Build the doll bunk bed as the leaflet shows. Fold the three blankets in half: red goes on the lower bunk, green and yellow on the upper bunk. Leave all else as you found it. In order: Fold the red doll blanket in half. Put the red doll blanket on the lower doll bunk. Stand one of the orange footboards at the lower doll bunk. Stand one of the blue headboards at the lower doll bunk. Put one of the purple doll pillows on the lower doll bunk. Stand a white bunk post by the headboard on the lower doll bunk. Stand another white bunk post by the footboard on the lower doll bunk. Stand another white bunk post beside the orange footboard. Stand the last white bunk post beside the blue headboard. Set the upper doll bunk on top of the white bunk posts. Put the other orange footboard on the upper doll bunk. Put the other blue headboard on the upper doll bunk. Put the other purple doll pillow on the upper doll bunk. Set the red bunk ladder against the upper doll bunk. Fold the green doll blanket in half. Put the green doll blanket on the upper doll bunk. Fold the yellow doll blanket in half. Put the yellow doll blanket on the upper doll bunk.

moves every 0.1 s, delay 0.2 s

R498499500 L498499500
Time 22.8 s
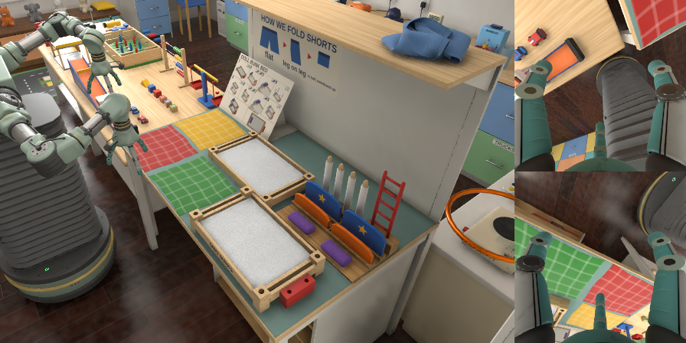C539 R380721540500600500443500582142t500418647i571541647m429541647e336679488 L325708658500600500557500418142t500582647i571459647m429459647e272648705

hold
R498498501 B500499500
R497498502 B500498500
R497498503 B500497500
R496499503 B500496500
R495499504 B500495500
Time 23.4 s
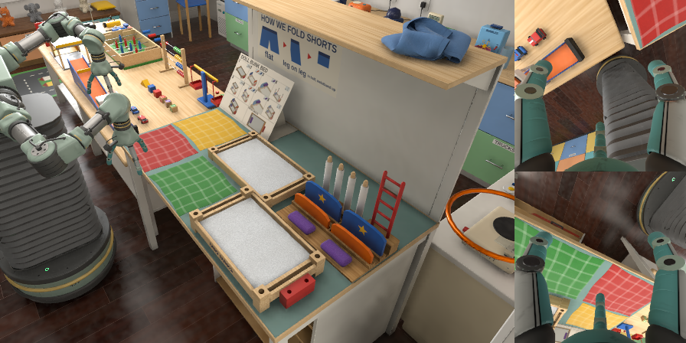C539 R380721540500600500443500582142t500418647i571541647m429541647e336680488 L325708658500600500557500418142t500582647i571459647m429459647e272648704

R495499505 B500495500
R494499507 B500494500
R494498508 B500493500
R493499508 B500492500
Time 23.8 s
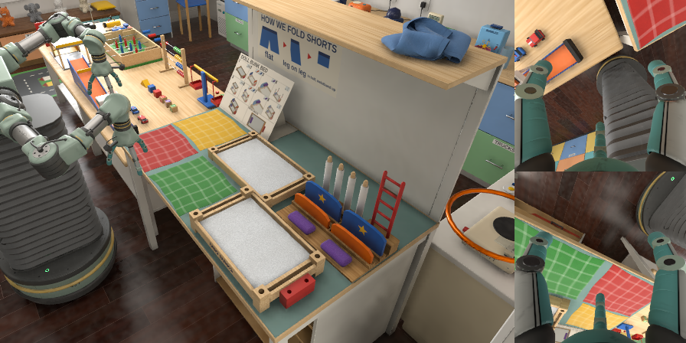C539 R380721540500600500443500582142t500418647i571541647m429541647e338680486 L326708656500600500557500418142t500582647i571459647m429459647e273648703

R493499508 B500491500
R491499509 B500490500
R491498510 B500489500
R491498511 B500488500
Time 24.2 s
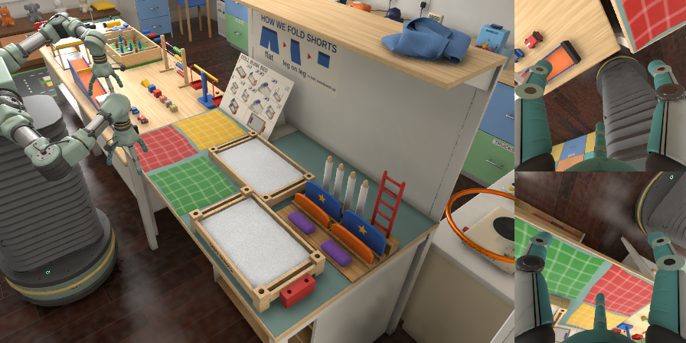C539 R381721540500600500443500582142t500418647i571541647m429541647e341681485 L328708653500600500557500418142t500582647i571459647m429459647e275648700

R490498512 B500488500
R490499513 B500488500
R489499514 B500487500
R489499515 B500486500
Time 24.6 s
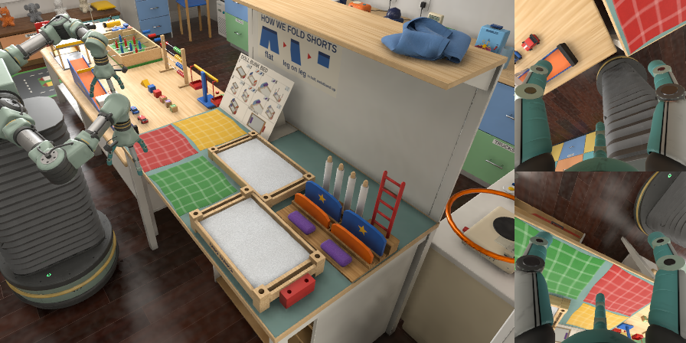C539 R381721539500600500443500582142t500418647i571541647m429541647e345682482 L331708649500600500557500418142t500582647i571459647m429459647e278648696

R489499514 B500485500
R488499515 B500485500
R488499515 B500484500
R487499516 B500484500
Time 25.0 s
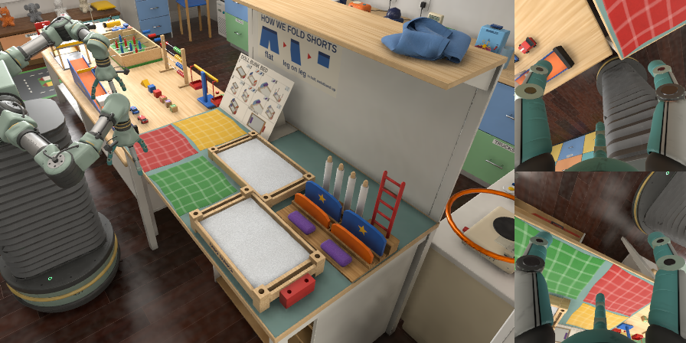C539 R381721540500600500443500582142t500418647i571541647m429541647e350684480 L335708644500600500557500418142t500582647i571459647m429459647e281648691

R487498517 B500484500
R487498517 B500484500
R487498518 B500483500
R487499517 B500483500
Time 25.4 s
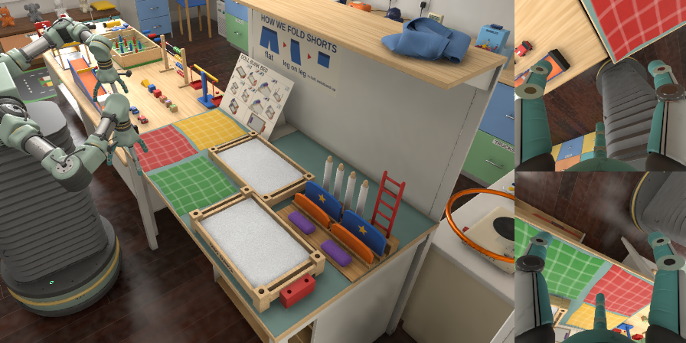C539 R381721540500600500443500582142t500418647i571541647m429541647e357686478 L339708638500600500557500418142t500582647i571459647m429459647e285648686

R487499517 B500482500
R486499517 B500482500
R486498518 B500482500
R486498518 B500483500
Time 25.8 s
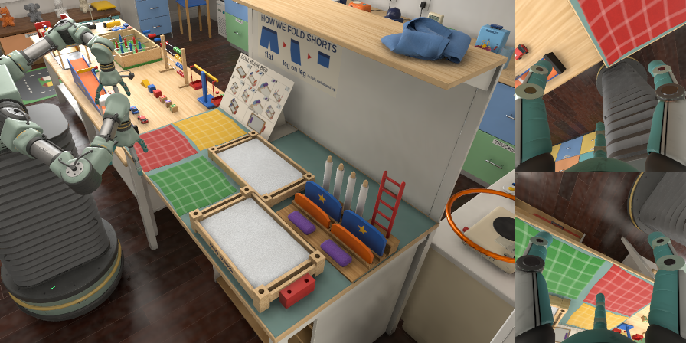C539 R381721539500600500443500582142t500418647i571541647m429541647e364688477 L343708632500600500557500418142t500582647i571459647m429459647e289648680

R486498519 B500482500
R486499518 B500482500
R487499518 B500482500
R487499517 B500483500
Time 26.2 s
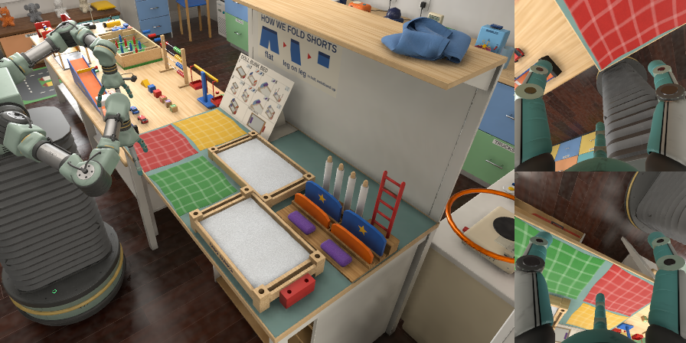C539 R381721540500600500443500582142t500418647i571541647m429541647e372690476 L347708626500600500557500418142t500582647i571459647m429459647e294648673

R487498518 B500483500
R486498518 B500483500
R487498517 B500483500
R487499516 B499484500
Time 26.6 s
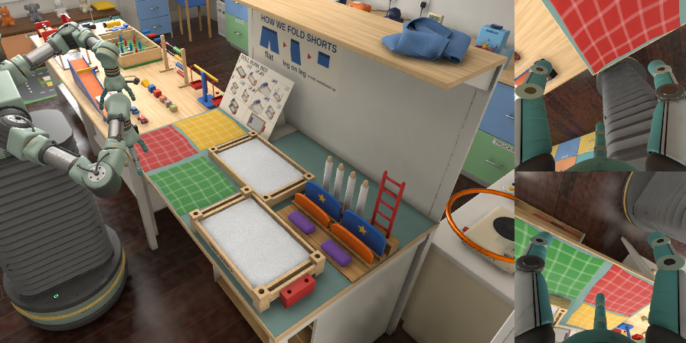C539 R381721540500600500443500582142t500418647i571541647m429541647e379691476 L352708620500600500557500418142t500582647i571459647m429459647e298648667

R487499516 B499484500
R487498516 B500484500
R488498516 B500485500
R489499515 B500486500
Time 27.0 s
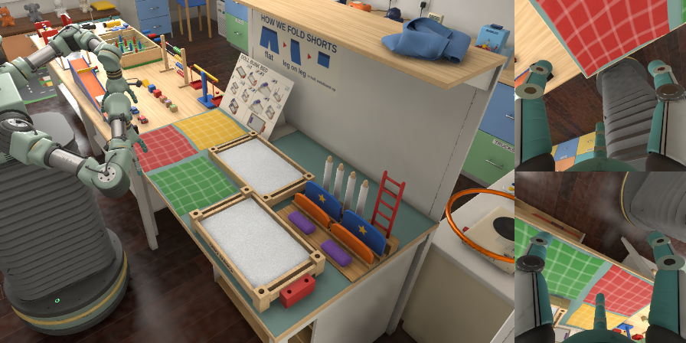C539 R380721539500600500443500582142t500418647i571541647m429541647e386692477 L355708614500600500557500418142t500582647i571459647m429459647e302648661

R489499515 L499499501 B500486500
R489498514 B500486500
R490499513 B500487500
R490499512 B500488500
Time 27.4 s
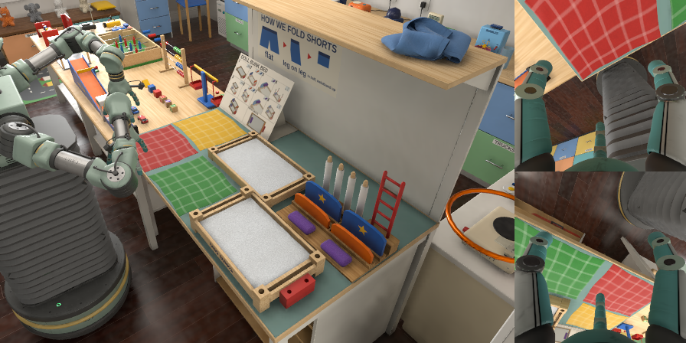C539 R381721540500600500443500582142t500418647i571541647m429541647e392693478 L359708609500600500557500418142t500582647i571459647m429459647e305648656

R490498512 B500489500
R491498512 B500489500
R491498511 B500490500
R492499509 B500491500
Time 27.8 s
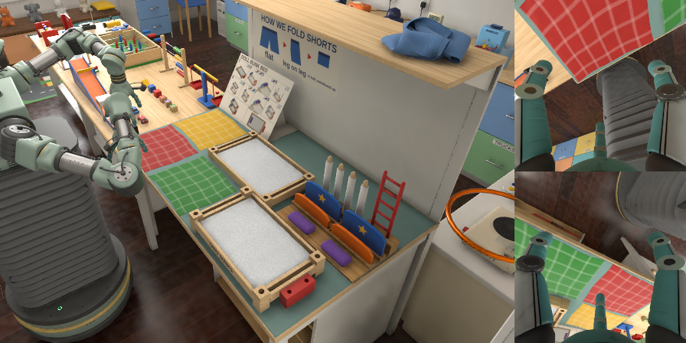C539 R380721540500600500443500582142t500418647i571541647m429541647e396693480 L362708605500600500557500418142t500582647i571459647m429459647e308648652

R493499508 B500492500
R493498508 B500492500
R494498507 B500493500
R495498506 B500494500
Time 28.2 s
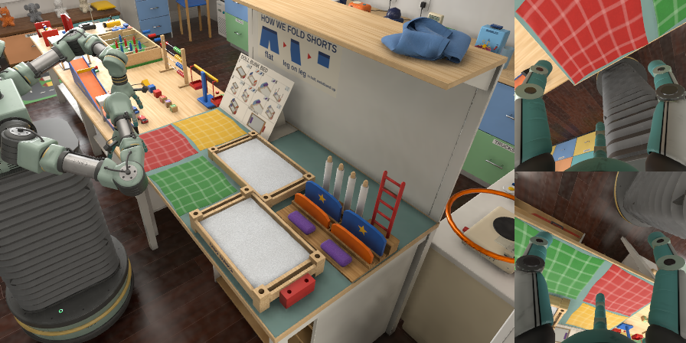C539 R380721540500600500443500582142t500418647i571541647m429541647e399694481 L364708602500600500557500418142t500582647i571459647m429459647e311647649

R495499505 B500495500
R495499505 B500496500
R496499504 B500497500
hold
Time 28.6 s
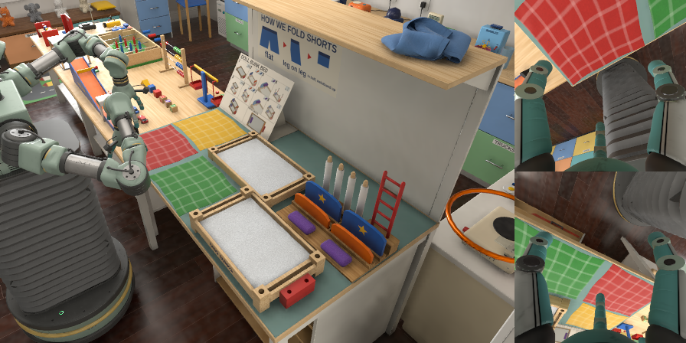C539 R380721540500600500443500582142t500418647i571541647m429541647e401694482 L365708600500600500557500418142t500582647i571459647m429459647e312647646

R498498502
hold
hold
hold
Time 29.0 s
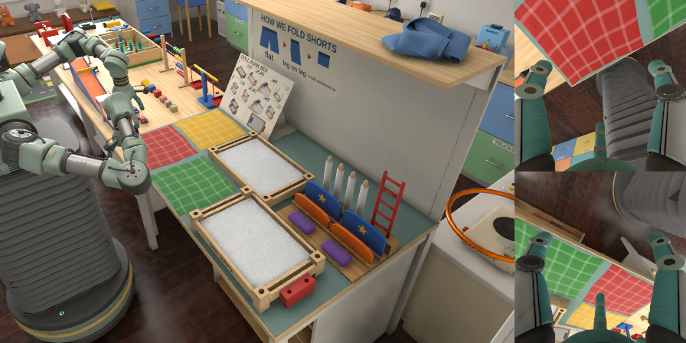C539 R380721540500600500443500582142t500418647i571541647m429541647e402694482 L366708600500600500557500418142t500582647i571459647m429459647e313647646

hold
R501499503t500507500i494496500m506496500 L499501503500498500500t500492500i493504500m507504500
R503500507t500512500i490494500m510494500 L499503507501495500500t500488500i489506500m511506500
R506502513499500499500t500511500i490495500m510495500e502495510 L499505512501491500500t500489500i490506500m510506500
R508503517t500509499i491495499m509495499e503491511 L499507516502489500500t500492500i491505500m509505500
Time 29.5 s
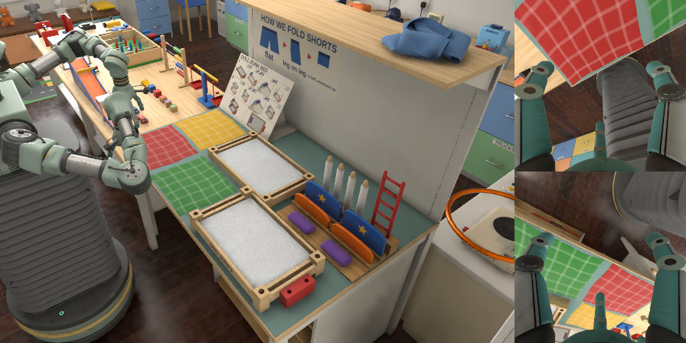C539 R380721541500600500443500582138t500423647i567538647m433538647e402694483 L366709600500600500558500419138t500577647i566462647m434462647e313648646

R510503521498500498500t500506500i491495500m509495500e504489515 L499509519502486500500t500494500i490506500m510506500
R512503523t500505500i491494500m509494500e503489517 L499511521502485500500t500495500i490506500m510506500
R513504524498500498500t500505500i490494500m510494500e503489519 L500511521502483500500t500494500i491505500m509505500
R514504524t500507500i490494500m510494500e502489520 L500512522502483500500t500493500i490506500m510506500
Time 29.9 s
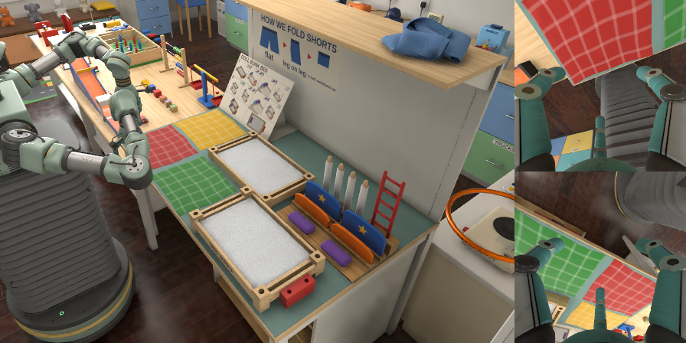C539 R384722547501600498443502582111t500435647i554531647m446531647e403691486 L366712606499600502569502428110t500565647i554469647m446469647e311649648

R514504524498500498500t500508500i490494500m510494500e503489518 L500512522503483500500t500492500i490506500m510506500
R514504524t500508500i490494500m510494500e502488519 L500511523503483500500t500492500i490506500m510506500
R513504525498500498500t500508500i490494500m510494500e502489519 L500511522503484500500t500491500i490506500m510506500
R513504525t500508500i489494500m511494500e501489520 L500511522502484500500t500491500i490506500m510506500
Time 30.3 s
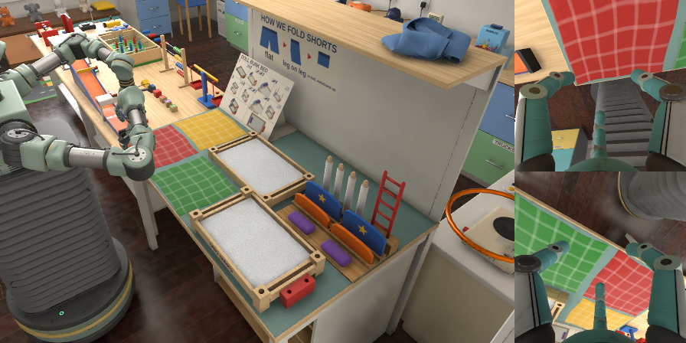C539 R389724555503600496443505582087t500443647i542524647m458524647e404687492 L366716613498600505582504443086t500557647i542476647m458476647e310652650

R513504524498500498500t500508500i489494500m511494500e500489523 L499512522502483500500t500492500i489506500m511506500
R513504524t500512500i495497500m505497500e500487521 L500512522502483500500t500488500i495503500m505503500
R514504524499500498500t500512500i496498500m504498500e499488523 L500511522503483500500t500488500i496502500m504502500
R514505524499500498500t500512500e498492524 L500511521503484500500t500488500
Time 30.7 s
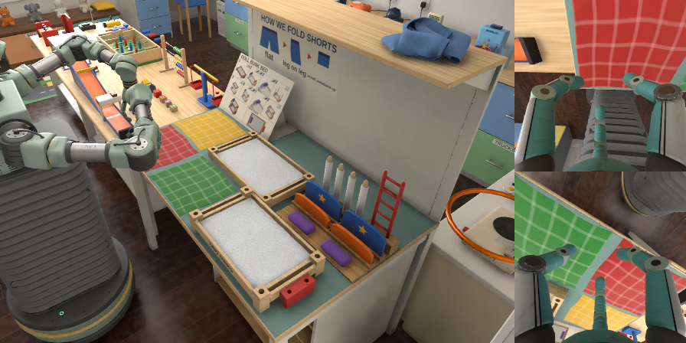C539 R394726564504600493443508582061t500454647i530517647m470517647e404683499 L367721621497600507592506461060t500545647i530483647m470483647e308655653

R514504524498500498500t500503499i493496498m507496498e497496526 L500511522503483500500t500492498i488507496m512507496
R513504524t500513496i480489492m520489492e496498527 L500511522502483500500t500496500i499501500m501501500
R513505524499500499500t500504499i496498499m504498499e496498526 L500512522503483500500
R513506524499500498500t500513497i490494496m510494496 L500513521503484500500
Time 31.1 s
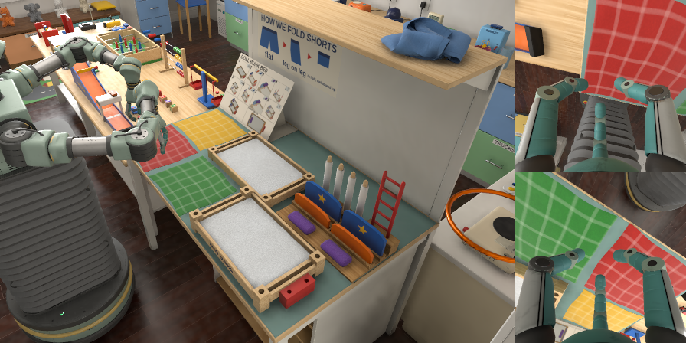C539 R400728572506599491443511581044t500466646i524514646m476514646e404680507 L367725629495599509598507481040t500532646i523487645m477487645e307657654

R512510522t500497502i511506504m489506504 L500517519503485500500
R511512520499500498500e495498522 L500518518502487500500m499499500
R508518514499500499500e495505519 L500522514501490499500
R506522509e496510513 L499526509501493500500
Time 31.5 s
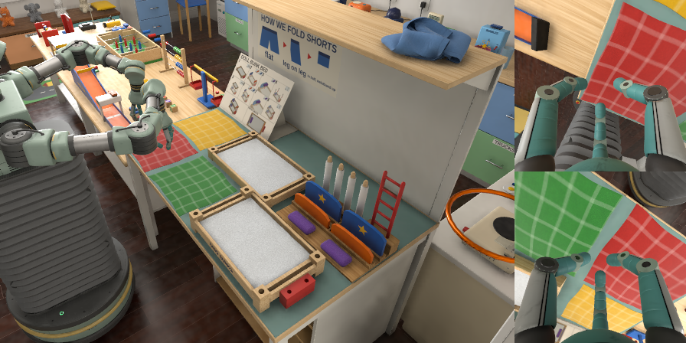C539 R404731581507599490443513581032t500473645i520511645m480511645e402679516 L368730637493599511600507500045t500531647i526485647m474485647e306661655

R503524505 L500526504
R501527501 L499528501501498500500
R500525500 L499525499
R499522499 L499521499
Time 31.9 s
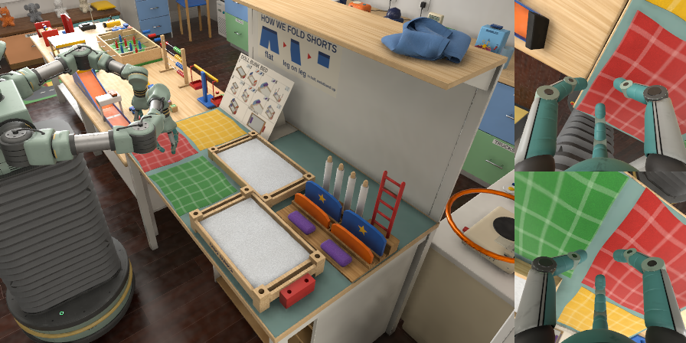C539 R407740584508599489443514581045t500469646i526515647m474515647e401681520 L368740640492599511599507509046t500531647i527485647m473484647e307667656

R498517500 L499516499
R498512499 L499512500
R499506499
L499502499
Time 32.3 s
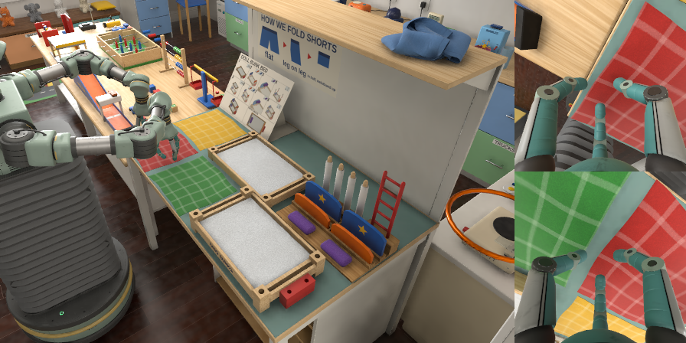C539 R407747584508599489443514581045t500469646i527515647m473515647e400687520 L368747640492599511599507509046t500531647i527485647m473484647e307673656

hold
L499499499
hold
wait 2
R499498500 L499498499
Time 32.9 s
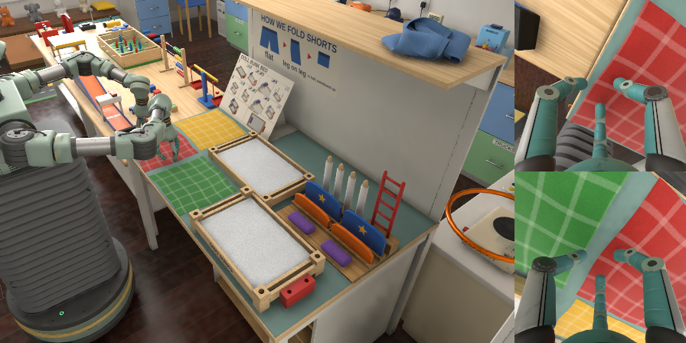C539 R407749584508599489443514581045t500469646i527515647m473515647e400688520 L368749640492599512599507509046t500531647i527485647m473484647e307674656

R498497499 L498497499
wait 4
L499500499
R500501499 L499501499
R500502499 L499502500
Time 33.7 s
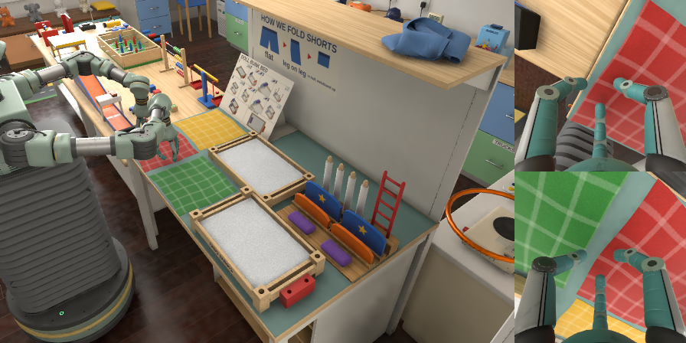C539 R406748584508599489443514581045t500469646i527515647m473515647e400688520 L367748640492599512599507509046t500531647i527485647m473484647e307674656

R500504499 L499503500
R499503499 L499503500
R499503499 L498503500
R499503499 L498502500
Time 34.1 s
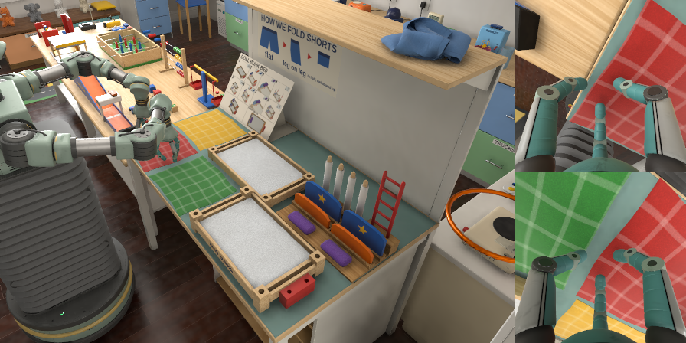C539 R407749584508599489443514581045t500469646i527515647m473515647e400689520 L367749640492599511599507509046t500531647i527485647m473484647e307674656

R499503499 L498502500
R500503499 L499503500
R500503499 L499503500
R499503499 L499503500
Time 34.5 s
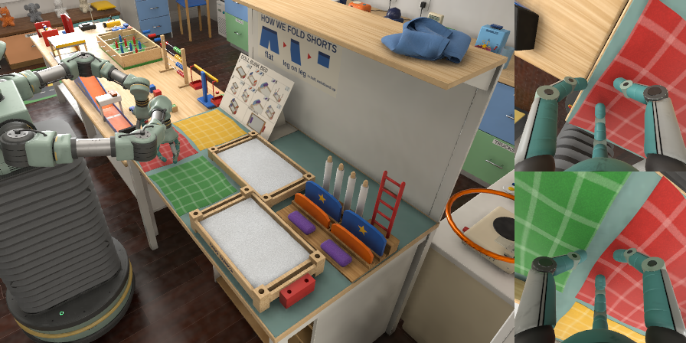C539 R407751584508599489443514581045t500469646i527515647m473515647e400690520 L367751640492599511599507509046t500531647i527485647m473484647e307675656

R499503499 L499503500
hold
hold
R499499499 L499499499
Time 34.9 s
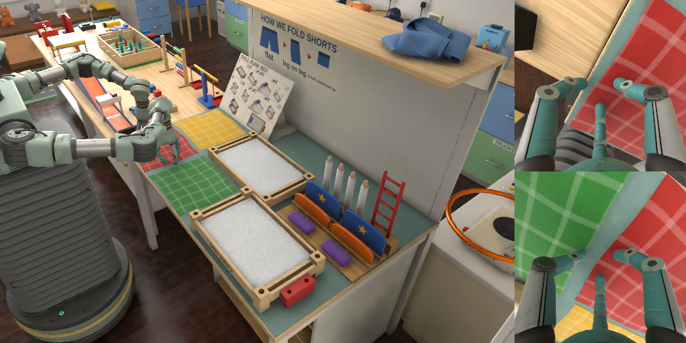C539 R407752584508599489443514581045t500469646i527515647m473515647e400691520 L367752640492599511599507509046t500531647i527485647m473484647e307676656

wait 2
L499500499t500500499
R499501499 L499501499
R500502499 L499502500
L499502500
hold
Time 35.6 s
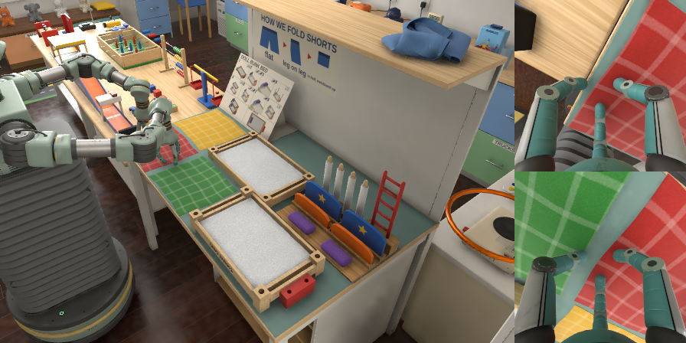C539 R407753584508599489443514581045t500469646i526515647m473515647e400691520 L367753640492599511599507509046t500531646i527485647m473484647e307676656

Ri501500500
R500502499
L498502500t500500501
hold
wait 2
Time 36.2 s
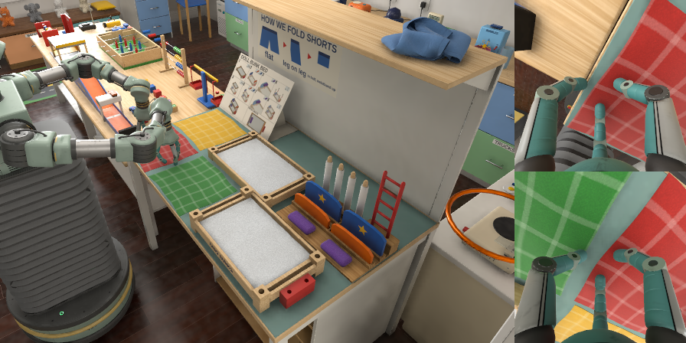C539 R407753584508599489443513581046t500469647i527515646m474515646e400691520 L367753640492599511599507509046t500531646i527485647m473484646e307677656

hold
hold
Ri500500501m499501500 Lm500501501
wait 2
L499502500
Ri501500501
Rm499500501 Lm499501500
hold
R499502499t500502500i498498500m502499500 Lt500497499i495502498m504503498
Rt500510497i488493496m511494496 L499501499t500492497i489506496m511507496
R499502500t500502499i497498499m503498499 Lt500483493i479512490m522513490
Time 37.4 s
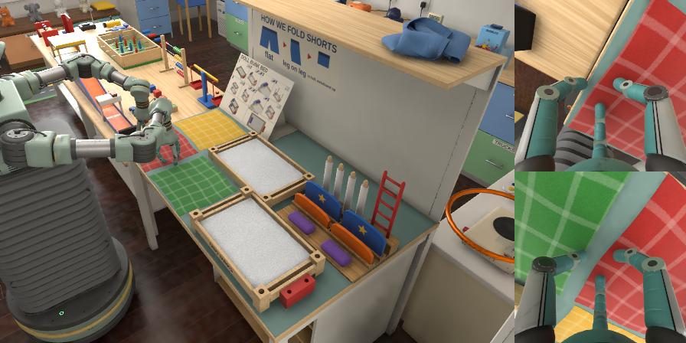C539 R407753584507599489443513581046t500469647i527515646m473515646e400691520 L367753640492599511599507509046t500531647i527485647m473484647e307677656

R499502500t500511496i485492494m515492494 L499501498t500473488i470517481m530517481
Rt500500502i500501502m499501502 L499500498t500479490i476514484m524514484
R498500500t500505499i493497498m506497498 L500500498t500512507i516491509m485491509
Rt500512495i485491492m515491492 L500501498t500514508i515490510m486490510
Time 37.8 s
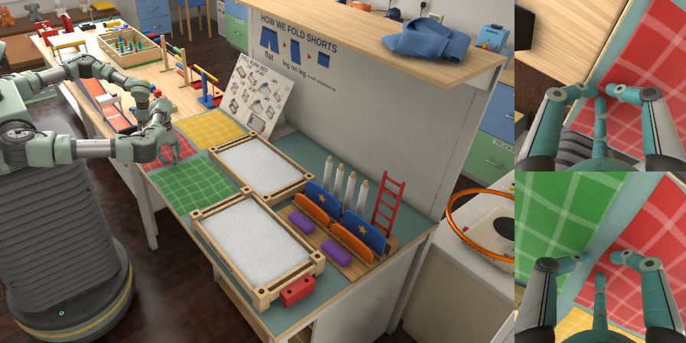C539 R407753584508599489443513581031t500476644i520511644m480511644e400691520 L367754640492599511599507509002t500513640i506497637m494497637e307677656

R498500501t500501500i500500501m500500501 L500502499
R499500501t500506499i493496498m507496498 L500503499t500505503i503497503m496497503
R499500501t500495503i505503504m495503504 Lt500532506i488506495m508504497
R499500501t500506498i492496497m508496497 L500503498t500518503i465520481m530517484
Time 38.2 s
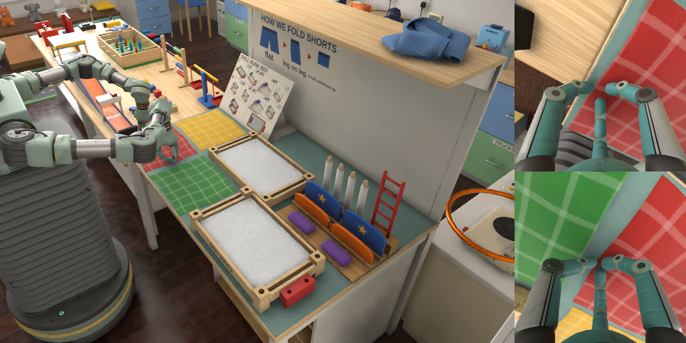C539 R406754584508599489443514581008t500485642i509505640m491505640e400692520 L367754640492599512599507509021t500518644i518490646m485492644e308677656

R499501501t500498502i503502503m497502503 Lt500499496i455526473m543524475
Rt500507497i492496496m508495496 L502503498t500487492i460523470m539522471
R499501500t500496502i505503503m495503503 Lt500487492i460516466m540515467
R499501500t500505499i494497498m505497498 L501501498t500503506i508484503m490484504
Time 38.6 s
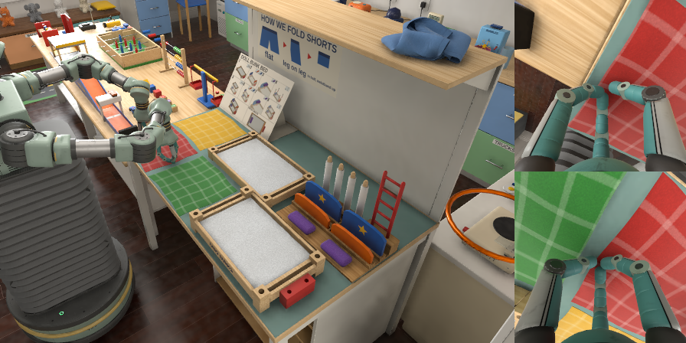C539 R406754584508599489443514581006t500486643i508505642m492505642e399692521 L367754639492599512599507509008t500522642i505505642m495505642e308677656

Rt500496504i506503505m494503505 L501502498t500499506
R498501501t500499503i504502505m496502505 L501502497t500504504
R498501501t500500503i503503505m497503505 L499503496t500500502
R497502501t500504501i502502504m498502504 Lt500499502
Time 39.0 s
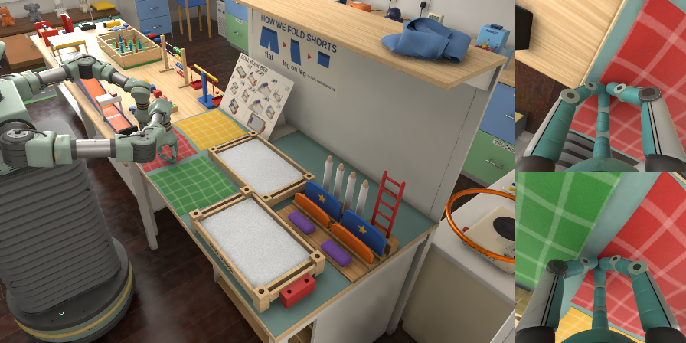C539 R406754585508599489443514581003t500487644i507503642m493503642e399692521 L368754639493599512599506509007t500518644i509499646m493500645e308677655

Rt500506500i500502503m500501503 L499503496
R498503501t500508499i499501502m501501502 Lt500498501m497498501
Rt500509498i498501502m502500502 Lt500497501
R498503500t500505498i497500501m503500501 L498503497t500497501
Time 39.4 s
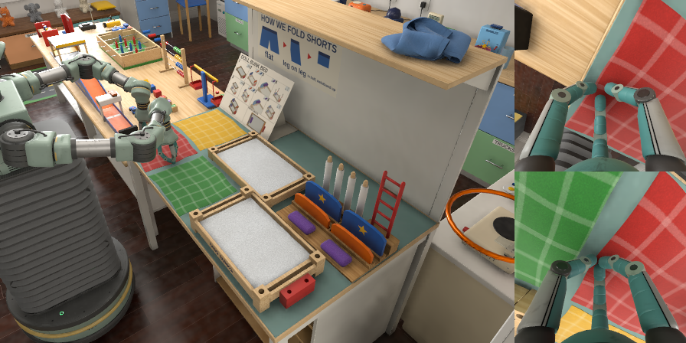C539 R406754585508599489443514581003t500486648i506502645m494502645e399692521 L369753639493599512599506510013t500516646i513493647m489494646e309677655

R498503500t500503498m504500501 Lt500493497i488507494m510506495
Ri496500500m505500500 Lt500481489i473515481m526515483
Ri495500500m505500500 Lt500471480i464520467m535520468
Rm505500500 Lt500474481i468517468m531517469
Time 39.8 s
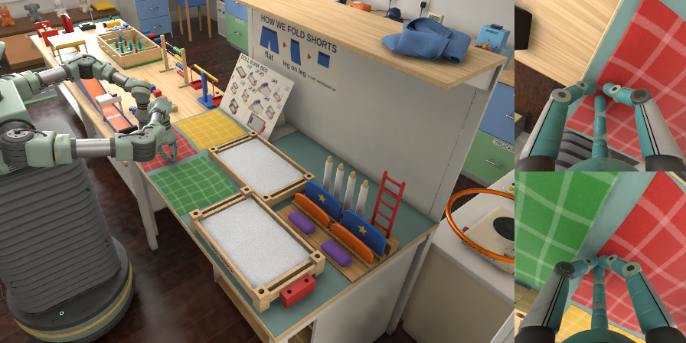C539 R406753586508599489443514581000t500489648i506500646m494500646e399691522 L369753638493599512599506509009t500513646i511494646m490494645e309677655

R499499499500500500500t500506497i494501498m506500498 L499499500500500500500t500502503i501498504m498498504
Rt500519490i479492486m521491485
Rt500530480i467485470m533484469 L500499500t500507503i500499503m499499503
Rt500534475i462482461m538481460 Li496502501m502501502
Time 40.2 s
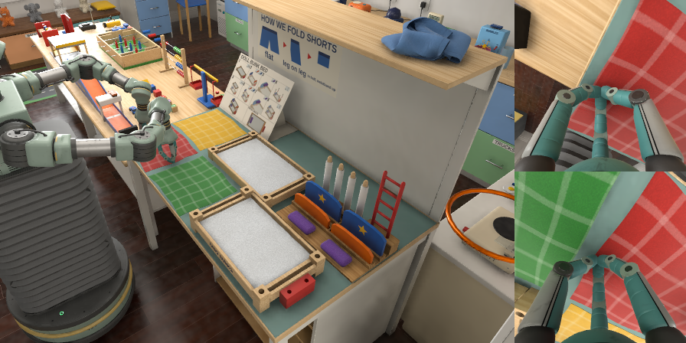C539 R406753586508599489443514581000t500488648i506499647m495499648e399691522 L369754638492599512599507509000t500508644i506498644m495498643e309677655

Li495502500m503501501
Rt500533474i461481459m539480457 Li494503499m504502500
R500497500 L499500500i493503499m505503500
R500496500 L499499500t500494498i488506493m510506494
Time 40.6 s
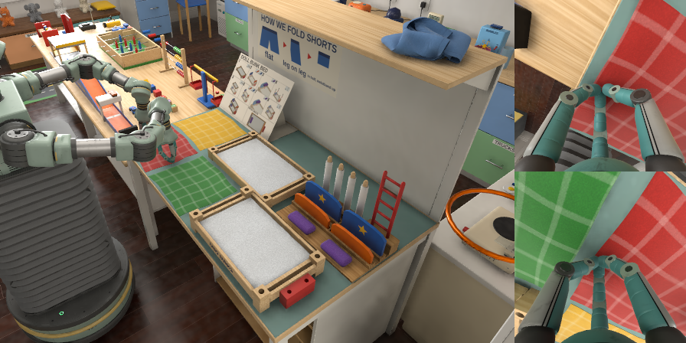C539 R405753586508599489443514581000t500491647i505500646m496500647e399691522 L369753638492599512599507509002t500513646i507497648m494497647e309677655

R500493500t500533475 L499496500t500480489i472515477m525514479
R499492500 L500494501t500470480i461521459m537520461
R499491499 L500491500t500471479i459521455m539520458
R498491499 L499491499
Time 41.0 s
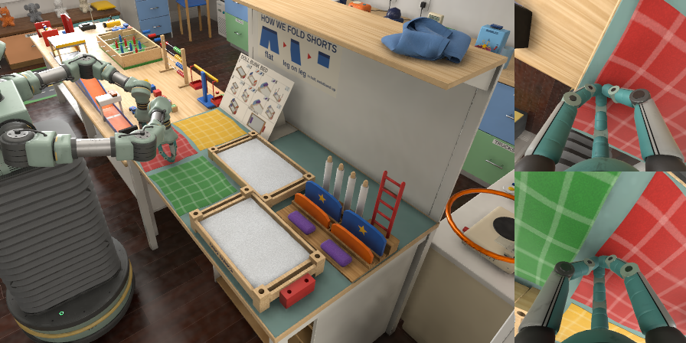C539 R406753586508599489443514581000t500491646i505500646m496500647e399691522 L369753638492599512599507509000t500510645i505500648m495500647e309677655

R499492499t500529478i465483464m534482463 L498492499
R499494499t500524484i471486474m528485473
Rt500518488i478489481m521489481 L499496500t500474480i462519457m537520459
Rt500511493i486493489m514493489 Lt500480486i467516467m531517469
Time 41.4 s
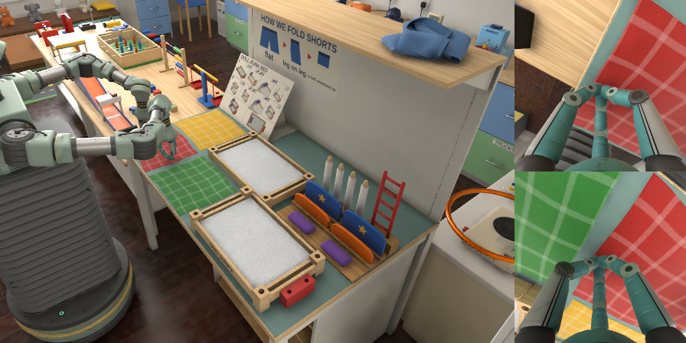C539 R406750586508599489443514581000t500491646i505500646m496500647e400689522 L369750638492599512599507509000t500508644i505500648m496499646e309675655

Rt500504497i494497496m506497496 Lt500486490i474513476m525514477
Rt500502498i498499498m502499498 Lt500492494i481509484m517510485
Rt500502498 L499499499t500498498i489505492m509505493
Rt500501499i499500499m501499499 Lt500501500i494502495m505502496
Rt500486502i513508503m486508503 L499499500t500516503i510493501m489493502
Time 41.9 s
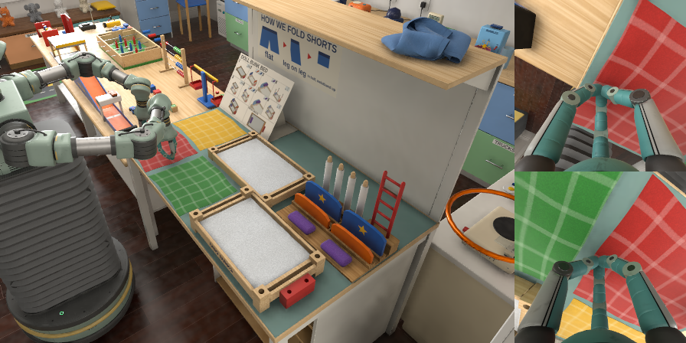C539 R406749586508599489443514581000t500489646i507501646m494501646e400689521 L369750638492599512599507509000t500510643i506500646m495500646e309675655

R500499499t500469503i535521504m464521504 Lt500537504i534479503m464479504
Rt500460501i544526501m456526501 L498499501t500540502i540476502m458476502
Rt500466498i533520498m467520498 Lt500532499i537478499m463478499
R500498498 L497498501i521487497m480488497
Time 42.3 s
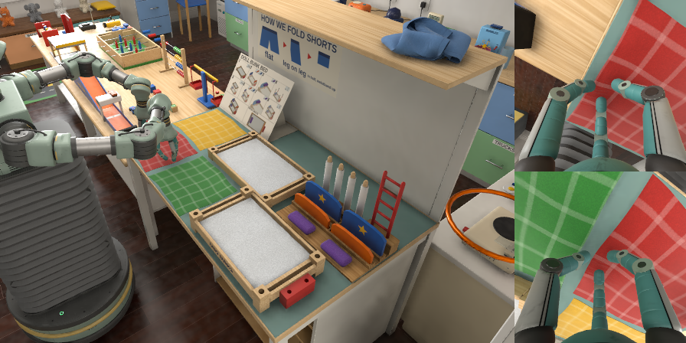C539 R406749586508599489443514581047t500467649i528514650m472514650e400689521 L369750638492599512599507509046t500536648i525488649m475488649e309675655

Ri505504498m494504498 Li509494498
Ri501502499 L498498501t500502500m498498499
R500499499499500500500m500501499 L498498501i500499499
R500499499t500501500 Lt500499501i499499500
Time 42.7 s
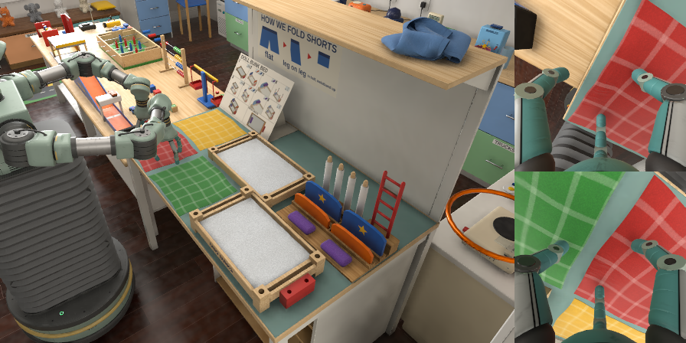C539 R406749585508599489443514581102t500441647i552528647m448529647e400689521 L368750639492599512599507509103t500559646i552472647m448472647e308675655

R500499499i499500500m501500500 L498499501t500499500
Rm501500500 L498499501i499500500m501500500
R500499498
Ri499500500m501500500 L498498501t500499500i499500500m501500500
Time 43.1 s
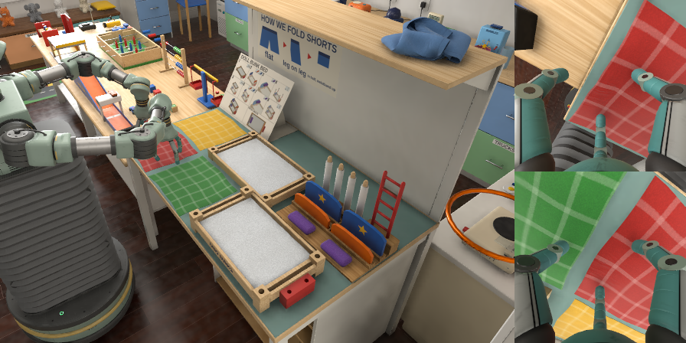C539 R406749585508599488443514581102t500441646i551529647m449529647e400688521 L368750639492599512599507509102t500559647i552471647m448471647e308674656

hold
R500498498 L498498501500500501500
hold
L498499501
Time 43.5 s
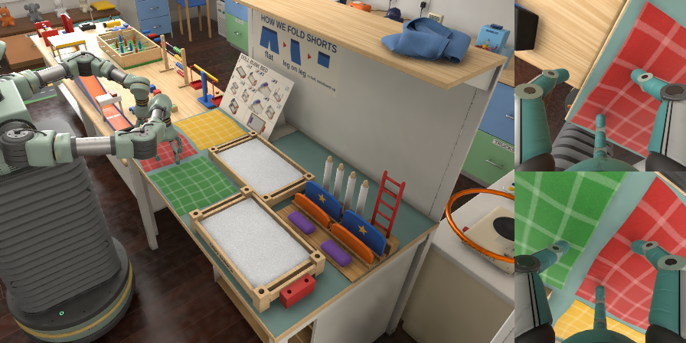C539 R407749585508599488443514581101t500442646i551529647m449529647e400688521 L368750640492599512599507509101t500558646i551471647m449471647e307674656

hold
R500499499 L498498501
R500499498
L498498501
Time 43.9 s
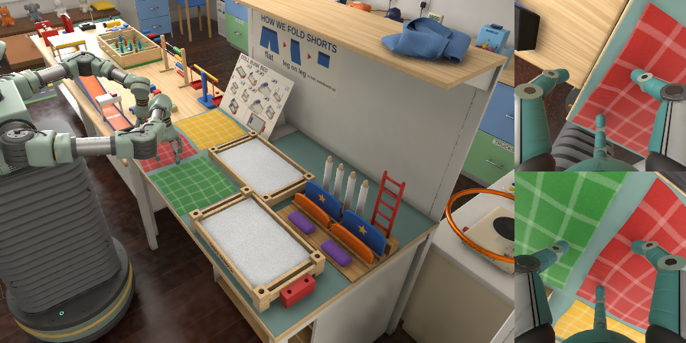C539 R407749584508599488443514581101t500442646i551529647m449529647e400688521 L368750640491599512599508509101t500558646i551471647m449471647e307674656

hold
R500499499 L498499501
L498499501
R500498498
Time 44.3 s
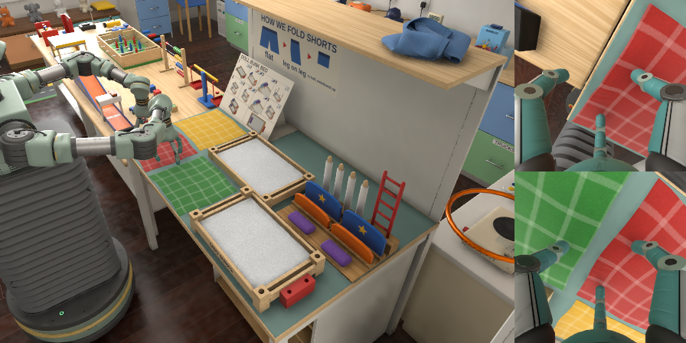C539 R407749584508599488443514581101t500442646i551529647m449529647e400688520 L367749641491599512599508509101t500558646i551471647m449471647e307674656

L498498500
L498498500
hold
hold
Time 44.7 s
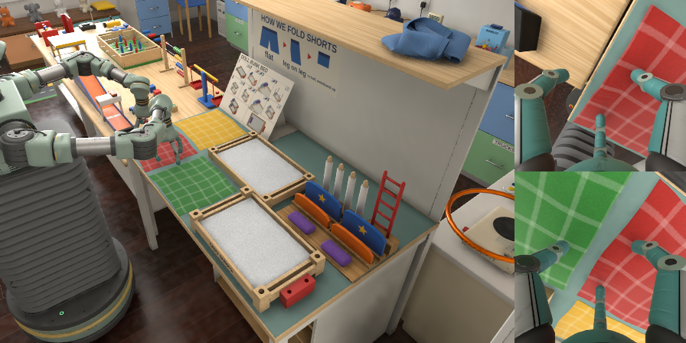C539 R407749584508599488443514581101t500442646i551529647m449529647e400688520 L367749641491599512599508509101t500558646i551471647m449471647e307674656

hold
R500500500 L499500500
R500501499 L499501500
R499503499 L499502500
R499503499 L499502499499500499500
R499502499 L499502499
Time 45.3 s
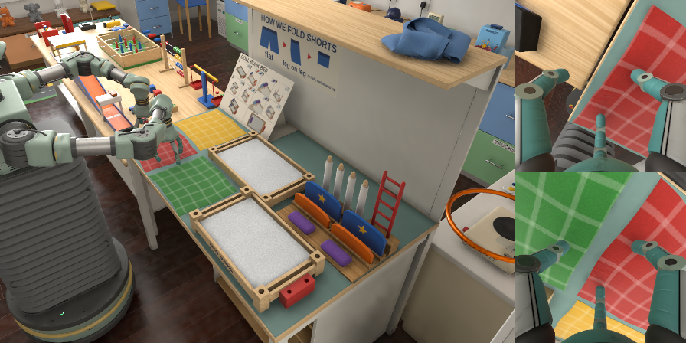C539 R408750584508599488443514581101t500442646i551529647m449529647e400688520 L367750641491599512599508509101t500558646i551471647m449471647e307674657

R499502499 L499502499
R499502499 L499502500
R499502499 L499502500
hold
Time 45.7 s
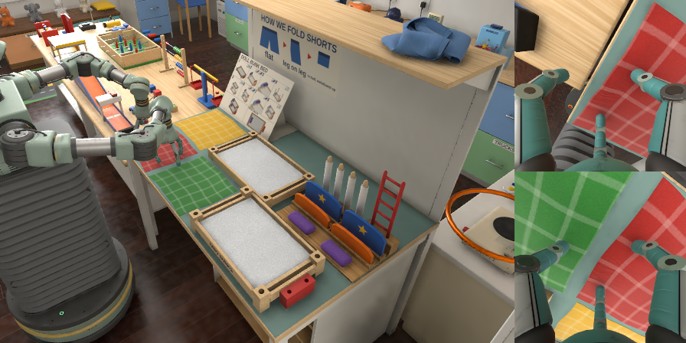C539 R407751584508599488443514581101t500442646i551529647m449529647e400689520 L367751641492599511599507509101t500558646i551471647m449471647e306675657

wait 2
R499499499
R499500499 L499501500
R499502499 L499502500
R500503499 L499503500
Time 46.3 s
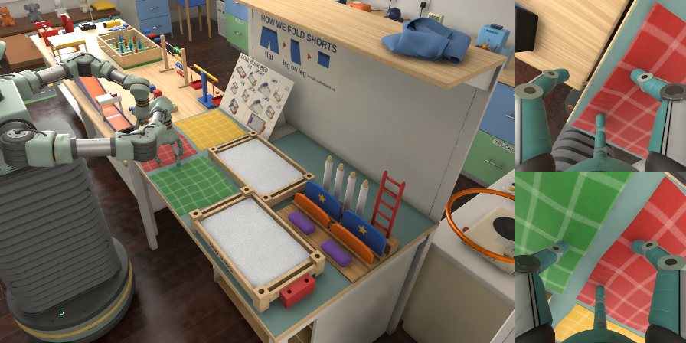C539 R408752583508599488443514581101t500442646i551529647m449529647e400690520 L367752641492599511599507509101t500558646i551471647m449471647e306676657

R500504499 L499503500
R500504499 L499504500m501500500
L499503500
R499503499500500499500
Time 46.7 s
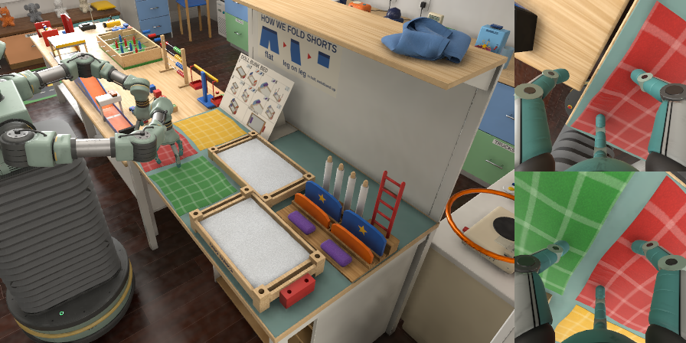C539 R408752583508599488443514581101t500442646i551529646m450529647e400690520 L367752642492599510599507509101t500558646i551471647m449471646e306676657

hold
hold
Ri499500501 Lm502500501
R500503499 Lt500501501
hold
hold
Ri498501501
Rm501501500 Lt500502500
hold
Lt500502499
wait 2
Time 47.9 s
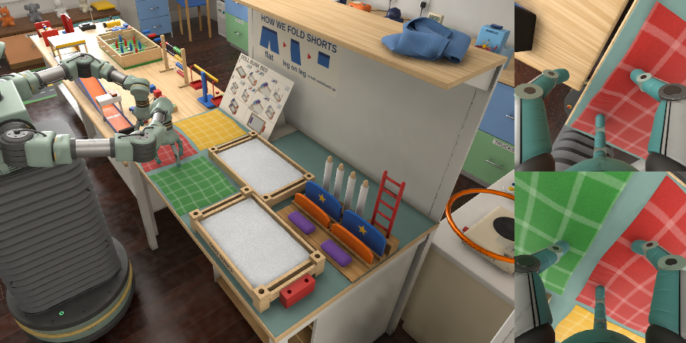C539 R408752583507599489443513581101t500442646i551529647m450529646e400691520 L367752642493599510599506509100t500557647i551471647m449471647e306677657

R499503499t500503500i495498500m504498500 Lt500495500i494503500m507504500
Rt500511500i485492500m514492500 L499502499t500484499i480511498m520512498
R499503500t500521499i473485497m526485497 Lt500470496i465520492m536521492
R499503500t500531494i459477489m540477488 L499502499t500462491i460523484m542525484
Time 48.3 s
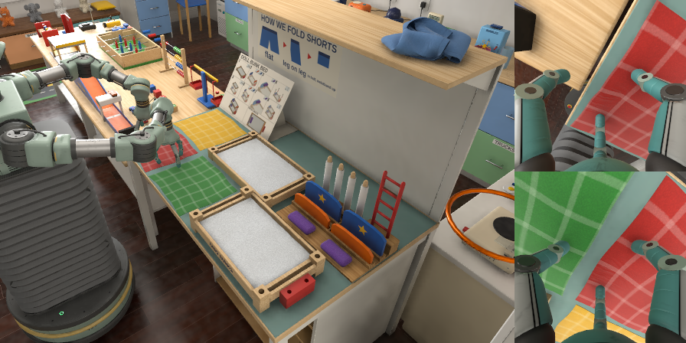C539 R407752583507599489443513581098t500444646i551529646m451528646e400691520 L367753641492599510599507509097t500557646i547473647m451471646e306677657

Rt500495500i501501500m494503500 L499502498t500469492i472517488m529517488
R499500500i518511503 Lt500519504i524486507m476486507
R498498500t500489502i516510504m483510504 L500499497t500523508i528484512m471483512
R497500500t500496500i516510502m485509502 Lt500526505i530482508m469482508
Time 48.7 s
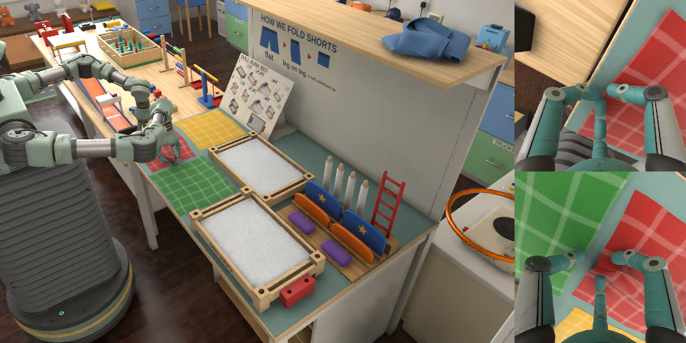C539 R408754584508599489443514581052t500459646i527515644m473515644e400691520 L367754641492599510599507509008t500519639i508496635m492496635e306677657

R497502501t500501500i512507501m491505501 Lt500509503i506497501m492495502
R497503502i512507501m492506501 L501503498t500520502i489507498m509505499
Rt500502500m495504501 Lt500505501i471517491m525515492
R497504501 Lt500491498i461522480m538523480
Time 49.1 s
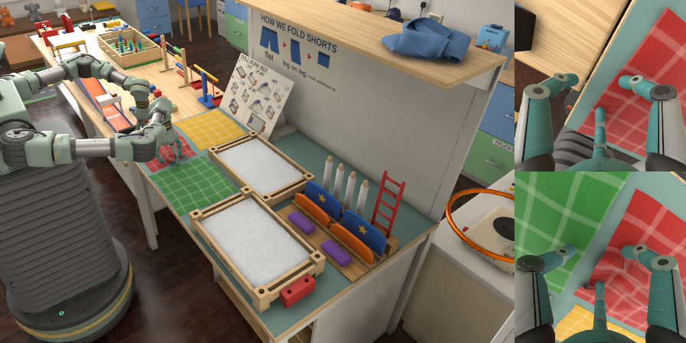C539 R407753584509599489443514581076t500452646i538522646m460523646e400691520 L367753641493599511599506509065t500539646i537479647m466480646e307677656

Rt500503500i498500501m503500500 L501503498t500474490i459523472m541524472
R497504501t500511499i485493498m515493498 L501502497t500507501i527484508m473484508
R497503501t500502500i498501501m503500500 Lt500514504i531479513m468478513
Rt500512498i483493497m516493497 L500498498t500518505
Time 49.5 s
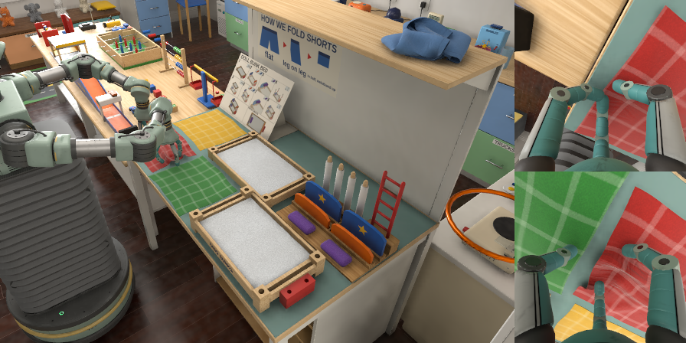C539 R407753584508599489443514581073t500455646i539520646m460521646e400691520 L368754640493599511599507509008t500524641i506502634m495503633e307677656

R500502500t500516496i478490494m520490494 L501501498t500511504i509494502m490493502
R500502501i478491495 Lt500517503i494503499m503501500
R499501501t500494502i507505503m492505503 Lt500517503i475514491m521512493
L501503497t500490495i451528473m547527474
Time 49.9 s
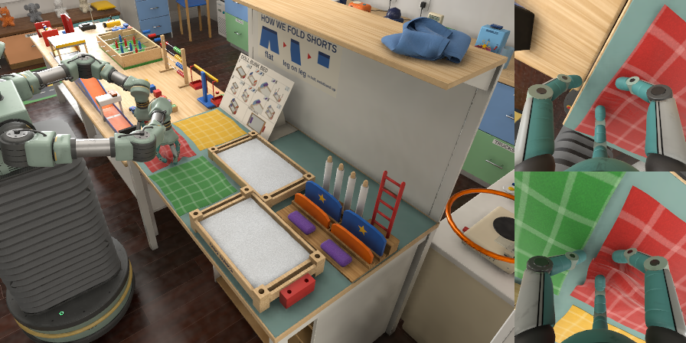C539 R406754585508599488443514581035t500471643i522512642m479512642e399691521 L368753640493599511599506509055t500533645i534481646m470482645e307677656

R499500500 Lt500504501i504498503m497498503
Ri512507503m490506503 Li524486508m476486508
R500499499i512507503m490506502 L499498500500500500500t500509503
Ri513508503m488506502 Lt500511503i514491502
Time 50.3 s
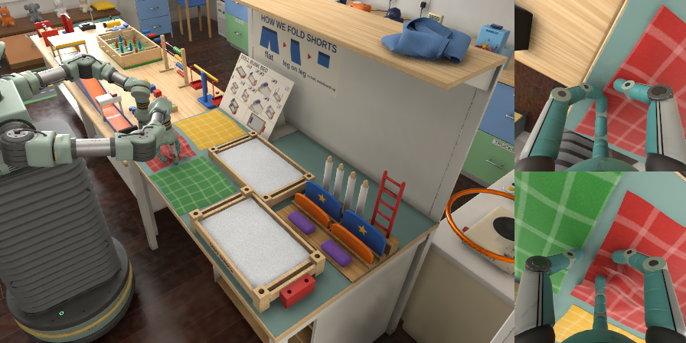C539 R407753585509599489443514581048t500463646i525514644m474515645e399691522 L368753640493599511599506509022t500531644i512495642m488494642e308677656

R499500499i513508503m489506502 Lt500511503m489494502
Ri511507503m492504502 Lt500510502m492496501
Rm494504502 L499501499t500509502m492496501
Ri510507502
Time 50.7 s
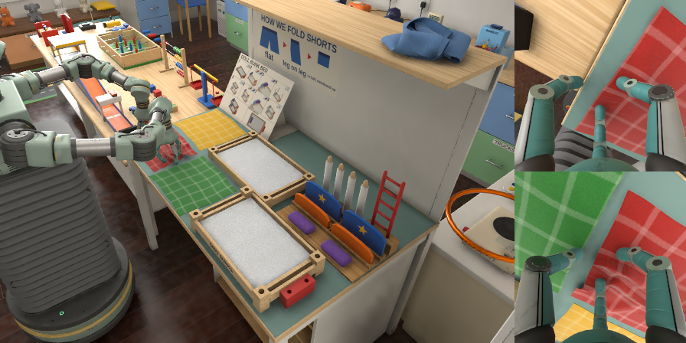C539 R407753585509599489443514581059t500462646i531518646m466519646e399691522 L368753640493599511599506510057t500536646i532482646m470482646e307677656

Rm496503501 Lm494497501
Rt500501500i506504501m498501500
Rt500503500i497499500m505498499
R498502500t500512497i484491495m517491495
R498502500t500521493i473485489m528484489 Lm495498502
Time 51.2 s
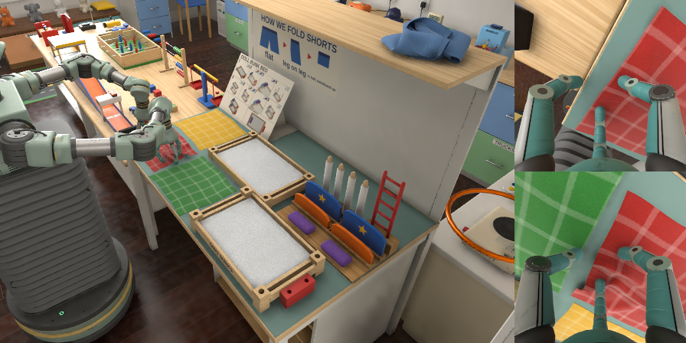C539 R407753585509599489443514581061t500463646i533519646m465520647e399691521 L368753640493599511599506510060t500538647i533481646m467481646e307677656

R499501501t500528488i464480480m535480481
R499500501t500493503i509505504m492504504
R499500501t500485507i519511510m482510510
R499501500t500485507i520513510m481511509 Lt500505500
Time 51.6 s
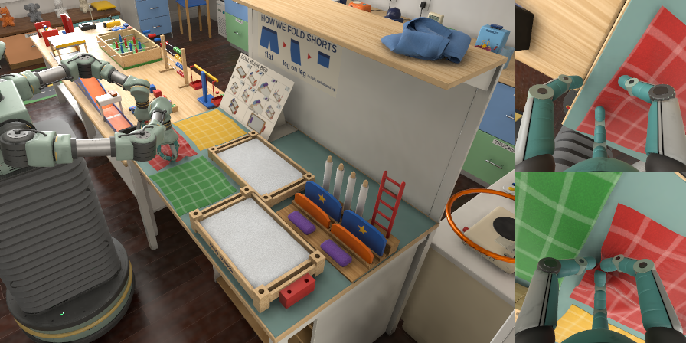C539 R406754586508599488443514581007t500485639i508504636m491505637e399691522 L368753640493599511599506509061t500539647i533481646m467480647e307677656

R498502500t500498502i506504504m494503503
R498503500t500502500i505504503m496503502
R498503501t500494501i504503503m497502502 Lt500502500
R498503501t500471499i502502502m500501501
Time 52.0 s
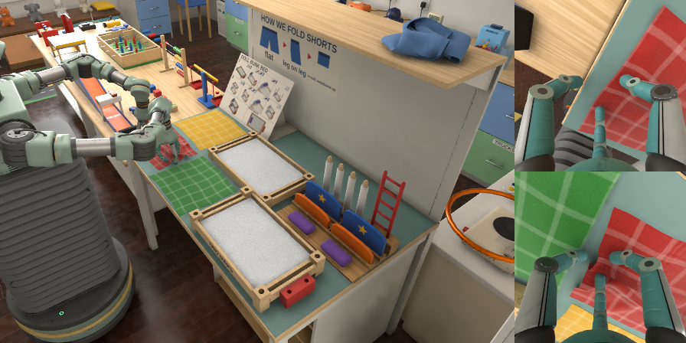C539 R406753586509599489443514581037t500470648i521511645m478512645e399691522 L368753640493599511599506509062t500541647i533481646m467480647e307677656

Rt500480499i500501502m501500501 Lt500501500m494499501
R497502501t500498498m501501501 Lt500500501
Rt500511499i498502501m503501501
Rt500512500i498502501m503501501 Lt500499500
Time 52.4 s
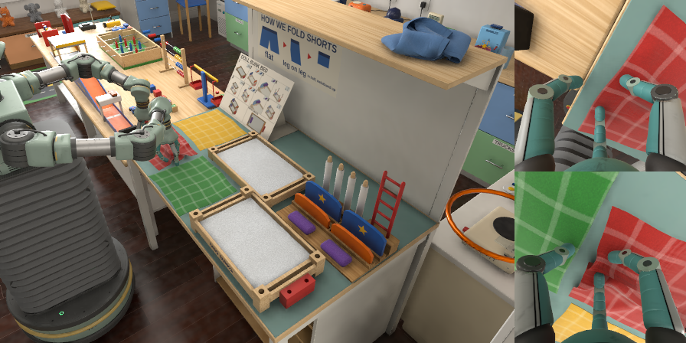C539 R406753586508599489443514581049t500450647i521509645m478510645e399691523 L368753640493599511599506509062t500541647i533481646m467480647e307677656

R498503501t500512500i497502501m504501501 L499502499t500499500
Rt500512500 Lt500498500
R497502501t500512500i495501501m505500500 Lm494500501
Rt500512500m505501500 Lt500498500
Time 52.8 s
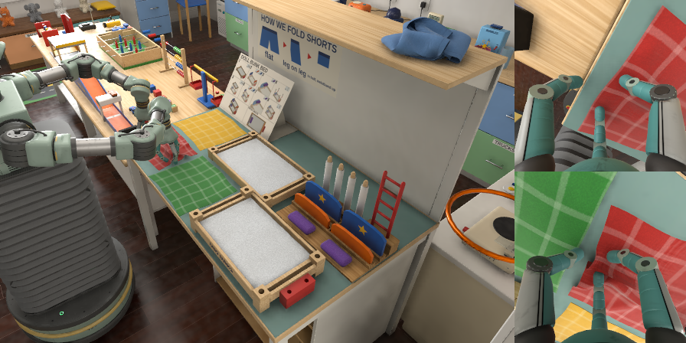C539 R406753587509599489443514581037t500466646i521508646m479509646e399691523 L368753640493599511599506509062t500540647i533481646m467480647e307677656

Rt500504500i497503500 Lt500497499m495501501
R499502501t500509496i484496493m516493493
R499502501t500520489i469487481m530485481
R498501501t500530481i463481468m537480467 Lt500498500
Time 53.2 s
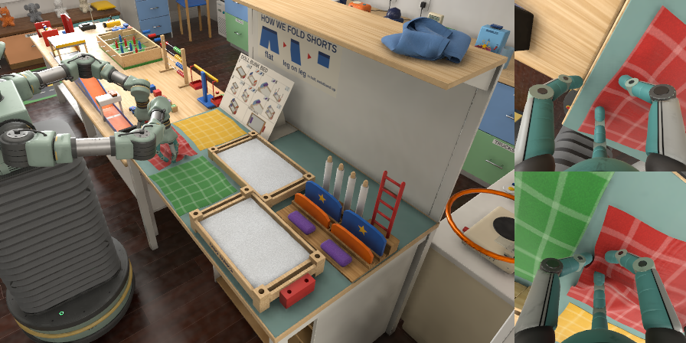C539 R405753587508599489443514581024t500477646i518506646m483508646e399691523 L368753640493599511599506509061t500539647i533481646m467480647e307677656

R498499500t500523485i469485473m530484472
R498500500t500523485i470486474m530485473
R498501501 Lm495501501
R498502501m531486474 Lt500501500
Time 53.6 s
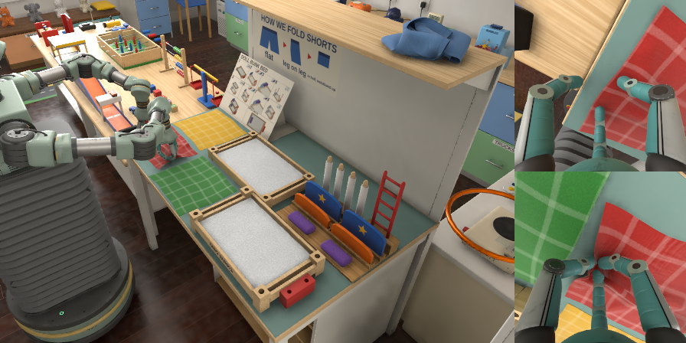C539 R405754588508599488443514581004t500486643i507501641m492501641e398692524 L368753640493599510599506509059t500537646i533481646m467480646e307677656

R499503500 Lm495502501
R499503500
R499502500t500524485i470486474m531486473
hold
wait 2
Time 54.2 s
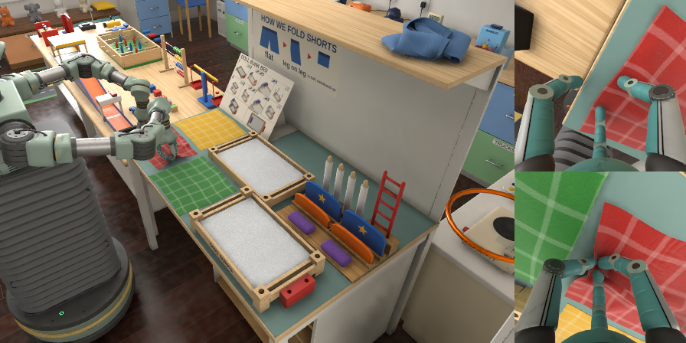C539 R405754588509599488443515581004t500485643i507501641m492501641e398692524 L368753640493599511599506509059t500537646i533481646m467481646e307677656

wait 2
L500503499t500501500
hold
L499504499t500501501
Lm494502502
Lt500499500i498501500m500502501
L500503499t500486496i482510495m517511495
L500504498t500474490i469518485m531519485
L501503499t500466484i462522475m540524474
Lt500507504i510494505m491494505
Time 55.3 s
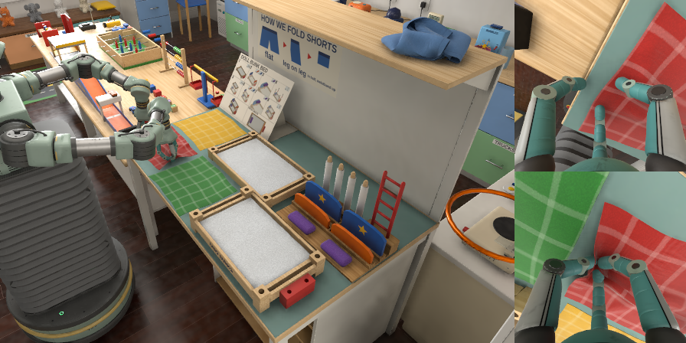C539 R405754588509599488443514581004t500485643i507501641m492501641e398692524 L368753640493599510599506509040t500529645i523487644m476486645e307677656

L500500499
L500501499t500516508i518488511m482488511
L500504499t500511504
L501505498t500511504m495497503
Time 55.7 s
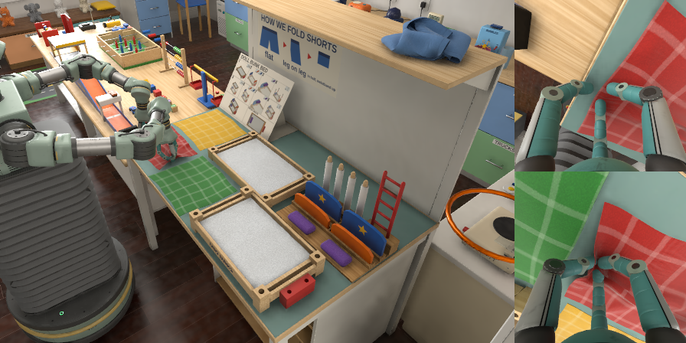C539 R405754588509599488443515581004t500485643i507501641m492501641e398692524 L368754639493599511599506509029t500521644i521488645m481489644e308677655

Lt500534504i483510493m512507495
L501504497t500520504i477513491m518511494
Lt500501502i500500501m498499502
Lt500488498i499500499m501501499
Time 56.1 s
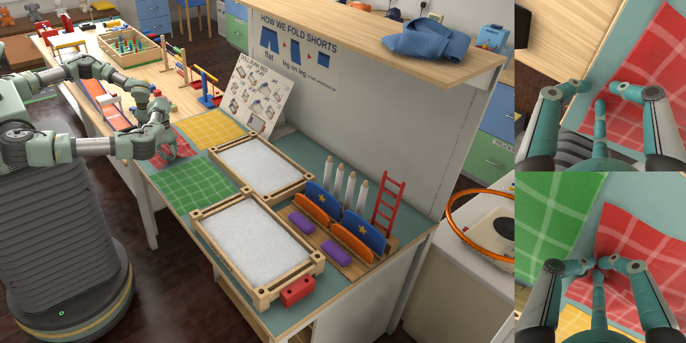C539 R405754588509599488443515581004t500485643i507500641m492501641e398692524 L368753639493599511599506510024t500526644i516491643m486492643e308677655

L502504498t500502502i511494505m488493505
L499504497t500504502i504497503m495497503
Lt500496499i492505497m508505497
Lt500487495i478513487m520511489
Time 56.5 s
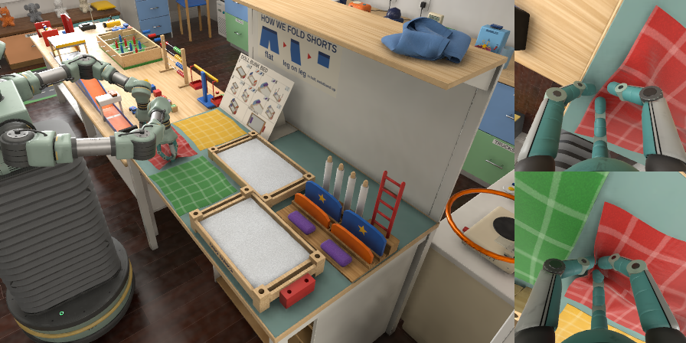C539 R405754588508599488443514581004t500485643i507500641m492501642e398692524 L370754639494599511599505510021t500521644i516491644m486492644e309677655

Lt500485494i478513486m521512487
Lt500506505i513492506m486492506
Lt500513507
R499499500 L499499500500500500500t500516507
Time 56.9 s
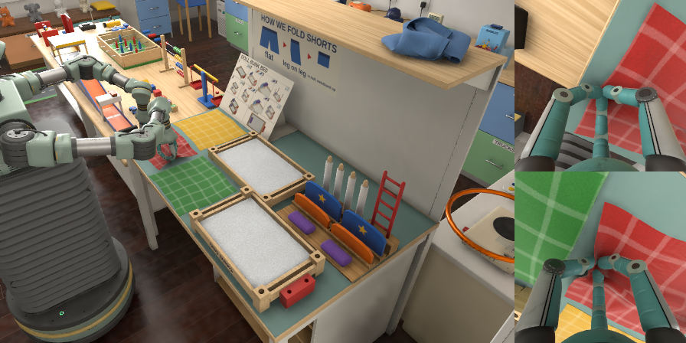C539 R405754588508599488443514581004t500485643i507501641m492501642e398692524 L370755638493599511599505509000t500512641i506500640m495500640e309678655

L500501500t500516507i506496502m490492504
Lt500516506m490492504
Rt500524484 Lt500517506m490493504
Lt500518506m490494504
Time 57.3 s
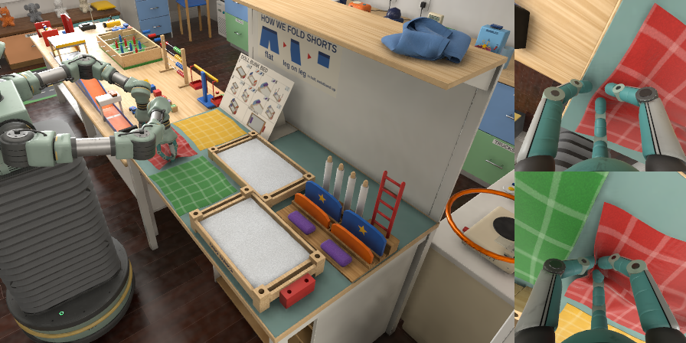C539 R405754588509599488443515581004t500485643i507500641m492501642e398692524 L369754638494599511599505510022t500517644i519489646m485491644e309677655

Lt500518505
Lt500519505m490494504
L500502500t500519505m490494504
L501500500t500519505m489494504
L501498500t500519505m489494503
L500496499500500501500
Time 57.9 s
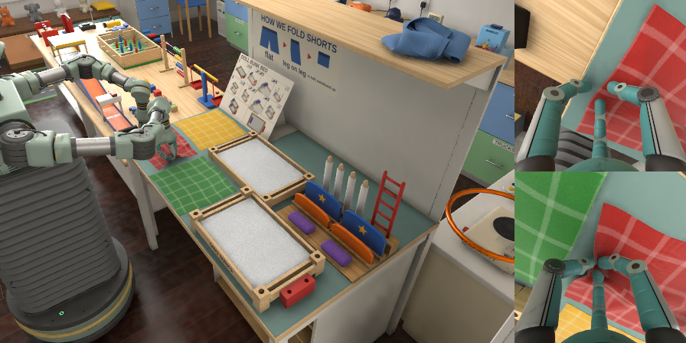C539 R405754588509599488443514581004t500485643i507501641m492501642e398692524 L369753638494599511599505510029t500523646i520489647m481489646e309677655

L500493499
R500499499 L500492499500501501500t500508501m497498501
L500491499t500501500m505503499
L499492499t500489497m507504498
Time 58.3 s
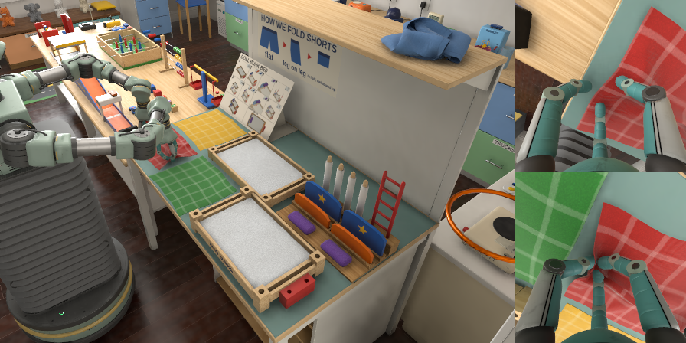C539 R405754588508599488443514581004t500485643i507501641m492501642e398692524 L369752638493599511599506509045t500537650i520489647m472484649e309676655

Lt500487497m507504498
Lt500489497
hold
hold
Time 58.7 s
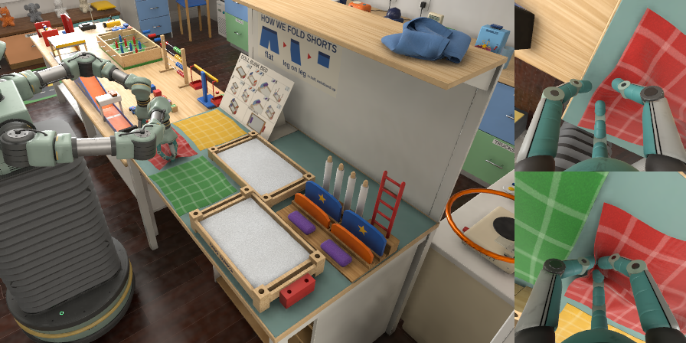C539 R405754588508599488443514581004t500485643i507501641m492501642e398691524 L369750638493599511599507509033t500527648i520489647m479488647e309674655

Lt500503500i503498500m497499500
L499499500t500512500i511494500m490494500
Lt500519500i517490500m483490500
Lt500524500i522488500m478488500
L499498500t500525500i523487500m477487500
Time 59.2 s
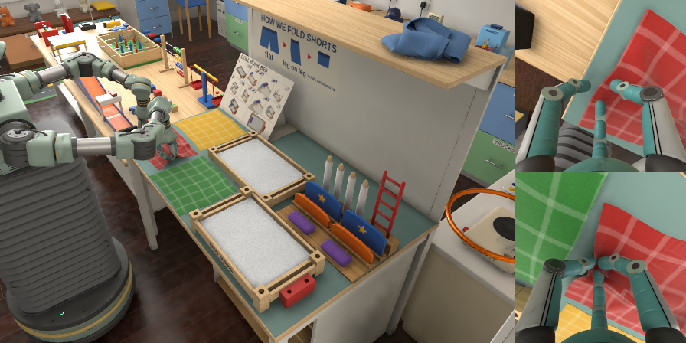C539 R405754588508599488443514581004t500485643i507501641m492501642e398691524 L369750638493599511599507509039t500528647i523486647m477486647e309674655

Lt500526500i524486500m476486500
Lt500527499i524486499m476486499
Lt500523499i520488499m480488499
Lt500513499
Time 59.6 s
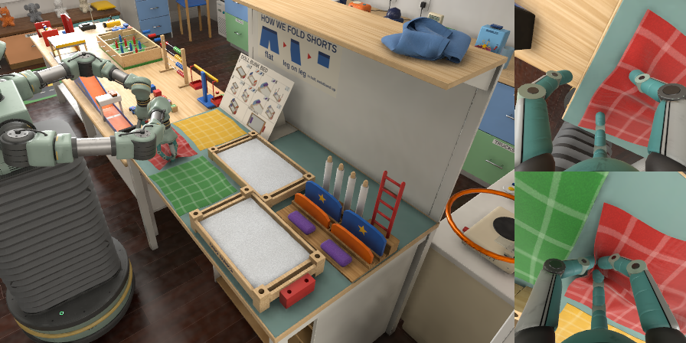C539 R405754588508599488443514581004t500485643i507501641m492501642e398691524 L369749639493599511599506509102t500560647i551471647m449471648e309674655

Lt500505500
hold
hold
hold
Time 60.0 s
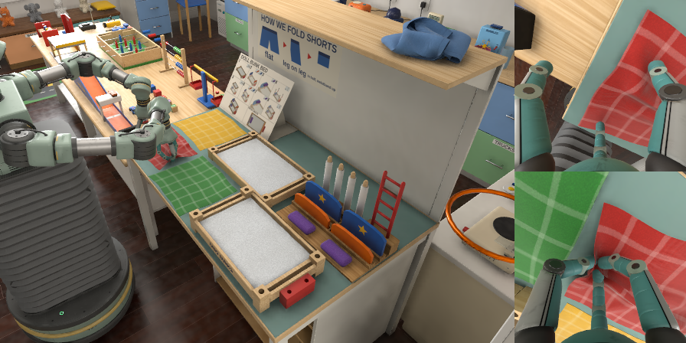C539 R405754588508599488443514581004t500485643i507501641m492501642e398691524 L369749639493599511599506509142t500582646i571459646m429459647e309674655

hold
hold
L499499500501500501500
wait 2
L498498500500500500500
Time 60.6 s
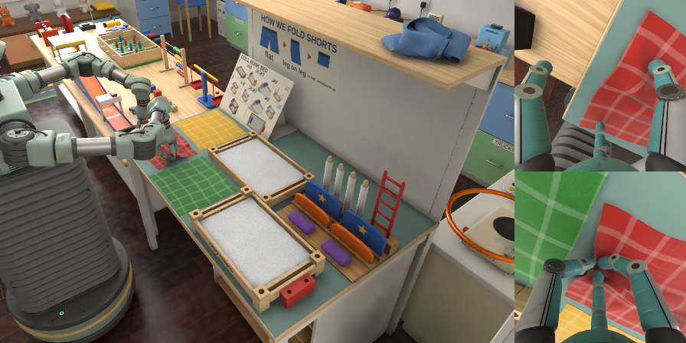C539 R405754588508599488443514581004t500485643i507501641m492501642e398691524 L369749639492599511599507509142t500582647i571459646m429459647e309674655

hold
hold
L499498500
hold
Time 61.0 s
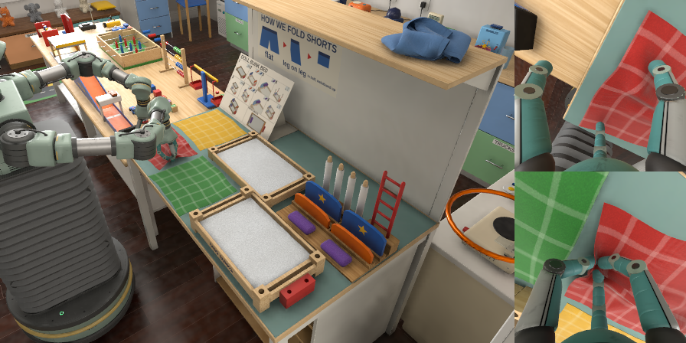C539 R405754588508599488443514581004t500485643i507501641m492501642e398691524 L369749639492599512599507509142t500582647i571459646m429459647e309674655

L499498501
hold
L498499501
hold
L498498500
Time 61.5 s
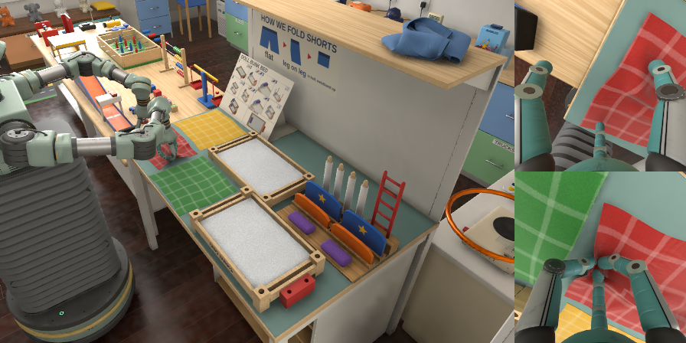C539 R405754588508599488443514581004t500485643i507501641m492501642e398691524 L369749639492599512599507509142t500582647i571459646m429459647e309674655

hold
L499498500
hold
L499498501
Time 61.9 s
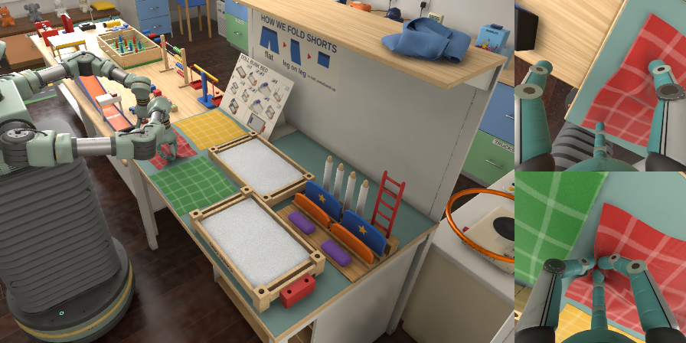C539 R405754588508599488443514581004t500485643i507501641m492501642e398691524 L369749640492599512599507509142t500582647i571459646m429459647e308674655

hold
L498498501
hold
hold
L499498500
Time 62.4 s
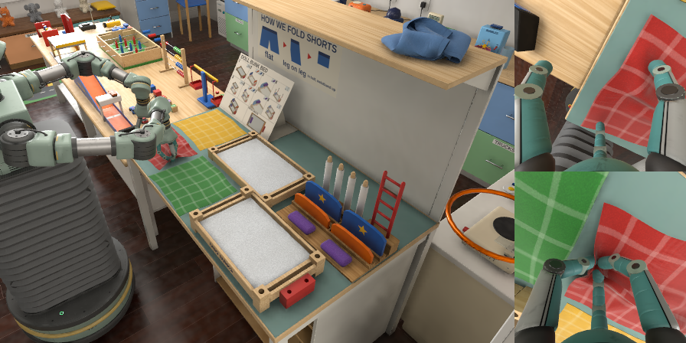C539 R405754588508599488443514581004t500485643i507501641m492501642e398691524 L369749640492599512599507509142t500582647i571459646m429459647e308674655

hold
L499498501
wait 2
L498498500
hold
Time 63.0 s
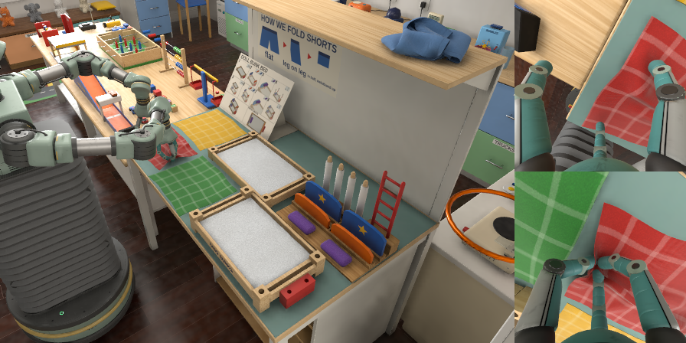C539 R405754588508599488443514581004t500485643i507501641m492501642e398691524 L368749641492599512599507509142t500582647i571459646m429459647e308673655

L498498500
hold
L499499500
L499498500
L499498501
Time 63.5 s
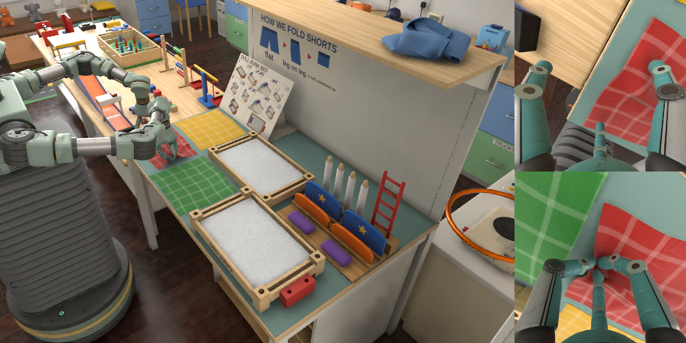C539 R405754588508599488443514581004t500485643i507501641m492501642e398691524 L368748641492599512599507509142t500582647i571459646m429459647e308673656

hold
hold
L498498500
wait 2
L499499500
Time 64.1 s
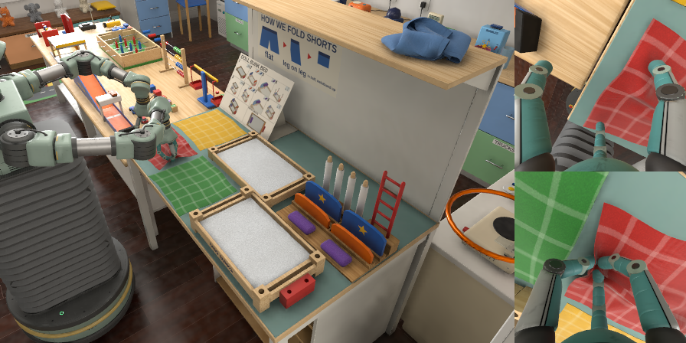C539 R405754588508599488443514581004t500485643i507501641m492501642e398691524 L368748641492599512599507509142t500582647i571459646m429459647e307673656

L499499501
hold
hold
L499498499
hold
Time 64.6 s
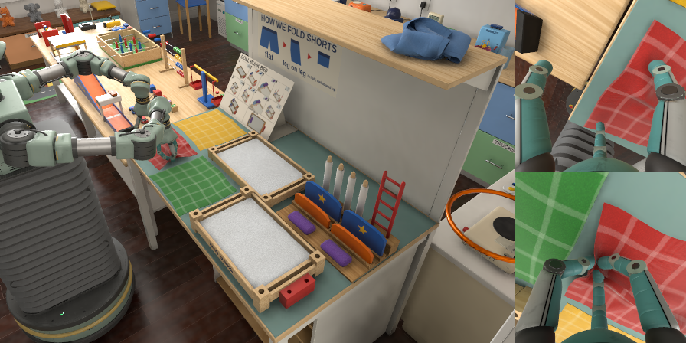C539 R405754588508599488443514581004t500485643i507501641m492501642e398691524 L368748642492599512599507509142t500582647i571459646m429459647e307673656

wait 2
L499500499
L499502499
L499504499
L500504499501499500500
L500503499
L500503499
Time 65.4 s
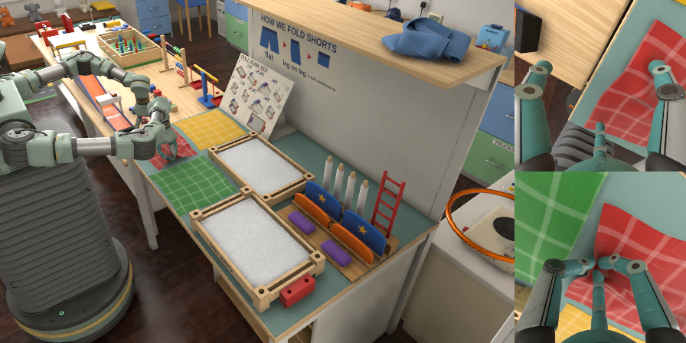C539 R405754588508599488443514581004t500485643i507501641m492501642e398692524 L368749642492599512599507509142t500582647i571459646m429459647e307673656

L499503500
L499503500
L499502500
hold
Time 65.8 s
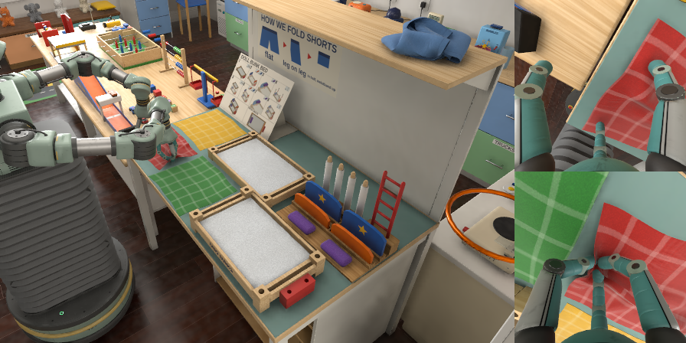C539 R405754588508599488443514581004t500485643i507501641m492501642e398691524 L368750642492599512599507510142t500582647i571459646m429459647e308674656

hold
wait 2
L499500499
L499502499
L499503500
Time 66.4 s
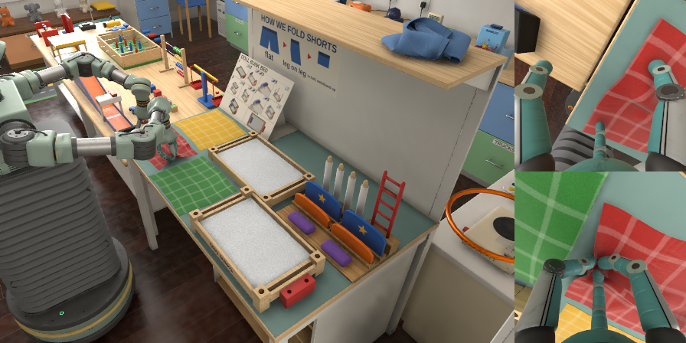C539 R405754588508599488443514581004t500485643i507501641m492501642e398691524 L368751642492599512599507510142t500582647i571459646m429459647e307675656

L499504500
L499504500
hold
L498504500500500500500
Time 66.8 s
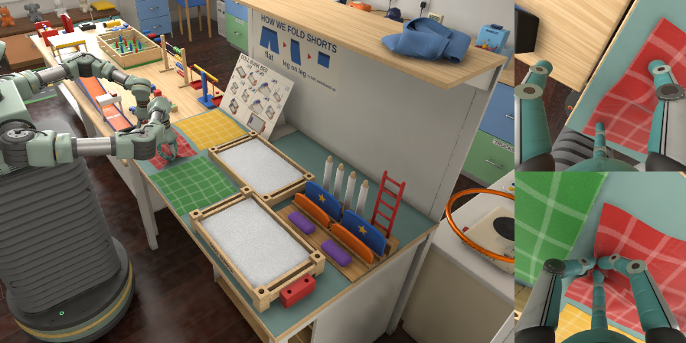C539 R405754588508599488443514581004t500485643i507501641m492501642e398691524 L368752642492599512599507510142t500582647i571459646m429458646e307676656

hold
L498503499
Lm500502501
hold
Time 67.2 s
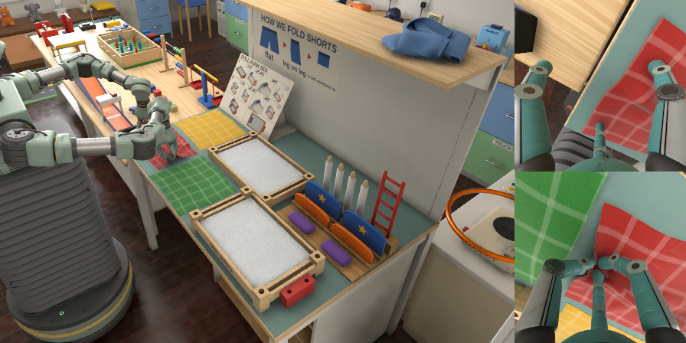C539 R405754588508599489443514581004t500485643i507501641m492501642e398692524 L368752642492599511599506510142t500582647i571459646m429458646e307676656

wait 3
Lm500502500
hold
hold
Lt500496501i494503502m505504502
L499503499t500488503i484509505m515510505
Lt500475506i469518506m532519507
L499503499t500461504i454527499m550530502
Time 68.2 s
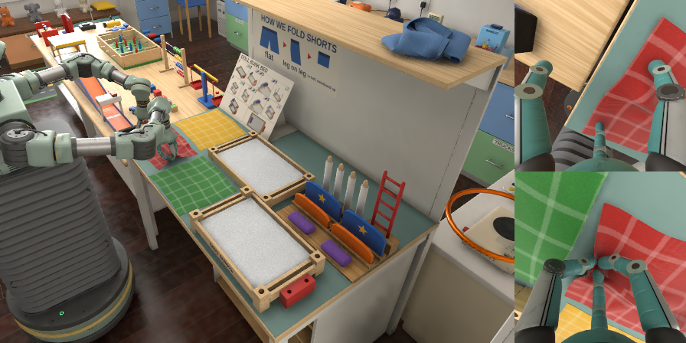C539 R405754588508599488443514581004t500485643i507501641m492501642e398692524 L368752642492599511599506510142t500582647i569460647m429458646e307676656

L498504499t500460501i456526493m552532497
L498506501t500468497i470518489m545528490
L498506502t500486497i490506494m525516492
L497503500t500508499i518489504m488493501
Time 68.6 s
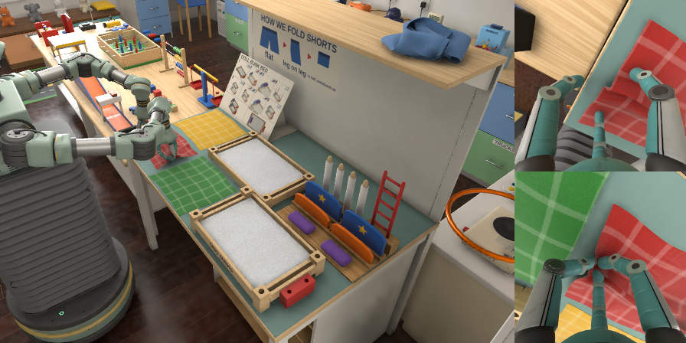C539 R405754588508599489443514581004t500485643i507501641m492501642e398692524 L368751641493599510599506510067t500550651i524486649m460476652e307676656

Lt500510498i529483504m474485503
L498502498t500521498i536479502m465479501
Lt500492498i504498499m496497499
Lt500492498i501499498m494497499
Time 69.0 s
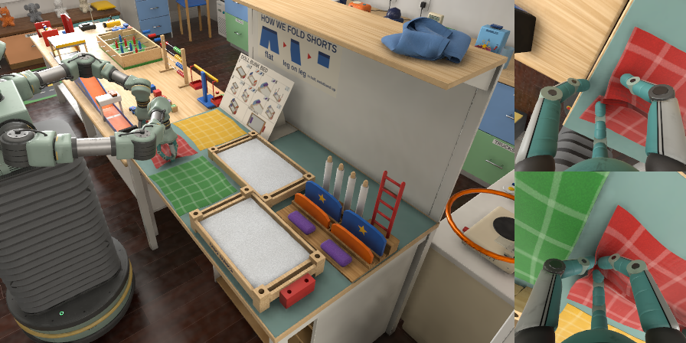C539 R405754588508599488443514581004t500486643i507501641m492501642e398692524 L368752641493599512599506510057t500544648i528484648m471484648e307676656

L499501497t500503499i506496499m485493499
L499501497t500523499i518489499m473487498
Lt500508500i504498500m486494500
Lt500507499i505498499m483492498
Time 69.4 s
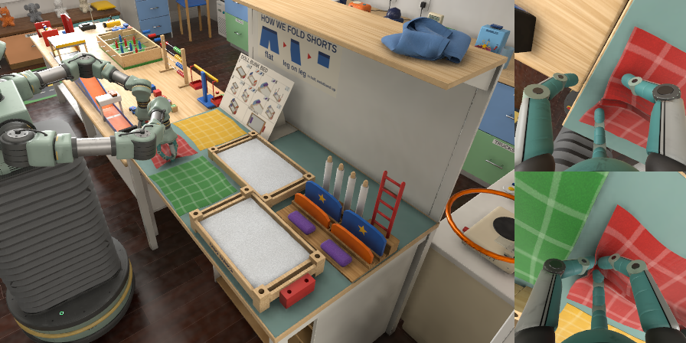C539 R405754588508599488443514581004t500486643i507501641m492501642e398691524 L369753641492599512599507510076t500546647i541476647m462477646e308676655

L499501497t500504500i505498500m484493498
L499501497m482492498
L499501497t500501500i502498500m488495498
L499502497m493498499
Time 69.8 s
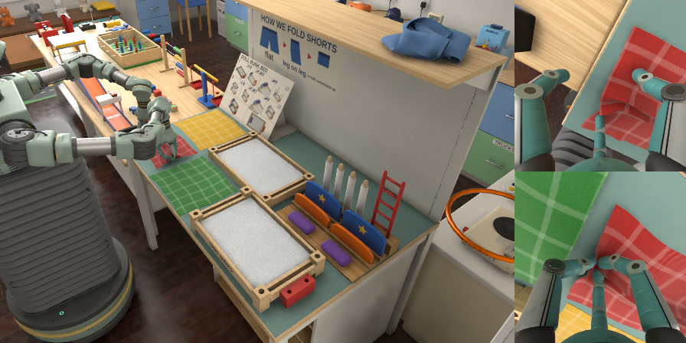C539 R405754588508599488443514581004t500486643i507501641m492501642e398692524 L369752641492599512599507510106t500561646i552470647m447469646e309676655

L499502497t500497500i498501500m505503501
L499503496m508505502
Lt500496501i497502500
L499503497m507505502
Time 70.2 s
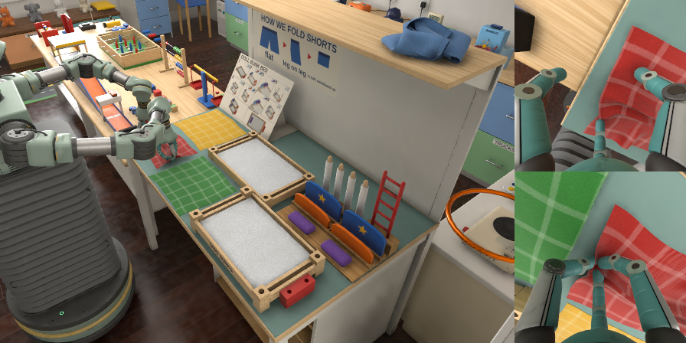C539 R405754588508599488443514581004t500486643i507501641m492501642e398691524 L369753640492599512599507510114t500563646i553469647m439464645e309676655

Lt500498500
Lt500498500m502503501
Lt500498500
Lt500501500i499501500m502504501
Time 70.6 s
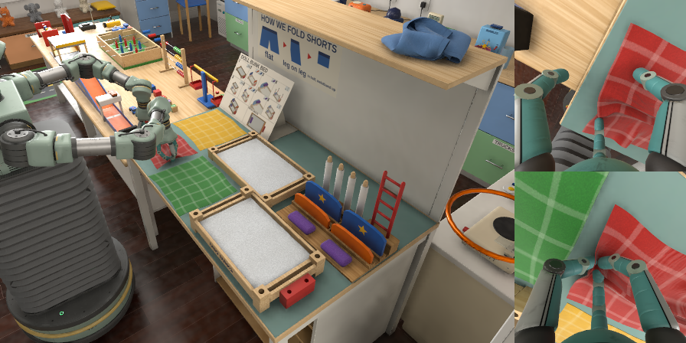C539 R405754588508599488443514581004t500486643i507501641m492501642e398692524 L369753640492599511599506510109t500561646i551471647m442464646e309676655

Lt500490500i485509499m517513501
Lt500475498i467519494m535523498
L499500499t500460493i454526483m552532488
L500501500i468519486m542526487
L500500499501501500500t500476493i480511492m525515489
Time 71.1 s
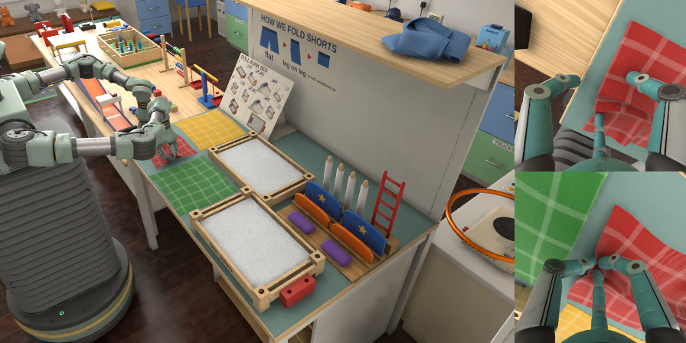C539 R405754588508599489443514581004t500486643i507501641m492501642e398692524 L369753639492599511599507510066t500544646i528484644m460476646e309676655

L500499498t500519506i529483512m476486509
L500498497t500519507i532481514m474484511
Li527484509
L501499497t500517503i496502500m503502500
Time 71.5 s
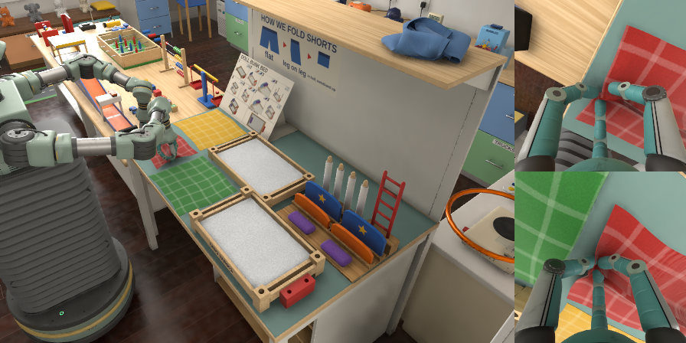C539 R405754588508599488443514581004t500486643i507501641m492501642e398691524 L370753639492599512599507509034t500528644i519489643m479488644e310677654

L501501497t500515502i471517489m524514491
L501501496t500490497i450529472m545527474
L501502497t500498499i502499502m496498502
L501502497500500501500t500498499i527484508m475484508
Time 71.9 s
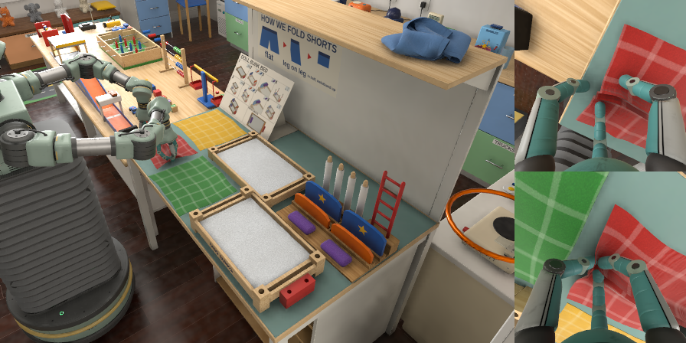C539 R405754588509599488443514581004t500485643i507501641m492501642e398692524 L370752639492599512599507509034t500541647i515492642m485491642e310676654

L500500497t500503501i532477508m470478508
Lt500504501i517489502m485490502
Lt500504501i504497500m492495501
Lt500504501m494497501
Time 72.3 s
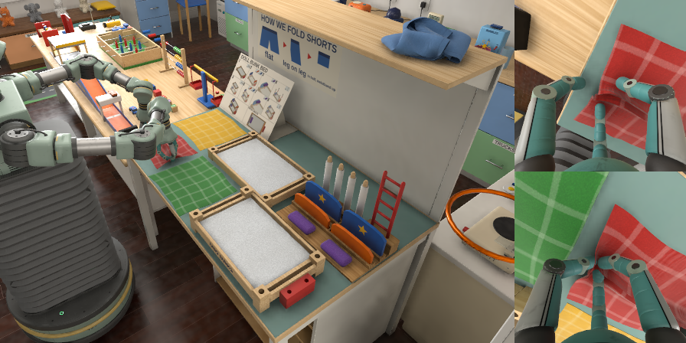C539 R405754588508599488443514581004t500485643i507501641m492501642e398691524 L371753638492599512599507509055t500535646i533481647m471483646e311676653

L499499500500500500500m494497501
Lt500504501m494497501
Lt500504501m494498501
hold
L499499499t500503501m495499501
Lt500496500i496502500m502502501
L500500498t500495500m503502500
L500500498t500494500i496502500m504503500
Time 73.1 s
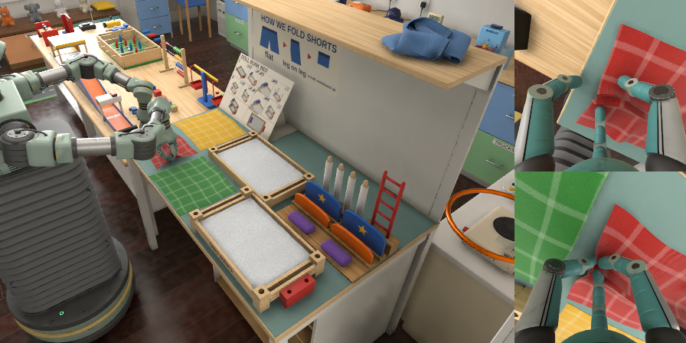C539 R405754588508599488443514581004t500485643i507501641m492501642e398692524 L371753638492599512599507509061t500538647i533481646m466480646e311676653

L500500498t500494500i496502500m504503500
L500500498t500494500i496502500m504503500
L500500497t500494499i496502500m504503500
Lt500494500i496503501m504503500
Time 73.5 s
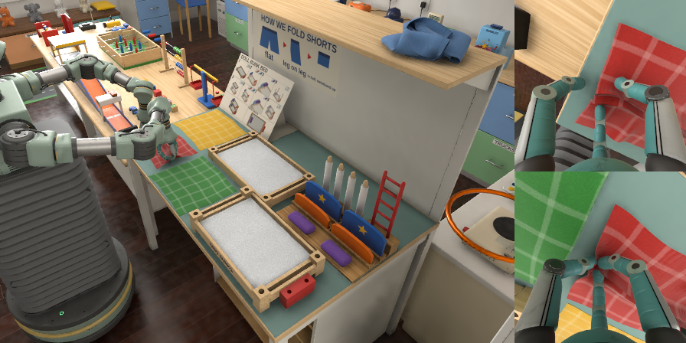C539 R405754588508599488443514581004t500486643i507501641m492501642e398692524 L371753637492599512599507509051t500532647i528483646m470482647e311676653

L500499497t500494500i496503500m504503500
L501499498t500495500i496503500m504504500
L501499498t500494500i495503500m504504500
L501499498t500494500i495503500m504503500
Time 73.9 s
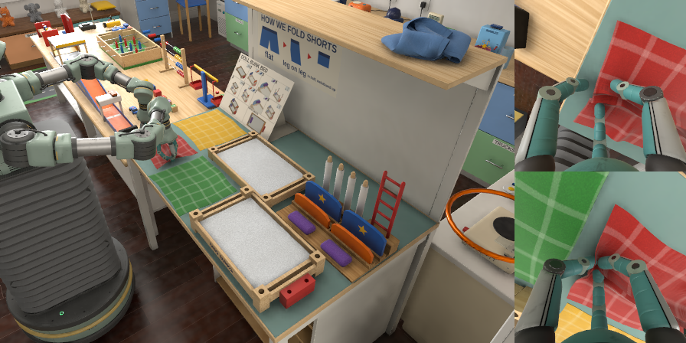C539 R405754588508599488443514581004t500486643i507501641m492501642e398692524 L372753637492599512599507509039t500525647i524486647m474484647e312676652

L500499497t500494500i495503500m505503500
L500499497t500494500i495503500m505503500
L500499497t500494500i495503500m505503500
Lt500494500i495503500m505503500
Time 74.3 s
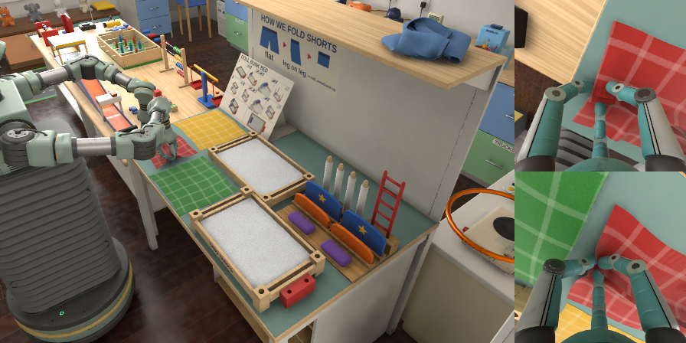C539 R405754588508599488443514581004t500486643i507501641m492501642e398691524 L372753636492599512599507509026t500518647i518490647m479488647e312676652

L500499498t500493499i495503499m505503499
L500499498t500493499i494503499m505503499
L501499497t500494500m505503500
Lt500495500i495502500
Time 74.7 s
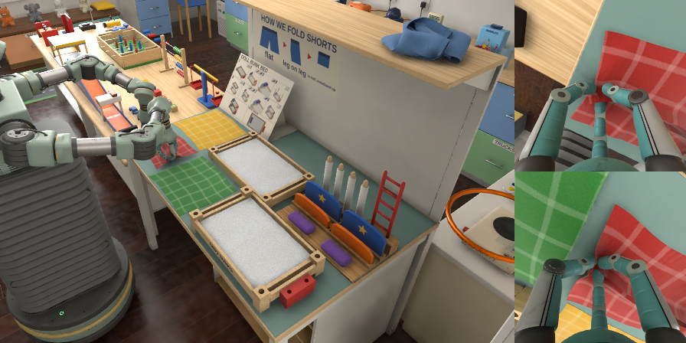C539 R405754588508599488443514581004t500486643i507501641m492501642e398691524 L373753635492599512599507509013t500510647i513493647m485491647e313676651

L501499497499500500500t500494499i494503499m505503499
Lt500493499i495503499m506504499
L501500497i497501498m507504499
Lt500492496i488507494m510506495
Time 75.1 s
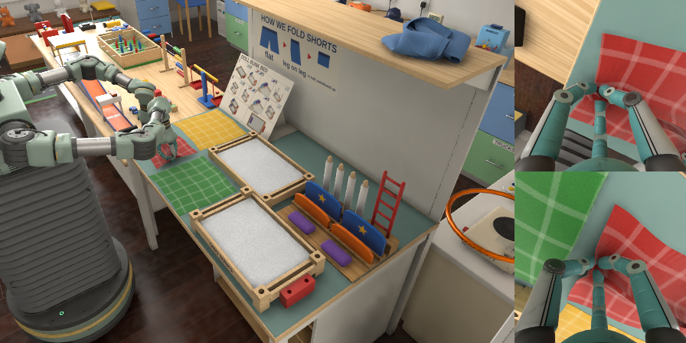C539 R405754588508599488443514581004t500486643i507501641m492501642e398691524 L373753635492599512599507509009t500506648i513493649m486492648e313676651

Lt500484490i477514486m520512487
Lt500477484i468519477m528518478
Lt500476484i468519476m529518478
Li472515479
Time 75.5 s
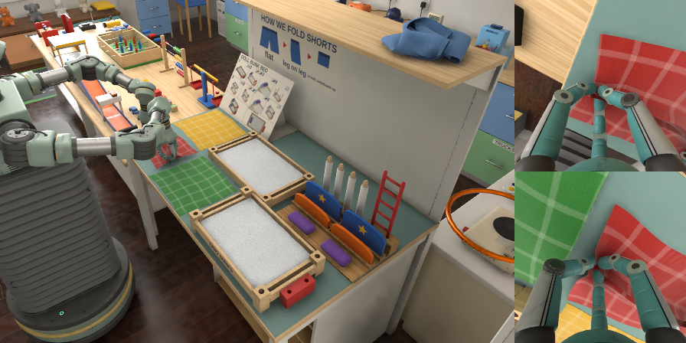C539 R405754588508599488443514581004t500486643i507501641m492501642e398692524 L373753634492599511599507509006t500504647i512493648m488492648e314677650

hold
Lt500478485
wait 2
R499496499 L499496499
R499492499 L499492499
R500486499 L499487500
R500482500 L498483500
R500478500 L498480500
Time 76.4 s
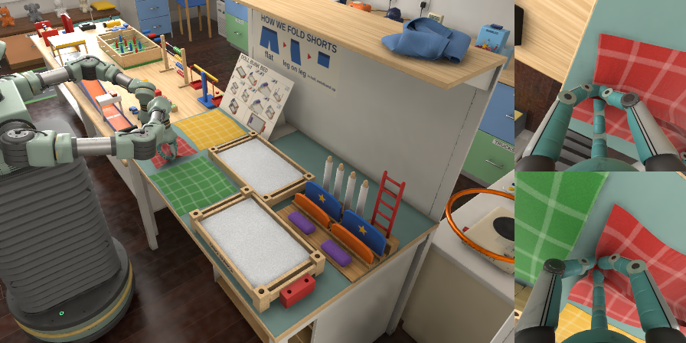C539 R405753588508599488443514581004t500486643i507501641m492501642e399691524 L374752634492599511599507509001t500503647i507496646m489491647e314676650

R500476500 L498477500
R500475499 L499476500
R500475499 L499476500
R499475499 L499476499
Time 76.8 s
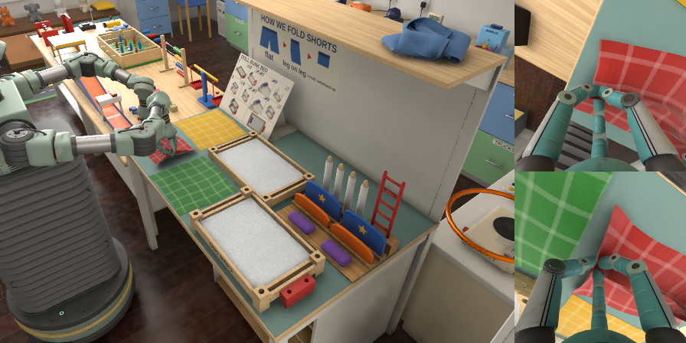C539 R405747588508599489443514581004t500486643i507501641m492501642e399687524 L373746634492599511599507509001t500503647i507496646m489491647e313672651

R499475500 L498475499
R499475499 L498475500
R500475499 L498475500
R500475499 L499475500
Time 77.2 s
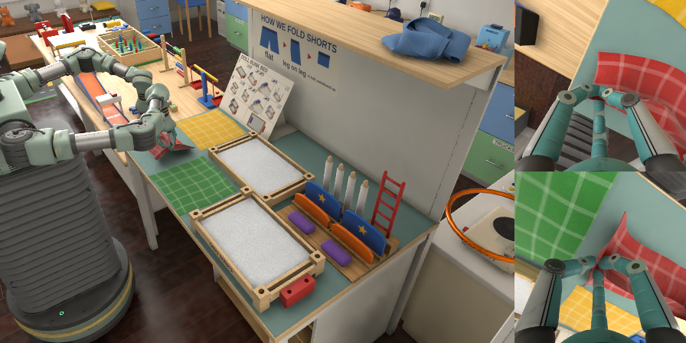C539 R405739588508599489443514581004t500486643i507501641m492501642e400681524 L373738634492599511599507509001t500503647i507496646m489491647e313667651

R499474499 L499475500
R499475499 L499475499
R499475500 L498475499
R499475500 L499475500
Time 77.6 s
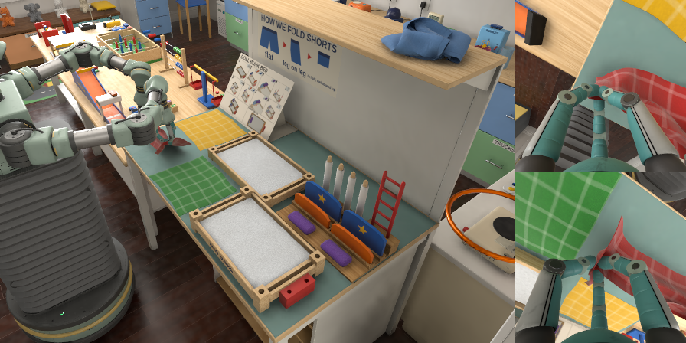C539 R406730588508599489443514581004t500486643i507501641m492501642e400675524 L373730635492599511599507509001t500503647i507496646m489491647e312661651

R500474500 L499475500
R500475499 L499475500
R500475499 L498475499
R499475499 L498475499
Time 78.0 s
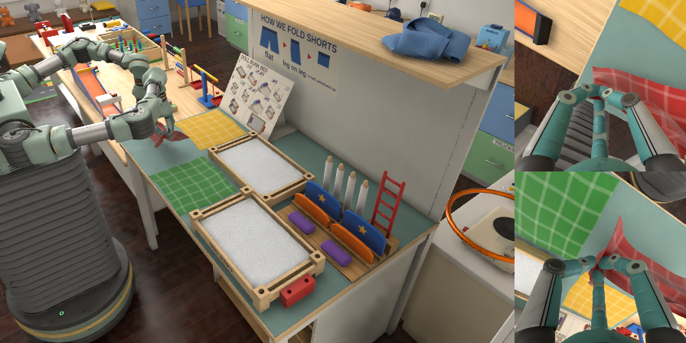C539 R406722588508599489443514581004t500486643i507501641m492501642e400669524 L373721635492599511599507509001t500503647i507496646m489491647e311656650

R499475499 L498476499
R499477499 L499478500
R499480499 L499481500
R499484499 L499485500
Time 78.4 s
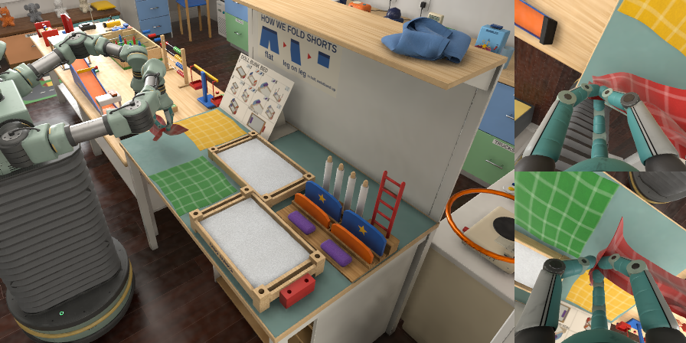C539 R406713588508599489443514581004t500486643i507501641m492501642e399663524 L373713635492599511599507509001t500503647i507496646m489491647e310650649

R499488499 L498488499
hold
hold
hold
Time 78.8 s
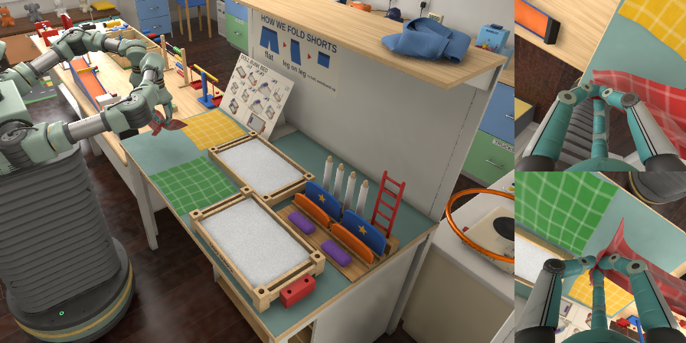C539 R406708588508599488443514581004t500486643i507501641m492501642e398659525 L373708635492599511599507509001t500503647i507496646m489491647e310647648

hold
hold
hold
B500499500
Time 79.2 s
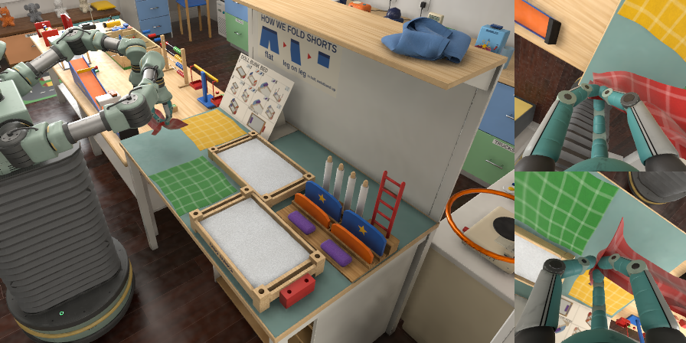C539 R406707588508599488443514581004t500486643i507501641m492501642e398658525 L373707635492599511599507509001t500503647i507496646m489491647e310646648

L499499500500500499500 B500495500
B500489500
B500483500
R501499497 B500477500
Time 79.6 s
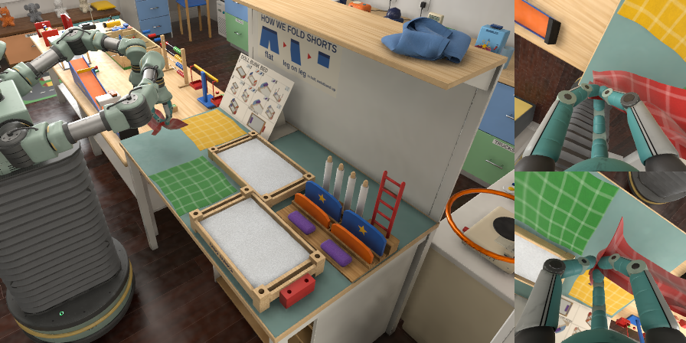C539 R406707587509599488443514581004t500486643i507501641m492501642e399658524 L373707634492599511599507509001t500503647i507496646m489491647e310646647

B500470500
B500464500
B500460500
L500498498 B501455500
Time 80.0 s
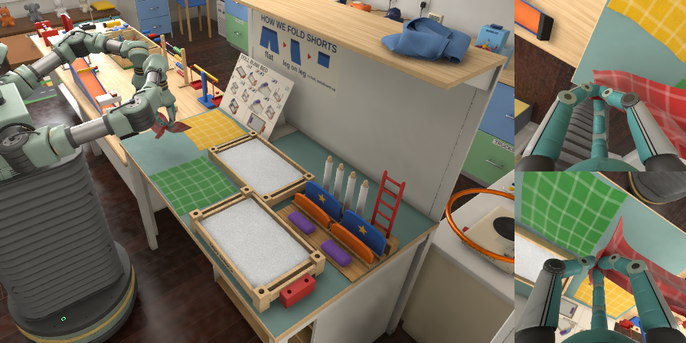C539 R411707580509599488443515581004t500486643i507501641m492501642e404658516 L378707627493599511599506509001t500503647i507496646m489491647e315646640

B501450500
B500445500
B500441500
L499498497 B500437500
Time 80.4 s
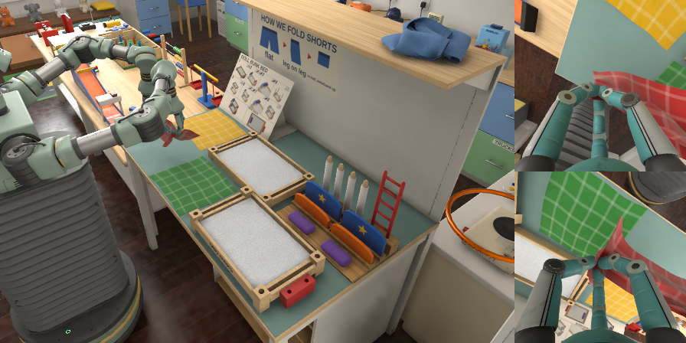C539 R422707565509599488443515581004t500486643i507501641m492501642e415658501 L389707612493599511599506509001t500503647i507496646m489491647e326646625

B500434500
B500432500
B500430500
B500428500
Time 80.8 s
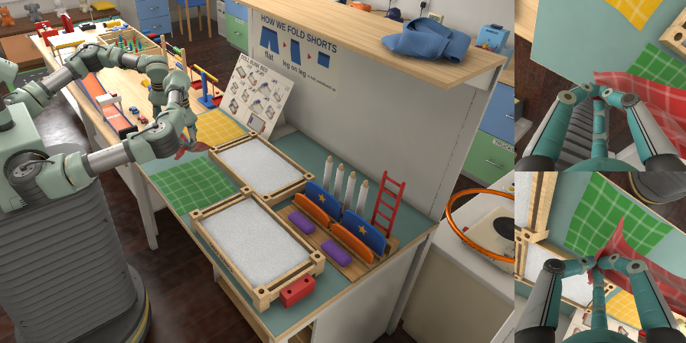C539 R438707543509599488443514581004t500486643i507501641m492501642e430658479 L405707590492599511599507509001t500503647i507496646m489491647e341646603

B501426500
B501426500
B500426500
B500426500
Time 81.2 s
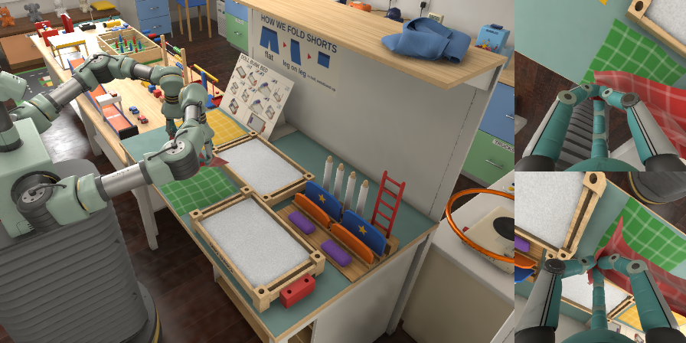C539 R455707518509599488443514581004t500486643i507501641m492501642e448658455 L422707565492599511599506509001t500503647i507496646m489491647e359646578

B500427500
B501429500
B501430500
B500433500
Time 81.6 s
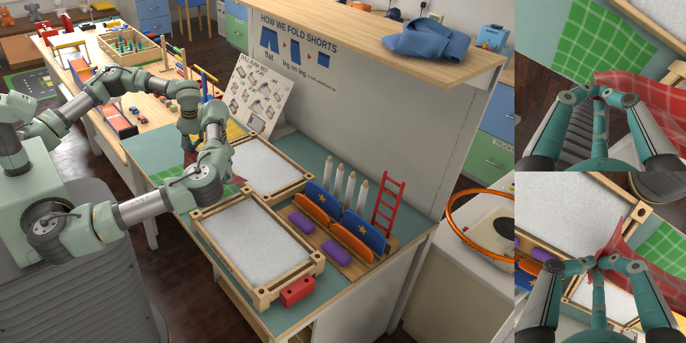C539 R474707492508599489443514581004t500486643i507501641m492501642e466658429 L441707539492599511599507509001t500503647i507496646m489491647e377646552

B500436501
R498498500500500500500 B500439500
B500443500
B500447500
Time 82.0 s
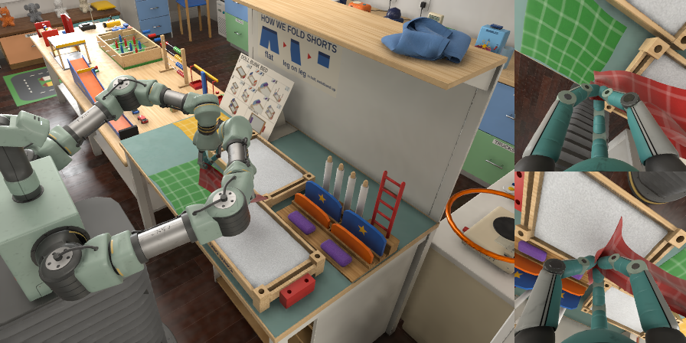C539 R491707468508599489443514581004t500486643i507501641m492501642e483658405 L457707515492599511599507509001t500503647i507496646m489491647e394646529

B500452500
B500457500
B500462500
B501468500
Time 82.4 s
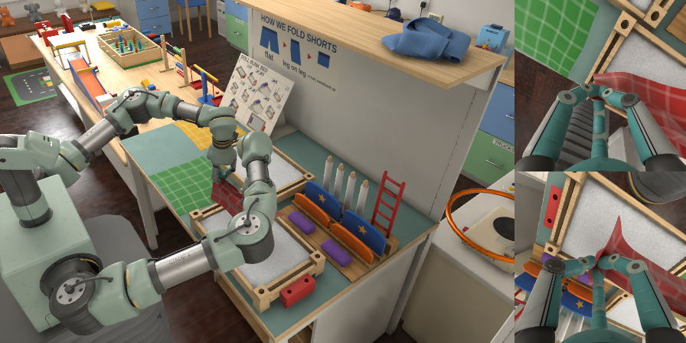C539 R504707450508599489443514581004t500486643i507501641m492501642e496658387 L471707496492599511599507509001t500503647i507496646m489491647e407646510

B501474500
B500479500
B500485500
B500492500
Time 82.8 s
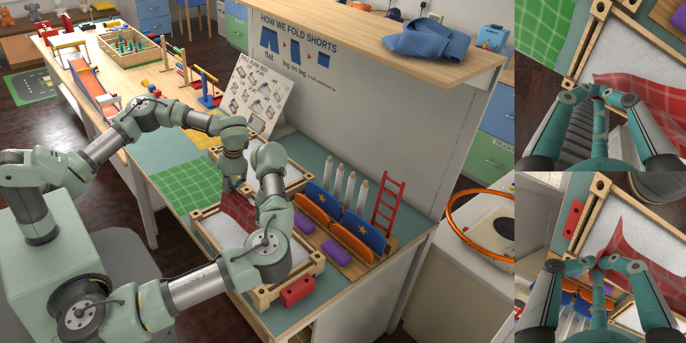C539 R512707438508599489443514581004t500486643i507501641m492501642e504658375 L479707485492599512599507509001t500503647i507496646m489491647e415646499

hold
hold
hold
hold
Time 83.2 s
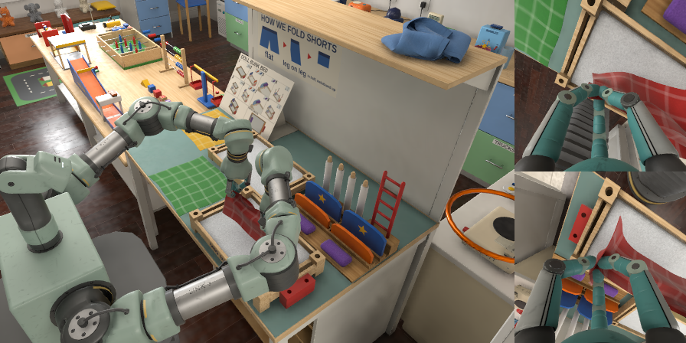C539 R515707434508599489443514581004t500486643i507501641m492501642e507658372 L481707481492599511599507509001t500503647i507496646m489491647e418646495

hold
hold
hold
hold
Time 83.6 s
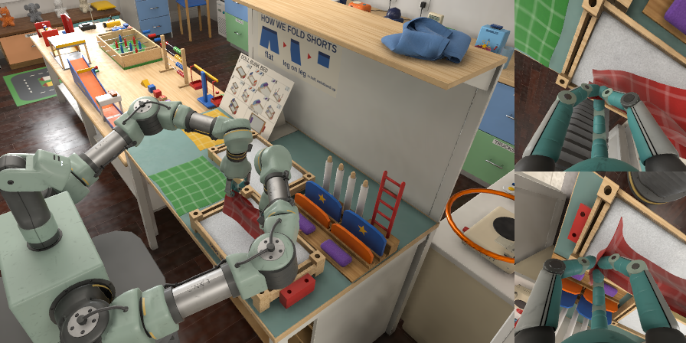C539 R514707435508599489443514581004t500486643i507501641m492501642e507658372 L481707482492599511599507509001t500503647i507496646m489491647e418646495

hold
R500499501501500498500 L500499501501500498500
R503500502503500496500 L503500502502500497500
R505500504505500494500 L505501504504500495500
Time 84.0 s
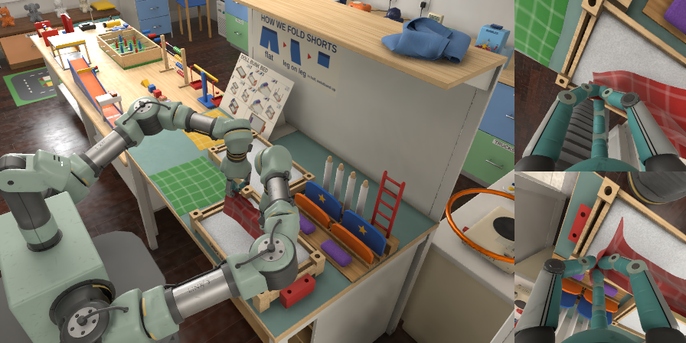C539 R514707435508599489443514581004t500486643i507501641m492501642e507658372 L481707482492599511599507509001t500503647i507496646m489491647e418646495

R507501505506500492500 L508501506505500493500
R510502506507500490500 L510502507506500491500
R511502507508500489500 L511502508507500490500
R512502508508500488500 L512503508507500490500
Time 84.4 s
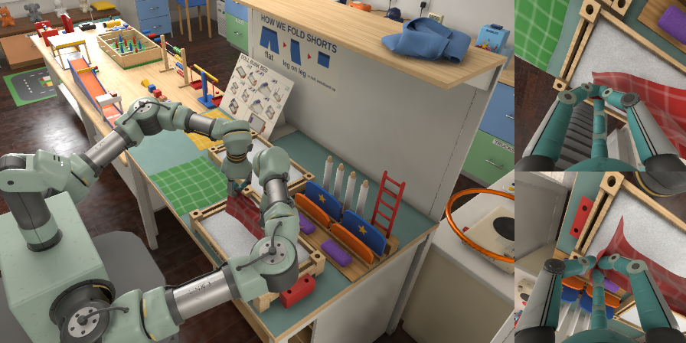C539 R516708437514599493444514582004t500486643i507501641m492501642e507659371 L483708483497599515600501509001t500503647i507496646m489491647e417647496

R512502509509500488500 L512502509507500490500
R512503508509500487500 L512503509507500490500
R511503508509500487500e502504496 L512503509507500490500
R511504508509500488500e502502494 L512504508507500490500
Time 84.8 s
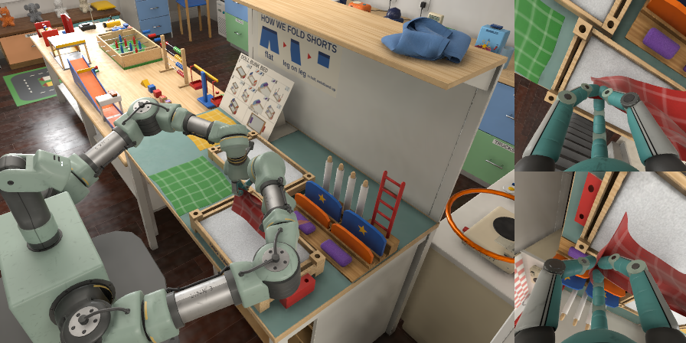C539 R521709440528596502446514583004t500486643i507501641m492501642e508662369 L488709486509597523599489509001t500503647i507496646m489491647e416648497

R511505508509500488500e501498496 L512505509507500490500
R511508508509500488500e501501497 L512507509508500489500
R511510508509500488500e501502498 L512510509508500489500
R512513508509500488500e501505499 L511513508507500489500
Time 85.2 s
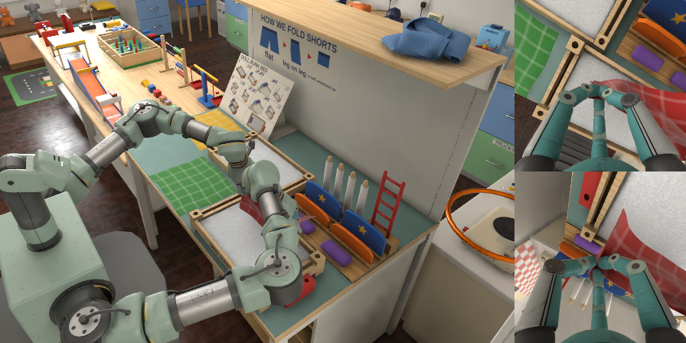C539 R526711443542590512448512584003t500486643i507501641m492501642e509663366 L493710490520593531597476508001t500503647i507496646m489491647e416650498

R512515508509500488500e502509498 L511515508507500490500
R511518508508500487500e502515499 L511518507507500490500
R510519507508500488500e502519500 L511519507507500490500
R509520506508500489500e501520502 L510519506507500491500
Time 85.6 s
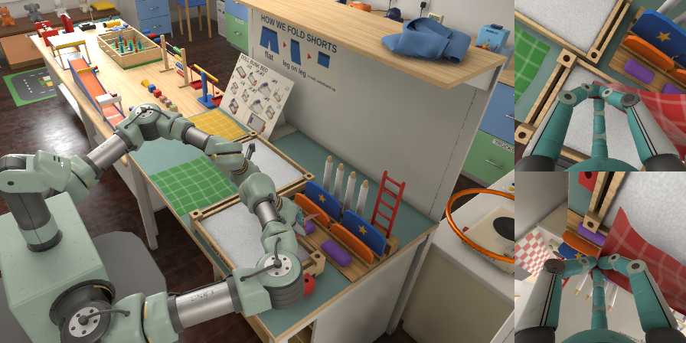C539 R531715446554581521450511586003t500486643i507501641m492501642e510664364 L498715493532586539593464505001t500503647i507496646m489491647e415655500

R508516506507500490500e501516501 L508517506506500492500
R506513505506500492500e499504505 L506512504505500493500
R504508503504500494500e498495506 L504508503503501495500
R502505501 L501505502
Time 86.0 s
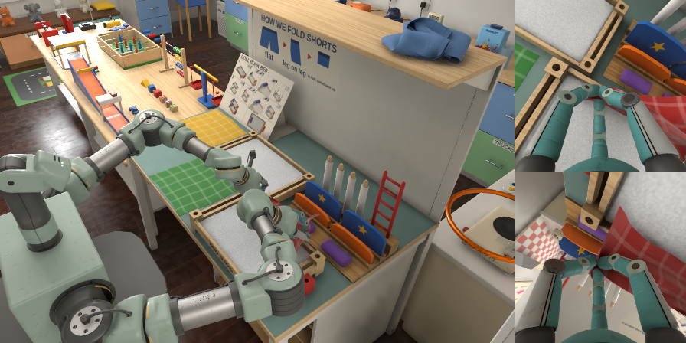C539 R535722449565571528451510587003t500486643i507501641m492501642e510669364 L502722496540579546589454502001t500503647i507497646m489491647e416661501

L500501501501500499500
hold
hold
hold
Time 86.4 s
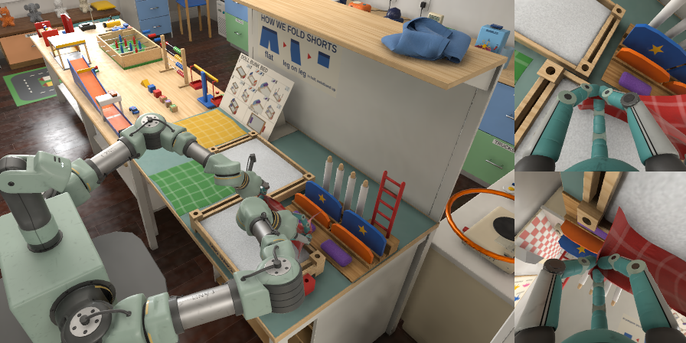C539 R536724450568566531452509587003t500486643i507501641m492501642e510668365 L503724497544576548587450500001t500503647i507497646m489491647e416663501

hold
hold
hold
hold
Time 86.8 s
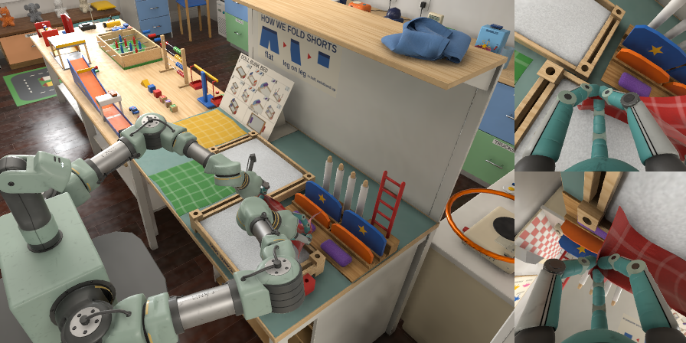C539 R536724450568566531452509587003t500486643i507501641m492501642e510668365 L503724497544576548586450500001t500503647i507497646m489491647e417663501

hold
R497500499 L497500499
R496501498 L496502498500500499500
R493503496e500499501 L493505497
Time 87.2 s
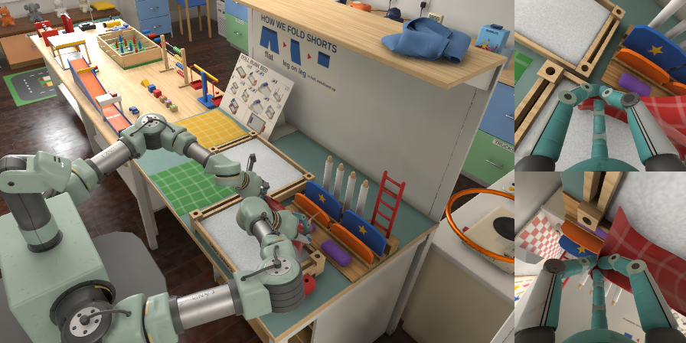C539 R536724450568566531452509587003t500486643i507501641m492501642e510668365 L503724497544576548586450500001t500503647i507497646m489491647e417663501

R492505495e499495503 L492506495501500499500
R490506494e499493502 L490507494501500498500
R489507494e499495503 L489508493e500502500
R488507493e499496503 L488508493e498499501
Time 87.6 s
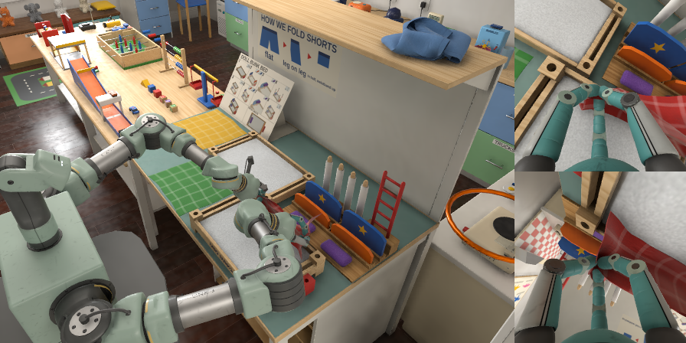C539 R534726449568566531452509587003t500486643i507501641m492501642e510667365 L502726496545575549586449500001t500503647i507497646m489491647e416664502

R488506492e499497502 L488507493e499495500
R487505491499500501500e500498501 L487506492e499499500
R487504491499500502500 L487505491
R487504491498500502500 L487504491500500501500
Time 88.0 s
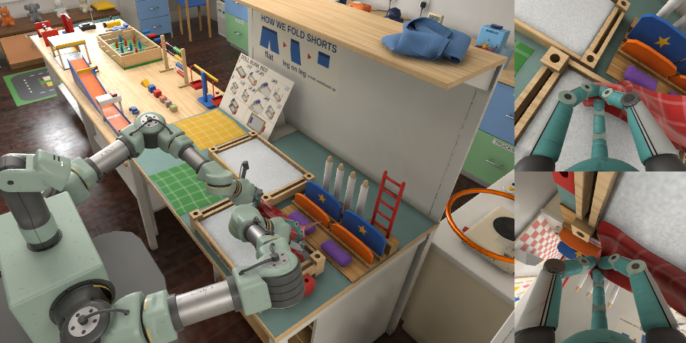C539 R531729447568566531452509587003t500486643i507501641m492501642e509664366 L498729494546574549585448500001t500503647i507497646m489491647e415663502

R487504491498500502500 L486504491
R487504491498500502500 L486504491499500501500
R487503491499501502500 L487503491499500501500
R487503491499501503500 L487504491
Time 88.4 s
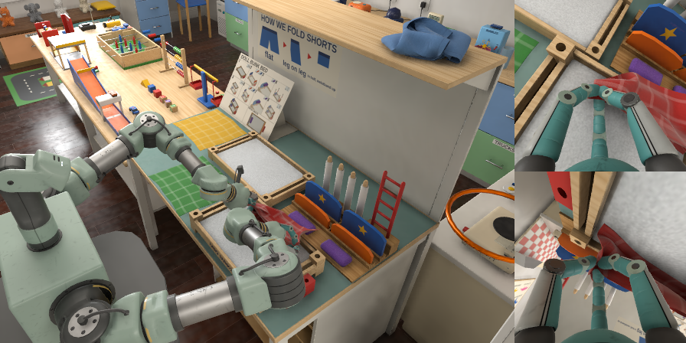C539 R526731444566569530451510587003t500486643i507501641m492501642e509664365 L493731491545575549586448499001t500503647i507497646m489491647e414663503

R487503491498500503500 L487504491499500502500
R487504491497500504500 L487504491
R487504491497500504500 L487504491499500502500
R487504491497500505500 L487505491499500502500
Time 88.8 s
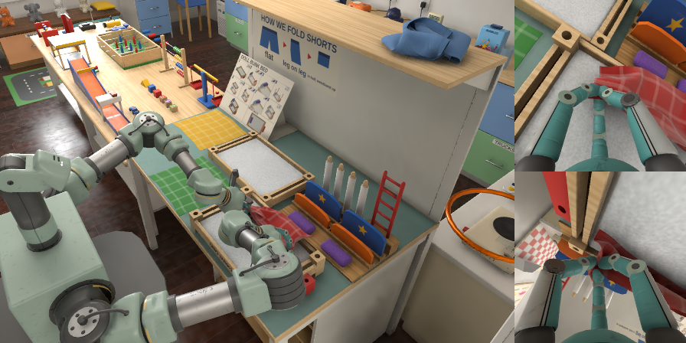C539 R522732441564571528451510587003t500486643i507501641m492501642e510664364 L489733488544576548586450500001t500503647i507497646m489491647e414663503

R487505491496500506500 L487505491
R487505491496500506500e500500500 L487505491499500502500
R488505492495500506500e500498500 L487505492499500502500
R488505492496500506500 L487506492498500502500
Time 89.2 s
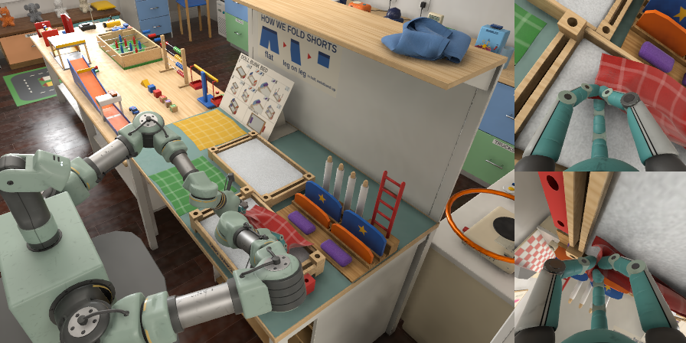C539 R518734438560576525451511586003t500486643i507500641m492501642e510664364 L485735485543577547587451501001t500503647i507497646m489491647e414663503

R488505492495500507500 L487506491498500502500
R488505492496500507500 L487505491498500502500
R488505492496500506500 L488505491499500502500
R489505492496500506500 L489505492499500502500
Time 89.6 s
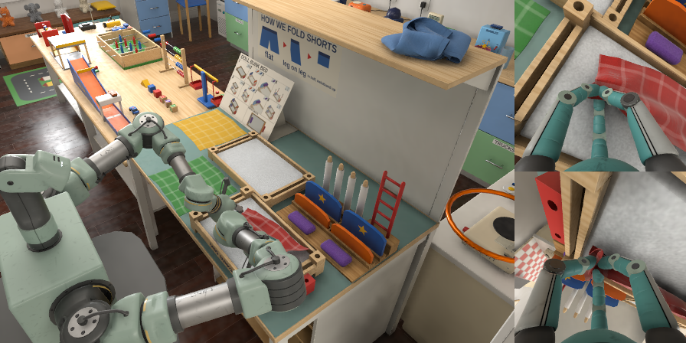C539 R513737435553582520450511586003t500486643i507500641m492501642e510664363 L481738482541579545589453501001t500503647i507497646m489491647e413664504

R490504493496500505500 L490504493
R492503494497500504500 L492503494499500501500t500480487i476513482m525517482
R494502496498500503500 L493504496t500478486i474514480m526517480
L495504498t500477485i473514479m527518479
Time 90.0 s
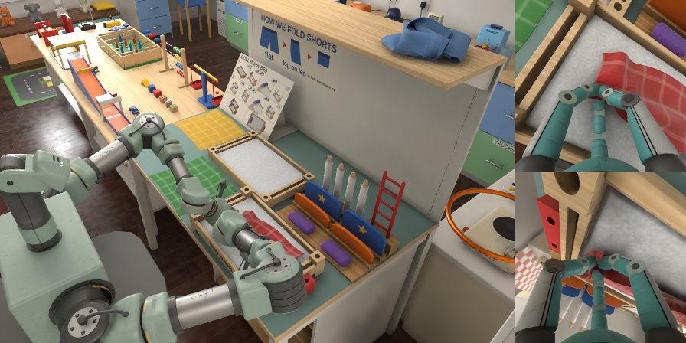C539 R510739432548586517449512585003t500486643i507500641m492501642e510664363 L477739479540580544589455502001t500504647i507497646m489492647e413664504

hold
hold
hold
hold
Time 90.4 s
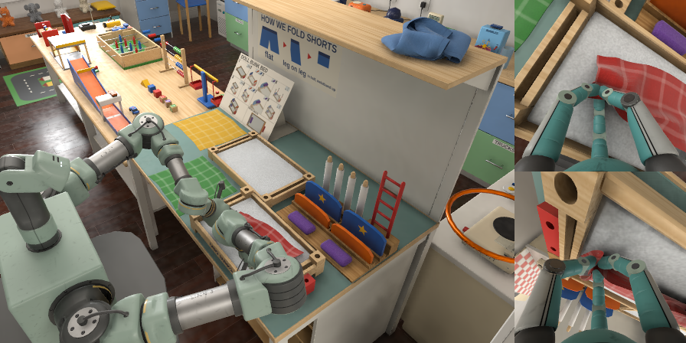C539 R509739432546587516449512585003t500486643i507500641m492501642e510665363 L476739479540581544589455502001t500504647i508497646m489492647e413665504

L497503499
R499498499t500517490i477491483m524490482 Lt500486489i481510485m520514484
Rt500499499i499503499m502502498 L497502499t500507497i500498496m502503495
R499497499t500483503i519515505m482514504 L498501500t500525500i517488500m486493499
Rt500479504i524518506m477517505 L498499500500500501500t500523501i521485502m482490501
R500496500t500481503i524515504m477515504 Lt500525501i521485502m479488502
Rt500492501i515509502m489507502 L499498499t500510500i510494501m479488503
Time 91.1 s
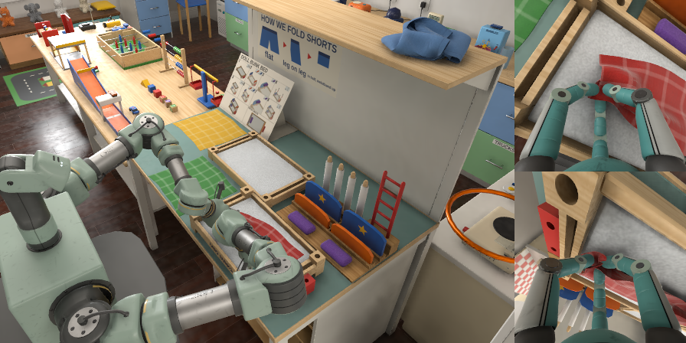C539 R509739432546588515449512585023t500476645i515508644m484508644e510664363 L476739479539581544590456502018t500519646i515492645m487493643e413665504

R499498499t500499500i513507502 L499499499t500503500i503498500m480487503
Ri512506502 Lm480487504
R499499499i512506503m501500500 L499500499i499501500m481487504
R499499499i512506503 Lm481487504
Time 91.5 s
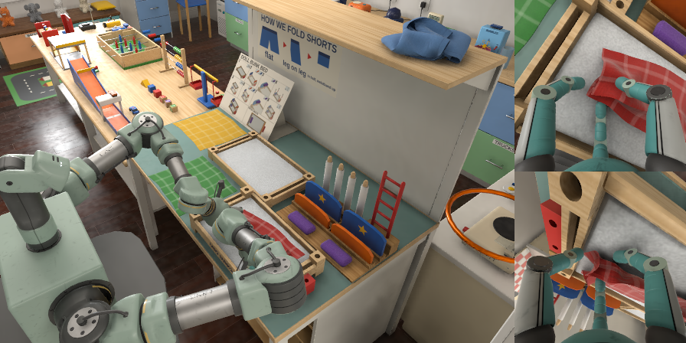C539 R509738432546587516449512585053t500464647i526516645m469518647e510664362 L476738479539581544590456502047t500534647i529483647m477488643e413664504

R499499499i512506503 L499500498m481487504
R499499499i512506503 Lm481487505
R499499500 L498501498m481487505
R499499500 L498501499m481487504
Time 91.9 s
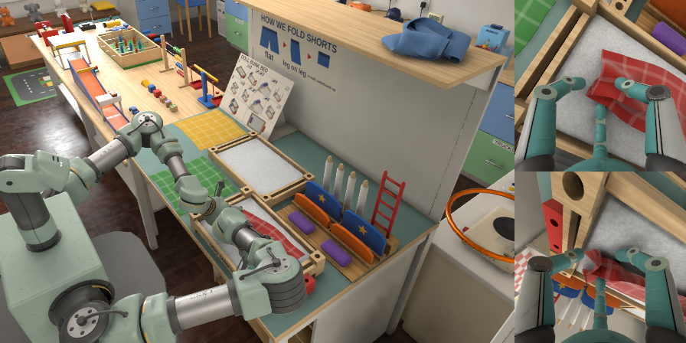C539 R509737432546587516449512585054t500464647i529517646m469518647e510663362 L476737479539581544590456502049t500533647i529484647m473485644e413663504

R499499500i511505502 L498501499
R499499499 Lm482488503
R499499499i510505502 L499501499
R499499499 Lm483488503
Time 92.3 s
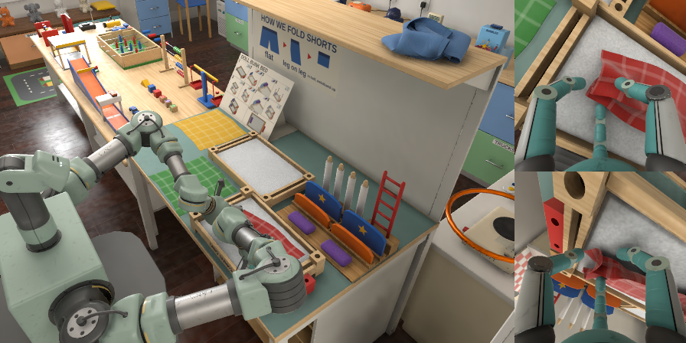C539 R509737432546588516449512585056t500464647i532518647m469518647e510663362 L476736479539581544590456502050t500533647i528484647m471484646e413663504

L499502499
Ri508504501
Ri507503501 Lm485489503
Ri506503501
R499500499
R498498498i505502501 L497501498
R497496496 L495498497m486489502
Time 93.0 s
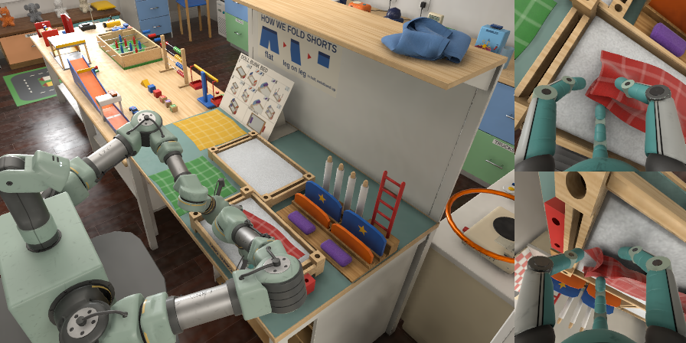C539 R509736431546588516449512585057t500464647i533519647m469518647e510663362 L476736479539581544590456502051t500533647i528484647m470483647e413662504

R495492494i504501500 L493495496
R493489492i502500500 L490491495m487490502
R491486491i497498499 L489487494500500499500m490492501
R491484490i495498499 L488484494m494494500
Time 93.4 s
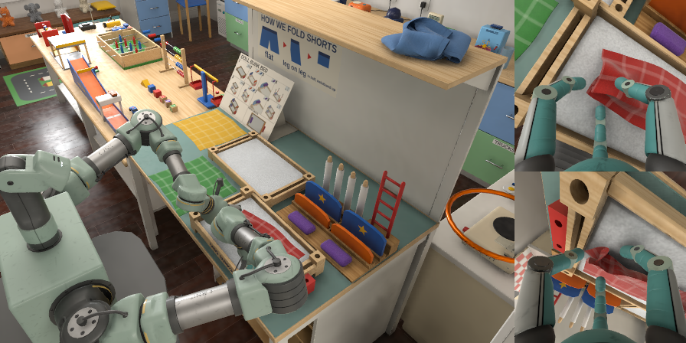C539 R508735430546588515449512585060t500464647i537521648m469518647e510662361 L475735478539581544590456502054t500533647i528484647m466480648e412662504

R492482490i495498499 L489482495m501500499
R494481490 L490480495m510507498
R495481491 L491480496501500500500m512509498
R496480492e498485493 L492480497
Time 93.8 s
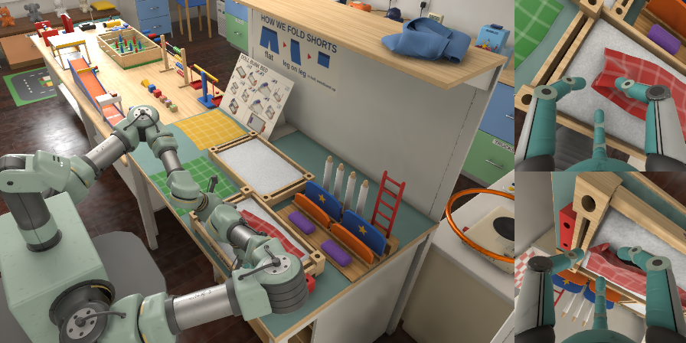C539 R505730427546587516449512585056t500464647i532518647m469518647e510658359 L471730476540581544589455502059t500533647i528484647m460475649e411658504

R496480492 L493480498
R496480492 L493480498
R497482493 L494481498
R497484494 L495483498
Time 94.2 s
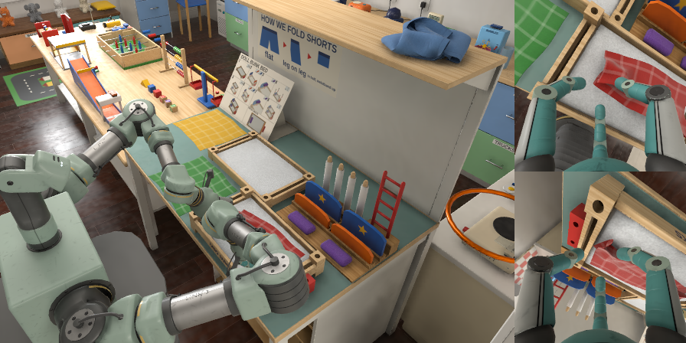C539 R504723424546587516449512585056t500464647i531518647m469518647e509653356 L468723475540581544589455502051t500533647i528484647m470483647e409653504

R498487495 L496487498
R498490497 L497490499
R499493498 L498494499
hold
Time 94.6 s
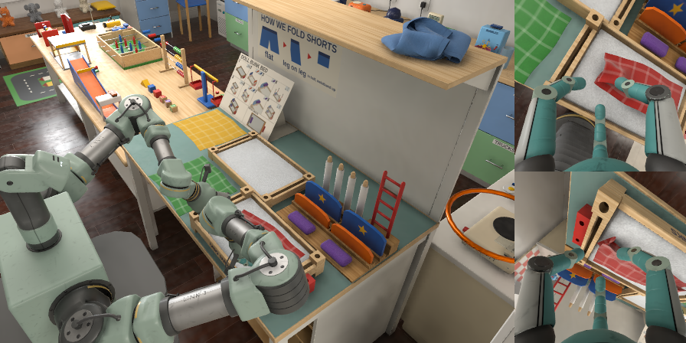C539 R503718422546587516449512585056t500464647i531518647m469518647e509649354 L467718475539581544589455502051t500533647i528484647m471483647e407649504

hold
hold
R499500501499499500500t500503500i497498500m502498500 L499499500498498499500
R500501502499498500500t500507498i491495497m509494497 L500500500497495499500
R500502503498496501500t500502500i498499500m502499500 L502501501495491498500
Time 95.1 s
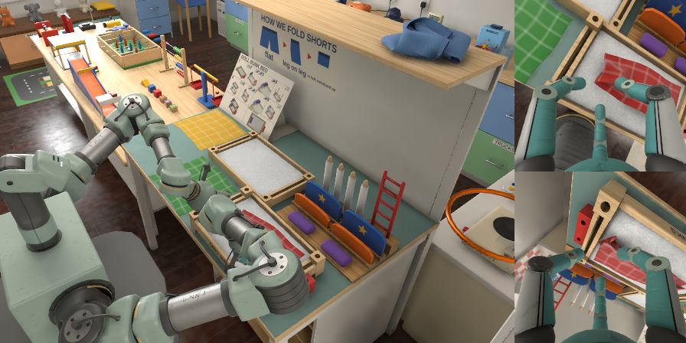C539 R503717422546587515449512585056t500464647i531518647m469518647e509649353 L467717475539581544589455502051t500533647i528484647m471483647e407648504

R500502504498495501500 L503503501494487497500
R501503505498494502500 L504503501492485496500
R501504506498493502500 L504504500491483496500
R501504506498493502500m499500500 L504503501490482496500
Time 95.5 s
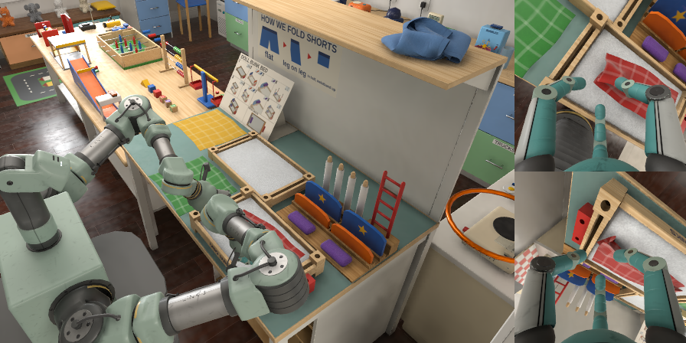C539 R504718423545588515445513583047t500468646i528516646m473516646e509649353 L467718475537582544588454512051t500533647i528484647m471483647e407650505

R501504506497493502500 L504504501490481496500
R501503506497493502500 L504504501490482496500
R501504506497493502500 L504504501490482496500
R501504506498493502500 L504503502490482496500
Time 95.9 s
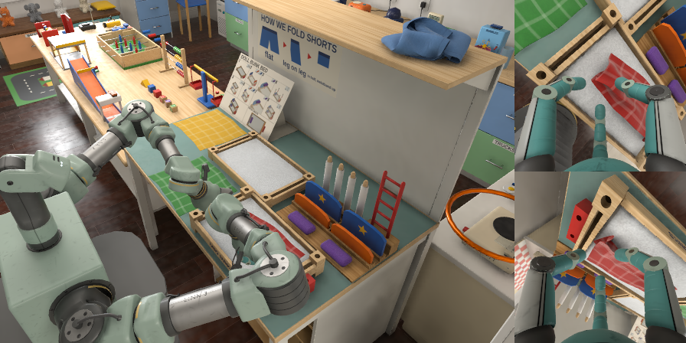C539 R504720425541590516438514578050t500468646i529516647m472516647e509651354 L469720475532585541580453536051t500533647i528484647m471483647e408654505

R501504506498492503500 L505503502490481496500
R501504507497492503500 L505504502491481496500
R501503507497493502500 L505504501491482496500
R501503507497493502500 L504504501491482496500
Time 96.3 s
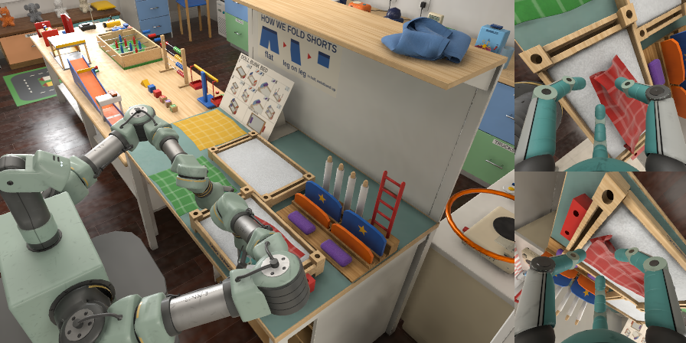C539 R505722427537591517432515571050t500467646i529516647m471516647e509652354 L471722476527589537568455558051t500533647i528484647m471483647e409659506

R501504506498493502500 L504503502490482496500
R501504506498493502500 L504503502490482496500
R501504506497493502500 L504503502490482496500
R501504506497493502500 L504504501490481496500
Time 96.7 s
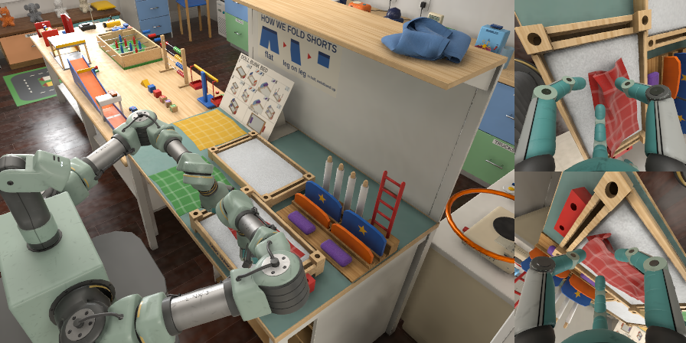C539 R505723430533593517425515564050t500467646i529516647m471516647e510653356 L473724476524592533550460576051t500533647i528484647m471483647e409664507

R501504506497493502500 L504504501490481496500
R501504506498493502500 L504504502490481496500
R501503506498492502500 L504504502491482496500
R501503506498492502500 L504504502491482496500
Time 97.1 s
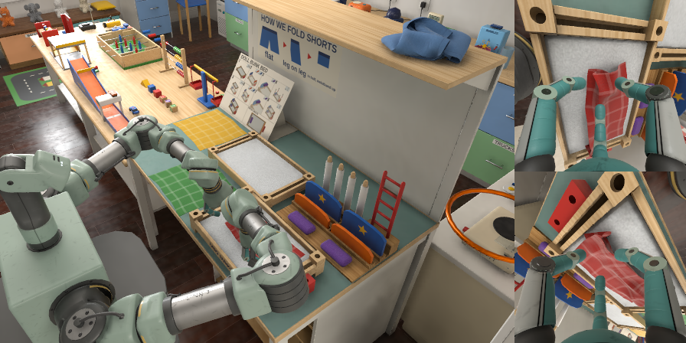C539 R506725432529594516419515557050t500467646i529516647m471516647e510655357 L474725477521594526530468590051t500533647i528484647m471483647e409669507

R501504506497493503500 L504504501491482496500
R501504506497494502500 L503503501491484496500
R501503505498495502500 L503503501492486497500
R501502504499495501500 L502501501494489497500
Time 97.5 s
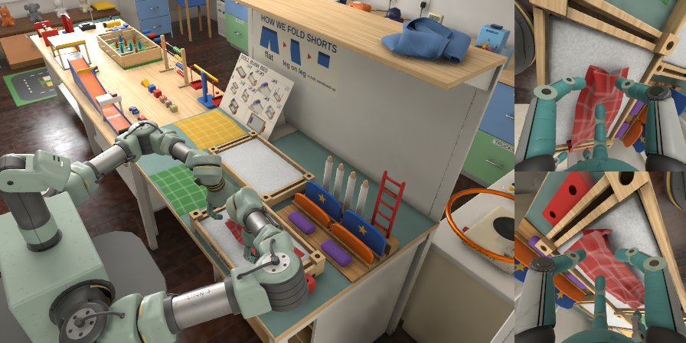C539 R506727435525596516414514549050t500467646i529516647m471516647e510656359 L476727478520596520507478597051t500533647i528484647m471483647e408674508

R500501502499496501500 L501501500496492498500
L500499500498495498500
hold
hold
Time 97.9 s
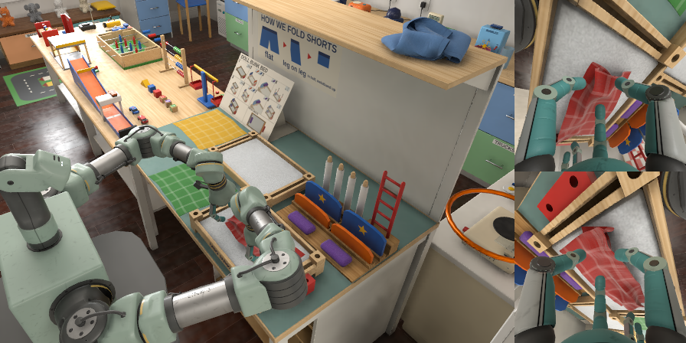C539 R507728436522596515411513544050t500467646i529516647m471516647e509657360 L477728478521597515492486599051t500533647i528484647m471483647e407678509

hold
R500498499501502501500t500502499i497498499m504498499 L500499500498499500500t500497499i497502499m504502499
R501498498501503503500t500508498i489494497m511494497 L500499501496497501500t500490497i488507496m513507496
R502497497502505506500t500503500i496498499m504498499 L500498503494495501500t500496499i495503498m505503498
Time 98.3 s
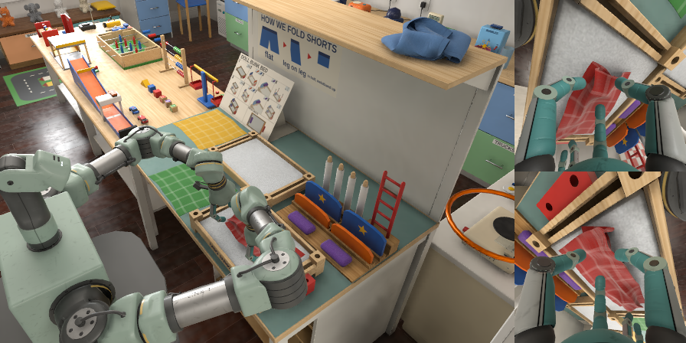C539 R507729436522597515411513543050t500468646i528516647m472516647e509657361 L477728478522596515490487599050t500533647i528484647m471483647e407679509

R503497496503506508500t500509498i489494496m511494496 L501497504492494500500t500491498i488507496m512507496
R504496494503508510500t500496502i505503502m495503502 L501497505490493500500t500505502i506497502m494497502
R505496494504509511500t500495501 L501497505489492500500i507496503
R505496494504509511500 L501498505488491500500t500506502
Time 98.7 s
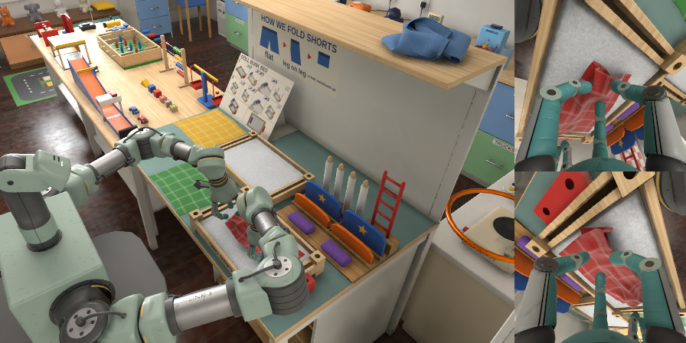C539 R508728436516597516413506548030t500475645i519511644m481511644e510658358 L478728479520598508484495599028t500524644i518490643m482489644e406680509

R505496494504509512500 L501498506488491500500
R505496494504509512500 L501497506488491500500
R505496494504509512500e502507488 L501497506488491501500
R505495494504509511500e502507487 L501497506488491501500
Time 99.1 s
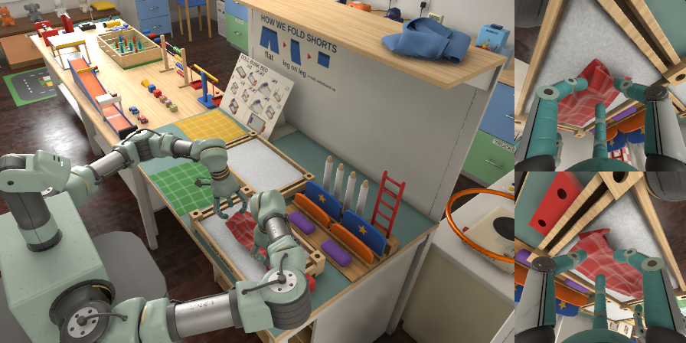C539 R509727434504598519419492558046t500469646i527516647m474515647e511661353 L478728481520598496474509596045t500531647i526485647m473485646e404683510

R505496493504509511500 L501498506488491500500
R505496493504509511500 L500498506487491500500
R505497493504509512500 L500498506488491500500
R505496494504509512500 L501498506488491500500
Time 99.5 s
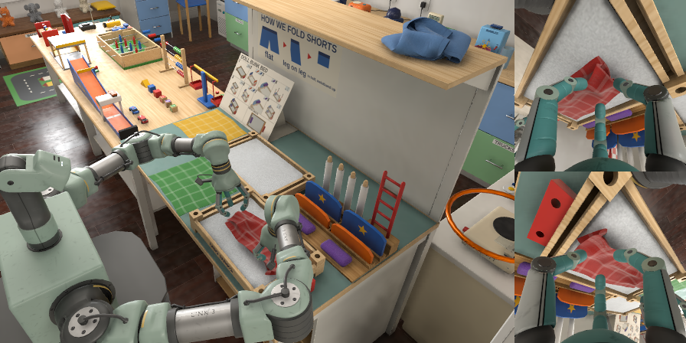C539 R511726432492597524428478566046t500469646i527516647m473515647e512664348 L479727483520597484464522590046t500531647i526485647m473485646e402686511

R505497494504509512500 L501498506488491500500
R504500494504509511500 L501501505488491501500
R504504495504509510500 L501504504489491501500
R502508496503506507500 L501508502492494500500
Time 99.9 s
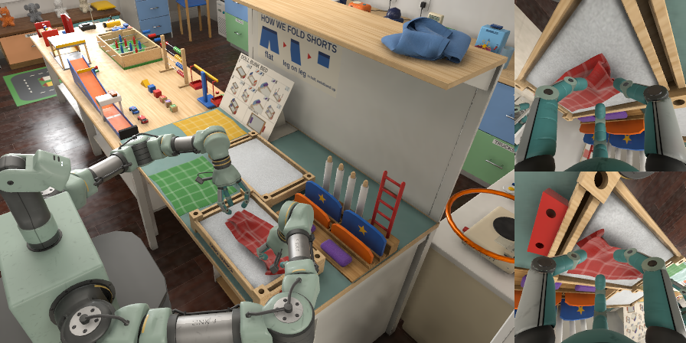C539 R513725430482594530439465572046t500469646i527516647m473515647e513668343 L480727485522593472454535582046t500531647i526485647m473485646e399690511

R500512498502504505500 L500512501495496500500
R499514500 L500513500
R498515501 L500514499
R498513501 L500512498
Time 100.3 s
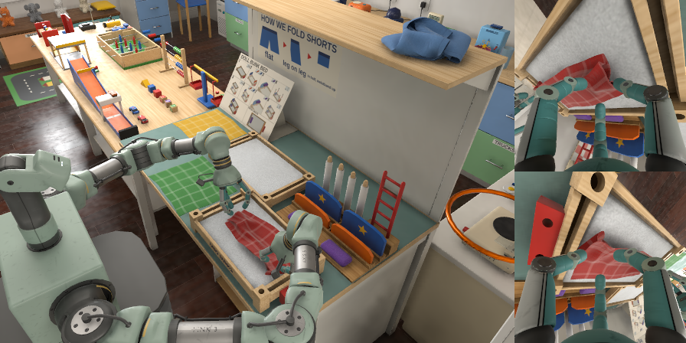C539 R514728429476591535448458574046t500469646i527516647m473515647e513672340 L480730485524591465448542574046t500531647i526485647m473485646e398694511

R498511501 L500511498
R498508500 L499508498
R498506500 L499506498
hold
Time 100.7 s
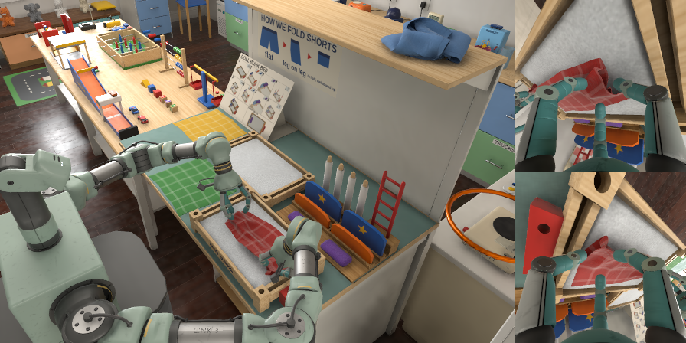C539 R514733430476591535449457575046t500469646i527516647m473515647e513675340 L481735485524591465448542574046t500531647i526485647m473485646e398697511

hold
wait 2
R498499500 L500499499
R498499501 L501499498
R496499502 L502498496
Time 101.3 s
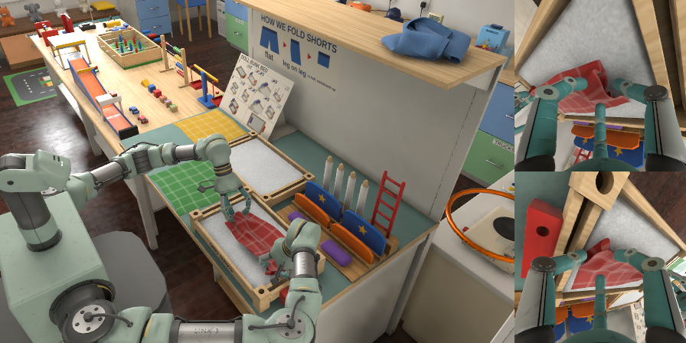C539 R513735430476591535449458575046t500469646i527516647m473515647e513676340 L481736485524591465448542574046t500531647i526485647m473485646e398698510

R495499503 L502498495
R494499504 L503498494
R493500505 L503499494500501499500
R493500505500499499500 L504498494
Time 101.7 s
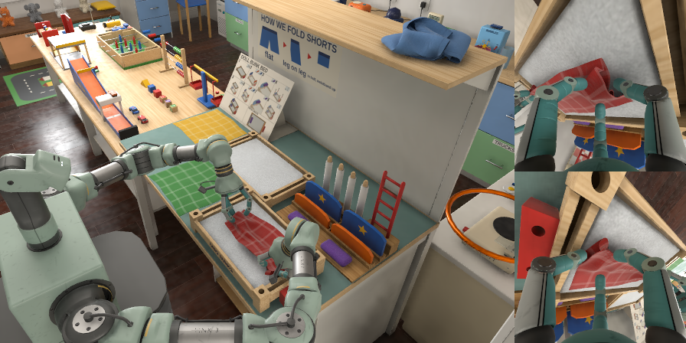C539 R512735431476591535448458574046t500469646i527516647m473515647e513677341 L482736484524591465448542574046t500531647i526485647m473485646e399698510

R493500505 L504498493
R493499505 L504498493
R494498505500500500500 L504497493501500500500
R494497505 L504496493
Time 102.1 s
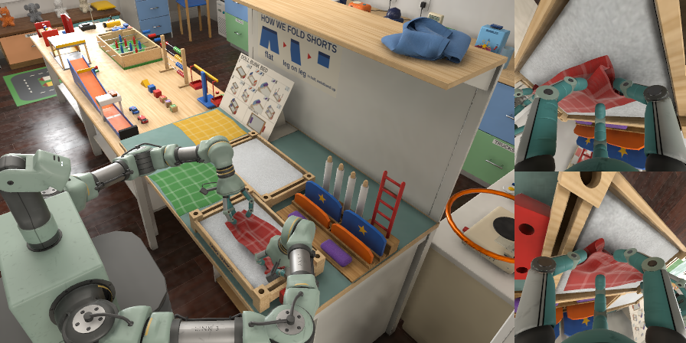C539 R510735433476591535448458574046t500469646i527516647m473515647e513677342 L483736481524590465449543574046t500531647i526485647m473485646e400698509

R495496505 L503495493
R496496505 L503495494
R497496505 L502495495
R497496504 L502496496
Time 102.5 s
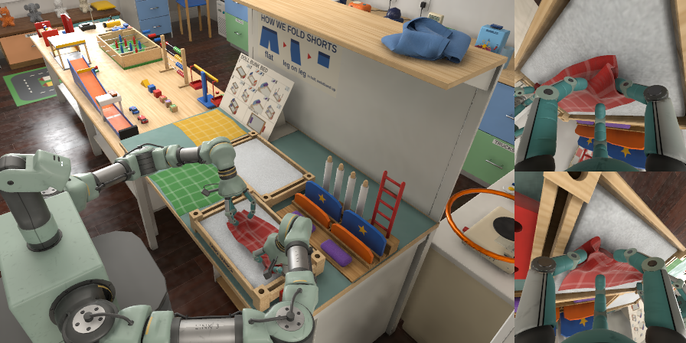C539 R509735434476591535448458574046t500469646i527516647m473515647e513677344 L485735479524591466449542575046t500531647i526485647m473485646e402698508

L501497497
hold
L499498499
hold
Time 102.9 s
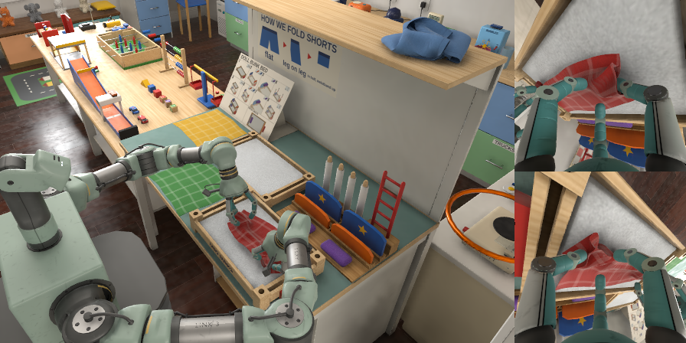C539 R508734436476591535448458574046t500469646i527516647m473515647e513676345 L486734478524591466449542575046t500531647i526485647m473485646e403697508

hold
R499499501
R500500502
R501502503
R501503503
R502503504
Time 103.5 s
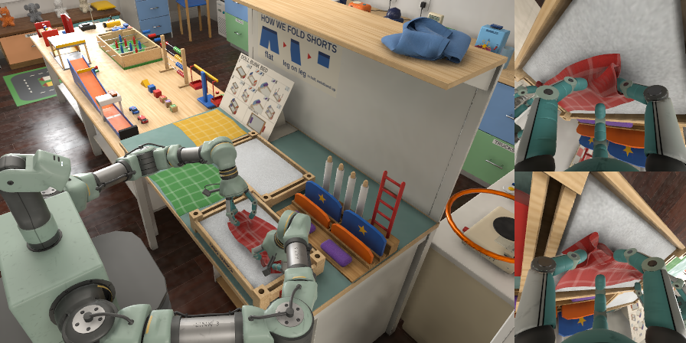C539 R508734436476591535448458574046t500469646i527516647m473515647e513676346 L486734478524591466449542575046t500531647i526485647m473485646e403697508

R502503504
R503502505
R504501505
R504500506
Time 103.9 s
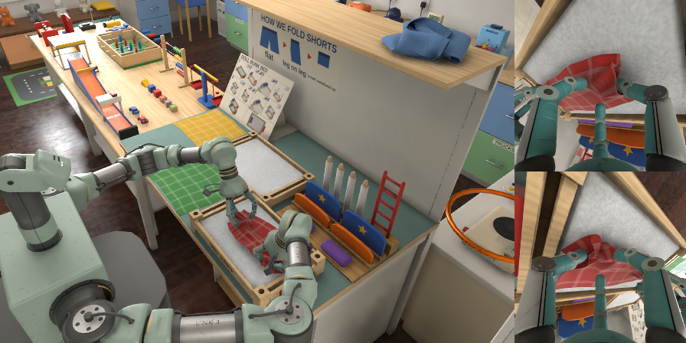C539 R509736438476591535448458574046t500469646i527516647m473515647e513677347 L486734478524591466449542575046t500531647i526485647m473485646e403697508

R504499506
R505499506
R505498505
R505498505
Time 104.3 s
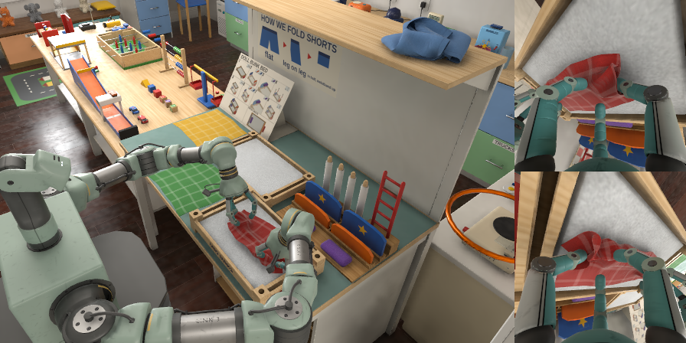C539 R511736440476591534448458574046t500469646i527516647m473515647e513677350 L486734478524591466449542575046t500531647i526485647m473485646e403697508

R504497505
R505497505
R505497505
R505497505
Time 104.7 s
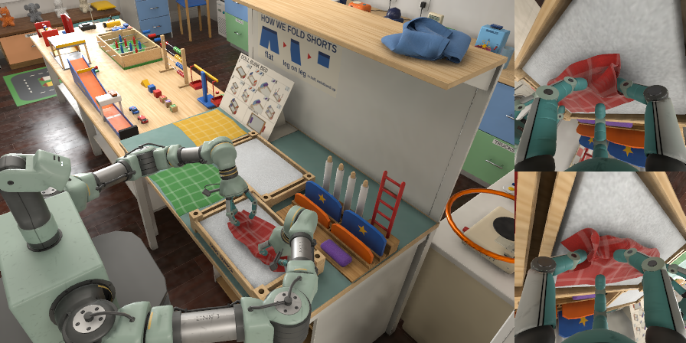C539 R513736442476591534448458574046t500469646i527516647m473515647e513677352 L486734478524591466449542575046t500531647i526485647m473485646e403697508

R504497505
R504497504
R504497503
R503497502
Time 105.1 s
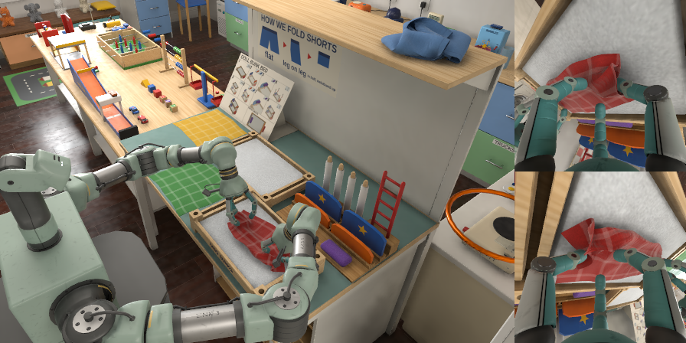C539 R515735444476591534448458574046t500469646i527516647m473515647e512677355 L486734478524591466449542575046t500531647i526485647m473485646e403697508

R502498502
hold
hold
hold
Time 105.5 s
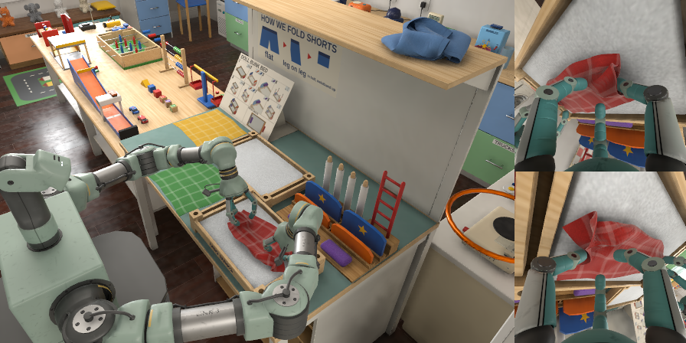C539 R517735445476591535448458574046t500469646i527516647m473515647e512677356 L486734478524591466449542575046t500531647i526485647m473485646e403697508

R499499500499500499500
R499499500498500498500 L500499499502500501500
R499500501496500497500 L500500498503500502500
R499501501494501496500 L500500498504500503500
R498501501493501496500 L500501498505499504500
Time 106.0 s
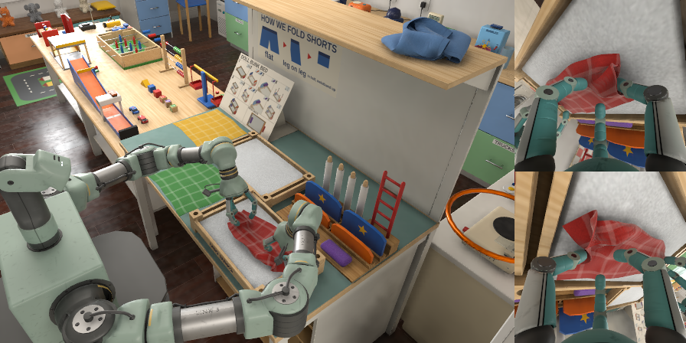C539 R517735445477592533447460575046t500469646i527516647m473515647e512676357 L486734478524591466448541575046t500531647i526485647m473485646e404697508

R498502501492500495500 L500501498506499504500
R498502502492500494500 L501501497506500504500
R498502502492500494500 L501501497506500504500
R498502502493500495500 L501500498505500504500
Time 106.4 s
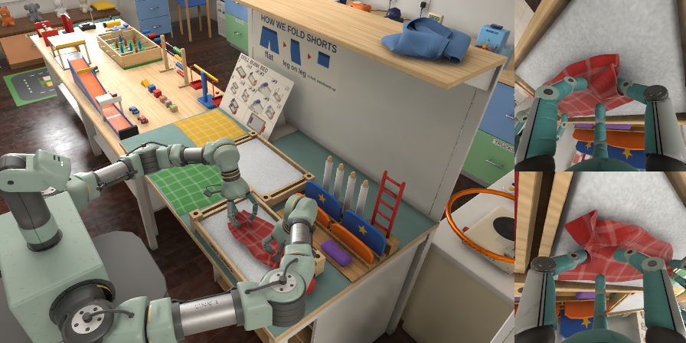C539 R517736446482595525446469578046t500469646i527516647m473515647e511674361 L486735478520594472446534577046t500531647i526485647m473485646e406695507

R498501501493500496500 L500500498505500503500
R499500500495500496500 L500500498504500502500
R499500500496500497500 L499500498503500502500
hold
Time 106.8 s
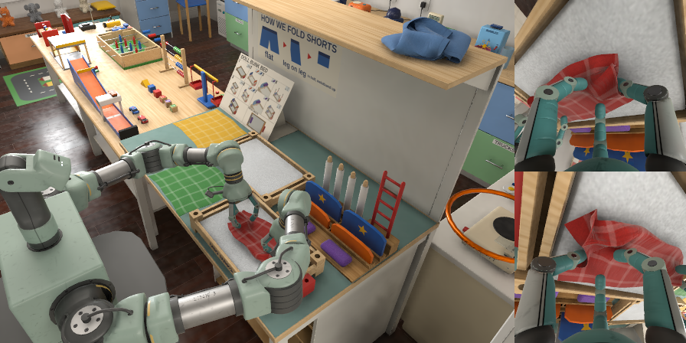C539 R517737446488598517444479580046t500469646i527516647m473515647e510671367 L487736477515596478445527579046t500531647i526485647m473485646e409692505

hold
hold
R499499498t500504500i496498500m504497500 L499499500t500495500i496502500m503502500
R500499498i496497500m505497500 L498500501m504502500
R500499497t500504501i495497500m505497500 L498500502t500494500i495502500m504502500
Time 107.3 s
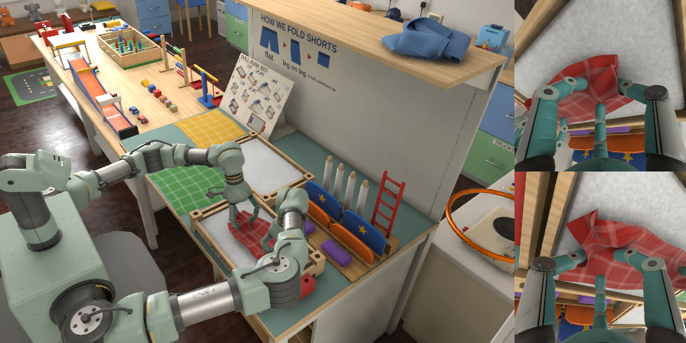C539 R517738446490598514444482581046t500469646i527516647m473515647e509670369 L487736477514597480444524579046t500531647i526485647m473485646e411691505

R500500497t500504501i495497500m505497500 L497500502t500495500i496503500m504502500
R500500496t500505500i495497500m505497500 L497500502t500495500i496503500m504502500
Rt500506500i495497500m505497500 Lt500494500i496503500m504502500
R501499497500500499500t500506500i495497500m505497500 L497500501t500494500i495502500m504502500
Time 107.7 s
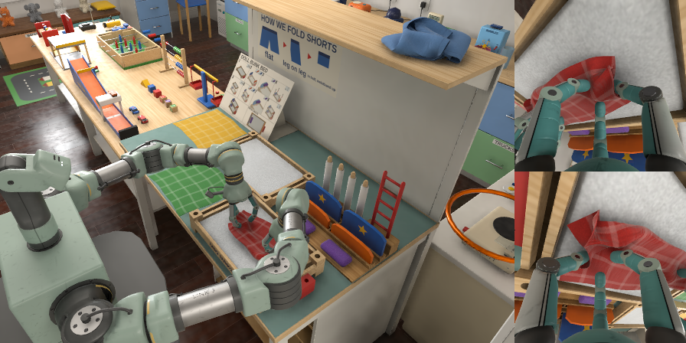C539 R517738446490598514444482581034t500474647i522512647m479512647e509670368 L486737478514597480444524579034t500524647i522487647m477487646e410691505

R501499497t500506500i495497500m505497500 L497499501t500494500i495502500m504502500
R501499497t500506500i495497500m505497500 L497500502t500494500i495503500m504503500
R500499497t500506500i495497500m506497500 L498499502t500494500i495503500m504503500
R500499497t500506500i495497500m506497500 L498500502t500494500i495503500m504503500
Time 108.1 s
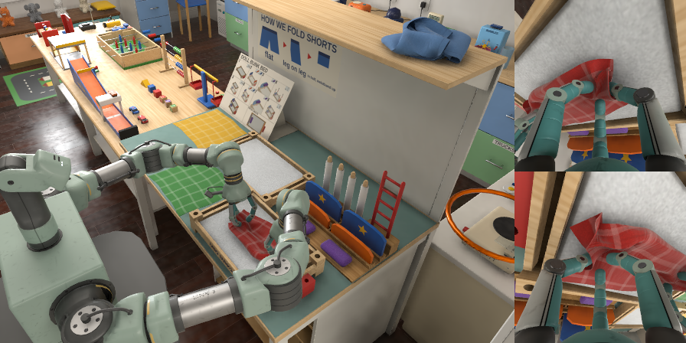C539 R517738445490598514444483581020t500481647i516509647m485509647e509670368 L486737479514597480444524579022t500517647i517490647m482489646e409692505

R500499497t500506499i495497499m506497499 L498500502t500494500i495503500m504502500
R501499496t500506499i495497499m506496499 L497500502501500500500t500494500i495503500m504502500
Rt500506500i495497500m505497500 L497500502t500494499i494504499m505503500
R501500496t500504500i496497500m505496500 L497499502t500493499i493505498
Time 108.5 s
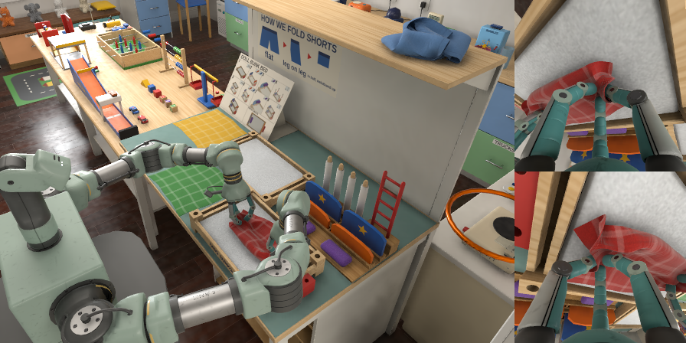C539 R518738444490598514444483581006t500489647i510506647m491505647e510670367 L485737480514597480444525579010t500510647i512493647m486492647e409692506

Rt500501499i495496500m506495499 L497499502t500493499i492505498m506504499
Ri494495499m506494498 Lt500498499i497503498m506504499
Ri493494498 Lm507505498
Rt500512495i491493493m511493492 Lt500491496i490508495m507505496
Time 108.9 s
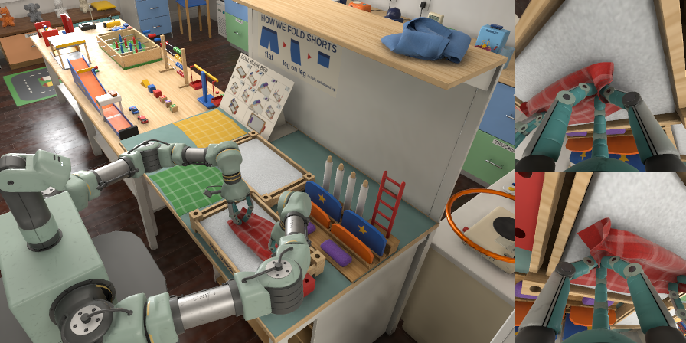C539 R518739443490598514444483581002t500489649i507506648m494505649e510670366 L484738480514597481444524580006t500507649i510493649m489492648e408692506

Rt500519491i483489487m519489486 Lt500484492i482512489m514509490
Rt500523488i478486481m525486480 Lt500479488i475516483m520513485
Ri478485482 L499499499t500479487i475517481m521514484
Rm524484481
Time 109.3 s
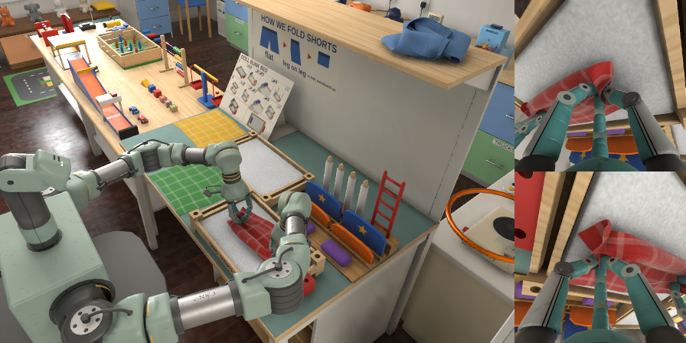C539 R518739443490598514444483581001t500489648i505505648m495504649e510670366 L484738481514597481445524580004t500506648i509493649m491493648e408692506

hold
Li475517482
R499498499
R500495498501500501500 L499496500499500499500
R500491497503500502500 L499492501498500499500
R501486497505500503500 L499487503496500498500
R501482496506500504500 L499483503495500497500
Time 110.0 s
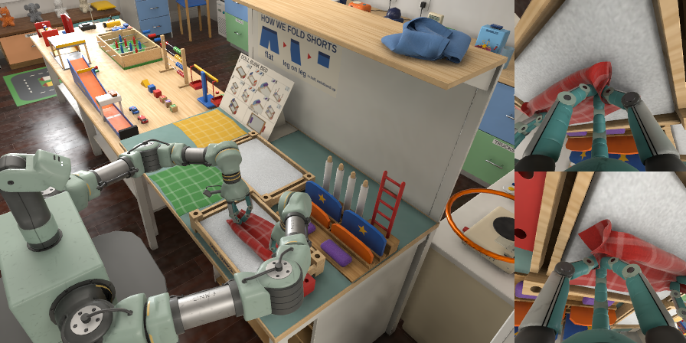C539 R519738443490598515444482581000t500490648i505505648m495505649e510670366 L484737481514597480445525580003t500506648i509493649m492493647e408692506

R502479496507500505500 L499479504495500496500
R502476495508500506500 L499477504494500495500
R502475496509500506500 L500476504494500495500
R503474495509499505500 L500476505494500495500
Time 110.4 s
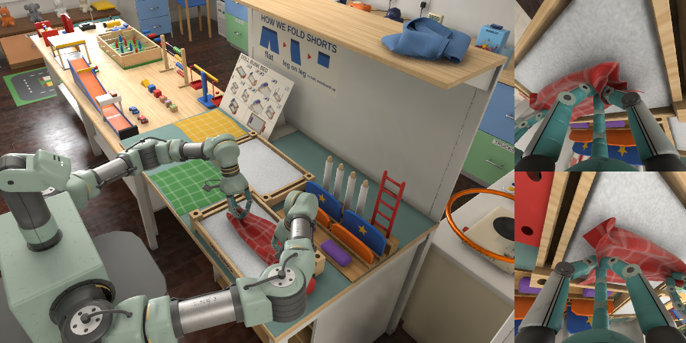C539 R519732442485596522445473579000t500490648i505505648m495504649e511670361 L484732482518595475446531578003t500506648i509493649m492493647e406691508

R503474496509499504500 L500476505494500495500
R504474496509499504500 L501476505495500494500
R504475497509500503500 L501476506496501493500
R504475498509500502500 L502476506497501493500
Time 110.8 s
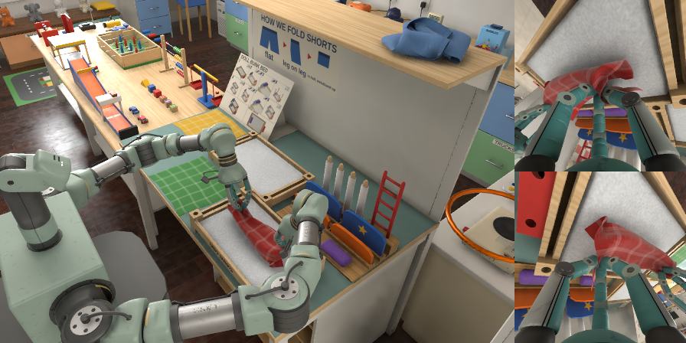C539 R521724441479592532446462575000t500490648i505505648m495504649e512669355 L485724483523592468448540575003t500506648i509493649m492493647e404689509

R504476498509499500500 L503475507497501492500
R504475498508499499500 L504475507498501492500
R505476498508499498500 L504475507498501492500
R505476499508500498500 L503476507498500492500
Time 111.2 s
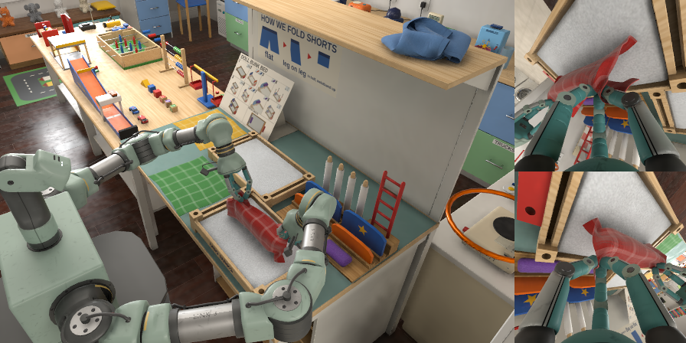C539 R522715441477588542447453570000t500490648i505505648m495504649e513668350 L486716486531588464452547574003t500506648i509492649m492493647e402687511

R505476499508499499500 L503476507498500492500
R504476499508499499500 L503476507499500492500
R505476498508499499500 L504476507499501492500
R505476498508500498500 L504476507499501492500
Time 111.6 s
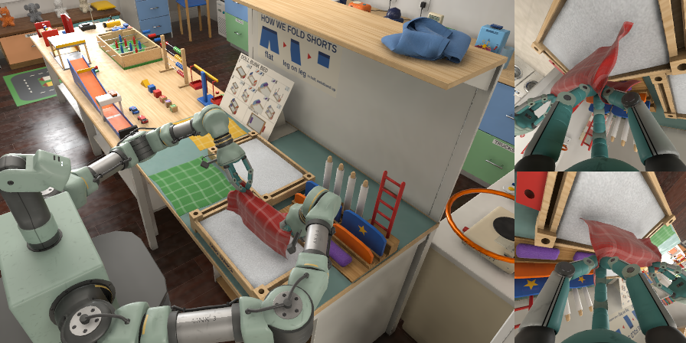C539 R524707441478584550445447565000t500490648i505505648m495504649e513667346 L488707488539584462458553573003t500506648i508492649m492493647e400686512

R505476498508500498500 L504476507499501492500
R505476498508499498500 L503476508499501492500
R505478497507499498500 L502479507499500493500
R505481497506500499500 L502481506499500493500
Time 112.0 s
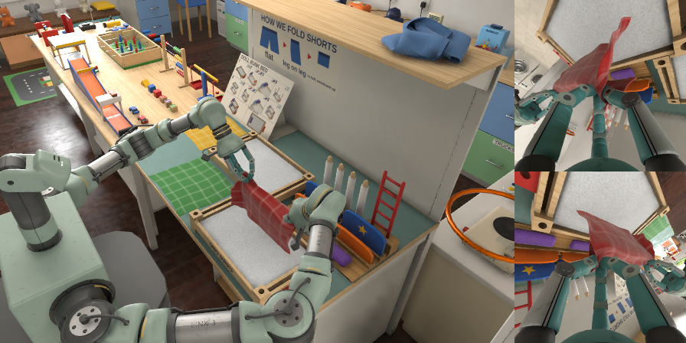C539 R526699441479579557444442559000t500490648i505505648m495504649e513666343 L490699490547579460464558573003t500506648i508492649m492493647e399684512

R504485498505500499500 L501485505499500495500
R503488498504500499500 L500488505500500496500
L499493504500500498500
R502496497
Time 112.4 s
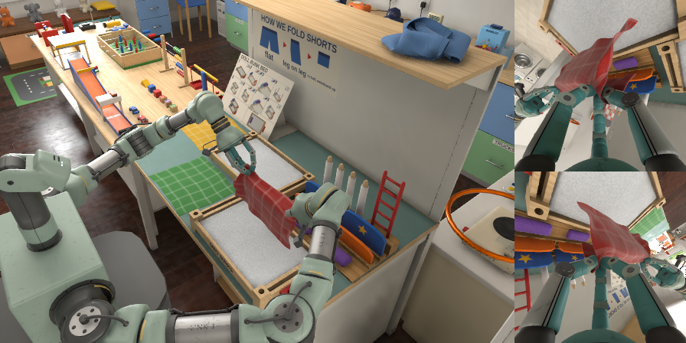C539 R527693441479575563442439554000t500490648i505505648m495504649e513665341 L492693492552575458469562572003t500505648i508491649m492493647e399683513

hold
L498499501
hold
hold
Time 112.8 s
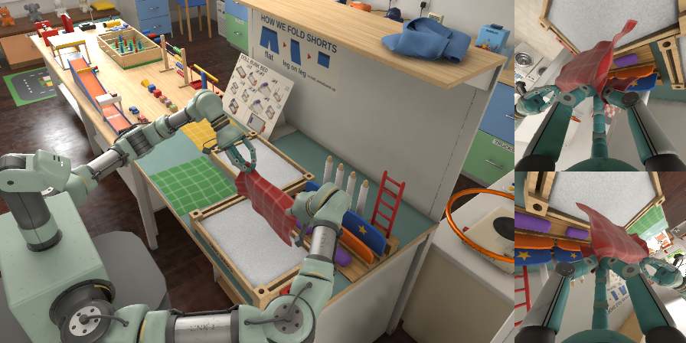C539 R528692441479574564442438553000t500490648i505505648m495504649e513665340 L492692493553574458470563572003t500505648i508491649m492493647e399682513

hold
hold
hold
hold
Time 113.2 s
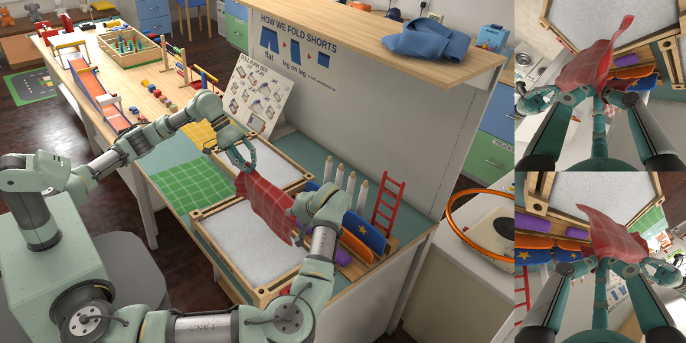C539 R528692441479574564442438553000t500490648i505505648m495504649e513665340 L492692493553574458470563572003t500505648i508491649m492493647e399682513

hold
hold
hold
hold
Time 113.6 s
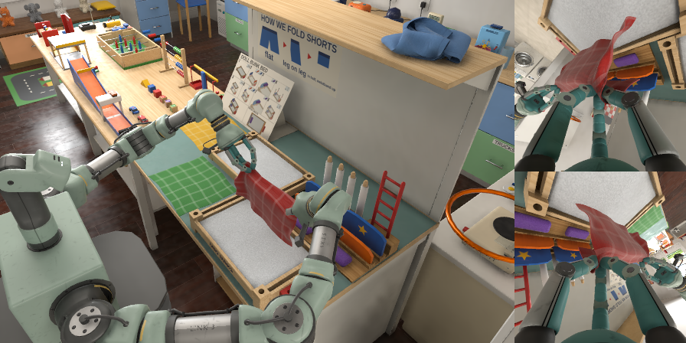C539 R528692441479574564442438553000t500490648i505505648m495504649e513665340 L492692492553574458470563572003t500505648i508491649m492493647e399682513

hold
hold
hold
hold
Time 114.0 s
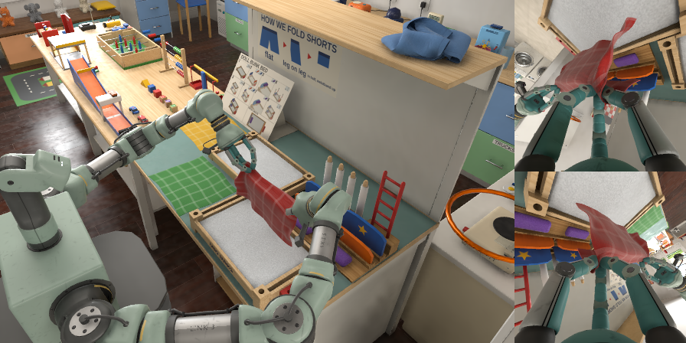C539 R528692441479574564442438553000t500490648i505505648m495504649e513665340 L492692492553574458470563572003t500505648i508491649m492493647e399682513

hold
hold
hold
hold
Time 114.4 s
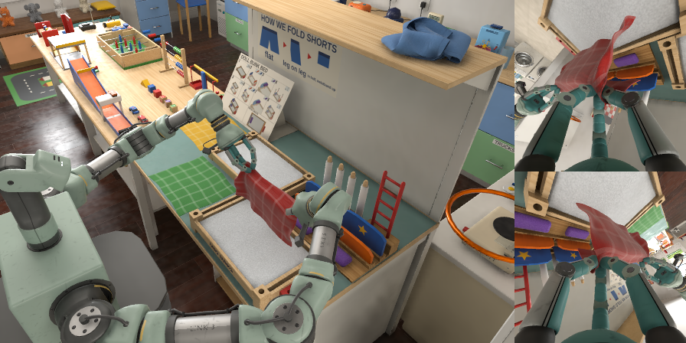C539 R528692441479574564442438553000t500490648i505505648m495504649e513665340 L492692492553574458470563572003t500505648i508491649m492493647e399682513

hold
hold
hold
R502500499 L499501502
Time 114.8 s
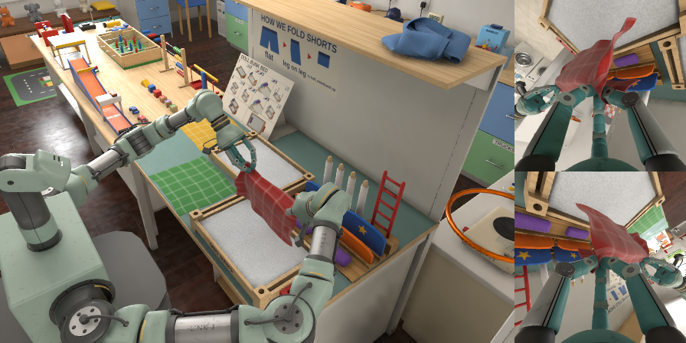C539 R528692441479574564442438553000t500490648i505505648m495504649e513665340 L492692492553574458470563572003t500505648i508491649m492493647e399682513

R504502500499501499500 L501502503501500501500
R506504502498501499500 L504504505502499502500
R508506503497501498500 L506506506503499502500
R509507505497501498500 L507507506503499502500
R510508506497502498500 L508508507503499502500
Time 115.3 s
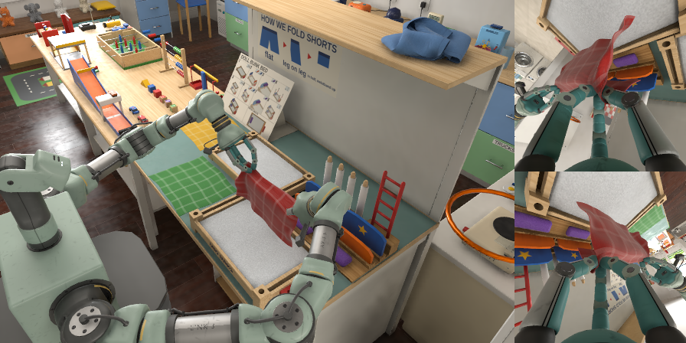C539 R529693442480574564442438553000t500490648i505505648m495504649e513665341 L493693493553574459470562572003t500505648i508491649m492493647e400682512

R510508506497502498500 L508508507503499502500
R510509506497502498500 L509509507504499502500
R510509507497501498500 L509508507504499502500
R510509507497501498500 L509509508504499503500
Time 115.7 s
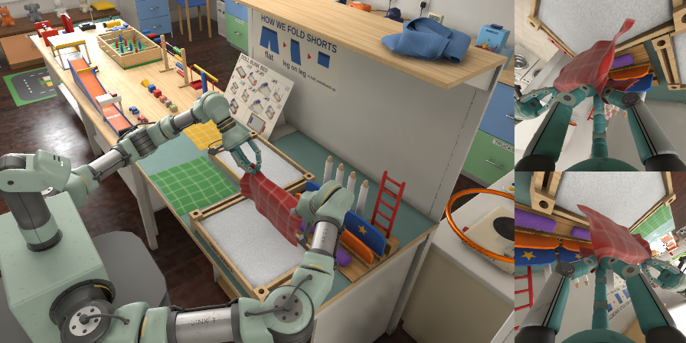C539 R532696445482577562442441556000t500490648i505505648m495504649e513665346 L497696495552576461468559574003t500505648i508491649m492493647e403681511

R510509507497501498500 L509509508
R510509506496502497500 L510509507503499502500
R510509507 L510509507503498502500
R509509507497502497500 L509509506504498502500
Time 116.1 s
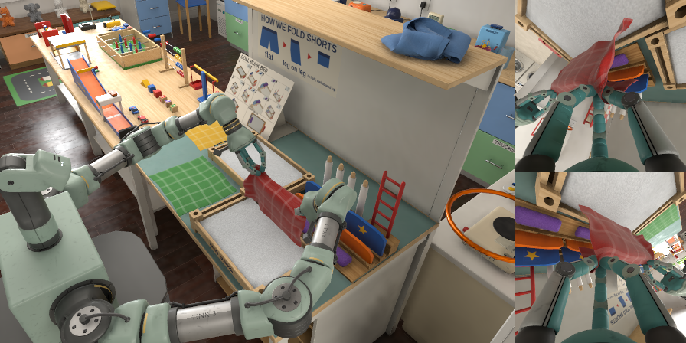C539 R535699448484579560441444558000t500490648i505505648m495504649e512665351 L500699498550579464466556576003t500505648i508491649m492493647e406680509

R508510506497501498500 L507510505503499502500
R507512504 L505512505503499502500
R504514502498501499500 L503514503
R502515500 L501515501
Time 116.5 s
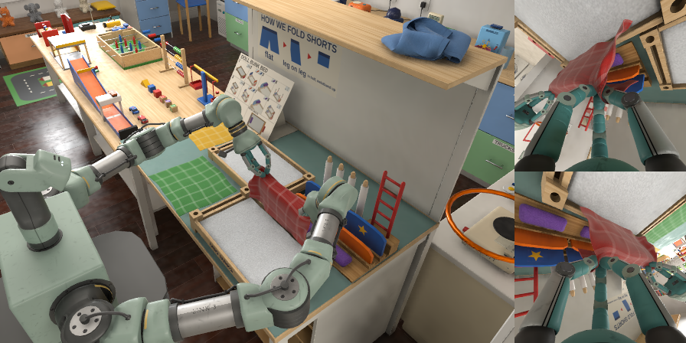C539 R539703450487581557441447561000t500490648i505505648m495504649e512665356 L504703500549581468463553577003t500505648i508492649m492493647e410679507

R500516498 L499516500
R498516497 L497515499
R495514495 L494514497
R493512494 L491512495
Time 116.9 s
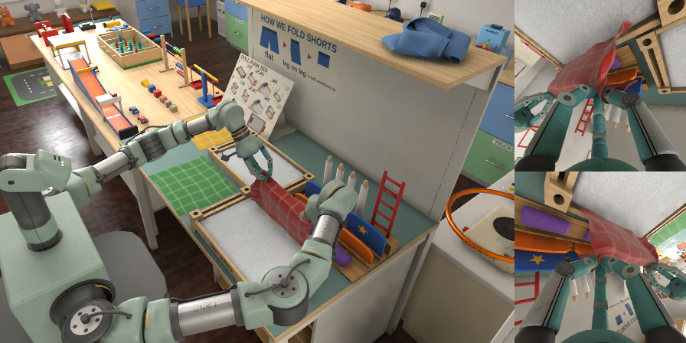C539 R540708451487582556441449562000t500490648i505505648m495504649e512667357 L505708501548582469462551577003t500505648i508492649m492493647e411681506

R490510492 L488510494
R488508491 L486508493
R487507490 L486507492
R487506490 L486507491
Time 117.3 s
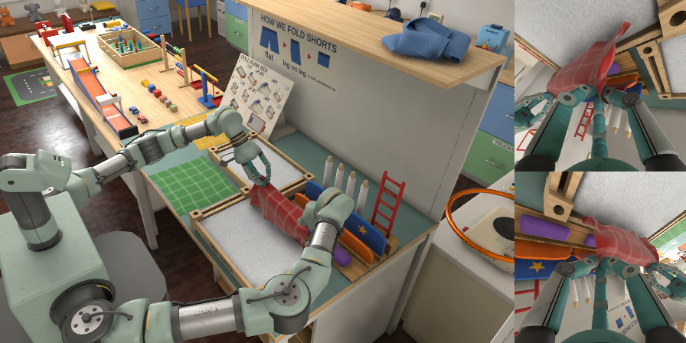C539 R538712450488582556441449562000t500490648i505505648m495504649e512670354 L503712499548582469462551577003t500505648i508492649m492493647e408685507

R488507489 L486508491
R487507490 L486507492
R488508490 L486508492
R488508491 L487508493
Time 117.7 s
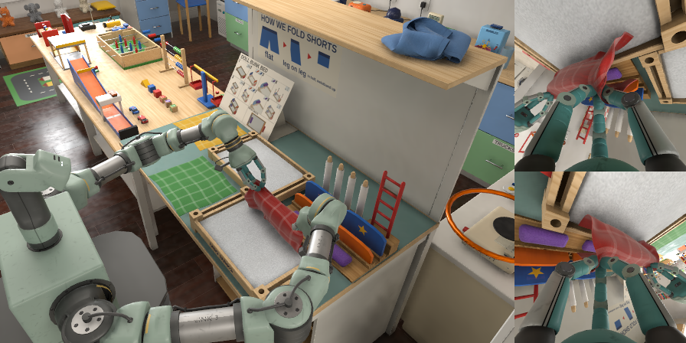C539 R534715447488582556441449562000t500490648i505505648m495504649e513672349 L499715496548582469462551577003t500505648i508492649m492493647e404689510

R489509491 L487509492
R489509491 L487510492
R488510491 L487509493
R488510490 L487509493
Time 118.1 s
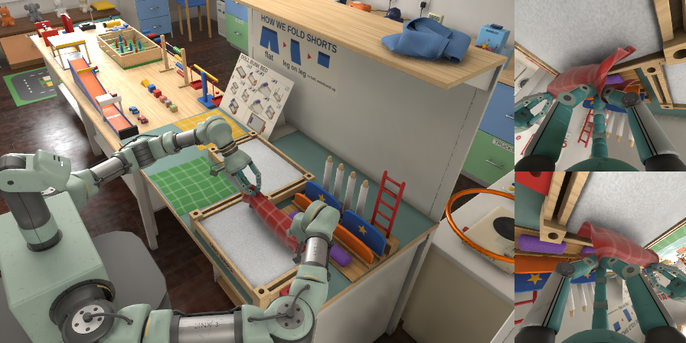C539 R530718444488582556441449562000t500490648i505505648m495504649e513674345 L495718494548582469462551577003t500505648i508492649m492493647e400692511

R490509491 L489508493
R491507492 L490508494
R493505494 L492506496
R495504495e500500498 L493504497
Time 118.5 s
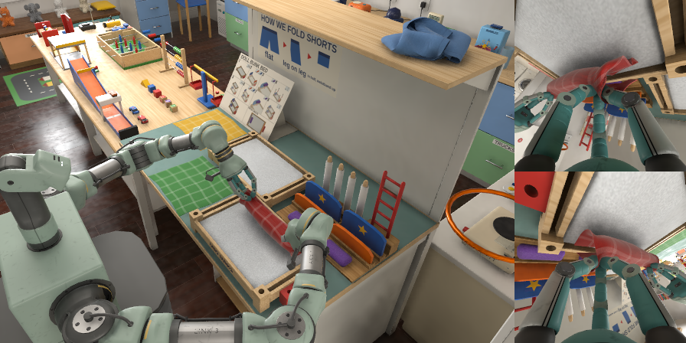C539 R526721442488582556441449562000t500490648i505505648m495504649e513676341 L492721491548582469462551577003t500505648i508492649m492493647e396695512

hold
hold
R499500498
L498500500
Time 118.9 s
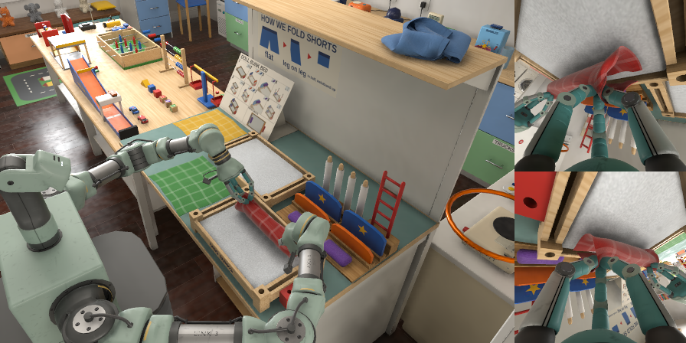C539 R524723440488582556441449562000t500490648i505505648m495504649e513676339 L490723490548582469462551577003t500505648i508491649m492493647e394697512

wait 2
R498501498 L497501499
R497502497 L496502499
R495504496 L494504498
R494505495 L493506497
R493507494 L492507495
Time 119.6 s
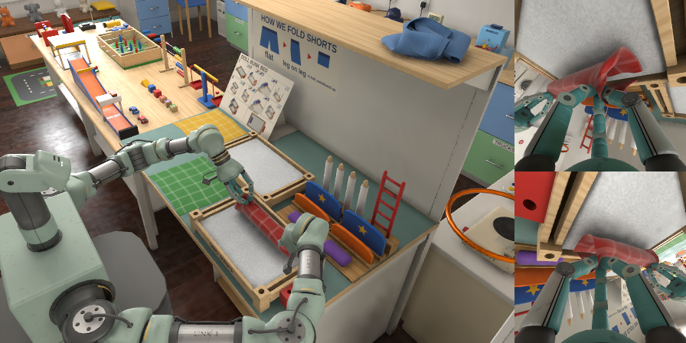C539 R524724440488582556441449562000t500490648i505505648m495504649e513676339 L489724489548582469462551577003t500505648i508492649m492493647e394697512

R492508494 L492508495
R492509494 L491508494e496511498
R492509494500499499500 L491509495
R492509494 L491509494
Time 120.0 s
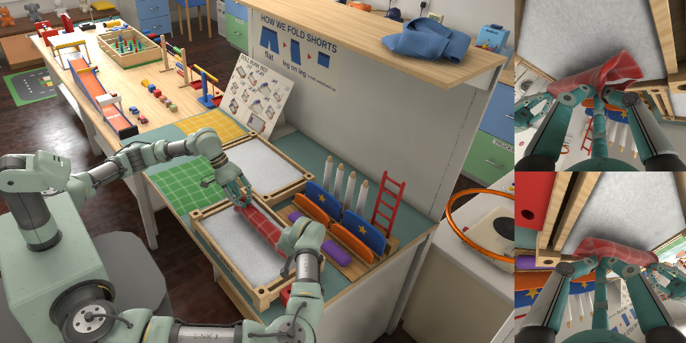C539 R522726439488582556441449562000t500490648i505505648m495504649e513678337 L487726488548582469462551577003t500505648i508492649m492493647e392699513

R491509494 L491509495
R491509493 L491509494
R491508493 L491509494
R492508494 L491509494
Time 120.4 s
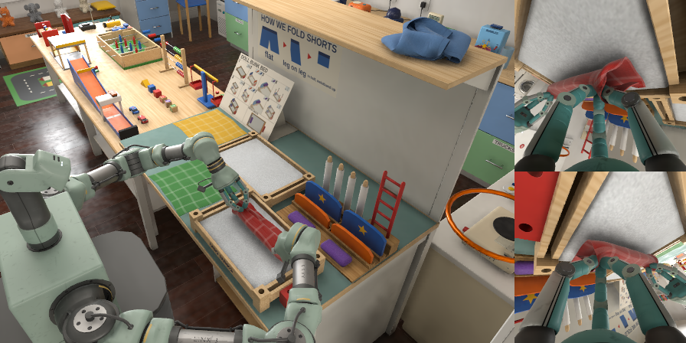C539 R519729437488582556440449561000t500490648i505505648m495504649e513679335 L485729486548582469462551577003t500505648i508492649m492493647e390703512

R492508494 L491508495
R492508494 L492507496
R493507495 L493506496
R495505496 L494504497
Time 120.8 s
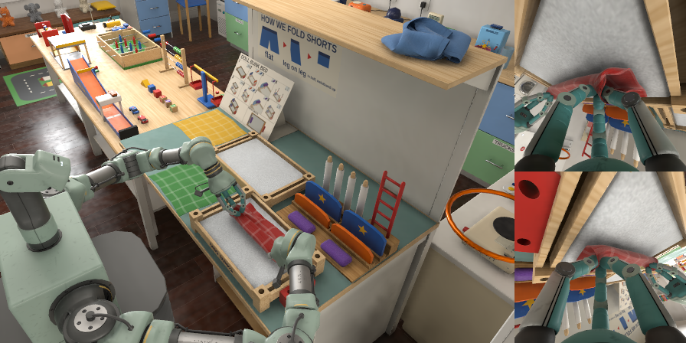C539 R517732435488582556440449561000t500490648i505505648m495504649e513681333 L482733484548582469462551577003t500505648i508492649m492493647e387705512

R496503497 L495503497
R498501497
hold
hold
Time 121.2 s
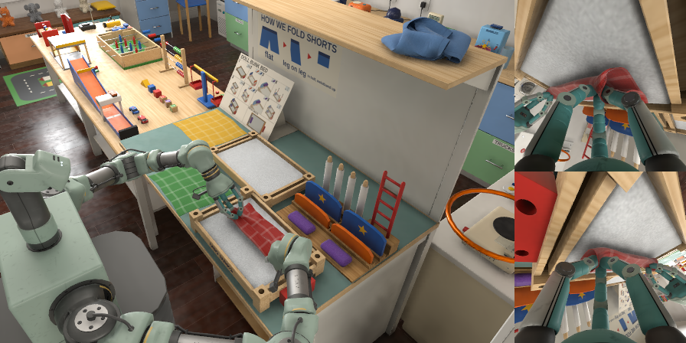C539 R515735434488582556440449561000t500490648i505505648m495504649e512682331 L480735483548582469462551577003t500505648i508492649m492493647e386707512

R499499499
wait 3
R500499500 L500499501
R501500500 L502500502
R501500501 L503500503
R502500501 L504500503
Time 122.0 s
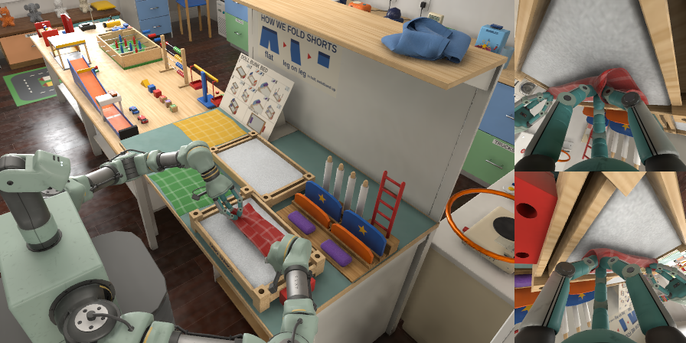C539 R515735434488582556440449561000t500490648i505505648m495504649e512682331 L480735483548582469462551577003t500505648i508492649m492493647e385707512

R502500501499501500500 L504500503
R501501501 L503501502
R501500501 L503501502500501499500
L502500502
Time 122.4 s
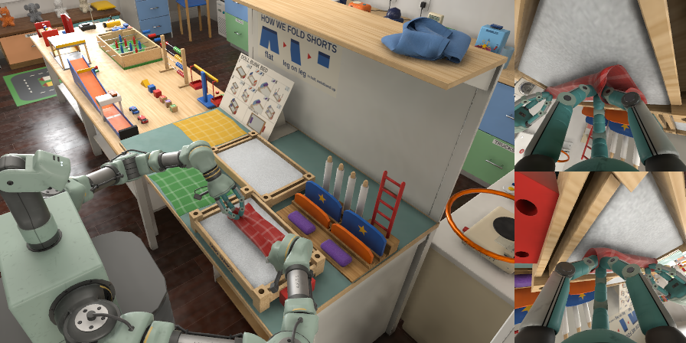C539 R515735435488582556440449561000t500490648i505505648m495504649e512683332 L482736484548582469462551577003t500505648i508492649m492493647e387707512

R500499500
R500499500 L500499501
hold
hold
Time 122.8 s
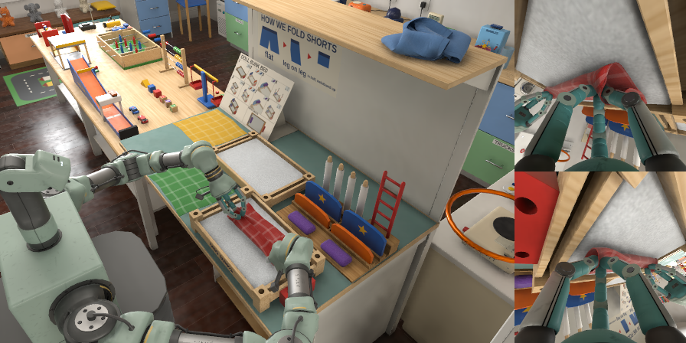C539 R516736435488582556440449562000t500490648i505505648m495504649e512683333 L483736485548582469463551578003t500505648i508492649m492493647e387707512

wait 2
R499498499t500515491i484489487m519488485 L499498500t500485491i481515485m516512488
Rt500501496i498497495m503497494 Lt500501496i496506493m503504495
Rt500488498i513506498m487506497 L499498501501499500500t500516499i510498497m490497499
R500497498t500485499i517508500m483508499 Lt500519499i514496498m486494500
Rt500486500i517508501m483509501 L498498500t500517500i515494500m486493501
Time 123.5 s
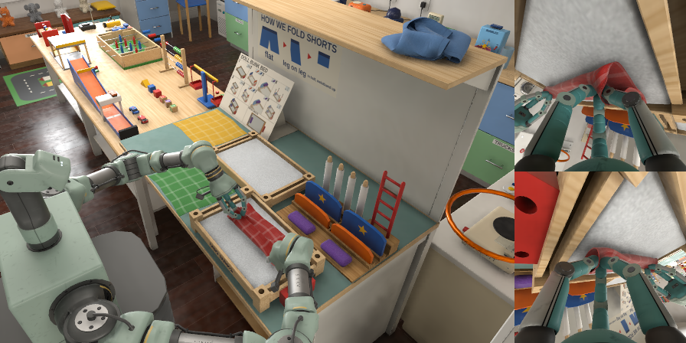C539 R516736435488582556440449562001t500489647i505505647m495504648e512683333 L483736485548582469463551578004t500507647i508492648m492493646e387707512

R499497499t500494501i508504501m491505501 Lt500507500i508496501m493496501
Rt500499500m497502500 L499498499i502498501
R499498500501499500500t500501500 L499498500t500499500i499500500m501501500
R499498499 Lt500493498i491505497m509505497
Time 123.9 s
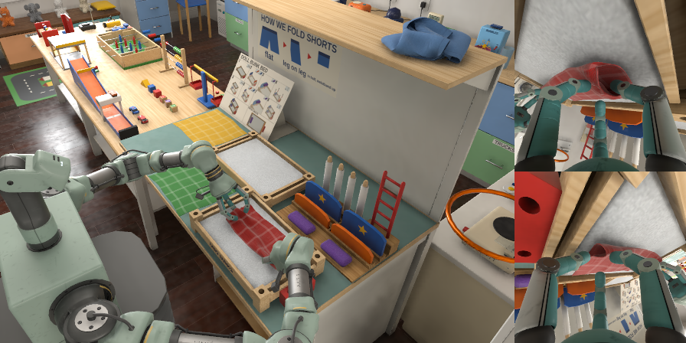C539 R516735435488582555440449562035t500474646i522513646m478512646e512683332 L483736486549582470463551578035t500526646i522488646m478487646e387707512

R499498499 L499498500t500487495i485509493m516509493
R499497499 Li486508493m514508493
L499498500t500495499i494503498m506503498
L499498500t500501502i502499502m498499502
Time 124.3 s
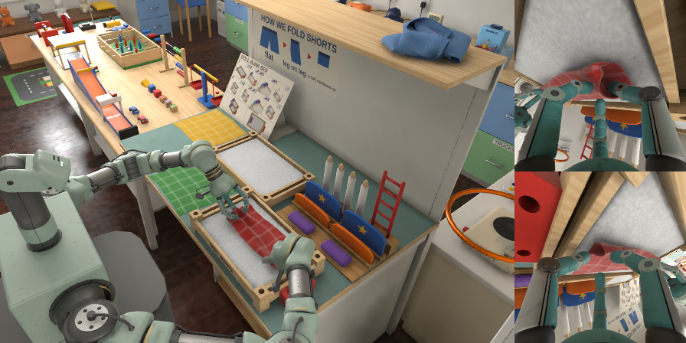C539 R516735435488582556440449561035t500475646i522513646m478513646e512683332 L483736486549582470463551578019t500519644i515491644m486492644e387707512

Lt500503503i505497504m495497504
hold
Li503498502m497498502
Lt500508502i509495503m491495503
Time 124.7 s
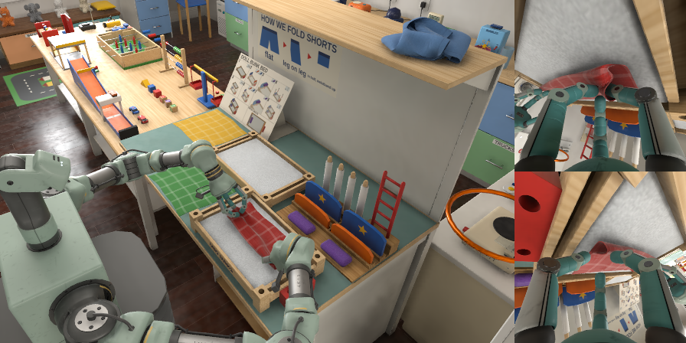C539 R516735435487582556440449561035t500475646i522513646m478513646e512683332 L483736486549582470463551578011t500516644i511493643m490494643e387707512

Lm491495502
R500499498 L498498500
R501498497 L497498502m496498501
R502497494 L496497504t500501500
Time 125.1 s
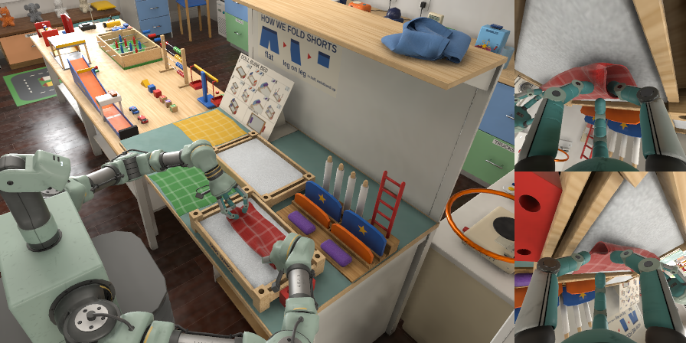C539 R516735435488582556440449561035t500475646i522513646m478513646e512683332 L483736486549582470463551578027t500523647i519489646m482489646e387707512

R504495492 L494496506500500501500
R506494490 L493495508
R507492489 L492493509
R506490488500501501500 L492491509
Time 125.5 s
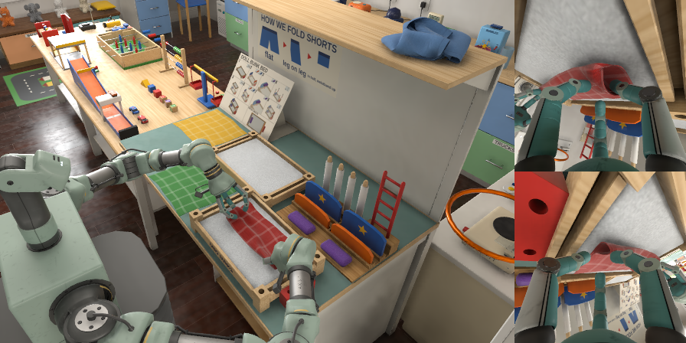C539 R517734433488582556440449561035t500475646i522513646m478513646e512682331 L482735487548582470462551578033t500525647i521488647m478488647e386706512

R505488489 L492488508
R504486491 L493485506
R502485493 L494484505
R501485493 L495483504
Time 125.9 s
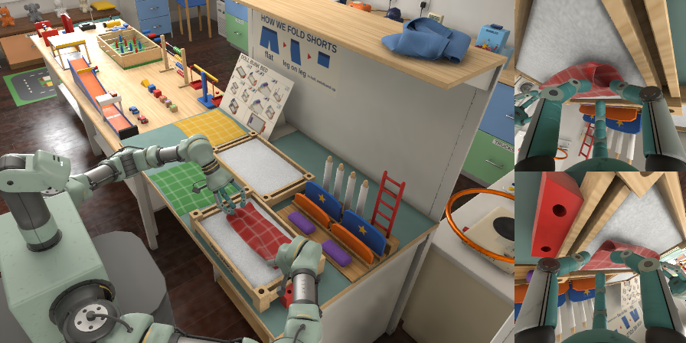C539 R520732429487582556441448562035t500475646i522513646m478513646e512681327 L480733490548582470462550578033t500525647i521488647m478488647e384704514

R501485493 L495483504
R501484494 L495483503
R501484494 L495483503499500500500
R500484495 L495483503
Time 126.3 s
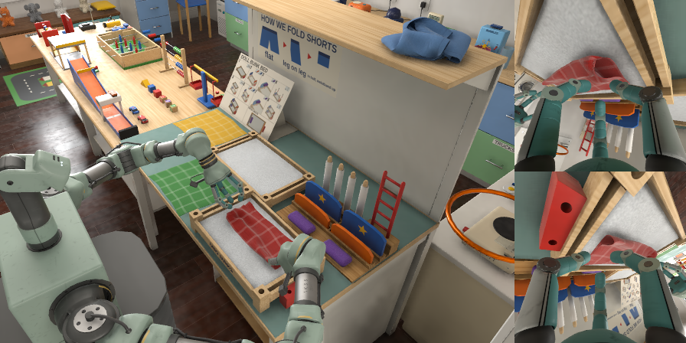C539 R521727427487582556441448562035t500475646i522513646m478513646e512679325 L478728492548582470462550578033t500525647i521488647m478488647e383701515

R501483495 L495482503
R501484495 L496484503
R501486495 L496485503
R500489495 L497488502
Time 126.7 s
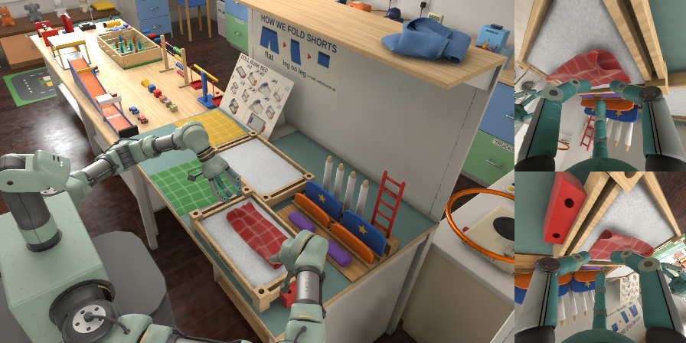C539 R521722425487582556441448562035t500475646i522513646m478513646e511676324 L476722493548582469462551577033t500525647i521488647m478488647e382698516

R500491496 L497490502
R499493498
R499496499
L499498500
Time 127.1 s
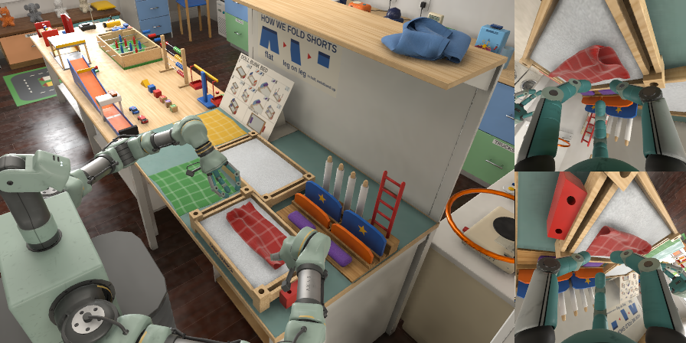C539 R522718424487582556441448562035t500475646i522513646m478513646e511674322 L476718494548582469462551577033t500525647i521488647m478488647e382696517

hold
L499498499
hold
R498499500499500499500t500504500i493496500m506496500 L499499499501500500500t500494500i496503500m505503500
R497500502498500499500i492495500m508495500 L499500498501500502500
R495502504495500499500t500504500i496498500m504498500 L499502497502500504500t500494500i495503500m505503500
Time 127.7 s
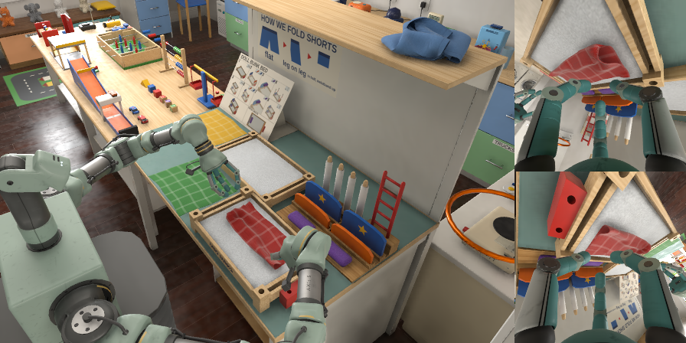C539 R522717424487582556441448562035t500475646i522513646m478513646e511674322 L475717494548582469462551577033t500525647i521488647m478488647e382695517

R493503507493500500500t500504500i496498500m504498500 L500504495503499506500i497501500
R492505508491501499500t500504500 L500506495504499507500t500491496i489506494m511506494
R491506510490501499500t500502500i499500500m501500500 L500506493504499509500t500498500i498501500m503501500
R490507510489501499500t500507497i490494495m510494495 L500506493505499510500t500492496i491505495m510506495
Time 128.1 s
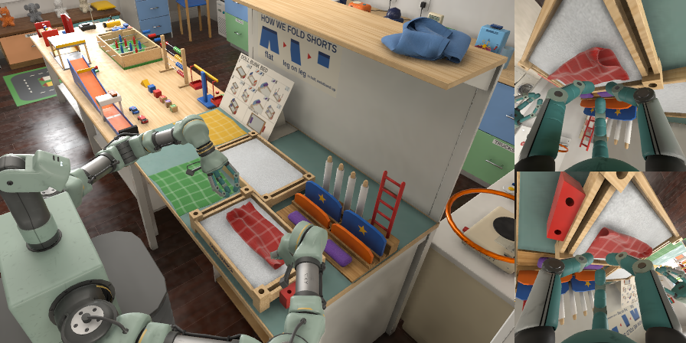C539 R521718425488585551440453565021t500481646i515509647m484509646e512673325 L475718494544585472459547578020t500517647i516491647m484491647e384694517

R490506511489501499500t500502500i499500500m501499500 L500507492505499510500t500487493i484509490m516509490
R489506511489501499500t500505498i493496496m507496497 L500507493505499510500t500503502i503498502m496498502
R489507511489502498500t500499502i504502502m496502502 L500508493505499510500
R489507511489502498500 L500507494505498510500
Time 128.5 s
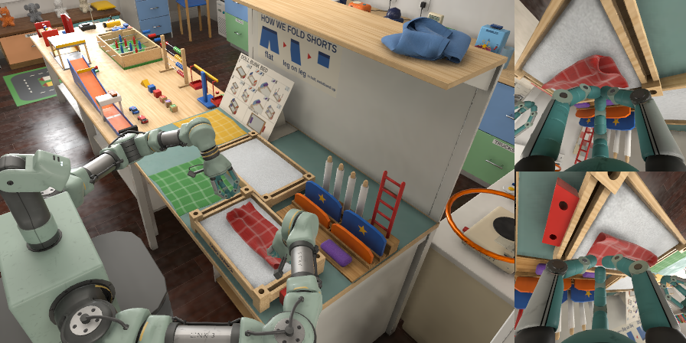C539 R518721429490591540441462571010t500485645i510506645m489506645e513670334 L476722491534591477453537580000t500508642i506497642m494497642e389690516

R490507511489501498500 L500507493505499510500t500503501
R490507511489501499500t500499500 L500507493505499510500
R490507511488501499500e496489536 L501507492505499510500
R489507510488501499500 L501508493505498510500
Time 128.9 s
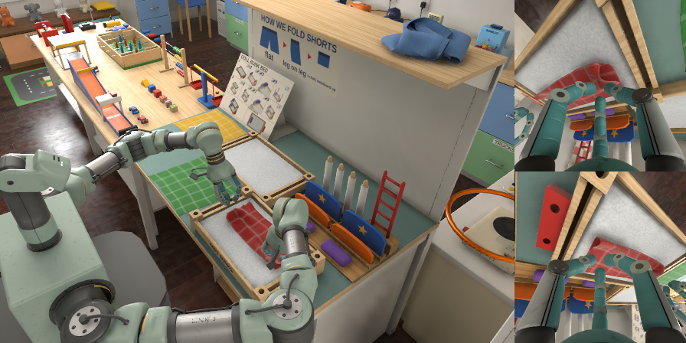C539 R514725432492596527441473576015t500485647i513508646m487507646e513667344 L476725490523596483448527581016t500516647i513492646m486492646e395687514

R490507510489501498500 L501508493505498510500
R492508510491501498500 L500509495505499508500
R494511508493501499500 L501510496504499506500
R498512506495501499500 L502512498503500504500
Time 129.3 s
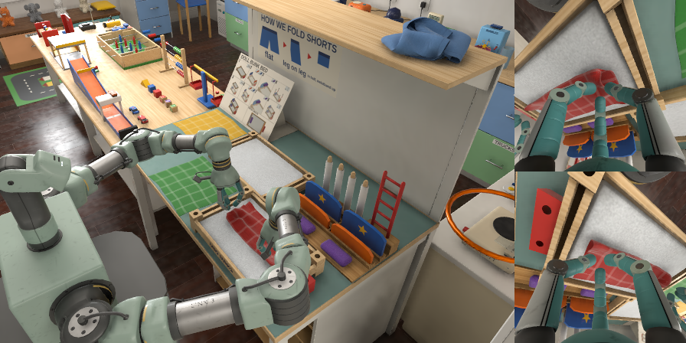C539 R511728436494599514442485580015t500484646i513508646m486508646e511663356 L476728487511599489444515581016t500516647i514492646m486492646e401684511

R501514504 L503513500
R503514503 L503513501500500501500
R504514503 L504513502
R504513503 L504512502
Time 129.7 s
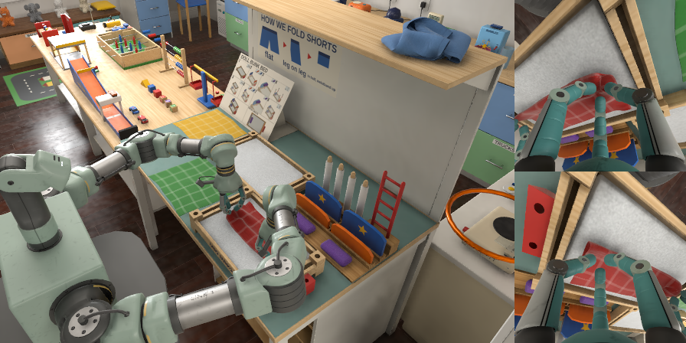C539 R511732438495600508443490581015t500484646i513508646m486508646e510664363 L477733487506599492443510582016t500516647i514492646m486492646e405684509

R505511503 L504510503
R504509503 L503508503
R504505502 L503505502
R502503501 L502503501
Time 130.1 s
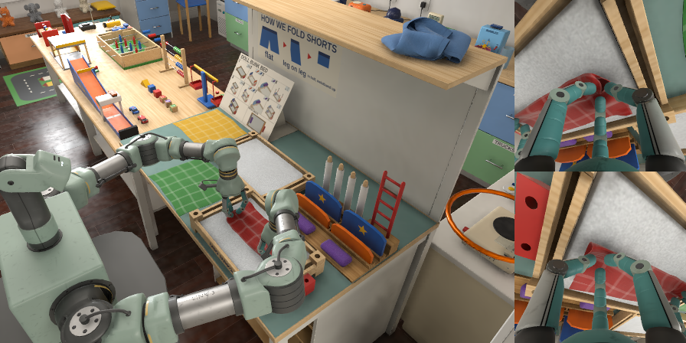C539 R513737439495600508443490581015t500484646i513508646m486508646e510667364 L478737488506599492443510582016t500516647i513492646m486492646e406686508

hold
hold
hold
hold
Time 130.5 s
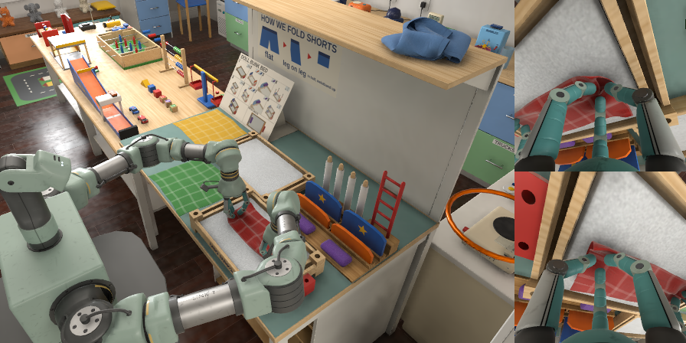C539 R514739440495600508443490581015t500484646i513508646m486508646e510668365 L479739489506599492443510582016t500516647i513492646m486492646e407687508

hold
R499499500 L499499500
R499500500 L499500500
hold
R499501499 L499500499
L499500499
R499501499 L499501499
hold
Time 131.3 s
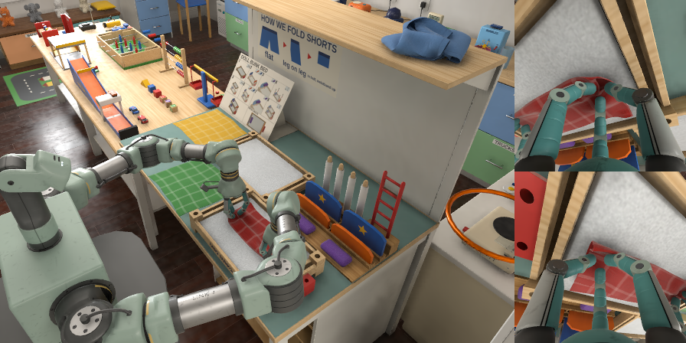C539 R514739440495600508443490581015t500484646i513508646m486508646e510668366 L479739489506599492443510582016t500516647i513492646m486492646e407688508

R499501499 L499500499
hold
R499501499
hold
Rt500499501
hold
Li501501501
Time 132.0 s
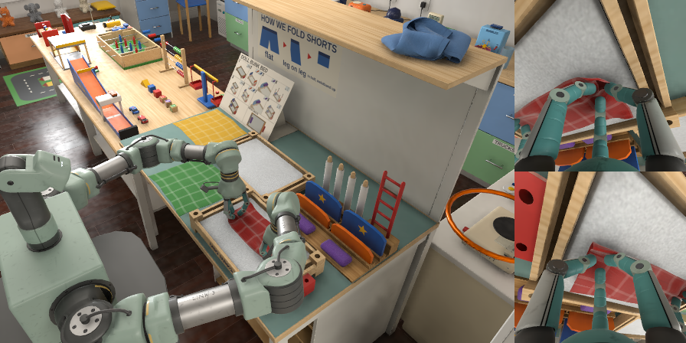C539 R514740440495600508443490581015t500485646i513508646m486508646e510669366 L479740489506599492443510582017t500516647i514492647m486492646e407688508

R498501500
Rt500498501 L500500499
R499500498 L500500498
R500500496 L501500497
R501500495t500498501 L501499496
R501500495 L501499495i500500499
R501500495 L501499495
R501500495t500497501 L501499495
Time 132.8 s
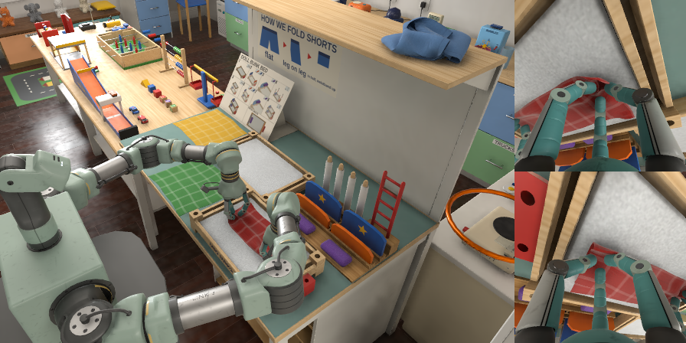C539 R514740439495600508443490581015t500485646i513508646m486508646e510669365 L480740488506599492443510582016t500516647i514493647m486492646e407688508

R501500495 L501499495i500499500
R501500495t500496502 L501499495
R501500495 L501499495
R501500495t500496502 L501500496
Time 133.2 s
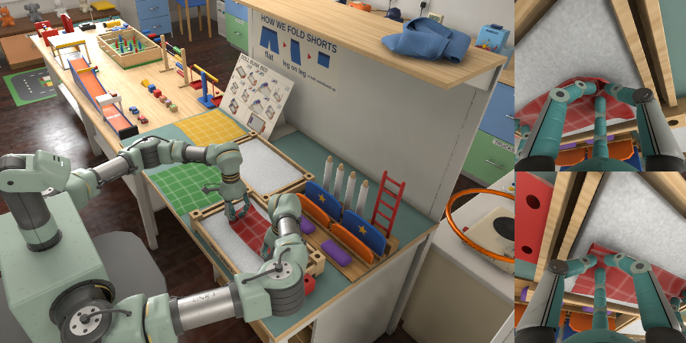C539 R515740438495600508443490581015t500485646i513508646m486508646e510669364 L480740487506599492443510582016t500516647i514492646m486492646e408688507

R501501495t500496502 L501500496
R501501495 L501499496
R501501494t500495502 L501499495
R501501494 L502499495
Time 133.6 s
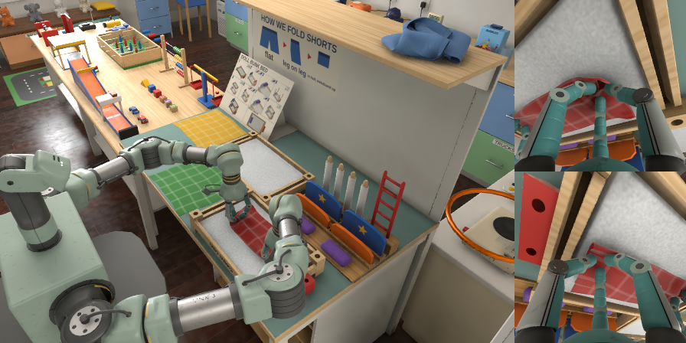C539 R515740437495600508443490581015t500485646i513508646m486508646e511669363 L481740486506599492443510582016t500516647i514492646m486492646e409688506

R501501494 L502500495
R501501495 L502500496
R501501495 L501499496
R501501495t500494502 L501499496
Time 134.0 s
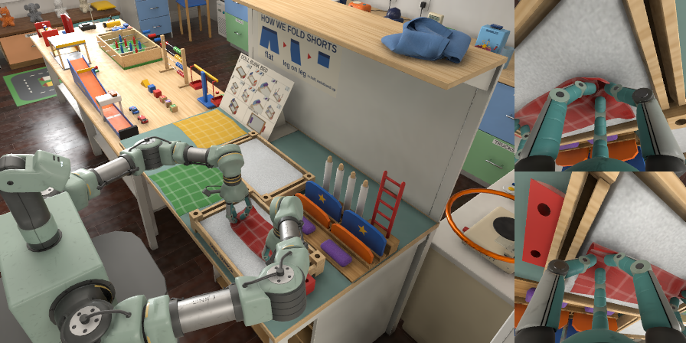C539 R516740436495600508443490581015t500485646i513508646m486508646e511669361 L482740484506599492443510582016t500516647i514492646m486492646e410688506

hold
hold
hold
R500498498500500501500 L499496499
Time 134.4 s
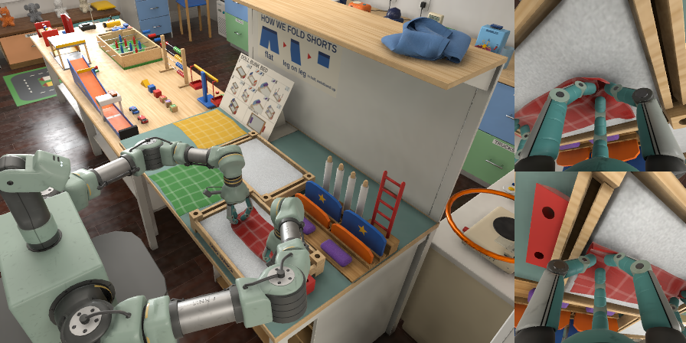C539 R516740435495600508443490581015t500484647i513508646m486508646e511669360 L482740483506599492443510582016t500516647i514492646m486492646e411688505

R500494498 L499492499
R500488499 L499486499
R499483499 L499482500
R499478499t500502499 L498478501
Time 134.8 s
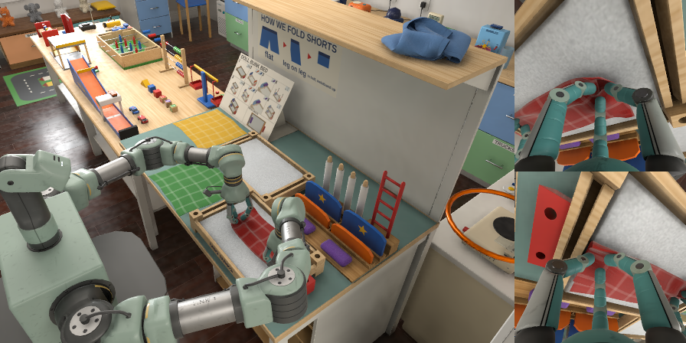C539 R516739434494599508443490581018t500481648i513508646m486508646e511668360 L482739483506599492443510582016t500516647i514492646m486492646e411688505

R500476498t500504498 L497476502
R501475498500500501500 L495476504
R502476497t500503499 L495476505
R503476497 L494477506
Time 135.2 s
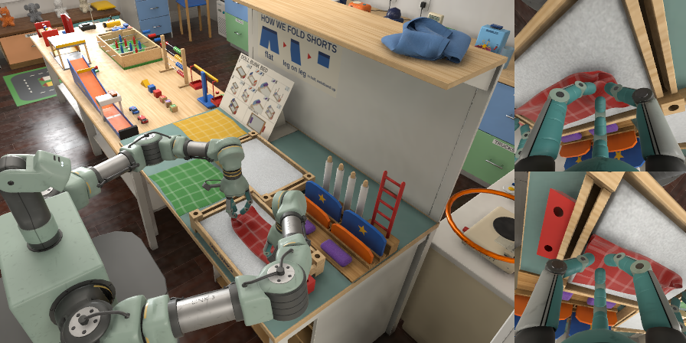C539 R517732434494599508443490581017t500482647i513508646m486508646e511665359 L482731484506599492443510582016t500516647i514492646m486492646e411684506

R503476497t500501500 L494476506
R502476497 L493476506
R502477496 L493476506
R502479497 L494479506
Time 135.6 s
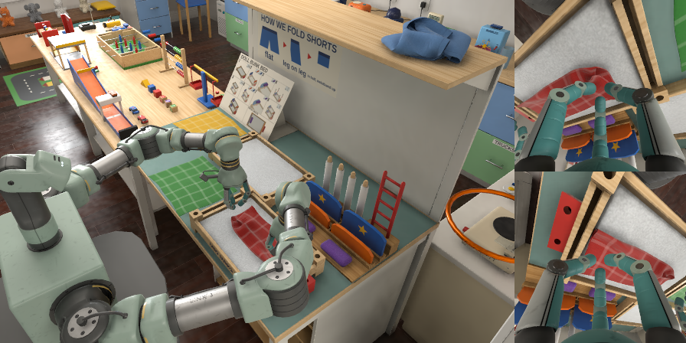C539 R518724433493599508443489581015t500484646i513508646m486508646e510660358 L480724486506599492443510582016t500516647i514492646m486492646e409678507

R502481497 L495481505
R501485498 L496486504
R501489498 L497489503
L498493501
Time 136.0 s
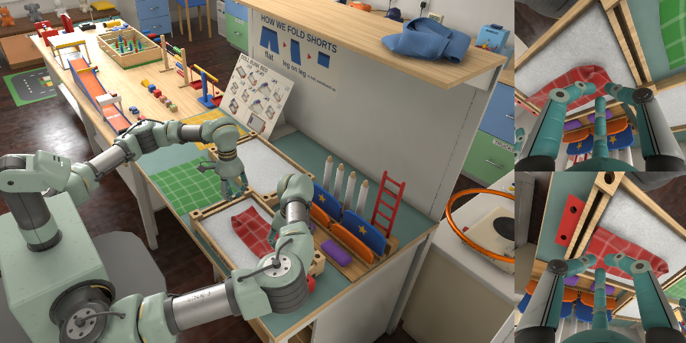C539 R519717432493599508443489581015t500484647i513508646m486508646e510656358 L478717488506599492443510582016t500516647i514492646m486492646e408673508

R499496499 L498496500
hold
hold
hold
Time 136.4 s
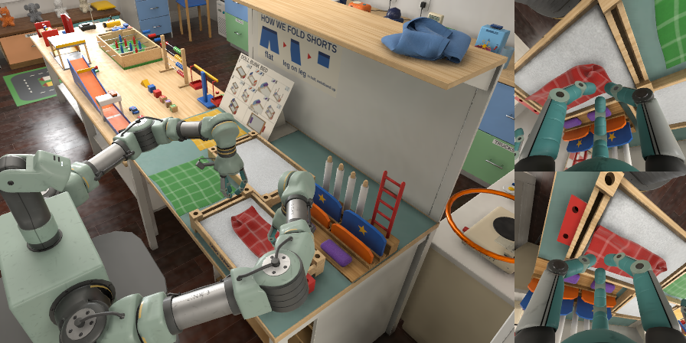C539 R519715432493599508443489581015t500484647i513508646m486508646e509654357 L478715489506599492443510582016t500516647i514492646m486492646e407672509

L500500499
L500502499
L501504499
L502506499
L503507498
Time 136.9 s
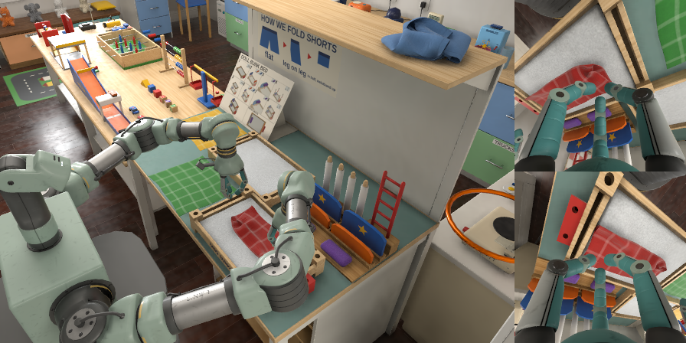C539 R519715432493599508443489581015t500484647i513508646m486508646e509654357 L478715489506599492443510582016t500516647i514492646m486492646e407672509

L503509498
L503509498
L503509498
L503509498
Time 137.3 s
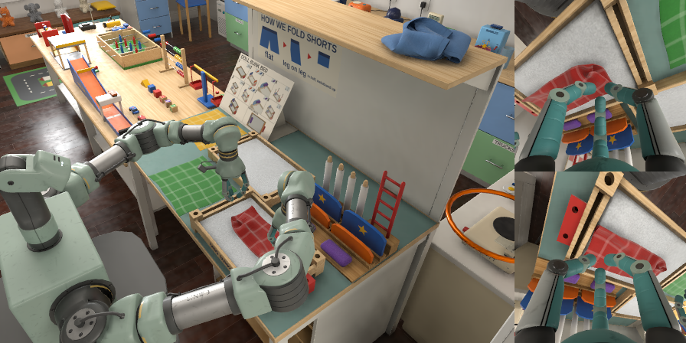C539 R519715432493599508443489581015t500484647i513508646m486508646e509654357 L479718488506599492443510582016t500516647i514492646m486492646e408674508

L503510498
L503510498
L503509498
L503509498
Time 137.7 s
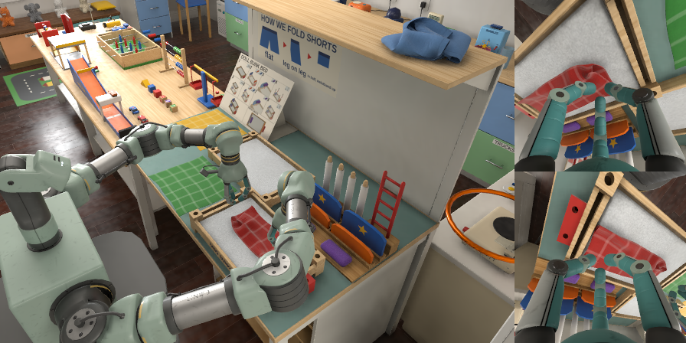C539 R519715432493599508443489581015t500484647i513508646m486508646e509654357 L481722488506599492443510582016t500516647i514492646m486492646e409676507

L503509498
L503509498
L503509498
L503509498
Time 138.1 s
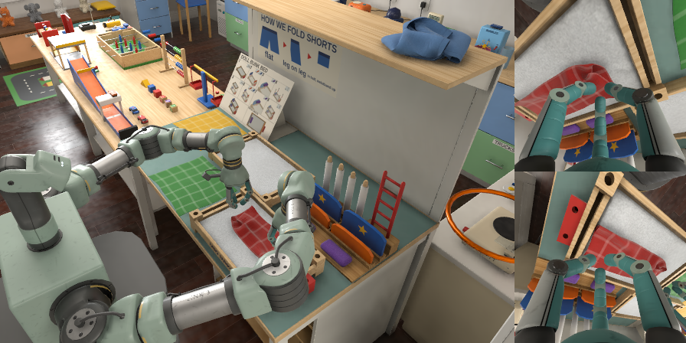C539 R519715432493599508443489581015t500484646i513508646m486508646e509654357 L482726487506599492443510582016t500516647i514492646m486492646e410678507

L503509498
L503509498
L503510499
L503510500
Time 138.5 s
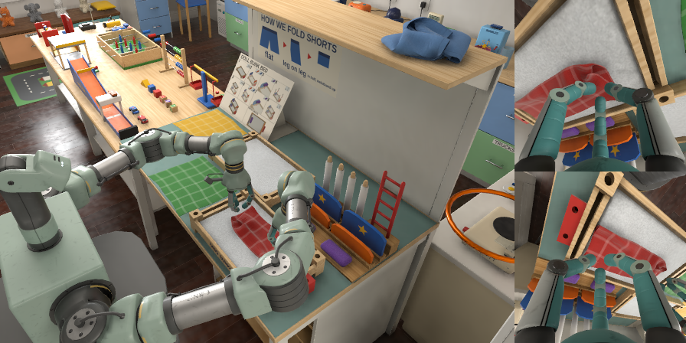C539 R519715432493599508443489581015t500484647i513508646m486508646e509654357 L484729487506599492443510582016t500516647i514492646m486492646e411680506

L502510500
L501509500
L501509500
L501510501
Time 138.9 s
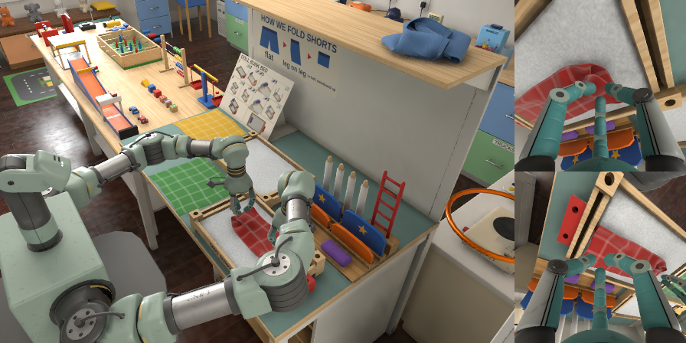C539 R519715432493599508443489581015t500484647i513508646m486508646e509654357 L485733487506599492443510582016t500516647i514492646m486492646e412683505

L501510501
L502509502
L503507503
L505505505
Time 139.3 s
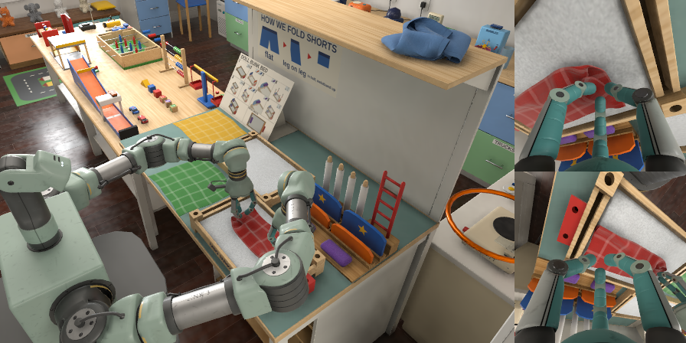C539 R519715432493599508443489581015t500484647i513508646m486508646e509654357 L486737487506599492443510582016t500516647i514492646m486492646e413685504

L506502506
L506500507
L506498507
L506496507
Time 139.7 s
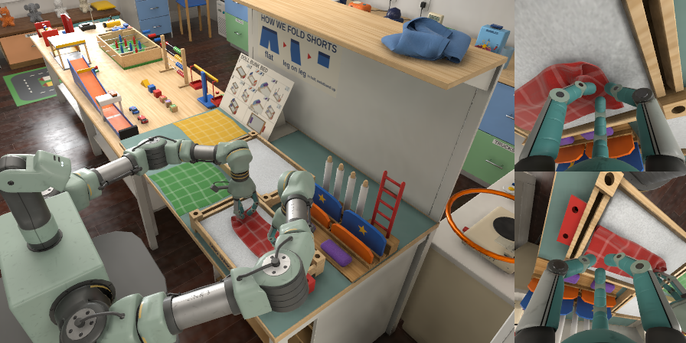C539 R519715432493599508443489581015t500484647i513508646m486508646e509654357 L488739489506599492443510582016t500516647i514492646m486492646e414686503

L505494506500500500500
L503491504
L501489502
L499488501
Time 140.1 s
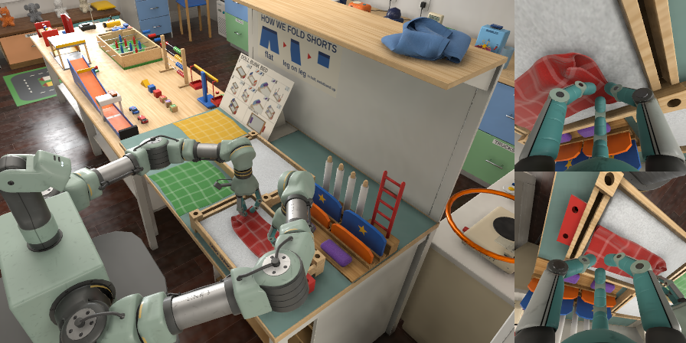C539 R519715432493599508443489581015t500484647i513508646m486508646e509654357 L490738492506599491443510582016t500516647i514492646m486492646e416685502

L499487501
L499487501
L499487502
L497488501
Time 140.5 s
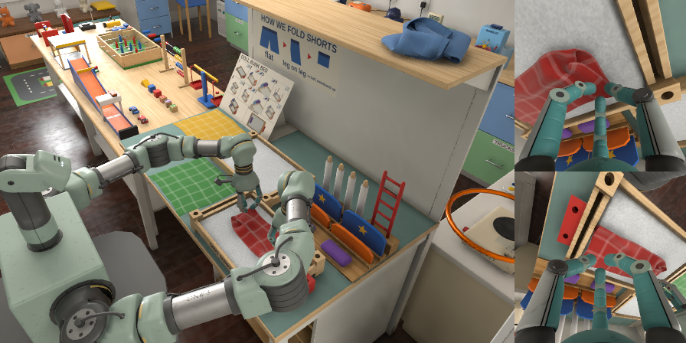C539 R519715432493599508443489581015t500484647i513508646m486508646e509654357 L490735493506599491443510582016t500516647i514492646m486492646e416682502

L496488502
L494488502
L494488502
L494489502
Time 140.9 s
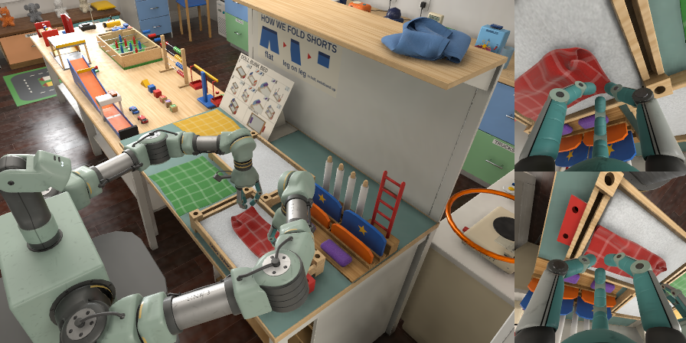C539 R519715432493599508443489581015t500484647i513508646m486508646e509654357 L490731493506599491443510582016t500516647i514492646m486492646e416680502

L494489502
L494489502
L494489502
L494489503
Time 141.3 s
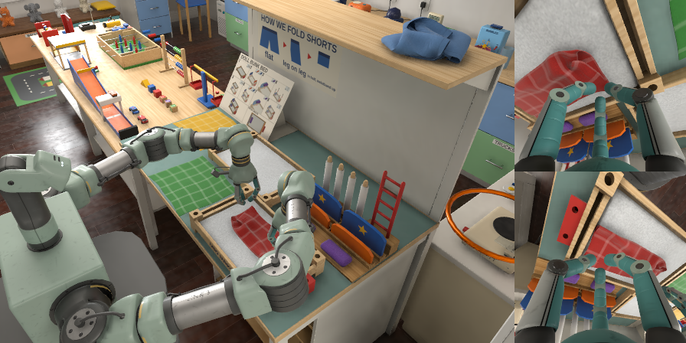C539 R519715432493599508443489581015t500484647i513508646m486508646e509654357 L488727494506599491443510582016t500516647i514492646m486492646e415678504

L494489503
L494489502
L494489502
L494489502
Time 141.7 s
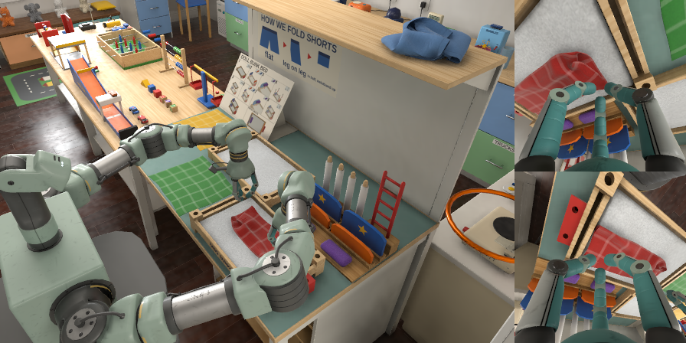C539 R519715432493599508443489581015t500484647i513508646m486508646e509654357 L487724495506599492443510582016t500516647i514492646m486492646e413675505

L494488502
L494488502
L494489502
L494489502
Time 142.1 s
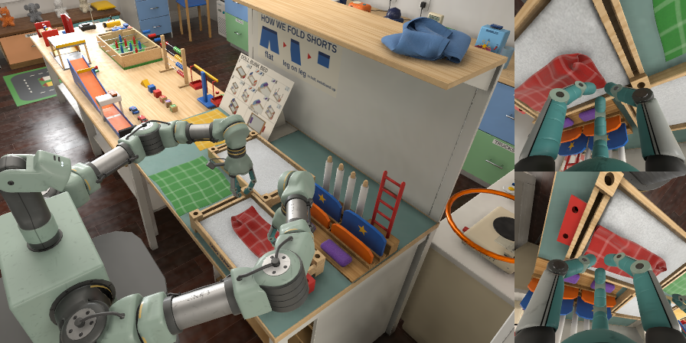C539 R519715432493599508443489581015t500484647i513508646m486508646e509654357 L485720496506599492443510582016t500516647i514492646m486492646e412673506

L494489502
L495489502
L495491502
L496493501
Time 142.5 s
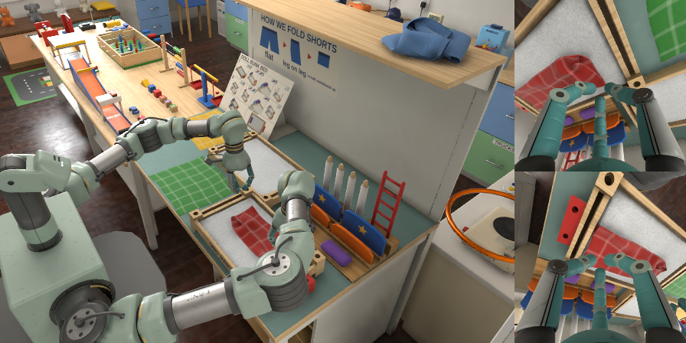C539 R519715432493599508443489581015t500484647i513508646m486508646e509654357 L483717497506599491443510582016t500516647i514492646m486492646e410671507

L497495501
L498496500
hold
hold
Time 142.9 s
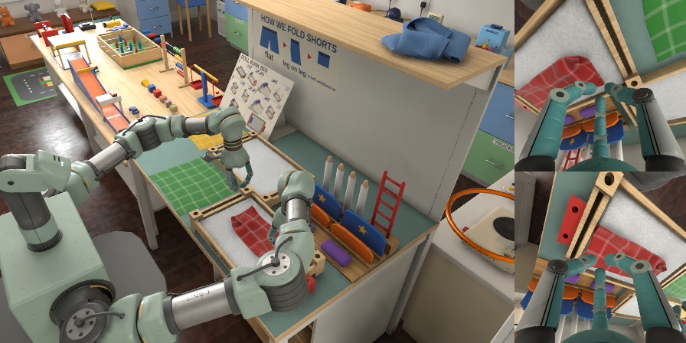C539 R519715432493599508443489581015t500484647i513508646m486508646e509654357 L482715498506599491443510582016t500516647i514492646m486492646e409669507

hold
L499501498
L500505496
L502510493
L503514490
L504517489
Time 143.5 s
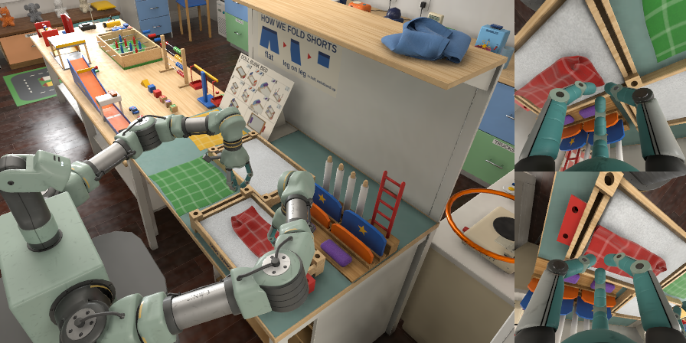C539 R519715432493599508443489581015t500484647i513508646m486508646e509654357 L482715498506599491443510582016t500516647i514492646m486492646e409670507

L504518488
L504519487
L504520487
L504520487
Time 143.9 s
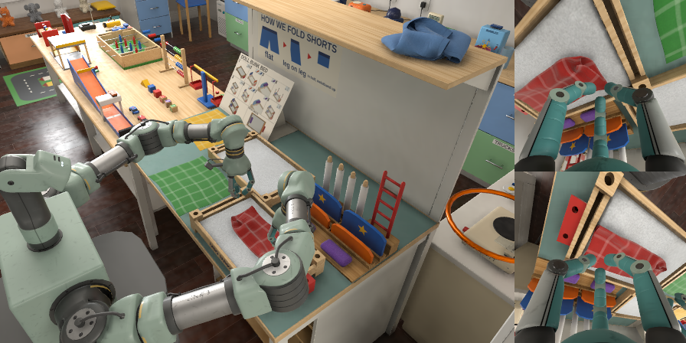C539 R519715432493599508443489581015t500484647i513508646m486508646e509654357 L484721494506599492443510582016t500516647i514492646m486492646e411674506

L504521488e508521493
L503521490e506520494
L502522492
L501520495
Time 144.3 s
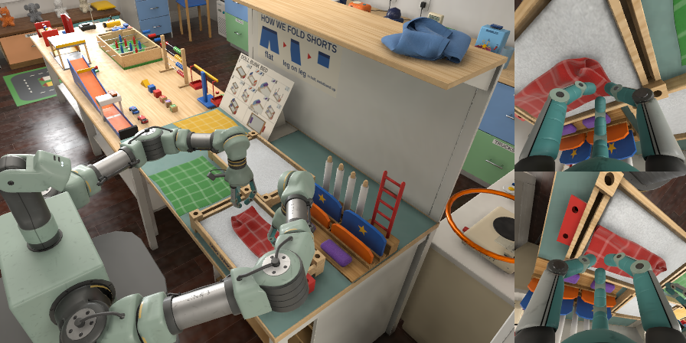C539 R519715432493599508443489581015t500484647i513508646m486508646e509654357 L486729490506599492443510582016t500516647i514492646m486492646e413679505

L500518497
L499514499
L498510499
hold
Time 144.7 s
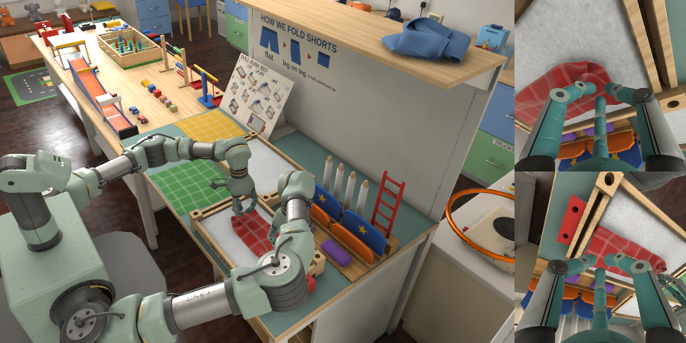C539 R519715432493599508443489581015t500484647i513508646m486508646e509654357 L487736488506599491443510582016t500516647i514492646m486492646e413685504

hold
L499499500
hold
hold
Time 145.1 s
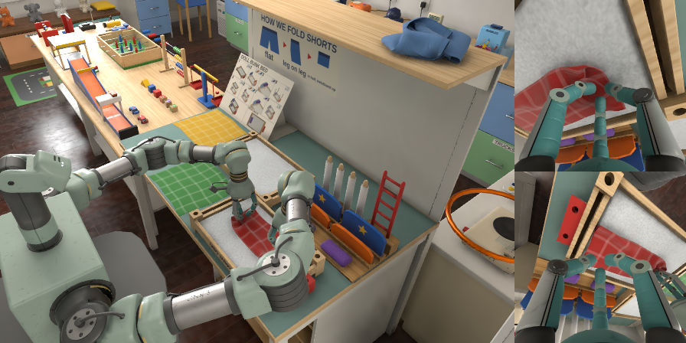C539 R519715432493599508443489581015t500484647i513508646m486508646e509654357 L486739488506599491443510582016t500516647i514492646m486492646e413687504

L499499499
L499500499
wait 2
L499500500
hold
L499500499
L499500499
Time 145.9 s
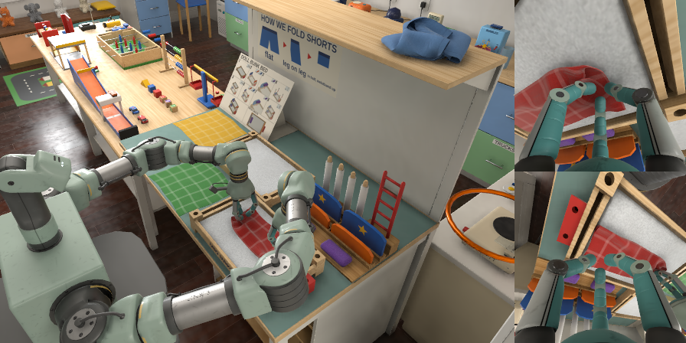C539 R519715432493599508443489581015t500484647i513508646m486508646e509654357 L487740488506599491443510582016t500516647i514492646m486492646e413687504

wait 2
L500499500
L501499501
L502499502
L502499502
L502499502
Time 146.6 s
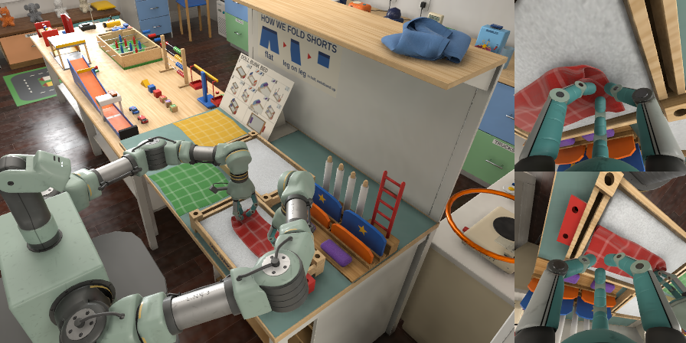C539 R519715432493599508443489581015t500484647i513508646m486508646e509654357 L487740488506599492443510582016t500516646i514492646m486492646e414687503

L501500503
L501500503
L502499503
L502499502
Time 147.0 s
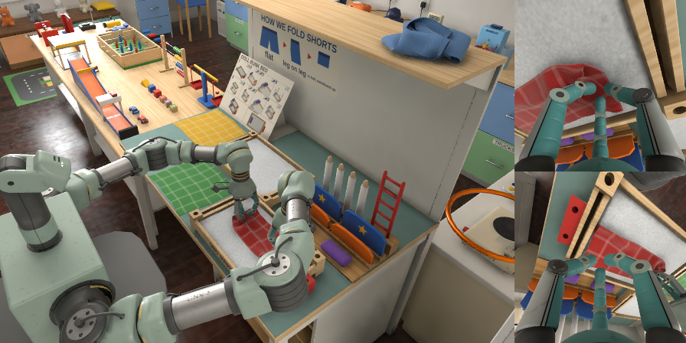C539 R519715432493599508443489581015t500484646i513508646m486508646e509654357 L488740489506599491443510582016t500515646i514492646m486492646e414687503

L502499502t500502501
L502500502
L502499502
L502499503
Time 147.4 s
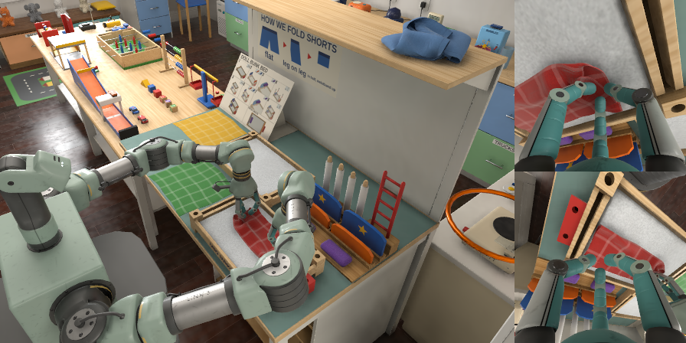C539 R519715432493599508443489581015t500484647i513508646m486508646e509654357 L489740490506599491443510582016t500515646i514492646m486492646e415686502

L502499503
L502500503
L502500502t500502501
L501499502
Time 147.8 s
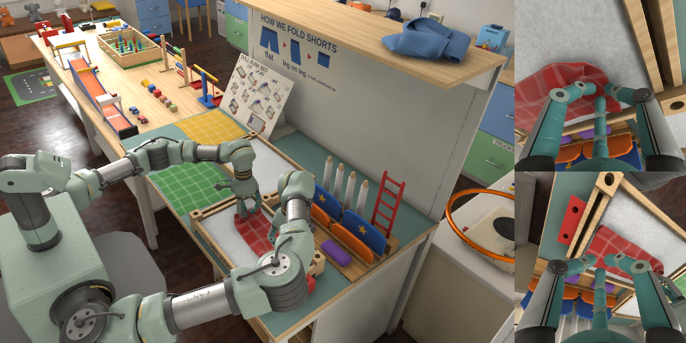C539 R519715432493599508443489581015t500484647i513508646m486508646e509654357 L490740491506599491443510582016t500515646i514492646m486492646e416686502

hold
hold
hold
L499494500
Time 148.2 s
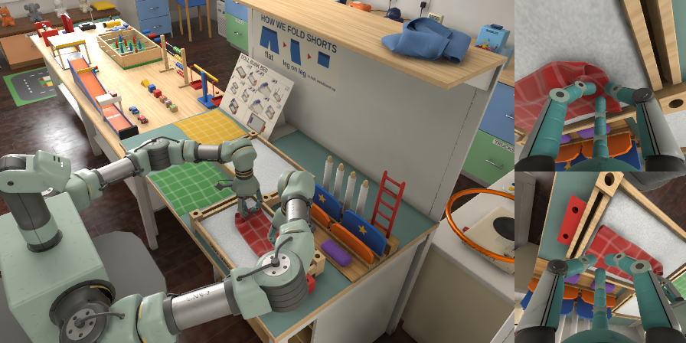C539 R519715432493599508443489581015t500484647i513508646m486508646e509654357 L491740492506599491443510582016t500516647i514492646m486492646e417686501

L499489500
L498481500
L497475501t500499499
L495470503
L493467506500499500500
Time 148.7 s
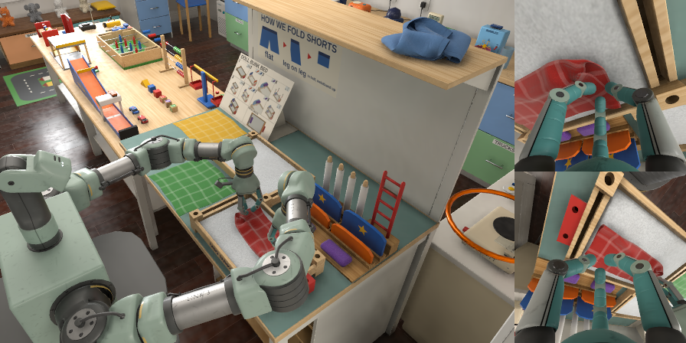C539 R519715432493599508443489581015t500484647i513508646m486508646e509654357 L491737492506599491443510582017t500517647i514492646m486492646e417684501

L491465507
L490465508
L490469508
L491473507
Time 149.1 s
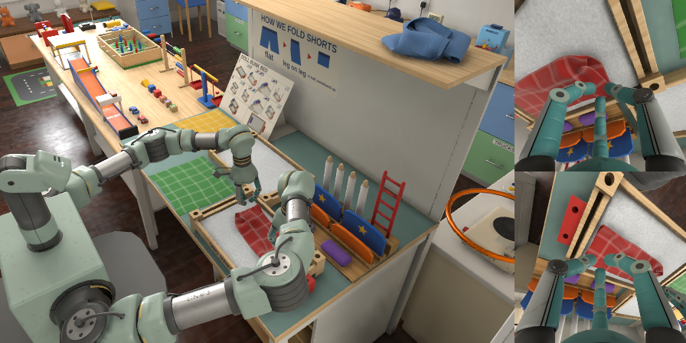C539 R519715432493599508443489581015t500484647i513508646m486508646e509654357 L489727494506599492442510581016t500516646i514492646m486492646e415677503

L493479506
L495484503
L497490502
hold
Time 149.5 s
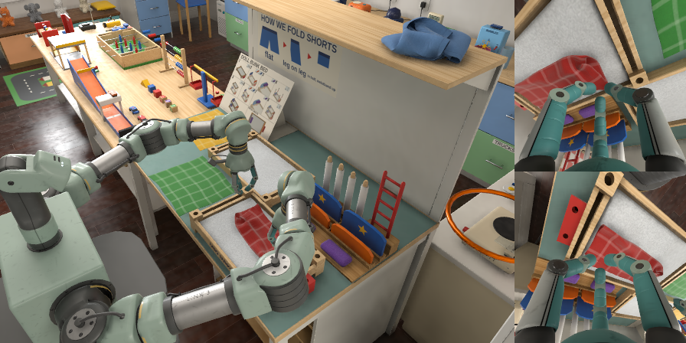C539 R519715432493599508443489581015t500484647i513508646m486508646e509654357 L486717497506599492442510581016t500516646i514492646m486492646e413671505

hold
hold
L498499499
L497499500
L495499501 B501499499
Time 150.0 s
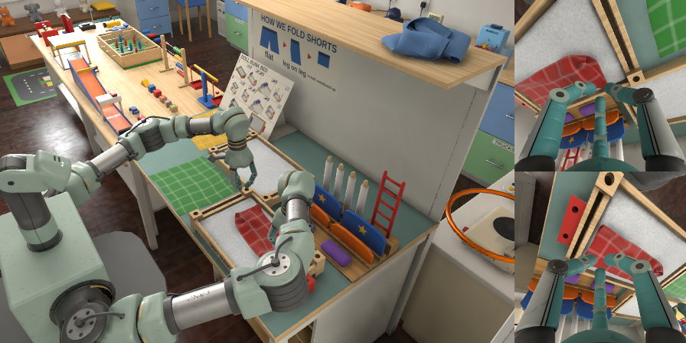C539 R519715432493599508443489581015t500484647i513508646m486508646e509654357 L486715498506599491442510581016t500516646i514492646m486492646e413669505

L493499502 B502498497
R500499499 L492499502500499500500 B503497496
L490499503 B504497496
L487499504500499500500 B505496495
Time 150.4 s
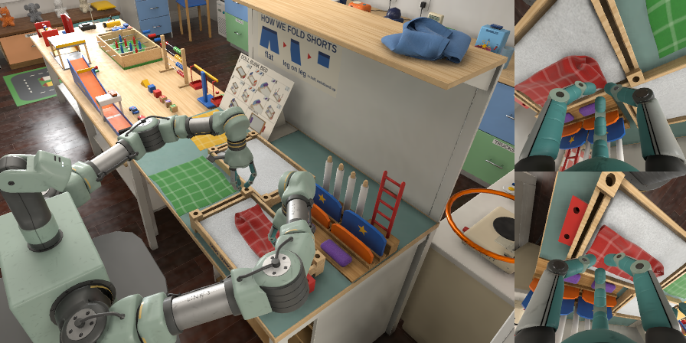C539 R520715431493599508443489582015t500484647i513508646m486508646e510654357 L486715497506599491443510581016t500516646i514492646m486492646e413669505

L484499505500499500500 B506495494
L482499506500498500500 B506495493
L481498506500498500500 B507494492
L478498508500498500500 B508493491
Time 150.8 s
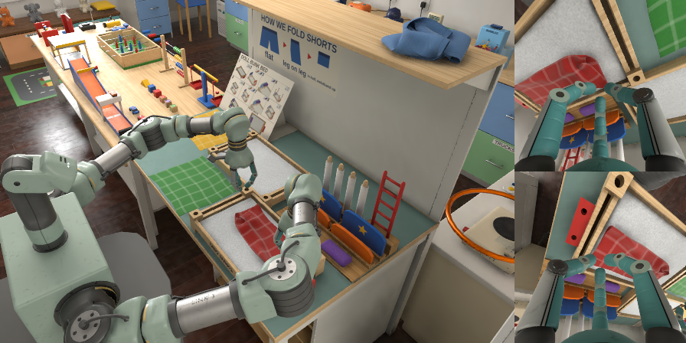C539 R524715429493599508445489583015t500484646i513508646m486508646e512654355 L486715497506599491443510581016t500516646i514492646m486492646e413670507

L476499508500498500500 B508493490
L475499509500497500500 B509493489
L473499510500497500500 B510492489
L471498511500497500500 B510491489
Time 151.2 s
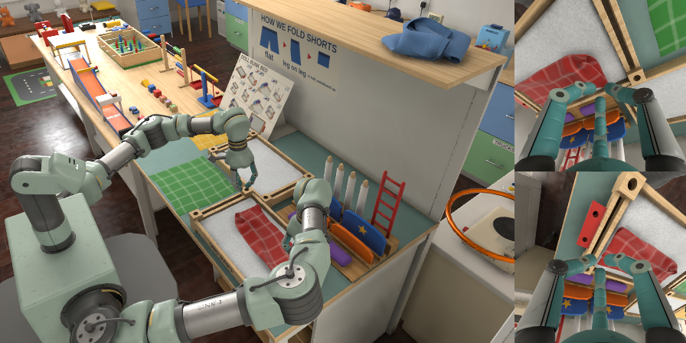C539 R530715424494599509447489584015t500484646i513508646m486508646e516654351 L486715497506599492443510582016t500516646i514492646m486492646e414670510

L470499511500497500500 B510490488
L468498511500497500500 B511490487
L467498512500497500500 B512490486
L467499513500497500500 B512490486
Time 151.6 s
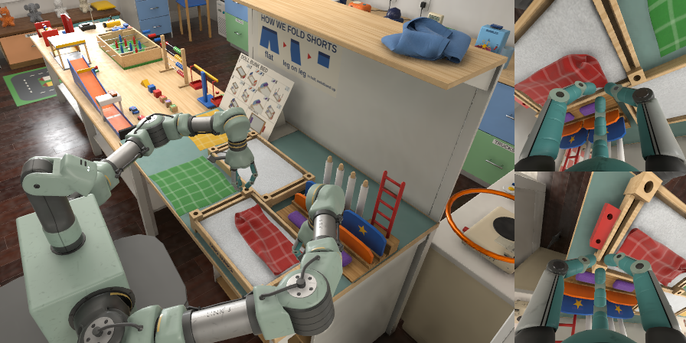C539 R537715419494599509450489586015t500484647i513508646m486508646e520654346 L486715497507599492443511581016t500516646i514492646m486492646e414671514

L465499514500496501500 B512489486
L464499513500496501500 B513489485
L463498513500496500500 B513489485
L464499513500497500500 B513489485
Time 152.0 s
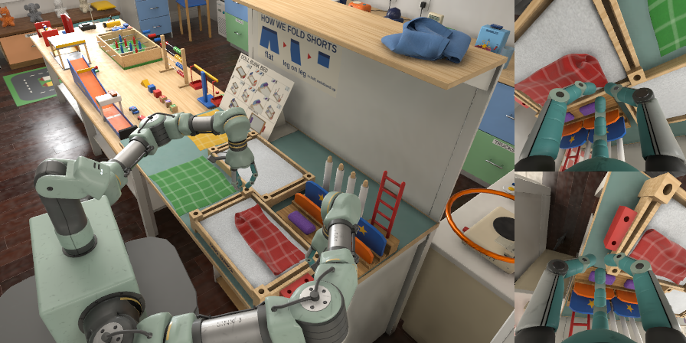C539 R545715411494599509453489588015t500484647i513508646m486508646e525654339 L486715497506599492443510581016t500516646i514492646m486492646e415672516

L463499514500497500500 B513488485
L462499514500496500500 B513488484
L463498514500496500500 B513488485
L463498514500496500500 B513489485
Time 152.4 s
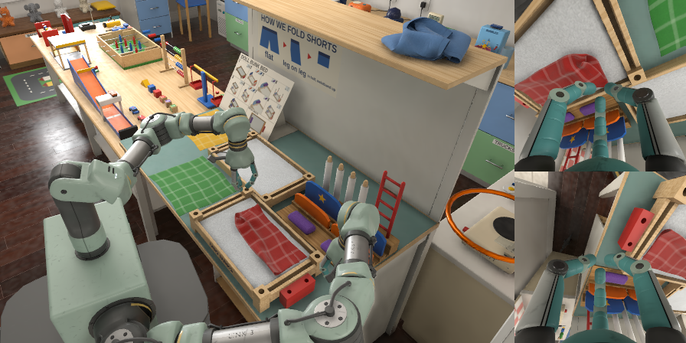C539 R554715403495599509457489590015t500484647i513508646m486508646e531654332 L486715497506599492443511582016t500516646i514492646m486492646e416673518

L463498514500496501500 B513489485
L463499514500496501500 B513489485
L464499513 B513489485
L465499512500497500500 B513489485
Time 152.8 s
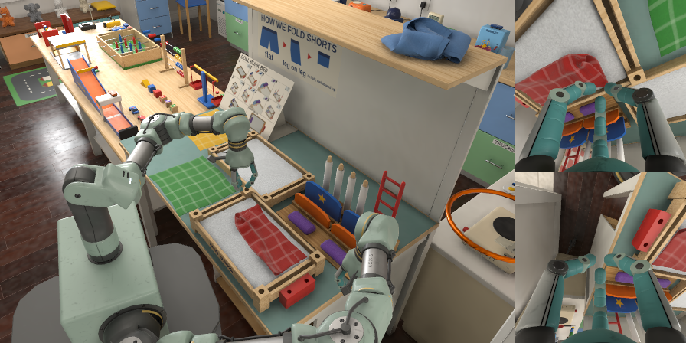C539 R562715394495599510462489592015t500484647i513508646m486508646e536654325 L486715497506599492443511581016t500516646i514492646m486492646e416674518

L465498512500497500500 B512489486
L466498512500496500500 B512490487
L467498512500497500500 B511490487
L469499512500497500500 B511490487
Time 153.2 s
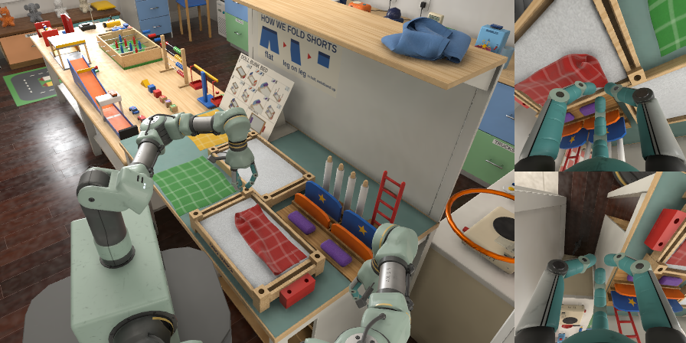C539 R569715386495599510466489593015t500484647i513508646m486508646e540654317 L486715497506599492443511581016t500516646i514492646m486492646e416674517

L471499511500497500500 B510491488
L472498509500497500500 B510492489
L473498509500497500500 B509492489
L475499509 B509492490
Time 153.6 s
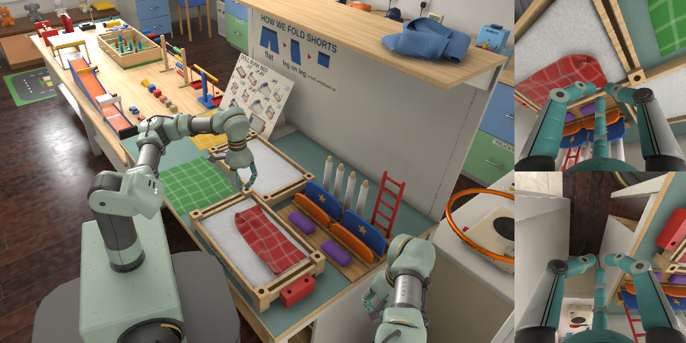C539 R575715378496599510469489594015t500484647i513508646m486508646e544654311 L486715497507599491443511581016t500516646i514492646m486492646e415674515

L477499508500498501500 B508493491
L479498507500498501500 B507494492
L481498506 B506495492
L483498506500498500500 B506495493
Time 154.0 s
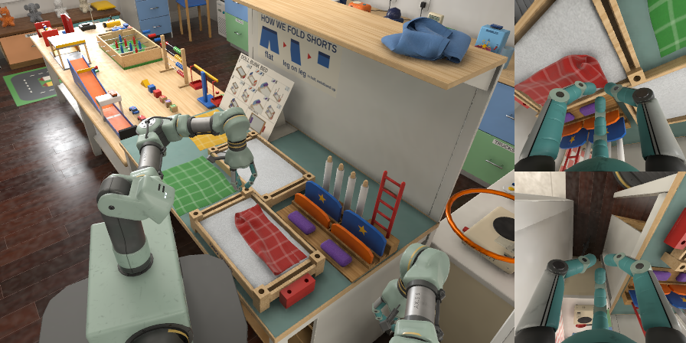C539 R580715372496599510472489595015t500484647i513508646m486508646e547654305 L486715497506599491443511581016t500516646i514492646m486492646e414673513

L485499505 B505496495
L488499504 B504497496
L490499503500499500500 B503497496
L492498502 B502498497
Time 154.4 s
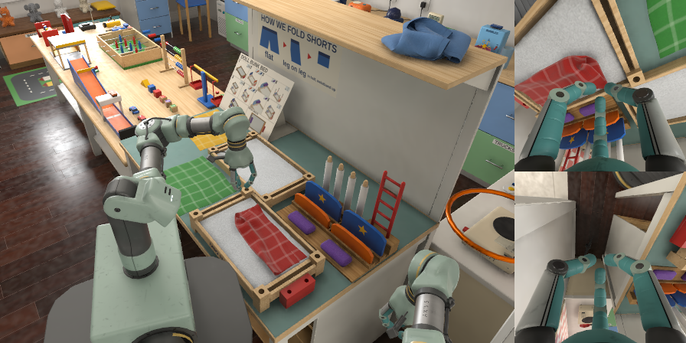C539 R583715368496599510474489596015t500484647i513508646m486508646e548654302 L485715498506599491443511581016t500516646i514492646m486492646e414673511

L495498500 B502499498
L497498499
hold
L499499499
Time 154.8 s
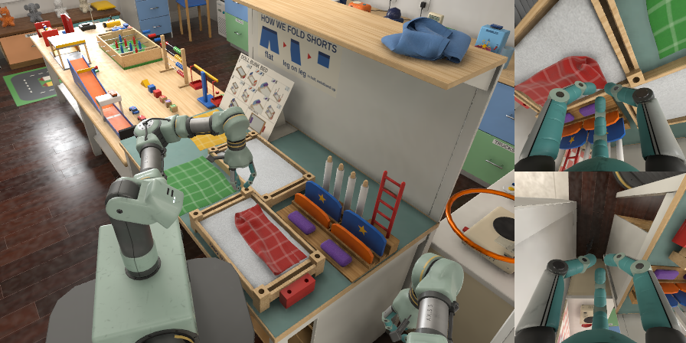C539 R584715367496599510474489596015t500484646i513508646m486508646e549654300 L485715498506599491443511581016t500516646i514492646m486492646e413673510

hold
hold
hold
hold
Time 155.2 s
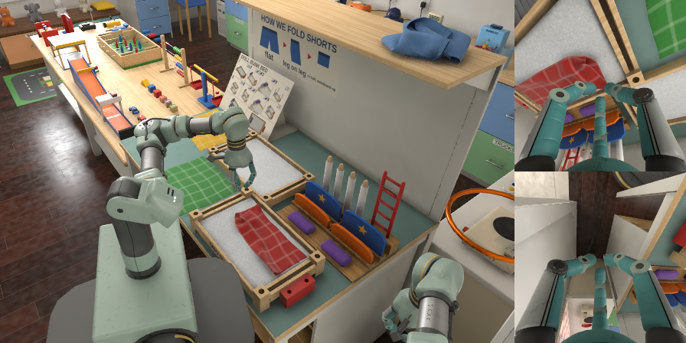C539 R584715367496599510474489596015t500484647i513508646m486508646e549654300 L485715498506599491443511581016t500516646i514492646m486492646e413673510

L508499499501502500500t500508500i507496500m493496500
L517499499502504499500t500512500i511494500m490494500
L530500499504507499500
L540500500506509498500
L550501500507511498500
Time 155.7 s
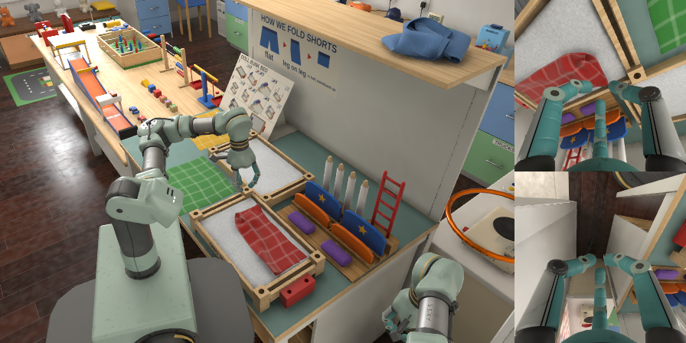C539 R584715367497599510474489596015t500484647i513508646m486508646e549654300 L489715498506599492445510583033t500525646i521488646m479488646e416673510

L555501500507512498500
L558502500508513498500
L559502500508513497500
L559503500508513497500
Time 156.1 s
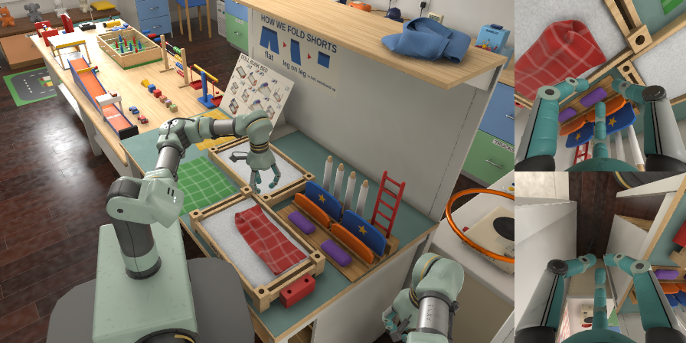C539 R584715367496599510474489596015t500484646i513508646m486508646e549655300 L506716499507600499457504590040t500528646i525486646m476486647e432674512

L558506500507513498500t500501500m499499500
L557513499506513498500
L554520499505513499500
L547523499503511499500
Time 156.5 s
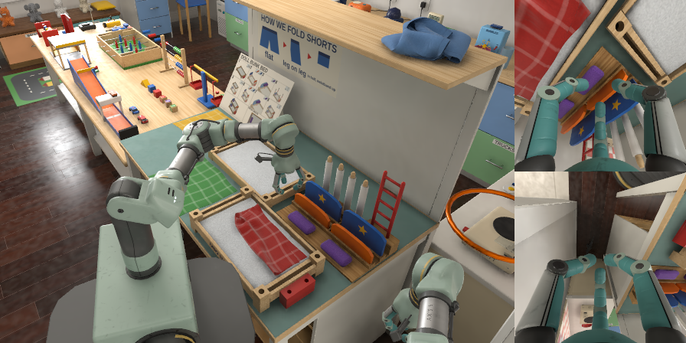C539 R584715367496599510474489596015t500484647i513508646m486508646e549654300 L527718499510599506472497596041t500528646i525486646m476486647e451675510

L539523499502510500500
L529519499501507500500
L521514499501505500500
L511507499501503499500
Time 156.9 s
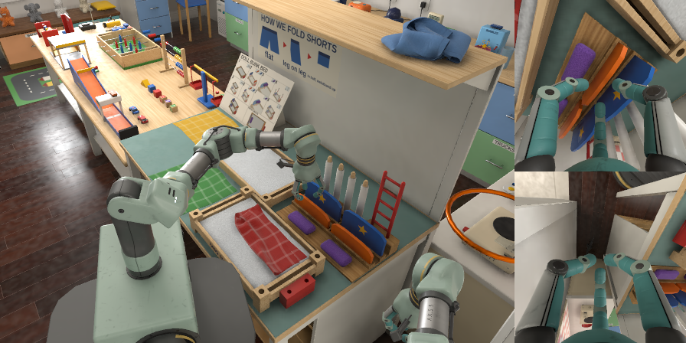C539 R584715367496599510474489596015t500484647i513508646m486508646e549654300 L544726499511599508485494599041t500529646i525486646m475485647e467678506

hold
hold
L499498499
hold
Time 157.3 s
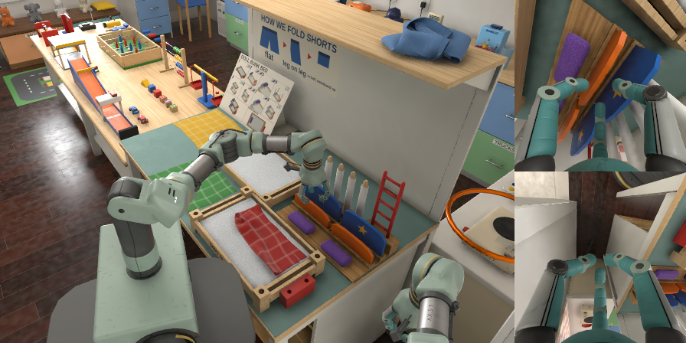C539 R584715367496599510474489596015t500484647i513508646m486508646e549654300 L548730499511599508489493599041t500529646i525486646m475485647e471679504

hold
hold
hold
L499498498
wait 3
L500499499t500497499i497502499m504503499
L500501499t500487496i484509494m517510493
L500503500t500496499i495503498m506504498
L500505500t500487495i484509492m516509492
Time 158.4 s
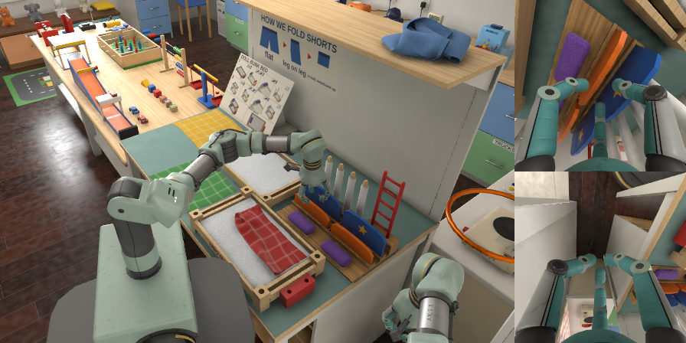C539 R584715367496599510474489596015t500484647i513508646m486508646e549654300 L548730499512599508489493599040t500528646i524486646m476486646e471680504

L500505500t500505503i507496504m492495504
L500505499
L500505499
L500506500
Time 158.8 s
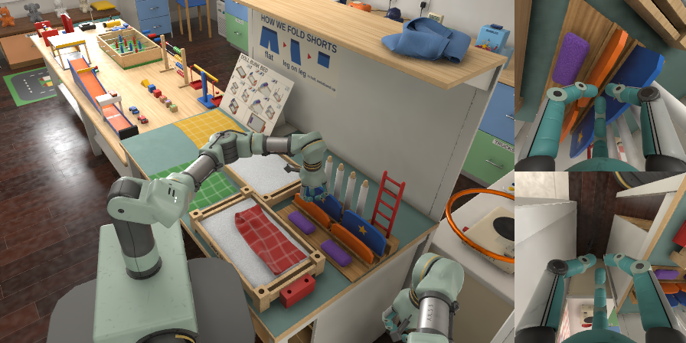C539 R584715367496599510474489596015t500484647i513508646m486508646e549654300 L548731499512599508489493599014t500517643i512493642m489493642e472681503

L500506500t500501500i502499500
L500506500
L500505499
L500505499
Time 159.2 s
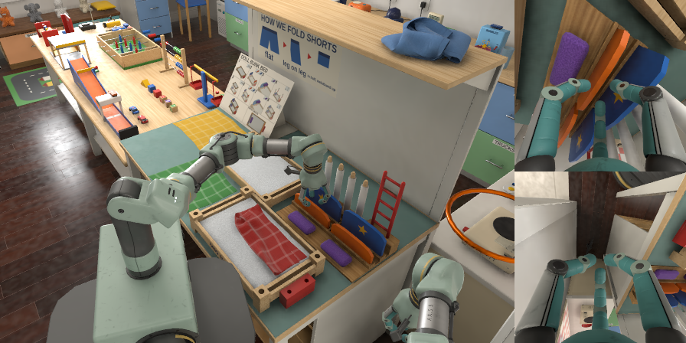C539 R584715367496599510474489596015t500484647i513508646m486508646e549654300 L549734500512599508489493599035t500525647i522487647m478487647e472682503

L500505499
L499505500
L500505500
L500505500
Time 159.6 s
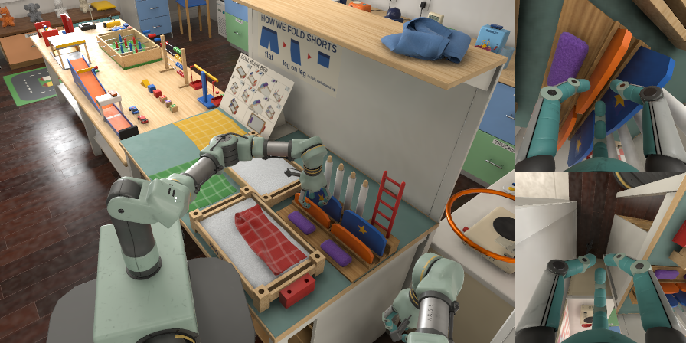C539 R584715367496599510474489596015t500484647i513508646m486508646e549654300 L549736500512599508489493599036t500526647i522487647m478487647e472683503

L500506499
L500505499
L500504499
L500502500
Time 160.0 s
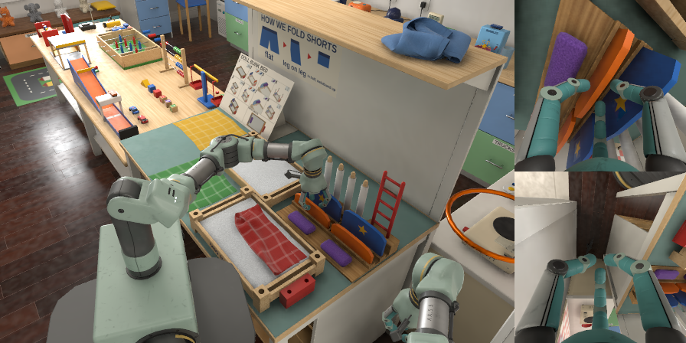C539 R584715367496599510474489596015t500484647i513508646m486508646e549654300 L549739500512599508489493599036t500526647i522487647m478487647e472684503

hold
L499499499
hold
hold
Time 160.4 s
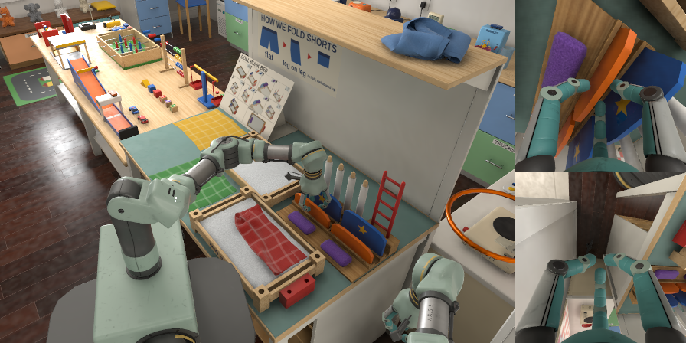C539 R584715367496599510474489596015t500484647i513508646m486508646e549654300 L549741500512599508489493599036t500526647i522487647m478487647e472685503

Lt500498500i499501500m502501500
Lt500495500i496502500m505503500
Lt500495500
Lt500495500i496502500m505503500
Lt500495500i496503500m505503500
Lt500495500i496503500m505503500
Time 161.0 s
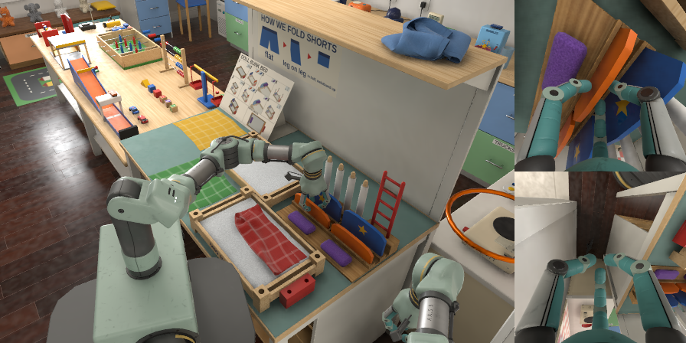C539 R584715367496599510474489596015t500484647i513508646m486508646e549654300 L549741500512599508489493599028t500521647i520489647m481489647e472685503

Lt500495500i496503500m505503500
Lt500495500i495502500m505503500
Lt500495500i499500500m505503500
Lt500494499m506503499
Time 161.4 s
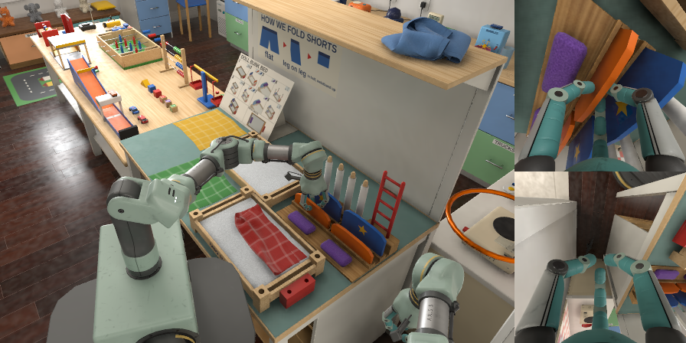C539 R584715367496599510474489596015t500484647i513508646m486508646e549654300 L549741500512599508489493599017t500515647i516491647m487492647e472685503

Lt500494499m506503499
Lt500494499m506503499
Lt500495500
Lt500492496i487507494m511506493
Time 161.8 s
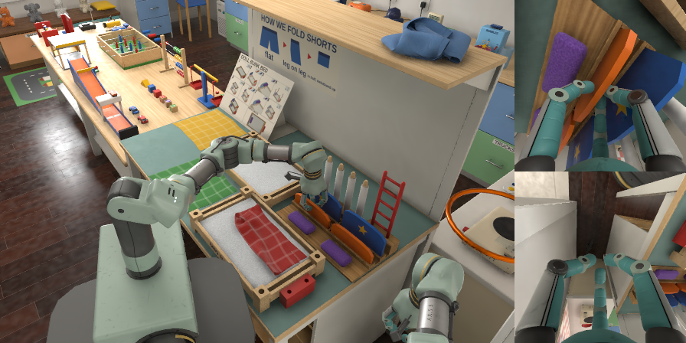C539 R584715367496599510474489596015t500484647i513508646m486508646e549654300 L549740500512599508489493599010t500510647i517490648m492496647e472685503

Lt500481487i472516481m525514479
Lt500471476i461523465m536521462
Lt500470475i460523463m536521460
L499498499500500500500t500471476i461523464m536521461
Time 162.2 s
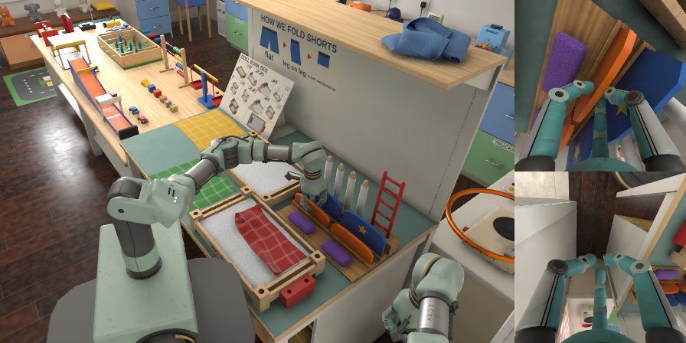C539 R584715367496599510474489596015t500484647i513508646m486508646e549654300 L549741500512599508489493599005t500506646i516491647m495497646e472685503

hold
Lt500472478
hold
hold
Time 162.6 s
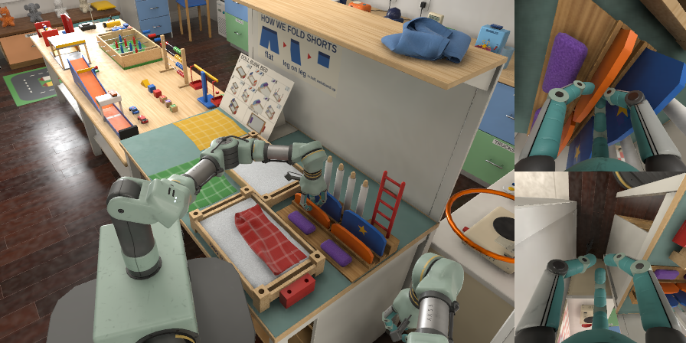C539 R584715367496599510474489596015t500484647i513508646m486508646e549654300 L549741500511599508489494599003t500505645i515491646m495497646e472685503

L500495499
L500493499
L500491499
L499491499
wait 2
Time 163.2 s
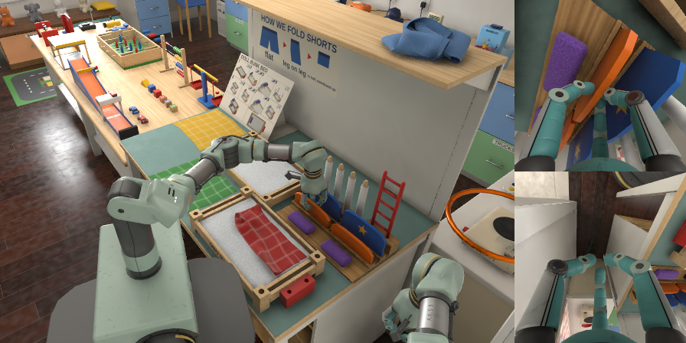C539 R584715367496599510474489596015t500484647i513508646m486508646e549654300 L549739500511599508489494599003t500505645i515491646m495497646e472685503

hold
L499491499
L499483499
L498473499
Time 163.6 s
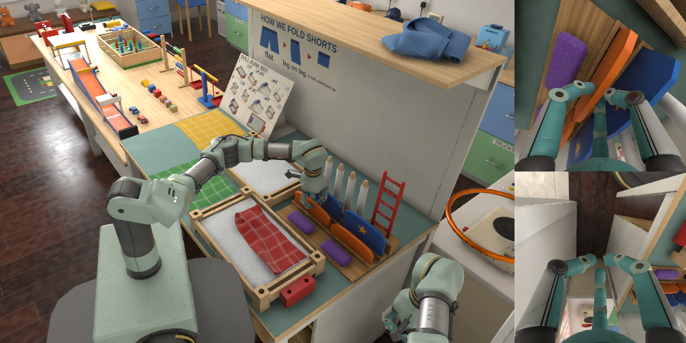C539 R584715367496599510474489596015t500484647i513508646m486508646e549654300 L549738500511599508489494599003t500505645i515491646m495497646e472684503

L497467496501501500500
L494463489501505500500
L491462480501510500500
L487469471500515500500
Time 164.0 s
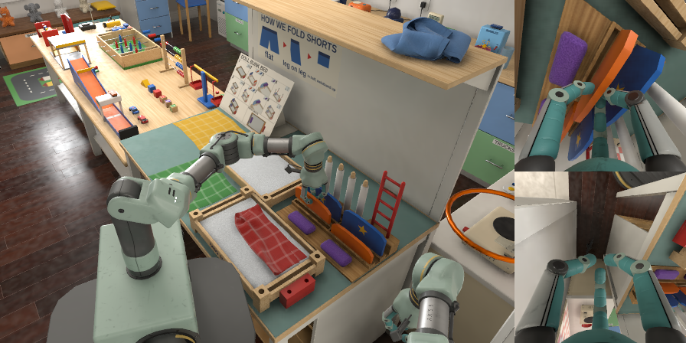C539 R584715367496599510474489596015t500484647i513508646m486508646e549654300 L549731500511599508489493599003t500505645i515491646m495497645e472680503

L485476466500518500500
L485483463500520500500
L485485462500520500500
L486488462500520500500
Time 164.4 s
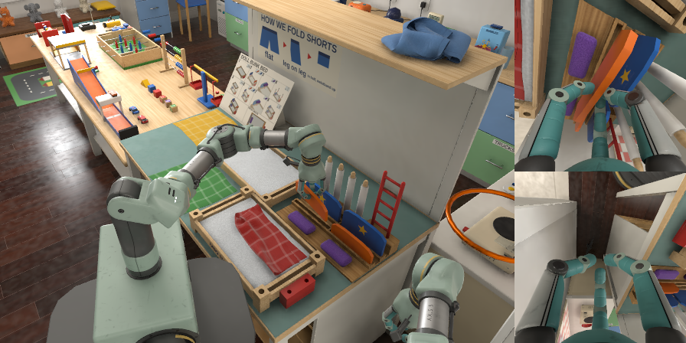C539 R584715367496599510474489596015t500484647i513508646m486508646e549654300 L546720492513599507504492600003t500505645i515491646m495497645e470675504

L487490464500520501500
L488494465500520501500
L489496466500521501500
L490498467499521500500
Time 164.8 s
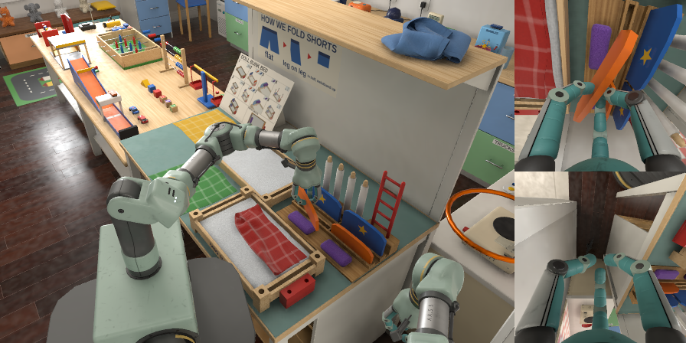C539 R584715367496599510474489596015t500484647i513508646m486508646e549654300 L541716479514599504528492596003t500505645i515491646m495497645e469673505

L491498467499521500500
L491499467499520500500
L490499467500520500500
L490499468500520500500
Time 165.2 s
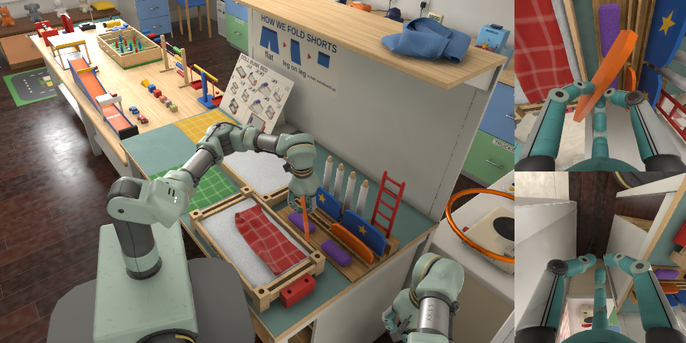C539 R584715367496599510474489596015t500484647i513508646m486508646e549654300 L538716468514599500551493586003t500505645i515491646m495497645e471672504

L490499468500521500500
L491498468500521500500
L490498467500521500500e513496493
L490498467500520500500
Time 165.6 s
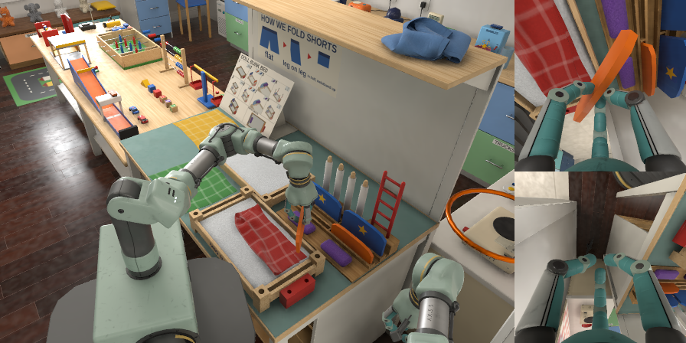C539 R584715367496599510474489596015t500484647i513508646m486508646e549654300 L535716456514599497570493571003t500505645i515491646m495497645e474672503

L490499467500520500500
L491499468500520501500
L490500468500521501500
L490501467500521500500
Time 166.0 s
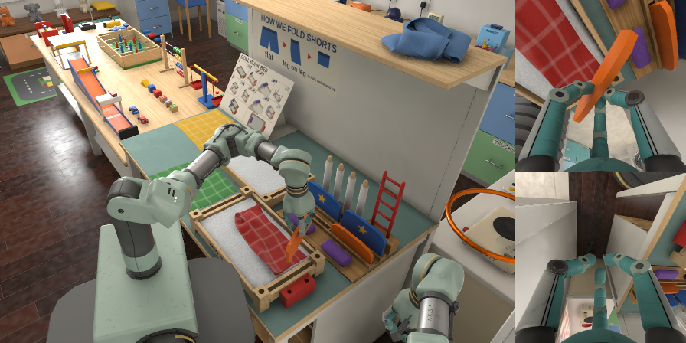C539 R584715367496599510474489596015t500484647i513508646m486508646e549654300 L531716445513599494586492551003t500505645i515491646m495497645e478671500

L489503466499520500500
L489507467499518500500
L489510470500515500500
L490510476500512500500
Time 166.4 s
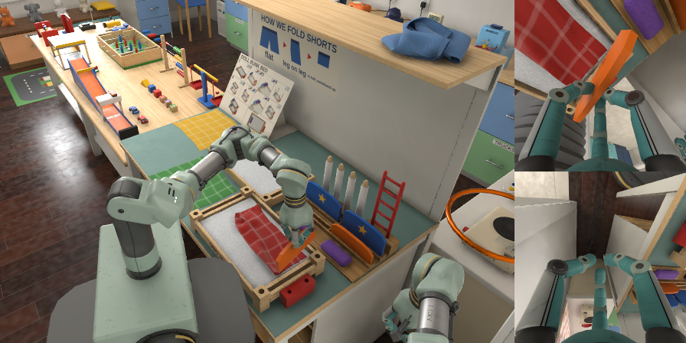C539 R584715367496599510474489596015t500484646i513508646m486508646e549654300 L528717434510599491596493528003t500505645i515491646m495497645e484671496

L492508482500509500500
hold
L497502495
hold
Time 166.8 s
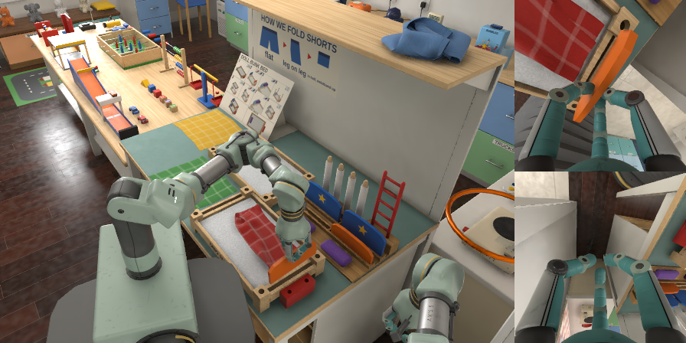C539 R584715367496599510474489596015t500484647i513508646m486508646e549654300 L525720425508599489599493512003t500505645i515491646m495497645e489673493

hold
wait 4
L499499501
hold
hold
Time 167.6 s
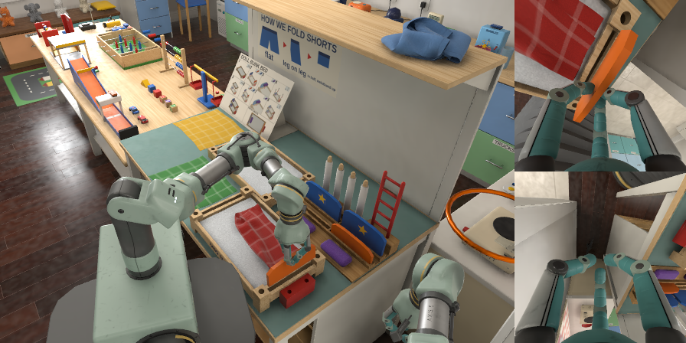C539 R584715367496599510474489596015t500484647i513508646m486508646e549654300 L525721424508599489599493510003t500505645i515491646m495497645e490674492

hold
L499501498502500502500
L500504498505500504500
L500507497507501506500
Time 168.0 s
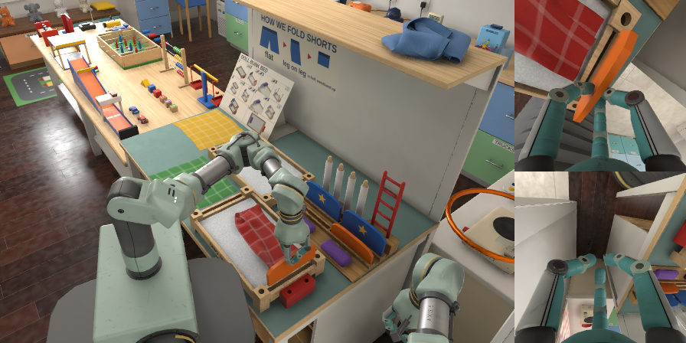C539 R584715367496599510474489596015t500484647i513508646m486508646e549654300 L525721424508599489599493511003t500505645i515491646m495497645e490674493

L500507497507501506500
hold
L499501499
hold
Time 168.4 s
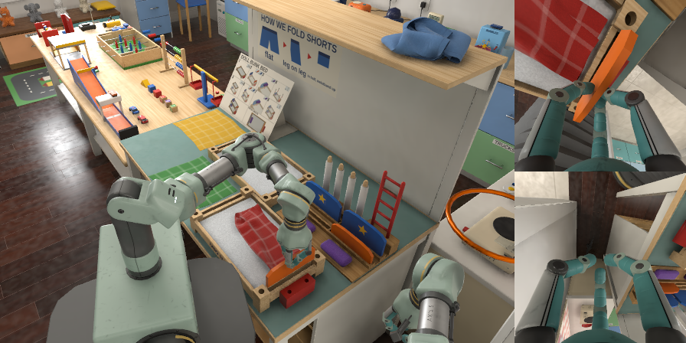C539 R584715367496599510474489596015t500484647i513508646m486508646e549654300 L525724423501600496600499509003t500505645i515491646m495497645e494673489

hold
hold
hold
L500500499
L500501499
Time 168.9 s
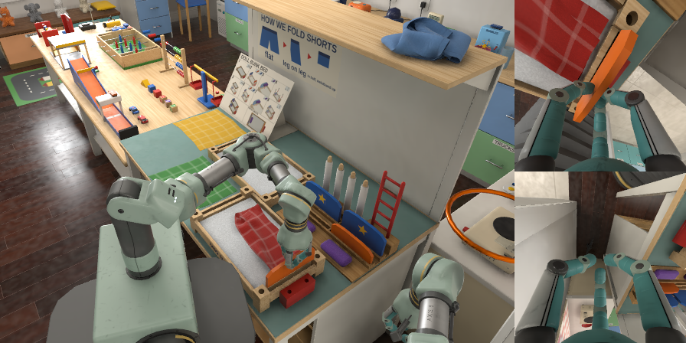C539 R584715367496599510474489596015t500484647i513508646m486508646e549654300 L525724423501600497600500509003t500505645i515491646m495497645e495672488

L500502499500499500500
L499503499
L499504499
L499505499
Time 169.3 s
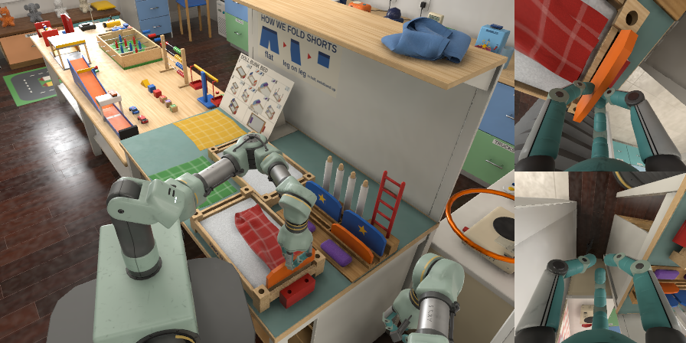C539 R584715367496599510474489596015t500484647i513508646m486508646e549654300 L525725423501600497600500510003t500505645i515491646m495497645e495673488

L500505499
L499505500
L499505500
L499505500
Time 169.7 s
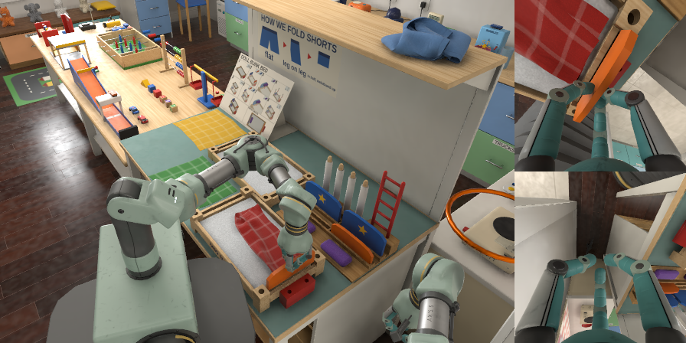C539 R584715367496599510474489596015t500484647i513508646m486508646e549654300 L525727423500600497599500510003t500505645i515491646m495497645e495674488

L499506499
L499506499
L499506499
L499505500
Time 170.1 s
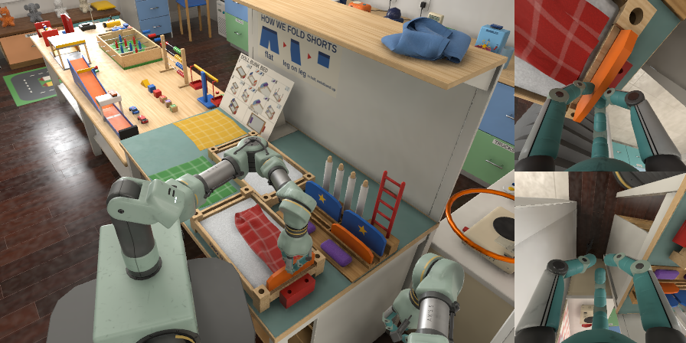C539 R584715367496599510474489596015t500484647i513508646m486508646e549654300 L525730423501600497599500510003t500505645i515491646m495497645e495676488

L499505500
L499505500
L499505500
L499505500
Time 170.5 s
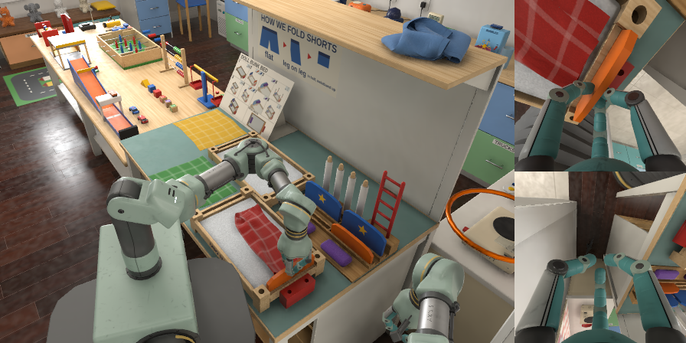C539 R584715367496599510474489596015t500484647i513508646m486508646e549654300 L525732423500600497599500510003t500505645i515491646m495497645e495677488

L499505499
L499505499
L499506499
L499499500m535521462
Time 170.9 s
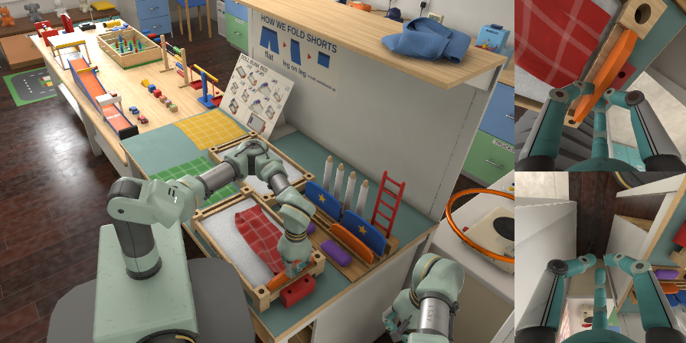C539 R584715367496599510474489596015t500484647i513508646m486508646e549654300 L525734423501600497599500510003t500505645i515491646m495497645e495679488

Li461523465
hold
hold
hold
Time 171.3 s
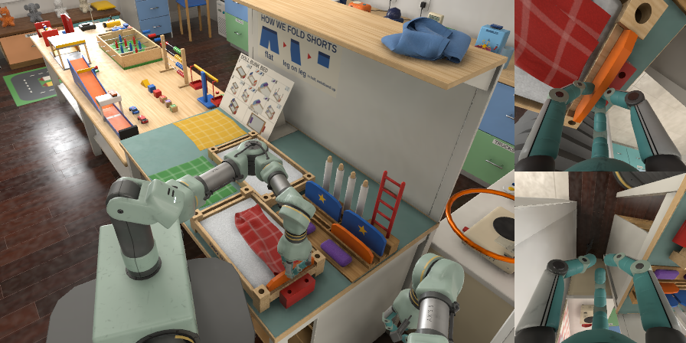C539 R584715367496599510474489596015t500484647i513508646m486508646e549654300 L525734423501600497599500510003t500505645i515491646m495497645e495679488

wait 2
L499501499
L499503499
L499505499
L499506499
L499506500
L499507500
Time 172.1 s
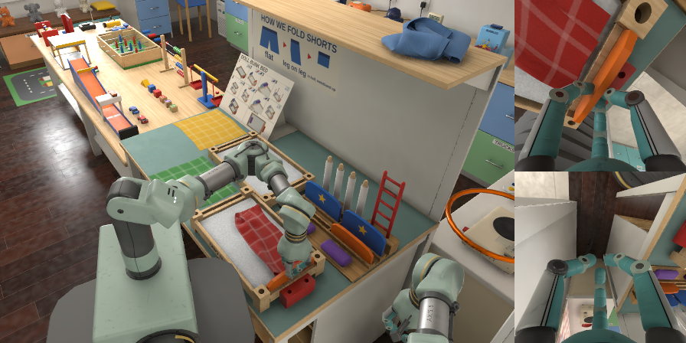C539 R584715367496599510474489596015t500484647i513508646m486508646e549654300 L525735423501600497599499510003t500505645i515491646m495497645e495679488

hold
hold
Lt500472478
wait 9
L499502500
L499505500
hold
hold
L498504500
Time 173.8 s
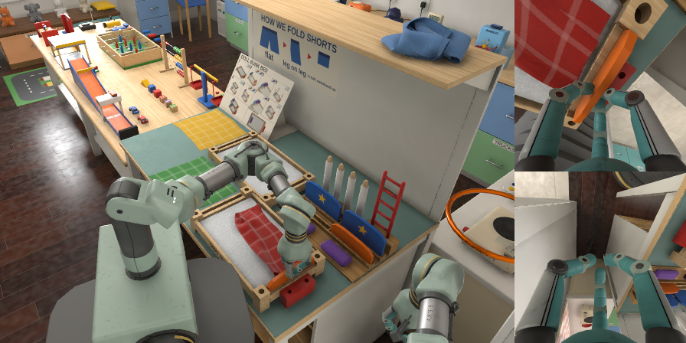C539 R584715367496599510474489596015t500484647i513508646m486508646e549654300 L525735423501600497599500510002t500505645i514491646m495497645e495679488

hold
hold
L499504499
hold
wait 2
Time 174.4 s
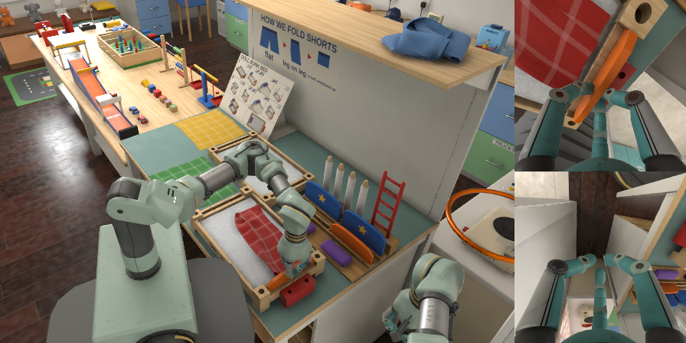C539 R584715367496599510474489596015t500484646i513508646m486508646e549654300 L525735423501600497599500510002t500505645i514491646m495497645e495679488

L499502500
L499501500
L499500500
L499498500
hold
L499497499
L499496499
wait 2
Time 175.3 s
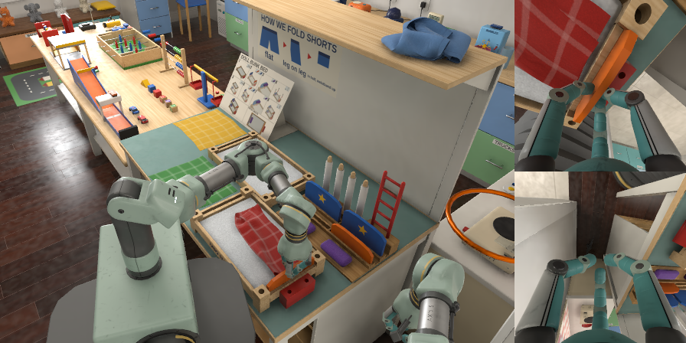C539 R584715367496599510474489596015t500484647i513508646m486508646e549654300 L525734423500600497599500510003t500505645i515491646m495497645e495679488

L499498500
L499498500
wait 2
L499500499
L499503499
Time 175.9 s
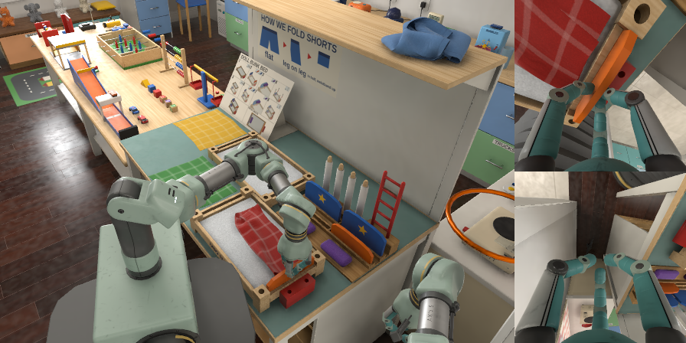C539 R584715367496599510474489596015t500484647i513508646m486508646e549654300 L525734423500600497599500510003t500505645i515491646m495497645e495678488

L499506499
L499507500
L499508500
L499511500
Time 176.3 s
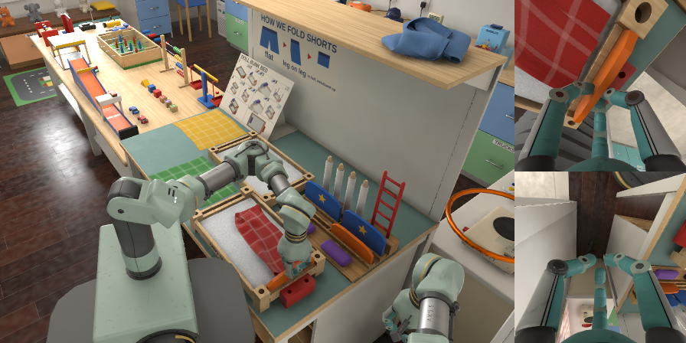C539 R584715367496599510474489596015t500484647i513508646m486508646e549654300 L525735423501600497599500510002t500505645i515491646m495497645e495679488

L499513499
L499514499
L499514500
L499514500i462523467
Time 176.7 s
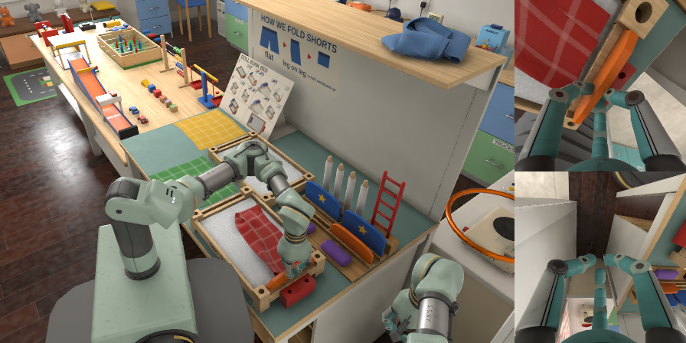C539 R584715367497599510474489596015t500484647i513508646m486508646e549654300 L525735423501600497599499510002t500505645i514491645m495497645e495679488

L499514499
L499511499
L499511499
L499513499
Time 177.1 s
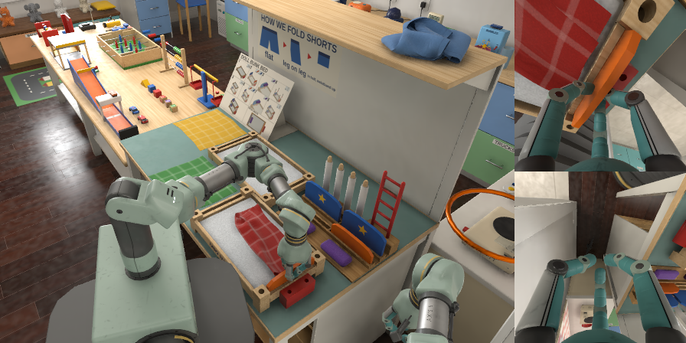C539 R584715367496599510474489596015t500484647i513508646m486508646e549655301 L525737423501600497599500510002t500505645i515491645m495497645e495680488

L499514499
L499514499
L499513499
L499513499
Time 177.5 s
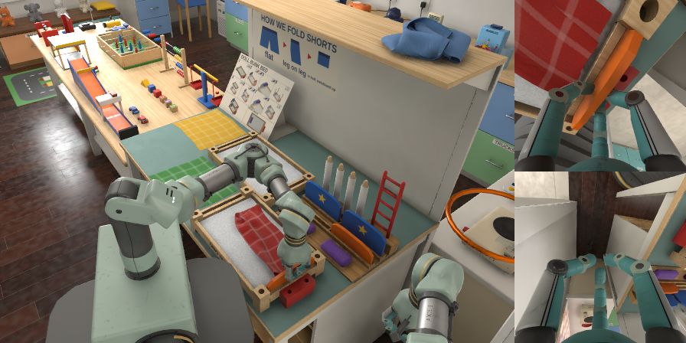C539 R584715367497599510474489596015t500484646i513508646m486508646e549654300 L525738423501600497599499510002t500505645i515491645m495497645e495681488

L499514499
L499513499
L499513499
hold
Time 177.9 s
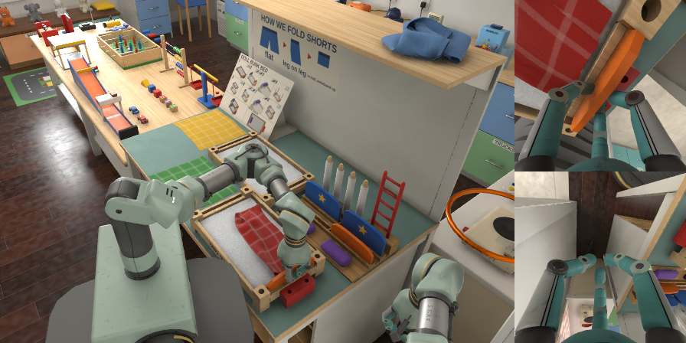C539 R584715367497599510474489596015t500484647i513508646m486508646e549654300 L525739423501600497599499510002t500505645i515492645m495497645e495682488

hold
L499502500
L499504499
L499503499
L499501499i461522466
L499499499
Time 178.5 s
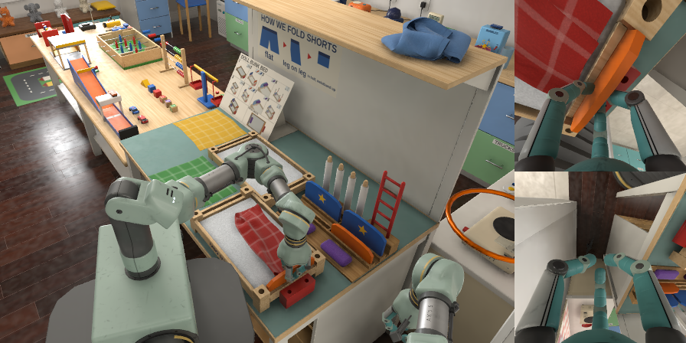C539 R584715367496599510474489596015t500484647i513508646m486508646e549655301 L525739423500600497599500510002t500505645i515492645m495497645e495682488

L499498499
L499497499
hold
hold
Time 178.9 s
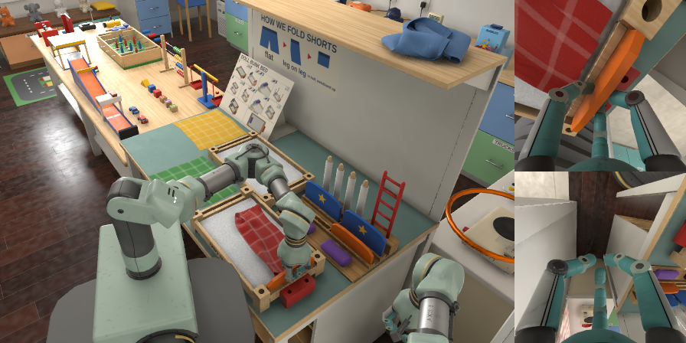C539 R584715367496599510474489596015t500484647i513508646m486508646e549654300 L525739423500600497599500510002t500505645i515492645m495497645e495681488

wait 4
Lt500475481i464521470m532519467
Lt500491492i478513486m516509485
Lt500510500i497501498m494496498
L500499500t500517502i505496501m485491501
Lt500516503i505496501m486490503
Li505496501m489492503
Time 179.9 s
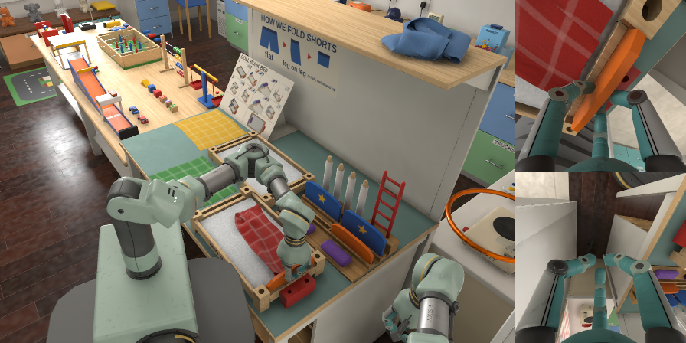C539 R584715367496599510474489596015t500484647i513508646m486508646e549654300 L525738423500600497599500510006t500509644i516492646m494498644e495681488

Lt500503500i502499500m496497501
hold
Lt500499500
hold
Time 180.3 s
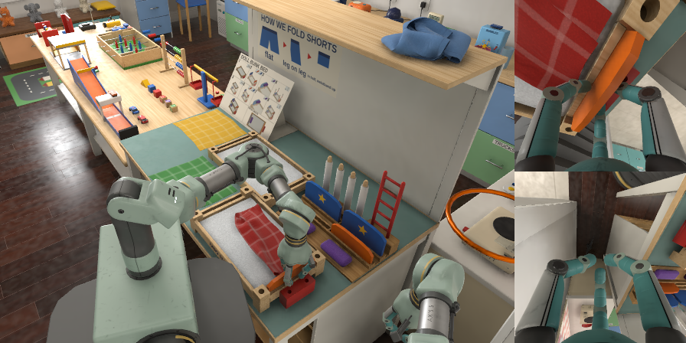C539 R584715367496599510474489596015t500484647i513508646m486508646e549654300 L525738423501600497599500510031t500524647i520488646m480488647e495681488

hold
L499491499t500502500i501499500m498499500
L499481499
L499467500500499500500
L499459504500497500500t500501500i502499500
L503462513500492499500t500501500
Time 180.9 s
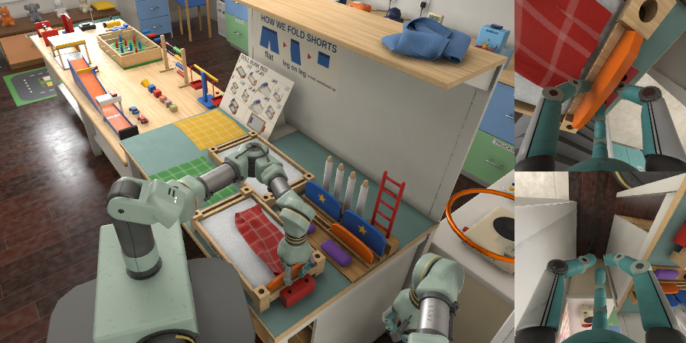C539 R584715367496599510474489596015t500484647i513508646m486508646e549654300 L525736423501600497599500510033t500525647i521488646m479488647e495680488

L506471523501486498500
L509482531501481498500
L510488534501479498500
L510491534501479497500
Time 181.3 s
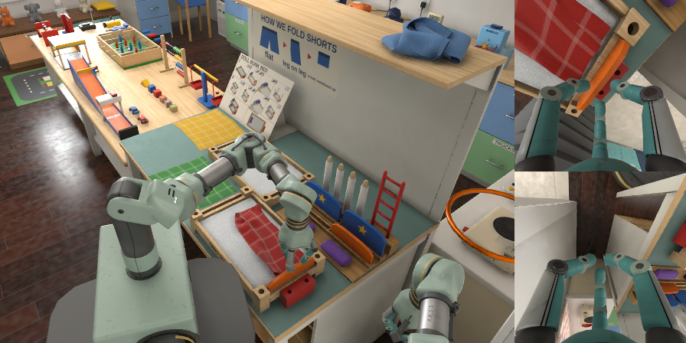C539 R584715367496599510474489596015t500484646i513508646m486508646e549654300 L526724426502600497598499518036t500526647i522487646m478487647e493672490

L510492534501480497500
L510492534502480497500
L510492534502479497500
L510492533502479497500
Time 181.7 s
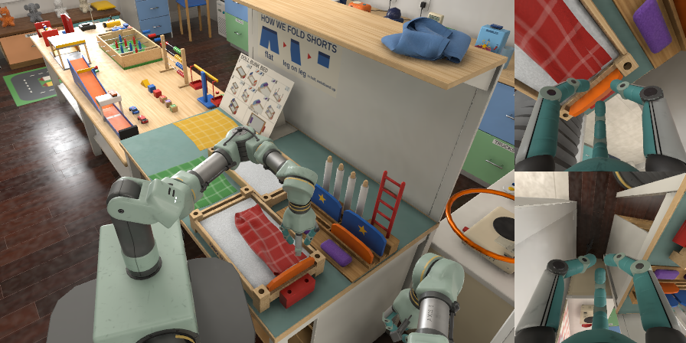C539 R584715367496599510474489596015t500484647i513508646m486508646e549654300 L530721438505600499591496542036t500526647i523487646m478487647e486670495

L510493533501479497500
L510493533501480497500
L510493533501480497500
L510492534501479497500
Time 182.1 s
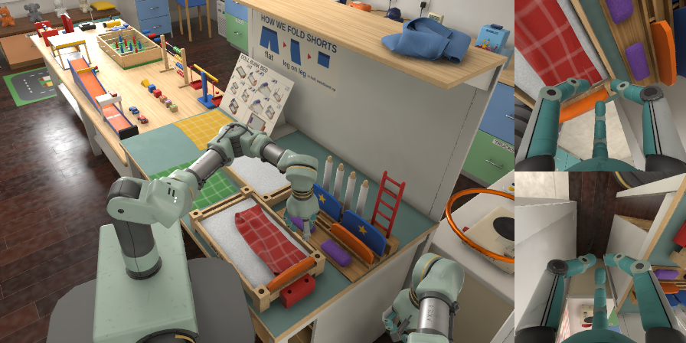C539 R584715367496599510474489596015t500484647i513508646m486508646e549654300 L534718451508600502577492563036t500526647i523487646m478487647e480669499

L510492534501479497500
L511494535501479497500
L512496536501480497500
L513499537500480496500
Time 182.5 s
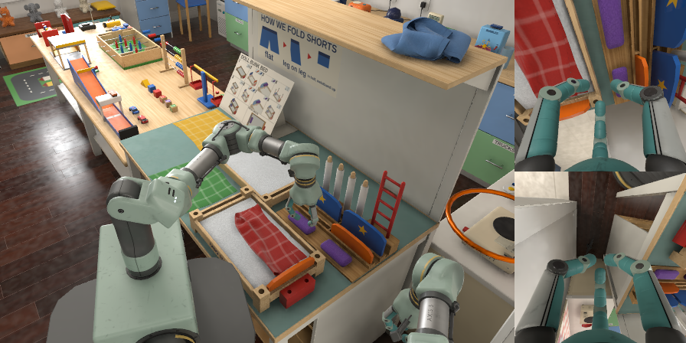C539 R584715367496599510474489596015t500484647i513508646m486508646e549654300 L538716463511599505558489580036t500526647i523487646m478487647e476669501

L514501538500480495500
L514502539499480495500
L514503540499480495500
L514503540499480495500
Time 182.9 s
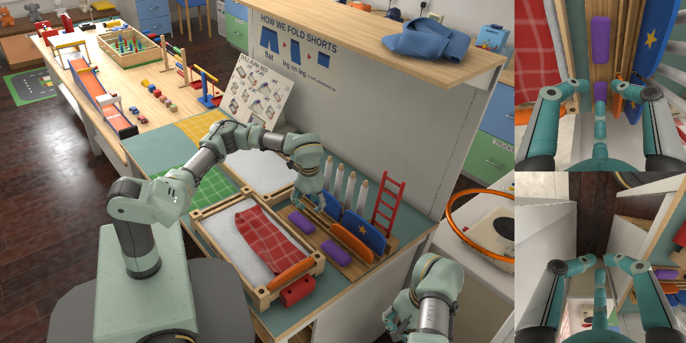C539 R584715367496599510474489596015t500484647i513508646m486508646e549654300 L543716476513599508537487592036t500526647i523487646m478487647e473669503

L514503539499480495500
L515502539499480495500
L515503539500480495500
L516506535500483495500
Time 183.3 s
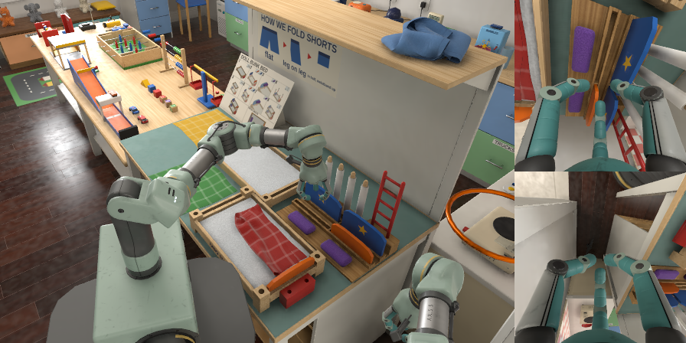C539 R584715367496599510474489596015t500484647i513508646m486508646e549654300 L548717490516598510512488598036t500526647i523487646m478487647e471672504

L516510530500487496500
L515513521
L513513513500497499500
L508508506
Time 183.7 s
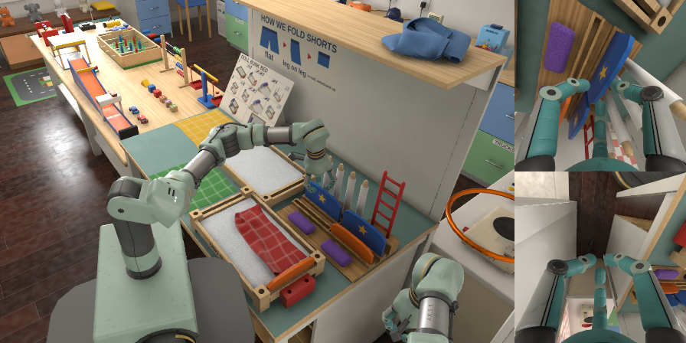C539 R584715367496599510474489596015t500484647i513508646m486508646e549654300 L554720503519597513491489599036t500526647i523487646m478487647e473674503

hold
hold
hold
hold
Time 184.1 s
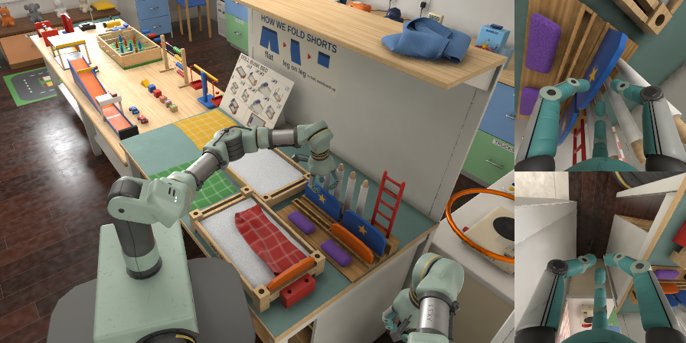C539 R584715367496599510474489596015t500484647i513508646m486508646e549654300 L558724507519597513488489599036t500526647i523487646m478487647e476676501

hold
hold
L499498498
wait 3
Lt500499500i499501500
L500500499
L500502499
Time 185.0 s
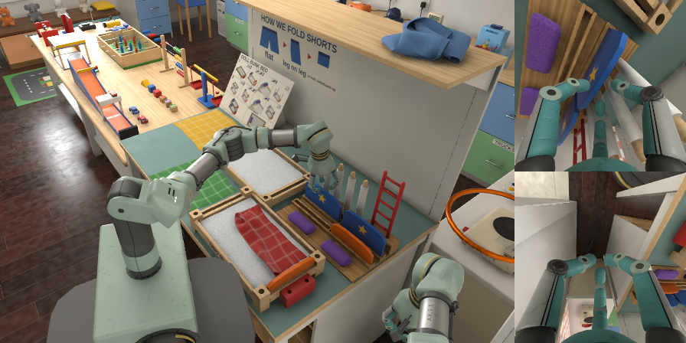C539 R584715367496599510474489596015t500484647i513508646m486508646e549654300 L558724507519597513488489599036t500526647i523487646m478487647e476676502

L501504499
L501505500
L501505500
L500505500
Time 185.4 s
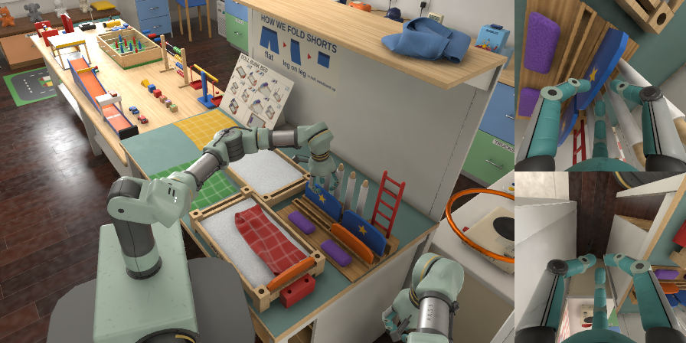C539 R584715367496599510474489596015t500484647i513508646m486508646e549654300 L558725507519597513488489599034t500525647i522487646m478487647e476676501

L500505500
L501505500501499499500
L501505500
L501505499
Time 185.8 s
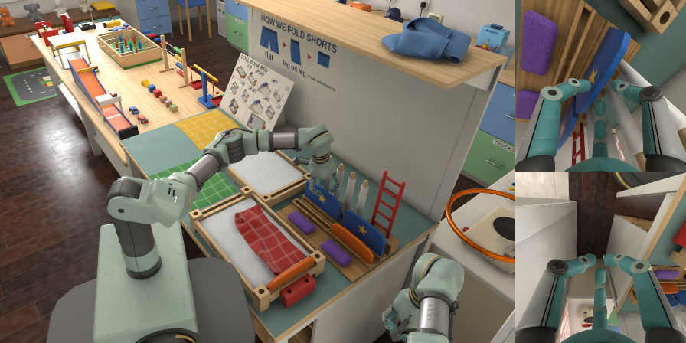C539 R584715367496599510474489596015t500484647i513508646m486508646e549654300 L558727508519597513488489599034t500525647i522487646m478487647e476678501

L501505499
L501506500
L501506500
L501505500
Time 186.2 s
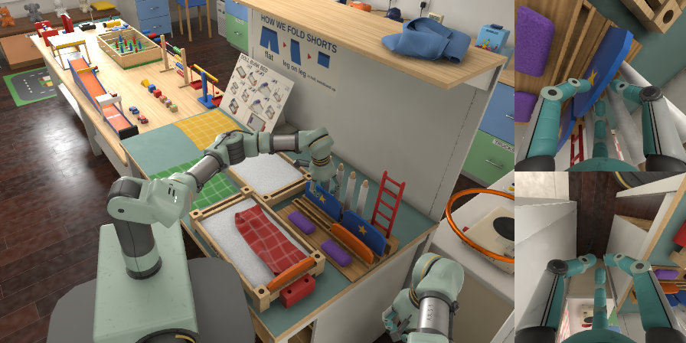C539 R584715367496599510474489596015t500484647i513508646m486508646e549654300 L559730508520597514487488598034t500525647i522488646m478487647e477679501

L501504499
L500503499
L500502499
hold
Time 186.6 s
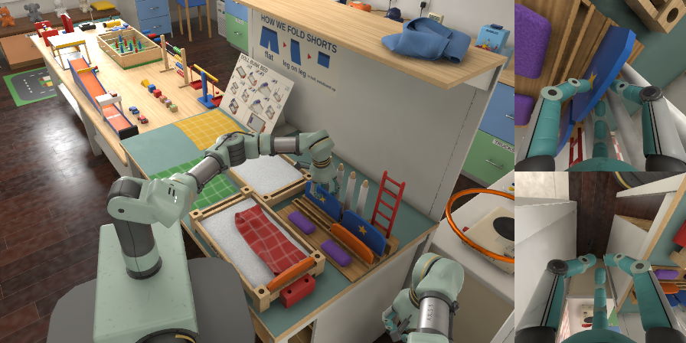C539 R584715367496599510474489596015t500484647i513508646m486508646e549654300 L560732508520597514487488598034t500525647i522488646m478487647e477680501

hold
hold
Lt500496500i498501500m503502500
Lt500495500i496502500m504503500
Lt500495500m504503500
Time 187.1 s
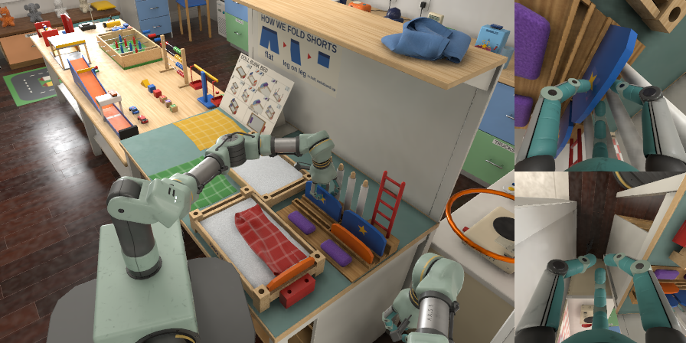C539 R584715367496599510474489596015t500484647i513508646m486508646e549654300 L560733508520597514487488598034t500525647i522488646m478487647e477681500

Lt500495500i496502500m505503500
Lt500495500i496502500m505502500
Lt500495500i496502500m505502500
Lt500495500i496502500m505503500
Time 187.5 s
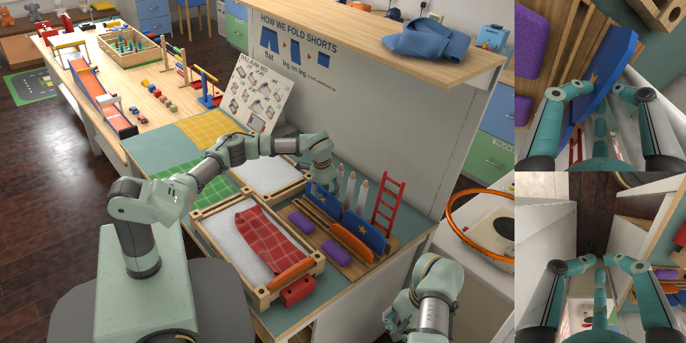C539 R584715367496599510474489596015t500484647i513508646m486508646e549654300 L560733508520597514487488598022t500518647i517490646m483491647e477681500

Lt500494500i500501500m505503500
Lt500494500m505503500
Lt500493499i500500499m505503499
Lt500493499m505503499
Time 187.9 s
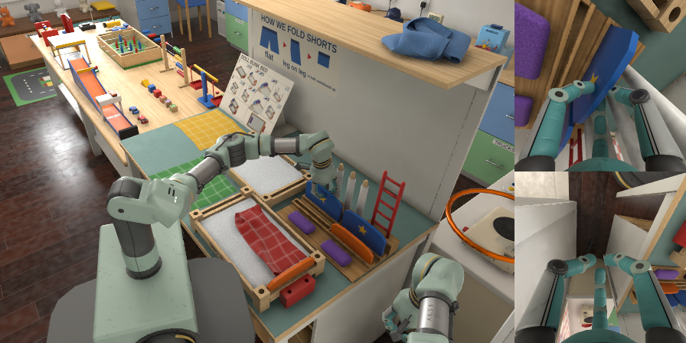C539 R584715367496599510474489596015t500484647i513508646m486508646e549654300 L560733508520597514487488598014t500512647i516490647m489494647e477681500

Lt500494499m505503499
Li499501500m505502500
Lt500488493i485509492m514508491
Lt500477483i470518479m527516475
Lt500468473i461523465m536521459
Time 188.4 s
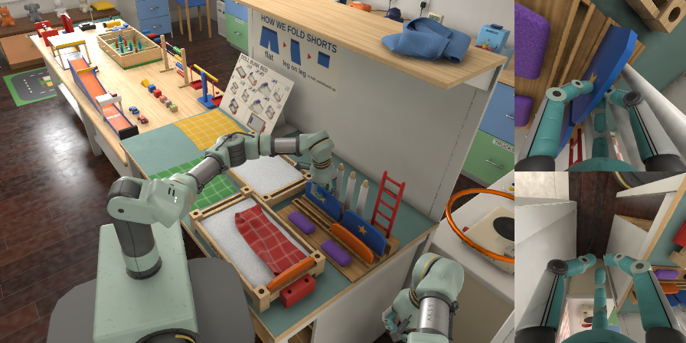C539 R584715367496599510474489596015t500484647i513508646m486508646e549654300 L560733508520597514487488598008t500507648i518489647m493496648e477681500

Lt500469475m535521461
Lt500470476i462522467m534521462
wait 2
L499491499
L497484498
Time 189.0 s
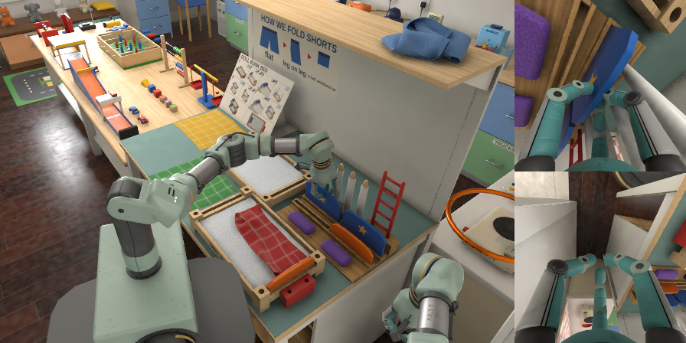C539 R584715367496599510474489596015t500484647i513508646m486508646e549654300 L560733508520597514487488599003t500504645i515490645m495496646e477681500

L492474495500500501500
L486468492499499502500
L480463489497498503500
L474462488496496504500
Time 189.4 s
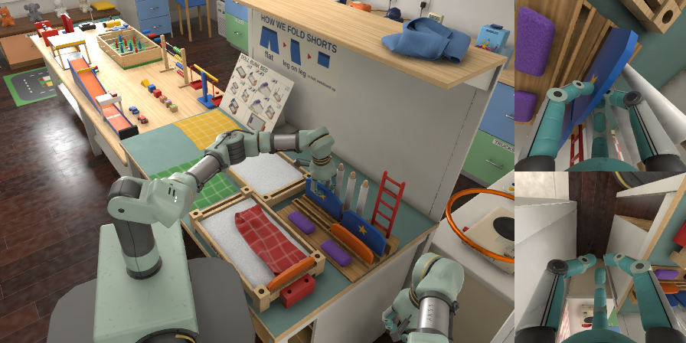C539 R584715367496599510474489596015t500484647i513508646m486508646e549654300 L559728507519597514487488599003t500504645i515490645m495496645e477679501

L469468489495491504500
L465477492495486503500
L463484495496481502500
L462488497496480502500
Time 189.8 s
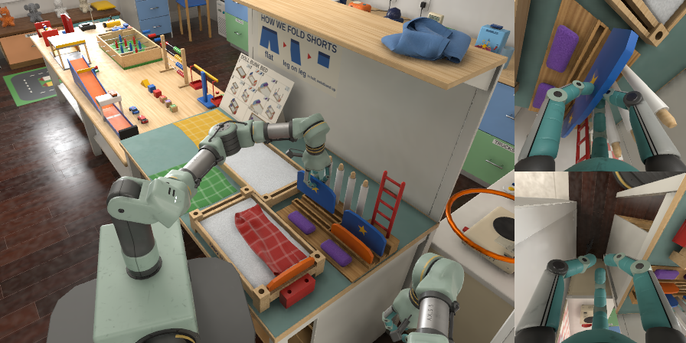C539 R584715367496599510474489596015t500484647i513508646m486508646e549654300 L550716504514598510481492598003t500504645i515490645m495496645e473672503

L462489498496479502500
L462490498495479501500
L463490497496479501500
L463490497496479501500
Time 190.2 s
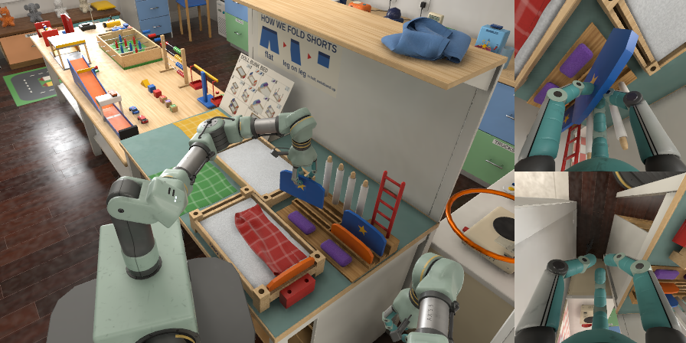C539 R584715367496599510474489596015t500484647i513508646m486508646e549654300 L537712503510599509458496591003t500504645i515490645m495496645e464671507

L463490497496480502500
L462491498496479502500
L461493499496479501500
L459496500497479501500
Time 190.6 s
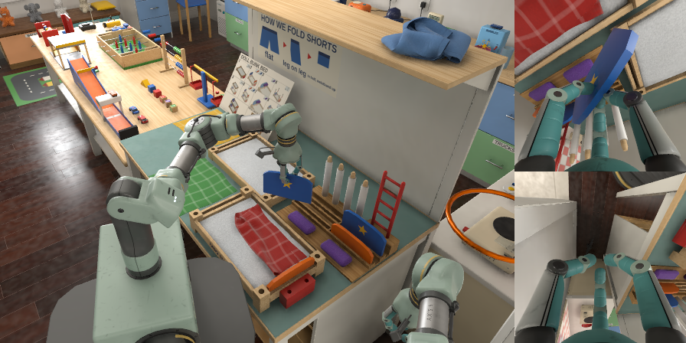C539 R584715367496599510474489596015t500484647i513508646m486508646e549654300 L524710503507600506437500577003t500504645i515490645m495496645e454670510

L458498501498479501500
L457499501498479501500
L457499501498479501500
L457499501498479502500
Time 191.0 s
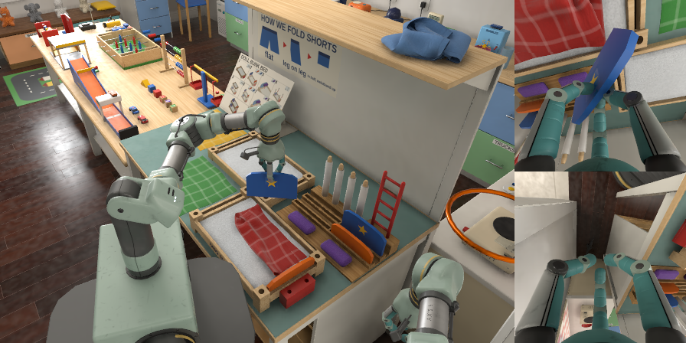C539 R584715367496599510474489596015t500484647i513508646m486508646e549654300 L510709503505600504419502559003t500504645i515490645m495496645e442671511

L457500501498479502500
L457500502498479501500
L457500502498479501500
L457499502498479501500
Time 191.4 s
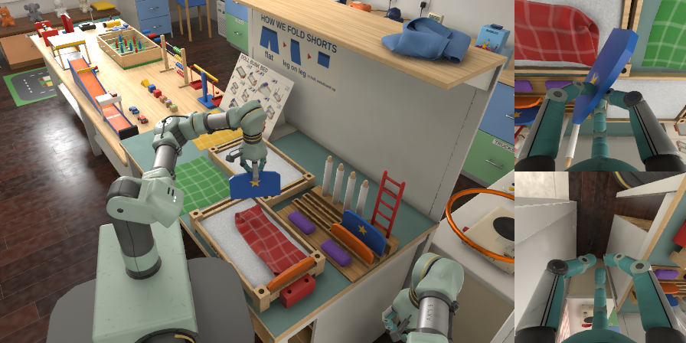C539 R584715367496599510474489596015t500484647i513508646m486508646e549654300 L495709504503600503407501536003t500504645i515490645m495496645e429672512

L457500501498479501500
L458502500499479501500
L461506499500482501500
L466510498502485501500
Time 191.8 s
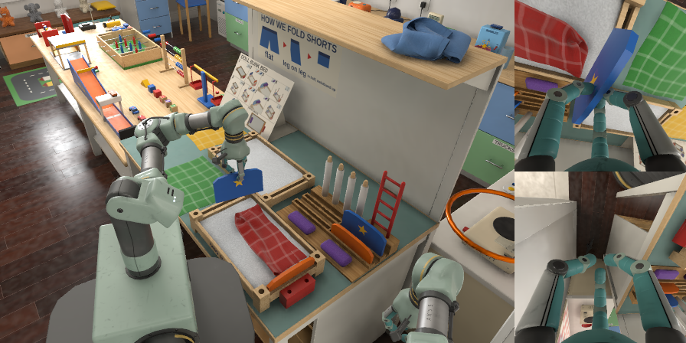C539 R584715367496599510474489596015t500484647i513508646m486508646e549654300 L480710505501600501401501511003t500504645i515490645m495496645e414672510

L473511498502488501500
L480510498502491500500
L488506498
hold
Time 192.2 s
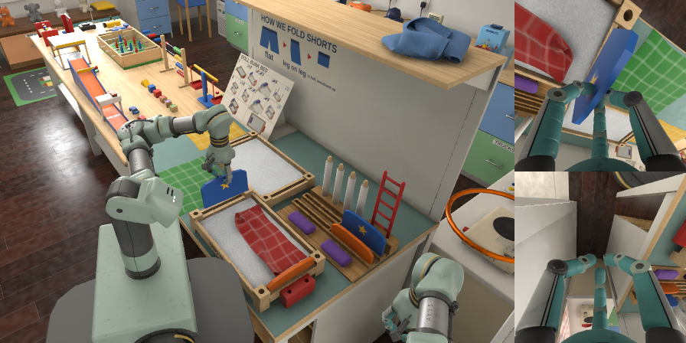C539 R584715367496599510474489596015t500484647i513508646m486508646e549654300 L468713504500600503400500493003t500504645i515490645m495496645e401672506

hold
hold
L500499499502500502500
L500500499504499504500
L500502499506499506500
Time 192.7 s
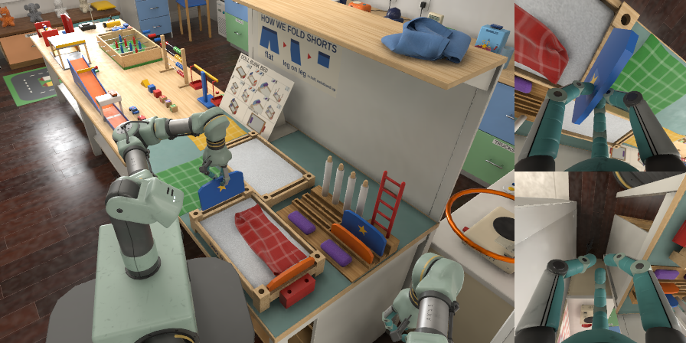C539 R584715367496599510474489596015t500484647i513508646m486508646e549655300 L466715504500600504401501490003t500504645i515490645m495496645e398673505

L499502499506499506500
L499501499
hold
hold
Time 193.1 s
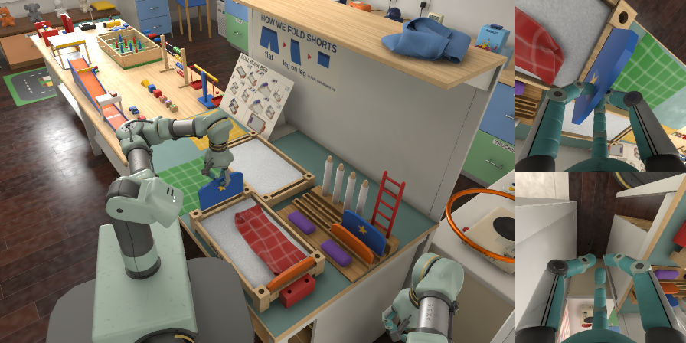C539 R584715367496599510474489596015t500484647i513508646m486508646e549655300 L466716505494599509401495489003t500504645i515490645m495496645e401672506

hold
L499499498
L499500499
L499501499501500501500
L499502499
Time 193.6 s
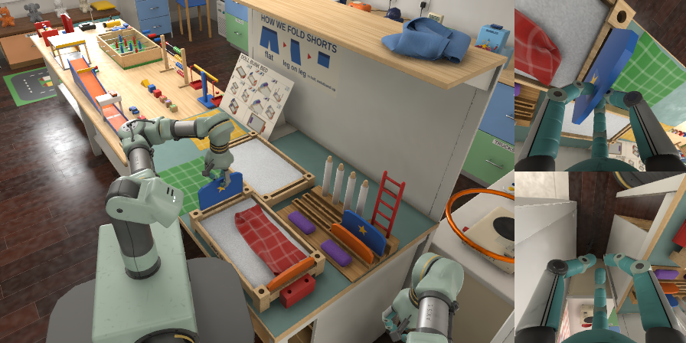C539 R584715367496599510474489596015t500484647i513508646m486508646e549654300 L466716505493599511401494489003t500504645i515490645m495496645e402672506

L499503499
L499504499
L498505499
L499506499
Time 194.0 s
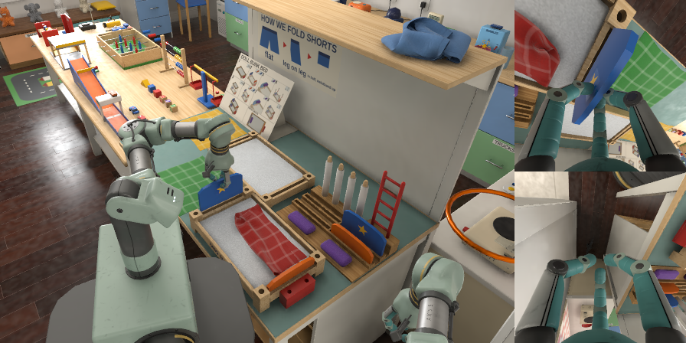C539 R584715367496599510474489596015t500484647i513508646m486508646e549654300 L466718505492599511401493489003t500504645i515490645m495496645e402672506

L499506499
L499505499
L499505499
L499505499
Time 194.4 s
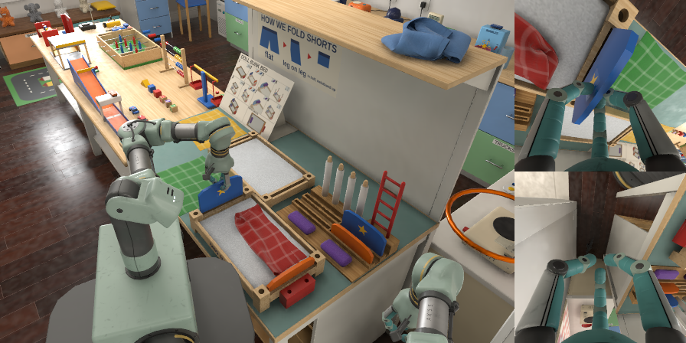C539 R584715367496599510474489596015t500484647i513508646m486508646e549654300 L466720505492599511401493489003t500504645i515490645m495496645e401672506

L499507499m534521463
L499498499
Li463522468
hold
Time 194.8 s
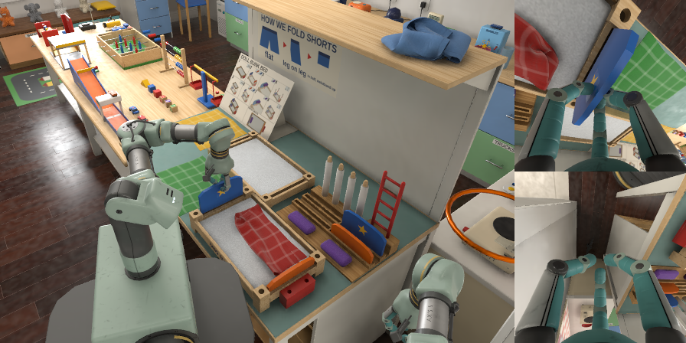C539 R584715366496599510474489596015t500484647i513508646m486508646e549654300 L466721504493599512401494489002t500504645i515490645m495496645e401672506

hold
hold
hold
hold
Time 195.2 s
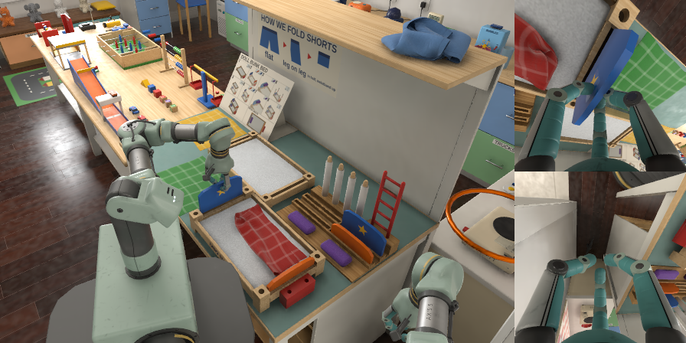C539 R584715367496599510474489596015t500484647i513508646m486508646e549655301 L466721505492599511401493489003t500504645i515491645m495496645e401672506

L500498499500500499500
L500497498
L500497497
L501498496
L501501497
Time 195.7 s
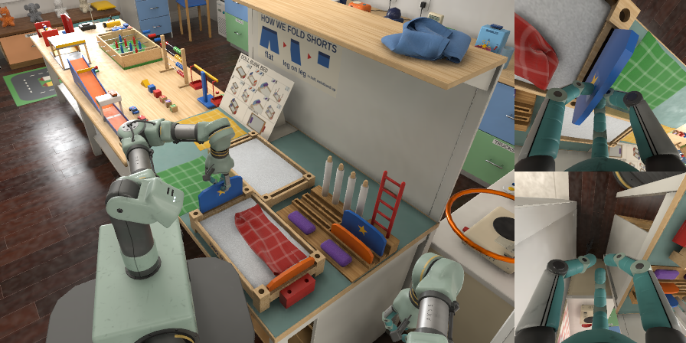C539 R584715367496599510474489596015t500484647i513508646m486508646e549654300 L466721505493599511401494489003t500504645i515491645m495496645e401672506

L500503498
L499503498
L499503499
L499503499
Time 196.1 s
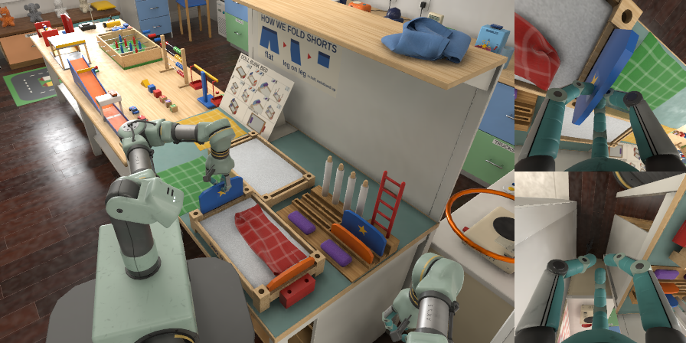C539 R584715367496599510474489596015t500484647i513508646m486508646e549654300 L467721504493599511401494489003t500504645i515491645m495496645e401672506

L499504499
L499503499
L499503499
L500503499
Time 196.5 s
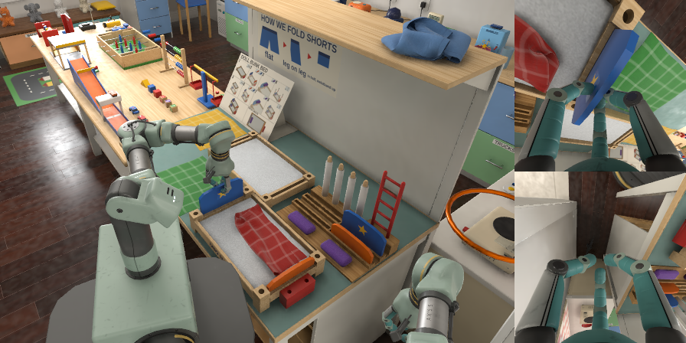C539 R584715367496599510474489596015t500484647i513508646m486508646e549654300 L467723504493599511401494489003t500504645i515491645m495496645e401672506

L499504499
L499504499
L499503499
L499503499
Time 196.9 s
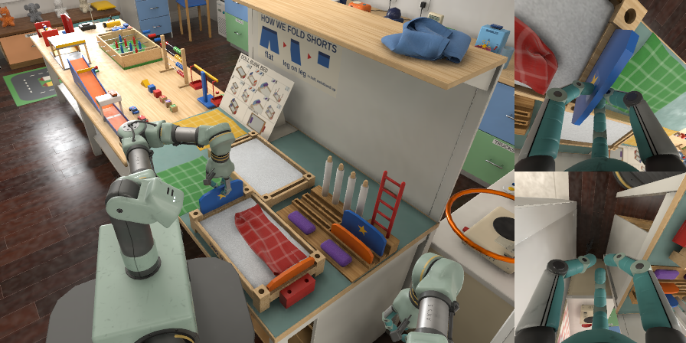C539 R584715367496599510474489596015t500484647i513508646m486508646e549654300 L467725504493599511401494489003t500504645i515491645m495496645e401673506

L500503499
L500503499
L500502499
hold
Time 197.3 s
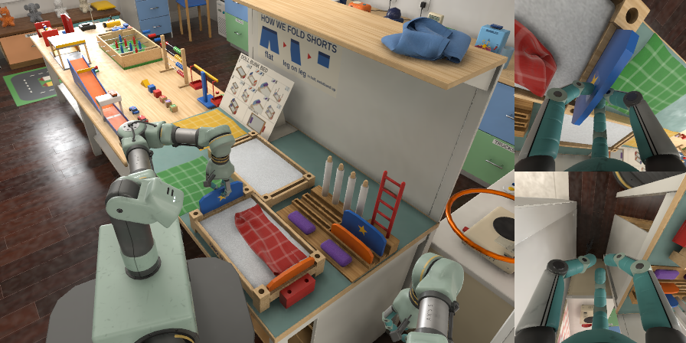C539 R584715367496599510474489596015t500484647i513508646m486508646e549654300 L466727504493599511401494488003t500504645i515491645m495496645e401673506

L499502499
hold
L499499499
hold
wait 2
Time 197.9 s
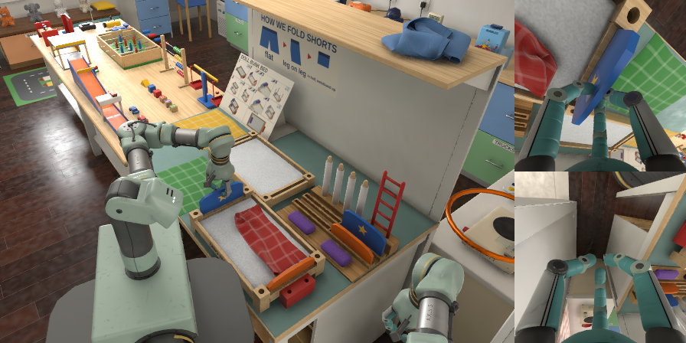C539 R584715367496599510474489596015t500484647i513508646m486508646e549655301 L467727504493599511401494488003t500504645i515491645m495496645e401673506

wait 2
Lt500471477i463522469m534521464
Lt500481485i471517479m525515476
Lt500502496i489507494m504503493
Lt500517501i503499501m487493501
Lt500517502i505497502m486491502
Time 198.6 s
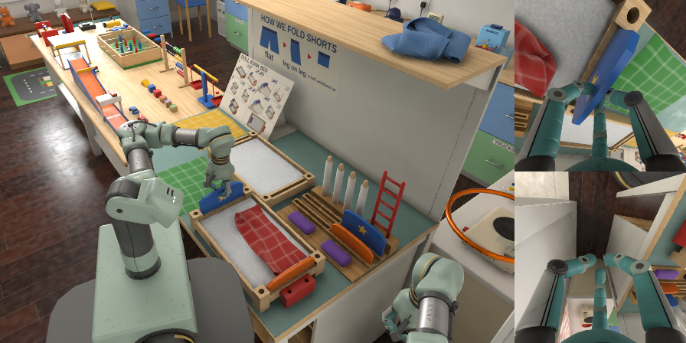C539 R584715367496599510474489596015t500484647i513508646m486508646e549654300 L467727504493599511401494489003t500505645i515491645m495497645e401673506

Lt500514502i506496502m486490503
Lt500506501i504497501m492495502
Lt500501500i501499500m497498500
hold
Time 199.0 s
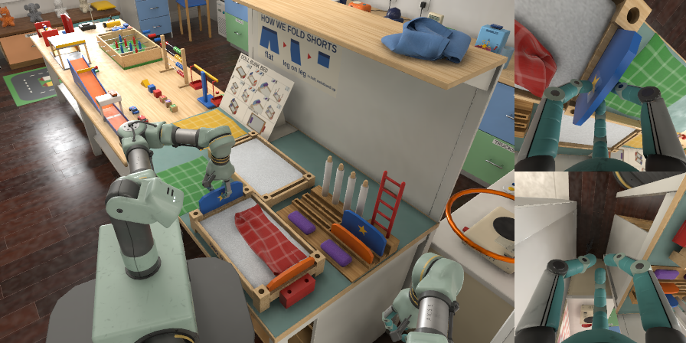C539 R584715367496599510474489596015t500484647i513508646m486508646e549654300 L467727504493599511401494489030t500524646i520489647m481489646e401673506

Lt500499500m501501500
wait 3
L499490499t500503500i502499500m498498500
L500480499t500504500i503498500m496497500
L502466499500501500500t500512500i510494500m489494500
L505460498500503500500t500512500i511494500m489494500
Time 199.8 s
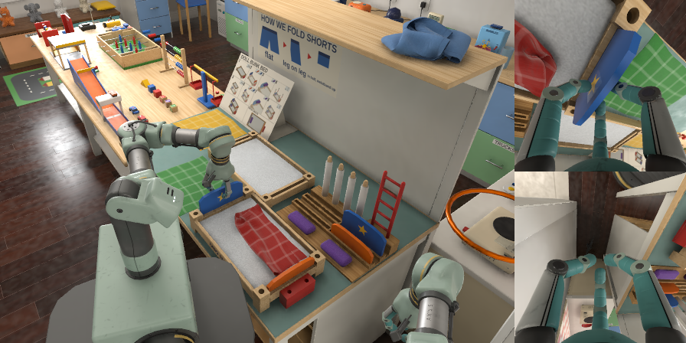C539 R584715367496599510474489596015t500484647i513508646m486508646e549654300 L466727504493599511401494488032t500524647i521488647m480488647e401673506

L515467496500509500500
L526481494500515500500
L533494492499519500500
L536499492499521500500
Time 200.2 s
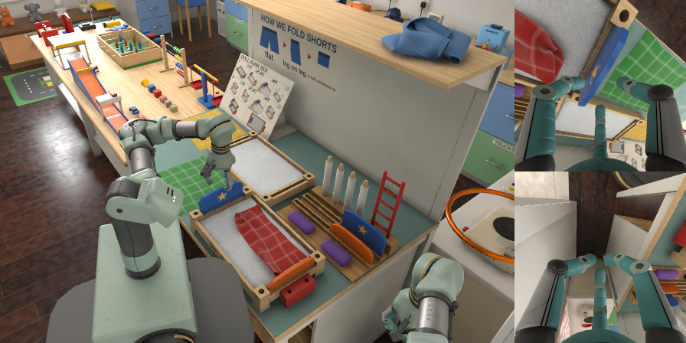C539 R584715367496599510474489596015t500484647i513508646m486508646e549654300 L469715504494599511400494492056t500537647i531482647m469482647e404671507

L536501492499521500500
L536501493500521499500
L535501493500521499500
L535501493500521499500
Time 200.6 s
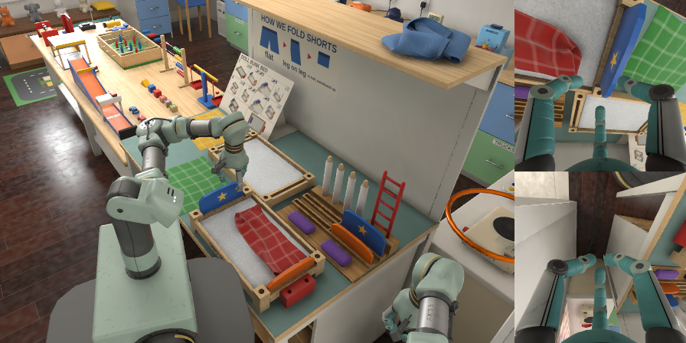C539 R584715367496599510474489596015t500484647i513508646m486508646e549654300 L481714502496599511402494516059t500538647i533481647m468481647e417673510

L536501492499521500500
L536501492499521500500
L536501492500521499500
L535502493500522499500t500504500i503498500m496498500
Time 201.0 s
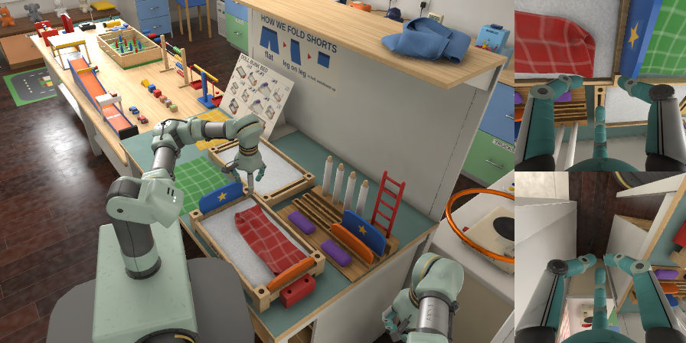C539 R584715367496599510474489596015t500484647i513508646m486508646e549654300 L494715499499599511409495541059t500538647i533481647m468481647e429675512

L534506492500522499500t500510500i509495500m491495500
L532510492500521500500e529503498
L531514492501521499500t500506500
L530515492501521499500
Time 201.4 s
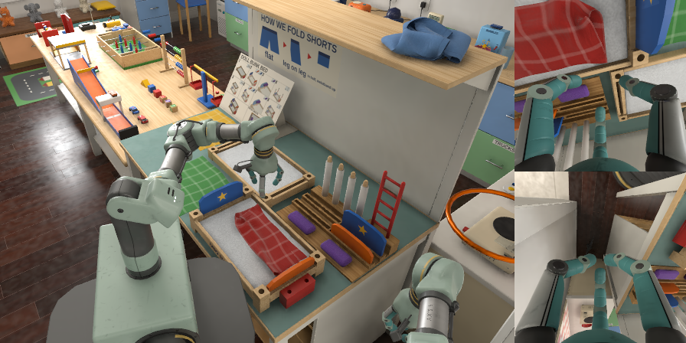C539 R584715367496599510474489596015t500484647i513508646m486508646e549654300 L506716497503599510423495563067t500542647i536479647m464479647e440676512

L529516492501521499500m499499500
L529517492501521499500
L529517492501521499500
L530517492501521499500
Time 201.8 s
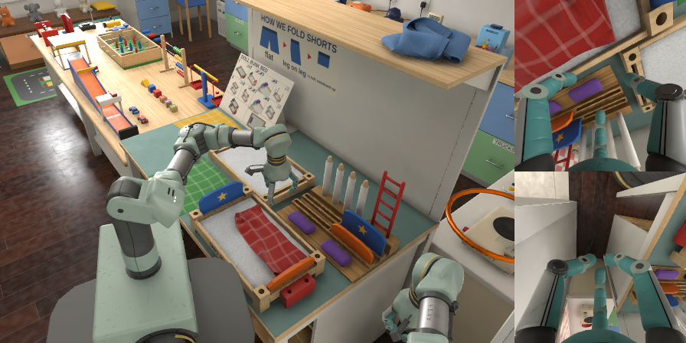C539 R584715367496599510474489596015t500484647i513508646m486508646e549654300 L518722495505599510441495581079t500548647i541476647m459476647e449678511

L529516492502521499500
L529516492502521499500
L526515493501519499500
L523513494501516500500
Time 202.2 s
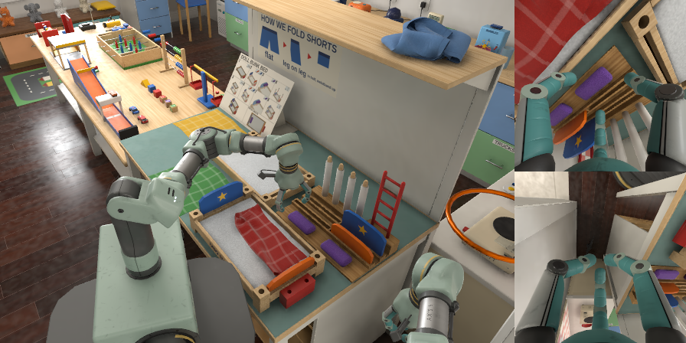C539 R584715367496599510474489596015t500484647i513508646m486508646e549654300 L528728493509599509464495593080t500548647i541476647m459476647e457681509

L518509495501513500500
L513506496501509499500
L507503497500505499500
hold
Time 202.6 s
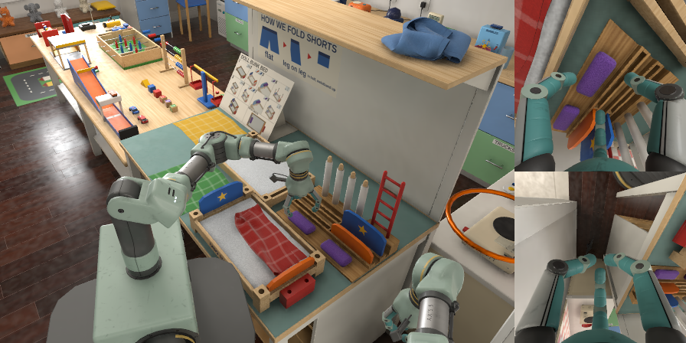C539 R584715367496599510474489596015t500484647i513508646m486508646e549654300 L537734491510599508484493598080t500548647i541476647m459476647e464683506

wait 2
Lt500499500i499500500m501501500
L499500500t500494499i493504499m507504499
L499502500t500499500i499500500m501501500
L499504500
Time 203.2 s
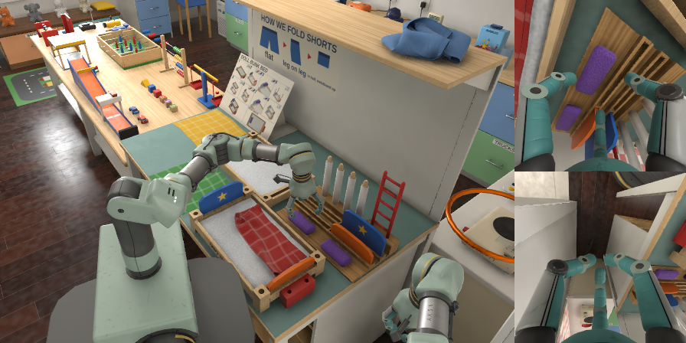C539 R584715367496599510474489596015t500484647i513508646m486508646e549654300 L539735490512599508488494599079t500548647i541476647m459476647e465684506

L499505500t500502500i502499500
L499506500
L500506501501501500500
L500505501
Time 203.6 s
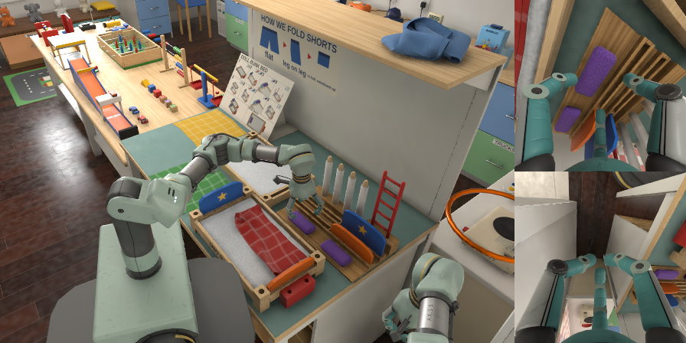C539 R584715367496599510474489596015t500484647i513508646m486508646e549654300 L539737490511599508488494599076t500546646i540477647m461477647e465685506

L500505500
L499505500
L499506500
L499506500
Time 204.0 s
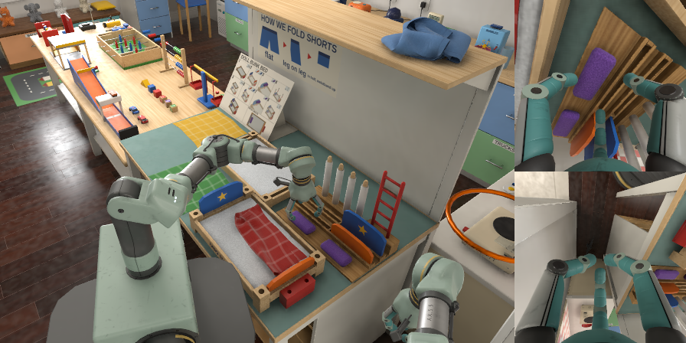C539 R584715367496599510474489596015t500484647i513508646m486508646e549654300 L539739491511599508489493599076t500546646i540477646m460477647e465686506

L500505500
L500505500
L500505500
L499505500
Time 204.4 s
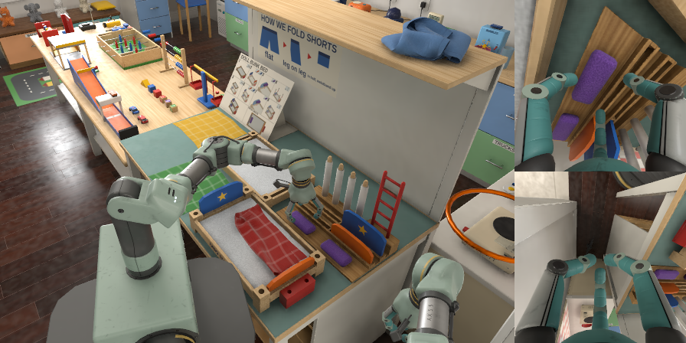C539 R584715367496599510474489596015t500484647i513508646m486508646e549654300 L539742491511599508489493599076t500546646i540477646m460477647e464687506

L500505500
L500505500
L500506499
L500506499
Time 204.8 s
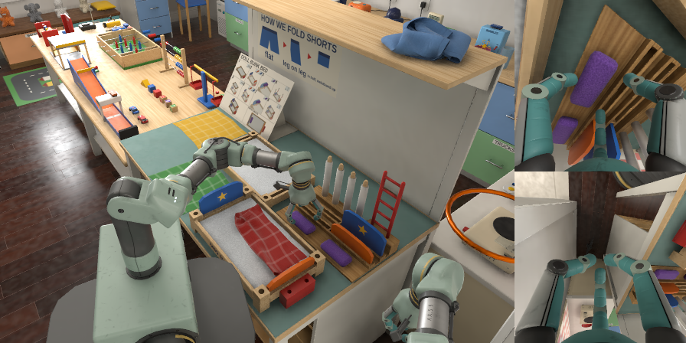C539 R584715367496599510474489596015t500484647i513508646m486508646e549654300 L539744492511599508489493599076t500546646i540477646m460477647e464688506

L500506499
L500505500
L500504500
L500503500
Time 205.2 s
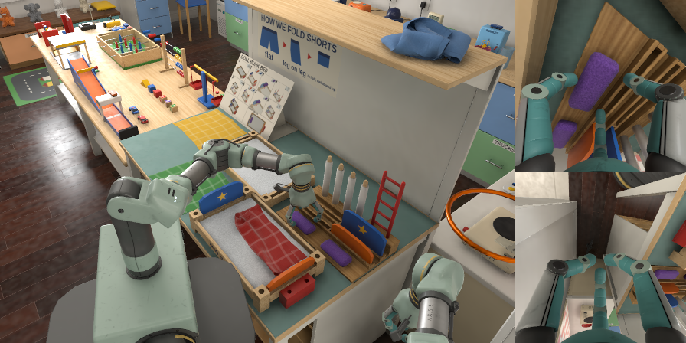C539 R584715367496599510474489596015t500484647i513508646m486508646e549654300 L540747492511599508489493599076t500546646i540477646m460477647e465689505

hold
hold
hold
Lt500499500i499501500m502501500
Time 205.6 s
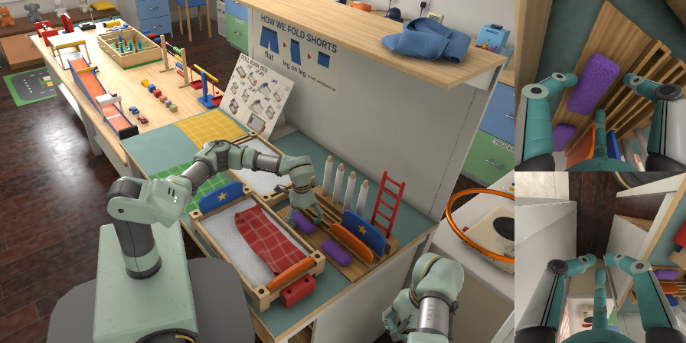C539 R584715367496599510474489596015t500484647i513508646m486508646e549654300 L540748492511599508489493599076t500546646i540477646m460477647e465690505

Lt500490500i491505500m509505500
Lt500488500i490506500m510506500
Lt500488500i490506500m510506500
Lt500498499i496502499m504501499
Lt500494498i489506497m509504497
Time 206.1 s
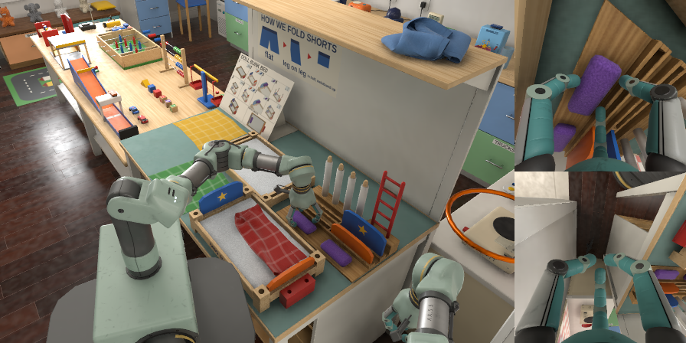C539 R584715367496599510474489596015t500484647i513508646m486508646e549654300 L540748492511599508489493599063t500539647i536479647m466481647e465690505

Lt500489496i483510494m515507494
Li482511495m515507495
Lt500488497i480512494m517507495
Li479511494m516505496
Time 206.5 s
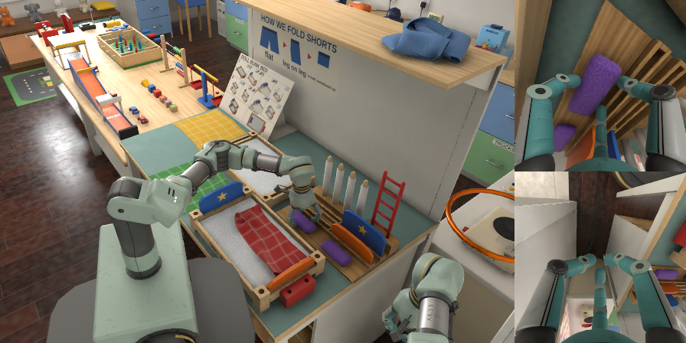C539 R584715367496599510474489596015t500484647i513508646m486508646e549654300 L540748492511599508489493599058t500536645i535480646m469485645e465690505

Li480511494m515503496
hold
Lm515502496
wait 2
L499492499
L499484499
L499473499m516501496
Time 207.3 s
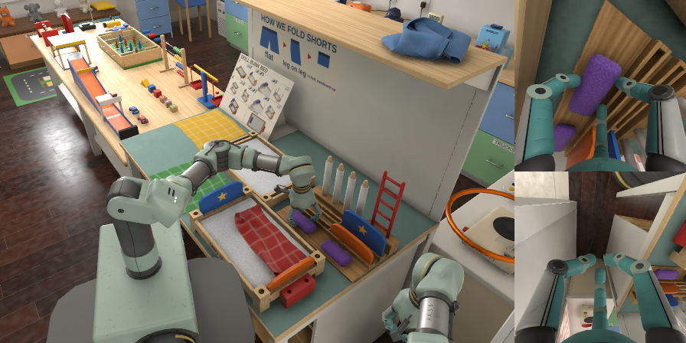C539 R584715367496599510474489596015t500484647i513508646m486508646e549654300 L540748492511599508489493599056t500534645i536480647m471486645e465690505

L499465499
L498458499500499500500
L496455498500497500500
L488461498500492500500
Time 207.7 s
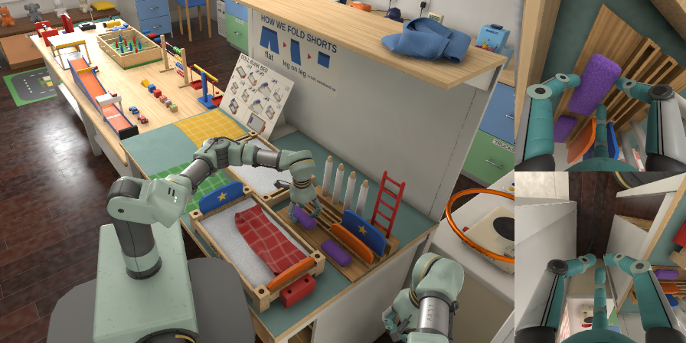C539 R584715367496599510474489596015t500484646i513508646m486508646e549654300 L540741492512599508489493599056t500534645i536479647m471485645e465687506

L480471497501486500500
L474483497501482499500
L471491497501480499500i479511494m516501496
L471494498501480499500
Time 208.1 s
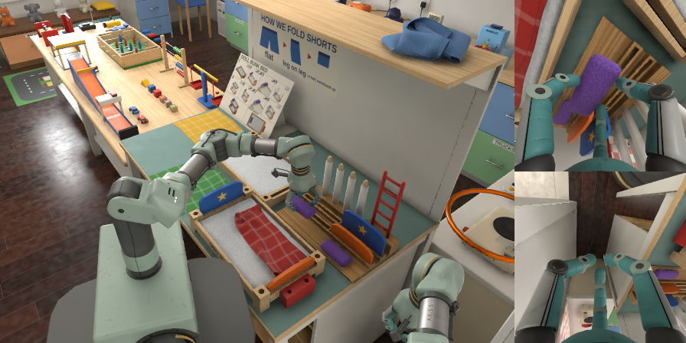C539 R584715367496599510474489596015t500484647i513508646m486508646e549654300 L537728492511599510481493598056t500534645i536479647m471485645e463680507

L471496497501479500500
L471496497501479500500
L471496497501479500500
L471495497501479500500t500492498m515501496
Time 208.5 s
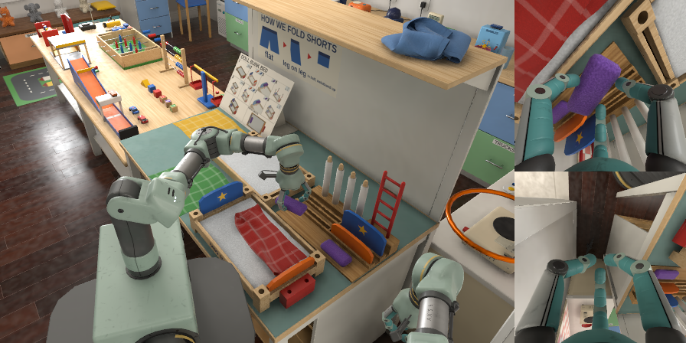C539 R584715367496599510474489596015t500484647i513508646m486508646e549654300 L527726491509599513458492590056t500534645i536479647m472484645e457680509

L470495497501479500500
L470495497501479499500
L470496497501480499500t500491498i479512494m513507496
L471496497501480500500
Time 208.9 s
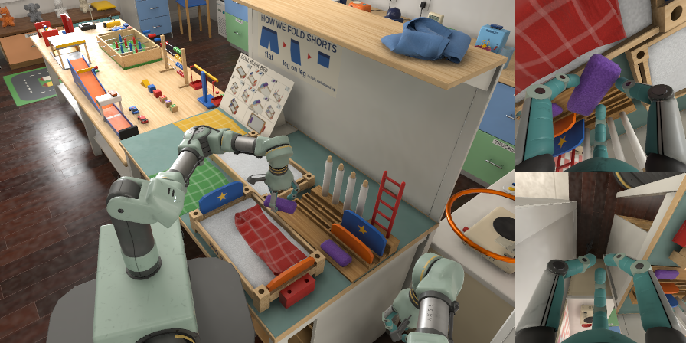C539 R584715367496599510474489596015t500484647i513508646m486508646e549654300 L517725491506598517436491576056t500534645i537479647m472484645e450679510

L470497498501480500500
L469498498502479500500m514502496
L468499499502479500500m514500496
L468500499502479501500
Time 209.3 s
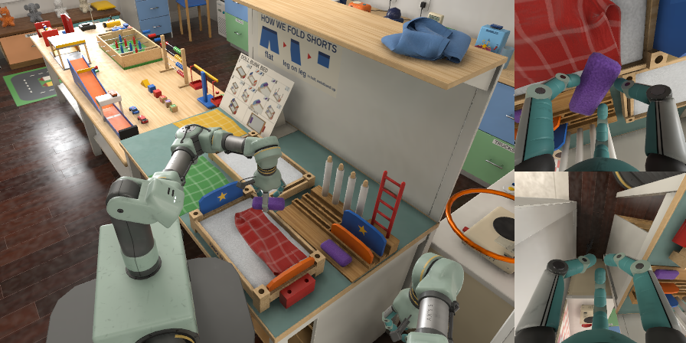C539 R584715367496599510474489596015t500484647i513508646m486508646e549654300 L506724490502598519419491558053t500532645i537480647m472489645e444679511

L467500500502479501500m515499496
L468501500502479501500
L467500500502479501500
L467501500502480501500
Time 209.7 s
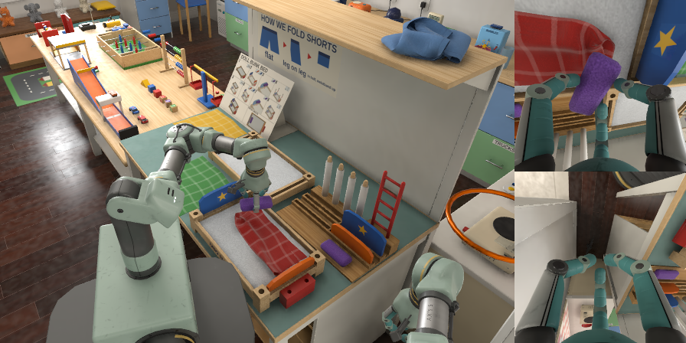C539 R584715367496599510474489596015t500484647i513508646m486508646e549654300 L495724490497598521407489536053t500532645i537480647m472488645e437678512

L467500500502480501500
L467501500502480501500m515499496
L468502500502480501500
L473508502501483501500
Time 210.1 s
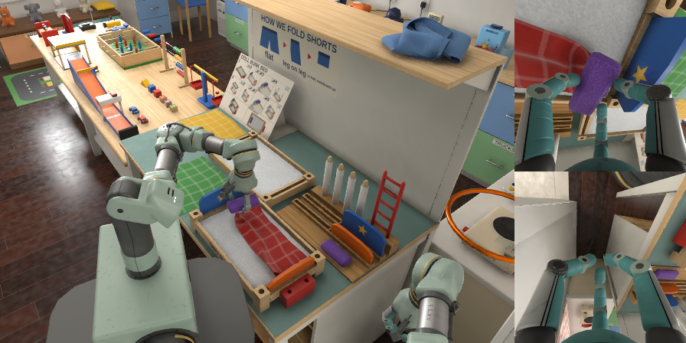C539 R584715367496599510474489596015t500484646i513508646m486508646e549654300 L484725491491597522401488511053t500531645i537480647m472488645e429677512

L479515503501488500500m515498496
L487518504
L492516503
L496510502
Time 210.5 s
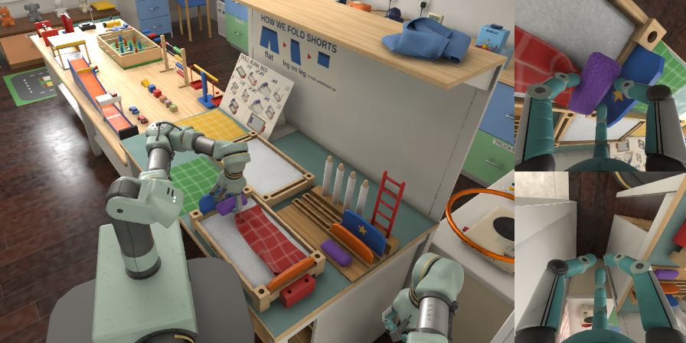C539 R584715367496599510474489596015t500484647i513508646m486508646e549654300 L474728492485597521401487490053t500531645i538480647m473487645e420676511

hold
Lt500495499i477510494
hold
hold
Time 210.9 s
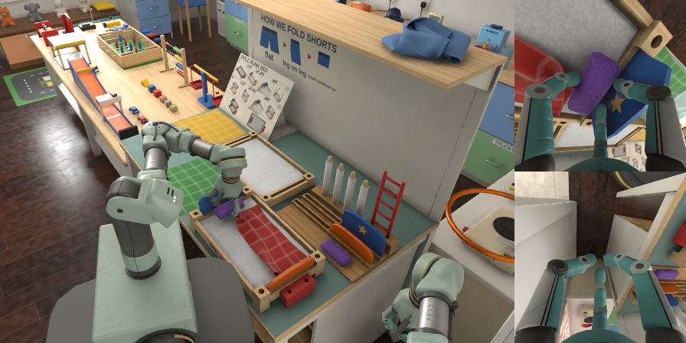C539 R584715367496599510474489596015t500484647i513508646m486508646e549654300 L472732493485597521402487488053t500531645i538480647m473486645e417675511

L500499499
L500500499
L499502500
L499503500
L499504500t500496498i476510493m515498496
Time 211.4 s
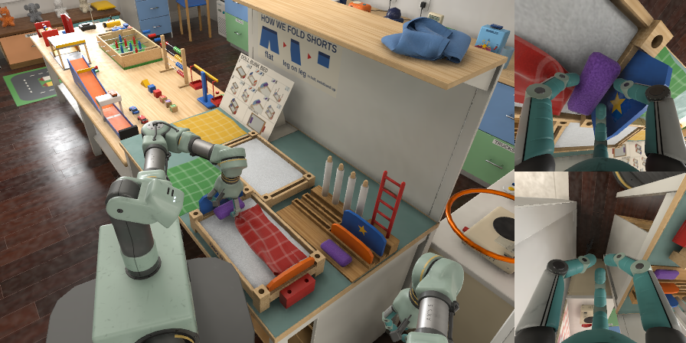C539 R584715367496599510474489596015t500484647i513508646m486508646e549654300 L472733493485597521401487488053t500531645i538480647m473486645e417675511

L499505500
L498506500
L498506500
L499505500
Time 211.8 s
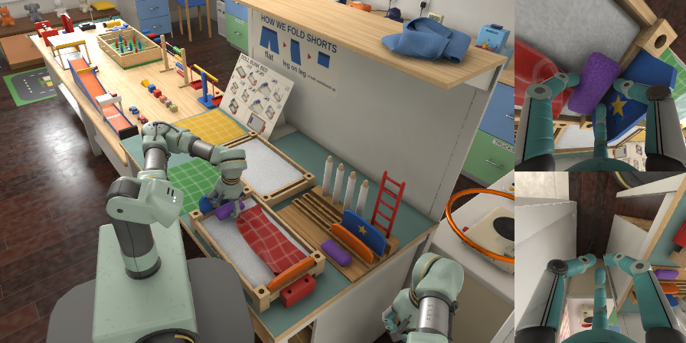C539 R584715367496599510474489596015t500484647i513508646m486508646e549654300 L472734493485597521401487488053t500531645i538480647m473486645e417675511

L499504500
L499498499
hold
L500498499
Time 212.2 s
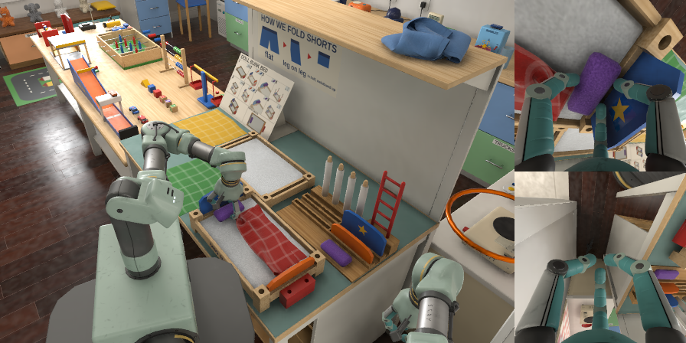C539 R584715367496599510474489596015t500484647i513508646m486508646e549654300 L472736494485597521401487488054t500531645i538480647m473486645e417675510

hold
hold
hold
Lt500497499i478509494m512502496
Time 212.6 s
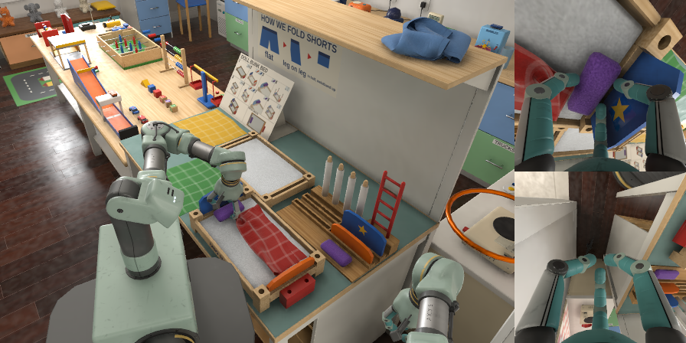C539 R584715367496599510474489596015t500484647i513508646m486508646e549654300 L472736494485597521401487488054t500531645i538480647m473486645e417675510

Lt500499500i490504499m506500499
Lt500501500i501500500m500499500
Lt500501500i502499500m499498500
Lt500503500i502499500m498497500
Lt500504500i502498500m497497500
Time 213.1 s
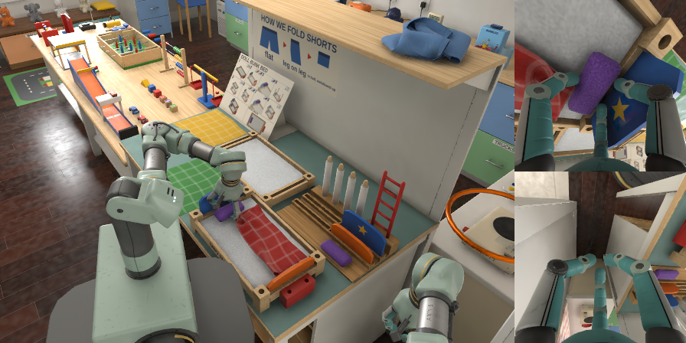C539 R584715367496599510474489596015t500484647i513508646m486508646e549654300 L472736494485597521401487488056t500532645i539479647m472487645e417675510

Lt500508501i502498500m492494501
Lt500507501m493494501
Lt500505501i499500500
Li496501500
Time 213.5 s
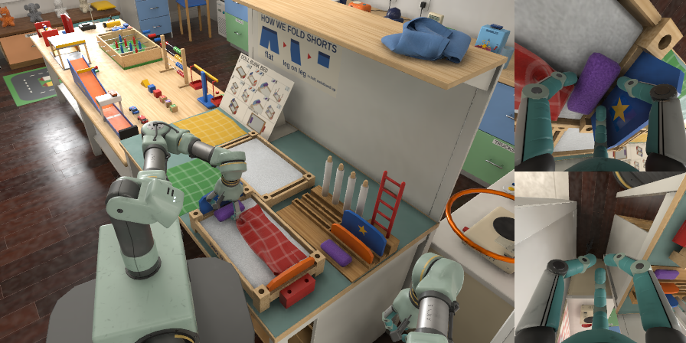C539 R584715367496599510474489596015t500484647i513508646m486508646e549654300 L472736494485597521401487488067t500538645i542477647m467482646e417676510

Li495502500
hold
Lt500501500
hold
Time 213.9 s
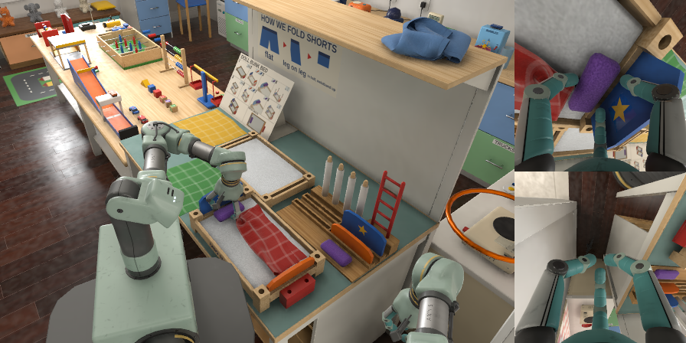C539 R584715367496599510474489596015t500484647i513508646m486508646e549654300 L472736494485597521401487488069t500541646i538478647m464479646e417676510

hold
R499498499 L499498499
R499493499e501496502 L499493499e503496500
R499486499e501488502 L499485499e503488500
R499476499e500479502 L499476499e503480500
R499469499e500473503 L499470498e503476500
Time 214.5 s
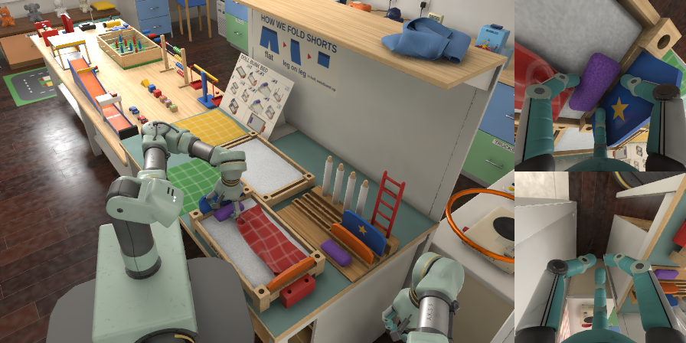C539 R584714367496599510474489596015t500484647i513508646m486508646e549654300 L472735494485597521401487488069t500542646i537479647m464479646e417675510

R499469498e500473503 L499469498e503475501
R499470499e500474503 L499470499e503475501
R499474499e501476502 L500473499e503476501
R499475499e501476502 L500474499e503476501
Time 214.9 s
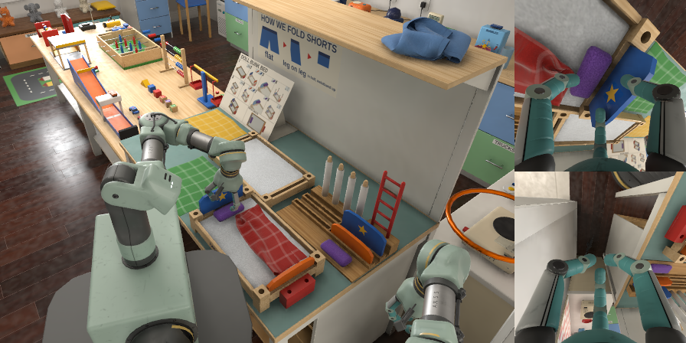C539 R584704367497599510474489596015t500484647i513508646m486508646e549645300 L472725493485597521401487488069t500542646i537479647m464479646e417667510

R499475498e501476502 L499474499e503476501
R499474498e501476502 L499473499e503476500
R499476498e501477502 L499476499e503476500
R499483499e502482502 L499483499e503480501
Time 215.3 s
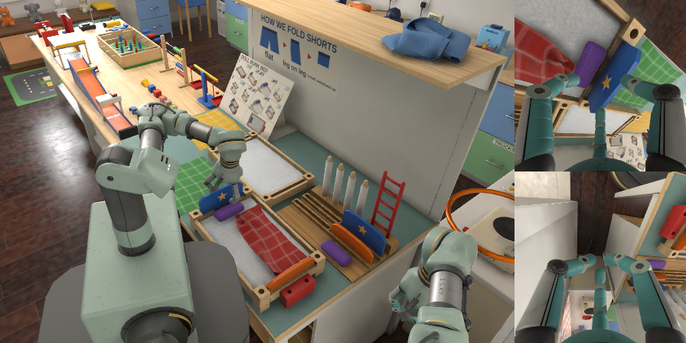C539 R584695367496599510474489596015t500484647i513508646m486508646e549637301 L472716494485597521401487488069t500542646i537479647m464479646e417658510

hold
hold
hold
hold
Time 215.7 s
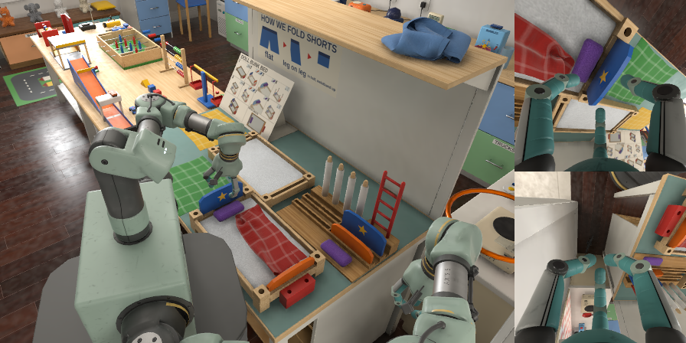C539 R584690367496599510474489596015t500484647i513508646m486508646e549630300 L472711494485597521401487488069t500542646i537479647m464479646e417651510

hold
hold
L505496500500502500500t500496500i495503499m504502500
L512493503500505499500
L522489506499510499500t500496501i495503500
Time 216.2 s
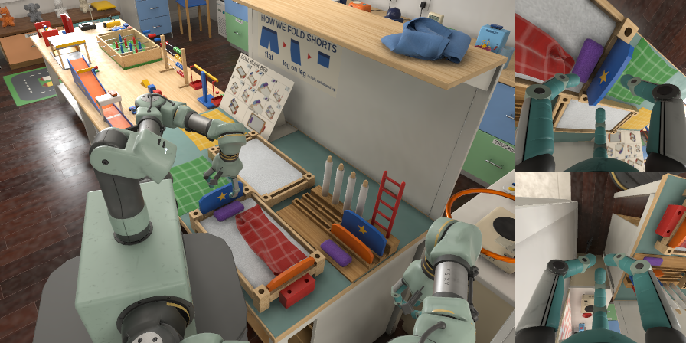C539 R584691367496599510474489596015t500484647i513508646m486508646e549630300 L472711494485597521401487488068t500542646i537479647m464479646e417651510

L528486509499513499500t500499500i499500500m501500500
L535483511499517498500t500491498i489506497m511506497
L538481512499518498500t500498500i499501500m502501500
L541480512499519498500t500491498i489506497m510506497
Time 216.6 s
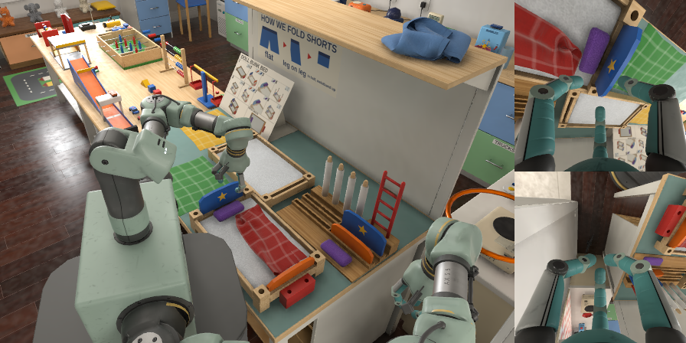C539 R584690367496599510474489596015t500484647i513508646m486508646e549630300 L480708496488597522401488500059t500538646i532482646m467481646e421652511

L542480513499519497500t500502501i504498501m497498501
L542480513499520497500
L542480513499520497500m495497502
L542480513500520498500e530496500
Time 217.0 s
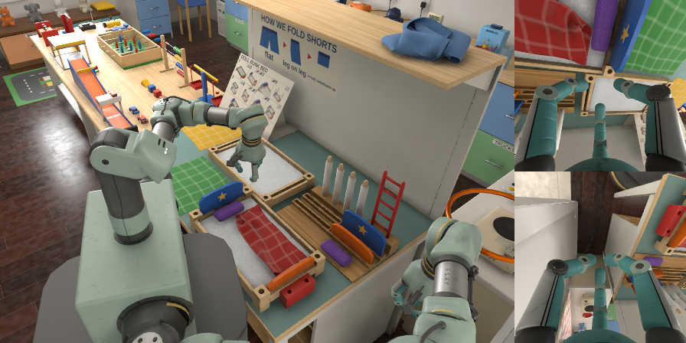C539 R584690367496599510474489596015t500484647i513508646m486508646e549630300 L495702501496598521403491523047t500532646i527485645m473484645e430654512

L544482513500519498500i501500500
L548485513499519498500t500493498i492505498m508505498
L552489513499519498500t500498500i498501500m502501500
L554493513499518498500t500492498i490505497m510506497
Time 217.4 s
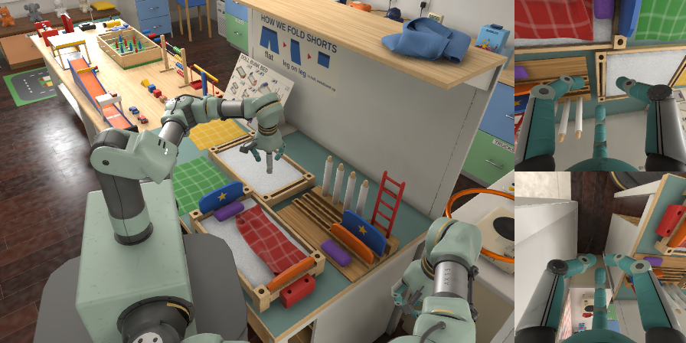C539 R584690367496599510474489596015t500484647i513508646m486508646e549630300 L510696506504598520411494545054t500535646i530483646m470482646e440654512

L555495513499518498500t500502501i502498501m498499501
L556496513499517498500
L556496512499517498500
L556497512500517498500i502499501
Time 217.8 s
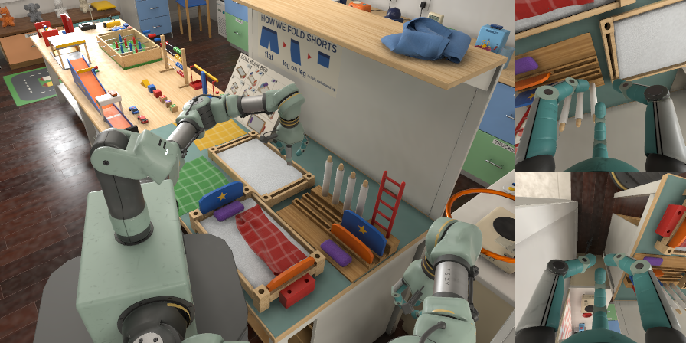C539 R584690367496599510474489596015t500484647i513508646m486508646e549630300 L530694511509598517423496564043t500530646i525485645m475486646e454653510

L555497512500517498500
L548501514500513499500
L540505515500509499500
L529508514
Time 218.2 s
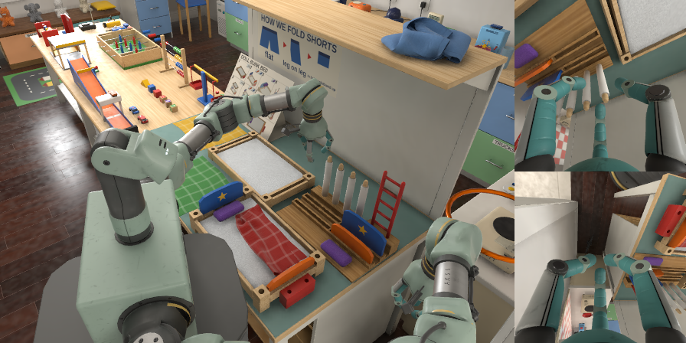C539 R584690367496599510474489596015t500484647i513508646m486508646e549630300 L550694516514598513438498578049t500533646i528483647m472484646e471652504

L520508511
L510505506
hold
hold
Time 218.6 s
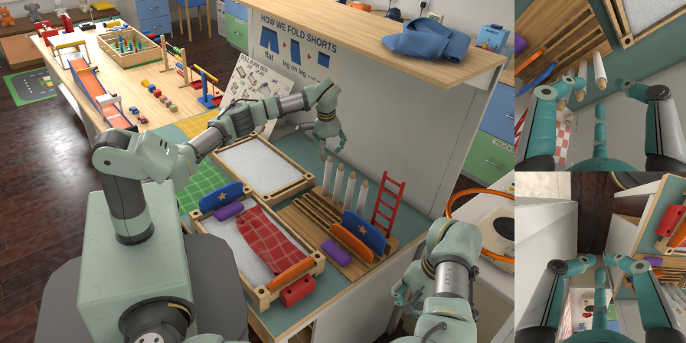C539 R584690367496599510474489596015t500484647i513508646m486508646e549630300 L560697521515598511443499582049t500533646i528483647m472484647e483651497

hold
L499498499
L500500500
L501501500
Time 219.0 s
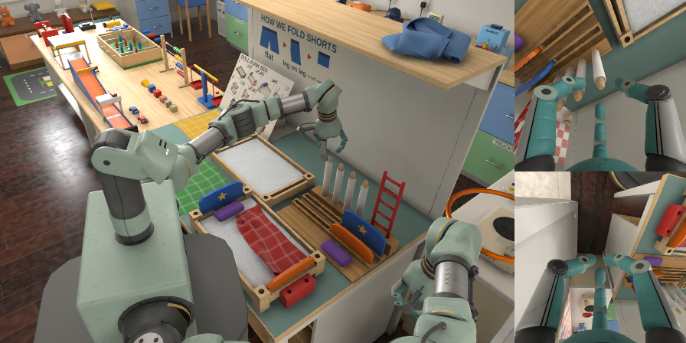C539 R584690367497599510474489596015t500484647i513508646m486508646e549630300 L561697521515598512442499582049t500533646i528483647m472484647e484652496

L501503500
L502503500
L502504501
L502504501t500495500i496503500m504502500
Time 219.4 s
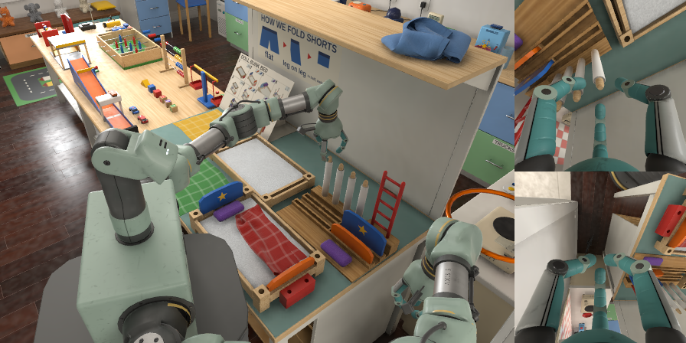C539 R584690367496599510474489596015t500484647i513508646m486508646e549630300 L561698522515598512442499582049t500533646i528483647m472484647e485652496

L501505501
L501505500t500497499i496503499m504503499
L501505500t500487496i483510493m517510493
L501504500t500495499i494503498m506504498
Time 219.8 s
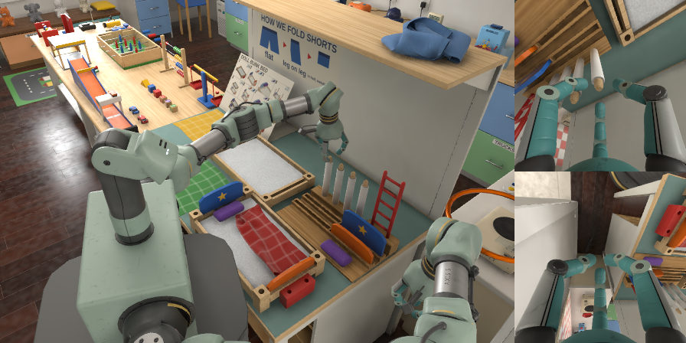C539 R584690367496599510474489596015t500484647i513508646m486508646e549630300 L563700523515598512442499582042t500529646i525486647m475485646e486653495

L500504500t500503502i503498502m496498502
L500505499
L499505499
L499505498t500501500
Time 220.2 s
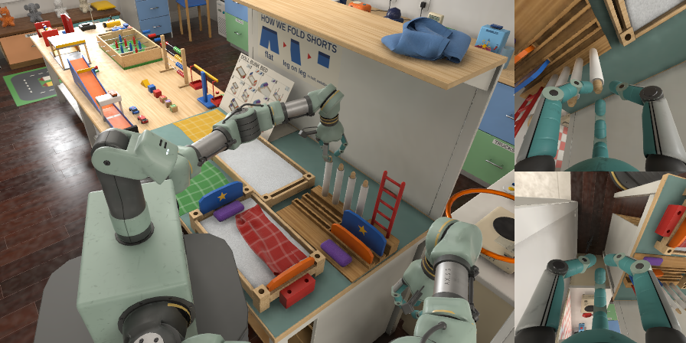C539 R584690367496599510474489596015t500484647i513508646m486508646e549630300 L563703524515598512442499582032t500525646i520489645m480489645e487654494

L499505499i501499500
L499505498
L499505498
L499505498
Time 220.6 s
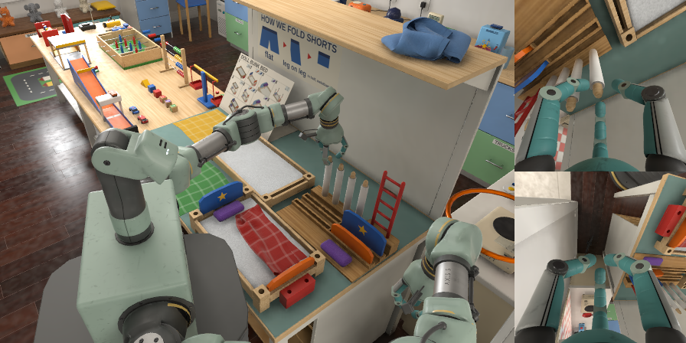C539 R584690367496599510474489596015t500484647i513508646m486508646e549630300 L564705524515598512442499582039t500528647i524486647m476486647e487655494

L499505498
L498505498
L498506499
L498506499
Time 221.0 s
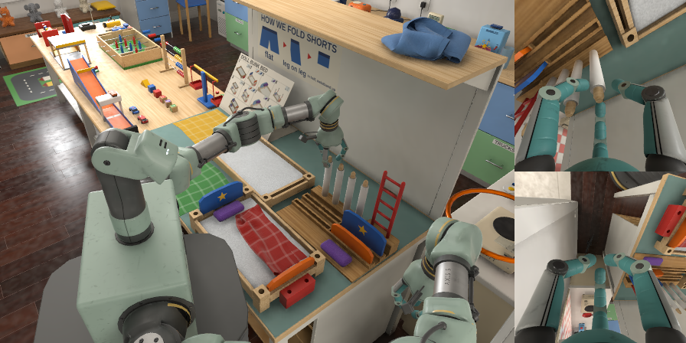C539 R584690367496599510474489596015t500484647i513508646m486508646e549630300 L564708524515598512442499582039t500528647i524486647m476486647e488656494

L498505499
L499505498
L499505498
L499505498
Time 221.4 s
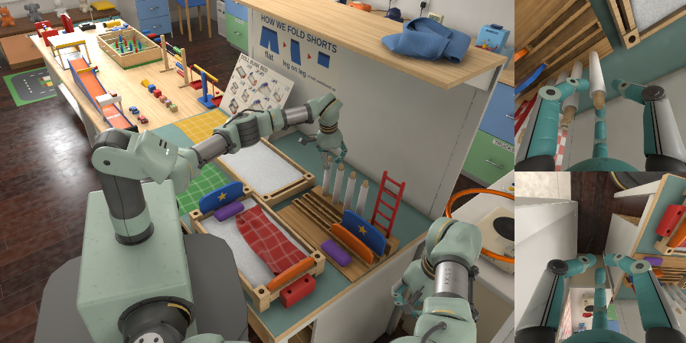C539 R584690367496599510474489596015t500484647i513508646m486508646e549630300 L564710524515598512442499582039t500528647i524486647m476486647e487658494

L498505498
L498503499
L498501499
hold
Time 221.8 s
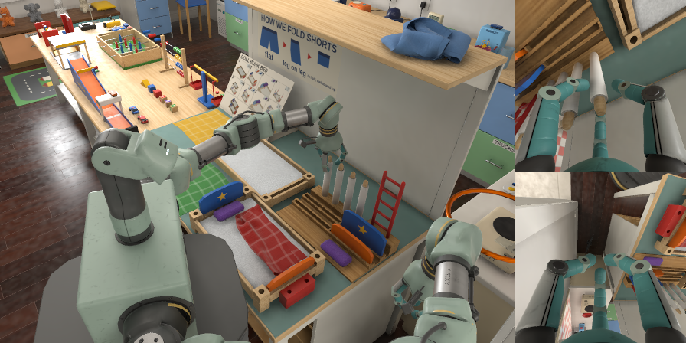C539 R584690367496599510474489596015t500484647i513508646m486508646e549630300 L564713524515598512442499582039t500528647i524486647m476486647e487659494

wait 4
L498498498
hold
L498498498
hold
hold
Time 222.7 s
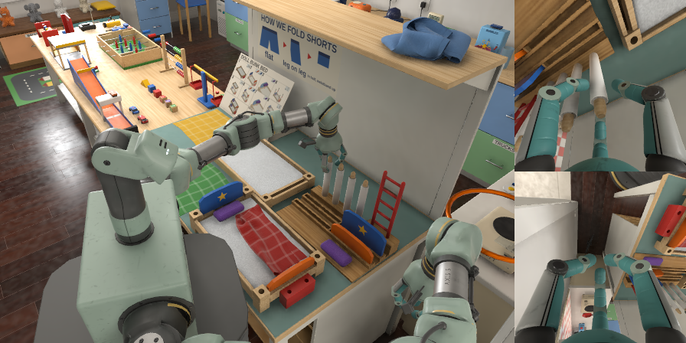C539 R584690367496599510474489596015t500484647i513508646m486508646e549630300 L563713524515598512442499582039t500528647i524486647m476486647e487660494

Lt500495500i496503500m505502500
hold
Lt500495500i496503500m505503500
Lt500495500i495502500m504503500
Lt500495500i495502500m504503500
Lt500495500i495502500m505503500
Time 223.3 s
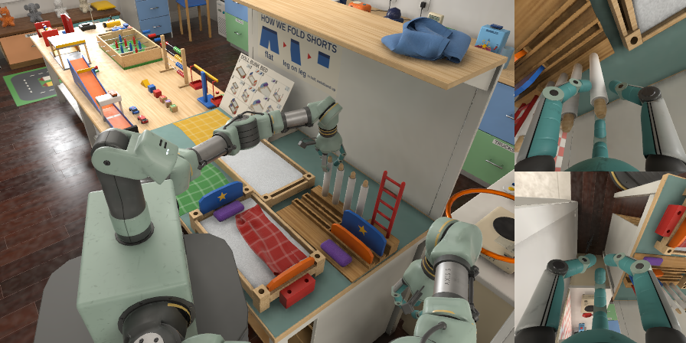C539 R584690367496599510474489596015t500484647i513508646m486508646e549630300 L563713524515598512442499582030t500523647i520489647m480488647e487660494

Lt500495500i498501500m505503500
Lt500490495i487508493m513507493
Lt500479487i472516480m528516480
Lt500469478i461523465m538522465
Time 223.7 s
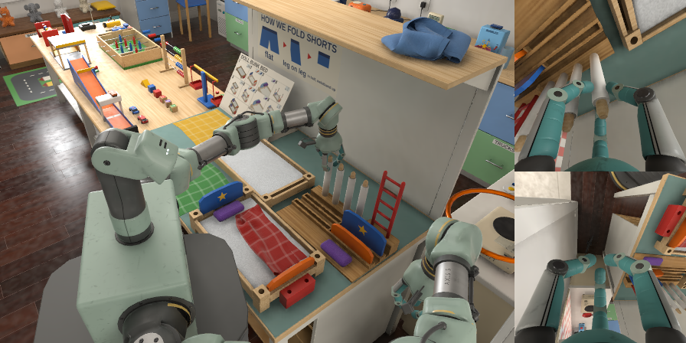C539 R584690367496599510474489596015t500484647i513508646m486508646e549630300 L563713524515598512442499582022t500518647i517490647m483491648e487660494

Lm538521465
hold
hold
hold
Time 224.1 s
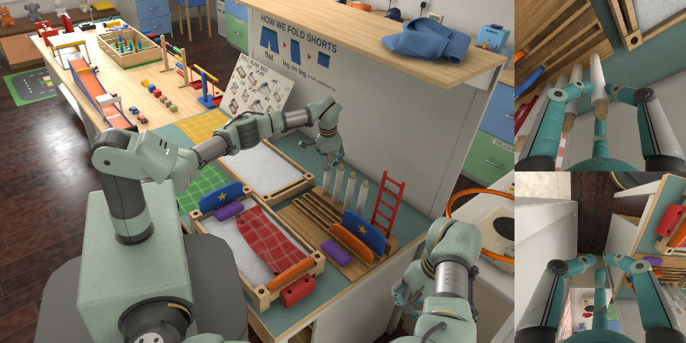C539 R584690367496599510474489596015t500484647i513508646m486508646e549630300 L563713524515598512442499582018t500515645i515491646m485492646e487660494

L499491498
L498484498
L495474498
L490468498
L480465496
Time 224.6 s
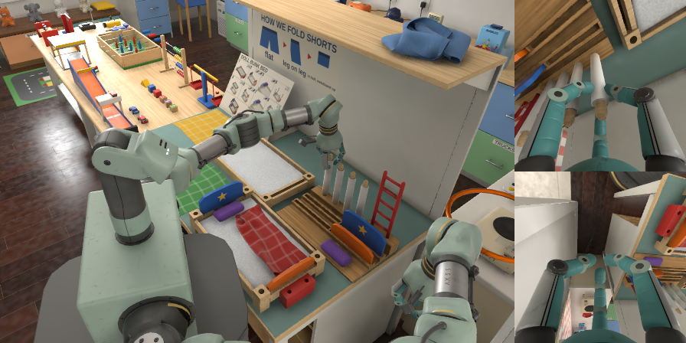C539 R584690367496599510474489596015t500484647i513508646m486508646e549630300 L563710523515598512442499582018t500515645i515491646m485492646e487659494

L469467494
L462470493499501501500
L458473493
L457478494
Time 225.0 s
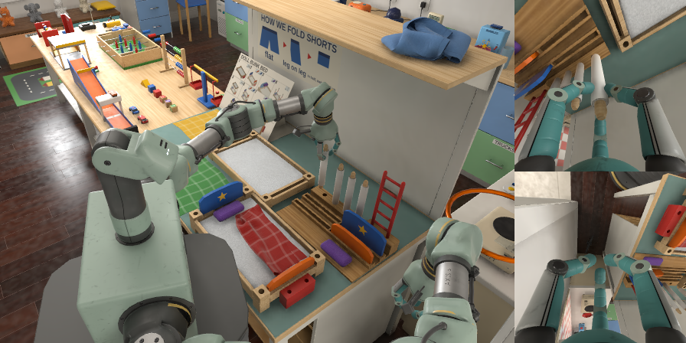C539 R584690367496599510474489596015t500484647i513508646m486508646e549630300 L556699522515598512442499582018t500515645i515491646m485492646e481654499

L455483495499500501500
L453490496498500502500t500472481
L451494497498500502500
L451497498498500502500
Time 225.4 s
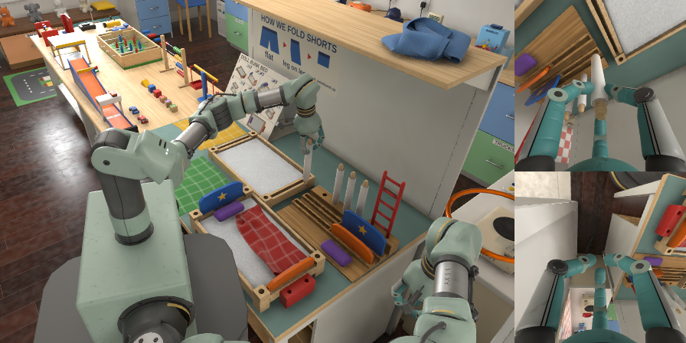C539 R584690367496599510474489596015t500484647i513508646m486508646e549630300 L541692521514598511443499582018t500515645i515491646m485492646e466651506

L451498498
L451498499499500502500
L451498498499500502500
L451498498498500502500
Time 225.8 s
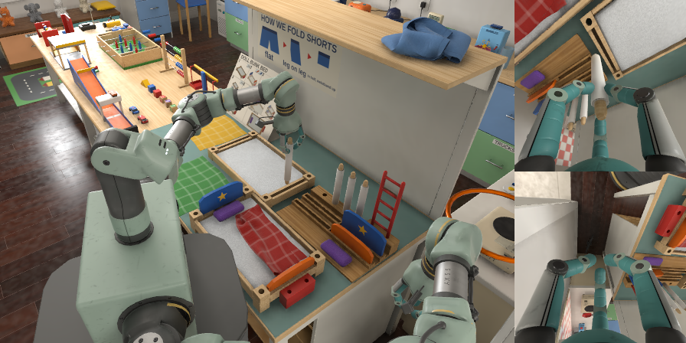C539 R584690367496599510474489596015t500484647i513508646m486508646e549630300 L525692521513599509443499582018t500515645i515491646m485492646e451651510

L452498498498500502500
L456498499498500502500
L462498499499500502500
L470498499
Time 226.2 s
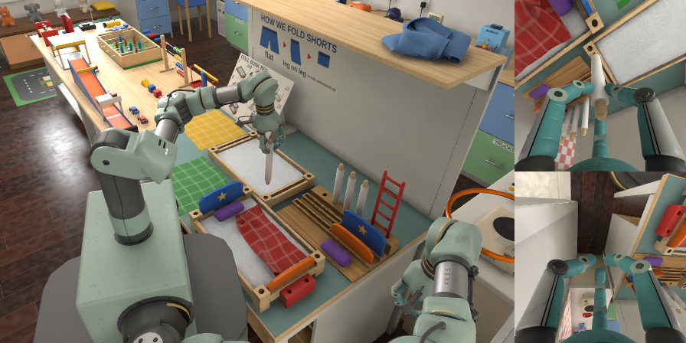C539 R584690367496599510474489596015t500484647i513508646m486508646e549630300 L508692520510599508443500582018t500515645i515491646m485492646e435651512

L478498499
L487498498
Li462522466m538520465
hold
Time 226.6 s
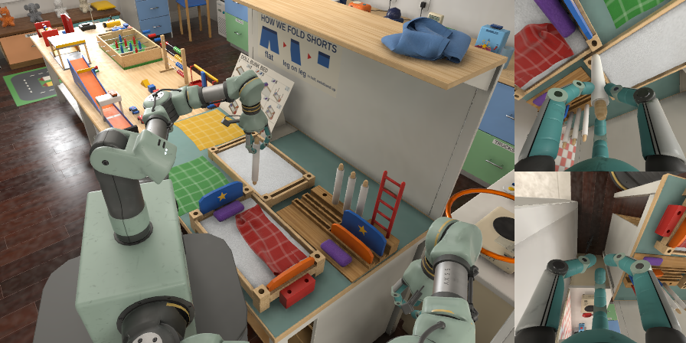C539 R584690367496599510474489596015t500484647i513508646m486508646e549630300 L498692520509599507443499582018t500515645i515491646m485492646e424650512

L499499499
hold
L497499499
L490501497500500499500
L482504495501500498500
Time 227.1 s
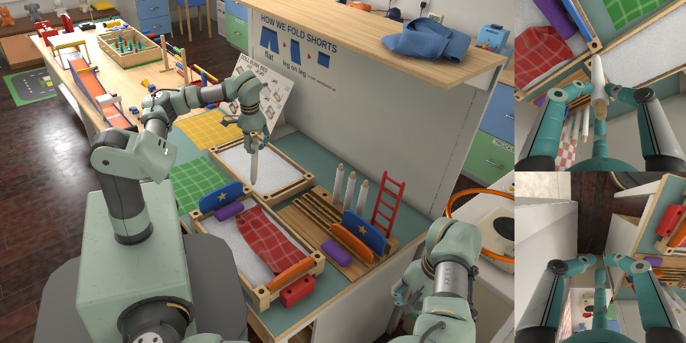C539 R584690367496599510474489596015t500484647i513508646m486508646e549630300 L497692520509599507443499582018t500515645i516491646m486491646e423650511

L478507494501500497500
L479509495501500496500
L485507496
hold
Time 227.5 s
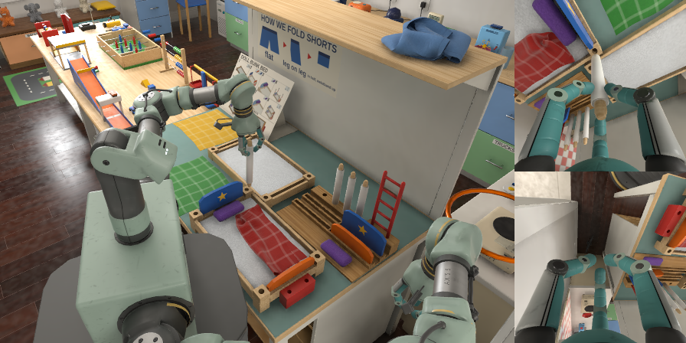C539 R584690367496599510474489596015t500484647i513508646m486508646e549630300 L492694519511599508443500582018t500515645i516491646m486491646e417649510

hold
hold
hold
hold
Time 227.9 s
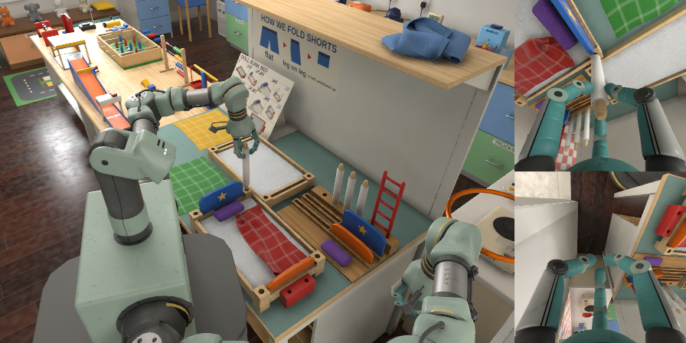C539 R584690367496599510474489596015t500484647i513508646m486508646e549630300 L489696519513599508443501582018t500515645i516491646m486491646e412648509

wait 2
L499500499
L500501499
L499502499
L499503498
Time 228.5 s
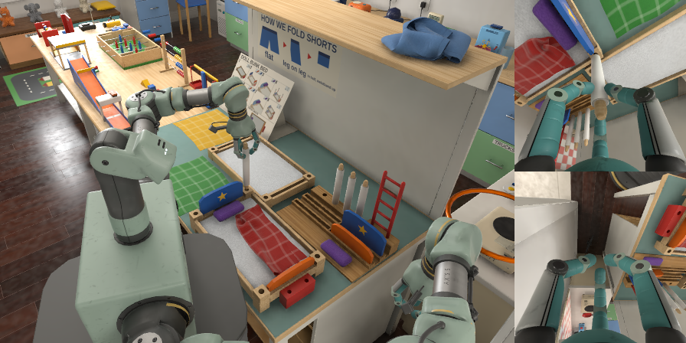C539 R584690367496599510474489596015t500484647i513508646m486508646e549630300 L489696519513599508443501582018t500515645i516491646m486491646e412648509

L499504498501500500500t500472482m539519465
L499505498
L499505499
L499504499
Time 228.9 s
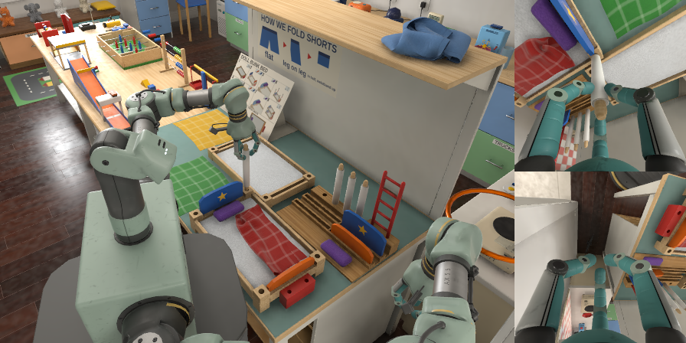C539 R584690367496599510474489596015t500484647i513508646m486508646e549630300 L489697519513599508443501582018t500515645i516491646m486491646e411649509

L499504499
L500504499
L499505499
L499505499
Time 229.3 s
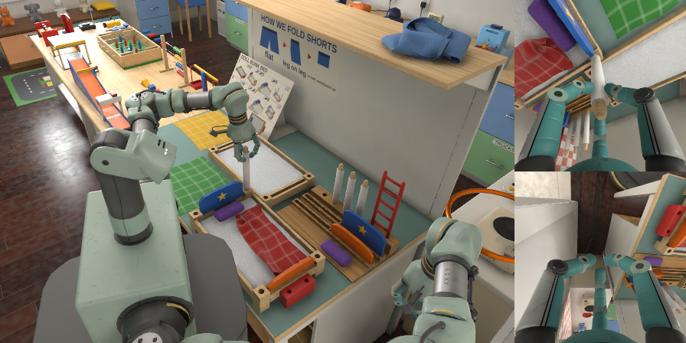C539 R584690367496599510474489596015t500484647i513508646m486508646e549630300 L489700519513599509443500582018t500515645i516491646m486491646e411649509

L499505499
L499504498
L499503498
L499503499
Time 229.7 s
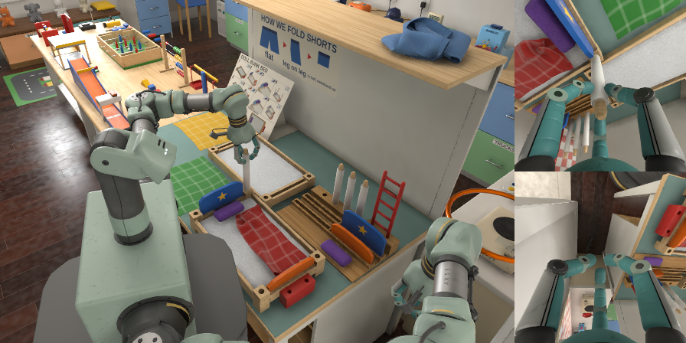C539 R584690367496599510474489596015t500484647i513508646m486508646e549630300 L489702519513599509443500582018t500515645i516491646m486491646e411649509

L499499499
hold
hold
Lt501473483i461521466
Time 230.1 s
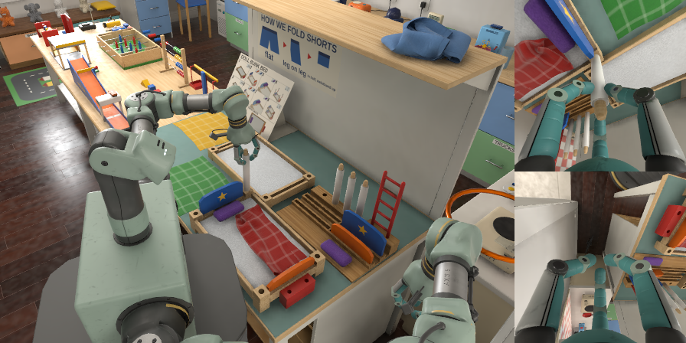C539 R584690367497599510474489596015t500484647i513508646m486508646e549630300 L489702519513599509443500582018t500515645i516491646m486491646e411649509

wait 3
L499501499
L500503499
L499504499
L499506499
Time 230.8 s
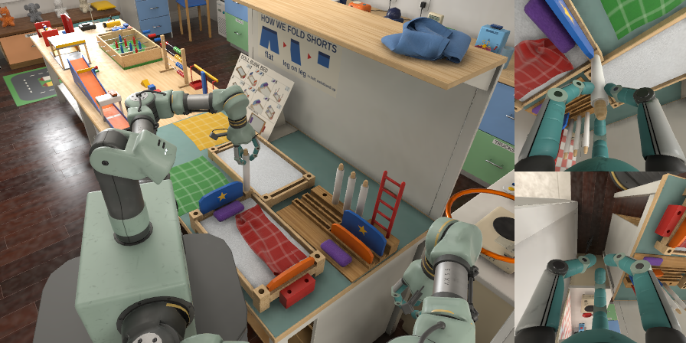C539 R584690367496599510474489596015t500484647i513508646m486508646e549630300 L489702519513599509443500582018t500515645i516491646m486491646e411649509

L499508499
L499510499
L499512499t500471480i463522467m536522467
L499513500
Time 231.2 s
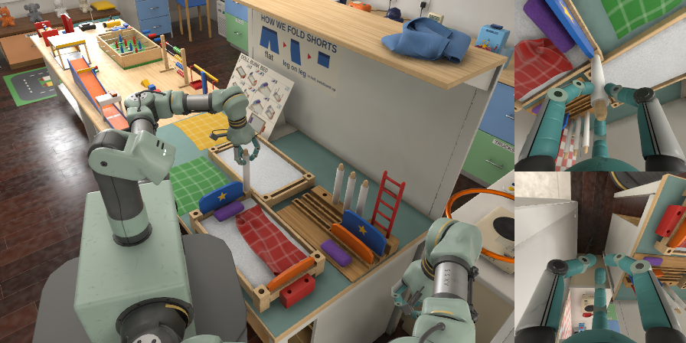C539 R584690367497599510474489596015t500484647i513508646m486508646e549630301 L489702519514599509443500582018t500515645i516491645m486491646e411649509

L499513500
L499513500
hold
hold
L499510500
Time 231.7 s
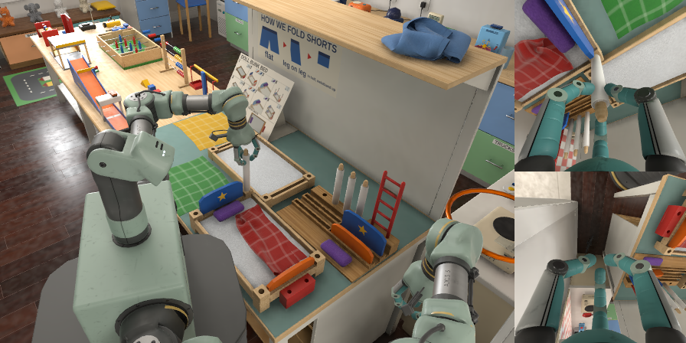C539 R584690366496599510474489596015t500484647i513508646m486508646e549630301 L489703518514599509443500582017t500515644i515491644m485493645e411649509

L499507500
L499505500
L500503500
L499500500
L499498500
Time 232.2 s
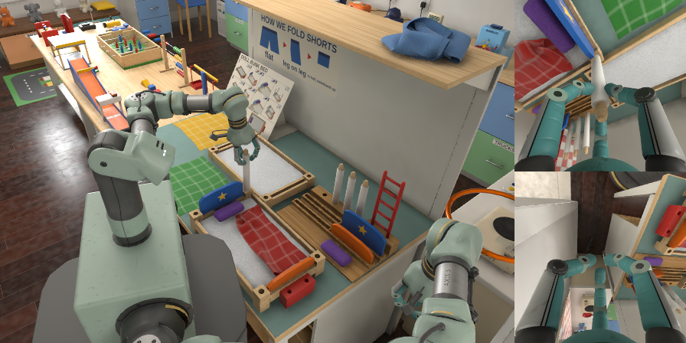C539 R584691367496599510474489596015t500484647i513508646m486508646e549630301 L489703519513599509443500582017t500516645i515491644m485493646e411649509

L499496500
L499494499
hold
L500494498
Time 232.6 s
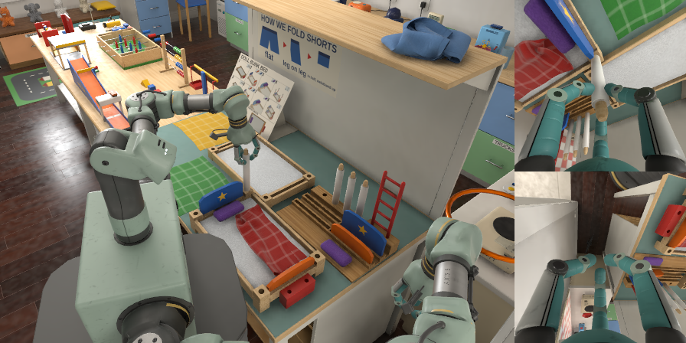C539 R584690367496599510474489596015t500484647i513508646m486508646e549630301 L489702519513599508443500582017t500516645i514491645m484493646e411649509

hold
hold
hold
hold
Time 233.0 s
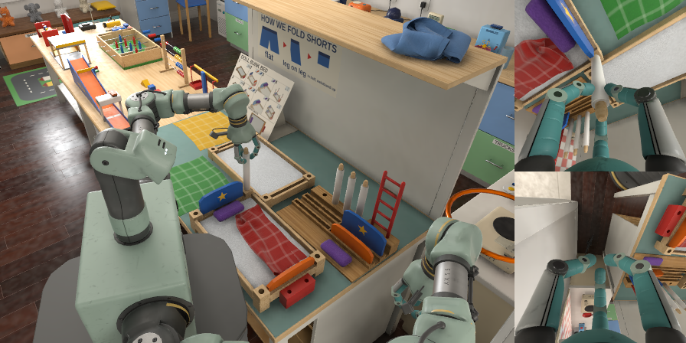C539 R584690367496599510474489596015t500484647i513508646m486508646e549630300 L489701519513599508443500582017t500516645i514490645m484493646e411649509

Li465523469m538519467
L499499499
L500499499
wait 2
L499500499
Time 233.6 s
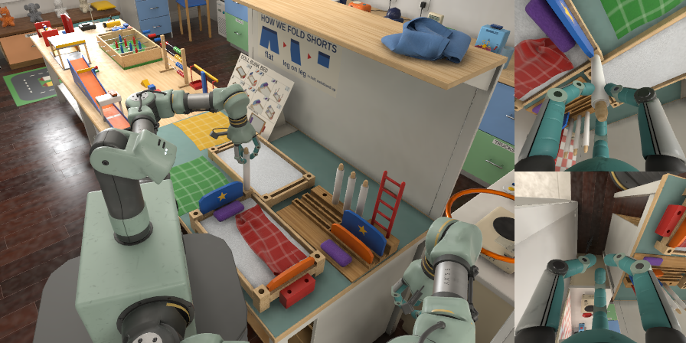C539 R584690367496599510474489596015t500484647i513508646m486508646e549630300 L489701519513599508443500582017t500516645i515491645m484493646e411649509

L499501499
L499502499
L499502499t500477486i471519478m531515477
Lt500492496i489507494m512506494
Lt500501500i501500500m499500500
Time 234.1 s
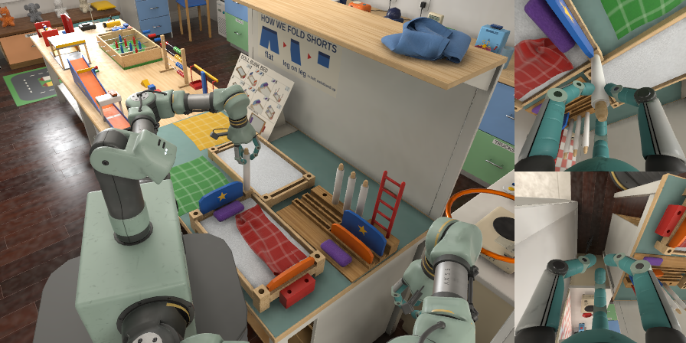C539 R584690367496599510474489596015t500484647i513508646m486508646e549630300 L489702519513599508443500582017t500516645i515491645m484493646e411649509

Lt500502500i501499500m499499500
Lt500503500i502499500m498499500
Lt500503500i503498500m498498500
Lt500511501i510495501m491493500
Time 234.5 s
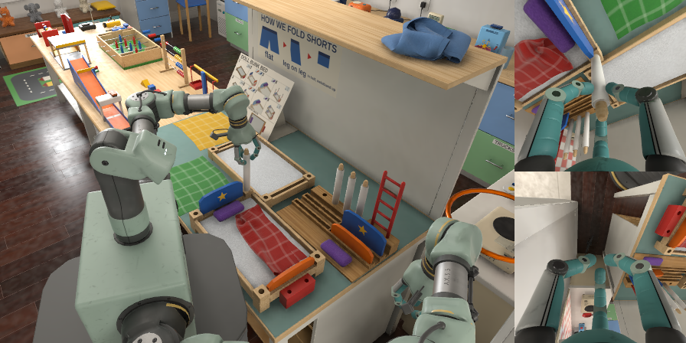C539 R584690367496599510474489596015t500484647i513508646m486508646e549630300 L489702519513599509443500582022t500518645i516489645m482492646e411649509

hold
Lm494495500
hold
Lt500502500
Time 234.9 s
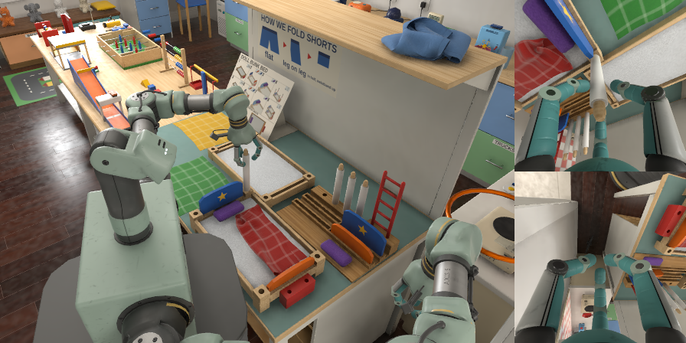C539 R584690367496599510474489596015t500484647i513508646m486508646e549630300 L489703519513599509443500582040t500528646i524485646m475487646e411649509

hold
hold
hold
L499491499i501500500m499499500
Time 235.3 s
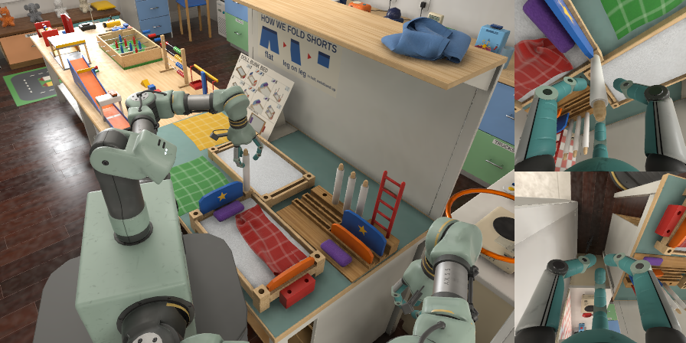C539 R584690367496599510474489596015t500484647i513508646m486508646e549630300 L489703519513599509443500582046t500531646i527484646m473485646e411649509

L499481499
L500468499
L502459498
L512458497
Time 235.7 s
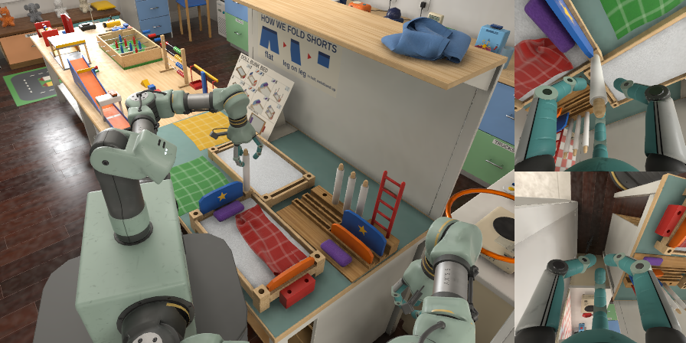C539 R584690367496599510474489596015t500484647i513508646m486508646e549630300 L489701519513599509443500582047t500531646i527484646m473484647e411649509

L524463496
L539478495501500500500
L550492494
L556501493501500499500
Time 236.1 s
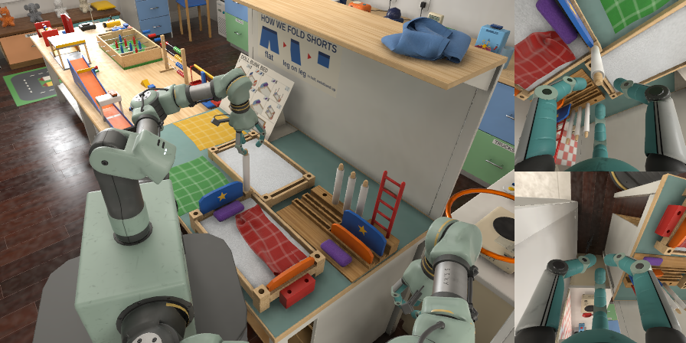C539 R584690367497599510474489596015t500484647i513508646m486508646e549630300 L493687519513599509443501582047t500531646i528484646m472484647e417649511

L558504493
L557504493e558503497
L557504493501500499500
L557503493
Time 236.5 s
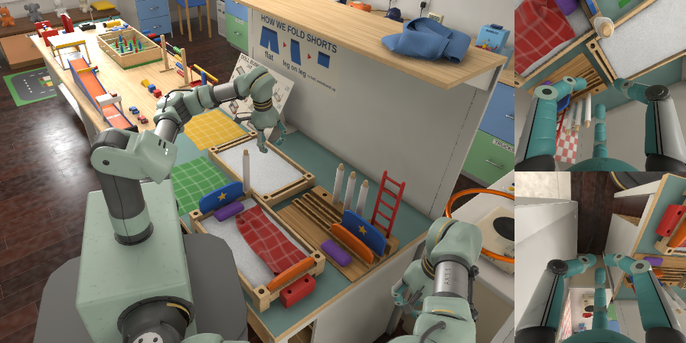C539 R584691367496599510474489596015t500484647i513508646m486508646e549630300 L512686517514599509443500582048t500531646i528484646m472484647e437651512

L558504493501500499500
L558504493
L558504493501500499500
L557504493
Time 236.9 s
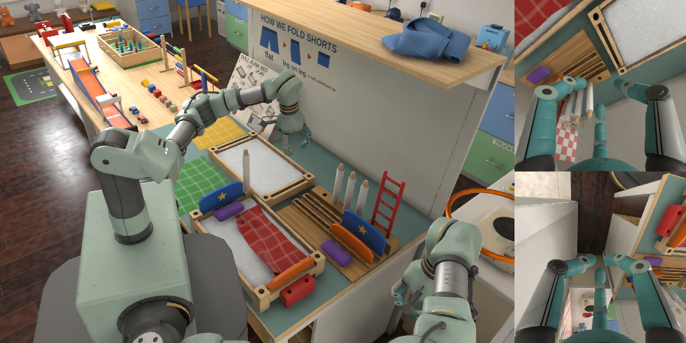C539 R584690367497599510474489596015t500484647i513508646m486508646e549630300 L532688515514599509443500582048t500531646i528484646m472484647e456651509

Re501501504 L557503493501500498500e557492472
L557503493
L555505493
L545512495502500499500e548495464
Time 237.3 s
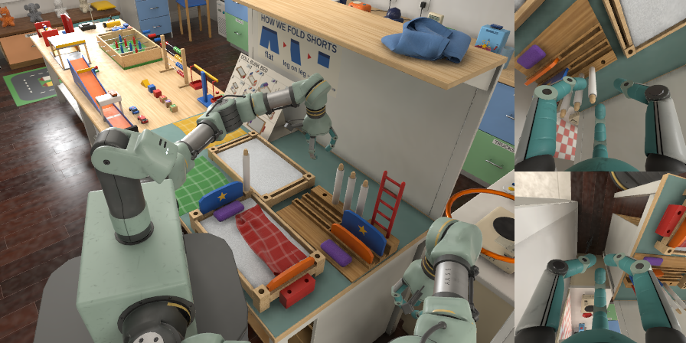C539 R584690367496599510474489596015t500484647i513508646m486508646e549630300 L553690513514598510443500582048t500531646i528484646m472484647e476650501

L531520497
L516523499
L506521500
L501513500
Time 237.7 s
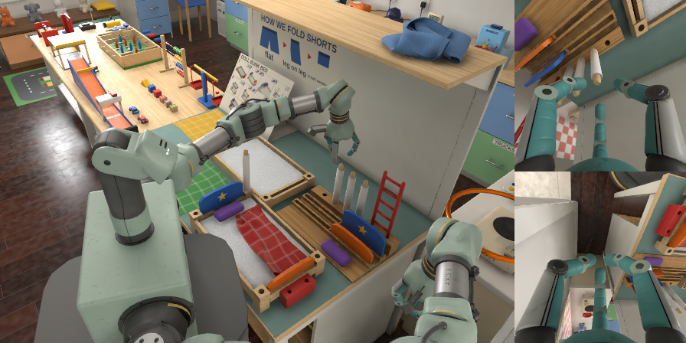C539 R584690367496599510474489596015t500484647i513508646m486508646e549629300 L570694512515598511443500582048t500531646i528484646m472484647e492648491

hold
hold
hold
hold
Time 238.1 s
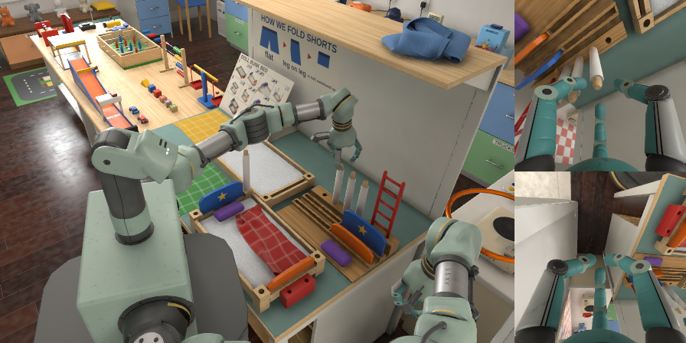C539 R584690367496599510474489596015t500484647i513508646m486508646e549629300 L572701512515598511443500582048t500531646i528484646m472484647e494651489

L498499499
L498500499i499500500m501501500
L498502499t500492498i488507496m512507496
L498503499t500498500i498501500m503502500
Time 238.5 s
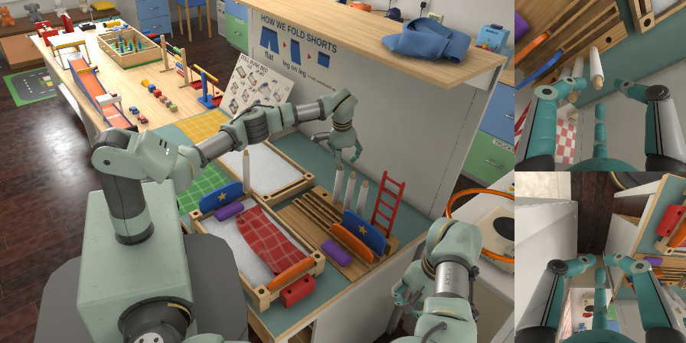C539 R584690367496599510474489596015t500484647i513508646m486508646e549629300 L572701512516598511443500582048t500531646i528484646m472484647e494651489

L498505498t500493498i490506497m510506497
L498505498t500482493i478513489m522513489
L498506498t500502502i503498502m497498502
L498506499t500508504
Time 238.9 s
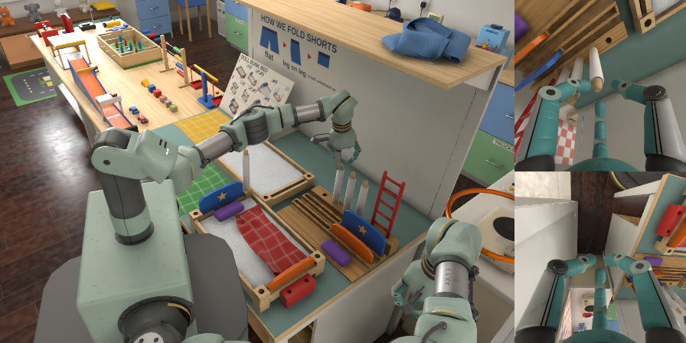C539 R584690367496599510474489596015t500484647i513508646m486508646e549629300 L572702512516598511443500582034t500526645i521488645m479488645e494652489

L498506499t500511504m486492506
L498505499
L498505499
L498505498
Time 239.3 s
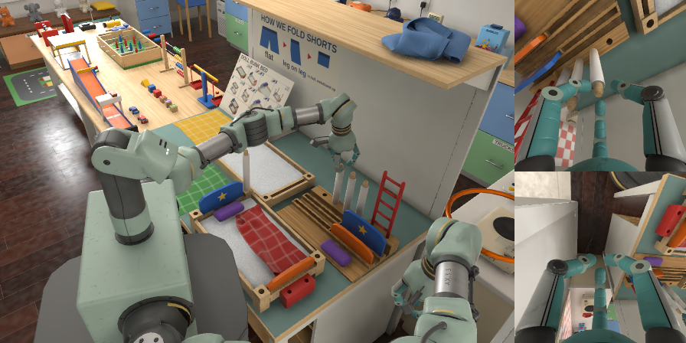C539 R584690367496599510474489596015t500484647i513508646m486508646e549629300 L572705512516598511443500582036t500527647i522487646m478487646e493654489

L498506498499499500500
L498506498
L499506499
L499505499
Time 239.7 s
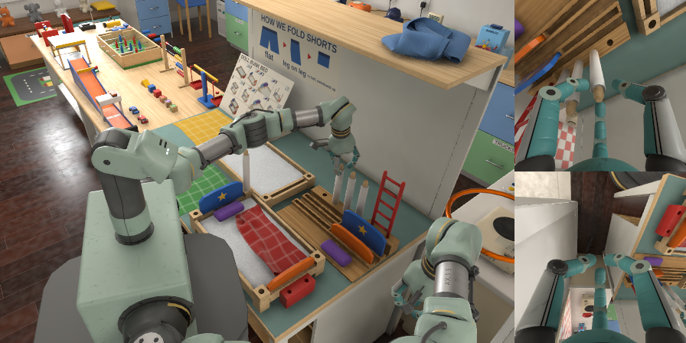C539 R584690367496599510474489596015t500484647i513508646m486508646e549629300 L572707512516598511443500582039t500528646i524486647m476486647e493655489

L499505498
L498505498
L498505498
L498505499
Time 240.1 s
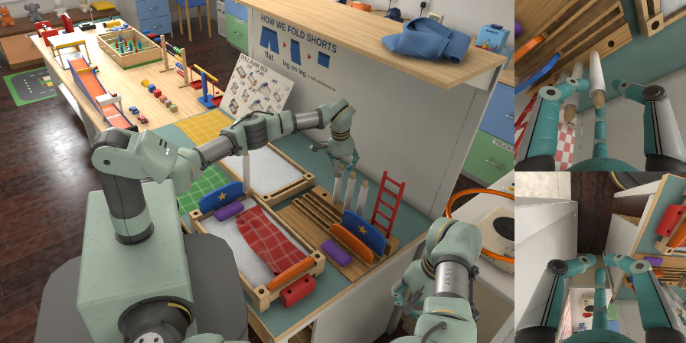C539 R584690367496599510474489596015t500484647i513508646m486508646e549629300 L572710513515598511442500582039t500528646i524486647m476486647e493656489

L498505499
L498504498
L498502498
hold
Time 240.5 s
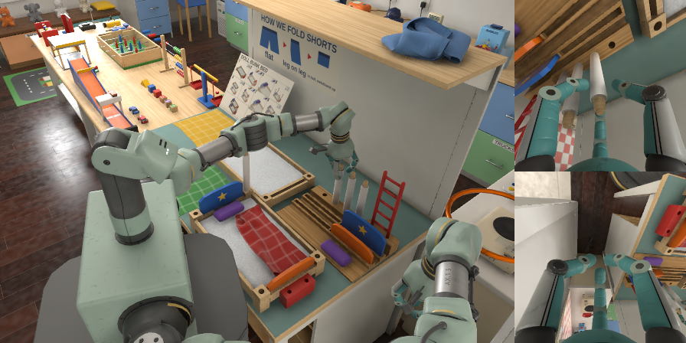C539 R584690367496599510474489596015t500484647i513508646m486508646e549629300 L572712513515598511442500582040t500528646i524486647m476486647e493658489

hold
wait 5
L498498498t500495500i495503500m505503500
hold
Lt500495500i495503500m505503500
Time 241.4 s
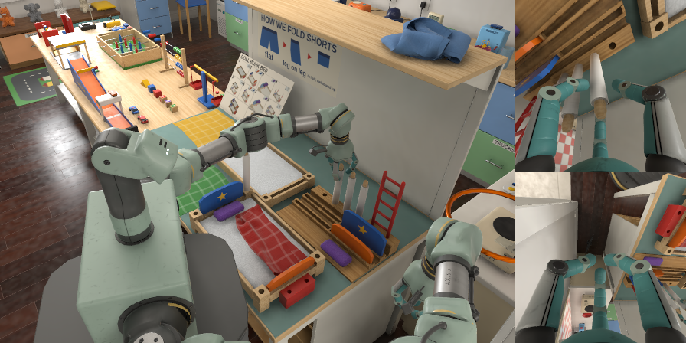C539 R584690367496599510474489596015t500484647i513508646m486508646e549629300 L571713512515598511442500582039t500528646i524486647m476486647e493658489

Lt500495500i495503500m505503500
Lt500495500i495503500m505503500
Lt500495500i495503500m505503500
Lt500499500i498501499m502501499
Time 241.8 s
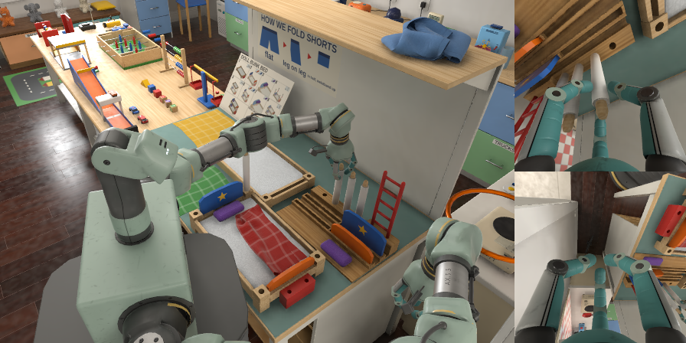C539 R584690367496599510474489596015t500484647i513508646m486508646e549629300 L571713512515598511442500582025t500521646i518490647m483490647e493659489

Lt500488494i483510490m517510490
Lt500476485i469518476m531518476
Lt500468478i461522464m539522464
Lt500469480i462522466m538521466
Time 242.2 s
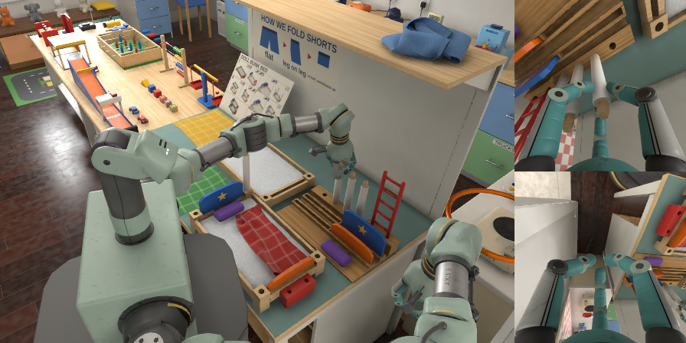C539 R584690367496599510474489596015t500484647i513508646m486508646e549629300 L571713512515598511442500582020t500518646i515491646m485492646e493659489

Lt500471481m538521466
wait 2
L498492499
L498484499501500499500
L496474497
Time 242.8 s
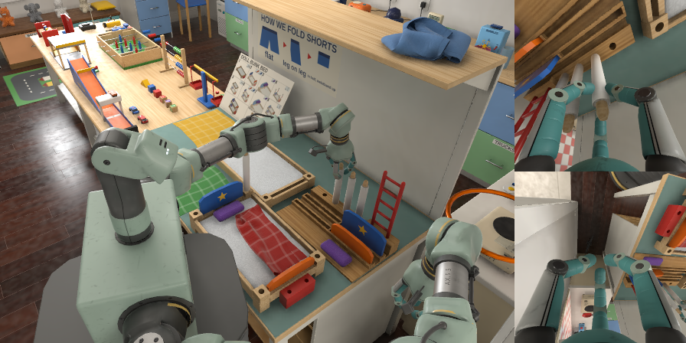C539 R584690367496599510474489596015t500484647i513508646m486508646e549629300 L571713512515598510442500582018t500517645i514491646m485492646e493659489

L493467495501501499500
L486463489
L479463484
L474465479
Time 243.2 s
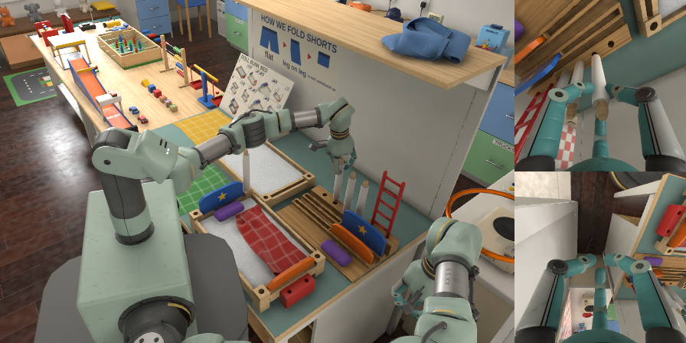C539 R584690367496599510474489596015t500484647i513508646m486508646e549629300 L571706512516598511443500582018t500517645i514491646m485492646e491655491

L472467476
L475474470i463523467m539520466
L478483463499500501500
L481490457
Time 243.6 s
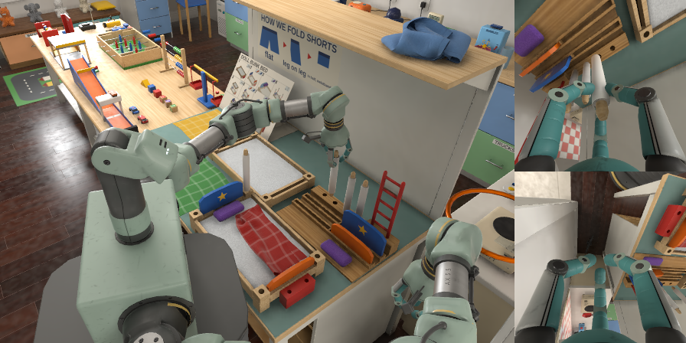C539 R584690367496599510474489596015t500484647i513508646m486508646e549629300 L563694506517598512443500582018t500517645i514491646m485492646e483650497

L483493455498500502500
L483495454
L483495454
L483495454499500501500
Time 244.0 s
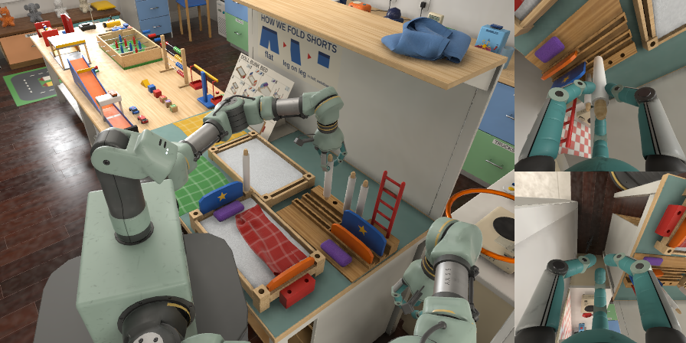C539 R584690367496599510474489596015t500484647i513508646m486508646e549629300 L556690492516598511443500582018t500516645i515492646m485492646e479648500

L484496454i462520467m539520465
L487498454499500501500
L490500453
L493501452
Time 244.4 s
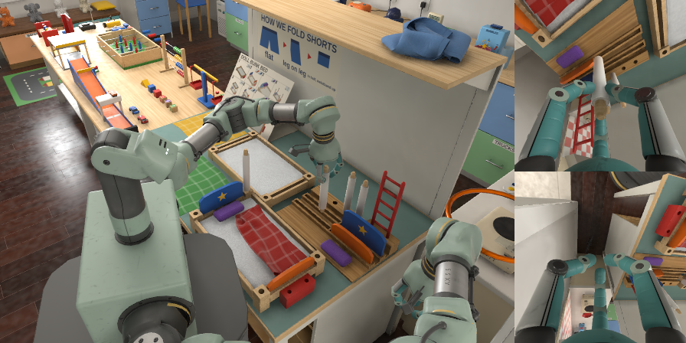C539 R584690367496599510474489596015t500484647i513508646m486508646e549629300 L551689477515598510443500582018t500516645i515492646m485492646e480648499

L494502452
L494503452
Re501503503 L494504453e522502483
L494505457e521503484
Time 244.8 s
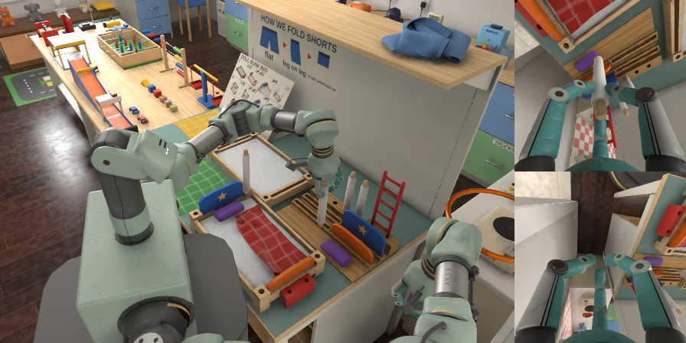C539 R584690367496599510474489596015t500484647i513508646m486508646e549629300 L548690460514599509443500582018t500516645i515492646m485492646e485649496

L494507464e518504485
L494508473
L494508482
L496505490499500500500i461519467m539519465
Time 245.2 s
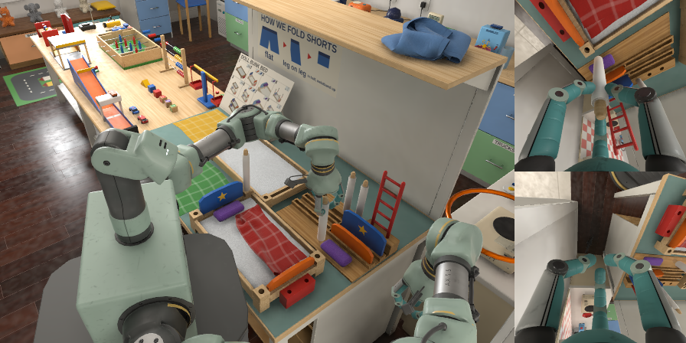C539 R584690367496599510474489596015t500484647i513508646m486508646e549630300 L546692445514599510443500582018t500516645i515492646m485492646e492650490

L497502496
hold
hold
hold
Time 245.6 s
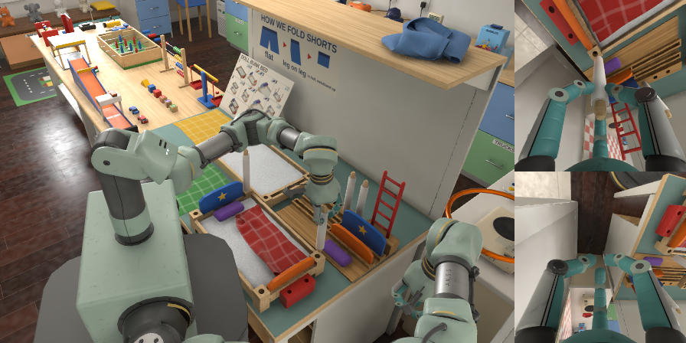C539 R584690367496599510474489596015t500484647i513508646m486508646e549630300 L545694441514599509443501582017t500516645i515492646m485492646e494652489

hold
hold
L500499500
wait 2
L499499500
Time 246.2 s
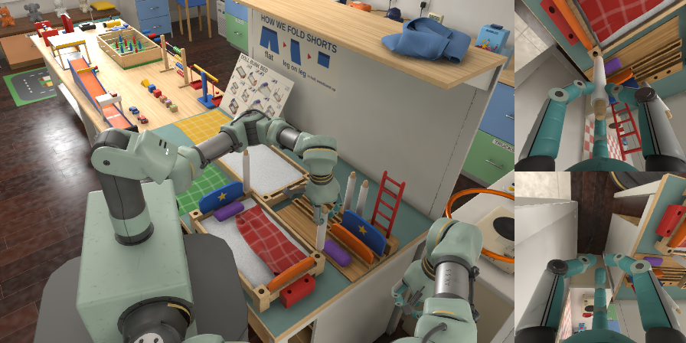C539 R584690367496599510474489596015t500484647i513508646m486508646e549630300 L545695441514599509443501582017t500516645i515492646m485492646e494652489

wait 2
L499500500499500501500
L499501499497500502500
L499502499496500503500
L499503499496500503500t500472482i461519467m540519464
hold
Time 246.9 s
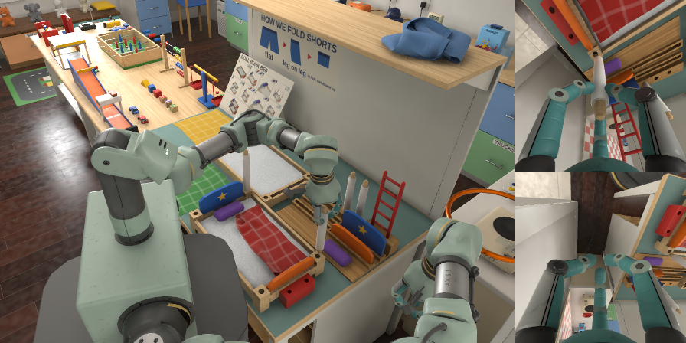C539 R584690367496599510474489596015t500484647i513508646m486508646e549630300 L545695441513599507443501582017t500516645i515492646m485492646e494653489

hold
hold
hold
L498499498
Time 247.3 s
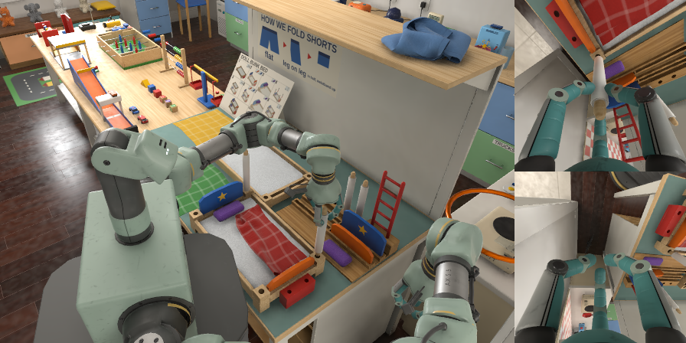C539 R584690367496599510474489596015t500484647i513508646m486508646e549630300 L545696441510599504443503582017t500516645i515492646m485492646e494654489

hold
L498500497
L498501497
L498503497t500473483i461518467m540520463
L499504498
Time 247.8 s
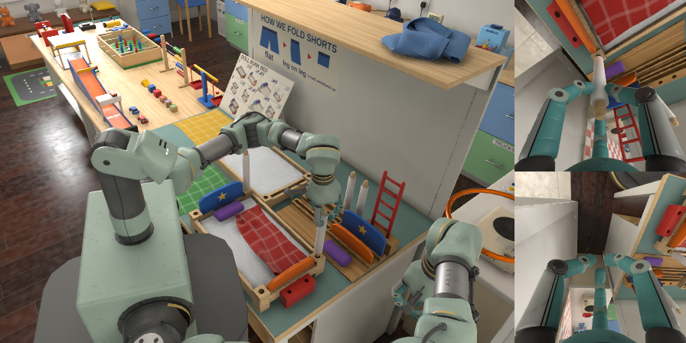C539 R584690367496599510474489596015t500484647i513508646m486508646e549630300 L545697440510599504443503582017t500516645i515492646m485492646e494655489

L499505499
L499505499
L499505499
L499505500
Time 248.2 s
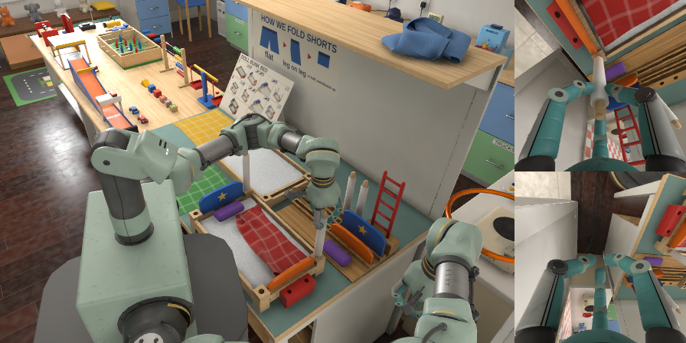C539 R584690367496599510474489596015t500484647i513508646m486508646e549630300 L545698440510599504443503582017t500516645i515491646m485492646e494656489

L499505500
L499505500
L499505499
L499505499
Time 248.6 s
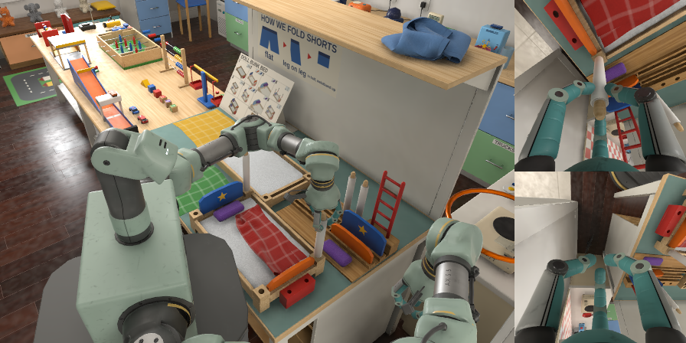C539 R584690367496599510474489596015t500484647i513508646m486508646e549630300 L545701440510599504443503582017t500516645i515491646m485492646e494657489

L499505499t500474484i460518466m540519464
L499504499
L498504500
L499499500i461518467
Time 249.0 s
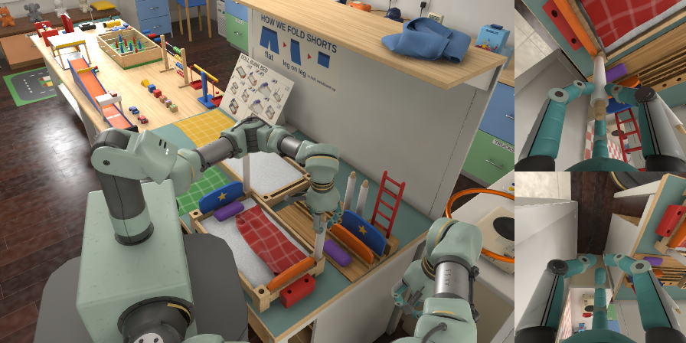C539 R584690367496599510474489596015t500484647i513508646m486508646e549630300 L545702440511599504443503582017t500516645i515491646m485492646e494659489

hold
hold
L499499499
hold
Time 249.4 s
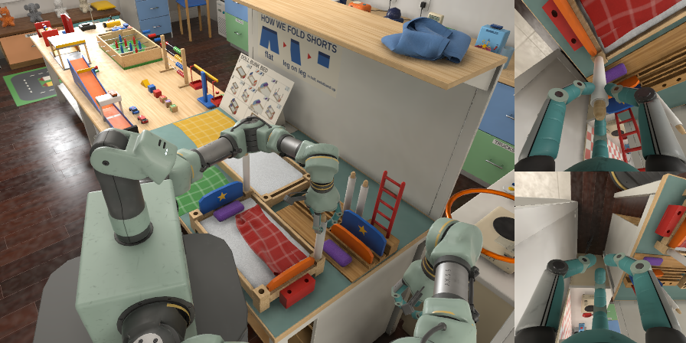C539 R584690367496599510474489596015t500484647i513508646m486508646e549630300 L545702440510599504443503582017t500516645i515491646m485492646e494659489

hold
Lt500481490i470514479m531515477
Lt500494497i490504495m511505495
Lt500501500i501500500m499500500
Lt500502500i501499500m499499500
Lt500503500i502499500m498499500
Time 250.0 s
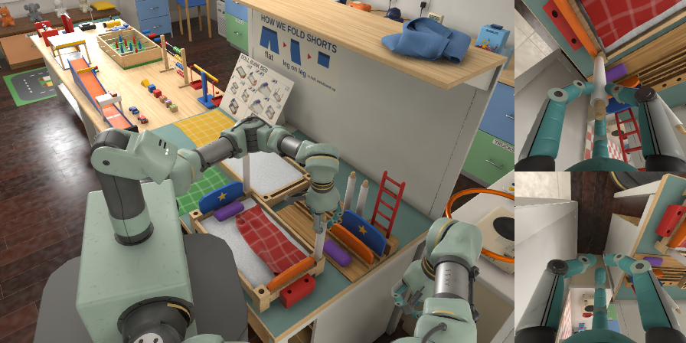C539 R584690367496599510474489596015t500484647i513508646m486508646e549630300 L545702440510599504443503582019t500517645i516491646m484491646e494659489

Lt500504500i504498500m497498500
Lt500512501i510494500m490494500
Lt500510501
Li506497500m494496500
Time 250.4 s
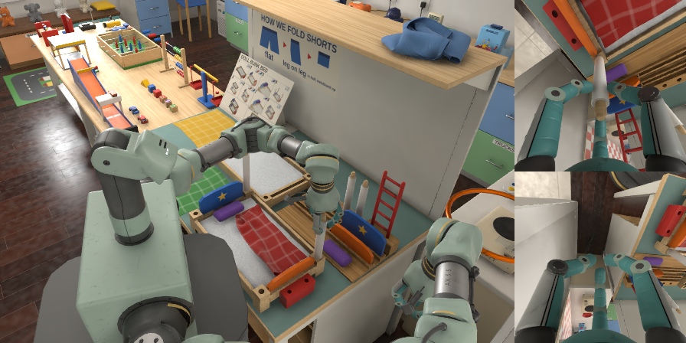C539 R584690367496599510474489596015t500484647i513508646m486508646e549630300 L545702440510599504443503582028t500521645i519489646m481489647e494659489

Lt500502501
hold
Lt500501500
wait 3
L499491500t500501500i501499500m499500500
L499481500
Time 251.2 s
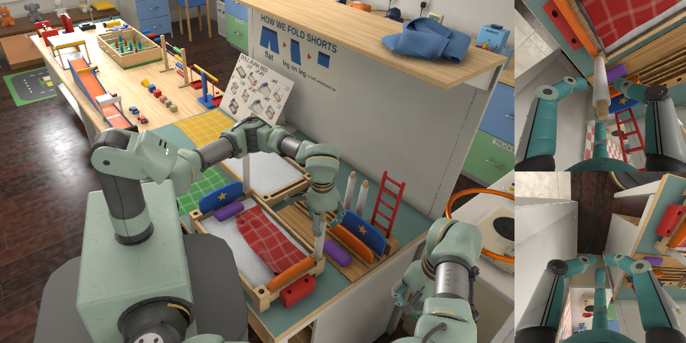C539 R584690367496599510474489596015t500484647i513508646m486508646e549630300 L545702440510599504443503582046t500531646i527485646m473484647e494659489

L499468499
L499460501
L503457510
L507462523501500500500
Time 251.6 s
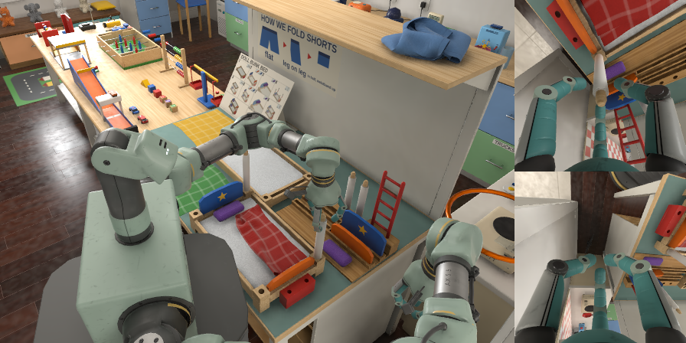C539 R584690367496599510474489596015t500484647i513508646m486508646e549630300 L545696440511599504443503582048t500532646i528484646m472484647e494655489

L512476538501500499500
L516490548502500498500
L518499555502500497500
L518502556503500497500
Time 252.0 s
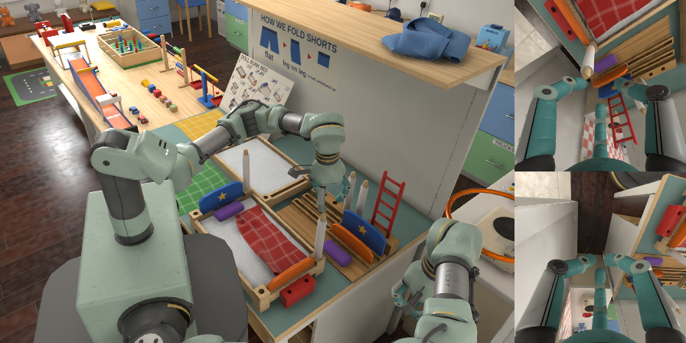C539 R584690367496599510474489596015t500484647i513508646m486508646e549630300 L548684448511599505443502582048t500532646i528484646m472484647e492646490

L518502556503500497500
L519502555503500497500
L521502554503500497500
L524504552
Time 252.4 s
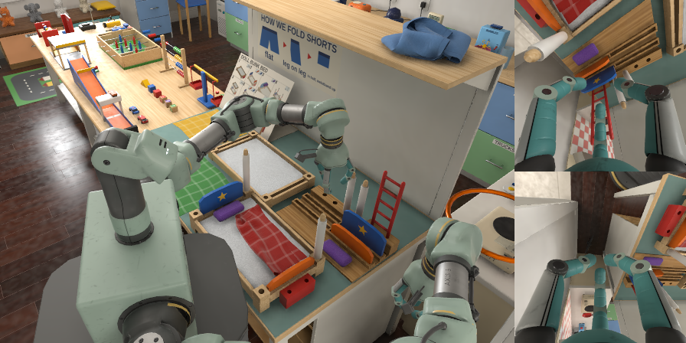C539 R584690367496599510474489596015t500484647i513508646m486508646e549630300 L555685468514599507443502582048t500532646i528484646m472484647e487645495

L530507548502500497500
L535510544
L538512541501500497500
L539513538501500497500
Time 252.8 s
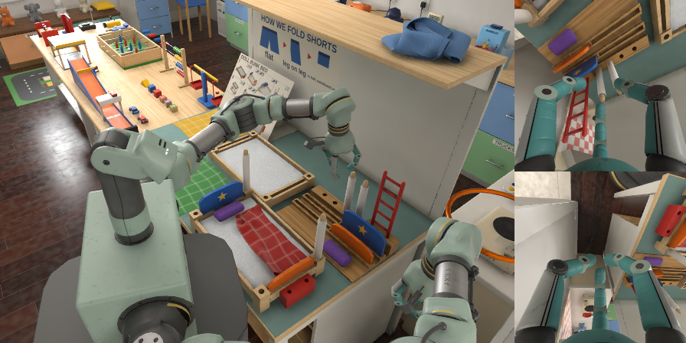C539 R584690367497599510474489596015t500484647i513508646m486508646e549630300 L565687486516598509443502582048t500532646i528484646m472484647e486645495

L531519529
L522524519501500498500
L512526510
L505522504
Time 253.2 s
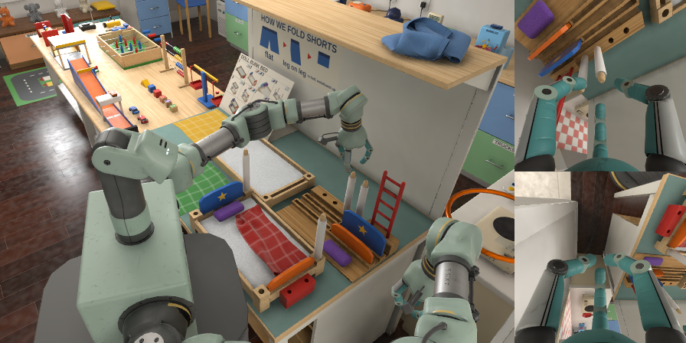C539 R584690367496599510474489596015t500484647i513508646m486508646e549630300 L577693500519598509443503582048t500532646i528484646m472484647e495646487

L501514501
hold
L499500498
hold
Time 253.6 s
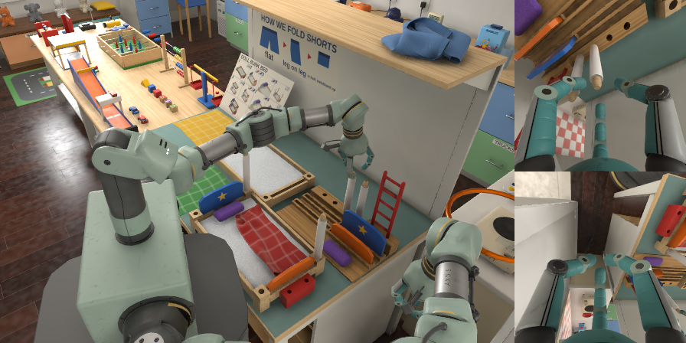C539 R584690367496599510474489596015t500484647i513508646m486508646e549630300 L580701502519598510443503582048t500532646i528484646m472484647e498651485

hold
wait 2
L498498498
L497498498
hold
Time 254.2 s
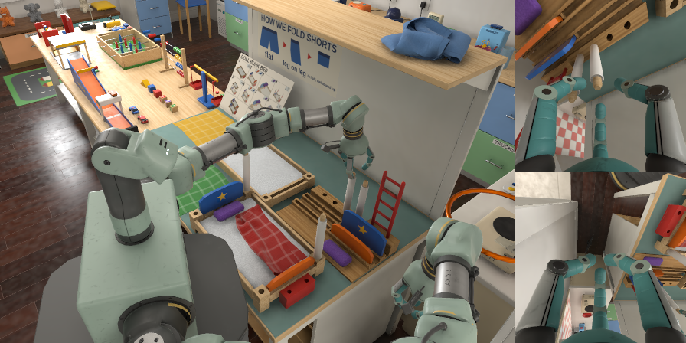C539 R584690367496599510474489596015t500484647i513508646m486508646e549630300 L580701502520598510443503582048t500532646i528484646m472484647e498651485

hold
hold
Lt500497500i497502500m503502500
L498500499t500496499i495503499m506503498
L498503499t500485495i481511492m520511491
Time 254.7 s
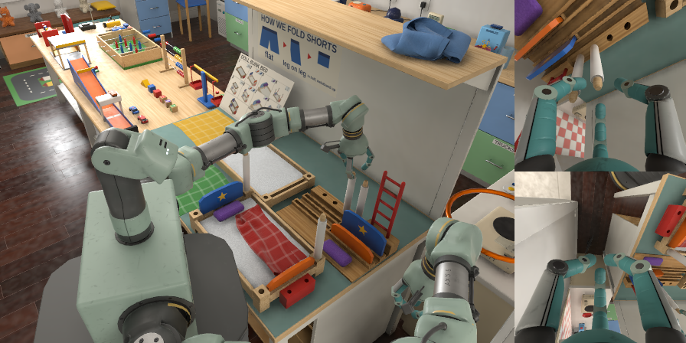C539 R584690367496599510474489596015t500484647i513508646m486508646e549630300 L580701501520598510443503582048t500532646i528484646m472484647e498651485

L498505498t500497500i496502499m505502499
L499505498t500488496i486508494m514508494
L499505499t500506503i508495504m491495504
L499505499
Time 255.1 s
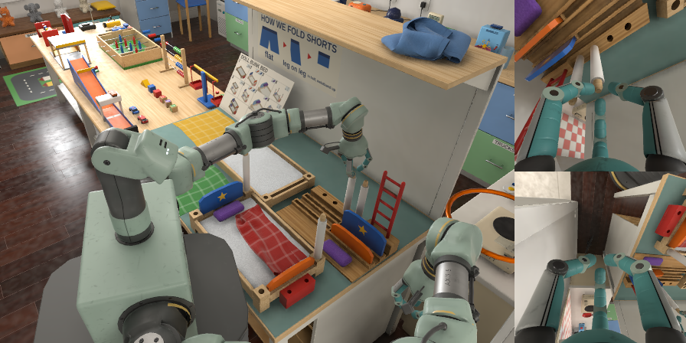C539 R584690367496599510474489596015t500484647i513508646m486508646e549630300 L580702501520598510443503582024t500523644i517490643m484491643e498652485

L498506499
L498506498m495497502
L498506499
L498505499
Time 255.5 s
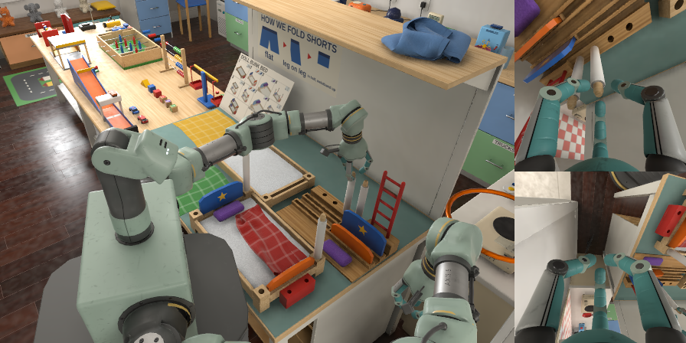C539 R584690367496599510474489596015t500484647i513508646m486508646e549630300 L580705501520598510443503582037t500527647i523487646m477487646e498653485

L498505499
L498505498
L498505499
L499505499
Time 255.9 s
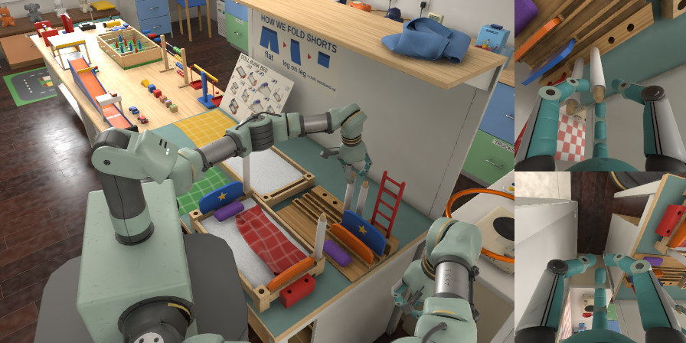C539 R584690367496599510474489596015t500484647i513508646m486508646e549630300 L580707501520598510443503582039t500528647i524486646m476486647e498655485

L499506499
L499506498
L498506499
L498505499500500499500
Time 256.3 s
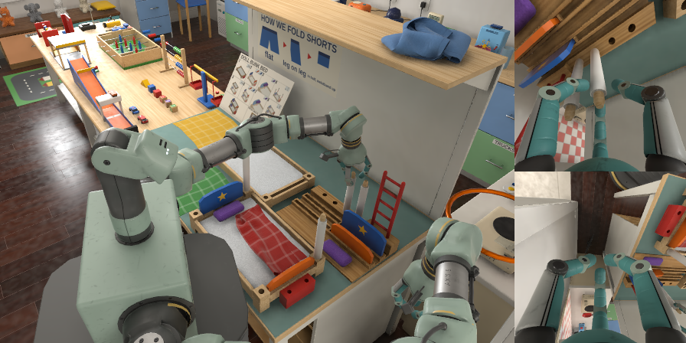C539 R584690367496599510474489596015t500484647i513508646m486508646e549630300 L580710501520598510443503582039t500528647i524486646m476486647e498656485

L498505499
L498504499
L498503499
hold
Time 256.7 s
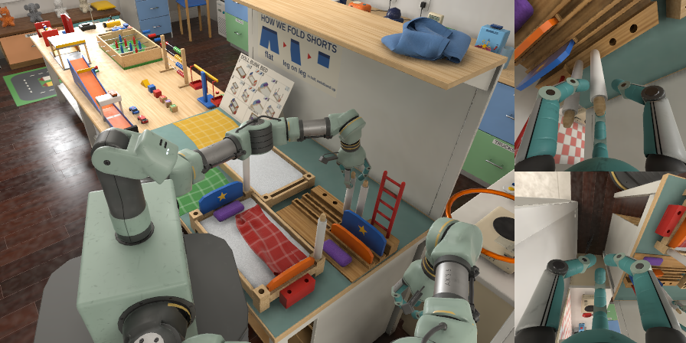C539 R584690367496599510474489596015t500484647i513508646m486508646e549630300 L580712501520597510443503582039t500528647i524486646m476486647e497658485

hold
hold
Lt500495500i496502500m504503500
hold
Lt500495500i496502500m505503500
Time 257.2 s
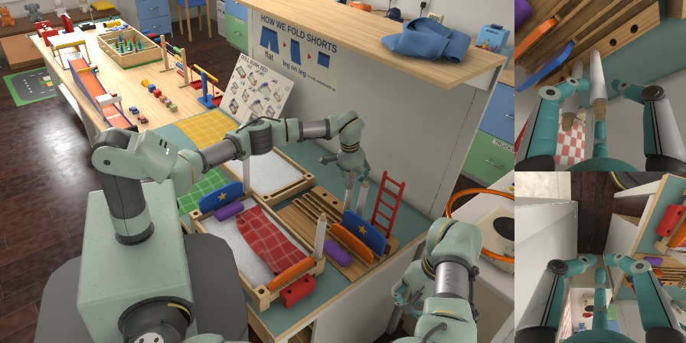C539 R584690367496599510474489596015t500484647i513508646m486508646e549630300 L580713501520597510443503582039t500527647i524486646m476486647e497658485

Lt500495500i496503500m505502500
Lt500495500i496503500m505502500
Lt500495500i496503500m505503500
Lt500495500i498501500m505503500
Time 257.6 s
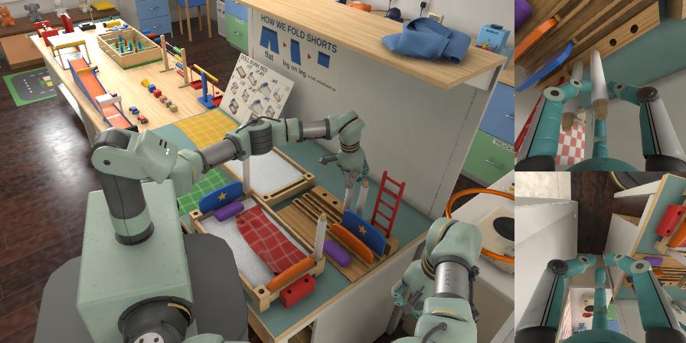C539 R584690367496599510474489596015t500484647i513508646m486508646e549630300 L580713502520597510443503582026t500520647i519489646m482490647e497658485

Lt500492496i490506495m510506494
Lt500480488i475515483m525515482
Lt500470479i463521468m536521467
Lt500469479i462522467m537521466
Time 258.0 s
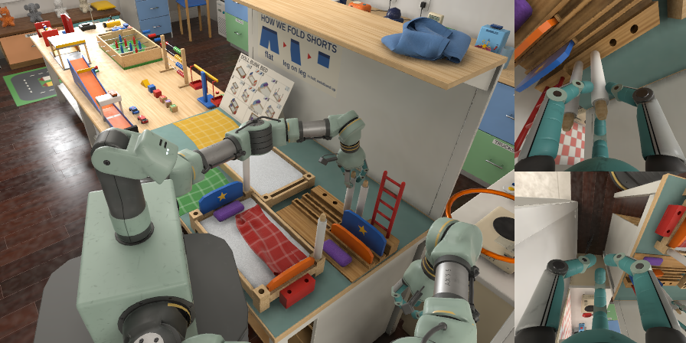C539 R584690367496599510474489596015t500484647i513508646m486508646e549630300 L580713502520597510443503582020t500517647i517490646m485491647e497658485

hold
Lt500471480
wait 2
L499491498
L498484498
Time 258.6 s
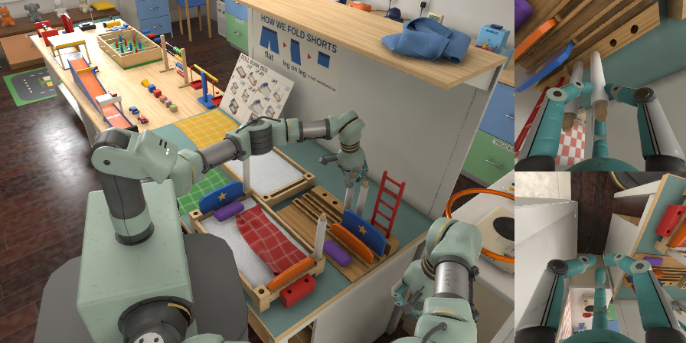C539 R584690367496599510474489596015t500484647i513508646m486508646e549630300 L580713501520597510443503582018t500515645i516490645m485492646e497658485

L496473497
L491467496501501500500
L482463493501505500500
L472465489501508500500
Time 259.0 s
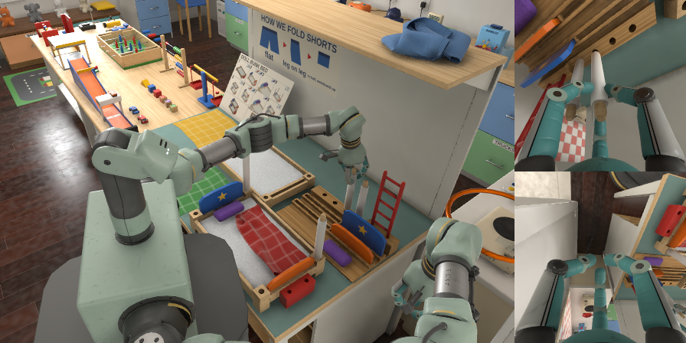C539 R584690367496599510474489596015t500484647i513508646m486508646e549630300 L579708501520597510443503582018t500515645i516490645m486492646e497656486

L465466487500510500500
L463467486500511500500
L464472484500513500500
L466478481500516501500
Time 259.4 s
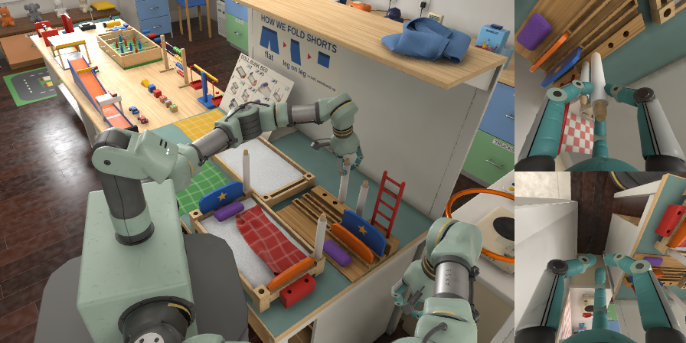C539 R584690367496599510474489596015t500484647i513508646m486508646e549630300 L570696498521597509451503587018t500515645i516490645m486492646e489650493

L468486478500519502500t500471481m538520467
L470491477500520502500
L471494477500521501500
L472495477500521501500
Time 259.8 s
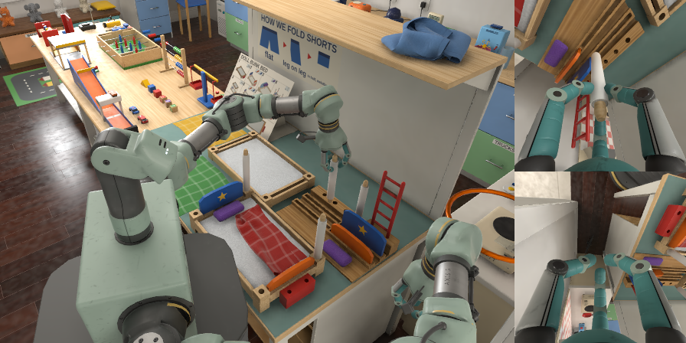C539 R584690367496599510474489596015t500484647i513508646m486508646e549630300 L559689491522597505469502595018t500515645i516490645m486491646e479647500

L472495477500521501500
L472495477500521502500
L472495477500521502500
L472495477500521502500
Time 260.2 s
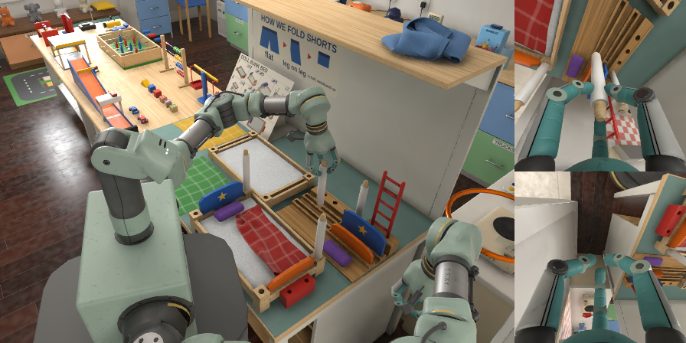C539 R584690367496599510474489596015t500484647i513508646m486508646e549630300 L549688483522598500494501600018t500515645i516490645m486491646e472647503

L472495477500521501500
L472495477500521501500
L473495477500521501500
L473495477500521502500
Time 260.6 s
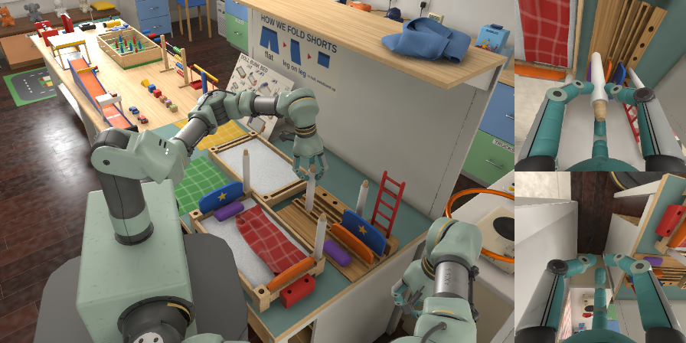C539 R584690367496599510474489596015t500484647i513508646m486508646e549630300 L540687476519598495519501598018t500515645i516490645m486491646e466646506

L473495477500521502500
L473495477500521502500
L474496476500521501500
L476496474500521501500
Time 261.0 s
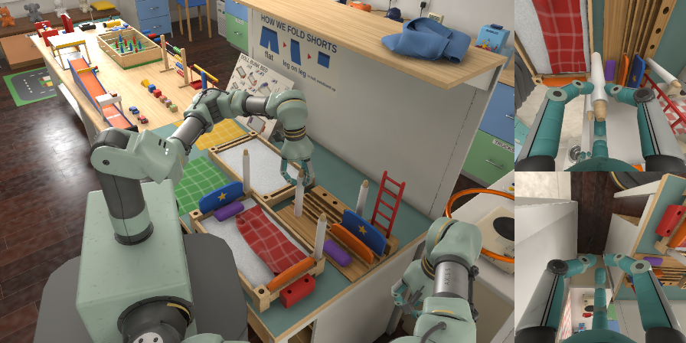C539 R584690367496599510474489596015t500484647i513508646m486508646e549630300 L531686468516598491543501590018t500515645i516490645m486491646e462645507

L478497472500521501500
L481498470500521501500
L483499469500521500500
L484500469501521500500t500472481i463522467m538519466
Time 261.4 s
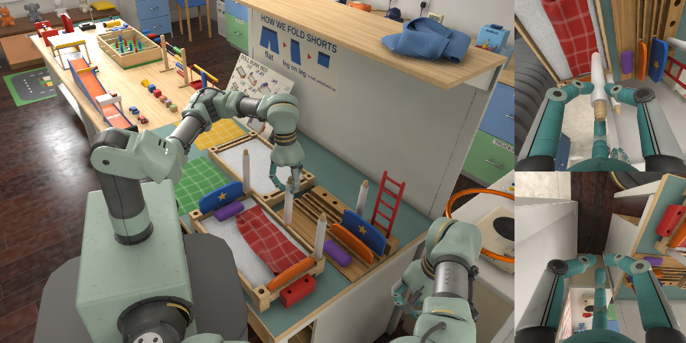C539 R584690367496599510474489596015t500484647i513508646m486508646e549630300 L522685459512599488565502576018t500515645i516490645m486491646e461645507

L483500469501521500500
L483500469501521501500
L483499469500521501500
L483500469500521500500
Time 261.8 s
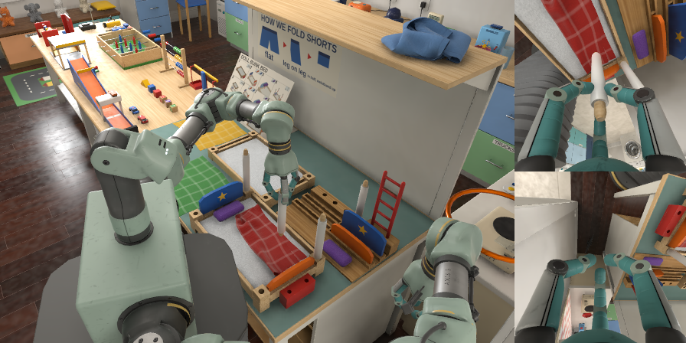C539 R584690367496599510474489596015t500484647i513508646m486508646e549630300 L517685449508599486582501557018t500515645i516490645m486491645e464644506

L483500469500521500500
L483500469500521500500
L483499469500521501500
L483499469500521501500
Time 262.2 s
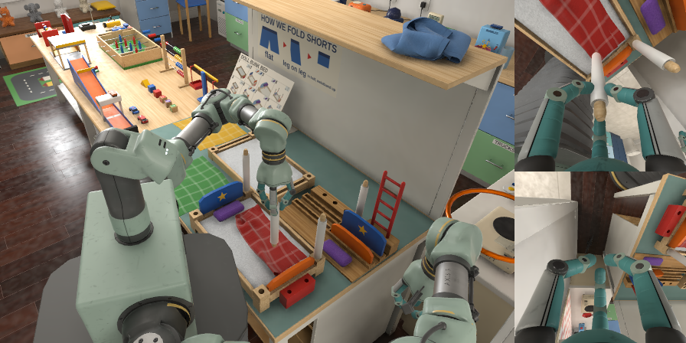C539 R584690367496599510474489596015t500484647i513508646m486508646e549630300 L511686438504599485594501535018t500515645i516491645m486491645e470644504

L484500469500521500500
L485502468500521500500
L488506465500521500500
L491510462500521500500
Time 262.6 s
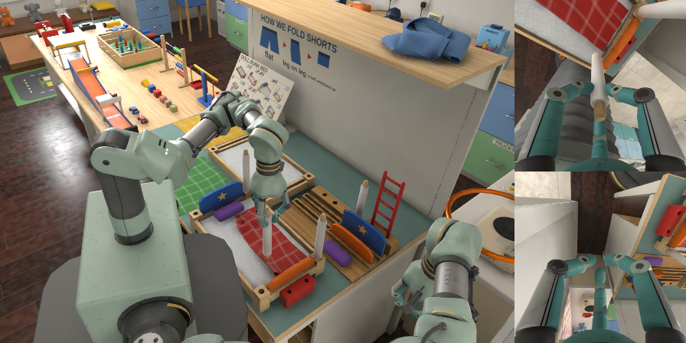C539 R584690367496599510474489596015t500484647i513508646m486508646e549630300 L506686427500599485600502510018t500515645i516491645m486491645e478643500

L494512462500519500500
L496512466500517500500
L496510473500513500500
L497507480500510500500
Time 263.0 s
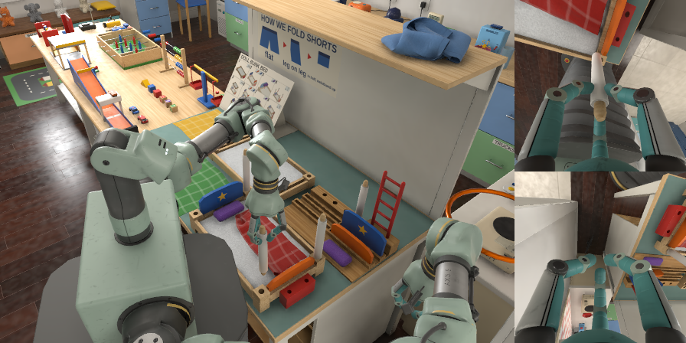C539 R584690367496599510474489596015t500484647i513508646m486508646e549630300 L503690415496599486599502485018t500515645i516491645m486491645e490644492

hold
L498501495
hold
hold
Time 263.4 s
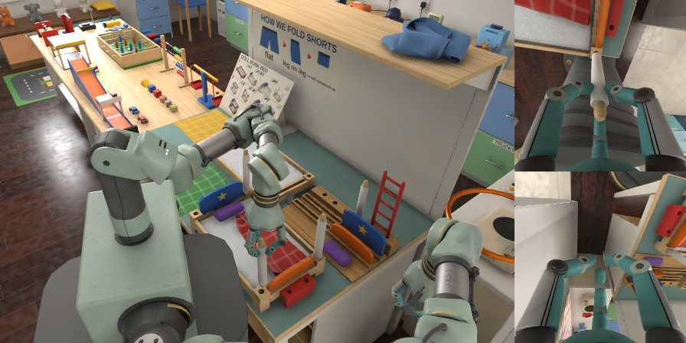C539 R584690367496599510474489596015t500484647i513508646m486508646e549630300 L502692408494599486597502474018t500515645i516491645m486491645e498645485

hold
Lt501472482i462521467
hold
L499498500
L500499501
hold
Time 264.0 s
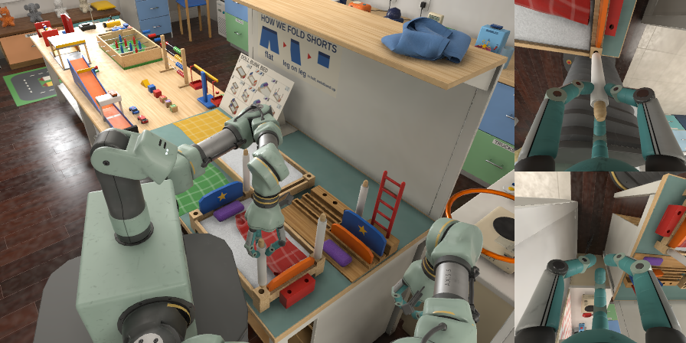C539 R584690367496599510474489596015t500484647i513508646m486508646e549630300 L502693408494599486597502474018t500515645i516490645m486491645e498646485

hold
hold
L499502500499500501500
L498506500
L498509500498500501500t501472482i461521466
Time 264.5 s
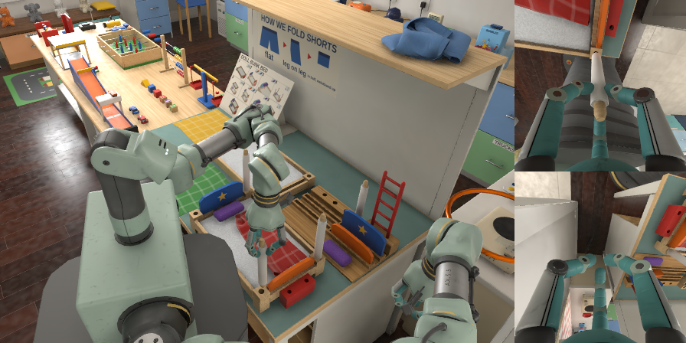C539 R584690367496599510474489596015t500484647i513508646m486508646e549630300 L502693409494599486597502474018t500515645i516490645m486491645e498646485

L498509500498500501500
L499506500
hold
hold
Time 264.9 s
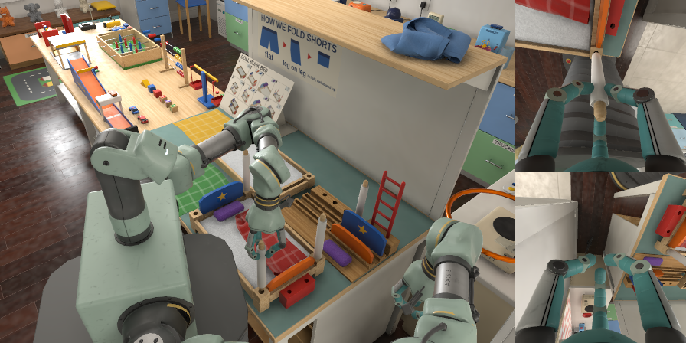C539 R584690367496599510474489596015t500484647i513508646m486508646e549630300 L502696409493598484597503474018t500515645i516490645m486491645e497648486

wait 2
L499500500
L499501500
L499503500
L499503499
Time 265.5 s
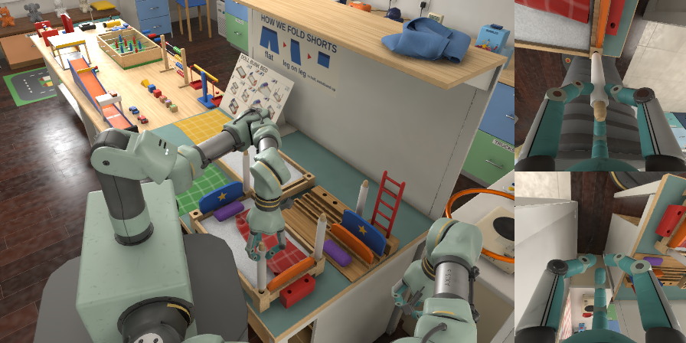C539 R584690367496599510474489596015t500484647i513508646m486508646e549630300 L502697409493598484597503474018t500515645i516490645m486491645e497649486

L498505499
L498505499
L498506500t501473482i461522465
L499506500
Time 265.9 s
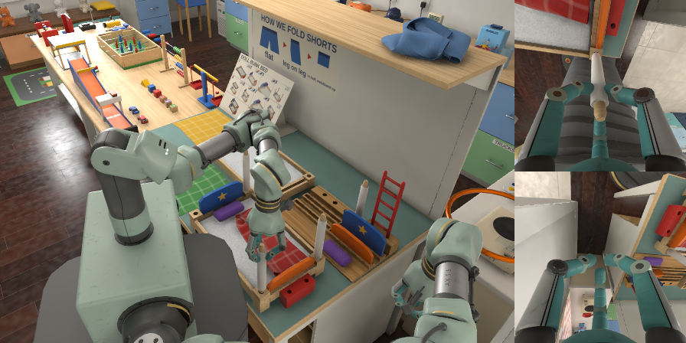C539 R584690367496599510474489596015t500484647i513508646m486508646e549630300 L502698409493598484597503474018t500515645i516490645m486491645e497650486

L499506500
L499506499
L499505499
L499505499
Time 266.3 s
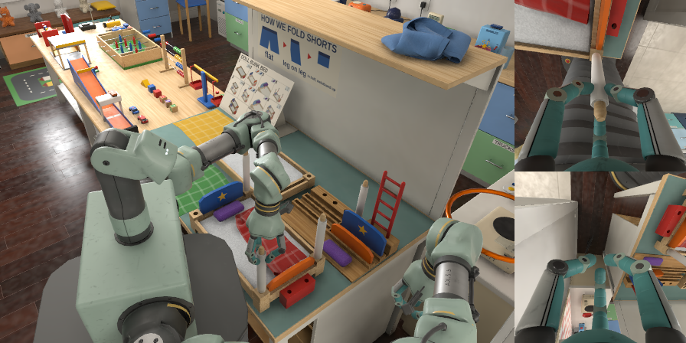C539 R584690367496599510474489596015t500484647i513508646m486508646e549630300 L502701409492598484597503474018t500515645i516490645m486491645e496652487

L499505499
L499505500
L498505500t501473483i462521467
L499499500
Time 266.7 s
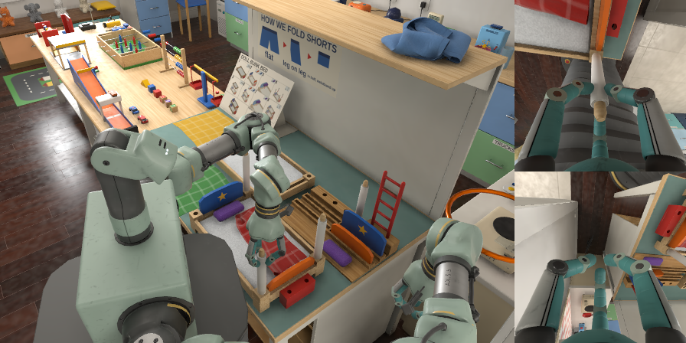C539 R584690367496599510474489596015t500484647i513508646m486508646e549630300 L502703409493598484597503474018t500515645i516490645m486491645e497654487

hold
hold
hold
L498499499
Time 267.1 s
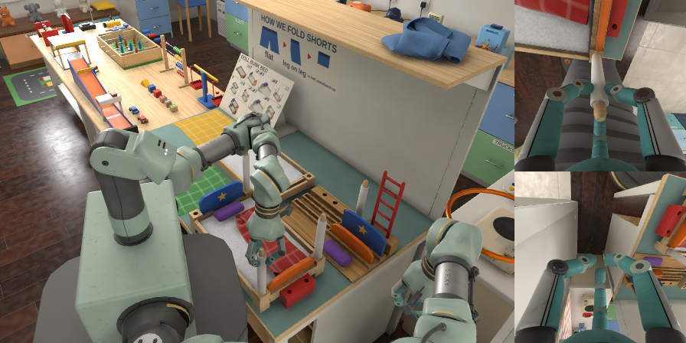C539 R584690367496599510474489596015t500484647i513508646m486508646e549630300 L502703409493598484597503474018t500515645i516490645m486491645e496653487

Lt501473483i461521466m538519467
Lt501486493i477512487m522511487
Lt500500499i499500500m501500500
Lt500501500i501499500m499499500
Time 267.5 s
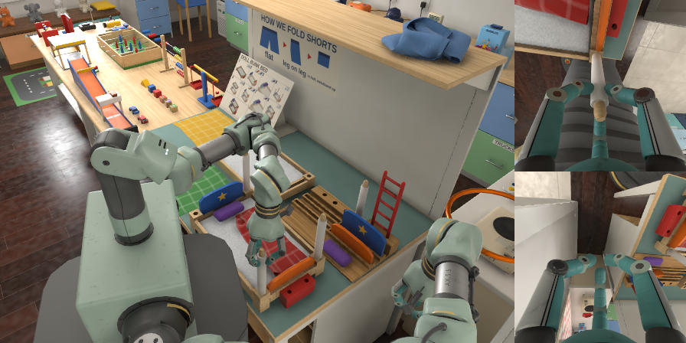C539 R584690367496599510474489596015t500484647i513508646m486508646e549630300 L502702409493598484597503474018t500515645i516490645m486491645e497653487

Lt500502500i502499500m499499500
Lt500503500i502499500m498499500
Lt500509500i506497500m493496500
Lt500511501i509495500m490495500
Lt500509501i507497500
hold
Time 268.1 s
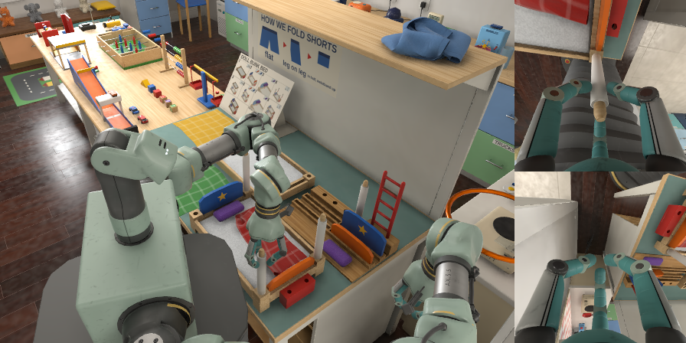C539 R584690367496599510474489596015t500484647i513508646m486508646e549630300 L502703409493598484597503474028t500521645i520488646m482489646e497654486

Lt500502500
Lt500501500
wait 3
L499490500t500502500i501499500m499500500
L499480500
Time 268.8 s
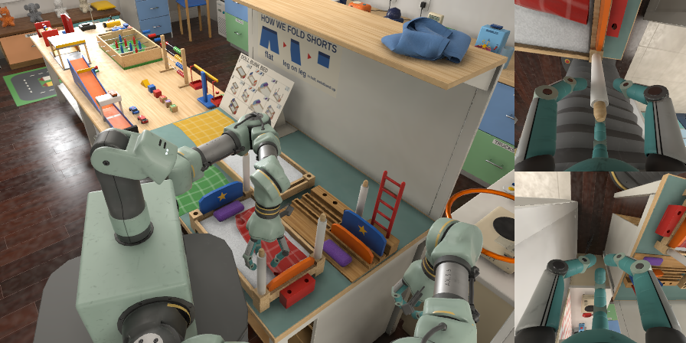C539 R584690367496599510474489596015t500484647i513508646m486508646e549630300 L502703409493598484597503474046t500530646i527485646m473484646e497654487

L499467500t500501500
L499458500
L501455505501496500500
L505459512501491500500
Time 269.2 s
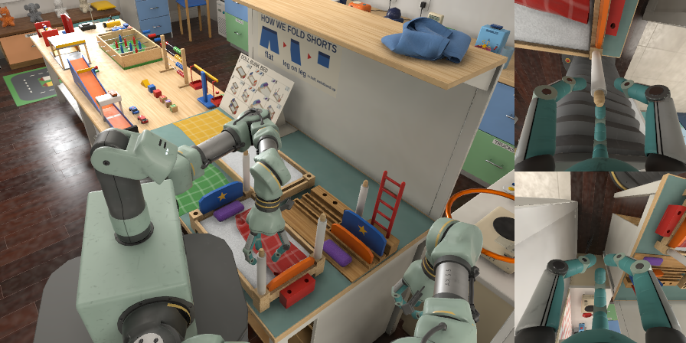C539 R584690367496599510474489596015t500484647i513508646m486508646e549630300 L502695409493598484597503474048t500532646i528484646m473484646e497650486

L508471520501485500500
L510484525500482501500
L512493528500480500500
L512496528501479500500
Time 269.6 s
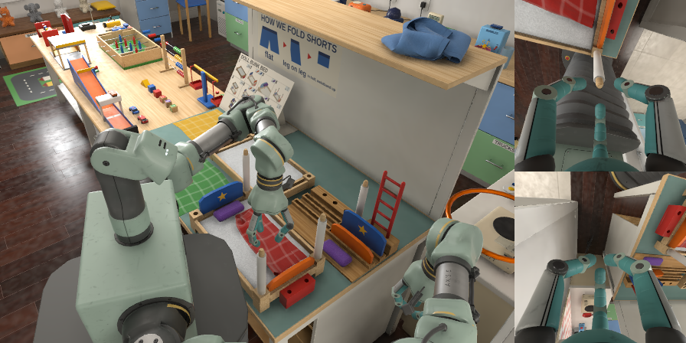C539 R584690367496599510474489596015t500484647i513508646m486508646e549630300 L505683413495599484599503486048t500532646i528484646m473484646e494641488

L512496528501479500500
L512496528501479500500
L513495528501479500500
L513496528502479500500
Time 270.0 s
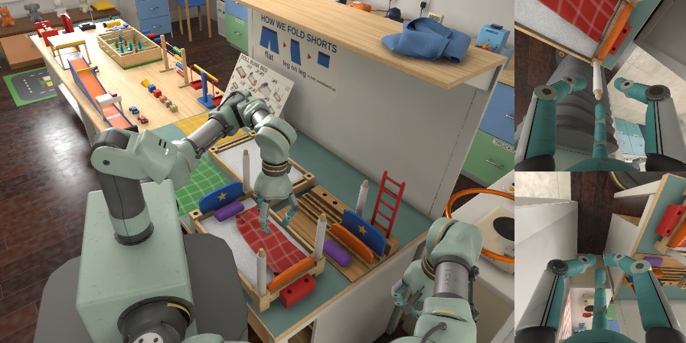C539 R584690367496599510474489596015t500484647i513508646m486508646e549630300 L509681423498599483599504511048t500532646i528484646m473484646e485640495

L513495527502479500500
L512496527502479500500
L512496527501479499500
L512496527501479499500
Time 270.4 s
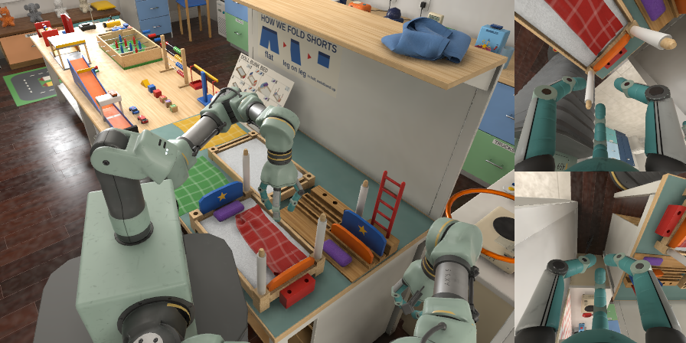C539 R584690367496599510474489596015t500484647i513508646m486508646e549630300 L514680433502599485593503536048t500532646i528484646m473484646e478640499

L513495528501480499500
L513495527501480500500
L514496527501479500500
L516498525501479500500
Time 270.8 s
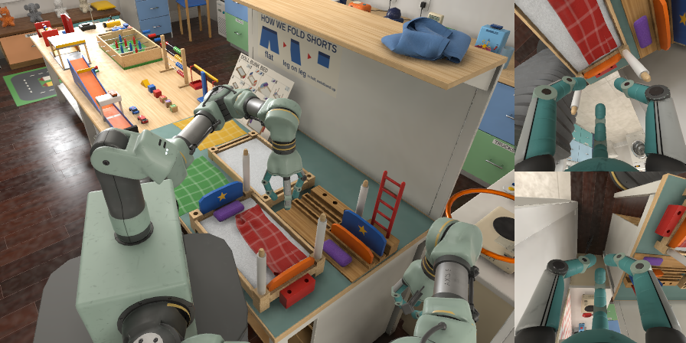C539 R584690367496599510474489596015t500484647i513508646m486508646e549630300 L519679443506599487582503558048t500532646i528484646m473484646e473640502

L519500523500479499500
L521501521499479499500
L523502520498479499500
L524502520498480499500
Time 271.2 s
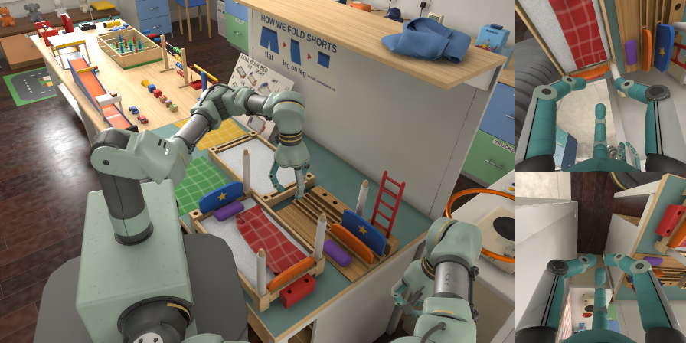C539 R584690367496599510474489596015t500484647i513508646m486508646e549630300 L525679452509599489564503577048t500532646i528484646m473484646e470640504

L524503520498480499500
L524503520499480499500
L524503520499479498500
L524502519499479498500
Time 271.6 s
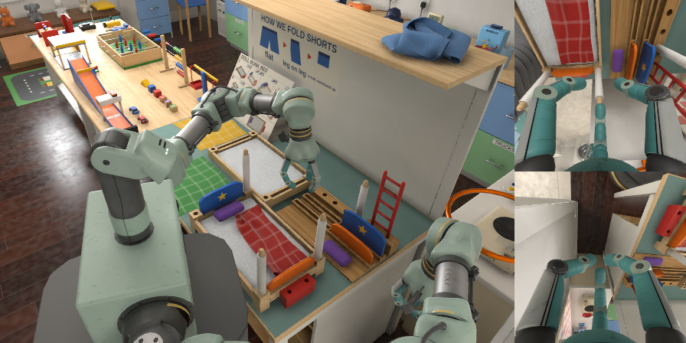C539 R584690367496599510474489596015t500484647i513508646m486508646e549630300 L534680460513599489544504590048t500532646i528484646m473484646e470642504

L523502520498479498500
L523502520498479499500
L524502520498479499500
L524502519498479499500
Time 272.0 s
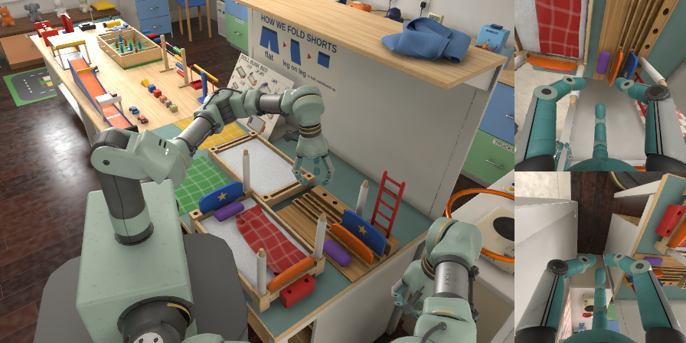C539 R584690367496599510474489596015t500484647i513508646m486508646e549630300 L543682467517598491520506598048t500532646i528484646m473484646e472643503

L524503519499479498500
L523503519499480498500
L524502520499480499500
L524502520498479499500
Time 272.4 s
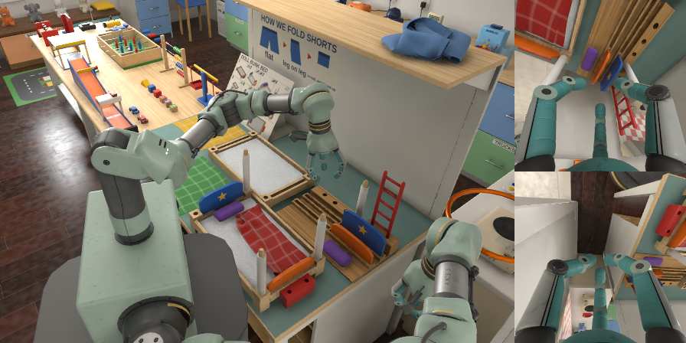C539 R584690367496599510474489596015t500484647i513508646m486508646e549630300 L552683475520598493494508599048t500532646i528484646m473484646e475645502

L524502520498479499500
L526504519498479498500
L535507517499481498500
L545511515499483498500
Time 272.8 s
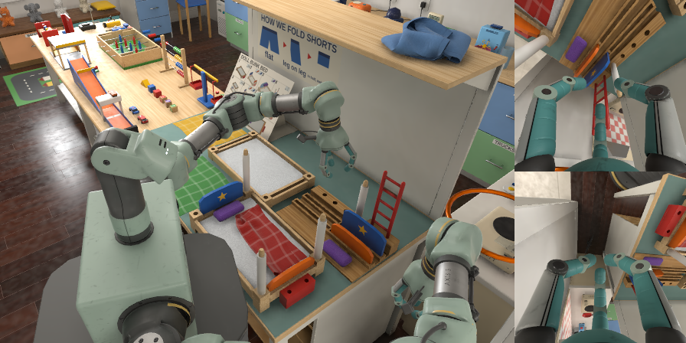C539 R584690367496599510474489596015t500484647i513508646m486508646e549630300 L560684482522597496470511595048t500532646i528484646m473484646e480646499

L553515513499485497500
L554517511499487497500
L544522509499490497500
L531527506500493498500
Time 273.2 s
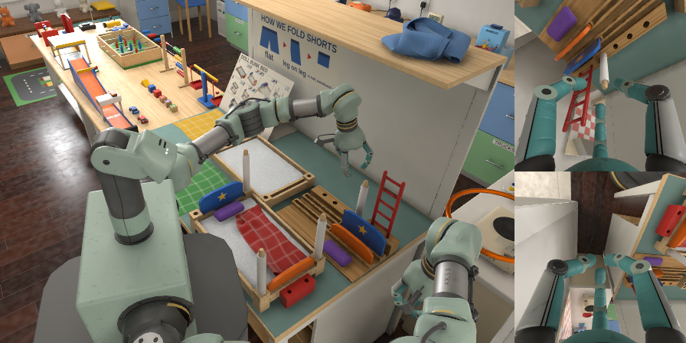C539 R584690367497599510474489596015t500484647i513508646m486508646e549630300 L577689488525597499451514586048t500532646i528484646m473484646e491647492

L516528504
L507523502
L501514501
L499505499500500499500
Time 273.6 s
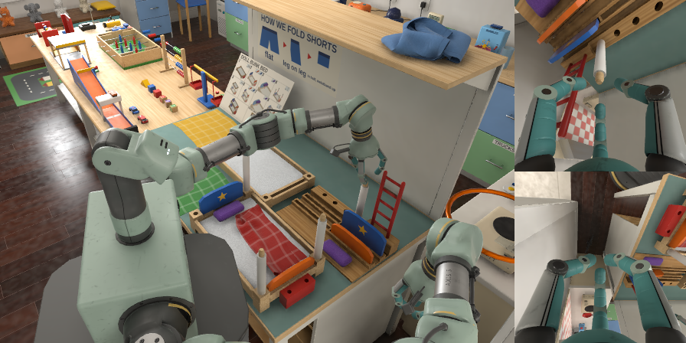C539 R584691367496599510474489596015t500484647i513508646m486508646e549630300 L588698490527596500445515582048t500532646i528484646m473484646e502650481

hold
hold
hold
L498499499
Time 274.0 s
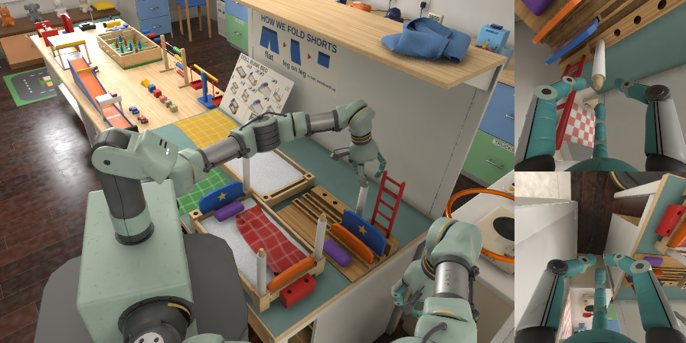C539 R584690367496599510474489596015t500484647i513508646m486508646e549630300 L588701491527596500445516582048t500532646i528484646m473484646e502653481

hold
hold
L497498499
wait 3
L498499499t500496500i497502500m503502500
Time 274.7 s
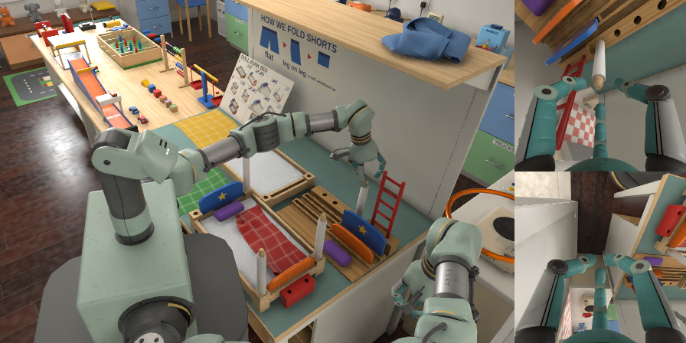C539 R584690367496599510474489596015t500484647i513508646m486508646e549630300 L588701491527596500445516582048t500532646i528484646m473484646e502653481

L498501499t500496499i495503499m505503499
L498503499t500485495i481511492m519511492
L498505498t500497499i496502499m504502499
L498505498t500488496i486508494m514508494
L498505499t500506503i508495504m491495504
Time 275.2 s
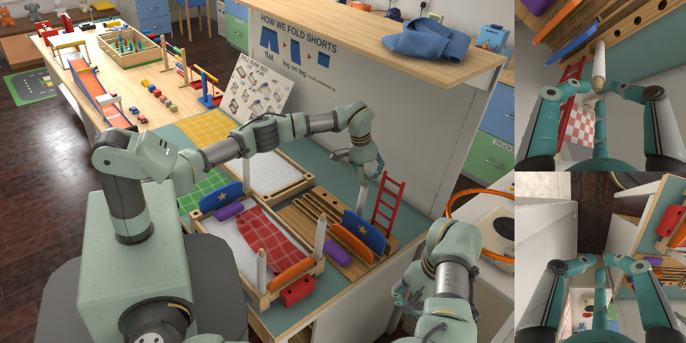C539 R584690367496599510474489596015t500484647i513508646m486508646e549630300 L588702491527596500445516582024t500522644i517490643m484491643e502653481

L498505499t500507503
L498506499
L498506499
L498506499
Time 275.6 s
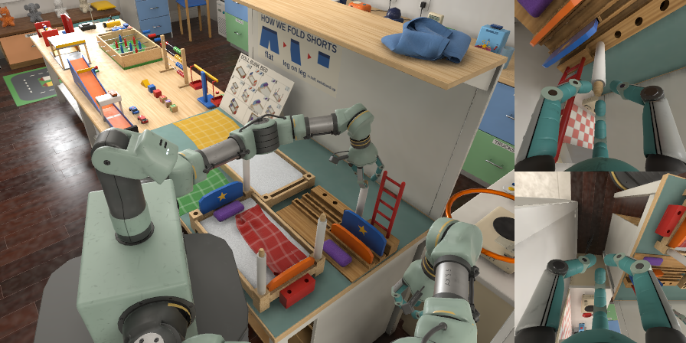C539 R584690367496599510474489596015t500484647i513508646m486508646e549630300 L588704491527596500445516582035t500526646i521487646m478488646e501655482

L499505499
L499505498
L499505498
L498506498
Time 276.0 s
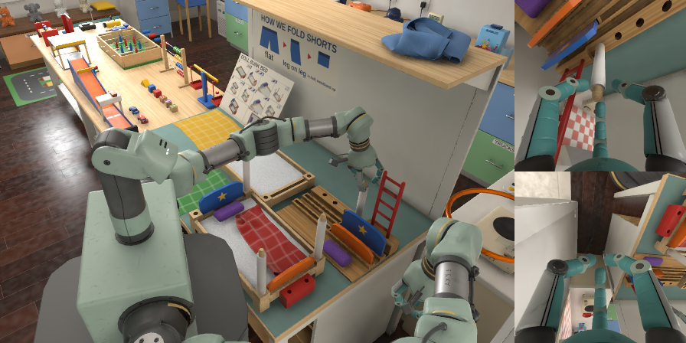C539 R584690367496599510474489596015t500484647i513508646m486508646e549630300 L588707491527596500445516582039t500528647i524486646m476486646e501656481

L498506499
L498506499
L498505499
L498505499
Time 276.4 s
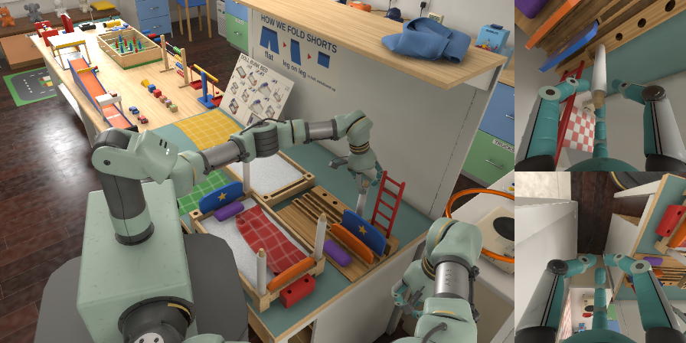C539 R584690367496599510474489596015t500484647i513508646m486508646e549630300 L588709491527596500445516582040t500528647i524486646m476486646e501658481

L498505499
L498505499
L498504499
L498502498
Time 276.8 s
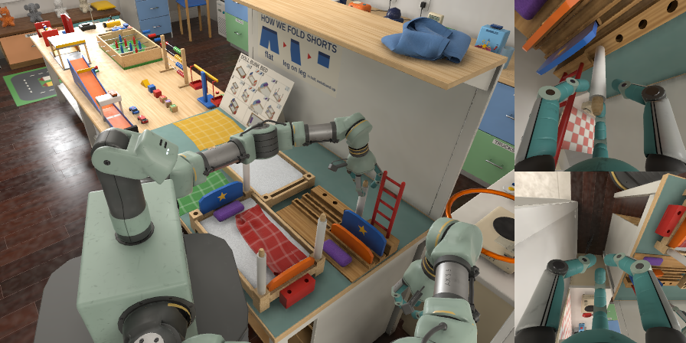C539 R584690367496599510474489596015t500484647i513508646m486508646e549630300 L588712491527596500445516582040t500528647i524486646m476486646e501659481

hold
hold
L498499499
hold
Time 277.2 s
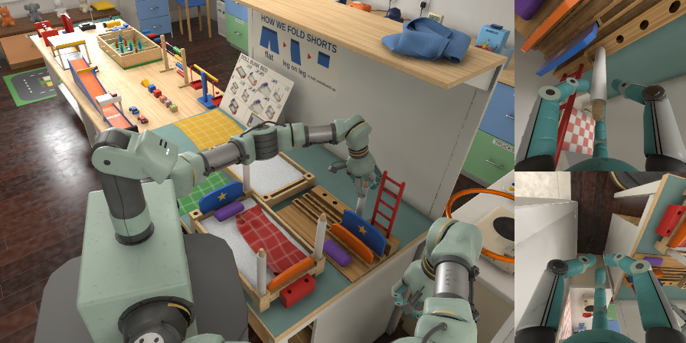C539 R584690367496599510474489596015t500484647i513508646m486508646e549630300 L588713490527596500445516582040t500528647i524486646m476486646e501660481

hold
Lt500495500i497502500m504502500
hold
Lt500495500i496502500m504502500
Lt500495500i496502500m504502500
Lt500495500i496502500m504502500
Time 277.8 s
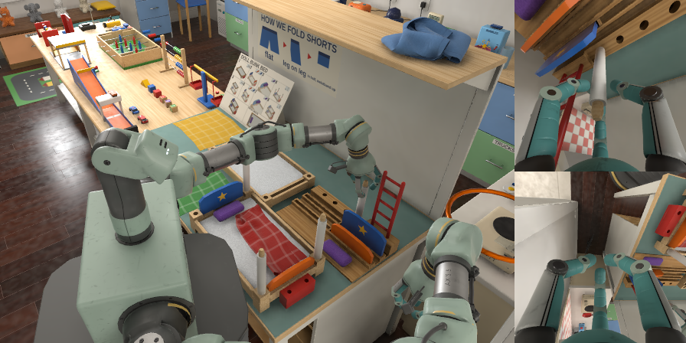C539 R584690367496599510474489596015t500484647i513508646m486508646e549630300 L588713491527596500445516582034t500524647i522487646m478488646e501660481

Lt500495500i496502500m504502500
Lt500495500i496502500m504502500
Lt500499500i500501500m501501500
Lt500487493i483510490m517510490
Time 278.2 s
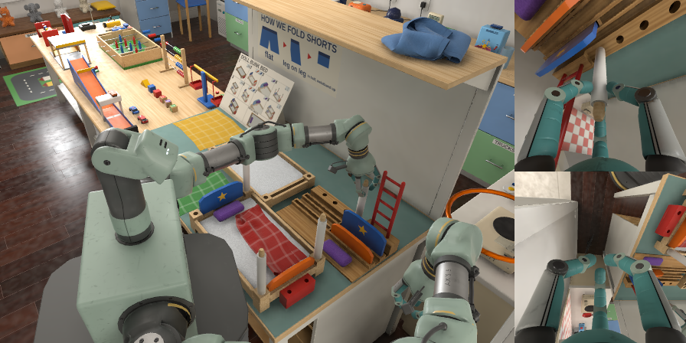C539 R584690367496599510474489596015t500484647i513508646m486508646e549630300 L588713490527596500445516582024t500519647i518489646m482490647e501660481

Lt500475484i469518477m531518476
Lt500468478i462522467m538522466
Lt500470479m537521467
Lt500471480i464522468
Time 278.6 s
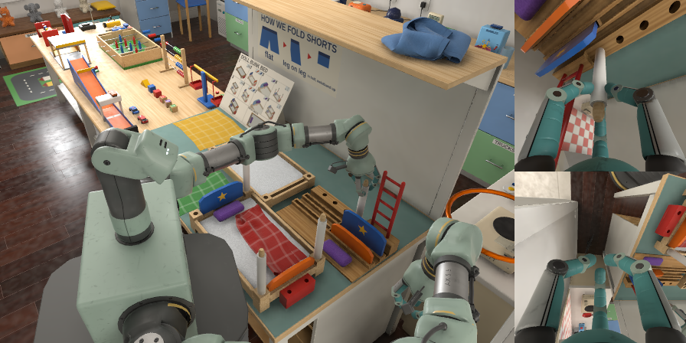C539 R584690367496599510474489596015t500484647i513508646m486508646e549630300 L588713491527596500445516582019t500516646i516490646m484491646e501660481

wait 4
L499497499
hold
hold
hold
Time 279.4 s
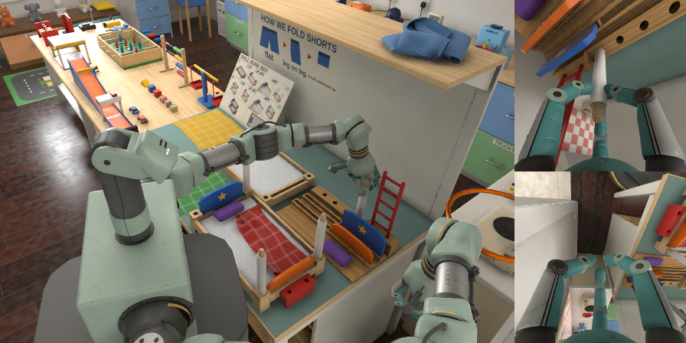C539 R584690367496599510474489596015t500484647i513508646m486508646e549630300 L588713491527596500445515582018t500515645i515490645m484491645e501660481

L499491498t500472481i465523468m538520467
L498483499500500499500
L496474500
L491468503
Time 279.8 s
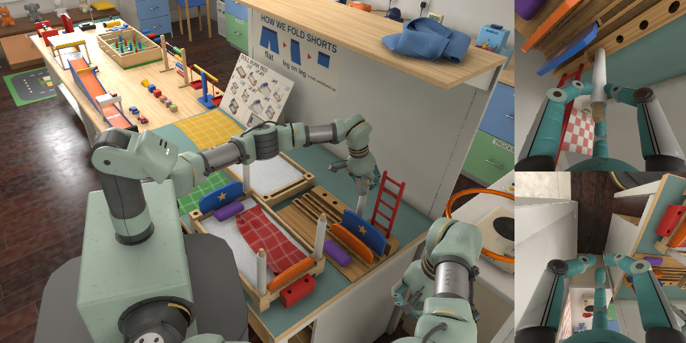C539 R584690367496599510474489596015t500484647i513508646m486508646e549630300 L588712490527596500445516582018t500515645i515490645m485491645e501660481

L482467509500500499500
L472469515
L465472518
L462474517500502500500
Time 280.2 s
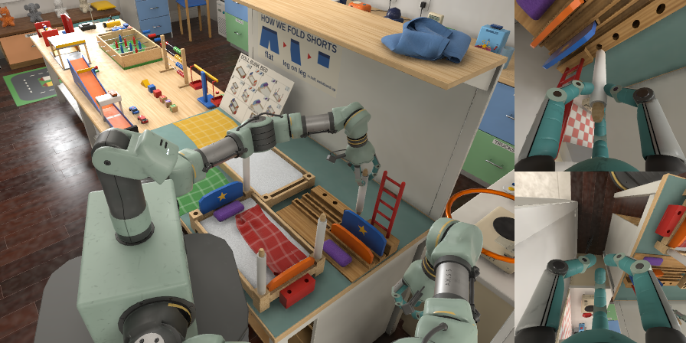C539 R584690367496599510474489596015t500484647i513508646m486508646e549630300 L585702492528596500445516582018t500515645i516490645m485491645e499655484

L460476511500505501500
L457480504500509502500
L455481498500512503500
L454482496501514503500i464523468m537519468
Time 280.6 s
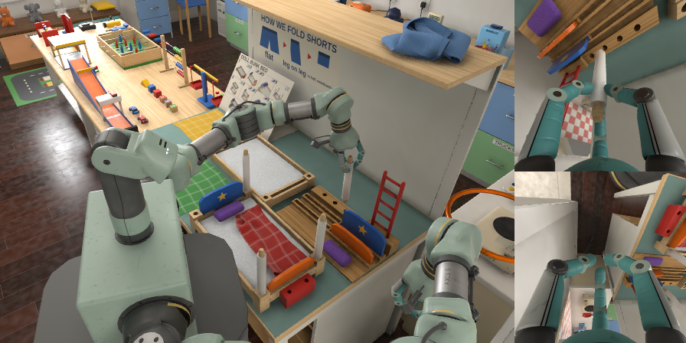C539 R584690367496599510474489596015t500484647i513508646m486508646e549630300 L572694498528596499448516584018t500515645i516490645m485491645e487651494

L454483495501514503500
L455484495501515503500
L456488492500516502500
L457492489500518502500
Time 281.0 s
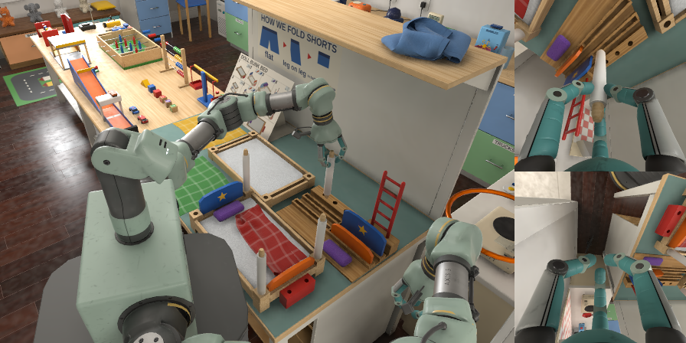C539 R584690367496599510474489596015t500484647i513508646m486508646e549630300 L556688497524597496461513591018t500515645i516490645m485491645e474649502

L457495487500520501500
L458496486500521501500
L459497486500521500500
L459497486500520500500
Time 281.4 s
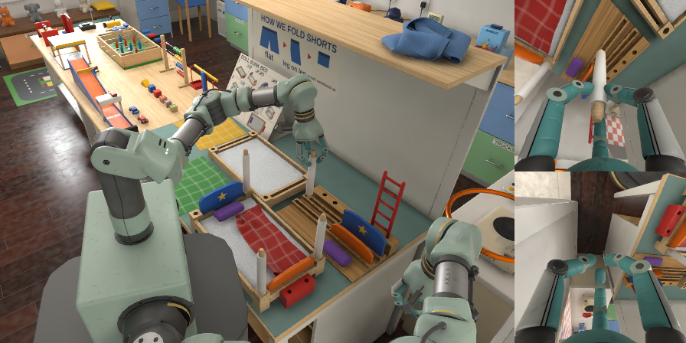C539 R584690367496599510474489596015t500484647i513508646m486508646e549630300 L541686494521597492482512598018t500515645i516490645m485491645e462647507

L459498486500520500500
L459498486500520501500
L459498486500521501500
L459498486500521501500
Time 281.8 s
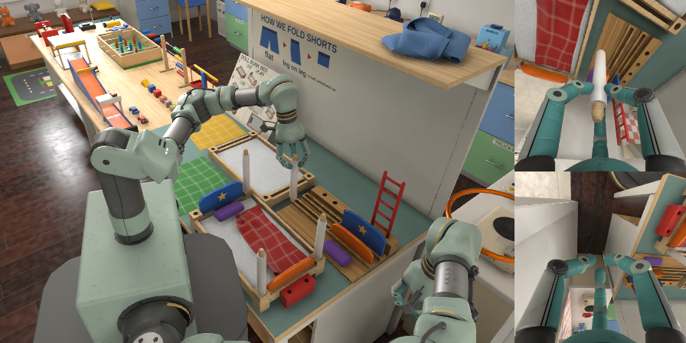C539 R584690367496599510474489596015t500484647i513508646m486508646e549630300 L527685489519597487507512599018t500515645i516490645m485491645e451648510

L459498486499520500500
L460497486500520500500
L459497486500520500500
L459498486500521500500
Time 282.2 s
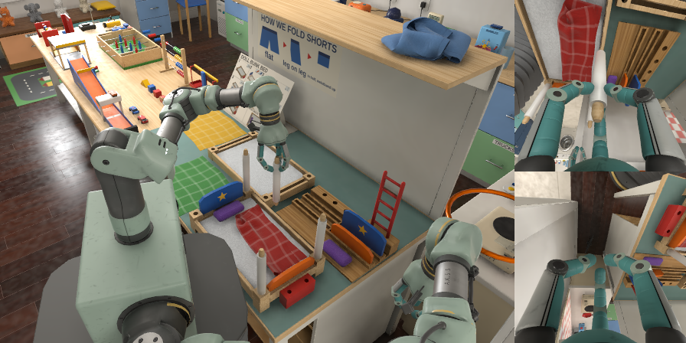C539 R584690367496599510474489596015t500484647i513508646m486508646e549630300 L513685484515597482531512594018t500515645i516490645m485491645e440648512

L457500489500520501500
L455501491500520501500
L453502494500519501500
L452502495500519500500
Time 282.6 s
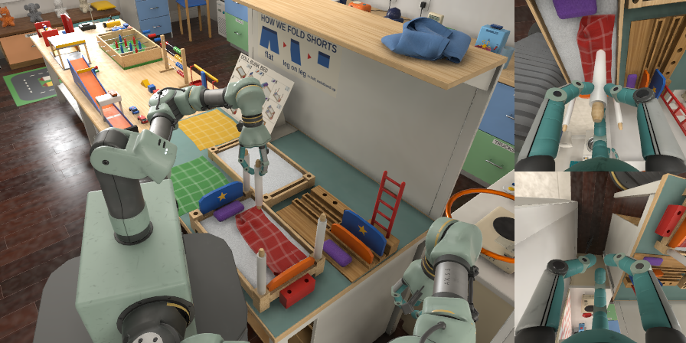C539 R584690367496599510474489596015t500484647i513508646m486508646e549630300 L498685480510597480553512584018t500515645i516490645m485491645e429648512

L452503496500519500500
L452503495500519500500
L453503495500519500500
L453503495500519501500t500472482i463522467m538518468
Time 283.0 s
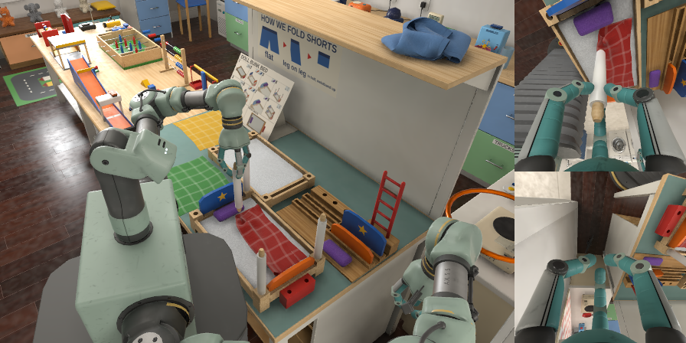C539 R584690367496599510474489596015t500484647i513508646m486508646e549630300 L482687479505597478571512570018t500515645i516490645m485491645e415648510

L453503496500520501500e463502488
L453503497500520501500
L454504503500519500500
L457506510500517500500
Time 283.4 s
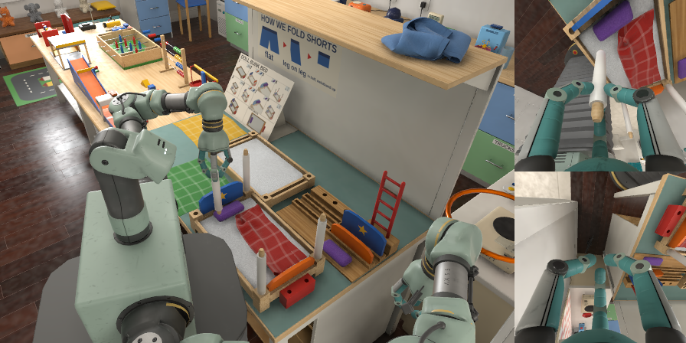C539 R584690367496599510474489596015t500484647i513508646m486508646e549630300 L465688478500597478585512551018t500515645i516490645m485491645e400648506

L462506516500515500500
L469506517501513500500
L476505515501511500500
L483503511501508500500e487496491
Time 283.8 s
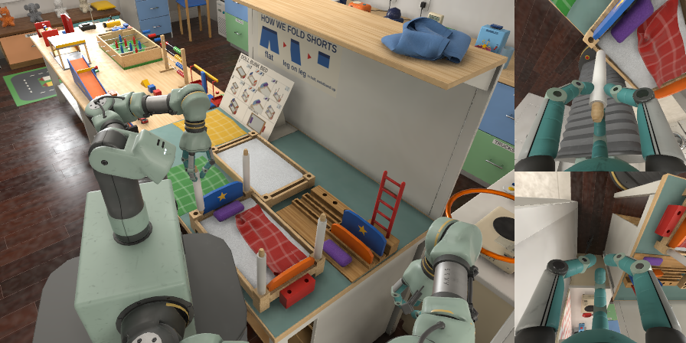C539 R584690367496599510474489596015t500484647i513508646m486508646e549630300 L451691481495597478594512533018t500515645i516490645m485491645e386647499

L490501506e494500496
hold
hold
L499499499500500501500
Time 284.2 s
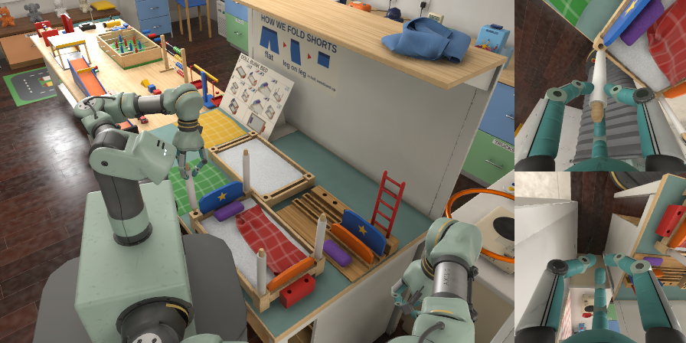C539 R584691367496599510474489596015t500484647i513508646m486508646e549630301 L445692485494598479596512525018t500515645i516490645m485491645e379645494

hold
hold
L500502500
L501506501
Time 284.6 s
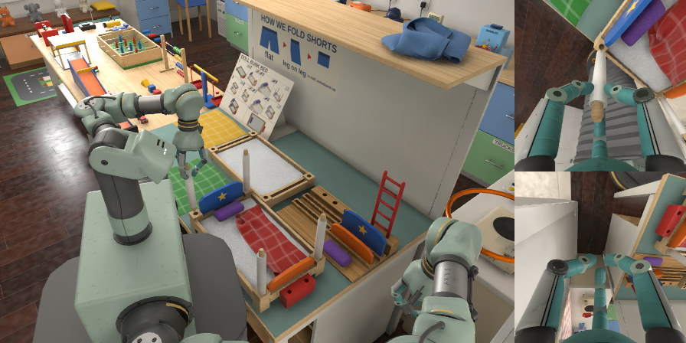C539 R584690367496599510474489596015t500484647i513508646m486508646e549630301 L445692486493597479596512524018t500515645i516490645m485491645e380645494

L502509501500500501500
L503509502
L502506501
hold
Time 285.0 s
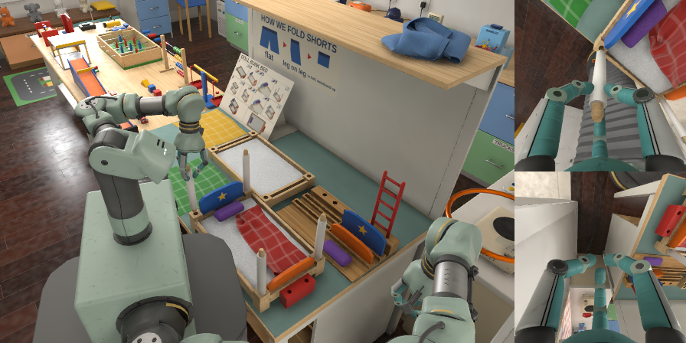C539 R584690367496599510474489596015t500484647i513508646m486508646e549630301 L446695486492597479596513525018t500515645i516490645m485491645e380646495

L499500499500500500500
hold
hold
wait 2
L500498499
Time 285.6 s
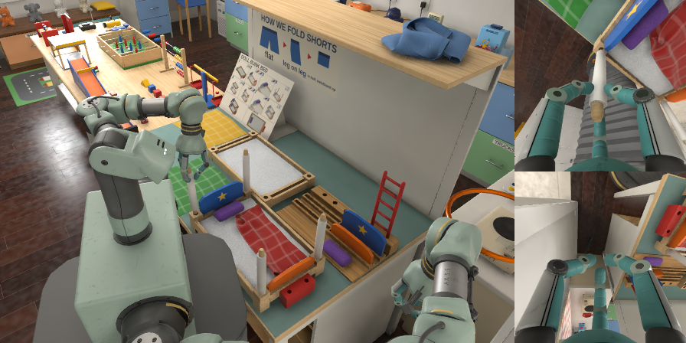C539 R584690367496599510474489596015t500484647i513508646m486508646e549630300 L446697487492597479596514524018t500515645i516490645m485491645e381646495

L500499499
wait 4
L500499498
L500500498
L500502499t501473483i462521466
L499503499
L499504499
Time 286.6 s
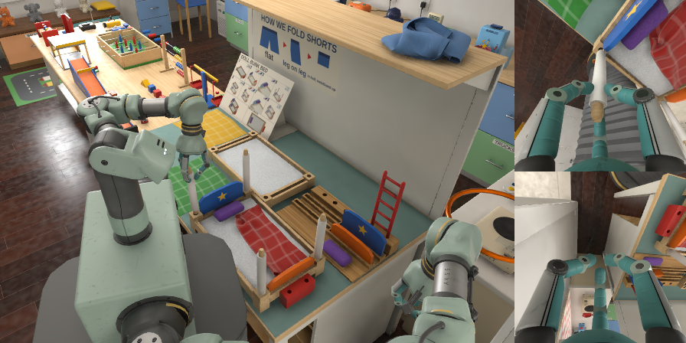C539 R584690367496599510474489596015t500484647i513508646m486508646e549630301 L446697487492597479596514524018t500515645i516490645m485491645e381646496

L499505499
L499505499
L499505499
L499505499
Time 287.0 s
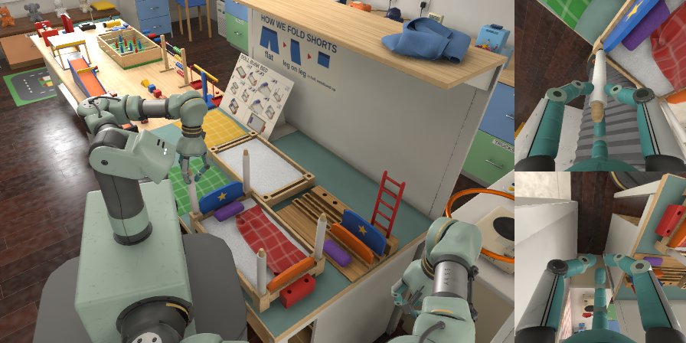C539 R584690367496599510474489596015t500484647i513508646m486508646e549630301 L446699487492597479596514524018t500515645i516490645m485491645e381646495

L499506498
L499506498
L500505499
L500505499
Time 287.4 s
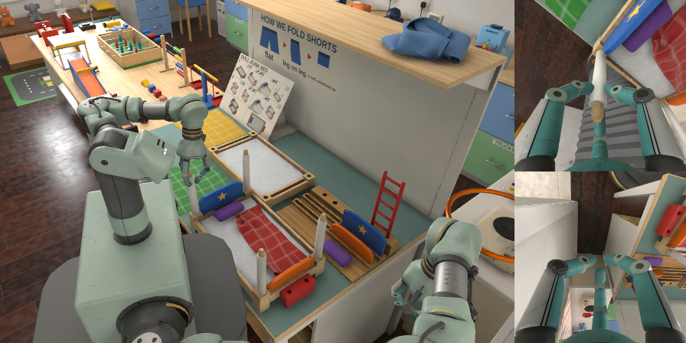C539 R584690367496599510474489596015t500484647i513508646m486508646e549630301 L446701487492597479596514524018t500515645i516490645m485491645e381646495

L499504499
L499504499
L499498499
hold
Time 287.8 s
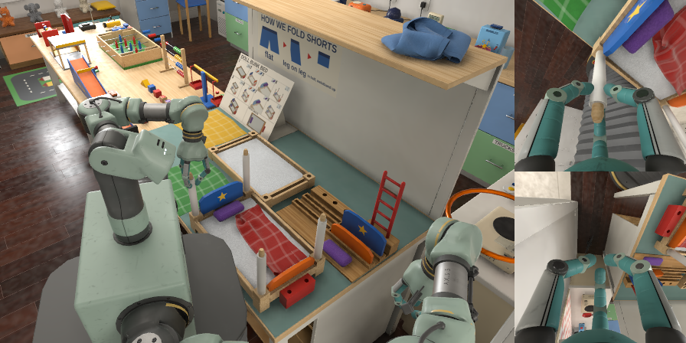C539 R584690367496599510474489596015t500484647i513508646m486508646e549630301 L447703487492597479596514524018t500514645i515490645m485491645e381647495

hold
L499499499
hold
hold
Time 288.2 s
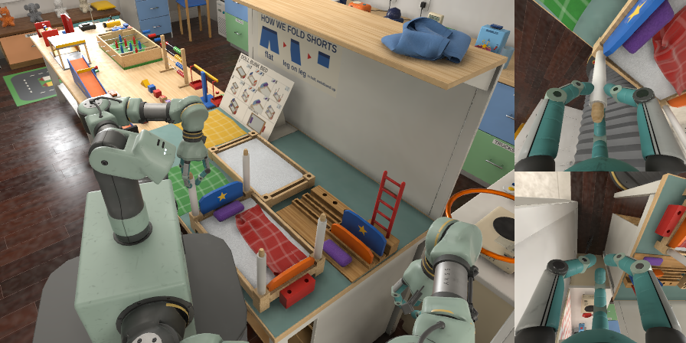C539 R584690367496599510474489596015t500484647i513508646m486508646e549630301 L447703487492597479596514524018t500515645i515490645m485491645e381646495

Lt500486493i478513487m522510487
Lt500499500i499500500m501500500
Lt500501500i501499500m499499500
Lt500502500i502499500m498499500
Lt500503499i502499499m498499499
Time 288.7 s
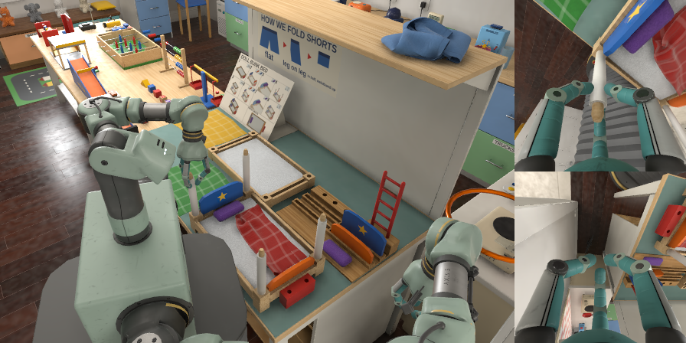C539 R584690367496599510474489596015t500484647i513508646m486508646e549630301 L446702487492597479596514524020t500515645i516489646m484490646e381646495

Lt500510500i507497500m494497500
Lt500513501i510495501m491495501
Li507497501m493496501
hold
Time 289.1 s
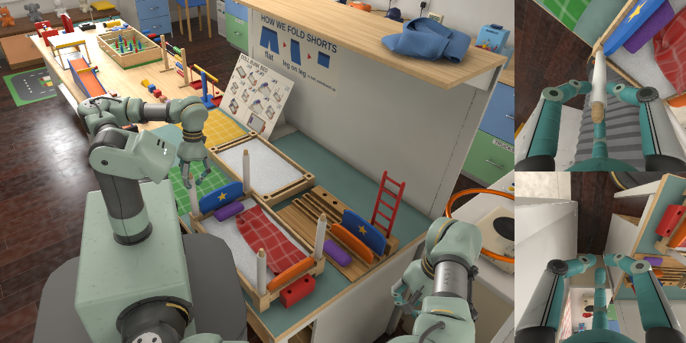C539 R584690367496599510474489596015t500484647i513508646m486508646e549630301 L446703487492597479596514524028t500521645i520487645m481488645e381646495

Lm498499500
hold
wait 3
R498496499500498500500t500491500i508505500m492505500 L499494499t500509500i508496500m492496500
R497492500500495500500t500483500i515509500m485509500 L499490499t500511500i510495500m490495500
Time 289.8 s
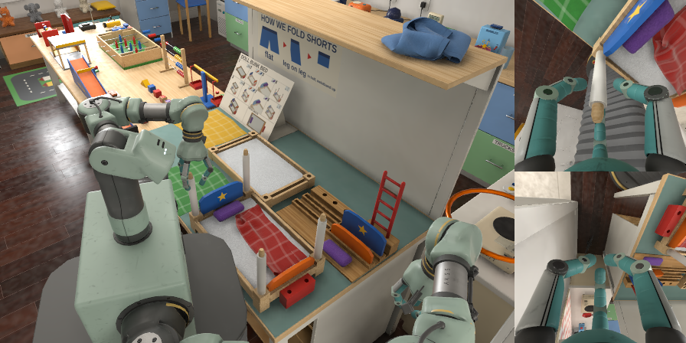C539 R584690367496599510474489596015t500484647i513508646m486508646e549630301 L446703487492597479596514524046t500531646i526484646m473484646e381646495

R496487501500491500500 L499483498t500509500
R495484501500489500500 L499478498
R494481501500486500500 L499473498
R493479502500484500500 L499471499
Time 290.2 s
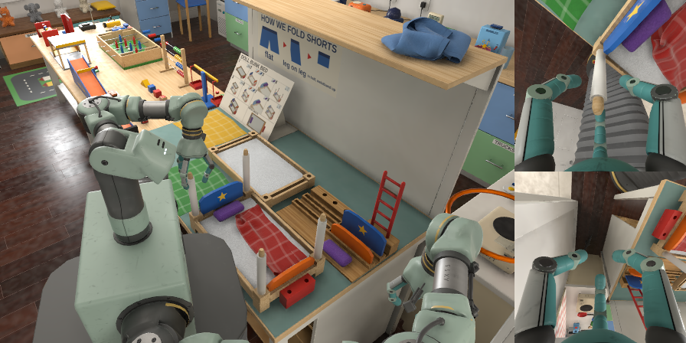C539 R583688367496599510468489594046t500468647i526515646m473515646e549629301 L446699487492597479596514525066t500541646i535480646m464480646e381646495

R492477502500483500500 L499469499
R492478502500484500500 L499469499e507495504
R493479502500485500500 L500472499e509496505
R494482502500487500500 L500476499
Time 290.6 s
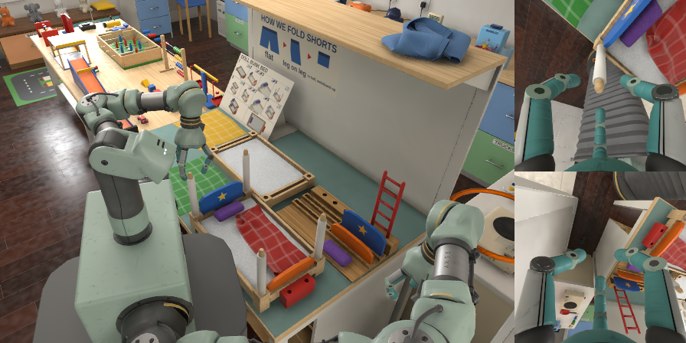C539 R581681368494599509451490586050t500467647i528517647m471517646e548624303 L446689487492597479596514525068t500542646i536479646m464479646e381643495

R495485501500490500500 L500481498
R496489500500492500500 L499485498
L499490498
hold
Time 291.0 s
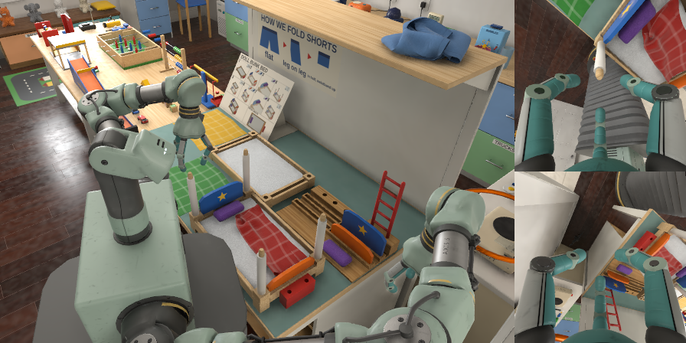C539 R579675369493599508438490578050t500467647i528517647m471517646e547620304 L447682487492597479596514524068t500542646i536479646m464479646e383642496

R499498499
hold
hold
B500502501
B499507503
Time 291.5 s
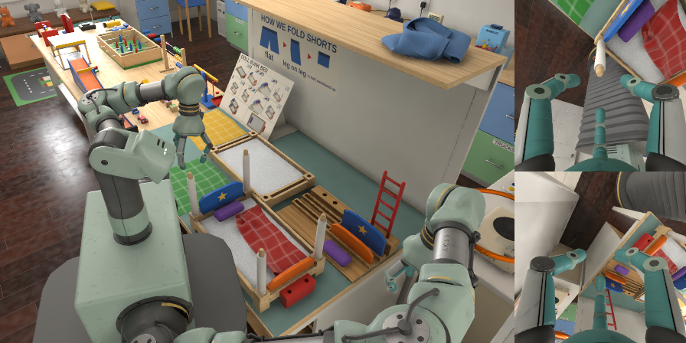C539 R579674370492599507436490576050t500467647i528517647m471517646e546619305 L446680487492597479596514524068t500542646i536479646m464479646e383641497

B497515507
B495523511
B494531515
B493539518
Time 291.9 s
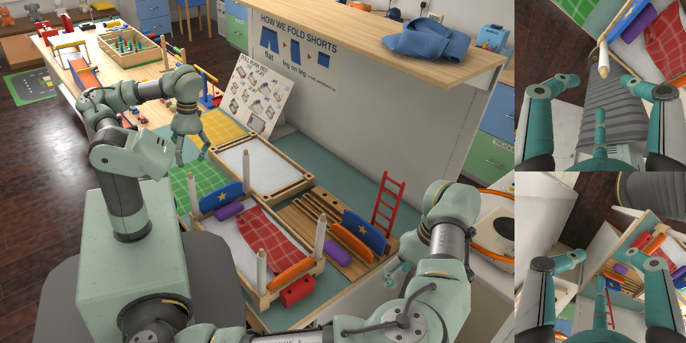C539 R578674374492599508435489575050t500467647i528517647m471517646e546619309 L444680489492597479596514526068t500542646i536479646m464479646e381641499

B492545521
B491550524
B489554526
B488558528
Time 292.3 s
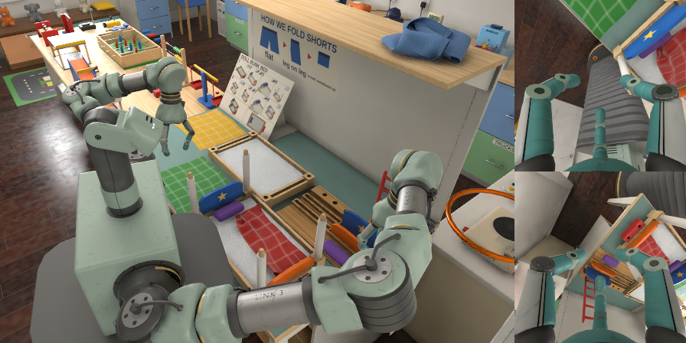C539 R569674399492599507431490572050t500467647i528517647m471517646e541619329 L428680506493597478594514531068t500542646i536479646m464479646e367641510

B488561529
B488563530
B487564530
B487564530
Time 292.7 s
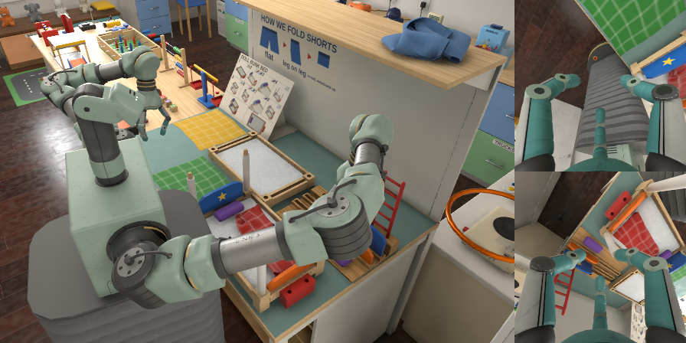C539 R554674432491599506425490566050t500467647i528517647m471517646e533619359 L405680528495597478591514539068t500542646i536479646m464479646e344641526

B488562530
B489560529
R500499497501500500500 B489556527
B490552524
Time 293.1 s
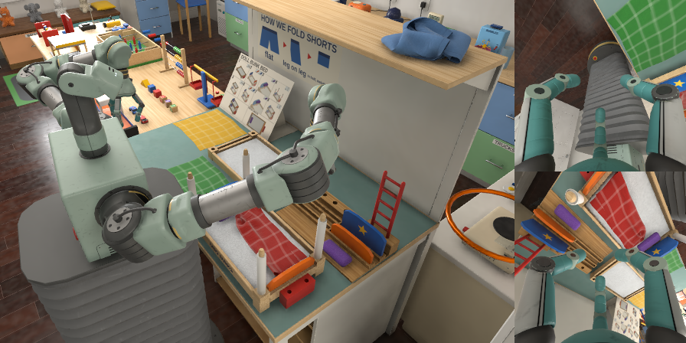C539 R535674467491599505420490559050t500467647i528517647m471517646e521619392 L378680549497597477587514547068t500542646i536479646m464479646e318641541

R500499497 B491546522
B492540519
B493533516
B495526512
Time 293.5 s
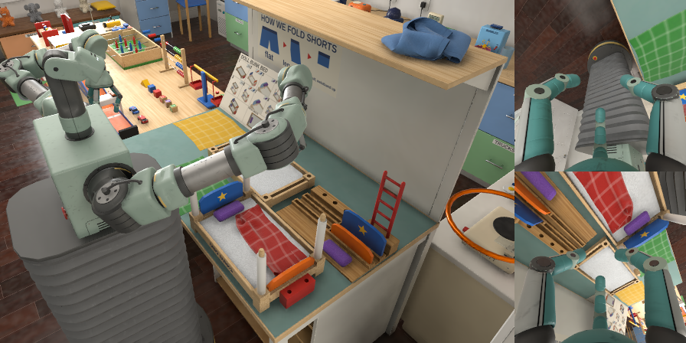C539 R517674493491599505416490553050t500467647i528517647m471517646e508619418 L355680564499597477584514553068t500542646i536479646m464479646e295641553

B497518509
B499510505
hold
hold
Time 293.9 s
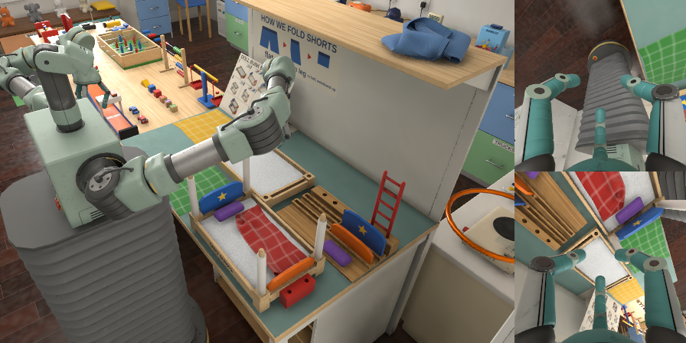C539 R509674505491599505414490550050t500467647i528517647m471517646e501619431 L344680570500597477582514556068t500542646i536479646m464479646e283641558

hold
hold
hold
hold
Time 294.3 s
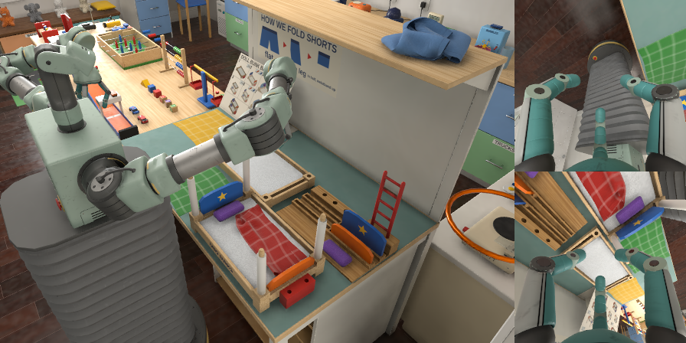C539 R509674504490599505414489550050t500467647i528517647m471517646e501619433 L345680570499597477582514556068t500542646i536479646m464479646e282641558

hold
hold
hold
R502500499501499499500t500492500i507504500m493504500 L508500500501499500500
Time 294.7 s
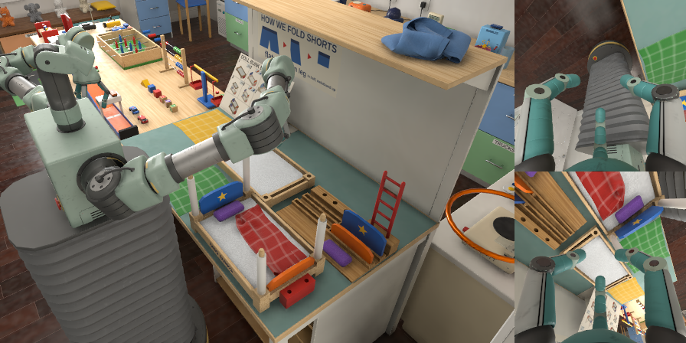C539 R509674505491599505414489550050t500467647i528517647m471517646e500619433 L344680570499597477582514556068t500542646i536479646m464479646e282641558

R503502501501498498500t500491500i508504500m492504500 L516501504501498499500
R506505503502496498500 L529503508501497498500
R508507505502495497500m497502500 L539505511502496498500
R511509506503494496500 L549506512503495498500
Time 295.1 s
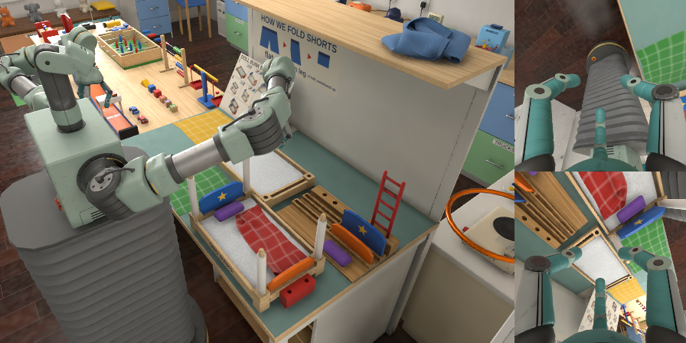C539 R510675505492600505413490549064t500460647i534520647m465520646e500619433 L348681571500597478581513557068t500542646i536479646m464479646e283642560

R512510507503493495500 L554507513503495498500
R513511506503493495500 L557507514503494497500
R513510506503493495500 L557507515503494497500
R513510506503493495500 L557507515504494497500
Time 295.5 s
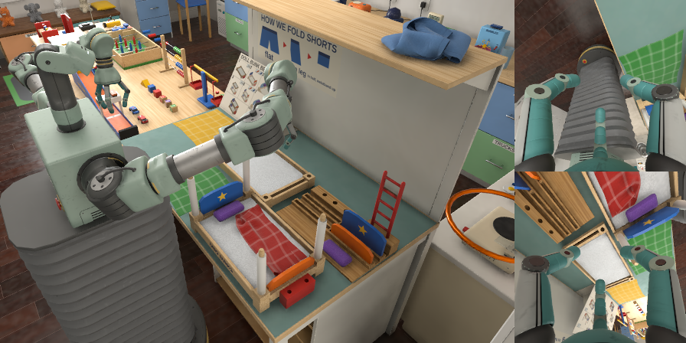C539 R514678508496600508409493542067t500458647i536521647m464521646e501621434 L365683576503598480578510562068t500542646i536479646m464479646e294645572

R512510507503493495500 L557507514503494497500
R513511507503493495500 L558507515504494496500
R513511507504493495500 L558508515503494496500e551509523
R513510506504493495500 L558508515504494497500e551509520
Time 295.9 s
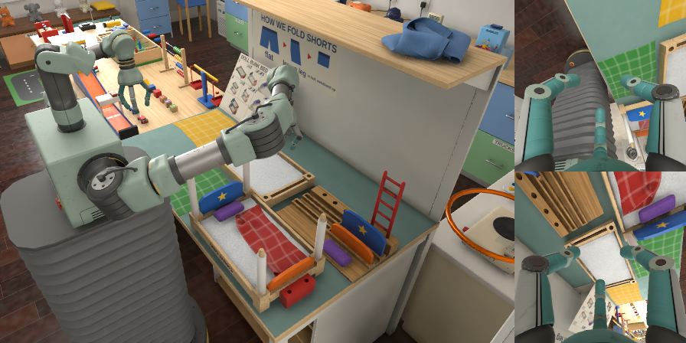C539 R518682511501599511406497534067t500458647i536521647m464521646e501624435 L385686582508598484574505568068t500542646i536479646m464479646e311649584

R513510506504492495500 L558507514503494497500e553507517
R513511506503492495500 L557508514504494497500
R512512507503492495500 L557509515503494497500
R510516508503493496500 L556513515503493497500
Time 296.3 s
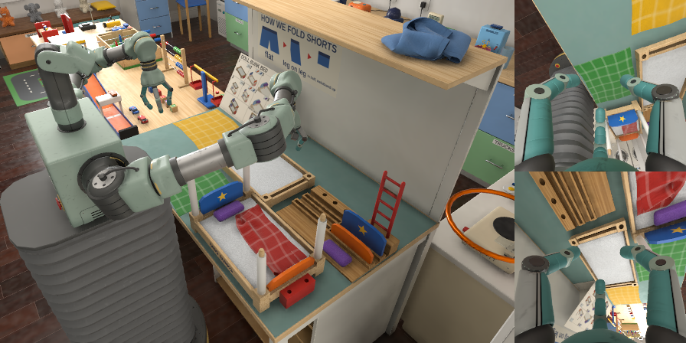C539 R523686514505599515403501525067t500458647i536521647m464521646e502627436 L406690588512599488568500573068t500542646i536479646m464479646e329652591

R508521508503492497500 L554517515502493497500
R505526508502492498500 L552523515502492497500
R504530508502492498500 L550527515501492497500
R502533509502491499500 L549530515501492497500
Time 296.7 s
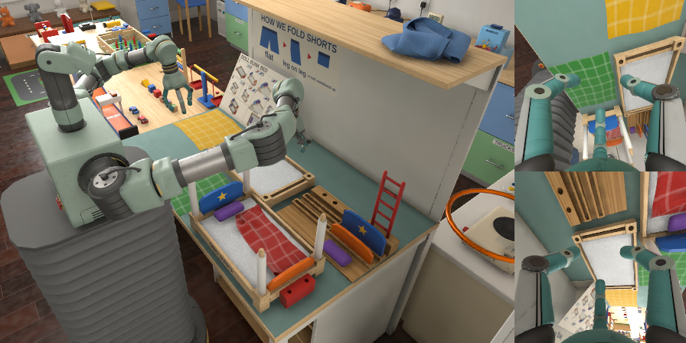C539 R527693518508598519401505515067t500458647i536521647m464521646e503631438 L425695594516598492562496578068t500542646i536479646m464479646e346655594

R502534510502491499500 L548531515500492497500
R501534510501491499500 L548531515500492497500
R502534509501492499500 L548531515500492497500
R502534509502491499500 L548531515501492497500
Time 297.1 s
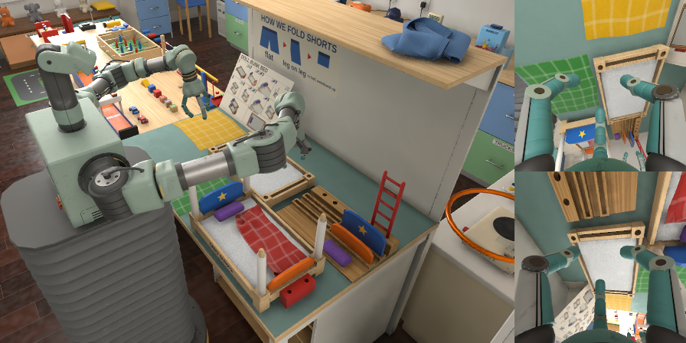C539 R528705522507597522400506505067t500458647i536521647m464521646e504639440 L443706600520598494554494584068t500542646i536479646m464479646e361661594

R502534509502491499500 L548531515501492497500
R502537509502492499500 L545534514501493497500
R502540508501493499500 L541537513500494497500
R502541506 L529539510501496498500
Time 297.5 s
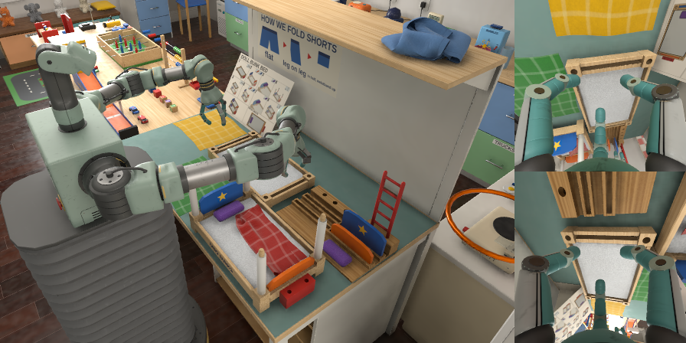C539 R529717525505597524400507494067t500458647i536521647m464521646e503647444 L460717606523597495546493589068t500542646i536479646m464479646e376667591

R502539503 L518539506
R501533501 L508533504501499499500
R500525500 L504525502
R500514499 L501513500
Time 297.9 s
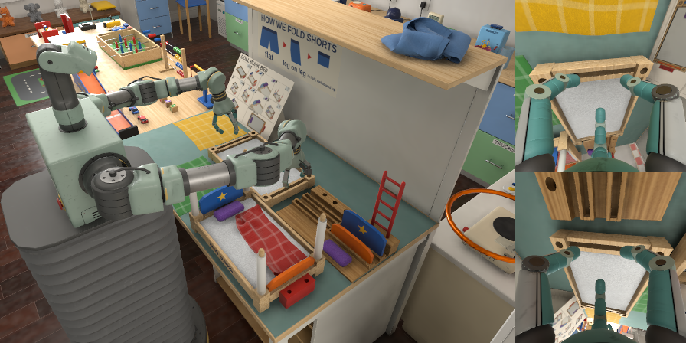C539 R530732528505597525401507489067t500458647i536521647m464521646e501657449 L470731610525597497542492590068t500542646i536479646m464479646e389673585

L500505499
hold
hold
hold
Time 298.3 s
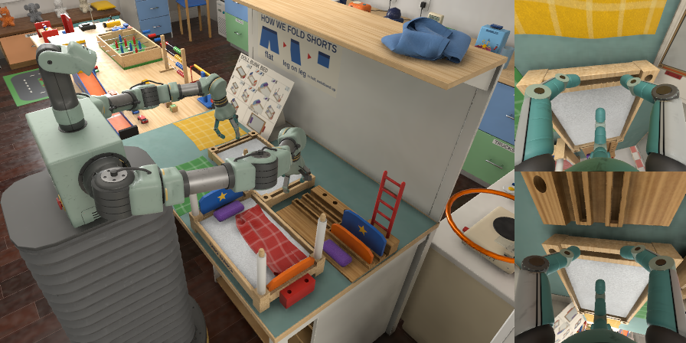C539 R531737528505597525401508489067t500458647i536521647m464521646e500662450 L471737610525597497542492591068t500542646i536479646m464479646e391677583

hold
hold
R498498498 L498498498
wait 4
R499499498
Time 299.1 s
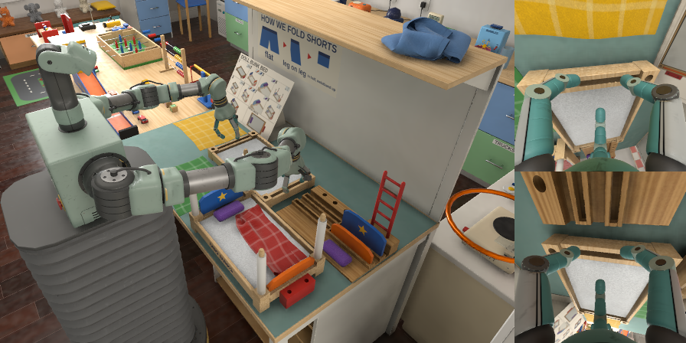C539 R530737528505597525401508490067t500458647i536521647m464521646e500662450 L471737610525597497542492591068t500542646i536479646m464479646e391677583

R499500498 L499499499
R499501498 L499500499
R499503498 L499502499
R498504499501499500500 L499503499
R498504499 L498504499
R498505499 L498504499
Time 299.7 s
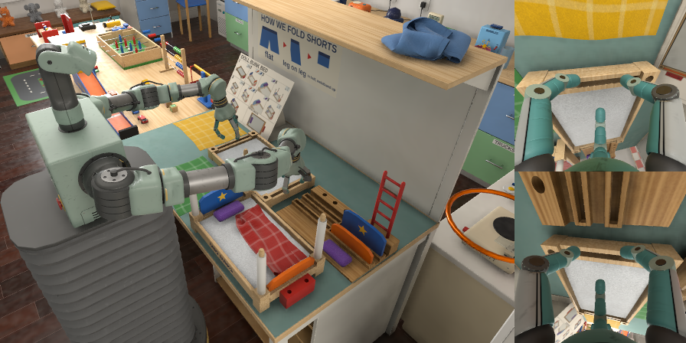C539 R531738528505597525401508490067t500458647i536521647m464521646e500662450 L471738611525597497542492591068t500542646i536479646m464479646e391677583

R499505499 L498505499
R498505499500500499500 L499505500
R499505499 L499505499
R499505499 L499505499
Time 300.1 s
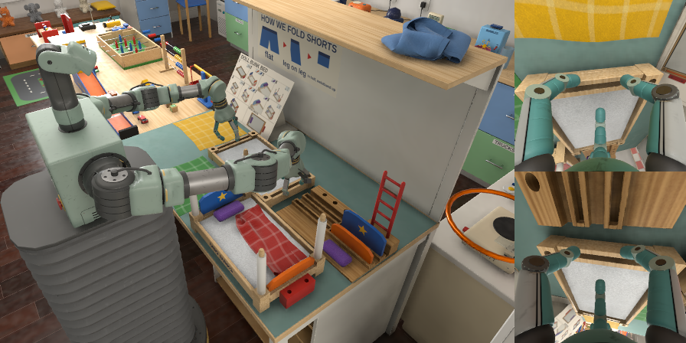C539 R530740528505597526401508489067t500458647i536521647m464521646e500664450 L471740611525597497542492591068t500542646i536479646m464479646e391678583

R499505499 L498505498
R498505498 L499505499
R498505498 L499505499
R499505498 L499505498
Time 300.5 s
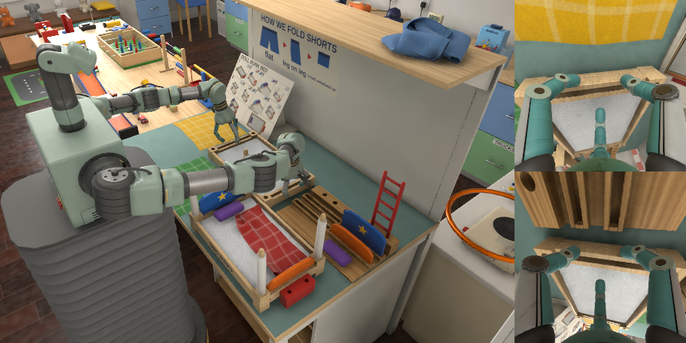C539 R530742529505597525401508489067t500458647i536521647m464521646e499665451 L470742611525597497542492591068t500542646i536479646m464479646e391679582

R499505498 L499505498
R499505499 L499504498
R499505499 L499504498
R499505499 L499505498
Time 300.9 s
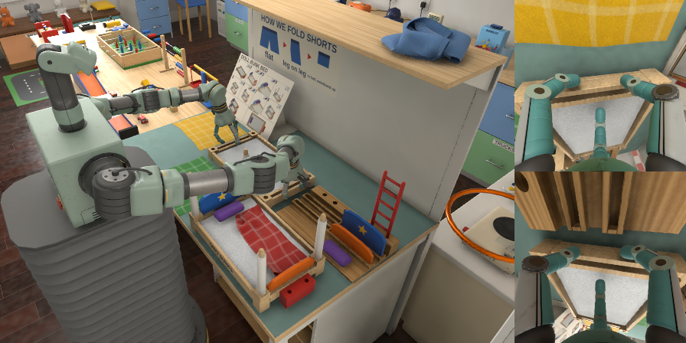C539 R530745528505597525401508489067t500458647i536521647m464521646e499667451 L470745611525597497542492591068t500542646i536479646m464479646e392680581

R499505498 L499505498
R498505498 L499505499
R498504498 L499504499
R498503499 L499503498
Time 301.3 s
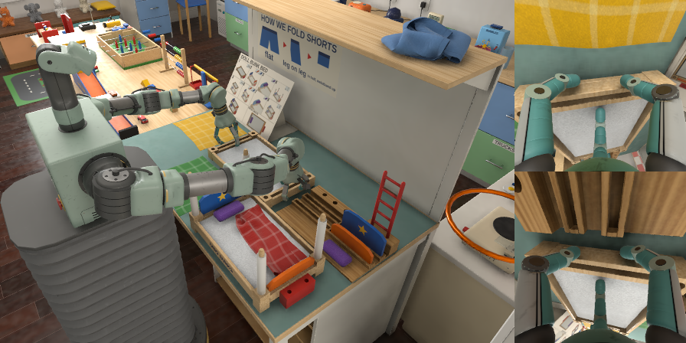C539 R530747529505597525401508489067t500458647i536521647m464521646e498668452 L470747611525597497542492591068t500542646i536479646m464479646e392681581

R499498498 L499498498
hold
Rm500501501
hold
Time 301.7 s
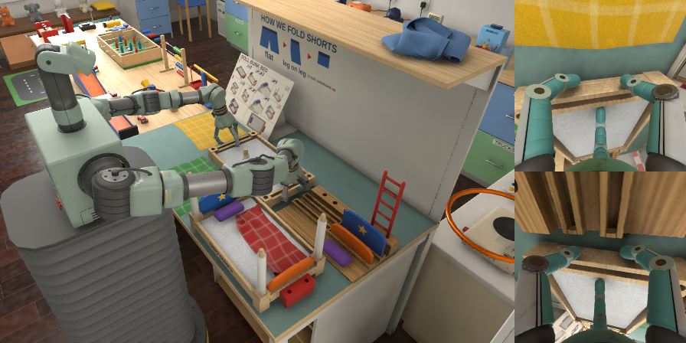C539 R530748528505596526401508489067t500458647i536521647m463520646e498669452 L470748611526597497542492591068t500542646i536479646m463480646e393682580

Lm500500501
hold
Rt500507500i493496500m507496500 Lt500493500i493503500m506503500
Rt500512500i490494500m511494500 Lt500488500i490506500m511506500
Rt500512500i489494500m511494500 Lt500488500i490506500
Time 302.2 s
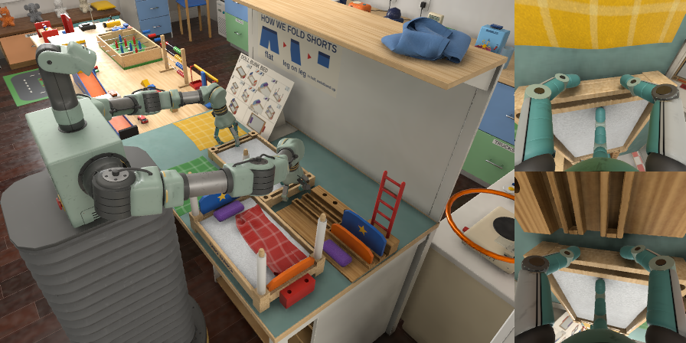C539 R530747528505597526401508489067t500459647i536521647m464521647e498669452 L470747611525597497542492591067t500541646i536479646m464479647e392682581

Rt500510500i491495500m511494500 Lt500490500i490506500m511506500
Rt500508497i490494496m512493496 Lt500495500i496502500m501500499
R499501499t500519491i476486487m528484486 Lt500499500m503501499
Rt500529483i465481474m540477472 Lt500489496i486508494m518510493
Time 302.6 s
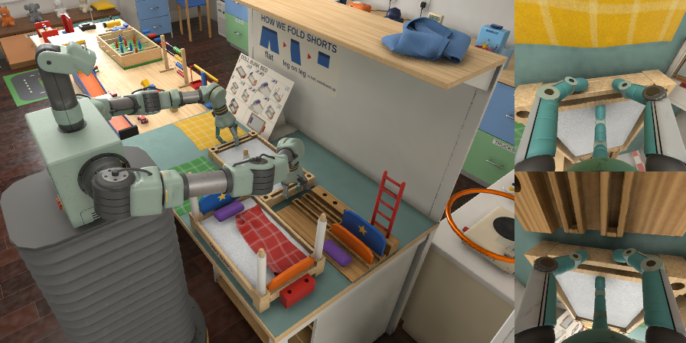C539 R530747529505596526401508489045t500471647i525514647m470517648e498669452 L471747611526597497542492591045t500528647i525486647m469483648e393681581

Rt500527485i468485478m541477472 Lt500476489i471516483m534519483
Rt500523489i477494487m538479476 L499499499t500468481i463521471m544525470
R496502499t500522489i493500499m539478475 Lt500474484i471513478m542524473
Rt500521489i504503507m538478475 Lt500482489i483502490m537521477
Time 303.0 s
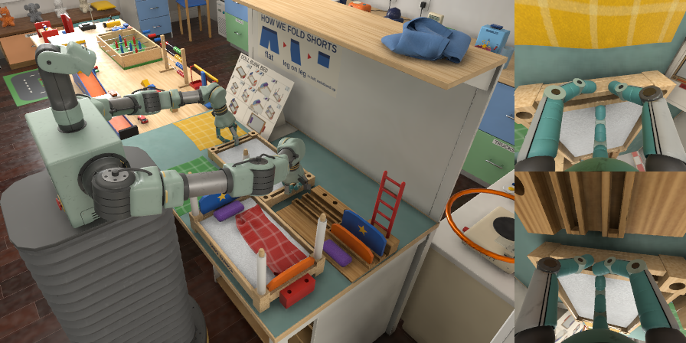C539 R531747528505596526401508490022t500481642i495495627m473516646e498668452 L470747611526597497541492591028t500519644i513498640m471484646e393681581

R495502499t500516492i508505509m534479480 Lt500486492i507494510m533519482
Rt500511495i511507509m527483486 L499501496t500491495i515490515m527516487
Rt500505498i513508509m520487492 L499500496t500495497i516491512m522513490
R496502500t500501499i514508507m514490494 L500500496500501500500t500499499i514492508m516509494
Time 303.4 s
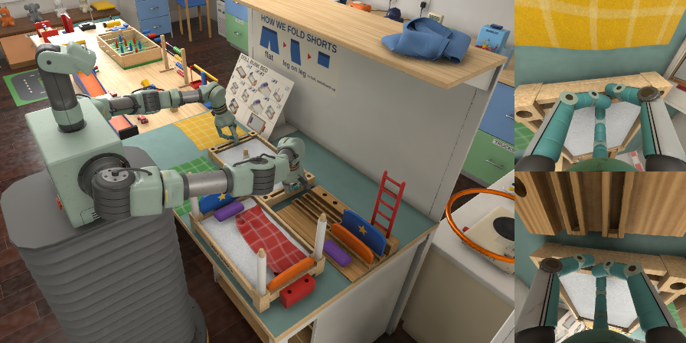C539 R531746528506596526401509491020t500481644i498498634m474517647e498668452 L470746612526597497540492591020t500517643i496503632m472484646e392681581

R496502500t500499500i513507505m511492496 Lt500491496i500500499m525514489
Rt500497501i514508506m508495497 Lt500483491i491505493m534519480
Rt500497501i514508507m507496498 Lt500488494i496502497m529516485
Rt500501500i510506506m510494496 Lt500494497i504497503m522512490
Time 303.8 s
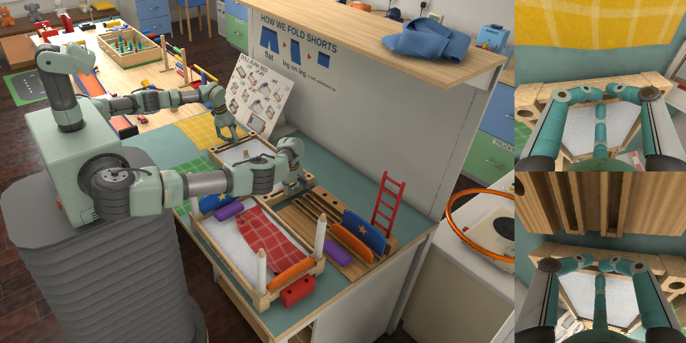C539 R530746528506596526401509490022t500479644i506503638m474515647e498668452 L470746611526597497540492591020t500518643i504498637m472485646e392681581

Rt500507497i503503503m515491493 Lt500497499i511493508m518510493
R498502498t500506498i504504504m514491494 Lt500499499i511493507m516509494
R498500499t500497500i513509506m505497497 L500498497t500508501i517490507m508503497
R498498499t500486502i524515509m494503500 L500496498t500519503i527484509m496496500
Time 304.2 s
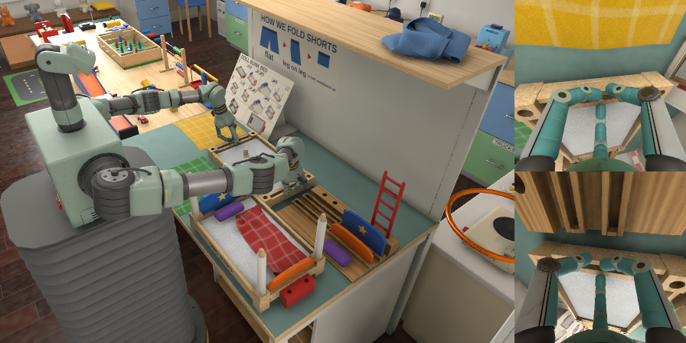C539 R530746528506597525401509489024t500477645i508503638m475515646e498668452 L470746611526597497540492591020t500518643i504498637m472485646e392681581

R498495499t500481502i528517509m489506500 L499495498t500522503i530482509m491494500
R497496497t500485501i530518508m488507501 L497496499i530482507m488493501
Ri530518506m493504500 Li530483506m493496501
R498502497i529517504 Li529484504
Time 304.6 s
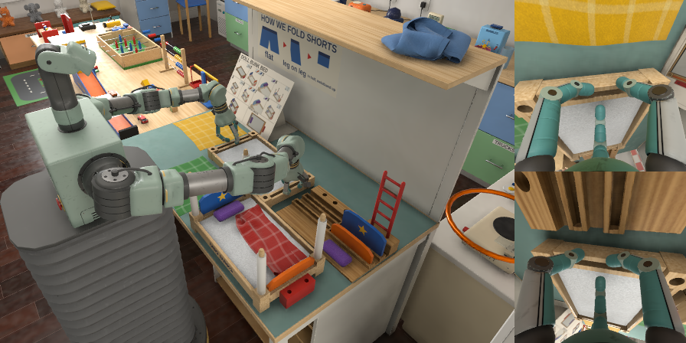C539 R530744529506596526401509489048t500462647i519510642m468519646e498667452 L471744611526596497541492591048t500538646i518489641m468482646e392680581

Rm499500500 Li519490503
Ri501500500 Li498501500
Ri491495500 Li491505500
Ri490494500
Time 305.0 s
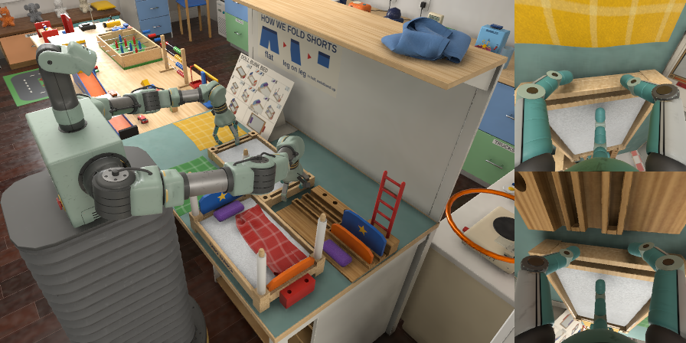C539 R530745529505597525401508489076t500458646i547527647m464521646e499667452 L470745611525597497541492591076t500542646i546474647m463479647e392681581

hold
Li498501500
hold
hold
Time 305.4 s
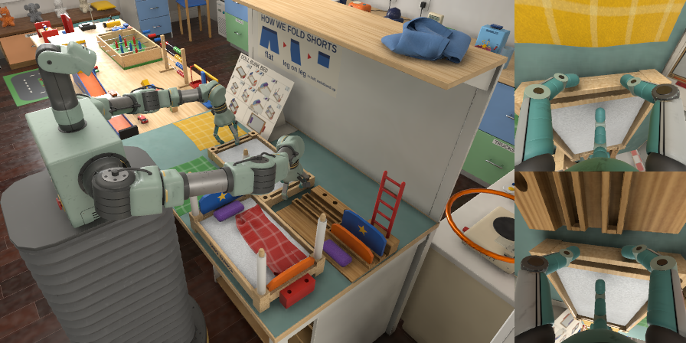C539 R530745528505597525401509489069t500458646i537521647m464521646e499667451 L470745611526597497541492591069t500542646i537479647m463479647e391681581

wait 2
R499499498502499501500 L499498498499500499500
R499499498503499503500 L498499499498501498500
R499500497505499504500 L498499499497501496500
R499499497506499505500 L498499499496502495500
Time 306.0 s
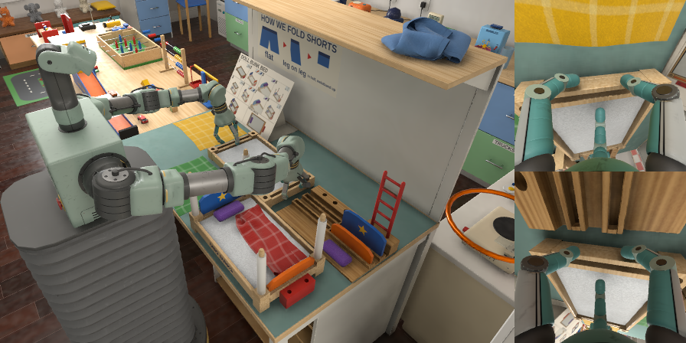C539 R530745529505596526401508488069t500458646i537521647m464521646e499667451 L470745611526596496541493591069t500542646i537479647m463479647e392681581

R499500497507498505500 L498499499495502494500
R499500497508498506500 L497500499494502493500
R500501497508498506500 L497500499494502493500
R499502497507499505500 L498501499494501494500
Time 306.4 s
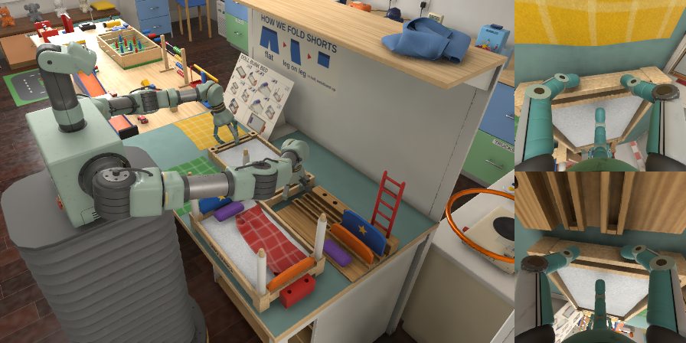C539 R530745528498594533401503487069t500458646i537521647m464521646e499669448 L470745611532594490543495590069t500542646i537479647m463479647e390682582

R499504498505499503500 L498503499496501496500
R499504498 L499505498
R499504498 L499505498
R498504498 L499503498
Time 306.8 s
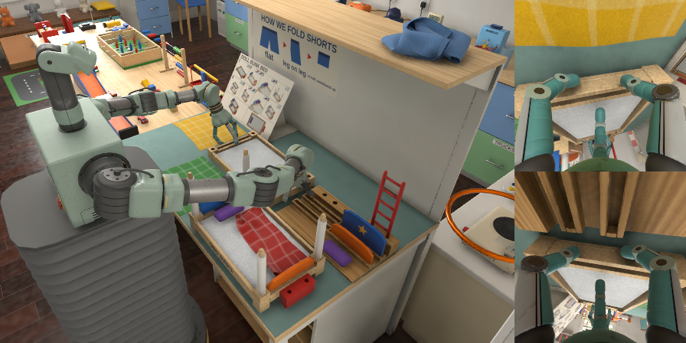C539 R530746528493591540401498485069t500458646i537521647m464521646e500673445 L470746611538591484544498590069t500542646i537479647m463479647e389683582

L499502498
R498501498 L499501498
hold
hold
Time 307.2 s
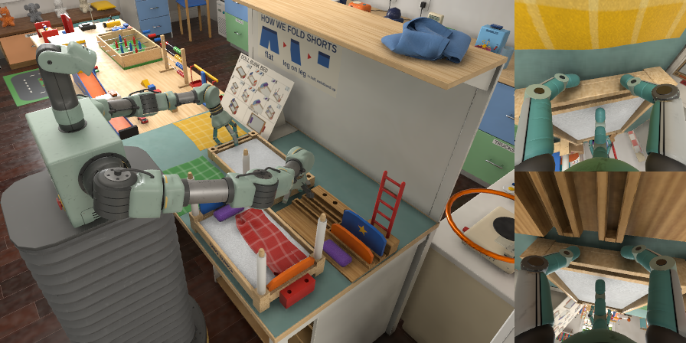C539 R530748528492591540401498485069t500458646i537521647m464521646e499674445 L470748611538591484544498590069t500542646i537479647m463479647e389684581

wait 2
R498499501 L500498496
R496499503 L502498494
R494498505 L503498492
R493498505 L504498492
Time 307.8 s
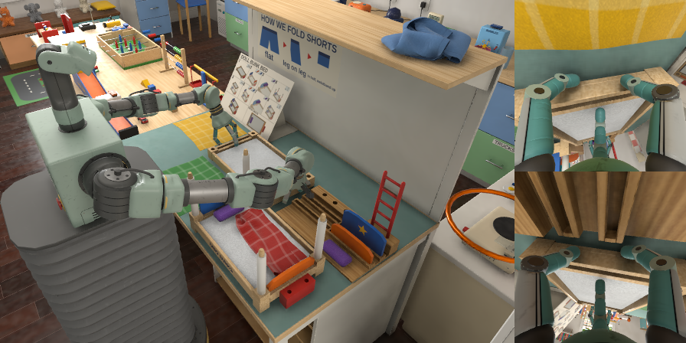C539 R530749528493591540401498485069t500458646i537521647m464521646e499674446 L470748611538591484544498590069t500542646i537479647m463479647e389684581

R493498506 L504498491
R493498506501500501500i499500500 L504498491
R492498507t500503500i495499500m503498500 L505498490i498499500
R492498507t500509499i488496498m510494498 L505498490t500497500i495500499m504502499
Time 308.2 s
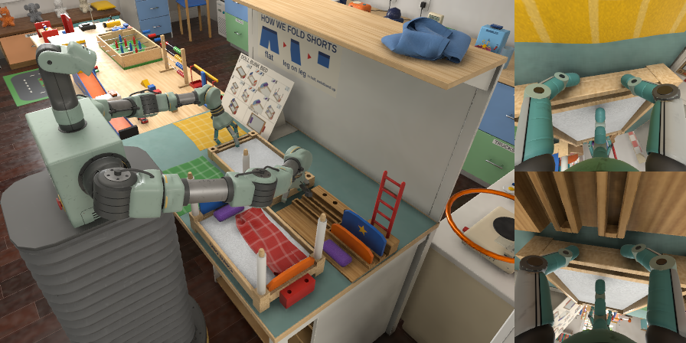C539 R529749530493591540401499486070t500456646i538520647m464521646e499674447 L471748609537591484544497590070t500543646i538480647m463479647e389685581

R491498507t500516497i480493495m517490495 L506498489t500491499i488503498m510506498
Rt500518496i477492494m517490495 Lt500484497i481506496m517510495
R490498507t500514498i484496497m506497499 L506498488t500481496i477508494m517510494
Rt500511499i489500499m502499500 Lt500484497i482505496m507504498
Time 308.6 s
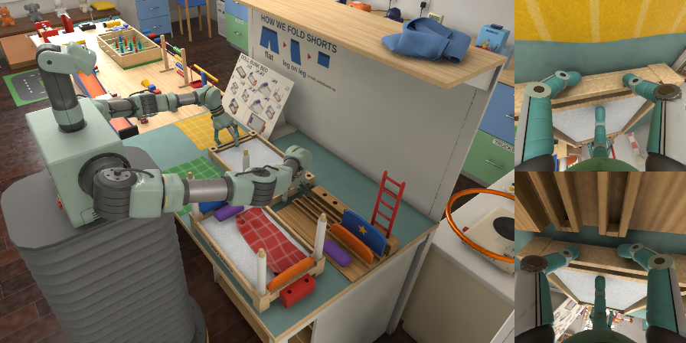C539 R529749530493591540401498487057t500458646i535514645m475514644e498674448 L471748609537592486543497590065t500545647i539483646m470483646e389685581

Rt500509499i492503500m500500501 Lt500488498i487500498m502502500
R489498507t500508499i493504500m498500501 Lt500490499i491497500m500500501
Rt500507499i495505500m497501501 Lt500492499i493495500m498499501
Rt500506500m497502501 Lt500493499i495495500m497499501
Rt500503500i499508501m494504501 Li496494500m496498501
Rt500502500i500508501m494504501 Lt500497500i499492501m493496502
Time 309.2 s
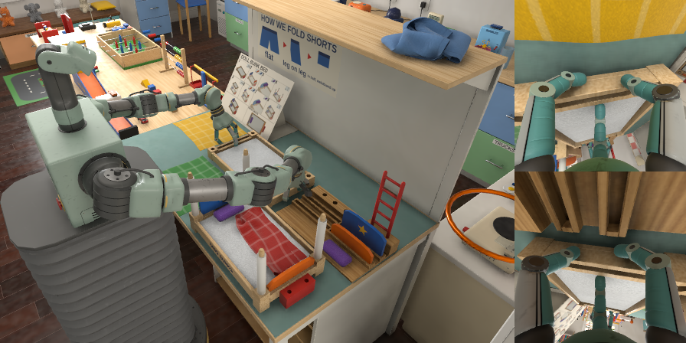C539 R529749530494592540401499488056t500458646i534512645m473515645e498674448 L471748609537592486542497591056t500543646i534489645m475485644e389685581

Li500492501m493496501
Rm497502500 Lt500497500
R492498504i498507501 L505498491m497498500
R494498502 L503498493t500496500i498494501
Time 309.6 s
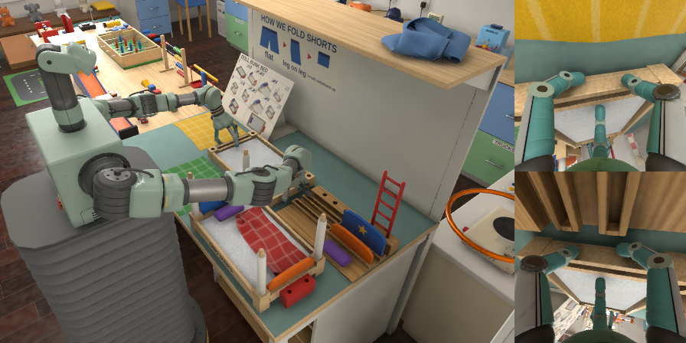C539 R529749531494592540401499488065t500455647i537514646m467519646e498674448 L471748609537592486542497591063t500544647i536487646m468482646e389685581

R496498499t500506499i495505500m501499500 L501498496t500495499i496495500m501500500
R497499497t500508499i492502499m504497499 L499498498t500493499i494497500m503502500
R497498496t500507499i494502499m503498499 L499498499
R497498497t500504500m501499500 L499498498t500496500i496498500m501501500
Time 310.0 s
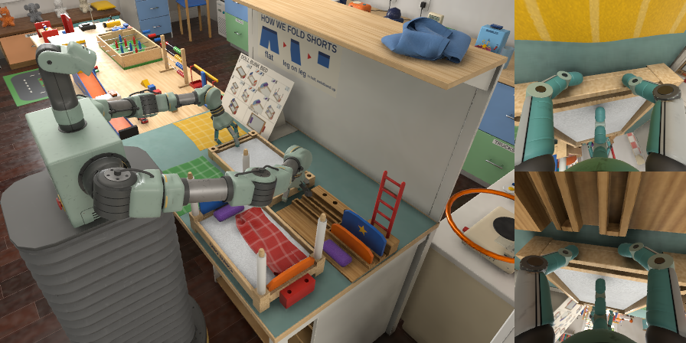C539 R529749530493591540401498487067t500456647i537516647m466520646e498674448 L471748609537592485543497590067t500544647i537484646m466480646e389685581

Ri498502500m499501501 Lm499499500
Rt500501500m498501501 Lt500499500i499498500m498499500
R497498500i500502500m498501500 Lm498499500
Rt500500499m498501500 Lm498499500
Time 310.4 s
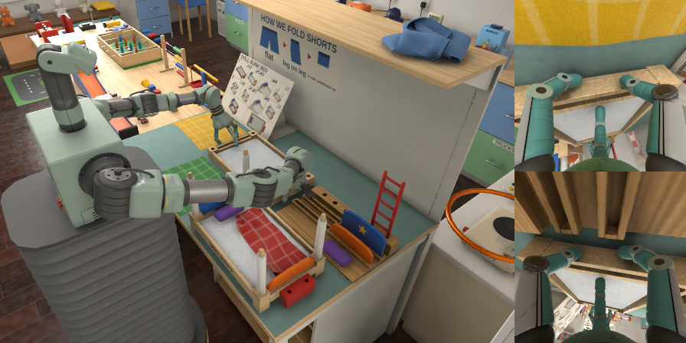C539 R529749529492591541401498486062t500459647i535518646m468519646e499674447 L471749610538591484544498590062t500541646i535482646m468481646e390684581

R496498499 L499498496t500499500i499498500
R495498498 L497498495499501500500t500501500
R493498496499499501500 L495498494498501501500
R491497494499499502500t500501500i500502500 L493498493497501502500i500498500
R489497492498500502500 L491497492496500502500t500499500
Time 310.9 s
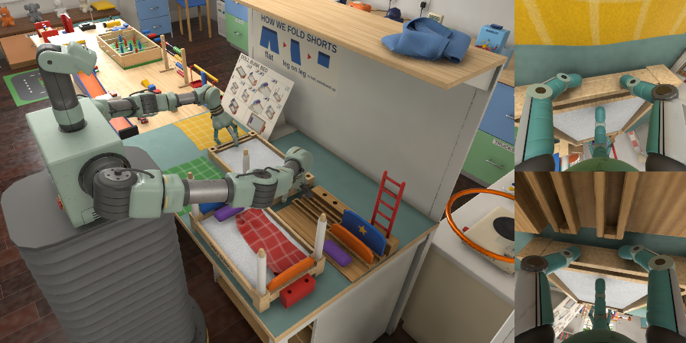C539 R529749529492591541401498486065t500458646i535518646m466520646e499674446 L470749610537591484544498590065t500542646i535482646m466480646e389685581

R488498491498500503500 L489497492496500502500
R488498491 L489498492496500502500m499500500
R490498492499500503500 L490498493497501502500
R492498493499500502500 L492498494498501502500
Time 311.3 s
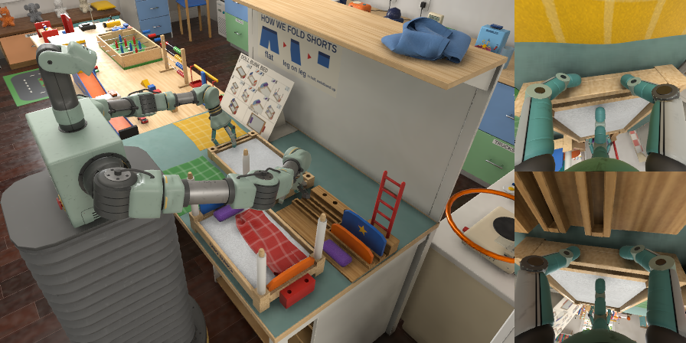C539 R526749527490592538401495486065t500458646i536520646m466520646e500674444 L468748608535591480544503590066t500542647i536481646m466480646e388684582

R494498494m499501500 L494498495498500502500
hold
hold
hold
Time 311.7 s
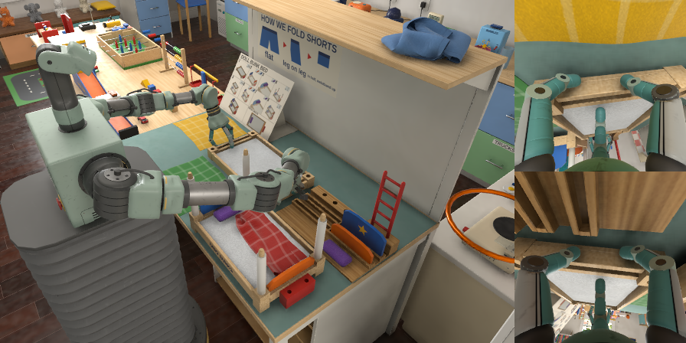C539 R523748525488592537401492486066t500459646i535520646m465520646e501673442 L465748606533592477545507589066t500542647i536480646m465480646e386684582

hold
R497498500 L500498497
R495498503 L502498494
R494498505 L503498492
R493499507 L504498490
R493499507i497500500m501499500 L505499490
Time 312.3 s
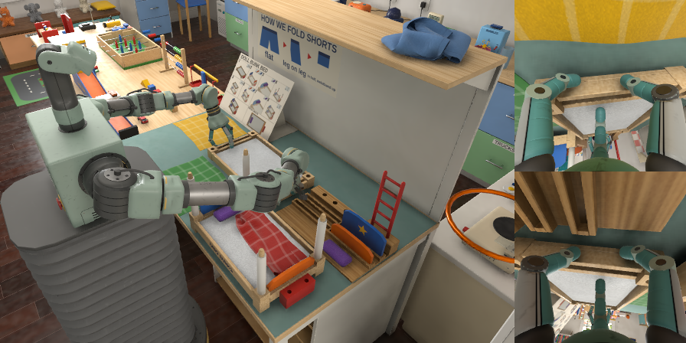C539 R523748525488592537401492486066t500459646i536520646m465520646e501673441 L465748606532592477544507589066t500542647i537481646m465480646e386684582

R492499508t500504500i494499500m504498500 L506499489t500497500i496498500m501500500
R491499508t500509500i490498499m508495499 L507499489t500493499i493500499m504502499
R491499508501498501500t500511499i488498498m508495498 L507499488t500489498i488502498m509505498
R490499508t500509499i490500499m504498499 Lt500488498i487502498m509505498
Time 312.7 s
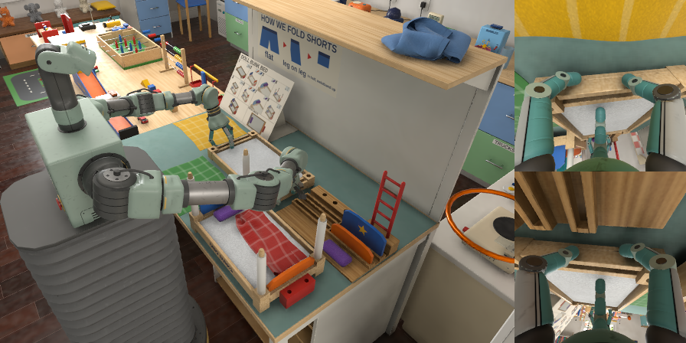C539 R523748526489592537401493487067t500456646i538517646m466520646e501673442 L465748605532592478543506590068t500544647i538483646m465480646e386684582

Rt500507499i492501499m499501500 L507498487t500489499i488501499m505503500
R489499508t500506499i494502500m496502501 Lt500492499i491499499m499499501
R488499508t500505500i495503500m495503501 L507498486t500493499i493498499m496497501
Rm496502501 Lt500494499i494497500m495497501
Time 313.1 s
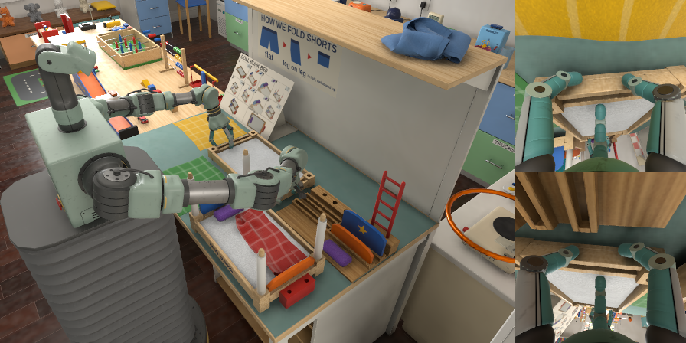C539 R523748526489593536401493488062t500456647i538516646m472516645e501673443 L466748605532592479543506590061t500544647i538484646m474485644e386685582

R489499508t500505500i495504501 Lt500494500i495496500m495497501
R489499508t500508499i493504500m501500500 Lt500494500
Rt500511499i490502499m505497499 Lt500492499i493496500m499500500
Ri489502499 Lt500489499i490498499m504503499
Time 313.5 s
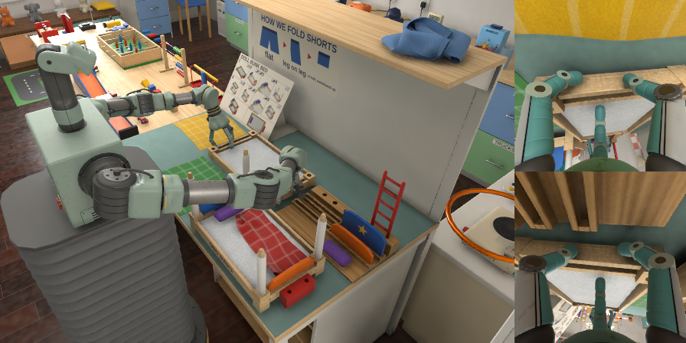C539 R523748526490593536401494488067t500454647i538514646m468519646e501673443 L466748605532592479542506590066t500546647i538485646m469482646e386685582

Ri490502499m503498499 Lt500486498i486500498m508505498
Rt500509499i492503500m499501500
Rt500507499i494504500m496502501 Lt500489499i490498499m501500500
R488498508t500506499i495505500m495503501 L507497487t500491499i492497500m496498501
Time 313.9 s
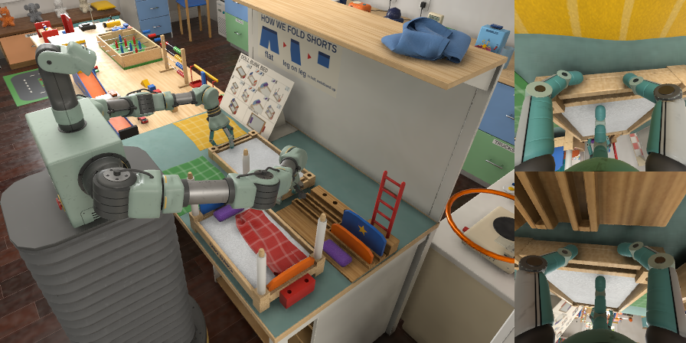C539 R523748526490593536401494488063t500454647i538514646m472516645e501673443 L466748605532592479542506590064t500546647i538486646m471484645e386685582

R488496508 L507495487t500493499i494496500m494497501
R489494508t500508500i494504500m499500500 L507493487i495496500m495497501
R489492508t500512499i489502499m505497499 L507491487t500494500i495495500m496497501
R489490508t500516497i484499497m510494497 L507490487t500492499i493496500m499499500
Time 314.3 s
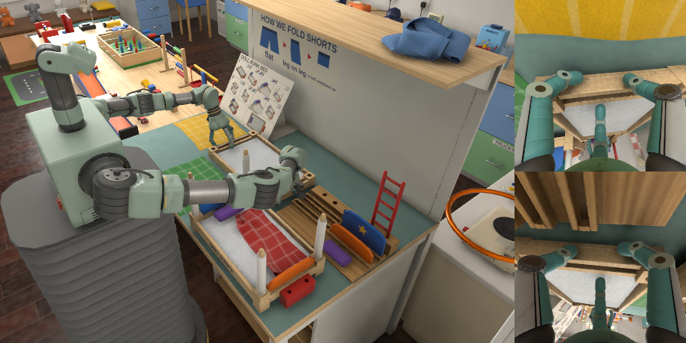C539 R523748526489593536401493488067t500453646i539514646m468519646e501673443 L466748605532592479542506590064t500546647i538486646m471483645e386685582

R488490508t500518497i482498497m511494497 L507490486t500488499i489498499m505503499
Rt500515498i485500498m504498499 Lt500483497i484500497m510506497
Rt500510499i490503499m497502501 L508494486t500482497i482501497m510506497
Rt500511499i490503499m498501501 Lt500485498i485500498m504502499
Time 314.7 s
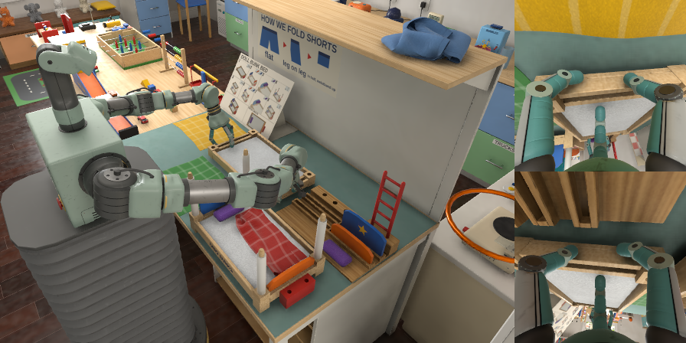C539 R523746526489593536401493488058t500455646i537513646m476514644e501672443 L466746605532593479542506591066t500547647i539487646m469482646e385684583

R489496509t500507500i495505500m493504502 Lt500489499i489497499m497498501
Rt500506499i496506500m493504501 Lt500489499m498499501
Rt500506499i497507500 Lt500492499i494495500m493496502
Rt500506500i497508501m496502501 Lt500493499i495494500
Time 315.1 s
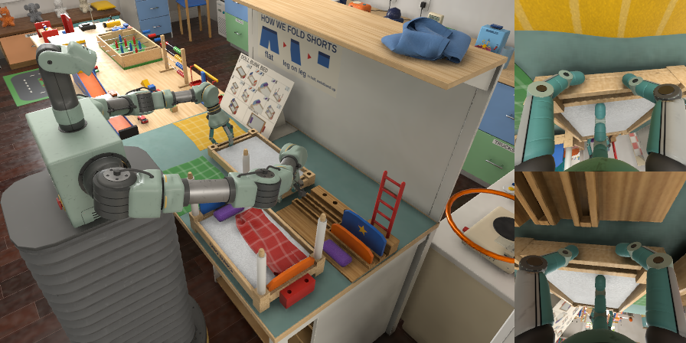C539 R523746526489593536401493488060t500455647i536512646m473516645e501671443 L466746605531593479542506591059t500545646i537488646m476486644e385683583

Rt500507500i496507501 Lt500494499i496493500m494496501
Rt500510499i491505500m503498500 Lt500494500i497493501m496498501
R489496508t500515498i486502498m509495498
R489493508t500519497i482499497m513493496 L507494487t500491499i493495500m502501499
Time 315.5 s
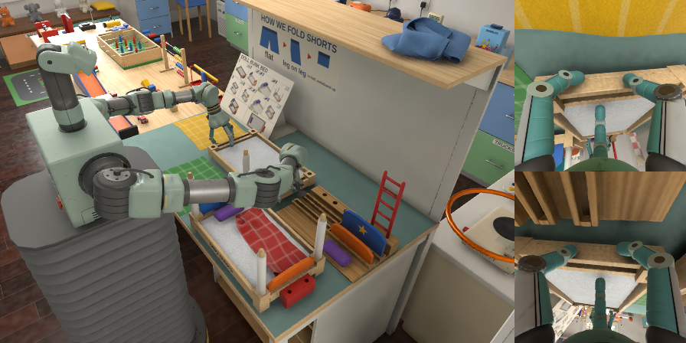C539 R523746527489593536401493488068t500453647i538512646m467519646e501671443 L466746605532593479542506591065t500546646i537487645m469482646e385683583

R489487508t500516498i485500498m507496498e496494509 L507488487t500486498i488498498m507504498e510492495
R489479508t500512498i489502498m499501500e496486510 L508479486t500482497i483500497m511506497e510483495
R489470508i490503499m498501501e496478510 L508470486t500483497m508505498e510475496
R488466508t500507499i495506500m493504502e497475509 L508465486t500487498i487498498m501501500e510473496
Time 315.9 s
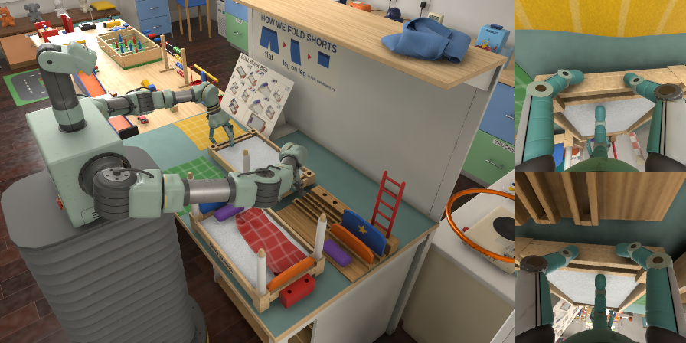C539 R523745526489593536401493488056t500456647i536512646m477514644e501670442 L466745605532593479542506591065t500547647i538487646m470483645e385683583

R488466509t500506499e497475509 L508465486t500487499i487499499m500500501e510473496
R488470509i496506500m494503501e496477510 L508469486t500488499i488498499m499500501e511475496
R489472509e496479510 L508472486t500491499i492496500m495497501e511476495
R489473508t500506500i497508501m497502501e495480510 L508473486t500492499i494495500m494496501e511477495
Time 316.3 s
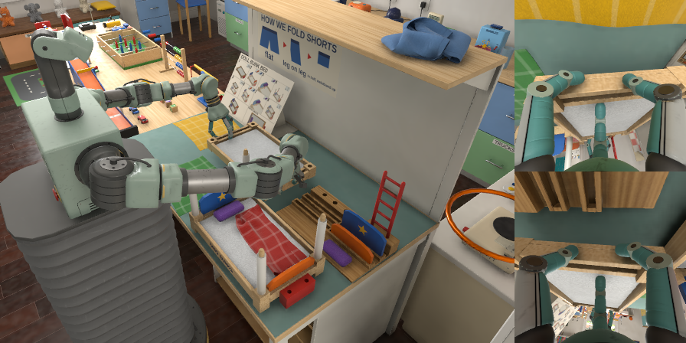C539 R523735526489593536401493488062t500455647i536512646m471517645e502661442 L466735605532593479542506591059t500545647i537488646m476486644e384674584

R489472508e495479510 L508472486t500493499i494494500m494496501e511476495
R489472508m498501500e495478510 L507471486i495494500e511476495
R489472508t500510499i493506500m502499499e495478510 L507471486t500493499i496493500m497498500e511475495
R489472508t500512498i489504499m506497498e495478510 L507471486t500494499m497499500e511475495
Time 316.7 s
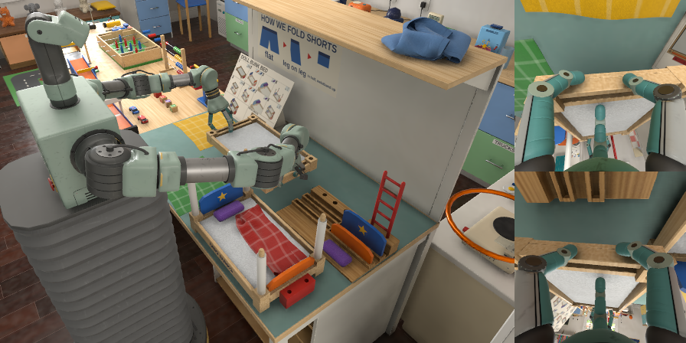C539 R523726527489593536401493489067t500453647i538512646m467519646e502652442 L466726605532593479542506591063t500546647i537488646m470483646e384665584

R489473508t500515498i486501498m509495498e495479510 L507473486e512475495
R489477508e494481511 L507477486t500491499i493495500m502501500e513477493
R489485508t500512499i489503499m501499500 L507485486t500486499i488498499m507504499e514485494
Rt500509499i492504499m496502501 Lt500481497i482501497m513507497
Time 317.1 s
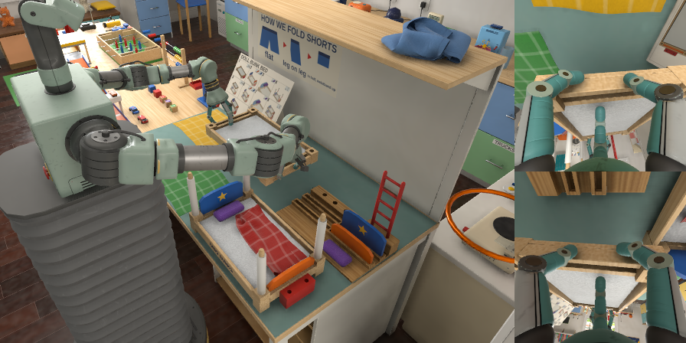C539 R523717527489593536401493488063t500454647i538513646m472516645e502643442 L466717605532593479542506591067t500547646i538487646m467481646e384656584

Rt500508499i493505500m494503501 L508497486
Rt500507499i495506500m494503501 L508497486t500486498i486499498m503502499
Li488498499
Rt500506500i496507501m496502501 Lt500489499i491496499m498499501
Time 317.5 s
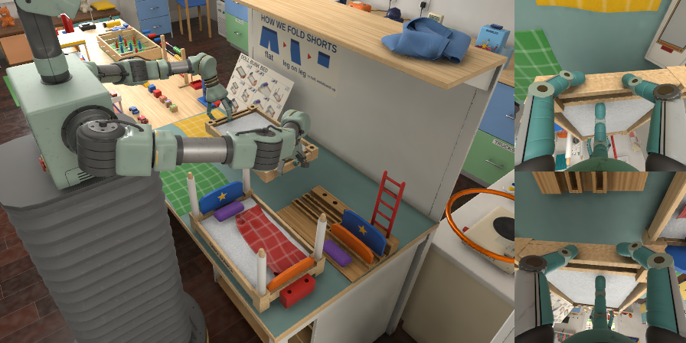C539 R523715526489593536401493488063t500454647i538513646m472516645e501640443 L465715605532593479542506591056t500544647i536488646m477486644e385652583

R488495508t500509499i493505500m501500500 Lt500491499i493495500m497498502
R488492508t500513499i488503499m505497499 L507493486t500492499i494495500m496498501
R489489507t500516498i485501498m509495498 L507490487t500495499i497493500m492496501
R490483507 L507484488i498492501m493496501
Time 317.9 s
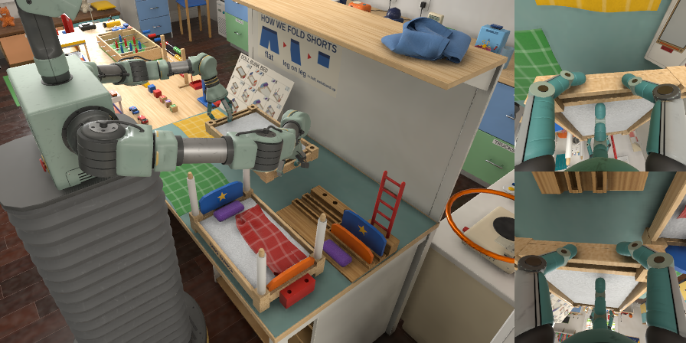C539 R523715526489593536401493489067t500453647i538512646m468518646e501640443 L466714605532593479542506591058t500544647i535488646m474485645e385652583

R490479507t500513498i488502498m502499499 L507478488t500495500i498492501m494497501
R490473507t500509499i491503499m497502501 L507472488
R490467507t500507499i494504500m494503502 L507467488m499499500
R491462507t500506499i495505500m494503501 L506462488t500489499i491495499m505502499
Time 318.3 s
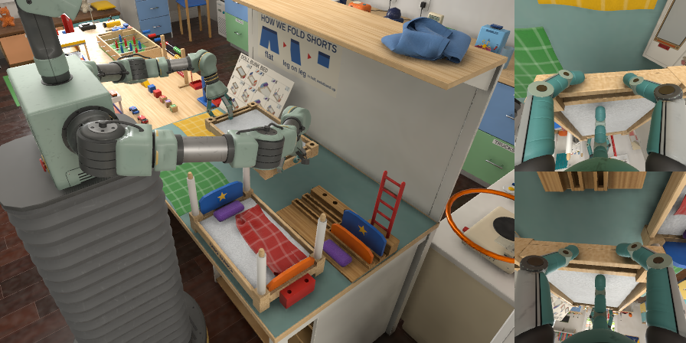C539 R523710526489593536401493488059t500456647i536513646m475515644e502638442 L466710605532592479542506591067t500547647i538488646m467481646e384650584

R491459507i496506500m495503501 L506458488t500485498i486498498m509505498
R491457506t500506499i497506500 L506457488t500484497i484500497m511506497
R491455506t500505500m497502501 L506456489t500486498i487499498m505503499
R491455506i497507501 L506455489t500490499i490497499m498499501
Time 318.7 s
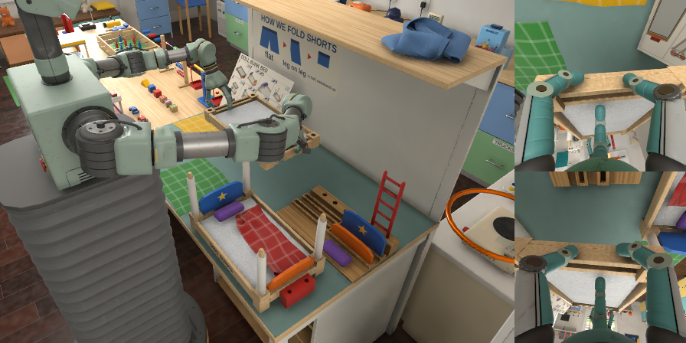C539 R523699527489593536401493488065t500455647i537513646m468518646e504631440 L466698605532592479542506591062t500545647i537487646m472484645e383645586

R491456506t500508499i494506500m501500499 L506455488t500490499m498499501
R491460501t500511498i490503499m505497498 L506459483t500494499i495495500m494497501
R491466493t500515498i486501498m509494498 L505466475t500495499i496494500m494497501
R490476482t500515498m508495498 L504476465i497494500m494497501
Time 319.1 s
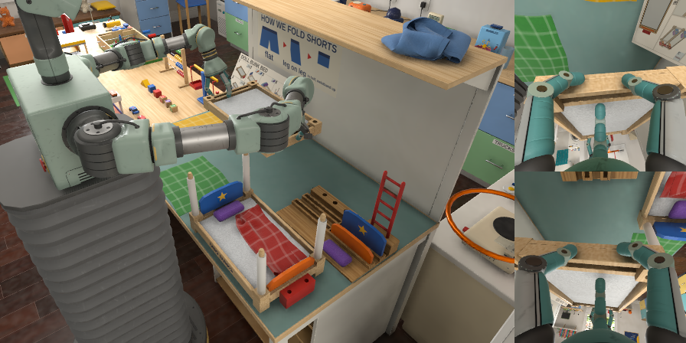C539 R523685527489593536401493488067t500454647i538513646m468519646e505623439 L466685606532592479542506591059t500544647i536487646m474485645e382638588

R490486472t500513498i487501498m503498499 L503486457t500495500m496497501
R491493466t500510499i491502499m498502501 L502492452i497493501
R491496463t500508499i493503500m495503502 L501496451t500493500i495494501m500499500
R492497462t500506499i495504500m494504501 L500498452t500490499i491496500m504502499
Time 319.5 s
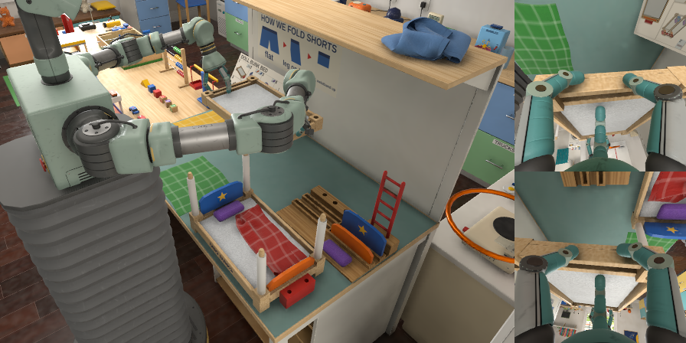C539 R522678518489593536401493488059t500456647i537514646m475514644e507618431 L466678598532592479542506591066t500546647i538488645m467481646e380635590

R492498462i496505500m495503501 L500498453t500487498i488498499m507504498
R493498462t500505500i497505500m496502501 L500498453t500489498i489498499m505503499
R493498461m497502501 L499498454t500492499i492497499m500501500
R494498461t500504500i497505500 L499498454t500494500i494497500m497499501
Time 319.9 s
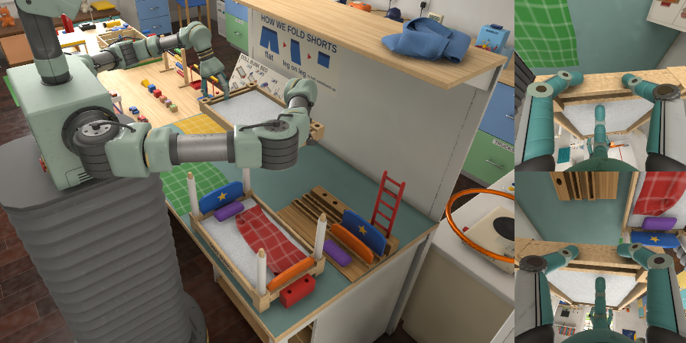C539 R522678504489592537401493488064t500456646i537515646m469518646e508617416 L465678584532592478543506590062t500544647i537485646m472483645e377638590

R494498460m498501500 L498498455t500496500i496497500m495498501
R495498460 L498498456i497497500m496497501
R495498460i498504501 L497498457t500497499i497496500m497498500
R496499459 L497499457i498496500m498498500
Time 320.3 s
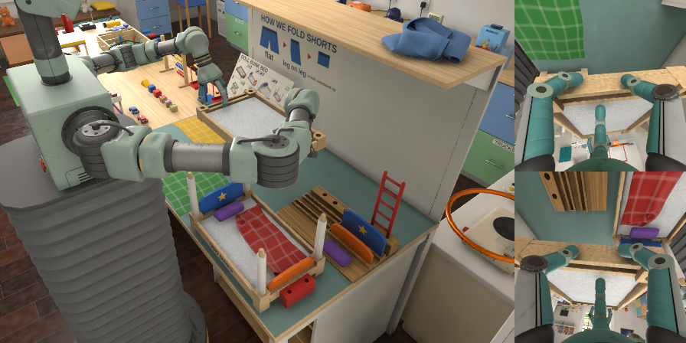C539 R521678490488592537401493487066t500456647i537516646m466520646e507618402 L464678570532592478543507590063t500543647i536484646m469482646e377641589

R496499459 L497499458m498499500
R496499458 L496499459t500498500
R496499458 L496498459t500499500
R497499457t500502500 L495499460
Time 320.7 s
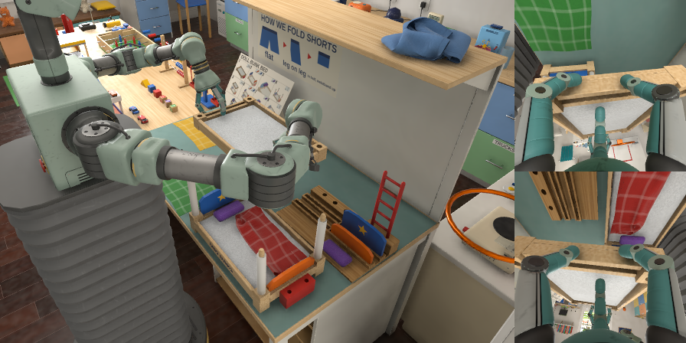C539 R521678475488592537401492486067t500457647i537518647m465520646e504618388 L463678556532592477544507590065t500542646i536482646m466480646e378643588

R497499458t500499500i500503499m498501500 L496499460t500501500i500497500m498499500
R498499501500500500500 L499499501500500500500
Ri501501500 Li501499500m499497500
Lm501498500
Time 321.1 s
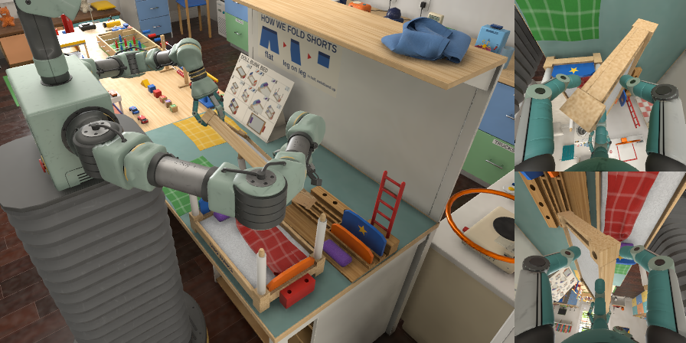C539 R520678461487592537401492486066t500459647i536520646m464520646e499618376 L463678542532592477545507589066t500541646i535479646m464481646e383646586

hold
hold
hold
R499498498 Lm500501500
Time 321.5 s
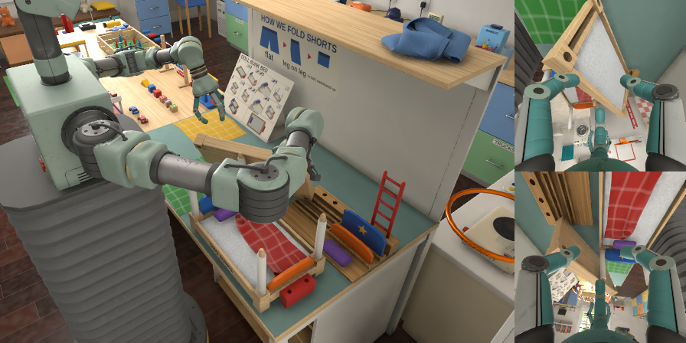C539 R520678467487592537401492485068t500458647i537521647m464521646e501619379 L463678548533592477544507589068t500542646i537479646m464479646e381645587

hold
hold
hold
hold
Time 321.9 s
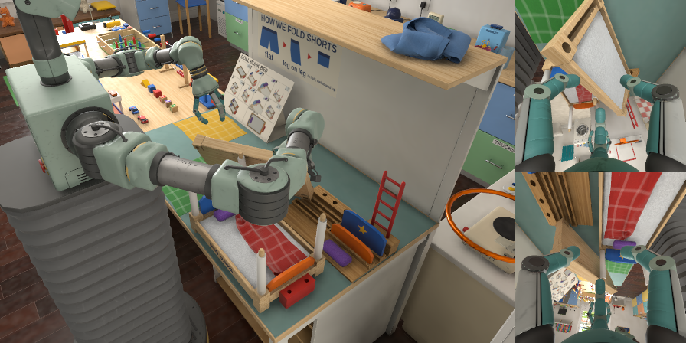C539 R520678466487592538401492486068t500458647i537521647m464521646e501618379 L463678547533592477544506589068t500542646i537479646m464479646e381645587

hold
hold
hold
hold
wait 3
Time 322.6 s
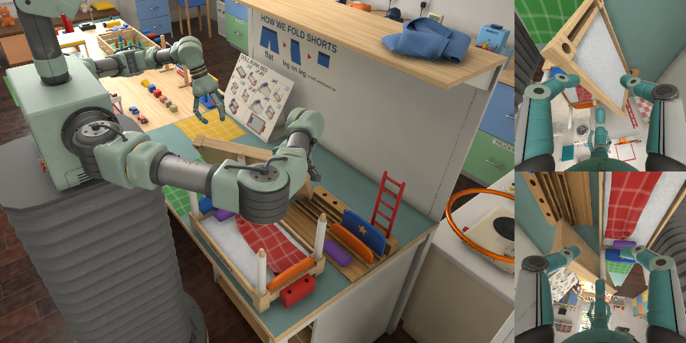C539 R520678467487592537401492485068t500458647i537521647m464521646e501618379 L463678548533592477544507589068t500542646i537479646m464479646e381645587

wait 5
B500499502
B498494511
B496486527
B494478544
B493471557
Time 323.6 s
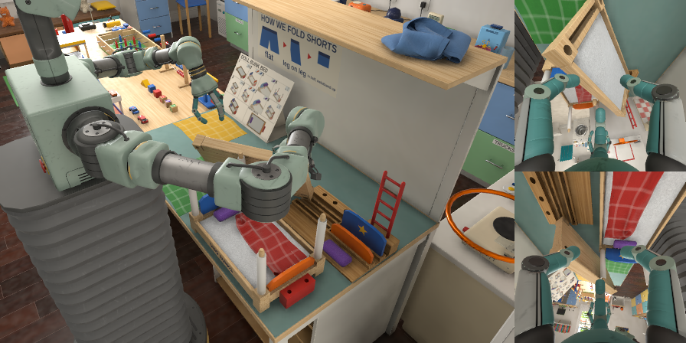C539 R520678469487592537402492483068t500458647i537521647m464521646e502618380 L461678549533592478542507590068t500542646i537479646m464479646e380645586

B491467566
B491465570
R500499499 B491466568
B492469561
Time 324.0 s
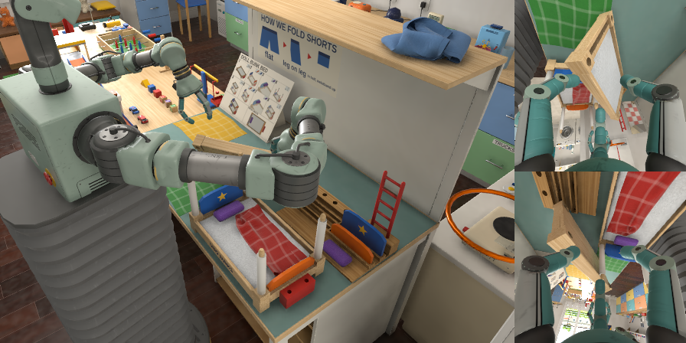C539 R520678481480592534406492467068t500458647i537521647m464521646e516618389 L448678549537592484526507596068t500542646i537479646m464479646e364645574

B494475551
B496482537
B498490519
hold
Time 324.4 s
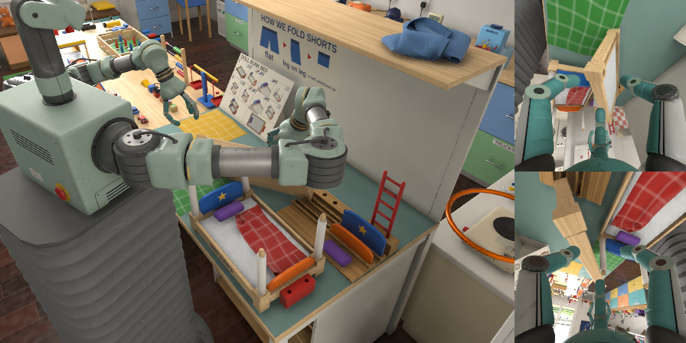C539 R519678493475592531413492451068t500458647i537521647m464521646e531618403 L436678548539592490509506599068t500542646i537479646m464479646e347645557

hold
hold
hold
hold
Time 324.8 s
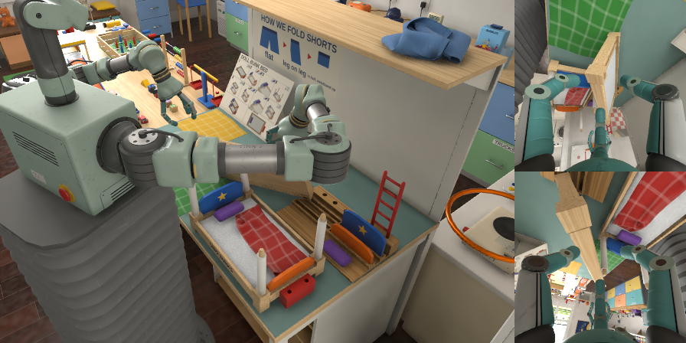C539 R518678495474592530414492449068t500458647i537521647m464521646e534618406 L435678548539592491507507600068t500542646i537479646m464479646e344645554

hold
hold
hold
hold
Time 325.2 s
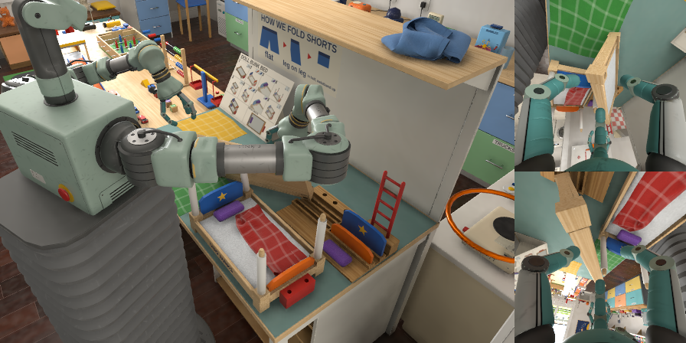C539 R519678494474592530414492450068t500458647i537521647m464521646e533618406 L435678548539592491507507600068t500542646i537479646m464479646e345645554

Rt500499500i501500500m499501500 Lt500501500i501500500m499499500
R500498498500502501500t500491500i508505500m492505500 L497500500498499499500t500510500i508496500m492495500
R503498497500503502500t500489500i509505500m491506500 L496502501496498498500t500511500i509495500m491494500
R507499496500506504500 L495505502493496497500
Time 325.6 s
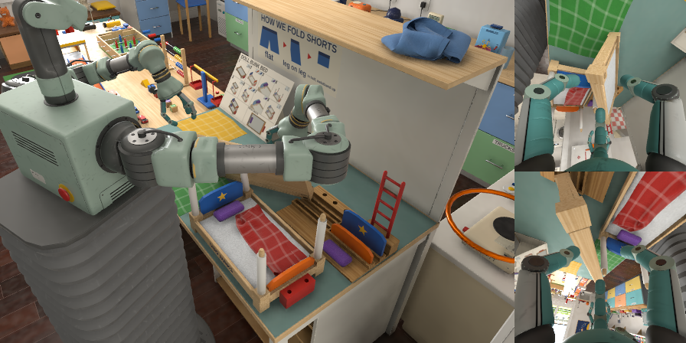C539 R519678494474592530414492450070t500457647i537521647m463521646e533618406 L435678548539592491507507600069t500542646i537479646m463479646e345645554

R509499495499508506500m496502500 L494507503491494496500
R511499494499510507500 L493508504488493496500
R512499493499511508500i501501500 L492509505487492495500
R513499493499511508500 L491510505486492495500
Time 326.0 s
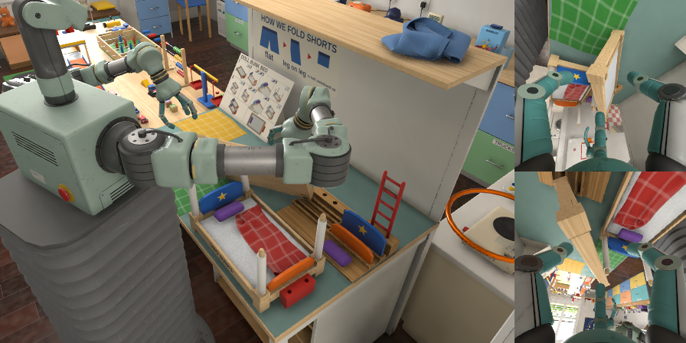C539 R521678493472591531411487456089t500447647i545526647m455526646e533619404 L434680549543589485503515599089t500552646i545474646m455474646e342648552

R514499493499511509500 L491511505486492495500
R514499493499511509500 L491511505486492495500
R514499493499512509500 L491511505486492494500
R514499493499512508500 L492511504486491494500
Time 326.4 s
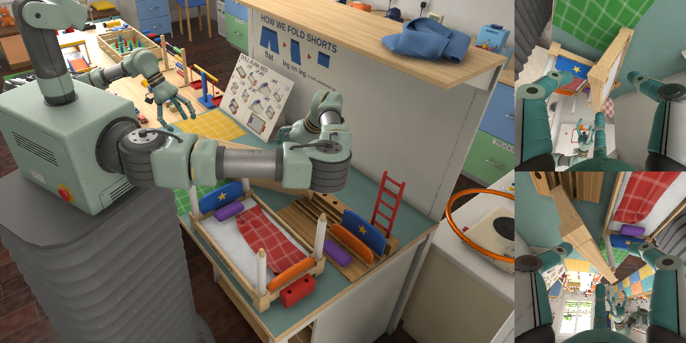C539 R526678491467588534408477469090t500447647i546526647m454526647e533620401 L431684550550583475495532595089t500553646i545474646m455473646e337654549

R513499493499512508500 L492511504486491494500
R513499493499511508500 L492510505486492495500
R513499493499512509500 L491510505486492495500
R514499493499512509500 L491511505486492495500
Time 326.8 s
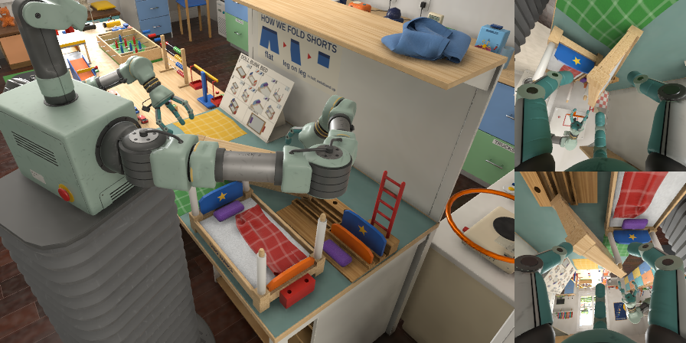C539 R531678489463585538407467482090t500447647i546526647m454526647e533622399 L429688552558574467488548587089t500553646i545474646m455473646e332660546

R514499493499512509500 L491511504486492495500
R513499492499511508500 L491511504486492494500
R513499492498511508500 L491511504486492494500
R513499493499511508500 L492511504486491495500
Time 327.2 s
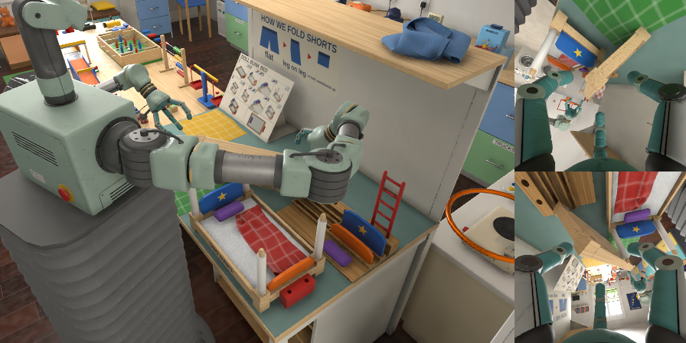C539 R537678487460581543410457496090t500447647i546526647m454526647e533623397 L427691554566564461484563576089t500553646i545474646m455473646e328665542

R513500494499512509500 L492511504486491495500
R512502494499512508500 L493513503486492495500
R511505495499511508500 L495514502486492494500
R510508497499510508500 L497516501486492494500
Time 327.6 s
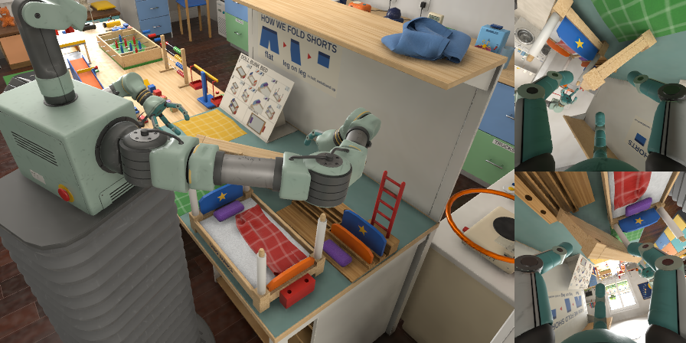C539 R541678485458577547415448509090t500447647i546526647m454526647e533624395 L424695555574553458481576562089t500553646i545474646m455473646e325671537

R508512499499510508500 L499518500486492495500
R507516501499510507500 L501520500486492495500
R506517502499510507500 L502521499486492495500
R505518502499509506500 L502521498486491495500
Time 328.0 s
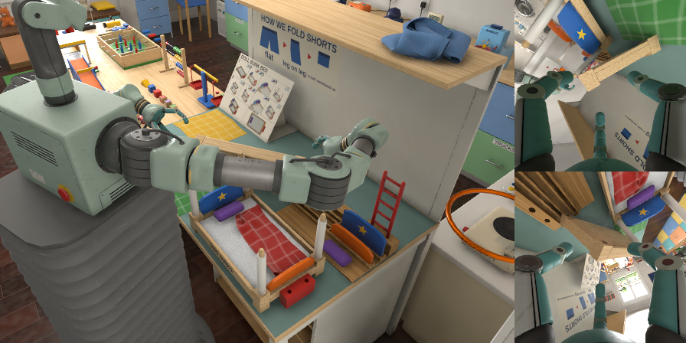C539 R545682484456574552422440520090t500447647i546527647m454526647e532626395 L424701556581541458481587546089t500553646i545474646m455473646e325677532

R505518502499509507500 L502521498486491495500
R505519502499509506500 L502521498486491495500
R506519502499510507500 L503522498486492494500
R505519502499510507500 L503522499486492494500
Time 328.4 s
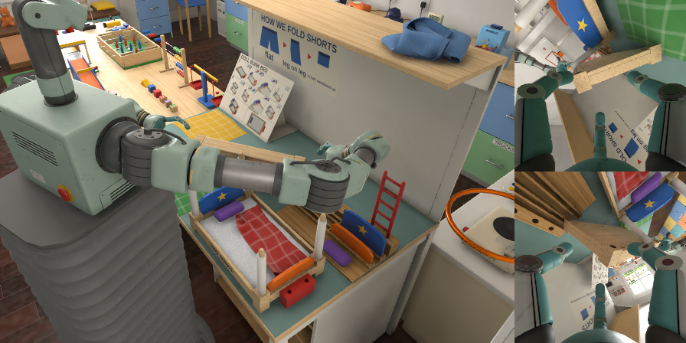C539 R548689485456571555430434529090t500447647i546527647m454526647e532630397 L425708556587528460483594529089t500553646i545474646m455473646e327683527

R505518502499510507500 L503522498486492494500
R505519502499509507500 L503521498486491495500
R504520504499509506500 L504522497487492495500
R498525512500508505500 L509521496489493496500
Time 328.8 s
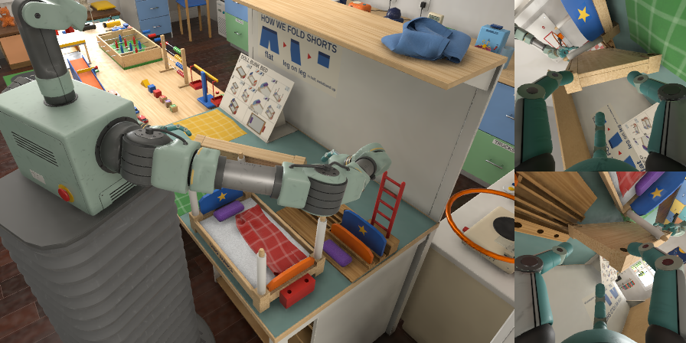C539 R550696486457568560440429538090t500447647i546527647m454526647e532634399 L427716555593515465488599511089t500553646i545474646m455473646e331689521

R491529519500506504500 L513519495491495497500
R486528522 L515515494
R485524522 L515511495
R487517518 L512507496
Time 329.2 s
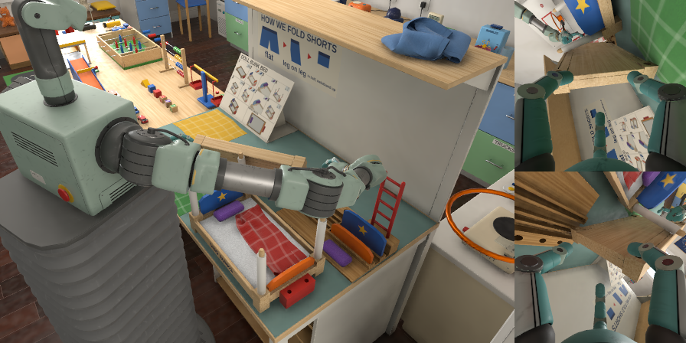C539 R549705491458565563449426543090t500447647i546527647m454526647e531639403 L431723554596507471492600496089t500553646i545474646m455473646e336694517

R489512513 L508504497
R493506507 L504502497
hold
hold
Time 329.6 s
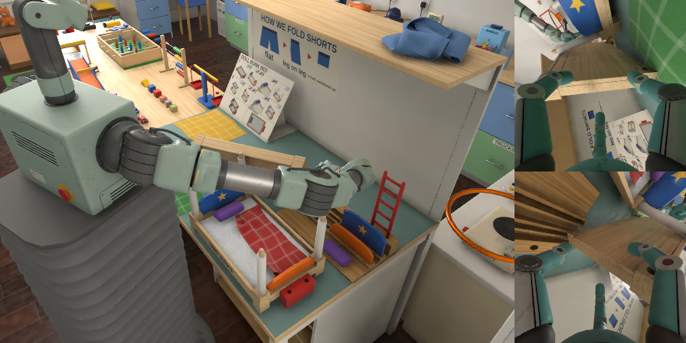C539 R546712497458565563449426543090t500447647i546527647m454526647e530644408 L435726553596507472492600496089t500553646i545474646m455473646e341695516

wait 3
L498498501
R498498500
L498499501
L498499500
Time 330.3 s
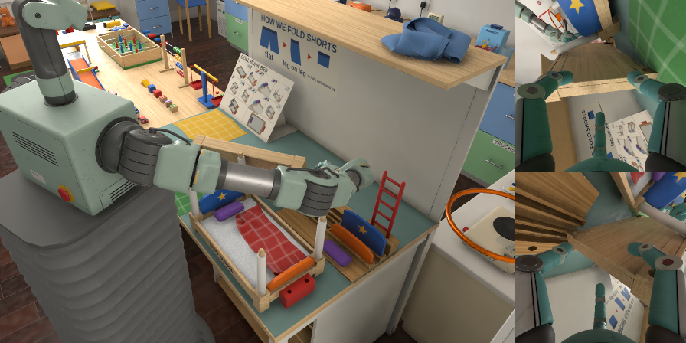C539 R545712497458565563449426543090t500447647i546527647m454526647e530645409 L435727553596507472492600496089t500553646i545474646m455473646e342695516

hold
hold
R498499501 L500499499
R497500502 L502499498
R496502503 L504499498
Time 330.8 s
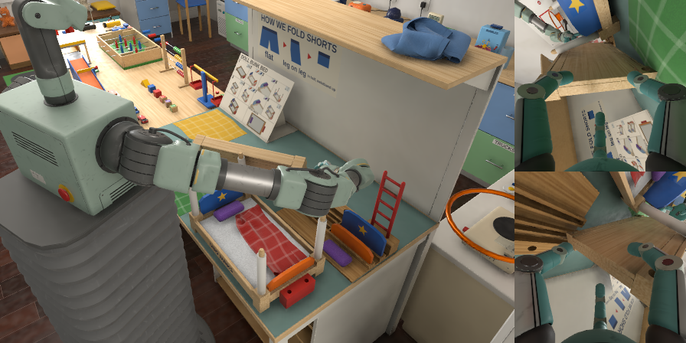C539 R545712497458565563449426543090t500447647i546527647m454526647e530645409 L435727553596507472492600496089t500553646i545474646m455473646e342695516

R496503503 L505499497e509503497
R496503503 L506499497e510503497
R496502504 L506499497500499499500e509502498
R495502504 L506498497e507500500
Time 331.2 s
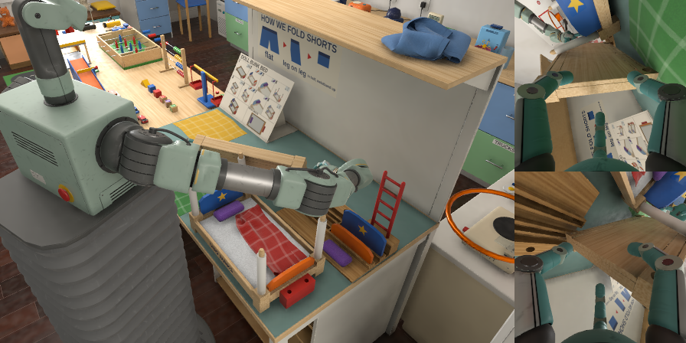C539 R545714499458565563449426543090t500447647i546527647m454526647e529646410 L437727553596507472492600496089t500553646i545474646m455473646e343695516

R495502504 L505499497e507500501
R495503504 L505499497
R496503504 L506499497
R496503504 L506499497
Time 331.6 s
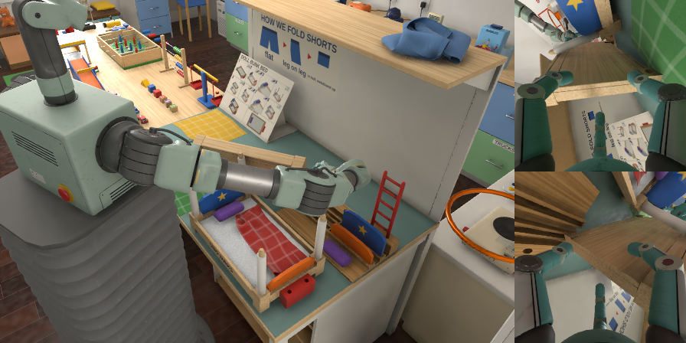C539 R544715500458565563449426543090t500447647i546527647m454526647e529646411 L439727552596506472493600496089t500553646i545474646m455473646e345696515

R496503503 L506499497
R496503503 L505499497
R496502504 L505499497
R496502504 L505499497
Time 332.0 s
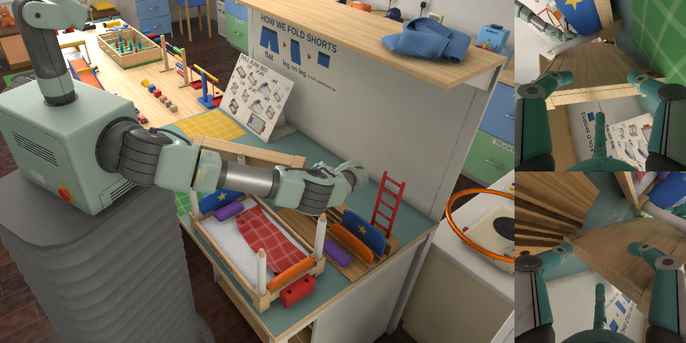C539 R543717501458565563449426543090t500447647i546527647m454526647e529648413 L442727551596506472493600496089t500553646i545474646m455473646e346696514

R496502504 L505499497
R496503503 L505499497
R495503503 L506499497
R495503504 L506499497
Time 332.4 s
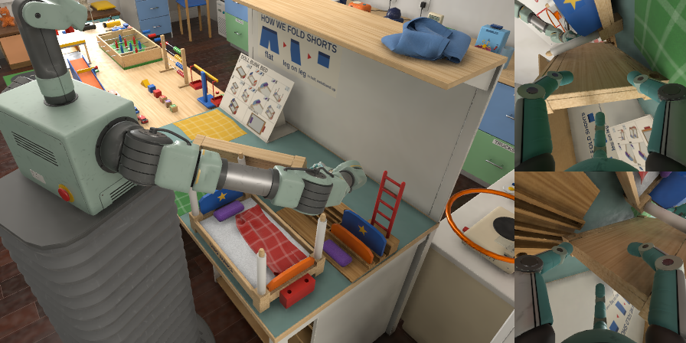C539 R542718503458565563449426543090t500447647i546527647m454526647e528649414 L444727550596506472493600496089t500553646i545474646m455473646e348697514

R495503504 L506499497
R496503504 L505499497
R496503503 L505499497
R496502503 L505499497
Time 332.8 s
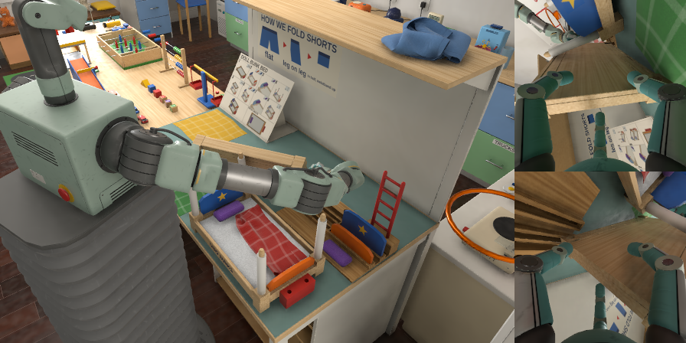C539 R541720505458565563449426543090t500447647i546527647m454526647e528650416 L446727549596506472493600496089t500553646i545474646m455473646e349697514

R495502503 L505499497
R495502504499501500500 L506498497
R496503504 L506498497
R496503504 L506499497
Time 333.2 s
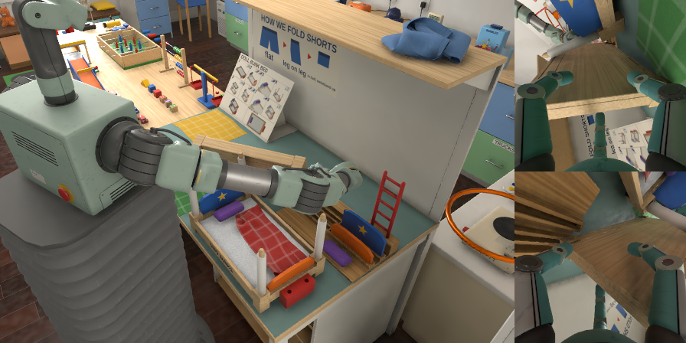C539 R540721506458565563449426543090t500447647i546527647m454526647e527651417 L449728549596506472493600496089t500553646i545474646m455473646e351697514

R496502503 L504499498
L502499499
hold
R498498500
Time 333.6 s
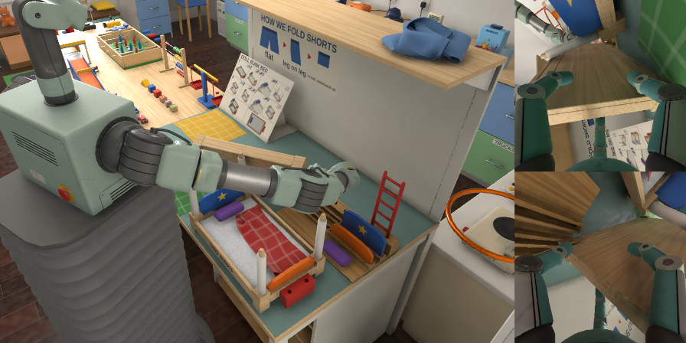C539 R539723507459566563449426544090t500447647i546527647m454526647e527652419 L451728548596506472493600496089t500553646i545474646m455473646e353697513

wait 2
Rt500505500i496497500m504497500 Lt500495500i495502500m505503500
hold
Rt500505500i496498500m504498500 Lt500495500i496503500
Rt500505500i496498500m505498500 Lt500495500i496503500m504503500
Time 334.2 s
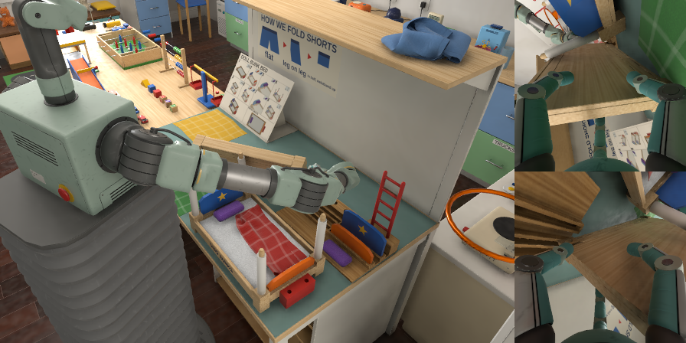C539 R539723507459566563449426544085t500449647i544525647m456525647e526652419 L451728548596506472493600496084t500550646i543475646m457475646e353697513

Rt500505500i496498500m505498500 Lt500495500i496503500m504503500
Rt500505500i496497500m504498500 Lt500495500i496502500m504503500
Rt500505500i496497500m504497500 Lt500495500i496502500m504502500
Rt500505500i496498500m504497500 Lt500495500i496502500m504502500
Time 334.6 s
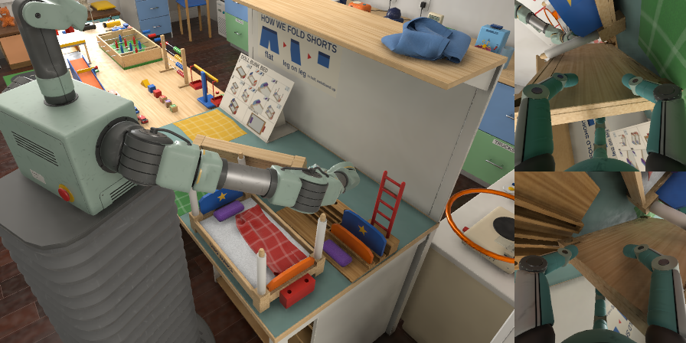C539 R539723507459566563449426544074t500456647i539523647m461523647e526652419 L451728548596506472493600496072t500544646i538478646m462478646e353697513

Rt500505500i495498500m504497500 Lt500495500i496502500m504502500
Rt500505500i495498500m504498500 Lt500495500i496502500m504502500
Rt500505500i495497500m505498500 Lt500495500i496502500m504502500
Rt500505500i495497500m505498500 Lt500495500i496502500m504502500
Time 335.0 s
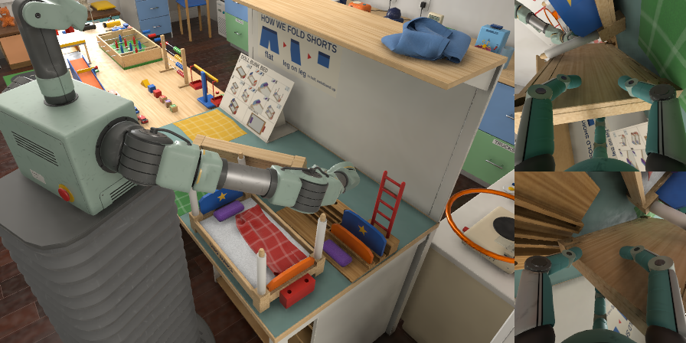C539 R539723507459566563449426544062t500462647i534520647m466519647e526652419 L451728548596506472493600496062t500538646i534480647m466480646e353697513

Rt500505500i495497500m504497500 Lt500496500i496503500m499500500
Rt500505500i495497500m500499500 Lt500496500i496503500m499500500
Rt500505500i495497500m499500500 Lt500496500i496502500
Rt500505500i495497500m500501500 Lt500496500i496502500
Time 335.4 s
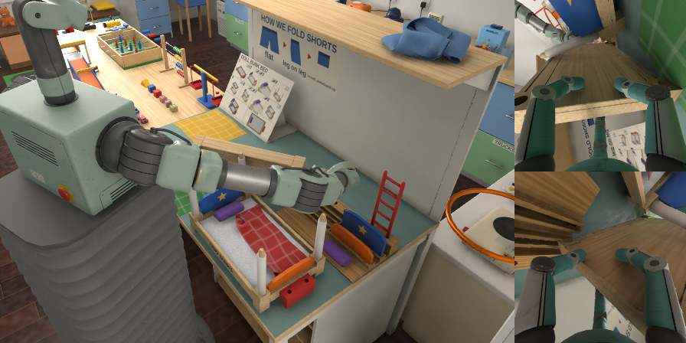C539 R539723507459566563449426544051t500468647i529517647m469517647e526652419 L451728548596506472493600496053t500532646i529483646m468481646e353697514

Rt500505500i495497500 Lt500496500i496502500
Rt500505500i495497500 L499498499t500496500i496502500
Rt500505500i495497500 Lt500496500i496502500
Rt500505500i495497500 Lt500496500i496502500
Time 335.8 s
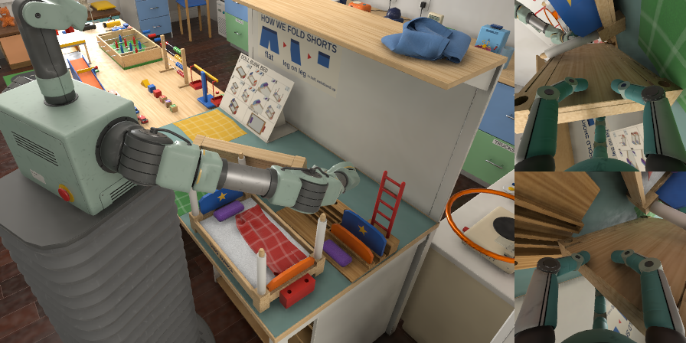C539 R539723507459566563449426544042t500475647i523513647m469518647e526652419 L451728548596506472493600496046t500526646i525486646m467481646e353697513

Rt500505500i495497500 Lt500496500i496502500
Rt500505500i495497500 Lt500496500i496503500
Rt500505500i495497500 Lt500496500i496503500
Rt500500499i494497500 Lt500496500i496503500
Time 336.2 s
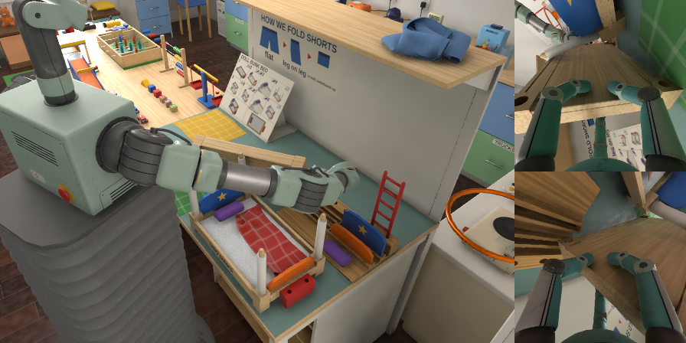C539 R539723507459566563449426544034t500481647i517510647m469518647e526652419 L451728548596506472493600496039t500521646i520488647m467481646e353697513

Rt500499500i494497500 Lt500496500i496502500
Ri494497499 Lt500495500i496502500
Rt500499500i493497499 Lt500495500i495502500
Ri492497499 Lt500501500i495502500
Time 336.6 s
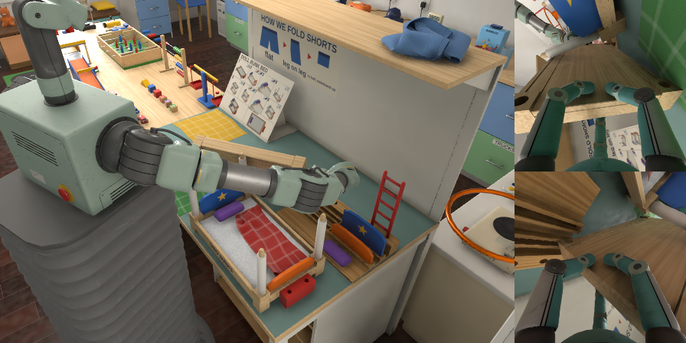C539 R539723507459566563450426544030t500482647i513506648m468518647e526652419 L451728548596506472492600496033t500517647i516491647m467481646e353697513

Ri492497499 Li495503500
Rt500505498i491496495m508496498 Li495503500
Rt500518491i476488481m526486489 Li494503499m501500500
Rt500528483i465483466m540478478 Li493503499
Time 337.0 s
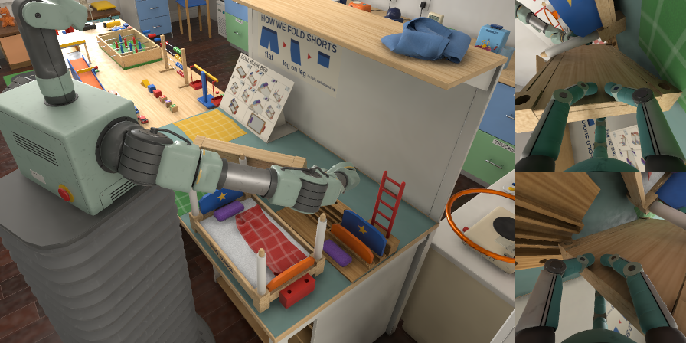C539 R539723507459566563449426544028t500482646i509503648m467519647e526652419 L451728548596506472492600496030t500517647i512494647m466481647e353697513

Rt500527481i464484463m542477473 Li493503499m501500500
Ri465485465 Lt500488495i484507490m516509496
Ri465485464 Lt500476486i471515475m532518485
Rt500525483 Lt500470479i464518461m544524473
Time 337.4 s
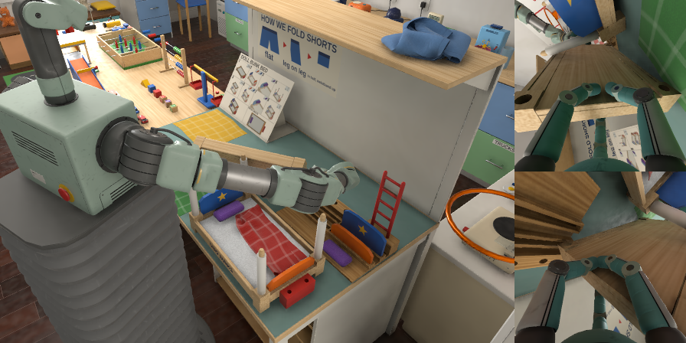C539 R539723508459566563450426544017t500490643i505498644m470516646e526652419 L451728548596506472493600496027t500517647i507498648m465481647e353697513

Lt500474481i465516463m541523474
Lt500474481i464516463m541523475
hold
Lt500474482
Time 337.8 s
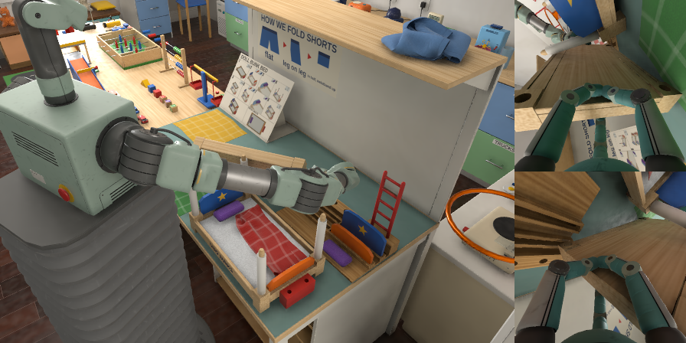C539 R539723507459566563450426544017t500490643i505498644m470517646e526652419 L451728548596506472493600496018t500510643i506502645m469483645e353697513

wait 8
R499496499 L498497500
R499494499 L498495500
R499491499 L498493500
R499489499 L499490500
R499487499 L498487500
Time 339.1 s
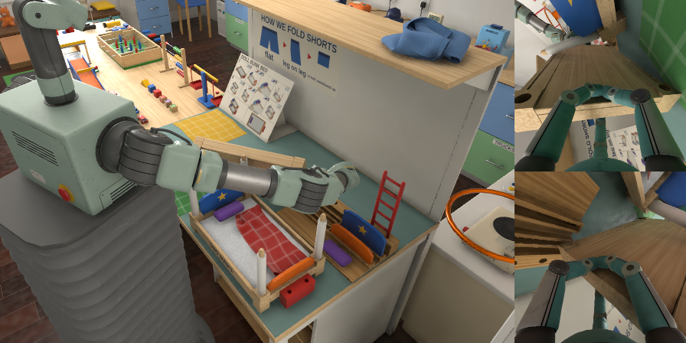C539 R539723508459566563450426544017t500490643i505498644m470517646e527652419 L451727548596506472492600496017t500509643i506502645m469483645e353697514

R498485499 L498485500
R498484500 L498484500
R499483500 L499484500
R499485500 L499485500
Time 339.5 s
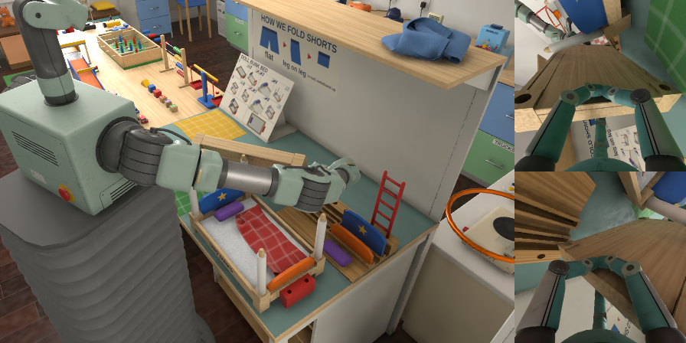C539 R539719508459566563450426544017t500490643i505498644m470517646e527650417 L451723548596506472492600496017t500509643i506502645m469483645e351697513

R499487500 L499487501
R498490499t500524483 L498490500
R498491500 L499491500
Lt500476484i466515467m538522478
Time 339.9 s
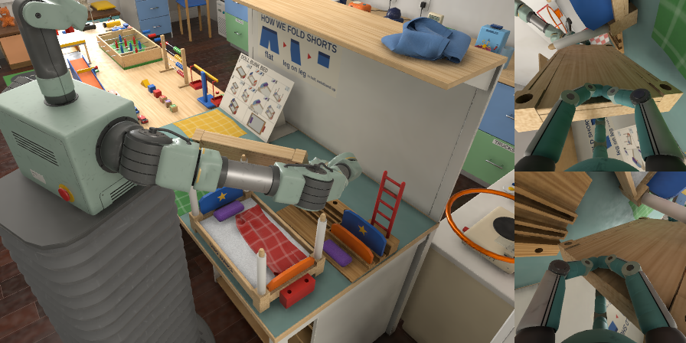C539 R539715508459566563450426545017t500491643i505498644m471518646e529647416 L451719548596506472492600496017t500509643i505502645m470483645e349697514

Ri465485465m540475473 L499496499499499499500t500481488i471512475m531519484
R498497499 Lt500478486i468513471m535521481
Lt500476483i466515466m538523477
Lt500474481i464516463m540524475
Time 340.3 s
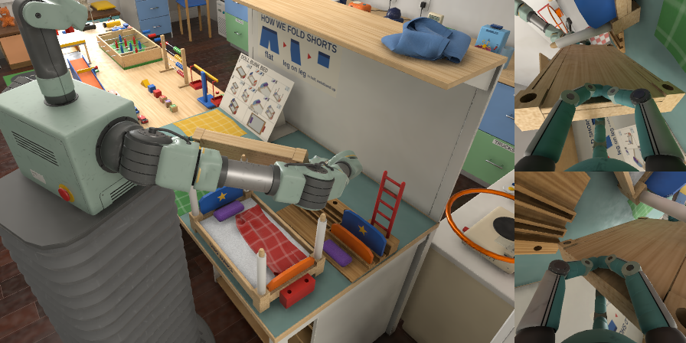C539 R539713508459566563450426544017t500490643i505498644m471518646e529646415 L451718548596506472492600495017t500509643i505502645m470482645e348697514

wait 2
R498495499501499499500 L499495500501499499500
R498491500e501495503 L499491501
R498486500502500499500e502492499 L499486502502499498500
R498481501502500499500 L499482502502499498500
R498476501503500499500 L500477503503500498500
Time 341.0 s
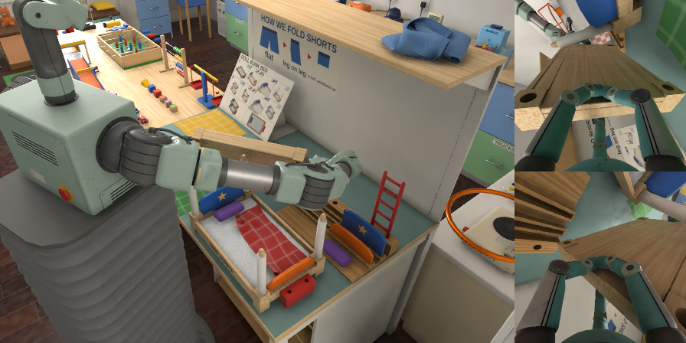C539 R540712508459566563449426544017t500490643i505498644m470517646e529645415 L451717548596506472493600495017t500509643i505502645m470482645e348697514

R498472501503500498500 L500472504504500498500e500497505
R499467501504500498500 L500467504504500497500
R499464502505500497500 L500464504505499497500
R499462502505500498500 L500462505505499497500
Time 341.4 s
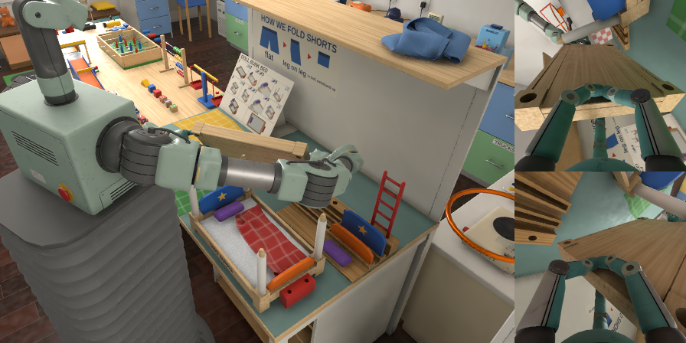C539 R540705509460564565448425542017t500490643i505498644m470517646e530641412 L452710550596506472494600499017t500509643i505502645m470482645e347696515

R498462501506500497500 L500462505506500496500
R496465499507500497500 L499465504506500496500
R495469497508501496500 L498469502508500495500
R493474495509501496500 L496474500509500495500
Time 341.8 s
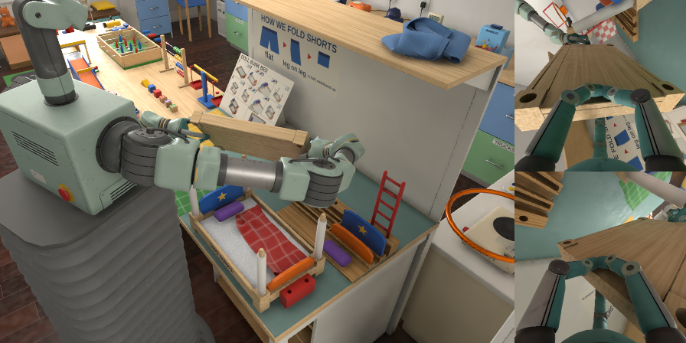C539 R540693510462561569446425537017t500490643i505498644m470517646e532636408 L452698551596505472497600505017t500509643i505502645m470482645e345694518

R492477494510501495500 L495477499510500494500
R491479493510500495500 L494478498510500494500
R491480493510500495500 L494479498510500494500
R490480493510500495500 L494479498510500494500
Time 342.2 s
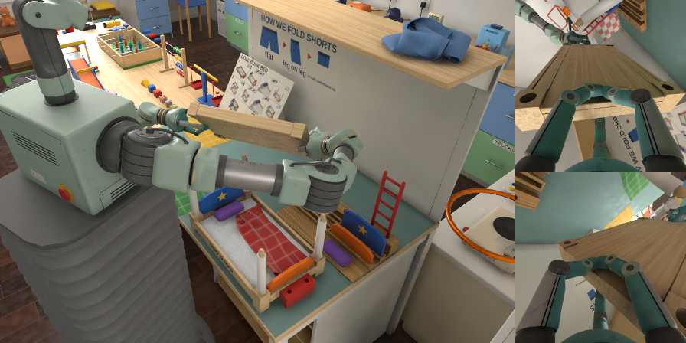C539 R539684509466556576443424530017t500490643i505498644m470517646e532634400 L452689552596503472502599515017t500509643i505502645m470482645e344692520

R491481493510501495500 L494479499510500494500
R491481493510501495500 L494479498510500494500
R491482493510501495500 L494479498510500494500
R491481493511500495500 L494479498510500494500e502498503
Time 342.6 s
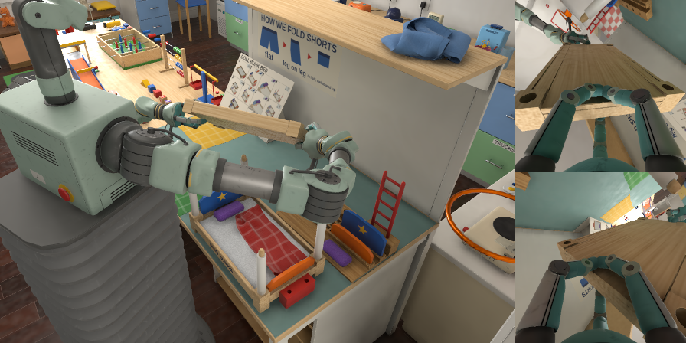C539 R536677507470548583438424521017t500490643i505498644m470517646e531633392 L450682551596500471508596527017t500509643i505502645m470482645e342692521

R491481493511500495500 L494479498510501494500e502498504
R491482493510501495500 L494479498511501494500e502498504
R491482493510501495500 L494479498510501494500e501497505
R490482493510501495500 L494480498510500494500e501497504
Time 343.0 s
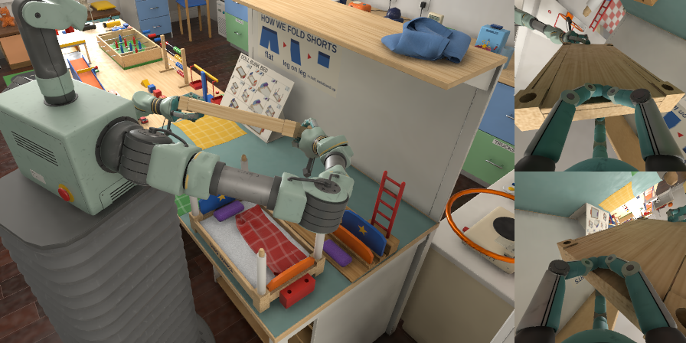C539 R534671505473538588434426512017t500490643i505498644m470517646e530633386 L448675551595499470514591539017t500509643i505502645m470482645e341691522

R490483493510500495500 L493480498510500494500e500497504
R489485493511500495500 L492482497511500494500e500497503
R489488493511500495500 L491484497511501494500e499498503
R488490492511501495500 L491486496511501493500e499498502
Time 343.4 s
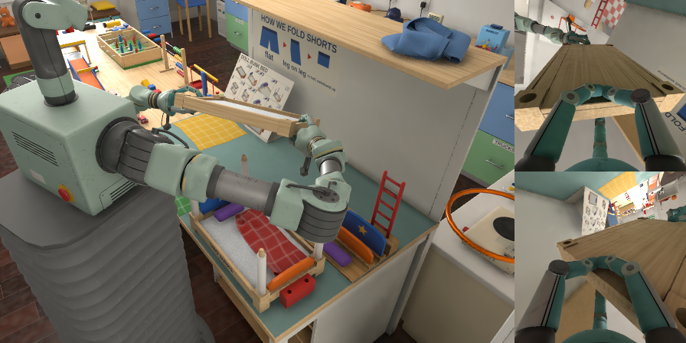C539 R531665502477529593430429504017t500490643i505498644m470517646e528634380 L447668550595497468520585550017t500509643i505502645m470482645e340689523

R487491492511501495500 L491487496510501493500e499499501
R487492492511501495500 L490488496510500494500e498499501
R487492492511500495500 L490487496511500494500e498499501
R487492492511500494500 L490487496511501494500e498498502
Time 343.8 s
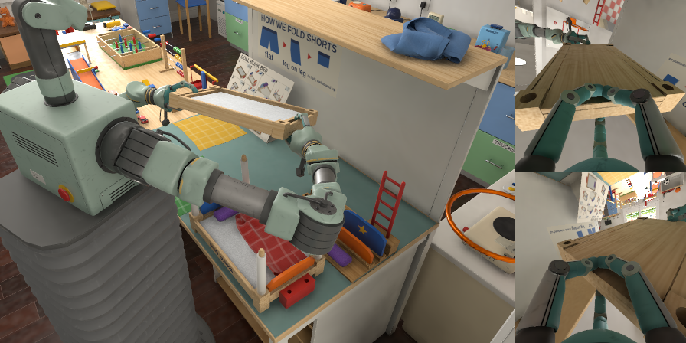C539 R528661500479518596426433496017t500490643i505498644m471517646e526637375 L444664549594495466526576560017t500509643i505502645m470482645e338689524

R488492492511501494500 L491488496511501494500e499498502
R488493493510501495500 L491488496510501494500e499498502
R489494493509501496500 L492490496509500495500e499499501
R491494494508500496500 L493491496507500495500e500499501
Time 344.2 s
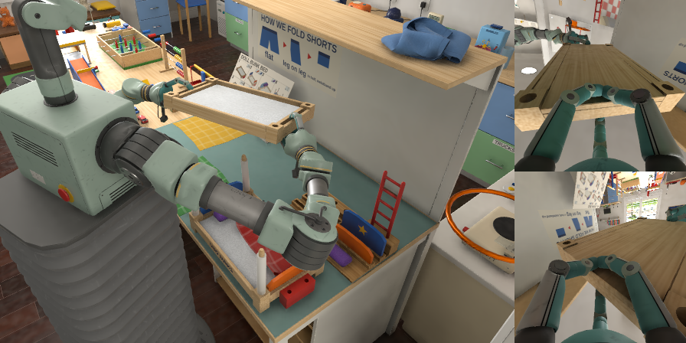C539 R524659498480506598421439488017t500490643i505498644m471517646e523643371 L441660548593494465531566569017t500509643i505502645m470482645e337688525

R492495495506500497500 L494492497506500496500e501499502
R494495496505500497500 L495493498505501497500e502499502
R495496497 L496494498
R496497498502500499500 L497496499502500498500
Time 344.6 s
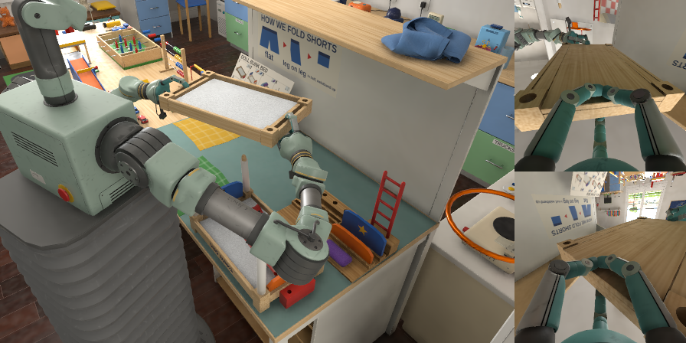C539 R521657496481497598419444483017t500490643i505498644m471517646e519650369 L439657547593493464534557575017t500509643i505502645m470482645e335688525

hold
hold
hold
hold
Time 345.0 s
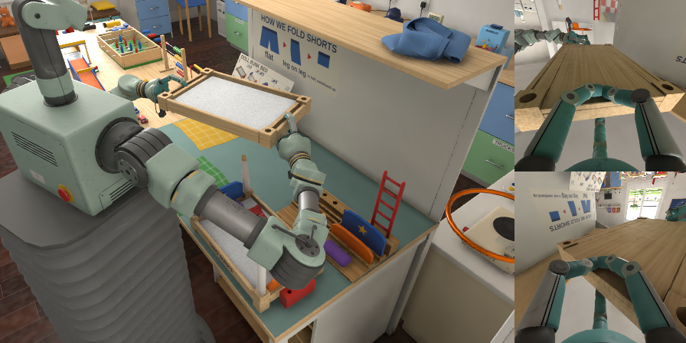C539 R521657495482494598418446482017t500490643i505498644m471518646e518653368 L438656547593493463535554577017t500509643i505502645m470482645e335688525

B499499496
B497495484
L499498498 B493491468
B490486452
B487483440
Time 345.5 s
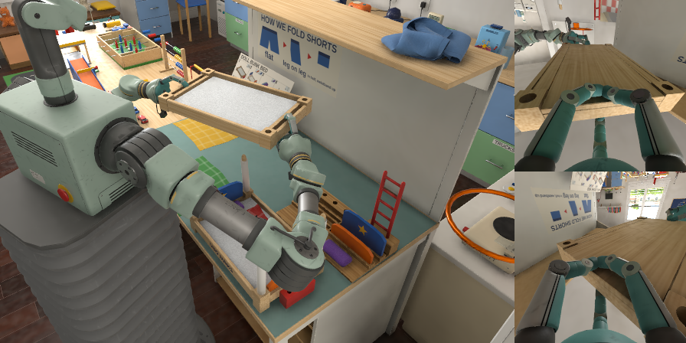C539 R522656493483494598417446483017t500490643i505498644m471518646e517653365 L440656546592492461537554576017t500509643i505502645m470482645e337688525

B486481433
B485481431
B486482434
B488484443
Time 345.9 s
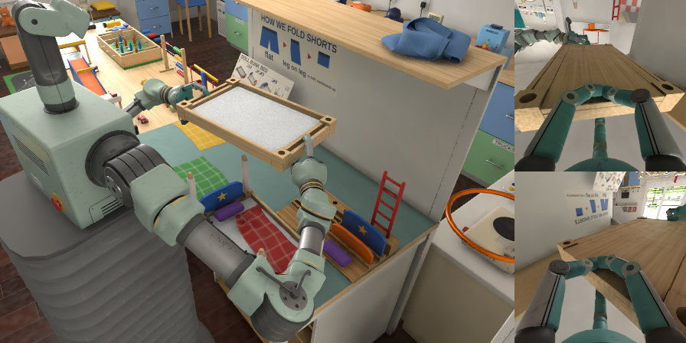C539 R533657462500494600416446497017t500490643i505498644m471518646e507653337 L462656527584492447549554569017t500509643i505502645m470482645e356688524

B491487455
B494492470
B497497487
hold
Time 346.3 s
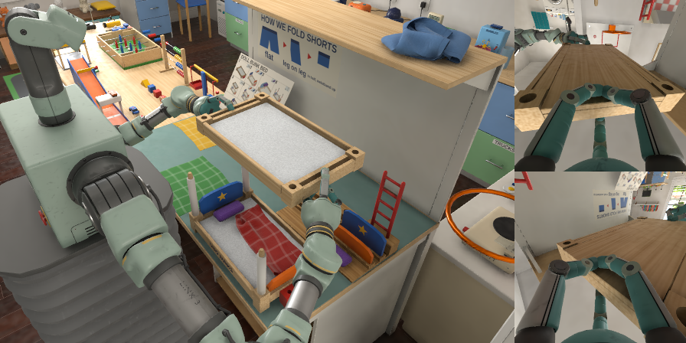C539 R540656428517494598416446511017t500490643i505498644m471518646e493653311 L480656505574493433560554560017t500509643i505502645m470482645e376688521

hold
hold
hold
hold
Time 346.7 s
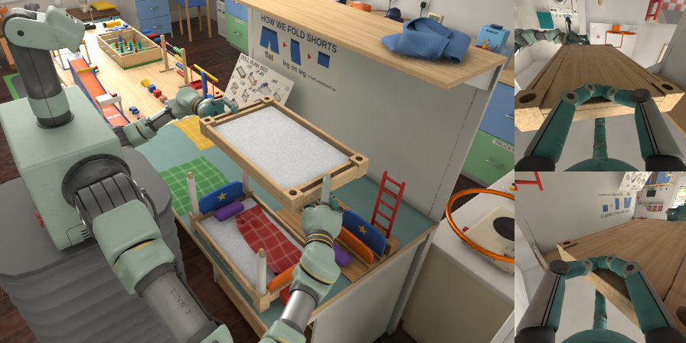C539 R540656425519494598417446513017t500490643i505498644m471518646e491653307 L482656503572492431561554558017t500509643i505502645m470482645e379687520

hold
hold
hold
hold
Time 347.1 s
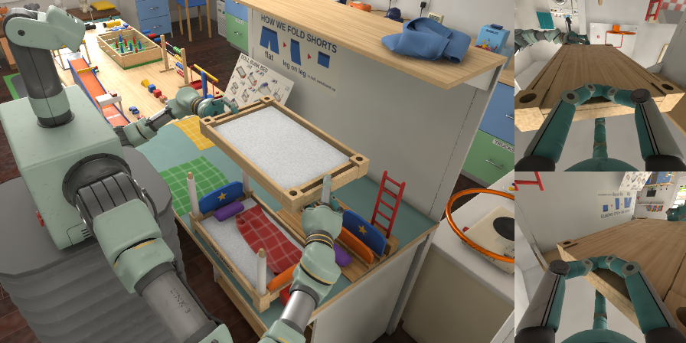C539 R540657424519494598417446513017t500490643i505498644m471518646e491653307 L482656502572493431561554558017t500509643i505502645m470482645e379688520

R496500499 L496500500
R494501498 L495502498
R492504496499500501500 L492505496499500500500
R490505495498500501500 L490507496498500500500
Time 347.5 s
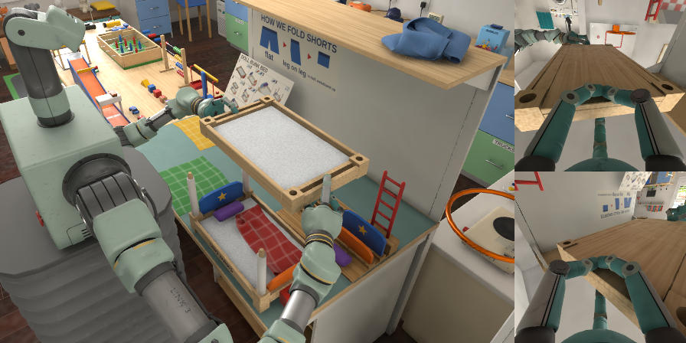C539 R540657424519494598417446513017t500490643i505498644m471518646e491653307 L482656503572492431561554558017t500509643i505502645m470482645e379688520

R487508495 L487510495498500501500
R485510494498500501500 L485512494497500501500
R482512493498500502500 L482515493497500501500
R480513492497500502500 L480518492497500501500
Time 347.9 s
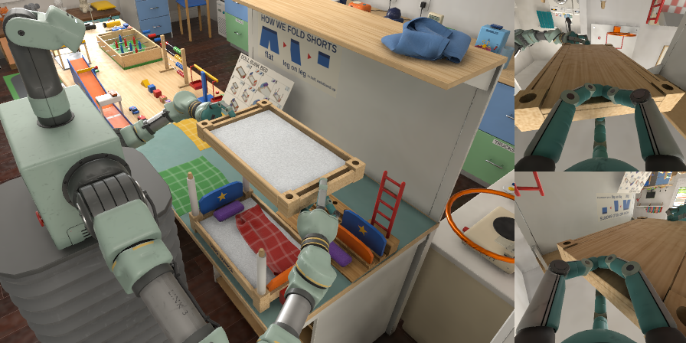C539 R537659423519496598417445514017t500490643i505498644m471518646e489653306 L480659501572492432560555558017t500509643i505502645m470482645e375689518

R479514491497499502500 L479519491497500501500
R479515491497499502500 L479519491497500501500
R479515491497499502500 L479519491496500502500
R479516491497500502500 L480520491
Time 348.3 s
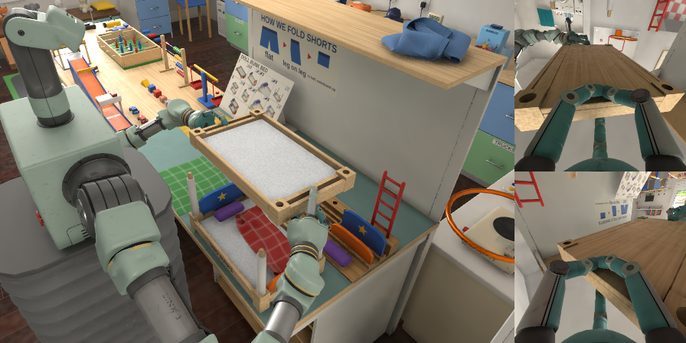C539 R531664420519499598419444516017t500490643i505498644m471518646e484653302 L474665498573492432559558556017t500509643i505502645m470482645e368692515

R481518492497500502500 L481522492497500501500
R484521493 L484524493498500501500
R488523495 L488524495
R492523497 L492523497499500500500
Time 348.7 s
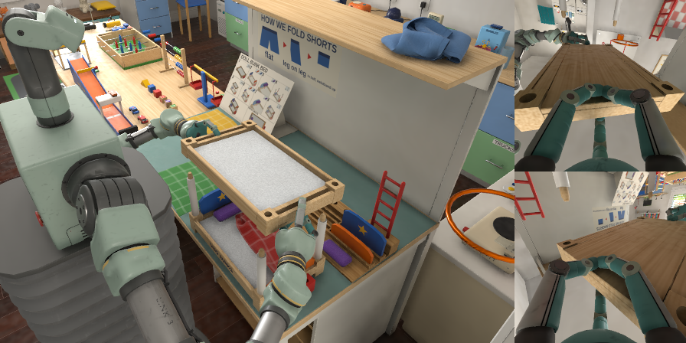C539 R525670417519503598420442517017t500490643i505498644m471518646e479654299 L467673495573491432558561554017t500509643i505502645m470482645e360694510

R494520498 L494520498
R495516499499500500500 L495517499
R496512499 L496512499
R496508499 L497508499
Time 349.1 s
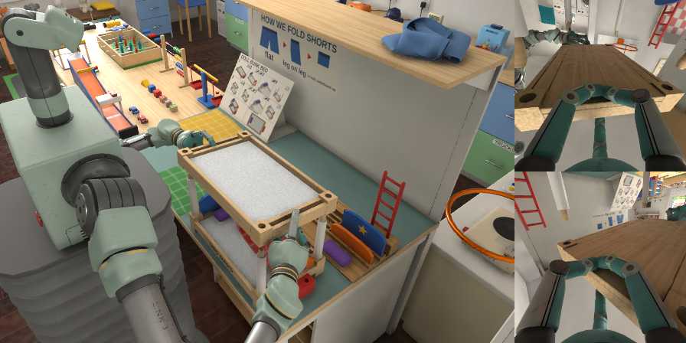C539 R522679416519504598420442518017t500490643i505498644m471518646e476659300 L464681494573491432557563553017t500509643i505502645m470482645e356696507

R497504499 L498504499e502503496
Le503503497
hold
hold
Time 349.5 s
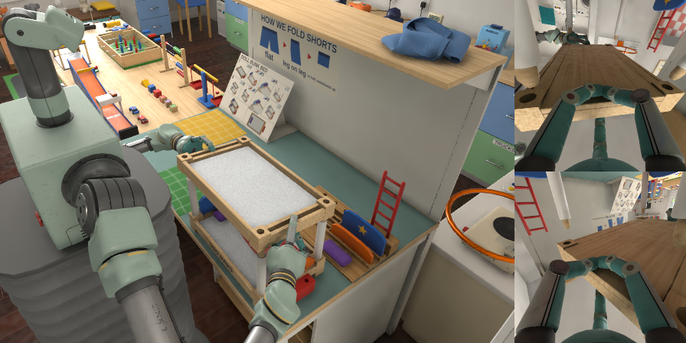C539 R521683416519504598421442518017t500490643i505498644m471518646e474661300 L463685494573491432557563553017t500509643i505502645m470482645e356697506

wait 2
R499499500 L499499500
R499500500 L499501500
R499501500 L499503499499500499500
R499502499 L499504499
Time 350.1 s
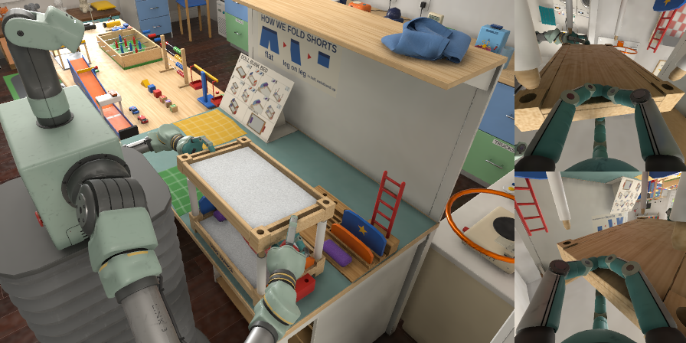C539 R521683416519504598421442518017t500490643i505498644m471518646e474661300 L463686494573491432557563553017t500509643i505502645m470482645e356697505

R499503499499500499500 L499505499
R499503499 L499505500
R499503500 L499505500
R499504500 L499504500
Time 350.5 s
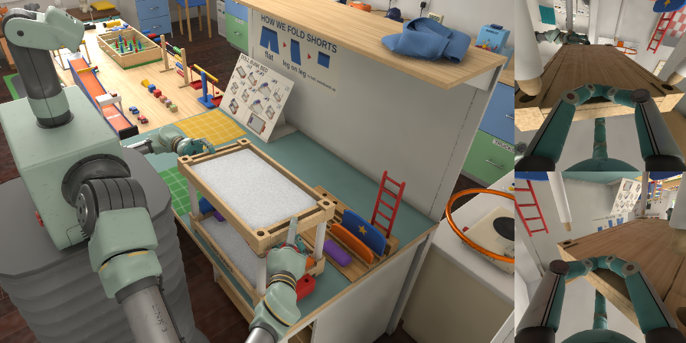C539 R521684415519505598420443519017t500490643i505498644m471518646e474661300 L463688494573491432557563553017t500509643i505502645m470482645e356697505

R499504500 L499504500
R498504500 L499504500
R498502500 L499503500
R499502500 L499502500
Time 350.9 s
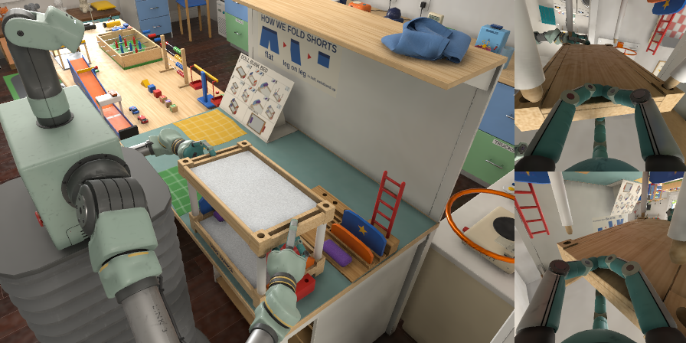C539 R521686416519505598420443519017t500490643i505498644m471518646e474663301 L463690494573490432557563553017t500509643i505502645m470482645e356698504

R499500500
hold
hold
hold
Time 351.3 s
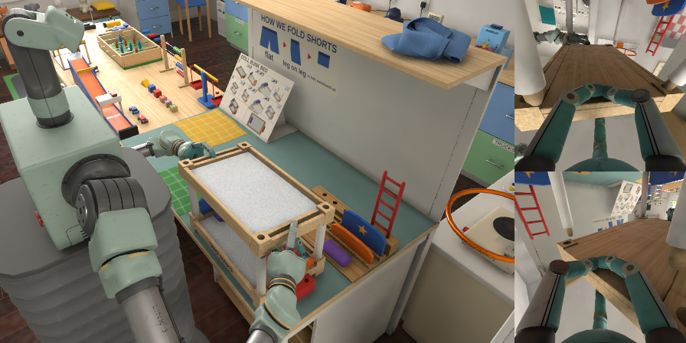C539 R521687416519505598420443519017t500490643i505498644m471518646e474663301 L464691494573490432557563553017t500509643i505502645m470482645e357698504

R498499501
R499499502 L499499502
R499499503 L499499503500500499500
R499499504 L499499505
R499500505 L500499505
R499500506501499499500 L500499506
R500500505 L500499505501500498500
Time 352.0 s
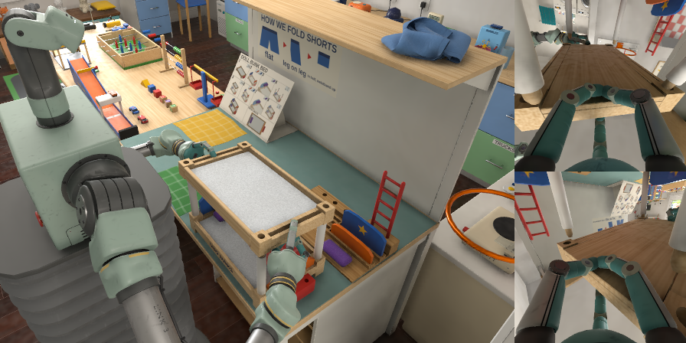C539 R521688417519505598420443519017t500490643i505498644m471518646e474664302 L464691495573490432557563553017t500509643i505502645m470482645e357698504

R499500505 L499499505
R499500505 L499500505
R499500505 L500500505
R500500505500500499500 L500500505500499499500
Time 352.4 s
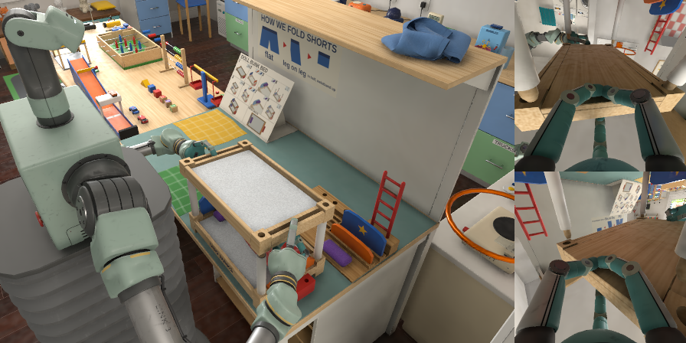C539 R522688419519504598420443518017t500490643i505498644m471518646e475666303 L464691497573490432558561553017t500509643i505502645m470482645e358697506

R500500505 L500499505
R500500505 L500499505
R499500505501500500500 L500499506500500499500
R499500505 L500499505
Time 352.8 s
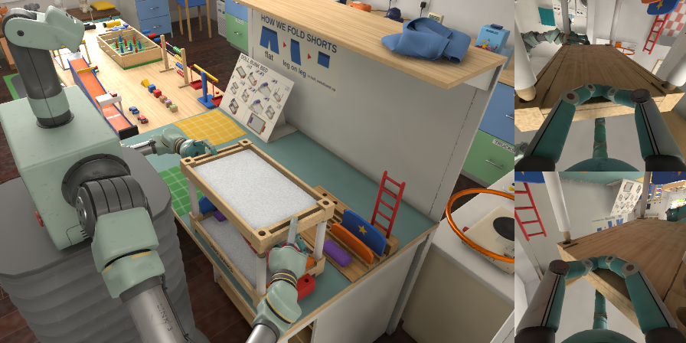C539 R522689421519503598419444518017t500490643i505498644m471517646e475667305 L464692499573490432558561554017t500509643i505502645m470482645e358697506

R499500505 L499499505
R499499504500500499500 L499500504500500499500
R499499503 L499500503
L499499502
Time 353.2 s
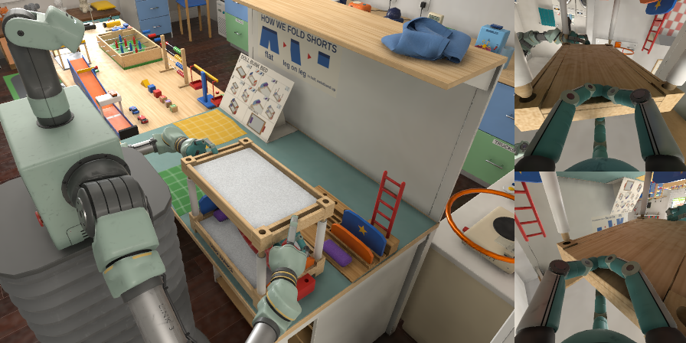C539 R522689422519502598419443517017t500490643i505498644m471518646e476669306 L465692501573490432558561554017t500509643i505502645m470482645e359696507

hold
L499498500500500499500
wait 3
R499499500
R499500500 L499499499500499499500
R499502499501500499500 L499500499501499499500
R498503499 L498500499
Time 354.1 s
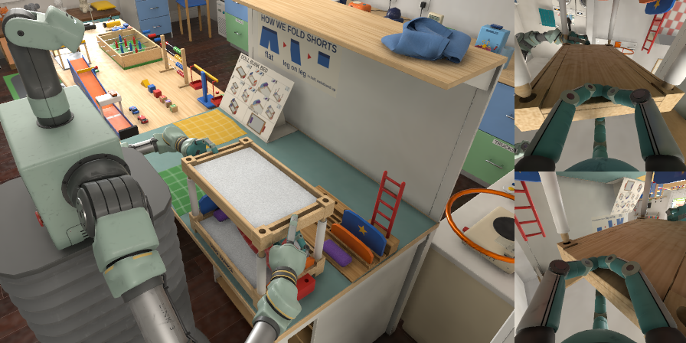C539 R522689423519502598419444517017t500490643i505498644m471518646e476670307 L465692501573490432559560554017t500509643i505502645m470482645e360696508

R498503499502500499500 L498500499501500498500
R498503499 L498501499501500498500
R499503499501500499500 L499501499501500498500
R499503499501499499500
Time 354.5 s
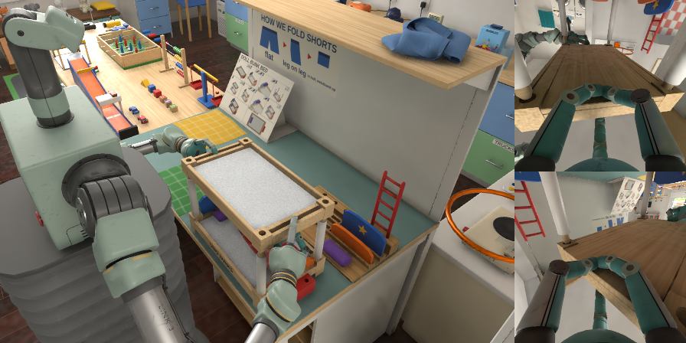C539 R522691423519501598418444516017t500490643i505498644m471518646e475671308 L465693501573491432559559555017t500509643i505502645m470482645e359696508

R499504499 L499500500501500499500
R499504499501500499500 L499501500501500499500
R498504500502500499500 L499501500502500498500
R498503500
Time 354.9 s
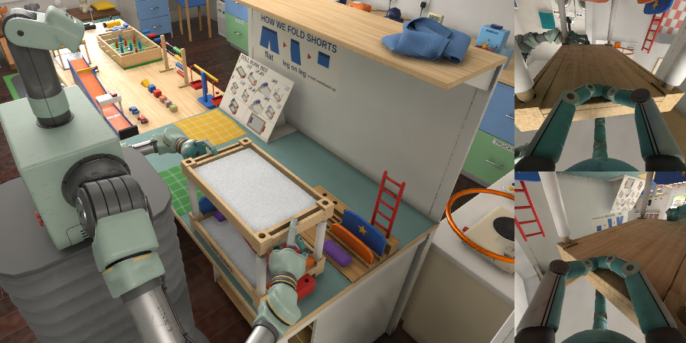C539 R522692423519499598418445515017t500490643i505498644m471518646e474673309 L465694501573491432559558556017t500509643i505502645m470482645e360696508

R499503500 L498500499501500498500
R499503500501500499500 L498500499501500499500
R499504500501500499500 L499501499501500499500
R499503499501500499500 L499501500501500498500
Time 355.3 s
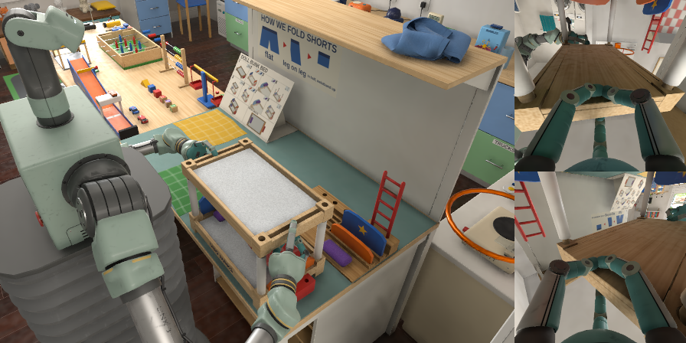C539 R522694423519497598418445514017t500490643i505498644m471518646e472676310 L465695501573492432560556557017t500509643i505502645m470482645e360696508

R499503500 L499501500
R499502500 L499501500
R499503500 L499502500
R499503500 L499502500
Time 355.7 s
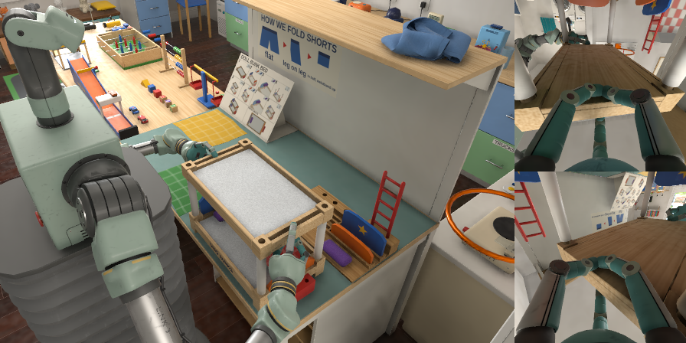C539 R522696423519495598417446514017t500490643i505498644m471518646e471678311 L465696501572492432561554558017t500509643i505502645m470482645e360696508

R499503500 L499502500
R499502500 L499502500
R499502500
L499501499
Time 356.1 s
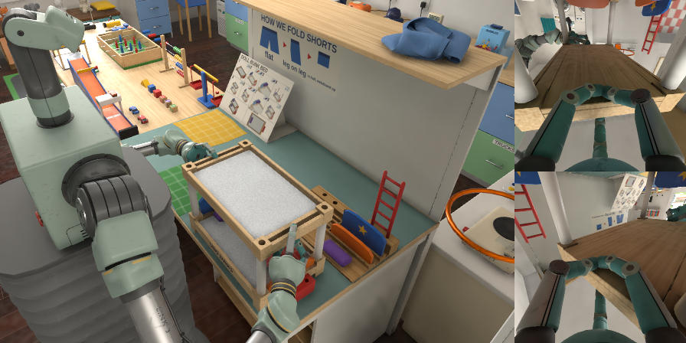C539 R523697423519495598417446513017t500490643i505498644m471518646e471678312 L465697501572492432561554558017t500509643i505502645m470482645e360696508

R498501499500500500500
hold
L499500500t500475482
R499501500
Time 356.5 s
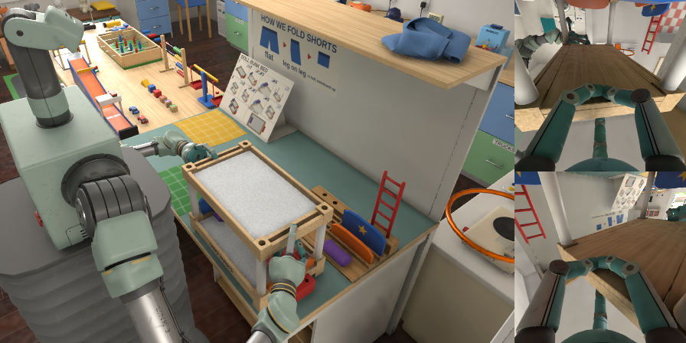C539 R522697423519495598417446513017t500491643i505498644m470518646e471679312 L465697501572492432561554558017t500509643i505502645m470482645e360696507

hold
R499499500 L499499500
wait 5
Rt500514492i478490483m525485489 L499499499500500500500t500485491i477510482m524515490
Rt500501500i498499499m503498500 Lt500499499i497501499m503502500
Rt500499500i501500500m499501500 Lt500501500i501499500m499500500
Rt500498500i502501500m498501500 Lt500502500i502499500m498499500
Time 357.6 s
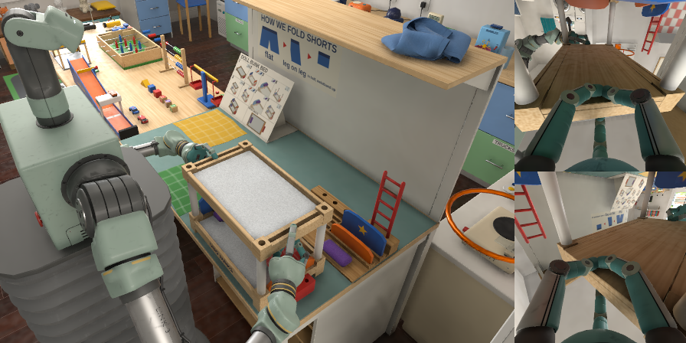C539 R522698423519495598417446513017t500490643i505498644m470518646e471679312 L465697501572492432561554558017t500509643i505502645m470482645e360696508

Rt500497499i502501499m497502500 Lt500503500i502499500m498499500
Rt500490501i508506500m495503500 Lt500510501i508494500m495497500
Rt500480502i523516501m486508500 Lt500521502i523483500m486492500
Rt500473503i529520502m478512499 Lt500528502i529479501m479488500
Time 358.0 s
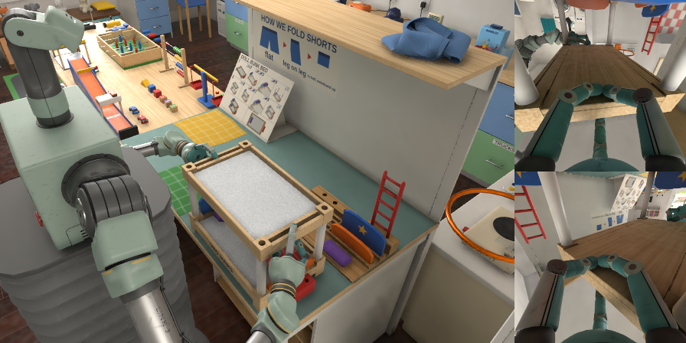C539 R522698423519495598417446513023t500487643i508500645m467520646e471679312 L465698501572492432561554558024t500513644i508500646m467480646e360696508

Rt500479502i523516501m486508500 Lt500521501m486492500
Rt500488501m496502500 Lt500512500m495498500
Rt500495500i505504500m504497500 Lt500504500m503502500
Rm506496500 Li502498500m505503500
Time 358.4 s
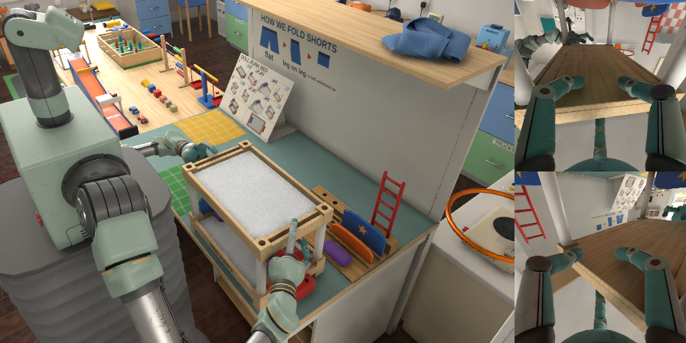C539 R522698423519495598417446513076t500460646i534518647m449530646e471679312 L465697501572492432561554558076t500540646i534481647m449470646e360696507

Rm506496500 Lm506503500
Rm506497500 Lm506503500
Rm506497500 Lt500501500m506503500
Rm505497500 Lm506504500
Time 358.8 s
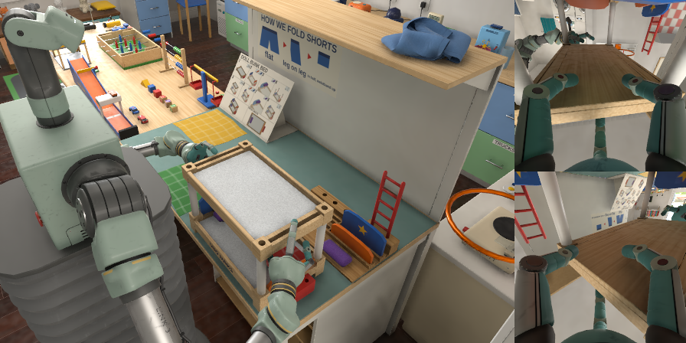C539 R522698423519495598417446513079t500455646i539522647m454526646e471679312 L465697501572492432561554558080t500544646i539478646m453473646e360696507

Lm505503500
Rm502499500
hold
hold
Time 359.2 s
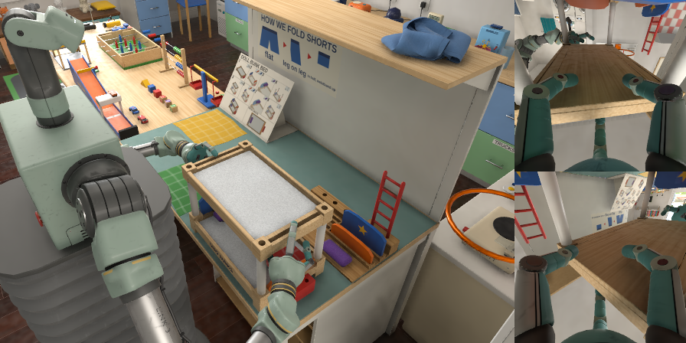C539 R522698423519495598417446513074t500455646i539522647m460523646e471679312 L465697501572492432561554558075t500545646i539478647m460477646e360696507

R501495500 L498495501
R504492500 L497493502
R508491495 L492493506
R512493489 L488496510
R516496482 L483498515
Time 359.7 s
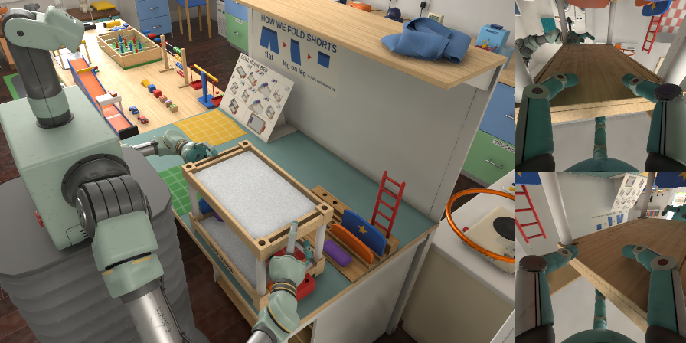C539 R523697423519495598417446513074t500455646i539522647m461523646e471678312 L464696501572492432561554558074t500545646i539478647m461477646e360696508

R517498479 L481500517
R518499477 L479501518
R519499477t500504500i496498500m504498500 L480502518
R520498477496500501500t500505500 L482502516
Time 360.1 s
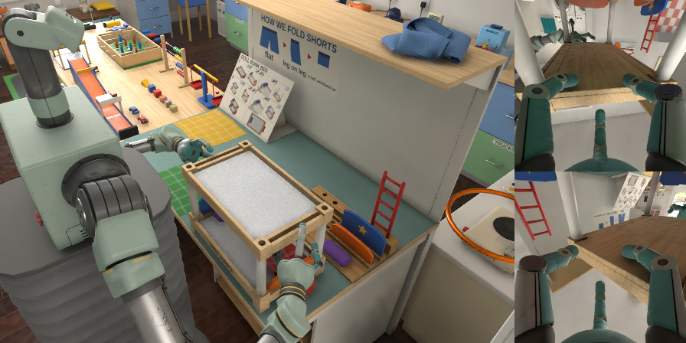C539 R528695418519495598417446513074t500455646i539522647m461523646e474675310 L460696506572492432561554558074t500545646i539478647m461477646e357694510

R521496478492500502500t500505500i496498500m504497500 L484501513
R521496479487500503500t500503500i497498500m504497500 L487500511
R522496480485501504500t500508499i489494498m511494498 L488500509
R522496481483501505500t500501500i498499500m502499500 L489500509
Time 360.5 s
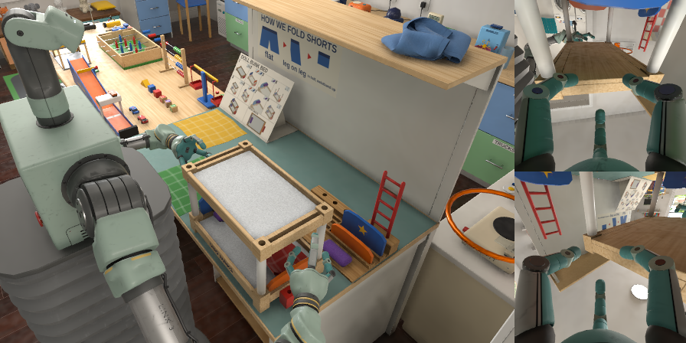C539 R536695410519499598418446515066t500460646i535520647m464521647e477669307 L454697511573492432561554558074t500545646i539478647m461477646e353692512

R522495482483501505500t500508499i491495498m509495498 L489500508
R521495483483500504500t500502501i499499501m501499501 L490500508
R520495485483500504500t500509501i497498501m503498501 L492500507
R519495488483501505500t500504500i498499501m502499501 L494499505
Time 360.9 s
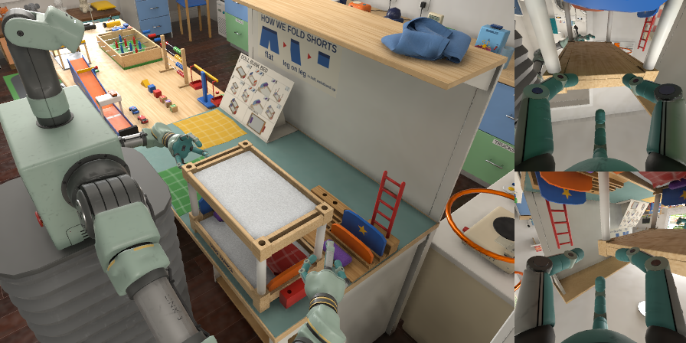C539 R544695404519519596421445526052t500465646i529517646m471517646e485654303 L450697515572492432561554558074t500545646i539478647m461477646e351690514

R517494491483501505500t500505500i496498500m504498500 L495499504
R517494493483501505500 L496499503
R516494494483500504500t500514495i484491493m516491493 L496499502
R516495494483501504500t500501500i498499500m502499500 L496499502
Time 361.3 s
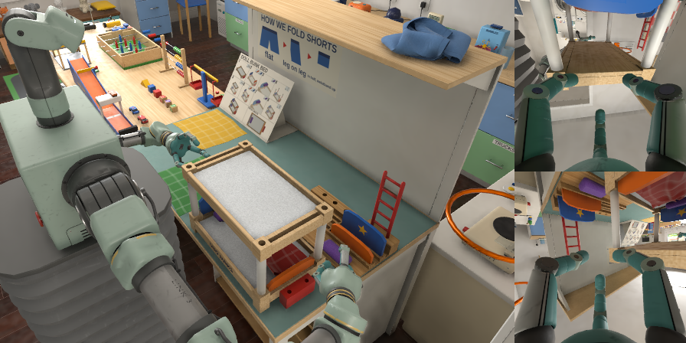C539 R551694399518539590424447538041t500472647i525514647m475515646e493640304 L448697517572492432561554558074t500545646i539478647m461477646e350689515

R517495494482501504500t500497501 L496499502
R518495494482501505500i506504503 L496499502
R518495494482501505500 L496499502
R518496494483501505500 L496499503
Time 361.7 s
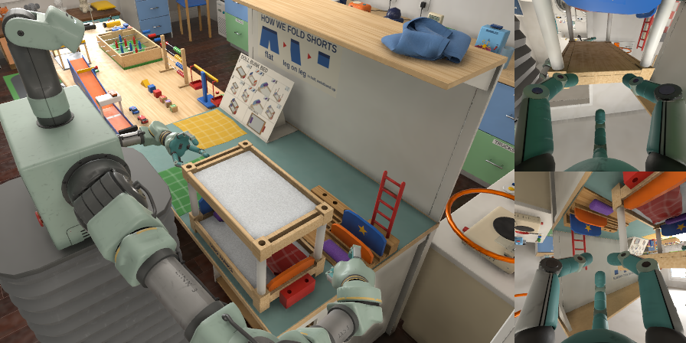C539 R557694397516557580427452548030t500477646i519511645m480512645e497635306 L447698518572492432561554558074t500545646i539478647m461477646e350689515

R517496494483501504500 L496499503
R517496494483501504500 L496499503
R517495495482501504500 L496499502
R516495495484501504500 L496500502
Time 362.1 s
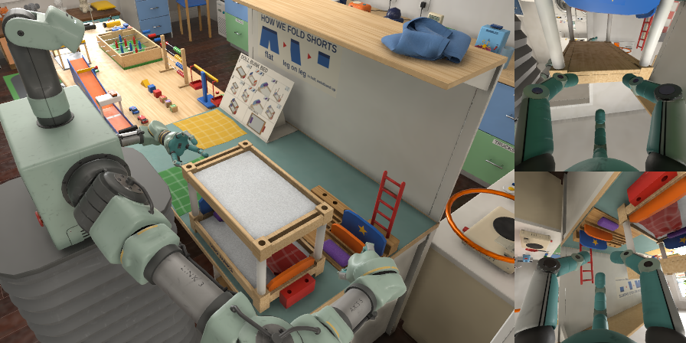C539 R563693395512573567430459558035t500474647i522513646m478513646e502635312 L446698518572492432561554558074t500545646i539478647m461477646e349688516

R513496496486500504500
R510497497489500503500 L497499501
R507497498492500502500
hold
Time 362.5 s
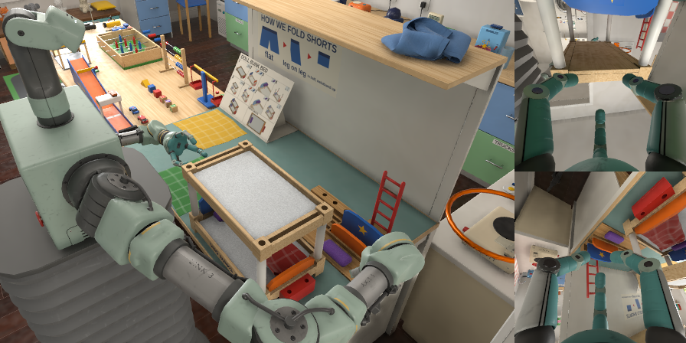C539 R569692392509585551432467566035t500474647i522513646m478513646e508635319 L445698519572492432561554558074t500545646i539478647m461477646e349688516

R500497499498500500500 L498499500
hold
L499499500
R499499500
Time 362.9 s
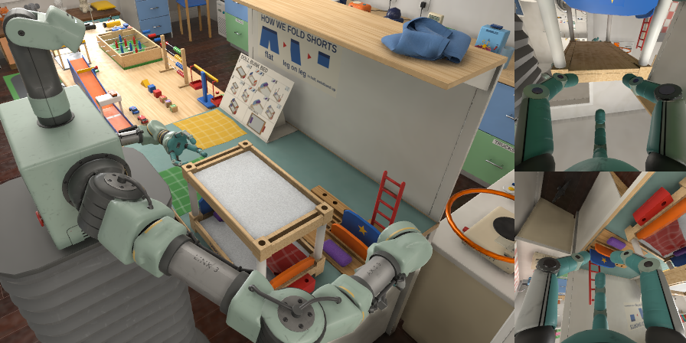C539 R571692392507589545433471568035t500474647i522513646m478513646e511635323 L445698519572492432561554558074t500545646i539478647m461477646e348688516

R499499500
hold
R499499500
R499500500
L499499499
hold
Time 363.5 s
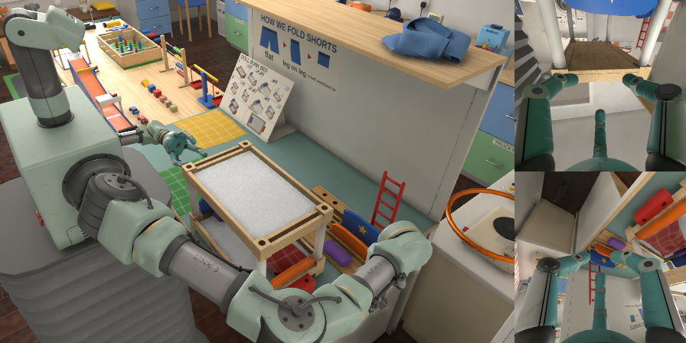C539 R571692392507589545433471568035t500474647i522513646m478513646e511635323 L445698520572492432561554558074t500545646i539478647m461477646e349687516

hold
hold
B500500501
B501496509
B502490524
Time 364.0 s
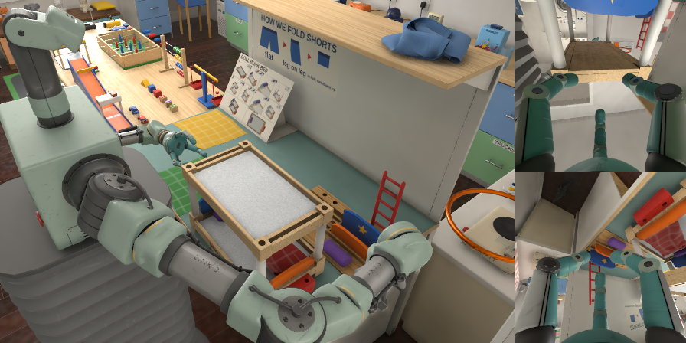C539 R572693392507589545433471568035t500474647i522513646m478513646e511635323 L445698519572492432561554558074t500545646i539478647m461477646e349688516

B503484541
B504479555
B505475565
B506473569
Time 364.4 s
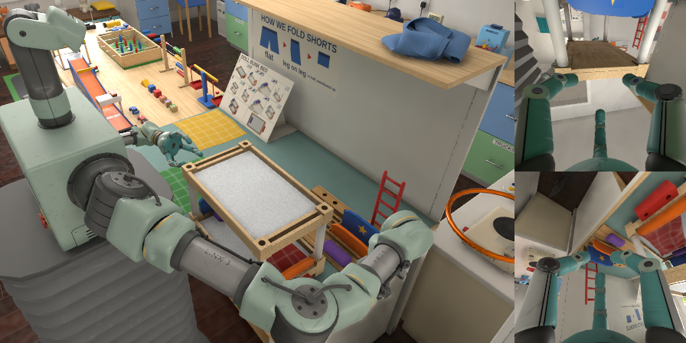C539 R574692401504589545428471564035t500474647i522513646m478513646e519635328 L440698520577492436557554562074t500545646i539478647m461477646e345688510

B506473568
B505475562
B504480551
B503486536
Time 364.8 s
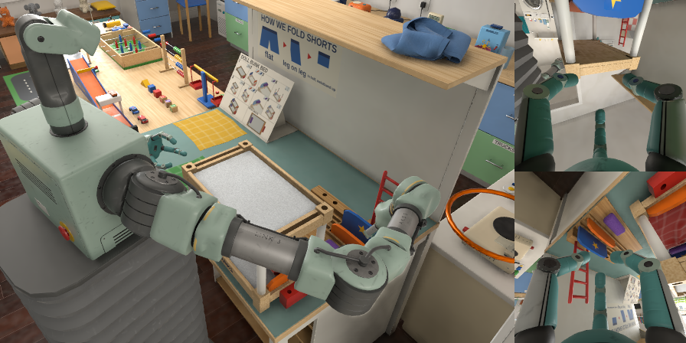C539 R582693429495589545417471548035t500474647i522513646m478513646e541635347 L426698519588492453544554572074t500545646i539478647m461477646e334688491

B502493519
hold
hold
hold
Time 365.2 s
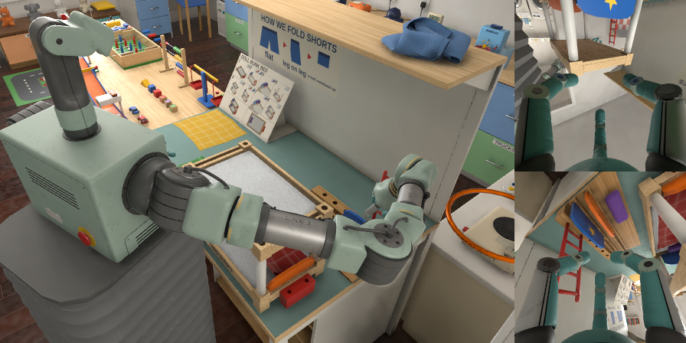C539 R584693446490589544412471538035t500474647i522513646m478513646e552635359 L419698518593492463535554576074t500545646i539478647m461477646e330688479

hold
hold
hold
hold
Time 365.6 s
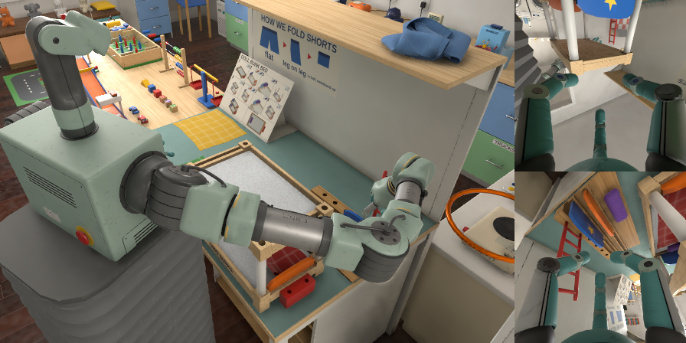C539 R583692446490589544412471539035t500474647i522513646m478513646e552635359 L418698518593492463535554576074t500545646i539478647m461477646e330688479

hold
hold
R497505502
R497513505
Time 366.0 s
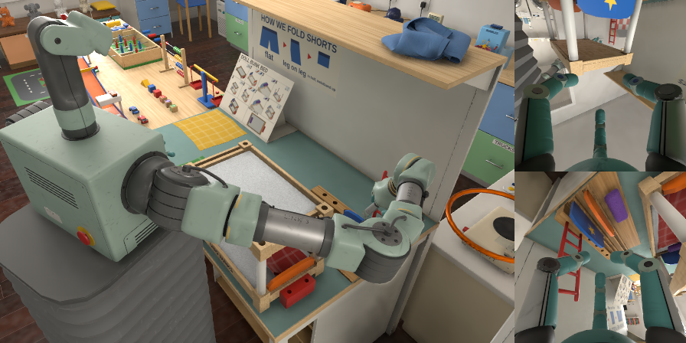C539 R583693446490589544412471539035t500474647i522513646m478513646e552635359 L419698518593492463535554576074t500545646i539478647m461477646e330688479

R496525510
R495534514
R494542517
R493546519
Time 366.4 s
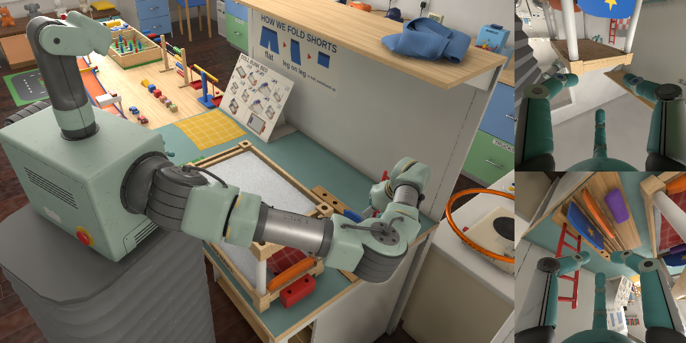C539 R583698448490589544412471538035t500474647i522513646m478513646e552637361 L418698518593492463535554576074t500545646i539478647m461477646e330688479

R492548520
R492548520
R493544518
R494538515
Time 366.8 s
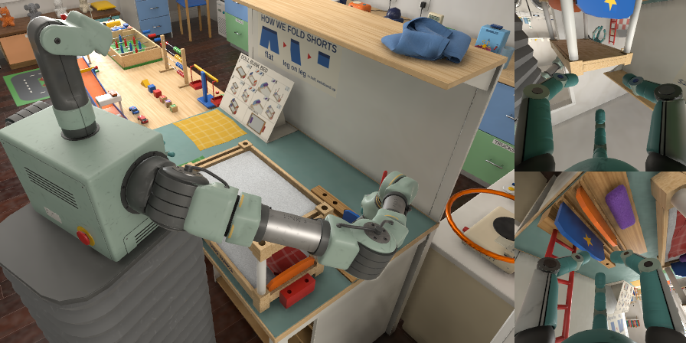C539 R580715455490589544412471538035t500474647i522513646m478513646e551645369 L419698518593492463535554576074t500545646i539478647m461477646e330688479

R495529511
R496521508500501499500
R497512505
hold
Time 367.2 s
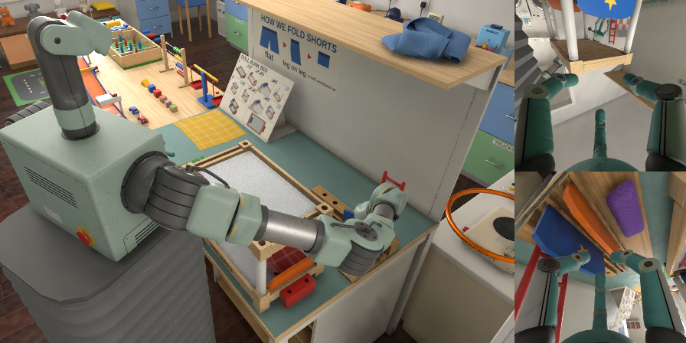C539 R579728460490589544412471538035t500474647i522513646m478513646e548653377 L418698518593492463535554576074t500545646i539478647m461477646e330688479

hold
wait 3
R499497499
hold
R500497498
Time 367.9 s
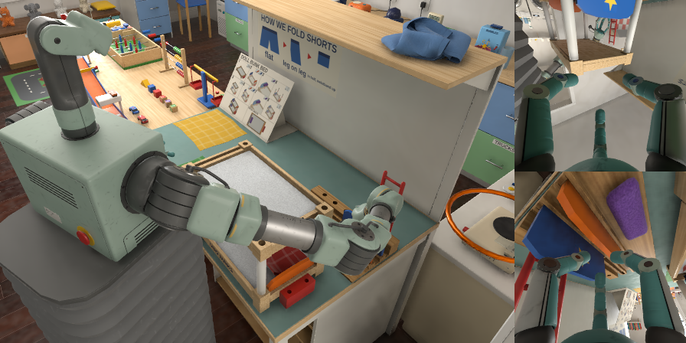C539 R578731461491589544413472539035t500474647i522513646m478513646e547655379 L418698518593492463535554576074t500545646i539478647m461477646e330688479

hold
hold
hold
hold
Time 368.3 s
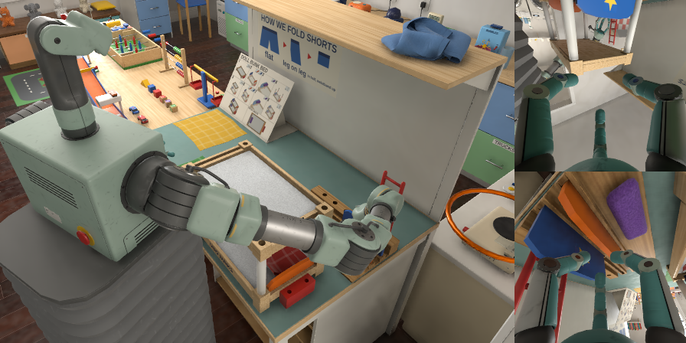C539 R579730461491589544412472539035t500474647i522513646m478513646e547655378 L418698518593492463535554576074t500545646i539478647m461477646e330688479

R498501500
R498503500
R498505500
R499506500
R499506500
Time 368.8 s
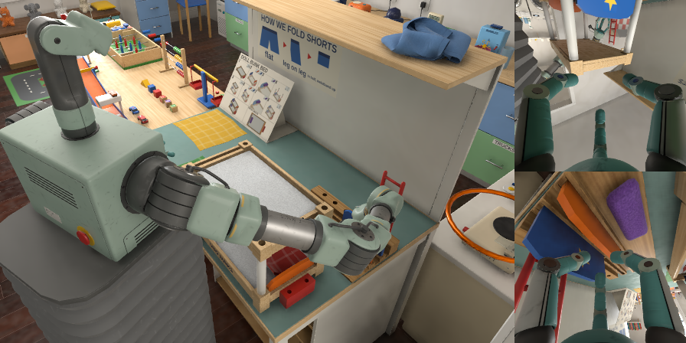C539 R578731461491589544413472539035t500474647i522513646m478513646e547656379 L418698518593492463535554576074t500545646i539478647m461477646e330688479

R498506500
R498505500
R498506500
R499506500
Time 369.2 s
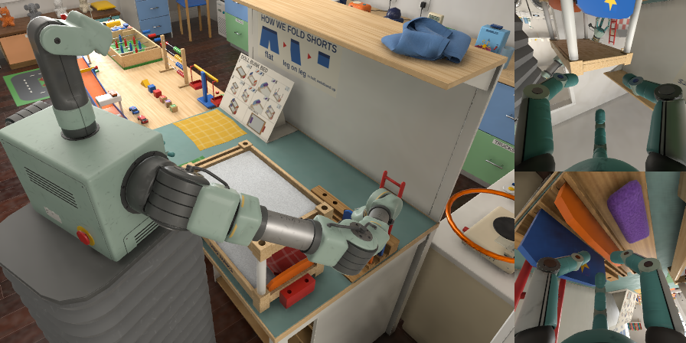C539 R578734461491589544413471539035t500474647i522513646m478513646e547657380 L418698518593492463535554576074t500545646i539478647m461477646e330688479

R499506500
R499505499
R499505499500500501500
R498505500
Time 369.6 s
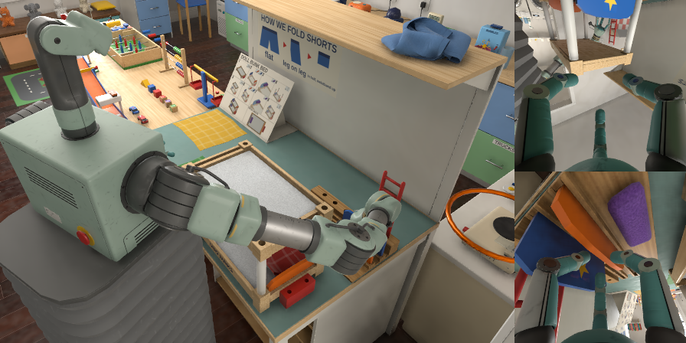C539 R578736462491589544412472539035t500474647i522513646m478513646e546658381 L418698518593492463535554576074t500545646i539478647m461477646e330688479

R498505500
R498505500
R499505500
R499505500
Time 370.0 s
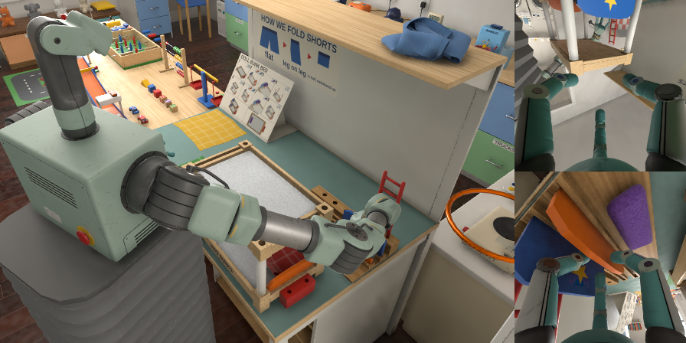C539 R578739462490589544413471539035t500474647i522513646m478513646e545660382 L418698518593492463535554576074t500545646i539478647m461477646e330688479

R499504500
R499502499
hold
hold
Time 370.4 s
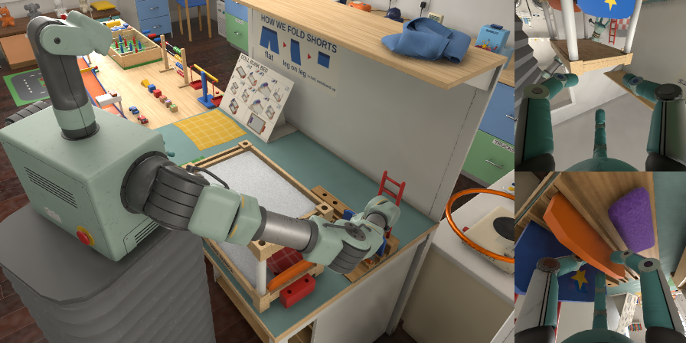C539 R578741462490589544413471539035t500474647i522513646m478513646e545661383 L418698518593492463535554576074t500545646i539478647m461477646e330688479

hold
Rt500505500i496498500m504498500
hold
Rt500505500i496497500m504498500
Rt500505500i496497500m504498500
Rt500505500i496497500m504498500
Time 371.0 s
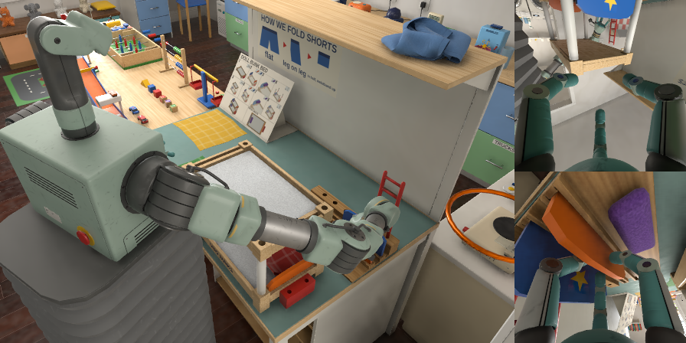C539 R578741462490589544413471539029t500478647i520512646m480512646e544661384 L418698518593492463535554576074t500545646i539478647m461477646e330688479

Rt500505500i496498500m504498500
Rt500505500i496498500m504497500
Rt500505500i499500500m504497500
Rt500505500m504497500
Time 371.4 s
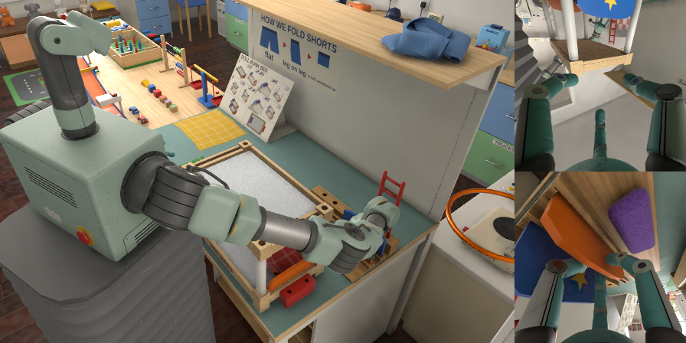C539 R578741462490589544413471539019t500484647i516509647m485509646e544661384 L418698518593492463535554576074t500545646i539478647m461477646e330688479

Rt500506499i500500499m504498500
Rt500506499m504498500
Rt500506499m504498500
Rt500505500m505497500
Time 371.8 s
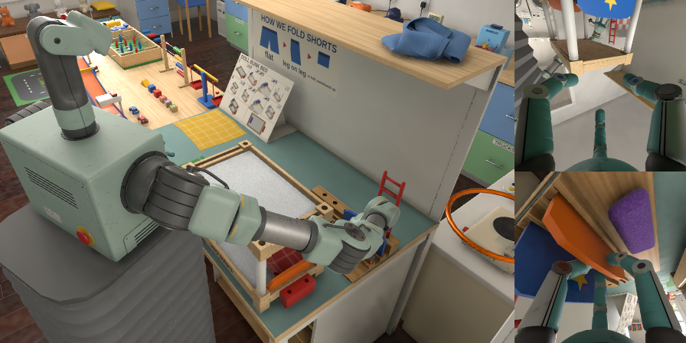C539 R578741462490589544413471539013t500489647i516510647m489506647e544661384 L418698518593492463535554576074t500545646i539478647m461477646e330688479

Rt500504500m505497500
Rt500506496i492495496m507496495
Rt500519488i476486485m522487482
Rt500529478i464479471m533481467
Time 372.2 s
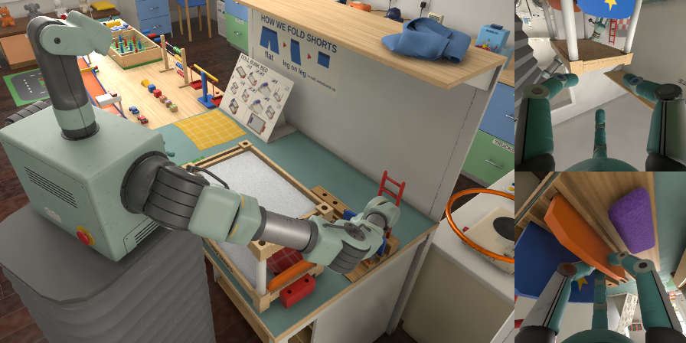C539 R578741462490589544413471539008t500493648i517511647m493504648e544661384 L418698518593492463535554576074t500545646i539478647m461477646e330688479

Rt500531475i461477465m535479462
Ri462477466
hold
Rm534479463
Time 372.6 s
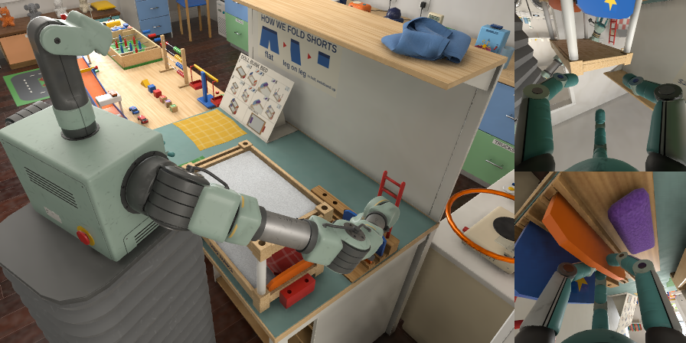C539 R578741462490589544413471539003t500495646i515510646m495504645e544661384 L418698518593492463535554576074t500545646i539478647m461477646e330688479

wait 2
R500491500
R499482500
R500469499500500499500
R499460499500499499500
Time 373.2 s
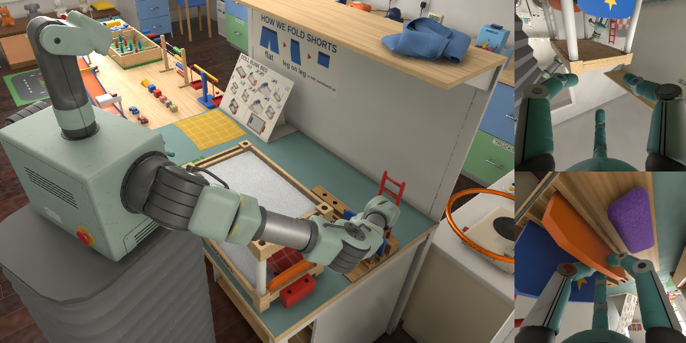C539 R578740462490589544413471539003t500496645i515509646m495504645e545661384 L418698518593492463535554576074t500545646i539478647m461477646e330688479

R498452497500497500500
R497447497500495500500
R496444496500493500500
R496443496500491500500
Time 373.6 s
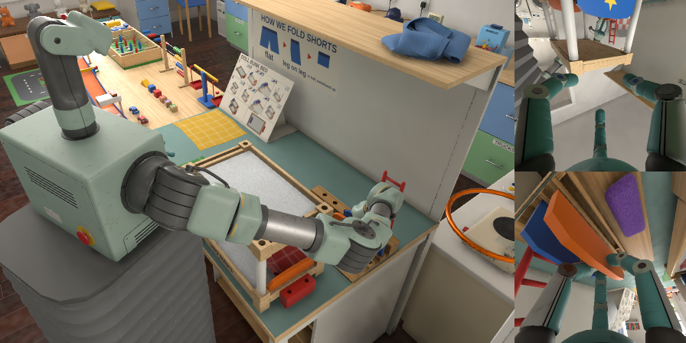C539 R578726462490589544412471537003t500496645i515509646m496504645e548654379 L418698518593492463535554576074t500545646i539478647m461477646e330688479

R496443496500491500500
R496443496500491501500
R496443496500491501500
R495443496500490501500
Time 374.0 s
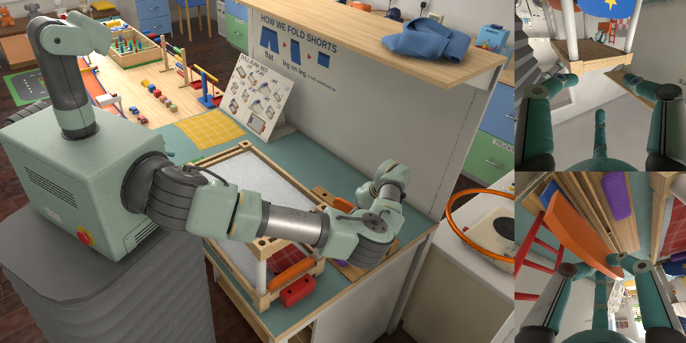C539 R577707461486589543408472529003t500496645i515509646m496504645e551645374 L418698518593492463535554576074t500545646i539478647m461477646e330688479

R494444495500489500500
R491447494500487500500
R488458492500485500500
R485468490500483500500
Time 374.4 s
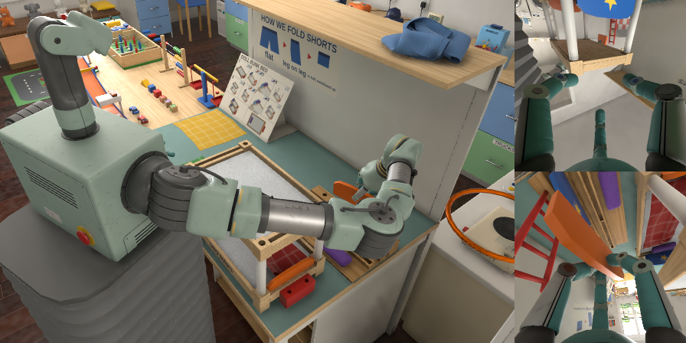C539 R575688459480589540406471517003t500496645i515509646m496504645e553636373 L418698518593492463535554576074t500545646i539478647m461477646e330688479

R483476490500481500500
R482479490499481500500
R482481490499481500500
R482481489500481500500
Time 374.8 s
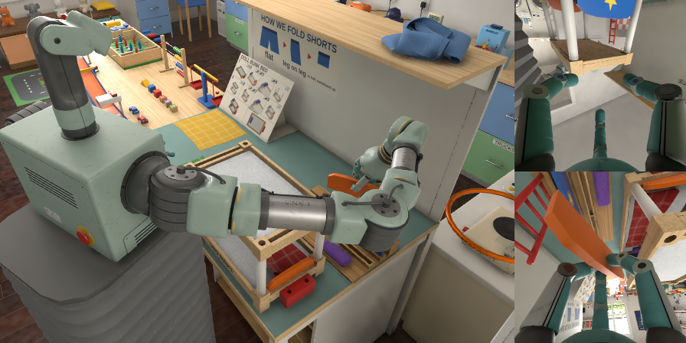C539 R570677456472589536404471497003t500496645i515509646m496504645e554630372 L418698518593492463535554576074t500545646i539478647m461477646e330688479

R482481489500481500500
R482481489500480501500
R482480490500480500500
R481481489500481500500
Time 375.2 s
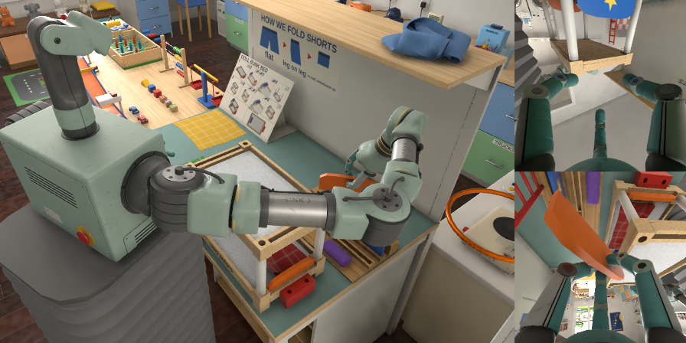C539 R564671453465589528407471476003t500496645i515509646m496504645e555626372 L418698518593492463535554576074t500545646i539478647m461477646e330688479

R479483488500481500500
R477487486499481500500
R472492483499481500500
R468497481500481500500
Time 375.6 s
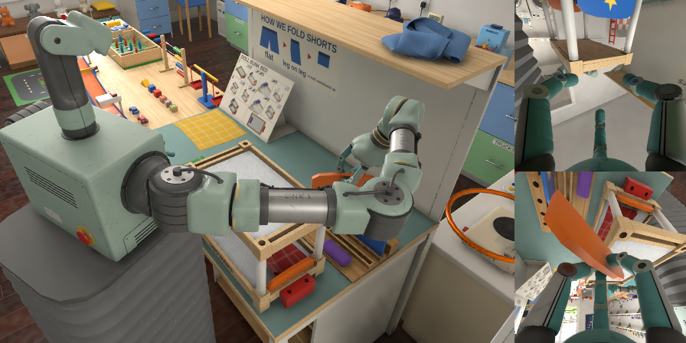C539 R557665449460589519416471455003t500496645i515509646m496504645e555622372 L418698518593492463535554576074t500545646i539478647m461477646e330688479

R465500479500481501500
R464502478500480501500
R464502478500481501500
R464502478500481500500
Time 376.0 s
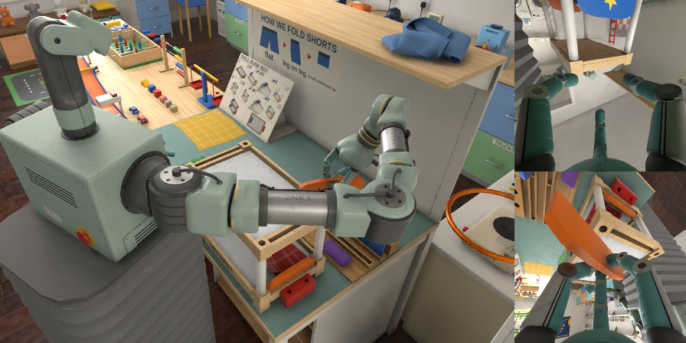C539 R546664442456590509428471437003t500496645i515509646m496504645e555621369 L418698518593492463535554576074t500545646i539478647m461477646e330688479

R463502478500481500500
R464503478499481500500
R466507479499483500500
R470510481500485500500
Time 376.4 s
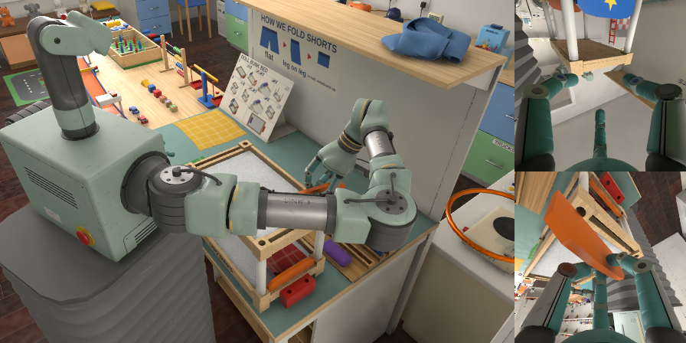C539 R534665434456590498445471422003t500496645i515509646m496504645e554621366 L418698518593492463535554576074t500545646i539478647m461477646e330688479

R475511484500488501500
R482510488500491501500
R489506492
hold
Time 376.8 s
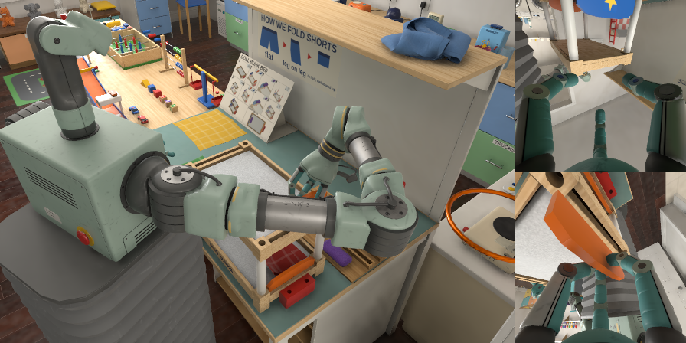C539 R524669428456589490459471413003t500496645i515509646m496504645e554622363 L418698518593492463535554576074t500545646i539478647m461477646e330688479

hold
hold
R499500499499500499500
R499501499498500498500
R499503499497499498500
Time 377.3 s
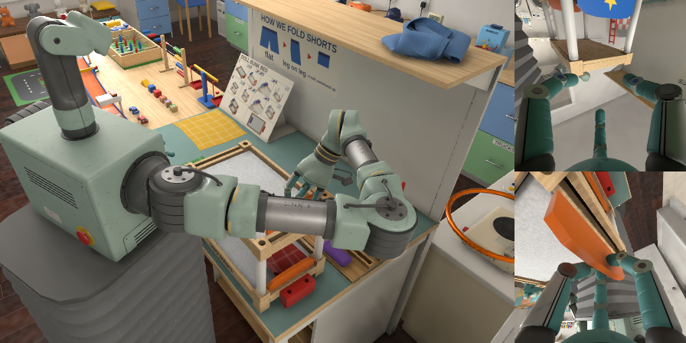C539 R522670426456589489462470412003t500496645i515509646m496504645e554623363 L418698518593492463535554576074t500545646i539478647m461477646e330688479

R500504499496499497500
R500505498495499497500
R500506498495500496500
R499505498496500497500
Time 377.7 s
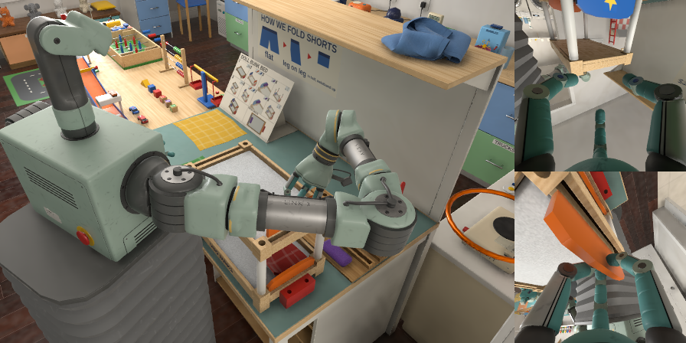C539 R523672426459590485462468413003t500496645i515509646m496504645e554623365 L418698518593492463535554576074t500545646i539478647m461477646e330688479

R499503499
R499501499499499499500
hold
hold
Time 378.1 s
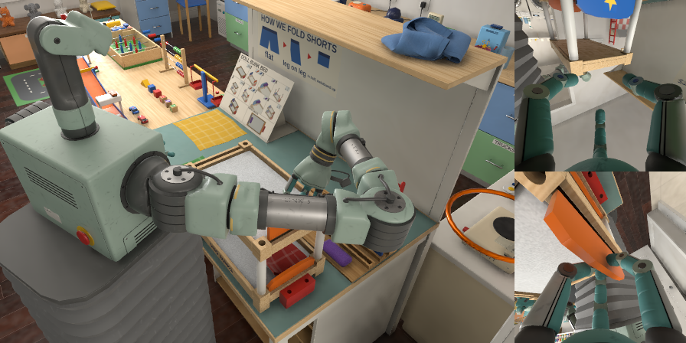C539 R523674426462590481461465415003t500496645i515509646m496504645e554624367 L418698518593492463535554576074t500545646i539478647m461477646e330688479

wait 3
R499499499
hold
hold
R499500499
hold
R499502499
R499503499
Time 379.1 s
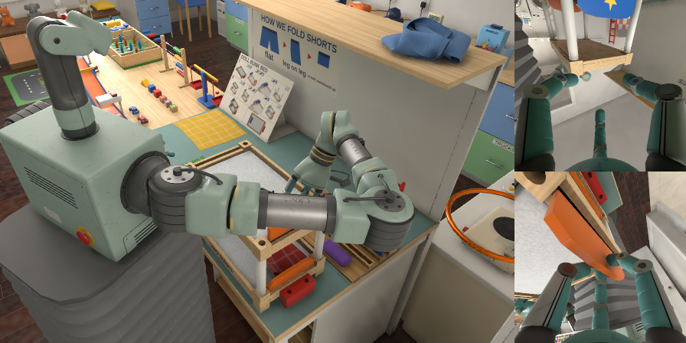C539 R523674426462590480462465414003t500496645i515509646m496504645e554624367 L418698518593492463535554576074t500545646i539478647m461477646e330688479

R499504499
R499505499
R499505499
R499505499
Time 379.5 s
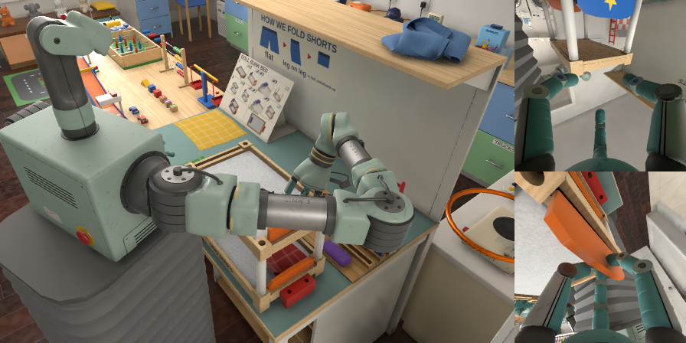C539 R523676426462590480462465414003t500496645i515509646m496504645e554624367 L418698518593492463535554576074t500545646i539478647m461477646e330688479

R499505499499501500500
R499506499
R499506499
R499506499
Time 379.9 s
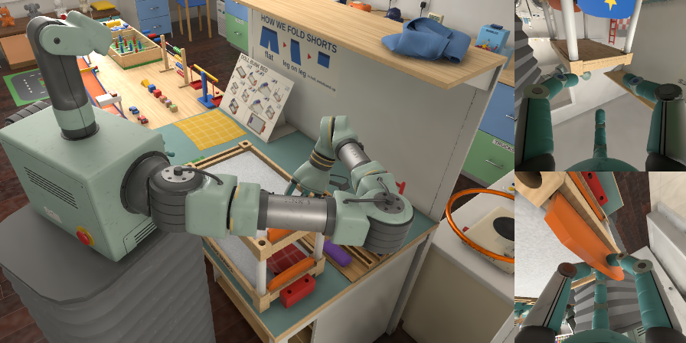C539 R523678426462590480461465415003t500496645i515509646m496504645e554625367 L418698518593492463535554576074t500545646i539478647m461477646e330688479

R499505499
R499505498
R499505499
R499505499
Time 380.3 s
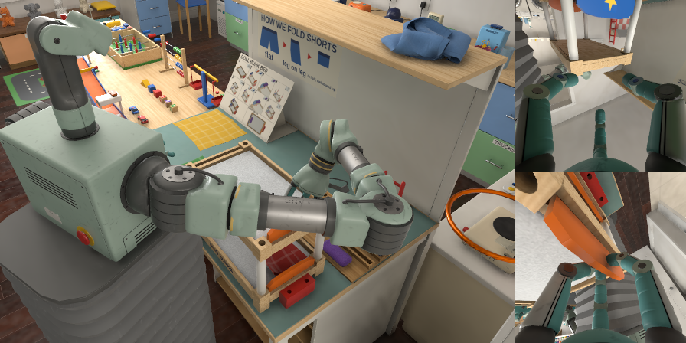C539 R523680426462590480461464415003t500496645i515509646m496504645e554626368 L418698518593492463535554576074t500545646i539478647m461477646e330688479

R499504499
R499498499t500529477
hold
hold
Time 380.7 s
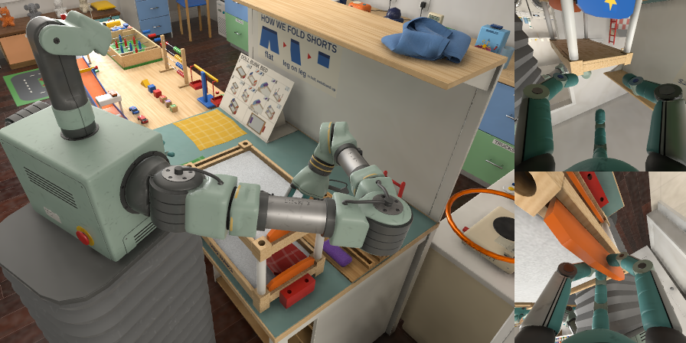C539 R523682426462590480461464415003t500496645i515510646m496504645e554627368 L418698518593492463535554576074t500545646i539478647m461477646e330688479

hold
hold
R499499498
Rt500525480i465479471m530481469
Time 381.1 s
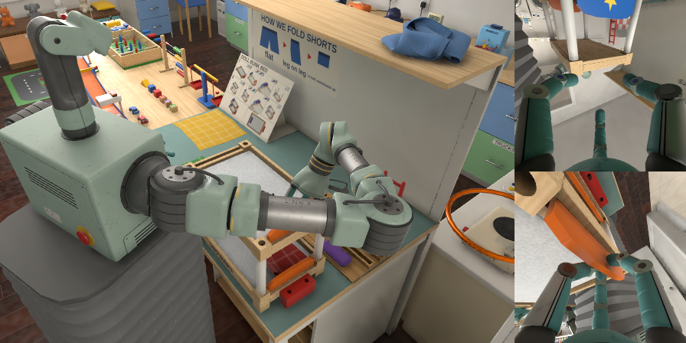C539 R523681426462590480461464415003t500496645i515510646m496504645e554627368 L419698518593492463535554576074t500545646i539478647m461477646e330688479

Rt500508492i480487487m514491487
Rt500486500i499499498m491504499
Rt500480502i507504501m482510502
Rt500482502i508505501m483511503
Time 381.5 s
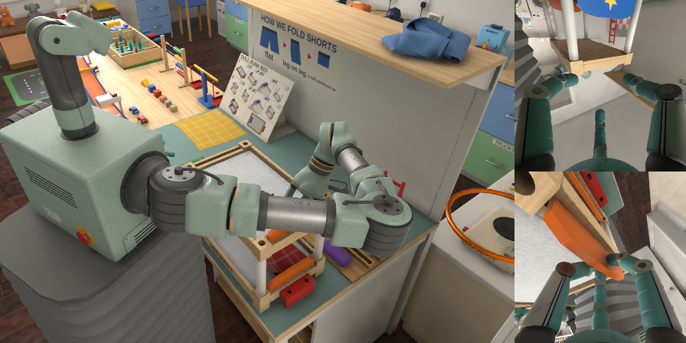C539 R522681425462590480461464415004t500493644i516509646m495503644e554627367 L418698518593492463535554576074t500545646i539478647m461477646e330688479

Rt500489502i508505502m487508503
Rt500497501i503502501m495503501
Rm499501500
Rt500501500
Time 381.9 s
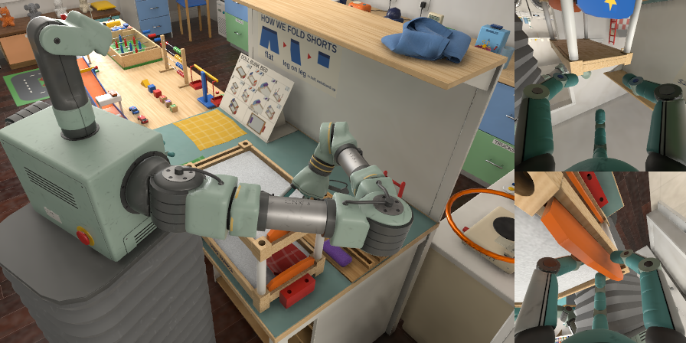C539 R523682425462590480461464415037t500474647i523513647m477513647e554627367 L418698518593492463535554576074t500545646i539478647m461477646e330688479

hold
hold
hold
R500491500
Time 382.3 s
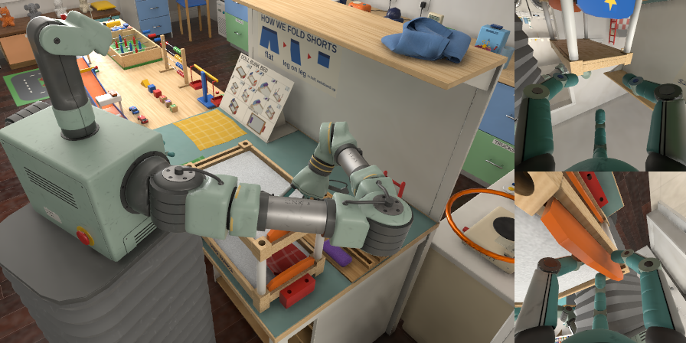C539 R523681425462590480461464415037t500474647i523513647m477513646e554627367 L418698518593492463535554576074t500545646i539478647m461477646e330688479

R501482501
R503470502501501500500
R505464503501503500500
R512469505501508500500
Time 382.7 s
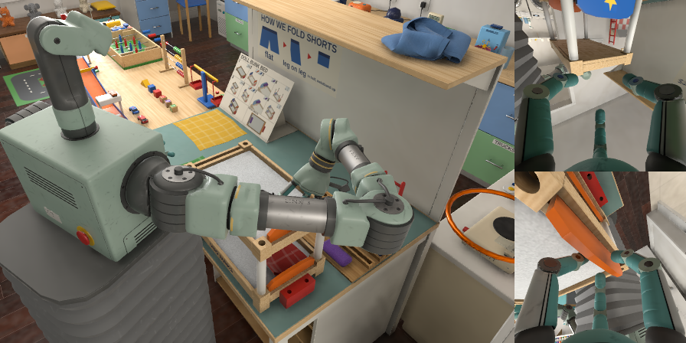C539 R523678426462590480461465415037t500474647i523513647m477513646e554626367 L418698518593492463535554576074t500545646i539478647m461477646e330688479

R518479508502513499500
R523490510502517499500
R524495510503519499500
R525497510503520499500
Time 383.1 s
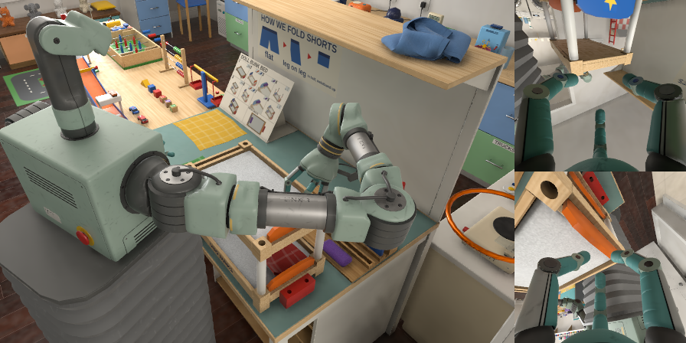C539 R527669428461591486452466419037t500474647i523513647m477513646e554622367 L418698518593492463535554576074t500545646i539478647m461477646e330688479

R524496510503520499500
R524496511503519499500
R524496511503519499500
R524497511503519499500
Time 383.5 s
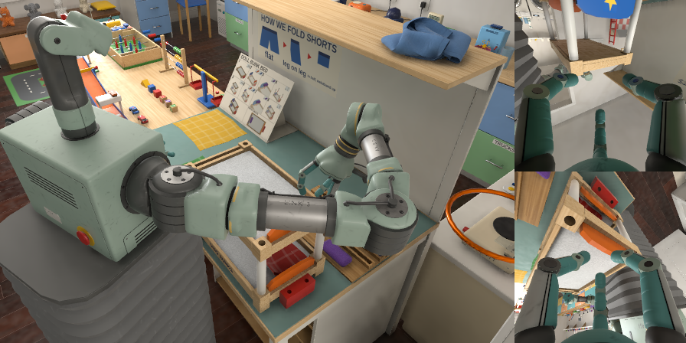C539 R536668433459591498434469432037t500474647i523513647m477513646e554622364 L418698518593492463535554576074t500545646i539478647m461477646e330688479

R524497511503519499500
R524496511504519499500
R523496511504519498500
R523496510503519498500
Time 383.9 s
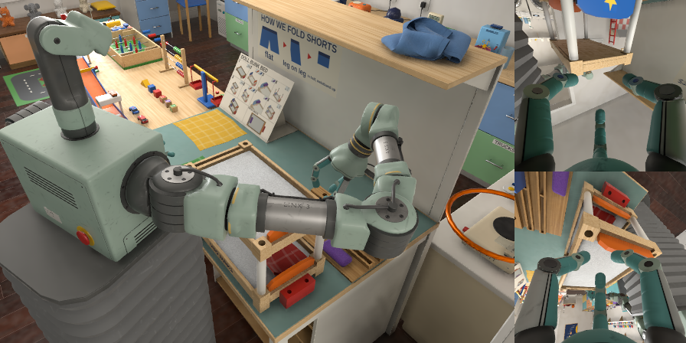C539 R545667437461592511419472448037t500474647i523513647m477513646e554623363 L418698518593492463535554576074t500545646i539478647m461477646e330688479

R523497510503519499500
R523501511503520499500
R523505512503520499500
R522513512503519499500
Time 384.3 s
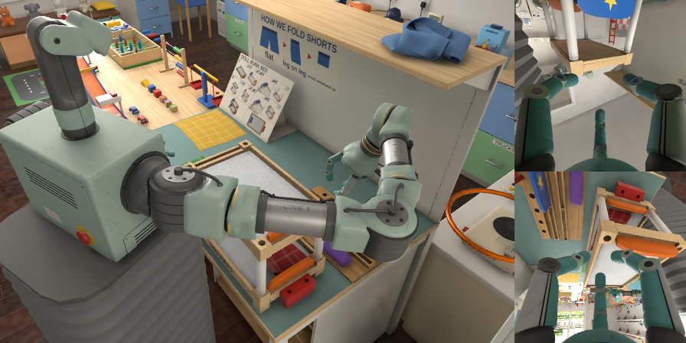C539 R554666442466591523409475467037t500474647i523513647m477513646e554623362 L418698518593492463535554576074t500545646i539478647m461477646e330688479

R522517512503519499500
R521522512503519499500
R522522512504519498500
R522522512504519498500
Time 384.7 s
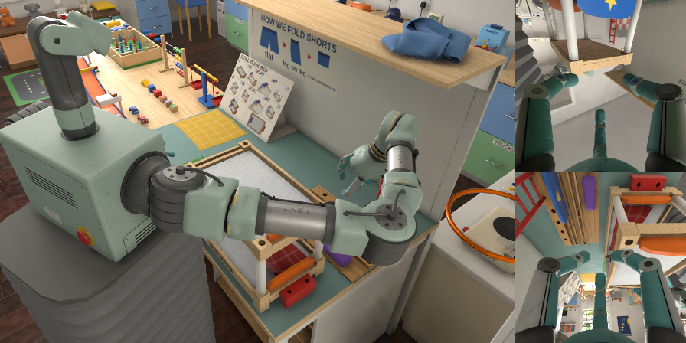C539 R562671446474591533404476488037t500474647i523513647m477513646e553626361 L418698518593492463535554576074t500545646i539478647m461477646e330688479

R522522512503519499500
R521522513503520499500
R521523513503520499500
R521523512503519498500
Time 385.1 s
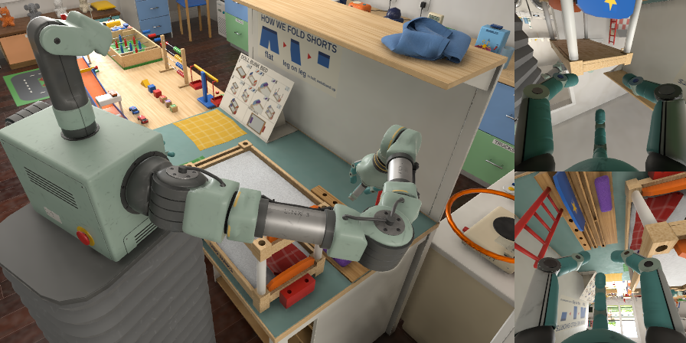C539 R571679451483590541403478510037t500474647i523513647m477513646e553630362 L418698518593492463535554576074t500545646i539478647m461477646e330688479

R521523512503519498500
R521526514503518499500
R521531515503516499500
R518538518502511499500
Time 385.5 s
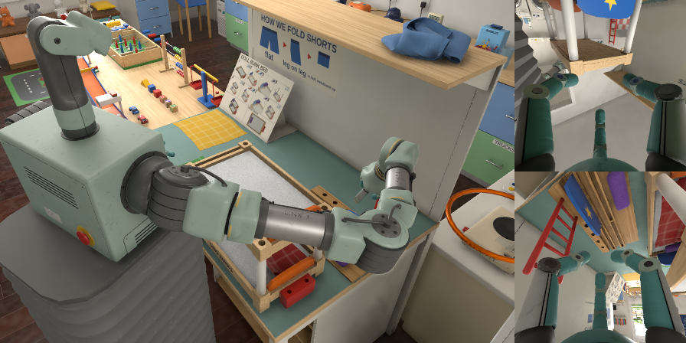C539 R579688456495588547408478531037t500474647i523513647m477513646e553634364 L418698518593492463535554576074t500545646i539478647m461477646e330688479

R514544519
R511549519
R510550518
R509545515
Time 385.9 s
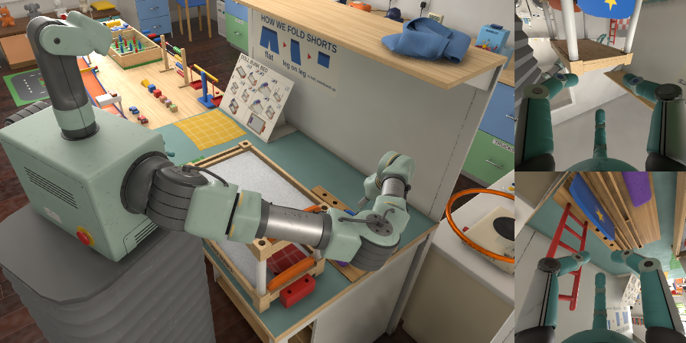C539 R585702463501587549412478542037t500474647i523513647m477513646e552641370 L418698518593492463535554576074t500545646i539478647m461477646e330688479

R507539512
R505530508
R503523505
R501512502
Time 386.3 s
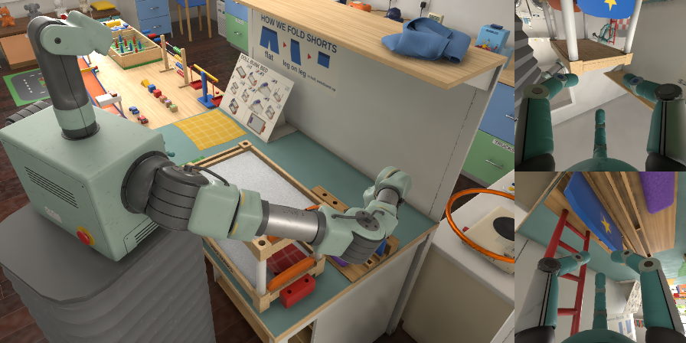C539 R589718468501587549412478542037t500474647i523513647m477513646e549650381 L418698518593492463535554576074t500545646i539478647m461477646e330688479

R500504501
hold
hold
hold
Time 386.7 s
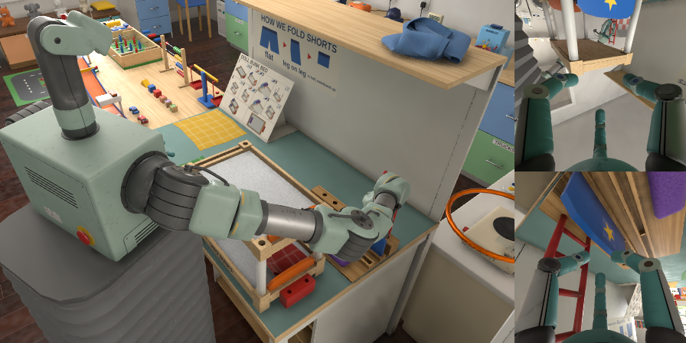C539 R590723469501587549412478542037t500474647i523513647m477513646e548653385 L418698518593492463535554576074t500545646i539478647m461477646e330688479

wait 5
R498501499
R498504499
R498506500
R498506500
R498506499
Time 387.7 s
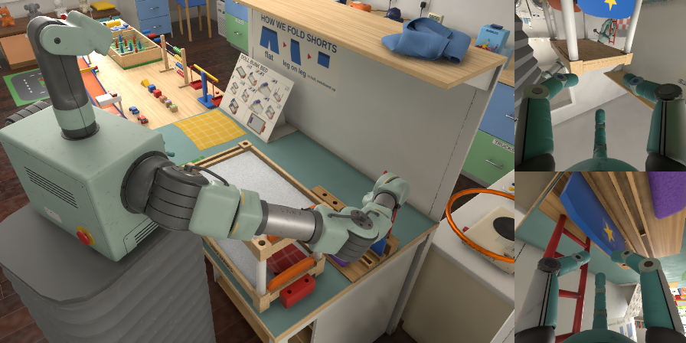C539 R589724469502587549412478542037t500474647i523513647m477513646e548654386 L418698518593492463535554576074t500545646i539478647m461477646e330688479

R498506499
R498505499
R498505499
R498505499
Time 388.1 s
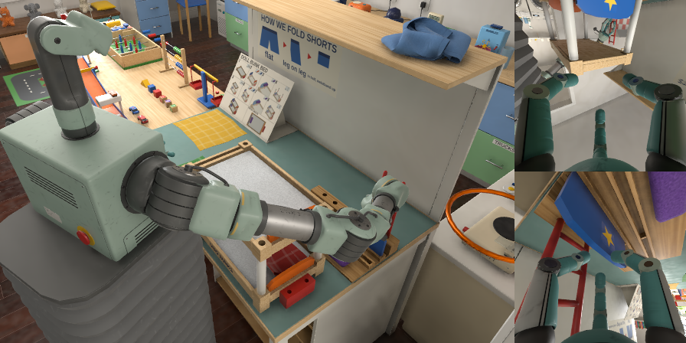C539 R589726470502587549412478542037t500474647i523513647m477513646e547655386 L418698518593492463535554576074t500545646i539478647m461477646e330688479

R498505500
R498505500
R498506499
R498506499
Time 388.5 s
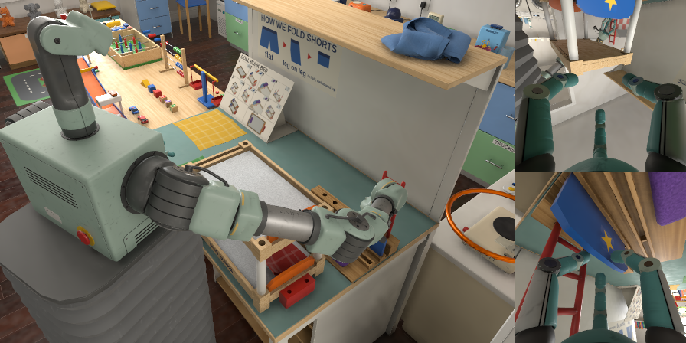C539 R589729470502587549412478542037t500474647i523513647m477513646e546656387 L418698518593492463535554576074t500545646i539478647m461477646e330688479

R498506499
R498505499
R498504499
hold
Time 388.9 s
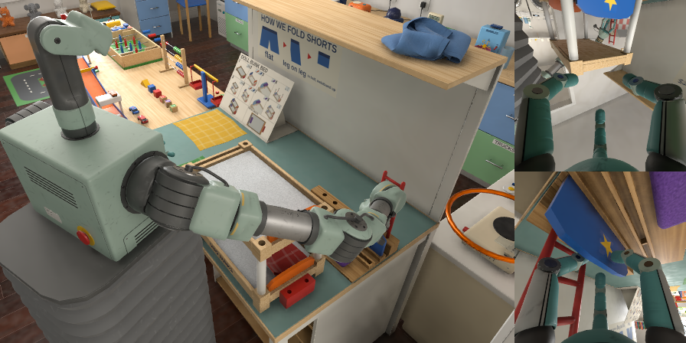C539 R588731470502587549412478542037t500474647i523513647m477513646e546657388 L418698518593492463535554576074t500545646i539478647m461477646e330688479

R499500500
hold
hold
R499498499
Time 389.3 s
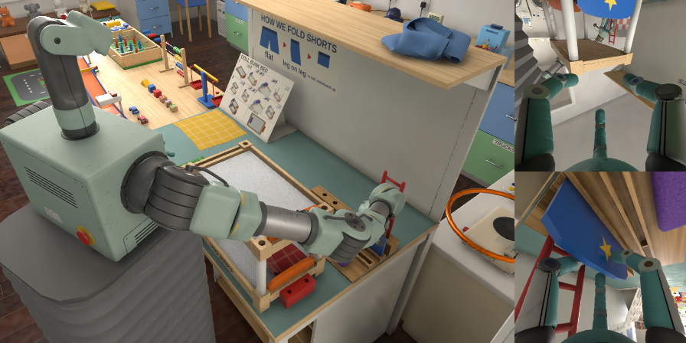C539 R588733470502587549412478542037t500474647i523513647m477513646e545658389 L418698518593492463535554576074t500545646i539478647m461477646e330688479

Rt500506499i495497499m504498500
hold
Rt500505500i495497500m504498500
Rt500504500i496498500m504497500
Rt500504500i496498500m504497500
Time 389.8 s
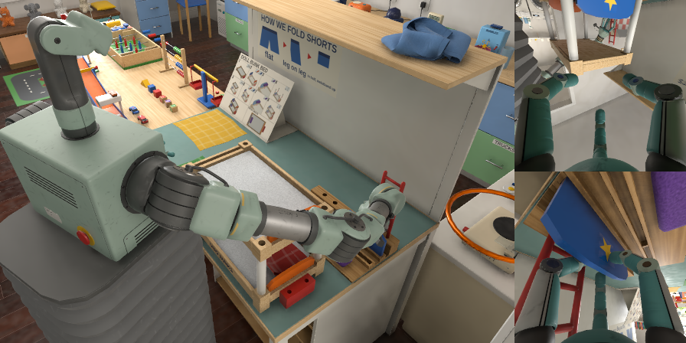C539 R588733470502587549412478542029t500479646i520512646m480512646e545658389 L418698518593492463535554576074t500545646i539478647m461477646e330688479

Rt500505500i496497500m504497500
Rt500505500i500499500m504498500
Rt500505500m504498500
Rt500505500i500500499m504498500
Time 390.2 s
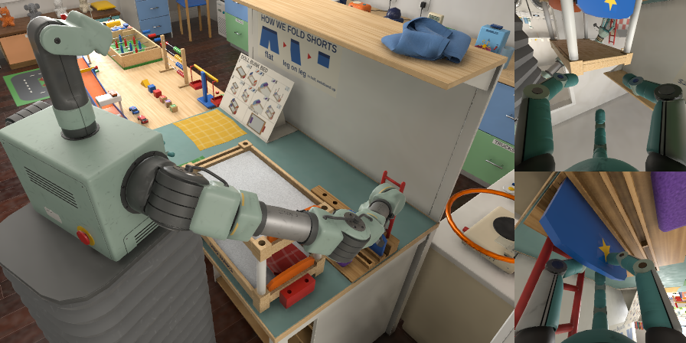C539 R588733470502587549412478542020t500483647i517510647m484509647e545658389 L418698518593492463535554576074t500545646i539478647m461477646e330688479

Rt500505500m504497500
Rt500506500m504497500
Rt500506500m505497500
Rt500506500i499499500m505498500
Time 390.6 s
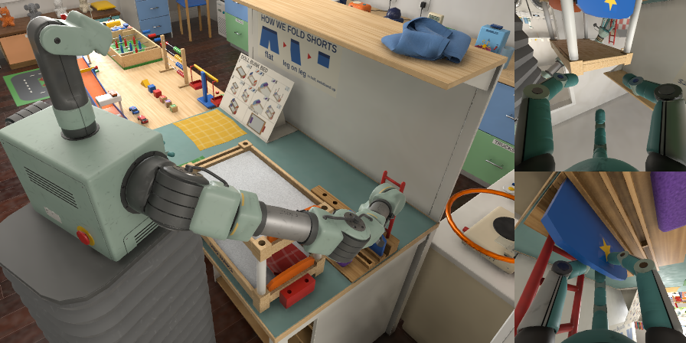C539 R588733470502587549412478542014t500489647i518511647m489506647e545658389 L418698518593492463535554576074t500545646i539478647m461477646e330688479

Rt500504499m505498500
Rt500511493i487492493m512493492
Rt500523484i471483481m526484477
Rt500532474i461477466m535479461
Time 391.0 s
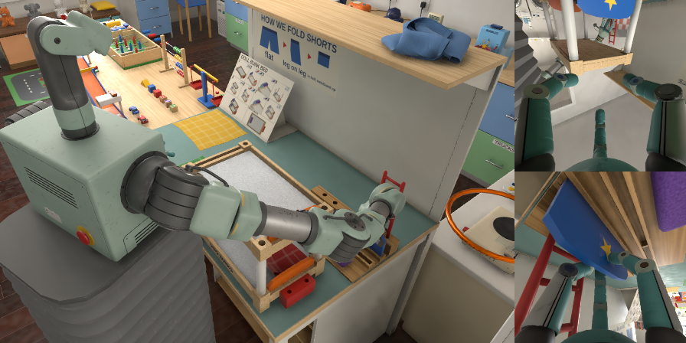C539 R588733470501587549412478542009t500493648i519511647m493505648e545658389 L418698518593492463535554576074t500545646i539478647m461477646e330688479

R500498499501501500500m534478462
Ri462478467
hold
hold
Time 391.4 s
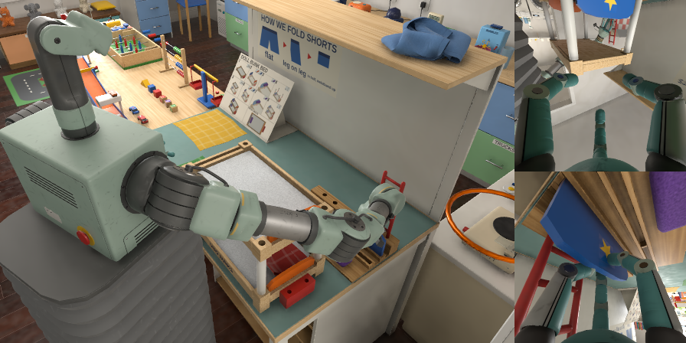C539 R588733470501587548412478542004t500496645i517510646m496505645e545658389 L418698518593492463535554576074t500545646i539478647m461477646e330688479

hold
R500489499
R499480499
R498466498
R495457498
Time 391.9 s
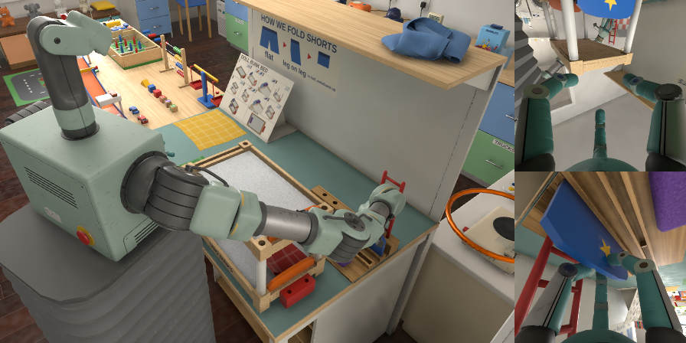C539 R588733470501587549412477542003t500496645i517510645m496505645e545658389 L418698518593492463535554576074t500545646i539478647m461477646e330688479

R491448497
R487443498
R484441498
R482441499
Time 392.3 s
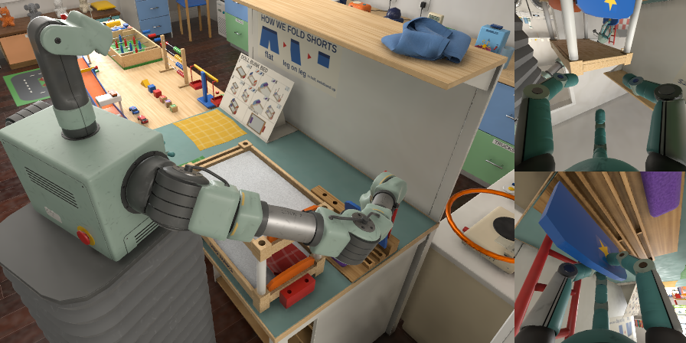C539 R587720469502587549412478542003t500497645i517509645m496505645e549652382 L418698518593492463535554576074t500545646i539478647m461477646e330688479

R481441499
R481441499e507471491
R480442500499497500500
R477445503499494500500
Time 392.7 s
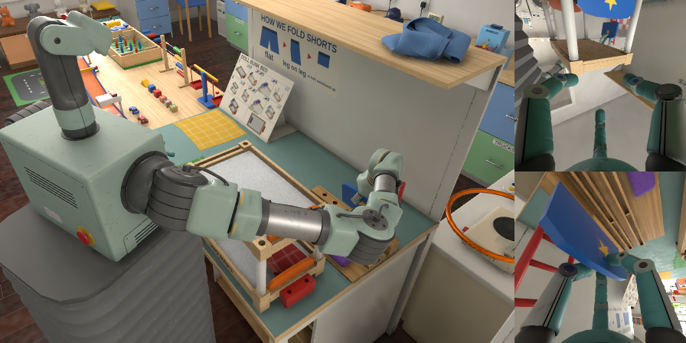C539 R581700469502587549412478543003t500497645i517509645m496505645e552642375 L418698518593492463535554576074t500545646i539478647m461477646e330688479

R473454508499489500500
R470463513499485501500
R468470516498482501500
R468472518498480501500
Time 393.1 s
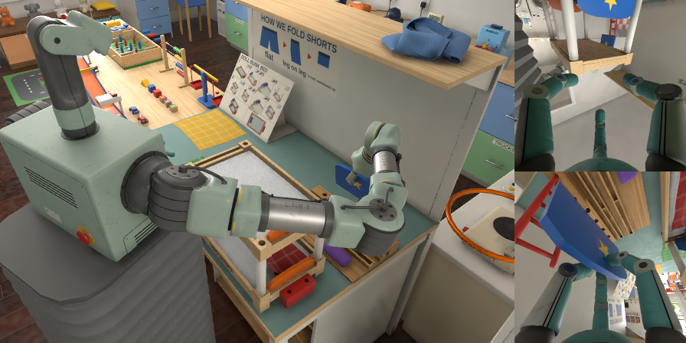C539 R574681470499587548410479538003t500497645i517509645m496505645e554633374 L418698518593492463535554576074t500545646i539478647m461477646e330687479

R468473517498480500500
R468473517499480500500
R468473517498480500500
R468473517498481501500
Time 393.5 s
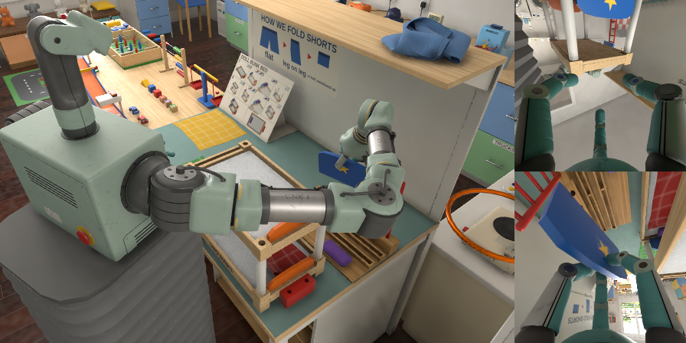C539 R563671476488589545404478517003t500497645i517509645m496505645e554629381 L418698518593492463535554576074t500545646i539478647m461477646e330688479

R467474517498481501500
R464477517498481501500
R458483517499480500500
R452488516499480500500
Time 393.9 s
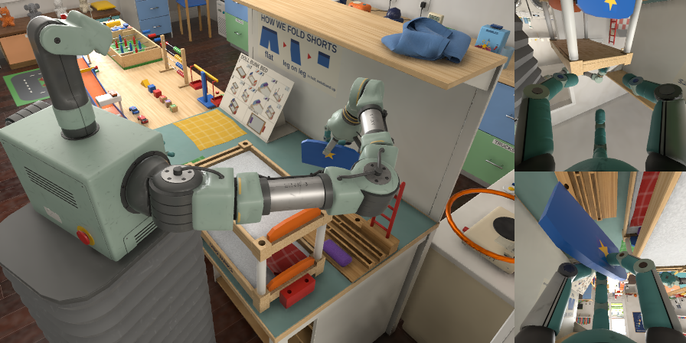C539 R551663482478589539403478494003t500497645i517509645m496505645e554624391 L418698518593492463535554576074t500545646i539478647m461477646e330688479

R446494515498480500500
R444496516498481500500
R443498516498481500500
R442498516499481501500
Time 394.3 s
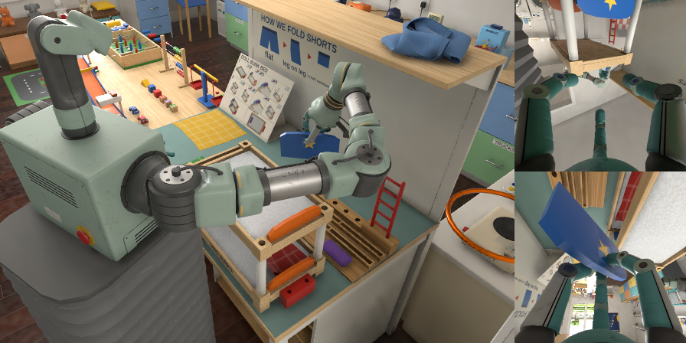C539 R536658488469590531407478472003t500497645i517509645m496505645e551621401 L418698518593492463535554576074t500545646i539478647m461477646e330687479

R443498516498481501500
R443498516498481501500
R443498516499481500500
R442498515499481500500
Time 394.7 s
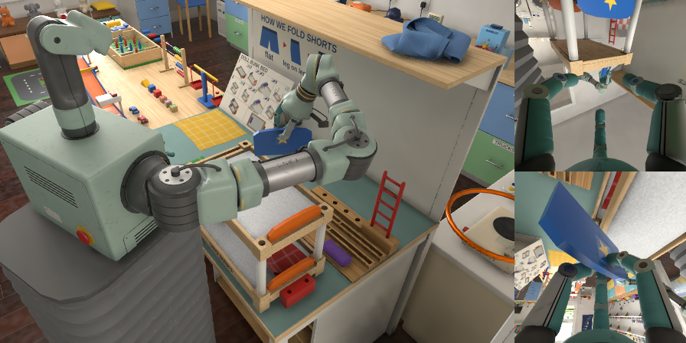C539 R515658494463590521416476452003t500497645i517509645m496505645e547620413 L418698518593492463535554576074t500545646i539478647m461477646e330687479

R442498515499481500500
R443498515498480501500
R443501514498480501500
R445504512498481501500
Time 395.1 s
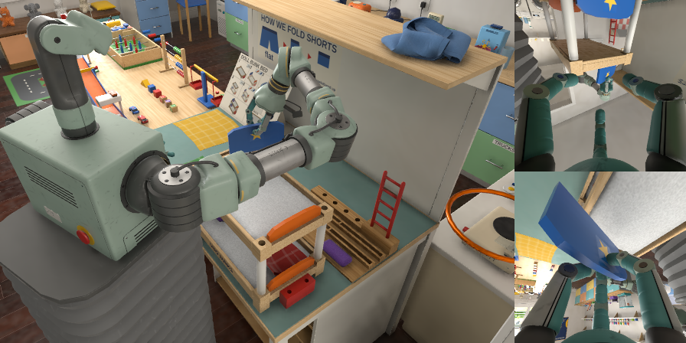C539 R495658500459591510429475434003t500497645i517509645m496505645e539618427 L418698518593492463535554576074t500545646i539478647m461477646e330687479

R450507508499483500500
R458510504499485500500
R468510501500488500500
R477508499500492500500
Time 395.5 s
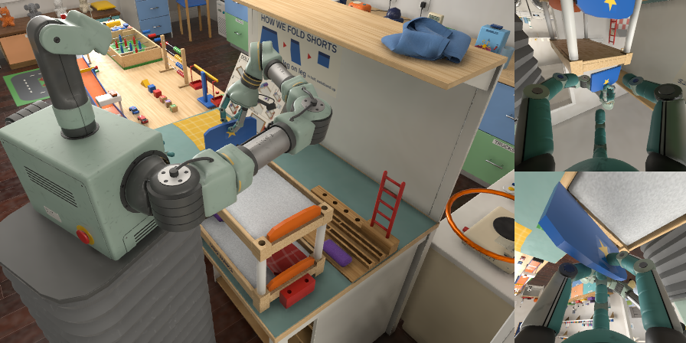C539 R476659504458590497447473420003t500497645i517509645m496505645e528617441 L418698518593492463535554576074t500545646i539478647m461477646e330687479

R487504499500495500500
hold
hold
hold
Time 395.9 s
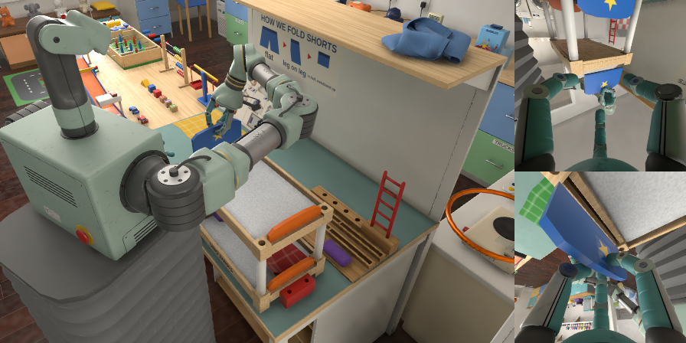C539 R466663505458591492456472414003t500497645i517509645m496505645e522618447 L418698518593492463535554576074t500545646i539478647m461477646e330688479

hold
hold
R500499497
R501499497
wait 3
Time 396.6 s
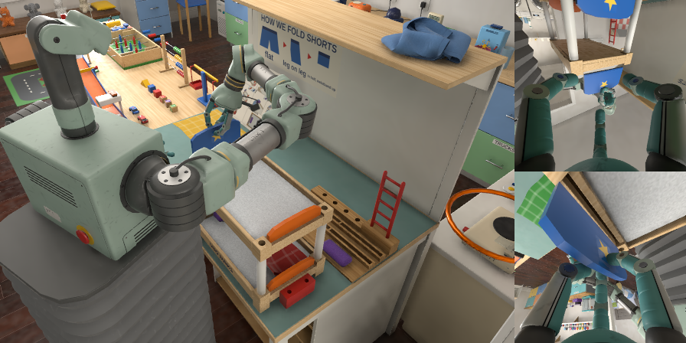C539 R466663505458591491457472414003t500497645i517509645m496505645e521618447 L418698518593492463535554576074t500545646i539478647m461477646e330688479

R500501497498500500500
R500503496496501499500
R500505496495501499500
R500504497495501499500
R501503497
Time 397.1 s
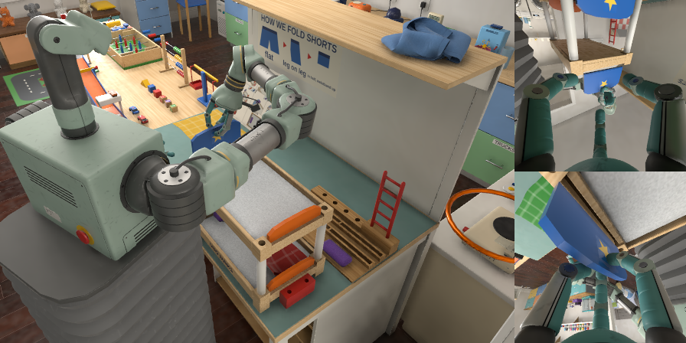C539 R466664504459590490457471415003t500497645i517509645m496505645e521618447 L418698518593492463535554576074t500545646i539478647m461477646e330688479

hold
hold
hold
R500498498
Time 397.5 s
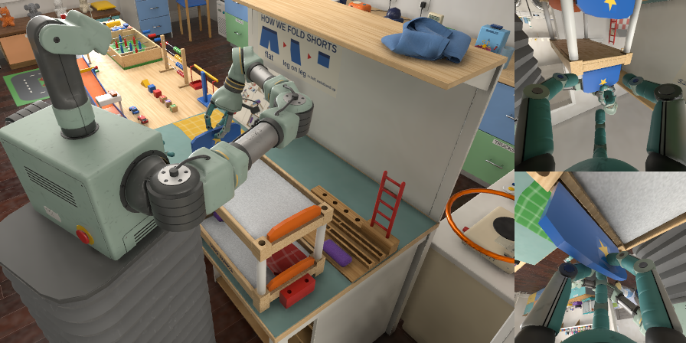C539 R466665504459590486456467417003t500497645i517509645m496505645e520619448 L418698518593492463535554576074t500545646i539478647m461477646e330688479

hold
R500499499
R500500498
R500502498
R500503498
R500504498
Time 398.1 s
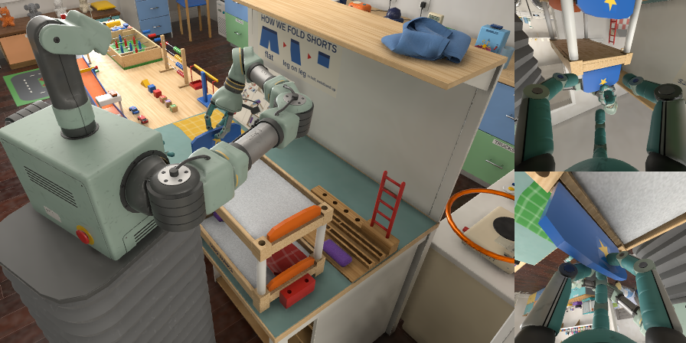C539 R466666504459590486456467417003t500497645i517509645m496505645e520619448 L418698518593492463535554576074t500545646i539478647m461477646e330688479

R500504498
R500505498
R500505498
R500505498
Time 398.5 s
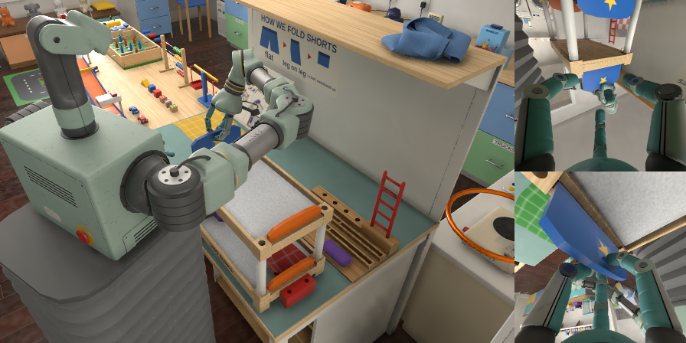C539 R466668504459590486456467417003t500497645i517509645m496505645e520620448 L418698518593492463535554576074t500545646i539478647m461477646e330688479

R500505498
R501505498
R501505498500500499500
R501504499
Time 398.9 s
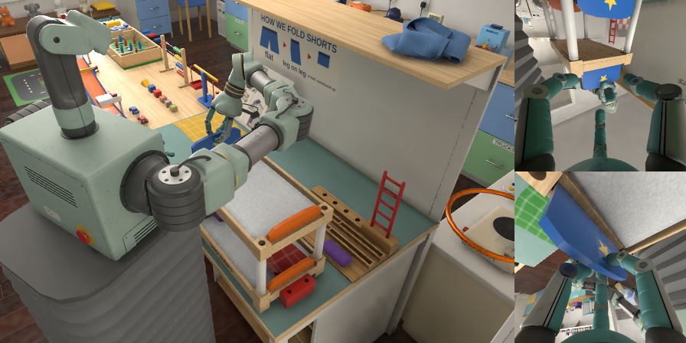C539 R466670504459590486456467417003t500497645i517509645m496505645e520621448 L418698518593492463535554576074t500545646i539478647m461477646e330688479

R500504499
R500505498
R500505498
R500504498
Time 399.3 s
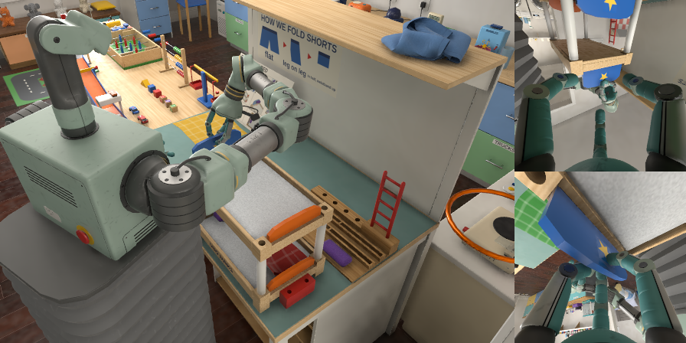C539 R466672504460591486455467417003t500497645i517509645m496505645e520622448 L418698518593492463535554576074t500545646i539478647m461477646e330688479

R500503498
R500503498
hold
R500499498
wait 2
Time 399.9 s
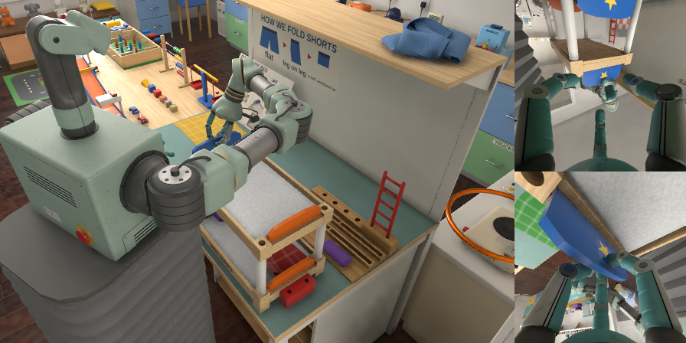C539 R466674504460591486455467417003t500497645i516509645m496505645e520623448 L418698518593492463535554576074t500545646i539478647m461477646e330687479

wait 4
Rt500523482i467481474m528481471
Rt500503494i483491490m508492490
Rt500483501i501501500m487505500
Rt500479502i506504501m482509502
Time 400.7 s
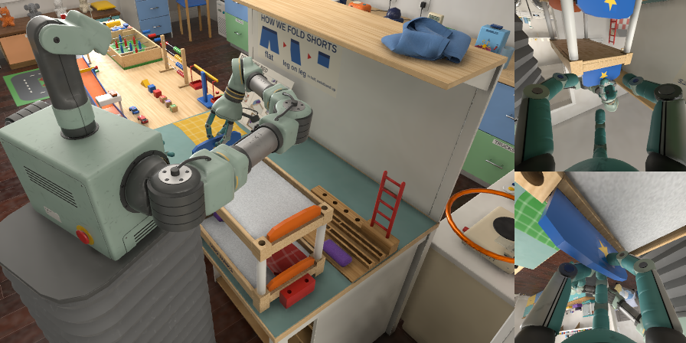C539 R466673504460591486455467417003t500496645i517509645m496505645e520623448 L418698518593492463535554576074t500545646i539478647m461477646e330688479

Rt500480503i507506502m483510504
Rt500489501m490506502
Rt500498500i502502500
hold
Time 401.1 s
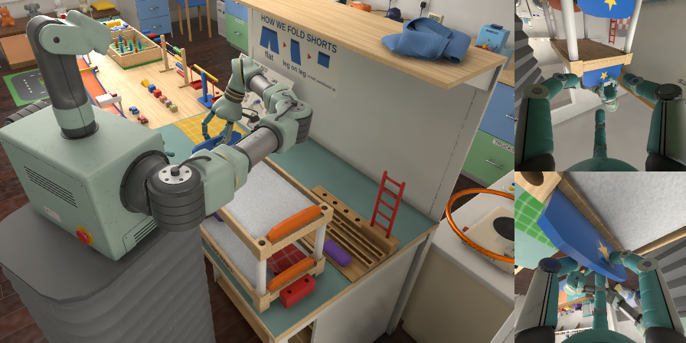C539 R466674504460591486455467417034t500474647i522513647m479512646e520623448 L418698518593492463535554576074t500545646i539478647m461477646e330688479

hold
hold
hold
R501491499
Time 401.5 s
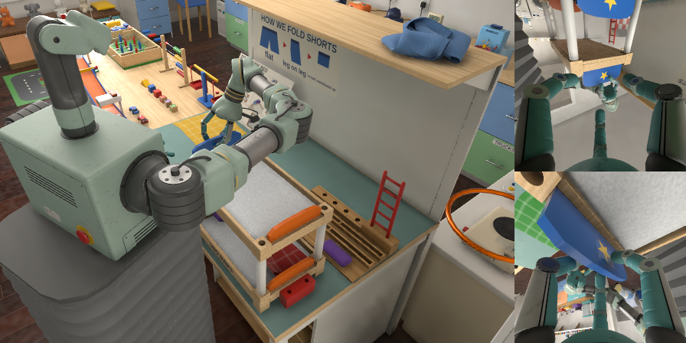C539 R466674504460591486455467417037t500474646i523513646m477513647e520623448 L418698518593492463535554576074t500545646i539478647m461477646e330688479

R502482499t500495500i504502500m496502500
R504470499t500488500i510506500m490506500
R509465497499502500500
R524471493499506500500t500494500
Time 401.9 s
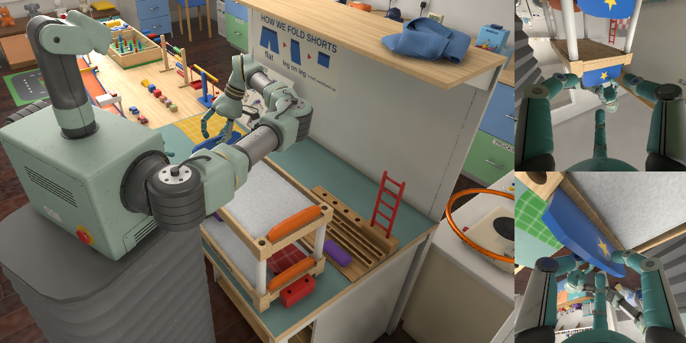C539 R466670504460591486455468417042t500471647i525515646m475514647e520622448 L418698518593492463535554576074t500545646i539478647m461477646e330688479

R539481488499511500500
R551492485499514500500i501500500
R555498483499516500500
R555500483499516500500
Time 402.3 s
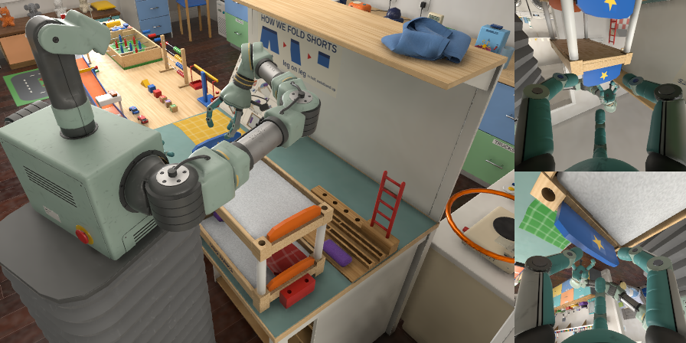C539 R475661502459591488449467421060t500462647i533519646m467519647e524615445 L418698518593492463535554576074t500545646i539478647m461477646e330688479

R554501483499516500500
R553501483499515499500
R553501483499515499500
R554501482499516499500
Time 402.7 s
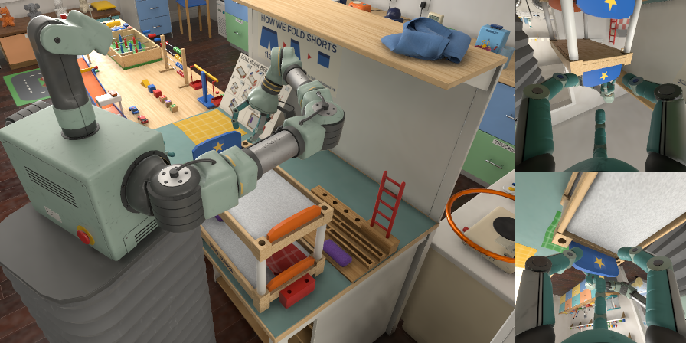C539 R495662497458590495434466433060t500462647i533519646m467519647e535616433 L418698518593492463535554576074t500545646i539478647m461477646e330688479

R555500483499516499500
R555501483499516500500
R554501483499516500500
R553501483499516500500
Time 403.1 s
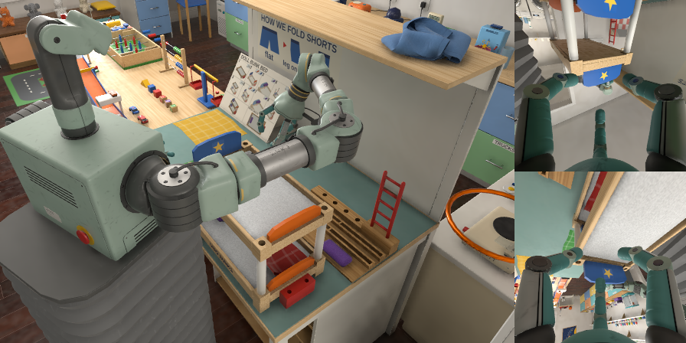C539 R513662492458591502423466447060t500462647i533519646m467519647e543616422 L418698518593492463535554576074t500545646i539478647m461477646e330687479

R553502482499516499500t500496500i504502500m496502500
R550507481499517499500t500492500i507504500m493504500
R546514478499518499500
R540521475499518499500
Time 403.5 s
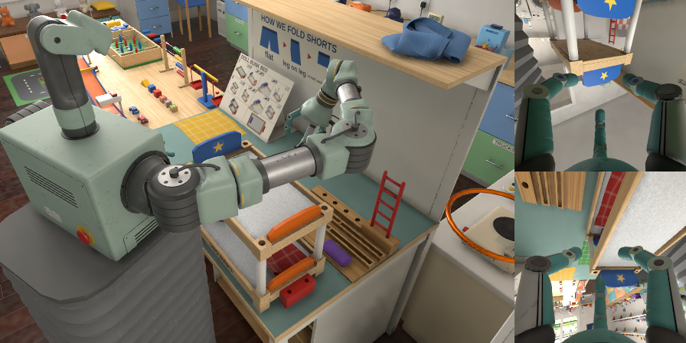C539 R532663487459591509414465463064t500460647i534520646m465520647e547616412 L418698518593492463535554576074t500545646i539478647m461477646e330687479

R536526474499519499500
R533529473499519499500
R532530473499519499500
R531530473499519499500
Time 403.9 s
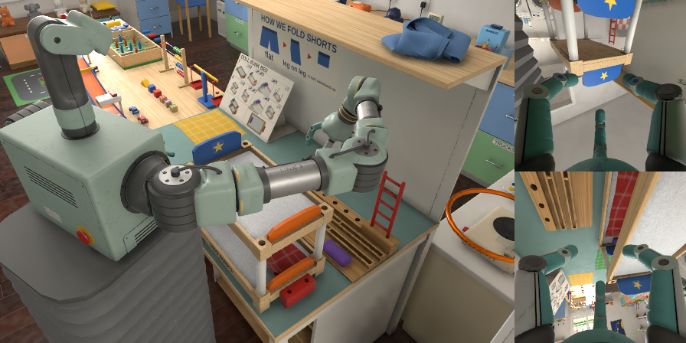C539 R547671479463591517407466484075t500455647i539523646m461523647e551620402 L418698518593492463535554576074t500545646i539478647m461477646e330687479

R531530473499519499500
R531530473499520500500
R531530473499520500500
R532530474499520499500
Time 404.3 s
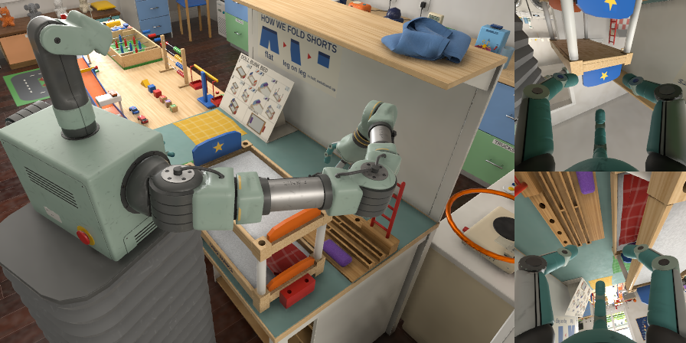C539 R558682470469592523406466506075t500455647i539523646m460523647e553626391 L418698518593492463535554576074t500545646i539478647m461477646e330687479

R531530474499519499500
R525535477498516499500
R516541480498512499500
R505548486497507498500
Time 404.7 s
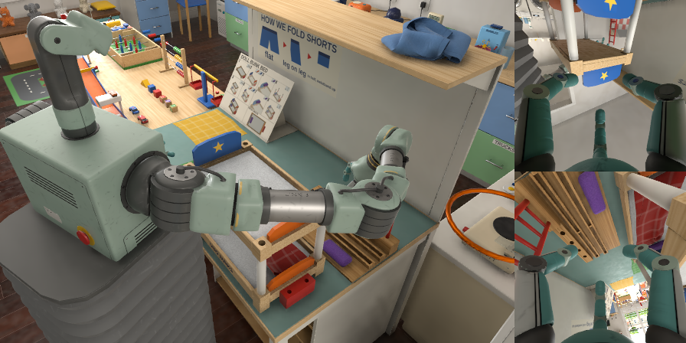C539 R570693462475592529410467529075t500454647i539523646m460523647e554632382 L418698518593492463535554576074t500545646i539478647m461477646e330687479

R497551489497504498500
R491553492497501498500
R489553493497500498500
R489553494495500497500
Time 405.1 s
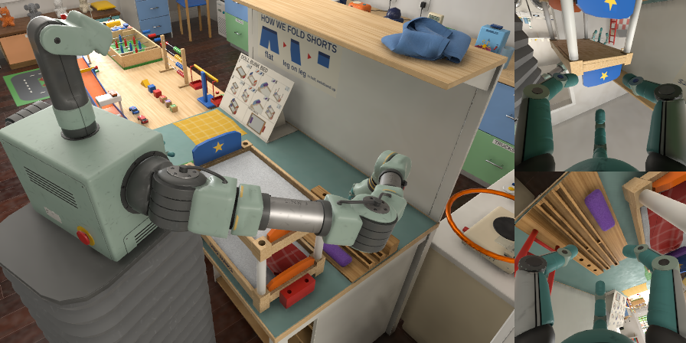C539 R572710457479594528413469538075t500454647i539523646m460523647e553638379 L418698518593492463535554576074t500545646i539478647m461477646e330687479

R489552495492500495500
R489547498490499494500
R491540499489499494500
R493530501491500495500
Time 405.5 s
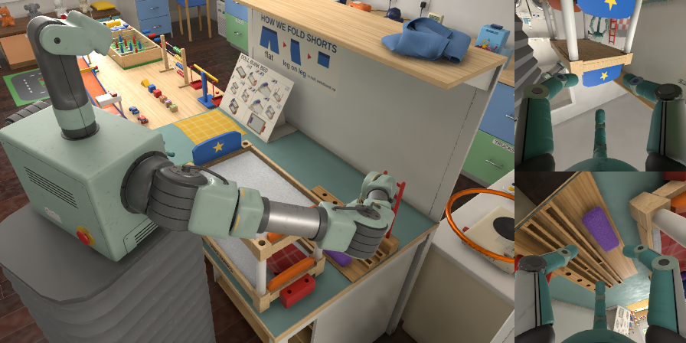C539 R569729455483596521412475540075t500454647i539523646m460523647e550647382 L418698518593492463535554576074t500545646i539478647m461477646e330687479

R494522500492500496500
R496512499
hold
hold
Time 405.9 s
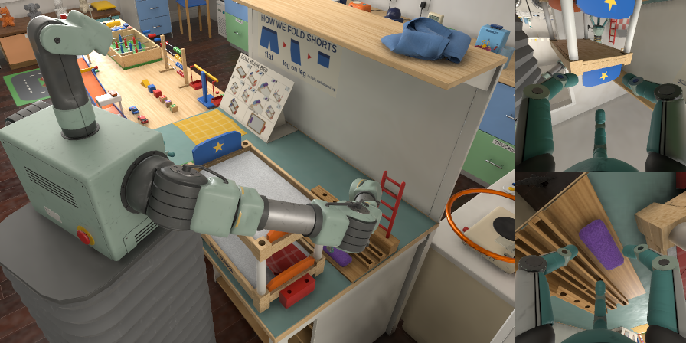C539 R567740455488599510410485541075t500454647i539523646m460523647e548652389 L418698518593492463535554576074t500545646i539478647m461477646e330687479

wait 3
R499498500
R499498501
hold
hold
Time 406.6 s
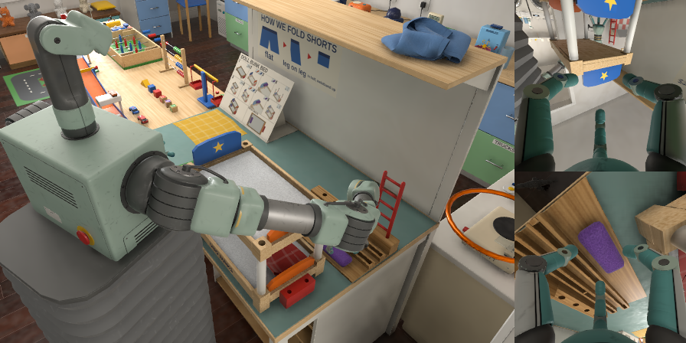C539 R567741455488599509410486541075t500454647i539523646m460523647e547652391 L418698518593492463535554576074t500545646i539478647m461477646e330687479

hold
R499499499
R499501499
R499503499500500499500
R499505499
R499506499
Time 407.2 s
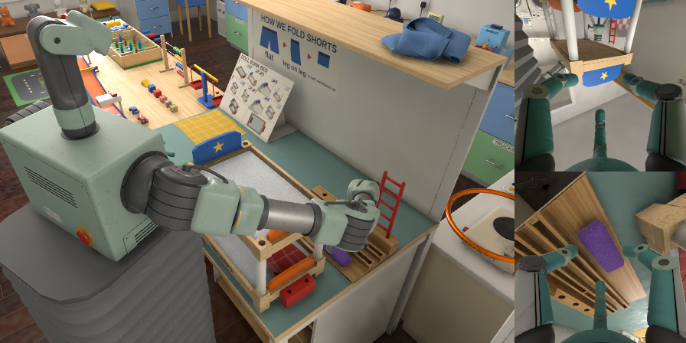C539 R567741455489599509410486541075t500454647i539523646m460523647e547653391 L418698518593492463535554576074t500545646i539478647m461477646e330687479

R499506499
R499506499
R499505499
R499505499
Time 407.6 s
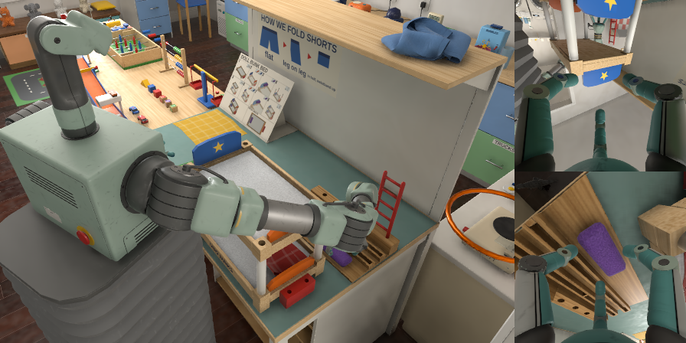C539 R567744455489599509410486541075t500454647i539523646m460523647e547654392 L418698518593492463535554576074t500545646i539478647m461477646e330687479

R499505499
R499506499
R499506499
R499506499
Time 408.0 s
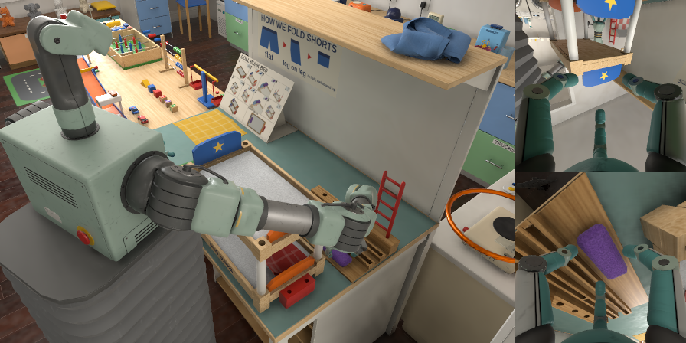C539 R566746455489599509410486541075t500454647i539523646m460523647e546655392 L418698518593492463535554576074t500545646i539478647m461477646e330687479

R499505499
hold
hold
hold
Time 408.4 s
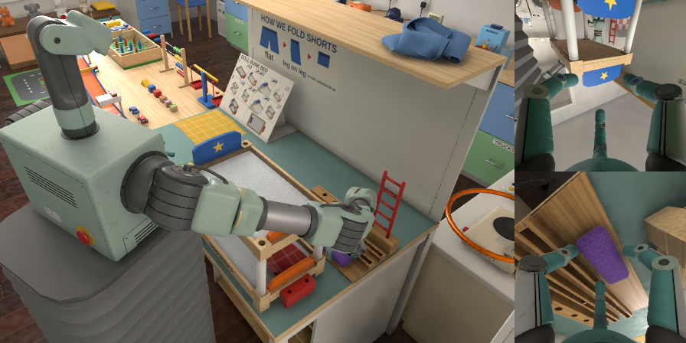C539 R566749455489599509410486541075t500454647i539523646m460523647e545657393 L418698518593492463535554576074t500545646i539478647m461477646e330687479

Rt500502500i499499500m501499500
Rt500510500i491495500m509495500
Rt500512500i490494500m510494500
Rt500511500i490494500m510494500
Rt500502499i495497499m503499499
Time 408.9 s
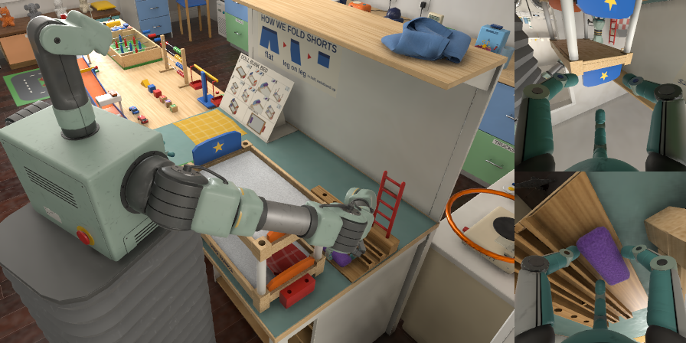C539 R566749455489599509410486541066t500460647i536521647m464521647e545657394 L418698518593492463535554576074t500545646i539478647m461477646e330687479

Rt500506497i488492496m508497497
Rt500512496i482488494m515494495
Ri482488494
Rm514496496
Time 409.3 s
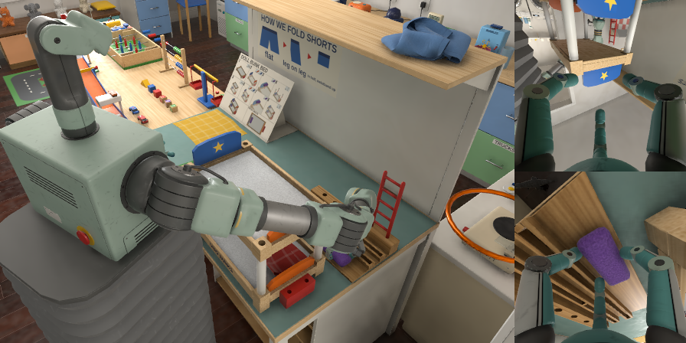C539 R566749455489599509410486541061t500462646i535521647m468517646e545657394 L418698518593492463535554576074t500545646i539478647m461477646e330687479

Ri484488495m512498497
Rm512499497
hold
Ri483490495m512495496
hold
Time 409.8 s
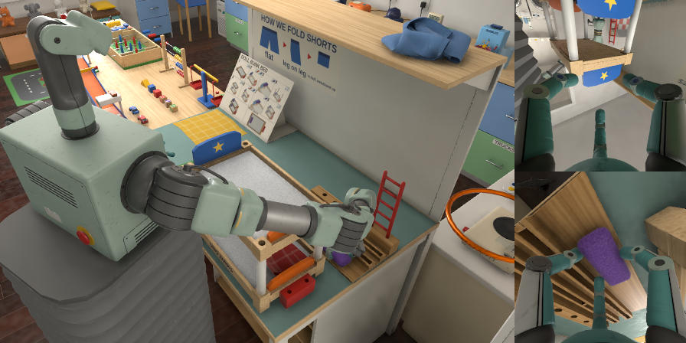C539 R566749455489599509410486541058t500464646i535521647m470516645e545657394 L418698518593492463535554576074t500545646i539478647m461477646e330687479

hold
R499493499
R500486500
R502474500501500500500
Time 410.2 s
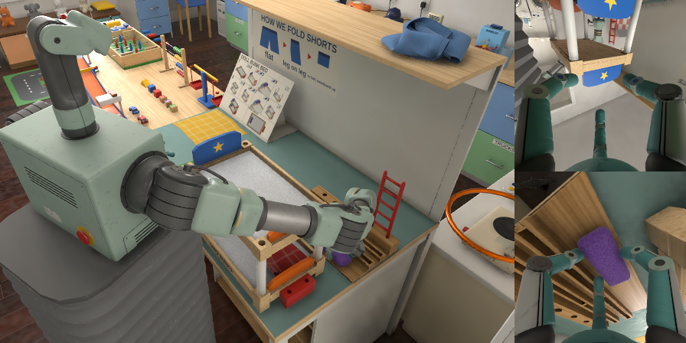C539 R566749455489599509410486541057t500465646i535521647m470514645e545657394 L418698518593492463535554576074t500545646i539478647m461477646e330687479

R503464501503500501500i483489495m512498497
R506459500507500503500
R508458501511501506500
R510459501514501507500
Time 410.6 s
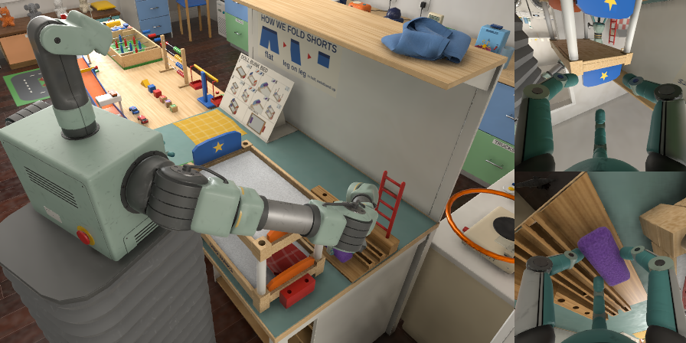C539 R567742455489599510410486541057t500465646i535521647m470514645e547653391 L418698518593492463535554576074t500545646i539478647m461477646e330687479

R511458502515501508500
R509454503512500506500
R506449503508500504500m513499497
R502445505
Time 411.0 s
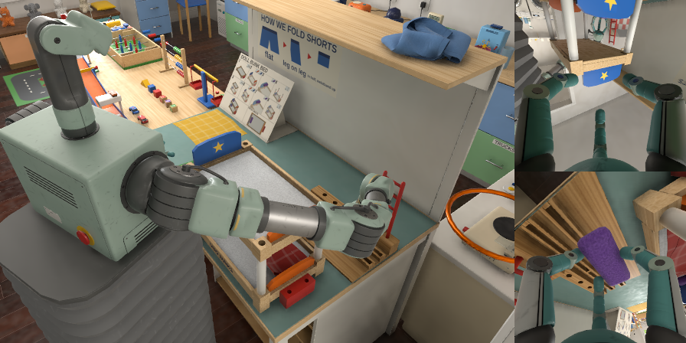C539 R570728456482595525412474539057t500465646i535521647m470514645e550648383 L418698518593492463535554576074t500545646i539478647m461477646e330687479

R500444505
R500444505t500505498m509503498
R499444506
R493448508500496499500m509505498
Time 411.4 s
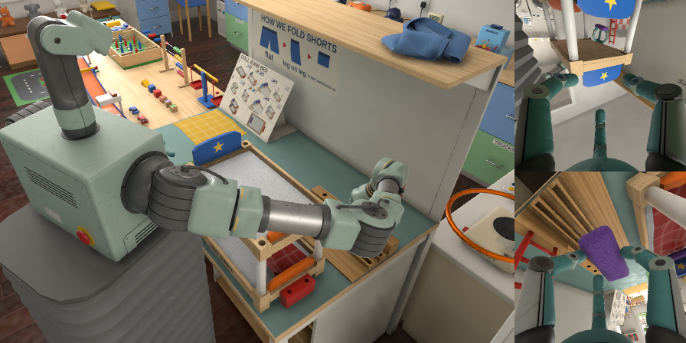C539 R572710458479593531413468537052t500468645i536521647m474511644e552640378 L418698518593492463535554576074t500545646i539478647m461477646e330687479

R484455512501491498500
R475463515501487498500
R470469518502484497500
R467473518502483497500i482488494m510506498
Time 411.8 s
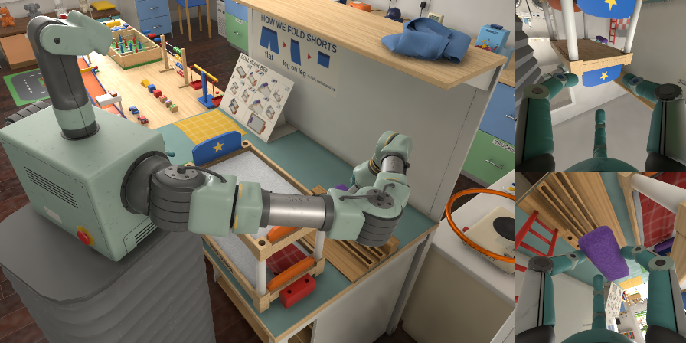C539 R570692461479593531411469533052t500469645i536521647m474512644e554632379 L418698518593492463535554576074t500545646i539478647m461477646e330687479

R467475518502483497500
R467475518502483497500
R467475518502483497500
R467475518502483497500
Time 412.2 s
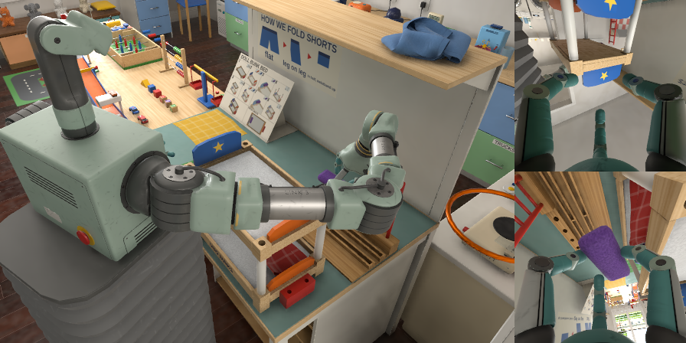C539 R560683468476593528405471515052t500469644i537521647m475513644e554628383 L418698518593492463535554576074t500545646i539478647m461477646e330688479

R467475518502483496500t500503499m509506498
R467475518502483496500
R467476517502483496500
R465481515502483497500
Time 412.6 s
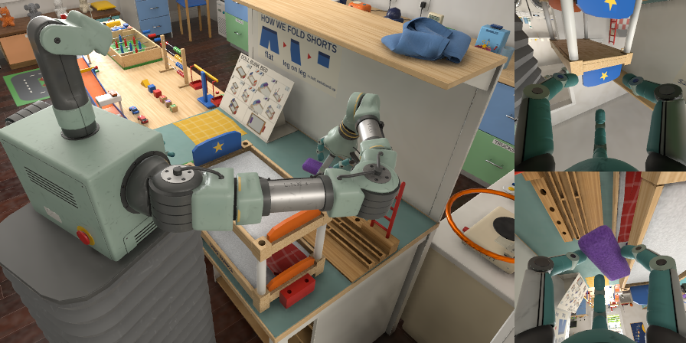C539 R548674474475593525403475494052t500469644i537521647m475513644e554624389 L418698518593492463535554576074t500545646i539478647m461477646e330688479

R463488512502483497500
R461496510502483497500
R460499508502483497500
R459501508502483497500
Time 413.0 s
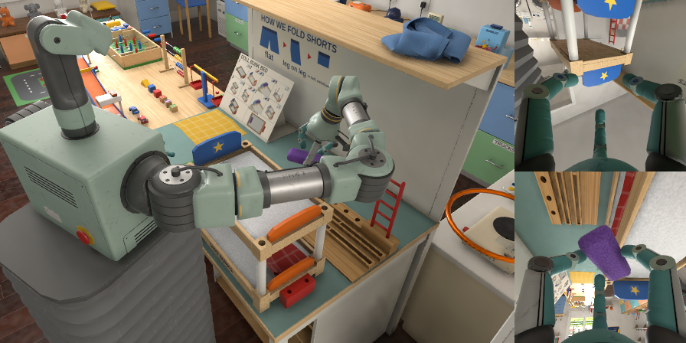C539 R536668480474594522406480474052t500469644i538521647m475513644e553621396 L418698518593492463535554576074t500545646i539478647m461477646e330687479

R459501508502483497500t501502500i480489494m508506499
R459502508502483497500
R459502507502483496500
R458502507502483496500
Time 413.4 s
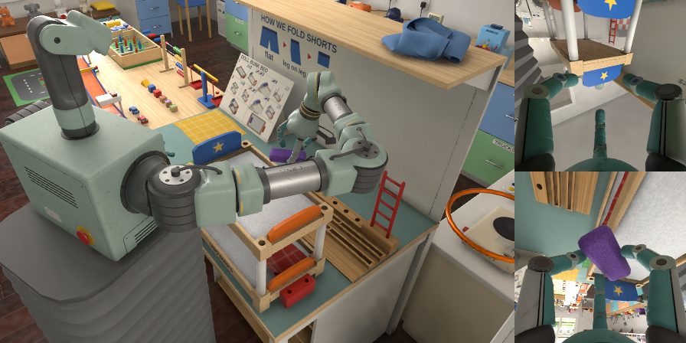C539 R522668483473595519412484455052t500469645i538521647m475513644e551621403 L418698518593492463535554576074t500545646i539478647m461477646e330687479

R459502507502483497500
R459501507502483497500
R459501507502483497500t501503499i479490494m507506499
R459501507503483497500
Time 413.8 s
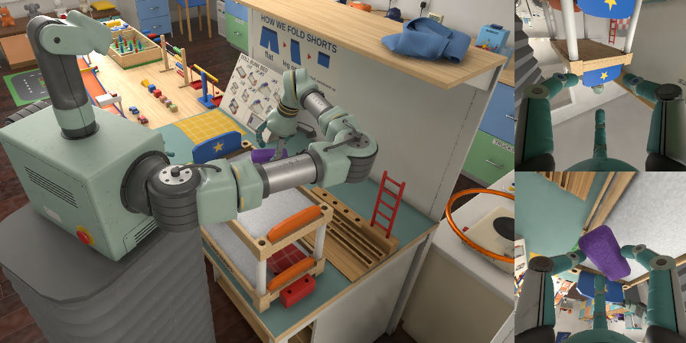C539 R508669486474595515423489437052t500468645i537521647m475513644e548621411 L418698518593492463535554576074t500545646i539478647m461477646e330687479

R459502507502483497500
R460504507502483497500
R460506508502483496500
R463511508502484497500
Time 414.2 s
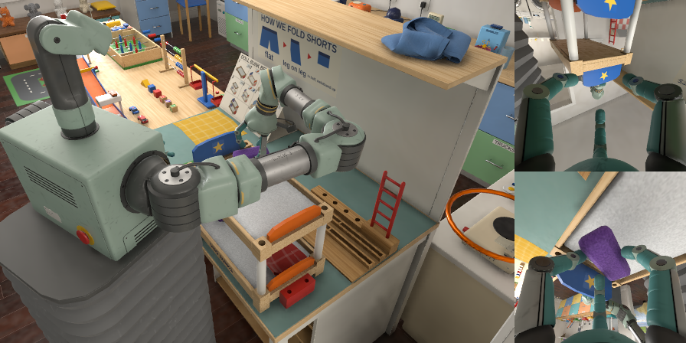C539 R494670489475596513437494422052t500469645i537522647m475513645e543620420 L418698518593492463535554576074t500545646i539478647m461477646e330687479

R467515507502486497500
R475518505502489498500
R482515504502491498500
R489510502
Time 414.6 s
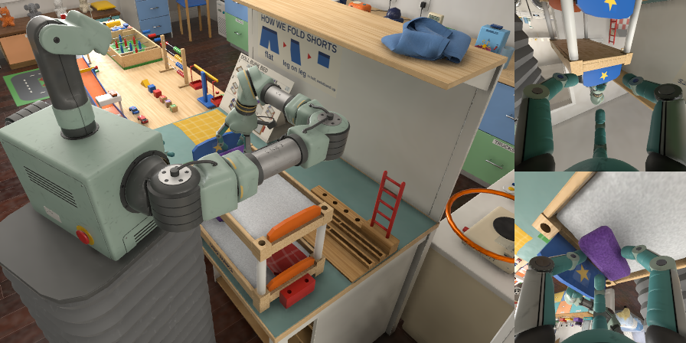C539 R481674492477597510454498411052t500469645i537522647m475513645e537621430 L418698518593492463535554576074t500545646i539478647m461477646e330687479

hold
hold
hold
hold
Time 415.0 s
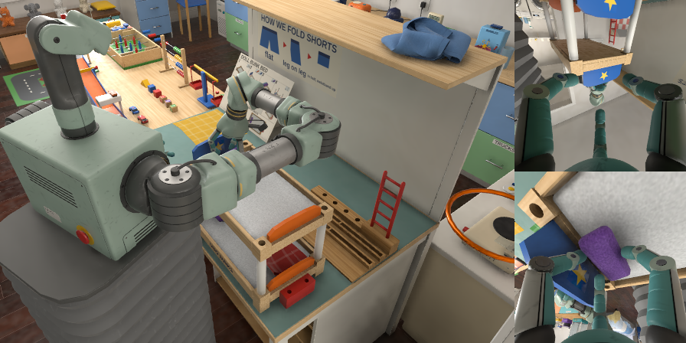C539 R476679494478597509461500408052t500469645i537522647m475513645e534623434 L418698518593492463535554576074t500545646i539478647m461477646e330688479

hold
hold
R501499497
hold
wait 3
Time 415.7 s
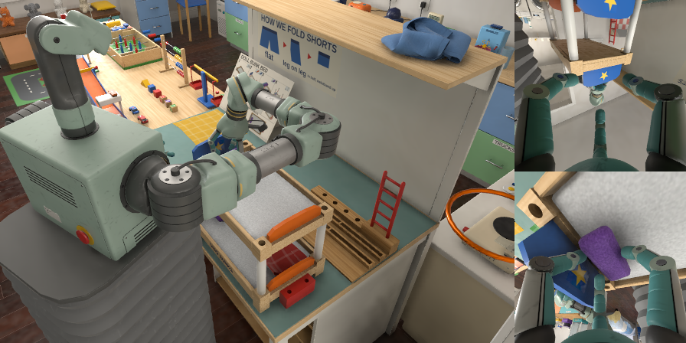C539 R476679493478597510461500408052t500469645i537522647m475513645e534623434 L418698518593492463535554576074t500545646i539478647m461477646e330688479

hold
R500500499
R500502499500499500500
R500504500
R501506500
R501506500
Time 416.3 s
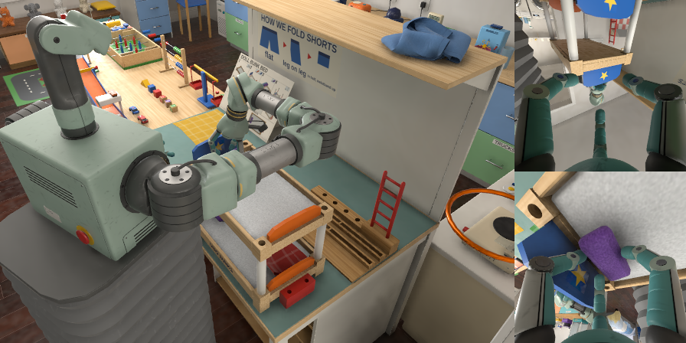C539 R476679493478597509461500408052t500469645i537522647m475513645e534624434 L418698518593492463535554576074t500545646i539478647m461477646e330688479

R500506500
R500505500499500500500
R500505500
R500499499500500500500
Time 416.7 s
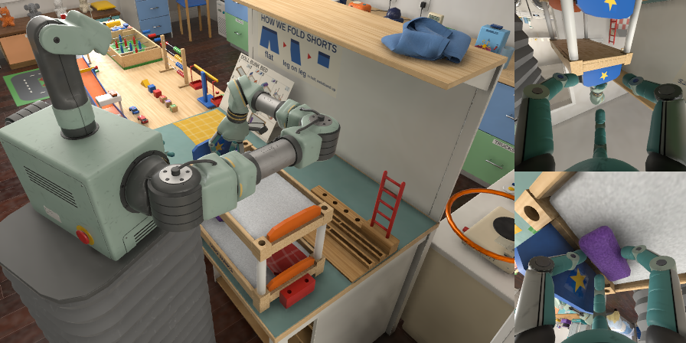C539 R476681494478597509461500408052t500469645i536522646m474513645e534625434 L418698518593492463535554576074t500545646i539478647m461477646e330687479

hold
R500497498
hold
hold
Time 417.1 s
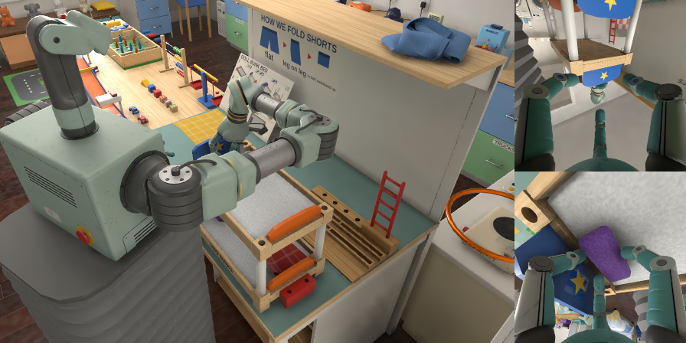C539 R476682494477597508462498408053t500468645i536521646m474513644e533625435 L418698518593492463535554576074t500545646i539478647m461477646e330687479

hold
Rt501503499i482489495m507504499
Rt500501499i491495498m503502499
Rt500499500i500500501m500501500
Rt500498500i501501500m498501500
Rt500497500i502501500m497502501
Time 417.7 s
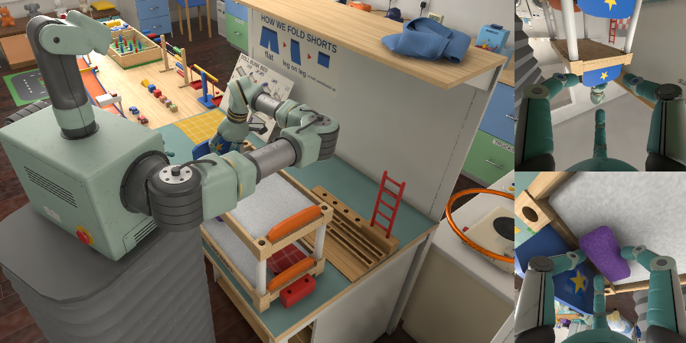C539 R476682494478597508462499408053t500468645i537521646m474513644e534625434 L418698518593492463535554576074t500545646i539478647m461477646e330688479

Rt500496500i502502500m496503501
Rt500493501i504502500m492506501
Rt500493501i503501500m492506501
Ri500499500m493505501
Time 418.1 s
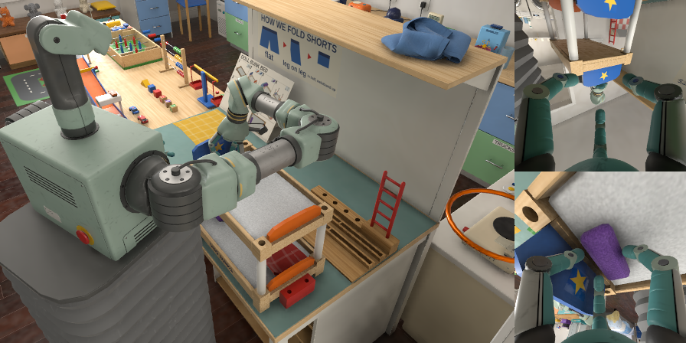C539 R476682494478597508462499408059t500464645i539523646m472514645e534625434 L418698518593492463535554576074t500545646i539478647m461477646e330688479

Rt500497500i497498500m496503501
Ri496498500m498502501
hold
hold
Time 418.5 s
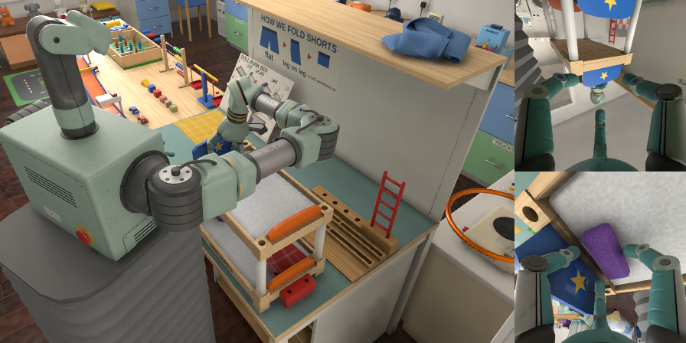C539 R476682494478597508462499408071t500458646i540523646m463520646e534625434 L418698518593492463535554576074t500545646i539478647m461477646e330688479

R501491497
R502483495
R506471492
R511466489501501499500t500504500i497498500m504498500
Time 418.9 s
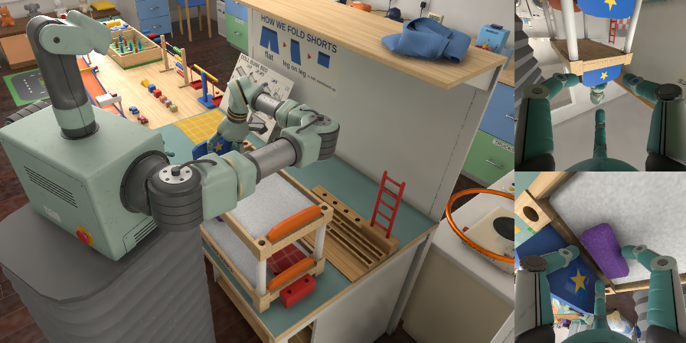C539 R476681494478597508462499408071t500457646i538522646m462521647e534625434 L418698518593492463535554576074t500545646i539478647m461477646e330688479

R524468486502503497500t500507500i494496500m506497500
R536476483504505495500t500509499i488493498m512493498
R547484481505506493500t500502500i498499500m503499500
R551489480505507492500t500504500i497498500m503499500
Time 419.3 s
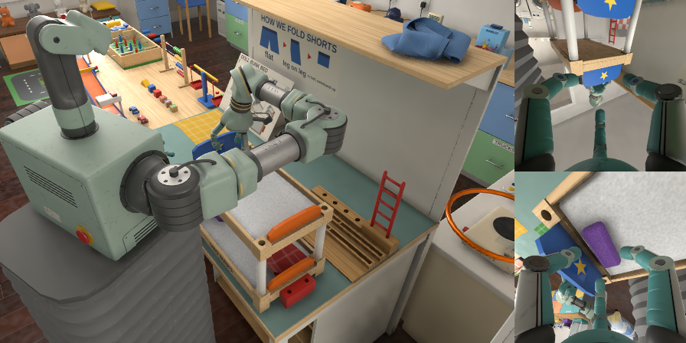C539 R481670491480597511460502409061t500462646i534519646m467519647e537618431 L418698518593492463535554576074t500545646i539478647m461477646e330687479

R552492480505507492500t500511498i487492496m514492496
R552493480506507492500t500501500i498499500m501499500
R552493481506507492500t500507498i491495497m509494497
R552493481506507492500t500496501i505503502m494504502
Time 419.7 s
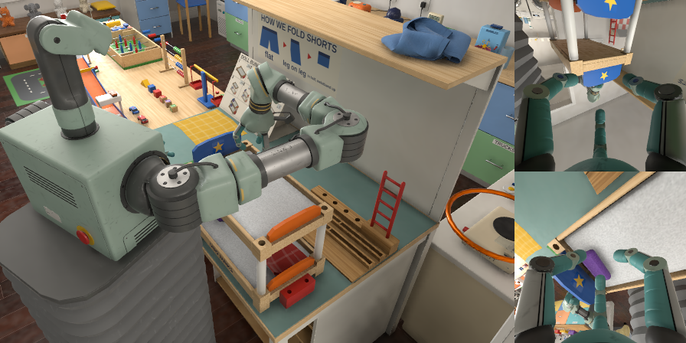C539 R499667485490598518453511413039t500471645i524513644m477513645e544614418 L418698518593492463535554576074t500545646i539478647m461477646e330688479

R552493481506507491500t500497502i505503502
R552494481505508491500t500500502i501500502m500500502
R552496482506508491500t500509501m503498501
R552498484506508491500t500505500i496498500
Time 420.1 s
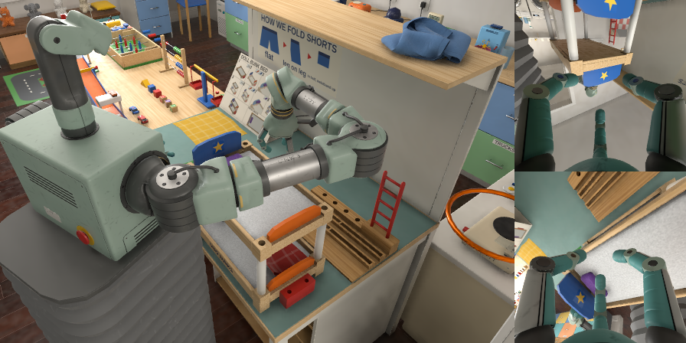C539 R518665479501597526447523418047t500468646i527515646m474516646e550612404 L418698518593492463535554576074t500545646i539478647m461477646e330687479

R553503486507508491500t500505500i496498500m504497500
R553506488507509490500i496498501m503498500
R553509489507509490500t500504499i496498499m505497498
R552509490507509489500t500512495i487493494m514492493
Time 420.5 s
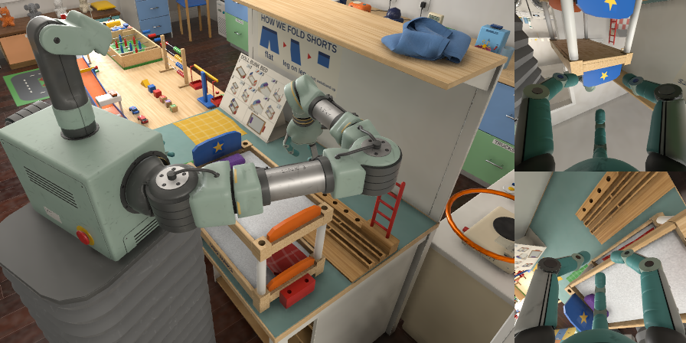C539 R537665474514594532443534426034t500475647i522513646m478512647e553612391 L418698518593492463535554576074t500545646i539478647m461477646e330687479

R552509490507509489500t500501500i499500500m500500501
R552509490507509489500t500497501m496502502
R553509490507509490500
R553510490507509490500m497502501
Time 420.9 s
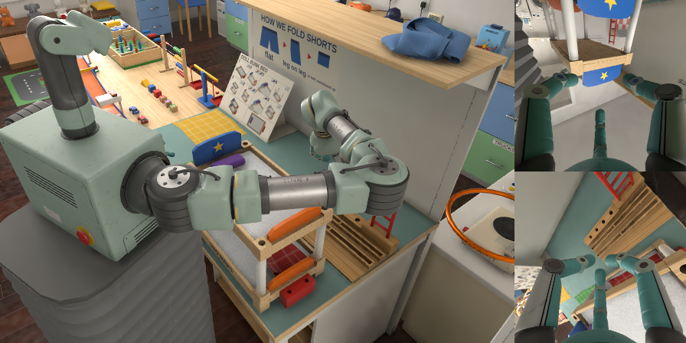C539 R556668471529588538440548435021t500481645i516509645m485509645e555616381 L418698518593492463535554576074t500545646i539478647m461477646e330687479

R553509490508509490500
R552510490508509490500
R550514492507508490500e500510494
R547519495506507491500e500512499 Le502500502
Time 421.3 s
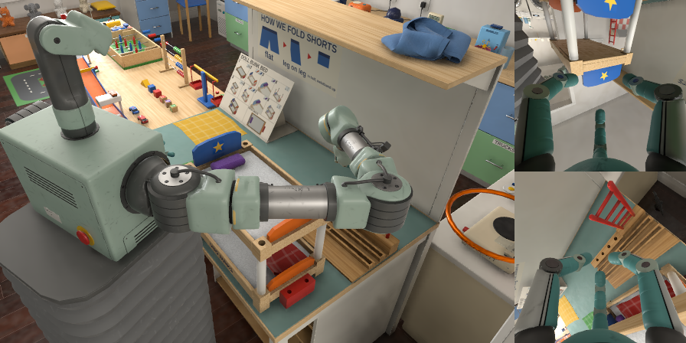C539 R575672468544580541440560447029t500478646i519512646m480511647e555620374 L418698518593492463535554576074t500545646i539478647m461477646e330687479

R539524499504506493500
R530525502503504495500
R521524504502502497500
R514519503502501498500
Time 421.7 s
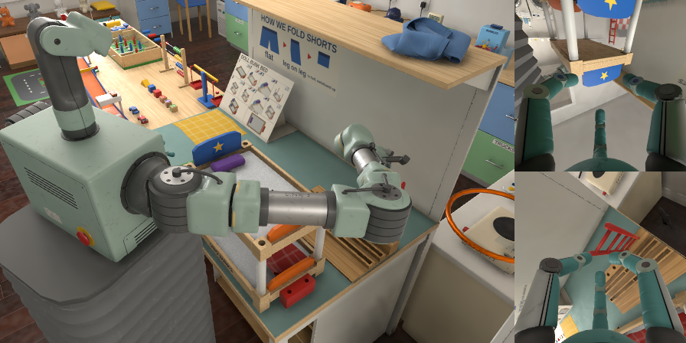C539 R591679467554573542442568456029t500478646i519512646m480511647e555624372 L418698518593492463535554576074t500545646i539478647m461477646e330688479

R508510502
hold
hold
hold
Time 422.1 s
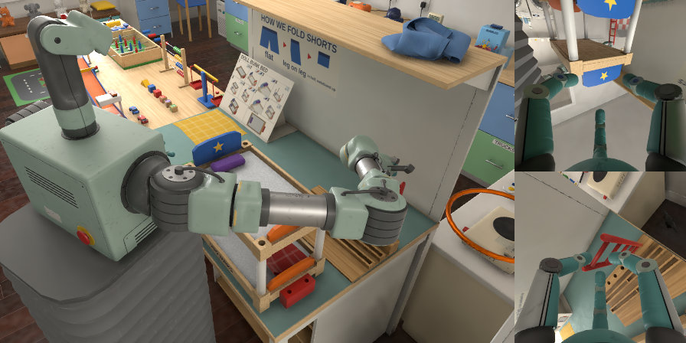C539 R597685468556571542443571458029t500478646i519512646m480511647e554628374 L418698518593492463535554576074t500545646i539478647m461477646e330687479

hold
hold
R498498499
R497498500
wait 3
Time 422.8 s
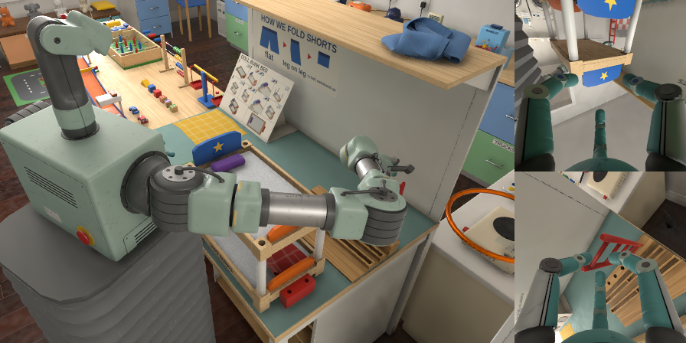C539 R596685468557571542443571458029t500478646i519512646m480511647e554629375 L418698518593492463535554576074t500545646i539478647m461477646e330687479

R500499499
R501500500
R501502500
R502503501
R502504502
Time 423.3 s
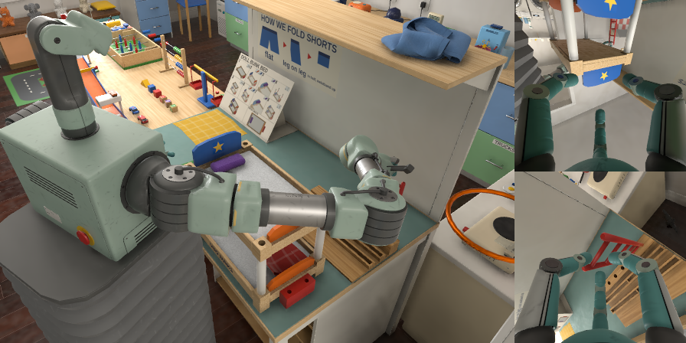C539 R596685469557571542443571458029t500478646i519512646m480511647e554629375 L418698518593492463535554576074t500545646i539478647m461477646e330687479

R503504502500501500500
R503504502
R503503502
R502503502
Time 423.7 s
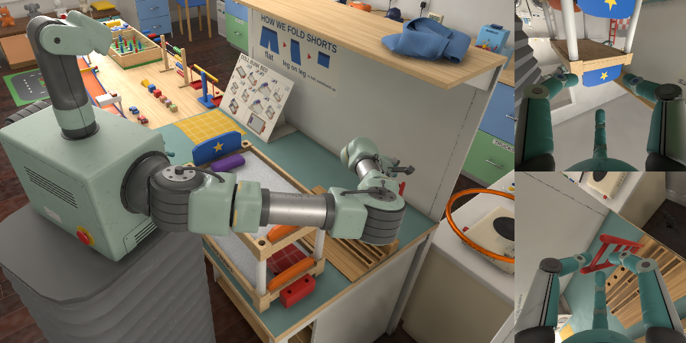C539 R597687469557571542443571458029t500478646i519512646m480511647e554630376 L418698518593492463535554576074t500545646i539478647m461477646e330687479

R502504502
R502504502
R503504502
R503504502500500499500
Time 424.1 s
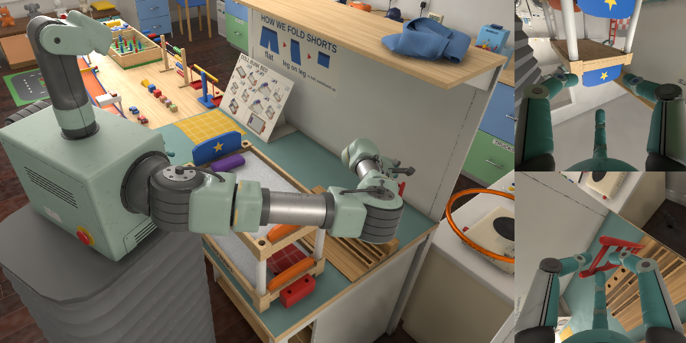C539 R599689470557571542443570458029t500478646i519512646m480511647e554631378 L418698518593492463535554576074t500545646i539478647m461477646e330687479

R503504502
R502503502
R502502501
hold
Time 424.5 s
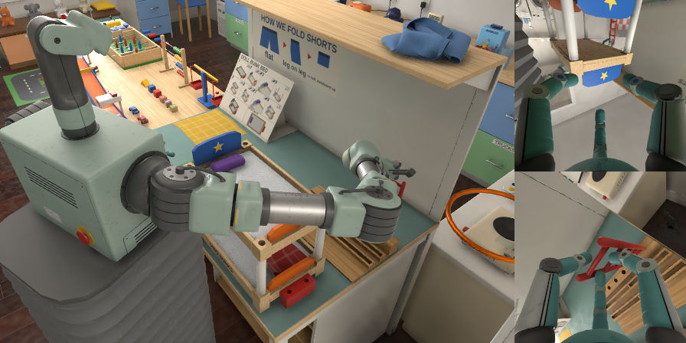C539 R600691471557571542443571458029t500478646i519512646m480511647e554632379 L418698518593492463535554576074t500545646i539478647m461477646e330687479

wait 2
Rt500501500i498499500m502499500
Rt500504500i496497500m504497500
Rm504497500
Rt500504500i496497500m505497500
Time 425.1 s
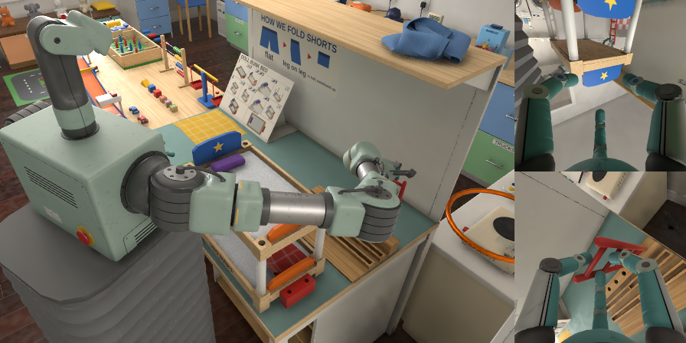C539 R601692472557571542443571458029t500478646i519511647m481511647e554632380 L418698518593492463535554576074t500545646i539478647m461477646e330687479

Rt500504500i496498500m505497500
Rt500504500i496498500m505497500
Rt500504500i495498500m505497500
Rt500504501i495497500m505497500
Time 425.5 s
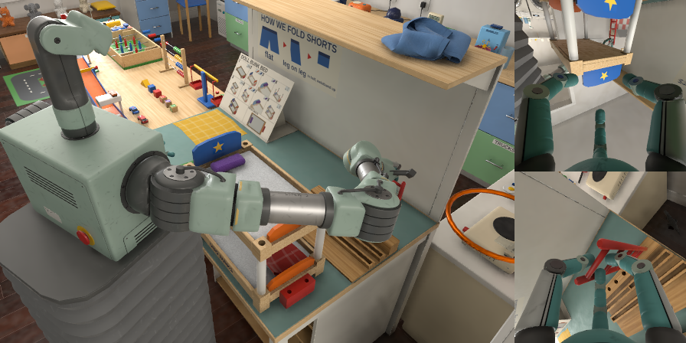C539 R601692472557571542443571458017t500483646i514508647m486508647e554632380 L418698518593492463535554576074t500545646i539478647m461477646e330687479

Rt500504501i495497500m505497500
Rt500505500i495497500m505497500
Rt500506500i495497500m505497500
Rt500506499
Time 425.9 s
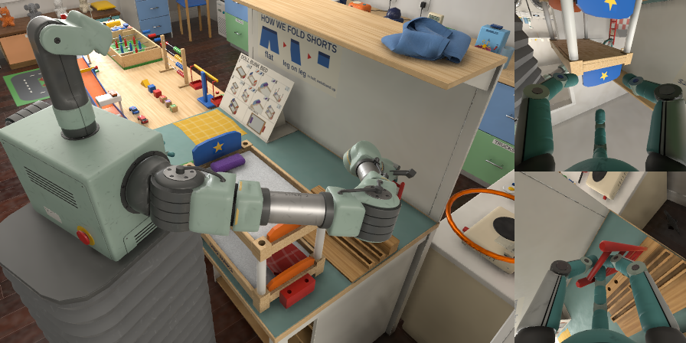C539 R601692472557571542443571458006t500488647i509505647m492505647e554632380 L418698518593492463535554576074t500545646i539478647m461477646e330687479

Rt500504497i494497496m506496496
Rt500513491i483490487m518490486
Rt500516490i479488484m522488483
Rt500515491m520489484
hold
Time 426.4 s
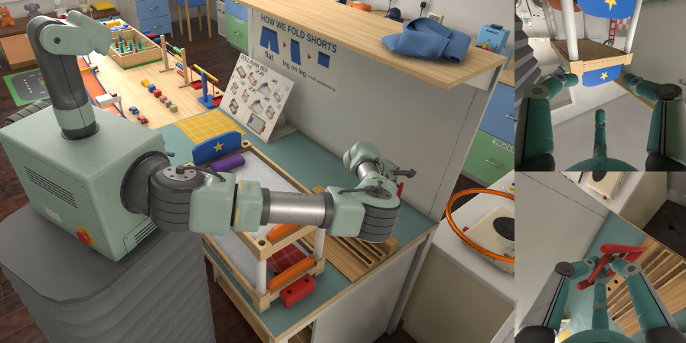C539 R601692472557571542443571458000t500492646i506502646m495503647e554632380 L418698518593492463535554576074t500545646i539478647m461477646e330687479

Rt500515491i479489485m521488484
Rt500516491i478489484
Rt500517490i478488483m522487483
Ri477488483m523487482
Rt500518489i476488482m524486481
Rt500519488i475487480m525486479
R499496500
R499494500t500521486i473485477m528484476
R499492500t500523484i471484474m529483473
R499491499i470484473m530483472
R499490499
R499490499
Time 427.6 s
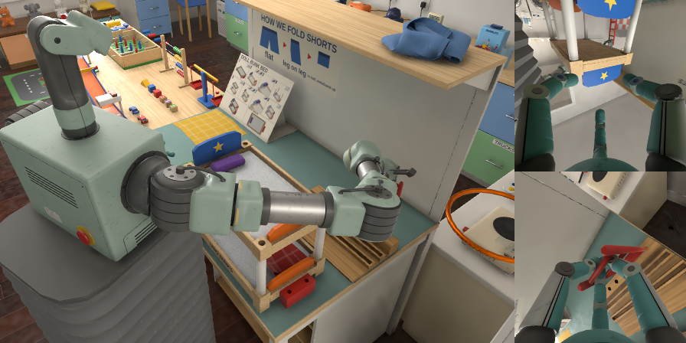C539 R601691472557571542443571458000t500493645i506502646m496503646e554632380 L418698518593492463535554576074t500545646i539478647m461477646e330687479

R499490499t500525483i468482470m532481469
R499491499t500528480i465481465m535480464
R499491499t500529477i463480461m537479460
R499491499t500529477
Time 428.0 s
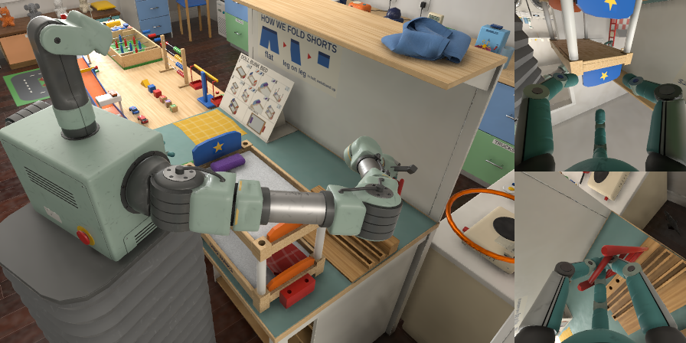C539 R600688472557571542443571458000t500493645i506502646m496503646e554631379 L418698518593492463535554576074t500545646i539478647m461477646e330687479

R499491499
R499491499
R498491499
R498491499
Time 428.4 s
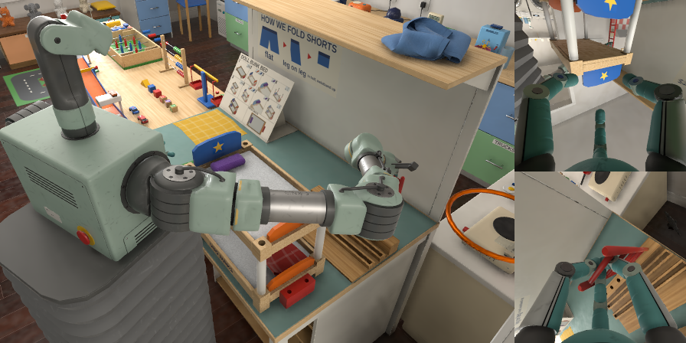C539 R601686472557571542443571458000t500494645i505502646m496503646e554630379 L418698518593492463535554576074t500545646i539478647m461477646e330687479

R498492499
R499492499
R499491499
R499491499
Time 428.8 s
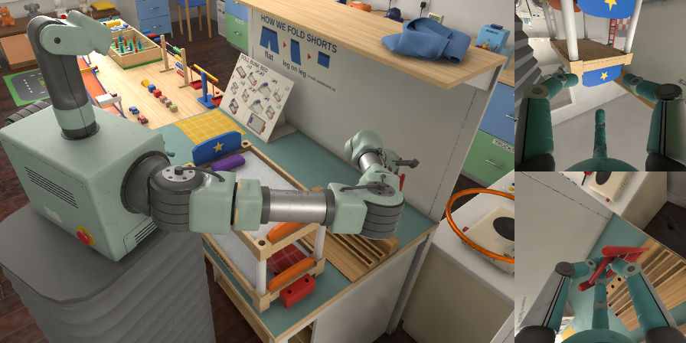C539 R600683472557571542443571458000t500494645i505502646m496503646e554629379 L418698518593492463535554576074t500545646i539478647m461477646e330687479

R499491499
R499491499
R499491499
R499491499
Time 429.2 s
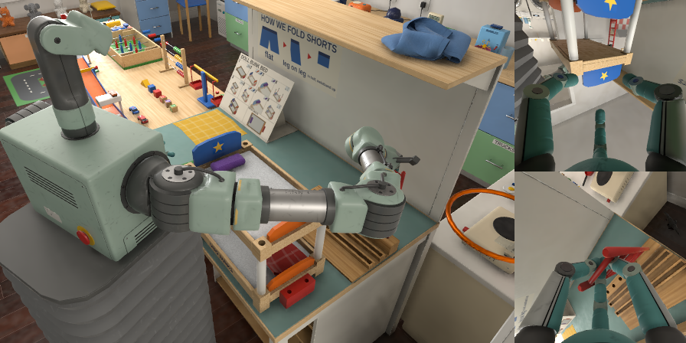C539 R600681472557571542443571458000t500494645i505502646m496503646e554627378 L418698518593492463535554576074t500545646i539478647m461477646e330687479

R499492499
R499493499
R499495499
hold
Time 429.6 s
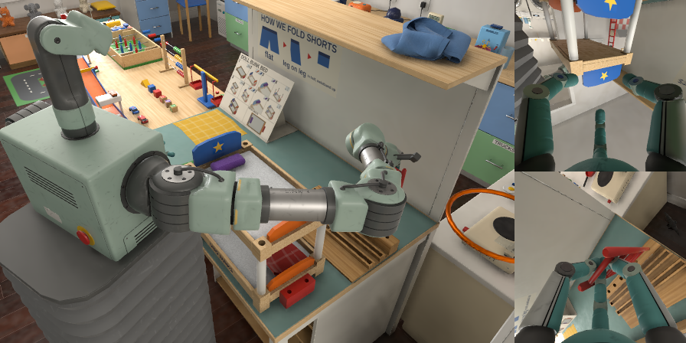C539 R600678472557571542443571458000t500494645i505502646m496503646e555626378 L418698518593492463535554576074t500545646i539478647m461477646e330687479

Rt500525482i467482468m533480467
Rt500520486i472484475m528483474
hold
R498498497500499500500
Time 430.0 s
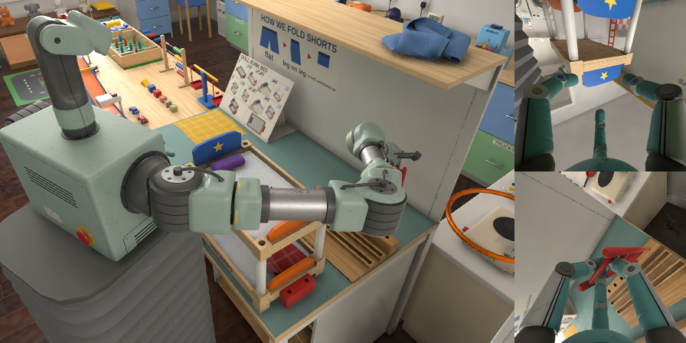C539 R600678472557571542443571458000t500494645i505503646m496503646e555626378 L418698518593492463535554576074t500545646i539478647m461477646e330687479

R496496493500498500500t500517490i477487482m524486481
R493494487500495500500t500513492i480490486m520488485
R489492480500493500500e500493477
R486492476500490500500t500514492
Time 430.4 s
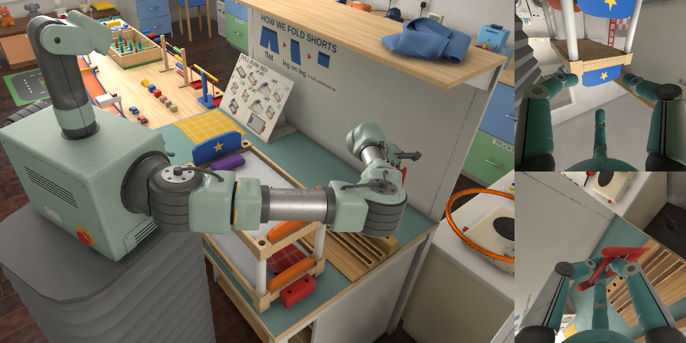C539 R600677471557571542444571458000t500493645i506502646m495503646e555626377 L418698518593492463535554576074t500545646i539478647m461477646e330687479

R485492473500488500500
R485494475500487501500
R486495477500487501500
R487497480500487501500
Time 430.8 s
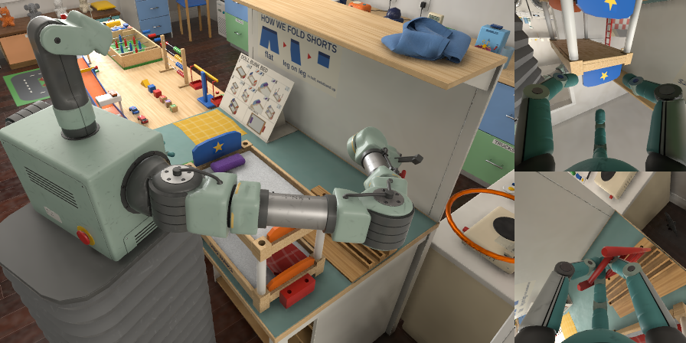C539 R596675464552571548448571452000t500493646i506502646m495502646e554624366 L418698518593492463535554576074t500545646i539478647m461477646e330687479

R488498481500487500500
R488498481499487500500
R488498481499487501500
R488498481499487501500
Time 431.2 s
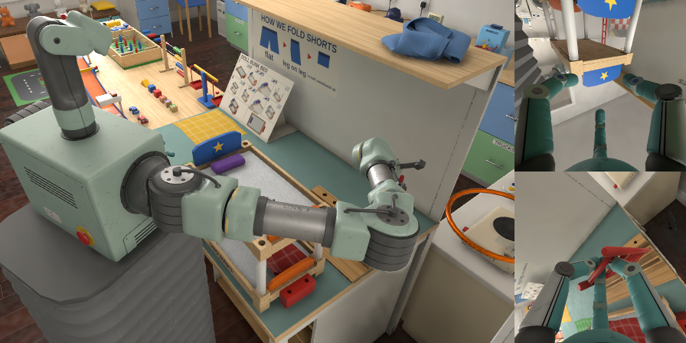C539 R591674457544571555456570444000t500493646i506502646m495502646e552623355 L418698518593492463535554576074t500545646i539478647m461477646e330687479

R488498482500487501500
R488499482500486501500
R488499482500486501500
R488499481499487501500
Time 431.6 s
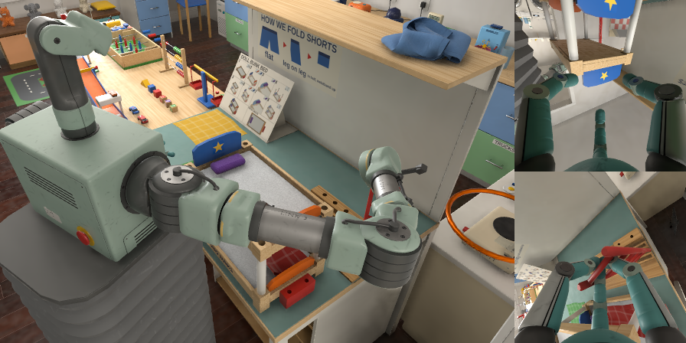C539 R587674451534572561465569437000t500493646i506502646m495502646e550622347 L418698518593492463535554576074t500545646i539478647m461477646e330687479

R488498481499487500500
R488498482499487500500
R488498482500487500500
R487499482500487501500
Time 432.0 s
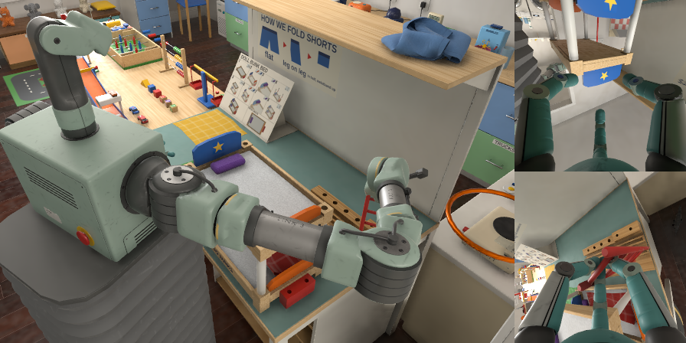C539 R583675444523573565475569432000t500493646i506502646m495502646e547621340 L418698518593492463535554576074t500545646i539478647m461477646e330687479

R486499482500487501500
R484499483499486501500
R481499485499486500500
R479499485500487500500
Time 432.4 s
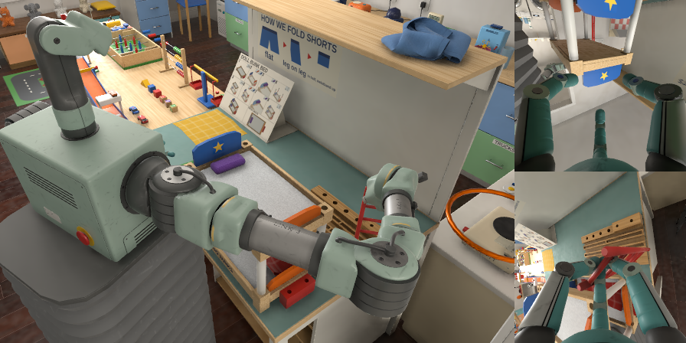C539 R579675438512573567485568429000t500493646i506502646m495502646e545621334 L418698518593492463535554576074t500545646i539478647m461477646e330687479

R477499486500487500500
R476499486500487500500
R476499486500486500500
R476499486500487500500
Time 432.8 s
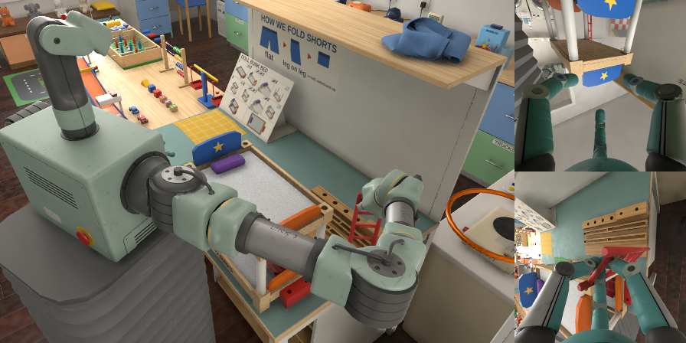C539 R572675433501573568497568427000t500493646i506502646m495502646e542620330 L419698518593492463535554576074t500545646i539478647m461477646e330687479

R476499486500487500500
R475500487500487500500
R476500486500487500500
R476500487500486500500
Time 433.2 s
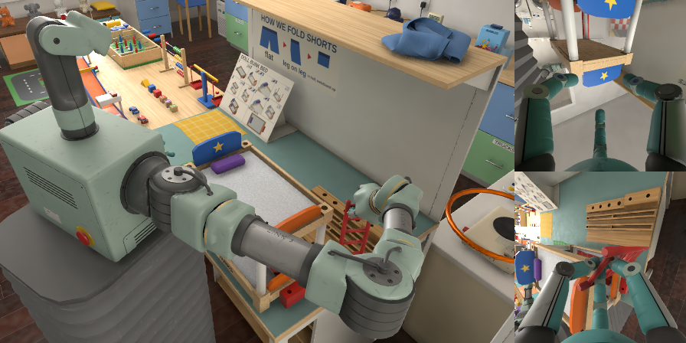C539 R564675429491573567509568427000t500493646i506502646m495502646e540619326 L418698518593492463535554576074t500545646i539478647m461477646e330687480

R476499486500486500500
R476499486500487500500
R476499487500487500500e496503494 Le501500500
R475500487500487500500
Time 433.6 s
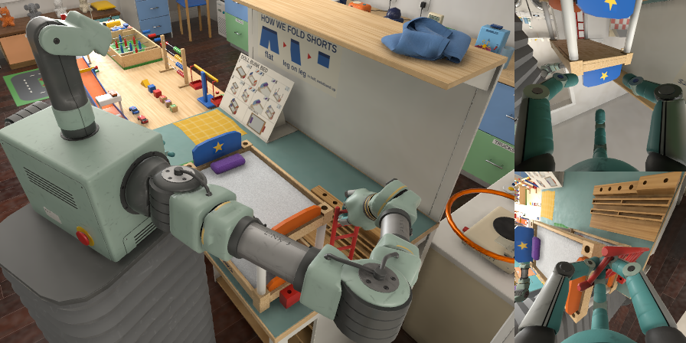C539 R555675424480573565521568430000t500493646i506502646m495502646e538619323 L418698518593492463535554576074t500545646i539478647m461477646e330687480

R474500488500487500500
R470502490500487501500
R466504493500487501500
R465505495501488501500
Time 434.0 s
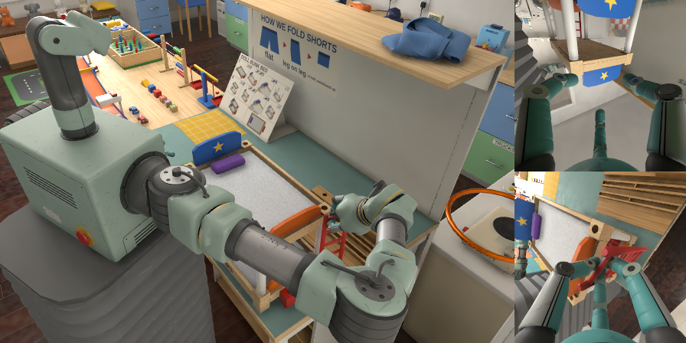C539 R547676419470573561531568434000t500493646i506502646m495502646e536619320 L418698518593492463535554576074t500545646i539478647m461477646e331687479

R467506497501489501500
R472505498501491501500
R478504499500493500500
R485502499500496500500
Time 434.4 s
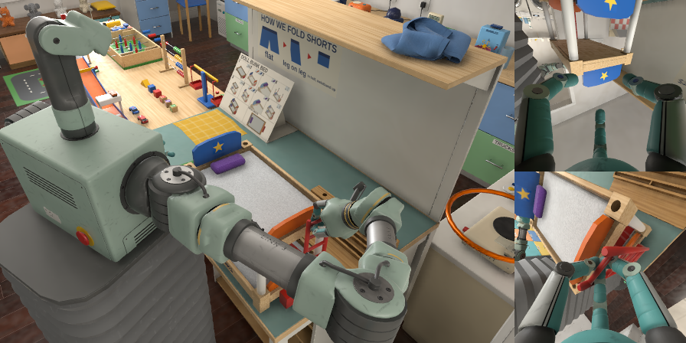C539 R535678417461573557540569439000t500493646i506502646m495502646e535619319 L418698518593492463535554576074t500545646i539478647m461477646e331688479

R491500499
hold
hold
hold
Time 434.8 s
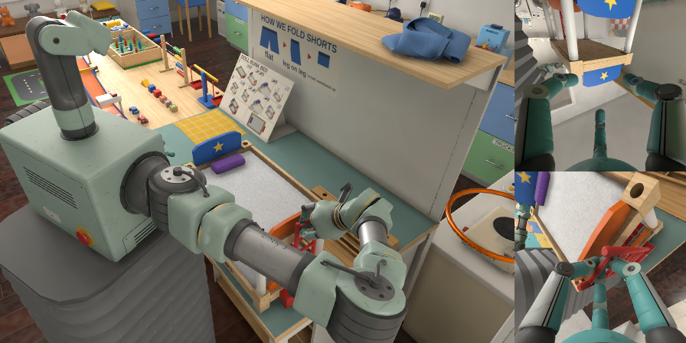C539 R529679417457572554543569442000t500493646i506502646m495502646e535619320 L418698518593492463535554576074t500545646i539478647m461477646e331688479

R499499500
R498500500
hold
R497501501
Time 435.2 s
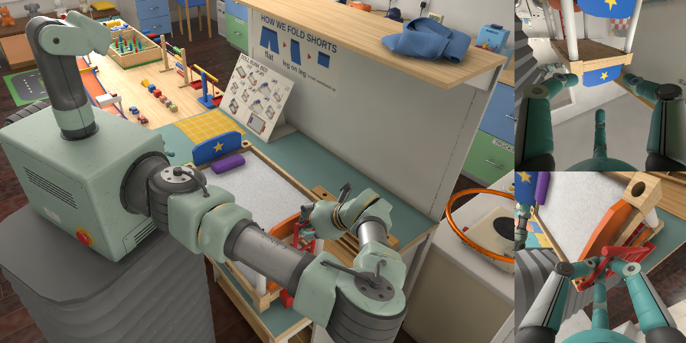C539 R529679417457572554543569442000t500493646i506502646m495502646e535619319 L418698518593492463535554576074t500545646i539478647m461477646e331688479

R496502501
R496502501
R496502501
R496501501
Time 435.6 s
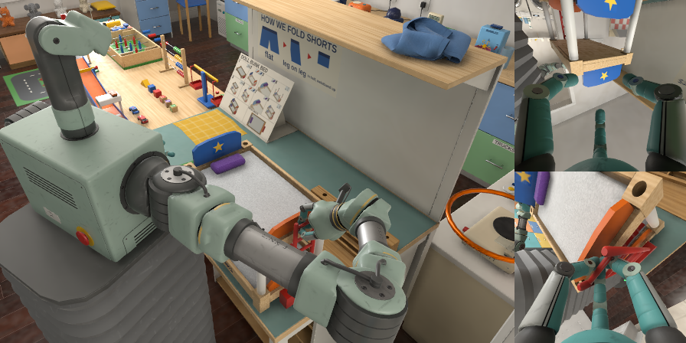C539 R528680417457572554543569442000t500493646i506502646m495502646e536619320 L418698518593492463535554576074t500545646i539478647m461477646e331687479

hold
R498500500
hold
hold
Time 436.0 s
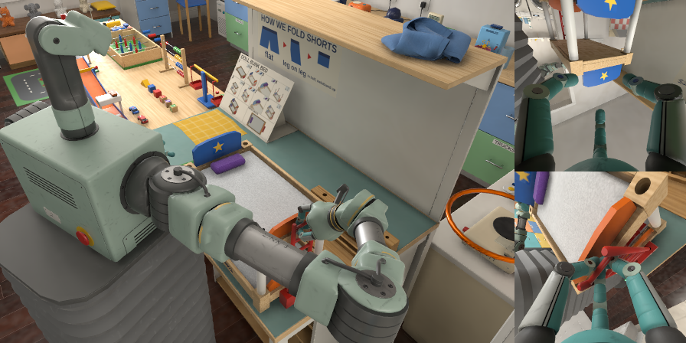C539 R527681418457572554543569442000t500493646i506502646m495502646e536619320 L418698518593492463535554576074t500545646i539478647m461477646e331687479

hold
hold
R499499500
R499500500
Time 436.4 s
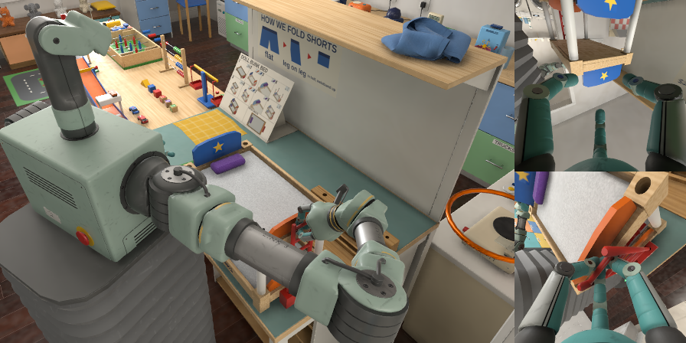C539 R527681418457572554543569442000t500493646i506502646m495502646e536619320 L418698518593492463535554576074t500545646i539478647m461477646e331687479

R499501500
R499502500
R499503499
R500504499
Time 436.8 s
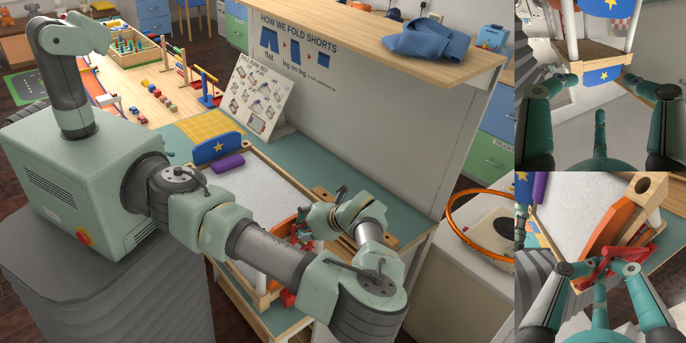C539 R527682418457572554543569442000t500493646i506502646m495502646e536619321 L418698518593492463535554576074t500545646i539478647m461477646e331687479

R500504499
R499504500
R499504499
R499504499
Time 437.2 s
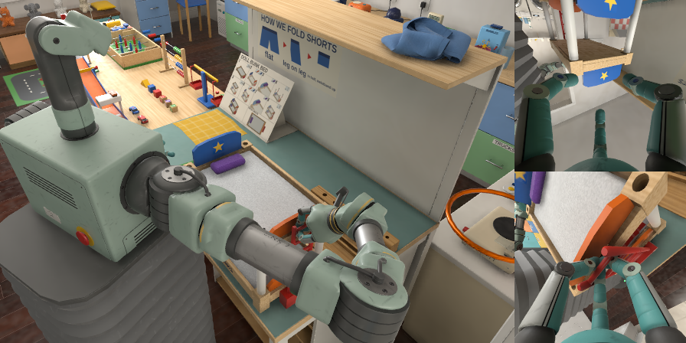C539 R528684418457572554543569442000t500493646i506502646m495502646e536619321 L418698518593492463535554576074t500545646i539478647m461477646e331687479

R499504499
R499504499
R499504499
R500504498
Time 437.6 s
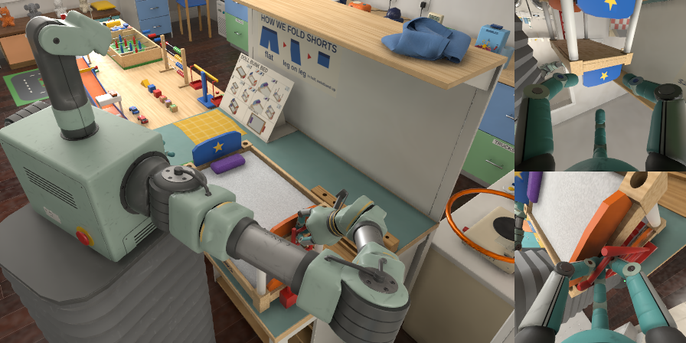C539 R528685418457572554543569442000t500493646i506502646m495502646e537619322 L418698518593492463535554576074t500545646i539478647m461477646e331687479

R500504498
R500504498
R499503499
R499503499
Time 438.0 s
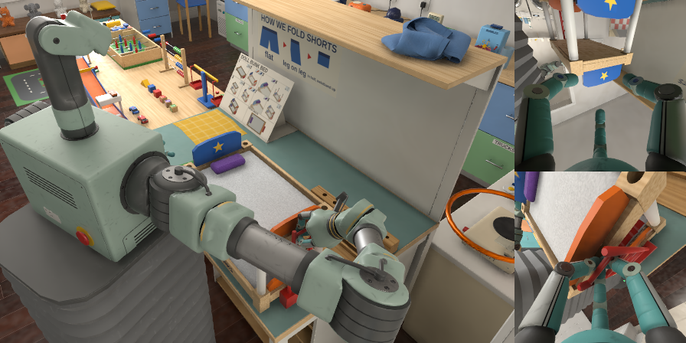C539 R528687418457572554543569442000t500493646i506502646m495502646e537620322 L418698518593492463535554576074t500545646i539478647m461477646e331687479

Rt500512494i483491489m517490488
R499498500t500508496i488494493m512493492
Rt500504498i493497496m508496496
hold
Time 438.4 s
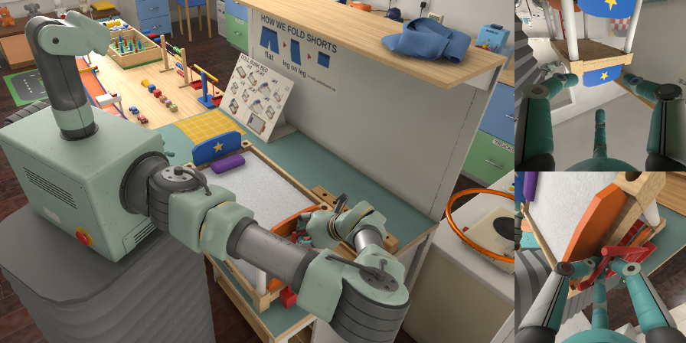C539 R528688418457572554543569442000t500492646i506502646m495502647e537620322 L418698518593492463535554576074t500545646i539478647m461477646e331687479

Rt500505497i492496495m509495495
Rt500506497i490495494m510494494
Rt500507497i489495494m511494493
R499499499t500508496i489495493m512494492
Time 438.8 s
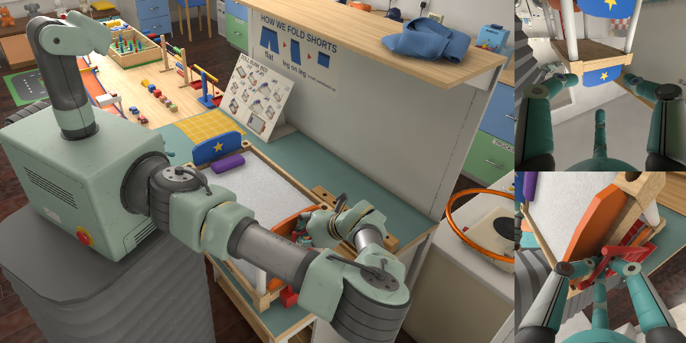C539 R528688418457572554543569442000t500492646i507503647m495503647e537620322 L419698518593492463535554576074t500545646i539478647m461477646e331688480

R499499498t500503497i493497495m507496494
R500499497t500493499i505504498m495503498
R501498497t500484501i514509500m485509500
R501498497t500484502i515510501m484510501
R501498497t500489501
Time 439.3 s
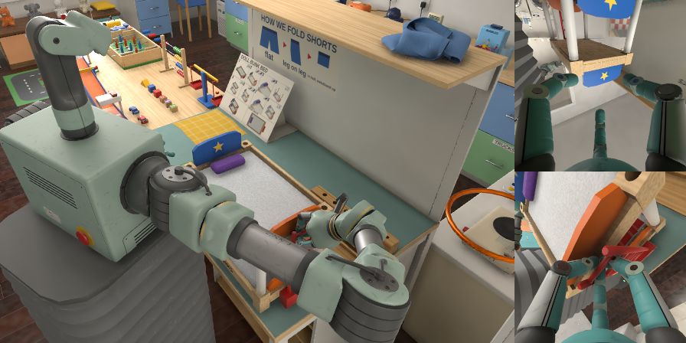C539 R528688417457572554543569442004t500488645i508504645m493504645e537620322 L418698518593492463535554576074t500545646i539478647m461477646e331688479

R501498497
R501499497
R501499497
R500499496
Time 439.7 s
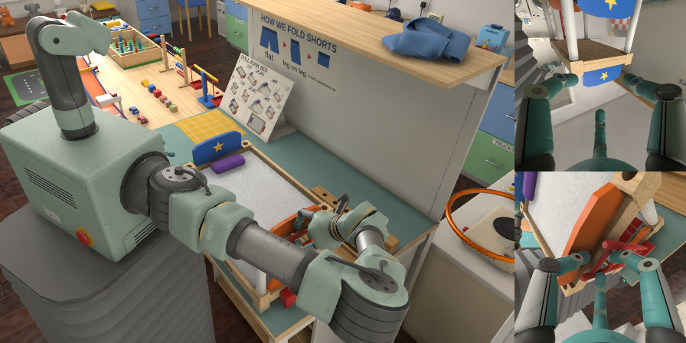C539 R529688417457572554543569442035t500474647i522513646m478513647e537619321 L418698518593492463535554576074t500545646i539478647m461477646e331687479

R500499496
R500499496
R501499497
R501499497
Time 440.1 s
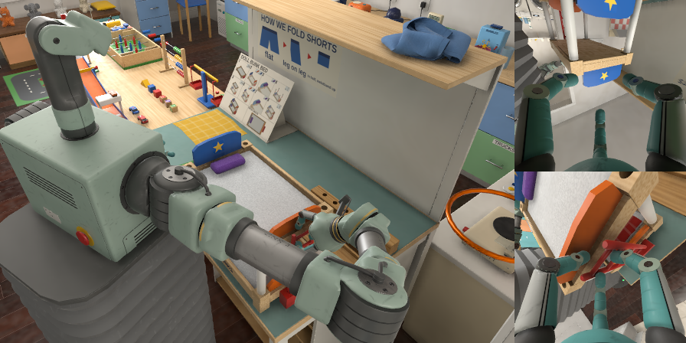C539 R529688416457572554543569442036t500474647i522513646m478513647e536619321 L418698518593492463535554576074t500545646i539478647m461477646e331687479

R502498497
R502498495
R503498494
R504499491
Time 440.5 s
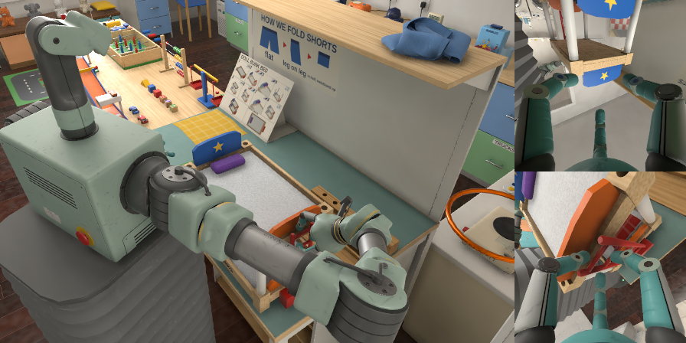C539 R530688415457572554543569442036t500474647i522513646m478513647e536619320 L418698518593492463535554576074t500545646i539478647m461477646e331687479

R506499489
R507499487
R508498487
R508497487
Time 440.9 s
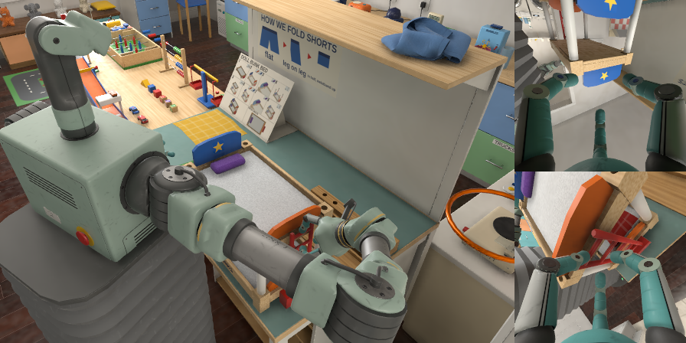C539 R532688412457572554543569442036t500474647i522513646m478513647e535619319 L418698518593492463535554576074t500545646i539478647m461477646e331687479

R507496489
R505496491
R503497493
R501498495
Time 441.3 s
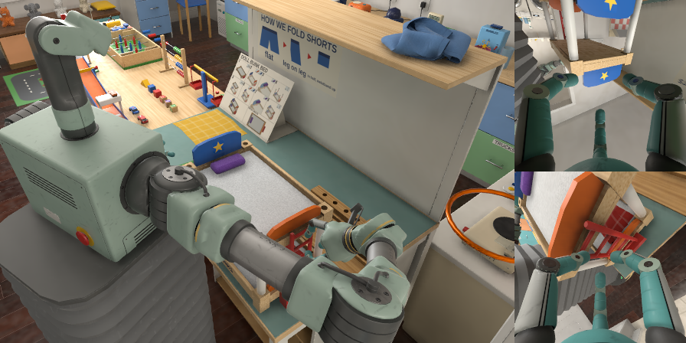C539 R535687408457572554543569442036t500474647i522513646m478513647e533618317 L418698518593492463535554576074t500545646i539478647m461477646e331687479

hold
hold
hold
B498501499
R499498500 B491506494
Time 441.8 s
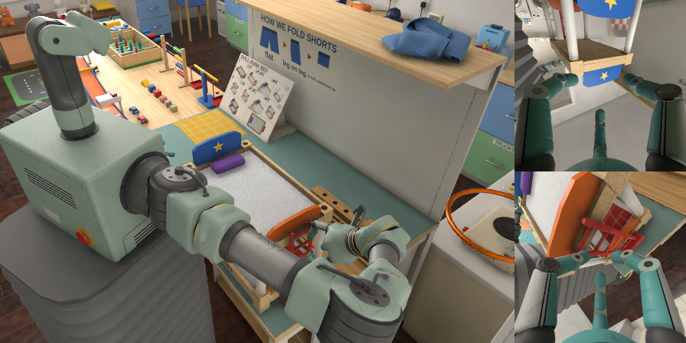C539 R536687406457572554543569442036t500474647i522513646m478513647e532618316 L418698518593492463535554576074t500545646i539478647m461477646e331687480

B479513487
B467521480
R492495496501500499500 B458528475
B452532471
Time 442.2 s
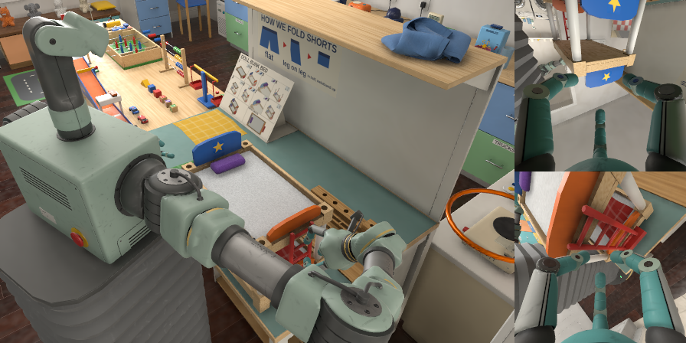C539 R532688401458572555541569441036t500474647i522513646m478513647e526617311 L417698516592492461537555575074t500545646i539478647m461477646e328687479

B449534469
B450533469
B455530472
B463524477
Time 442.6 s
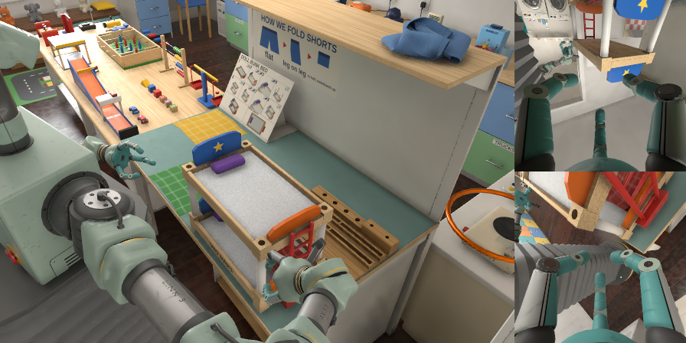C539 R506686380464572559537569438036t500474647i522513646m478513647e497617293 L402698504588492453544554572074t500545646i539478647m461477646e313687476

B474517483
B486509490
B495505496
B498508498
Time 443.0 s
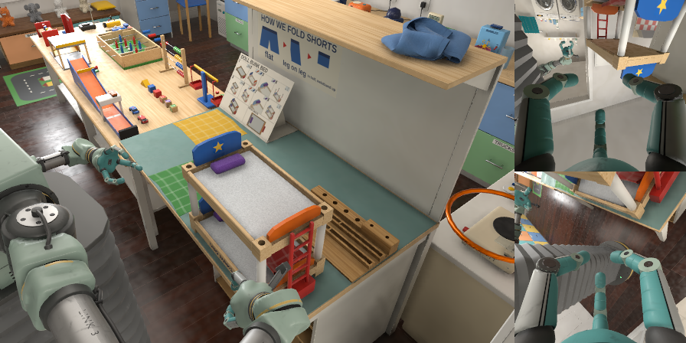C539 R489686368468572561533569436036t500474647i522513646m478513647e472618280 L393698498585492447548554569074t500545646i539478647m461477646e302688476

B497517496
B494526493
B492535491
B490544488
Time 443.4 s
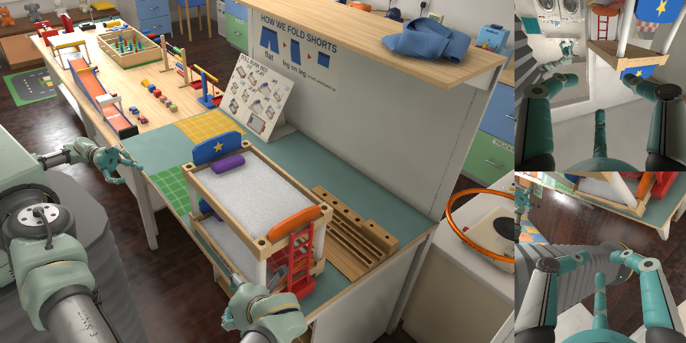C539 R488688369467572561531570436036t500474647i522513646m478513647e467618281 L393698500584493446548554569074t500545646i539478647m461477646e298688478

B488551486
B487556484
B487561483
B486564482
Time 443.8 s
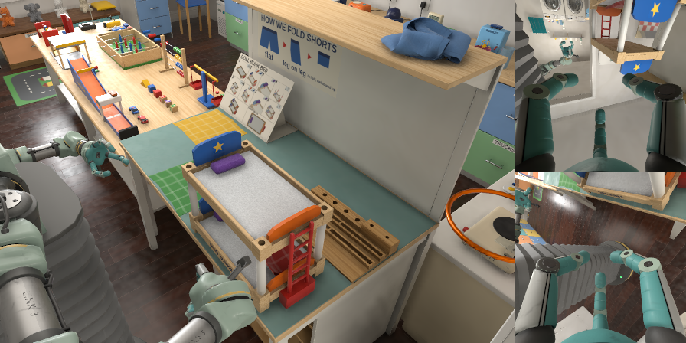C539 R467686375470572563530569434036t500474647i522513646m478513647e447617286 L377698510582492443551554567074t500545646i539478647m461477646e285687490

B485566482
B485568481
B486569481
B486567481
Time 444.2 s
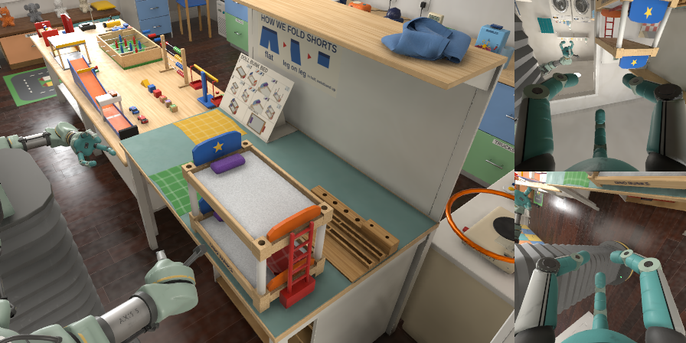C539 R444687384473572564526569433036t500474647i522513646m478513647e419618297 L361698524579492439555554564074t500545646i539478647m461477646e268687508

B486563482
B487559483
B488554485
B489548487
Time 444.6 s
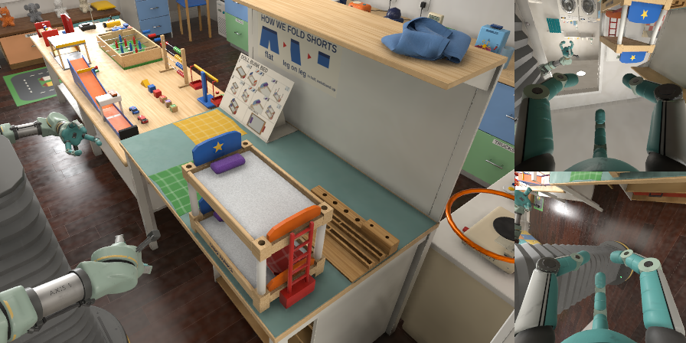C539 R418686395477572565522569431036t500474647i522513646m478513647e389618309 L344698539575492435558554561074t500545646i539478647m461477646e251687529

B491541489
B493533491
B494525493
B496515495
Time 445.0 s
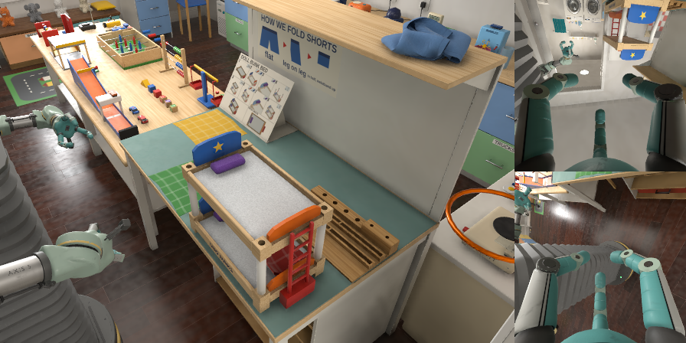C539 R402686404480572566520569431036t500474647i522513646m478513647e368618319 L333698550573492432561554558074t500545646i539478647m461477646e239688544

B498506498
hold
hold
hold
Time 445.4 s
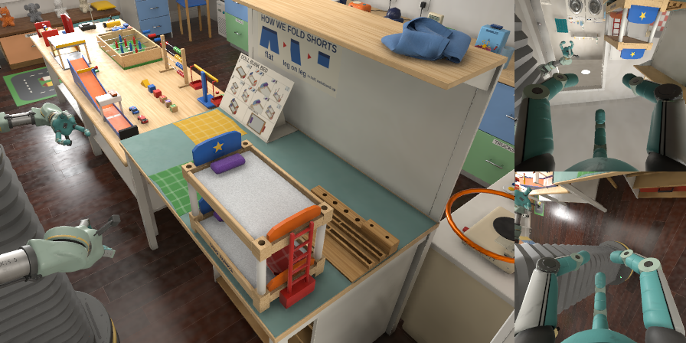C539 R397686406480572566519569430036t500474647i522513646m478513647e361618323 L330698553572492431561554558074t500545646i539478647m461477646e234688550

hold
hold
hold
L499499500
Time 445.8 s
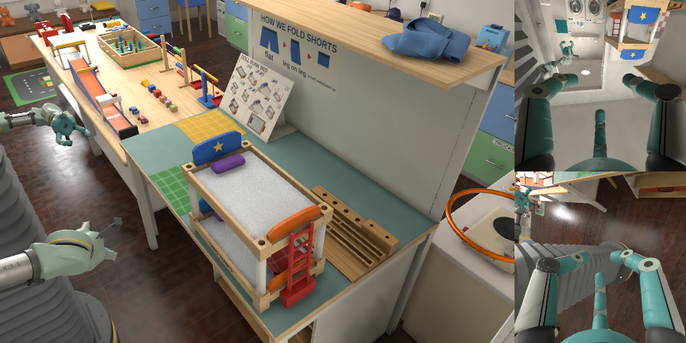C539 R398687405480572566519569431036t500474647i522513646m478513647e361618323 L330698553572492431561554558074t500545646i539478647m461477646e234688550

L502499499501499499500
L506499498502498498500
L509499498503498497500e504500501
L512499498504497496500e504500502
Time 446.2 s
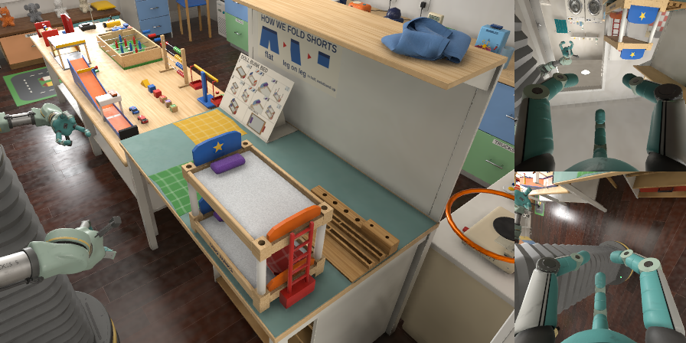C539 R398687406480572566519569430036t500474647i522513646m478513647e361618323 L330698553573492432561554558074t500545646i539478647m461477646e234688550

L514499499505496495500e505499503
L518499498506494494500e506501501
L522498497507493494500e507501501
L525498497508492493500e508501501
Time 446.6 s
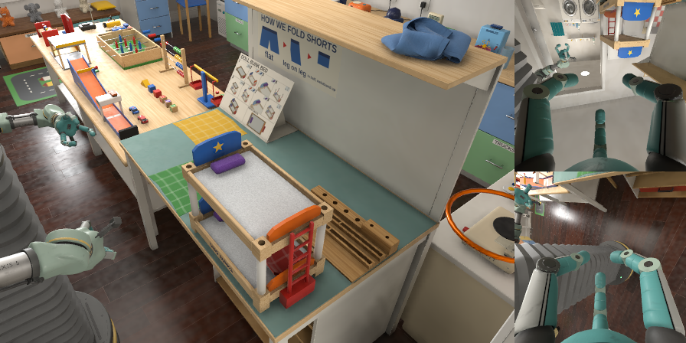C539 R398687406480572566519569430036t500474647i522513646m478513647e361618323 L335698552575492434561547563074t500545646i539478647m461477646e236688550

L527497497509491493500e509502501
L529497497510490492500e510502501
L531496496511489492500e511502501
L533496496511488492500e512502501
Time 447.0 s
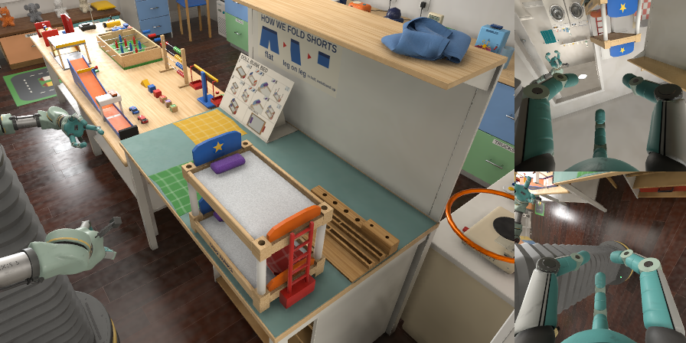C539 R398687406480572566519569430036t500474647i522513646m478513647e361618323 L345698552580492441558536573074t500545646i539478647m461477646e238688550

L534496496511487493500e512502501
L535496497511486493500e513502501
L535497497511486494500e514502501
L534498497512485496500e514501501
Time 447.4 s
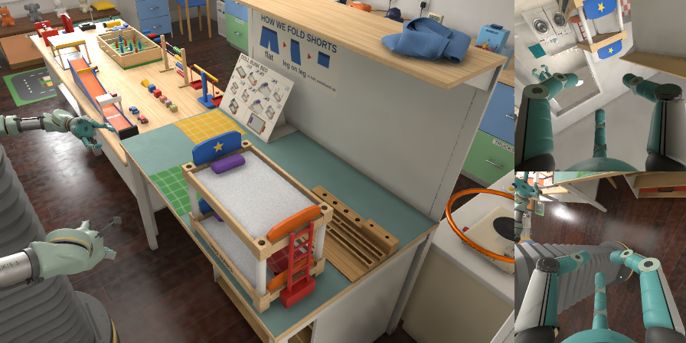C539 R398687406480572566519569430036t500474647i522513646m478513647e361618323 L357697551587491451549520585074t500545646i539478647m461477646e242689551

L534499496512484497500e514501501
L532500496512484498500e515500501
L531502495512484500500e516501502
L528504495513484502500e516500502
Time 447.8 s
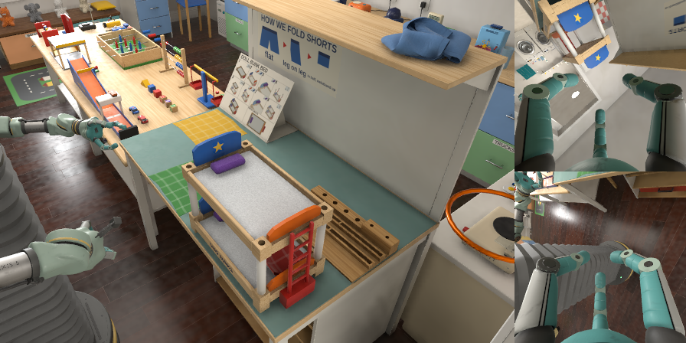C539 R398687406480572566519569430036t500474647i522513646m478513647e361618323 L370696550594492467534505594074t500545646i539478647m461477646e246689551

L526507495514484504500e516500502
L522510494514485506500
L519513493514486508500
L516515491515487510500e517499502
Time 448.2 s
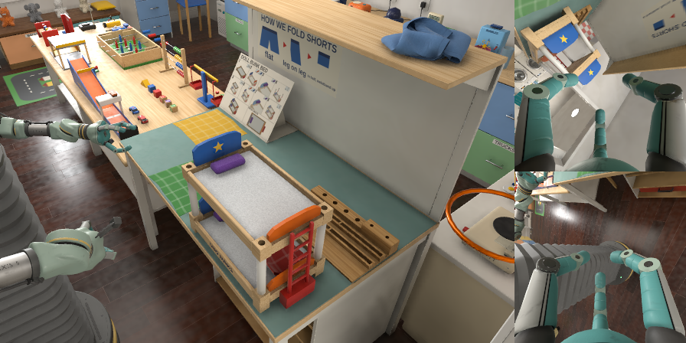C539 R398687406480572566519569430036t500474647i522513646m478513647e361618323 L380699548599498484516490598074t500545646i539478647m461477646e252690552

L512517491515488512500e517498503
L508520490516489514500e517497503
L503522489517490516500e516497503
L499522488518492517500e516497502
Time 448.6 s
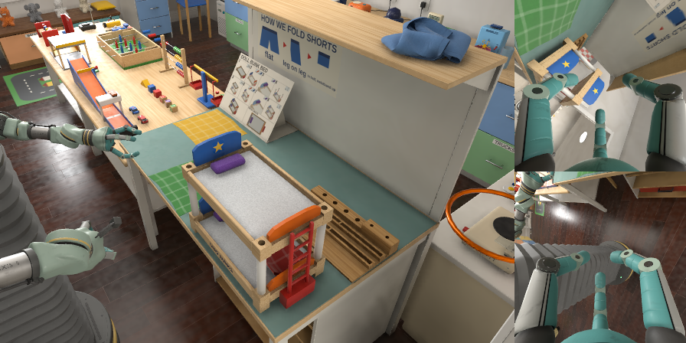C539 R398687406480572566519569430036t500474647i522513646m478513647e360618323 L386705546599512500503474596074t500545646i539478647m461477646e257690552

L495523488518494518500
L492522488518495518500
L488522488518497519500
L486520489519498519500
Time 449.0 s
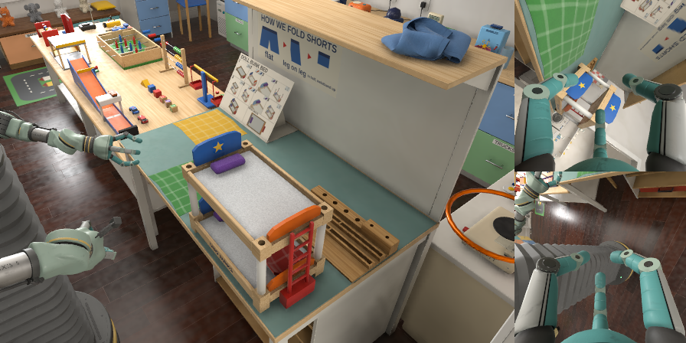C539 R398687406480572566519569430036t500474647i522513646m478513647e360618323 L386714542594530514502454589074t500545646i539478647m461477646e262689553

L483519490519499519500e515496503
L482517490519500519500e515496502
L481515491518502519500e514495502
L480513492517503518500e512496501
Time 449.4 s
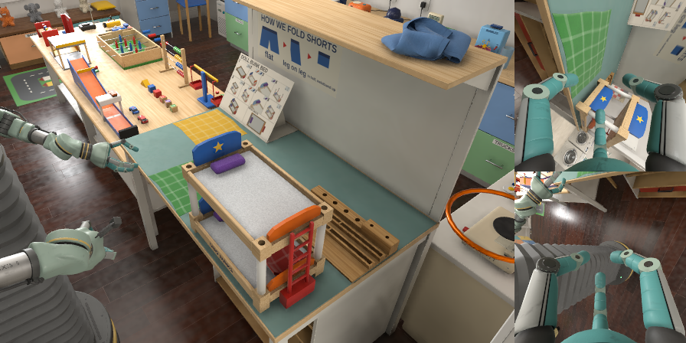C539 R398687406480572566519569430036t500474647i522513646m478513647e360618323 L381722538585546525512437577074t500545646i539478647m461477646e267688553

L480511494517503517500e511496501
L480509495516503516500e511497501
L482506496515504514500e510497501
L483505497514504513500e509498501
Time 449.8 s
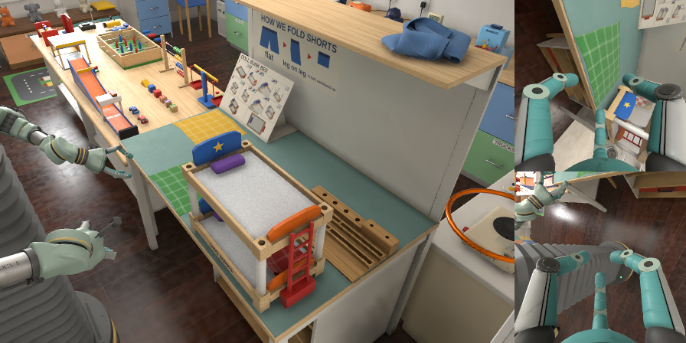C539 R398687406480572566519569430036t500474647i522513646m478513647e360617323 L374727536575557533529427561074t500545646i539478647m461477646e271686554

L485503498513504512500e508498501
L486502498511504510500e508498500
L488501498509503509500e506498500
L490500499508503507500e505498500
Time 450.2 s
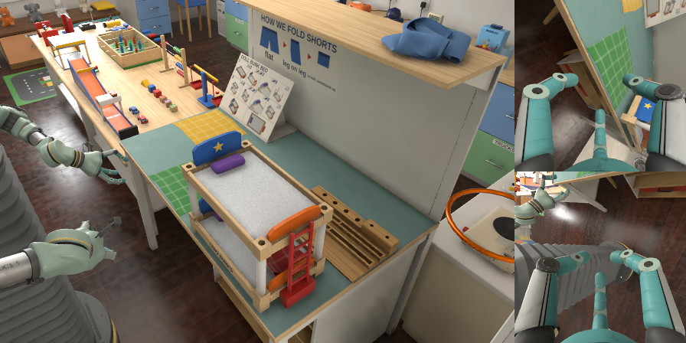C539 R398687406480572566519569430036t500474647i522513646m478513647e360618323 L369729535567563540544423547074t500545646i539478647m461477646e273686554

L492500500506502505500e505499500
L494499500504502503500
L496500500502501502500
hold
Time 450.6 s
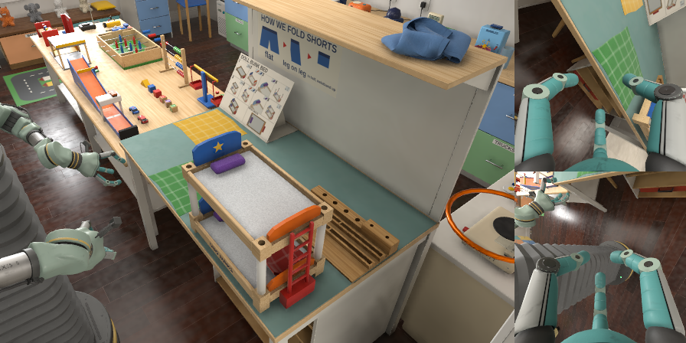C539 R398687406480572566519569430036t500474647i522513646m478513647e360617323 L366730534563564543551423538074t500545646i539478647m461477646e275685554

hold
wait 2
R500499502
R502499506501500499500
R504499511502501498500
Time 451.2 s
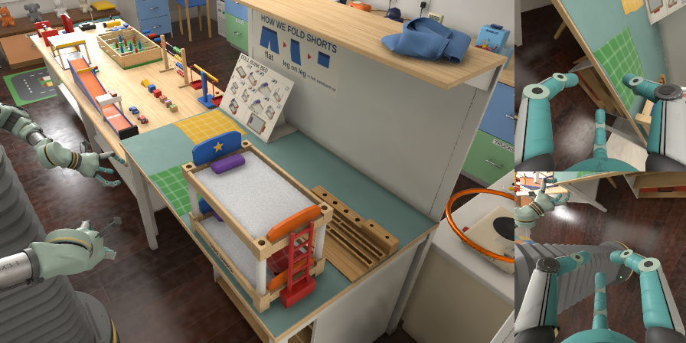C539 R398687406480572566519569431036t500474647i522513646m478513647e360618323 L365730534563564544553423537074t500545646i539478647m461477646e275685554

R507499517504501497500
R509498522505502497500
R512498528506503497500
R513499533507504496500
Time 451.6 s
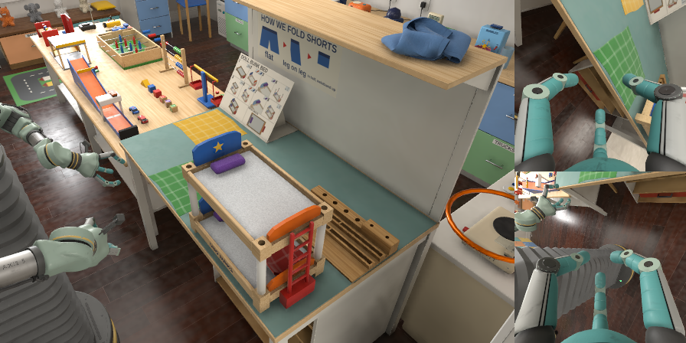C539 R400687410482570569520571432036t500474647i522513646m478513647e362618324 L365730534563564544553423537074t500545646i539478647m461477646e275685554

R515499538508504496500
R516499543509505495500
R517499547510506496500
R517499550511508496500
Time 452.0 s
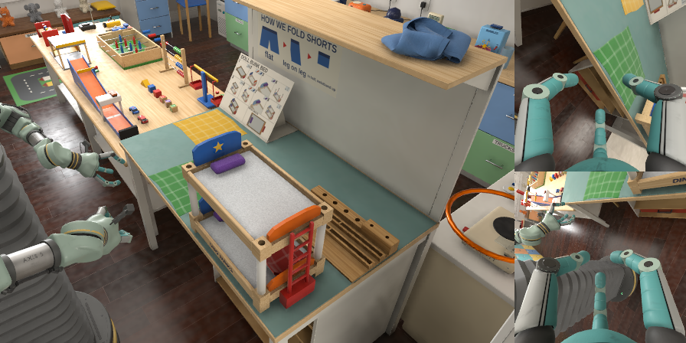C539 R405687422488565575520576438036t500474647i522513646m478513647e369620328 L365730534563564544553423537074t500545646i539478647m461477646e275685554

R517500552511510497500
R517501554511511497500
R516501555512513499500e528520529
R515503555512514500500e526526530
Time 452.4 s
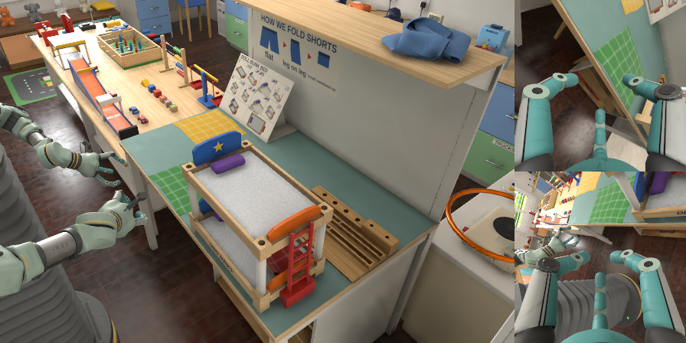C539 R412687439498555583518582446036t500474647i522513646m478513647e378623335 L365730534563564544553423537074t500545646i539478647m461477646e275685554

R513505554512516501500
R512507552511517501500 L499498500
R510510550510518503500
R508514546508519504500e518534537
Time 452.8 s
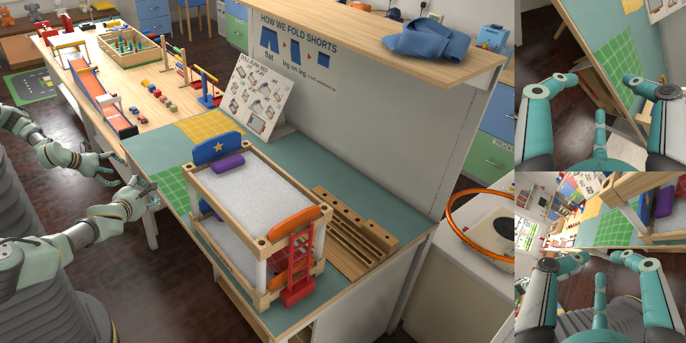C539 R418688459513543589509589456036t500474647i522513646m478513647e388631345 L365730534563564544553423537074t500545646i539478647m461477646e275685554

R505518542506520505500
R501522538505520506500
R497524534503520506500
R494527529501520507500
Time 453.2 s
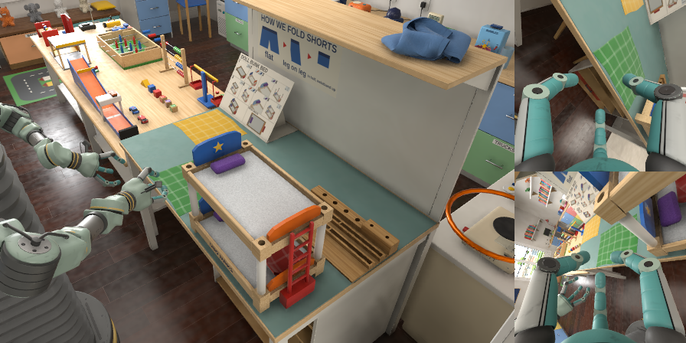C539 R422694475531536588495593464036t500474647i522513646m478513647e394642358 L365730534563564544553423537074t500545646i539478647m461477646e275685554

R490529525499520507500e500540538
R486531520498520508500e496541536
R482531517497519508500
R479530513495517507500
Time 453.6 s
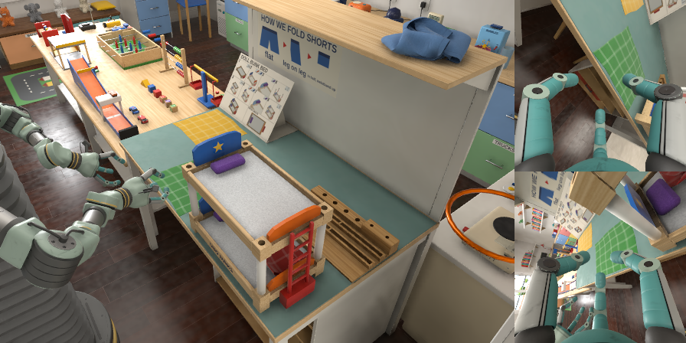C539 R421704485547538580479593469036t500474647i522513646m478513647e396654371 L365730534563564544553423537074t500545646i539478647m461477646e275685554

R477529511494515507500
R475528508493514507500
R473526506492512506500
R473523504492511506500
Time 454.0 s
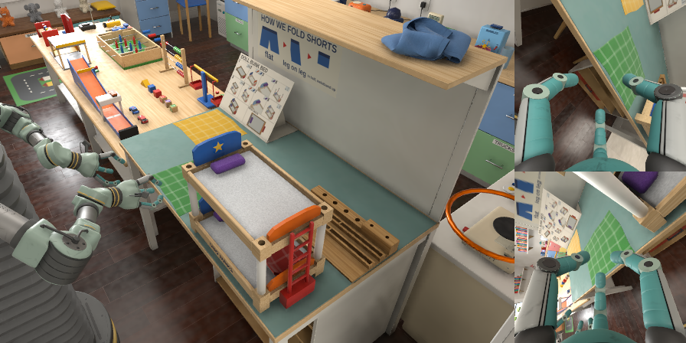C539 R414715489558547567464588469036t500474647i522513646m478513647e394668382 L365730534563564544553423537074t500545646i539478647m461477646e275685554

R473520503492509505500
R475517502493508504500
R476514501494506504500
R479511500494505503500
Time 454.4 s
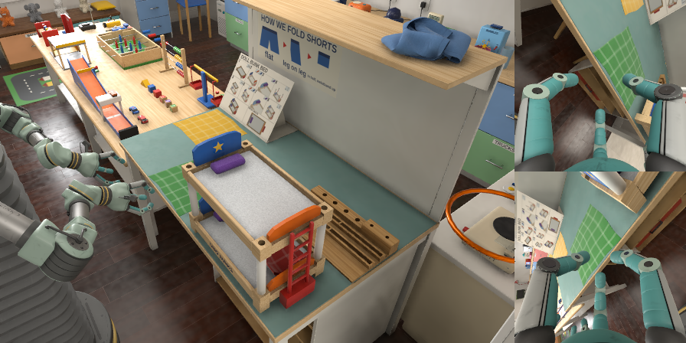C539 R405724490562557554454582467036t500474647i522513646m478513647e389678391 L365730535563564544553423537074t500545646i539478647m461477646e275685554

R482508500495504503500
R486506500496503502500
R489504500497502501500
R493502500
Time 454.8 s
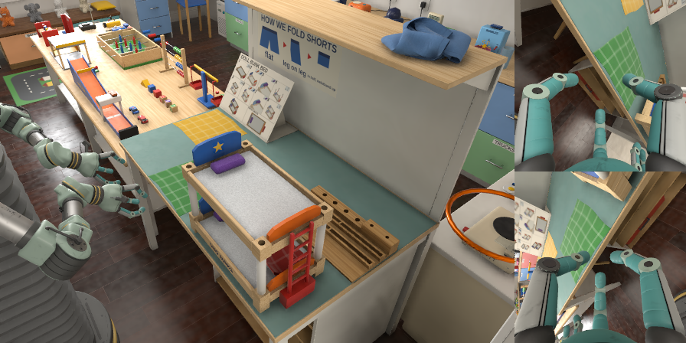C539 R398728490563563546449578464036t500474647i522513646m478513647e384684397 L365730535563564544553423537074t500545646i539478647m461477646e275685554

hold
hold
R499499499
hold
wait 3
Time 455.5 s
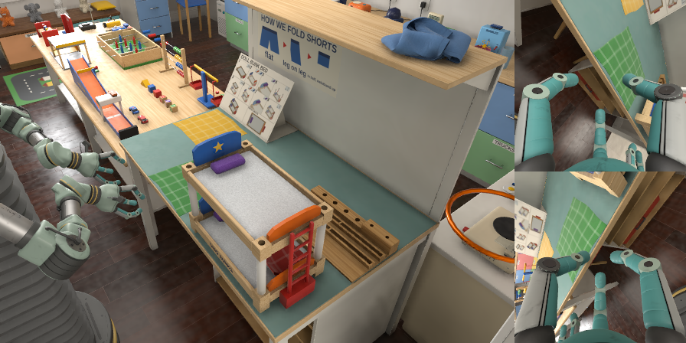C539 R396730490563564544448577463036t500474647i522513646m478513647e382686398 L365730535563564544553423537074t500545646i539478647m461477646e275685554

hold
R500499499
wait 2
R499498499
hold
R499499499t500496500i504502500m496502500 Lt500504500i504498500m496498500
R501501500t500487500i511506500m489506500 L501501500t500511500i510494500m491495500
R503503502t500480500i518510500m482510500 L502503502i509495500m491495500
R505506504t500476500i522513500m478512500 L505506504
R507509506t500483500m483509500 L507509506
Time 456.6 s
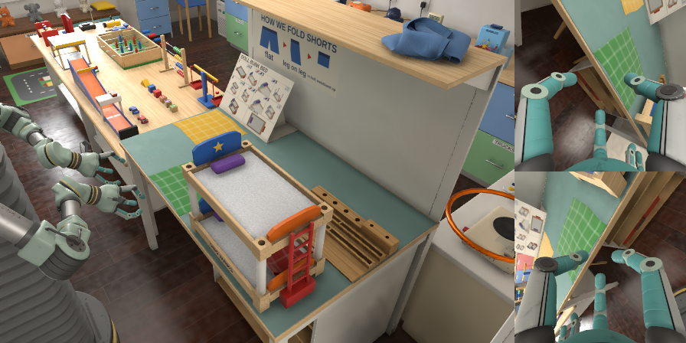C539 R396730490563564544448577463045t500469647i526515647m474515647e382686398 L365730535563564544553423537083t500550646i543475647m457475646e275685554

R509511507 L509512506
R510513507 L510513507
R510513508 L510513507
R510514508500500501500 L510514508
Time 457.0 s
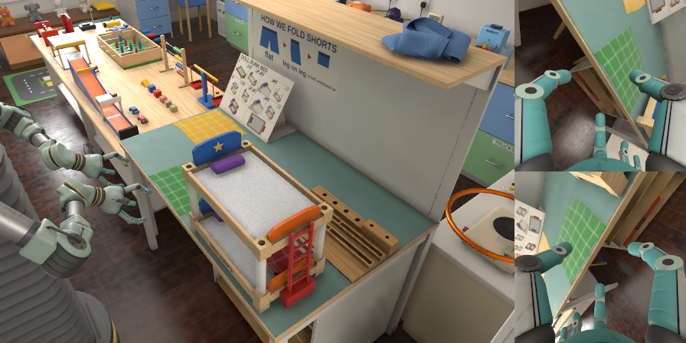C539 R399733492563564544448577463093t500445647i547527647m453527647e382686400 L368733536563564544553423537095t500556646i548472647m452472646e277685554

R510514508 L510514507
R511514507 L510514508
R511514507 L510514507
R511514508 L510514508
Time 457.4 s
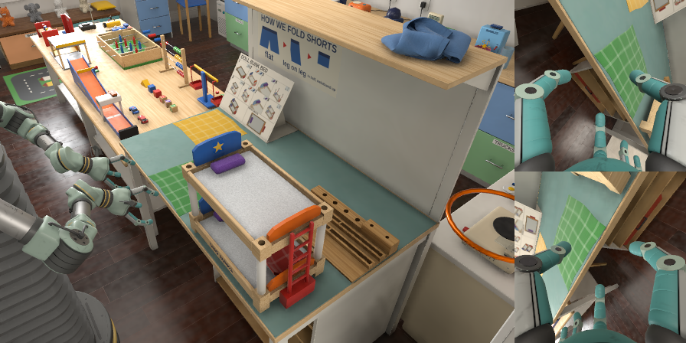C539 R403738495563564544447576463095t500445647i548528647m451527647e383685403 L372739539563564544553423537095t500556646i548472647m452472646e279685554

R510514508 L511514507
R510514508 L511514508
R511514507 L511513508
R511514507 L510513508
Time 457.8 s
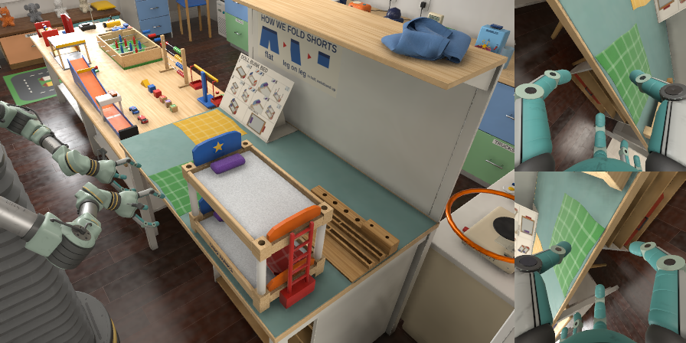C539 R407744498562565544447576463095t500445647i548528647m451527647e383685406 L376744542563564544553423537096t500556646i548472647m452472646e282684552

R511514507 L510514507
R511513508 L510514507
R510513508 L510514508
R510513508 L510514508
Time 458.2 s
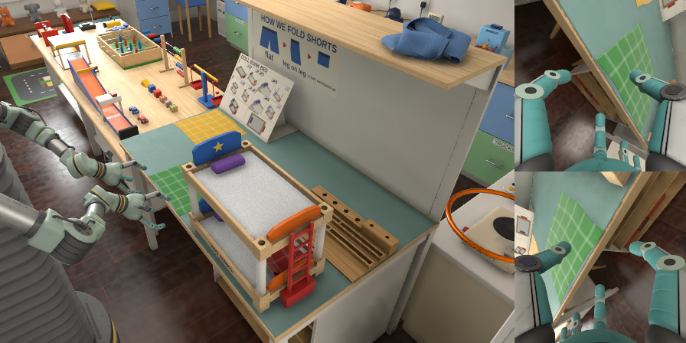C539 R411749501562565544447576463095t500445647i548528647m451527647e382685410 L380749545563564544553423537096t500556646i548472647m452472646e285685551

R510514507 L511513508
R510514508 L511513508
R511514508 L511513507
R511513508 L510514508
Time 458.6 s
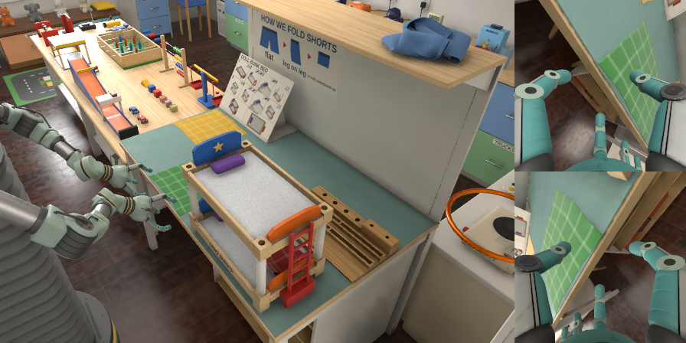C539 R415755504562565544447576463095t500445647i548528647m451527647e381686414 L383755548563564544553423537096t500556646i548472647m452472646e289685548

R510512507 L509512506
R508509505 L508510506
R506507504 L506507504
R504505503 L504505503
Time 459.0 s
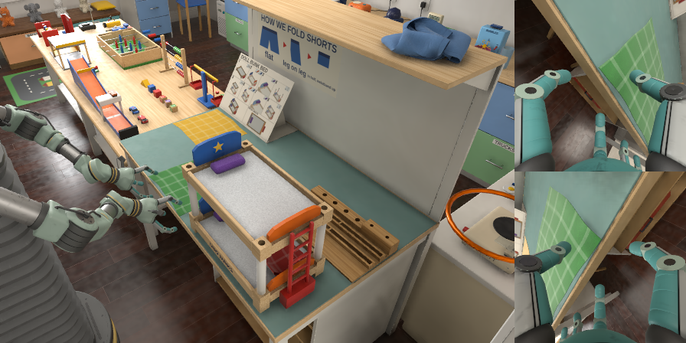C539 R419760507562565544447576463095t500445647i548528647m451527647e380686420 L388760551563564544553423537096t500556646i548472647m452472646e294685545

R502503502 L502502502
hold
hold
hold
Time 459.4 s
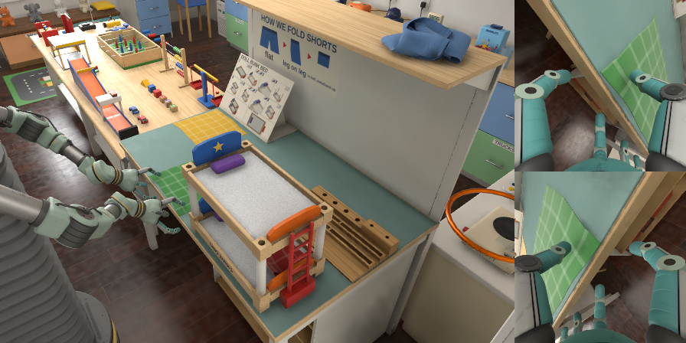C539 R421763508562565544447576463095t500445647i548528647m451527647e379686423 L390763552563564544553423537096t500556646i548472647m452472646e296685543

R499498499
hold
hold
L499498499
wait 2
R499499499
R499500499 L499499499
R499502499 L499500499
R499502500 L499501499
R499502500 L499501499
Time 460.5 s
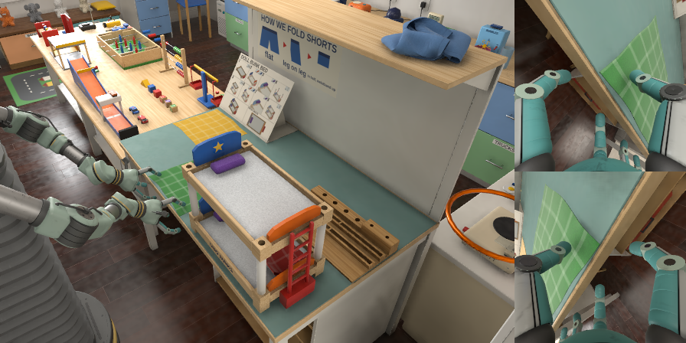C539 R421763508562565544447576463095t500445647i548528647m451527647e379686423 L390763552563564544553423537096t500556646i548472647m452472646e296685543

R499502500 L499501500
R499502499 L499501500
R499502500
R499502500 L499500499
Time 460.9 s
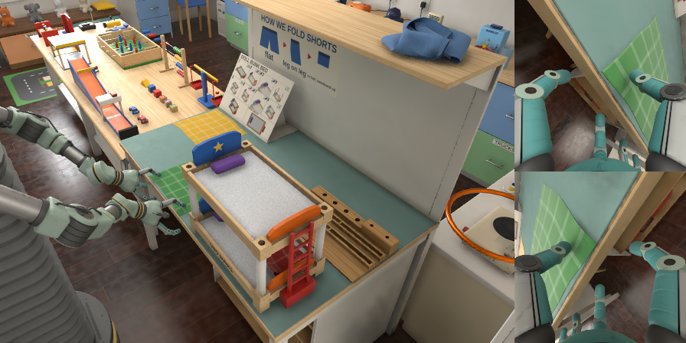C539 R421764508562565544447576463095t500445647i548528647m451527647e378687424 L390764552563564544553423537096t500556646i548472647m452472646e296686542

R499502500 L499500499
R499502499t500503500i497498500m502499500 Lt500496500i497502500m503502500
R499501499t500510500i490494500m510495500 L499500499t500491500i490506500m510506500
R499499499t500502500i497498500m504498500 L499499499t500499500i499501500m501501500
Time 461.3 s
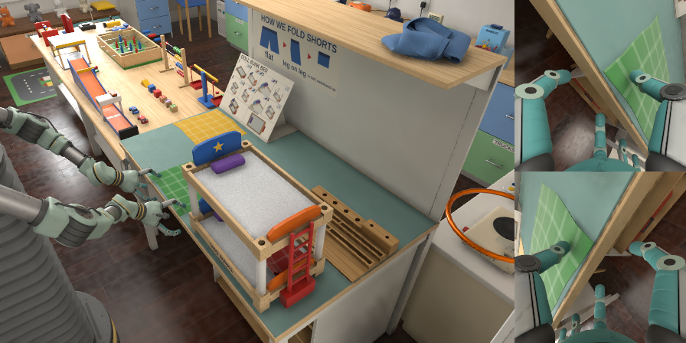C539 R421765508563564544447577463096t500443646i548528647m451527647e377687424 L390764552563564544553423537096t500556646i548472647m452472646e297686542

Rt500506500i497498500m503499500 L498498499t500492500i493504500m508504500
R498498499t500513500i492495499m508496499 Lt500497500i499500500m501500500
R498497498t500506500i494497499m506497499 L498498499t500495500i494503499m506503499
R497497498t500511499i489494498m512493498 L498498499t500489499i488507498m511507498
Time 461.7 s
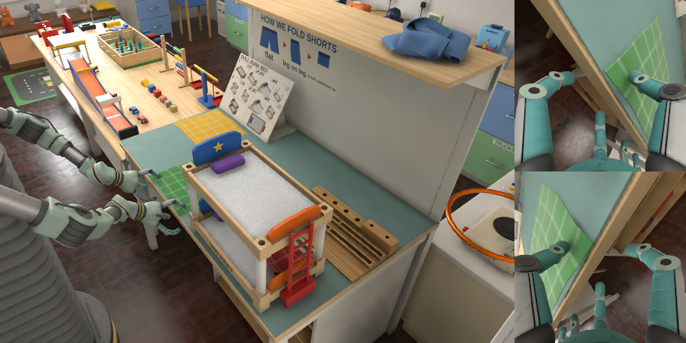C539 R421765508563564544447577464088t500443646i542525647m457525647e377687424 L390764552563564544553423537085t500553646i543475647m457475646e297686542

R497498498t500506500i496497500m505497500 L498497498t500495500i499500500m500500501
R497497498t500511500i491494499m509494499 L497497498i498501500m502501500
Rt500506500i496498500m504497500 Lt500490499i492505499m508505499
R497498498t500512499i491495498m509495498 L498498499t500495500i500501500m501501500
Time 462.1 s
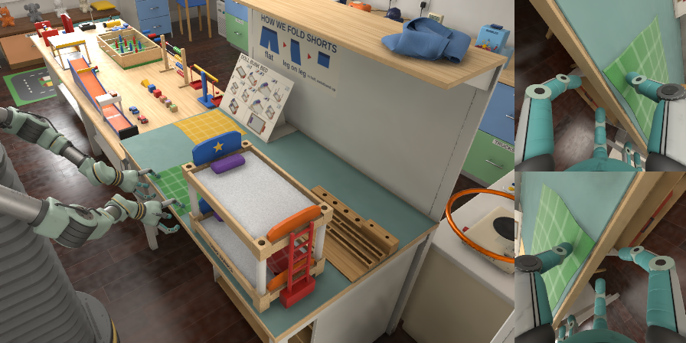C539 R421764508563564544447577463070t500447646i533519645m467519646e378687423 L390764552563564544553423537070t500550646i534480646m465480646e296686542

Rt500506500i497498500m504498500 L498497499t500498500i500500501m500500501
R497499498t500511499i492495498m509495498 Lt500493500i495502500m505503500
R497499498t500506499i498499500m502499500 L498496498t500496500i500500501m500500501
R497498498t500511499i493496499m507496498 L498496498t500493500i499501500m501500500
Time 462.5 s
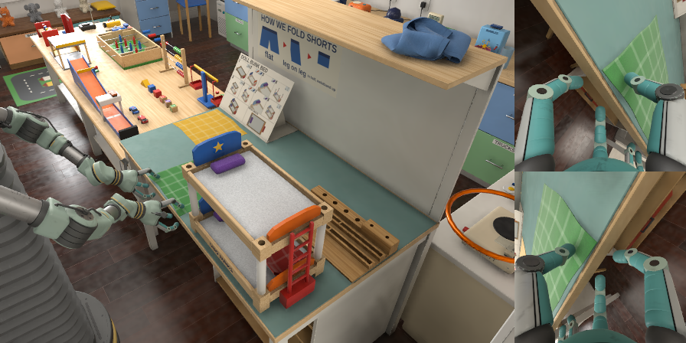C539 R420764508563564544447577463056t500451647i525515644m475514645e378687423 L389763552563564544553423537067t500548647i533481646m467481646e296686543

R497498497t500505500i499500501m501499501 L498496498t500494499i495503499m505503499
R497498497t500510499i494497499m507496499 L498496499t500497500i498501500m502501500
R497498497t500506500i499500501m501500501 L498496499t500490500
R498497498t500511498i494496498m506497498 L498496499t500488500i499501500m501501500
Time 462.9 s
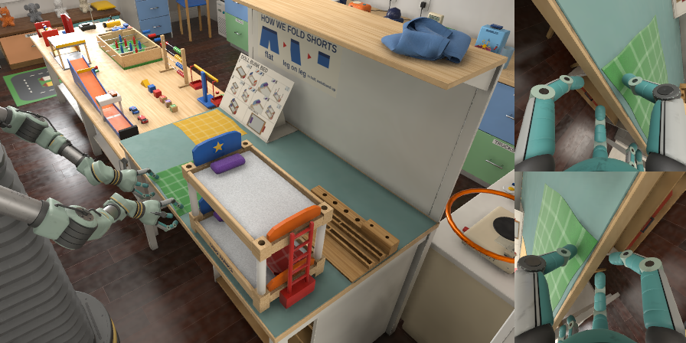C539 R420763508563564544447577463045t500454646i520511644m480511644e379687422 L389762551563564544553423537060t500544647i530483646m470483646e295686543

R498497498t500505499i499499500m501499500 L498496499t500497499i497502499m504502499
R498497498t500510498i494496498m507496498 L498497499t500493498i490506497m511506497
Rt500504500i500500501m500500501 L498497499t500497499i500500501m501500500
R498497498t500509499i495497499m505497499 L498496499t500493499i497502499m503502499
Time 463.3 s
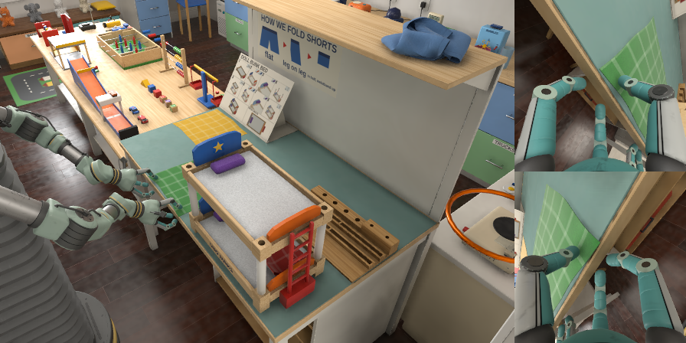C539 R420762507563564544447577463037t500458646i516509643m485509644e379687422 L388761551563564544553423537052t500538647i528484646m473484646e294686544

R498497498t500504500i501501501m499500501 L498496499t500498501i500500502m500500502
R497496498t500509498i495497498m505497498 L498496499t500490500i497501501m502501501
Rt500501500i504502503m496502503 Lt500489500i498501501m502501501
R498496498t500505499i498499500m502499500 L498496499t500487499i496502500m504502500
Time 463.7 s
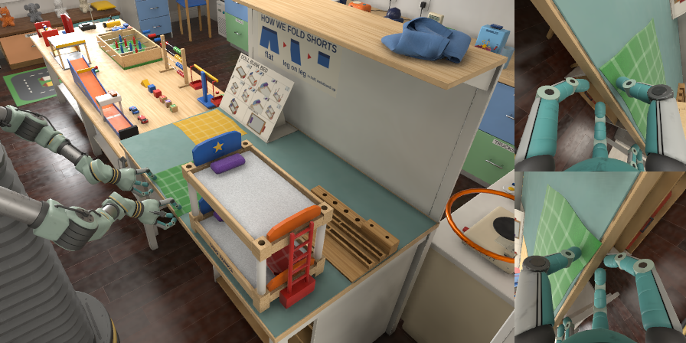C539 R419762507562564544447576463030t500460646i513507643m488507643e379686421 L388761551563564544553423537043t500535646i523487645m477487645e294685545

Rt500502501i506503503m493504503 L498497498t500497499i498501500m502501500
R499496499t500510501i502501502m497502502 L497498498t500492497i493504498m507504498
R498496499t500511501 L498498498t500497499i498502500m502501500
R498496499t500513500i498499501m502499501 L498497498t500499500i497502501m503502501
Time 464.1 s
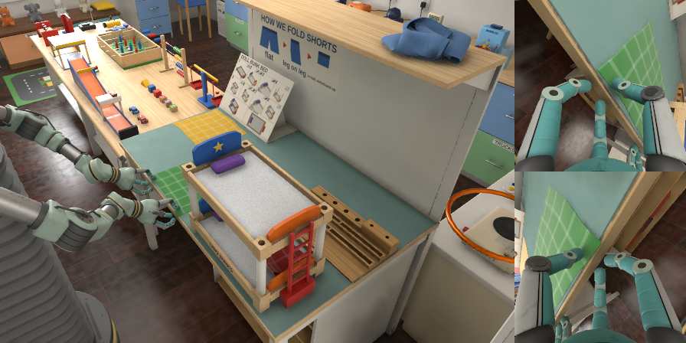C539 R419761506562565544447576463029t500464646i514508645m487507645e379686420 L388759551563564544553423537034t500529648i520488646m480488646e293685545

R498497498t500506498i494497498m506496498 L498497498i498501501m502501501
R498498498t500504498i498499500m502499500 Lt500498499i498501500m502501500
Rt500511496i493496496m507496496 L499497499t500492498i494503497m506503497
Rt500506499i501501501m498501501 Lt500496500i498501500m502501500
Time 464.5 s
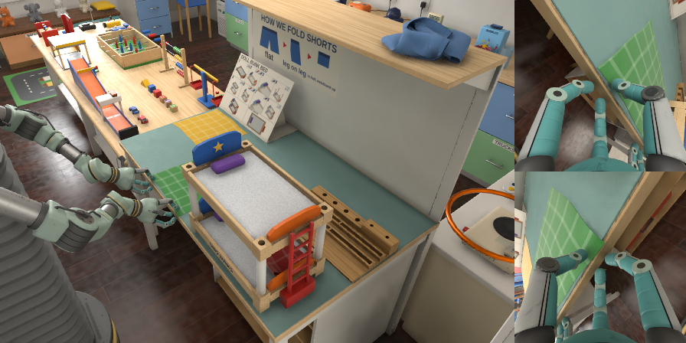C539 R419760507563564544447577463025t500470648i514508646m486508646e380686419 L387759550563564544553423537028t500528647i517491647m484490647e293685546

Rt500503499i499500500m501499500 Lt500490500
Rt500509497i493496497m508496497 Lt500495498i494503498m505504498
Rt500507498i496498498m504498498 Lt500497499i499501500m501501500
Rt500513495i491494494m509495494 Lt500491496i491505496m508505496
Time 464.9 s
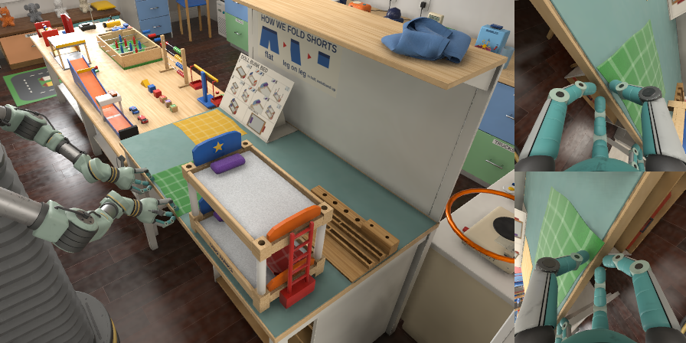C539 R419759506563564544447577463020t500472647i512507645m488507646e380686419 L387758550563564544553423537021t500524647i514492646m487492646e293685546

Rt500505498i500500501m500500501 Lt500498500i503498501m497498501
Rt500510496i494497497m507496497 Lt500496499i498501499m502501499
Rt500515494i487494492m514493492 Lt500496499i497502499m503502499
Rt500500501i504503502m497503502 L499500500
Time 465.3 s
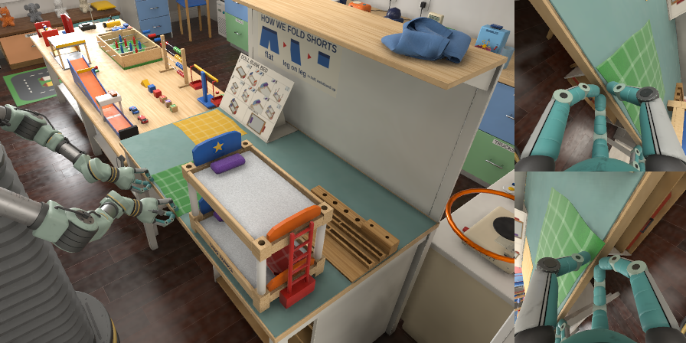C539 R419759506563564544447577463010t500475646i507503643m494503643e380686419 L387758550563564544553423537010t500520646i508495644m491495644e293685546

Rt500506498i497500499m503500499
Rt500500501i503505503m497504503 L499500500t500495498i498501499m502501499
Rt500507497i495499498m505498498 Li498501499
Rt500514494i488494493m512494492
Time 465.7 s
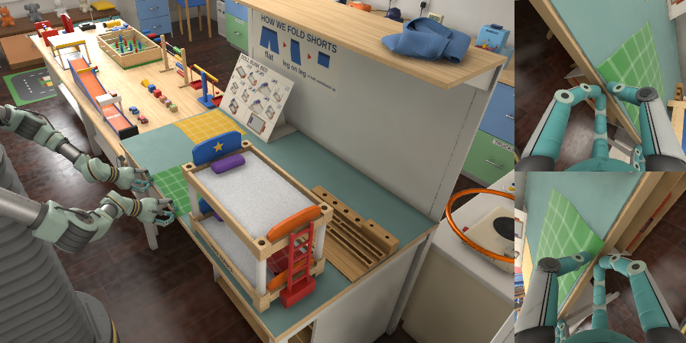C539 R419759506563564544447577463011t500475647i508503644m494502644e380686419 L387758550563564544552423537007t500519646i507497644m493497644e293685546

Rt500503499i501501501m500501500
R498500499i504504502m496504502 L499499500t500497499i500499500m500499500
R497499500i507506503m492507503 L498498500t500499500i505496502m495496502
R498498500t500501500i512508502m486509502 L498497500t500506501i514491503m487491503
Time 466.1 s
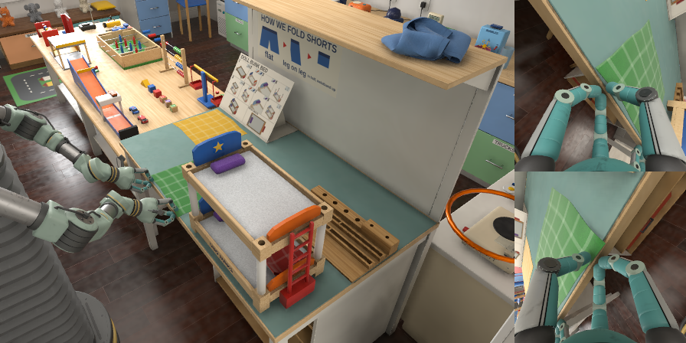C539 R419759506563564544447577463010t500475646i508503644m494502644e380686419 L387758550563564544553423537007t500519646i507497644m493497644e293685546

R498496500t500504500i509505501m490506501 L499496500t500501501i509495503m491495503
Rt500498500i511506500m489506500 Lt500509500i512493501m488493501
Rt500497499i507504500m493504500 Lt500506500
hold
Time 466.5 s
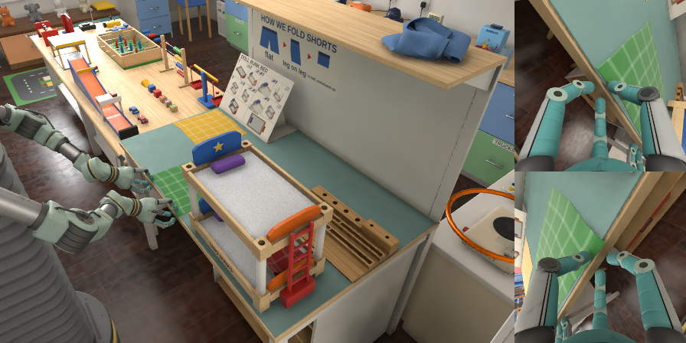C539 R418759506562565544447576463028t500475647i518510646m482510646e380686419 L387758550563564544553423537025t500522647i517490647m483490646e293685546

Rt500499500
R500498500
Rt500497500i503502500m497502500 Lt500503500i503498500m497499500
Rt500497500 Lm497498500
hold
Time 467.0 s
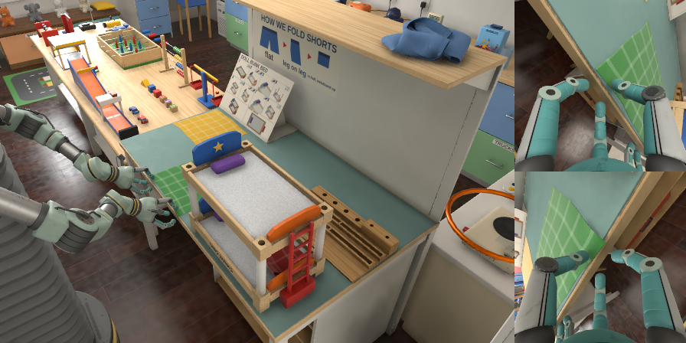C539 R418759506562565544447576463040t500472646i524514646m476514646e380686419 L387758550563564544553423537039t500528647i524486646m476486646e293685546

Lt500501500
Rt500497500i503502500m497501500 Lt500503500i502499500m498499500
Rm497502500 Lt500504500i503498500m497499500
R500500500t500497500 L500500500t500503500
R500501500t500496500i503502500m496502500 L500501500t500504500i504498500m496498500
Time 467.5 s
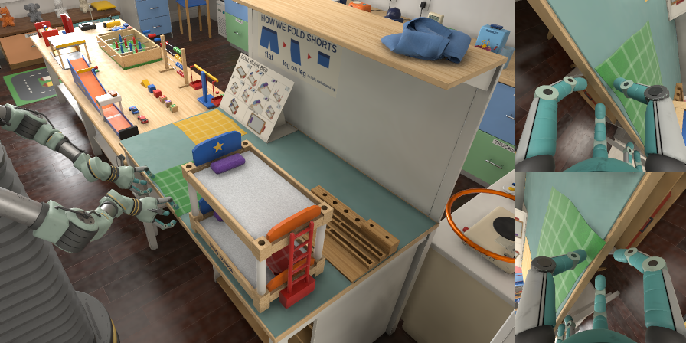C539 R418759506562565544447576463048t500468646i528516647m472516646e380686419 L387758551563564544553423537048t500532647i527484647m473484646e293685546

R500501500m497501500 L500501500t500502500m498498500
R500501500t500495500i505503500m495503500 L500501500t500505500i505497500m495497500
R500501500t500497500i503501500m498501500 L500502500t500502500i502499500m498498500
R500501500t500494500i505503500m495503500 L500502500t500506500i505497500m494497500
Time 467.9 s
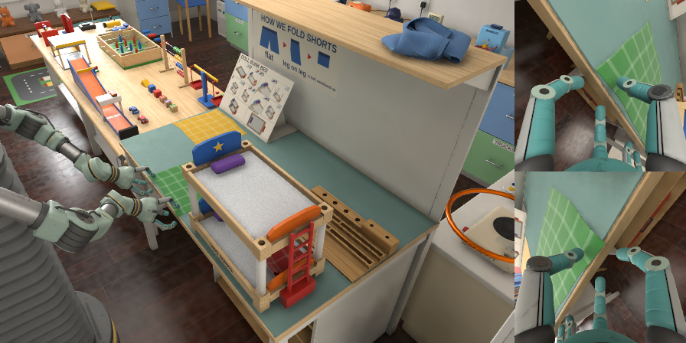C539 R419759507562565544447576463057t500463646i531518647m468518646e380686419 L388758551563564544553423537056t500536647i531482647m469482646e293685546

R501501500t500497500i502501500m498502500 L500501500t500502500i502499500m498499500
R501501500t500494500i506503500m494504500 L501501500t500507500i506496500m494497500
R501501500t500498500i503502500m497502500 L501501500t500502500i502499500m498499500
R500501501t500494500i506504500m494503500 L501501500t500507500i506496500m494496500
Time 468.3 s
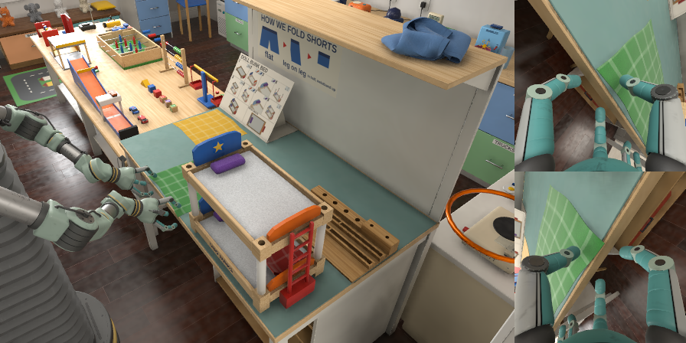C539 R419760507562565544447576463067t500458646i536520647m464521646e380686420 L388759551563564544553423537066t500541647i535480647m465480646e293685545

R500501501t500498500i502502500m498501500 L500501500t500502500i502499500m498499500
R500501500t500493500i506504500m494503500 L500501501t500507500i507496500m493496500
R500501500t500498500i502501500m498501500 L500502501t500502500i502499500m498499500
R500501500t500493500i506503500m493504500 L500502501t500507500i507496500m493496500
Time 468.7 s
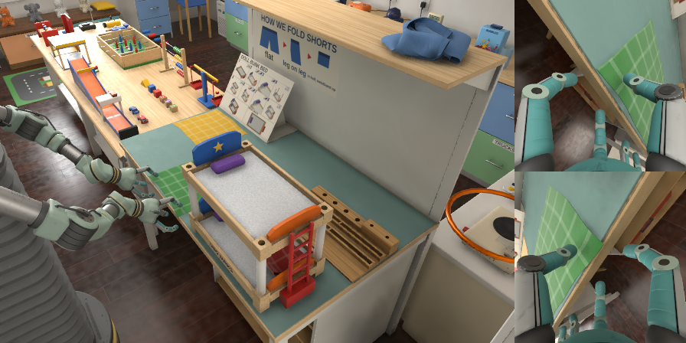C539 R420761507562565544447576463078t500453646i540524647m460523646e379686421 L388760551563564544553423537077t500547647i540477647m460477646e294685545

R500501501t500498500i502501500m498501500 L500501500t500502500i502499500m498499500
R500501500t500493500i507504500m493504500 L500501500t500508500i507496500m493496500
R500501500t500498500i502501500m498501500 L500501500t500502500i502499500m498499500
R500501500t500492500i507504500m493504500 L500502501t500508500i507496500m493496500
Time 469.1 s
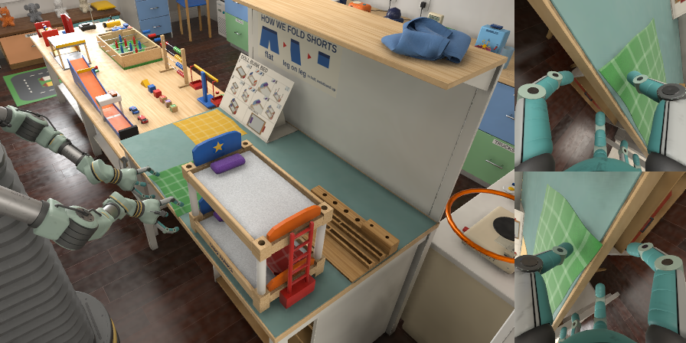C539 R420762508562565544447576463089t500447646i545526647m455526647e379686422 L389761552563564544553423537089t500552647i545474647m455474647e295685544

R500501500t500498500i502501500m498501500 L500501500t500502500i502499500m498499500
R501501500t500493500i506504500m494504500 L501501500t500507500i507496500m494496500
L501501500
R501500500m496502500 L501501500
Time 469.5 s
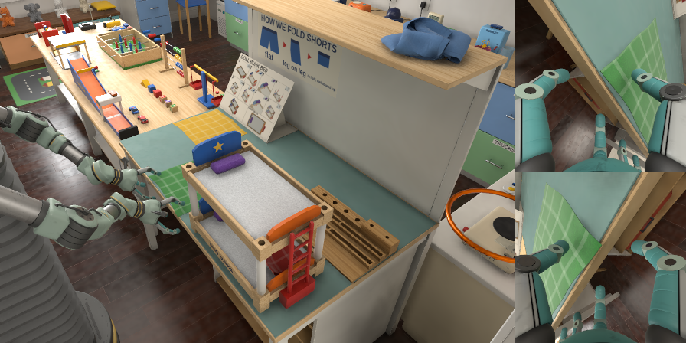C539 R420763508562565544447576463101t500441647i550529647m449529647e379687422 L389762552563564544553423537101t500559647i550471647m450471647e295686543

R500501500 L500501500
R500501501 L500501500
R500501501 L500502501
R500501500 L500502501
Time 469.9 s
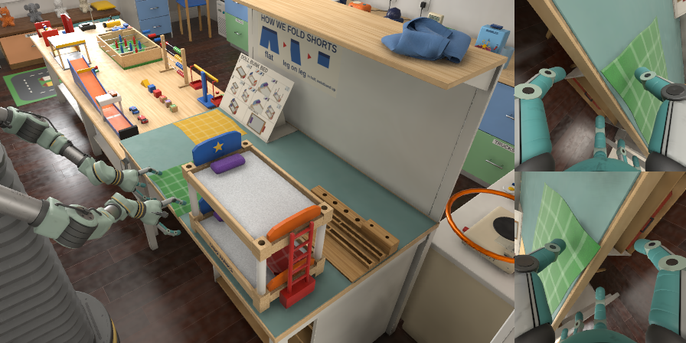C539 R421764508562565544447576463110t500437647i554532647m445532647e378687423 L390763552563564544553423537111t500563647i555468647m446468647e296686543

R500501500 L500501500
R500501500 L500501500
L500501500
R500500500
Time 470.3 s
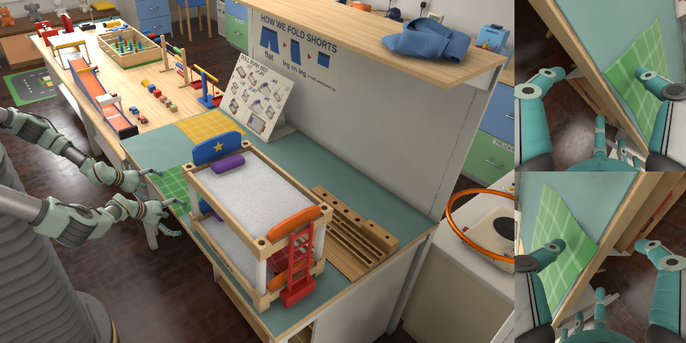C539 R421765508562565544447576463110t500437647i554532647m445532647e378687424 L390764552563564544553423537111t500563647i555468647m446468647e297686542

hold
hold
hold
hold
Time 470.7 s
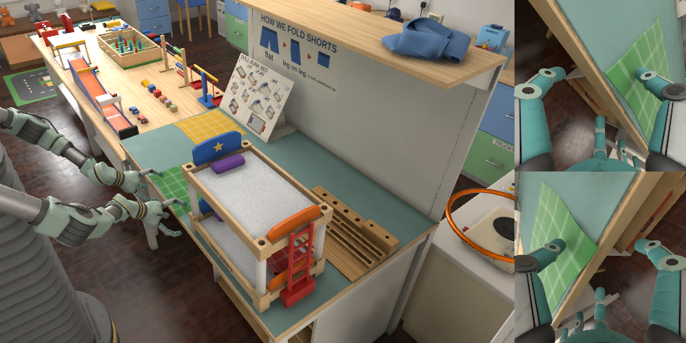C539 R421765509562565544447576463110t500437647i554532647m445532647e377687425 L390765553563564544553423537111t500563647i555468647m446468647e297686541

R499499499 L500499500
R499500499 L500500500
R499502499 L499500500
R499502499 L499501499
R499502499
R499502500 L499501499
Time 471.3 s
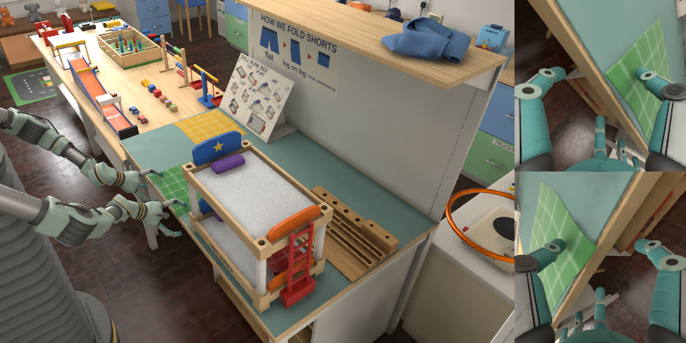C539 R421766509562565544447576463110t500437647i554532647m445532647e377687425 L390765553563564544553423537111t500563647i555468647m446468647e297686541

R499502500
R500502500 L499501499
R500502500 L499501500
R499502499t500502501 L499501500
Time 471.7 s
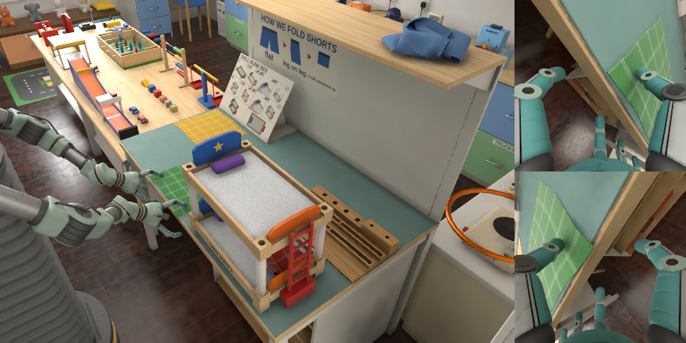C539 R421767509563564544447577463112t500435646i554532647m445532647e376688426 L390766553563564544553423537111t500564647i555468647m446468647e298687540

Rt500503501 L498501499
R497501498t500504501 L496501498t500498500
R496501497t500506501 L495500496
R495501496 L494499496t500496500
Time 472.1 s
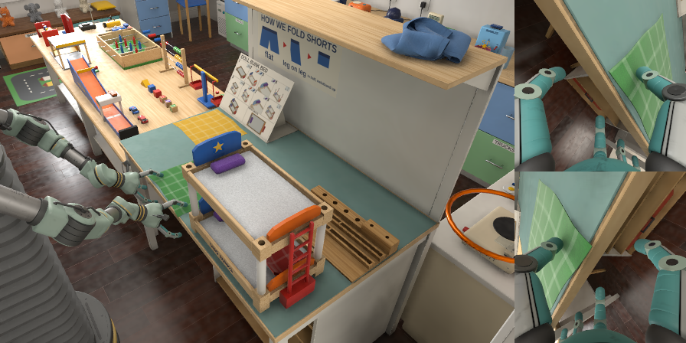C539 R421767508563564544448577464113t500433646i554532647m445532647e376688426 L390767552563564544552423537112t500566646i555468647m446468647e298687540

R494500496t500508501 L493499495
R493501495 L493499495t500495501
R493501495t500510501 L493500495t500494501
R493501495 L493499495
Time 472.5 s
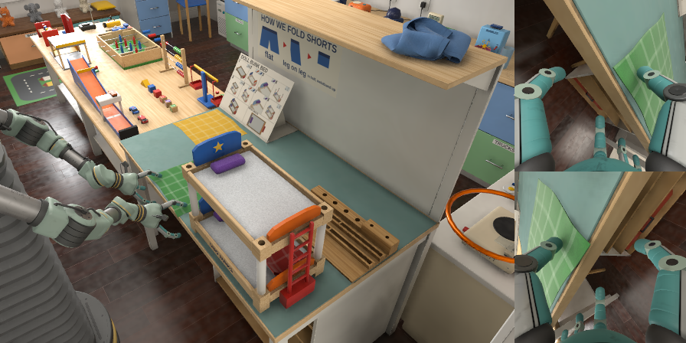C539 R420767508563564544447577463113t500433646i554532647m445532647e376688425 L388767551563564544553423537113t500566646i555468647m446468647e296687540

R493502495t500511501 L493500495t500493501
R493502495t500511500 L493500495
R493502494t500512500 L493500495t500492501
R493502494t500513500 L493500495
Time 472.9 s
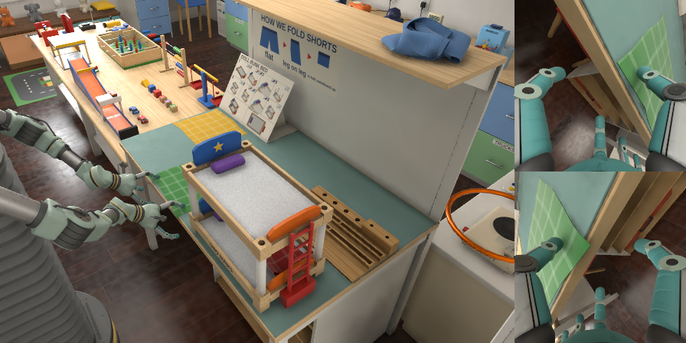C539 R419767507563564544448577463113t500433646i554532647m445532647e376689424 L387767550563564544553423537113t500566646i555468647m446468647e294688541

R493502494 L493500495t500491501
R492502495t500514501 L493500495t500491500
R492502495 L493500495t500490500
R492502495t500514501 L493501495
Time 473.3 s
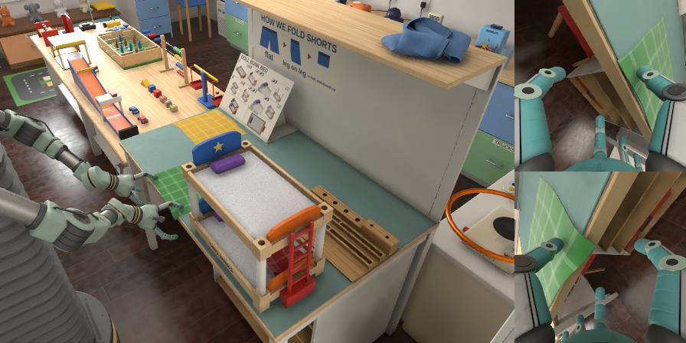C539 R418767506563564544448577463112t500434646i554532647m445532647e376689422 L385767549563564544552423537112t500566647i555468647m446468647e293689541

R492502494t500514501 L492501495
R492503494t500515501 L492501494t500491501
R493503495 Lt500490501
hold
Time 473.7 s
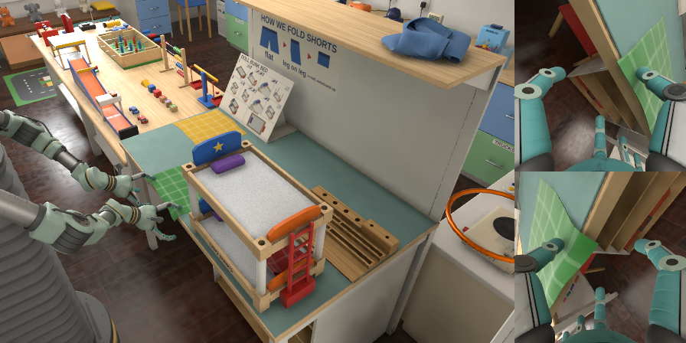C539 R416767505563564544448577464112t500435646i554532647m445532647e376690421 L383767548563564544552423536112t500565646i555468647m446468647e291689541

Rt500515501
Rt500516501 L497501498
hold
L499498499500500500500t500489501
L498497499
Rt500516500 L497496498500500501500
L499495499t500492500
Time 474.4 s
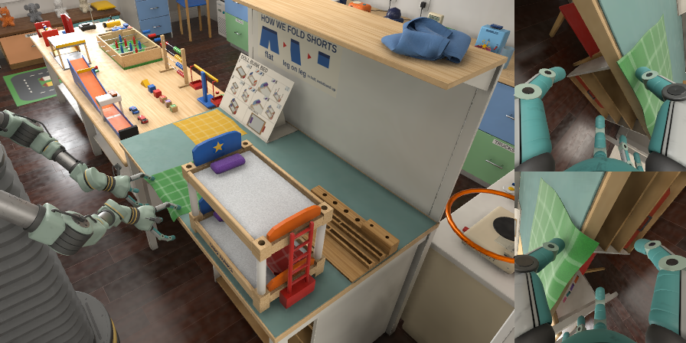C539 R416767505563563544448577464111t500435647i554532647m445532647e375690420 L383766547563564544552423536111t500564647i555468647m446468647e290690542

L503495502
Rt500517500 L508495505t500495500
L512496508
L513499509t500501500
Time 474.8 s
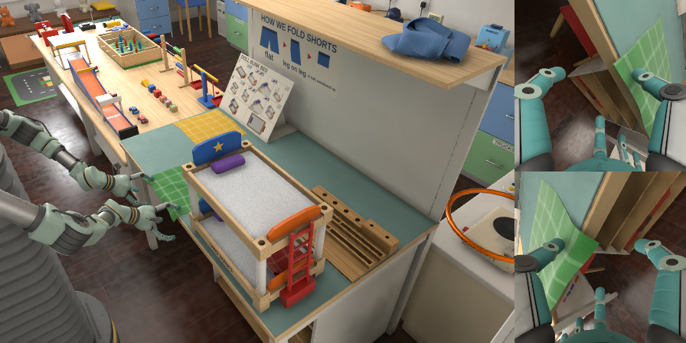C539 R416767505563563544448577464111t500436646i554532647m445532647e375690420 L383765547563564544553423536107t500558647i555468647m446468647e290689542

L513500509t500503500
L509502506t500505500
L506503504t500505500
L503502502t500504500
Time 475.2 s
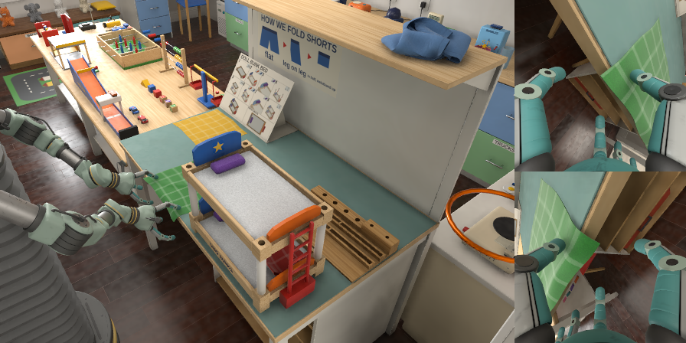C539 R416767505563563544448577464111t500436646i554532647m445532647e376690420 L387765550563564544553423536107t500557647i555468647m446468647e294688542

Lt500503500
hold
Lt500501500
Lt500501499
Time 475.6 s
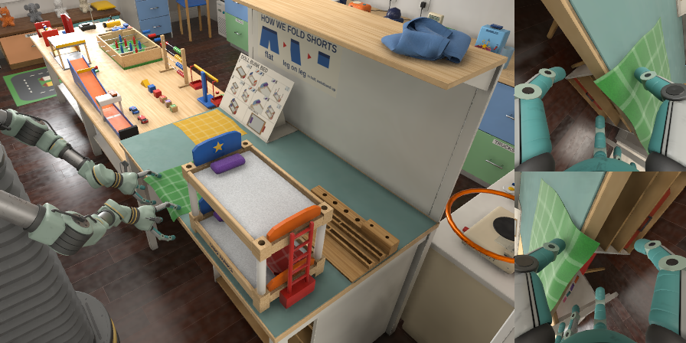C539 R416767505563563544448577464111t500436646i554532647m445532647e376690420 L389766552563564544553423536111t500564647i555468647m446468647e296687540

Rt500516501 Lt500500499
L499500500t500499500
L499501500
L499502499
L499503499
hold
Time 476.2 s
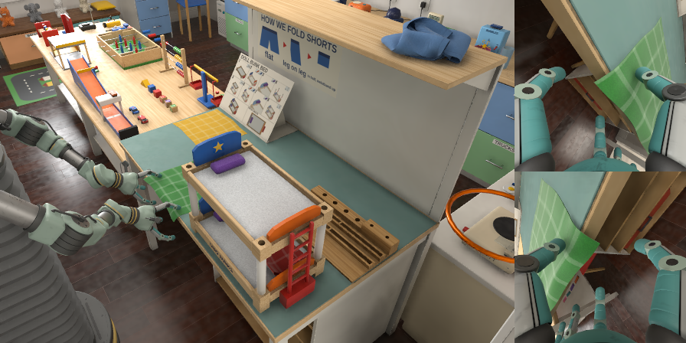C539 R416767505563563545448577464111t500436647i554532647m445532647e375690420 L389766552563564544553423536111t500564646i555468647m446468647e296687540

hold
Lt500497501
hold
L499501499t500496501
L497501498
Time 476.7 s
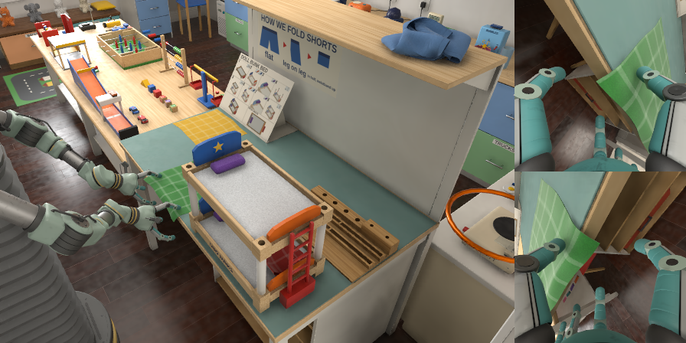C539 R416767505563563544448577464111t500436647i554532647m445532647e375690420 L389767552563563544552423536112t500566646i555468647m446468647e296688539

L495502497t500495501
Rt500515501 L494502496
L493501495t500493501
L493501495
Rt500515500 L493502495t500491500
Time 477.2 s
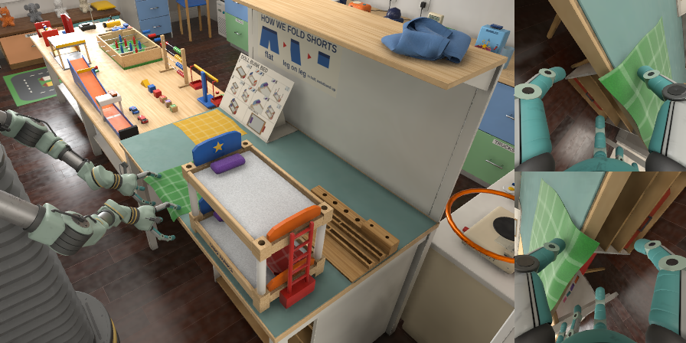C539 R416767505563563545448577464111t500436647i554532647m445532647e375690420 L388767551563564544552423536113t500567647i555468647m446468647e296688540

L493503495
L492502495t500491500
L492502495t500490501
L492502495t500489501
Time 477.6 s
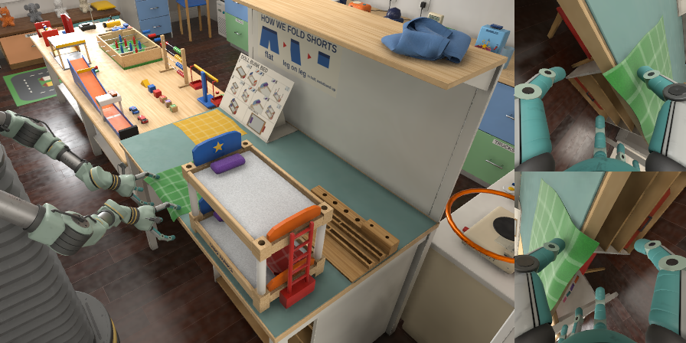C539 R416767505563563545448577464111t500436647i554532647m445532647e375690420 L386767550563564544552423536113t500567646i555468647m446468647e294689540

L492502495t500488501
hold
Lt500487501
hold
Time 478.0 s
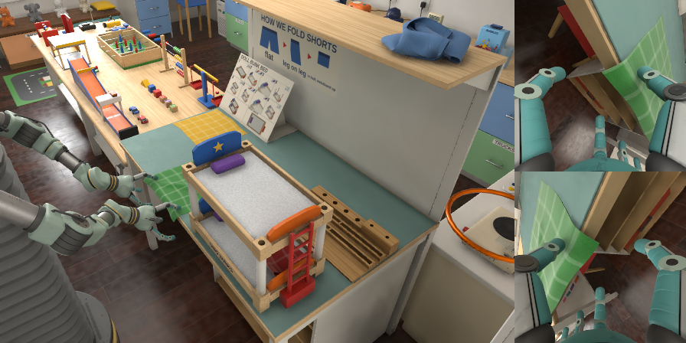C539 R416767505563563545448577464111t500436647i554532647m445532647e375690420 L385767549563564544552423536113t500567646i555468647m446468647e293689540

Lt500486501
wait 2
R496501497 L496499497t500485500
R497497496 L495495497
R497495497 L496493498
R498494497t500510501i499499500m502499500 L497493498t500492501i499501500m502501500
R498494498t500504500i496497500m504498500 L498494499t500498500i497502500m504503500
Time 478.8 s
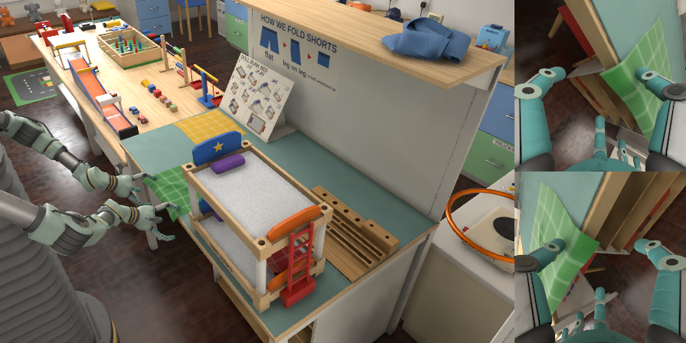C539 R415766505563564544448577464110t500437647i554532647m445532647e376690420 L384766548563564544552423536110t500562646i555468647m446468647e292689541

Rt500497500i500499500m501499500 L498495499t500504500i500501500m501501500
R500495500t500498499i499499500m502499500 L500495501t500505500i496502500m502502500
R501495501t500505499i491495500m509495500 L501495502t500499500i496502500m504503500
R503495502t500503500i496498500m504498500 L503495502t500499500i499500500m501501500
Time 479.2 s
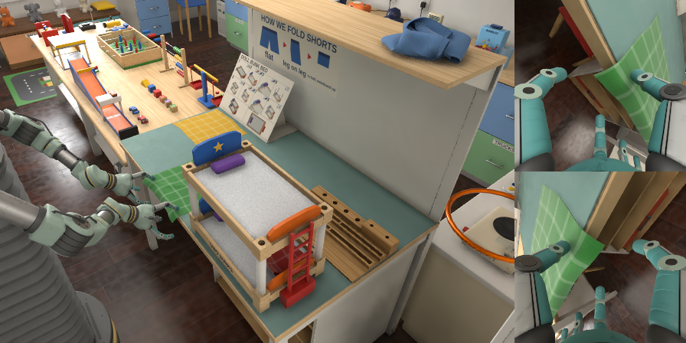C539 R415765504562564544447576463103t500442647i552530647m448530647e377689418 L384765548563564544553423536104t500558647i554469647m448470647e291689542

R504496502t500503500i496498500m504498500 L503495502t500495500i496502500m504502500
R505496503t500501500i498499500m502499500 L504495503m504502500
R505495504i496498500m504498500 L505495503t500494500m504502500
R505495504t500502500 L505496503t500498500i496502500m504502500
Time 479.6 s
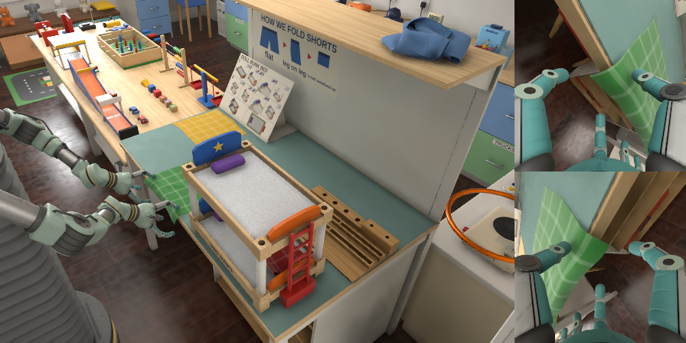C539 R416764505562565544447576463094t500445647i547527647m453527647e377688419 L385763549563564544553423536100t500558647i551471647m450472647e291688543

R505495504t500503500i496498500m504497500 L505496503t500496500i496502500m504502500
R505496503t500504500i496498500m504498500 L504496504t500493500i496502500m504502500
R504496503t500505500i496498500m504497500 L504495503t500496500i496503500m504502500
R503496502t500505500i496497500m504498500 L503495503t500496500i496503500m504502500
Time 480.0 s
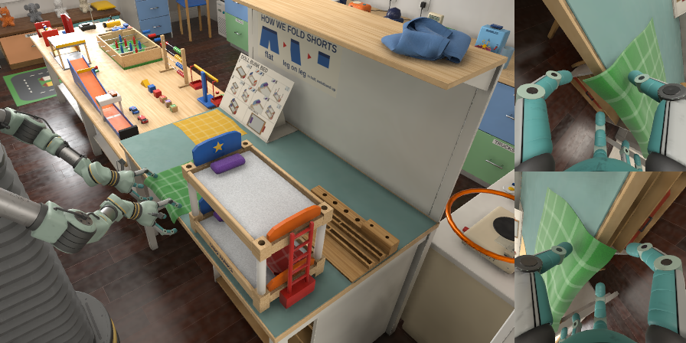C539 R418763506562565544447576463087t500447647i544525647m457525647e378687420 L387762550563564544553423537089t500553647i546473647m455474647e293687543

R502495502t500505500i496497500m504497500 L503495502t500495500i496503500m504502500
R502495502t500505500i496497500m504498500 Li496502500m504503500
R501495501t500505500i495498500m504498500 L501496500t500495500i496502500m504503500
R500495500t500505500i496498500m504498500 L500496500t500495500i496502500m504503500
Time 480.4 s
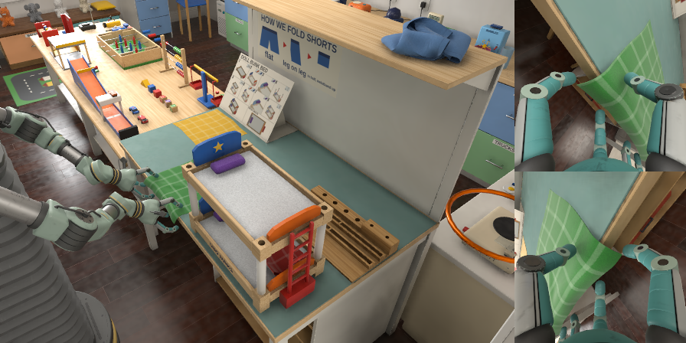C539 R420762507562565544447576463075t500453646i539522647m461522647e379687421 L388761551563564544553423536078t500547647i541476647m460477647e294686544

Rt500505500 L499495499t500495500i495503500m504502500
R499496499t500505499i494496498m506496498 Lt500499500i499501500m501500500
Rt500501500i499499500m501499500 L498497499t500494498i492505498m508504498
Lt500499500i498501500m501501500
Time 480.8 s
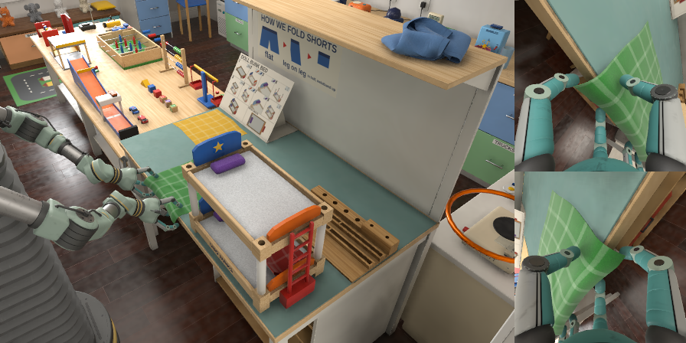C539 R420761508562565544447576463064t500459647i535520647m465520647e379686421 L389760552563564544553423536066t500540647i537479647m464480647e294686544

Rt500499501m498501501
Ri501501500
Lm499499500
hold
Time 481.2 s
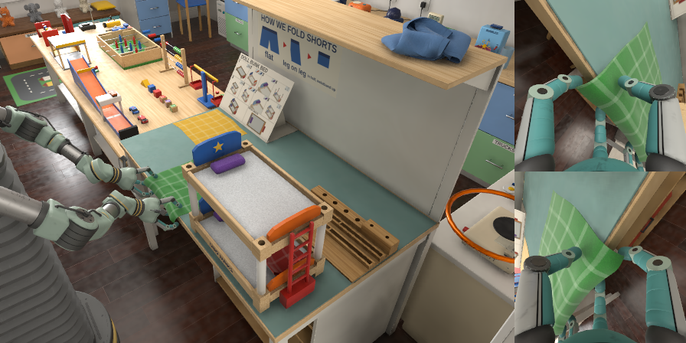C539 R420760507562565544447576463062t500461647i534519647m467519647e380686421 L389760551563564544553423536062t500539647i534481647m466481647e294686544

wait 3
R501498501 L501498501
R502497502 L503496502
R502495502 L503495501
R500494500t500501500i499499500m501500500 L500494500t500499500i499500500
R498492498t500506499i494496499m507496499 L498493498t500495499i493504498m506503499
R496492497t500511497i487493496m513493496 L496493498t500490497i487508496m512507496
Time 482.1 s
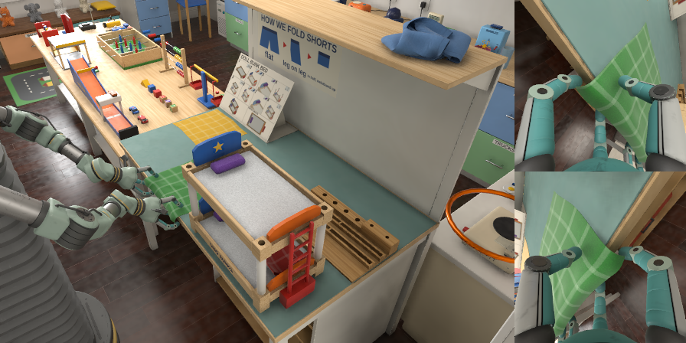C539 R421760508562565544447576463062t500461647i534520647m467519647e380686421 L389759552563564544553423537062t500539647i534480647m466481646e294685544

R495491497t500516495i481489493m519488493 L496492497t500485496i481512493m519511494
R495490496i485491495m516489494 L495490496t500488497
R495492496t500511497i488493496m513492495 L495492496t500489497i487509495m512507496
R496493497t500495504i509505505m491505505 L496493497t500494500i495503500m505503500
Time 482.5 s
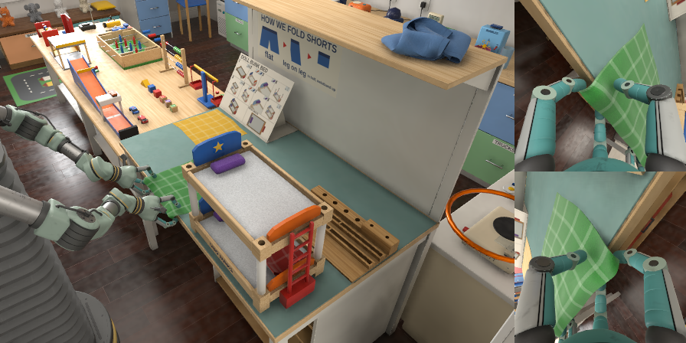C539 R420758508562565544447576463037t500472644i522513643m478513644e381685420 L389758552563564544553423537039t500528644i523485644m477487643e293685546

R497493498t500492505 L497493498t500508504i511494506m489494506
R498493499t500495504i508505505m491505505 L498493499t500509504i510494506m490495506
R499493499t500501500i497498500m503498500 L499493499t500505503i508495504m492496504
R500493500t500503500i498499501m502499501 L500494500t500498501i501500502m500500501
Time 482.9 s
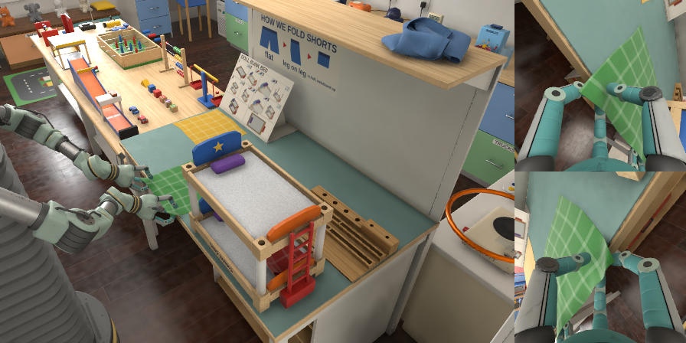C539 R419755507562565544447576463034t500474646i521512645m479512645e381685418 L388755551563564544553423536021t500521644i515491642m485491643e292685547

R501494500t500503499i497498499m503499499 L500494500t500497499i497502499m504502499
R501495501t500508498i492495497m508496497 L501495501t500497500i498501500m502501500
R501497501t500501500i499499500m501499500 L501496501t500497499i497502499m503502499
R501497501t500504499i494496498m506496498 L501497501t500492497i491505496m509505496
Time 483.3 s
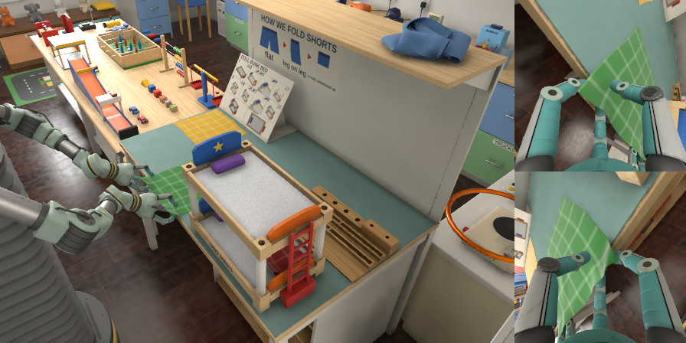C539 R419754507562565544447576463032t500475646i521512646m479512646e382685417 L388754551563564544553423536033t500525646i521488646m479488646e292684548

Rt500499501i502501502m497501502 L501498500t500499500i498501500m502501500
Rt500504499i496498499m504498499 Lt500495498i493504497m507504497
Rt500498501i503502502m497502502 Lt500502501i501499501m499499501
Rt500498501 Lt500495498i494504497m507504497
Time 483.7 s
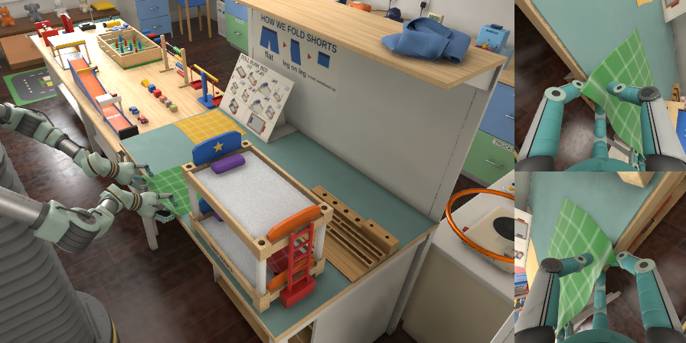C539 R420753507562565544447576463022t500480645i516509645m484509645e382684418 L388753551563564544553423537020t500519644i515491644m485491644e292684548

Lt500504502i505497503m495497503
Lm494497503
hold
Lt500501501
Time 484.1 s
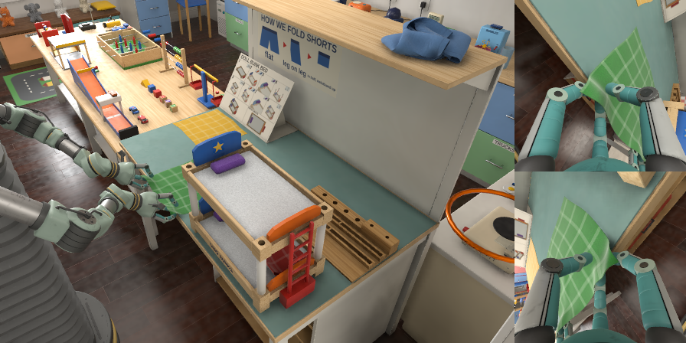C539 R420753507562565544447576463026t500478646i518510647m482511646e382684418 L388753551563564544553423536016t500518644i513493644m488493644e292684548

hold
Rt500501500i498499500m501499500 Li499500500m501500500
Rt500505498i492496497m507496497 Lt500495498i493504497m507504497
Rt500501500i498499499m502499499 Lt500499500i499501500m502501500
Rt500506498i492495496m508495496 Lt500493498i493505497m508504497
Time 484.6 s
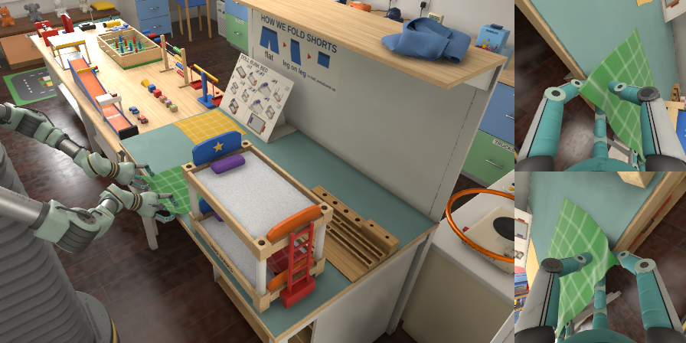C539 R420753507562565544447576463027t500478646i518510647m482511647e382684418 L388753551563564544553423536027t500522647i518489646m481489647e292684548

Rt500498501i501500501m499501501 Lt500501500i500500501m500500501
Rt500504499i494496498m506497498 Lt500494498i492504497m507504497
Rt500501501i502501502m499501502 Lt500501502i503498502m497498502
Rt500503499i498499499m502499499 Lt500498500i498501499m503502499
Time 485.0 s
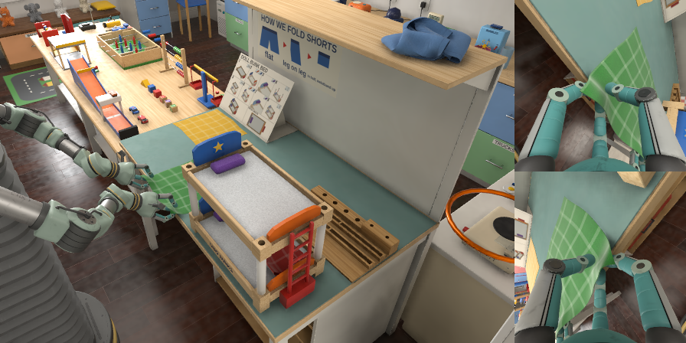C539 R420753507562565544447576463014t500483645i512507644m488507644e382684418 L388753551563564544553423536015t500517645i513493645m487493645e292684548

Rt500499501i503502502m497501502 Lt500502501i503498502m497499502
Rt500502499i497499499m502499499 Lt500497499i497502499m503502499
Rt500507497i490495495m509494495 Lt500500501i502499502m498499502
Rt500499500i500500501m500500501 Lt500497499i496502498m504502498
Rt500502500i498498499m503498499 Lt500501501i501500501m499500501
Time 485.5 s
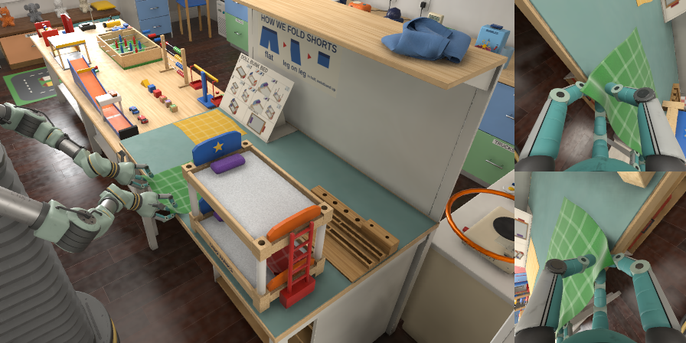C539 R420753507562565544447576463013t500484645i512507645m488507645e382684418 L388753551563564544553423536013t500516646i512493645m488493645e292684548

Rt500499503i504502504m497502504 Lt500499499i498501499m502501499
Rt500502500i497498499m503498499 Lt500493497i492505496m508505496
Rt500509496i488493494m511494494 Lt500501500i501500500m500499500
Rt500513494i483491490m516491490 Lt500497499i495503498m505503498
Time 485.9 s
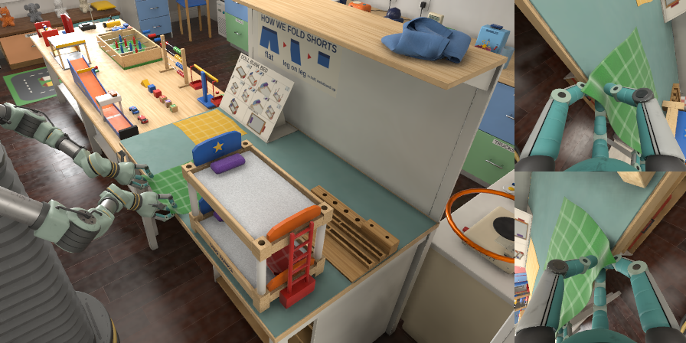C539 R420753507562565544447576463006t500487645i508505645m491505644e382684418 L388753551563564544553423536011t500515646i511494645m489494646e292684548

Rt500510496i488493493m512493493 Lt500491496i490506494m511507493
Rt500512494i486491490m515491490 Lt500487494i485509490m515509490
Rt500513493i485490489m516490489 Lt500488494m514509490
Lt500488494
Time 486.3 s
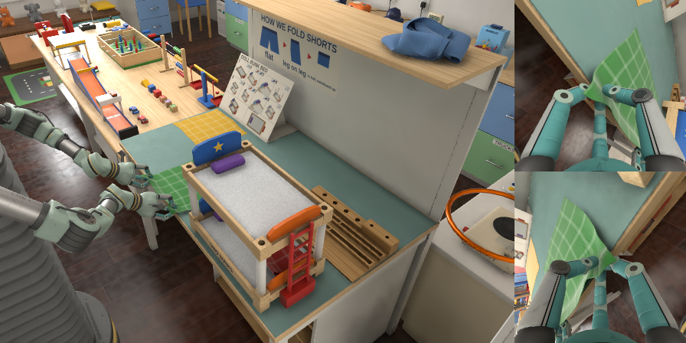C539 R420753507562565544447576463001t500489645i505504644m493504644e382684418 L388753551563564544553423536002t500512644i506496643m494495644e292684548

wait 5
R500496500 L499495500
R500492500 L500491500
R501486501 L501486501
R501482501 L502483501
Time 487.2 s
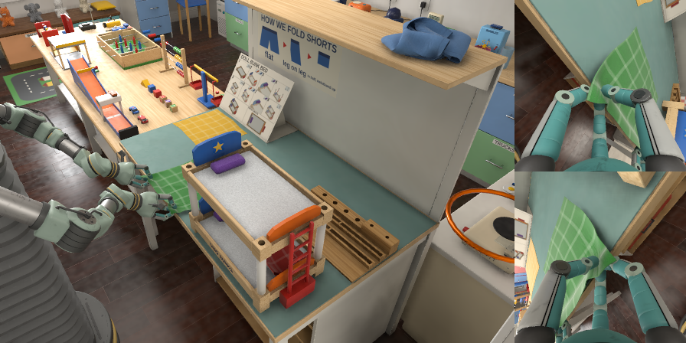C539 R420753507562565544447576463000t500489645i505504644m493504644e382684418 L388753551563564544553423536000t500511644i505496643m494495644e292684548

R502479501 L502479502
R502477502 L502477502m514510490
R503475502 L502476502
R502475502 L502475501
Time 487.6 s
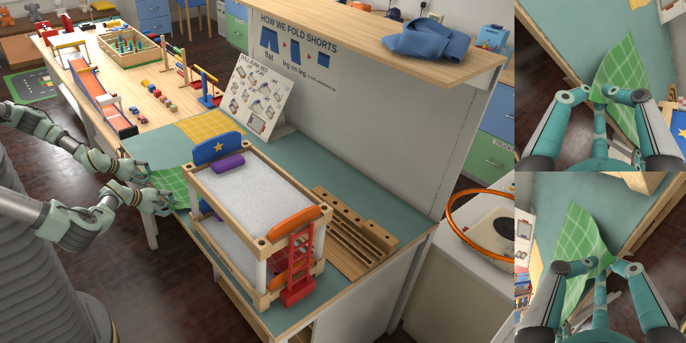C539 R420748508562565544447576463000t500489645i505504644m493504644e384682417 L389748552563564544553423536000t500511644i505496643m494495644e292682550

R502477501500500499500 L502477502500499500500
R502480501 L501480501
R501485501 L501485501
R501488500 L501488500
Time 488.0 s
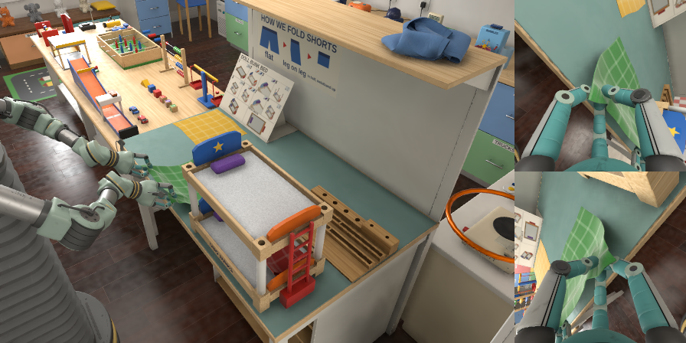C539 R422740509563564544447576463000t500489645i505504644m493504644e387680416 L390740552563564544553423537000t500511644i505496643m494495644e292679553

R500492500 L500492500
hold
hold
hold
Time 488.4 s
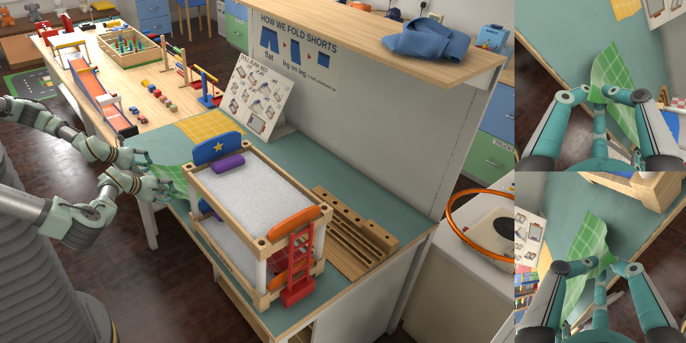C539 R422736509563564544448577463000t500489645i505504644m493504644e388678415 L391736553562564544553424537000t500511644i505496643m494495644e292678554

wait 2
R500493500 L500493501
R501486501 L501486502
R503476503 L503475503500500499500
R503469504 L504469504
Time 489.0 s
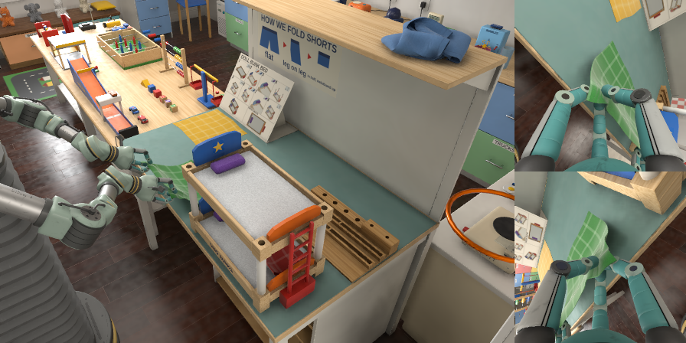C539 R422735509563564544448577463000t500489645i505504644m493504644e389678415 L391735553562565544553424537000t500511644i505496643m494495644e292678554

R504462505 L505462505e506481513
R504458505 L505457506
R505455506 L506455506500501500500
R505454505500501500500 L506454506
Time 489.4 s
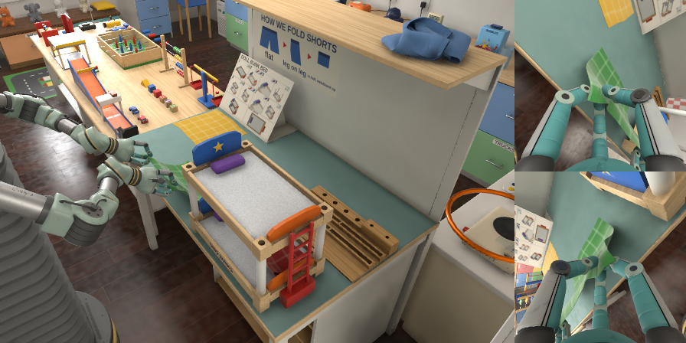C539 R424726510563564544448577463000t500489645i505504644m493504644e391675415 L392726554563564544552423537000t500511644i505496643m494495644e293674557

R505454505 L505454506i488508492
R504454504 L504454505
R502454503 L502454503
R500453501 L500453501
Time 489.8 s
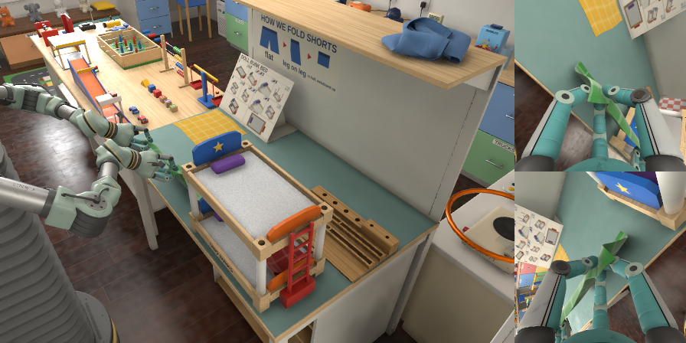C539 R426711513563564544447577464000t500489645i505504644m493504644e395669417 L395711557563564544552423537000t500511644i505496643m494495644e294666562

R498453500e512477505 L498453499
R497453498 L497453498i488508491
R496454497 L496454498
R496454497 L496453497
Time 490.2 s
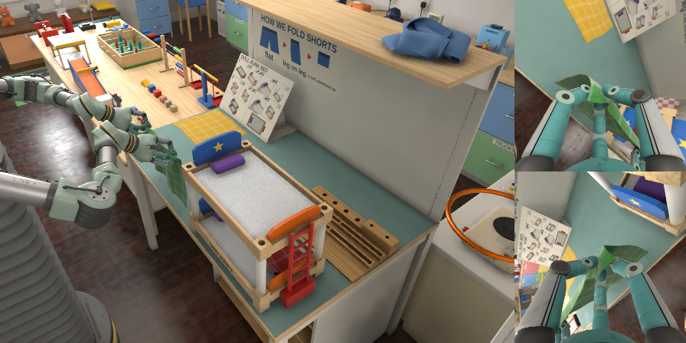C539 R426695513563564544447577464000t500489645i505504644m493504644e399662418 L395695558563564544552423537000t500511644i505496643m494495644e296659566

R496453497 L495453497
R496453498 L495453497
R495454497 L495454497
R495454497 L496454497
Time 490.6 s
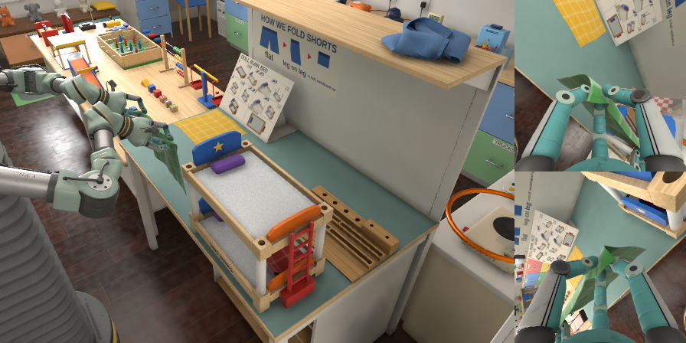C539 R425679513563564544447577464000t500489645i505504644m493504644e403654419 L394679557563564544552423537000t500511644i505496643m494495644e298652568

R495453496 L495453496
R495453496 L495453495
R494453496 L494453495
R493454495 L494454494
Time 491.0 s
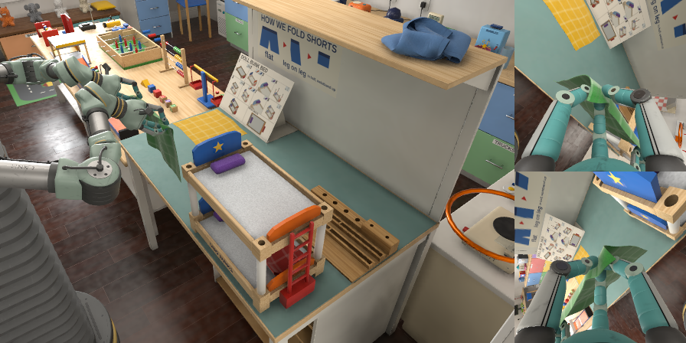C539 R424664512563564544447577464000t500489645i505504644m493504644e405645421 L393663556563564544553423537000t500511644i505496643m494495644e300643570

R493454495 L493454494
R493454494 L493454494
R493454494 L493454494
R493454494e502469504 L493454494
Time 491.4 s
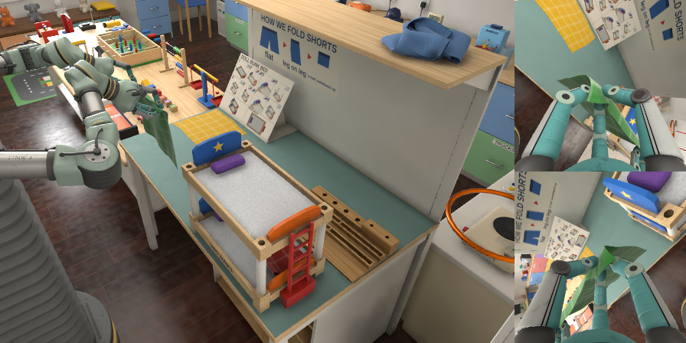C539 R422648511563564544447577463000t500489645i505504644m493504644e408634423 L391648555563564544552423537000t500511644i505496643m494495644e303632572

R493454494 L493454494
R493454494 L493454494
R493453494 L493454494
R493453494 L492454494e503468495
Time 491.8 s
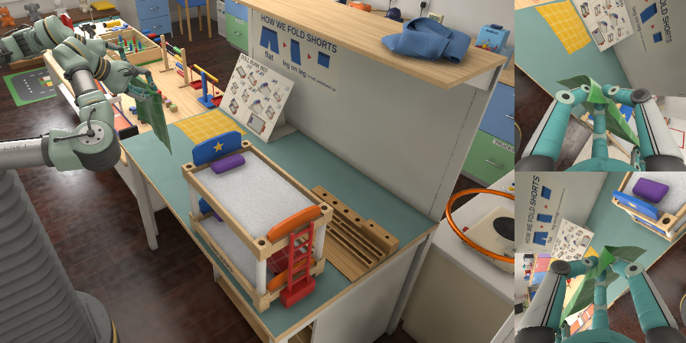C539 R421632509563564544447577464000t500489645i505504644m493504644e409622424 L389632553563564544553423537000t500511644i505496643m494495644e304619572

R492454494 L492454494e502470495
R493455494 L492454494
R493459495 L493459494
R494464495 L494464495
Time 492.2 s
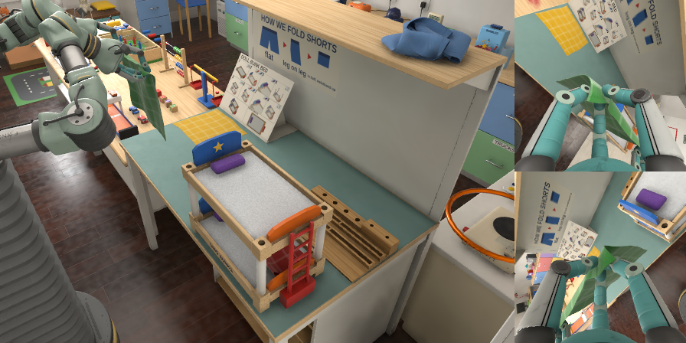C539 R419616507563564543447577463000t500489645i505504644m493504644e408608424 L387616551563564544553423537000t500511644i505496643m494495644e304606571

R495472496e495484505 L496472496
R496479497 L497478497
R497487498 L498487498
hold
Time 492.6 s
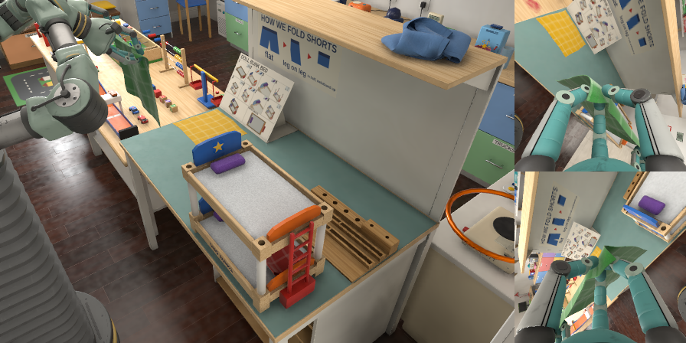C539 R417604506563564543447577463000t500489645i505504644m493504644e406597424 L385604550563564544553423537000t500511644i505496643m494495644e303596569

hold
hold
hold
hold
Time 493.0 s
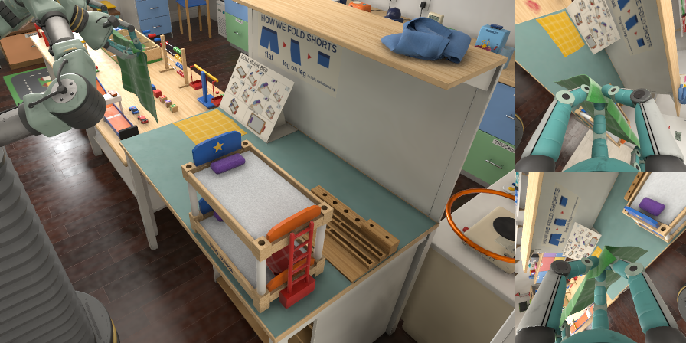C539 R416601505563564543447577463000t500489645i505504644m493504644e405596424 L385601550563564544553423537000t500511644i505496643m494495644e303594568

hold
hold
hold
hold
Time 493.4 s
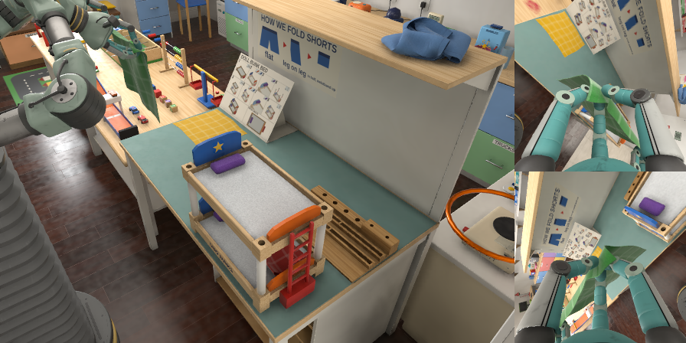C539 R416601505563564543447577463000t500489645i505504644m493504644e405596424 L385601550563564544553423537000t500511644i505496643m494495644e303594568

hold
hold
B501498500
B502492500
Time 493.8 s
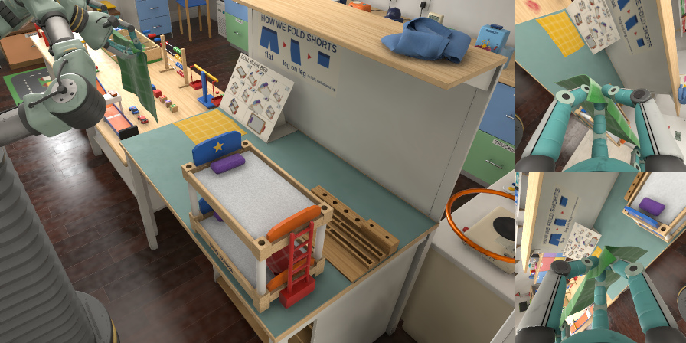C539 R416601505563564543447577463000t500489645i505504644m493504644e405596424 L385601550563564544553423537000t500511644i505496643m494495644e303594568

B504484500
L501499496500500500500 B507475500
L503498493 B510468500
B512460500
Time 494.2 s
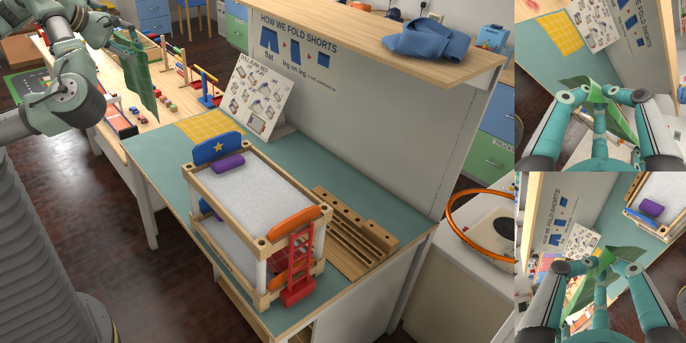C539 R418601505563564543448577463000t500489645i505504644m493504644e408596422 L386601549563564544552423537000t500511644i505496643m494495644e306594566

B513454500
B515448500
B516444500
B518440500
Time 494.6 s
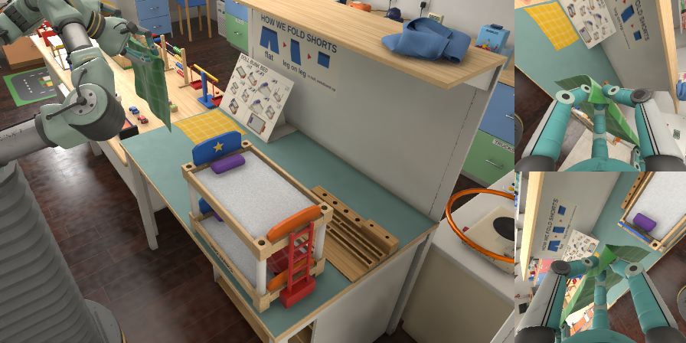C539 R432601493563564543447577464000t500489645i505504644m493504644e421596411 L401601537563564544553423537000t500511644i505496643m494495644e319594555

B518437501
B519435501
B519434500
B519434499
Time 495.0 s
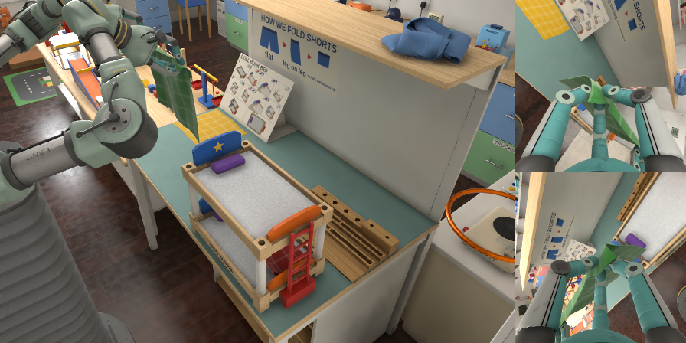C539 R452601477563564543447577463000t500489645i505504644m493504644e442596395 L420601521563564544552423537000t500511644i505496643m494495644e339594539

B519435500
R498498499 B518438501
B517441500
B516445500
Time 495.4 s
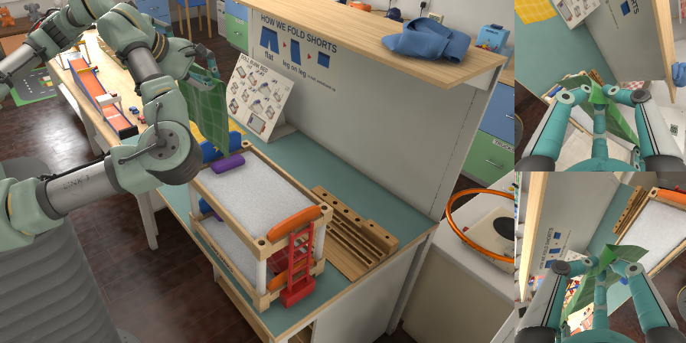C539 R476601458563564544447577463000t500489645i505504644m493504644e464596377 L444601502563564544553423537000t500511644i505496643m494495644e362594521

B515450500
L497499501 B513456500
B511463500
B509470500
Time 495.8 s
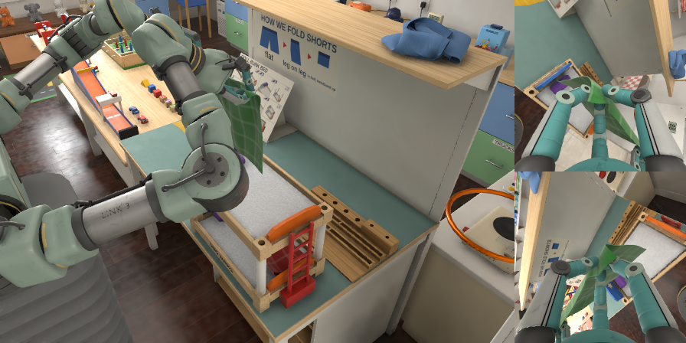C539 R495601442563564544447577464000t500489645i505504644m493504644e484596362 L463601486563564544553423537000t500511644i505496643m494495644e381594505

B506478500
B504485500
hold
hold
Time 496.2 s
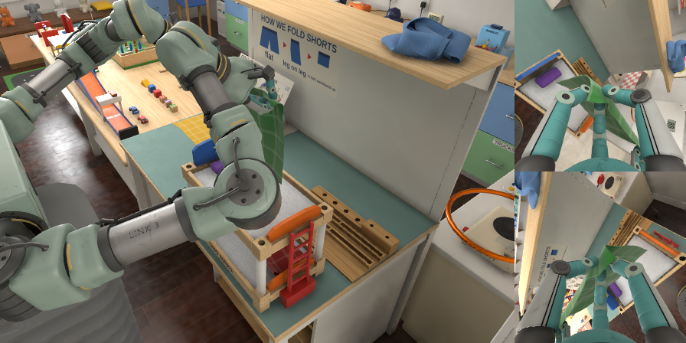C539 R507601434563564544447577464000t500489645i505504644m493504644e495595353 L475601478563564544553423537000t500511644i505496643m494495644e392594497

hold
hold
hold
hold
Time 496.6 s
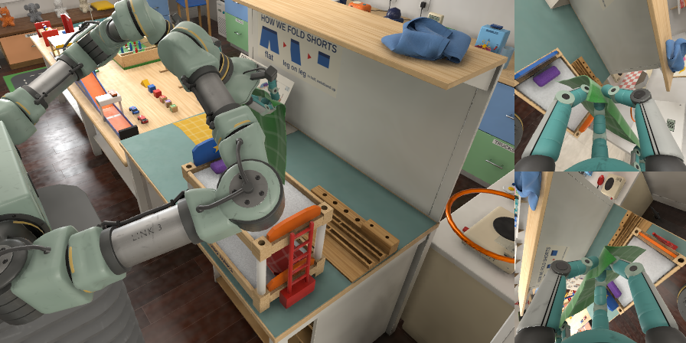C539 R507601433563564544447577463000t500489645i505504644m493504644e496595352 L475601477563564544552423537000t500511644i505496643m494495644e393594496

hold
hold
hold
hold
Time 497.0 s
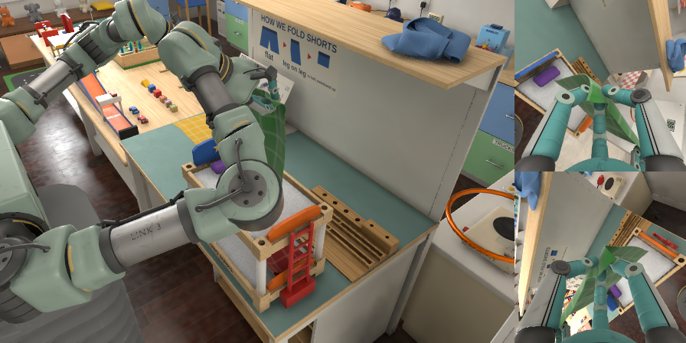C539 R507601433563564544447577463000t500489645i505504644m493504644e496596352 L475601477563564544552423537000t500511644i505496643m494495644e393594496

hold
hold
hold
hold
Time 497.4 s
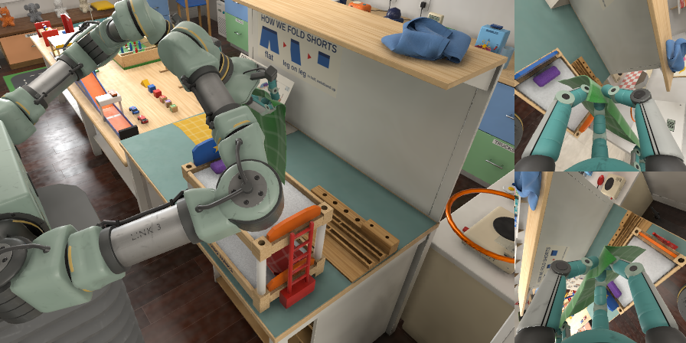C539 R507601433563564544447577463000t500489645i505504644m493504644e496596352 L475601477563564544552423537000t500511644i505496643m494495644e393594496

hold
hold
hold
hold
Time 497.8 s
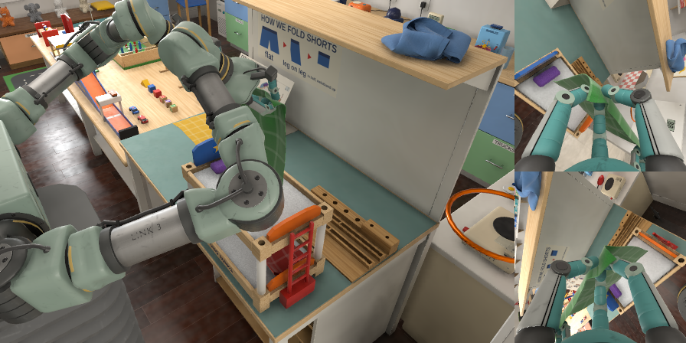C539 R507601433563564544447577463000t500489645i505504644m493504644e496596352 L475601477563564544552423537000t500511644i505496643m494495644e393594496

hold
hold
hold
hold
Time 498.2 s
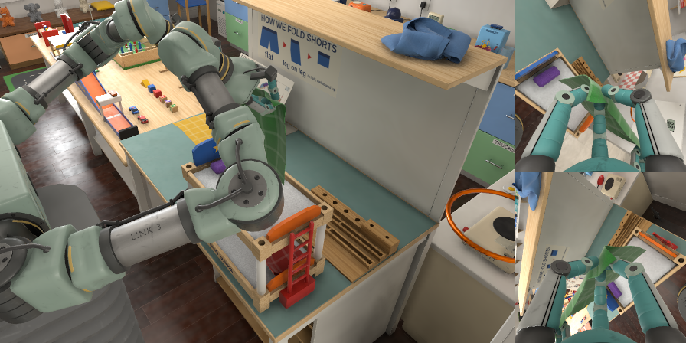C539 R507601433563564544447577463000t500489645i505504644m493504644e496596352 L475601477563564544552423537000t500511644i505496643m494495644e393594496

hold
hold
hold
hold
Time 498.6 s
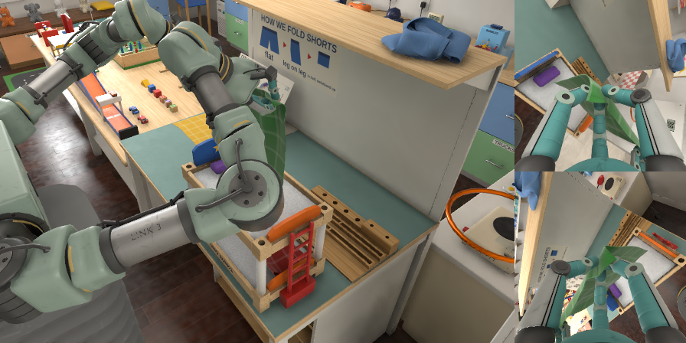C539 R507601433563564544447577463000t500489645i505504644m493504644e496596352 L475601477563564544552423537000t500511644i505496643m494495644e393594496

hold
hold
R499500498 L499500498
R498505496 L499505497
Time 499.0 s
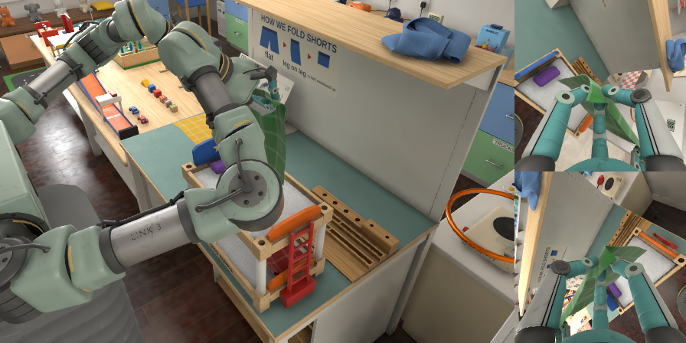C539 R507601433563564544447577463000t500489645i505504644m493504644e496596352 L475601477563564544552423537000t500511644i505496643m494495644e393594496

R497511494 L500512495
R497520494 L500520495
R497526496 L499527496
R497531498 L498530498
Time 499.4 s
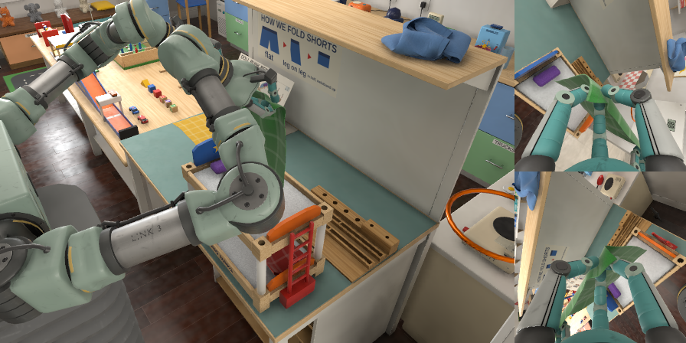C539 R507603432563564544447577463000t500489645i505504644m493504644e497597351 L475603477563564544552423537000t500511644i505496643m494495644e394595496

R497531499 L497532499
R497532498 L497531499
R497531498e504531501 L497532498
R497531498e504533500 L497531497
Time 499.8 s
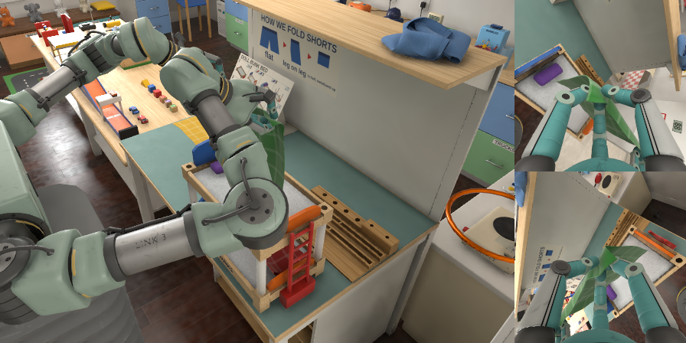C539 R506613432563564544447577463000t500489645i505504644m493504644e498603349 L475613476563564544552423537000t500511644i505496643m494495644e394601498

R497530498e503531500 L497530497
R498525498 L497526498
R498520499 L498520499e502522501
R498516499 L498516499e502518500
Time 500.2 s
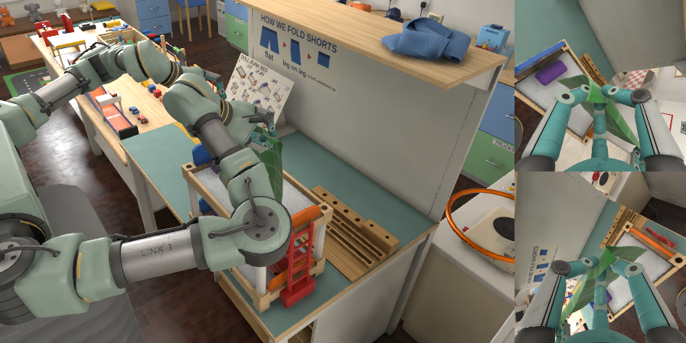C539 R506624431563564544447577463000t500489645i505504644m493504644e500613349 L475624475563564544552423537000t500511644i505496643m494495644e393609499

R498514499 L499514499e502517500
R499513500 L500513500e501515500
R502510501 L501510501e503515499
R503510502 L502510502
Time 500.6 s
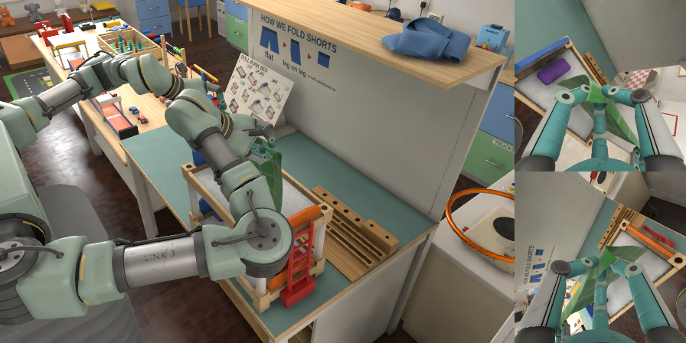C539 R506631431563564544447577463000t500489645i505504644m493504644e500618348 L475631475563564544552423537000t500511644i505496643m494495644e393614500

R504508502 L504508502
R505510504 L506510504
R507510505 L508510505500500501500
R509509507500499501500 L509508507
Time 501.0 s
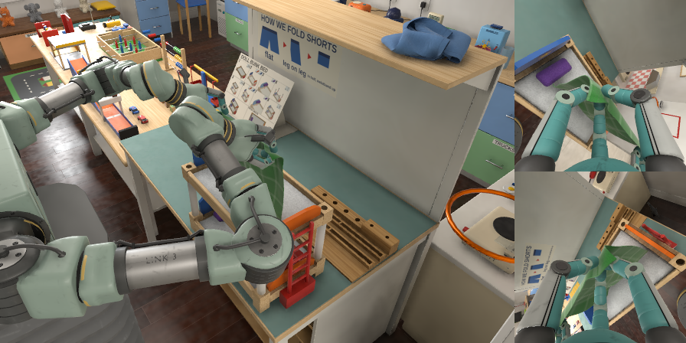C539 R507635432563564544447577463000t500489645i505504644m493504644e500622348 L476635476563564544552423537000t500511644i505496643m494495644e394619500

R510508507 L510508507
R510508508499500501500 L510508508
R510508508 L510509507499500501500
R511510508 L511510508
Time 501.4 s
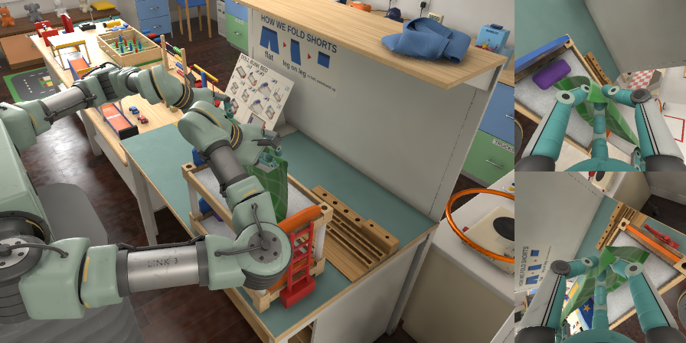C539 R510639434562565544447576463000t500489645i505504644m493504644e499626349 L479639479562565544553424537000t500511644i505496643m494495644e395623499

R511513508500500501500 L512512508
R512514508e497518505 L512514508499500501500
R512514508499500501500e496518508 L512515508
R513515509499500501500e496517508 L512515509
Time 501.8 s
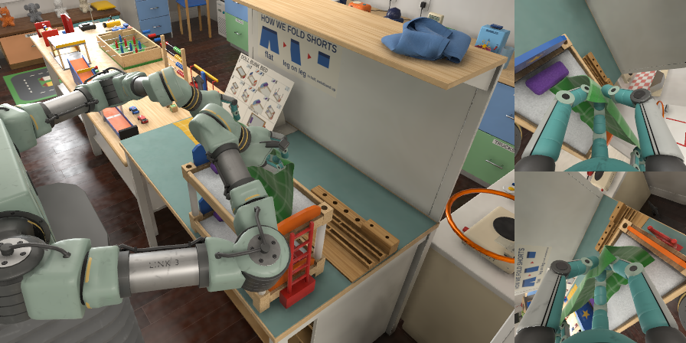C539 R515643437562566543446575462000t500489645i505504644m493504644e499630350 L484643482562566543554425538000t500511644i504496643m494495644e396627498

R513514509 L513515509499500501500
R512515509500500501500 L512514509
R512515508499500501500 L512514509
R512515508 L512515508500500501500
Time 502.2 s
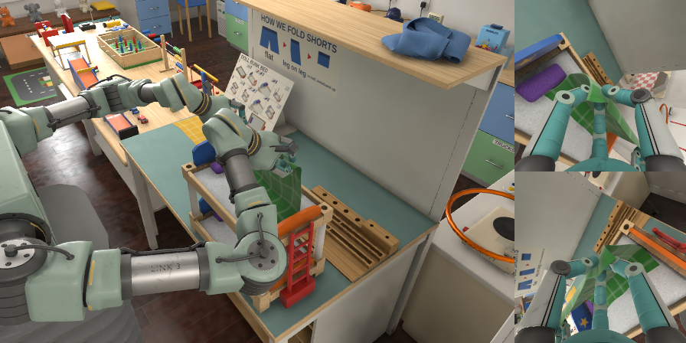C539 R520649441561567542445574462000t500489645i505504644m493504644e498635352 L488649485561567542555426539000t500511644i504496643m494495644e397631497

R512515508499500501500 L513515508499500501500
R512515509 L513515508
R512514509500500501500 L512515509499500501500
R513514509500500501500 L512515509
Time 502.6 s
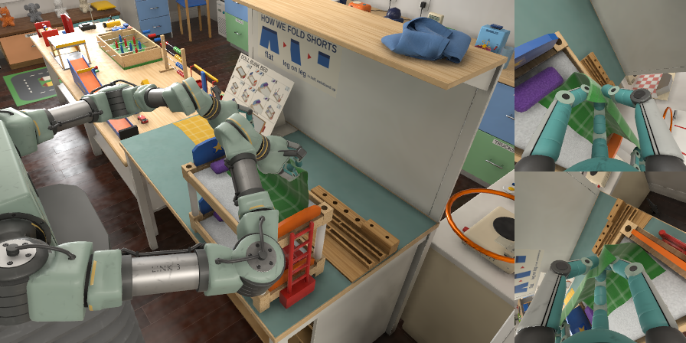C539 R524655444560569541444573461000t500489645i505504644m493504644e497639354 L493655488560568542556427539000t500511644i504496643m494495644e398635495

R512515508499500501500 L512514509500500501500
R512515508 L512514508500500501500
R512514508499500501500 L512514508499500501500
R511513508 L511514507
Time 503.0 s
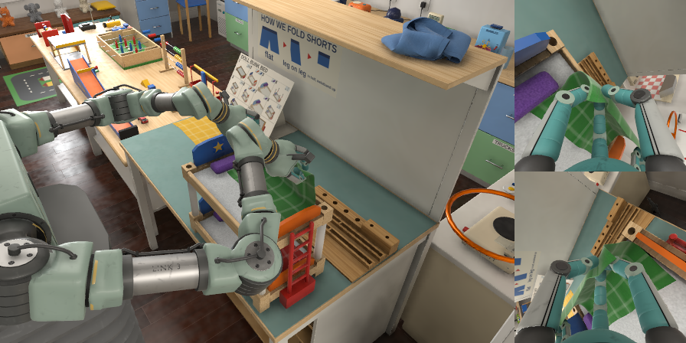C539 R529661447559570541443572460000t500489645i505504644m493504644e495641356 L498661492559570541557428540000t500511644i504496643m494495644e400637493

R509511506 L509511506
R505507504 L505506504
R501502501
hold
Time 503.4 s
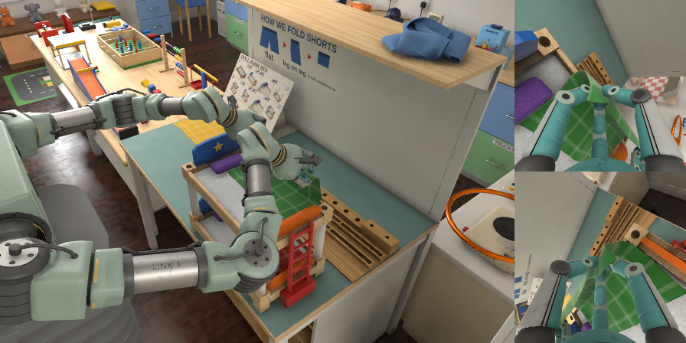C539 R534666450558571540442571459000t500489645i505504644m493504644e494642359 L503666495558571540558429541000t500511644i504496643m494495644e402639491

hold
hold
hold
hold
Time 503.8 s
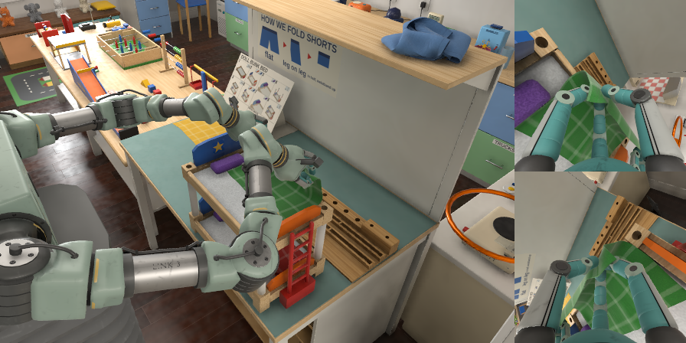C539 R534667451558571540442571459000t500489645i505504644m493504644e494643359 L503667495558571541558429541000t500511644i504496643m494495644e403639491

R496497497 L496498497
R493497495501499500500 L493497494
R489498492 L488499491500500501500
R486501490500499501500 L486501489
R484503489 L484503488
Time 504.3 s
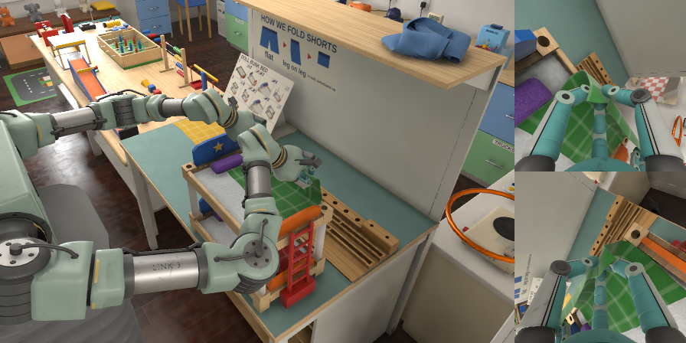C539 R533667450558571541442571460000t500489645i505504644m493504644e494643358 L502667495558571541558429541000t500511644i504496643m494495644e402640491

R483504489499500501500 L484503488
R483504490 L484503488499500501500
R483504490499500501500 L484504489
R484506490 L485505490499500502500
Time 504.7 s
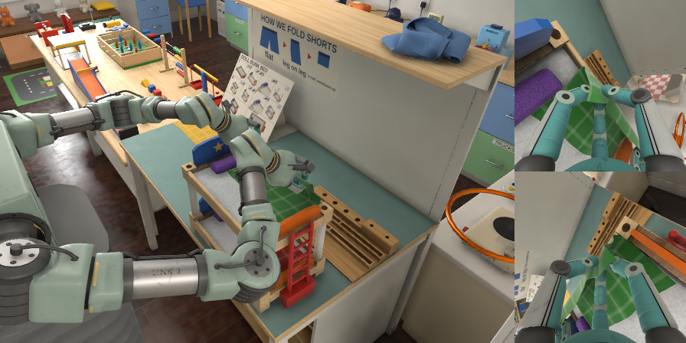C539 R528668447557571541442570459000t500489645i505504644m493504644e495645355 L497668491558571541558430541000t500511644i504496643m494495644e400641493

R485508491499500502500 L486508490
R486509492499500502500 L487508490499500502500
R486510492 L487510490
R486510492499500501500 L487509490498500502500
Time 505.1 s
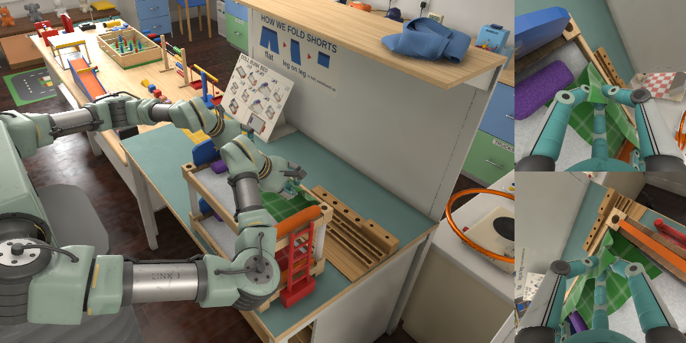C539 R523671444556572540441569458000t500489645i505504644m493504644e495646352 L492670487556572540560431541000t500511644i504496643m494495644e397642494

R486511492498500502500 L487510491
R487511493 L488509491499500502500
R488512494498500502500 L488510492499500502500
R488513494498500502500 L489510493498500502500
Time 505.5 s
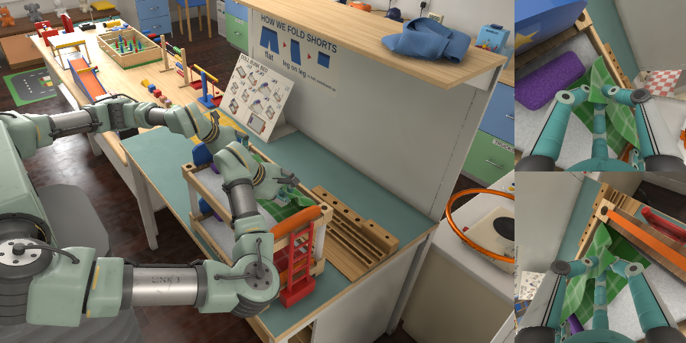C539 R518675441555574539439567457000t500489645i505504644m493504644e495649351 L488674484555574538561433543000t500511644i504496643m494495644e396644495

R489513494498500503500 L490510493498500502500e497510498
R490512494 L492509494
R492509495 L493506495
L495503497
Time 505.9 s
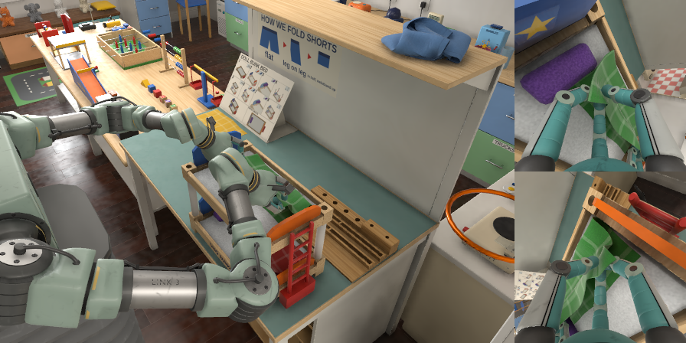C539 R515680439552577537438564456000t500489645i505504644m493504644e494651350 L485678482553576537563435544000t500511644i504496643m494495644e394646495

R497501498
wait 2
L500498499
R498498500500501499500t500507496i492494494m509494494 L500498498t500494496i495504495m508506494
R498498501t500496499i505502499m497501499 Lt500505500i507497501m495499500
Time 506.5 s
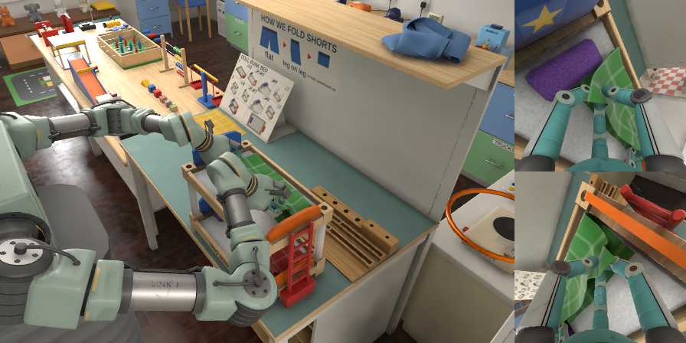C539 R513682438552577537437564456000t500489645i505504644m493504644e494652349 L484680481553577537563436544000t500511644i504496643m494495644e393648495

R498498502t500489501i514507502m488507502 L500497498t500512502i515492504m487494503
Rt500488502i516508503m486508503 L500497498t500513503i516492505m485492504
R498498500 L499497498500500501500t500508502i511494503m490494502
R498498500500500501500t500497501i505503501m495502501
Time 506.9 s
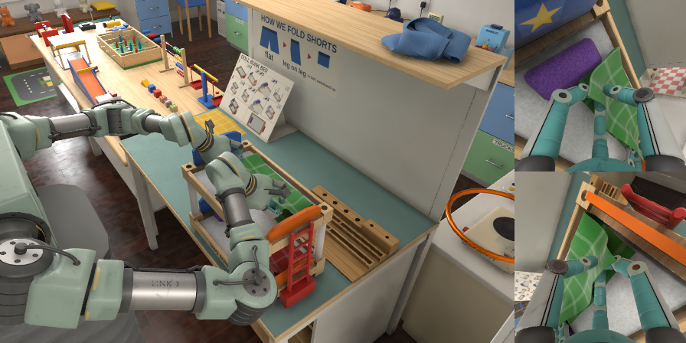C539 R513682439553576537437564456009t500485645i509506644m490506644e493652349 L484680481553577537563436544011t500516645i510494644m489494644e394648494

R498497500m499501500e498503504 L498498498499500501500
R498497500
R497498499499500501500 L498498498499500501500
R495497497 L496498497
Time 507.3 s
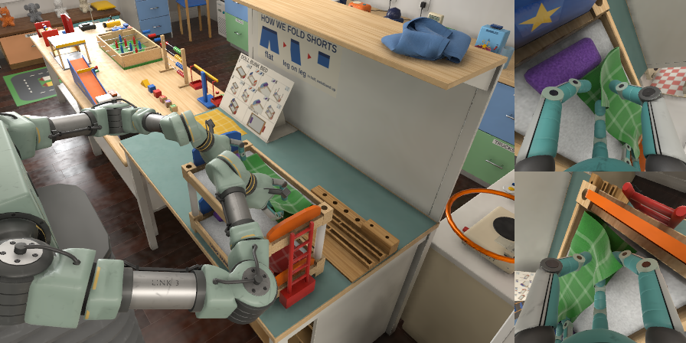C539 R513682439552577537437564456030t500477647i520512646m480511647e493652350 L484679480552577537563436544032t500524647i521488647m480488646e394648494

R493496496499500501500 L493497495499500501500
R491496494499500502500 L491497493499500502500
R490496493 L490496493499500502500
R490496493499500502500 L490496493499500502500
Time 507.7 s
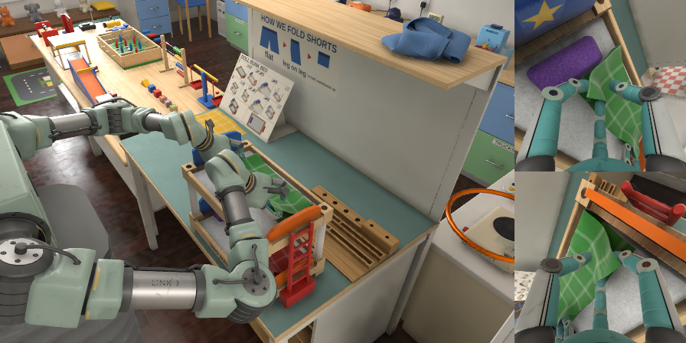C539 R512681439552578536436563456030t500477647i520512646m480512647e493653350 L483679480551578536564438545032t500524647i521488647m479488646e394647494

R490497494499500502500 L491496494499500502500
R490497494498500502500 L491496493
R489496494 L490496493499500502500
R487493492499500501500 L488494492
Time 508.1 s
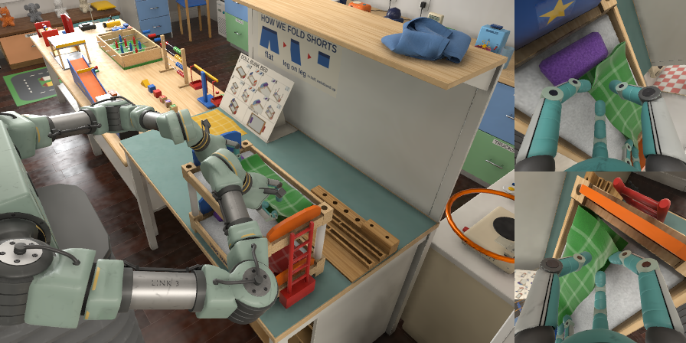C539 R509681436550579535435561455030t500477647i520512646m480512647e494652349 L480679477549580535566440545032t500524647i521488647m479488646e394646495

R485490490 L485492491499500501500
R484488489499500501500 L483490490499500501500
R483487488 L483490489
R483487488499500501500 L483489489
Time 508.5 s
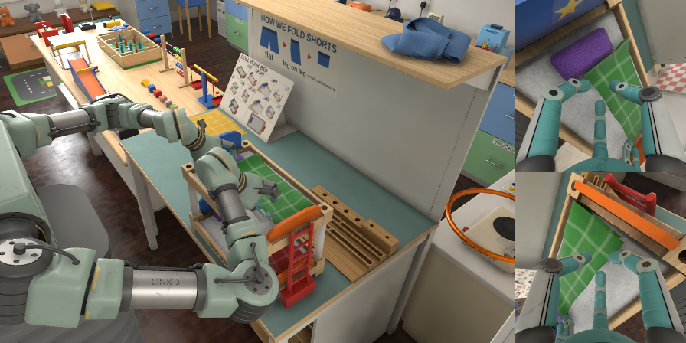C539 R505679434549581534434559454030t500477647i520512646m480512647e494650349 L476677475548581534567441546032t500524647i521488647m479488646e393644496

R483487488 L483489489499500501500
R483486488 L482487489
R483484487 L481486489
R482483486 L480485488
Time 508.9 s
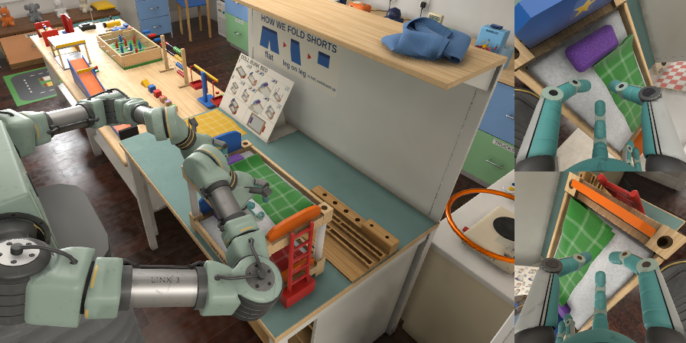C539 R499675430548581533433558453030t500477647i520512646m480512647e496646348 L471674471547582533567442547032t500524647i521488647m479488646e392641498

R482483485 L480484488
R482483485 L480484488
R484484486 L481486489
R488488490 L487489492
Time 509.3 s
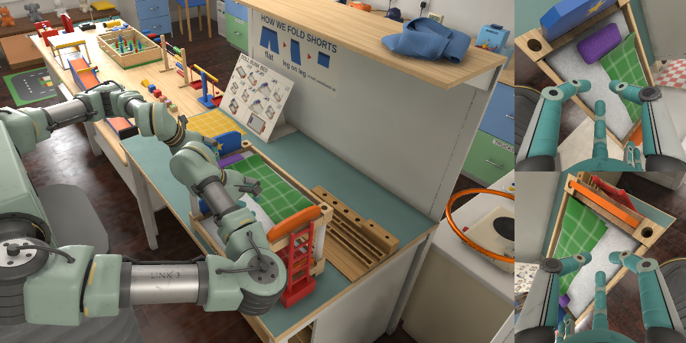C539 R494670426548581533433558453030t500477647i520512646m480512647e498639346 L464669468547582533567443547032t500524647i521488647m479488646e391634500

hold
hold
hold
hold
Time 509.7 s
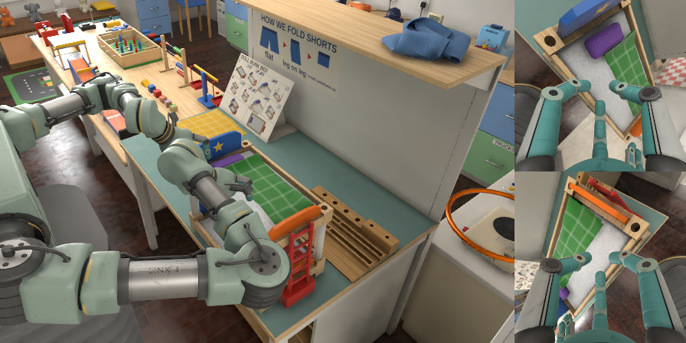C539 R489666422548581533433558453030t500477647i520512646m480512647e499633346 L459666465547582533567443547032t500524647i521488647m479488646e391629501

hold
hold
R498498500
R497498500
R498498500e499505502
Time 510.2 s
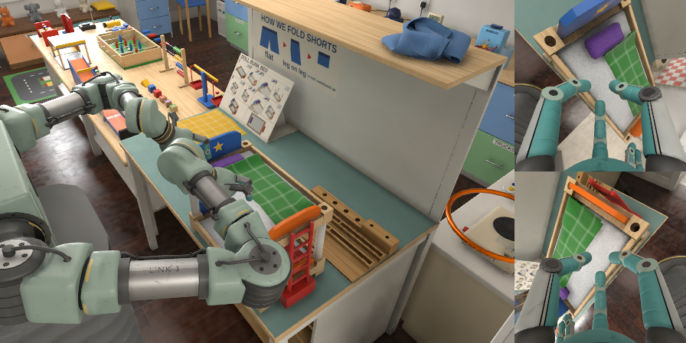C539 R489666422548581533433558453030t500477647i520512646m480512647e499633346 L460666465547582533567443547032t500524647i521488647m479488646e391629501

Re499506501
hold
hold
hold
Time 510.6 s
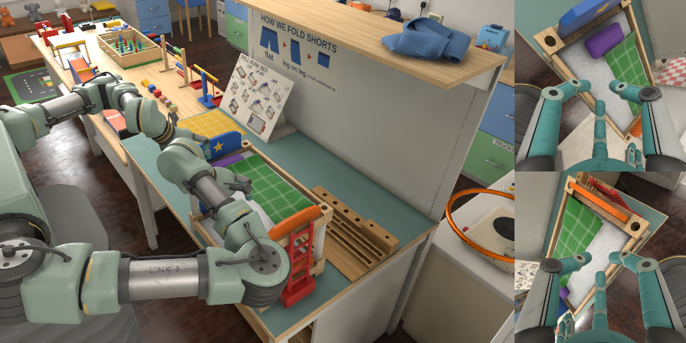C539 R489666422548582533433558453030t500477647i520512646m480512647e499633346 L460666465547582533567443547032t500524647i521488647m479488646e391629501

B500504500
B499512500
B498521499
B497530499
B497538500
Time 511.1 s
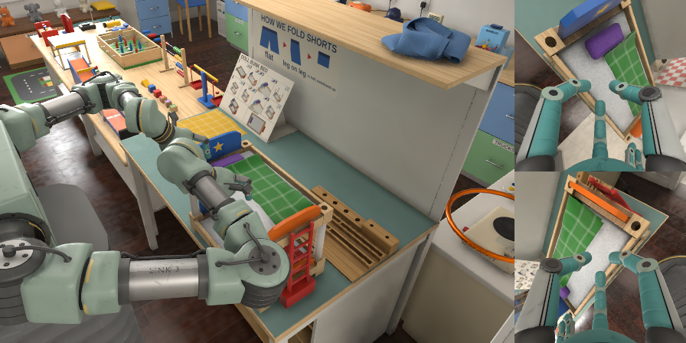C539 R489666423547581533433558453030t500477647i520512646m480512647e498634348 L459666465547582533568443547032t500524647i521488647m479488646e389629502

B496545500
B496551499
B496556499
B495560499
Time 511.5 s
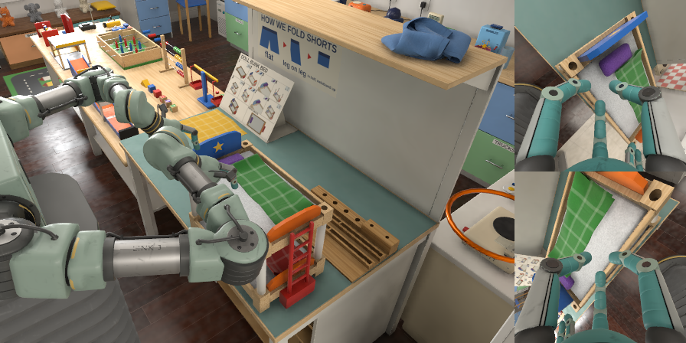C539 R478666435548581533433558453030t500477647i520512646m480512647e488633360 L449666478547582533568443547032t500524647i521488647m479488646e379629514

L499499500 B495563499
Le501507498 B495566499
B494567500
B494566500
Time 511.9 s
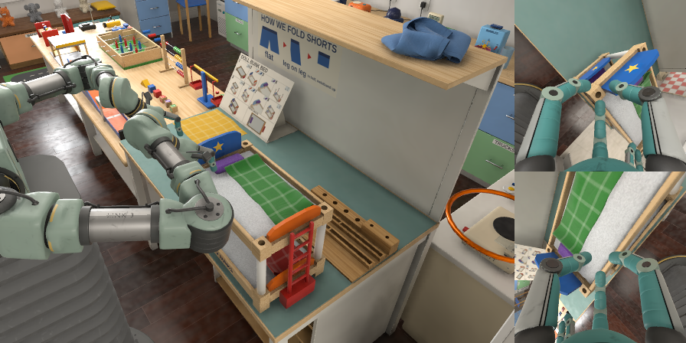C539 R463666454548582533433558454030t500477647i520512646m480512647e472634378 L433666497547582532568443546032t500524647i521488647m479488646e364629533

B495565499
B495562499
B495558499
B496553499
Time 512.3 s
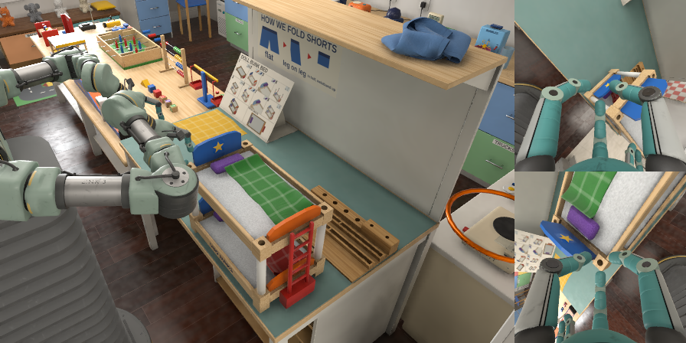C539 R444666476548581533433558454030t500477647i520512646m480512647e454634400 L414666519547582532568443546032t500524647i521488647m479488646e346630555

B496547499
B496540500
B497533500
B498525500
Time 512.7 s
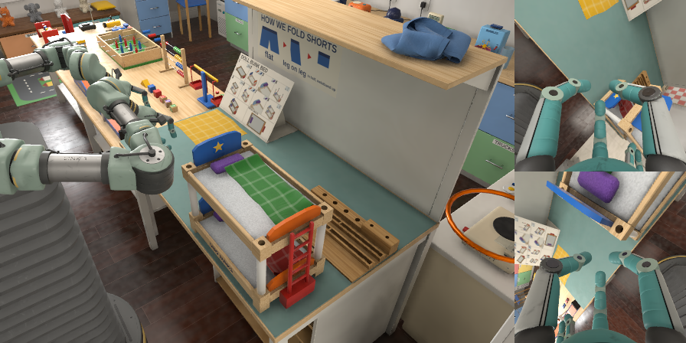C539 R429666494548581532433558454030t500477647i520512646m480512647e439634417 L400666537547582532568443546032t500524647i521488647m479488646e332630573

B499516500
B500508500
B502505500
B505510500
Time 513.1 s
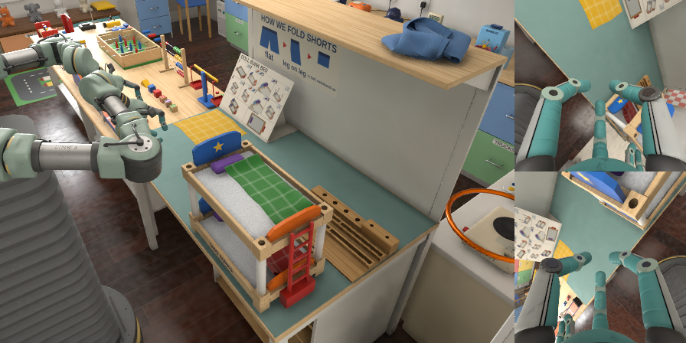C539 R422666503548581532433558454030t500477647i520512646m480512647e432634426 L393666546547582532568443546032t500524647i521488647m479488646e325630581

B510519500
B516529499
R495498508499500500500 B520537499
B524545500
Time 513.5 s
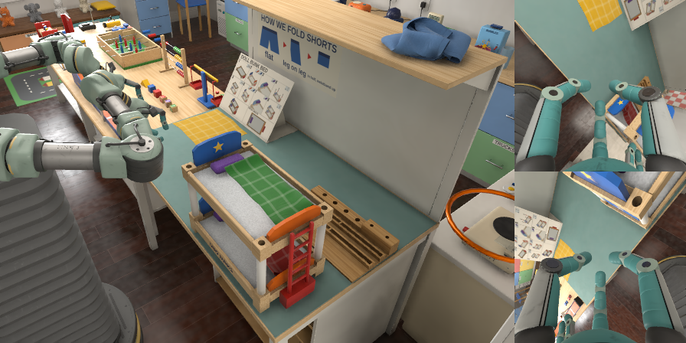C539 R423666505548581533433558454030t500477647i520512646m480512647e431634431 L393665548547582533568443546032t500524647i521488647m479488646e324630586

R498499503 B527551500
B529555500
B531558500
B532560500
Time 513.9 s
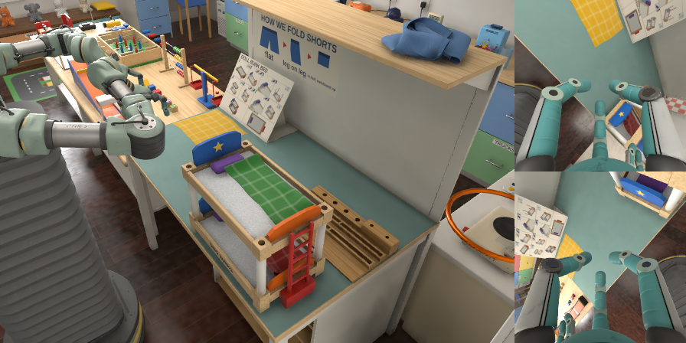C539 R419666528548582532433558454030t500477647i520512646m480512647e428633452 L390666571547582532568443546032t500524647i521488647m479488646e321631607

B533561500
B532561500
B531559500
B529555500
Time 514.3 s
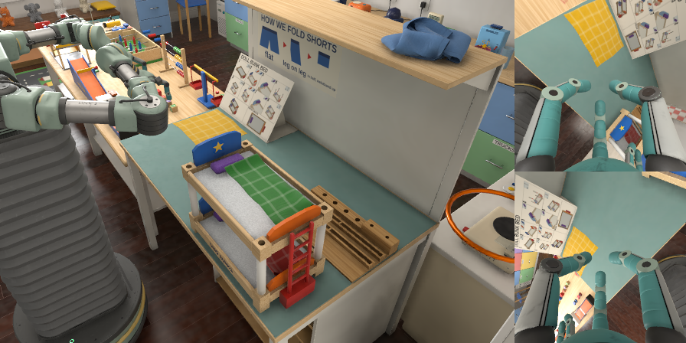C539 R416666556548582533432558454030t500477647i520512646m480512647e425634480 L387666599547582532568443546032t500524647i521488647m479488646e319630635

B527550500
B524544500
B520537499
B515529500
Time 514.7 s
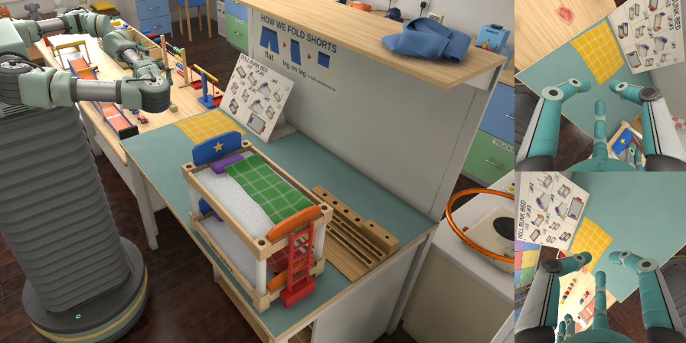C539 R413666584548582532433558454030t500477647i520512646m480512647e422633507 L384666627547582532568443546032t500524647i521488647m479488646e315630662

B511520500
B506511500
hold
hold
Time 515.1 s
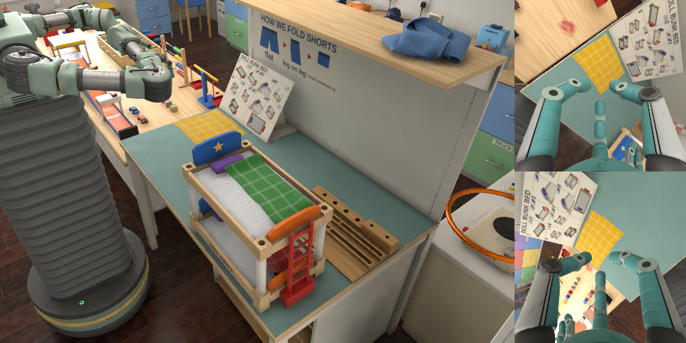C539 R411666598548582532433558454030t500477647i520512646m480512647e421633521 L382666641547582532568443546032t500524647i521488647m479488646e314630677

hold
hold
hold
hold
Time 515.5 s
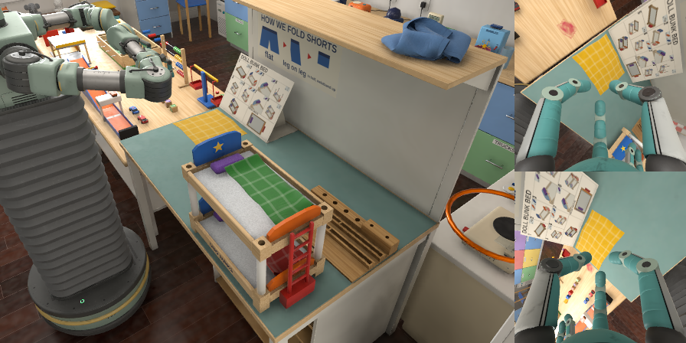C539 R411666597548582533432558454030t500477647i520512646m480512647e420633522 L382666641547582532568443546032t500524647i521488647m479488646e314630678

hold
hold
hold
hold
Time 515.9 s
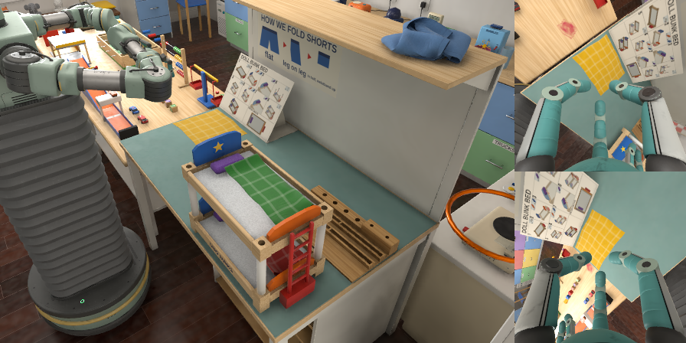C539 R411666599548582532432558454030t500477647i520512646m480512647e420634522 L382666642547582532568443546032t500524647i521488647m479488646e314630678

hold
hold
R501505502t500497500i502501500m497501500 L501505502t500502500i501499500m498499500
R504512504 L504512504
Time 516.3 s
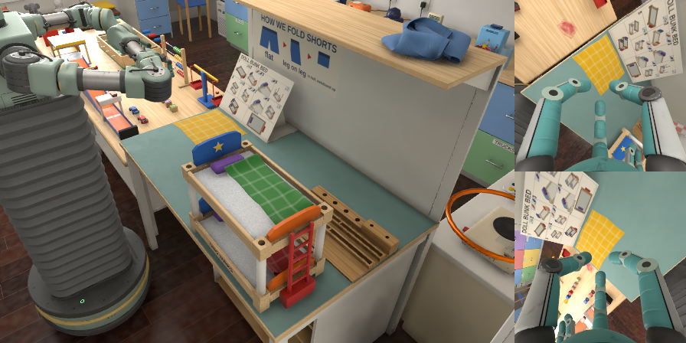C539 R411666598548582532433558454030t500477647i520512646m480512647e420633522 L382666641547582532568443546032t500524647i521488647m479488646e314630678

R509522507i502501500 L508522507
R512530509 L511530509
R515537512 L514537512
R517541513 L516541514
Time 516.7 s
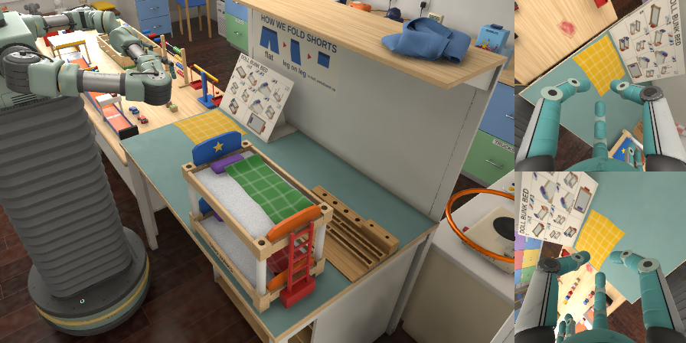C539 R413670600548582532432558454035t500474647i522513646m478513647e419638522 L384670643547582532568443546036t500526647i522487647m478487646e313634678

R518544514e484544499 L517544515
R518544514e484540500 L517544515
R518544514 L517544515500499499500
R518544514 L517544514
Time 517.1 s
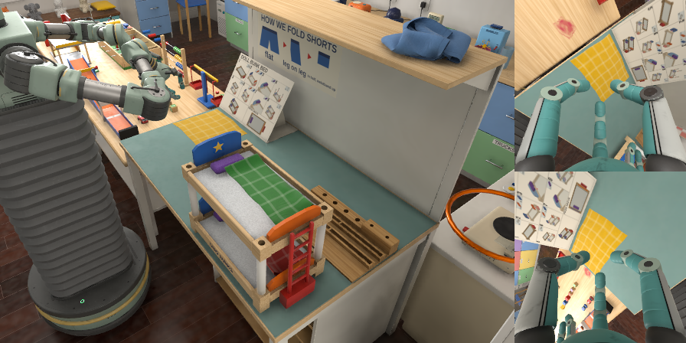C539 R419684604547582532432557454036t500474647i522513647m478513647e415652522 L390684648547582532568443546036t500526647i522487647m477487646e311648675

R519544514500499500500 L517544514
R518544514 L517544514
R519544514 L517545515
R518544514 L517544515
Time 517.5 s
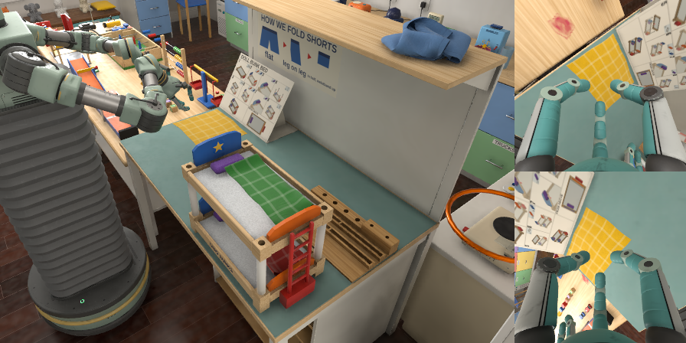C539 R426700610547582532432557454036t500474647i522513647m478513647e411662522 L396700653547582532568443547036t500526647i522487647m477487646e309658671

R518544514 L517544515
R517544514 L517544514
R516545513 L515545513
R514546511 L513546511
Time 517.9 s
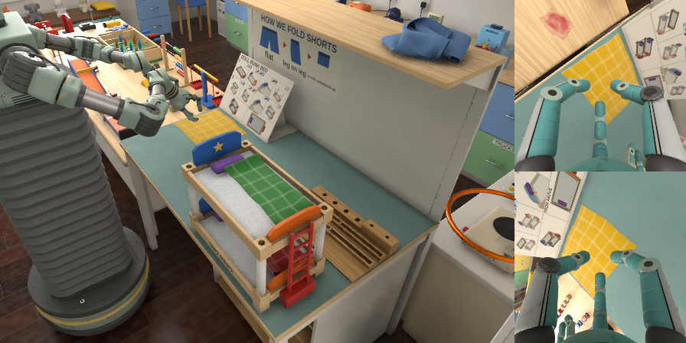C539 R433716615547582532432557453036t500474647i522513647m478513647e407668525 L402716658547582532568443547036t500526647i522487647m477487646e310664667

R511547508 L510547509
R509547506 L508547506
R505544504 L505544504
R503538502501499499500 L503538502
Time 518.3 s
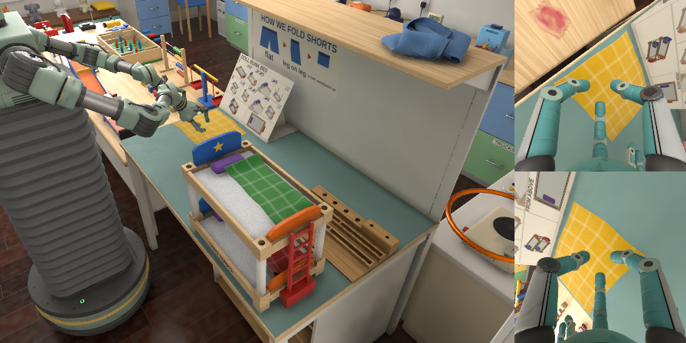C539 R438733619547582532432557453036t500474647i522513647m478513647e402672531 L408733663547582532568443547036t500526647i522487647m477487646e313669661

R502529501 L502530501
R501521500 L501521501
R500511500 L500512500
hold
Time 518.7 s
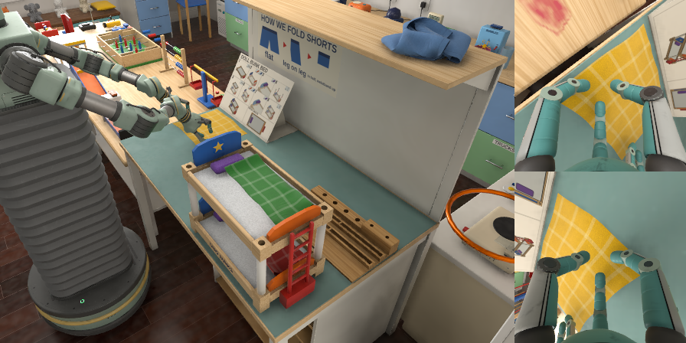C539 R440747621547582533433557453036t500474647i522513647m478513647e398676536 L410747664547582532567443547036t500526647i522487647m477487646e316674655

R499500499
hold
hold
hold
R499500499 L499499499
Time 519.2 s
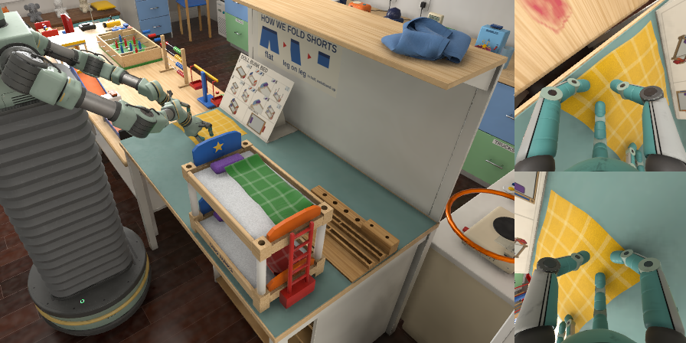C539 R441751621547582533433558453036t500474647i522513647m478513647e396677537 L410751665547582532567443547036t500526647i522487647m477487646e317675653

R499501499 L499501499
R499503499 L499502499
R499503499 L499502499
R499504499 L499502499
R499504499
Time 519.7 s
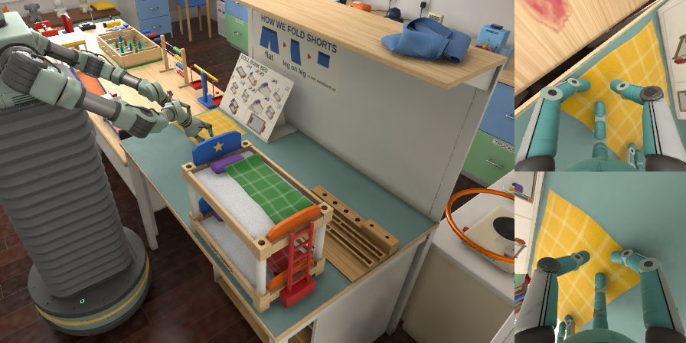C539 R441752621547582533433558453036t500474647i522513646m478513646e396677538 L410752665547582532567443547036t500526647i522487646m477487646e317676653

R499505499 L499502500i501499500
R500504499i500502501m500502501
L500502500500499500500i501498501m500499501
Ri500503501m499504501
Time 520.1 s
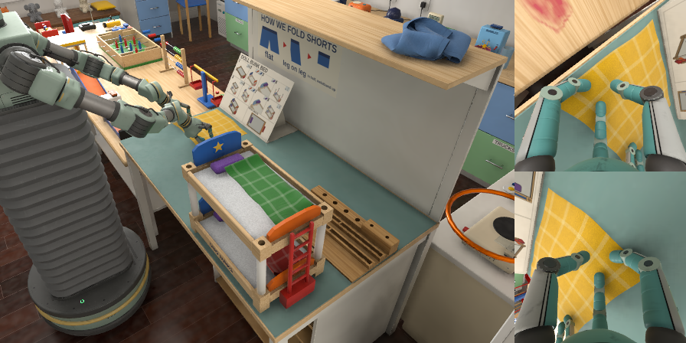C539 R440752621547582533433558453035t500474647i523511646m478511646e395677538 L410752664547582532567443547035t500526647i522488646m477488646e318676652

R500502500i500504502 Li501497501m500498501
Rm499505502
Ri500505502
Li501496502m500497501
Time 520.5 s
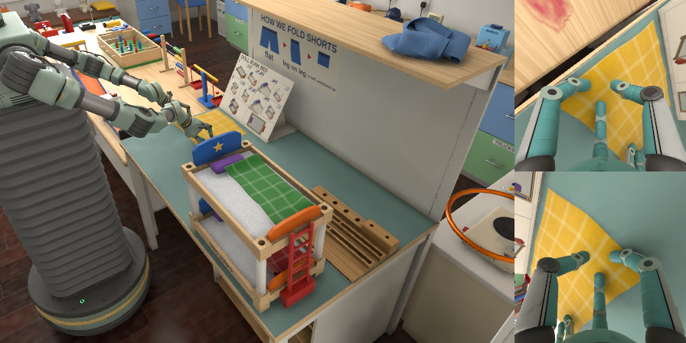C539 R440752621547582533433558453035t500474647i522511646m478511646e395677538 L410752664547582533567443547035t500526647i522489646m478488646e318676652

Rm499505502
R500504499i500505501 Lm499497501
Li501496501
R500504499 Lm499497501
Rm498505501 Li501495501
Ri500505501 B498500500
Lm499497501 B496500500
Rm498506502 B495500500
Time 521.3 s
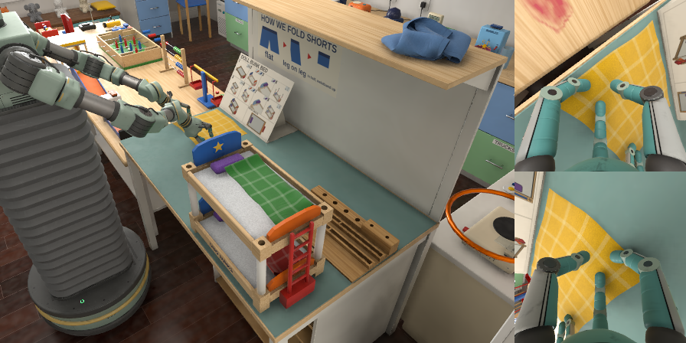C539 R441752621547582533433558453035t500474647i523512647m478512647e395677539 L410752664547582533567443547035t500526647i522488646m478488647e318676652

Ri500506501 Li501494502m499496501 B494500500
Ri500507501 Lm499495501 B492500500
Ri501508501m499509501 Lm499494501 B491500500
Ri501509501 Li502492502 B490500500
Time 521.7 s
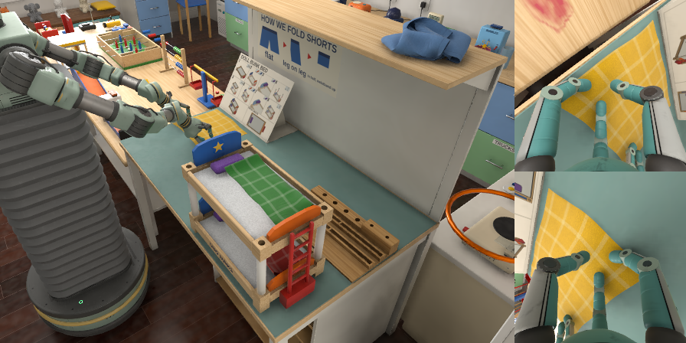C539 R440752620548581533433558453034t500474647i522511646m478510647e394677538 L409752664547582533567442547034t500526647i522489646m478489646e317676651

Rm498510501 Li502491502m499494501 B488500500
Ri502509501m498510501 L496502498i502491501m499494501 B487500500
Lm498493501 B487500500
Rm498510502 Li502491501 B486500500
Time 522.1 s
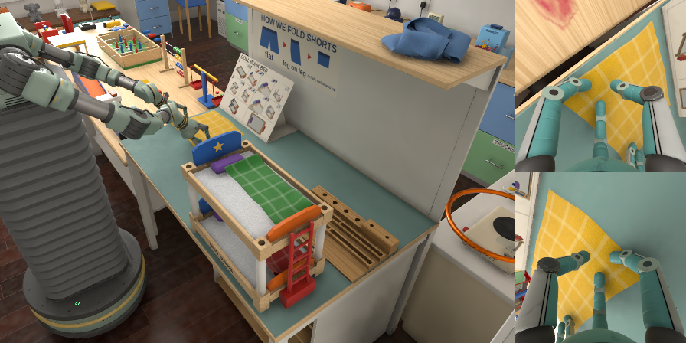C539 R436752618548581534434558453034t500474647i521511646m478511646e390677535 L406752662547582533567442547034t500526647i522489647m478488646e313676649

Ri503508502 Li503491501 B485500500
Rm498510502 B485500500
Ri503509502 Li503491502 B484500500
Li503491502 B483500500
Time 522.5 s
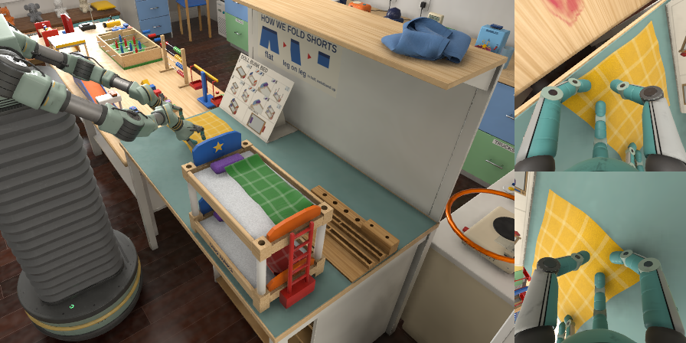C539 R432752615548581534434559453035t500474647i521512646m478512646e386677532 L401752658547582533567442547035t500526647i522488646m478488646e308676645

B483500500
Lm498493501 B483500500
Rm497510502 B483500500
Ri503509502 B483500500
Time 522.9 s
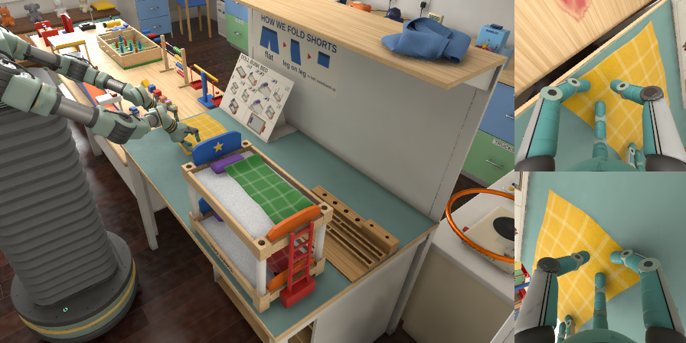C539 R426752611548581534434559453035t500474647i522513646m478513646e380677528 L395752654547582533567442547035t500526647i522487646m478487646e302676641

Li504491502 B483500500
B483500500
B483500500
Rm497511502 B484500500
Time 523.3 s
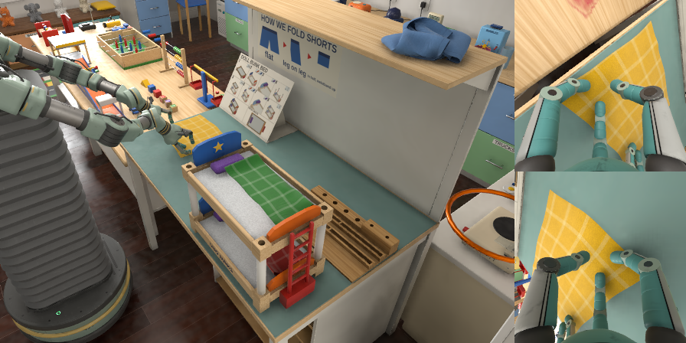C539 R420752607548581534434559454036t500474647i522513646m478513647e374677524 L389752650547582533567442547036t500526647i522487646m478487646e296676637

Lm498494502 B485500500
Ri504509502 B486500500
Li504491502 B486500500
B487500500
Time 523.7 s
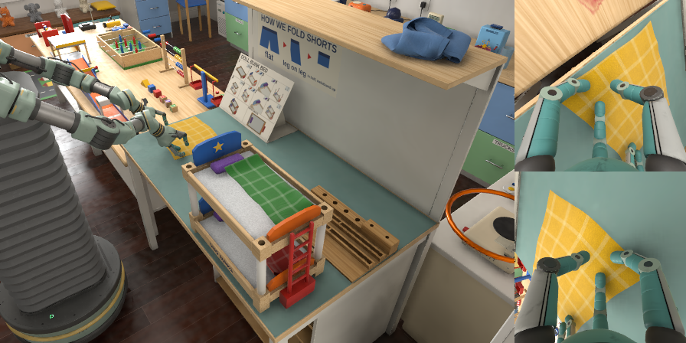C539 R414752603548581534434559454036t500474647i522513647m478513647e368677520 L383752646548581533567442547036t500526647i522487646m478487646e291676633

Lm498494501 B488500500
Ri504508502 B489500500
B490500500
B491500500
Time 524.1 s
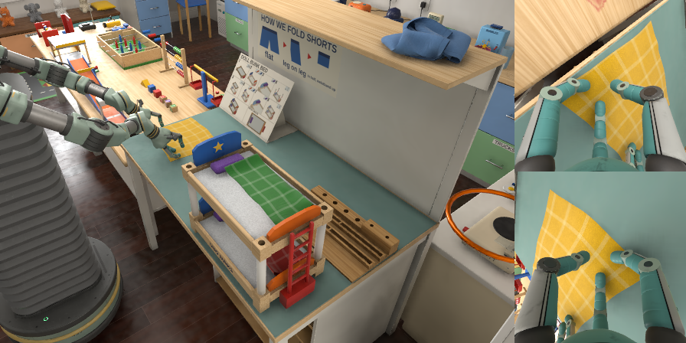C539 R410752600548581534434559454036t500474647i522513647m478513647e364677517 L379752643548581533567442547036t500526647i522487647m478487647e286676630

B493500500
B494500500
Li505491502 B495500500
Lm497494501
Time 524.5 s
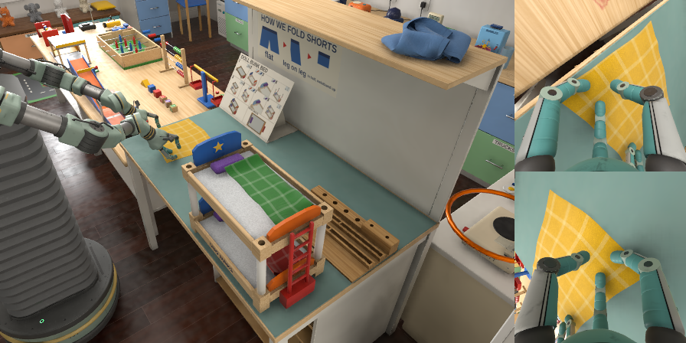C539 R406752597548581534434559454036t500474647i522513647m478513647e360677515 L376752641548581533567442547036t500526647i522487647m478487647e283676628

B499500500
hold
hold
R499499499500500500500m496510502 L499499499500500500500
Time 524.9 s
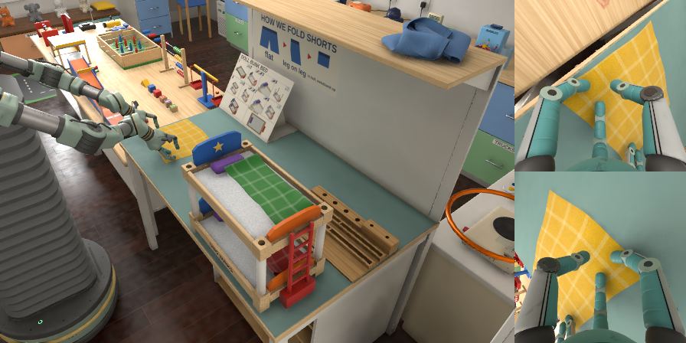C539 R405752597548581534434559454036t500474647i523513647m478513647e359677514 L374752640548581533567442547036t500526647i522487647m478487647e282676627

R498500498 L498500498
R496502496 L496501496m497495501
R493504492i503506501 L492502493m497497501
R490504489m496507501 L489503490
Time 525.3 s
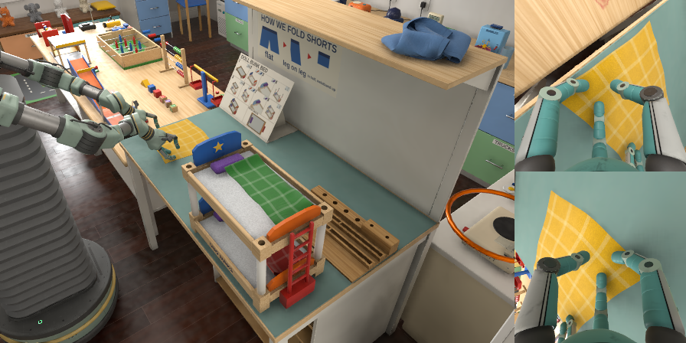C539 R406751597548581534434559454038t500474647i523515647m478515647e359677514 L375751640548581533567442547037t500526647i523485647m478485647e282676627

R487504487m496507501 L487502488m497498501
R486503485i504505501m496507501 L486502486i502492502m498498501
R486504484i504505501 L486502485i502492501
R487504484m497506501 L486503485i501493501
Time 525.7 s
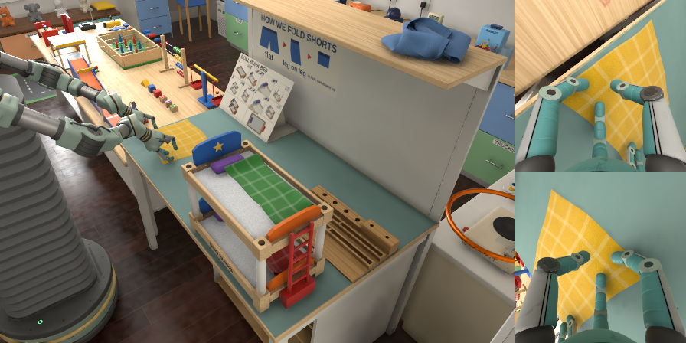C539 R403751595548581534434559454037t500474647i522514647m477514647e360678510 L372751638548581534566442547038t500526647i524486647m477486647e280677628

R487504484 L486503485m499498501
R487504484i504505502 L485503485
R487504484 L485503485i500492501m499498501
R486504484i505505502 L485503484m499498500
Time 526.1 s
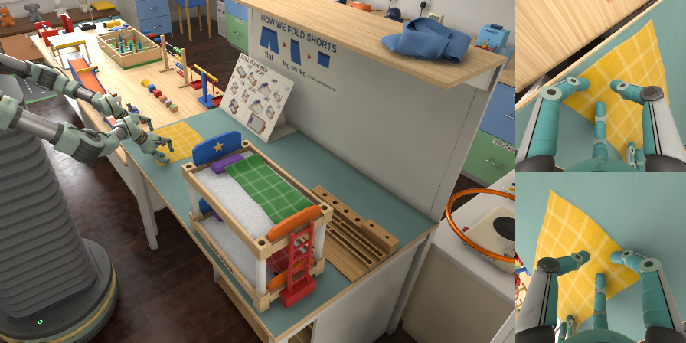C539 R399752590548581534434559454037t500474647i522513646m476513647e360680505 L368751633548581534566441546038t500526647i525487647m477486647e276679629

R486504484m498507501 L486502485i499492501
R486504484 L486503484m500497500
R486504484m499507502 L486503485
R486504484 L486503484
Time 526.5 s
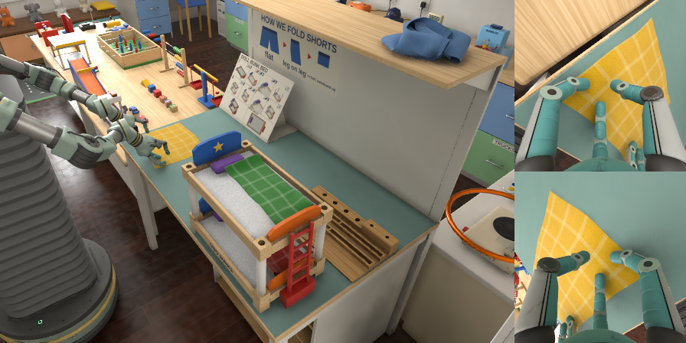C539 R396752586548580534434559454036t500474647i522512646m476513646e360682500 L364752629548581534567441546037t500526647i524488647m476487647e273681629

R487504484i505507502 L485502484i499491501
R487505484m499508501 L485502484i499490500
R487505484 L485503485m500497501
R486504483i505508502m499509501 L486503485
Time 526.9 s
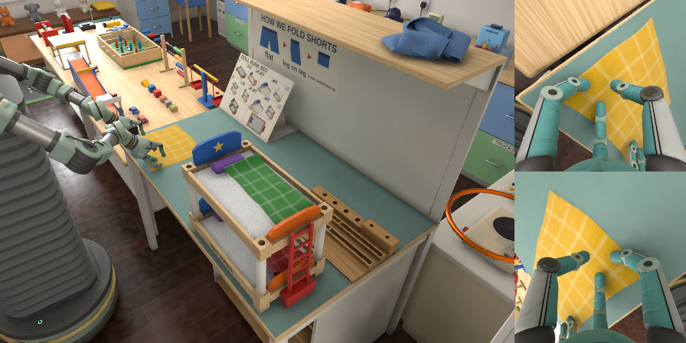C539 R392752582548580535434559454036t500474647i522512646m477512647e359683495 L360752624548581534566441546036t500526647i523488647m477487646e270683629

R485504484 L485503486
R484505485 L484502487
R484505486i505509502 L483502488
R484504487 L483503488
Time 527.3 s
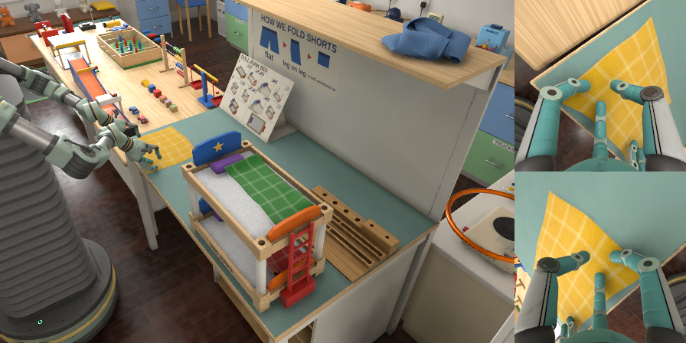C539 R388752578548580535434560454036t500474647i523512646m477512646e359684490 L356752620548581534566441547035t500526647i522487646m477488647e267685628

R484504488i505510502m499510502 L485503489i502491502
R485505489 L486503490m500495500
R488505491i504510502m498510502 L488503492
R490505492 L489503493i503491502
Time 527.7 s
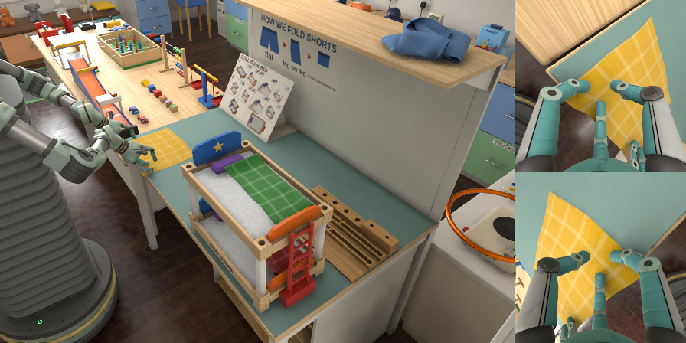C539 R384752575549580535434560454036t500474647i523512646m478512646e358686487 L352752617548581534566441546035t500526647i521487646m477488647e263686628

Ri504511502
Rm498511502 Lm500495501
Ri503511502
Rm497511501 Li504490503
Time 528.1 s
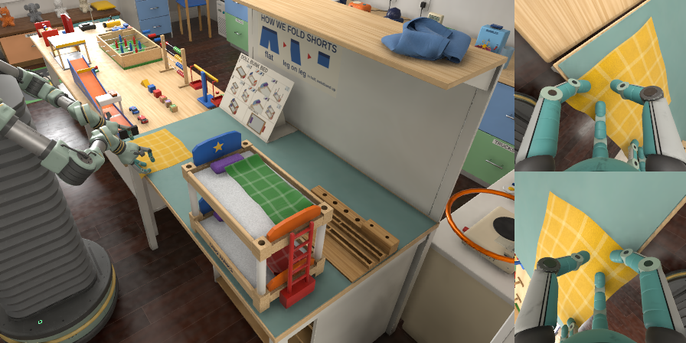C539 R383752574549580535434560454036t500474647i523512646m478512647e357686485 L350752615548581534566441547035t500526647i521487646m478488646e262687628

Ri503512502m497512501
Li505490503
R495504495 L496502498
R495504495498500502500 L496502498499500501500m500495501
R495503494497500503500 L496501497499500502500
R496503495497500503500 Li505490502
R496501495 L496499497i506490502
R496499495m498510502 L496497497499500501500
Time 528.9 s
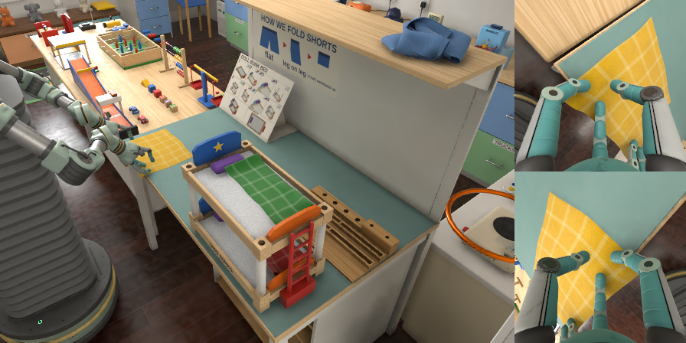C539 R382752573548581534434559454037t500474647i522513646m477514646e357686485 L350752615548581533567442547035t500526647i521487647m478487647e261687628

R495497495 L496495498
R495495496t500497499i507510501m495509501 L496494498t500503500i506491501m496497500
R492496494500500499500t500492500i512510501m491510501 L493494497501500499500t500508500i511490500m492499500
R488496491502500498500i513508500m490507500 L491495494502500497500i511492499m493500499
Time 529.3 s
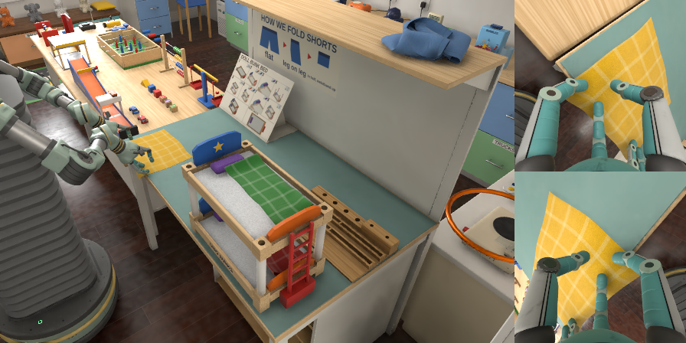C539 R382751572547582533433557453040t500474647i522518647m477517647e358685485 L349751614547582533567443547039t500526647i524483648m478483647e261687628

R484497488503500496500i511504500m491504500 L489496492503500496500i504501499
R483497487503500495500i505499499m497498499 L488497492503500495500i498507499
R483496488503500495500i497493499m502493499 L487497492504500495500i496508499
R483497489503500495500t500495500i499495499m499495499 L488497492503500495500t500505500i500503499m496498500
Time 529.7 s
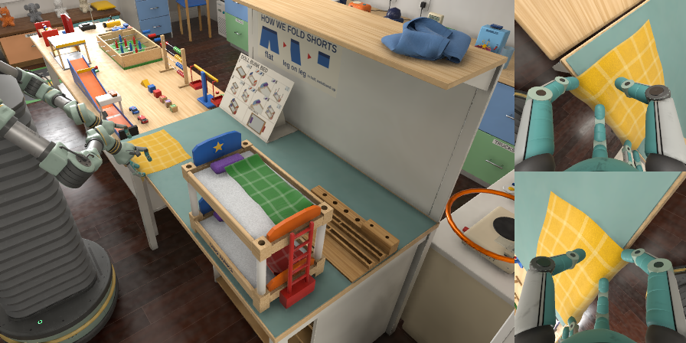C539 R379750570548581534434559454063t500466647i534526648m468526648e357687481 L347749613549580534566441546057t500533647i534475647m471483647e259688628

R486500490504500495500i499497500m499497500 L489500492504500495500i502500500
R488504492504500494500i500499500 L490504493504500494500t500504500
R490507493504500494500 L490507494504500494500
R490508494504500494500t500497500i502501500m497501500 L491508494504500494500t500503500i503498500m497499500
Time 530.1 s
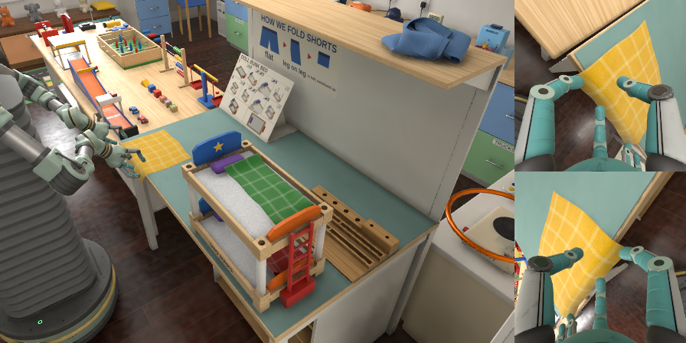C539 R373749566553576537438565456061t500462647i534520647m467520647e353689476 L343749610553576537562435543059t500537647i532481647m468481646e254691627

R492509496504500495500t500495500i504502500m496502500 L493509495503500495500t500505500i505497500m495497500
R495510498503500496500 L496510497503500496500
R498511499502500497500 L498511498503500496500
R499512499502500497500 L498512499502500497500
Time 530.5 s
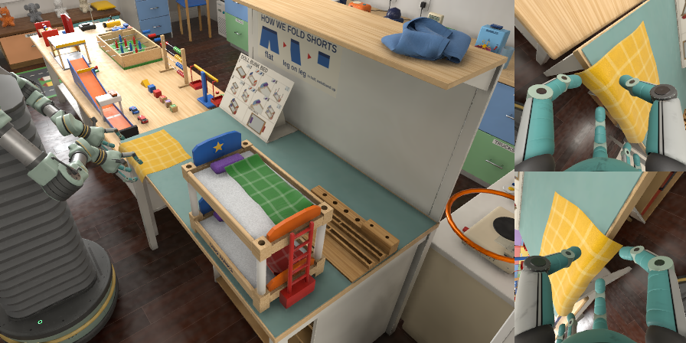C539 R370752564558571540442571459066t500459647i535521647m464520647e349692474 L340752608558570541558429540066t500541647i535480647m465480646e251693625

R499512499502500497500 L498512499502500497500
R499513499502500497500 L499512500502500497500
R502512501 L502512501
R505511503501500498500 L505512504
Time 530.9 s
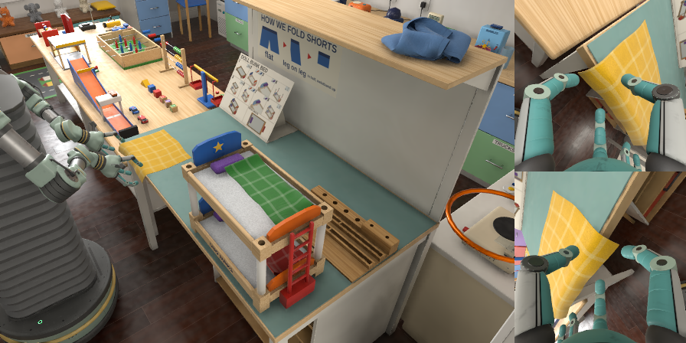C539 R370756564561567542445574461071t500456647i537522647m463521647e347694474 L340756608561567543555426538071t500543647i538478647m462478646e250695622

R507507505 L507508505
R508504506 L508503506
R509500506 L508500506
R509499506 L508499506
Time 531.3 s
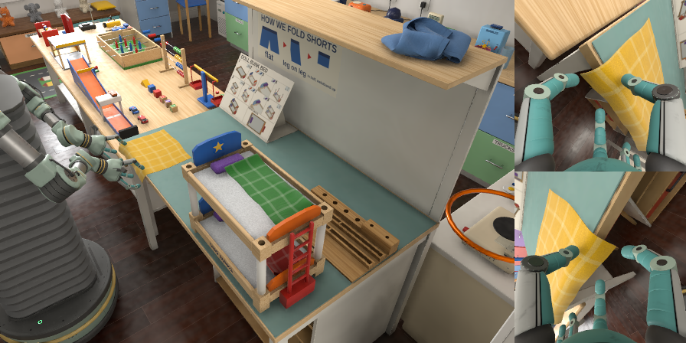C539 R372761565562565543447576462071t500456647i537522647m463521647e346695476 L341760609562565544553424537071t500543647i538478647m462478646e251696621

R508499506 L507499505
R508499506 L507498505
R505498505
hold
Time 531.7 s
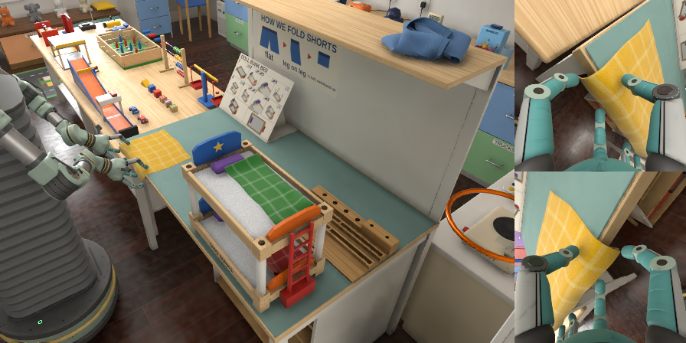C539 R375761567562565543447576462071t500456647i537522647m463521647e347694478 L344761611562565544554424537071t500543647i538478647m462478646e254695621

L500499500
hold
R499499499
hold
hold
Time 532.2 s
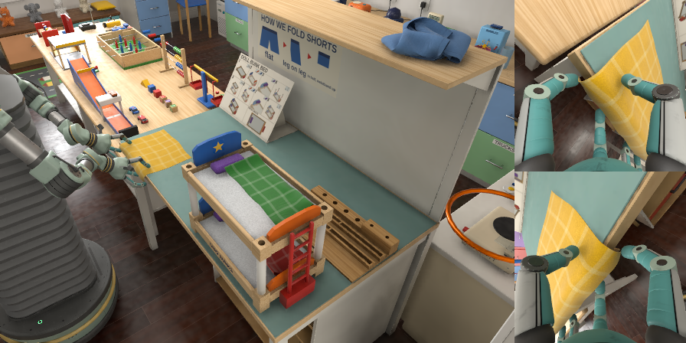C539 R376761568562565543447576462071t500456647i537522647m463521647e347694479 L346761612562565543554424537071t500543647i538478647m462478646e255694621

hold
R500500499
hold
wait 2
Rt500497500i503501500m497502500 L499498499500500499500t500503500i503498500m497499500
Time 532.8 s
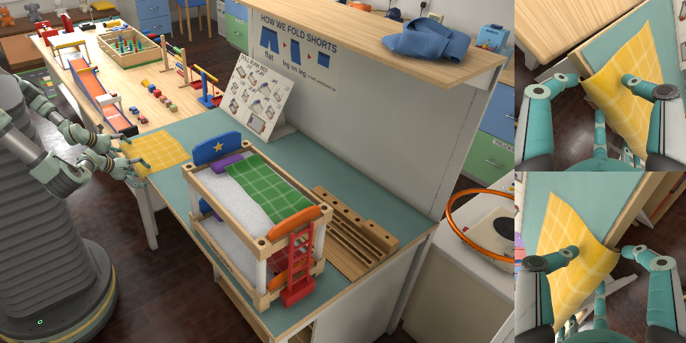C539 R377762568562565543447576462071t500456647i537522647m463521647e347694479 L346761612562565543554424537071t500543647i538478647m462478646e255694621

R498498500501500500500t500493500i506503500m494504500 Lt500507500i506497500m494497500
R497498500t500494500 L498499499501500499500t500506500i505497500
Rt500497500i503502500m497502500 L498499499501500499500t500503500m497498500
R498499500t500491500i508505500m492504500 L498500499t500509500i508495500m492495500
R499500500t500489500i510506500m490505500 L499501499t500511500i510494500m491495500
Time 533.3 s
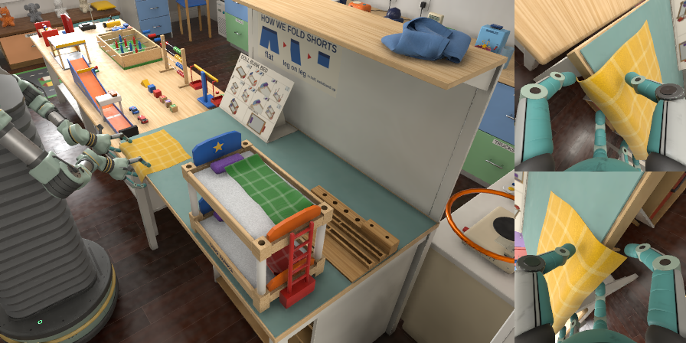C539 R376761568562565544447576463082t500450647i542525647m458525647e347694479 L346761612563564544553424537083t500549647i543475647m457475646e254694621

R499501500 L499502499
R499502500 L500502500m496498500
R500502500 L500502500
R500502500 L500502500
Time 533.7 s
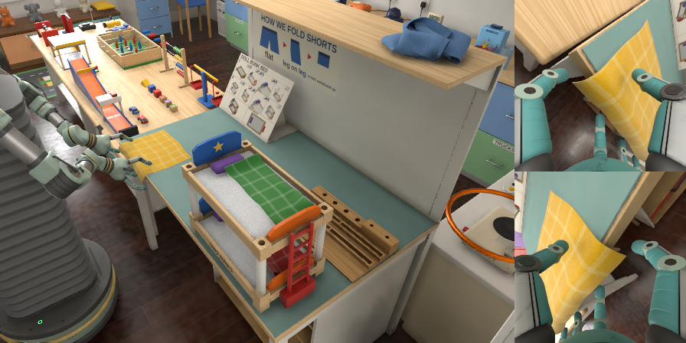C539 R376762568562565544447576463103t500440647i552530647m449529647e347694479 L345761612563564544552423537103t500560647i552470647m449471647e254695621

L500502500
R500501500 L500502500
R500501500 L500502500
R500502500 L500502500
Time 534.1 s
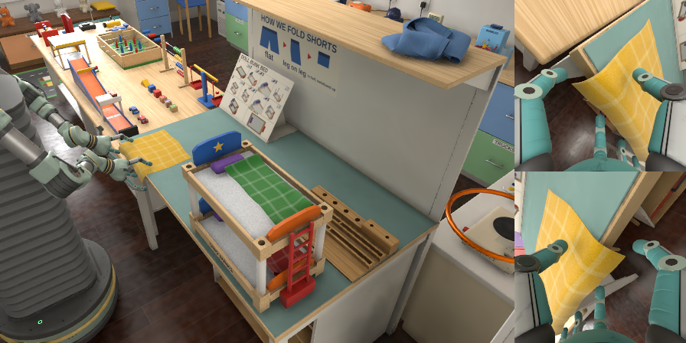C539 R376763568562565544447576463105t500440647i552530647m448530647e347694480 L346763612563564544552423537105t500560647i552470647m448470647e255695620

R501501501 L500502501
R501501501 L501501502
hold
hold
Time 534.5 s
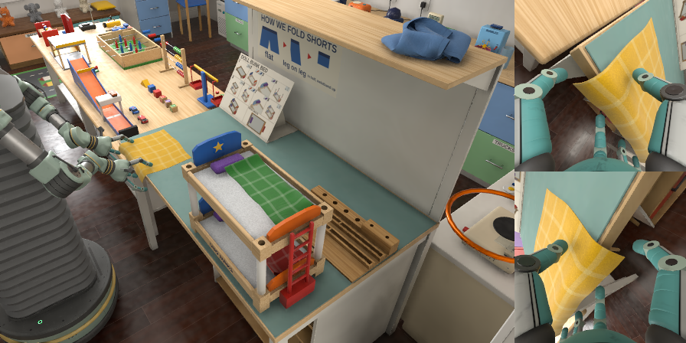C539 R377764569562565544447576463105t500440647i552530647m448530647e347694480 L346764612563564544552423537105t500560647i552470647m448470647e255695620

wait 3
R500498500
hold
hold
R502498502501500499500 L501499501i499500500
R504498503 L503499502
R506498505 L505499503
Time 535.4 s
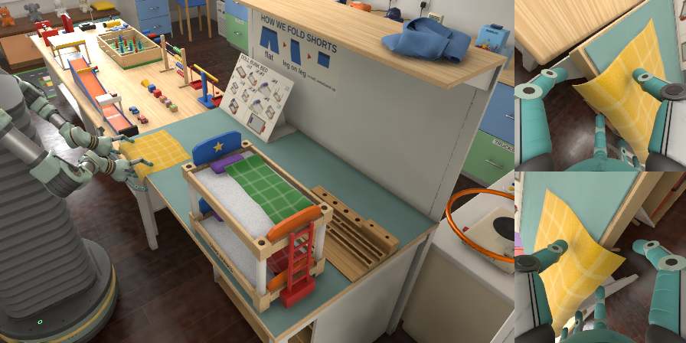C539 R377764569562565544447576463105t500440647i552530647m448530647e347694481 L346764613563564544552423537105t500560647i552470647m448470647e255695620

R506497505t500503500i498498500m502499500 L505499503t500497500i498502500m502501500
R504497503t500508500i494496500m506497500 L503498502t500495500i495504500m506503500
R501496501t500505500i498499500m502499500 L501497500t500497500i498502500m503501500
R499496499t500501500i498499500m502499500 L499496499t500498500i497502500m503502500
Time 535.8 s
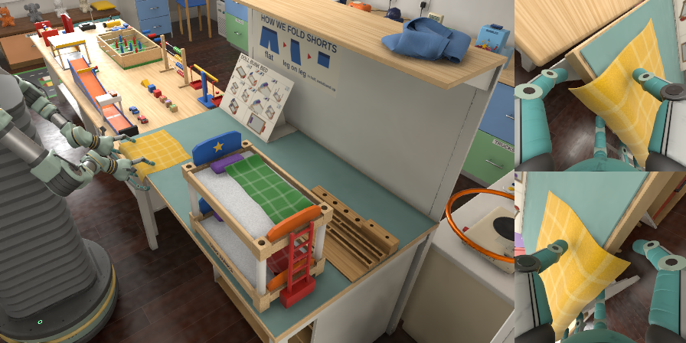C539 R379764570563564544447577464104t500440647i552530647m448530647e347694482 L348764614563564544552423537104t500560647i552470647m448470647e257695620

R499496499t500505500i491495500m508495500 L498495499t500493500i490505500m509506500
R498496499t500501500i497498500m503498500 Lt500498500i497502500m503502500
R498496499t500502500i497498500m504498500 L498496499t500498500i497501500m503501500
R498496499t500502500 L498496499t500499500
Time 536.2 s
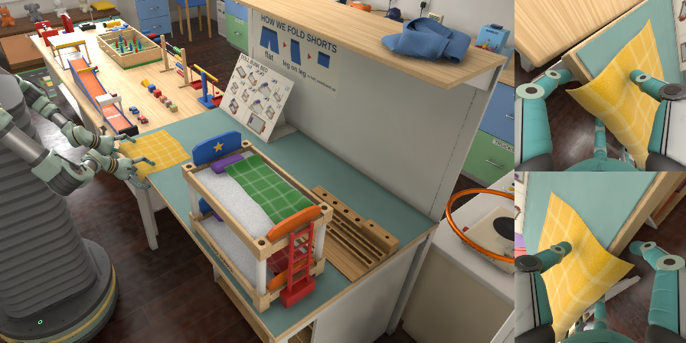C539 R379763571563564544447577464092t500446647i547527647m453527647e348694482 L348763614563564544552423537091t500554647i546474647m454474647e257694620

R498496499i494497499m505497499 L498496499t500497500i497501500m502501500
R498496499t500502500i497499500m503499500 L498496499t500496500
R498496499500500499500t500503500i497498500m503498500 L498496499t500498500i497502500m503502500
R499496498t500510499i491494499m510494499 L498496499t500492499i490506498m510506498
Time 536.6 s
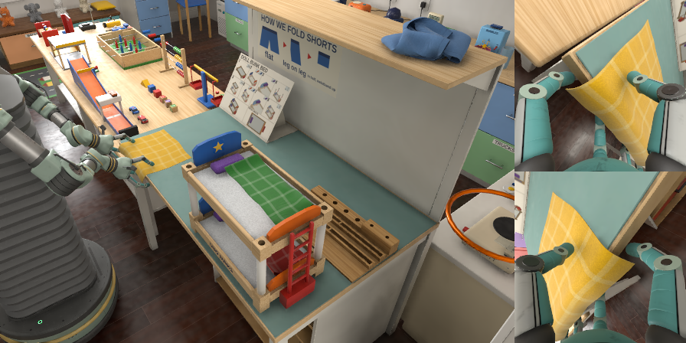C539 R379762571563564544447577464084t500449647i543525647m457524647e348694481 L348762614563564544553423537085t500552647i543475647m457475647e256694621

R498495498t500505500i497498500m503498500 L498495499t500495500i496503500m504503500
R497494498t500501500i498499500m502499500 L497494498t500495500
R495493497t500505499i493496499m507496499 L496493497t500496500i495503500m505503500
R494492496t500511498i486492497m514491497 L494492496t500491498i487507497m513507497
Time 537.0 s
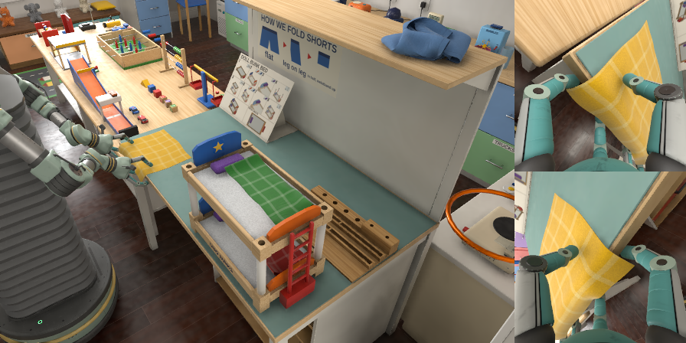C539 R379761570563564544448577463069t500456646i536521646m464521646e348694481 L347761613563564544553423537069t500545646i536479646m464479646e256694621

R494491496t500512498i486491497m514491496 L494491496t500490498i485509496m515508496
R495490497t500514497i483489495m518488494 L495490496t500485497i481512494m518511495
R495488497t500500501i503500501m498500501 L495490497t500490498i488509496m513509496
R494486497t500496502 L495488496t500491498i485511494m512509496
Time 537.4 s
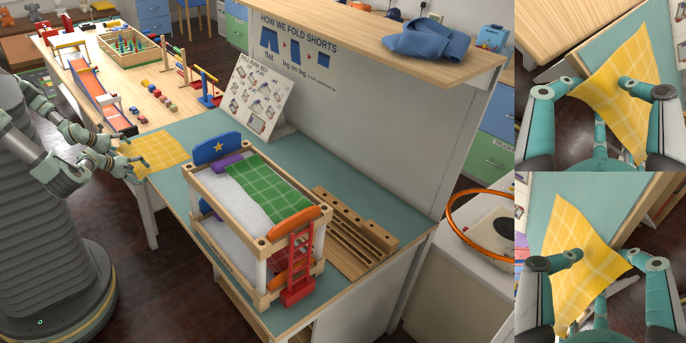C539 R377759569563564544448577463051t500465645i528518645m472518645e348694479 L346759612563564544553423537052t500536645i528482645m472482645e254695621

R493485497i503498501m497498501 L494489497t500506503i506499503m492497504
R494492496t500503500i495496499m505495499 L495492496t500506503i512494505m488494505
R497493498t500509498i487492496m512492496 L497493498t500503503i509495505m491495505
R499494499t500504500i497498500m503498500 L499493499t500498500i497502500m503502500
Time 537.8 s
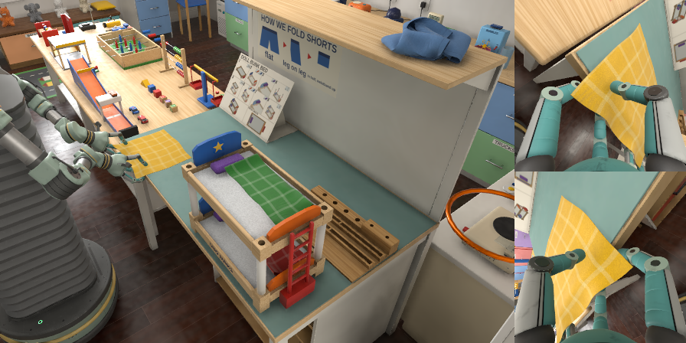C539 R376756568563563544448577464052t500466646i530517646m471518646e348693477 L344756611563564544552423537028t500526644i517490642m483490642e252694622

R500493499t500500501i500500501m500500501 L499494500t500498500i498502500m502501500
R499494500t500504500i495497499m506497499 L499494500t500498500i497502499m503502499
R499495500t500503501i498499501m502499501 L500495500t500493498i493504497m507504497
R500497501t500503501i498499501m502499501 Lt500496501i497502501m503502501
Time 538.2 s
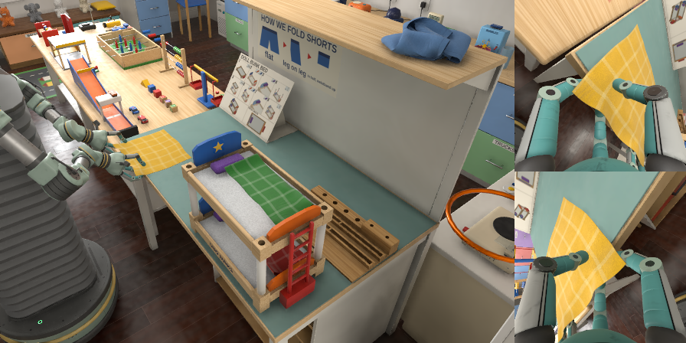C539 R375754567563564544448577464039t500471646i523513646m477513646e348693476 L344754611563564544553423537039t500529646i523487646m477487646e252694623

Ri502501501m498501501 Lt500497501
Rt500505498i495497498m506497498 L500498500t500500501i500500501m500500501
Rt500502500i499500500m501500500 Lt500492497i490506496m510506496
Rt500505498i494497498m506496498 Lt500499500i500499500m499500500
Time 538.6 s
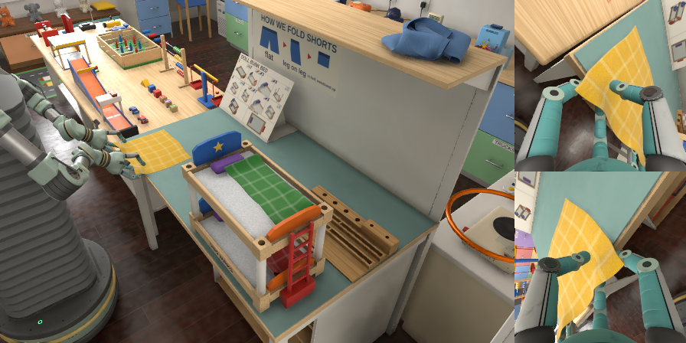C539 R375753568563564544448577464032t500475647i521512646m480512646e348693476 L344753611563564544553423537031t500524647i520489646m480489646e252694623

Rt500510496i488493494m512493494 L499499500i503498501m497498501
Rt500499501i502501501m498501501 Li505497502m495497502
hold
hold
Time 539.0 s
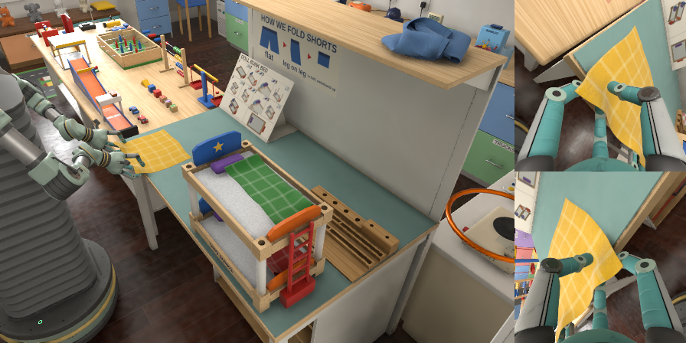C539 R375753568563564544448577464017t500482644i514508643m487508644e348693476 L344753611563564544552423537026t500522646i518490646m482490646e252694623

hold
hold
hold
hold
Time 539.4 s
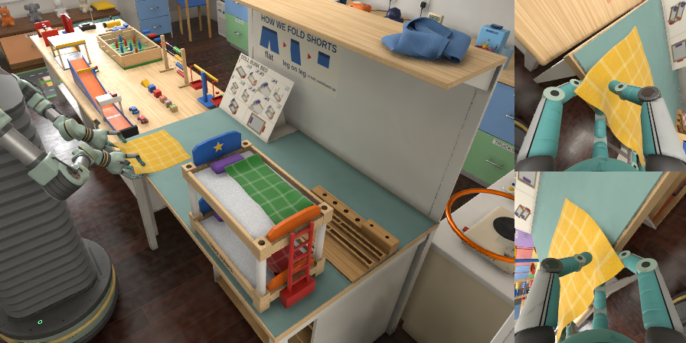C539 R375753568563564544448577464029t500477647i520511646m481511646e348693476 L344753611563564544552423537030t500523647i520488647m480489647e252694623

Rt500501500 Lt500499500i499501500m501501500
Rt500506498i494497498m506496498 Lt500494498i493505497m507504497
Rt500501500i499500500m501500500 Lt500499499i498501499m502501499
Rt500506498i493496497m507496497 Lt500494498i492505497m508505497
Rt500500501i501500501m499500501 Lt500501501i500500501m499500501
Rt500502499i497498499m503498499 Lt500495498i493504497m506503497
Rt500499501i502501502m498501502 Lt500499502i501499502m499499502
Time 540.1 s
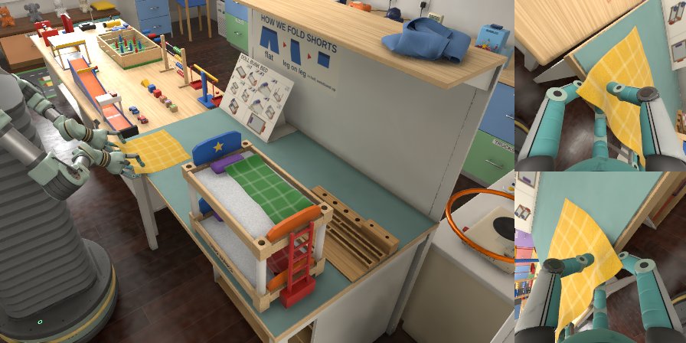C539 R375753568563564544448577464019t500482645i515509645m485509645e348693476 L344753611563564544553423537017t500518645i514492645m486492645e252694623

Rt500501500i499500500m501500500 Lt500499500i498501500m502501500
Rt500506498i493496497m508496497 Lt500502501i503498502m497498502
Rt500500501i500500501m499500500 Lt500498499i498501499m502501499
Rt500504499i495497498m505497498 Lt500491497i491505495m509505495
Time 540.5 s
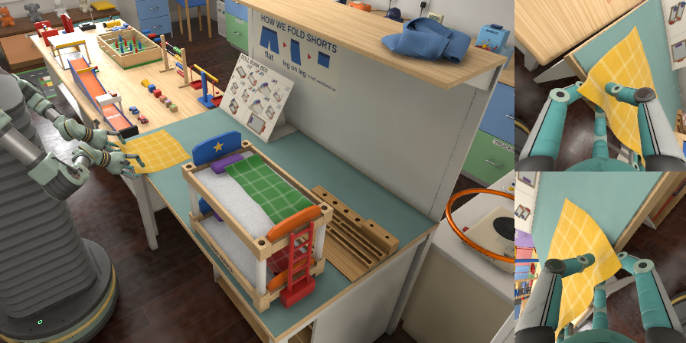C539 R375753568563564544448577464019t500483646i515509646m485509646e348693476 L344753611563564544552423537015t500517646i512493645m487493645e252694623

Rt500498501i503501502m497501502 Lt500501501i501500501m499500501
Rt500501500i499499500m501499500 Lt500499499i497502499m503502499
Rt500499501i502501502m498501502 Lt500503502i505497503m496497503
Rt500501500i499499500m501500500 Lt500496499i496502498m504502498
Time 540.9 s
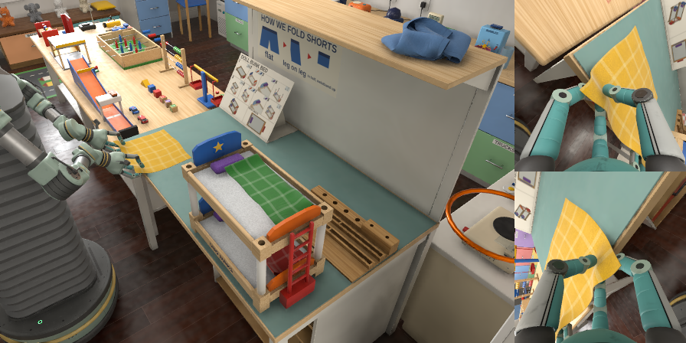C539 R375753568563564544448577464013t500485646i513507645m488507645e348693476 L344753611563564544552423537009t500514645i510495644m490494644e252694623

Rt500507496i491495495m509495495 Lt500490496i489506494m511506494
Rt500500501i499500500m501500500 Lt500501501i503498502m497499502
Rt500504499i494497498m505497498 Lt500499500i498501500m502501500
Rt500509496i490494494m510494494 Lt500492496i491506494m510506494
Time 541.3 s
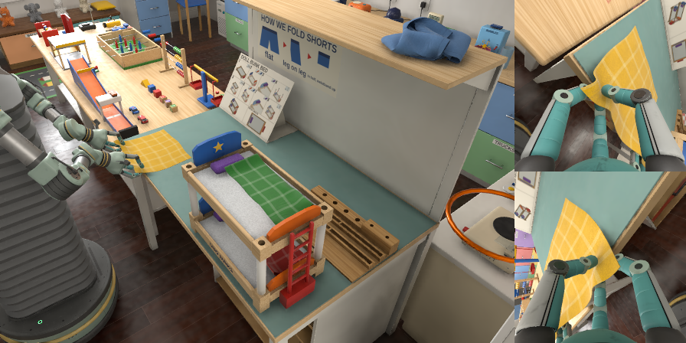C539 R375753568563564544448577464005t500489644i509505644m492505643e348693476 L344753611563564544552423537001t500511644i506496643m493496643e252694623

Rt500514493i484491490m516491490 Lt500487493i485509490m515509490
Li486508491m514508491
hold
Lm514509491
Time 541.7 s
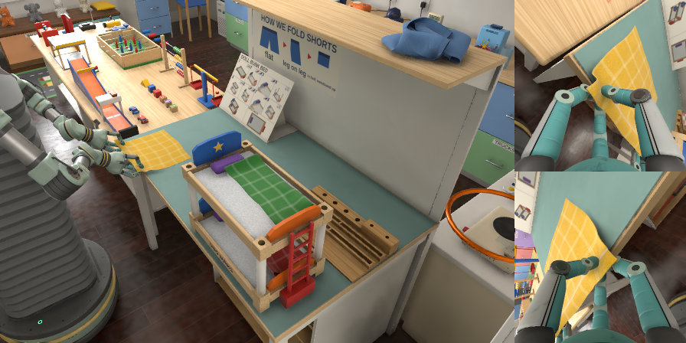C539 R375753568563564544448577464000t500490645i505505643m494504643e348693476 L344753611563564544552423537000t500510644i506496643m493496643e252694623

Rm514491491 Lt500488494i487508491
hold
hold
Rt500513493i488491491 Li486508490m514509490
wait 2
R500493500 L500493500e504496504
R502487501 L502487501
R504478502 L504478503
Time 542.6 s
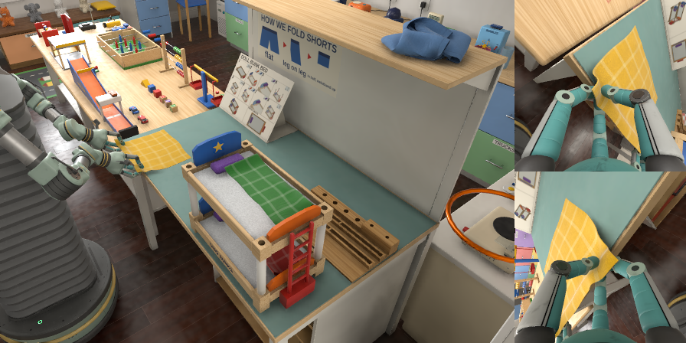C539 R375753568563564544448577464000t500490645i504505643m494504644e348693476 L344753611563564544553423537000t500510644i505496643m494495644e252694623

R504471503 L505471504
R506465504500500501500 L506464505
R507461504e516488502 L507461505
R508459505 L508459506500499500500
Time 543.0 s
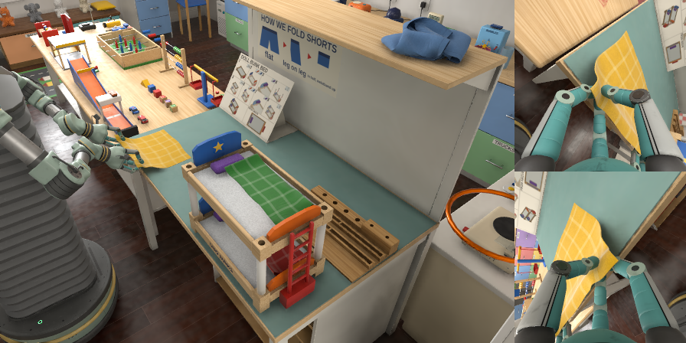C539 R377746569563564544448577464000t500490645i504505643m494504644e350692475 L346746612563564544552423537000t500510644i505496643m494495644e253692625

R508459506 L509459507
R509459507 L510459507
R510459507 L510459508500500500500
R511460507 L511459508
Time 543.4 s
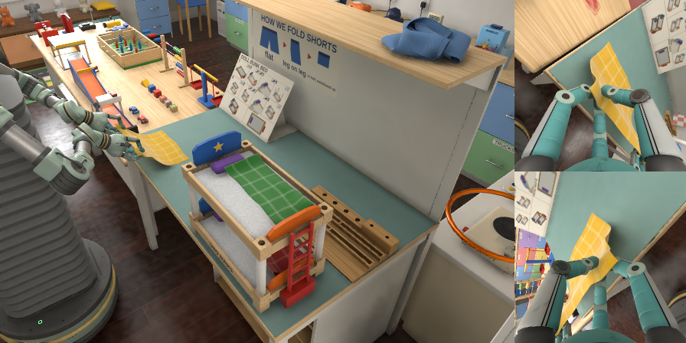C539 R380732571562564544447577463000t500490645i504505643m494504644e355688476 L349732614563564544552423537000t500510644i505496643m494495644e254690629

R511459507 L510459508
R511460508 L511459508
R511459508 L511460507
R510460508 L511459508
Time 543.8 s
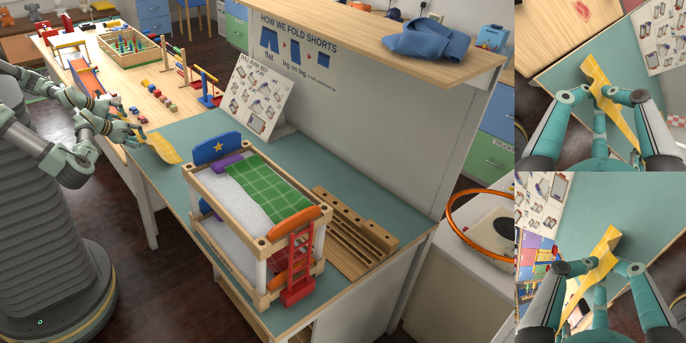C539 R384718573563564544447577463000t500490645i504505643m494504644e359684478 L353719617563564544553423537000t500510644i505496643m494495644e258686631

R510459507 L510459507e518483508
R509458507 L509459507e518483508
R508458506 L508458506
R507458505 L506458505
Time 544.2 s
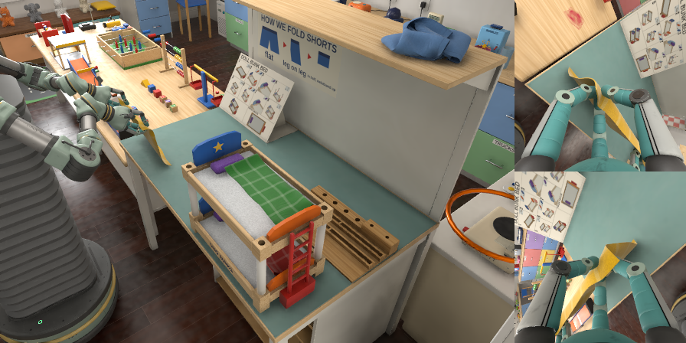C539 R388705576563564544447577463000t500490645i504505643m494504644e364679482 L357705620563564544552423537000t500510644i505496643m494495644e263682634

R505457504 L505457504
R503457502 L503457502
R501457501 L502457501
R501457501 L501457500
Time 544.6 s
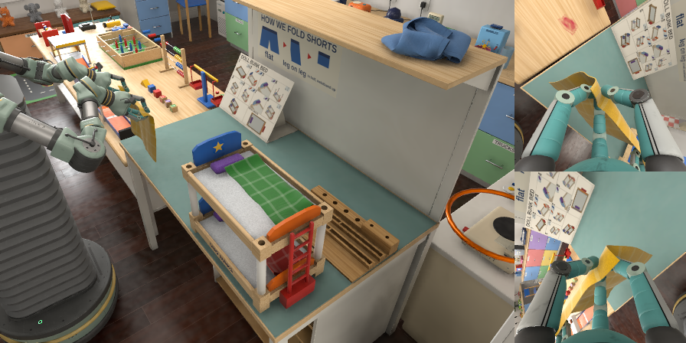C539 R390690578562564544447577463000t500490645i504505643m494504644e368674486 L359690622563564544553423537000t500510644i505496643m494495644e269676636

R501456501 L501457501
R501457501 L500457501
R500457501 L501456501
R500457500 L500457501
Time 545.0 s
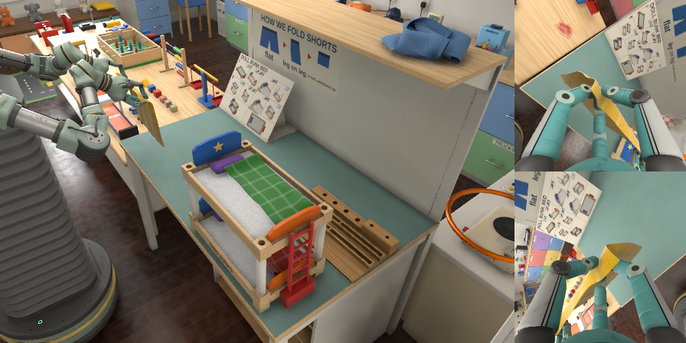C539 R391676579563564544447577463000t500490645i504505643m494504644e372668491 L360676622563564544552423537000t500510644i505496643m494495644e275671636

R500456500 L500457501
R500456500 L500456500e517463511
R501456501 L501456500e514449519
R501457501 L500456501e509437525
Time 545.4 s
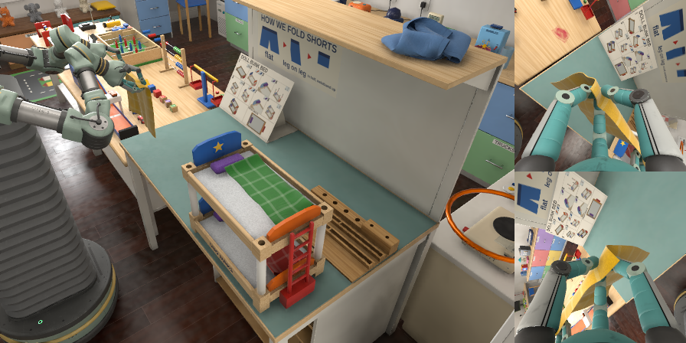C539 R392661579563564544447577463000t500490645i504505643m494504644e376659496 L361662623563564544552423537000t500510644i505496643m494495644e282664637

R500457501 L500457501e505434524
R499457501 L499457501e504439517
R500456501e510457506 L500456501e502443512
R500456500e509453503 L500456500
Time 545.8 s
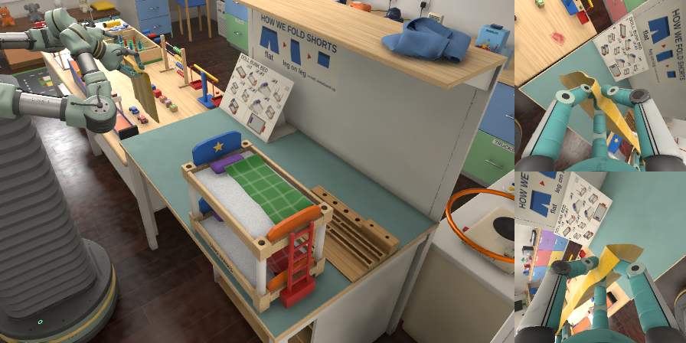C539 R393647580563564544447577463000t500490645i504505643m494504644e380647500 L362647624563564544552423537000t500510644i505496643m494495644e286644645

R500456500 L500456500
R500457499 L500457500
R500457500 L500457500
R500457500 L500457500
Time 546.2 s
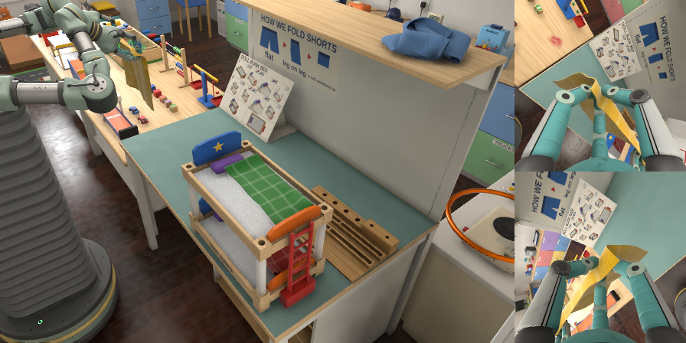C539 R393632580563564544447577463000t500490645i504505643m494504644e384631501 L362632624563564544552423537000t500510644i505496643m494495644e286625648

R500457501 L500456500
R500456501e498463503 L500456500
R500457500e497464502 L500457501e499466495
R500460500 L500461501
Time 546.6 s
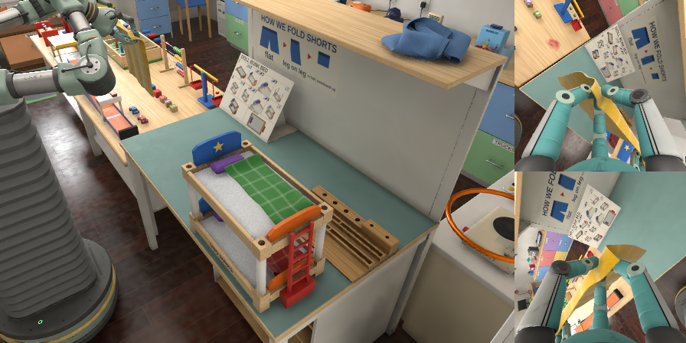C539 R394618581563564544447576463000t500490645i504505643m494504644e385617501 L363617624562564544553423537000t500510644i505496643m494495644e287612648

R500466500 L499466500
R499473500 L499473500
R499480500 L499480500
R499488500 L499488500
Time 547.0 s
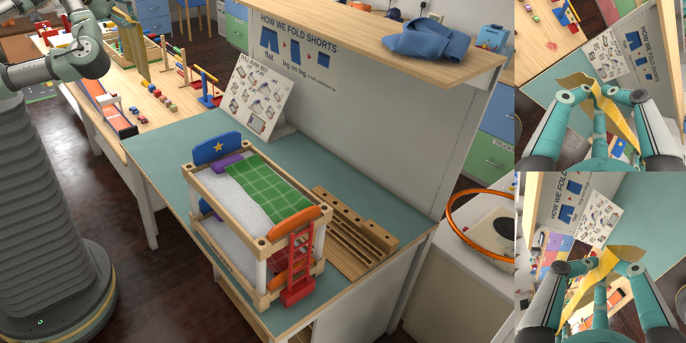C539 R394605581563564544447577463000t500490645i504505643m494504644e383604502 L363605625563564544553423537000t500510644i505496643m494495644e286600646

hold
hold
hold
hold
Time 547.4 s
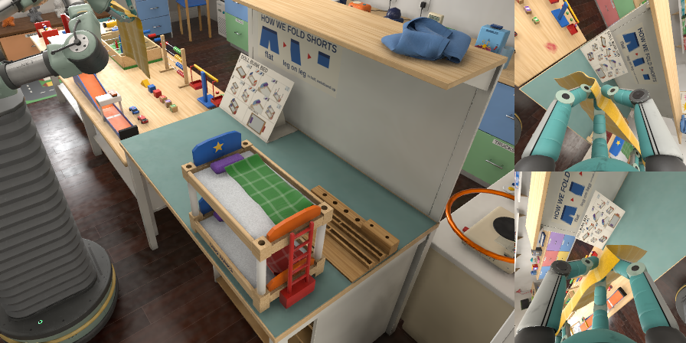C539 R395601581562564544447576463000t500490645i504505643m494504644e383601502 L364601625563564544553423537000t500510644i505496643m494495644e286596645

hold
R498498498
L498499499
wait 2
L498499500
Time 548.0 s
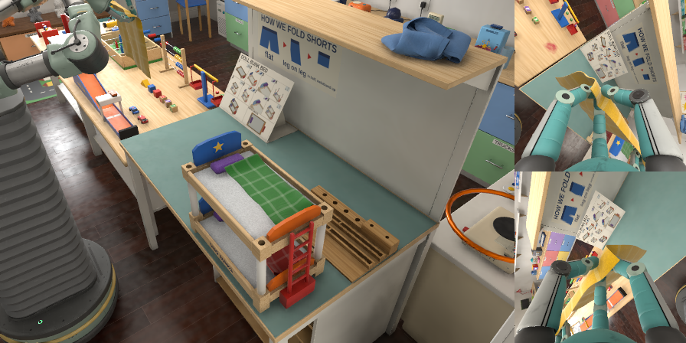C539 R394601581563564544447577463000t500490645i504505643m494504644e383601502 L363601625563564544552423537000t500510644i505496643m494495644e286596645

hold
hold
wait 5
B500498500
B499493500
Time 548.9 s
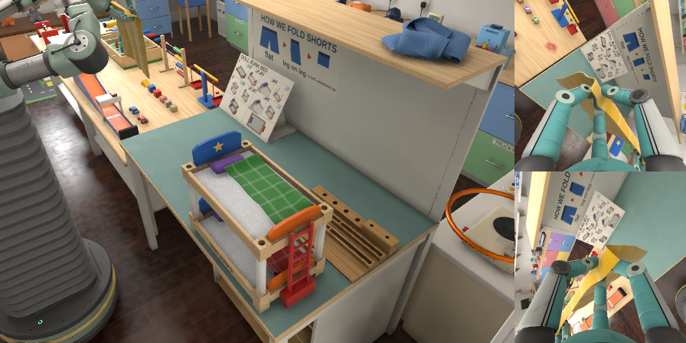C539 R394601581563564544447577463000t500490645i504505643m494504644e383601502 L363601625563564544553423537000t500510644i505496643m494495644e286596645

B499488500
R500499496500500500500 B499482500
B499477500
R501499495 B498471500
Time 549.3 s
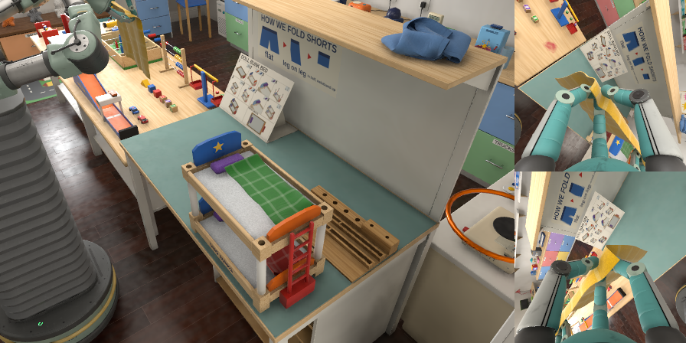C539 R395601579563564544447577463000t500490645i504505643m494504644e384601500 L364601623563564544552423537000t500510644i505496643m494495644e287596643

B498467500
B498462500
B498458500
B497454500
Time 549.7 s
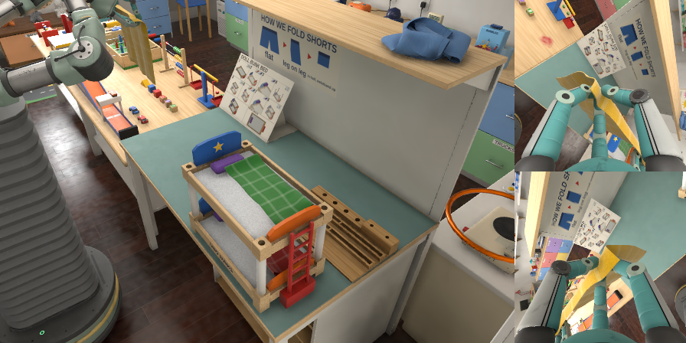C539 R403601567563564544447576463000t500490645i504505643m494504644e390601489 L372601611563564544552423537000t500510644i505496643m494495644e293596633

B497450501
B497446501
B497443500
B497440500
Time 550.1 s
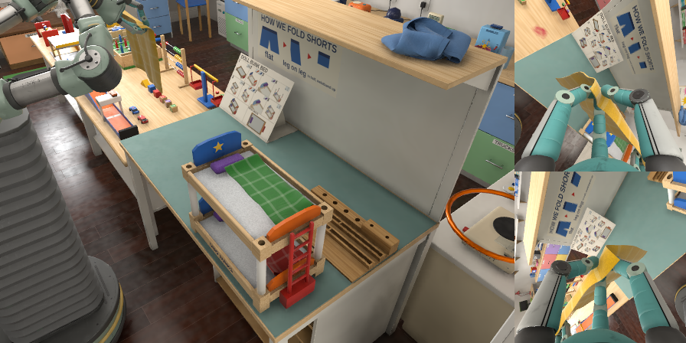C539 R413601551563564544447576463000t500490645i504505643m494504644e400600473 L382601595563564544552423537000t500510644i505496643m494495644e303596616

B496437500
B496435500
B496434500
B496432500
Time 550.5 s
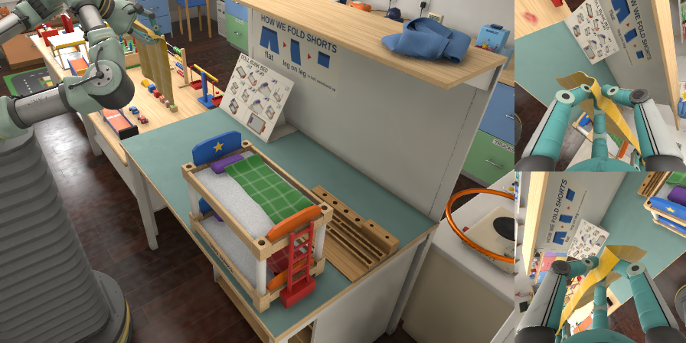C539 R427601528562564544447576463000t500490645i504505643m494504644e413600452 L395601572563564544552423537000t500510644i505496643m494495644e316596595

B496431500
B496431500
B496431501
B496431501
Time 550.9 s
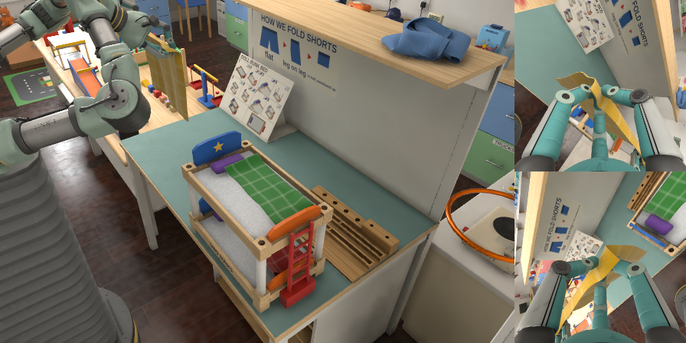C539 R442601503563564544447577463000t500490645i504505643m494504644e428600427 L410601547563564544552423537000t500510644i505496643m494495644e331596570

B496432500
B496433500
B497434500
B497436500
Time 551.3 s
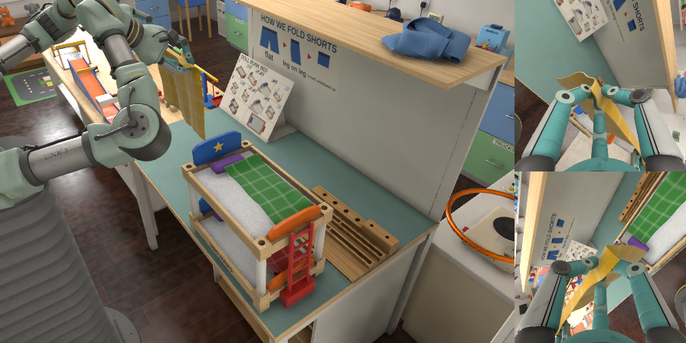C539 R457601478562564544447576463000t500490645i504505643m494504644e443600402 L426601522562564544552423537000t500510644i505496643m494495644e346596545

B496439500
B496442500
B497445500
B498449500
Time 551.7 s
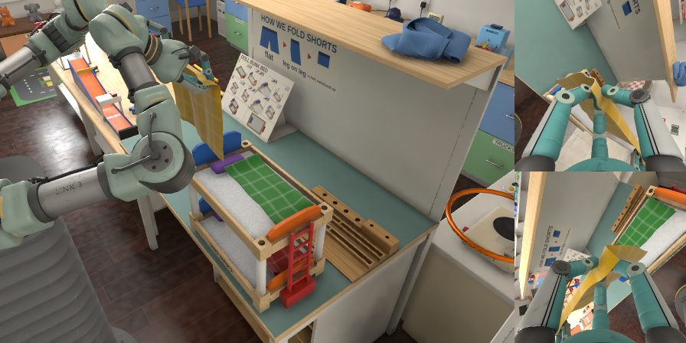C539 R471601455562564544447576463000t500490645i504505643m494504644e458600379 L440601499562564545552423537000t500510644i505496643m494495644e360596522

B497453501
B497457501
B498461500
B498465500
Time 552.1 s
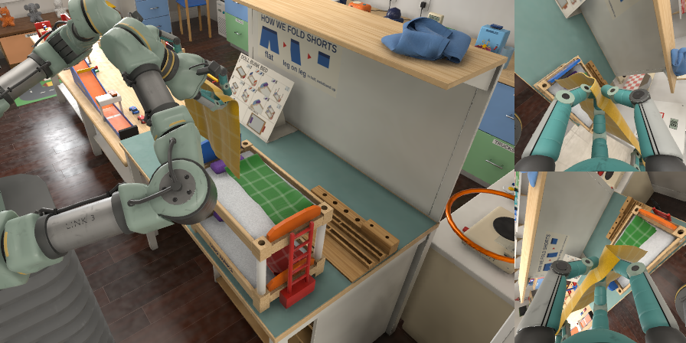C539 R482601437562564544447576463000t500490645i504505643m494504644e469600360 L451601481562564545552423537000t500510644i505496643m494495644e372596503

B498470500
B499475500
B499481500
B499486500
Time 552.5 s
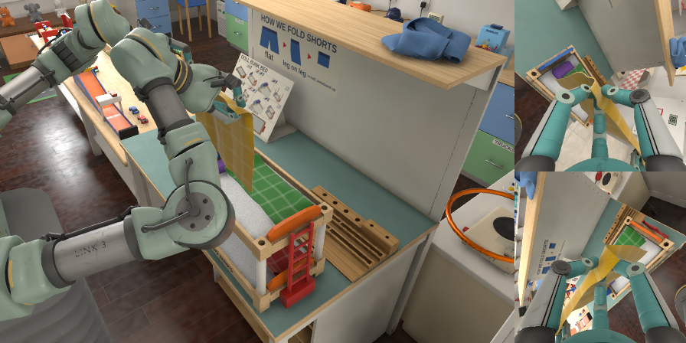C539 R490601424562564544447576463000t500490645i504505643m494504644e477600347 L459601468562564545552423537000t500510644i505496643m494495644e380596490

B499491500
hold
hold
hold
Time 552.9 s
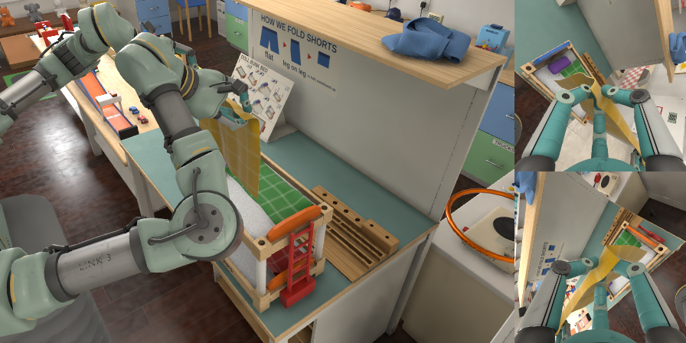C539 R493601420562564544447576463000t500490645i504505643m494504644e481600342 L461601464562564545552423537000t500510644i505496643m494495644e383596484

hold
hold
hold
hold
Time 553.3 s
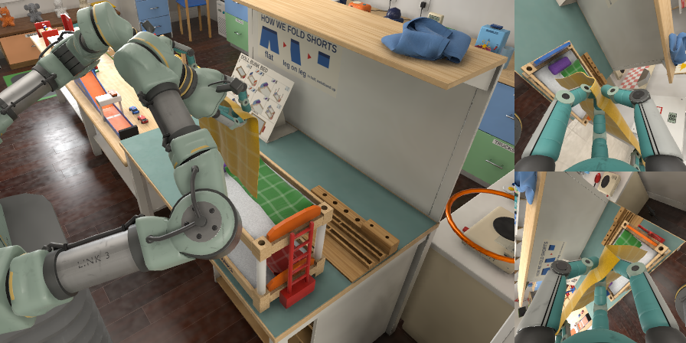C539 R492601421562564544447576463000t500490645i504505643m494504644e481600341 L461601465562564544552423537000t500510644i505496643m494495644e383596484

hold
hold
hold
hold
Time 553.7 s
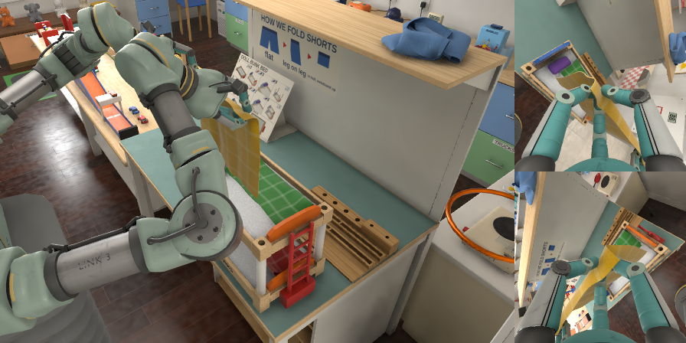C539 R492601420562564544447576463000t500490645i504505643m494504644e481600341 L461601464562564545552423537000t500510644i505496643m494495644e383596484

hold
hold
R498505499 L498505499
R497512499 L498512500500501500500
R497522499 L498521500
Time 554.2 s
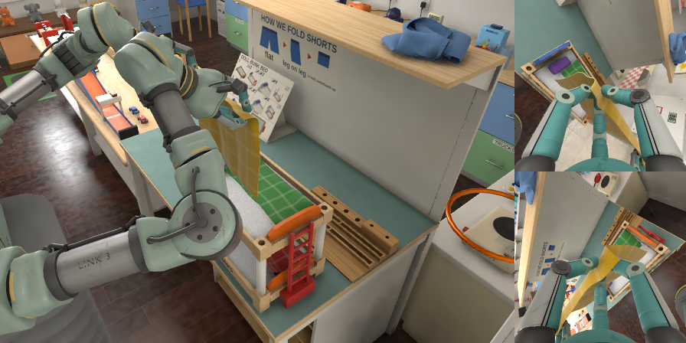C539 R492601420562564544447576463000t500490645i504505643m494504644e481600341 L461601464562564545552423537000t500510644i505496643m494495644e383596484

R497528499 L498527500
R498532499 L498532499
R498533499 L498533498
R497533498e503533501 L498534498e502533504
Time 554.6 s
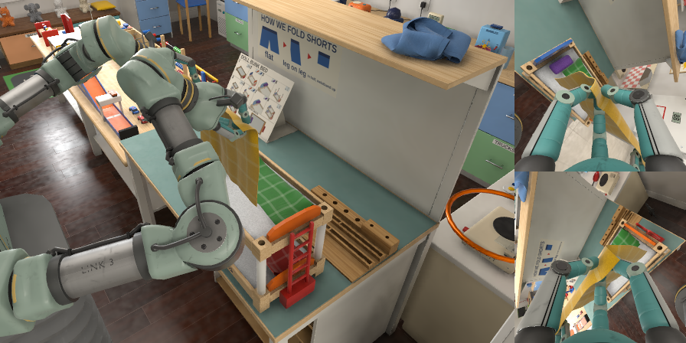C539 R492609420562564544447577463000t500490645i504505643m494504644e482605341 L461609465563564544553423537000t500510644i505496643m494495644e383601486

R497533498 L497533498e501533504
R497533498 L497533499e501535503
R498532499 L497532499
R498527499 L498527499
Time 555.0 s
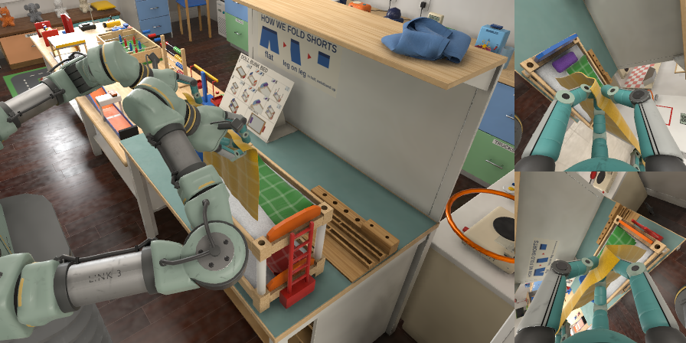C539 R491621420562564544447577463000t500490645i504505643m494504644e483615340 L461621464563564544553423537000t500510644i505496643m494495644e383610487

R498520499 L498520498
R498516499 L498516499
R498514499 L498514499
R499512500 L499513500
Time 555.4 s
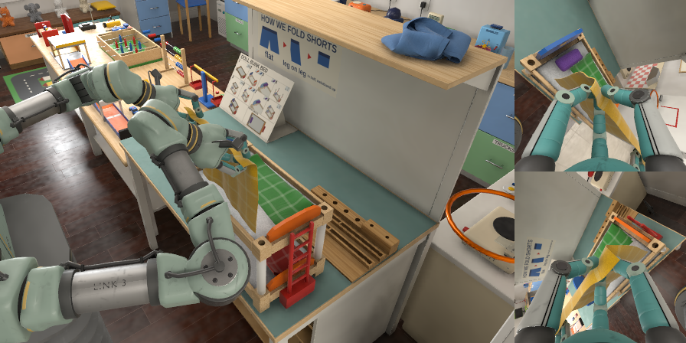C539 R491631420562564544447577463000t500490645i504505643m494504644e483623339 L460631464563564544553423537000t500510644i505496643m494495644e382619488

R501511501 L501511501
R502510502 L502510502
R503509502500501500500 L503509502
R505509504 L505509503
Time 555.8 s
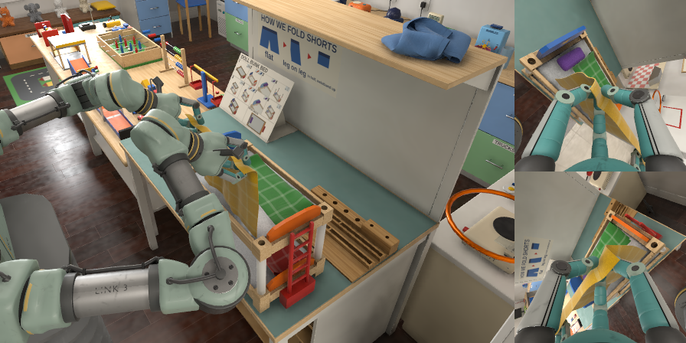C539 R492635420562564544447577463000t500490645i504505643m494504644e483628338 L461635465563564544553423537000t500510644i505496643m494495644e382623488

R507508505 L508508505500500500500
R509509507 L509508507500500501500
R510508507499500501500 L510508508e504517495
R510508507 L510508508e504519494
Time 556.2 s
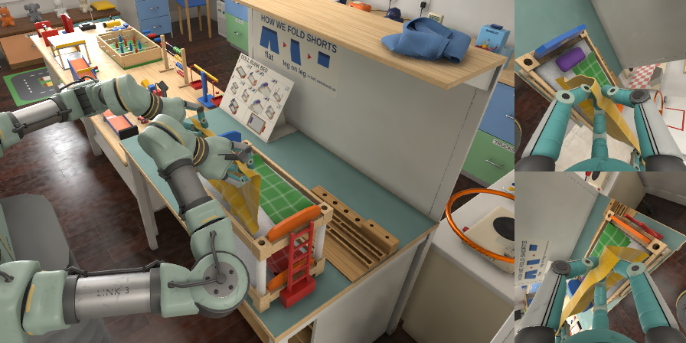C539 R494639422563565544447576463000t500490645i504505643m494504644e482632339 L463639466563565544553424537000t500510644i505496643m494495644e382627488

R510508507e496516506 L510509507499500501500
R511510508e495518507 L511510507
R511513508500500501500 L511512508
R512514509 L512514509499500501500
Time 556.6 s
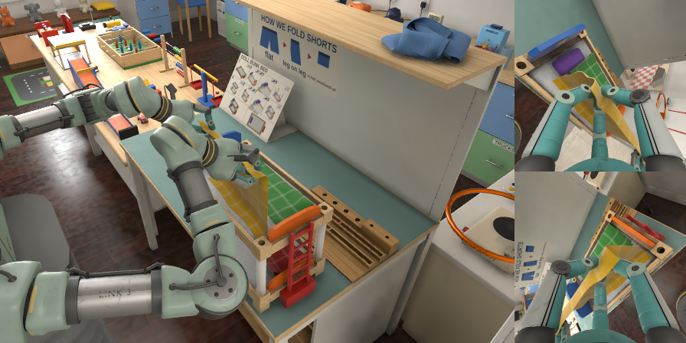C539 R498643425562566543446575462000t500490645i504505643m494504644e481636341 L467643469562566543554425537000t500510644i505496643m494495644e383633486

R512514509499500501500 L512515509
R513514509499500501500 L512514509
R512514508 L512515509500500501500
R512514508499500501500 L512514509
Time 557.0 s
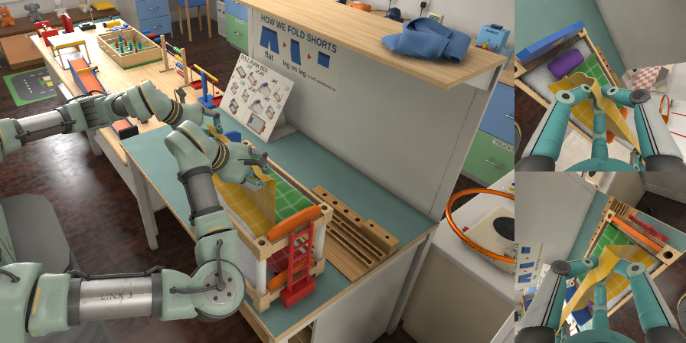C539 R503648428561567542445574462000t500490645i504505643m494504644e480641343 L472648473561567543555426538000t500510644i505496643m494495644e384637485

R512514508 L512514508499500501500
R512514509499500501500 L512515508
R512515509 L512514509499500501500
R512515509500500501500 L512514509
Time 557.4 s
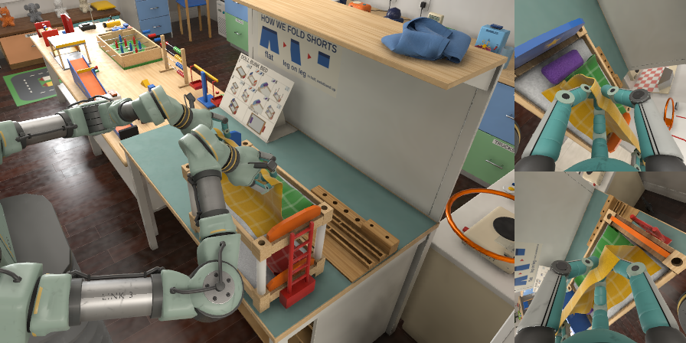C539 R508654432560568542444573461000t500490645i504505643m494504644e479644344 L477654476560568542556427539000t500510644i505496643m494495644e385640483

R512515508500500501500 L512514509499500501500
R512514508500500501500 L512515509
R513514508499500501500 L512515509499500501500
R513514509 L512515509
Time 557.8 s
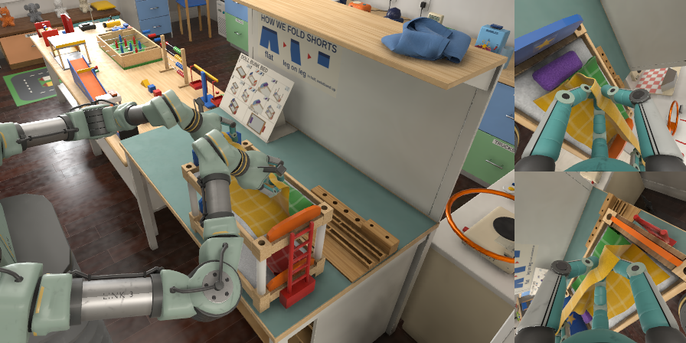C539 R512660435559569541443572460000t500490645i504505643m494504644e478646346 L482659479559569541557428540000t500510644i505496643m494495644e386643482

R512514509499500501500 L512514509500500501500
R510512508 L510512508
R508510506 L508509506
R505505503 L505505503
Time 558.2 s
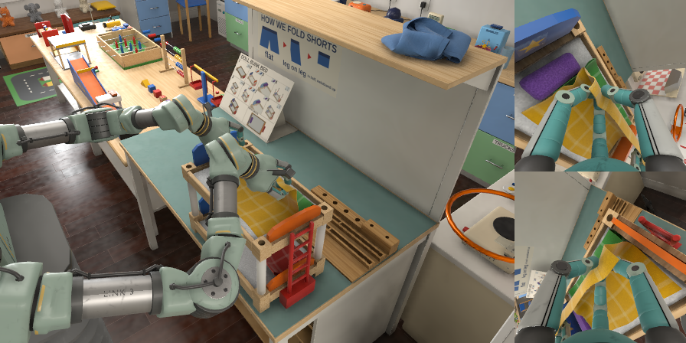C539 R517665438558571540442571460000t500490645i504505643m494504644e477647348 L486665483558571541558429540000t500510644i505496643m494495644e388644480

hold
hold
hold
hold
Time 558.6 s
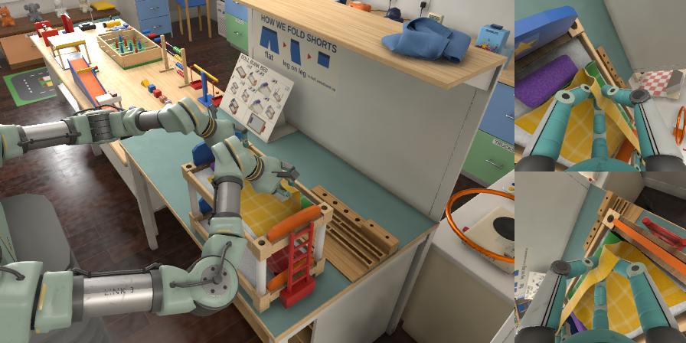C539 R519667440558571540442571459000t500490645i504505643m494504644e476648350 L489667484558570541558429540000t500510644i505496643m494495644e389645479

R499499499
R497498499 L497498499
R494497497 L494497498499500500500
R490496495 L491497495
R487498492 L488499493
R484501490 L486501490499500500500
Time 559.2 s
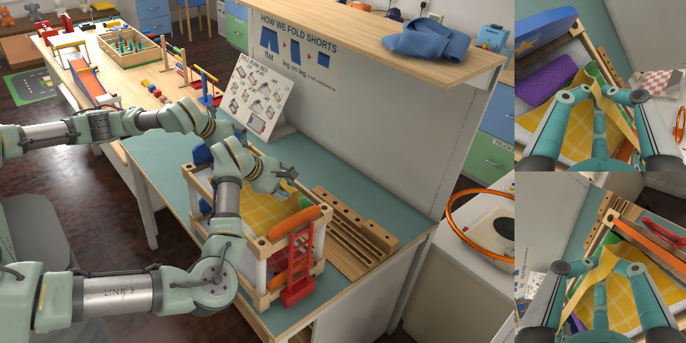C539 R519667440558571540442571459000t500490645i504505643m494504644e476648350 L488667484558571540558429540000t500510644i505496643m494495644e389645479

R483503489500500501500 L485503490499499501500
R483503489e498509494 L484503490
R484503489 L485503490
R485504490499500501500 L485504490499500501500
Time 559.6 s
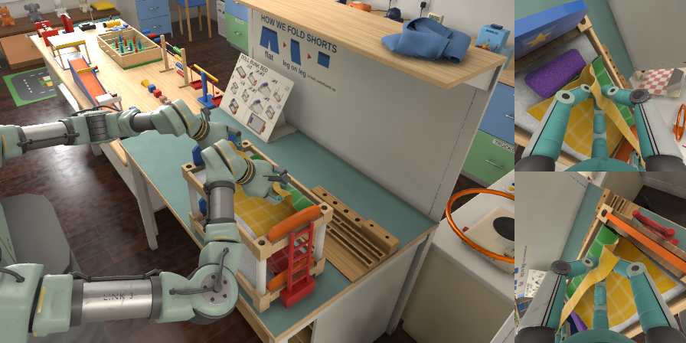C539 R514668436558571540442570460000t500490645i504505643m494504644e476649347 L483668481558571540558430541000t500510644i505496643m494495644e386646480

R485506491 L486506490
R485509492498500502500 L487508491499500502500
R486510492 L487509491499500502500
R487510492499500502500 L488509491499500502500
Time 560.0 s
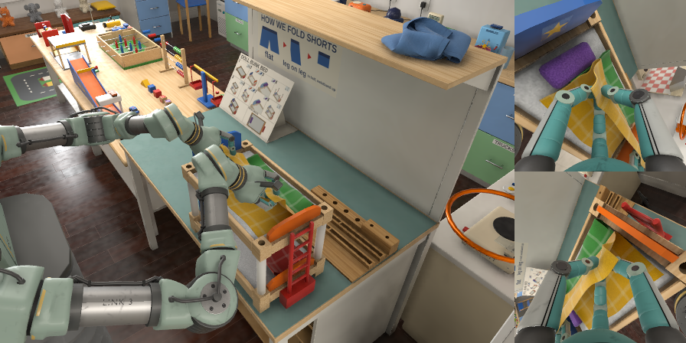C539 R509670433557572540441570459000t500490645i504505643m494504644e476652344 L479670477557572539559431542000t500510644i505496643m494495644e384648481

R487510492499500502500 L487509491499500502500
R487510492 L488510491499500502500
R488511492498500502500 L489511492498500502500
R489512493498500502500 L490511493498500502500e497510498
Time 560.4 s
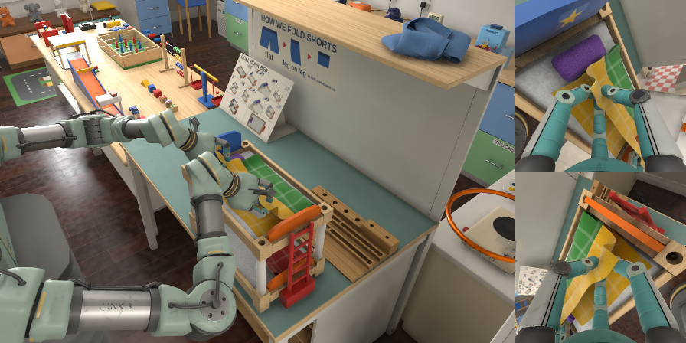C539 R504674431555574539439567458000t500490645i504505643m494504644e475655342 L475674475555574538560433543000t500510644i505496643m494495644e382650482

R489513493498500502500 L490511494498500502500
R490513494499500502500 L491511494499500502500
R491511494 L492510495
R493507495 L494507495
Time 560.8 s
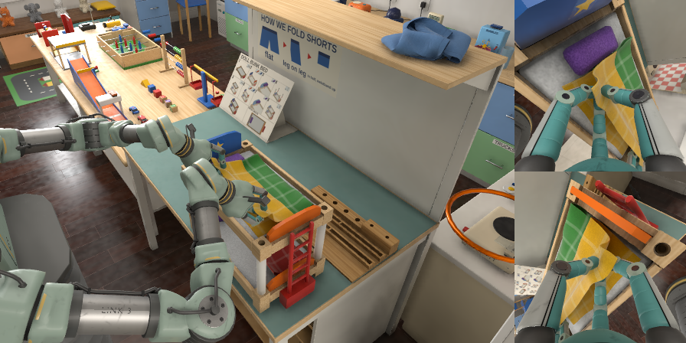C539 R501679428553576537438565457000t500490645i504505643m494504644e475657340 L471678472553576537562435544000t500510644i505496643m494495644e380653482

hold
hold
hold
hold
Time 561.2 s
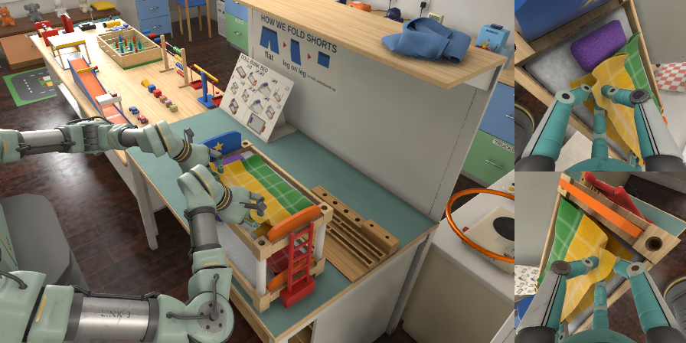C539 R499682427553576537437565456000t500490645i504505643m494504644e474659339 L470681471553577537563436544000t500510644i505496643m494495644e379655481

hold
hold
R499498500
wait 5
R498498500t500508495i493493494m509494493 L499498500t500492496i491506494m509507494
Rt500497499i504500500m498501499 Lt500503499i503499499m497500499
R498497500t500488501i514506503m488507502 L499497500t500512502i513493503m487494503
R498497499499500501500t500487502i516508504m485508503 Lt500514502i516491503m485493503
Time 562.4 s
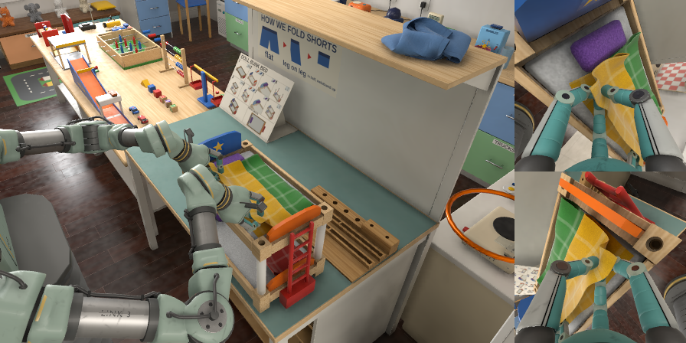C539 R499682427553576537437565456001t500489645i505505643m494504643e474659339 L470681471553577537563436544000t500510645i506496643m494495644e379655481

Rm488507503 L498497499
R498497499i506503502m494503502 Lt500504501i506497501
Rm498501501 L498498499499501501500
R497497500i501500500 L498498499
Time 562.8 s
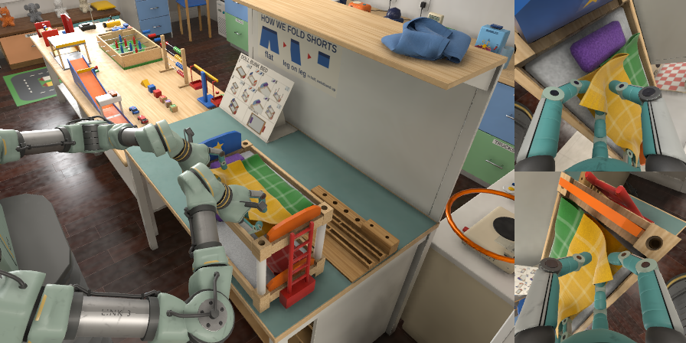C539 R499682427552577536437564456030t500476646i519512646m480512646e474659339 L470681471553577537563436544031t500524646i520488646m481489646e379655482

R497497499499500501500 L497498499499500501500
R495497498 L495497497499500501500
R493496496499500502500 L493496495
R490496494 L491496494499500502500
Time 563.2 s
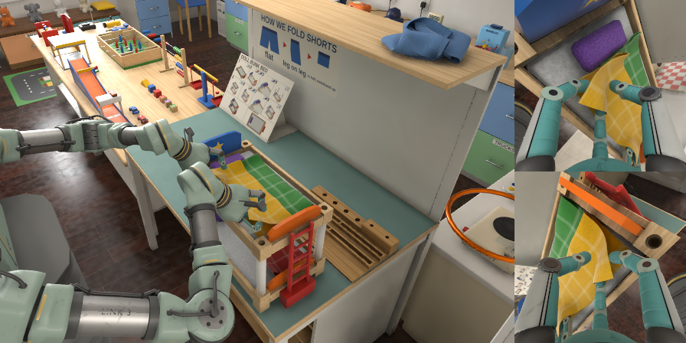C539 R498681427552578536436563455032t500476647i521512647m479512647e474658340 L470681471552578536564437545032t500524647i521488646m479488647e379655482

R490495493499500502500 L490496493
R490495493 L490495493499500502500
R491495494498500502500 L491495493499500502500
R490496494 L491495493499500502500
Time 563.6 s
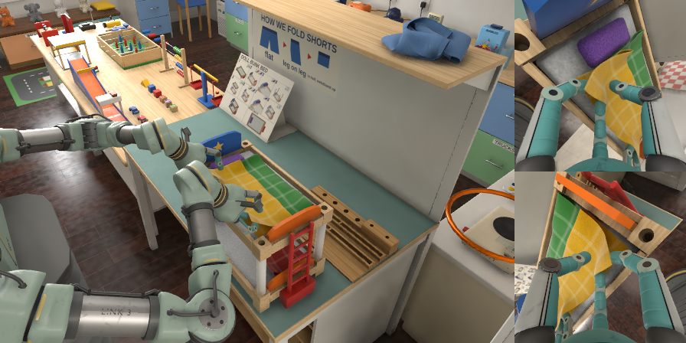C539 R495680425550579535435561455033t500476647i521512646m479512647e475658339 L467680469550579535565439545032t500524647i521488646m479488647e379654482

R490495494498500502500 L490496493499500502500
R488493492e500500499 L487494492
R485490490e501498498 L484491491499500501500
R483488488 L482488490
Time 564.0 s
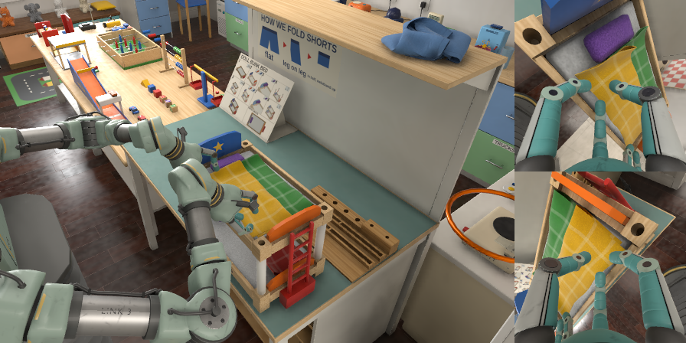C539 R493679423548581534434559454033t500476647i521512646m479512647e475656339 L464679467549581534566441546032t500524647i521488646m479488647e379652483

R483488488499500501500 L481488489499500501500
R483488488 L481488488
R483487488t500496500i504502500m496502500 L481488488t500504500i503498500m496498500
R483486486500500500500t500487500i511507500m489506500 L478487490t500512500i511493500m489494500e496491506
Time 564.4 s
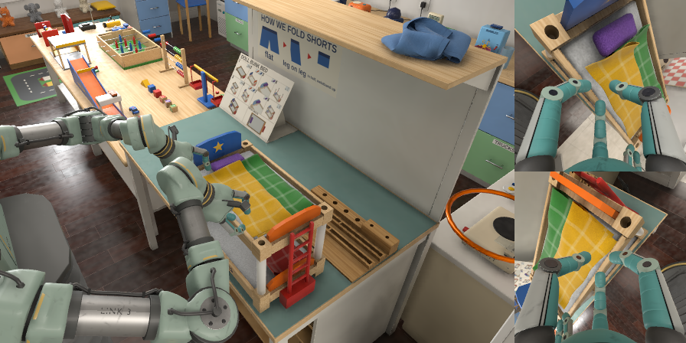C539 R487676420548581533433558453033t500476647i521512646m479512647e476654337 L458675464548581533567442547032t500524647i521488646m479488647e377650485

R483485484501500499500t500482500i516509500m485509500 L475486492501500499500t500518500i516491500m484491500
R482485482501500498500m488507500 L472485492
R482484481502500498500i507504500 L471484492502500498500
R482484480501500498500 L471484492
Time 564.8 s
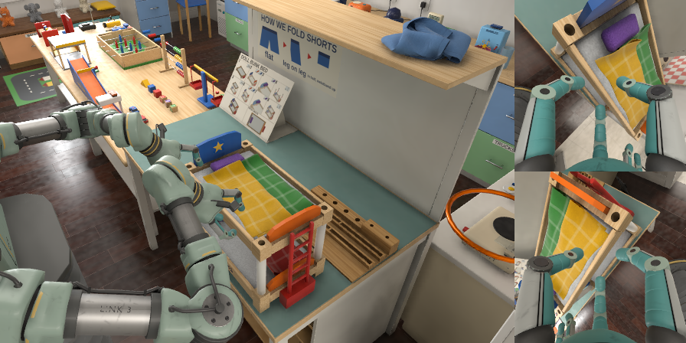C539 R482671415548581534434559453061t500461647i533519647m467519647e479649335 L451672461548581533567441546060t500539647i533481646m467481647e376646488

R483485481501500498500t500497500i503502500m496502500 L472486493502500498500t500503500i503498500m497498500
R486488481501500497500t500490500i509505500m491505500 L474488496502500497500t500510500i509494500m491495500
R488491481502500497500 L476491498502500497500i508495500
R490493480502500497500e502497486 L477493500502500497500
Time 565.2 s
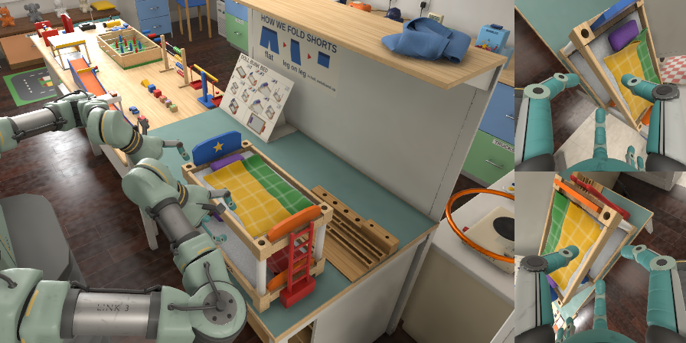C539 R476666408550579535435561454073t500455647i538522647m462522647e481642332 L441666458551579535565439545073t500544647i538478646m462478647e372639492

R491494480502500497500 L477494501502500497500
R492494480502500497500i501501500 L477494501502500497500
R492495481502500497500 L478494501
R494496487 L484496500501499498500
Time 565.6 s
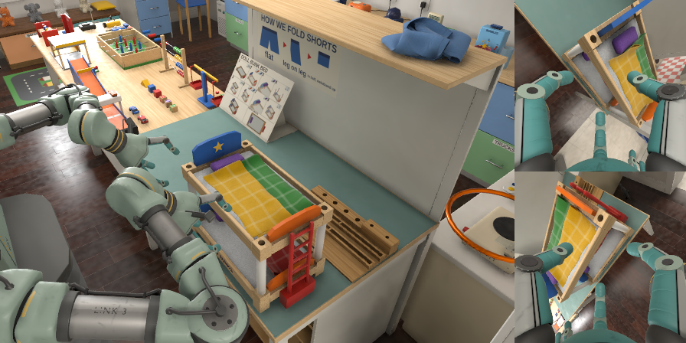C539 R473664402553576537438565456089t500447647i545526647m455526647e482639327 L433664459554576537562435543089t500552647i545474646m455474647e367635495

R496498493 L491497500
hold
hold
hold
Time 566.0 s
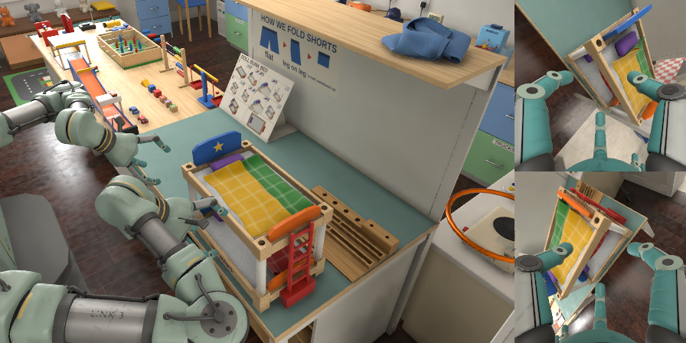C539 R472663397555574539439567457089t500447647i545526647m455526647e483637323 L428663459555574538560433543089t500552647i545474646m454474647e364633497

hold
B499500500
B491500500
R498498499 B476500500
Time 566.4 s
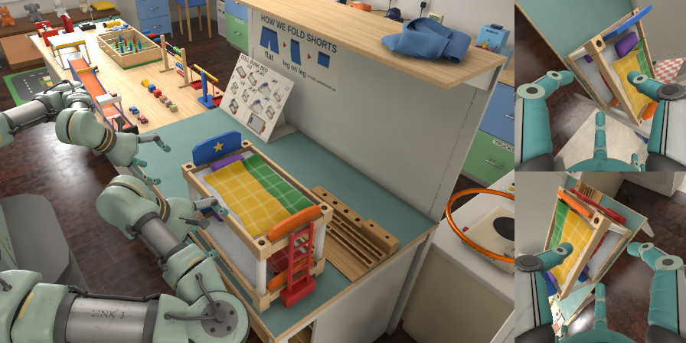C539 R472664398555575538439567457089t500447647i545526647m455526647e483637323 L429663459555574538561433543089t500552647i545474646m454474647e364633497

B461500500
B451500500
B448500500
B452500500
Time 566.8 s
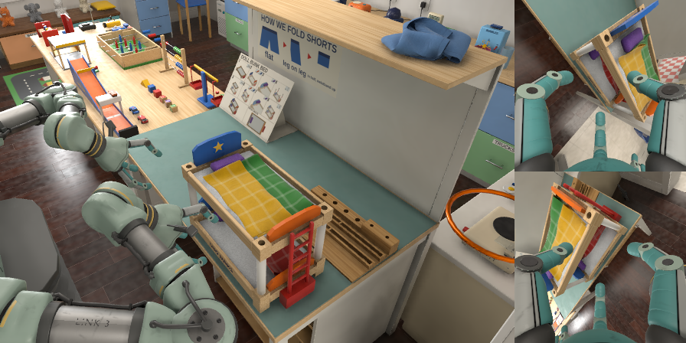C539 R464664392554575538439566457089t500447647i545526647m455526647e476636318 L420664454555575538561434543089t500553647i545474646m454474647e356632492

B464500500
B481500500
hold
hold
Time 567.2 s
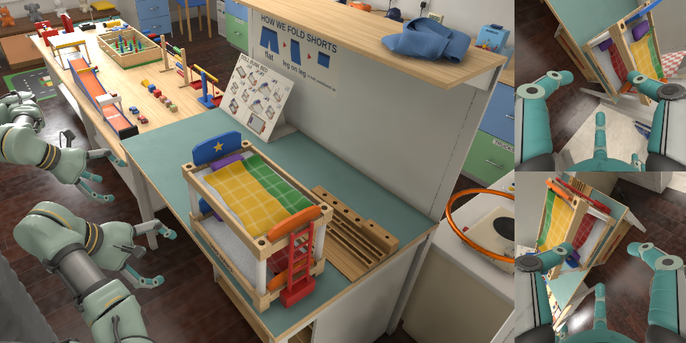C539 R445662379555574539440568457089t500447647i545526647m455526647e459637307 L402662441556574539560432543089t500552647i545474646m454474647e340633480

hold
hold
hold
hold
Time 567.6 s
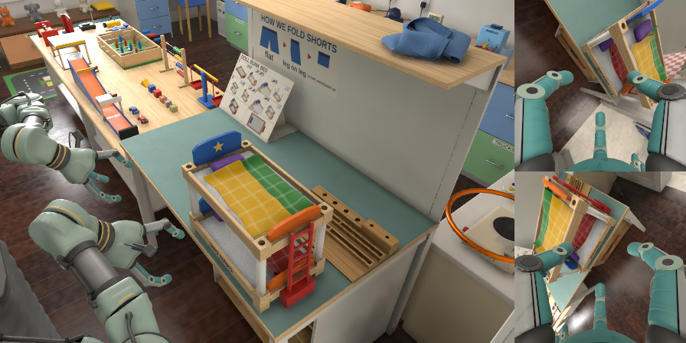C539 R449664382554575538439566457089t500447647i545526647m455526647e458638306 L406664444554575538561434544089t500553647i545474646m454474647e339634480

hold
hold
L503501501500500501500
Le501507499
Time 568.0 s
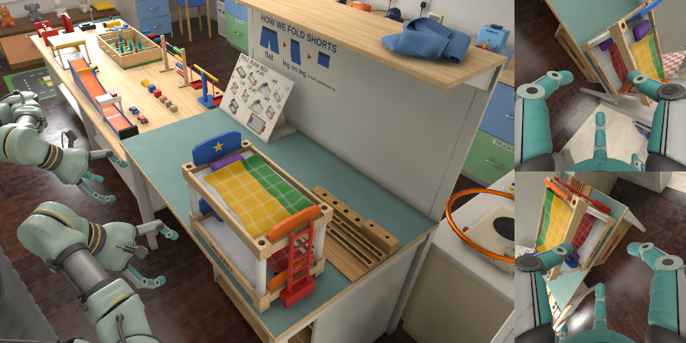C539 R446663380555574539439567457089t500447647i545526647m455526647e458637306 L403663442555574538560433543089t500553647i545474646m454474647e339633480

hold
hold
hold
R498498499 L498498499
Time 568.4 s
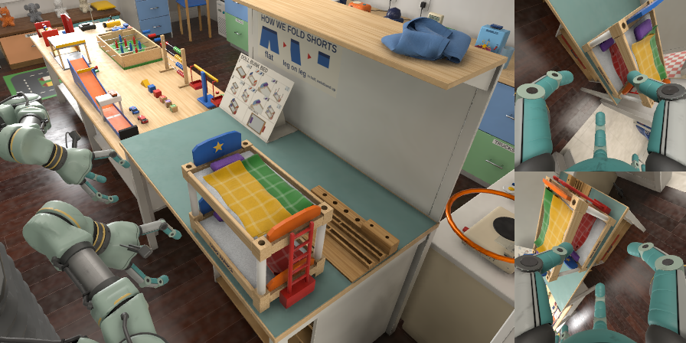C539 R448664381554575538439567457089t500447647i545526647m455526647e458637306 L404664442555575538561433543089t500553647i545474646m454474647e339634480

hold
hold
hold
hold
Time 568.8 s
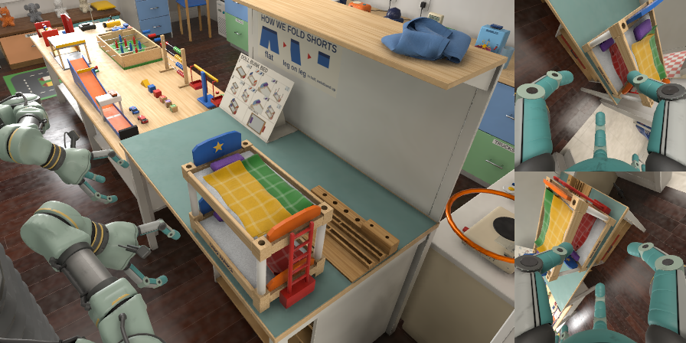C539 R447663380555574538439567457089t500447647i545526647m455526647e458637306 L404663442555574538561433543089t500553647i545474646m454474647e339634480

hold
hold
hold
hold
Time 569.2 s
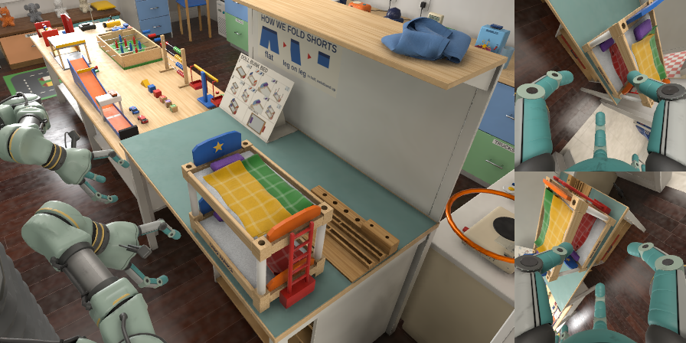C539 R447663381555575538439567457089t500447647i545526647m455526647e458637306 L404663442555575538561433543089t500553647i545474646m454474647e339634480

hold
hold
hold
hold
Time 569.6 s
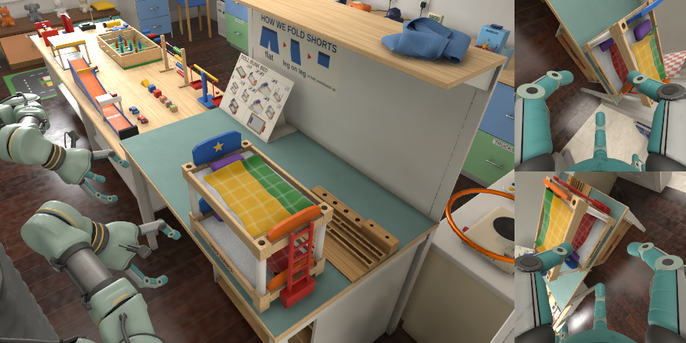C539 R447663381555575538439567457089t500447647i545526647m455526647e458637306 L404663442555574538561433543089t500553647i545474646m454474647e339634480

done
